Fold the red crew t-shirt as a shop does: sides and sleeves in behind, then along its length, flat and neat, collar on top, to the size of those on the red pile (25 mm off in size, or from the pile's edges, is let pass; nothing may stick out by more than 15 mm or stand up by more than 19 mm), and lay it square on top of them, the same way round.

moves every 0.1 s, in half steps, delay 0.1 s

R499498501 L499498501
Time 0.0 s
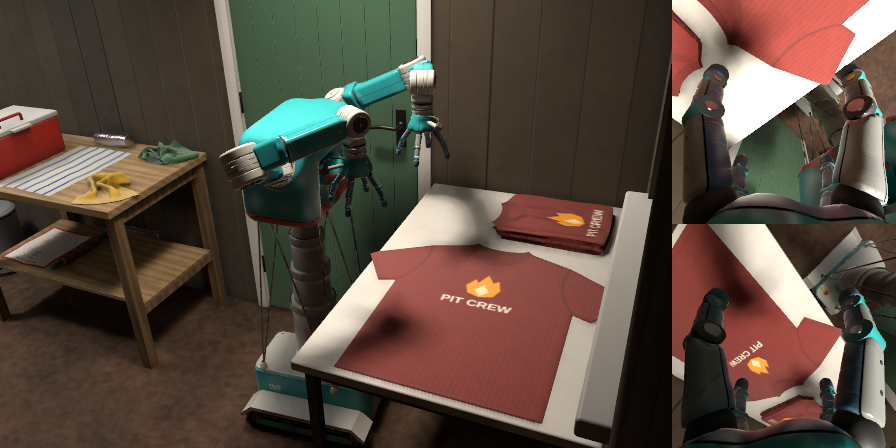C528 R500684628499600500535501594126t500427623i572500623m500572623r428500623e435644601 L551681697500600499464499407126t500573623i573500623m500427623r427500623e555641768

B500500498
B500500493
B500500486
B500500478
R494496500 L494496500 B500499471
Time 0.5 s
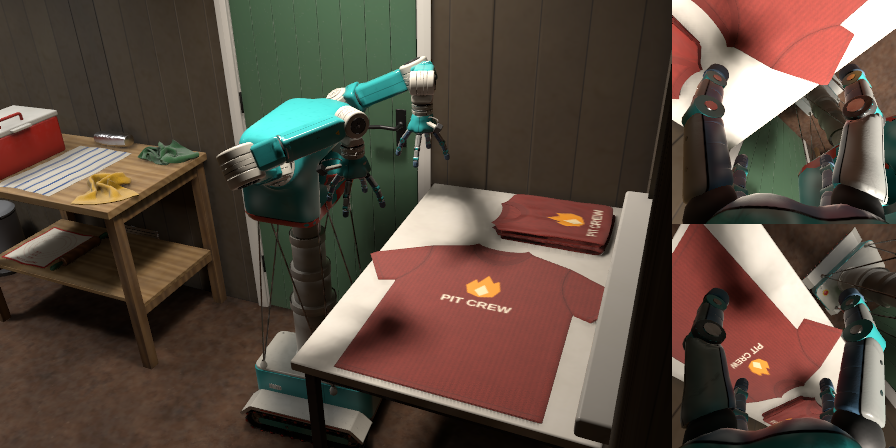C528 R496684628499600500538501592126t500427623i572500623m500572623r428500623e431644602 L550681694500600499461499408126t500573623i573500623m500427623r427500623e556642765

L496496499 B500498465
B500497459
R499498499 B500496454
B500495448
L499498499 B500493443
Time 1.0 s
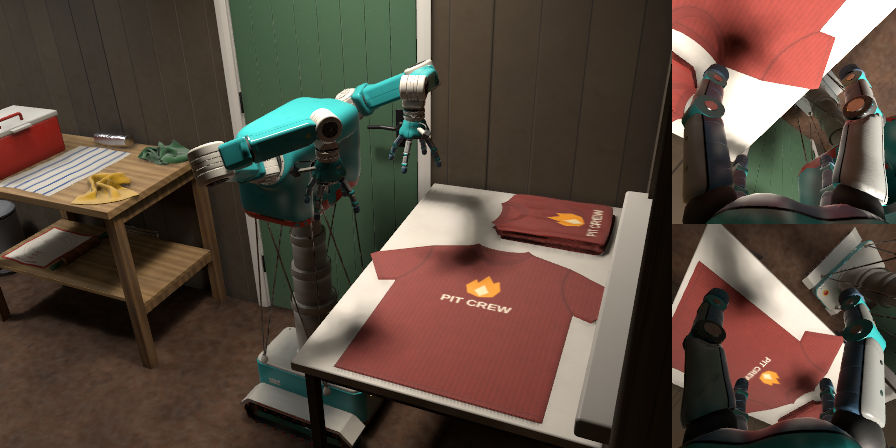C528 R478684624499600500552500585126t500427623i572500623m500572623r428500623e410644609 L542681681500600499447499415126t500573623i573500623m500427623r427500623e559642750

B500491438
B500489434
B501487431
B501485428
R499498499 B501483425
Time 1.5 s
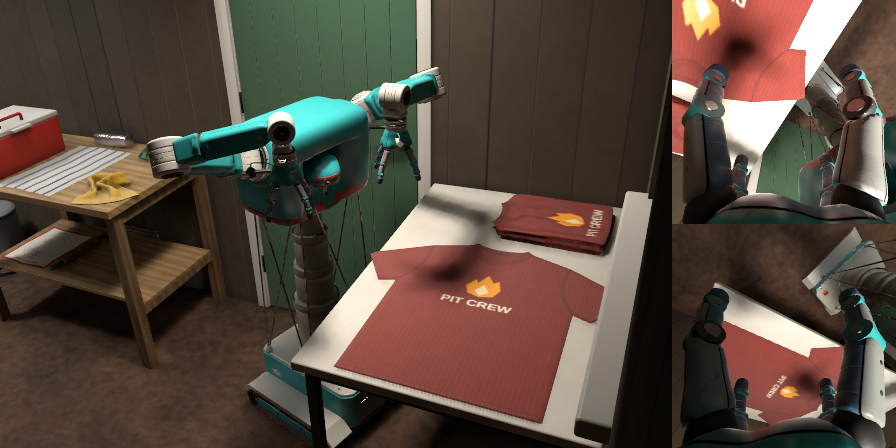C528 R450684625499600500572500569126t500427623i572500623m500572623r428500623e380644627 L526681664500600499428499431126t500573623i573500623m500427623r427500623e559642726

B502480423
L497498500 B503478418
B504476419
B504473424
B505471426
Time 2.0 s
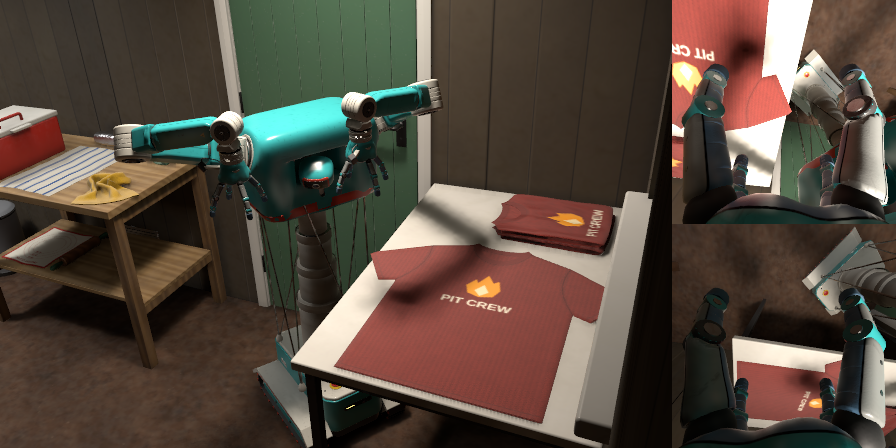C528 R416684634499600501590500543126t500427623i572500623m500572623r428500623e351644659 L500681648500600499410499457126t500573623i573500623m500427623r427500623e552642697

B505468427
B504466431
B503463438
B503461437
B503459438
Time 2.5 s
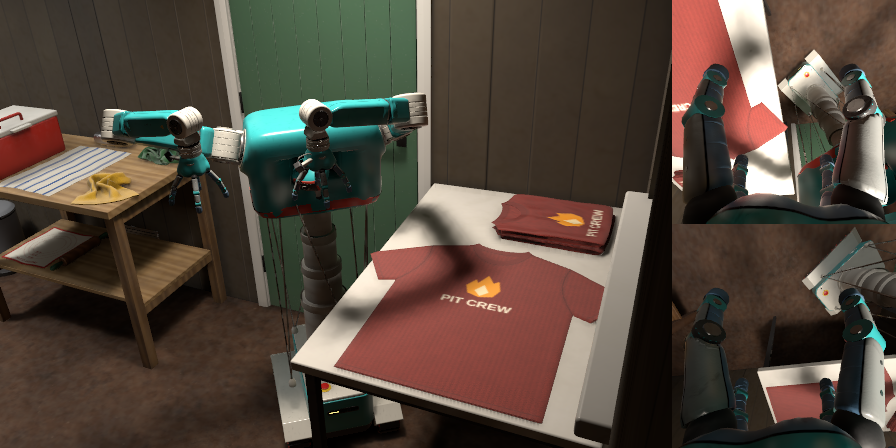C528 R391684650499600501599501516126t500427623i572500623m500572623r428500623e336644688 L475681639499600499401499484126t500573623i573500623m500427623r427500623e540642674

B503456445
R500498500 B502454449
B502452454
B501449459
B500447464
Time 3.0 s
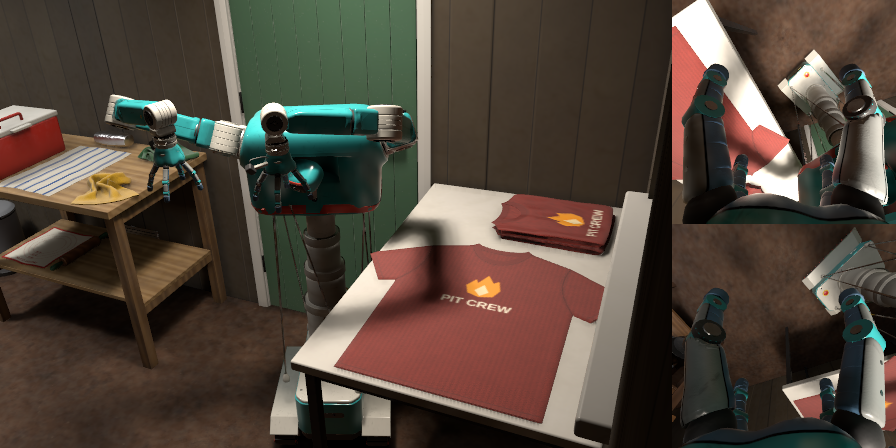C528 R371684670500600501599500489126t500427623i572500623m500572623r428500623e329644723 L450681637499600500401499511126t500573623i573500623m500427623r427500623e521642653

B500445469
B500443475
R500498497 B499442481
L501498499 B498440487
B498439492
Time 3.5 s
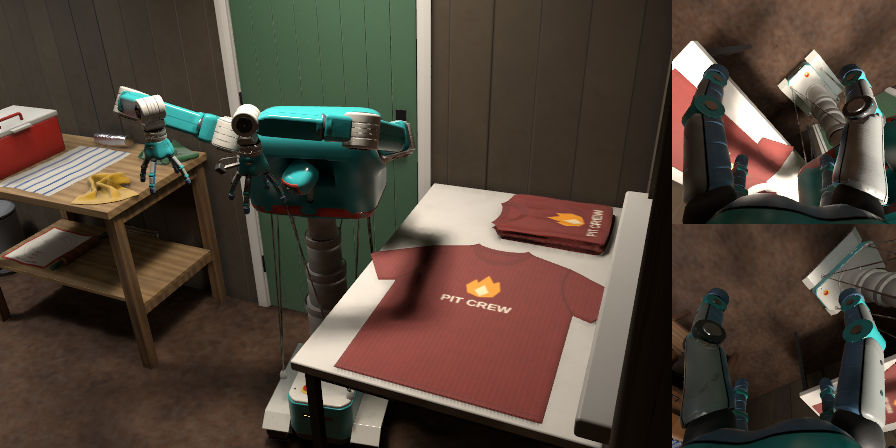C528 R362684684500600501596500473126t500427623i572500623m500572623r428500623e330644746 L434681638499600500404499528126t500573623i573500623m500427623r427500623e505642640

B497438493
B497437501
hold
hold
hold
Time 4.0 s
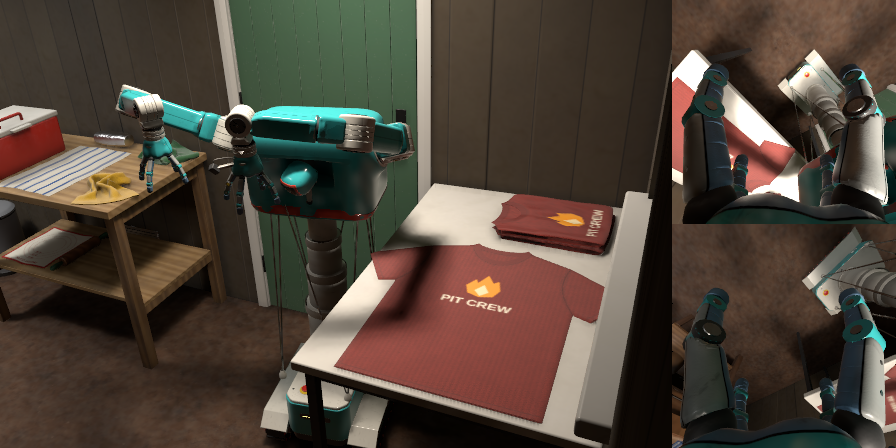C528 R361684684500600501596500471126t500427623i572500623m500572623r428500623e330644747 L432681637499600500404499529126t500573623i573500623m500427623r427500623e504642639

hold
hold
hold
hold
hold
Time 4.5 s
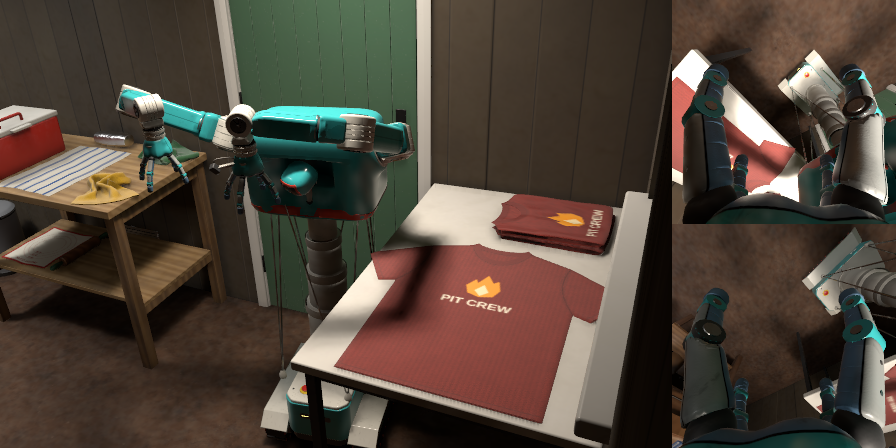C528 R360684686500600501595500470126t500427623i572500623m500572623r428500623e330644749 L431681638499600500405499531126t500573623i573500623m500427623r427500623e503642639

hold
hold
B500500499
B505501492
B512501488
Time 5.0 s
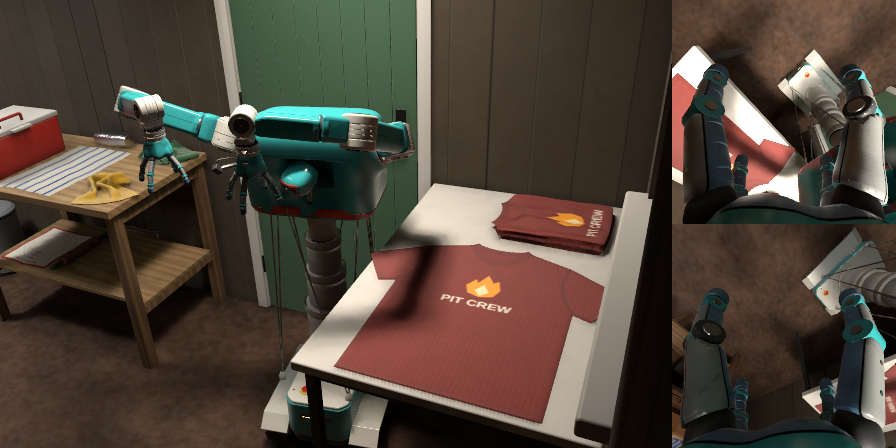C528 R361684682500600501596501472126t500427623i572500623m500572623r428500623e329644744 L433681636499600500404499529126t500573623i573500623m500427623r427500623e503641637

B522500489
B536500510
B547500515
B554501514
B560501514
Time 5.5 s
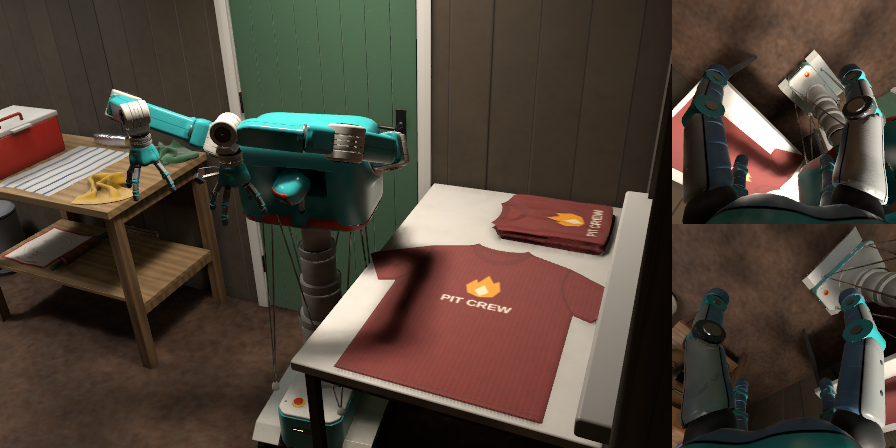C528 R352684665500600501595501468126t500427623i572500623m500572623r428500623e323644729 L422681616499600500405499532126t500573623i573500623m500427623r427500623e493642616

B562502512
B560503511
B555503509
B548503504
B538503501
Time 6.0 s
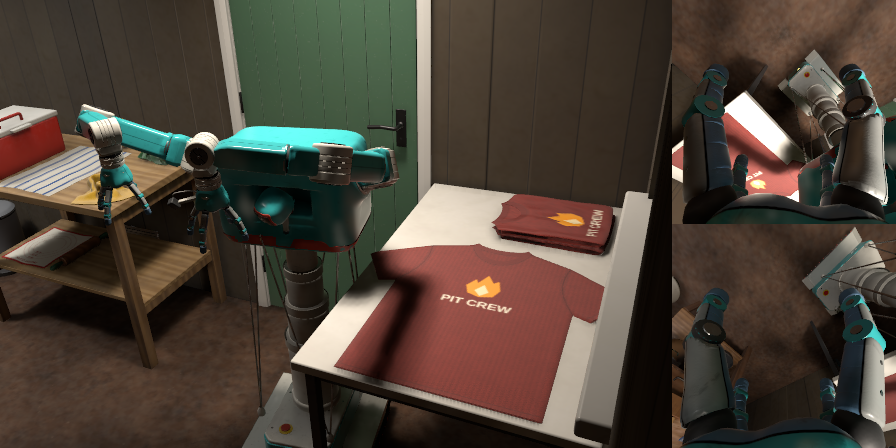C528 R344684634500600501595500470126t500427623i572500623m500572623r428500623e313644698 L414681587499600500405499530126t500573623i573500623m500427623r427500623e486641588

B525504500
B512504497
B503504498
B500504504
B500504514
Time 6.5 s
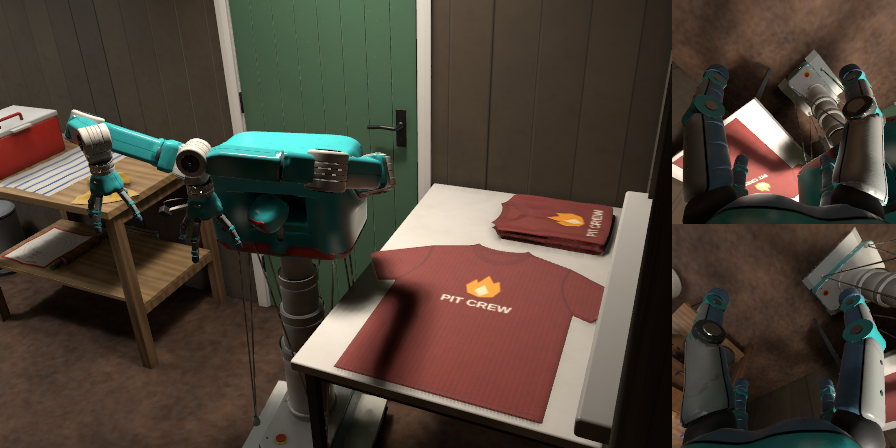C528 R342684628500600501596500471126t500427623i572500623m500572623r428500623e311644690 L413681581499600500405499530126t500573623i573500623m500427623r427500623e484641582

B500504526
R501498499 B500504534
L503496503 B500506540
B501507544
B501508550
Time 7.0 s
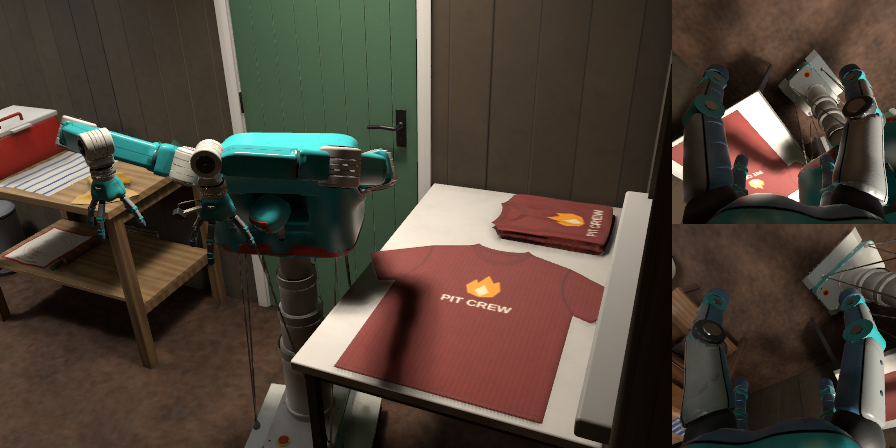C528 R348684615500600501599500483126t500427623i572500623m500572623r428500623e309644672 L424681577499600500402499518126t500573623i573500623m500427623r427500623e495642586

B501509556
R501498501 L501498501 B502511562
R503498500 B503513565
B504515569
B505516573
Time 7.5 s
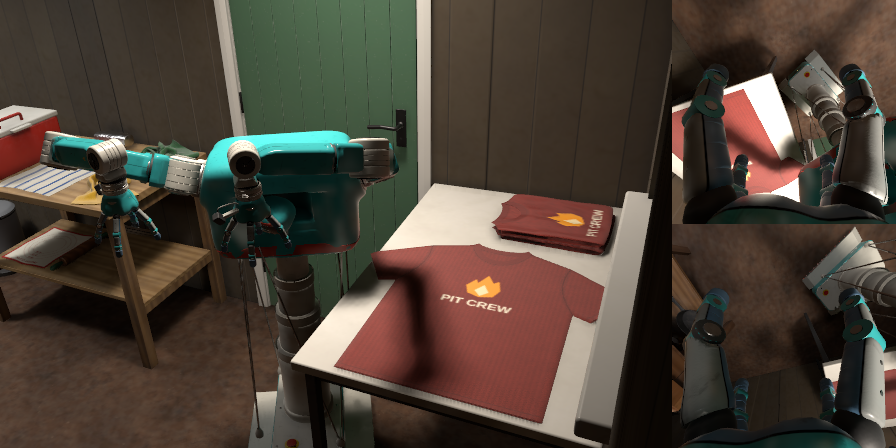C528 R363684591499600501600500507126t500427623i572500623m500572623r428500623e312644638 L446681573499600500400499494126t500573623i573500623m500427623r427500623e513642598

B505519573
B505521571
B505523572
B505526573
R501498499 L503498500 B504528574
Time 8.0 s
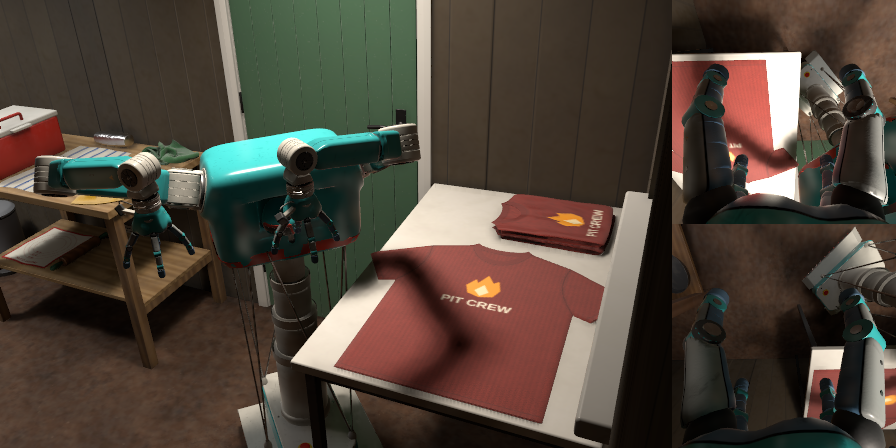C528 R391684566499600501593500536126t500427623i572500623m500572623r428500623e327644595 L476681573499600499407499464126t500573623i573500623m500427623r427500623e531642618

B504530573
B504533571
B504536565
B504538561
B503541557
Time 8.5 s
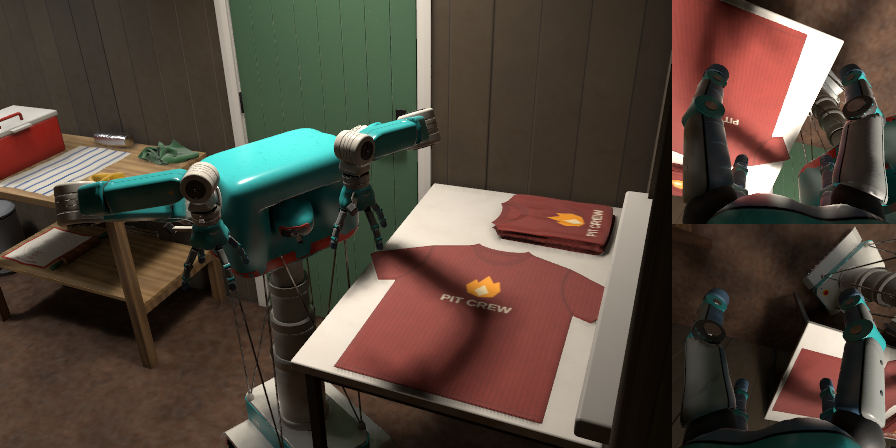C528 R427684548499600500577500564126t500427623i572500623m500572623r428500623e358644556 L506681583500600499423499436126t500573623i573500623m500427623r427500623e544642643

B502543554
B502546550
B502548546
B501550541
B500553536
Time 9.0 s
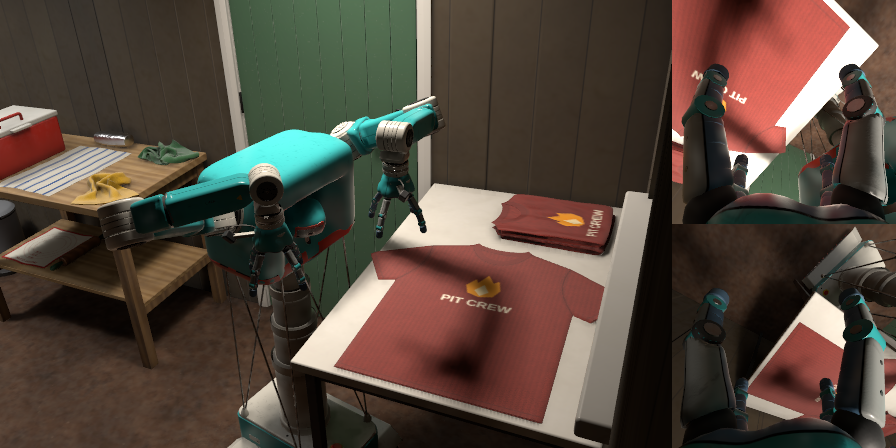C528 R460684542499600500558500582126t500427623i572500623m500572623r428500623e391644532 L527681596500600499442499419126t500573623i573500623m500427623r427500623e548642663

B499555530
R499498501 B499557524
B499559518
B498560511
B497561504
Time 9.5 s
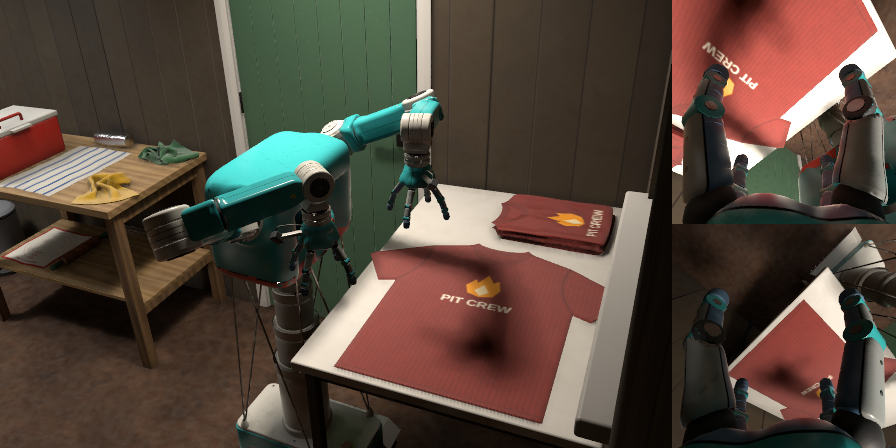C528 R480684543499600500545501589126t500427623i572500623m500572623r428500623e413644522 L538681605500600499454499411126t500573623i573500623m500427623r427500623e549642675

R493496502 B496562505
B496562510
hold
hold
hold
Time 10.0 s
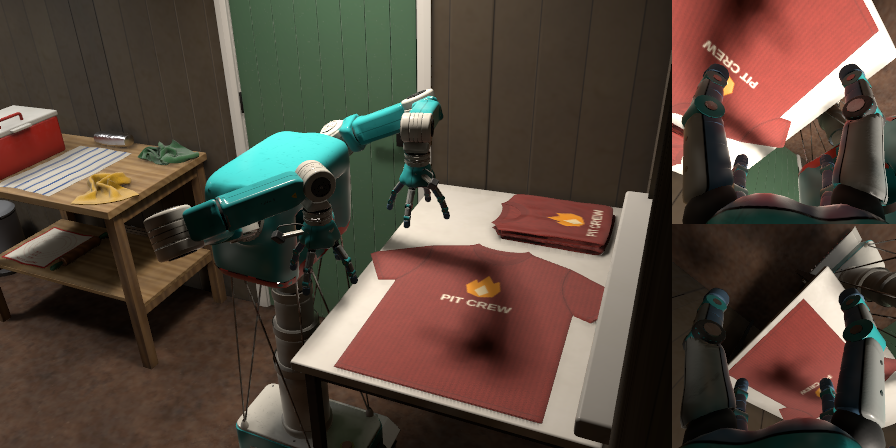C528 R480684543499600500545501589126t500427623i572500623m500572623r428500623e412644522 L538681605500600499455499411126t500573623i573500623m500427623r427500623e548641676

hold
hold
hold
hold
B502500500
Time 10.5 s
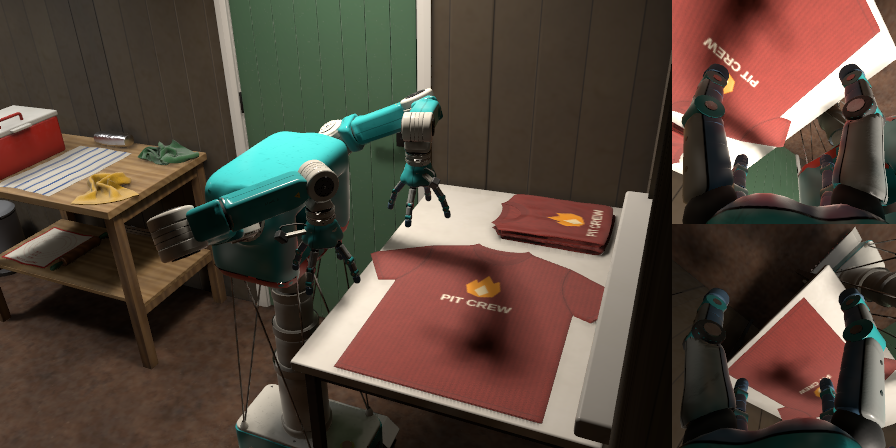C528 R480684543499600500544501590126t500427623i572500623m500572623r428500623e413644522 L538681606500600499455499410126t500573623i573500623m500427623r427500623e548642677

B511500500
B524500502
B533500507
B533497486
B522497488
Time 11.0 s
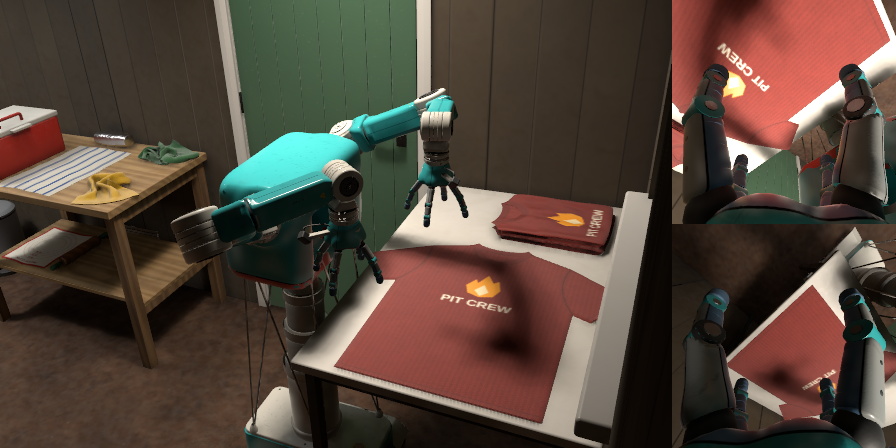C528 R494685539498600500544501590126t500427623i572500623m500572623r428500623e426644517 L551682602499600499456499410126t500573623i573500623m500427623r427500623e560642672

hold
hold
hold
hold
hold
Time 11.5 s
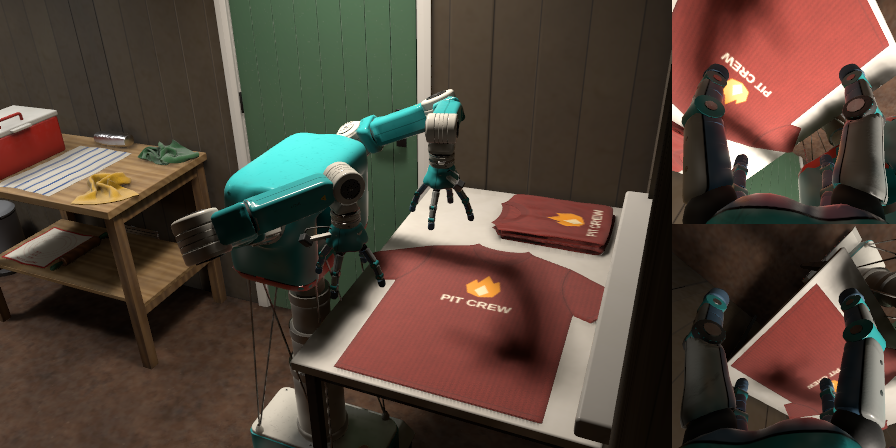C528 R493684537499600500545500590126t500427623i572500623m500572623r428500623e426644517 L551681600500600499455499411126t500573623i573500623m500427623r427500623e562642671

hold
hold
hold
hold
hold
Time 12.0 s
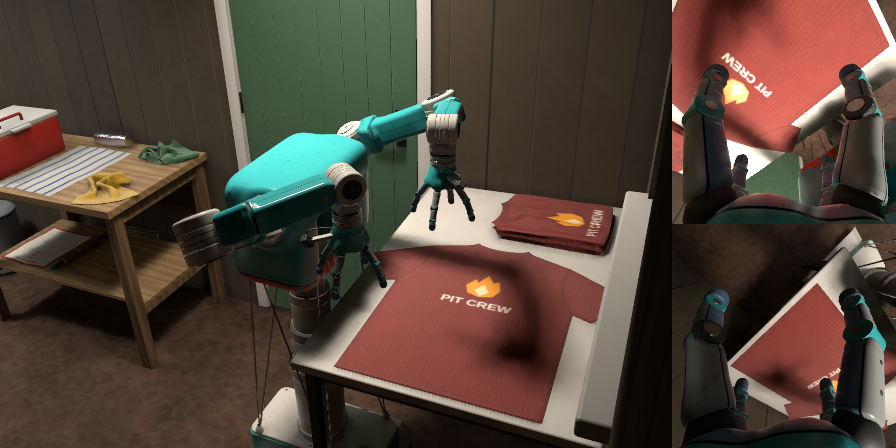C528 R494684538499600500544500590126t500427623i572500623m500572623r428500623e427644517 L551681600500600499455499411126t500573623i573500623m500427623r427500623e562642671

R497502503e503510497 L497502503 B500500500
R499516501e508536491 L497516500e506526497
R500534500e511560485 L500534500e508548494
R500546500e511570485 L501546499e510558495
R500548500e509570487 L500548500e510556495
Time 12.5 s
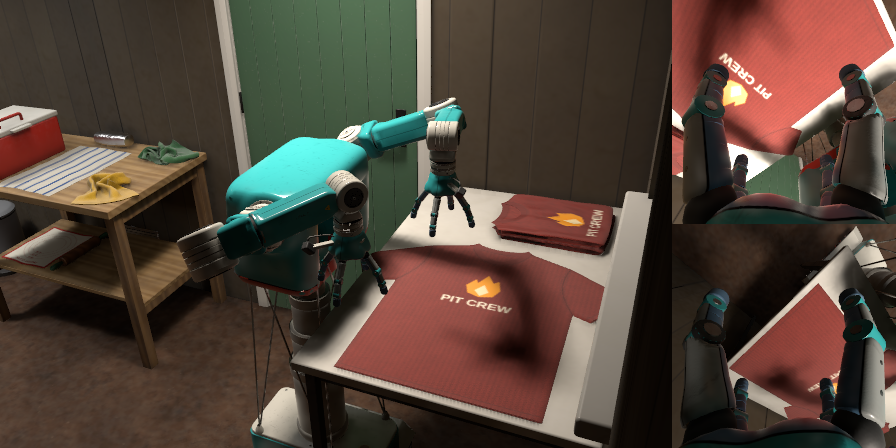C528 R494691538499600500544501590126t500427623i572500623m500572623r428500623e429655514 L552688600500600499455499411126t500573623i573500623m500427623r427500623e563650670

R497542500e507566490 L497540500e508550497
R496534502e508562491 L496532502e506546497
R496520502e512560490 L496520502e503538497
Re512540492 Le501518496
hold
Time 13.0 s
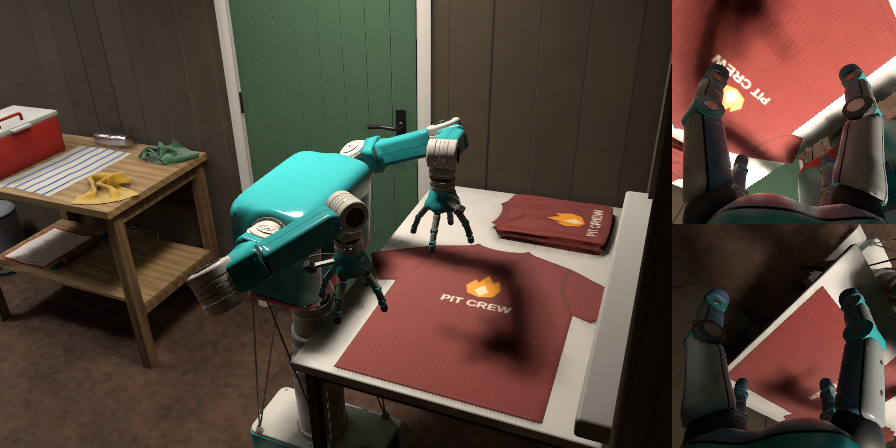C528 R493699538499600499544501590126t500427623i572500623m500572623r428500623e432670511 L551696600500600499455499411126t500573623i573500623m500427623r427500623e565661670

R499496501501500499500
hold
hold
Li501500500r499500500
Li506500497r494500497
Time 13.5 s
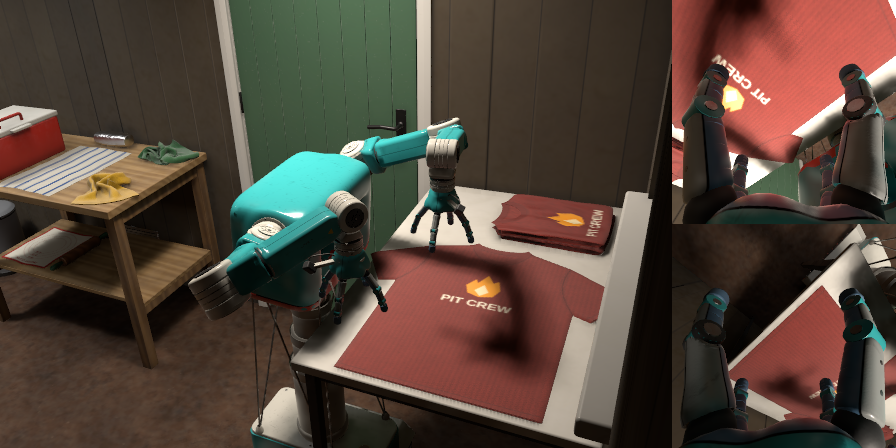C528 R493699538499600500544500590126t500427623i572500623m500572623r428500623e431670511 L551696600500600499455499411126t500573623i573500623m500427623r427500623e565660670

Li512500494r488500494
R499498501 Li515500492r485500492
Li515500491r485500491
Li511500493r489500493
hold
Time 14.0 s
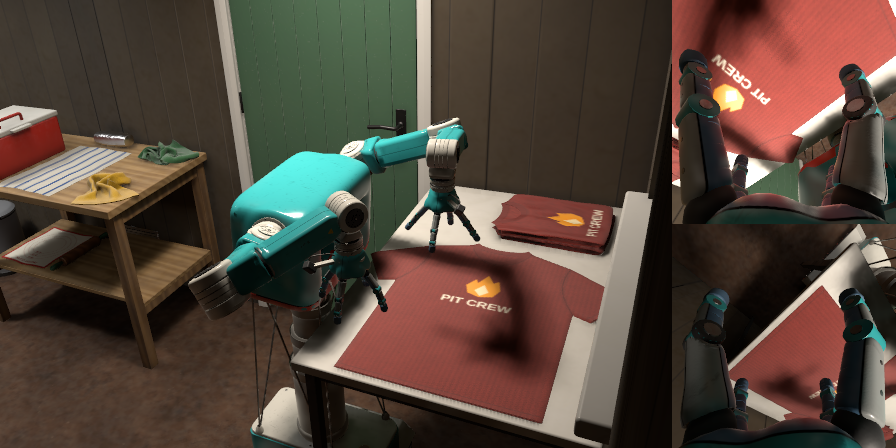C528 R493699538499600500544500590126t500427623i572500623m500572623r428500623e431670511 L551696600500600499455499411126t500573623i589500614m500427623r411500614e565660670

Li504500497r496500497
Li503500497r497500497
Ri501500500r499500500 Li503500497r497500497
Ri506500497r494500497 Li503500497r497500497
Ri512500494r488500494
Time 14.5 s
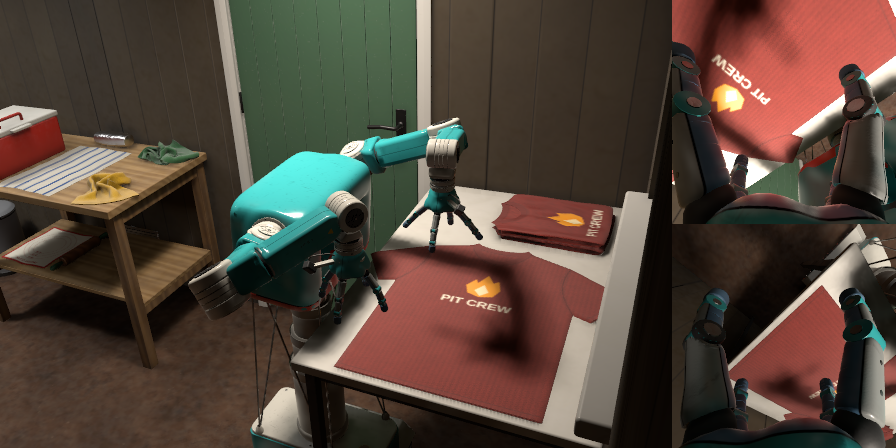C528 R493699538499600500544500590126t500427623i574500623m500572623r426500623e431670511 L551696600500600499455499411126t500573623i595500610m500427623r405500610e565660670

Ri515500491r485500491
Ri515500491r485500491
Ri513500491r487500491
Ri509500493r491500493
hold
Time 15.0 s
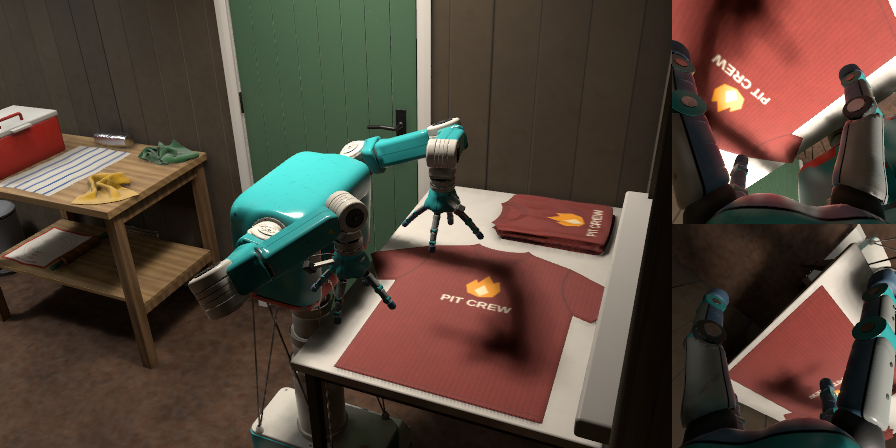C528 R493699538499600500544500590126t500427623i594500611m500572623r406500611e431670511 L551696600500600499455499411126t500573623i596500608m500427623r404500608e565660670

Ri502500498r498500498
R503498500500498500500t500507500m500494500 L503496506500498500500t500493500m500507500
R515498498500492500500t500512500m500488500 L516498518500492500500t500488500m500512500
R528498496500486500500t500511500m500489500 L530498530500486500500t500488500m500512500
R538500494500482500500t500509499m500490499 L540500539500482500500t500491500m500511500
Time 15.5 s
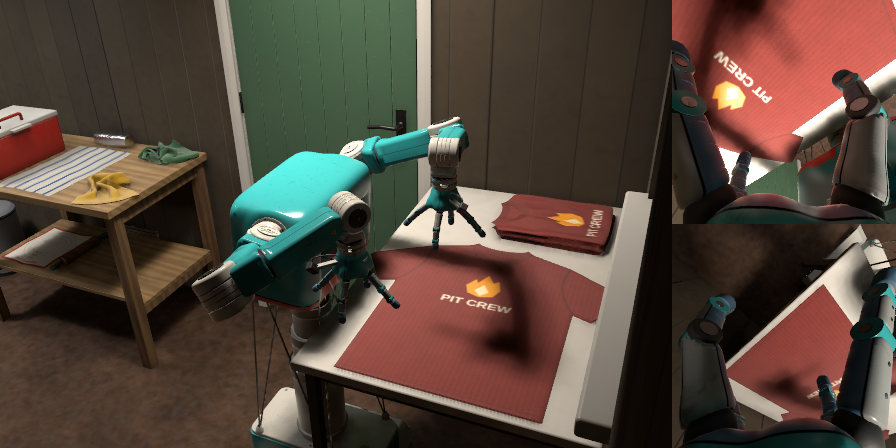C528 R497699537499600500539500592111t500438623i594500611m500562624r406500611e435671511 L555696604500600499460499408111t500562623i596500608m500438624r404500608e567661673

R543502491500478500500t500507500m500490500 L544502543500478500500t500494500m500511500
R548506489500476500500t500505500m500489500e547508497 L550504549500474500500t500495500m500511500
R552508488499472499500t500505500m500488500e543498501 L555506553500472500500t500495500m500511500
R553508489499472499500t500506500m500489500e543492504 L558508553500472500500t500494500m500511500
R553510489499472499500t500507500m500489500e543496504 L558510553501472499500t500493500m500511500
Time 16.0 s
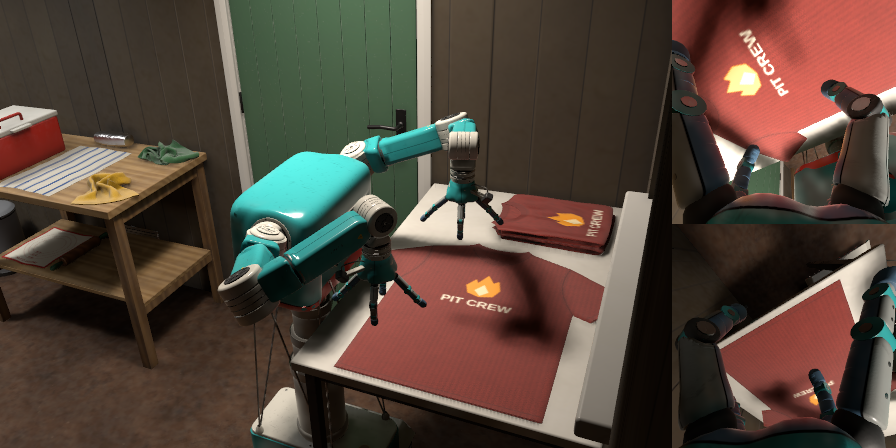C528 R510701534499600500516500599086t500447623i594500611m500547623r406500611e447672510 L569698617500600499483499401087t500553624i596500608m500453624r404500608e574662687

R553514489499472499500t500508500m500489500e543500504 L557512550501470499500t500492500m500510500
R552516491500470500500t500508500m500495500e541498505 L557516550501470501500t500492500m500505500
R551516492501470499500t500508500m500495500e541504505 L556518548500472500500t500492500m500504500
R549518491500472497500t500508500 L554518547500472500500t500492500
R548522489499472499500t500505500 L554518544501472499500t500495499i499500501m500511498r501500501
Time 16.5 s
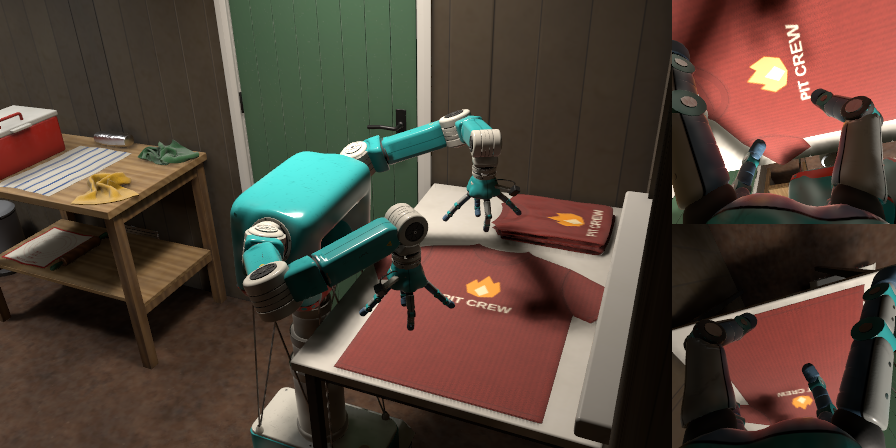C528 R525706531499600500489500599065t500459623i594500611m500537623r406500611e459673511 L584703630500600499510499401066t500541624i596500608m500462624r404500608e578665700

R548522489499472499500t500505500 L556522543501472499500t500498500i501500500m500501500r499500500
R548522489500472500500t500504499m500493498 L554524541500470500500t500497500
R548522489500472500500t500502500i503500497m500500499r497500497 L553524540500470500500
R546524491499472499500m500501500 L553524540500472500500m500498500
R543526491500470497500 L553526540500472500500
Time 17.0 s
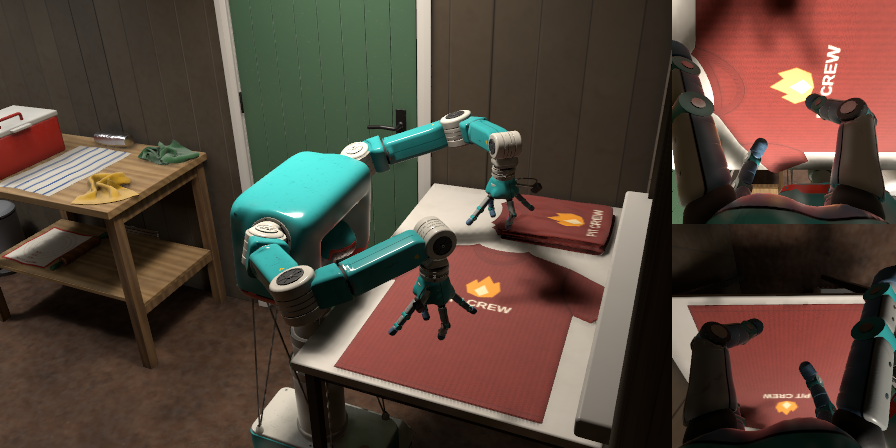C528 R537712528499600500466499594056t500464623i594500610m500534622r406500610e468677513 L598709640500600500534500406059t500537623i596500609m500464623r404500609e579669708

R543526491500470497500i503500497r497500497 L553526537501472499500
R543528491499472499500 L552526534501470499500
R543530491500472500500 L551528533500470500500
R542530490500472500500 L550534532500472500500
R541536491499472499500 L551540530501472499500
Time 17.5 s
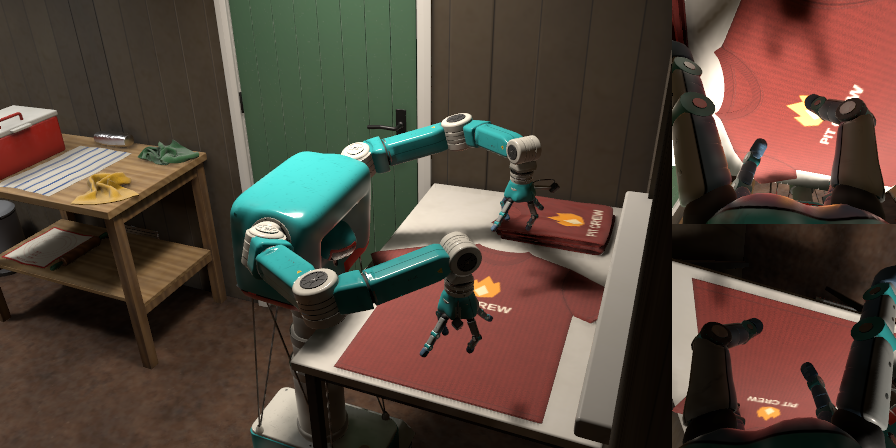C528 R550721525499600500440499580059t500464623i594500610m500536623r406500610e481683518 L614719650500600500561500420059t500536623i595500610m500464623r405500610e581674713

R539542493499472499500 L549546529501472499500
R538548491499472499500 L548552528500472500500
R538552491500472500500 L549556526500472500500
R536556493500472500500 L548560525500472500500
R534556493500472497500 L545562522500474497500
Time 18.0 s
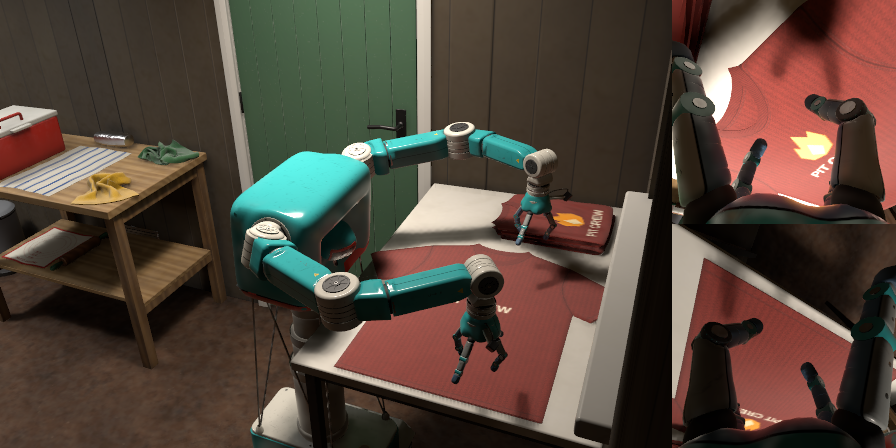C528 R561735523499600500421499561059t500464623i594500610m500536623r406500610e490690523 L628734657499600500579501439059t500536623i595500610m500464623r405500610e582682713

R531552493500474497500 L542558519500476497500
R527546495499478499500 L535550515500478500500
R522538496499482499500 L528542514500482500500
R515528498500488500500 L520530510501486499500
R507512498500494500500 L509514505
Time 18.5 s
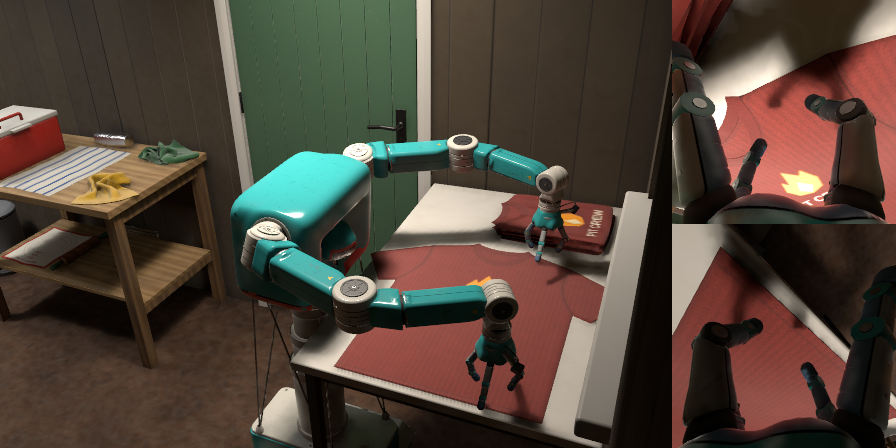C528 R569747521499600500411499545059t500464623i594500610m500536623r406500610e497696529 L637747661500600500589500455059t500536623i595500610m500464623r405500610e583690708

hold
hold
hold
hold
R497496500 L499494501
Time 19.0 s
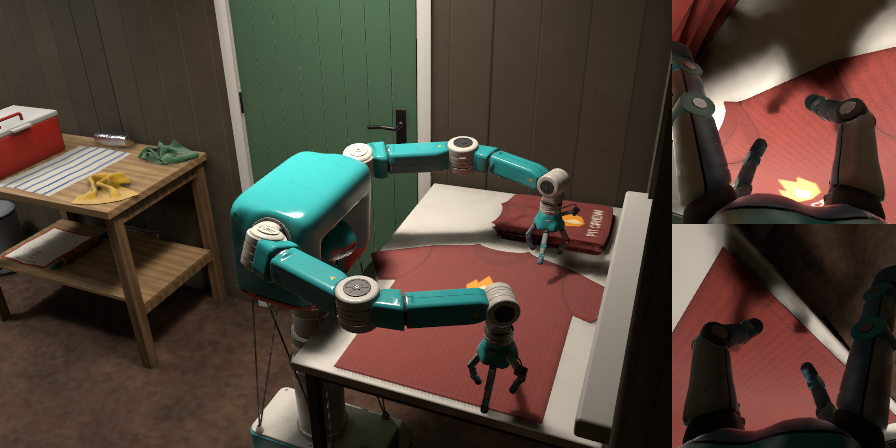C528 R569748521500600500410499544059t500464623i594500610m500536623r406500610e497696530 L638748661500600501590500456059t500536623i595500610m500464623r405500610e583690708

R496494502 L497492500
R496494502
hold
hold
R499504501 L499504499
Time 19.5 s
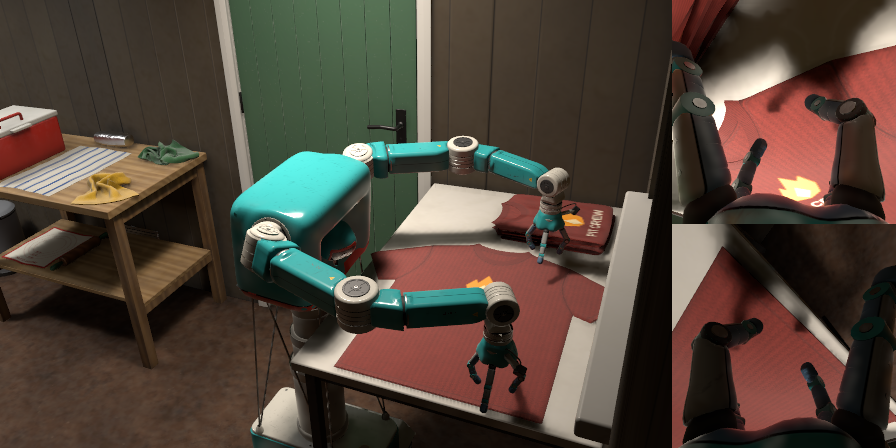C528 R569747521500600500410499544059t500464623i594500610m500536623r406500610e497696529 L638747661500600501590500456059t500536623i595500610m500464623r405500610e583690708

R499514501 L499514499
R499522501 L496524499
R499526501 L496528499497500500500
R499528501e499508501 L496530496
R499528501499500499500 L496528496
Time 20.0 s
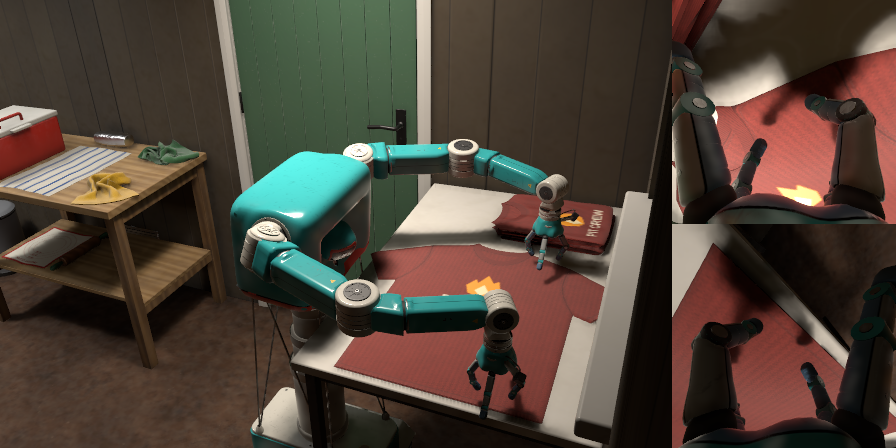C528 R569754522499600500410499544059t500464623i594500610m500536623r406500610e497699530 L637754660500600499590500456059t500536623i595500610m500464623r405500610e583693708

R500522500 L497524497
R499518501 L497518500
L497508500
R497500500
hold
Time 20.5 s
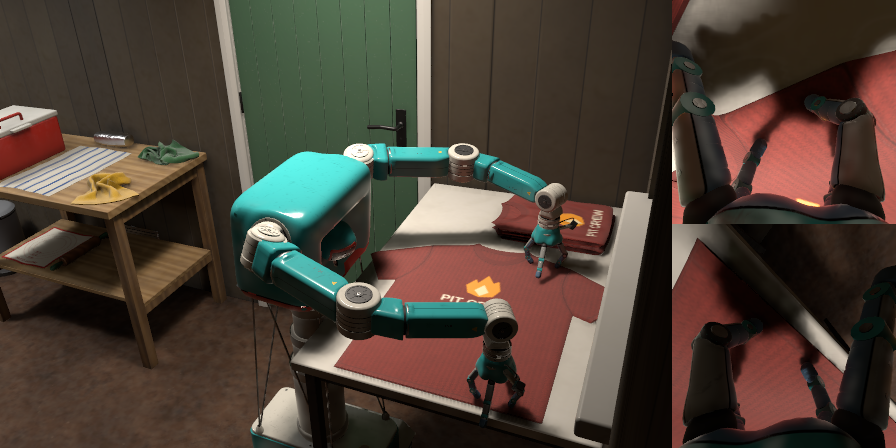C528 R569758521500600500410500544059t500464623i594500610m500536623r406500610e497700530 L637758660500600499590500456059t500536623i595500610m500464623r405500610e583696707

hold
hold
R499500501 L499500501
R499502501 L499502501
R500504500 L499504501
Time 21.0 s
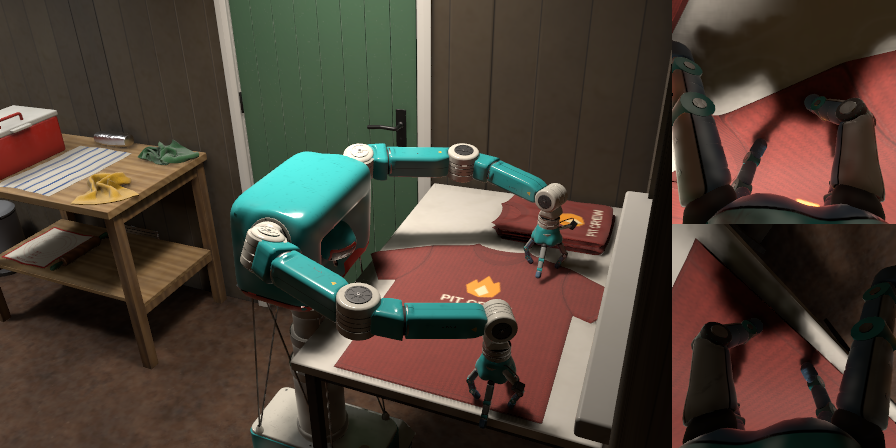C528 R569759521500600500410500544059t500464623i594500610m500536623r406500610e497701530 L637759660500600499590500456059t500536623i595500610m500464623r405500610e582696707

R500504500 L497506500
R499504501
R499506501
hold
hold
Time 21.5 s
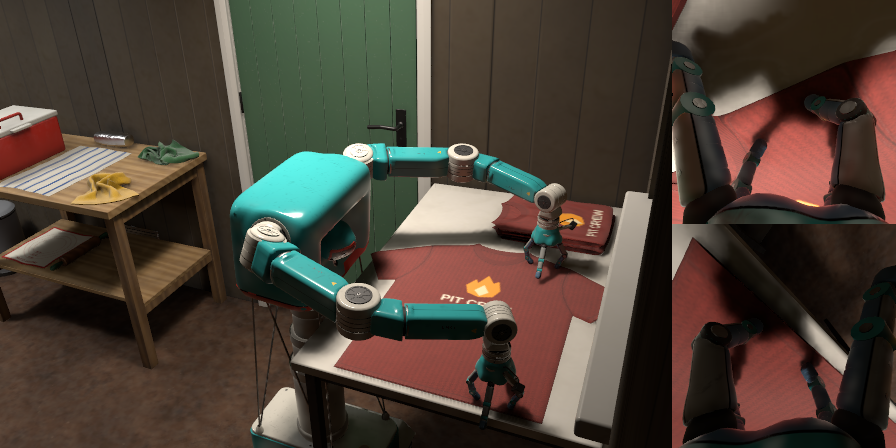C528 R569759521500600500410500544059t500464623i594500610m500536623r406500610e497701530 L637759660500600499590499456059t500536623i595500610m500464623r405500610e583696707

hold
hold
hold
Lt500501499
Rm500501501
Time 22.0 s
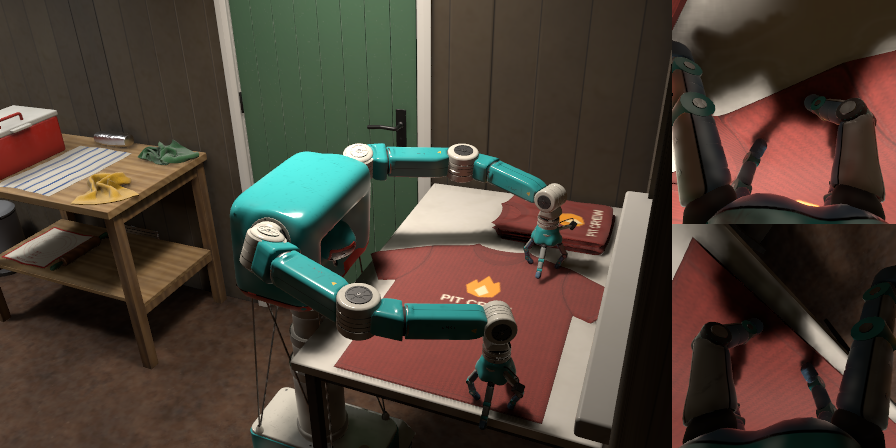C528 R569759521500600500410500544059t500464623i594500610m500536623r406500610e497701530 L637759660500600499590499456059t500536623i595500610m500464623r405500610e582696707

hold
hold
Li501500499m500501500r499500499
Rt500504500i502500498m500497501r498500498 L500504500t500493499i500500499m500511498r500500499
Rt500505500m500496501 Lt500482495i498500502m500527491r502500502
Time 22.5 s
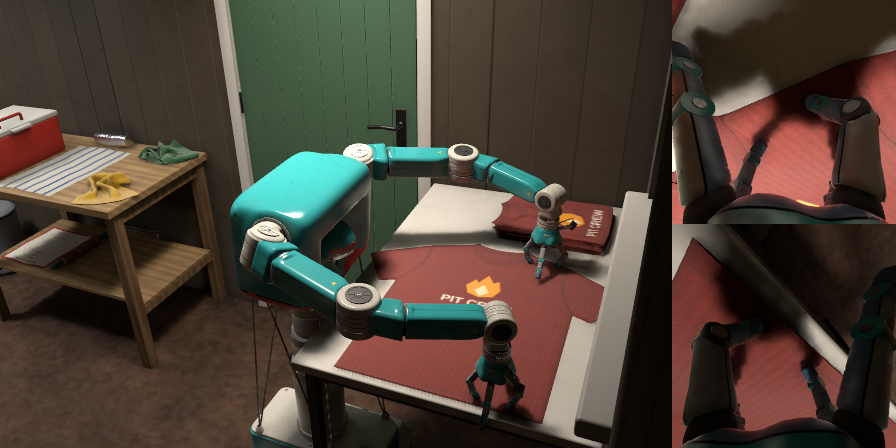C528 R569759521500600500410500544058t500464623i594500610m500536623r406500610e497701530 L637759660500600499590500456057t500536622i595500610m500465622r405500610e582696707

Rt500505500m500495500 Lt500470488i496500503m500540479r504500503
Rt500505500m500495500 L497504500t500469485i495500504m500540474r505500504
Rt500505500m500495500 Lt500477488i495500504m500528481r505500504
Rt500505500 L500500500t500486494i495500504m500515494r505500504
Rt500505500m500496500 L500504500i495500503r505500504
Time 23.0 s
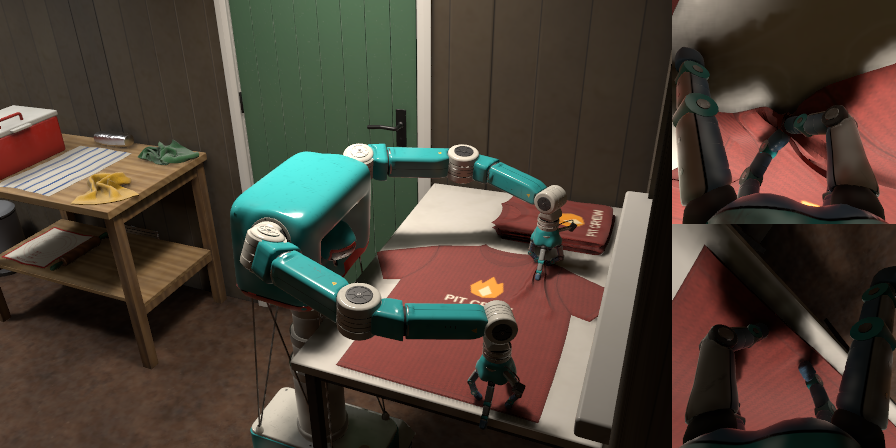C528 R569759522500600500410500544046t500472623i594500611m500531623r406500611e497701530 L637760660500600499590500456000t500511615i588500615m500498610r412500615e582697707

Rt500505500m500496500 L499506501t500483490i497500502m500518489r503500502
Rt500505500m500496500 L499506501t500480487i498500501m500520485r502500501
Rt500505500m500496500 Lt500478486i496500502m500522484
Rt500505500m500496500 Lt500476485m500523482r502500501
Rt500505500 Lt500475483i496500502m500525480r504500502
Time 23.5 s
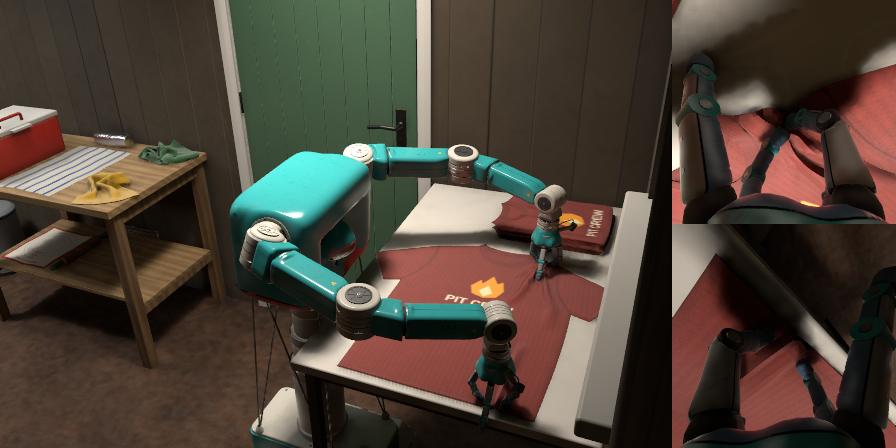C528 R569759522500600500410500544035t500479623i594500611m500527622r406500611e497701530 L637760660501600499590499456000t500510620i582500619m500499614r415500617e582697707

R499506499t500504500m500496501 L497508500t500474481i496500502m500526477r505500503
Rt500504500 Lt500473480i496500502m500528476
Rt500504501m500496501 L499508501t500473479i496500502m500528475r504500502
Rt500504500m500496500 L499508501t500473478m500529473
Rt500505500m500496500 L499508501t500472477i497500501m500529472
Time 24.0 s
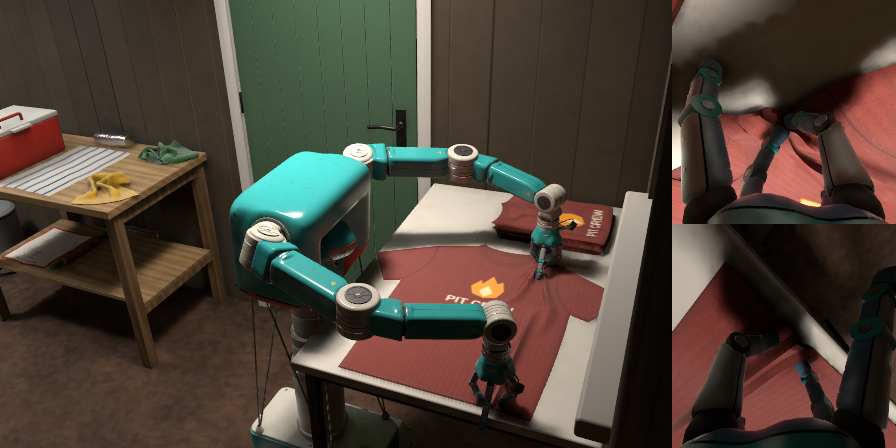C528 R569759522500600500410500544024t500486623i594500611m500523623r406500611e497701530 L637759660501600499590499456000t500509622i577500621m500498617r421500621e582696707

Rt500505500m500496500 Lm500530471r502500501
Rt500504500m500496500 L499506501r502500501
R499504499t500504500 Lm500530470
Rt500504500m500496500
Rt500504501 L497504503
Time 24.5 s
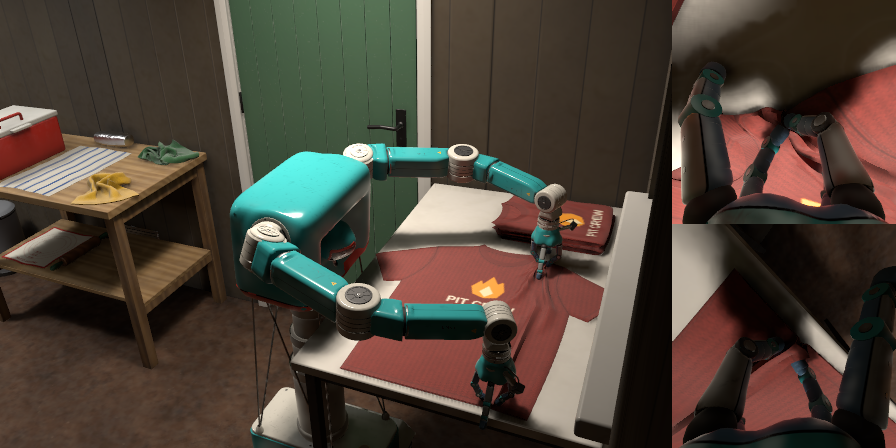C528 R569759521500600500410500544013t500492623i594500611m500519622r406500611e497701530 L637759660500600499590499456000t500509622i575500622m500498618r423500621e582696707

Rt500504501m500496501
R497506500t500504500 L499506501
R497506500t500505500m500496500
Rt500505500m500495500 Lr501500500
Rt500504500m500495500
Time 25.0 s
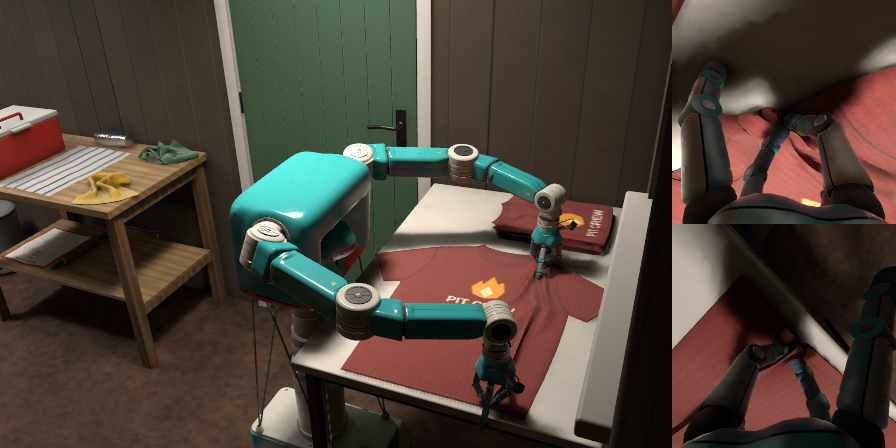C528 R569759521500600500410501544005t500498624i594500611m500516624r406500611e497701530 L637759660500600499590499456000t500509622i575500622m500498618r423500621e582696707

Rt500508495i502500498m500488495r498500498 Lr502500500
Rt500521484i499500500m500470480r501500500
R497506500t500531472i497500502m500459463r503500502
Rt500532470i495500504m500457459r505500504
Ri496500503r504500503
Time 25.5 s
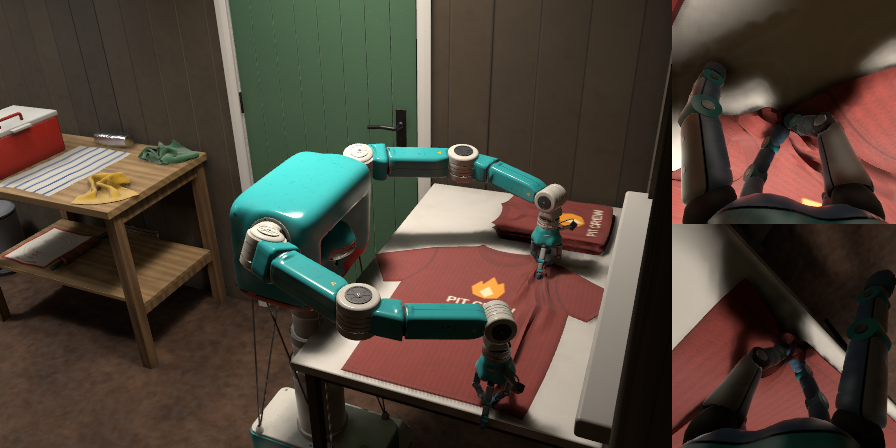C528 R569759522500600500410500544001t500500623i589500615m500515623r411500615e497701530 L637759660500600499590499456000t500509622i575500622m500498618r425500621e582696707

Ri497500502r503500502 L499504501
R499506499
Rr501500501
Ri501500499
Rr499500500 L499506501
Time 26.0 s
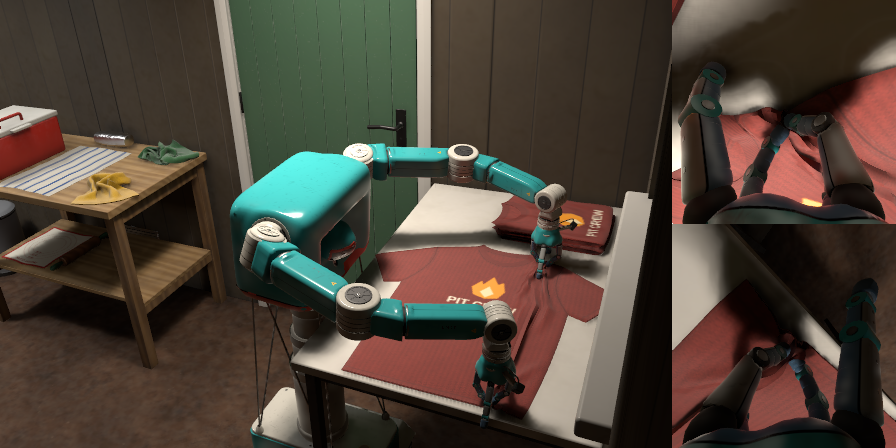C528 R569759521500600500410500544001t500500623i583500619m500514623r415500618e497701530 L637759660500600499590499456000t500509622i575500622m500498618r425500621e582696707

hold
Ri503500498
hold
hold
hold
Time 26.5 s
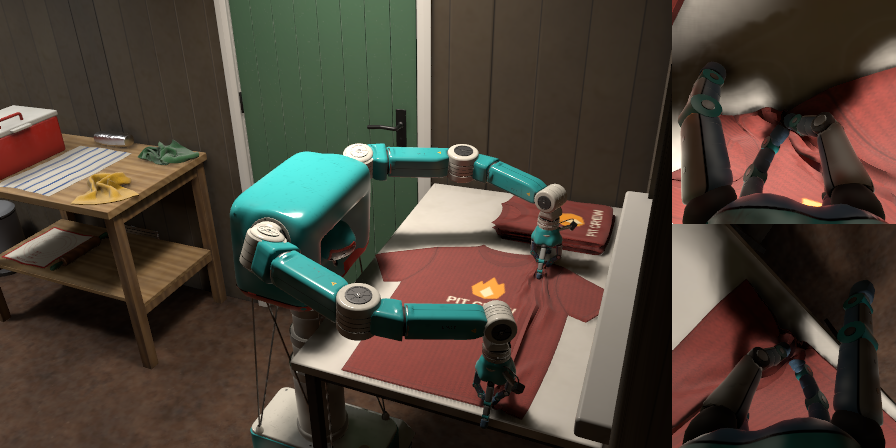C528 R569759521500600500410500544001t500500623i582500620m500514623r416500618e497701530 L637759660500600499590499456000t500509622i575500622m500498618r425500621e582696707

hold
hold
hold
R499504499
hold
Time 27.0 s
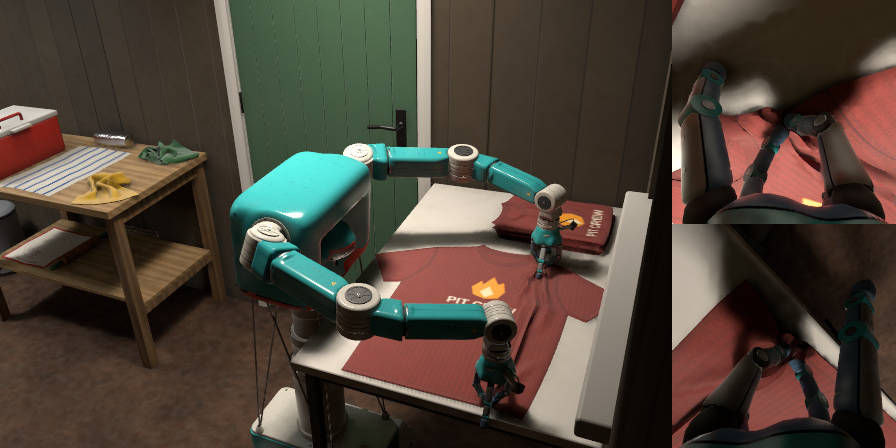C528 R569759521500600500410500544001t500500623i582500619m500514623r416500618e497701530 L637759660500600499590499456000t500509622i575500622m500498618r425500621e582696707

hold
R499506499 L499504501
hold
hold
L499506501
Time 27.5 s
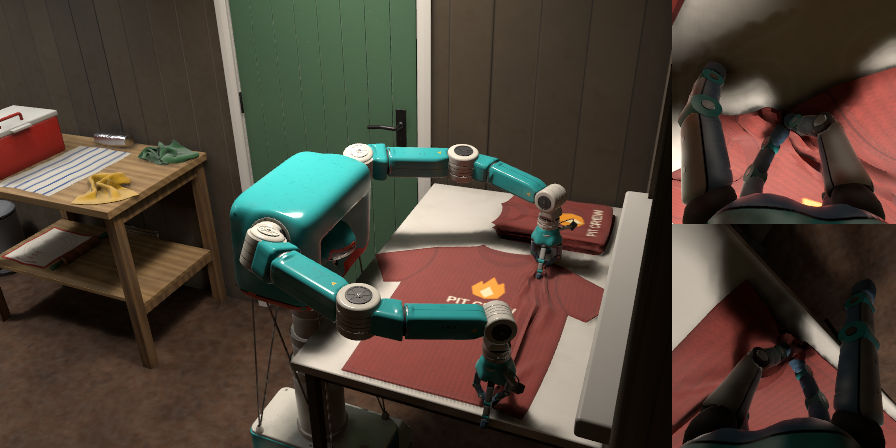C528 R569759521500600500410500544001t500500623i582500619m500514623r416500618e497701530 L637759660500600499590499456000t500509622i575500622m500498618r425500621e582696707

hold
hold
R499500499 L499500501
R499494499 L499494501
R499486499 L499486501t500472476
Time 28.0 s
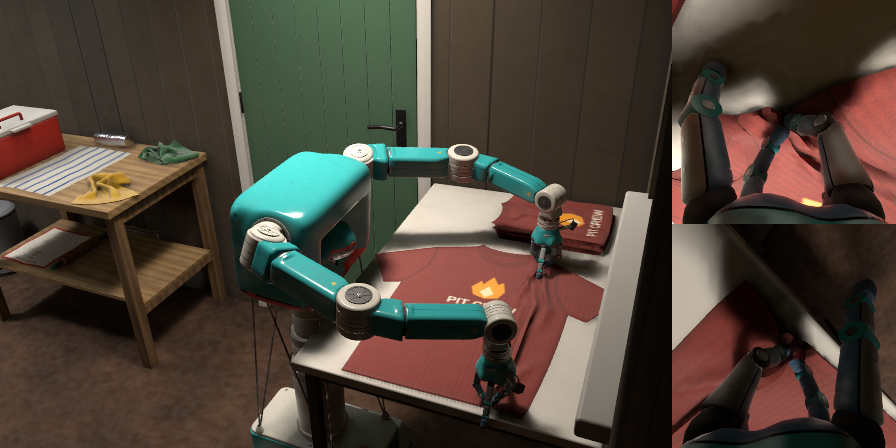C528 R569759521500600500410500544001t500500623i582500619m500514623r416500618e497701530 L637759660500600499590500456000t500509622i575500622m500498618r425500621e582696707

R497478500 L497478503
R499472501 L499474501
R500472500 L499472501
R500472500 L497472500
R497470500 L497472500
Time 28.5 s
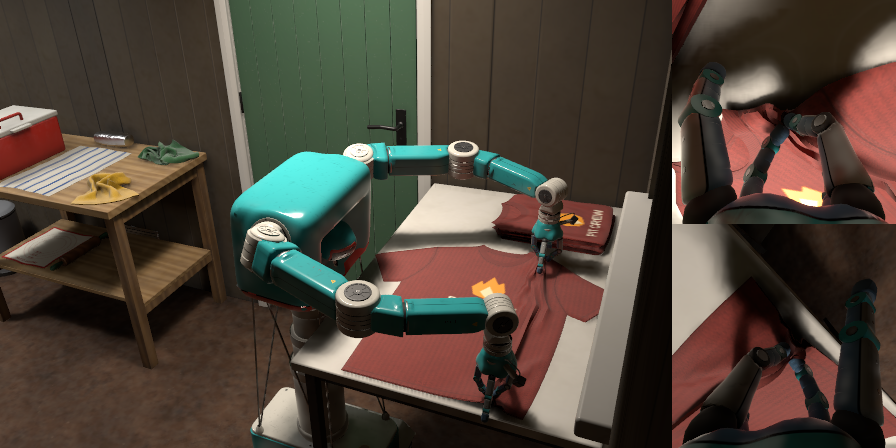C528 R569753521500600500410500544001t500500623i583500619m500514623r416500619e497698530 L637753660500600499590500456000t500509622i575500622m500498618r425500621e583693708

R497470500 L499472501501498501500
R499472499 L499472501
R500476500 L500474500
R499476501 L499476501
R499480501 L499480501
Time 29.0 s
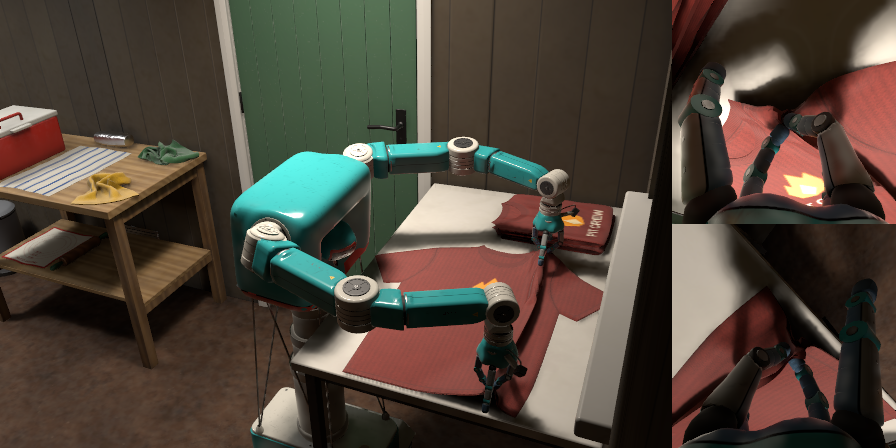C528 R569747521500600500410500544001t500500623i583500619m500514623r417500619e497695529 L637747660499600500590501456000t500509622i575500622m500498618r425500621e583690707

R497484500 L499484501
R497490500 L499490501
hold
hold
R500496500
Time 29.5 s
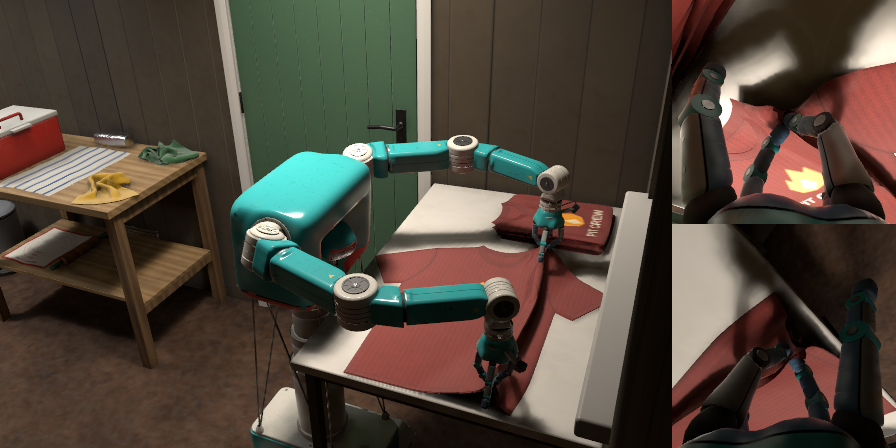C528 R569745521500600500410500544001t500500623i583500619m500514623r417500619e497694529 L637745660499600500590501456000t500509622i575500622m500498618r425500621e583689708

hold
hold
hold
hold
hold
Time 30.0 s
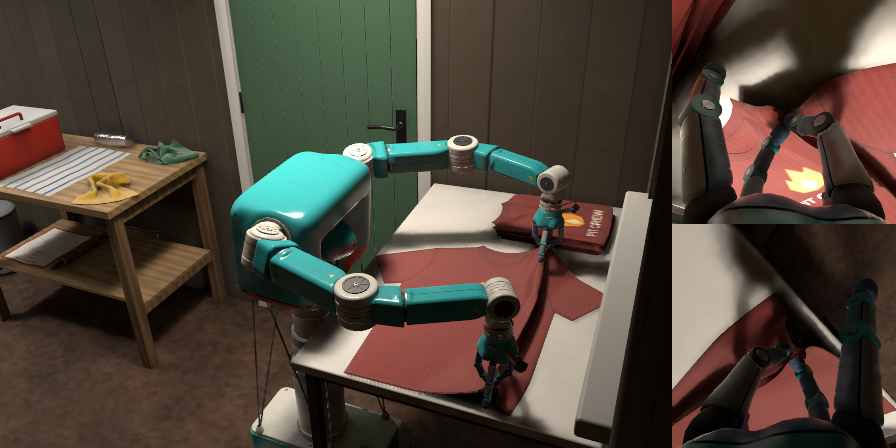C528 R569745521500600500410500544001t500500623i583500619m500514623r417500619e497694529 L637745660499600500590501456000t500509622i575500622m500498618r425500621e583689708

hold
hold
hold
hold
R497492500 L499492501
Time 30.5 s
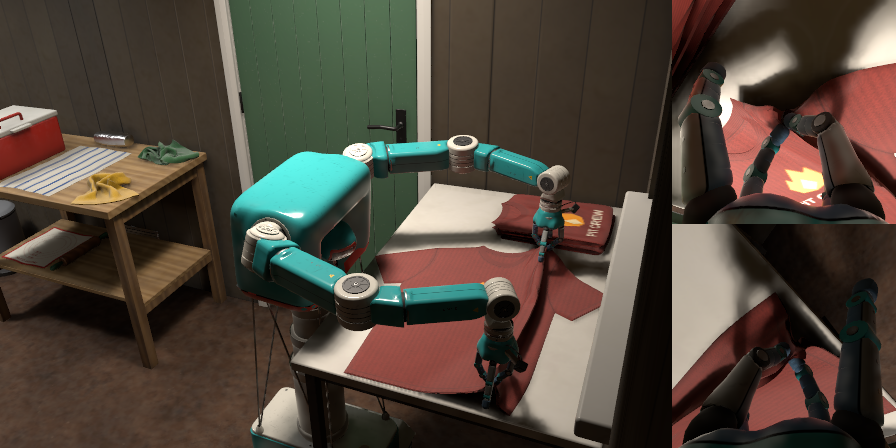C528 R569745521500600500410500544001t500500623i583500619m500514623r417500619e497694529 L637745660499600500590501456000t500509622i575500622m500498618r425500621e583689708

R497484500 L499484501
R497478497501500499500 L500478503501502499500
R497474497 L499474504
R496472496 L500472506
R494470497 L502470504499500499500
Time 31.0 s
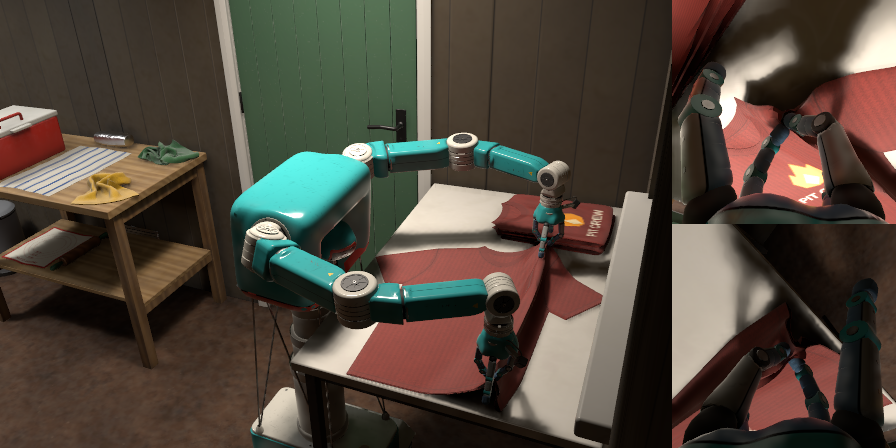C528 R569740521501600500410500544001t500500623i583500619m500514623r417500619e497692529 L637740661500600501590501456000t500509622i575500622m500498618r425500621e582686708

R494472497 L500472503
R497474497 L500474503
R499478499 L500476503
R499482499 L500480503
R497488500
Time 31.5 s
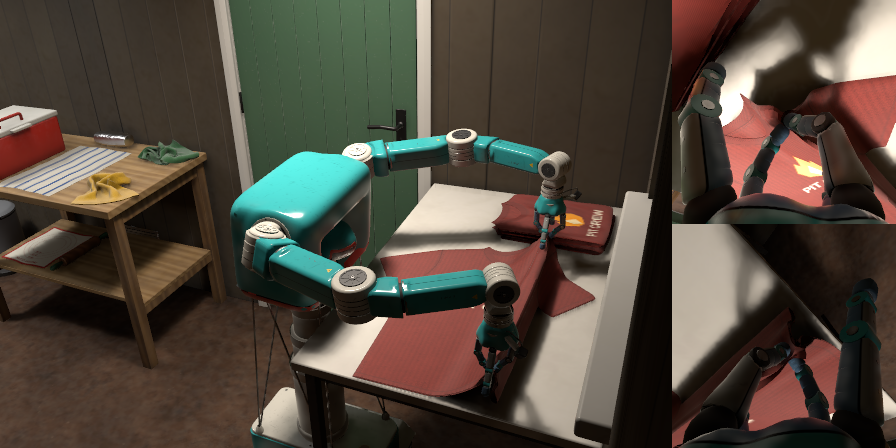C528 R568734520500600500410500544001t500500623i583500619m500514623r417500619e496689529 L638734661500600500590500456000t500509622i575500622m500498618r425500621e582684708

hold
hold
hold
R497496500 L499496501
R497490500e501492501 L499488501e501494499
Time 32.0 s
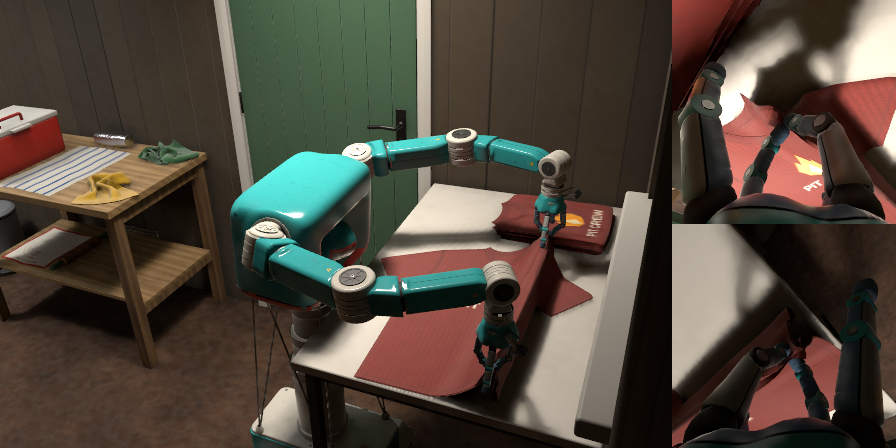C528 R568734520500600500410500544001t500500623i583500619m500514623r417500619e496689529 L638734661500600500590500456000t500509622i575500622m500498618r425500621e582683708

R497480500e504490504 L499478501e499484499
R499468501e503484508 L499468501e499474499
R497460500e505476510 L497460503e498466496
R499450499500500500500e505464510 L497450500e496454496
R497444500e505464510 L497444500e495454493
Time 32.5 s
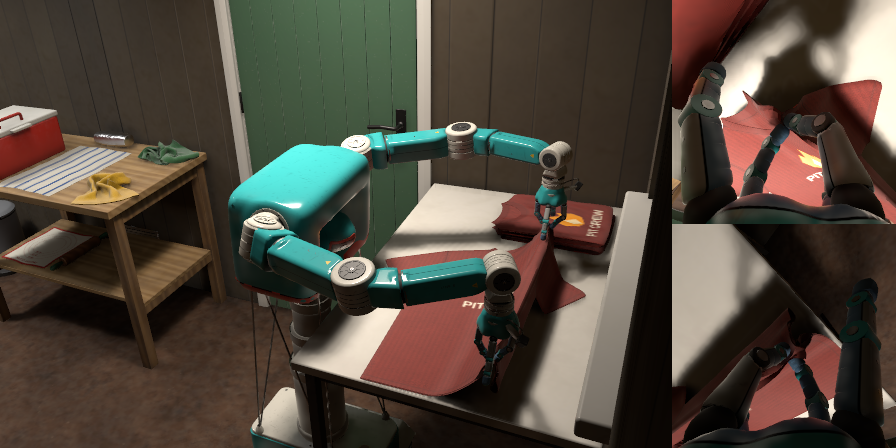C528 R568725520501600500410500544001t500500623i583500619m500514623r417500619e497683531 L637725662500600500590500456000t500509622i575500622m500498618r425500621e581675707

R497452500e503468508 L499450501e497462494
R497456500e502466507 L499454501e496460496
R497452503e503460508 L499454501e496456496
R499452501e503458508 L499452501e497456494
R497454500e502460507 L499454501e497458494
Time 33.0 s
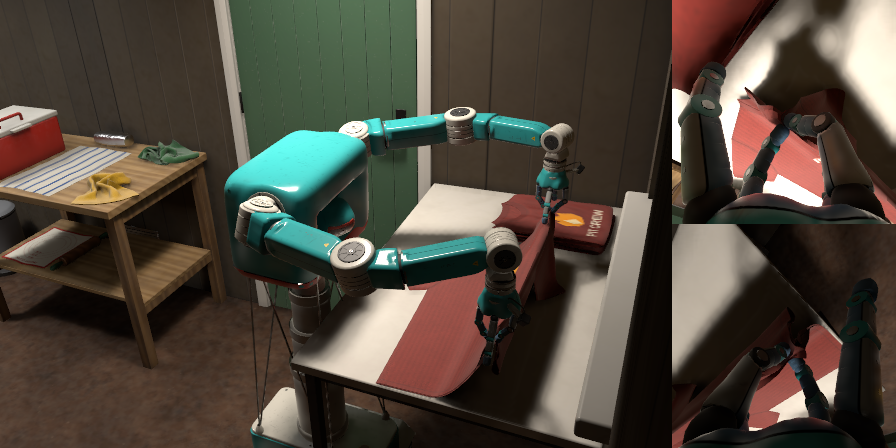C528 R568712520500600500410500544001t500500623i583500619m500514623r417500619e498672533 L638713662500600500590500456000t500509622i575500622m500498618r425500621e580664706

R497454500e502460507 L499454501e497458497
R499450501e503458508 L499450501e497456497
R499450501e503456508 L499450501e498454496
R497454500e503458506 L499452501e498456496
R496454499e502458504 L497452500e498456496
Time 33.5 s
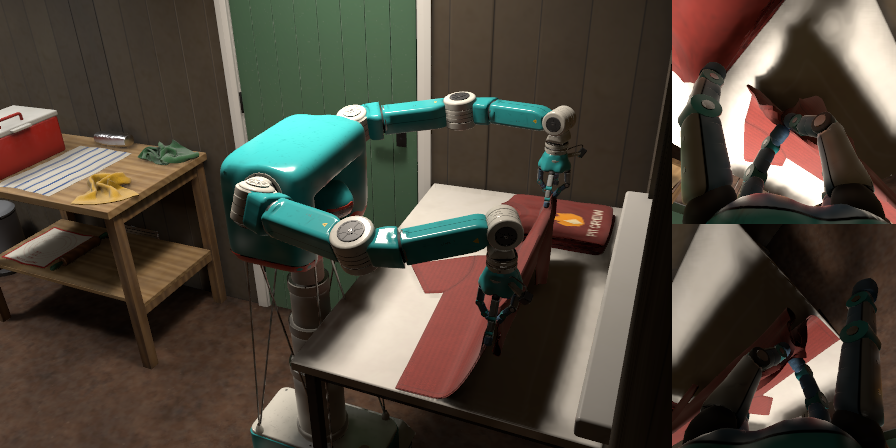C528 R568700520500600500410500544001t500500623i583500619m500514623r417500619e498661534 L638700662500600500590500456000t500509622i575500622m500498618r425500621e580652705

R497452500e503458506 L497452500e497456497
R499452501e503458506 L499452501e497456497
R499452501e503458506 L499452501e497456497
R497452500500500500500e503458506 L499452501e499456499
R497454500e503458506 L499454501e499456499
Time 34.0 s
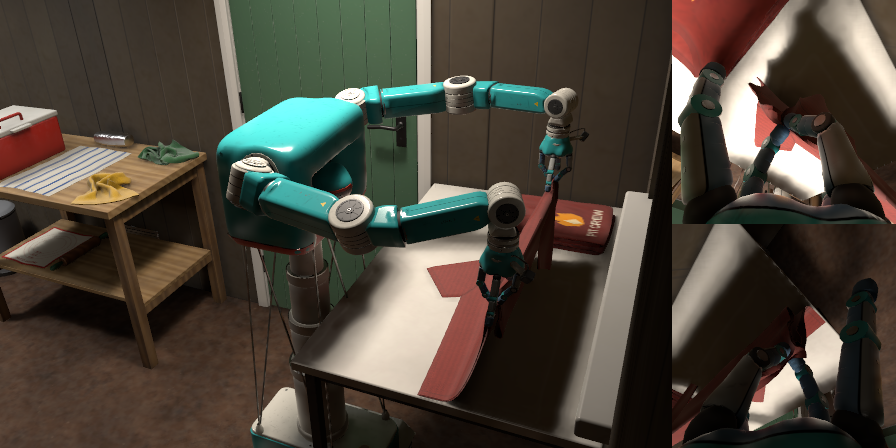C528 R568688520500600500410500544001t500500623i583500619m500514623r417500619e499650536 L638688661500600500590500456000t500509622i575500622m500498618r425500621e579639704

R497458500e502462504 L499458501e499458499
R497466503e501472501 L499468501e500466500
R496480502 L499478501e500480497
R497490500
hold
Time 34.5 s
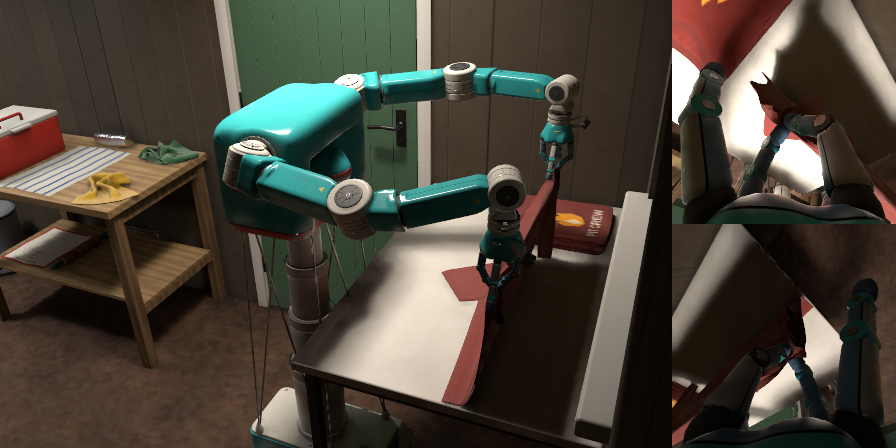C528 R568682520500600500410500544001t500500623i583500619m500514623r417500619e499644536 L638682662500600500590500456000t500509622i575500622m500498618r425500621e579632704

hold
L496494502
hold
hold
hold
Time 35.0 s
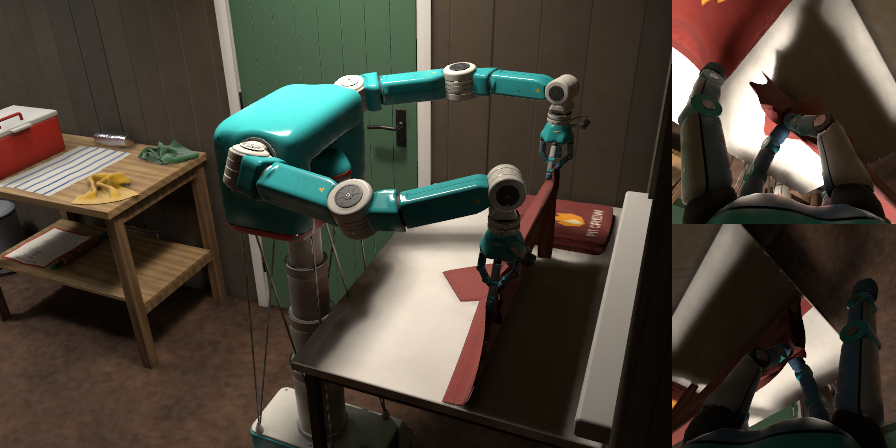C528 R568681520500600500410500544001t500500623i583500619m500514623r417500619e499644536 L638682661500600500590500456000t500509622i575500622m500498618r425500621e579632704

hold
hold
hold
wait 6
R499490501e503494506 L499490501e499494499
R497478500e504486504 L499476501e500480500
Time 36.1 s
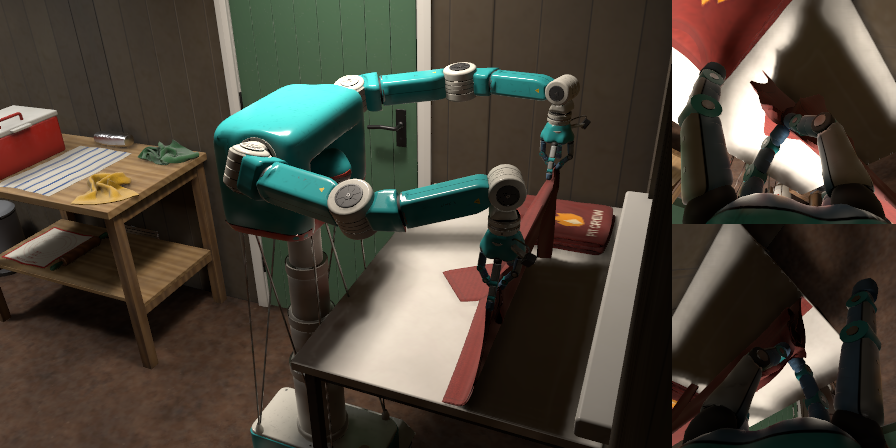C528 R568681520500600500410500544001t500500623i583500619m500514623r417500619e499643536 L638681661500600500590500456000t500509622i575500622m500498618r425500621e579632704

R497462500e503470506 L499460501e500464500
R496450502e505460507 L497450503e499456499
R497440503e505452507 L497440503e499450499
R497442503e505452507 L497442503e499450499
R497448500500500500500e503454506 L499448501e500452497
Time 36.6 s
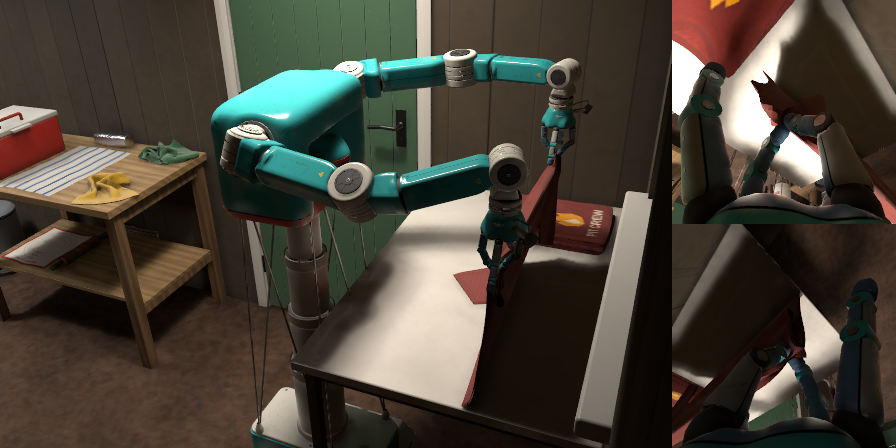C528 R568668520500600500410500544001t500500623i583500619m500514623r417500619e500633538 L638668662500600500590500456000t500509622i575500622m500498618r425500621e579620704

R497454500e502458504 L497454500e500456497
R497466500e500466503 L497466500e500464500
R497482500e500486503 L497482503
hold
hold
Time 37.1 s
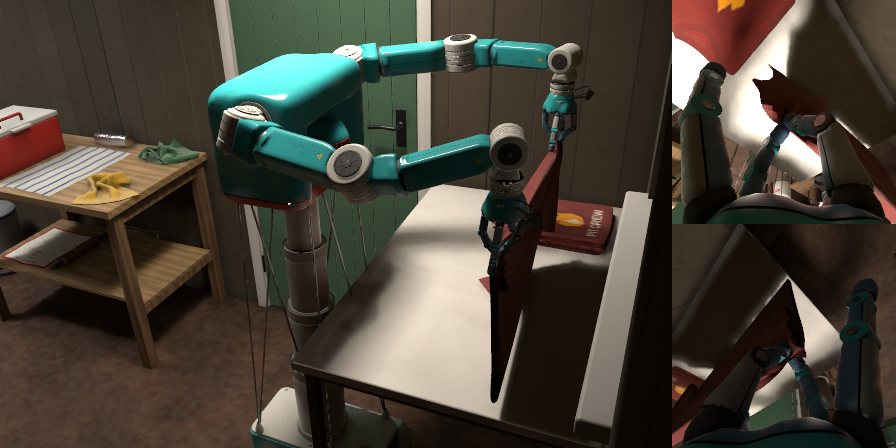C528 R568662520500600500410500544001t500500623i583500619m500514623r417500619e500626538 L638662662500600500590500456000t500509622i575500622m500498618r425500621e579613704

hold
L497492500
hold
R497492500
R500486500500500497500 L501488501498500496500
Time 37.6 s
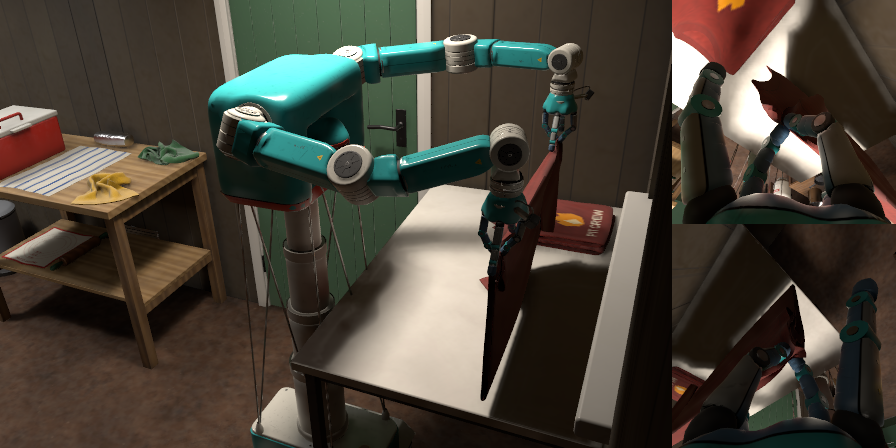C528 R568661520500600500410500544001t500500623i583500619m500514623r417500619e500626538 L638661661500600500590500456000t500509622i575500622m500498618r425500621e579612704

R503478500497500494500 L506478500498500493500
R506470500495500490500e494484486 L506470500495500490500
R508466497494500489500 L508466500494500489500
R510462495492500488500 L511462499494500489500
R513460498494500486500 L514460499494500486500
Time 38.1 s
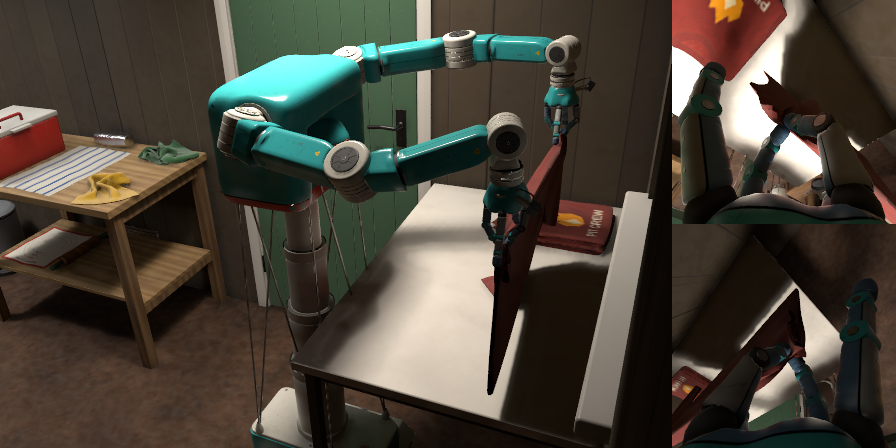C528 R571655519508600496410509544001t500500623i583500619m500514623r417500619e499623536 L640655661509600496589491456000t500509622i575500622m500498617r425500621e579609707

R514460497492500485500 L515460498492500485500
R514460497492500485500 L517460499492500485500
R515458498492500485500 L517460499492500485500
R517460496494500486500 L517460499492500485500
R517462496494500486500 L518460501494500486500
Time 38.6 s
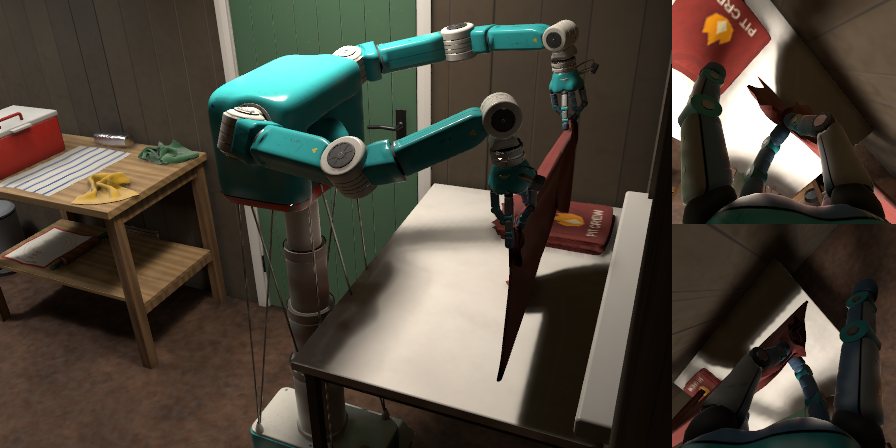C528 R576645518522597490413524542001t500500623i583500619m500514623r417500619e498620535 L646645660522597489587475457000t500509622i575500622m500499617r425500621e578605711

R517462496492502485500 L518462501494500486500
R517462496491502483500 L518464501492500485500
R518462498491500483500 L520462499491500483500
R520464499491500483500 L521462500492500482500
R521464498492500482500m500459460 L523464502491500481500
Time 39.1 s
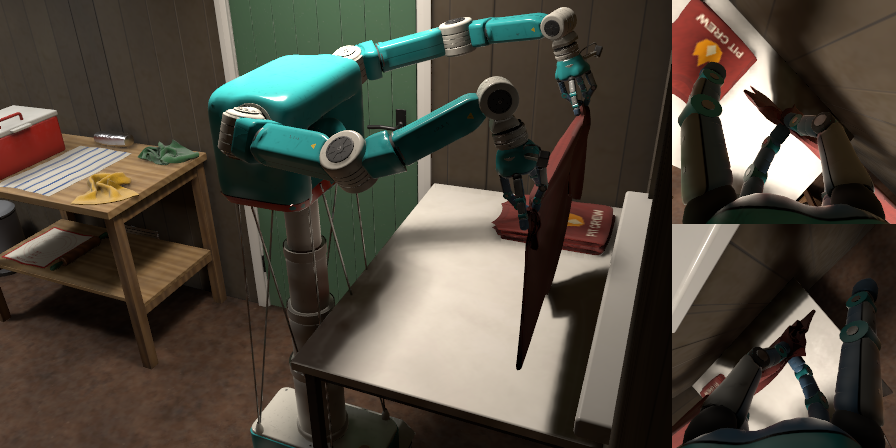C528 R582636517535592482418540540001t500500623i583500619m500514623r416500619e498617535 L652635659536592483582460459000t500510622i575500622m500499617r425500621e578602713

R521466498492500482500 L523468502491500481500
R523464499491500481500 L523468502492500482500
R524466500491500481500m500459461 L526466502491500483500
R524468500491500481500 L527466503489500482500
R526468502491500483500 L527468503491500481500
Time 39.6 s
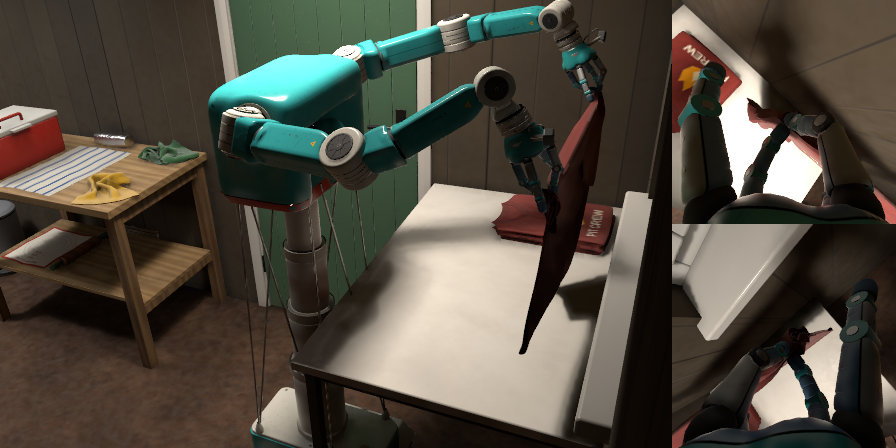C528 R588628516549584476425555537000t500499623i583500619m500513622r416500619e498616535 L659628659549584476575445463000t500510622i575500622m500499617r425500621e577601716

R527470503491500483500 L527470503492500482500
R524472503491500483500 L526474505494500483500
R521476500492500485500 L521476503492500485500
R518478501495500487500 L519480503492500488500
R514482502495500490500 L516482504495500490500
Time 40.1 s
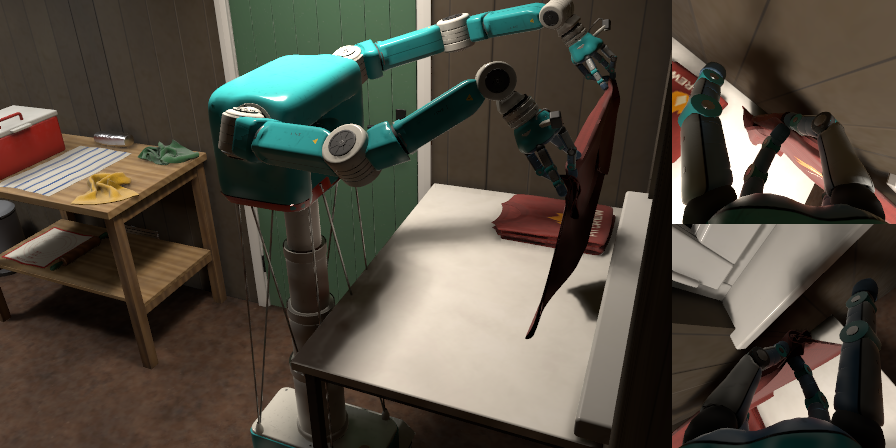C528 R596621516561574470434568532000t500499624i583500619m500513622r416500619e499615536 L666621660561573470566432467000t500510622i575500622m500499617r425500621e577601717

R506488503 L509488502498500493500
hold
R497496500t500532469
hold
hold
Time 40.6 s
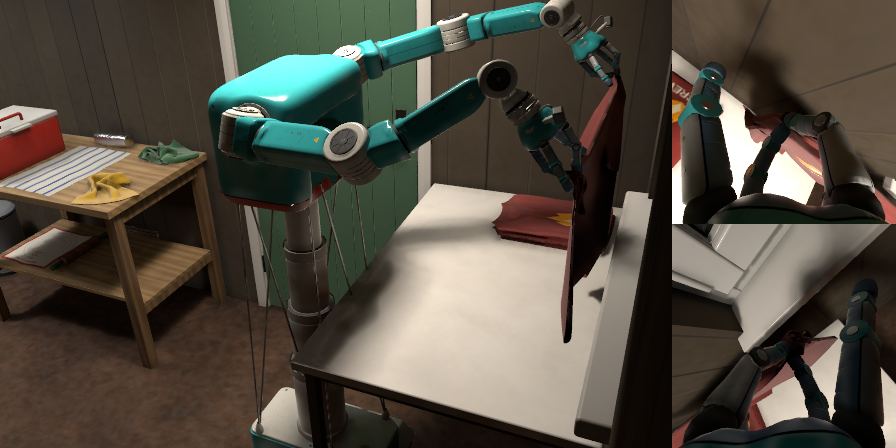C528 R598620517563571469436570531000t500499624i583500619m500513622r416500619e500615537 L668620660564571469563429468000t500510622i575500622m500499617r425500621e577601717

hold
hold
hold
hold
hold
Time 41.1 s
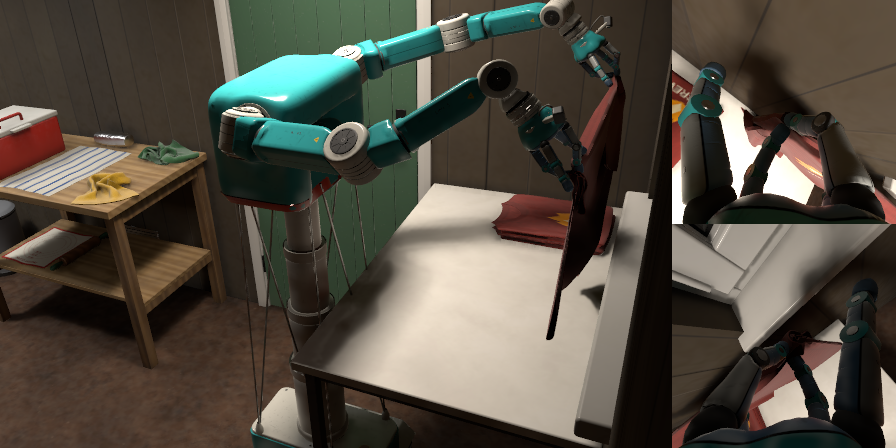C528 R598620517563571469436570531000t500499624i583500619m500513622r417500619e500615537 L668620660564571469563429468000t500510622i575500622m500499617r425500621e577601717

hold
hold
hold
hold
hold
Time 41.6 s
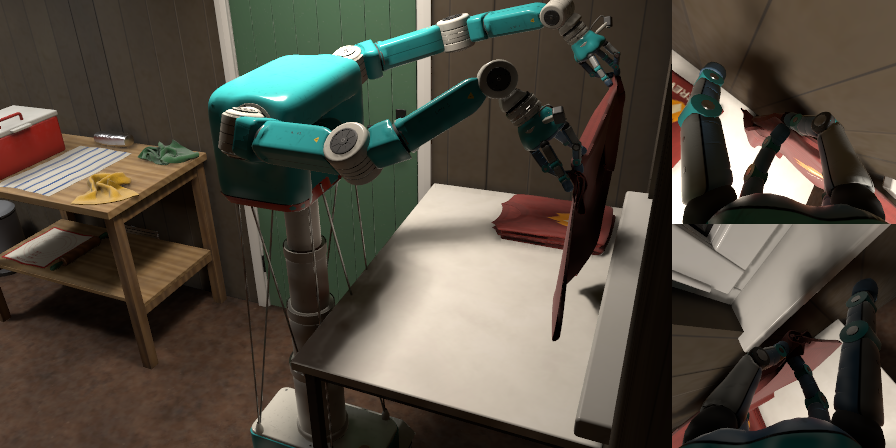C528 R598620517563571469436570531000t500499624i583500619m500513622r416500619e500615537 L668620660564571469563429468000t500510622i575500622m500499617r425500621e577601717

hold
hold
hold
hold
hold
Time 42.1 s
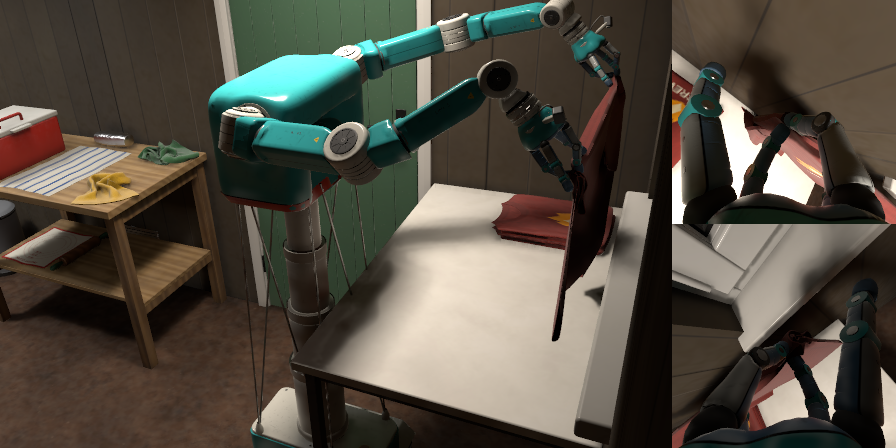C528 R598620517563571469436570531000t500499624i583500619m500513622r416500619e500615537 L668620660564571469563429468000t500510622i575500622m500499617r425500621e577601717

hold
hold
hold
hold
hold
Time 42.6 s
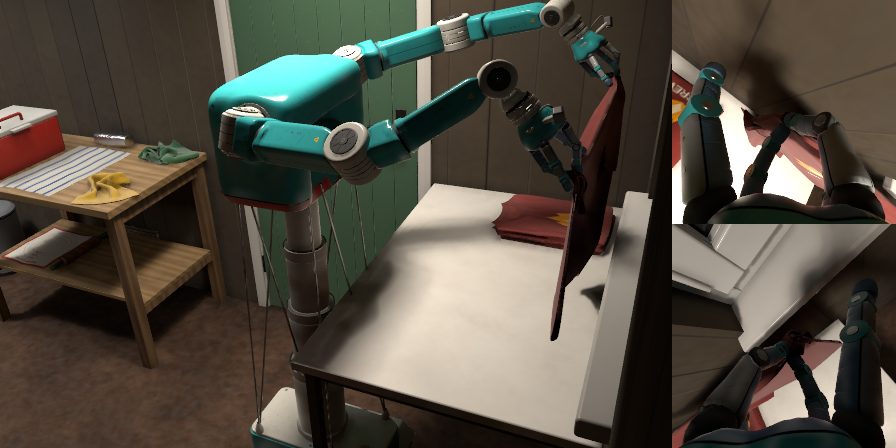C528 R598620517563571469436570531000t500499624i583500619m500513622r416500619e500615537 L668620660564571469563429468000t500510622i575500622m500499617r425500621e577601717

hold
hold
R496506502500500497500 L496506504
R493518502 L495518506499500501500
R490524502m500460462 L492526506
R489526503 L489524506
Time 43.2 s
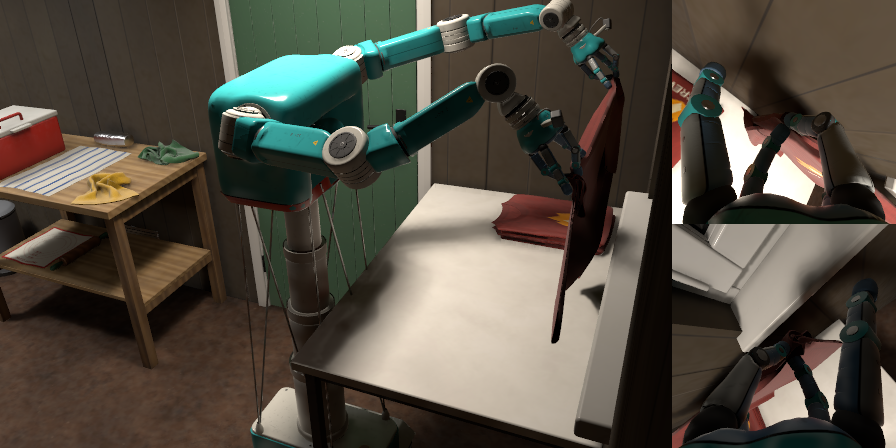C528 R597623517564571469437571531000t500499624i583500619m500513622r416500619e498618535 L668623660563571469564430469000t500510622i575500622m500499617r425500621e577602719

R483526506 L482526511500498500500
R476524511500500503500 L477524514500498503500
R467522516502500504500 L468524517502500504500
R463522517503500506500 L464522519503500506500
R463522517503500506500 L463522520503500506500
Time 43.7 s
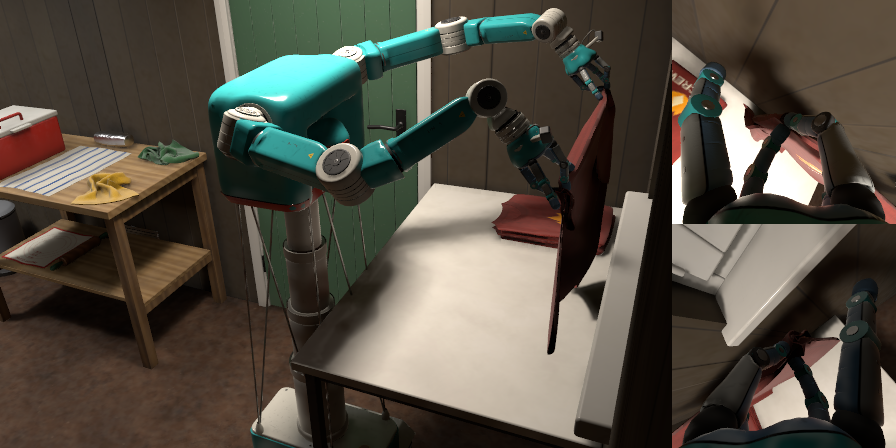C528 R592631520562572470435569532000t500499624i583500619m500513622r416500619e493625531 L662630663562573470565431468000t500510622i575500622m500499617r425500621e576605728

R464522519503500506500 L464522519503500506500
R465524517 L465524517502500504500
R467524516502500504500 L465524517502500504500
R467526516503500506500 L467526518502500504500
R467526516503500506500 L468524517502500504500
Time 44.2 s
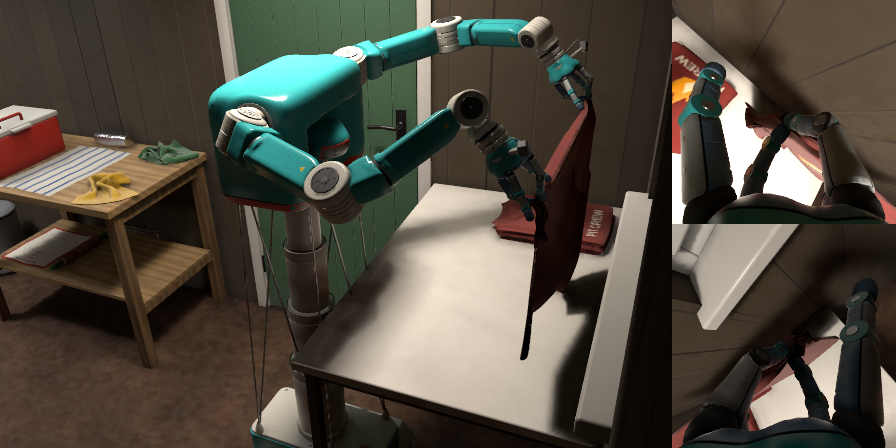C528 R583638524559576471432565533000t500499624i583500619m500513622r416500619e488632527 L653638667558576471568435467000t500510622i575500622m500499617r425500621e574606737

R467526516503500506500 L468526517503500506500
R468526514 L468524517503500506500
R468526514502500504500 L467526516502500504500
R467526516503500506500 L468526517502500504500e490498523
R468526517 L468526517502500504500
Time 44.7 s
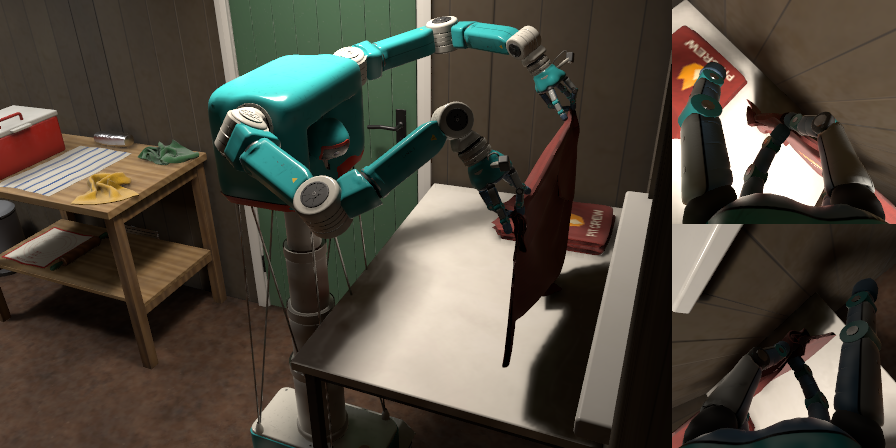C528 R575645527556578473430562534000t500499624i583500619m500513622r416500619e483636525 L645645671555579473571438466000t500510622i575500622m500499617r425500621e572607743

R470526516502500504500 L470524516502500504500
R468526514503500506500 L468526514503500506500
R468526514503500506500 L468526517503500506500
R468526514502500504500 L468528517
R468526517502500504500 L468526517502500504500
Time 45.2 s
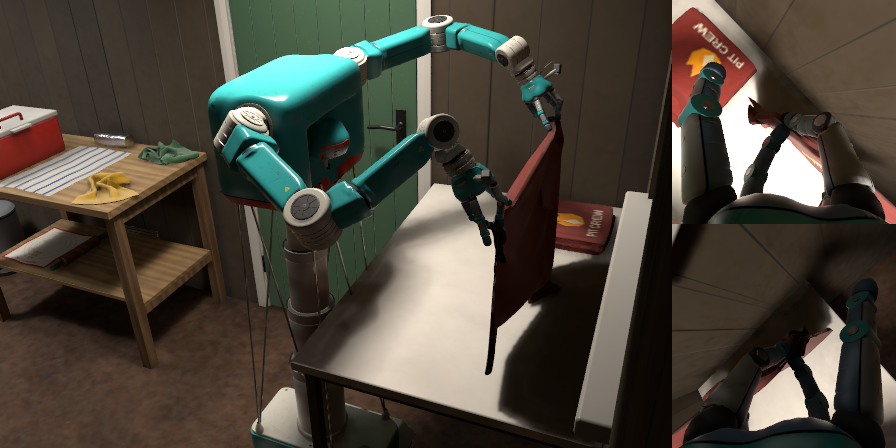C528 R567654532552582475427558536000t500499624i583500619m500513622r416500619e477642522 L637654675551582475574443464000t500510622i575500622m500499617r425500621e569608750

R468528517503500506500 L467528516503500506500
R470528516 L470526516503500506500
R468528514502500504500e480528501 L470528516
R468526514502500504500e480526501 L470526516502500504500
R470526516502500504500 L468526517502500504500
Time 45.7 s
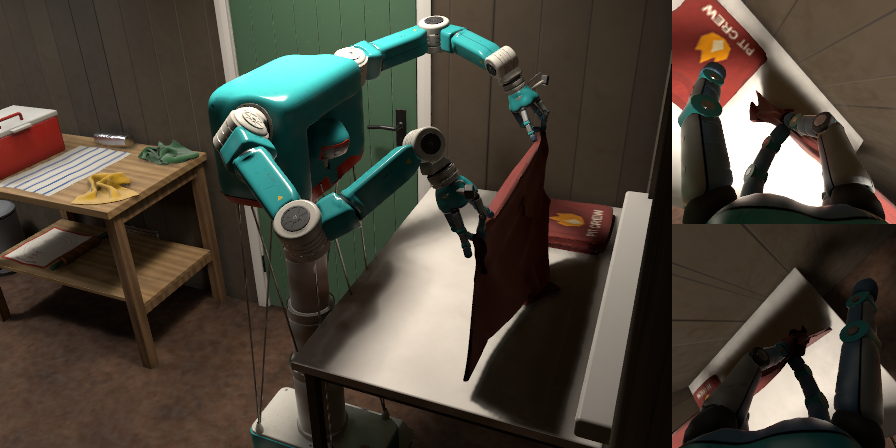C528 R558663536549584476424554537000t500499624i583500619m500513622r417500619e472648522 L628663679548584476576446463000t500510622i575500622m500499617r425500621e566609754

R470526516502500504500 L470528516502500504500
R468528514503500503500 L470528516502500504500
R469528513503500503500 L470528516502500504500
R471528514502502504500 L468528514503500503500
R470528516502500504500 L470528516503500503500
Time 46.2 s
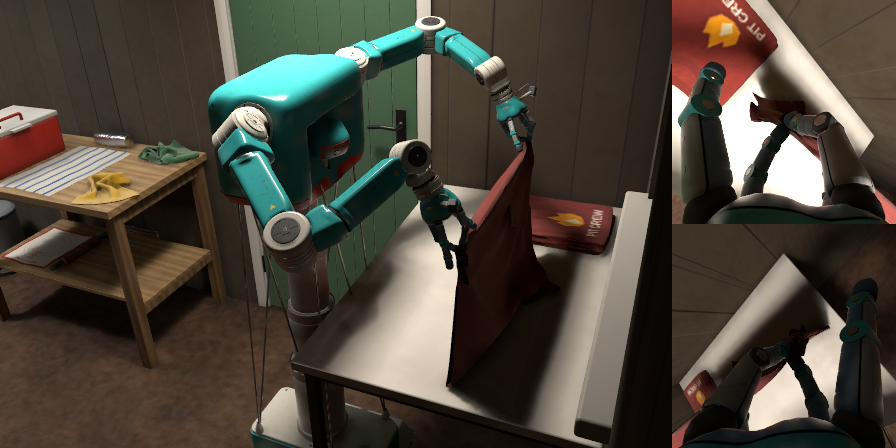C528 R551671540546586478423551538000t500499623i583500619m500513622r416500619e466653521 L621671683545587478578450462000t500510622i575500622m500499617r425500621e564610758

R470528516502500504500 L471528517502500504500
R471528514502500504500 L471526514502500504500
R475524512502500504500 L472524513502500504500
R476522511 L475522512
R479518511503500503500 L479518511501500501500
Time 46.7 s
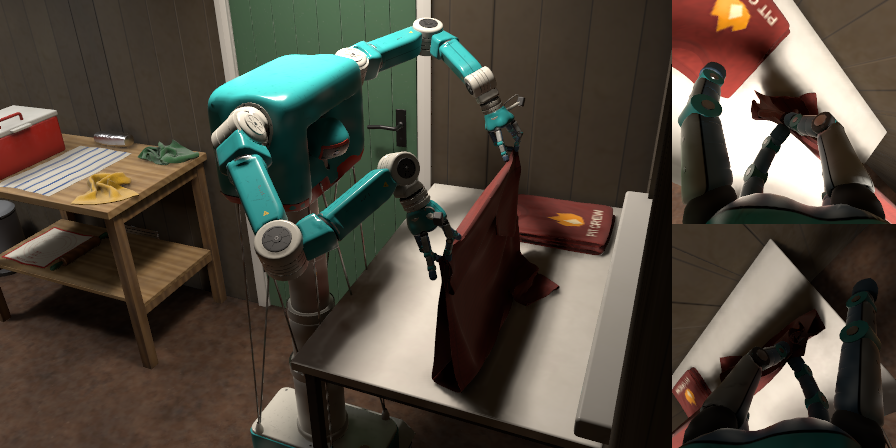C528 R544679543543588479421548539000t500499623i583500619m500513622r417500619e462656521 L614678686542588479579453462000t500510622i575500622m500499617r425500621e562611760

R482514508 L483512509501500501500
R490506505 L490506505
hold
L499498501
hold
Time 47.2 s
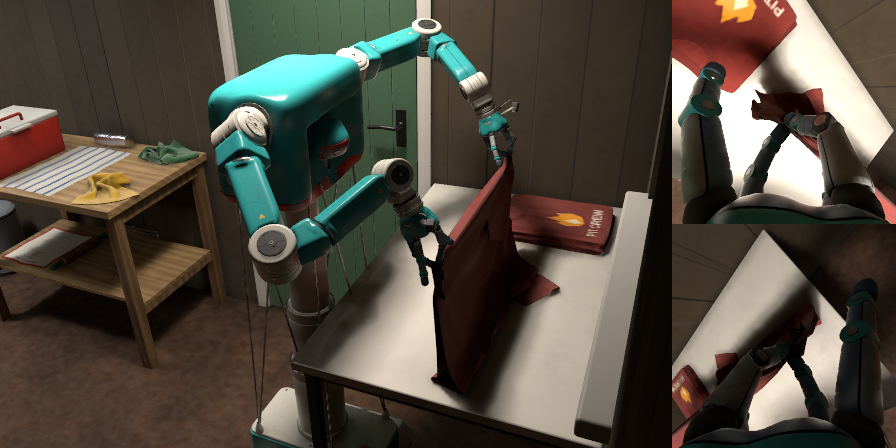C528 R541682545542589480421546539000t500499623i583500619m500513622r417500619e459658521 L610682688541589480580454461000t500510622i575500622m500499617r425500621e561612762

hold
hold
hold
hold
hold
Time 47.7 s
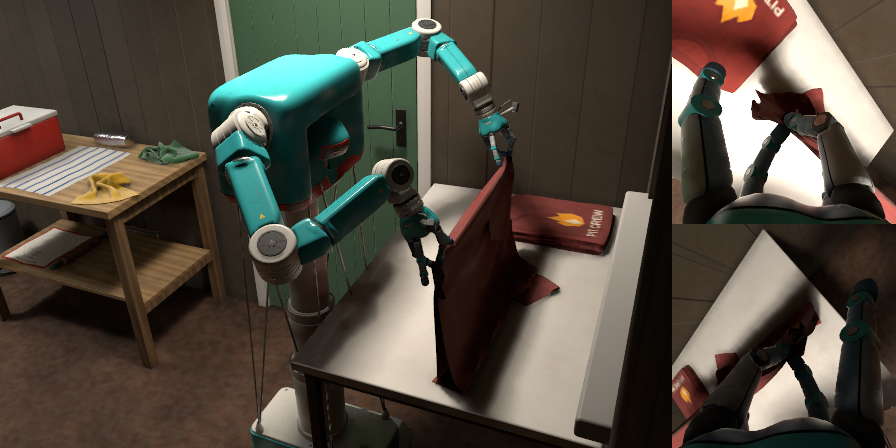C528 R541682545542589480421546540000t500499623i583500619m500513622r417500619e459658521 L610682688541589480580454461000t500510622i575500622m500499617r425500621e561612762

hold
hold
R497498500
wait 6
R497494500 L499494501
R497492500 L499492501
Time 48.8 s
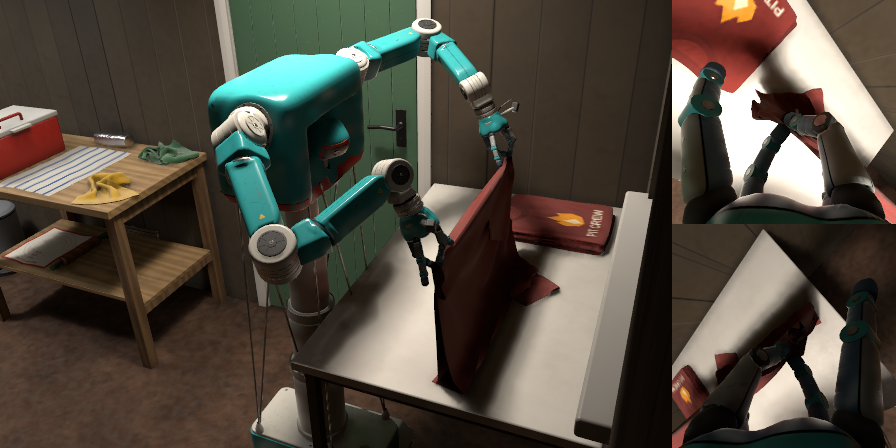C528 R541682545542589480421546540000t500499623i583500619m500513622r417500619e459658521 L610682688541589480580454461000t500510622i575500622m500499617r425500621e561612762

R500486500 L500486500
R500482500 L500482500
R500476500499500499500 L501476501
R499470499 L501472501499500499500
R500464497499500499500 L501466499
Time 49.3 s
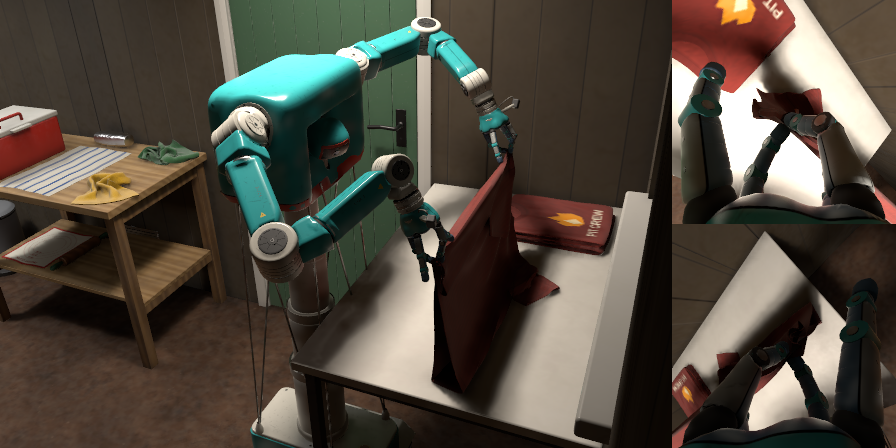C528 R541678545542588480421547539000t500499623i583500619m500513622r417500619e460656520 L611678688541589480580454461000t500510622i575500622m500499617r425500621e560610762

R501460499499500499500e513490498 L503460500500500497500
R504456498499500499500 L506456500500500497500e496476499
R507452498499500499500 L507452498500500497500e497478497
R508448494498500496500e517460491 L510448495498500496500
R511446494e512450484 L513446495
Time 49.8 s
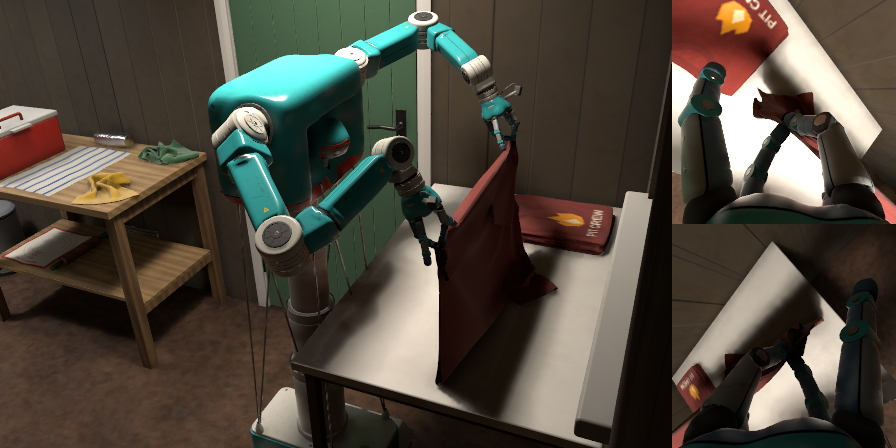C528 R543667544543588479421548539000t500499623i583500619m500513622r417500619e464650519 L613667687543588479579452461000t500510622i575500622m500499617r425500621e559606762

R512442492497500497500e516452488 L515442495498500496500
R515440492497500497500e515454489 L517442494
R517442491e512450490 L518442492498500496500
R517444491498500496500e514454494 L519444491
R517446491 L519446491498500496500
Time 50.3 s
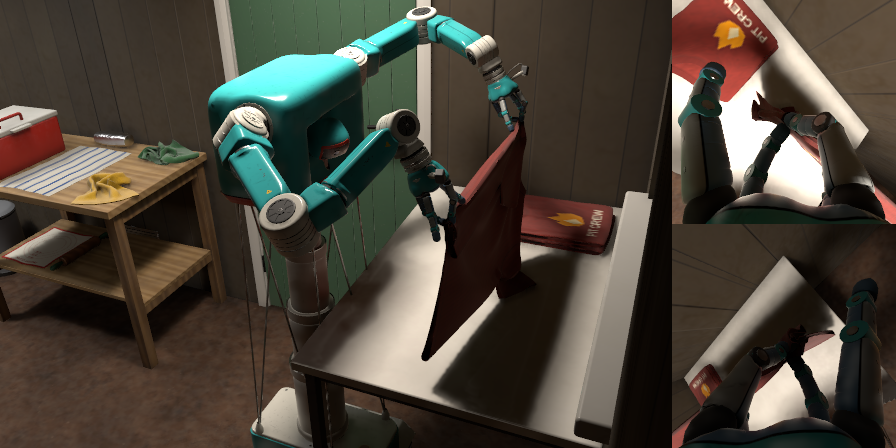C528 R547653541546586477423551538000t500499623i583500619m500513622r416500619e469637517 L617653685546586477577449462000t500510622i575500622m500499617r425500621e560602761

R518446489497500494500 L521448492497500494500
R522446488495500493500 L525446490495500493500
R525446488495500490500 L526446489497500492500
R530444484495500490500 L530444484495500490500
R533444482495500490500 L533446484495500490500
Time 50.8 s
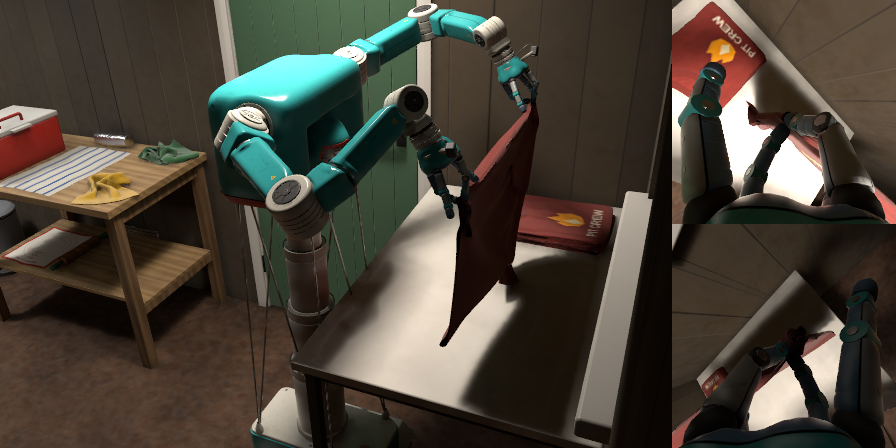C528 R554639538551582475426557536000t500499624i583500619m500513622r416500619e474629518 L624639682551582475574443463000t500510622i575500622m500499617r425500621e562600757

R536448481495500490500 L536448481495500490500
R539452481495500490500 L539450481495500490500
R540456480495500490500 L542456478495500490500
R542460478494500489500 L543462480494500489500
R543470477494500489500 L543470480495500487500
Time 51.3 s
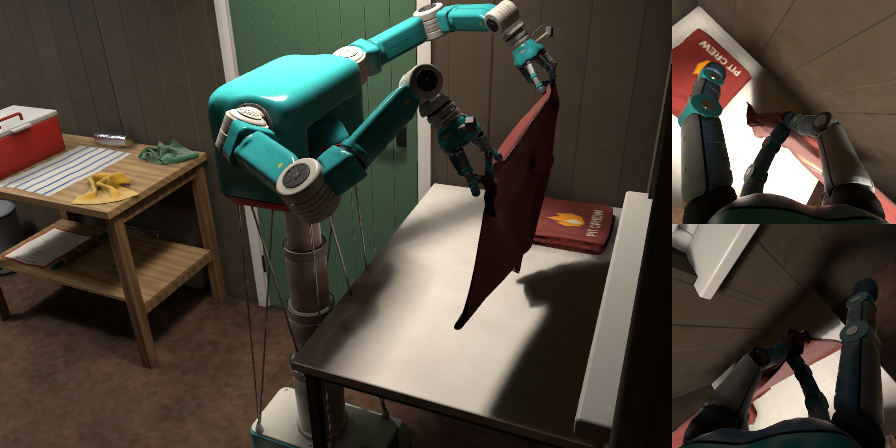C528 R565626533558576471432565534000t500499624i583500619m500513622r417500619e479623520 L635626676557577471569436466000t500510622i575500622m500499617r425500621e566599750

R542478478495500490500 L543476480497500489500
R542486478495500490500 L542486478497500492500
R543490477494500492500 L543490477495500490500e516498468
R544494478495500493500 L544494478495500490500e516502468
R546494477497500492500 L546494480497500492500
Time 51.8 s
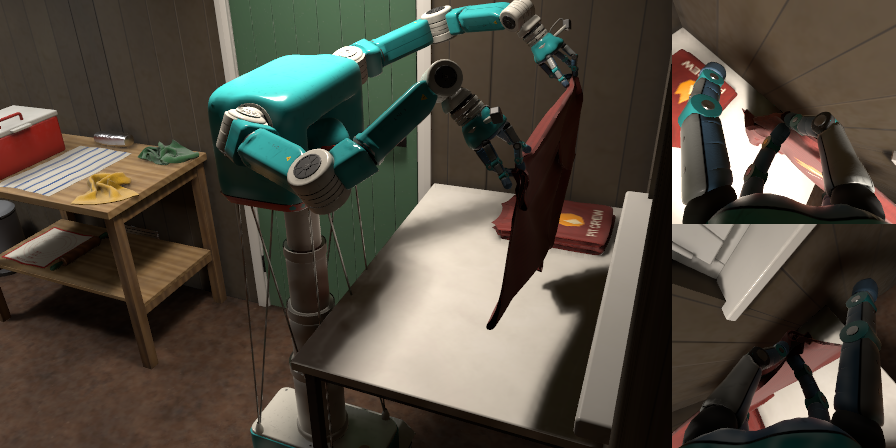C528 R577622526564570468437571531000t500499624i583500619m500513622r417500619e485621523 L648622670564570468562429469000t500510622i575500622m500499617r425500621e571600742

R547494475495500490500 L547496478495500493500
R547494475494500492500 L550494475494500492500
R547494475495500493500 L550494475497498492500
R546496477497500492500 L546496477497498492500
R544498478497500492500 L542496478497500492500
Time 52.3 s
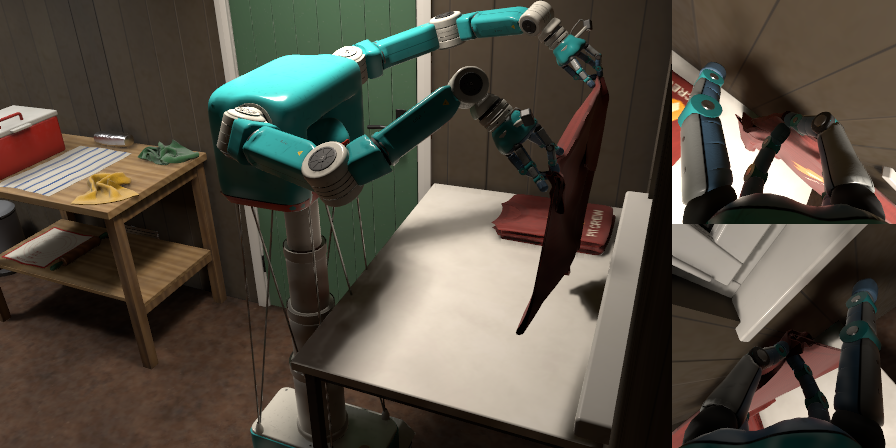C528 R591621520569564466442576528000t500499624i583500619m500513622r417500619e491620529 L662621663569565466558424471000t500510622i575500622m500499617r425500621e576603730

R540496480495502493500 L540496480497500492500
R535494483497502494500 L537494483497500494500
R530496484497500494500 L532496486498500496500
R528496485 L526496486498500496500
R522498488498500496500 L522496488498500496500
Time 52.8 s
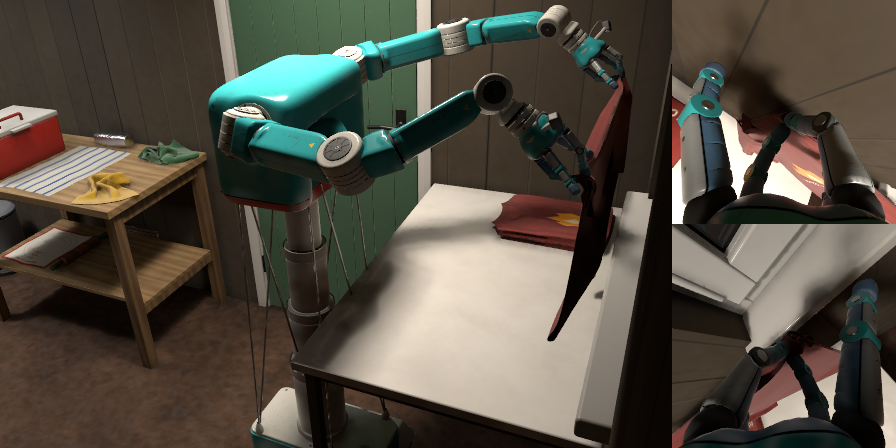C528 R602621514572560464446580526000t500499624i583500619m500513622r417500619e498617535 L673621658572560465554420473000t500510622i575500622m500499617r425500621e578605718

R517496491498500496500 L518496492498500496500
R511498494 L513496495
R507496495499500499500 L508496497
R504496498 L504496498499500499500
hold
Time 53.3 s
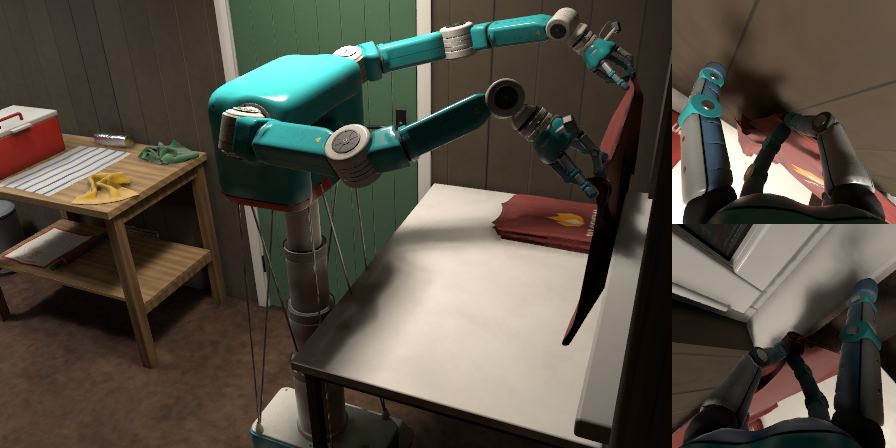C528 R607621512573558464448581525000t500499624i583500619m500513622r417500619e500616538 L677621655573558464552419474000t500510622i575500622m500499617r425500621e578606712

hold
hold
L497496500
hold
R497496500
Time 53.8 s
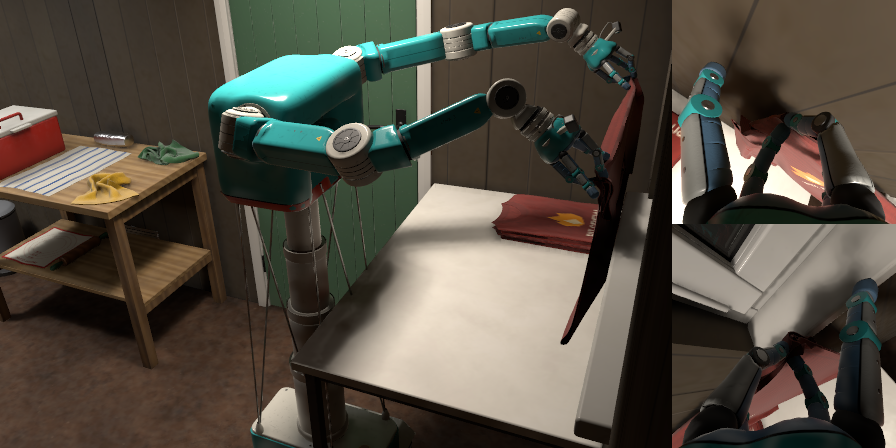C528 R607621512573558464448581525000t500499624i583500619m500513622r417500619e500616538 L677621655573558464552419474000t500510622i575500622m500499617r425500621e578606712

hold
hold
hold
hold
hold
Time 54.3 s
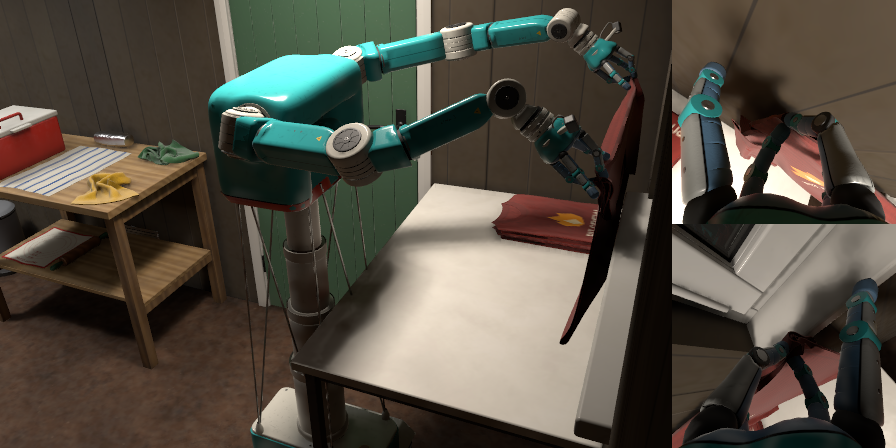C528 R607621512573558464448581525000t500499624i583500619m500513622r417500619e500616538 L677621655573558464552419474000t500510622i575500622m500499617r425500621e578606712

hold
hold
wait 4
R493506502 L494508503
R490518505 L490518505
R486526506 L488526508500498500500
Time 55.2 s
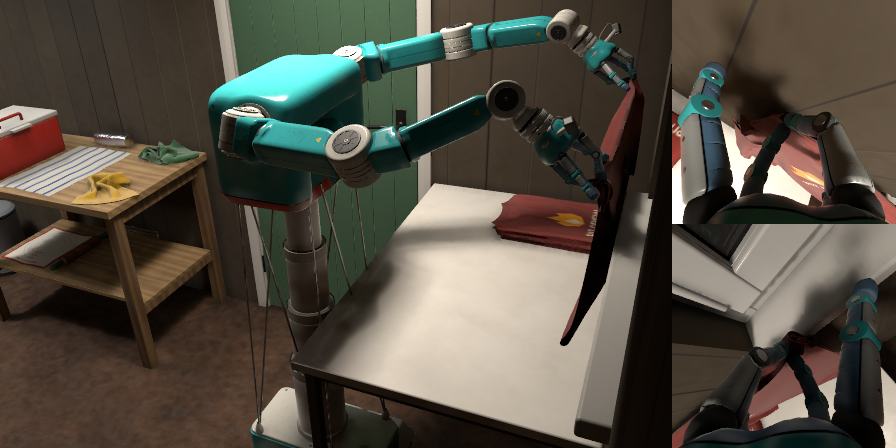C528 R606623512573558464448581525000t500499624i583500619m500513622r417500619e500616538 L677623655573558464552419474000t500510622i575500622m500499617r425500621e578606713

R482528508501500501500 L485530511501498501500
R476530511504500504500 L477532514502500504500
R469532513505500507500 L470532518505500507500
R461532519505500510500 L460530520505500510500
R453530522505500510500 L454530523505500510500
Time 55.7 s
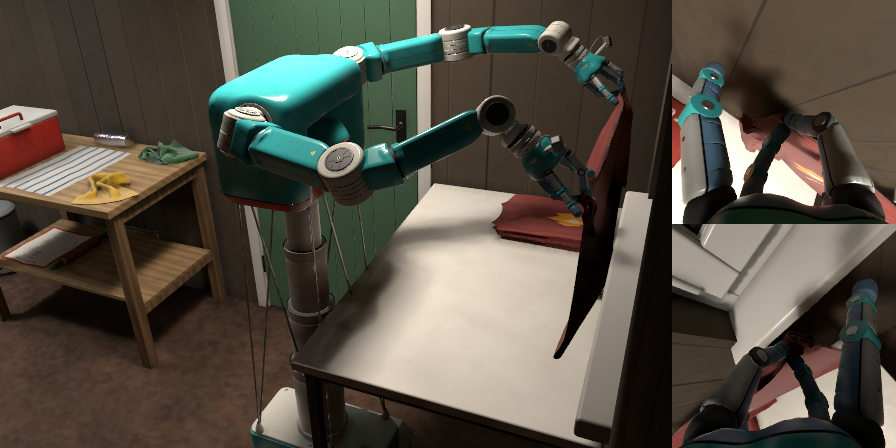C528 R600633516570563466444578528000t500499624i583500619m500513622r417500619e494624532 L670633659570563466556422472000t500510622i575500622m500499617r425500621e578609723

R449528524505500510500 L450528525505500510500
R447528525505500510500 L447528528505498510500
R446528526506500511500 L447528528505500510500
R447528525506500511500 L447528528506500511500
R450528525505500510500 L449530526506500511500
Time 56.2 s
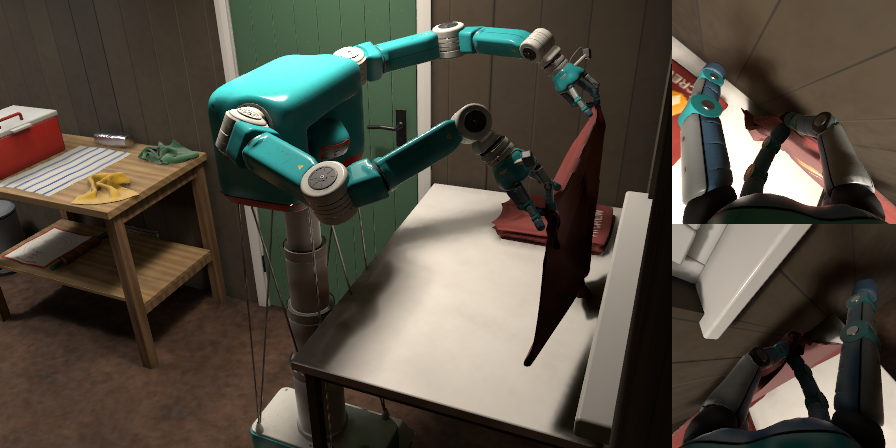C528 R586642522564571469437571531000t500499624i583500619m500513622r417500619e486630525 L657642665564570469563429469000t500510622i575500622m500499617r425500621e575609736

R451530523505500510500e474526487 L451530523505500510500
R453532522505500510500 L453532525505500510500
R453532522505500510500 L453532525505500510500e486498533
R453532522505500510500 L453532525505500510500e484494532
R451532523505500510500 L453532525505500510500
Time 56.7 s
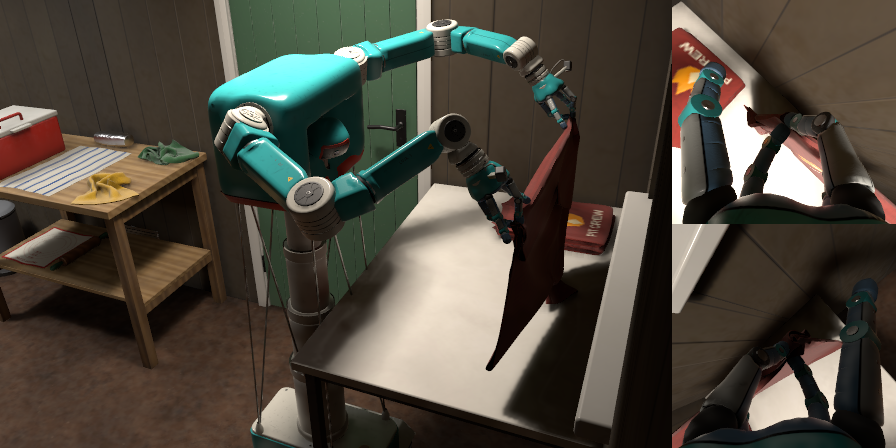C528 R574652528557577472431564534000t500499624i583500619m500513622r417500619e479636522 L644652672557577472569436466000t500510622i575500622m500499617r425500621e571609745

R451532523505500510500 L451530523505500510500
R454528523505500510500 L451528523505500510500
R451528523505500510500 L451528523505500510500
R450528525506500508500 L452528526503500508500
R450526525505498507500 L450526525503500508500
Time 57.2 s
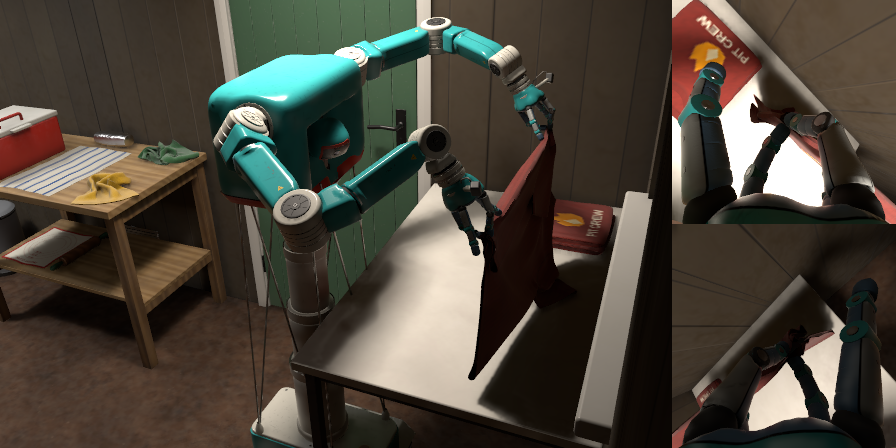C528 R561661535550583475426556537000t500499624i583500619m500513622r417500619e472641519 L631661678551583476574444464000t500510622i575500622m500499617r425500621e567609752

R449526524503500508500 L449526526503500508500
R450528525503500508500 L450526525503500508500
R450528525503500508500 L450528525505500507500
R451528523505500507500 L450528525505500507500
R451530523503500506500 L453530525503500506500
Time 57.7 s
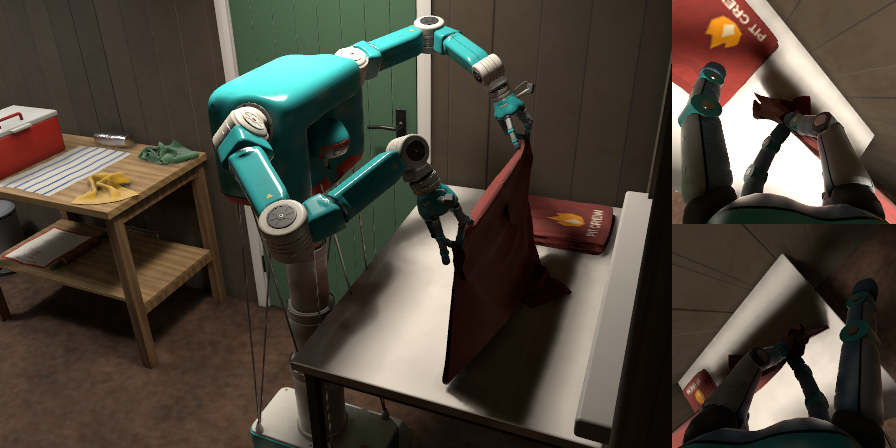C528 R548669541545587478422550538000t500499623i583500619m500513622r417500619e465645517 L618669684545587479578450462000t500510622i575500622m500499617r425500621e563609759

R451530523503500506500e472524498 L453530525502500504500
R451530523503500506500 L453532525502500504500
R454532523502500504500 L451532523503500506500
R453534522502500504500 L453532522503500506500
R456532522503500506500 L456532522503500506500
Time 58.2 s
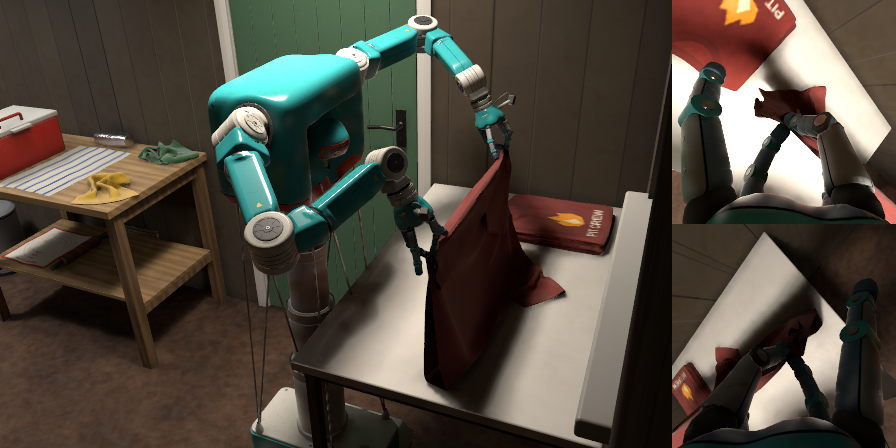C528 R535679547541589480420545539000t500499623i583500619m500513622r417500619e457650517 L606679690541589480580455461000t500510622i575500622m500499617r425500621e558610765

R460530520503500506500 L458530522502500504500e486496515
R464528519502500504500 L464528519502500504500
R468524514 L471522517
R474520511500500503500 L475518512500500503500
R481514509502500504500 L481514509500500503500
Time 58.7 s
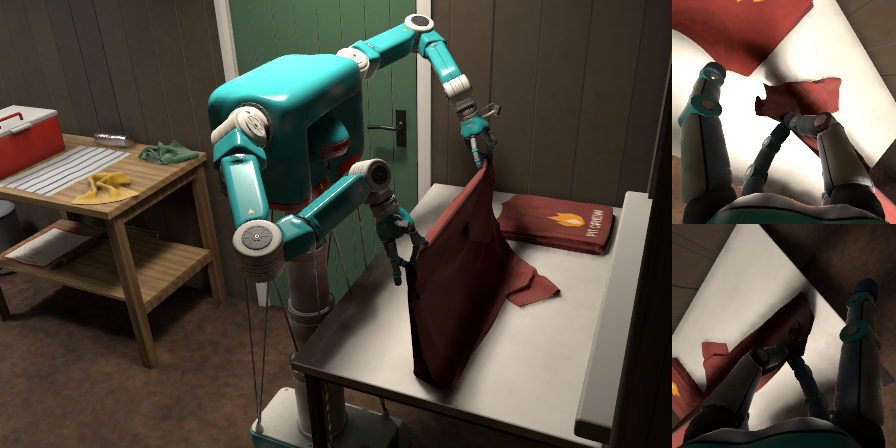C528 R526687551538591481419542540000t500499623i583500619m500513622r417500619e451654517 L597687695538591481582458460000t500510622i575500622m500499617r425500621e555610768

R489506506 L489508506501500501500
R494500503
hold
hold
hold
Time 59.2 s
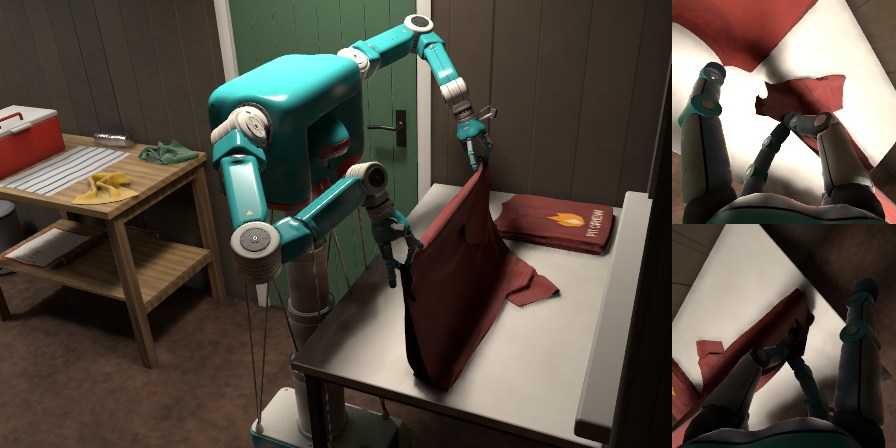C528 R525688552537591482418541540000t500499623i583500619m500513622r417500619e451654517 L595688695537591482582459460000t500510622i575500622m500499617r425500621e555610768

hold
hold
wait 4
R492502503 L490502505
R482510508 L482508511501500501500
R474516511501500501500 L475514515
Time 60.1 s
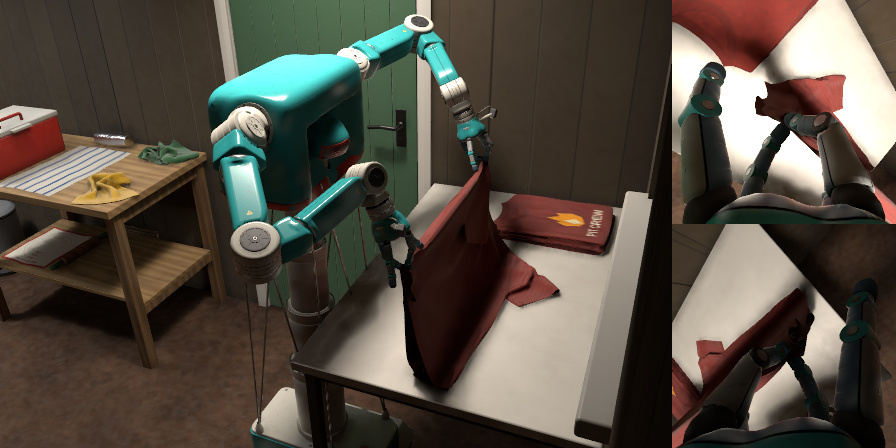C528 R524689553537591482418541540000t500499623i583500619m500513622r417500619e449655517 L594689696537591482582459460000t500510622i575500622m500499617r425500621e555611768

R471518514 L471518517500500503500
R467522516500500503500 L465522517502500504500
R463526517502500504500e475520507 L461526519
R460530520 L461530522503500503500
R457532520502500504500 L457532523502500504500
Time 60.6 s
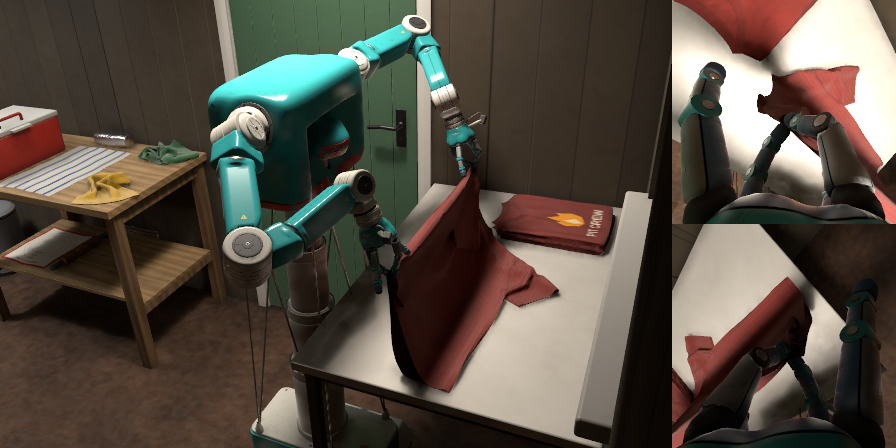C528 R516695557535592483417538541000t500499623i583500619m500513622r417500619e443659519 L586695700535592483583462459000t500510622i575500622m500499617r425500621e552612771

R457534520 L457532523502500504500
R460536520502500504500 L458534522502500504500
R460536520 L460534520502500504500
R460536520502500504500 L460536520502500504500
R461536519 L460536520
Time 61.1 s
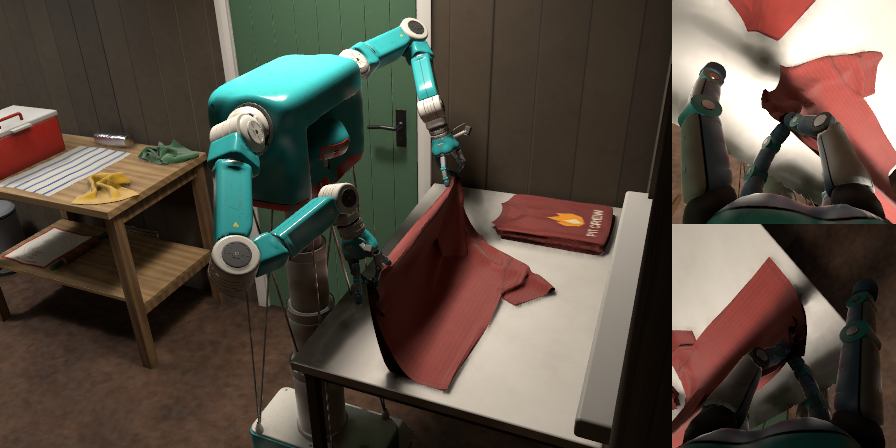C528 R505706562532594484416535541000t500499623i583500619m500513622r417500619e435663521 L575705706531594485584465459000t500510622i575500622m500499617r425500621e550615773

R461536519503500503500 L460536520503500503500
R461538519502500504500 L461536519502500504500e499518501
R463538517502500504500 L463538520502500504500e503516497
R465540517 L464538519502500504500e499524501
R465540517500500503500 L465540517e500528503
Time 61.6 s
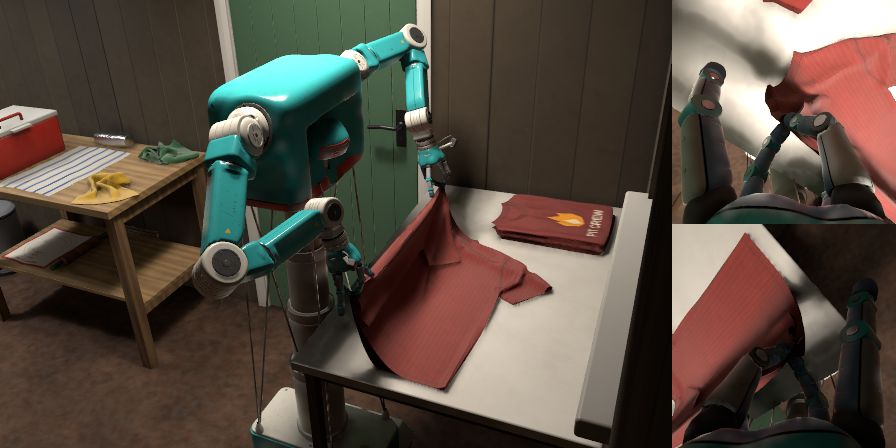C528 R495716567529595486415532542000t500499623i583500619m500513622r417500619e427667524 L565716711528595486585469458000t500510622i575500622m500499617r425500621e549620774

R464542519502500504500e488510508 L464542519501500501500e499530501
R465542517e467514518 L467540516501500501500e496532502
R469540513501500501500e461516524 L468540517503500503500e489536506
R468540514501500501500 L470540516e471550517
R470542516500500503500 L470542516500500503500e449560529
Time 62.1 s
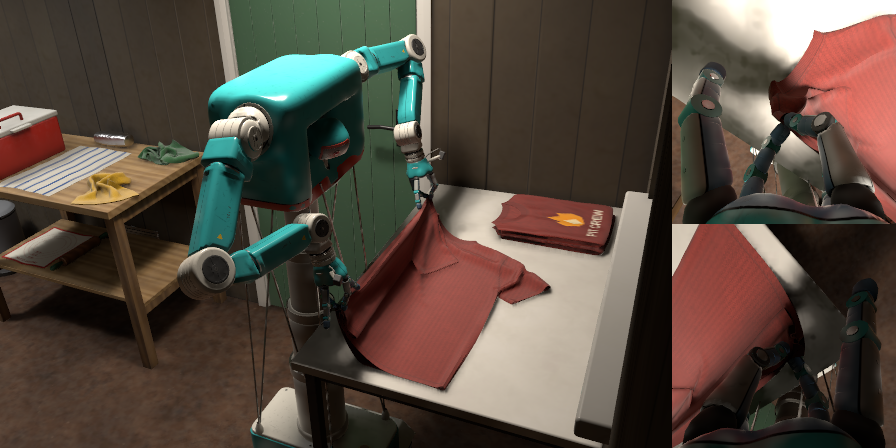C528 R486728572526596487414529542000t500499623i583500619m500513622r417500619e420671528 L556728715526596488586471457000t500510622i575500622m500499617r425500621e546630776

R471542514 L470542516e432566533
R471544514501500501500 L468544514500500503500e421568533
R470546516501500501500t500532470 L467546516503498503500e412572528
R470546516500500503500 L468546517503498503500e403574520
R471546517502500504500 L467546516e393570516
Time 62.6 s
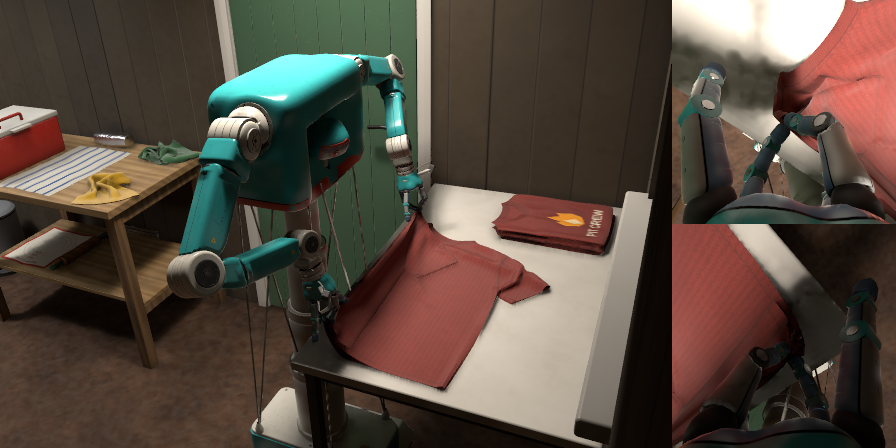C528 R478741576525596488414528542000t500499623i583500619m500513622r417500619e414675533 L548740719523597489587474457000t500510622i575500622m500499617r425500621e525649784

R472544515 L468544514501500501500e387568505
R472542515 L471540511501500501500e386564494
R478536515501500501500 L474536511501500501500e393556486
R481532515 L478532509501500501500e407548480
R485526511 L482526505e424538476
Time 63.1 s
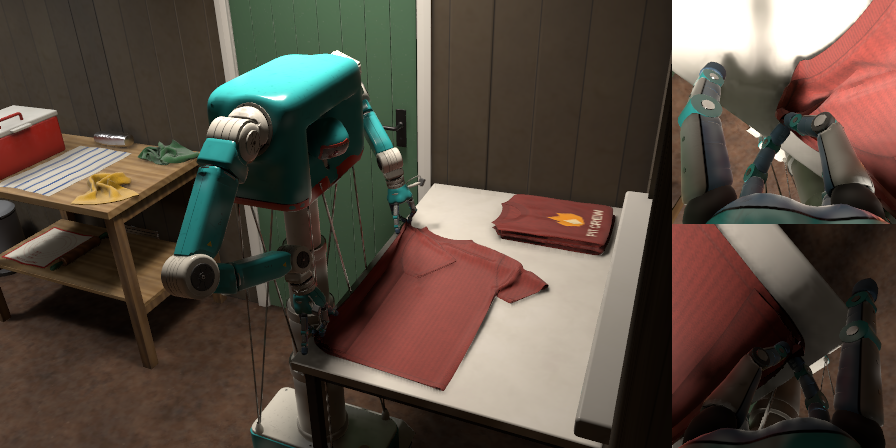C528 R471752580523597489413525543000t500499623i583500619m500513622r417500619e410678538 L540752722522597489587476457000t500510622i575500622m500499617r425500621e496665782

R488522508 L485522505e437530477
R492512506 L489514503e458520483
hold
R500498500
hold
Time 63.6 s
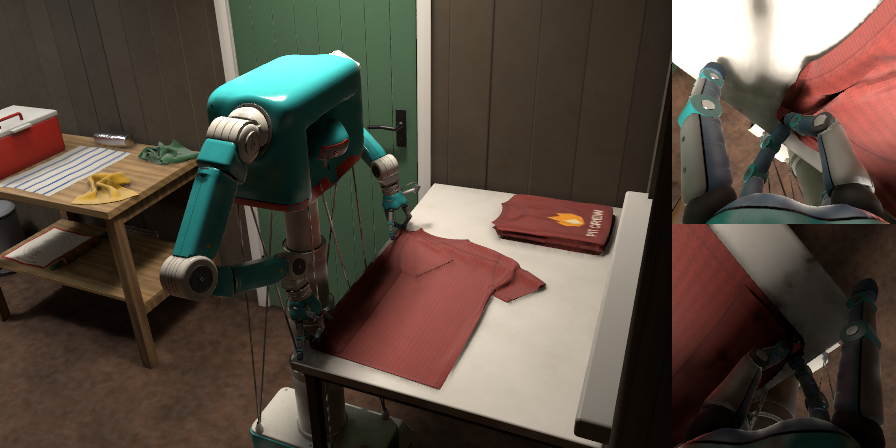C528 R469757581523597489413525543000t500499623i583500619m500513622r417500619e409679540 L538756723522597489587476457000t500510622i575500622m500499617r425500621e487669779

hold
hold
R500498500
R501500499
hold
hold
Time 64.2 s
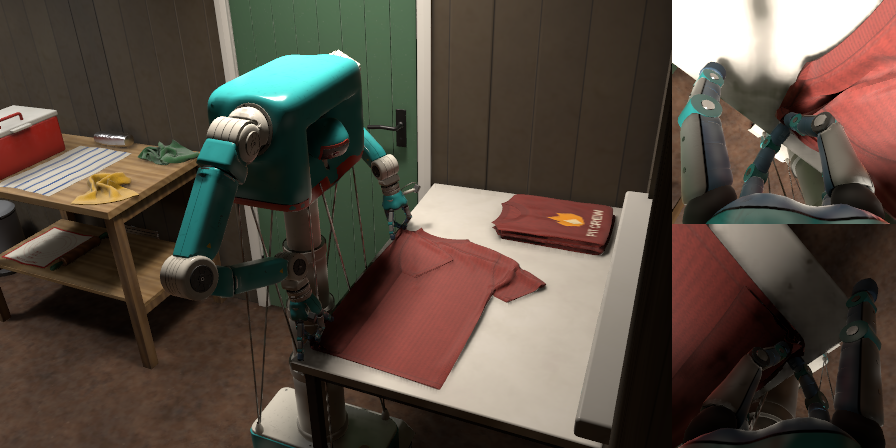C528 R469757581523597489413525543000t500499623i583500619m500513622r417500619e409679539 L538756723522597489587476457000t500510622i575500622m500499617r425500621e487669779

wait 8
Rt500529474i503500498m500462466r498500498 Lt500474478i502500499m500526474r498500500
Rt500511488i507500495m500478484r496500497 Lt500489490i509500495m500510491r491500496
Rt500487498i512500491m500504498r490500493 Lt500510499i518500489m500483503r483500490
Rt500473500m500517501r490500493 Lt500519501i515500491m500471506
Rt500474500m500521503 Lt500522502i512500492m500466507r489500492
Rt500479501r496500497 Lt500514502i507500495m500479504r492500494
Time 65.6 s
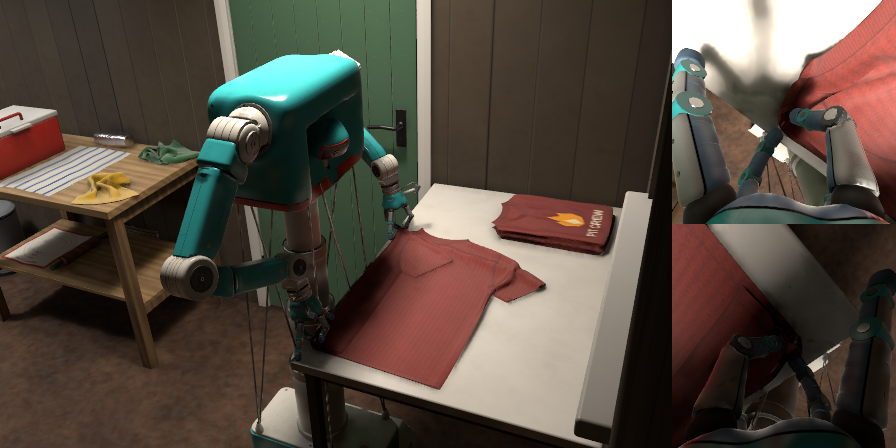C528 R469757581523597489413525543032t500477623i594500611m500523622r409500613e409679539 L538756723522597489587476457034t500526622i591500612m500478622r409500612e487669779

Rt500492500i503500497m500507501r496500497 Lt500505501i505500496m500492502
Rt500498500i502500498r496500497
Rt500501500 Lt500499500m500501500
Ri502500498r497500497 Li501500499
Li502500498
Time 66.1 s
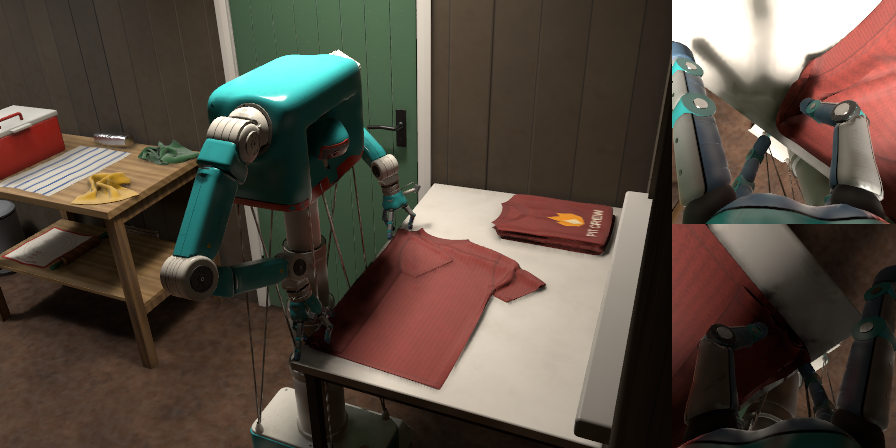C528 R469757581523597489413525543047t500470623i594500610m500530623r405500610e409679539 L538756723522597489587476457047t500530623i594500610m500470623r403500608e487669779

hold
hold
Ri503500497
hold
hold
Ri502500498
hold
L501498499
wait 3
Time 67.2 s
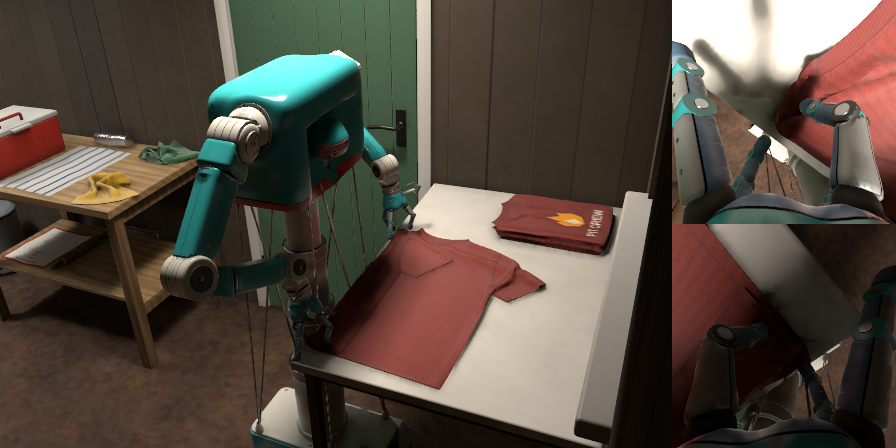C528 R469757581523597489413525543047t500470623i594500611m500530623r404500608e409679539 L538756722522597489587476457046t500530623i594500610m500470623r404500608e487669779

R497488503500500503500 L497488503500500503500
R496476504502500504500 L496478504502498504500
R496468504502500504500 L496472504
R496464502502500504500 L497468503502500504500
R497460500503500506500 L499462501502500504500
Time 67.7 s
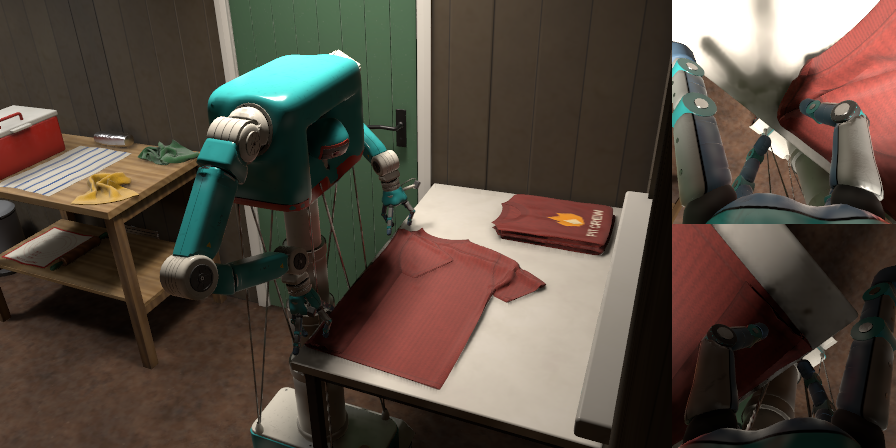C528 R468751582520598490412522543047t500470623i594500611m500530623r404500608e410677538 L537751723519598491588479457046t500530623i594500610m500470623r404500608e488666781

R501456499503500506500 L503458500502500504500
R508454497502500504500 L507456495503500506500
R513456495502500504500 L511456491503500506500
R515458492502500504500 L516458488502500504500
R519458491502500504500 L519458485502500504500
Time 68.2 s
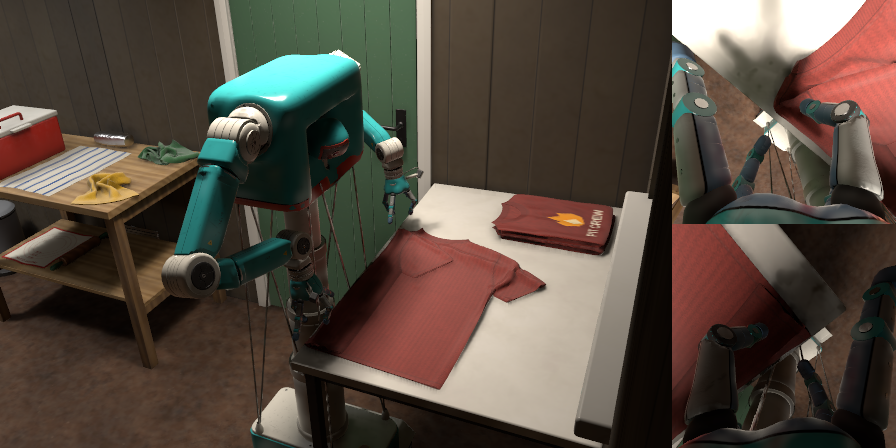C528 R470740581515599492412517543047t500470623i594500611m500530623r404500608e413675533 L539740722515599493589483457046t500530623i594500610m500470623r404500608e493663783

R522462488502500504500 L522462485502500504500
R524466489502500504500 L522466482
R522472491502500504500 L521472484501500501500
R518478492 L518476486503500503500
R510486495 L511486494
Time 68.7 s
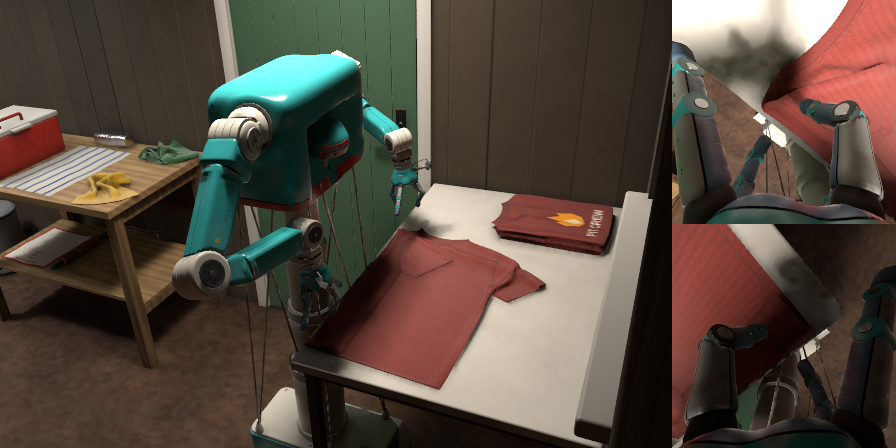C528 R476732578512599494411514544047t500470623i594500611m500530623r404500608e419673530 L544732718512599494589486457046t500530623i594500610m500470623r404500608e501664782

hold
hold
hold
R512488490501500501500 L509486490499500501500
R526476478 L522472479
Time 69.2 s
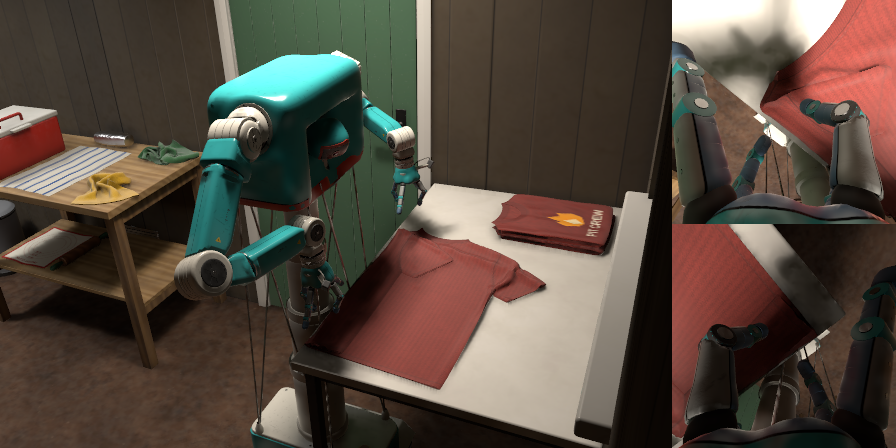C528 R477730577512599494411513544047t500470623i594500611m500530623r404500608e420672529 L545731717512599494589487457046t500530623i594500610m500470623r404500608e503665781

R537466466501500501500e520482481 L533462470
R539460463 L535456464501500501500
R543456458501500501500 L539452460502500504500
R549452455502500504500 L545448454
R553452454502500504500 L550448451500500503500
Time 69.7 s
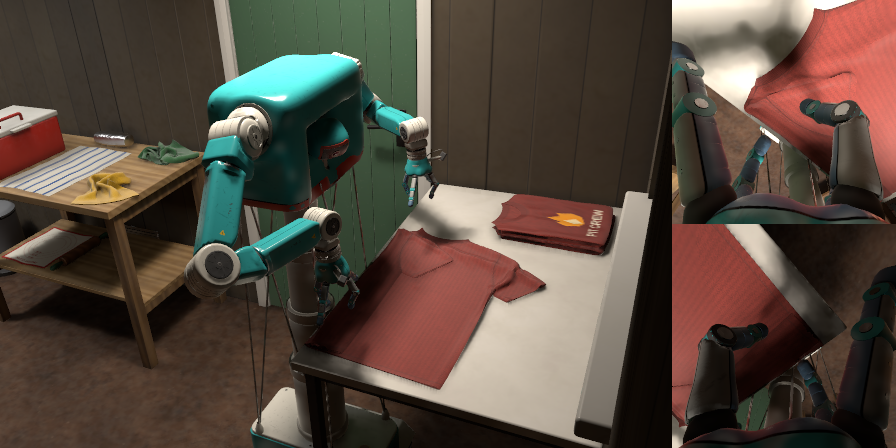C528 R488720567510599495411511544047t500470623i594500611m500530623r404500608e428666523 L555719707510599495589489456046t500530623i594500610m500470623r404500608e517670775

R553454454 L550448451502500504500e580510454
R549456455501500501500 L549450450e591492456
R548458457503500503500 L547454448501500501500e596474460
R549462458502500504500 L550458448500500503500e594464459
R548464460 L553460448502500504500e589458456
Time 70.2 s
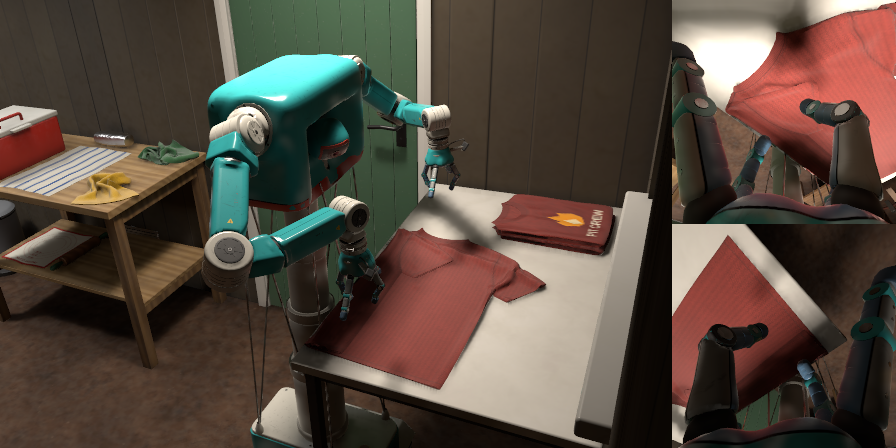C528 R502709555507600497411508544047t500470623i594500611m500530623r404500608e438658517 L569706693507600496590492456046t500530623i594500610m500470623r404500608e542666763

R546466461501500501500 L551464447e580458454
R545468463501500501500 L551464447e569464449
R544470464501500501500 L550466445500502503500e561466448
R545470465501500501500 L551466444e555472442
R545472465500500503500 L553468442e548476438
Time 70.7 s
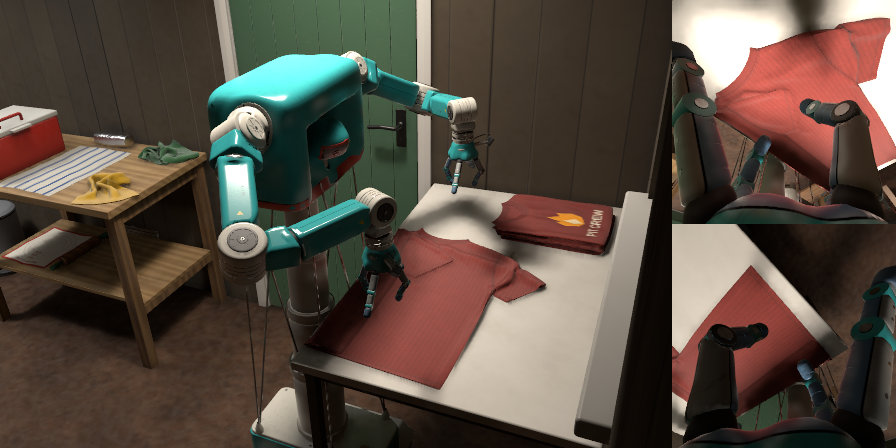C528 R514701545505600498410505544047t500470623i594500611m500530623r404500608e446653516 L583697679504600497590495456046t500530623i594500610m500470623r404500608e560657749

R542472466500500503500 L553468442501500501500e547468440
R541472467 L551468444e542468436
R541474467501500501500 L553470442501500501500
R541476467 L553472442
R540478469 L554474441500500503500
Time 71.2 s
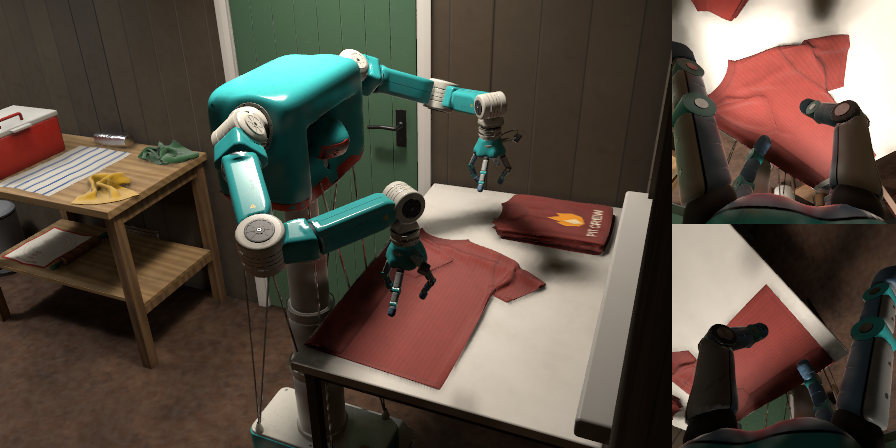C528 R526694536503600499410503544047t500470623i594500611m500530623r404500608e456649516 L598690663503600499590497456046t500530623i594500610m500470623r404500608e571650731

R538478470500500503500 L553476440
R538478470 L553476440
R538480473 L553478440500500500500
R536484476501500501500 L553482440501500501500
R532486477 L548484444
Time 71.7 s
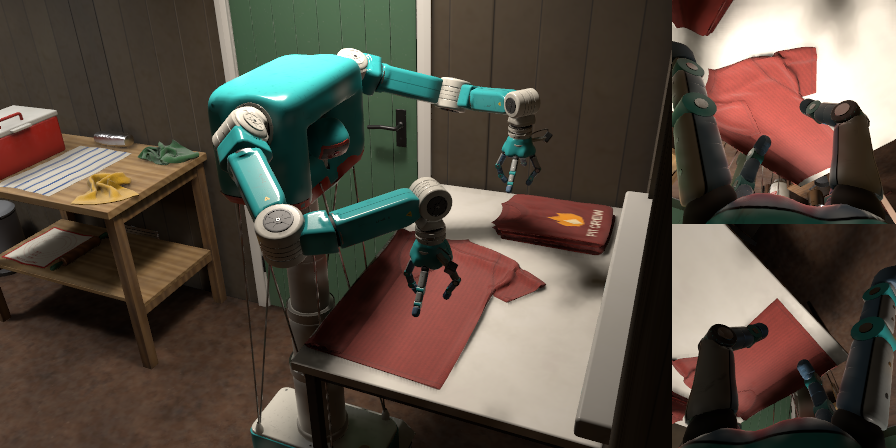C528 R537690528501600500410501544047t500470623i594500611m500530623r404500608e465645518 L613684646500600499590499456046t500530623i594500610m500470623r404500608e576642709

R527488479 L542486451
R523490483499500501500 L536490460500500500500
R518492489 L530492468
R508496494 L516494482
hold
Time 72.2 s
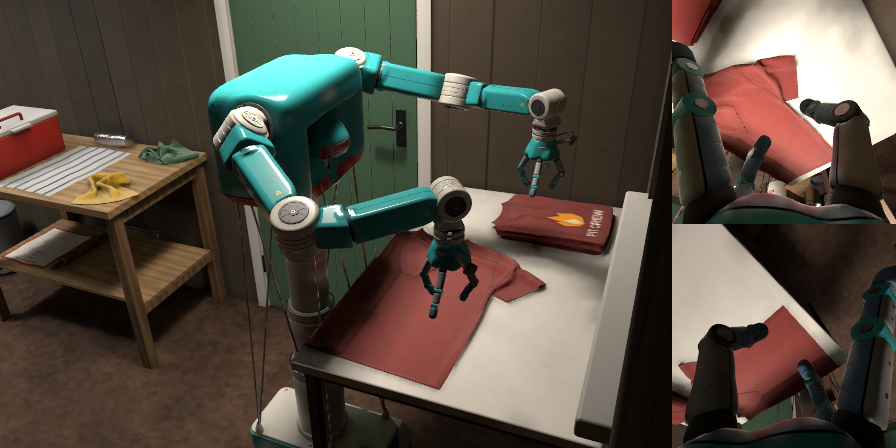C528 R543688524500600500410500544047t500470623i594500611m500530623r404500608e471643520 L622682636500600499590500456046t500530623i594500610m500470623r404500608e575635692

hold
R497496503 L497496503
hold
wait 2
L496496502
hold
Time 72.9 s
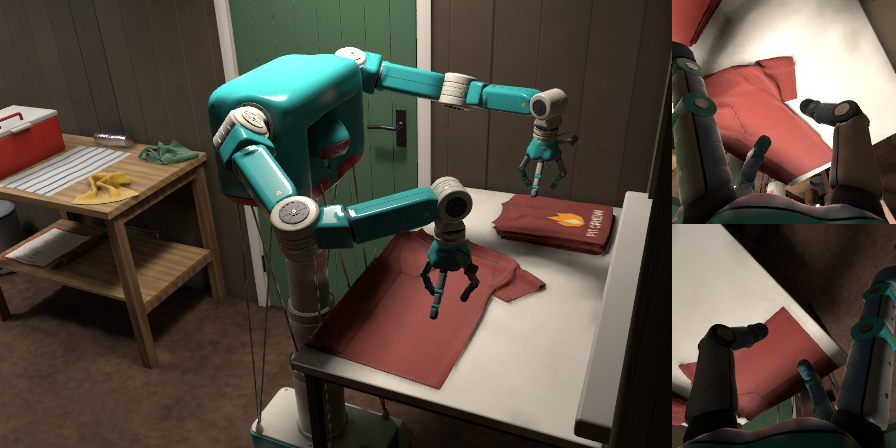C528 R543688524500600500410500544047t500470623i594500611m500530623r404500608e471643520 L622682636500600499590500456046t500530623i594500610m500470623r404500608e575635692

hold
hold
R499498501 L499500501
R499504501e501514501 L499506501e500506497
R499514501e501524501 L497514500e501514499
R497526500e500530500 L497522500e501520499
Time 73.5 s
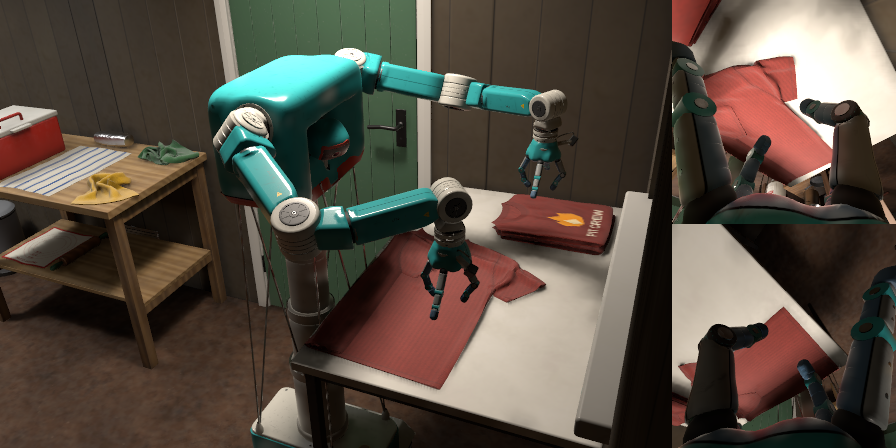C528 R543690524500600500410500544047t500470623i594500611m500530623r404500608e471646520 L622684636500600499590500456046t500530623i594500610m500470623r404500608e575637692

R497532500e500532500 L499530501e501526501
R499540501e500538500 L499540501e500530500
R499540501e500540500 L499542501e501532499
R499536501e500538500 L497534500e501532499
R499530501e500534500 L497528500500500500500e503530500
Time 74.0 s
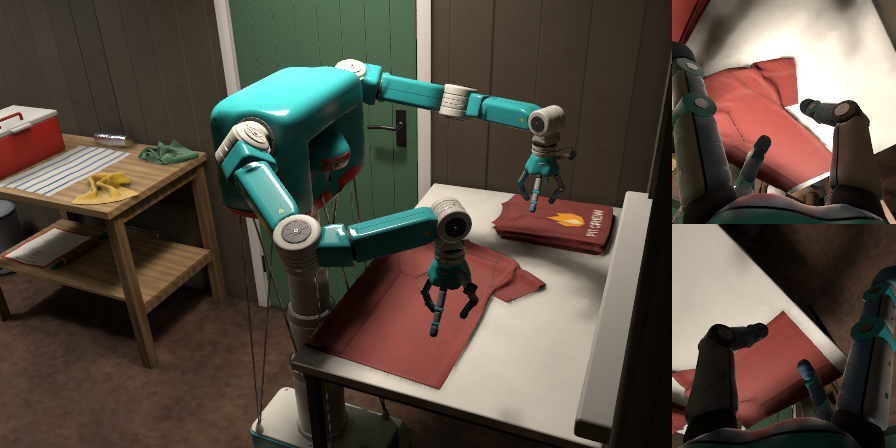C528 R543701524500600500410500544047t500470623i594500611m500530623r404500608e471655520 L622695636500600499590500456046t500530623i594500610m500470623r404500608e576645693

R499530501e500536500 L497530500e501532501
R497534500e500538500 L499536501e501536501
R497534500e499538499 L499536501e501536501
R499536501e500540500 L499536501e501536501
R499536501e500540500 L499534501e501536501
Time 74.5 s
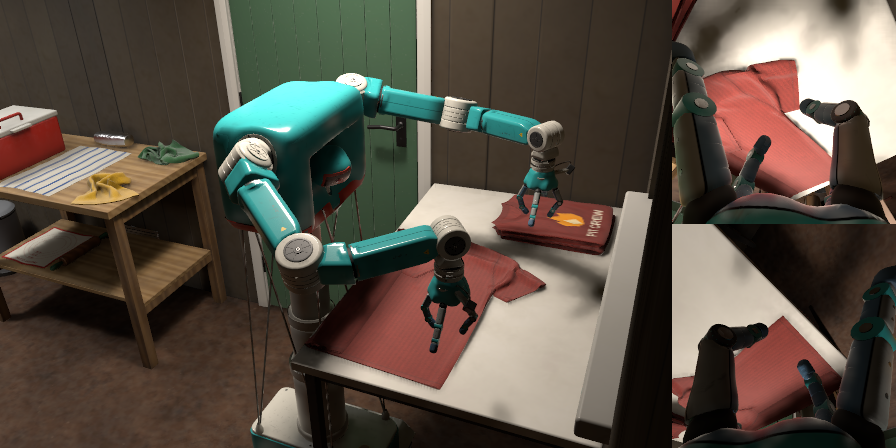C528 R543710524500600500410500544047t500470623i594500611m500530623r404500608e471663520 L622704636500600499590500456046t500530623i594500610m500470623r404500608e576652693

R499536501e500538500 L499534501e501536501
R499534501e501538499 L499534501e501534501
R499534501e501540499 L499534501e503536500
R497538500e499542499 L497538500e503540500
R497538500e499542499 L497538500e501540501
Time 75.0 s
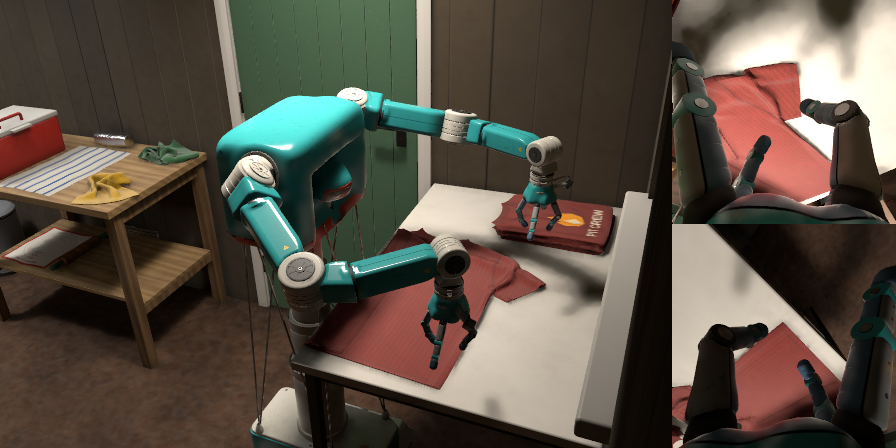C528 R543721524500600500410500544047t500470623i594500611m500530623r404500608e471676520 L622716636500600500590500456046t500530623i594500610m500470623r404500608e576664693

R497540500e500542500 L499540501e501540501
R499534501e501538499 L499534501e503536500
R499534501e501538499 L497536500e503536500
R499534501e501538499 L497534500e503536500
R497534500e501538499 L499532501e501536501
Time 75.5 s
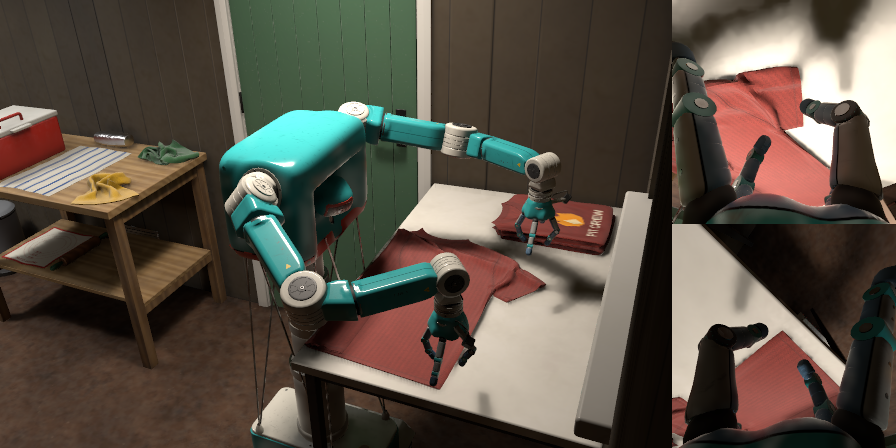C528 R543732524500600500410500544047t500470623i594500611m500530623r404500608e471687520 L621727636500600500590500456046t500530623i594500610m500470623r404500608e577674694

R499532499e501536499 L499530501e504534501
R497534500e501538499 L499534501e504534501
R499534501e501538499 L499534501e504536501
R499532501e501538499 L499532501e504536501
R499532501e501538499 L499534501e504536501
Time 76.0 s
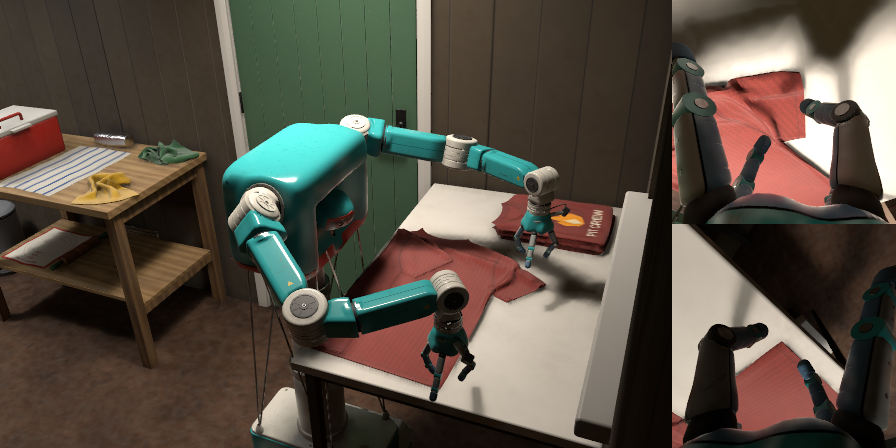C528 R543742524500600500410500544047t500470623i594500611m500530623r404500608e471697519 L622736636500600499590500456046t500530623i594500610m500470623r404500608e578684694

R499532501e500538497 L497534500e504534501
R500534500e500538497 L497534500e504536501
R499534499e501538496 L499532501e506534503
R497528500e501538496 L499528501e507534504
R499520501e501532496 L499518501e506526503
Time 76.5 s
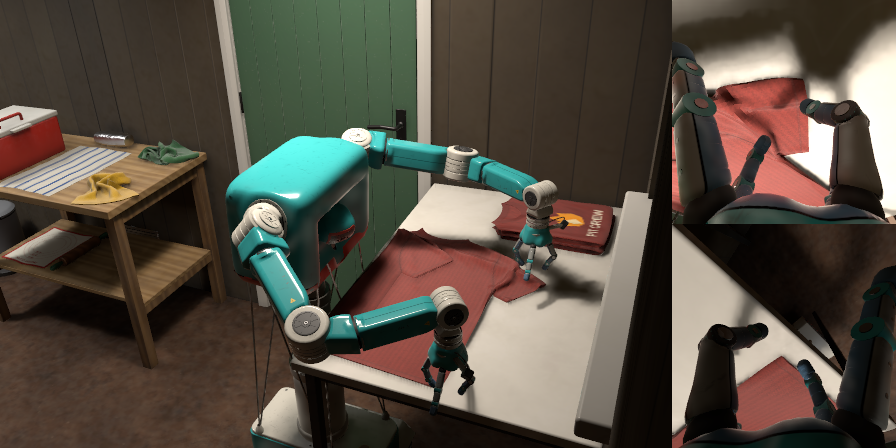C528 R543752524500600500410500544047t500470623i594500611m500530623r404500608e471707518 L622746636500600500590500456046t500530623i594500610m500470623r404500608e579693695

R499510501e501518499 L497508500
R499500501
L499498501
hold
hold
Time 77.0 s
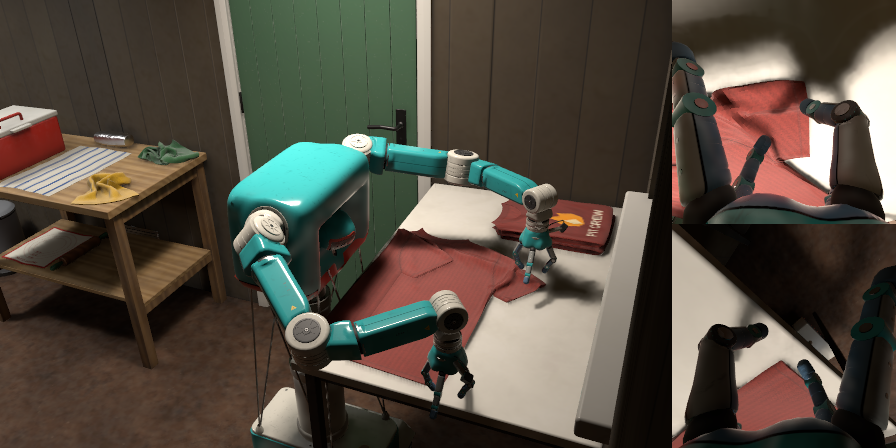C528 R543753524500600500410500544047t500470623i594500611m500530623r404500608e472709518 L622747636500600499590500456046t500530623i594500610m500470623r404500608e580695696

hold
R499498504500508500500t500502500m500498499
R499496507500514500500t500508498i501500499m500486496r502500502
R498496509500520500500t500502500i502500498m500496500r500500501
R498496511500524500500t500509497i502500499m500487496r502500501
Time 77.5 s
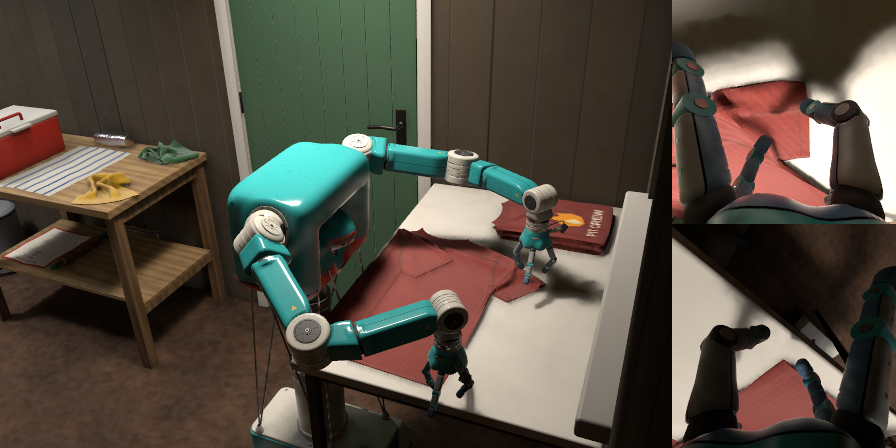C528 R543753525500600500414500550037t500474622i594500611m500524622r404500609e472710518 L622747636500600499590500456046t500530623i594500610m500470623r404500608e580695696

R496496513500530500500t500519492i499500500m500476487r504500503
R498494514500532500500t500498501i503500497m500504501r499500499 L497498500
R498494514501532501500r498500498 L497500500
R498494514501534501500r498500498
R496496516500534500500t500495502r497500497
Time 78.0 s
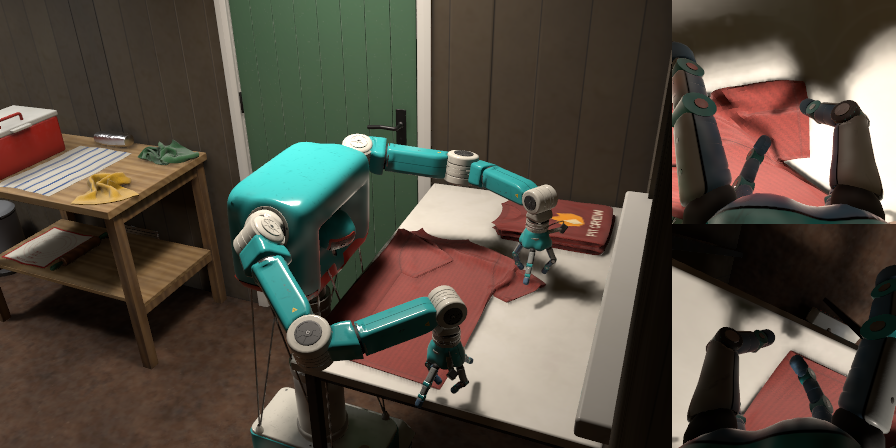C528 R543752528500600500434499575035t500475623i596500609m500523622r408500612e472711519 L621748636500600499590500456046t500530623i594500610m500470623r404500608e580695696

R496496516500534500500r494500495 L497500500
R496496516500534500500e501498499
R498496514500534500500e500488494 L497500500501500499500
R498496514500534500500r498500498e500492497 L496500502
R498496517500534500500 L496500502
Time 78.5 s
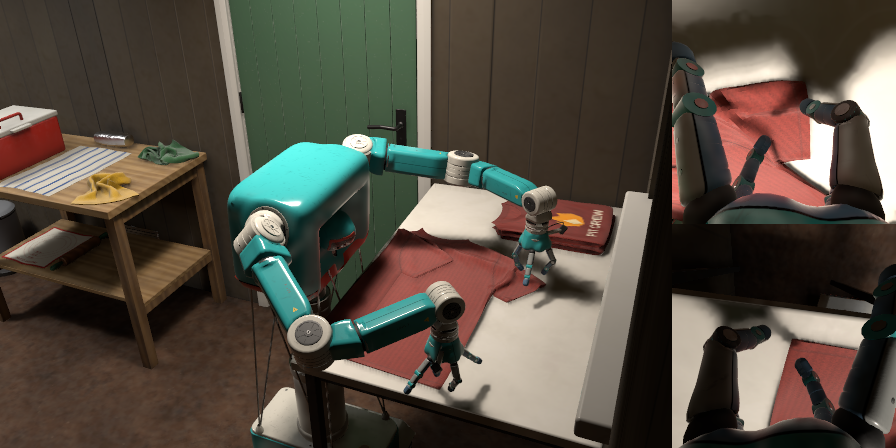C528 R542752532500600500461500592039t500473623i596500608m500526623r404500609e472711519 L621748636500600500590500456046t500530623i594500610m500470623r404500608e580695696

R498496517500534500500 L496502502
R498496517500534500500r498500498e501498499 L497502500
R496496516501532501500e501488496 L497502500
R496496516501532501500e501492499 L497500500
R498496517500534500500 L496502502
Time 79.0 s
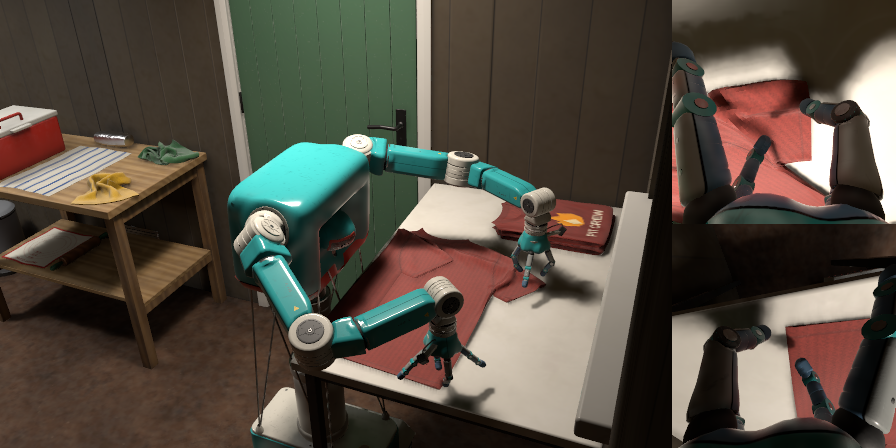C528 R542751536500600500491500600039t500473623i596500608m500526623r405500610e473710519 L621749636500600500590500456046t500530623i594500610m500470623r404500608e580696696

R497500519500534500500 L494504500
R498498517500534500500 L496504502
R498496517500534500500e503498500 L496504502
R498498517500532500500e501488496 L496506502
R496502516500532500500e500492497 L496508502
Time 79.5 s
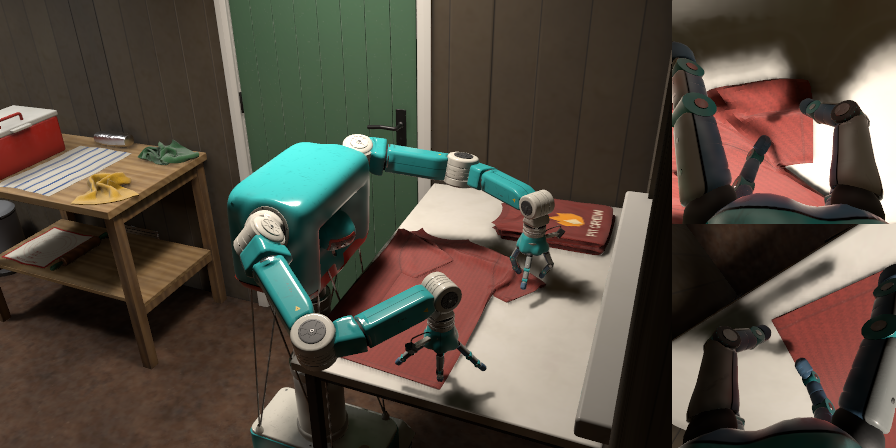C528 R542752541500600500523500597039t500473623i596500608m500526623r405500610e474710519 L620751636500600500590500456046t500530623i594500610m500470623r404500608e580697697

R498512514501528501500 L494514500
R498522514501524501500 L492520500
R498526511500520500500 L492524500
R498522511500516500500 L493520502
R497512506 L496510502
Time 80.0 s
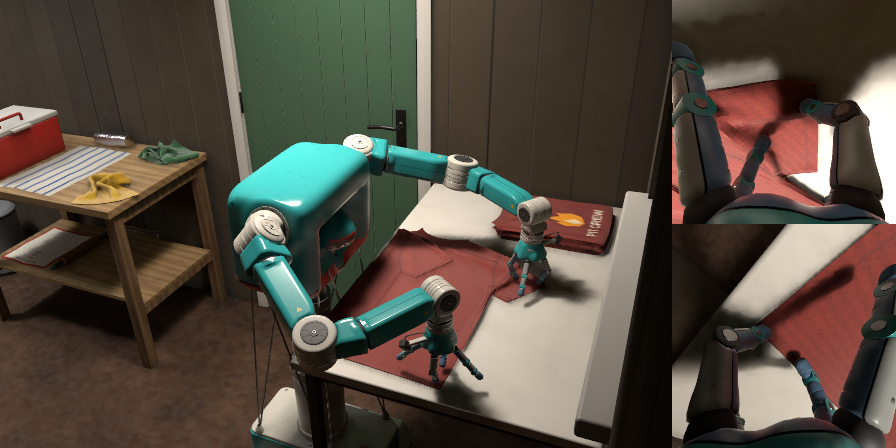C528 R541757544500600500543500590039t500473623i596500608m500526623r405500610e474713520 L618757636500600500590500456046t500530623i594500610m500470623r404500608e579700697

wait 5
R499496501
hold
hold
hold
R499498501 L497498500
R499502501 L497500500
R497504500 L499504501
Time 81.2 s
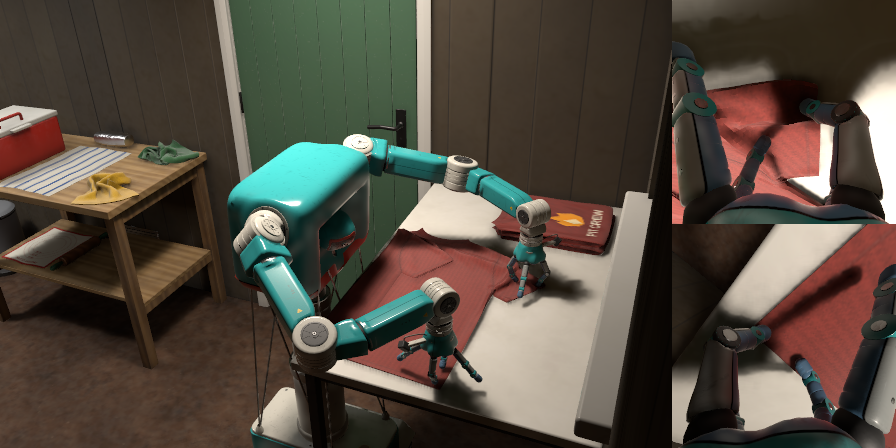C528 R541758545500600500544500590039t500473623i596500608m500526623r405500610e474714521 L618758636500600500590500456046t500530623i594500610m500470623r404500608e579700697

R497504500 L499504501
R497504500 L499504501
R499504501 L499504501
R499504501 L499504501
R499506501
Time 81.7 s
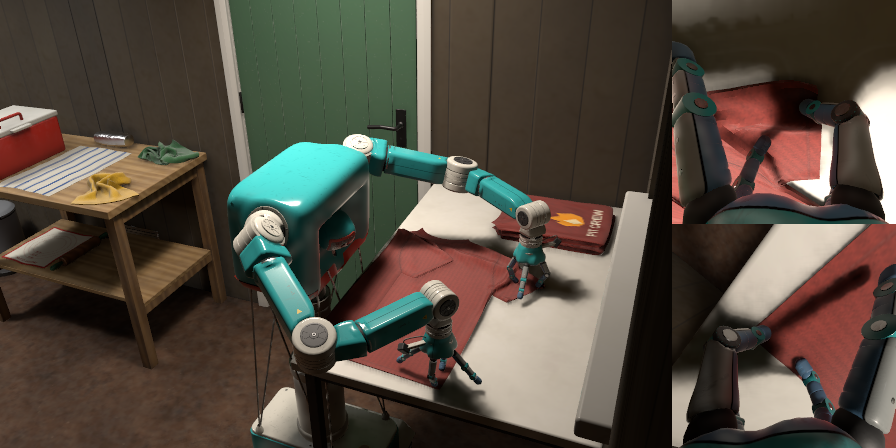C528 R541760545500600500544500590039t500474623i596500608m500526623r405500610e474714521 L618759636501600500590499456046t500530623i594500610m500470623r404500608e579701697

hold
L497504500
Lt500500501
L499506501
Rm500500501
Lm500499501
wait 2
Lt500501501
Rt500504500m500495500r499500499 Lt500495500m500505500
hold
Rt500504500m500494500 L496504502t500495500m500506500
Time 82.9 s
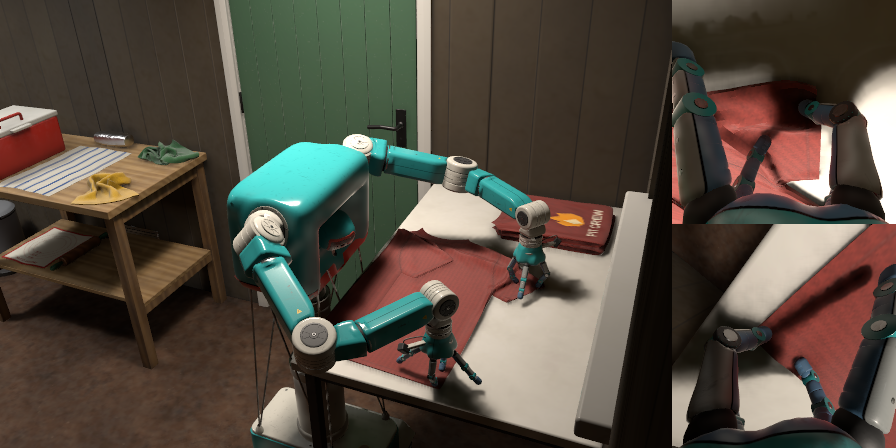C528 R541760545500600500544500590033t500477623i596500608m500524623r405500610e474714521 L618759636501600500590499456040t500526623i594500610m500473623r404500608e579701697

Rt500504501m500494500 Lt500495500m500506500
Rt500504501m500495500 L499504501t500496500m500505500
Rt500504501m500494500 Lt500496500m500506500
Rt500505500m500494500 Lt500496501m500506500
Rt500505500m500494500 L499506501t500496501m500505500
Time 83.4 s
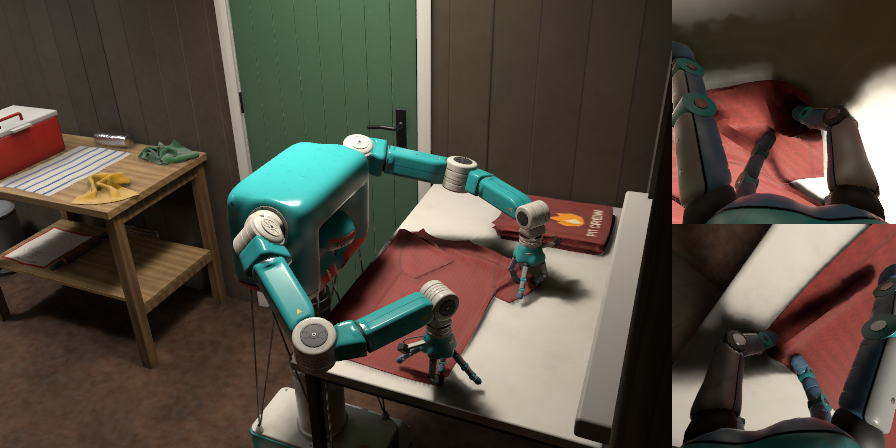C528 R541760545500600500544500590020t500483623i596500608m500517624r406500610e474714521 L618759636501600500590499456026t500519623i594500610m500480623r404500608e579701697

Rt500505500m500494499 Lt500496501m500506500
Rt500504500m500494499 L499504501t500496500m500506500
Rt500504501m500494500 Lt500496500
Rt500504501 L499506501t500496500m500506499
Rt500504500m500499499 Lt500496501m500506500
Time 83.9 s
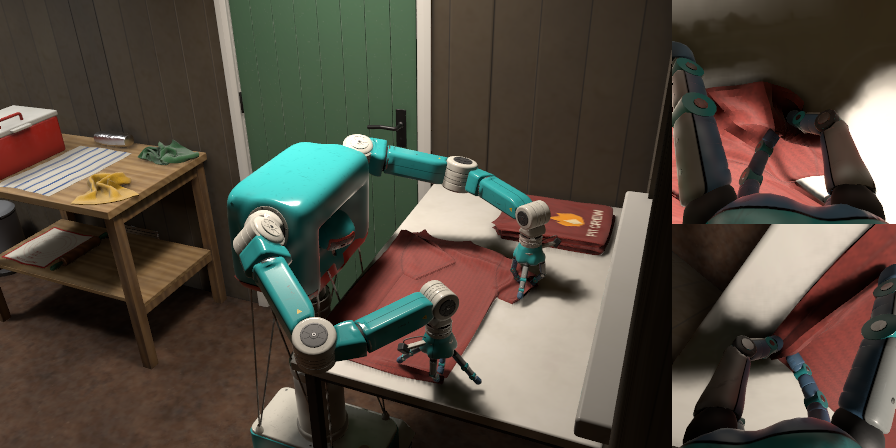C528 R541760545500600500544500590008t500490623i596500608m500512624r406500610e474714521 L618759636500600500590499456012t500512622i595500610m500487623r404500608e579701697

Rt500506500m500500499 Lt500497501
Rt500506500 Lt500497501m500505500
Rt500505500 Lt500496500m500506499
Rt500507495i499500501m500485493 Lt500496500m500506499
Rt500519485i496500503m500468478r501500501 Lt500495500m500502499
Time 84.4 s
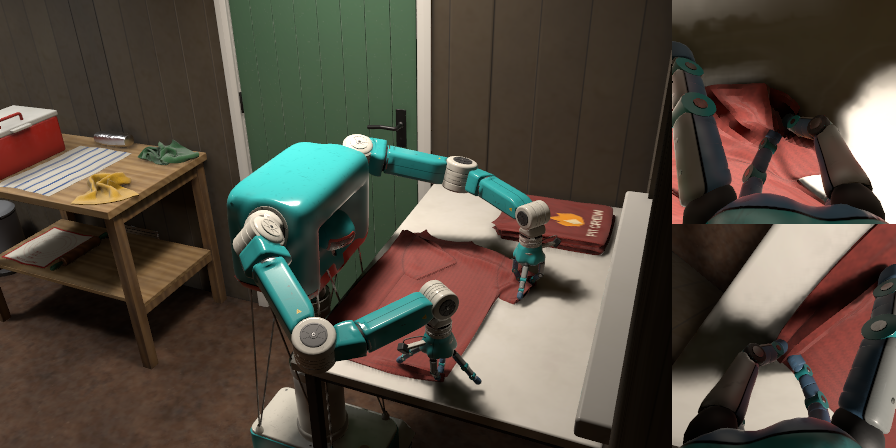C528 R541760545500600500544500590003t500497623i596500608m500513624r406500610e474714521 L618759636500600500590500456003t500507623i595500610m500491624r404500608e579701697

R500504500t500527474i495500504m500458461r504500503 L499504501t500492495i501500499m500514492r501500501
Rt500528473i495500504m500459459r506500505 L499506501t500480485i499500501m500531476r503500503
Rt500528474i495500504r506500505 Lt500471474i496500503m500542458r506500505
R497504500i495500504r505500504 L499504501t500470472i494500505m500543454r507500505
Ri494500504r504500503 Lt500470473i494500505m500543455r506500505
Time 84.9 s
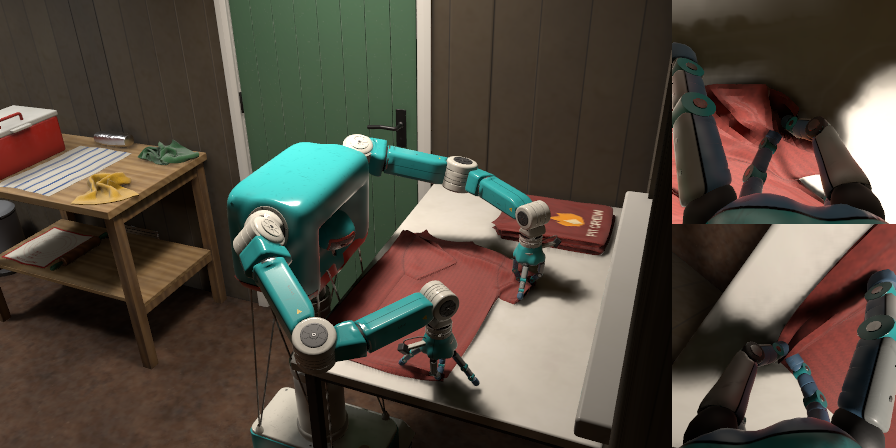C528 R541760545500600500544500590000t500497622i590500613m500511622r411500615e474715521 L618759636500600500590500456001t500505623i592500612m500491624r407500612e579701697

Ri494500504r503500502 Li495500504r505500504
Ri494500504 Li496500503r506500504
Ri494500503 L499506501i497500502r505500503
R500506500i494500503r501500501
Ri494500503r502500501 Lr504500502
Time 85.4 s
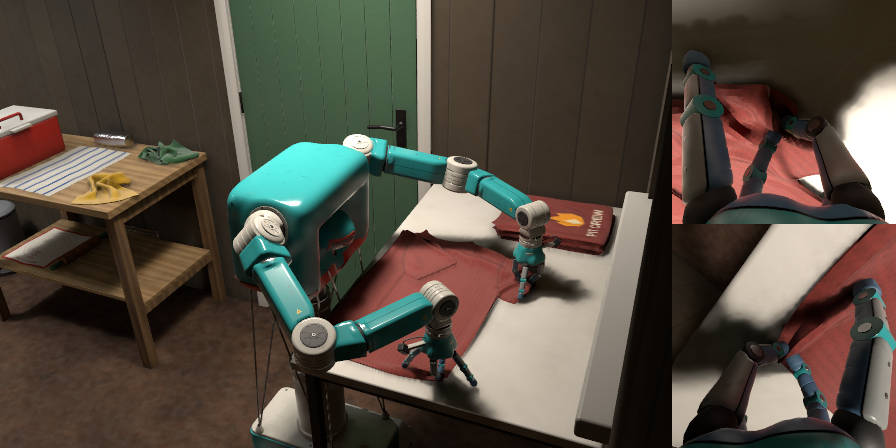C528 R541760545500600500544500590000t500497622i581500619m500511622r415500618e474715521 L618759636500600500590500456001t500505623i585500617m500491624r416500618e579701697

Ri495500502r501500501 L501504501i498500501r505500503
R497504500i496500502 Lr505500503
Rr498500498 L499506501i497500502r504500502
Li497500502
hold
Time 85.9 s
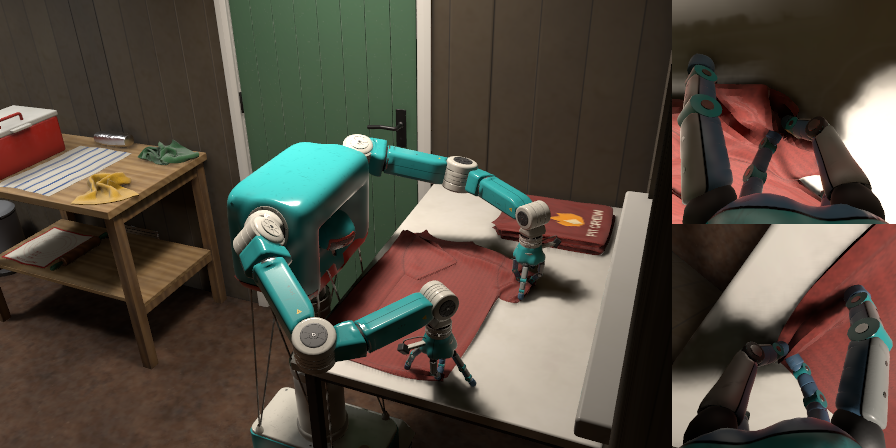C528 R541760545500600500544500590000t500497622i576500621m500511622r418500620e473715521 L618759636500600500590500456001t500505623i583500619m500491624r422500621e579701697

Li499500500r502500501
R500506500 L500504503r502500501
hold
Li498500501
R497504500 L500506500i496500502
Lr501500500
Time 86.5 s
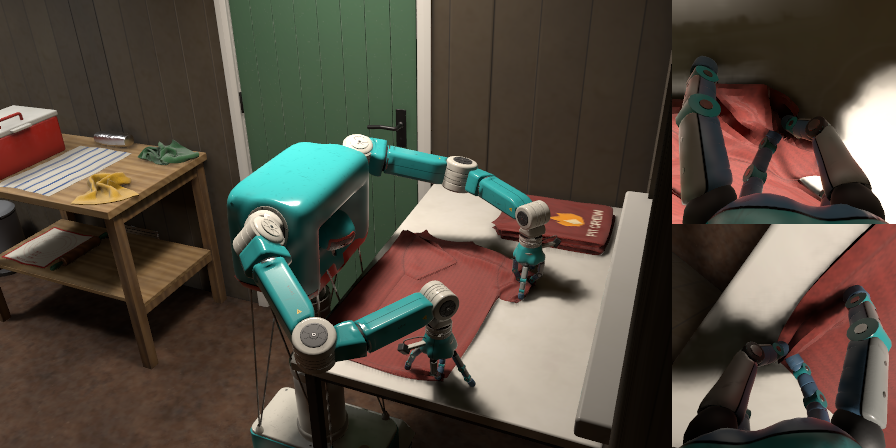C528 R541760545500600500544500590000t500497622i576500621m500511622r420500620e474715521 L618759636500600500590500456001t500505623i580500620m500491624r424500622e579701697

hold
Li498500501
L499504501i498500501
R500506500
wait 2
R499500501 L500494503
R499494501 L500482503
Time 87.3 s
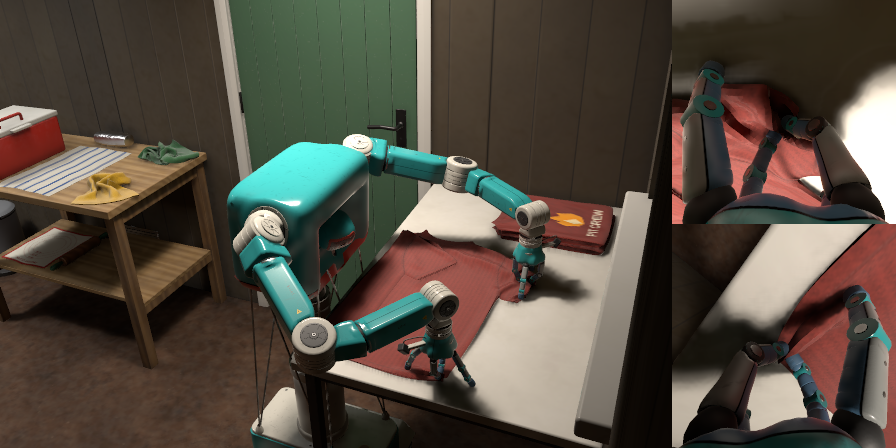C528 R541760545500600500544500590000t500497622i576500621m500511622r420500620e474715521 L618758636500600500590500456001t500505623i576500622m500491624r425500622e579701697

R499488504 L499468501
R497482506499502499500 L494460503
R497478506 L493454505
R497476506 L492452506
R498474509 L489452506
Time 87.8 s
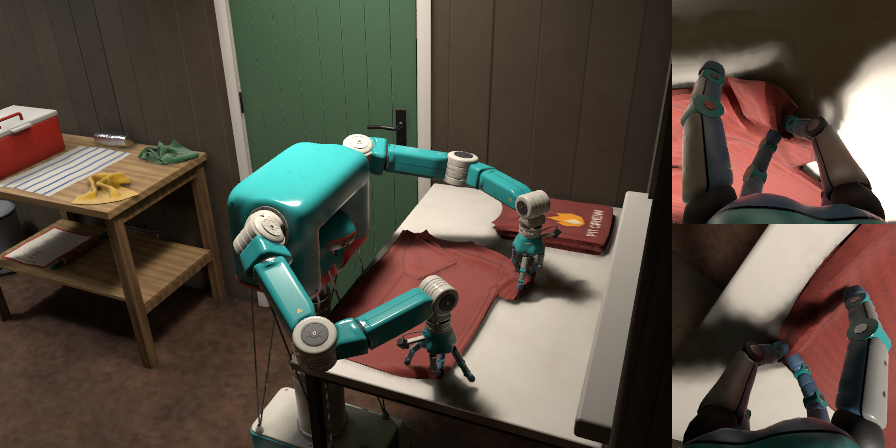C528 R541756546500600500544500590000t500497622i576500622m500511622r420500620e474713520 L617749637500600500590500456001t500505623i576500622m500491624r425500622e580696700

R496476510 L488454508
R493478510 L485452508
R492478509e498482493 L481452509
R491478510e498476490 L475454512
R491478510e498478490 L472456515
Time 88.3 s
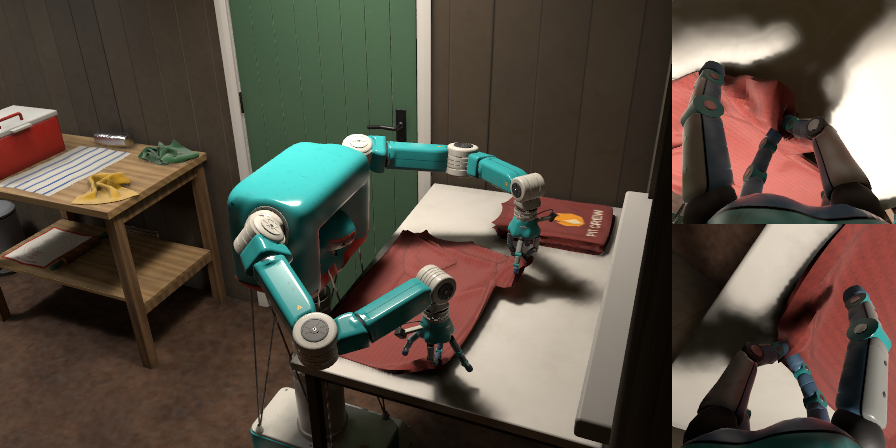C528 R540750548500600500545500590000t500497622i576500622m500511622r420500620e475709519 L612737639500600500590500456001t500505623i576500622m500491624r425500622e581691705

R488482510 L470458516
R488482510 L470460516
R486482512e496490496 L470466516
R488484510e495484493 L468470517499500499500
R488488510e494482492 L467472518
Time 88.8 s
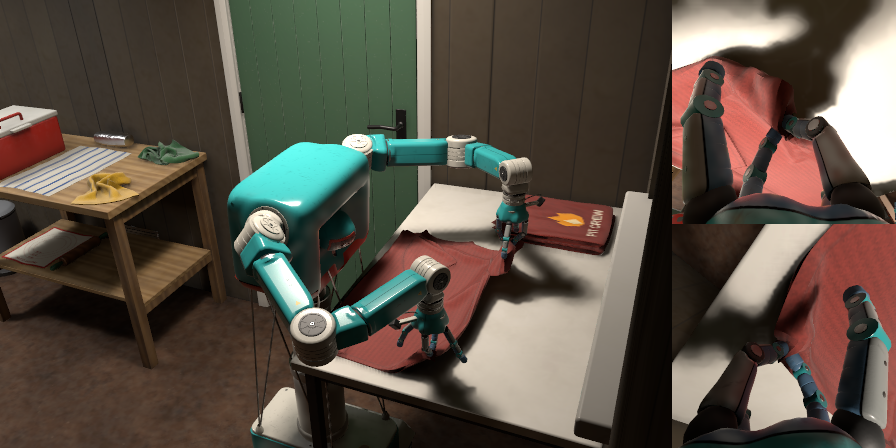C528 R537746551500600500545500590000t500497622i576500622m500511622r420500620e474705518 L604728643501600500590499456001t500505623i576500622m500491624r425500622e582687711

R485488511e495482493 L464474519498500496500
R484486512 L461474519498500496500
R482488511 L460476520498500496500e498482528
R482490511 L460478520498500496500e497472530
R482490511 L458480522498500496500e496474531
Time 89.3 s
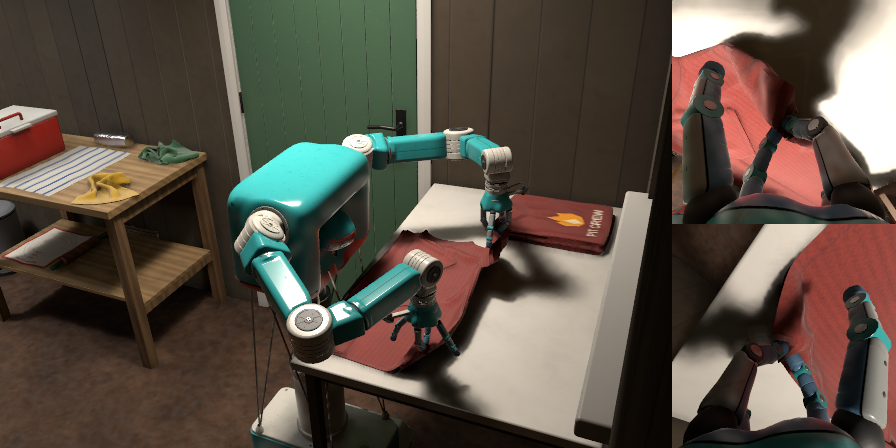C528 R533744554500600500545500589000t500497622i576500622m500511622r420500620e472703516 L594722649505600498590495456001t500505623i576500622m500491624r425500622e581683720

R482490511 L460484520497500497500e496488529
R483494509 L464488519497500497500
R488496508 L470490516
R489496506 L474492514
R492496503 L483494509
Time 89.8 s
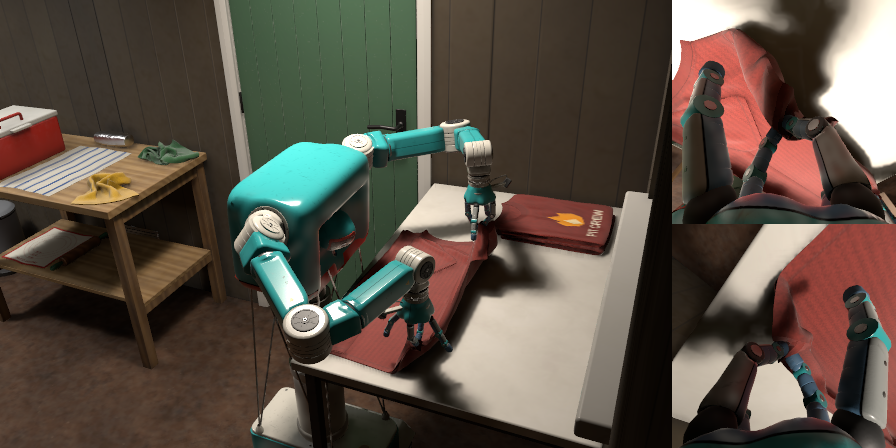C528 R529743556500600500545500590000t500497622i576500622m500511622r420500620e471703515 L585719653507600497589492456001t500505623i576500622m500491624r425500622e580680726

R496496502
hold
L500498500499500499500
hold
hold
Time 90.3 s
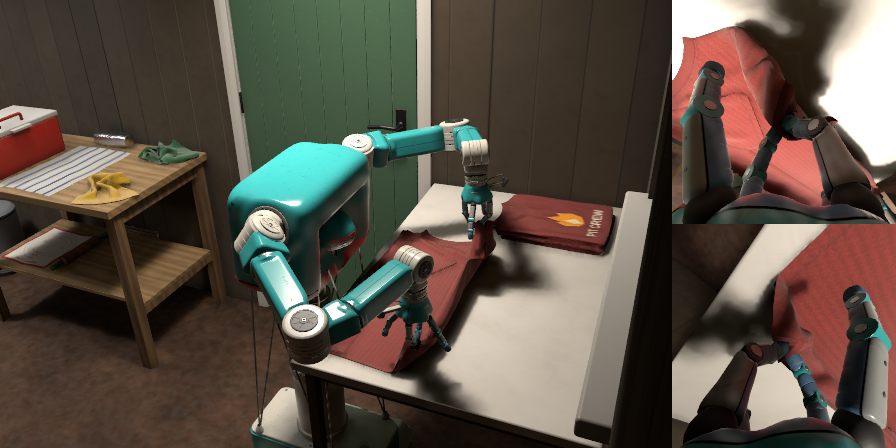C528 R529743556500600500545500589000t500497622i576500622m500511622r420500620e470702515 L585719653508600496589492456001t500505623i576500622m500491624r425500622e580680726

hold
R500498500 L500496500
R503498500 L501496499 B498500500
R507498498 L506496497 B496500500
R510496495 L510496495 B494500500
R514496491 L515498492 B491500500
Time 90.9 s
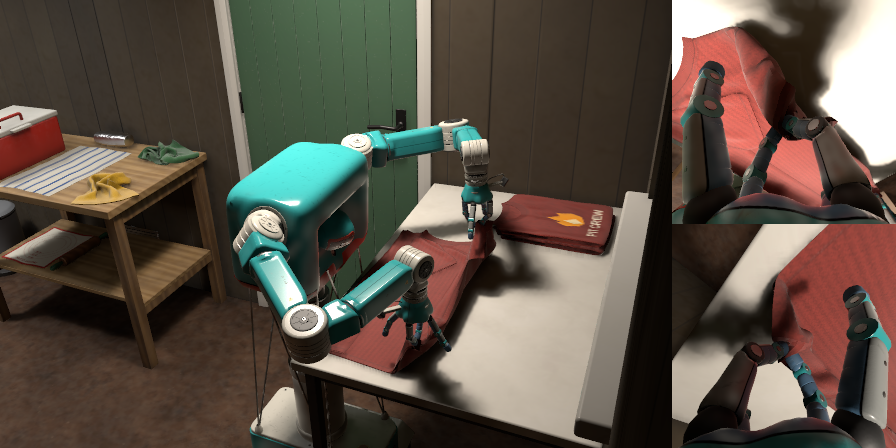C528 R529743556500600500545500589000t500497622i576500622m500511622r419500620e470702516 L585719653508600496589492456001t500505623i576500622m500491624r425500622e579680726

R518498489 L518498489 B489500500
R521496489 L519496491 B488500500
R524496489 L524496489 B487500500
R525498488 L525498488 B485500500
R526498486 L525498488 B484500500
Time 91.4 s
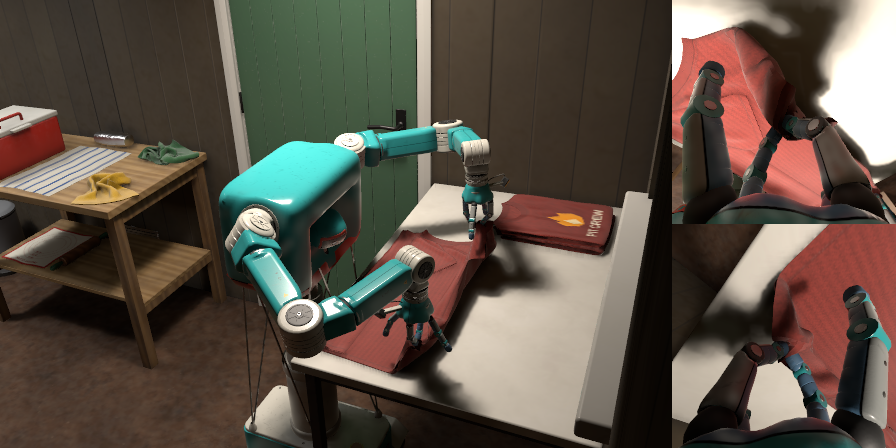C528 R529743556500600500545500590000t500497622i576500622m500511622r419500620e467702521 L585719653507600496589492456001t500505623i576500622m500491624r425500622e573681726

R526496486 L525496488 B484500500
R526498489 L526498486 B485500500
R525498488 L526498486 B485500500
R522498488 L524498489 B486500500
R519496491 L518496492 B488500500
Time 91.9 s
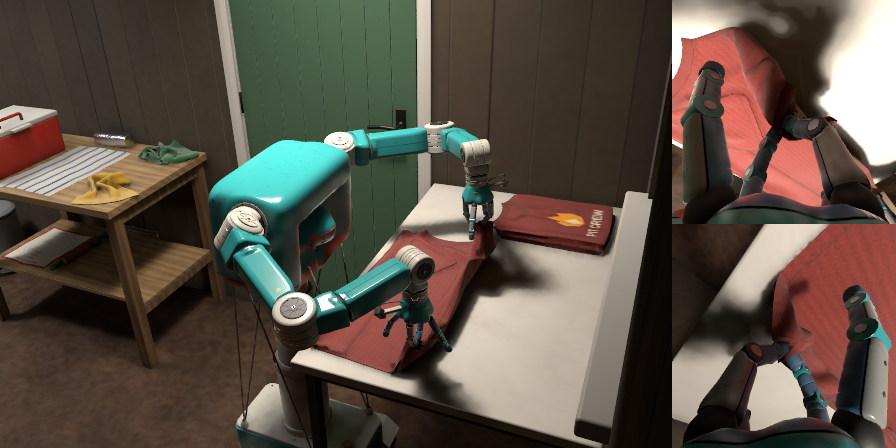C528 R529743556500600500545500590000t500497622i576500622m500511622r419500620e464701526 L585719653508600496589491456001t500505623i576500622m500491624r425500622e567681724

R518498492 L518498492 B490500500
R515498492 L515498492 B491500500
R510498495 L508496494 B493500500
R506496497 L503496497 B496500500
L503498500
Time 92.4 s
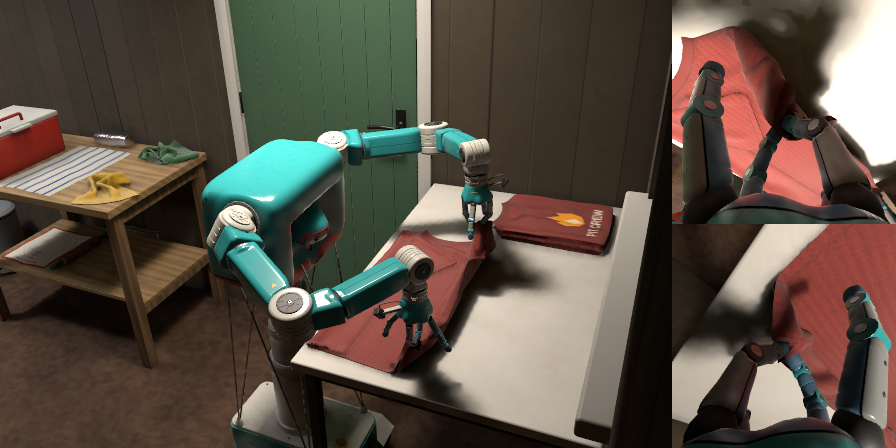C528 R529743556500600500545500589000t500497622i576500622m500511622r419500620e463701530 L585719653508600496589491456001t500505623i576500622m500491624r425500622e563681724

hold
hold
hold
hold
hold
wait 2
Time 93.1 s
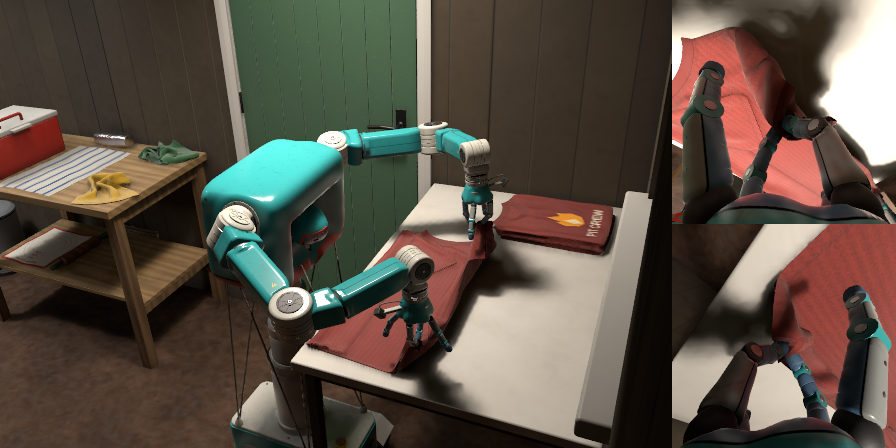C528 R529743556500600500545500589000t500497622i576500622m500511622r419500620e463701530 L585719653508600496589491456001t500505623i576500622m500491624r425500622e563681724

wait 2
R494492497 L493492505
R488488495 L486488512500500497500
R483484495 L482484516498500496500
R480484495 L480484519497500494500
R480486495500498500500 L475486521497500494500
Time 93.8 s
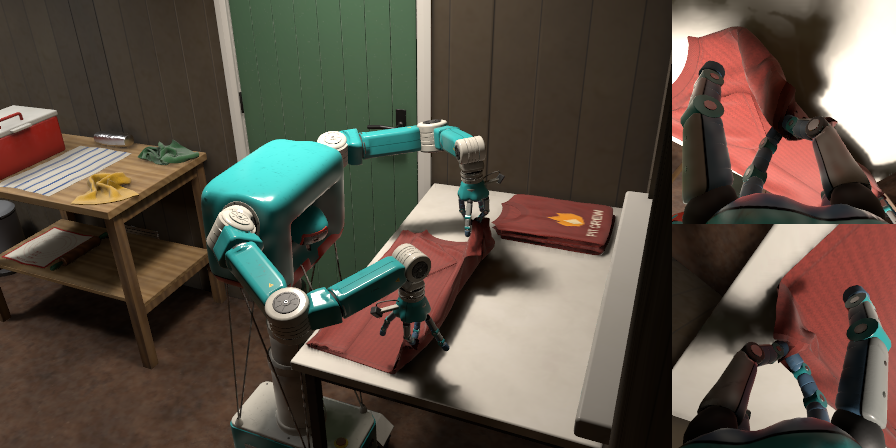C528 R526741554500600500545500589000t500497622i576500622m500511622r419500620e460700528 L582717656510599495589488456000t500505623i576500622m500491624r425500622e563680728

R480490498 L473488521498500496500
R480492501 L470492521498500496500
R480496504 L468498520498498496500
R482498505 L468500520497498497500
R483498506 L470502518497500497500
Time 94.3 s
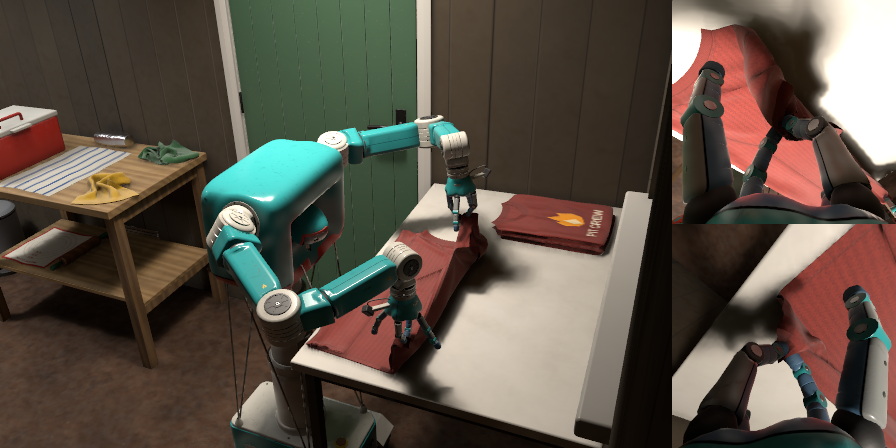C528 R522740555500600500544500590000t500497622i576500622m500511622r419500620e457700526 L575716661514599493589484457000t500505623i576500622m500491623r425500622e562679735

R483500506 L467504518498500496500
R483502506 L467508518498500496500
R485504505 L470508516
R486504503 L474510514499500499500
R489504503 L476510511499500499500
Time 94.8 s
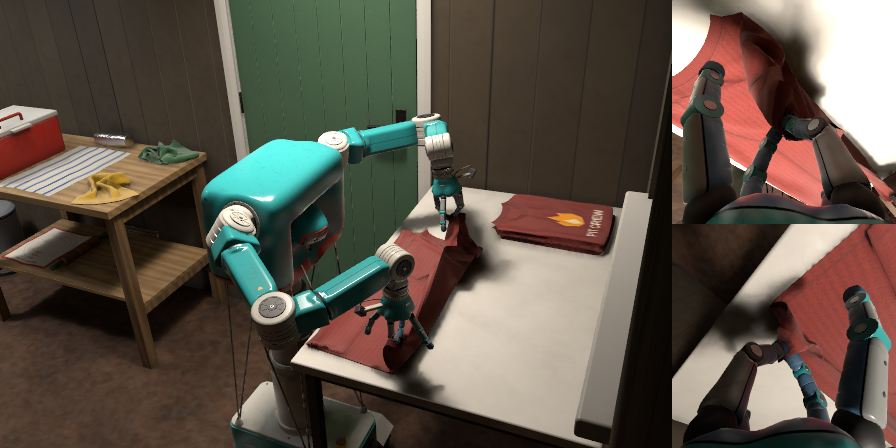C528 R518741556500600500544500590000t500497622i576500622m500511622r419500620e454700525 L567719666517598491588481457000t500505623i576500622m500492623r425500622e560680741

R490502505 L481508509500500497500
L489504506500500497500
hold
R497498500 L497498500
hold
hold
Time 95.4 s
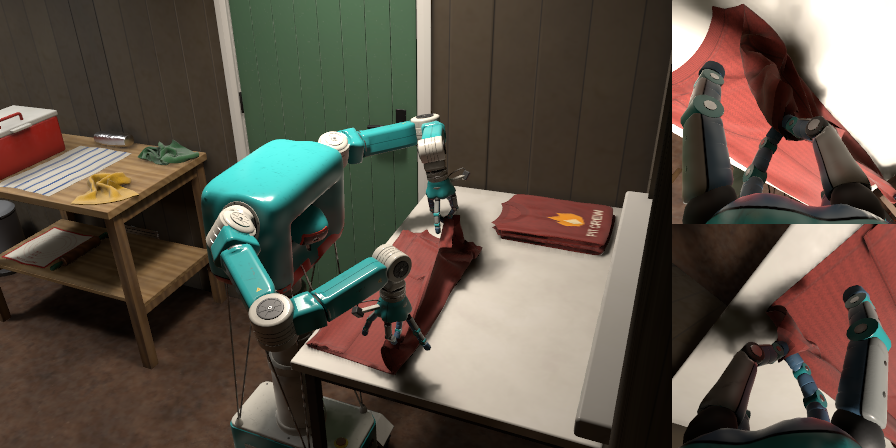C528 R517742556500600500544500590000t500497622i576500622m500511622r419500620e453701525 L564721667519598491588479457000t500505623i576500622m500492623r425500622e560681742

hold
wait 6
R496500502 L492504506499500499500
R493504505 L483512509
R490508505 L479518511
R487510505 L475522510499500499500
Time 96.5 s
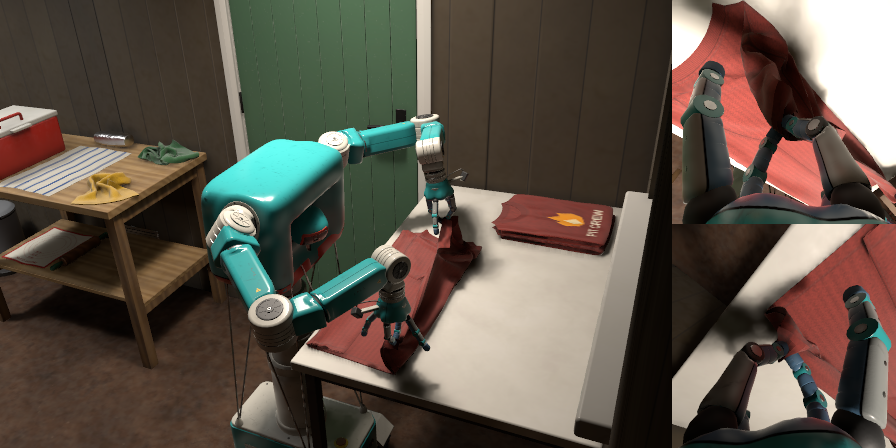C528 R516743557500600500544500590000t500497622i576500622m500511622r418500620e452702524 L562723668519598491588479457000t500505623i576500622m500492623r425500622e559682744

R487512505 L472526513
R488512508 L471530514500500497500
R488514508 L471532514500500497500
R487514505 L472534513499500499500
R490514505 L476536511499500499500
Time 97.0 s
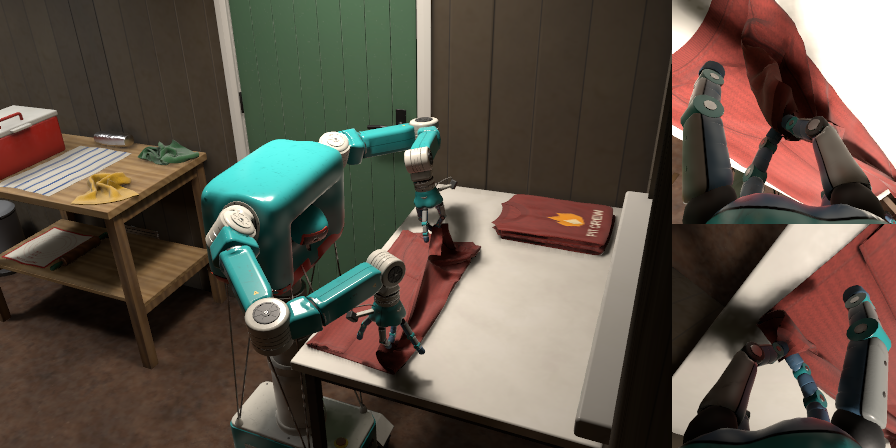C528 R513747558500600500544500590000t500497622i576500622m500511622r418500619e450704524 L555731671521597490587477457000t500505623i576500622m500492623r425500622e558686747

R490514505 L476538511
R493516505 L478538509
R493514505500502500500 L479538508
R493514505 L479540508
R493514505 L482540508499500499500
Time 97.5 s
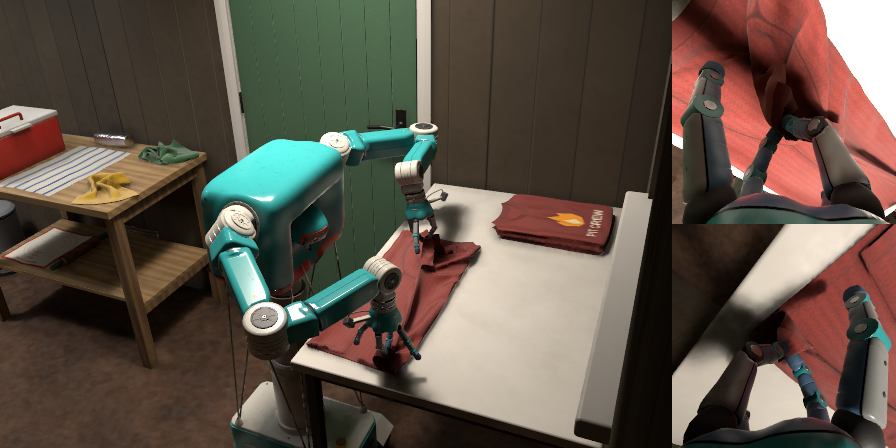C528 R511752559500600500544500590000t500497622i576500622m500511622r418500619e448706524 L550742673521597490587476457000t500505623i576500622m500492623r425500622e557693748

R494514503 L483536506
R494512503 L486532506
R496510502 L489528503
R497508503 L492522503e499510499
L496512502
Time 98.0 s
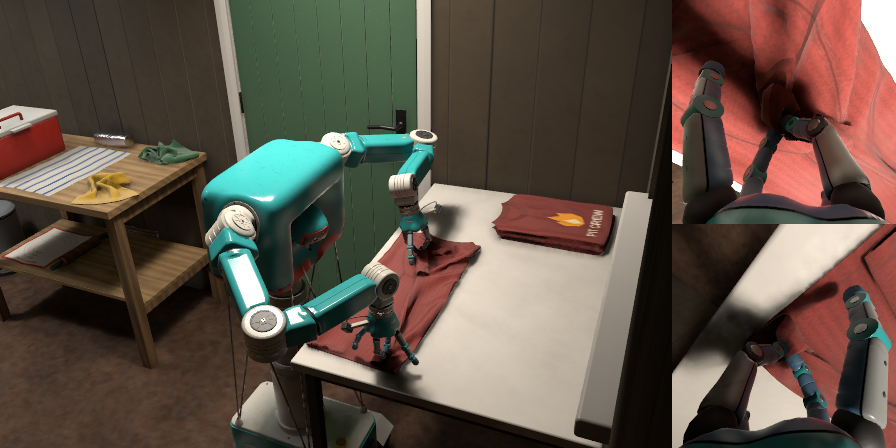C528 R510755560500600500545500590000t500497622i576500622m500511622r418500619e447708524 L546752674522597489587476457000t500505623i576500622m500492623r425500622e556698749

hold
hold
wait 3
L500498503
hold
hold
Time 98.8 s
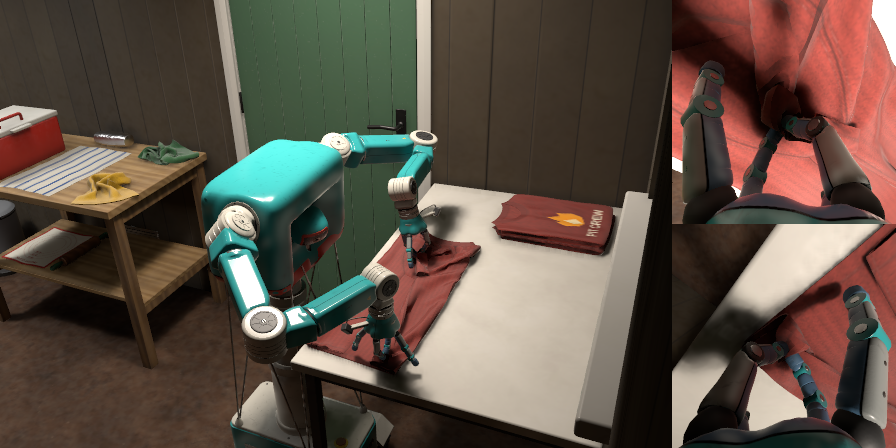C528 R510756560500600500544500590000t500497622i576500622m500511622r417500619e447708524 L546753675522597489587476457000t500505623i576500622m500492623r425500622e556698749

hold
R503492497 L503484497
R506486497 L508472494
R507482495 L512466492
R510482495 L514466491
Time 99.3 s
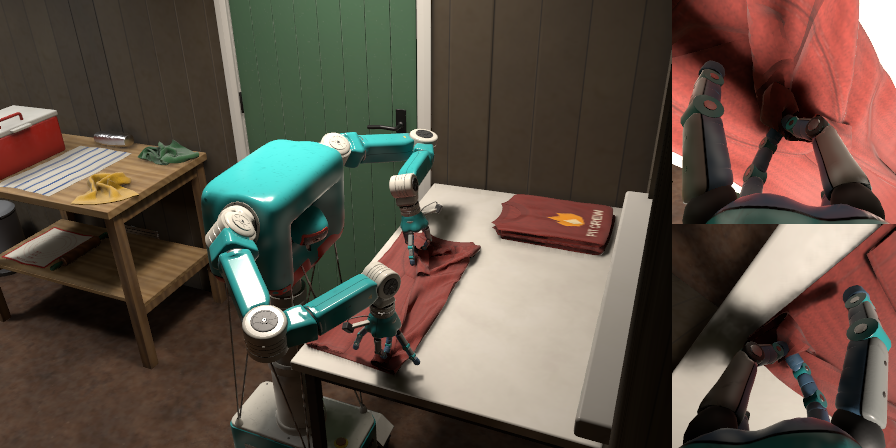C528 R511754559500600500545500590000t500497622i576500622m500511622r417500619e448707524 L548749674522597489587476457000t500505623i576500622m500492623r425500622e557696749

R510482495 L515466489
R508484494500498500500 L514470491
R507488495 L510478492
R504492498 L508484494
R501496499 L504494496
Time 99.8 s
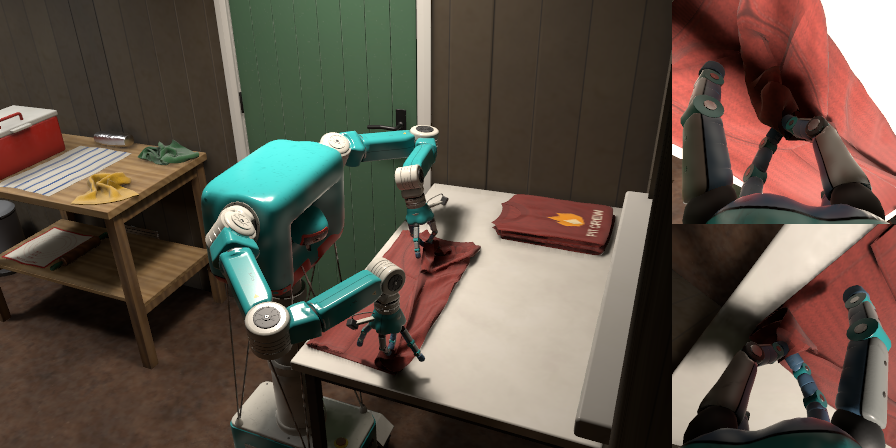C528 R513751558500600500544500590000t500497622i576500622m500511622r417500619e450706525 L551743671522597489587476457000t500505623i576500622m500492623r425500622e558693747

R500500500 L503504497
R499506501 L500516497
R497510500 L499524499
R497514500 L499530499
R497514500 L499532499
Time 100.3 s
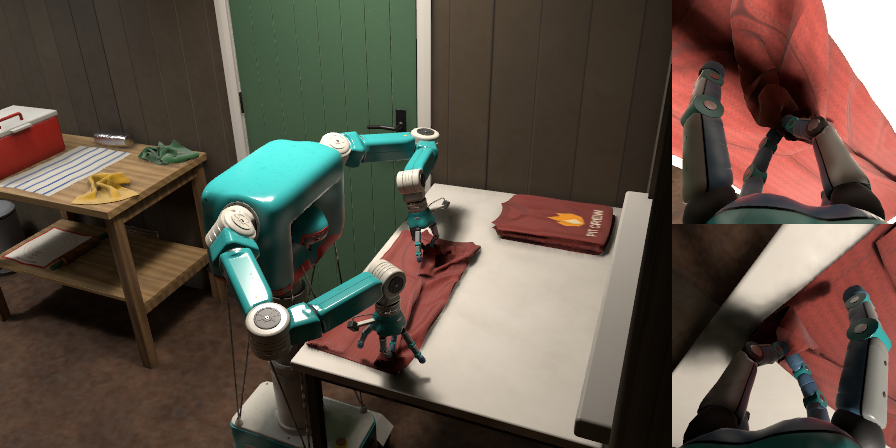C528 R513753558500600500544500590000t500497622i576500622m500511622r417500619e450707525 L552748670522597489587476457000t500505623i576500622m500492623r425500622e558696746

R499514501 L497530500
R500512500 L499526501
L499516501
R499500501
hold
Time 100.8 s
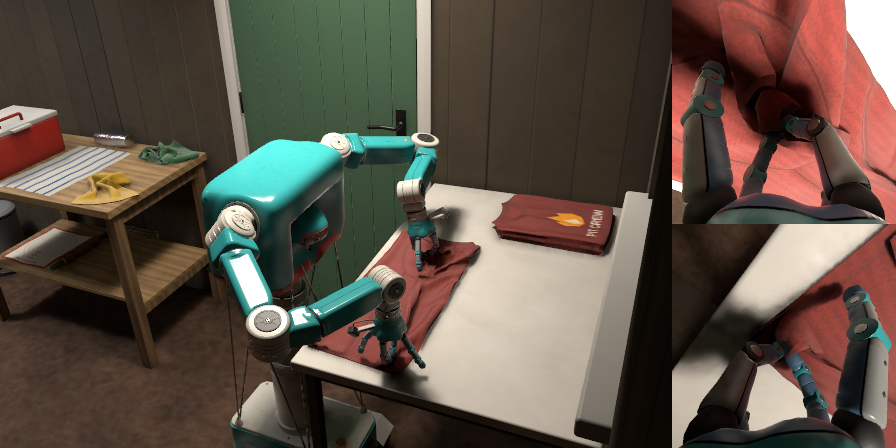C528 R514756558500600500544500590000t500497622i576500622m500511622r417500619e450708525 L552754670522597489587476457000t500505623i576500622m500492623r425500622e557699746

hold
L500494500
R501492499 L504482498
R501486499 L508468497501498501500
R503482497 L513456495
R506482497 L517450494501500501500e507464495
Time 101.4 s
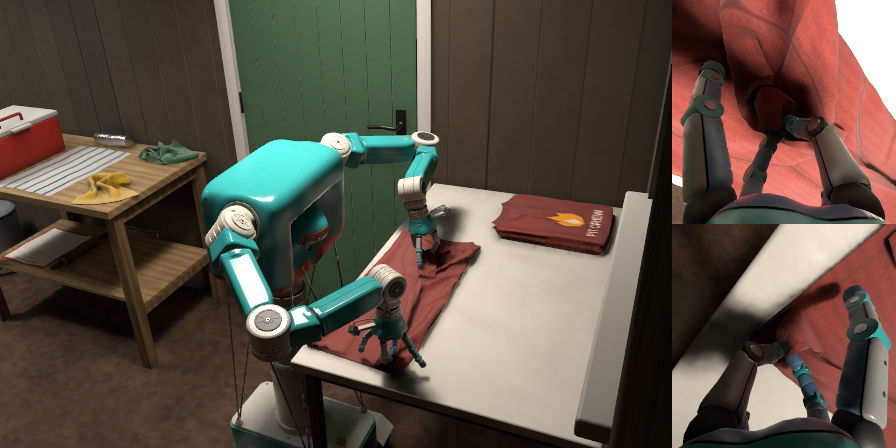C528 R514755558500600500544500590000t500497622i576500622m500511622r417500619e450707525 L553750670521597490587476457000t500505623i576500622m500492623r425500622e558696746

R507480495 L521446492
R510478495 L525444490500500503500
R511478494 L529446489
R511478494 L532448486501500501500
R511480494501500499500 L535452486503500503500
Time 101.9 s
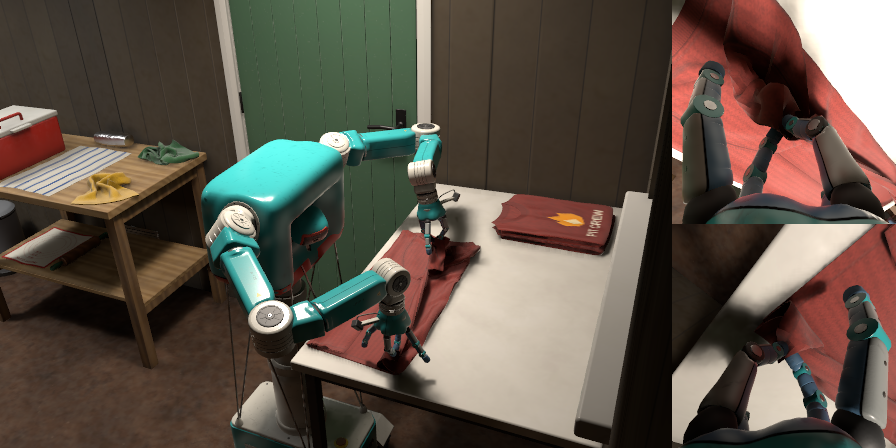C528 R517750556500600500544500590000t500497622i576500622m500511622r417500619e452705525 L560736667519598490588478457000t500505623i576500622m500492623r425500622e560688743

R511480494 L536458484502500504500
R514480494 L539460484503500506500
R517480491 L543462480505500507500
R518480489 L549464477505500510500
R518482489 L551468474505500510500
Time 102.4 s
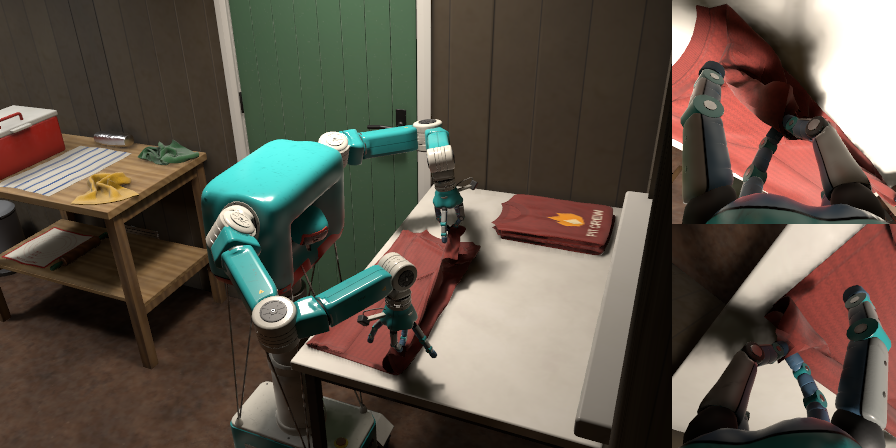C528 R521745554500600501544499590000t500497622i576500622m500511622r417500619e455702526 L571725662514599493589484456000t500505623i576500622m500492623r425500622e562683736

R518484489 L553472475506498508500
R519488488 L554480474506498508500
R518492489 L553488472505500507500
R517496491 L551496474503500506500
R515496489 L551500474503500506500
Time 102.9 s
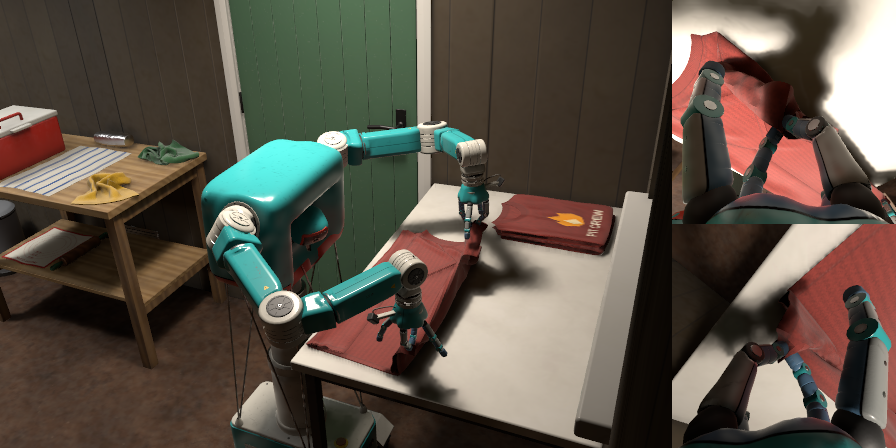C528 R526743551500600501544499590000t500497622i576500622m500511622r417500619e459701527 L586720655506600498590494456000t500505623i576500622m500491624r425500622e563681723

R515498489 L551502474502500504500
R514500491 L547506475502500504500
R512500492 L542508478502500504500
R511500494 L533508482
R508500494 L528508485501500501500
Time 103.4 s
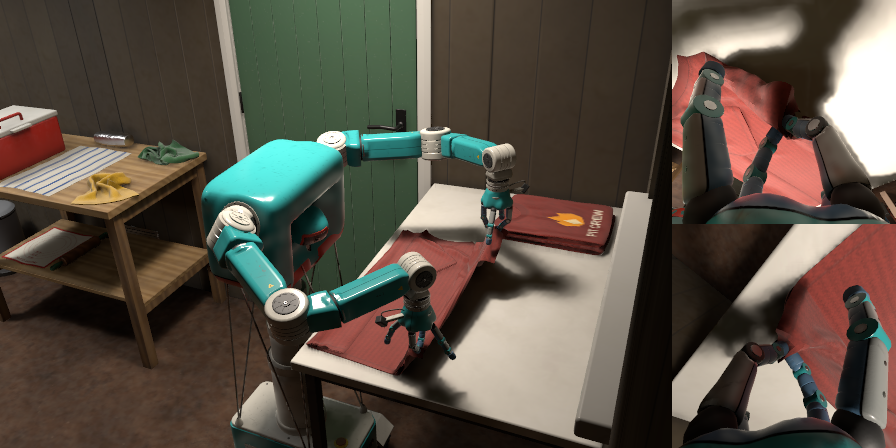C528 R530743548500600501544499590000t500497622i576500622m500511622r417500619e462701529 L599722648500600500590500456001t500505623i576500622m500491624r425500622e563681709

L515504492
hold
L499496501
hold
hold
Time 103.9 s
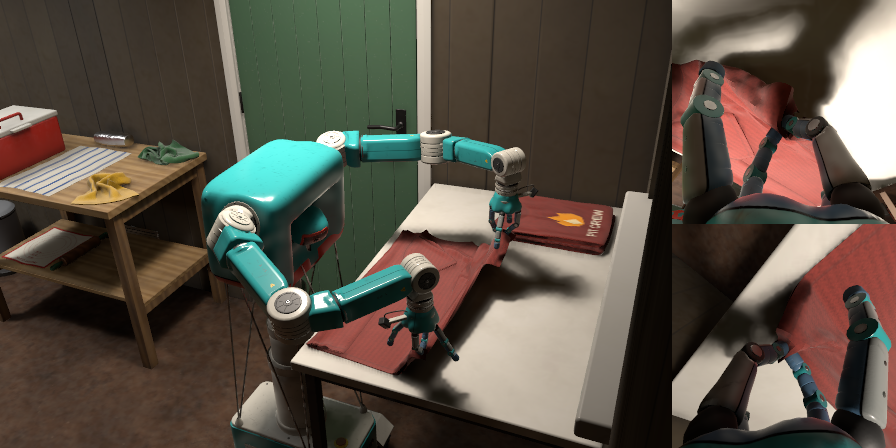C528 R531743548500600501544499590000t500497622i576500622m500511622r417500619e462701529 L602723646500600500590500456001t500505623i576500622m500491624r425500622e562681706

hold
hold
R494496503 L488494508499500499500
R492494506 L477492514498500496500
R486492509499500501500 L468492520497498494500
R483492509 L463492523497498494500
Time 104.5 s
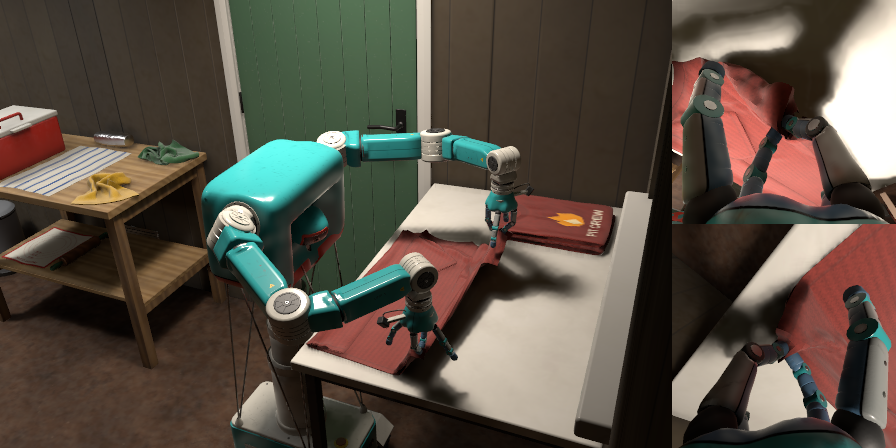C528 R530743549500600500544500590000t500497622i576500622m500511622r417500619e461701529 L598723649502600499590497456001t500505623i576500622m500491624r425500622e563681712

R482496511 L457494526497500494500
R481496512 L453496528497500492500
R478498512 L449498529495500490500
R478500512 L447502528494500492500
R475500512 L447508528494500492500
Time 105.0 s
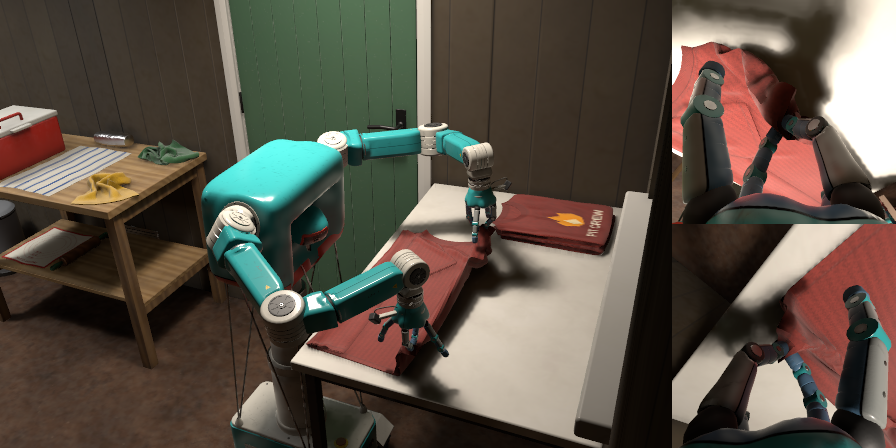C528 R525743552500600500544500590000t500497622i576500622m500511622r417500619e458701527 L585723656510599495589489457000t500505623i576500622m500491624r425500622e563682728

R475502512 L450512528495500490500
R478504512 L452516526497500492500
R481506512 L453518522495500493500
R482510511 L456524522495500493500
R481514509 L456528522497500492500
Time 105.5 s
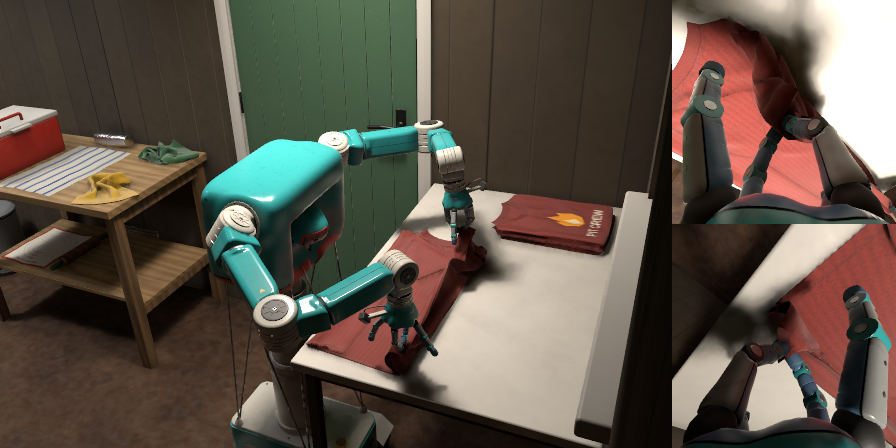C528 R519745555500600500544500590000t500497622i576500622m500511622r417500619e454703526 L573729662518598491588480457000t500505623i576500622m500492623r425500622e561685739

R481516509 L458534522498500493500
R483516509 L460538520497500494500
R488518508 L464540519497500494500
R489516506 L467540516497500494500
R490516505 L469542513497500494500
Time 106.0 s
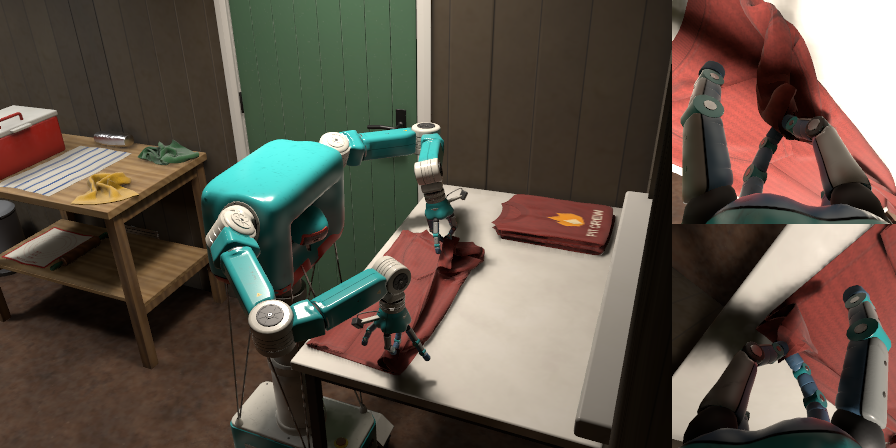C528 R516750557500600500544500590000t500497622i576500622m500511622r417500619e451706525 L563739667524596488587473458000t500506623i576500622m500492623r425500622e559690745

R493518505500502500500 L472544513
R493516505 L476542511498500496500
R494514503 L482538508
R496512502 L485532505497500497500
R499510501 L487526505
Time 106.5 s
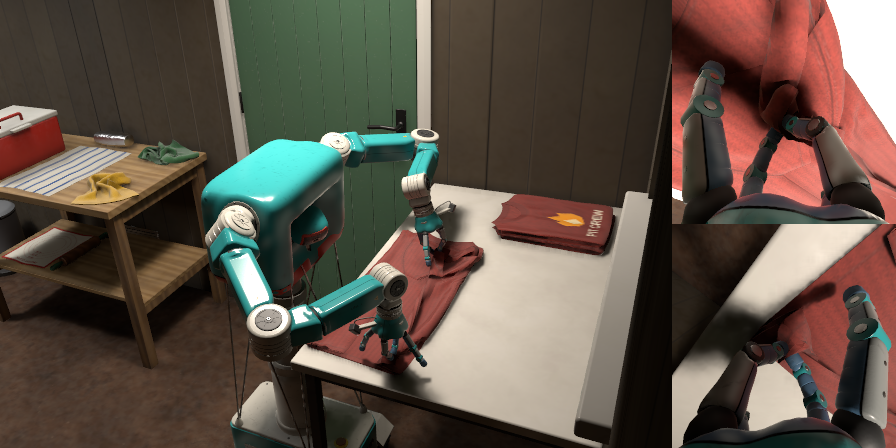C528 R514755557500600500545500589000t500497622i576500622m500511622r417500619e450708525 L558751669527595487586470458000t500506623i576500622m500492623r425500622e557697747

R499504501 L493514505
hold
hold
L499498499
hold
hold
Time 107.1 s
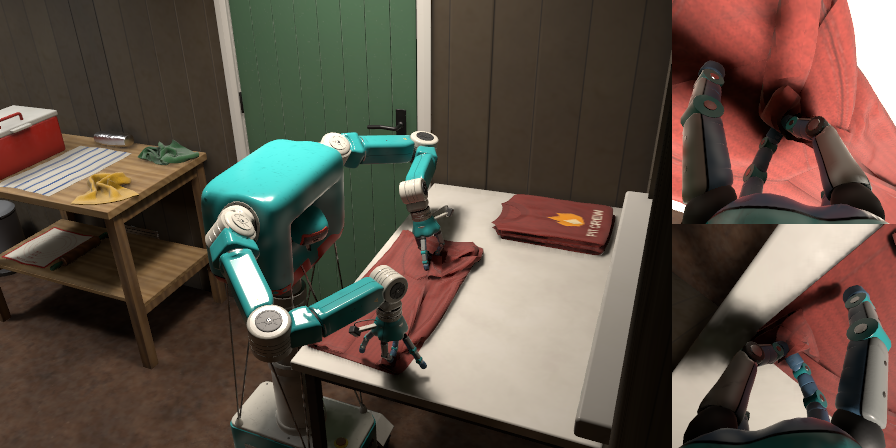C528 R514756558500600500545500589000t500497622i576500622m500511622r417500619e450708525 L557753670527595486586470458000t500506623i576500622m500492623r425500622e557699748

L494492503
R497496503 L490488505
L485486505
R494498503499498499500 L482484505501500501500
R494498503 L482486505
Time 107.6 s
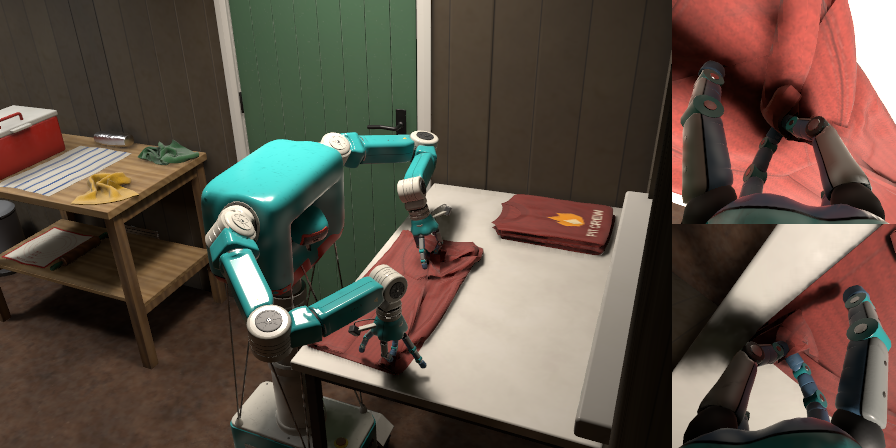C528 R514756558500600500545500590000t500497622i576500622m500511622r417500619e450708525 L554751670527595486586470458000t500506623i576500622m500492623r425500622e557698748

R494498503 L479488505501500501500
R496496504 L476492508503500503500e503492497
R496496504 L476494508503500506500
R496498504 L476498505503500506500
R496498504 L476500505503500506500
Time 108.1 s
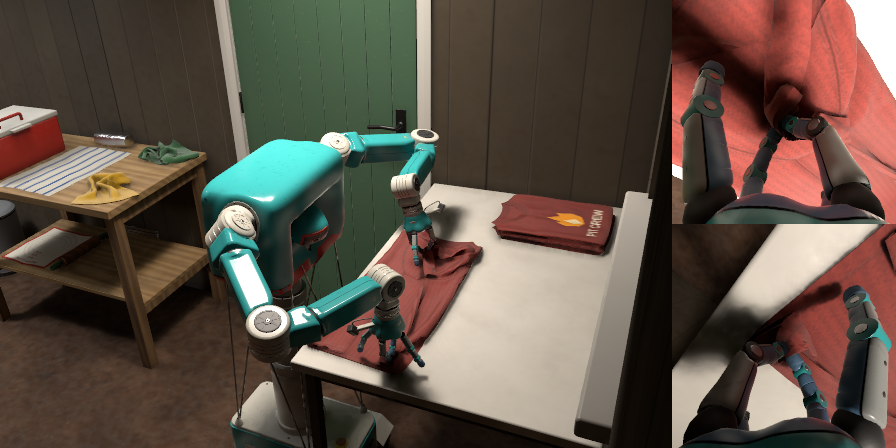C528 R513756559500600499544500590000t500497622i576500622m500511622r417500619e449709525 L549749672524596489587473458000t500506623i576500622m500492623r425500622e558696747

R496498504 L478502507503500506500
R496498502 L480504507502500504500
R496500502 L482504505502500504500
R497500503 L485504505
L492502503501500501500
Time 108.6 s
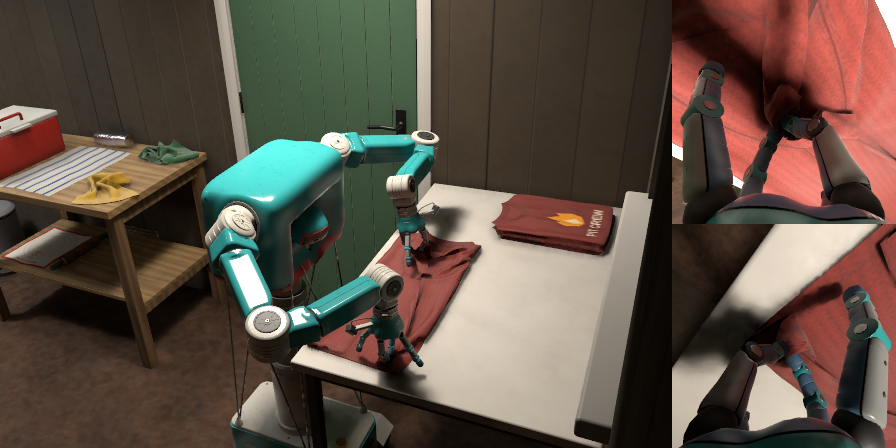C528 R512756559500600499544501590000t500497622i576500622m500511622r417500619e449709525 L544751673520598491588478457000t500506623i576500622m500492623r425500622e558698746

hold
hold
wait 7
Rt500524477i501500500m500462464r497500498 Lt500473476i501500499m500539460r498500499
Rt500507491i508500496m500480484r493500495 Lt500491490i508500495m500521482r491500495
Rt500481500i514500492m500509498r489500492 Lt500518499i515500491m500490497r483500490
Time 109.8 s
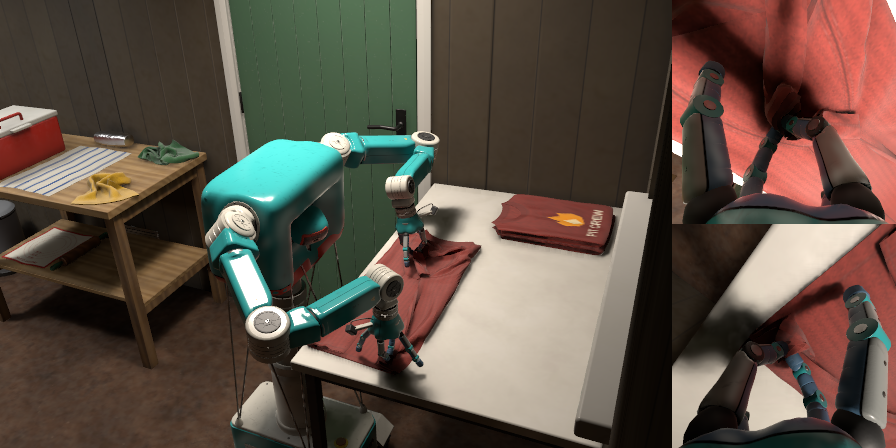C528 R512756560500600499544500590000t500496621i577500621m500510622r416500618e449709525 L543751674520598491588478457001t500507623i577500621m500492623r423500621e558698746

Rt500476501i515500491m500523501r491500493 Lt500525500i515500491m500472500
Rt500469502i513500491m500528503 Lt500532501i511500492m500465502r489500492
Rt500481502i509500493m500521503r496500496 Lt500520501i508500493m500474502r492500494
Rt500492501m500509501r496500496 Lt500508501m500489501
Rm500502500r496500497 Li504500497
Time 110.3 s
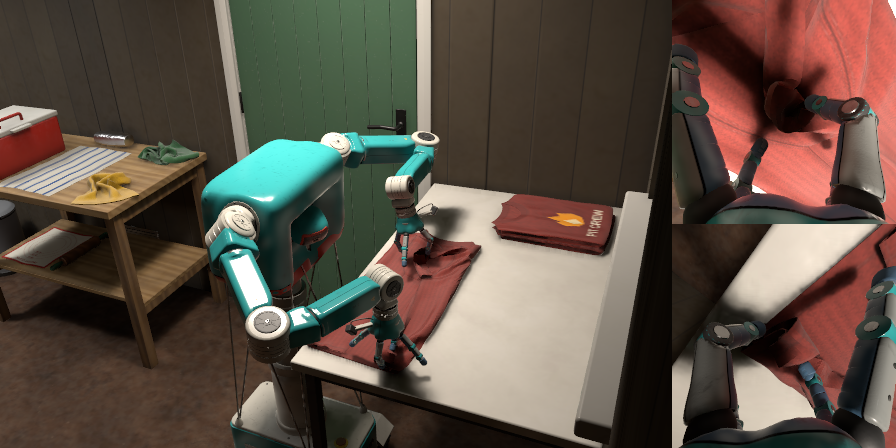C528 R512756560500600499544500590053t500466623i594500610m500533623r407500611e449709525 L543751674520598491588478457060t500537622i593500611m500464623r406500610e558698746

Rt500501500 Lm500501500
Rt500501500 Lm500501500
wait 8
R497486500 L499486501500500503500
R496472502 L497474503
R494462503 L497466503500500503500
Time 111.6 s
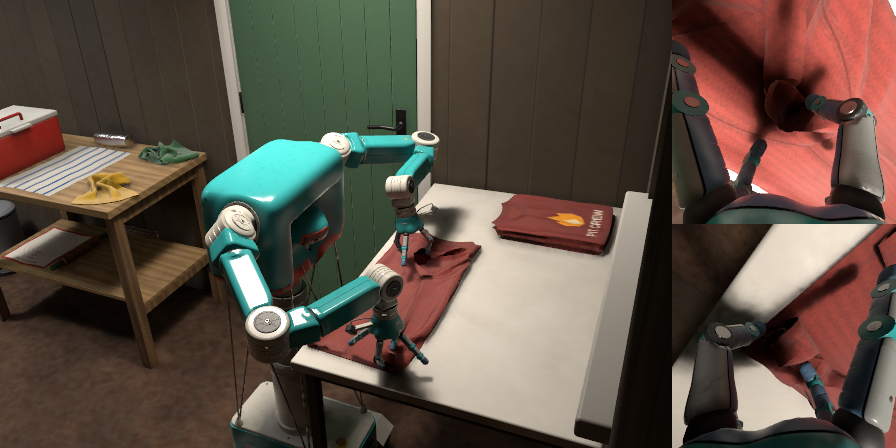C528 R512755560500600499544500590053t500467623i596500609m500533623r404500608e449708525 L543750674518598491588480457060t500537623i596500608m500463623r403500608e558697747

R494460503503500500500 L497460503502500504500
R494460500 L499458504503500506500
R493458502 L503456506503500506500
R492458500 L506456511503500508500
R491460495 L510456512503500508500
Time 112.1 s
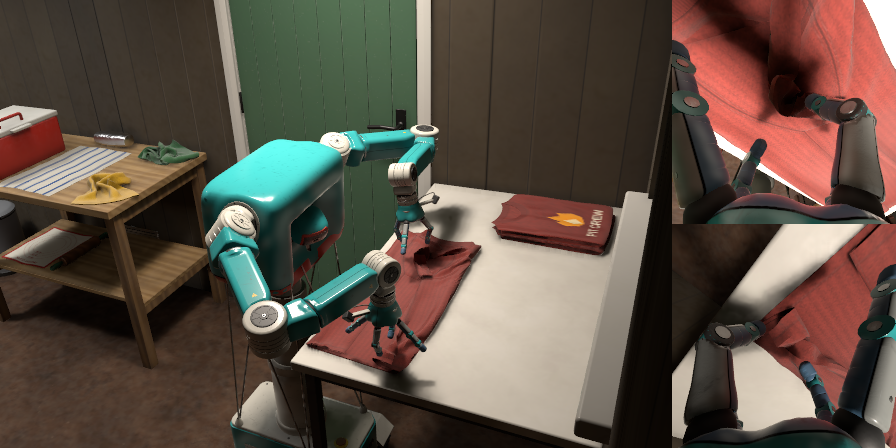C528 R511745560500600501544499590053t500467623i596500609m500533623r404500608e449703524 L543740675514599493589484456060t500537623i596500608m500463623r403500608e558689748

R487462488 L515458516505500510500
R485464484e485470489 L518460522505500510500
R485466481e480460487 L524462527505500510500
R485470478e477458487 L527466530505500507500
R485474475e477468490 L528470528505500507500
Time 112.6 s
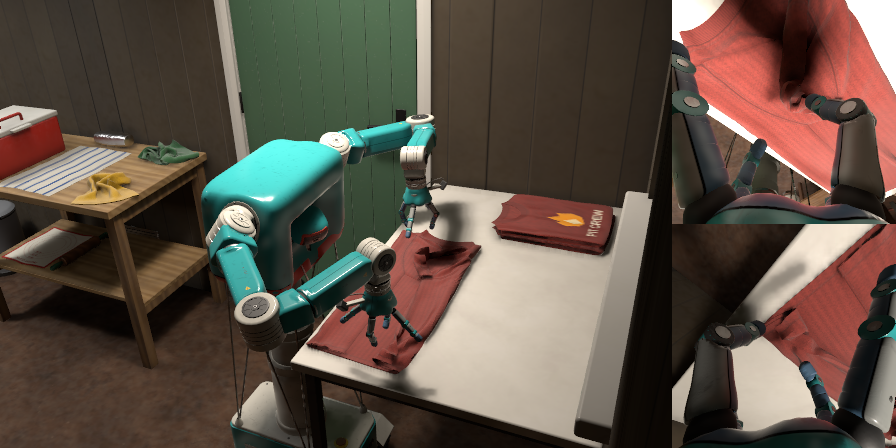C528 R508736557500600501544499590053t500467623i596500609m500533623r404500608e446697521 L547730680506600496590493456060t500537623i596500608m500463623r403500608e556683753

R483480477 L527474527505500507500
R486482479 L524478524503500506500
R486486482 L519484520502500504500
R492492490 L510490512
R497496497 L503496506501500501500
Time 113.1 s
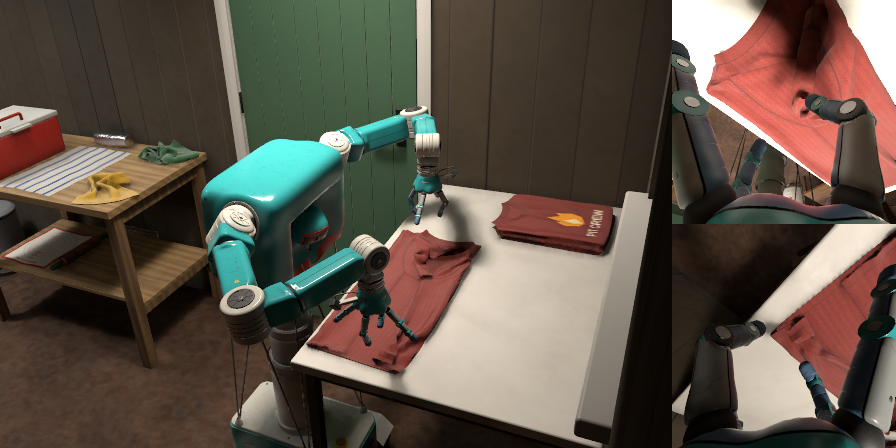C528 R504731550500600501544499590053t500467623i596500609m500533623r404500608e440691519 L555724687500600499590500456060t500537623i596500608m500463623r403500608e552679759

hold
hold
hold
hold
R503498500500492500500t500509500m500492500 L501498496t500491500m500508500
R507498501500484500500t500512500m500489500 L504500490t500487500m500512500
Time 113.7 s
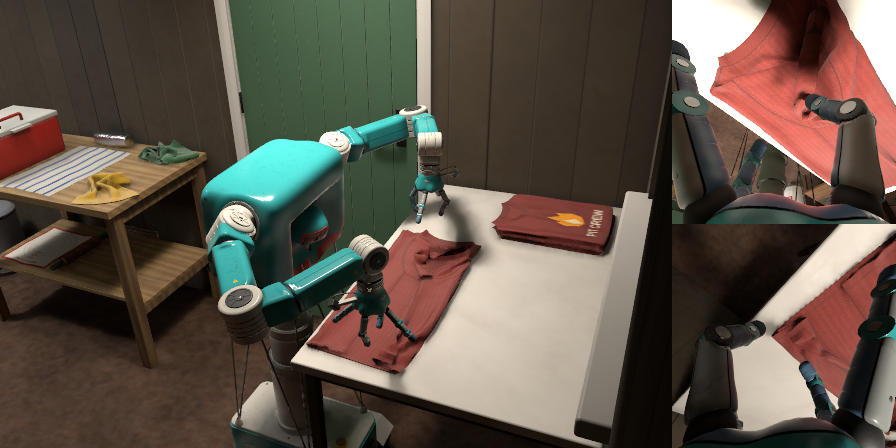C528 R504731550500600501544499590052t500467623i596500609m500533623r404500608e440691519 L555724687499600500590500456060t500537623i596500608m500463623r403500608e553679759

R510500501500480500500t500512500m500489500 L505504488t500487500m500512500
R511500499500476500500t500513500m500489500 L507506487t500487500m500512500
R513502501500472500500t500507500m500488500 L506506484t500487500m500512500
R514502502500470500500t500506500m500493500 L508508483t500494500m500512500
R514504502500468500500t500504500m500495500 L508510480501500501500t500494500m500506500
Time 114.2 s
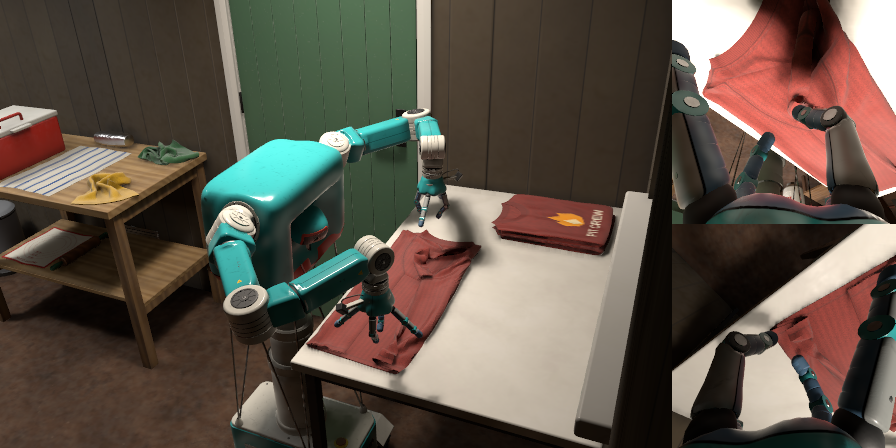C528 R508732550499600501523499597019t500484623i596500609m500517623r404500608e444692520 L557726683499600500590500456023t500516624i596500608m500480624r403500608e555681754

R513506504500466500500t500504498m500495498 L506510481t500498499m500504499
R513508504500466500500t500512494i497500502m500485492r502500502 L506510481t500492497i499500501m500509496r501500501
R511506502500466500500t500504498i500500499m500495498r501500500 L506512484t500499500i501500500m500503500r501500500
R513506504500466500500t500507497i497500503m500490495r502500502 L505514483t500495498i499500501m500507497r501500501
R513508504500468500500t500509495i496500503m500487492r505500504 L505514483500500500500t500503501i500500499m500498501r500500499
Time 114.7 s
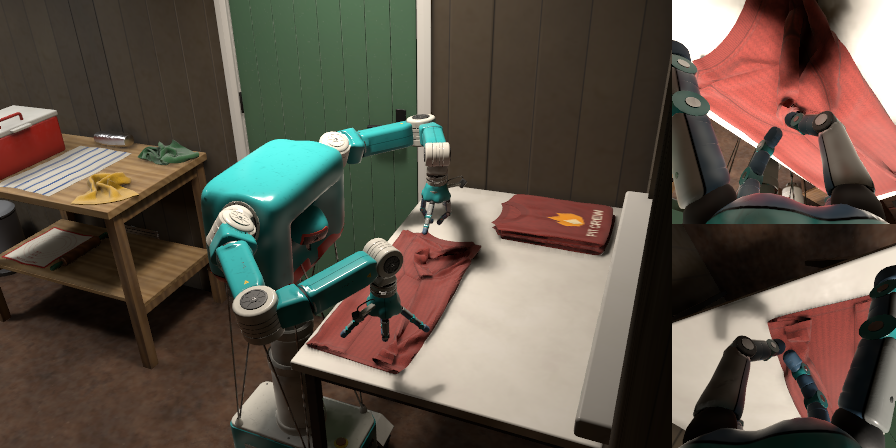C528 R511734551498600501491498600000t500493620i594500610m500507619r405500610e448694521 L559730678499600501590502456008t500511622i597500608m500489622r405500609e558685749

R512510505500468500500t500494503i502500499m500506504r497500497 L505514483m500498501r498500498
R512510505501466499500r497500497 L505514483t500503501i502500498
R512510505501466499500 L504514484501500501500r498500498
R510512507500466500500 L504516484
R510512507500466500500 L504516484
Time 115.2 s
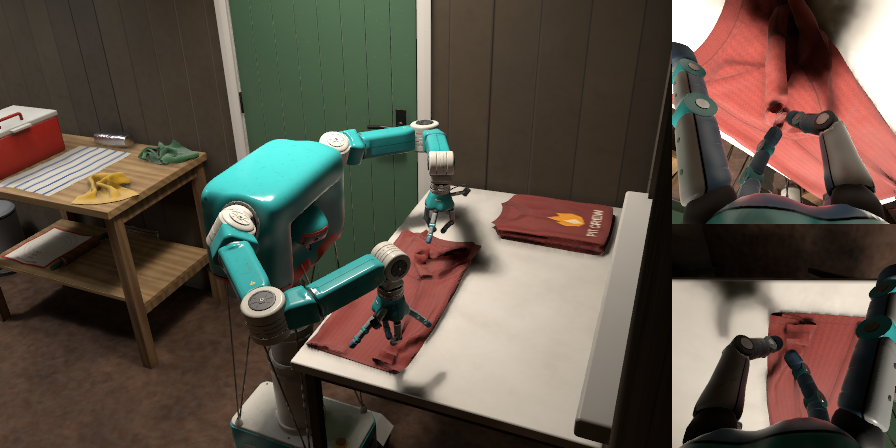C528 R515738552498600502461497592010t500488623i596500608m500511623r404500609e451695523 L561734673498600502590503456011t500513623i594500610m500488623r406500611e559688744

R509512505500468500500 L502516486
R507512507500468500500 L501516484
R509512508500466500500 L501516484499500501500r498500498
R510512509501466499500 L501518484
R509514511501468499500 L501518484501500501500
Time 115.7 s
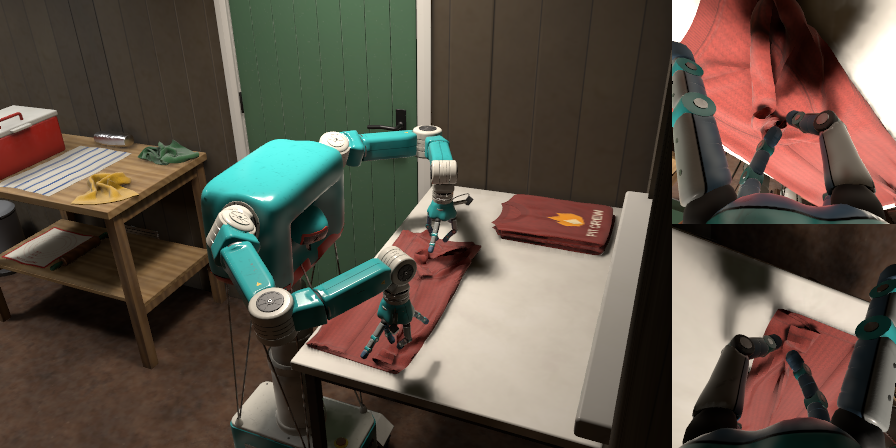C528 R518742554496600501434497575011t500487623i596500608m500512623r404500608e454697525 L562739669497600501590503456012t500513623i595500610m500488623r407500611e560691740

R509518511500468500500 L499520483r498500498
R509520511501466501500 L501522484
R508522510503466500500 L499524489
R503524508501470499500 L497526492r498500498
R500526503500478500500 L497528494501500501500
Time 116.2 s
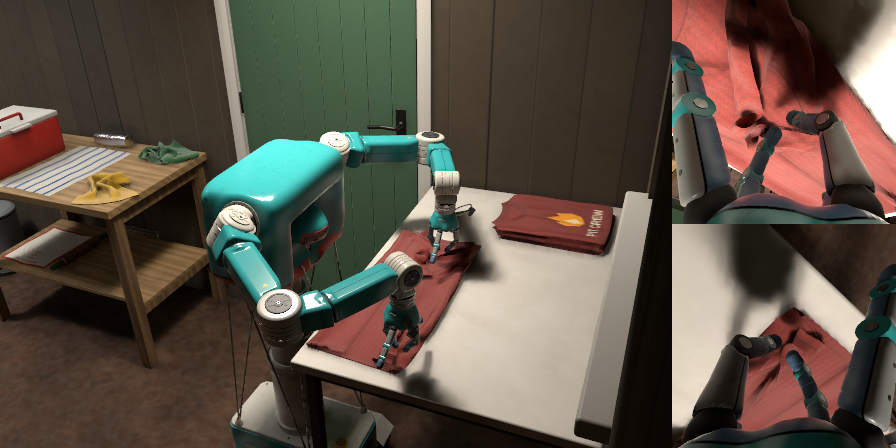C528 R521748556496600502414495551011t500487623i596500608m500512623r404500608e457700526 L562746665496600502590504456012t500513623i595500610m500488623r408500612e561695736

R499528501500488500500 L499528499r498500498
R499528501 L500528500r498500498
R499526501 L499526501
R500514500 L499514501r497500497
L499502501
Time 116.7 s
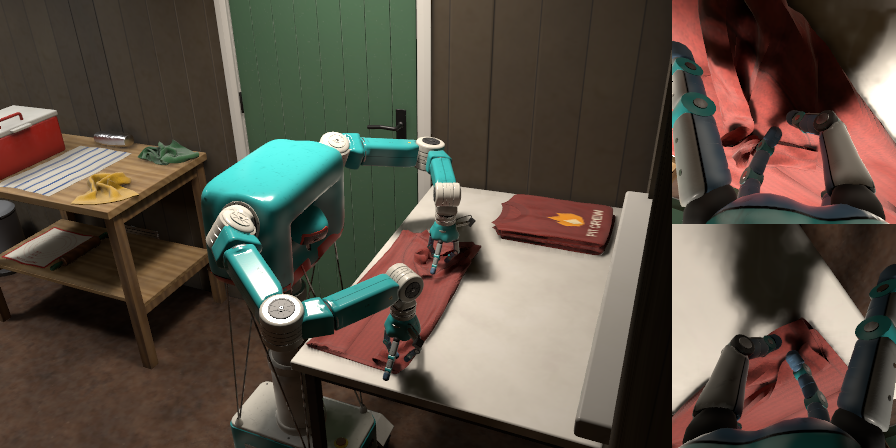C528 R521756556495600502410495544011t500487623i596500608m500512623r404500608e457704527 L562754665495600503590505456012t500513623i595500610m500488623r410500614e560699735

hold
hold
R497498500
L497498500
L497500500
R499498501
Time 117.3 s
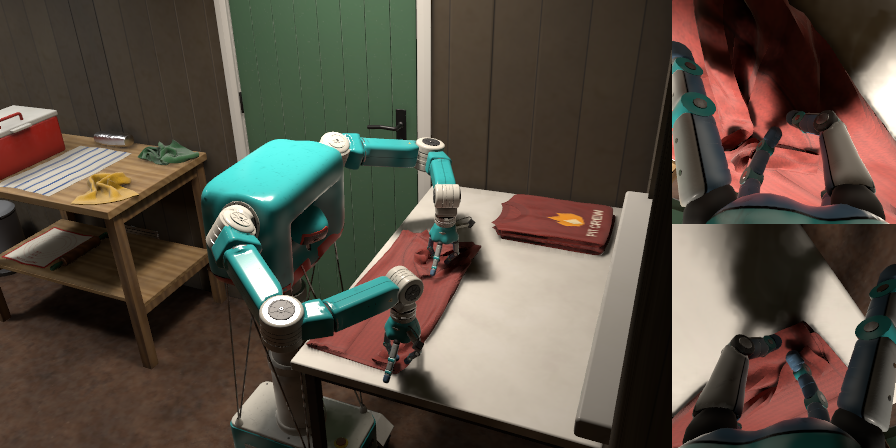C528 R521756556495600502411495544011t500487623i596500608m500512623r404500608e457704527 L562754664496600503590505456012t500513623i595500610m500488623r410500614e560699735

R499500501 L500500500
hold
R499500501 L499500501
R499500501
R497500500 L499500501
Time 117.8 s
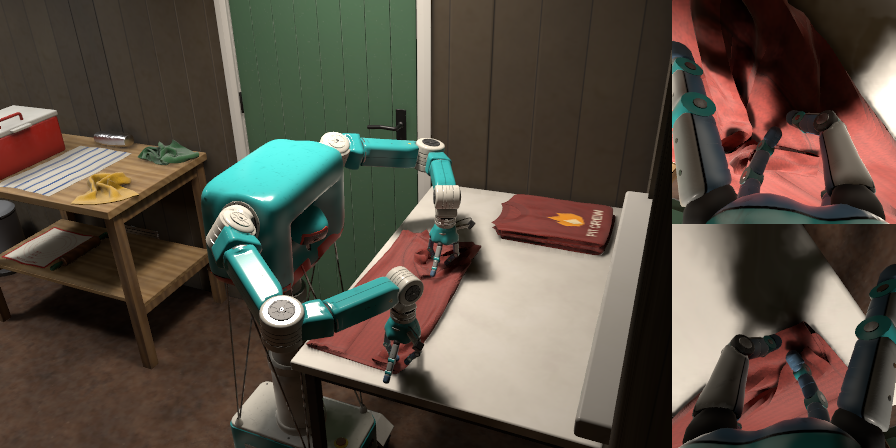C528 R521757557495600502411495544011t500487623i596500608m500512623r404500608e457704527 L562755665496600503590505456012t500513623i595500610m500488623r410500614e560700735

R497500500 L497500500
L497500500
R499500501 L499500501
R499500501 L499500501
hold
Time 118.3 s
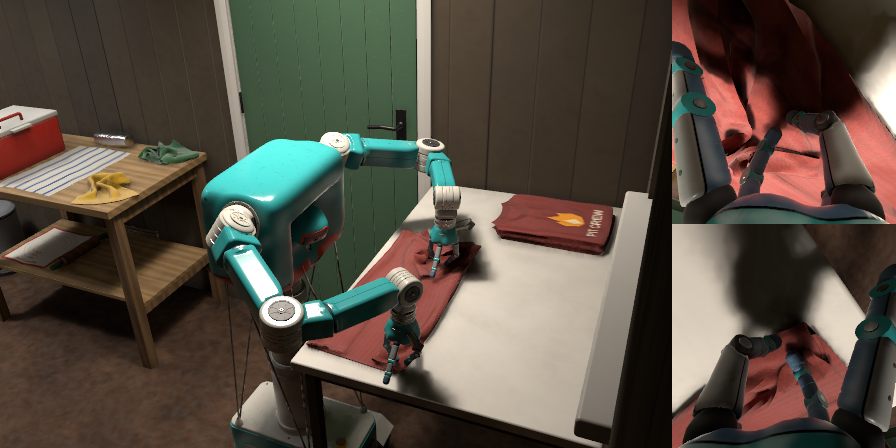C528 R521757557495600502411495544011t500487623i596500608m500512623r404500608e457704527 L562756665496600503590505456012t500513623i595500610m500488623r410500614e560700735

hold
R499498501503500503500 L497498500499500501500
R497498503503500506500 L499498501500500503500
R497498503505500510500 L500498500502500504500
R496500504506498511500 L500498500502500504500
R496500504506498511500 L500500500503500506500
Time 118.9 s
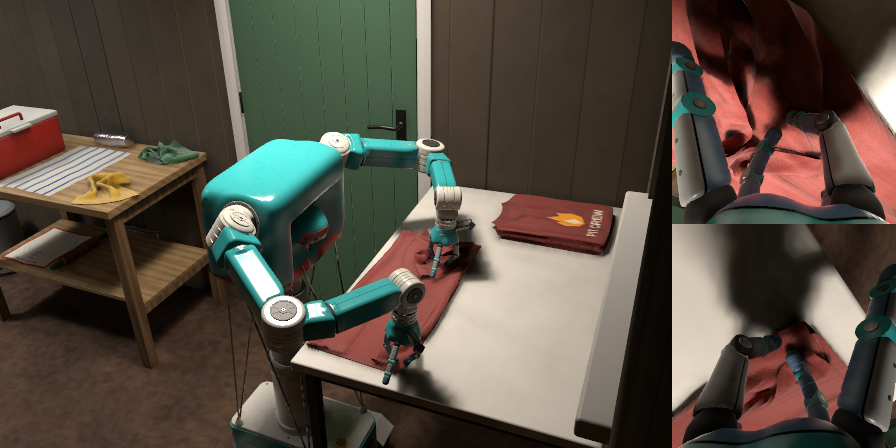C528 R520758557490599505411489544011t500487623i596500608m500512623r404500608e458705528 L562756664493600503589507456012t500513623i595500610m500488623r410500614e560700735

R496498504506500511500 L500500500503500506500
R497498503505500510500 L500498500502500504500
R496498502503500508500 L499498501500500503500
hold
hold
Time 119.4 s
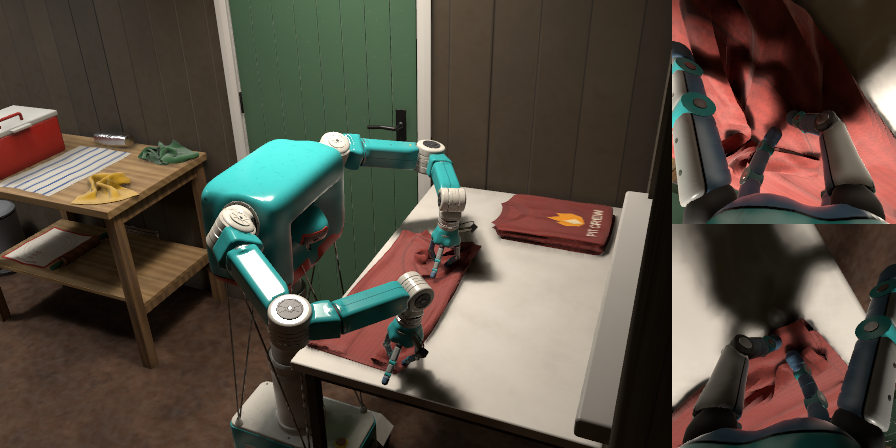C528 R519758558481598509412479543011t500487623i596500608m500512623r404500608e461705530 L562756664489599505589512456012t500513623i595500610m500488623r410500614e560701734

hold
R499498501
R499500501
L499500501
R497500500
R497500500 L497500500
R499500501 L497500500
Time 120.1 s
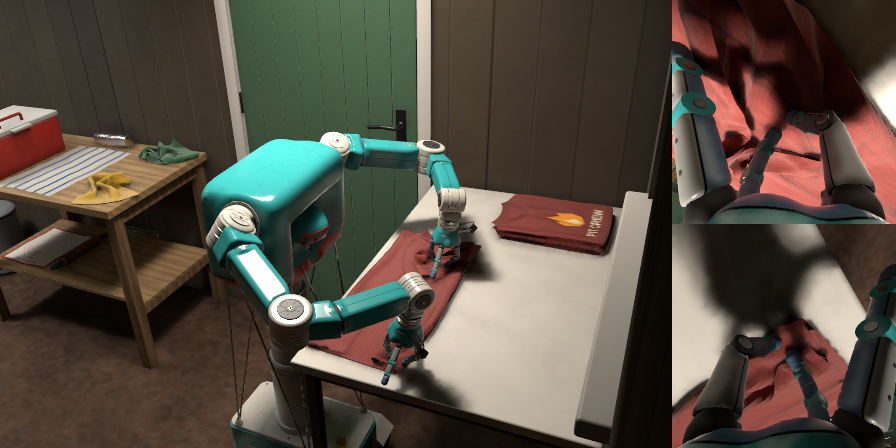C528 R519758558481598509412479543011t500487623i596500608m500512623r404500608e461706530 L562757665489599504589512456012t500513623i595500610m500488623r410500614e560701734

R499500501 L497502500
R499500501
R497500500 L499500501
R497500500 L499500501
R499500501
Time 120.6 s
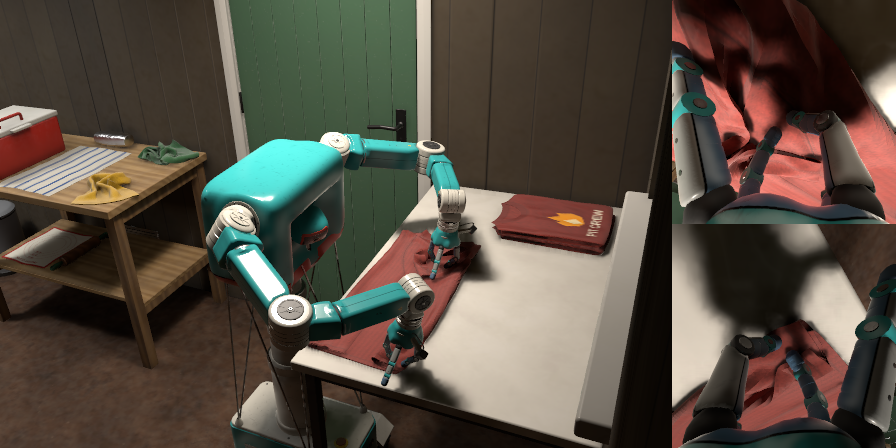C528 R519759558481598509412479543011t500488623i596500608m500512623r404500608e461706530 L562758664489599504589512456012t500513623i595500610m500488623r410500614e560701734

R499500501 L500500500
hold
Rt500499501 L497500500
Lt500501501
Rt500498501
R497500500 L499500501501500501500
hold
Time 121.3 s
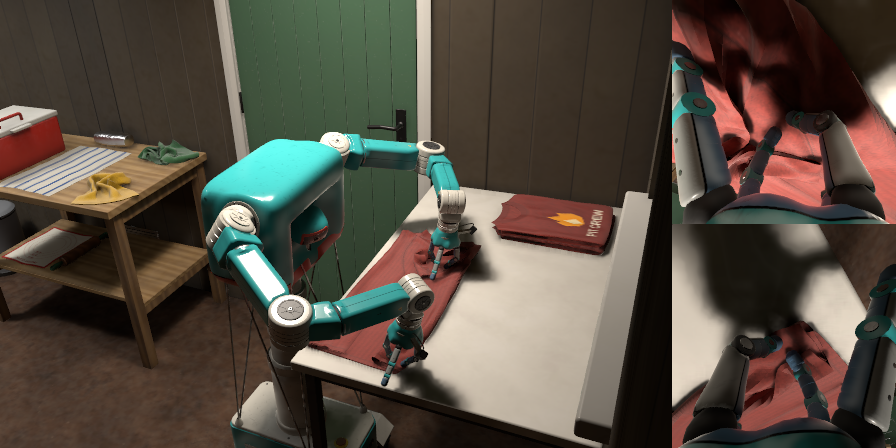C528 R519759558481598509412479543010t500488623i596500608m500512623r404500608e461706530 L562758664489599504589512456011t500512623i595500610m500488623r410500614e560701734

hold
R494500503497500494500t500495501m500503500 L494498503500500497500t500504501m500497500
R489500506494500489500t500485501m500511500 L489498506498500496500t500514501m500489500
R486500506495500490500t500474500m500519500 L487498505498500496500t500525500m500481500
R489498506498500493500t500464498m500527500 L490500505t500535498m500474501
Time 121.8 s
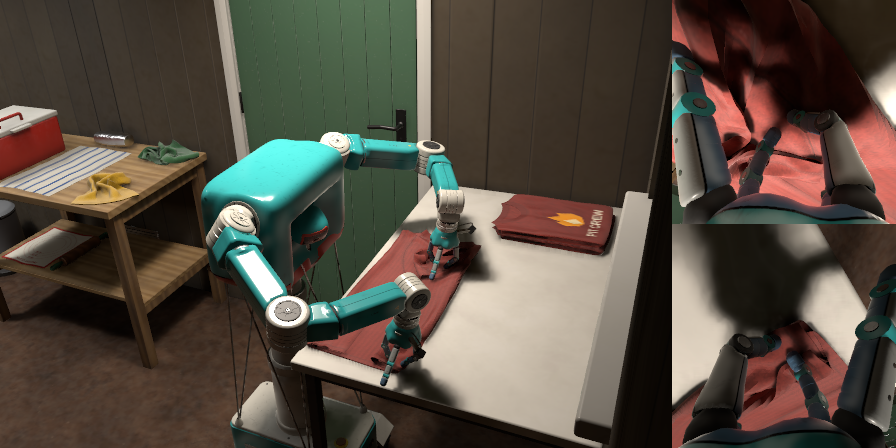C528 R518759559486599506411485543020t500482622i596500608m500517623r404500608e458706528 L561758665491599504589510456022t500518623i595500610m500483623r410500614e560701735

R493500502497500494500t500457495m500529500 L494500503499500499500t500541495m500471500
R493502502498500496500t500457494m500531500 L496498504t500541493m500470500
R492502503500500497500t500460492m500531499 L493498505t500540491m500470499
R492498503500500497500t500464490m500534498 L492498503t500535490m500472499
R493496505497500497500t500488501m500523498 L494496503499500499500m500481499
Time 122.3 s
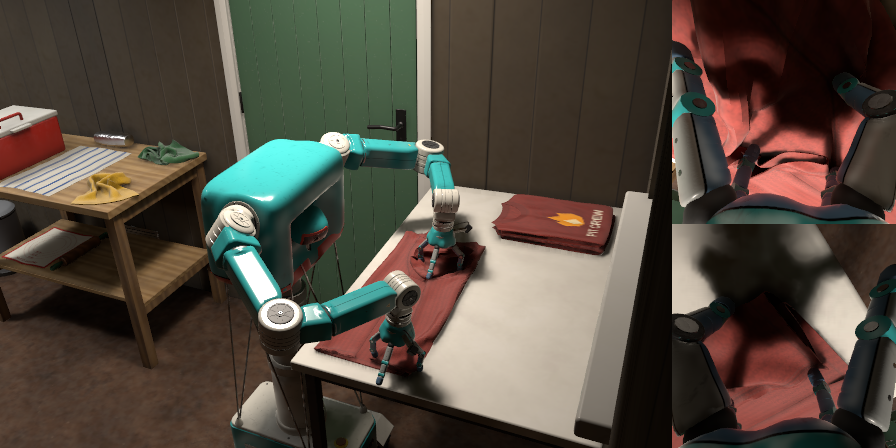C528 R516760559491599505411489544120t500425617i596500608m500559624r404500608e455706527 L559758666492600503589509456120t500575617i595500609m500442624r410500614e560701736

R493496505497500497500t500505506m500509499 L493496505t500509498
R492498503t500515509 L493498505t500493506
R492498503500500497500t500511506m500497501 L492498503t500484511
R493498505t500505503 L492498503t500484509
R492498503499500499500t500504502 L493496505500500497500t500487507
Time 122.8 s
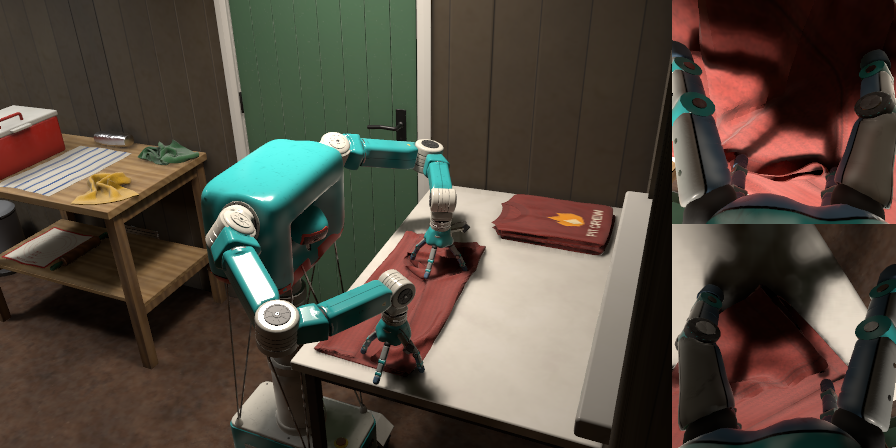C528 R515760560493600504410492544126t500425622i596500608m500573623r404500608e453706526 L557758667493600503589508456126t500582619i595500609m500427623r410500614e559701737

R492498503 L493498505t500490504
R492498503t500504501 L492498503t500492503
R493498505500500500500t500503501 L492498503500500500500t500494502
R493498505 L493498505
R492498503500500497500 L493500505500500500500
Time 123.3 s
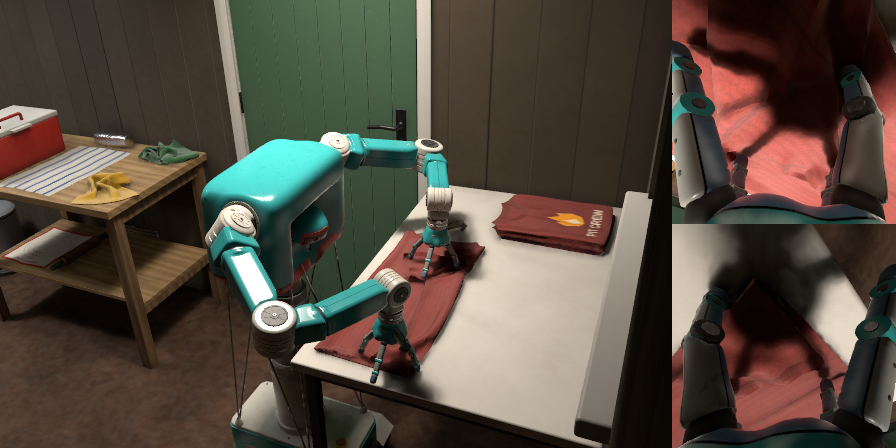C528 R513760561494600503410493544126t500427623i596500608m500573623r404500608e452706526 L556758667494600502589506456126t500571624i595500609m500427623r410500614e559701738

R492498503 L492500503
R493498505 L492498503500500500500t500498501
R494496503 L493498505
R494496503 L493498505500500500500
R492498503 L492498503t500499500
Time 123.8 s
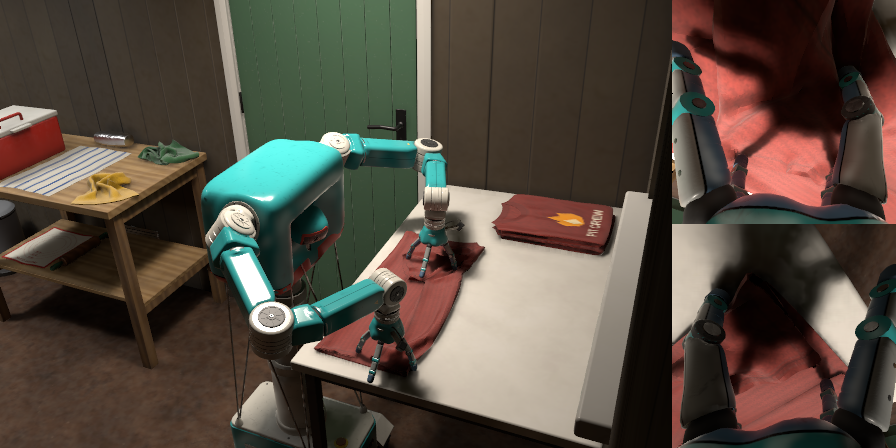C528 R511759562495600503410494544126t500428624i596500608m500573623r404500608e451706525 L554758668495600502590505456126t500571624i595500609m500427623r410500614e559701739

R492498503499500499500t500499500 L492498503500500500500
R493498505 L492498503
R493498505 L493498505499500499500t500499500
R492496503 L493498505t500500501
R492496503 L493498505t500501500
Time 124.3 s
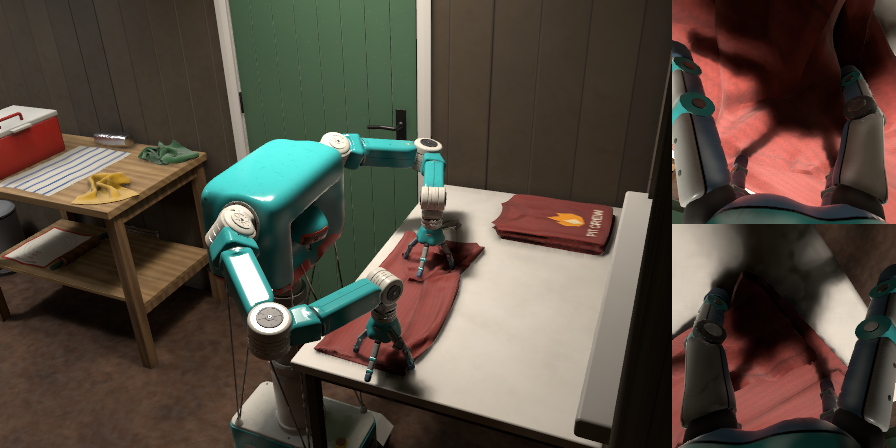C528 R510760562496600502410495544126t500427623i596500608m500573623r404500608e450706525 L553758669496600501590504456126t500571623i596500609m500427623r410500614e559701740

R493498505 L492498503
R493498505 L492498503
R493498505 L493498505
R493496505 L493498505
R492496503499500499500 L492498503
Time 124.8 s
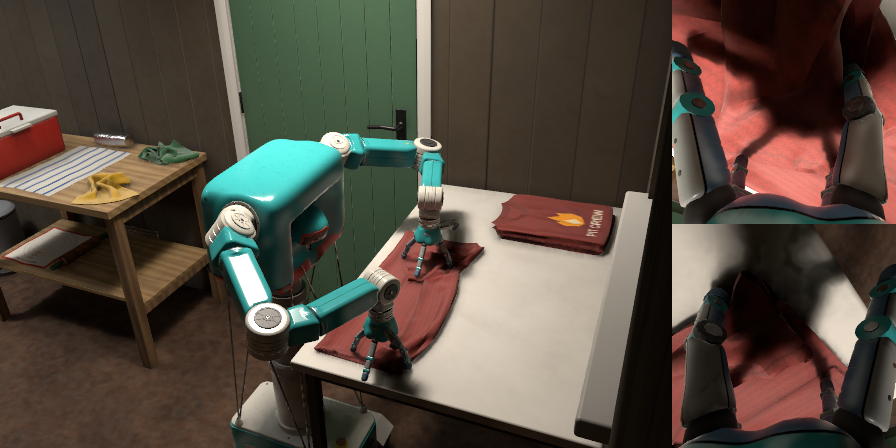C528 R508760563496600502410495544126t500427623i596500608m500573623r404500608e449706524 L551758670496600501590504456126t500573623i596500609m500427623r410500614e558702741

R492498503 L492498503
R492498503 L493498505
R494498503 L493498505t500498500
R494498503 L492498503499500499500
R493498505 L493498502
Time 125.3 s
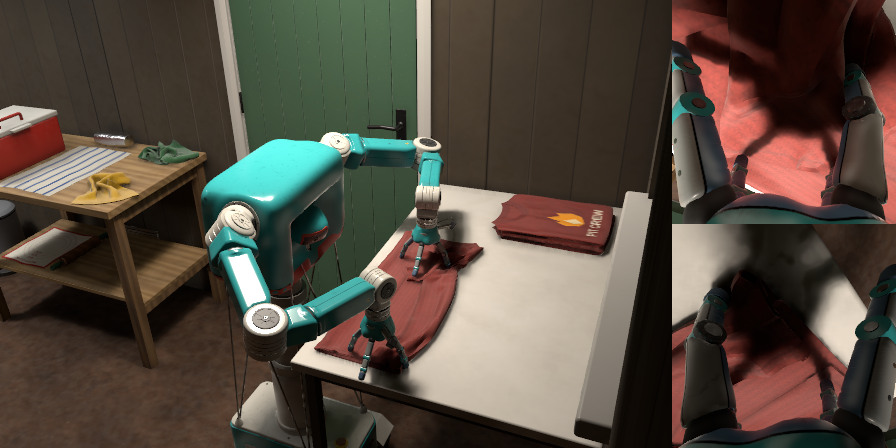C528 R507760564496600502410496544126t500427623i596500608m500573623r404500608e448706524 L549758671496600501590504456126t500573623i596500609m500427623r410500614e558702742

R492496503 L494496503
R493496502 L494496503
hold
hold
R499498501
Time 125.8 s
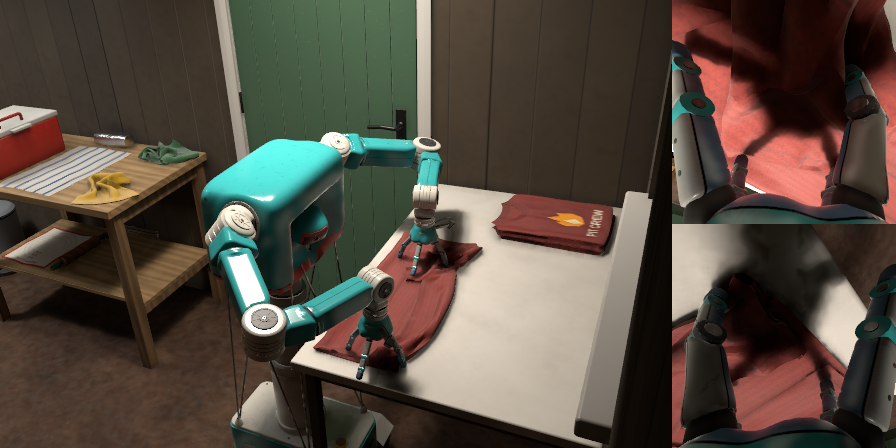C528 R505760565496600502410496544126t500427623i596500608m500573623r404500608e447706524 L548758671497600501590503456126t500572623i596500609m500427623r410500614e558702742

L497498500t500500501
hold
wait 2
R499478501500500497500t500508500m500491500 L499480501501500499500t500491500i501500499m500509500r494500494
R497458500498500496500t500512500m500488500 L497460503500500497500t500488500m500513501
R497446500497500494500m500488500 L499448504498500496500m500512500
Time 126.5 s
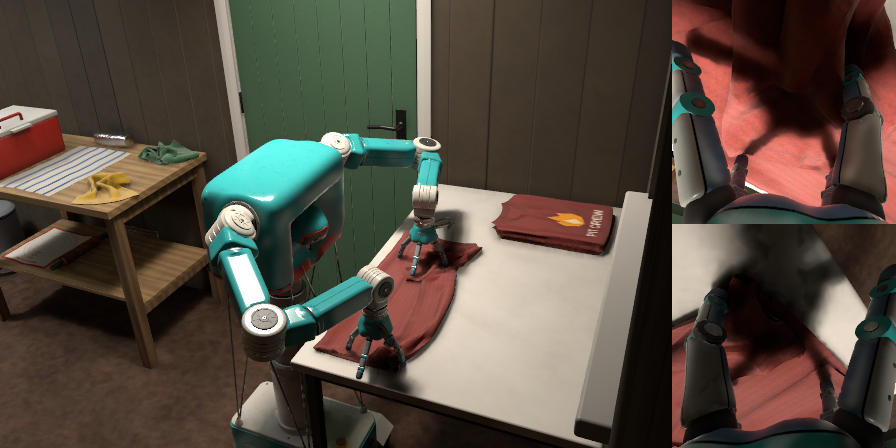C528 R505757565498600501410497544123t500432624i596500608m500568624r404500608e447704523 L548755671497600501590503456123t500568624i595500609m500432623r409500613e558700742

R496442502498500496500t500509499m500489499 L499444507498500496500t500492499m500511499
R494440500498500496500t500506500m500489500 L503442511t500494499m500511499
R490444499t500506500m500488500 L505444518t500494500m500511500
R486444498t500505500m500488500 L508444527t500494500m500513500
R483446495t500506500m500488500 L513446536t500493500m500512500
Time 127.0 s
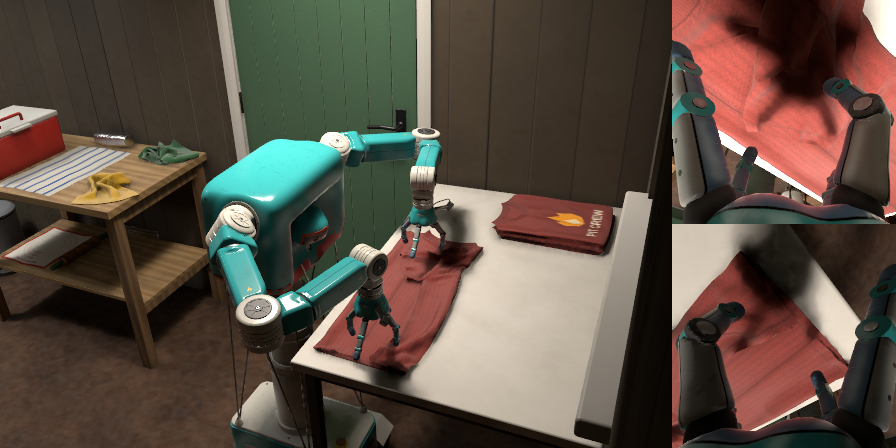C528 R504742564501600500410501544092t500444624i596500608m500551623r404500608e446697521 L549741674500600500590500456093t500556623i595500610m500449623r408500612e558691747

R480450490t500507500m500495500 L519448547t500492500m500505500
R475454486t500508500m500495500 L521450557t500492500m500505500
R471458484t500508500m500496500 L524456568t500492500
R468462484t500508500m500497500 L527462574t500492500
R468470484t500504499m500488498r501500501 L527468574t500495499i501500499m500512498r496500497
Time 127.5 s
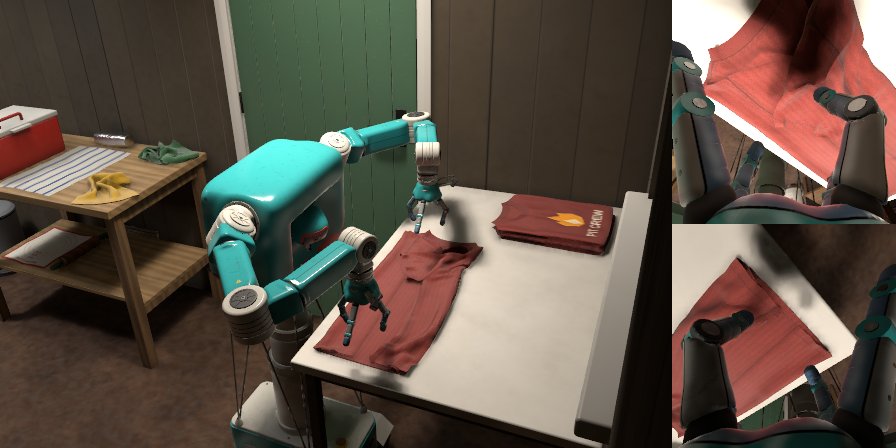C528 R498730561501600500410501544072t500455623i596500608m500541623r404500608e439689519 L555729689500600500590500456071t500544623i595500610m500459623r408500612e550680763

R470478483t500519495i497500502m500469490r504500503 L527474571t500482495i498500501m500530490r499500499
R472486483t500505499i499500500m500495499r500500501 L524482563t500499500i502500498m500499500r497500497
R477490487t500499501i501500499m500509502r499500499 L519488553
R487494493 L511492532i502500498
Ri503500497 Li503500497
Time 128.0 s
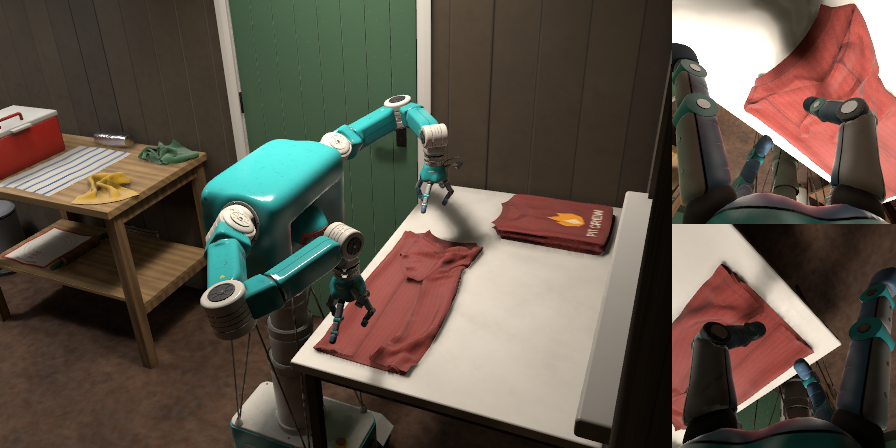C528 R491726557501600500410501544055t500463623i593500611m500532622r405500609e431686517 L561724706500600500590500456059t500538623i594500611m500466622r405500610e539673775

Ri503500497 Li503500497r499500499
Rm500502500 Li502500498
R497498500
hold
Li502500498
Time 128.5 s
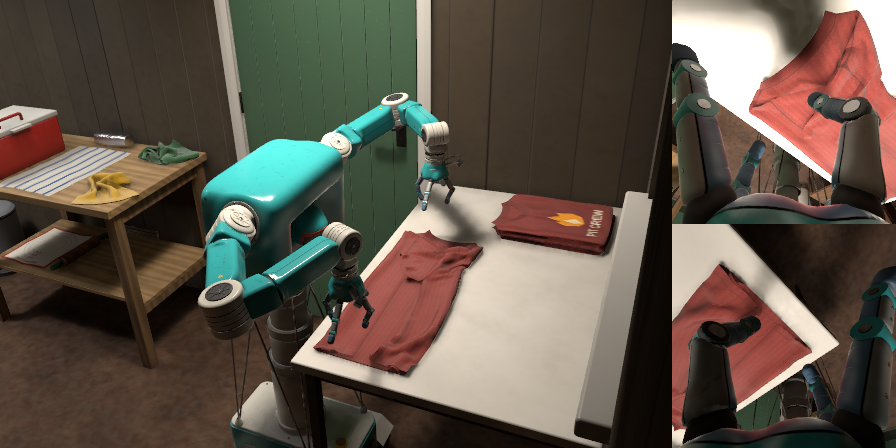C528 R490726557500600500410500544065t500461623i594500611m500539623r404500608e431686517 L561724706500600500590500456065t500540623i592500612m500461623r404500608e540673775

Li502500498
L499498501i504500496
hold
B500500499
B499500492
B499500478
B498500462
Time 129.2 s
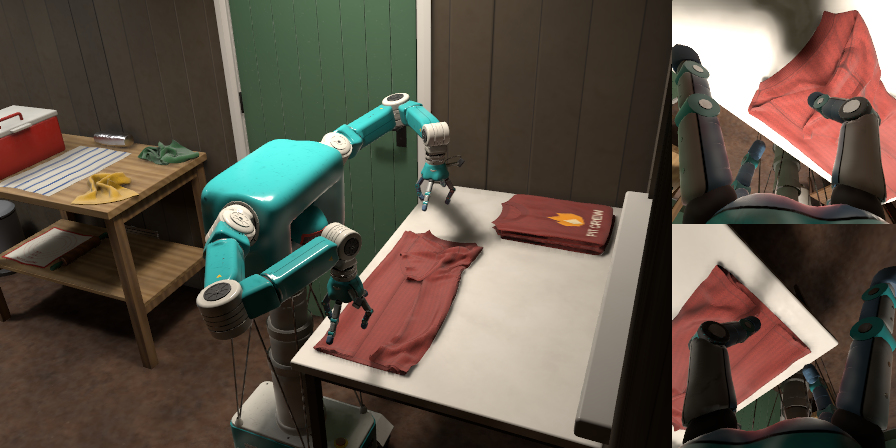C528 R488726556500600500411500546065t500461623i594500611m500539623r404500608e428686518 L562724704500600500589500453065t500540623i592500612m500461623r404500608e542673773

L499496499 B497499448
R499498499 L500498497 B496497438
L500498497 B497496430
R497498500 B497494426
L501498499 B496493427
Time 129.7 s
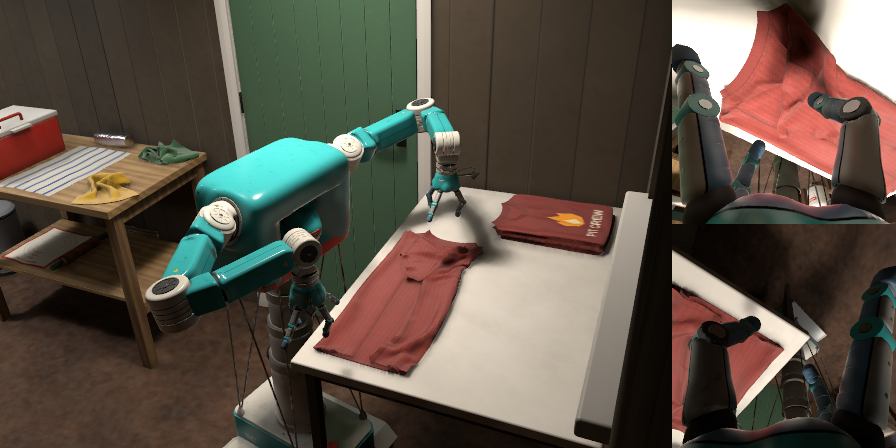C528 R463726551500600500423501564065t500461623i594500611m500539623r404500608e396686527 L568724679500600500576500435065t500540623i592500612m500461623r404500608e564673751

B496491431
B497488438
B498486449
B499485462
L500498503 B501484477
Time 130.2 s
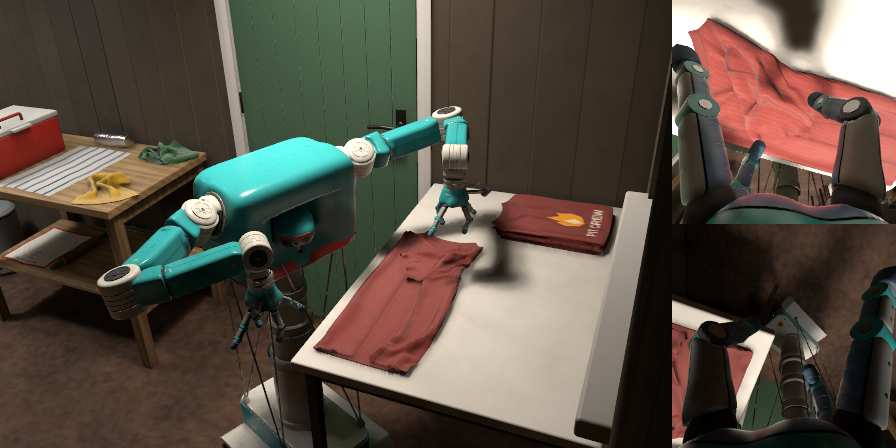C528 R442726552500600500437501577065t500461623i594500611m500539623r404500608e371686541 L568724658500600500563500422065t500540623i592500612m500461623r404500608e577673730

R501498501 L499498504
hold
hold
R515496498500506500500t500502500m500498500 L481498494500506500500t500498500m500501500 B500500500
R535498489500512500500t500510500m500490500 L465500482500512500500t500490500m500510500
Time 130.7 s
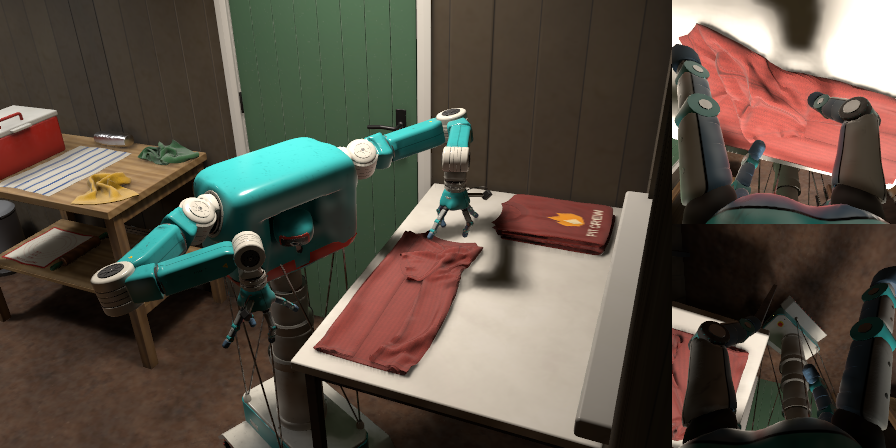C528 R441726553500600500440500580065t500461623i594500611m500539623r404500608e370686542 L567724656500600500560500420065t500539623i592500612m500461623r404500608e579674727

R547500484500516500500t500505499i502500498m500493499r501500501 L451500474500516500500t500496499m500506499r500500501
R556500481500518500500t500516495i501500500m500477493r503500503 L445500471500518500500t500485496i502500498m500522494r502500502
R566500479500522500500t500504500i503500497m500495500r499500500 L438504465500522500500t500495500i504500496m500504500r499500500
R570500480500524500500t500511497i502500498m500486496r501500501e567500489 L429504462500524500500t500497501m500502501
R571502481500524500500t500497502i503500498m500505503r499500499e568488491 L426506459499524501500t500497500i504500496m500505500r501500500
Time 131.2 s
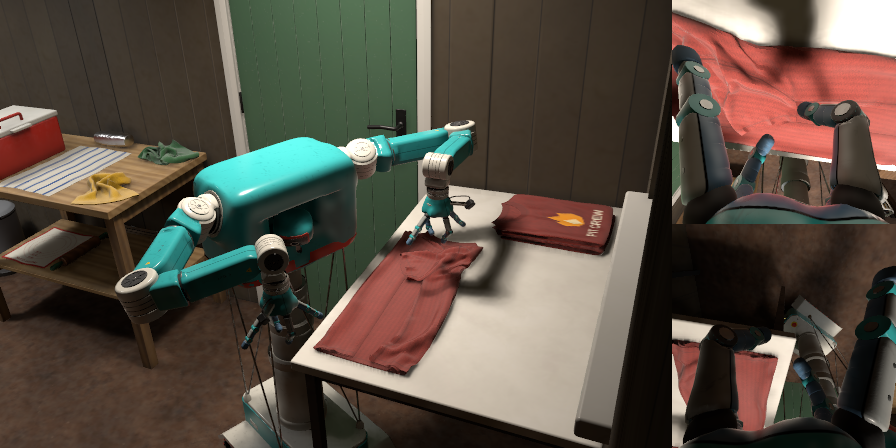C528 R455727548500600500453500588037t500474622i594500610m500524621r404500609e383689539 L554725648500600501546501411039t500527622i591500613m500475621r404500608e583679715

R570504483500524500500e569492496 L426506457499524501500t500484493i502500499m500523490r503500503
R567504486500526500500r497500497 L426506457500526500500t500501500i504500496m500498501r498500498
R564504486500526500500t500498501 L427508455499526499500t500505502i505500495r497500497
R562506489500526500500i501500499 L427510455499526501500i504500497
R559506492500526500500 L427508455499526501500t500504502
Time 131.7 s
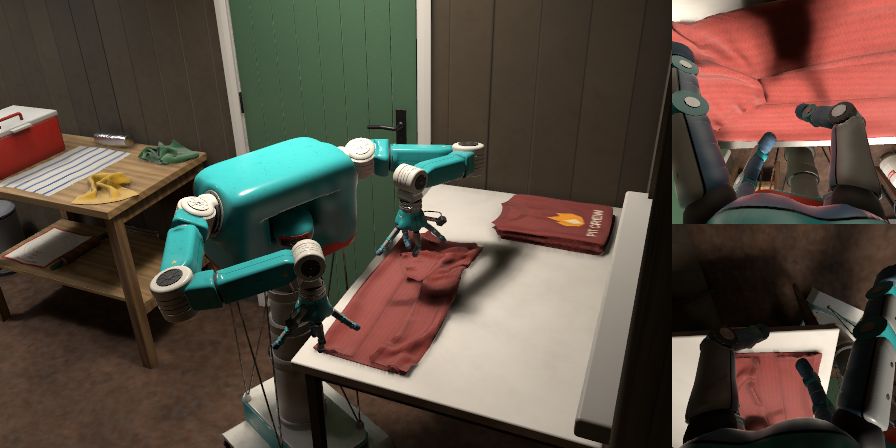C528 R474729543499600500475500597043t500471623i595500610m500528623r406500610e401688538 L534728635500600500524500403037t500526622i595500609m500476622r406500610e583686690

R556504492499526499500r498500498 L429508454500526500500r498500498
R553506492499526499500 L428510451500526500500r498500498
R552506496500526500500 L428510451500526500500e464488415
R552508499500524500500 L430510452499524501500e460478423
R552508502500522500500 L430510452499522501500r498500498
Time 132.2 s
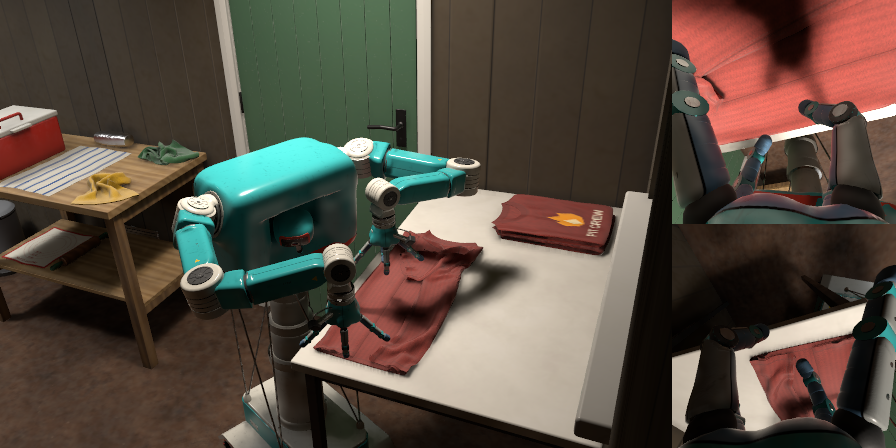C528 R491731540499600500502500600043t500471623i595500610m500528623r406500611e420690542 L514731621500600501498501400043t500529623i596500608m500472623r407500611e573687661

R554508509500520500500 L430512452499520501500
R556510516499520499500 L430512449499520499500r498500498
R558512523499520499500 L430514449499520499500r498500498
R556516527500520500500 L427514449499520501500
R555518532500520500500 L430516449499520501500r498500498
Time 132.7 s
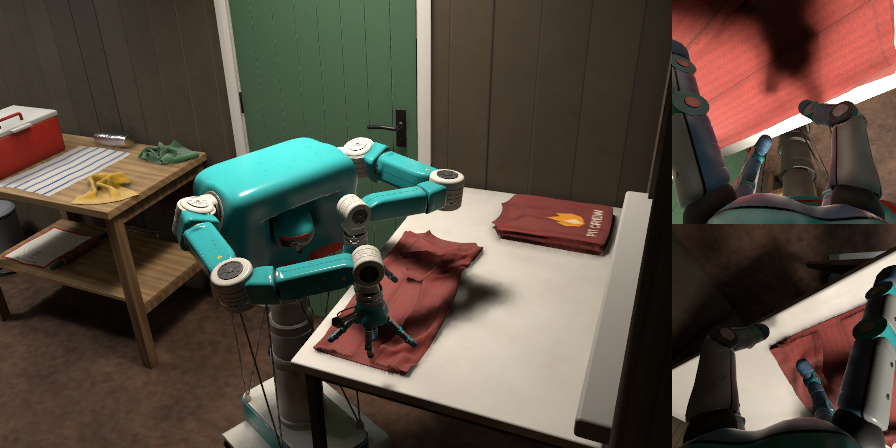C528 R506735545500600500521500598043t500471623i595500610m500528623r406500611e435691548 L495736607500600500479500402043t500529623i596500608m500472623r409500613e557689642

R552520534500520500500 L435518449500520500500r498500498
R545520536500520500500 L438520449500520500500
R538522535500518500500 L442522447499518501500r497500497
R531526534499518499500 L450526448497518500500
R523530532499514499500 L460530452499514499500
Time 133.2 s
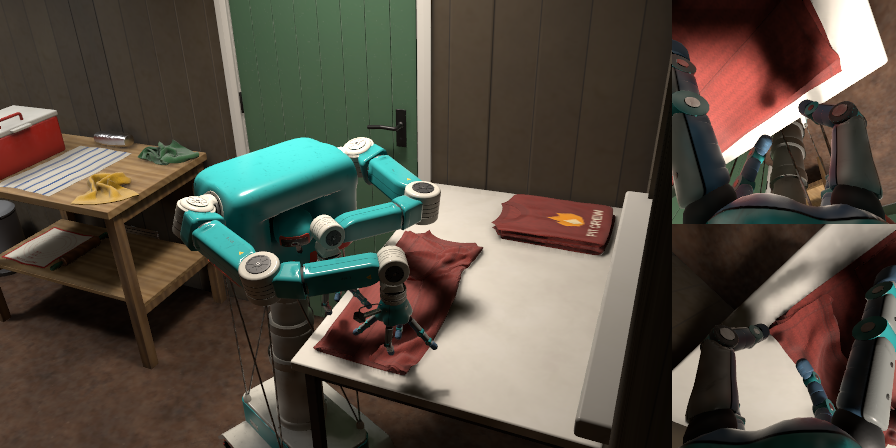C528 R518742554500600500538500593043t500471623i595500610m500528623r406500611e446694557 L479742592500600500462500407043t500529623i596500608m500472623r410500614e539691631

R515532528500510500500 L467532459500510500500
R509532522501508499500 L477532466499508501500
R506528517501506499500e507510507 L482528472499506501500
R502516510 L489516485
R502502504
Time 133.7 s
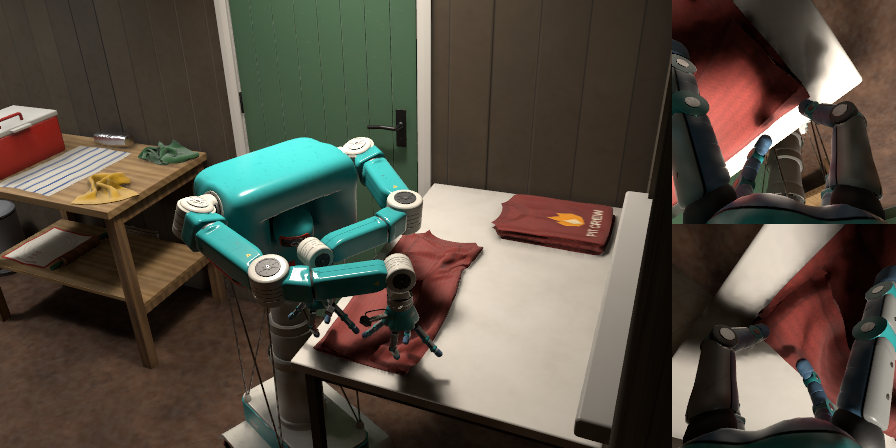C528 R521750558500600500544500590043t500471623i595500610m500528623r406500611e449697560 L473750583500600501456501410043t500529623i596500608m500472623r410500614e530694628

hold
hold
L499498501
hold
hold
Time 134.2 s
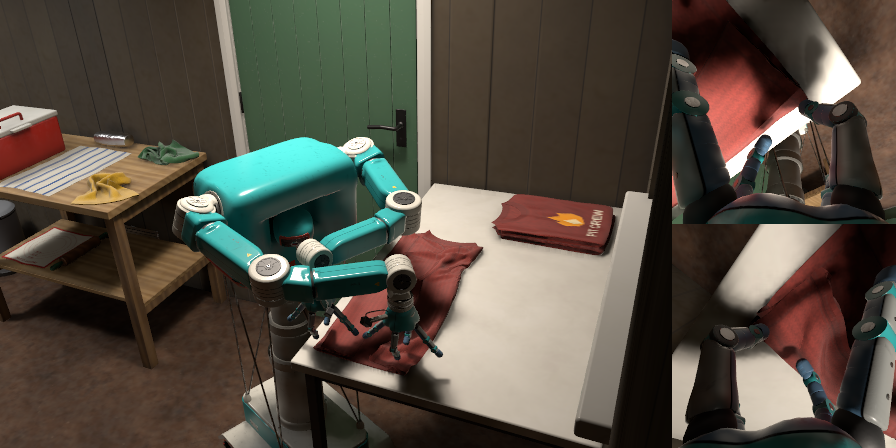C528 R521750559500600500544500590043t500471623i595500610m500528623r406500611e449697560 L473750583500600500456500410043t500529623i596500608m500472623r410500614e530694628

R499502501 L500502503
R499508501 L500508503
R500514503 L502514504
R500516503 L502516504499502499500
R500516503497502500500 L503516503
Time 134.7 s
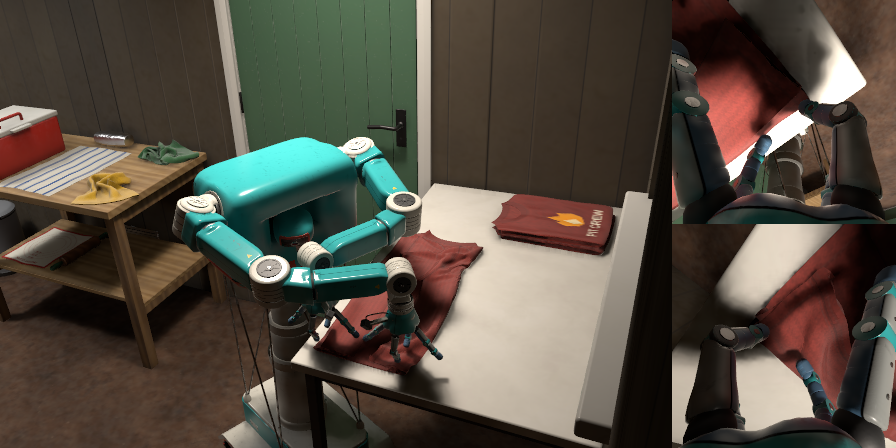C528 R521753559500600500544500590043t500471623i595500610m500528623r406500611e449699560 L474753584500600500456500410043t500529623i596500608m500472623r410500614e530696628

R500516503 L503516503
R500514503 L502514504
R499512501 L502510504
L500506503
hold
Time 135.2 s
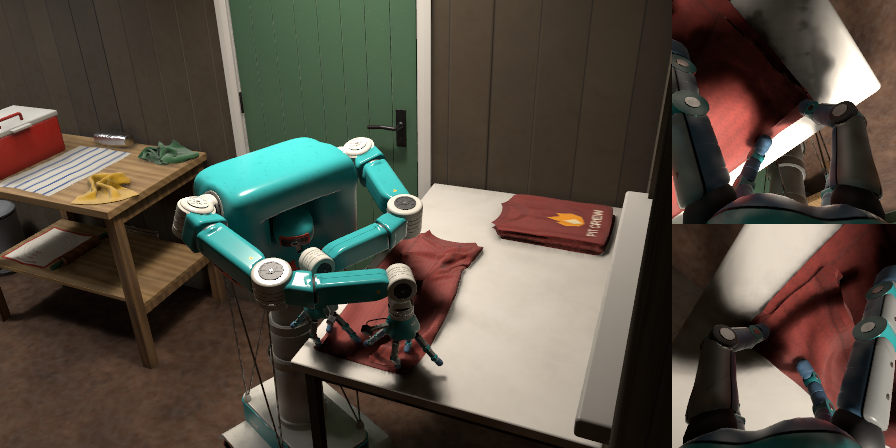C528 R521757559500600499545501589043t500471623i595500610m500528623r406500611e449701561 L474757584500600500455500410043t500529623i596500608m500472623r410500614e531698629

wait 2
R500498500
R500500500 L499500501
R500502503 L499502501
R500504503 L499504501
R499504501 L500504500
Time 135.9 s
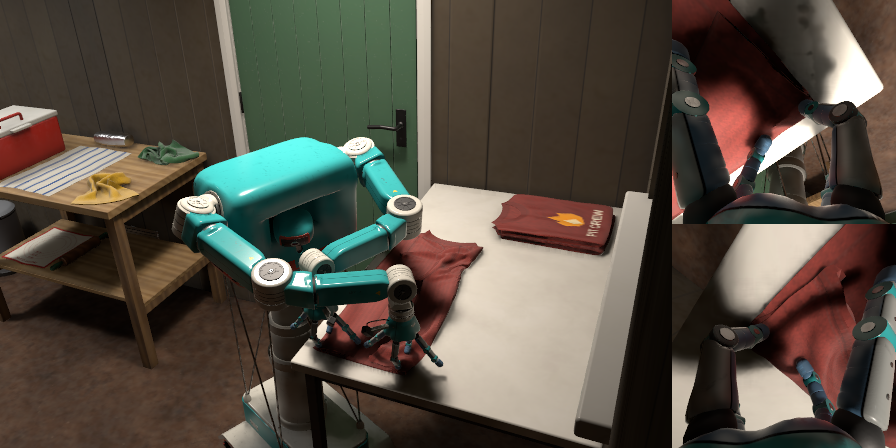C528 R522758559500600499545501589043t500471623i595500610m500528623r406500611e450701561 L474758584500600500455500410043t500529623i596500608m500472623r410500614e531698629

R499504501 L500504500
R499504501 L499504501
R499504501
R499506501m500501500 L499504501
hold
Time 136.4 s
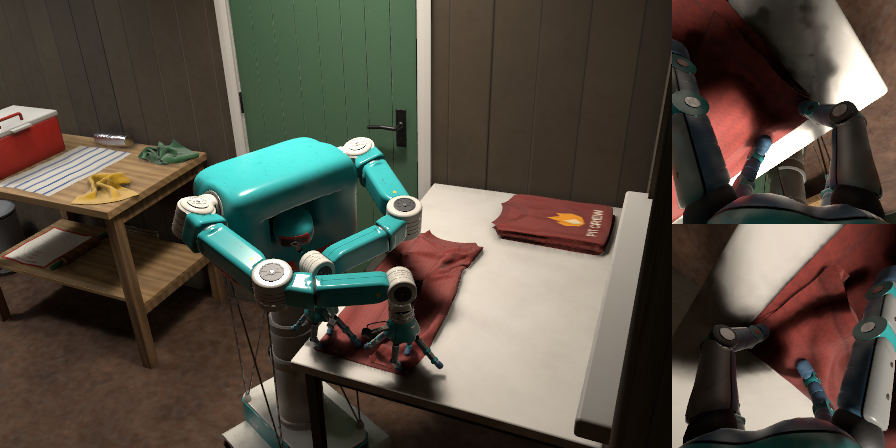C528 R522759559500600499545501589043t500471623i595500610m500528623r406500611e450702562 L474759584500600500456500410043t500528623i596500608m500472623r410500614e531699629

hold
L500502503t500501500
hold
Rm500501501
hold
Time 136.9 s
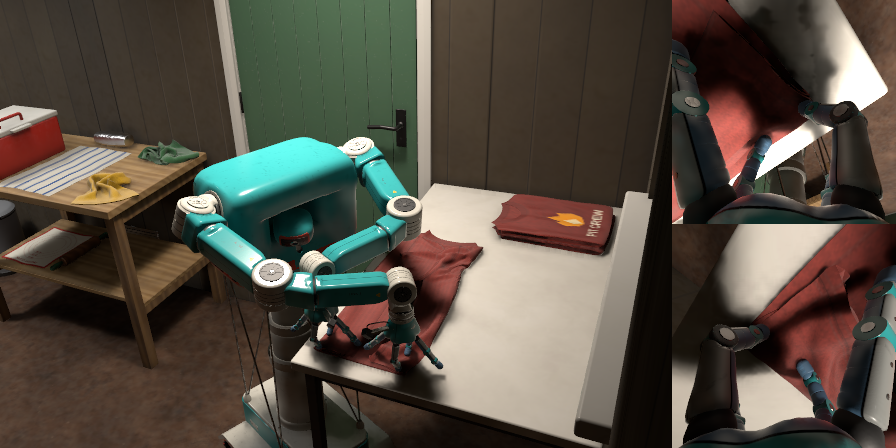C528 R522759559500600499545501589043t500472623i595500610m500528623r406500611e450702562 L474759584500600499455499410043t500528623i596500608m500472623r410500614e531699629

Rt500500501 Lt500501501m500499501
hold
Rt500504500m500496500 Lt500496500m500504500r494500494
R499504501t500505500m500495500 Lt500496500m500505500
Rt500505500 L499504501t500496500m500505500
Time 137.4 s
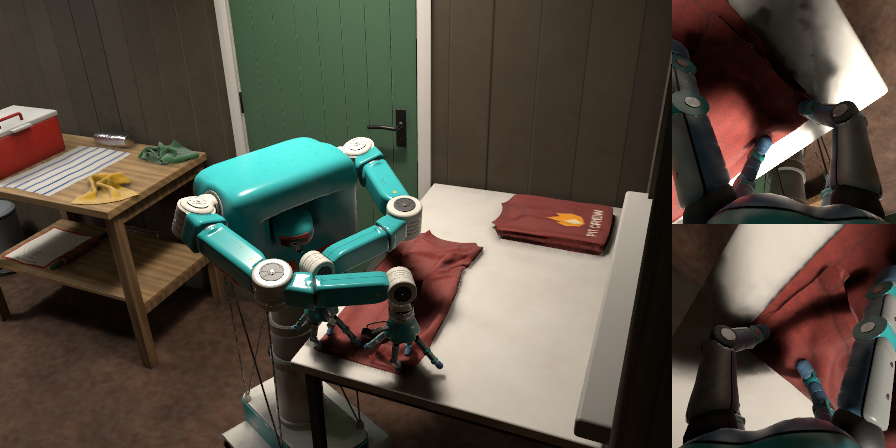C528 R522759559500600499545501589040t500473623i595500610m500527623r406500611e450702562 L474759584500600499456499410041t500527623i596500608m500473623r409500613e531699629

Rt500505500m500495500 Lt500496500m500505500
Rt500504500m500495500 Lt500496501m500505500
Rt500504500m500495500 Lm500505500
Rt500504500m500495500 Lt500496501m500505500
Rt500504500m500495500 Lt500496500m500505500
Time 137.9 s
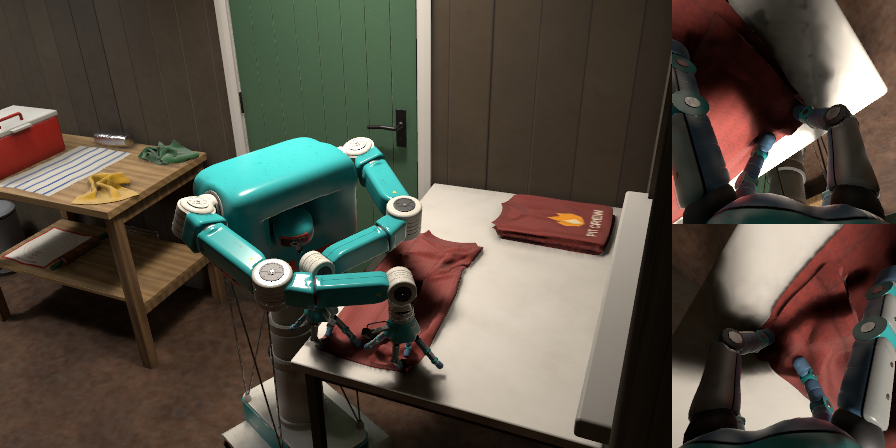C528 R522759559500600499545501590028t500480623i595500610m500521623r406500611e450702562 L474759584500600499455499410029t500521623i596500608m500479623r408500612e531699629

Rt500504500m500495500 L500502503t500495500m500506500
Rt500504501m500495500 Lt500495500m500506500
Rt500504501m500494500 Lm500506500
Rt500504500m500494500 L500504500t500496500m500506499
Rt500505500m500494500 Lt500496500m500506499
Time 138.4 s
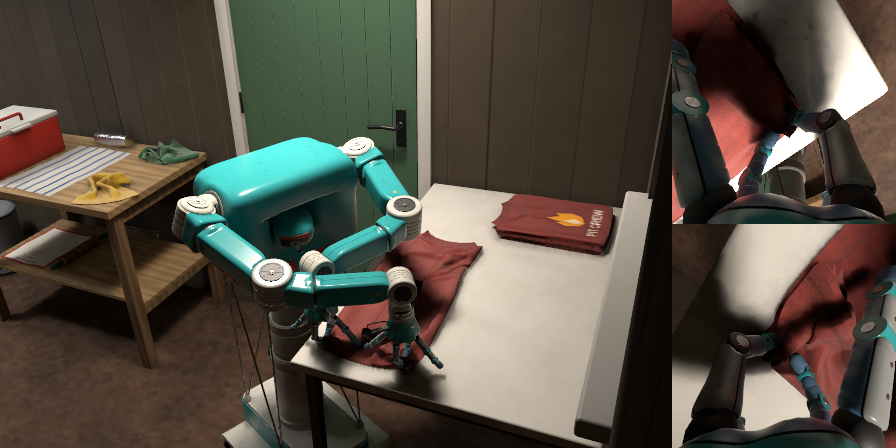C528 R522759559500600499545501590016t500486623i595500610m500516624r406500611e450702562 L474759584500600499455500410015t500514623i596500608m500485624r408500612e531699629

Rt500505500m500494499 Lt500496500m500506499
Rt500505500m500493499 Lt500496501m500506500
Rt500506500m500493499 Lt500496501m500506500
Rt500500499m500493499 Lt500496500m500506499
Rt500508496i501500499m500488494r498500498 L500504503t500495500m500501499
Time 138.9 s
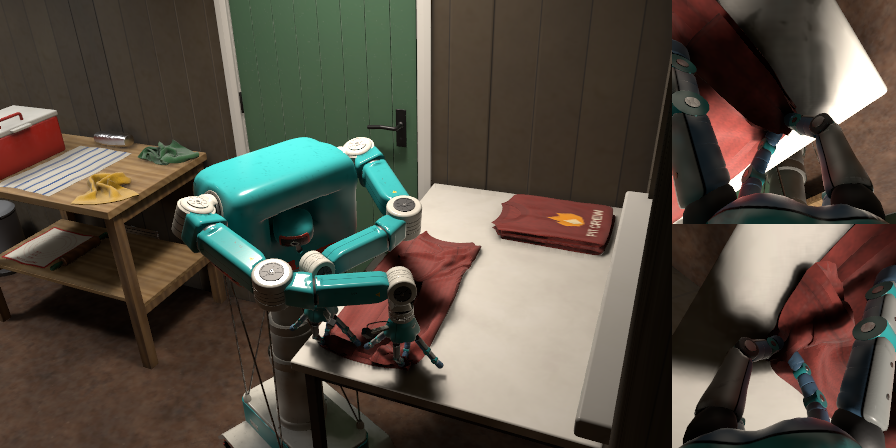C528 R522759559500600499545501590006t500491624i595500610m500511624r406500611e450702562 L474759584500600499455500410005t500508623i596500608m500490624r408500612e531699629

Rt500520486i499500501m500471478r501500500 Lt500498499m500504498
Rt500529477i496500503m500461462r503500502 Lt500487491i497500502m500522486r497500498
Rt500530474i494500505m500461457r505500504 L501502501t500477481i495500504m500536469r499500500
Ri494500505m500461458r504500503 Lt500471473i495500504m500542455r503500502
Ri495500504r503500502 L499502501i495500504m500541456r506500505
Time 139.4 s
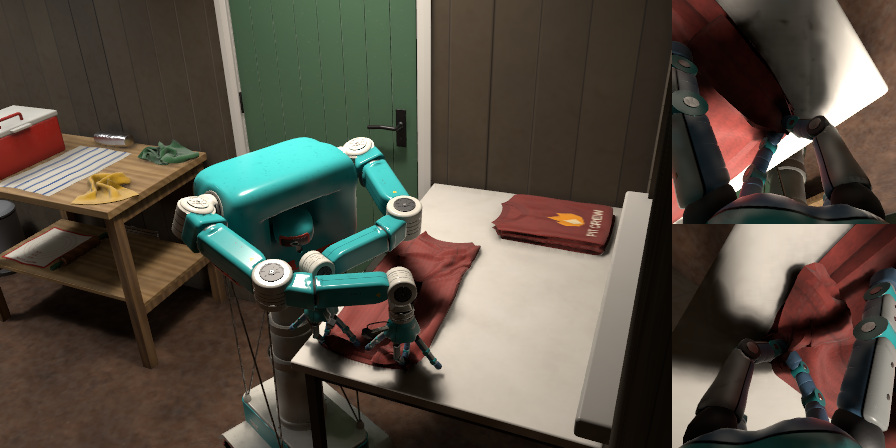C528 R522759559500600499545501590000t500494622i591500613m500508623r412500615e450702562 L474759584500600500455500410000t500506622i593500611m500492623r407500611e531699629

Ri495500503 L499502501t500471474i495500504r506500504
Rr501500500 L499504501i495500504r503500502
R497504500i498500501 Li494500504r502500501
Ri495500503 Li494500504r504500503
R499506499i494500503 Li494500504r505500503
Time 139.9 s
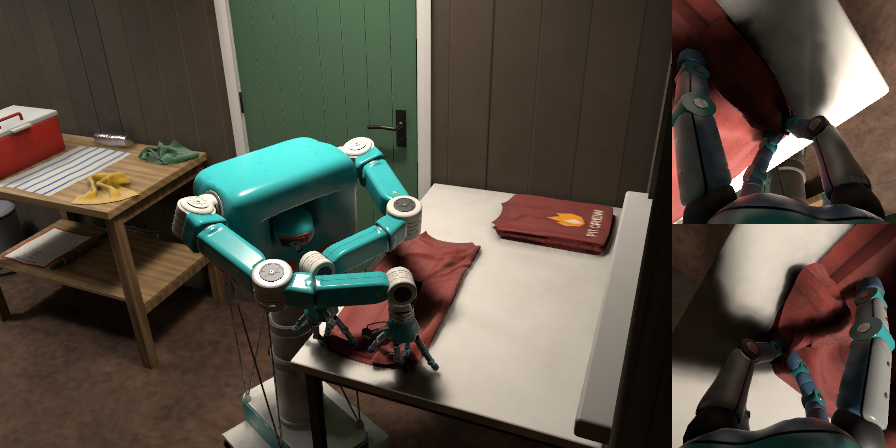C528 R522759559500600499545501590000t500494622i585500617m500508623r419500620e450702562 L474759584500600500455500410000t500505622i586500616m500492623r414500617e531699629

Li494500503
R497504500i496500502 Li495500503r501500500
Ri496500502 Li496500502r501500500
Li496500502r502500501
Ri497500501 L499502501r504500502
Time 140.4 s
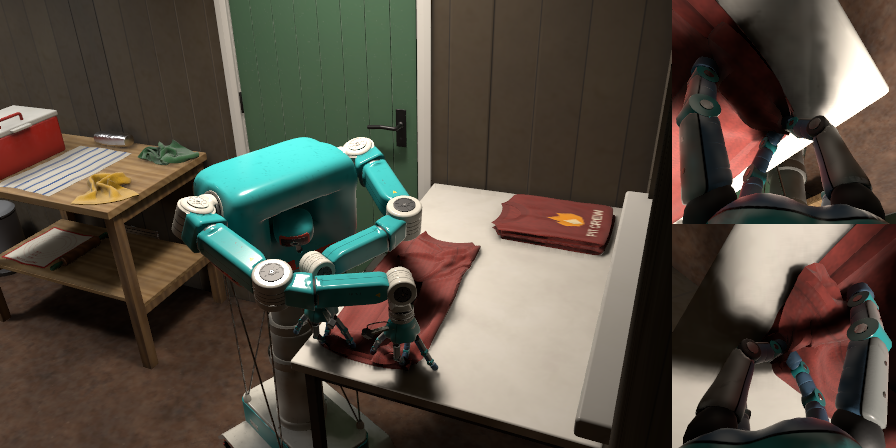C528 R522759559500600499545501590000t500494622i578500621m500508623r419500620e450702562 L474759584500600500455500410000t500505622i580500620m500492623r419500619e531699629

Lr504500502
Li497500501
R497506500 L499504501r502500501
Lr502500501
hold
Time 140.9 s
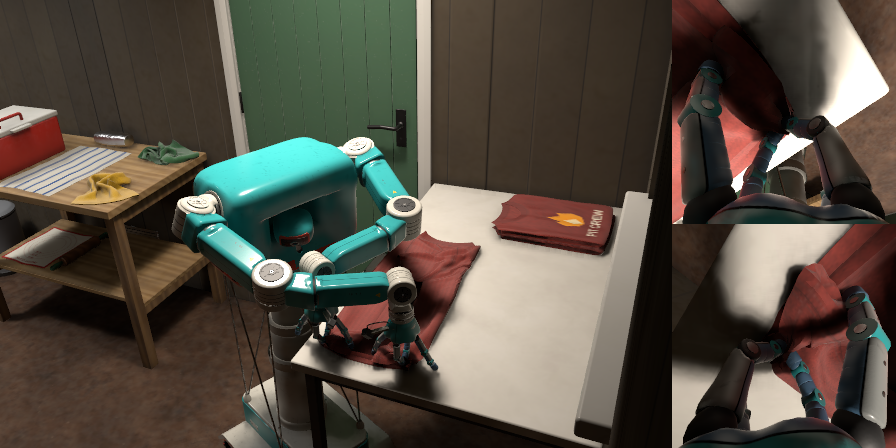C528 R522759559500600499545501590000t500494622i575500622m500508623r419500620e450702562 L474759584500600499455500410000t500505622i576500621m500492623r423500621e531699629

hold
R497504500
hold
hold
L499502501
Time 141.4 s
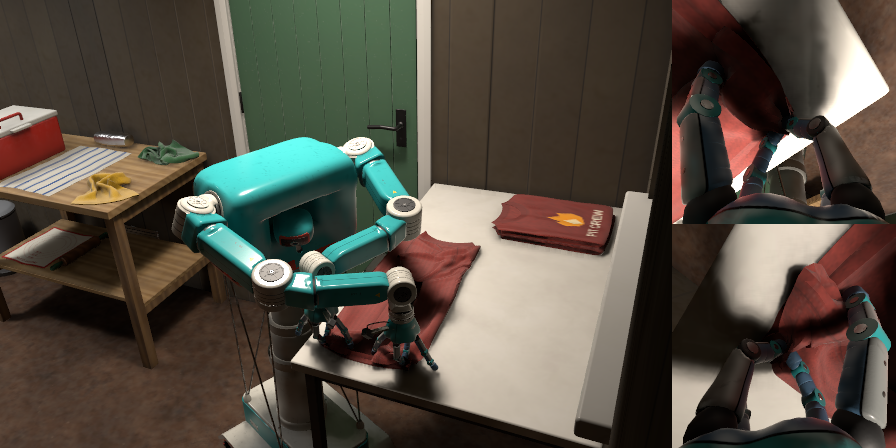C528 R522759559500600499545501590000t500494622i575500622m500508623r419500620e449702562 L474759584500600500455500410000t500505622i576500621m500492623r424500622e531699629

hold
hold
R499494501501500501500 L500492503
R502484504 L500480506
R505472510 L503470508
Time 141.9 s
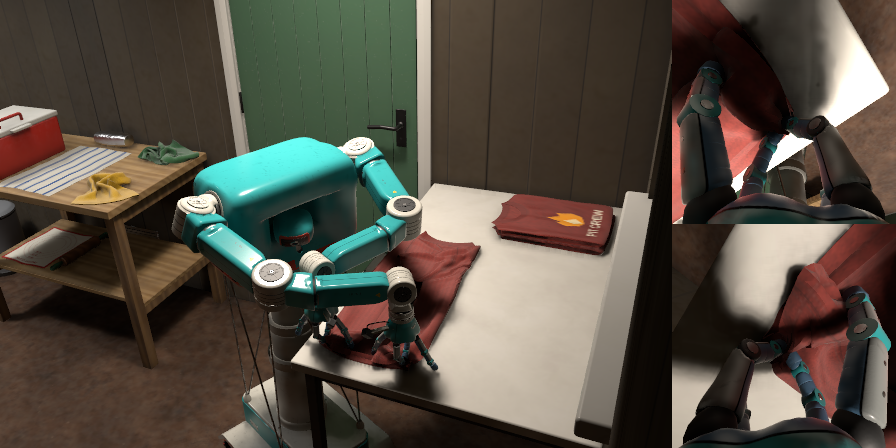C528 R522759559500600500545500590000t500494622i575500622m500508623r419500620e450702562 L474759585500600500455500411000t500505622i576500621m500492623r424500622e531699629

R506462514500498500500 L505462513501498501500
R508458518 L506460517
R509460522 L508458521
R513458528 L511458526
R514458532 L513460531
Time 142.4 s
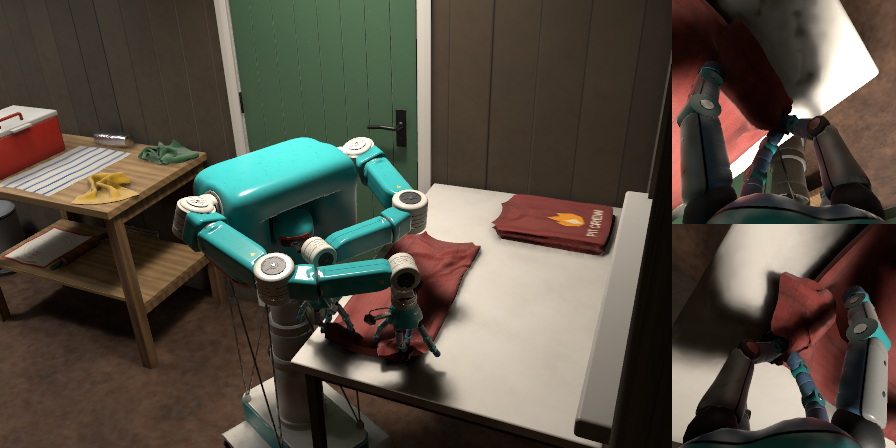C528 R524749563500600500544500590000t500494622i575500622m500508623r419500620e452697563 L476749589500600500456500410000t500505622i576500622m500492623r424500622e536693630

R514460532 L514462532
R514462532 L517462532
R514462532501500501500 L514460532
R514460532 L514460532
R514460532 L514460532
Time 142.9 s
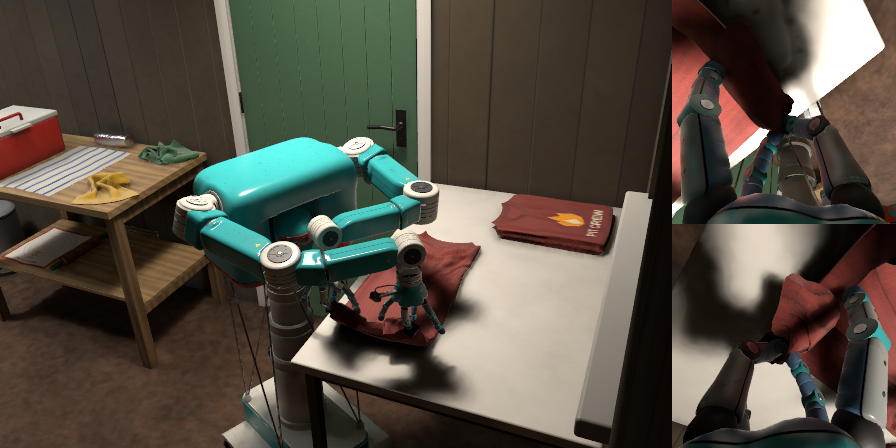C528 R528739572499600500544500590000t500494622i575500622m500508623r419500620e457691568 L481739597500600500456500410000t500505622i576500622m500492623r424500622e544688633

R514460532 L514460532
R514462532 L513462531
R513464531 L514464529
R513466528 L513466528
R511470526 L511470526
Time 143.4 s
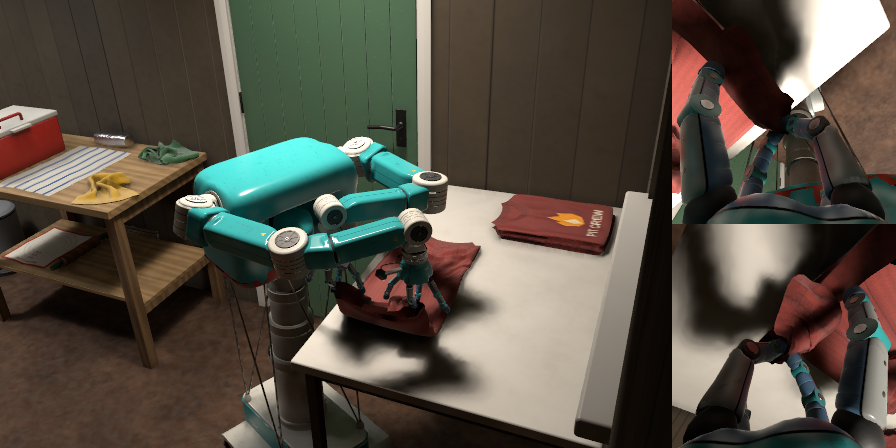C528 R532730580499600500544500590000t500494622i575500622m500508623r419500620e462686573 L485729605500600500456500410000t500505622i576500622m500492623r424500622e550683637

R509474522 L509474522
R508478518 L506478517
R503486511 L503488511
hold
L499498501
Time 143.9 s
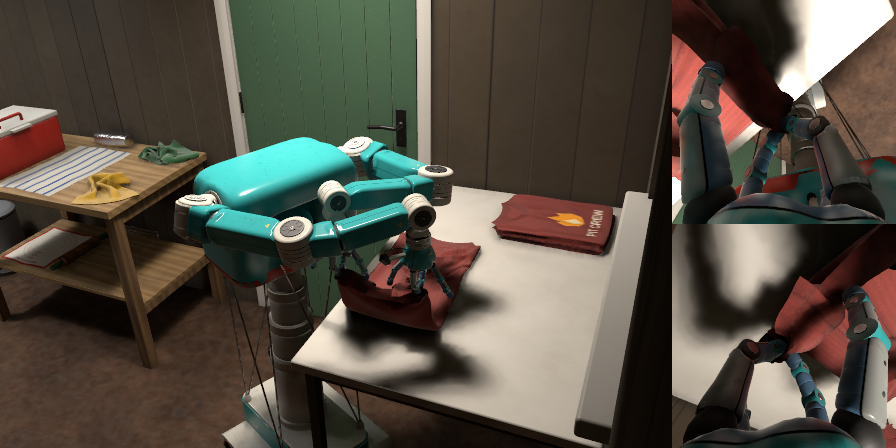C528 R534725584499600500544500590000t500494622i575500622m500508623r419500620e464683576 L487724610500600500456500410000t500505622i576500622m500492623r424500622e552681638

hold
hold
hold
hold
hold
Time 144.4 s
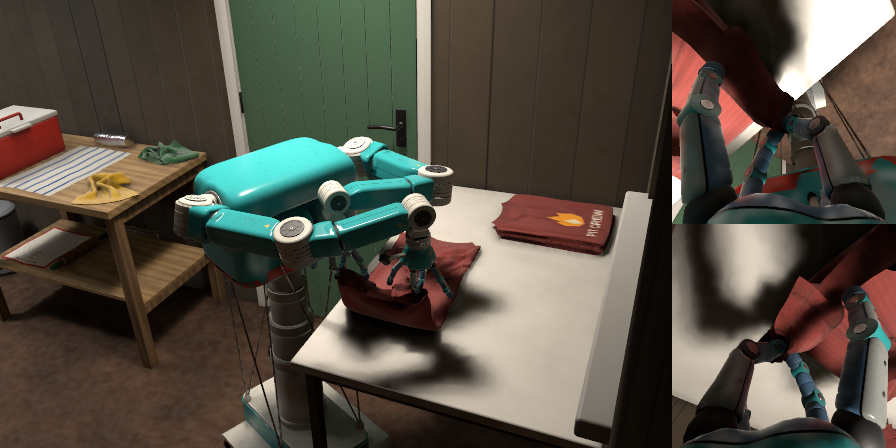C528 R534725584499600500544500590000t500494622i575500622m500508623r419500620e464683576 L487724610500600501456500410000t500505622i576500622m500492623r424500622e552681638

hold
R499496499 L497498500 B500500501
R497496497 B500500503
R497496497500502500500 L499496499 B500500505
R497498497 L499496499 B499500509
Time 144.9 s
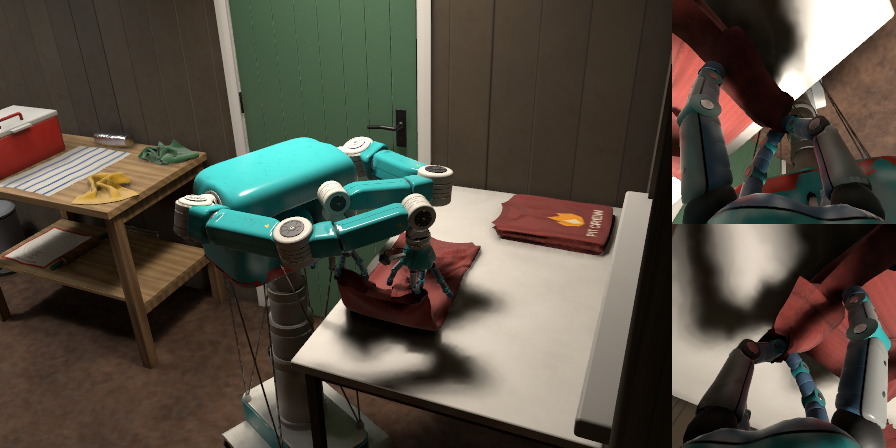C528 R534725584499600500544500590000t500494622i575500622m500508623r419500620e464683576 L486725609500600501456500410000t500505622i576500622m500492623r424500622e552681638

R496498499 L497498500499502499500 B499500512
R494496497499502499500 L494498500 B499501514
R492496490500504500500 L496498496500504500500 B499501515
R488498486500504500500 L493498493500504500500 B499502516
R487496485500504500500 L491496495500506500500 B499502518
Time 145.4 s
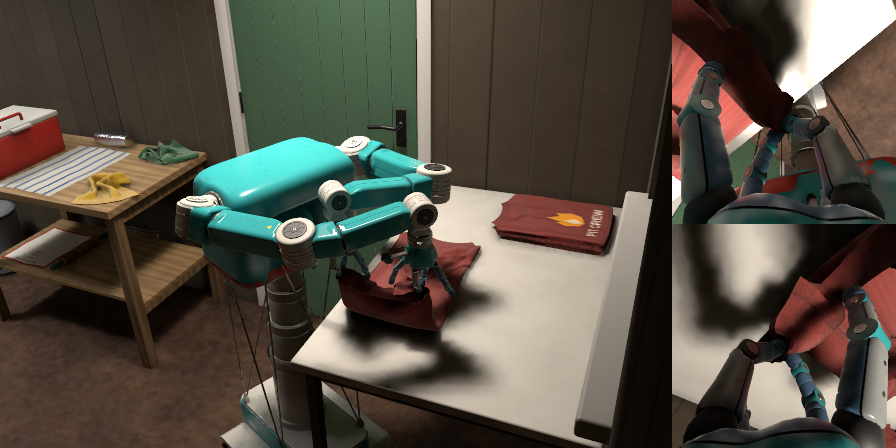C528 R536725586499600501542500591000t500494622i575500622m500508623r419500620e466684574 L488725610500600500458500409000t500505622i576500622m500492623r424500622e551681643

R486496482500506500500 L490496493500506500500 B499503519
R485496481500506500500 L490496491500506500500 B498504520
R484498479500508500500e485498475 L490498491500506500500 B498505521
R481496477500508500500 L487498491500508500500 B499505524
R482496478500506500500 L490498491500508500500 B499506524
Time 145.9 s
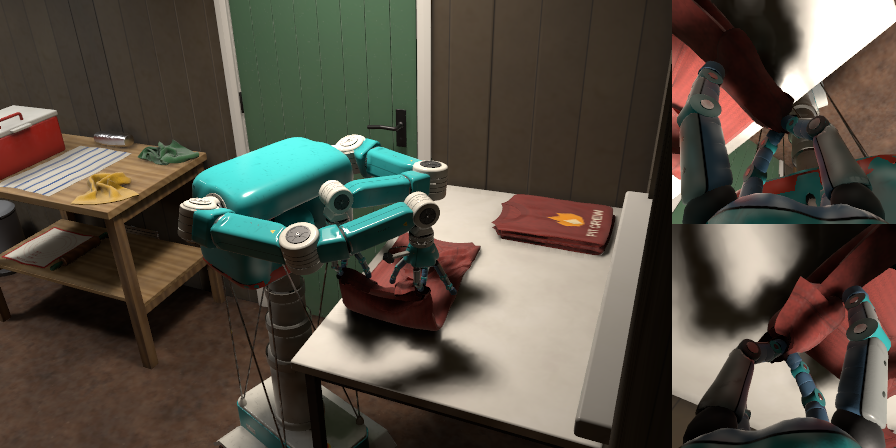C528 R537725587500600500541500591000t500494622i575500622m500508623r419500620e468684570 L488724611500600500459500409000t500505622i576500622m500492623r424500622e549681648

R482498475500508500500 L490498488500508500500 B498507523
R477496471500510500500 L484498488500508500500 B497508524
R478496474500510500500 L483496489499510501500 B496509525
R478498474500508500500 L485498489499510501500 B496510525
R479496473500508500500 L488498489500508500500 B496511526
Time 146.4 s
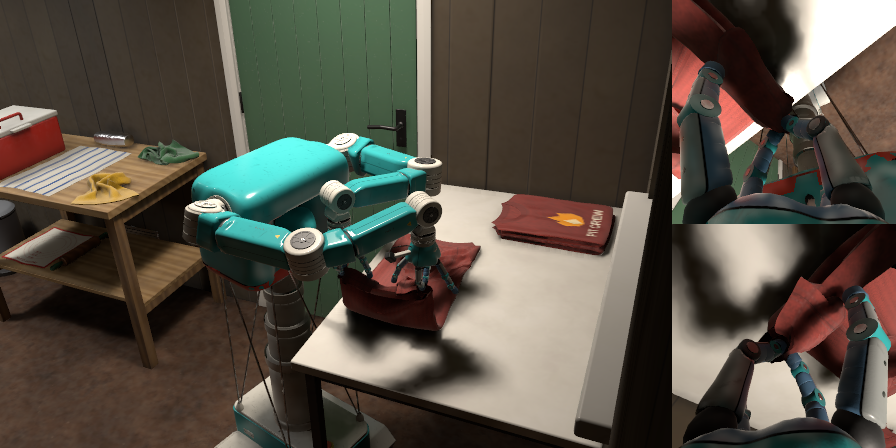C528 R538725587499600501541500591000t500494622i575500622m500508623r419500620e471685564 L489724611499600500459500409000t500505622i576500622m500492623r424500622e546681654

R480496474500508500500 L488498489500508500500 B496513525
R478498474500510500500 L485496489499508499500 B496514525
R478496474500510500500 L484496488499508499500 B496515524
R479496473500508500500 L484498488500510500500 B495516523
R479498473500508500500 L485498489500510500500 B495517522
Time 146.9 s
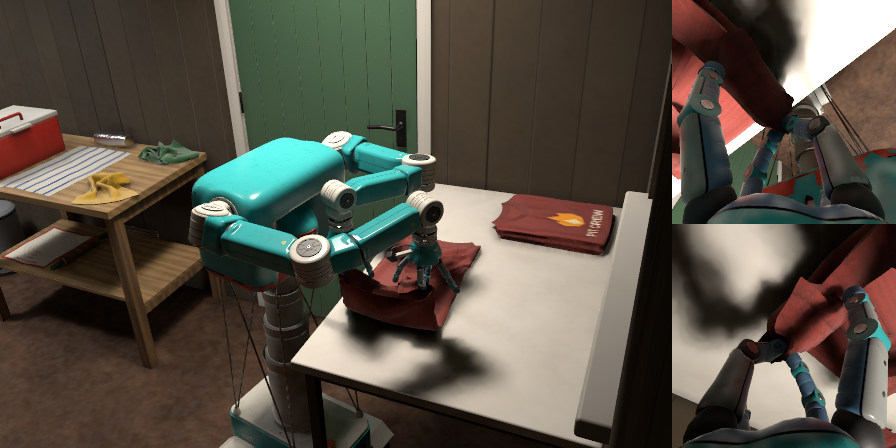C528 R539725587500600501540500592000t500494622i575500622m500508623r419500620e474687559 L489724611500600500460500408000t500505622i576500622m500492623r424500622e542680658

R479496475500508500500 L487496491500508500500 B496518523
R482496481500508500500 L488498492500506500500 B496519521
R482498478499508501500 L490498491500506500500 B496520517
R479498478500508500500 L485496492500508500500 B496520518
R482496484500506500500 L487496493500508500500 B496521515
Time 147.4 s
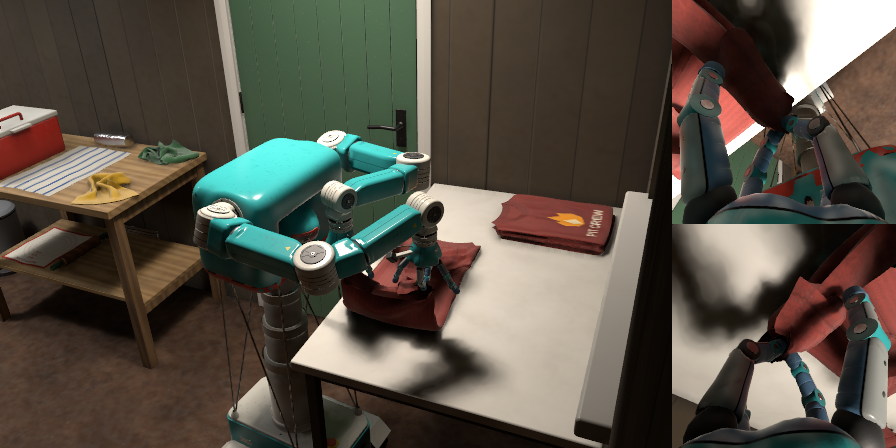C528 R538725587499600500541500591000t500494622i575500622m500508623r419500620e476688554 L489724611500600500460500408000t500505622i576500622m500492623r424500622e539680662

R485498484500504500500 L490498493500506500500 B496522513
R485496486500504500500 L491498495499504499500 B497522513
R490496491500504500500 L493498496499504499500 B498523511
R493496493500504500500 L494498497 B498523507
R490498491500504500500 L493498496500504500500
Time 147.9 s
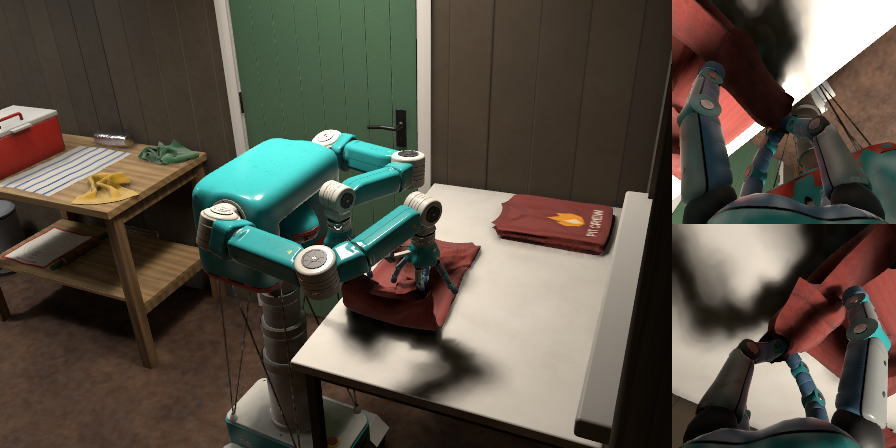C528 R538725587500600500541500591000t500494622i575500622m500508623r419500620e477689552 L489725611500600500459500409000t500505622i576500622m500492623r424500622e537679664

R488496489 L490496496
R493498493500502500500 L494496497500502500500
R497498497
R497498500 L497498500
R497496500
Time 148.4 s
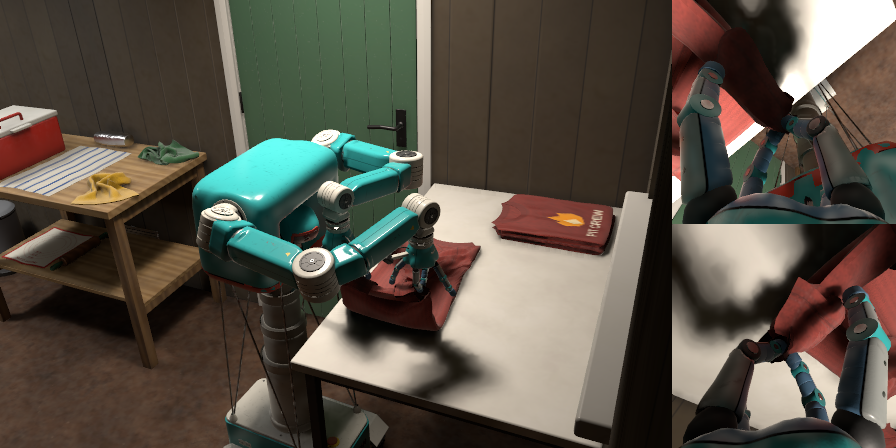C528 R536725585499600501543500590000t500494622i575500622m500508623r418500620e475689550 L488724610500600500457500410000t500505622i576500622m500492623r424500622e535679663

hold
hold
B500500500
hold
hold
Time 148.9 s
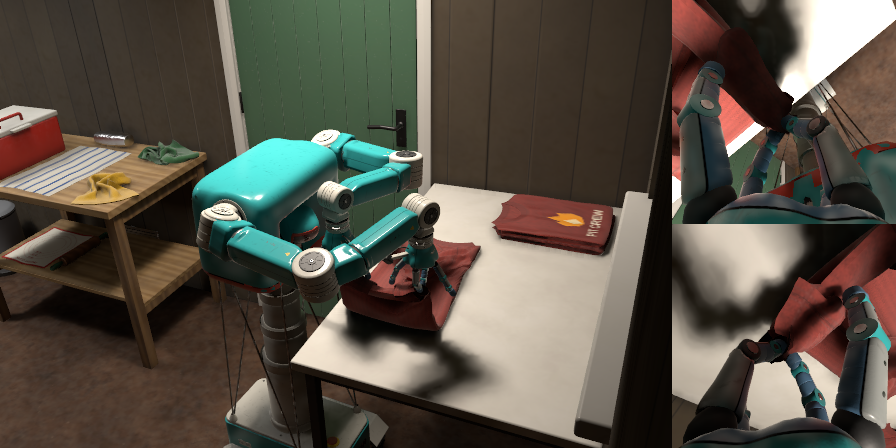C528 R536725585499600501543500591000t500494622i575500622m500508623r418500620e476689550 L488725610500600500457500410000t500505622i576500622m500492623r424500622e536679663

hold
hold
hold
hold
hold
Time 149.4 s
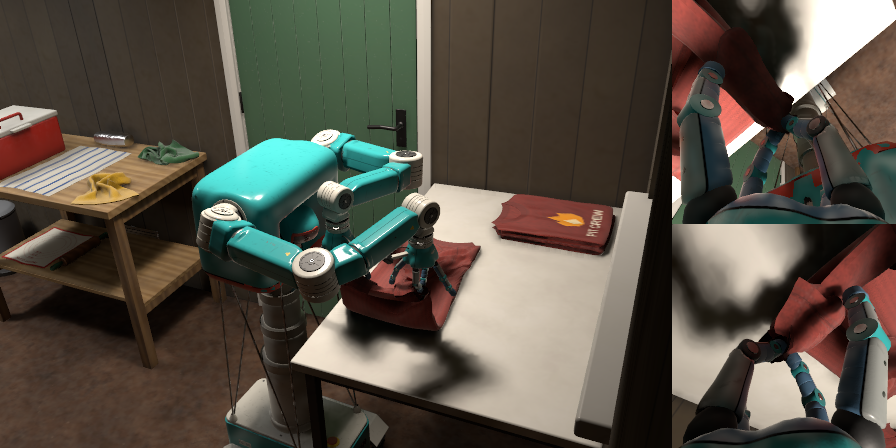C528 R536725585499600501542500591000t500494622i575500622m500508623r418500620e475689550 L488725610500600500457500410000t500505622i576500622m500492623r424500622e535679663

hold
hold
hold
hold
hold
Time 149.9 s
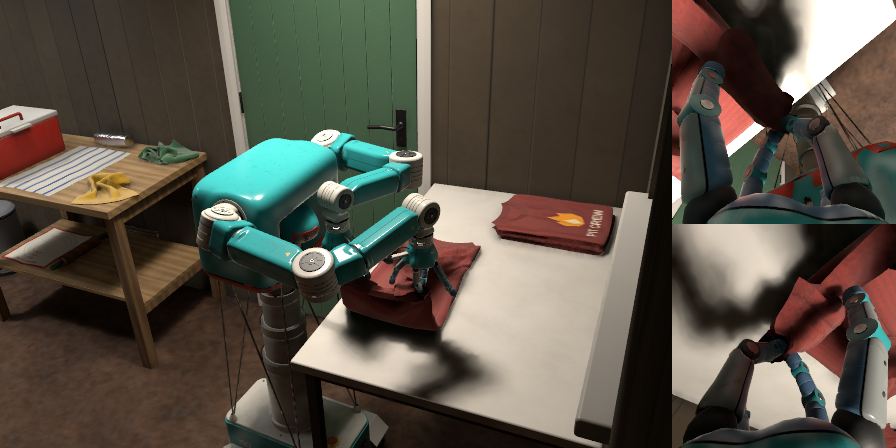C528 R536725585499600501542500591000t500494622i575500622m500508623r418500619e475689550 L488725610500600500457500410000t500505622i576500622m500492623r424500622e535679663

hold
hold
hold
hold
hold
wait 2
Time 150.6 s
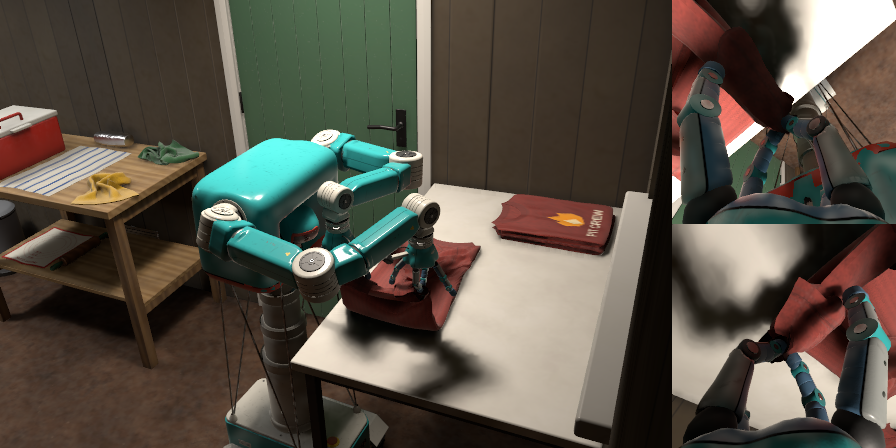C528 R536725585499600501542500591000t500494622i575500622m500508623r418500619e475689550 L488725610500600500457500410000t500505622i576500622m500492623r424500622e535679663

hold
hold
hold
hold
hold
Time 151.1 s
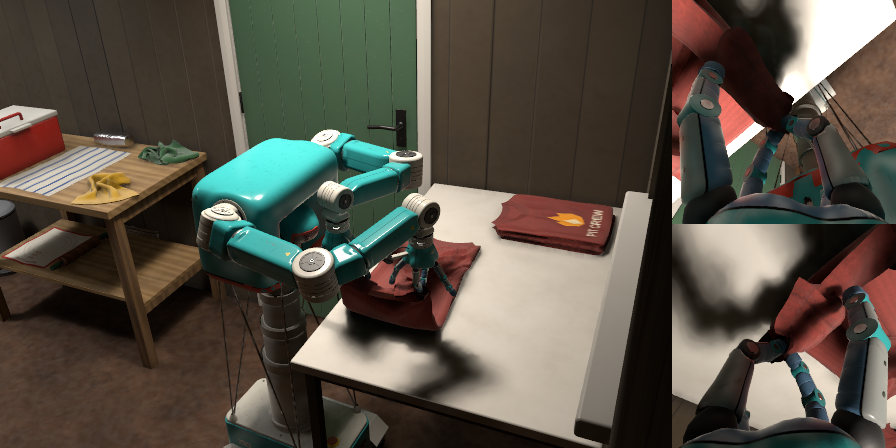C528 R536725585499600501542500591000t500494622i575500622m500508623r418500619e475689550 L488725610500600500457500410000t500505622i576500622m500492623r424500622e535679663

hold
hold
hold
hold
hold
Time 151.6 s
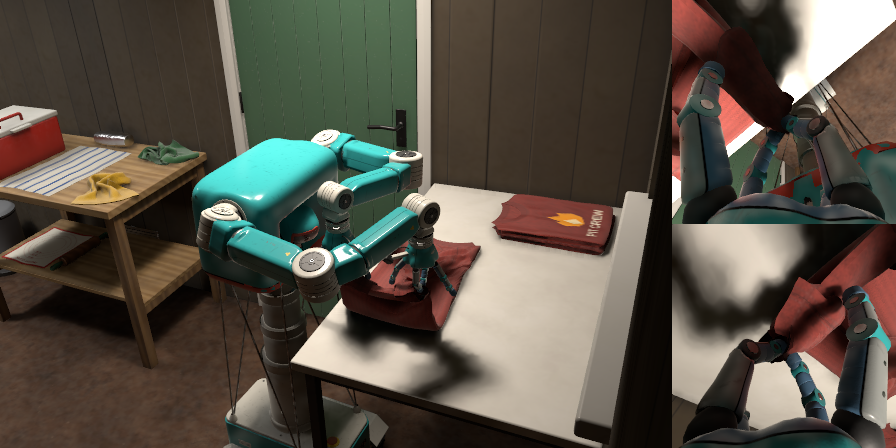C528 R536725585499600501542500591000t500494622i575500622m500508623r417500619e475689550 L488725610500600500457500410000t500505622i576500622m500492623r424500622e535679663

hold
hold
hold
hold
hold
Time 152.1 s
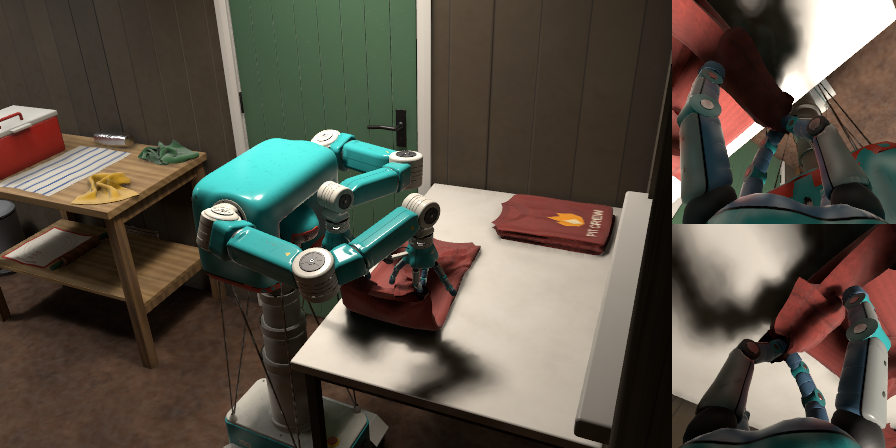C528 R536725585499600501542500591000t500494622i575500622m500508623r417500619e475689550 L488725610500600500457500410000t500505622i576500622m500492623r424500622e535679663

hold
hold
hold
hold
hold
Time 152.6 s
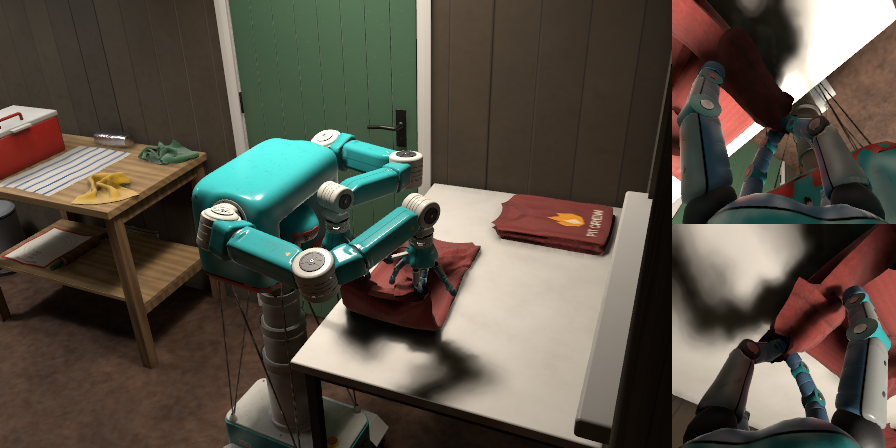C528 R536725585499600501542500591000t500494622i575500622m500508623r417500619e475689550 L488725610500600500457500410000t500505622i576500622m500492623r424500622e535679663

hold
hold
hold
hold
hold
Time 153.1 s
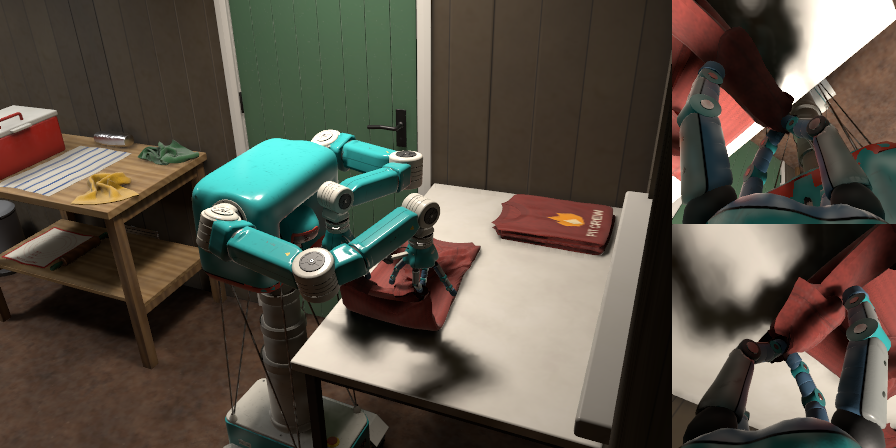C528 R536725585499600501542500591000t500494622i575500622m500508623r417500619e475689550 L488725610500600500457500410000t500505622i576500622m500492623r424500622e535679663

hold
hold
hold
hold
hold
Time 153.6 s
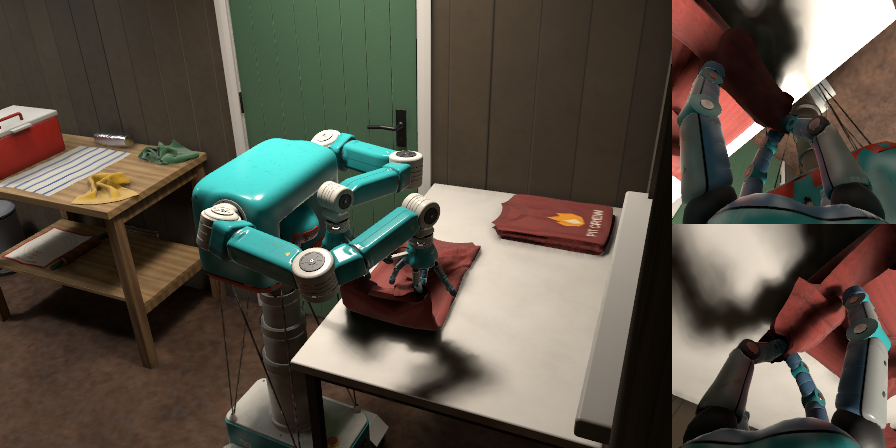C528 R536725585499600501542500591000t500494622i575500622m500508623r417500619e475689550 L488725610500600500457500410000t500505622i576500622m500492623r424500622e535679663

hold
hold
hold
hold
hold
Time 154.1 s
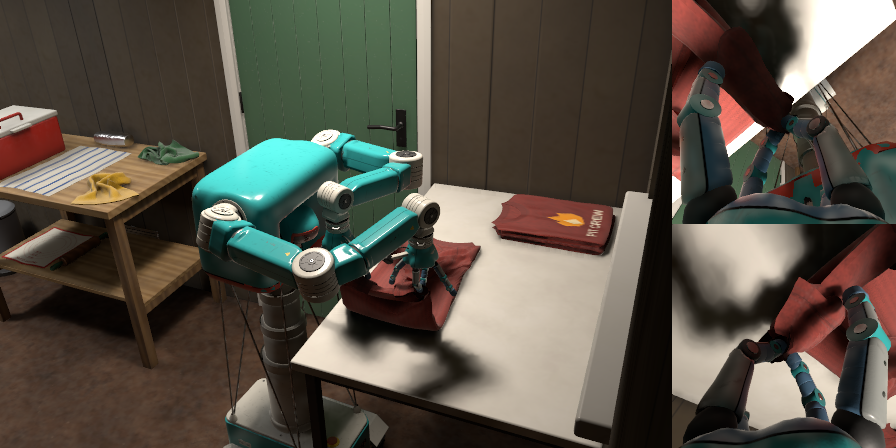C528 R536725585499600501542500591000t500494622i575500622m500508623r417500619e475689550 L488725610500600500457500410000t500505622i576500622m500492623r424500622e535679663

R499496501 L499496501
R502486510e503484503 L502486510
R505474518501500499500e506468505 L507476520
R508464527503502497500e506460508 L510466528
R510462531504502498500e509458514 L511462532500502500500
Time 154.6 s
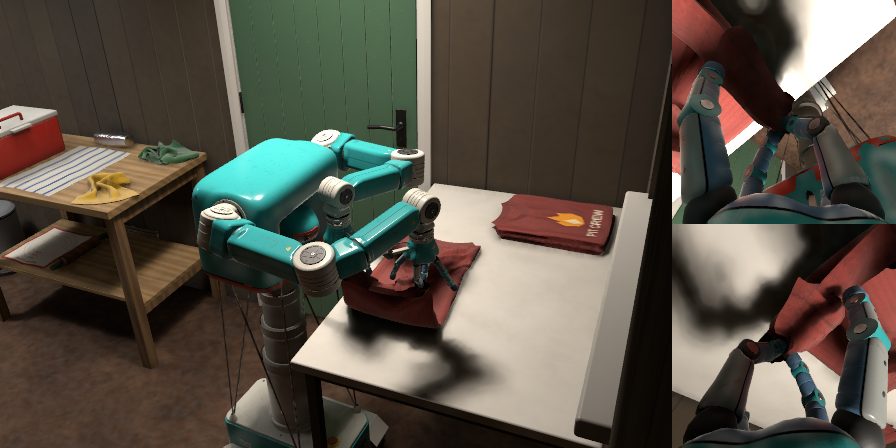C528 R537721588500600502543498590000t500494622i575500622m500508623r417500619e476684551 L489720613500600500457500410000t500505622i576500622m500492623r424500622e538677665

R513458536504502498500e515462522 L514458538e520462529
R516454542506500497500 L519456542e524454536
R518452546506500497500 L519454544500502500500
R518452546506502497500 L518454546
R519454547506502497500 L519454547e525468544
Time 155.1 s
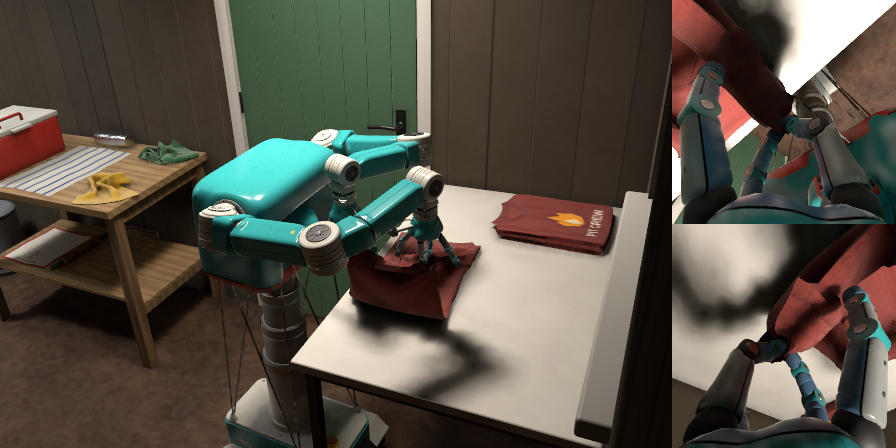C528 R542709599503600506544493590000t500495622i575500622m500508623r417500619e481676559 L494709624500600500456500410000t500505622i576500622m500492623r424500622e544668675

R519454547506500497500 L522454547e519454547
R521454549507500495500 L523452549e519454553
R522454550507500495500 L522454550
R524458551506500497500 L524458551
R524466551506500497500 L525466553e518476557
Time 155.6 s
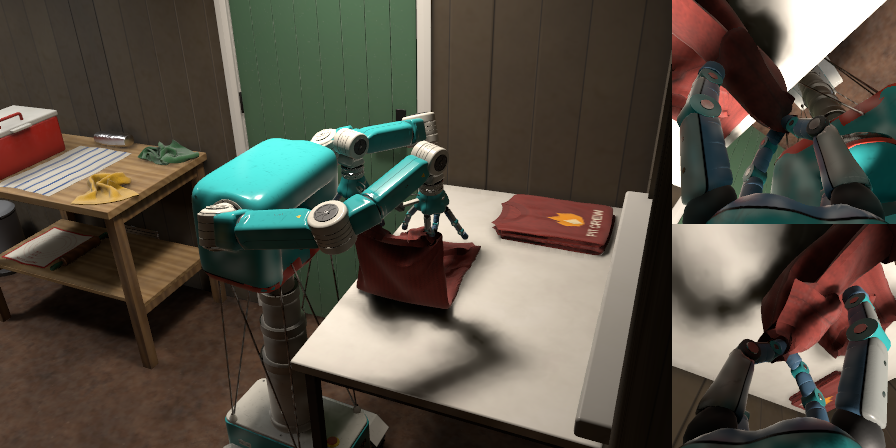C528 R548698612506599512544487589000t500495622i575500622m500508623r417500619e486669571 L500698637500600499456500410000t500505622i576500622m500492623r424500622e549659688

R524476551507500495500 L525476553e514468564
R524486551507500495500 L524486551
R522498550507500495500 L522496550
R520504546506500497500 L522504547
R519506539506500497500t500528475 L519506539
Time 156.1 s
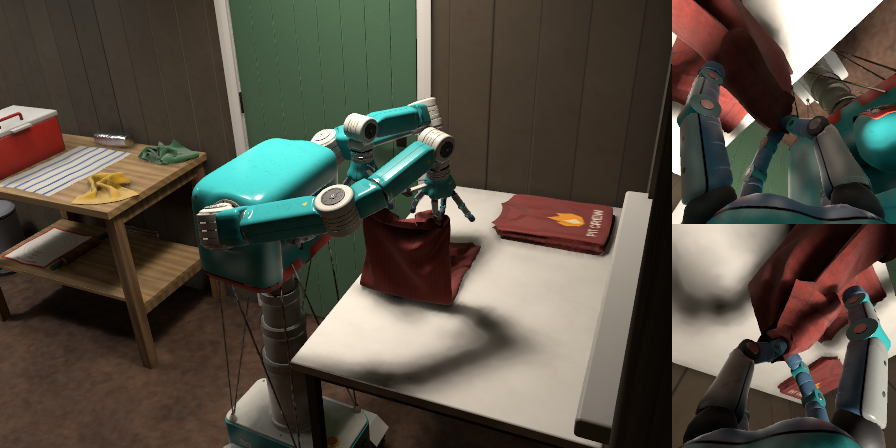C528 R554696625509598518543480588000t500495622i575500622m500508623r417500619e489667582 L506695650500600500456500410000t500505622i576500622m500492623r424500622e553655702

R514506532 L514506532
R507504520503500497500 L507504520
hold
hold
hold
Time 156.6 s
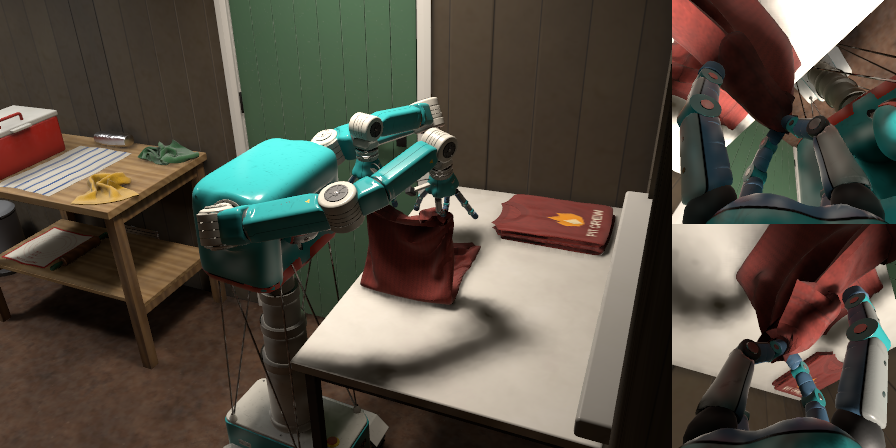C528 R557697630510597520543477588000t500495622i575500622m500508623r417500619e491668587 L509697655500600500456500410000t500505622i576500622m500492623r424500622e555657709

hold
R497496500 L499496499
R497496497 B500500501
R497496497500502500500 B500500503
L497498500 B500500505
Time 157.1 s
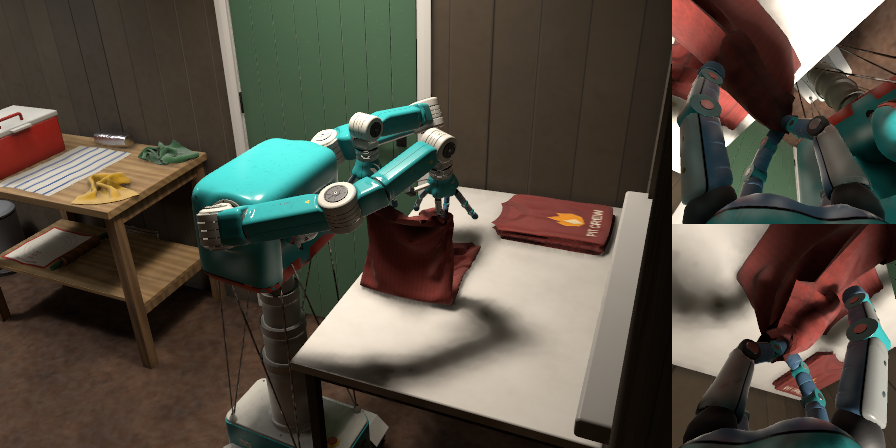C528 R557697630510597520543477587000t500495622i575500622m500508623r417500619e491668587 L509697655500600500456500410000t500505622i576500622m500492623r424500622e555657709

R499496499 L497498500500502500500 B500500508
R497496497 L497498500 B500500510
R496496496500502500500 L496496499 B500500511
R494498492 L498496496500502500500 B500501512
R494498489500504500500 L498498493500504500500 B500501513
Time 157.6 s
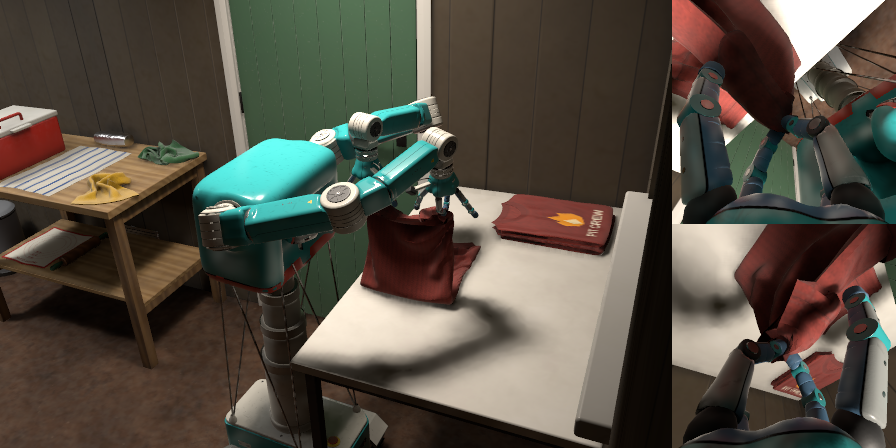C528 R557697631510597520542477588000t500495622i575500622m500508623r417500619e493668586 L509697656500600500457500410000t500505622i576500622m500492623r424500622e553657711

R494496486500504500500 L498498493500504500500 B500502513
R494496483500504500500 L497498492500504500500 B500502514
R493496480500506500500 L495498490500506500500 B500503515
R492496479500506500500 L497498489500506500500 B500504516
R492496479500506500500 L498496490500506500500 B500504516
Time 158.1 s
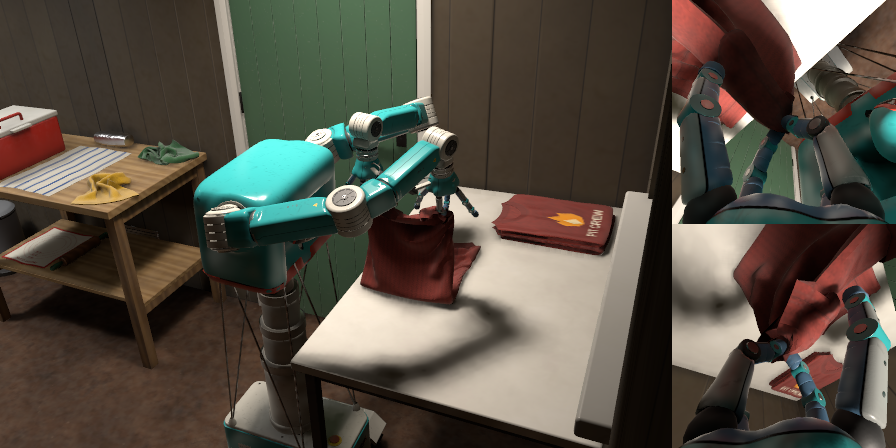C528 R558697632510597520541477588000t500495622i575500622m500508623r417500619e496669583 L509697656500600500458500409000t500505622i576500622m500492623r424500622e550658714

R491496478500506500500 L497496489500506500500 B500505517
R491498478500506500500 L497498486500506500500 B500506519
R492498476500506500500 L497498486500506500500 B500507519
R492496473500508500500e495498473 L498498487500508500500 B500507520
R490496472500508500500e493496469 L497498486499508499500 B500508521
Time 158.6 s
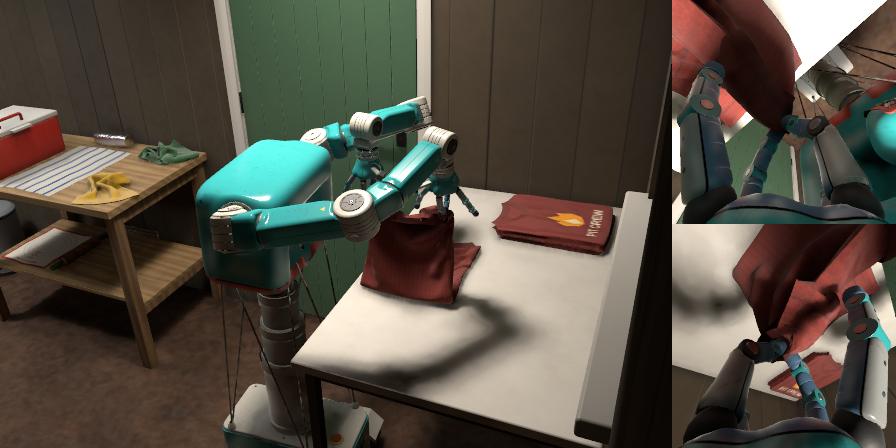C528 R558697633509597520540478589000t500495622i575500622m500508623r417500619e500670579 L509697657500600500458500409000t500505622i576500622m500492623r424500622e546659717

R489496471500508500500 L495496485499508499500 B500509522
R489496471500508500500 L496496483500508500500 B500510523
R489500468500508500500 L496500483500508500500 B500511523
R489496468500508500500 L496498483500508500500 B501512524
R489496468500508500500 L495496482500510500500 B501513525
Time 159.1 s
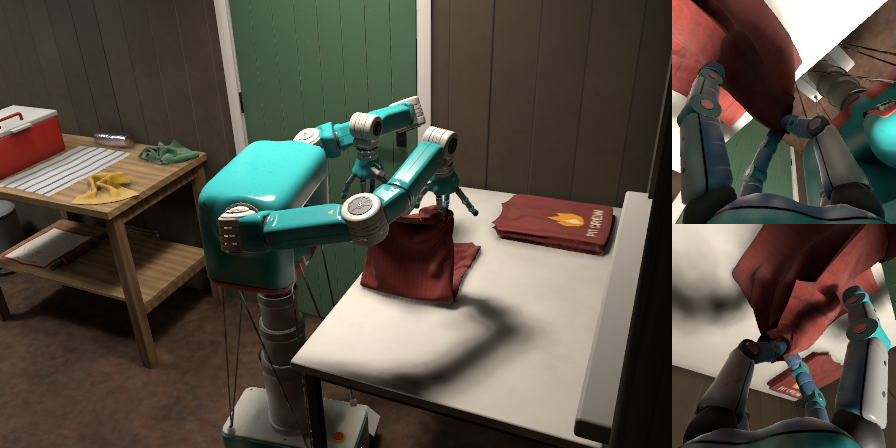C528 R558697634509597520540477589000t500495622i575500622m500508623r417500619e505671575 L509697657500600500459500409000t500505622i576500622m500492623r424500622e541659720

R489496468500510500500 L495496482500510500500 B501514524
R487496464500510500500 L495496482500510500500 B501515525
R486496465500510500500 L495496482500508500500 B502516526
R489498465500510500500 L496498480500508500500 B502517526
R489498465500510500500 L496498480499510499500 B502518525
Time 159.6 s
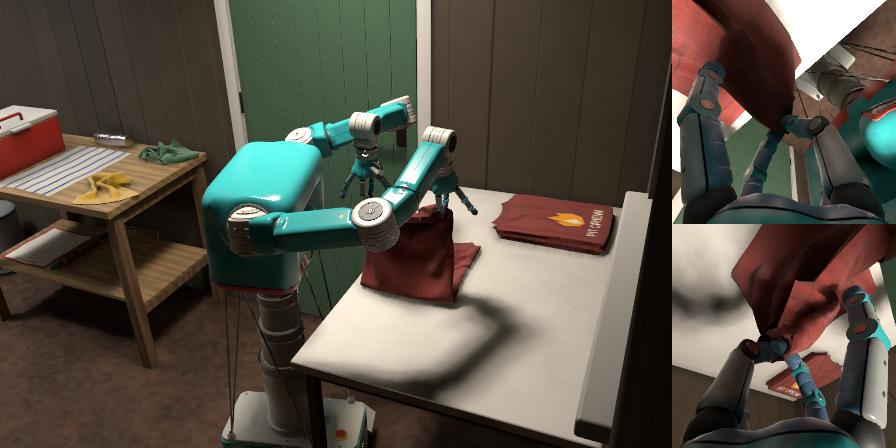C528 R557697634510597521540477589000t500495622i575500622m500508623r417500619e511672571 L508697657500600500459500409000t500505622i576500622m500492623r424500622e535659722

R487496461499510501500 L495498479499510499500 B503519526
R484494464499508501500 L493496480500510500500 B504520528
R487496467500508500500 L496498483500510500500 B504521525
R488500459501512501500 L498500479500510500500 B504522523
R485496457500512500500 L492498476500510500500 B504523523
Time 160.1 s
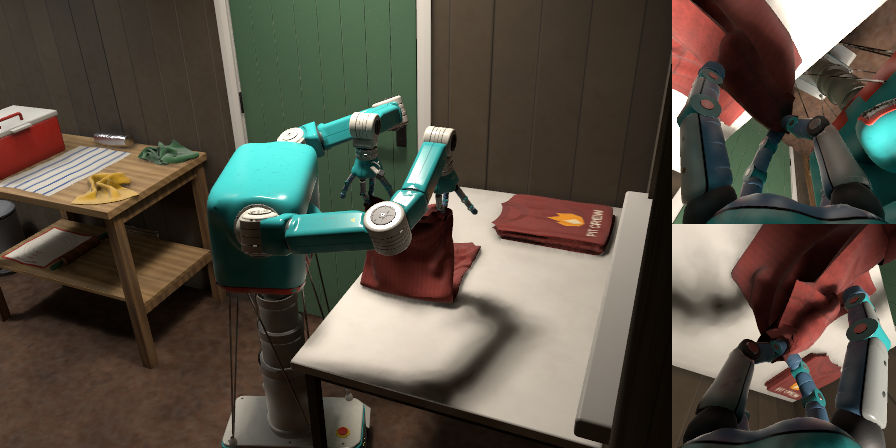C528 R557697634509597521539478589000t500495622i575500622m500508623r417500619e517674567 L509697658500600500460500408000t500505622i576500622m500492623r424500622e529659725

R486494462500510500500 L492496479500510500500 B504524522
R487498464500510500500e487500464 L493496480500510500500 B504525522
R487498464500510500500e486498462 L496498480500510500500 B504526522
R486496465500508500500 L496498480500510500500 B503527521
R486498465500508500500 L495498482500510500500 B503528520
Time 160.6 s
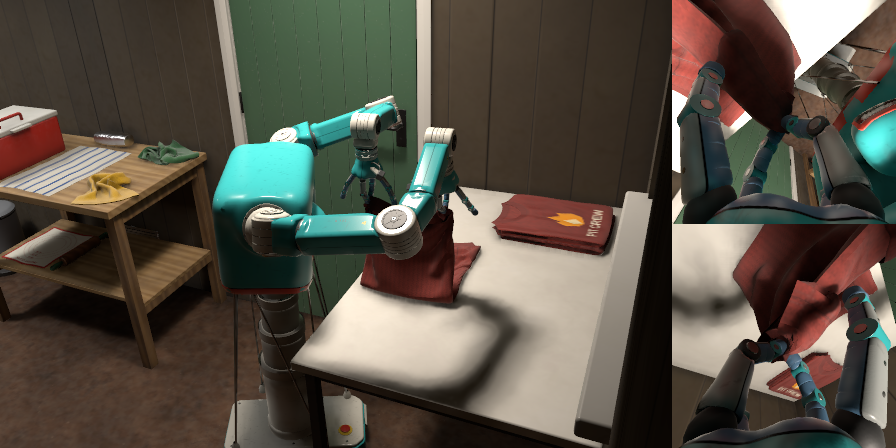C528 R557697633509598520541478589000t500495622i575500622m500508623r417500619e522674563 L509697657499600500458500409000t500505622i576500622m500492623r424500622e524659725

R486496468500508500500 L492496482499508499500 B503529524
R490496475500508500500 L495498487499508499500 B503530522
R492498471500508500500 L498498485500508500500 B503531519
R486496465500508500500 L493496480500508500500 B503531519
R486496468500508500500 L492496482500508500500 B503532516
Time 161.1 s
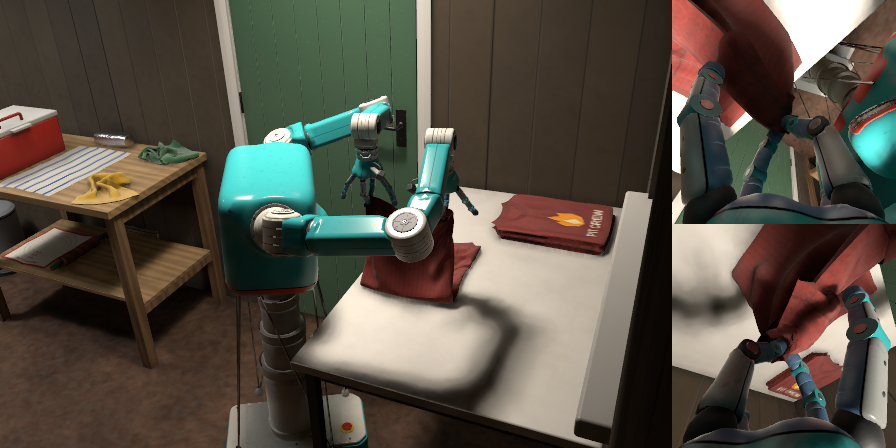C528 R557697633509597520540478589000t500495622i575500622m500508623r417500619e528674561 L509697657500600500459500409000t500505622i576500622m500492623r424500622e519659727

R487496469500510500500 L495498485500508500500 B503533515
R489496474500508500500 L495498485500508500500 B503534515
R490498475500506500500 L495498487500506500500 B502534513
R489498476500506500500 L495496487501506499500 B502535512
R489496479500506500500 L494496489501506499500 B502535516
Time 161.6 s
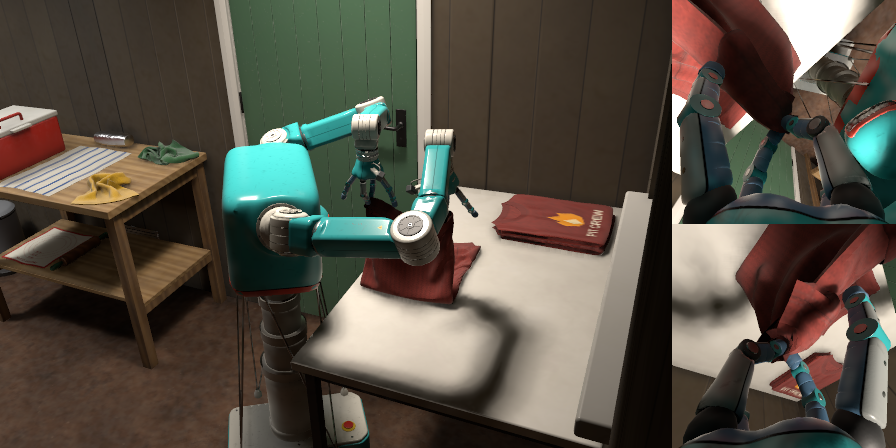C528 R557697631510597521541477588000t500495622i575500622m500508623r417500619e531675558 L508697656500600500457500409000t500505622i576500622m500492623r424500622e516659726

R494496489500504500500 L497498494500504500500 B502536513
R494498483500504500500 L498498490499504501500 B502537510
R489496479500504500500 L494496489500506500500 B502537510
R491496483500504500500 L494496492 B502537507
R494496486500504500500 L497498492500504500500 B502538505
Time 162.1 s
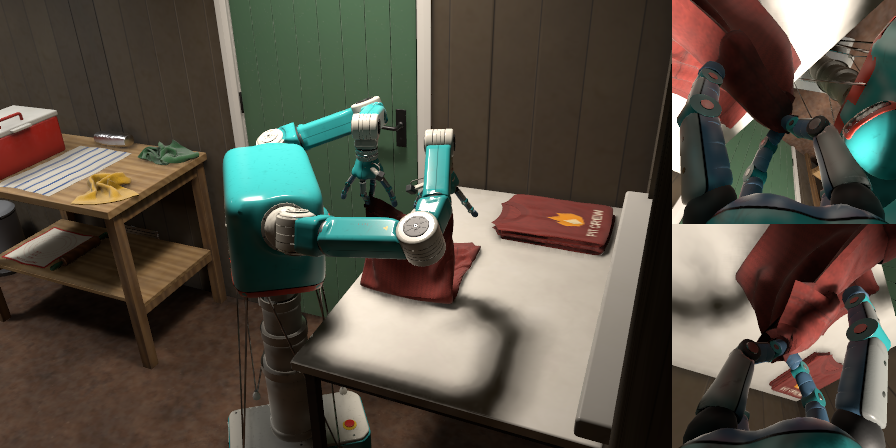C528 R557697631509597520542478588000t500495622i575500622m500508623r417500619e533675557 L509697656500600500457500410000t500505622i576500622m500492623r424500622e514659726

R494498489500504500500 B501538505
R495498490 L497498494500502500500 B501538503
R495496493500502500500
B501539502
R497498497 L499496499499502499500
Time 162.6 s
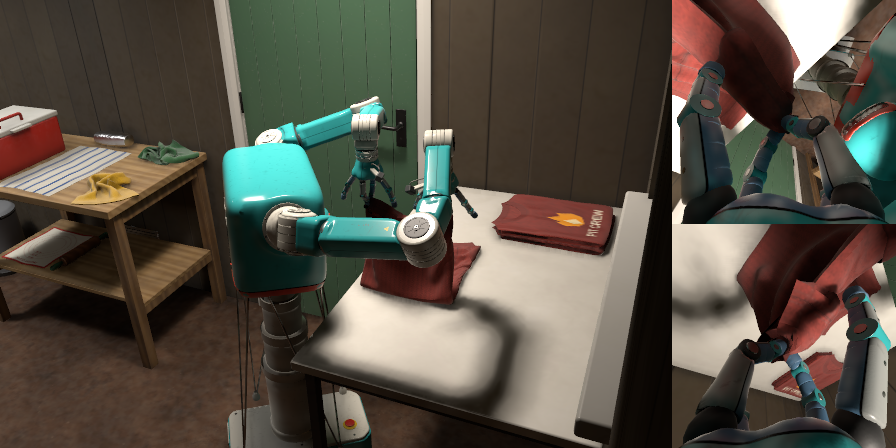C528 R557697630510597520543478588000t500495622i575500622m500508623r417500619e533675556 L509697655500600500456500410000t500505622i576500622m500492623r424500622e513659725

R496496496 L497496497
R497496497500502500500
hold
hold
B500500500
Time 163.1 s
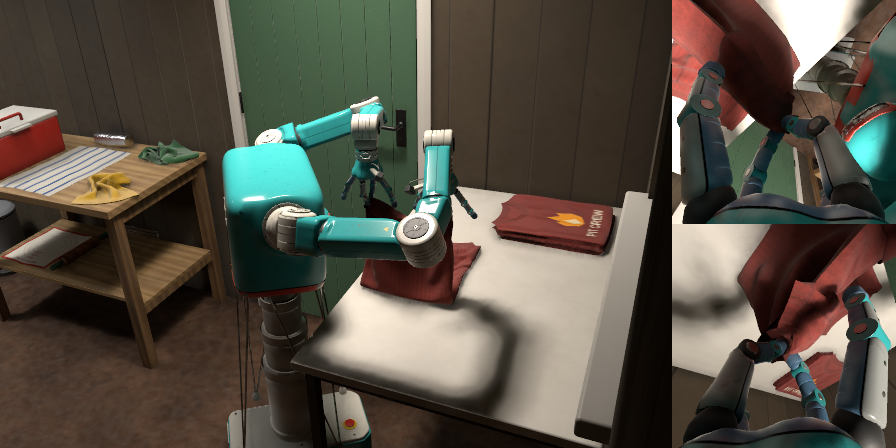C528 R556697630510597520544478587000t500495622i575500622m500508623r417500619e533675556 L509697655500600500455500410000t500505622i576500622m500492623r424500622e513659725

hold
hold
R497496497
R498498496 L499498499
L499498499
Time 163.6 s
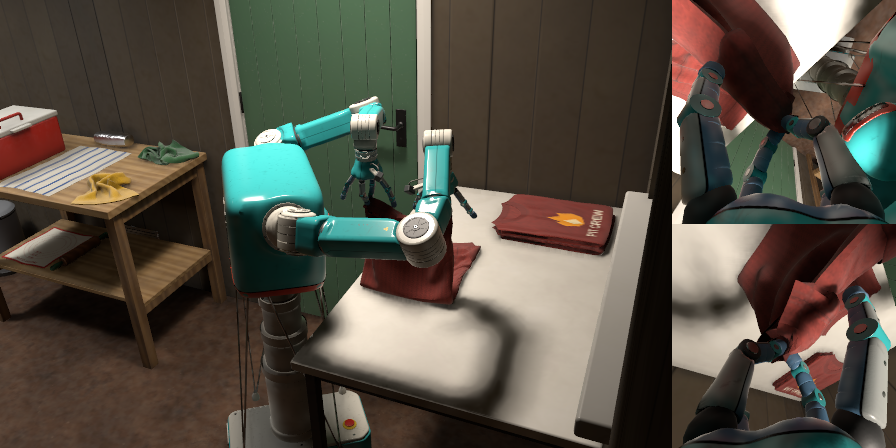C528 R556697630510597520543478587000t500495622i575500622m500508623r417500619e533675556 L508697655500600500456500410000t500505622i576500622m500492623r424500622e513659726

hold
hold
hold
hold
R499496501
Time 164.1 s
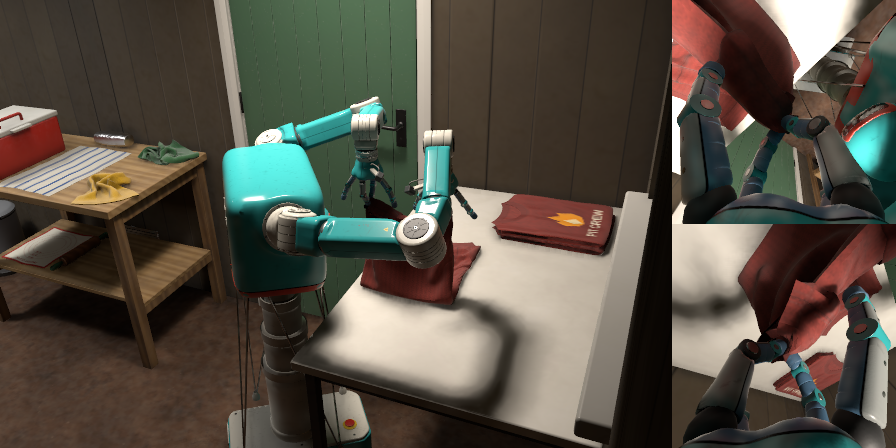C528 R556697629510597520544478587000t500495622i575500622m500508623r417500619e533675555 L509697655500600500456500410000t500505622i576500622m500492623r424500622e513659725

hold
hold
hold
hold
hold
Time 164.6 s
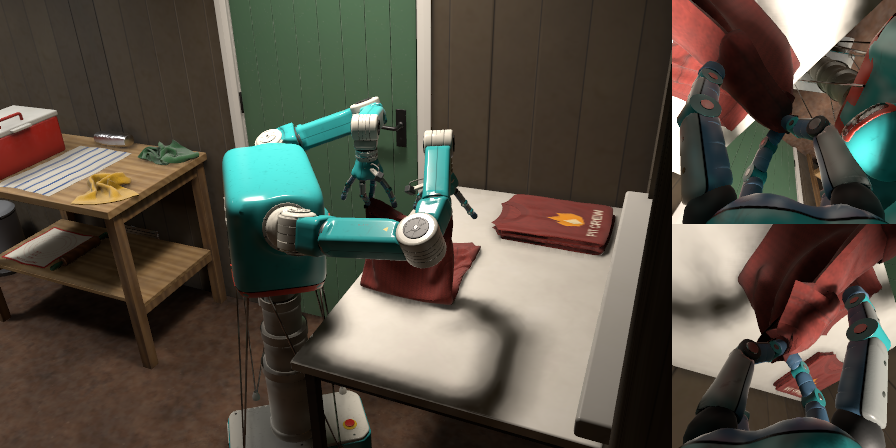C528 R556697629510597520544478587000t500495622i575500622m500508623r417500619e533675556 L509697655500600500455500410000t500505622i576500622m500492623r424500622e513659725

R503500511499500501500 L503500511
R508504521496500502500 L508504521e497490524
R513508531493500502500 L513508528e494484533
R514510532493500502500 L513510531e496492534
R516512536493500502500 L514512535e500510535
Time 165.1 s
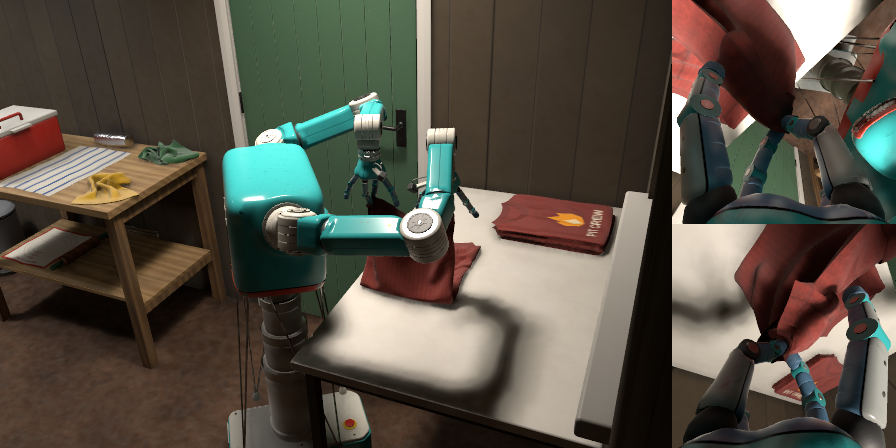C528 R559699635508598516544482588000t500495622i575500622m500508623r417500619e536675563 L511699660500600500456500410000t500505622i576500622m500492623r424500622e513657732

R517516540492500503500e515490546 L519516539
R519518542492498503500e512480546 L520520540
R519520539492498503500 L517520540
R517524537493500505500 L514522538
R517524537493500505500 L517524537
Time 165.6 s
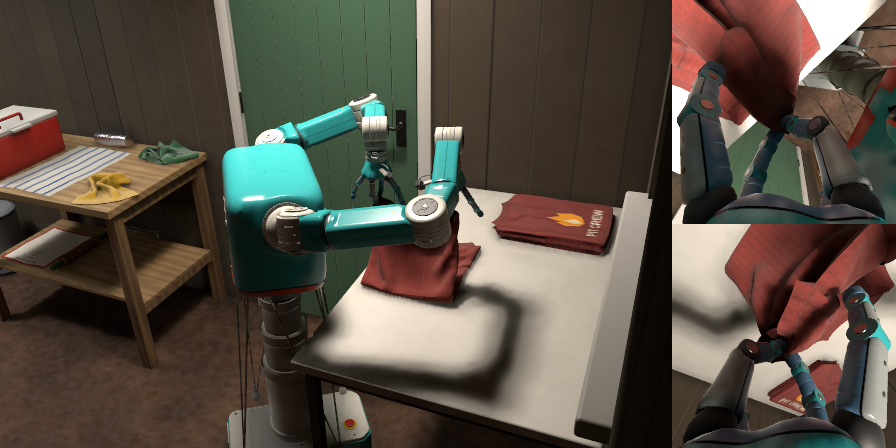C528 R565705645504600509544491589000t500495622i575500622m500508623r417500619e540673576 L516705671500600499455500410000t500505622i576500622m500492623r424500622e513663742

R516526536492500503500 L516526536
R514526535493500502500 L514528535
R513526533493500502500 L513526531
R511524529494500503500 L511524526
R509520522496500502500 L509520522
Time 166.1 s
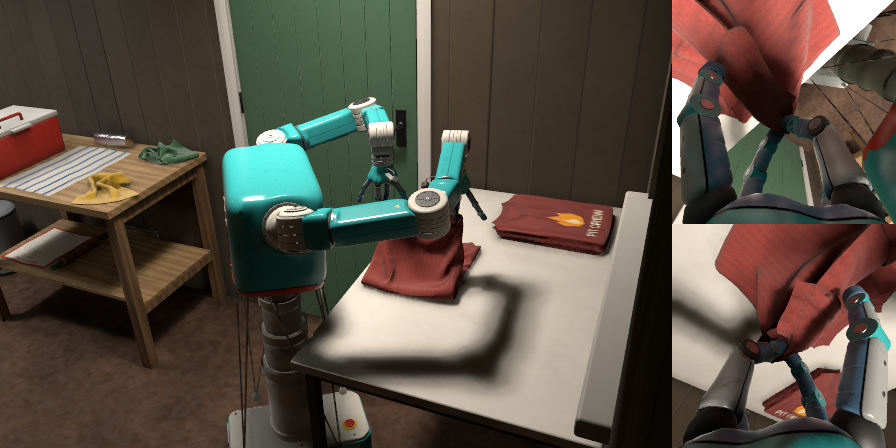C528 R569712655501600502544498590000t500495622i575500622m500508623r417500619e542675589 L521712680500600499456500410000t500505622i576500622m500492623r424500622e512668751

R506516517497500500500 L506516517
R502510510497500500500 L503508508
hold
R499496499
L497496500
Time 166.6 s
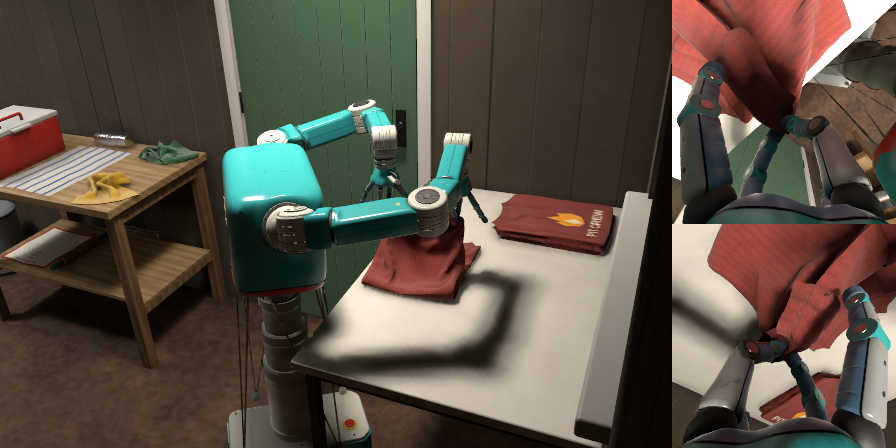C528 R570715657500600500544500590000t500495622i575500622m500508623r417500619e542676592 L522715682500600500455500410000t500505622i576500622m500492623r424500622e511670753

hold
hold
L499498499
R498496496500502500500 L500498497 B500500501
B500500503
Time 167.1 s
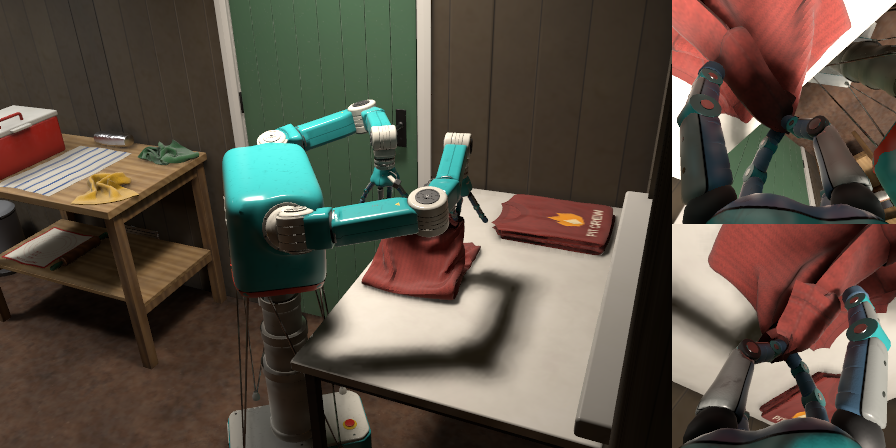C528 R570715657500600500544500590000t500495622i575500622m500508623r417500619e542676592 L522715682500600500456500410000t500505622i576500622m500492623r424500622e511670753

R498498496 L497496497 B501500506
R496498496 L496496496 B501500510
R494498495 L497498494500502500500 B501500512
R492496490500502500500 L495496493 B501501514
R495496485500504500500 L500496492500504500500 B501501515
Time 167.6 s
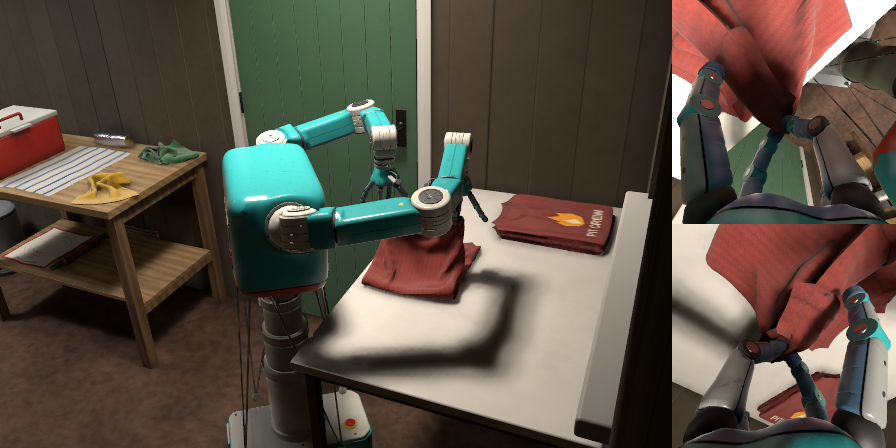C528 R570715658500600500542500591000t500495622i575500622m500508623r417500619e544677593 L522715683500600500457500410000t500505622i576500622m500492623r424500622e509670754

R496496480500506500500 L499498489500504500500 B501502517
R496496478500506500500 L499498486501506499500 B501503518
R496496475500506500500 L499498483500506500500 B501503518
R496496469500506500500 L501498482500506500500 B501504519
R494498468500506500500 L501496482500506500500 B502505520
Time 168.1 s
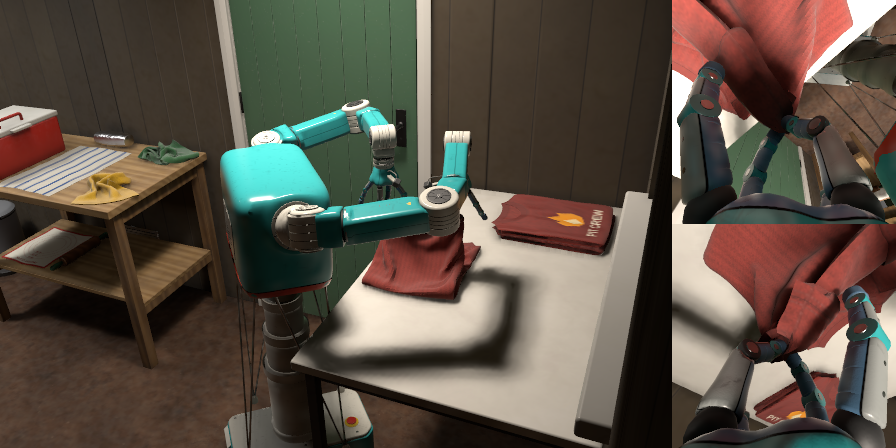C528 R570715660500600500541500591000t500495622i575500622m500508623r417500619e550677593 L521715684500600500459500409000t500505622i576500622m500492623r424500622e505670754

R494496468500508500500 L499496480500508500500 B502506522
R494496468500508500500 L501498482500508500500 B502507521
R494498462500510500500e498494460 L500498479500508500500 B502508522
R493498461500510500500e497492459 L500496476500510500500 B502509522
R494496462500508500500e497500459 L500496476500510500500 B502510523
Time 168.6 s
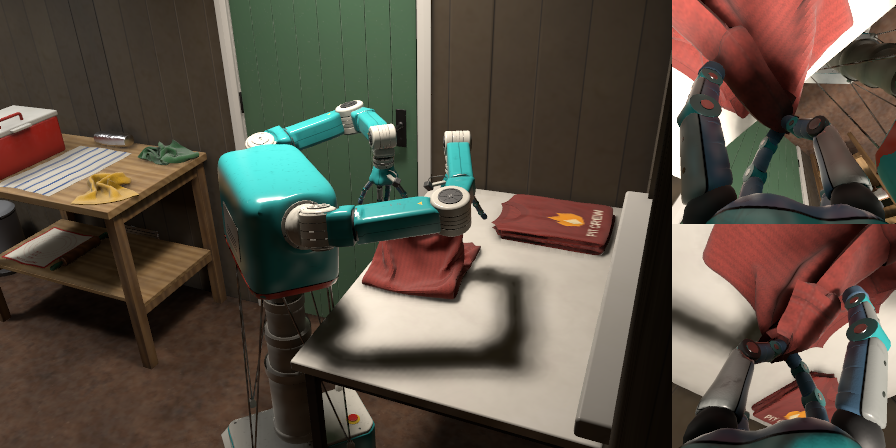C528 R570715661500600500541500591000t500495622i575500622m500508623r417500619e556676592 L521715685500600500459500409000t500505622i576500622m500492623r424500622e500670753

R494496462500508500500 L500496476500510500500 B502511523
R493498461499510501500 L502500477500508500500 B502512522
R494496459499510501500 L503498476500508500500 B502513522
R494496459500508500500 L500498476500510500500 B502514522
R493496461500508500500 L499498477501510499500 B502515521
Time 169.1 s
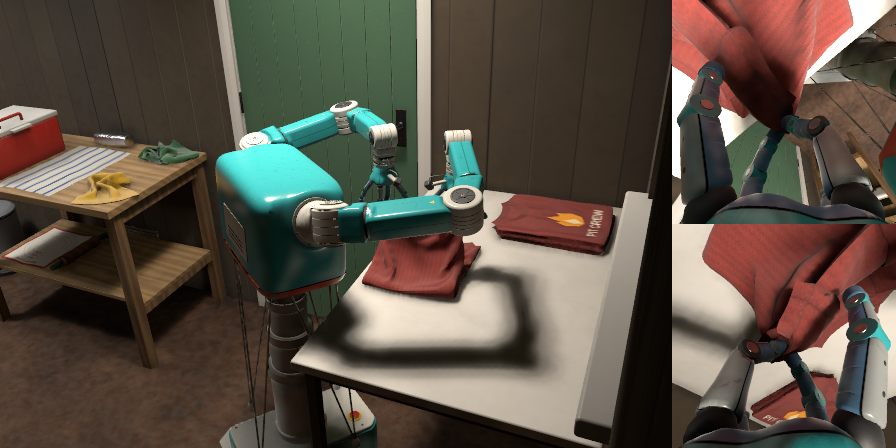C528 R571715662500600500540500592000t500495622i575500622m500508623r417500619e564677591 L521715685499600500460500408000t500505622i576500622m500492623r424500622e496670752

R494496462500510500500 L502496477501508499500 B501516520
R494496465500510500500 L502496477500508500500 B501517519
R493498464500508500500 L499496477499508499500 B501518521
R493498469500506500500 L499498483499508499500 B500519518
R496498469500508500500 L501498482500508500500 B500520516
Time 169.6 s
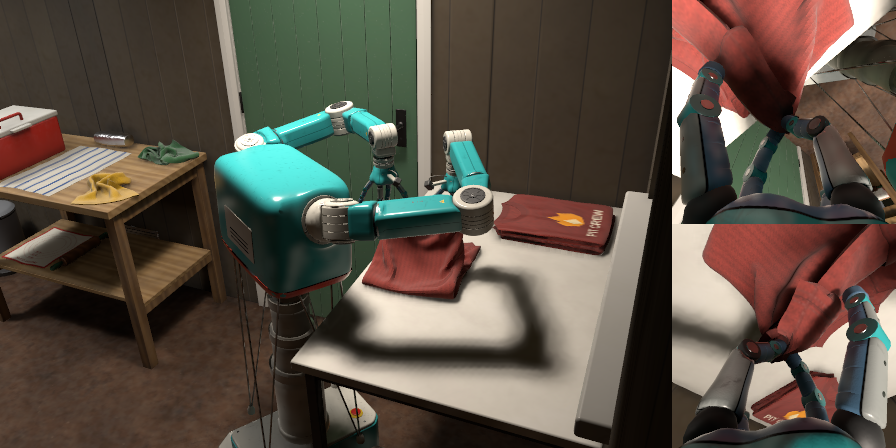C528 R571715661500600500541500591000t500495622i575500622m500508623r417500619e569677590 L522715685500600500459500409000t500505622i576500622m500492623r424500622e493669750

R493496469500508500500 L498496479500508500500 B500520518
R495496476500506500500 L499498486500506500500 B500521514
R496498475500506500500 L502498486500506500500 B499522511
R496496475500506500500 L501496484 B499522510
R496496478 L498496487500504500500 B499523509
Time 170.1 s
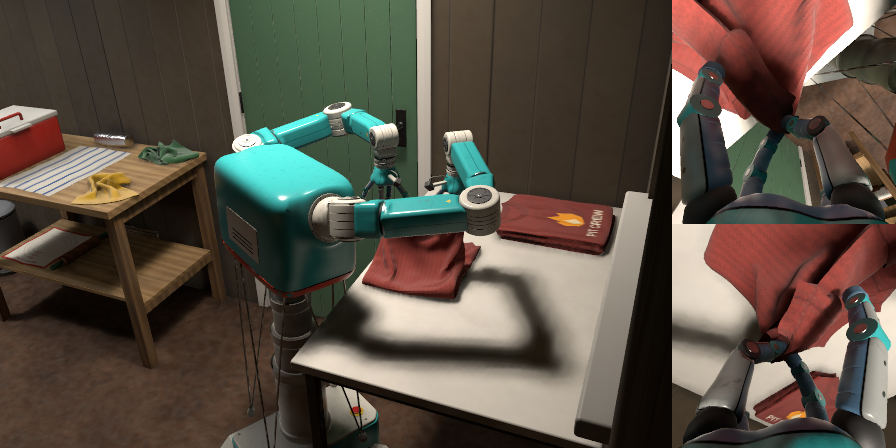C528 R571715660500600500542500591000t500495622i575500622m500508623r417500619e572676589 L522715684500600500458500409000t500505622i576500622m500492623r424500622e491669748

R497498489500502500500 L498498493500504500500 B499523507
R497498489500502500500 L501498493
R495496487500502500500 L500496492500502500500
R497496489500502500500 L498496493500502500500
hold
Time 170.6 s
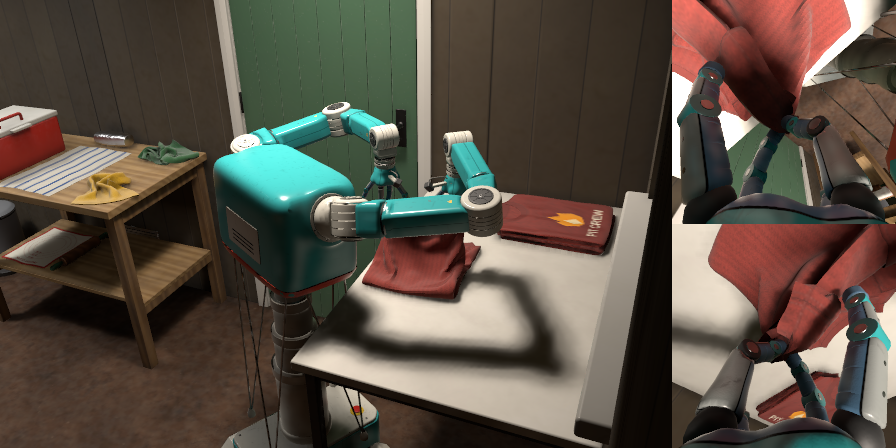C528 R570715658500600500543500590000t500495622i575500622m500508623r417500619e573676588 L522715683500600500457500410000t500505622i576500622m500492623r424500622e491669747

hold
R499496499 L499498499
R499496499499502499500
hold
R499498499500500500500
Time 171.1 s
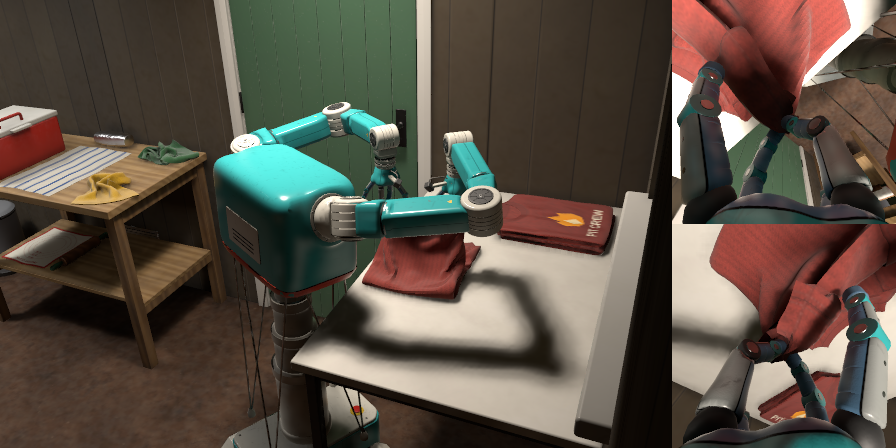C528 R571715658500600500544500590000t500495622i575500622m500508623r417500619e573676588 L522715683500600500457500410000t500505622i576500622m500492623r424500622e491669747

hold
hold
B500500500
hold
hold
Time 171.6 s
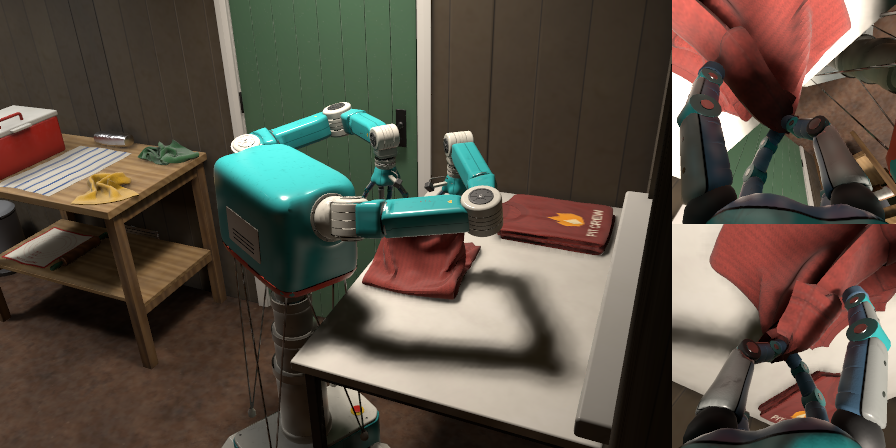C528 R571715658500600500543500590000t500495622i575500622m500508623r417500619e573676588 L523715683500600500457500410000t500505622i576500622m500492623r424500622e491669748

hold
R496496499
hold
hold
hold
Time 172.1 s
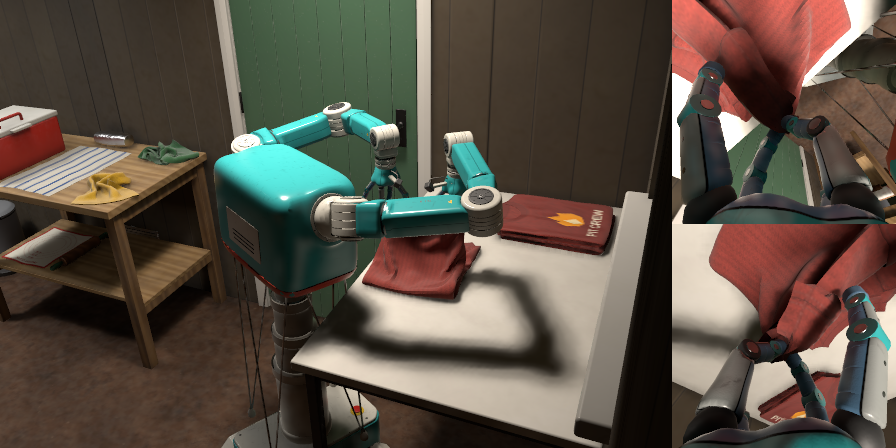C528 R571715658500600500543500590000t500495622i575500622m500508623r417500619e573676588 L523715683500600500457500410000t500505622i576500622m500492623r424500622e491669747

hold
R499496499
hold
hold
hold
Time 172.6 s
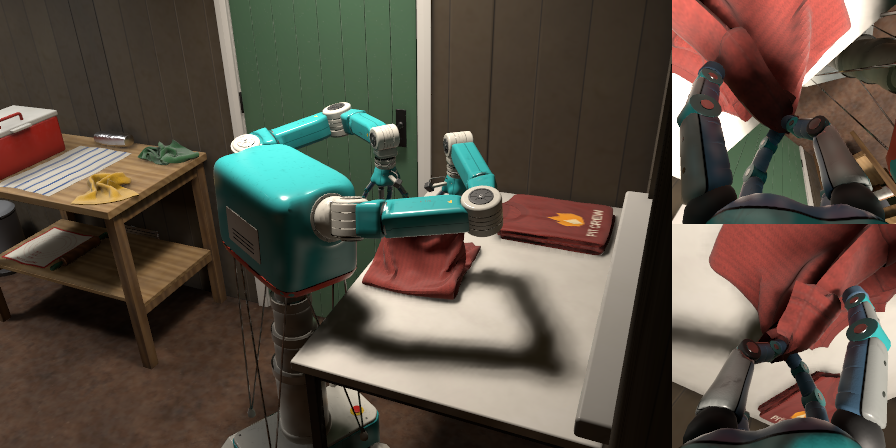C528 R571715658500600500543500590000t500495622i575500622m500508623r417500619e573676588 L522715683500600500457500410000t500505622i576500622m500492623r424500622e491669747

hold
R502504504 L502504504
R505510510 L505510510
R506516514 L506516514
R506520517 L506520517
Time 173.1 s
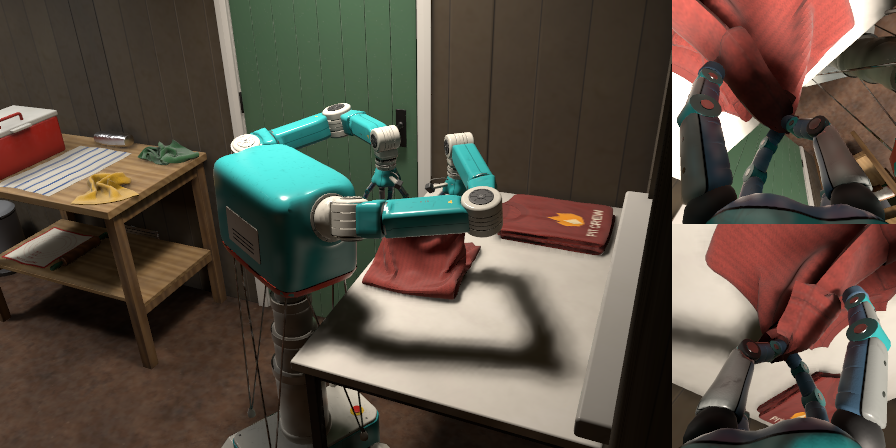C528 R572717660500600500543500590000t500495622i575500622m500508623r417500619e573677589 L523717685500600500457500410000t500505622i576500622m500492623r424500622e490671749

R508524521 L508522521
R509526522 L509524522
R511528524 L509528522500502500500
R509528522 L511528521
R509528522500502500500 L511528521
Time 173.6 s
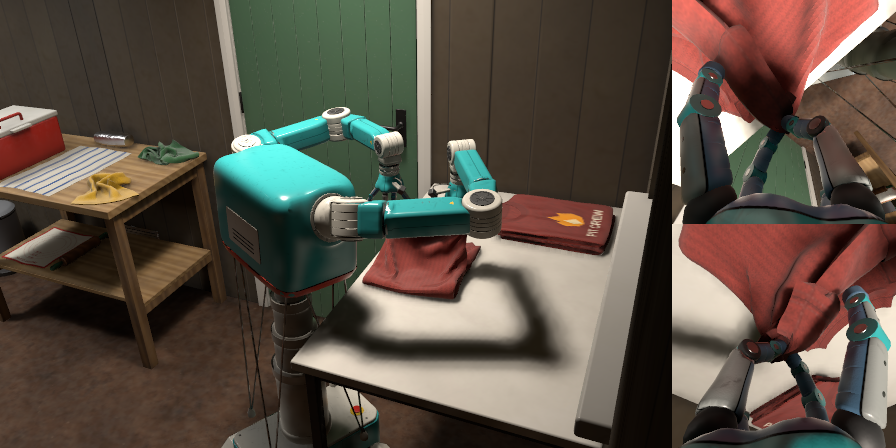C528 R575725666500600500543500590000t500495622i575500622m500508623r417500619e574682595 L526725691500600500456500410000t500505622i576500622m500492623r424500622e489675752

R509526522 L509528522
R511528524 L508528524
R509528522 L509528522
R509528522 L509528522
R509528522 L509528522501500499500
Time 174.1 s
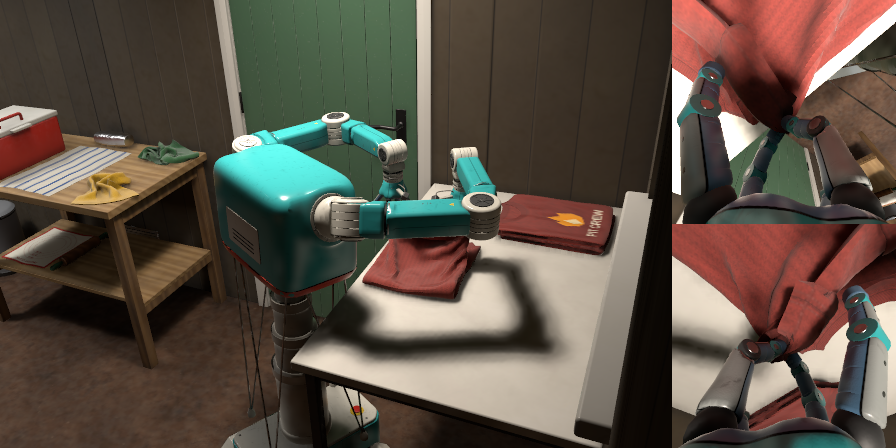C528 R578733673500600500544500590000t500495622i575500622m500508623r417500619e574686601 L529733697500600500456500410000t500505622i576500622m500492623r424500622e488680756

R509530522501500499500 L509528522
R508530521 L509530522
R508528521 L509530519
R509528519 L508528518
R508526518 L508526518
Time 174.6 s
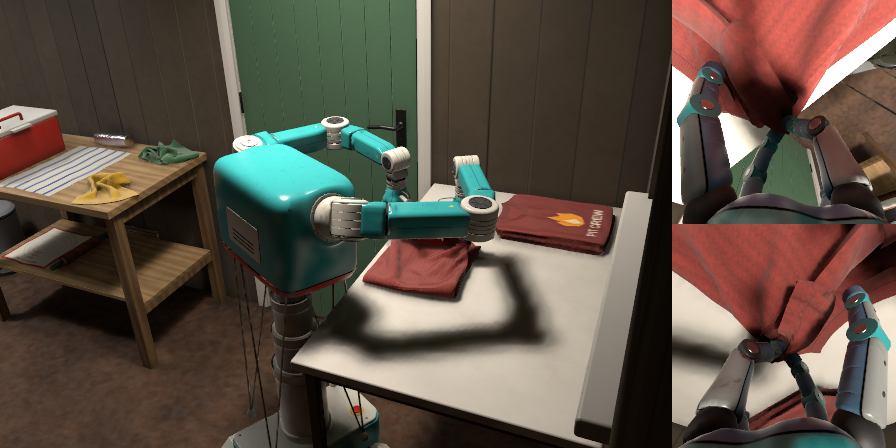C528 R581742679500600500544500590000t500495622i575500622m500508623r417500619e574691607 L532742703500600500456500410000t500505622i576500622m500492623r424500622e486685758

R506524514 L506524514
R505520510 L503520511
R503516508 L503516508
R500508506 L502508504
hold
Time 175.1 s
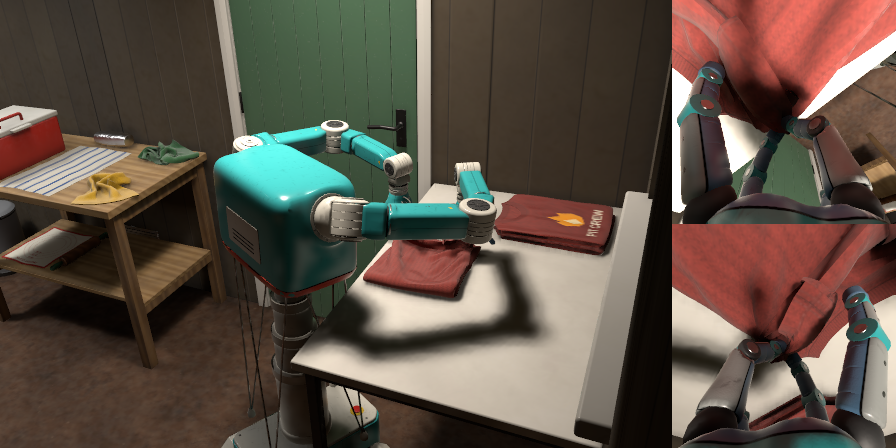C528 R582748682500600500544500590000t500495622i575500622m500508623r417500619e573694610 L534748706500600500456500410000t500505622i576500622m500492623r424500622e486688759

hold
hold
hold
R499496499
hold
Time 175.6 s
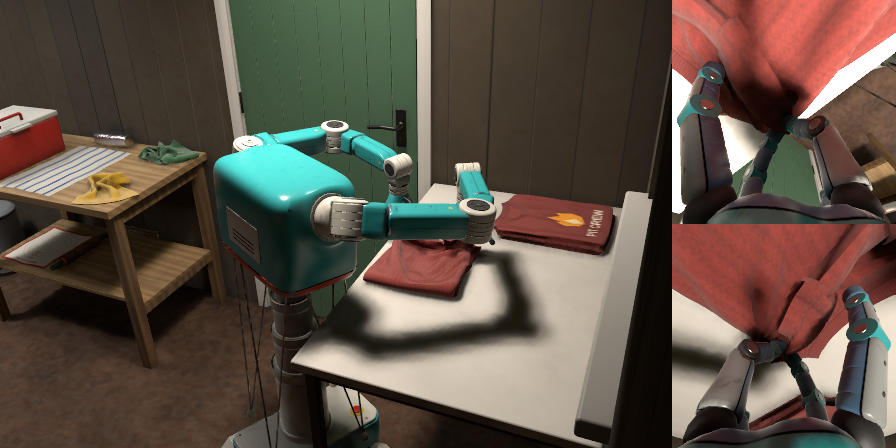C528 R582748682500600500544500590000t500495622i575500622m500508623r417500619e573694610 L534748706500600500456500410000t500505622i576500622m500492623r424500622e486688759

hold
hold
hold
R499502499 L499502499
R498508496 L497508497
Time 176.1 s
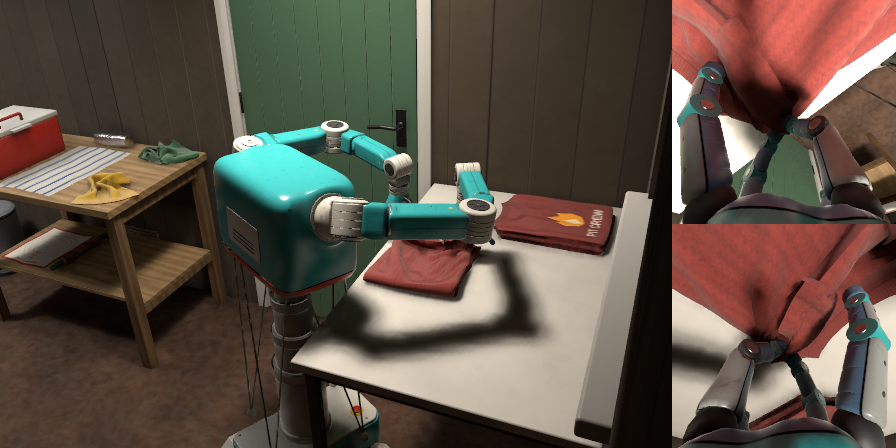C528 R582748682500600500544500590000t500495622i575500622m500508623r417500619e573694610 L534748706500600500456500410000t500505622i576500622m500492623r424500622e486688759

R498512496 L496514496
R500514494 L496516496
R497516494499500501500 L496516496
R497516494 L496514496500502500500
R498512496 L496512496
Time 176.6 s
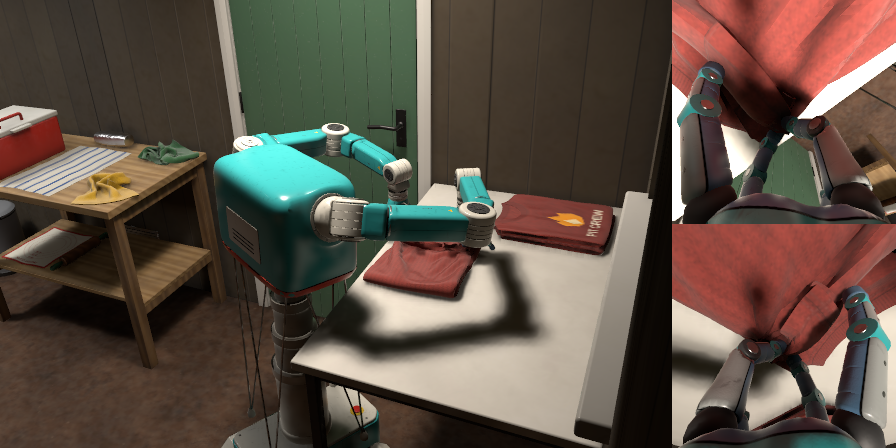C528 R582752680500600500544501590000t500495622i575500622m500508623r417500619e573697609 L533752705500600500456500410000t500505622i576500622m500492623r424500622e486691759

R498510496 L496510496
L497506497
hold
R499498499
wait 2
Rt500524480i503500499m500465466r497500498 Lt500476479i502500499m500537464r498500499
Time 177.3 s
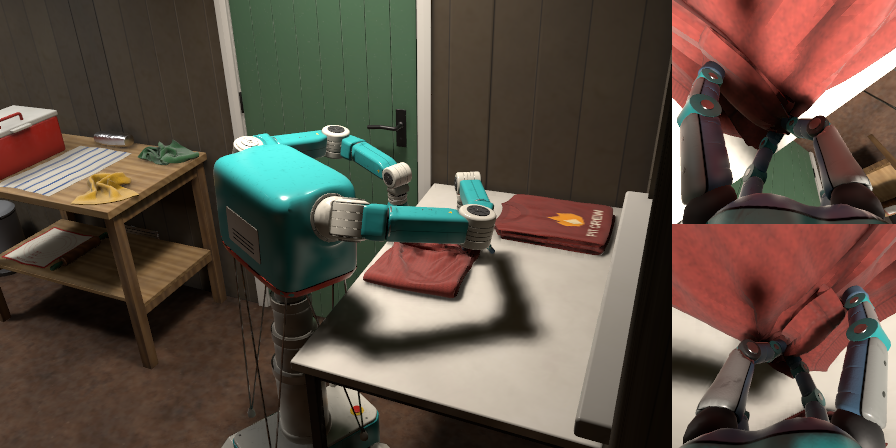C528 R582754680500600500544500590000t500495622i575500622m500508623r417500619e573698609 L533754705500600500455500411000t500505622i576500622m500492623r424500622e486692758

Rt500506493i511500494m500484486r493500495 Lt500494492i509500495m500517485r490500494
Rt500486500i513500493m500510498r489500491 Lt500514500i517500490m500490498r484500490
Rt500480502i515500491m500518501 Lt500520502m500481501r487500492
Rt500478502i513500491m500522502 Lt500522503i511500493m500477502r489500492
Rt500487502i509500493m500515503 Lt500513502i507500494m500484503r492500494
Rt500496501m500506501r495500496 Lt500504500m500494501
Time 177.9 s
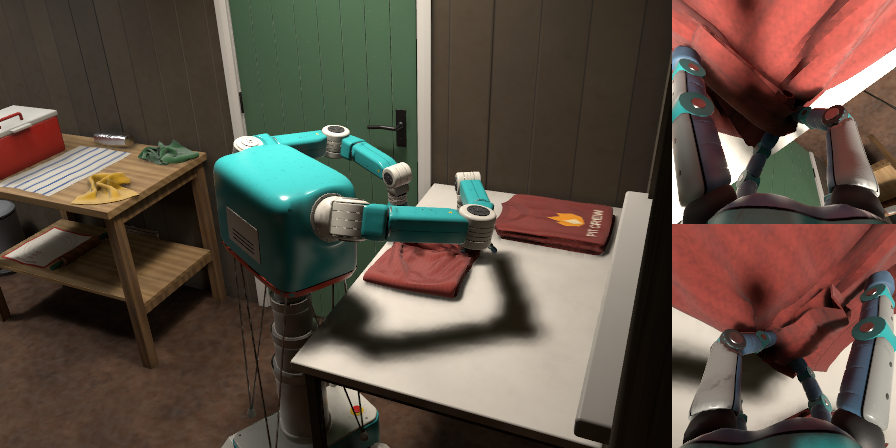C528 R582754680500600500544501590036t500474623i593500611m500524623r410500614e573698609 L533754705500600500455500411036t500526623i593500611m500476623r408500612e486692758

Lt500499500
Rt500501500r495500496 Li502500498
Li502500498
Rr498500498 Li502500498
hold
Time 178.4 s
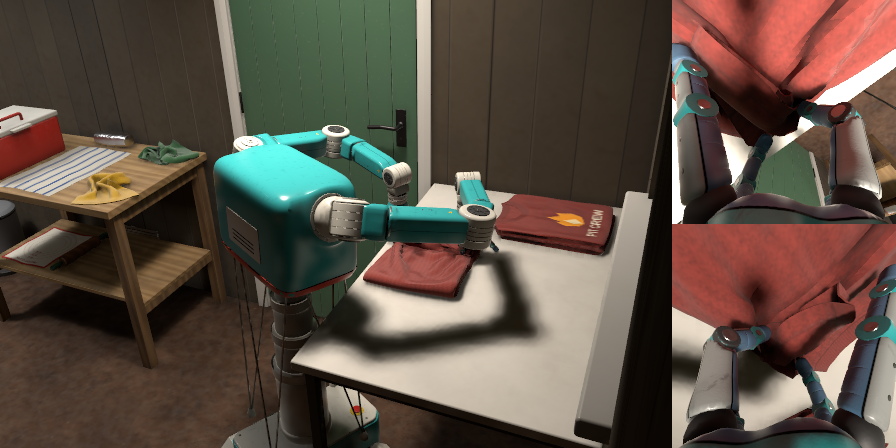C528 R582754680500600500544501590040t500473623i596500609m500527623r405500610e573698609 L533754705500600500455500411040t500527623i593500612m500473623r404500608e486692758

Rr499500499 Li502500498
Rr498500498 Li504500496
hold
hold
hold
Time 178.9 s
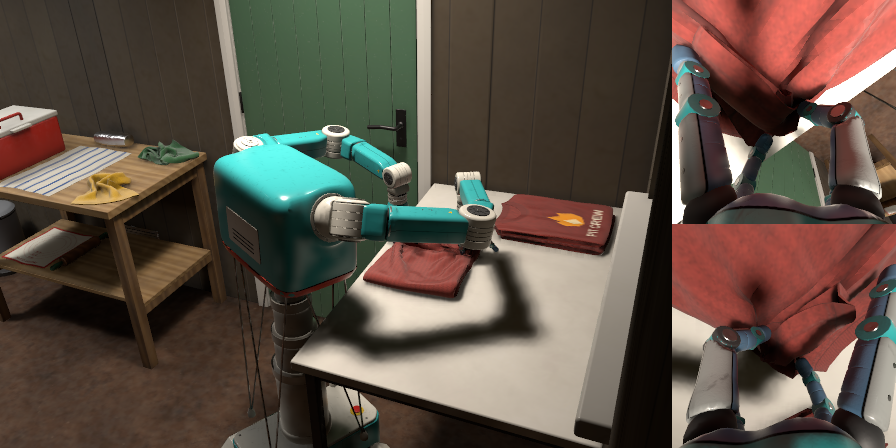C528 R582754680500600500544501590040t500473623i596500609m500527623r406500610e573698609 L533754705500600500455500411040t500527623i592500612m500473623r404500608e486692758

R497498497504502498500 L498500496503500497500
R496502496510502495500 L497504492507498495500
R494504495512500492500 L498506490511498494500
R494502497512500492500 L498504493514500494500
R496500499515500492500 L500502497514500494500
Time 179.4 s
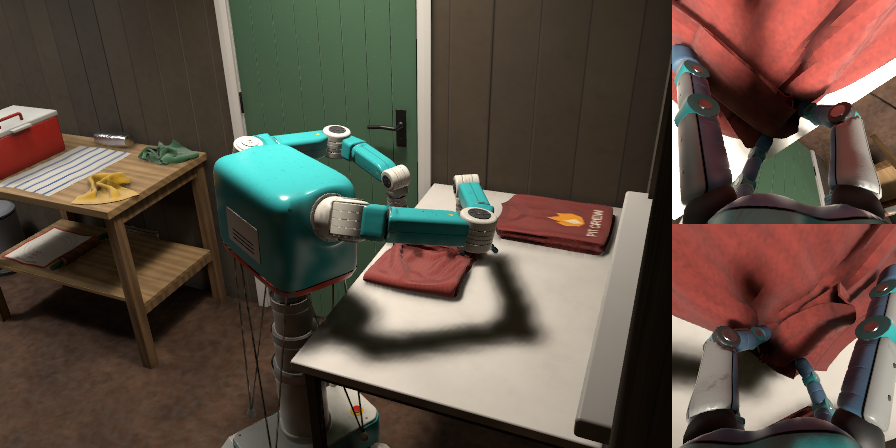C528 R581755679503600506544493589040t500474623i596500609m500527623r406500610e573699604 L533756704503600506456507410040t500527623i592500612m500473623r404500608e487691756

R499498501518500492500e500498473 L501500499515500492500
R502496507515500492500 L503498506517500491500
R505494513515500492500 L506496514515500492500
R508496518515500492500 L509496519514500494500
R509496519514500494500 L509496519514500494500
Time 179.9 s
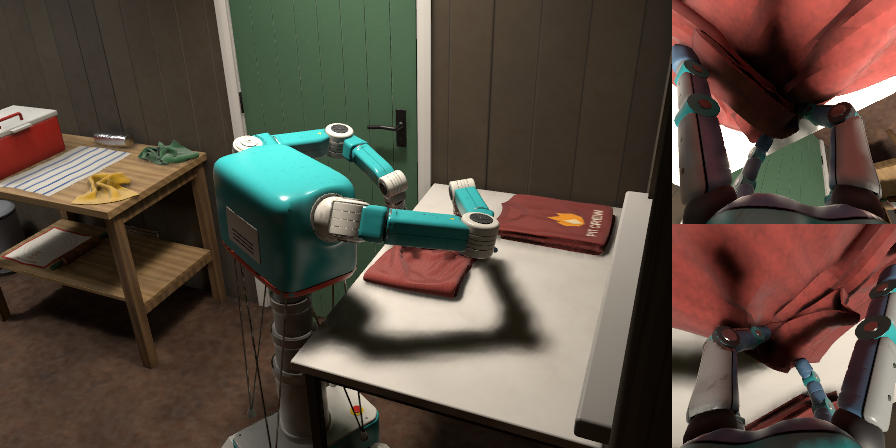C528 R582755682510597521543477587040t500473623i596500609m500527623r406500610e573699599 L534756706510598520457522412040t500527623i592500612m500473623r404500608e489688753

R509496519 L507496520
R509496519504500498500 L507496520504500498500
R509496519 L508498521
R508496518503500497500 L508498518503500497500
R506498517 L508498518
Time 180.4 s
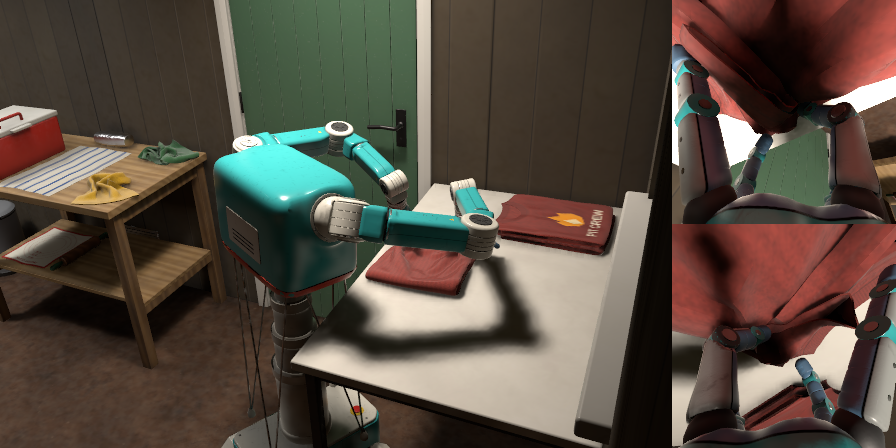C528 R585755687512596526543471586040t500473623i596500609m500527623r406500610e573700602 L537756711512596525458528414040t500527623i592500612m500473623r404500608e489687754

R508498518 L508496518501500499500
R508498518503500500500t500501500 L509496517503500500500
R508498518 L509498517
R508498518 L508498518501500499500
R507498520 L508498521
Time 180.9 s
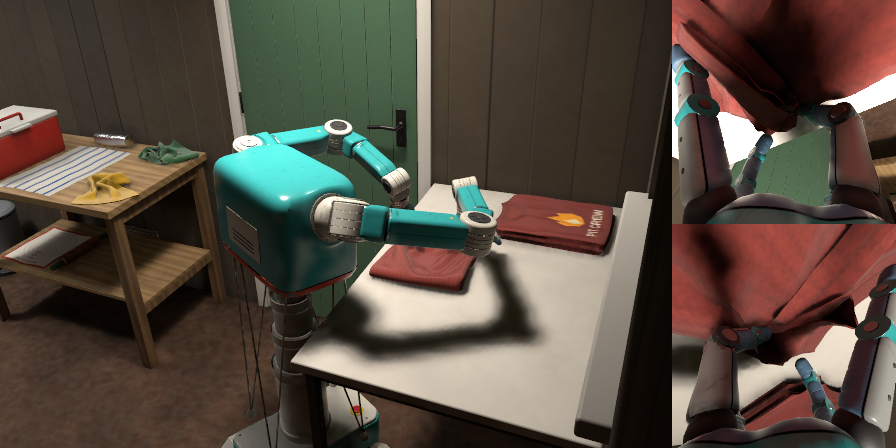C528 R587755692513595528542469585039t500474623i596500609m500527623r406500610e573701607 L539756716513595527458530414040t500527623i592500612m500473623r404500608e488687756

R509498519501500499500 L508498521
R509496519 L508498518
R508496518 L508498518
R506498517t500500501 L506496517
R506498514497500500500 L506496514499500501500
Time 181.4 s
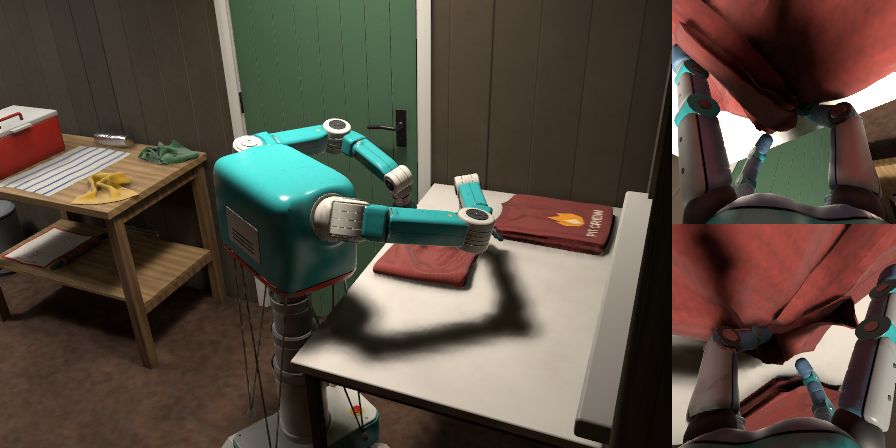C528 R590755698514595528542469585039t500474623i596500609m500527623r406500610e572701612 L542756722514595527458531414040t500527623i592500612m500473623r404500608e487687758

R506494511494500503500 L506494511494500503500t500500499
R505488513493500505500t500499500 L505488513492500503500
R503482511493500505500 L503482511492500503500
R503480508493500502500t500500499 L503480508494500503500
R502478507493500502500 L503480506494500503500t500500501
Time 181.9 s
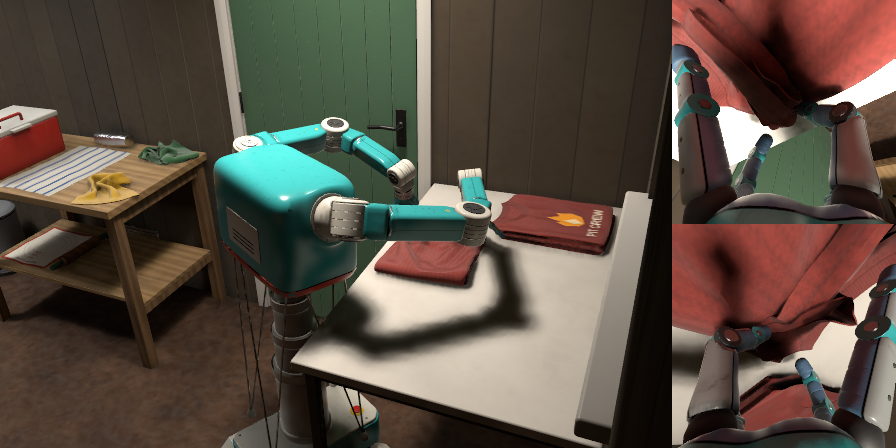C528 R592752701511597523543475587040t500473624i596500609m500527623r406500610e572699619 L543753725511597522457524413040t500527622i592500612m500473623r404500608e485686760

R502480504494500503500 L503482506494500503500
R500482503496500502500 L502484504494500503500
L499488501
hold
hold
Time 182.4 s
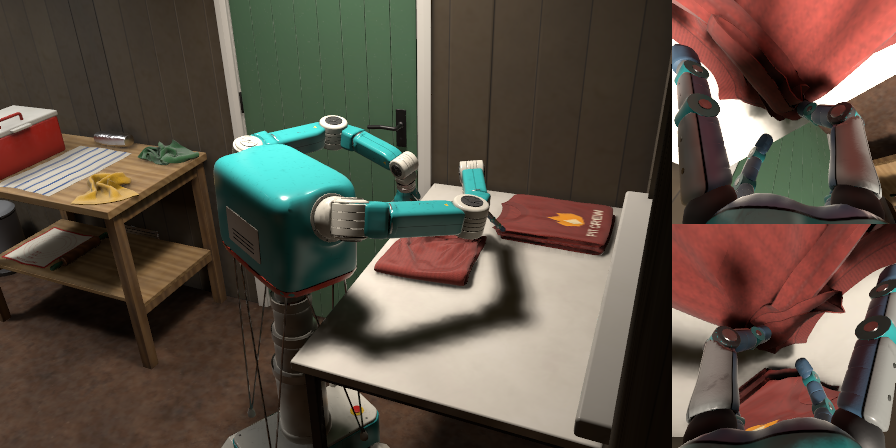C528 R592749702509598519543479588040t500474623i596500609m500527623r406500610e571697621 L544750726509598518457520412040t500527623i592500612m500473623r404500608e484685762

hold
hold
hold
hold
hold
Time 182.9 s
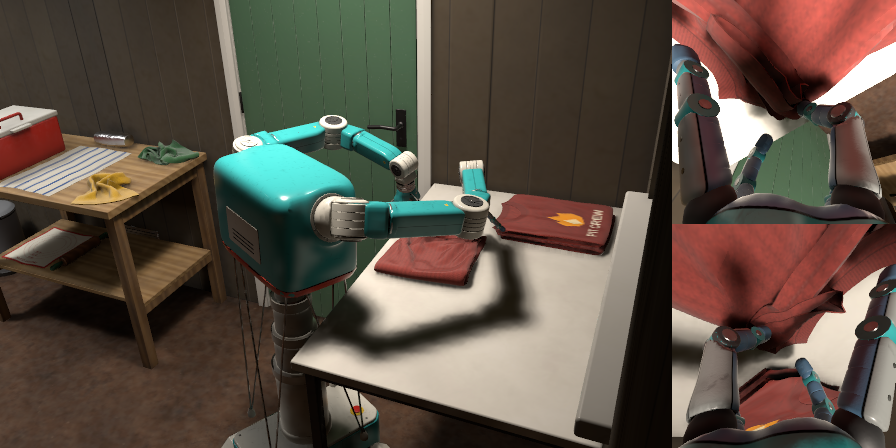C528 R592749702510598519543479588040t500474623i596500609m500527623r406500610e571697621 L544750726509598518457520412040t500527623i592500612m500473623r404500608e484685762

R501486499494500503500t500504500m500495500r498500498 L500484497494500503500t500497500m500503500
R503474497489500506500t500508497i499500501m500488495r499500499 L501472496489500506500t500490496i503500497m500513495r501500501
R501464496485500508500t500503500i500500499m500497500r498500498 L501462493486500506500t500496500i504500496m500504500r501500500
R501464490481500509500t500507497i499500500m500489495r499500499 L498460487483500509500t500491496i503500497m500514494r501500501
R498466485481500509500t500516492i497500502m500478488r501500500 L495464479483500509500t500483492i501500499m500524487r503500502
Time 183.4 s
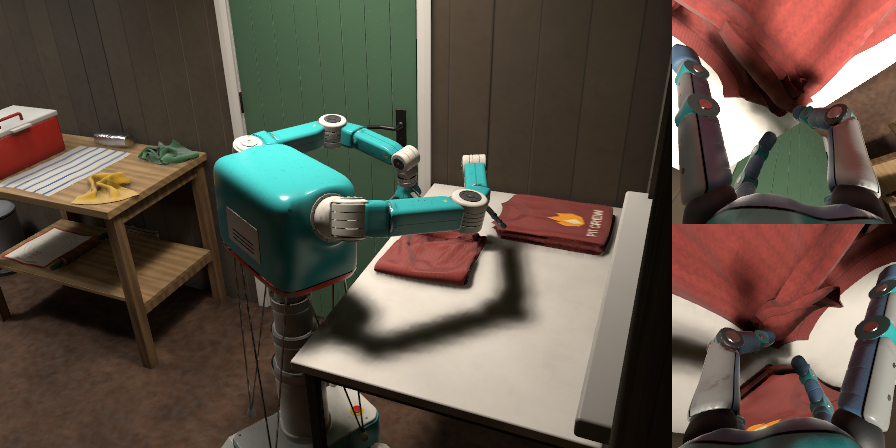C528 R593744701505599510544489589027t500479622i595500610m500520621r406500611e570692627 L544744724505599510456511411027t500520622i592500612m500480622r405500610e484683762

R492470479483500509500t500502499i502500499m500496499r498500498 L490470472485500508500t500502501i504500496m500497501r497500497
R483476463490500505500t500507498i501500499m500490496r499500499 L483474457490500505500m500489505r498500498
R474478446t500489506i506500494m500515508r494500495 L472478442m500484508
R464484427i503500497e521492421 L463484425r499500499
R460484417i504500496r497500497 L458486418
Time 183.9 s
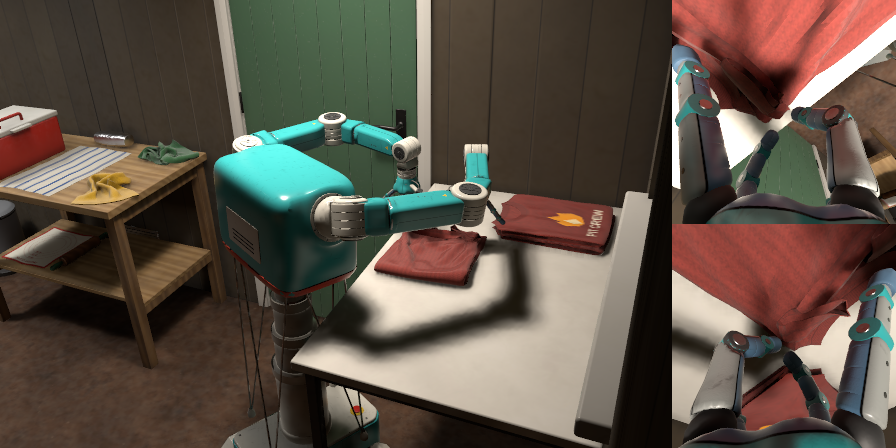C528 R589738691500600500545500590014t500484621i592500612m500512619r407500611e573689618 L539738713500600501456501410028t500521623i592500612m500480622r404500609e486681760

R457488414i502500498r498500498 L458490416
R458492416i504500496 L458492416
R458496418r499500499 L458498418
R458500421 L460500423
R460506423 L460506423
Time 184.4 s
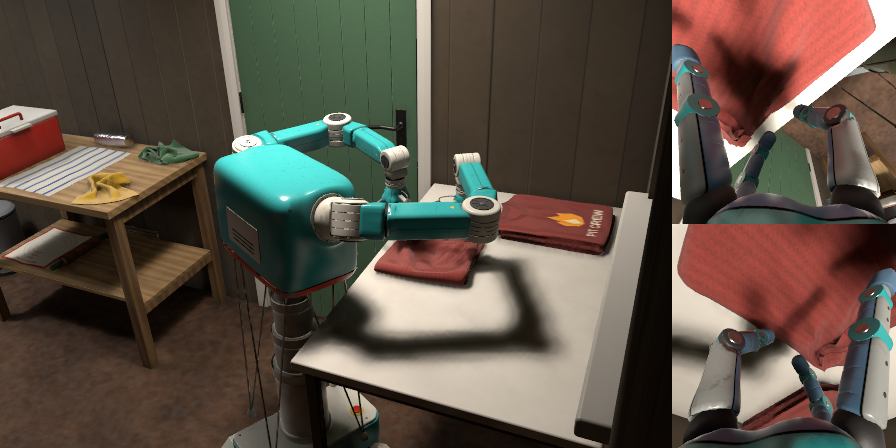C528 R578737668500600500545499589030t500478623i592500612m500521623r404500608e574688594 L528737691500600501456501410030t500522623i592500612m500479623r404500608e491680750

R461510424 L461510421499500499500
R463512428 L464514427
R466516434 L466516434
R472522445 L472520445
R478528458 L478526456
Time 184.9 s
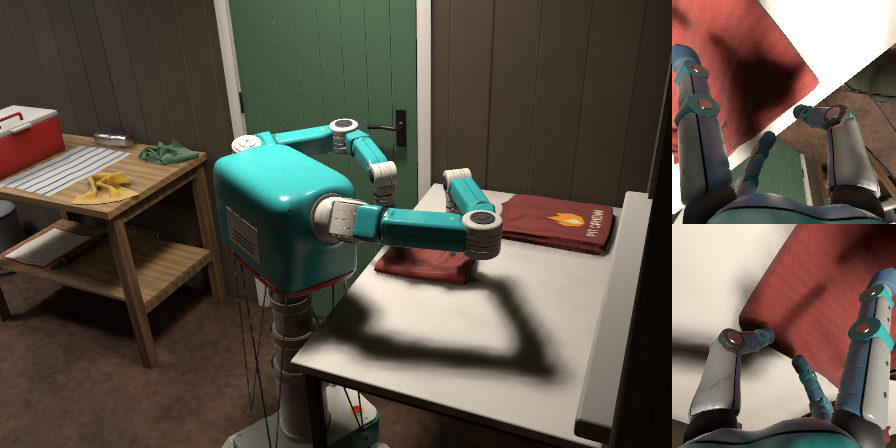C528 R568741649500600500545500589030t500478623i592500612m500521623r404500608e569687576 L519741672500600501456501410030t500522623i592500612m500479623r404500608e495682738

R484532470 L484534470
R488534478 L488536478
R492522488 L492520488
hold
hold
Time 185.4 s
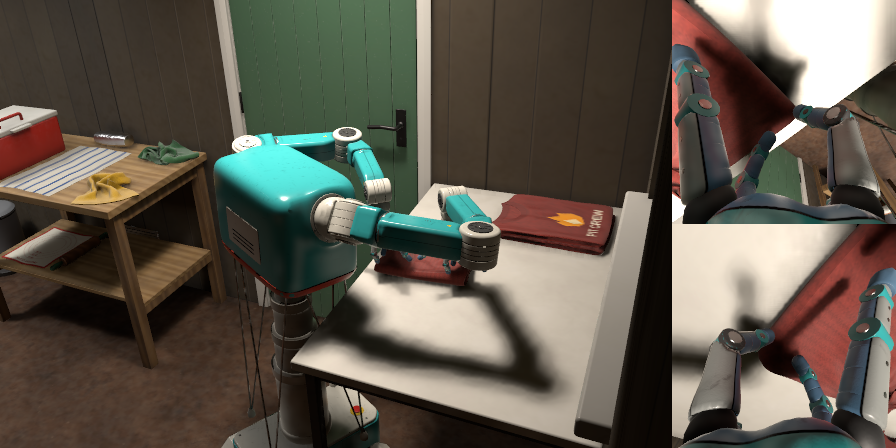C528 R565748643500600500545500589030t500478623i592500612m500521623r404500608e567689571 L516748665500600501456501410030t500522623i592500612m500479623r404500608e496686734

hold
L500498500
hold
R500498503500498500500 L499498501 B500500499
R502498504 L500498503500498500500 B499500497
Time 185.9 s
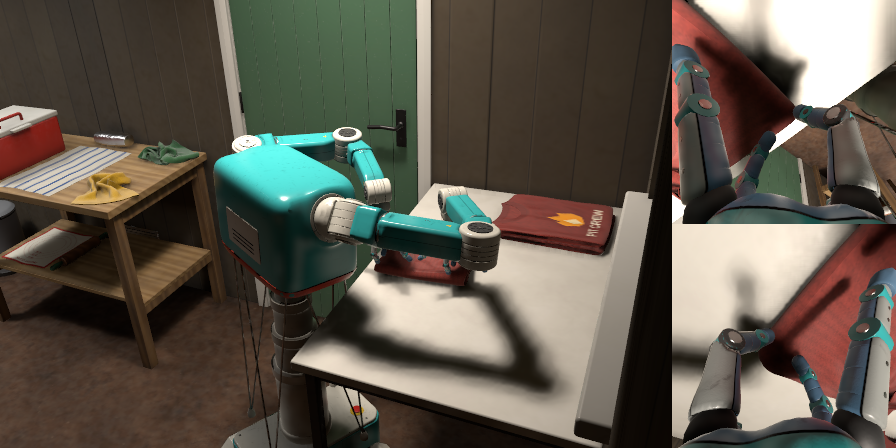C528 R565748643500600500545500590030t500478623i592500612m500521623r404500608e568689571 L516749666500600500456500410030t500522623i592500612m500479623r404500608e496686734

R503496506 L502498504 B498500493
R503496506 L502498504 B498500490
R502496507500498500500 L502496504500498500500 B498500487
R505498513 L503498508 B497499485
R508498518500496500500 L503498511500496500500 B496499483
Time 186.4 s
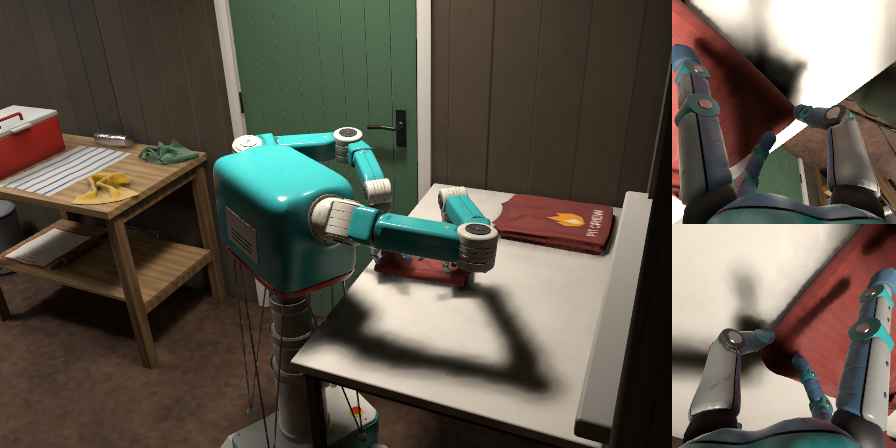C528 R565748641499600500546500589030t500478623i592500612m500521623r404500608e564690569 L516749665500600500455500411030t500522623i592500612m500479623r404500608e497686733

R509498522501494499500 L503498514500496500500 B496498482
R510498525501494499500 L506496517500494500500 B495497480
R511498529500494500500e513498531 L508498518500494500500 B495497479
R511496529500494500500e513498533 L506498517500494500500 B495496476
R513496531500494500500e511506532 L508498518501492499500 B494495474
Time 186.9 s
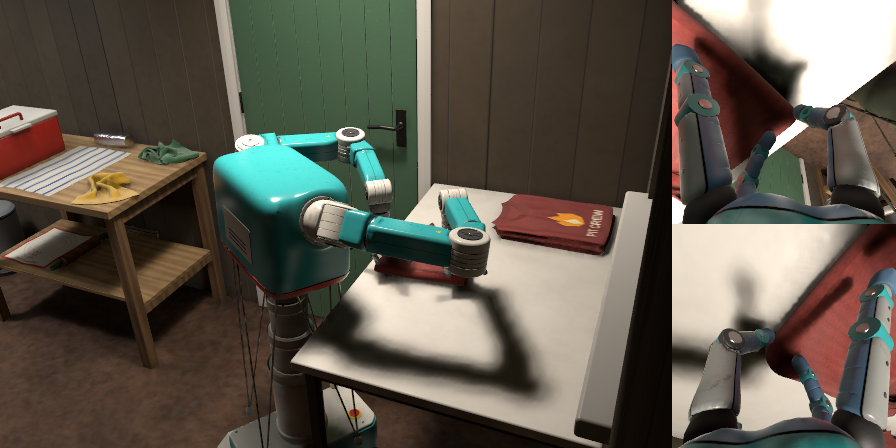C528 R564748640500600500547500588030t500478623i592500612m500521623r404500608e559691568 L516749664500600500453500411030t500522623i592500612m500479623r404500608e499686733

R511498532500492500500 L508498521501492499500 B494494472
R513496533501492499500 L507496520500494500500 B494494470
R514498532500492500500 L508498521500492500500 B494493469
R516498533500492500500 L508498521500492500500 B494492467
R513498533501492499500 L507498520500492500500 B495491467
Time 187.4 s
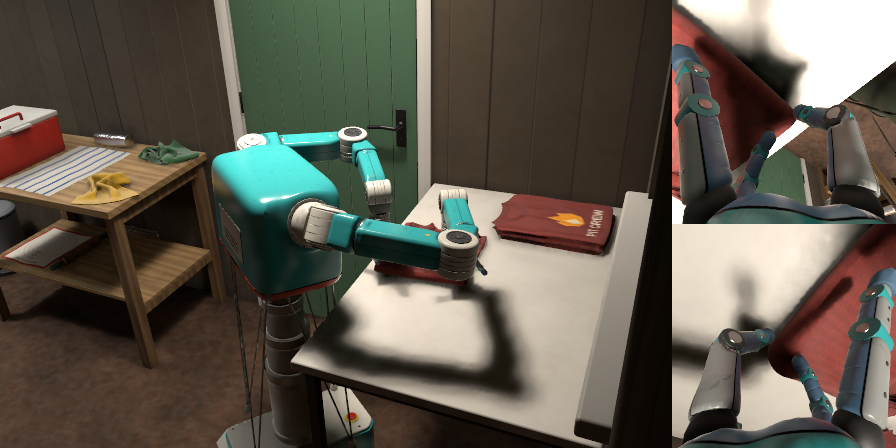C528 R564748639499600500547500588030t500478623i592500612m500521623r404500608e552693568 L516749664500600500453500412030t500522623i592500612m500479623r404500608e501686733

R513498536501492499500 L507498522500492500500 B495490468
R514498538500492500500 L507498522500492500500 B495489470
R513496539499492499500 L505498524500492500500 B495488470
R510496534499492499500 L505496521500492500500 B496487471
R510498531500492500500 L504496520500492500500 B496486473
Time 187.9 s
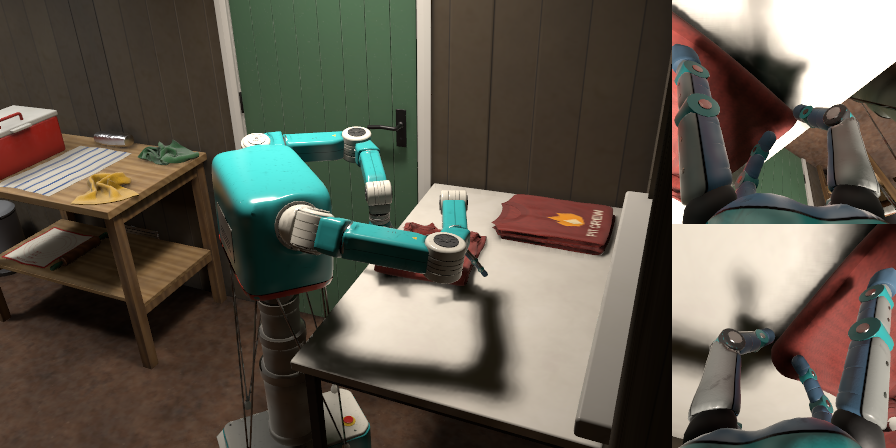C528 R564748639500600500548500588030t500478623i592500612m500521623r404500608e545694569 L516749663500600500452500412030t500522623i592500612m500479623r404500608e504686733

R511498532500492500500 L505498518500492500500 B496485477
R509496532500492500500 L504498520500492500500 B496485478
R505496527501494499500 L501498517501492499500 B497484480
R505498524501494499500 L501498514501494499500 B497483483
R505498521500494500500 L501498511500496500500 B498483488
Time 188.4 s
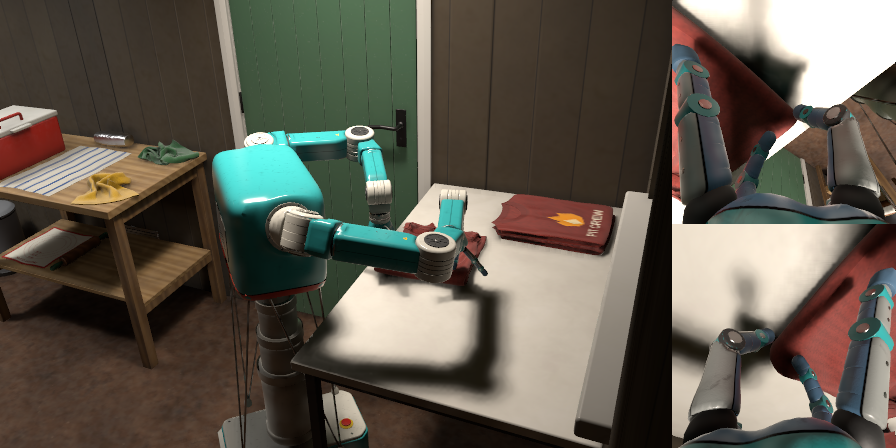C528 R564748639500600500548500588030t500478623i592500612m500521623r404500608e541695570 L516749663500600500453500412030t500522623i592500612m500479623r404500608e506685734

R504496520500496500500 L501496511500496500500 B498482490
R502496515500496500500 L499496507500496500500
R501498514500496500500 L496498507500496500500
R501498511 L497498506500496500500
R499496510501498499500 L499498504
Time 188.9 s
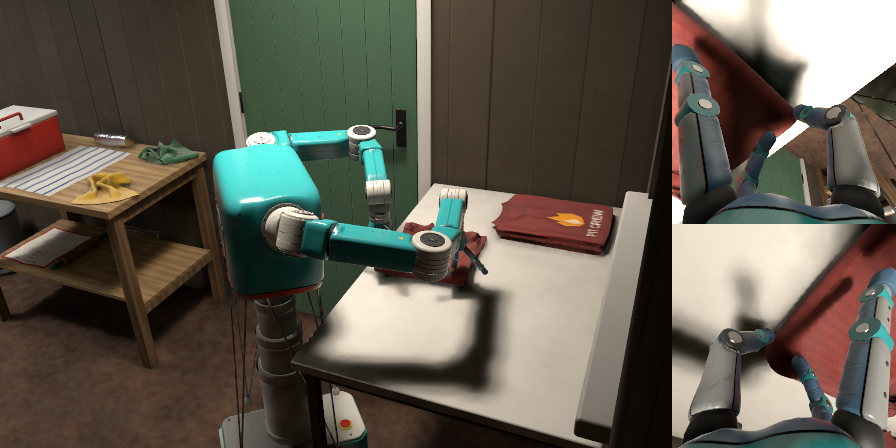C528 R565748641499600500546500589030t500478623i592500612m500521623r404500608e540695574 L516749665500600500455500411030t500522623i592500612m500479623r404500608e507685735

L499496504
R500498503500498500500
hold
hold
B500500500
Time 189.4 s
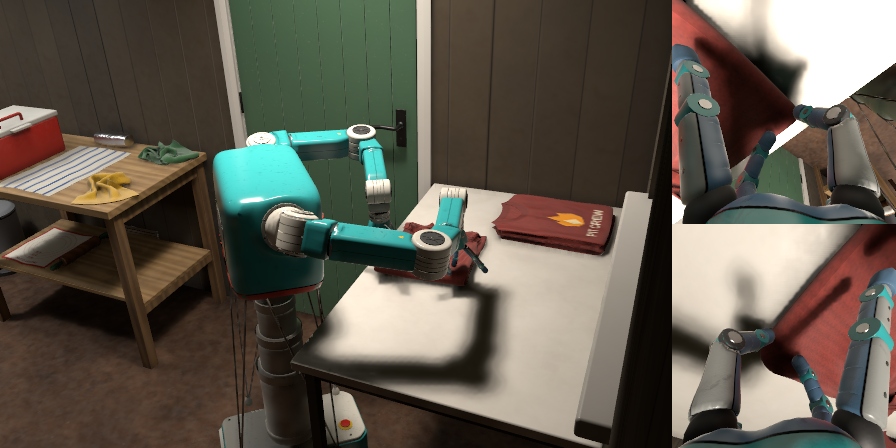C528 R565748642500600500545500590030t500478623i592500612m500521623r404500608e540695575 L516749665500600500455500411030t500522623i592500612m500479623r404500608e507685736

Le499512504
Le497528506
Le497538500
R497496500501500499500 L499498499501500499500
R496496496507500495500 L497498497507500495500
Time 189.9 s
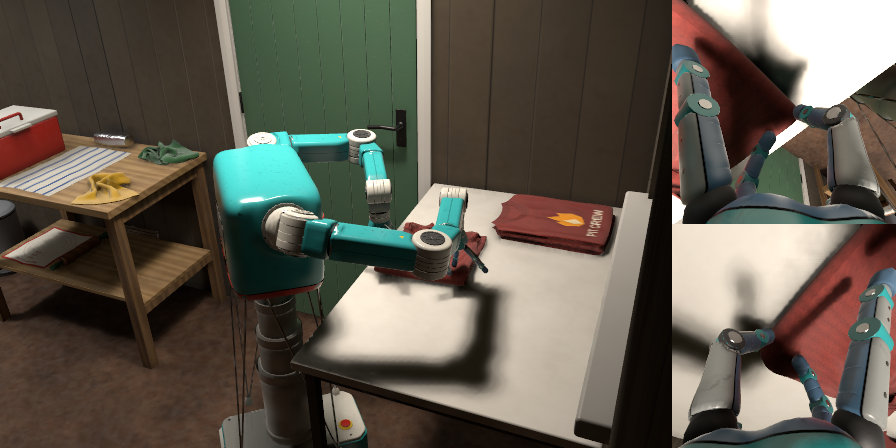C528 R565748642500600500545500590030t500478623i592500612m500521623r404500608e540695574 L516749665500600500455500411030t500522623i592500612m500479623r404500608e507691736

R495498493511500494500 L496498496512500492500
R495498490515500492500 L494498495515500492500
R494500492519500491500 L496500496518500492500
R494502492521500489500 L497502494519500491500
R495504493521500489500 L495504493521500489500
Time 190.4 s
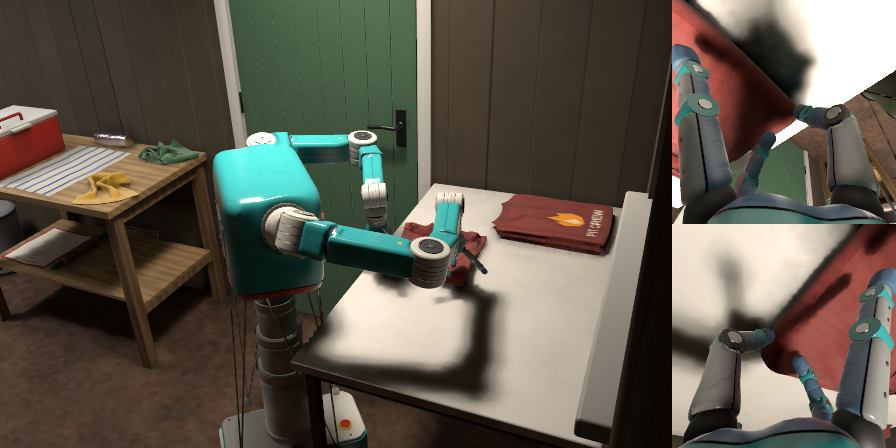C528 R564749641507599513544485589030t500478623i592500612m500521623r404500608e537698564 L516749665507599513456515412030t500522623i592500612m500479623r404500608e508688728

R497504494524500489500 L496504496522498488500
R497506494524500489500 L496506499524498489500
R497508494522500488500 L497508497524500489500
R497510497521500489500 L497510497521500489500
R499510499517500491500 L497508500517500491500e497490465
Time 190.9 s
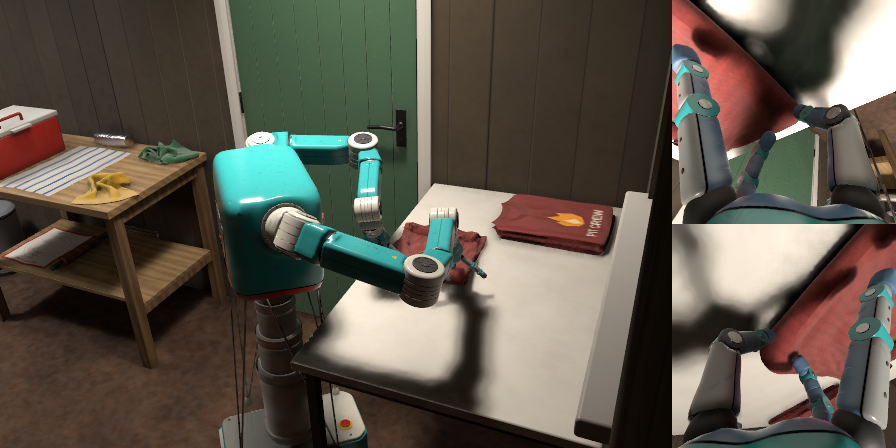C528 R564751640517593533541463583030t500478623i592500612m500521623r404500608e531703553 L516751664516593533459537417030t500522623i592500612m500479623r404500608e508686716

R499510499514500494500 L497508500512500492500e496486469
R499508501510500495500 L500508500508500494500
R500506503506500497500 L500510500506500497500
R500510503504500498500 L500510503504500498500
R500510503504500498500 L500508503504500498500
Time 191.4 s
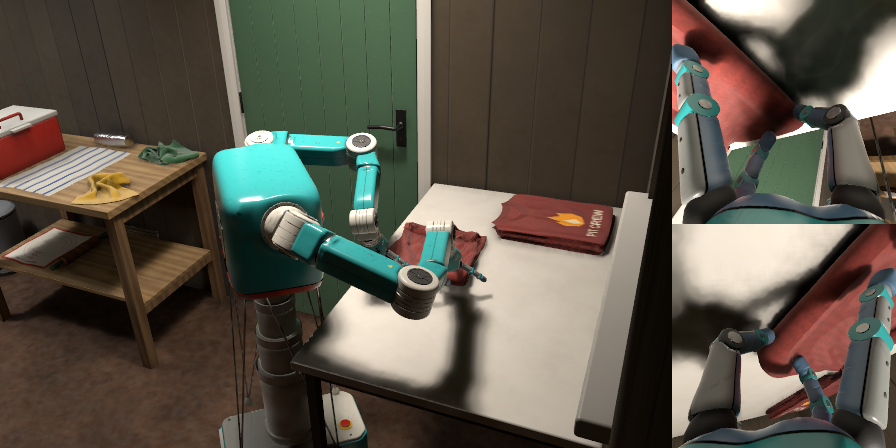C528 R564754641521588542539453579030t500478623i592500612m500521623r404500608e529705550 L516754665521588542461547421030t500522623i592500612m500479623r404500608e507684710

R499508501504500498500 L499508501504500498500
R500508503503500497500 L499508504504500498500e500516497
R501506501503500497500 L499506504e500518500
L499502501
hold
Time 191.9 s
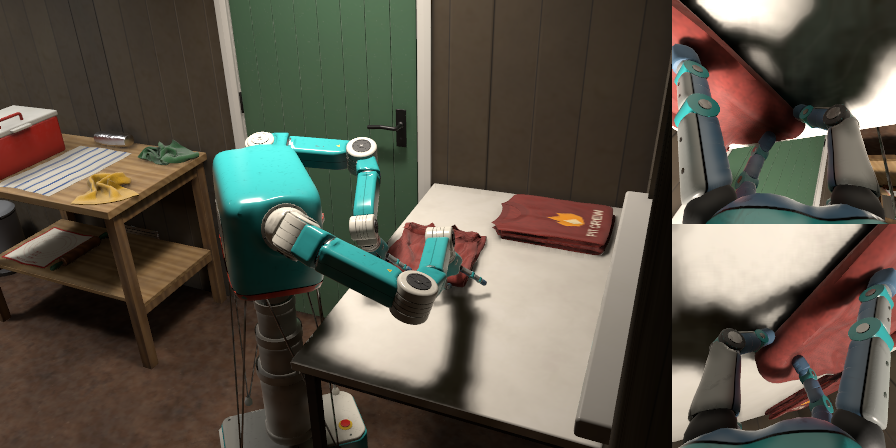C528 R565757641522587545538450578030t500478623i592500612m500521623r404500608e528708550 L516757666522587545462550422030t500522623i592500612m500479623r404500608e507687710

R497498500
hold
R499498501499500501500 L500498500
R499498501496500502500 L500498500494500503500
R499498501494500503500 L500500503490500505500
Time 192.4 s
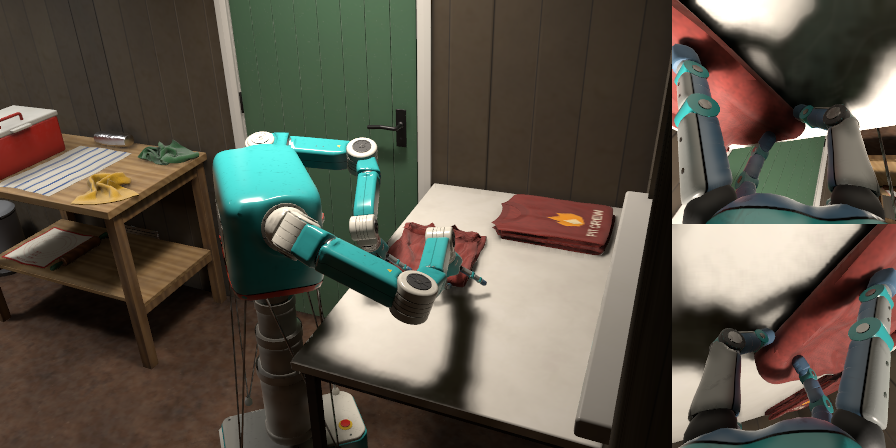C528 R564757641522587544538451578030t500478623i592500612m500521623r404500608e528707550 L516757665521588543462548421030t500522623i592500612m500479623r404500608e507687711

R500498503493500505500 L502500504486500506500
R500498503490500505500 L500500503483500506500
R500498503489500506500 L500500503482500508500
R499500501490500505500 L500500503485500508500
R499500501492500503500 L500500503488500508500
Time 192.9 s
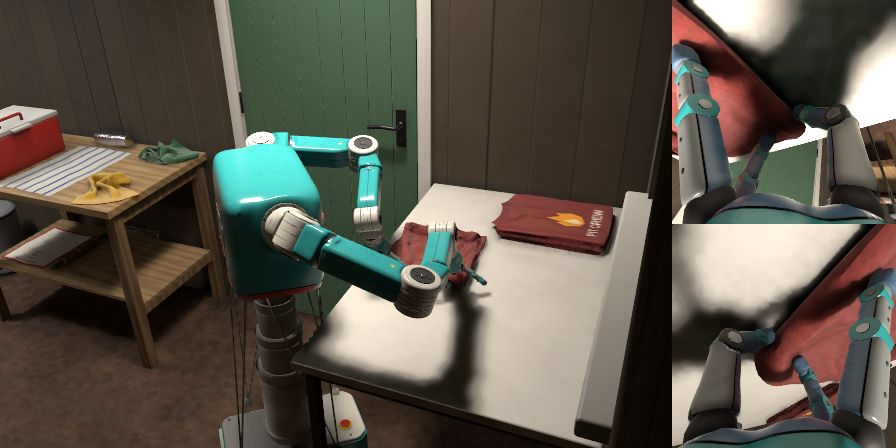C528 R565758642518591536541460582030t500478623i592500612m500521623r404500608e531706555 L517758666515594530459534415030t500522623i592500612m500479623r404500608e508689719

R499500501494500503500 L501500501490500505500
R499498501
hold
hold
Rt500505500m500495500 L497496500t500496500m500505500
hold
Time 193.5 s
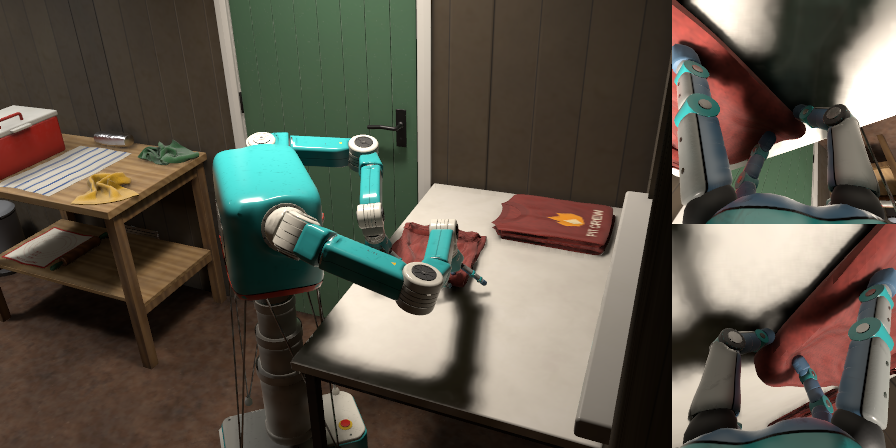C528 R565758642516593534541462583029t500478623i592500612m500521623r404500608e532706556 L517758666513596526458529414030t500522623i592500612m500479623r404500608e508689722

Rt500505500m500495500 Lt500496500m500505500
Rt500505500m500495500 Lt500495500m500505500
Rt500505500m500494500 Lm500505500
Rt500505500m500494500 Lt500495500m500506500
Rt500506500m500494500 Lt500495500m500506499
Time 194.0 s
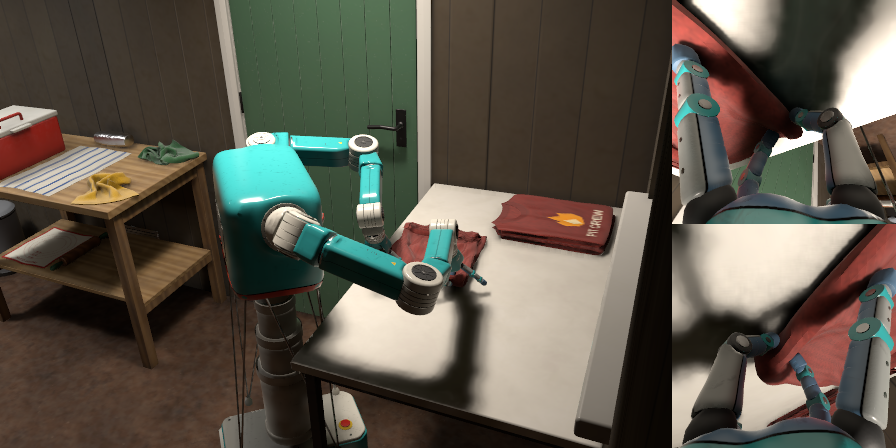C528 R565758642516593534541462583016t500486624i592500612m500515624r404500608e532706556 L517758666513596526458529414018t500515623i592500612m500485624r404500608e508689722

Rt500506500m500493499 Lt500495500m500507499
Rt500506500m500492499 Lt500494500m500507499
Rt500506499m500491498 Lt500494499m500507499
Rt500507499m500491498 Lt500493499m500507499
Rt500508499m500493499 Lt500493499m500509498
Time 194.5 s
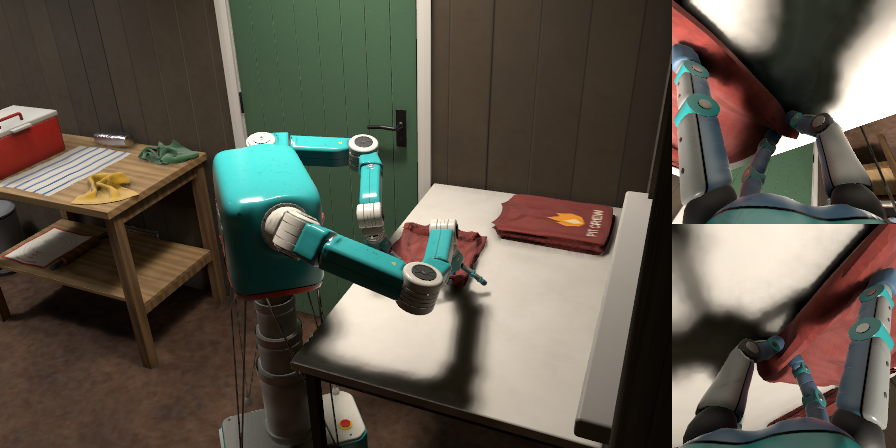C528 R565758642516593534541462583006t500492625i592500612m500511625r404500608e532706556 L517758666513596526458529414008t500510624i592500612m500489625r404500608e508689722

Rt500511494i503500497m500482490r501500501 Lt500490495m500516492r501500501
Rt500524483i501500499m500464473r505500504 Lt500477485i501500499m500534475r503500503
Rt500534470i498500501m500453452 Lt500467472i499500501m500544455r505500504
Rt500535468i496500503m500453449r505500504 Lt500466470i496500503m500545451r505500504
Ri496500503r505500504 Li496500503r505500504
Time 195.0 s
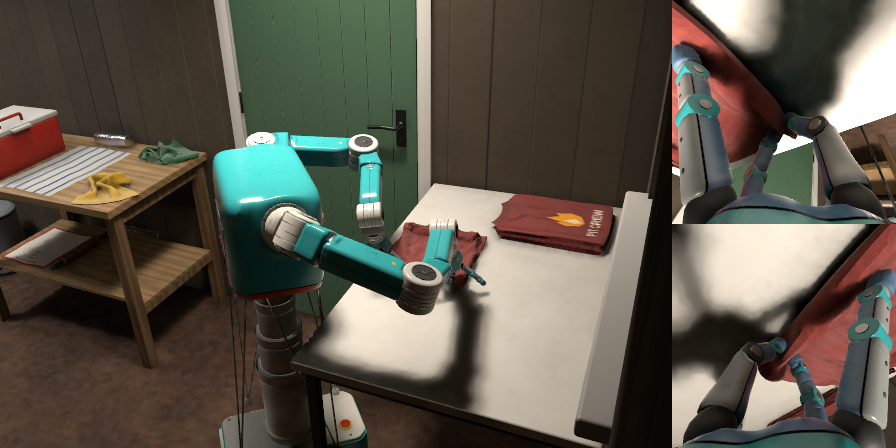C528 R565758642516593534541462583002t500494625i590500614m500510626r408500612e532706556 L517758666513596526458530414004t500508624i591500613m500491625r407500611e508689722

Rt500534469i498500502r505500504 Li495500503m500544452r505500504
Ri499500501r506500504 Li495500503r505500504
Rr506500504 Li495500503r506500504
Rr506500504 Li494500503r506500504
Rr506500503 Li494500503r505500503
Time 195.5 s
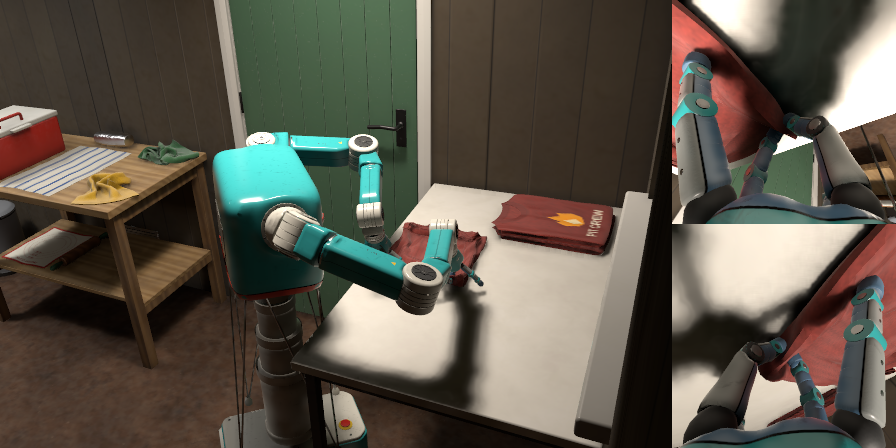C528 R565758642516593534541462583002t500494624i586500617m500510626r415500617e532706556 L517758666513595526458530414003t500508624i585500617m500491625r414500617e508689722

Rr506500503 Li494500503r505500503
Ri499500501 Li494500503
Rr505500502 Lr503500502
hold
hold
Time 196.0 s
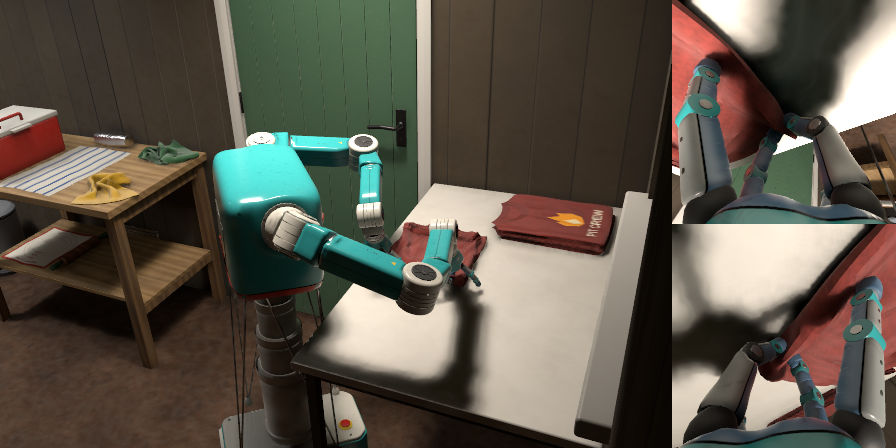C528 R565758642516593534541462583002t500494624i585500618m500510626r424500621e532706556 L517758666514595526458530414003t500508624i577500621m500491625r420500620e508689722

Lr500500499
Lr499500499
Lr500500499
Lr503500501
hold
Lr504500502
Lr502500501
R500500500
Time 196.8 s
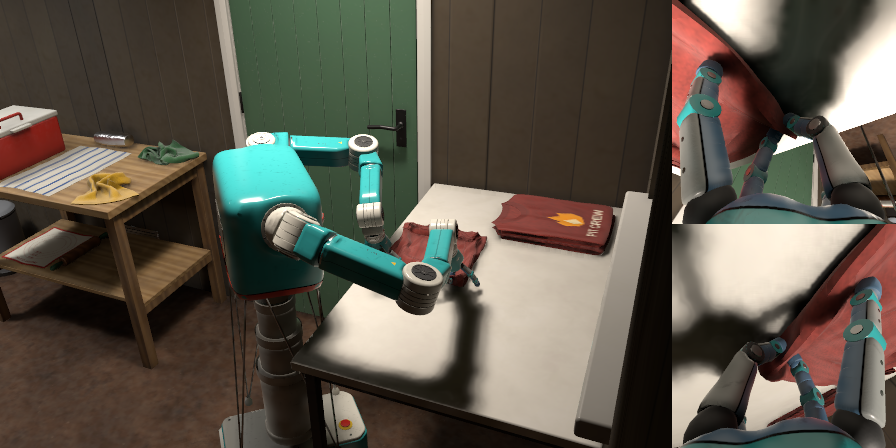C528 R565758642516593534541462583002t500494624i585500618m500510626r424500621e532706556 L517758666514595526458530414003t500508624i577500621m500491625r424500622e508689722

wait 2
R500496500
R500490500 L499492501
R500480503497500500500 L499484501
R502472504 L500476503i498500501
R502466507 L502468504500502503500
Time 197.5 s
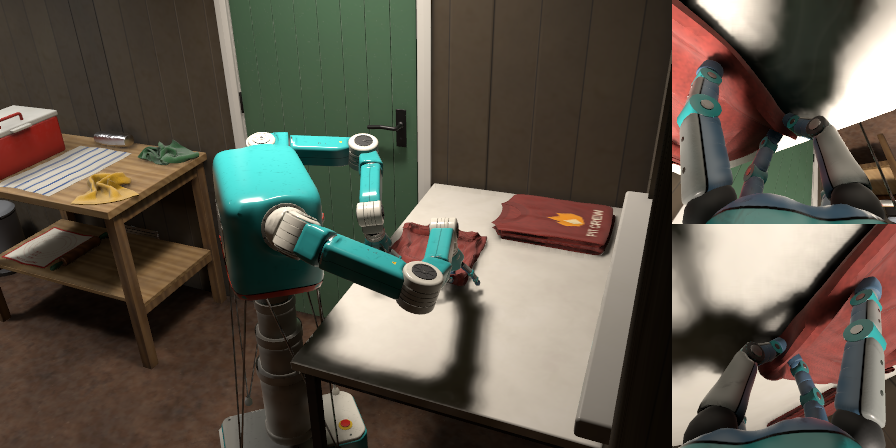C528 R565755643516593533541463583002t500494624i584500618m500510626r424500621e533704557 L517756667513596526458530414003t500508624i577500621m500491625r424500622e508687723

R503462506497500500500 L500462506
R503458508 L502460507
R503458511496500502500 L502460510497500500500
R506458511493500505500 L503460511496500502500
R505460513492498503500 L505458513494500503500
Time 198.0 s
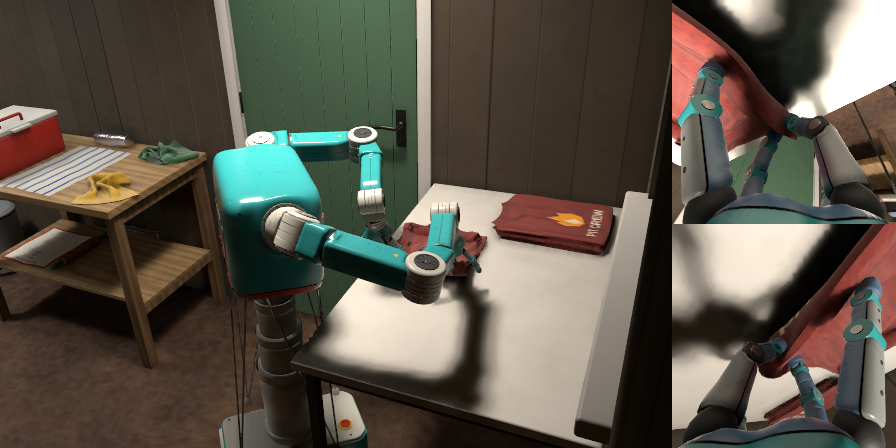C528 R566746645515594530542466584002t500494624i584500618m500510626r424500621e536699561 L518746669512596525457528414003t500508624i576500622m500491625r424500622e508682727

R506460514492498503500 L505460515496500504500
R506458514493500505500 L505460515494500503500
R505458515494500503500 L506460514
R506460517493500502500 L506458514496500502500
R508460515492500503500 L505458515494500503500
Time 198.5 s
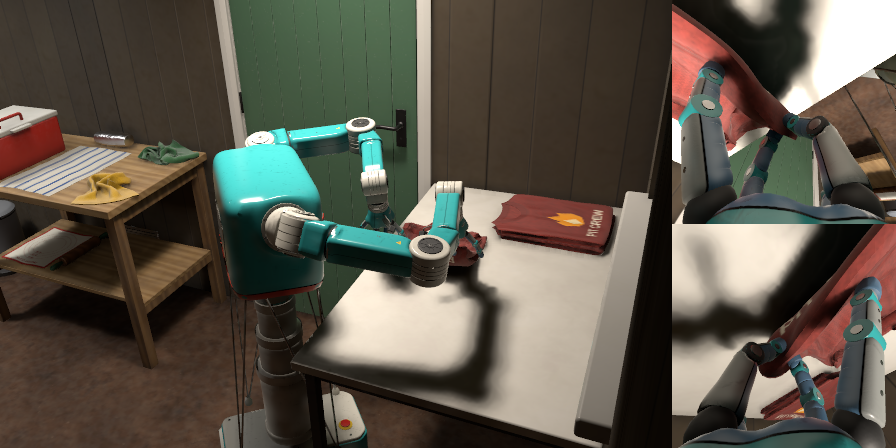C528 R568736649512596524542473587002t500494624i584500618m500510625r424500621e539693569 L520736672510597521456523413003t500508624i576500622m500491625r424500622e507676733

R505458515493500505500 L505460515494500503500
R505458513492500503500 L506460514494500503500
R505458513492500503500 L505460513493500505500
R506460514490500505500 L506458514493500505500
R505460515490500505500 L506460514494500503500
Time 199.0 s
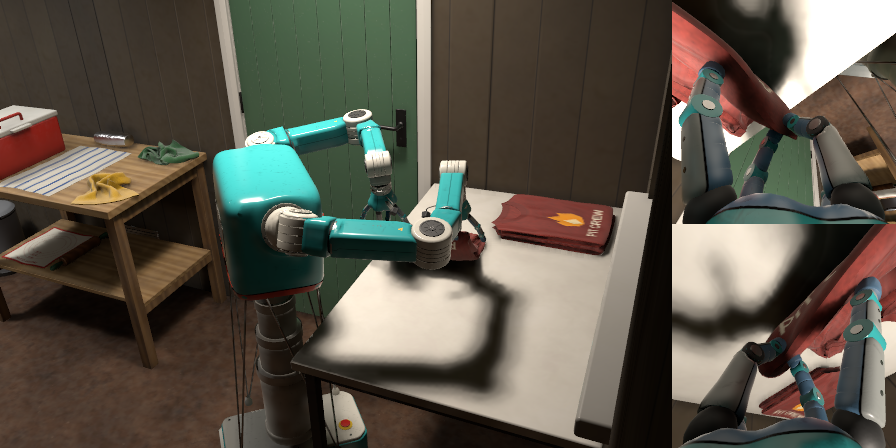C528 R570725652508598517543481588002t500494624i584500618m500509625r424500621e542686578 L521726676507599515456516412003t500508624i576500622m500492624r424500622e506672740

R505460513492500503500m500454450 L506460514494500503500
R503464511492500503500 L503464511494500503500
R503468511492500503500 L503466511494500503500
R503472511494500503500 L503472508494500503500
R502476507496500502500 L503478508
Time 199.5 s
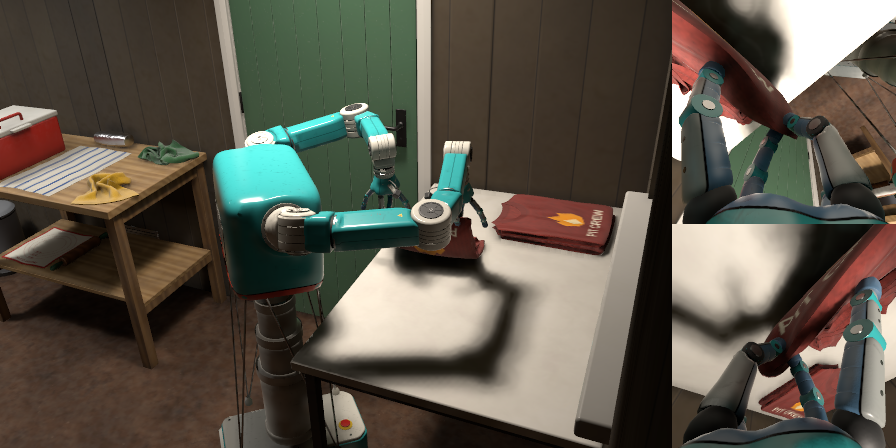C528 R572716656505599509544490589002t500494625i584500618m500509625r424500621e542680587 L523716679504599509455510411003t500508624i576500622m500492624r424500622e504669745

R499484504 L499486504499500501500
hold
hold
R499498499 L500498500
hold
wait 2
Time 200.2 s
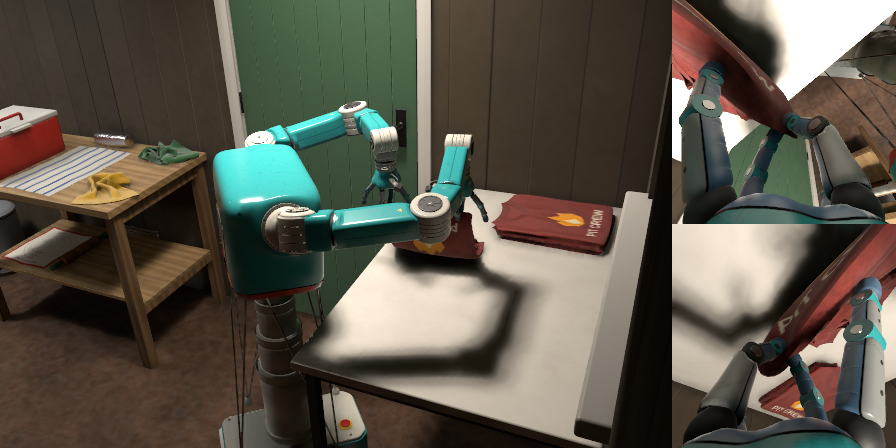C528 R572714656504600508544491589002t500494625i584500618m500509625r424500621e542679588 L523714680503600508455509411003t500508624i576500622m500492624r424500622e504668745

hold
hold
hold
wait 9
R499490499 L497490500
R499480499e499488501 L497480500e500490500
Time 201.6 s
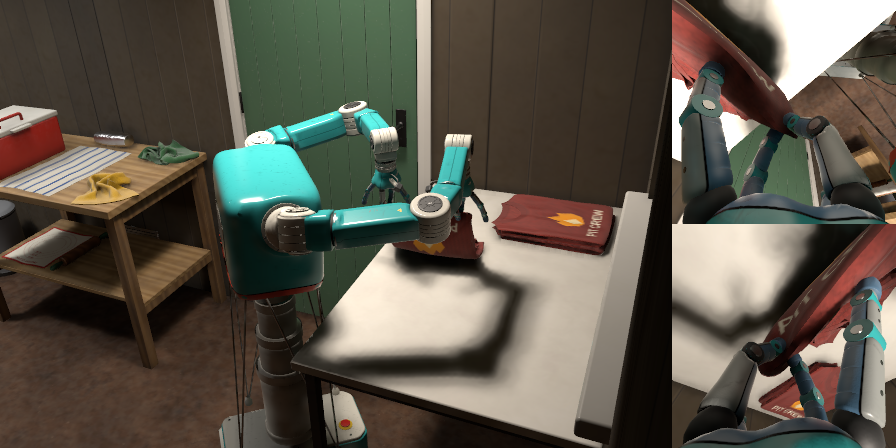C528 R572714656504600508544491589002t500494625i584500618m500509625r424500621e542678588 L523714680503600508455509411003t500508624i576500622m500492624r424500622e504668745

R499468499e499480504 L499470499e499476499
R497458500e497476506 L497460497e497464497
R497454500e498474509 L496452499e496460499
R499450499e496470507 L497450500e496460499
R499456499e497470506 L497458500e497462500
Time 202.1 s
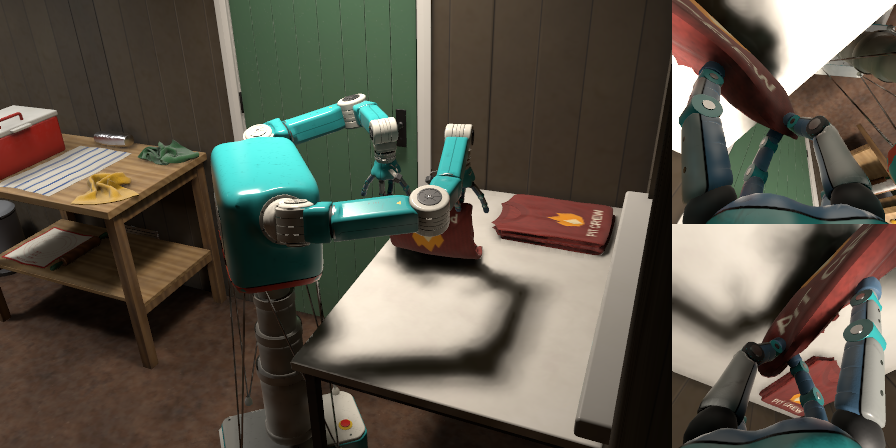C528 R572704656504600508544491589002t500494625i584500618m500509625r424500621e542672589 L523704680503600508455509411003t500508624i576500622m500492624r424500622e503659745

R499456499e496466504 L499456499e497458500
R497452500e496462504 L499452499e497456500
R497452500e497462503 L497452500e497456500
R499458499e497464503 L497458500e497458500
R499458499e497464503 L499458499e497460500
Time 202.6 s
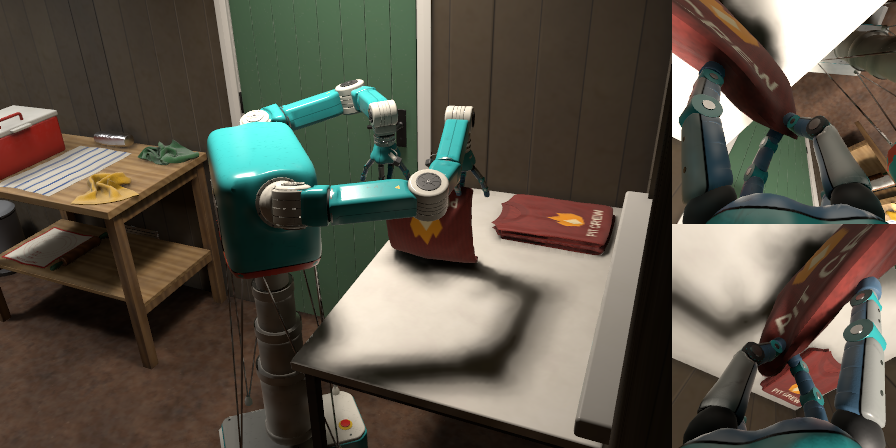C528 R572692656504600508544491589002t500494625i584500618m500509625r424500621e541662590 L523693680503600508455509411003t500508624i576500622m500492624r424500622e502647745

R499458499e499466504 L499458499e497462500
R497462500e499472504 L497462500e499466501
R497460500e499468504 L497462500e499464501
R497456500e497464503 L499458499e500460500
R499454499e499462504 L499454499e499458501
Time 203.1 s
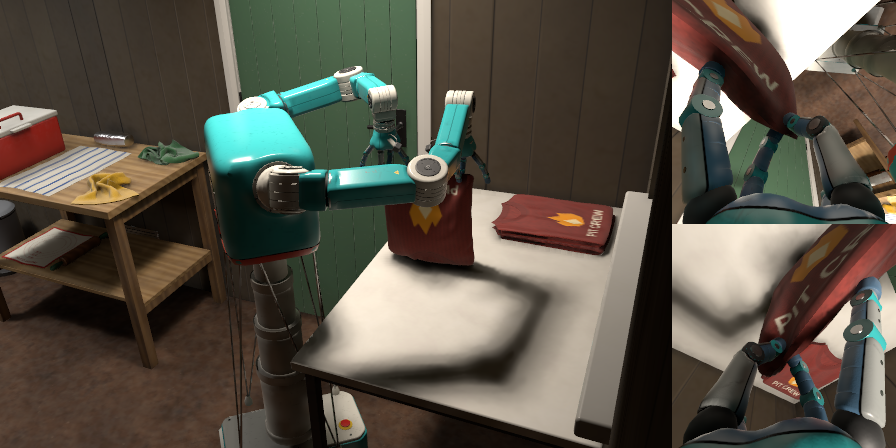C528 R572682656504600508544491589002t500494625i584500618m500509625r424500621e541653591 L523683680503600508455509411003t500508624i576500622m500492624r424500622e502637745

R499454499e499462504 L497452500e499456501
R497452500e499460504 L497452500e499456501
R497452500e499462504 L497454500e499456501
R499452499e499464504 L497452500e500456500
R499458499e499466504 L497456500e500458500
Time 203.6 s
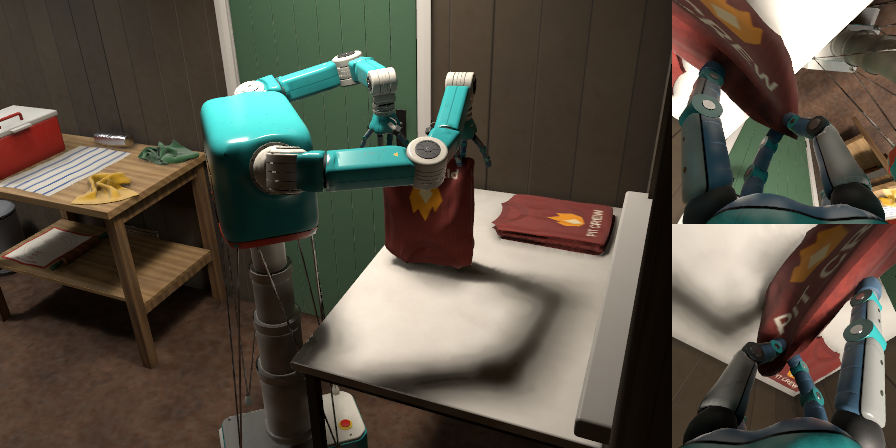C528 R572671656505600508544491589002t500494625i584500618m500509625r424500621e540644592 L523672680503600508455509411003t500508624i576500622m500492624r424500622e501627745

R497464500e499470501 L499464499e500462500
R497476500e499482504 L497476497e500474500
R497486497499500501500e499496504
R497494497 L497494500
hold
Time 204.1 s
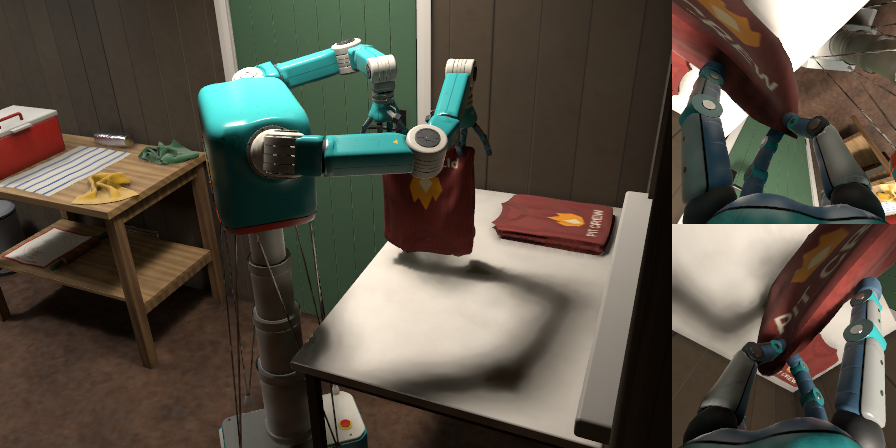C528 R572664656504600507544492589002t500494625i584500618m500509625r424500621e540639593 L523665680503600508455509411003t500508624i576500622m500492624r424500622e501619744

hold
hold
hold
hold
hold
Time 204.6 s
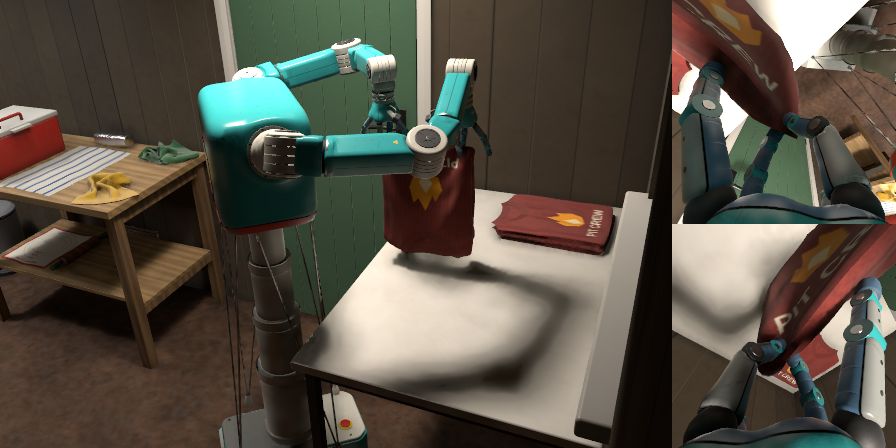C528 R572664656504600507544492589002t500494625i584500618m500509625r424500621e540639593 L523664680503600508455509411003t500508624i576500622m500492624r424500622e501619745

hold
hold
hold
hold
hold
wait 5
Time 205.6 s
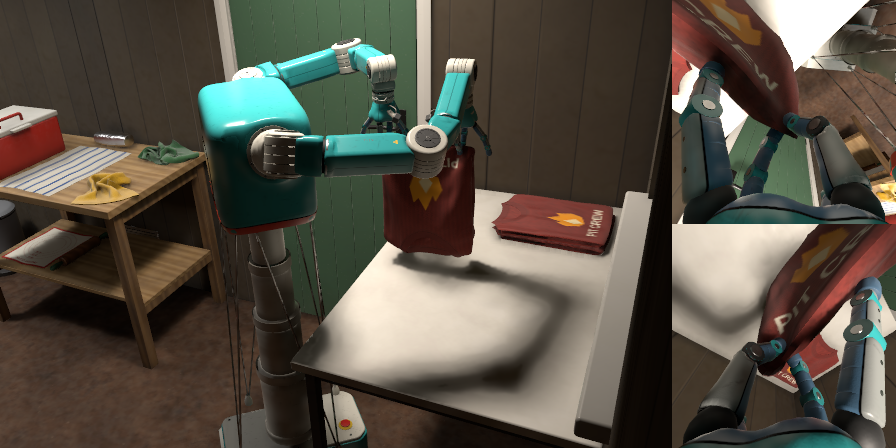C528 R572664656504600507544492589002t500494625i584500618m500509625r424500621e540638593 L523664680503600508455509411003t500508624i576500622m500492624r424500622e501619745

B499500496
B496500487
B492500475
B488500463
L493496496 B485499452
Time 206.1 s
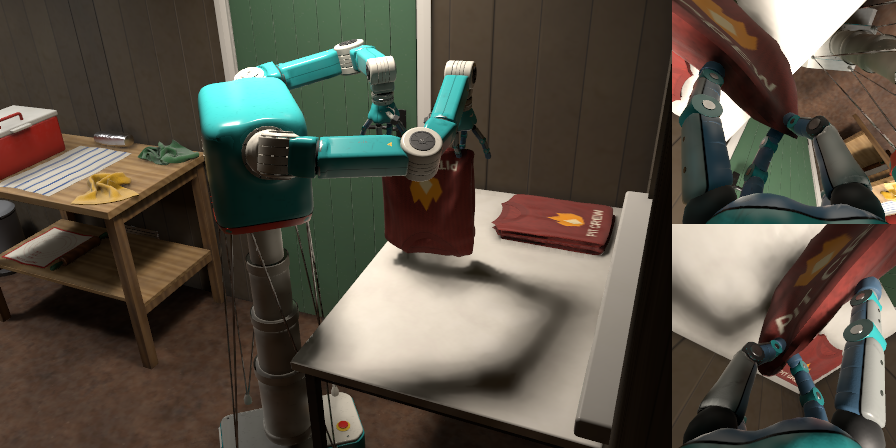C528 R569664648504600507549492587002t500494625i584500618m500509625r424500621e533638587 L522664675503600508450509414003t500508624i576500622m500492624r424500622e503619741

R497496497 L497496497 B482497442
R500498497 B480496431
L500498500 B478495418
R497496497 L497498497 B476494408
B474492400
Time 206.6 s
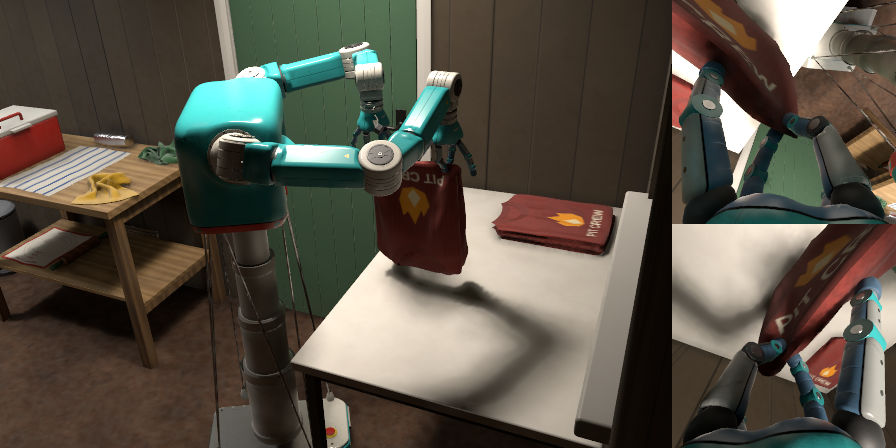C528 R554664623506600506565492576002t500494624i584500618m500509625r424500621e507639569 L513664658505600507434509425003t500508624i576500622m500492624r424500622e508619726

R500496497 B474491396
R501498499500502500500 L500496500 B474489396
R500498500 B474486398
B474484403
Lm500543453 B476481410
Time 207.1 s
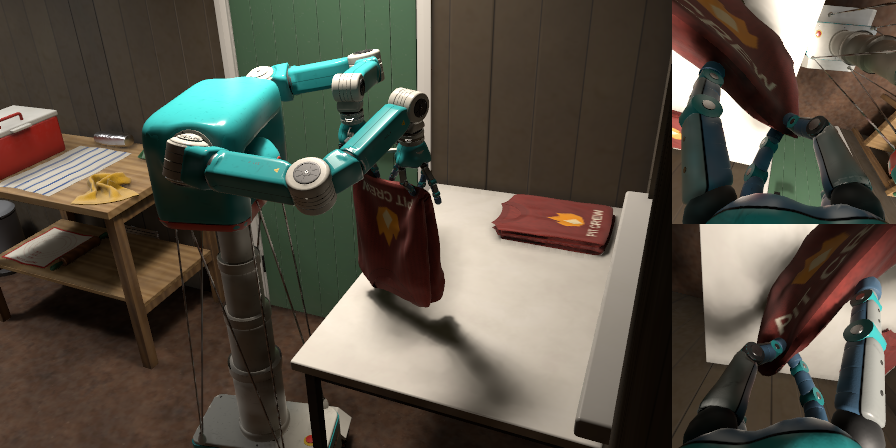C528 R529664592507600504583492555002t500494624i584500618m500509625r424500621e470639554 L500664638507600506417509446002t500508624i576500622m500492624r424500622e513619704

B479478419
R503498500 B482477427
R503498500500500500500 B485475436
B488473449
B492471466
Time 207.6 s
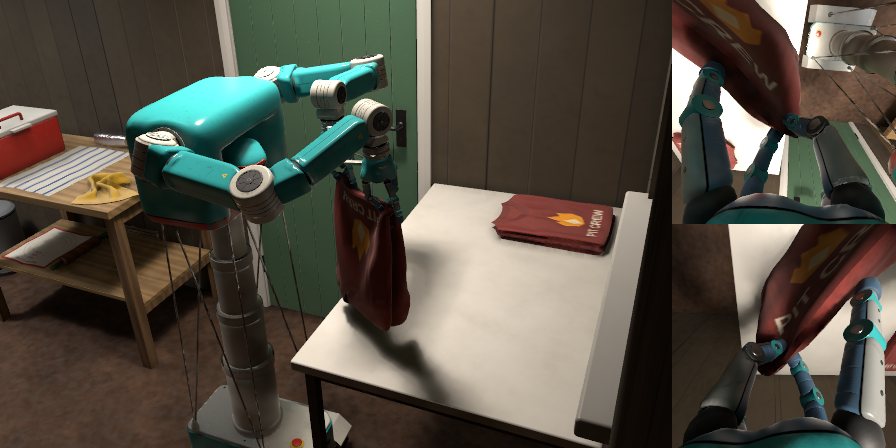C528 R512664577508600503591491540001t500494624i584500618m500509625r424500621e447639549 L490664627508600504409509460002t500508624i576500622m500492624r424500622e514619690

R502498504 L500498503
hold
R500496503
hold
L497496503
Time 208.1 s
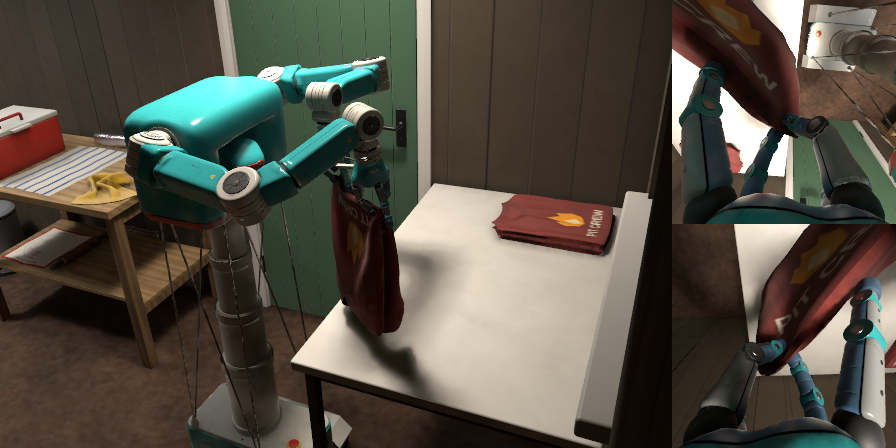C528 R509664575508600503592492537001t500494624i584500618m500509625r424500621e443639549 L488664625508600504408509463002t500508624i576500622m500492624r424500622e515619688

hold
hold
hold
hold
B500500500
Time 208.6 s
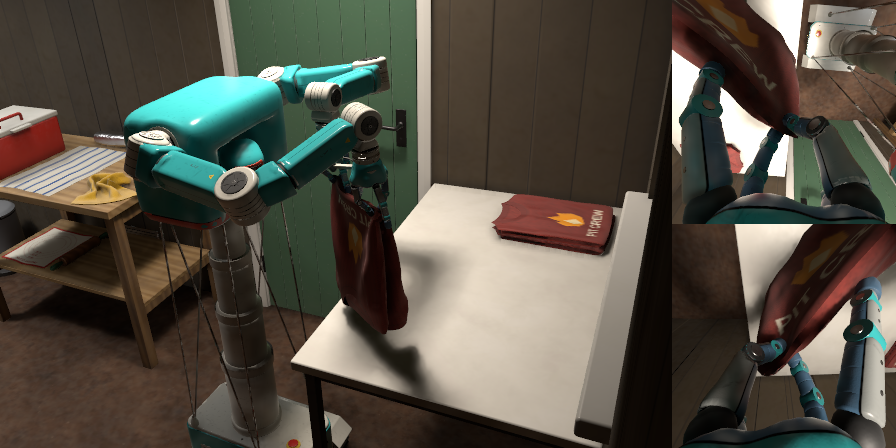C528 R508664574508600503593492537001t500494624i584500618m500509625r424500621e442639549 L488664625508600504407509464002t500508624i576500622m500492624r424500622e515619687

R499498501500502500500 L501498501500502500500
R494498503500506500500 L506498508500506500500
R486496509500512500500e494494492 L509496517500512500500
R484494512499516501500e490484488 L514494523499516501500
R484494515500520503500e491478489 L518496525499518501500
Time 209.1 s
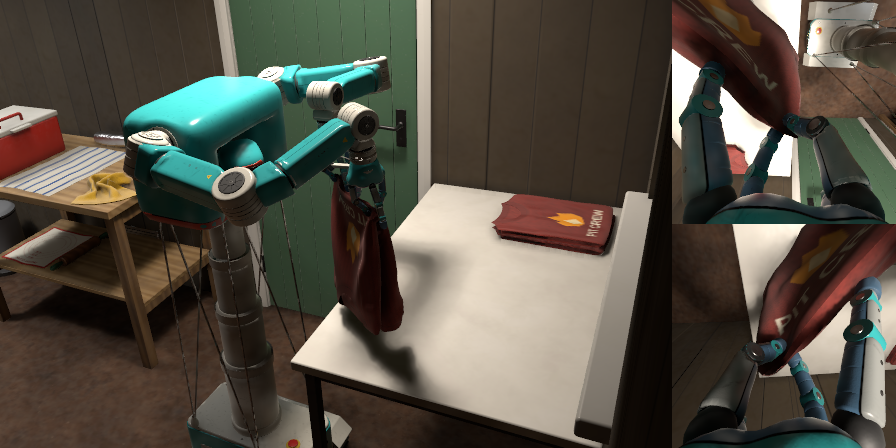C528 R506664575508600502595492529001t500494624i584500618m500509625r424500621e440637547 L490664627508600503405508471002t500508624i576500622m500492624r424500622e517619691

R481496518500522503500e491478489 L521496527500522503500
R477494519500524503500e491480489 L523496529500526503500
R474494520500526503500e491480489 L523496529499526501500
R475494521500526503500e490476491 L522494526499526501500e507504522
R476494524499526501500e493474493 L524494524499526501500
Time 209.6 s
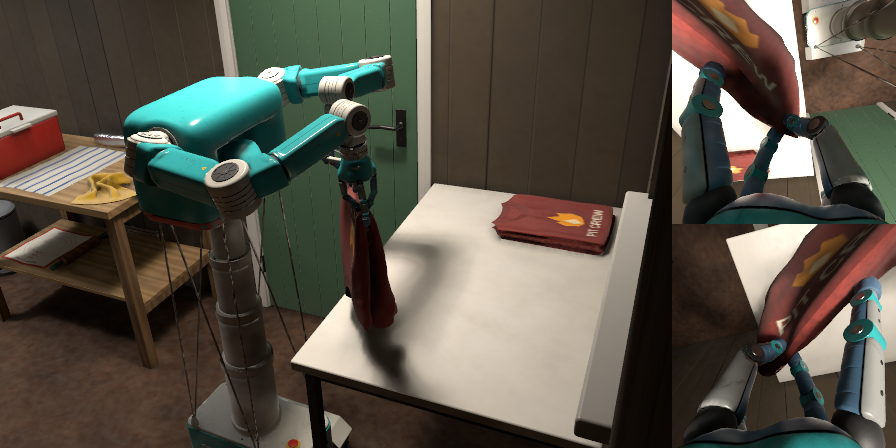C528 R501664580506600500600494507001t500494624i584500618m500509625r424500621e438631545 L497664634506600501400506493002t500508624i576500622m500492624r424500622e520621700

R474496522500526503500e493474493 L524498524500526503500
R476496524501526501500e494476495 L524498524500526503500
R476498527500528503500e494482497 L524496522500526503500
R474498528502528504500e499492501 L522498520500526503500
R474496528502526504500e503502503 L523496519502526504500
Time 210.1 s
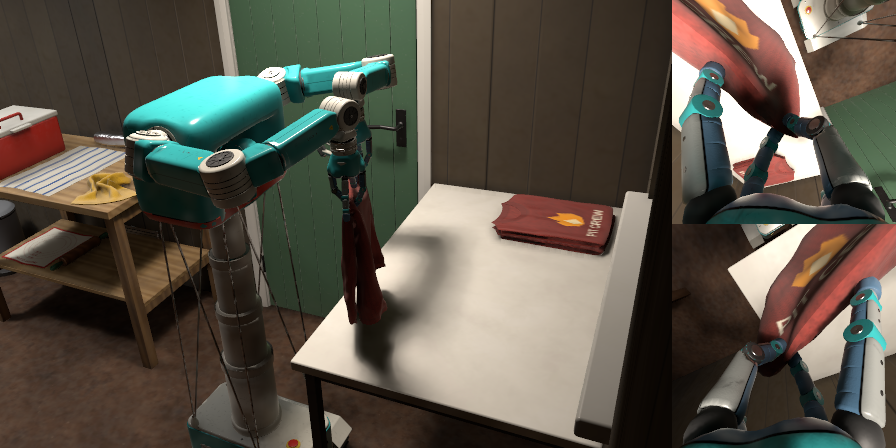C528 R494664587504600499598496482001t500494624i584500618m500509625r424500621e437626544 L504664640503600499402504517002t500508624i576500622m500492624r424500622e522623709

R477494528502526504500e501498501 L523494516500526503500
R477496528502524504500e504498504 L522496515501524501500
R477498528502522504500 L518500513501524501500
R480496525500520503500 L516496512500522503500
R484498521500518503500 L513498509500518503500
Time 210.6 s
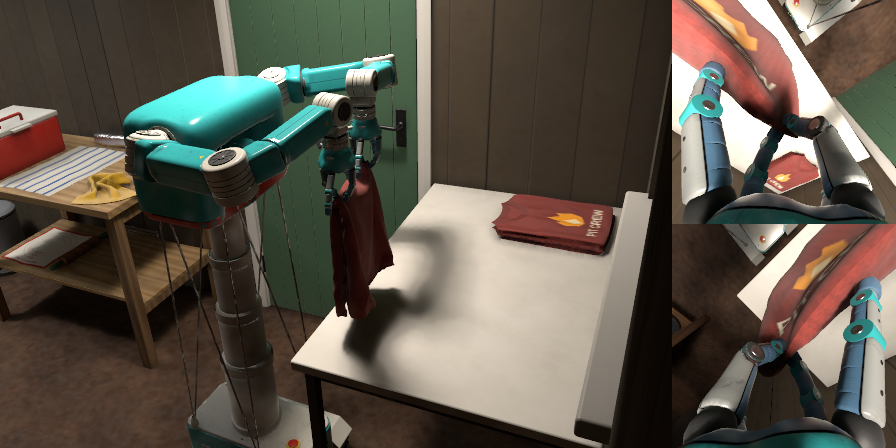C528 R489664594501600500592499462001t500494624i584500618m500509625r424500621e438626545 L510664644501600500408501539002t500507624i576500622m500492624r424500622e523624714

R487496518501514501500 L512496508501512501500
R492496512 L504496504500506500500
R496496504500502500500
L497498500
L499498501
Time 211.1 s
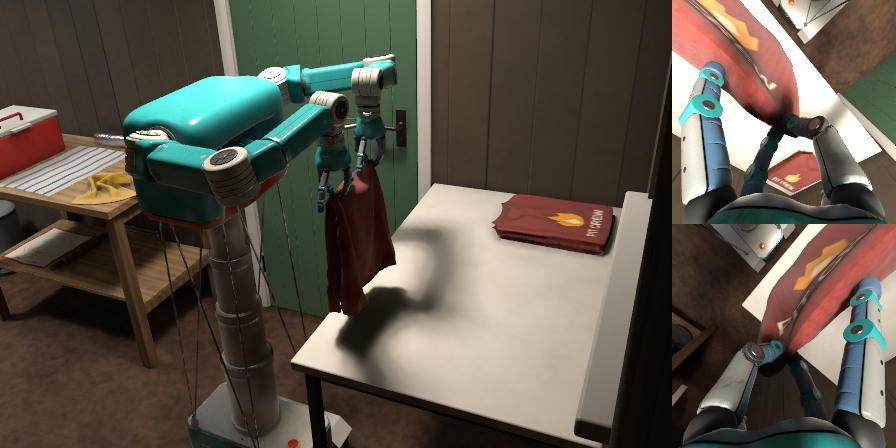C528 R487664596500600500590500456001t500494624i584500618m500509625r424500621e439626545 L511664645500600500410500544002t500507624i576500622m500492624r424500622e523624715

hold
hold
L496496502
R497494503
hold
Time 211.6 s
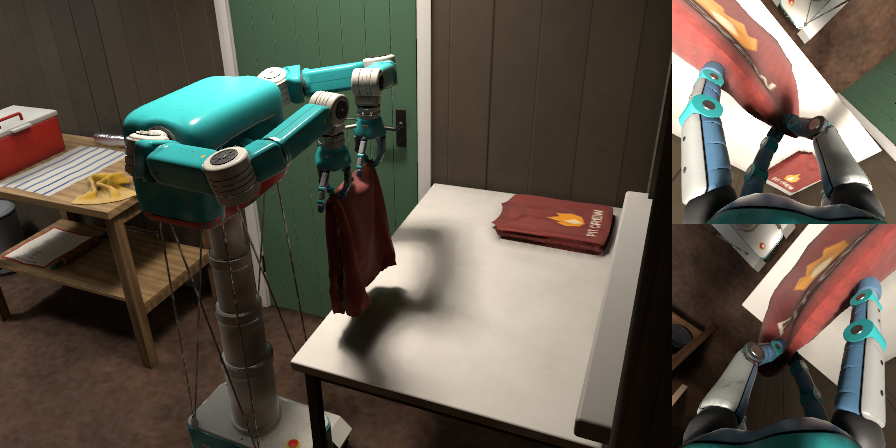C528 R487664596500600500590500456001t500494624i584500618m500509625r424500621e439626545 L511664645500600500410500544002t500507624i576500622m500492624r424500622e523624715

hold
hold
R497498500
hold
hold
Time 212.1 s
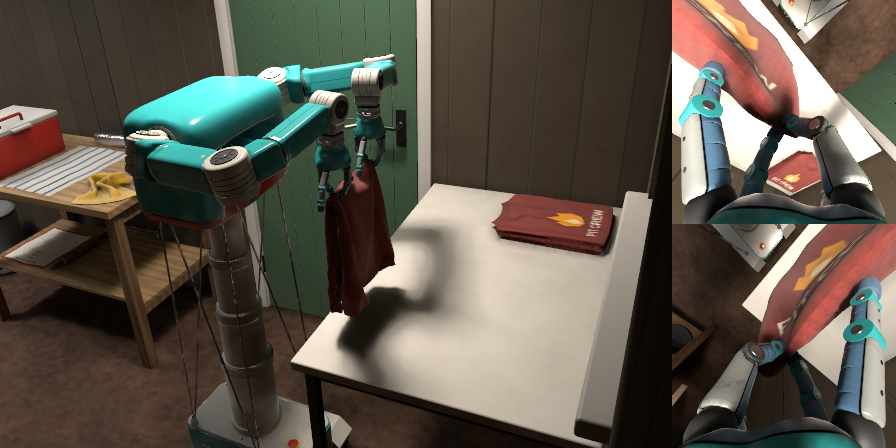C528 R487664596500600500590500456001t500494624i584500618m500509625r424500621e439626545 L511664645500600500410500544002t500507624i576500622m500492624r424500622e523624715

hold
hold
hold
hold
hold
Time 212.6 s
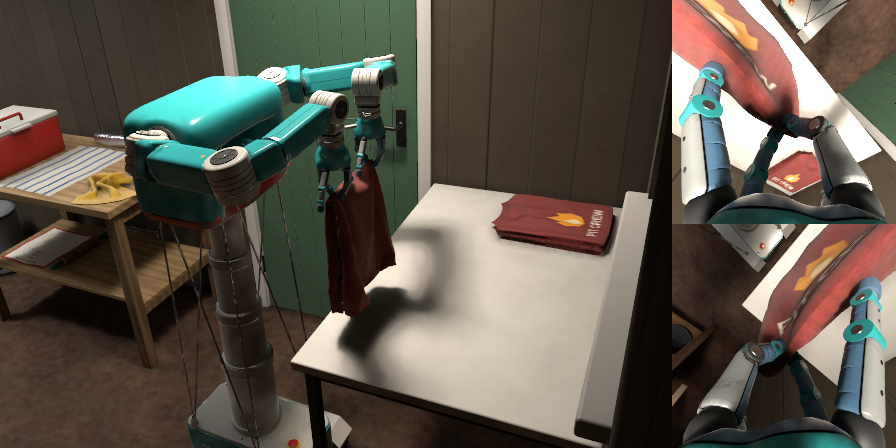C528 R487664596500600500590500456001t500494624i584500618m500509625r424500621e439626545 L511664645500600500410500544002t500507624i576500622m500492624r424500622e523624715

hold
R489496506 L488498508
R476496511e491488492 L477498514
R467498516e488474492 L468496517
R461498519 L463496517
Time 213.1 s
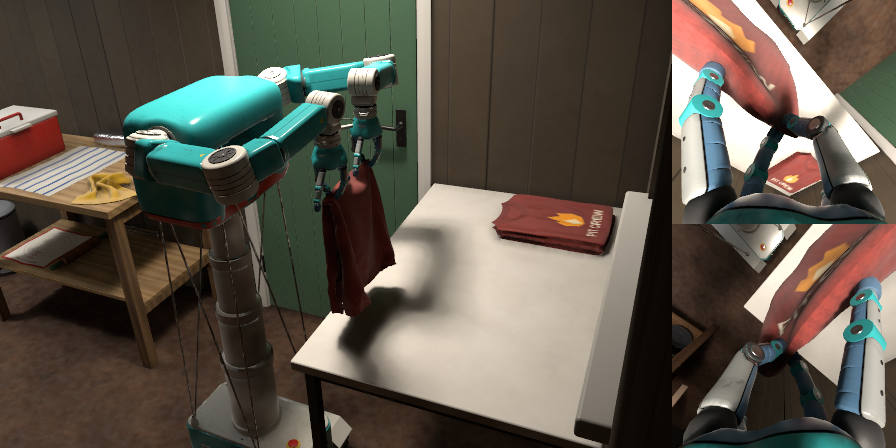C528 R483664598500600500590500456001t500494624i584500618m500509625r424500621e437623544 L507664647500600500410500544002t500507624i576500622m500492624r424500622e523624716

R457500523 L457498520
R454498523 L456498522
R451498523 L453498525
R450498525 L450498525
R450498525 L450498525501502501500
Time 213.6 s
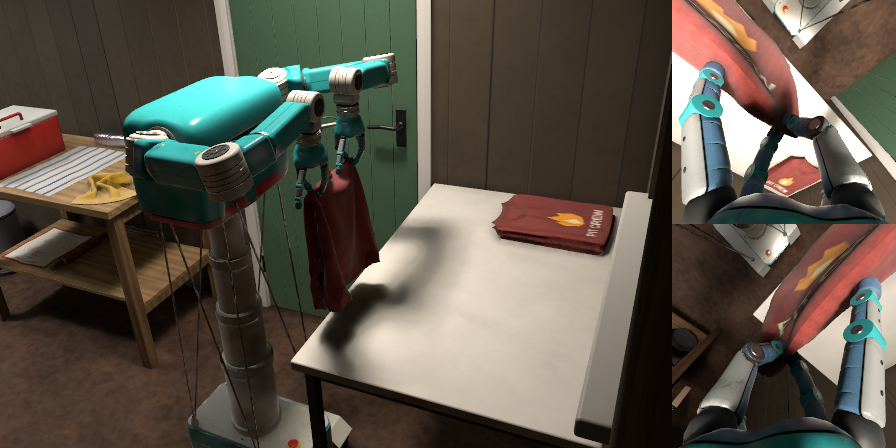C528 R471664604500600500590500456001t500494624i584500618m500509625r424500621e435622543 L495664653501600500410501544002t500507624i576500622m500492624r424500622e523624718

R450498525 L451498523
R453498525 L451498523
R453500525 L453498525
R456500522 L457498523
R460498520501502501500 L461498519
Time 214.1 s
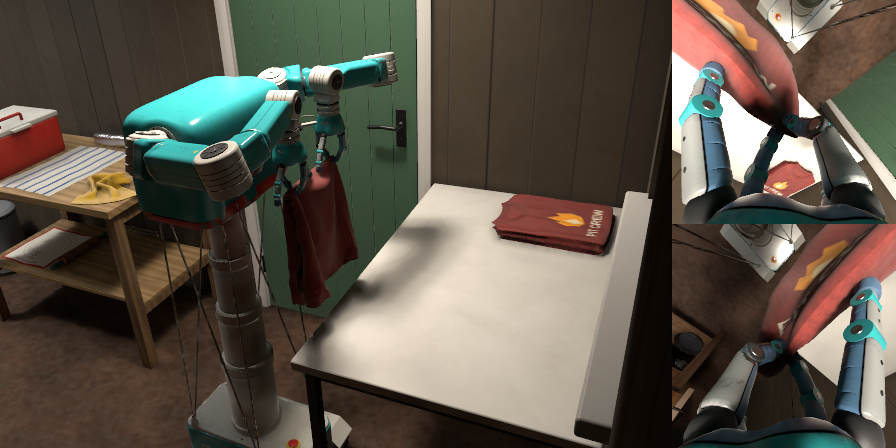C528 R459665610500600500590499456001t500494624i584500618m500509625r424500621e435621543 L483665659500600501410500544002t500507624i576500622m500492624r424500622e523623718

R468498517 L467498516
R474498514 L474498511
R485498508 L485498508
hold
R497498500
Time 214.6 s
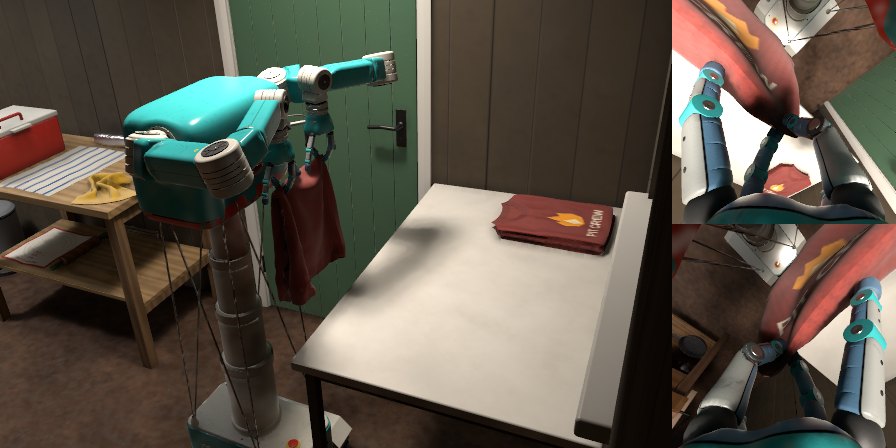C528 R454665613500600500590500455001t500494624i584500618m500509625r424500621e436621543 L478665662500600501410500544002t500507624i576500622m500492624r424500622e523622717

hold
hold
hold
hold
hold
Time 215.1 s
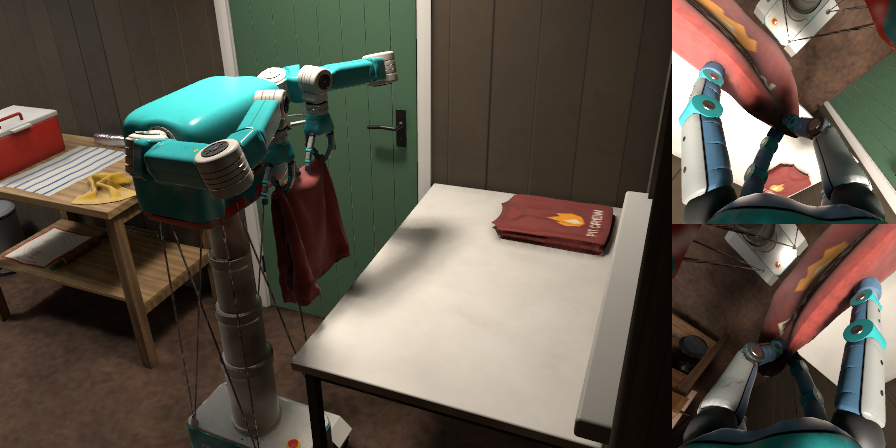C528 R454665613500600500590500455001t500494624i584500618m500509625r424500621e436621543 L478665661500600501410500544002t500507624i576500622m500492624r424500622e523622717

hold
hold
hold
hold
hold
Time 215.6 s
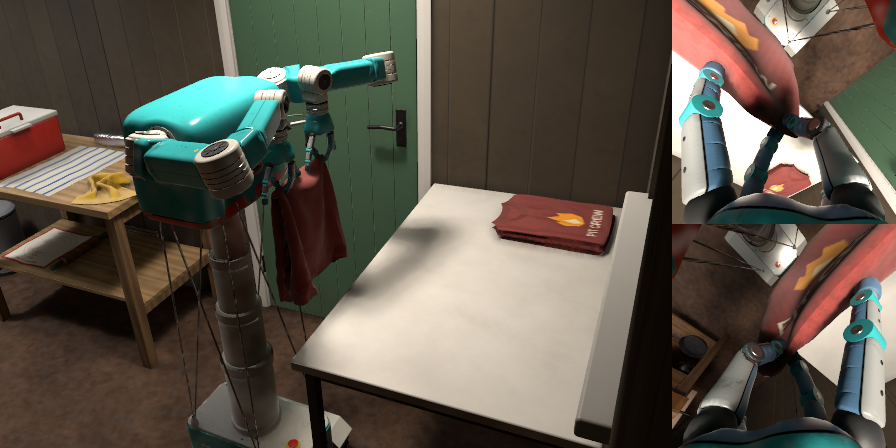C528 R454665613500600500590500455001t500494624i584500618m500509625r424500621e436621543 L478665661500600501410500544002t500507624i576500622m500492624r424500622e523622717

hold
hold
hold
R499498501 L497498500
R499504501e500502500 L497506500e500512500
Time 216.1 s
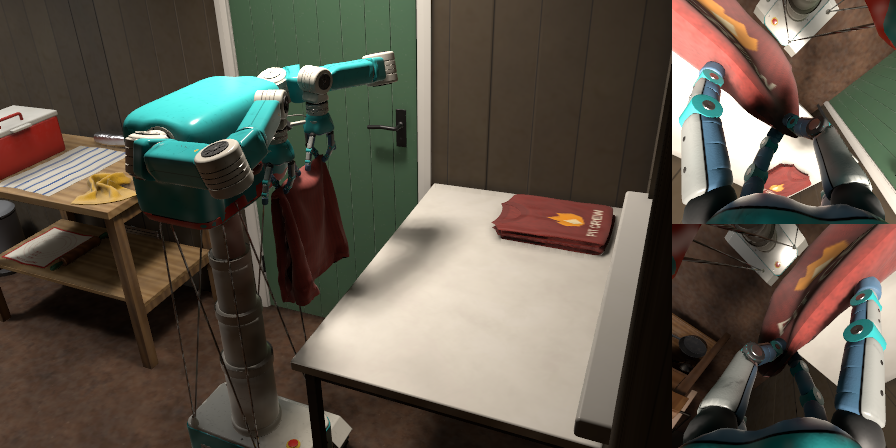C528 R454665613500600500590500455001t500494624i584500618m500509625r424500621e436621543 L478665661500600501410500544002t500507624i576500622m500492624r424500622e523622716

R499516501e500512500 L497516500e501530499
R499526501e500526500 L499526501e503546497
R499536501e500534500 L499536501e503556497
R497546500e500542500 L499546501e503562497
R497548500e501546499 L499548501e501560499
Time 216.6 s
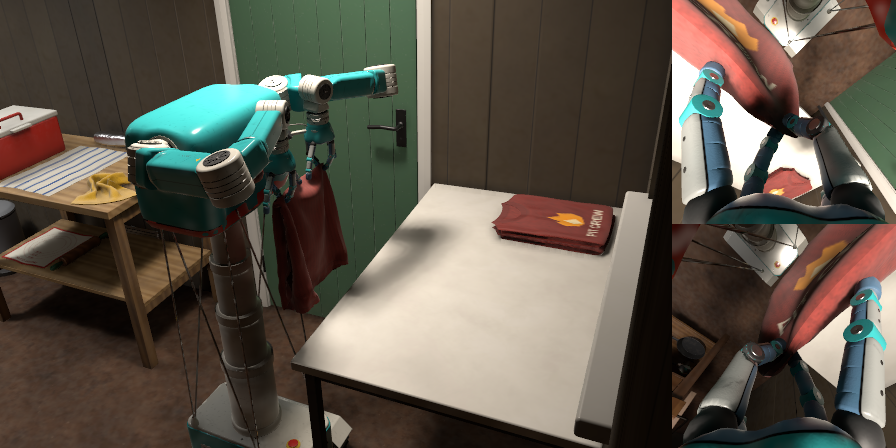C528 R454673613500600500590500455001t500494624i584500618m500509625r424500621e436626543 L478673661500600501410500544002t500507624i576500622m500492624r424500622e523631716

R499538501e503540500 L497538500e501550499
R499532501e501532501 L497532500e501542499
R499530501e500532500 L497530500e501540499
R497538500e500540500 L499538501e501548499
R500540500e501544499 L499542501e501554499
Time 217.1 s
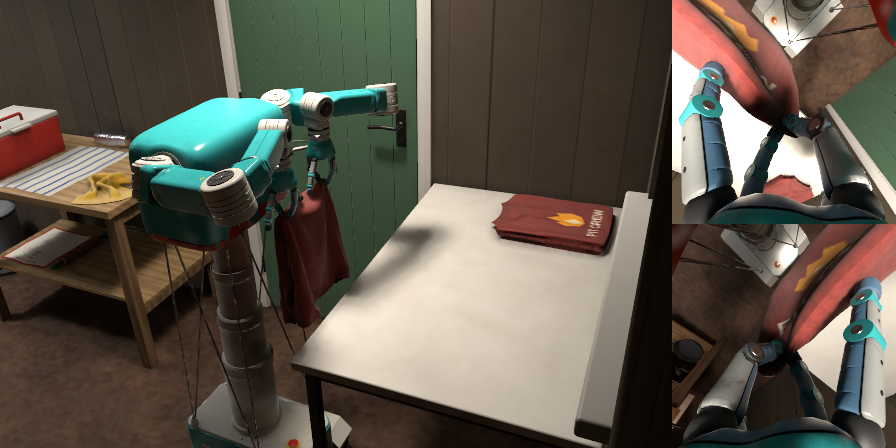C528 R454685613500600500590500455001t500494624i584500618m500509625r424500621e436639543 L478685661500600501410500544002t500507624i576500622m500492624r424500622e524647715

R500538500e503542500 L499538501e503548500
R499530501e501534499 L497530500e503538500
R496530502e501532501 L497530500e501540499
R497532500e501534501 L497532500e504542498
R500536500e503538500 L500536500e504546498
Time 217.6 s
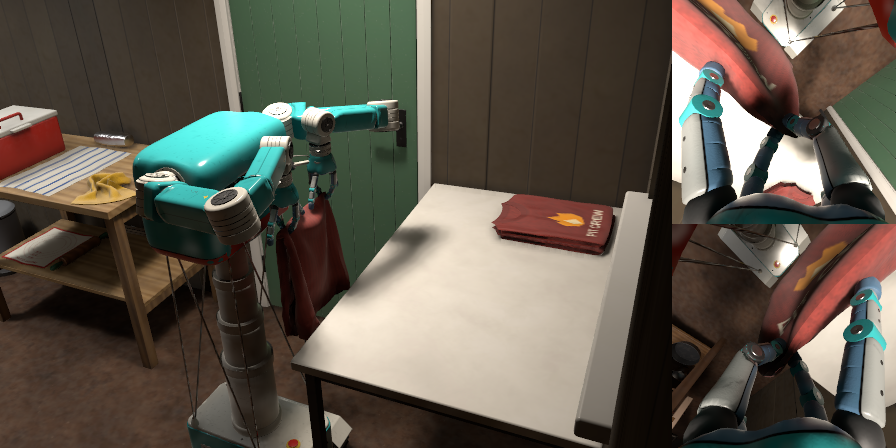C528 R454695613500600500590500455001t500494624i584500618m500509625r424500621e437648543 L478695661500600501410500544002t500507624i576500622m500492624r424500622e524659714

R500532500e503536500 L499532501e504542498
R499530501e503534500 L499528501e504540498
R497534500e501538499 L497534500e504544498
R497538500e503540500 L497538500499500501500e503548497
R499540501e503540500 L499540501e503550497
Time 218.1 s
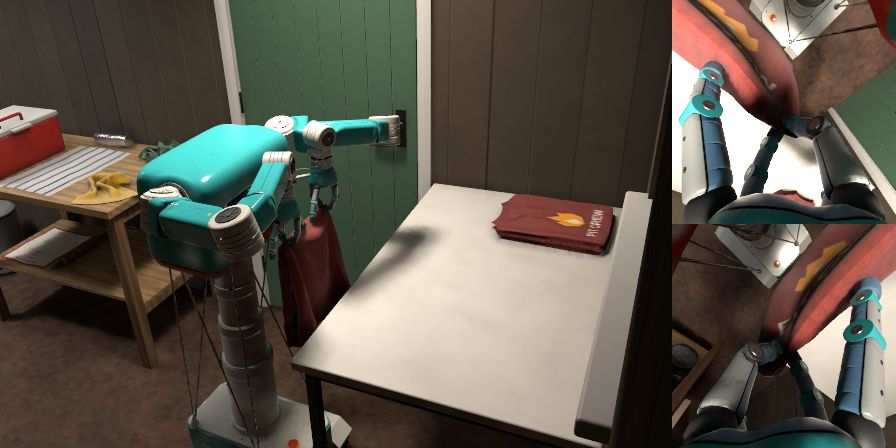C528 R454706613500600500590500455001t500494624i584500618m500509625r424500621e437659543 L478705661499600500410499544002t500507624i576500622m500492624r424500622e525671713

R499540501e506542500 L499540501e503554494
R497534500e504538498 L499536501e501548493
R497528500e503532500 L497528500e503540494
R499520501e503526500 L499518501e502534491
R499508501 L499508501e501522493
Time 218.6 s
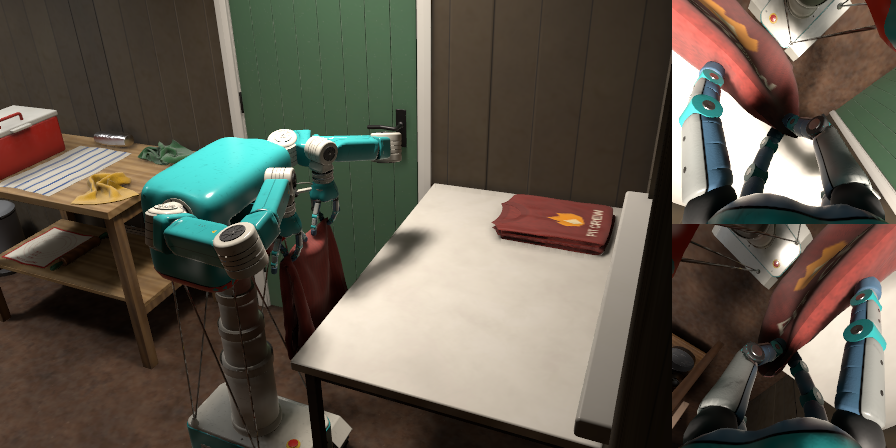C528 R454715613500600500590500456001t500494624i584500618m500509625r424500621e438668543 L478715661499600500410499544002t500507624i576500622m500492624r424500622e525683712

Le500508497
hold
hold
hold
hold
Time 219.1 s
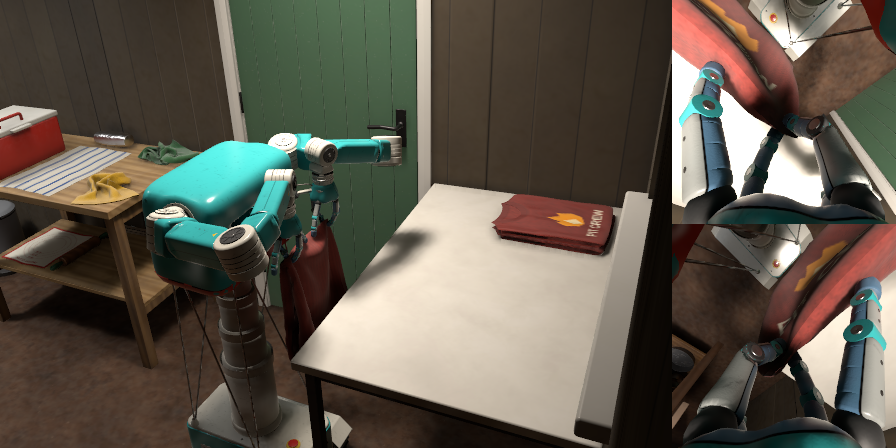C528 R454715613500600500590500455001t500494624i584500618m500509625r424500621e438668543 L478715661499600500410499544002t500507624i576500622m500492624r424500622e525684711

R497510500 L497510500
R499522501 L499522501e499500507
R500530500 L500530500500500497500e503492514
R500534500 L501534499e502488513
R500540500 L501540499e501496511
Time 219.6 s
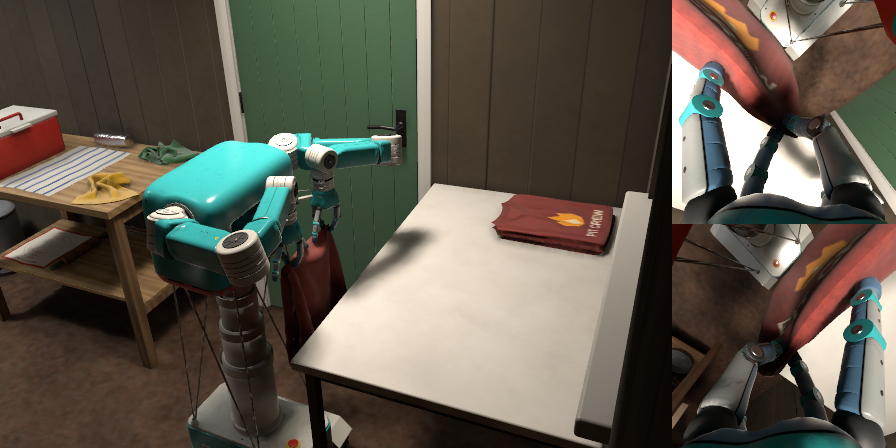C528 R454720613500600500590500455001t500494624i584500618m500509625r424500621e438671542 L478720661500600500410500544002t500507624i576500622m500492624r424500622e526683713

R503542500499500499500 L503542500e501508511
R504542498 L504542498
R506542497 L506542497
R508540494 L507540495
R511538494500500500500 L510538495
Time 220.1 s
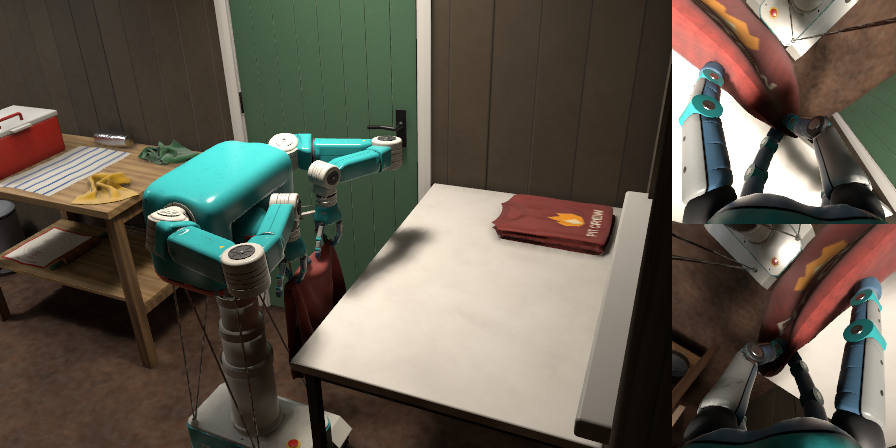C528 R456734612500600500590500456001t500494624i584500618m500509625r424500621e439680542 L480733660500600500410500544002t500507624i576500622m500492624r424500622e526688715

R518536492 L517536491
R525536488 L525536488
R532532483 L530532484
R535528483 L533528484
R537520483 L536522484
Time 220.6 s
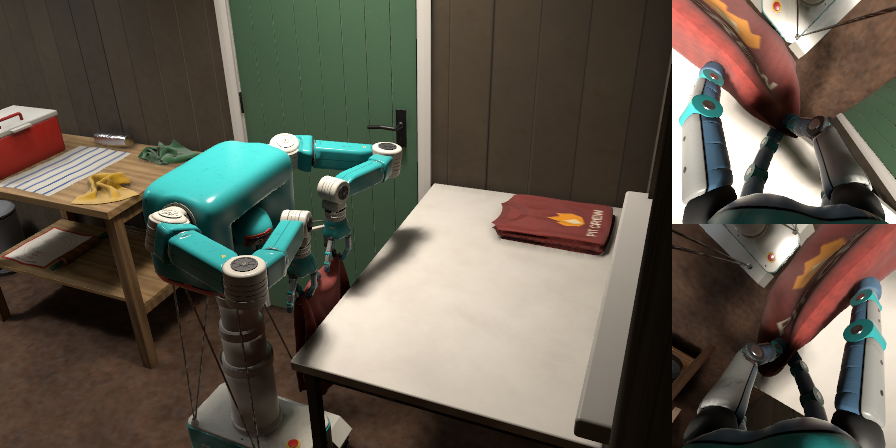C528 R463743608500600500590500456001t500494624i584500618m500509625r424500621e438686541 L487743657500600500410500544002t500507624i576500622m500492624r424500622e525694717

R535516483 L537516483
R536512481 L537512483
R539510481 L537510480
R543506480 L540508480
R543506480 L540506480
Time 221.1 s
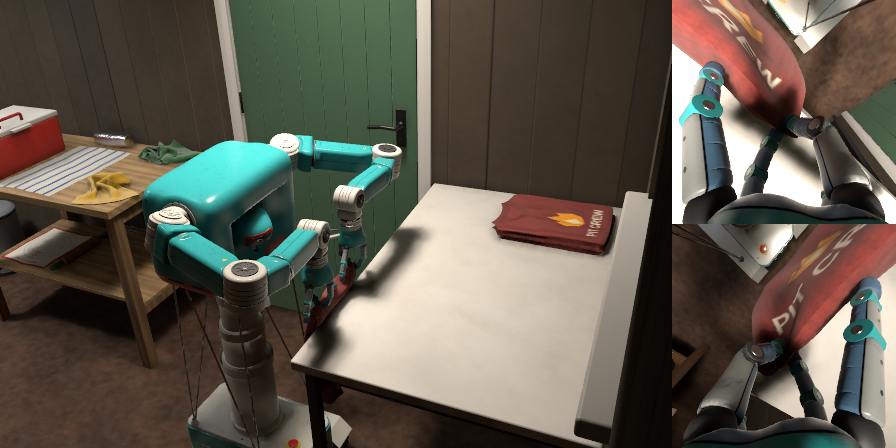C528 R474747603500600500590500456001t500494624i584500618m500509625r424500621e438689541 L498747651500600500410500544002t500507624i576500622m500492624r424500622e525696718

R542506478 L542504481
R542506478499500499500 L542504478
R542504478 L542504478
R540504480 L540506480
R540504480 L540504480
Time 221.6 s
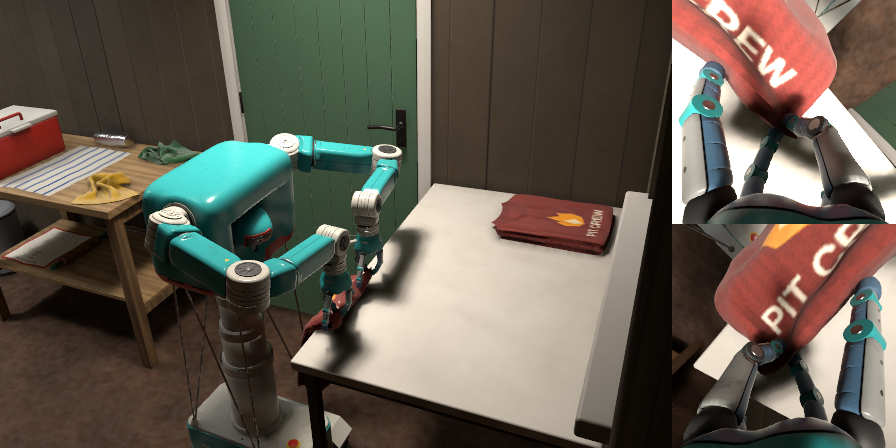C528 R485749597500600500590500456001t500495624i584500618m500509626r424500621e439690542 L509749646500600500410500544002t500507624i576500622m500492624r424500622e525696716

R539504481 L539504481
R537502483 L536502481
R533500484 L533502484
R528500487 L528500487
R521500489 L519500491
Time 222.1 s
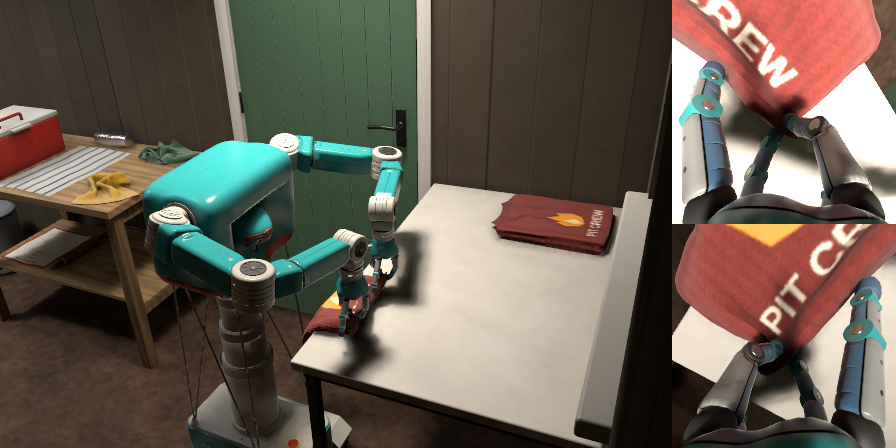C528 R495750592500600500590500456001t500495624i584500618m500509626r424500621e442690545 L519750641500600500410500544002t500507624i576500622m500492624r424500622e525696713

R511498494 L510498495
hold
L500496500
hold
hold
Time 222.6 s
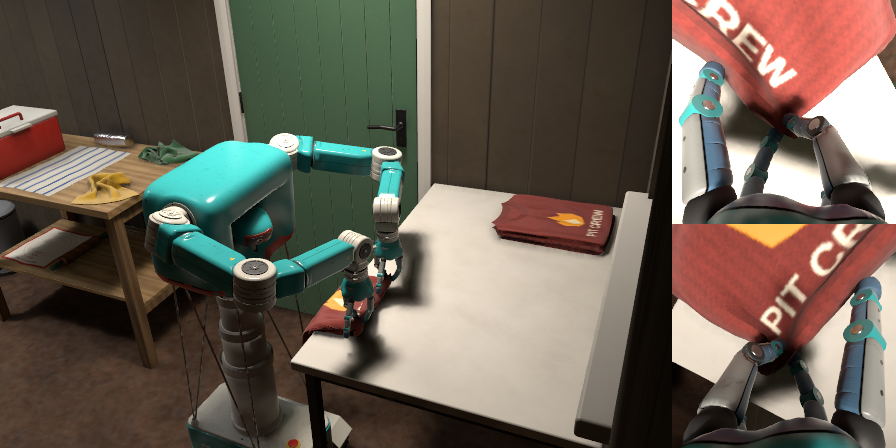C528 R497751592500600500590500456001t500495624i584500618m500509625r424500621e442691546 L521750640500600500410500544002t500507624i576500622m500492624r424500622e525696712

hold
hold
hold
hold
hold
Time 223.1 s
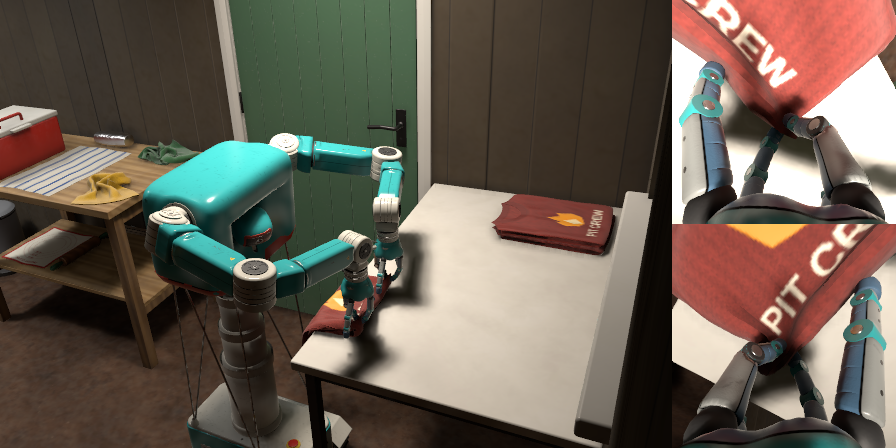C528 R497751592500600500590500456001t500495624i584500618m500509625r424500621e442691545 L521750640500600500410500544002t500507624i576500622m500492624r424500622e525696712

hold
hold
hold
hold
R508498497 L508498497
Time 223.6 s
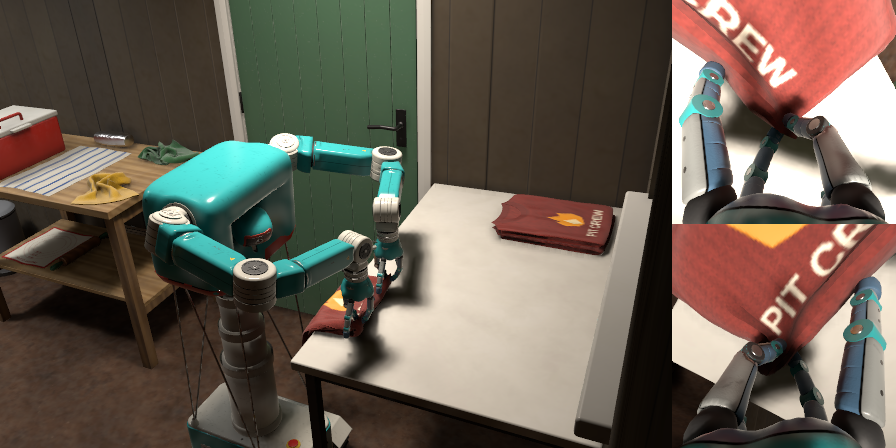C528 R497751592500600500590500456001t500495624i584500618m500509625r424500621e442691545 L521750640500600500410500544002t500507624i576500622m500492624r424500622e525696712

R517500494 L515500492
R522500491 L522500488
R526500486 L526500486
R532500483 L530500484
R535500483 L533502484
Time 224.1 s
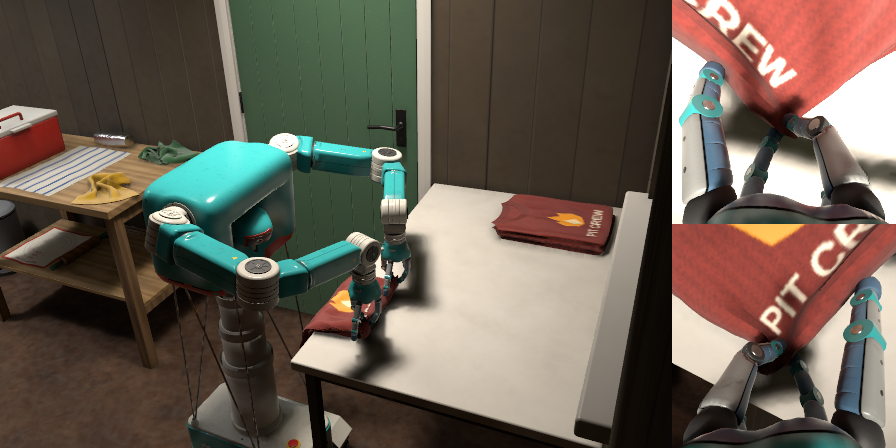C528 R503751588500600500590500456001t500495624i584500618m500509626r424500621e444691548 L527751637500600500410500544002t500507624i576500622m500492624r424500622e524696709

R535500483 L536502481
R536500481 L536502481
R536502481 L537500483501500499500
R536502481 L537500483
R536502481 L536502481500500500500
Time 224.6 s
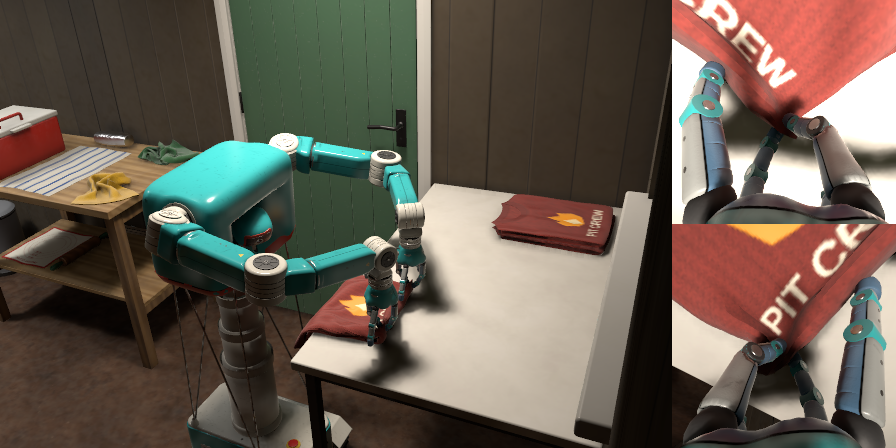C528 R513752583500600500590500456001t500495624i584500618m500509626r424500621e448692554 L538752632500600500410500544002t500507624i576500622m500492624r424500622e523695703

R536502481 L535502483
R536502481 L535502483
R535502483 L535502483
R532502486 L532500483
R528502487 L529500486
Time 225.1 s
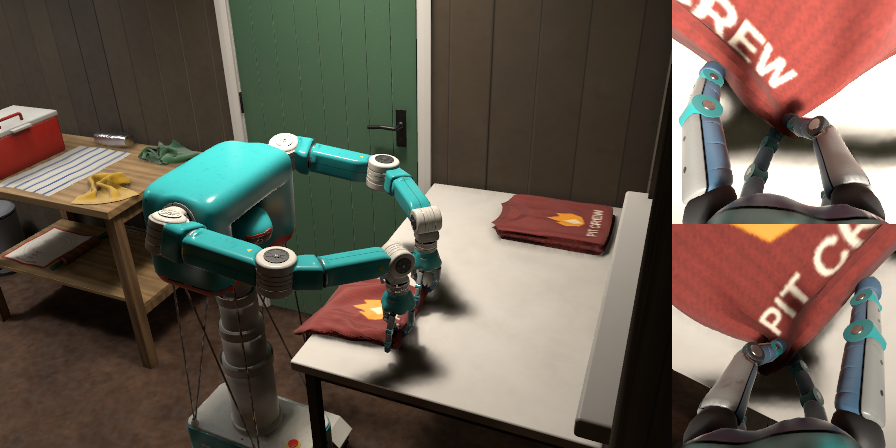C528 R523753579500600500590500456001t500495624i584500618m500509626r424500621e453693563 L547753627500600500410500544002t500507624i576500622m500492624r424500622e521695694

R525500488 L524500489
R518500489 L519500491
R510500495
L501498499
hold
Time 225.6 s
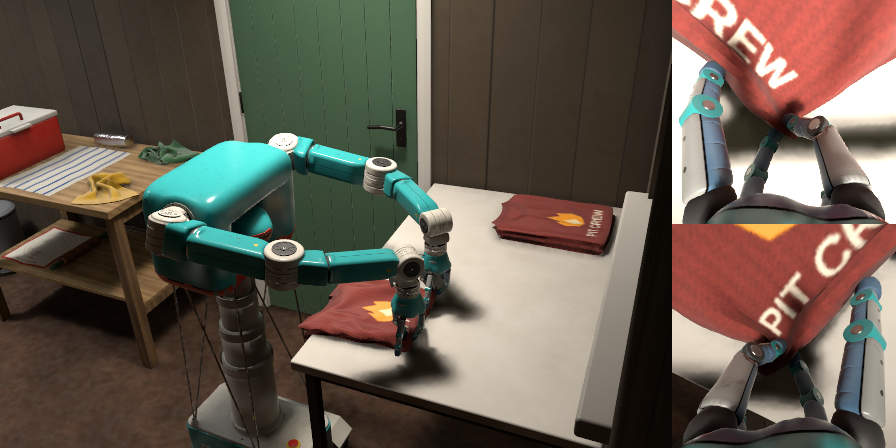C528 R528754577500600500590500456001t500495624i584500618m500509626r424500621e456693569 L552754625500600500410500544002t500507624i576500622m500492624r424500622e519695689

hold
hold
hold
R499498499
hold
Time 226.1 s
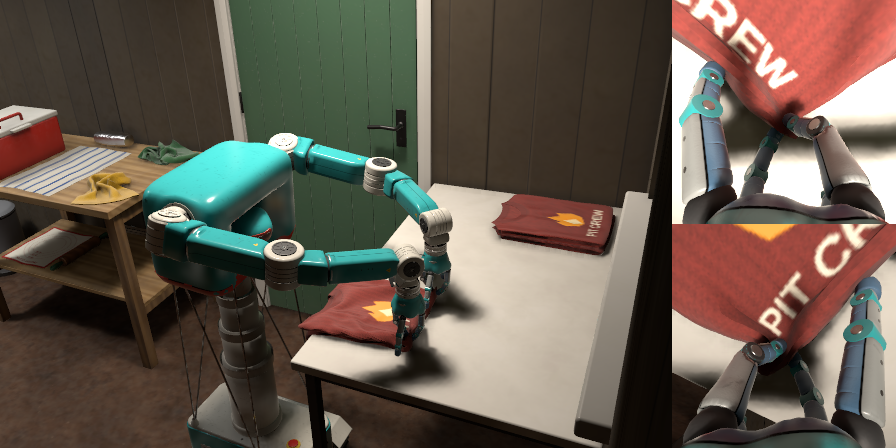C528 R528754577500600500590500456001t500495624i584500618m500509626r424500621e456693569 L552754625500600500410500544002t500507624i576500622m500492624r424500622e519695689

hold
hold
hold
hold
hold
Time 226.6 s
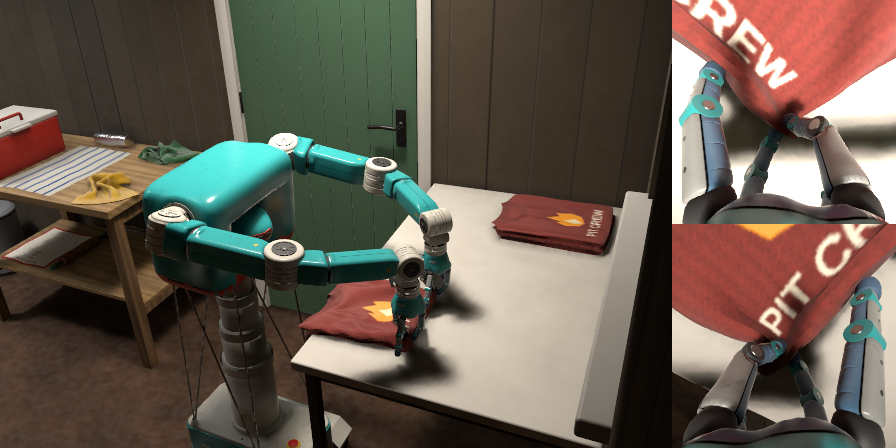C528 R528754576500600500590500456001t500495624i584500618m500509626r424500621e456693569 L552754625500600500410500544002t500507624i576500622m500492624r424500622e519695689

hold
hold
hold
hold
hold
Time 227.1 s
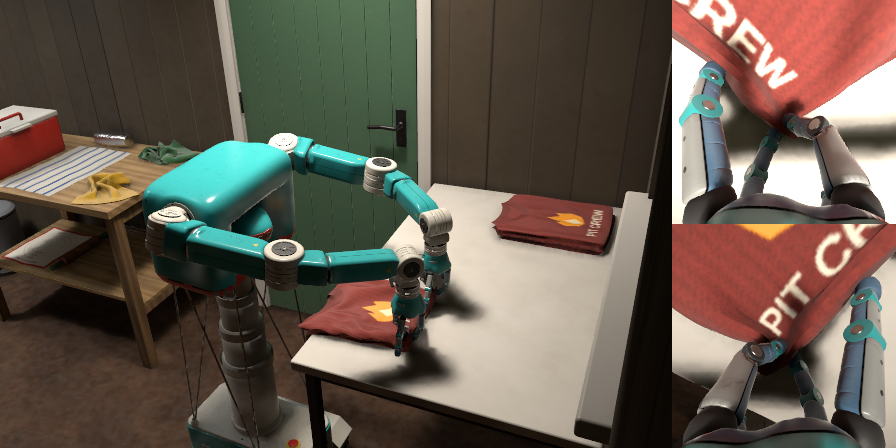C528 R528754576500600500590500456001t500495624i584500618m500509626r424500621e456693569 L552754625500600500410500544002t500507624i576500622m500492624r424500622e519695689

hold
hold
hold
hold
hold
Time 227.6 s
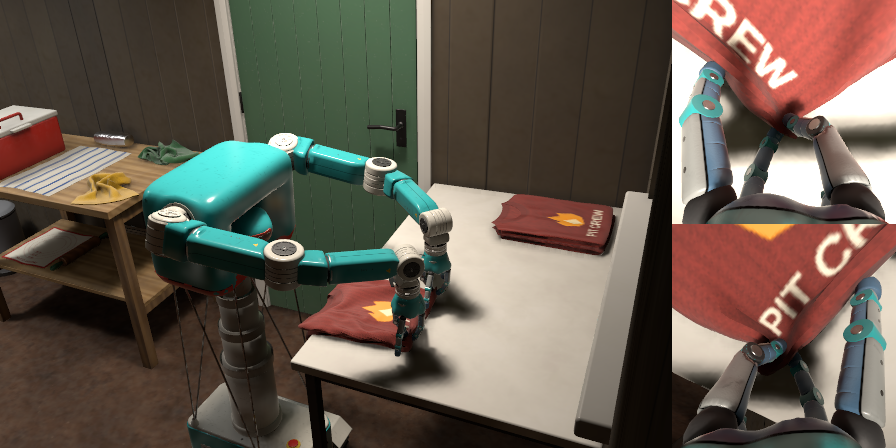C528 R528754576500600500590500456001t500495624i584500618m500509626r424500621e456693569 L552754625500600500410500544002t500507624i576500622m500492624r424500622e519695689

hold
hold
Rt500533470 Lt500468472
Rt500523481i503500498m500463466r496500498 Lt500477481i504500498m500534468r496500498
Rt500500494i508500494m500488488r490500495 Lt500501495i512500494m500508490r488500494
Rt500478499m500519497r485500491 Lt500522499i515500491m500479498r484500491
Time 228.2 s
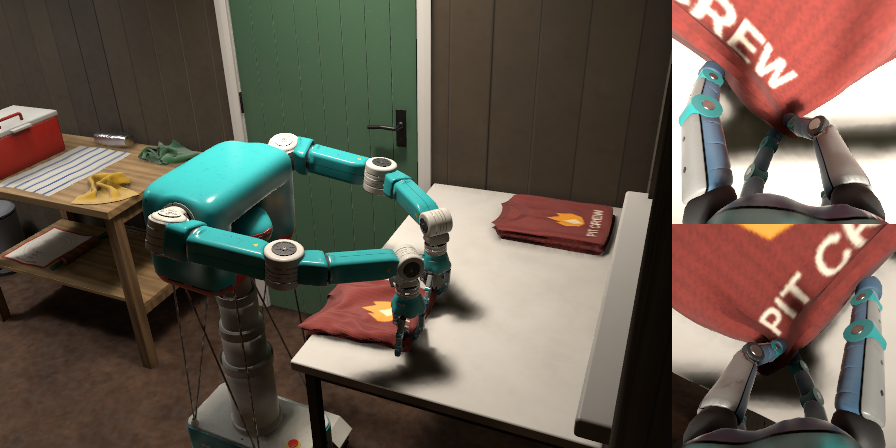C528 R528754576500600500590500456002t500493623i587500616m500509625r421500620e456693569 L552754625500600500410500544003t500509623i579500620m500493623r420500620e519695689

Rt500472500m500525498r487500492 Lt500526500i513500491m500473500r486500491
R499498501t500471500m500529499r490500493 Lt500526500m500469501
Rt500486500i503500497m500517500r494500495 Lt500511500i505500496m500484501r495500496
Rt500497500i503500497m500506500r495500496 Lt500502500m500495500r496500497
Rt500503501i503500497m500499501 L499498501501500501500m500501501r497500497
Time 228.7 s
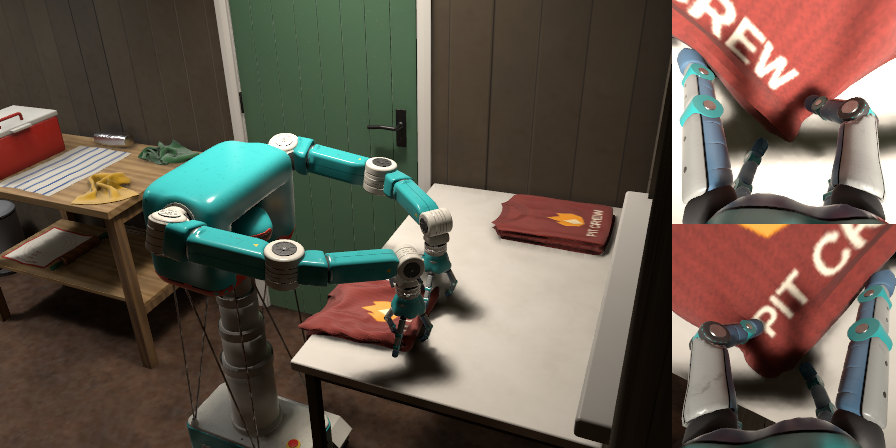C528 R528754576500600500590500456057t500464623i590500613m500535622r407500610e456693569 L552754625500600500410500544057t500535622i590500614m500465622r406500611e519695689

Rm500498501r498500499 Lt500498501
Rr498500499 L497496500500500500500i503500497r497500497
Li503500497r498500498
hold
Li503500498
Lr498500498
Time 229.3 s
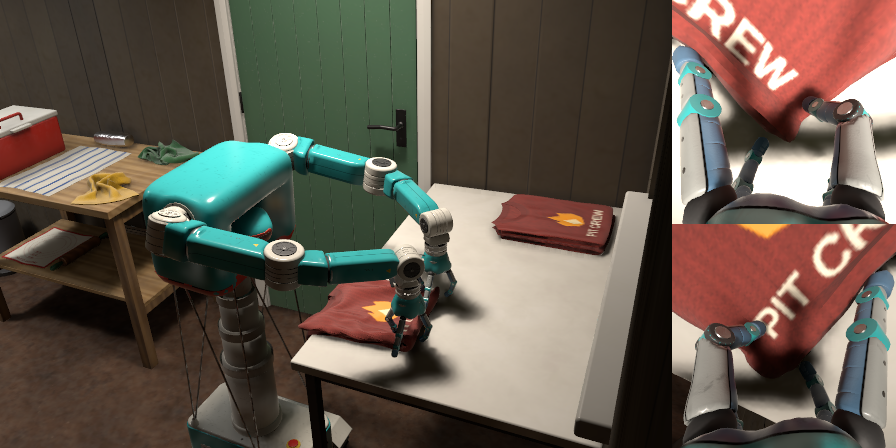C528 R528754576500600500590500456052t500467623i590500614m500533623r403500608e456693569 L552754625500600500410500544053t500533623i591500613m500467623r407500611e519695689

hold
Li504500496r498500498
hold
Lr498500498
Lr496500496
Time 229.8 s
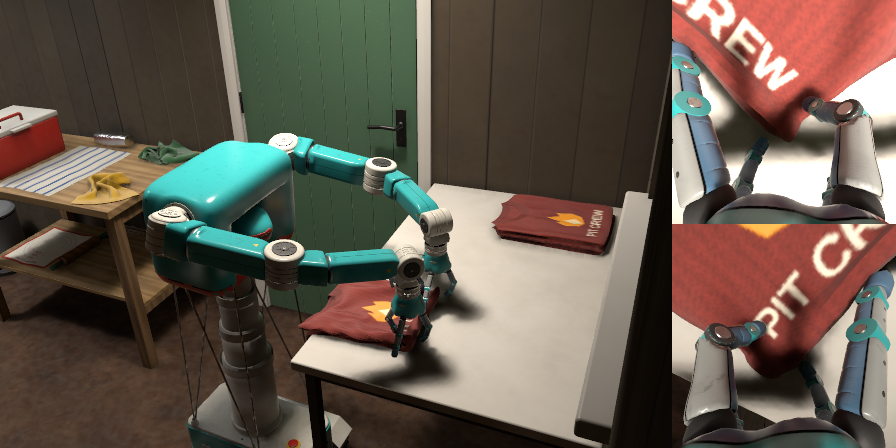C528 R528754576500600500590500456052t500467623i590500614m500533623r403500608e456693569 L552754625500600500410500544053t500533623i595500609m500467623r408500612e519695689

hold
hold
R501482499 L500484500
R504468498 L504468498
R503458500 L504458498
R499454499 L501454501499500499500
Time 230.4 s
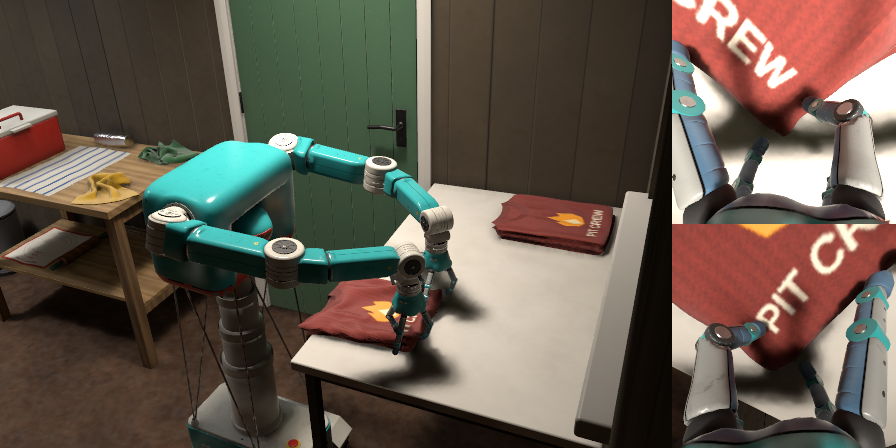C528 R528750576500600500590500456052t500467623i590500614m500533623r403500608e456690569 L552750625500600500410500544053t500533623i596500608m500467623r408500612e519692689

R491450498498500496500e489468468 L496450507497500494500
R483446498497500492500 L489448515495500490500
R467446497495500490500 L483446525494500489500
R456446498494500489500 L476448535494500489500
R446452497494500489500 L469452542495500490500
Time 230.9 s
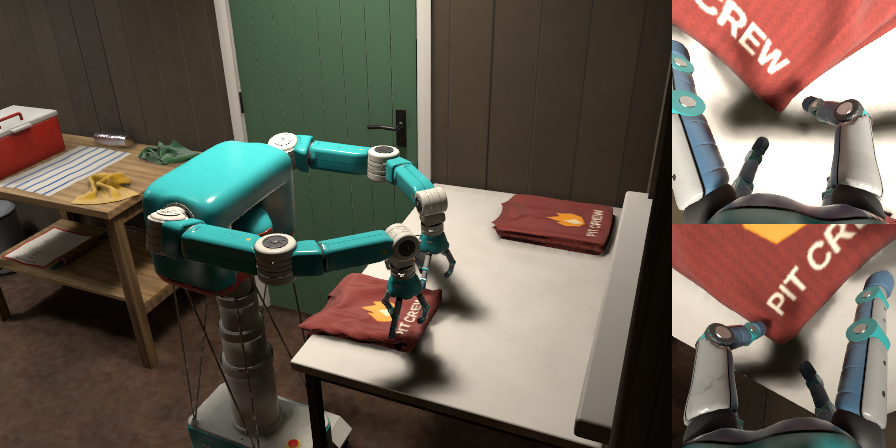C528 R524737575506600497590493456052t500467623i590500614m500533623r403500608e450682555 L550737628507600496411508544053t500533623i596500608m500467623r408500612e524686701

R442458498495500487500 L465458547495500490500
R442466501495500487500 L464466545494500489500
R444472505495500490500 L462474544494500489500
R444478508495500490500 L462480541495500487500
R444482508494500489500e462482465 L461482540497500489500
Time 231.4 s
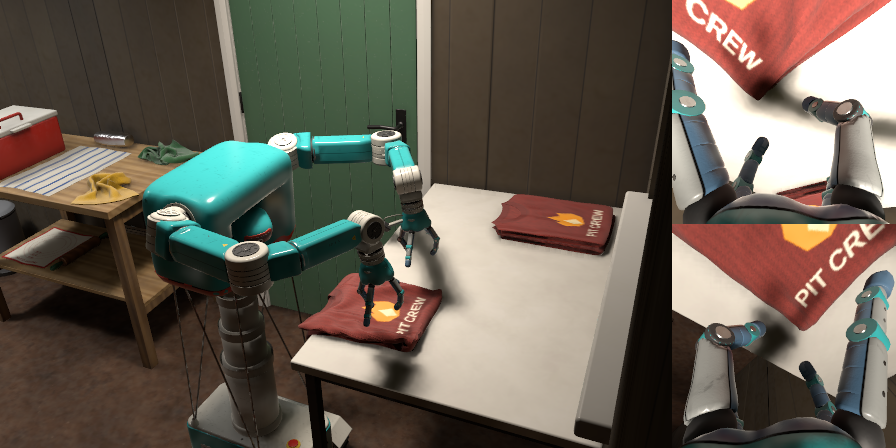C528 R509728575517598492588481457052t500467623i590500614m500533623r403500608e437677541 L541728640517598491412519543053t500533623i596500608m500467623r408500612e526681718

R442484510494500489500 L458484537495500490500
R443486512495500490500 L456486539494500489500
R441486514495500490500 L455486540494500489500
R440488513494500489500 L454488539494500489500
R438490514494500489500 L451490539495500490500
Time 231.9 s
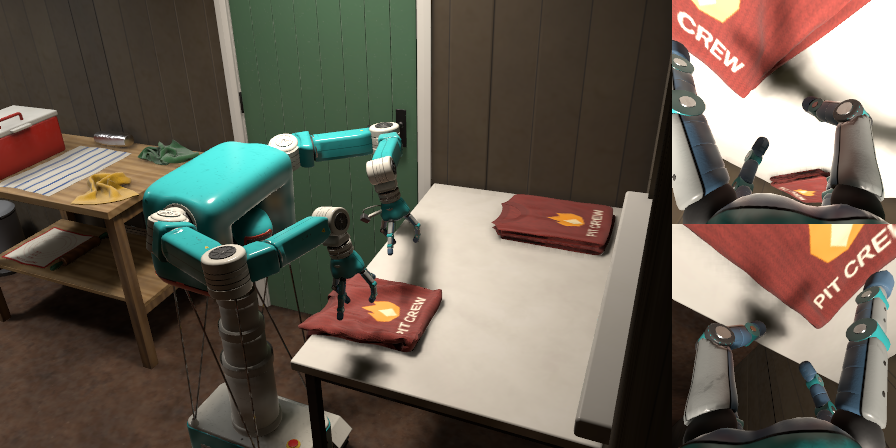C528 R494725578527595486585470458052t500467623i590500614m500533623r403500608e428674533 L530725651528595486415531542053t500533623i596500608m500467623r408500612e525680730

R437492516495500490500 L451490539495500490500
R443492515495500490500 L452492538495500490500
R448494515497500492500 L456494533495500490500
R454496515498500493500 L462496527495500493500
R462498512497500494500 L470496521497500494500
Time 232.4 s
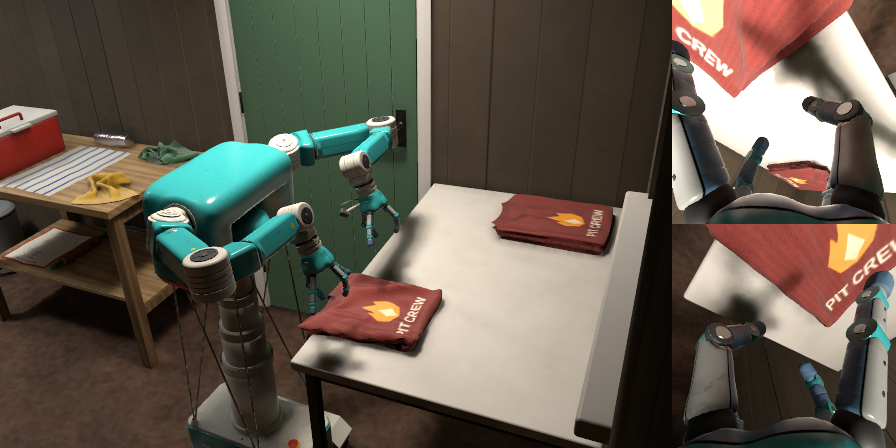C528 R479724581536592483582460459052t500467623i590500614m500533623r403500608e421673529 L518724660537591482418541540053t500533623i596500608m500467623r408500612e524678737

R478498507 L482496514
hold
hold
L499498499
hold
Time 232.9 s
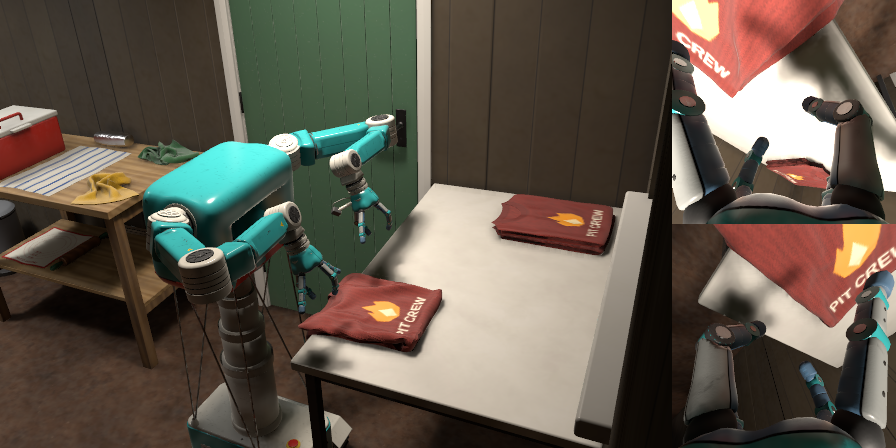C528 R475724582538591481581458460052t500467623i590500614m500533623r403500608e421672529 L515724662538591481419542540053t500533623i596500608m500467623r408500612e524678738

B494500500
B483500500
B471500501
B460500501
B450500502
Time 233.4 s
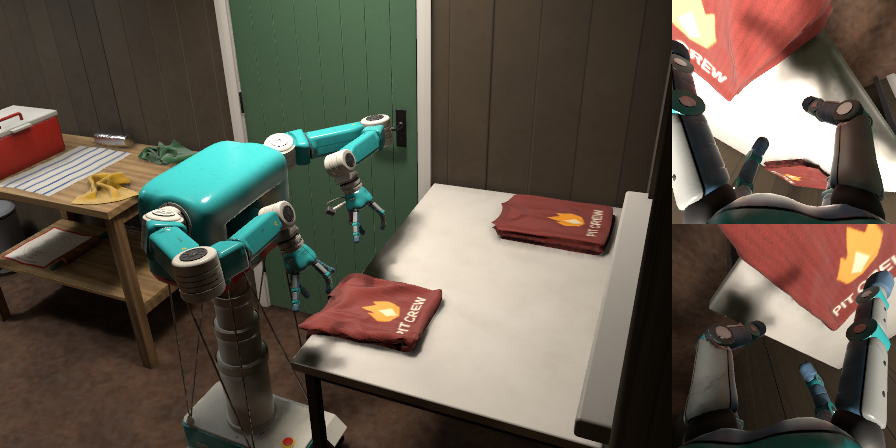C528 R469724585537591482582458460052t500467623i590500614m500533623r403500608e415672532 L509724665538591482419542540053t500533623i596500608m500467623r408500612e517678741

B443500502
B438500502
B435500503
B435500503
L499498501 B438500503
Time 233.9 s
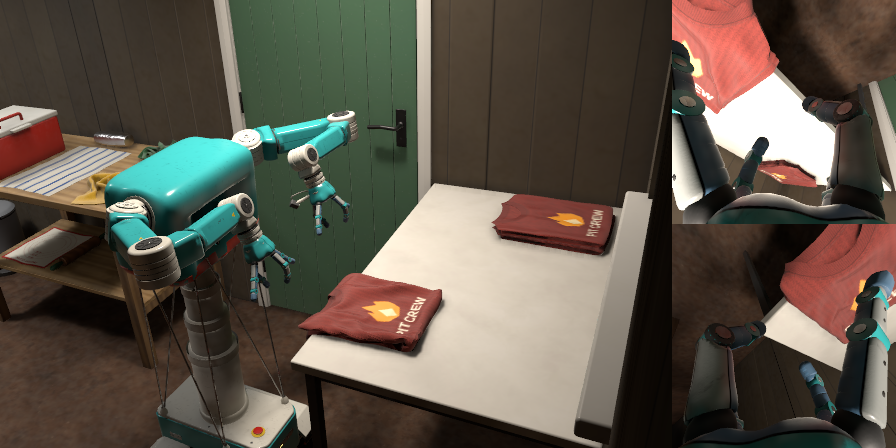C528 R439724602538591482582458460052t500467623i590500614m500533623r403500608e382672550 L478724682538591482418542540053t500533623i596500608m500467623r408500612e484678759

B443500502
B450500502
B460500502
B471500502
B483500502
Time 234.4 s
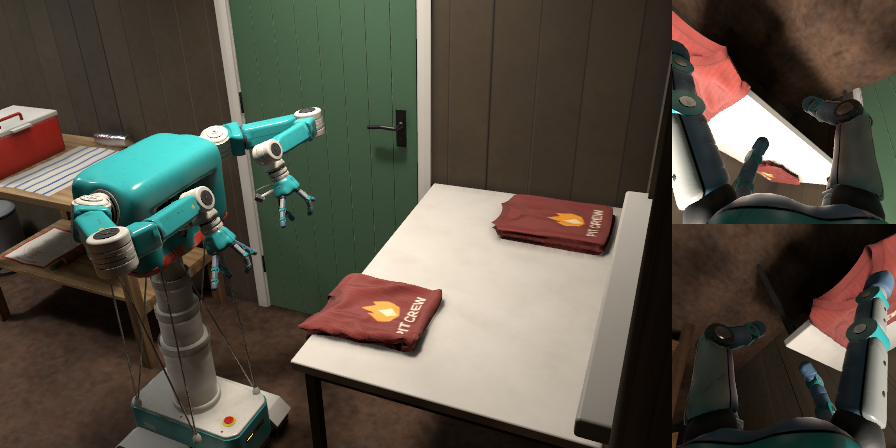C528 R417724613538591482582458461052t500467623i590500614m500533623r403500608e363672560 L455724694538590482418543539053t500533623i596500608m500467623r408500612e464678769

hold
hold
hold
hold
hold
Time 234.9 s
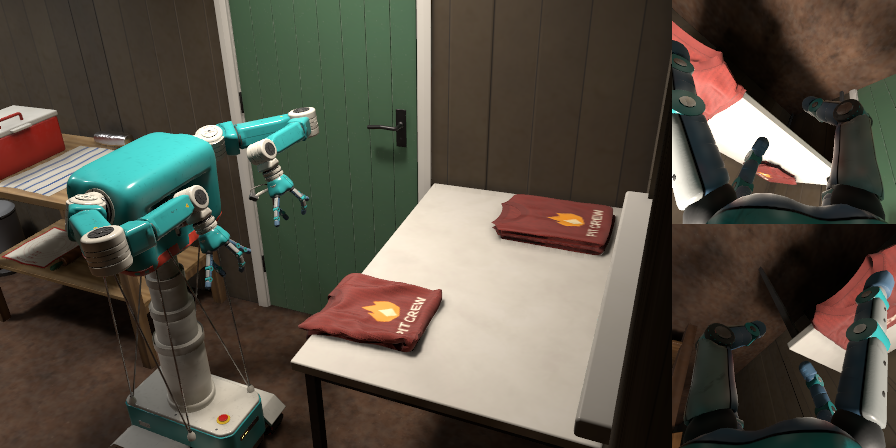C528 R414724615538591482582458461052t500467623i590500614m500533623r403500608e360672562 L452724696538591482418542539053t500533623i596500608m500467623r408500612e460678772

hold
hold
hold
hold
R499500501 L499500501 B500500500
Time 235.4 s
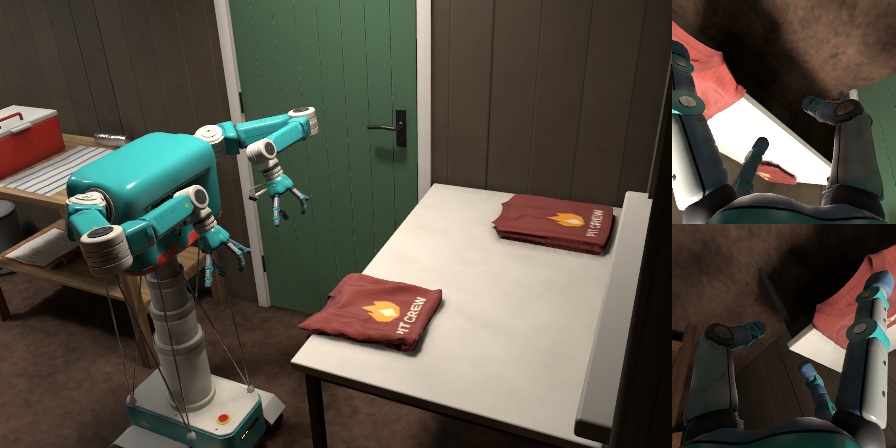C528 R414724615538591482582458461052t500467623i590500614m500533623r403500608e360672561 L452724696538591482418542539053t500533623i596500608m500467623r408500612e460678772

R499508501e503526497 L499508501e501518499
R499520501e504546496 L499520501e503534497
R500534500e506558497 L500534500e504548496
R499542499e507566495 L500542500e506556497
R499550501500500500500e507574495 L497550500e507564495
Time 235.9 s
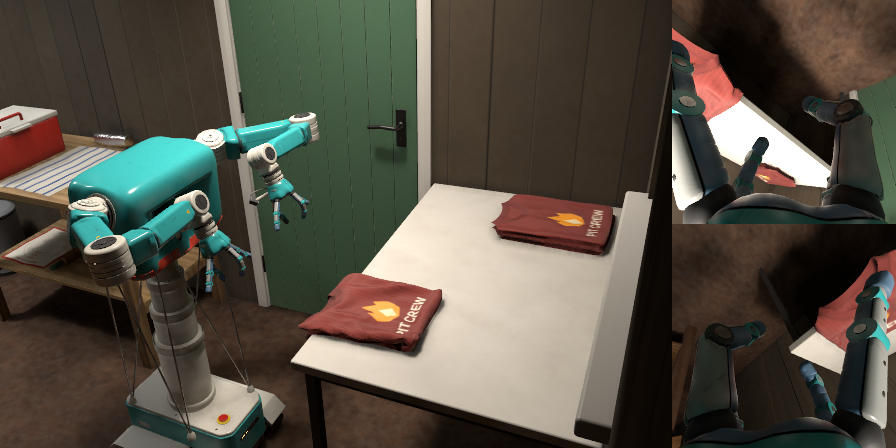C528 R414730615538591482582458461052t500467623i590500614m500533623r403500608e361684561 L452730696538591482418542539053t500533623i596500608m500467623r408500612e461688771

R499556501e508576497 L497556500500500500500e506564497
R500542500e506558497 L500542500e504548498
R499528499500500500500e504542498 L499528501e504536498
R497530500e506544497 L499530501500500500500e506538497
R499538501e508552497 L499538501e506548497
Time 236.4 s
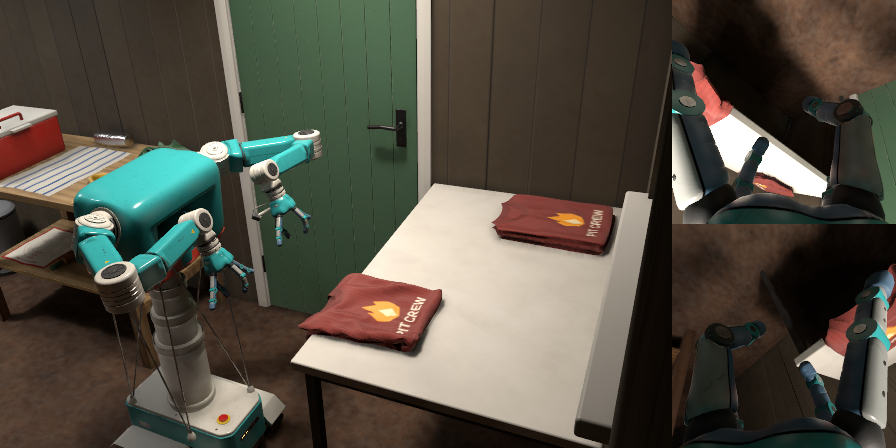C528 R414742615538591482582458461052t500467623i590500614m500533623r403500608e363700560 L452742696538591482418542539053t500533623i596500608m500467623r408500612e462701770

R499540501e510556498 L500540500e507550495
R499542501e508558497 L499542501e507552495
R497542500e508558497 L497540500e507552495
R500538500e508554497 L499538501e507548495
R499540501e510556498 L499540501e507548495
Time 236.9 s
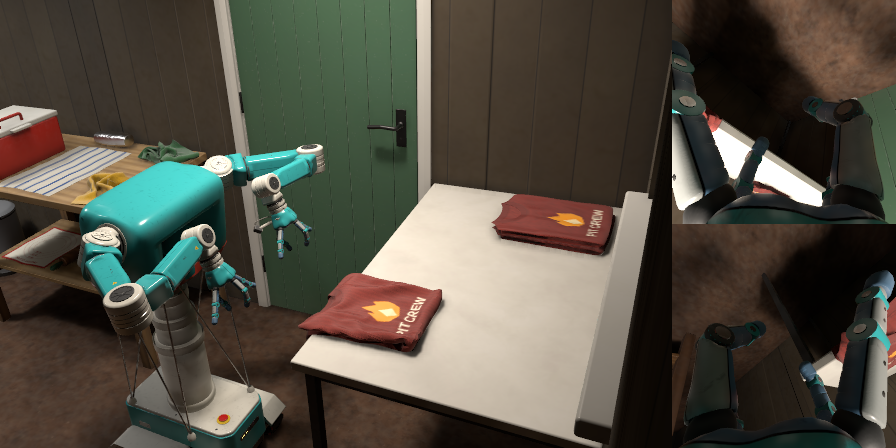C528 R414754615538591482582458461052t500467623i590500614m500533623r403500608e365715559 L452754696538591482418542539053t500533623i596500608m500467623r408500612e464715769

R499538501e510556498 L499538501e508550494
R497536500e510556498 L500536500e508550494
R497534500e510556498 L499534499e508548494
R499528501e511552499 L497528500e508542494
R499516501e513540501 L497516500e508532494
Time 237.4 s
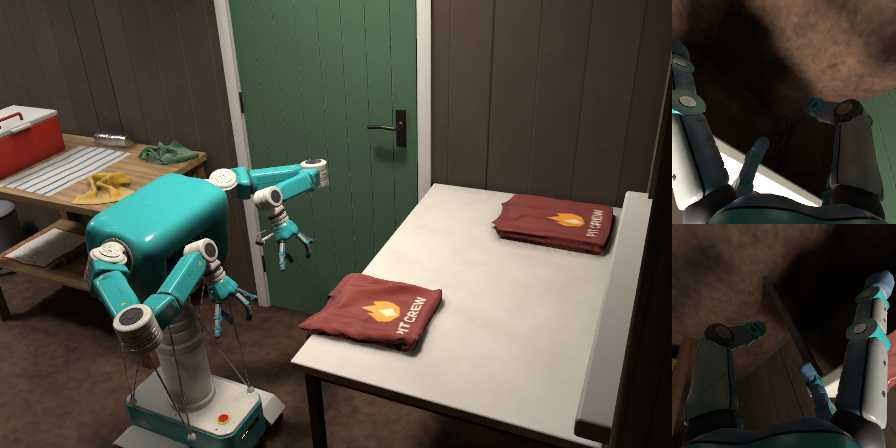C528 R414765615538591482582458461052t500467623i590500614m500533623r403500608e368730559 L452765696538591482418542539053t500533623i596500608m500467623r408500612e466727768

Re508524500 Le504516496
hold
L499496501499500499500
hold
hold
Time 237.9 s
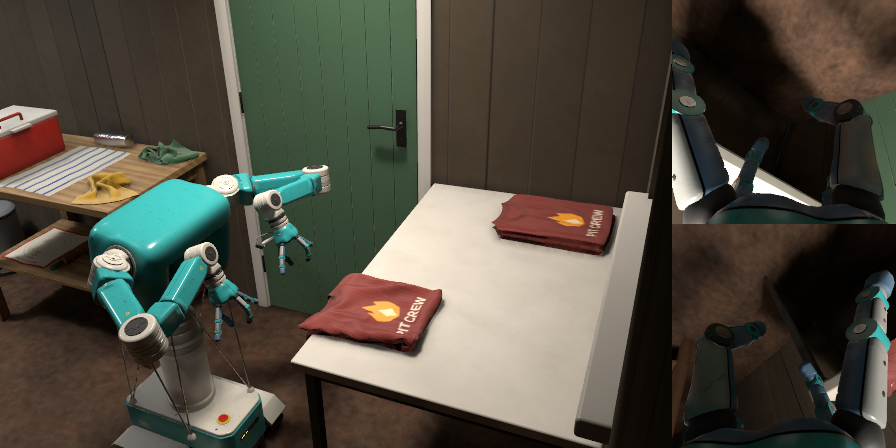C528 R414766615538591482582458461052t500467623i590500614m500533623r403500608e369733559 L452766696538590482418543539053t500533623i596500608m500467623r408500612e467729767

R514500497497500494500t500496500m500504500e500488500 L509500487497500494500t500504500m500496500
R531500493495502487500t500487500m500512500e503478503 L521500471495500487500t500512500m500488500
R542498490492502482500t500481500m500519500e504486501 L531500458494500483500t500519500m500481500
R549500488491500481500e507500504 L533500452492500482500
R553498489488500478500 L536498449489502479500
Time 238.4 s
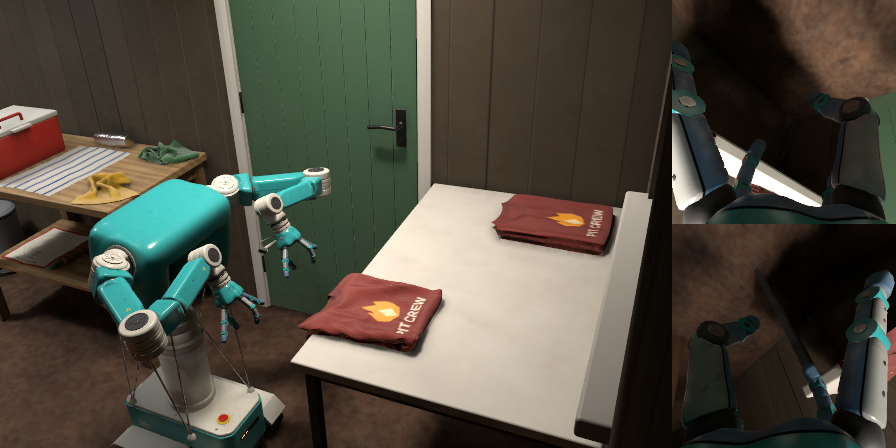C528 R421766614546586478577449462079t500453624i590500614m500546623r403500608e370730559 L457766689546586478423551537079t500547624i596500608m500454624r408500612e468731762

R553500489488502475500 L536500449488502475500
R545500492488502475500m500502500 L529500453488502475500
R535500494488502475500t500499500 L520500461488502475500
R525500499487500472500 L513500471486500474500
R518502501487500472500 L506500478486500474500m500499500
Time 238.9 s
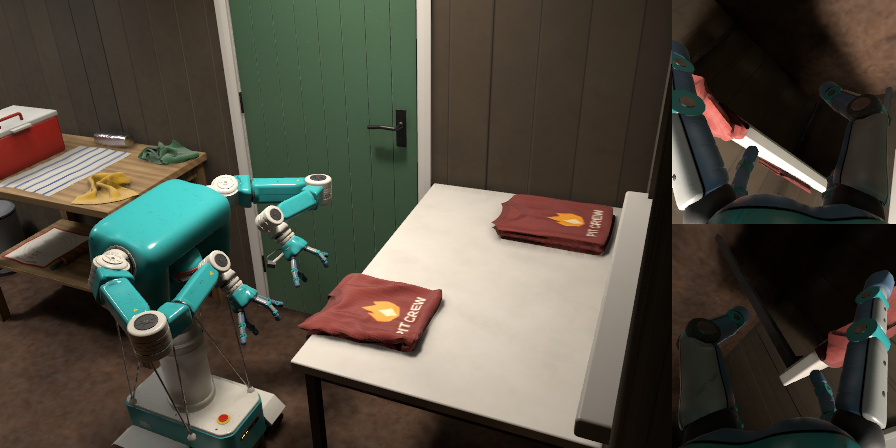C528 R434766611563571468563429469091t500447623i590500614m500552623r403500608e373734562 L466767676564571469437571531091t500553623i596500608m500448623r408500612e469735754

R513502504486500474500 L502500483486500474500e499506480
R513500504486500474500 L501500484487500472500e500492476
R511500502488500475500 L501500484487500472500e502486474
R509502502488500475500 L501500484488500475500e502480472
R507502504488500475500 L499502486488500478500e501452460
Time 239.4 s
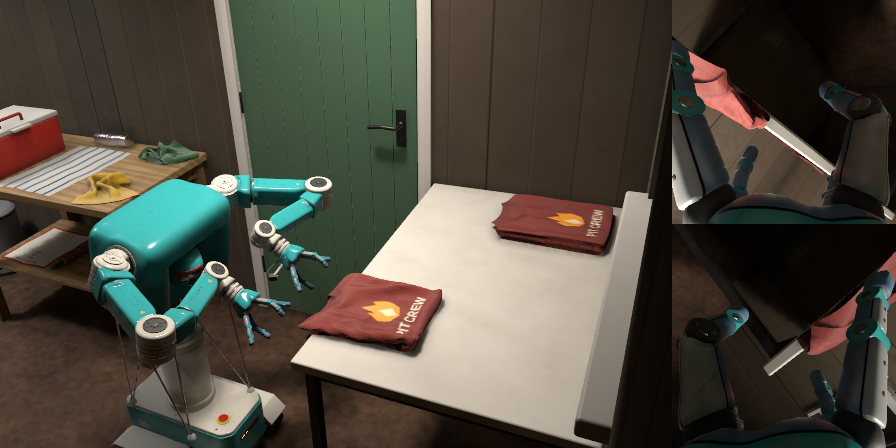C528 R438767611578549461544413478092t500447623i590500614m500553623r403500608e375738564 L467767671579549462456587522092t500553623i596500608m500447623r408500612e469733748

R507500504489500476500 L497502486488502478500e494402435
R506500503489500476500e503528511 L497500489489502476500e478370409
R506502503488500475500 L501502493489500476500e461380388
R506502503488500475500 L503502494488498475500e451414387
R504502504488502475500 L503502497488498475500e449450396
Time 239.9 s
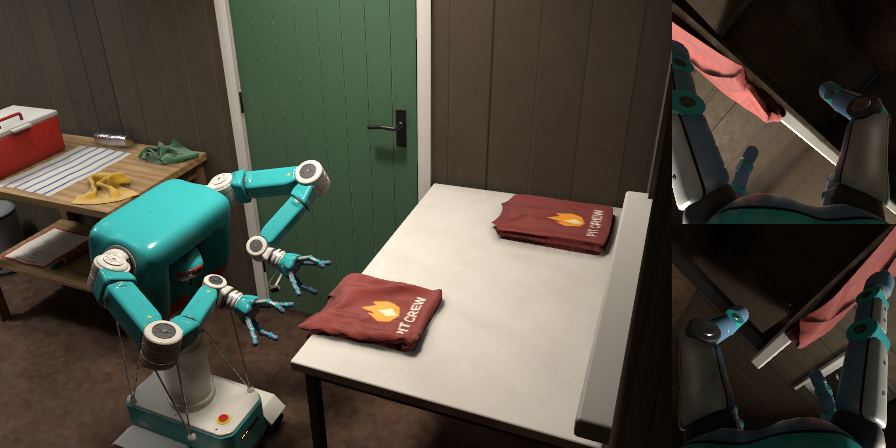C528 R441767612587526457523403489092t500447623i590500614m500553623r403500608e376745566 L468767668587526457477597512092t500553623i596500608m500447623r408500612e462706723

R503500506488500475500 L500502497489500476500e457480417
R502500504488500478500 L500500497489500479500e466502436
R501500501489500482500 L499502499491500483500e472506447
R500498503492500485500e500506508 L497498500492500485500
R499502504495500490500 L496502502495500490500e486512474
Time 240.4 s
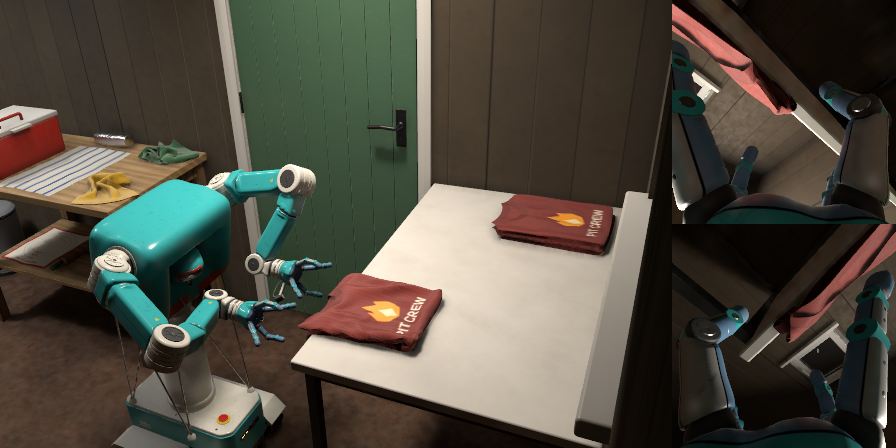C528 R442767613590503456503400499092t500447623i590500614m500553623r403500608e378748569 L468767667590504456497600502092t500553623i596500608m500447623r408500612e453704707

hold
hold
hold
hold
hold
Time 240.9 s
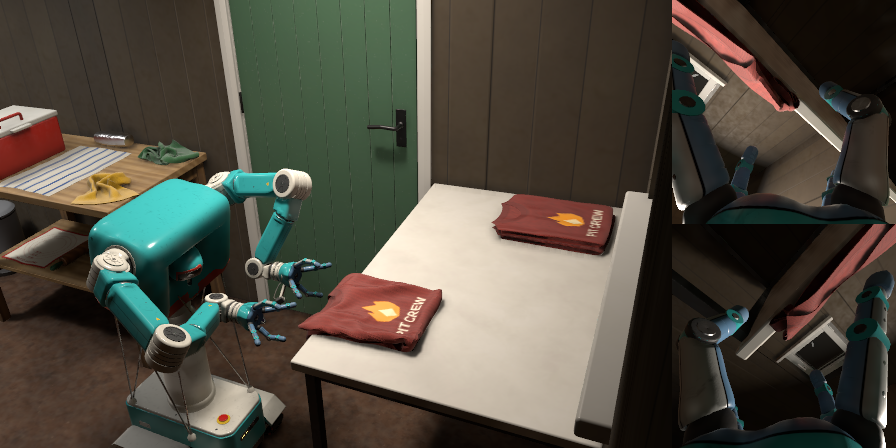C528 R442768613590500456500400500092t500447623i590500614m500553623r403500608e378749569 L468768667590501456499600500092t500553623i596500608m500447623r408500612e452705705

Rm500501500 L500496500t500501500m500499500
R503494497t500491500m500509500 L503494497t500510500m500490500
R508490494t500488500m500512500 L508490494t500512500m500488500e490484493
R514488494 L512488490e487476491
R517486494 L514486488e487476493
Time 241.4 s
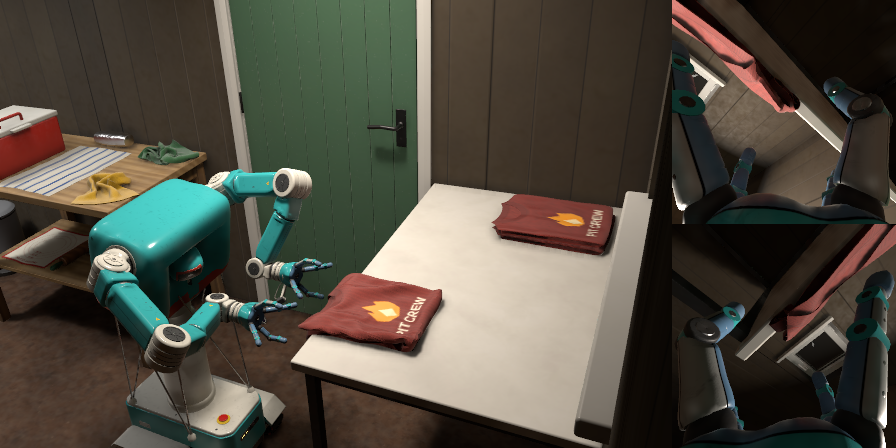C528 R443767612590500455500400500109t500438624i590500614m500561624r403500608e378747569 L470767666590501456499600500111t500562624i596500608m500438624r408500612e451702704

R518484492501500501500 L519486488501500501500e483474492
R521484489 L521486486e478470491
R521480489501498501500 L519478485e484472496
R521484489 L519484488
R521482489 L521482486500500503500
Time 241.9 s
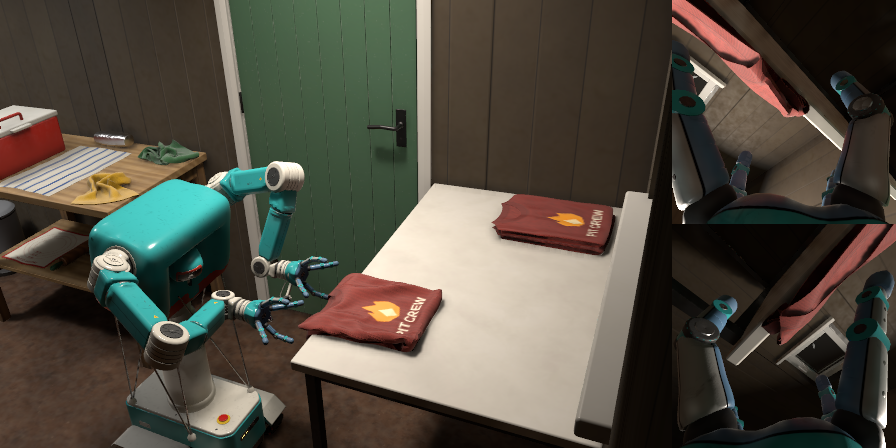C528 R449763609590502456501400499115t500435623i590500614m500564623r403500608e378744567 L475763662590502456499600501116t500565623i596500608m500436623r408500612e447695703

R518488492500500503500 L516486488
R514486494 L512486490
R510488495 L510490492
R506494497 L506492497
hold
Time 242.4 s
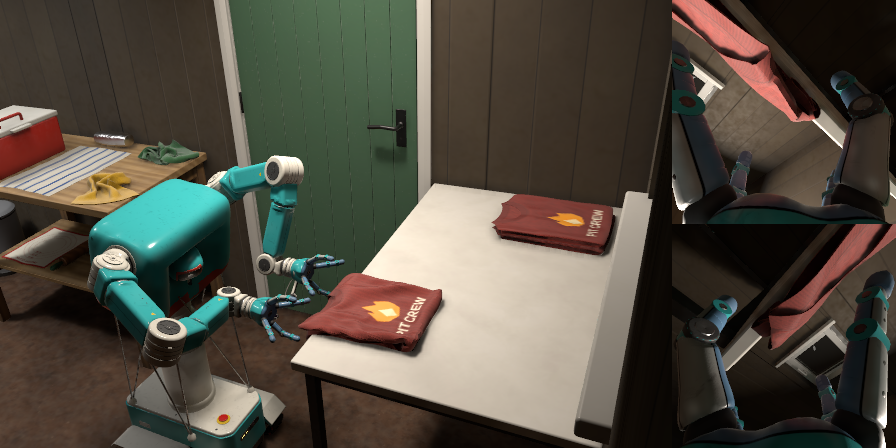C528 R453761607590503456503400499115t500435623i590500614m500564623r403500608e378742567 L479761659590503456497600501116t500565623i596500608m500435623r408500612e447692705

R499496501
hold
hold
hold
R504494498 L504494498
R510490495 L510490495
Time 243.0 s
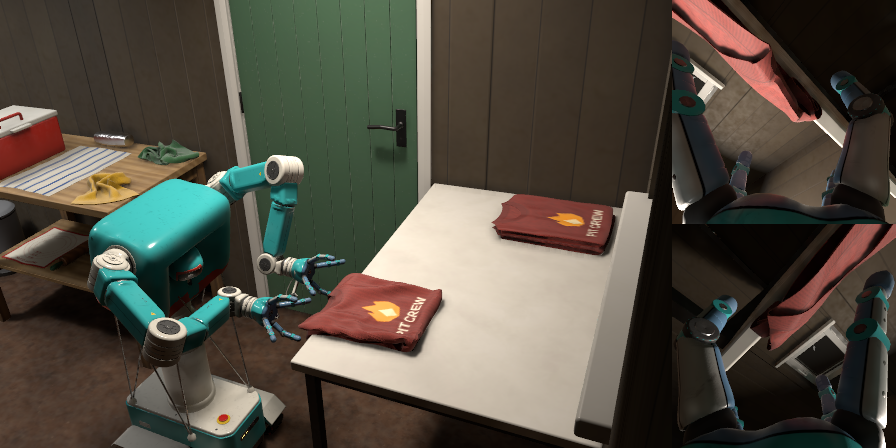C528 R454760607590503456503400499115t500435623i590500614m500564623r403500608e378742567 L480760659590503456497600501116t500565623i596500608m500435623r408500612e447692705

R512486492 L514486494
R515484492 L514484494501500501500
R518484492e504484498 L515486492
R519488491501500501500e504482498 L519488491
R521492489 L524492489
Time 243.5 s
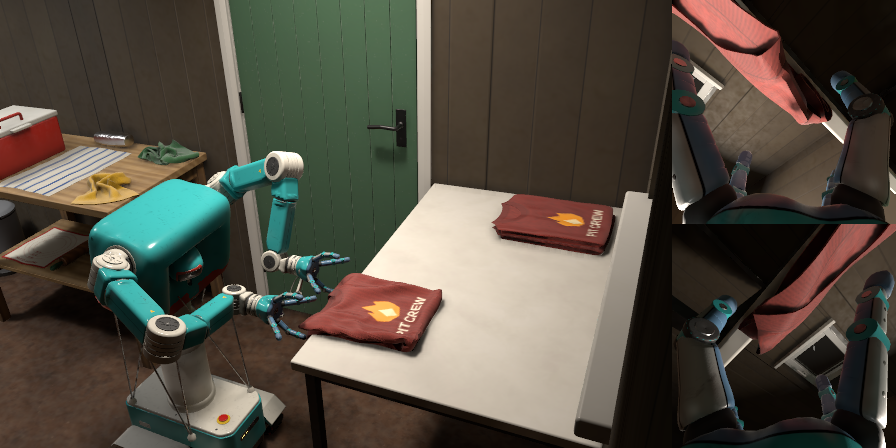C528 R459758605590504456503400498115t500435623i590500614m500564623r403500608e378738567 L484758657590504456497600502116t500565623i596500608m500435623r408500612e447690707

R522494488500500500500 L524494489
R524496489 L521498489
R524498489 L522496488
R524498489 L524496489
R522498488 L524498489
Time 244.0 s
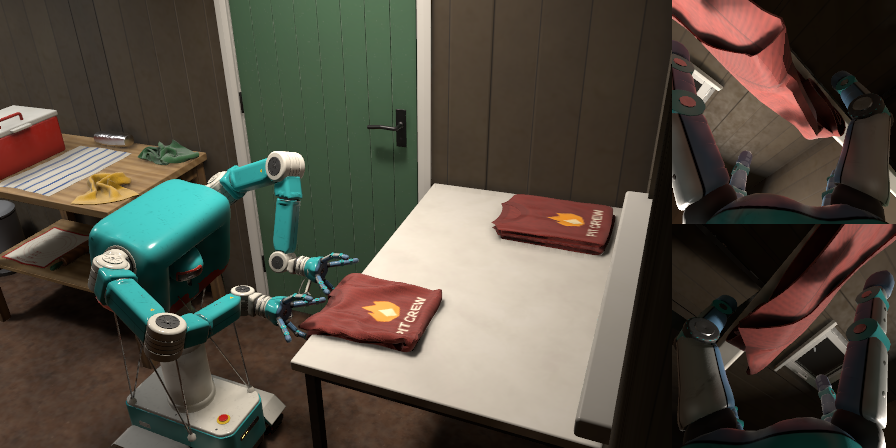C528 R465757602590504456503400498115t500435623i590500614m500564623r403500608e379738567 L491757654590504456497600502116t500565623i596500608m500435623r408500612e448690708

R521496489 L521498489
R518496492 L518498489
R515496492e504494504 L515498492
R513498495e506494505 L513498495
R506498497 L506496497
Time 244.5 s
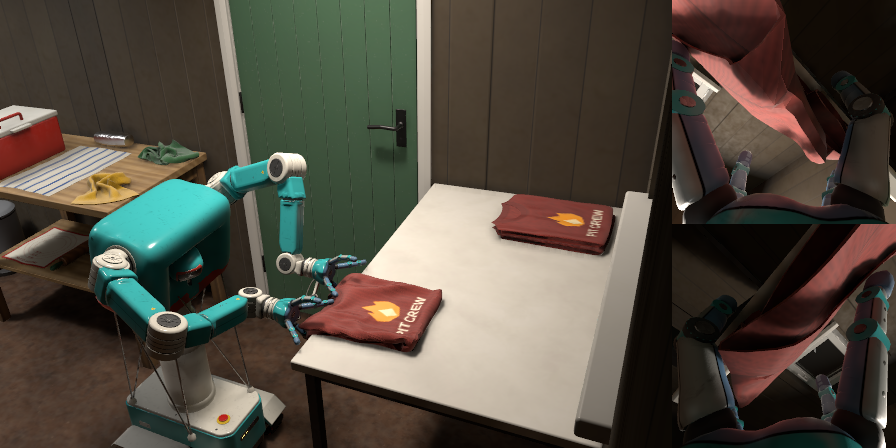C528 R471757599590503456503400498115t500435623i590500614m500564623r403500608e380737568 L496757651590504456497600502116t500565623i596500608m500435623r408500612e449692708

hold
hold
R499496501
hold
hold
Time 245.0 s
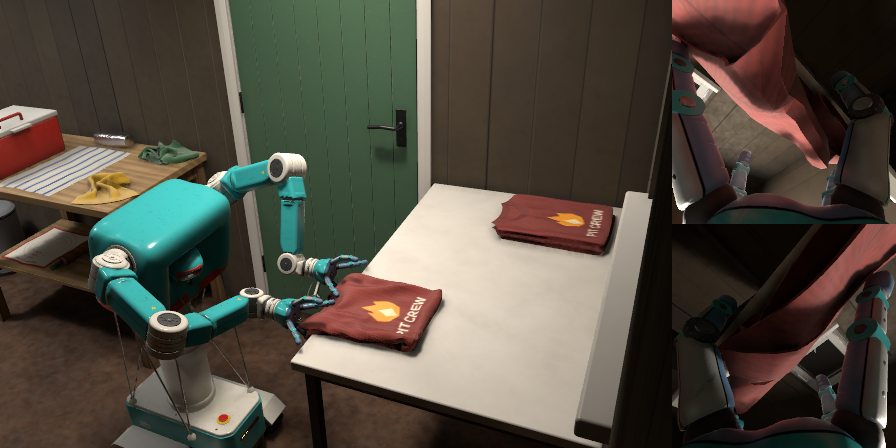C528 R471757599590504456503400498115t500435623i590500614m500564623r403500608e380737568 L496757651590504456497600502116t500565623i596500608m500435623r408500612e449692708

hold
R499496501
hold
hold
Lm500507500r497500497
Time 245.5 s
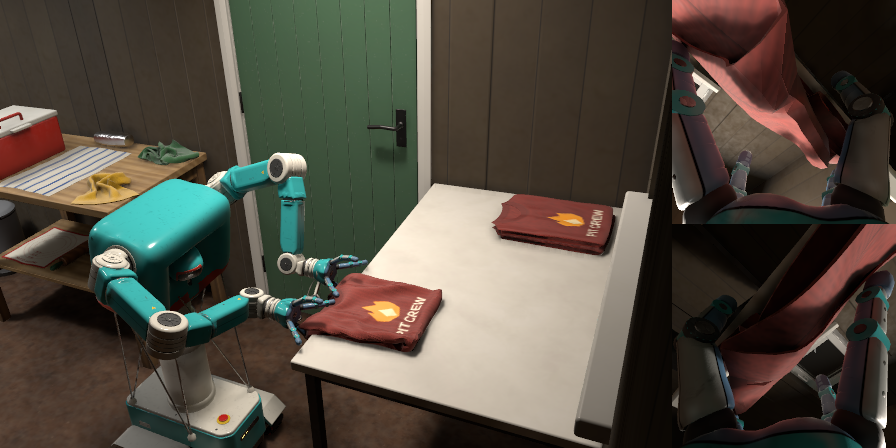C528 R471757599590504456503400498115t500435623i590500614m500564623r403500608e380737568 L496757651590504456497600502116t500565623i596500608m500435623r408500612e449692708

Lm500520503
Lm500520502
Lm500519501r496500497
Lm500519499
Lm500518499
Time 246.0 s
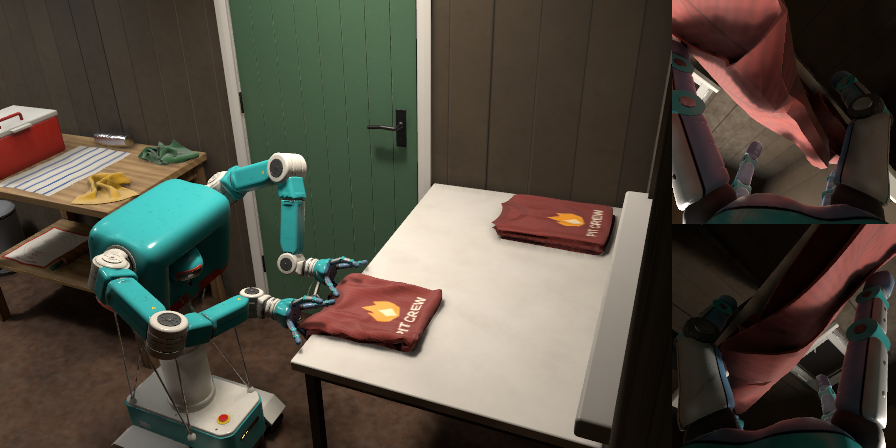C528 R471757599590504456503400498115t500435623i590500614m500564623r403500608e380737568 L496757651590504456497600502092t500565624i596500608m500459625r407500612e449692708

Lm500516499
Lm500515498
Lm500514498
Lm500514497
Lm500514497
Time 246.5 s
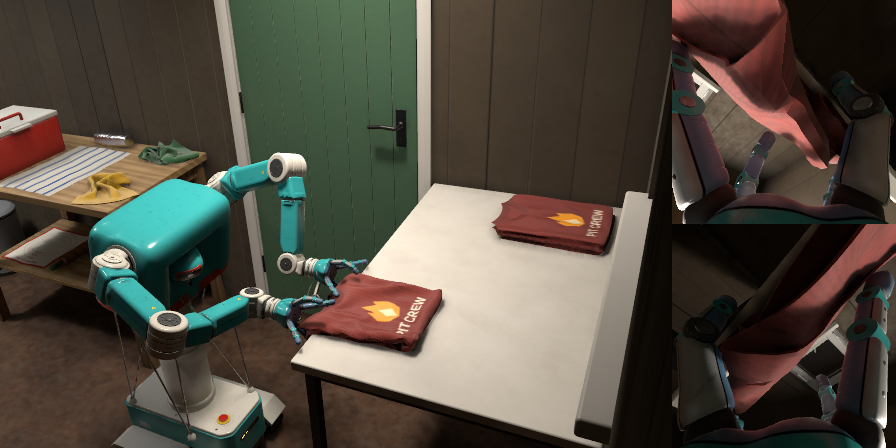C528 R471757599590504456503400498115t500435623i590500614m500564623r403500608e380737568 L496757651590504456497600502070t500565623i596500608m500481623r406500610e449692708

Lm500514496
Rm500497500 Lm500513495
Rm500483502 Lm500513494
Rm500480502 Lm500510495
Rm500484503
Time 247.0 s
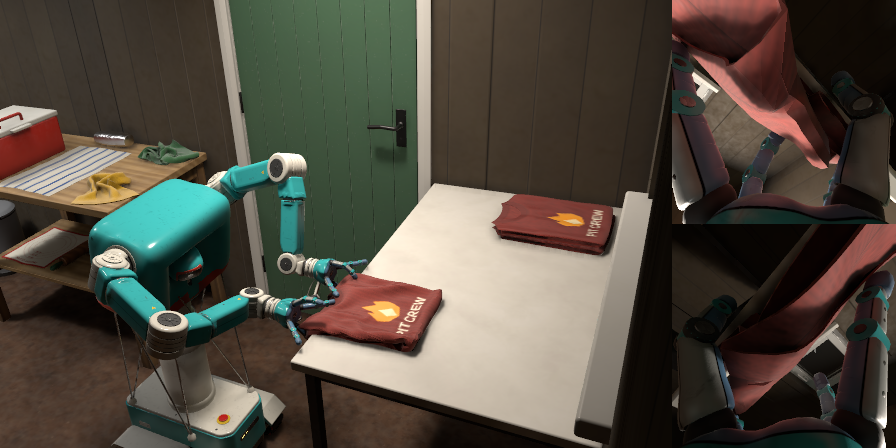C528 R471757599590504456503400498104t500435623i590500614m500553625r403500608e380737568 L496757651590504456497600502052t500565623i596500608m500500617r406500610e449692708

Rm500481500
Rm500482499
Rm500482498
Rm500484498
Rm500486498
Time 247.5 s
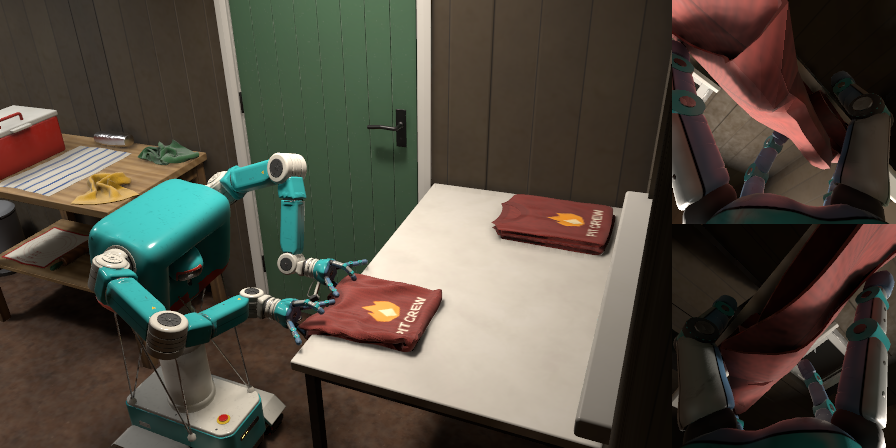C528 R471757599590504456503400498079t500435623i590500614m500528624r403500608e380737568 L496757651590504456497600502049t500565624i596500608m500503615r406500610e449692708

Rm500486498
Rm500486497
Rm500486496
Rm500486495
Rm500487494
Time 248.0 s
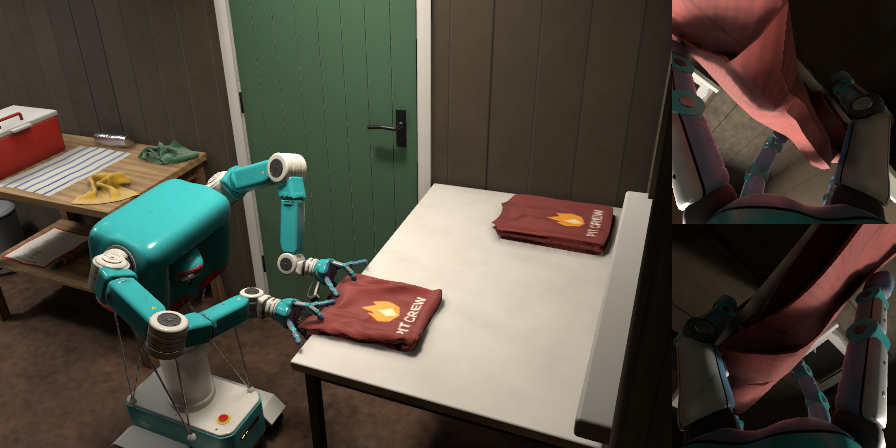C528 R471757599590504456503400498060t500435623i590500614m500508620r403500608e380737568 L496757651590504456497600502049t500565624i596500608m500503615r406500610e449692708

Rm500488495
Rm500492496
hold
hold
hold
L500498500
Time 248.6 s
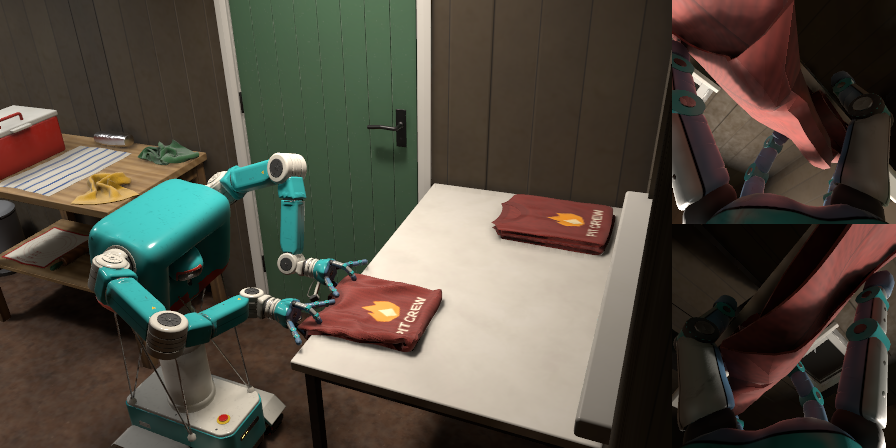C528 R471757599590504456503400498049t500435623i590500614m500497615r403500608e380737568 L496757651590504456497600502049t500565624i596500608m500503615r406500610e449692708

R499500501 L500500500
R499502501 L499502501
R497504500 L499502501
R497502500 L496502502
R494500503 L494500503
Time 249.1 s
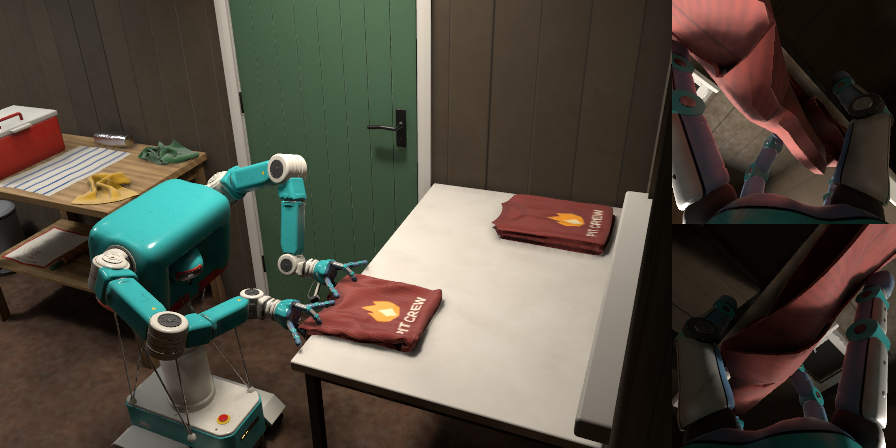C528 R471758599590504456503400498049t500435623i590500614m500497615r403500608e380738568 L496758651590504456497600502049t500565624i596500608m500502615r406500610e449693708

R493498505 L493498505
R490498505 L492498506
R490498505 L490498505
R490498505 L490498505
R490496505 L490496505
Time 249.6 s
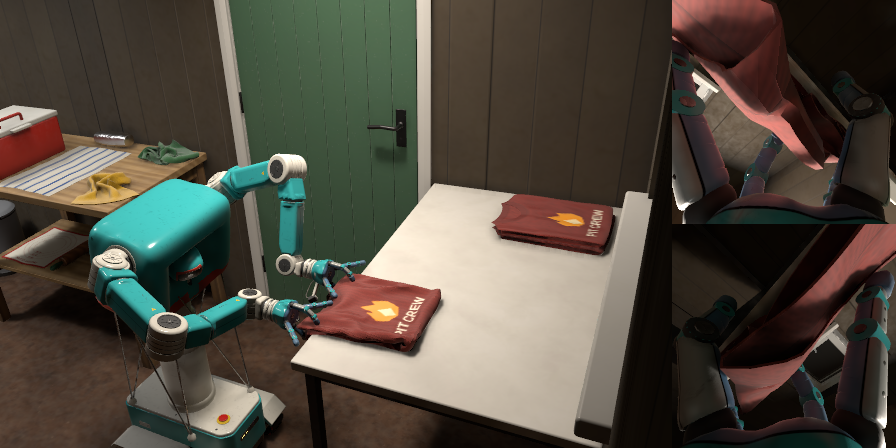C528 R469759600590504456503400498049t500435623i590500614m500498616r403500608e379739568 L495759652590504456497600502050t500565624i596500608m500502616r406500610e449692708

R492496503 L490496505
R492498503 L490498505
R490498505 L492498503
R490498505 L492498503
L493498505
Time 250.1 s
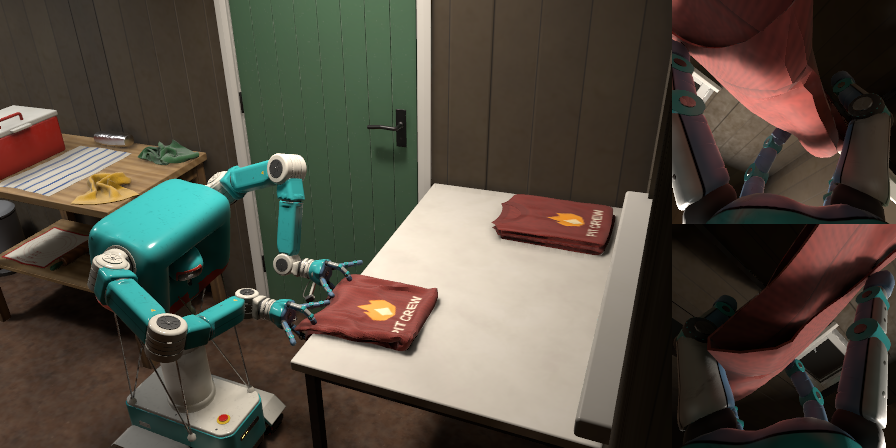C528 R467759601590504456503400498049t500435623i590500614m500498615r403500608e379739567 L492759653590504456497600502049t500565624i596500608m500502616r406500610e449692708

R494498503 L494498503
R494498503 L494498503
hold
hold
hold
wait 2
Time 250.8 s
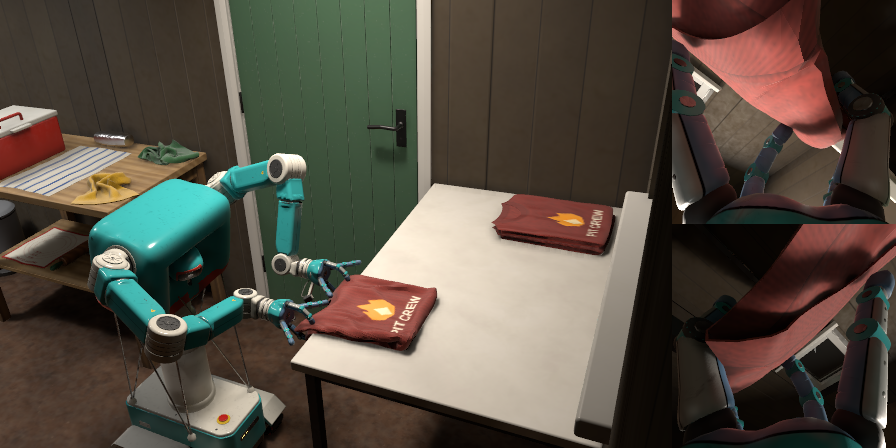C528 R466759601590504456503400498049t500435623i590500613m500498615r403500608e379739567 L492759653590504456497600502049t500565624i596500608m500502615r406500610e449692708

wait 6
R499494501 L500494500
R500492500 L500492500
R503492500 L501492499500500497500
R504494498 L504492498
R506494497 L507494495
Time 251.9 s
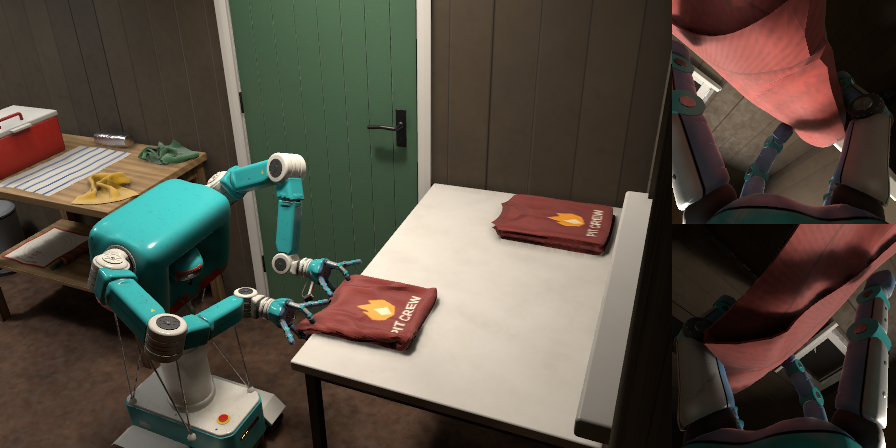C528 R466758601590504456503400498048t500435623i591500613m500497615r403500608e379739567 L492758653590503456498600502049t500565624i596500608m500503615r406500610e448692708

R508492497e504492501 L508494497
R507492495e504490501 L506494497
R504492498 L504492498
R499490499 L501488499
R497486500 L497486500
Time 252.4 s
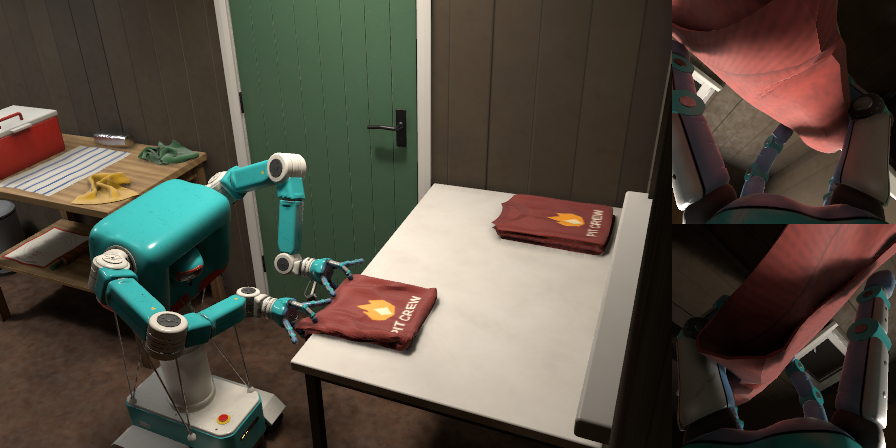C528 R468757600590504456503400498048t500435623i591500613m500497615r403500608e379737567 L494757652590503456498600502048t500565624i596500608m500503615r406500610e448691708

R499486501 L496486502
R497490503 L496490502
R493492505 L494494503
R490492505 L492494506t500499500
L493494505
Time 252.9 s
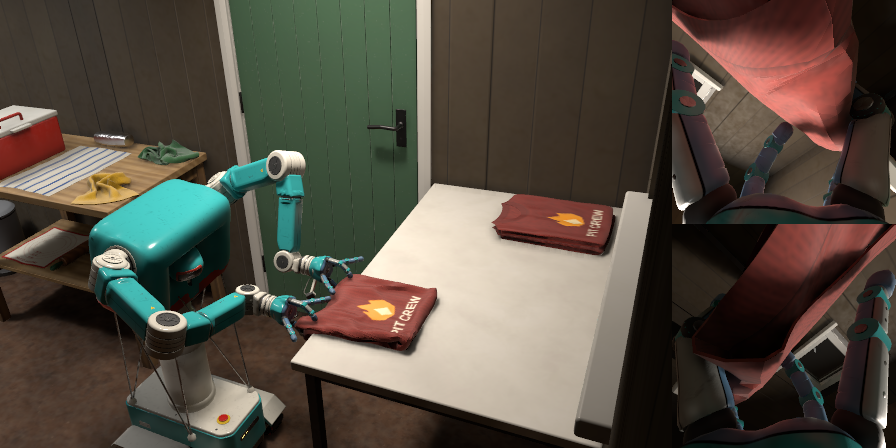C528 R467755601590504456503400498050t500433623i591500613m500497615r403500608e379737567 L493755652590503456498600502049t500566623i596500608m500503615r406500610e448690709

hold
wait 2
Lt500501500m500498502
Lt500507500m500487506
Lt500502501m500490503
Lt500505500m500490502
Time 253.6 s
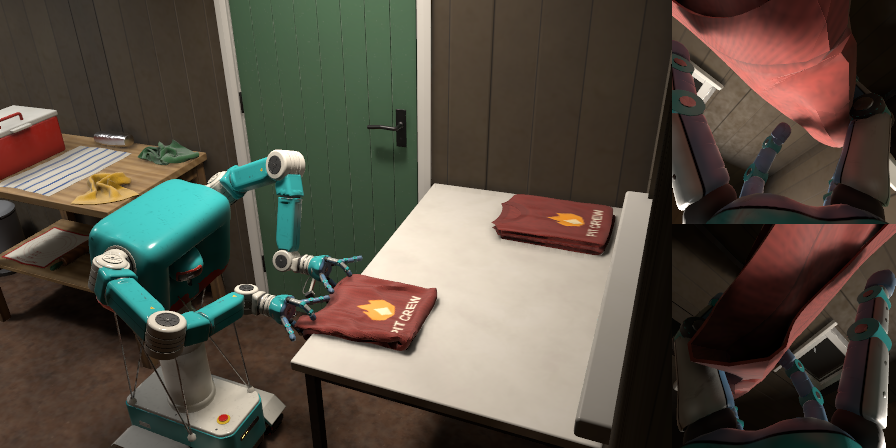C528 R467755601590504456503400498051t500432623i591500613m500497615r403500608e379737567 L493755653590503456498600502062t500571623i596500608m500495619r406500610e448689709

Lt500508497m500490502
Lm500488503
Lm500487503
Lm500487502
Lt500501500m500487502
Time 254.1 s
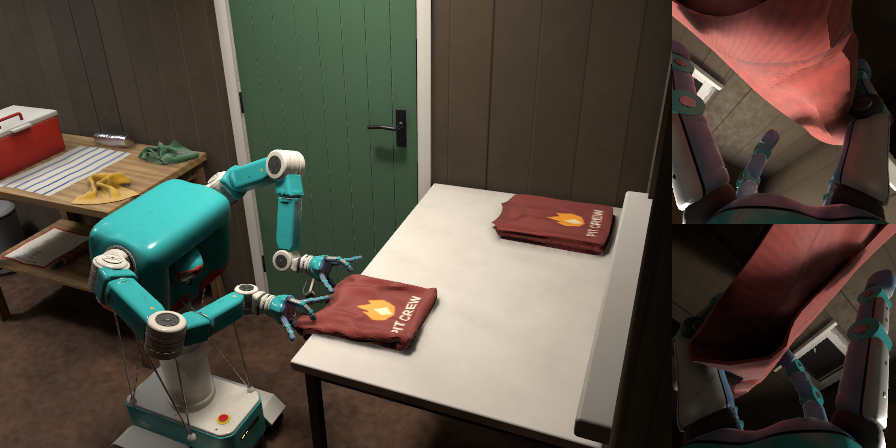C528 R467755601590504456503400498051t500432623i591500613m500497615r403500608e379737567 L493755653590503456498600502085t500578620i596500608m500480622r406500610e448689709

Lt500501500m500486502
Lm500487501
hold
hold
Rt500495500m500507506
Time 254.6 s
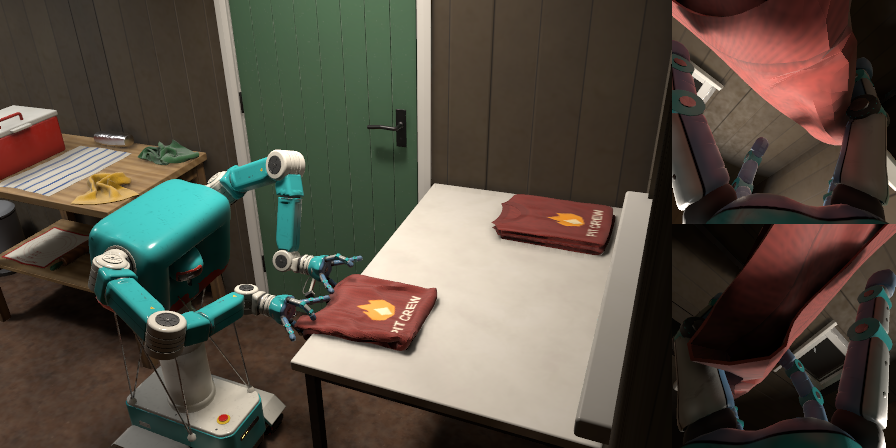C528 R467755601590504456503400498051t500432623i591500613m500497615r403500608e379737567 L493755653590503456498600502101t500579620i596500608m500465623r406500610e448690709

Rt500494500m500511504 Lt500499500
Rt500497501
Rt500493498m500509501 Lt500499500
Rt500493497m500511502
Rt500495498m500512503
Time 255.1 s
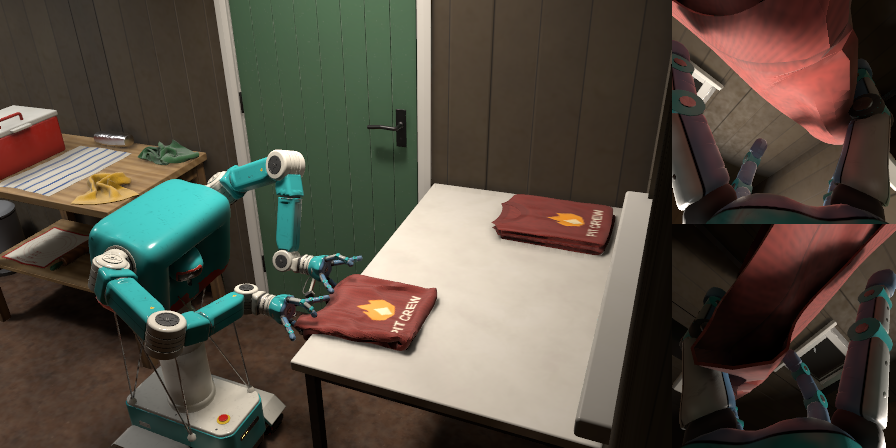C528 R467755601590504456503400498070t500425622i591500613m500508619r403500608e379736567 L493755653590503456498600502101t500578621i596500608m500464623r406500610e448690709

Rt500498499m500513503
Rm500513503
Rt500499500m500513502
Rm500513501
Rm500512501
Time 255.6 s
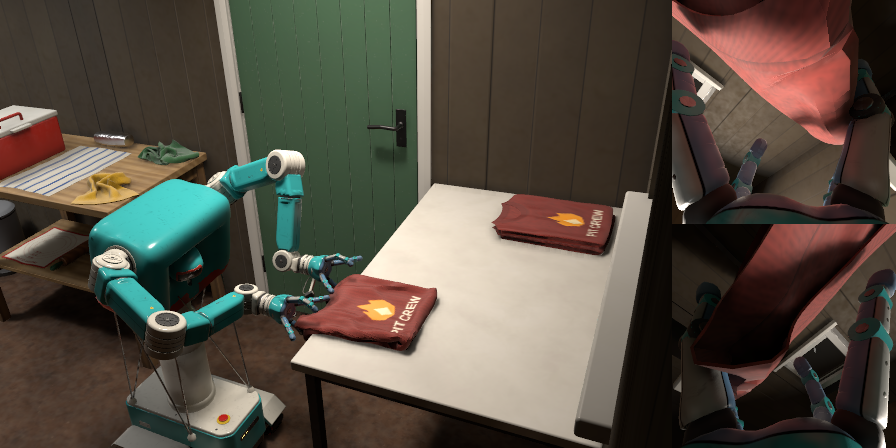C528 R467755601590504456503400498094t500420620i591500613m500528623r403500608e379736567 L493755653590503456498600502101t500578621i596500608m500464623r406500610e448690709

Rt500501500
Rm500505500
hold
Rt500501500
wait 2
R497500500499500499500 L497500503499500499500
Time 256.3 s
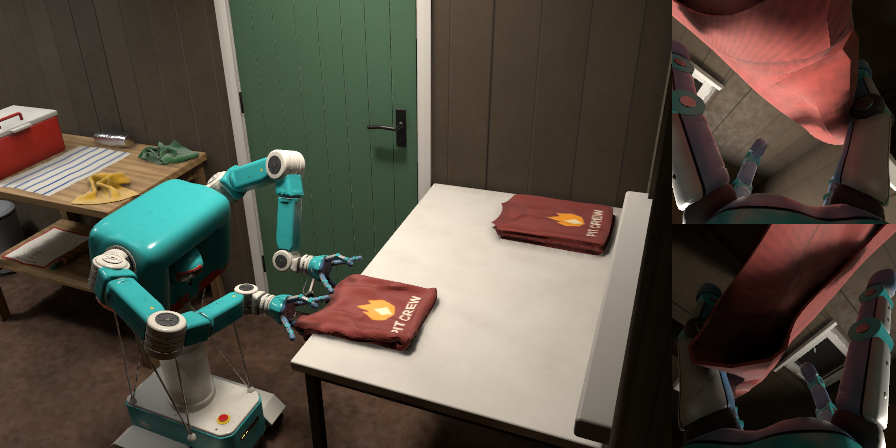C528 R467755601590504456503400498100t500422621i592500613m500536623r403500608e379736567 L493755653590503456498600502101t500578621i596500608m500464623r406500610e448690709

R496502502 L496502502
R494504503498500496500 L494504503498500496500
R494506503497500494500 L494504503
R493508502497500494500 L494508503498500496500
R493506502497500494500 L493508502497500494500
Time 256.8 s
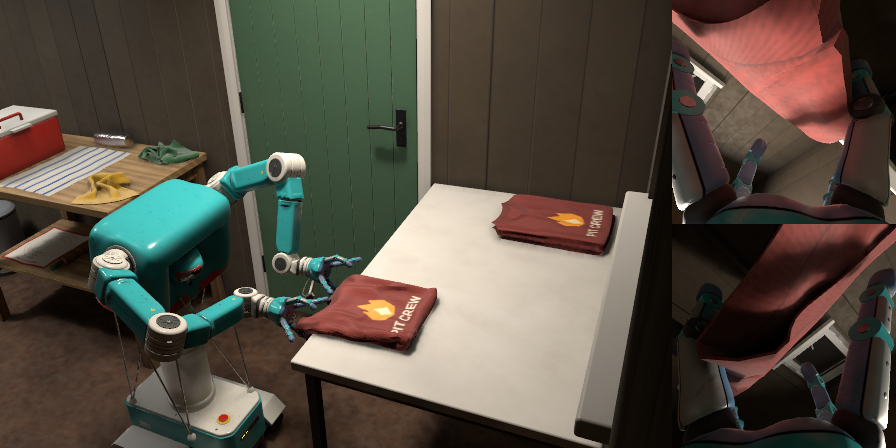C528 R466757601590500456500400500100t500422621i592500612m500536623r403500608e379739567 L492757653590500456500600500101t500578621i596500608m500464623r406500610e448692707

R494506503497500492500 L494506503495500493500
R499506501497500492500 L497504503495500493500
R501506499495500490500 L500504500495500490500e495516482
R504502498495500490500 L503502497494500489500e489520474
R506500497495500490500 L507500495495500490500
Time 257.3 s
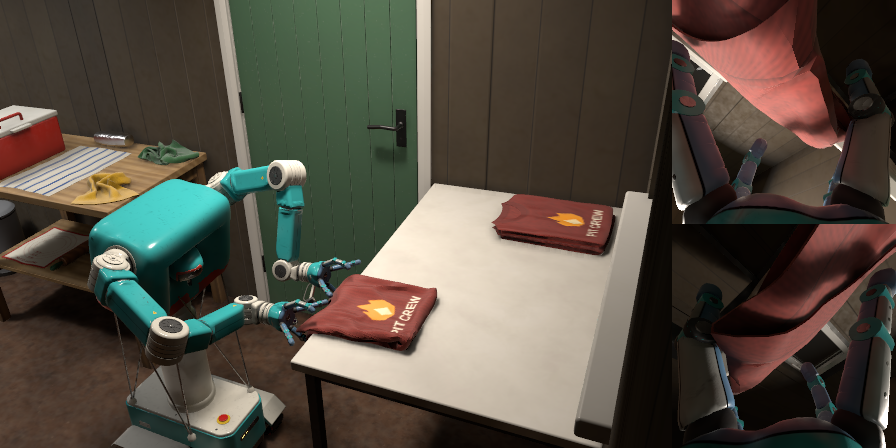C528 R466759601589491456492400504100t500422621i592500612m500536623r403500608e379742568 L492759653589491456508600496101t500578621i596500608m500464623r406500610e448697703

R510498495495500493500 L508498497497500494500
R508494497497500494500 L508494497498500496500e495508490
R506492497 L506492497498500496500e491500489
R501490499 L501488499e496498496
R500486500 L500486500e500496503
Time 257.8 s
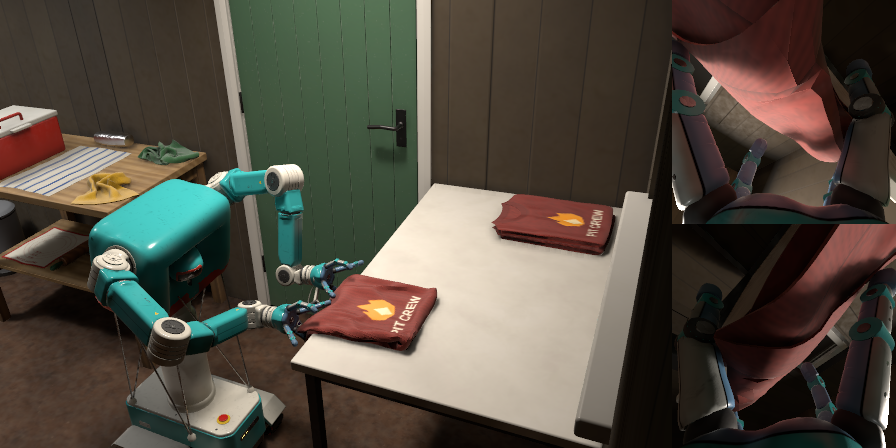C528 R468758600589486456488401506100t500422621i592500612m500536623r403500608e380743569 L494758652589486456513599494101t500578621i596500608m500464623r406500610e446698701

R499482501 L499484501e499490504
R497482500 L499484501e497490503
R497484500 L499484501
R499484501 L499484501
R500484500 L499484501
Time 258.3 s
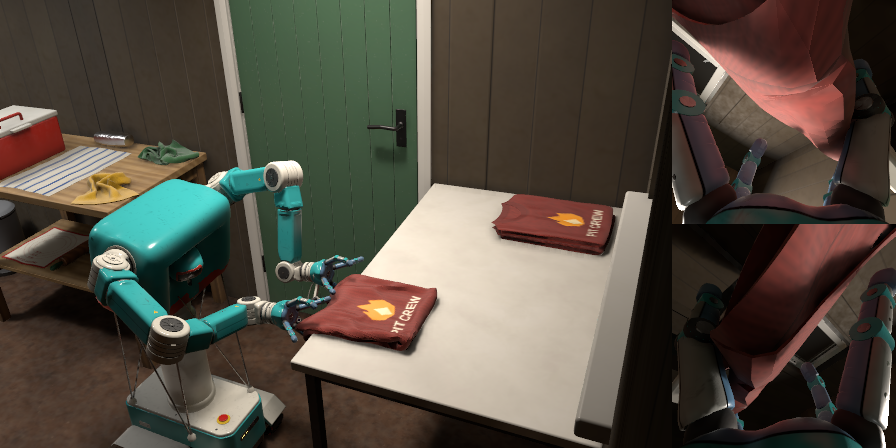C528 R468755600589486457488401506100t500422621i592500612m500536623r403500608e380741568 L494754652589486456512599494101t500578621i596500608m500464623r406500610e446695702

R497486500 L499486501
R494488503t500498499 L496488502
R490490505 L490492505
R489492506t500502501e501496501 L489494506t500502499
R488496508t500506504e503496503 L486496506t500500501
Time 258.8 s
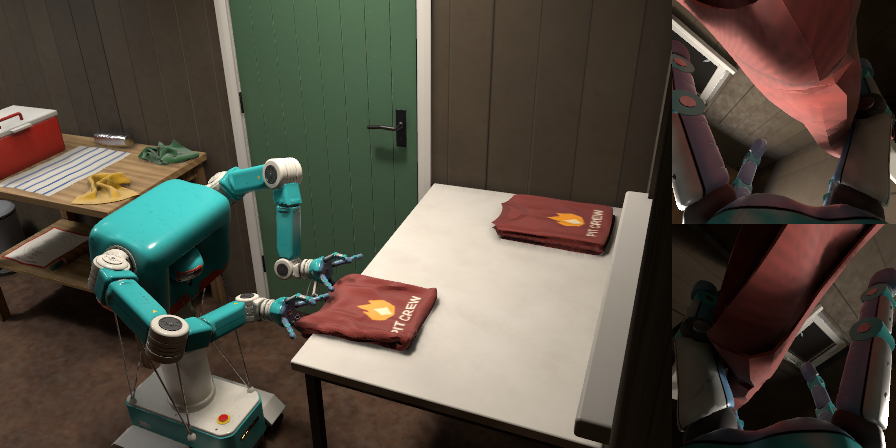C528 R467753601589486456488401506104t500419619i592500612m500536623r403500608e379740568 L493753653589486457513599494102t500579620i596500608m500464623r406500610e445693703

R488496508t500510505 L486496506t500497502
R486496506t500512506 L486496506t500499501
R487494505t500510505 L489496506t500499500
R489492506t500506503 L489496506
R488490508t500502501 L487492505
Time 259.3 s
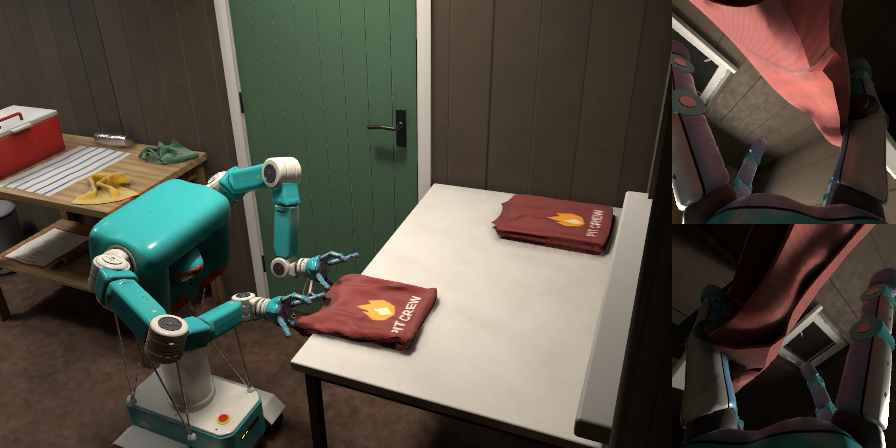C528 R464753602589487456488401506099t500423622i592500612m500536623r403500608e379740567 L490753655589486456512599494101t500578621i596500608m500464623r406500610e445692703

R486488506t500496498 L487490505
R492492503t500489493 L490492505
R493494505t500493496 L492492506
R493494505t500500499 L493492505
R492494503t500505502 L494492503
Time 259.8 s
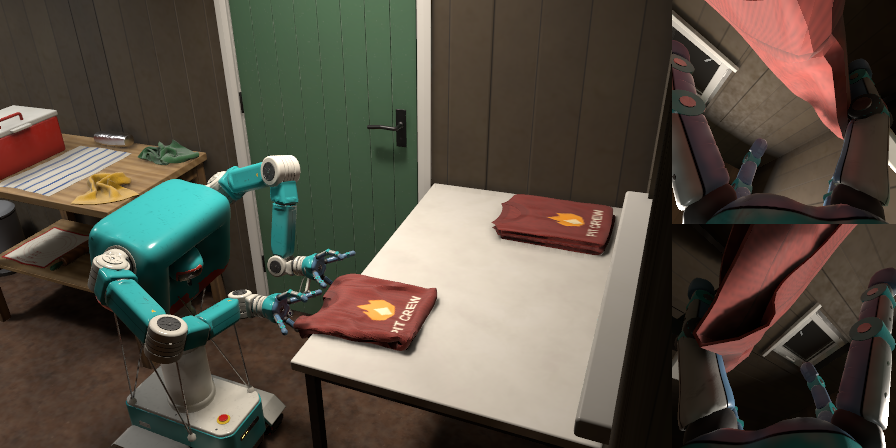C528 R462751604589486457488401506105t500417619i592500612m500536623r403500608e379739567 L487751656589486456513599494101t500578621i596500608m500464623r406500610e444691703

L496496502
R497496500
hold
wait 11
Rt500512503i504500496m500493500 Lt500487503m500507500r498500498
R499498501t500522503m500488500 Lt500482503m500512500
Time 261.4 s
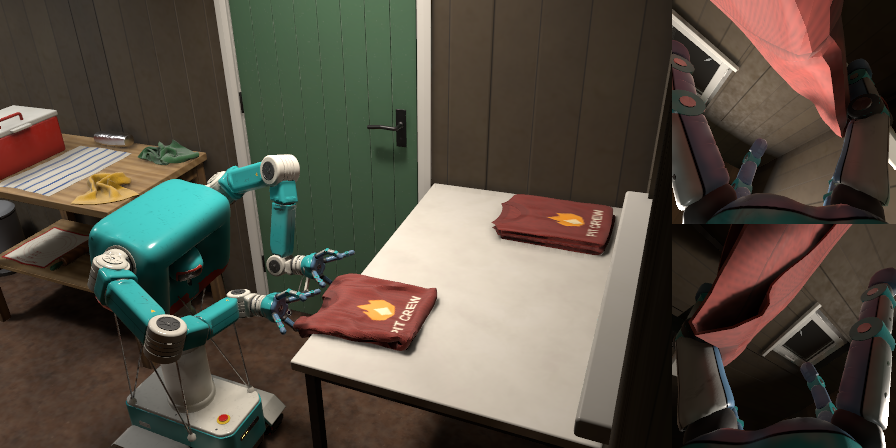C528 R461751603589486456488401506098t500424621i593500612m500535623r403500608e378739567 L487751656589486456512599494098t500576622i596500608m500465623r406500610e444691703

Rt500521502m500488500 L499498501t500481502m500512500
R500498500t500517500m500488500 Lt500484500m500512500
R500500500t500513500m500494500 L499500501501500501500t500486500m500505500
R499500501501500501500t500512500m500495500 Lt500487500m500505500
R499500501t500512500 L500500500500500503500t500487500
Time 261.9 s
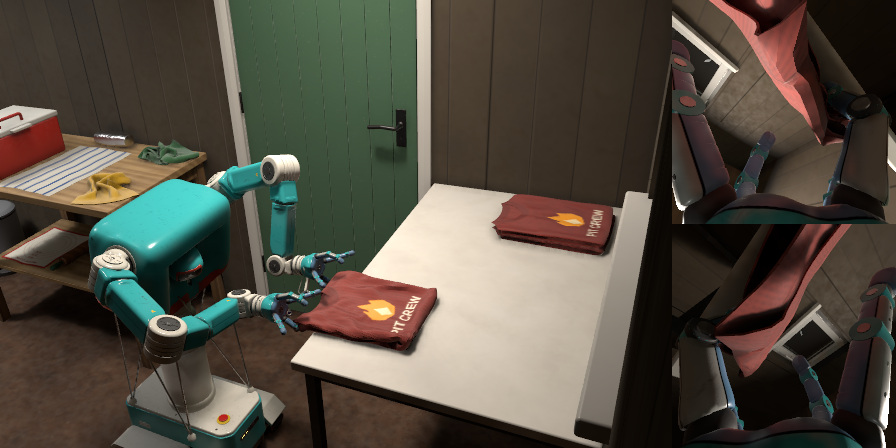C528 R461752603589487456488401506056t500452623i593500611m500521623r403500608e378740567 L487751656589487456512599495058t500549624i596500608m500478623r406500610e444691703

R499500501500500503500t500511500 L500500500t500489500
R500502500500500503500t500512500 L500502500t500488500
R500502500501500501500t500512500 L499502501501500501500t500488500
R500502500501500501500t500512500 L499502501t500487500
R499502501502500504500t500513500 L500500500500500503500t500486499
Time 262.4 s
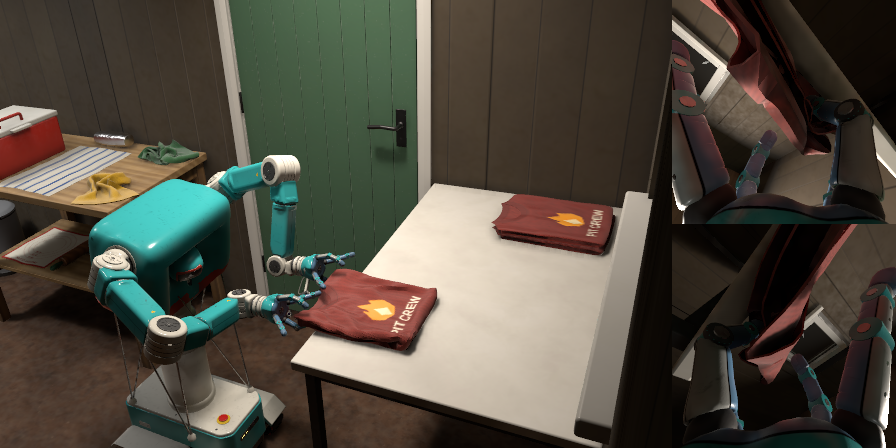C528 R462753603589489456490401505037t500469623i593500611m500520623r403500608e378740567 L487753656589489456510599495038t500531624i596500608m500480623r406500610e444691703

R500502500t500505499i503500497m500494498e503494500 L499502499502500504500t500496498m500506498
R500502500501500501500t500512494i502500499m500478489r502500502 L500502500t500487494i498500502m500522489r500500499
R500502500501500501500t500504499i503500497m500498499r501500500 L499502501501500501500t500497499i500500501m500503499r498500498
R499500501500500503500t500511497i502500498m500490495r502500501 L499502501500500503500t500488496i498500502m500511494r499500499
R499502501500500503500t500513495i497500502m500488493r504500503 L499502501502500504500t500503503i501500499m500487505r497500497
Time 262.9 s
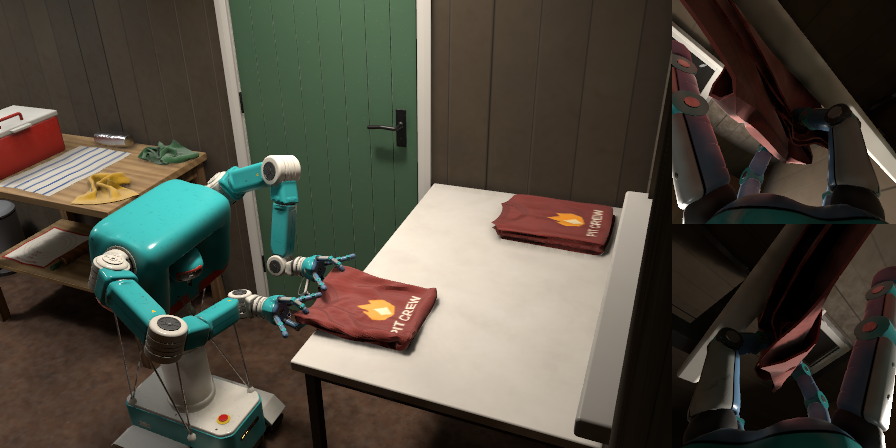C528 R462754603589492456493400504015t500481621i594500610m500510619r406500611e379740567 L487754656590492456507600496015t500519621i596500609m500491619r407500611e445691704

R500502500501500501500t500511495i495500504m500488493r505500504 L500502500t500503501m500497502
R500502500503500503500t500504499i495500504m500495499r505500504 L499502499501500501500t500500501i500500499m500503500r499500499
R499502501t500501500i495500504m500500501r503500502 L499504499501502501500t500500501i503500497m500493502r497500497
R499502501500500503500t500500501i494500504m500502502r502500501 L500502500500502503500i502500498
R500502500500500503500t500500501i494500504m500503502r500500499 L500502500502500504500i502500498m500491503r494500495
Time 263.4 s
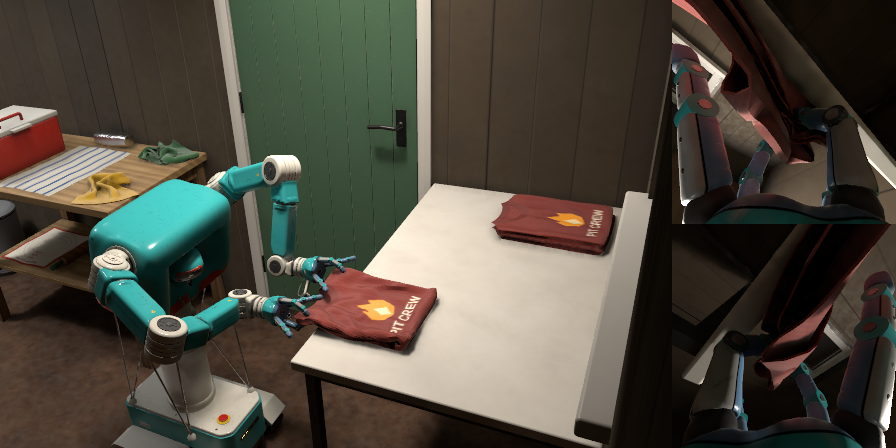C528 R462756603590495456495400502008t500485621i588500615m500506619r414500617e379740567 L488756655589495455505600497022t500520623i593500612m500485622r408500612e445691704

R500502500502500504500t500500501m500503503r500500499 L499502501
R499502499i498500501m500503502r501500500 L499502501501500501500r497500497
R500502500501500501500t500500501i502500499m500502502r499500499 L500502500501500501500i505500496r498500498
R500502500501500501500i504500497r497500498 L499502499500500503500
R499502501i506500496m500501501r495500497 L499500499500500503500r497500497
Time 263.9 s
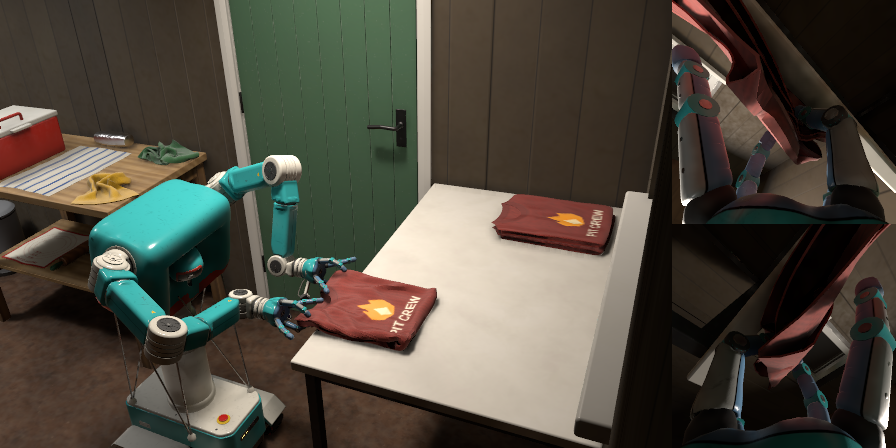C528 R462757603590497456498400501013t500484623i586500617m500510622r414500616e379740567 L488757655590497456502600499026t500520623i594500611m500481623r406500610e445691704

R499500501500500503500i505500496r495500497 L499500501501500501500
R500500500i505500497r496500497 L499500501501500501500
R500500500501500501500i504500497r497500498 Lr498500498
Rr497500498 L500500500
R499498501 L500500500501500501500
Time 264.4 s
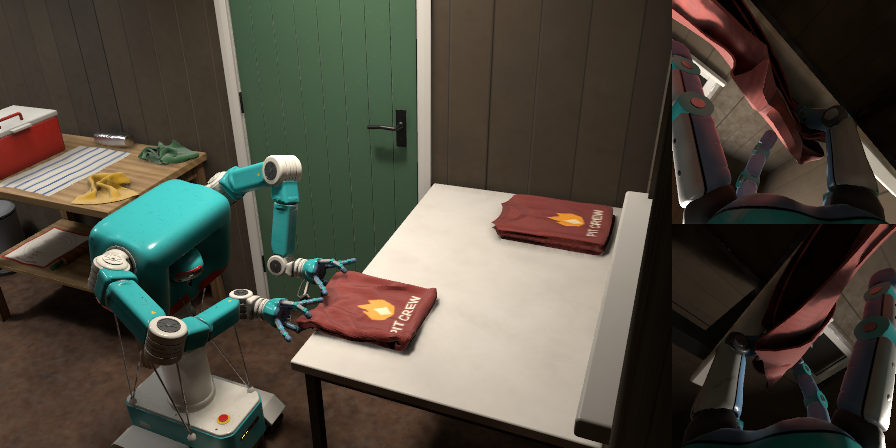C528 R463758603590499456499400500013t500484623i592500612m500511622r407500612e378741567 L488758655590499456501600500026t500520623i596500609m500481623r406500611e446692704

R499498501i501500499r499500499
Ri501500499r499500499
Lr498500498
Ri501500499
hold
Lr498500498
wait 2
R500496500 L474496511t500508500m500491500r498500498
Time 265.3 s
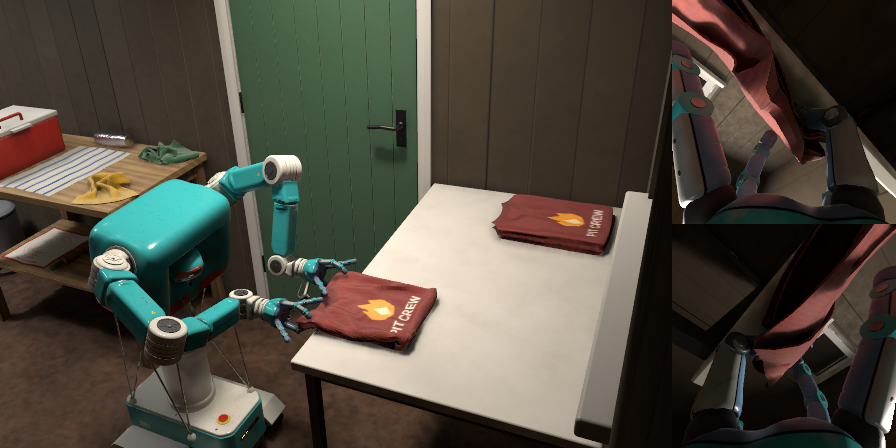C528 R463758603590499456499400500013t500484623i594500610m500511622r406500610e378741567 L488758655590500456500600500026t500520623i596500609m500481623r408500612e445691704

R504496498500500503500 L449496521t500516500m500483500
R504494498 L436496528r498500498
R504494498 L435496533499500501500r498500498
R504494498 L442496531
R503494497 L453490530
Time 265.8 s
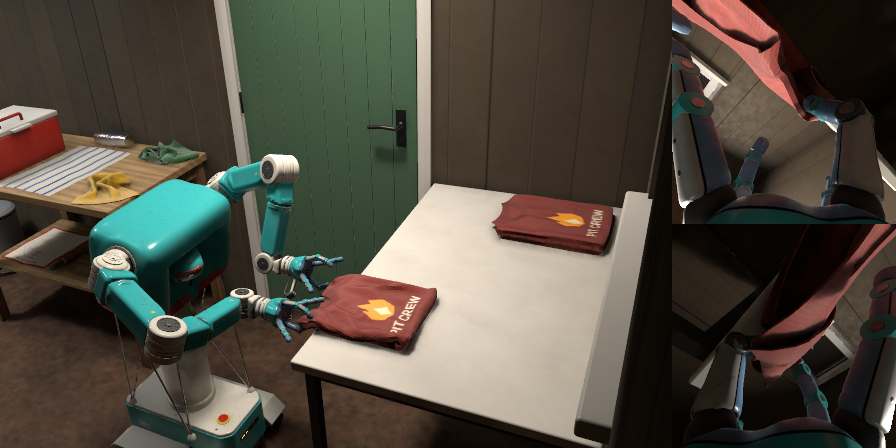C528 R464758603590500456500400500013t500484623i594500610m500511622r406500610e379740567 L476758661589500455500600500056t500535623i596500609m500465623r409500613e444690703

L474470528501496501500
L493446526502494504500r496500497
R499496501 L502422524502492504500
L507410525503494506500
L518410525506496511500r497500497
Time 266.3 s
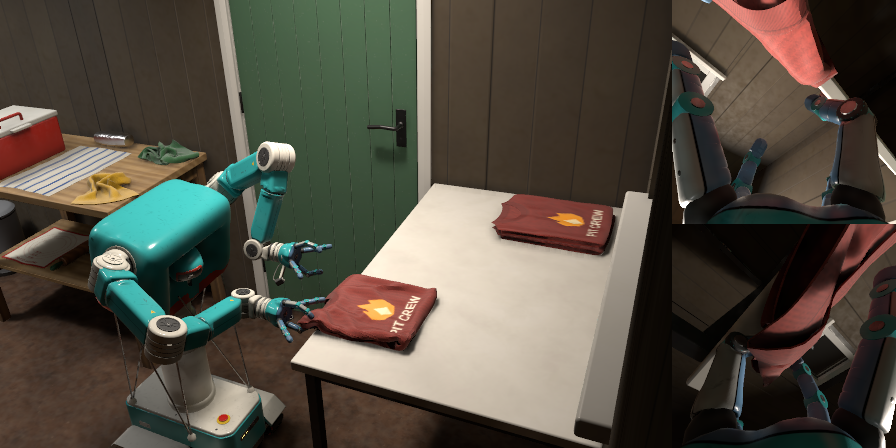C528 R464758602590500456500400500013t500484623i594500610m500511622r406500610e379740567 L470746668591504459496600501059t500536623i596500609m500464623r407500612e439675713

L529418524508500515500r497500497e490426618
L542422519508504515500r497500497e513458642
L553426516508504515500r498500498e528488653
L563432511508504515500e526510638
L564436507508504515500e521520614
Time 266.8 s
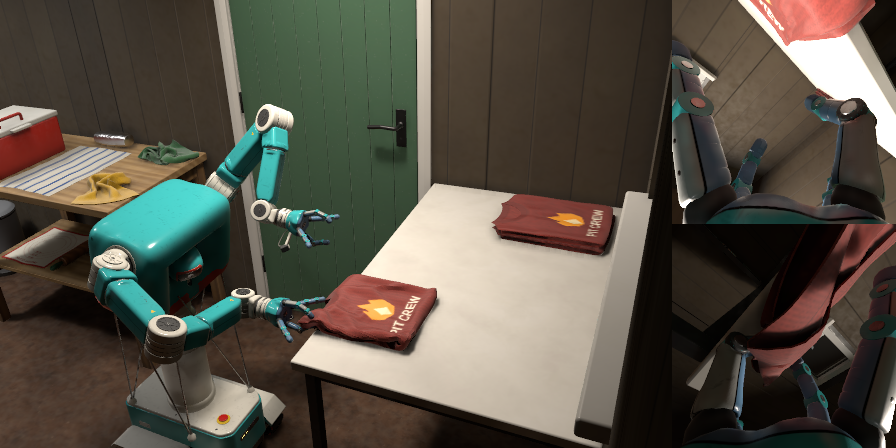C528 R464758602590500456501400500013t500484623i594500610m500511622r406500610e379740567 L481726674589519458483598508059t500536623i596500609m500464623r407500612e442665749

L560446506508506518500r498500498e518526590
L555458505509508519500r496500496e516528571
L554464503511512521500e511526553
L554466500509514522500e507520539
L552470499509514522500e507516522
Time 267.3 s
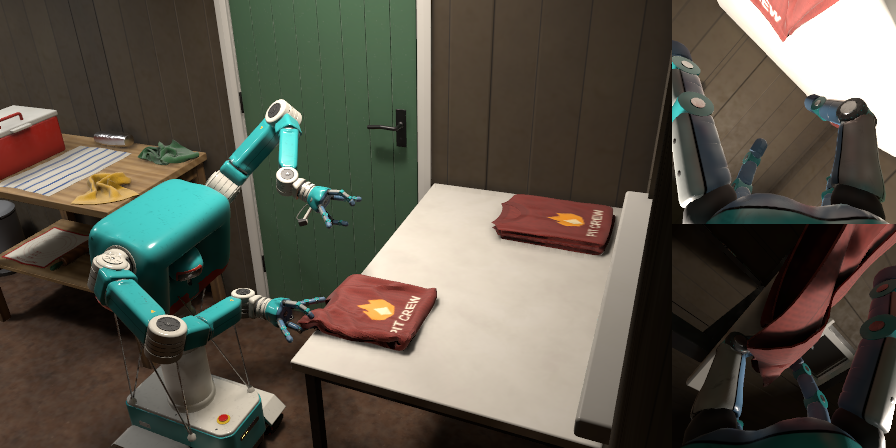C528 R464758602590500456501400500013t500484623i594500610m500511622r406500610e379740567 L496714674580538454466592518059t500536623i596500609m500464623r408500612e445672768

L548474498509514522500e505508507
L545480495508514521500
L539484495508512518500
L534492496508510515500
L525494493506508511500
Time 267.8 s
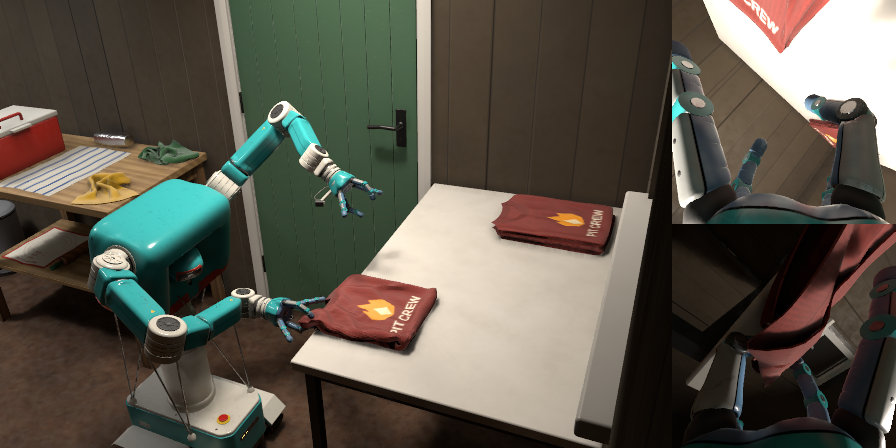C528 R464758602590500456500400500013t500484623i594500610m500511622r406500610e379740567 L509709673565555448452583529059t500536623i596500609m500464623r408500612e447673767

L514496497503506506500
hold
hold
hold
hold
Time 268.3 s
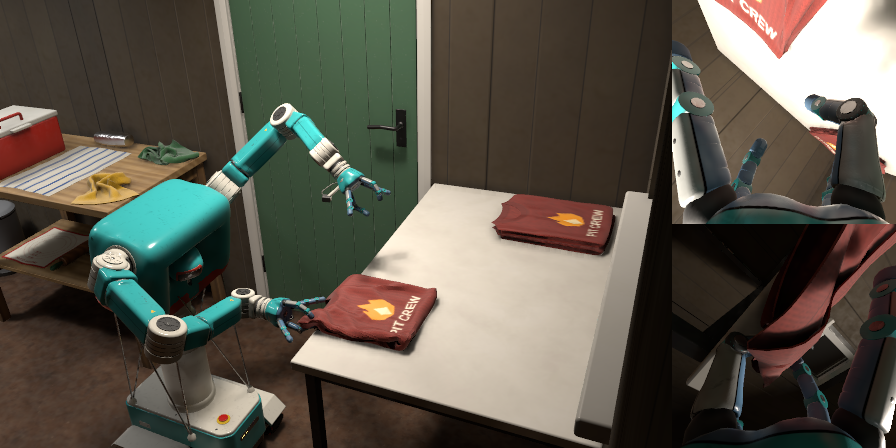C528 R464758602590500456500400500013t500484623i594500610m500511622r406500610e379740567 L511709672561559447450581532059t500536623i596500609m500464623r408500612e448674765

hold
L496498499497498503500
L493500496495498506500
L490502493491498510500
L487504491485496513500e499500499
L485504486481492518500e499498499
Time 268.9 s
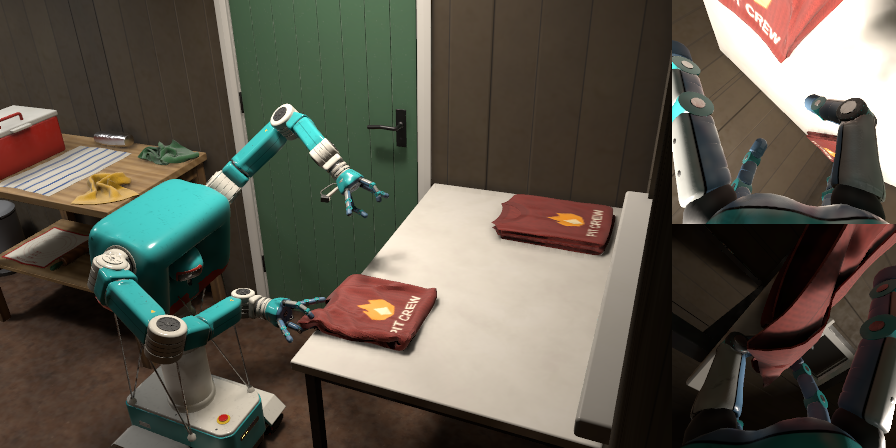C528 R464758602590500456501400500013t500484623i594500610m500511622r406500610e379740567 L510710671558559444444579525059t500536623i596500609m500464623r408500612e448674766

L481504482477492522500e503502500
L477506481472490528500e504506501
L472508480469488534500e506508503
L471506476466486537500e506508503
L468504476464484543500e506508503
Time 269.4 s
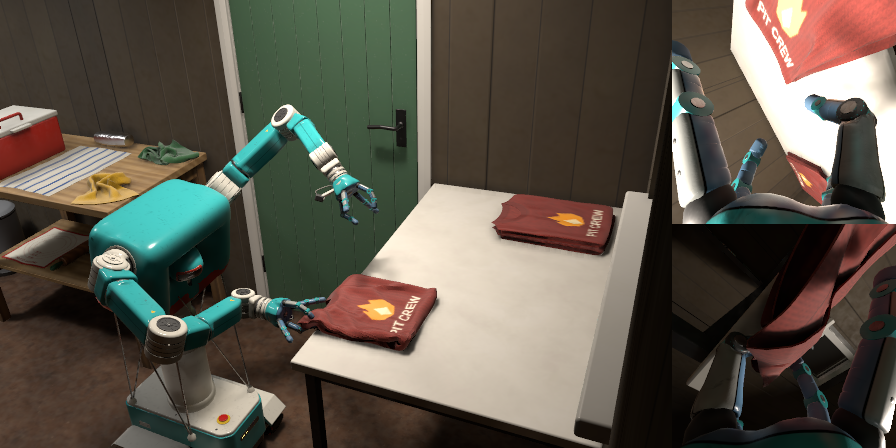C528 R464758602590500456500400500013t500484623i594500610m500511622r406500610e379740567 L503712665548558434423563499059t500536623i596500609m500464623r408500612e449675766

L466506475461484548500e507510504
L465504473459482554500
L461500472456480560500
L459498473455478564500
L461494475455476570500
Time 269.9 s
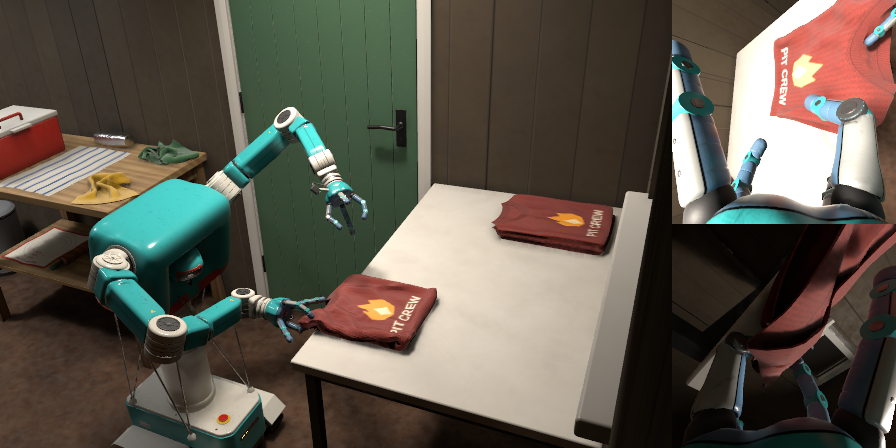C528 R464758602590500456500400500013t500484623i594500610m500511622r406500610e379740567 L495713658534551421406517470059t500536623i596500609m500464623r408500612e451678767

L462492476457476574500
L465488479455476578500
L467484480456476584500
L470482483456476590500
L472482486457476591500
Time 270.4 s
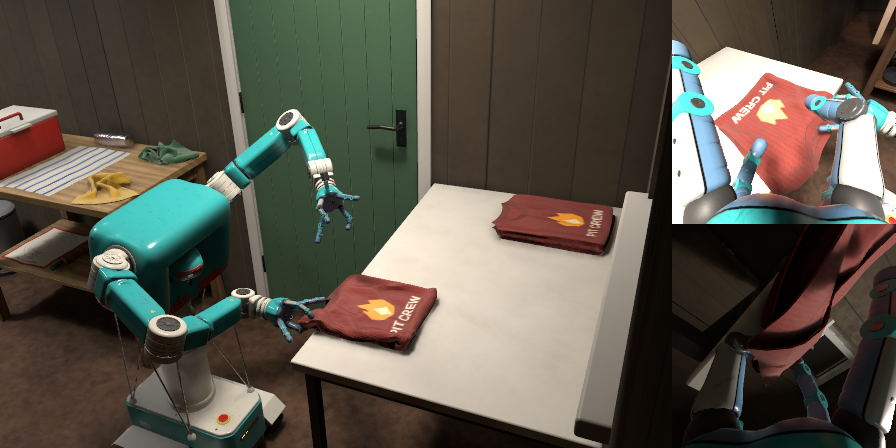C528 R464758602590500456500400500013t500484623i594500610m500511622r406500610e379740567 L484710651519533408439430462059t500536623i596500609m500464623r408500612e453681768

L477478490457476594500
L483478492458478597500
L490478496458480597500e510522509
L494480500459480598500
L496478502456480604500
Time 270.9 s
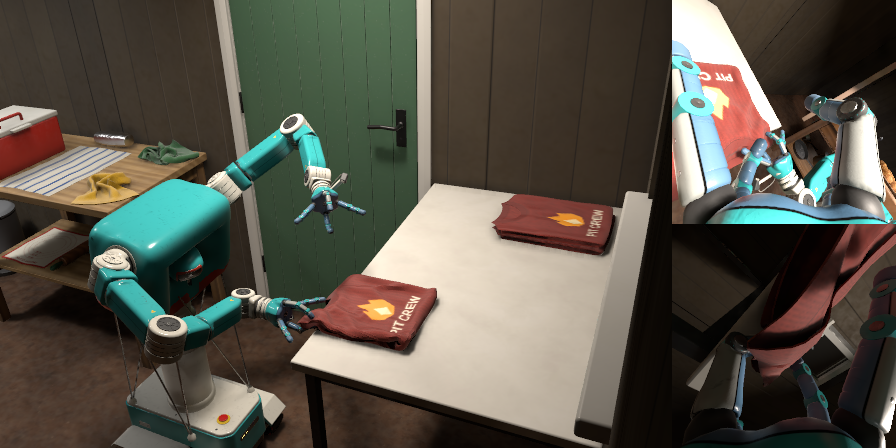C528 R464758602590500456501400500013t500484623i594500610m500511622r406500610e379740567 L481705649519511402525403494059t500536623i596500609m500464623r408500612e455685770

L500480506458482602500e507516507
L508484510458484600500e506514508
L510488512458486597500e505512507
L515492516457486594500e505514507
L516494518459486592500e505514507
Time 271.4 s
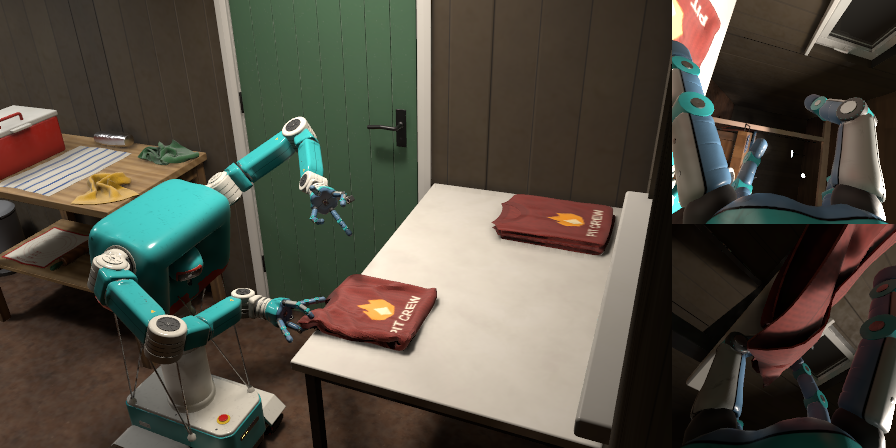C528 R464758602590500456501400500013t500484623i594500610m500511622r406500610e379740567 L484701652531494405589466531059t500536623i596500609m500464623r408500612e456689772

L518498519459486590500e505514507
L519502520458486584500e506514505
L521506522460488580500e505514507
L519508523459488574500e503510506
L518510525461488570500e503512506
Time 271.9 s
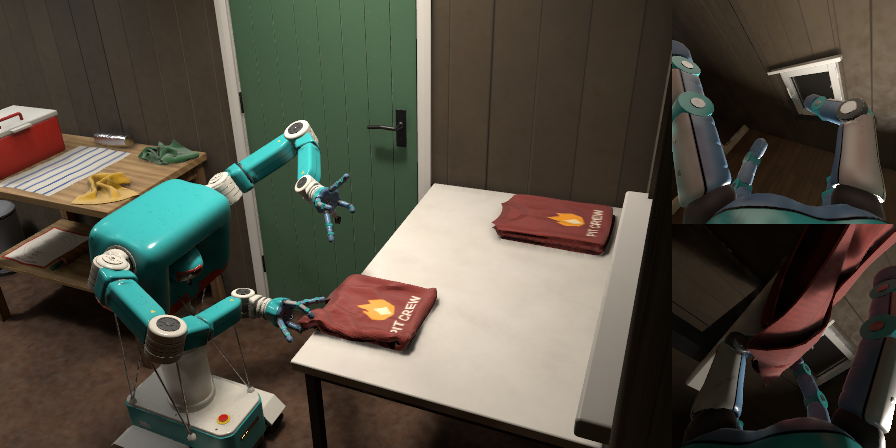C528 R464758602590500456501400500013t500484623i594500610m500511622r406500610e379740567 L490703658549489413578550538059t500536623i596500609m500464623r408500612e457692774

L517512523463488564500e503510506
L517514523464486560500e503510506
L514514523467488554500e502508504
L512514522470488548500e502508504
L511512521471488544500e502506504
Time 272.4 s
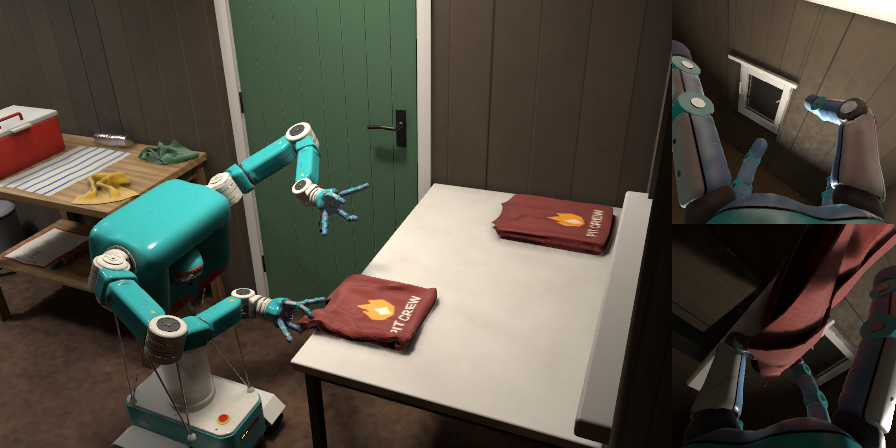C528 R464758602590500456500400500013t500484623i594500610m500511622r406500610e379740567 L495707664563492423536591520059t500536623i596500609m500464623r408500612e458695775

L509514519475490539500e502508504
L508512518479492532500e500506506
L505510515481492526500e501504501
L503508511484492521500e503506500
L503504508488494516500e501502499
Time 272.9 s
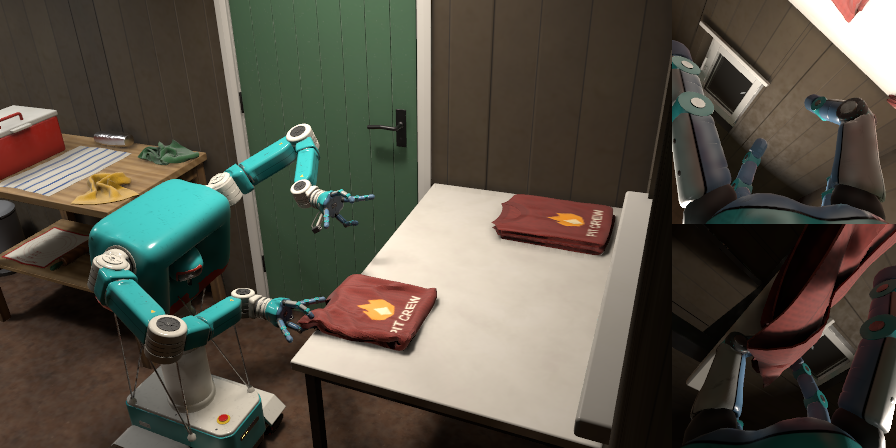C528 R464758602590500456500400500013t500484623i594500610m500511622r406500610e379740567 L498711668571497430507600502059t500536623i596500609m500464623r408500612e458696776

L502504507492496512500
L500500506
L500500503499500501500
L499496501
hold
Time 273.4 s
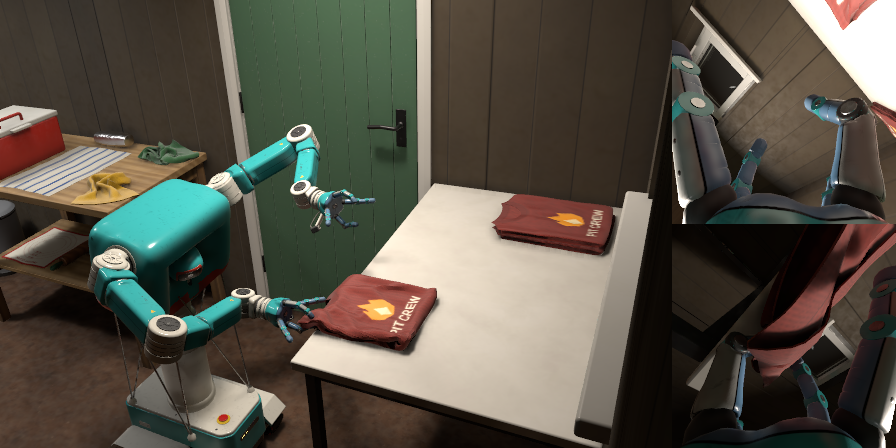C528 R464758602590500456501400500013t500484623i594500610m500511622r406500610e379740567 L498712669572498431501600498059t500536623i596500609m500464623r408500612e458697776

L497496500
Lt500501500m500499500
L487502502500496500500t500509500m500491500
L469510504500492500500t500518500m500483500
L452520505500488500500m500484500
L443530503501486501500e511498464
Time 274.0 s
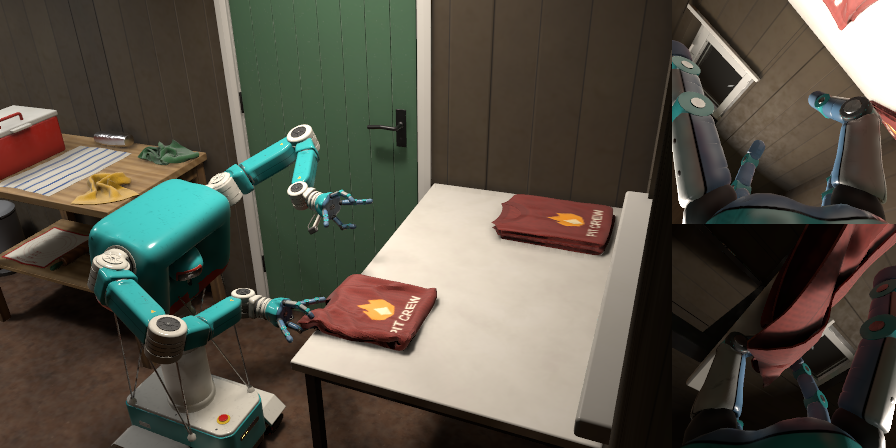C528 R464758602590500456500400500013t500484623i594500610m500511622r406500610e379740567 L494714670575498434501600498081t500548623i596500609m500454624r408500612e459697774

L439538501501484501500e516500450
L438546500501482501500e521510433
L441554500500482500500e523520418
L445558495500482500500
L450564492500484500500
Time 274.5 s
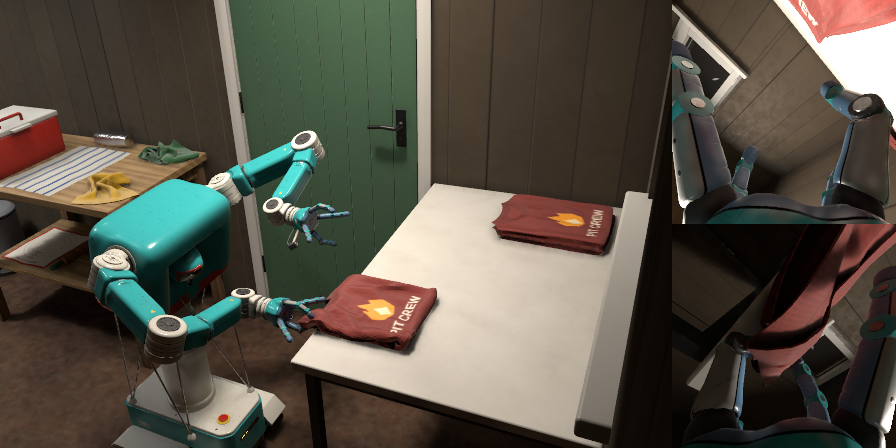C528 R464758602590500456501400500013t500484623i594500610m500511622r406500610e379740567 L479727670584499446500600500094t500554623i596500609m500446623r408500612e464700756

L454572491500486500500e517552407
Re500502500 L463576490500488500500e509558413
L474574490500490500500e505564429
L485572492500494500500e504562452
L493568493e500554465
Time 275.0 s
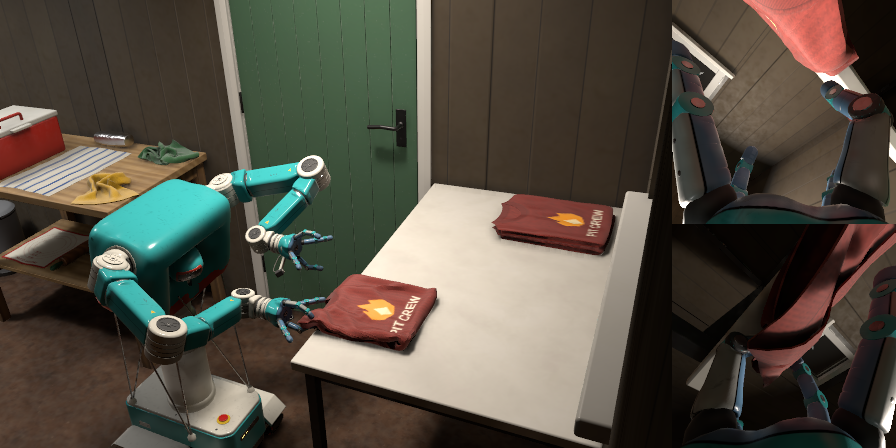C528 R464758602590500456500400500013t500484623i594500610m500511622r406500610e379740567 L470747667590500455500600500094t500554623i596500609m500446623r408500612e467716735

L497558494e500544479
L498550496e498538482
L500532500
L500512500
hold
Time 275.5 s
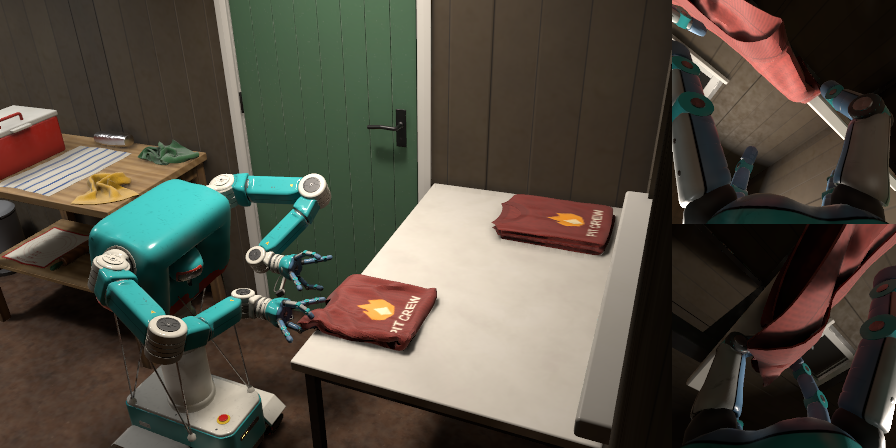C528 R464758602590500456501400500013t500484623i594500610m500511622r406500610e379740567 L469761666590500456500600500094t500554623i596500609m500446623r408500612e467724732

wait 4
L500496500
hold
hold
hold
L497496500e503522514
Le506554532
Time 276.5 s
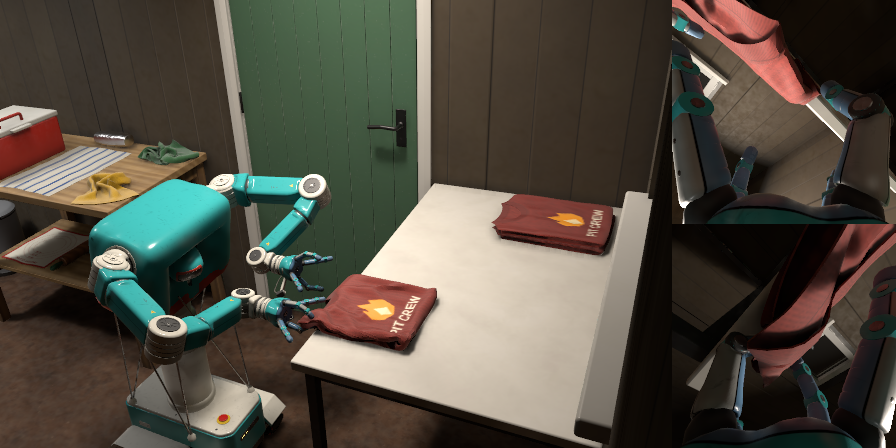C528 R464758602590500456500400500013t500484623i594500610m500511622r406500610e379740567 L470761666590500456500600500094t500554623i596500609m500446623r408500612e467724732

Le505574542
Le499582545
Le493584543
L499496501e486584539
Le480586536
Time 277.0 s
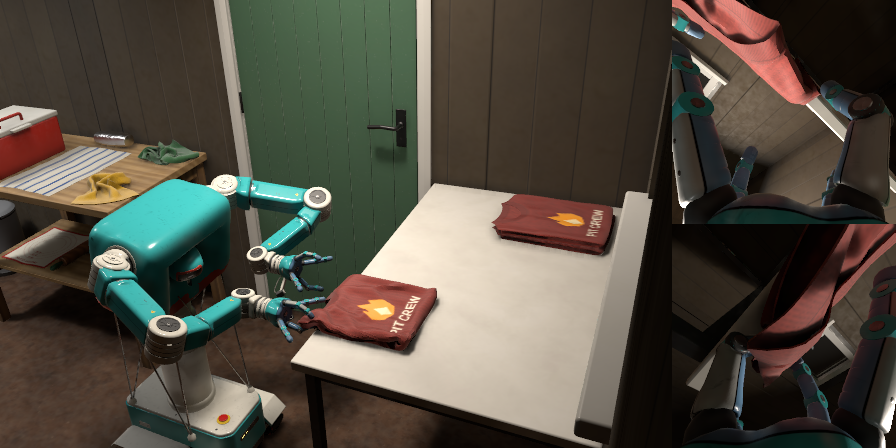C528 R464758602590500456500400500013t500484623i594500610m500511622r406500610e379740567 L469761666590500456500600500094t500554623i596500609m500446623r408500612e467742742

L499496501499498499500e473586532
L499496501e466588528
Le460586526
Le454586523
Le447586519
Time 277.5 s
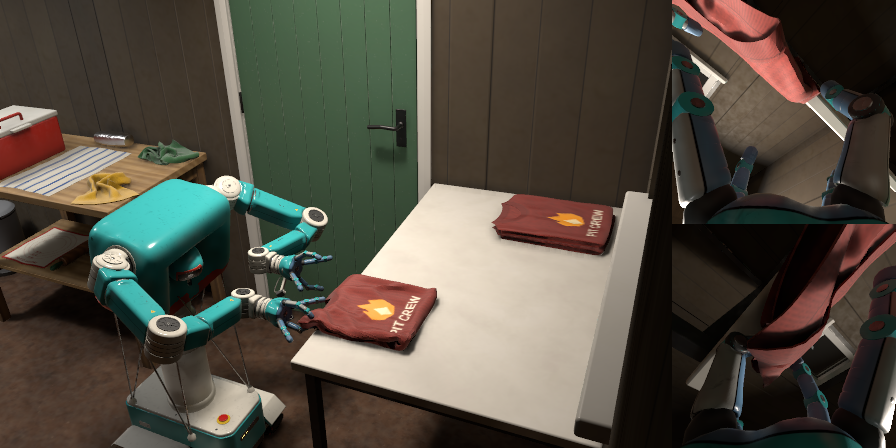C528 R464758602590500456501400500013t500484623i594500610m500511622r406500610e379740567 L470761666590500456500600500094t500554623i596500609m500446623r408500612e457770751

L499498501e441584514
Le432582509
L499496501e425578502
L499496501e418574495
Le412568490
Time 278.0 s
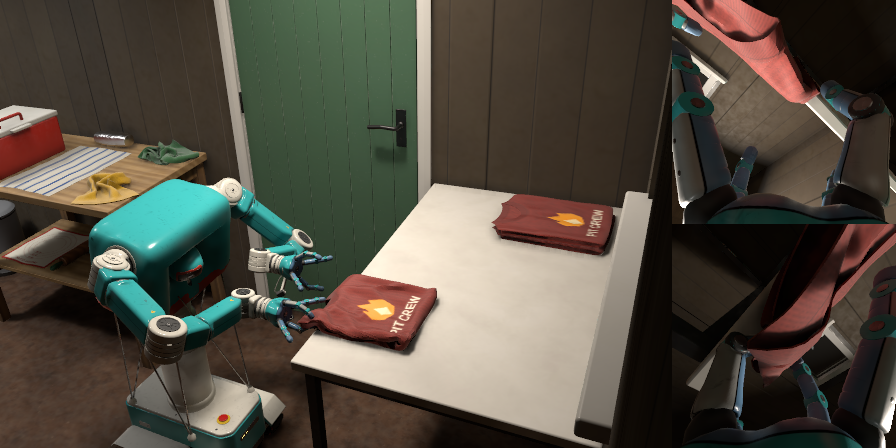C528 R464758602590500456500400500013t500484623i594500610m500511622r406500610e379740567 L470761666590500456500600500094t500554623i596500609m500446623r408500612e438792752

Le406562484
L499496501e417548481
L499498501e453524489
hold
hold
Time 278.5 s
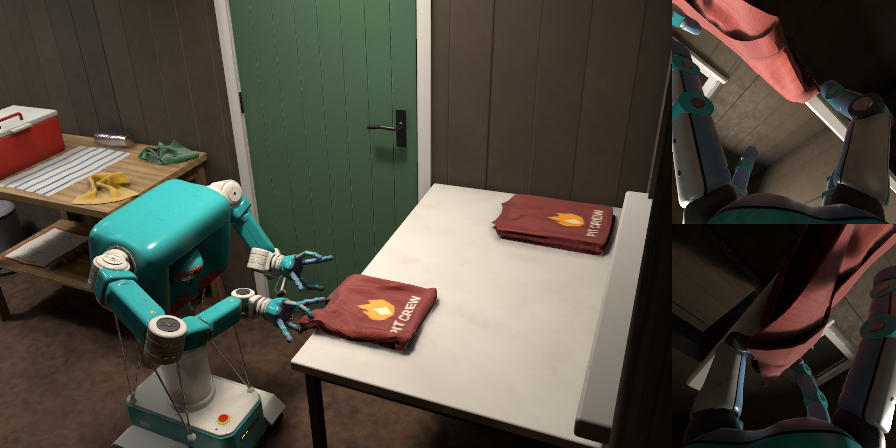C528 R464758602590500456500400500013t500484623i594500610m500511622r406500610e379740567 L470761666590500456500600500094t500554623i596500609m500446623r408500612e422802749

hold
Rt500503499m500496499 L502500504496500496500
Rt500513493i498500502m500482489r502500502 L502504507491500495500
Rt500523485i496500503m500469476r505500504 L503508508488502492500
Rt500528478i495500504m500464463 L506508508485502489500
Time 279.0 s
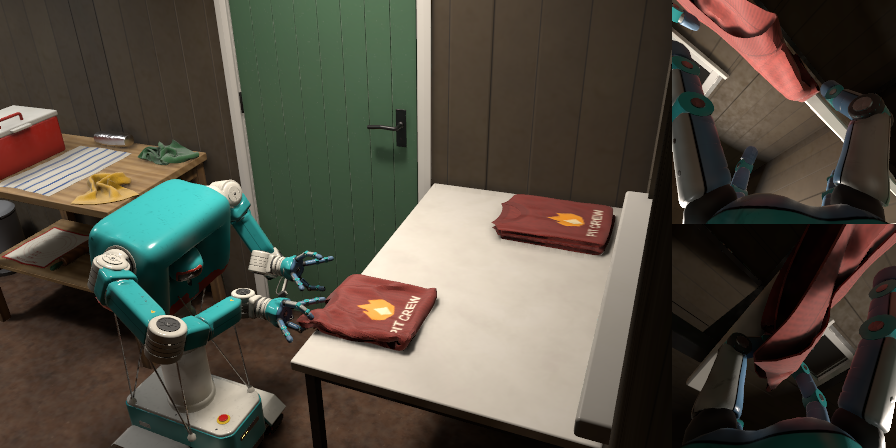C528 R464758602590500456500400500005t500488621i593500611m500506621r407500612e379740567 L470762667589494456504600494094t500554623i596500609m500446623r408500612e421802753

R499498501i495500504m500465464r505500504 L509510508483502489500
Ri494500504r505500504 L510508507481502488500
Ri494500504r506500504 L513508507480502487500
Ri494500504r504500503 L514508505478504485500
Ri494500503 L514508502480504487500
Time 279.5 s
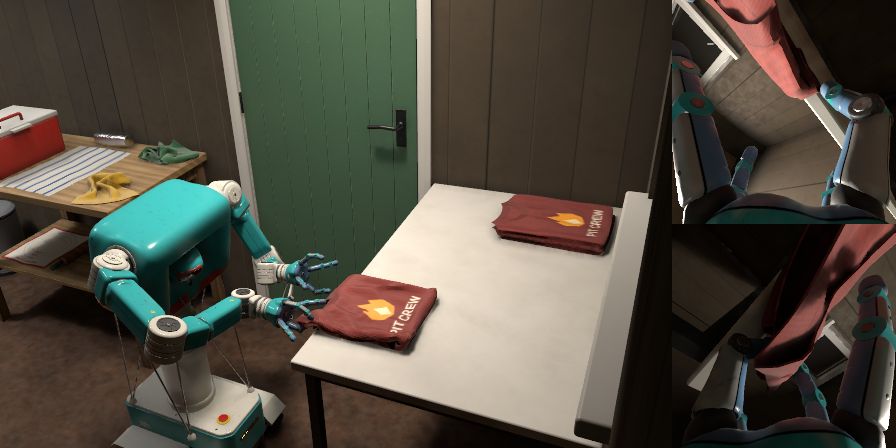C528 R464758602590500456501400500004t500489621i585500617m500506620r415500617e379740567 L474764669587476456515596476094t500554623i596500609m500446623r408500612e417803759

R499496501501500499500i494500503r502500501 L514506499480504487500
Ri494500503r501500500 L515504498480502487500
Ri495500503 L517504496481502488500
Rr502500501 L517500494487502491500
Rr505500503 L517498494491502495500
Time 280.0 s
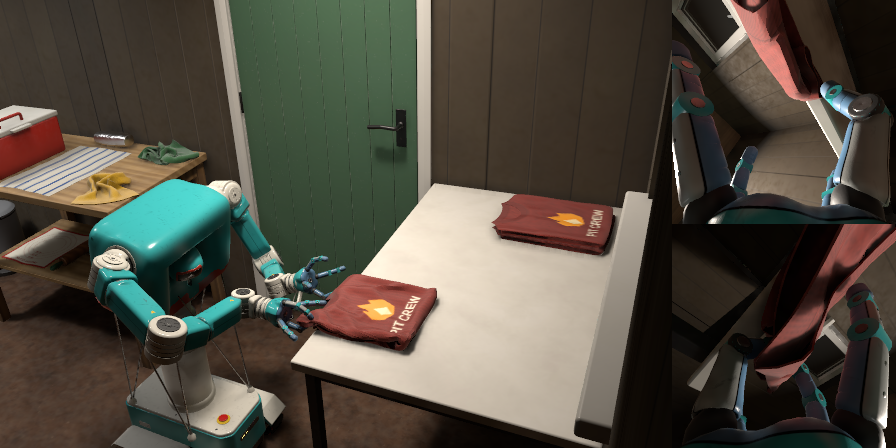C528 R464758602590500456500400500004t500489621i577500621m500506620r417500618e379740567 L478766668582459460525589461094t500554623i596500609m500446623r408500612e417803758

L521496492
L524498489
L525496488
L526496486
L526496486e523490486
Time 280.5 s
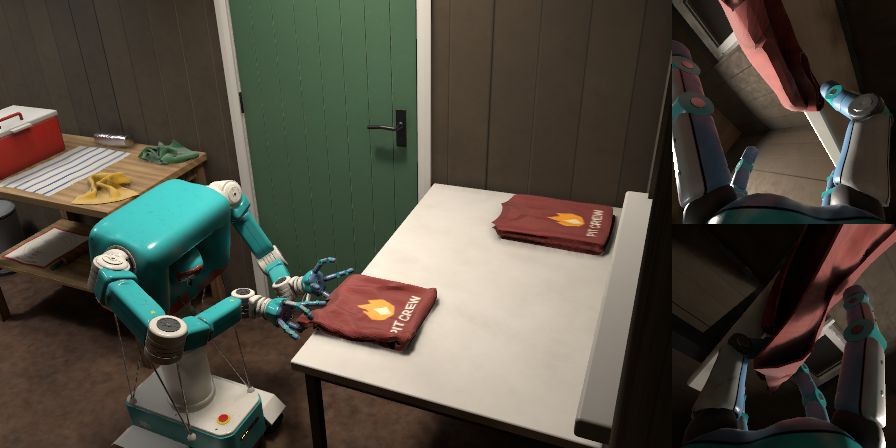C528 R464758602590500456500400500004t500489621i576500622m500506620r421500621e379740567 L485765665582458460525588459094t500554623i596500609m500446623r408500612e422802755

L526496486
L526496486
L525494488
L515490492
L507486498
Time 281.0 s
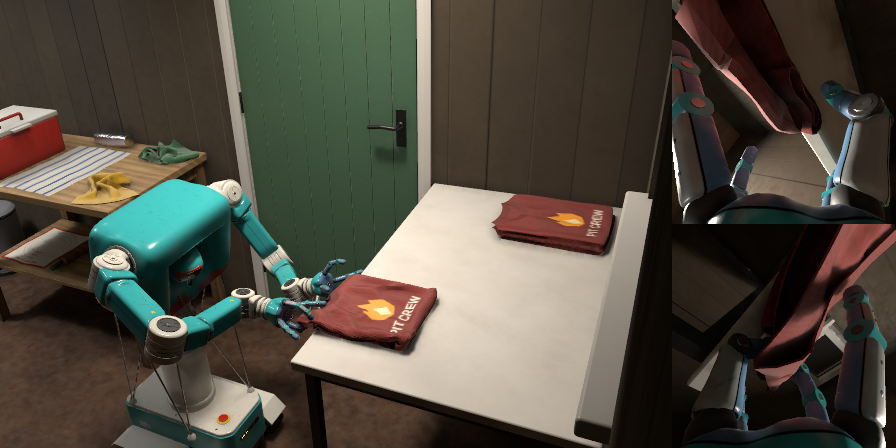C528 R464758602590500456500400500004t500489621i576500622m500506620r422500621e379740567 L492765661582458460525588459094t500554623i596500609m500446623r408500612e427799751

R497498500 L500482500
Re501494501 L497480500
L497486500
hold
hold
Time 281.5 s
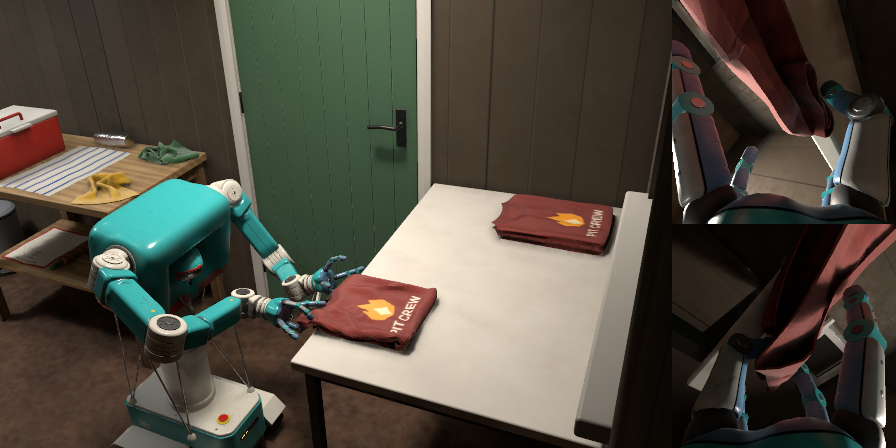C528 R464758602590500456500400500004t500489621i576500622m500506620r422500621e379739567 L492762661582458460525588459094t500554623i596500609m500446623r408500612e427799750

hold
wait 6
L499494501
L496490502
L494490503
L492492503
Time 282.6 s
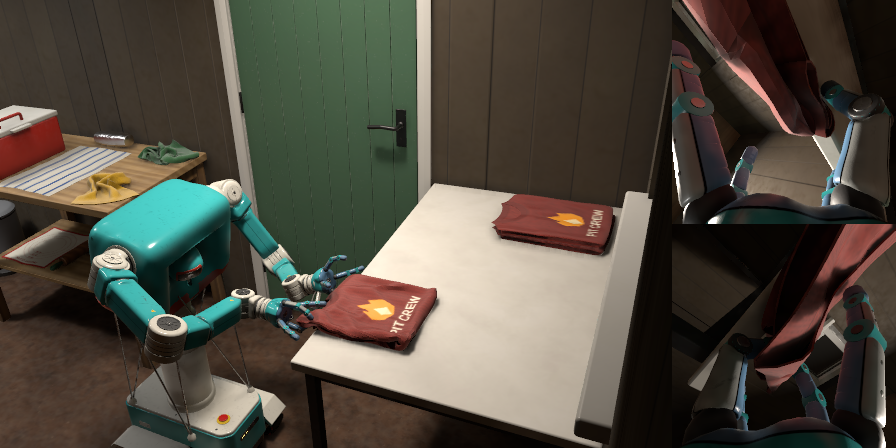C528 R464758602590500456500400500004t500489621i576500622m500506620r422500621e379740567 L491761662582458460525588459094t500554623i596500609m500446623r408500612e427799751

L489492506
L486492506
L487492505504498501500
L490488502509498505500
L494484500512498508500
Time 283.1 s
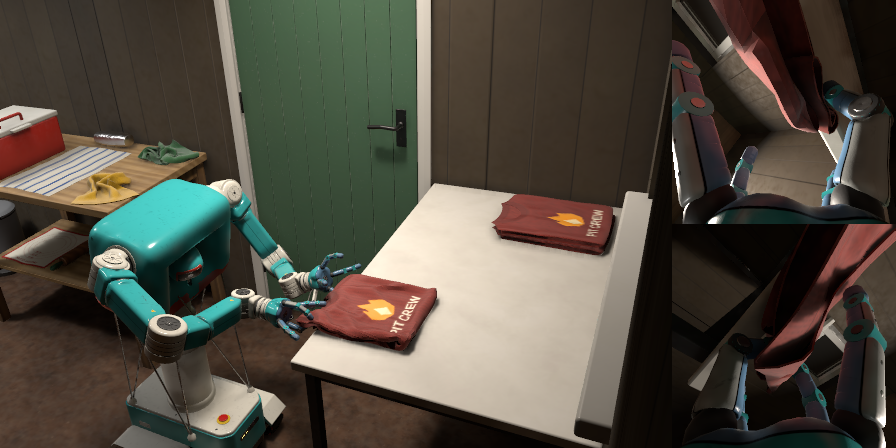C528 R464758602590500456500400500004t500489621i576500622m500506620r422500621e379740567 L489760663582460460525589461094t500554623i596500609m500446623r408500612e425800751

L494482497512498508500
L496482496513496509500
L497484494516498509500
L498486493517498511500
L500486494517498511500
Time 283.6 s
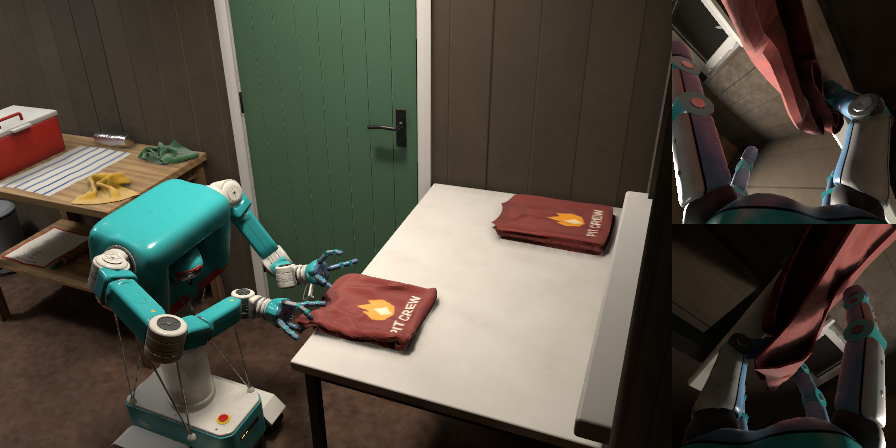C528 R464758602590500456500400500004t500489621i576500622m500506620r422500621e379740567 L488756661586472457517595474094t500554623i596500609m500446623r408500612e428798749

L500488492517498511500
L501488490517498511500
L501488490516498512500e528484485
L502488491515498511500
L505490491513498509500
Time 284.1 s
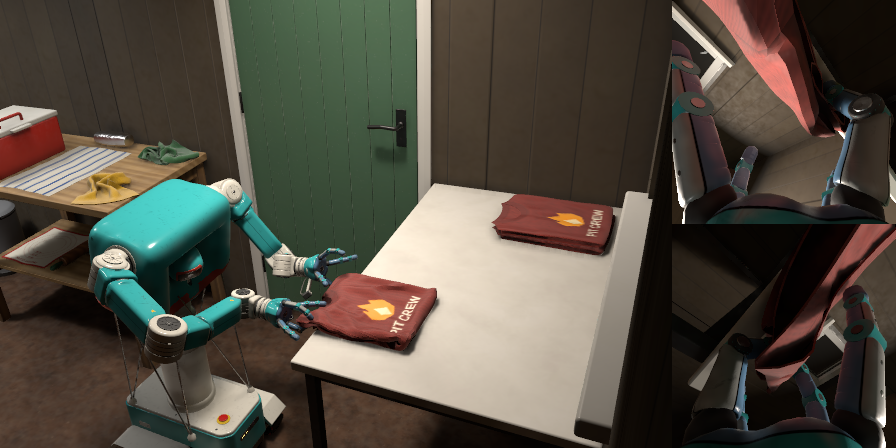C528 R464758602590500456500400500004t500489621i576500622m500506620r422500621e379740567 L489755659589487456508599488095t500554623i596500609m500446623r408500612e433795746

L505492491513498509500
L502494491512500508500
L501494493509500505500
L501494496
L501496499501500501500
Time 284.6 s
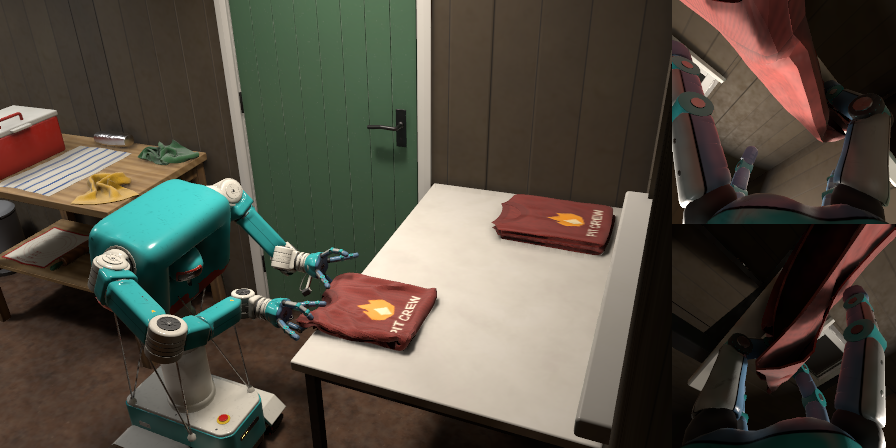C528 R464758602590500456500400500004t500489621i576500622m500506620r422500621e379740567 L490754657590499456501600499095t500554623i596500609m500446623r408500612e437792742

hold
L499496501
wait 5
Lt500491500m500506500
L499498501t500485500m500511500
Lt500487500m500511500
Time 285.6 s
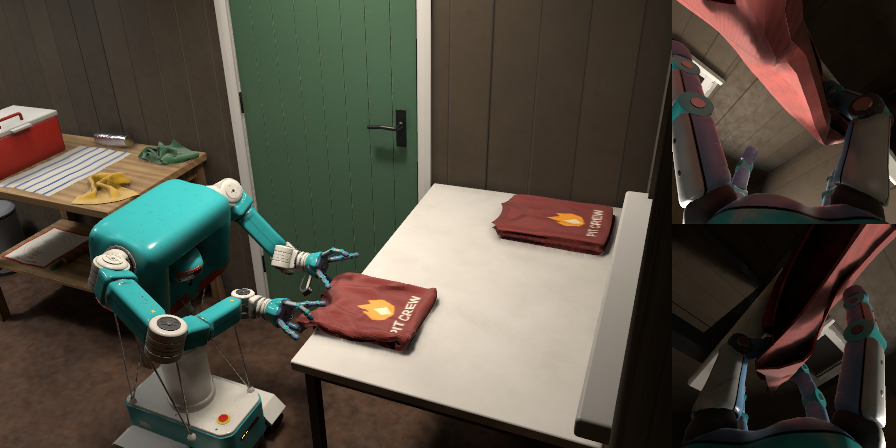C528 R464758602590500456500400500004t500489621i576500622m500506620r422500621e379740567 L490754656590500456500600500088t500550623i596500609m500449623r408500612e437792741

Lt500493500m500511500
Lm500512500
Lt500491500m500512500
Lt500488500m500512500
Lt500488500m500513500
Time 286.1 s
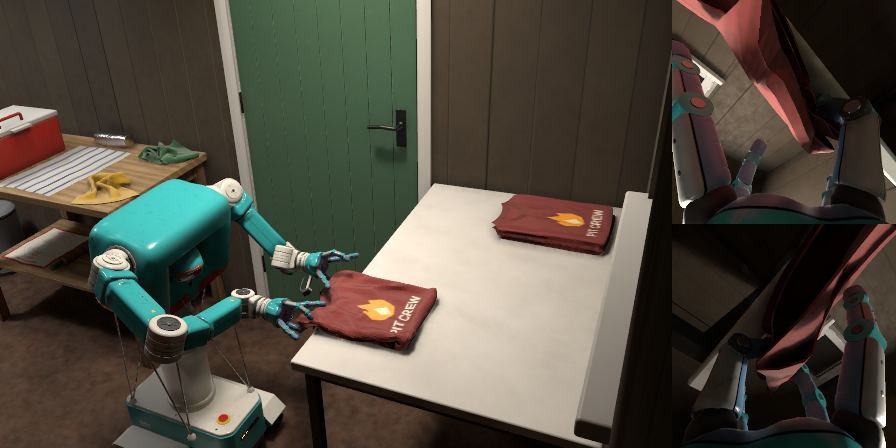C528 R464758602590500456500400500004t500489621i576500622m500506620r422500621e379740567 L490754656590500456500600500058t500537623i596500609m500466624r408500612e437792742

Lt500487500m500513500
Lt500488500m500511500
Lt500492497i499500500m500511495r497500497
Lt500498499i500500499m500503499r496500496
Lt500494497m500509496r496500497
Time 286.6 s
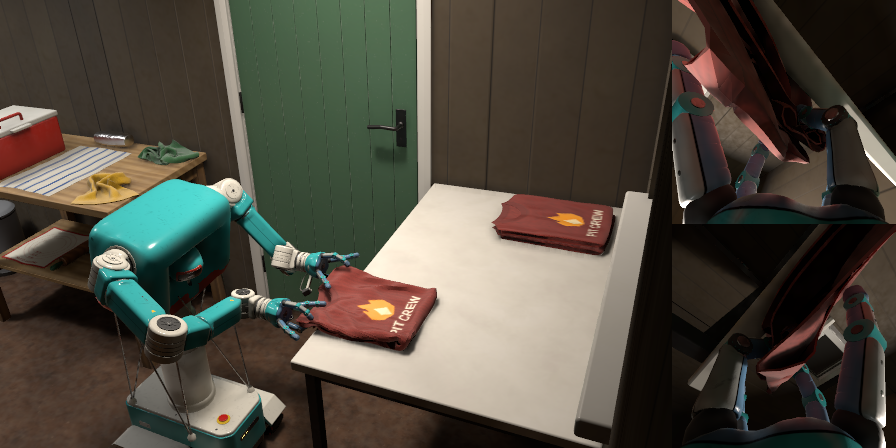C528 R464758602590500456500400500004t500489621i576500622m500506620r422500621e379740567 L490754656590500456500600500024t500520622i595500610m500482622r408500612e437792742

Lt500483493i499500500m500522489r498500498
Lt500473484i498500501m500534474r501500501
Lt500504502i504500496m500494503r498500498
Lt500498500i504500496m500504499r500500499
Lt500492496i502500498m500512494r502500502
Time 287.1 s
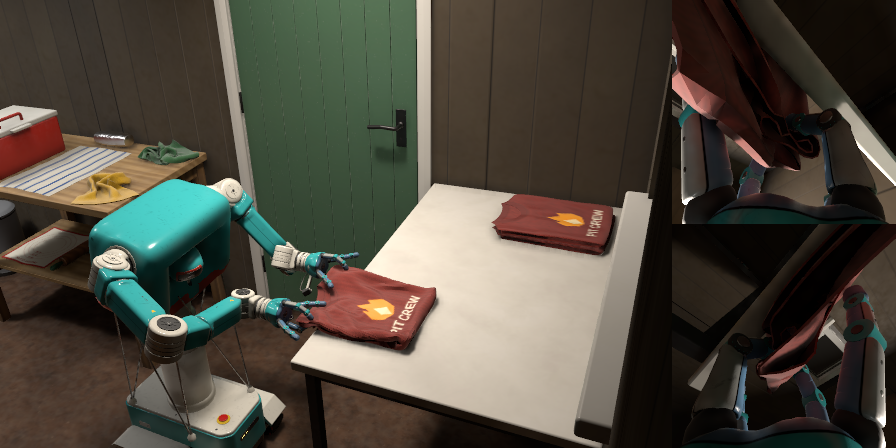C528 R464758602590500456500400500004t500489621i576500622m500506620r422500621e379740567 L490754656590500456500600500009t500513620i590500614m500491619r406500611e437792742

L497498500t500492497i498500501m500511495r505500504
Lt500496499i497500502m500505499r505500504
L499500499t500498500i498500502m500501500r505500504
L499500499t500499500m500500501
L499502499t500499500i502500498m500499501r501500500
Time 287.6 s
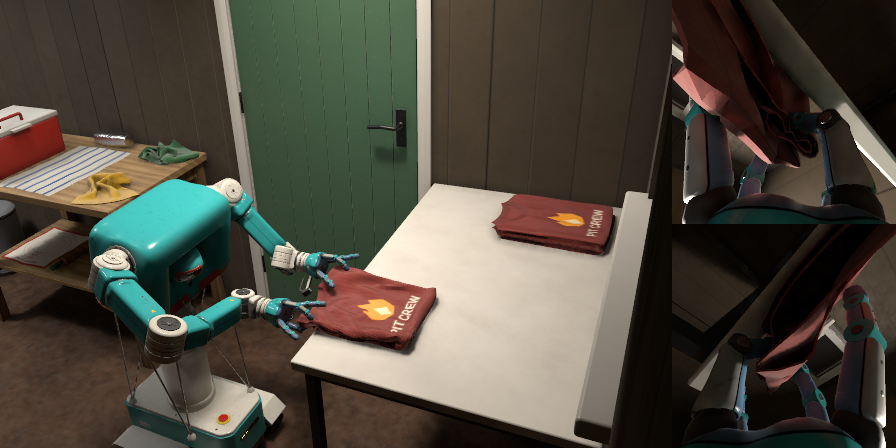C528 R464758602590500456500400500004t500489621i576500622m500506620r422500621e379740567 L490754656590500456500600500007t500513621i585500618m500492620r413500616e437792741

Lt500500501i503500498m500499501r498500499
L497500500m500499501r497500497
L496500499m500499501r499500499
L497502497i504500497r499500499
Li504500496r498500498
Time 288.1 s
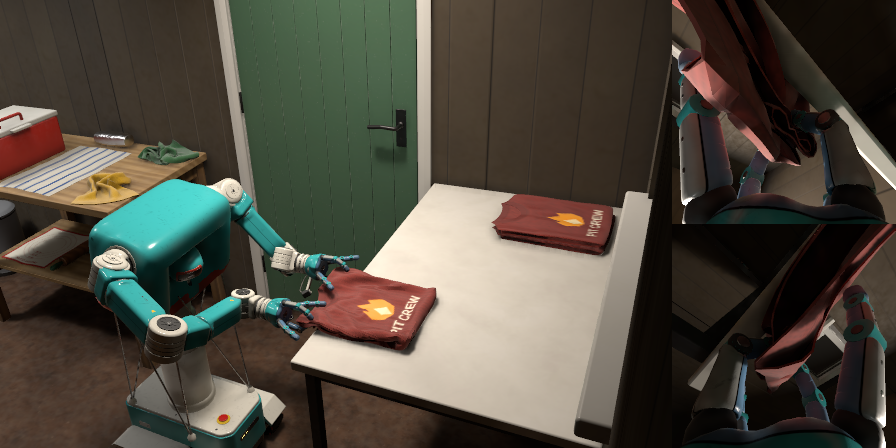C528 R464758602590500456500400500004t500489621i576500622m500506620r422500621e379740567 L490755656590500456500600500011t500514623i588500615m500490622r412500615e436792741

L499500499i505500496r496500497
L499500499m500499501
L499502499i504500497r496500498
L497502500
L497500500r498500499
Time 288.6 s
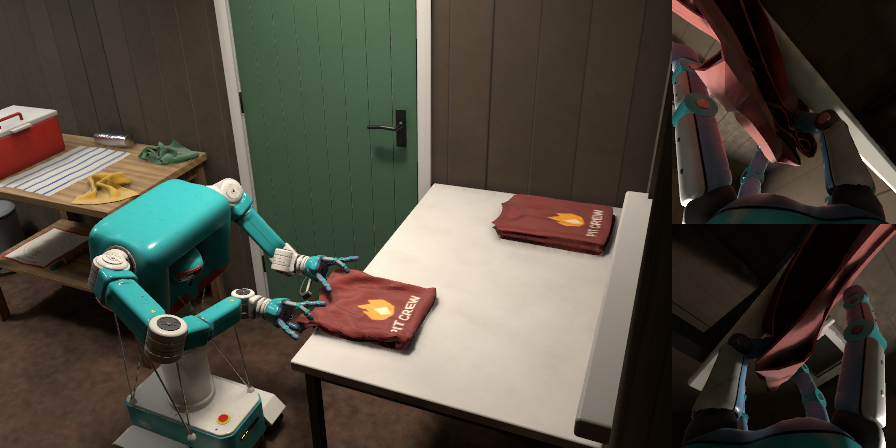C528 R464758602590500456500400500004t500489621i576500622m500506620r422500621e379740567 L490756655590500456500600500011t500514623i593500612m500489623r408500612e436793741

L499500499
L499500499i501500499r499500499
L497500497r499500499
L496500499
L497500500i502500498
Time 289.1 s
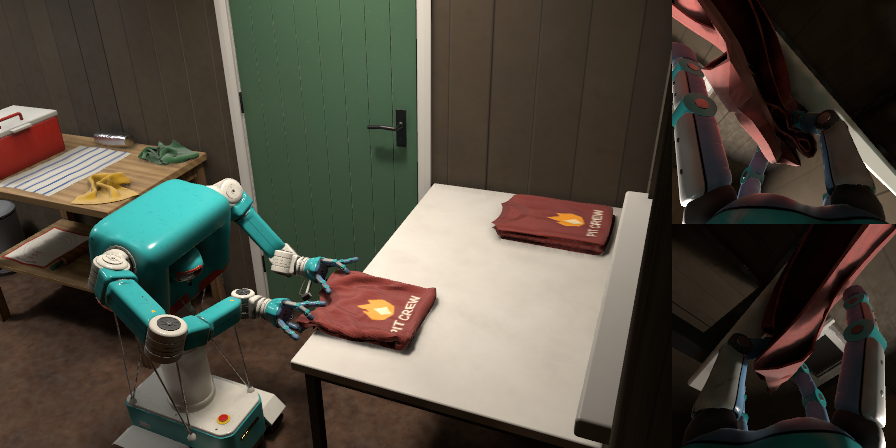C528 R464758602590500456500400500004t500489621i576500622m500506620r422500621e379740567 L489757655590500456500600500012t500513623i593500611m500488623r407500612e435793741

L500500500
L499500499
hold
hold
hold
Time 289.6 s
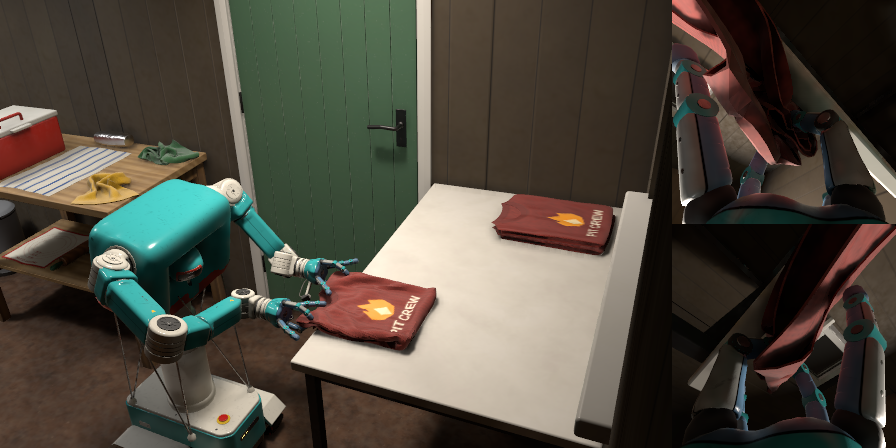C528 R464758602590500456500400500004t500489621i576500622m500506620r422500621e379740567 L489758654590500456500600500012t500513623i592500612m500488623r407500612e435793741

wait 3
Lt500494498m500508496
Lt500484491i501500499m500523485r500500499
Lt500475482i498500501m500534470r502500501
Lt500473477i496500503m500537462r504500503
Li496500503r504500503
Li497500502r502500502
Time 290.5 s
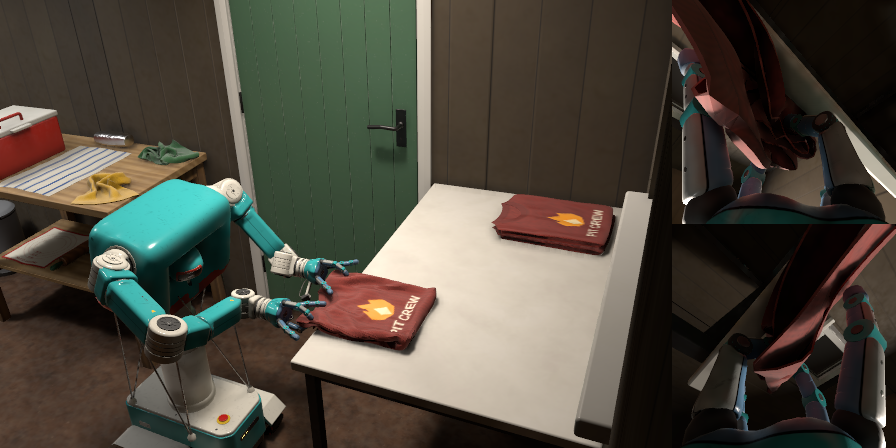C528 R464758602590500456500400500004t500489621i576500622m500506620r422500621e379740567 L489758654590500456500600500004t500509621i587500616m500492621r413500616e435793741

Lr501500501
Lt500475479m500537463
Li501500499r501500500
hold
hold
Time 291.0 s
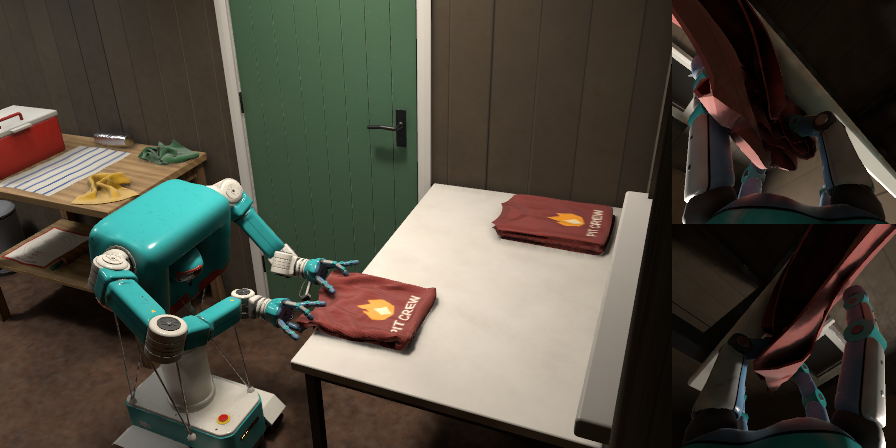C528 R464758602590500456500400500004t500489621i576500622m500506620r422500621e379740567 L489758654590500456500600500004t500509620i582500620m500492621r417500619e435793741

Li503500498
R500494500 L499494501r497500498
R500488500500500503500 L500490500500498503500
R501482499502500504500 L503484500502498504500
R503478500503500506500 L503480497503500506500
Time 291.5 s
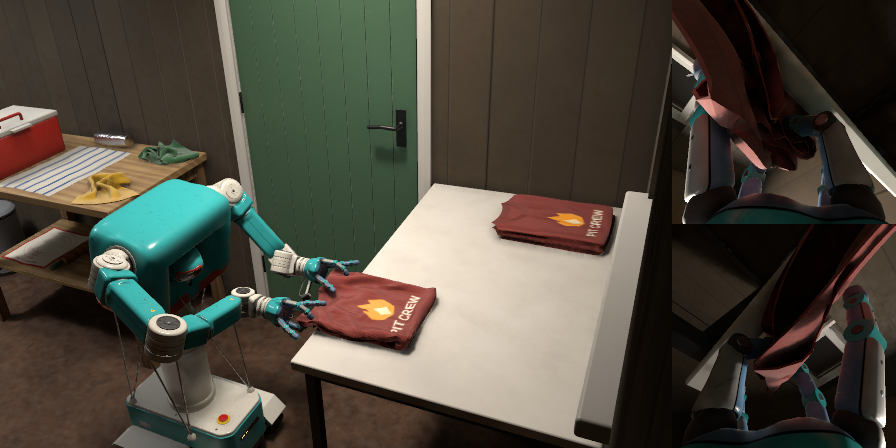C528 R464756602590502456502400499004t500489621i576500622m500506620r422500621e379738567 L490756654590502457498600500004t500509621i582500620m500492621r418500620e436793739

R503476500505500507500 L504476498505500507500
R504472498505500507500 L504472498503500508500
R506470497503500508500 L504470498505500510500e521478484
R504470498505500510500m500466465 L504470498505500510500
R503470497505500510500 L506470500505500510500
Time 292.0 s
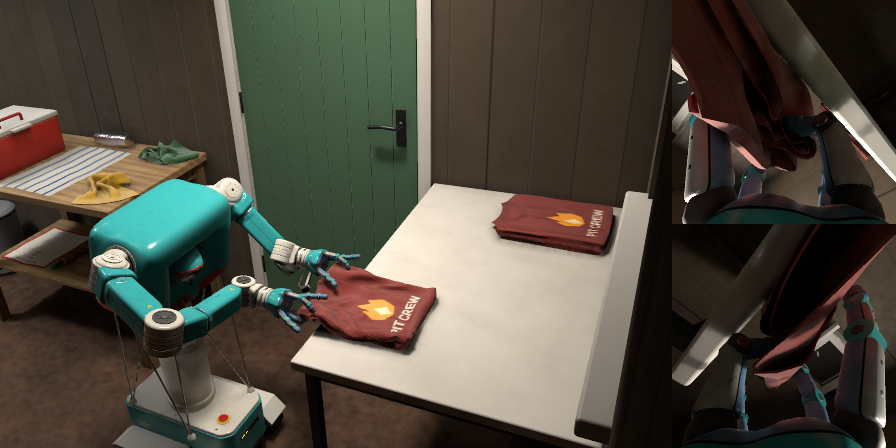C528 R466750602589511456510401495004t500489621i576500622m500506620r422500621e379733566 L491750654589510457491599504004t500509621i582500620m500492621r418500619e440788735

R503474497505500507500e500474497 L504474498503500508500
R503476500503500506500 L501476499503500506500
R503480500503500506500 L501480499503500506500
R501482499502500504500 L500482500
L500490500501500501500
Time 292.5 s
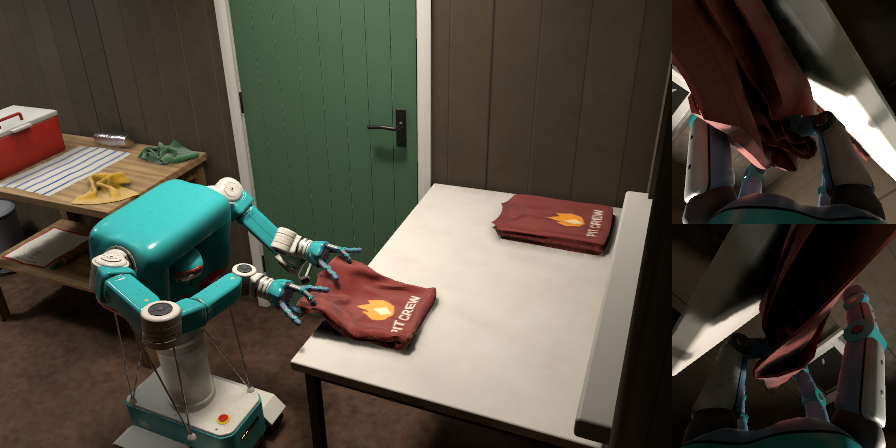C528 R467745601588517456515402492004t500488621i576500622m500506620r422500621e379728566 L492745653589517457485599507004t500509621i582500619m500492621r418500619e443784731

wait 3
R499496501
hold
R499492501 L499494501
R497486500e494516500 L499486501e490496496
R497476500e492526500 L499474501e480490492
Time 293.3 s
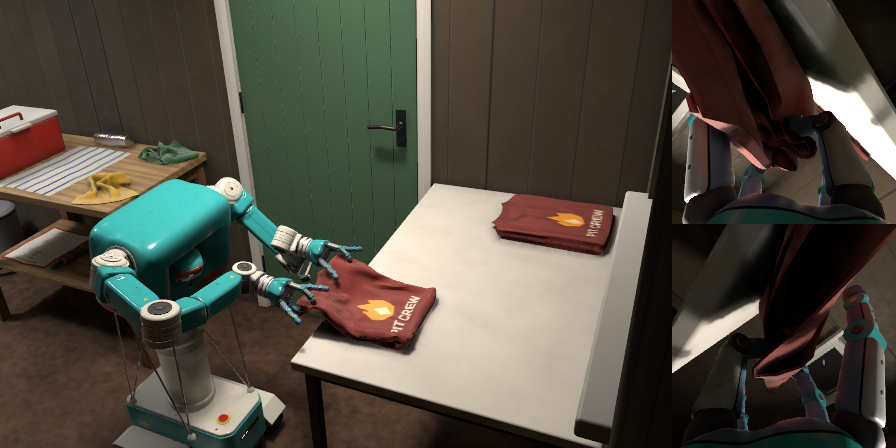C528 R467744601588517456516402493004t500488621i576500622m500506620r422500621e378729566 L492744653589517457484598508004t500509621i582500619m500492621r418500619e443783730

R497468500e490518505 L496466502e476480491
R499460501e490506508 L497460503t500474479e477472493
R497452500e489498509 L499454501e480464492
R497446500500500497500e491492510 L497446500e483460489
R497444500e492488509 L499442501e484458488
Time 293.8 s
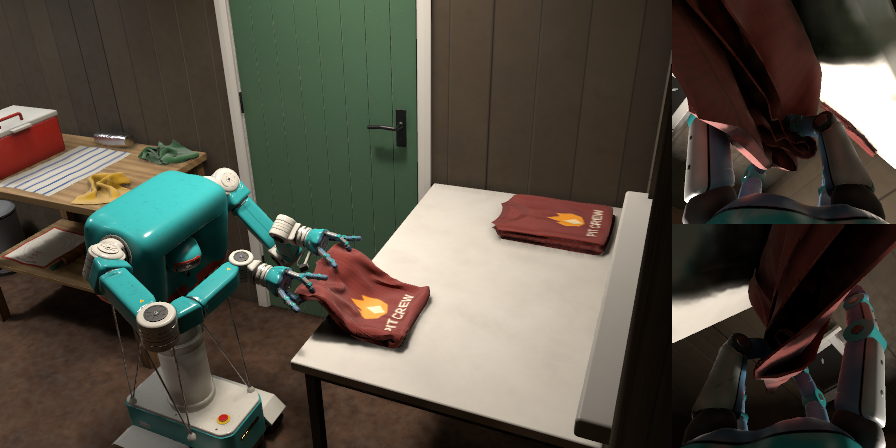C528 R467733601588517456515401493004t500488621i576500622m500506620r422500621e376730567 L492733653589517457485599507004t500509621i583500619m500492621r417500619e437775727

R497450500e493486510 L497450500e484460494
R497456500e493482510 L499456501e486462498
R499456501e493480510 L499458501499500499500e487462499
R499458501e493478510 L497458500e487462499
R499458499e493476510 L497456500e489460498
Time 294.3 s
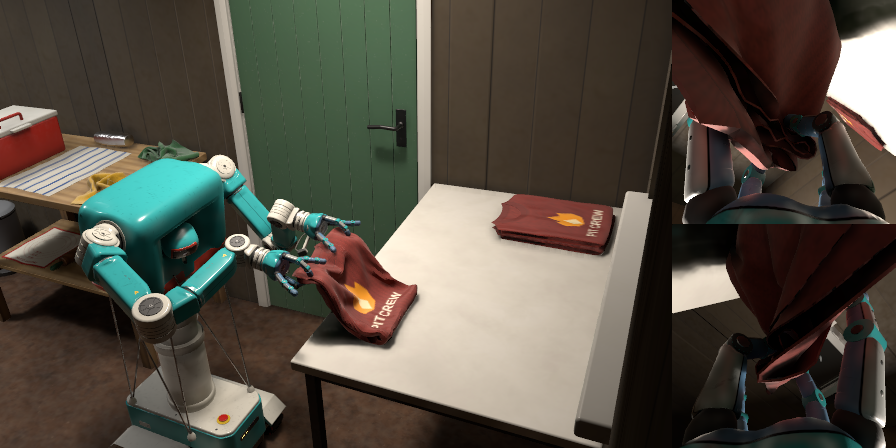C528 R467721601589516457515401493004t500488621i576500622m500506620r422500621e374724570 L492721653589517457485599507004t500509621i583500619m500492621r417500619e434764726

R497456500e495478512 L499454501e488458495
R499454501500500500500e496476510 L499456501e489460498
R499458501e496476510 L499460501e489460498
R497456500e496476510 L499456501e490460496
R497458500e496478510 L499456501e490460496
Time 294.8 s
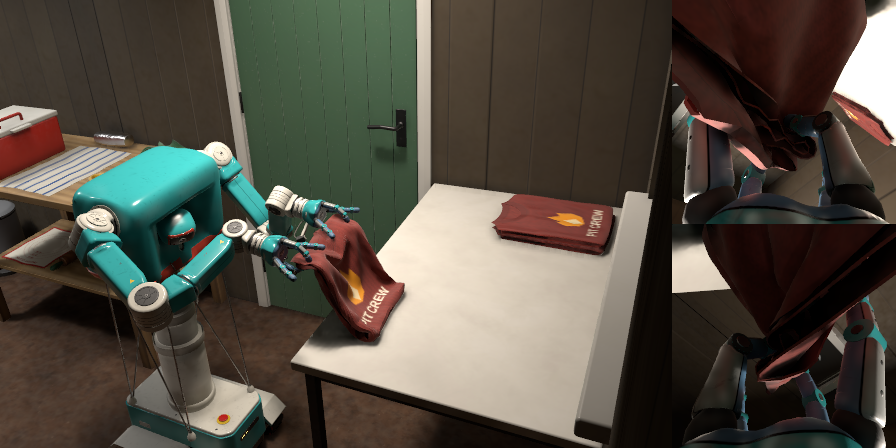C528 R467710601588517457515401493004t500488621i576500622m500506620r422500621e372718572 L492710653589517457485599507004t500509621i583500619m500492621r417500619e431753725

R497458500e496476510 L497458500e490460496
R499460501e496476510 L497460500e490462499
R499458501500500500500e498476511 L499458501e490460496
R497458500e496476510 L499458501e490460496
R497458500e496476510 L499458501e490460496
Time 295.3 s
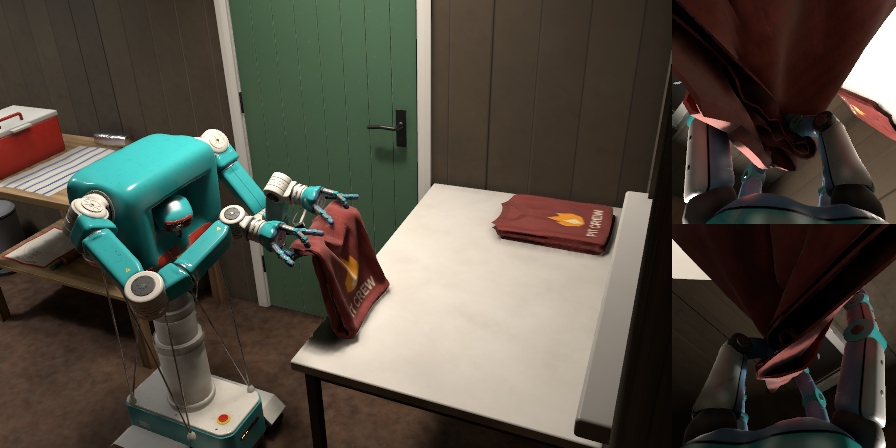C528 R467699601588517456515401493004t500488621i576500622m500506620r422500621e371711575 L492699653589517457485599507004t500509621i583500619m500492621r417500619e428742724

R499458501e498476511 L497458500500500500500e490460496
R499458501e498476511 L497458500e490460496
R497456500e496478513 L499456501e491460495
R497456500e498480514 L499456501e491460495
R497458500e498478514 L499458501e490460496
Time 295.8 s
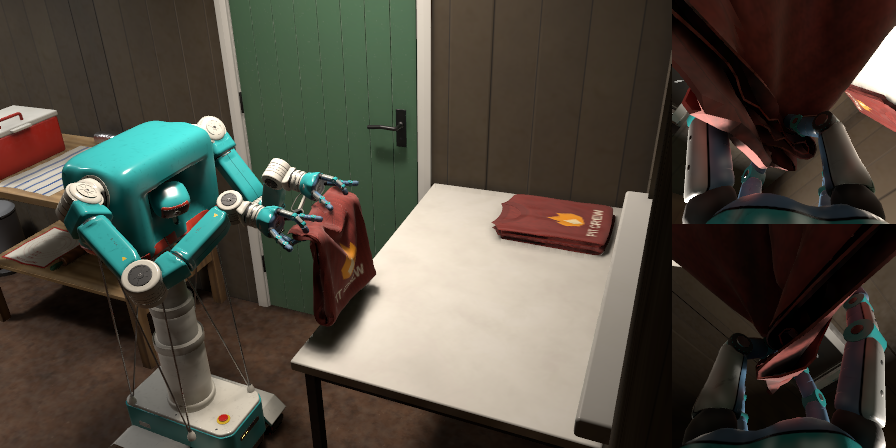C528 R467688601588517457515401493004t500488621i576500622m500506620r422500621e370705578 L492688653589517457485599507004t500509621i583500619m500492621r417500619e425731723

R499458499e496478516 L499458501e488460495
R499458501500500500500e498482517 L499456501e487460493
R499462501e498486520 L497460503501500501500e487462493
R499468501e495490520 L496468502e484466496
R497478500e495500520 L497478500500500500500e484478496
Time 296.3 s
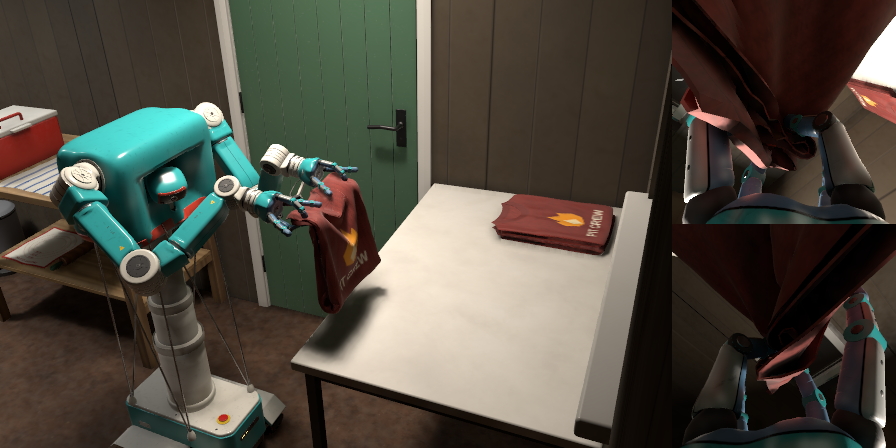C528 R467679601588517457516401493004t500488621i576500622m500506620r422500621e369701582 L492679653588518457484598508004t500509621i583500619m500492621r417500619e423723722

R497486500e498512520 L499488501e487492493
Re501514514 L499494501e491500495
hold
hold
hold
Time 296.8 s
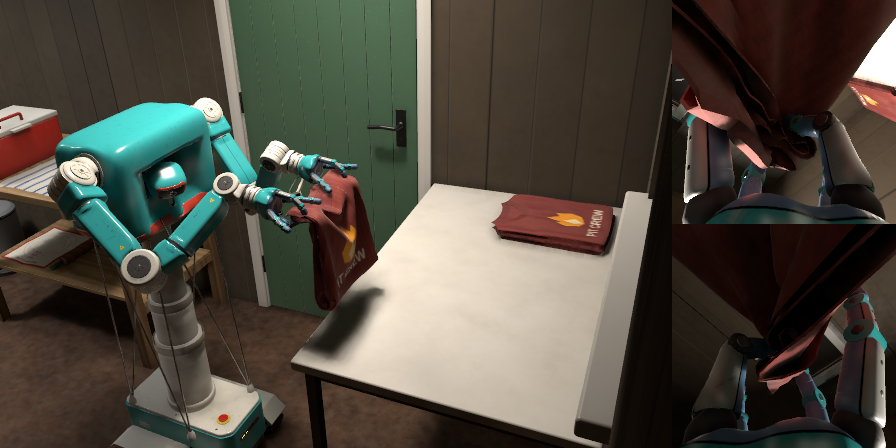C528 R467678601588517457516401493004t500488621i576500622m500506620r422500621e369702586 L492678653589517457484598507004t500509621i583500619m500492621r417500619e420720720

hold
hold
R497496500
hold
hold
hold
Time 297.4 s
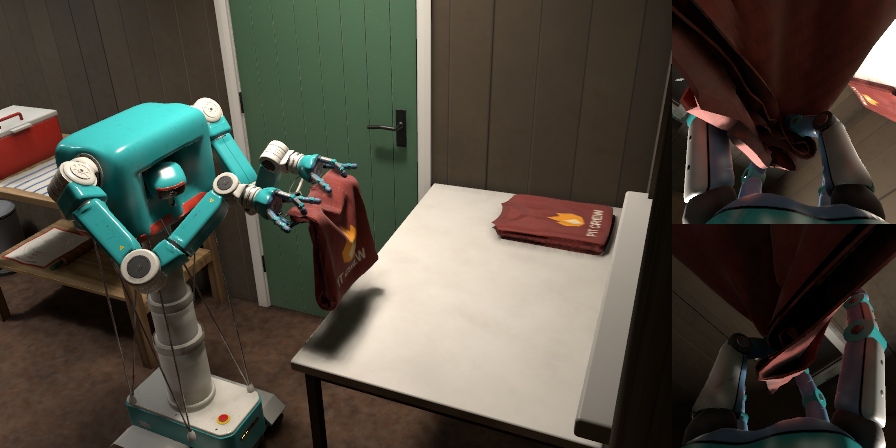C528 R467678601588517457515401493004t500488621i576500622m500506620r422500621e369702585 L492677653589517457484598507004t500509621i583500619m500492621r417500619e420720720

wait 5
B500500503
B500500509
B501500517
B501500525
R499496504 B501501531
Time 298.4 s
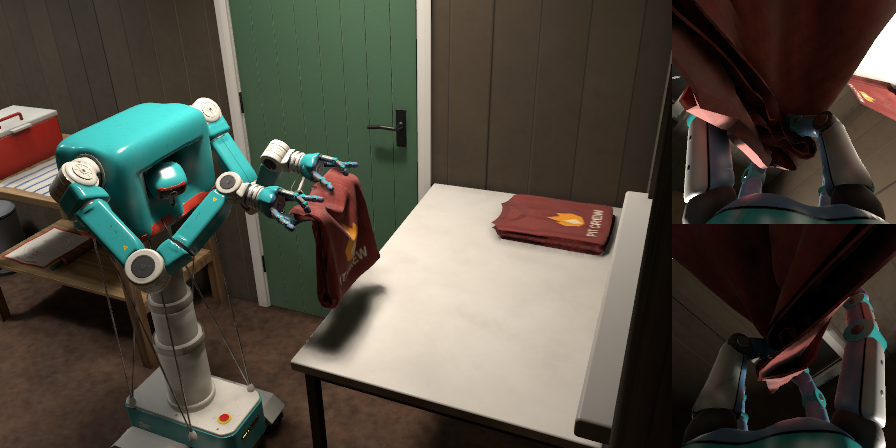C528 R471678605590517460516401493004t500488621i576500622m500506620r422500621e373702586 L494677659590517461484598507004t500509621i583500619m500492621r417500619e419720723

B501502536
L500498503 B501504541
B501505546
B502507551
R501498501 B502508556
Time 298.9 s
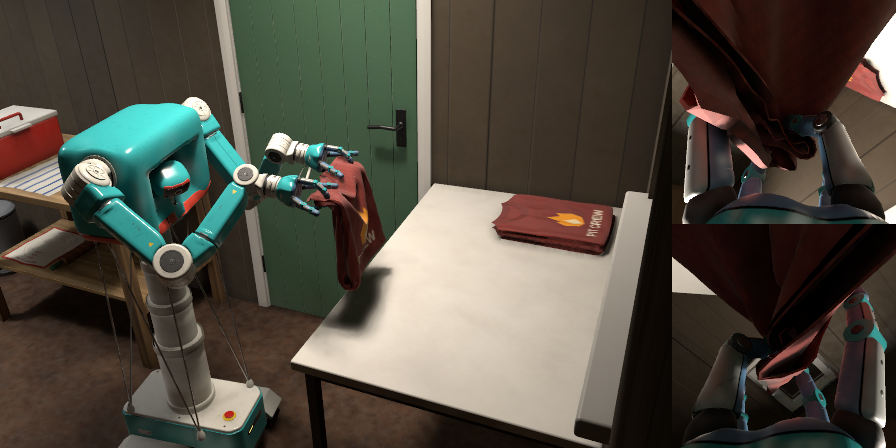C528 R484677626596517476516401496004t500488621i576500622m500506620r422500621e391702591 L498677682596517476483598504004t500509621i583500619m500492621r417500619e414720734

B502510559
R499496501 L499496501 B502512563
R499496501 B503514568
B504517571
B504519574
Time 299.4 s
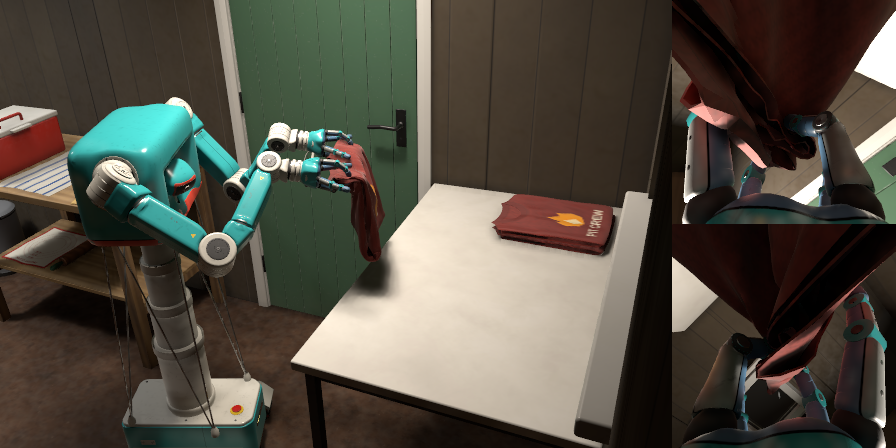C528 R497677661599517501517401500004t500488621i576500622m500506620r422500621e417702604 L497677719598517501483598500004t500509621i583500619m500492621r417500619e402720747

B505522574
B506524576
R500498503 L500498503 B507527575
B507529571
B507532567
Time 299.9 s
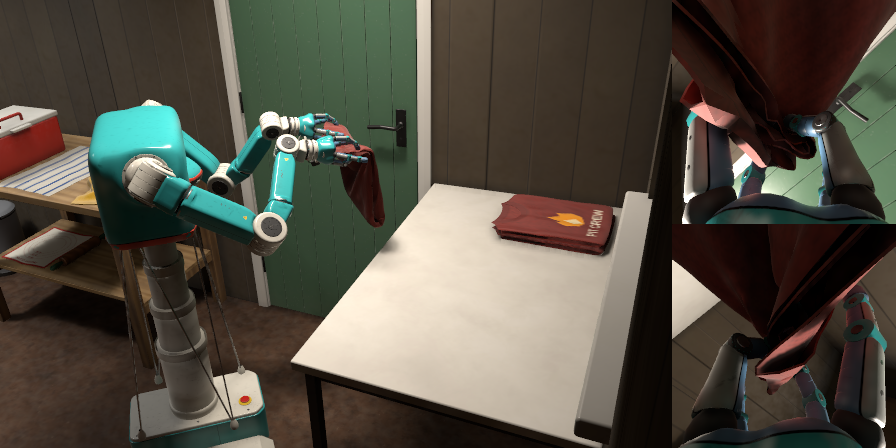C528 R503677711593517533516401506004t500488621i576500622m500506620r422500621e445702630 L483677765593517533484598494004t500509621i583500619m500492621r417500619e385720761

B506535563
B506538561
B505541561
B505543559
B504546557
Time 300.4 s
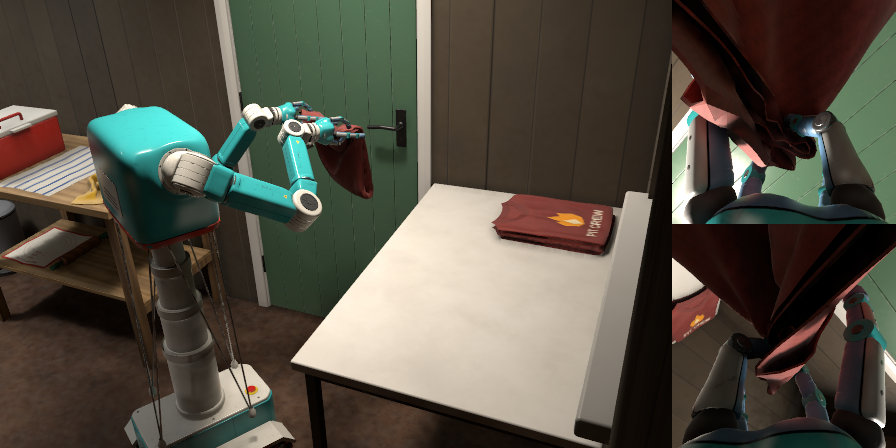C528 R496677752580517557514401510004t500488621i576500622m500506620r422500621e461702655 L462677799580517557486598490004t500509621i583500619m500492621r417500619e371720767

B504549554
B503551552
B503554548
B503556543
B502559538
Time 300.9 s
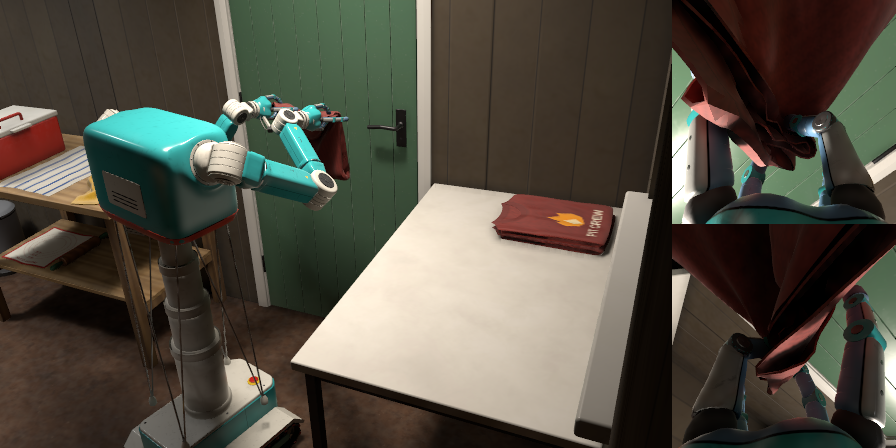C528 R477677792560517578510401513004t500488621i576500622m500506620r422500621e473702693 L431677827560517578489598486004t500509621i583500619m500492621r417500619e351720770

B501561534
B500563528
B500565523
B499567517
B498569511
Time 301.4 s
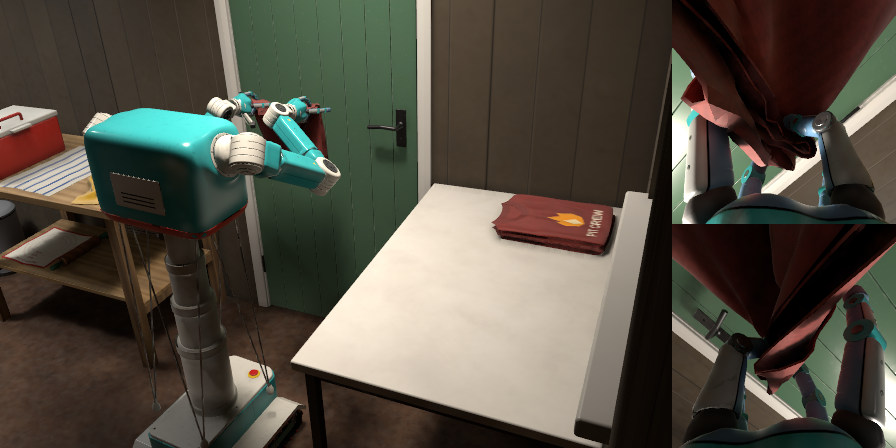C528 R461677814545517588508401515004t500488621i576500622m500506620r422500621e475702716 L410677841545517588492598485004t500509621i583500619m500492621r417500619e341720770

R500496497 L501496499 B498570505
B498571499
B497572494
L500496494 B496572497
R500496494500500500500
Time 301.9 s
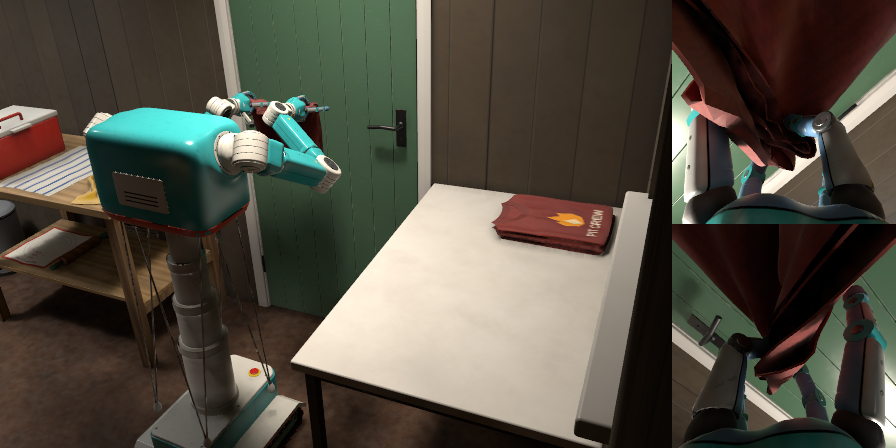C528 R463677813547517587508401515004t500488621i576500622m500506620r422500621e475702714 L412677840546517587492598485004t500509621i583500619m500492621r417500619e342720770

hold
hold
R499498501
R504498498
hold
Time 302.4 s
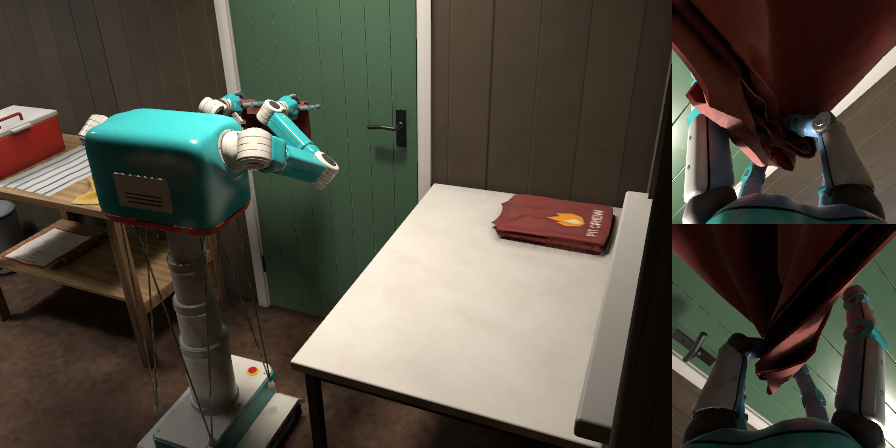C528 R460678817545518588508402516004t500488621i576500622m500506620r422500621e474702718 L408678843544518588492598484004t500509621i583500619m500492621r417500619e340720770

hold
hold
hold
B500500500
R510498495 L510496495
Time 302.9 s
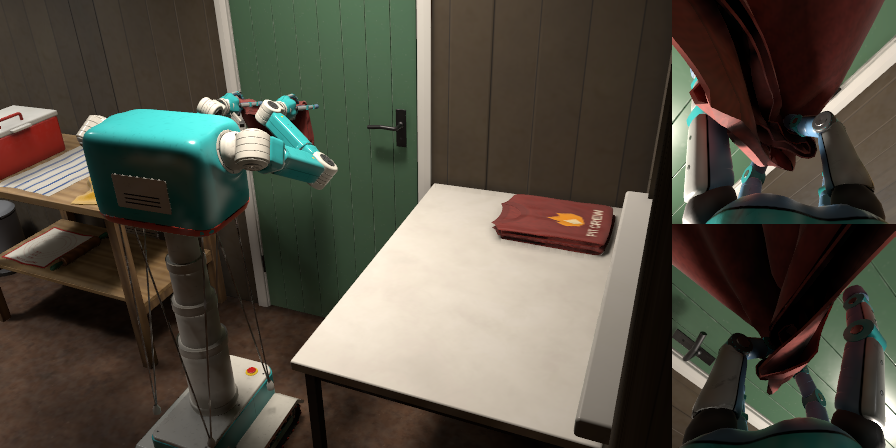C528 R455678820542518589507402516004t500488621i576500622m500506620r422500621e473702721 L402678844541518589493598484004t500509621i583500619m500492621r417500619e337720769

R506492481501500501500 L511492488500500500500
R509494487500504500500 L512494490
R503500500 L501500501
R496496502501498499500 L492498500
R490494502 L487496499
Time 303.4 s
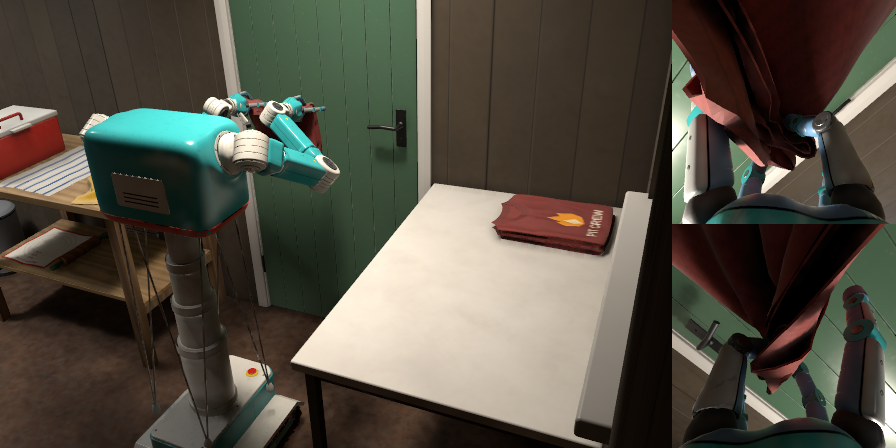C528 R458677816544517588508402515004t500488621i576500622m500506620r422500621e474702718 L406677841543518588492598484004t500509621i583500619m500492621r417500619e339720769

R492496503 L490496499501498499500
R496498504 L496498502
L497496500
R497496497
hold
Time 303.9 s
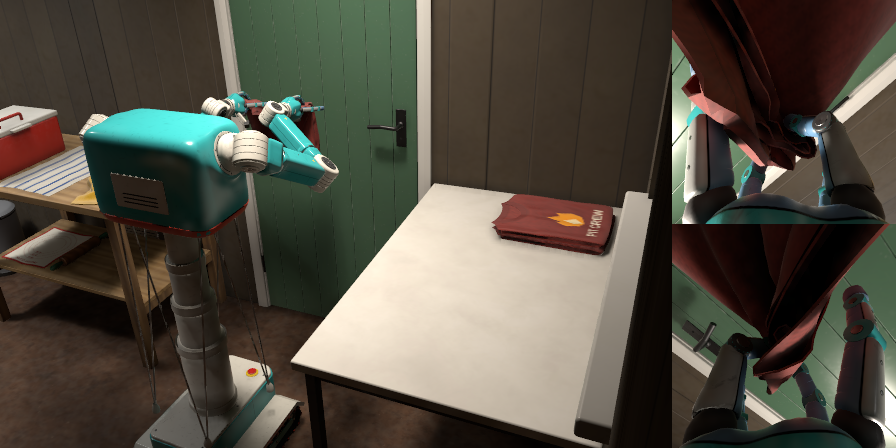C528 R457677817543517589508401515004t500488621i576500622m500506620r422500621e473702718 L405677842543517589493599484004t500509621i583500619m500492621r417500619e338720769

hold
hold
hold
hold
R499496499
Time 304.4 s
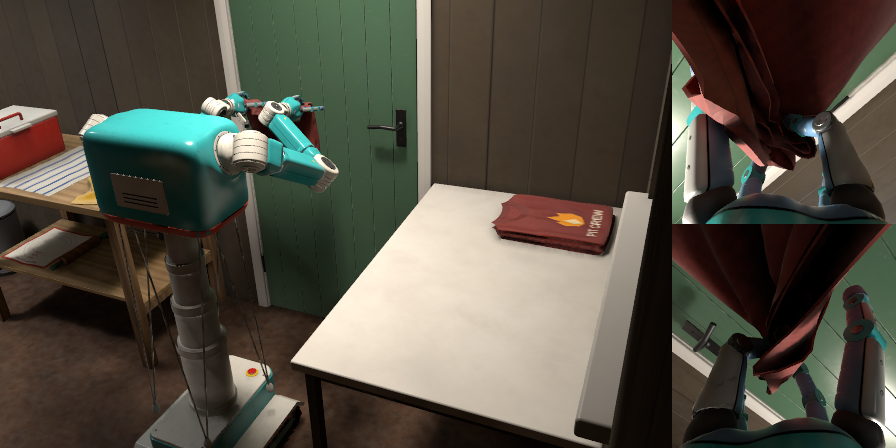C528 R457677817543517589508401515004t500488621i576500622m500506620r422500621e473702718 L405677842543517589493599484004t500509621i583500619m500492621r417500619e338720769

hold
hold
hold
hold
hold
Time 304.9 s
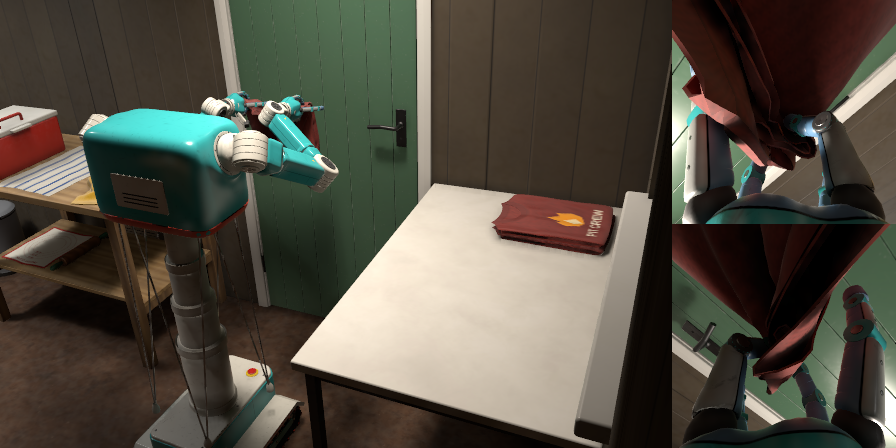C528 R457677817543517589508401515004t500488621i576500622m500506620r422500621e473702719 L405677842543517589493599484004t500509621i583500619m500492621r417500619e338720769

hold
R494496489 L494496489
R489496476 L488496478
R484496470 L483496468
R483496465 L481496464
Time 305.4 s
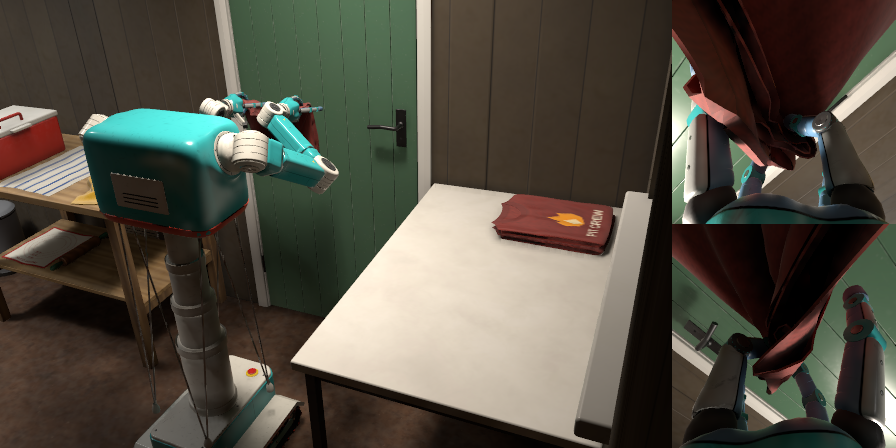C528 R455677813543517589508401515004t500488621i576500622m500506620r422500621e473704717 L403677838543517589493599484004t500509621i583500619m500492621r417500619e337722767

R480496460 L481496461
R478496456e504510487 L480496457
R477496454e505508488 L477496454
R478496453 L477496454
R478496453 L477496454
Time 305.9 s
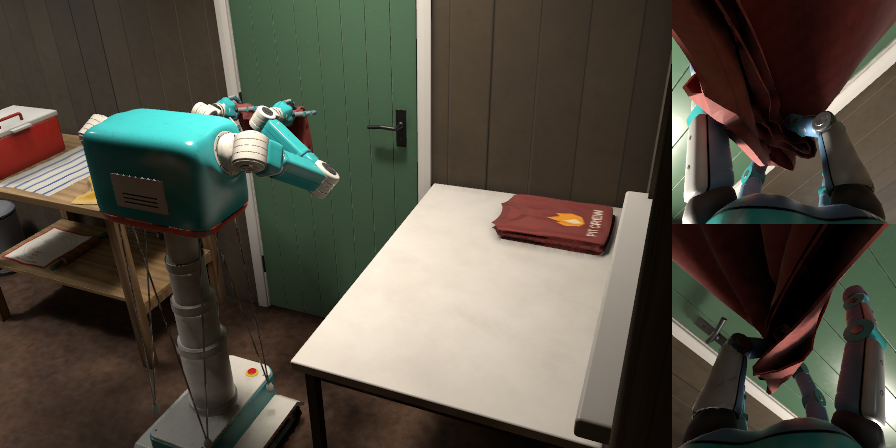C528 R450677802543517589508401515004t500488621i576500622m500506620r422500621e473707714 L398677827543517589493599484004t500509621i583500619m500492621r417500619e335726761

R478496456 L477496454
R477498457 L477496454e488512484
R477498457 L478496456e483510495
R478496458 L478498461e484508496
R481496464 L483498465
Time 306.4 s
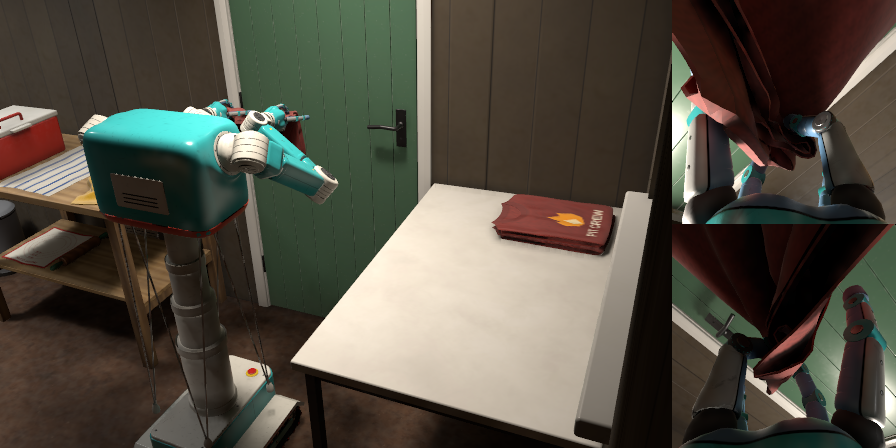C528 R444677790543517589508401515004t500488621i576500622m500506620r422500621e472710713 L392677815543517589493599485004t500509621i583500619m500492621r417500619e332730757

R484496470 L484496470
R488496475 L488496475
R492498485 L492496485
hold
hold
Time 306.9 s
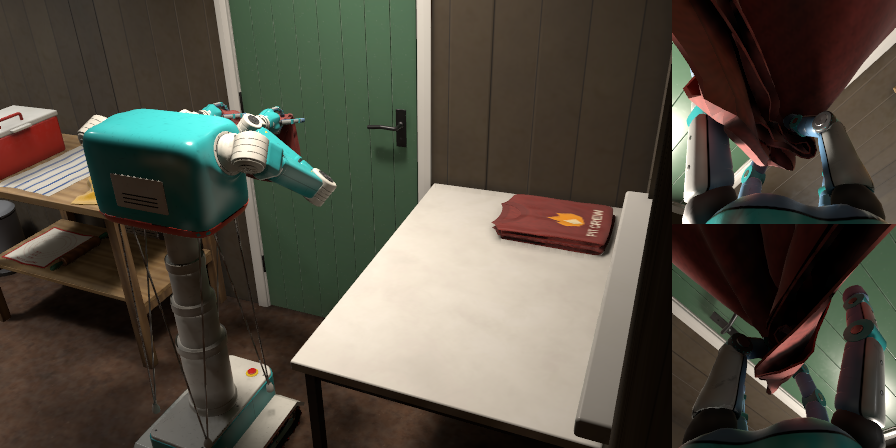C528 R442677785543517589508401515004t500488621i576500622m500506620r422500621e471711712 L389677810543517589493599484004t500509621i583500619m500492621r417500619e331731755

hold
hold
Le491496519
Le484494529
hold
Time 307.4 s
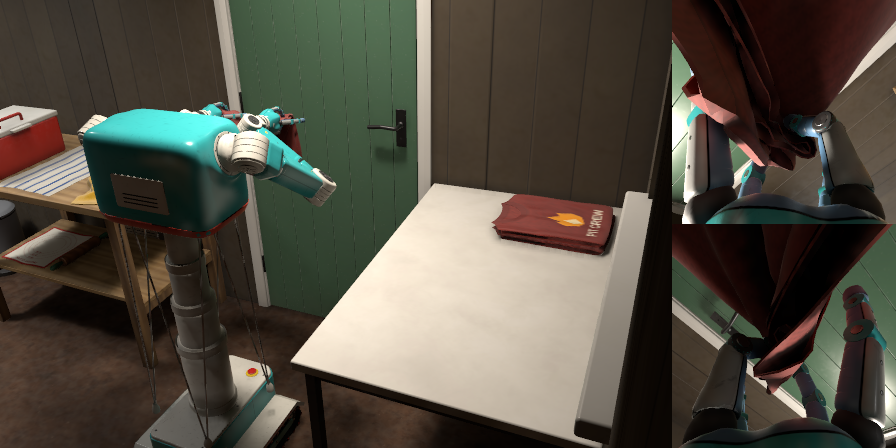C528 R442677785543517589508401515004t500488621i576500622m500506620r422500621e471711712 L389677810543517589493599485004t500509621i583500619m500492621r417500619e330730758

hold
hold
R499496499 B501499498
B505499491
B511499480
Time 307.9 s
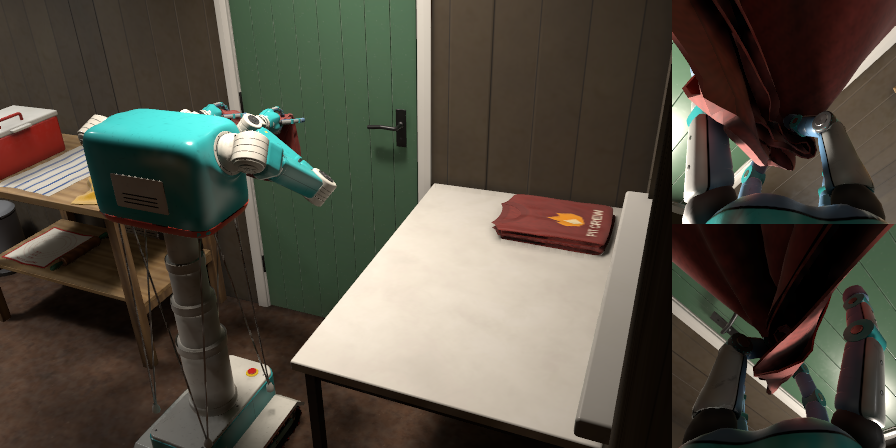C528 R442677785544517588508401515004t500488621i576500622m500506620r422500621e471711712 L390677811543517588493599485004t500509621i583500619m500492621r417500619e330730759

B517499468
R503500500 B522498460
B527497454
R501498499 L503498500 B532495450
B536494447
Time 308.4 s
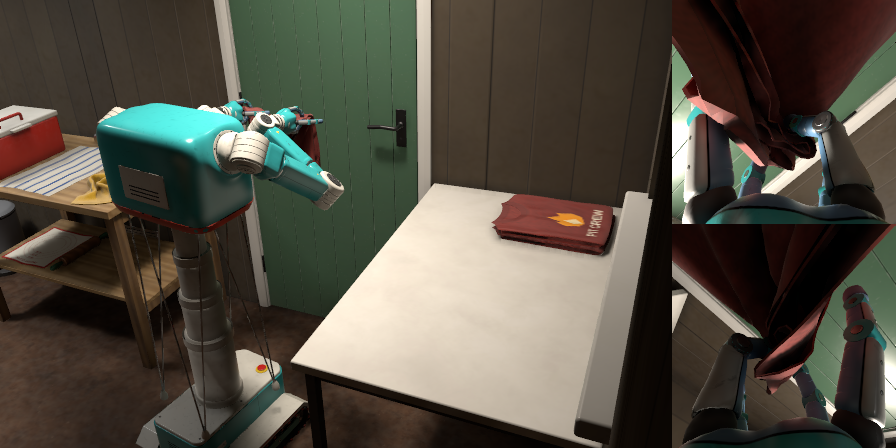C528 R464677780559517579510401514004t500488621i576500622m500506620r422500621e479711703 L418677815559517579490599486004t500509621i583500619m500492621r417500619e349730776

R503498500 B539493443
B541491441
B543489441
B544487441
B543486442
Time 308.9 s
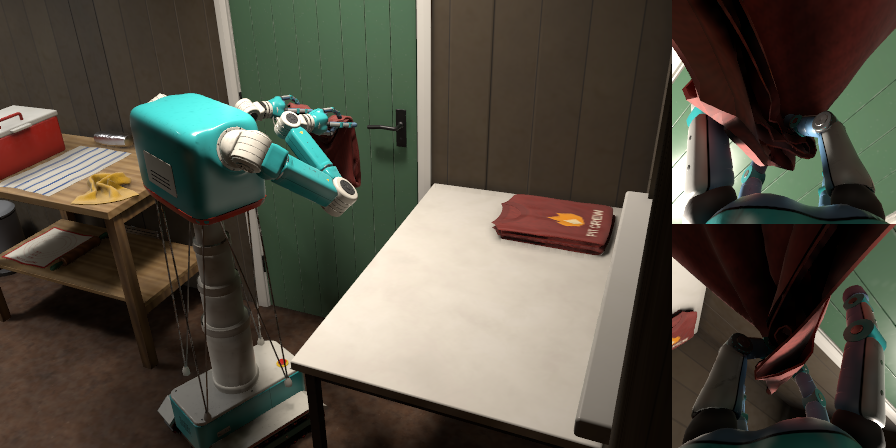C528 R497677768579517559514401510004t500488621i576500622m500506620r422500621e489711690 L462677814579517559486599490004t500509621i583500619m500492621r417500619e385730796

B542484445
B542482451
B539481456
B535480461
B531478471
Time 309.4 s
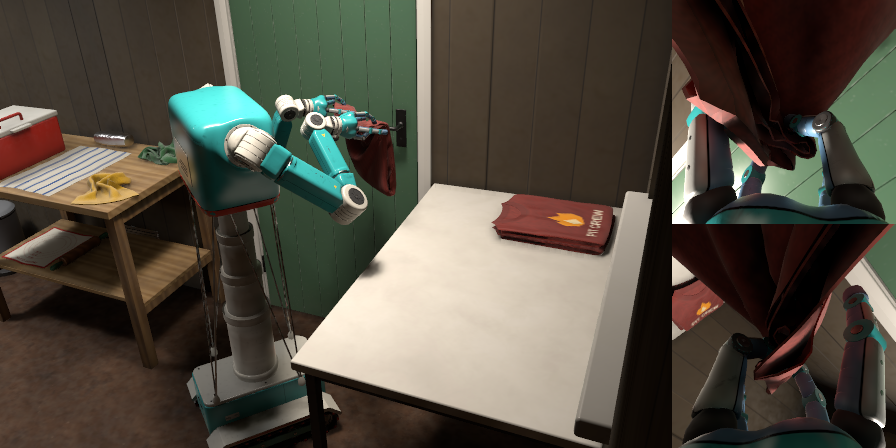C528 R522677750592517536516401506004t500488621i576500622m500506620r422500621e494711676 L500677803591517537484598493004t500509621i583500619m500492621r417500619e421730805

B526477482
R500498500 B520476492
B513475502
hold
L492494500
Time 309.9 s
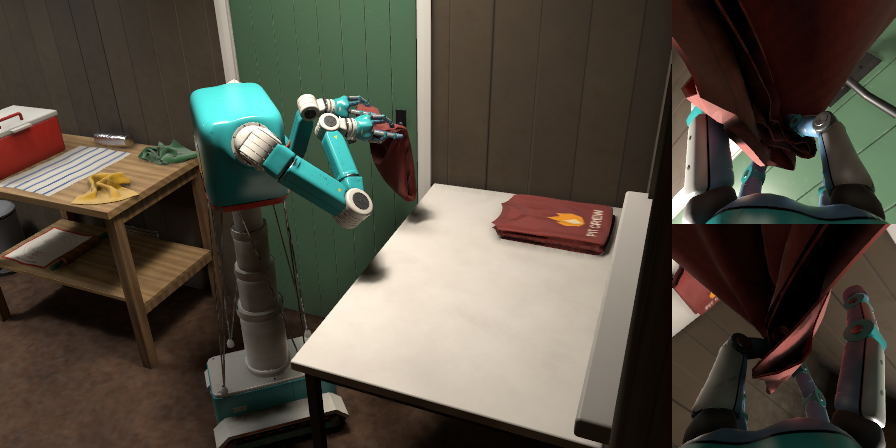C528 R531678744594517530517402505004t500488621i576500622m500506620r422500621e498711673 L514677799594517530484598495004t500509621i583500619m500492621r417500619e435730807

R496496502
R500498500
hold
hold
B500500500
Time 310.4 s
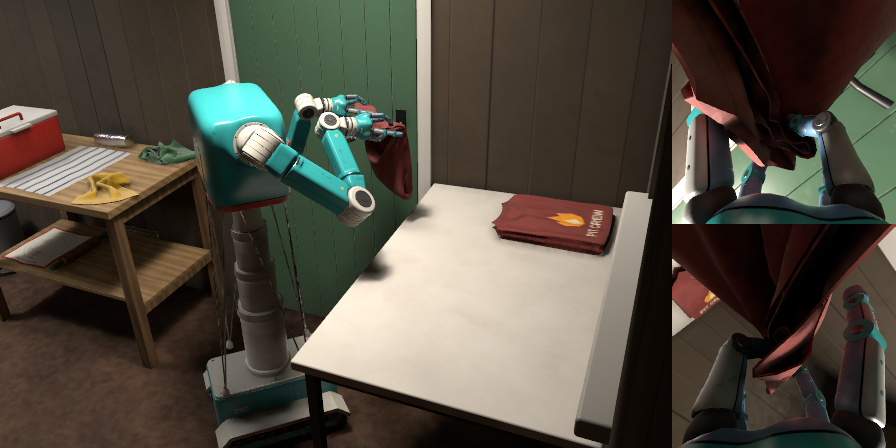C528 R531677746593517531516401505004t500488621i576500622m500506620r422500621e499711674 L512677801593517531484599494004t500509621i583500619m500492621r417500619e433730808

hold
hold
hold
hold
hold
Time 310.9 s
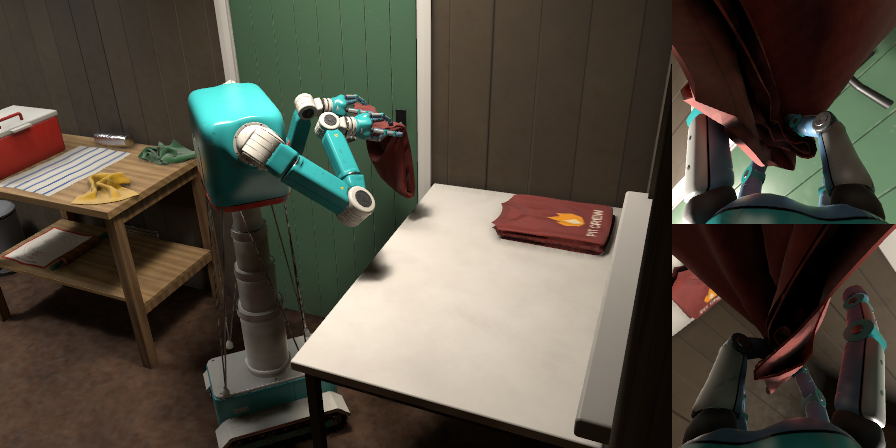C528 R531677746593517531516401505004t500488621i576500622m500506620r422500621e499711674 L512677801593517531484599494004t500509621i583500619m500492621r417500619e433730808

hold
hold
hold
hold
hold
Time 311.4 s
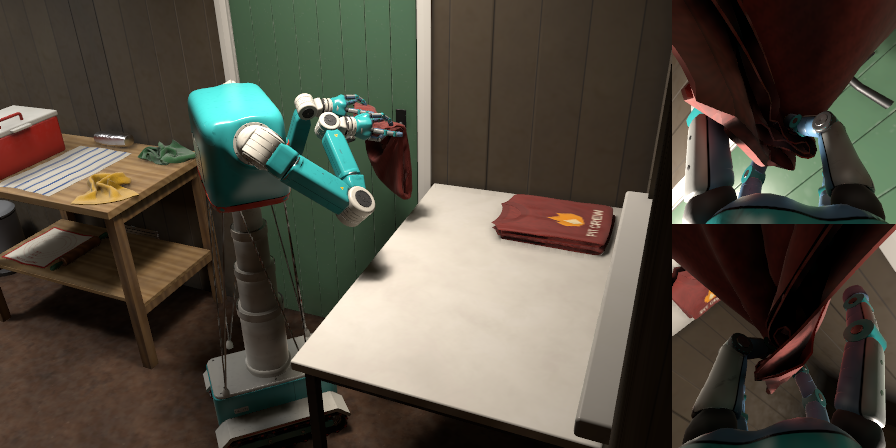C528 R531677746593517531516401505004t500488621i576500622m500506620r422500621e499711674 L512677801593517531484599494004t500509621i583500619m500492621r417500619e433730808

hold
hold
hold
hold
hold
hold
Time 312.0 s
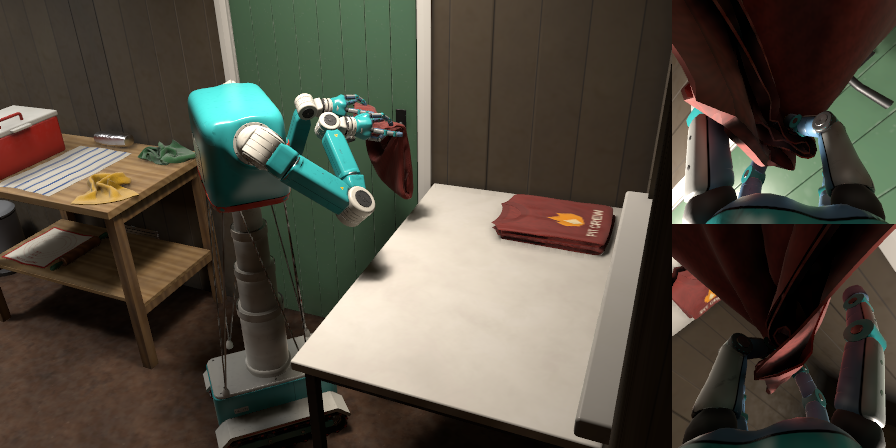C528 R531677746593517531516401505004t500488621i576500622m500506620r422500621e499711674 L512677801593517531484599494004t500509621i583500619m500492621r417500619e433730808

hold
hold
B501500495
B505500482
R499498499 L499498499 B510500463
B514499450
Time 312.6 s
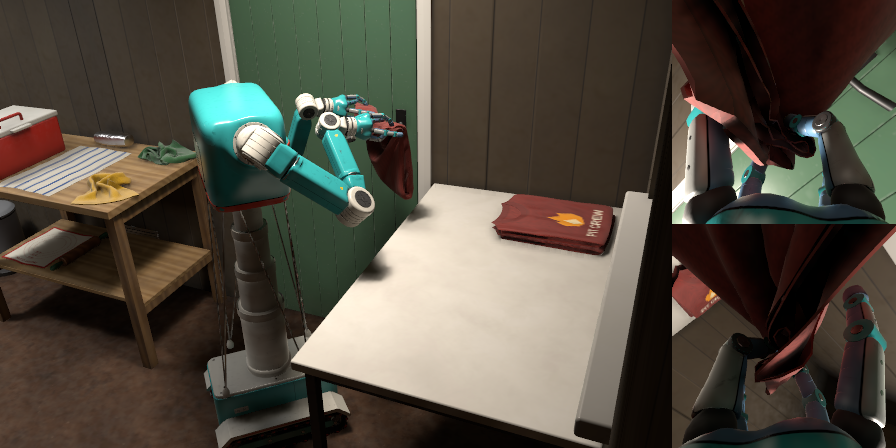C528 R532677743595517528516401505004t500488621i576500622m500506620r422500621e497711670 L515677798595517528484599495004t500509621i583500619m500492621r417500619e439730807

R503500497 L504498498 B516497442
L501498499 B517496441
B516494449
B514492462
B510490476
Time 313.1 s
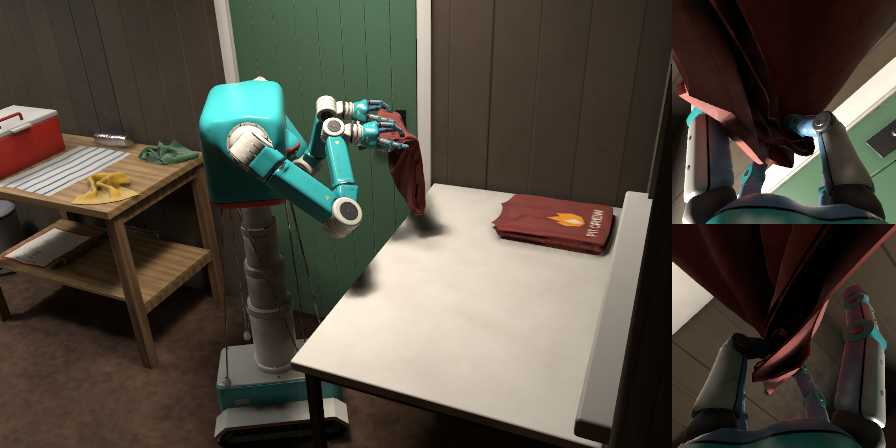C528 R538678716598517504517401501004t500488621i576500622m500506620r422500621e487711655 L536677774598517504483599499004t500509621i583500619m500492621r417500619e464730802

R499496501 B506489492
R497494503 L494496503 B504488501
R494494503 B509488498
B521487491
B534488492
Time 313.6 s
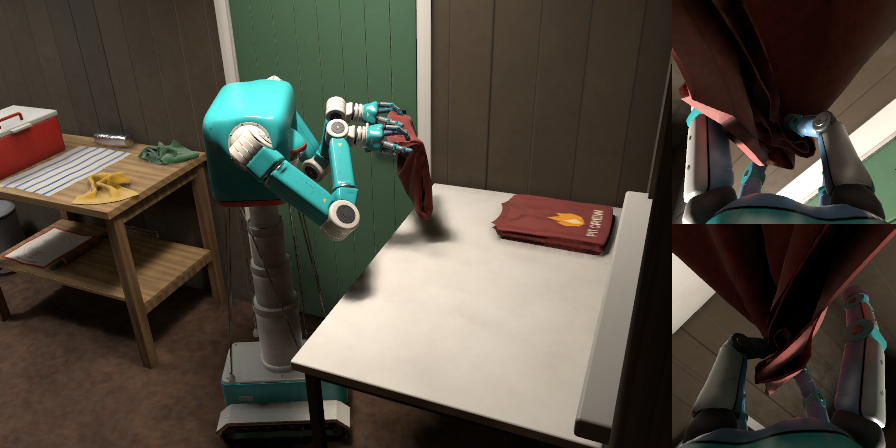C528 R542677708599517497517401500004t500489621i576500622m500506620r422500621e488711651 L543677766599517497483599500004t500509621i583500619m500492621r417500619e475730799

B545489492
B553490488
B557490486
L503498497 B560489484
B559489484
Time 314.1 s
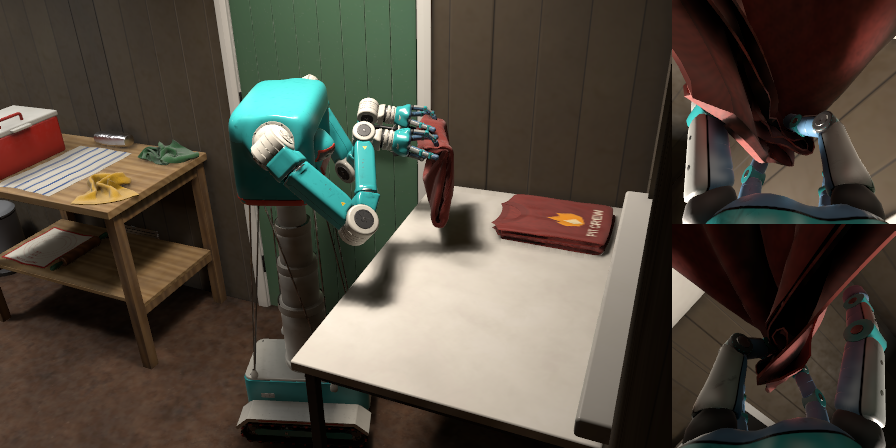C528 R566677692597517485517401497003t500489621i576500622m500506620r422500621e507711641 L574677749597517485483599502004t500509621i583500619m500492621r417500619e511730790

B554489488
B547489493
B537488500
B525488507
B512487515
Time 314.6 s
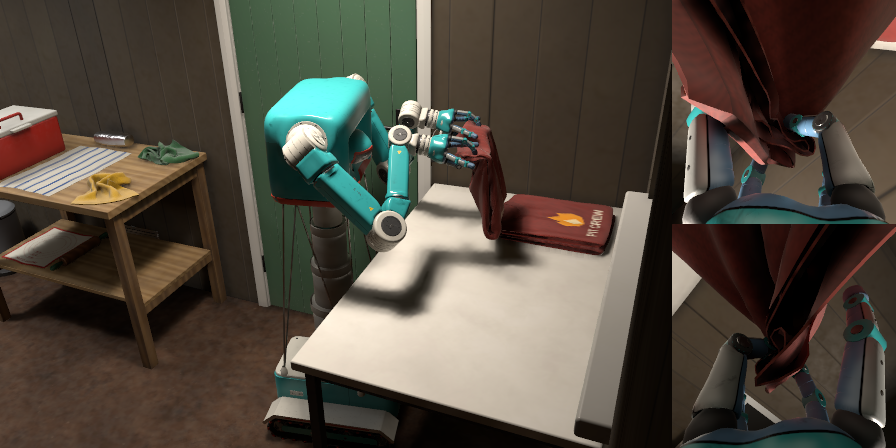C528 R587678675595517475517402495003t500489621i576500622m500506620r422500621e521711633 L602678731595517475483598504004t500509621i583500619m500492621r417500619e540730780

hold
hold
hold
hold
hold
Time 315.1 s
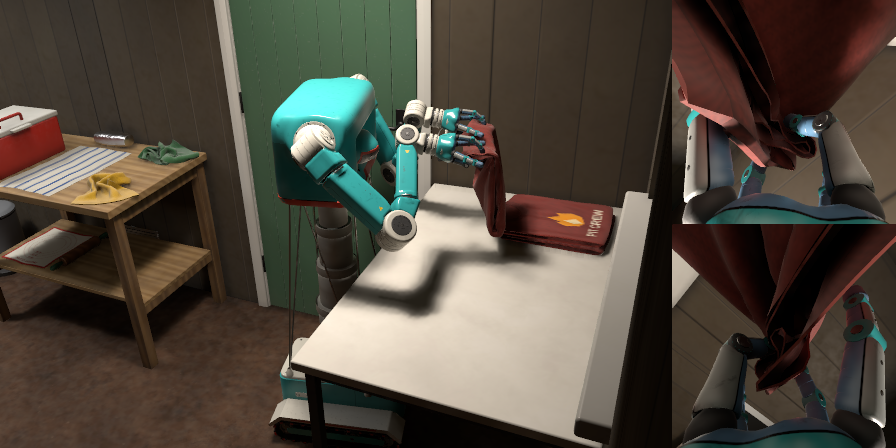C528 R590677678596517478517401496003t500489621i576500622m500506620r422500621e525711634 L603677734596517478483599504004t500509621i583500619m500492621r417500619e539730781

hold
hold
hold
hold
B500500500
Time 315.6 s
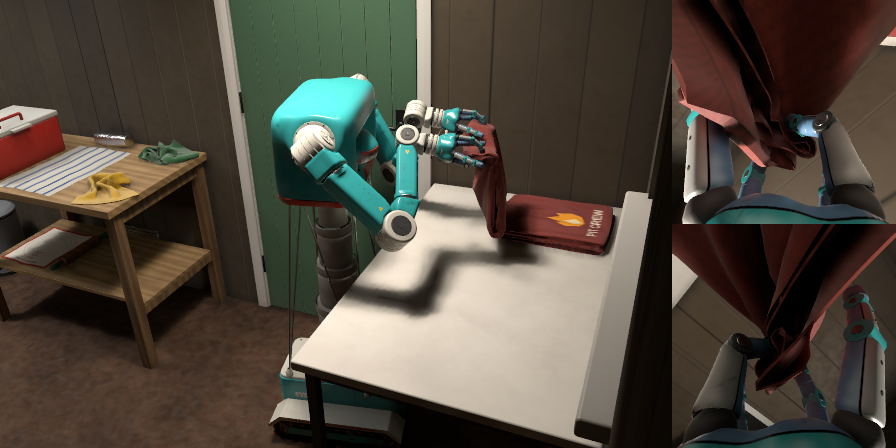C528 R590677678596517478517401496003t500489621i576500622m500506620r422500621e525711634 L603677734596517478483599504004t500509621i583500619m500492621r417500619e539730781

hold
hold
hold
hold
hold
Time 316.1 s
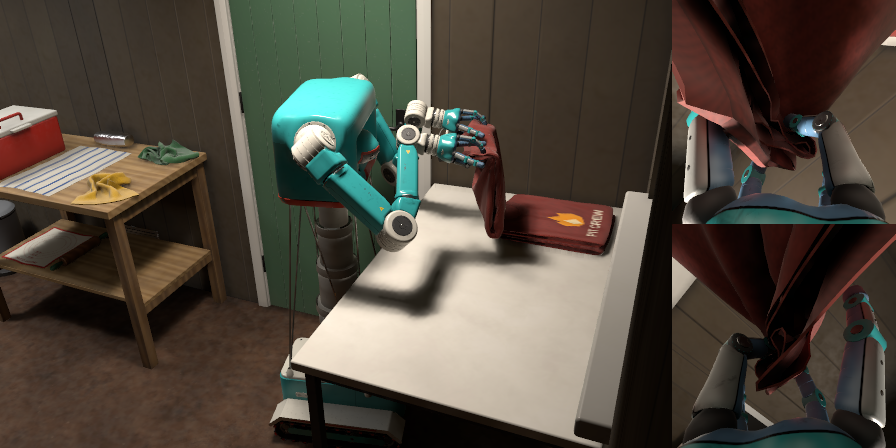C528 R590677678596517478517401496003t500489621i576500622m500506620r422500621e525711633 L603677734596517478483599503004t500509621i583500619m500492621r417500619e539730781

hold
hold
hold
hold
hold
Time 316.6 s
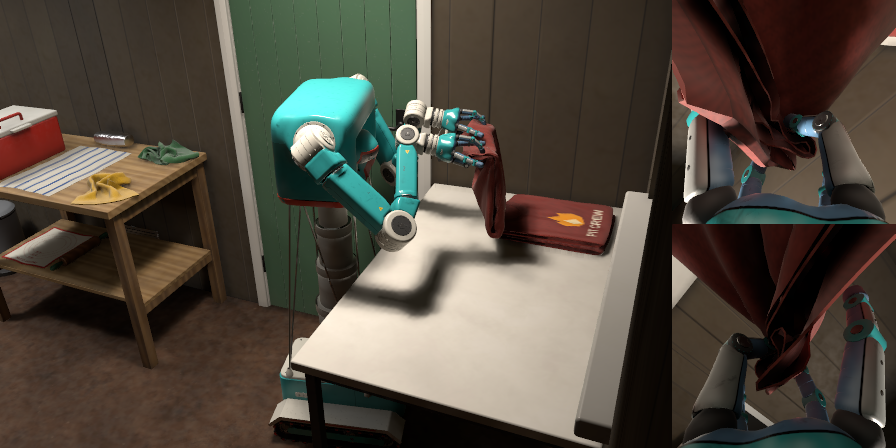C528 R590677678596517478517401496003t500489621i576500622m500506620r422500621e525711634 L603677734596517478483599504004t500509621i583500619m500492621r417500619e539730781

hold
hold
hold
hold
hold
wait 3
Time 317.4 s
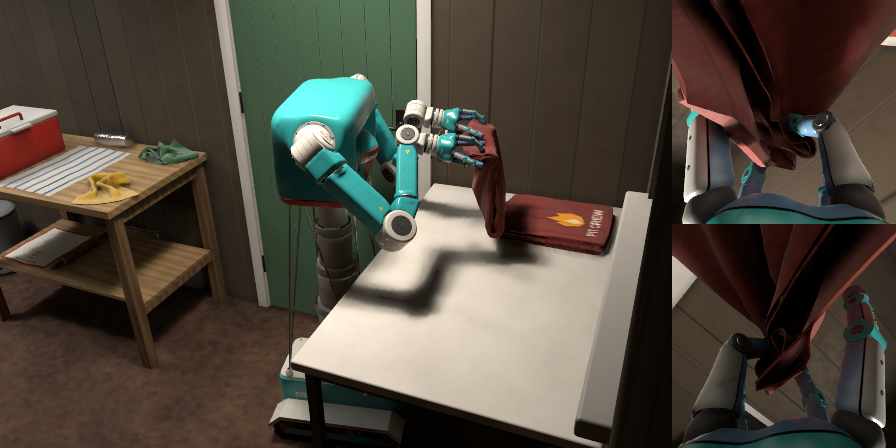C528 R590677678596517478517401496003t500489621i576500622m500506620r422500621e525711634 L603677734596517478483599504004t500509621i583500619m500492621r417500619e539730781

hold
hold
B507500500
B520500500
B530500501
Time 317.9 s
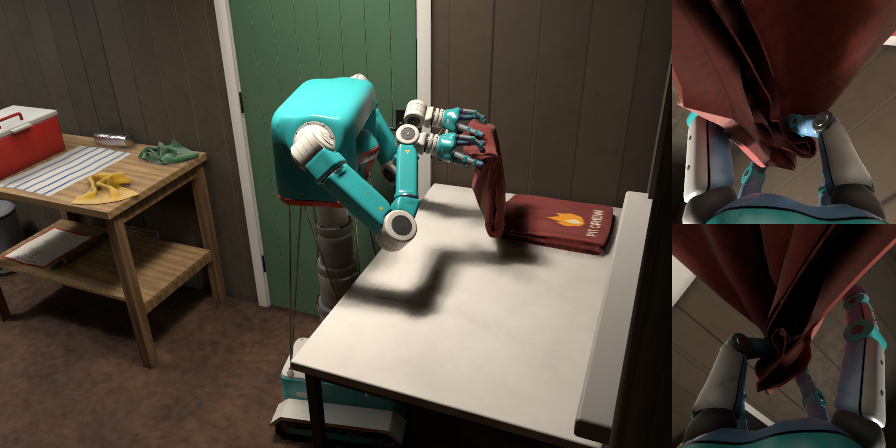C528 R592677677596517477516401496003t500489621i576500622m500506620r422500621e528711632 L605677733596517477484599503004t500509621i583500619m500492621r417500619e543730780

B530501504
B520501504
hold
hold
hold
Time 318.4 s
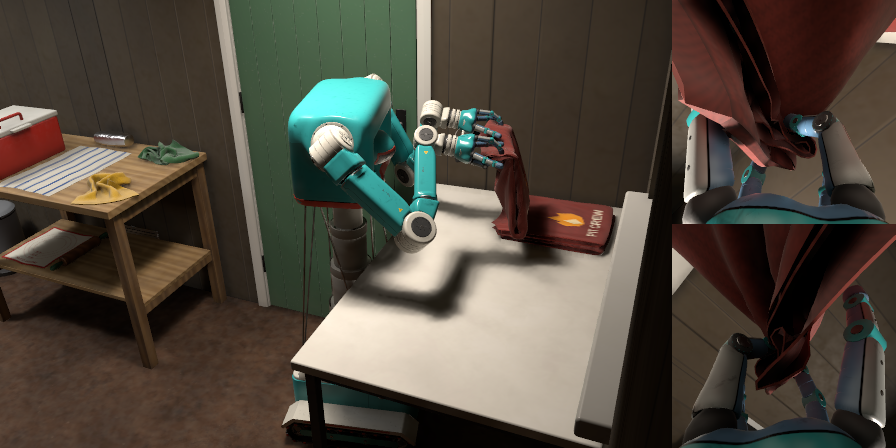C528 R602677675596517478516401496003t500489621i576500622m500506620r422500621e537711630 L614677731596517478483599503004t500509621i583500619m500492621r417500619e551730778

hold
hold
hold
hold
hold
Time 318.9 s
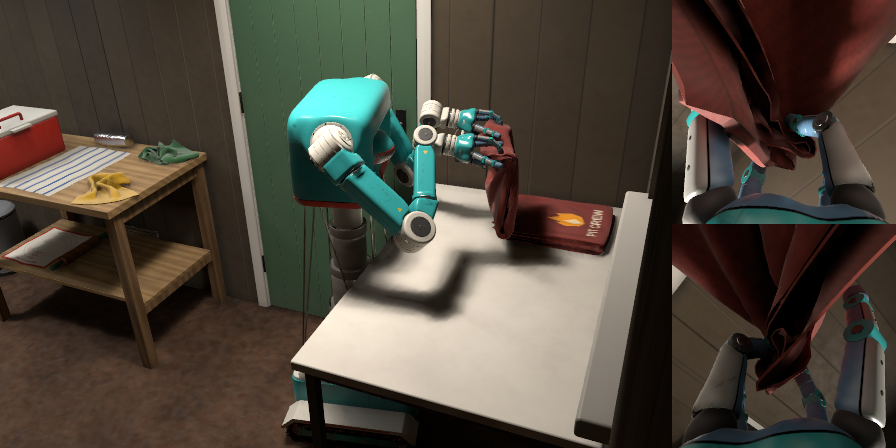C528 R602677675596517478517401496003t500489621i576500622m500506620r422500621e537711630 L615677731596517478483599503004t500509621i583500619m500492621r417500619e551730778

hold
B500500500
hold
hold
hold
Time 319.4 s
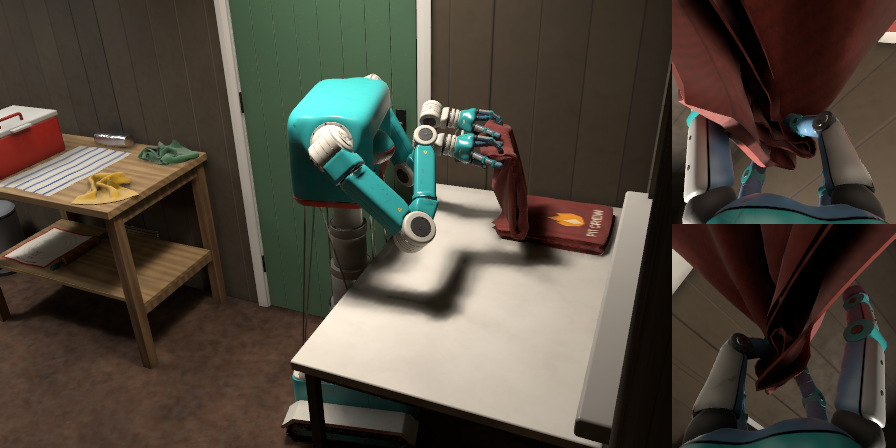C528 R602677675596517478517401496003t500489621i576500622m500506620r422500621e537711630 L615677731596517478483599503004t500509621i583500619m500492621r417500619e551730778

hold
hold
hold
hold
hold
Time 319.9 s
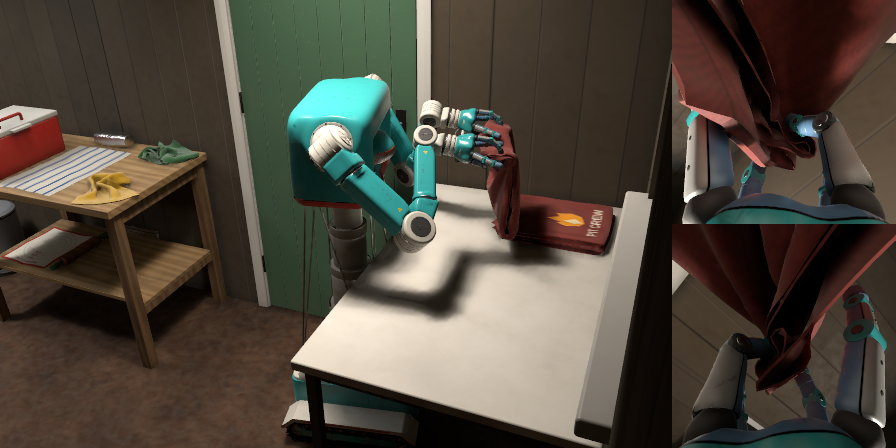C528 R602677675596517478517401496003t500489621i576500622m500506620r422500621e537711630 L615677731596517478483599503004t500509621i583500619m500492621r417500619e551730778

hold
hold
hold
hold
hold
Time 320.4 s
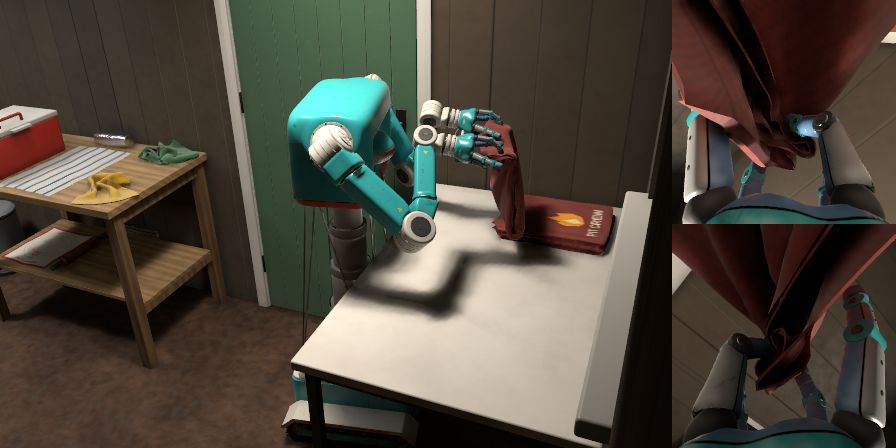C528 R602677675596517478517401496003t500489621i576500622m500506620r422500621e537711630 L615677731596517478483599503004t500509621i583500619m500492621r417500619e551730778

hold
hold
hold
hold
hold
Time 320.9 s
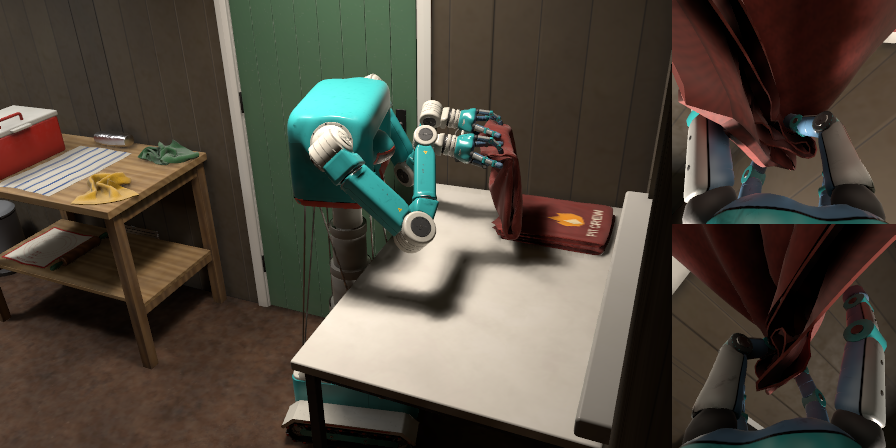C528 R602677675596517478517401496003t500489621i576500622m500506620r422500621e537711630 L615677731596517478483599503004t500509621i583500619m500492621r417500619e551730778

hold
hold
hold
R509496502 L511496502
R522494506500502500500 L526494505500502500500
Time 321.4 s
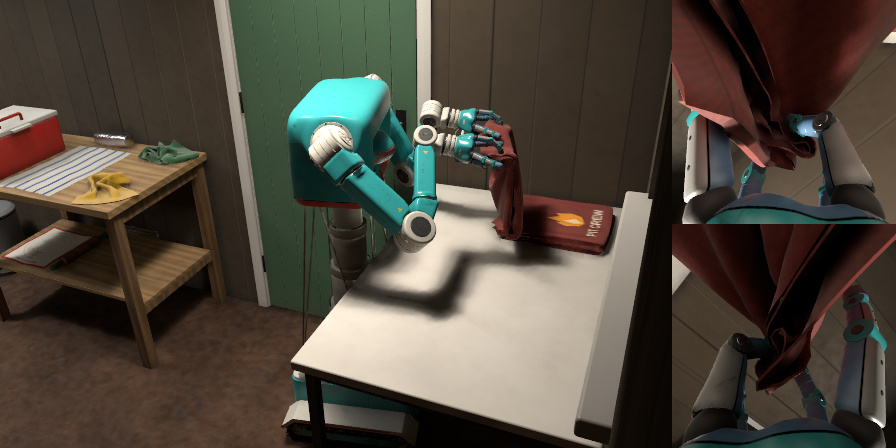C528 R603677675596517478517401496003t500489621i576500622m500506620r422500621e538711631 L616677731596517478483599503004t500509621i583500619m500492621r417500619e551730778

R531494507500504500500 L540494507500504500500
R539492508500504500500 L546494506500504500500
R543492509500504500500 L551492506500504500500
R546492509500504500500 L556492507500504500500
R549492509500504500500 L558492507500506500500
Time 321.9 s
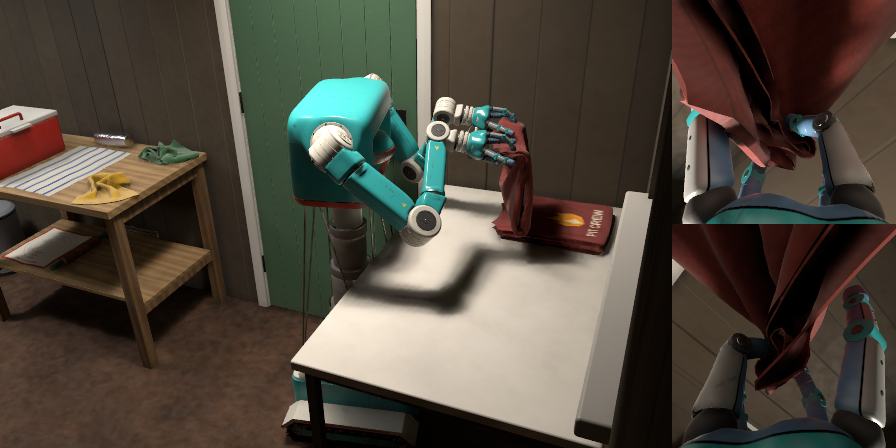C528 R613676677595518475517402496003t500489621i576500622m500506620r422500621e542709634 L627676733595518475483598504004t500509621i583500619m500492621r417500619e556728780

R551492509500504500500e523480516 L560494506500506500500
R551492509500504500500e523478516 L560494506501506499500
R550494508500504500500e521480519 L560494506
R550494508500504500500e519482520 L560494506500504500500
R550496508500506500500e519482523 L560496503500506500500
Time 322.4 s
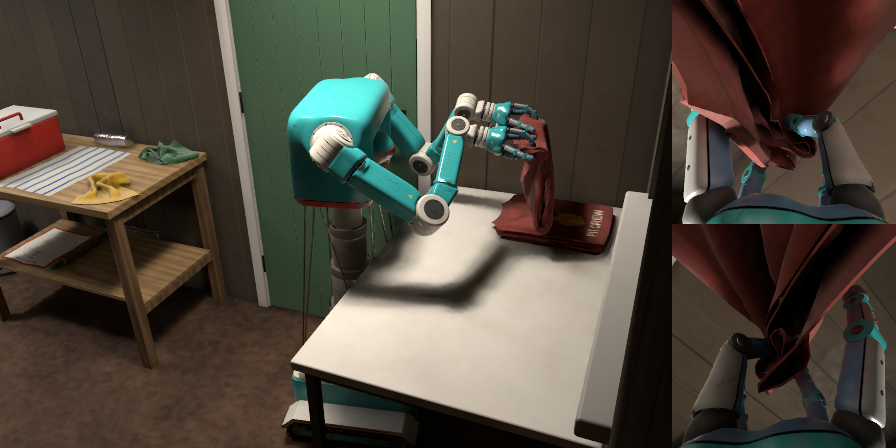C528 R629675679594518470517402495003t500489621i576500622m500506620r422500621e549703641 L646675734594518471483598505004t500509621i583500619m500492621r417500619e566722785

R550496508e519480523 L561496504500506500500
R550496508500504500500e518480522 L560496506500506500500
R550496505500504500500e519478523 L558496505
R550496505500504500500e518478525 L558496502500504500500
R550496505501504499500e517476526 L559498500500506500500
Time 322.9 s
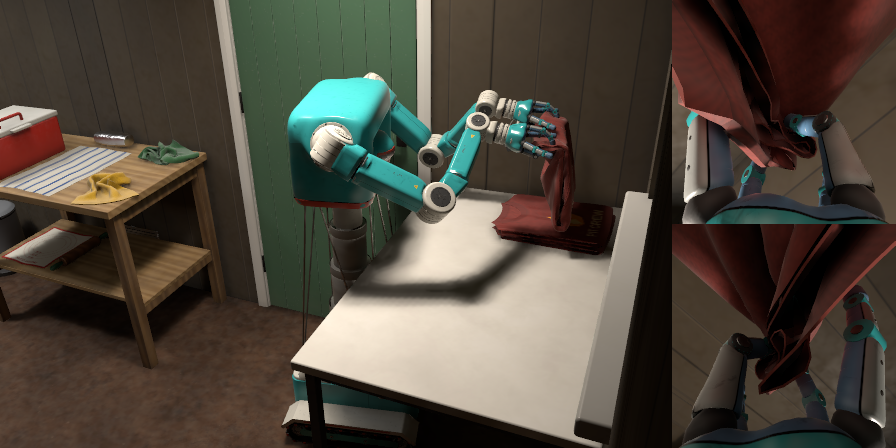C528 R643675680592518466517402494003t500489621i576500622m500506620r422500621e554697647 L663675735592518466483598506004t500509621i583500619m500492621r417500619e574716787

R551498506501504499500 L561498502
R553500505499504499500 L558498502500504497500
R551500503500504500500 L559498500501506499500
R551498503500504500500 L559500500500506500500
R551498506 L559498500
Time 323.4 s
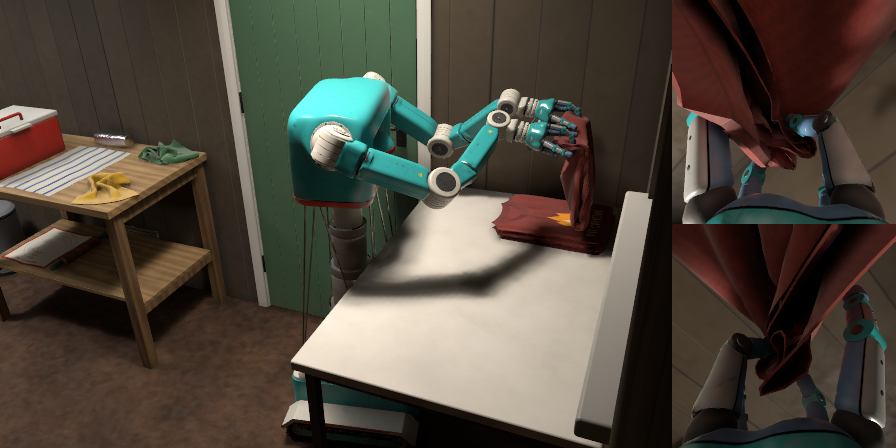C528 R658675681591518462516402493003t500489621i576500622m500506620r422500621e559689656 L680675735591517462484598507004t500509621i583500619m500492621r417500619e581707789

R550500505500504500500 L558500499500504500500
R548500504500504500500 L557498497500504500500
R544500502500504500500 L551500498500504500500
R540502501 L545500498500504500500
R533500500500502500500 L537498498501504499500
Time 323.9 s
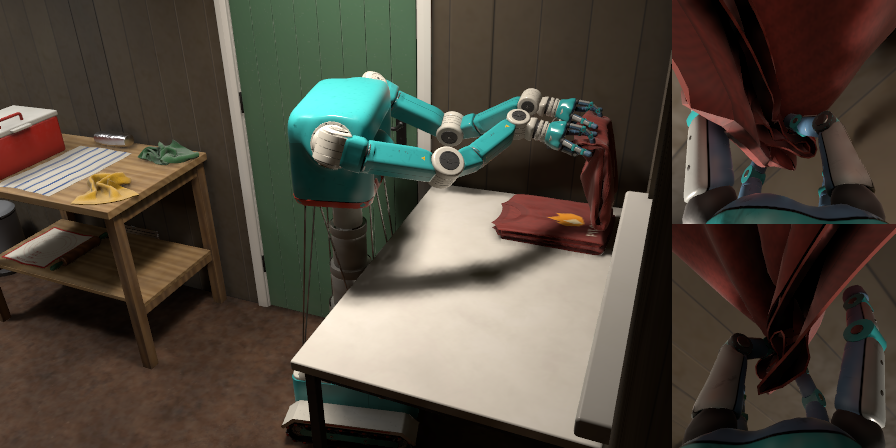C528 R671676682589518458516402492003t500489620i576500622m500506620r422500621e562678667 L695676734589518459484598507004t500509621i583500619m500492621r417500619e588695788

R526498502 L530498500
R511498502 L516498501
L503496500
R497496500
hold
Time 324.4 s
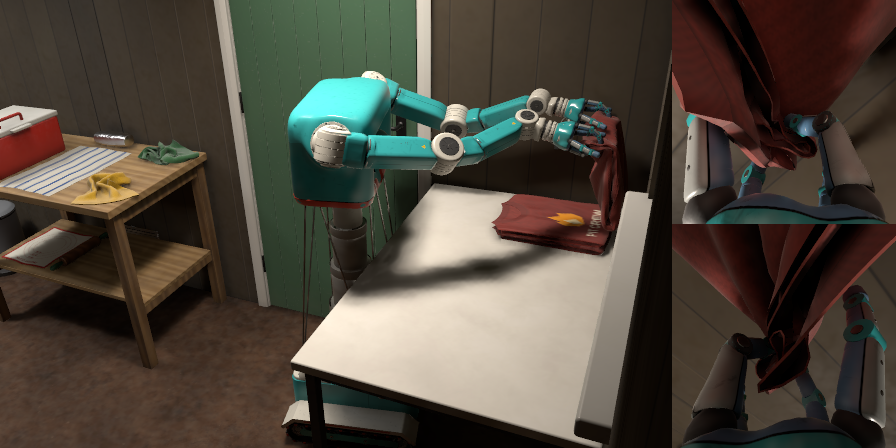C528 R675676682589518458516402492003t500489620i576500622m500506620r422500621e563673672 L700676734589517458485599508004t500509621i583500619m500492621r417500619e590691787

hold
hold
hold
L496496499
R496496499
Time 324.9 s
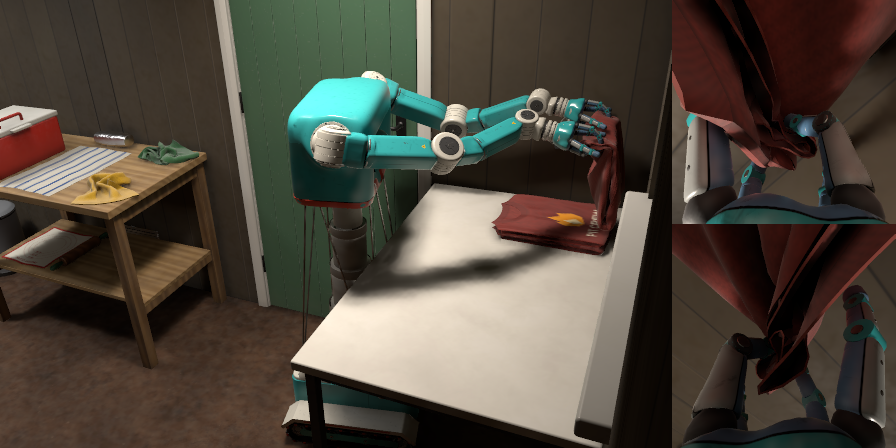C528 R675676682589518458516402492003t500489620i576500622m500506620r422500621e563673672 L700676734589517458485599508004t500509621i583500619m500492621r417500619e590691787

hold
hold
hold
L497496500
hold
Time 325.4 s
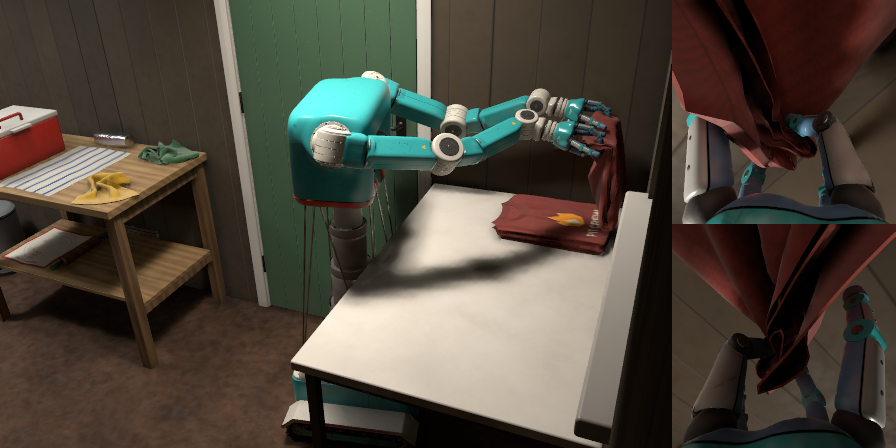C528 R675676682589518458516402492003t500489620i576500622m500506620r422500621e563673672 L699676734589517458485599508004t500509621i583500619m500492621r417500619e590691787

hold
hold
hold
hold
hold
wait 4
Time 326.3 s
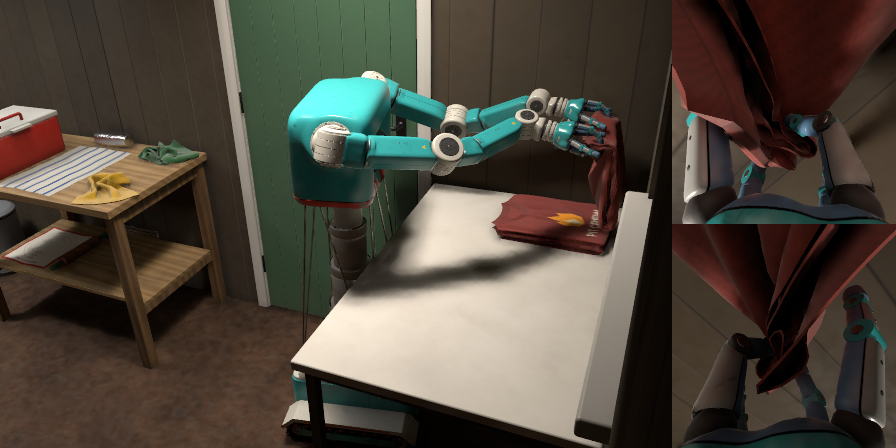C528 R675676682589518458516402492003t500489620i576500622m500506620r422500621e563673672 L699676734589517458485599508004t500509621i583500619m500492621r417500619e590691787

Le495506485
Le492510476
hold
L497496500500500500500
hold
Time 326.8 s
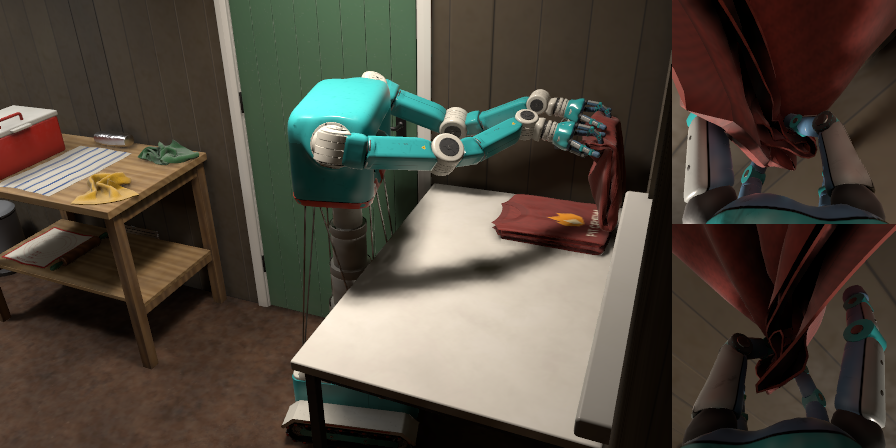C528 R675676682589518458516402492003t500489620i576500622m500506620r422500621e563674672 L699676734589517458484598508004t500509621i583500619m500492621r417500619e589692783

hold
hold
hold
R497506500 L499506501
R497516500499500499500 L497518503
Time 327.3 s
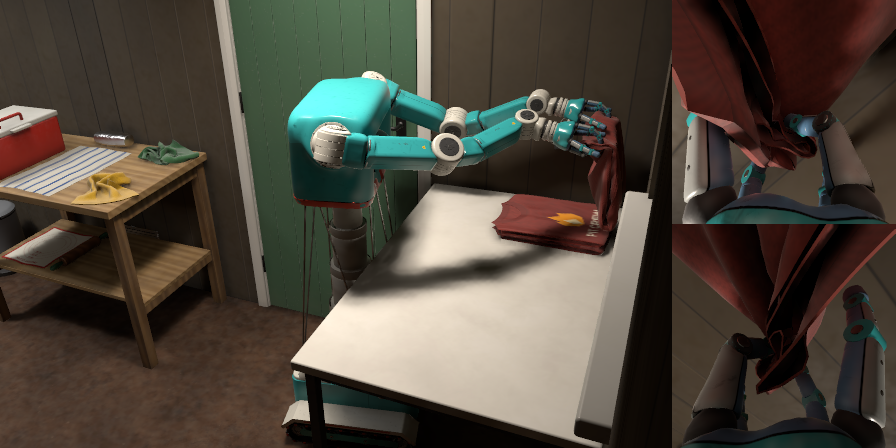C528 R675677682589518458516402492003t500489620i576500622m500506620r422500621e563674672 L699676734589517458485599508004t500509621i583500619m500492621r417500619e589693784

R496524502 L496526502
R494526503 L496524502
R493528505499500501500 L493526502
R490528505500502503500 L489528503500500503500
R481526509502502504500 L481526509502500504500
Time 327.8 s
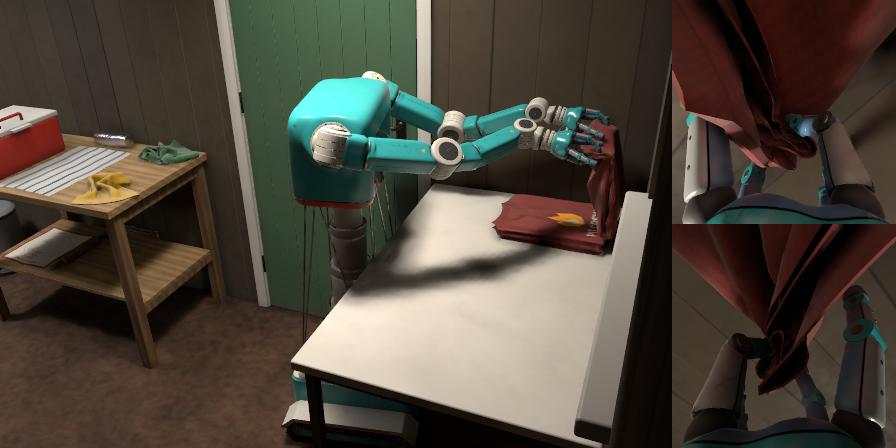C528 R674685682589518457517402493003t500489620i576500622m500506620r422500621e562678673 L699685735589518458484598508004t500509621i583500619m500492621r417500619e587697784

R472522513503500506500 L471524514503500506500
R467520513503500506500 L467522516503502506500
R467520513503500506500 L468520514502502507500
R468522514503500506500 L470522516503500508500
R471522514505500507500e492522488 L471522514505500507500
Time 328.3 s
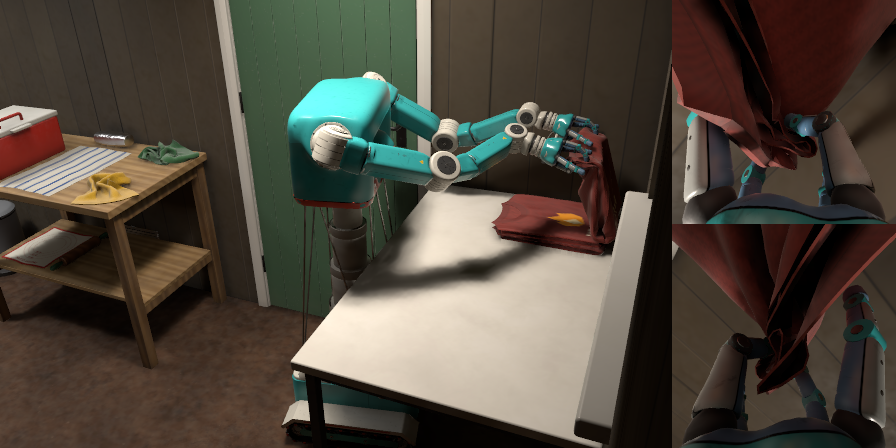C528 R667691685588524458522403490003t500489620i576500622m500506620r422500621e560685669 L692691738587524458478597510004t500509621i583500619m500492621r417500619e583704788

R472522513503500508500 L469522513505500507500
R471522511503500508500 L471522514503500508500t500474478
R469522513505500507500 L471522514503500508500
R469522513505500507500 L471522514505500507500
R471522514503500508500 L469522513505500507500
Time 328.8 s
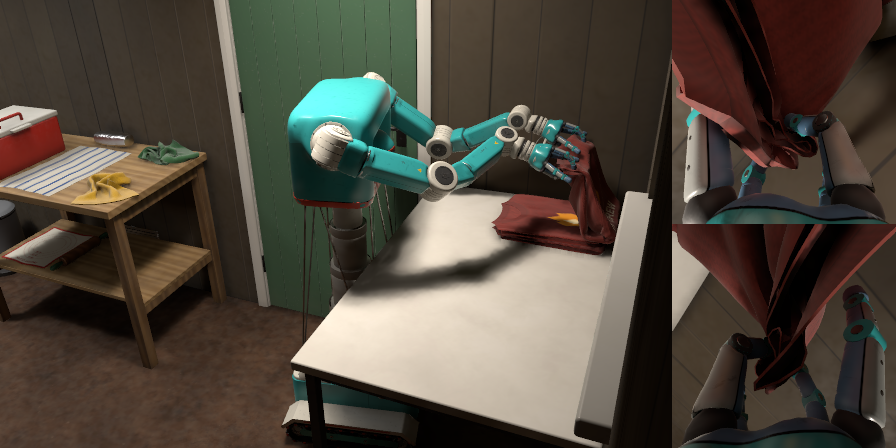C528 R660699689586531459528405487003t500489621i576500622m500505620r422500621e557692667 L684698741586532459471595514003t500509621i583500619m500492621r417500619e579711791

R471524514503500508500 L471524514503500508500
R471522514505502507500 L471522514503500508500
R471522514505502507500 L471522514503500508500
R472522513503500508500 L471522514503500508500
R472524513503500508500 L471522514505500507500
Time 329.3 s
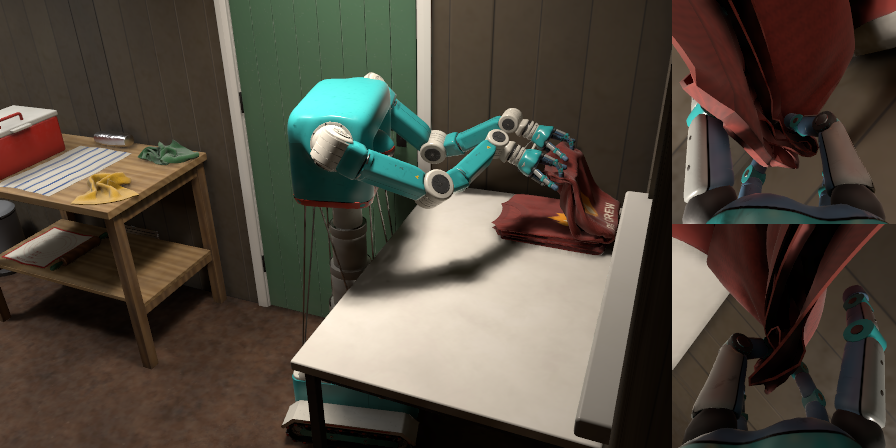C528 R651707693582540460536408483003t500489621i576500622m500505620r422500621e554699667 L676707745583540460464592517003t500509621i583500619m500493621r417500619e573717795

R472524513505500507500 L472522513505500507500
R471524514505500507500m500467466 L474524514503500508500
R472524513503500508500 L474524514503500508500
R472524513502500507500 L472526513505500507500
R472524513503500506500 L472526513505500507500
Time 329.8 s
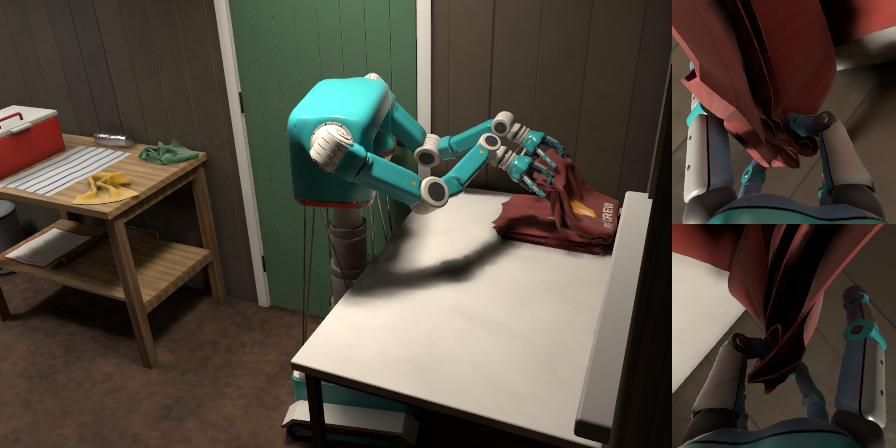C528 R644715696579547461543412480003t500488621i576500622m500505619r422500621e550704668 L669714749580547462457588520003t500509621i583500619m500493621r417500619e568722798

R474524514503500506500 L472524513503500506500e478518504
R475526512505500507500 L472524513502500507500
R474526511505500507500e490514499 L474526511502500507500
R474526511503500506500e490514499 L475528512505500507500m500535464
R474528511502500507500e489516501 L475528512503500506500
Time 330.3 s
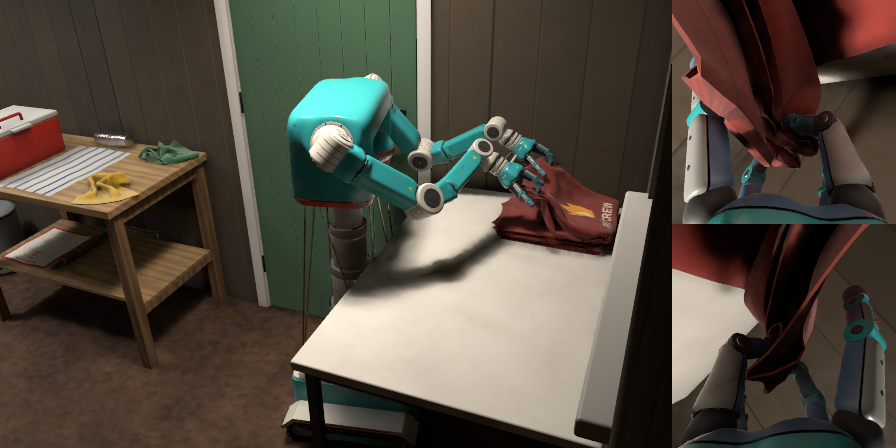C528 R638722699577553463548415478003t500488621i576500622m500505619r422500621e547708668 L662722752577553464452585523003t500510621i583500619m500493620r417500619e562726800

R475528512 L475528512502500504500
R475528512502500504500 L475526510502500504500
R476528511 L475528510
R476530508501500501500 L475530510500500503500
R478530509501500501500 L476530511500500503500
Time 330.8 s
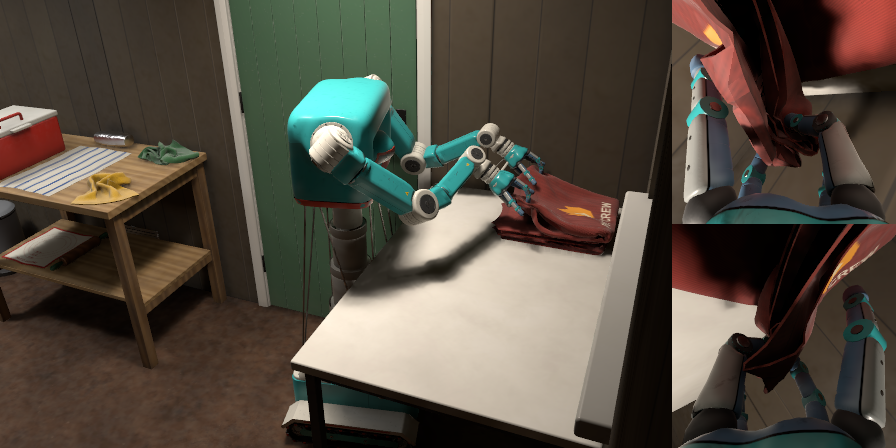C528 R631731702575556464551417476003t500488621i576500622m500505619r422500621e543713669 L656731755575556464449583524003t500510621i583500619m500493620r417500619e555730803

R478530509 L478530509503500503500m500535465
R481530509501500501500 L481530509
R482530508 L482530508
R485528508 L485528508
R486528506 L486526506
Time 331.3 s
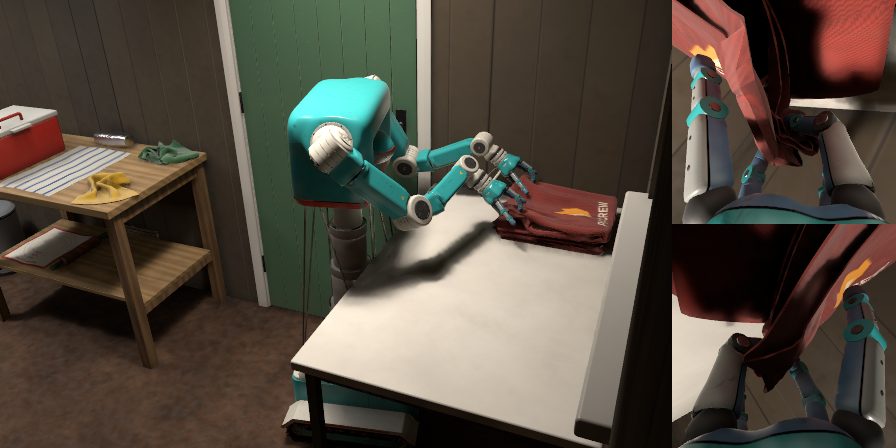C528 R627740704574557464551418476003t500488621i576500622m500505619r422500621e539717670 L651740757574557465448582525003t500510621i583500619m500493620r417500619e549733805

R490522505 L489524503
R492518503 L492518503
R494508503 L494508503
hold
hold
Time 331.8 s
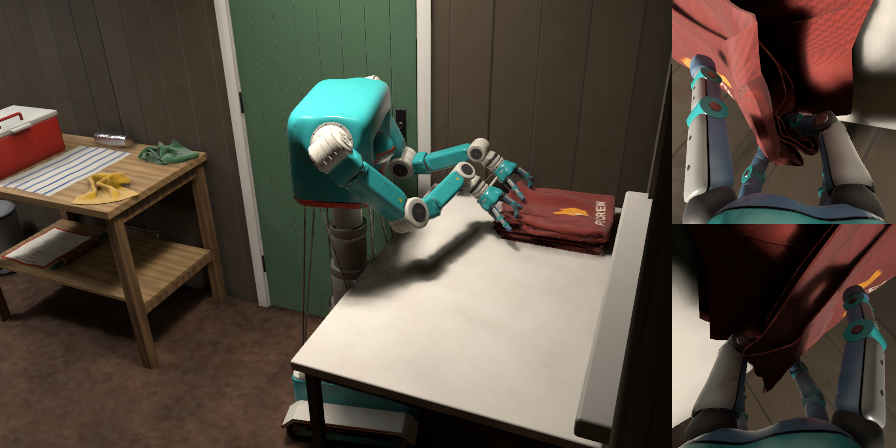C528 R625745705574557464551418476003t500488621i576500622m500505619r422500621e537719671 L650744758574557465448582525003t500510621i583500619m500493620r417500619e546734806

R499498499
hold
hold
L500498500
R500498500
hold
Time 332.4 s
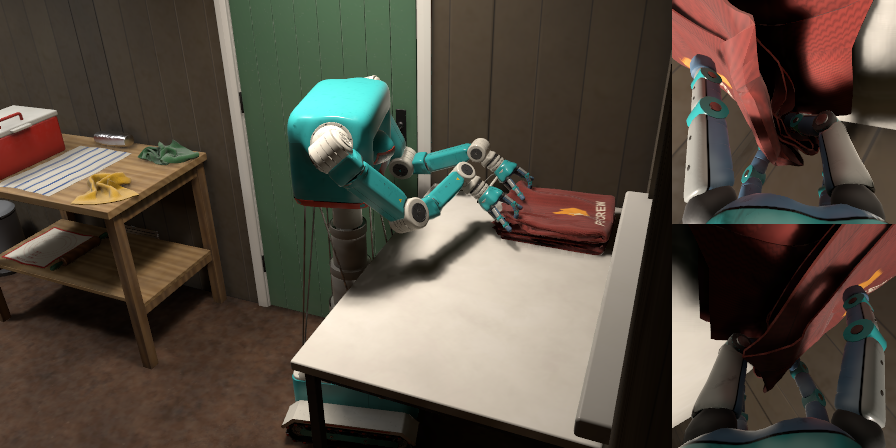C528 R625745705574557464551418476003t500488621i576500622m500505619r422500621e537719670 L650744758574557465448582525003t500510621i583500619m500493620r417500619e546734806

L499496501
hold
hold
hold
hold
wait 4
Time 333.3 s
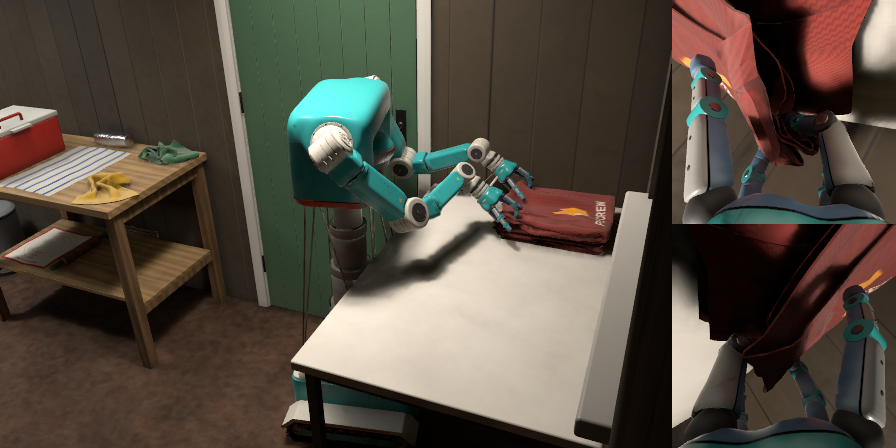C528 R625745705574557464551418476003t500488621i576500622m500505619r422500621e537719670 L650744758574557465448582525003t500510621i583500619m500493620r417500619e547734806

hold
hold
hold
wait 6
R499498501e507494495 L497500500
R496500502e510492492
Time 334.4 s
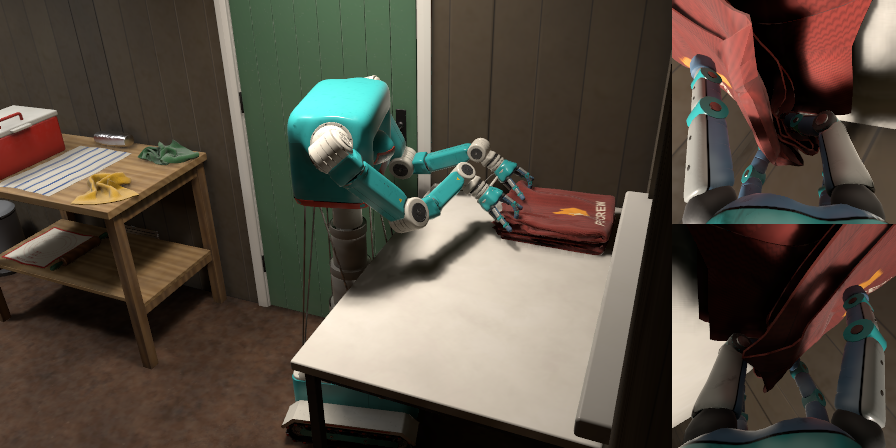C528 R625745705574557464551418476003t500488621i576500622m500505619r422500621e538718670 L650744758574557465448582525003t500510621i583500619m500493620r417500619e546734806

R496502502e508492491 L496502502
R494502503501500501500e505496494 L496502502500502500500
R494502503e503498497 L493504502
R494502503m500467467 L493504502
R494500503
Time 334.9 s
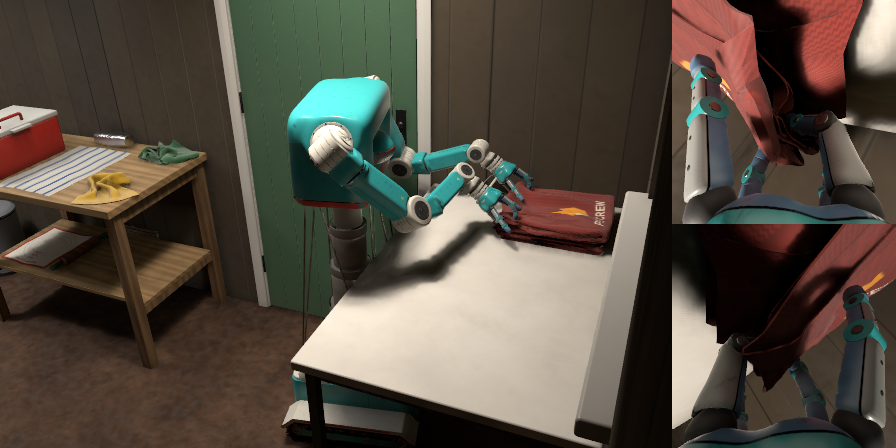C528 R624746706574557464552418475003t500488621i576500622m500505619r422500621e539717669 L649746758574557465448582525003t500510621i583500619m500493620r417500619e545735807

R494500503 L496500502
L496500502499500501500
hold
hold
Rt500523483m500469471
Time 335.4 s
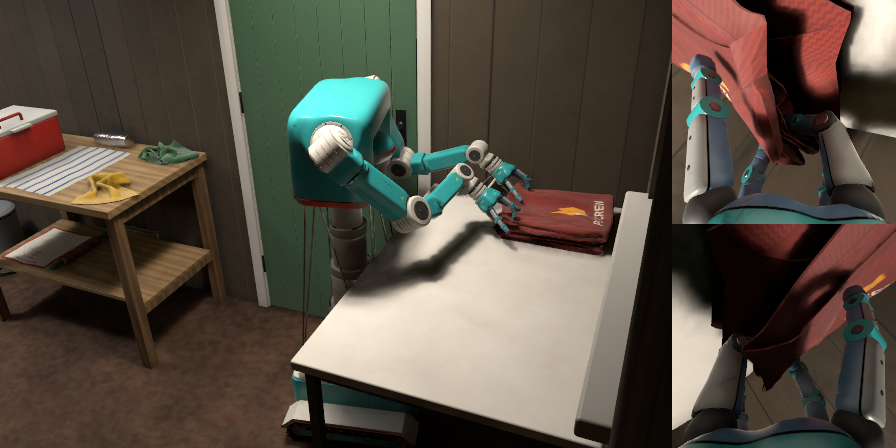C528 R624746706574557464552418475003t500488621i576500622m500505619r422500621e539718669 L648746758574558464448582525003t500510621i583500619m500493620r417500619e545735807

Rt500497502m500497497
Rm500509501
hold
Rm500511502
Rm500512502
Rm500513502
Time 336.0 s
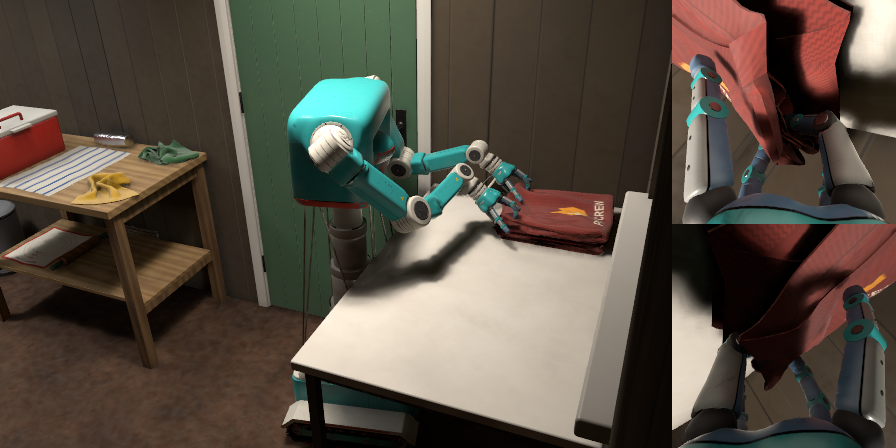C528 R624746706574558465552418475017t500485623i576500622m500516621r422500621e539718669 L648746758574558464448582525003t500510621i583500619m500493620r417500619e545735807

Rm500513502
Rm500514502
Rm500513501
hold
hold
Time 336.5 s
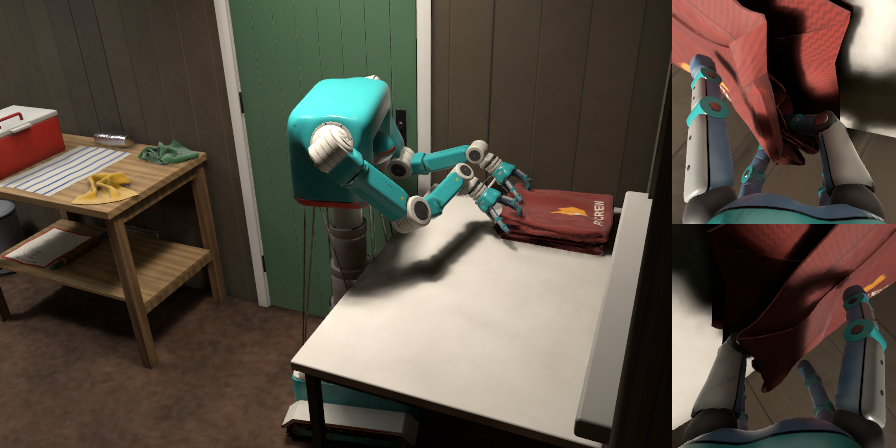C528 R624746706574558465552418475035t500485623i576500622m500534623r422500621e539718669 L648746758574558464448582525003t500510621i583500619m500493620r417500619e545735807

hold
R494498503
R489498506
R483496509
R481496509
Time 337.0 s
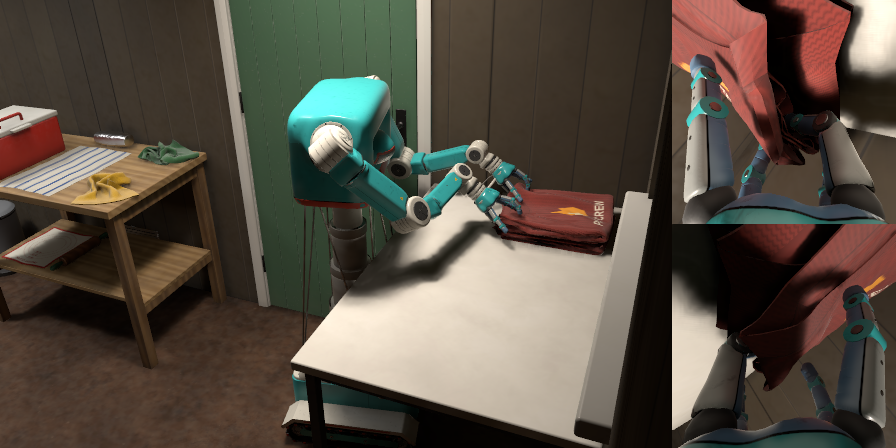C528 R622746707574557464552418475038t500485623i576500622m500536623r422500621e538718669 L648746758574558464448582525003t500510621i583500619m500493620r417500619e545735807

R478498509
R476498511
R476496511
R475498512
R475498512e496504496
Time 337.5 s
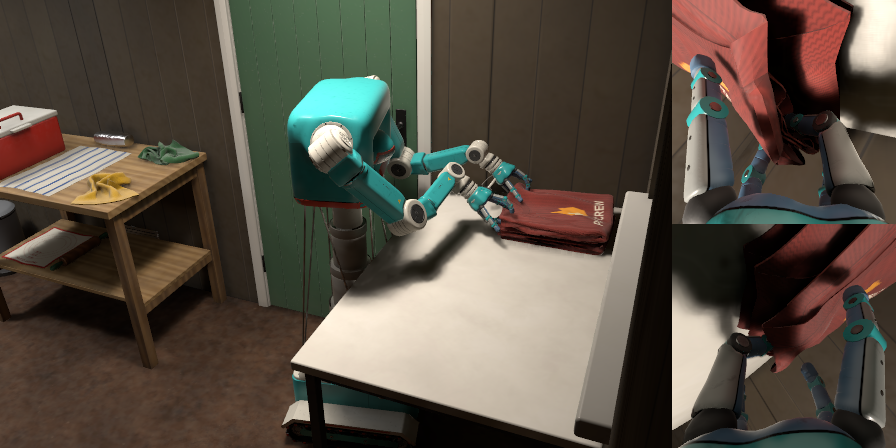C528 R616747710574558465552418475038t500485623i576500622m500536623r422500621e535721670 L648746758574558464448582525003t500510621i583500619m500493620r417500619e545735807

R475498512e500502494
R475498510e496504496
R475498510 L500496500
R478498509
R481500509
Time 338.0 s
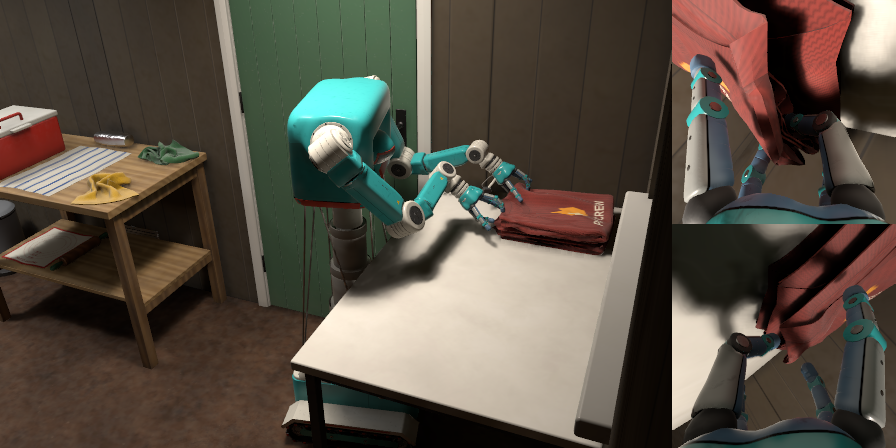C528 R610747713574557465552418475038t500485623i576500622m500536623r422500621e534722669 L648746758574558464448582525003t500510621i583500619m500493620r417500619e545735807

R483500506e497502497
R486498506e504498496
Re504496496
R497498500
hold
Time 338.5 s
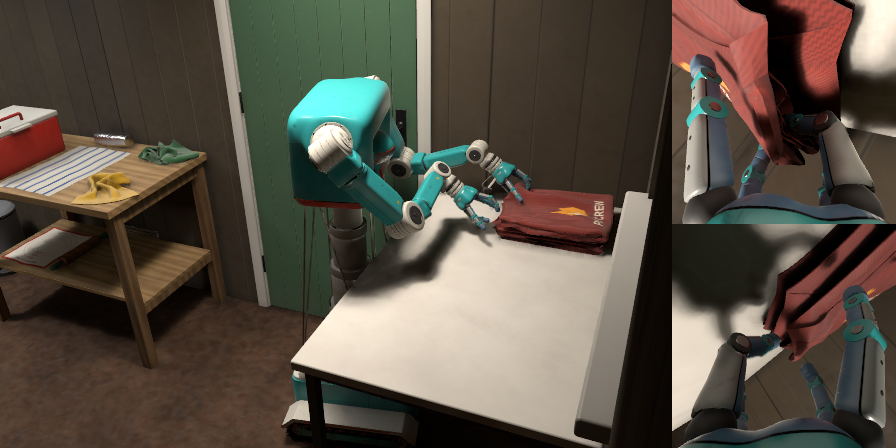C528 R607747714574557465552418475038t500485623i576500622m500536623r422500621e534722669 L648746758574557464448582525003t500510621i583500619m500493620r417500619e545735807

hold
hold
R499498501e517488491
Re540468480
R500496503e553452475
Re554444479
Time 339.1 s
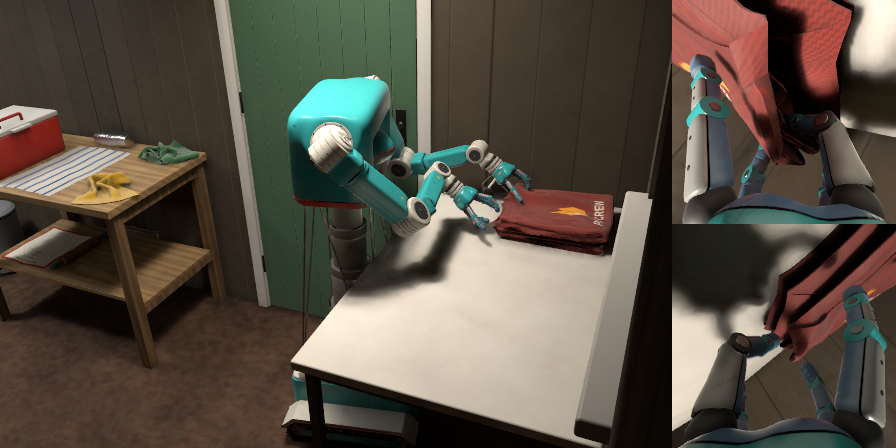C528 R607747714574557465552418476038t500485623i576500622m500536623r422500621e541716666 L648746758574558464448582525003t500510621i583500619m500493620r417500619e545735807

Re553440483
R499496501e550436489
R497496503501498501500e547434497
Re543430504
R499498501e539428511
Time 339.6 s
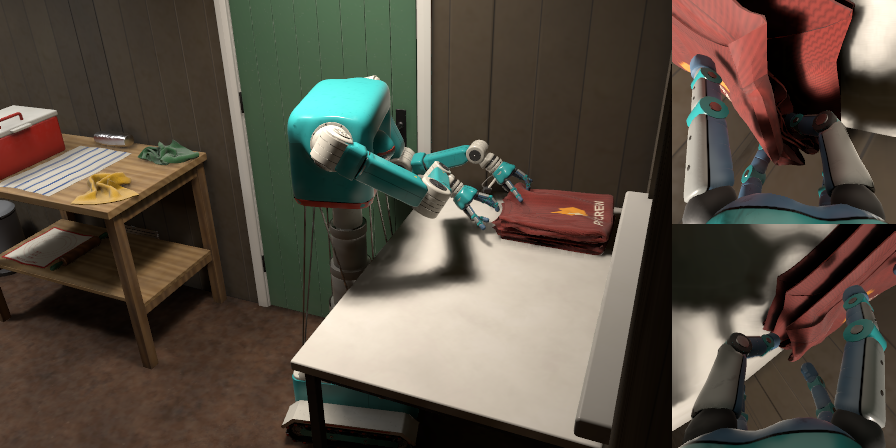C528 R607747714574557465552418476038t500485623i576500622m500536623r422500621e554698664 L648746758574557464448582525003t500510621i583500619m500493620r417500619e545735807

R499498501e533428520
R497498503e528428526
Rt500496500i511500494m500494500r491500494e524428533
R494486500t500479500i521500486m500499500r482500487e518442522
R490470499t500471500i517500488m500509500e511462502
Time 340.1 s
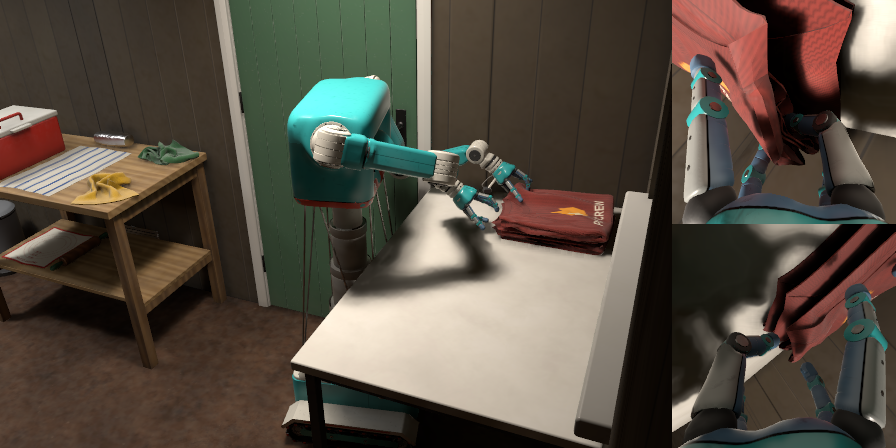C528 R607746714574557465552418476040t500480623i584500618m500534623r415500617e561680670 L648747758573558464448582525003t500510621i583500619m500493620r417500619e545735807

R484456496t500467500i512500491m500519500r489500492e509468490
R484446496t500470500m500526500
R489442498504502501500t500471500m500528500
R493442499510504504500t500481500m500523499
R499442499519506506500
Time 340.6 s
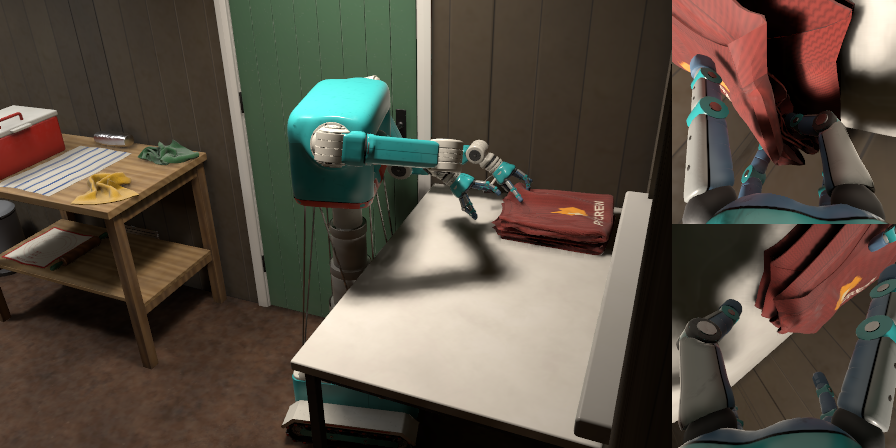C528 R604733713573560466553420472120t500433624i596500608m500566624r404500609e564672666 L648746758574558464448582525003t500510621i583500619m500493620r417500619e545735807

R501442499522506509500t500494499
R501442499523506510500t500497500e504468466
R501442499523508510500m500501500
R504444498524508509500
R504446498524508509500
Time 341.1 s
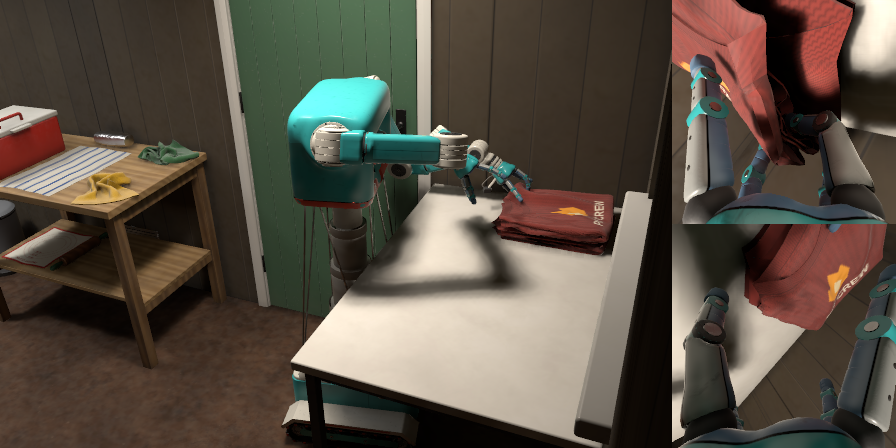C528 R604719713565572476557433452126t500427624i596500608m500573623r404500609e565664656 L648746758574558464448582525003t500510621i583500619m500493620r417500619e545735807

R506446497523508510500
R506446497523508510500
R507446498523508510500
R507448498523508510500e496484472
R508450497524508509500e496482475
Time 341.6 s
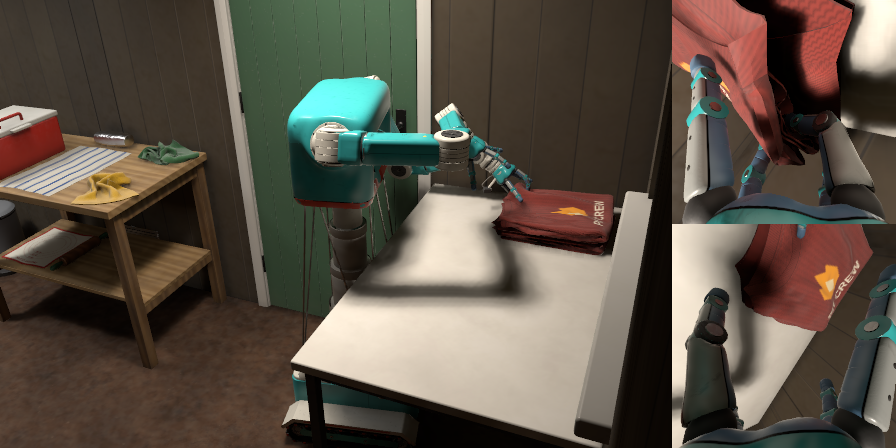C528 R606705713556582489559452435126t500427624i596500608m500573623r404500609e564660648 L648746758574558464448582525003t500510621i583500619m500493620r417500619e545735807

R510450498524508509500
R511452497525508512500
R514454497525506512500
R515456495523508510500
R517456496523508510500
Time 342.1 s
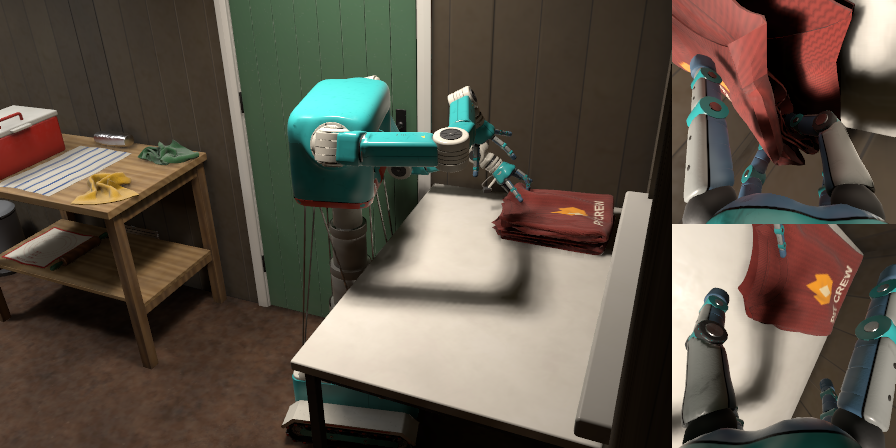C528 R609695712548588503558472423126t500427624i596500608m500573623r404500609e563658643 L648746758574558464448582525003t500510621i583500619m500493620r417500619e545735807

R520458496524508509500
R520460496524508509500
R520462496523508510500
R522464496523506510500
R528466496524508509500
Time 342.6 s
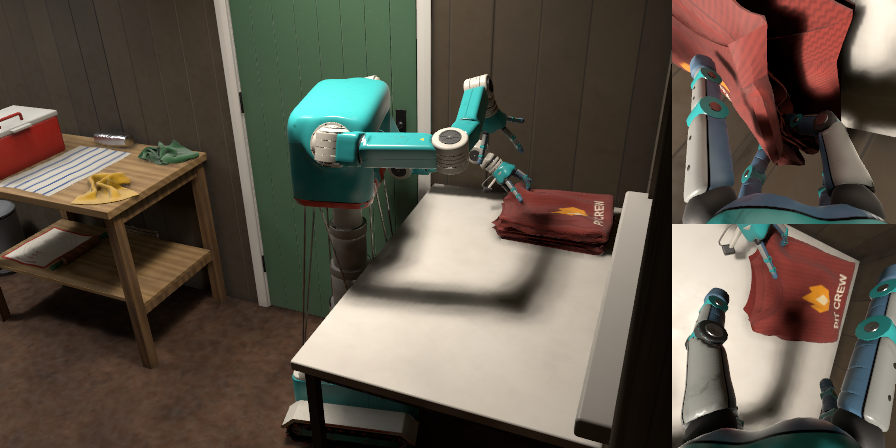C528 R615683712539589522553498415126t500427624i596500608m500573623r404500609e562658639 L648746758574558464448582525003t500510621i583500619m500493620r417500619e545735807

R529468494524508509500
R531472496523508510500
R532474497523508510500
R535476497523508510500
R537478496524506509500
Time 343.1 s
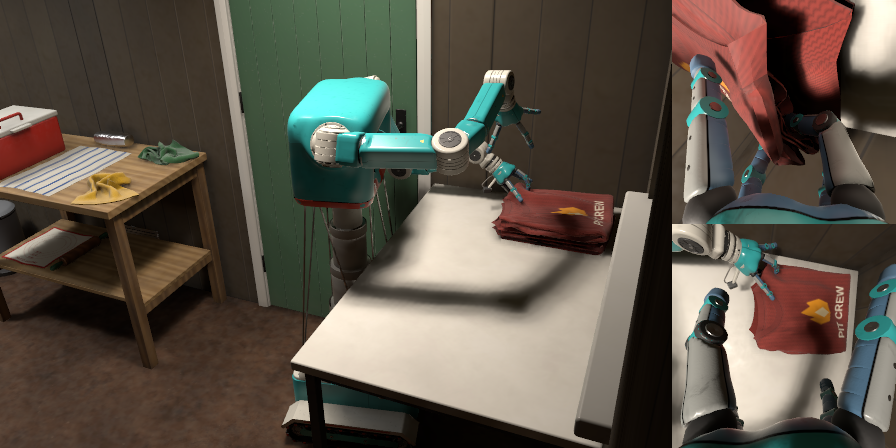C528 R624676711533586539545522413126t500427624i596500608m500573623r404500609e562659641 L648746758574558464448582525003t500510621i583500619m500493620r417500619e545735807

R535482497523506507500
R534486496520506508500
R531488499516506506500
R527490497512506505500
R515492498507504504500
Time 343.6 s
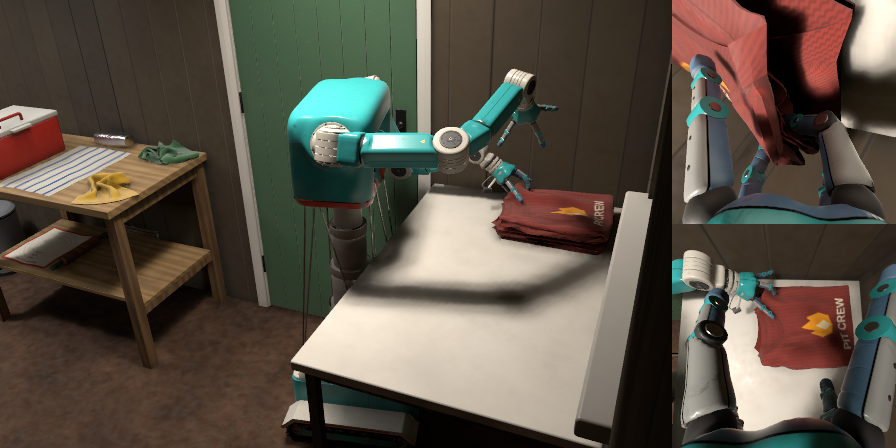C528 R633673711529581551538539416126t500427624i596500608m500573623r404500609e563659645 L648746758574558464448582525003t500510621i583500619m500493620r417500619e545735807

R506496500504500501500
hold
hold
R490498502494500497500t500502499m500498500
R482500502488498495500t500510499m500489500
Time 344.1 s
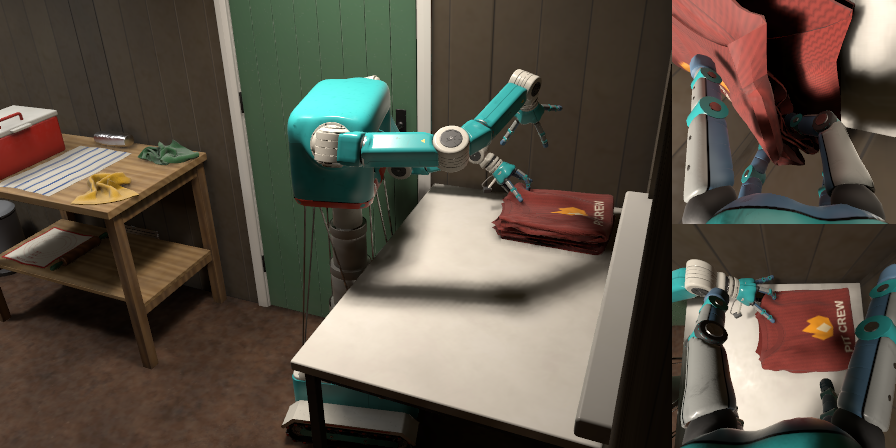C528 R633673711529580552538540417126t500428624i596500608m500572623r404500609e563659645 L649746758574558464448582525003t500510621i583500619m500493620r417500619e545735807

R477502501485498492500t500511499m500488500
R475504501483496492500t500511500m500488500e498490487
R472508504480496492500t500508500m500489500
R469508504478496491500t500507500m500488500
R469512504478494491500t500506500m500488500
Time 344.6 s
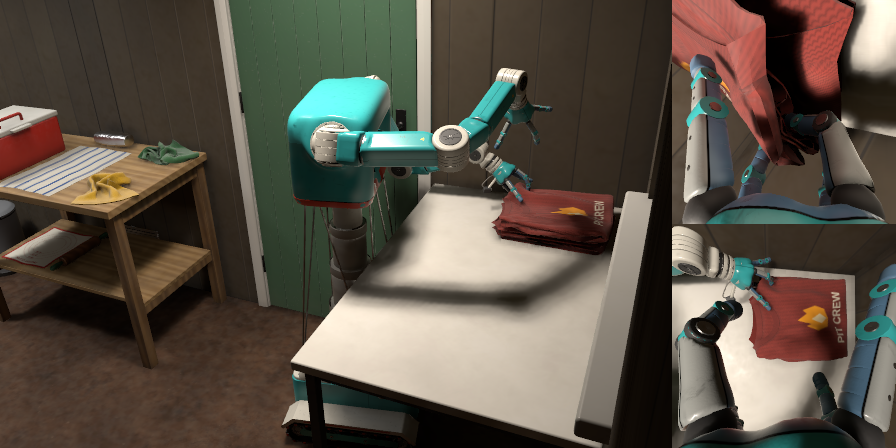C528 R627675711534586539543522413097t500443623i596500608m500554623r404500609e563657642 L648746758574558464448582525003t500510621i583500619m500493620r417500619e545735807

R472514504478494491500t500505500m500489500
R472516504477494490500t500506500m500488500
R472518507477494490500t500507500m500488500
R472520507477496490500t500508500m500488500
R473524505477496490500t500508500m500488500
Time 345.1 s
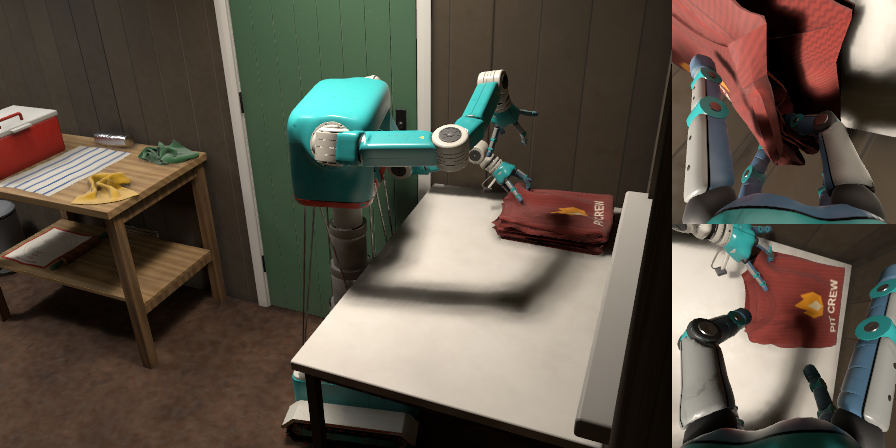C528 R620681711541589522549499413071t500453623i596500608m500538623r404500609e562656641 L648746758574558464448582525003t500510621i583500619m500493620r417500619e545735807

R476526505477494490500t500508500m500488500
R476526505477494490500t500511500m500487500
R478528507477496490500t500512500m500489500
R478530507477496490500t500512500m500494500
R480530507477494490500t500512500m500496500
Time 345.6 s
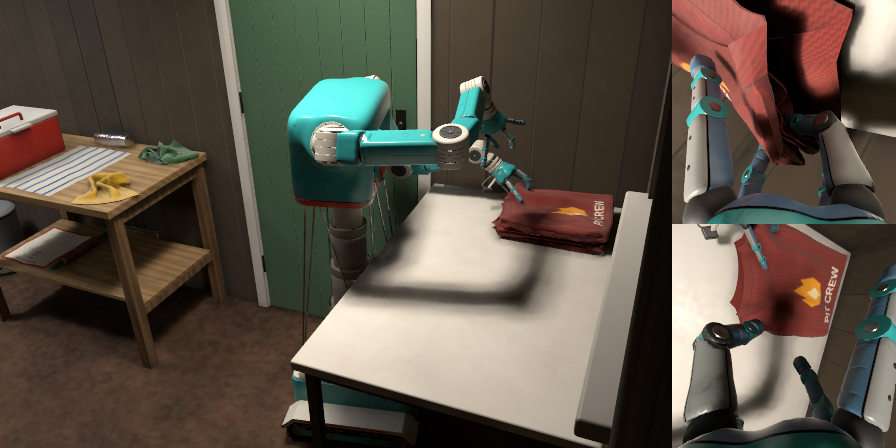C528 R614689712549587505551476418040t500469623i596500608m500522624r404500609e563657644 L648746758574558464448582525003t500510621i583500619m500493620r417500619e545735807

R480532507478494491500t500510500m500498499
R480534507478496491500t500508497i499500501m500486494r501500501
R483536506477496490500t500503500i499500500m500499500r500500499e504498520
R485536505477494490500t500507497m500490496r501500500
R485538505477494490500t500515494i497500502m500483490r502500502
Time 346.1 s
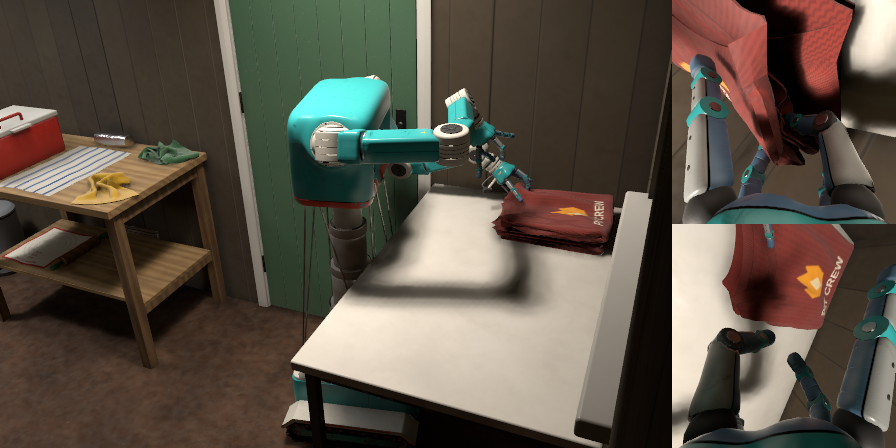C528 R611699713557582490552455428022t500480622i594500610m500515622r406500610e564657649 L648746758574558464448582525003t500510621i583500619m500493620r417500619e545735807

R486538506477496490500t500501500i502500498m500501500r498500498
R487538505477496490500t500496503m500510504
R489540503477494490500i507500494
R489542503477494490500t500496502
R490542505477496490500i503500497
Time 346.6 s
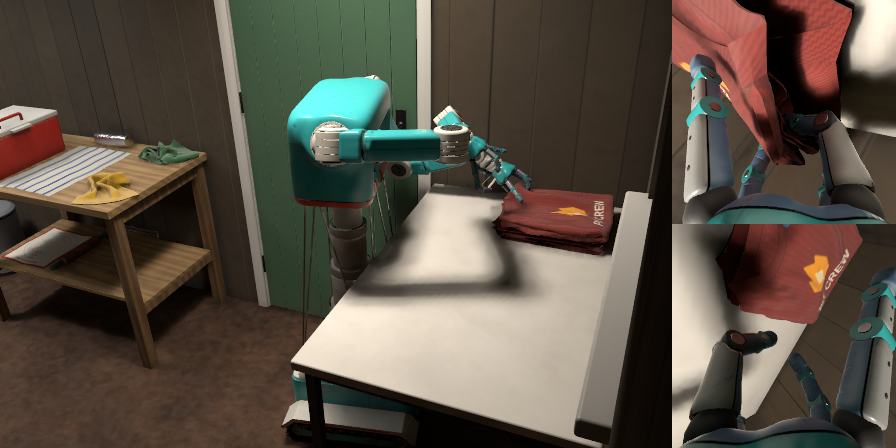C528 R608710714565572476550435442024t500481623i595500609m500518622r407500611e565660656 L648746758574558464448582525003t500510621i583500619m500493620r417500619e545735807

R493542505477496490500
R492544503478496491500e500514535
R493544502478496491500
R496542502480496492500
R497544503484496494500
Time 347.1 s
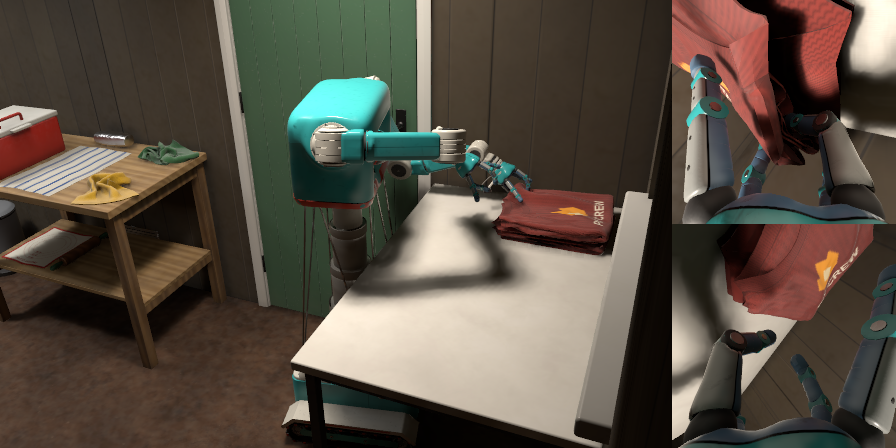C528 R607722714572560465545421459026t500480623i596500609m500519623r407500611e565665666 L648746758574558464448582525003t500510621i583500619m500493620r417500619e545735807

R499548504
R500554506
R502558510500500500500e491534522
R502560513
R503554511
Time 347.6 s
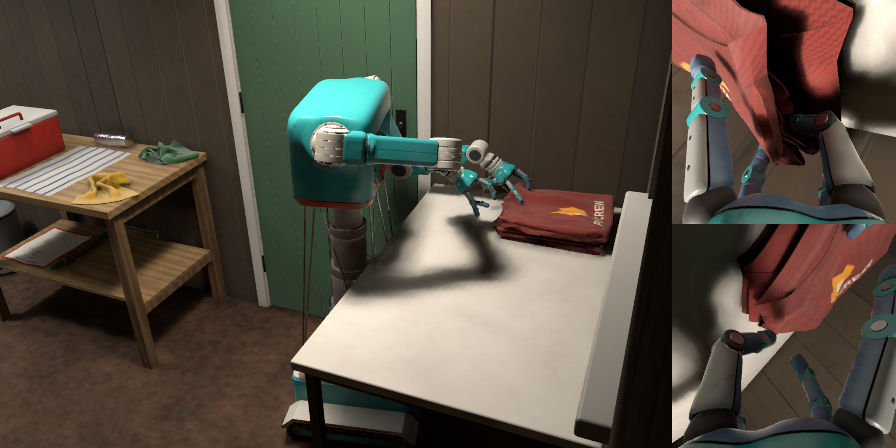C528 R608737716574557464544419462026t500480623i596500608m500519623r407500611e562675672 L649746758574557464448582525003t500510621i583500619m500493620r417500619e545735807

R503550511
R505544510
R502534507
R500518503
R499504501
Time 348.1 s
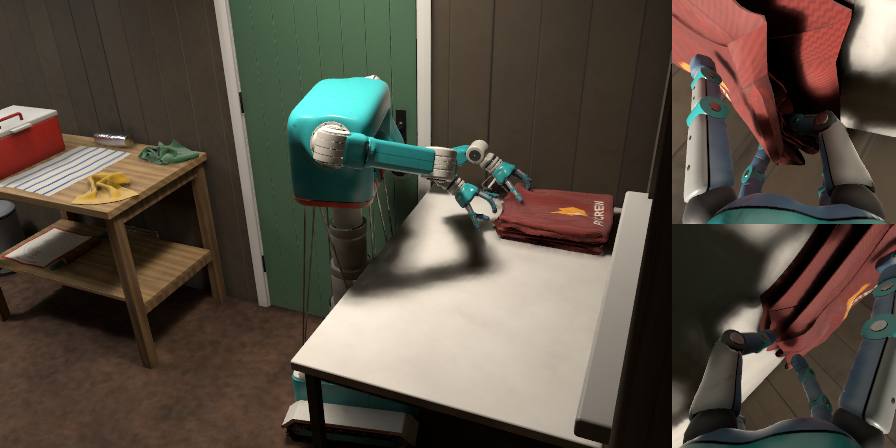C528 R609748718573557464545419462026t500480623i596500608m500519623r407500611e560683675 L648746758574558464448582525003t500510621i583500619m500493620r417500619e545735807

hold
hold
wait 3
R502498504500498503500
R505498507502494504500
R506496508502492504500
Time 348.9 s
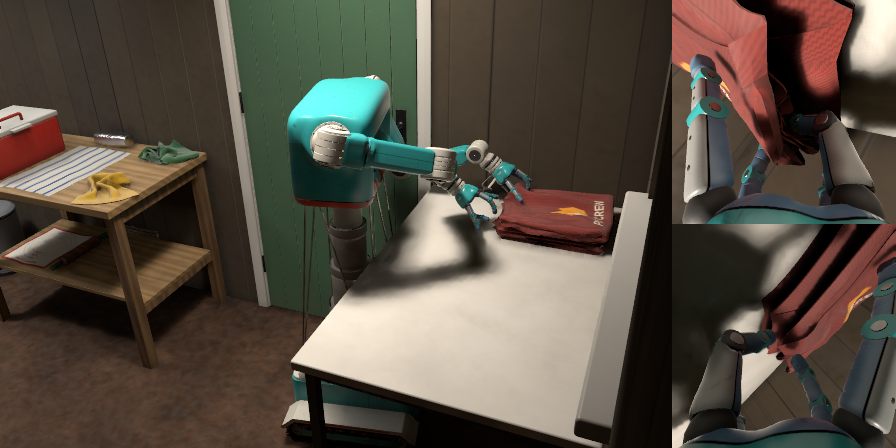C528 R610748719573559466547420463026t500480623i596500608m500519623r407500611e560682675 L648746758574558464448582525003t500510621i583500619m500493620r417500619e545735807

R507496507502492504500
R509498508503494506500
R507498507502494507500e504490498
R509498505502492507500
R510498504502490507500
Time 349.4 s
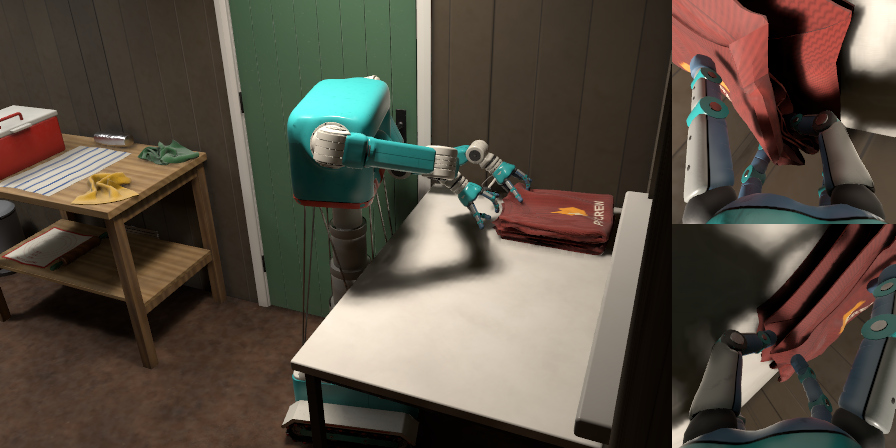C528 R611748721572563471553423465025t500481623i596500608m500519623r407500611e560681675 L648746758574558464448582525003t500510621i583500619m500493620r417500619e545735807

R513498501503490508500
R514500499505490507500
R514500497t500498501
R511500497501496501500
R511500497t500497502
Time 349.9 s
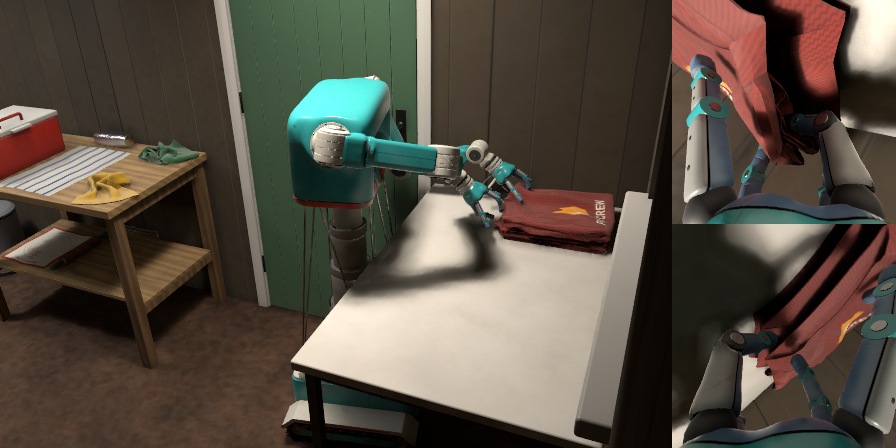C528 R615749721570568478560427467024t500482622i596500608m500519623r407500611e562679671 L648746758574557464448582525003t500510621i583500619m500493620r417500619e545735807

R513500495
R513502495
R511502494t500496502
R499498501500500500500
R496498502t500495502
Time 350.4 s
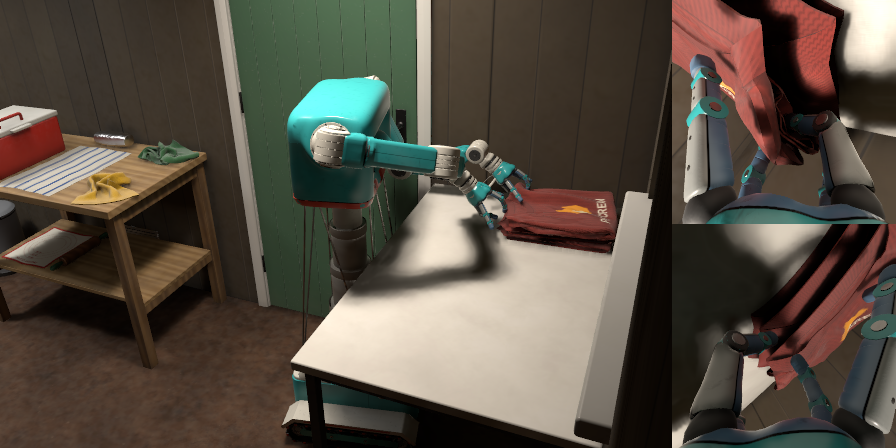C528 R617749720570568479560427467024t500482623i596500608m500519623r407500611e562679671 L648746758574557464448582525003t500510621i583500619m500493620r417500619e545735807

Rt500496501
Rt500499500
hold
hold
hold
hold
Rt500501499
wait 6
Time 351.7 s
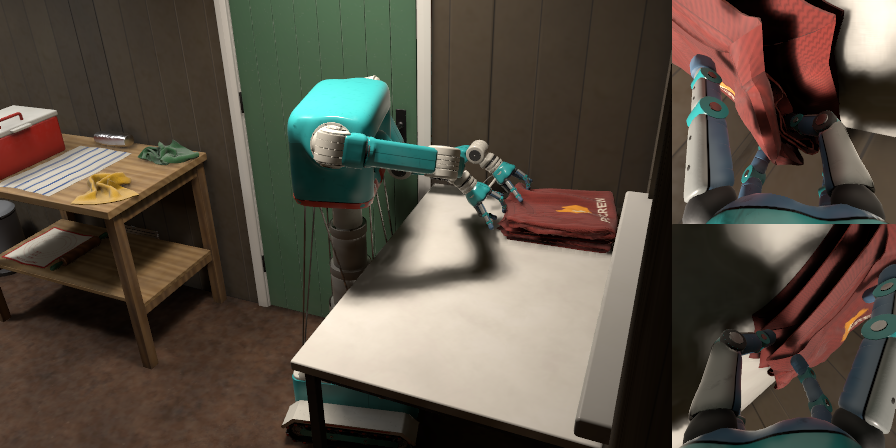C528 R617749720570568479560427467026t500480623i596500608m500519623r407500611e562679671 L648746758574558464448582525003t500510621i583500619m500493620r417500619e545735807

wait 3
R493496502
R490494502
R492488503500502500500
R494486500500502503500
R499482499502500507500
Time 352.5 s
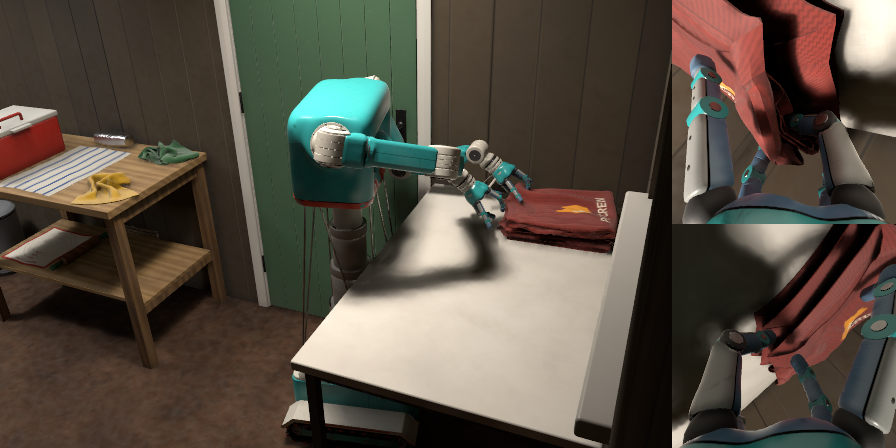C528 R615747721569569478561428467026t500480623i596500608m500519623r407500611e562678670 L648746758574558464448582525003t500510621i583500619m500493620r417500619e545735807

R505480494503500511500
R511482494505500513500
R512486492505500513500
R512490492503500511500
R512494492503500508500
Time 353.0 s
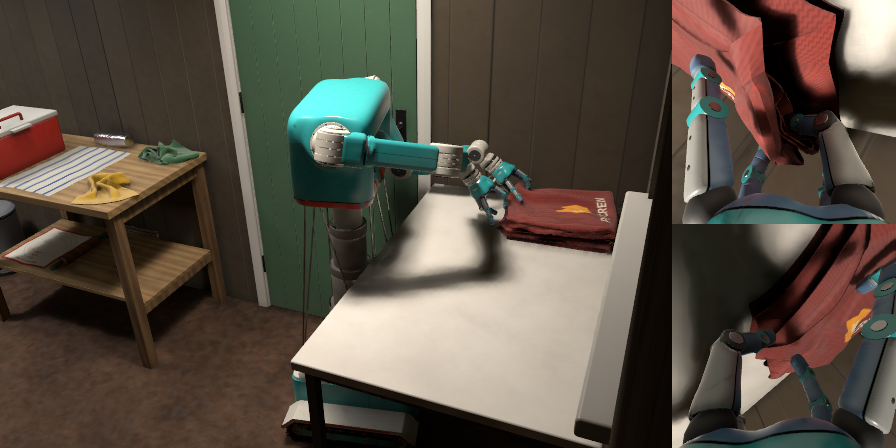C528 R618744719561576481568436464026t500480623i596500608m500519623r407500611e563676667 L648746758574558464448582525003t500510621i583500619m500493620r417500619e545735807

R514498494502500507500
R512500492502500507500
R511502494502500507500
R511502494502500504500
hold
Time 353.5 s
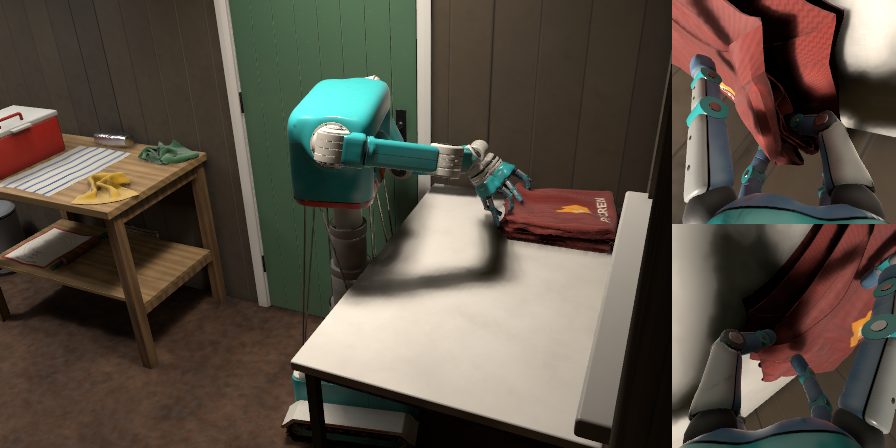C528 R621745717557580482572441463026t500480623i596500608m500519623r407500611e563676666 L648746758574558464448582525003t500510621i583500619m500493620r417500619e545735807

hold
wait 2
R499500499
R499502499
R497502500
R499502501
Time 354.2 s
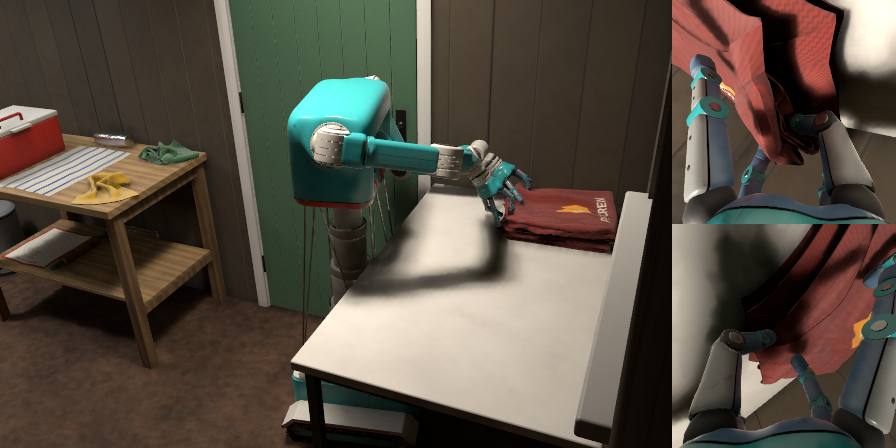C528 R621745717557580482572441463026t500480623i596500608m500519623r407500611e563676666 L648746758574558464448582525003t500510621i583500619m500493620r417500619e545735807

R499502501
R499502501
R497502500
R497502500
R500502500
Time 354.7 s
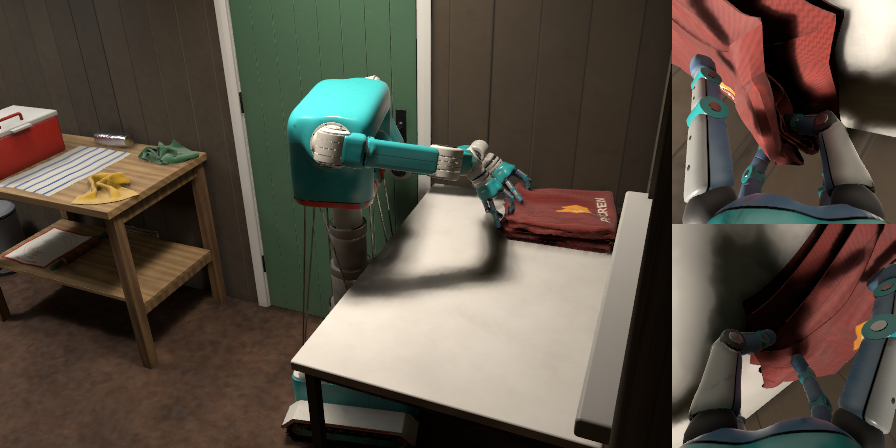C528 R621747717557581482572441463026t500480623i596500608m500519623r407500611e563677666 L648746758574558464448582525003t500510621i583500619m500493620r417500619e545735807

R500500500
hold
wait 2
R499498501
R499500501
R497502500
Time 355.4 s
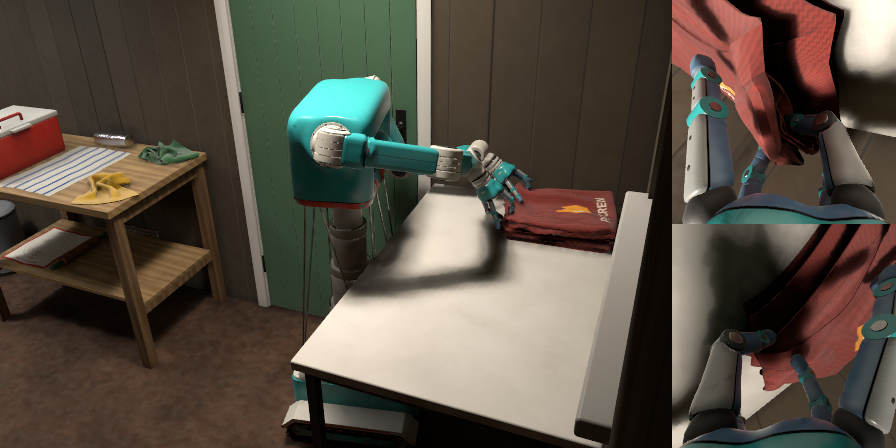C528 R621748717557580482572441463026t500480623i596500608m500519623r407500611e562678667 L648746758574558464448582525003t500510621i583500619m500493620r417500619e545735807

R497504500
R499504499
R500502500t500499501
R500502500
hold
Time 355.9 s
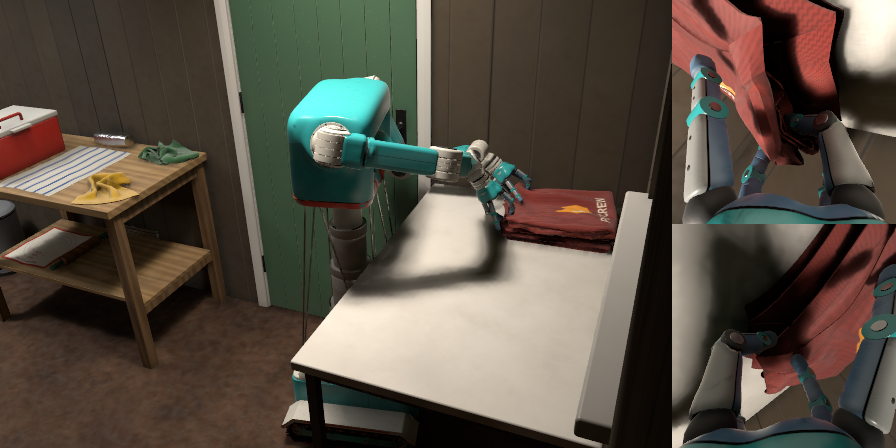C528 R621749717557581482572441463024t500482622i596500608m500519623r407500611e562679667 L648746758574558464448582525003t500510621i583500619m500493620r417500619e545735807

Rt500497502
hold
R497502500t500496502r497500497
Rt500495502
hold
Rt500494502
hold
Rt500493502
hold
Rt500492502
Rt500492503
R497502500t500492503
Rt500492503
Rt500492503
R496502502t500491503
R494502503
R492504503
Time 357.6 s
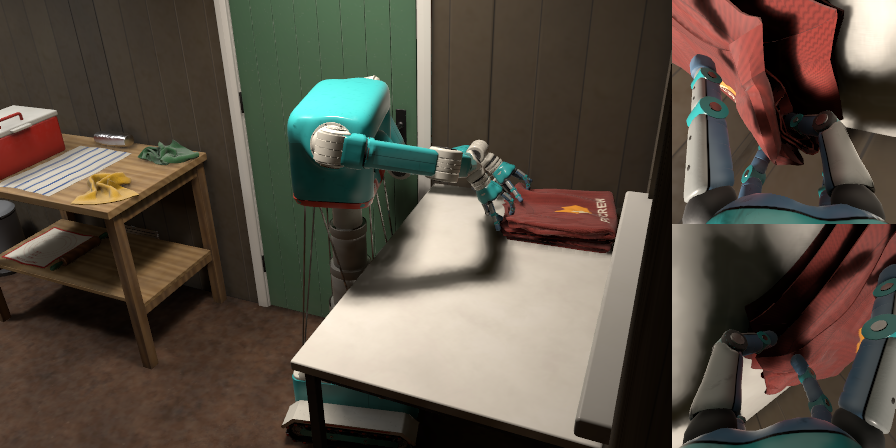C528 R621749717557580482572441463024t500481623i596500608m500519623r407500611e562679667 L648746758574558464448582525003t500510621i583500619m500493620r417500619e545735807

R492502503
R492502503t500490503
R490502505
R489502503
R489502503t500490503
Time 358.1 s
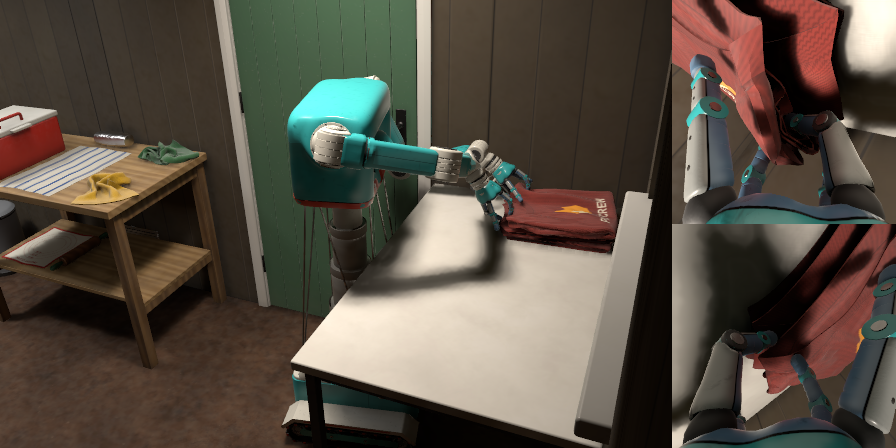C528 R620749718557580482572441463025t500481623i596500608m500519623r407500611e562679667 L648746758574558464448582525003t500510621i583500619m500493620r417500619e545735807

R490504505
R490504505t500490503
R487502505t500489504
R489502503
R492504503
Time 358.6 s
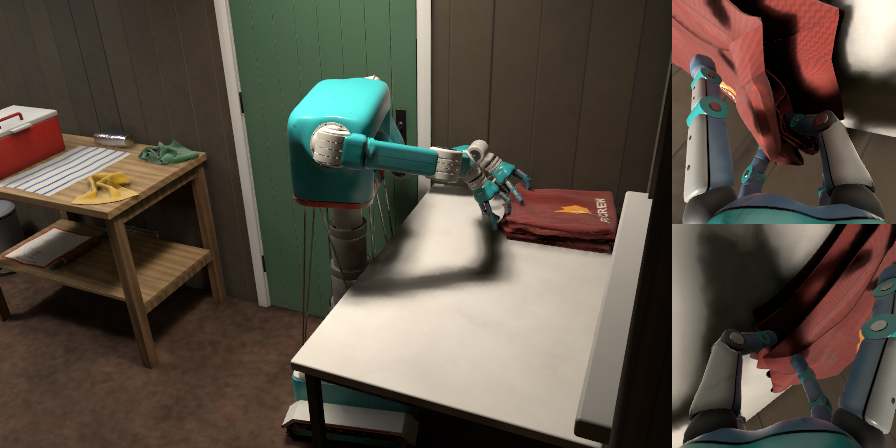C528 R618749719557580482572441463025t500481623i596500608m500519623r407500611e562679667 L648746758574558464448582525003t500510621i583500619m500493620r417500619e545735807

R492504503
R492502503
R493502502t500488503
hold
hold
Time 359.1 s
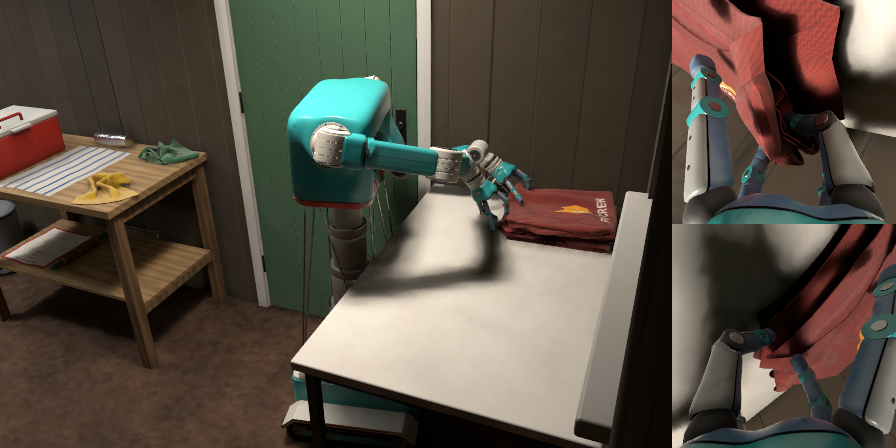C528 R617749719557580482572441463033t500473625i596500608m500519623r407500611e562679667 L648746758574558464448582525003t500510621i583500619m500493620r417500619e545735807

R499500501t500503500
Rt500507499
Rt500509498
Rt500509497
Rt500508497
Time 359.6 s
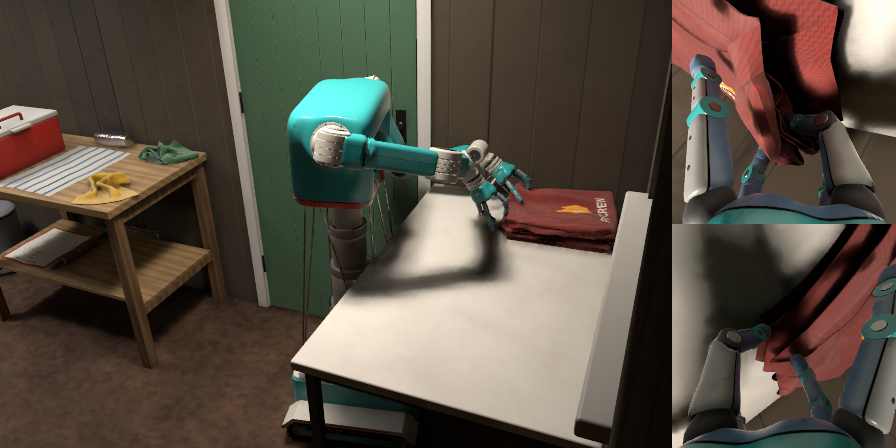C528 R617750719556581482572441463030t500475625i596500608m500519623r407500611e562680667 L648746758574558464448582525003t500510621i583500619m500493620r417500619e545735807

Rt500506497
Rt500504498
hold
R492494503501500501500t500500501
R485488508t500498501
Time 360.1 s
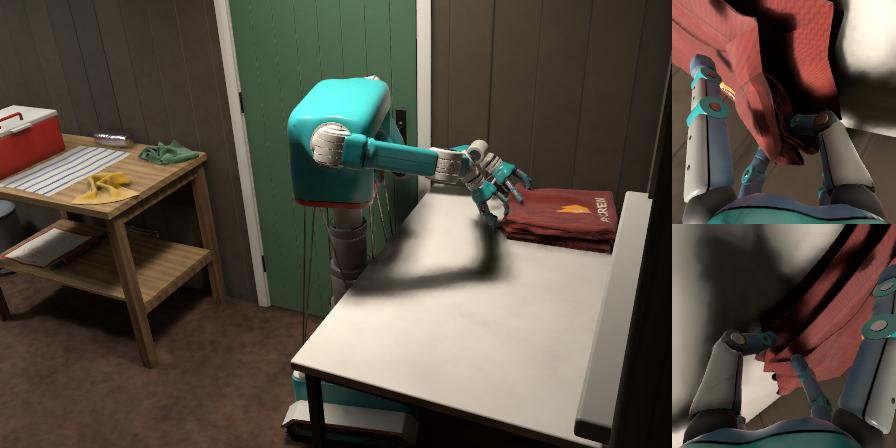C528 R617750719557581482572441463023t500483622i596500608m500519623r407500611e562679667 L648746758574558464448582525003t500510621i583500619m500493620r417500619e545735807

R486482506500498503500
R493476502502498507500
R500468494502498510500
R505460488502498513500
R509462484503496514500
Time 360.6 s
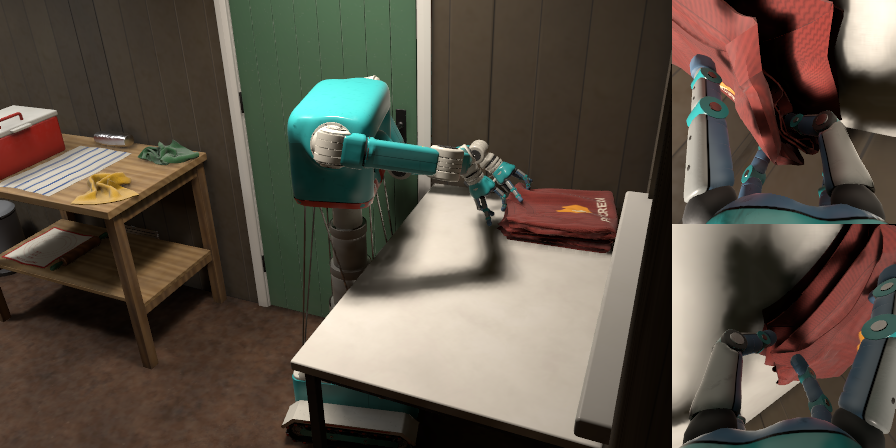C528 R615744719552584484576446463025t500481623i596500608m500519623r407500611e563675664 L648746758574558464448582525003t500510621i583500619m500493620r417500619e545735807

R511468483504496517500
R513478480504496517500
R517486478503498514500
R520490475503498514500
R523492472504498517500
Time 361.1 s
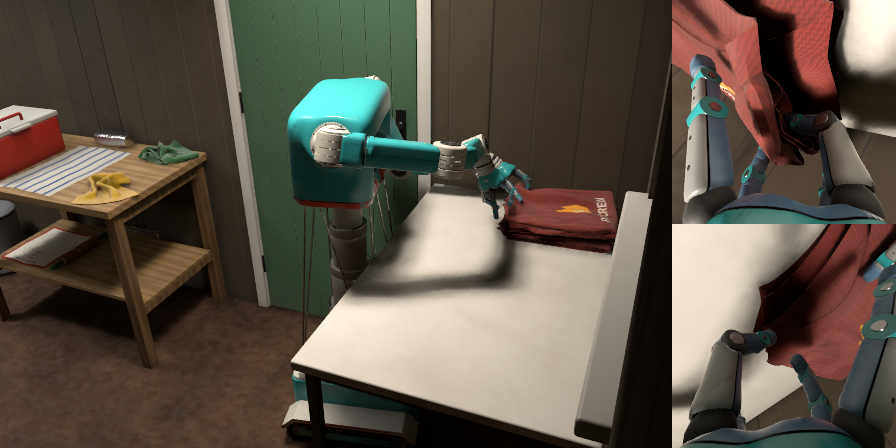C528 R619738714539591488584459464025t500481623i596500608m500519623r407500611e564672659 L648746758574558464448582525003t500510621i583500619m500493620r417500619e545735807

R526494472503498514500
R524496476503498511500
R520496478503498511500
R518496481502498510500
R511496488
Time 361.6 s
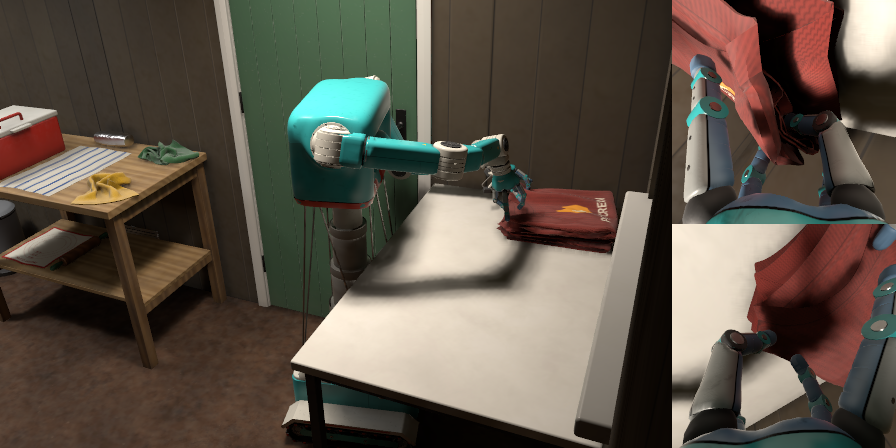C528 R625737707528596492589471465025t500481623i596500608m500519623r407500611e564673659 L648746758574558464448582525003t500510621i583500619m500493620r417500619e545735807

hold
R499498499500500500500
R499498499
hold
R499496501
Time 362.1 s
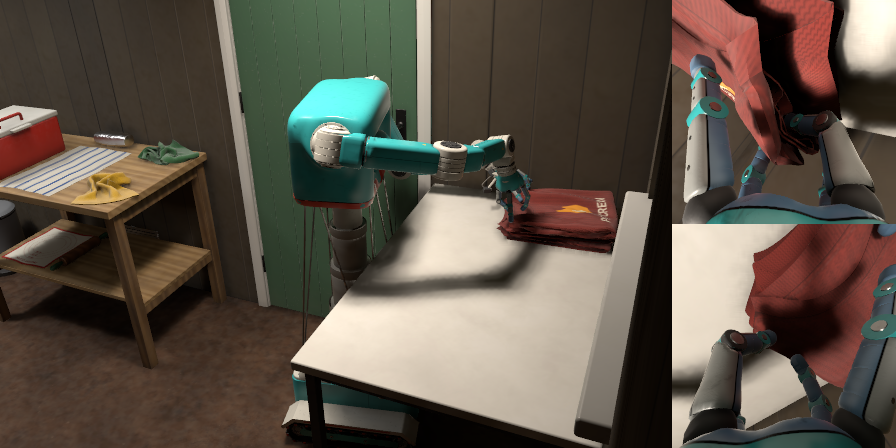C528 R626737706526596492590473465025t500481623i596500608m500519623r407500611e564673659 L648746758574558464448582525003t500510621i583500619m500493620r417500619e545735807

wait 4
R499502501
R499504501e500496503
R499506499
R499506499
R500508500
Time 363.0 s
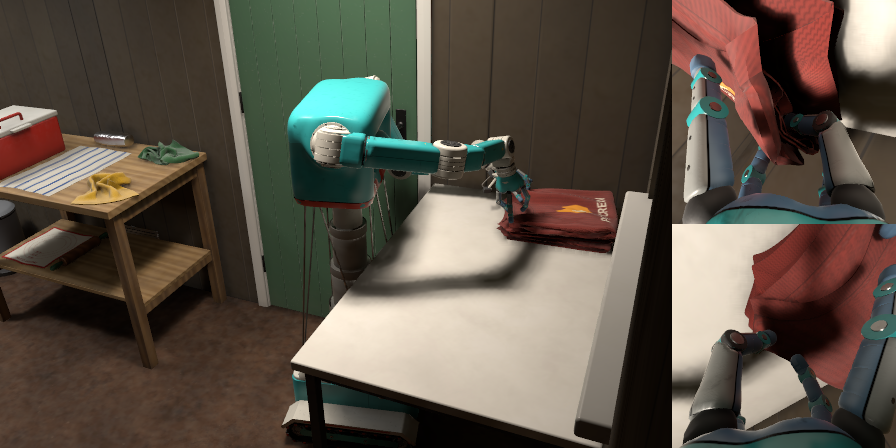C528 R626739706526596492590473465025t500481623i596500608m500519623r407500611e564673659 L648746758574558464448582525003t500510621i583500619m500493620r417500619e545735807

R499508501
R499508501
R499508501
R499508501
R499510501
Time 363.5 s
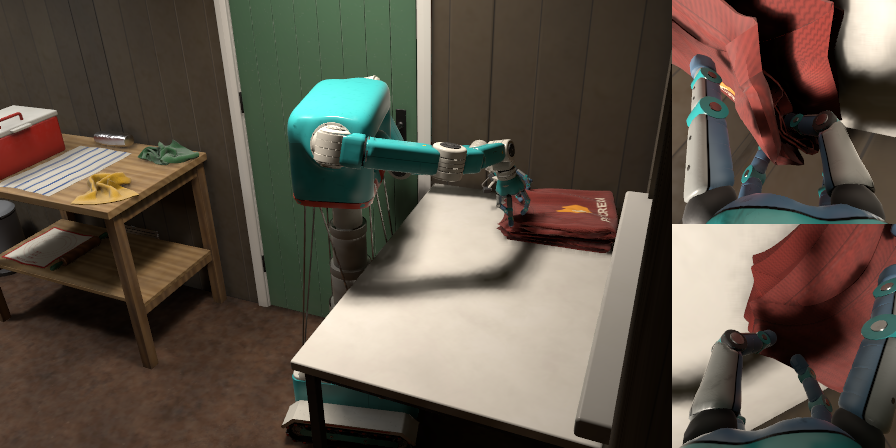C528 R626742706526596492590473465025t500481623i596500608m500519623r407500611e563674660 L648746758574558464448582525003t500510621i583500619m500493620r417500619e545735807

R497510500
R497508500
R500508500
R500508500
R500508500
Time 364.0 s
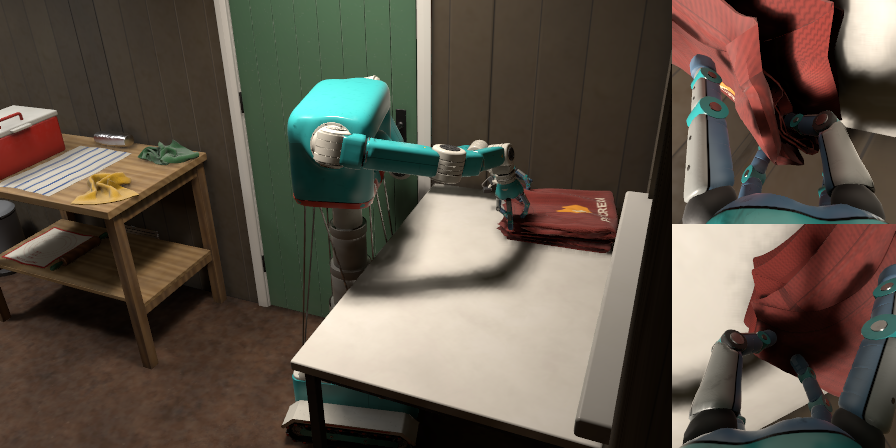C528 R626745707526596492590473465025t500481623i596500608m500519623r407500611e563676661 L648746758574558464448582525003t500510621i583500619m500493620r417500619e545735807

R499508501
R499508501
R497506500
R497506500
R500504500
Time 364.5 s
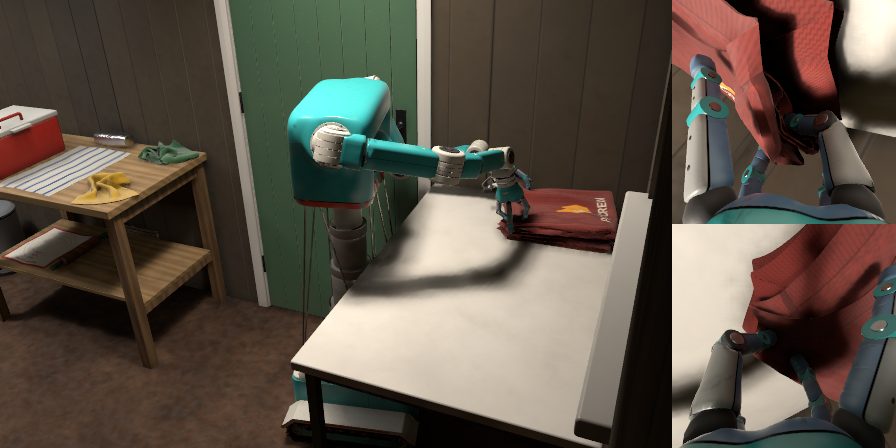C528 R626747707526596492590473465025t500481623i596500608m500519623r407500611e563678662 L648746758574558464448582525003t500510621i583500619m500493620r417500619e545735807

hold
Rt500499501
Rm500501501
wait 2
R497498500
R496498502t500498500
R494500503
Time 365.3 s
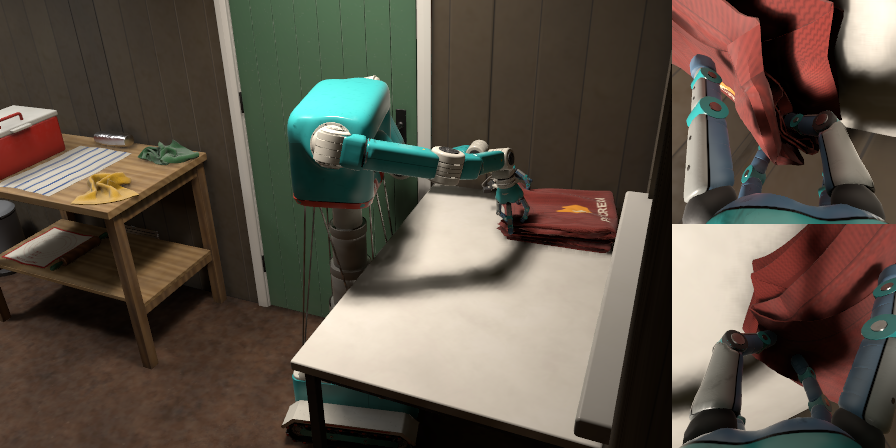C528 R626748707526596492590473465025t500481623i596500608m500520624r406500611e563678662 L648746758574558464448582525003t500510621i583500619m500493620r417500619e545735807

R493500502
R492498503
R492498503t500499501
R492498506499500499500m500499499
R492498503
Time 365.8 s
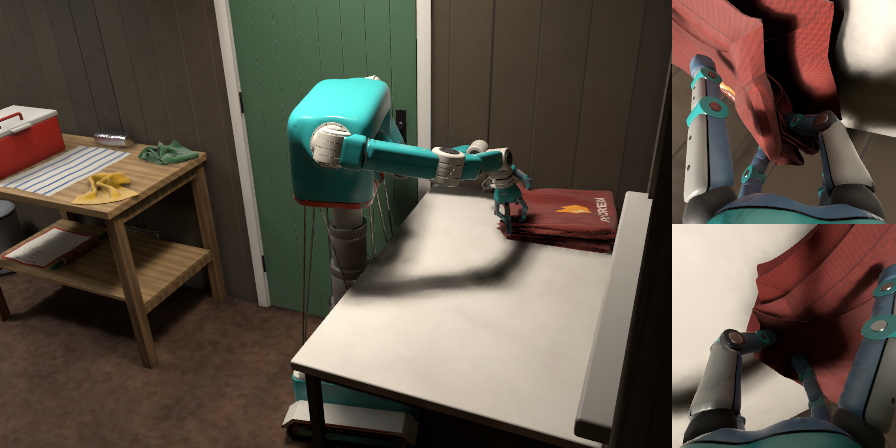C528 R625748707526596492590473465028t500479623i596500608m500521624r406500611e563678661 L648746758574558464448582525003t500510621i583500619m500493620r417500619e545735807

R492498503
R493498505t500501500
R494498503
R494498503m500499499r497500497
R496498502
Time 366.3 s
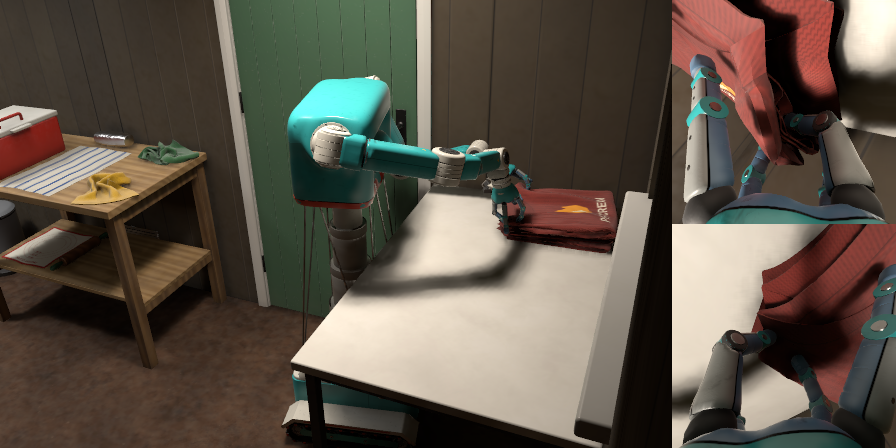C528 R623748708527596491589472465026t500481623i596500608m500521623r406500611e563678661 L648746758574558464448582525003t500510621i583500619m500493620r417500619e545735807

hold
Rt500499500m500498500
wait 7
Rt500499500
hold
hold
hold
hold
R497484500
R497472500m500499500
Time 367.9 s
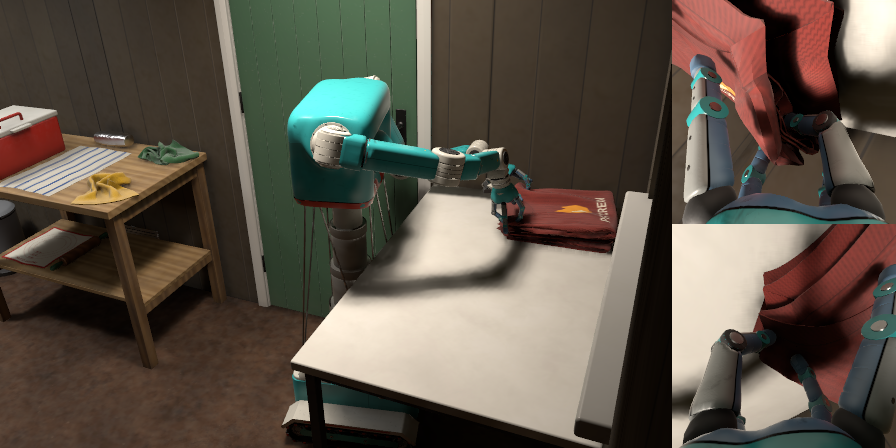C528 R623748708527596492589472465026t500480623i596500608m500519623r407500611e563678661 L648746758574558464448582525003t500510621i583500619m500493620r417500619e545735807

R497464500m500500501
R497464500t500501500m500501500
R496468502
R493474505500502494500
R489482506498504487500e504480490
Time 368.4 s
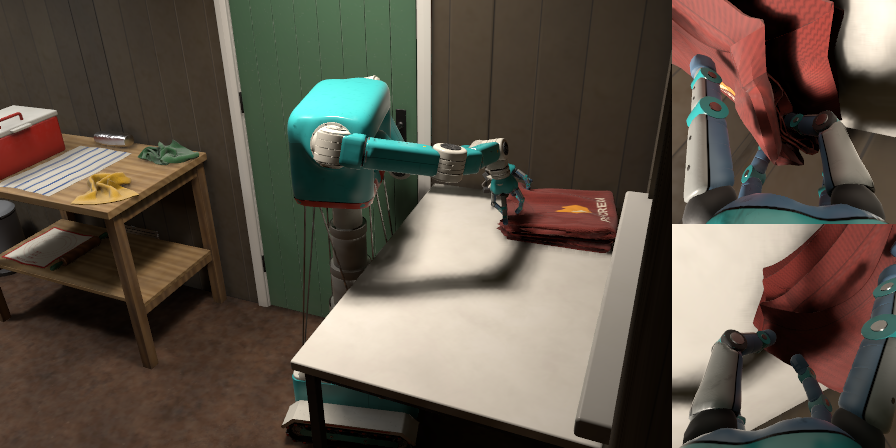C528 R622740709528596491589471465026t500480623i596500608m500520623r407500611e563674658 L648746758574558464448582525003t500510621i583500619m500493620r417500619e545735807

R485488511493506480500e501482493
R479492514493508478500
R475492518493508478500
R474494520492508476500
R471496520492508476500
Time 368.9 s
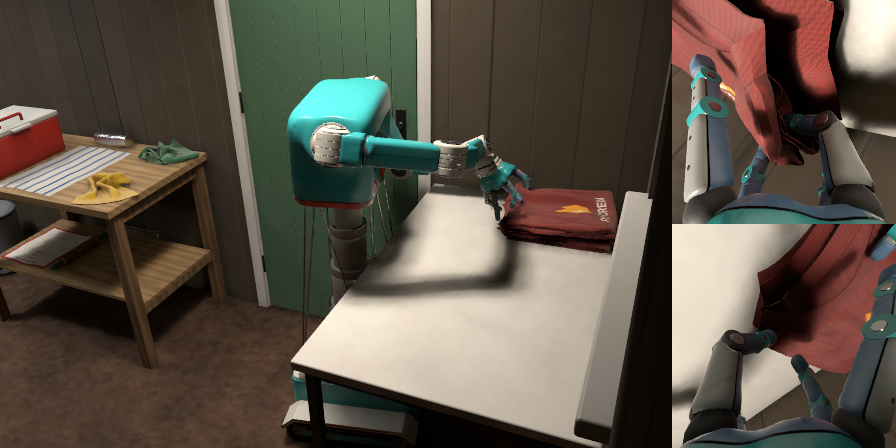C528 R618738712546587483578451461026t500480623i596500608m500520623r407500611e564671659 L648746758574558464448582525003t500510621i583500619m500493620r417500619e545735807

R471496520493508478500
R474498517493508478500
R474502517491508478500
R474508517491508478500
R475514515492508479500
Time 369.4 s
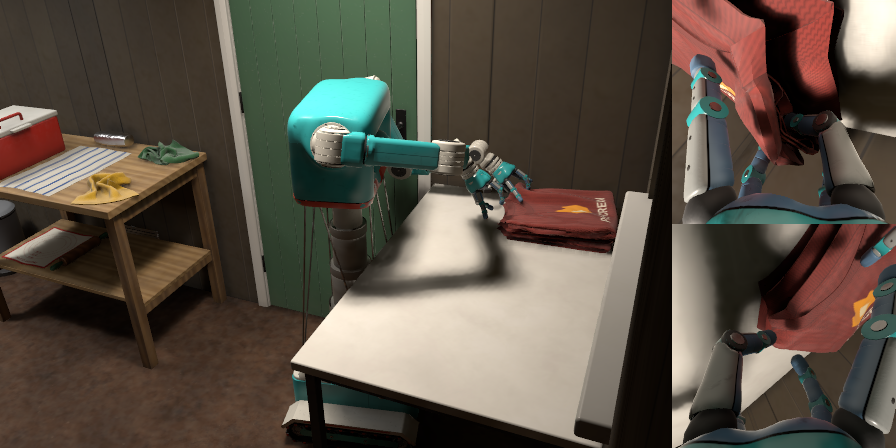C528 R611738717562574473563433461026t500480623i596500608m500520623r407500611e563673665 L648746758574558464448582525003t500510621i583500619m500493620r417500619e545735807

R477520514492506479500
R477524514492506479500
R478524512495506482500
R483520509495506485500
R486516506495504487500
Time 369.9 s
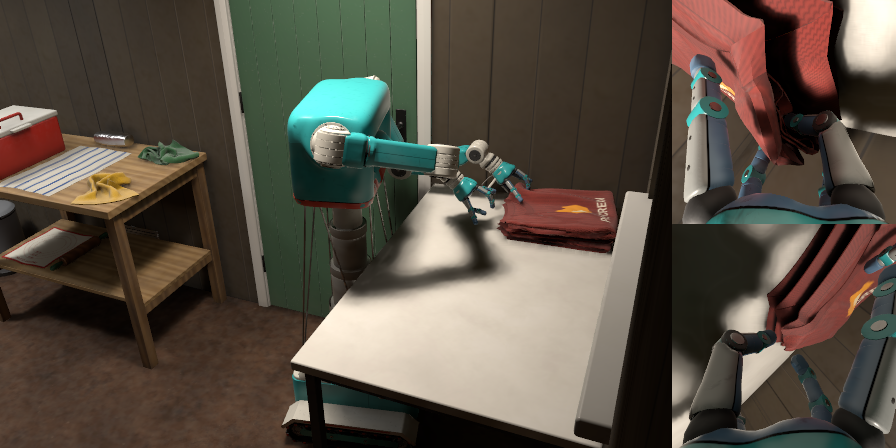C528 R606744720572560466548421462026t500480623i596500608m500520623r407500611e561680674 L648746758574558464448582525003t500510621i583500619m500493620r417500619e545735807

R490508505
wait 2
Lt500487492m500523483
Lt500505502m500493500
Lm500491501
hold
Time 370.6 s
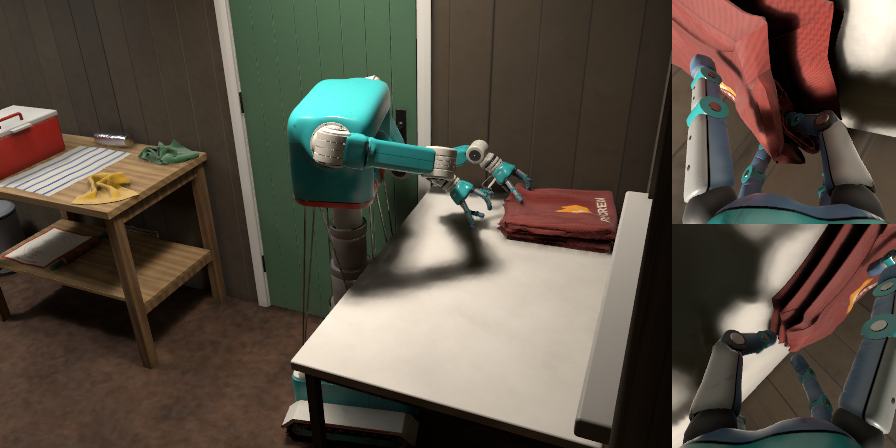C528 R605746720573558464545419462026t500480623i596500608m500520623r407500611e560682676 L648746758573558464448582525008t500513622i583500619m500491620r417500619e545735807

Lm500488502
Lm500488502
Lm500488502
Lm500487501
Lm500487501
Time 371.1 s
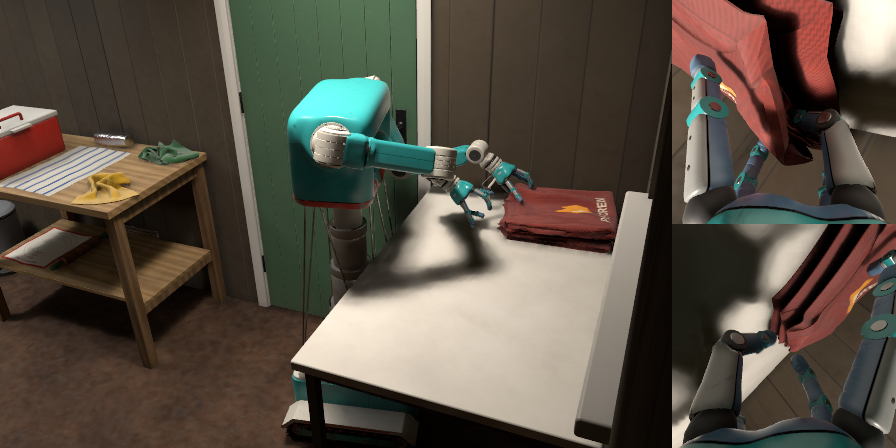C528 R605746720573558465545419462026t500480623i596500608m500520623r407500611e560682676 L648746758573558464448582525026t500515623i583500619m500475623r417500619e545735807

Lm500490500
hold
hold
hold
L494498503
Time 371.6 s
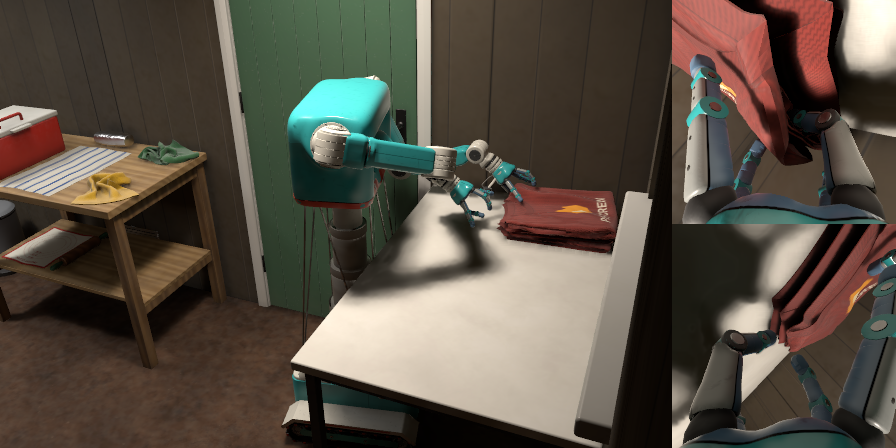C528 R605746720573558464545419462026t500480623i596500608m500520623r407500611e560682676 L648746758573558464448582525038t500515623i583500619m500464623r417500619e545735807

L490498505
L485498508
L483498509
L481498509
L481500509
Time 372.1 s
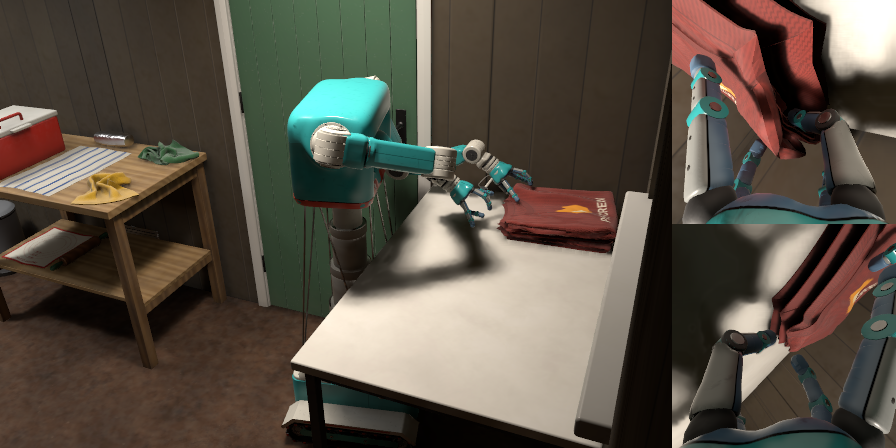C528 R605746720573558464545419462026t500480623i596500608m500520623r407500611e560682676 L645747760573558464448582525038t500515623i583500619m500464623r417500619e542736809

L479500511
L478498509
L476498511
L478496509
L478498509
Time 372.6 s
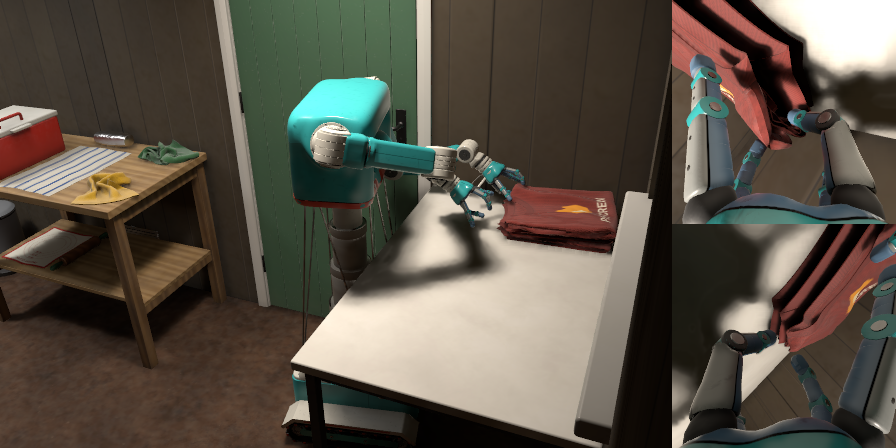C528 R605746720573558464545419462026t500480623i596500608m500520623r407500611e560682676 L639747763573558464448582525038t500515623i583500619m500464623r417500619e536737811

L479496508
L476496508
L478494507
L479496508
L482496508
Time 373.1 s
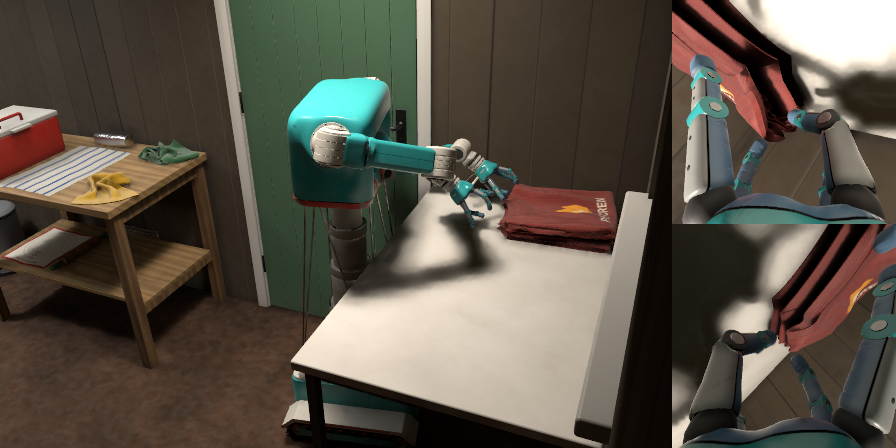C528 R605746720573558465545419462026t500480623i596500608m500520623r407500611e560682676 L634747765573558464448582525038t500515623i583500619m500464623r417500619e531738813

L486498506
L487498505
hold
hold
hold
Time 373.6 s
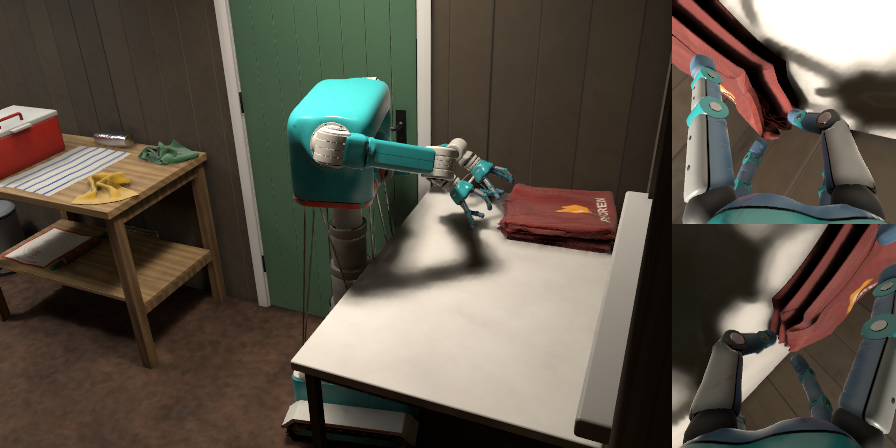C528 R605746720573558465545419462026t500480623i596500608m500520623r407500611e560682676 L631747766573558464448582525038t500515623i583500619m500464623r417500619e529738814

L500486500
L500472500
L501464499
L506464497
L508464497
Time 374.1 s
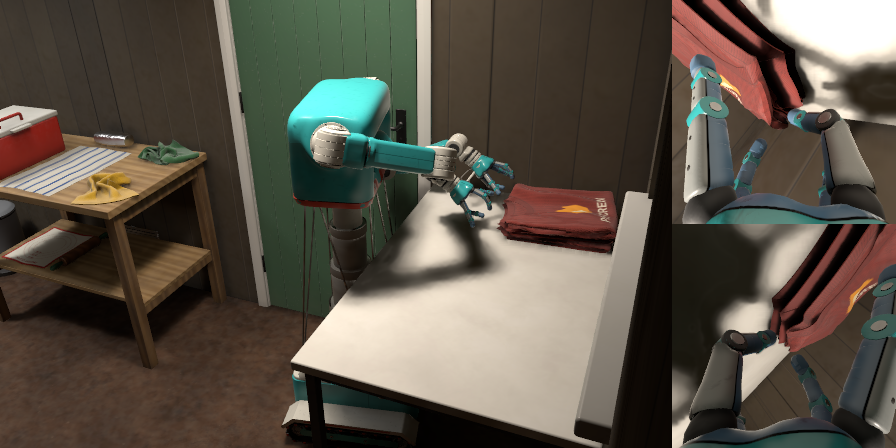C528 R605746720573558464545419462026t500480623i596500608m500520623r407500611e560682676 L632741765573558464448582525038t500515623i583500619m500464623r417500619e532738814

L511464494
L521468489
L529472486
L537480483
L542488481
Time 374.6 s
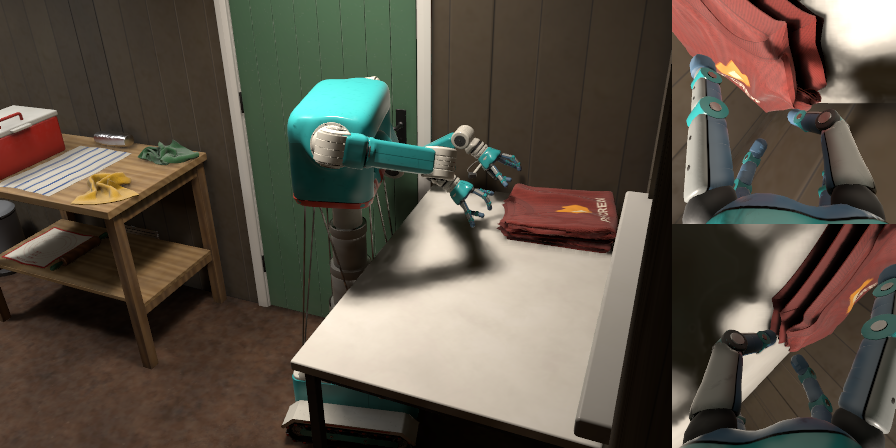C528 R605746720573558464545419462026t500480623i596500608m500520623r407500611e560682676 L638733762573558464448582525038t500515623i583500619m500464623r417500619e541736811

L543496480
L543500480
L539500481
L530502484
L518512489
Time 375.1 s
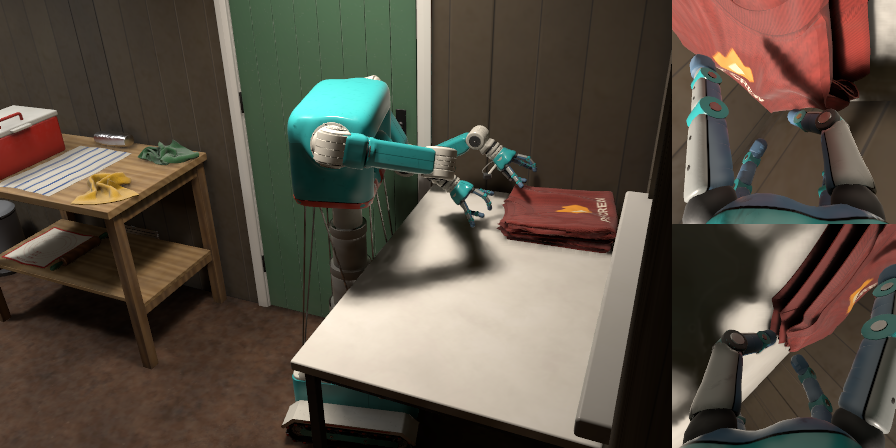C528 R605746720573558465545419462026t500480623i596500608m500520623r407500611e560682676 L649733758573558464448582525038t500515623i583500619m500464623r417500619e549733808

L508520494
L503524497
L501524499
L500516500
hold
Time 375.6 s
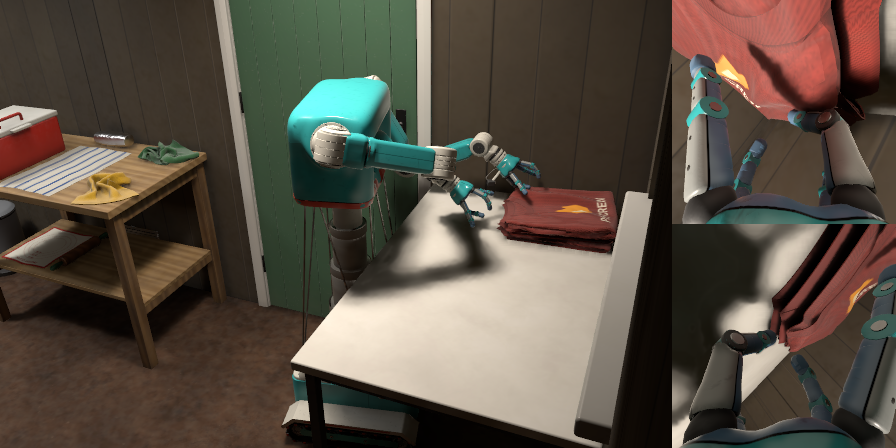C528 R605746720573558465545419462026t500480623i596500608m500520623r407500611e560682676 L651740757573558464448582525038t500515623i583500619m500464623r417500619e550733806

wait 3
L497500500
L497502500
L499504501
L499506501
L499508501
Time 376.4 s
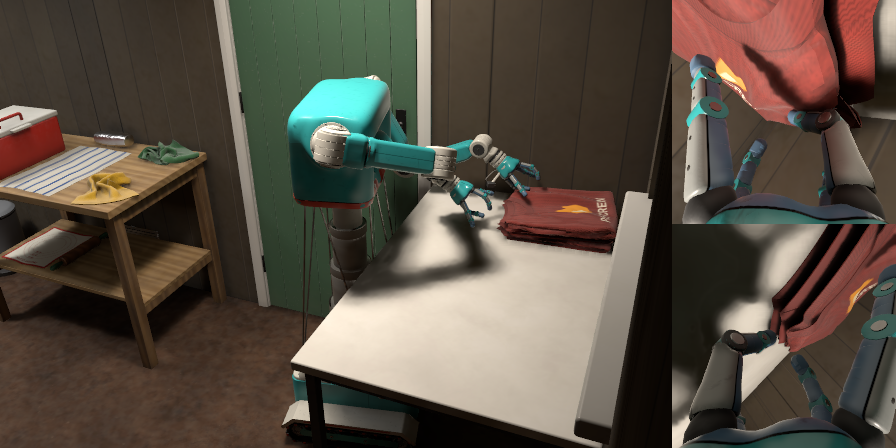C528 R605746720573558465545419462026t500480623i596500608m500520623r407500611e560682676 L651741757573558464448582525038t500515623i583500619m500464623r417500619e549733806

L499510499
L499510499
L497508500
L499508501
L499510501
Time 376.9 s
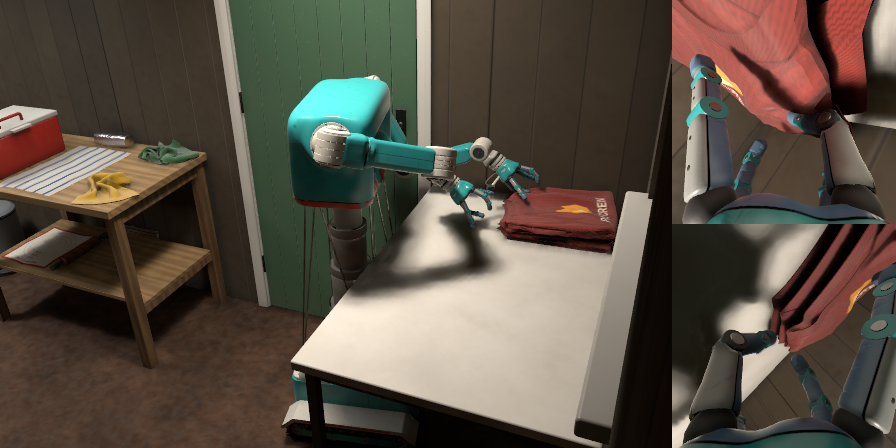C528 R605746720573558465545419462026t500480623i596500608m500520623r407500611e560682676 L651744757574558464448582525037t500514623i583500619m500464623r417500619e548734806

L497510500
L500496500
L500492500
hold
hold
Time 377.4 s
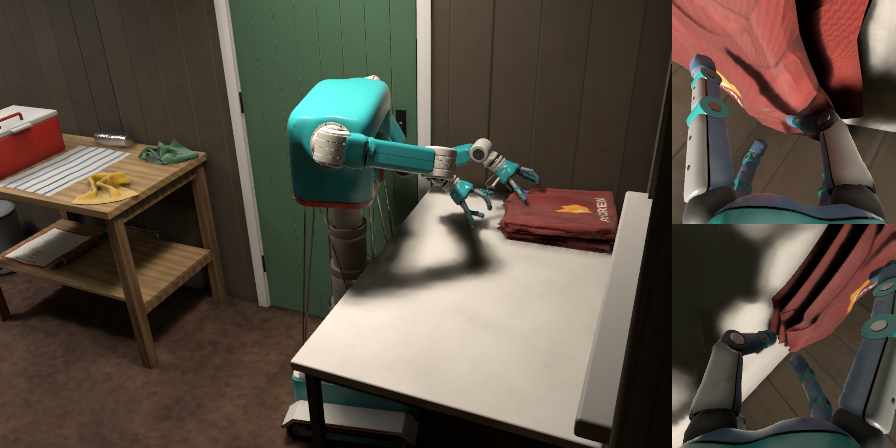C528 R605746720573558465545419462026t500480623i596500608m500520623r407500611e560682676 L651745757573558464448582525036t500513623i583500619m500464623r417500619e548734806

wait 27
L499500501
hold
L497502500
L499504499
L500506500
L499506501501500499500
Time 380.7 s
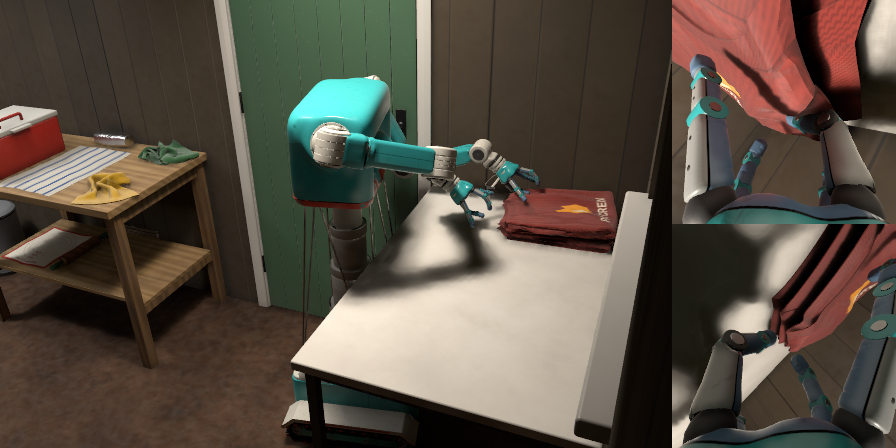C528 R605746720573558465545419462026t500480623i596500608m500520623r407500611e560682676 L651745757574558464448582525035t500512622i583500619m500464623r417500619e548734806

L499506501
L499508499
hold
L500498500
hold
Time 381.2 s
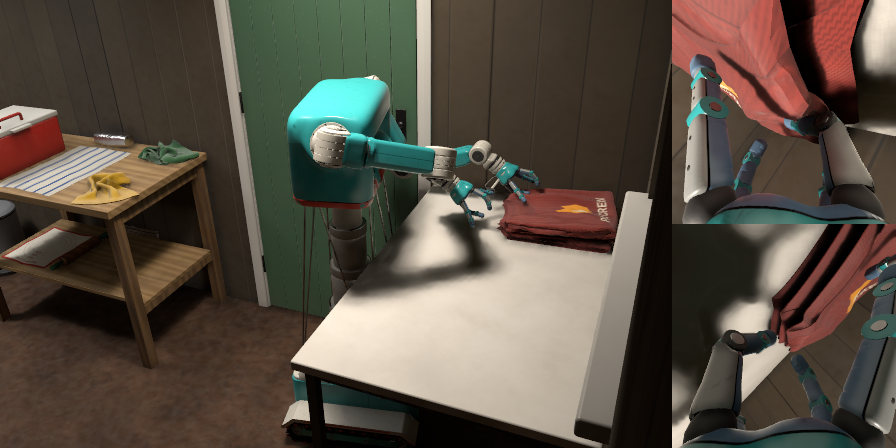C528 R605746720574558464545419462026t500480623i596500608m500520623r407500611e560682676 L651746757574557465449582525033t500510621i583500619m500464623r417500619e548734806

hold
hold
hold
L500500500
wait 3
L500494500
L500490500
L500484500
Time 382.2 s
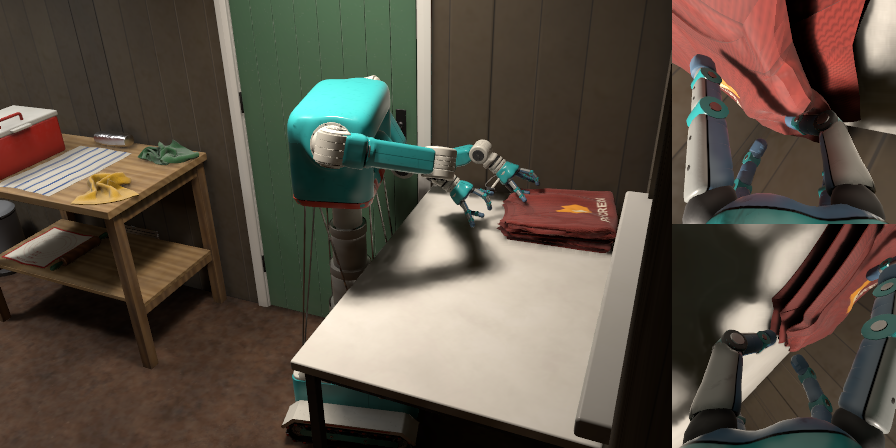C528 R605746720573558465545419462026t500480623i596500608m500520623r407500611e560682676 L651745757574558465448582525035t500512622i583500619m500464623r417500619e548734806

L499478501
L499474501
L500472500
L500474500
L500474500
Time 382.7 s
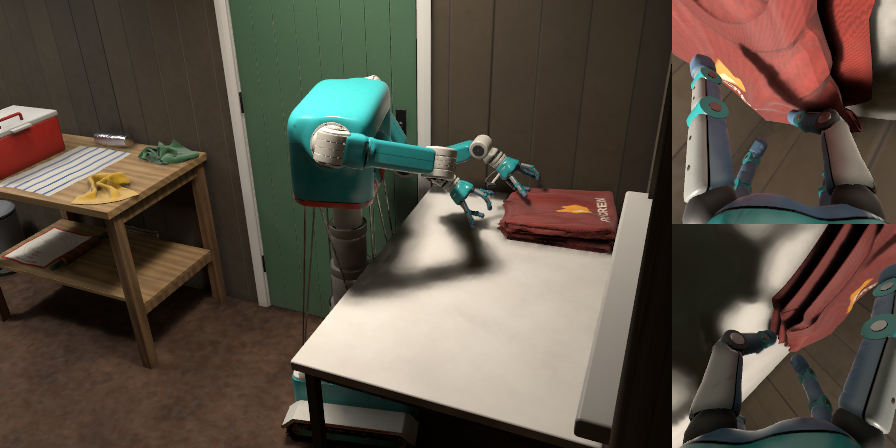C528 R605746720573558465545419462026t500480623i596500608m500520623r407500611e560682676 L651740757574557465448582525037t500515623i583500619m500464623r417500619e550733806

L500474500
L499478499
L499482499497500500500
L499484501
L499488501500500500500
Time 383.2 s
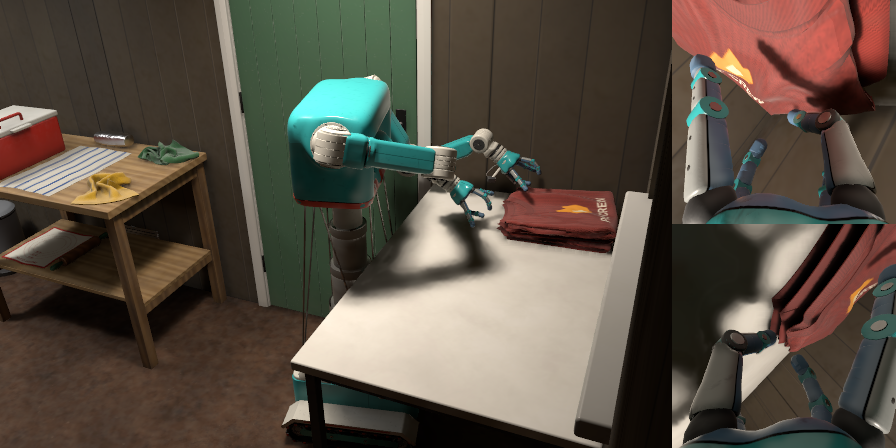C528 R605746720573558465545419462026t500480623i596500608m500520623r407500611e560682676 L651735757574557464448582524038t500515623i583500619m500464623r417500619e552732806

hold
hold
hold
hold
R499496499500494500500
R499496499499490499500
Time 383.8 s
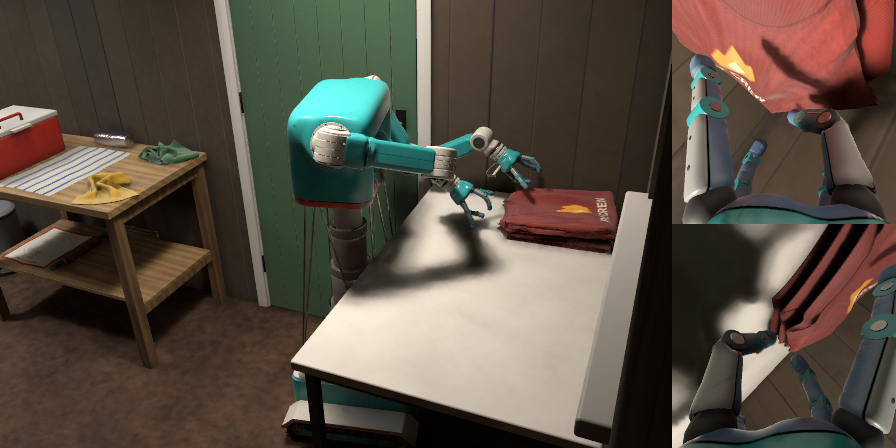C528 R605746720574558466546419463026t500480623i596500608m500520623r407500611e560681675 L651734757574557464448582525038t500515623i583500619m500464623r417500619e552732806

R499496499499486499500
R499494499499482499500
R500494497499478499500
R500494497500478497500
R497494497500476497500
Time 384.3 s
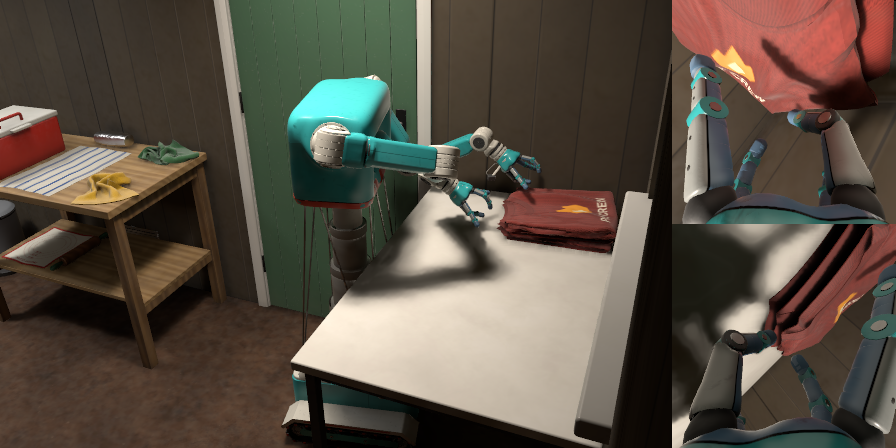C528 R605745720580557478551418472026t500480623i596500608m500520623r407500611e562679669 L651734757574557464448582525038t500515623i583500619m500464623r417500619e552732806

R497494497497476497500e506482478
R500494497497476497500
R500494497499476499500
R500496497499478499500
R499496499499482499500
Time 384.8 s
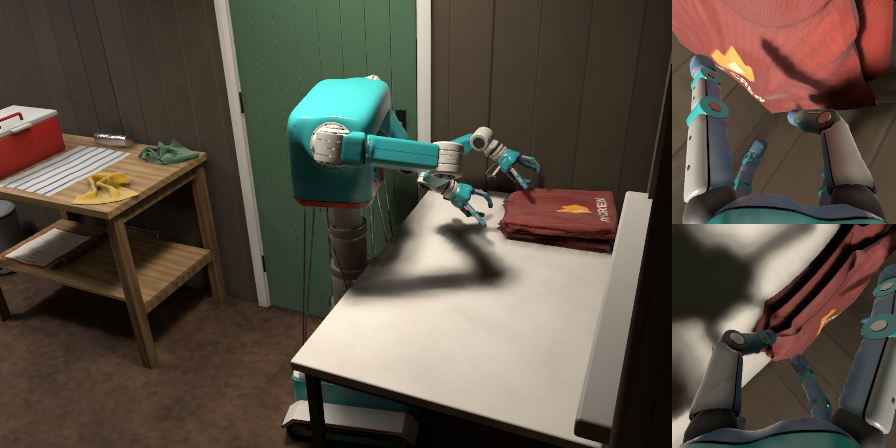C528 R605744719583555495554417485026t500480623i596500608m500520623r407500611e563674663 L651734757574557464448582525038t500515623i583500619m500464623r417500619e552732806

R499496499499484499500e504482487
R499494499499486499500
hold
hold
hold
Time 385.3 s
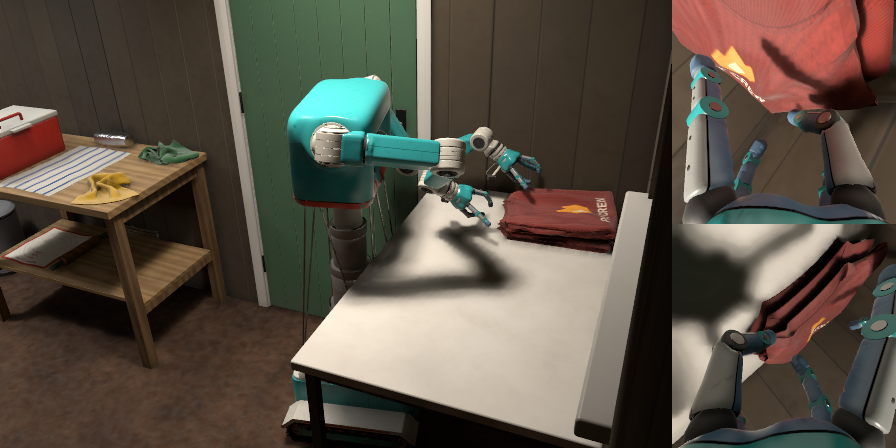C528 R605744719584555502555417491026t500480623i596500608m500520623r407500611e564671661 L651734757574557464448582525038t500515623i583500619m500464623r417500619e552732806

hold
hold
R499498501
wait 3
R503488500506502503500t500491500m500508500
R507478498510506507500t500483500m500517500
R511468497513508509500t500476500m500524500
R513464495515508511500t500473500m500528500
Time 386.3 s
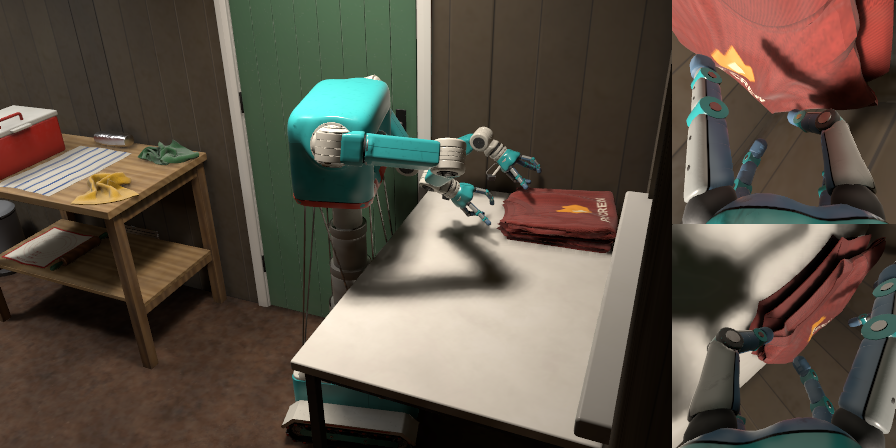C528 R606741719582557503557419486046t500469623i596500608m500529623r407500611e564669658 L651734757574557464448582525038t500515623i583500619m500464623r417500619e552732806

R514460497516508512500t500473500m500529500
R515456495518510513500t500472500m500529500e500472473
R517454494519512515500t500480500m500523500e500468476
R517454494521512516500m500514499
R517454494521512516500t500495499
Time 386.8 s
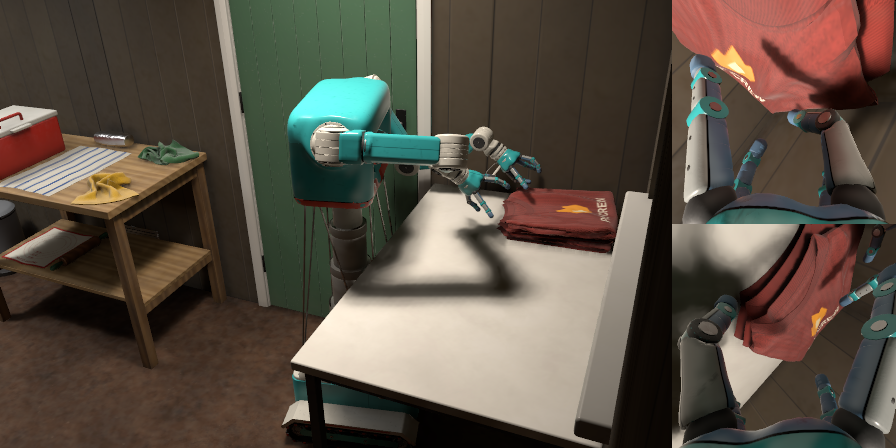C528 R611731718575566505564431467126t500430624i596500608m500570624r407500611e564662650 L651734757574557464448582525038t500515623i583500619m500464623r417500619e552732806

R517454494521512516500
R517454494521512516500
R518454495519512515500e496478480
R518454495519512515500e496476483
R517452494519512515500e495478479
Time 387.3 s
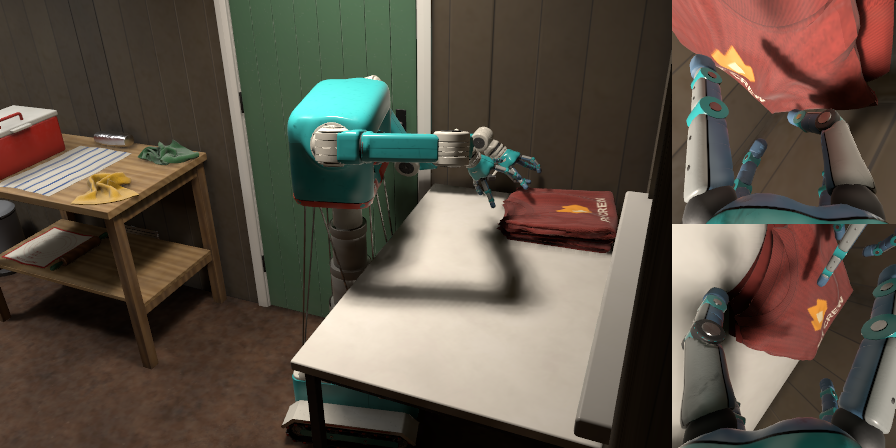C528 R615719716565575511568449448126t500427623i596500608m500573623r407500611e563656644 L651734757574557464448582525038t500515623i583500619m500464623r417500619e552732806

R515454492521512516500e495484479
R517454494521512516500e495486482
R517456494519510515500e495486485 Le497496500
R517456494519510515500
R517454494521512516500
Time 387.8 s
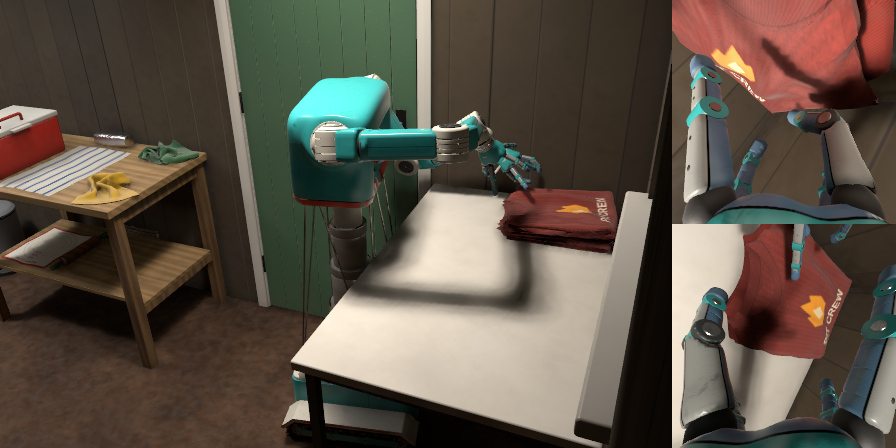C528 R620708715555581519568470433126t500427623i596500608m500573623r407500611e562652639 L651734757574557464448582525038t500515623i583500619m500464623r417500619e552732806

R517452494521512516500
R517454494519512515500
R517456494519512515500
R517456494521512516500
R515456492521512516500
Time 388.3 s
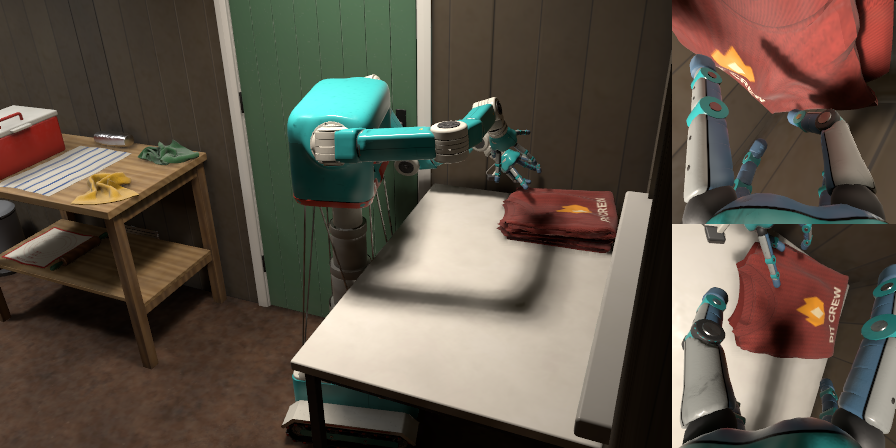C528 R624697714546584528563491423126t500427623i596500608m500573623r407500611e561651638 L651734757574557464448582525038t500515623i583500619m500464623r417500619e552732806

R515454492519512515500
R517456494519512515500
R517456494519512515500
R517456494521512516500
R517454494521512516500
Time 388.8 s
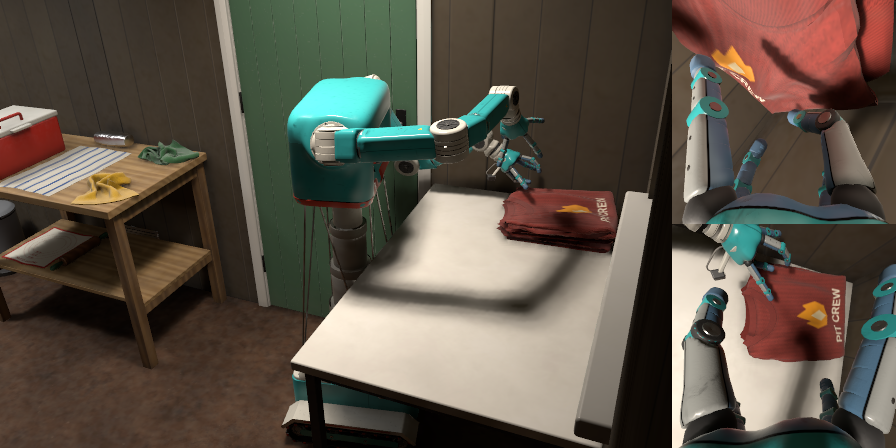C528 R629685712537584540553517417126t500427623i596500608m500573623r407500611e561650638 L651734757574557464448582525038t500515623i583500619m500464623r417500619e552732806

R514458494519512515500
R513460495516510512500
R513464495515510511500
R511470497513508509500
R507476495510506509500
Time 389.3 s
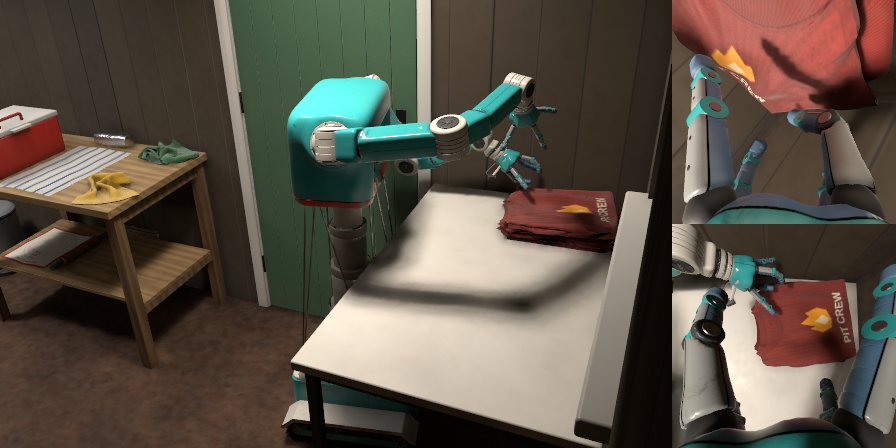C528 R633675711531581550541537416126t500427623i596500608m500573623r407500611e562649640 L651734757574557464448582525038t500515623i583500619m500464623r417500619e552732806

R501484499506504505500
hold
R499498501
hold
L499496499t500496500i513500490m500504500r487500490
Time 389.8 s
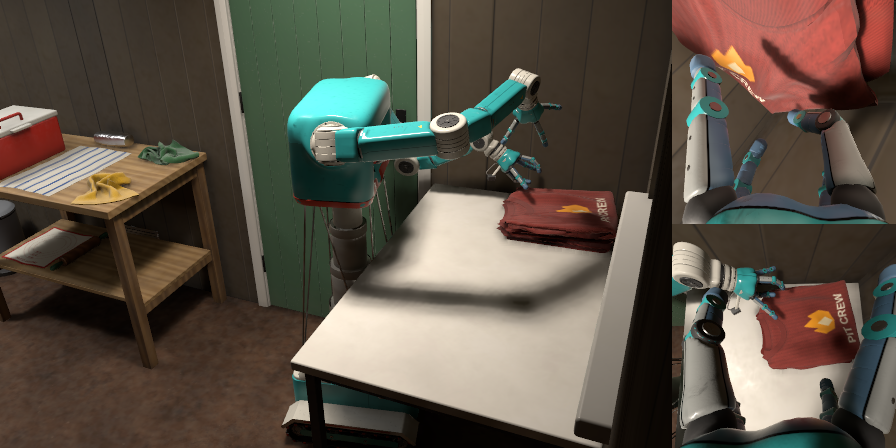C528 R634672711530580553537541417126t500427623i596500608m500573623r407500611e562648641 L651734757574557464448582525038t500515623i583500619m500464623r417500619e552732806

L498488496496496502500t500495500m500512500
L498478490490494502500
L499470486487492502500i506500495m500512500
L502468483485488505500m500512500
L503464481483486506500m500512500r499500499
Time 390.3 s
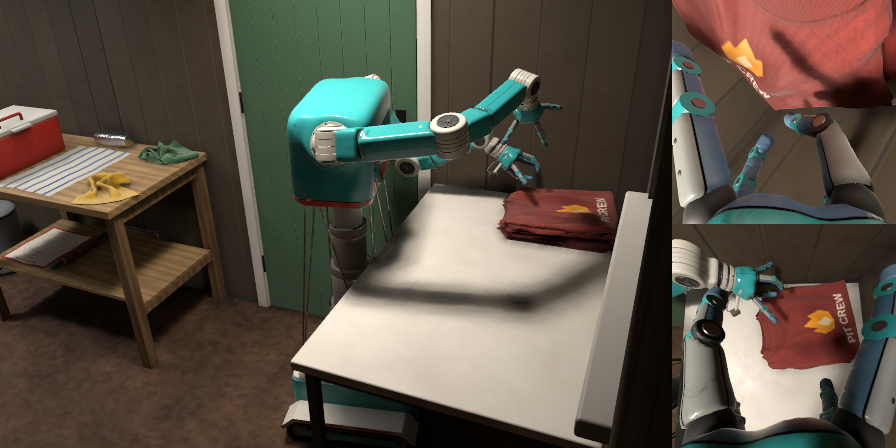C528 R634673711530580553538541417126t500427623i596500608m500573623r407500611e562648641 L652729754575556464445582514019t500510623i596500609m500477623r404500609e553731802

L505460483482486505500m500512500
L508462485480486507500t500496498m500506497
L511464491480484507500t500486492i498500502m500518489r501500501
L514466494480484507500t500499499i500500499m500504498r499500499
L514468494480486507500t500493495i498500501m500515493r501500500
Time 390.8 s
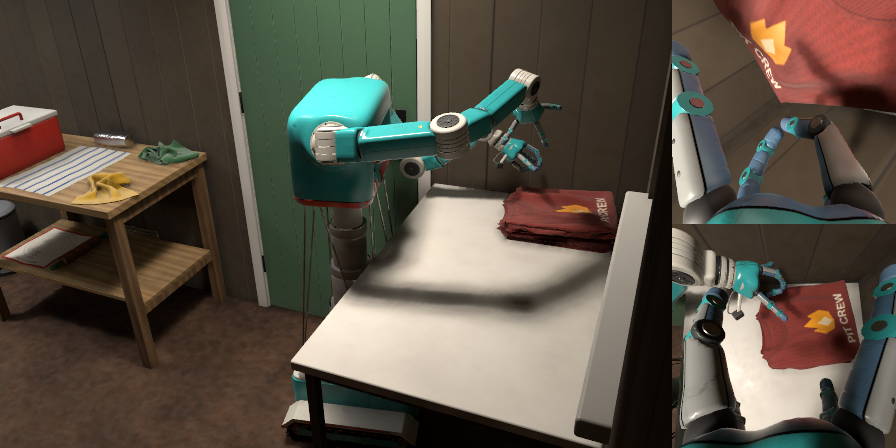C528 R634673711530580553538541417126t500427623i596500608m500573623r407500611e562648641 L654720750576554464440579491000t500503620i595500609m500493619r405500610e556729793

L517470494480486507500t500492494i495500504m500516491r504500504
L517470494480484507500i493500505r507500506
L520470493480484507500t500495497i492500506m500507496r508500506
L520472493480486507500t500506503i507500494m500493504r494500495
L520472493480486507500t500504501i509500493m500496502r494500495
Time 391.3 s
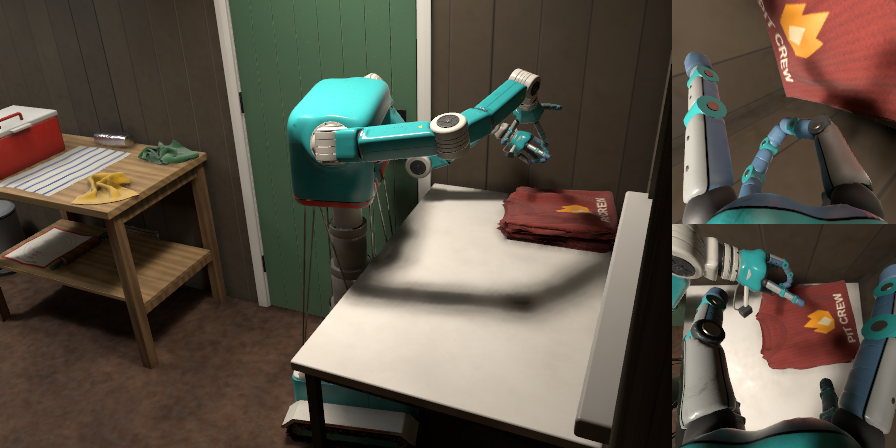C528 R634673711530580553538541417126t500427623i596500608m500573623r407500611e562648641 L660712749578552465438571469000t500505620i585500617m500495619r412500615e561726785

L521474492480486507500t500503501i508500494r495500496
L524472492480484507500t500493496i503500498m500509494r500500499
L525472490480484507500t500486491i499500501m500520486r503500503
L525472490480486507500t500481486i496500503m500526479r505500504
L527474492480486507500t500486490i494500505m500520485r505500504
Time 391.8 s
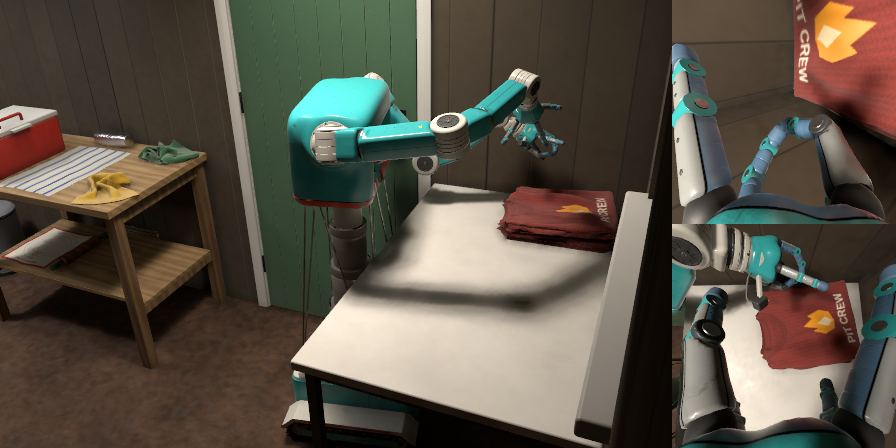C528 R634673711530580553537541417126t500427623i596500608m500573623r407500611e562648641 L667706746579551466439560448000t500504619i591500613m500497618r409500613e566720778

L528474490480484507500t500492495i494500504m500510493r505500504
L529472492480484507500t500499499i494500504m500501499r506500504
L532470491483488504500t500504501i495500503m500493503r506500504
L536470493487492502500t500505502i502500499r502500501
L544470494489492501500t500503501i506500496
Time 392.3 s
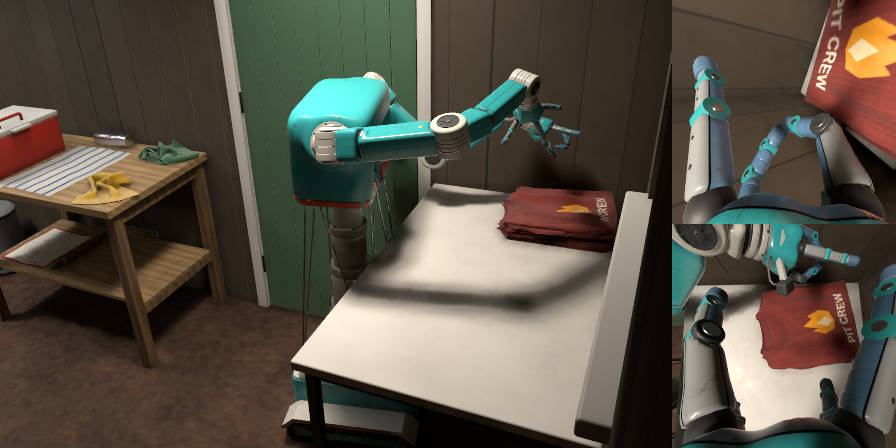C528 R634673711530580553538541417126t500427623i596500608m500573623r407500611e562648641 L676699744580550467443547432002t500508621i580500620m500493620r417500618e573712773

L548470495489492501500t500493496i509500494m500510494r497500498
L552472496489492501500t500481486m500525480r499500499
L555472496489492501500t500474478i503500498m500533467r501500501
L558470499489492501500t500480483i498500501m500527474r504500503
L561470499489492501500t500486489i494500504m500519484r506500503
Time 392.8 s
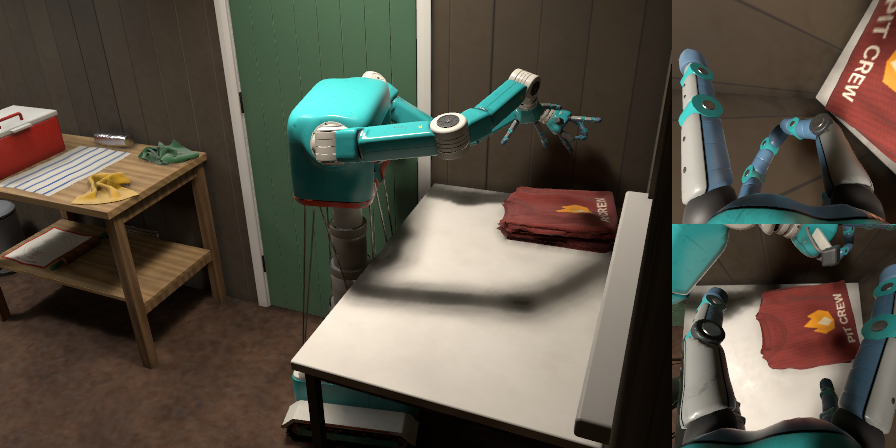C528 R634673711530580553537541417126t500427623i596500608m500573623r407500611e562648641 L691692743582547468449538423000t500504619i587500616m500497616r416500618e582699772

L558474499490492502500t500492494i494500504m500511492r506500503
L552476499490494502500t500498498i494500503m500502498r505500503
L542478498492494500500t500505501i494500503m500493503r506500503
L533484500494496500500t500506502i501500500m500491504r501500500
L518490501i502500499r494500496
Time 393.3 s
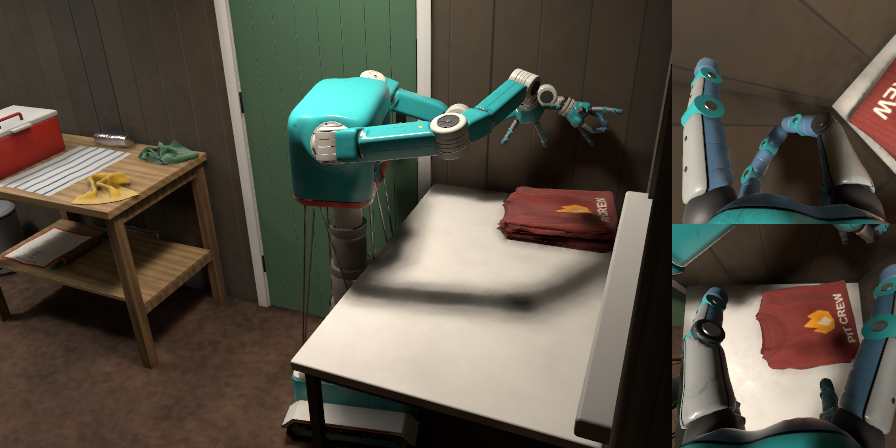C528 R634673711530580553538541417126t500427623i596500608m500573623r407500611e562648641 L705686743584545469453531417002t500508620i579500621m500493619r424500623e591681773

Lt500491495i504500497m500511493r492500495
Lt500479485i504500497m500528477r495500497
Lt500474479i501500499m500534467r501500500
Lt500481484i495500502m500525476r505500503
Lt500487490i494500503m500517486r506500503
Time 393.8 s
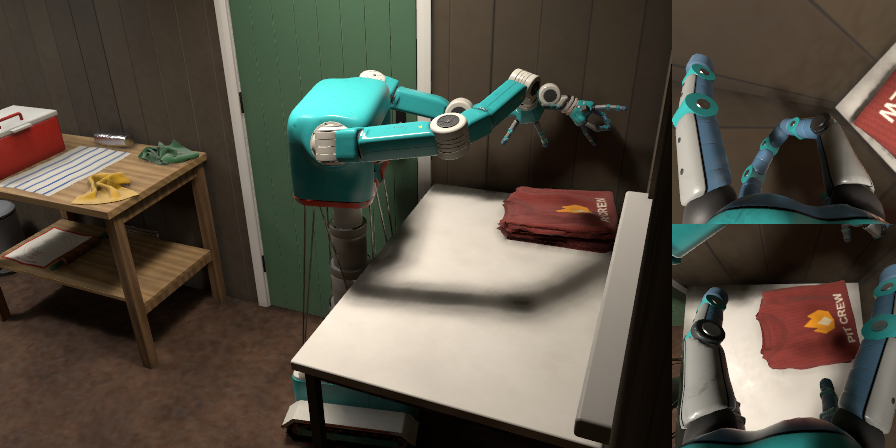C528 R634673711530580553537541417126t500427623i596500608m500573623r407500611e562648641 L706686743584545469453531417000t500504618i582500619m500498616r420500619e592679774

Lt500493494i494500503m500510493r506500503
Lt500499498i494500503m500501499r506500503
Lt500505502i494500503m500492504r506500503
L497498500t500507503i496500502m500490505r502500501
Li504500498r495500497
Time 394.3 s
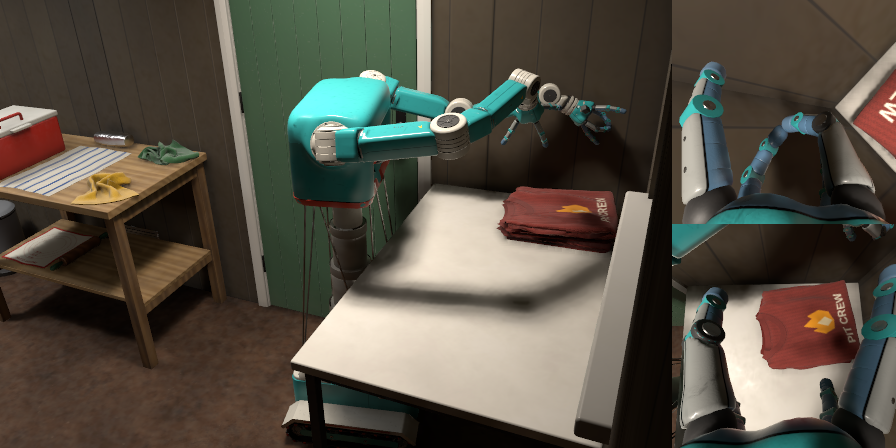C528 R634673711530580553538541417126t500427623i596500608m500573623r407500611e562648641 L706686743584545469453531417003t500509620i573500623m500492618r428500624e591679774

L497496500t500492495i509500496m500511493r490500495
R497498500 L497498500t500478484m500528476
R497506500e501516501 L497506500t500473479i503500498m500534467r497500498e500514500
R499520499e504540504 L497520500t500480483i499500500m500525475r503500501e501528499
R500536500e506562505 L499534501t500486489i495500503m500519485r506500503e501540499
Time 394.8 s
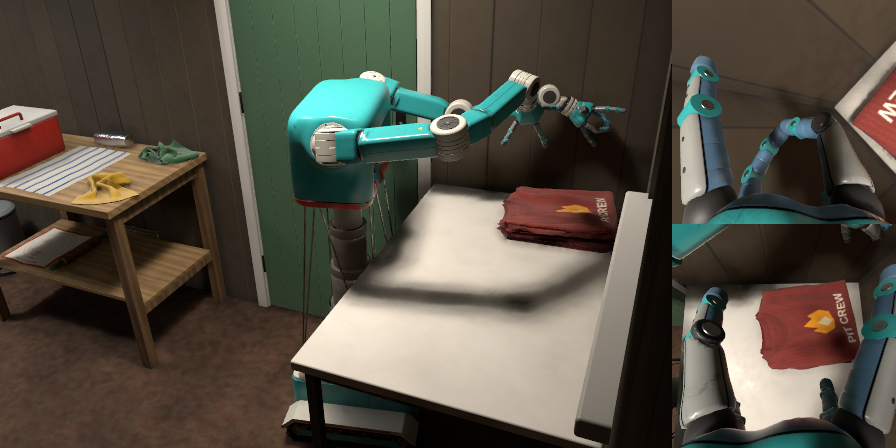C528 R634675710530580553538541417126t500427623i596500608m500573623r407500611e562652641 L705689743584545469453531417000t500504617i580500620m500497615r420500620e591682774

R500544500e506570505 L500542500t500492494i494500503m500511492r506500503e500546500
R497550500e504572504 L497550500t500498498i494500503m500503498r506500503e501552501
R496544502e504564504 L497544500t500504501i494500503m500495503r506500503e501548501
R496536502e504552504 L499534501t500508503i497500501m500489506r504500501e501542499
R499532501501500501500e504548504 L499532501i503500498r496500498e501542499
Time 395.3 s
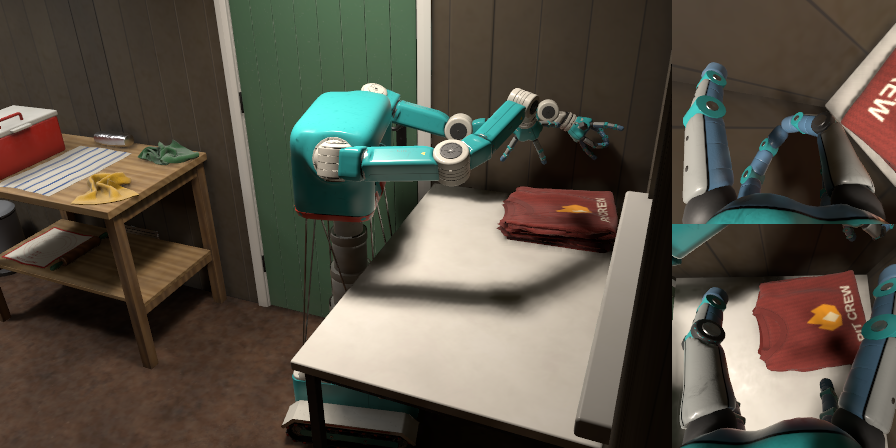C528 R634688711530580553538541417126t500427623i596500608m500573623r407500611e563670642 L706701743584545469453531417002t500508619i573500623m500493618r428500624e592695774

R499536499e504552504 L497536500t500495497i509500495m500506496r490500495e501544499
R499536499500500500500e503550503 L497534500t500480487m500526479r489500495e503542500
R497532500e504546501 L497530500t500473479i504500498m500535466r495500498e503540500
R499528501e504544504 L499528501t500480483i499500501m500526474r501500500e503540500
R499532501e504550504 L499534501t500485487i494500503m500520482r506500503e504544498
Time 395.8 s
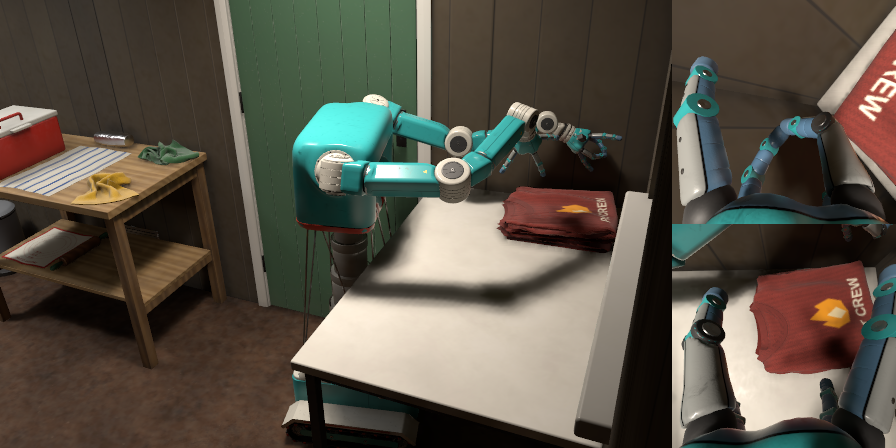C528 R634697710529580553537541417126t500427623i596500608m500573623r407500611e565683643 L705711743584545469453531417000t500504617i580500620m500497615r420500620e592706773

R499536501e504552504 L499534501t500491493i494500503m500513490r506500503e503546497
R497536500e504554504 L497534500t500497497i494500503m500505496r506500503e503546497
R497532500e506554505 L497530500t500503501i494500503m500497502r506500503e504544498
R497526500e507550507 L497524500t500508504i495500502m500489506r506500502e504542498
R497514500e506538508 L499510501i502500499r498500499e504530498
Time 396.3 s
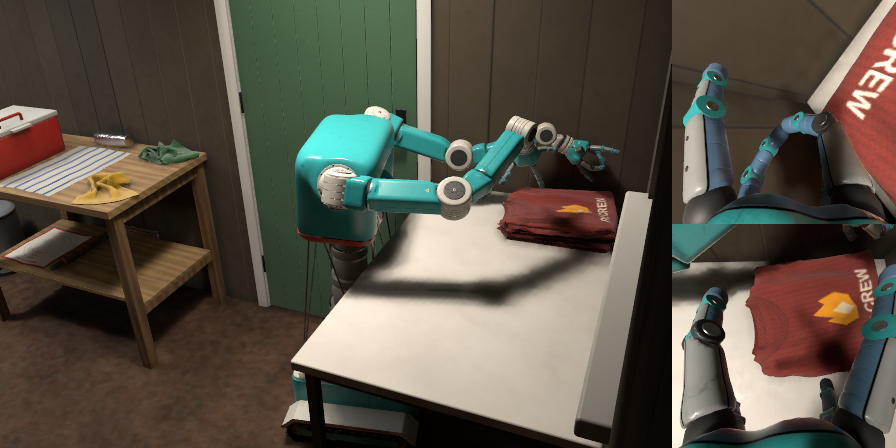C528 R634707711529580553537541417126t500427623i596500608m500573623r407500611e566697644 L705721743583545469453531418000t500508619i572500624m500494617r428500624e593719773

R497500500e503520508 Lt500500501i509500496m500498502r491500496
Lt500484490i511500494m500520486r488500495
Lt500473480i507500496m500533469r493500496
Lt500476481i501500499m500531470r499500499
Lt500484487i494500503m500522481r503500502
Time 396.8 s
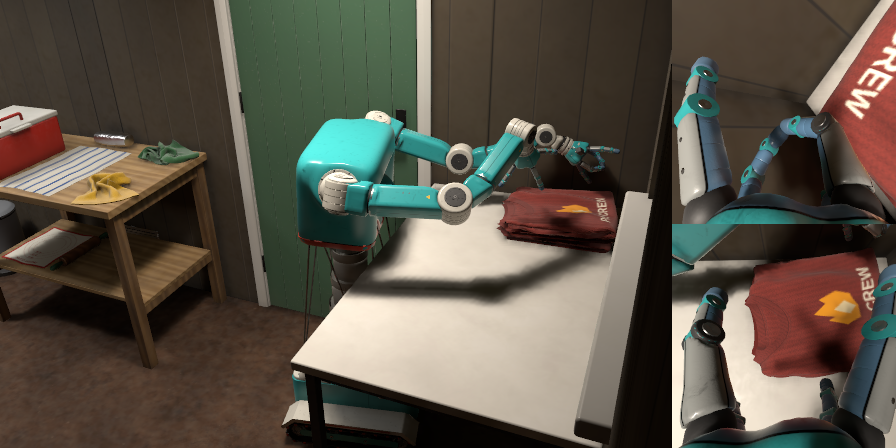C528 R634707710529580553538541417126t500427623i596500608m500573623r407500611e566699645 L705721743584545469453531417000t500504618i581500619m500497615r420500620e593720773

Lt500490492i494500503m500514489r506500503
Lt500496497i494500503m500507496r506500503
Lt500502500i494500503m500498501r506500503
Lt500508503i494500502m500490505r504500502
Li501500499m500490505r499500499
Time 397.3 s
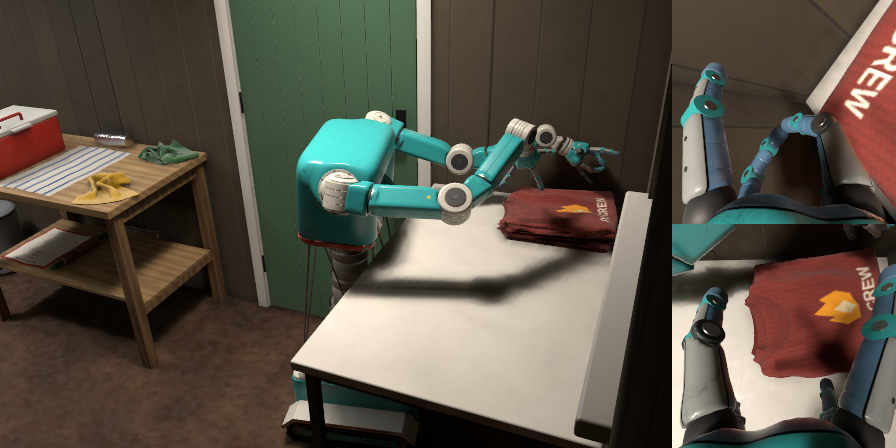C528 R634708710529580553538541417126t500427623i596500608m500573623r407500611e566699645 L705721743584545469453531417000t500507619i572500623m500495617r426500623e593720773

Lt500500501i508500496m500498501r493500496
Lt500485491i512500495m500519487r491500495
Lt500474480i508500497m500533470r494500497
Lt500476480i501500500m500531470r499500500
Lt500480483i498500501m500526475r503500501
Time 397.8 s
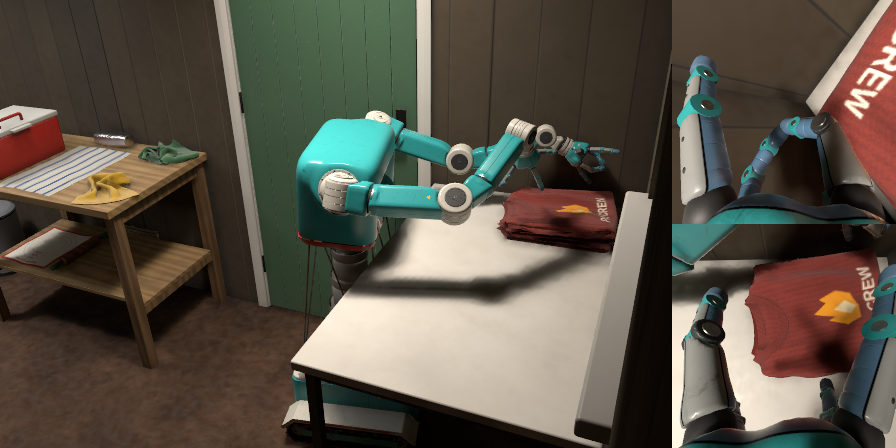C528 R634708710529580553538541417126t500427623i596500608m500573623r407500611e566699645 L705721743584545469453531417000t500504618i581500620m500498615r419500620e593720773

Lt500484486i496500502m500521481r506500503
Lt500489491i494500503m500514488r506500503
Lt500495496i494500503m500507495r506500503
Lt500502500i494500503m500498501r506500503
Lt500508503m500489506r505500502
Li502500499r498500499
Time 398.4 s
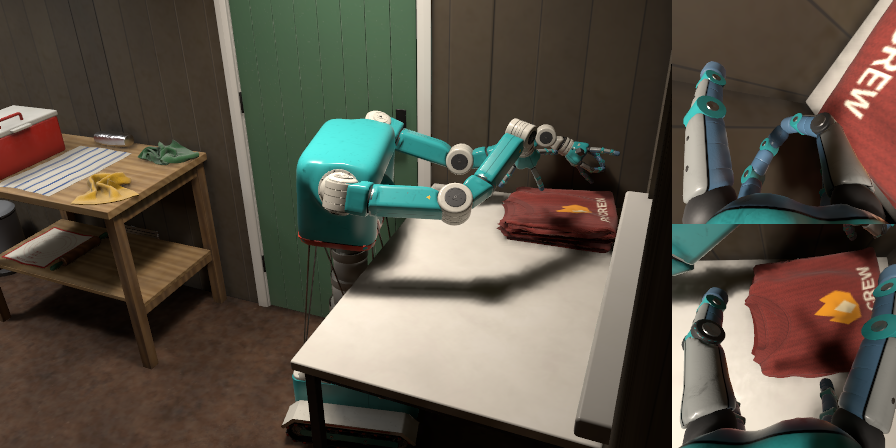C528 R634708710529580553538541417126t500427623i596500608m500573623r407500611e566699645 L705721743584545469453531417000t500507619i574500623m500496616r428500624e593720773

Lt500501501i507500496m500496503r491500496
Lt500486492i509500495m500518488r489500494
Lt500475481i506500496m500533470r492500496
Lt500476480i501500499m500532468r499500499
Lt500483487i494500503m500522480r506500503
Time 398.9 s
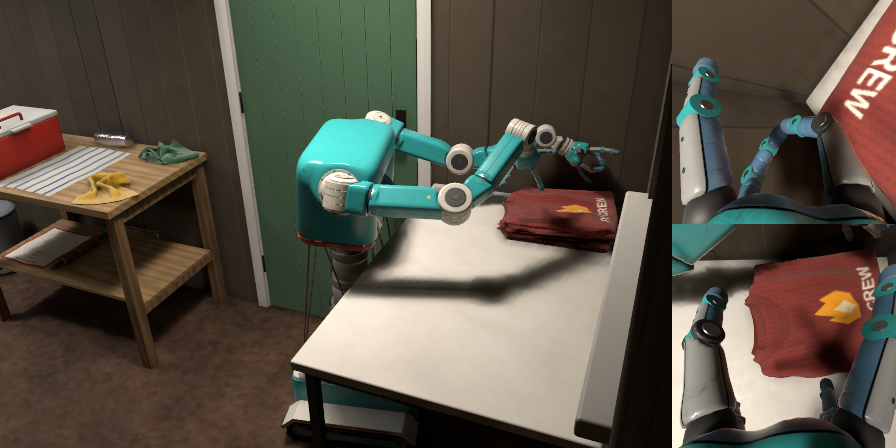C528 R634708710529580553538541417126t500427623i596500608m500573623r407500611e566699645 L705721743584545469453531417000t500504617i580500619m500497615r419500619e593720773

Lt500489492i494500503m500515489r506500503
Lt500495496i494500503m500507495r506500503
Lt500501500i494500503m500499501r506500503
Lt500507503i494500502m500490505r506500502
Lt500507503i501500499m500490505r499500499
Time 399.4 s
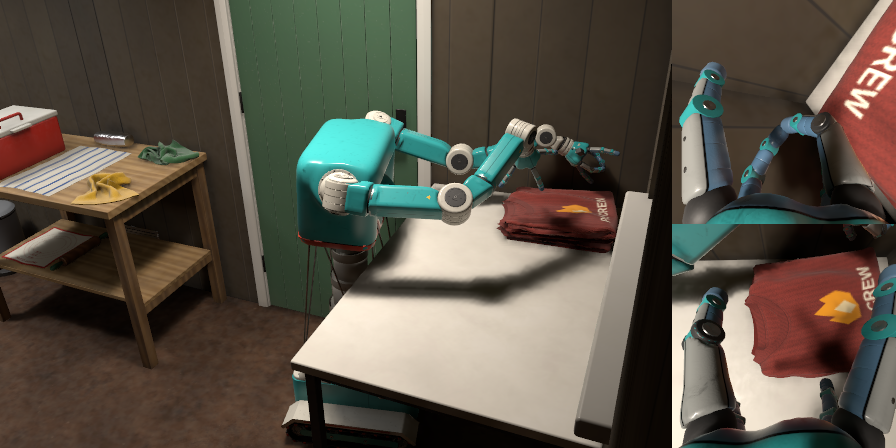C528 R634708710529580553538541417126t500427623i596500608m500573623r407500611e566699645 L705721743584545469453531417000t500506619i573500623m500496616r427500623e593720773

Lt500503501i508500496m500496502r492500496
Lt500487492i512500495m500517488r488500495
Lt500475481i508500496m500532471r492500496
Lt500475480i501500499m500531469r499500499
Rt500501500m500499500 Lt500480483i497500501m500525475r501500500
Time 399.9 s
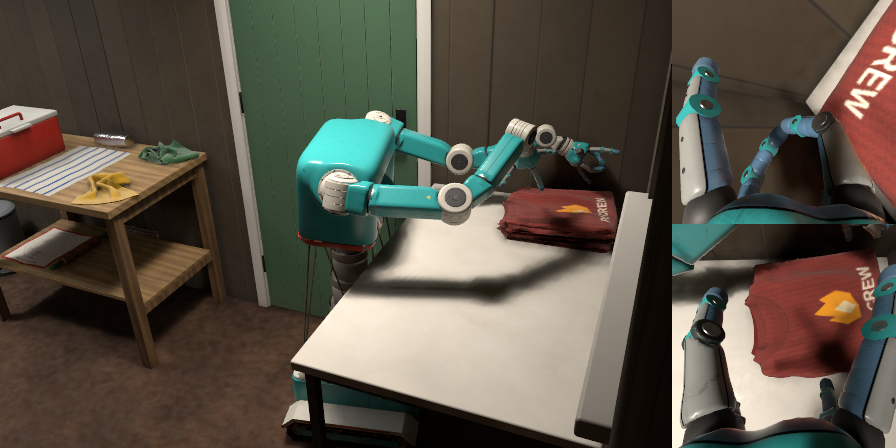C528 R634708710529580553538541417126t500427623i596500608m500573623r407500611e566699645 L705721743584545469453531417000t500504617i581500619m500497615r419500619e593720773

R497500497497498497500t500510500m500491500 Lt500486488i494500503m500519484r506500503
R494502492493494493500t500513500m500488500 Lt500492493i494500503m500512491r506500503
R492506488490490491500t500512500m500489500 L497498500t500498497i494500503m500504497r506500503
R492506485487488488500t500508500m500490500 Lt500504501i494500502m500495503r506500503
R491508481484488485500t500506500m500489500 L496498502503500500500t500508504i495500502m500489506r505500502
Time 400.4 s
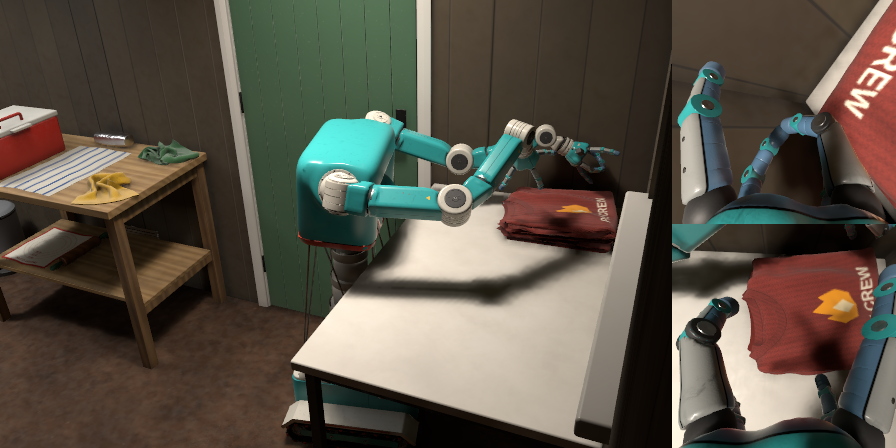C528 R633709708531581550544535417107t500440623i596500608m500561624r407500611e566700643 L705721743584545469453531417000t500506618i574500622m500497615r425500622e593720773

R489510479481486485500t500505500m500489500 L496498502i504500499r497500499
R488512478481484485500t500505500m500490500 L497498500501502499500t500497499i510500496m500502499r491500495
R489512476479484484500t500506500m500489500 L499498501501502499500t500482489i511500495m500523483r489500495
R489514476479482484500t500507500m500489500 L497498503t500472478i505500497m500535466r494500497
R488512478481482482500t500508500m500489500 L496498502503500500500t500479482i499500500m500528472r501500500
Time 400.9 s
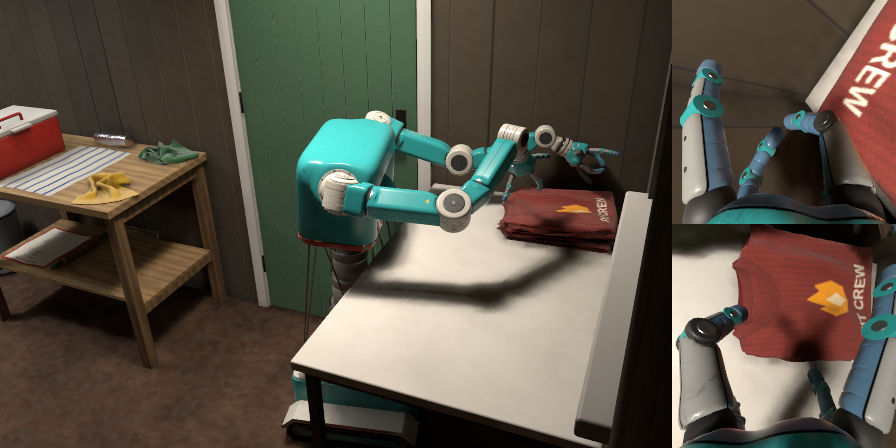C528 R631713702536584540559512420083t500449623i596500608m500545624r407500611e564701637 L705722743584546469452533419000t500505618i580500620m500497616r419500620e593721773

R488514478481484482500t500508500m500488500 L497498500503502500500t500485488i494500503m500519483r506500503
R489514476479484484500t500508500m500487500 L499498501501502499500t500491493i494500503m500512491r506500503
R489512476479484484500t500509500m500487500 L497498503501502499500t500497498i494500503m500504498r506500503
R488512478479484484500t500512500m500487500 Lt500503501i494500503m500495503r506500503
R489512476481484482500t500512500m500493500 L497498500501500499500t500507504i496500502m500489506r504500501
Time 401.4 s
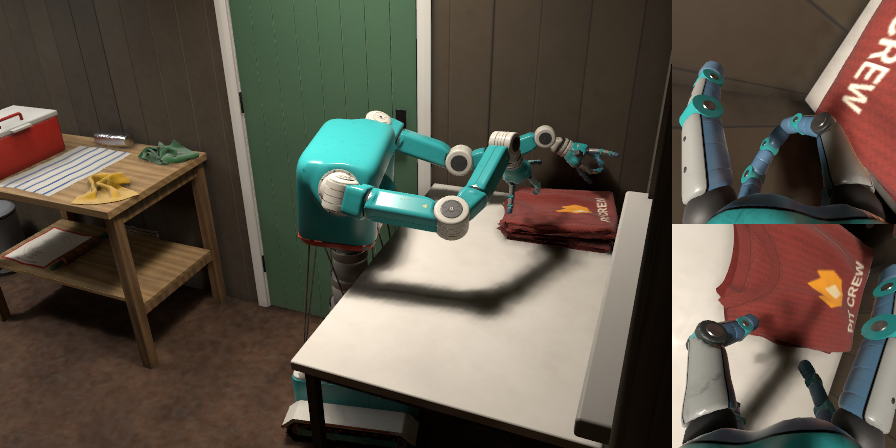C528 R628717696544585530571488430053t500461623i596500608m500528624r406500611e561703630 L705722743583546469451534420000t500506618i574500623m500497616r425500623e593722773

R489512476481482482500t500513499m500493499 L497500500504500498500t500507503i503500498r497500498
R489514476479482484500t500513499m500496499 L496500502t500498499i509500495m500502499r491500495
R488514478479484484500t500509497i498500502m500484494r498500499 L497498503501502499500t500483488i510500495m500523483r489500495
R486514477479484484500t500502500i501500500m500499500r497500498 L497498503501502499500t500473478i506500497m500535466r494500497
R488512475481484482500t500505498i499500501m500491496r498500498 Lt500479482i501500500m500528472r500500501
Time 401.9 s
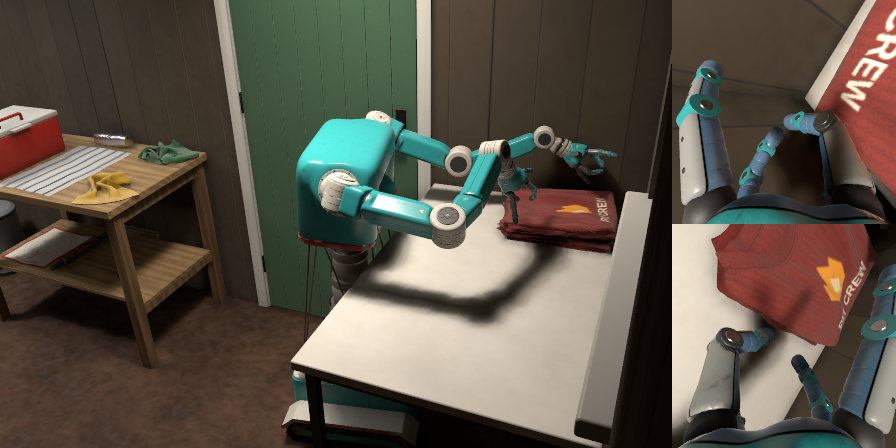C528 R626722689553582522577465447022t500479622i596500609m500515621r406500610e557705622 L705723744584545469451537421000t500505617i580500620m500497616r420500619e592723774

R489512476481484482500t500515493i496500503m500482489r501500501 L497498500503500500500t500485488i494500503m500519483r506500503
R489514476479484484500t500500501i499500500m500501500r499500499 L497500500503502500500t500491493m500512491
R489512476479484484500t500496503i503500497m500510504 Lt500497498i494500503m500504498r506500503
R489514476482484484500t500492505i506500494 L497498503501500499500t500503502i494500503m500495503r506500503
R489514476481484482500 L496498502501500499500t500507504i496500502m500489506r504500502
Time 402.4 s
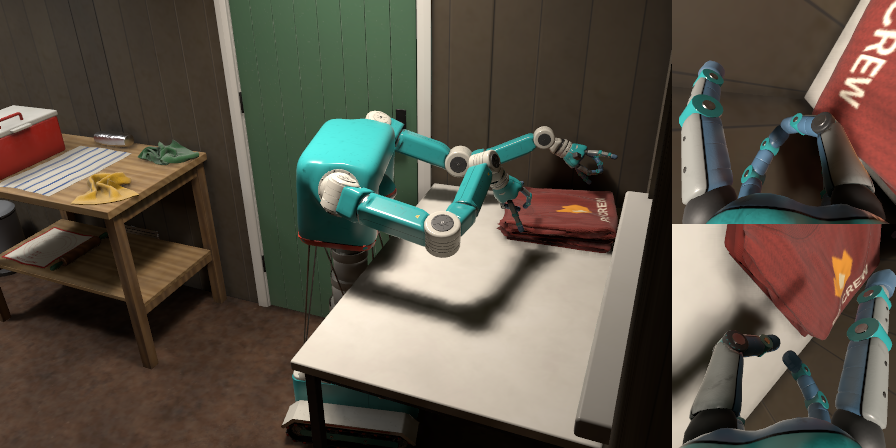C528 R624726682562577516577445467019t500481622i592500612m500514621r406500610e552707615 L704723744583546469450538422000t500506618i575500622m500497616r425500622e592723774

R489514476479484484500i503500497 L496498502503502500500t500506503i503500499r498500499
R488514478479484484500i503500497 L497498503t500498499i509500495m500502499r491500495
R489512476481484482500 L499498501501500499500t500483489i510500495m500522484r490500495
R489512476482484484500r498500498 L497498500501500499500t500473478i505500497m500534467r494500497
R491510481482486487500e478498474 L497498500501502499500t500478482i499500500m500528472r501500500
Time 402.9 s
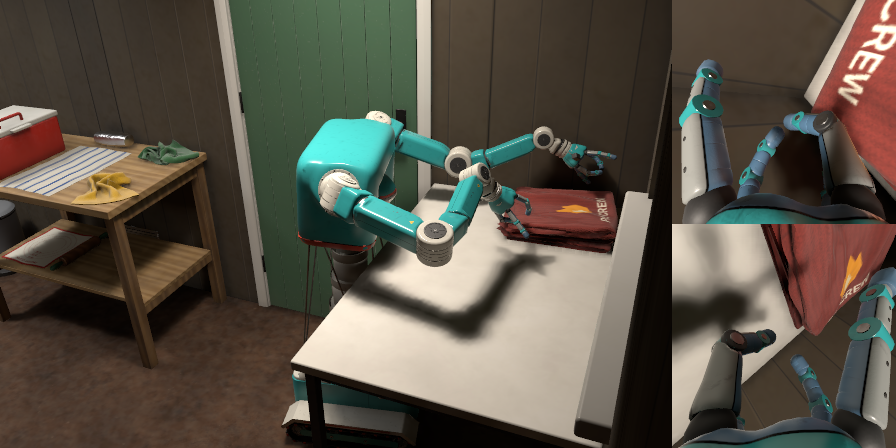C528 R621730676571569513570430490026t500480623i593500612m500520623r405500610e546709608 L704724744584546470450540423000t500505618i580500620m500497616r420500620e592724774

R491508483485488489500 L497498503501502499500t500485488i494500503m500520483r506500503
R494506486490490491500 L497498503t500491493i494500503m500512491r506500503
R494506492493494493500 Lt500497497i494500503m500504497r506500503
R496500496r497500497 Lt500503501i494500503m500496503r506500503
Lt500508503i496500502m500489505r504500501
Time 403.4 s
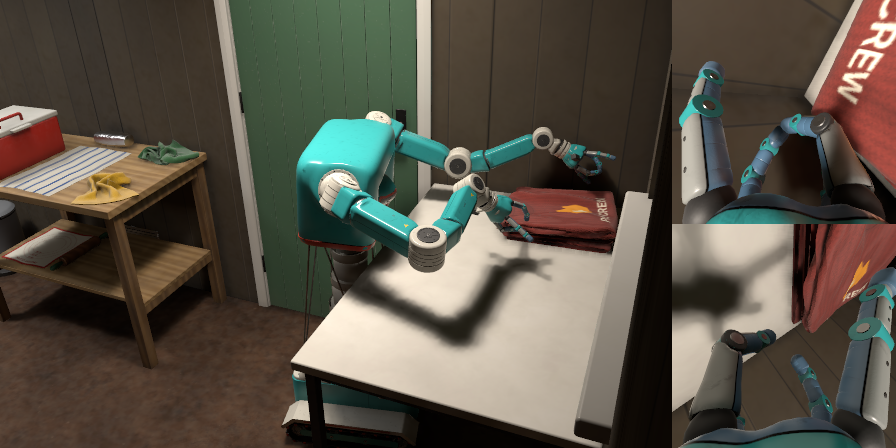C528 R620733672576564513564424504026t500480623i593500612m500520623r406500610e542709604 L704724744584545469450541424000t500505618i574500623m500497616r425500623e592724774

Li503500498m500490505r497500498
Lt500498499i509500495m500502499r491500495
Rr498500498 Lt500482489i511500495m500523484r489500495
L499500501t500472479i506500497m500535467r494500497
L499506501t500478482i499500500m500528472r500500501
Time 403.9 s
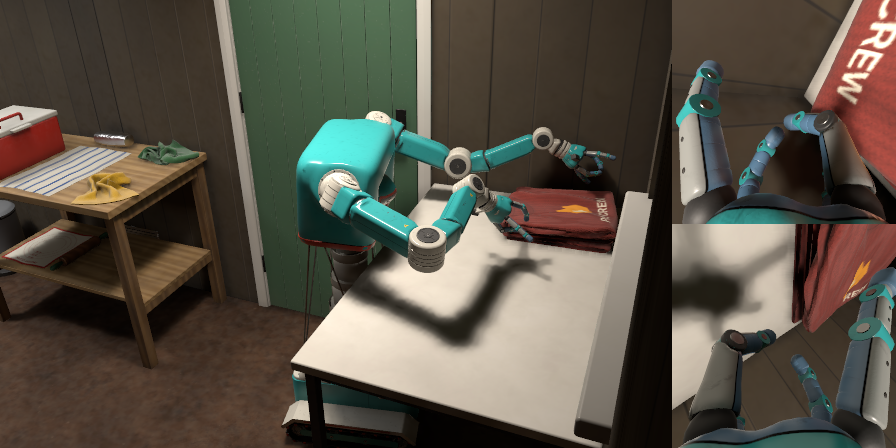C528 R620733672575564513564424504026t500480623i593500612m500520623r406500610e542709604 L704724744584546469450541424000t500505618i581500620m500497616r420500619e592724774

Rr497500497 L497508500t500484486i495500503m500521480r506500503
L497508500t500490491i494500503m500514488
L499508499501500499500t500496496i494500503m500507495r506500503
L500508500t500502500i494500503m500498501r506500503
L499508501t500508504i495500502m500489506r506500502
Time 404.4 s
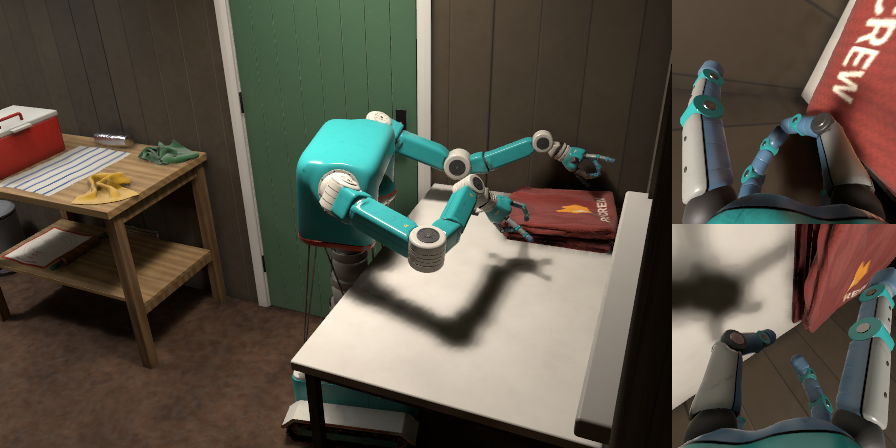C528 R620733672575564513564424504026t500480623i593500612m500520623r406500610e542709604 L704727744584545469450542424000t500506618i575500623m500497615r425500622e591726774

L497506503i501500499r499500499
L497506500t500504502i507500496m500493504r493500496
L497508500t500488493i511500494m500515490r488500494
L497510500t500475483i508500496m500531474r492500496
L499508501t500473479i502500499m500534467r498500499
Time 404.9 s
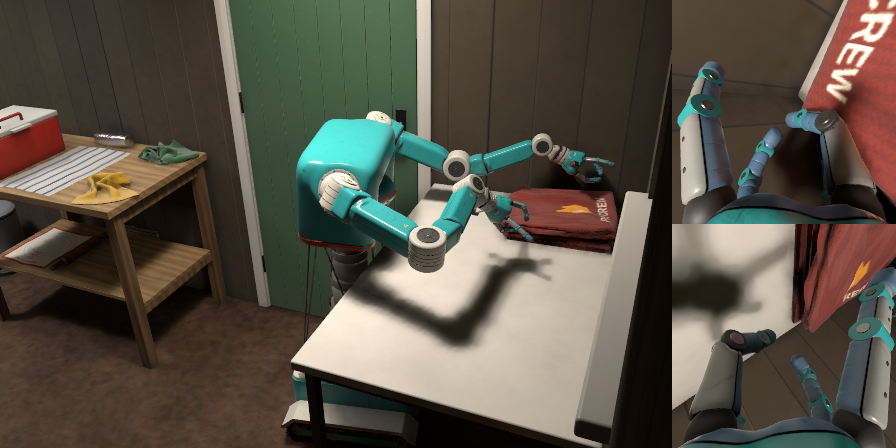C528 R620733672575564513564424504026t500480623i593500612m500520623r406500610e542709604 L704731744584545469450542424000t500506618i579500620m500495617r421500620e590727774

L499508501t500482485i496500502m500524478r505500503
L499508501t500487490i494500503m500517486r506500503
L497508500t500493494i494500503m500510493r506500503
L497508500t500500499i494500503m500502499r506500503
L497508500t500506502i494500502m500492504r506500502
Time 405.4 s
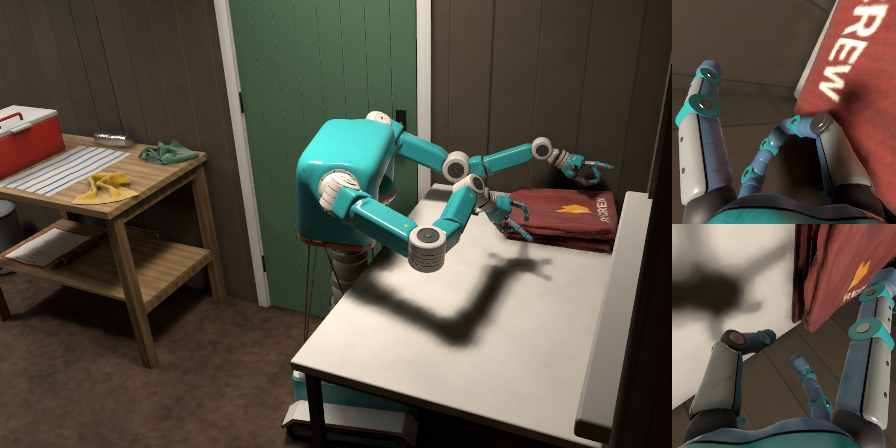C528 R620733672575564513564424504026t500480623i593500612m500520623r406500610e542709604 L704734744584545470450542424000t500505618i575500622m500497616r425500622e590729775

L500508500t500507503i498500501m500490505r502500501
L500508500i506500498m500491505r494500497
L499508501t500494497i511500495m500508496r489500495
L497508500t500480487m500526480r490500495
L497508500t500473478i503500498m500535466r496500498
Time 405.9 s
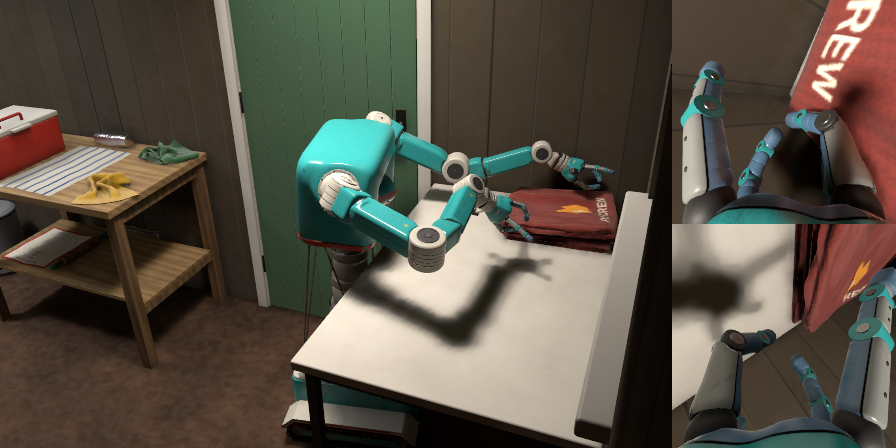C528 R620733672575564513564424504026t500480623i593500612m500520623r406500610e542709604 L704737745584545470450542424001t500508619i579500621m500493618r422500621e590729775

L497508500t500480484i497500501m500526475r503500501
L497508500t500486489i494500503m500518485r506500503
L497508500501502499500t500492494i494500503m500511492r506500503
L499508501t500498498i494500503m500502498r506500503
L499508501500500500500t500505502i494500503m500493504r506500503
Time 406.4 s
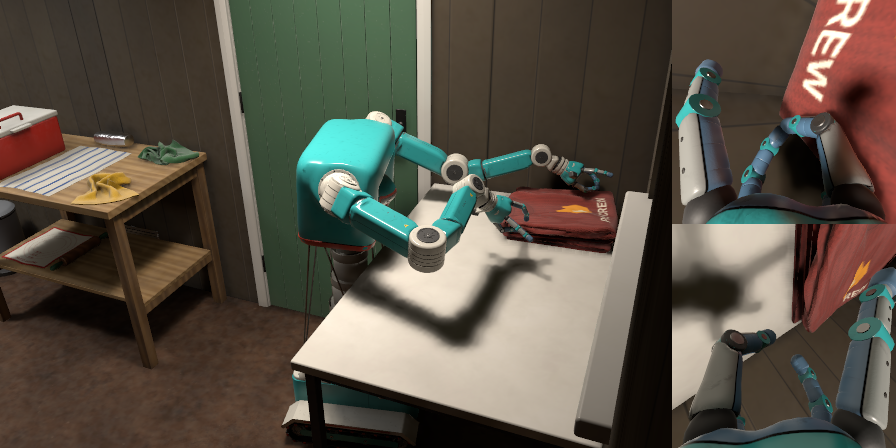C528 R620733672575564513564424504026t500480623i593500612m500520623r406500610e542709604 L704740744584545469449542425000t500505618i576500622m500497616r424500622e589731775

Lt500507503i496500501m500489505r504500501
L499500499i504500498r496500498
Lt500497498i510500495m500504498r490500495
Lt500482488i511500495m500523483r489500495
Lt500473478i505500497m500535467r495500497
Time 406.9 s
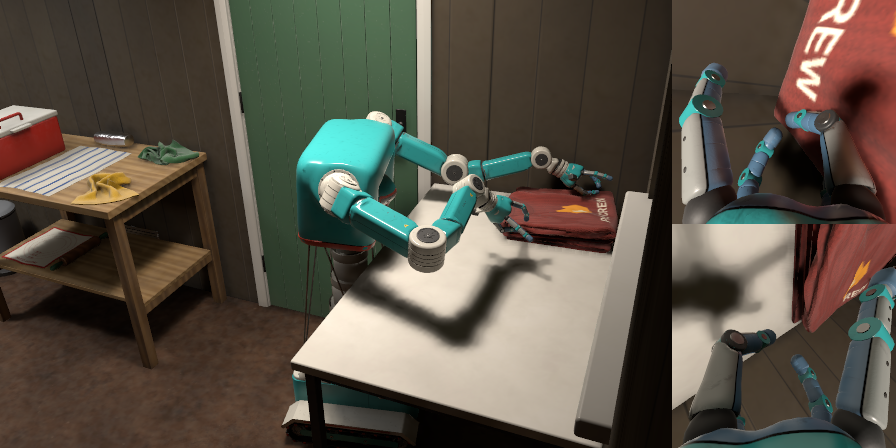C528 R620733672575564513564424504026t500480623i593500612m500520623r406500610e542709604 L704741744584545469449542425004t500509620i578500621m500491619r422500621e589731775

Lt500478483i499500500m500528473r501500500
Li496500502m500527475r504500502
L499494501t500479483
Lt500484488i495500503m500521483r505500503
Lt500490492i494500503m500514489r506500503
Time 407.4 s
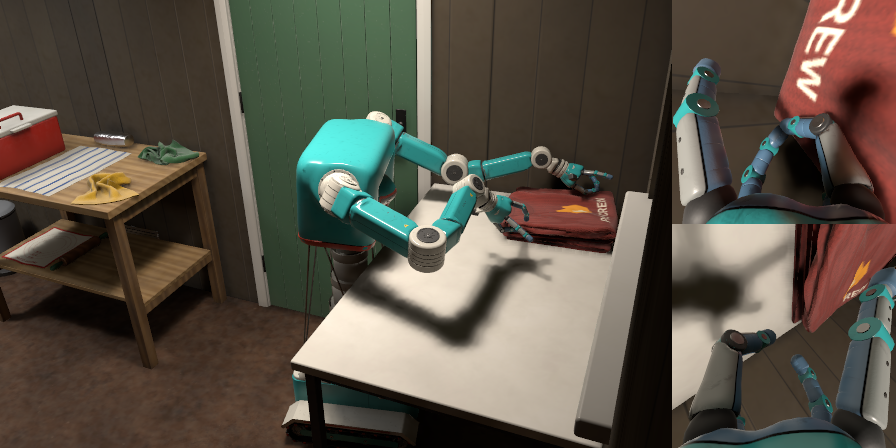C528 R620733672575564513564424504026t500480623i593500612m500520623r406500610e542709604 L704741745584545469450542425000t500504619i578500621m500497616r422500621e589731775

Lt500496496i494500503m500506496r506500503
Lt500502500i494500502m500497501r506500502
Lt500506503i496500501m500491505r504500501
L499496501499500501500i504500498r496500498
L499496501496498502500t500497499i511500495m500503499r489500495
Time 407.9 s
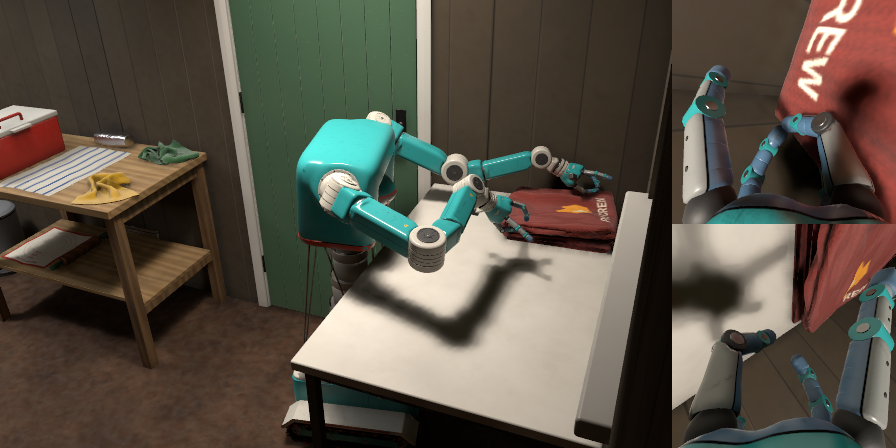C528 R620733672575564513564424504026t500480623i593500612m500520623r406500610e542709604 L704741745584545469449542425002t500508621i570500624m500493619r430500624e589730775

L499496501493496502500t500483488i512500495m500522483r488500495
L497498500493496502500t500474478i507500497m500534467r493500497
L497498500492498503500i500500501m500528471r499500500
L497498500492496503500t500484487i494500503m500521482r506500503
L499496501492496503500t500490492m500513490
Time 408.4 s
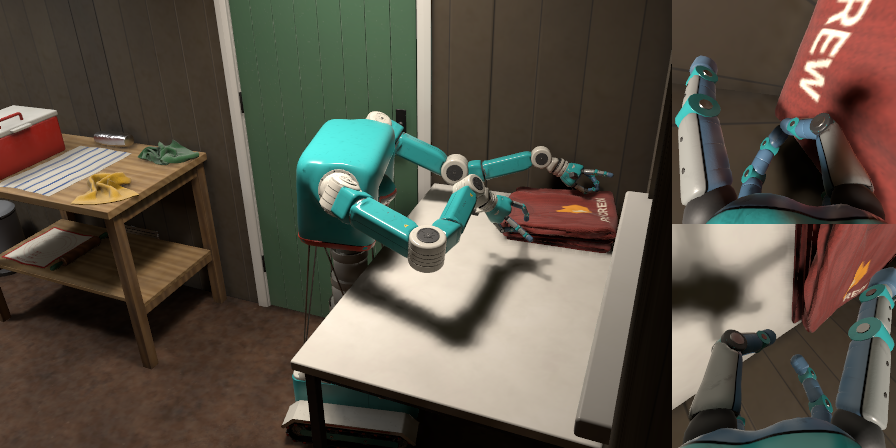C528 R620733672575564513564424504026t500480623i593500612m500520623r406500610e542709604 L704741745583546468450536421000t500504618i581500620m500498616r419500620e589731775

L499496501490496505500t500495497i494500503m500506497r506500503
L497496503490496505500t500484487i498500501m500520483
L499496501492496503500t500478481i499500500m500526474r502500500
L497496500492496503500t500479483i501500499m500525476r500500499
L497496500489496503500t500480484m500524479r499500499
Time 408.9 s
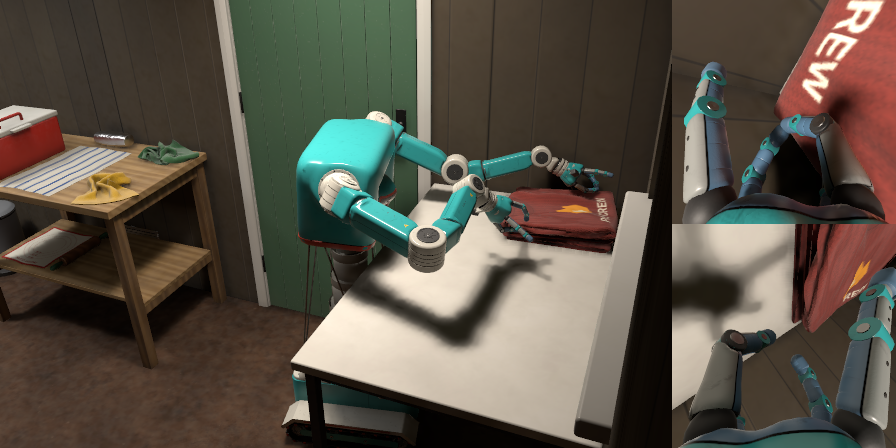C528 R620733672575564513564424504026t500480623i593500612m500520623r406500610e542709604 L704741745583546468452527416000t500504619i574500623m500498616r426500623e589730774

L499496501489496503500t500481486i501500499m500523481
L500496503492496503500t500482486m500522482
L499496501492494503500t500483487m500521483
L499496501492494503500t500484489m500519486
L499496501492496503500t500501501i521500487m500495504r479500487
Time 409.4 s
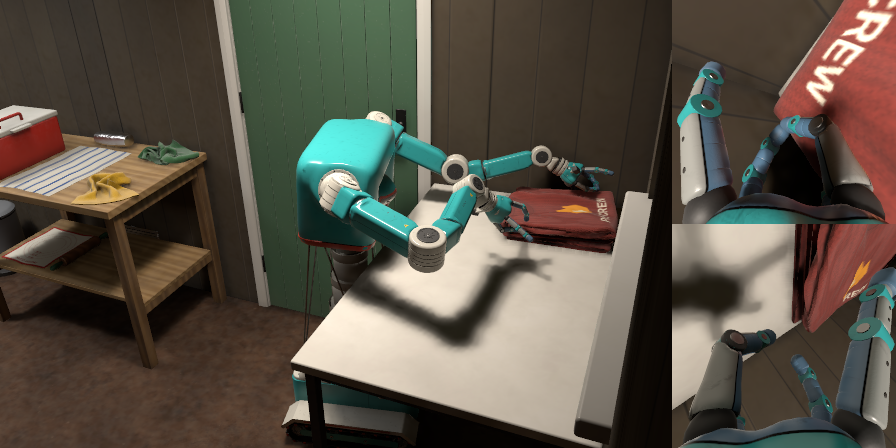C528 R620733672575564513564424504026t500480623i593500612m500520623r406500610e542709604 L704741745583546467455518412000t500505620i575500622m500498617r425500622e589730774

L499494501492496503500t500494497i517500490m500504498r483500490
L497496500492496503500t500487492i508500495m500513491r492500495
L497496500492496503500t500504502i508500494m500495504r496500497
Lr494500496
L499496499496498502500r492500494
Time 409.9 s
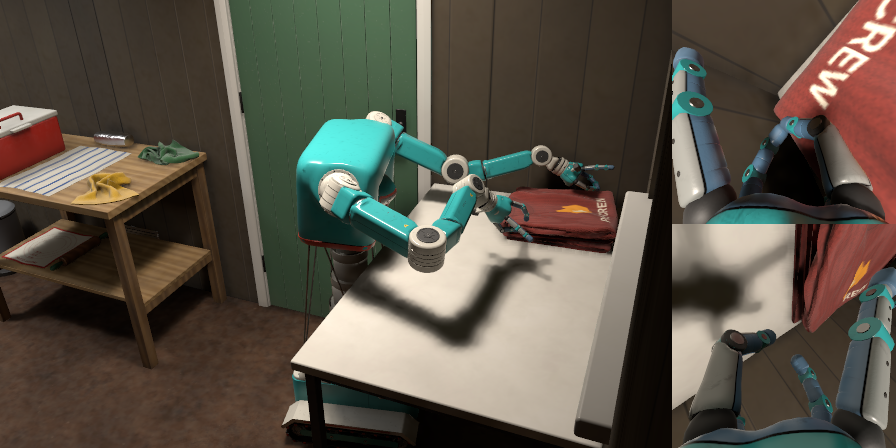C528 R620733672575564513564424504026t500480623i593500612m500520623r406500610e542709604 L704740745583546467458510410000t500506622i592500612m500495620r412500615e589730773

hold
Lr492500493
L497500500499500501500r491500492
Lr491500492
Lr490500491
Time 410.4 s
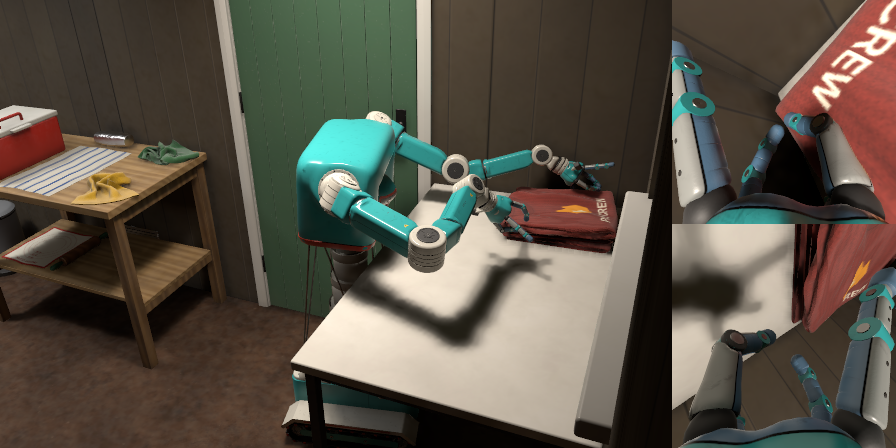C528 R620733672575564513564424504026t500480623i593500612m500520623r406500610e542709604 L704740745582546466458508409005t500509623i595500610m500491623r407500611e589729773

L499496501500500500500
Lr492500492
Lr493500493
L497500500r494500494
hold
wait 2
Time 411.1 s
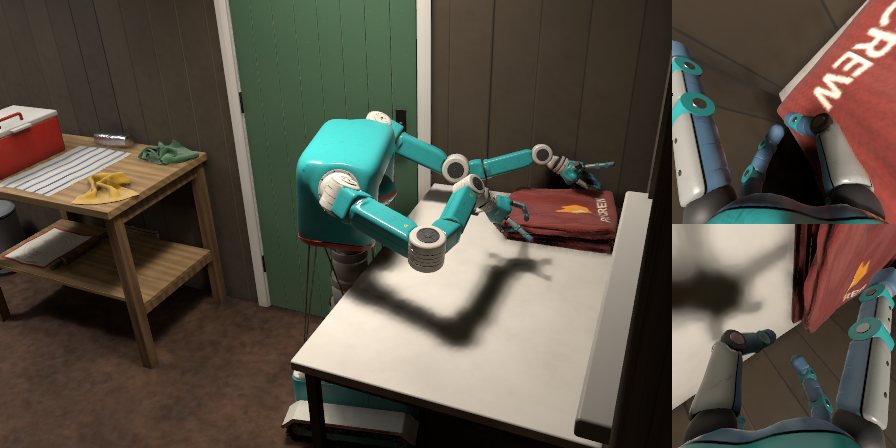C528 R620733672575564513564424504026t500480623i593500612m500520623r406500610e542709604 L704739745582546466458509410005t500509623i595500610m500491623r401500606e589729773

L499500501
L499498501
L499496501r496500496
L500494500
L500492500r498500497
L500490500r499500499
L501490501499498499500r501500500
L501490501r501500501
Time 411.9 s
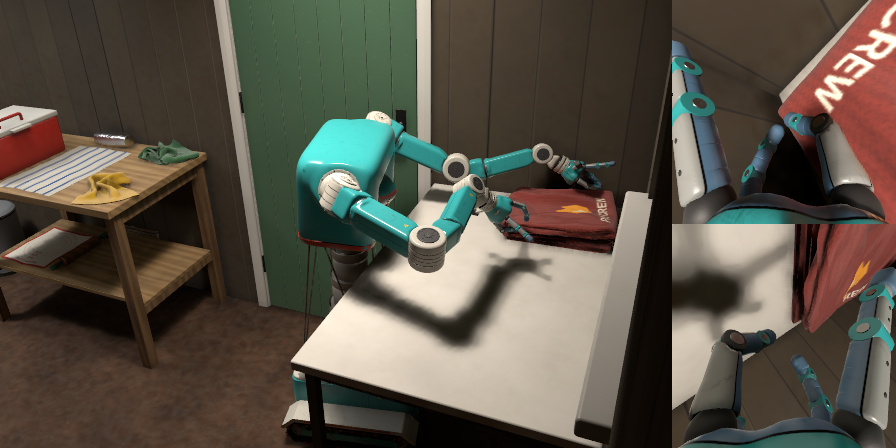C528 R620733672575564513564424504026t500480623i593500612m500520623r406500610e542709604 L705738745582546466458508409005t500509623i595500610m500491623r399500604e590728773

L499492501497498500500r504500504
L497494500496498502500
L497496497496498502500
L497496497496498502500r502500502
L497498497494498503500
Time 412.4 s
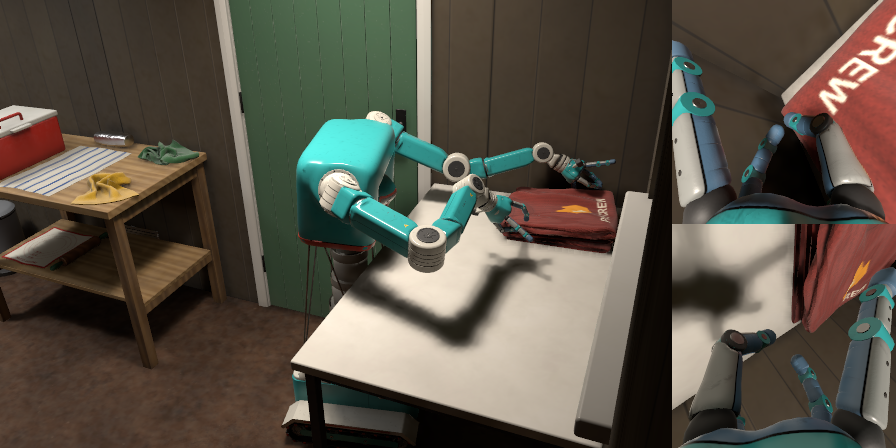C528 R620733672575564513564424504026t500480623i593500612m500520623r406500610e542709604 L705738745583545467460505409005t500509623i595500610m500491623r403500607e590728773

L499498499494496503500
L497496497493496502500r501500501
hold
L497496497496498502500
L497496500494496503500
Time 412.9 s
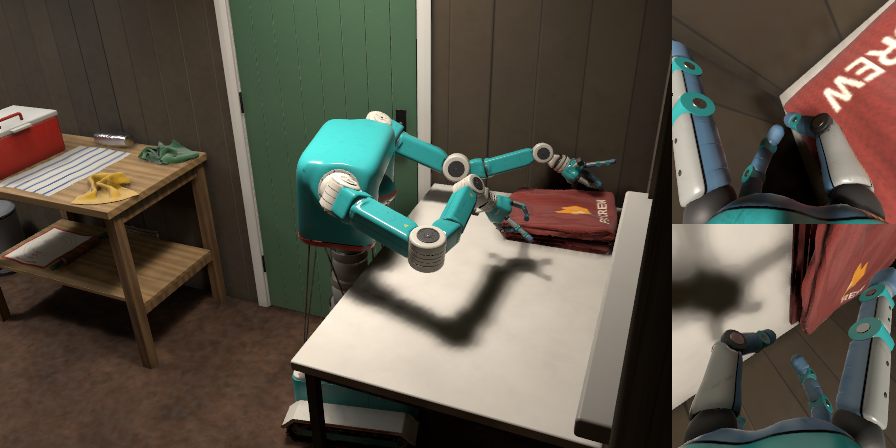C528 R620733672575564513564424504026t500480623i593500612m500520623r406500610e542709604 L705738745583545466462501408005t500509623i595500610m500491623r404500609e590728772

L497498497494496503500
L497498497496498502500
L499496499496498502500r499500499
L497496500
hold
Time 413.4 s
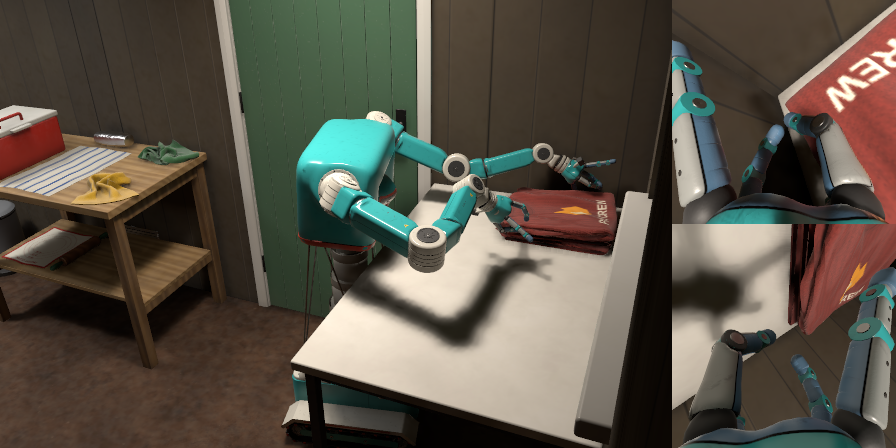C528 R620733672575564513564424504026t500480623i593500612m500520623r406500610e542709604 L705738744582546466464496407005t500509623i595500610m500491623r405500609e590727772

hold
Lr498500498
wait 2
L499496499497498500500
hold
L498494496r499500499
L498494496
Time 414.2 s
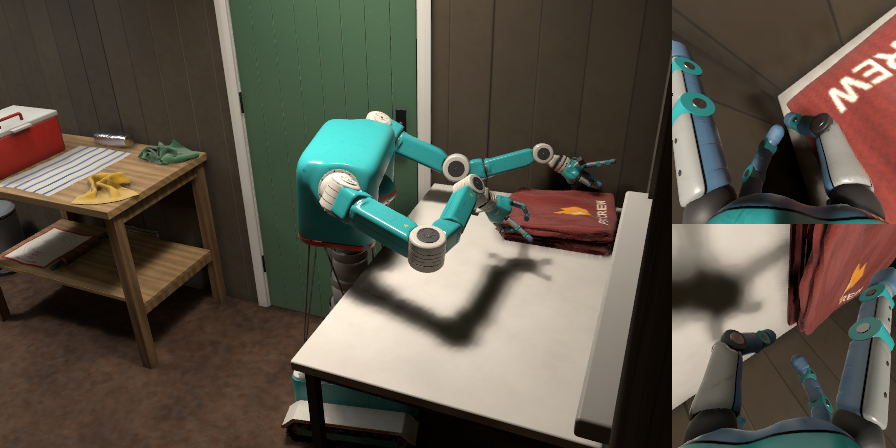C528 R620733672575564513564424504026t500480623i593500612m500520623r406500610e542709604 L705738744583545466465495407005t500509623i595500610m500491623r404500608e589727771

L500494494r499500499
L500494494499498501500r500500501
L500494494r499500500
L498494496497498500500
L500494497
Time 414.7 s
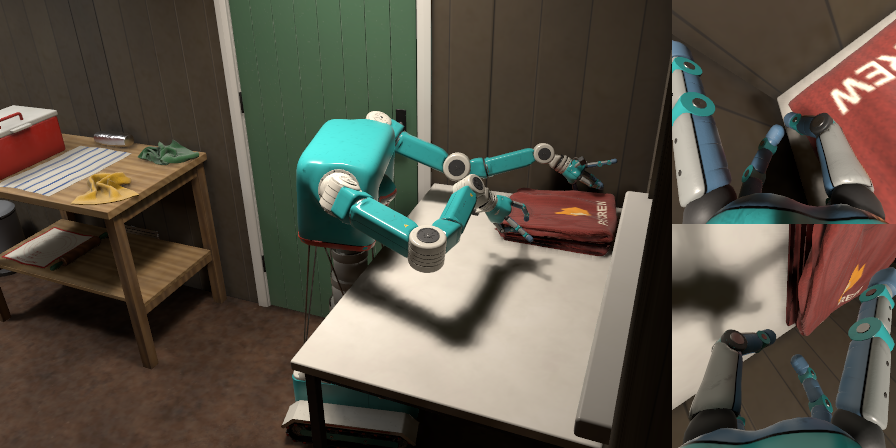C528 R620733672575564513564424504026t500480623i593500612m500520623r406500610e542709604 L705737742583546467465494406005t500509623i595500610m500491623r403500607e590726771

L499494499
L499494499r501500501
hold
hold
hold
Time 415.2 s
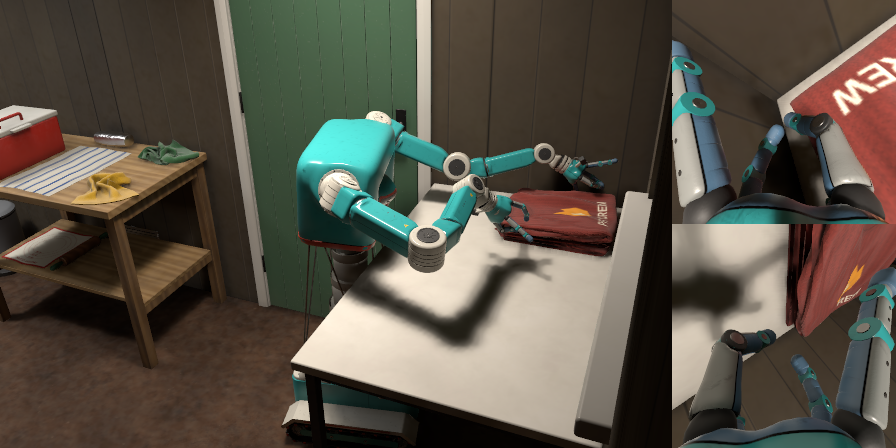C528 R620733672575564513564424504026t500480623i593500612m500520623r406500610e542709604 L705737742583545467466493406005t500509623i595500610m500491623r403500608e590726771

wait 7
L499496501503502500500
L500496503506504497500
L499496504508506497500
L499498504511506497500
L499496504513506495500
L499496504513508495500
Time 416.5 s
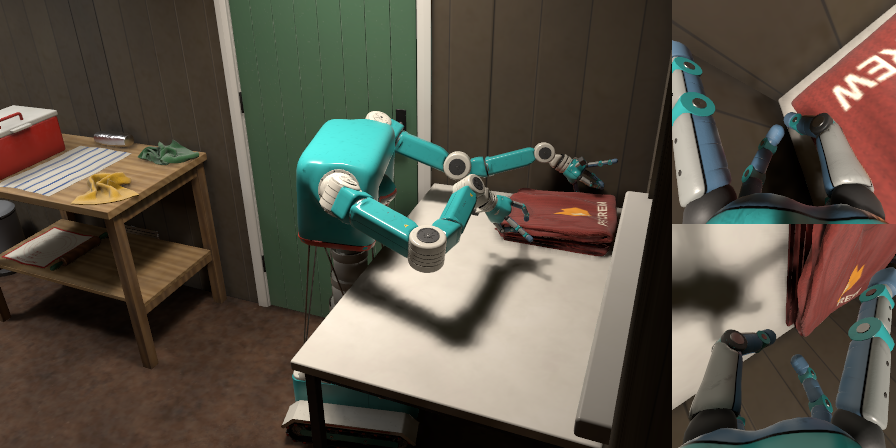C528 R620733672575564513564424504026t500480623i593500612m500520623r406500610e542709604 L705737743582546466462500407005t500509623i595500610m500491623r404500608e590726772

L499496504514508494500
L499494504514508494500
L499488501510506495500
L499480501
L497470500501502499500
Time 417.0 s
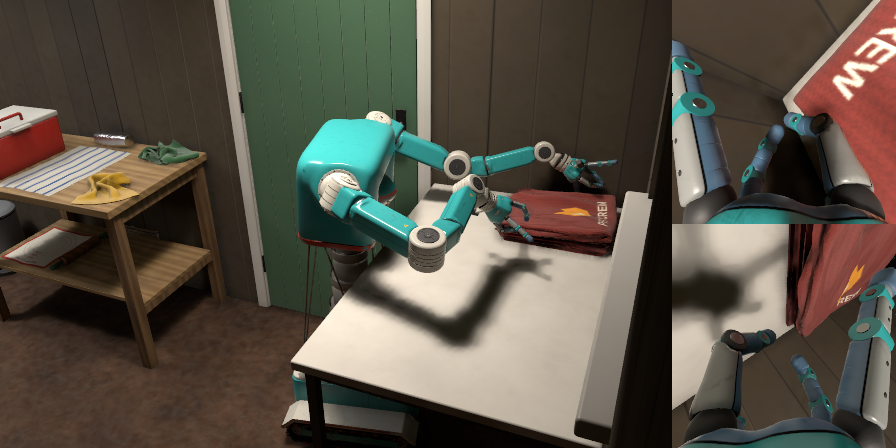C528 R620733672575564513564424504026t500480623i593500612m500520623r406500610e542709604 L705736743582546466456513411005t500509623i595500610m500491623r404500608e591725773

L496464502
L496460502501500499500
L494458500503500500500
L494460500
L494464500501502499500
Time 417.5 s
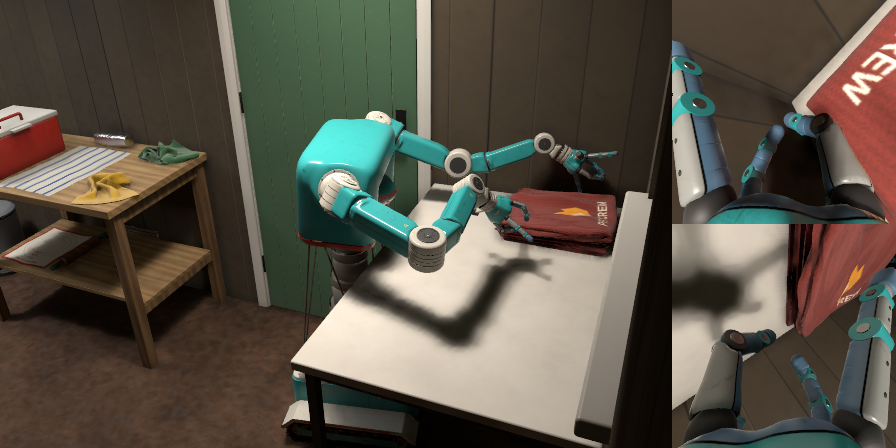C528 R620733672575564513564424504026t500480623i593500612m500520623r406500610e542709604 L705726743582546466456515411005t500509623i595500610m500491623r404500608e592723772

L492468500
L492466500500500500500
L490468499
L489468498
L486468498
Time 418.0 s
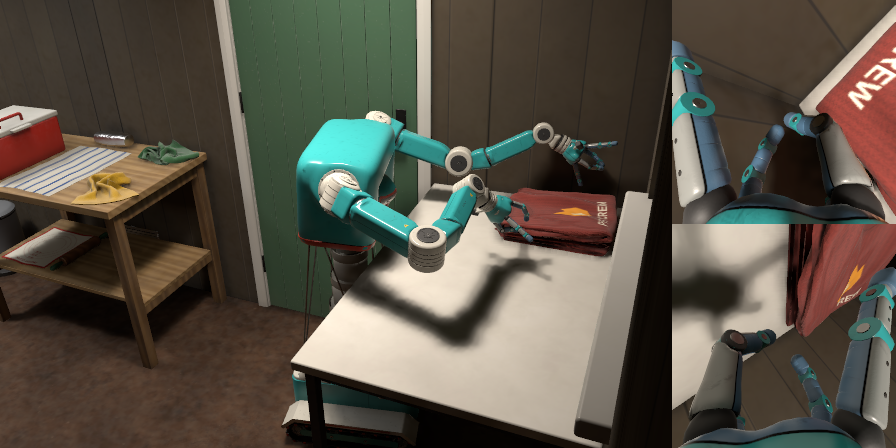C528 R620733672575564513564424504026t500480623i593500612m500520623r406500610e542709604 L703719743582546466455515412005t500509623i595500610m500491623r404500608e592722771

L486468498
L484470496
L484470496
L484472496
L486474498
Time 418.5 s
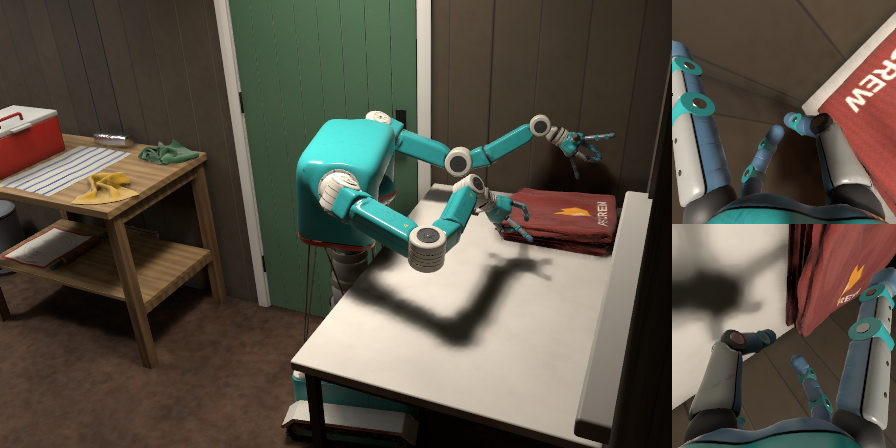C528 R620733672575564513564424504026t500480623i593500612m500520623r406500610e542709604 L699711742582546466455515412005t500509623i595500610m500491623r404500608e591721770

L487478499
L489484498
L493488499
hold
hold
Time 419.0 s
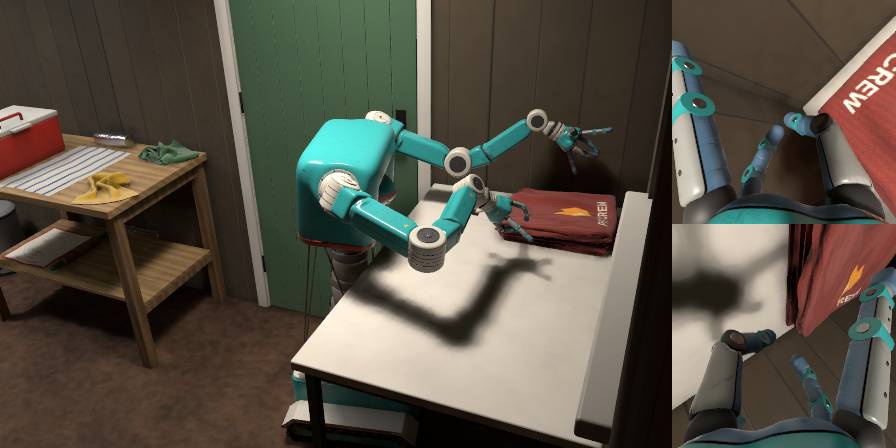C528 R620733672575564513564424504026t500480623i593500612m500520623r406500610e542709604 L697707742582546466455515412005t500509623i595500610m500491623r404500608e591721769

hold
L497498500
hold
R504496501
R517494502501502499500
R530492503
R538490503501504496500
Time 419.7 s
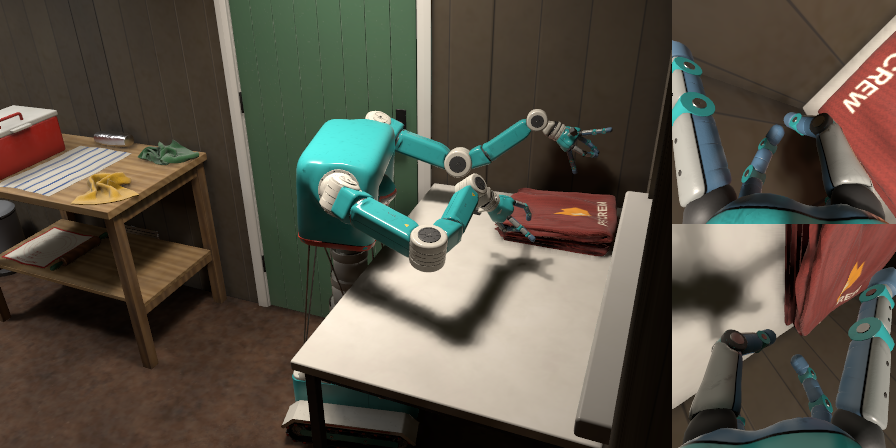C528 R623732672576564513564423503026t500480623i593500612m500520623r406500610e544709606 L697708742582546466455515412005t500509623i595500610m500491623r404500608e591721769

R543490504501504496500
R548492504503504497500
R554492503503504497500
R555492505503506494500
R555494505503506494500
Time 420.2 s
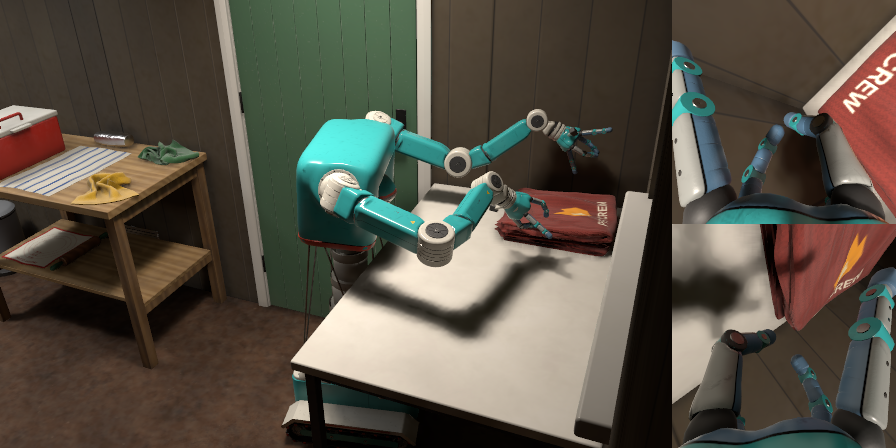C528 R637731673579561511561421499026t500480623i593500612m500520623r406500610e550709612 L697708742582546466455515412005t500509623i595500610m500491623r404500608e591721769

R554496503501504496500
R554494503501504496500
R554496506504506496500e526496537
R555498505504506496500e524492536
R555496505501504496500e524492539
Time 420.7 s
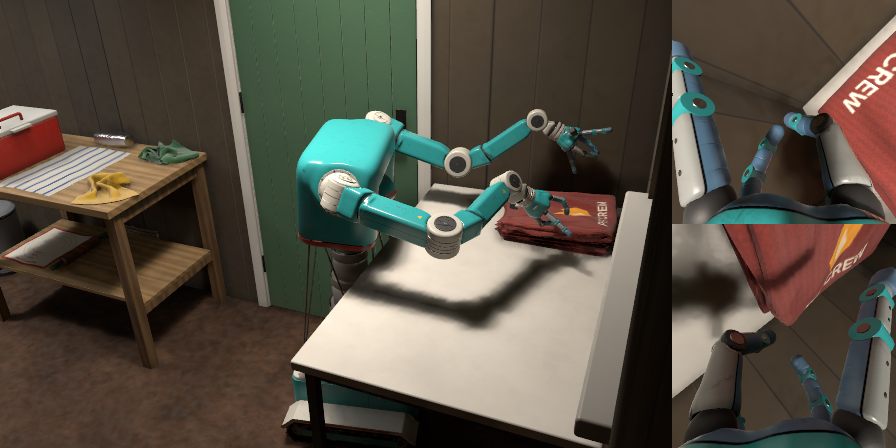C528 R653730674581558509558419494026t500480623i593500612m500520623r406500610e556709622 L697708742582546466455515412005t500509623i595500610m500491623r404500608e591722769

R555500505501504496500
R557500506
R557502506501502496500
R555504505501504496500
R553508505501504496500
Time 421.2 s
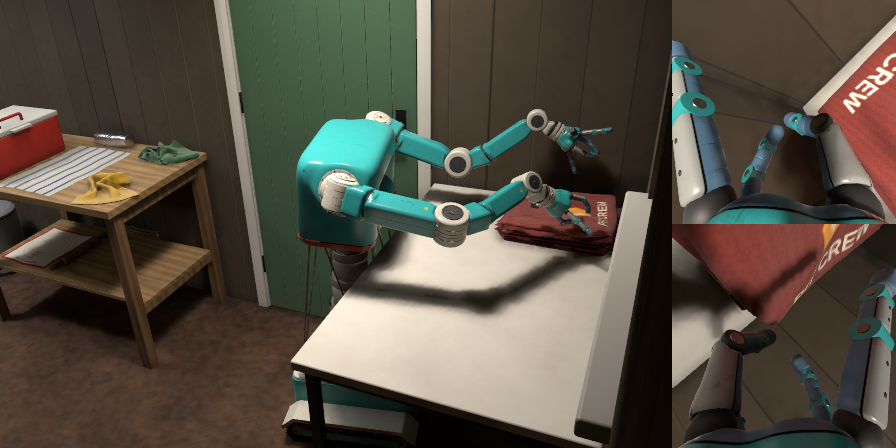C528 R669731675583555507555417491026t500480623i593500612m500520623r406500610e563708635 L697708742582546466455515412005t500509623i595500610m500491623r404500608e591722769

R551506506501504496500
R547510505
R538516503
R530520500
R524520500
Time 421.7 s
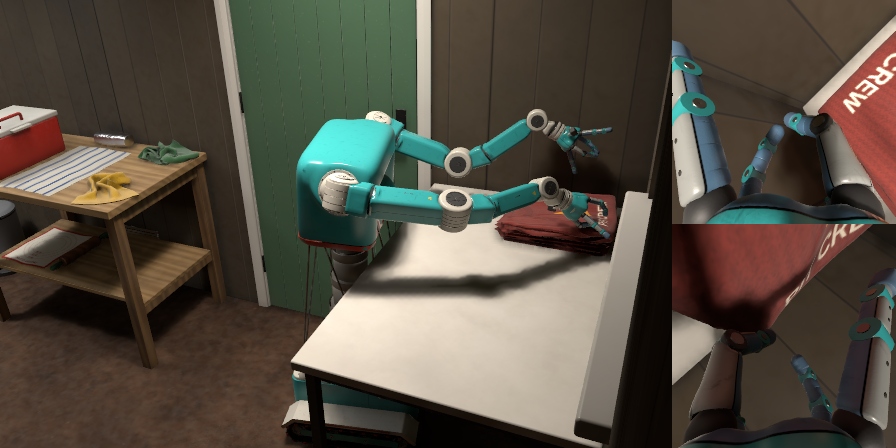C528 R681735676584553506554416490026t500480623i593500612m500520623r406500610e567706652 L697708742582546466455515412005t500509623i595500610m500491623r404500608e591722769

R514516502
R504506501
hold
hold
hold
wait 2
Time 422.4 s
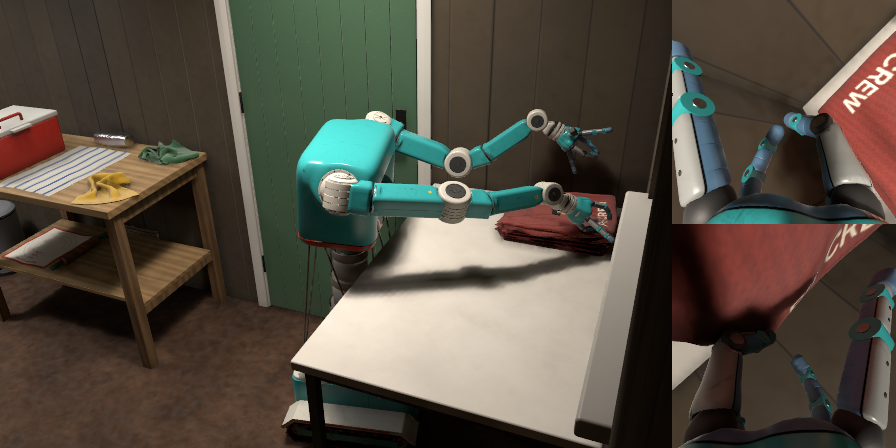C528 R684737677584553506553416489026t500480623i593500612m500520623r406500610e567705660 L697708742582546466455515412005t500509623i595500610m500491623r404500608e591722769

R497496497
hold
hold
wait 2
R497500500
R499502501
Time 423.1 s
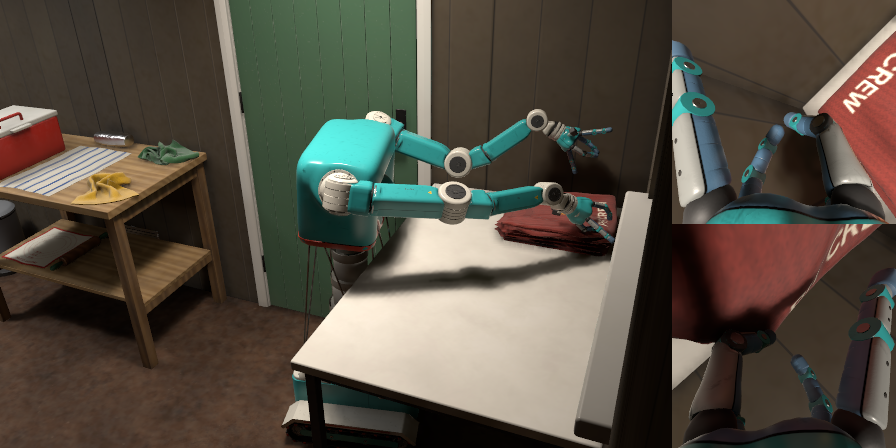C528 R683738676584553506554416489026t500480623i593500612m500520623r406500610e567705659 L697708742582546466455515412005t500509623i595500610m500491623r404500608e591722769

R499504501
R497506503499500499500
R497508500
R497508500
R499508501
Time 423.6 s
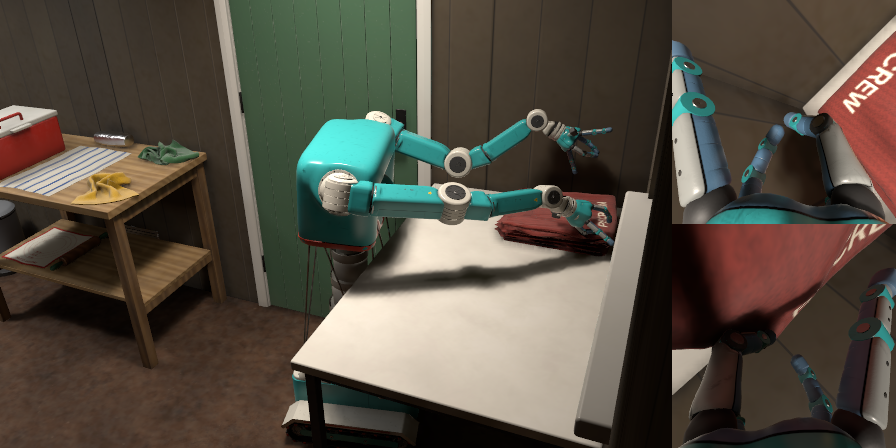C528 R684740676585553505553416490026t500480623i593500612m500520623r406500610e567706660 L697708742582546466455515412005t500509623i595500610m500491623r404500608e591722769

R497508500
R499506501
R499510499
R497508503
R496510502
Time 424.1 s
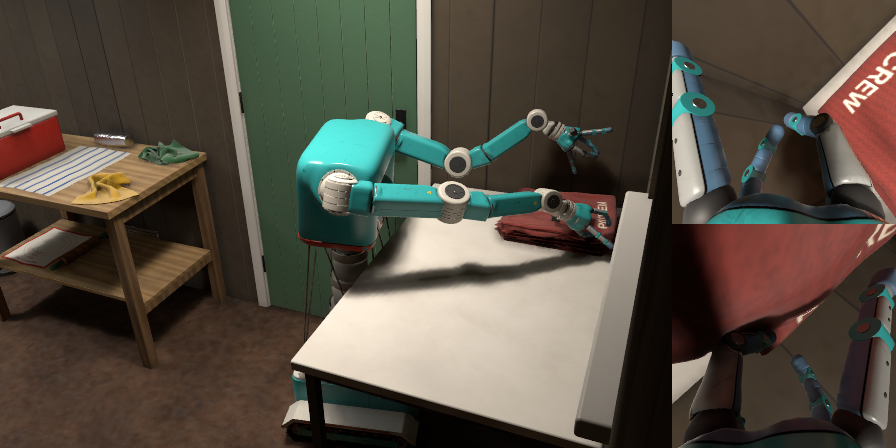C528 R684743677585553505553416490025t500481623i593500612m500520623r406500610e567707663 L697708742582546466455515412005t500509623i595500610m500491623r404500608e591722769

R497510500
R497510500e500498521
R499496499e500502494
Rt500496501
hold
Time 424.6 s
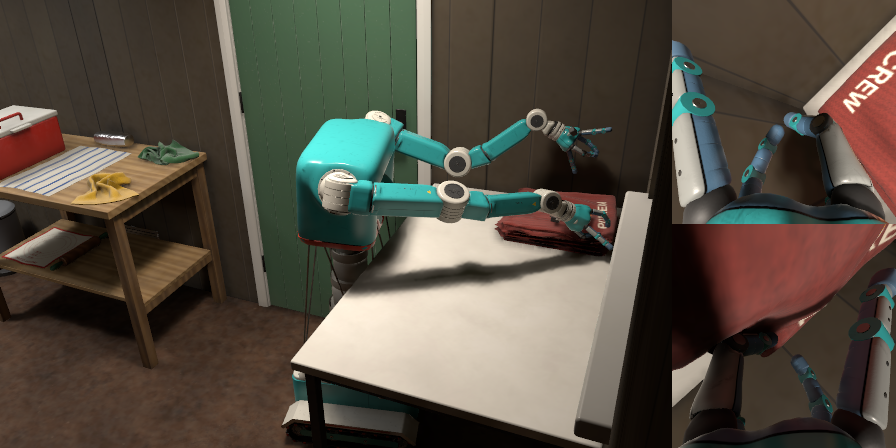C528 R683744676584553506553416490024t500482623i593500612m500520623r406500610e567707663 L697708742582546466455515412005t500509623i595500610m500491623r404500608e591722769

Rt500496501
hold
hold
hold
hold
Rt500497501
hold
hold
hold
hold
Rt500497501
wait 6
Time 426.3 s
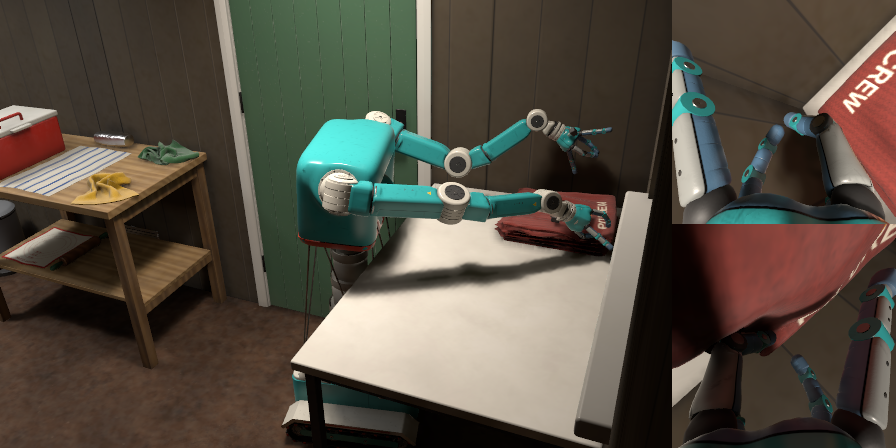C528 R684743677585553506553416490026t500480623i593500612m500520623r406500610e567707663 L697708742582546466455515412005t500509623i595500610m500491623r404500608e591722769

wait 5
Rt500496501
hold
hold
hold
Rt500497501
R499498501
R497494500
R497488500
R499484499t500498500
R500478500t500499500
R500476500
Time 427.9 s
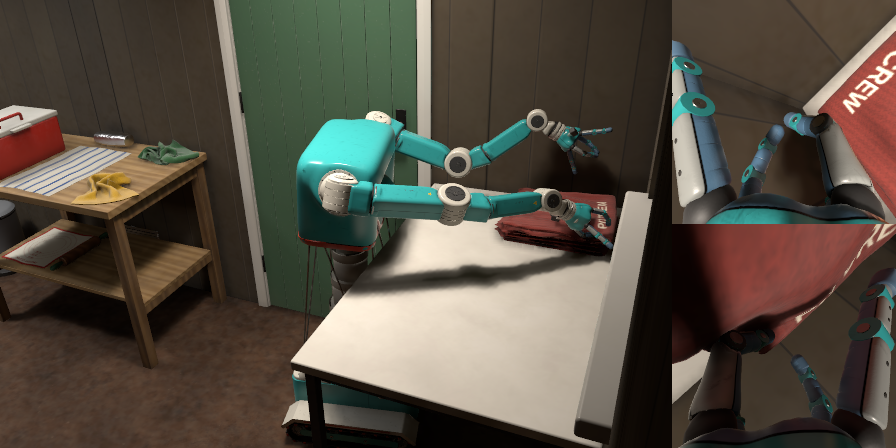C528 R683742676585553505553416490028t500478624i593500612m500520623r406500610e567707661 L697708742582546466455515412005t500509623i595500610m500491623r404500608e591722769

R499478499t500501500
R497482500t500502500
R497486500
hold
hold
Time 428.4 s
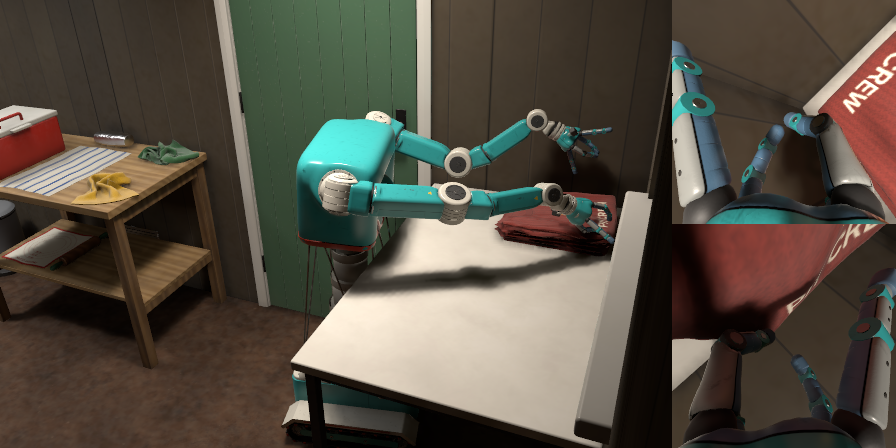C528 R684738676585553505553416490027t500479624i593500612m500520623r406500610e567706659 L697708742582546466455515412005t500509623i595500610m500491623r404500608e591722769

hold
R499488501506502497500
R499480504511504494500
R499474507517506491500
R500474508518508489500
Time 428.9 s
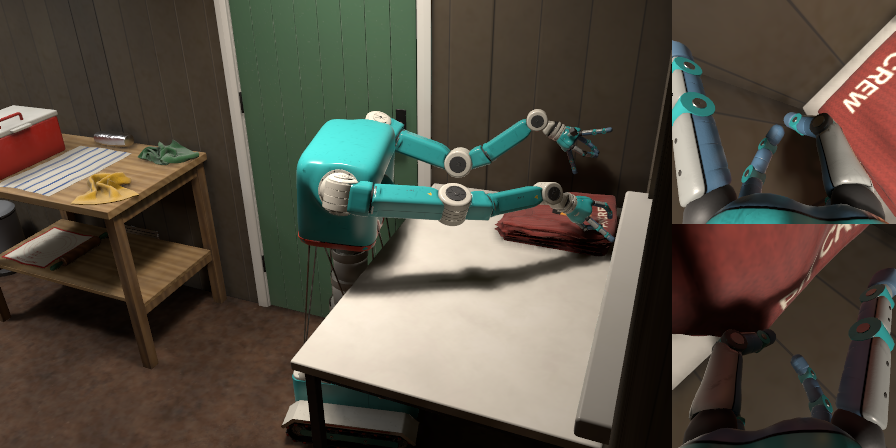C528 R684735677586550506550415484026t500480624i593500612m500520623r406500610e567706656 L697708742582546466455515412005t500509623i595500610m500491623r404500608e591722769

R502482507521508489500
R500492508524508489500
R499498507525508488500
R502496507526508486500
R502498507526508486500
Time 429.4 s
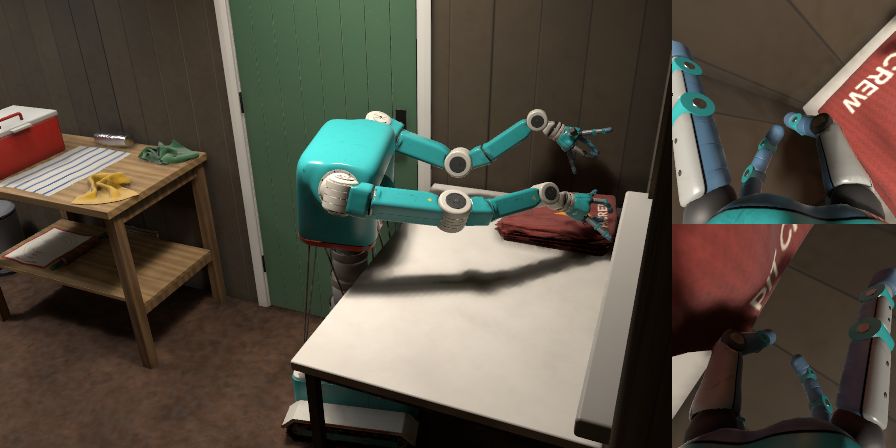C528 R684733679592539509539416463026t500480624i593500612m500520623r406500610e566711653 L697708742582546466455515412005t500509623i595500610m500491623r404500608e591722769

R502498507526508489500
R502500507526506489500
R502498507525506488500
R503500506524508489500
R503498506521506489500
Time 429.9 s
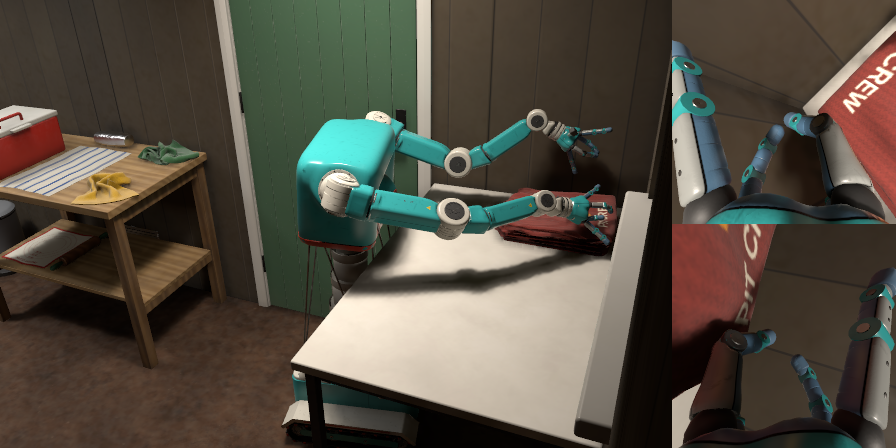C528 R686732681596526511527424441026t500480624i593500612m500520623r406500610e565717656 L697708742582546466455515412005t500509623i595500610m500491623r404500608e591722769

R502498504517506491500
R500498503514504494500
R499498501508502497500
hold
hold
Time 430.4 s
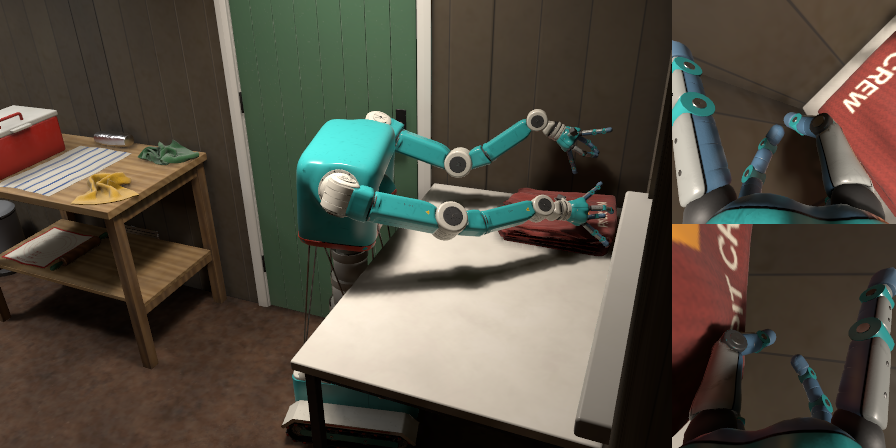C528 R687732681598519510521431431026t500480624i593500612m500520623r406500610e564719658 L697708742582546466455515412005t500509623i595500610m500491623r404500608e591722769

Rt500501500i503500497
Rt500507500i494500505m500499502r506500505
Rt500521498i472500516m500504506r529500517
Rt500536491i445500520m500500507r554500521
Rt500536487i438500514m500497505r564500516
Ri455500507
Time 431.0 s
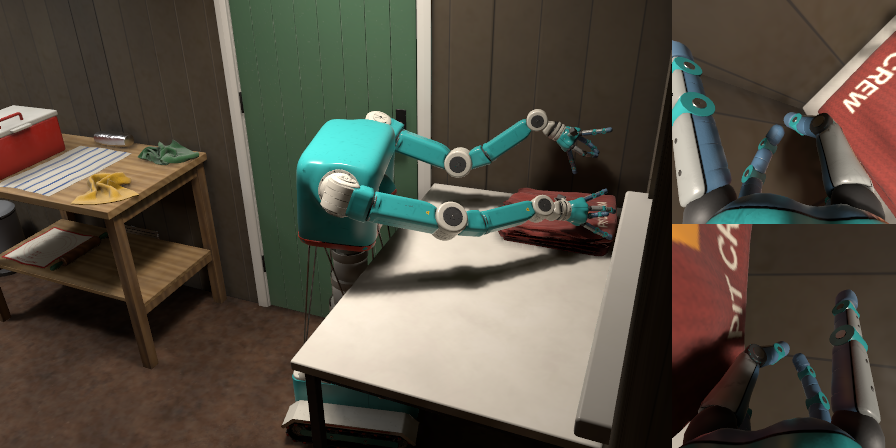C528 R687732681598519510521431431000t500511618i550500632m500522630r448500631e564719658 L697708742582546466455515412005t500509623i595500610m500491623r404500608e591722769

Ri475500500
Rt500505496i488500499m500496500
Rt500504497i489500498r510500498
Rt500503498r508500499
Rt500504497m500496499
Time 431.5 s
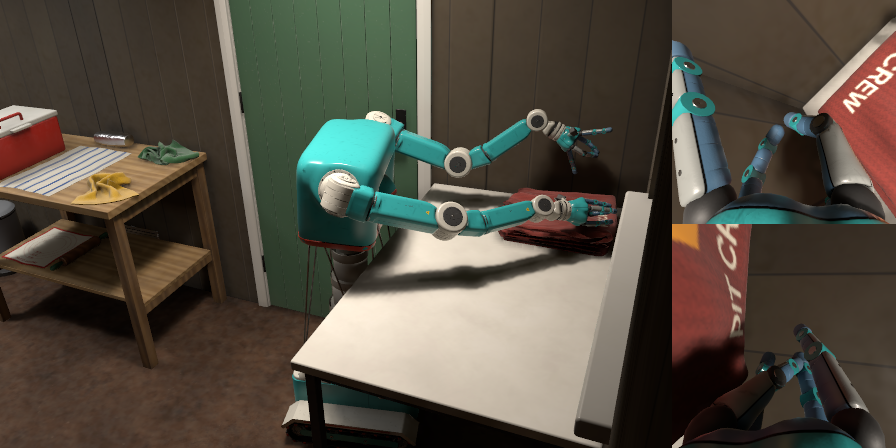C528 R687732681598519510521431431000t500517615i520500631m500524632r479500631e564719658 L697708742582546466455515412005t500509623i595500610m500491623r404500608e591722769

Rt500503497m500495499
Rt500504497
Rm500494499r500500499
R499496499t500505496m500497500r499500500
R498498496t500504497r499500500
R497502492499502501500m500495499
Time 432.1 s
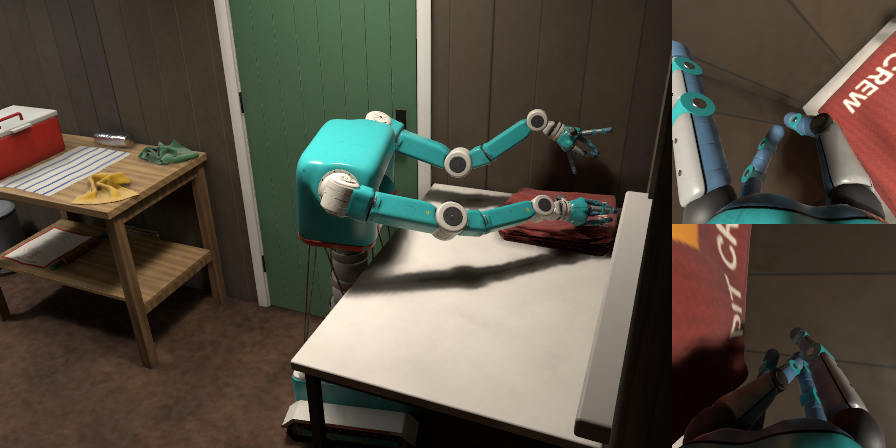C528 R687732681598519510521431431000t500518615i518500630m500525632r482500631e564719658 L697708742582546466455515412005t500509623i595500610m500491623r404500608e591722769

R495506487499504504500t500503497m500496499r501500500
R494504486
R494504486499502504500t500505495m500496499
R495506485499502504500t500507493m500497499
R495504487500502503500
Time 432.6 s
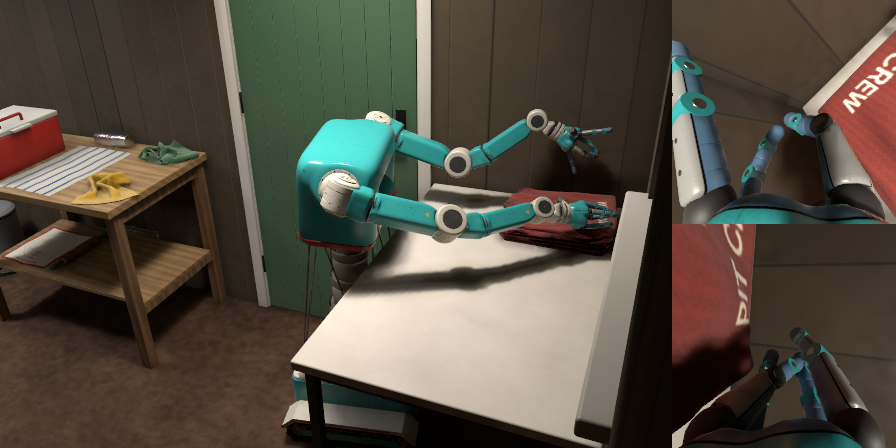C528 R686735678597523508521431431000t500518614i518500630m500524632r482500631e564720656 L697708742582546466455515412005t500509623i595500610m500491623r404500608e591722769

R495504490500502503500t500506495m500498500
R497500494t500504496
Rt500505495
Rt500504496m500496499
Rm500497499
Rt500506495m500496499
R499500501t500504496
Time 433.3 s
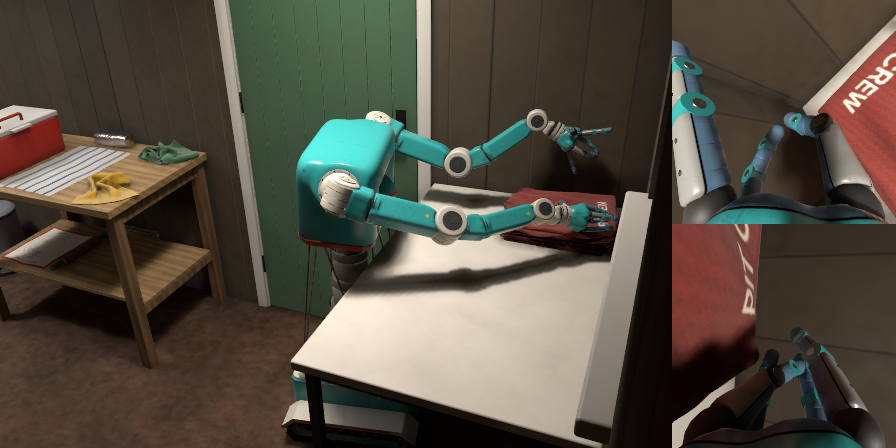C528 R685736676597524507522431431000t500520613i518500630m500526632r482500631e563721655 L697708742582546466455515412005t500509623i595500610m500491623r404500608e591722769

R499504501t500505495m500496499
R497506500t500504496
R497508500t500505495
R499508501t500503497
R499508501m500495499
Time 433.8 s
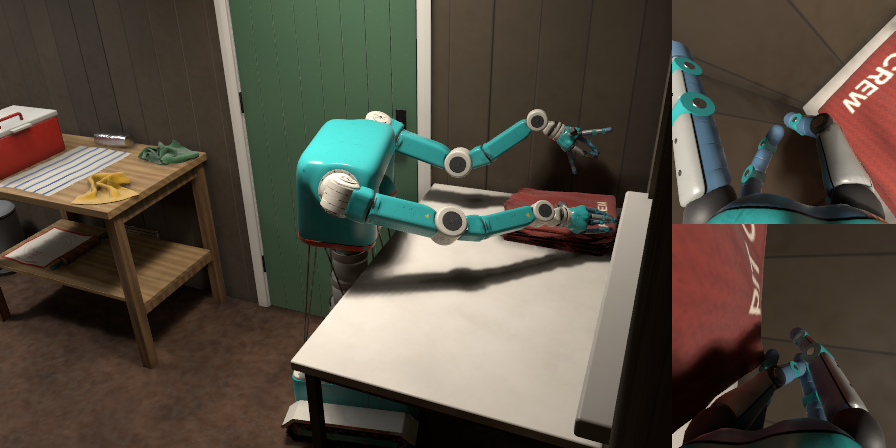C528 R686738676597524507522431431000t500521612i518500630m500526631r482500631e563721656 L697708742582546466455515412005t500509623i595500610m500491623r404500608e591722769

R497508500m500496500
R497508500m500495499
R499508501t500504497m500495500
R499508501m500495499
R497508500t500507494
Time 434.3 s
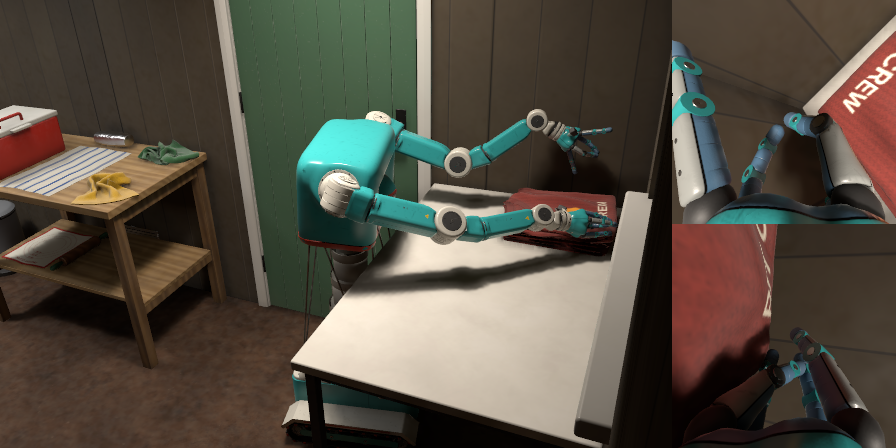C528 R686741676597524507522431431000t500521612i518500630m500525631r483500631e563722657 L697708742582546466455515412005t500509623i595500610m500491623r404500608e591722769

R497508500t500505496m500495500
R497508500t500503497m500494499
R497508500t500502498m500494499
R497508500t500504497
R499510501t500502498r499500500
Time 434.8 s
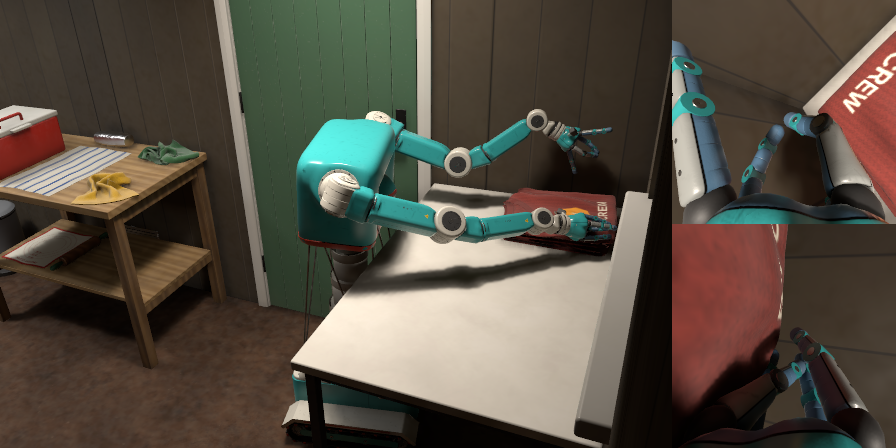C528 R685744676597524507522431431000t500521613i518500630m500526632r483500631e563722659 L697708742582546466455515412005t500509623i595500610m500491623r404500608e591722769

R499508501t500503498
R497506500t500504496r498500500
R497506500t500504497
Rt500504496r496500500
R499496501t500504496r494500501
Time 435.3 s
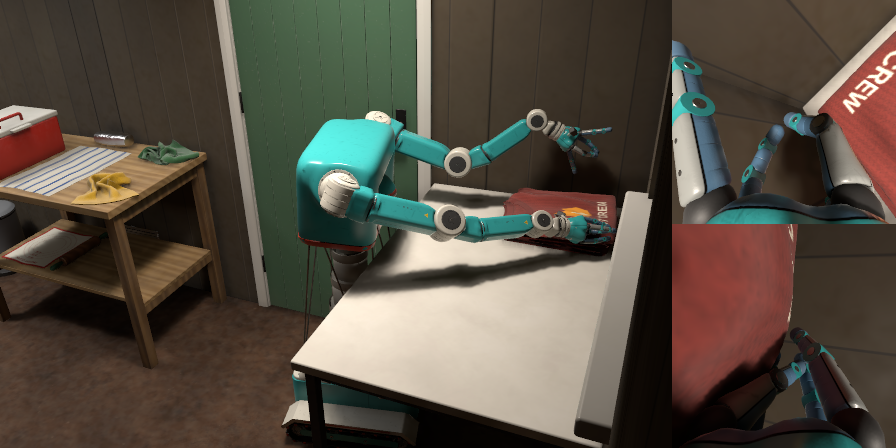C528 R686746676597524507521431431000t500521613i518500630m500526632r486500629e563722661 L696707742582546466455515412005t500509623i595500610m500491623r404500608e591722769

Rt500506495
R499498499t500504496
Rt500505496r495500502
Rt500507493r494500502
hold
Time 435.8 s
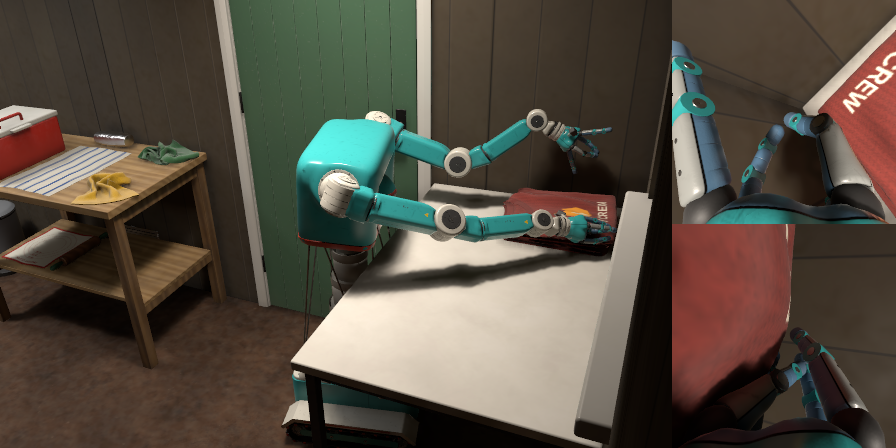C528 R686745676597524507522431431000t500522612i518500630m500527632r483500630e563722661 L697708742582546466455515412005t500509623i595500610m500491623r404500608e591722769

Rt500507493r494500501
Rt500507493
Rt500508493
Rt500508492
R497492497
R499482499r494500501
R499474499t500503497
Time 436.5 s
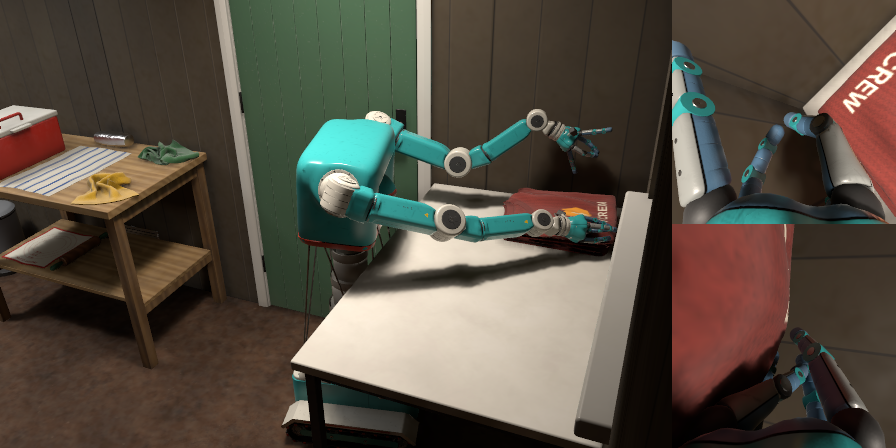C528 R686744676597524507522431431000t500524610i518500630m500529632r481500631e563722659 L697708742582546466455515412005t500509623i595500610m500491623r404500608e591722769

R499466501t500501499
R497466503t500501499r502500500
R497466506r504500499
R498468517500496500500r505500499
R498472528
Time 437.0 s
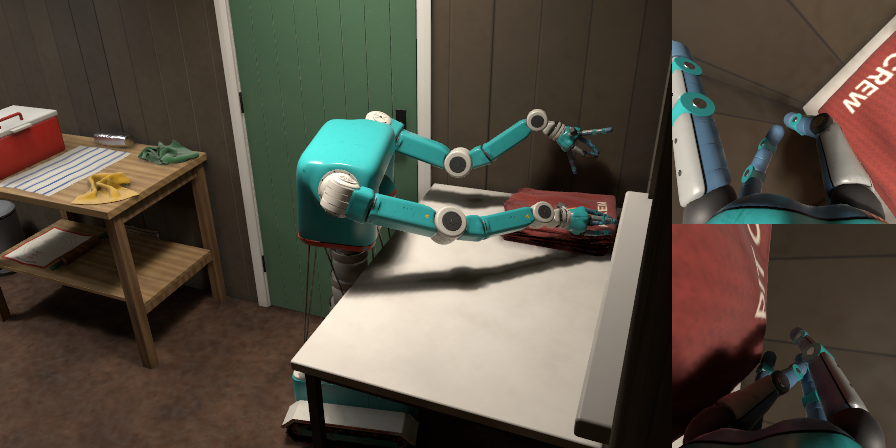C528 R685737677597524507522431431000t500522612i518500630m500527632r480500631e563721656 L697708742582546466455515412005t500509623i595500610m500491623r404500608e591722769

R500480535499496501500
R499490537499494501500
R497494536500494500500
R496500531501496501500
R496502529t500502498m500495499
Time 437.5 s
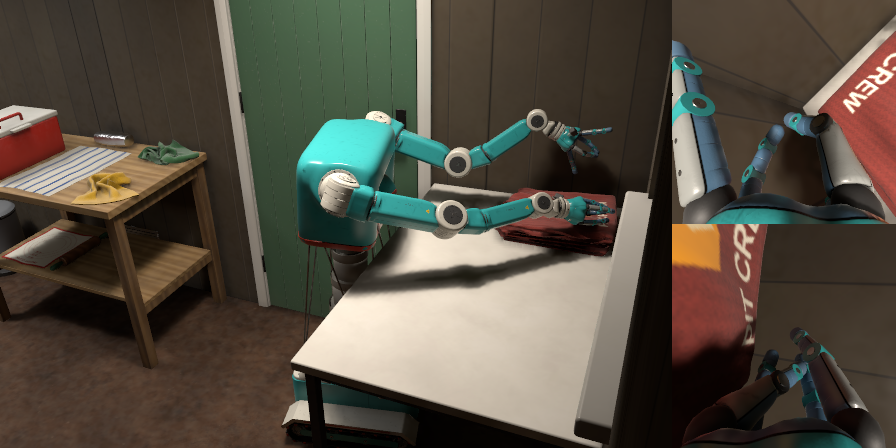C528 R686734686596525511526431432000t500522612i518500630m500527632r482500630e564718661 L697708742582546466455515412005t500509623i595500610m500491623r404500608e591722769

R495502523500498500500
R496502513m500495499
R497498506500498500500t500501499m500495499
Rt500500499
hold
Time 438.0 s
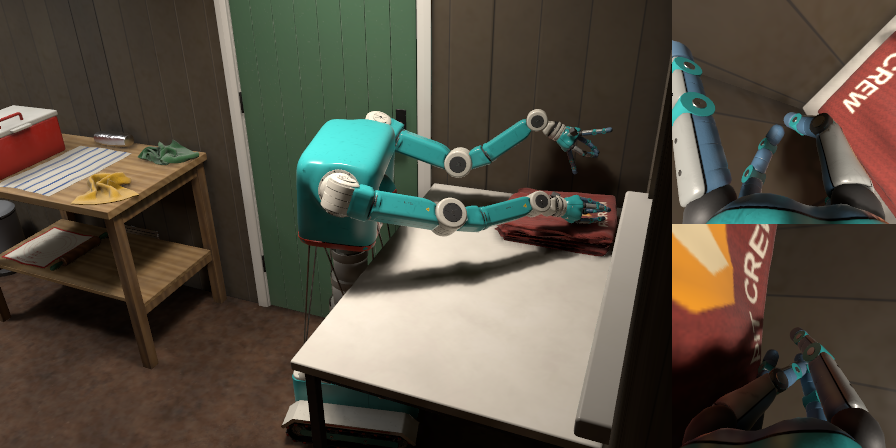C528 R685735690596525513527432432000t500522612i518500630m500526631r482500630e564718663 L697708742582546466455515412005t500509623i595500610m500491623r404500608e591722769

Rt500500499m500495499
R499500501t500501498m500496499
R499504501m500496499
R499506501t500502498
R497508500
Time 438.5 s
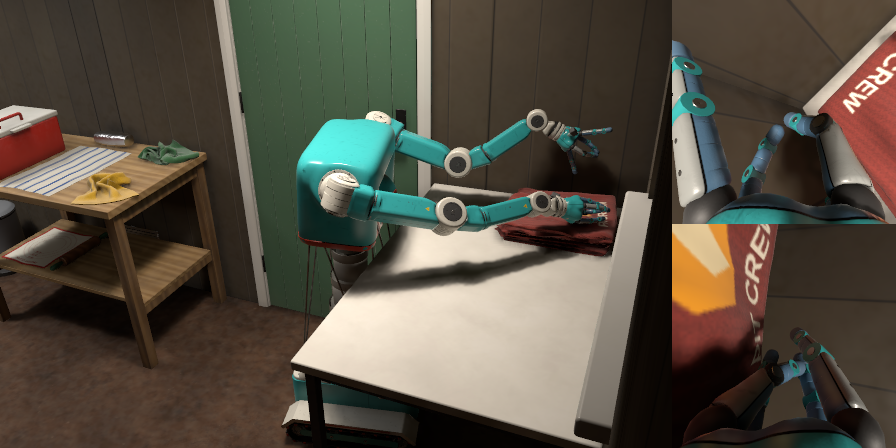C528 R685736691596525513527432432000t500520612i518500630m500524631r482500630e564718664 L697708742582546466455515412005t500509623i595500610m500491623r404500608e591722769

R497508500
R497508500
R497508500
R497508500
R499508501t500502498
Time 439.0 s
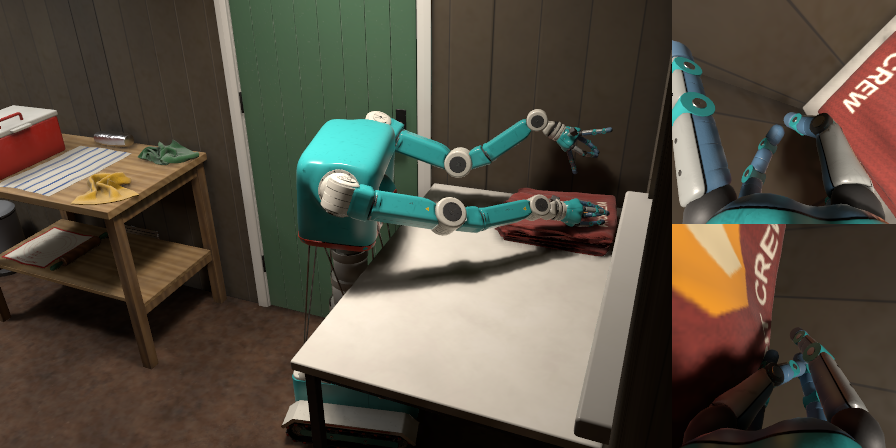C528 R685739690596525513527432432000t500521612i518500630m500525631r482500630e564719665 L697708742582546466455515412005t500509623i595500610m500491623r404500608e591722769

R497508503m500496500
R497508503t500503498
R497510500499500501500
R497508500
R497508500t500503498
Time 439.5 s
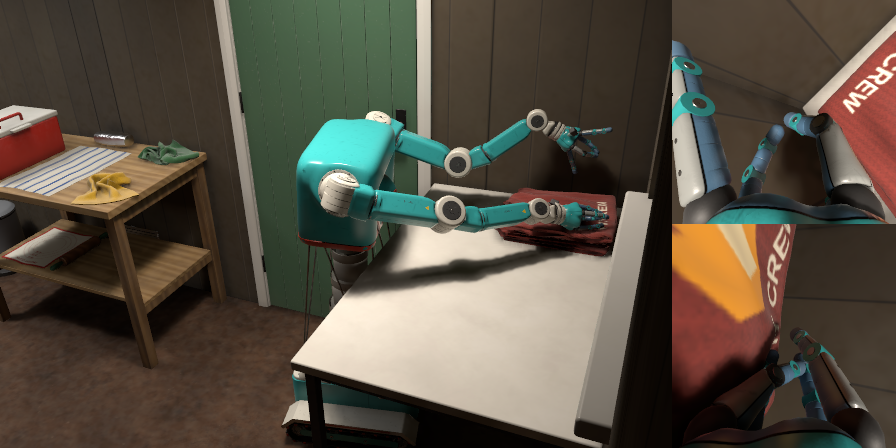C528 R685742691596526513528431433000t500521612i518500630m500526632r483500630e564718667 L697708742582546466455515412005t500509623i595500610m500491623r404500608e591722769

R499510499
R499510501
R497512500t500501499r498500501
R499496499r496500501
hold
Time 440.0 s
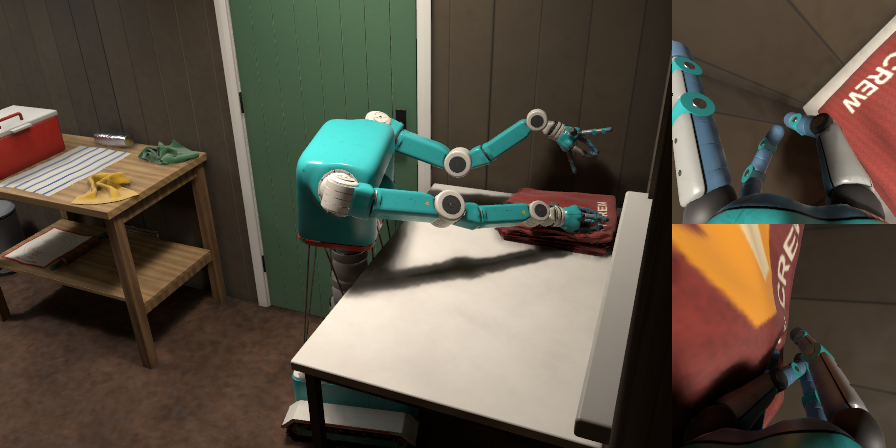C528 R685744691596526513528431433000t500521612i518500630m500526632r485500630e564716670 L696707742582546466455515412005t500509623i595500610m500491623r404500608e591722769

R499498499t500502498r495500501
hold
Rr495500501
Rr495500501
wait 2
Rr495500501
hold
R497496497
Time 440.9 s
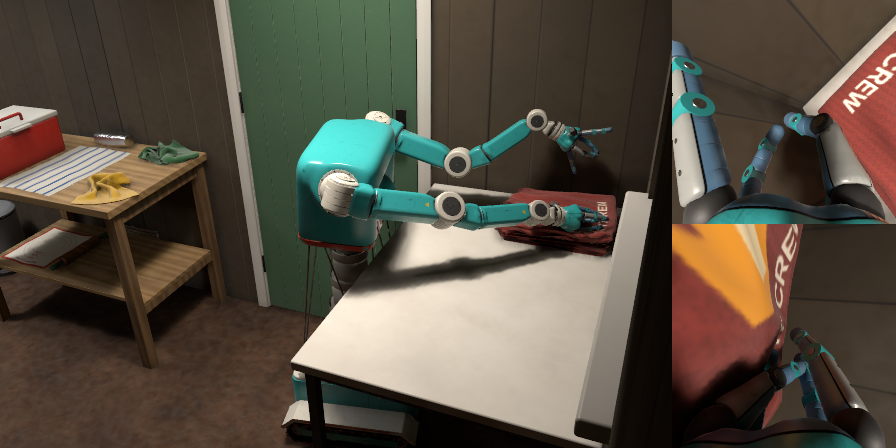C528 R685744691596526513528431433000t500521612i518500630m500526632r483500630e564717670 L697708742582546466455515412005t500509623i595500610m500491623r404500608e591722769

R497488497r495500501
R498480496
R499474499501500499500
R497470500
R497470500r502500500
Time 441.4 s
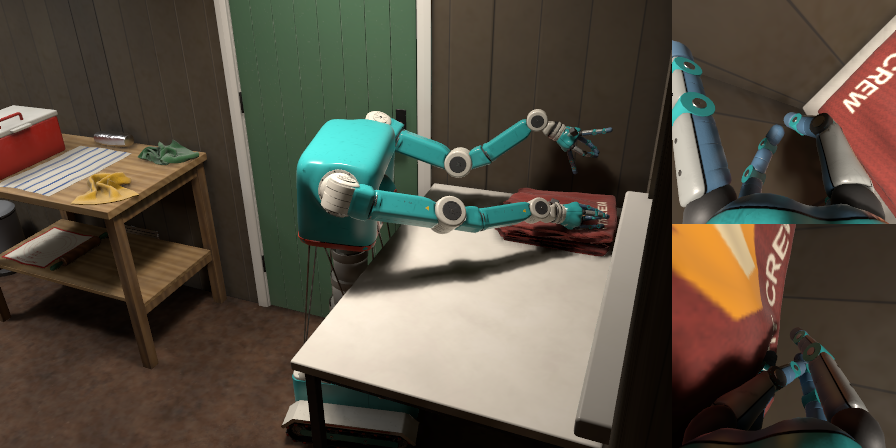C528 R685740691596526513528432433000t500521612i518500630m500526632r479500631e564719665 L697708742582546466455515412005t500509623i595500610m500491623r404500608e591722769

R496470504r503500499
R489472515500498500500r504500499
R485476522501496499500
R484484526501496499500
R486490528500496500500
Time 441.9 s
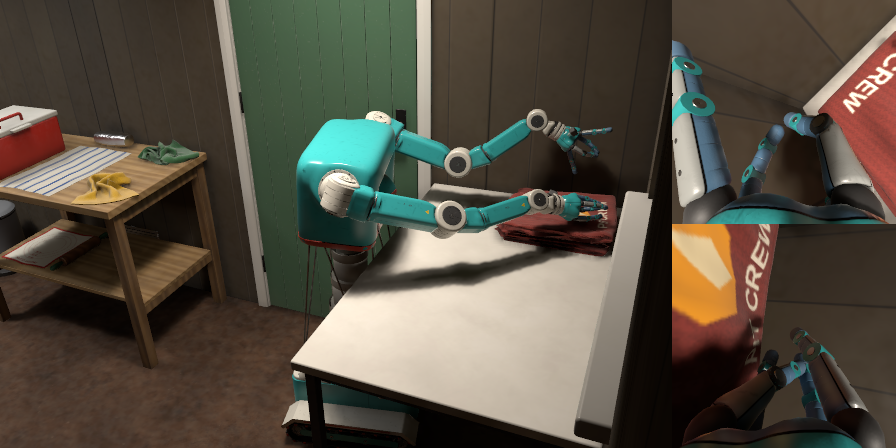C528 R683734694596525515529432433000t500521612i518500630m500526632r482500630e563721662 L697708742582546466455515412005t500509623i595500610m500491623r404500608e591722769

R487498526500496500500m500496499
R488502522
R490504520500498500500
R491504516500498500500
Rm500496499
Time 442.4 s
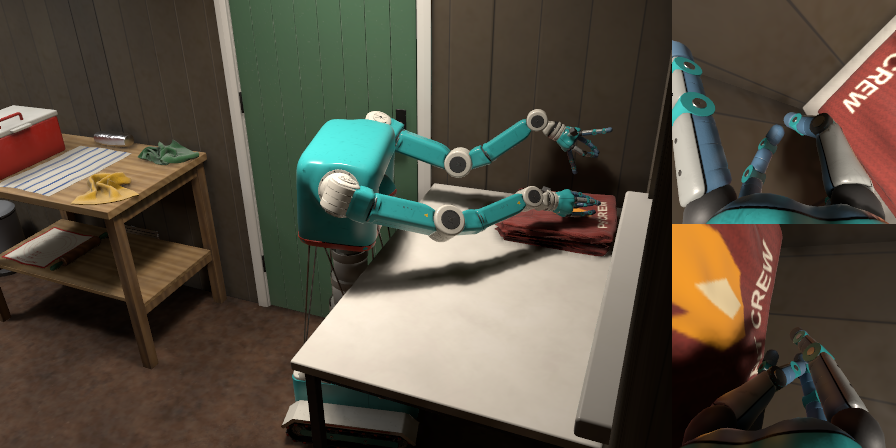C528 R680735700595526518531432434000t500521612i518500630m500526631r482500630e562724663 L697708742582546466455515412005t500509623i595500610m500491623r404500608e591722769

Rt500501499m500495499
Rm500496499
hold
Rt500505496m500494499r491500500
hold
Rm500493500
Rt500504496r491500499
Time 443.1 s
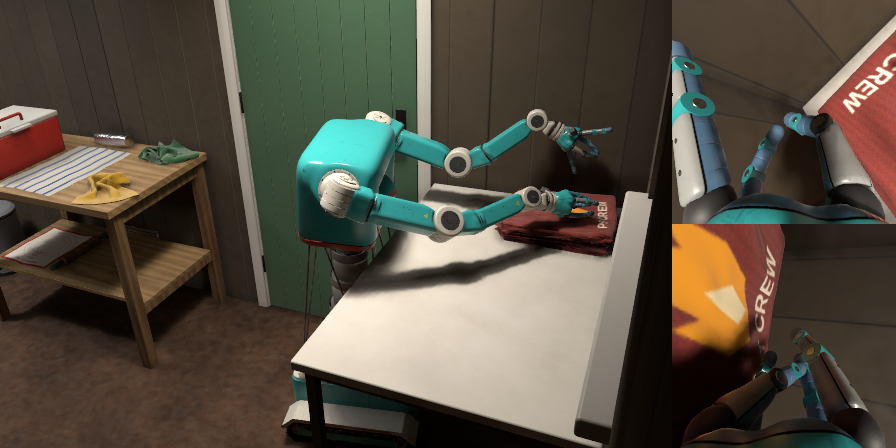C528 R680735701595526518531432434000t500522611i518500630m500526631r476500630e562724663 L697708742582546466455515412005t500509623i595500610m500491623r404500608e591722769

Rt500504496r491500499
Rr492500499
Rr492500498
Rr492500498
Rr492500498
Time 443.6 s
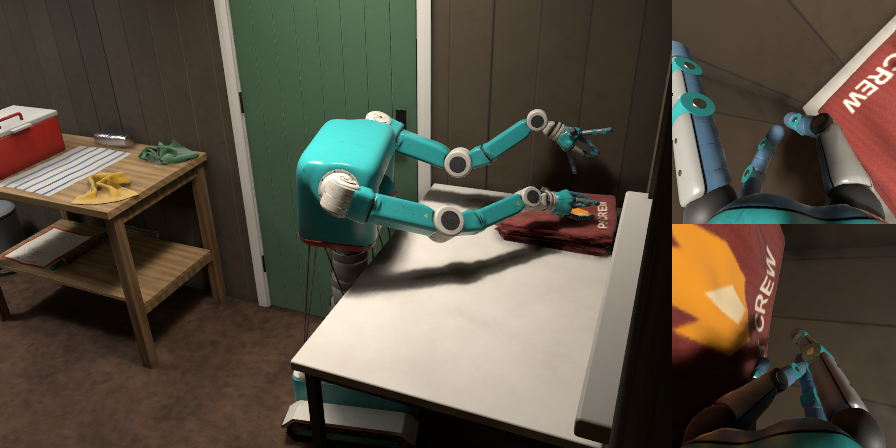C528 R680735701595526518531432434000t500522612i518500630m500528632r466500629e562724663 L697708742582546466455515412005t500509623i595500610m500491623r404500608e591722769

Rr492500497
Rr492500497
Rr492500497
Rr494500497
Rr496500498
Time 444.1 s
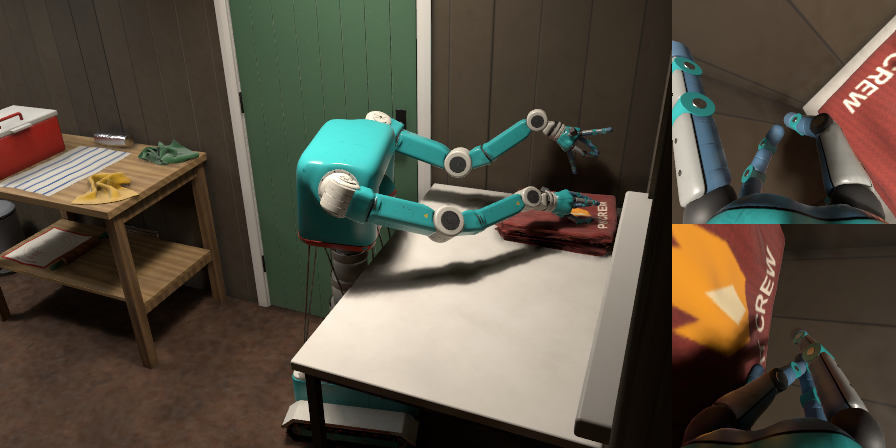C528 R680735701595526518531432434000t500521612i518500630m500528632r455500625e562724663 L697708742582546466455515412005t500509623i595500610m500491623r404500608e591722769

R500496503
R503498506
R506498505
R507500507
R509500505
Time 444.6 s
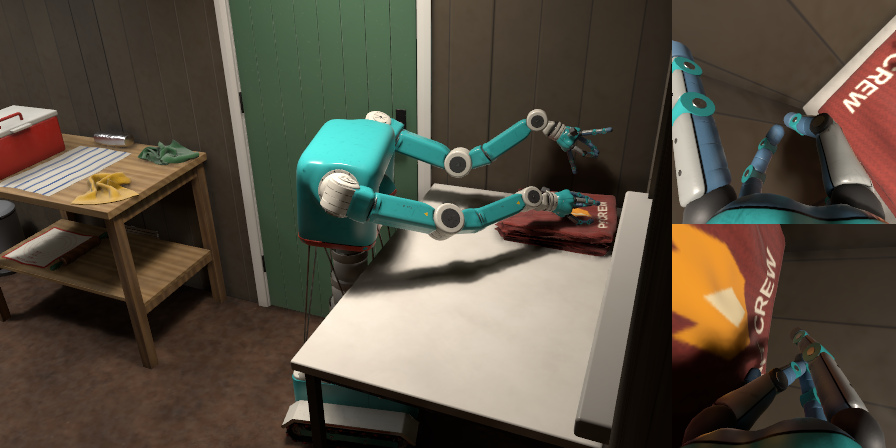C528 R681735701595526518531432434000t500521612i518500630m500528632r452500623e563722666 L697708742582546466455515412005t500509623i595500610m500491623r404500608e591722769

R506502505500498500500
R506502505
R503506503499500501500
R500506503
R497508500
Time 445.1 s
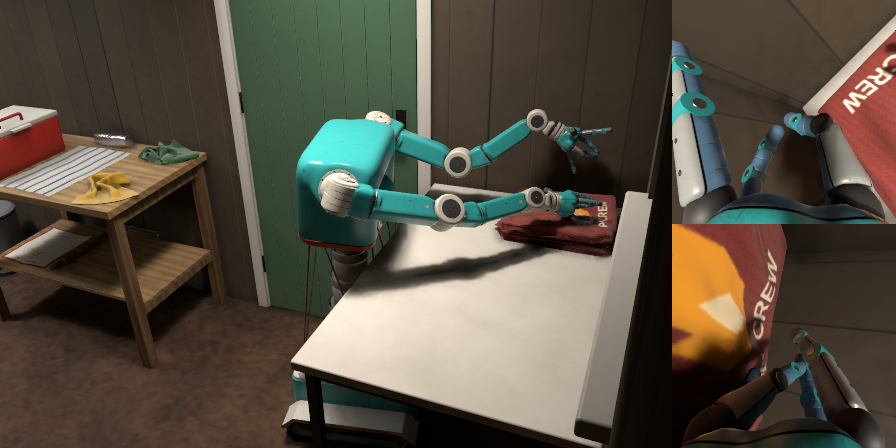C528 R683737703595526518532432434000t500521612i518500630m500528632r452500623e564718670 L697708742582546466455515412005t500509623i595500610m500491623r404500608e591722769

R497508500
R497510500
R499510501
R499512499
R499498501
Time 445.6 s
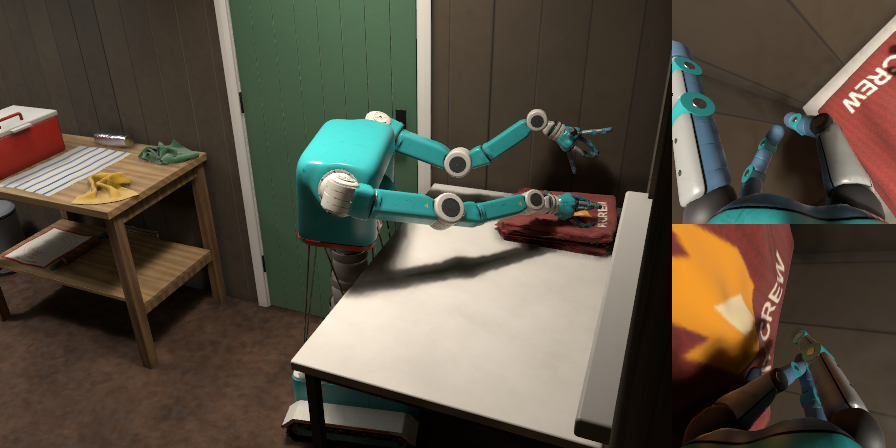C528 R683739703595526518532431434000t500521612i518500630m500528632r454500623e564718672 L696707742582546466455515412005t500509623i595500610m500491623r404500608e591722769

R499494499
hold
hold
hold
hold
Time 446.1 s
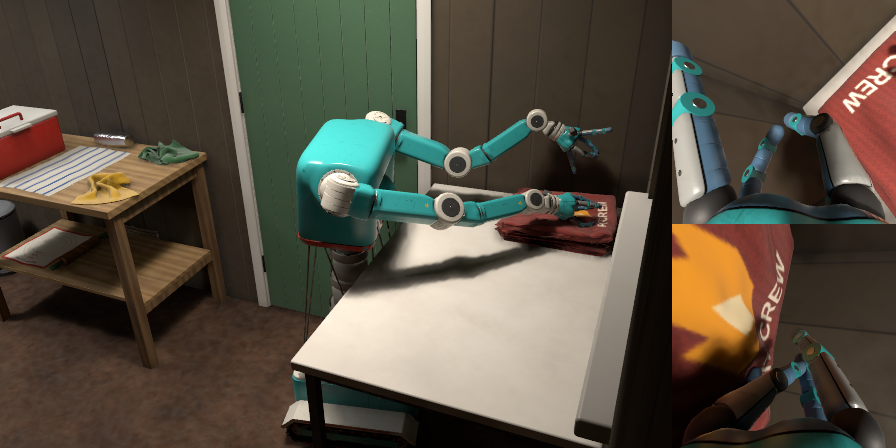C528 R683739703595526518532432434000t500521612i518500630m500528632r454500623e564718671 L697708742582546466455515412005t500509623i595500610m500491623r404500608e591722769

R500498497
R500488497
R499476499501500499500
R497468497
R497466497
R497468494503500500500
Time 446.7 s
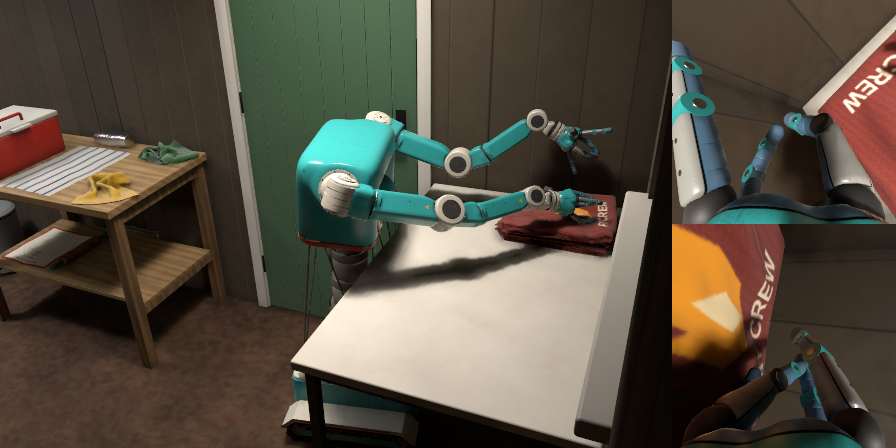C528 R683734702595526518531432434000t500521612i518500630m500528632r453500623e564718668 L697708742582546466455515412005t500509623i595500610m500491623r404500608e591722769

R498470487507502501500
R502476474509504502500
R504478463509506502500
R507482457510506504500
R506486454510504504500
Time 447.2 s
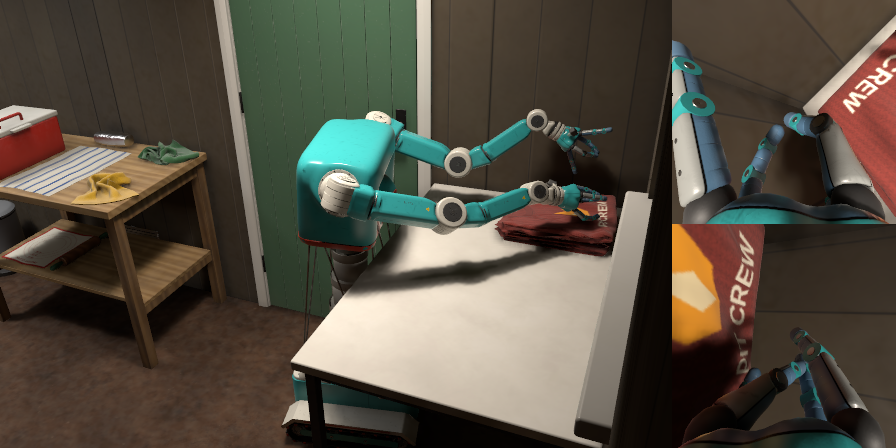C528 R684729696595527517531437428000t500521612i518500630m500528632r452500623e564718664 L697708742582546466455515412005t500509623i595500610m500491623r404500608e591722769

R508490456510504504500
R507498460510504504500
R507502463509504502500
R507506463507504504500
R506508464507504504500
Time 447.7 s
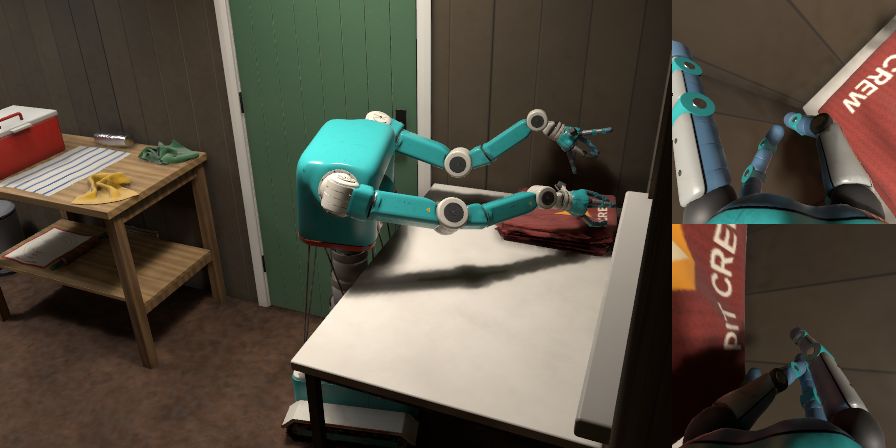C528 R686729684594529516530446422000t500521612i518500630m500528632r452500623e565715659 L697708742582546466455515412005t500509623i595500610m500491623r404500608e591722769

R506508470506504503500
R503510476506504503500
R503508481504502501500
hold
hold
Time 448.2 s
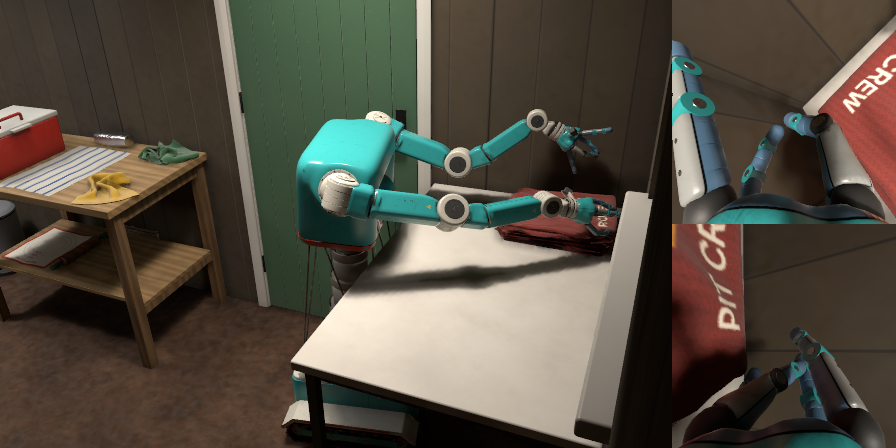C528 R688732677594530515529450419000t500521612i518500630m500528632r452500623e566713659 L697708742582546466455515412005t500509623i595500610m500491623r404500608e591722769

R497498500
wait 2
R499500501
R499502501
R497502503
R496504502
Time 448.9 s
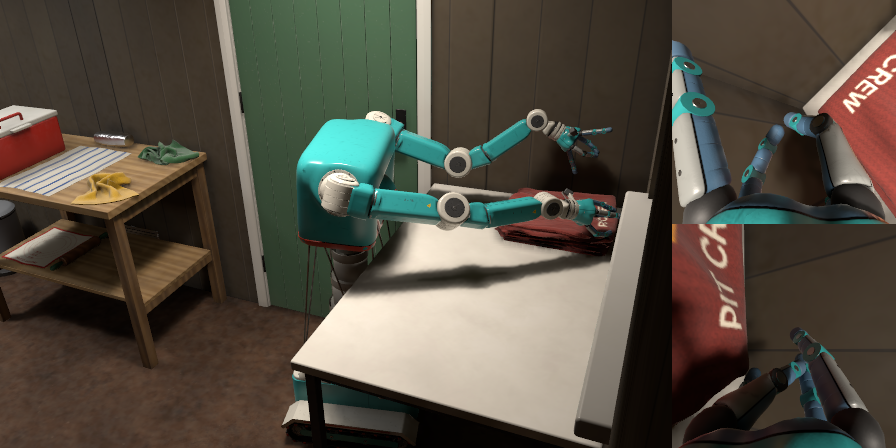C528 R688733678594530515529450419000t500521612i518500630m500528632r452500623e566712660 L697708742582546466455515412005t500509623i595500610m500491623r404500608e591722769

R496506502
R496508502
R496508502
R497508500
R499508501
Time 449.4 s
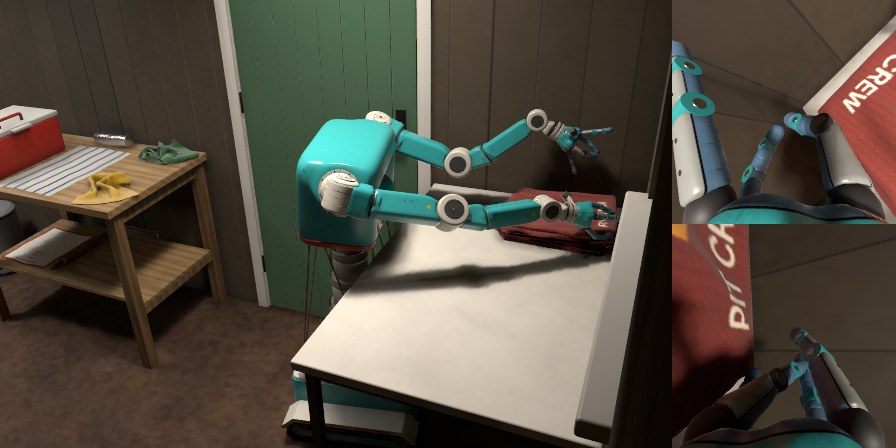C528 R688735678594530515529450419000t500521612i518500630m500528632r452500623e566714661 L697708742582546466455515412005t500509623i595500610m500491623r404500608e591722769

R497508503
R496508502
R496508502
R496510502
R497508503499502501500
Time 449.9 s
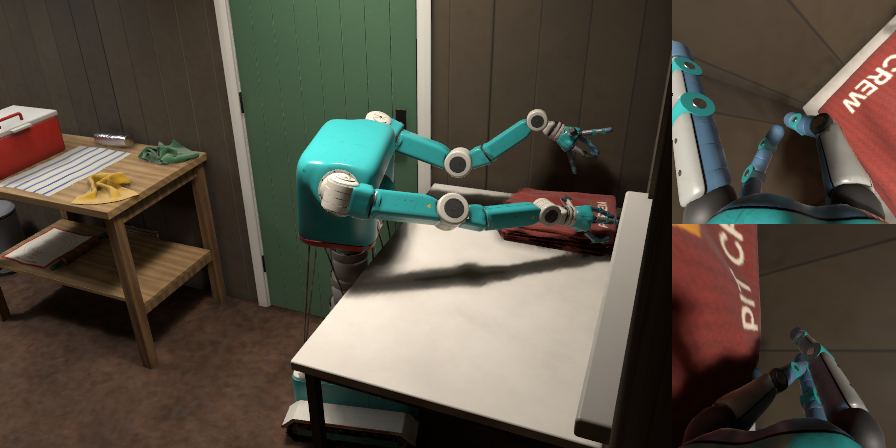C528 R688738678594530515529450419000t500521612i518500630m500528632r452500623e566714662 L697708742582546466455515412005t500509623i595500610m500491623r404500608e591722769

R497510500
R496510502
R496512502e502494513
R496512504e501490517
R499494504e498506493
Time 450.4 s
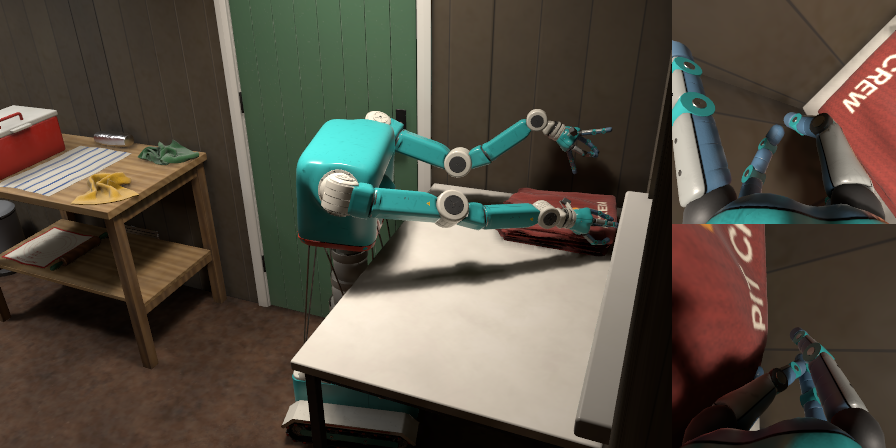C528 R687741678594531514529449419000t500521612i518500630m500528632r459500623e566711666 L696707742582546466455515412005t500509623i595500610m500491623r404500608e591721769

Re498514485
hold
hold
hold
hold
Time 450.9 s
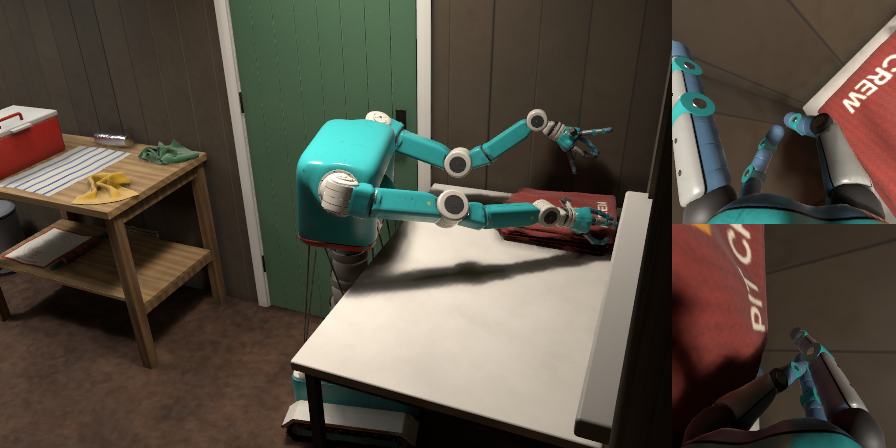C528 R688740678594531514529449419000t500521612i518500630m500528632r456500623e566712664 L697708742582546466455515412005t500509623i595500610m500491623r404500608e591722769

R497482500
R499466499
R497456494500498500500
R493456496497496500500
R480460492490494502500
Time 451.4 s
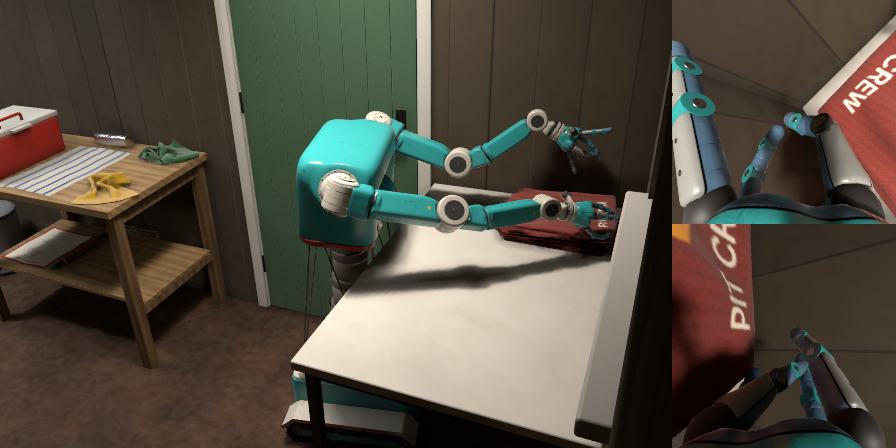C528 R687733678594532515530449420000t500521612i518500630m500528632r453500623e565715657 L697708742582546466455515412005t500509623i595500610m500491623r404500608e591722769

R464462489482492505500
R444468484476492505500
R431472486475490507500
R429480489475488507500
R433488493476488505500
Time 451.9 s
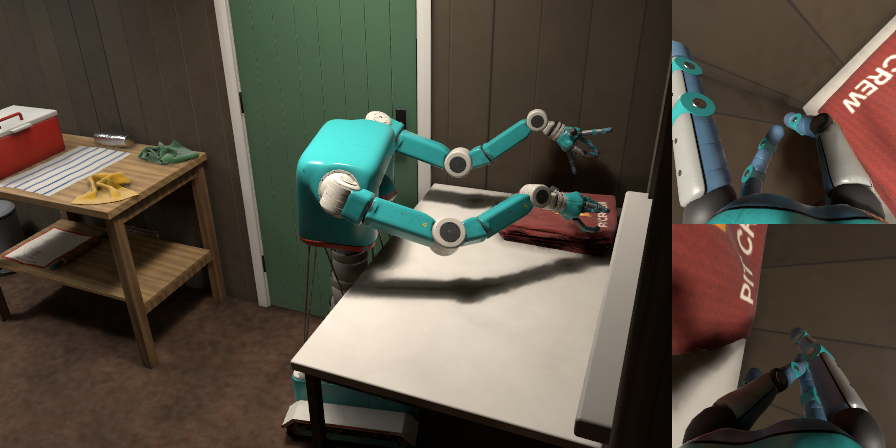C528 R672727674590540515539436434000t500521612i518500630m500528632r452500623e559724639 L697708742582546466455515412005t500509623i595500610m500491623r404500608e591722769

R437494494476486505500
R440496494475486507500
R442498495475486507500
R440500497476484505500
R439500496476484505500
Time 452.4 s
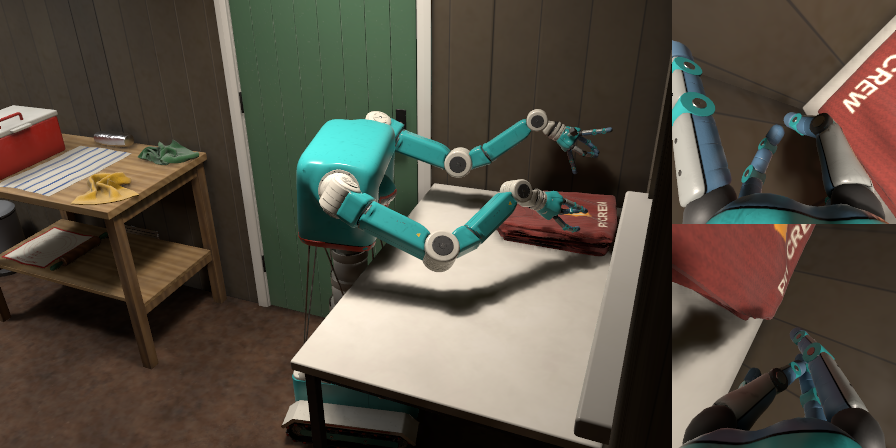C528 R656728673586549516550425457000t500521612i518500630m500528632r452500623e553726627 L697708742582546466455515412005t500509623i595500610m500491623r404500608e591722769

R439500496475486507500
R439502498475486507500
R439502498476486505500
R439502498479486505500
R439504498482488505500e479490467
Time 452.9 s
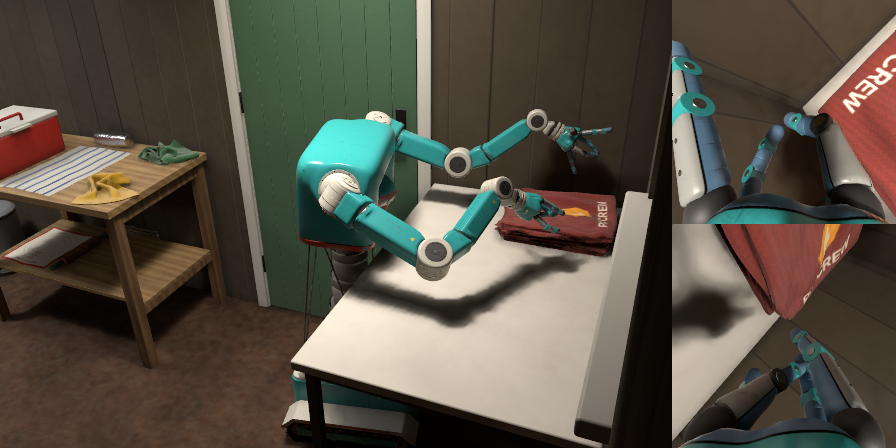C528 R639729671581557515559421481000t500521612i518500630m500528632r452500623e548725617 L697708742582546466455515412005t500509623i595500610m500491623r404500608e591722769

R439506501483488506500
R439506501485488505500
R445506501485490505500
R450504501487492505500
R458504502489492503500
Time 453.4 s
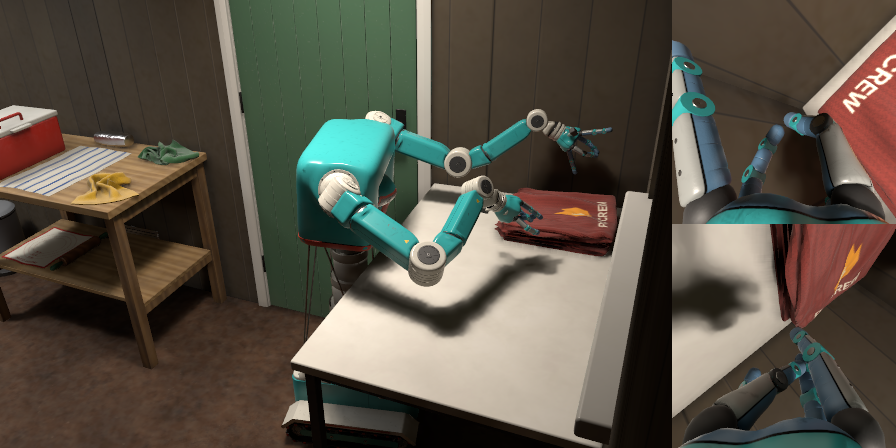C528 R624732671577563514563423498000t500521612i518500630m500528632r452500623e542724610 L697708742582546466455515412005t500509623i595500610m500491623r404500608e591721769

R466504502492492503500
R480500501
hold
hold
hold
hold
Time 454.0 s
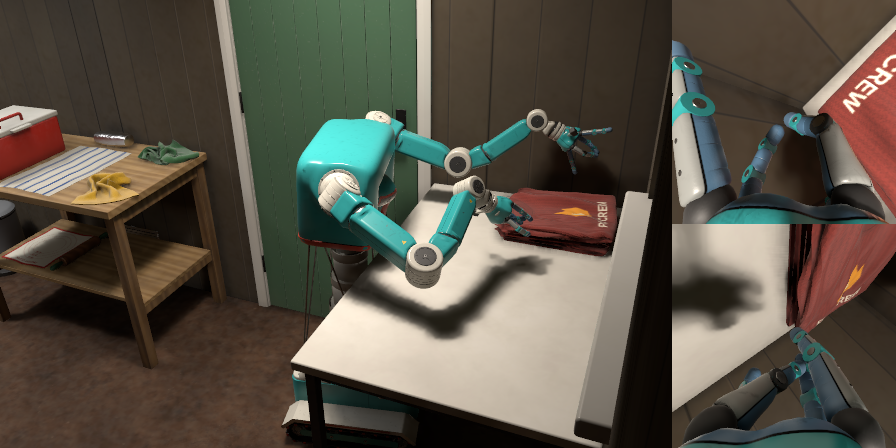C528 R620733671575564514564424503000t500521612i518500630m500528632r452500623e541724608 L697708742582546466455515412005t500509623i595500610m500491623r404500608e591721769

hold
hold
R500496503
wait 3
Rt500501499i504500501m500493499r497500500
Rt500479513i523500502m500508500r489500500
Rt500451520i553500494m500528497r470500497
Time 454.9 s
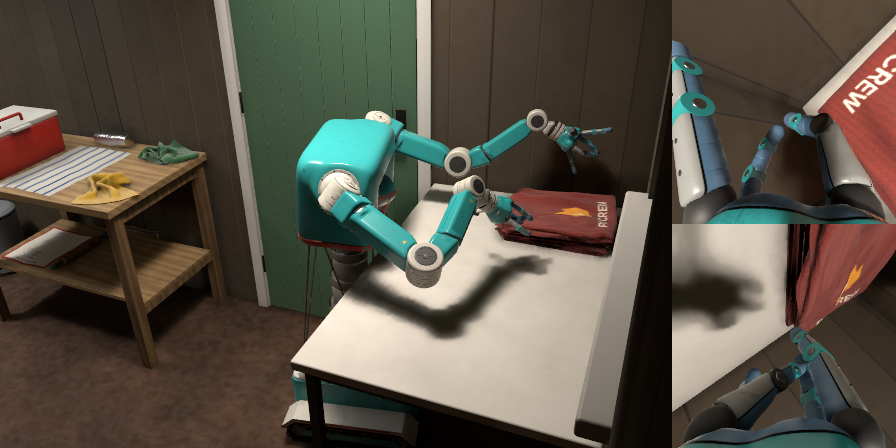C528 R620733672575564514564424503000t500520613i520500631m500527632r451500623e541724608 L697708742582546466455515412005t500509623i595500610m500491623r404500608e591721769

Rt500426515i567500482m500542493r460500490
Rt500425500i558500476m500540491r467500488
Rt500450492i536500480m500525492
Rt500475492m500512495r490500493
Rt500491496i507500494
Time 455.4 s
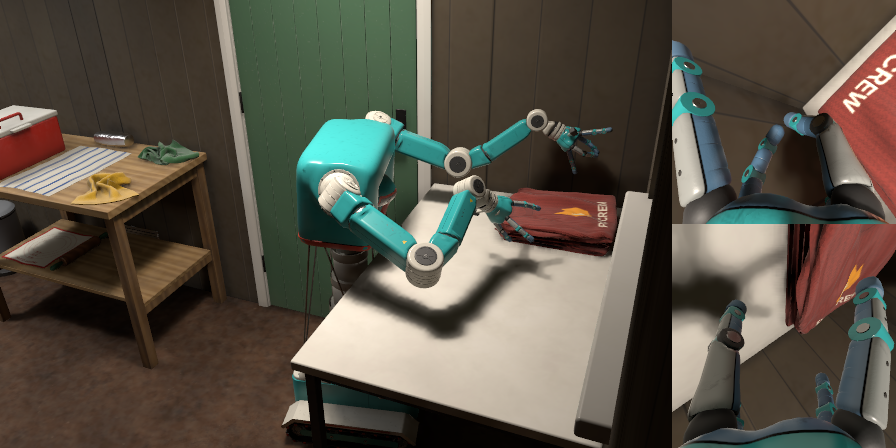C528 R620733672575564514564424503123t500433626i592500612m500570625r410500613e541724608 L697708742582546466455515412005t500509623i595500610m500491623r404500608e591721769

Rr496500497
R493498502t500507499m500493499r497500498
R486498506499502499500t500512500i501500499m500489500
R478496512t500511499m500489499
R472496518t500509499m500490499
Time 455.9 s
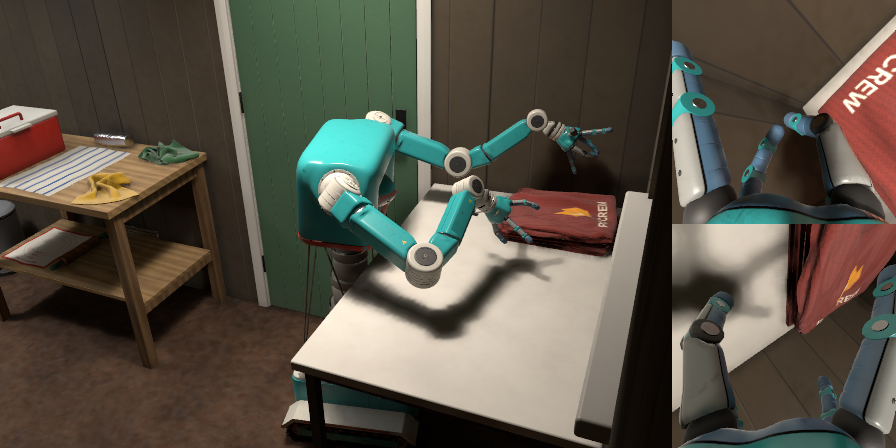C528 R618733673576564513564423503113t500437624i596500609m500564624r404500609e541724609 L697708742582546466455515412005t500509623i595500610m500491623r404500608e591721769

R470498521501502499500t500507500m500489500
R468498523500504497500m500488500
R469498525500504497500t500505500m500488500
R469496528t500506500m500488500
R472496528501502499500t500507500m500488500
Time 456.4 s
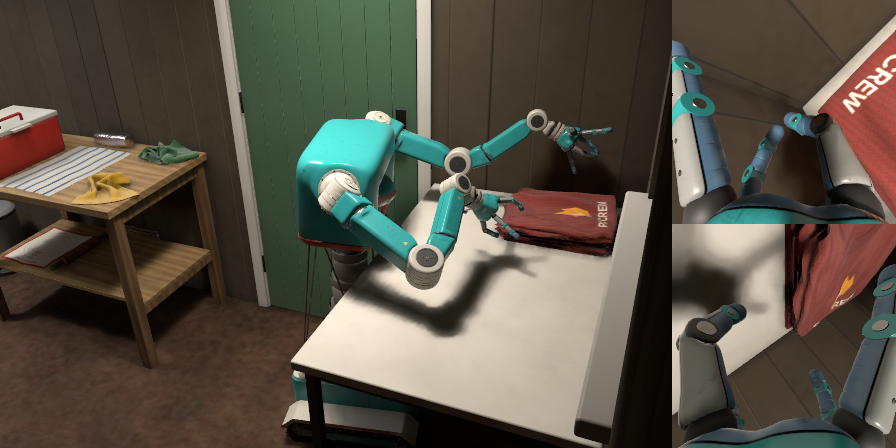C528 R610733678577562512563422502088t500446623i596500608m500548623r405500609e542727611 L697708742582546466455515412005t500509623i595500610m500491623r404500608e591721769

R474496528501504499500t500508500m500488500
R476498529500504497500t500508500m500488500e515502519
R477498528t500508500m500488500
R480498528500502497500t500509500m500488500
R483498528501504499500t500512500m500488500
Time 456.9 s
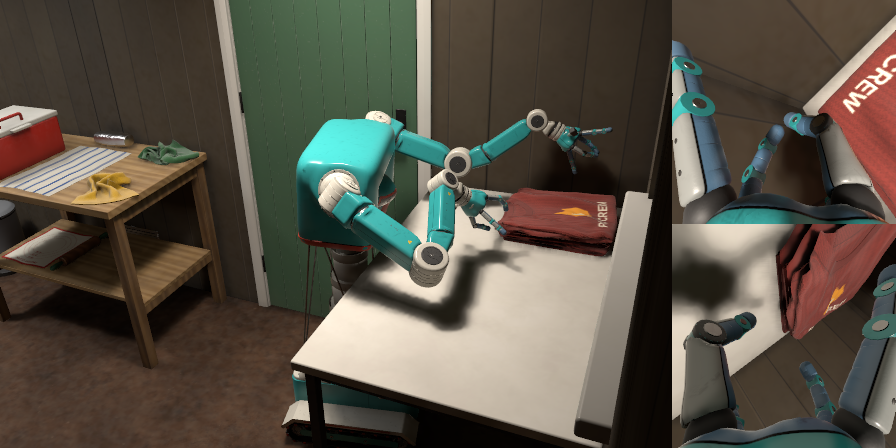C528 R604733686579561510561421500059t500458624i596500608m500531623r405500609e546728617 L697708742582546466455515412005t500509623i595500610m500491623r404500608e591721769

R486498530501504499500t500512500m500495500
R487498532500504497500t500513500m500494500
R487500535500504497500t500513500
R490502537t500508497i499500501m500486495r500500499
R492504539501504499500t500503500i501500500m500498500r499500499
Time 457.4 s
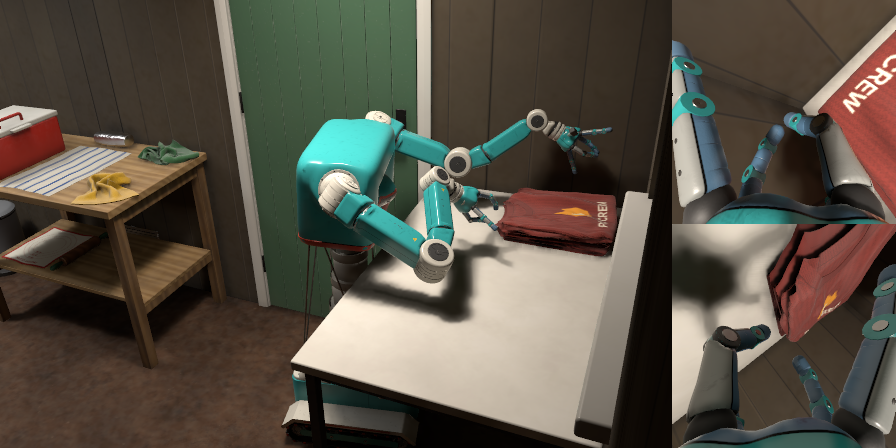C528 R601733694580559507559420497030t500477624i596500608m500521623r405500609e550730625 L697708742582546466455515412005t500509623i595500610m500491623r404500608e591721769

R493506540t500507497i500500501m500491496r499500499
R495506541500504497500t500516493i496500503m500483490r501500500
R498508541500504497500t500501500i499500500m500501500r498500498
R500508541t500495503i501500499m500509504r497500497
R503508538503504497500i502500498r498500498
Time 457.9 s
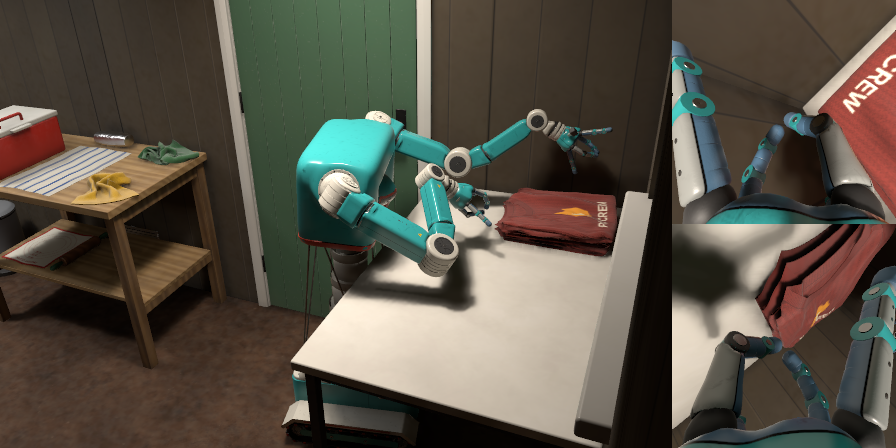C528 R600736705582558505558419495008t500486620i592500612m500509618r408500612e554732637 L697708742582546466455515412005t500509623i595500610m500491623r404500608e591721769

R503510535i504500496r498500498e510500531
R506510532500502497500
R508512529500502497500i502500498r495500496
R510514528
R508516527501502499500
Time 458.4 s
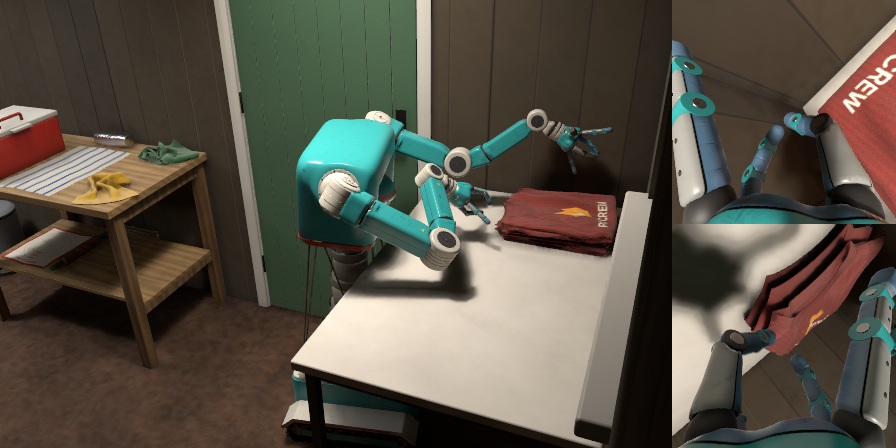C528 R602739713583556503556417493026t500480623i592500612m500519623r408500613e556733643 L697708742582546466455515412005t500509623i595500610m500491623r404500608e591721769

R508516524i502500498
R509516519499502499500i502500498
R508512515
R505508510
R502502504i504500497
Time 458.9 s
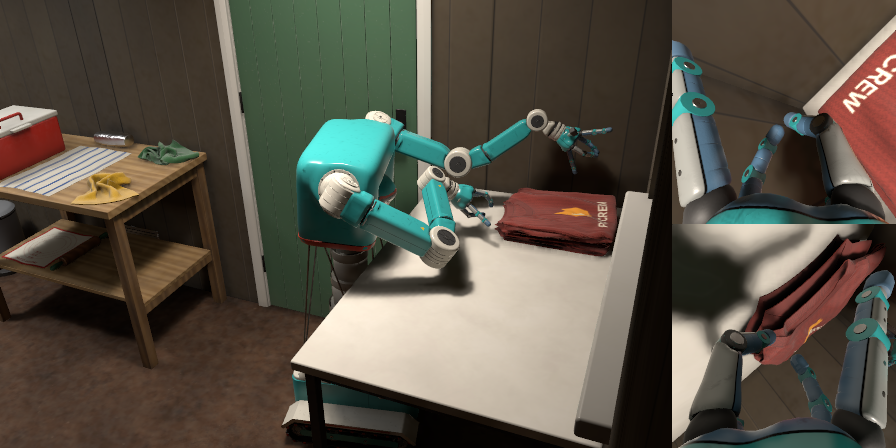C528 R605744719584555502555417492026t500480623i590500614m500520623r404500609e556734649 L697708742582546466455515412005t500509623i595500610m500491623r404500608e591721769

hold
hold
Ri503500497
R497498500i503500497 L497498500
Ri503500497e497492497 Le496496502
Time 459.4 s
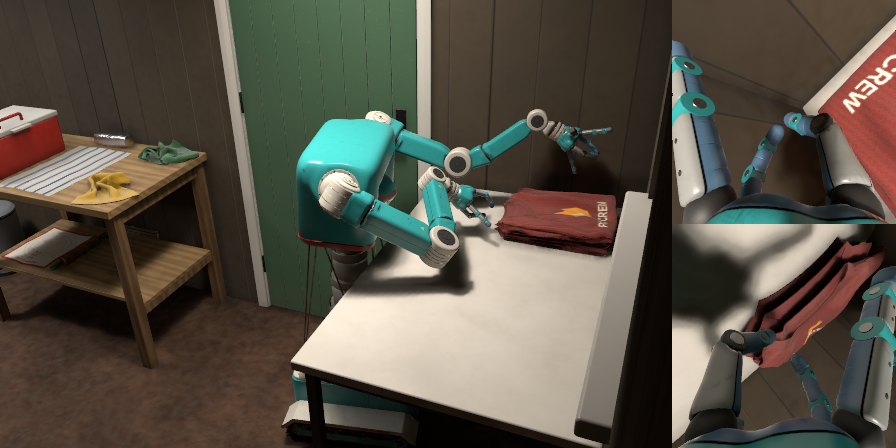C528 R605744719584555502555417492026t500480623i593500612m500520623r404500609e556735649 L697708742582546466455515412005t500509623i595500610m500491623r404500608e591722769

Ri502500498e493486496 Le493490502
R499498501e490484496 Le493486502
Re488486495 Le490488502
Ri502500498e488482495 L499502501e490484502
Ri502500498e486478495 Le489482503
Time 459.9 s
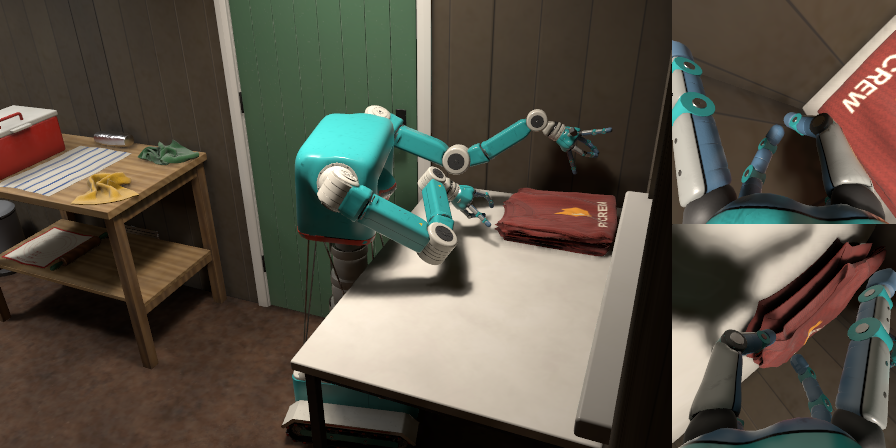C528 R605744719584555502555417492026t500480623i591500613m500520623r404500609e554730648 L697708742582546466455515412005t500509623i595500610m500491623r404500608e589718769

Ri502500498e486476495 Le489478503
R497500500e484474496 Le489476503
Re484474496 L497498500e489476503
Ri504500497e486474498 Le489476503
Re486474498 Le489476503
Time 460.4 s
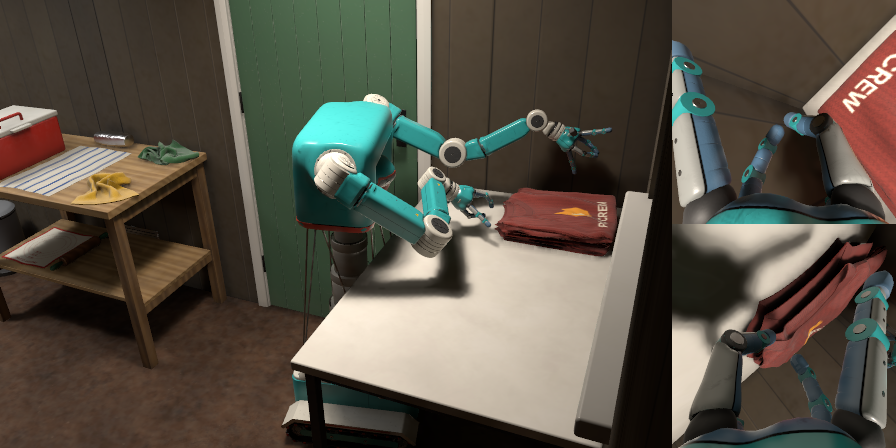C528 R605744719584555502555417492026t500480623i590500614m500520623r404500609e550723647 L697708742582546466455515412005t500509623i595500610m500491623r404500608e586712770

Re484474499 Le489474503
Ri503500497e486472501 L497496500e490472505
Ri503500497e486472501 Le490472505
R499496501i503500497e487472502 Le492472503
Ri502500498e490476502 Le493476502
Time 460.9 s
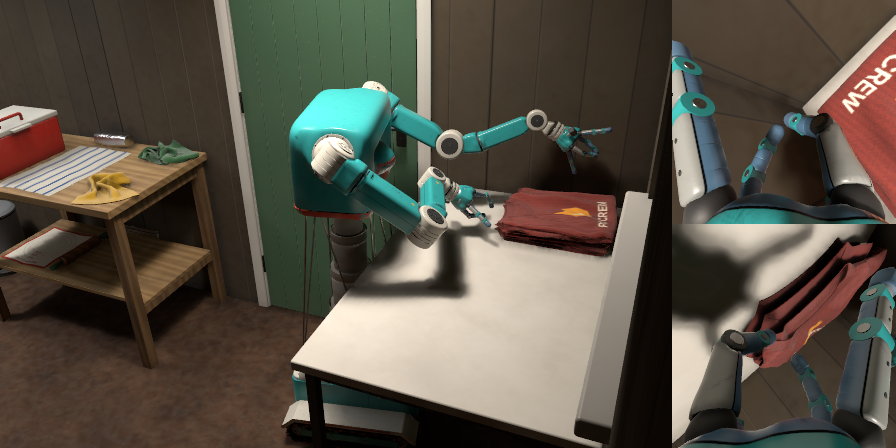C528 R605744719584555502555417492026t500480623i593500612m500520623r404500609e546715648 L697708742582546466455515412005t500509623i595500610m500491623r404500608e583704771

Re490480502 Le494480503
Re493484502 L497496500e496484502
R497496500i504500496e494488500 Le496486502
Re496492502
hold
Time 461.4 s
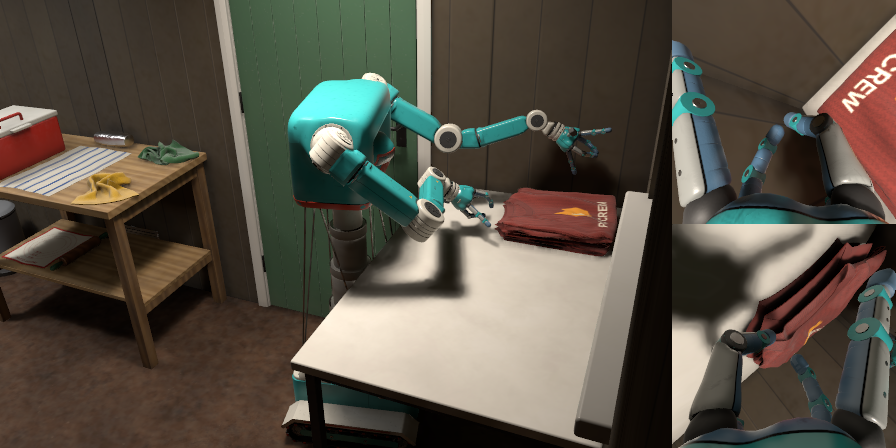C528 R605744719584555502555417492026t500480623i592500612m500520623r404500609e545711648 L697708742582546466455515412005t500509623i595500610m500491623r404500608e582700772

hold
hold
Lr507500506
Lr516500512
Lr514500510
Lr519500511
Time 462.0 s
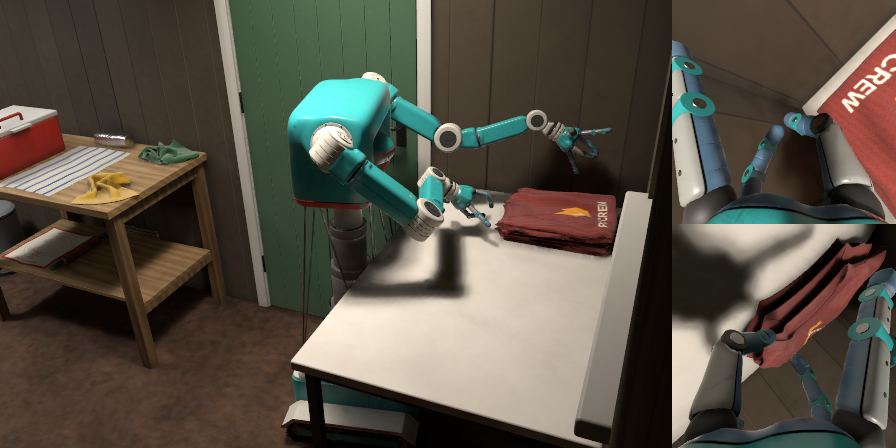C528 R605744719584555502555417492026t500480623i592500612m500520623r404500609e545711648 L697708742582546466455515412005t500509623i595500610m500491623r412500615e582700772

Lr515500508
Lr515500506
Lr511500504
R499496501 Lr508500502
Lr508500501
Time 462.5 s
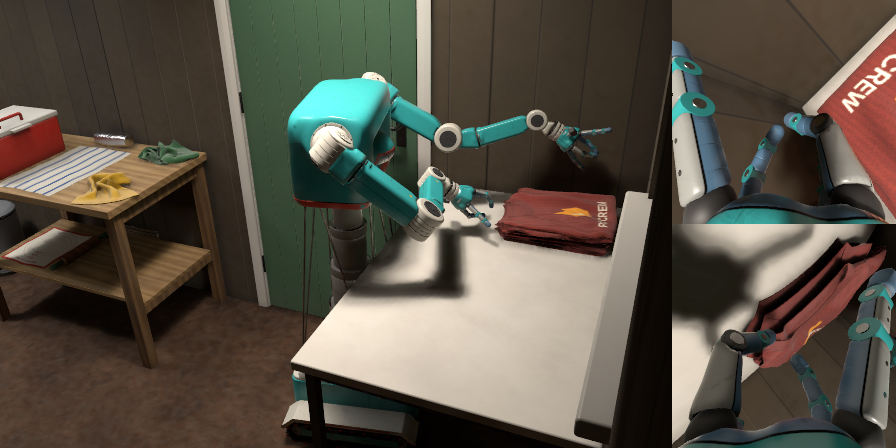C528 R605744719584555502555417492026t500480623i592500612m500520623r404500609e545711648 L697708742582546466455515412005t500509623i595500610m500491623r434500626e582699772

Lr507500501
Lr507500501
Lr507500500
L497498500r507500500
L491504498r506500500
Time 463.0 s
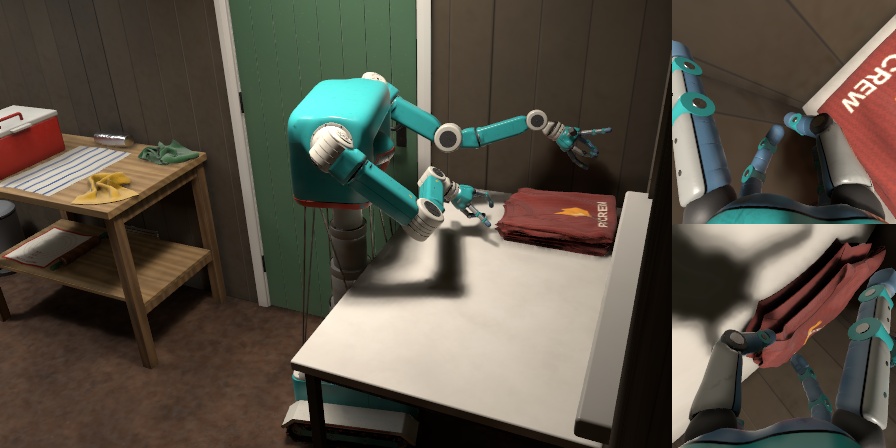C528 R605744719584555502555417492026t500480623i592500612m500520623r404500609e545711648 L697708742582546466455515412005t500509623i595500610m500491623r445500627e582700772

L487512493499498501500r506500499
L484518491497498503500r506500499
L481524491496498504500r506500499
L477530490496498504500r506500498
L474530487494496503500r506500498
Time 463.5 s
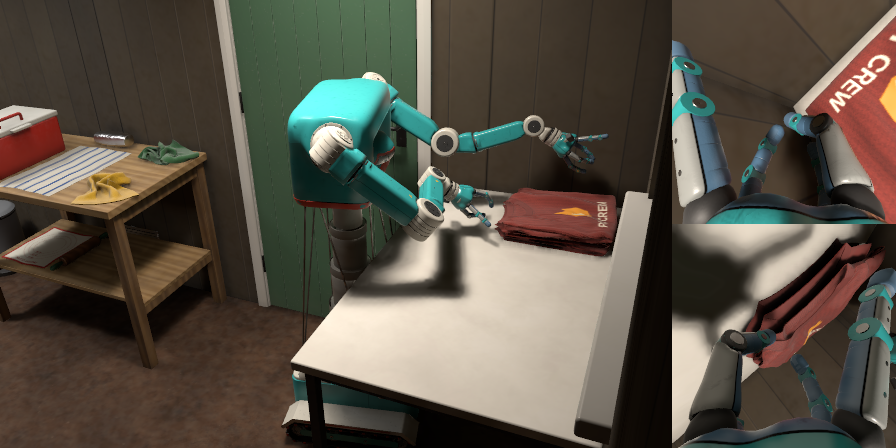C528 R605744719584555502555417492026t500480623i592500612m500520623r404500609e545711648 L693714739581547466456511411005t500509623i595500610m500491623r454500626e578704770

L474532487496496504500r506500498
L475532486496496504500r504500498
L475534486
L474532487497498503500
L475528488496496504500
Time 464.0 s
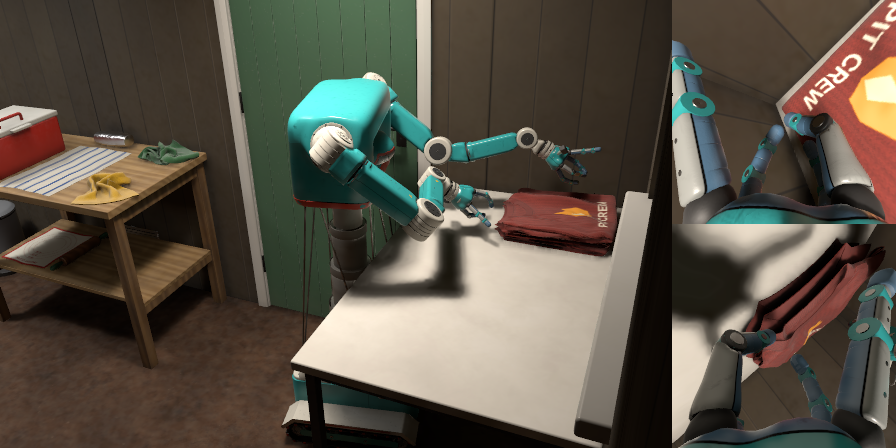C528 R605744719584555502555417492026t500480623i592500612m500520623r404500609e545711648 L686724736581549467459507409005t500509623i595500610m500491623r460500623e572710766

L480526490496496504500
L483522489497498503500
L485516492
L490506496497500500500
L496500499
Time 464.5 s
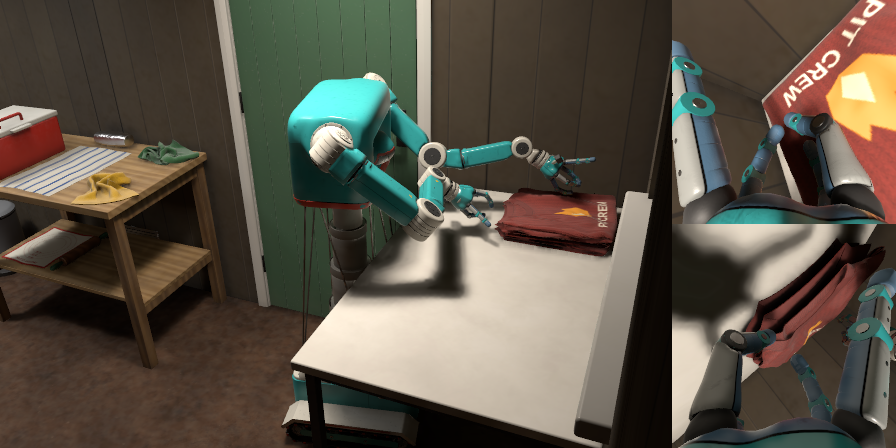C528 R605744719584555502555417492026t500480623i592500612m500520623r404500609e545711648 L682730733580550467460503408005t500509623i595500610m500491623r460500623e568713764

hold
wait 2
L499500501
L499504501
L499508499
L499508499
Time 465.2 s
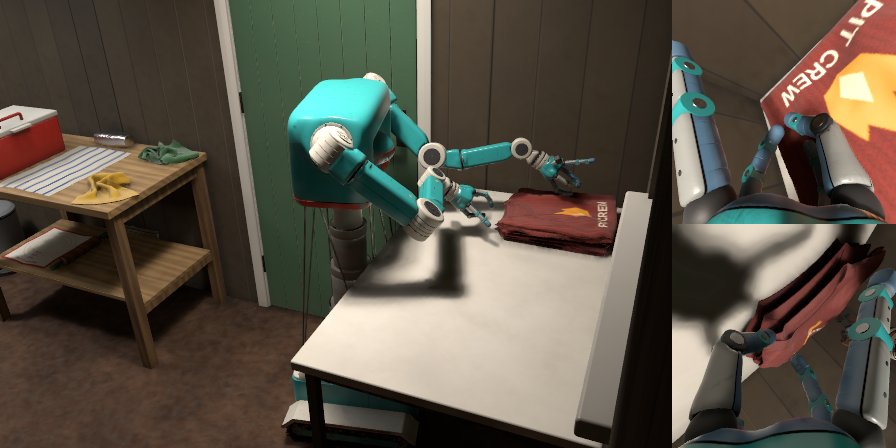C528 R605744719584555502555417492026t500480623i592500612m500520623r404500609e545711648 L682731733580550467460503408005t500509623i595500610m500491623r460500623e568713765

L499508501
L499508501
L499508501
L500508500
L500508500
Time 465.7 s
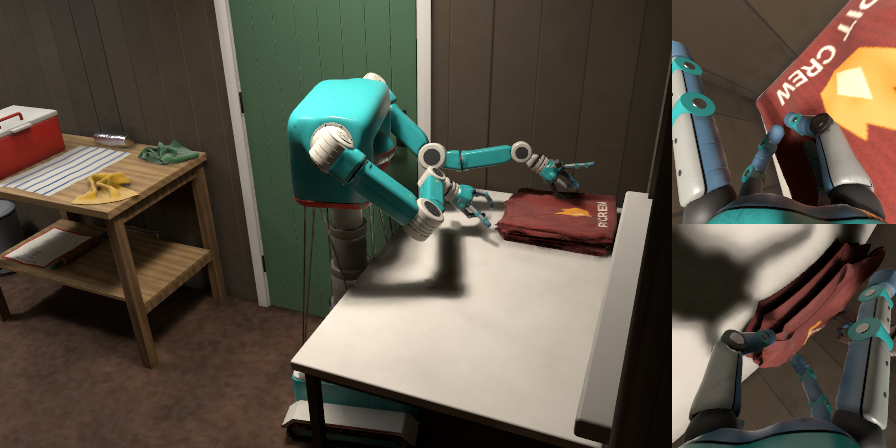C528 R605744719584555502555417492026t500480623i592500612m500520623r404500609e545711648 L682734733580550467460503408005t500509623i595500610m500491623r460500623e568713765

L497508500
L497508500
L497508500
L500508500
L500510500
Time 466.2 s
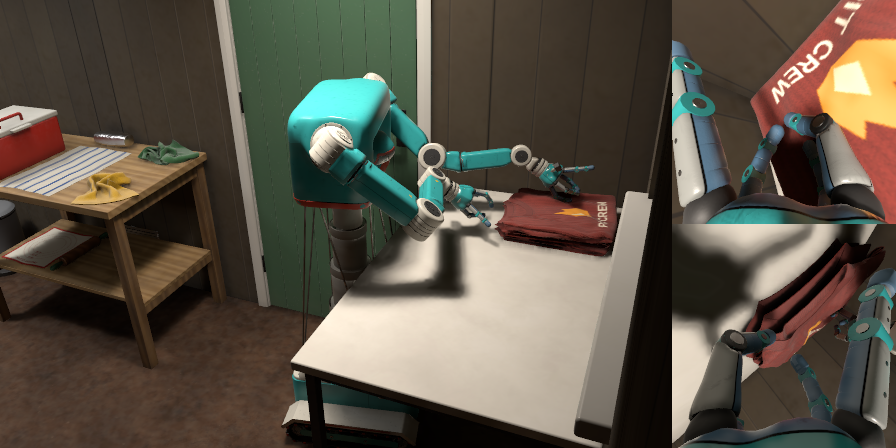C528 R605744719584555502555417492026t500480623i592500612m500520623r404500609e545711648 L683737733580550467460503408005t500509623i595500610m500491623r460500623e568714766

L499510501501498501500
L499510501
L500510500500500500500
L500498500500500500500
hold
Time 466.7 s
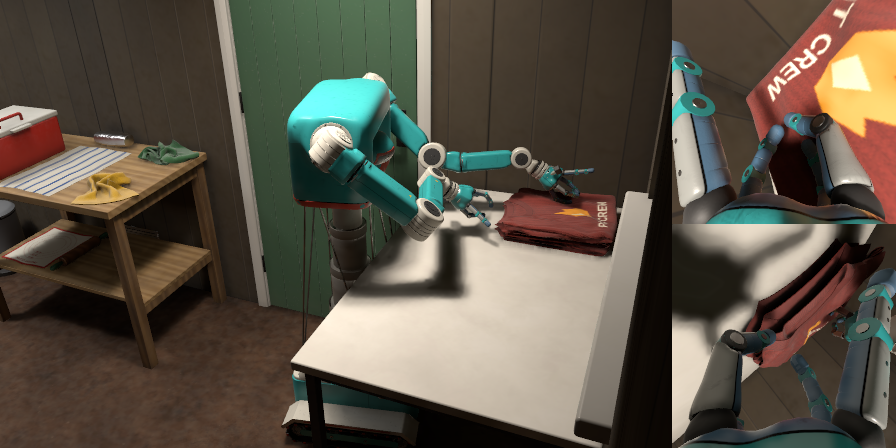C528 R605744719584555502555417492026t500480623i592500612m500520623r404500609e545711648 L683739733580550468461503408005t500509623i595500610m500491623r464500622e568713766

hold
hold
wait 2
L499498501t500501500m500498500r491500502
L499484501499500499500t500509500m500490500r436500482
L499470501t500518500m500482500r428500469
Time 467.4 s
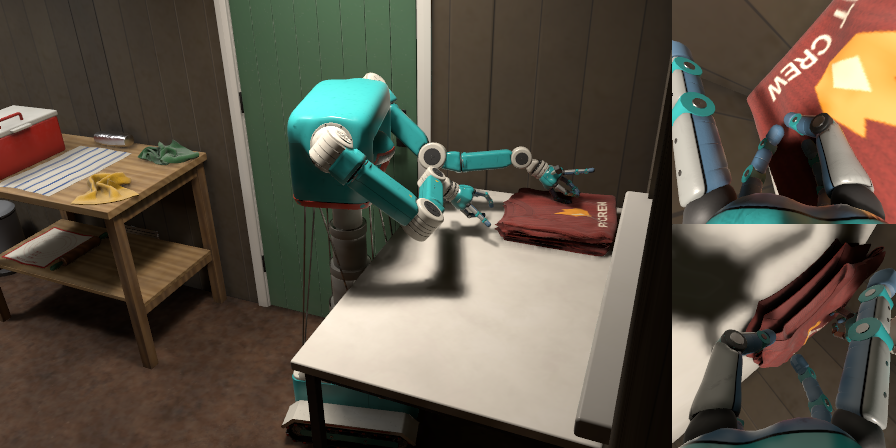C528 R605744719584555502555417492026t500480623i592500612m500520623r404500609e545711648 L683738733580551468461503408005t500510623i595500610m500491623r462500623e568713766

L496462502t500524500m500475500r436500465
L492468506t500527500m500472501r451500461
L492466506500502503500t500527500m500471500r463500462e499504504
L490458508500502500500t500527500m500470500r474500467e499508513
L481450512500500497500t500527499m500470499r485500476e492514509
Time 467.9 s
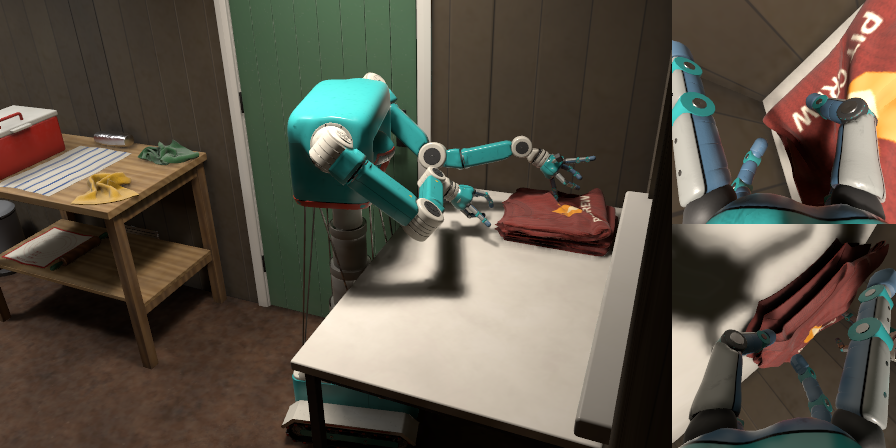C528 R605744719584555502555417492026t500480623i592500612m500520623r404500609e545711648 L682727734580550467460503408077t500546624i595500610m500456624r395500599e568713766

L471446517501500496500t500522499m500476499r490500483e483518504
L458450522501502496500m500485499r502500503e478528515
L450456525501502496500t500507500r507500508e474532520
L447466528t500502500r508500508e468532514
L449472526501502496500r507500507e468532520
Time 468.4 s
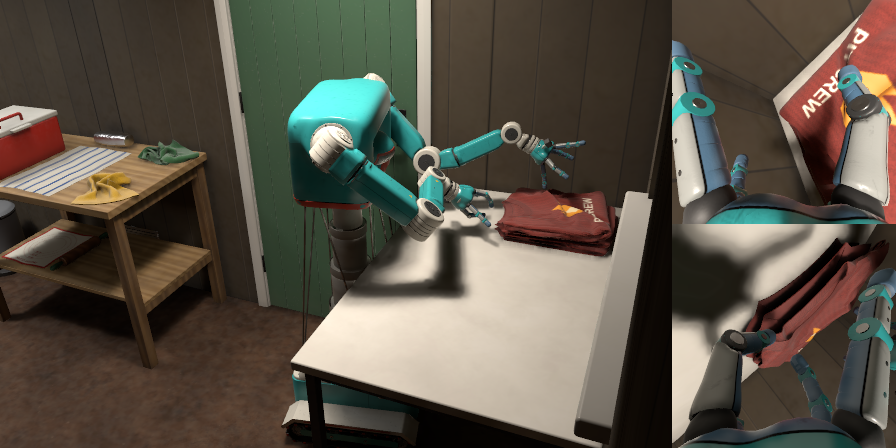C528 R605744719584555502555417492026t500480623i592500612m500520623r404500609e545711648 L672715739582547467460505409126t500573623i595500610m500427623r398500603e562720769

L449480526e472534531
L447488528500502497500e469532528
L447490528500502497500
L447490528503502497500
L446492529503502497500
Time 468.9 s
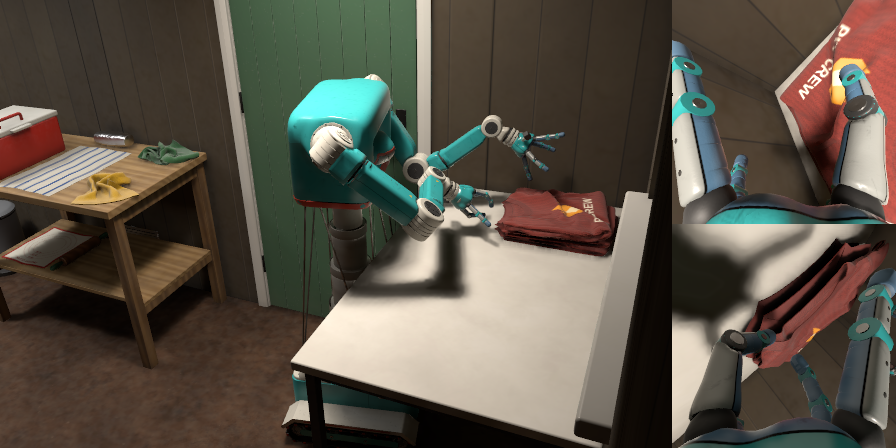C528 R605744719584555502555417492026t500480623i592500612m500520623r404500609e545711648 L658711746582545466458507409126t500573623i595500610m500427623r404500608e553728774

L443494529503502497500
L443494529501502496500
L443494529500502497500
L443496529501504499500
L445498528503502497500
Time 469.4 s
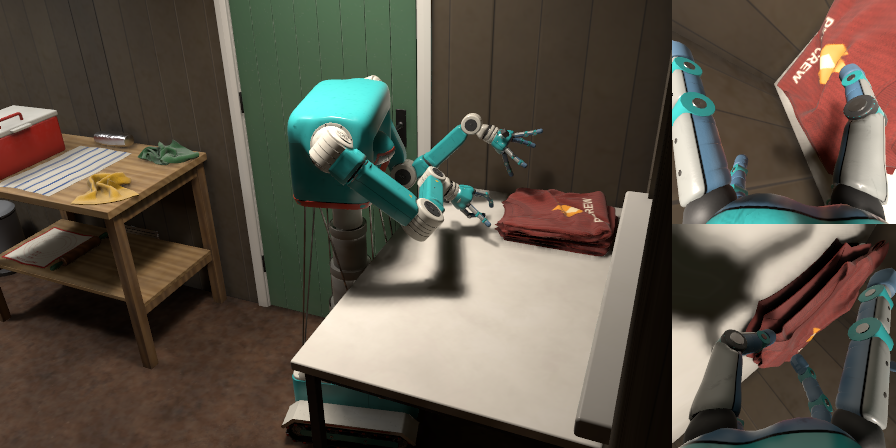C528 R605744719584555502555417492026t500480623i592500612m500520623r404500609e545711648 L643711754583543465457510411126t500573623i595500610m500427623r404500608e542735778

L445498528503502497500
L445500528503502497500
L447502528e456516525
L449504526501502499500
L451504523501502499500
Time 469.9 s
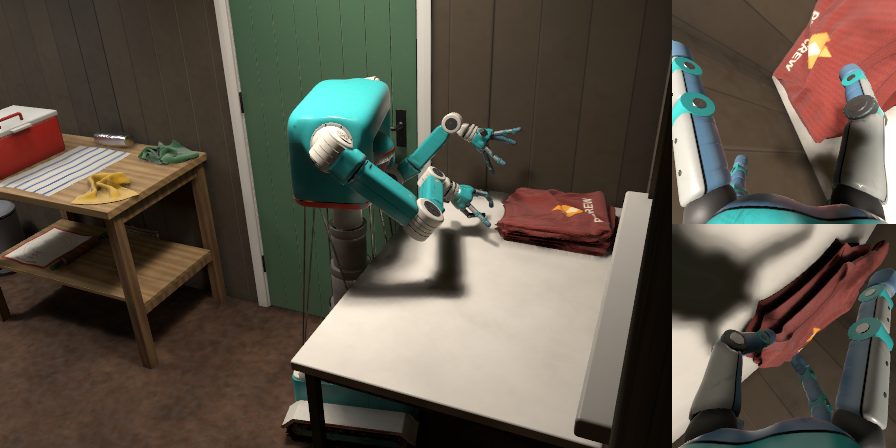C528 R605744719584555502555417492026t500480623i592500612m500520623r404500609e545711648 L628711761583542464455513412126t500573623i595500610m500427623r404500608e529739783

L456504522503500497500
L464504519
L472504515501500499500
L483502509
hold
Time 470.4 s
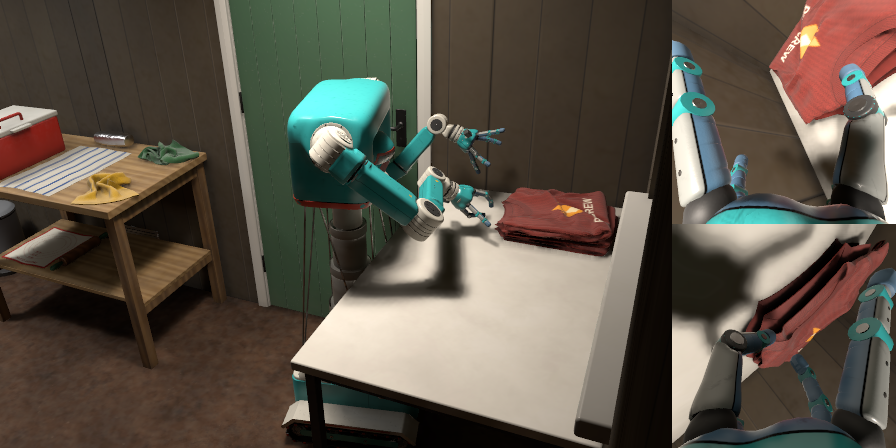C528 R605744719584555502555417492026t500480623i592500612m500520623r404500609e545711648 L619713766584541464455516412126t500573623i595500610m500427623r404500608e520741786

hold
hold
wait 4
R500478494501500501500t500492500m500509500
R501456487506502503500t500484500m500517500
R503440481507502504500t500477500m500524500 L499498499
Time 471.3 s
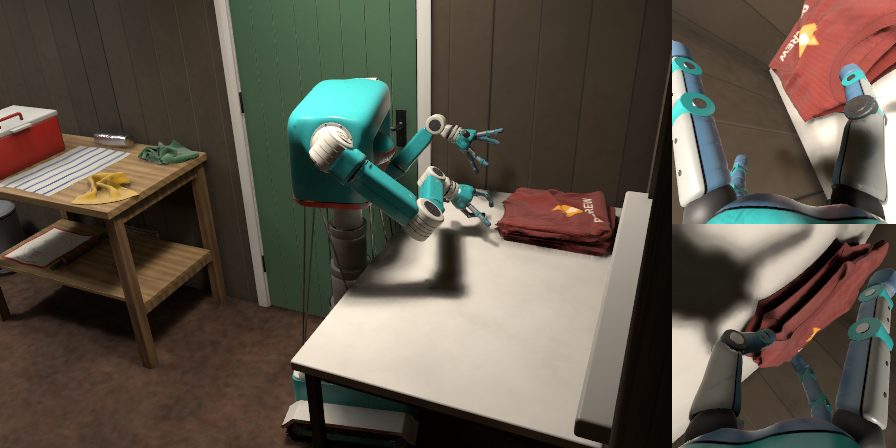C528 R605741718583555502555417491033t500476623i592500612m500523623r404500609e545710646 L619713766584541464455516412126t500573623i595500610m500427623r404500608e520741786

R505434480509502505500t500474500m500528500e513476477
R508432483510504507500t500473500m500529500e515472481
R512432487513506509500t500472499m500529499e515474487
R514436491518508513500t500480500m500523499 L499498501
R515440492521512516500
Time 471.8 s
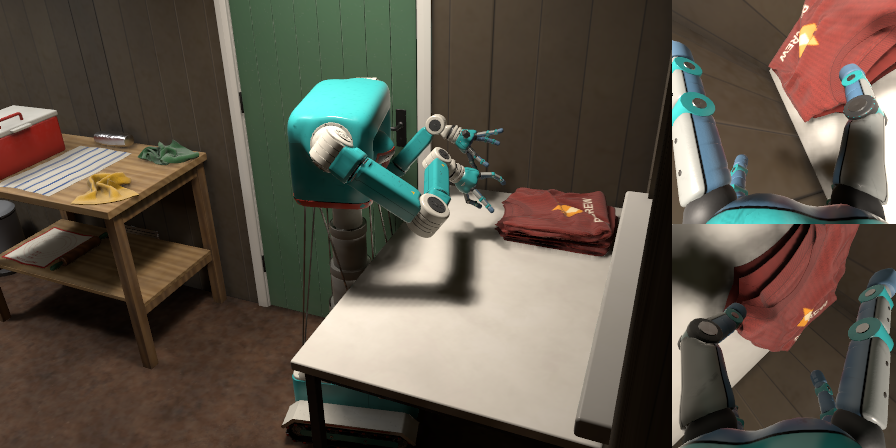C528 R608724714579561505560423480113t500436624i592500612m500563624r404500609e549704642 L618714766584541464455516412126t500573623i595500610m500427623r404500608e520741786

R517442494521514516500t500495499
R517442494521514516500
R515442495522512517500
R515444495522512517500t500499500e516476509
R517446494521514516500
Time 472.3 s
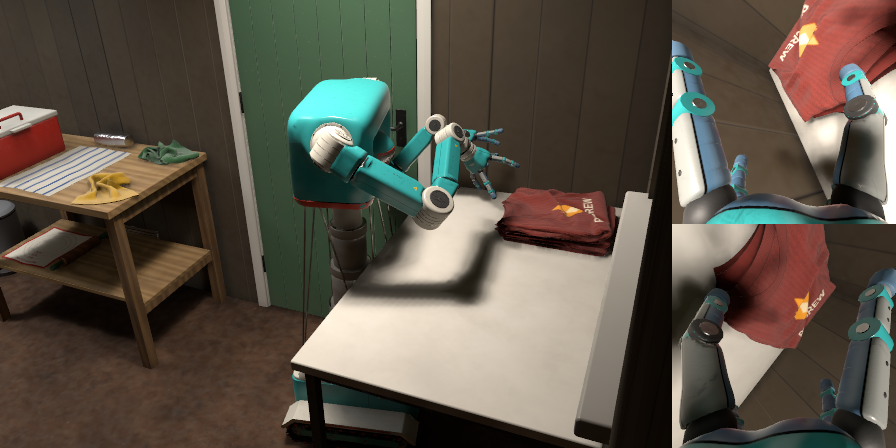C528 R612710713569571510568439459126t500428623i592500612m500573623r404500609e553699645 L618714766584541464455516412126t500573623i595500610m500427623r404500608e520740786

R517446494521514516500
R515448495521514516500
R517448494522514517500
R518450495522512517500
R518452495521512516500
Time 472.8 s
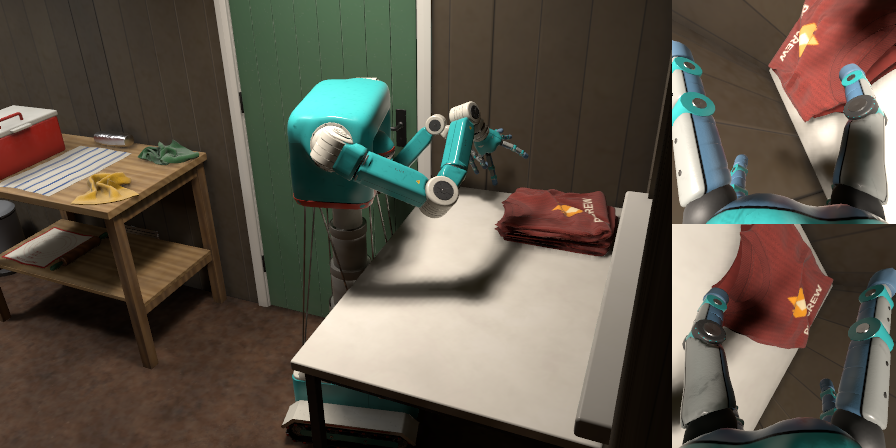C528 R616696711559579517569461440126t500427623i592500612m500573623r404500609e557693650 L618714766584541464455516412126t500573623i595500610m500427623r404500608e520740786

R517454496521514516500
R517458496521514516500
R517460496521512516500
R517462496521512516500
R518462498522514517500
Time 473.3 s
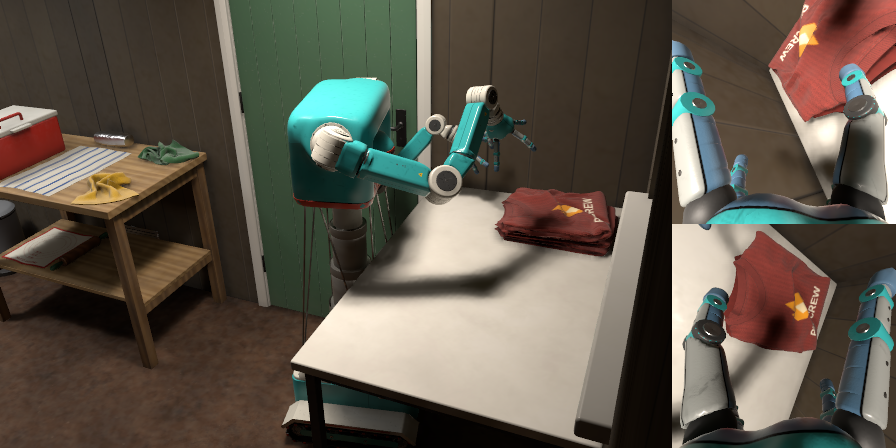C528 R621685710549583526566485426126t500427623i592500612m500573623r404500609e560686654 L619714766584541464455516412126t500573623i595500610m500427623r404500608e520740786

R518466498521514519500
R518468498521512516500
R518472498521512516500
R520476499521514516500
R520478499521514516500
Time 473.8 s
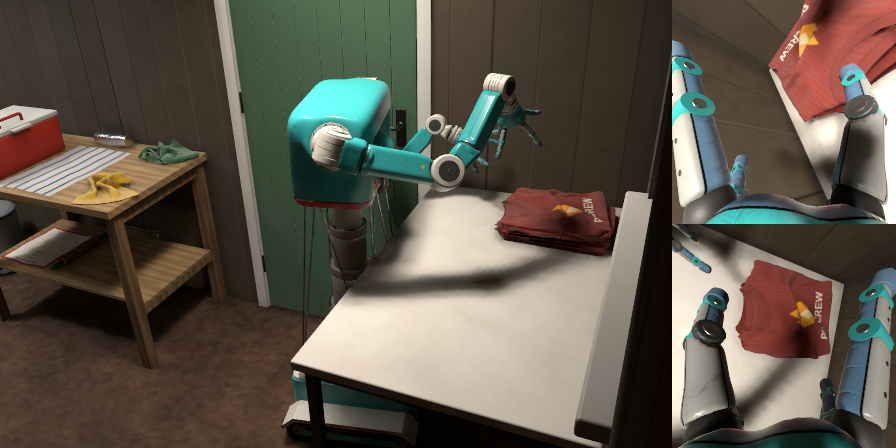C528 R626677710539584537556510418126t500427623i592500612m500573623r404500609e562679658 L619714766584541464455516412126t500573623i595500610m500427623r404500608e520740786

R518480501521514516500
R518484501521512516500
R518488501519512515500
R517492502516510512500
R514494502513508512500
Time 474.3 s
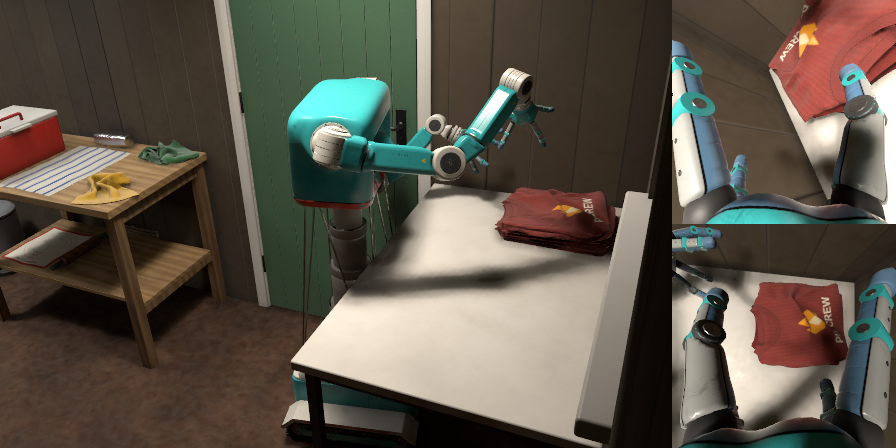C528 R631673710532582548544532416126t500427623i592500612m500573623r404500609e563675660 L619714766584541464455516412126t500573623i595500610m500427623r404500608e520740786

R511496502510508509500
Ri502500498
R499498501503502500500
hold
Ri502500498
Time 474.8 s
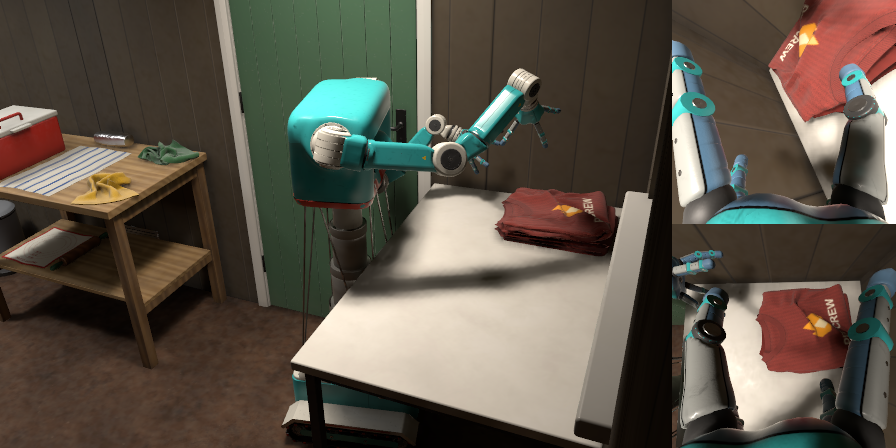C528 R634673711529580553537541417126t500427623i591500613m500573623r404500609e564673662 L619714766584541464455516412126t500573623i595500610m500427623r404500608e520740786

L501496499
L512492492
L525486488499500499500
Ri504500497 L536482481496500499500
L544478478496498499500
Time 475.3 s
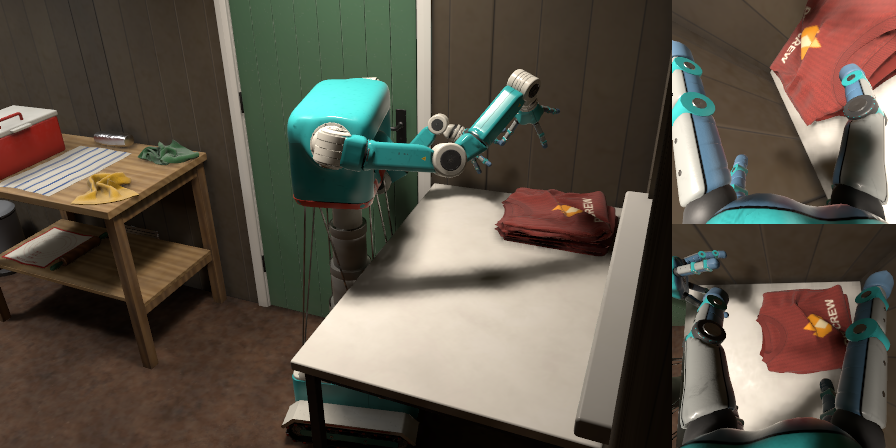C528 R634673711530580553537541417126t500427623i590500614m500573623r404500609e564674662 L622712764584541464455515412126t500573623i595500610m500427623r404500608e526740784

L550476475494498497500
Ri503500497 L555474472494498497500
Ri503500497 L558472469496498496500
Ri503500497 L560470470496498496500
Ri502500498 L560470470494498497500
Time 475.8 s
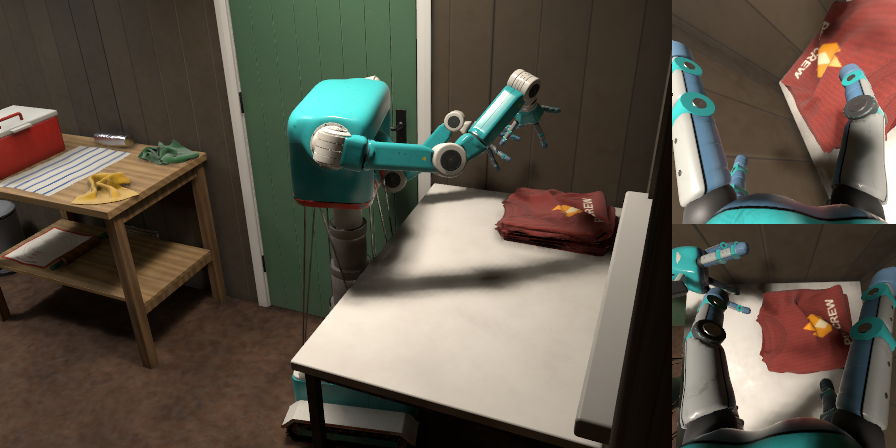C528 R634673711530580553537541417126t500427623i593500612m500573623r404500609e564674662 L636706757585537464457512411126t500573623i595500610m500427623r404500608e537736780

L560472470494498497500e557480500
L560472470494498495500e557480514
Ri502500498 L558472472494498495500e554476506
Ri502500498 L560470470494498497500
R499496499i502500498 L560470470494498497500
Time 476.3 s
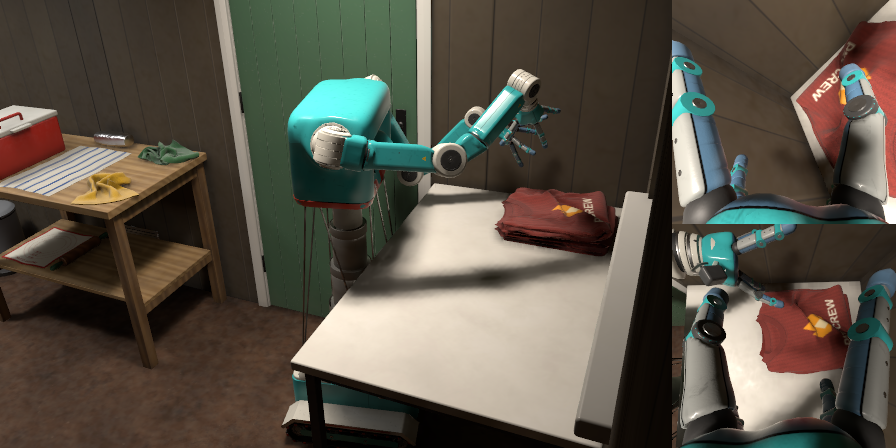C528 R634673711530580553537541417126t500427623i591500613m500573623r404500609e564674662 L654698749587532463459508409126t500573623i595500610m500427623r404500608e555728778

L560472470496500496500
L558474472496500496500
Ri504500497 L558472472496498496500
L560472470496498496500
L560472470496498496500
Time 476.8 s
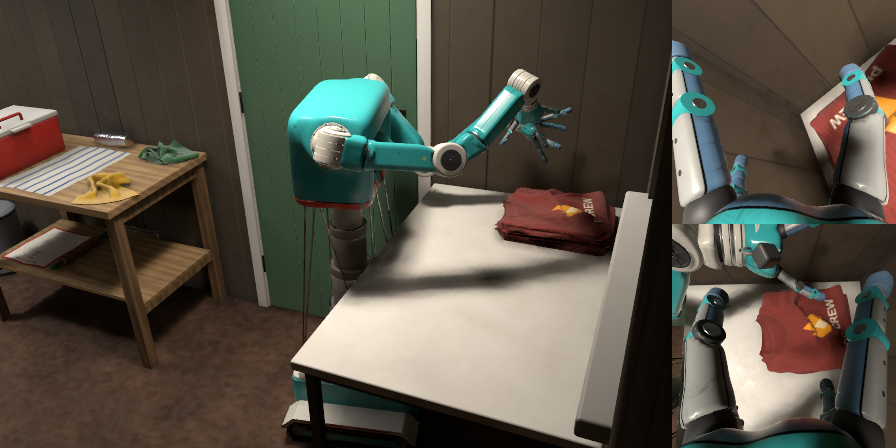C528 R634673711530580553537541417126t500427623i591500613m500573623r404500609e564673662 L671691741589528463460505408126t500573623i595500610m500427623r404500608e568718773

Ri503500497 L558472472494498497500
Ri503500497 L558472472494500497500
Ri503500497 L558472472496500496500
Ri502500498 L553476475496498496500
L546478480496498496500
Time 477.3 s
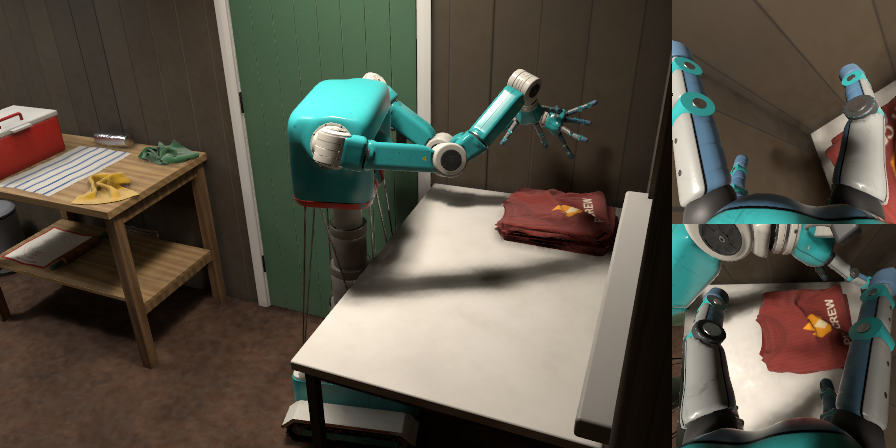C528 R634673711530580553537541417126t500427623i593500612m500573623r404500609e564673662 L688684733590524463461502408126t500573623i595500610m500427623r404500608e578704770

L537480480
Ri504500496 L530484484497500497500
L517490494
L503494500
hold
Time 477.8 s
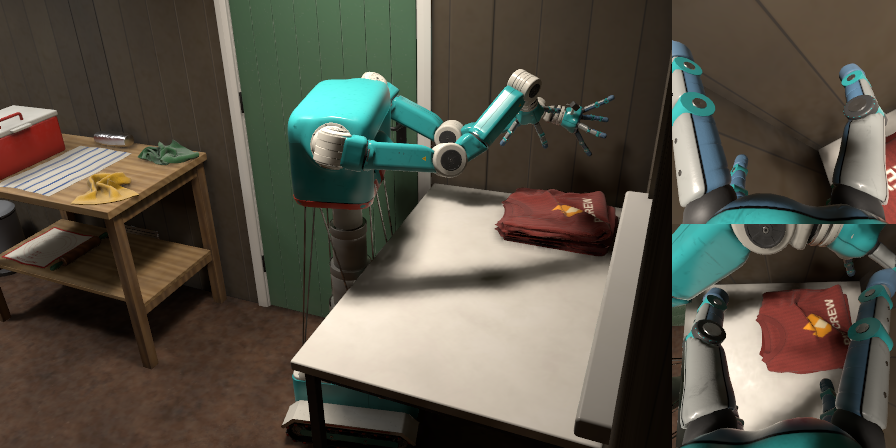C528 R634673711530580553537541417126t500427623i592500612m500573623r404500609e564673662 L696681730590521463462500408126t500573623i595500610m500427623r404500608e583697769

hold
hold
hold
R497500500 L497500500
R497510500e501512501 L499510499e500512497
R499524501e502528504 L499524499e498526493
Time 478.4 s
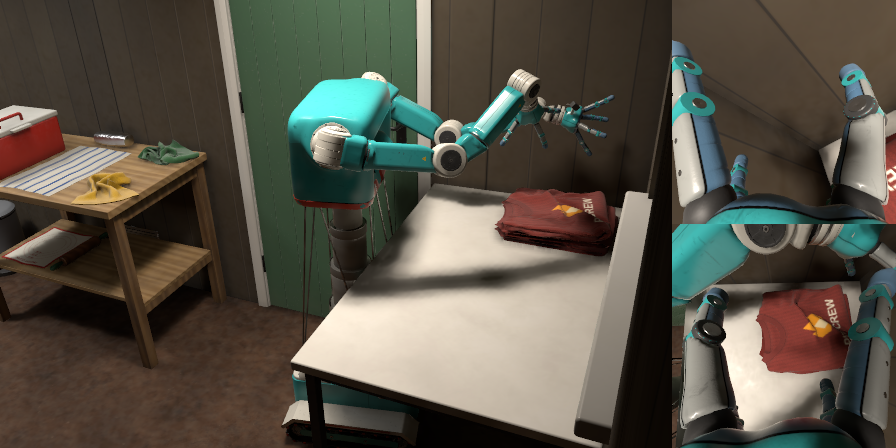C528 R634674711530580553537541417126t500427623i592500612m500573623r404500609e564675662 L696682729590521463462500408126t500573623i595500610m500427623r404500608e583698769

R499538501e502542507 L500538500e498538490
R500546500e500550506 L499546501e495544490
R499546499500500500500e500550506 L497546500e497546492
R497540500e502546504 L497540500e498544493
R497538500e502544504 L499536501e500542494
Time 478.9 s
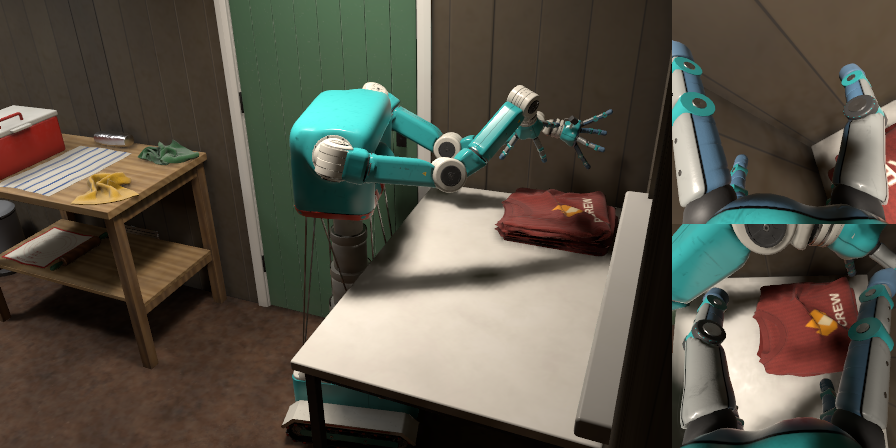C528 R634686711529580553537541417126t500427623i592500612m500573623r404500609e564687663 L696695729590521463462500408126t500573623i595500610m500427623r404500608e582709767

R499534501e503540503 L499534501e500540494
R499534501e503540503 L497534500e500540494
R497532500e503540503 L497532500e500540494
R497534500e502542504 L497534500e501540496
R497532500e504540504 L497532500e501538496
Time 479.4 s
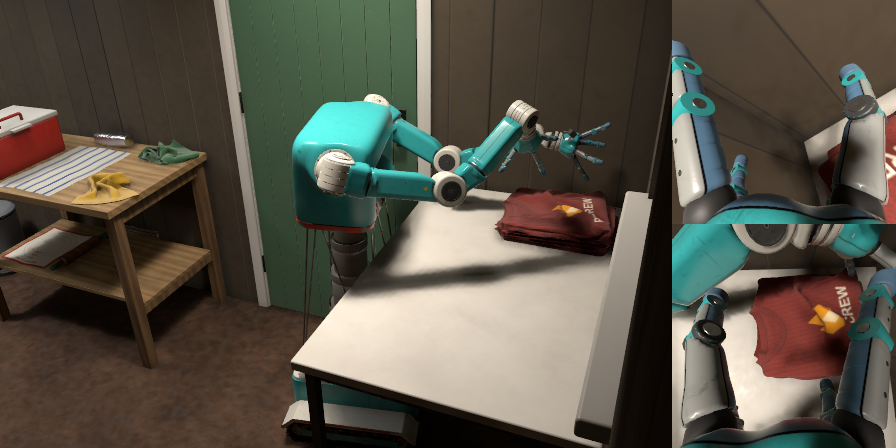C528 R634696711529580553537541417126t500427623i592500612m500573623r404500609e564699664 L696705729590521463462500408126t500573623i595500610m500427623r404500608e582720765

R499532501e503538503 L499530501e501538493
R499534501e504540504 L499532501500500500500e501540493
R497536500e503544506 L497536500e501542493
R497532500e503542506 L497530500e501540493
R497522500e506534505 L497518500e502536491
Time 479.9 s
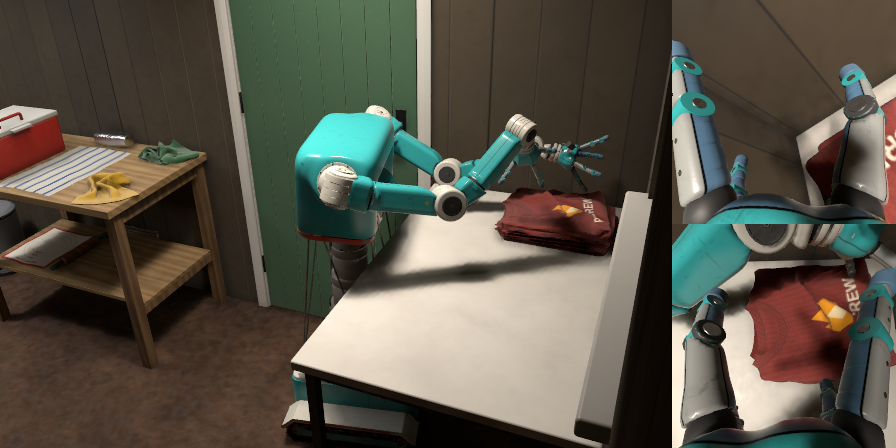C528 R634706711529580553537541417126t500427623i592500612m500573623r404500609e565708665 L696714729590521463462500408126t500573623i595500610m500427623r404500608e582729764

Re506520505 L497506500e502524491
Ri502500498
hold
Ri504500496
hold
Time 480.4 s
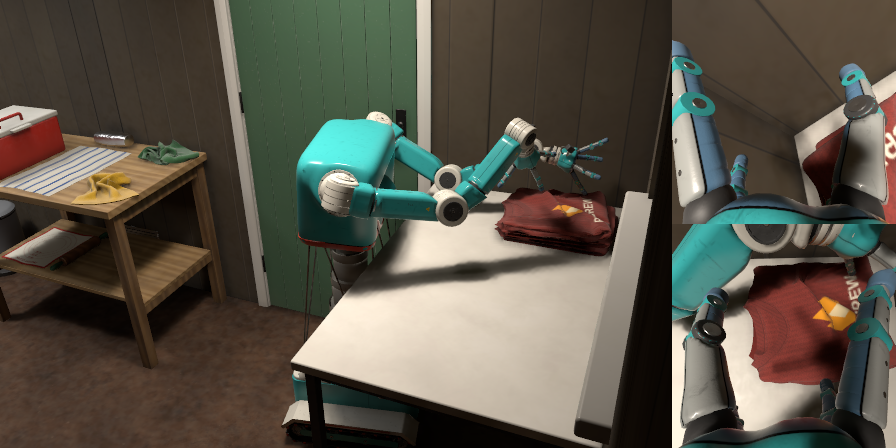C528 R634707711529580553537541417126t500427623i591500613m500573623r404500609e566712666 L696716729590521463462500408126t500573623i595500610m500427623r404500608e582734762

hold
L499500501
L499502501
L499506501
L497508500
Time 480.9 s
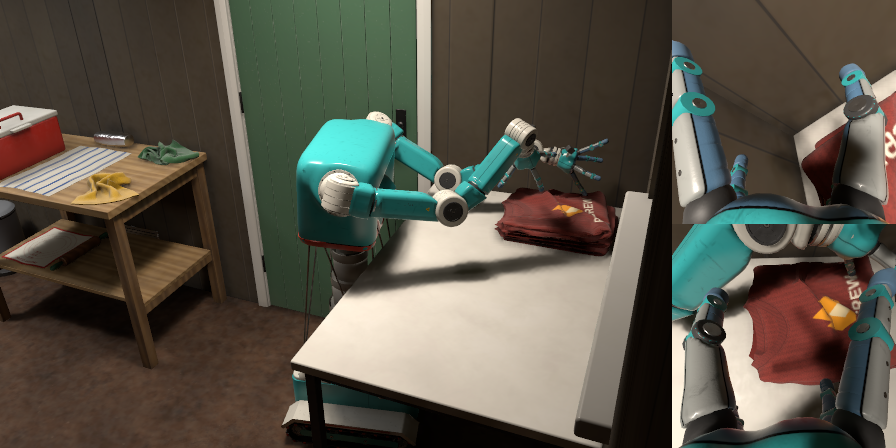C528 R634708711529580553537541417126t500427623i592500612m500573623r404500609e566712666 L696717730590521463462500408126t500573623i595500610m500427623r404500608e582734763

L499510499
L500510500
Ri502500498 L499510501
L497508503
L497508500
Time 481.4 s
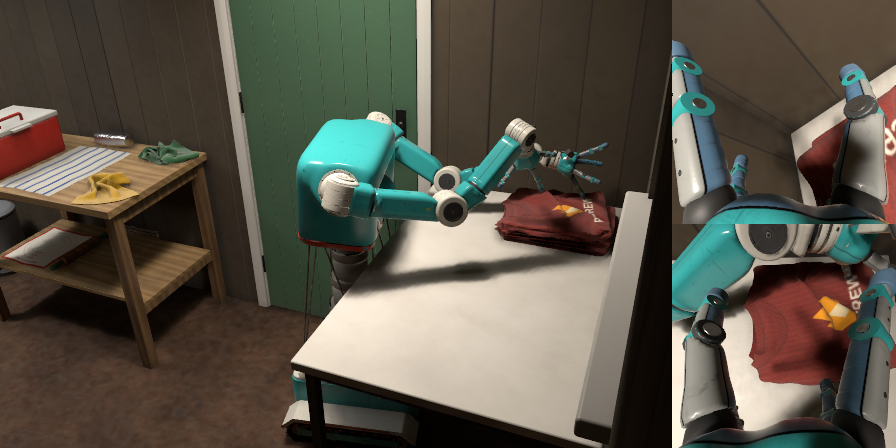C528 R634708711529580553537541417126t500427623i592500613m500573623r404500609e566712666 L696720730590521463462500408126t500573623i595500610m500427623r404500608e581735763

Ri502500498 L497508500
L499508499
L499508501
L499508501
L499508501
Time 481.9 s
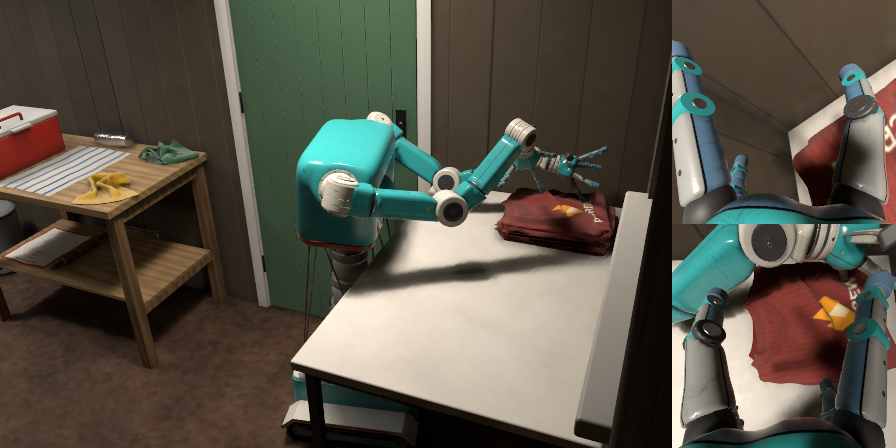C528 R634708711529580553537541417126t500427623i590500614m500573623r404500609e566712666 L696723730590521463462500408126t500573623i595500610m500427623r404500608e581736763

L499508501
L499510501
L499510501
L499510501
L500512500r498500499
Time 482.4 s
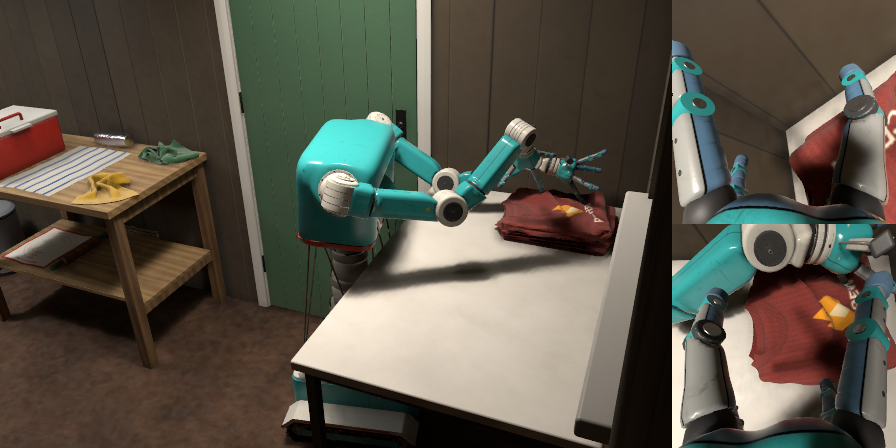C528 R634708711529580553537541417126t500427623i590500614m500573623r404500609e566712666 L696726730590521463462500408126t500573623i595500610m500427623r406500610e580737764

L500496500
Lr497500497
Lr496500496
Lr496500496
hold
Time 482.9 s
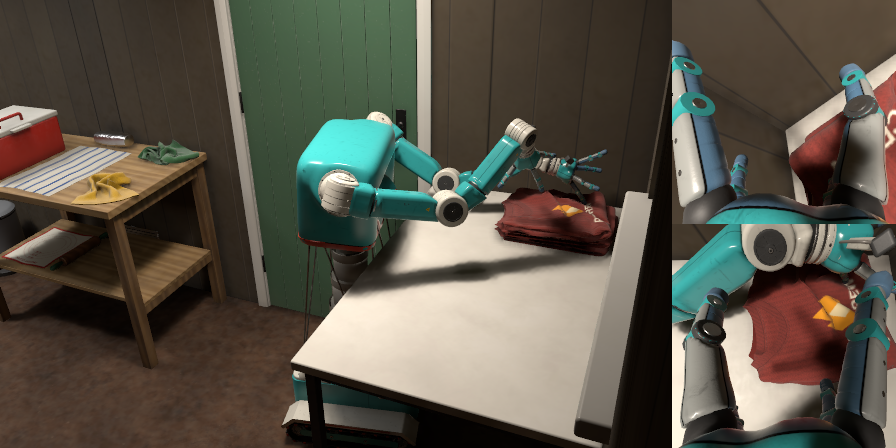C528 R634708711529580553537541417126t500427623i590500614m500573623r404500609e566712666 L696725730590522463462500408126t500573623i595500610m500427623r406500611e580737764

Lr495500495
Lr495500495
L499500499499500499500r494500494
L501500499
L503500497r494500493
L506502497499500499500r494500493
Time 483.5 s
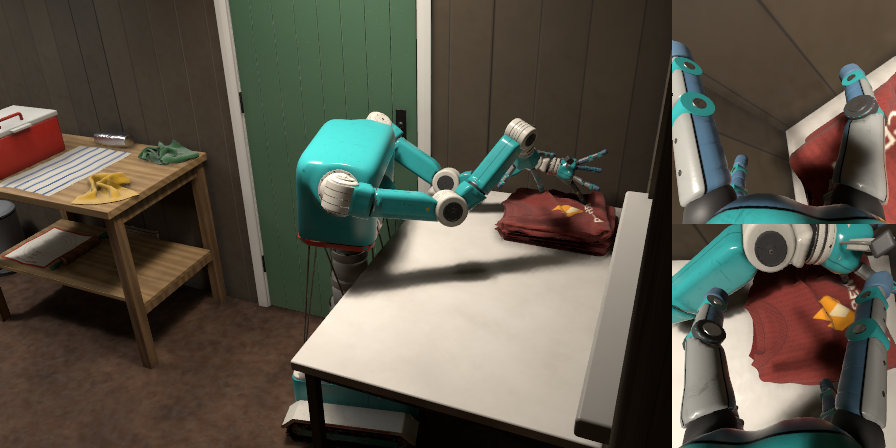C528 R634708711529580553537541417126t500427623i590500614m500573623r404500609e566712666 L697725730590521463462500408126t500573623i595500610m500427623r404500609e581737764

L506502497
L507502495r495500494
L508504494r496500494
L508504494r496500494
L508504494r497500495
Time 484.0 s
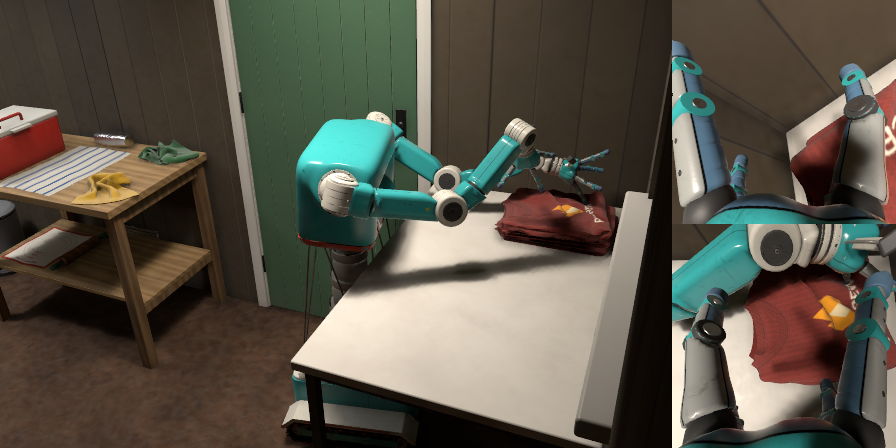C528 R634708711529580553537541417126t500427623i590500614m500573623r404500609e566712666 L699725729590521463462500407126t500573623i595500610m500427623r402500607e582735764

L508504494r497500495
L510504495r498500495
L510506495r497500495
L507506495r497500494
L507506495r496500494
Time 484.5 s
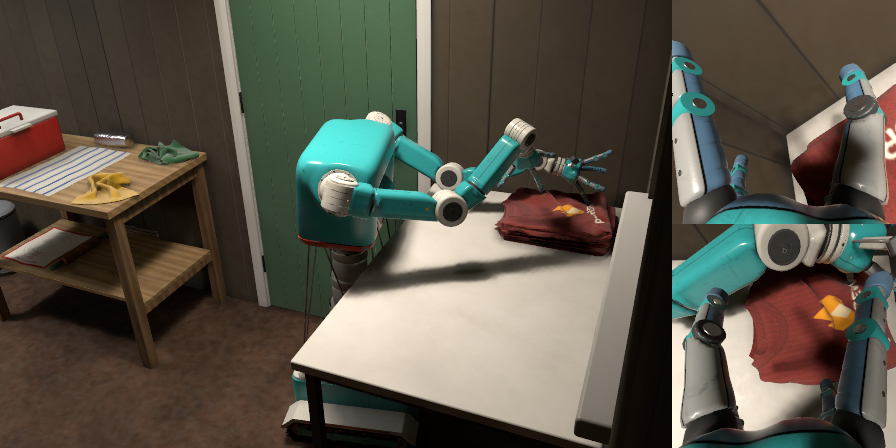C528 R634708711529580553537541417126t500427623i590500614m500573623r404500609e566712666 L700725728590522463462500407126t500573623i595500610m500427623r401500606e584732764

L507506495r496500493
L507506495r496500493
Lr497500494
Lr498500495
L501508499498500496500r498500495
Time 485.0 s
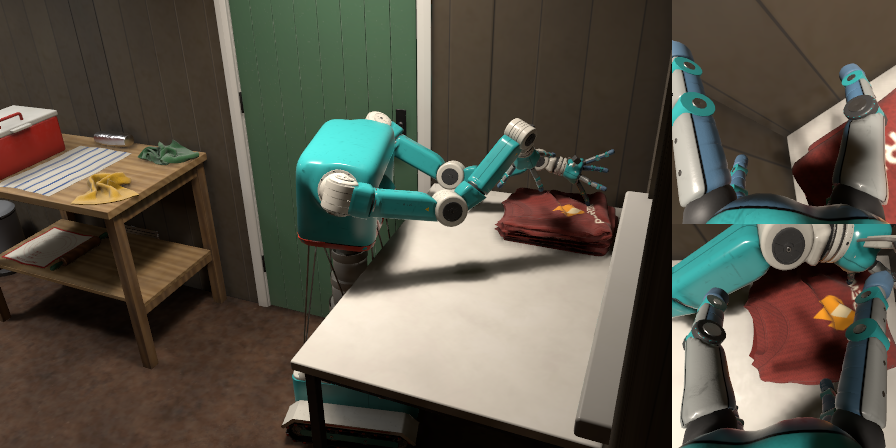C528 R634708711529580553537541417126t500427623i590500614m500573623r404500609e566712666 L701724728590522463462500407126t500573623i595500610m500427623r399500603e585731764

Lr498500495
Lr498500495
Lr498500495
L503508497r498500495
L506508497498500496500r498500495
L507508495r498500495
L508508494497500494500r499500496
L510508495r499500496
L510508495r499500497
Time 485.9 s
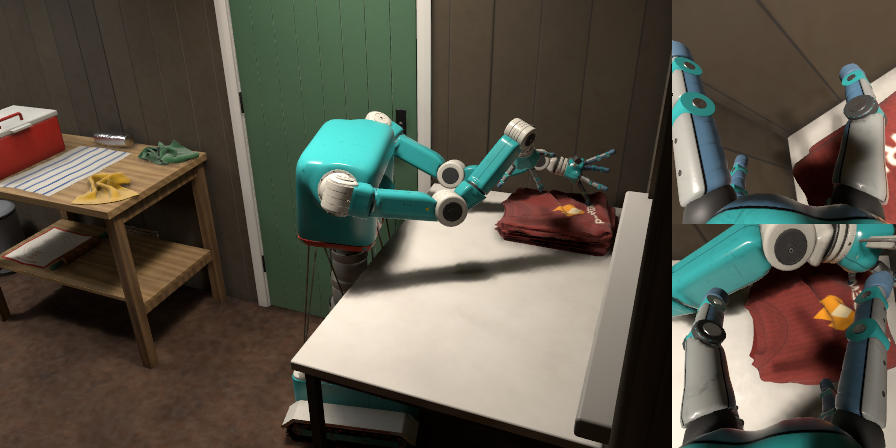C528 R634707711529580553537541417126t500427623i590500614m500573623r404500609e566712666 L702724727591521463462500407126t500573623i595500610m500427623r398500602e585730764

L511508494r500500497
L511508494r500500497
L510508495r499500497
L507506495r499500497
L507506495r499500497
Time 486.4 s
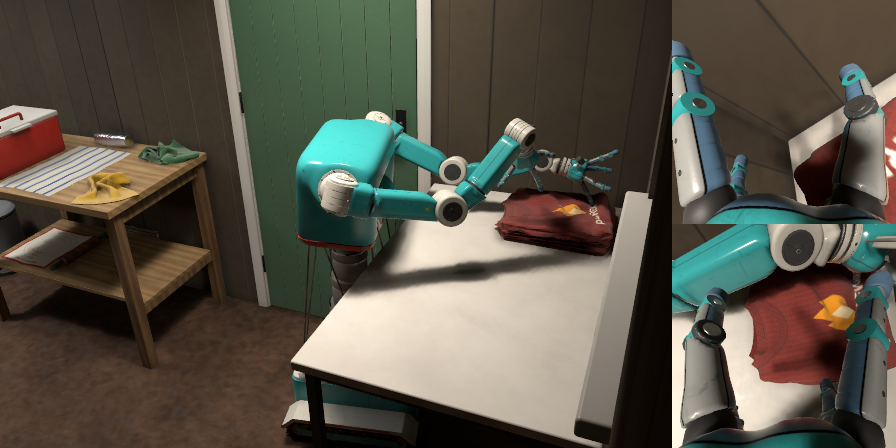C528 R634708711529580553537541417126t500427623i590500614m500573623r404500609e566712666 L704724726591521463462500407126t500573623i595500610m500427623r398500603e587726764

Lr499500497
Lr499500497
Lr499500497
Lr499500497
Lr499500497
Lr499500497
Lr499500497
Lr499500497
Lr499500497
Lr499500497
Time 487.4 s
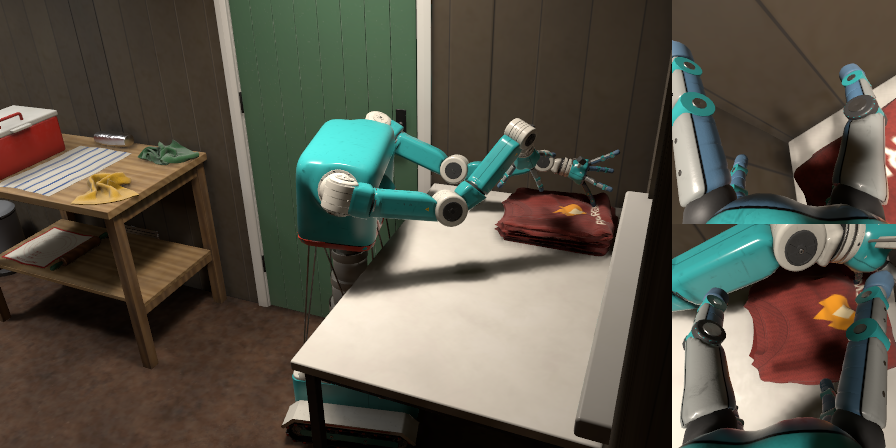C528 R634708711529580553537541417126t500427623i590500614m500573623r404500609e566712666 L705724726591521463463500407126t500573623i595500610m500427623r399500604e587726764

Ri504500497 Lr499500496
Lr499500496
Lr499500496
Ri503500497 Lr499500496
Ri503500497 Lr499500496
Ri503500497 Lr499500496
Ri502500498 L503506497498500496500r499500496
L503506497497500494500r499500496
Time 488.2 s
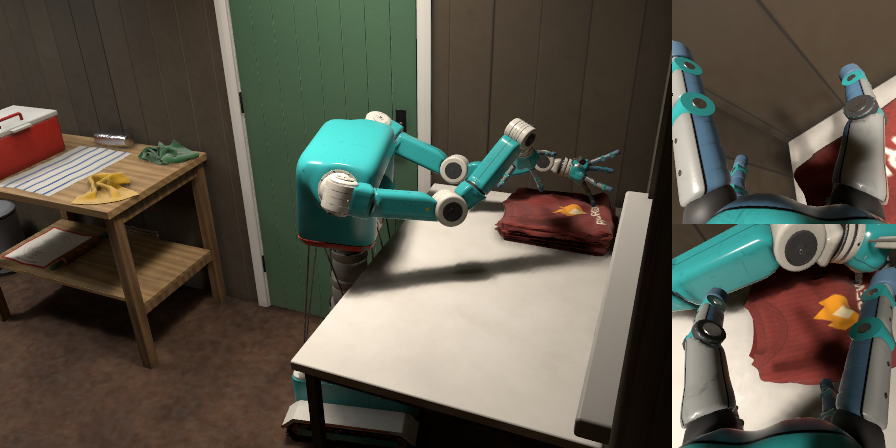C528 R634708711529580553537541417126t500427623i593500611m500573623r404500609e566712666 L705724726591521463463500407126t500573623i595500610m500427623r399500604e588726764

Lr499500496
Ri502500498 L500504497497500492500r499500496
Ri504500496 L500504497497500492500r498500496
L501504496497500492500r498500496
L501504496495500490500r498500496
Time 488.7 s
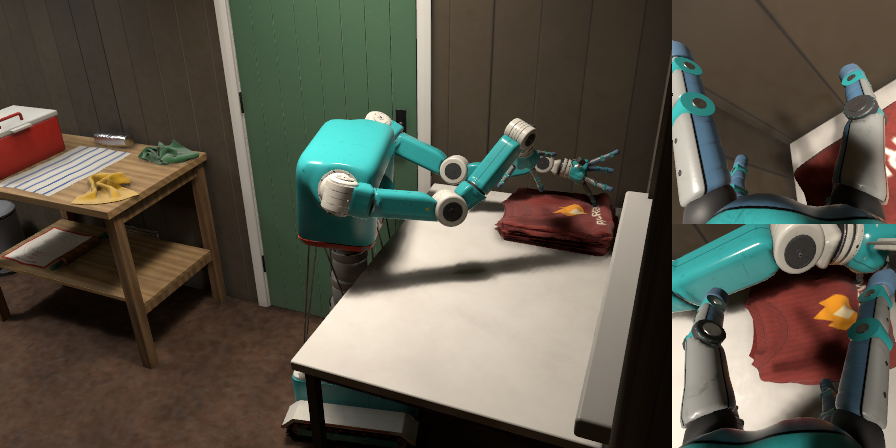C528 R634708711529580553537541417126t500427623i592500613m500573623r404500609e566712666 L705724726591518463463500407126t500573623i595500610m500427623r399500604e587726764

L503504497495502490500r498500496
L503504497495502490500r498500496
L501504499497500492500r498500495
L500504497497500492500r498500495
L500504497497500492500r498500495
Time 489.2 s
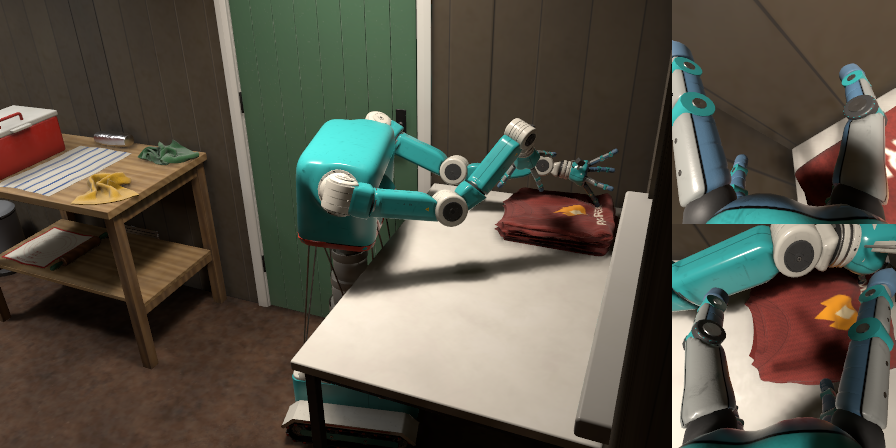C528 R634708711529580553537541417126t500427623i592500612m500573623r404500609e566712666 L706724725592512463462500407126t500573623i595500610m500427623r399500604e587727765

L501504499r498500495
L500504497497500494500r498500495
L501504499497500494500r498500495
Lr498500495
Lr498500495
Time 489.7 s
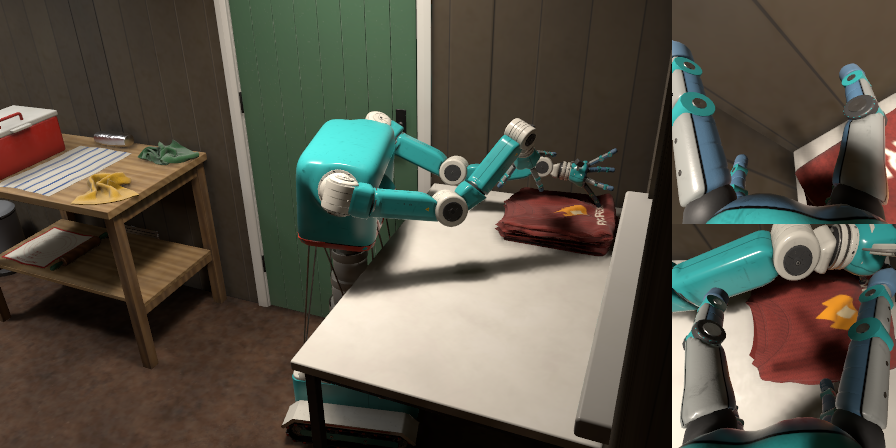C528 R634708711529580553537541417126t500427623i592500612m500573623r404500609e566712666 L706723725592509463462500407126t500573623i595500610m500427623r400500604e587728766

Lr498500495
Lr497500494
Lr497500494
Lr497500494
Lr497500494
Lr497500494
Lr497500494
Lr497500494
Lr497500494
Lr497500494
Lr497500494
Lr497500494
L499498499r497500494
L499490499r497500493
L497482500r497500493
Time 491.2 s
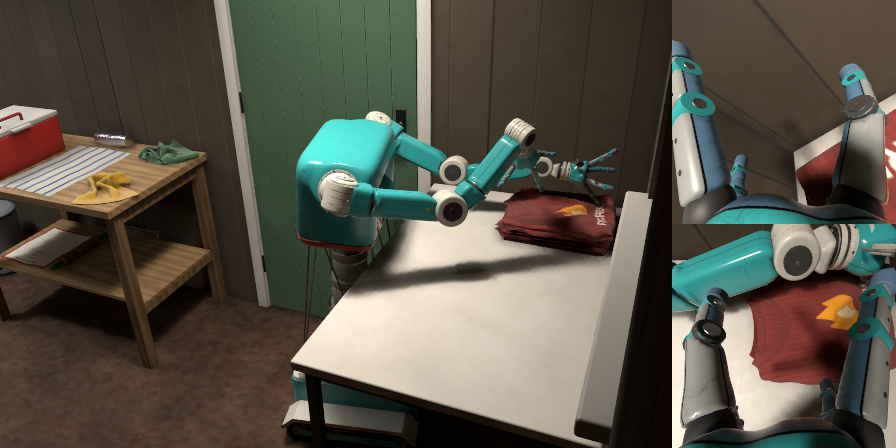C528 R634708711529580553537541417126t500427623i592500612m500573623r404500609e566712666 L706723725592509463462500407126t500573623i595500610m500427623r399500604e587728765

L497472500r497500494
L497466500r497500494
L497460500500500500500r503500503
L497462500502500504500r505500505
L500460500502500504500r505500505
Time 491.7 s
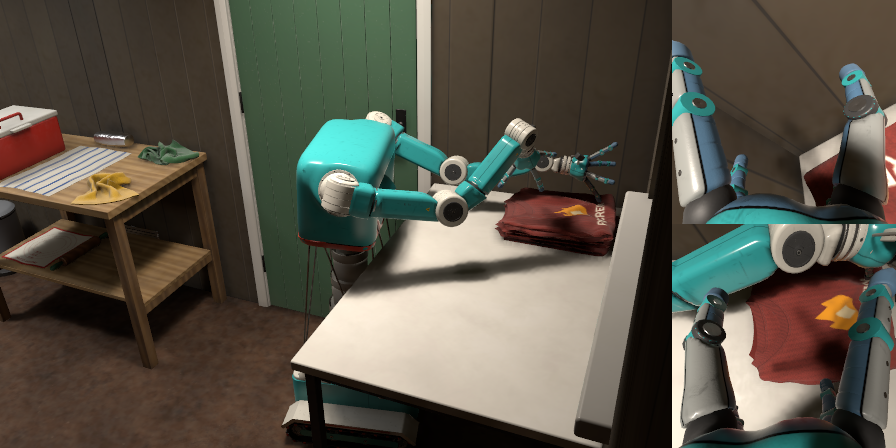C528 R634708711529580553537541417126t500427623i592500612m500573623r404500609e566712666 L705716725592509462462500407126t500573623i595500610m500427623r400500605e587726764

Ri502500498 L500460500502500504500
L500462500
L500464500501500501500
Ri502500498 L500468500502500504500r498500498
L500470500
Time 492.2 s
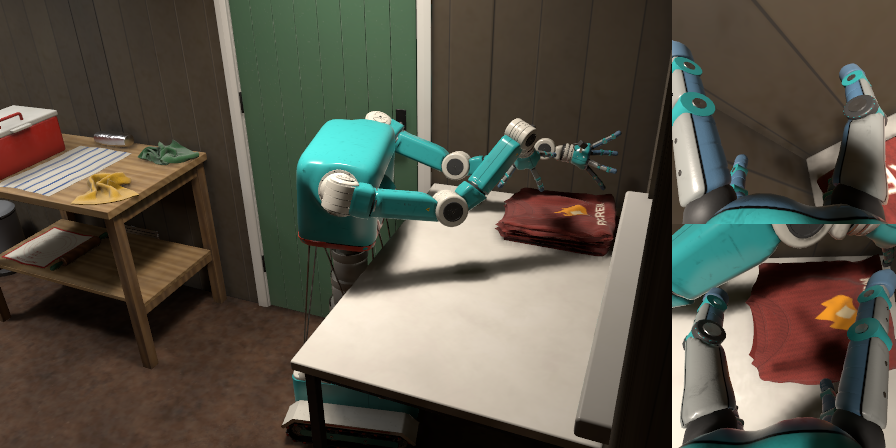C528 R634708711529580553537541417126t500427623i591500613m500573623r404500609e566712666 L706707725592512463462500407126t500573623i595500610m500427623r406500611e589720763

L501476499501500501500r498500498
L500484500501500501500
Ri504500497 Lr498500498
L499496501
Lr498500498
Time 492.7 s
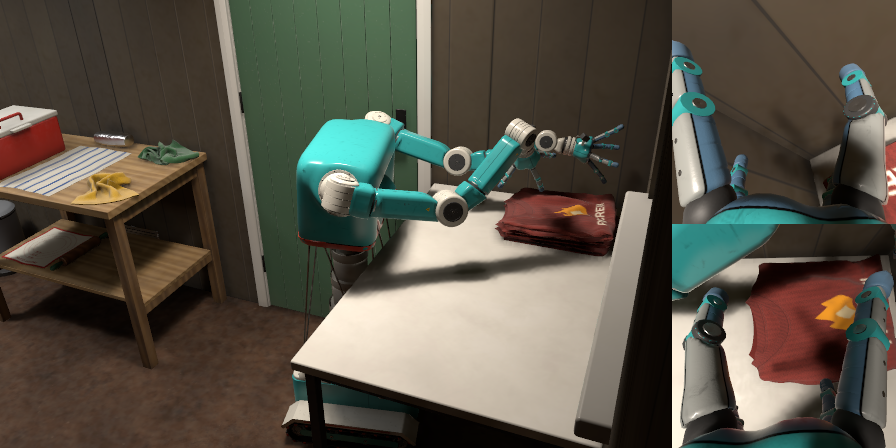C528 R634708711529580553537541417126t500427623i591500613m500573623r404500609e566712666 L706703725592514463462500407126t500573623i595500610m500427623r407500612e590717762

Rt500502500i505500496m500498500 Lr498500498
R493498499497498497500t500510500m500489500 Lr498500498
R484500496493496493500t500512500m500488500 Lr498500498
R476502494490494491500t500511500m500489500 Lr498500498
R471504493485492489500t500508500m500489500
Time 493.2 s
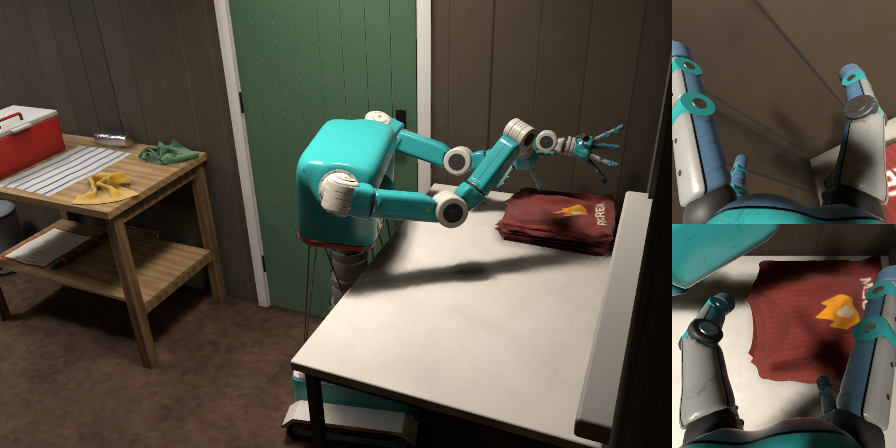C528 R632708710531581551540537416111t500437624i595500610m500562623r404500609e565715665 L706703725592514463462500407126t500573623i595500610m500427623r409500613e590717763

R470504491484490488500t500506500m500489500e496518472
R467506492482488487500t500505500m500489500e495516461
R464510492481488485500t500505500m500489500e495514458 Lr496500497
R464510494479488484500t500506500m500488500e494512459
R467510497479488484500t500508500m500488500e495506461
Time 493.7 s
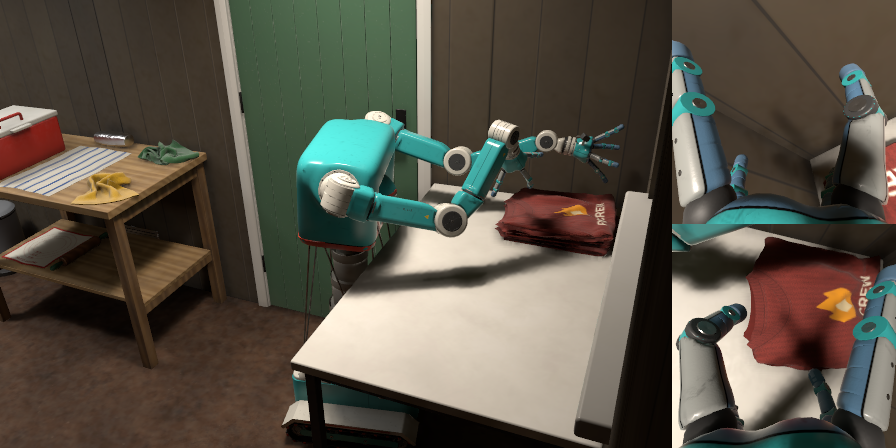C528 R624711708537584540552517416087t500447624i595500610m500547623r404500609e564719656 L706703725592514463462500407126t500573623i595500610m500427623r409500613e590717763

R469510499481488485500t500508500m500488500e495502461 Lr497500497
R470512497481488485500t500508500m500488500e495498458 Lr497500497
R472512498479488484500t500507500m500488500e495494461 Lr497500497
R473514500479488484500t500511500m500487500e497490462 Lr498500498
R473514503481488485500t500512500m500488500e497486465
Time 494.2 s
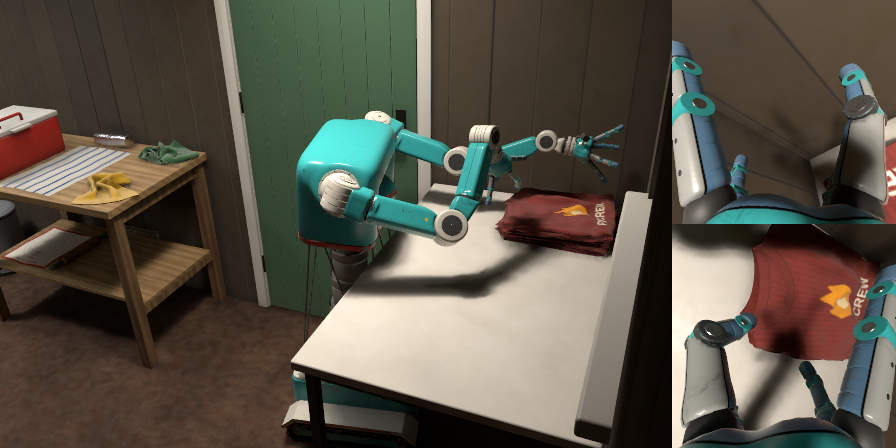C528 R616715707546584528562493422058t500458624i595500610m500530624r404500609e563718645 L706703724592514463462500407126t500573623i595500610m500427623r407500612e590717763

R476514502481488485500t500513500m500494500e497482468
R478514504481488485500t500513499m500495499e498486476 Lr498500498
R478518504479488484500t500507499m500496499 Lr498500498
R482518505479486484500t500510496i499500500m500482493r501500501 Lr498500498
R483518506481488485500t500504500i501500499m500499500r500500499
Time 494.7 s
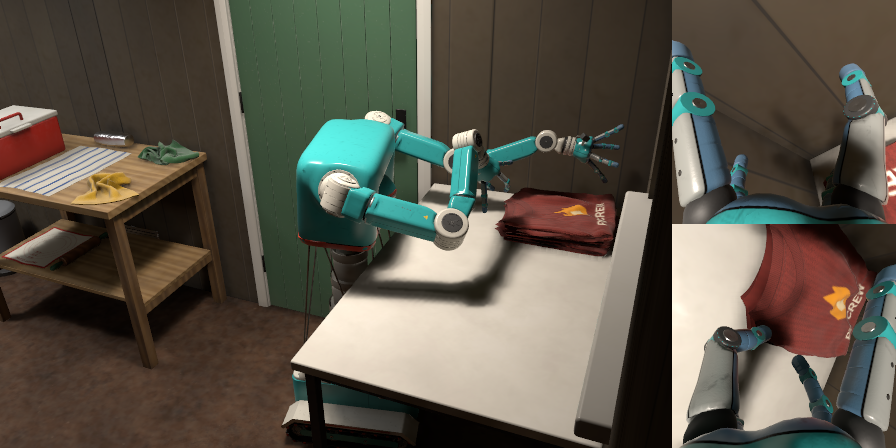C528 R611721707555581519568470433031t500475623i595500610m500520623r404500609e562716639 L706703725592514463462500407126t500573623i595500610m500427623r409500613e590717763

R482518508481488485500t500509497i501500499m500489495r501500500
R483518509479488484500t500497502m500508503r499500499 Lr496500497
R486520509479488484500t500499501i503500497r497500497
R488522510479488484500t500498502i503500497m500508503r497500497
R488522513479488484500r497500497 Lr497500497
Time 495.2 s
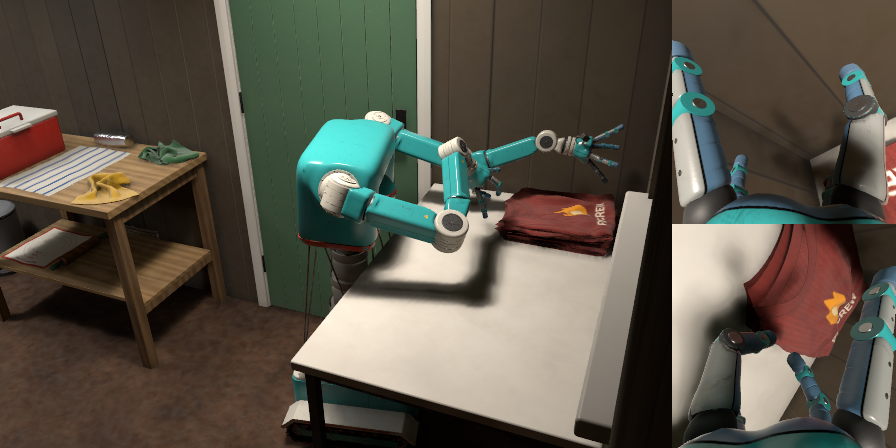C528 R607727709565576511569449448025t500479623i594500611m500518622r406500611e562717639 L706703725592514463462500407126t500573623i595500610m500427623r407500612e590717763

R489522515479488484500i502500498r497500497 Lr497500497
R491524516481488485500 Lr497500497
R491526519481488485500 Lr498500498
R491528519479488484500i502500498
R494528519479488484500
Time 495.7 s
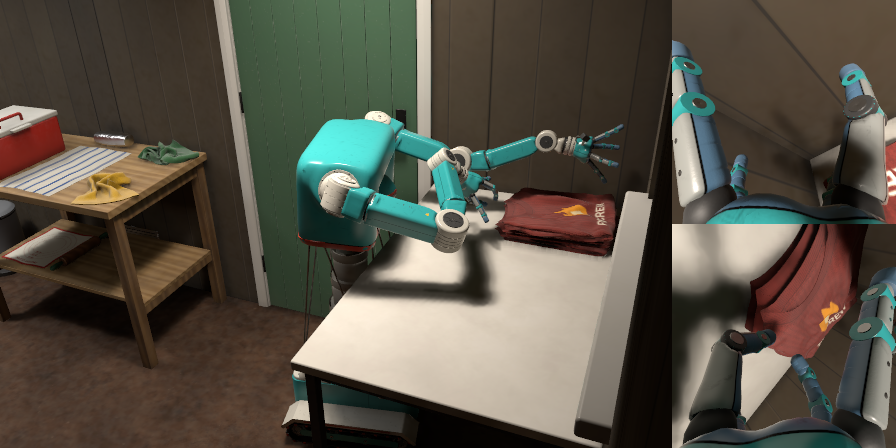C528 R605734713574567505565431467026t500480623i593500611m500520623r407500611e562717641 L706703724592514463462500407126t500573623i595500610m500427623r407500612e590717763

R495528520481488485500 Lr498500498
R498528520482488487500i502500498 Lr498500498
R498526520485490486500e503496514 Lr498500498
R498520517487492488500i504500496e503496514
R498516514487492491500
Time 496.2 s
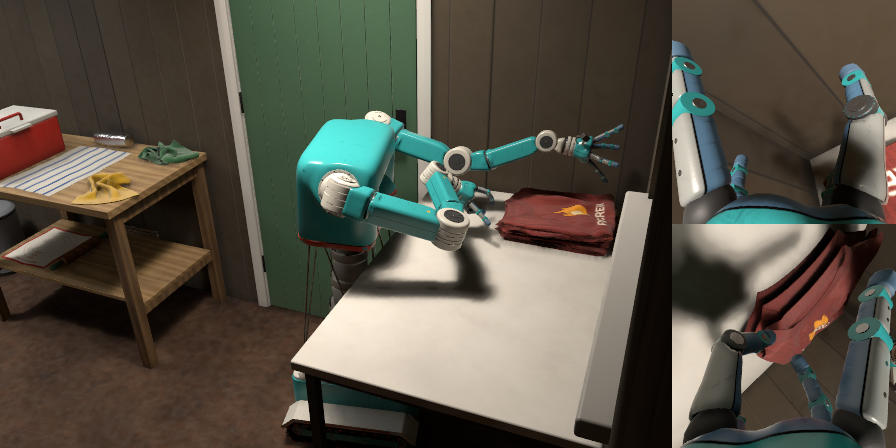C528 R605742718582557503557419486026t500480623i591500613m500520623r407500611e563717645 L706703725592514463462500407126t500573623i595500610m500427623r410500613e590717763

R500510508
R500502503497498497500
hold
hold
L499502499
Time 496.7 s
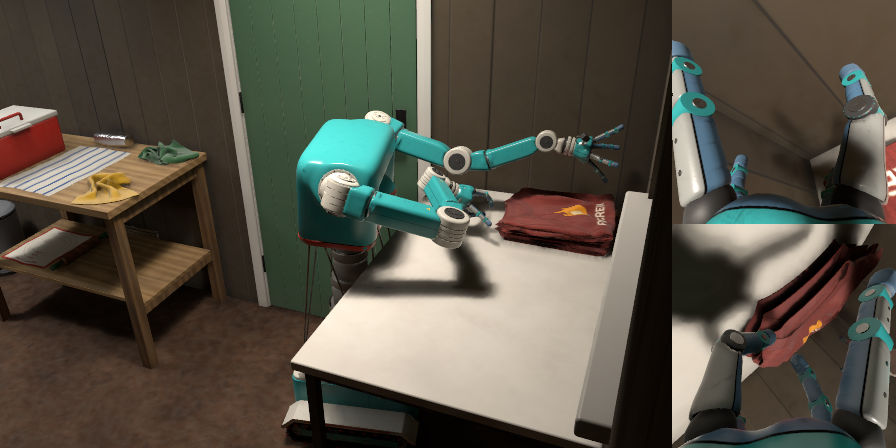C528 R605744719584554503554416492026t500480623i592500612m500520623r407500611e563717646 L706703725592514463462500407126t500573623i595500610m500427623r410500614e590717763

L500508497501500501500
L500512494502500504500
L501512496
L500516494500500503500
L501520493502500504500
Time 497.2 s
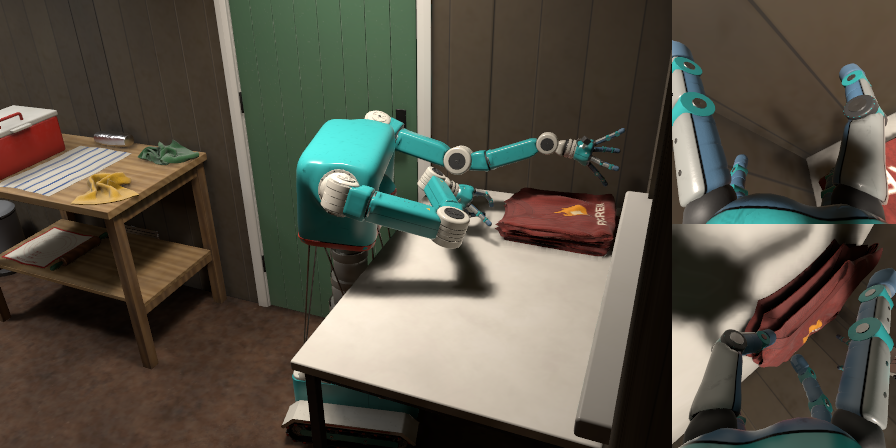C528 R605744719584554503554416492026t500480623i592500612m500520623r407500611e563717646 L707707723591516463462500407126t500573623i595500610m500427623r410500614e590717763

L501518493502500504500
L501514496502500504500
L501512496
L501510496501500501500
hold
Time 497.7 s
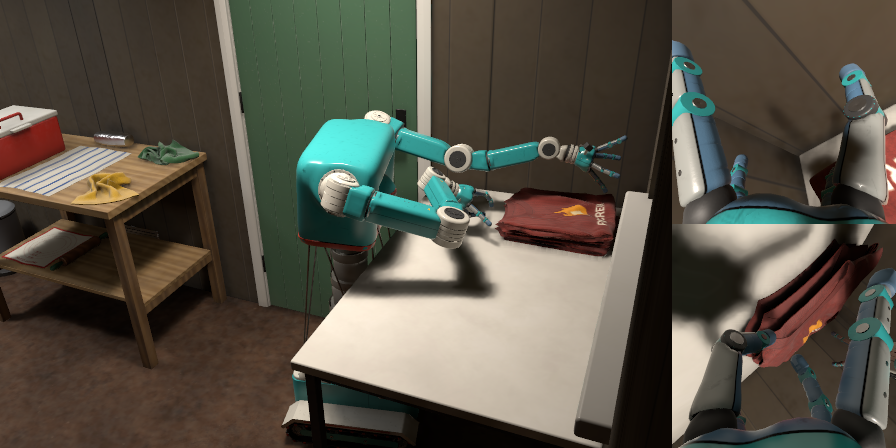C528 R605744719584554503554416492026t500480623i592500612m500520623r407500611e563717646 L708712722591520463462500407126t500573623i595500610m500427623r410500614e591715763

L497498500
hold
hold
Lt500495501m500503500r498500498
Lt500488503m500512503r507500505
Lt500473506m500521505r504500503
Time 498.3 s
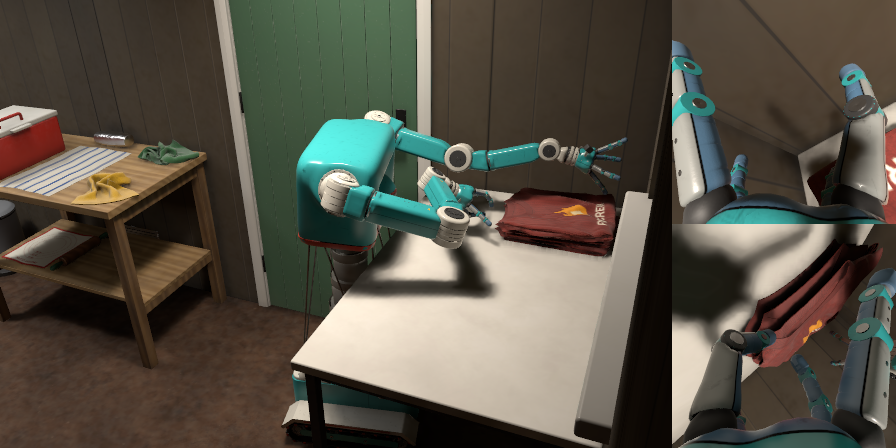C528 R605744719584554503554416492026t500480623i592500612m500520623r407500611e563717646 L708713722591520463462500407126t500570624i595500610m500429623r411500614e591715763

Lt500474504m500521504
Lt500479502m500521503r501500500
Lt500488499m500521500
Lt500491498m500520499
Lt500491497m500518499r497500498
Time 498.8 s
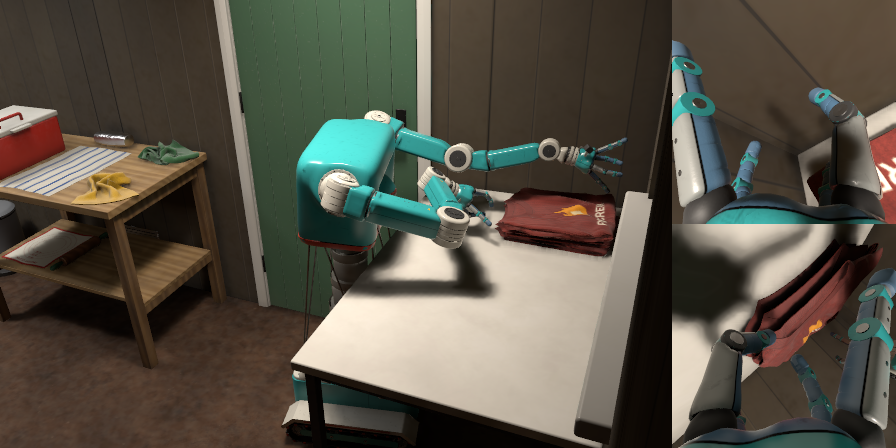C528 R605744719584554503554416492026t500480623i592500612m500520623r407500611e563717646 L708713722591520463462500407067t500539628i595500610m500459628r419500620e591715763

Lt500490496m500515499r495500497
Lm500514498
Lm500515497r497500498
Lm500514497r500500499
L499496501m500511497r501500501
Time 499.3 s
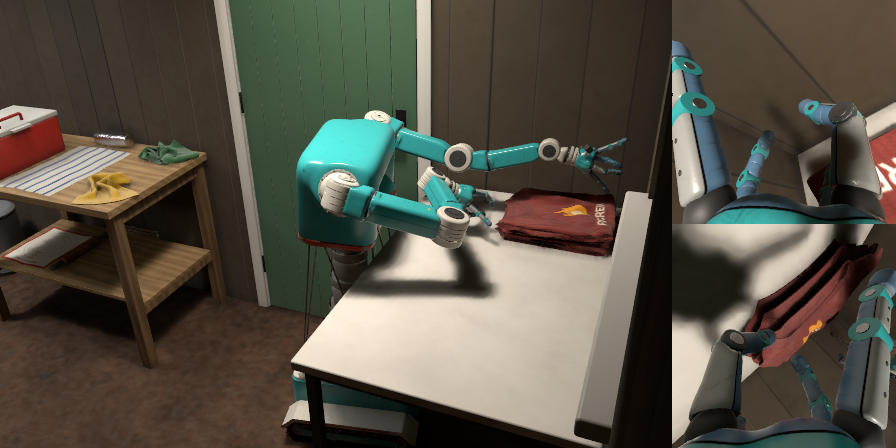C528 R605744719584554503554416492026t500480623i592500612m500520623r407500611e563717646 L708713722591520463462500407034t500529624i595500610m500481625r416500618e591715763

L499496507504500498500r504500502
L501498514508500497500r507500503
L502500521511500494500r505500502
L502500524512500492500m500501500r505500502
L504500528515500489500r506500502
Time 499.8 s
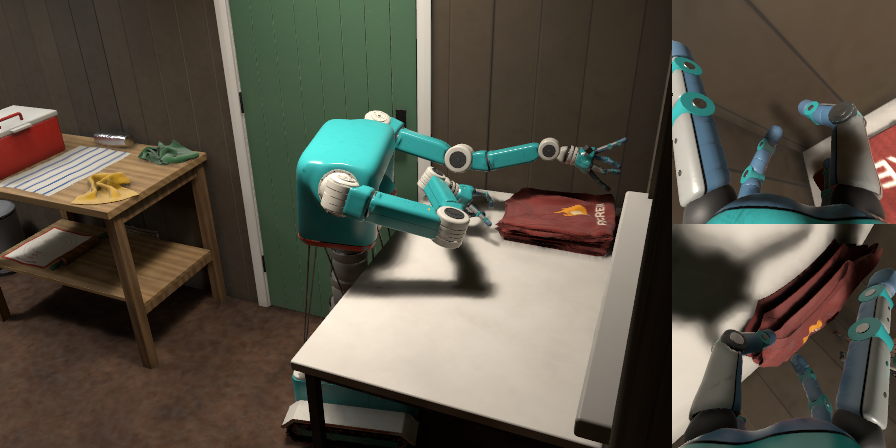C528 R605744719584554503554416492026t500480623i592500612m500520623r407500611e563717646 L708713724591520464462506408025t500528623i595500610m500489623r422500621e591716764

L507502528517502491500r506500502
L505506527518502489500r506500501
L505506524518500489500r505500501
L507508525515500489500r504500500
L508510524514500491500
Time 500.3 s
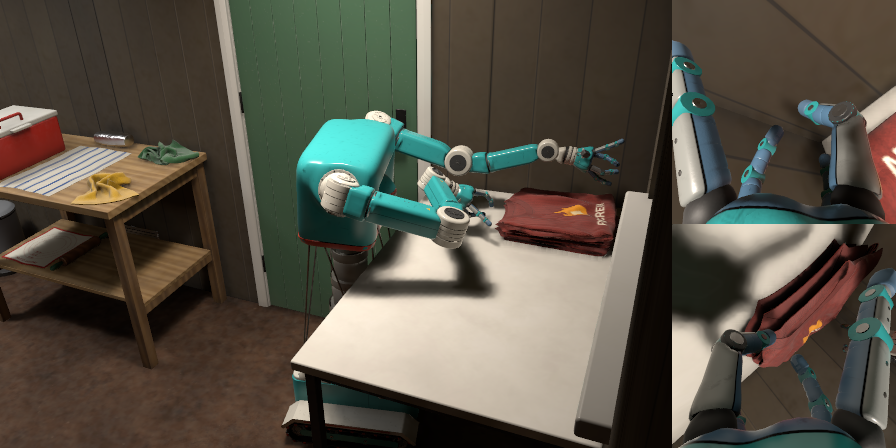C528 R605744719584554503554416492026t500480623i592500612m500520623r407500611e563717646 L710715732593517467464525410025t500528623i595500610m500490623r430500623e592720769

L509516522512498492500r501500500
L512520519512498492500
L512524516512500492500
L511526515510500492500
L508526510508498494500
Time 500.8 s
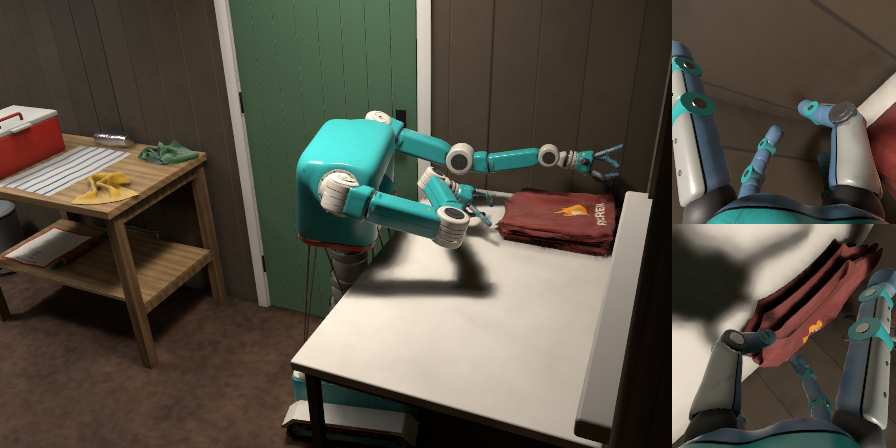C528 R605744719584554503554416492026t500480623i592500612m500520623r407500611e563717646 L714721737594514469466538414025t500528623i595500610m500490623r432500623e594719773

L502526504507498495500
L499524501
L497528503
L499524501
L497524500
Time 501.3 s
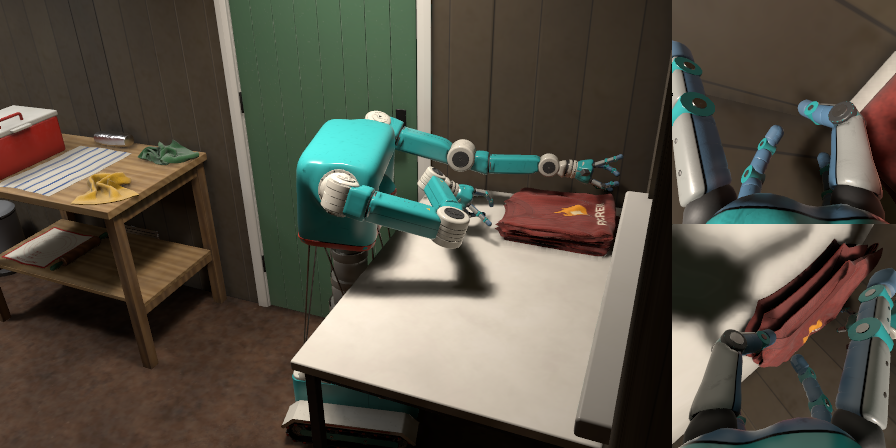C528 R605744719584554503554416492026t500480623i592500612m500520623r407500611e563717646 L715729738595512471468542415025t500528623i595500610m500490623r432500623e595716773

L496518499500502500500
L496514502
L497508503500500500500
hold
hold
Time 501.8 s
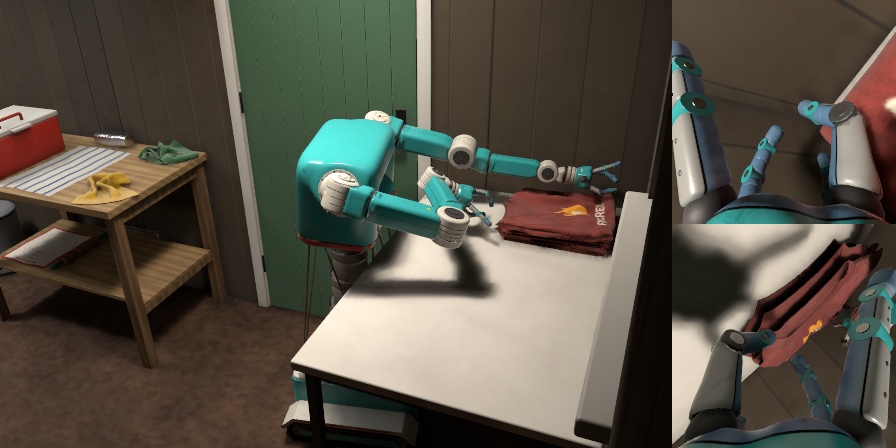C528 R605744719584554503554416492026t500480623i592500612m500520623r407500611e563717646 L715734738595512471468542415025t500528623i595500610m500490623r432500623e595713774

hold
L499496501
L499494499497500500500
L499494499
L498492496496500502500
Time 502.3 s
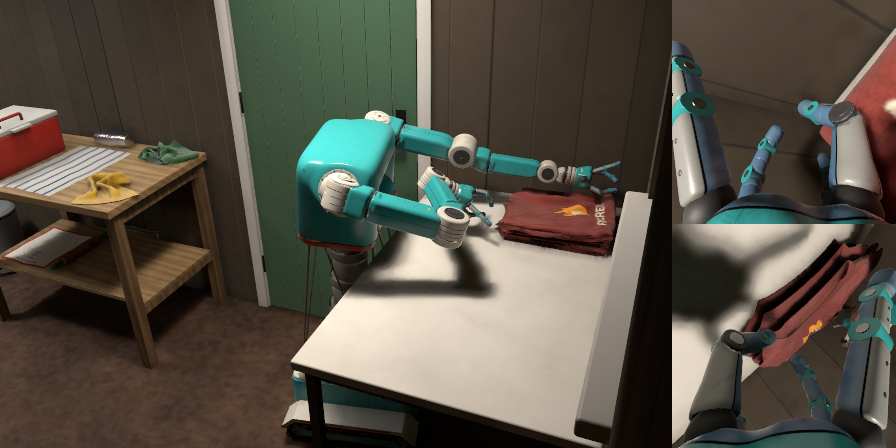C528 R605744719584554503554416492026t500480623i592500612m500520623r407500611e563717646 L715734738595512470468541415025t500528623i595500610m500490623r432500623e595713774

L498490496493500502500
L497488492493500502500e497512497
L497492494493498502500e493524496
L496494499493498502500e491524495
L496494499493498502500
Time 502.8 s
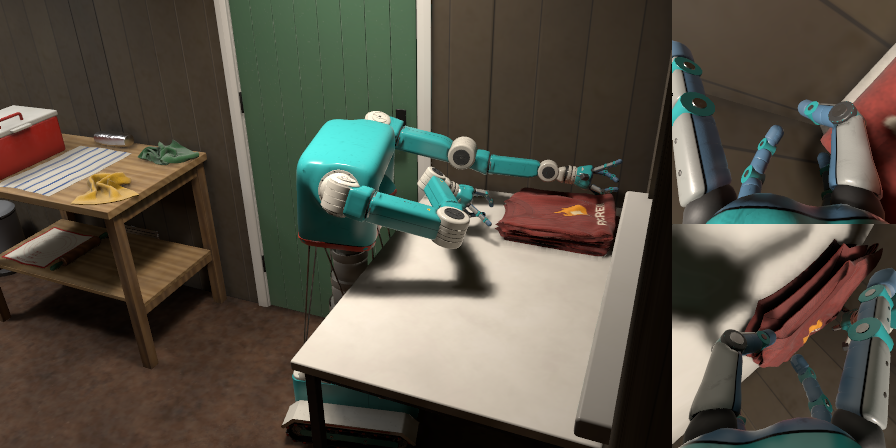C528 R605744719584554503554417492026t500480623i592500612m500520623r407500611e563717646 L714732737595512470468535412025t500528623i595500610m500490623r432500623e595715773

L494492495490500502500
L494494495490500502500
L494496495492500503500
L494494495490500505500
L493494493489500503500
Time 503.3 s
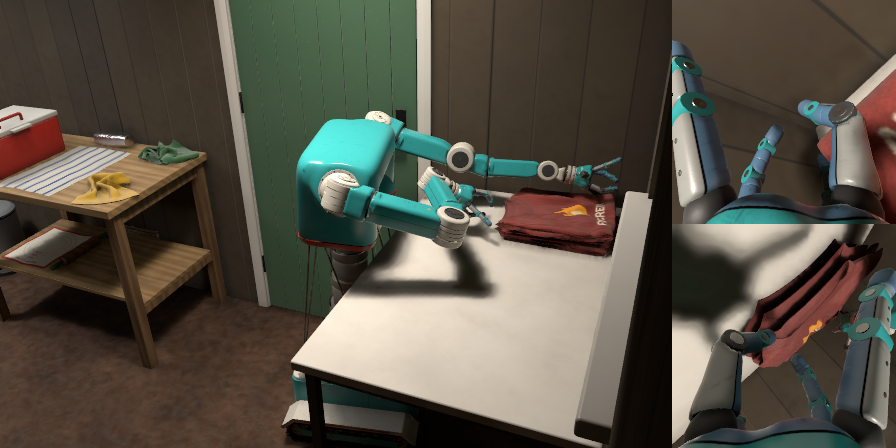C528 R605744719584554503554416492026t500480623i592500612m500520623r407500611e563717646 L713732735594513469467526409025t500528623i595500610m500490623r432500623e593718771

L494494495490498502500
L493496493492498503500
L494494495493500502500
L496496496494500500500
L496496496496500502500
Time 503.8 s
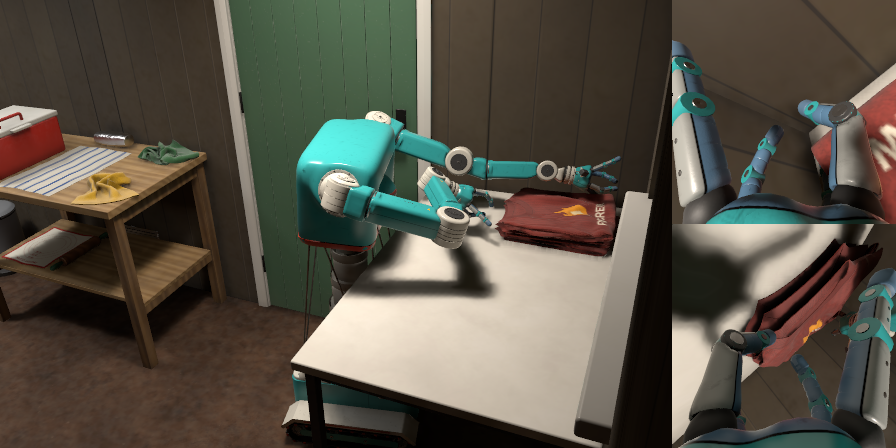C528 R605744719584554503554416492026t500480623i592500612m500520623r407500611e563717646 L712732734594512469467519407025t500528623i595500610m500490623r432500623e592720770

hold
hold
hold
hold
L500498506504500498500
L503498514508500497500
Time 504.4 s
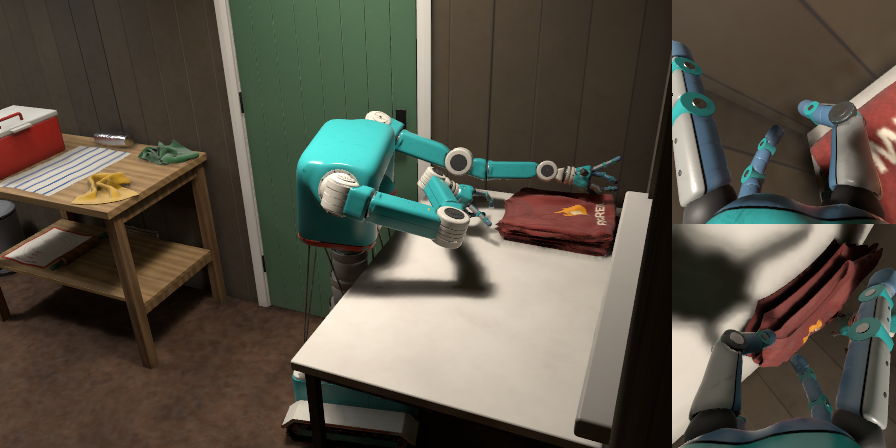C528 R605744719584554503554416492026t500480623i592500612m500520623r407500611e563717646 L712732734594512469467519407025t500528623i595500610m500490623r432500623e592721769

L506496517510500495500
L506496517513500495500
L505496515515500495500
L502496513517500494500
L500490508511500497500
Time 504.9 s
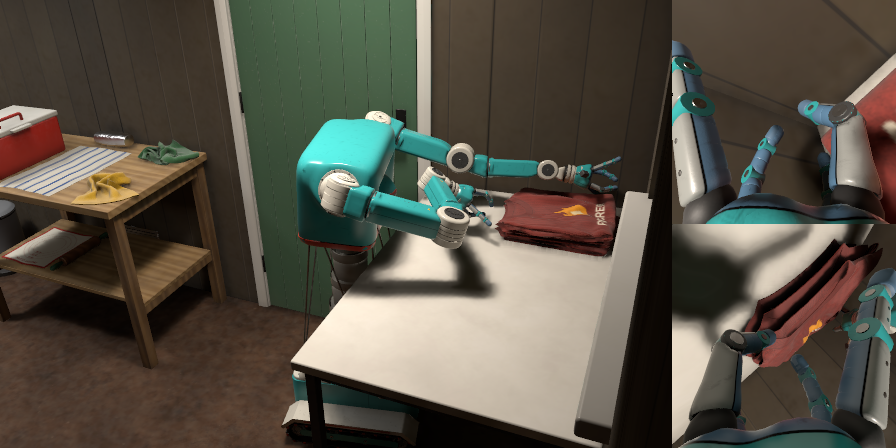C528 R605744719584554503554416492026t500480623i592500612m500520623r407500611e563717646 L714732738595512471468531410025t500528623i595500610m500490623r432500623e593719772

L500482503
L499472499
L497466500499500501500
L499466501497500503500
L499466499496500504500
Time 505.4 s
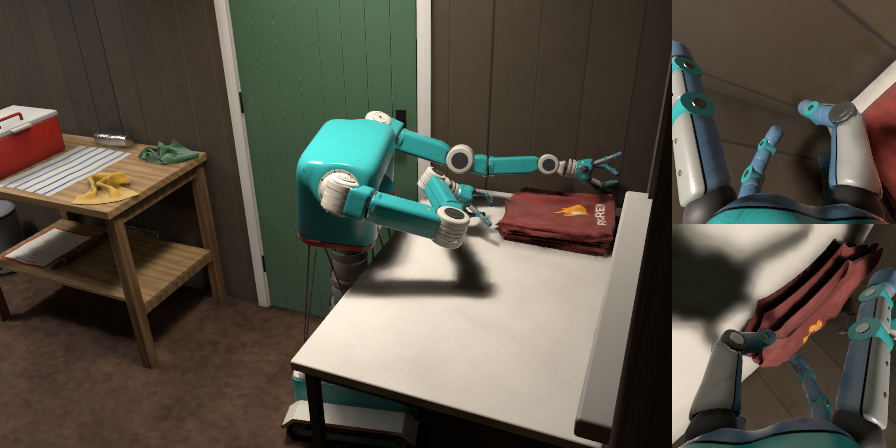C528 R605744719584554503554416492026t500480623i592500612m500520623r407500611e563717646 L714726738595513471468532411025t500528623i595500610m500490623r432500623e593719771

L494468492493500505500
L491474486487500505500
L489480482485500508500
L488486481485498508500
L488494481485498505500
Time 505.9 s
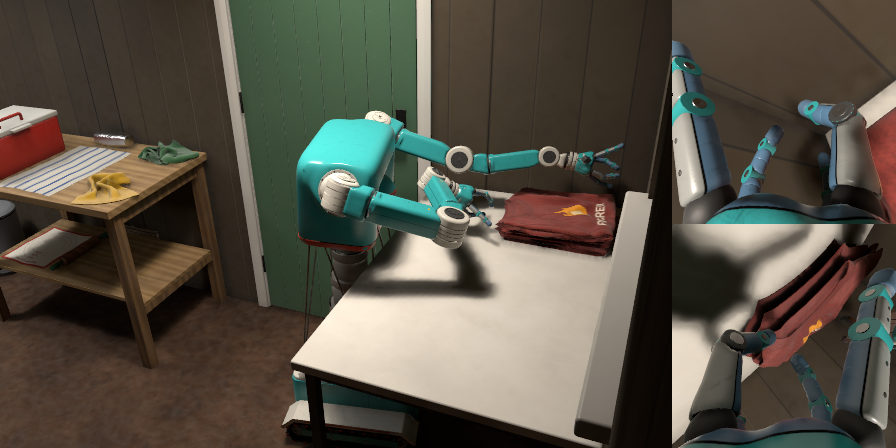C528 R605744719584554503554416492026t500480623i592500612m500520623r407500611e563717646 L713720735594516469466522408025t500528623i595500610m500490623r432500623e592719768

L489502485486498503500
L491508489489498503500
L492508490492498503500
L494504495493498502500
L496498499497500500500
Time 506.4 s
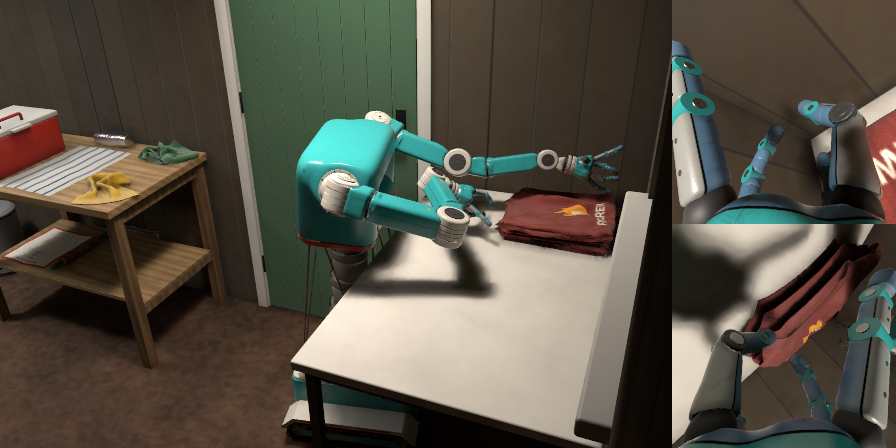C528 R605744719584554503554416492026t500480623i592500612m500520623r407500611e563717646 L711722731594515470468510406025t500528623i595500610m500490623r432500623e590720764

hold
L499496501
L499498501
L499500501
L499504501
L499506501
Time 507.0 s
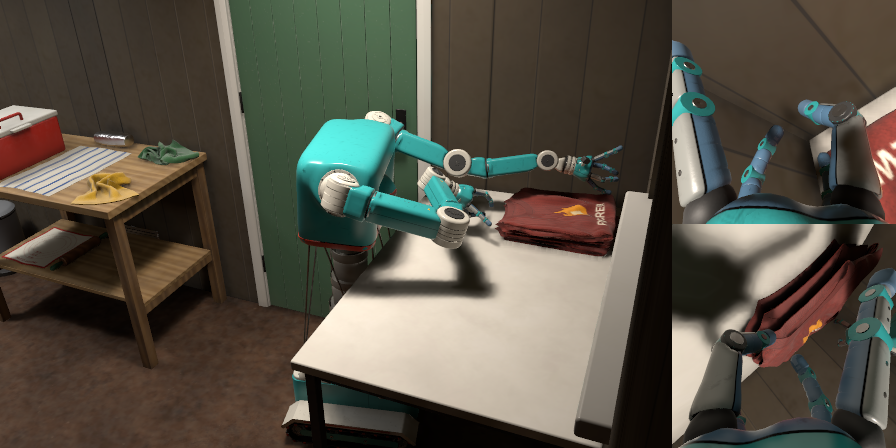C528 R605744719584554503554416492026t500480623i592500612m500520623r407500611e563717646 L711723731594515469467510406025t500528623i595500610m500490623r432500623e590721764

L497508500
L497508500
L499508499
L499508501
L499506501
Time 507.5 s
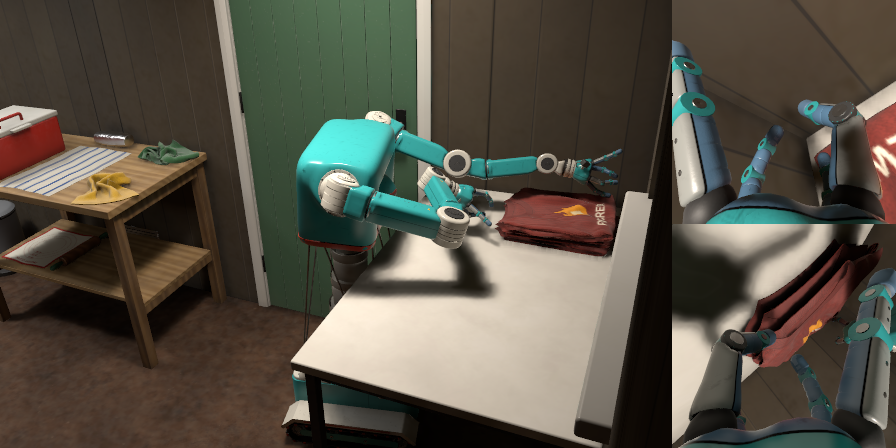C528 R605744719584554503554416492026t500480623i592500612m500520623r407500611e563717646 L711726731594515469467510406025t500528623i595500610m500490623r432500623e590721765

L497508500
L497508500
L497510500
L499508501
L499506501
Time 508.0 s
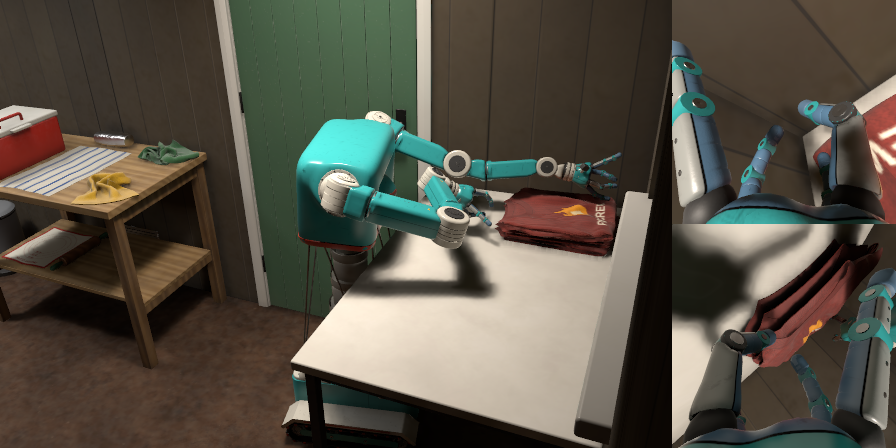C528 R605744719584554503554416492026t500480623i592500612m500520623r407500611e563717646 L711729731594515469468510406025t500528623i595500610m500490623r432500623e590722766

L499508499
L499510499
L497506500
L497508500501500501500
hold
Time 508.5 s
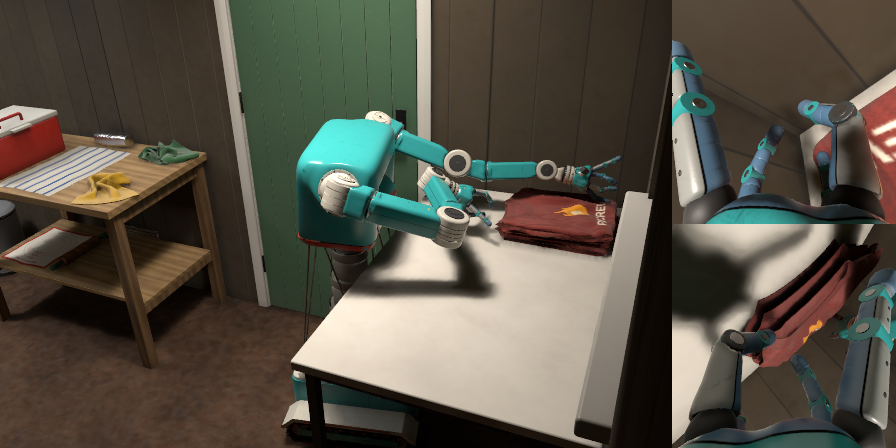C528 R605744719584554503554416492026t500480623i592500612m500520623r407500611e563717646 L711732731594515469468510406025t500528623i595500610m500490623r435500624e590722766

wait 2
L499500499
hold
L497500497
L496500496
L495500493
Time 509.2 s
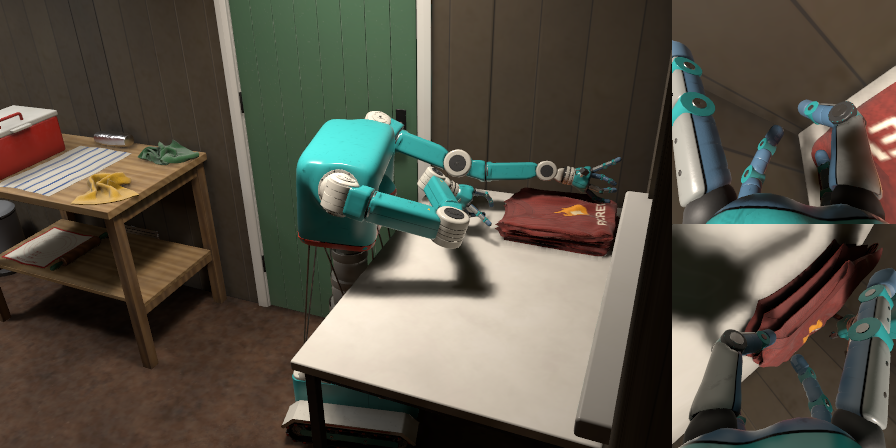C528 R605744719584554503554416492026t500480623i592500612m500520623r407500611e563717646 L710732731594516470468511406025t500528623i595500610m500490623r437500624e590722766

L495500493
L494500492
L494502492
L495500493
L495500493
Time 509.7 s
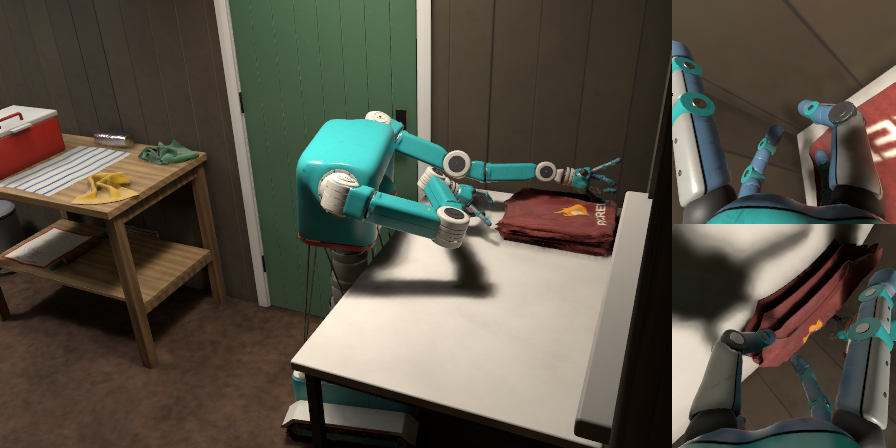C528 R605744719584554503554416492026t500480623i592500612m500520623r407500611e563717646 L710732730594516470468511406025t500528623i595500610m500490623r437500624e589722765

L494500492497500500500
L494500492
L495500493
L495500493
L495500493
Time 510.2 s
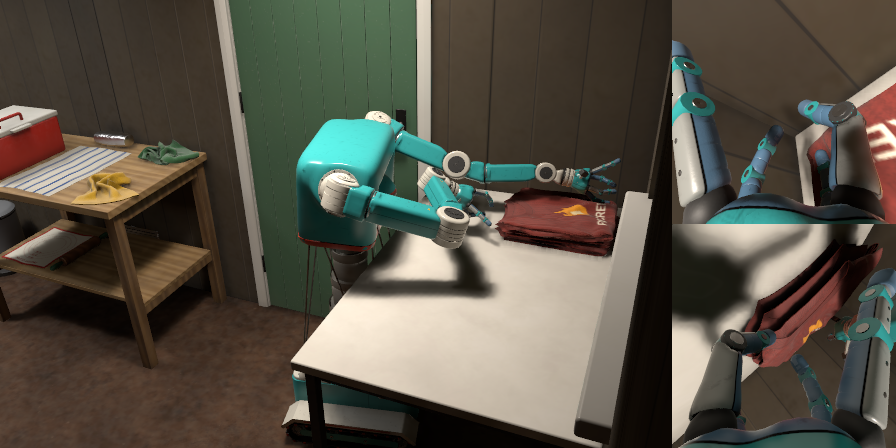C528 R605744719584554503554416492026t500480623i592500612m500520623r407500611e563717646 L709732729594515470468511406025t500528623i595500610m500490623r437500624e589722764

hold
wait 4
L496492496
L496484496
L497476497
L499468499
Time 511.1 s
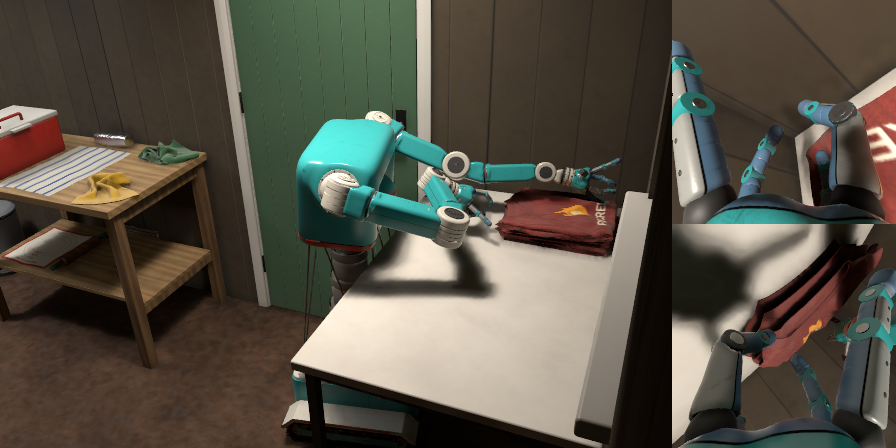C528 R605744719584554503554416492026t500480623i592500612m500520623r407500611e563717646 L709731728594516469468510406025t500528623i595500610m500490623r435500624e588722763

L499464499499502499500
L497464497499502501500
L496464496496502504500
L495464490495504506500
L497464489495504506500
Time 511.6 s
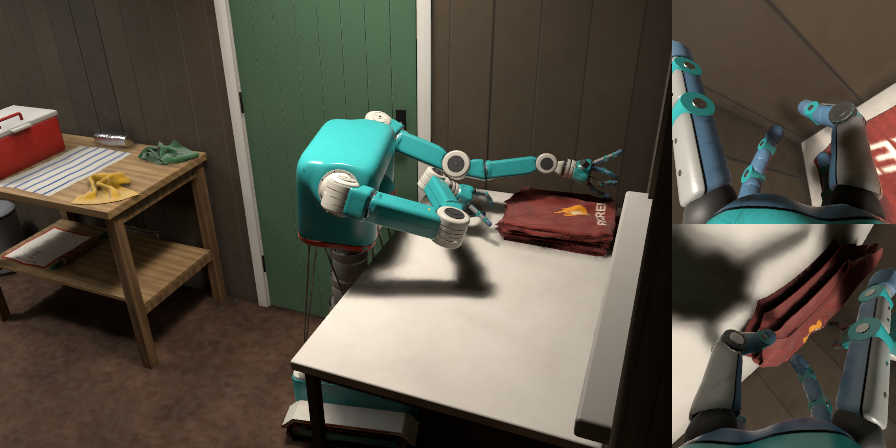C528 R605744719584554503554416492026t500480623i592500612m500520623r407500611e563717646 L708722727593517467466508406025t500528623i595500610m500490623r432500623e588720761

L497464486495504506500
L495470485495504506500
L496472483495502506500
L497478486496502504500
L495482487497502503500
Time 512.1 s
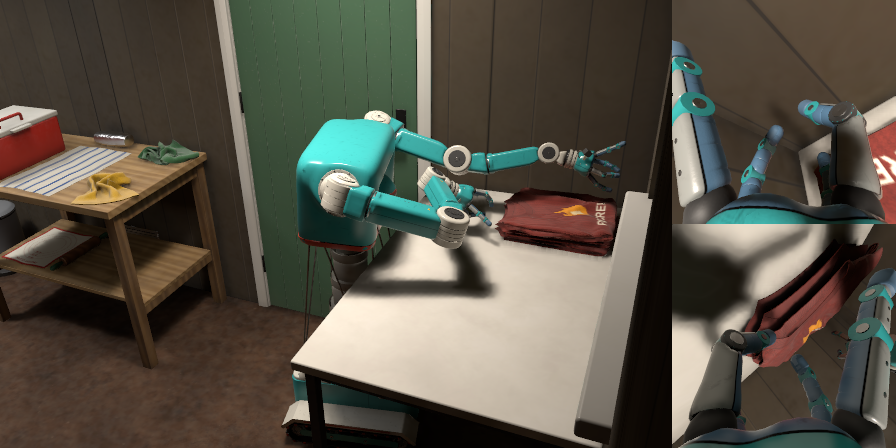C528 R605744719584554503554416492026t500480623i592500612m500520623r407500611e563717646 L708715722591520464463501407025t500528623i595500610m500490623r432500623e589714759

L497488494
L497492497
hold
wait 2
R499498501 L499494501
Re497496500 L499488501e503492508
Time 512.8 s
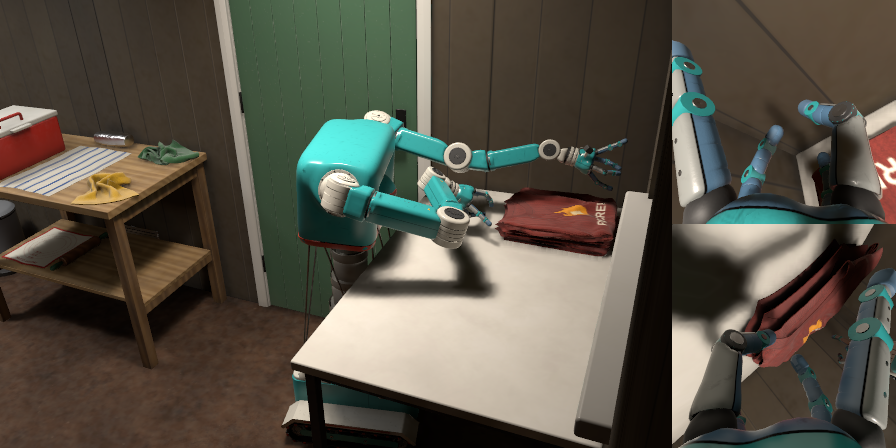C528 R605744719584554503554416492026t500480623i592500612m500520623r407500611e563717646 L707713721590521463462500408025t500528623i595500610m500490623r432500623e589713759

R497500500 L497480500e503484508
Re494488500 L497474500499500499500e500476506
Re494488500 L497474500e502470504
Re492484500 L499468501e500464506
Re492484500 L499462501e500458506
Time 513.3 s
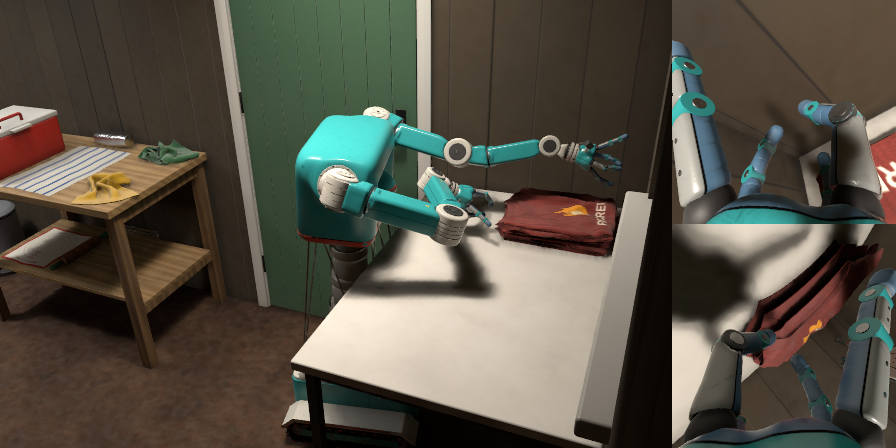C528 R605744719584554503554416492026t500480623i592500612m500520623r407500611e562714646 L708708721591520463462499408025t500528623i595500610m500490623r432500623e590706761

Re490482502 L497460500e500454506
Re489480501 L497458500e500450506
Re487476502 L497456500e500446506
R499498501e489476503 L497454500e502444507
Re489476503 L499454501e502444507
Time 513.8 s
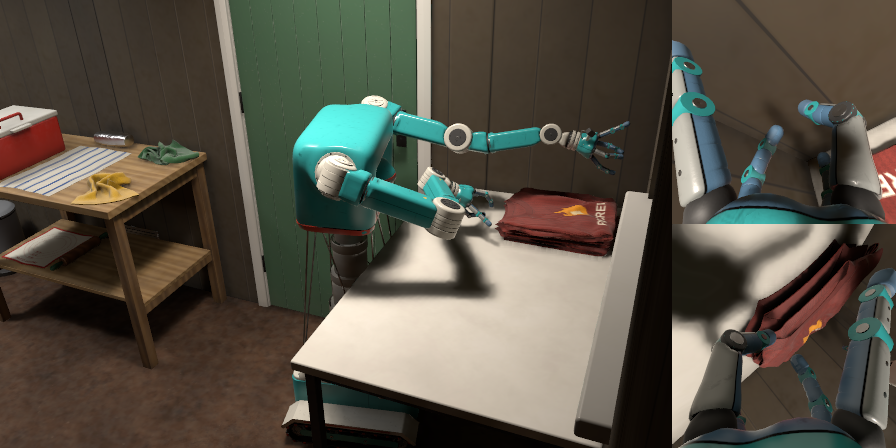C528 R605744719584554503554416492026t500480623i592500612m500520623r407500611e559708646 L707697721590520463462499408025t500528623i595500610m500490623r432500623e590693762

Re489478503 L499454501e502446507
Re489478503 L497456500e500448506
Re489478503 L497458500e502448504
Re490480505 L497460500e503452506
Re492482503 L497464500e503456506
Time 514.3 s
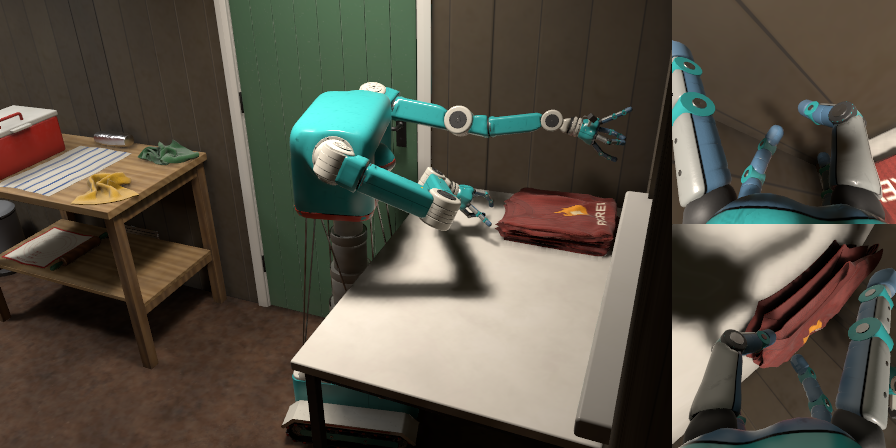C528 R605744719584554503554416492026t500480623i592500612m500520623r407500611e556702647 L707686721591520463462499408025t500528623i595500610m500490623r432500623e590678764

R497496500e493484505 L499468501e502462504
Re494486503 L499472501e502466504
Re494488503 L497476500e502474504
R499496501 L497480500e501482501
L497488500e501490501
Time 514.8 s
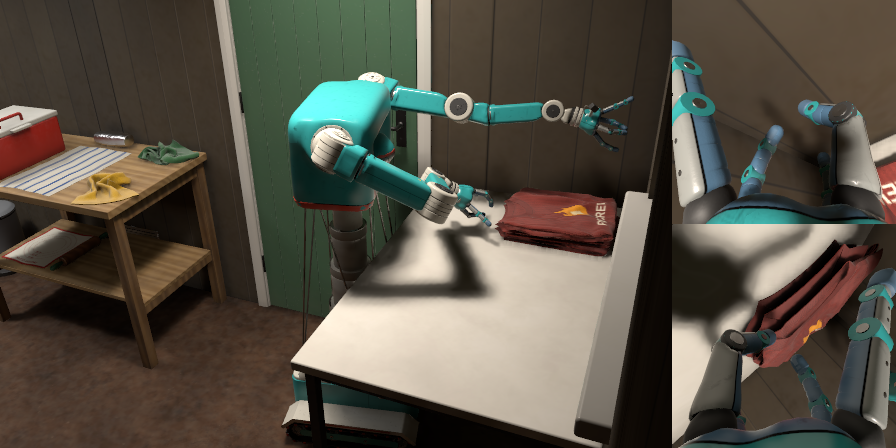C528 R605744719584554503554417492026t500480623i592500612m500520623r407500611e554698648 L708679721591520463462499408025t500528623i595500610m500490623r432500623e590670765

Le503494500
hold
hold
L492504509503502503500
L487512518506502505500
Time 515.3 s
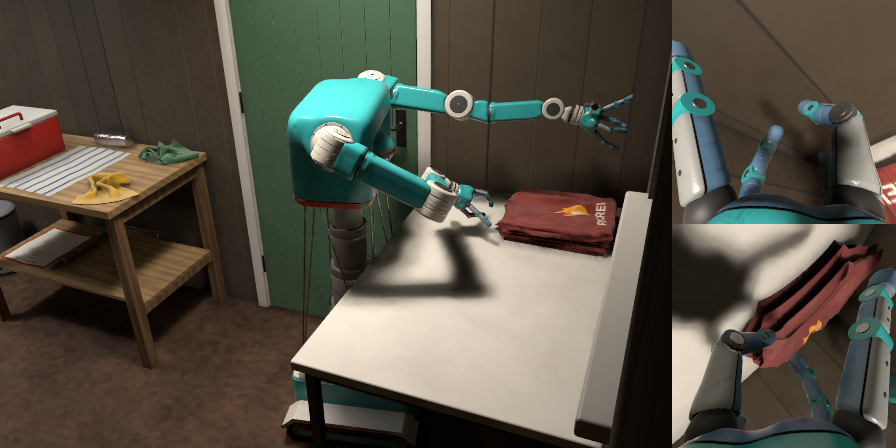C528 R605744719584554503554417492026t500480623i592500612m500520623r407500611e554698648 L707679721590521463462500408025t500528623i595500610m500490623r432500623e590672765

L483522522507502507500
L481524526509502505500
L476530529510502507500
L473532535510502509500
L473534535512502511500
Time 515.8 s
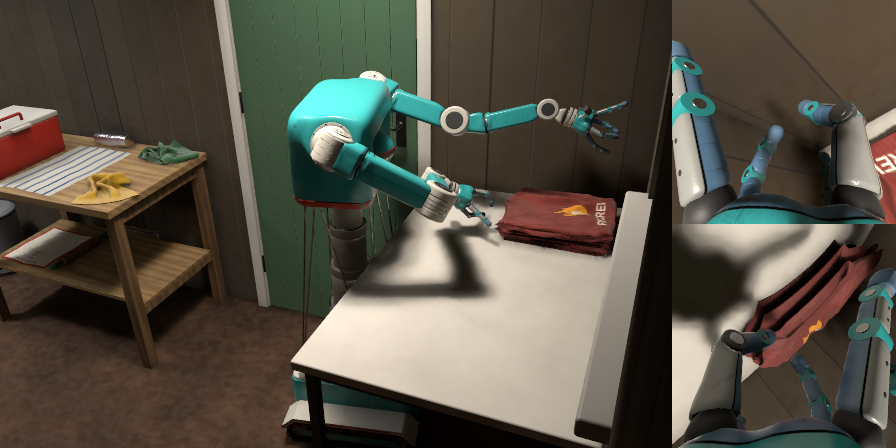C528 R605744719584554503554417492026t500480623i592500612m500520623r407500611e554698648 L702687728588530463460505409025t500528623i595500610m500490623r432500623e585687763

L473534535513502509500
L473534535513502509500
L472536537512502511500
L473534538510504509500
L473534535512504508500
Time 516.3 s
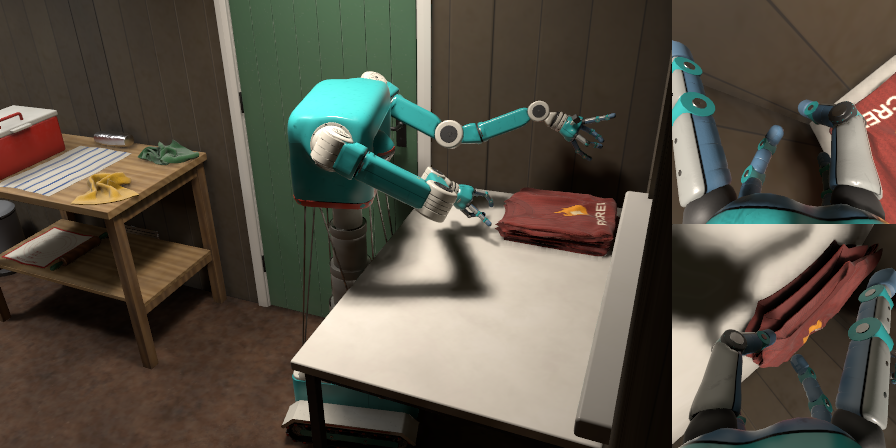C528 R605744719584554503554417492026t500480623i592500612m500520623r407500611e554698648 L695697738584542465457511410025t500528623i595500610m500490623r432500623e581697765

L477530531512502508500
L479528526509502508500
L481522523507502507500
L485516519506500505500
L492508512504500504500
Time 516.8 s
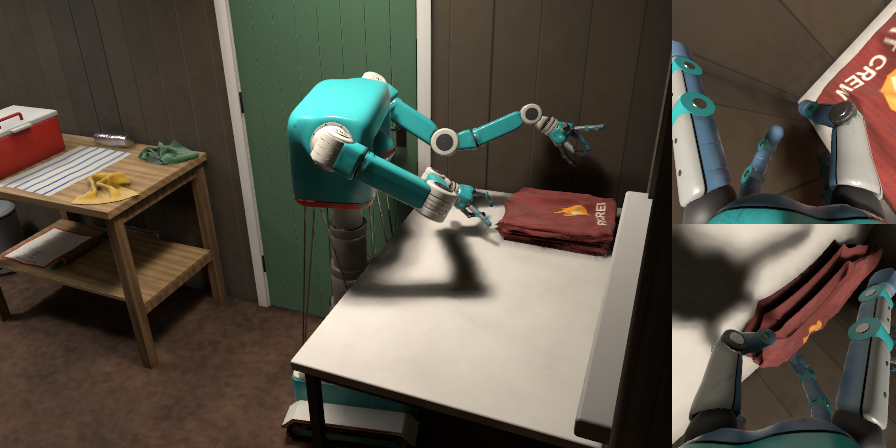C528 R605744719584554503554417492026t500480623i592500612m500520623r407500611e554698648 L690706745580551467454516413025t500528623i595500610m500490623r432500623e578703767

L496500504
hold
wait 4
L497494500
hold
hold
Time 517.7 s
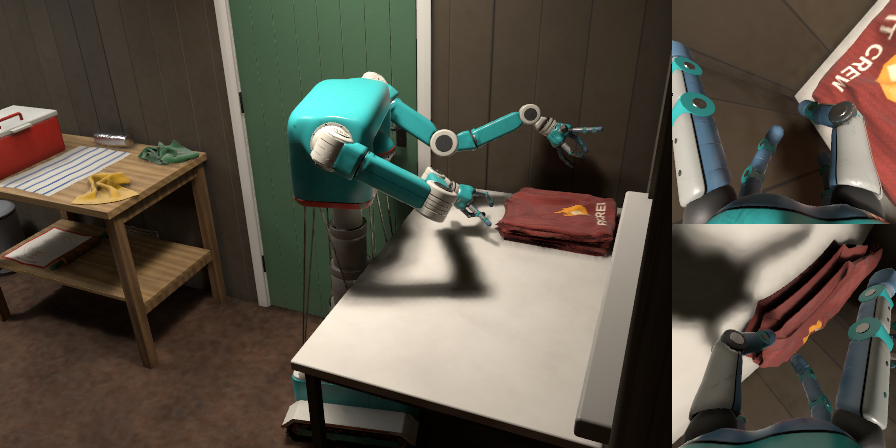C528 R605744719584554503554417492026t500480623i592500612m500520623r407500611e554698648 L689707746579552468454516413025t500528623i595500610m500490623r432500623e578703768

hold
L501504501501500499500
L504512504
L506518505501502499500
L506520508503502497500
L506524508504502498500
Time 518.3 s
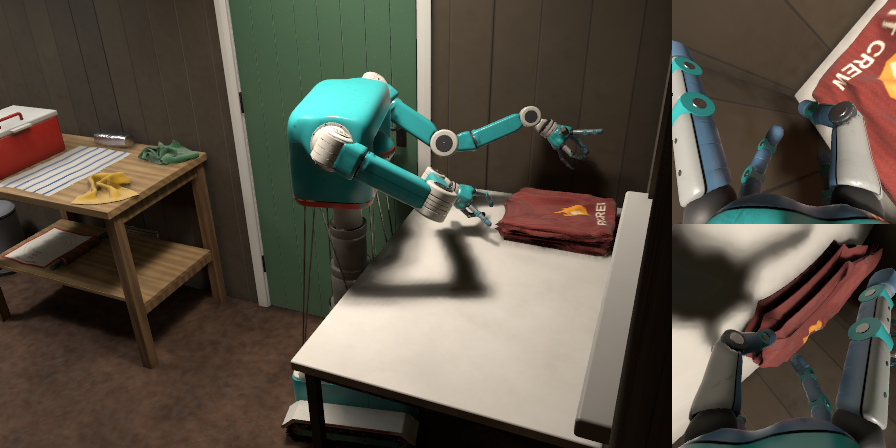C528 R605744719584554503554417492026t500480623i592500612m500520623r407500611e554698648 L691710747579552468453518414025t500528623i595500610m500490623r432500623e578704769

L507526507504502498500
L507528507504504498500
L507530507503504497500
L506528505504502496500
L503528506506502497500
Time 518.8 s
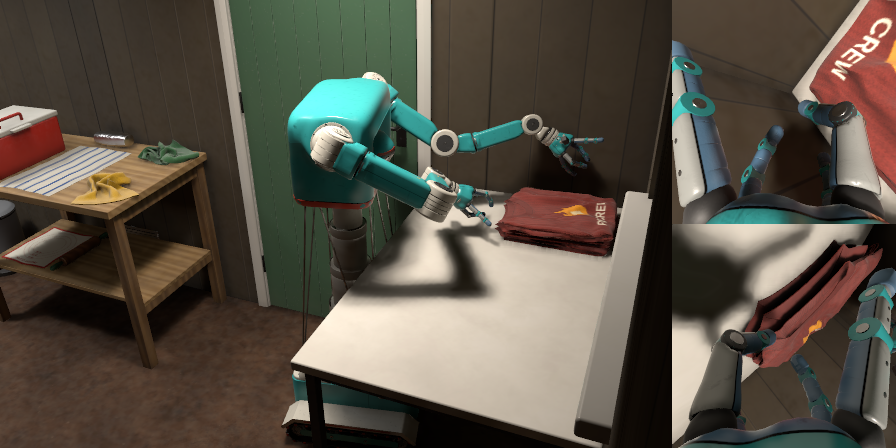C528 R605744719584554503554417492026t500480623i592500612m500520623r407500611e554698648 L693718748579551467451522415025t500528623i595500610m500490623r432500623e579704772

L502530504
L500530503504502498500
L499530501
L499530501
L499530501
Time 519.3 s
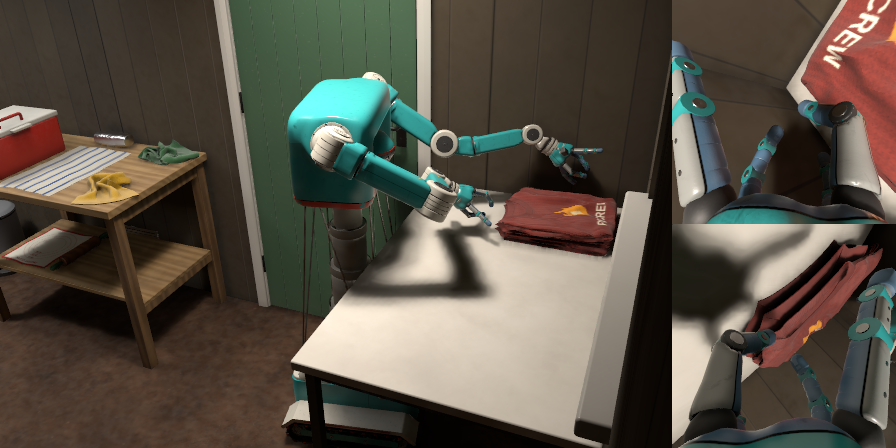C528 R605744719584554503554417492026t500480623i592500612m500520623r407500611e554698648 L694727749580551468450526417025t500528623i595500610m500490623r432500623e579706774

L499530501
L499530501
L499528501
L497524500
L497522500
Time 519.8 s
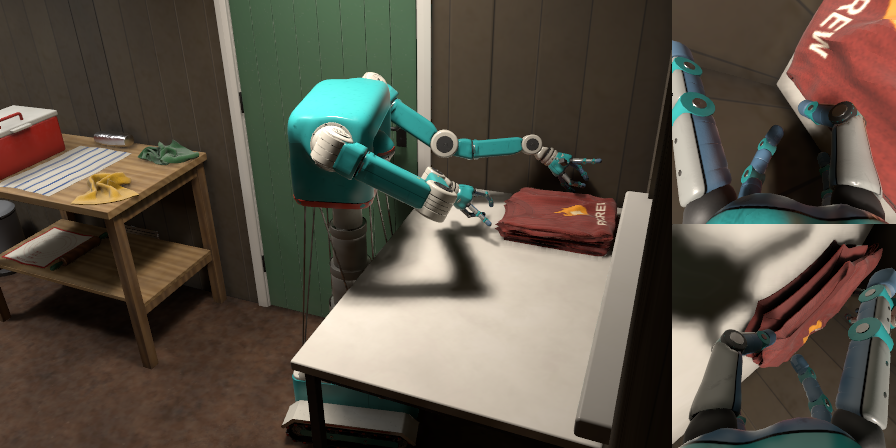C528 R605744719584554503554417492026t500480623i592500612m500520623r407500611e554698648 L694736749580551468451525417025t500528623i595500610m500490623r432500623e579706775

L497520500
L497514500
L499506499
hold
L499496501
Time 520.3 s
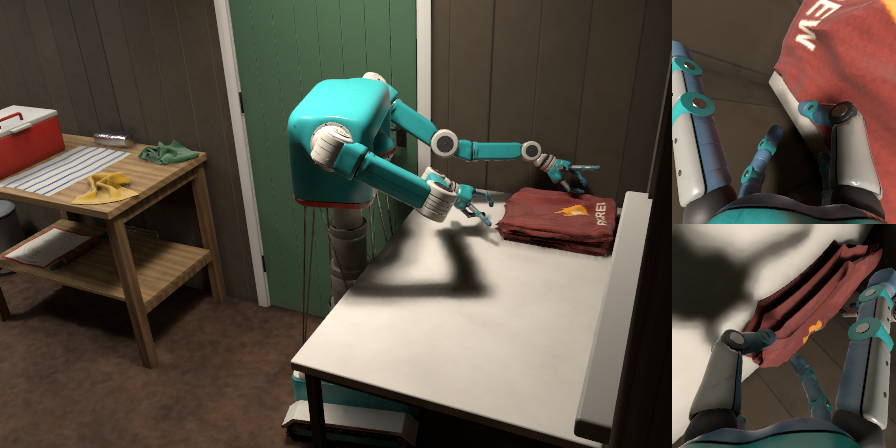C528 R605744719584554503554417492026t500480623i592500612m500520623r407500611e554698648 L694741749580551468451525417025t500528623i595500610m500490623r432500623e580706776

hold
hold
L497496497497500500500
L497496494496500502500
L495496493496498502500
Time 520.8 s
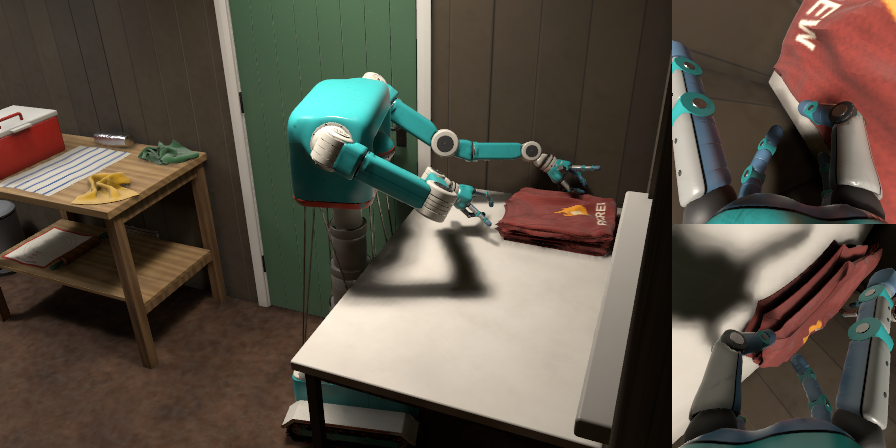C528 R605744719584554503554417492026t500480623i592500612m500520623r407500611e554698648 L694741749580551468451524417025t500528623i595500610m500490623r432500623e580706776

L494494492494496503500
L492496490493496502500
L492496490493496502500
L492496490492496503500
L492494490493496505500
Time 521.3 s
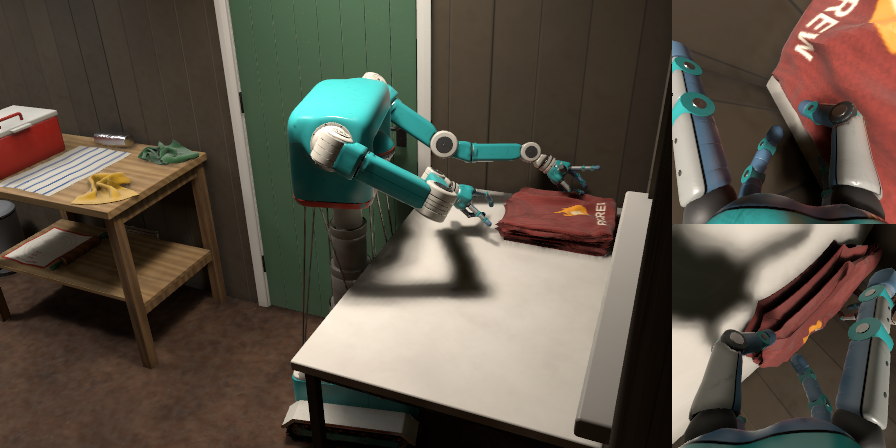C528 R605744719584554503554417492026t500480623i592500612m500520623r407500611e554698648 L693740747580551467453518414025t500528623i595500610m500490623r432500623e578707774

L492494490494496503500
L492494490496496502500
L494496492496498502500
L496496496496498502500
L497496497496498502500
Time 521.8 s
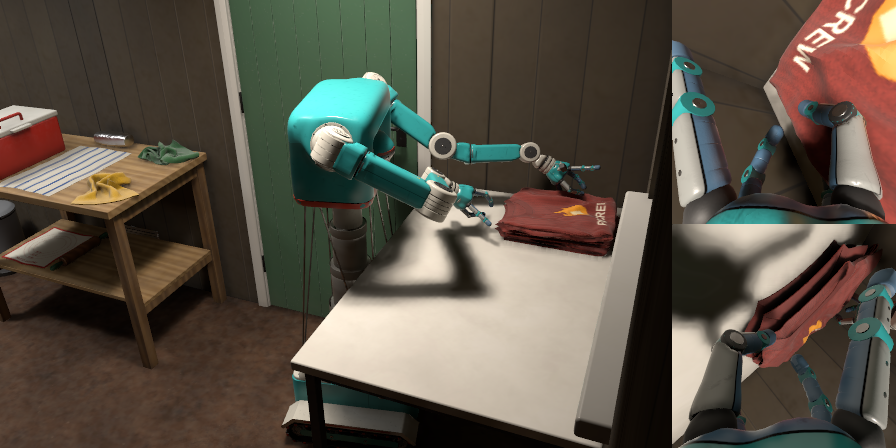C528 R605744719584554503554417492026t500480623i592500612m500520623r407500611e554698648 L692740744579552467455513412025t500528623i595500610m500490623r432500623e577707772

hold
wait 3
L497498500
hold
Le499506510
Le502508518
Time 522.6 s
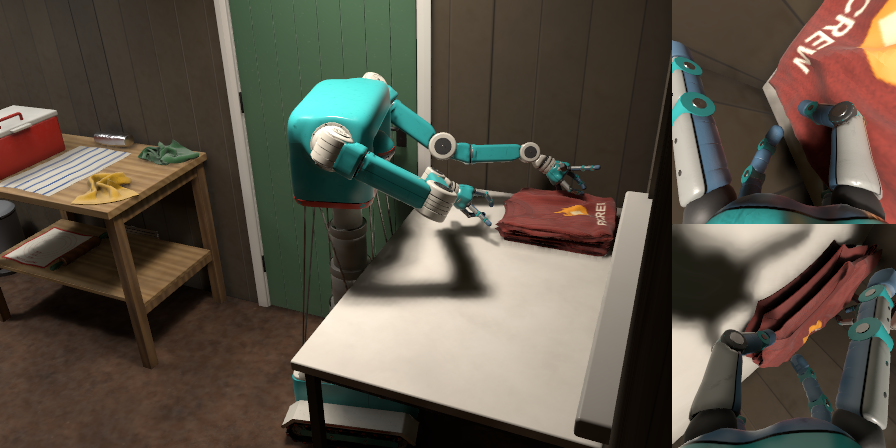C528 R605744719584554503554417492026t500480623i592500612m500520623r407500611e554698648 L691740744579551467455512411025t500528623i595500610m500490623r432500623e577707772

Le504508522
L499496501e504506522
L499496504501500499500e504504520
L497498506e502504515
L498498509501502499500e501504511
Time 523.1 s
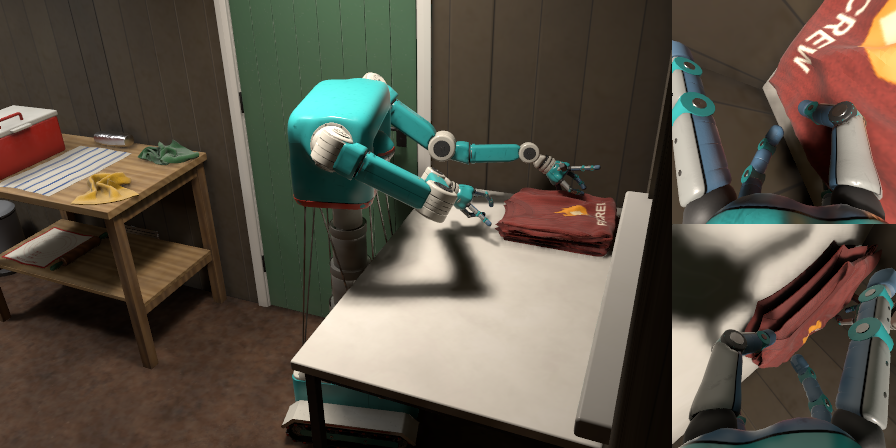C528 R605744719584554503554417492026t500480623i592500612m500520623r407500611e554698648 L691740744579552467455512411025t500528623i595500610m500490623r432500623e578709777

L499496510504502498500
L501496511506502497500
L501496514506504497500
L499498516506504497500
L499498516506502497500
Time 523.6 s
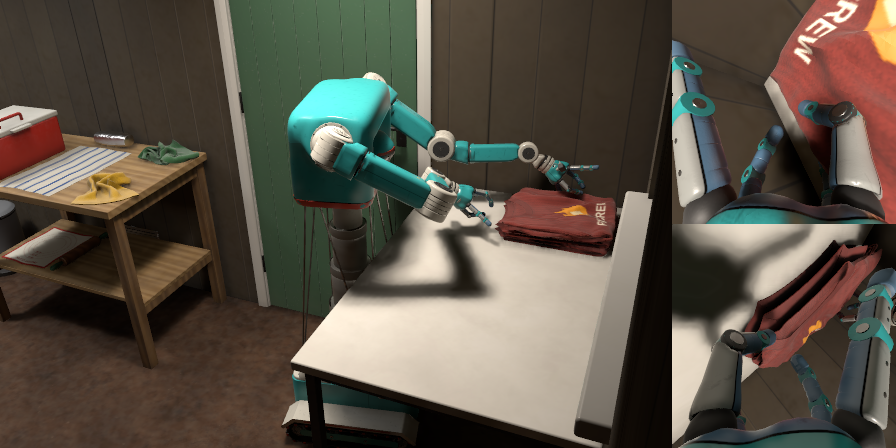C528 R605744719584554503554417492026t500480623i592500612m500520623r407500611e554698648 L692740748579551467453517413025t500528623i595500610m500490623r432500623e578710780

L495498512504502498500
L489496509
L486496506
L486496506
L486498506
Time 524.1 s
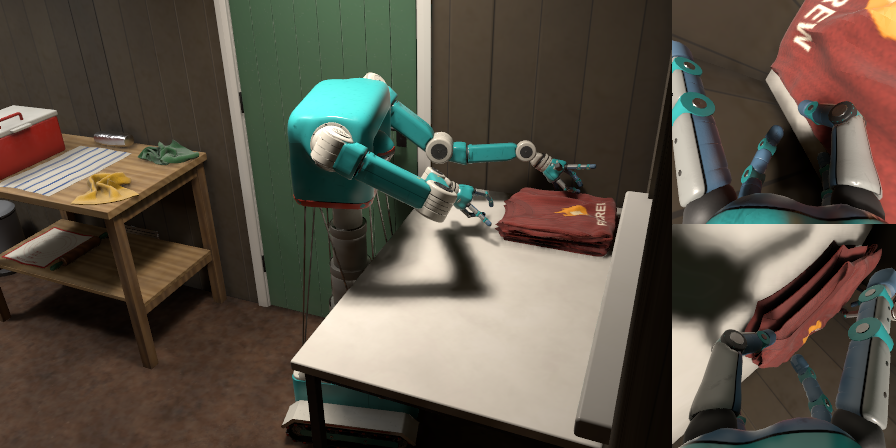C528 R605744719584554503554417492026t500480623i592500612m500520623r407500611e554698648 L690740750579552468453520414025t500528623i595500610m500490623r432500623e575713781

L486496506
L485496508
L485496508
L486498506
L486498506
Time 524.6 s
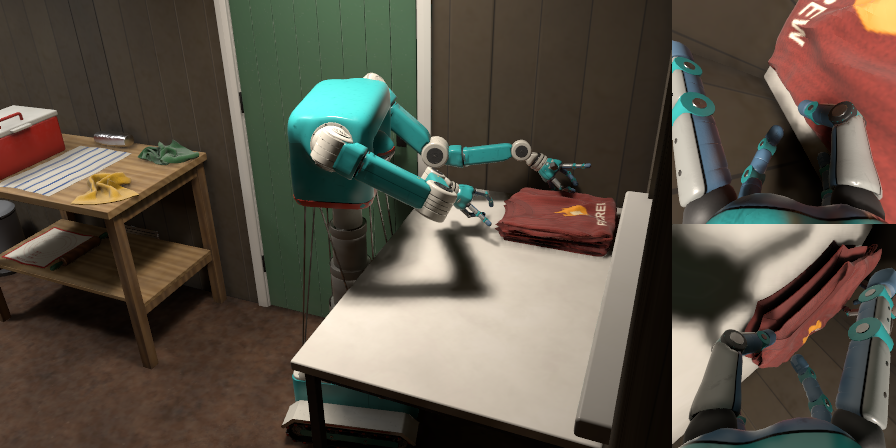C528 R605744719584554503554417492026t500480623i592500612m500520623r407500611e554698648 L686740752579552468453519414025t500528623i595500610m500490623r432500623e572717782

L486496506
L486496506
L487496502497498500500
L487496496496498502500
L487498493496496502500
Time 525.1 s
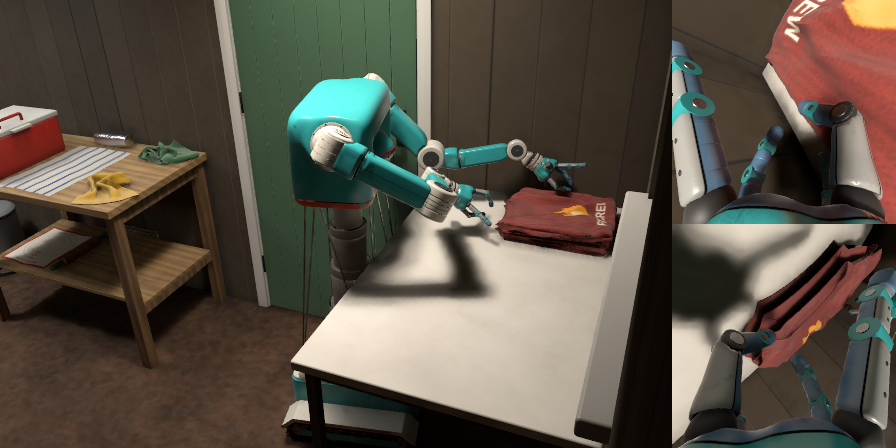C528 R605744719584554503554417492026t500480623i592500612m500520623r407500611e554698648 L683740753580551468453518414025t500528623i595500610m500490623r432500623e568720782

L488496492496496502500
L487496491494496503500
L487494491493496502500
L490496496
L493498502500500500500
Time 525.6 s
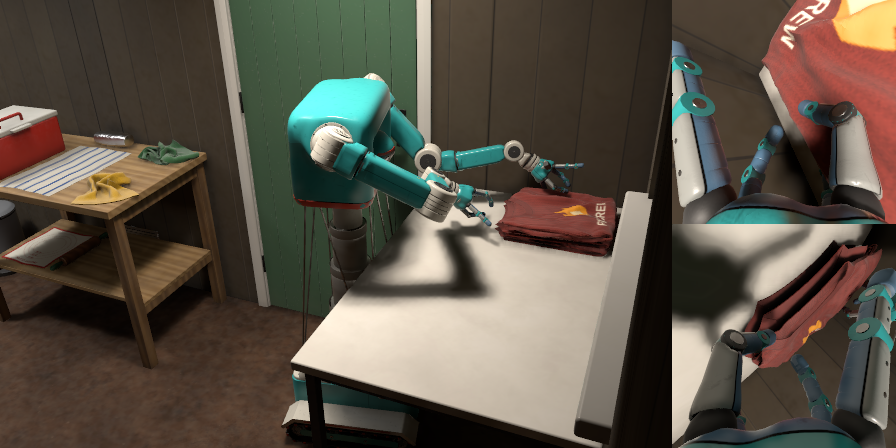C528 R605744719584554503554417492026t500480623i592500612m500520623r407500611e554698648 L680740750580551468456513411025t500528623i595500610m500490623r432500623e566722779

L496498507503502500500
L498496511504504498500
L498496514506504497500
L498498514506504497500
L498498514504502498500
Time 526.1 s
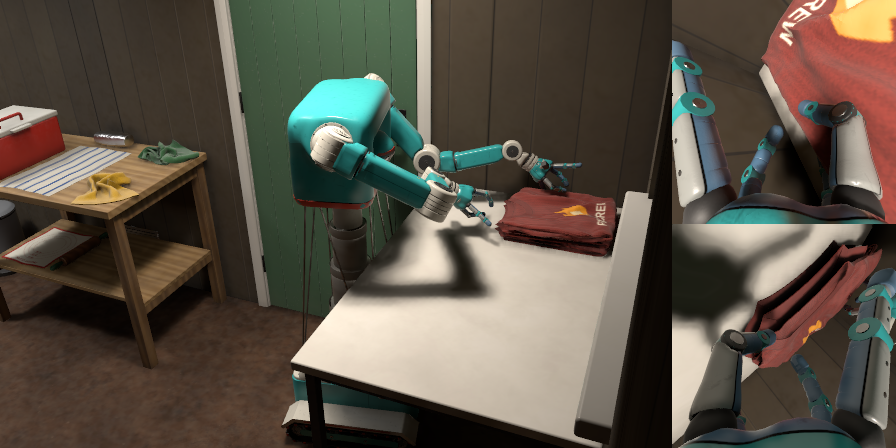C528 R605744719584554503554417492026t500480623i592500612m500520623r407500611e554698648 L679740753579551468454516413025t500528623i595500610m500490623r432500623e565722781

L496496513504502498500
L491496510
L488498508
L486498506
L486496506
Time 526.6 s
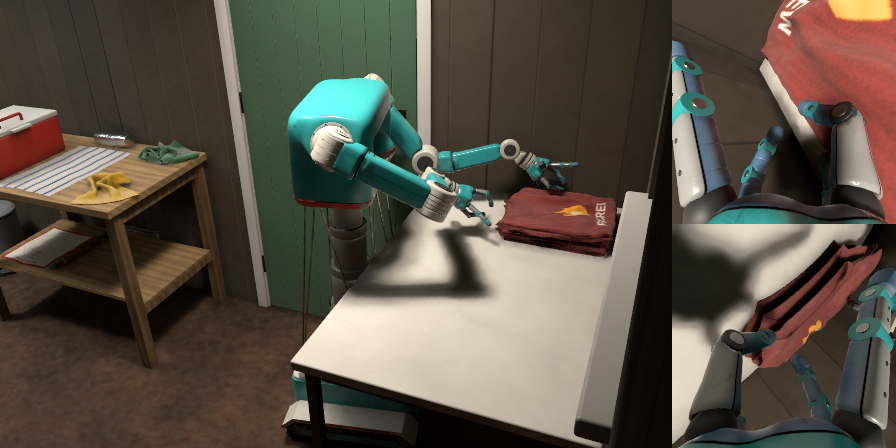C528 R605744719584554503554417492026t500480623i592500612m500520623r407500611e554698648 L678740756580551468453519414025t500528623i595500610m500490623r432500623e563724784

L486498506
L486496506
L486496506
L486496506
L485498508
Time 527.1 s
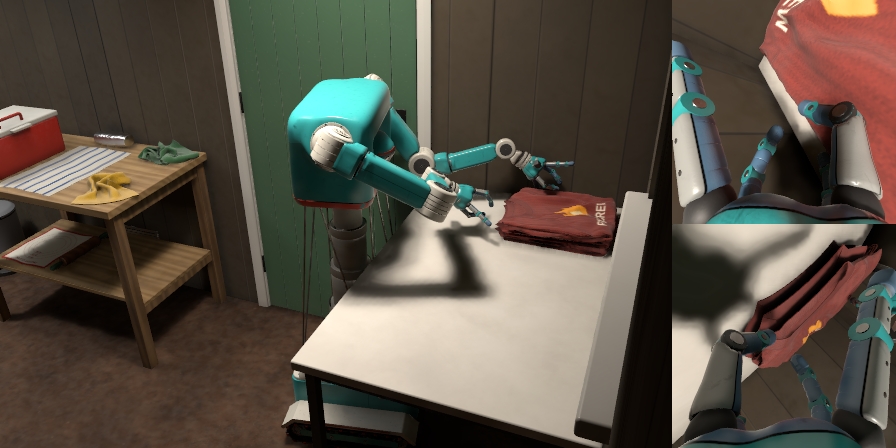C528 R605744719584554503554417492026t500480623i592500612m500520623r407500611e554698648 L674740757579551468453519414025t500528623i595500610m500490623r432500623e560727784

L486496506
L486496503
L487496502
L489496498496498502500
L487496493494496503500
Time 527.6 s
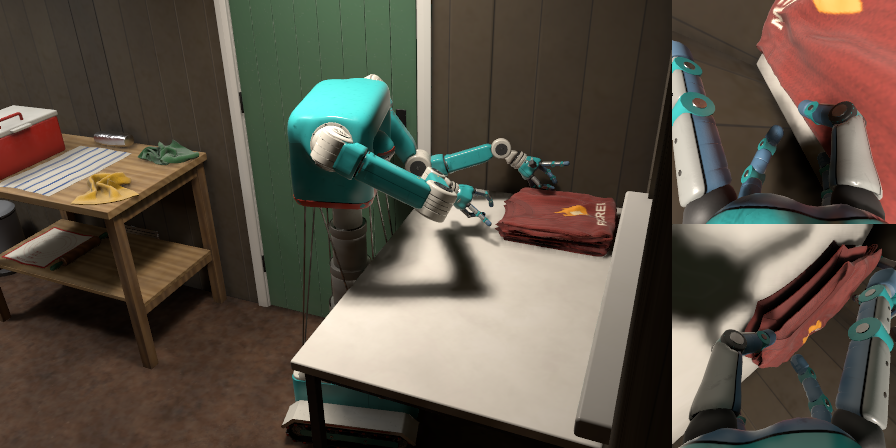C528 R605744719584554503554417492026t500480623i592500612m500520623r407500611e554698648 L671740758579551468453519414025t500528623i595500610m500490623r432500623e557728784

L487498491494496503500
L487496491494496500500
L490496493494496500500
L491496495496498502500
L496496499
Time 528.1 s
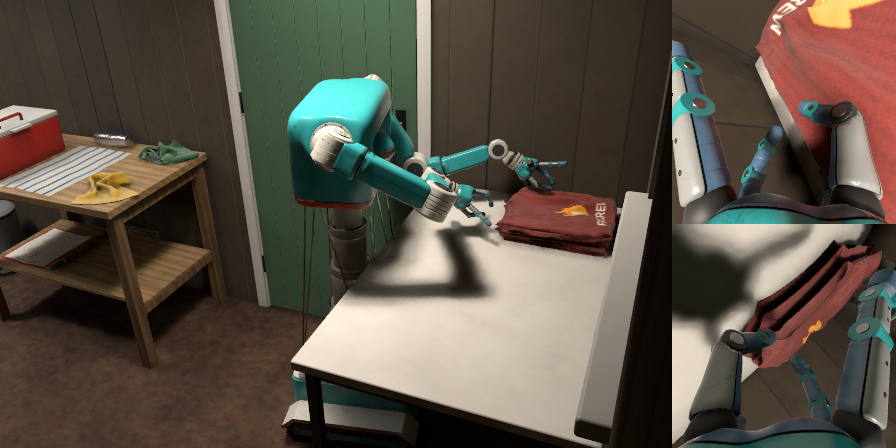C528 R605744719584554503554417492026t500480623i592500612m500520623r407500611e554698648 L668740756580551468456513411025t500528623i595500610m500490623r432500623e555729781

L499496507503502500500
L505496513506502497500
L505496513506504497500
L503496511504504498500
L503496511504502498500
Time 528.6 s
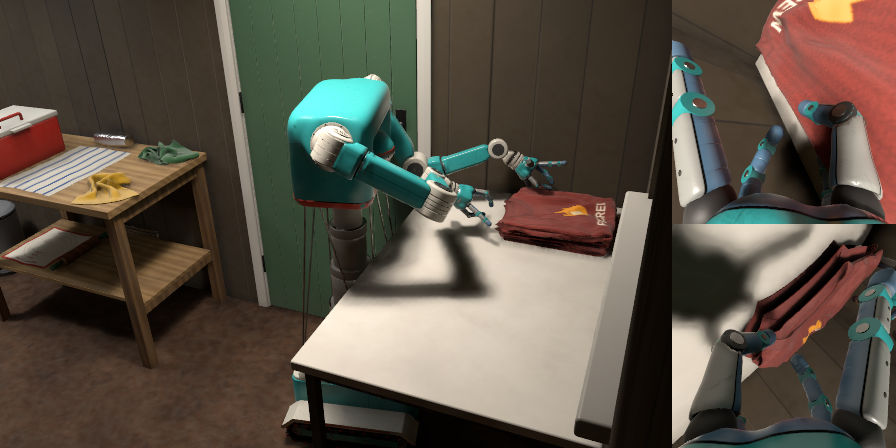C528 R605744719584554503554417492026t500480623i592500612m500520623r407500611e554698648 L669740758579551468454516413025t500528623i595500610m500490623r432500623e556729784

L505496510504502498500
L503496508504502498500
hold
hold
hold
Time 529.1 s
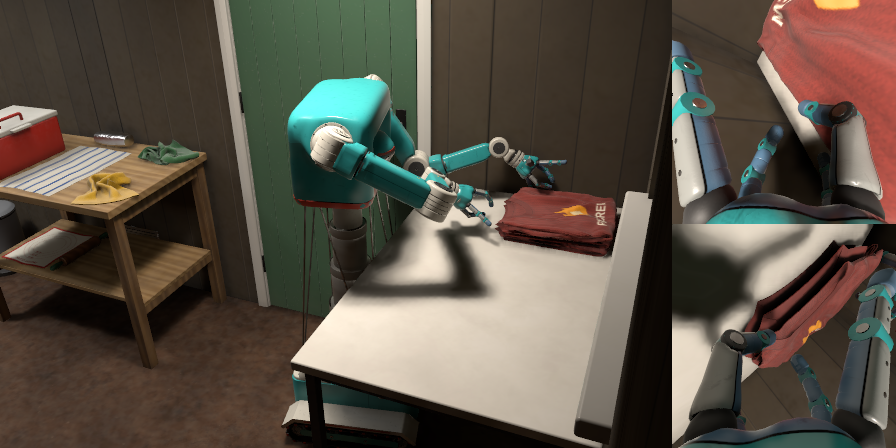C528 R605744719584554503554417492026t500480623i592500612m500520623r407500611e554698648 L670740760579552468453519414025t500528623i595500610m500490623r432500623e556729785

L500484503
L500470503
L503460503
L504456501
L506452500500502500500
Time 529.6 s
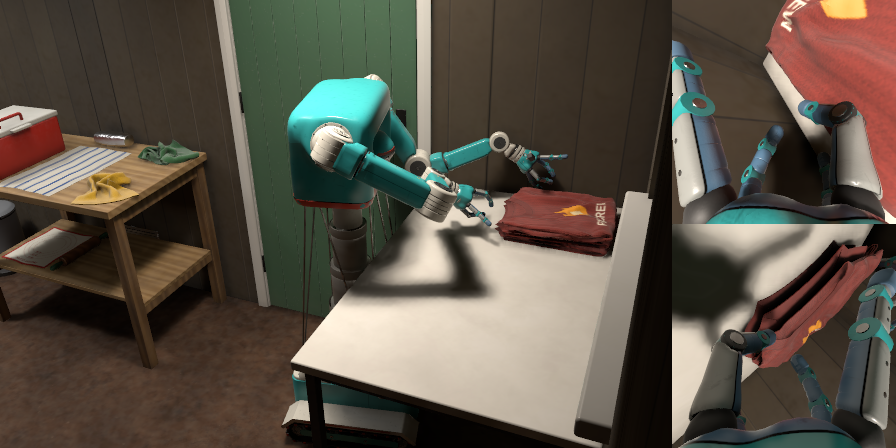C528 R605744719584554503554417492026t500480623i592500612m500520623r407500611e554698648 L670733761579552468453519414025t500528623i595500610m500490623r432500623e559728785

L507450498
L510452495499500499500
L512454492
L515456489
L521456486499498501500
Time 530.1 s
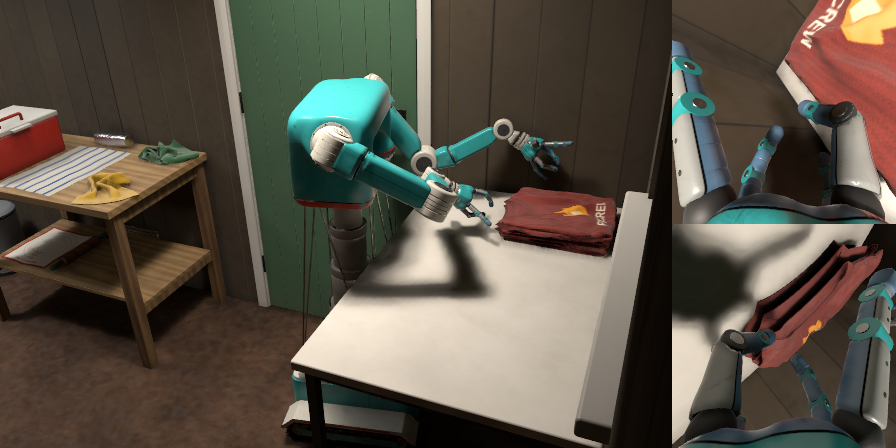C528 R605744719584554503554417492026t500480623i592500612m500520623r407500611e554698648 L674721759580551467452519414025t500528623i595500610m500490623r432500623e565723784

L526460480
L529462475
L533464470497500500500
L535466470
L534470469
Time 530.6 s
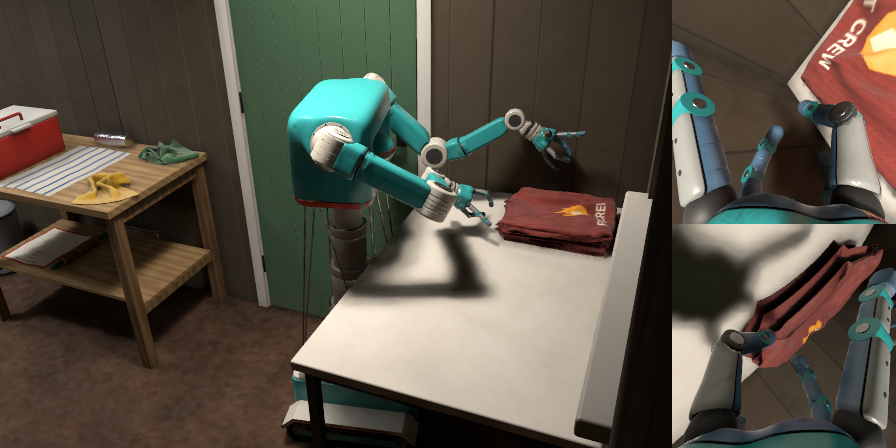C528 R605744719584554503554417492026t500480623i592500612m500520623r407500611e554698648 L681712753579551467453517413025t500528623i595500610m500490623r432500623e572716781

L531474469500498500500
L527480473
L523484478
L514490488
hold
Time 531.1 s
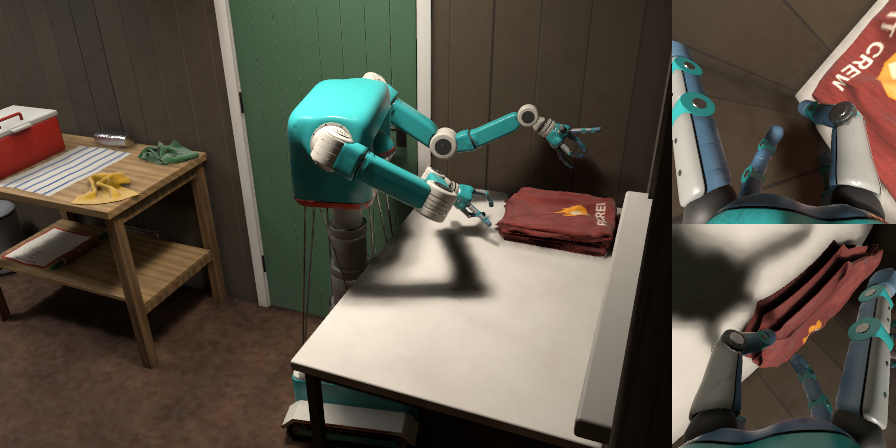C528 R605744719584554503554417492026t500480623i592500612m500520623r407500611e554698648 L689707746580551468454517413025t500528623i595500610m500490623r432500623e579706777

hold
hold
R497484489499502501500 L483496504
R496470478 L471494506499500499500
R497458468496502502500 L458494508
R500456462493502502500 L452492508499500499500
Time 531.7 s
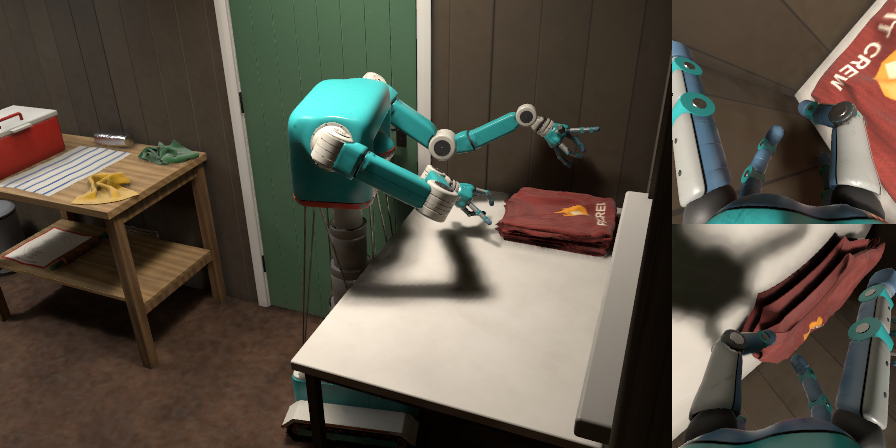C528 R605740716583555502555417492026t500480623i592500612m500520623r407500611e554695644 L686707747580551467454517413025t500528623i595500610m500490623r432500623e576710777

R505454456493504502500e507464466 L447494511497500497500e465542506
R509452454494504503500 L440494513e461544507
R514458458494504503500 L437494516499500499500
R520468461493504502500 L437494516499500499500
R527478465493504502500 L440498515497500497500
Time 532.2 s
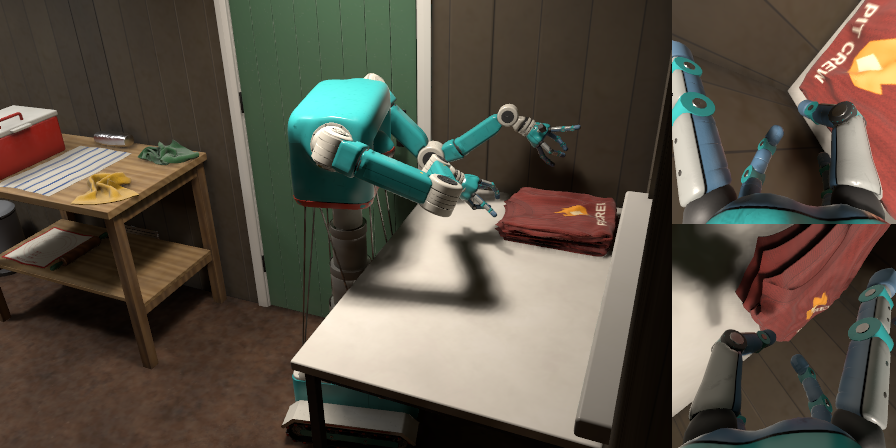C528 R608729704582557496557418495026t500480623i592500612m500520623r407500611e556686636 L670706750581549467454516413025t500528623i595500610m500490623r432500623e566721778

R534484466494506503500 L438500517
R541488467494506503500 L438500517499500499500
R548492465492506503500e504478493 L440500518499500499500
R555492464493506502500e506476497 L441500520499500499500
R559492465494504503500e506480500 L440502518499500499500
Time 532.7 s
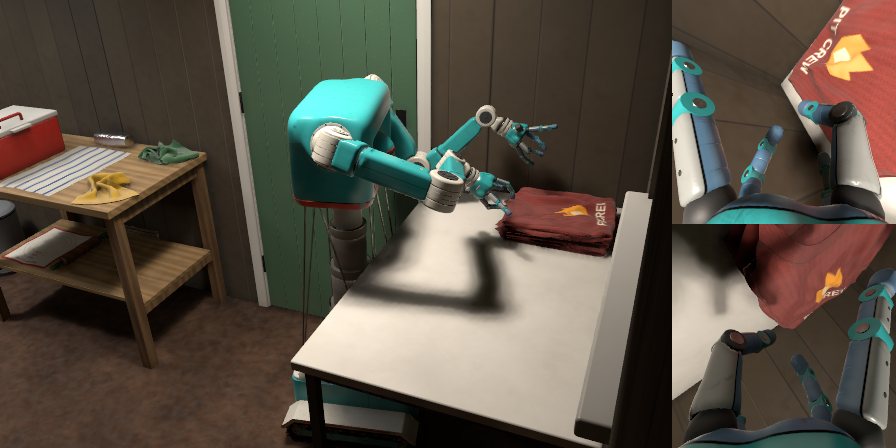C528 R619726695580559488559419497026t500480623i592500612m500520623r407500611e557681633 L654707754581547466454515412025t500528623i595500610m500490623r432500623e553729778

R561494466494504503500e506484503 L440504518499500499500
R562494468494506503500 L441504520499500499500
R562496470494506503500 L444504519
R561496475494504503500 L444504519499500499500
R560498476494502503500 L446504518
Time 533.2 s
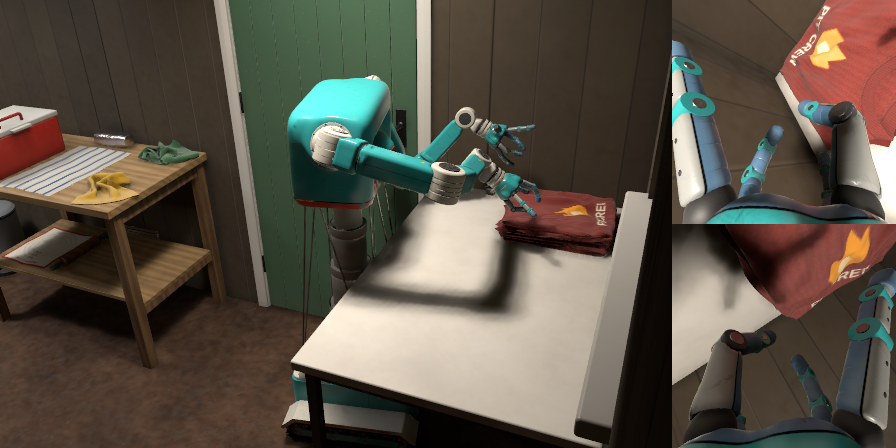C528 R636725686577560481561421498026t500480623i592500612m500520623r407500611e559678636 L638709759582545465454515412025t500528623i595500610m500490623r432500623e540735780

R558502478496502502500 L448504518500500497500
R557506479496502502500e508498529 L448506518498500496500
R554508479e511494532 L451506518
R550506481497502500500e510500536 L455506516499502499500
R546508482496502502500e506504538 L461506513
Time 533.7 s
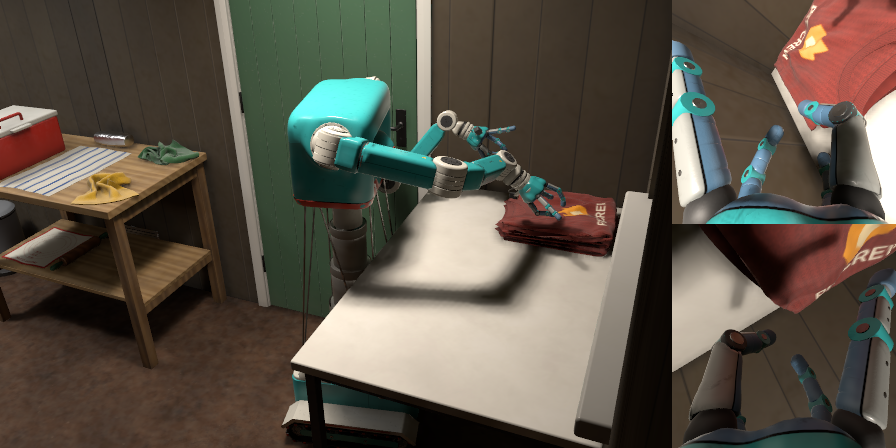C528 R652727680576561477563422500026t500480623i592500612m500520623r407500611e561677645 L625711764583543465455515412025t500528623i595500610m500490623r432500623e527739782

R538508486 L467504513500500497500
R529506489499500501500 L474504511
R515502492 L485500505
R504498498
R500496500
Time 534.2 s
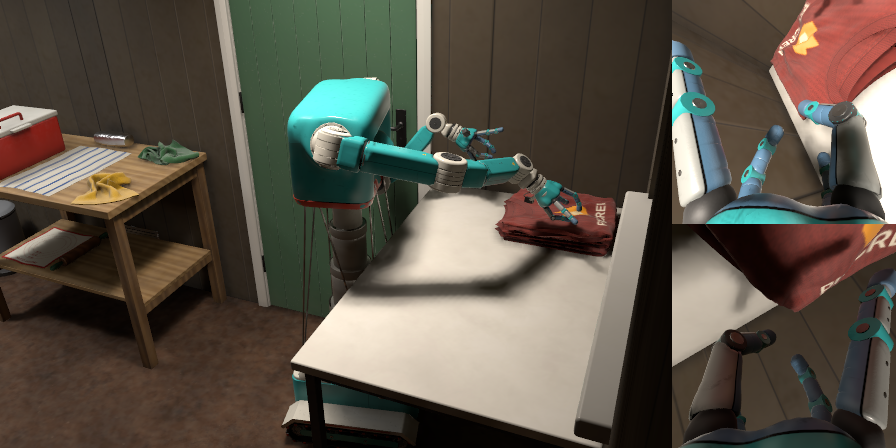C528 R660729677575562476564423501026t500480623i592500612m500520623r407500611e562678651 L618712766583542464454516412025t500528623i595500610m500490623r432500623e521740783

hold
hold
hold
L499500501
hold
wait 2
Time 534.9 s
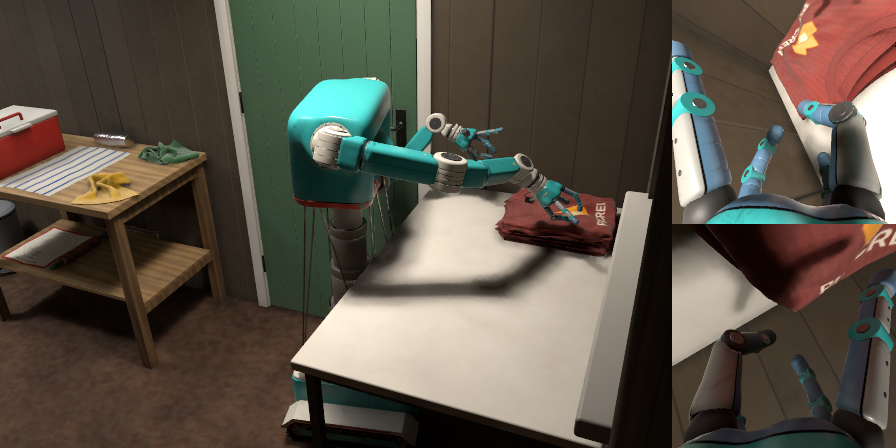C528 R660729677575562476564423501026t500480623i592500612m500520623r407500611e562678651 L619713766583542464454516412025t500528623i595500610m500490623r432500623e521740783

Rt500480500
Rt500471502
Rt500468501
Rt500469497
Rt500476496
Rt500482496
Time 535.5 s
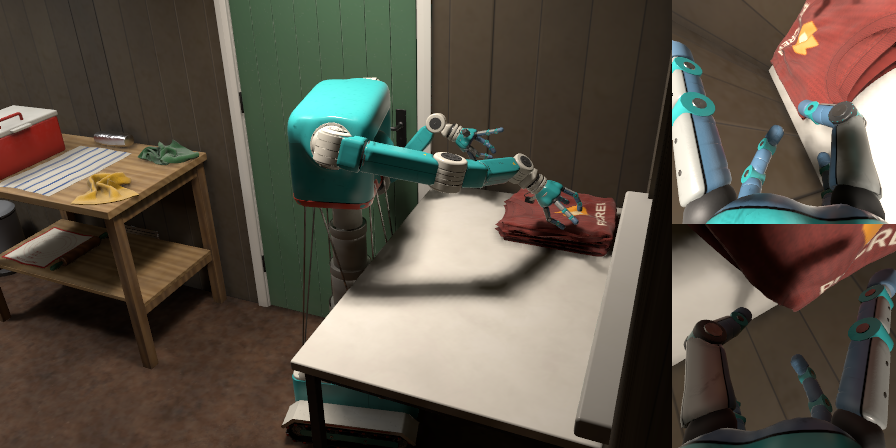C528 R660729677575562476564423501065t500441624i592500612m500520623r407500611e562678651 L619713766583542464454516412025t500528623i595500610m500490623r432500623e521740783

Rt500488497
Rt500491498
Rt500492498
Rt500493498
Rt500493497
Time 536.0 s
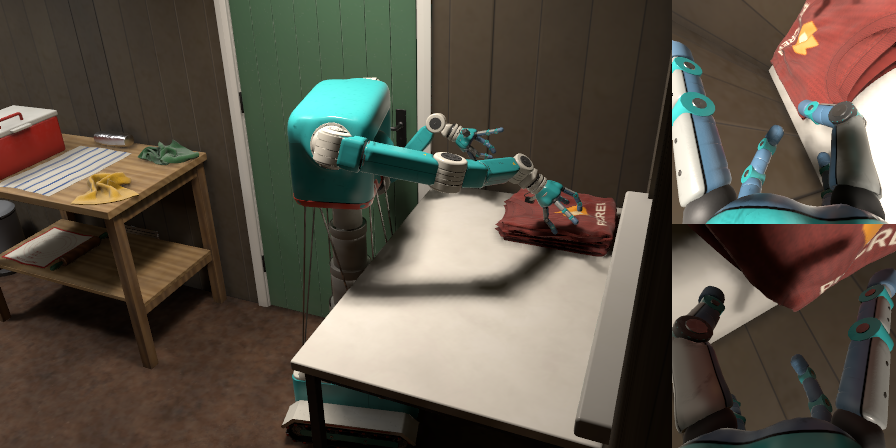C528 R660729677575562476564423501084t500422619i592500612m500520623r407500611e562678651 L619713766583542464454516412025t500528623i595500610m500490623r432500623e521740783

Rt500493497
Rt500493497
R499500501t500494497
R500504500t500495497
R499508499
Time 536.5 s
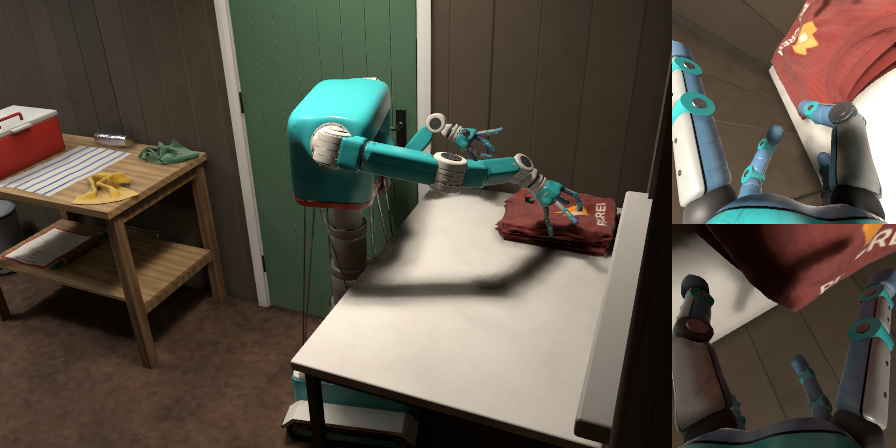C528 R660729677575562476564423501094t500412615i592500612m500520623r407500611e562678651 L619713766583542464454516412025t500528623i595500610m500490623r432500623e521740783

R497510500t500499499
R497512500
R497514500r497500497
R499514499
R499512499
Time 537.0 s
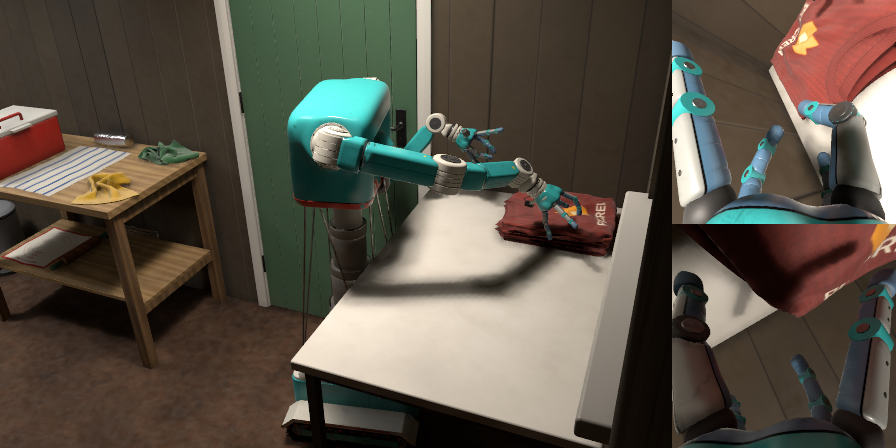C528 R660733676575562476564423501096t500410613i592500612m500520623r407500611e561681653 L619713766583542464454516412025t500528623i595500610m500490623r432500623e521740783

R499512499
R499512499
R497512500
R499510501
R499508499
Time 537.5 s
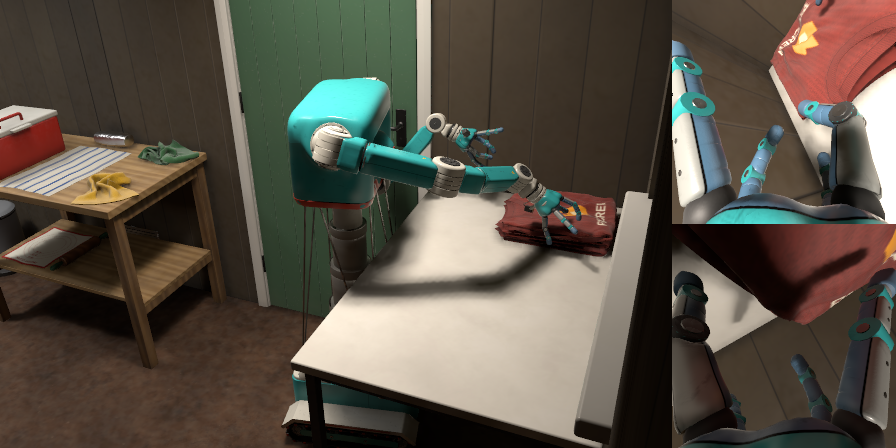C528 R660737676575562476564423501096t500410613i592500612m500520623r407500612e561683654 L619713766583542464454516412025t500528623i595500610m500490623r432500623e521740783

R499506499
hold
R499498501
hold
hold
R500496503
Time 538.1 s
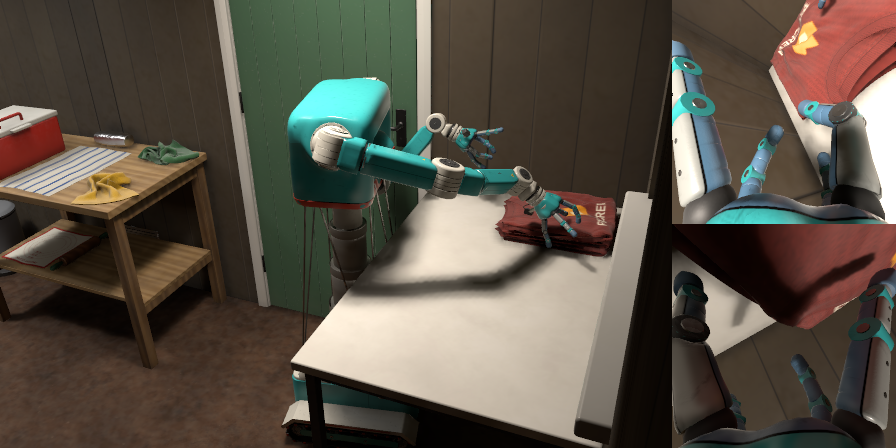C528 R660739676575562476564423501096t500410613i592500612m500520623r407500612e561684655 L619713766583542464454516412025t500528623i595500610m500490623r432500623e521740783

hold
R500496506
R502496507
R503496508
R503498508
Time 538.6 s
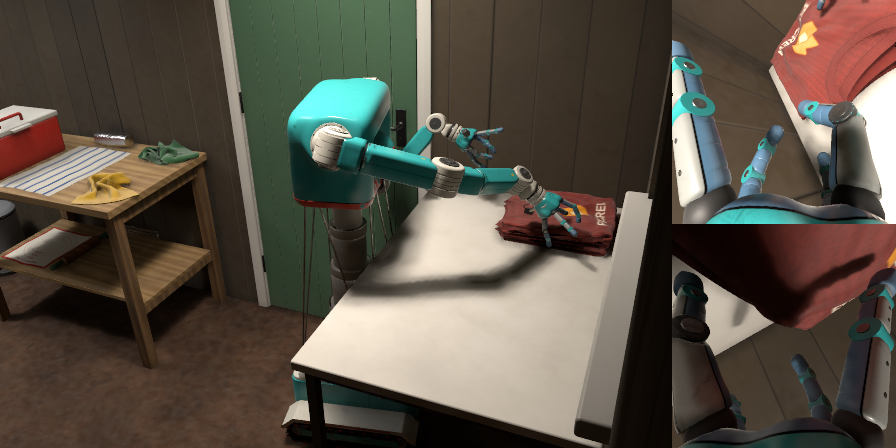C528 R661738677575562476564423501096t500410613i592500612m500520623r407500612e561684657 L619713766583542464454516412025t500528623i595500610m500490623r432500623e521740783

R503498508
R503496508499500499500
R503496508
R503498508
R503498508
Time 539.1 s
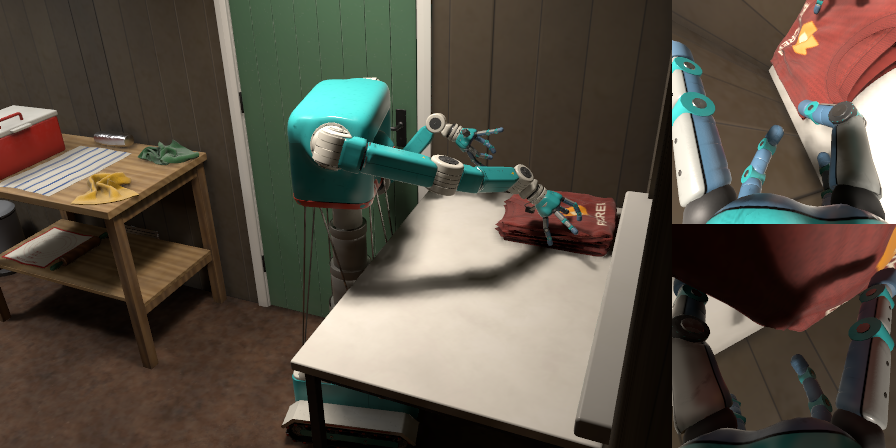C528 R662738680575561475563423501096t500410613i592500612m500520623r407500612e561684662 L619713766583542464454516412025t500528623i595500610m500490623r432500623e521740783

R503496508
R503496508
R503496508
R502496507
R503496508
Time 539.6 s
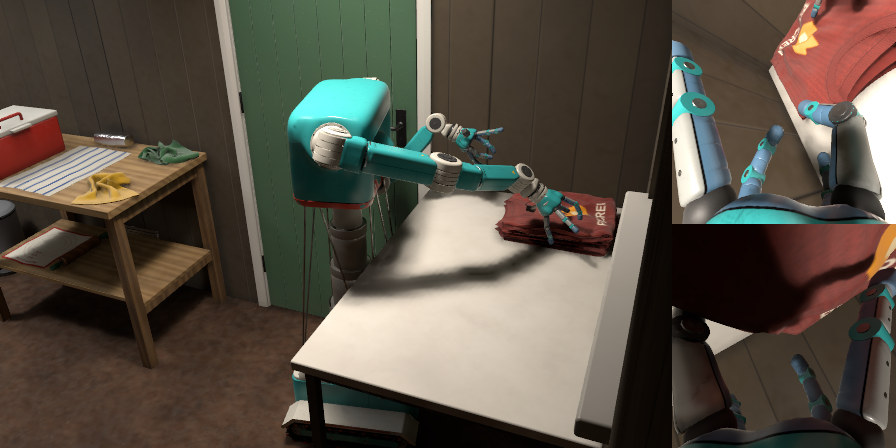C528 R664738682575561475563423501096t500410613i593500612m500520623r407500612e561684666 L619713766583542464454516412025t500528623i595500610m500490623r432500623e521740783

R503496506
R500498506
Rt500499500
Rt500502502
Rt500505504
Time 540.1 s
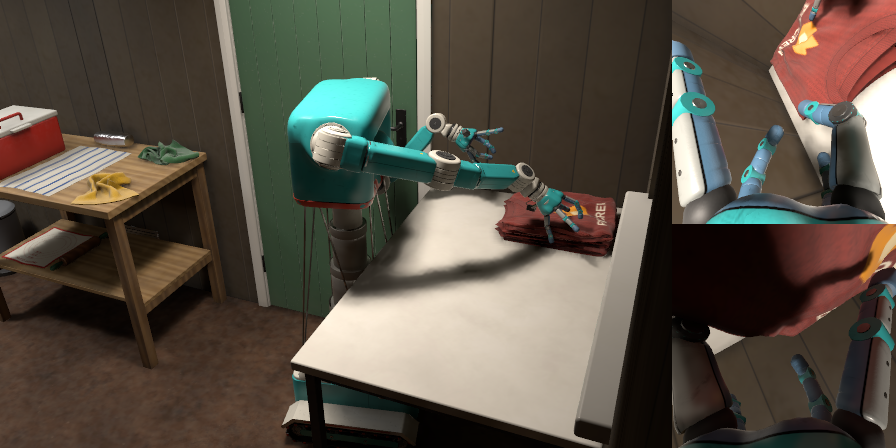C528 R664738683575561475563423502096t500410613i593500612m500520623r407500612e560684669 L618713766583542464454516412025t500528623i595500610m500490623r432500623e521740783

Rt500506504
R500496500500502500500t500504502
Rt500499500
Rt500495497
Rt500494496
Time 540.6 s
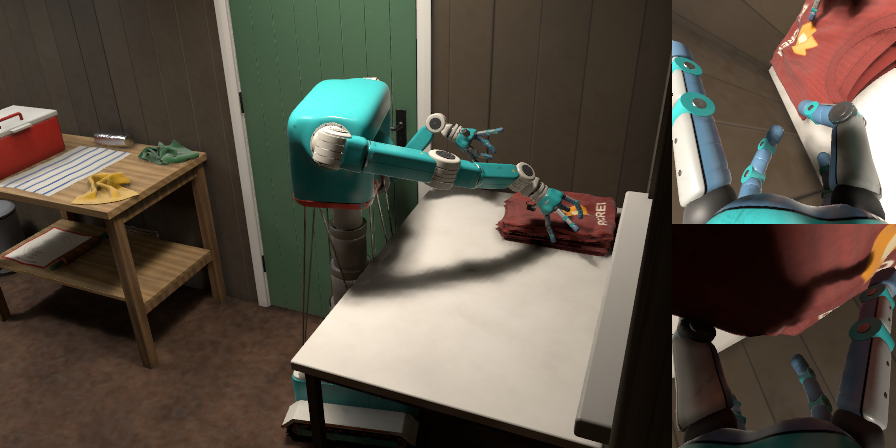C528 R664738683575561475564423501093t500413616i593500612m500520623r407500611e560684670 L619713766583542464454516412025t500528623i595500610m500490623r432500623e521740783

Rt500493494
Rt500497497
Rt500502500
R496498496t500504502
R495498493t500503502
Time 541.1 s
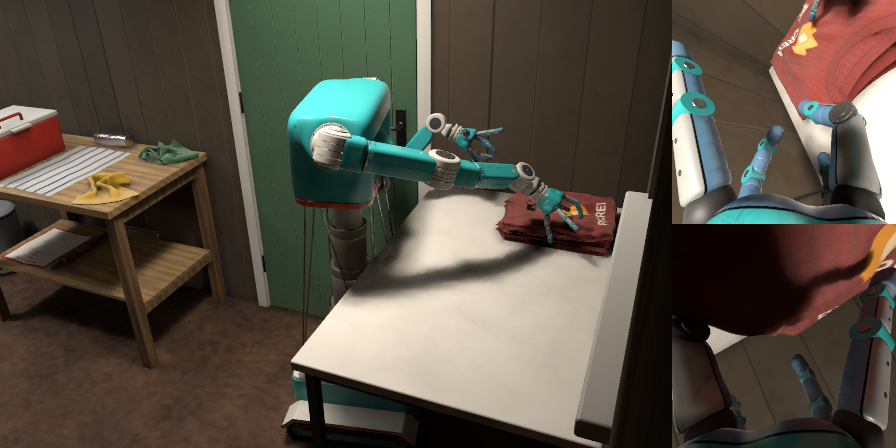C528 R664738683575561475563423501097t500409612i593500612m500520623r407500611e560684669 L619713766583542464454516412025t500528623i595500610m500490623r432500623e521740783

R494498489
R494496489t500501501
R492496488
R492496485
R491498486
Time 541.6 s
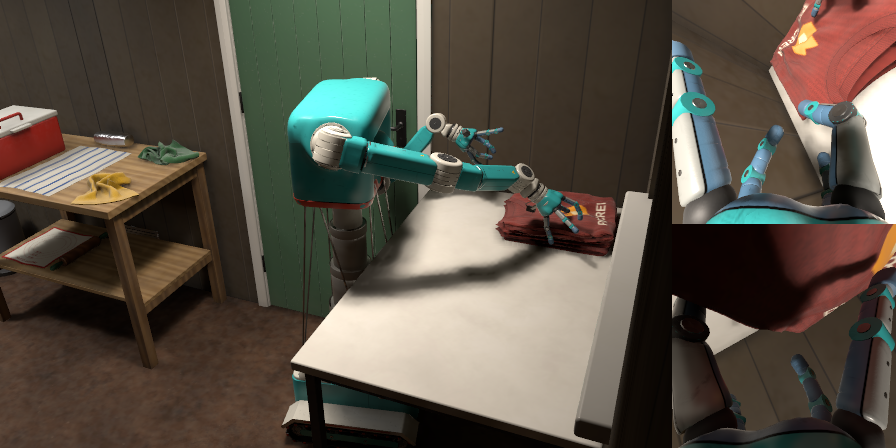C528 R663738680575561475563423501095t500411614i593500611m500520623r407500611e561684662 L619713766583542464454516412025t500528623i595500610m500490623r432500623e521740783

R492498488501500501500
R494496489t500499500
R495496490
R495498490501498499500
R495496493
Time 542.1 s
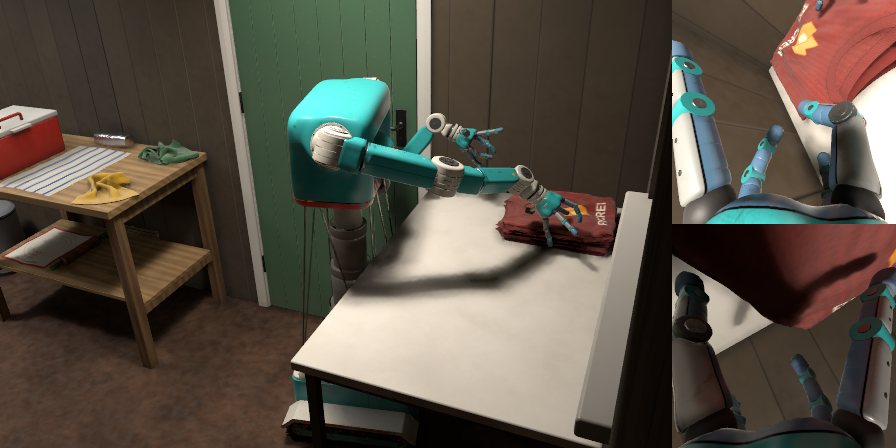C528 R661738677575562475564423501096t500410614i593500611m500520623r407500611e561684656 L619713766583542464454516412025t500528623i595500610m500490623r432500623e521740783

R497496497500500500500
Rt500501500
hold
hold
R496496502
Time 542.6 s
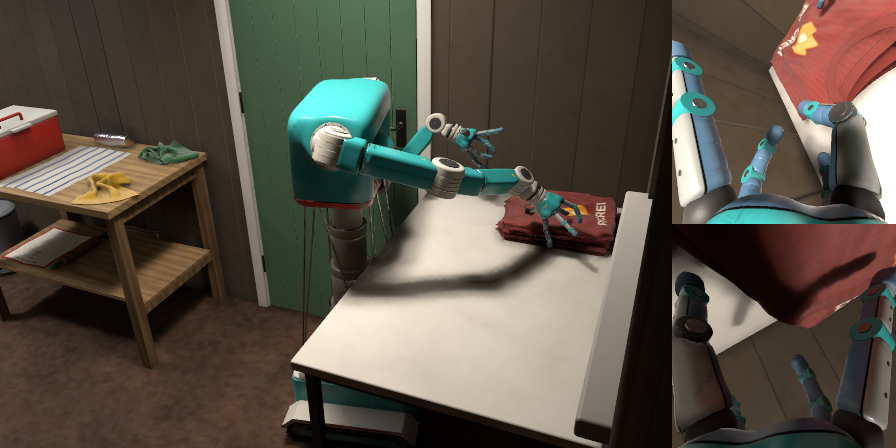C528 R661738676575562476564423501095t500411614i593500611m500520623r407500611e561684656 L619713766583542464454516412025t500528623i595500610m500490623r432500623e521740783

R493496502e501494493
R492496503e501494493
R490496505e501496493
R489498506
R489496506
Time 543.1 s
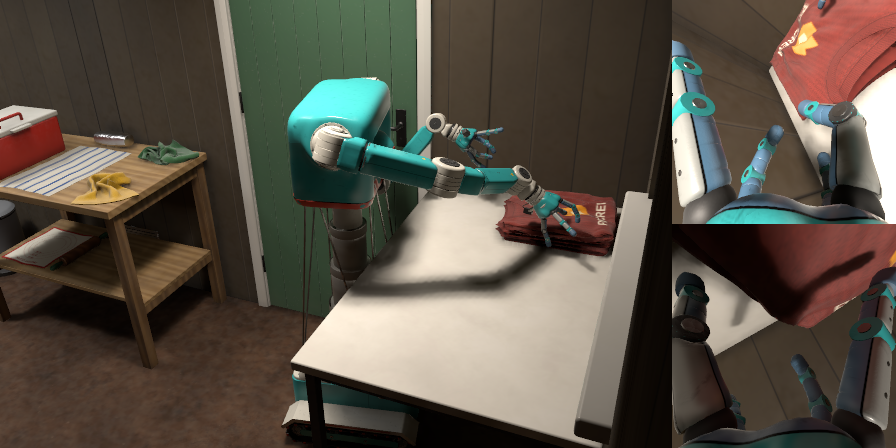C528 R659738677575562475564423501095t500411614i593500611m500520623r407500611e561683654 L618713766583542464454516412025t500528623i595500610m500490623r432500623e521740783

R489498506
R486498506
R488496508
R489496506
R489496506
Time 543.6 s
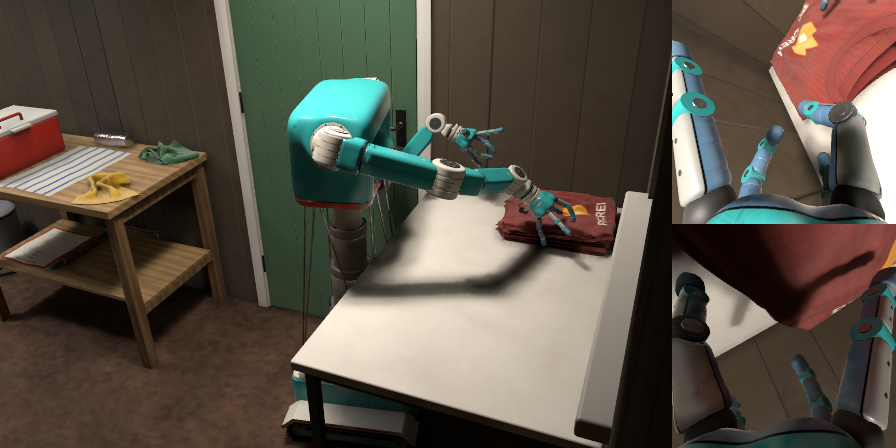C528 R657738678575562476564423501095t500411614i593500611m500520623r407500611e561683652 L619713766583542464454516412025t500528623i595500610m500490623r432500623e521740783

R488496508
R489496509
R492498512
R495498512
R495498512
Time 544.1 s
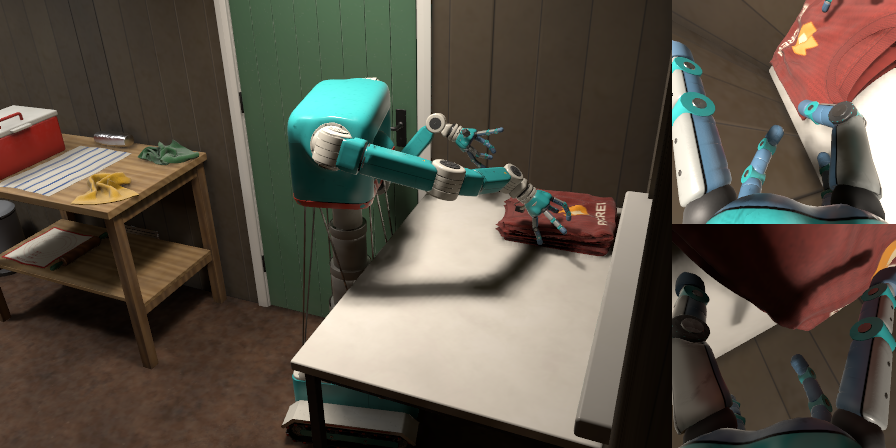C528 R654738681575562475564423501095t500411614i593500611m500520623r406500611e560683651 L619713766583542464454516412025t500528623i595500610m500490623r432500623e521740783

R498496511
R499496513
R502496513
R503496511
R505496513
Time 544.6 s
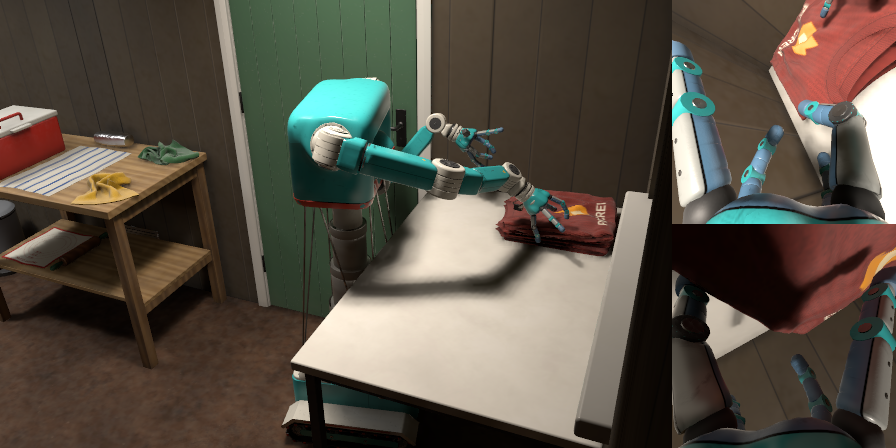C528 R654738684575562475564423501095t500411614i593500611m500520623r406500611e561684654 L619713766583542464454516412025t500528623i595500610m500490623r432500623e521740783

R503498511
R505498513
R505498510
R503496511
R502498510t500498499
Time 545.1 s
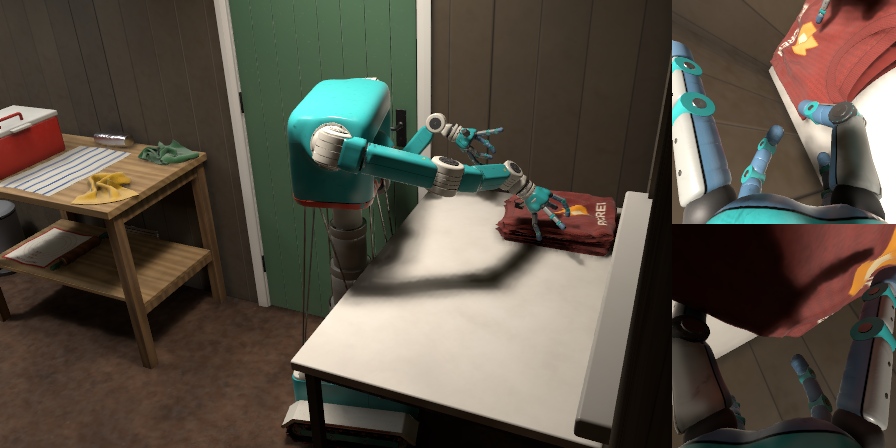C528 R656738687575562475564423501095t500411614i594500611m500520623r406500611e561684659 L618713766583542464454516412025t500528623i595500610m500490623r432500623e521740783

R502498510t500501501
R502498507t500505504
Rt500508506
Rt500509506
Rt500506504
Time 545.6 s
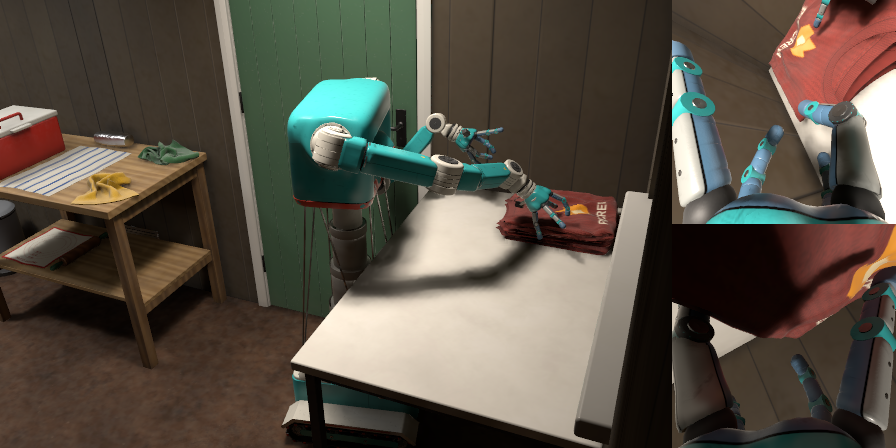C528 R656738689575562476564423501091t500415617i594500611m500520623r406500611e561684661 L618713766583542464454516412025t500528623i595500610m500490623r432500623e521740783

Rt500499500
Rt500493495
Rt500487490
Rt500485486
Rt500492493
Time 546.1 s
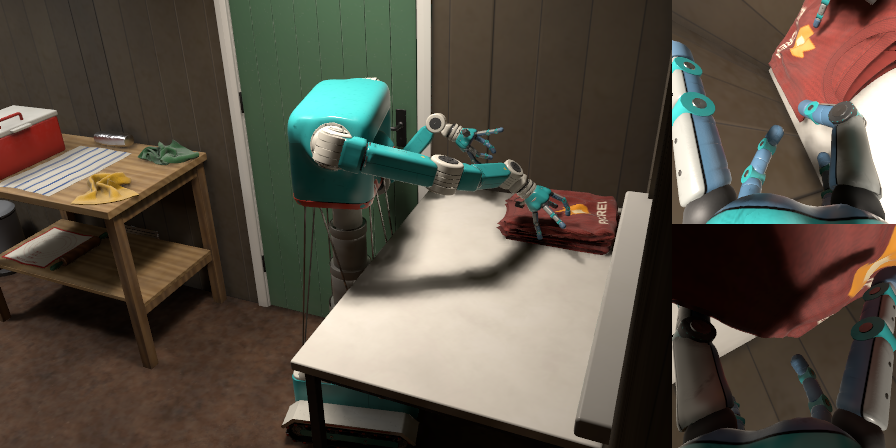C528 R657738688575562476564423501100t500406610i594500611m500520623r406500610e561684661 L619713766583542464454516412025t500528623i595500610m500490623r432500623e521740783

Rt500501501
Rt500505505
Rt500506505
Rt500505504
Rt500504502
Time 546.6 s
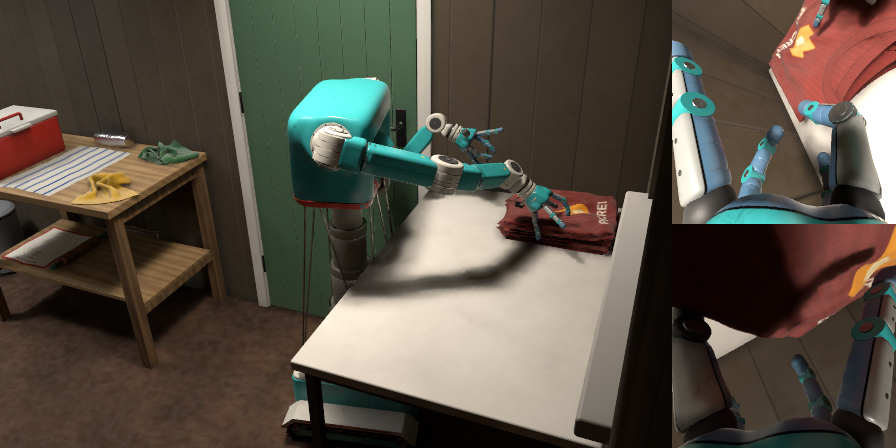C528 R657738688575562475564423501097t500409613i594500610m500520623r406500610e561684661 L619713766583542464454516412025t500528623i595500610m500490623r432500623e521740783

Rt500503502
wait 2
R499498499t500499500
R497498497
R495498493t500499499
R494496489
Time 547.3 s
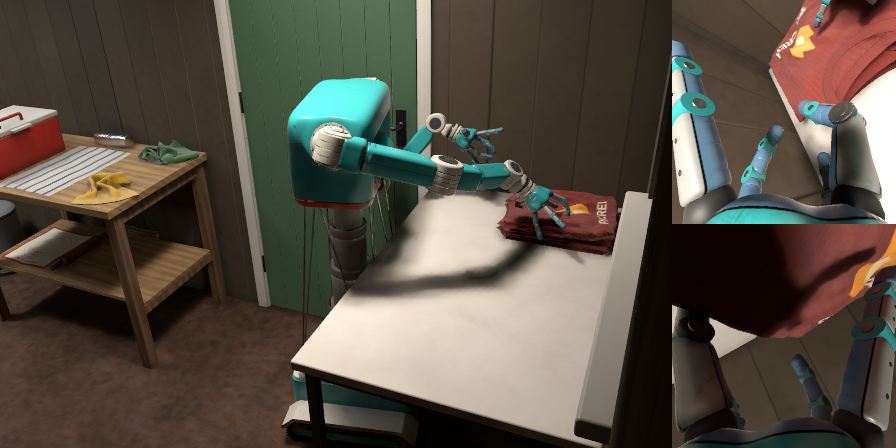C528 R656738688575562475564423501095t500411614i594500610m500520623r405500610e561684660 L619713766583542464454516412025t500528623i595500610m500490623r432500623e521740783

R492496488
R492496488499500499500
R492496488
R492496485
R491496483
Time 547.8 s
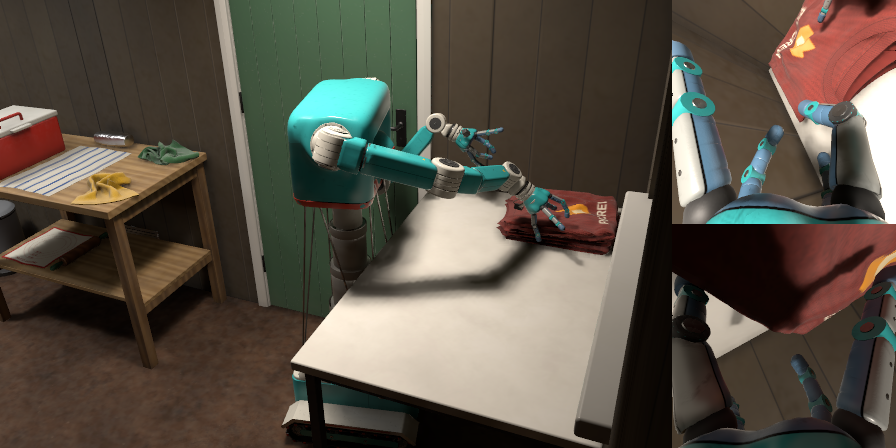C528 R655738684575561475563423501095t500411614i594500610m500520623r405500610e561684654 L619713766583542464454516412025t500528623i595500610m500490623r432500623e521740783

R491498486
R494498489
R494496492
R494496492e501492487
hold
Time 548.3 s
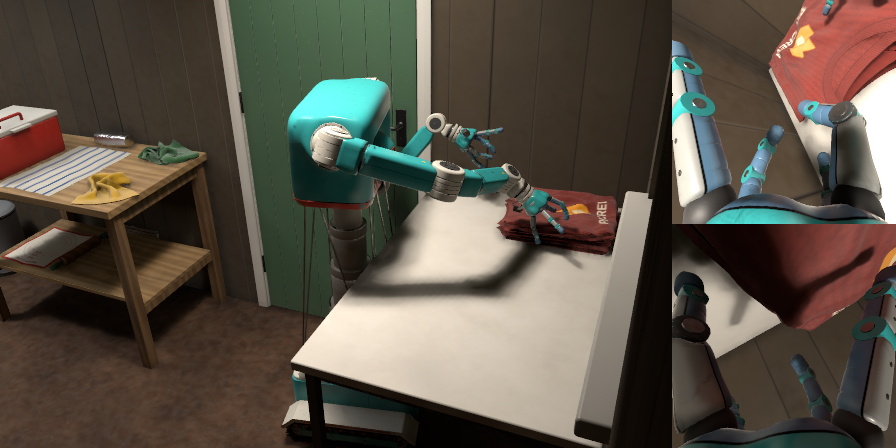C528 R653738681575561475563423501095t500411614i595500610m500520623r405500610e560684650 L619713766583542464454516412025t500528623i595500610m500490623r432500623e521740783

hold
hold
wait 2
R499488499
R497478497
R498472496
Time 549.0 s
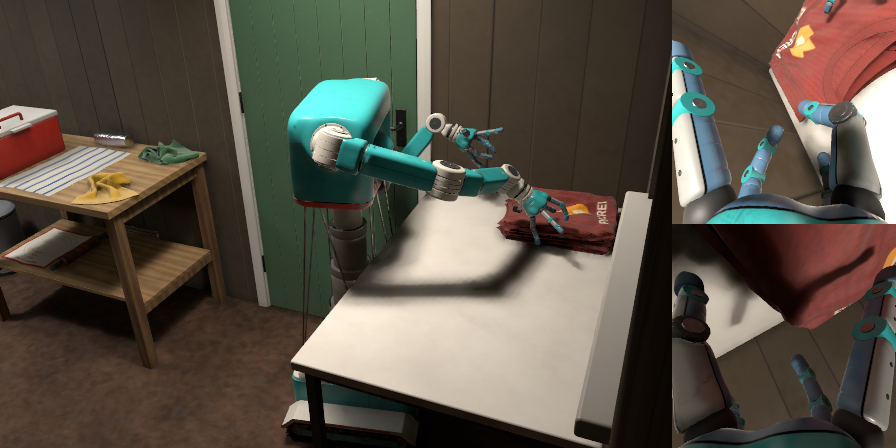C528 R653737681575561475564423501095t500411614i595500610m500520623r405500610e561682648 L619713766583542464454516412025t500528623i595500610m500490623r432500623e521740783

R497470497
R497464500
R497460500
R497460500
R494460503
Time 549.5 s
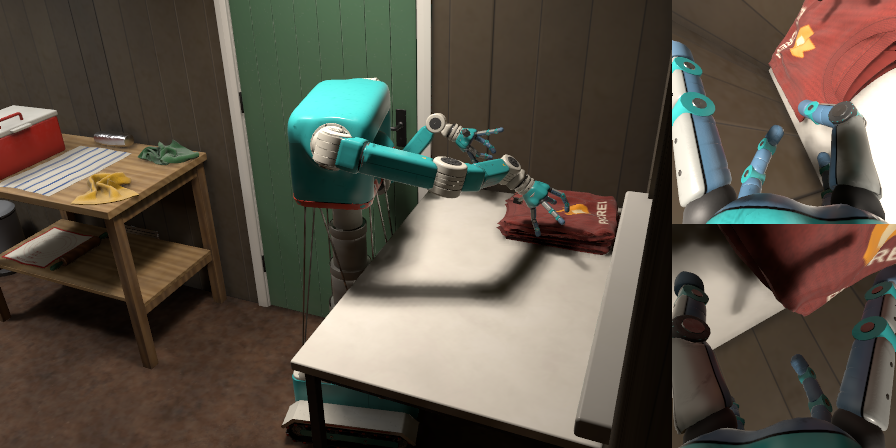C528 R652729680575561475564423501095t500411614i595500610m500520623r405500610e561678645 L619713766583542464454516412025t500528623i595500610m500490623r432500623e521740783

R493464505
R492466506
R493472507
R495476506
hold
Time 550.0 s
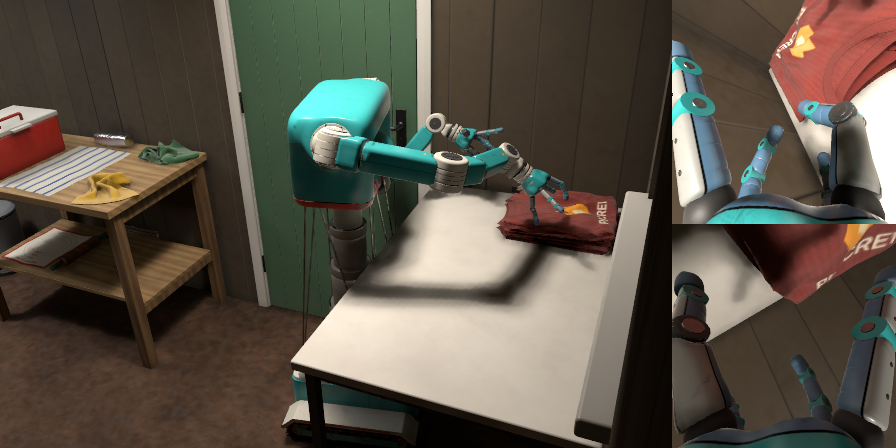C528 R651721682575561475564423501095t500411614i595500610m500520623r405500610e562674644 L618713766583542464454516412025t500528623i595500610m500490623r432500623e521740783

R497494500
hold
hold
R496490504506502503500t500510505i502500498m500517501r498500498e503492503 Lt500495500m500488500r478500490
R495484509512506505500t500530510m500539500e503486503 Lt500503500m500479500r475500488
R495478512514508505500t500521509m500545500 Lt500512500m500472500r475500486
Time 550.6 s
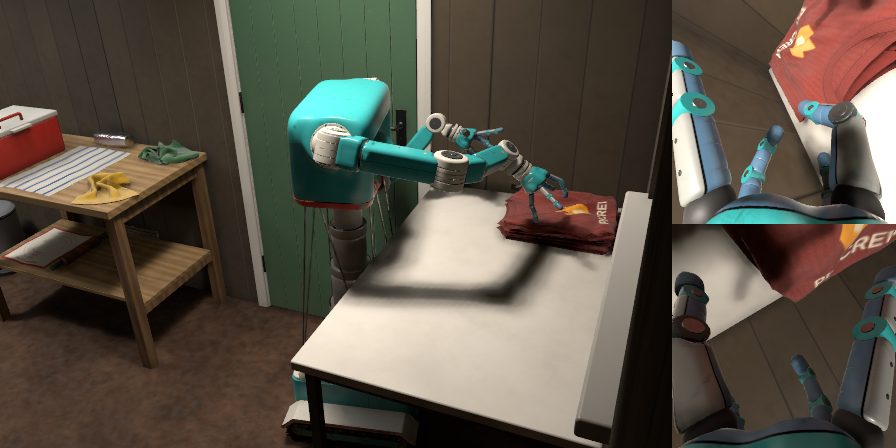C528 R650719682574563476565424498097t500416616i595500610m500526624r405500610e562672644 L619713766583542464454516412027t500526623i595500610m500486623r423500620e521740783

R492476512517510508500t500506504m500540498 Lt500522500m500469500
R491472513520510510500m500524498 Lt500526500m500469500
R491470516523512510500 Lt500526500m500470500
R489468517523512510500 Lt500525500m500471500
R489468517523512510500 L499498499t500516500m500480499
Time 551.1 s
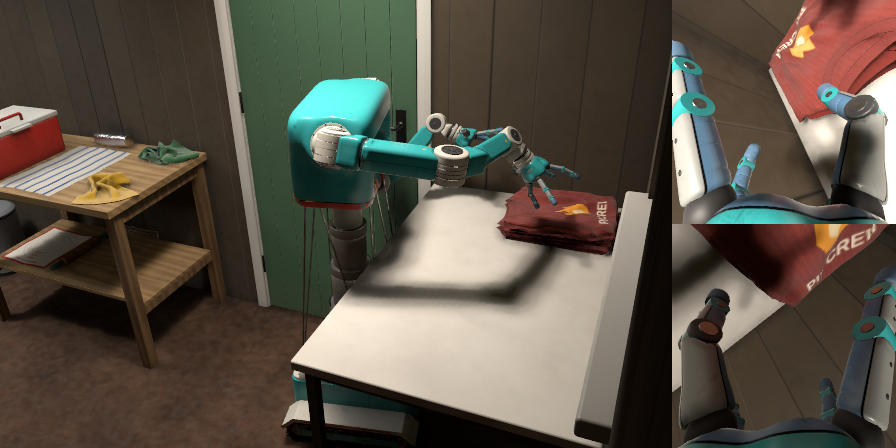C528 R648713686566573481569431478126t500427623i595500610m500573623r405500610e563670644 L618713766583542464454516412103t500558624i595500610m500442624r404500609e521740783

R489468515523514510500 Lt500510499
R489468515523514510500 Lt500504499
R489468517523512510500
R489470517525512512500
R491470516525512512500
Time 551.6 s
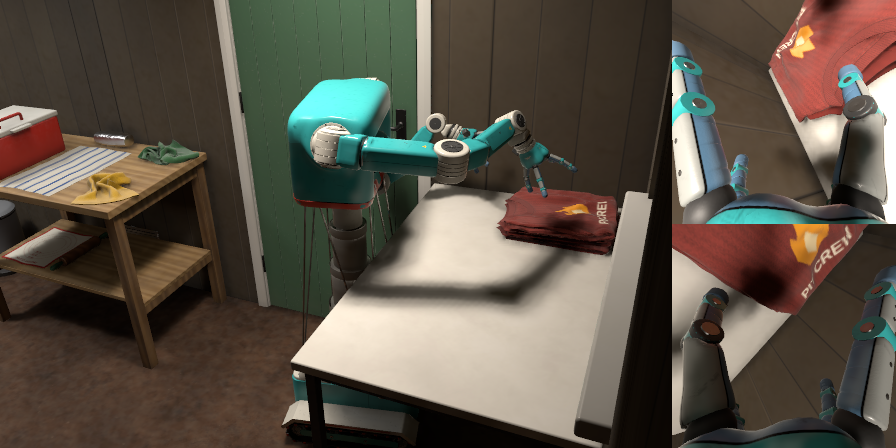C528 R645705691557582491572445456126t500427623i595500610m500573623r405500610e563667646 L619713766583542464454516412126t500572623i595500610m500427623r404500608e521740783

R491468516523514510500
R489468517523514510500
R488468516523512510500
R489468515523512510500
R489468515525514512500
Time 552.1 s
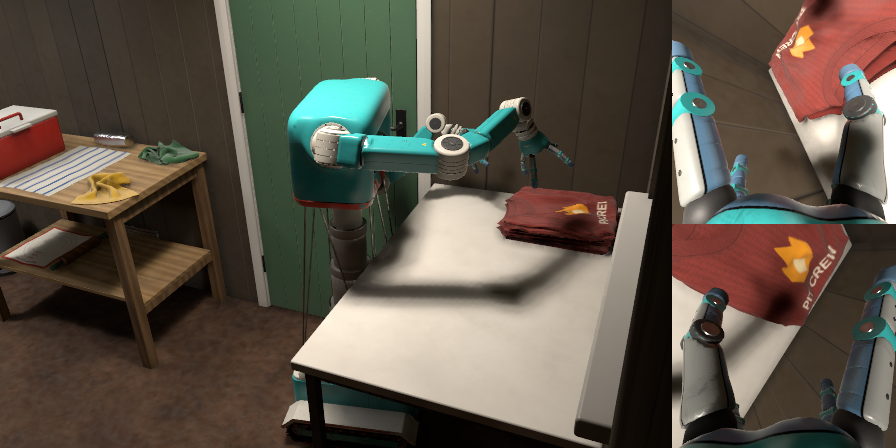C528 R643697695548588504570465438126t500427623i595500610m500573623r405500610e564665647 L618713766583542464454516412126t500573623i595500610m500427623r404500608e521740783

R489470517525512512500
R491470516523512510500
R489470515522514512500 L499496499
R489470515523514510500e501486499
R489470517523512510500e498488496
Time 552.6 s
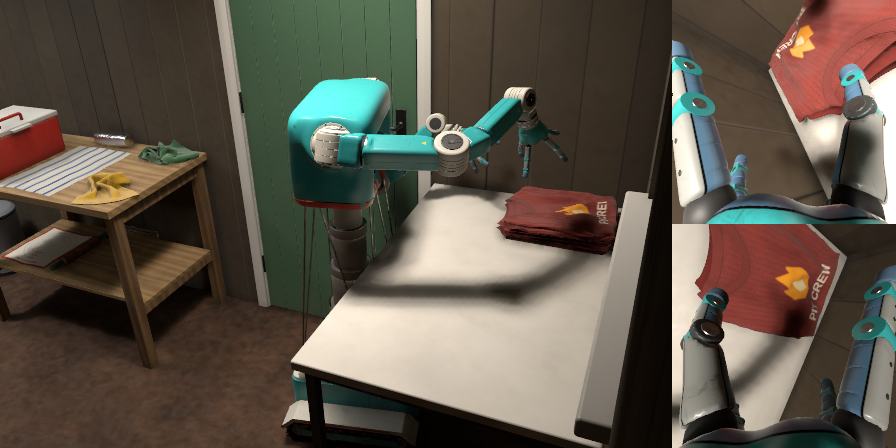C528 R640690700540590518564487424126t500427623i595500610m500573623r405500610e564662648 L619713766583542464454516412126t500573623i595500610m500427623r404500608e521740783

R489468515525512512500e500494500
R489470515525512512500
R489470515523512510500
R488470516523512510500
R489470517525514512500
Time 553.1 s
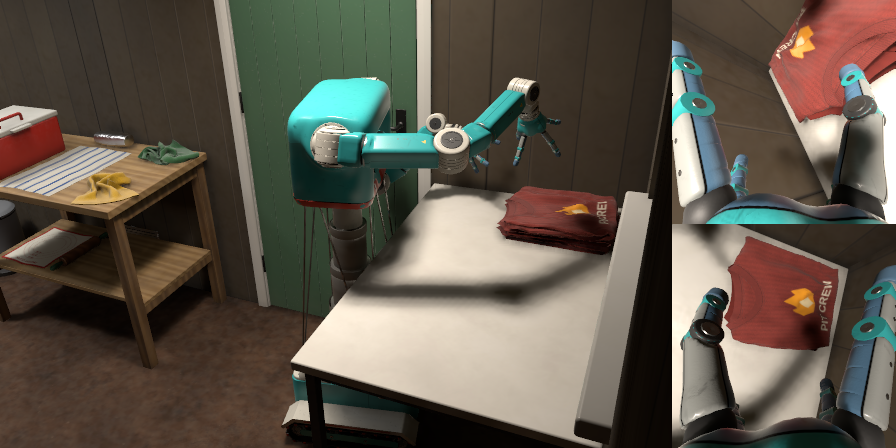C528 R637683704534588532555509417126t500427623i595500610m500573623r405500610e564661648 L619713766583542464454516412126t500573623i595500610m500427623r404500608e521740783

R491470516523514510500
R489470515523512510500
R489472515522510509500
R491476513519510509500
R492480512515508508500
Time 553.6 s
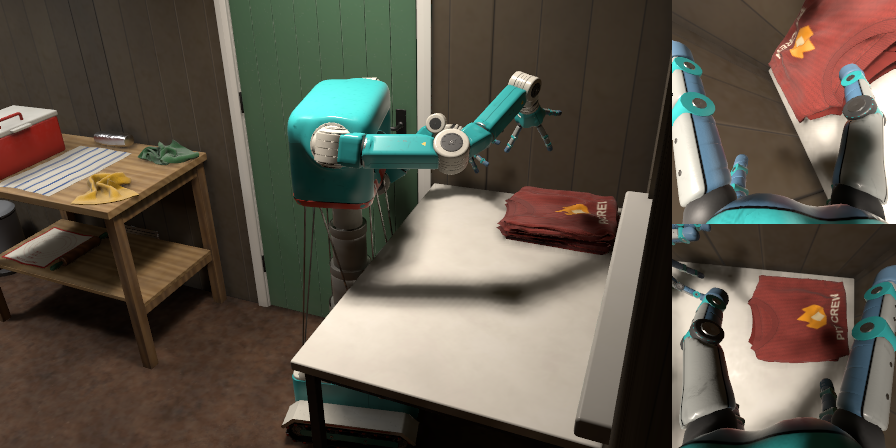C528 R635675709530582548542534416126t500427623i595500610m500573623r405500610e564662648 L619713766583542464454516412126t500573623i595500610m500427623r404500608e521740783

R492482509512506505500
R495490506509504502500
hold
R499498499500500500500
hold
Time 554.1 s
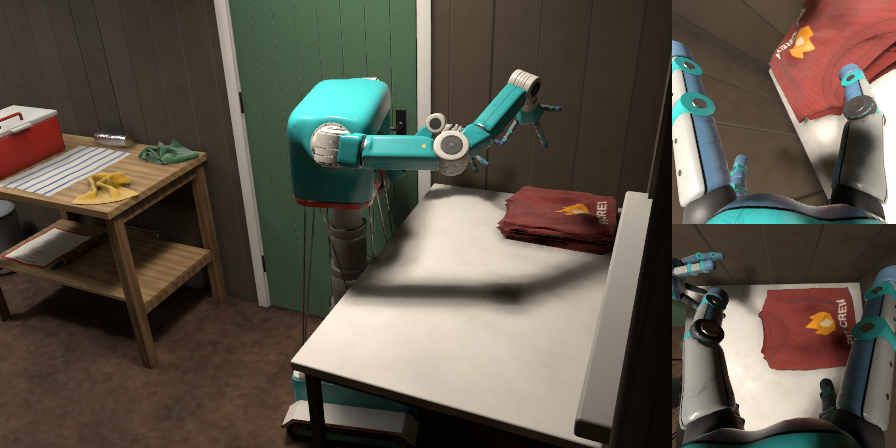C528 R634673710529580553538541417126t500427623i595500610m500573623r405500610e564663647 L619713766583542464454516412126t500573623i595500610m500427623r404500608e521740783

hold
R499496501
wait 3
Rt500488494m500498500
Rt500485492m500482505
Rm500479505
Rt500494496m500479505
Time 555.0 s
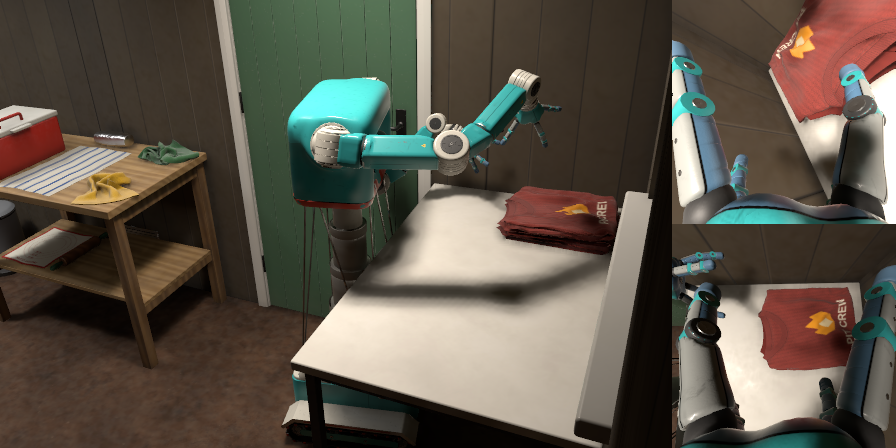C528 R634673711529580553538541417126t500418619i595500610m500569624r405500610e564663647 L619713766583542464454516412126t500573623i595500610m500427623r404500608e521740783

Rm500479502
Rm500479500
Rm500479499
Rm500482498
Rm500486497
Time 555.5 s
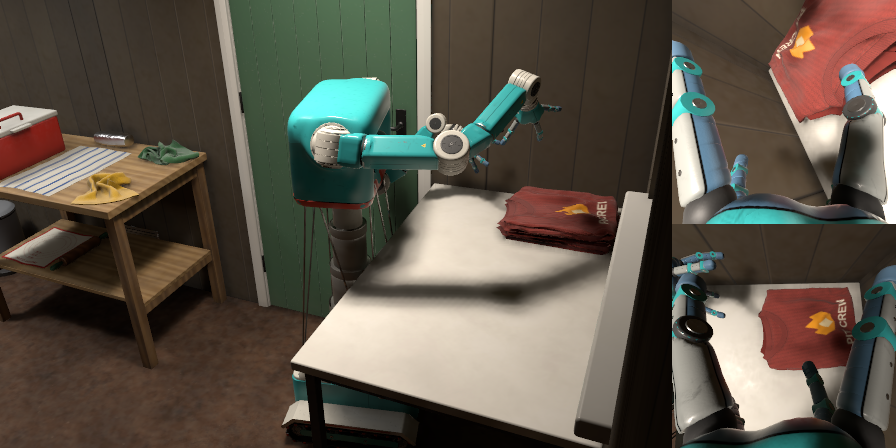C528 R634673711529580553538541417108t500412615i595500610m500534628r405500610e564663647 L619713766583542464454516412126t500573623i595500610m500427623r404500608e521740783

Rm500490497
Rm500493497
Rm500495497
Rm500497498 Lt500495500m500501499r504500503
Lt500490502m500509502r516500511
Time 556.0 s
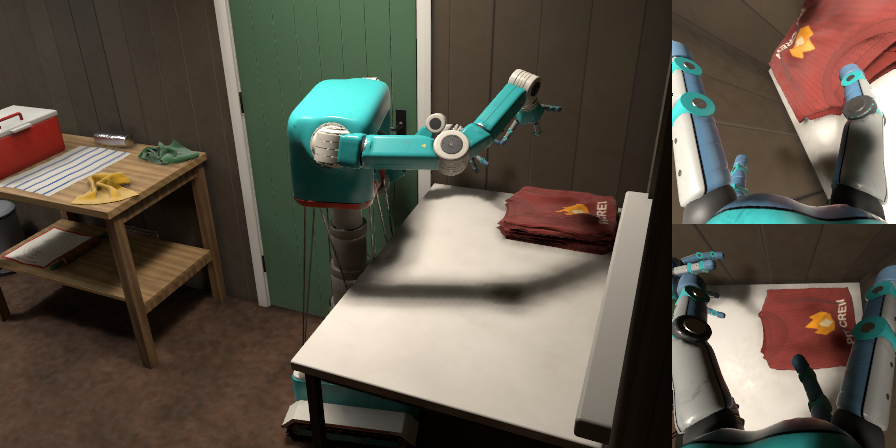C528 R634673711529580553538541417094t500412615i595500610m500520624r405500610e564663647 L619713766583542464454516412126t500572623i595500610m500428623r404500609e521740783

Rt500499500i502500498 Lt500476505m500521505r518500512
Rt500499499 Lt500475504m500521504r517500510
Lt500479502m500521503r513500506
Lt500487500m500521501r509500503
Lt500490498m500520499r508500502
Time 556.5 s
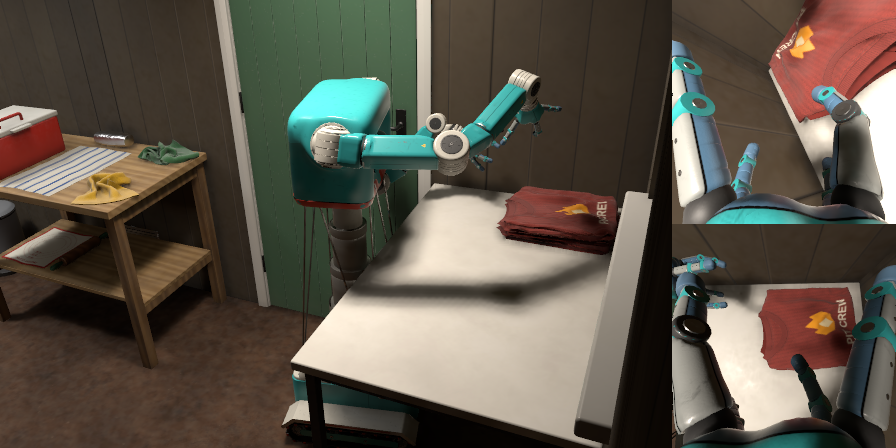C528 R634673711529580553538541417095t500411614i595500610m500520623r405500610e564663647 L619713766583542464454516412075t500542628i595500610m500454628r426500622e521740783

Lt500491497m500518499r506500501
Rt500499500 Lt500490496m500516499
Lm500514499
Lm500514498
Lm500515497
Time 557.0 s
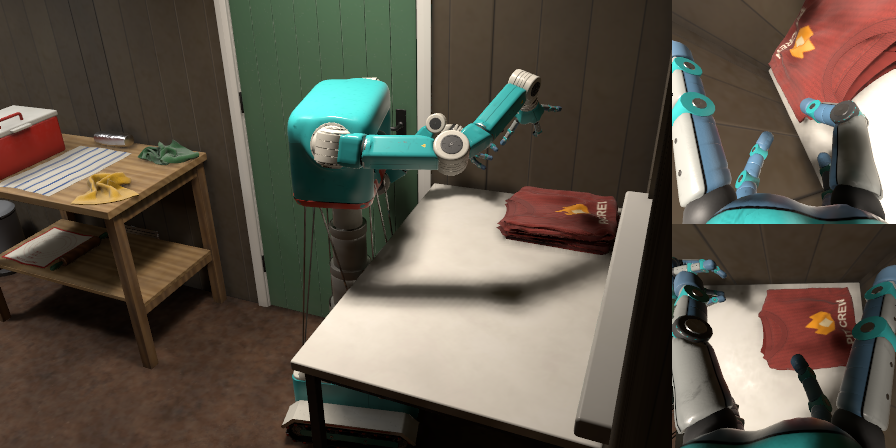C528 R634673711529580553538541417096t500410614i595500610m500520623r405500609e564663647 L619713766583542464454516412039t500530623i595500610m500478626r432500623e521740783

Lm500512497
R499498499
R501498496494498497500t500501500
R504498493488494495500
R504496493484492494500 L500496500501500501500
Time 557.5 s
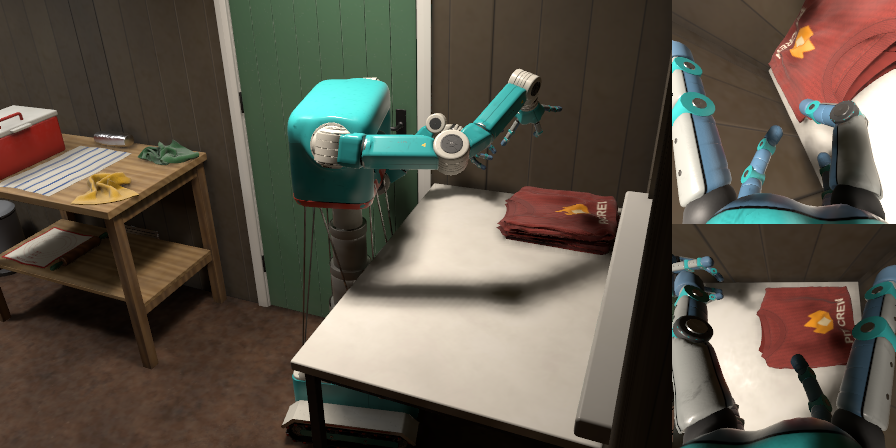C528 R634673709530581550540537416095t500411614i595500610m500520623r405500609e564661648 L619713766583542464454516412027t500530623i595500610m500489624r432500623e521740783

R505498491483490492500 L503496500
R508500488480488490500 L503498500501500501500
R509500484477488490500 L503498500501500501500
R509500484475486488500 L506498500
R509504487475486488500t500499500 L508498500501500501500
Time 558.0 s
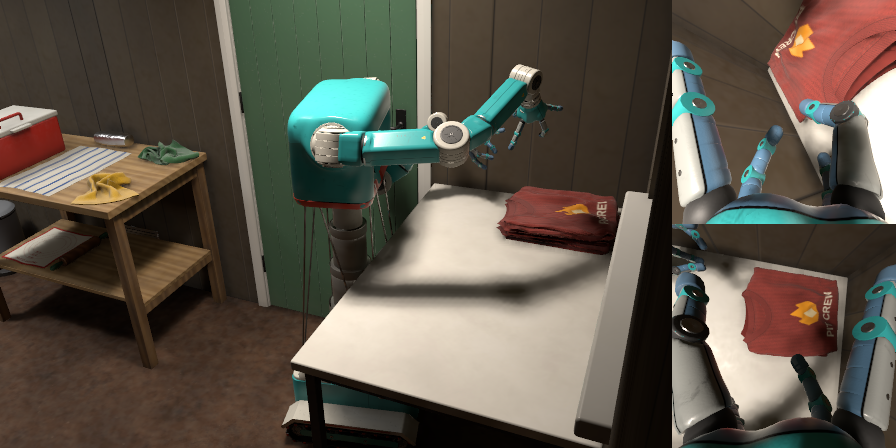C528 R637673706532587539550519416095t500411614i595500610m500520623r405500609e564658650 L620713765583544465454516413027t500530623i595500610m500489624r432500623e523740783

R511506485475488488500 L510498498
R511506485475488488500 L511498499501502501500
R509506484475486488500 L511498499
R509506487475486488500 L511498499504500501500
R511508485475488488500 L514498499
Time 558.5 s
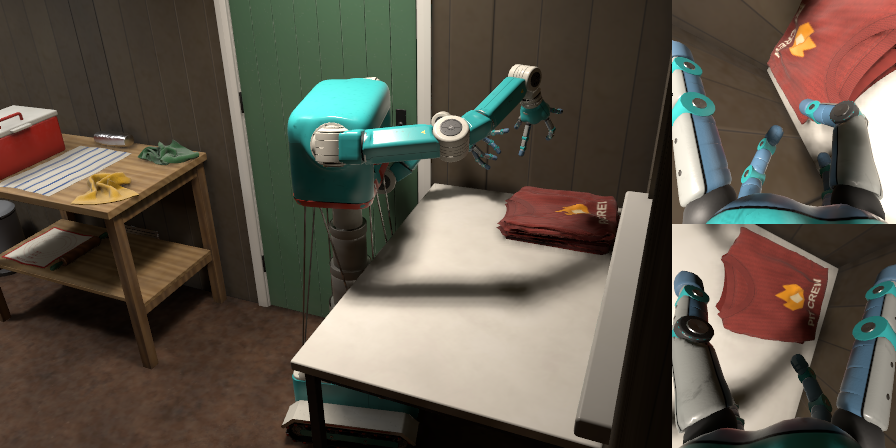C528 R640676701538590521562492422096t500410614i595500610m500520623r405500609e564654652 L623713765582545465453517413027t500530623i595500610m500489624r432500623e527739783

R511510485475486488500t500501500 L515496498501500501500
R511510485475486488500 L517498499
R511510485475488488500 L517498499501500501500
R509512487475488488500 L517498499e519498509
R509514487475486488500 L518498498501500501500
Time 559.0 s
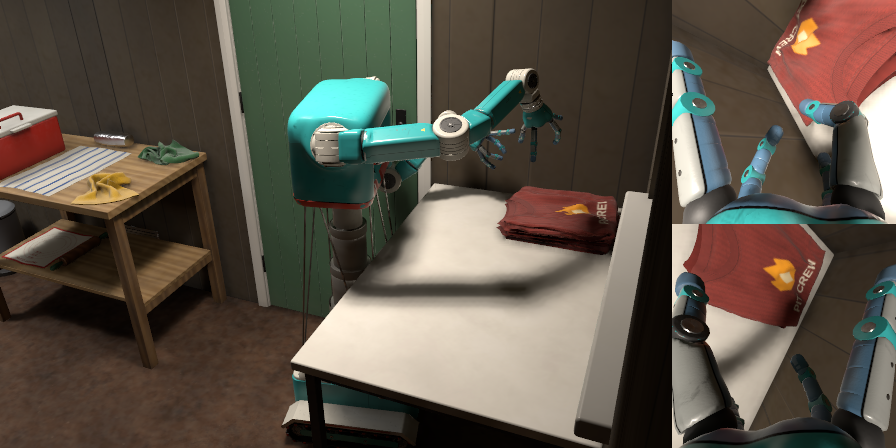C528 R644679697546589506569468435095t500411614i595500609m500520623r405500609e564654652 L628713765581547466453518413027t500530623i595500610m500489624r432500623e532738784

R511514485475486488500 L520498499501502501500
R511516485475486488500 L520500499
R511516485475486488500t500499500 L521498498503500500500
R511518485475488488500 L523500499
R511518485477488490500 L523498499501500501500
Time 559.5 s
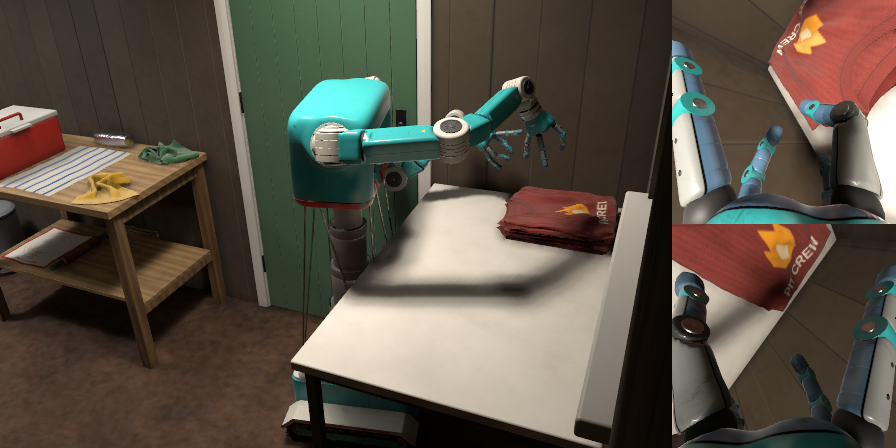C528 R648684692555583492572448454096t500410614i595500609m500520623r405500609e564656651 L634713764581548466453519414027t500530623i595500610m500489624r432500623e538737785

R511518485477486490500 L523500499503500503500
R511518485475486488500 L523500499
R511520485475488488500e497502489 L523500499
R509522487475488488500t500501500e498506490 L524498498501500501500e520494502
R511522485475486488500e498512490 L525498499
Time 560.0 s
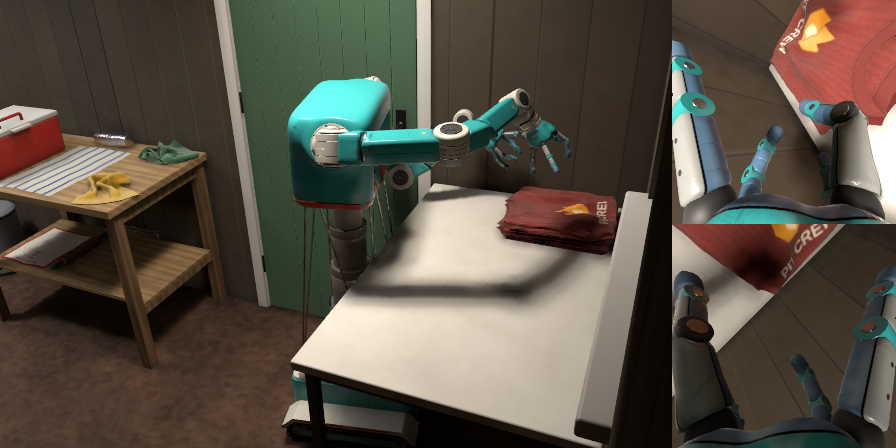C528 R651691688565574481570432476095t500411614i595500609m500520623r405500609e564658649 L641714764580550467452520414027t500530623i595500610m500489624r432500623e544736785

R512522487475486488500 L525498499501502501500
R511526485475488488500 L523502499501502501500
R509524487480488490500 L525500499503500500500
R511526485483490492500 L528500499503500500500
R515536481488494495500 L534506498503502500500
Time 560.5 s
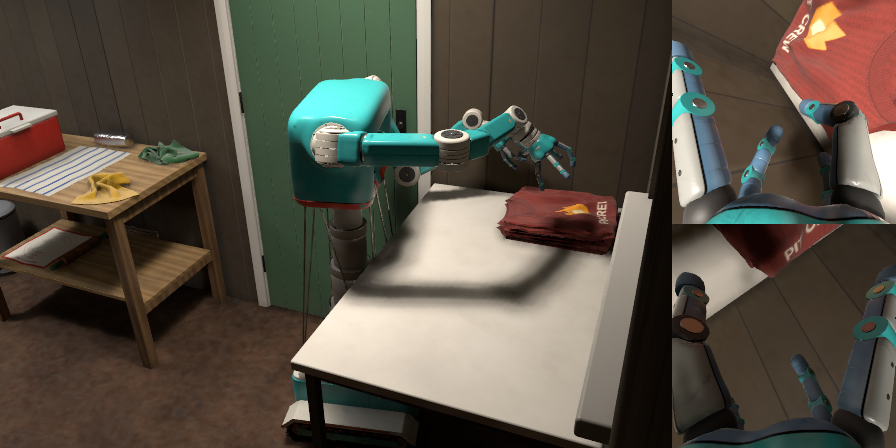C528 R655698684574563476564424499095t500411614i595500609m500520623r405500609e564662647 L649715764579552467452521415027t500530623i595500610m500489624r432500623e550733786

R516546482t500499500 L541510500504502498500
R516554482 L547516499504502498500
R516560482 L548516498506504497500
R512566487 L541522500
R508566491e496534516 L531526501503502497500
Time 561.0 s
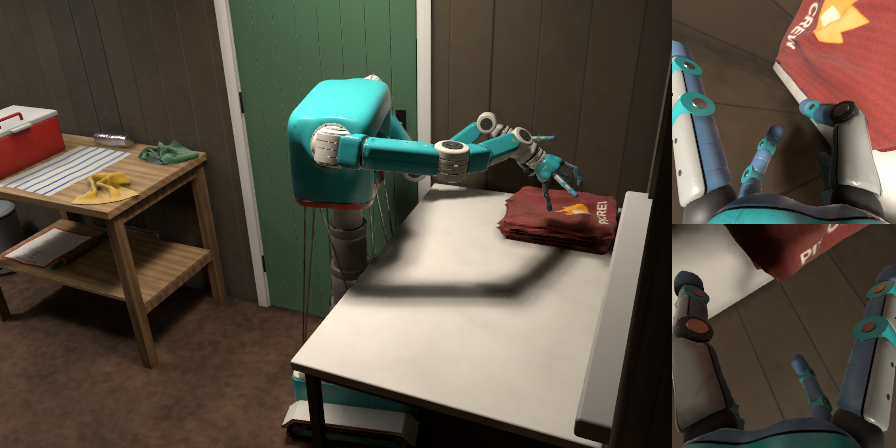C528 R660713679575562475564423501096t500410614i595500609m500520623r405500609e563671649 L661720763579552467450525417027t500530623i595500610m500489624r432500623e556730788

R503564494e496530516 L516532501503502497500
R500556497t500501500 L503536503
R496554502 L497542503
R499546501 L497544500
R497540500 L497540500
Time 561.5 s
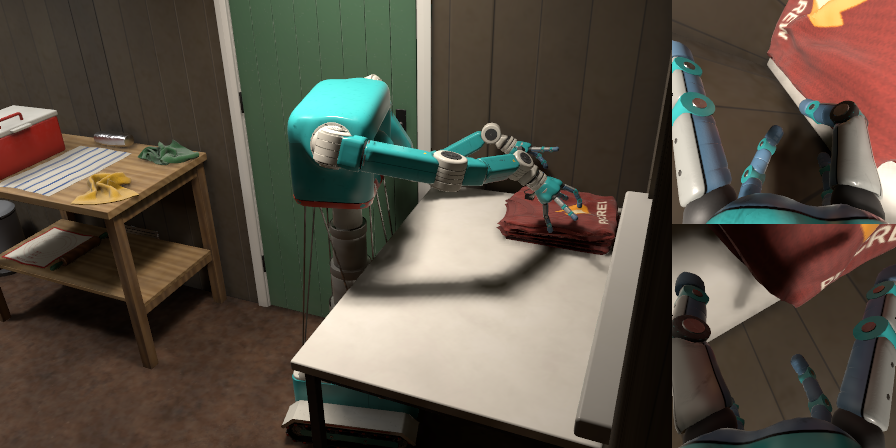C528 R661729678575562475564423501095t500411614i595500609m500520623r405500609e562679653 L663731764579551467449526418027t500530623i595500610m500489624r432500623e554731789

R497530500 L497534500
R497516500 L497520500
hold
Rt500499500
hold
hold
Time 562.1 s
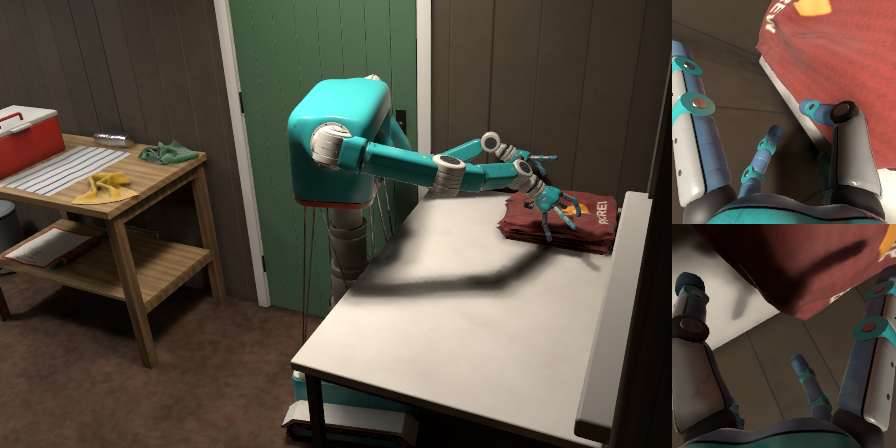C528 R661734678575561475564423501095t500411614i595500609m500520623r405500609e561682655 L663736764579551467449526418027t500530623i595500610m500489624r432500623e552732789

hold
hold
Rt500501500
L499494501
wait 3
R499498501
R499498504 L499498499
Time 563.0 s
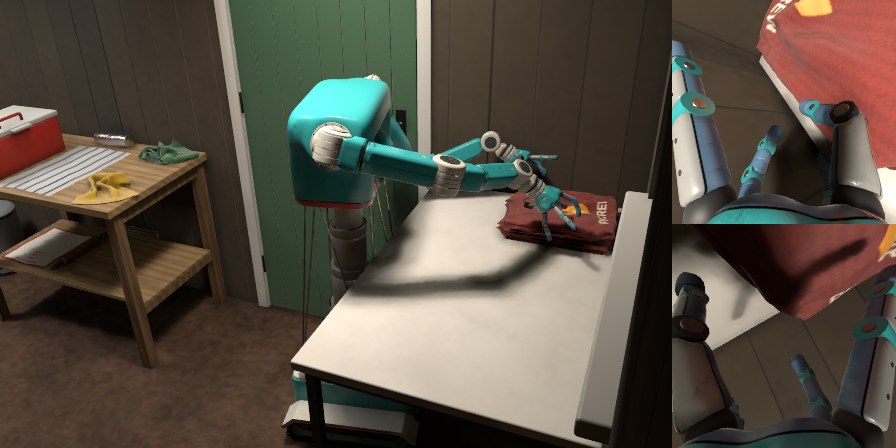C528 R661734678575562475564423501095t500411614i595500609m500520623r405500609e561682655 L663736764579551467449526418027t500530623i595500610m500489624r432500623e552732789

R499498507 L497500497
R499500507 L497502497
R500500508 L497504497
R502500510t500499500 L497504497501500501500
R502498510 L497502497
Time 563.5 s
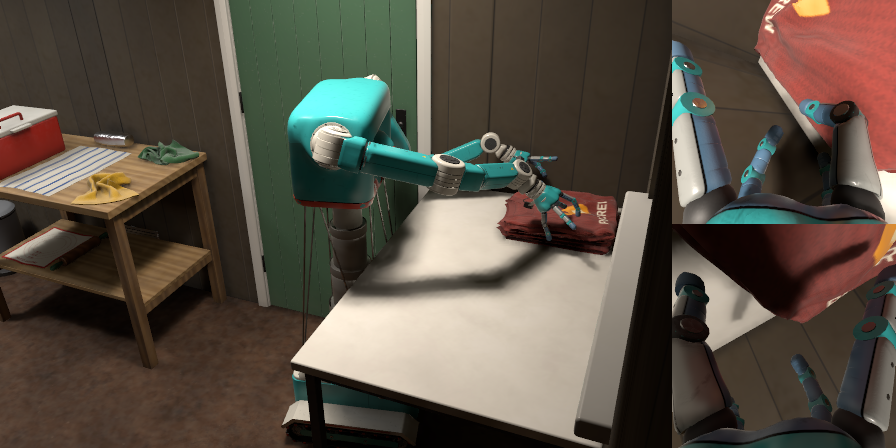C528 R661735680575562475564423501095t500411614i595500609m500520623r405500609e561682658 L663737763579552468449526418027t500530623i595500610m500489624r432500623e552732789

R501498511 L496500496
R501498511 L494498492
R503496511 L494496492497500500500
R503496511t500501500 L494496492
R503496511 L494496495
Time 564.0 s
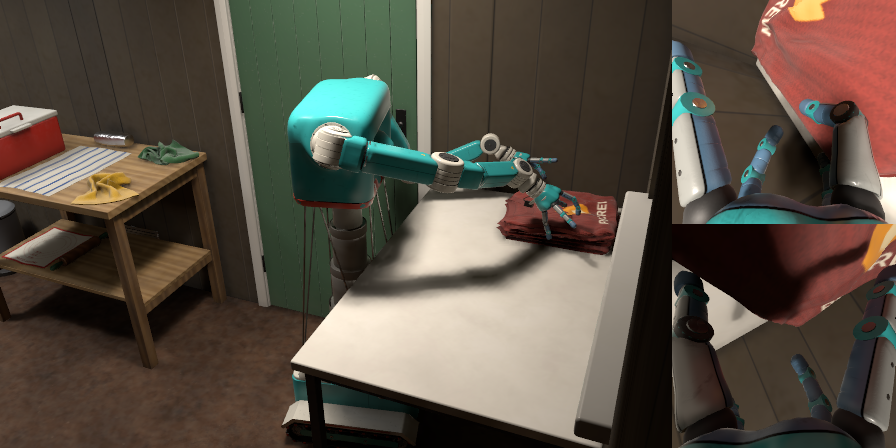C528 R662735683575561475564423501095t500411614i595500609m500520623r405500609e561682662 L662737761579552467449525418027t500530623i595500610m500489624r432500623e551732787

R503496511 L494496492500498500500
R503496511 L494496492
R502496510 L494496492
R502498510 L494496492497500500500
R503498508 L494496492
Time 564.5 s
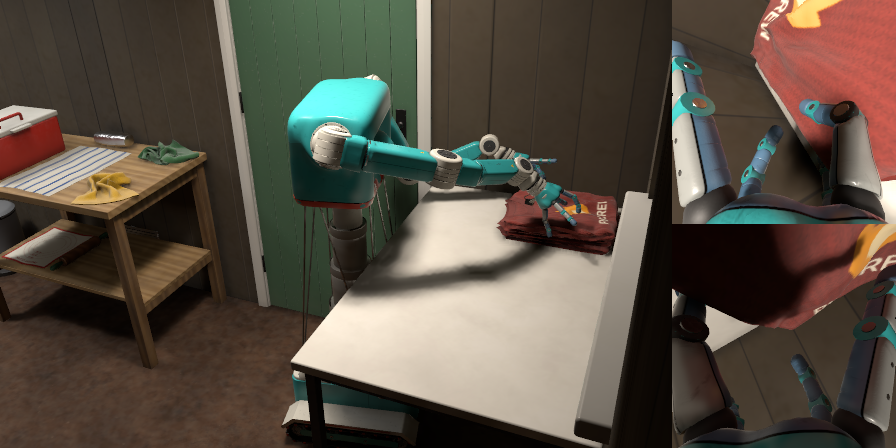C528 R664735686575561475564423501095t500411614i595500609m500520623r405500609e561682668 L661737759579552467450525417027t500530623i595500610m500489624r432500623e550733785

R502496510 L495496493499498501500
R502496507 L496496496
R502496507 L496496496
hold
hold
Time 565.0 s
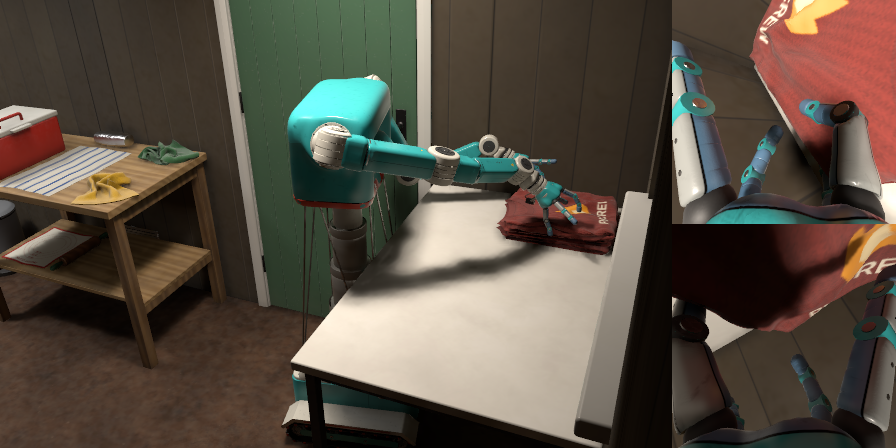C528 R665735688575561475564423501095t500411614i595500609m500520623r405500609e560682673 L660737758579552468450524417027t500530623i595500610m500489624r432500623e549733784

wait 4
L500496500
R497498497 L500498503
R495498493 L502498507
R494498489 L503498508
R494496486 L505498510
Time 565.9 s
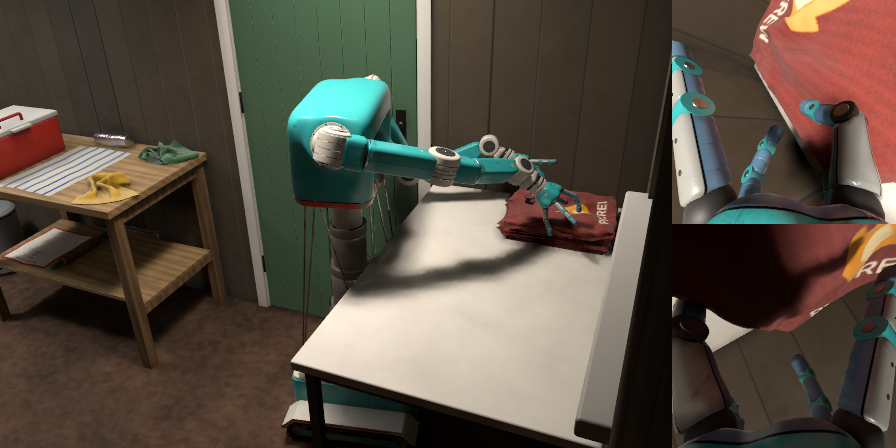C528 R664735686575561475564423501095t500411614i595500609m500520623r405500609e561682670 L661737759579552468450524417027t500530623i595500610m500489624r432500623e550732785

R492496488 L503498511500502497500
R491498486 L503496511
R492498485 L503496511501500499500
R492496485 L505496510
R492494485 L503496511
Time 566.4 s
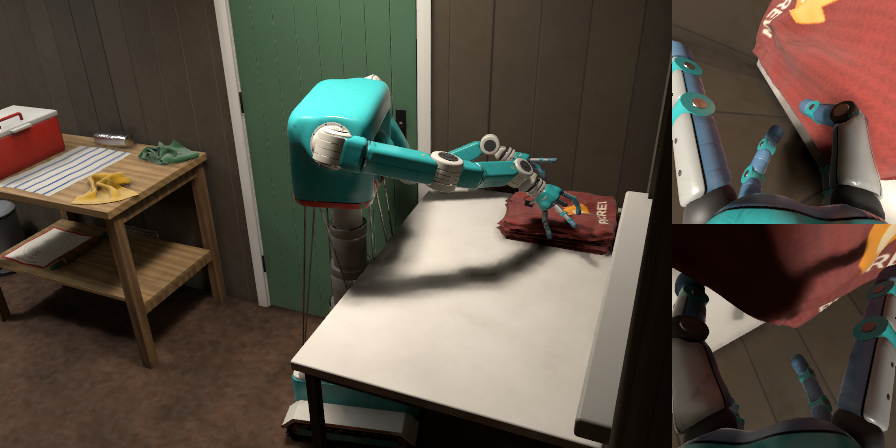C528 R662735682575561475564423501095t500411614i595500609m500520623r405500609e561683662 L663737761580551468450525417027t500530623i595500610m500489624r432500623e551732787

R492494488 L502494510501502499500
R494494489 L502492507
R494494489e502492480 L502492507
R494494489 L500492506
R495494490
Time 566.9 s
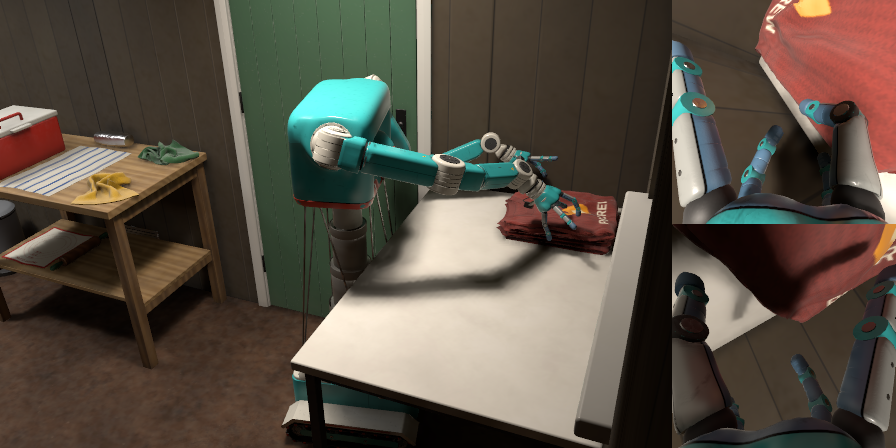C528 R661734679575561475564423501095t500411614i595500609m500520623r405500609e562682656 L663736764580551467449526418027t500530623i595500610m500489624r432500623e552732789

L499494501
hold
hold
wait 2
L500488500503500500500
L499480499
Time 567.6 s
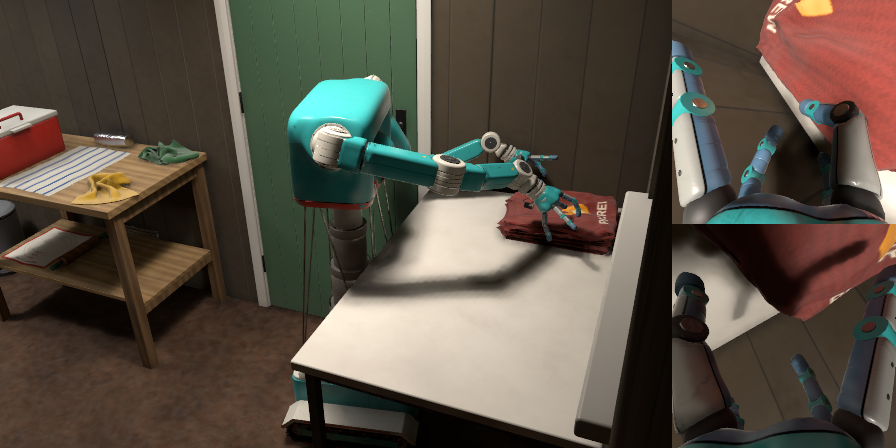C528 R661734678575562475564423501095t500411614i595500609m500520623r405500609e562681655 L664736764580551467450526418027t500530623i595500610m500489624r432500623e552732789

L497476497
L496478496
L497480492
L494484486499500501500
L492488479
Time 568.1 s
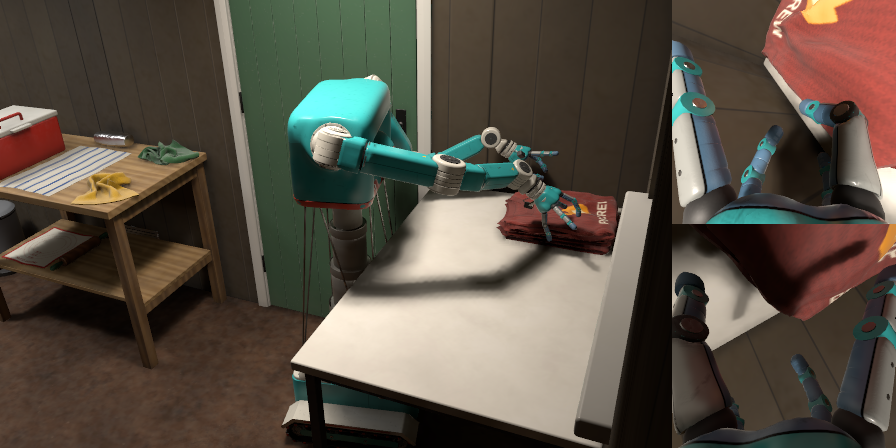C528 R661734678575562475564423501095t500411614i595500609m500520623r405500609e562681655 L663731762579552468450527418027t500530623i595500610m500489624r432500623e554731787

L489492474497498500500
L489494471496498502500
L489496474
L492500479
L494508483
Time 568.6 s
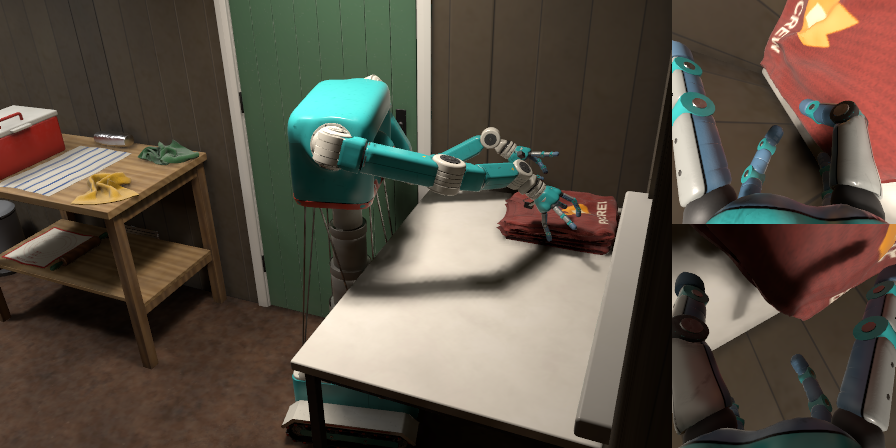C528 R661734678575562475564423501095t500411614i595500609m500520623r405500609e562681655 L661730755579552467450524417027t500530623i595500610m500489624r432500623e552731782

L494512486
L494510492
L496506496
hold
hold
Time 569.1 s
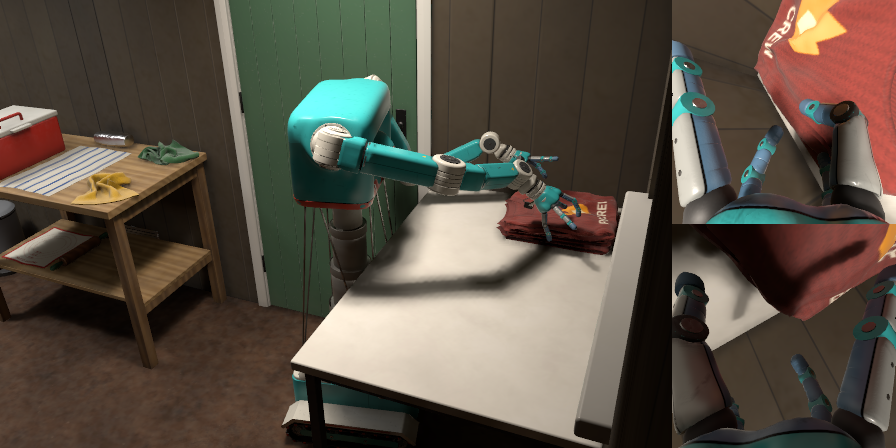C528 R661734678575562475564423501095t500411614i595500609m500520623r405500609e562681655 L660733753579552467450524417027t500530623i595500610m500489624r433500623e551732781

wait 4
L499500501
L499502501
hold
L499502499
L499502499r499500500
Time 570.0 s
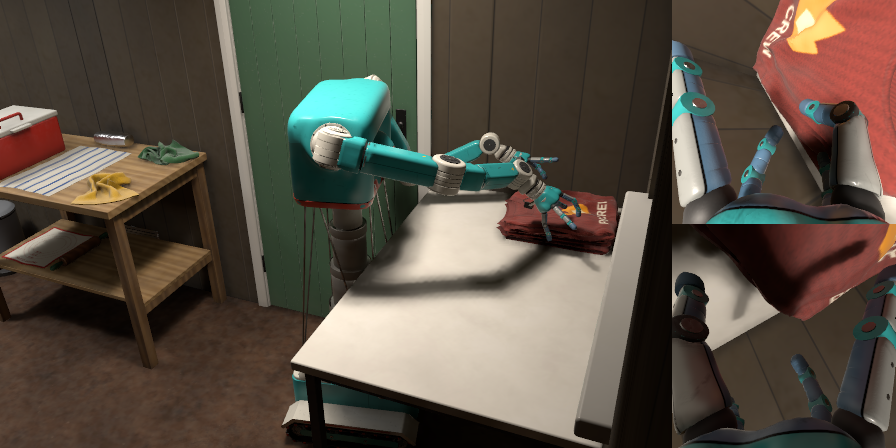C528 R661734678575562475564423501095t500411614i595500609m500520623r405500609e562681655 L660734753579552467450524417027t500530623i595500610m500489624r433500623e550732781

L497502500
L499496501
hold
hold
hold
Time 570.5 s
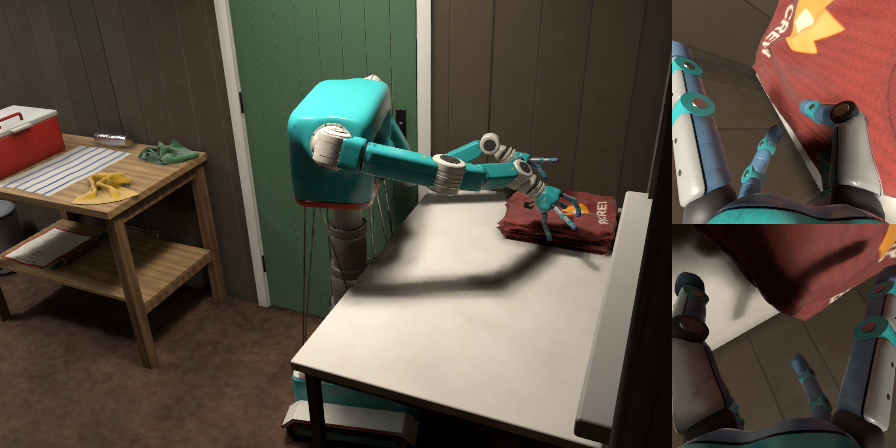C528 R661734678575562475564423501095t500411614i595500609m500520623r405500609e562681655 L660734753579552467450524417027t500529623i595500610m500489624r434500624e550732781

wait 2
L499498499499498499500
hold
L497500500
L499502501
L500502500
L499504499
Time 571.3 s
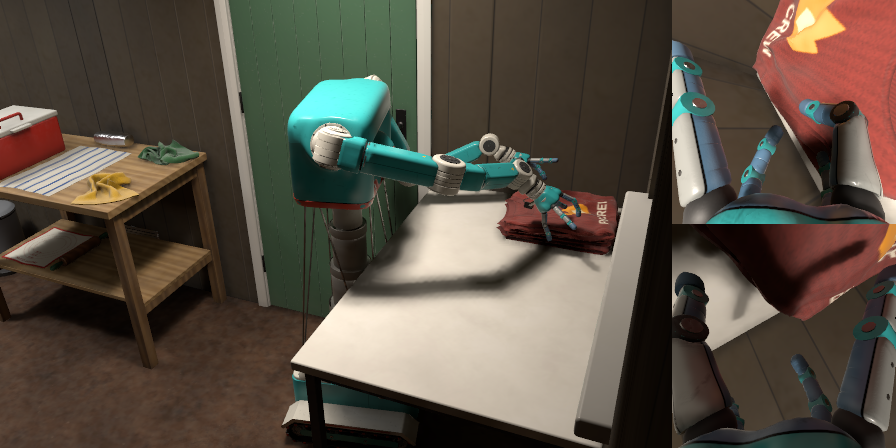C528 R661734678575562475564423501095t500411614i595500609m500520623r405500609e562681655 L660734753580551468451524416027t500529623i595500610m500489624r434500624e550732781

hold
L500498500
L500496500
hold
hold
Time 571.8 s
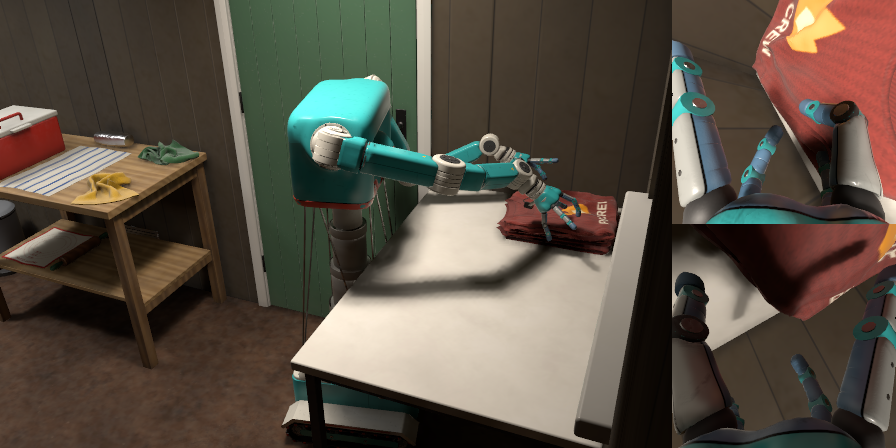C528 R661734678575562475564423501095t500411614i595500609m500520623r405500609e562681655 L660734753579552468451524416027t500529623i595500610m500489624r435500624e550732781

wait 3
L499500499
L497500497
hold
L497500494
hold
L497498494
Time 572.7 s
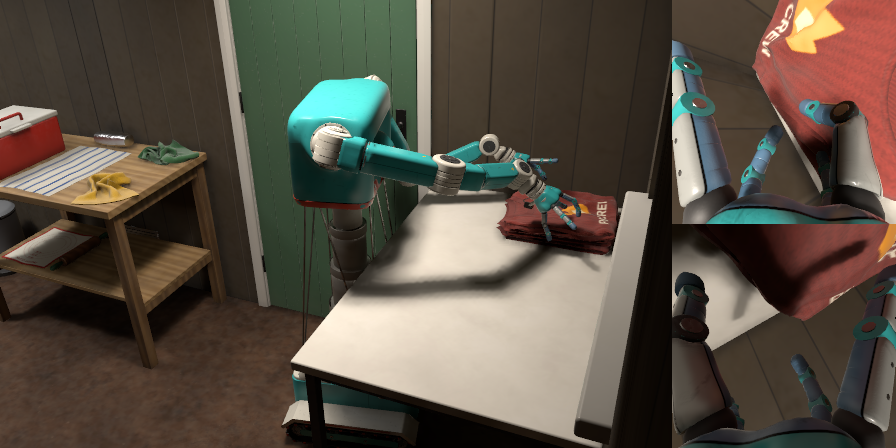C528 R661734678575562475564423501095t500411614i595500609m500520623r405500609e562681655 L660734752580552468451524416027t500529623i595500610m500489624r435500624e550732780

L497498494
L495498493
hold
L496500496
L497498494
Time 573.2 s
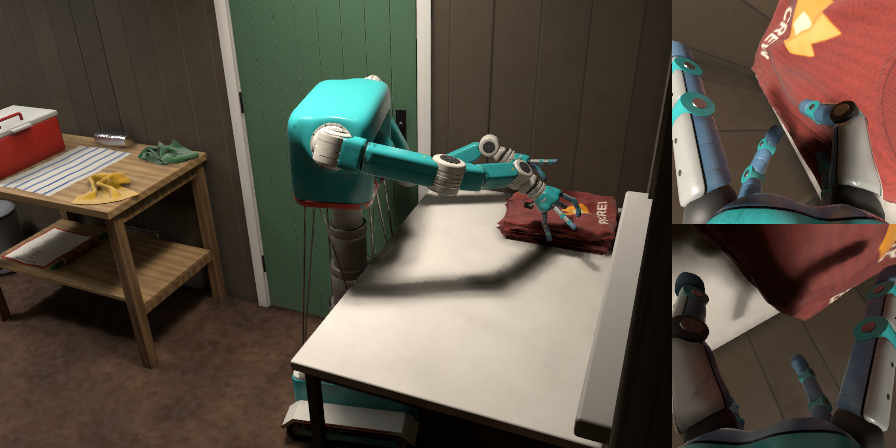C528 R661734678575562475564423501095t500411614i595500609m500520623r405500609e562681655 L659734751580552468451524416027t500529623i595500610m500489624r435500624e549732780

L497498494
L497498494
L496498496
hold
L497498497
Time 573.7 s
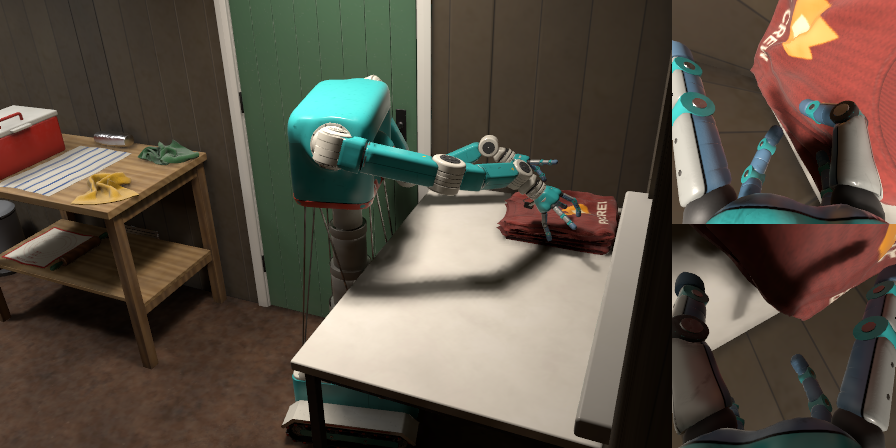C528 R661734678575562475564423501095t500411614i595500609m500520623r405500609e562681655 L659734750580551468451524416027t500529623i595500610m500489624r435500624e549732779

L499498499
hold
hold
L499492499
L499484499
L500478497
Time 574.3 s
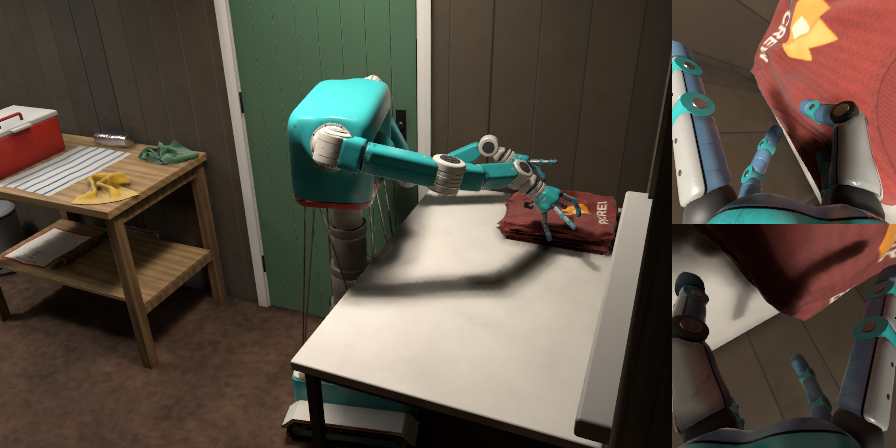C528 R661734678575562475564423501095t500411614i595500609m500520623r405500609e562681655 L659733750579552468451524417027t500529623i595500610m500489624r434500624e549732779

L499476499497498500500
L499474499
L497474500
L499476501
L499480504
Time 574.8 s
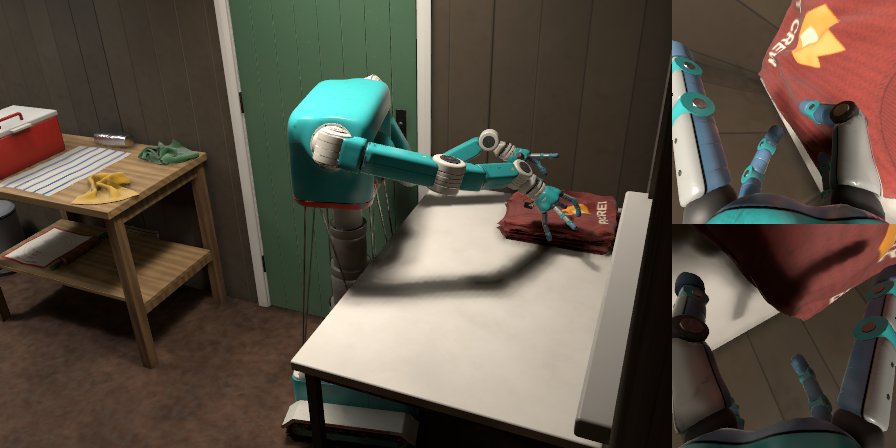C528 R661734678575562475564423501095t500411614i595500609m500520623r405500609e562681655 L659728750580551468451523416027t500529623i595500610m500489624r433500623e551731778

L498482509499500501500
L495484512
L494484516497498500500
L493486523
L493488526
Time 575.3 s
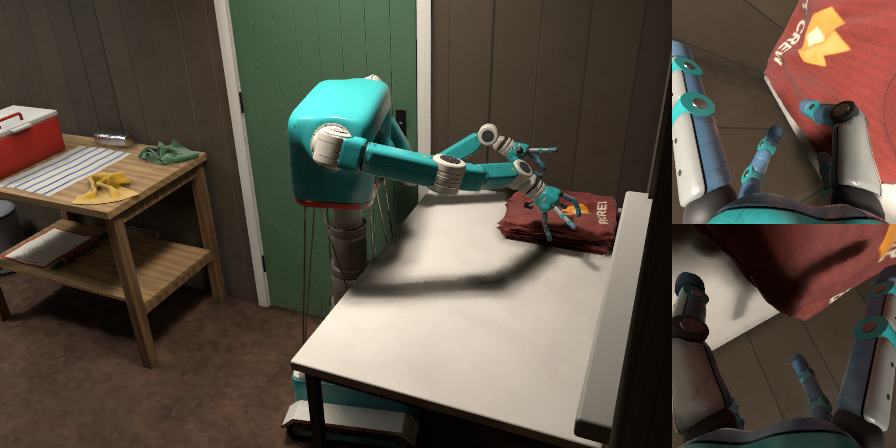C528 R661734678575562475564423501095t500411614i595500609m500520623r405500609e562681655 L658724753580551468452521415027t500529623i595500610m500489624r433500623e551731779

L491490527
L491490527499498501500
L491492527
L491494524
L492498520499500499500
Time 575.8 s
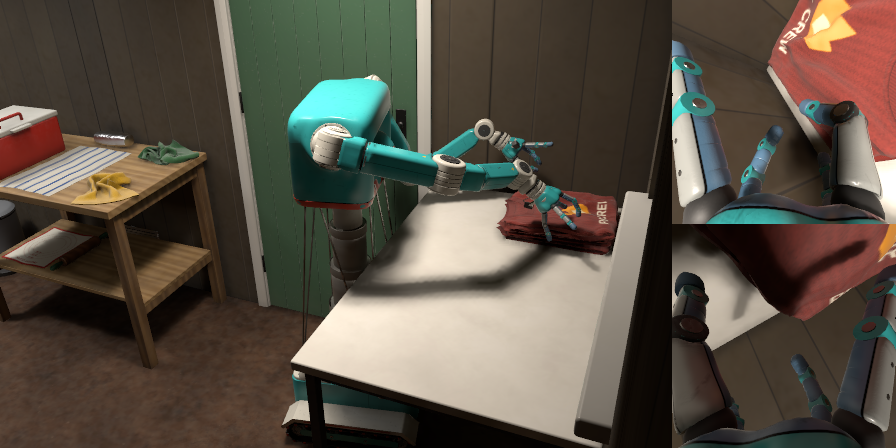C528 R661734678575562475564423501095t500411614i595500609m500520623r405500609e562681655 L656722760579552468452520415027t500529623i595500610m500489624r433500623e551732782

L495498512
hold
hold
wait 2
R496482502 L483492504
R493466502 L466486504499500499500
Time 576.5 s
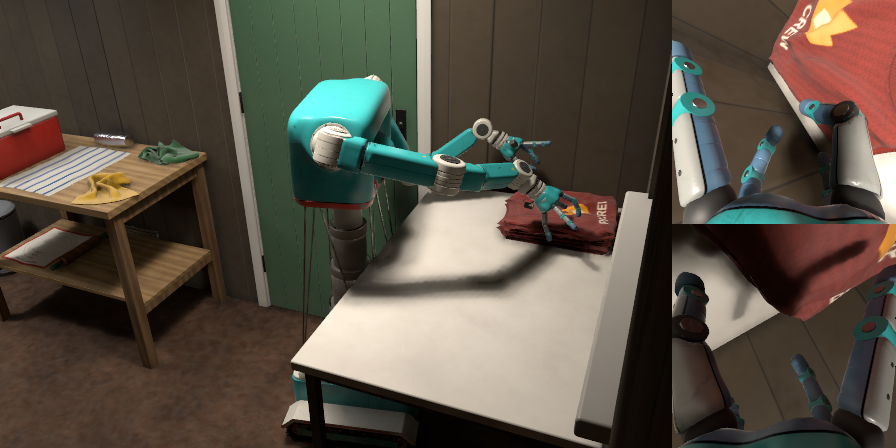C528 R661734678575562475564423501095t500411614i595500609m500520623r405500609e562681654 L655722762580551468452520414027t500529623i595500610m500489624r433500623e549733783

R492454503 L452484505497500497500
R490450505 L445482507497500497500
R490444505 L441482508496500499500
R489442506 L442482507494498497500
R486446506506502503500 L454484506
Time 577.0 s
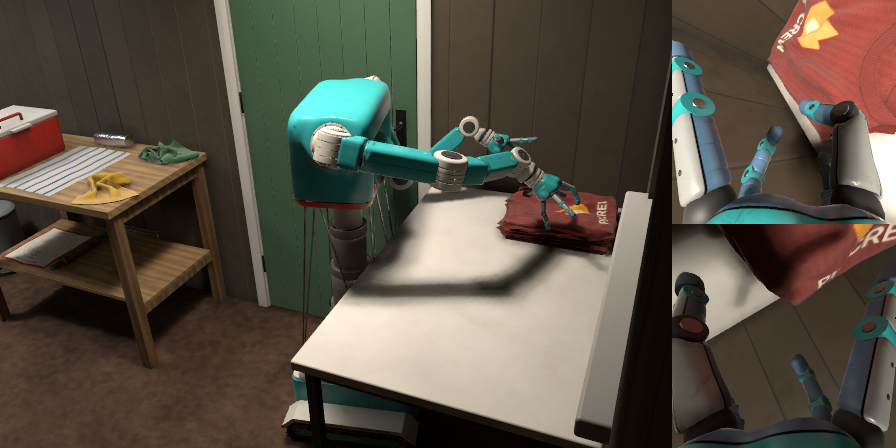C528 R659722679575562475564423501095t500411614i595500609m500520623r405500609e563674649 L642719763581549466453519414027t500529623i595500610m500489624r433500623e539737782

R486450506512506505500 L465486506497500497500
R488454508517510508500e504470493 L473490503
R486456509523512510500 L476492502
R486454509525514512500 L478492504
R486456509525514512500 L479492502499500499500
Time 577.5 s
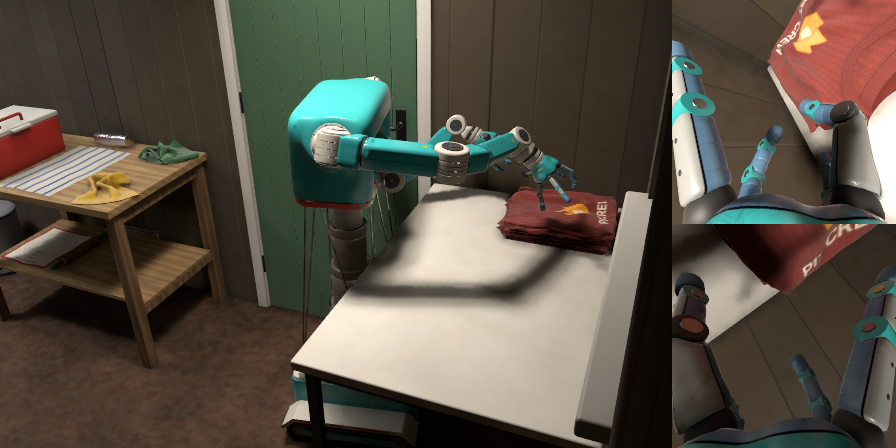C528 R655710681569570480568428485095t500411614i595500609m500520623r405500609e563667646 L633716764582547466453518413027t500529623i595500610m500489624r433500623e533738781

R488456510525514512500 L482490502
R486458512525514512500 L480492504
R486458512525514512500 L480492504
R486458512525514512500 L482492502
R485458513525514512500 L483492501499500499500
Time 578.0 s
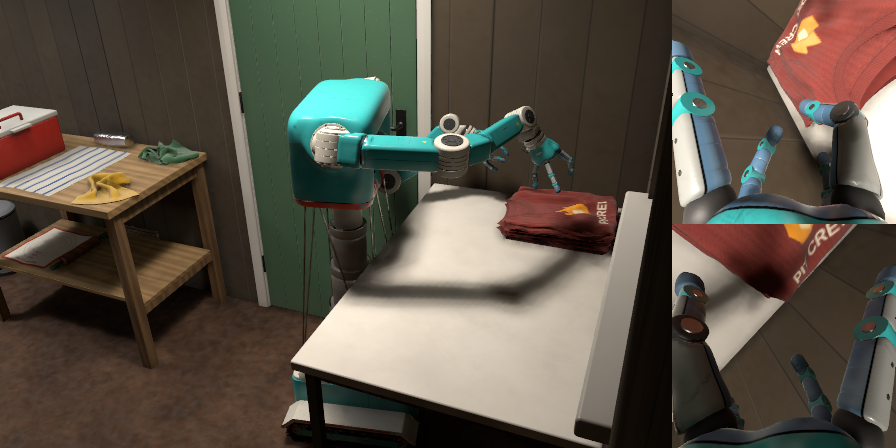C528 R651699685558580489572442461095t500411614i595500609m500520623r405500609e564663647 L628715765582546465453518413027t500529623i595500610m500489624r433500623e530739781

R485460513525514512500 L483494501e486504506
R486462515525514512500 L485494502e489504515
R487462518525512512500 L486494503e492504517
R487464518525514512500 L486492503499500499500e492506520
R485466516525514512500 L485494502e492506520
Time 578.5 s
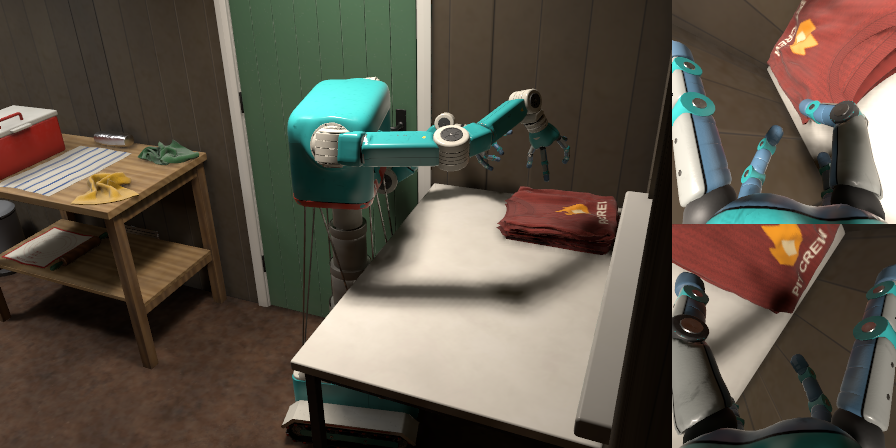C528 R648689689548588502571462440095t500411614i595500609m500520623r405500609e564658648 L624714765582545465454517413027t500529623i595500610m500489624r433500623e527740784

R484466518523514510500 L487494502e492504512
R485466519524514509500 L489494501e493500505
R485470519526514510500 L489494501
R485472519525514512500 L489496503499500499500
R484472521525512512500 L490496502
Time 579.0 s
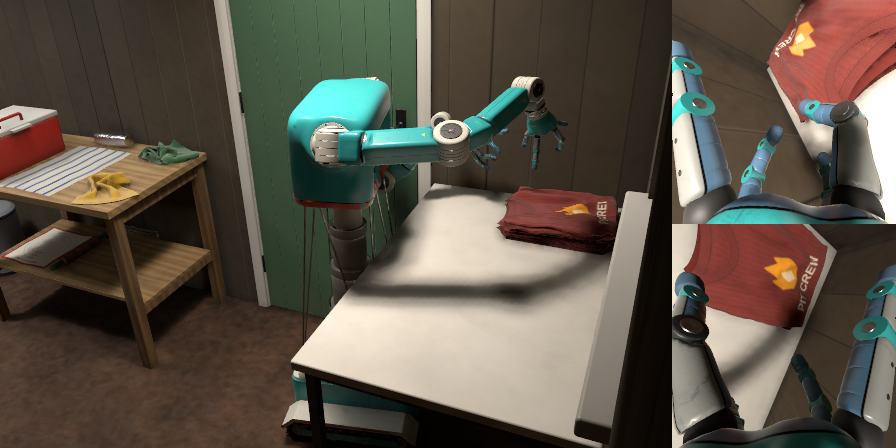C528 R644681694541590516564485425095t500411614i595500609m500520623r405500609e564656649 L621713765582545465454517413027t500529623i595500610m500489624r433500623e525740786

R484474523525512512500 L490494502
R484478523525514512500 L492494500
R484478523525514512500 L493496502499498499500
R484480523525514512500 L494496500
R483482525525514512500 L494496500
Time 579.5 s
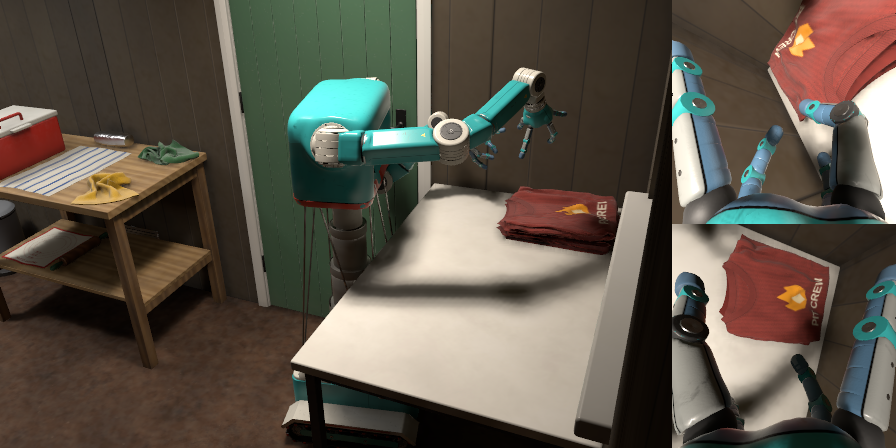C528 R640675701534588532555510417095t500411614i595500609m500520623r405500609e564656649 L619713766583543465455516412027t500529623i595500610m500489624r433500623e523740786

R483486525525514512500 L496496502
R483488525525512512500 L496496502
R483490525523512510500 L496496502499500499500
R485492522520510508500e497516489
R488494519516508506500e498508490
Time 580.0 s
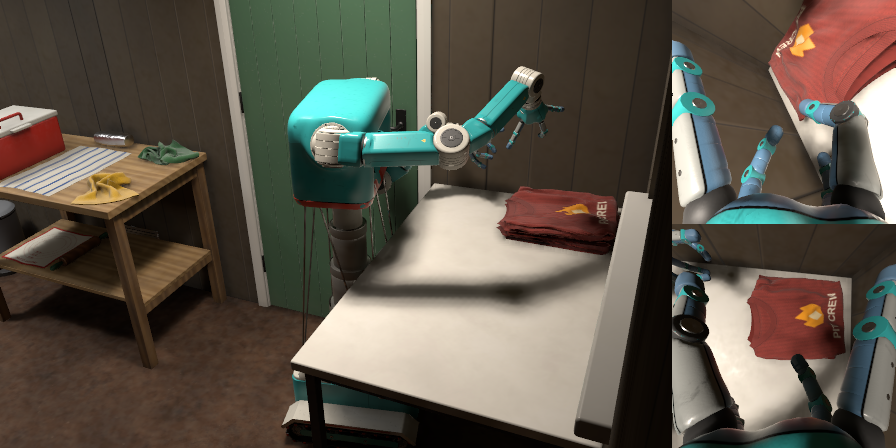C528 R635673708530583548542533416095t500411614i595500609m500520623r405500609e564660648 L619712766583543465455516412027t500529623i595500610m500489624r433500623e522740786

R489496515513508507500e498510493
hold
hold
hold
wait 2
Rt500519509m500532500 Lt500498500m500483500r474500488
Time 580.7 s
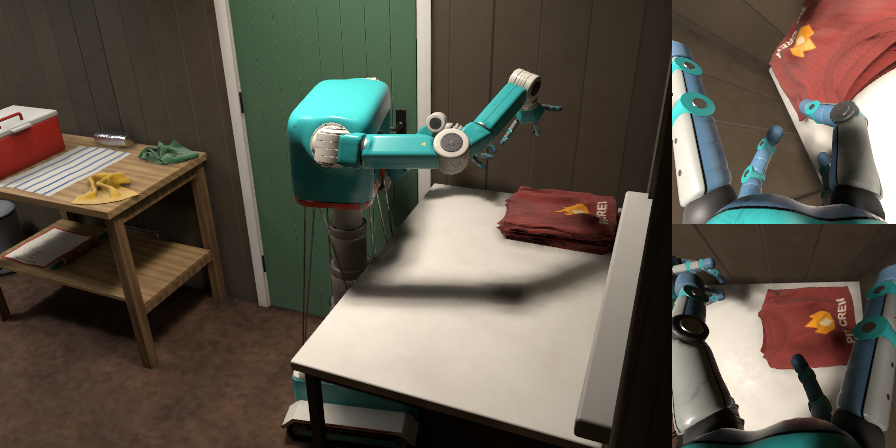C528 R634672710529580552537541417095t500411614i595500609m500520623r405500609e564662647 L619712766583543465455516412027t500529623i595500610m500489624r433500623e522740786

Rt500529510m500541500 Lt500507500m500474500r476500489
Rt500517507m500545499 Lt500515500m500468500r479500489
Rt500501502m500533498 Lt500523500m500468500r489500492
Lt500526500m500470499
Rm500508499 Lt500528500m500470499
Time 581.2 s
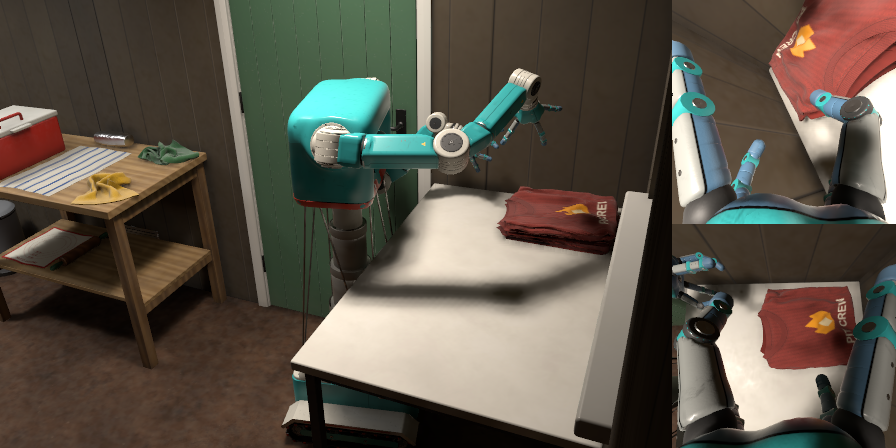C528 R634672710529580552537541417126t500428623i595500609m500571624r405500609e564662647 L619712766583543465455516412086t500551624i595500610m500451624r405500610e522740786

Lm500476499
Lr499500499
Lt500506499
hold
Lt500502500
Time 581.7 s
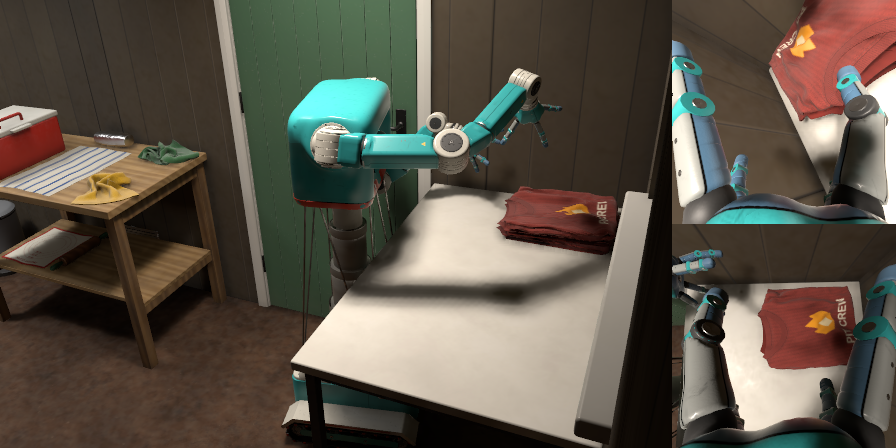C528 R634672710529580552537541417126t500427623i595500609m500573623r405500609e564662647 L619712766583543465455516412126t500573623i595500610m500427623r405500609e522740786

hold
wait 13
Lt500498499m500503500r504500503
Lt500483505m500518505r513500510
Lt500478505m500521505r509500507
Lt500477504m500521504
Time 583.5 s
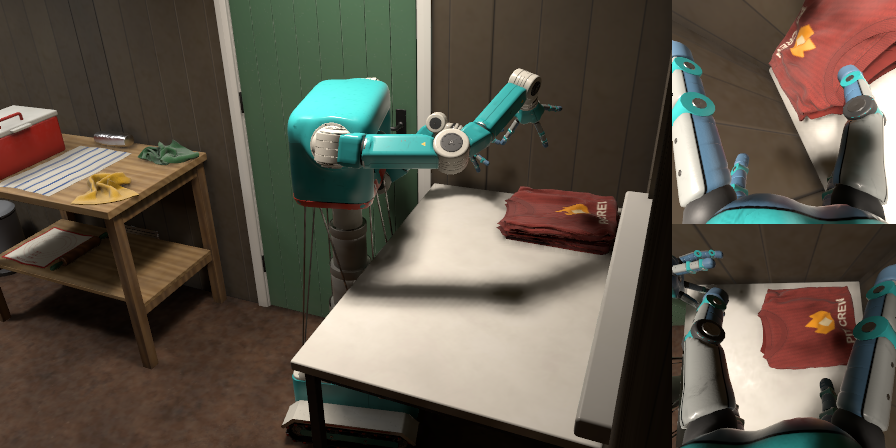C528 R634672710529580552537541417126t500427623i595500609m500573623r405500609e564662647 L619712766583543465455516412116t500564626i595500610m500435626r413500616e522740786

Lt500485501m500521502r502500501
Lt500489499m500521500
Lt500490499m500521499r500500499
Lt500489497m500520497r497500498
Lt500488495m500517497r495500497
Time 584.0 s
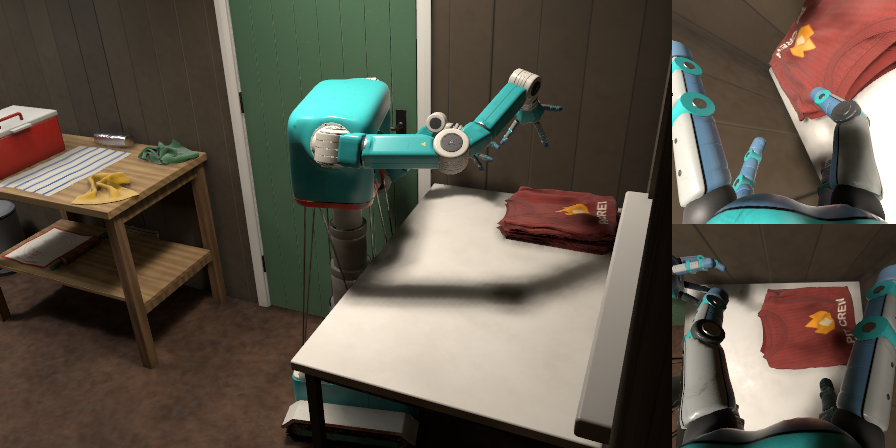C528 R634672710529580552537541417126t500427623i595500609m500573623r405500609e564662647 L619712766583543465455516412061t500540627i595500610m500466628r419500620e522740786

Lt500491496m500516497
Lm500514497r497500498
Lm500512497r500500499
R497498503t500505500i501500499m500496500r499500499 Lm500507498r501500501
R493502505498496496500t500512500m500488500 L501498499r504500502
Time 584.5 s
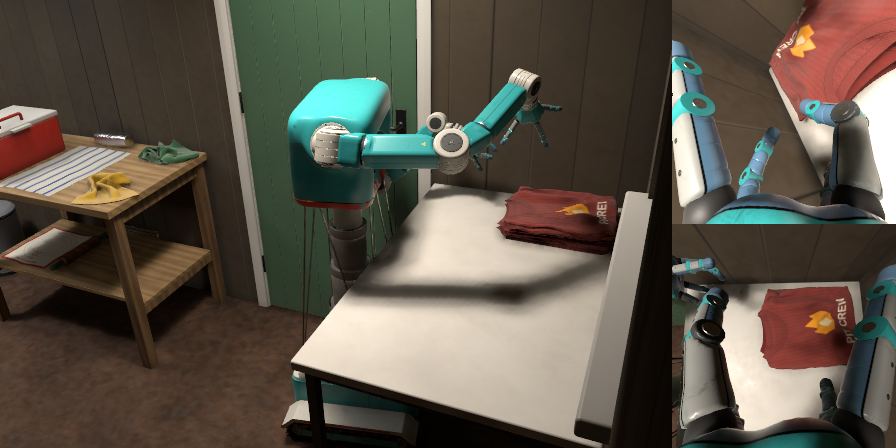C528 R634672710529580552537541417126t500427623i595500609m500573623r405500609e564662647 L619712766583543465455516412029t500530623i595500610m500487624r417500618e522740786

R487508505494492492500t500512500 L504498498r507500503
R483514506490490488500t500510500m500490499 L508498497501502501500r505500502
R480516507487488485500t500507500m500490499 L513496498r505500502
R478520509485486484500t500505500m500489500 L514498499501500501500r506500502
R476522511485486484500t500505500m500488500 L515498498501500501500r506500502
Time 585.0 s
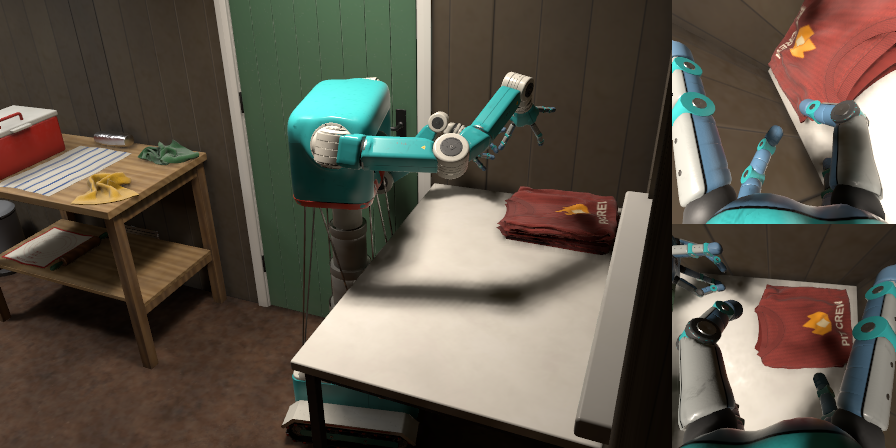C528 R630676712533581548548530417099t500443623i595500610m500556623r405500610e563665644 L621712765583544464454516413027t500530623i595500610m500489623r423500621e526740786

R476524511484486482500t500506500m500488500 L515498498503500503500r506500501
R478526512482484481500t500507500m500488500 L518498498r505500501
R478528512482484481500t500508500m500488500 L521498498503500500500r504500500
R478528512484484482500t500508500m500488500 L521500498503500500500
R478528512484484482500t500508500m500488500 L521498498501500501500r501500500
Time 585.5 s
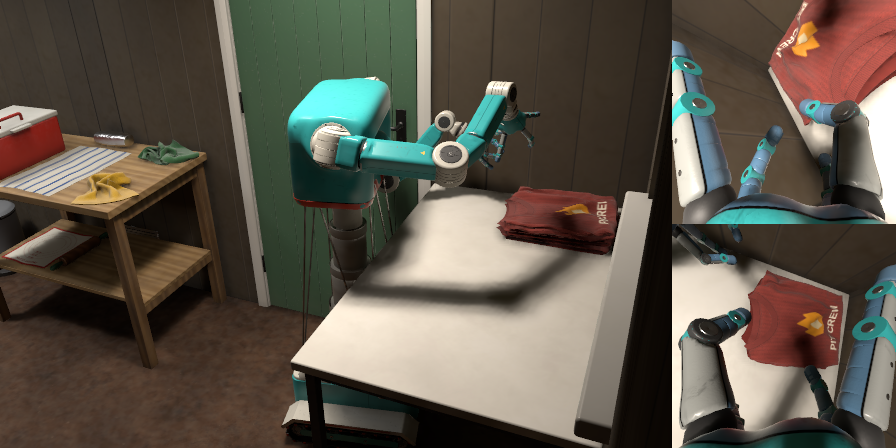C528 R625684715540582541563508423073t500453623i595500610m500539623r405500610e562670641 L627713765582546465454518413027t500530623i595500610m500489623r432500623e531739786

R479530511482484481500t500507500m500488500 L523498499503500503500
R479532511484484479500t500512500m500488500 L523498499
R479532511484484482500t500512500m500489500 L523500499501502501500
R481532512484484482500t500513500m500494500 L523500499501502501500
R482532514482484481500t500513500m500496500 L525500499503500503500
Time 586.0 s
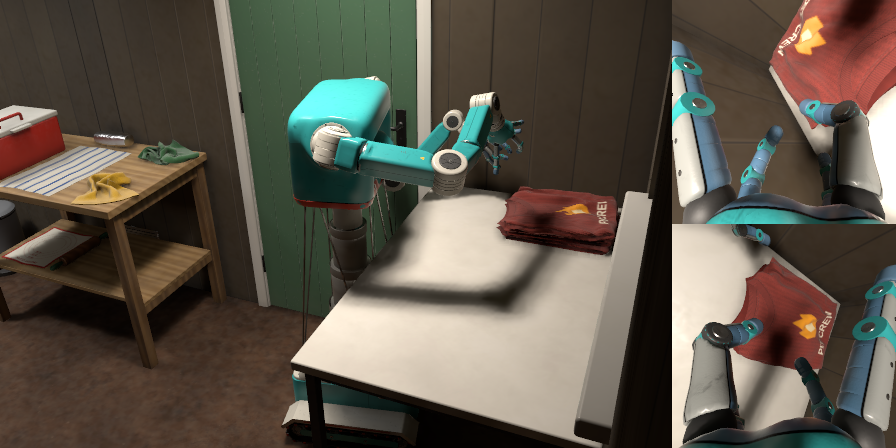C528 R620693717549580535573484434041t500468624i595500610m500523624r405500610e560674639 L633713764581548466453518414027t500530623i595500610m500489623r432500623e538738786

R481534512482484481500t500505498i501500499m500493497r499500499 L525500499
R482536511484484482500t500514494i499500501m500478489r501500501 L525500499503500500500
R484536512484484482500t500503499i501500499m500497499r499500499 L525500499503502500500
R484536512482484481500t500512496i500500499m500487494r500500499 L525502499503500503500
R484536512484484479500t500496503i502500498m500511505r498500498 L528502499
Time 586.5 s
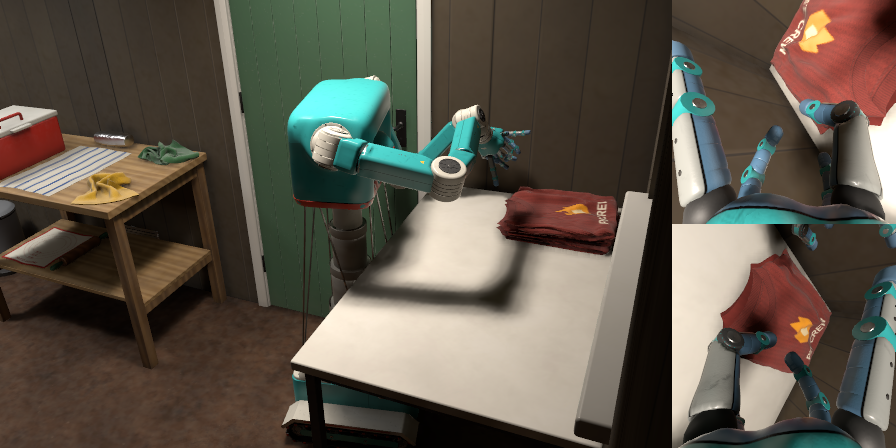C528 R616704720557576530577462449014t500482621i594500610m500510619r406500610e559678639 L640714764580550467452520415027t500530623i595500610m500489623r432500623e544735786

R484536512485484481500t500497502i503500497r497500497e497510497 L528500499501500501500
R485538511484484482500t500495503i503500497r497500497 L528500499503502500500
R488538510482484481500i503500497r497500497 L528502499
R485540513482484481500i503500497r497500497 L533504500503502500500
R485538513482484481500 L537506498503502500500
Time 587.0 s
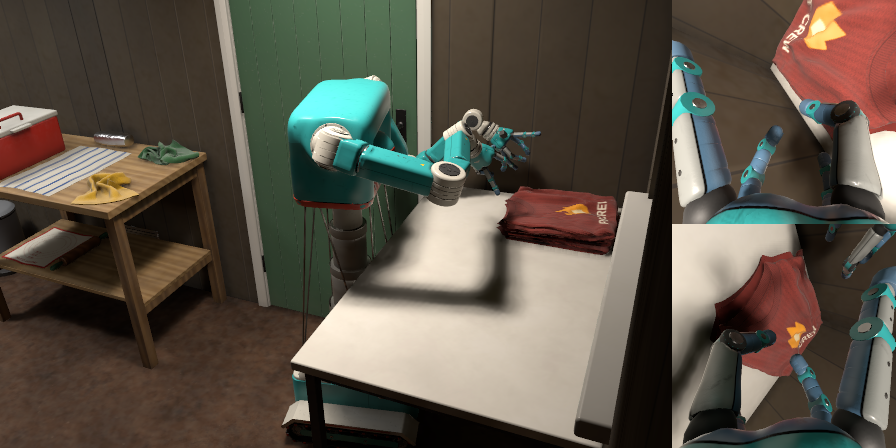C528 R613714723566570528575441469025t500480623i593500611m500519623r407500611e558682639 L649715763579551467451521415027t500530623i595500610m500489623r432500623e550733787

R488540513484484482500 L541510500504502498500
R489544515484484482500 L544516499504502498500
R489546515482484481500 L541520500504504498500
R491546513484484479500e496518513 L534522501504504498500
R492550512484486482500e496516510 L523524502504502498500
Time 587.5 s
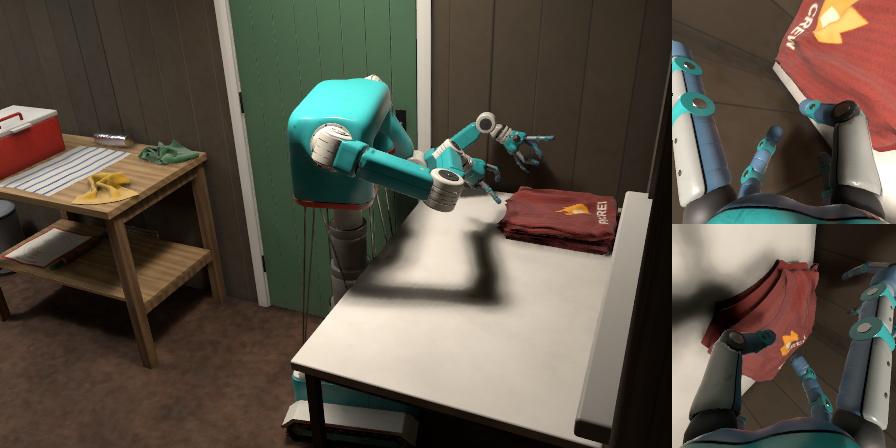C528 R610727727573562528566426491026t500480623i593500611m500519623r407500611e557688642 L660720763579552467449525417027t500530623i595500610m500489623r432500623e557730789

R492550509485486484500 L510530501
R492548506488488486500 L501536501501500499500
R493546505491490489500 L499540501
R494540503494494492500 L499540501
R497532503494496495500 L497534500
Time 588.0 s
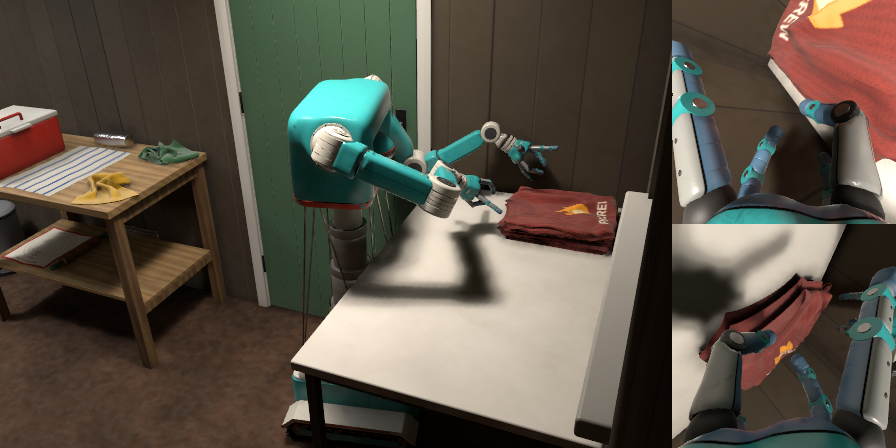C528 R609740729578555530556418506026t500480623i593500611m500519623r407500611e555694644 L663729764579552468449526418027t500530623i595500610m500489623r432500623e554732790

R499518501496496496500 L497520500
hold
R497498500500500500500
hold
hold
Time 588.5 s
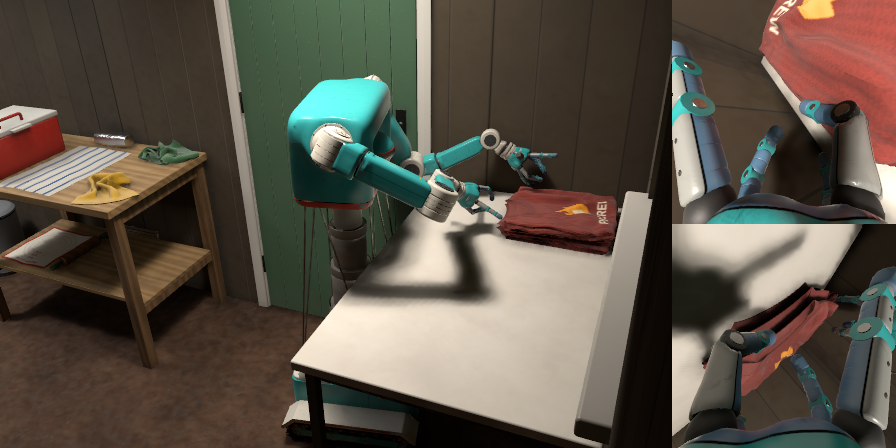C528 R609744729578554530554417509026t500480623i593500611m500519623r407500611e554696645 L663733764579552468449526418027t500530623i595500610m500489623r432500623e553732790

hold
L499496499
L497496497497498500500
L497496497494496503500
L497496497492496503500
L497494497492496503500
L496496496492494503500
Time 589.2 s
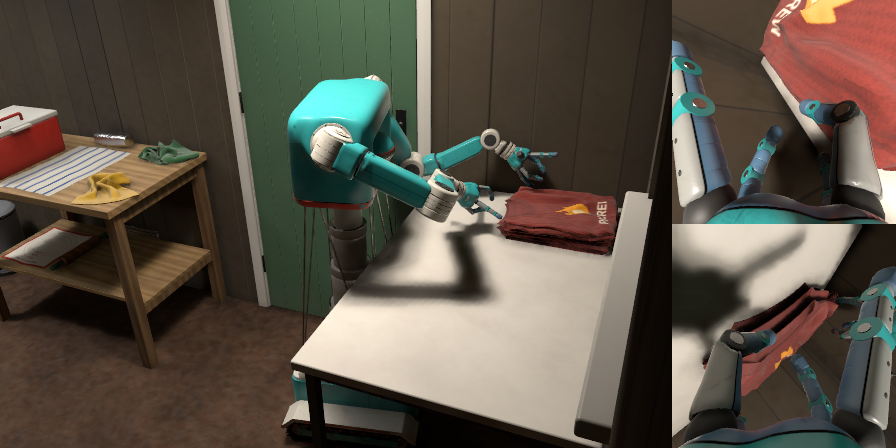C528 R609744729578554530554417509026t500480623i593500611m500519623r407500611e554696645 L663733763579552467451521415027t500530623i595500610m500489623r432500623e552732788

L497494494492492503500
L497494494490492505500
L497496494489494503500
L494498495489494503500
L494498495490494505500
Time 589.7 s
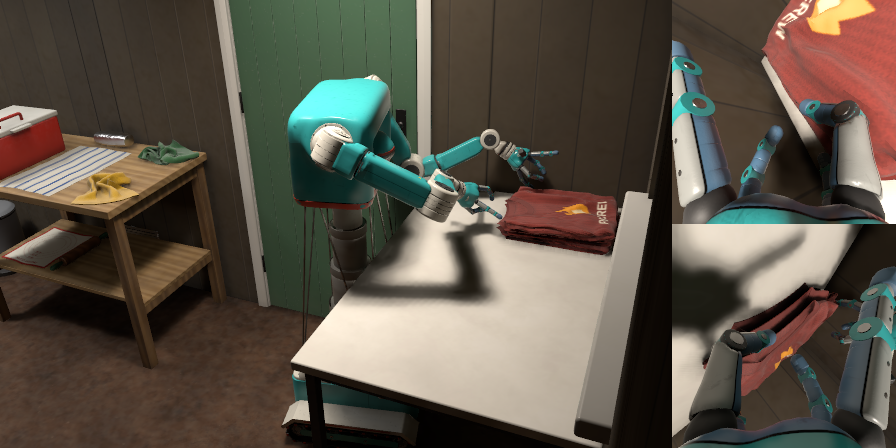C528 R609744729578554530554417509026t500480623i593500611m500519623r407500611e554696645 L662733762579551467456511411027t500530623i595500610m500489623r432500623e551732784

L495496493490494505500
L495496493492494503500
L494498495492494503500
L496498496492494503500
L496498496494496503500
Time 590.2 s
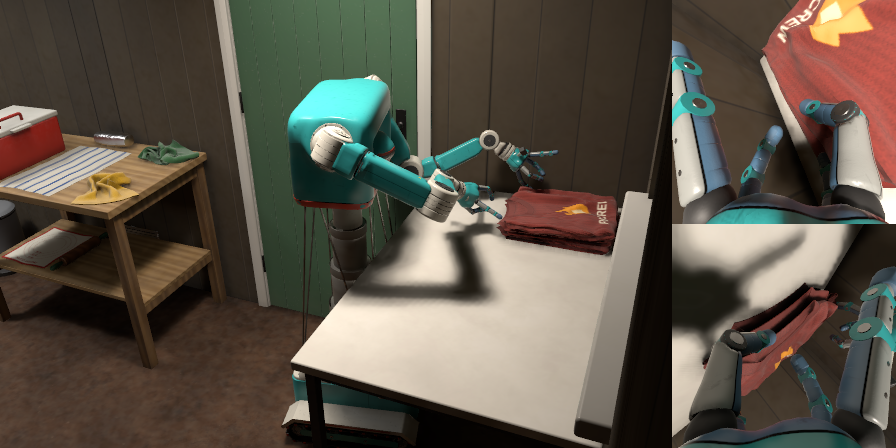C528 R609744729578554530554417509026t500480623i593500611m500519623r407500611e554696645 L661733760579551467460503408027t500530623i595500610m500489623r432500623e551732781

L497496497496498502500
hold
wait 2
L499498499
L499500499
L497502500
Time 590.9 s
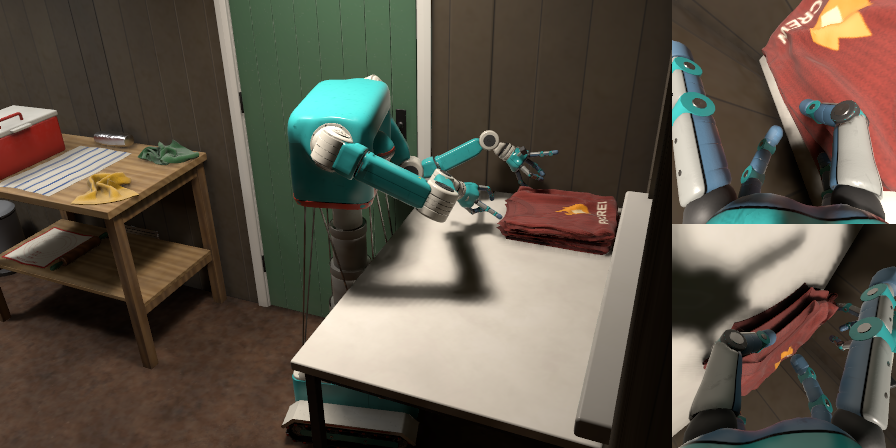C528 R609744729578554530554417509026t500480623i593500611m500519623r407500611e554696645 L661733759579551467462500408027t500530623i595500610m500489623r432500623e550732780

L499502501
L499502501500498500500
L500502500
L499502499
L497502500
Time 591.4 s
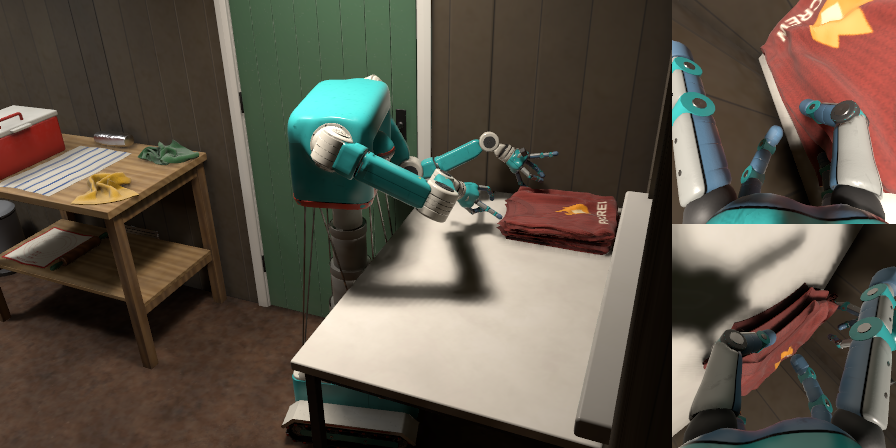C528 R608744729578554530554417509026t500480623i593500611m500519623r407500611e554696645 L661734759579552468462500407027t500530623i595500610m500489623r432500623e550732780

L497502500
L500502500
L500496500
hold
hold
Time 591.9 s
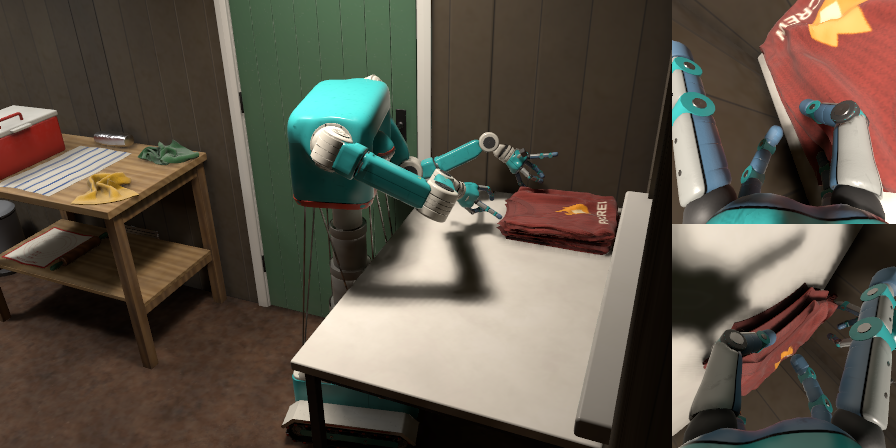C528 R609744729578554530554417509026t500480623i593500611m500519623r407500611e554696645 L661734760579552468462500407027t500530623i595500610m500489623r434500623e550732780

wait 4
L499498499
L497500497
L497500494
hold
L497498494
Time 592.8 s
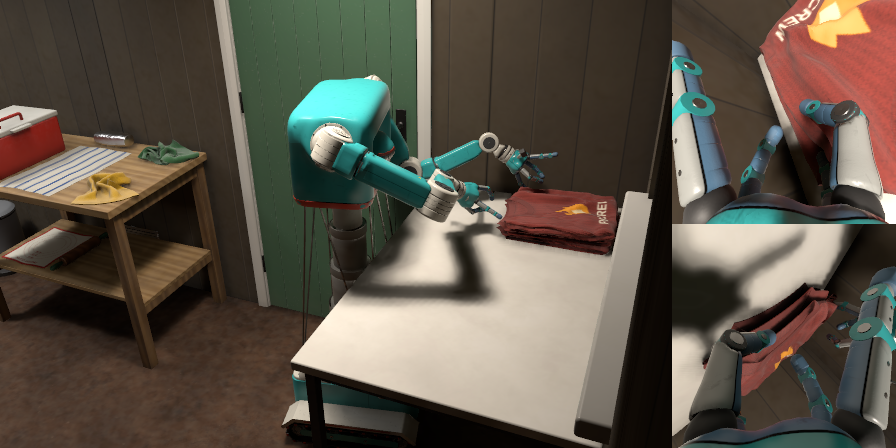C528 R608744729578554530554417509026t500480623i593500611m500519623r407500611e554696645 L660735759579552468462500407027t500530623i595500610m500489623r434500624e549732779

hold
L496498496
L496498496
hold
L498498496
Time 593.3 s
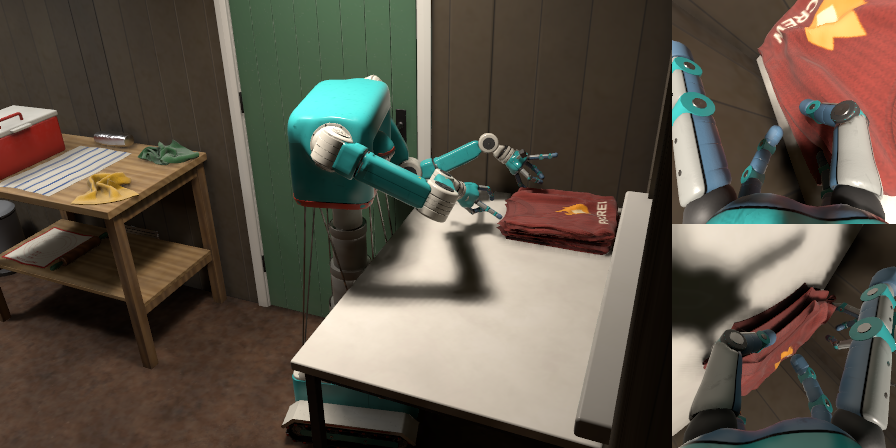C528 R608744729578554530554417509026t500480623i593500611m500519623r407500611e554696645 L660735758579552468462500407027t500530623i595500610m500489623r434500624e549732779

L498498496
L497496494
L496496496
L496498496
L497498497
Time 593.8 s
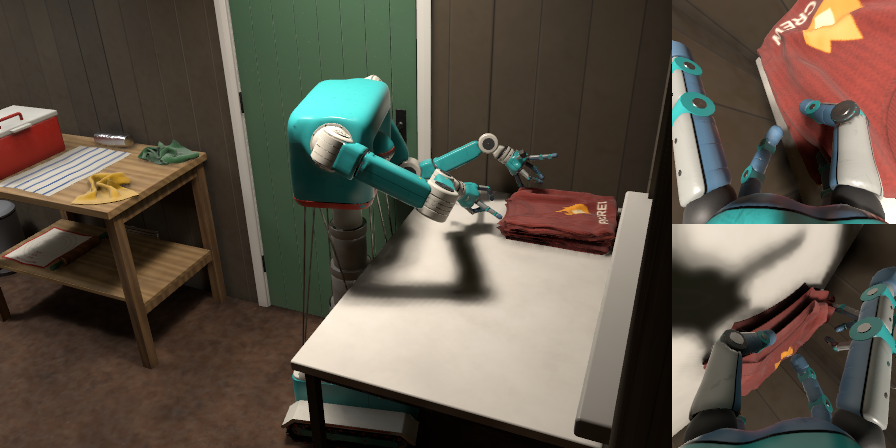C528 R609744729578554530554417509026t500480623i593500611m500519623r407500611e554696645 L659735757579552468462500407027t500530623i595500610m500489623r434500624e548732778

hold
L499498499
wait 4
L500490500
L500484500
L500480503
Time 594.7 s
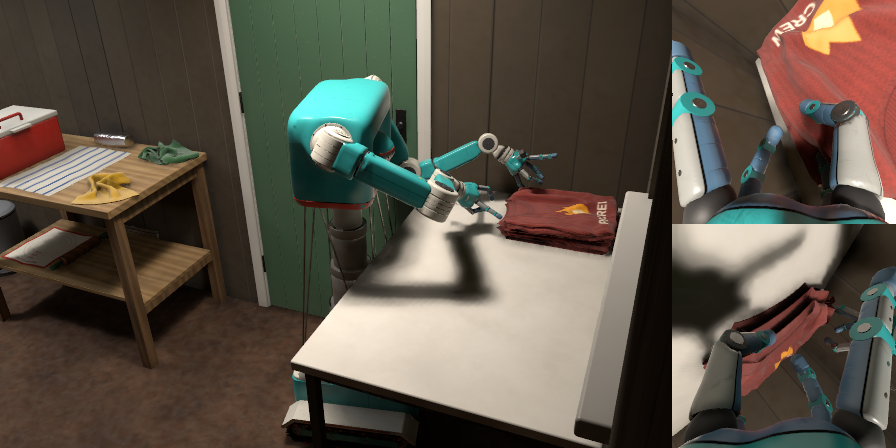C528 R609744729578554530554417509026t500480623i593500611m500519623r407500611e554696645 L659733756579552468462500407027t500530623i595500610m500489623r433500623e549732778

L500478506501502499500
L503478508506504497500
L506482511510506495500
L509484514513508495500
L511488515514510494500
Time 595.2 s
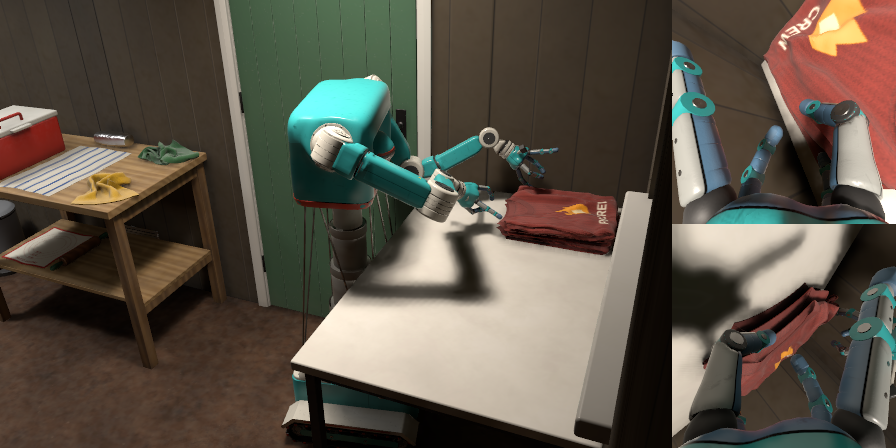C528 R609744729578554530554417509026t500480623i593500611m500519623r407500611e554696645 L661729759579552468459507409027t500530623i595500610m500489623r432500623e552731781

L513492512513510495500
L516496509511508494500
L519500503511506494500
L523506502513506495500
L527506497511508497500
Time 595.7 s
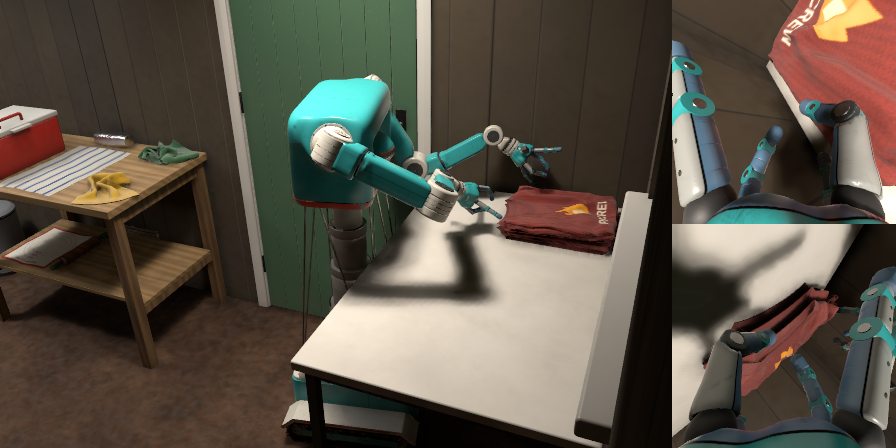C528 R608744729578554530554417509026t500480623i593500611m500519623r407500611e554696645 L666729761580551468453519414027t500530623i595500610m500489623r432500623e556730785

L528506496510508495500
L524506495508506497500
L522504493506504497500
L522504491
L521506489501502499500
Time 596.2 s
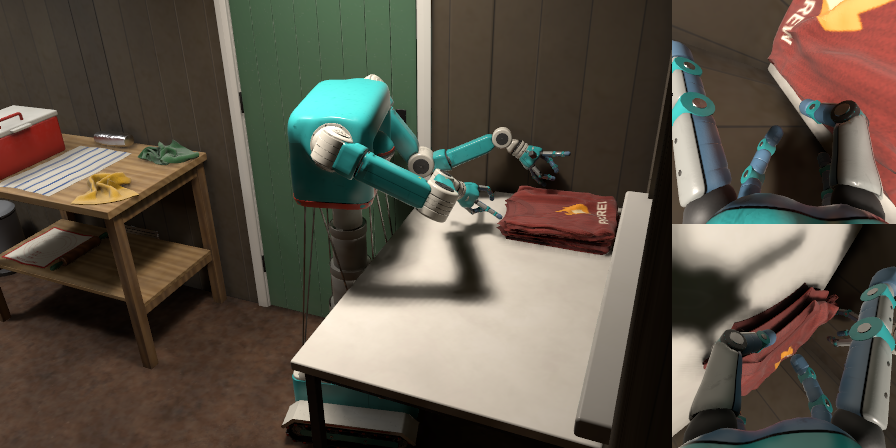C528 R609744729578554530554417509026t500480623i593500611m500519623r407500611e554696645 L673732759579551467449526418027t500530623i595500610m500489623r432500623e562726787

L519504491
L519504491
L518502492
L515504492
L512502492
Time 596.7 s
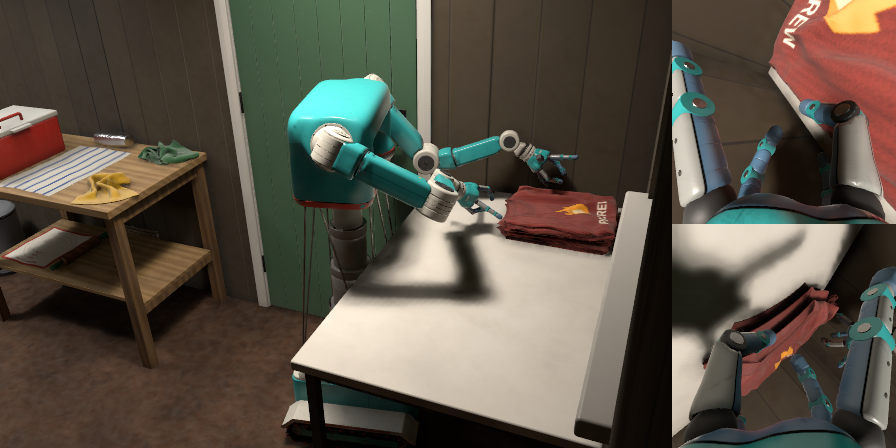C528 R609744729578554530554417509026t500480623i593500611m500519623r407500611e554696645 L679733756579551467449527418027t500530623i595500610m500489623r432500623e566723786

L510502492
hold
hold
hold
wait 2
L501498499
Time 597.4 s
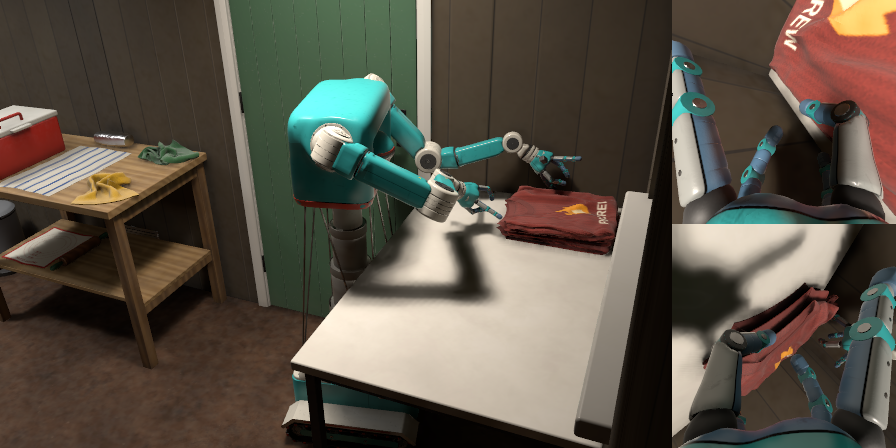C528 R609744729578554530554417509026t500480623i593500611m500519623r407500611e554696645 L680734755579551467449527418027t500530623i595500610m500489623r432500623e567722785

L504498498
L506496497
L507496495
L510496495
L510498495
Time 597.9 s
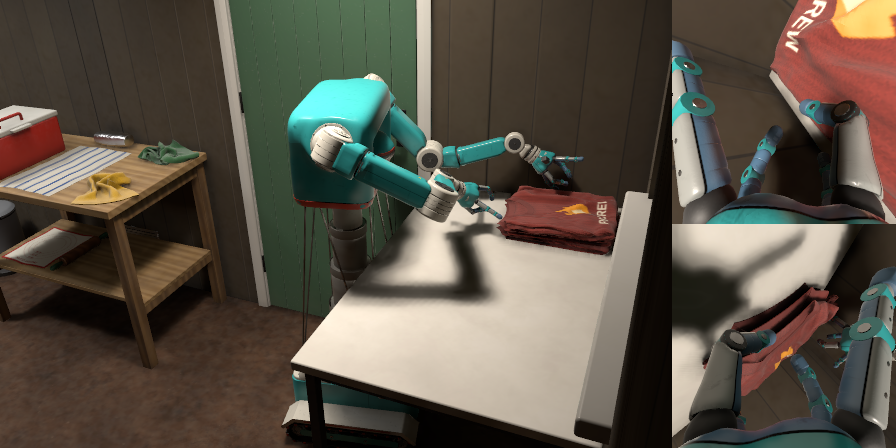C528 R609744729578554530554417509026t500480623i593500611m500519623r407500611e554696645 L682734754579551467449527418027t500530623i595500610m500489623r432500623e569721785

L510496495
L507498495
L508496497500498500500
L508496497
L508496494
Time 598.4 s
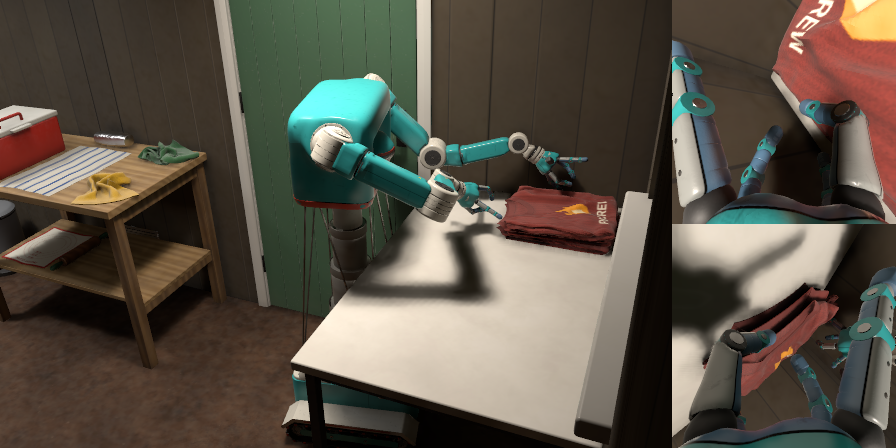C528 R609744729578554530554417509026t500480623i593500611m500519623r407500611e554696645 L685734753580551468450527418027t500530623i595500610m500489623r432500623e572718784

L508498494
L508496494499500501500
L510496495
L508496497497498500500
L507496495
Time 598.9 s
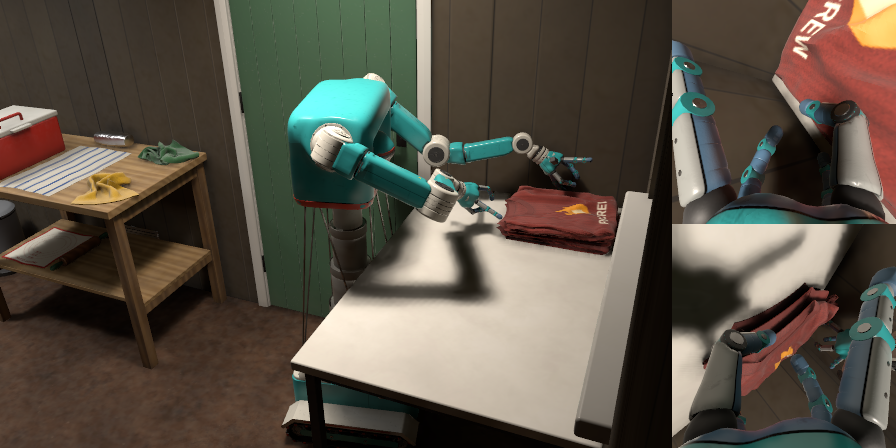C528 R609744729578554530554417509026t500480623i593500611m500519623r407500611e554696645 L688734752579551468450525417027t500530623i595500610m500489623r432500623e574715783

L508496494499498501500
L508496494
L507498495497498500500
L504496496493496502500
L498496496492496503500
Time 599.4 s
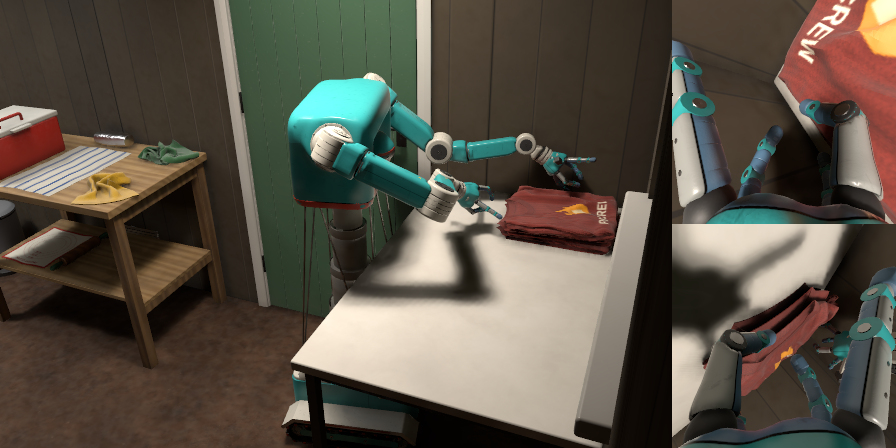C528 R609744729578554530554417509026t500480623i593500611m500519623r407500611e554696645 L690734750580551468452522415027t500530623i595500610m500489623r432500623e576712781

L496496496492494503500
L496496496490494505500
L496496496490494505500
L496496496490494505500
L496496496490492505500
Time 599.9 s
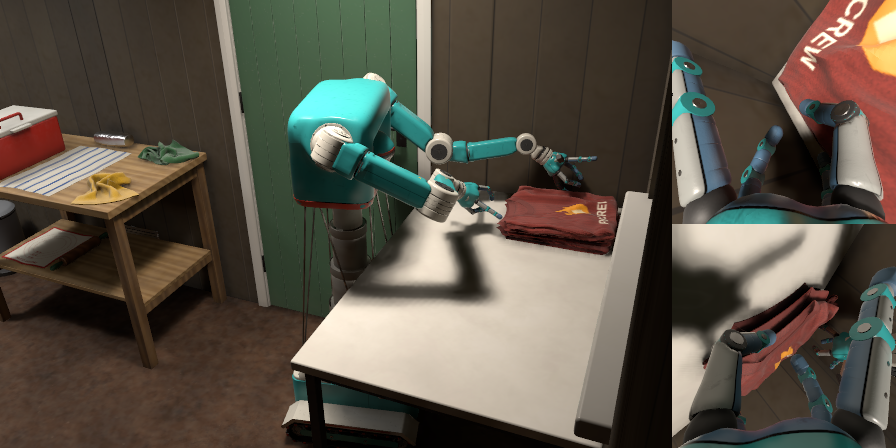C528 R609744729578554530554417509026t500480623i593500611m500519623r407500611e554696645 L690734749579552468456512411027t500530623i595500610m500489623r432500623e576712780

L496494496490492502500
L497496494490494502500
L496496496492494503500
L497496497492494503500
L497496497492496503500
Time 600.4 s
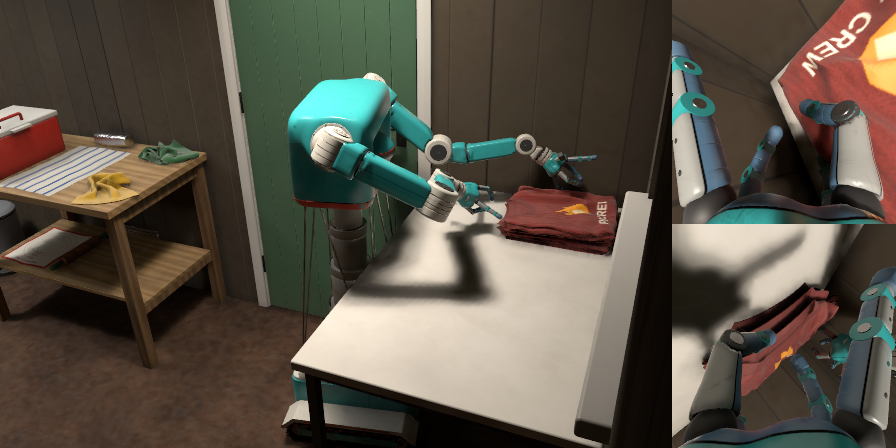C528 R609744729578554530554417509026t500480623i593500611m500519623r407500611e554696645 L689734748580552468461503408027t500530623i595500610m500489623r432500623e575712777

L497496497494496503500
L497496497
hold
hold
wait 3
L497496500497500500500
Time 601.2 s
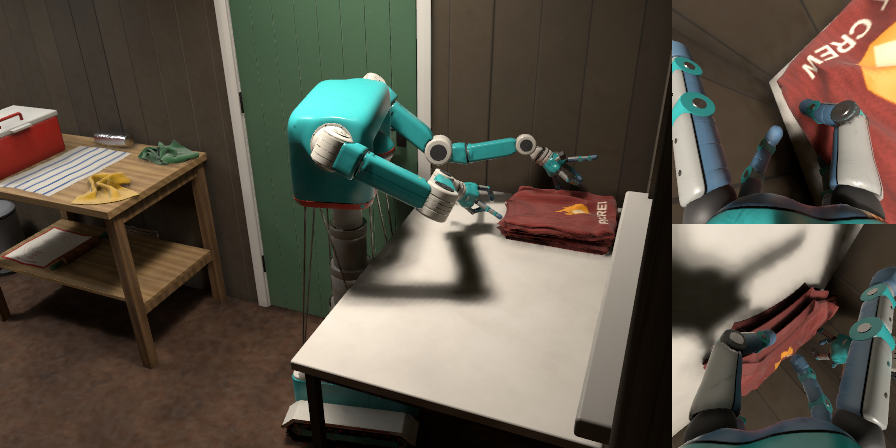C528 R609744729578554530554417509026t500480623i593500611m500519623r407500611e554696645 L689734748579552468463501407027t500530623i595500610m500489623r432500623e575712777

L497498500
L497500500
L497502500
L497502500
L499502499
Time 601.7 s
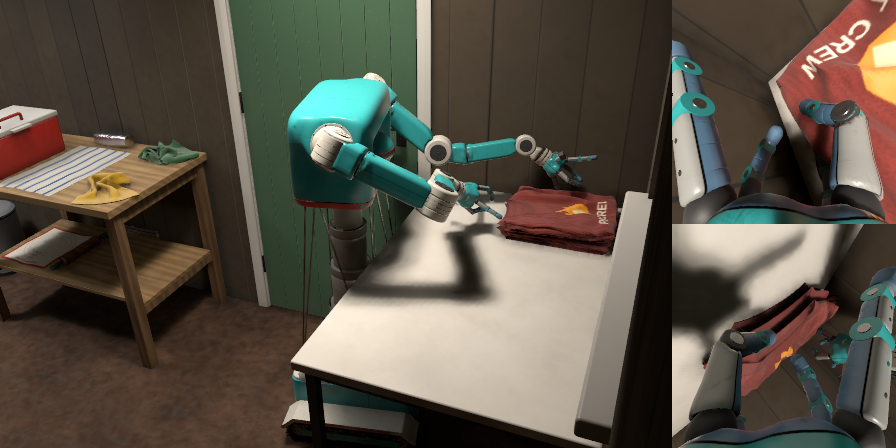C528 R609744729578554530554417509026t500480623i593500611m500519623r407500611e554696645 L689734748579552468462500407027t500530623i595500610m500489623r433500623e575712777

L499504499
L499496501
L499496501
hold
hold
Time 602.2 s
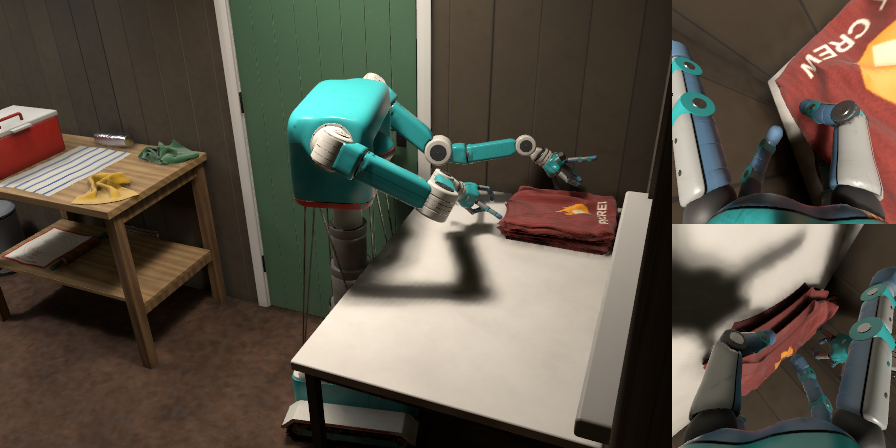C528 R609744729578554530554417509026t500480623i593500611m500519623r407500611e554696645 L689734748579552468462500407027t500530623i595500610m500489623r434500624e575712777

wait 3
L499498499
L497498497
hold
L496498496499500499500
L496498496
L496498496497498500500
L496498496
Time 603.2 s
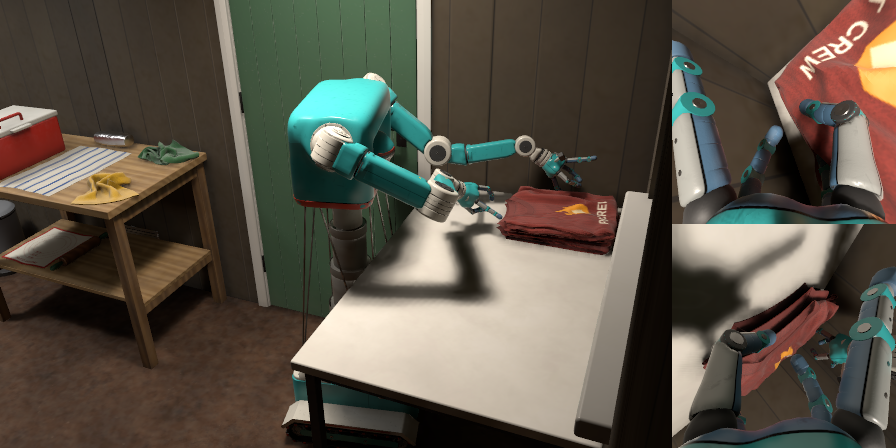C528 R608744729578554530554417509026t500480623i593500611m500519623r407500611e554696645 L688734747580551468463499407027t500530623i595500610m500489623r434500624e574713776

L497498497496498502500
L497498497
L497498494
L497498494497498500500
L496498496
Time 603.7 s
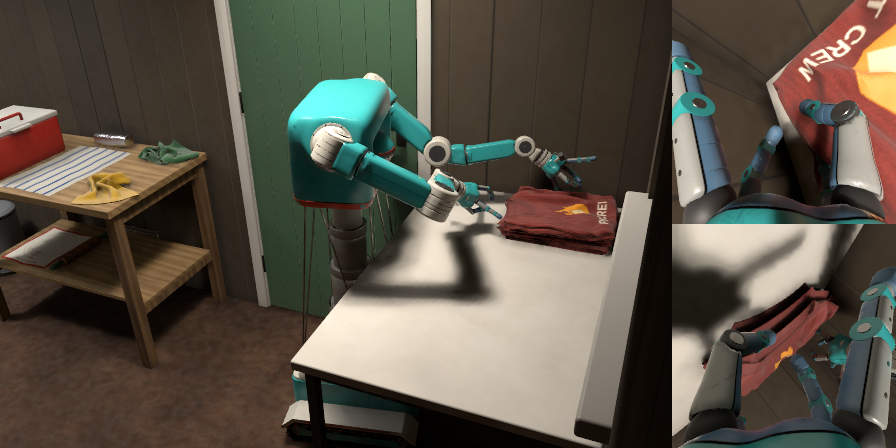C528 R609744729578554530554417509026t500480623i593500611m500519623r407500611e554696645 L688734746579551468464497407027t500530623i595500610m500489623r435500624e574713775

L497498497497498500500
hold
hold
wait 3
L499492501500500500500
L499488501501502501500
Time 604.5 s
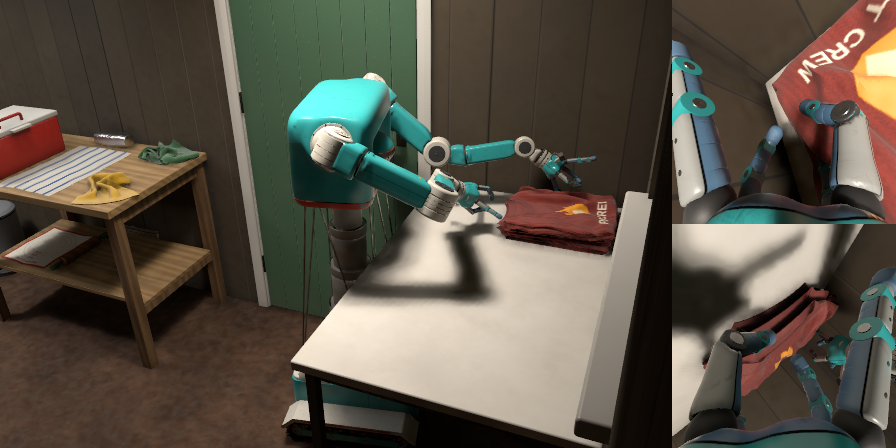C528 R609744729578554530554417509026t500480623i593500611m500519623r407500611e554696645 L688734745580551468465496407027t500530623i595500610m500489623r435500624e573713775

L500486503504504498500
L502486507506504497500
L502488513510506495500
L503490514511508494500
L503492514513508495500
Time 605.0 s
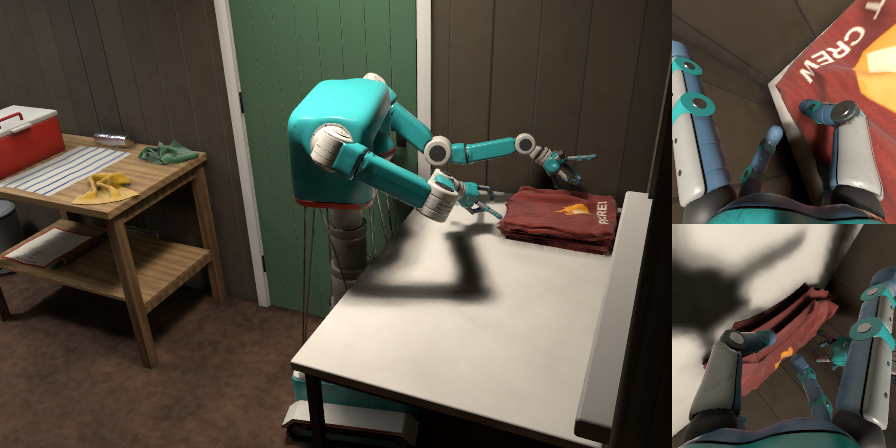C528 R609744729578554530554417509026t500480623i593500611m500519623r407500611e554696645 L688732747579552467461502408027t500530623i595500610m500489623r432500623e575713777

L502490513513508495500
L499484510514508494500
L496480510514508494500
L492480509513510495500
L490480508510508495500
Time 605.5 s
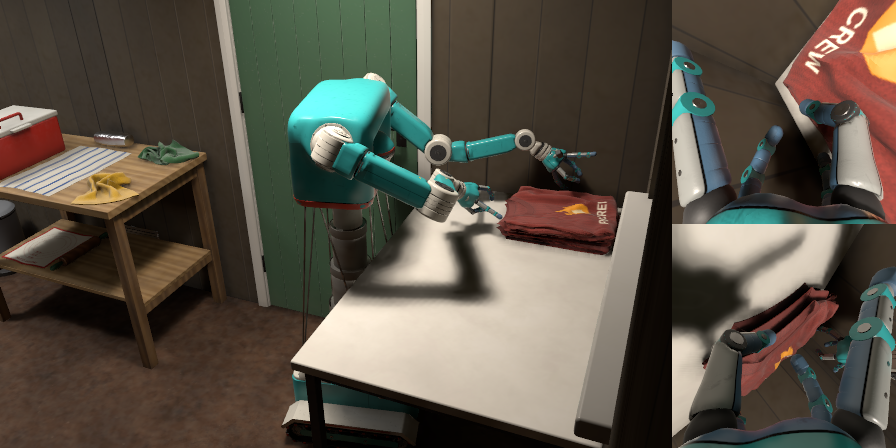C528 R609744729578554530554417509026t500480623i593500611m500519623r407500611e554696645 L688729750579552468454516412027t500530623i595500610m500489623r432500623e575713780

L489482506506504497500
L488482508500500500500
L485486508497498500500
L483486506497498500500
L482488505496498502500
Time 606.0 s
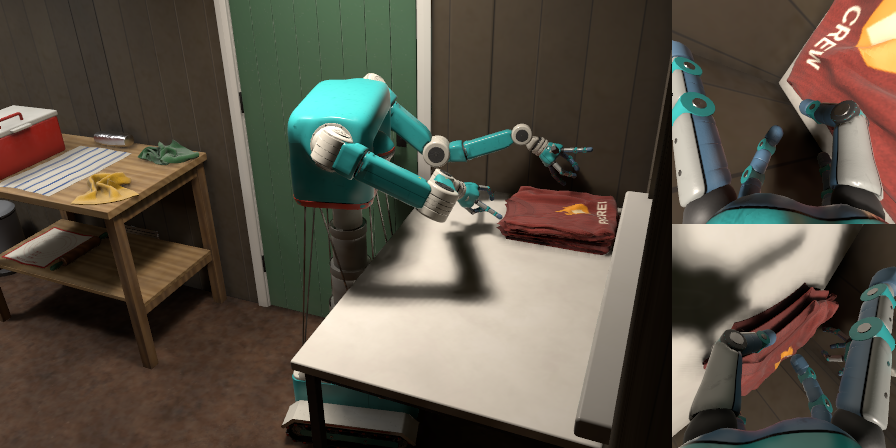C528 R609744729578554530554417509026t500480623i593500611m500519623r407500611e554696645 L685726752579551467453518414027t500530623i595500610m500489623r432500623e573716781

L480488507496498502500
L482492508496498502500
L482490508497498500500
L483492506499498501500
L487494505499498501500
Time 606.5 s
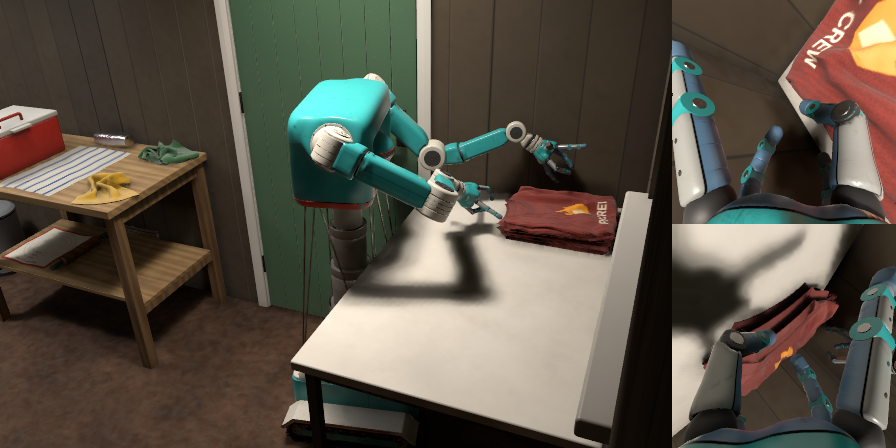C528 R609744729578554530554417509026t500480623i593500611m500519623r407500611e554696645 L681724753579551467454515413027t500530623i595500610m500489623r432500623e569719781

L493496502
hold
L497496500
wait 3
L491498498
L484498496
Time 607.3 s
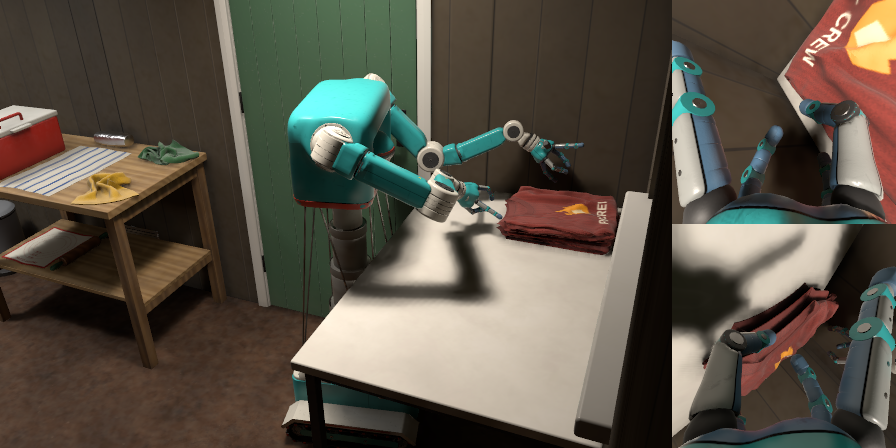C528 R609744729578554530554417509026t500480623i593500611m500519623r407500611e554696645 L679723754579552467454514412027t500530623i595500610m500489623r432500623e568720780

L477496495
L474496495
L471496496
L470498494
L469498493
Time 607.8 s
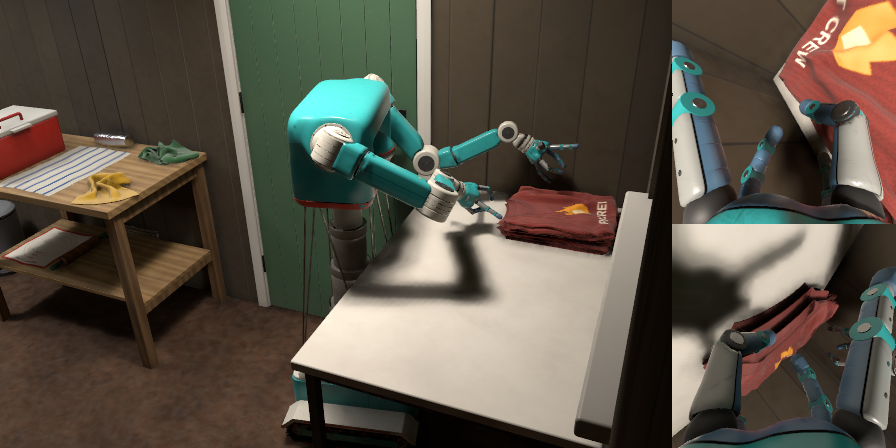C528 R609744729578554530554417509026t500480623i593500611m500519623r407500611e554696645 L673723752579552467454514412027t500530623i595500610m500489623r432500623e563724779

L469498496
L471498496
L473500497501500499500
L476500497
L477502498
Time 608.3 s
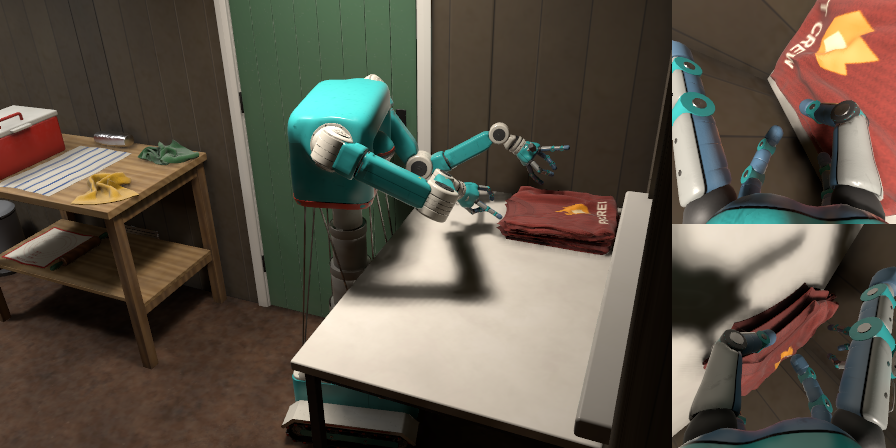C528 R609744729578554530554417509026t500480623i593500611m500519623r407500611e554696645 L666724751579551468454515412027t500530623i595500610m500489623r432500623e557727777

L479506500
L479512500
L482514499
L486518501
L489518501
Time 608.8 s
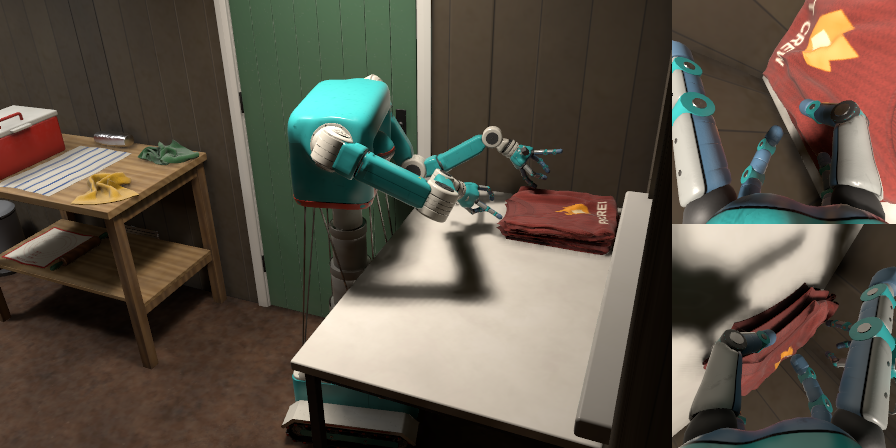C528 R608744729578554530554417509026t500480623i593500611m500519623r407500611e554696645 L661728751579551468454515412027t500530623i595500610m500489623r432500623e552730777

L492514500
L494506500
hold
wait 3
L499500501
L499502501
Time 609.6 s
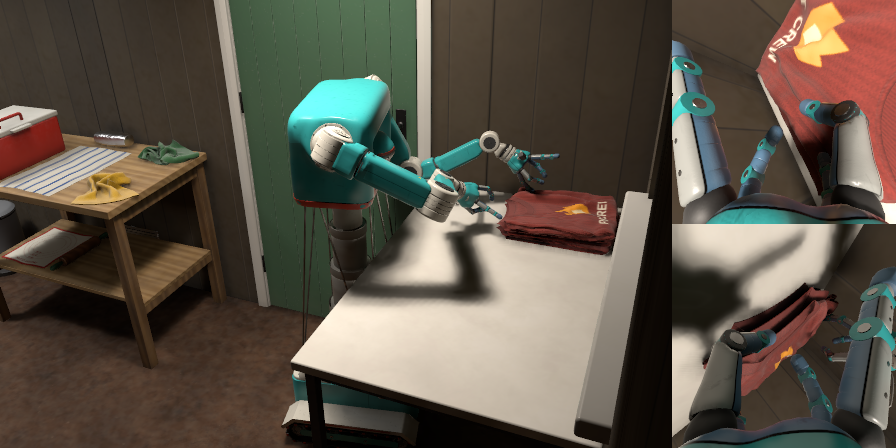C528 R609744729578554530554417509026t500480623i593500611m500519623r407500611e554696645 L659730751579551468454515412027t500530623i595500610m500489623r433500623e550731777

hold
L497502500
L499502499
L499502499
L499502501
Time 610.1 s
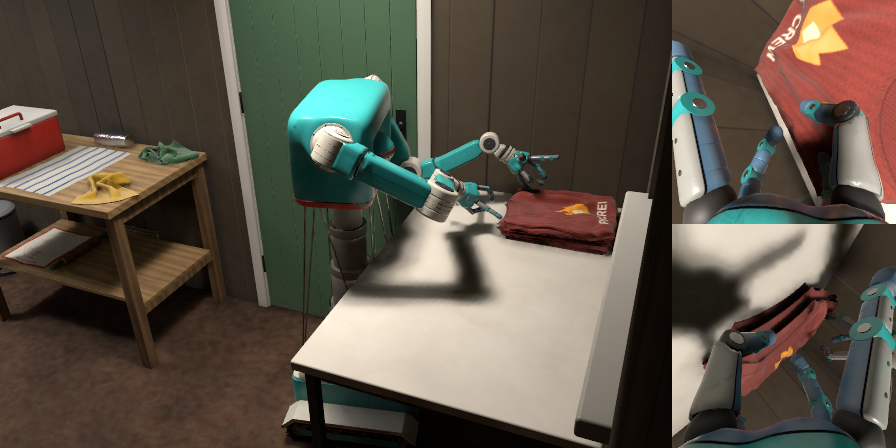C528 R609744729578554530554417509026t500480623i593500611m500519623r407500611e554696645 L659732751579551468454515412027t500530623i595500610m500489623r433500623e550731777

L499502501
L499502501
hold
L497502500
hold
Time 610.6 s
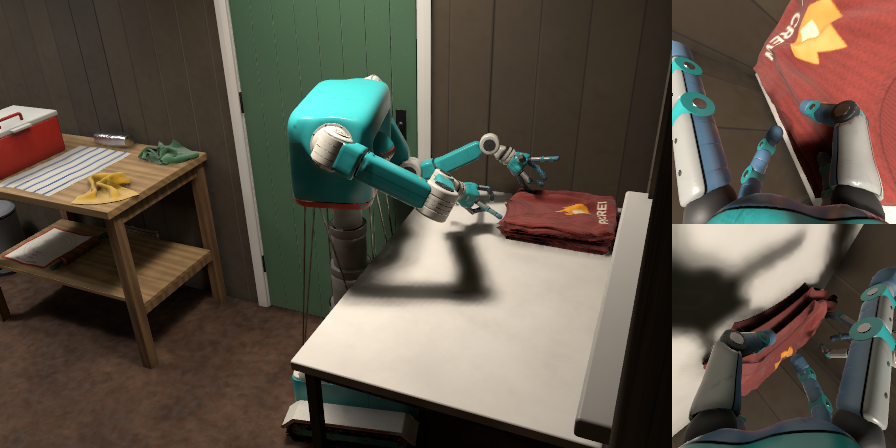C528 R609744729578554530554417509026t500480623i593500611m500519623r407500611e554696645 L659733751579551468454515412027t500530623i595500610m500489623r433500623e549731777

L499502499
L500502500
L499502501
L499502501
L499502501
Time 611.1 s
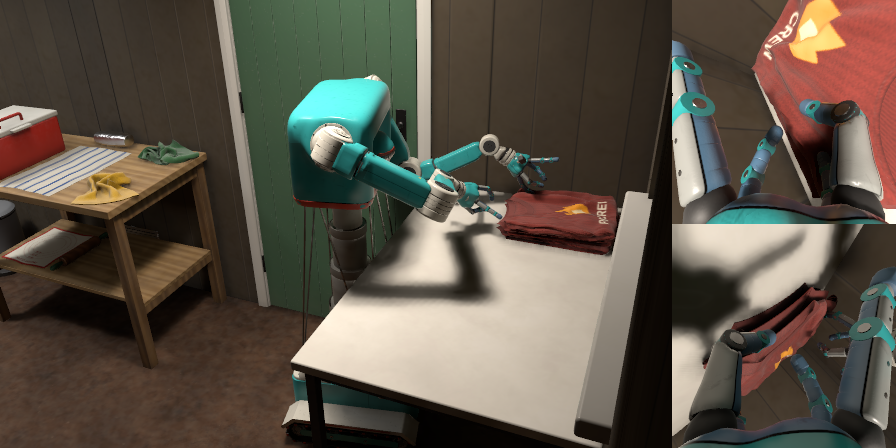C528 R608744729578554530554417509026t500480623i593500611m500519623r407500611e554696645 L659734751579552468454515412027t500530623i595500610m500489623r434500624e549732777

L500504500
L500496500
hold
hold
hold
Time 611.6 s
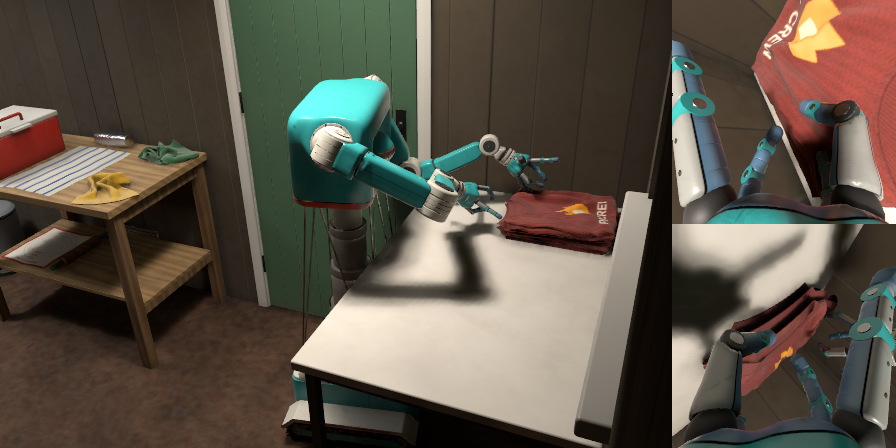C528 R608744729578554530554417509026t500480623i593500611m500519623r407500611e554696645 L659734751579552468454515412027t500530623i595500610m500489623r434500624e549731777

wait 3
L500498503
hold
L502500504
L502500504
L500498506
L500498506
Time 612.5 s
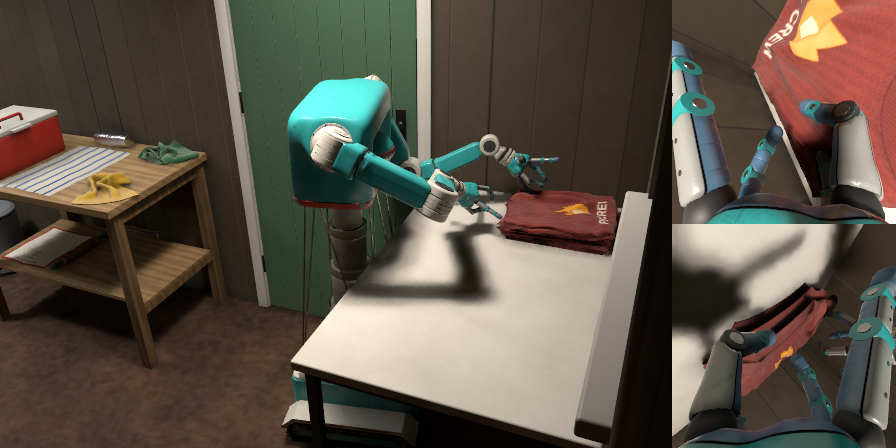C528 R608744729578554530554417509026t500480623i593500611m500519623r407500611e554696645 L660734751579552468454515412027t500530623i595500610m500489623r435500624e549731778

L503498506
L502500504
L502498504
L500498506
L500498506
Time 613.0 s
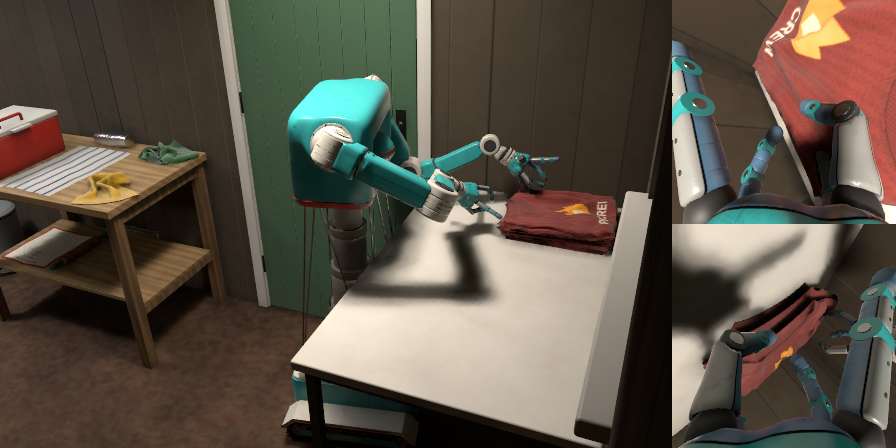C528 R608744729578554530554417509026t500480623i593500611m500519623r407500611e554696645 L660734752579552468454515412027t500530623i595500610m500489623r435500624e550731779

L500500506
L502498504
L502498504
L502498504
L502498504
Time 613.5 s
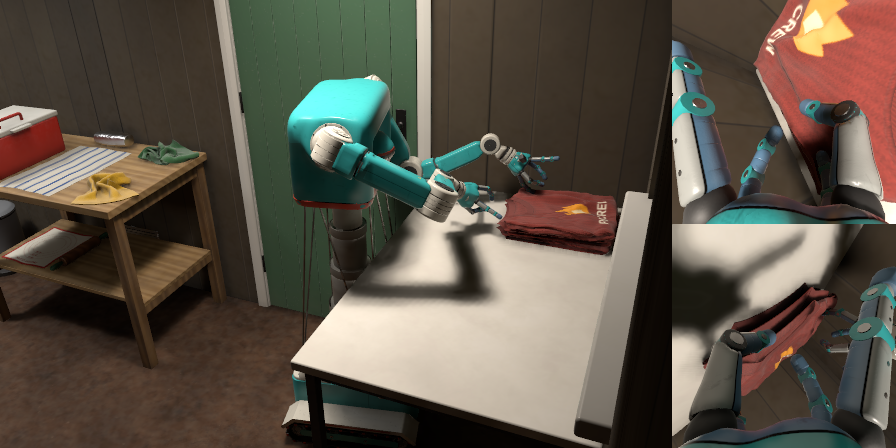C528 R608744729578554530554417509026t500480623i593500611m500519623r407500611e554696645 L661734754579552468454515412027t500530623i595500610m500489623r435500624e550731779

L500498506
L500498506
hold
hold
L500498500
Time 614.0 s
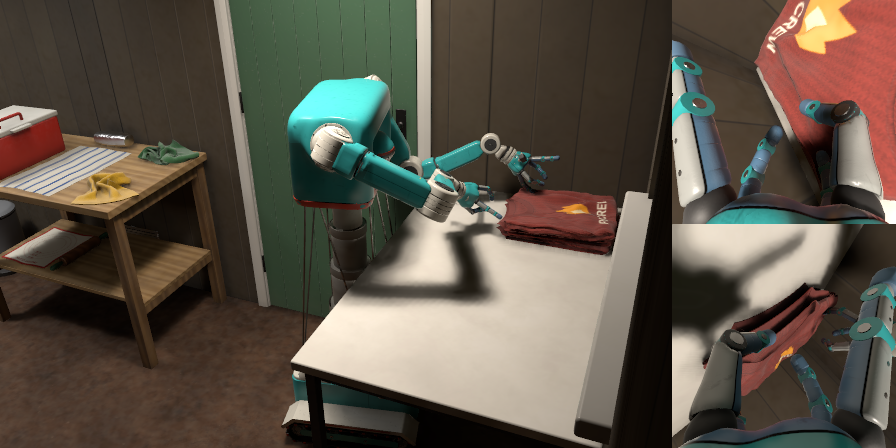C528 R608744729578554530554417509026t500480623i593500611m500519623r407500611e554696645 L661734754579552468454515412027t500530623i595500610m500489623r435500624e550731780

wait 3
L499492501
L500486500
L500480500499498499500
L500476500
L500476497
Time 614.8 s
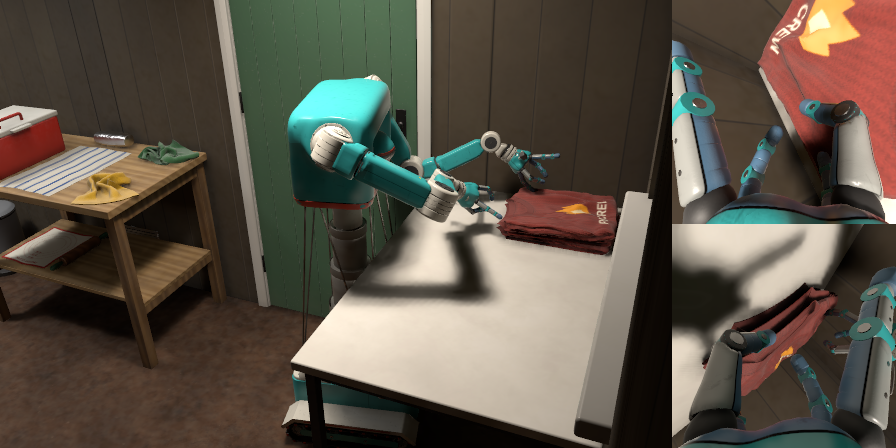C528 R609744729578554530554417509026t500480623i593500611m500519623r407500611e554696645 L661731754580551468455515412027t500530623i595500610m500489623r433500623e551731779

L501478499
L506480497
L508480497
L511482494
L515484492
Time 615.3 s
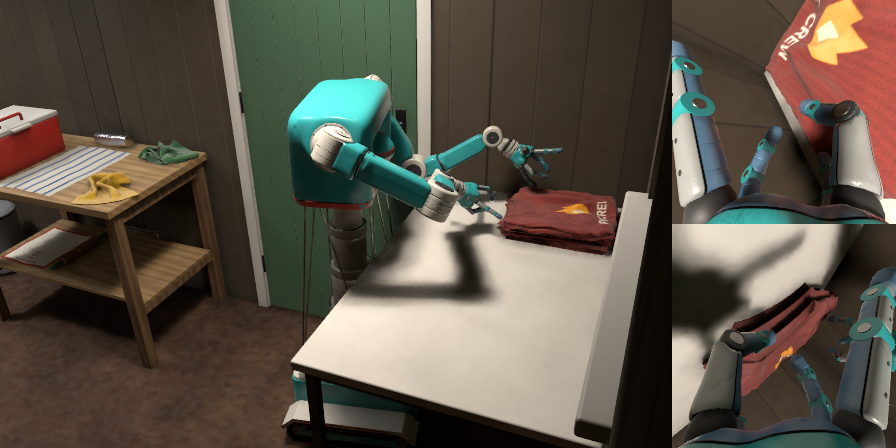C528 R609744729578554530554417509026t500480623i593500611m500519623r407500611e554696645 L663726753580551468455515412027t500530623i595500610m500489623r432500623e554729778

L521486489
L522486488
L521490489
L521492489
L519494491
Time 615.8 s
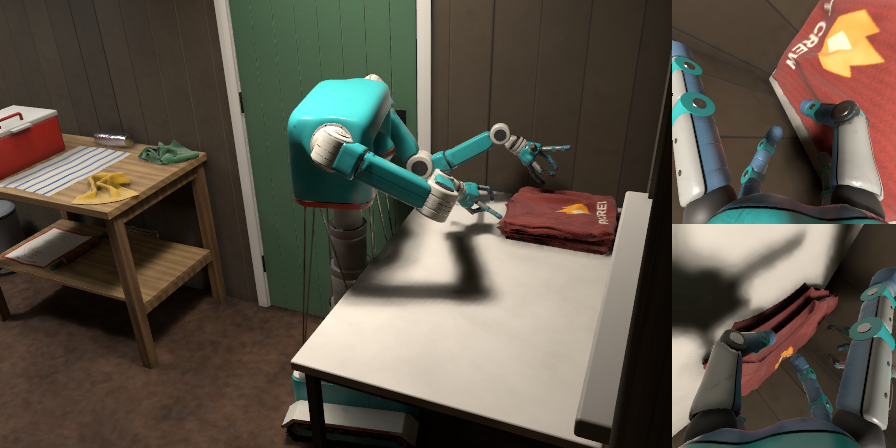C528 R609744729578554530554417509026t500480623i593500611m500519623r407500611e554696645 L669724750580551468455515412027t500530623i595500610m500489623r432500623e560725777

L517494494
L508496497
hold
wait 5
L503496494
L505496488
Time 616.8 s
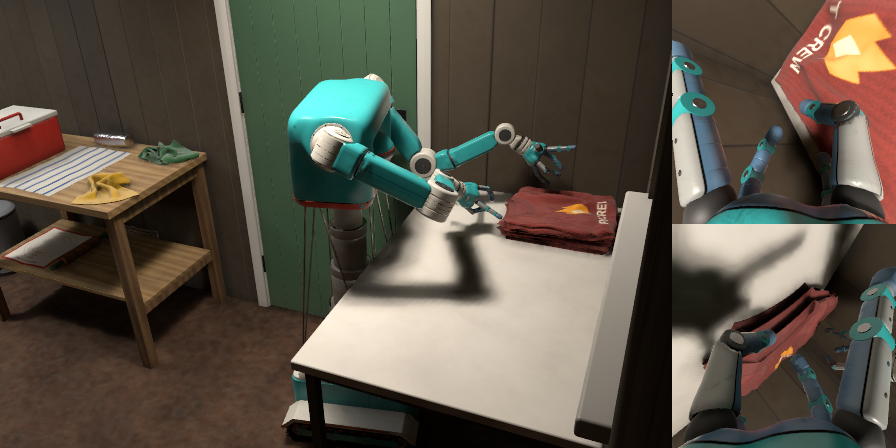C528 R609744729578554530554417509026t500480623i593500611m500519623r407500611e554696645 L672724749580551468455515412027t500530623i595500610m500489623r432500623e562723777

L509498484500502500500
L511498483
L512496481
L510498480
L510498480501500501500
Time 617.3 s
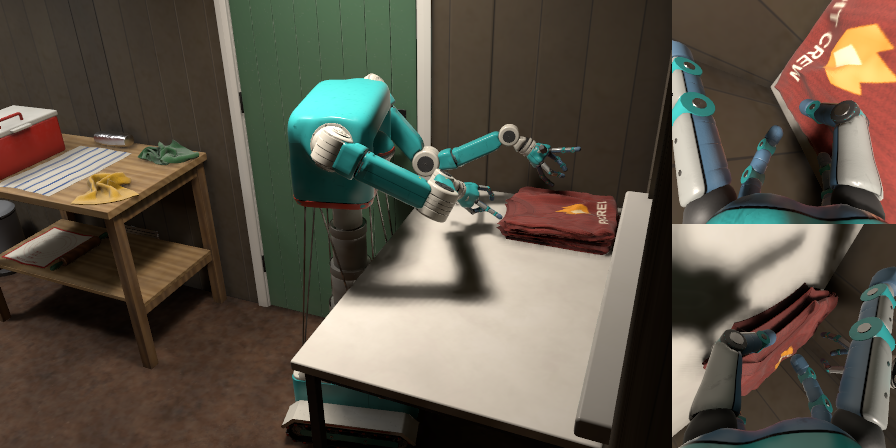C528 R609744729578554530554417509026t500480623i593500611m500519623r407500611e554696645 L675724745579551467455515412027t500530623i595500610m500489623r432500623e565721775

L512500481
L512502484
L509504487
L507510490
L505512491
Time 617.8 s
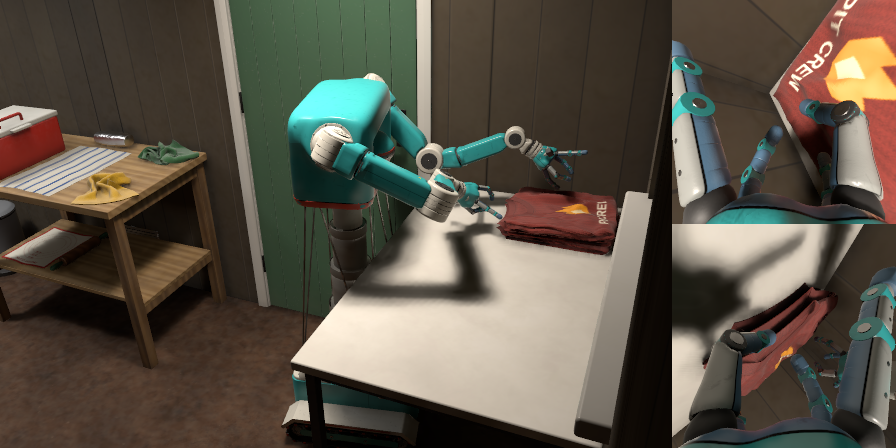C528 R609744729578554530554417509026t500480623i593500611m500519623r407500611e554696645 L678725740579552468455515412027t500530623i595500610m500489623r432500623e568718773

L504512493
L503510494
L500506497
hold
hold
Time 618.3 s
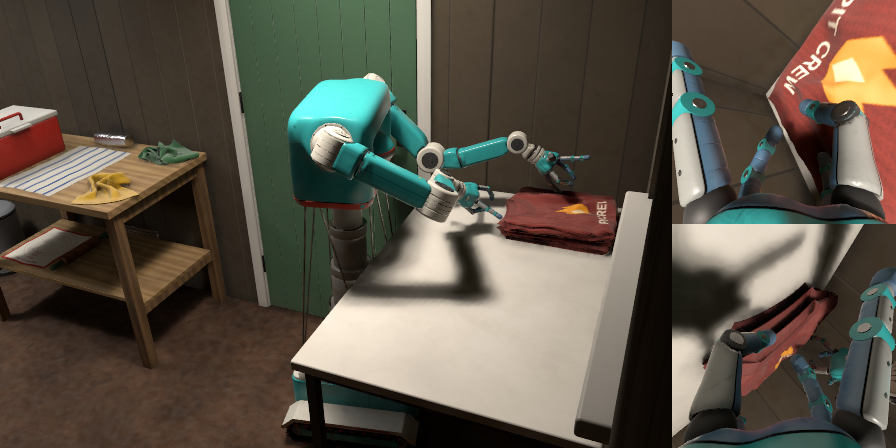C528 R609744729578554530554417509026t500480623i593500611m500519623r407500611e554696645 L680728739579552468455515412027t500530623i595500610m500489623r432500623e568717773

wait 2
L500498500
L500502500
L499502501
L499504501
L499502501
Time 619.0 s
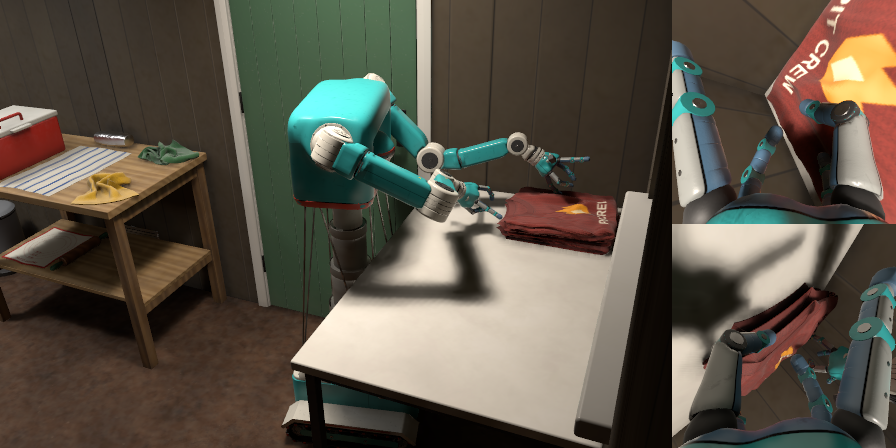C528 R609744729578554530554417509026t500480623i593500611m500519623r407500611e554696645 L680730739579552468455515412027t500530623i595500610m500489623r432500623e568717773

L497502500
L497504500
L499504499
L500504500
L499502501
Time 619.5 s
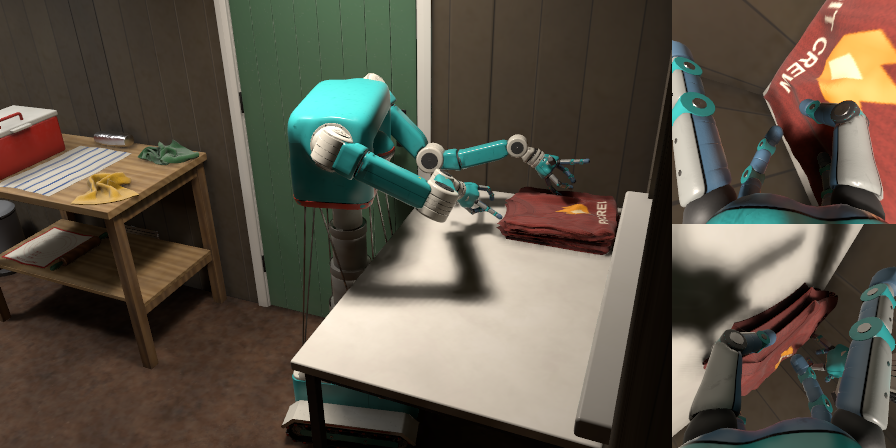C528 R609744729578554530554417509026t500480623i593500611m500519623r407500611e554696645 L680731739579552468455515412027t500530623i595500610m500489623r432500623e568718773

L499502501
L497502500
L497502500
L497504500499502499500
L500504500
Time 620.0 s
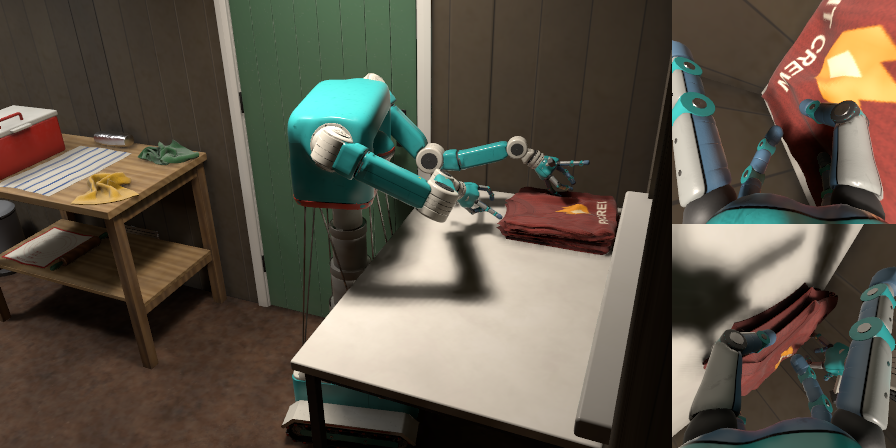C528 R609744729578554530554417509026t500480623i593500611m500519623r407500611e554696645 L680733739579552467454515412027t500530623i595500610m500489623r433500623e567718773

L499504501
L499504501
L500506500
L500496500
hold
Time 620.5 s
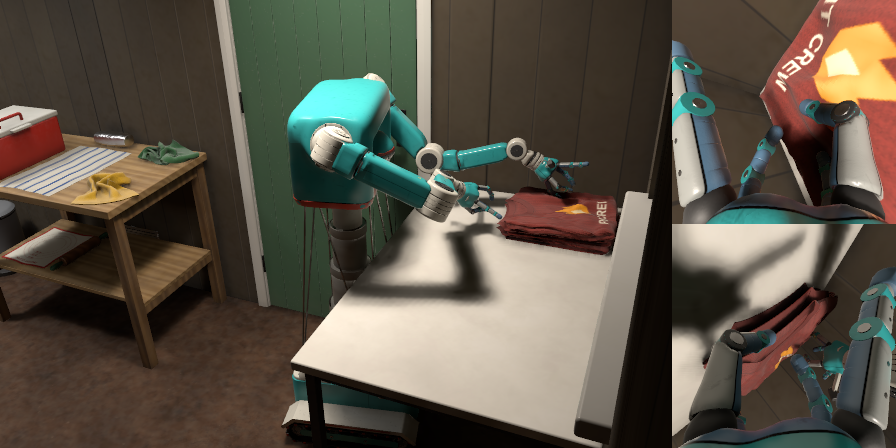C528 R608744729578554530554417509026t500480623i593500611m500519623r407500611e554696645 L680734739579552467454515412027t500530623i595500610m500489623r434500624e567718773

hold
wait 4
L499498501
L500498503
L502498504
L502498504
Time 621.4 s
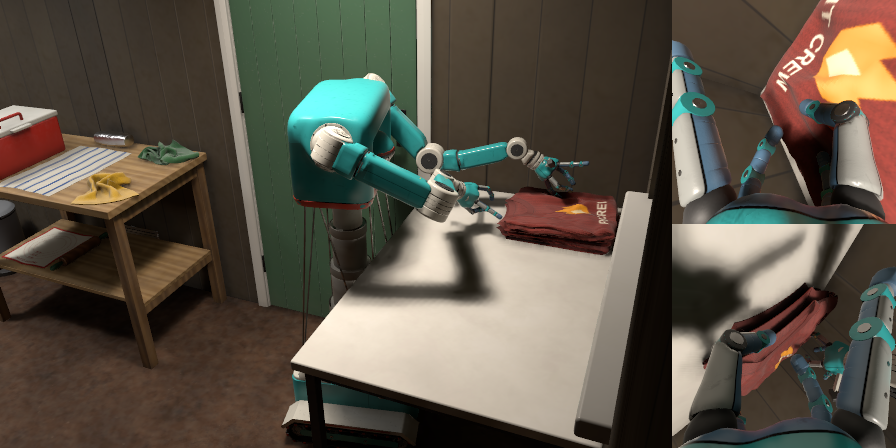C528 R608744729578554530554417509026t500480623i593500611m500519623r407500611e554696645 L680733739579552467454514412027t500530623i595500610m500489623r434500623e568718774

L500498506
L500498506
L500498506
L502498504
hold
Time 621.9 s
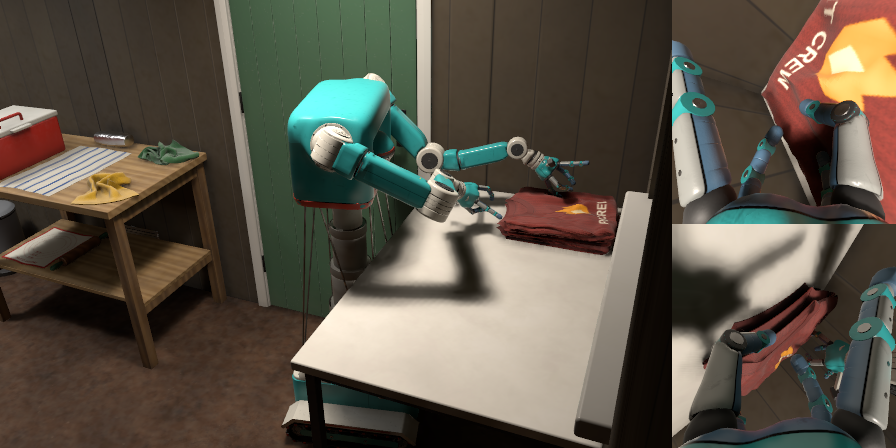C528 R608744729578554530554417509026t500480623i593500611m500519623r407500611e554696645 L680734740579551467454514412027t500530623i595500610m500489623r434500624e568718774

hold
hold
L499492501
L499486501
L500480500
L499476499
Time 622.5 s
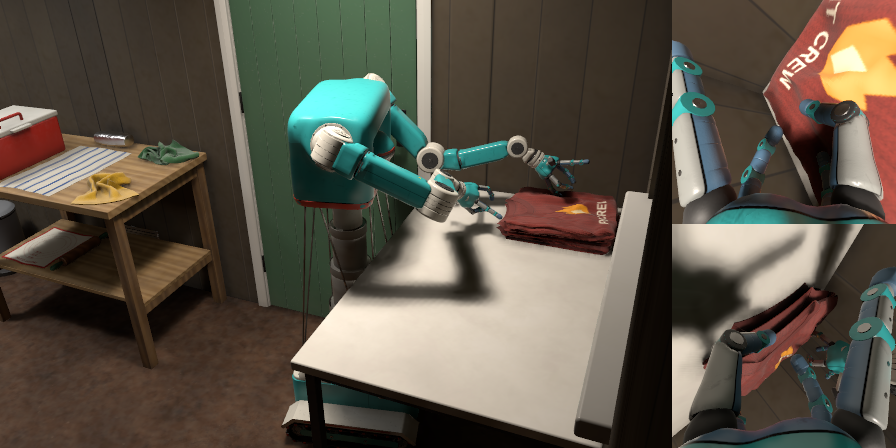C528 R609744729578554530554417509026t500480623i593500611m500519623r407500611e554696645 L681732741579551467454514412027t500530623i595500610m500489623r433500623e568718774

L499476499
L497478500
L496480502
L493480505
L490482508501498499500
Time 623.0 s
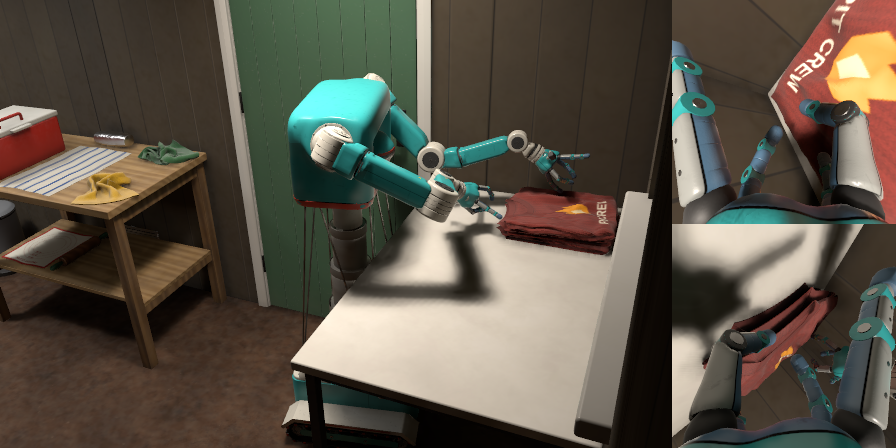C528 R609744729578554530554417509026t500480623i593500611m500519623r407500611e554696645 L680727741579551467454515412027t500530623i595500610m500489623r432500623e569717774

L488484510
L485484513
L485484516
L482486519
L480488519
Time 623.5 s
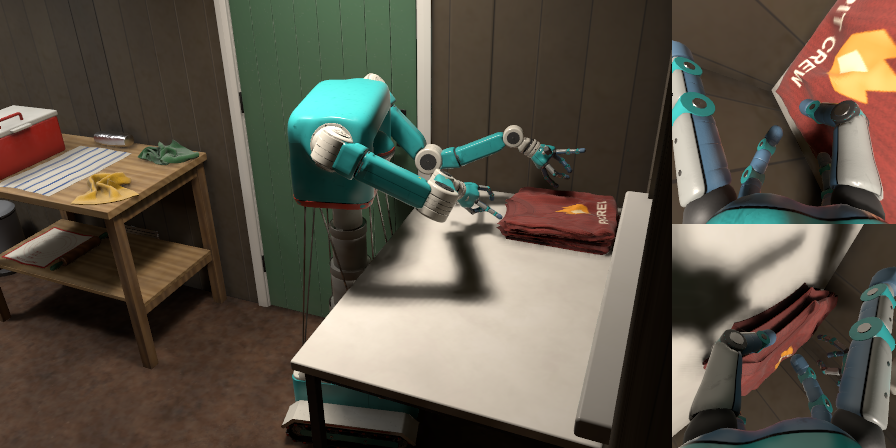C528 R609744729578554530554417509026t500480623i593500611m500519623r407500611e554696645 L677724744580551468455515412027t500530623i595500610m500489623r432500623e567719774

L480490519
L481492518
L484494515
L485496513
hold
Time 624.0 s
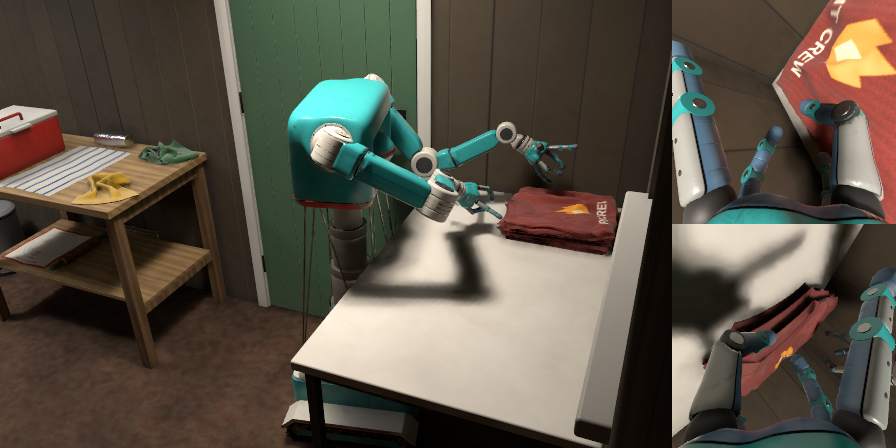C528 R609744729578554530554417509026t500480623i593500611m500519623r407500611e554696645 L672722749580551468455515412027t500530623i595500610m500489623r432500623e563723776

L497496503
hold
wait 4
R499482499501502501500 L488490508
R499468499504504504500 L474482514
R500458497506504505500 L465478517
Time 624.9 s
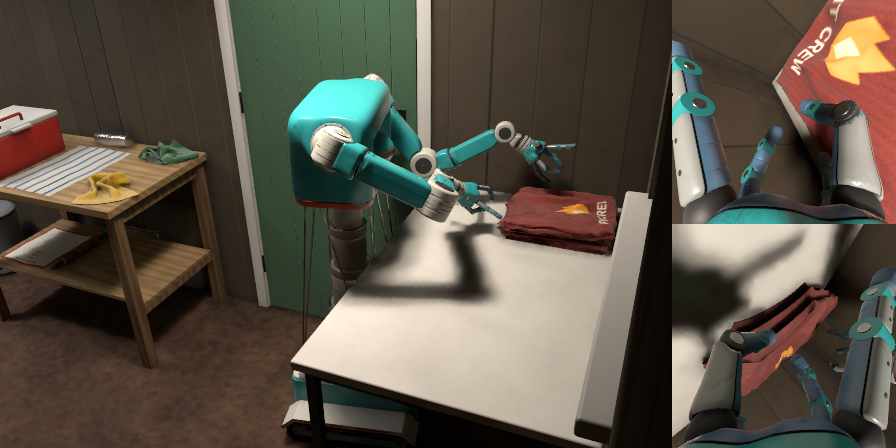C528 R609742729578555530555417508026t500480623i593500611m500519623r407500611e555695644 L670721750580551468455515412027t500530623i595500610m500489623r432500623e561724777

R501452496505506507500 L463476517499500501500
R501446493508508510500e511470491 L460478517
R501446493510510512500e509470490 L460478517
R504446493513514515500e508474491 L458482516
R504446493516516518500e507480493 L460484515
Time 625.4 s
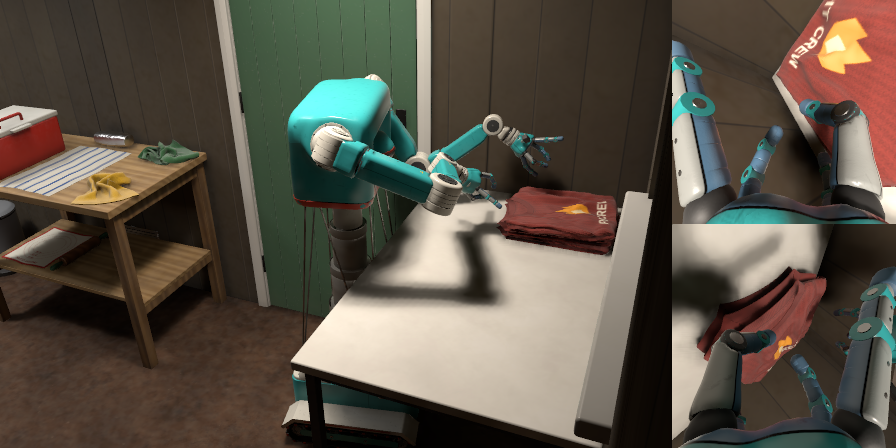C528 R609729727575560529563422497026t500480623i593500611m500519623r407500611e557688642 L660716755579551467454515412027t500530623i595500610m500489623r432500623e555728777

R505448491516514518500e505480491 L462486514
R507452490516514518500e504482490 L465486511
R507458490515514516500e504484493 L469490507
R507464490512512514500 L475492507500498500500
R507470493512510511500 L479494505
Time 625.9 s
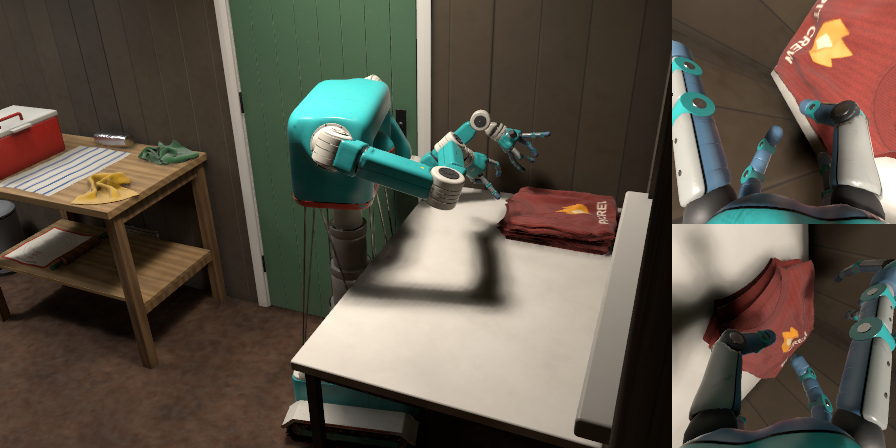C528 R611717725569567528573435478026t500480623i593500611m500519623r407500611e558683640 L651714758579552468455515412027t500530623i595500610m500489623r432500623e550731777

R505478494509508508500 L485496502
R501488496506506505500 L490496502
R499494499501502501500
hold
hold
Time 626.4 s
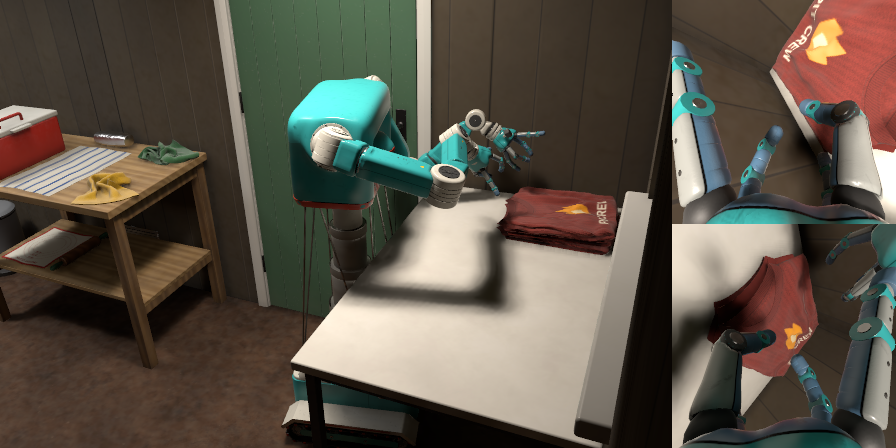C528 R612714724567569528575440470026t500480623i593500611m500519623r407500611e558683639 L648713758580552468455515412027t500530623i595500610m500489623r432500623e549732777

R504490498504504504500t500496500m500505500 L493498502t500495500m500489500r478500490
R508482497508508510500t500487500m500514500 L489498503t500503500m500478500r475500488
R511476494509510511500t500479500m500521500 L483496504499502499500t500512500m500471500r475500486
R512472492512512514500t500475500m500526500 L482496505t500522500m500468500
R514468491515514516500t500473500m500528500 L478496507500500497500t500526500m500469500
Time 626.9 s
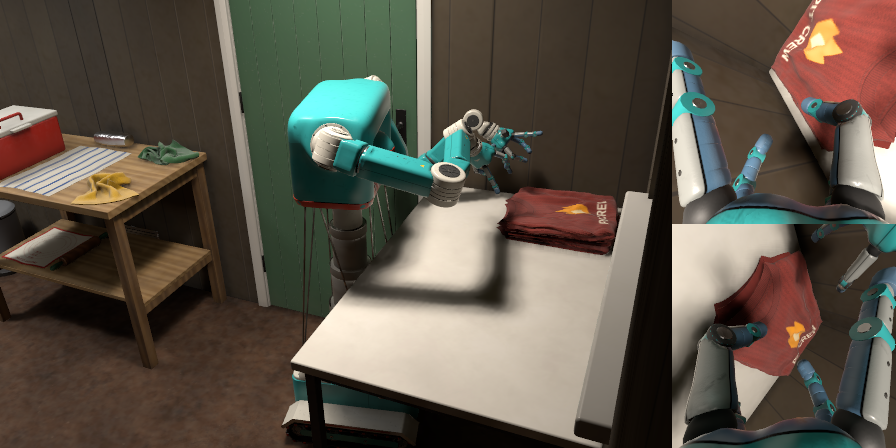C528 R614710722563572529577449461063t500461623i593500611m500537623r407500611e559681639 L645713759580551467454515412062t500539623i595500610m500464624r406500610e547733777

R515466489516514518500t500473500m500529500 L476496505500500497500t500527500m500470500
R516464488516516518500t500477500m500527500 L476496505t500523500m500473499
R518464489516516518500 L475498507499500499500
R517464491516516518500t500491499e504482501 L475496507498500496500t500508499
R517466491516516518500 L475496507t500504500
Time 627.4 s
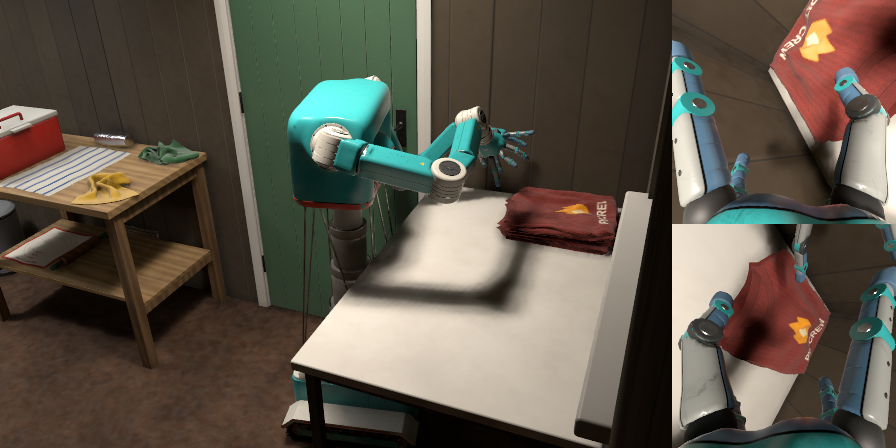C528 R619701720554578532577469444126t500429623i593500611m500572623r407500611e560678640 L639713760581549467455515412126t500570623i595500610m500429623r404500608e541735778

R516464488516516518500 L475496507t500502500
R518464489518516519500 L475496507499502499500
R518464489518516519500 L475496507
R518466489516516518500 L475498507500500497500
R516464488516516518500 L475496507498500496500e477510517
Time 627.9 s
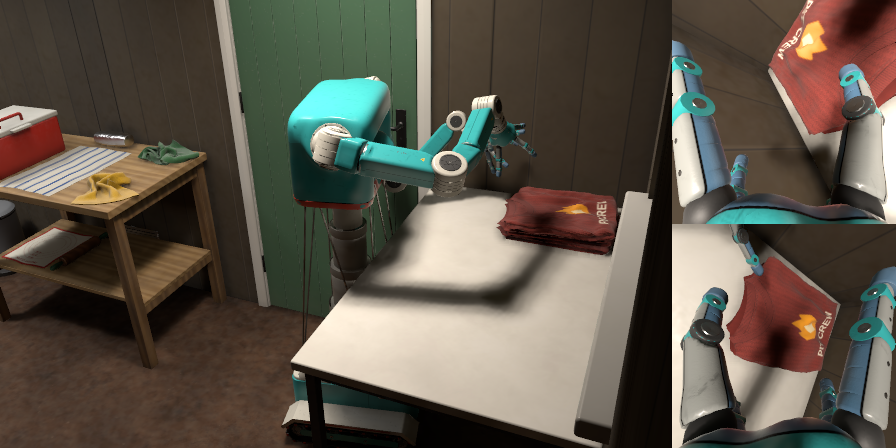C528 R624692717546581537570492429126t500427623i593500611m500573623r407500611e561674641 L633713762581547466454516412126t500573623i595500610m500428623r404500608e535737778

R516464488518516519500 L475496507e480510525
R518466489518516519500 L476496508499500499500e481510526
R518466489516516518500 L475496507500500497500e481510523
R515464489516516518500 L475498507e477508517
R515464489515516519500 L475496507499502499500
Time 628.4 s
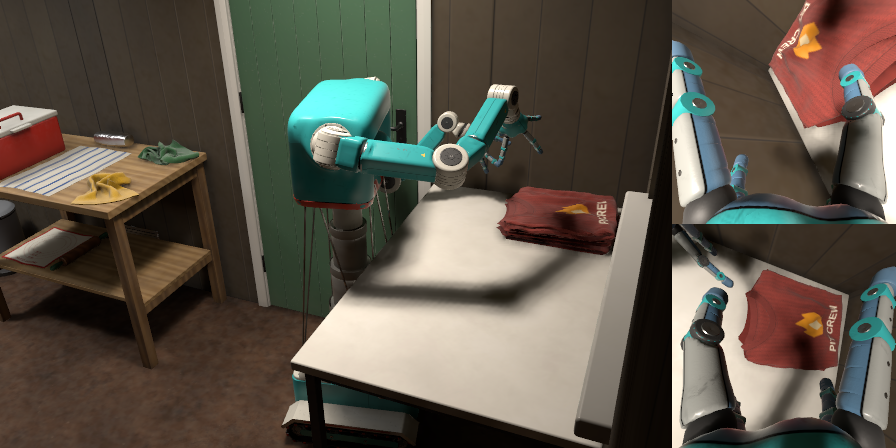C528 R628683714538582543558516420126t500427623i593500611m500573623r407500611e562670644 L626713764582545466455516412126t500573623i595500610m500428623r404500608e530739784

R518466489515516519500 L475496507497502497500
R517466491516516518500 L475496507
R514470491515514516500 L478496507500500497500
R512472490513512515500 L482498505
R512476492512510511500 L485498505
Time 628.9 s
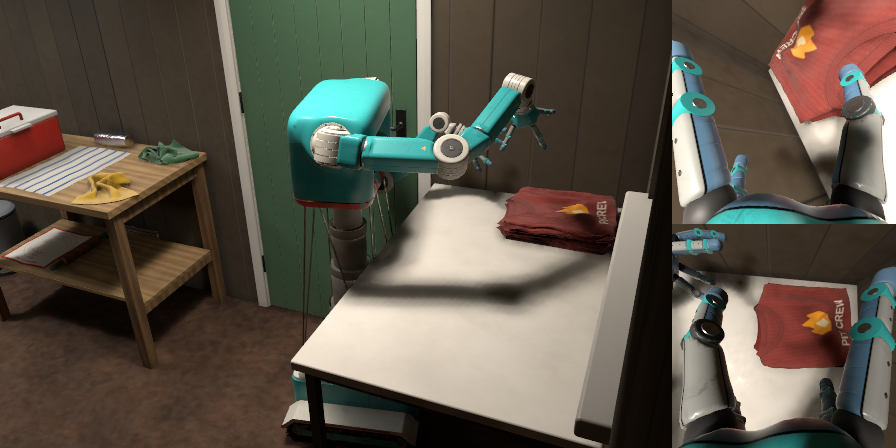C528 R633675711530581550542536417126t500427623i593500611m500573623r407500611e564664647 L620712765583543464454516412126t500573623i595500610m500428623r404500608e524740785

R510480495509508508500 L486498503499500499500
R503488497504506504500 L490498502
R499494499501502501500
hold
hold
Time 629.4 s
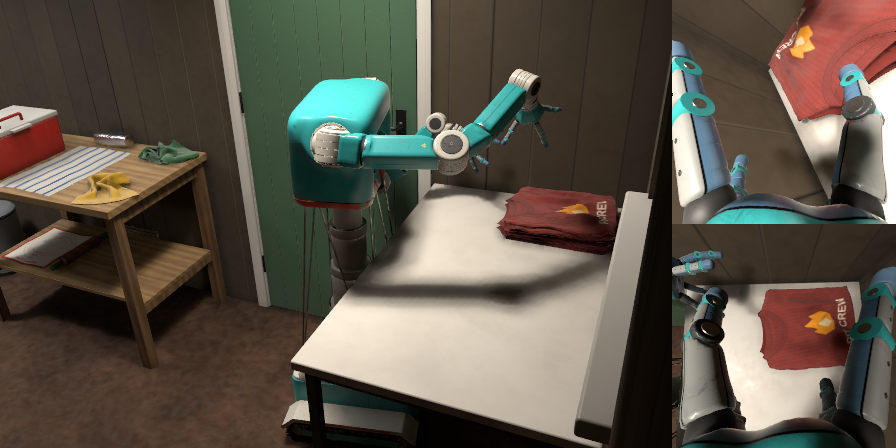C528 R634673710529580553537541417126t500427623i593500611m500573623r407500611e564663648 L619713766583542464454516412126t500573623i595500610m500428623r404500608e522740785

hold
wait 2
Rt500487493i506500494m500498500r494500494
Rt500486492m500482505
Rm500479505r494500494
Ri505500495m500479504
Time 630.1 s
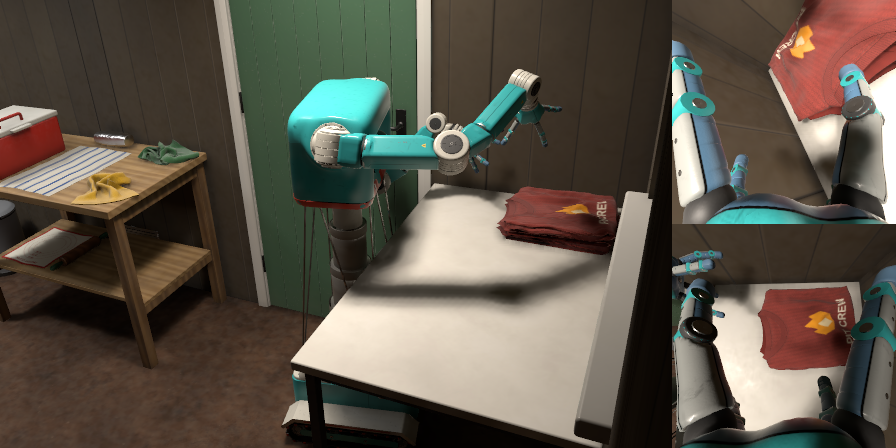C528 R634673711529580553537541417126t500414616i595500610m500561627r405500610e564663648 L619713766583542464454516412126t500573623i595500610m500428623r404500608e522740785

Rm500479502
Rm500479500
Rm500479499
Rm500482498
Rm500486497
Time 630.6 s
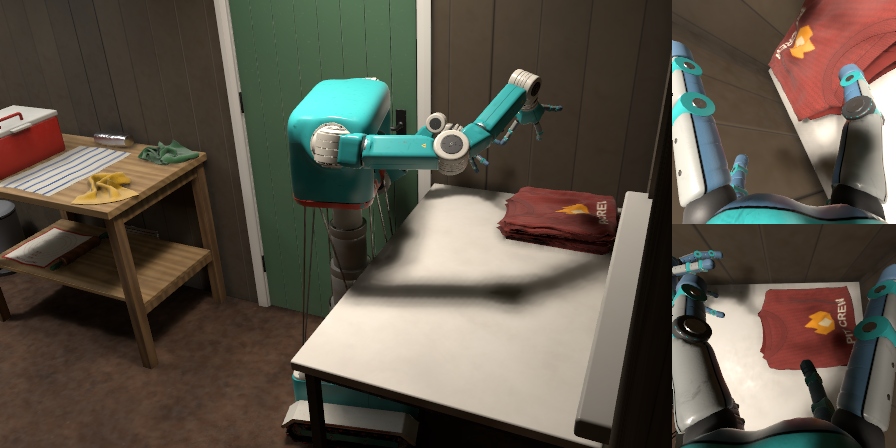C528 R634673711529580553537541417105t500413615i597500608m500531628r404500609e564663648 L619713766583542464454516412126t500573623i595500610m500428623r404500608e522740785

Rm500490497
Rm500493497
Rm500496497
Lt500496500m500504500r504500504
Rt500499499 Lt500491502m500513503r516500511
Lt500477505m500520505r517500512
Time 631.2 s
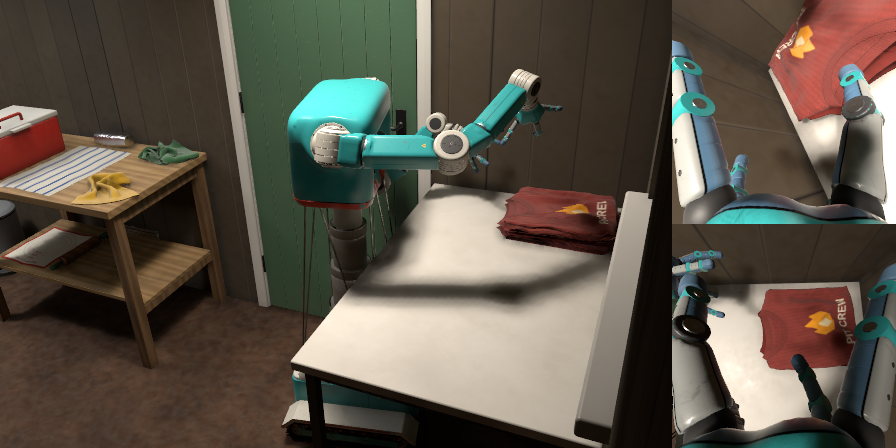C528 R634673711529580553537541417093t500413615i597500608m500520623r404500609e564663648 L619713766583542464454516412126t500570624i595500610m500430623r405500610e522740785

Rt500498499 Lt500476505m500520504r513500508
Lt500480502m500521502r510500505
Lt500487500m500521501r507500503
Lt500491498m500519499r507500502
Lt500491497m500517499r507500502
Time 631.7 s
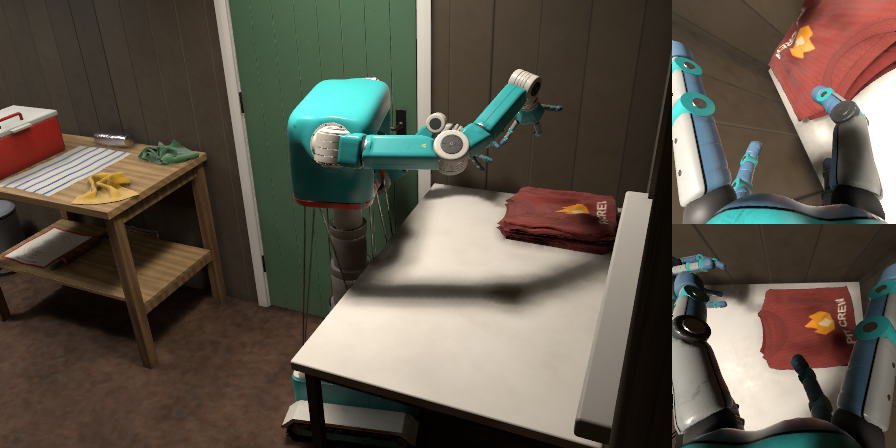C528 R634673711529580553537541417096t500411614i597500608m500520623r404500609e564663648 L619713766583542464454516412074t500543628i595500610m500456628r423500621e522740785

Lt500490496m500516499r506500501
Lt500492496m500514498r505500501
Lt500495498m500514498
Lm500514497
Lm500511497
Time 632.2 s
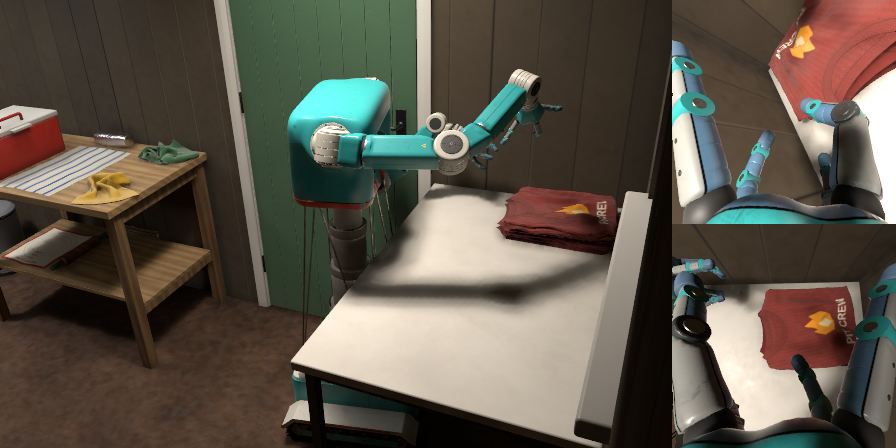C528 R634673711529580553537541417096t500411614i597500608m500520623r404500609e564663648 L619713766583542464454516412036t500530623i595500610m500481626r432500623e522740785

hold
R500496497494498497500
R503496494488494495500i502500498 L500496500501500501500
R504498493484492494500 L503496500
R502498491483490492500 L503498500
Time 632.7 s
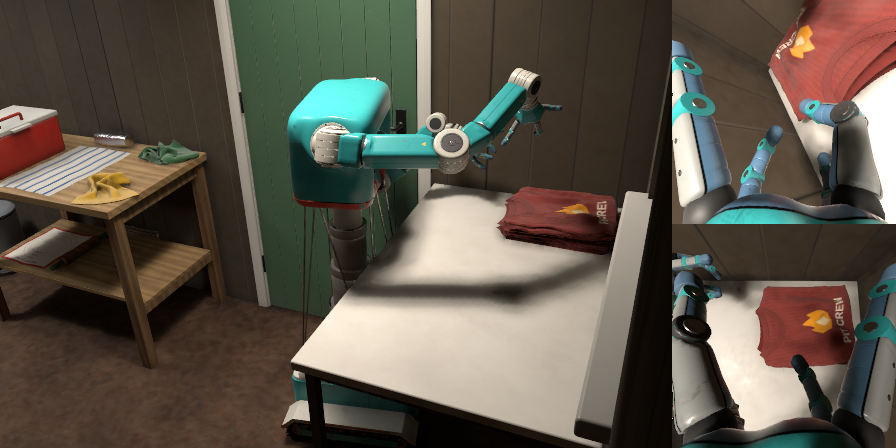C528 R635673709530582549541535416096t500411614i597500608m500520623r404500609e564661649 L619712766583543464454516413027t500530623i595500610m500489623r432500623e523740785

R504500490480488490500 L503498500501500501500
R507500487477488490500 L506498500
R507500487475488488500 L508498500503500500500
R507502487475486488500 L510498498
R505504486475486488500 L510496498501502501500
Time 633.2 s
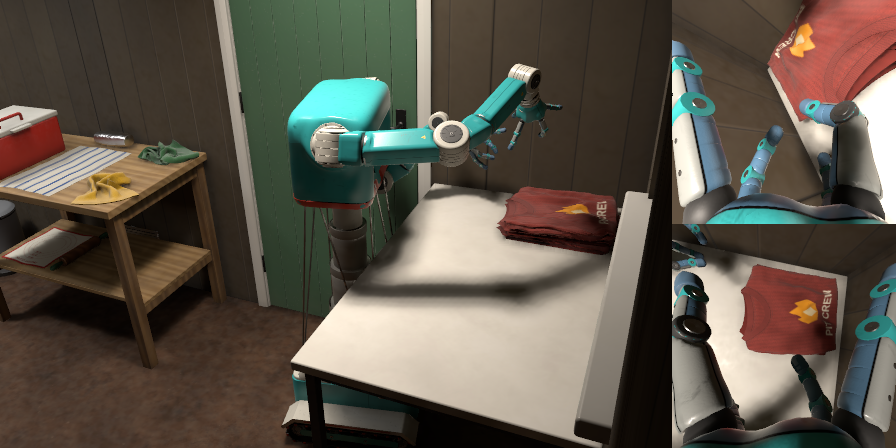C528 R637674706533588535552514416096t500411614i597500607m500520623r404500609e564656650 L621713765583544465454517413027t500530623i595500610m500490623r432500623e525740785

R507506487475486488500 L510496498
R507506487475488488500 L511498499501500501500
R505506488475488488500 L513500498
R505508488475486488500 L514498499501500501500
R507510487475486488500 L515498498503500503500
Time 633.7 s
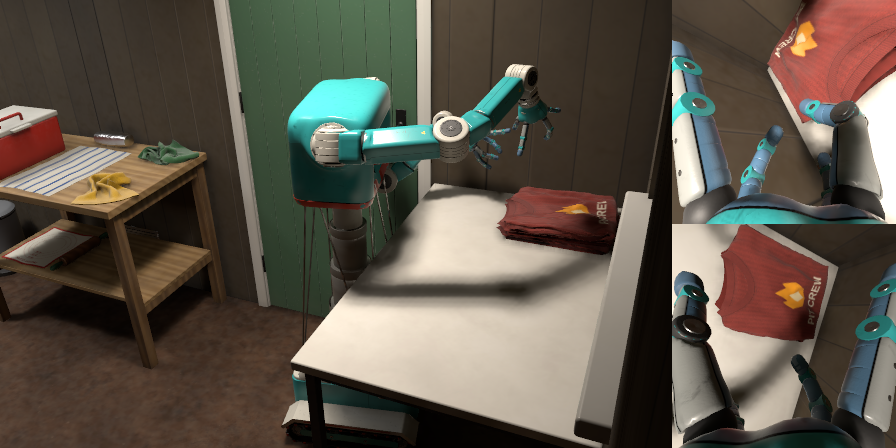C528 R639676702539590519563489423096t500411614i597500607m500520623r404500609e564655651 L624713765582545465453517413027t500530623i595500610m500490623r432500623e529739785

R507510487477486490500 L515498498
R507512487477488490500 L517498499503500500500
R505512488475488488500 L517498499
R505512488475486488500 L518498501501500501500
R507514487475486488500 L520498499
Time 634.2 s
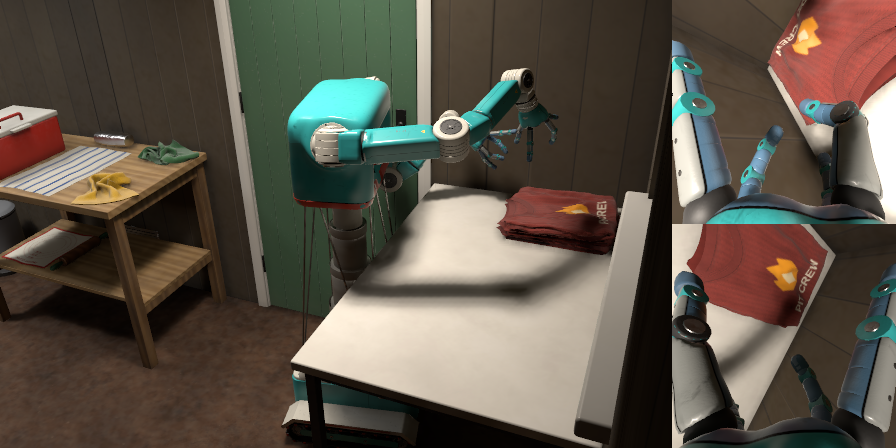C528 R641680698547588504569466437096t500411614i597500607m500520623r404500609e564655650 L629713765581547466453519414027t500530623i595500610m500490623r432500623e534738786

R507516487475486488500 L520500496501502501500
R505516488475488488500 L520500496
R505516488475488488500e498498490 L520498499501500501500
R505518488475486488500 L521498500
R505518488477486490500 L521500500503500500500
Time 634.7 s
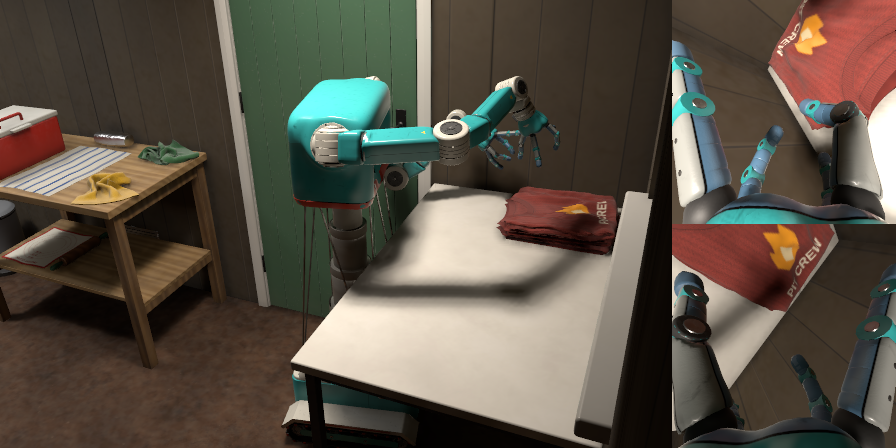C528 R644685694556582491571446456096t500411614i597500607m500520623r404500609e564655648 L635713764580549466452519414027t500530623i595500610m500490623r432500623e540737786

R507520490477486490500 L523500499503500500500
R508520488475486488500 L523498499501500501500
R507522487475488488500 L523500499501500501500
R505522488475488488500 L523500499501500501500
R505524488475486488500 L524500500501500501500
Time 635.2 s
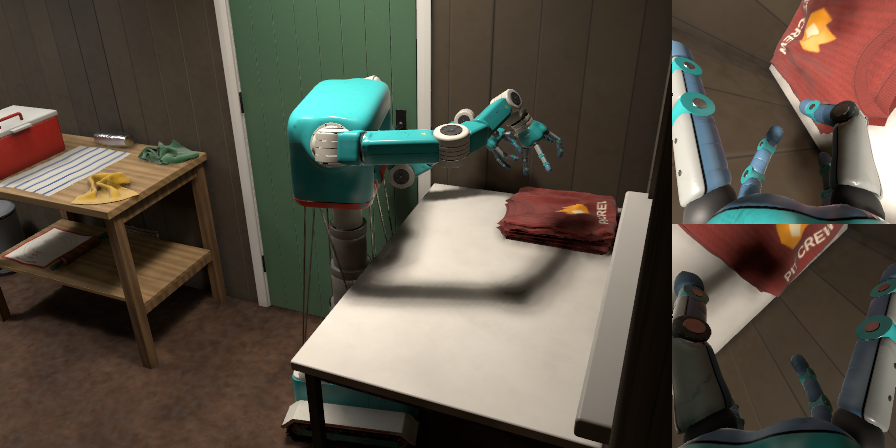C528 R646691690566573481569431478096t500411614i597500607m500520623r404500609e564658646 L642714764580550467452520415027t500530623i595500610m500490623r432500623e545735786

R505524488477486490500 L525498499501500501500
R505524488480488490500 L525500499503500500500
R507526487481490491500 L525502499503502500500
R508536485488494495500 L531506501503502500500
R509546484 L540510501504502498500
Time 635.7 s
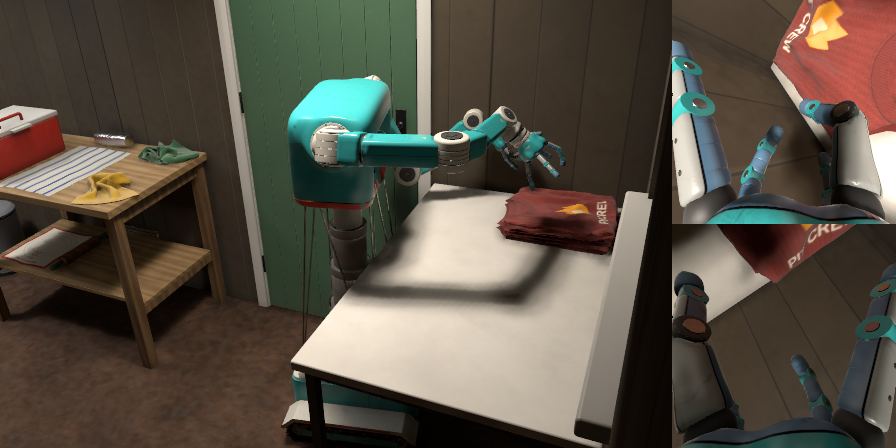C528 R648698687575562475564423501096t500411614i597500607m500520623r404500609e563663644 L649715764579552467451521415027t500530623i595500610m500490623r432500623e551733787

R511556485 L543516501506504497500
R509566487e497532503 L543520504504504498500
R507568490 L537522504504502498500
R504566493 L527524503504502498500
R501564496 L513530504
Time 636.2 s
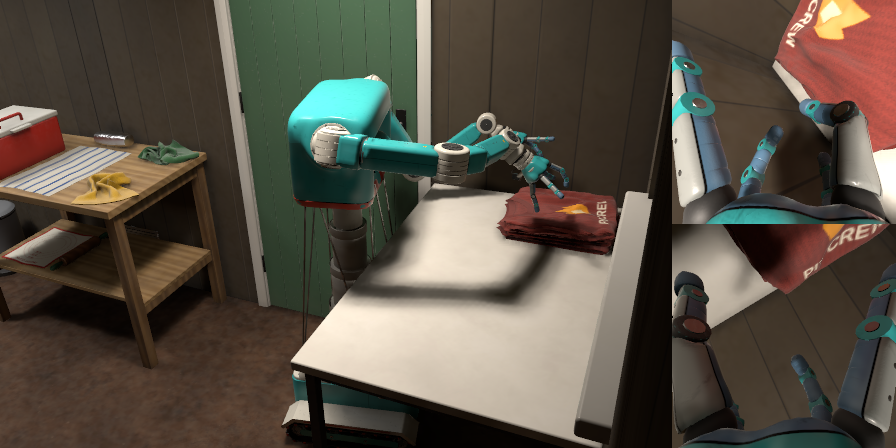C528 R651716683575562475564423501096t500411614i597500607m500520623r404500608e562672645 L661721764579552468450526417027t500530623i595500610m500490623r432500623e556730789

R499558501 L503534503501502499500
R497552503 L499536504
R497546503 L497534503
R499540504 L497532500
R500532503 L497526500
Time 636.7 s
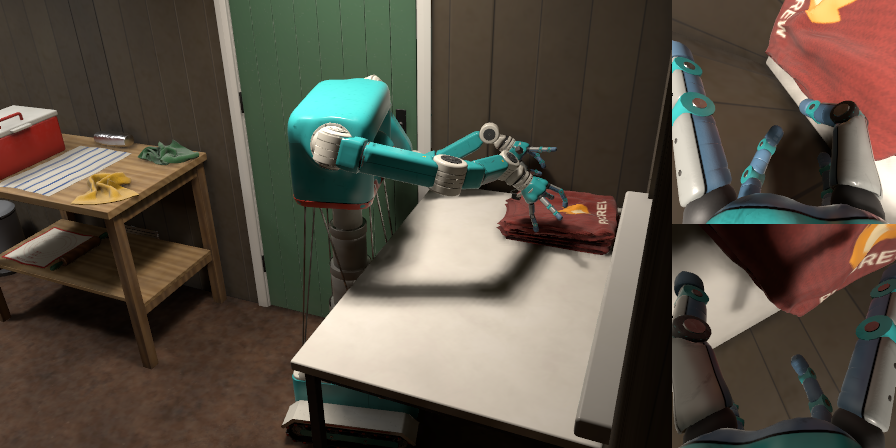C528 R652730683575562475564423501096t500411614i597500607m500520623r404500608e561679648 L662730765579552467449527418027t500530623i595500610m500490623r432500623e553732790

R500516503 L497512500
L497502500
hold
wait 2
R497498503
R500498506
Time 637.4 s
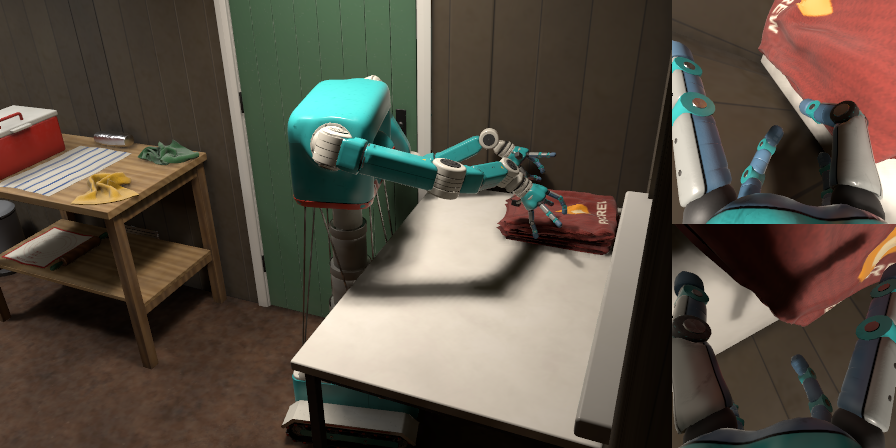C528 R652735684575562475564423501096t500411614i597500607m500520623r404500608e561682650 L662734765579552467449527418027t500530623i595500610m500490623r432500623e552733790

R502498507
R502498510
R502498510
R503498511e504494517
R503496511
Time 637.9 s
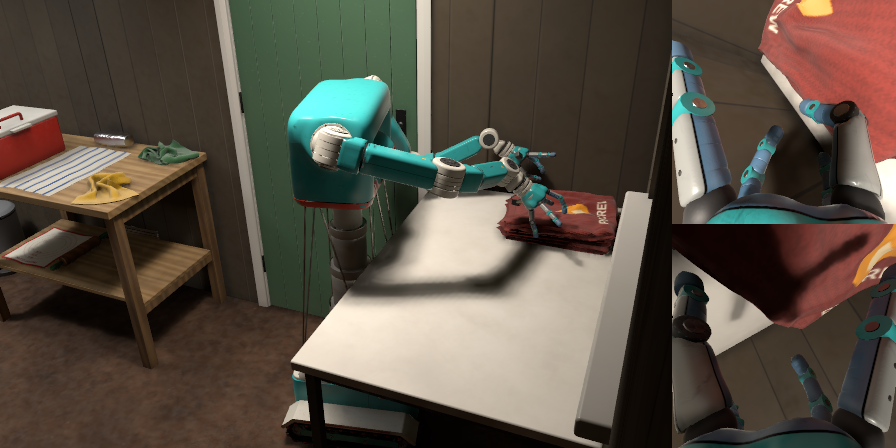C528 R653735686575562475564423501096t500411614i597500607m500520623r403500608e561682654 L662733765579552467449527418027t500530623i595500610m500490623r432500623e552733790

R503496511
R503496511i501500499
R503496511
R503496511
R505496510
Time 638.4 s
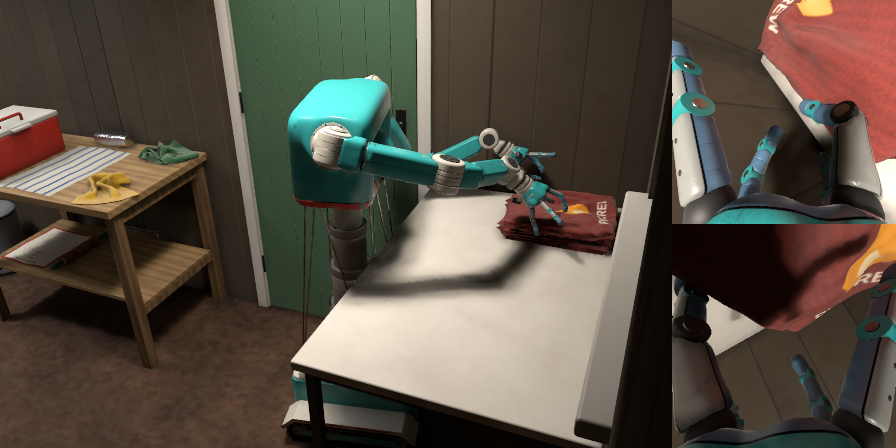C528 R654735689575562475564423501096t500411614i597500607m500520623r403500608e562682657 L662733765579552467449527418027t500530623i595500610m500490623r432500623e552732790

R503496511
R502496510
R503496508
R502498507
R502498507
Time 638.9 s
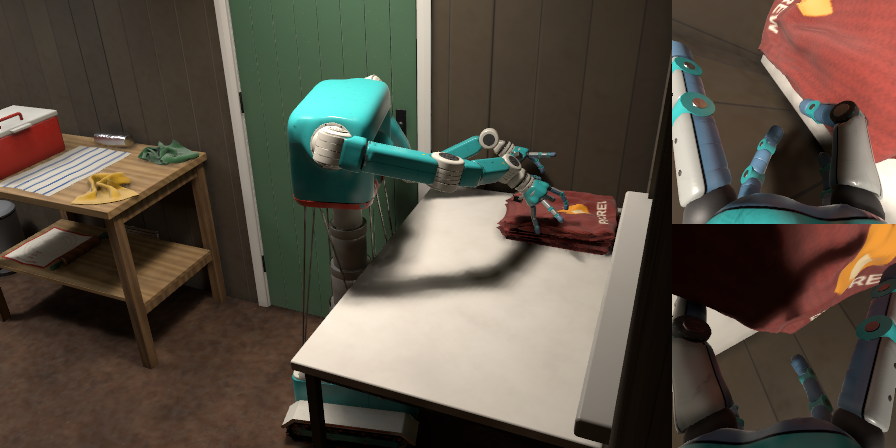C528 R656735692575562475564423501096t500411614i597500607m500520623r403500608e562682661 L662733765579552467449527418027t500530623i595500610m500490623r432500623e552732790

hold
Rt500499500
Rt500500501
Rt500503502
R497498500t500502501
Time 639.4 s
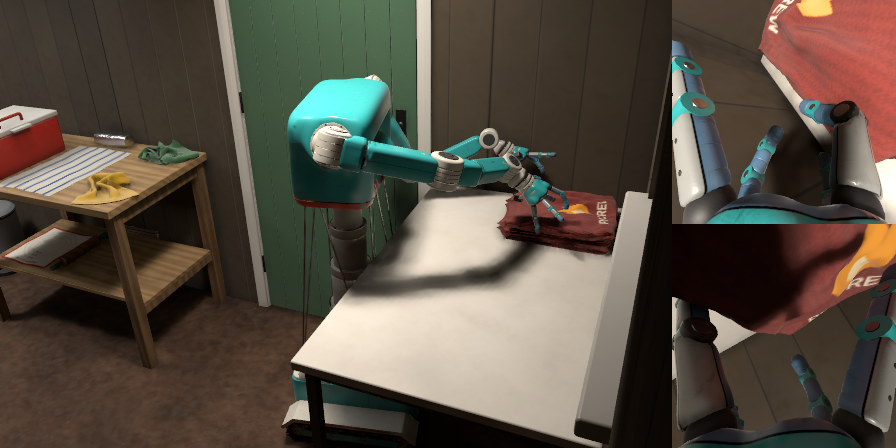C528 R656735692575562475564423501096t500411614i597500607m500520623r403500608e562682662 L662733765579552467449527418027t500530623i595500610m500490623r432500623e552732790

R496496499t500499499
R495494493
R495494490t500499499
R494496492r498500498
R492496490
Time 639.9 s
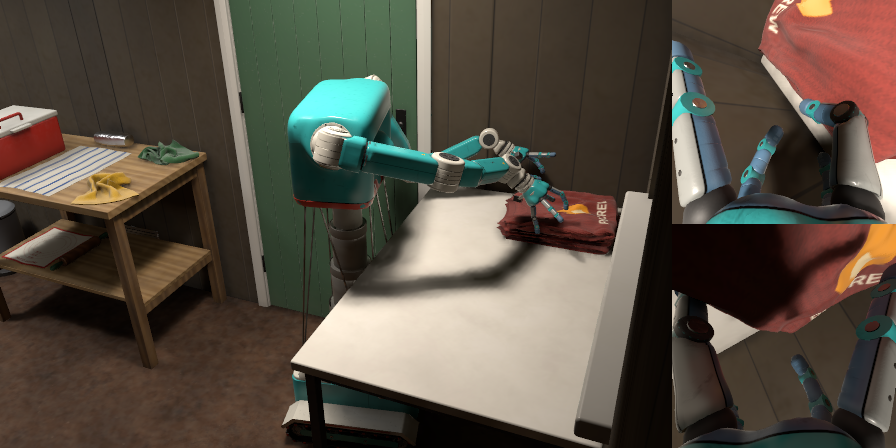C528 R655734690575562475564423501096t500411614i597500607m500520623r403500608e562682659 L662733765579552467449527418027t500530623i595500610m500490623r432500623e552732790

R492494488
R491494486
R492496488
R492498488
R492496488
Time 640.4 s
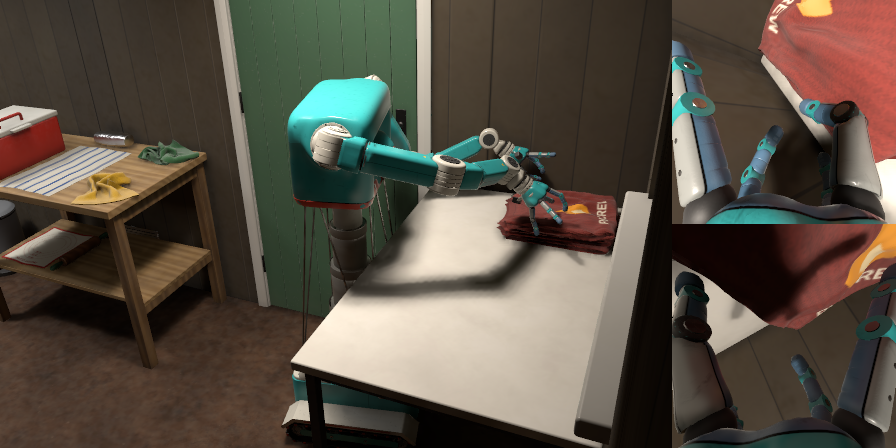C528 R653734687575562475564423501095t500411614i597500607m500520623r403500607e561682654 L662733765579552467449527418027t500530623i595500610m500490623r432500623e552732790

R492496488
R494496489
R494498492
R494498492
hold
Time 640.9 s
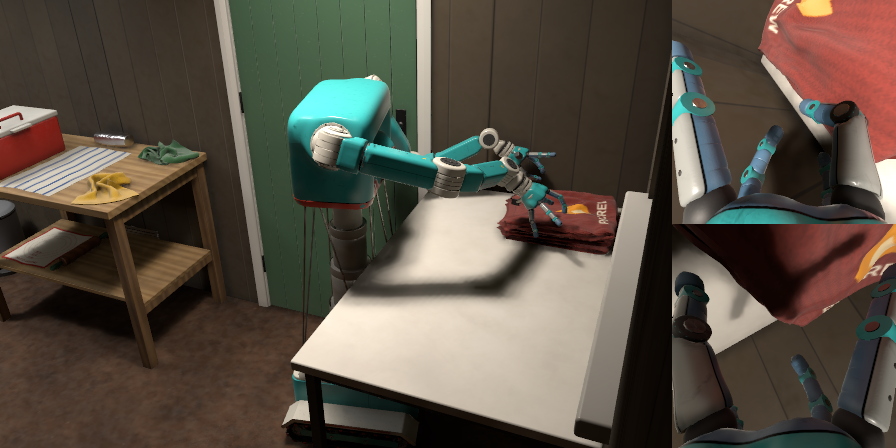C528 R652734684575562475564423501095t500411614i597500607m500520623r403500607e561682650 L662733765579552467449527418027t500530623i595500610m500490623r432500623e552732790

R496496499
hold
hold
hold
R499486499
R497474500
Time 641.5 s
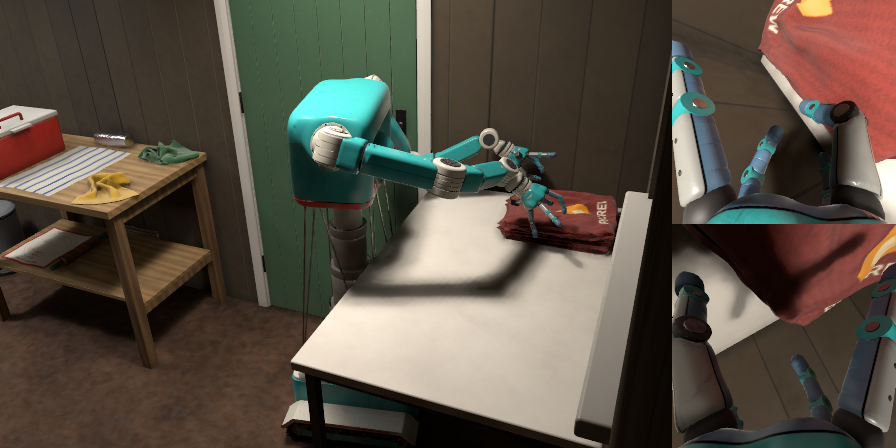C528 R652733684575562475564423501095t500411614i597500607m500520623r403500607e561681649 L662733765579552467449527418027t500530623i595500610m500490623r432500623e552732790

R494464500e504478487
R493460502r499500499e505474488
R492456503
R487454505501498499500
R482454511
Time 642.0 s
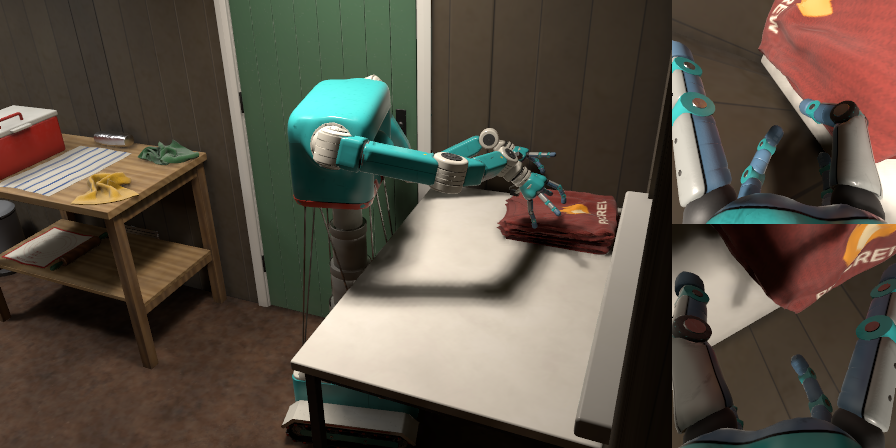C528 R650723684575561476564423501095t500411614i597500607m500520623r403500607e562675646 L662733765579552467449527418027t500530623i595500610m500490623r432500623e552732790

R479456514501496499500
R479460516503496500500
R478466515503496500500
R479472516
R482478514501498499500
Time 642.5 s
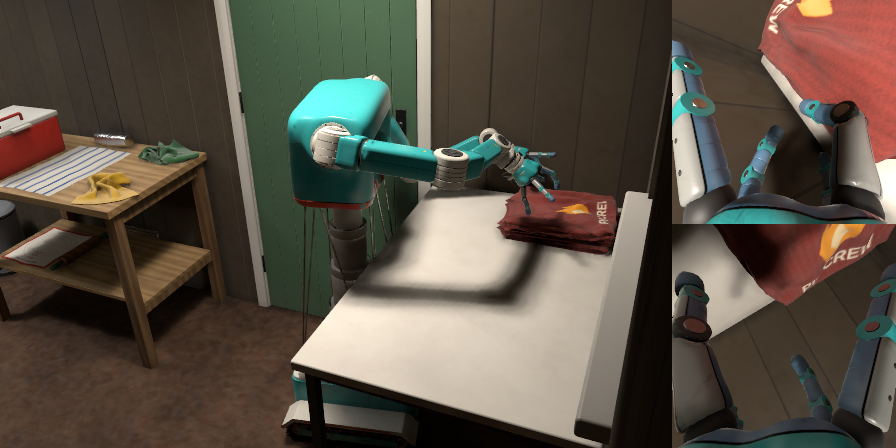C528 R645714688576562480563423502095t500411614i597500607m500520623r403500607e562671642 L662733765579552467449527418027t500530623i595500610m500490623r432500623e552732790

R489486509
hold
hold
hold
R490496508500498500500t500523509i499500501r501500501e500494497
R482496516503496500500t500529509e498492493
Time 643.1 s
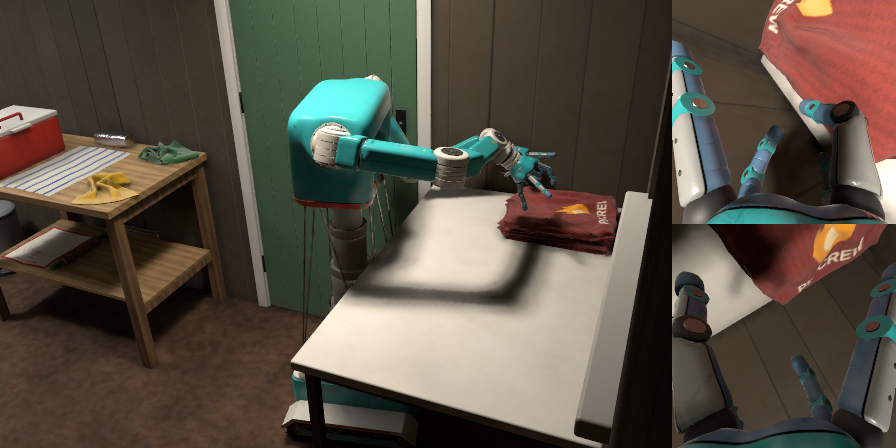C528 R643713690577561481563422502092t500415616i597500608m500520623r403500608e562670641 L662734765579552467449527418027t500530623i595500610m500490623r432500623e552733790

R476496524504494498500t500527507
R472496528504492498500t500521502
R469498531504492498500t500517500
R467498533504492498500t500516500
R465498533504490498500t500513500
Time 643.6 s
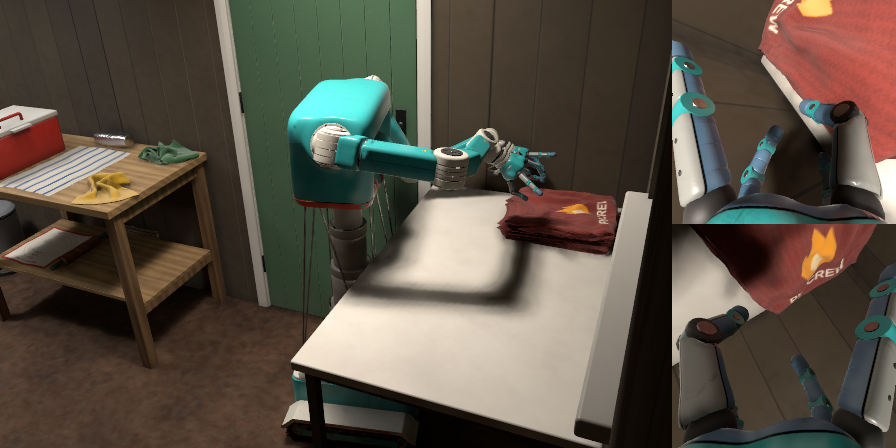C528 R636713698578561488562421503054t500452623i597500608m500520623r403500608e561671640 L662733765579552467449527418027t500530623i595500610m500490623r432500623e552733790

R465498533504490498500t500512500
R467498533504490498500t500512500
R469498534506490500500t500512500
R469500531507490498500t500512500
R470500530506490497500t500512500e500502500
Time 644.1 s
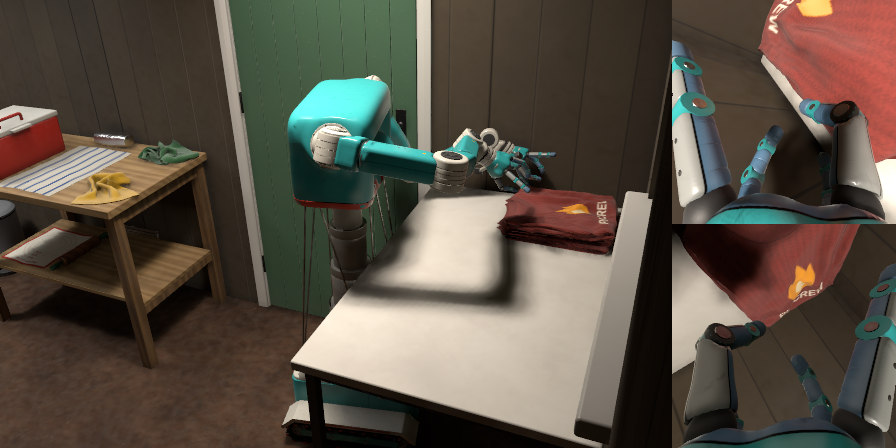C528 R627713707580560499560420505036t500471623i597500608m500520623r403500608e561673640 L662733765579552467449527418027t500530623i595500610m500490623r432500623e552733790

R472500528504490498500t500503499m500494498
R473498530504490498500t500512494i498500502m500480490r502500502
R472502528504490498500t500503499i499500500m500498499r501500500
R473502527506490500500t500512496i498500502m500488494r502500502
R476502527506490500500t500496503i501500499m500511505r499500499
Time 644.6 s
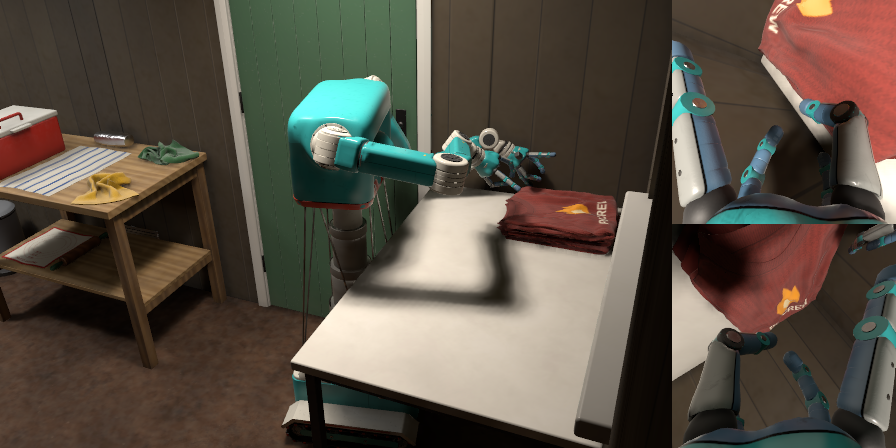C528 R620715714580559509559420507014t500482621i594500611m500510619r406500611e561675640 L662733765579552467449527418027t500530623i595500610m500490623r432500623e552733790

R477502525506492497500t500499500i502500498m500502501r498500498
R477506525506492497500t500496503m500511505
R477510525504490498500i503500498r497500498
R477518525504490498500i503500497r497500497
R477526525504492498500i502500498r498500498e496520507
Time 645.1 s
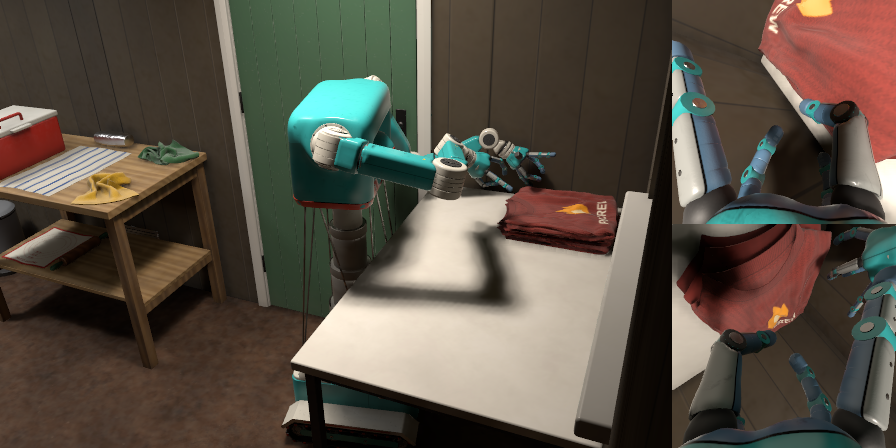C528 R614718721580557518557418508024t500480623i595500609m500519623r405500609e560679641 L662733765579552467449527418027t500530623i595500610m500490623r432500623e552733790

R478532524504492498500e496520507
R480534522504490498500
R482538519504490498500
R485540516504492498500
R489540512504494498500
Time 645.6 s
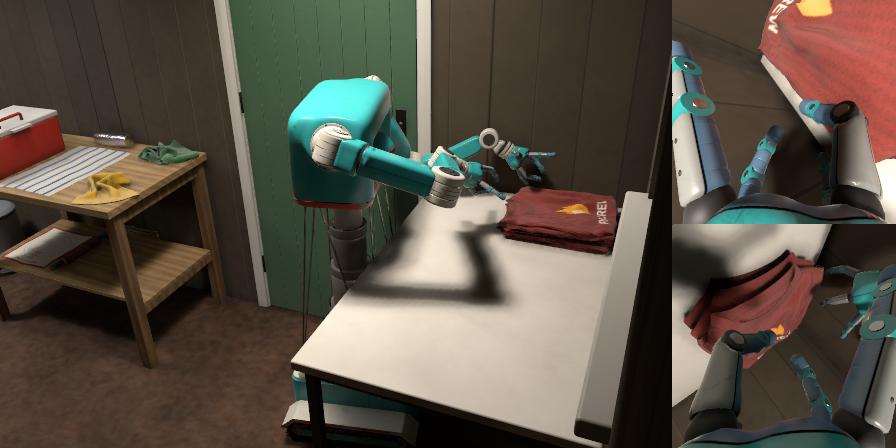C528 R610728727579555527555417510025t500480623i596500609m500519623r404500609e558686642 L662733765579552467449527418027t500530623i595500610m500490623r432500623e552733790

R493538507504494498500
R496538504e492522503
R494536503
R496534502
R497532503
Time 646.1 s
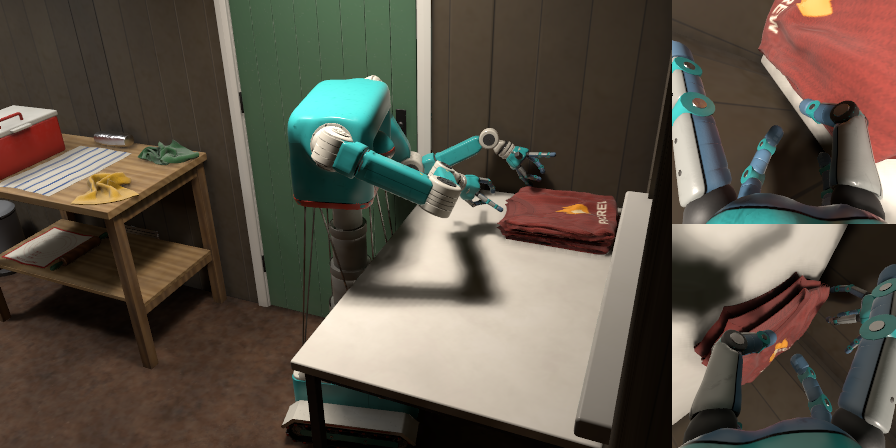C528 R608739728578554530554417510025t500480623i596500609m500519623r404500609e555693643 L662733765579552467449527418027t500530623i595500610m500490623r432500623e552733790

R499526501
R497520500
R499512499
hold
hold
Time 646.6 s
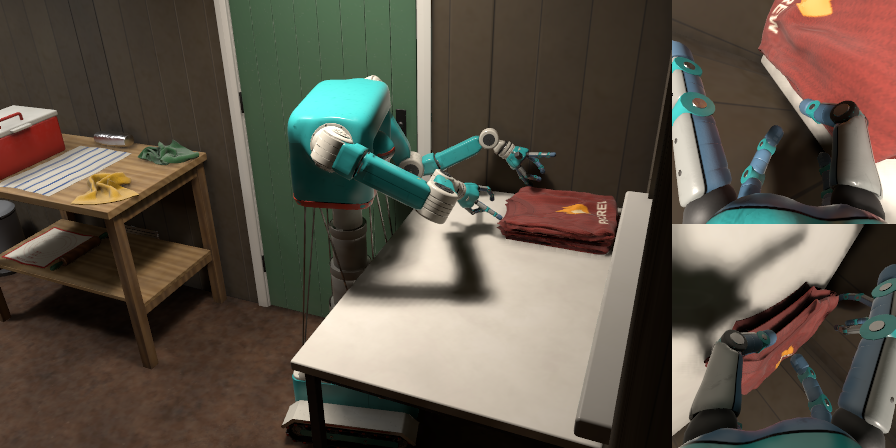C528 R608744728578554530554417510025t500480623i596500609m500519623r404500609e554697644 L662733765579552467449527418027t500530623i595500610m500490623r432500623e552733790

R499496501
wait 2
L499498499499498501500
L499498499496498502500
L497496497494496500500
L497496497493494502500
L497496497492494503500
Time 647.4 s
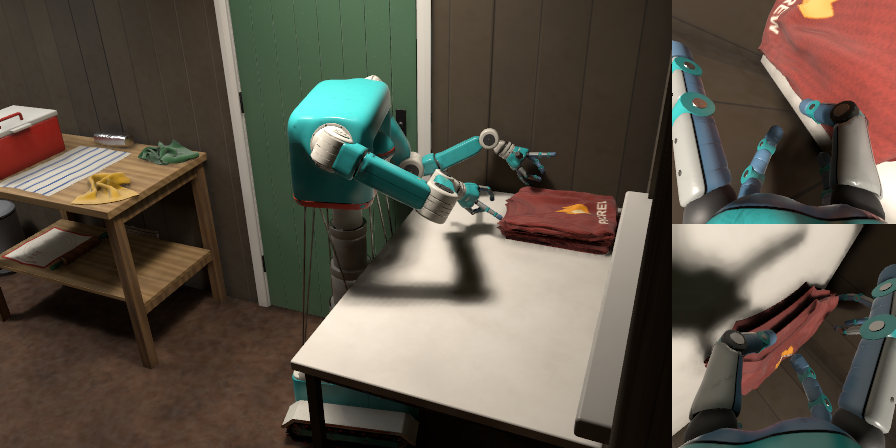C528 R608744728578554530554417510025t500480623i596500609m500519623r404500609e554696644 L662733765579551468451524416027t500530623i595500610m500490623r432500623e552733789

L497496494492494503500
L497498494490494505500
L497496494490494505500
L497496494489492503500
L495496493489492503500
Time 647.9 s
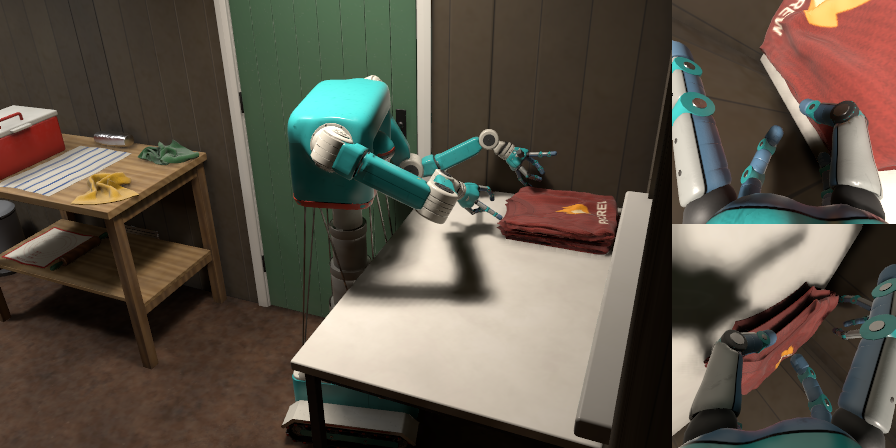C528 R608744728578554530554417510025t500480623i596500609m500519623r404500609e554696644 L661733763579552468455514412027t500530623i595500610m500490623r432500623e551732785

L494496495489494503500
L496496496490494505500
L497496494490492505500
L495494493490492505500
L494494495490494502500
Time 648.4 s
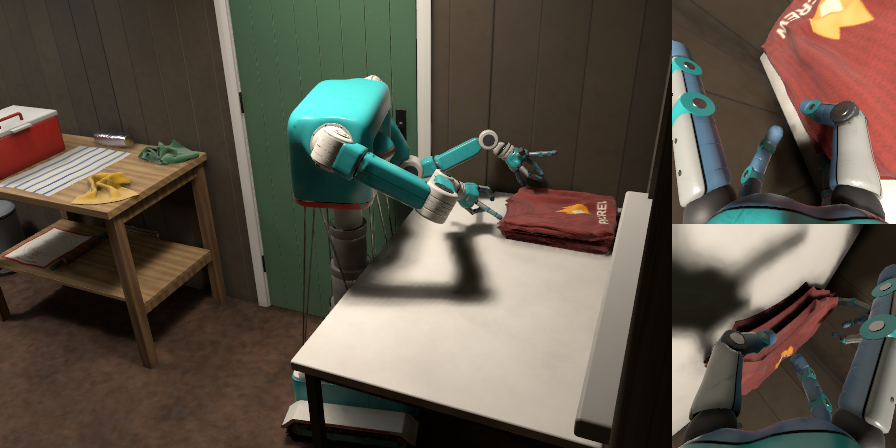C528 R608744728578554530554417510025t500480623i596500609m500519623r404500609e554696644 L661733762579552468461504408027t500530623i595500610m500490623r432500623e550732781

L496496496492494503500
L496498496492496503500
L497496494493496502500
hold
hold
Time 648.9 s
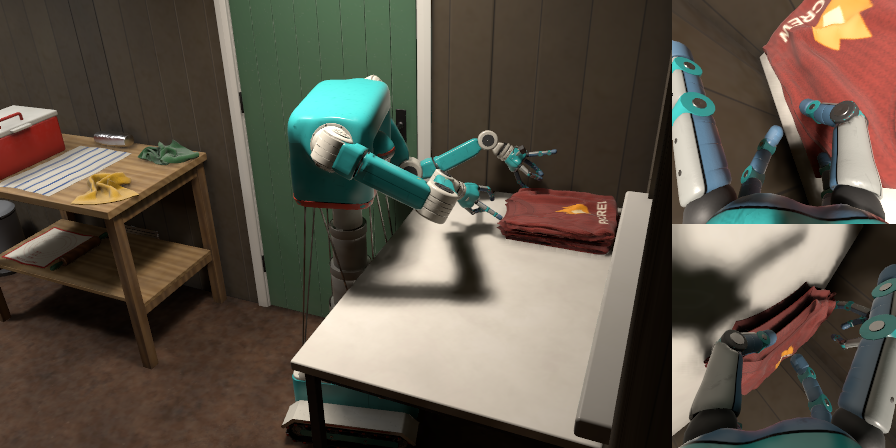C528 R608744728578554530554417510025t500480623i596500609m500519623r404500609e554696644 L660733760580551468465496407027t500530623i595500610m500490623r432500623e549732779

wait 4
L497500500
L497502500
L499502499
L500502500499500501500
L499502501
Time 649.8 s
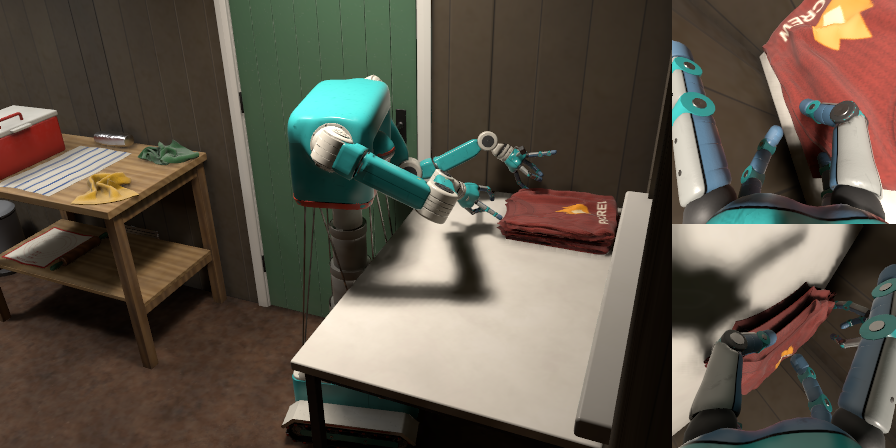C528 R608744728578554530554417510025t500480623i596500609m500519623r404500609e554696644 L660734760580551468465496406027t500530623i595500610m500490623r433500623e549732779

L497502500
L497502500
L499502499
L500504500
L500496500
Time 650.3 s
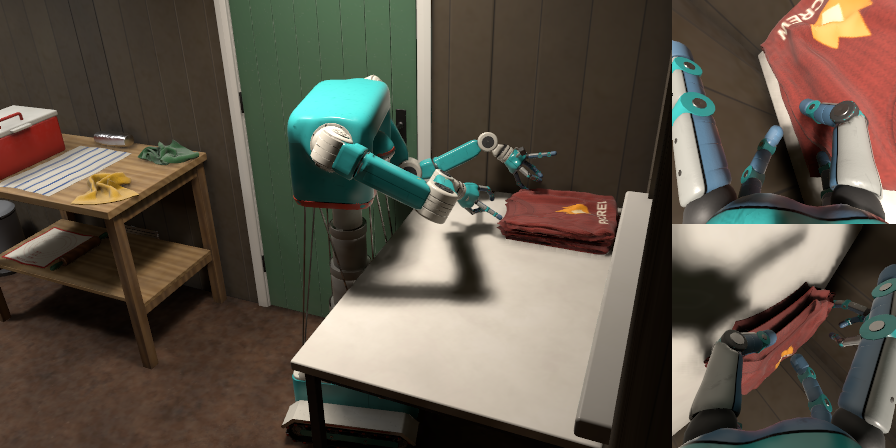C528 R608744728578554530554417510025t500480623i596500609m500519623r404500609e554696644 L660735760579552468465495407027t500530623i595500610m500490623r435500624e549732779

hold
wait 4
L499498499
hold
L497500497
L496500496
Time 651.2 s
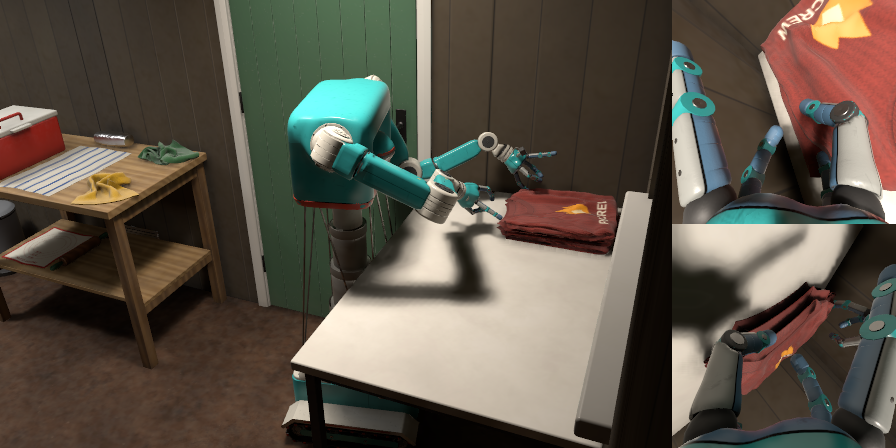C528 R608744728578554530554417510025t500480623i596500609m500519623r404500609e554696644 L660734760579552468465495406027t500530623i595500610m500490623r434500624e549732779

L497498494
L497498494
hold
L497498497
L496498496
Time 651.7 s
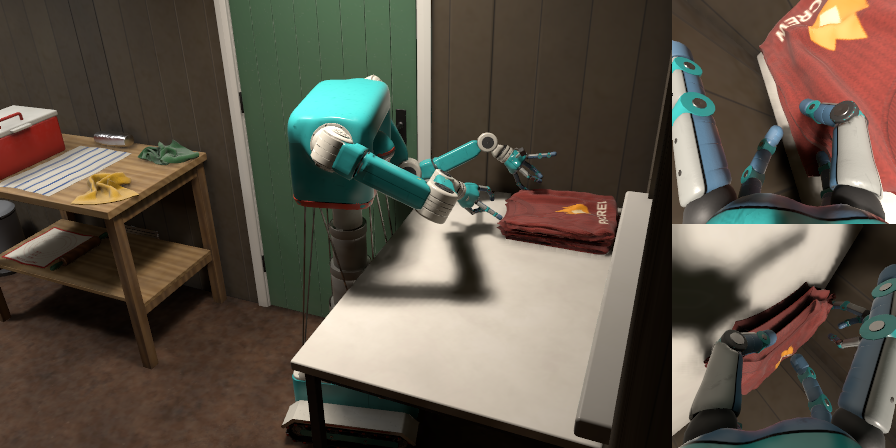C528 R608744728578554530554417510025t500480623i596500609m500519623r404500609e554696644 L659735759579552468465495407027t500530623i595500610m500490623r435500624e548732778

L496498496
L496498496
L496498496
L496498496
L496498496
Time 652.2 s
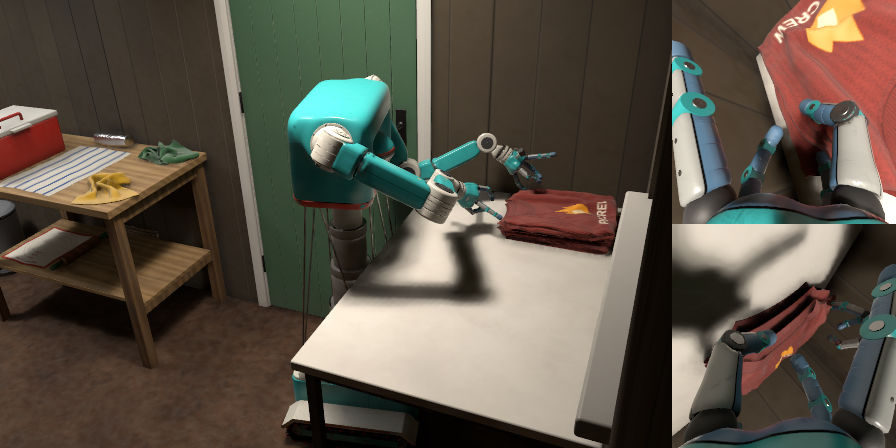C528 R608744728578554530554417510025t500480623i596500609m500519623r404500609e554696644 L658735758579552468465495407027t500530623i595500610m500490623r435500624e547732777

hold
L497498497e499502504
L497498494e499504513
Le499504516
L497498497
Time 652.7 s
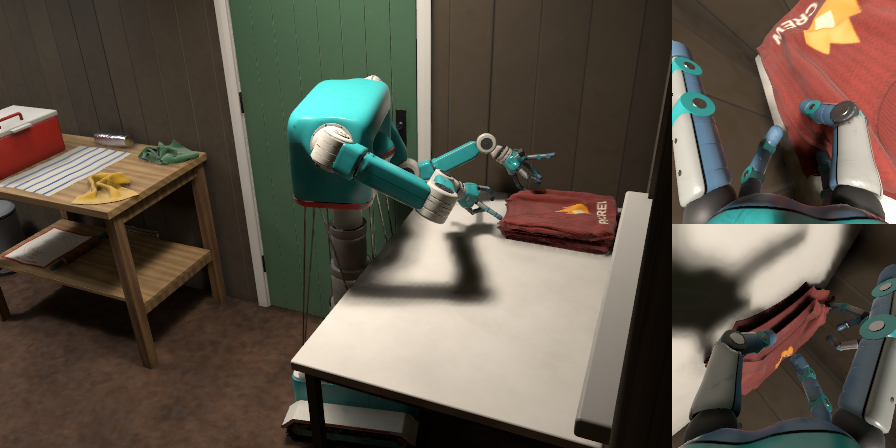C528 R608744728578554530554417510025t500480623i596500609m500519623r404500609e554696644 L658735757579552468465495407027t500530623i595500610m500490623r435500624e547733779

L496498496
hold
hold
hold
hold
L499492499
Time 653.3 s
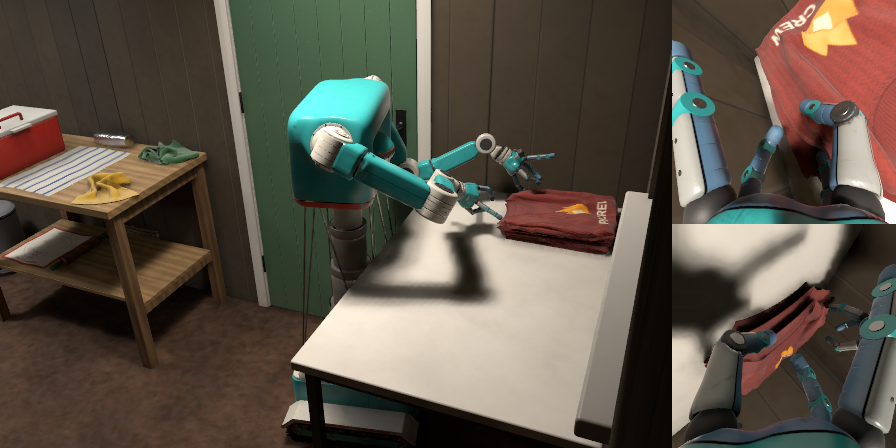C528 R608744728578554530554417510025t500480623i596500609m500519623r404500609e554696644 L657735757579552468465495407027t500530623i595500610m500490623r435500624e547733779

L499486499
L499484501
L502482504501500499500
L503484508506502497500
L505488510508506497500
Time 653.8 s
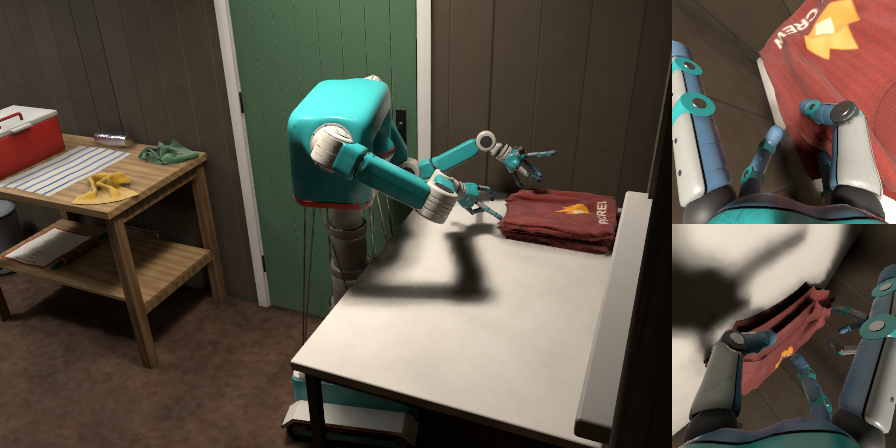C528 R608744728578554530554417510025t500480623i596500609m500519623r404500609e554696644 L658732757579552468464497407027t500530623i595500610m500490623r433500623e548732779

L505490513510508495500
L506490517511508494500
L506492517513508495500
L508494515514508494500e511500529
L508494512514508494500
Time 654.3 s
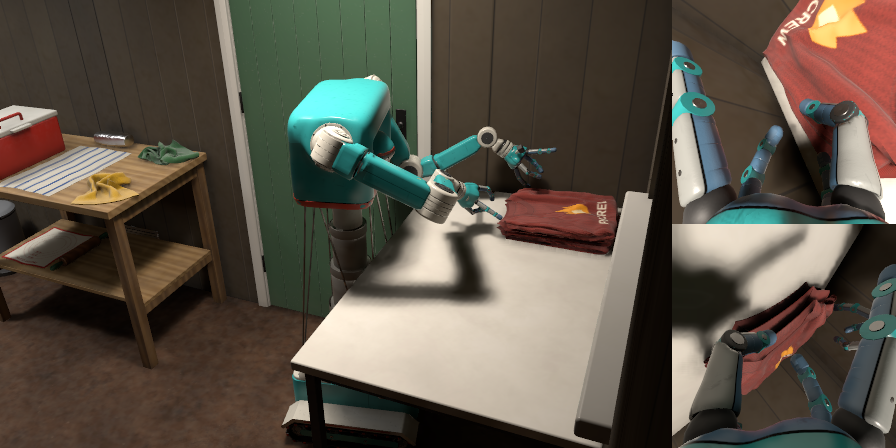C528 R608744728578554530554417510025t500480623i596500609m500519623r404500609e554696644 L660730761579552468458509410027t500530623i595500610m500490623r433500623e551732785

L506494514513508495500
L505492513511508494500
L503492508510508495500
L502492504
L500488500
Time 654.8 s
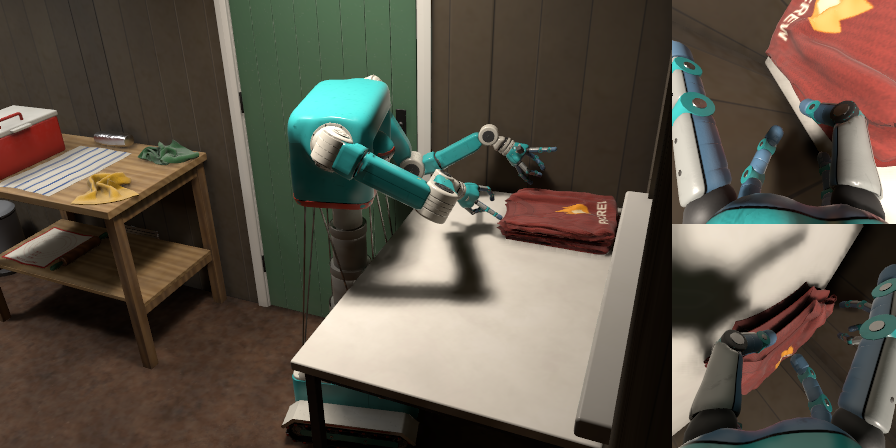C528 R608744728578554530554417510025t500480623i596500609m500519623r404500609e554696644 L661729763579552468452519414027t500530623i595500610m500490623r433500623e553732790

L498486496497498500500
L497482494496496502500
L495480490496496502500
L494480489496498502500
L495482490
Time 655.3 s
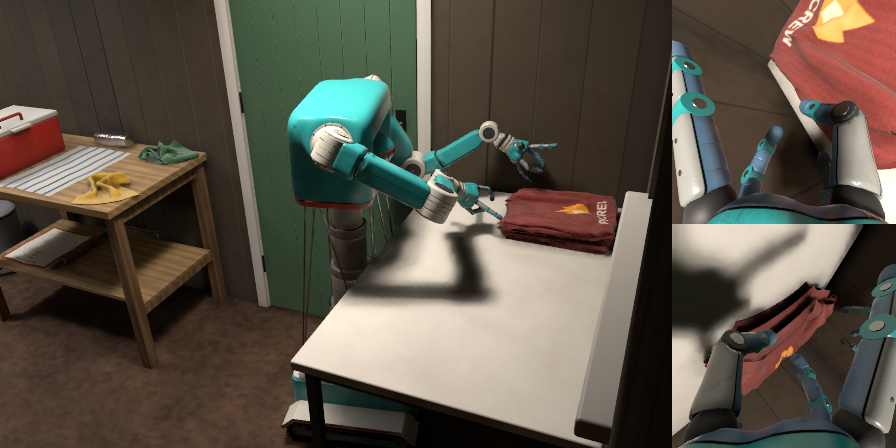C528 R608744728578554530554417510025t500480623i596500609m500519623r404500609e554696644 L661725761579551468454516413027t500530623i595500610m500490623r433500623e554731788

L495486493497498500500
L497490494
hold
hold
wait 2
L497496492
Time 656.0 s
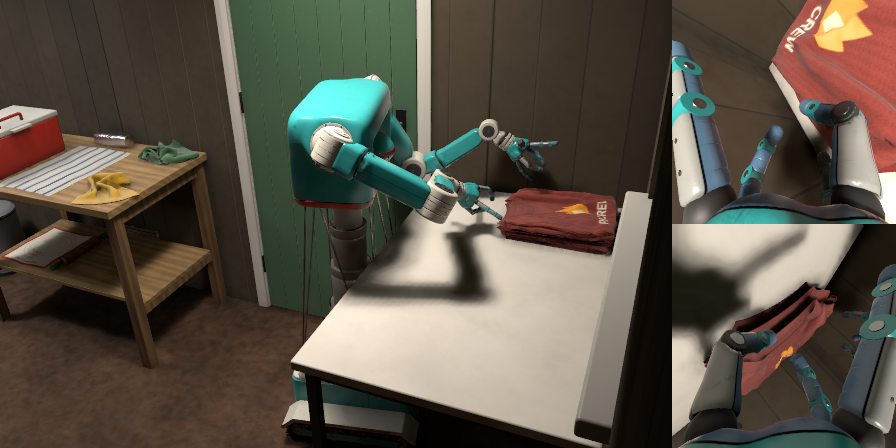C528 R608744728578554530554417510025t500480623i596500609m500519623r404500609e554696644 L660723760580551468455515412027t500530623i595500610m500490623r433500623e554731787

L494498483
L492498479
L492498479
L492500476
L493500475
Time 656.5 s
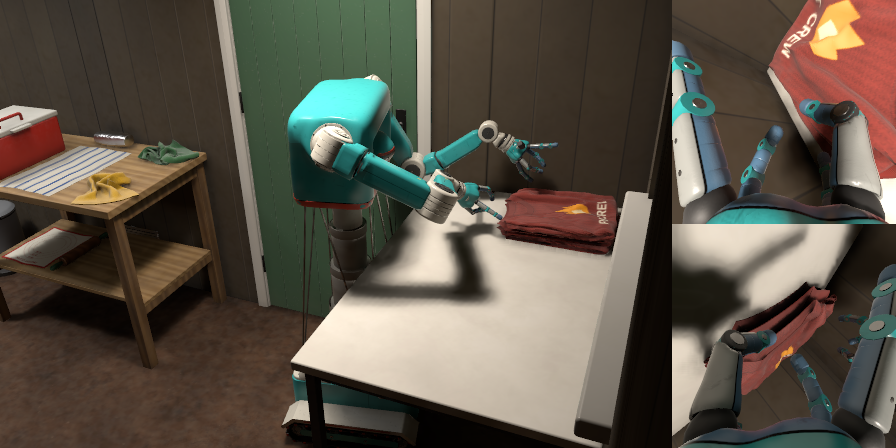C528 R608744728578554530554417510025t500480623i596500609m500519623r404500609e554696644 L659724756580551468455515412027t500530623i595500610m500490623r433500623e553731783

L493502478501502501500
L494504483
L495510487500500500500
L495516490
L498516493
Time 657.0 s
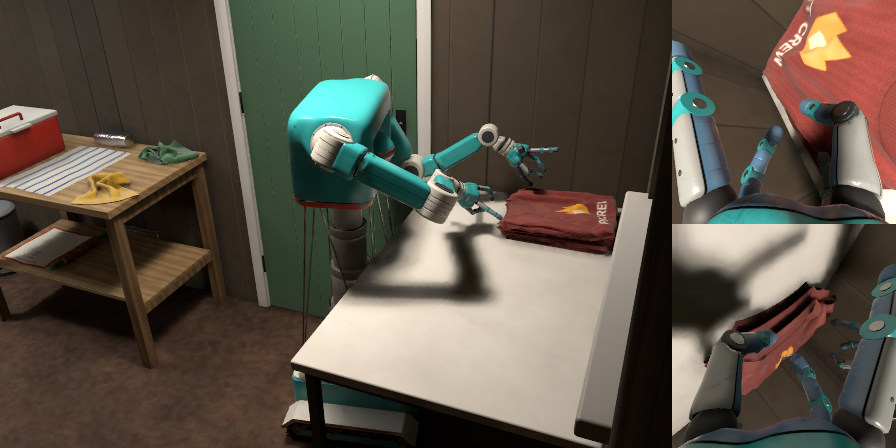C528 R608744728578554530554417510025t500480623i596500609m500519623r404500609e554696644 L658726751579552468454515412027t500530623i595500610m500490623r433500623e551731781

L498514496
hold
L497500500
hold
hold
hold
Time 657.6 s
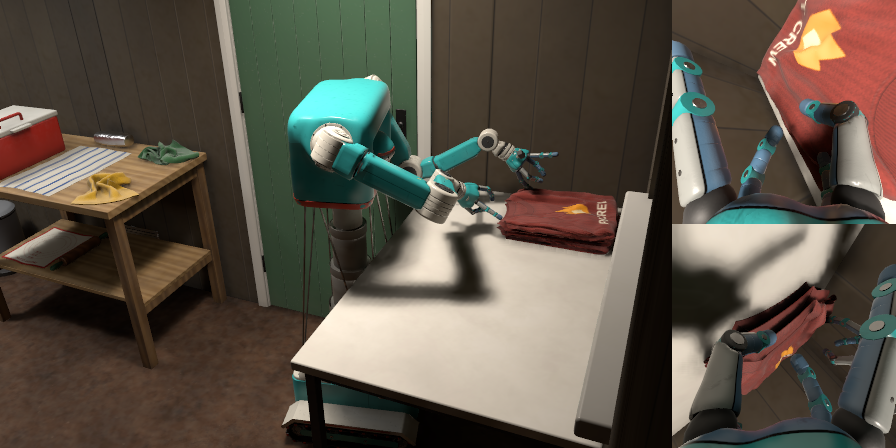C528 R608744728578554530554417510025t500480623i596500609m500519623r404500609e554696644 L658729750579552468454515412027t500530623i595500610m500490623r433500623e550732781

L499500501
L499502501
L499504501
L499504499
L499504499
L500504500
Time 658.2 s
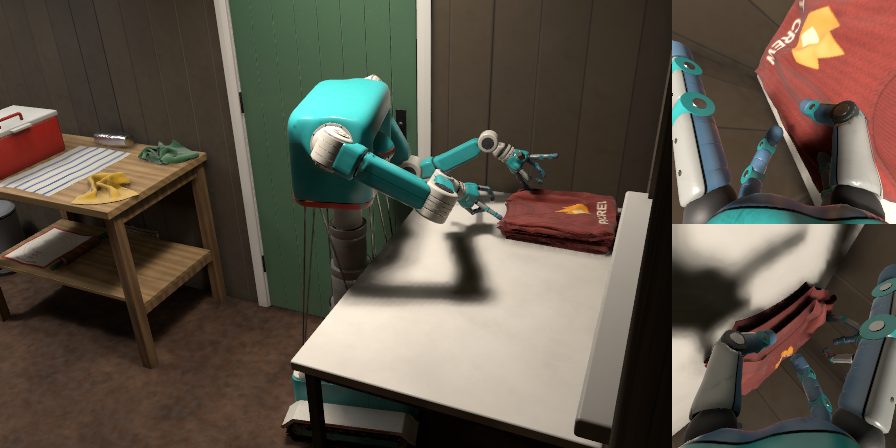C528 R608744728578554530554417510025t500480623i596500609m500519623r404500609e554696644 L658730750579552468454515412027t500530623i595500610m500490623r433500623e550732781

L499504501
L499502501
L497502500
L499504499
L500504500
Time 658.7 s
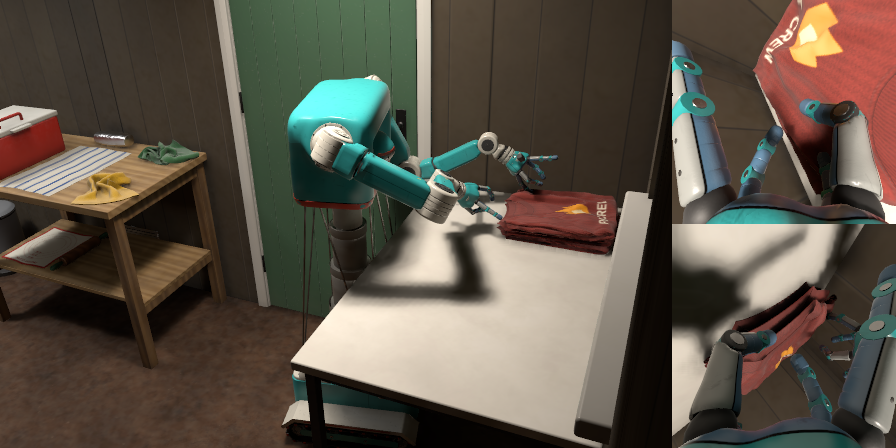C528 R608744728578554530554417510025t500480623i596500609m500519623r404500609e554696644 L658732750579552468454515412027t500530623i595500610m500490623r433500623e549732781

L500502503
L500500506
L500498506
L500496506
L502496507
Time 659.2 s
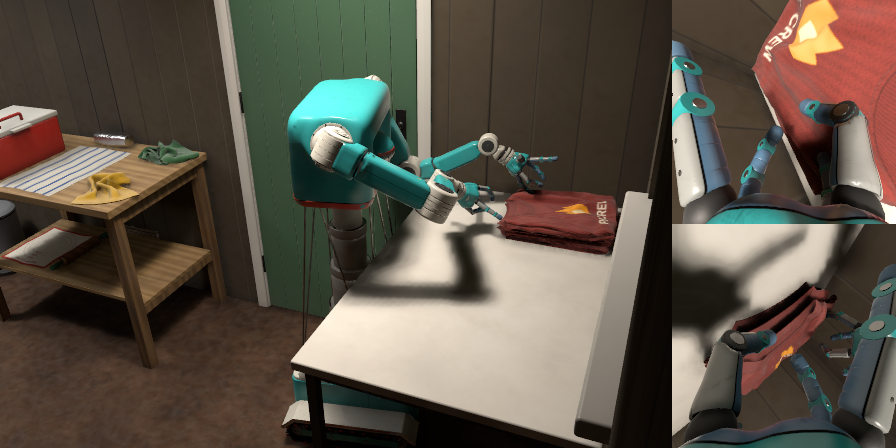C528 R608744728578554530554417510025t500480623i596500609m500519623r404500609e554696644 L658733751579552468454515412027t500530623i595500610m500490623r433500623e550732781

L502496507
L502498507
L502498507
L502498507
L500496506
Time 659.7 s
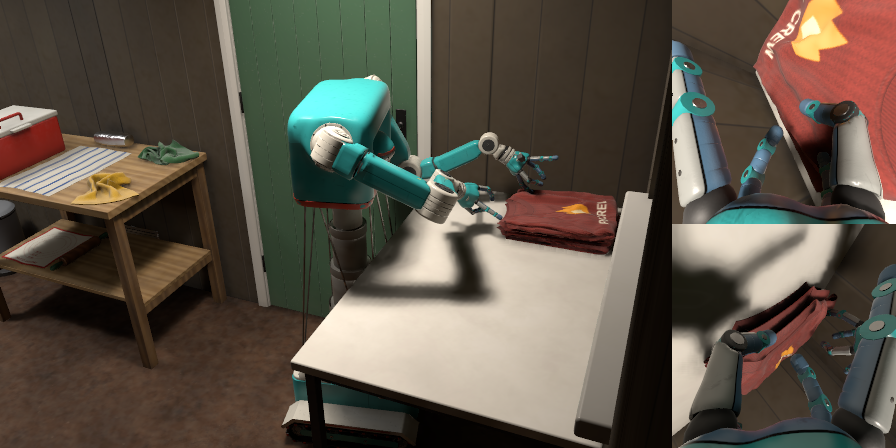C528 R608744728578554530554417510025t500480623i596500609m500519623r404500609e554696644 L659733752579552468454515412027t500530623i595500610m500490623r433500623e550732783

L500496506
L499498507
L500498508
L502498507
L500498506
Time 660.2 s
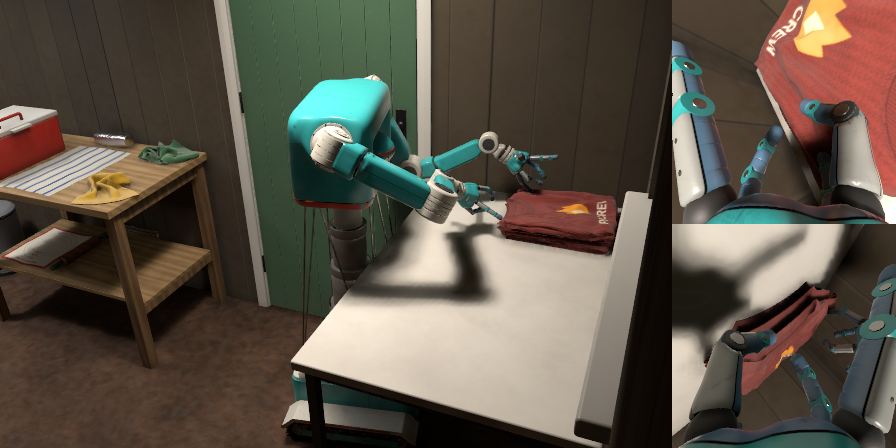C528 R608744728578554530554417510025t500480623i596500609m500519623r404500609e554696644 L660733754579552468454515412027t500530623i595500610m500490623r433500623e551732784

hold
L500496503
hold
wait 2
L497494497
L496490496
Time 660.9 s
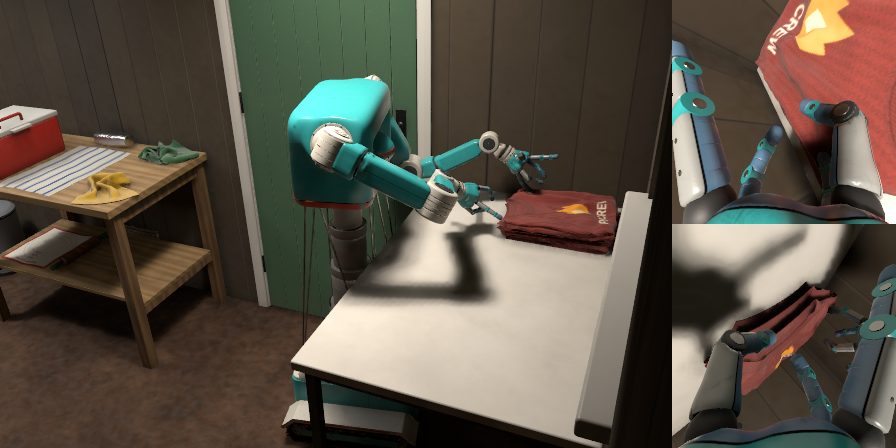C528 R608744728578554530554417510025t500480623i596500609m500519623r404500609e554696644 L660733755579552468454515412027t500530623i595500610m500490623r433500623e551732784

L496484496
L497482497
L496480499
L496480502
L494480503
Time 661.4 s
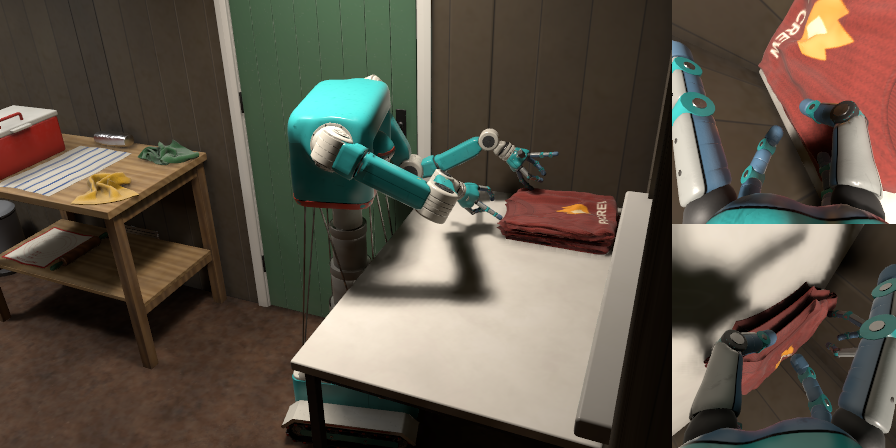C528 R608744728578554530554417510025t500480623i596500609m500519623r404500609e554696644 L659729754579552468454515412027t500530623i595500610m500490623r433500623e551732783

L493480505
L492478506
L490480508
L489482509
L489486509
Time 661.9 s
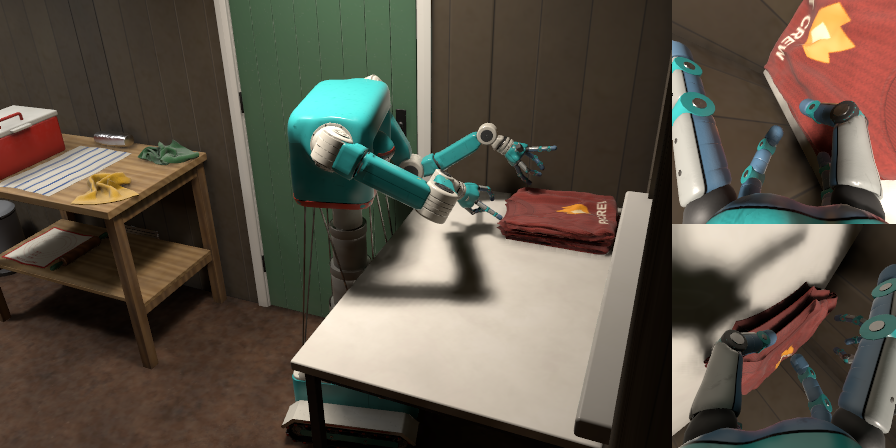C528 R608744728578554530554417510025t500480623i596500609m500519623r404500609e554696644 L657724755579552468454515412027t500530623i595500610m500490623r433500623e552732783

L492486509
L493488507
L496492504
hold
hold
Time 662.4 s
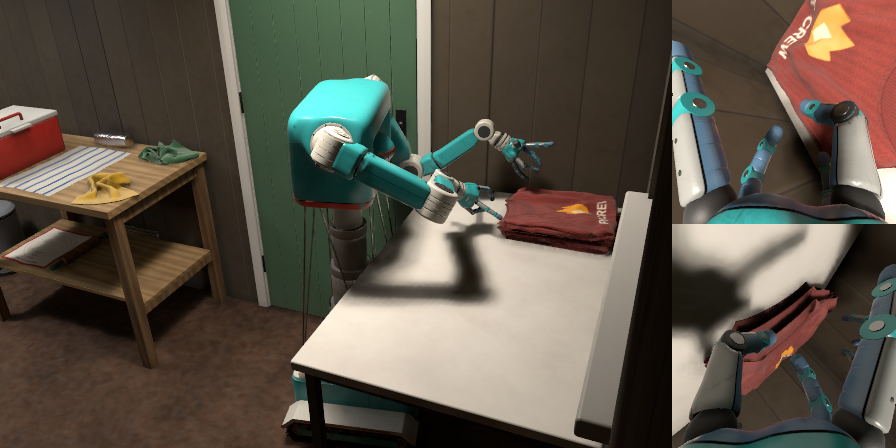C528 R608744728578554530554417510025t500480623i596500609m500519623r404500609e554696644 L656722757579552468454515412027t500530623i595500610m500490623r433500623e551732784

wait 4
R500482500501502501500 L492488503
R499468499504504504500 L482480505
R499458499506504505500 L476478505
R500452497505506507500 L475476507e492506506
R503446497508508510500 L473478508e490506508
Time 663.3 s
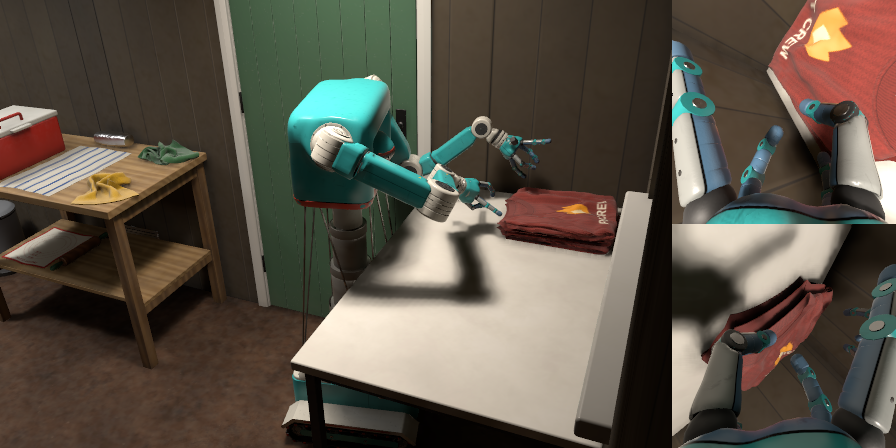C528 R608737728577556530557418506025t500480623i596500609m500519623r404500609e555693643 L652719758579552468454515412027t500530623i595500610m500490623r433500623e550733784

R503444497510510512500 L472480510e487506505
R503446494515514516500 L471482508e487506502
R504446493516516518500 L471484506e487508502
R505450491516516518500 L473486505
R507452490515514516500e507476493 L476488505
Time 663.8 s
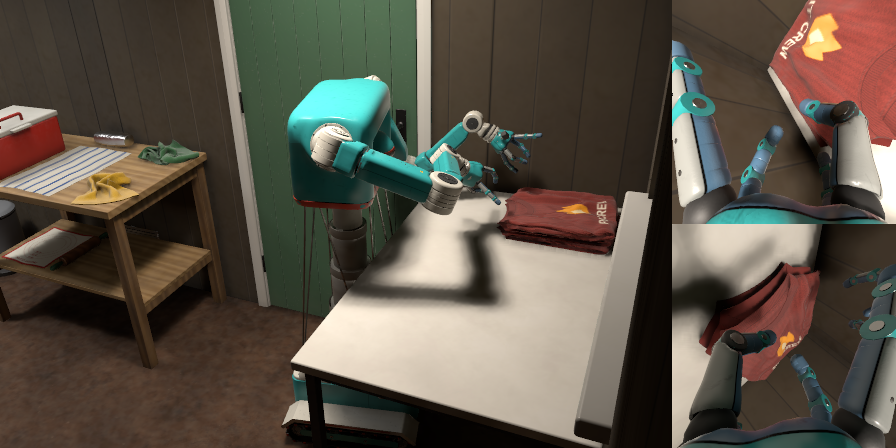C528 R610724727573563528567427489025t500480623i596500609m500519623r404500609e557687641 L645715760579552468454515412027t500530623i595500610m500490623r433500623e547734785

R507458490513514515500 L478490504
R507464490515512514500 L480492504
R507472493512510511500 L486494503
R505478491508508510500 L489496501
R503486497
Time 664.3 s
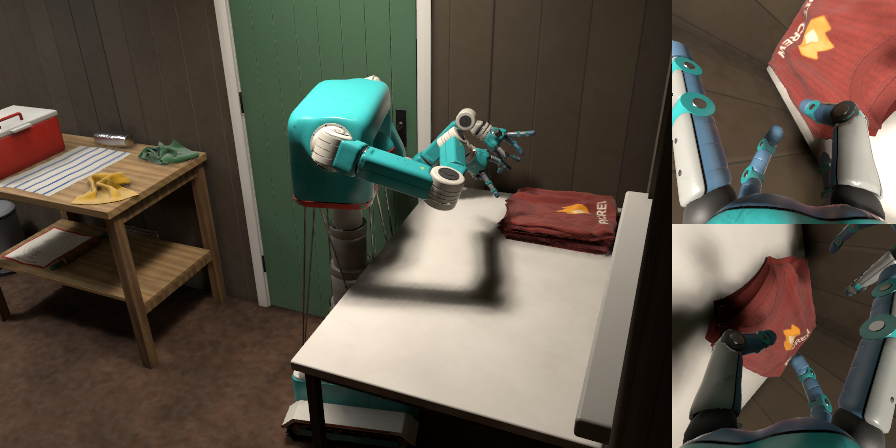C528 R611715724567568528574438473025t500480623i596500609m500519623r404500609e558684640 L640713761579552468454515412027t500530623i595500610m500490623r433500623e545735785

R500494500501502501500 L496496502
hold
hold
R503490497504504504500t500496500m500504500 L496498502499498499500t500494500m500489501r477500490
R507482495509506508500t500488500m500513500 L492498503t500503500m500478500r475500488
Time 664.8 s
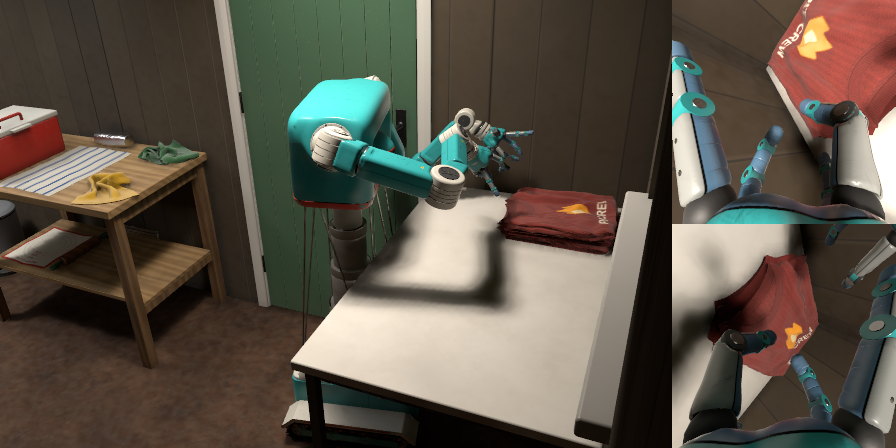C528 R612714724566569528575440470025t500480623i596500609m500520623r404500609e558683640 L640713761579552468454515412027t500530623i595500610m500489623r432500623e544735785

R510476492510510512500t500480500m500520500 L487496502499500499500t500512500m500471500r475500486
R512472492512512514500t500475500m500526500 L486496503t500522500m500469500
R514468491513514515500t500473500m500528500 L483498504500500497500t500526500m500469500
R515466489516514518500t500472500m500529500 L483498504t500527499m500470499
R516464488518516519500t500474500m500528499 L482496505500500497500t500526499m500472499
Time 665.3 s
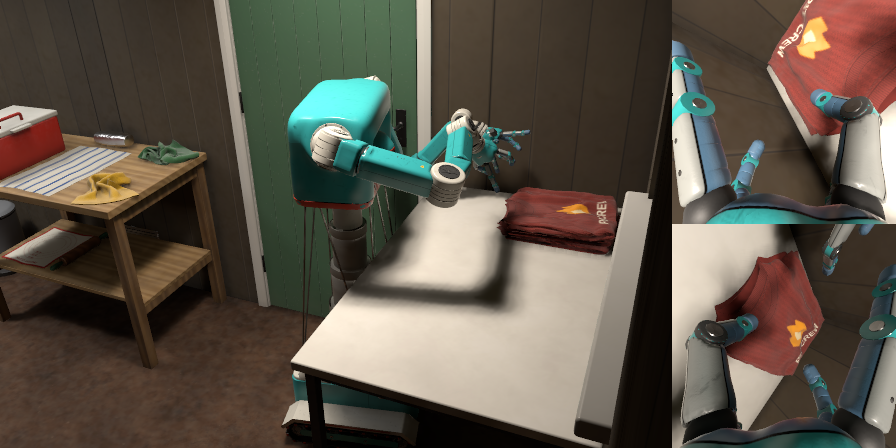C528 R615707722561574529577454456086t500449624i596500609m500549624r404500609e559681640 L636713761580550468455515412088t500552624i595500610m500451624r404500609e540737785

R518464489516516518500e506482503 L482496505499502499500t500517499
R517464491516516518500e506482503 L482496505497502497500
R518464489516516518500e504484501 L482496505
R516466488518516519500 L480498504500500497500
R516464488518516519500 L480496504500500497500
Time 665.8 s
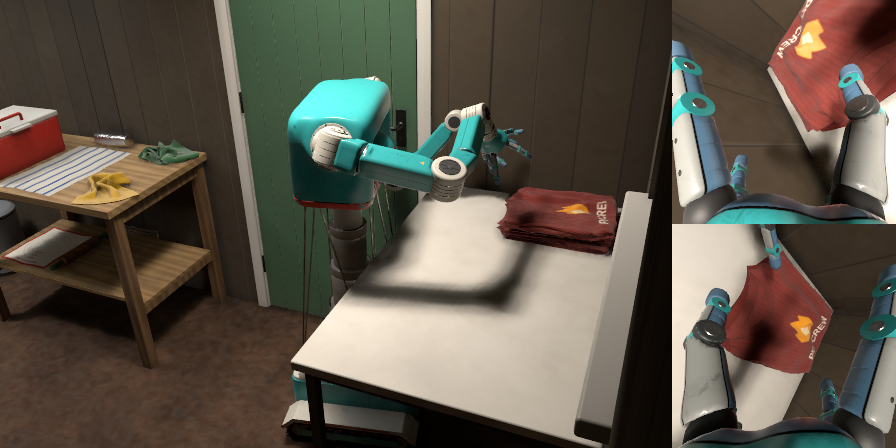C528 R620698719552579533575476439126t500427624i596500609m500573623r404500609e560677640 L632713763581548466455515412126t500573623i595500610m500427623r404500609e536738786

R518464489516516518500 L482498505
R518464489516516518500 L483496504499500499500
R516466488518516519500 L482496505498500496500
R516466488518516519500 L480498504
R516464488516516518500 L480496504
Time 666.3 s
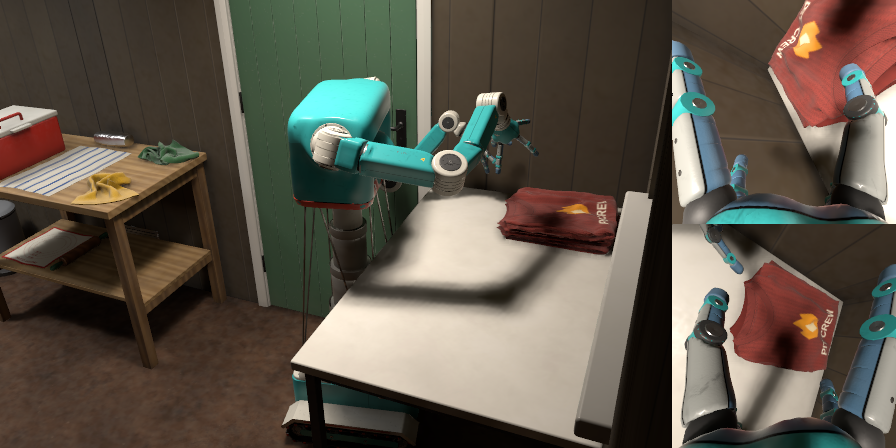C528 R625690716543581539567500426126t500427624i596500609m500573623r404500609e561673642 L627713764582546466455515412126t500573623i595500610m500427623r404500609e531740787

R518464489516516518500 L482496505499500499500
R518466489516516518500 L482496505
R515464489516516518500 L482498505500500497500
R515464489516516518500 L482498505498502496500
R515466489516514518500 L483496504
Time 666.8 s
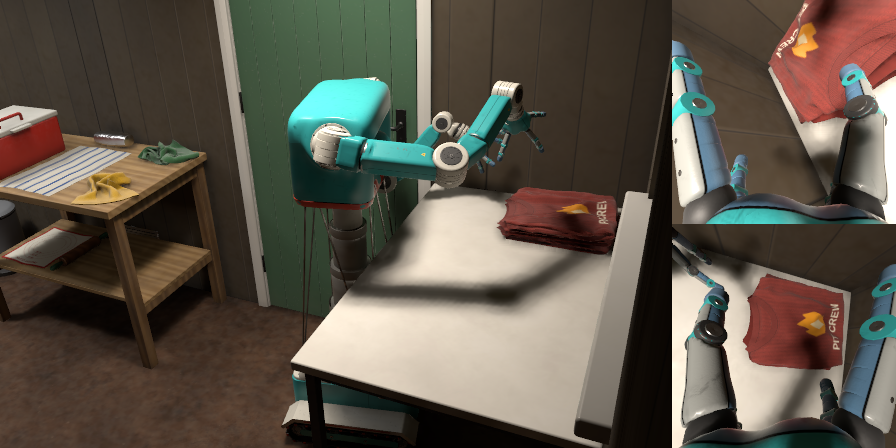C528 R629680713535581546553523418126t500427624i596500609m500573623r404500609e563668645 L623713765583544466455516412126t500573623i595500610m500427623r404500609e526740787

R515470489515514516500 L483496504499500499500
R514474491513512515500 L485496502
R511476494510510512500 L487498502
R507480495509508511500 L490498505500500497500
R503488497506506505500
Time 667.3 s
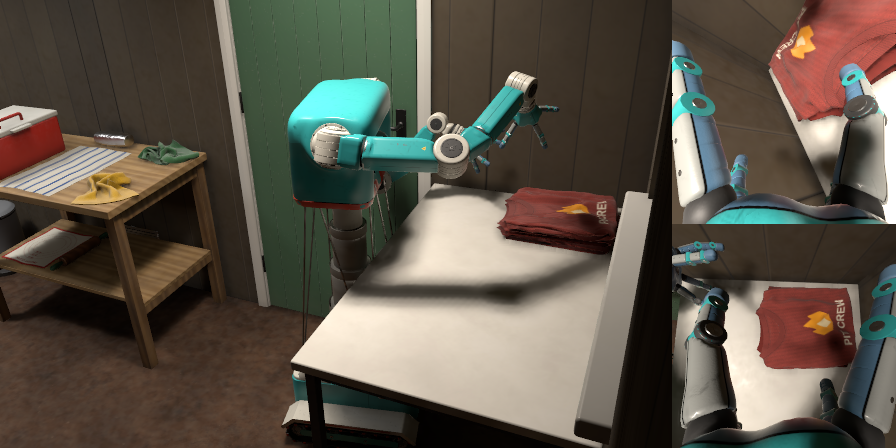C528 R633673711530580552540539417126t500427624i596500609m500573623r404500609e564664648 L619713765583542465455515412126t500573623i595500610m500427623r404500609e522741788

L497496500500500500500
hold
hold
L499498501
hold
hold
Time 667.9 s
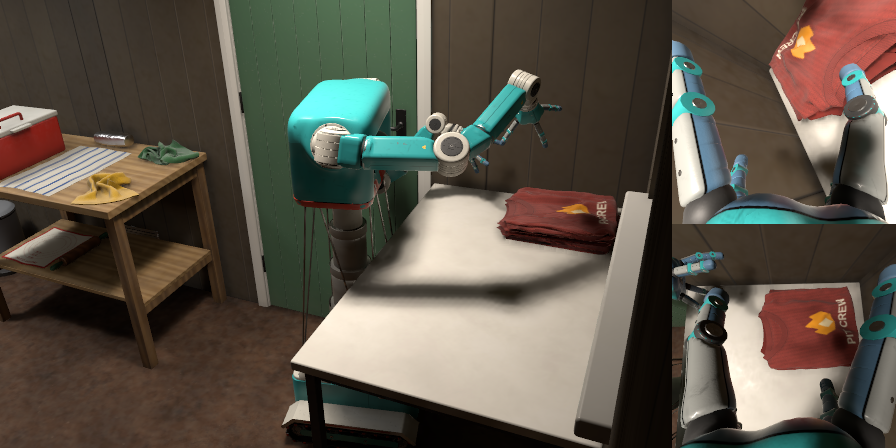C528 R634673710530579553537542417126t500427624i596500609m500573623r404500609e564664648 L619713766584542465455515412126t500573623i595500610m500427623r404500609e522741788

hold
Lt500495500m500502499r503500502
Lt500488503m500510502r512500509
Lt500475506m500521505r515500510
Lt500474504m500520504r515500509
Lt500480502m500521503r512500506
Lt500489499m500521501r510500504
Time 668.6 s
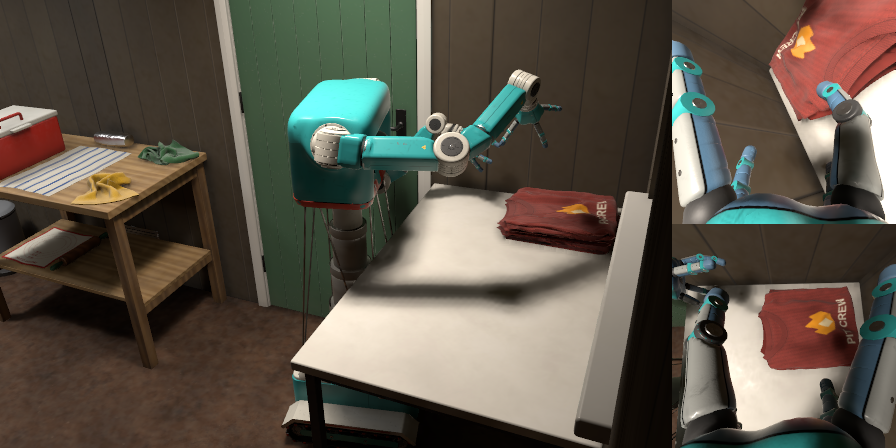C528 R634673710530579553537542417126t500427624i596500609m500573623r404500609e564664648 L619713766584542465455515412088t500547628i595500610m500446627r419500619e522741788

Lt500491498m500519500r509500503
Lt500492497m500518499r509500502
Lt500490496m500516499
Lm500515498
Lm500515498
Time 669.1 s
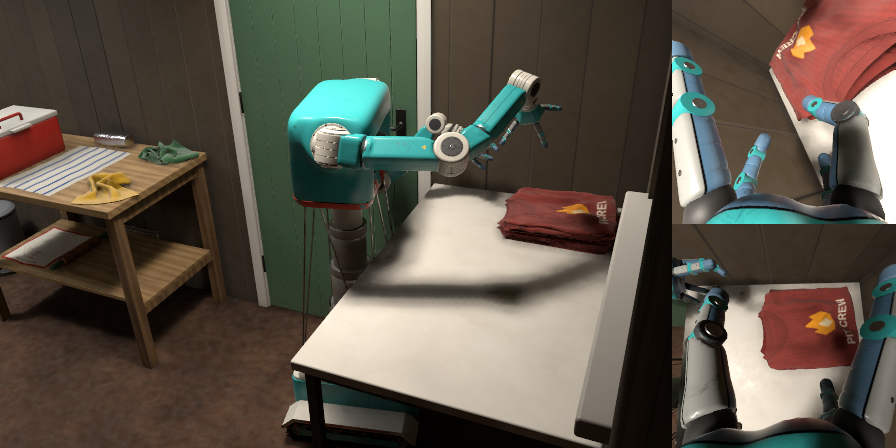C528 R634673710530579553537542417126t500427624i596500609m500573623r404500609e564664648 L619713766584542465455515412044t500531624i595500610m500474627r432500623e522741788

Lm500515497
L500498500m500512497
L508498497
L517498494501500501500
L524498492
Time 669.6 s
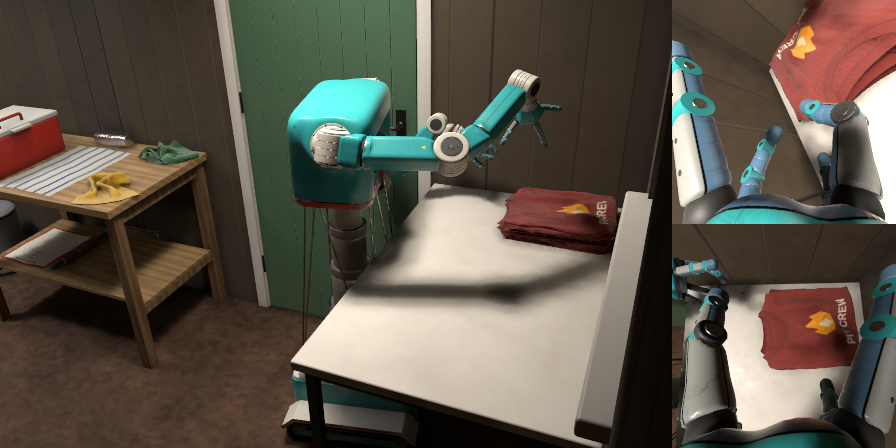C528 R634673710530579553538541417126t500427624i596500609m500573623r404500609e564664648 L621713765583542465455516412027t500530623i595500610m500489623r432500623e524741787

L528498490500500503500
L532500489502500504500
L536502487502500504500
L536502487502498504500
L536502487502498504500
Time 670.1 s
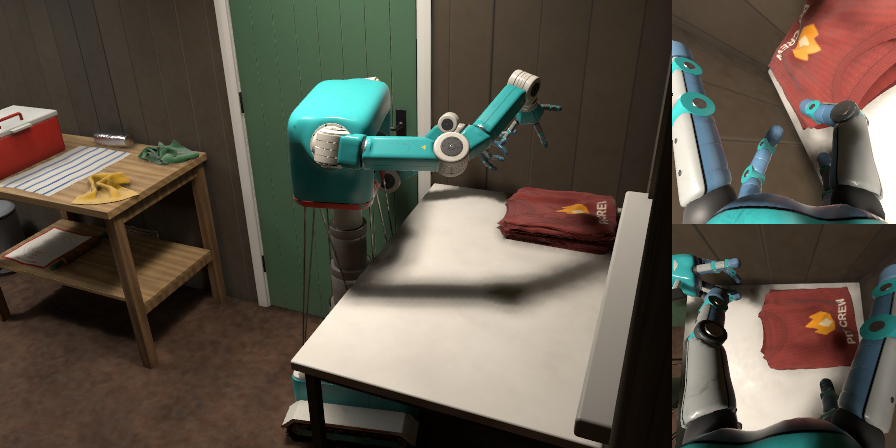C528 R634673710530579553537541417126t500427624i596500609m500573623r404500609e564664648 L630714762582546466455515412027t500530623i595500610m500490623r432500623e533739785

L536504487502500504500
L538504488503500503500
L536506487503500503500
L535506486502500504500
L533506487502500504500
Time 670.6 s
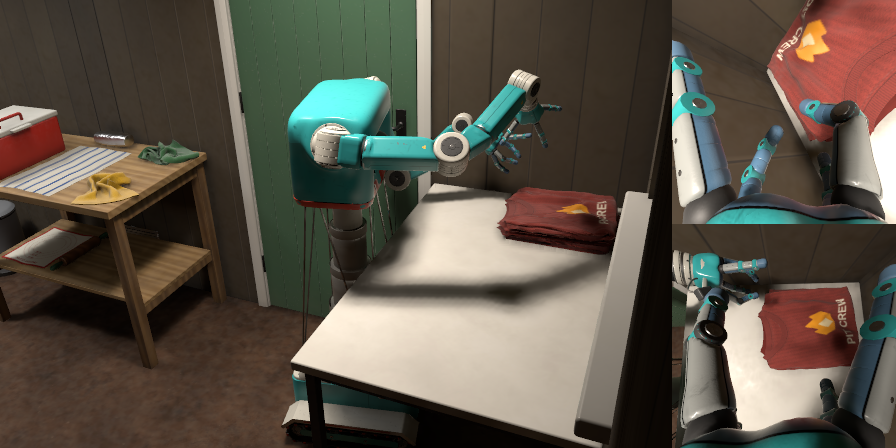C528 R634673710530579553537542417126t500427624i596500609m500573623r404500609e564664648 L640716758580550467455515412027t500530623i595500610m500490623r432500623e542736783

L535508489502500504500
L535510489
L536512487e523490502
L536514487e520492502
L535518489e518492501
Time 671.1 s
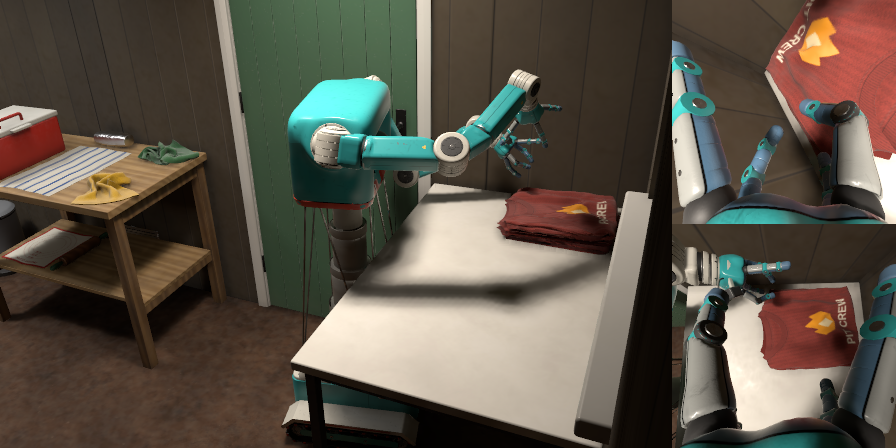C528 R634673710530579553537542417126t500427624i596500609m500573623r404500609e564664648 L651719755579551467454515412027t500530623i595500610m500490623r432500623e549733783

L529520489
L524522489
L514524494
L508524497
L501522499
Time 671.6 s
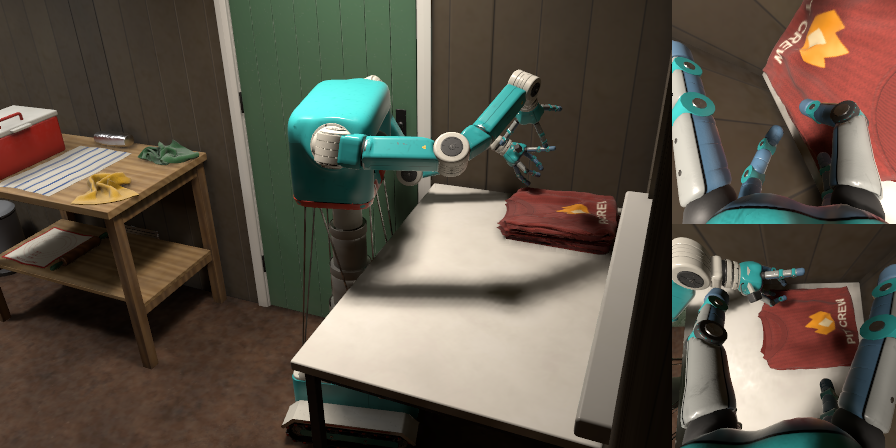C528 R634673710530579553537542417126t500427624i596500609m500573623r404500609e564664648 L657726753579551467454515412027t500530623i595500610m500490623r432500623e550732783

L499518499
L499510499
hold
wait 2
L497498500
L497502500
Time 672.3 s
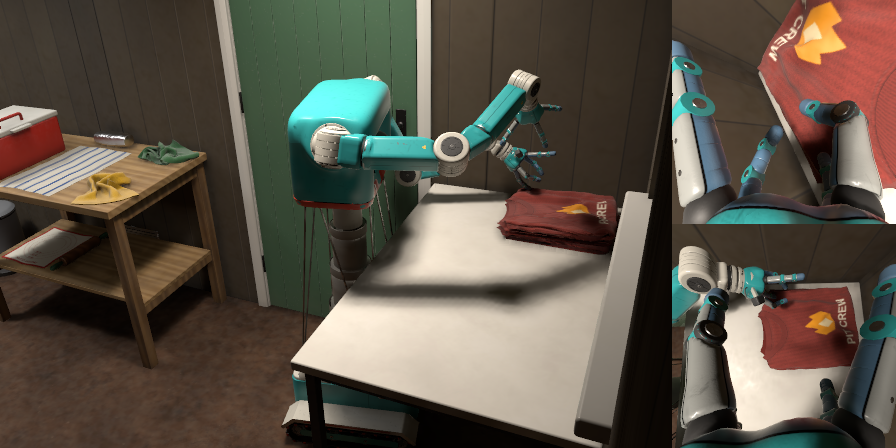C528 R634673710529579553537542417126t500427624i596500609m500573623r404500609e564664648 L657729753579551467454515412027t500530623i595500610m500490623r432500623e549733783

L499504501
L499504501
L499504501
L497504500
L497502500
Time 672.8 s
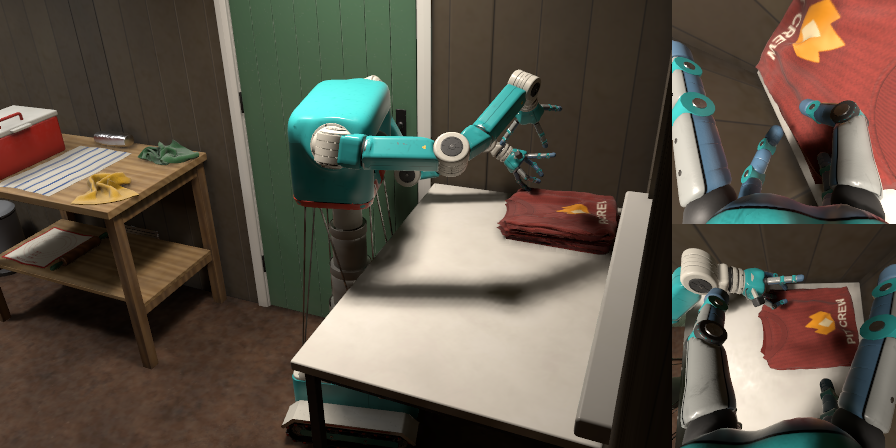C528 R634673710529579553537542417126t500427624i596500609m500573623r404500609e564664648 L657731753579551467454515412027t500530623i595500610m500490623r432500623e549733783

L497502500
L500502500
L499504499
L499502501
L497502503501498501500
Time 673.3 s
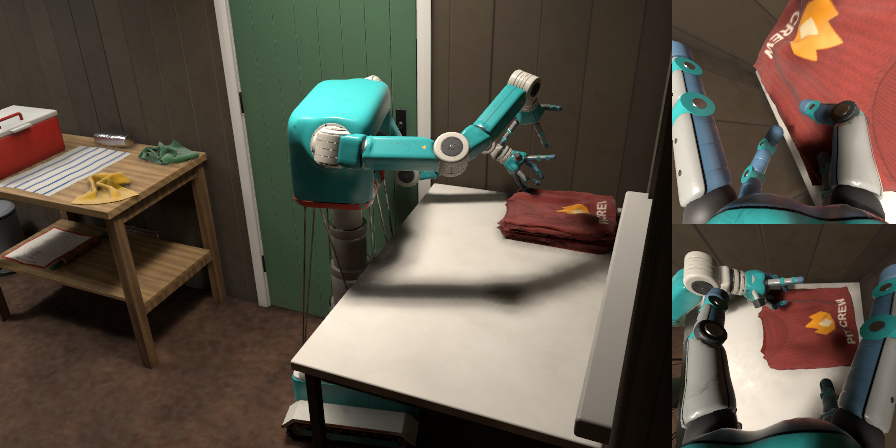C528 R634673710529579553537542417126t500427624i596500609m500573623r404500609e564664648 L657733753579551467454515412027t500530623i595500610m500490623r433500623e548733783

L499500504
L500500503
L500498506r499500500
R499496501 L500496508
L500498508
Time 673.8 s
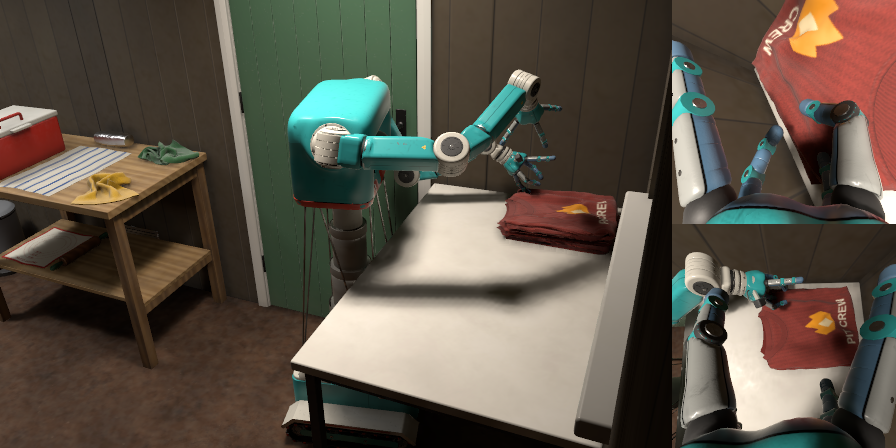C528 R634673710530579553537542417126t500427624i596500609m500573623r404500609e564664648 L657733753579552468455515412027t500530623i595500610m500490623r433500623e548733783

L500498506
L500498506
L502496507
L502496507
L500498506
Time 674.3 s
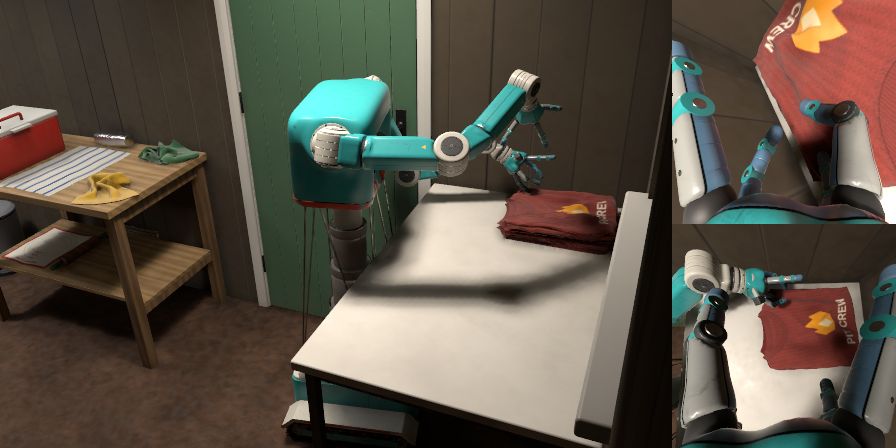C528 R634673710530579553537542417126t500427624i596500609m500573623r404500609e564664648 L658733755579552468455515412027t500530623i595500610m500490623r433500623e549733784

L500498506
L499498504
hold
hold
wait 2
L499490501
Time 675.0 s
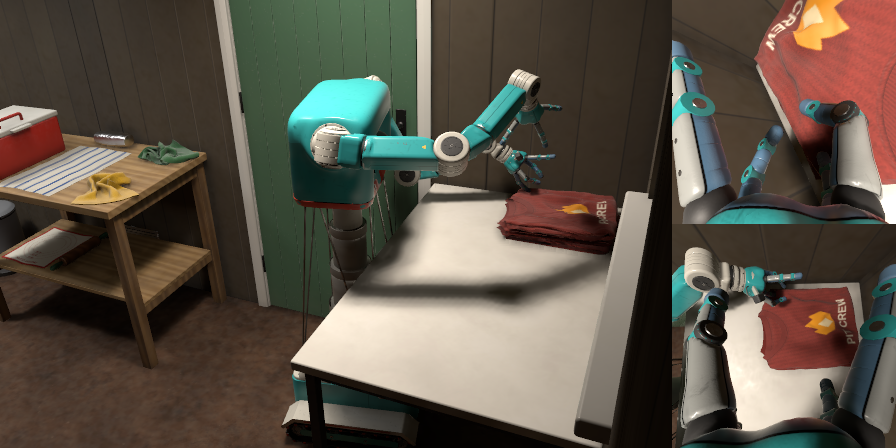C528 R634673711529579553538542417126t500427624i596500609m500573623r404500609e564664648 L658733756579552468455515412027t500530623i595500610m500490623r434500623e549733785

L499482501500502497500
L499476501
L497472500
L496468499
L493468502
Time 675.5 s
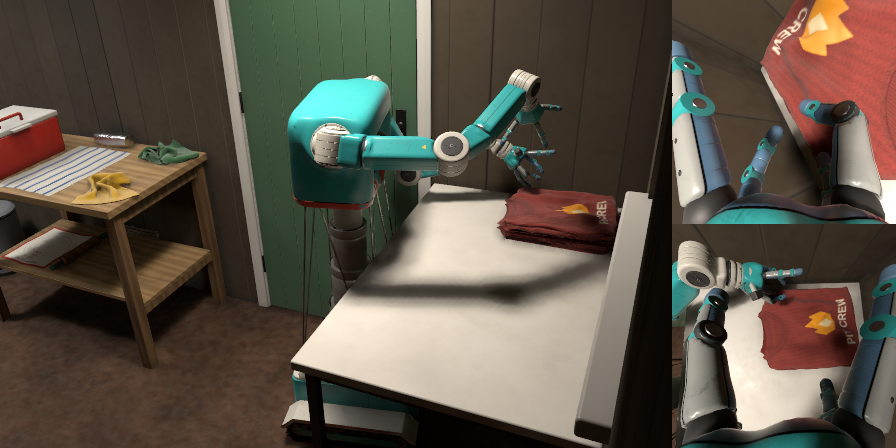C528 R634673710529579553537542417126t500427624i596500609m500573623r404500609e564664648 L658728756580551468455515412027t500530623i595500610m500490623r433500623e550733785

L489466503
L483466504
L480468504
L478472504
L476476505
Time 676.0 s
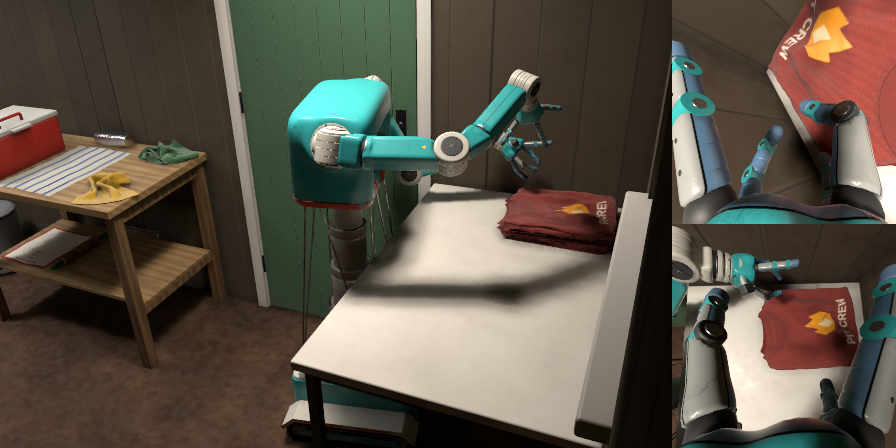C528 R634673710529579553537542417126t500427624i596500609m500573623r404500609e564664648 L654720757580551468455515412027t500530623i595500610m500490623r433500623e550732784

L475478507
L475480507
L472482507
L471482508e489506509
L471484508
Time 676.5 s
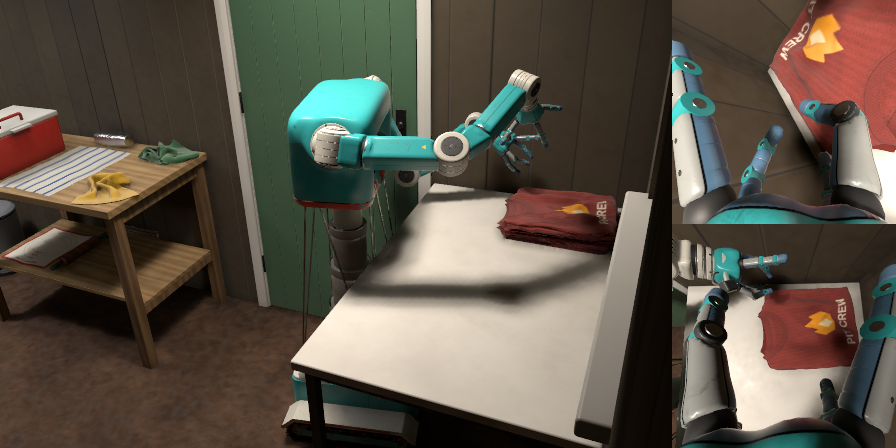C528 R634673710529579553537542417126t500427624i596500609m500573623r404500609e564664648 L647715759580551468454516412027t500530623i595500610m500490623r433500623e548734785

L472488510
L473488508
L475490507
L479494505
L487496505
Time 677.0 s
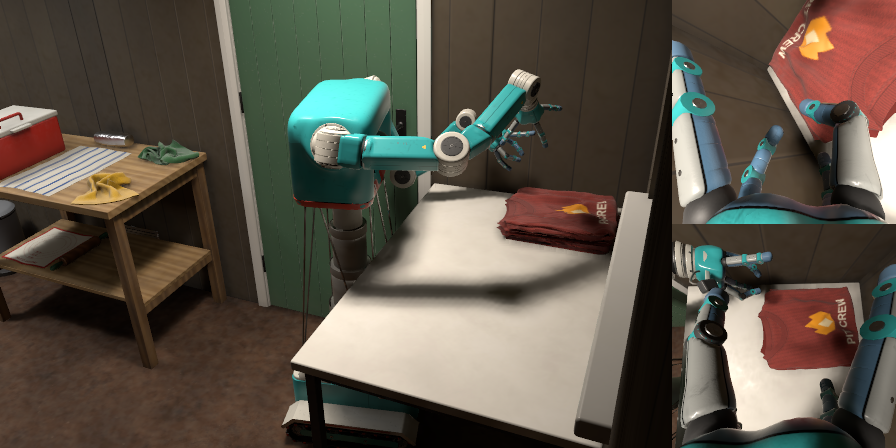C528 R634673711529579553537542417126t500427624i596500609m500573623r404500609e564664648 L640714761580551468454516412027t500530623i595500610m500490623r433500623e545735786

hold
hold
hold
L493496502t500498500m500482500r474500488
L487496502t500507500m500474500r476500489
L483498504499500499500t500516500m500467500r479500489
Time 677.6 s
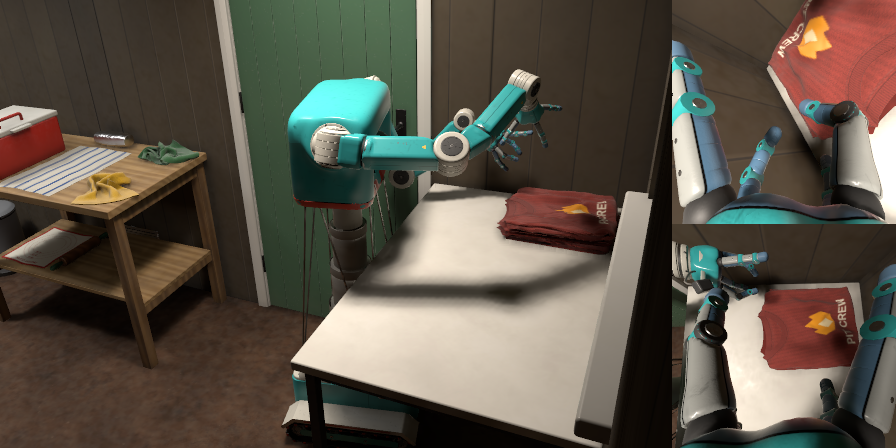C528 R634673711529579553537542417126t500427624i596500609m500573623r404500609e564664648 L639713761580551468454516412038t500530623i595500610m500479623r415500617e543736786

L482496505t500523500m500468500r489500492
L479496505498500496500t500526500m500469500
L478496504t500527499m500470499
L476496505498502496500t500520500m500477499
L476496505t500511500
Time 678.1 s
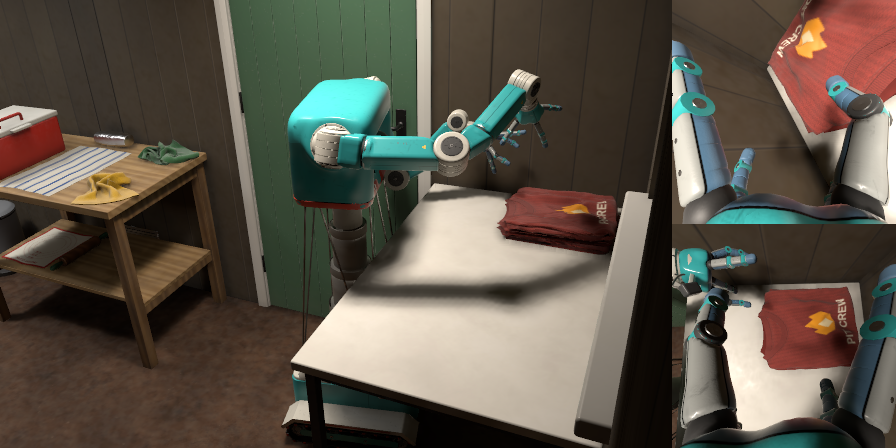C528 R634673710529579553537542417126t500427624i596500609m500573623r404500609e564664648 L633713762581548466454516412121t500567623i595500610m500433624r404500609e538738786

L475496507499500499500t500506500
L475496507497500497500t500502500
L476496505
L476496505500500497500
L476496505500500497500
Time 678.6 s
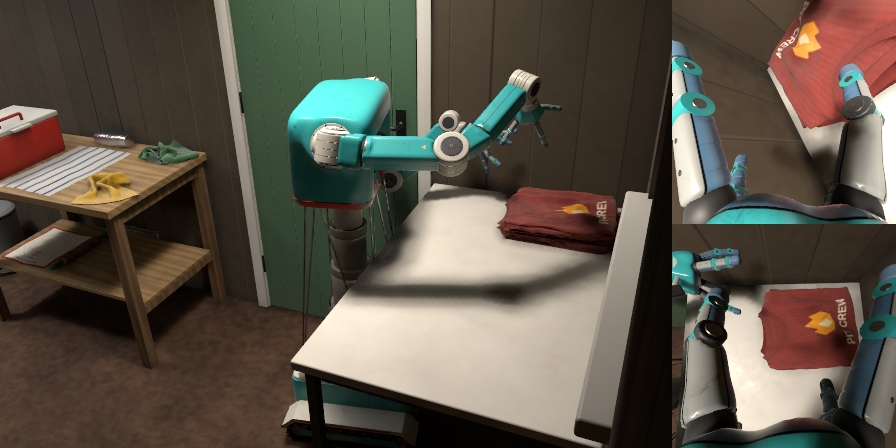C528 R634673711529579553537542417126t500427624i596500609m500573623r404500609e564664648 L627713764582546466454515412126t500573623i595500610m500427623r404500609e532739787

L475496507498500496500
L475496507
L476496505497502497500
L479496505
L482498505500500497500
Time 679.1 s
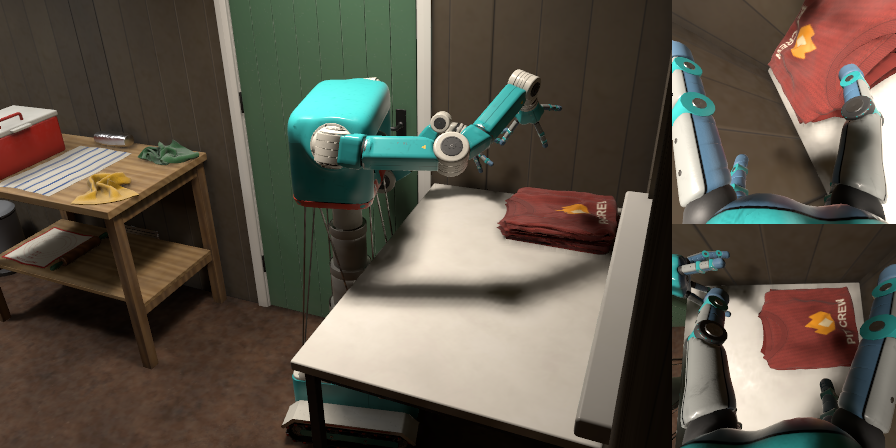C528 R634673711529579553538542417126t500427624i596500609m500573623r404500609e564664648 L621713765583544464454515412126t500573623i595500610m500428623r404500609e525740788

L483496504500500497500
L486498503
hold
L497496500
hold
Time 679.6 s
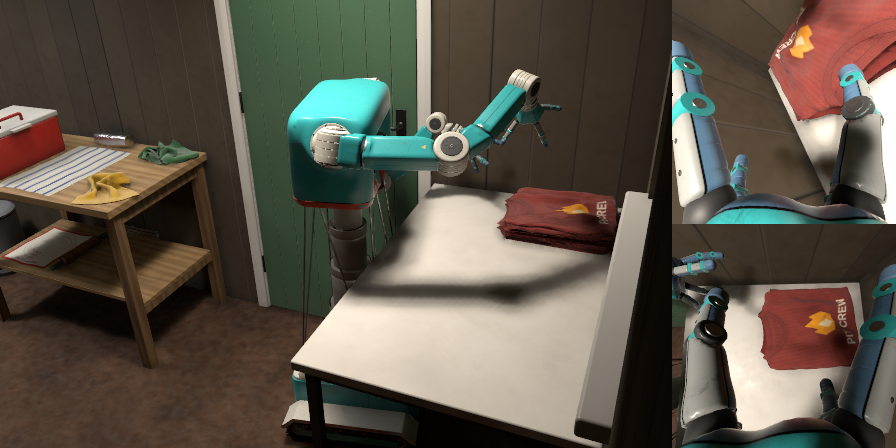C528 R634673711530579553538542417126t500427624i596500609m500573623r404500609e564664648 L619713766583543464454516412126t500573623i595500610m500428623r404500609e523741788

hold
hold
hold
hold
hold
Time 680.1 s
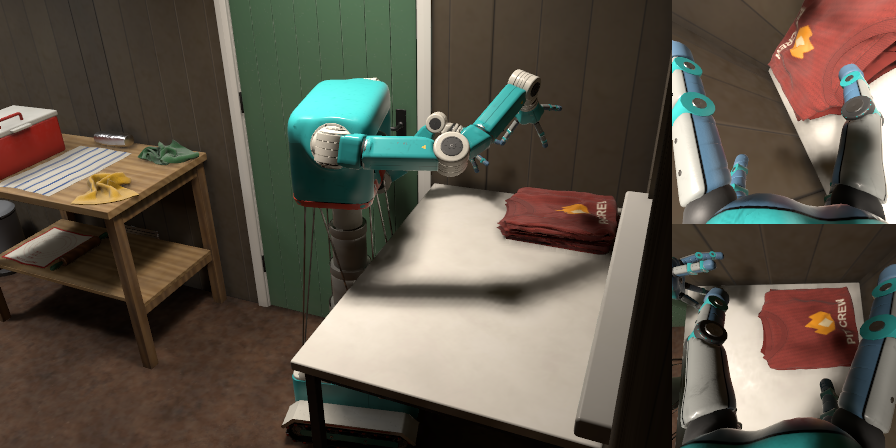C528 R634673711530579553537542417126t500427624i596500609m500573623r404500609e564664648 L619712766583543464454516412126t500573623i595500610m500428623r404500609e523741788

hold
hold
hold
hold
hold
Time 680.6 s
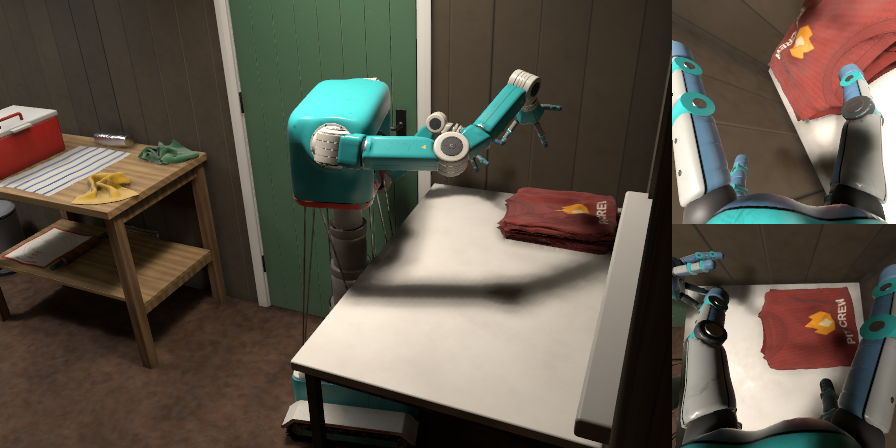C528 R634673711530579553537542417126t500427624i596500609m500573623r404500609e564664648 L619712766583543464454516412126t500573623i595500610m500428623r404500609e523741788

done
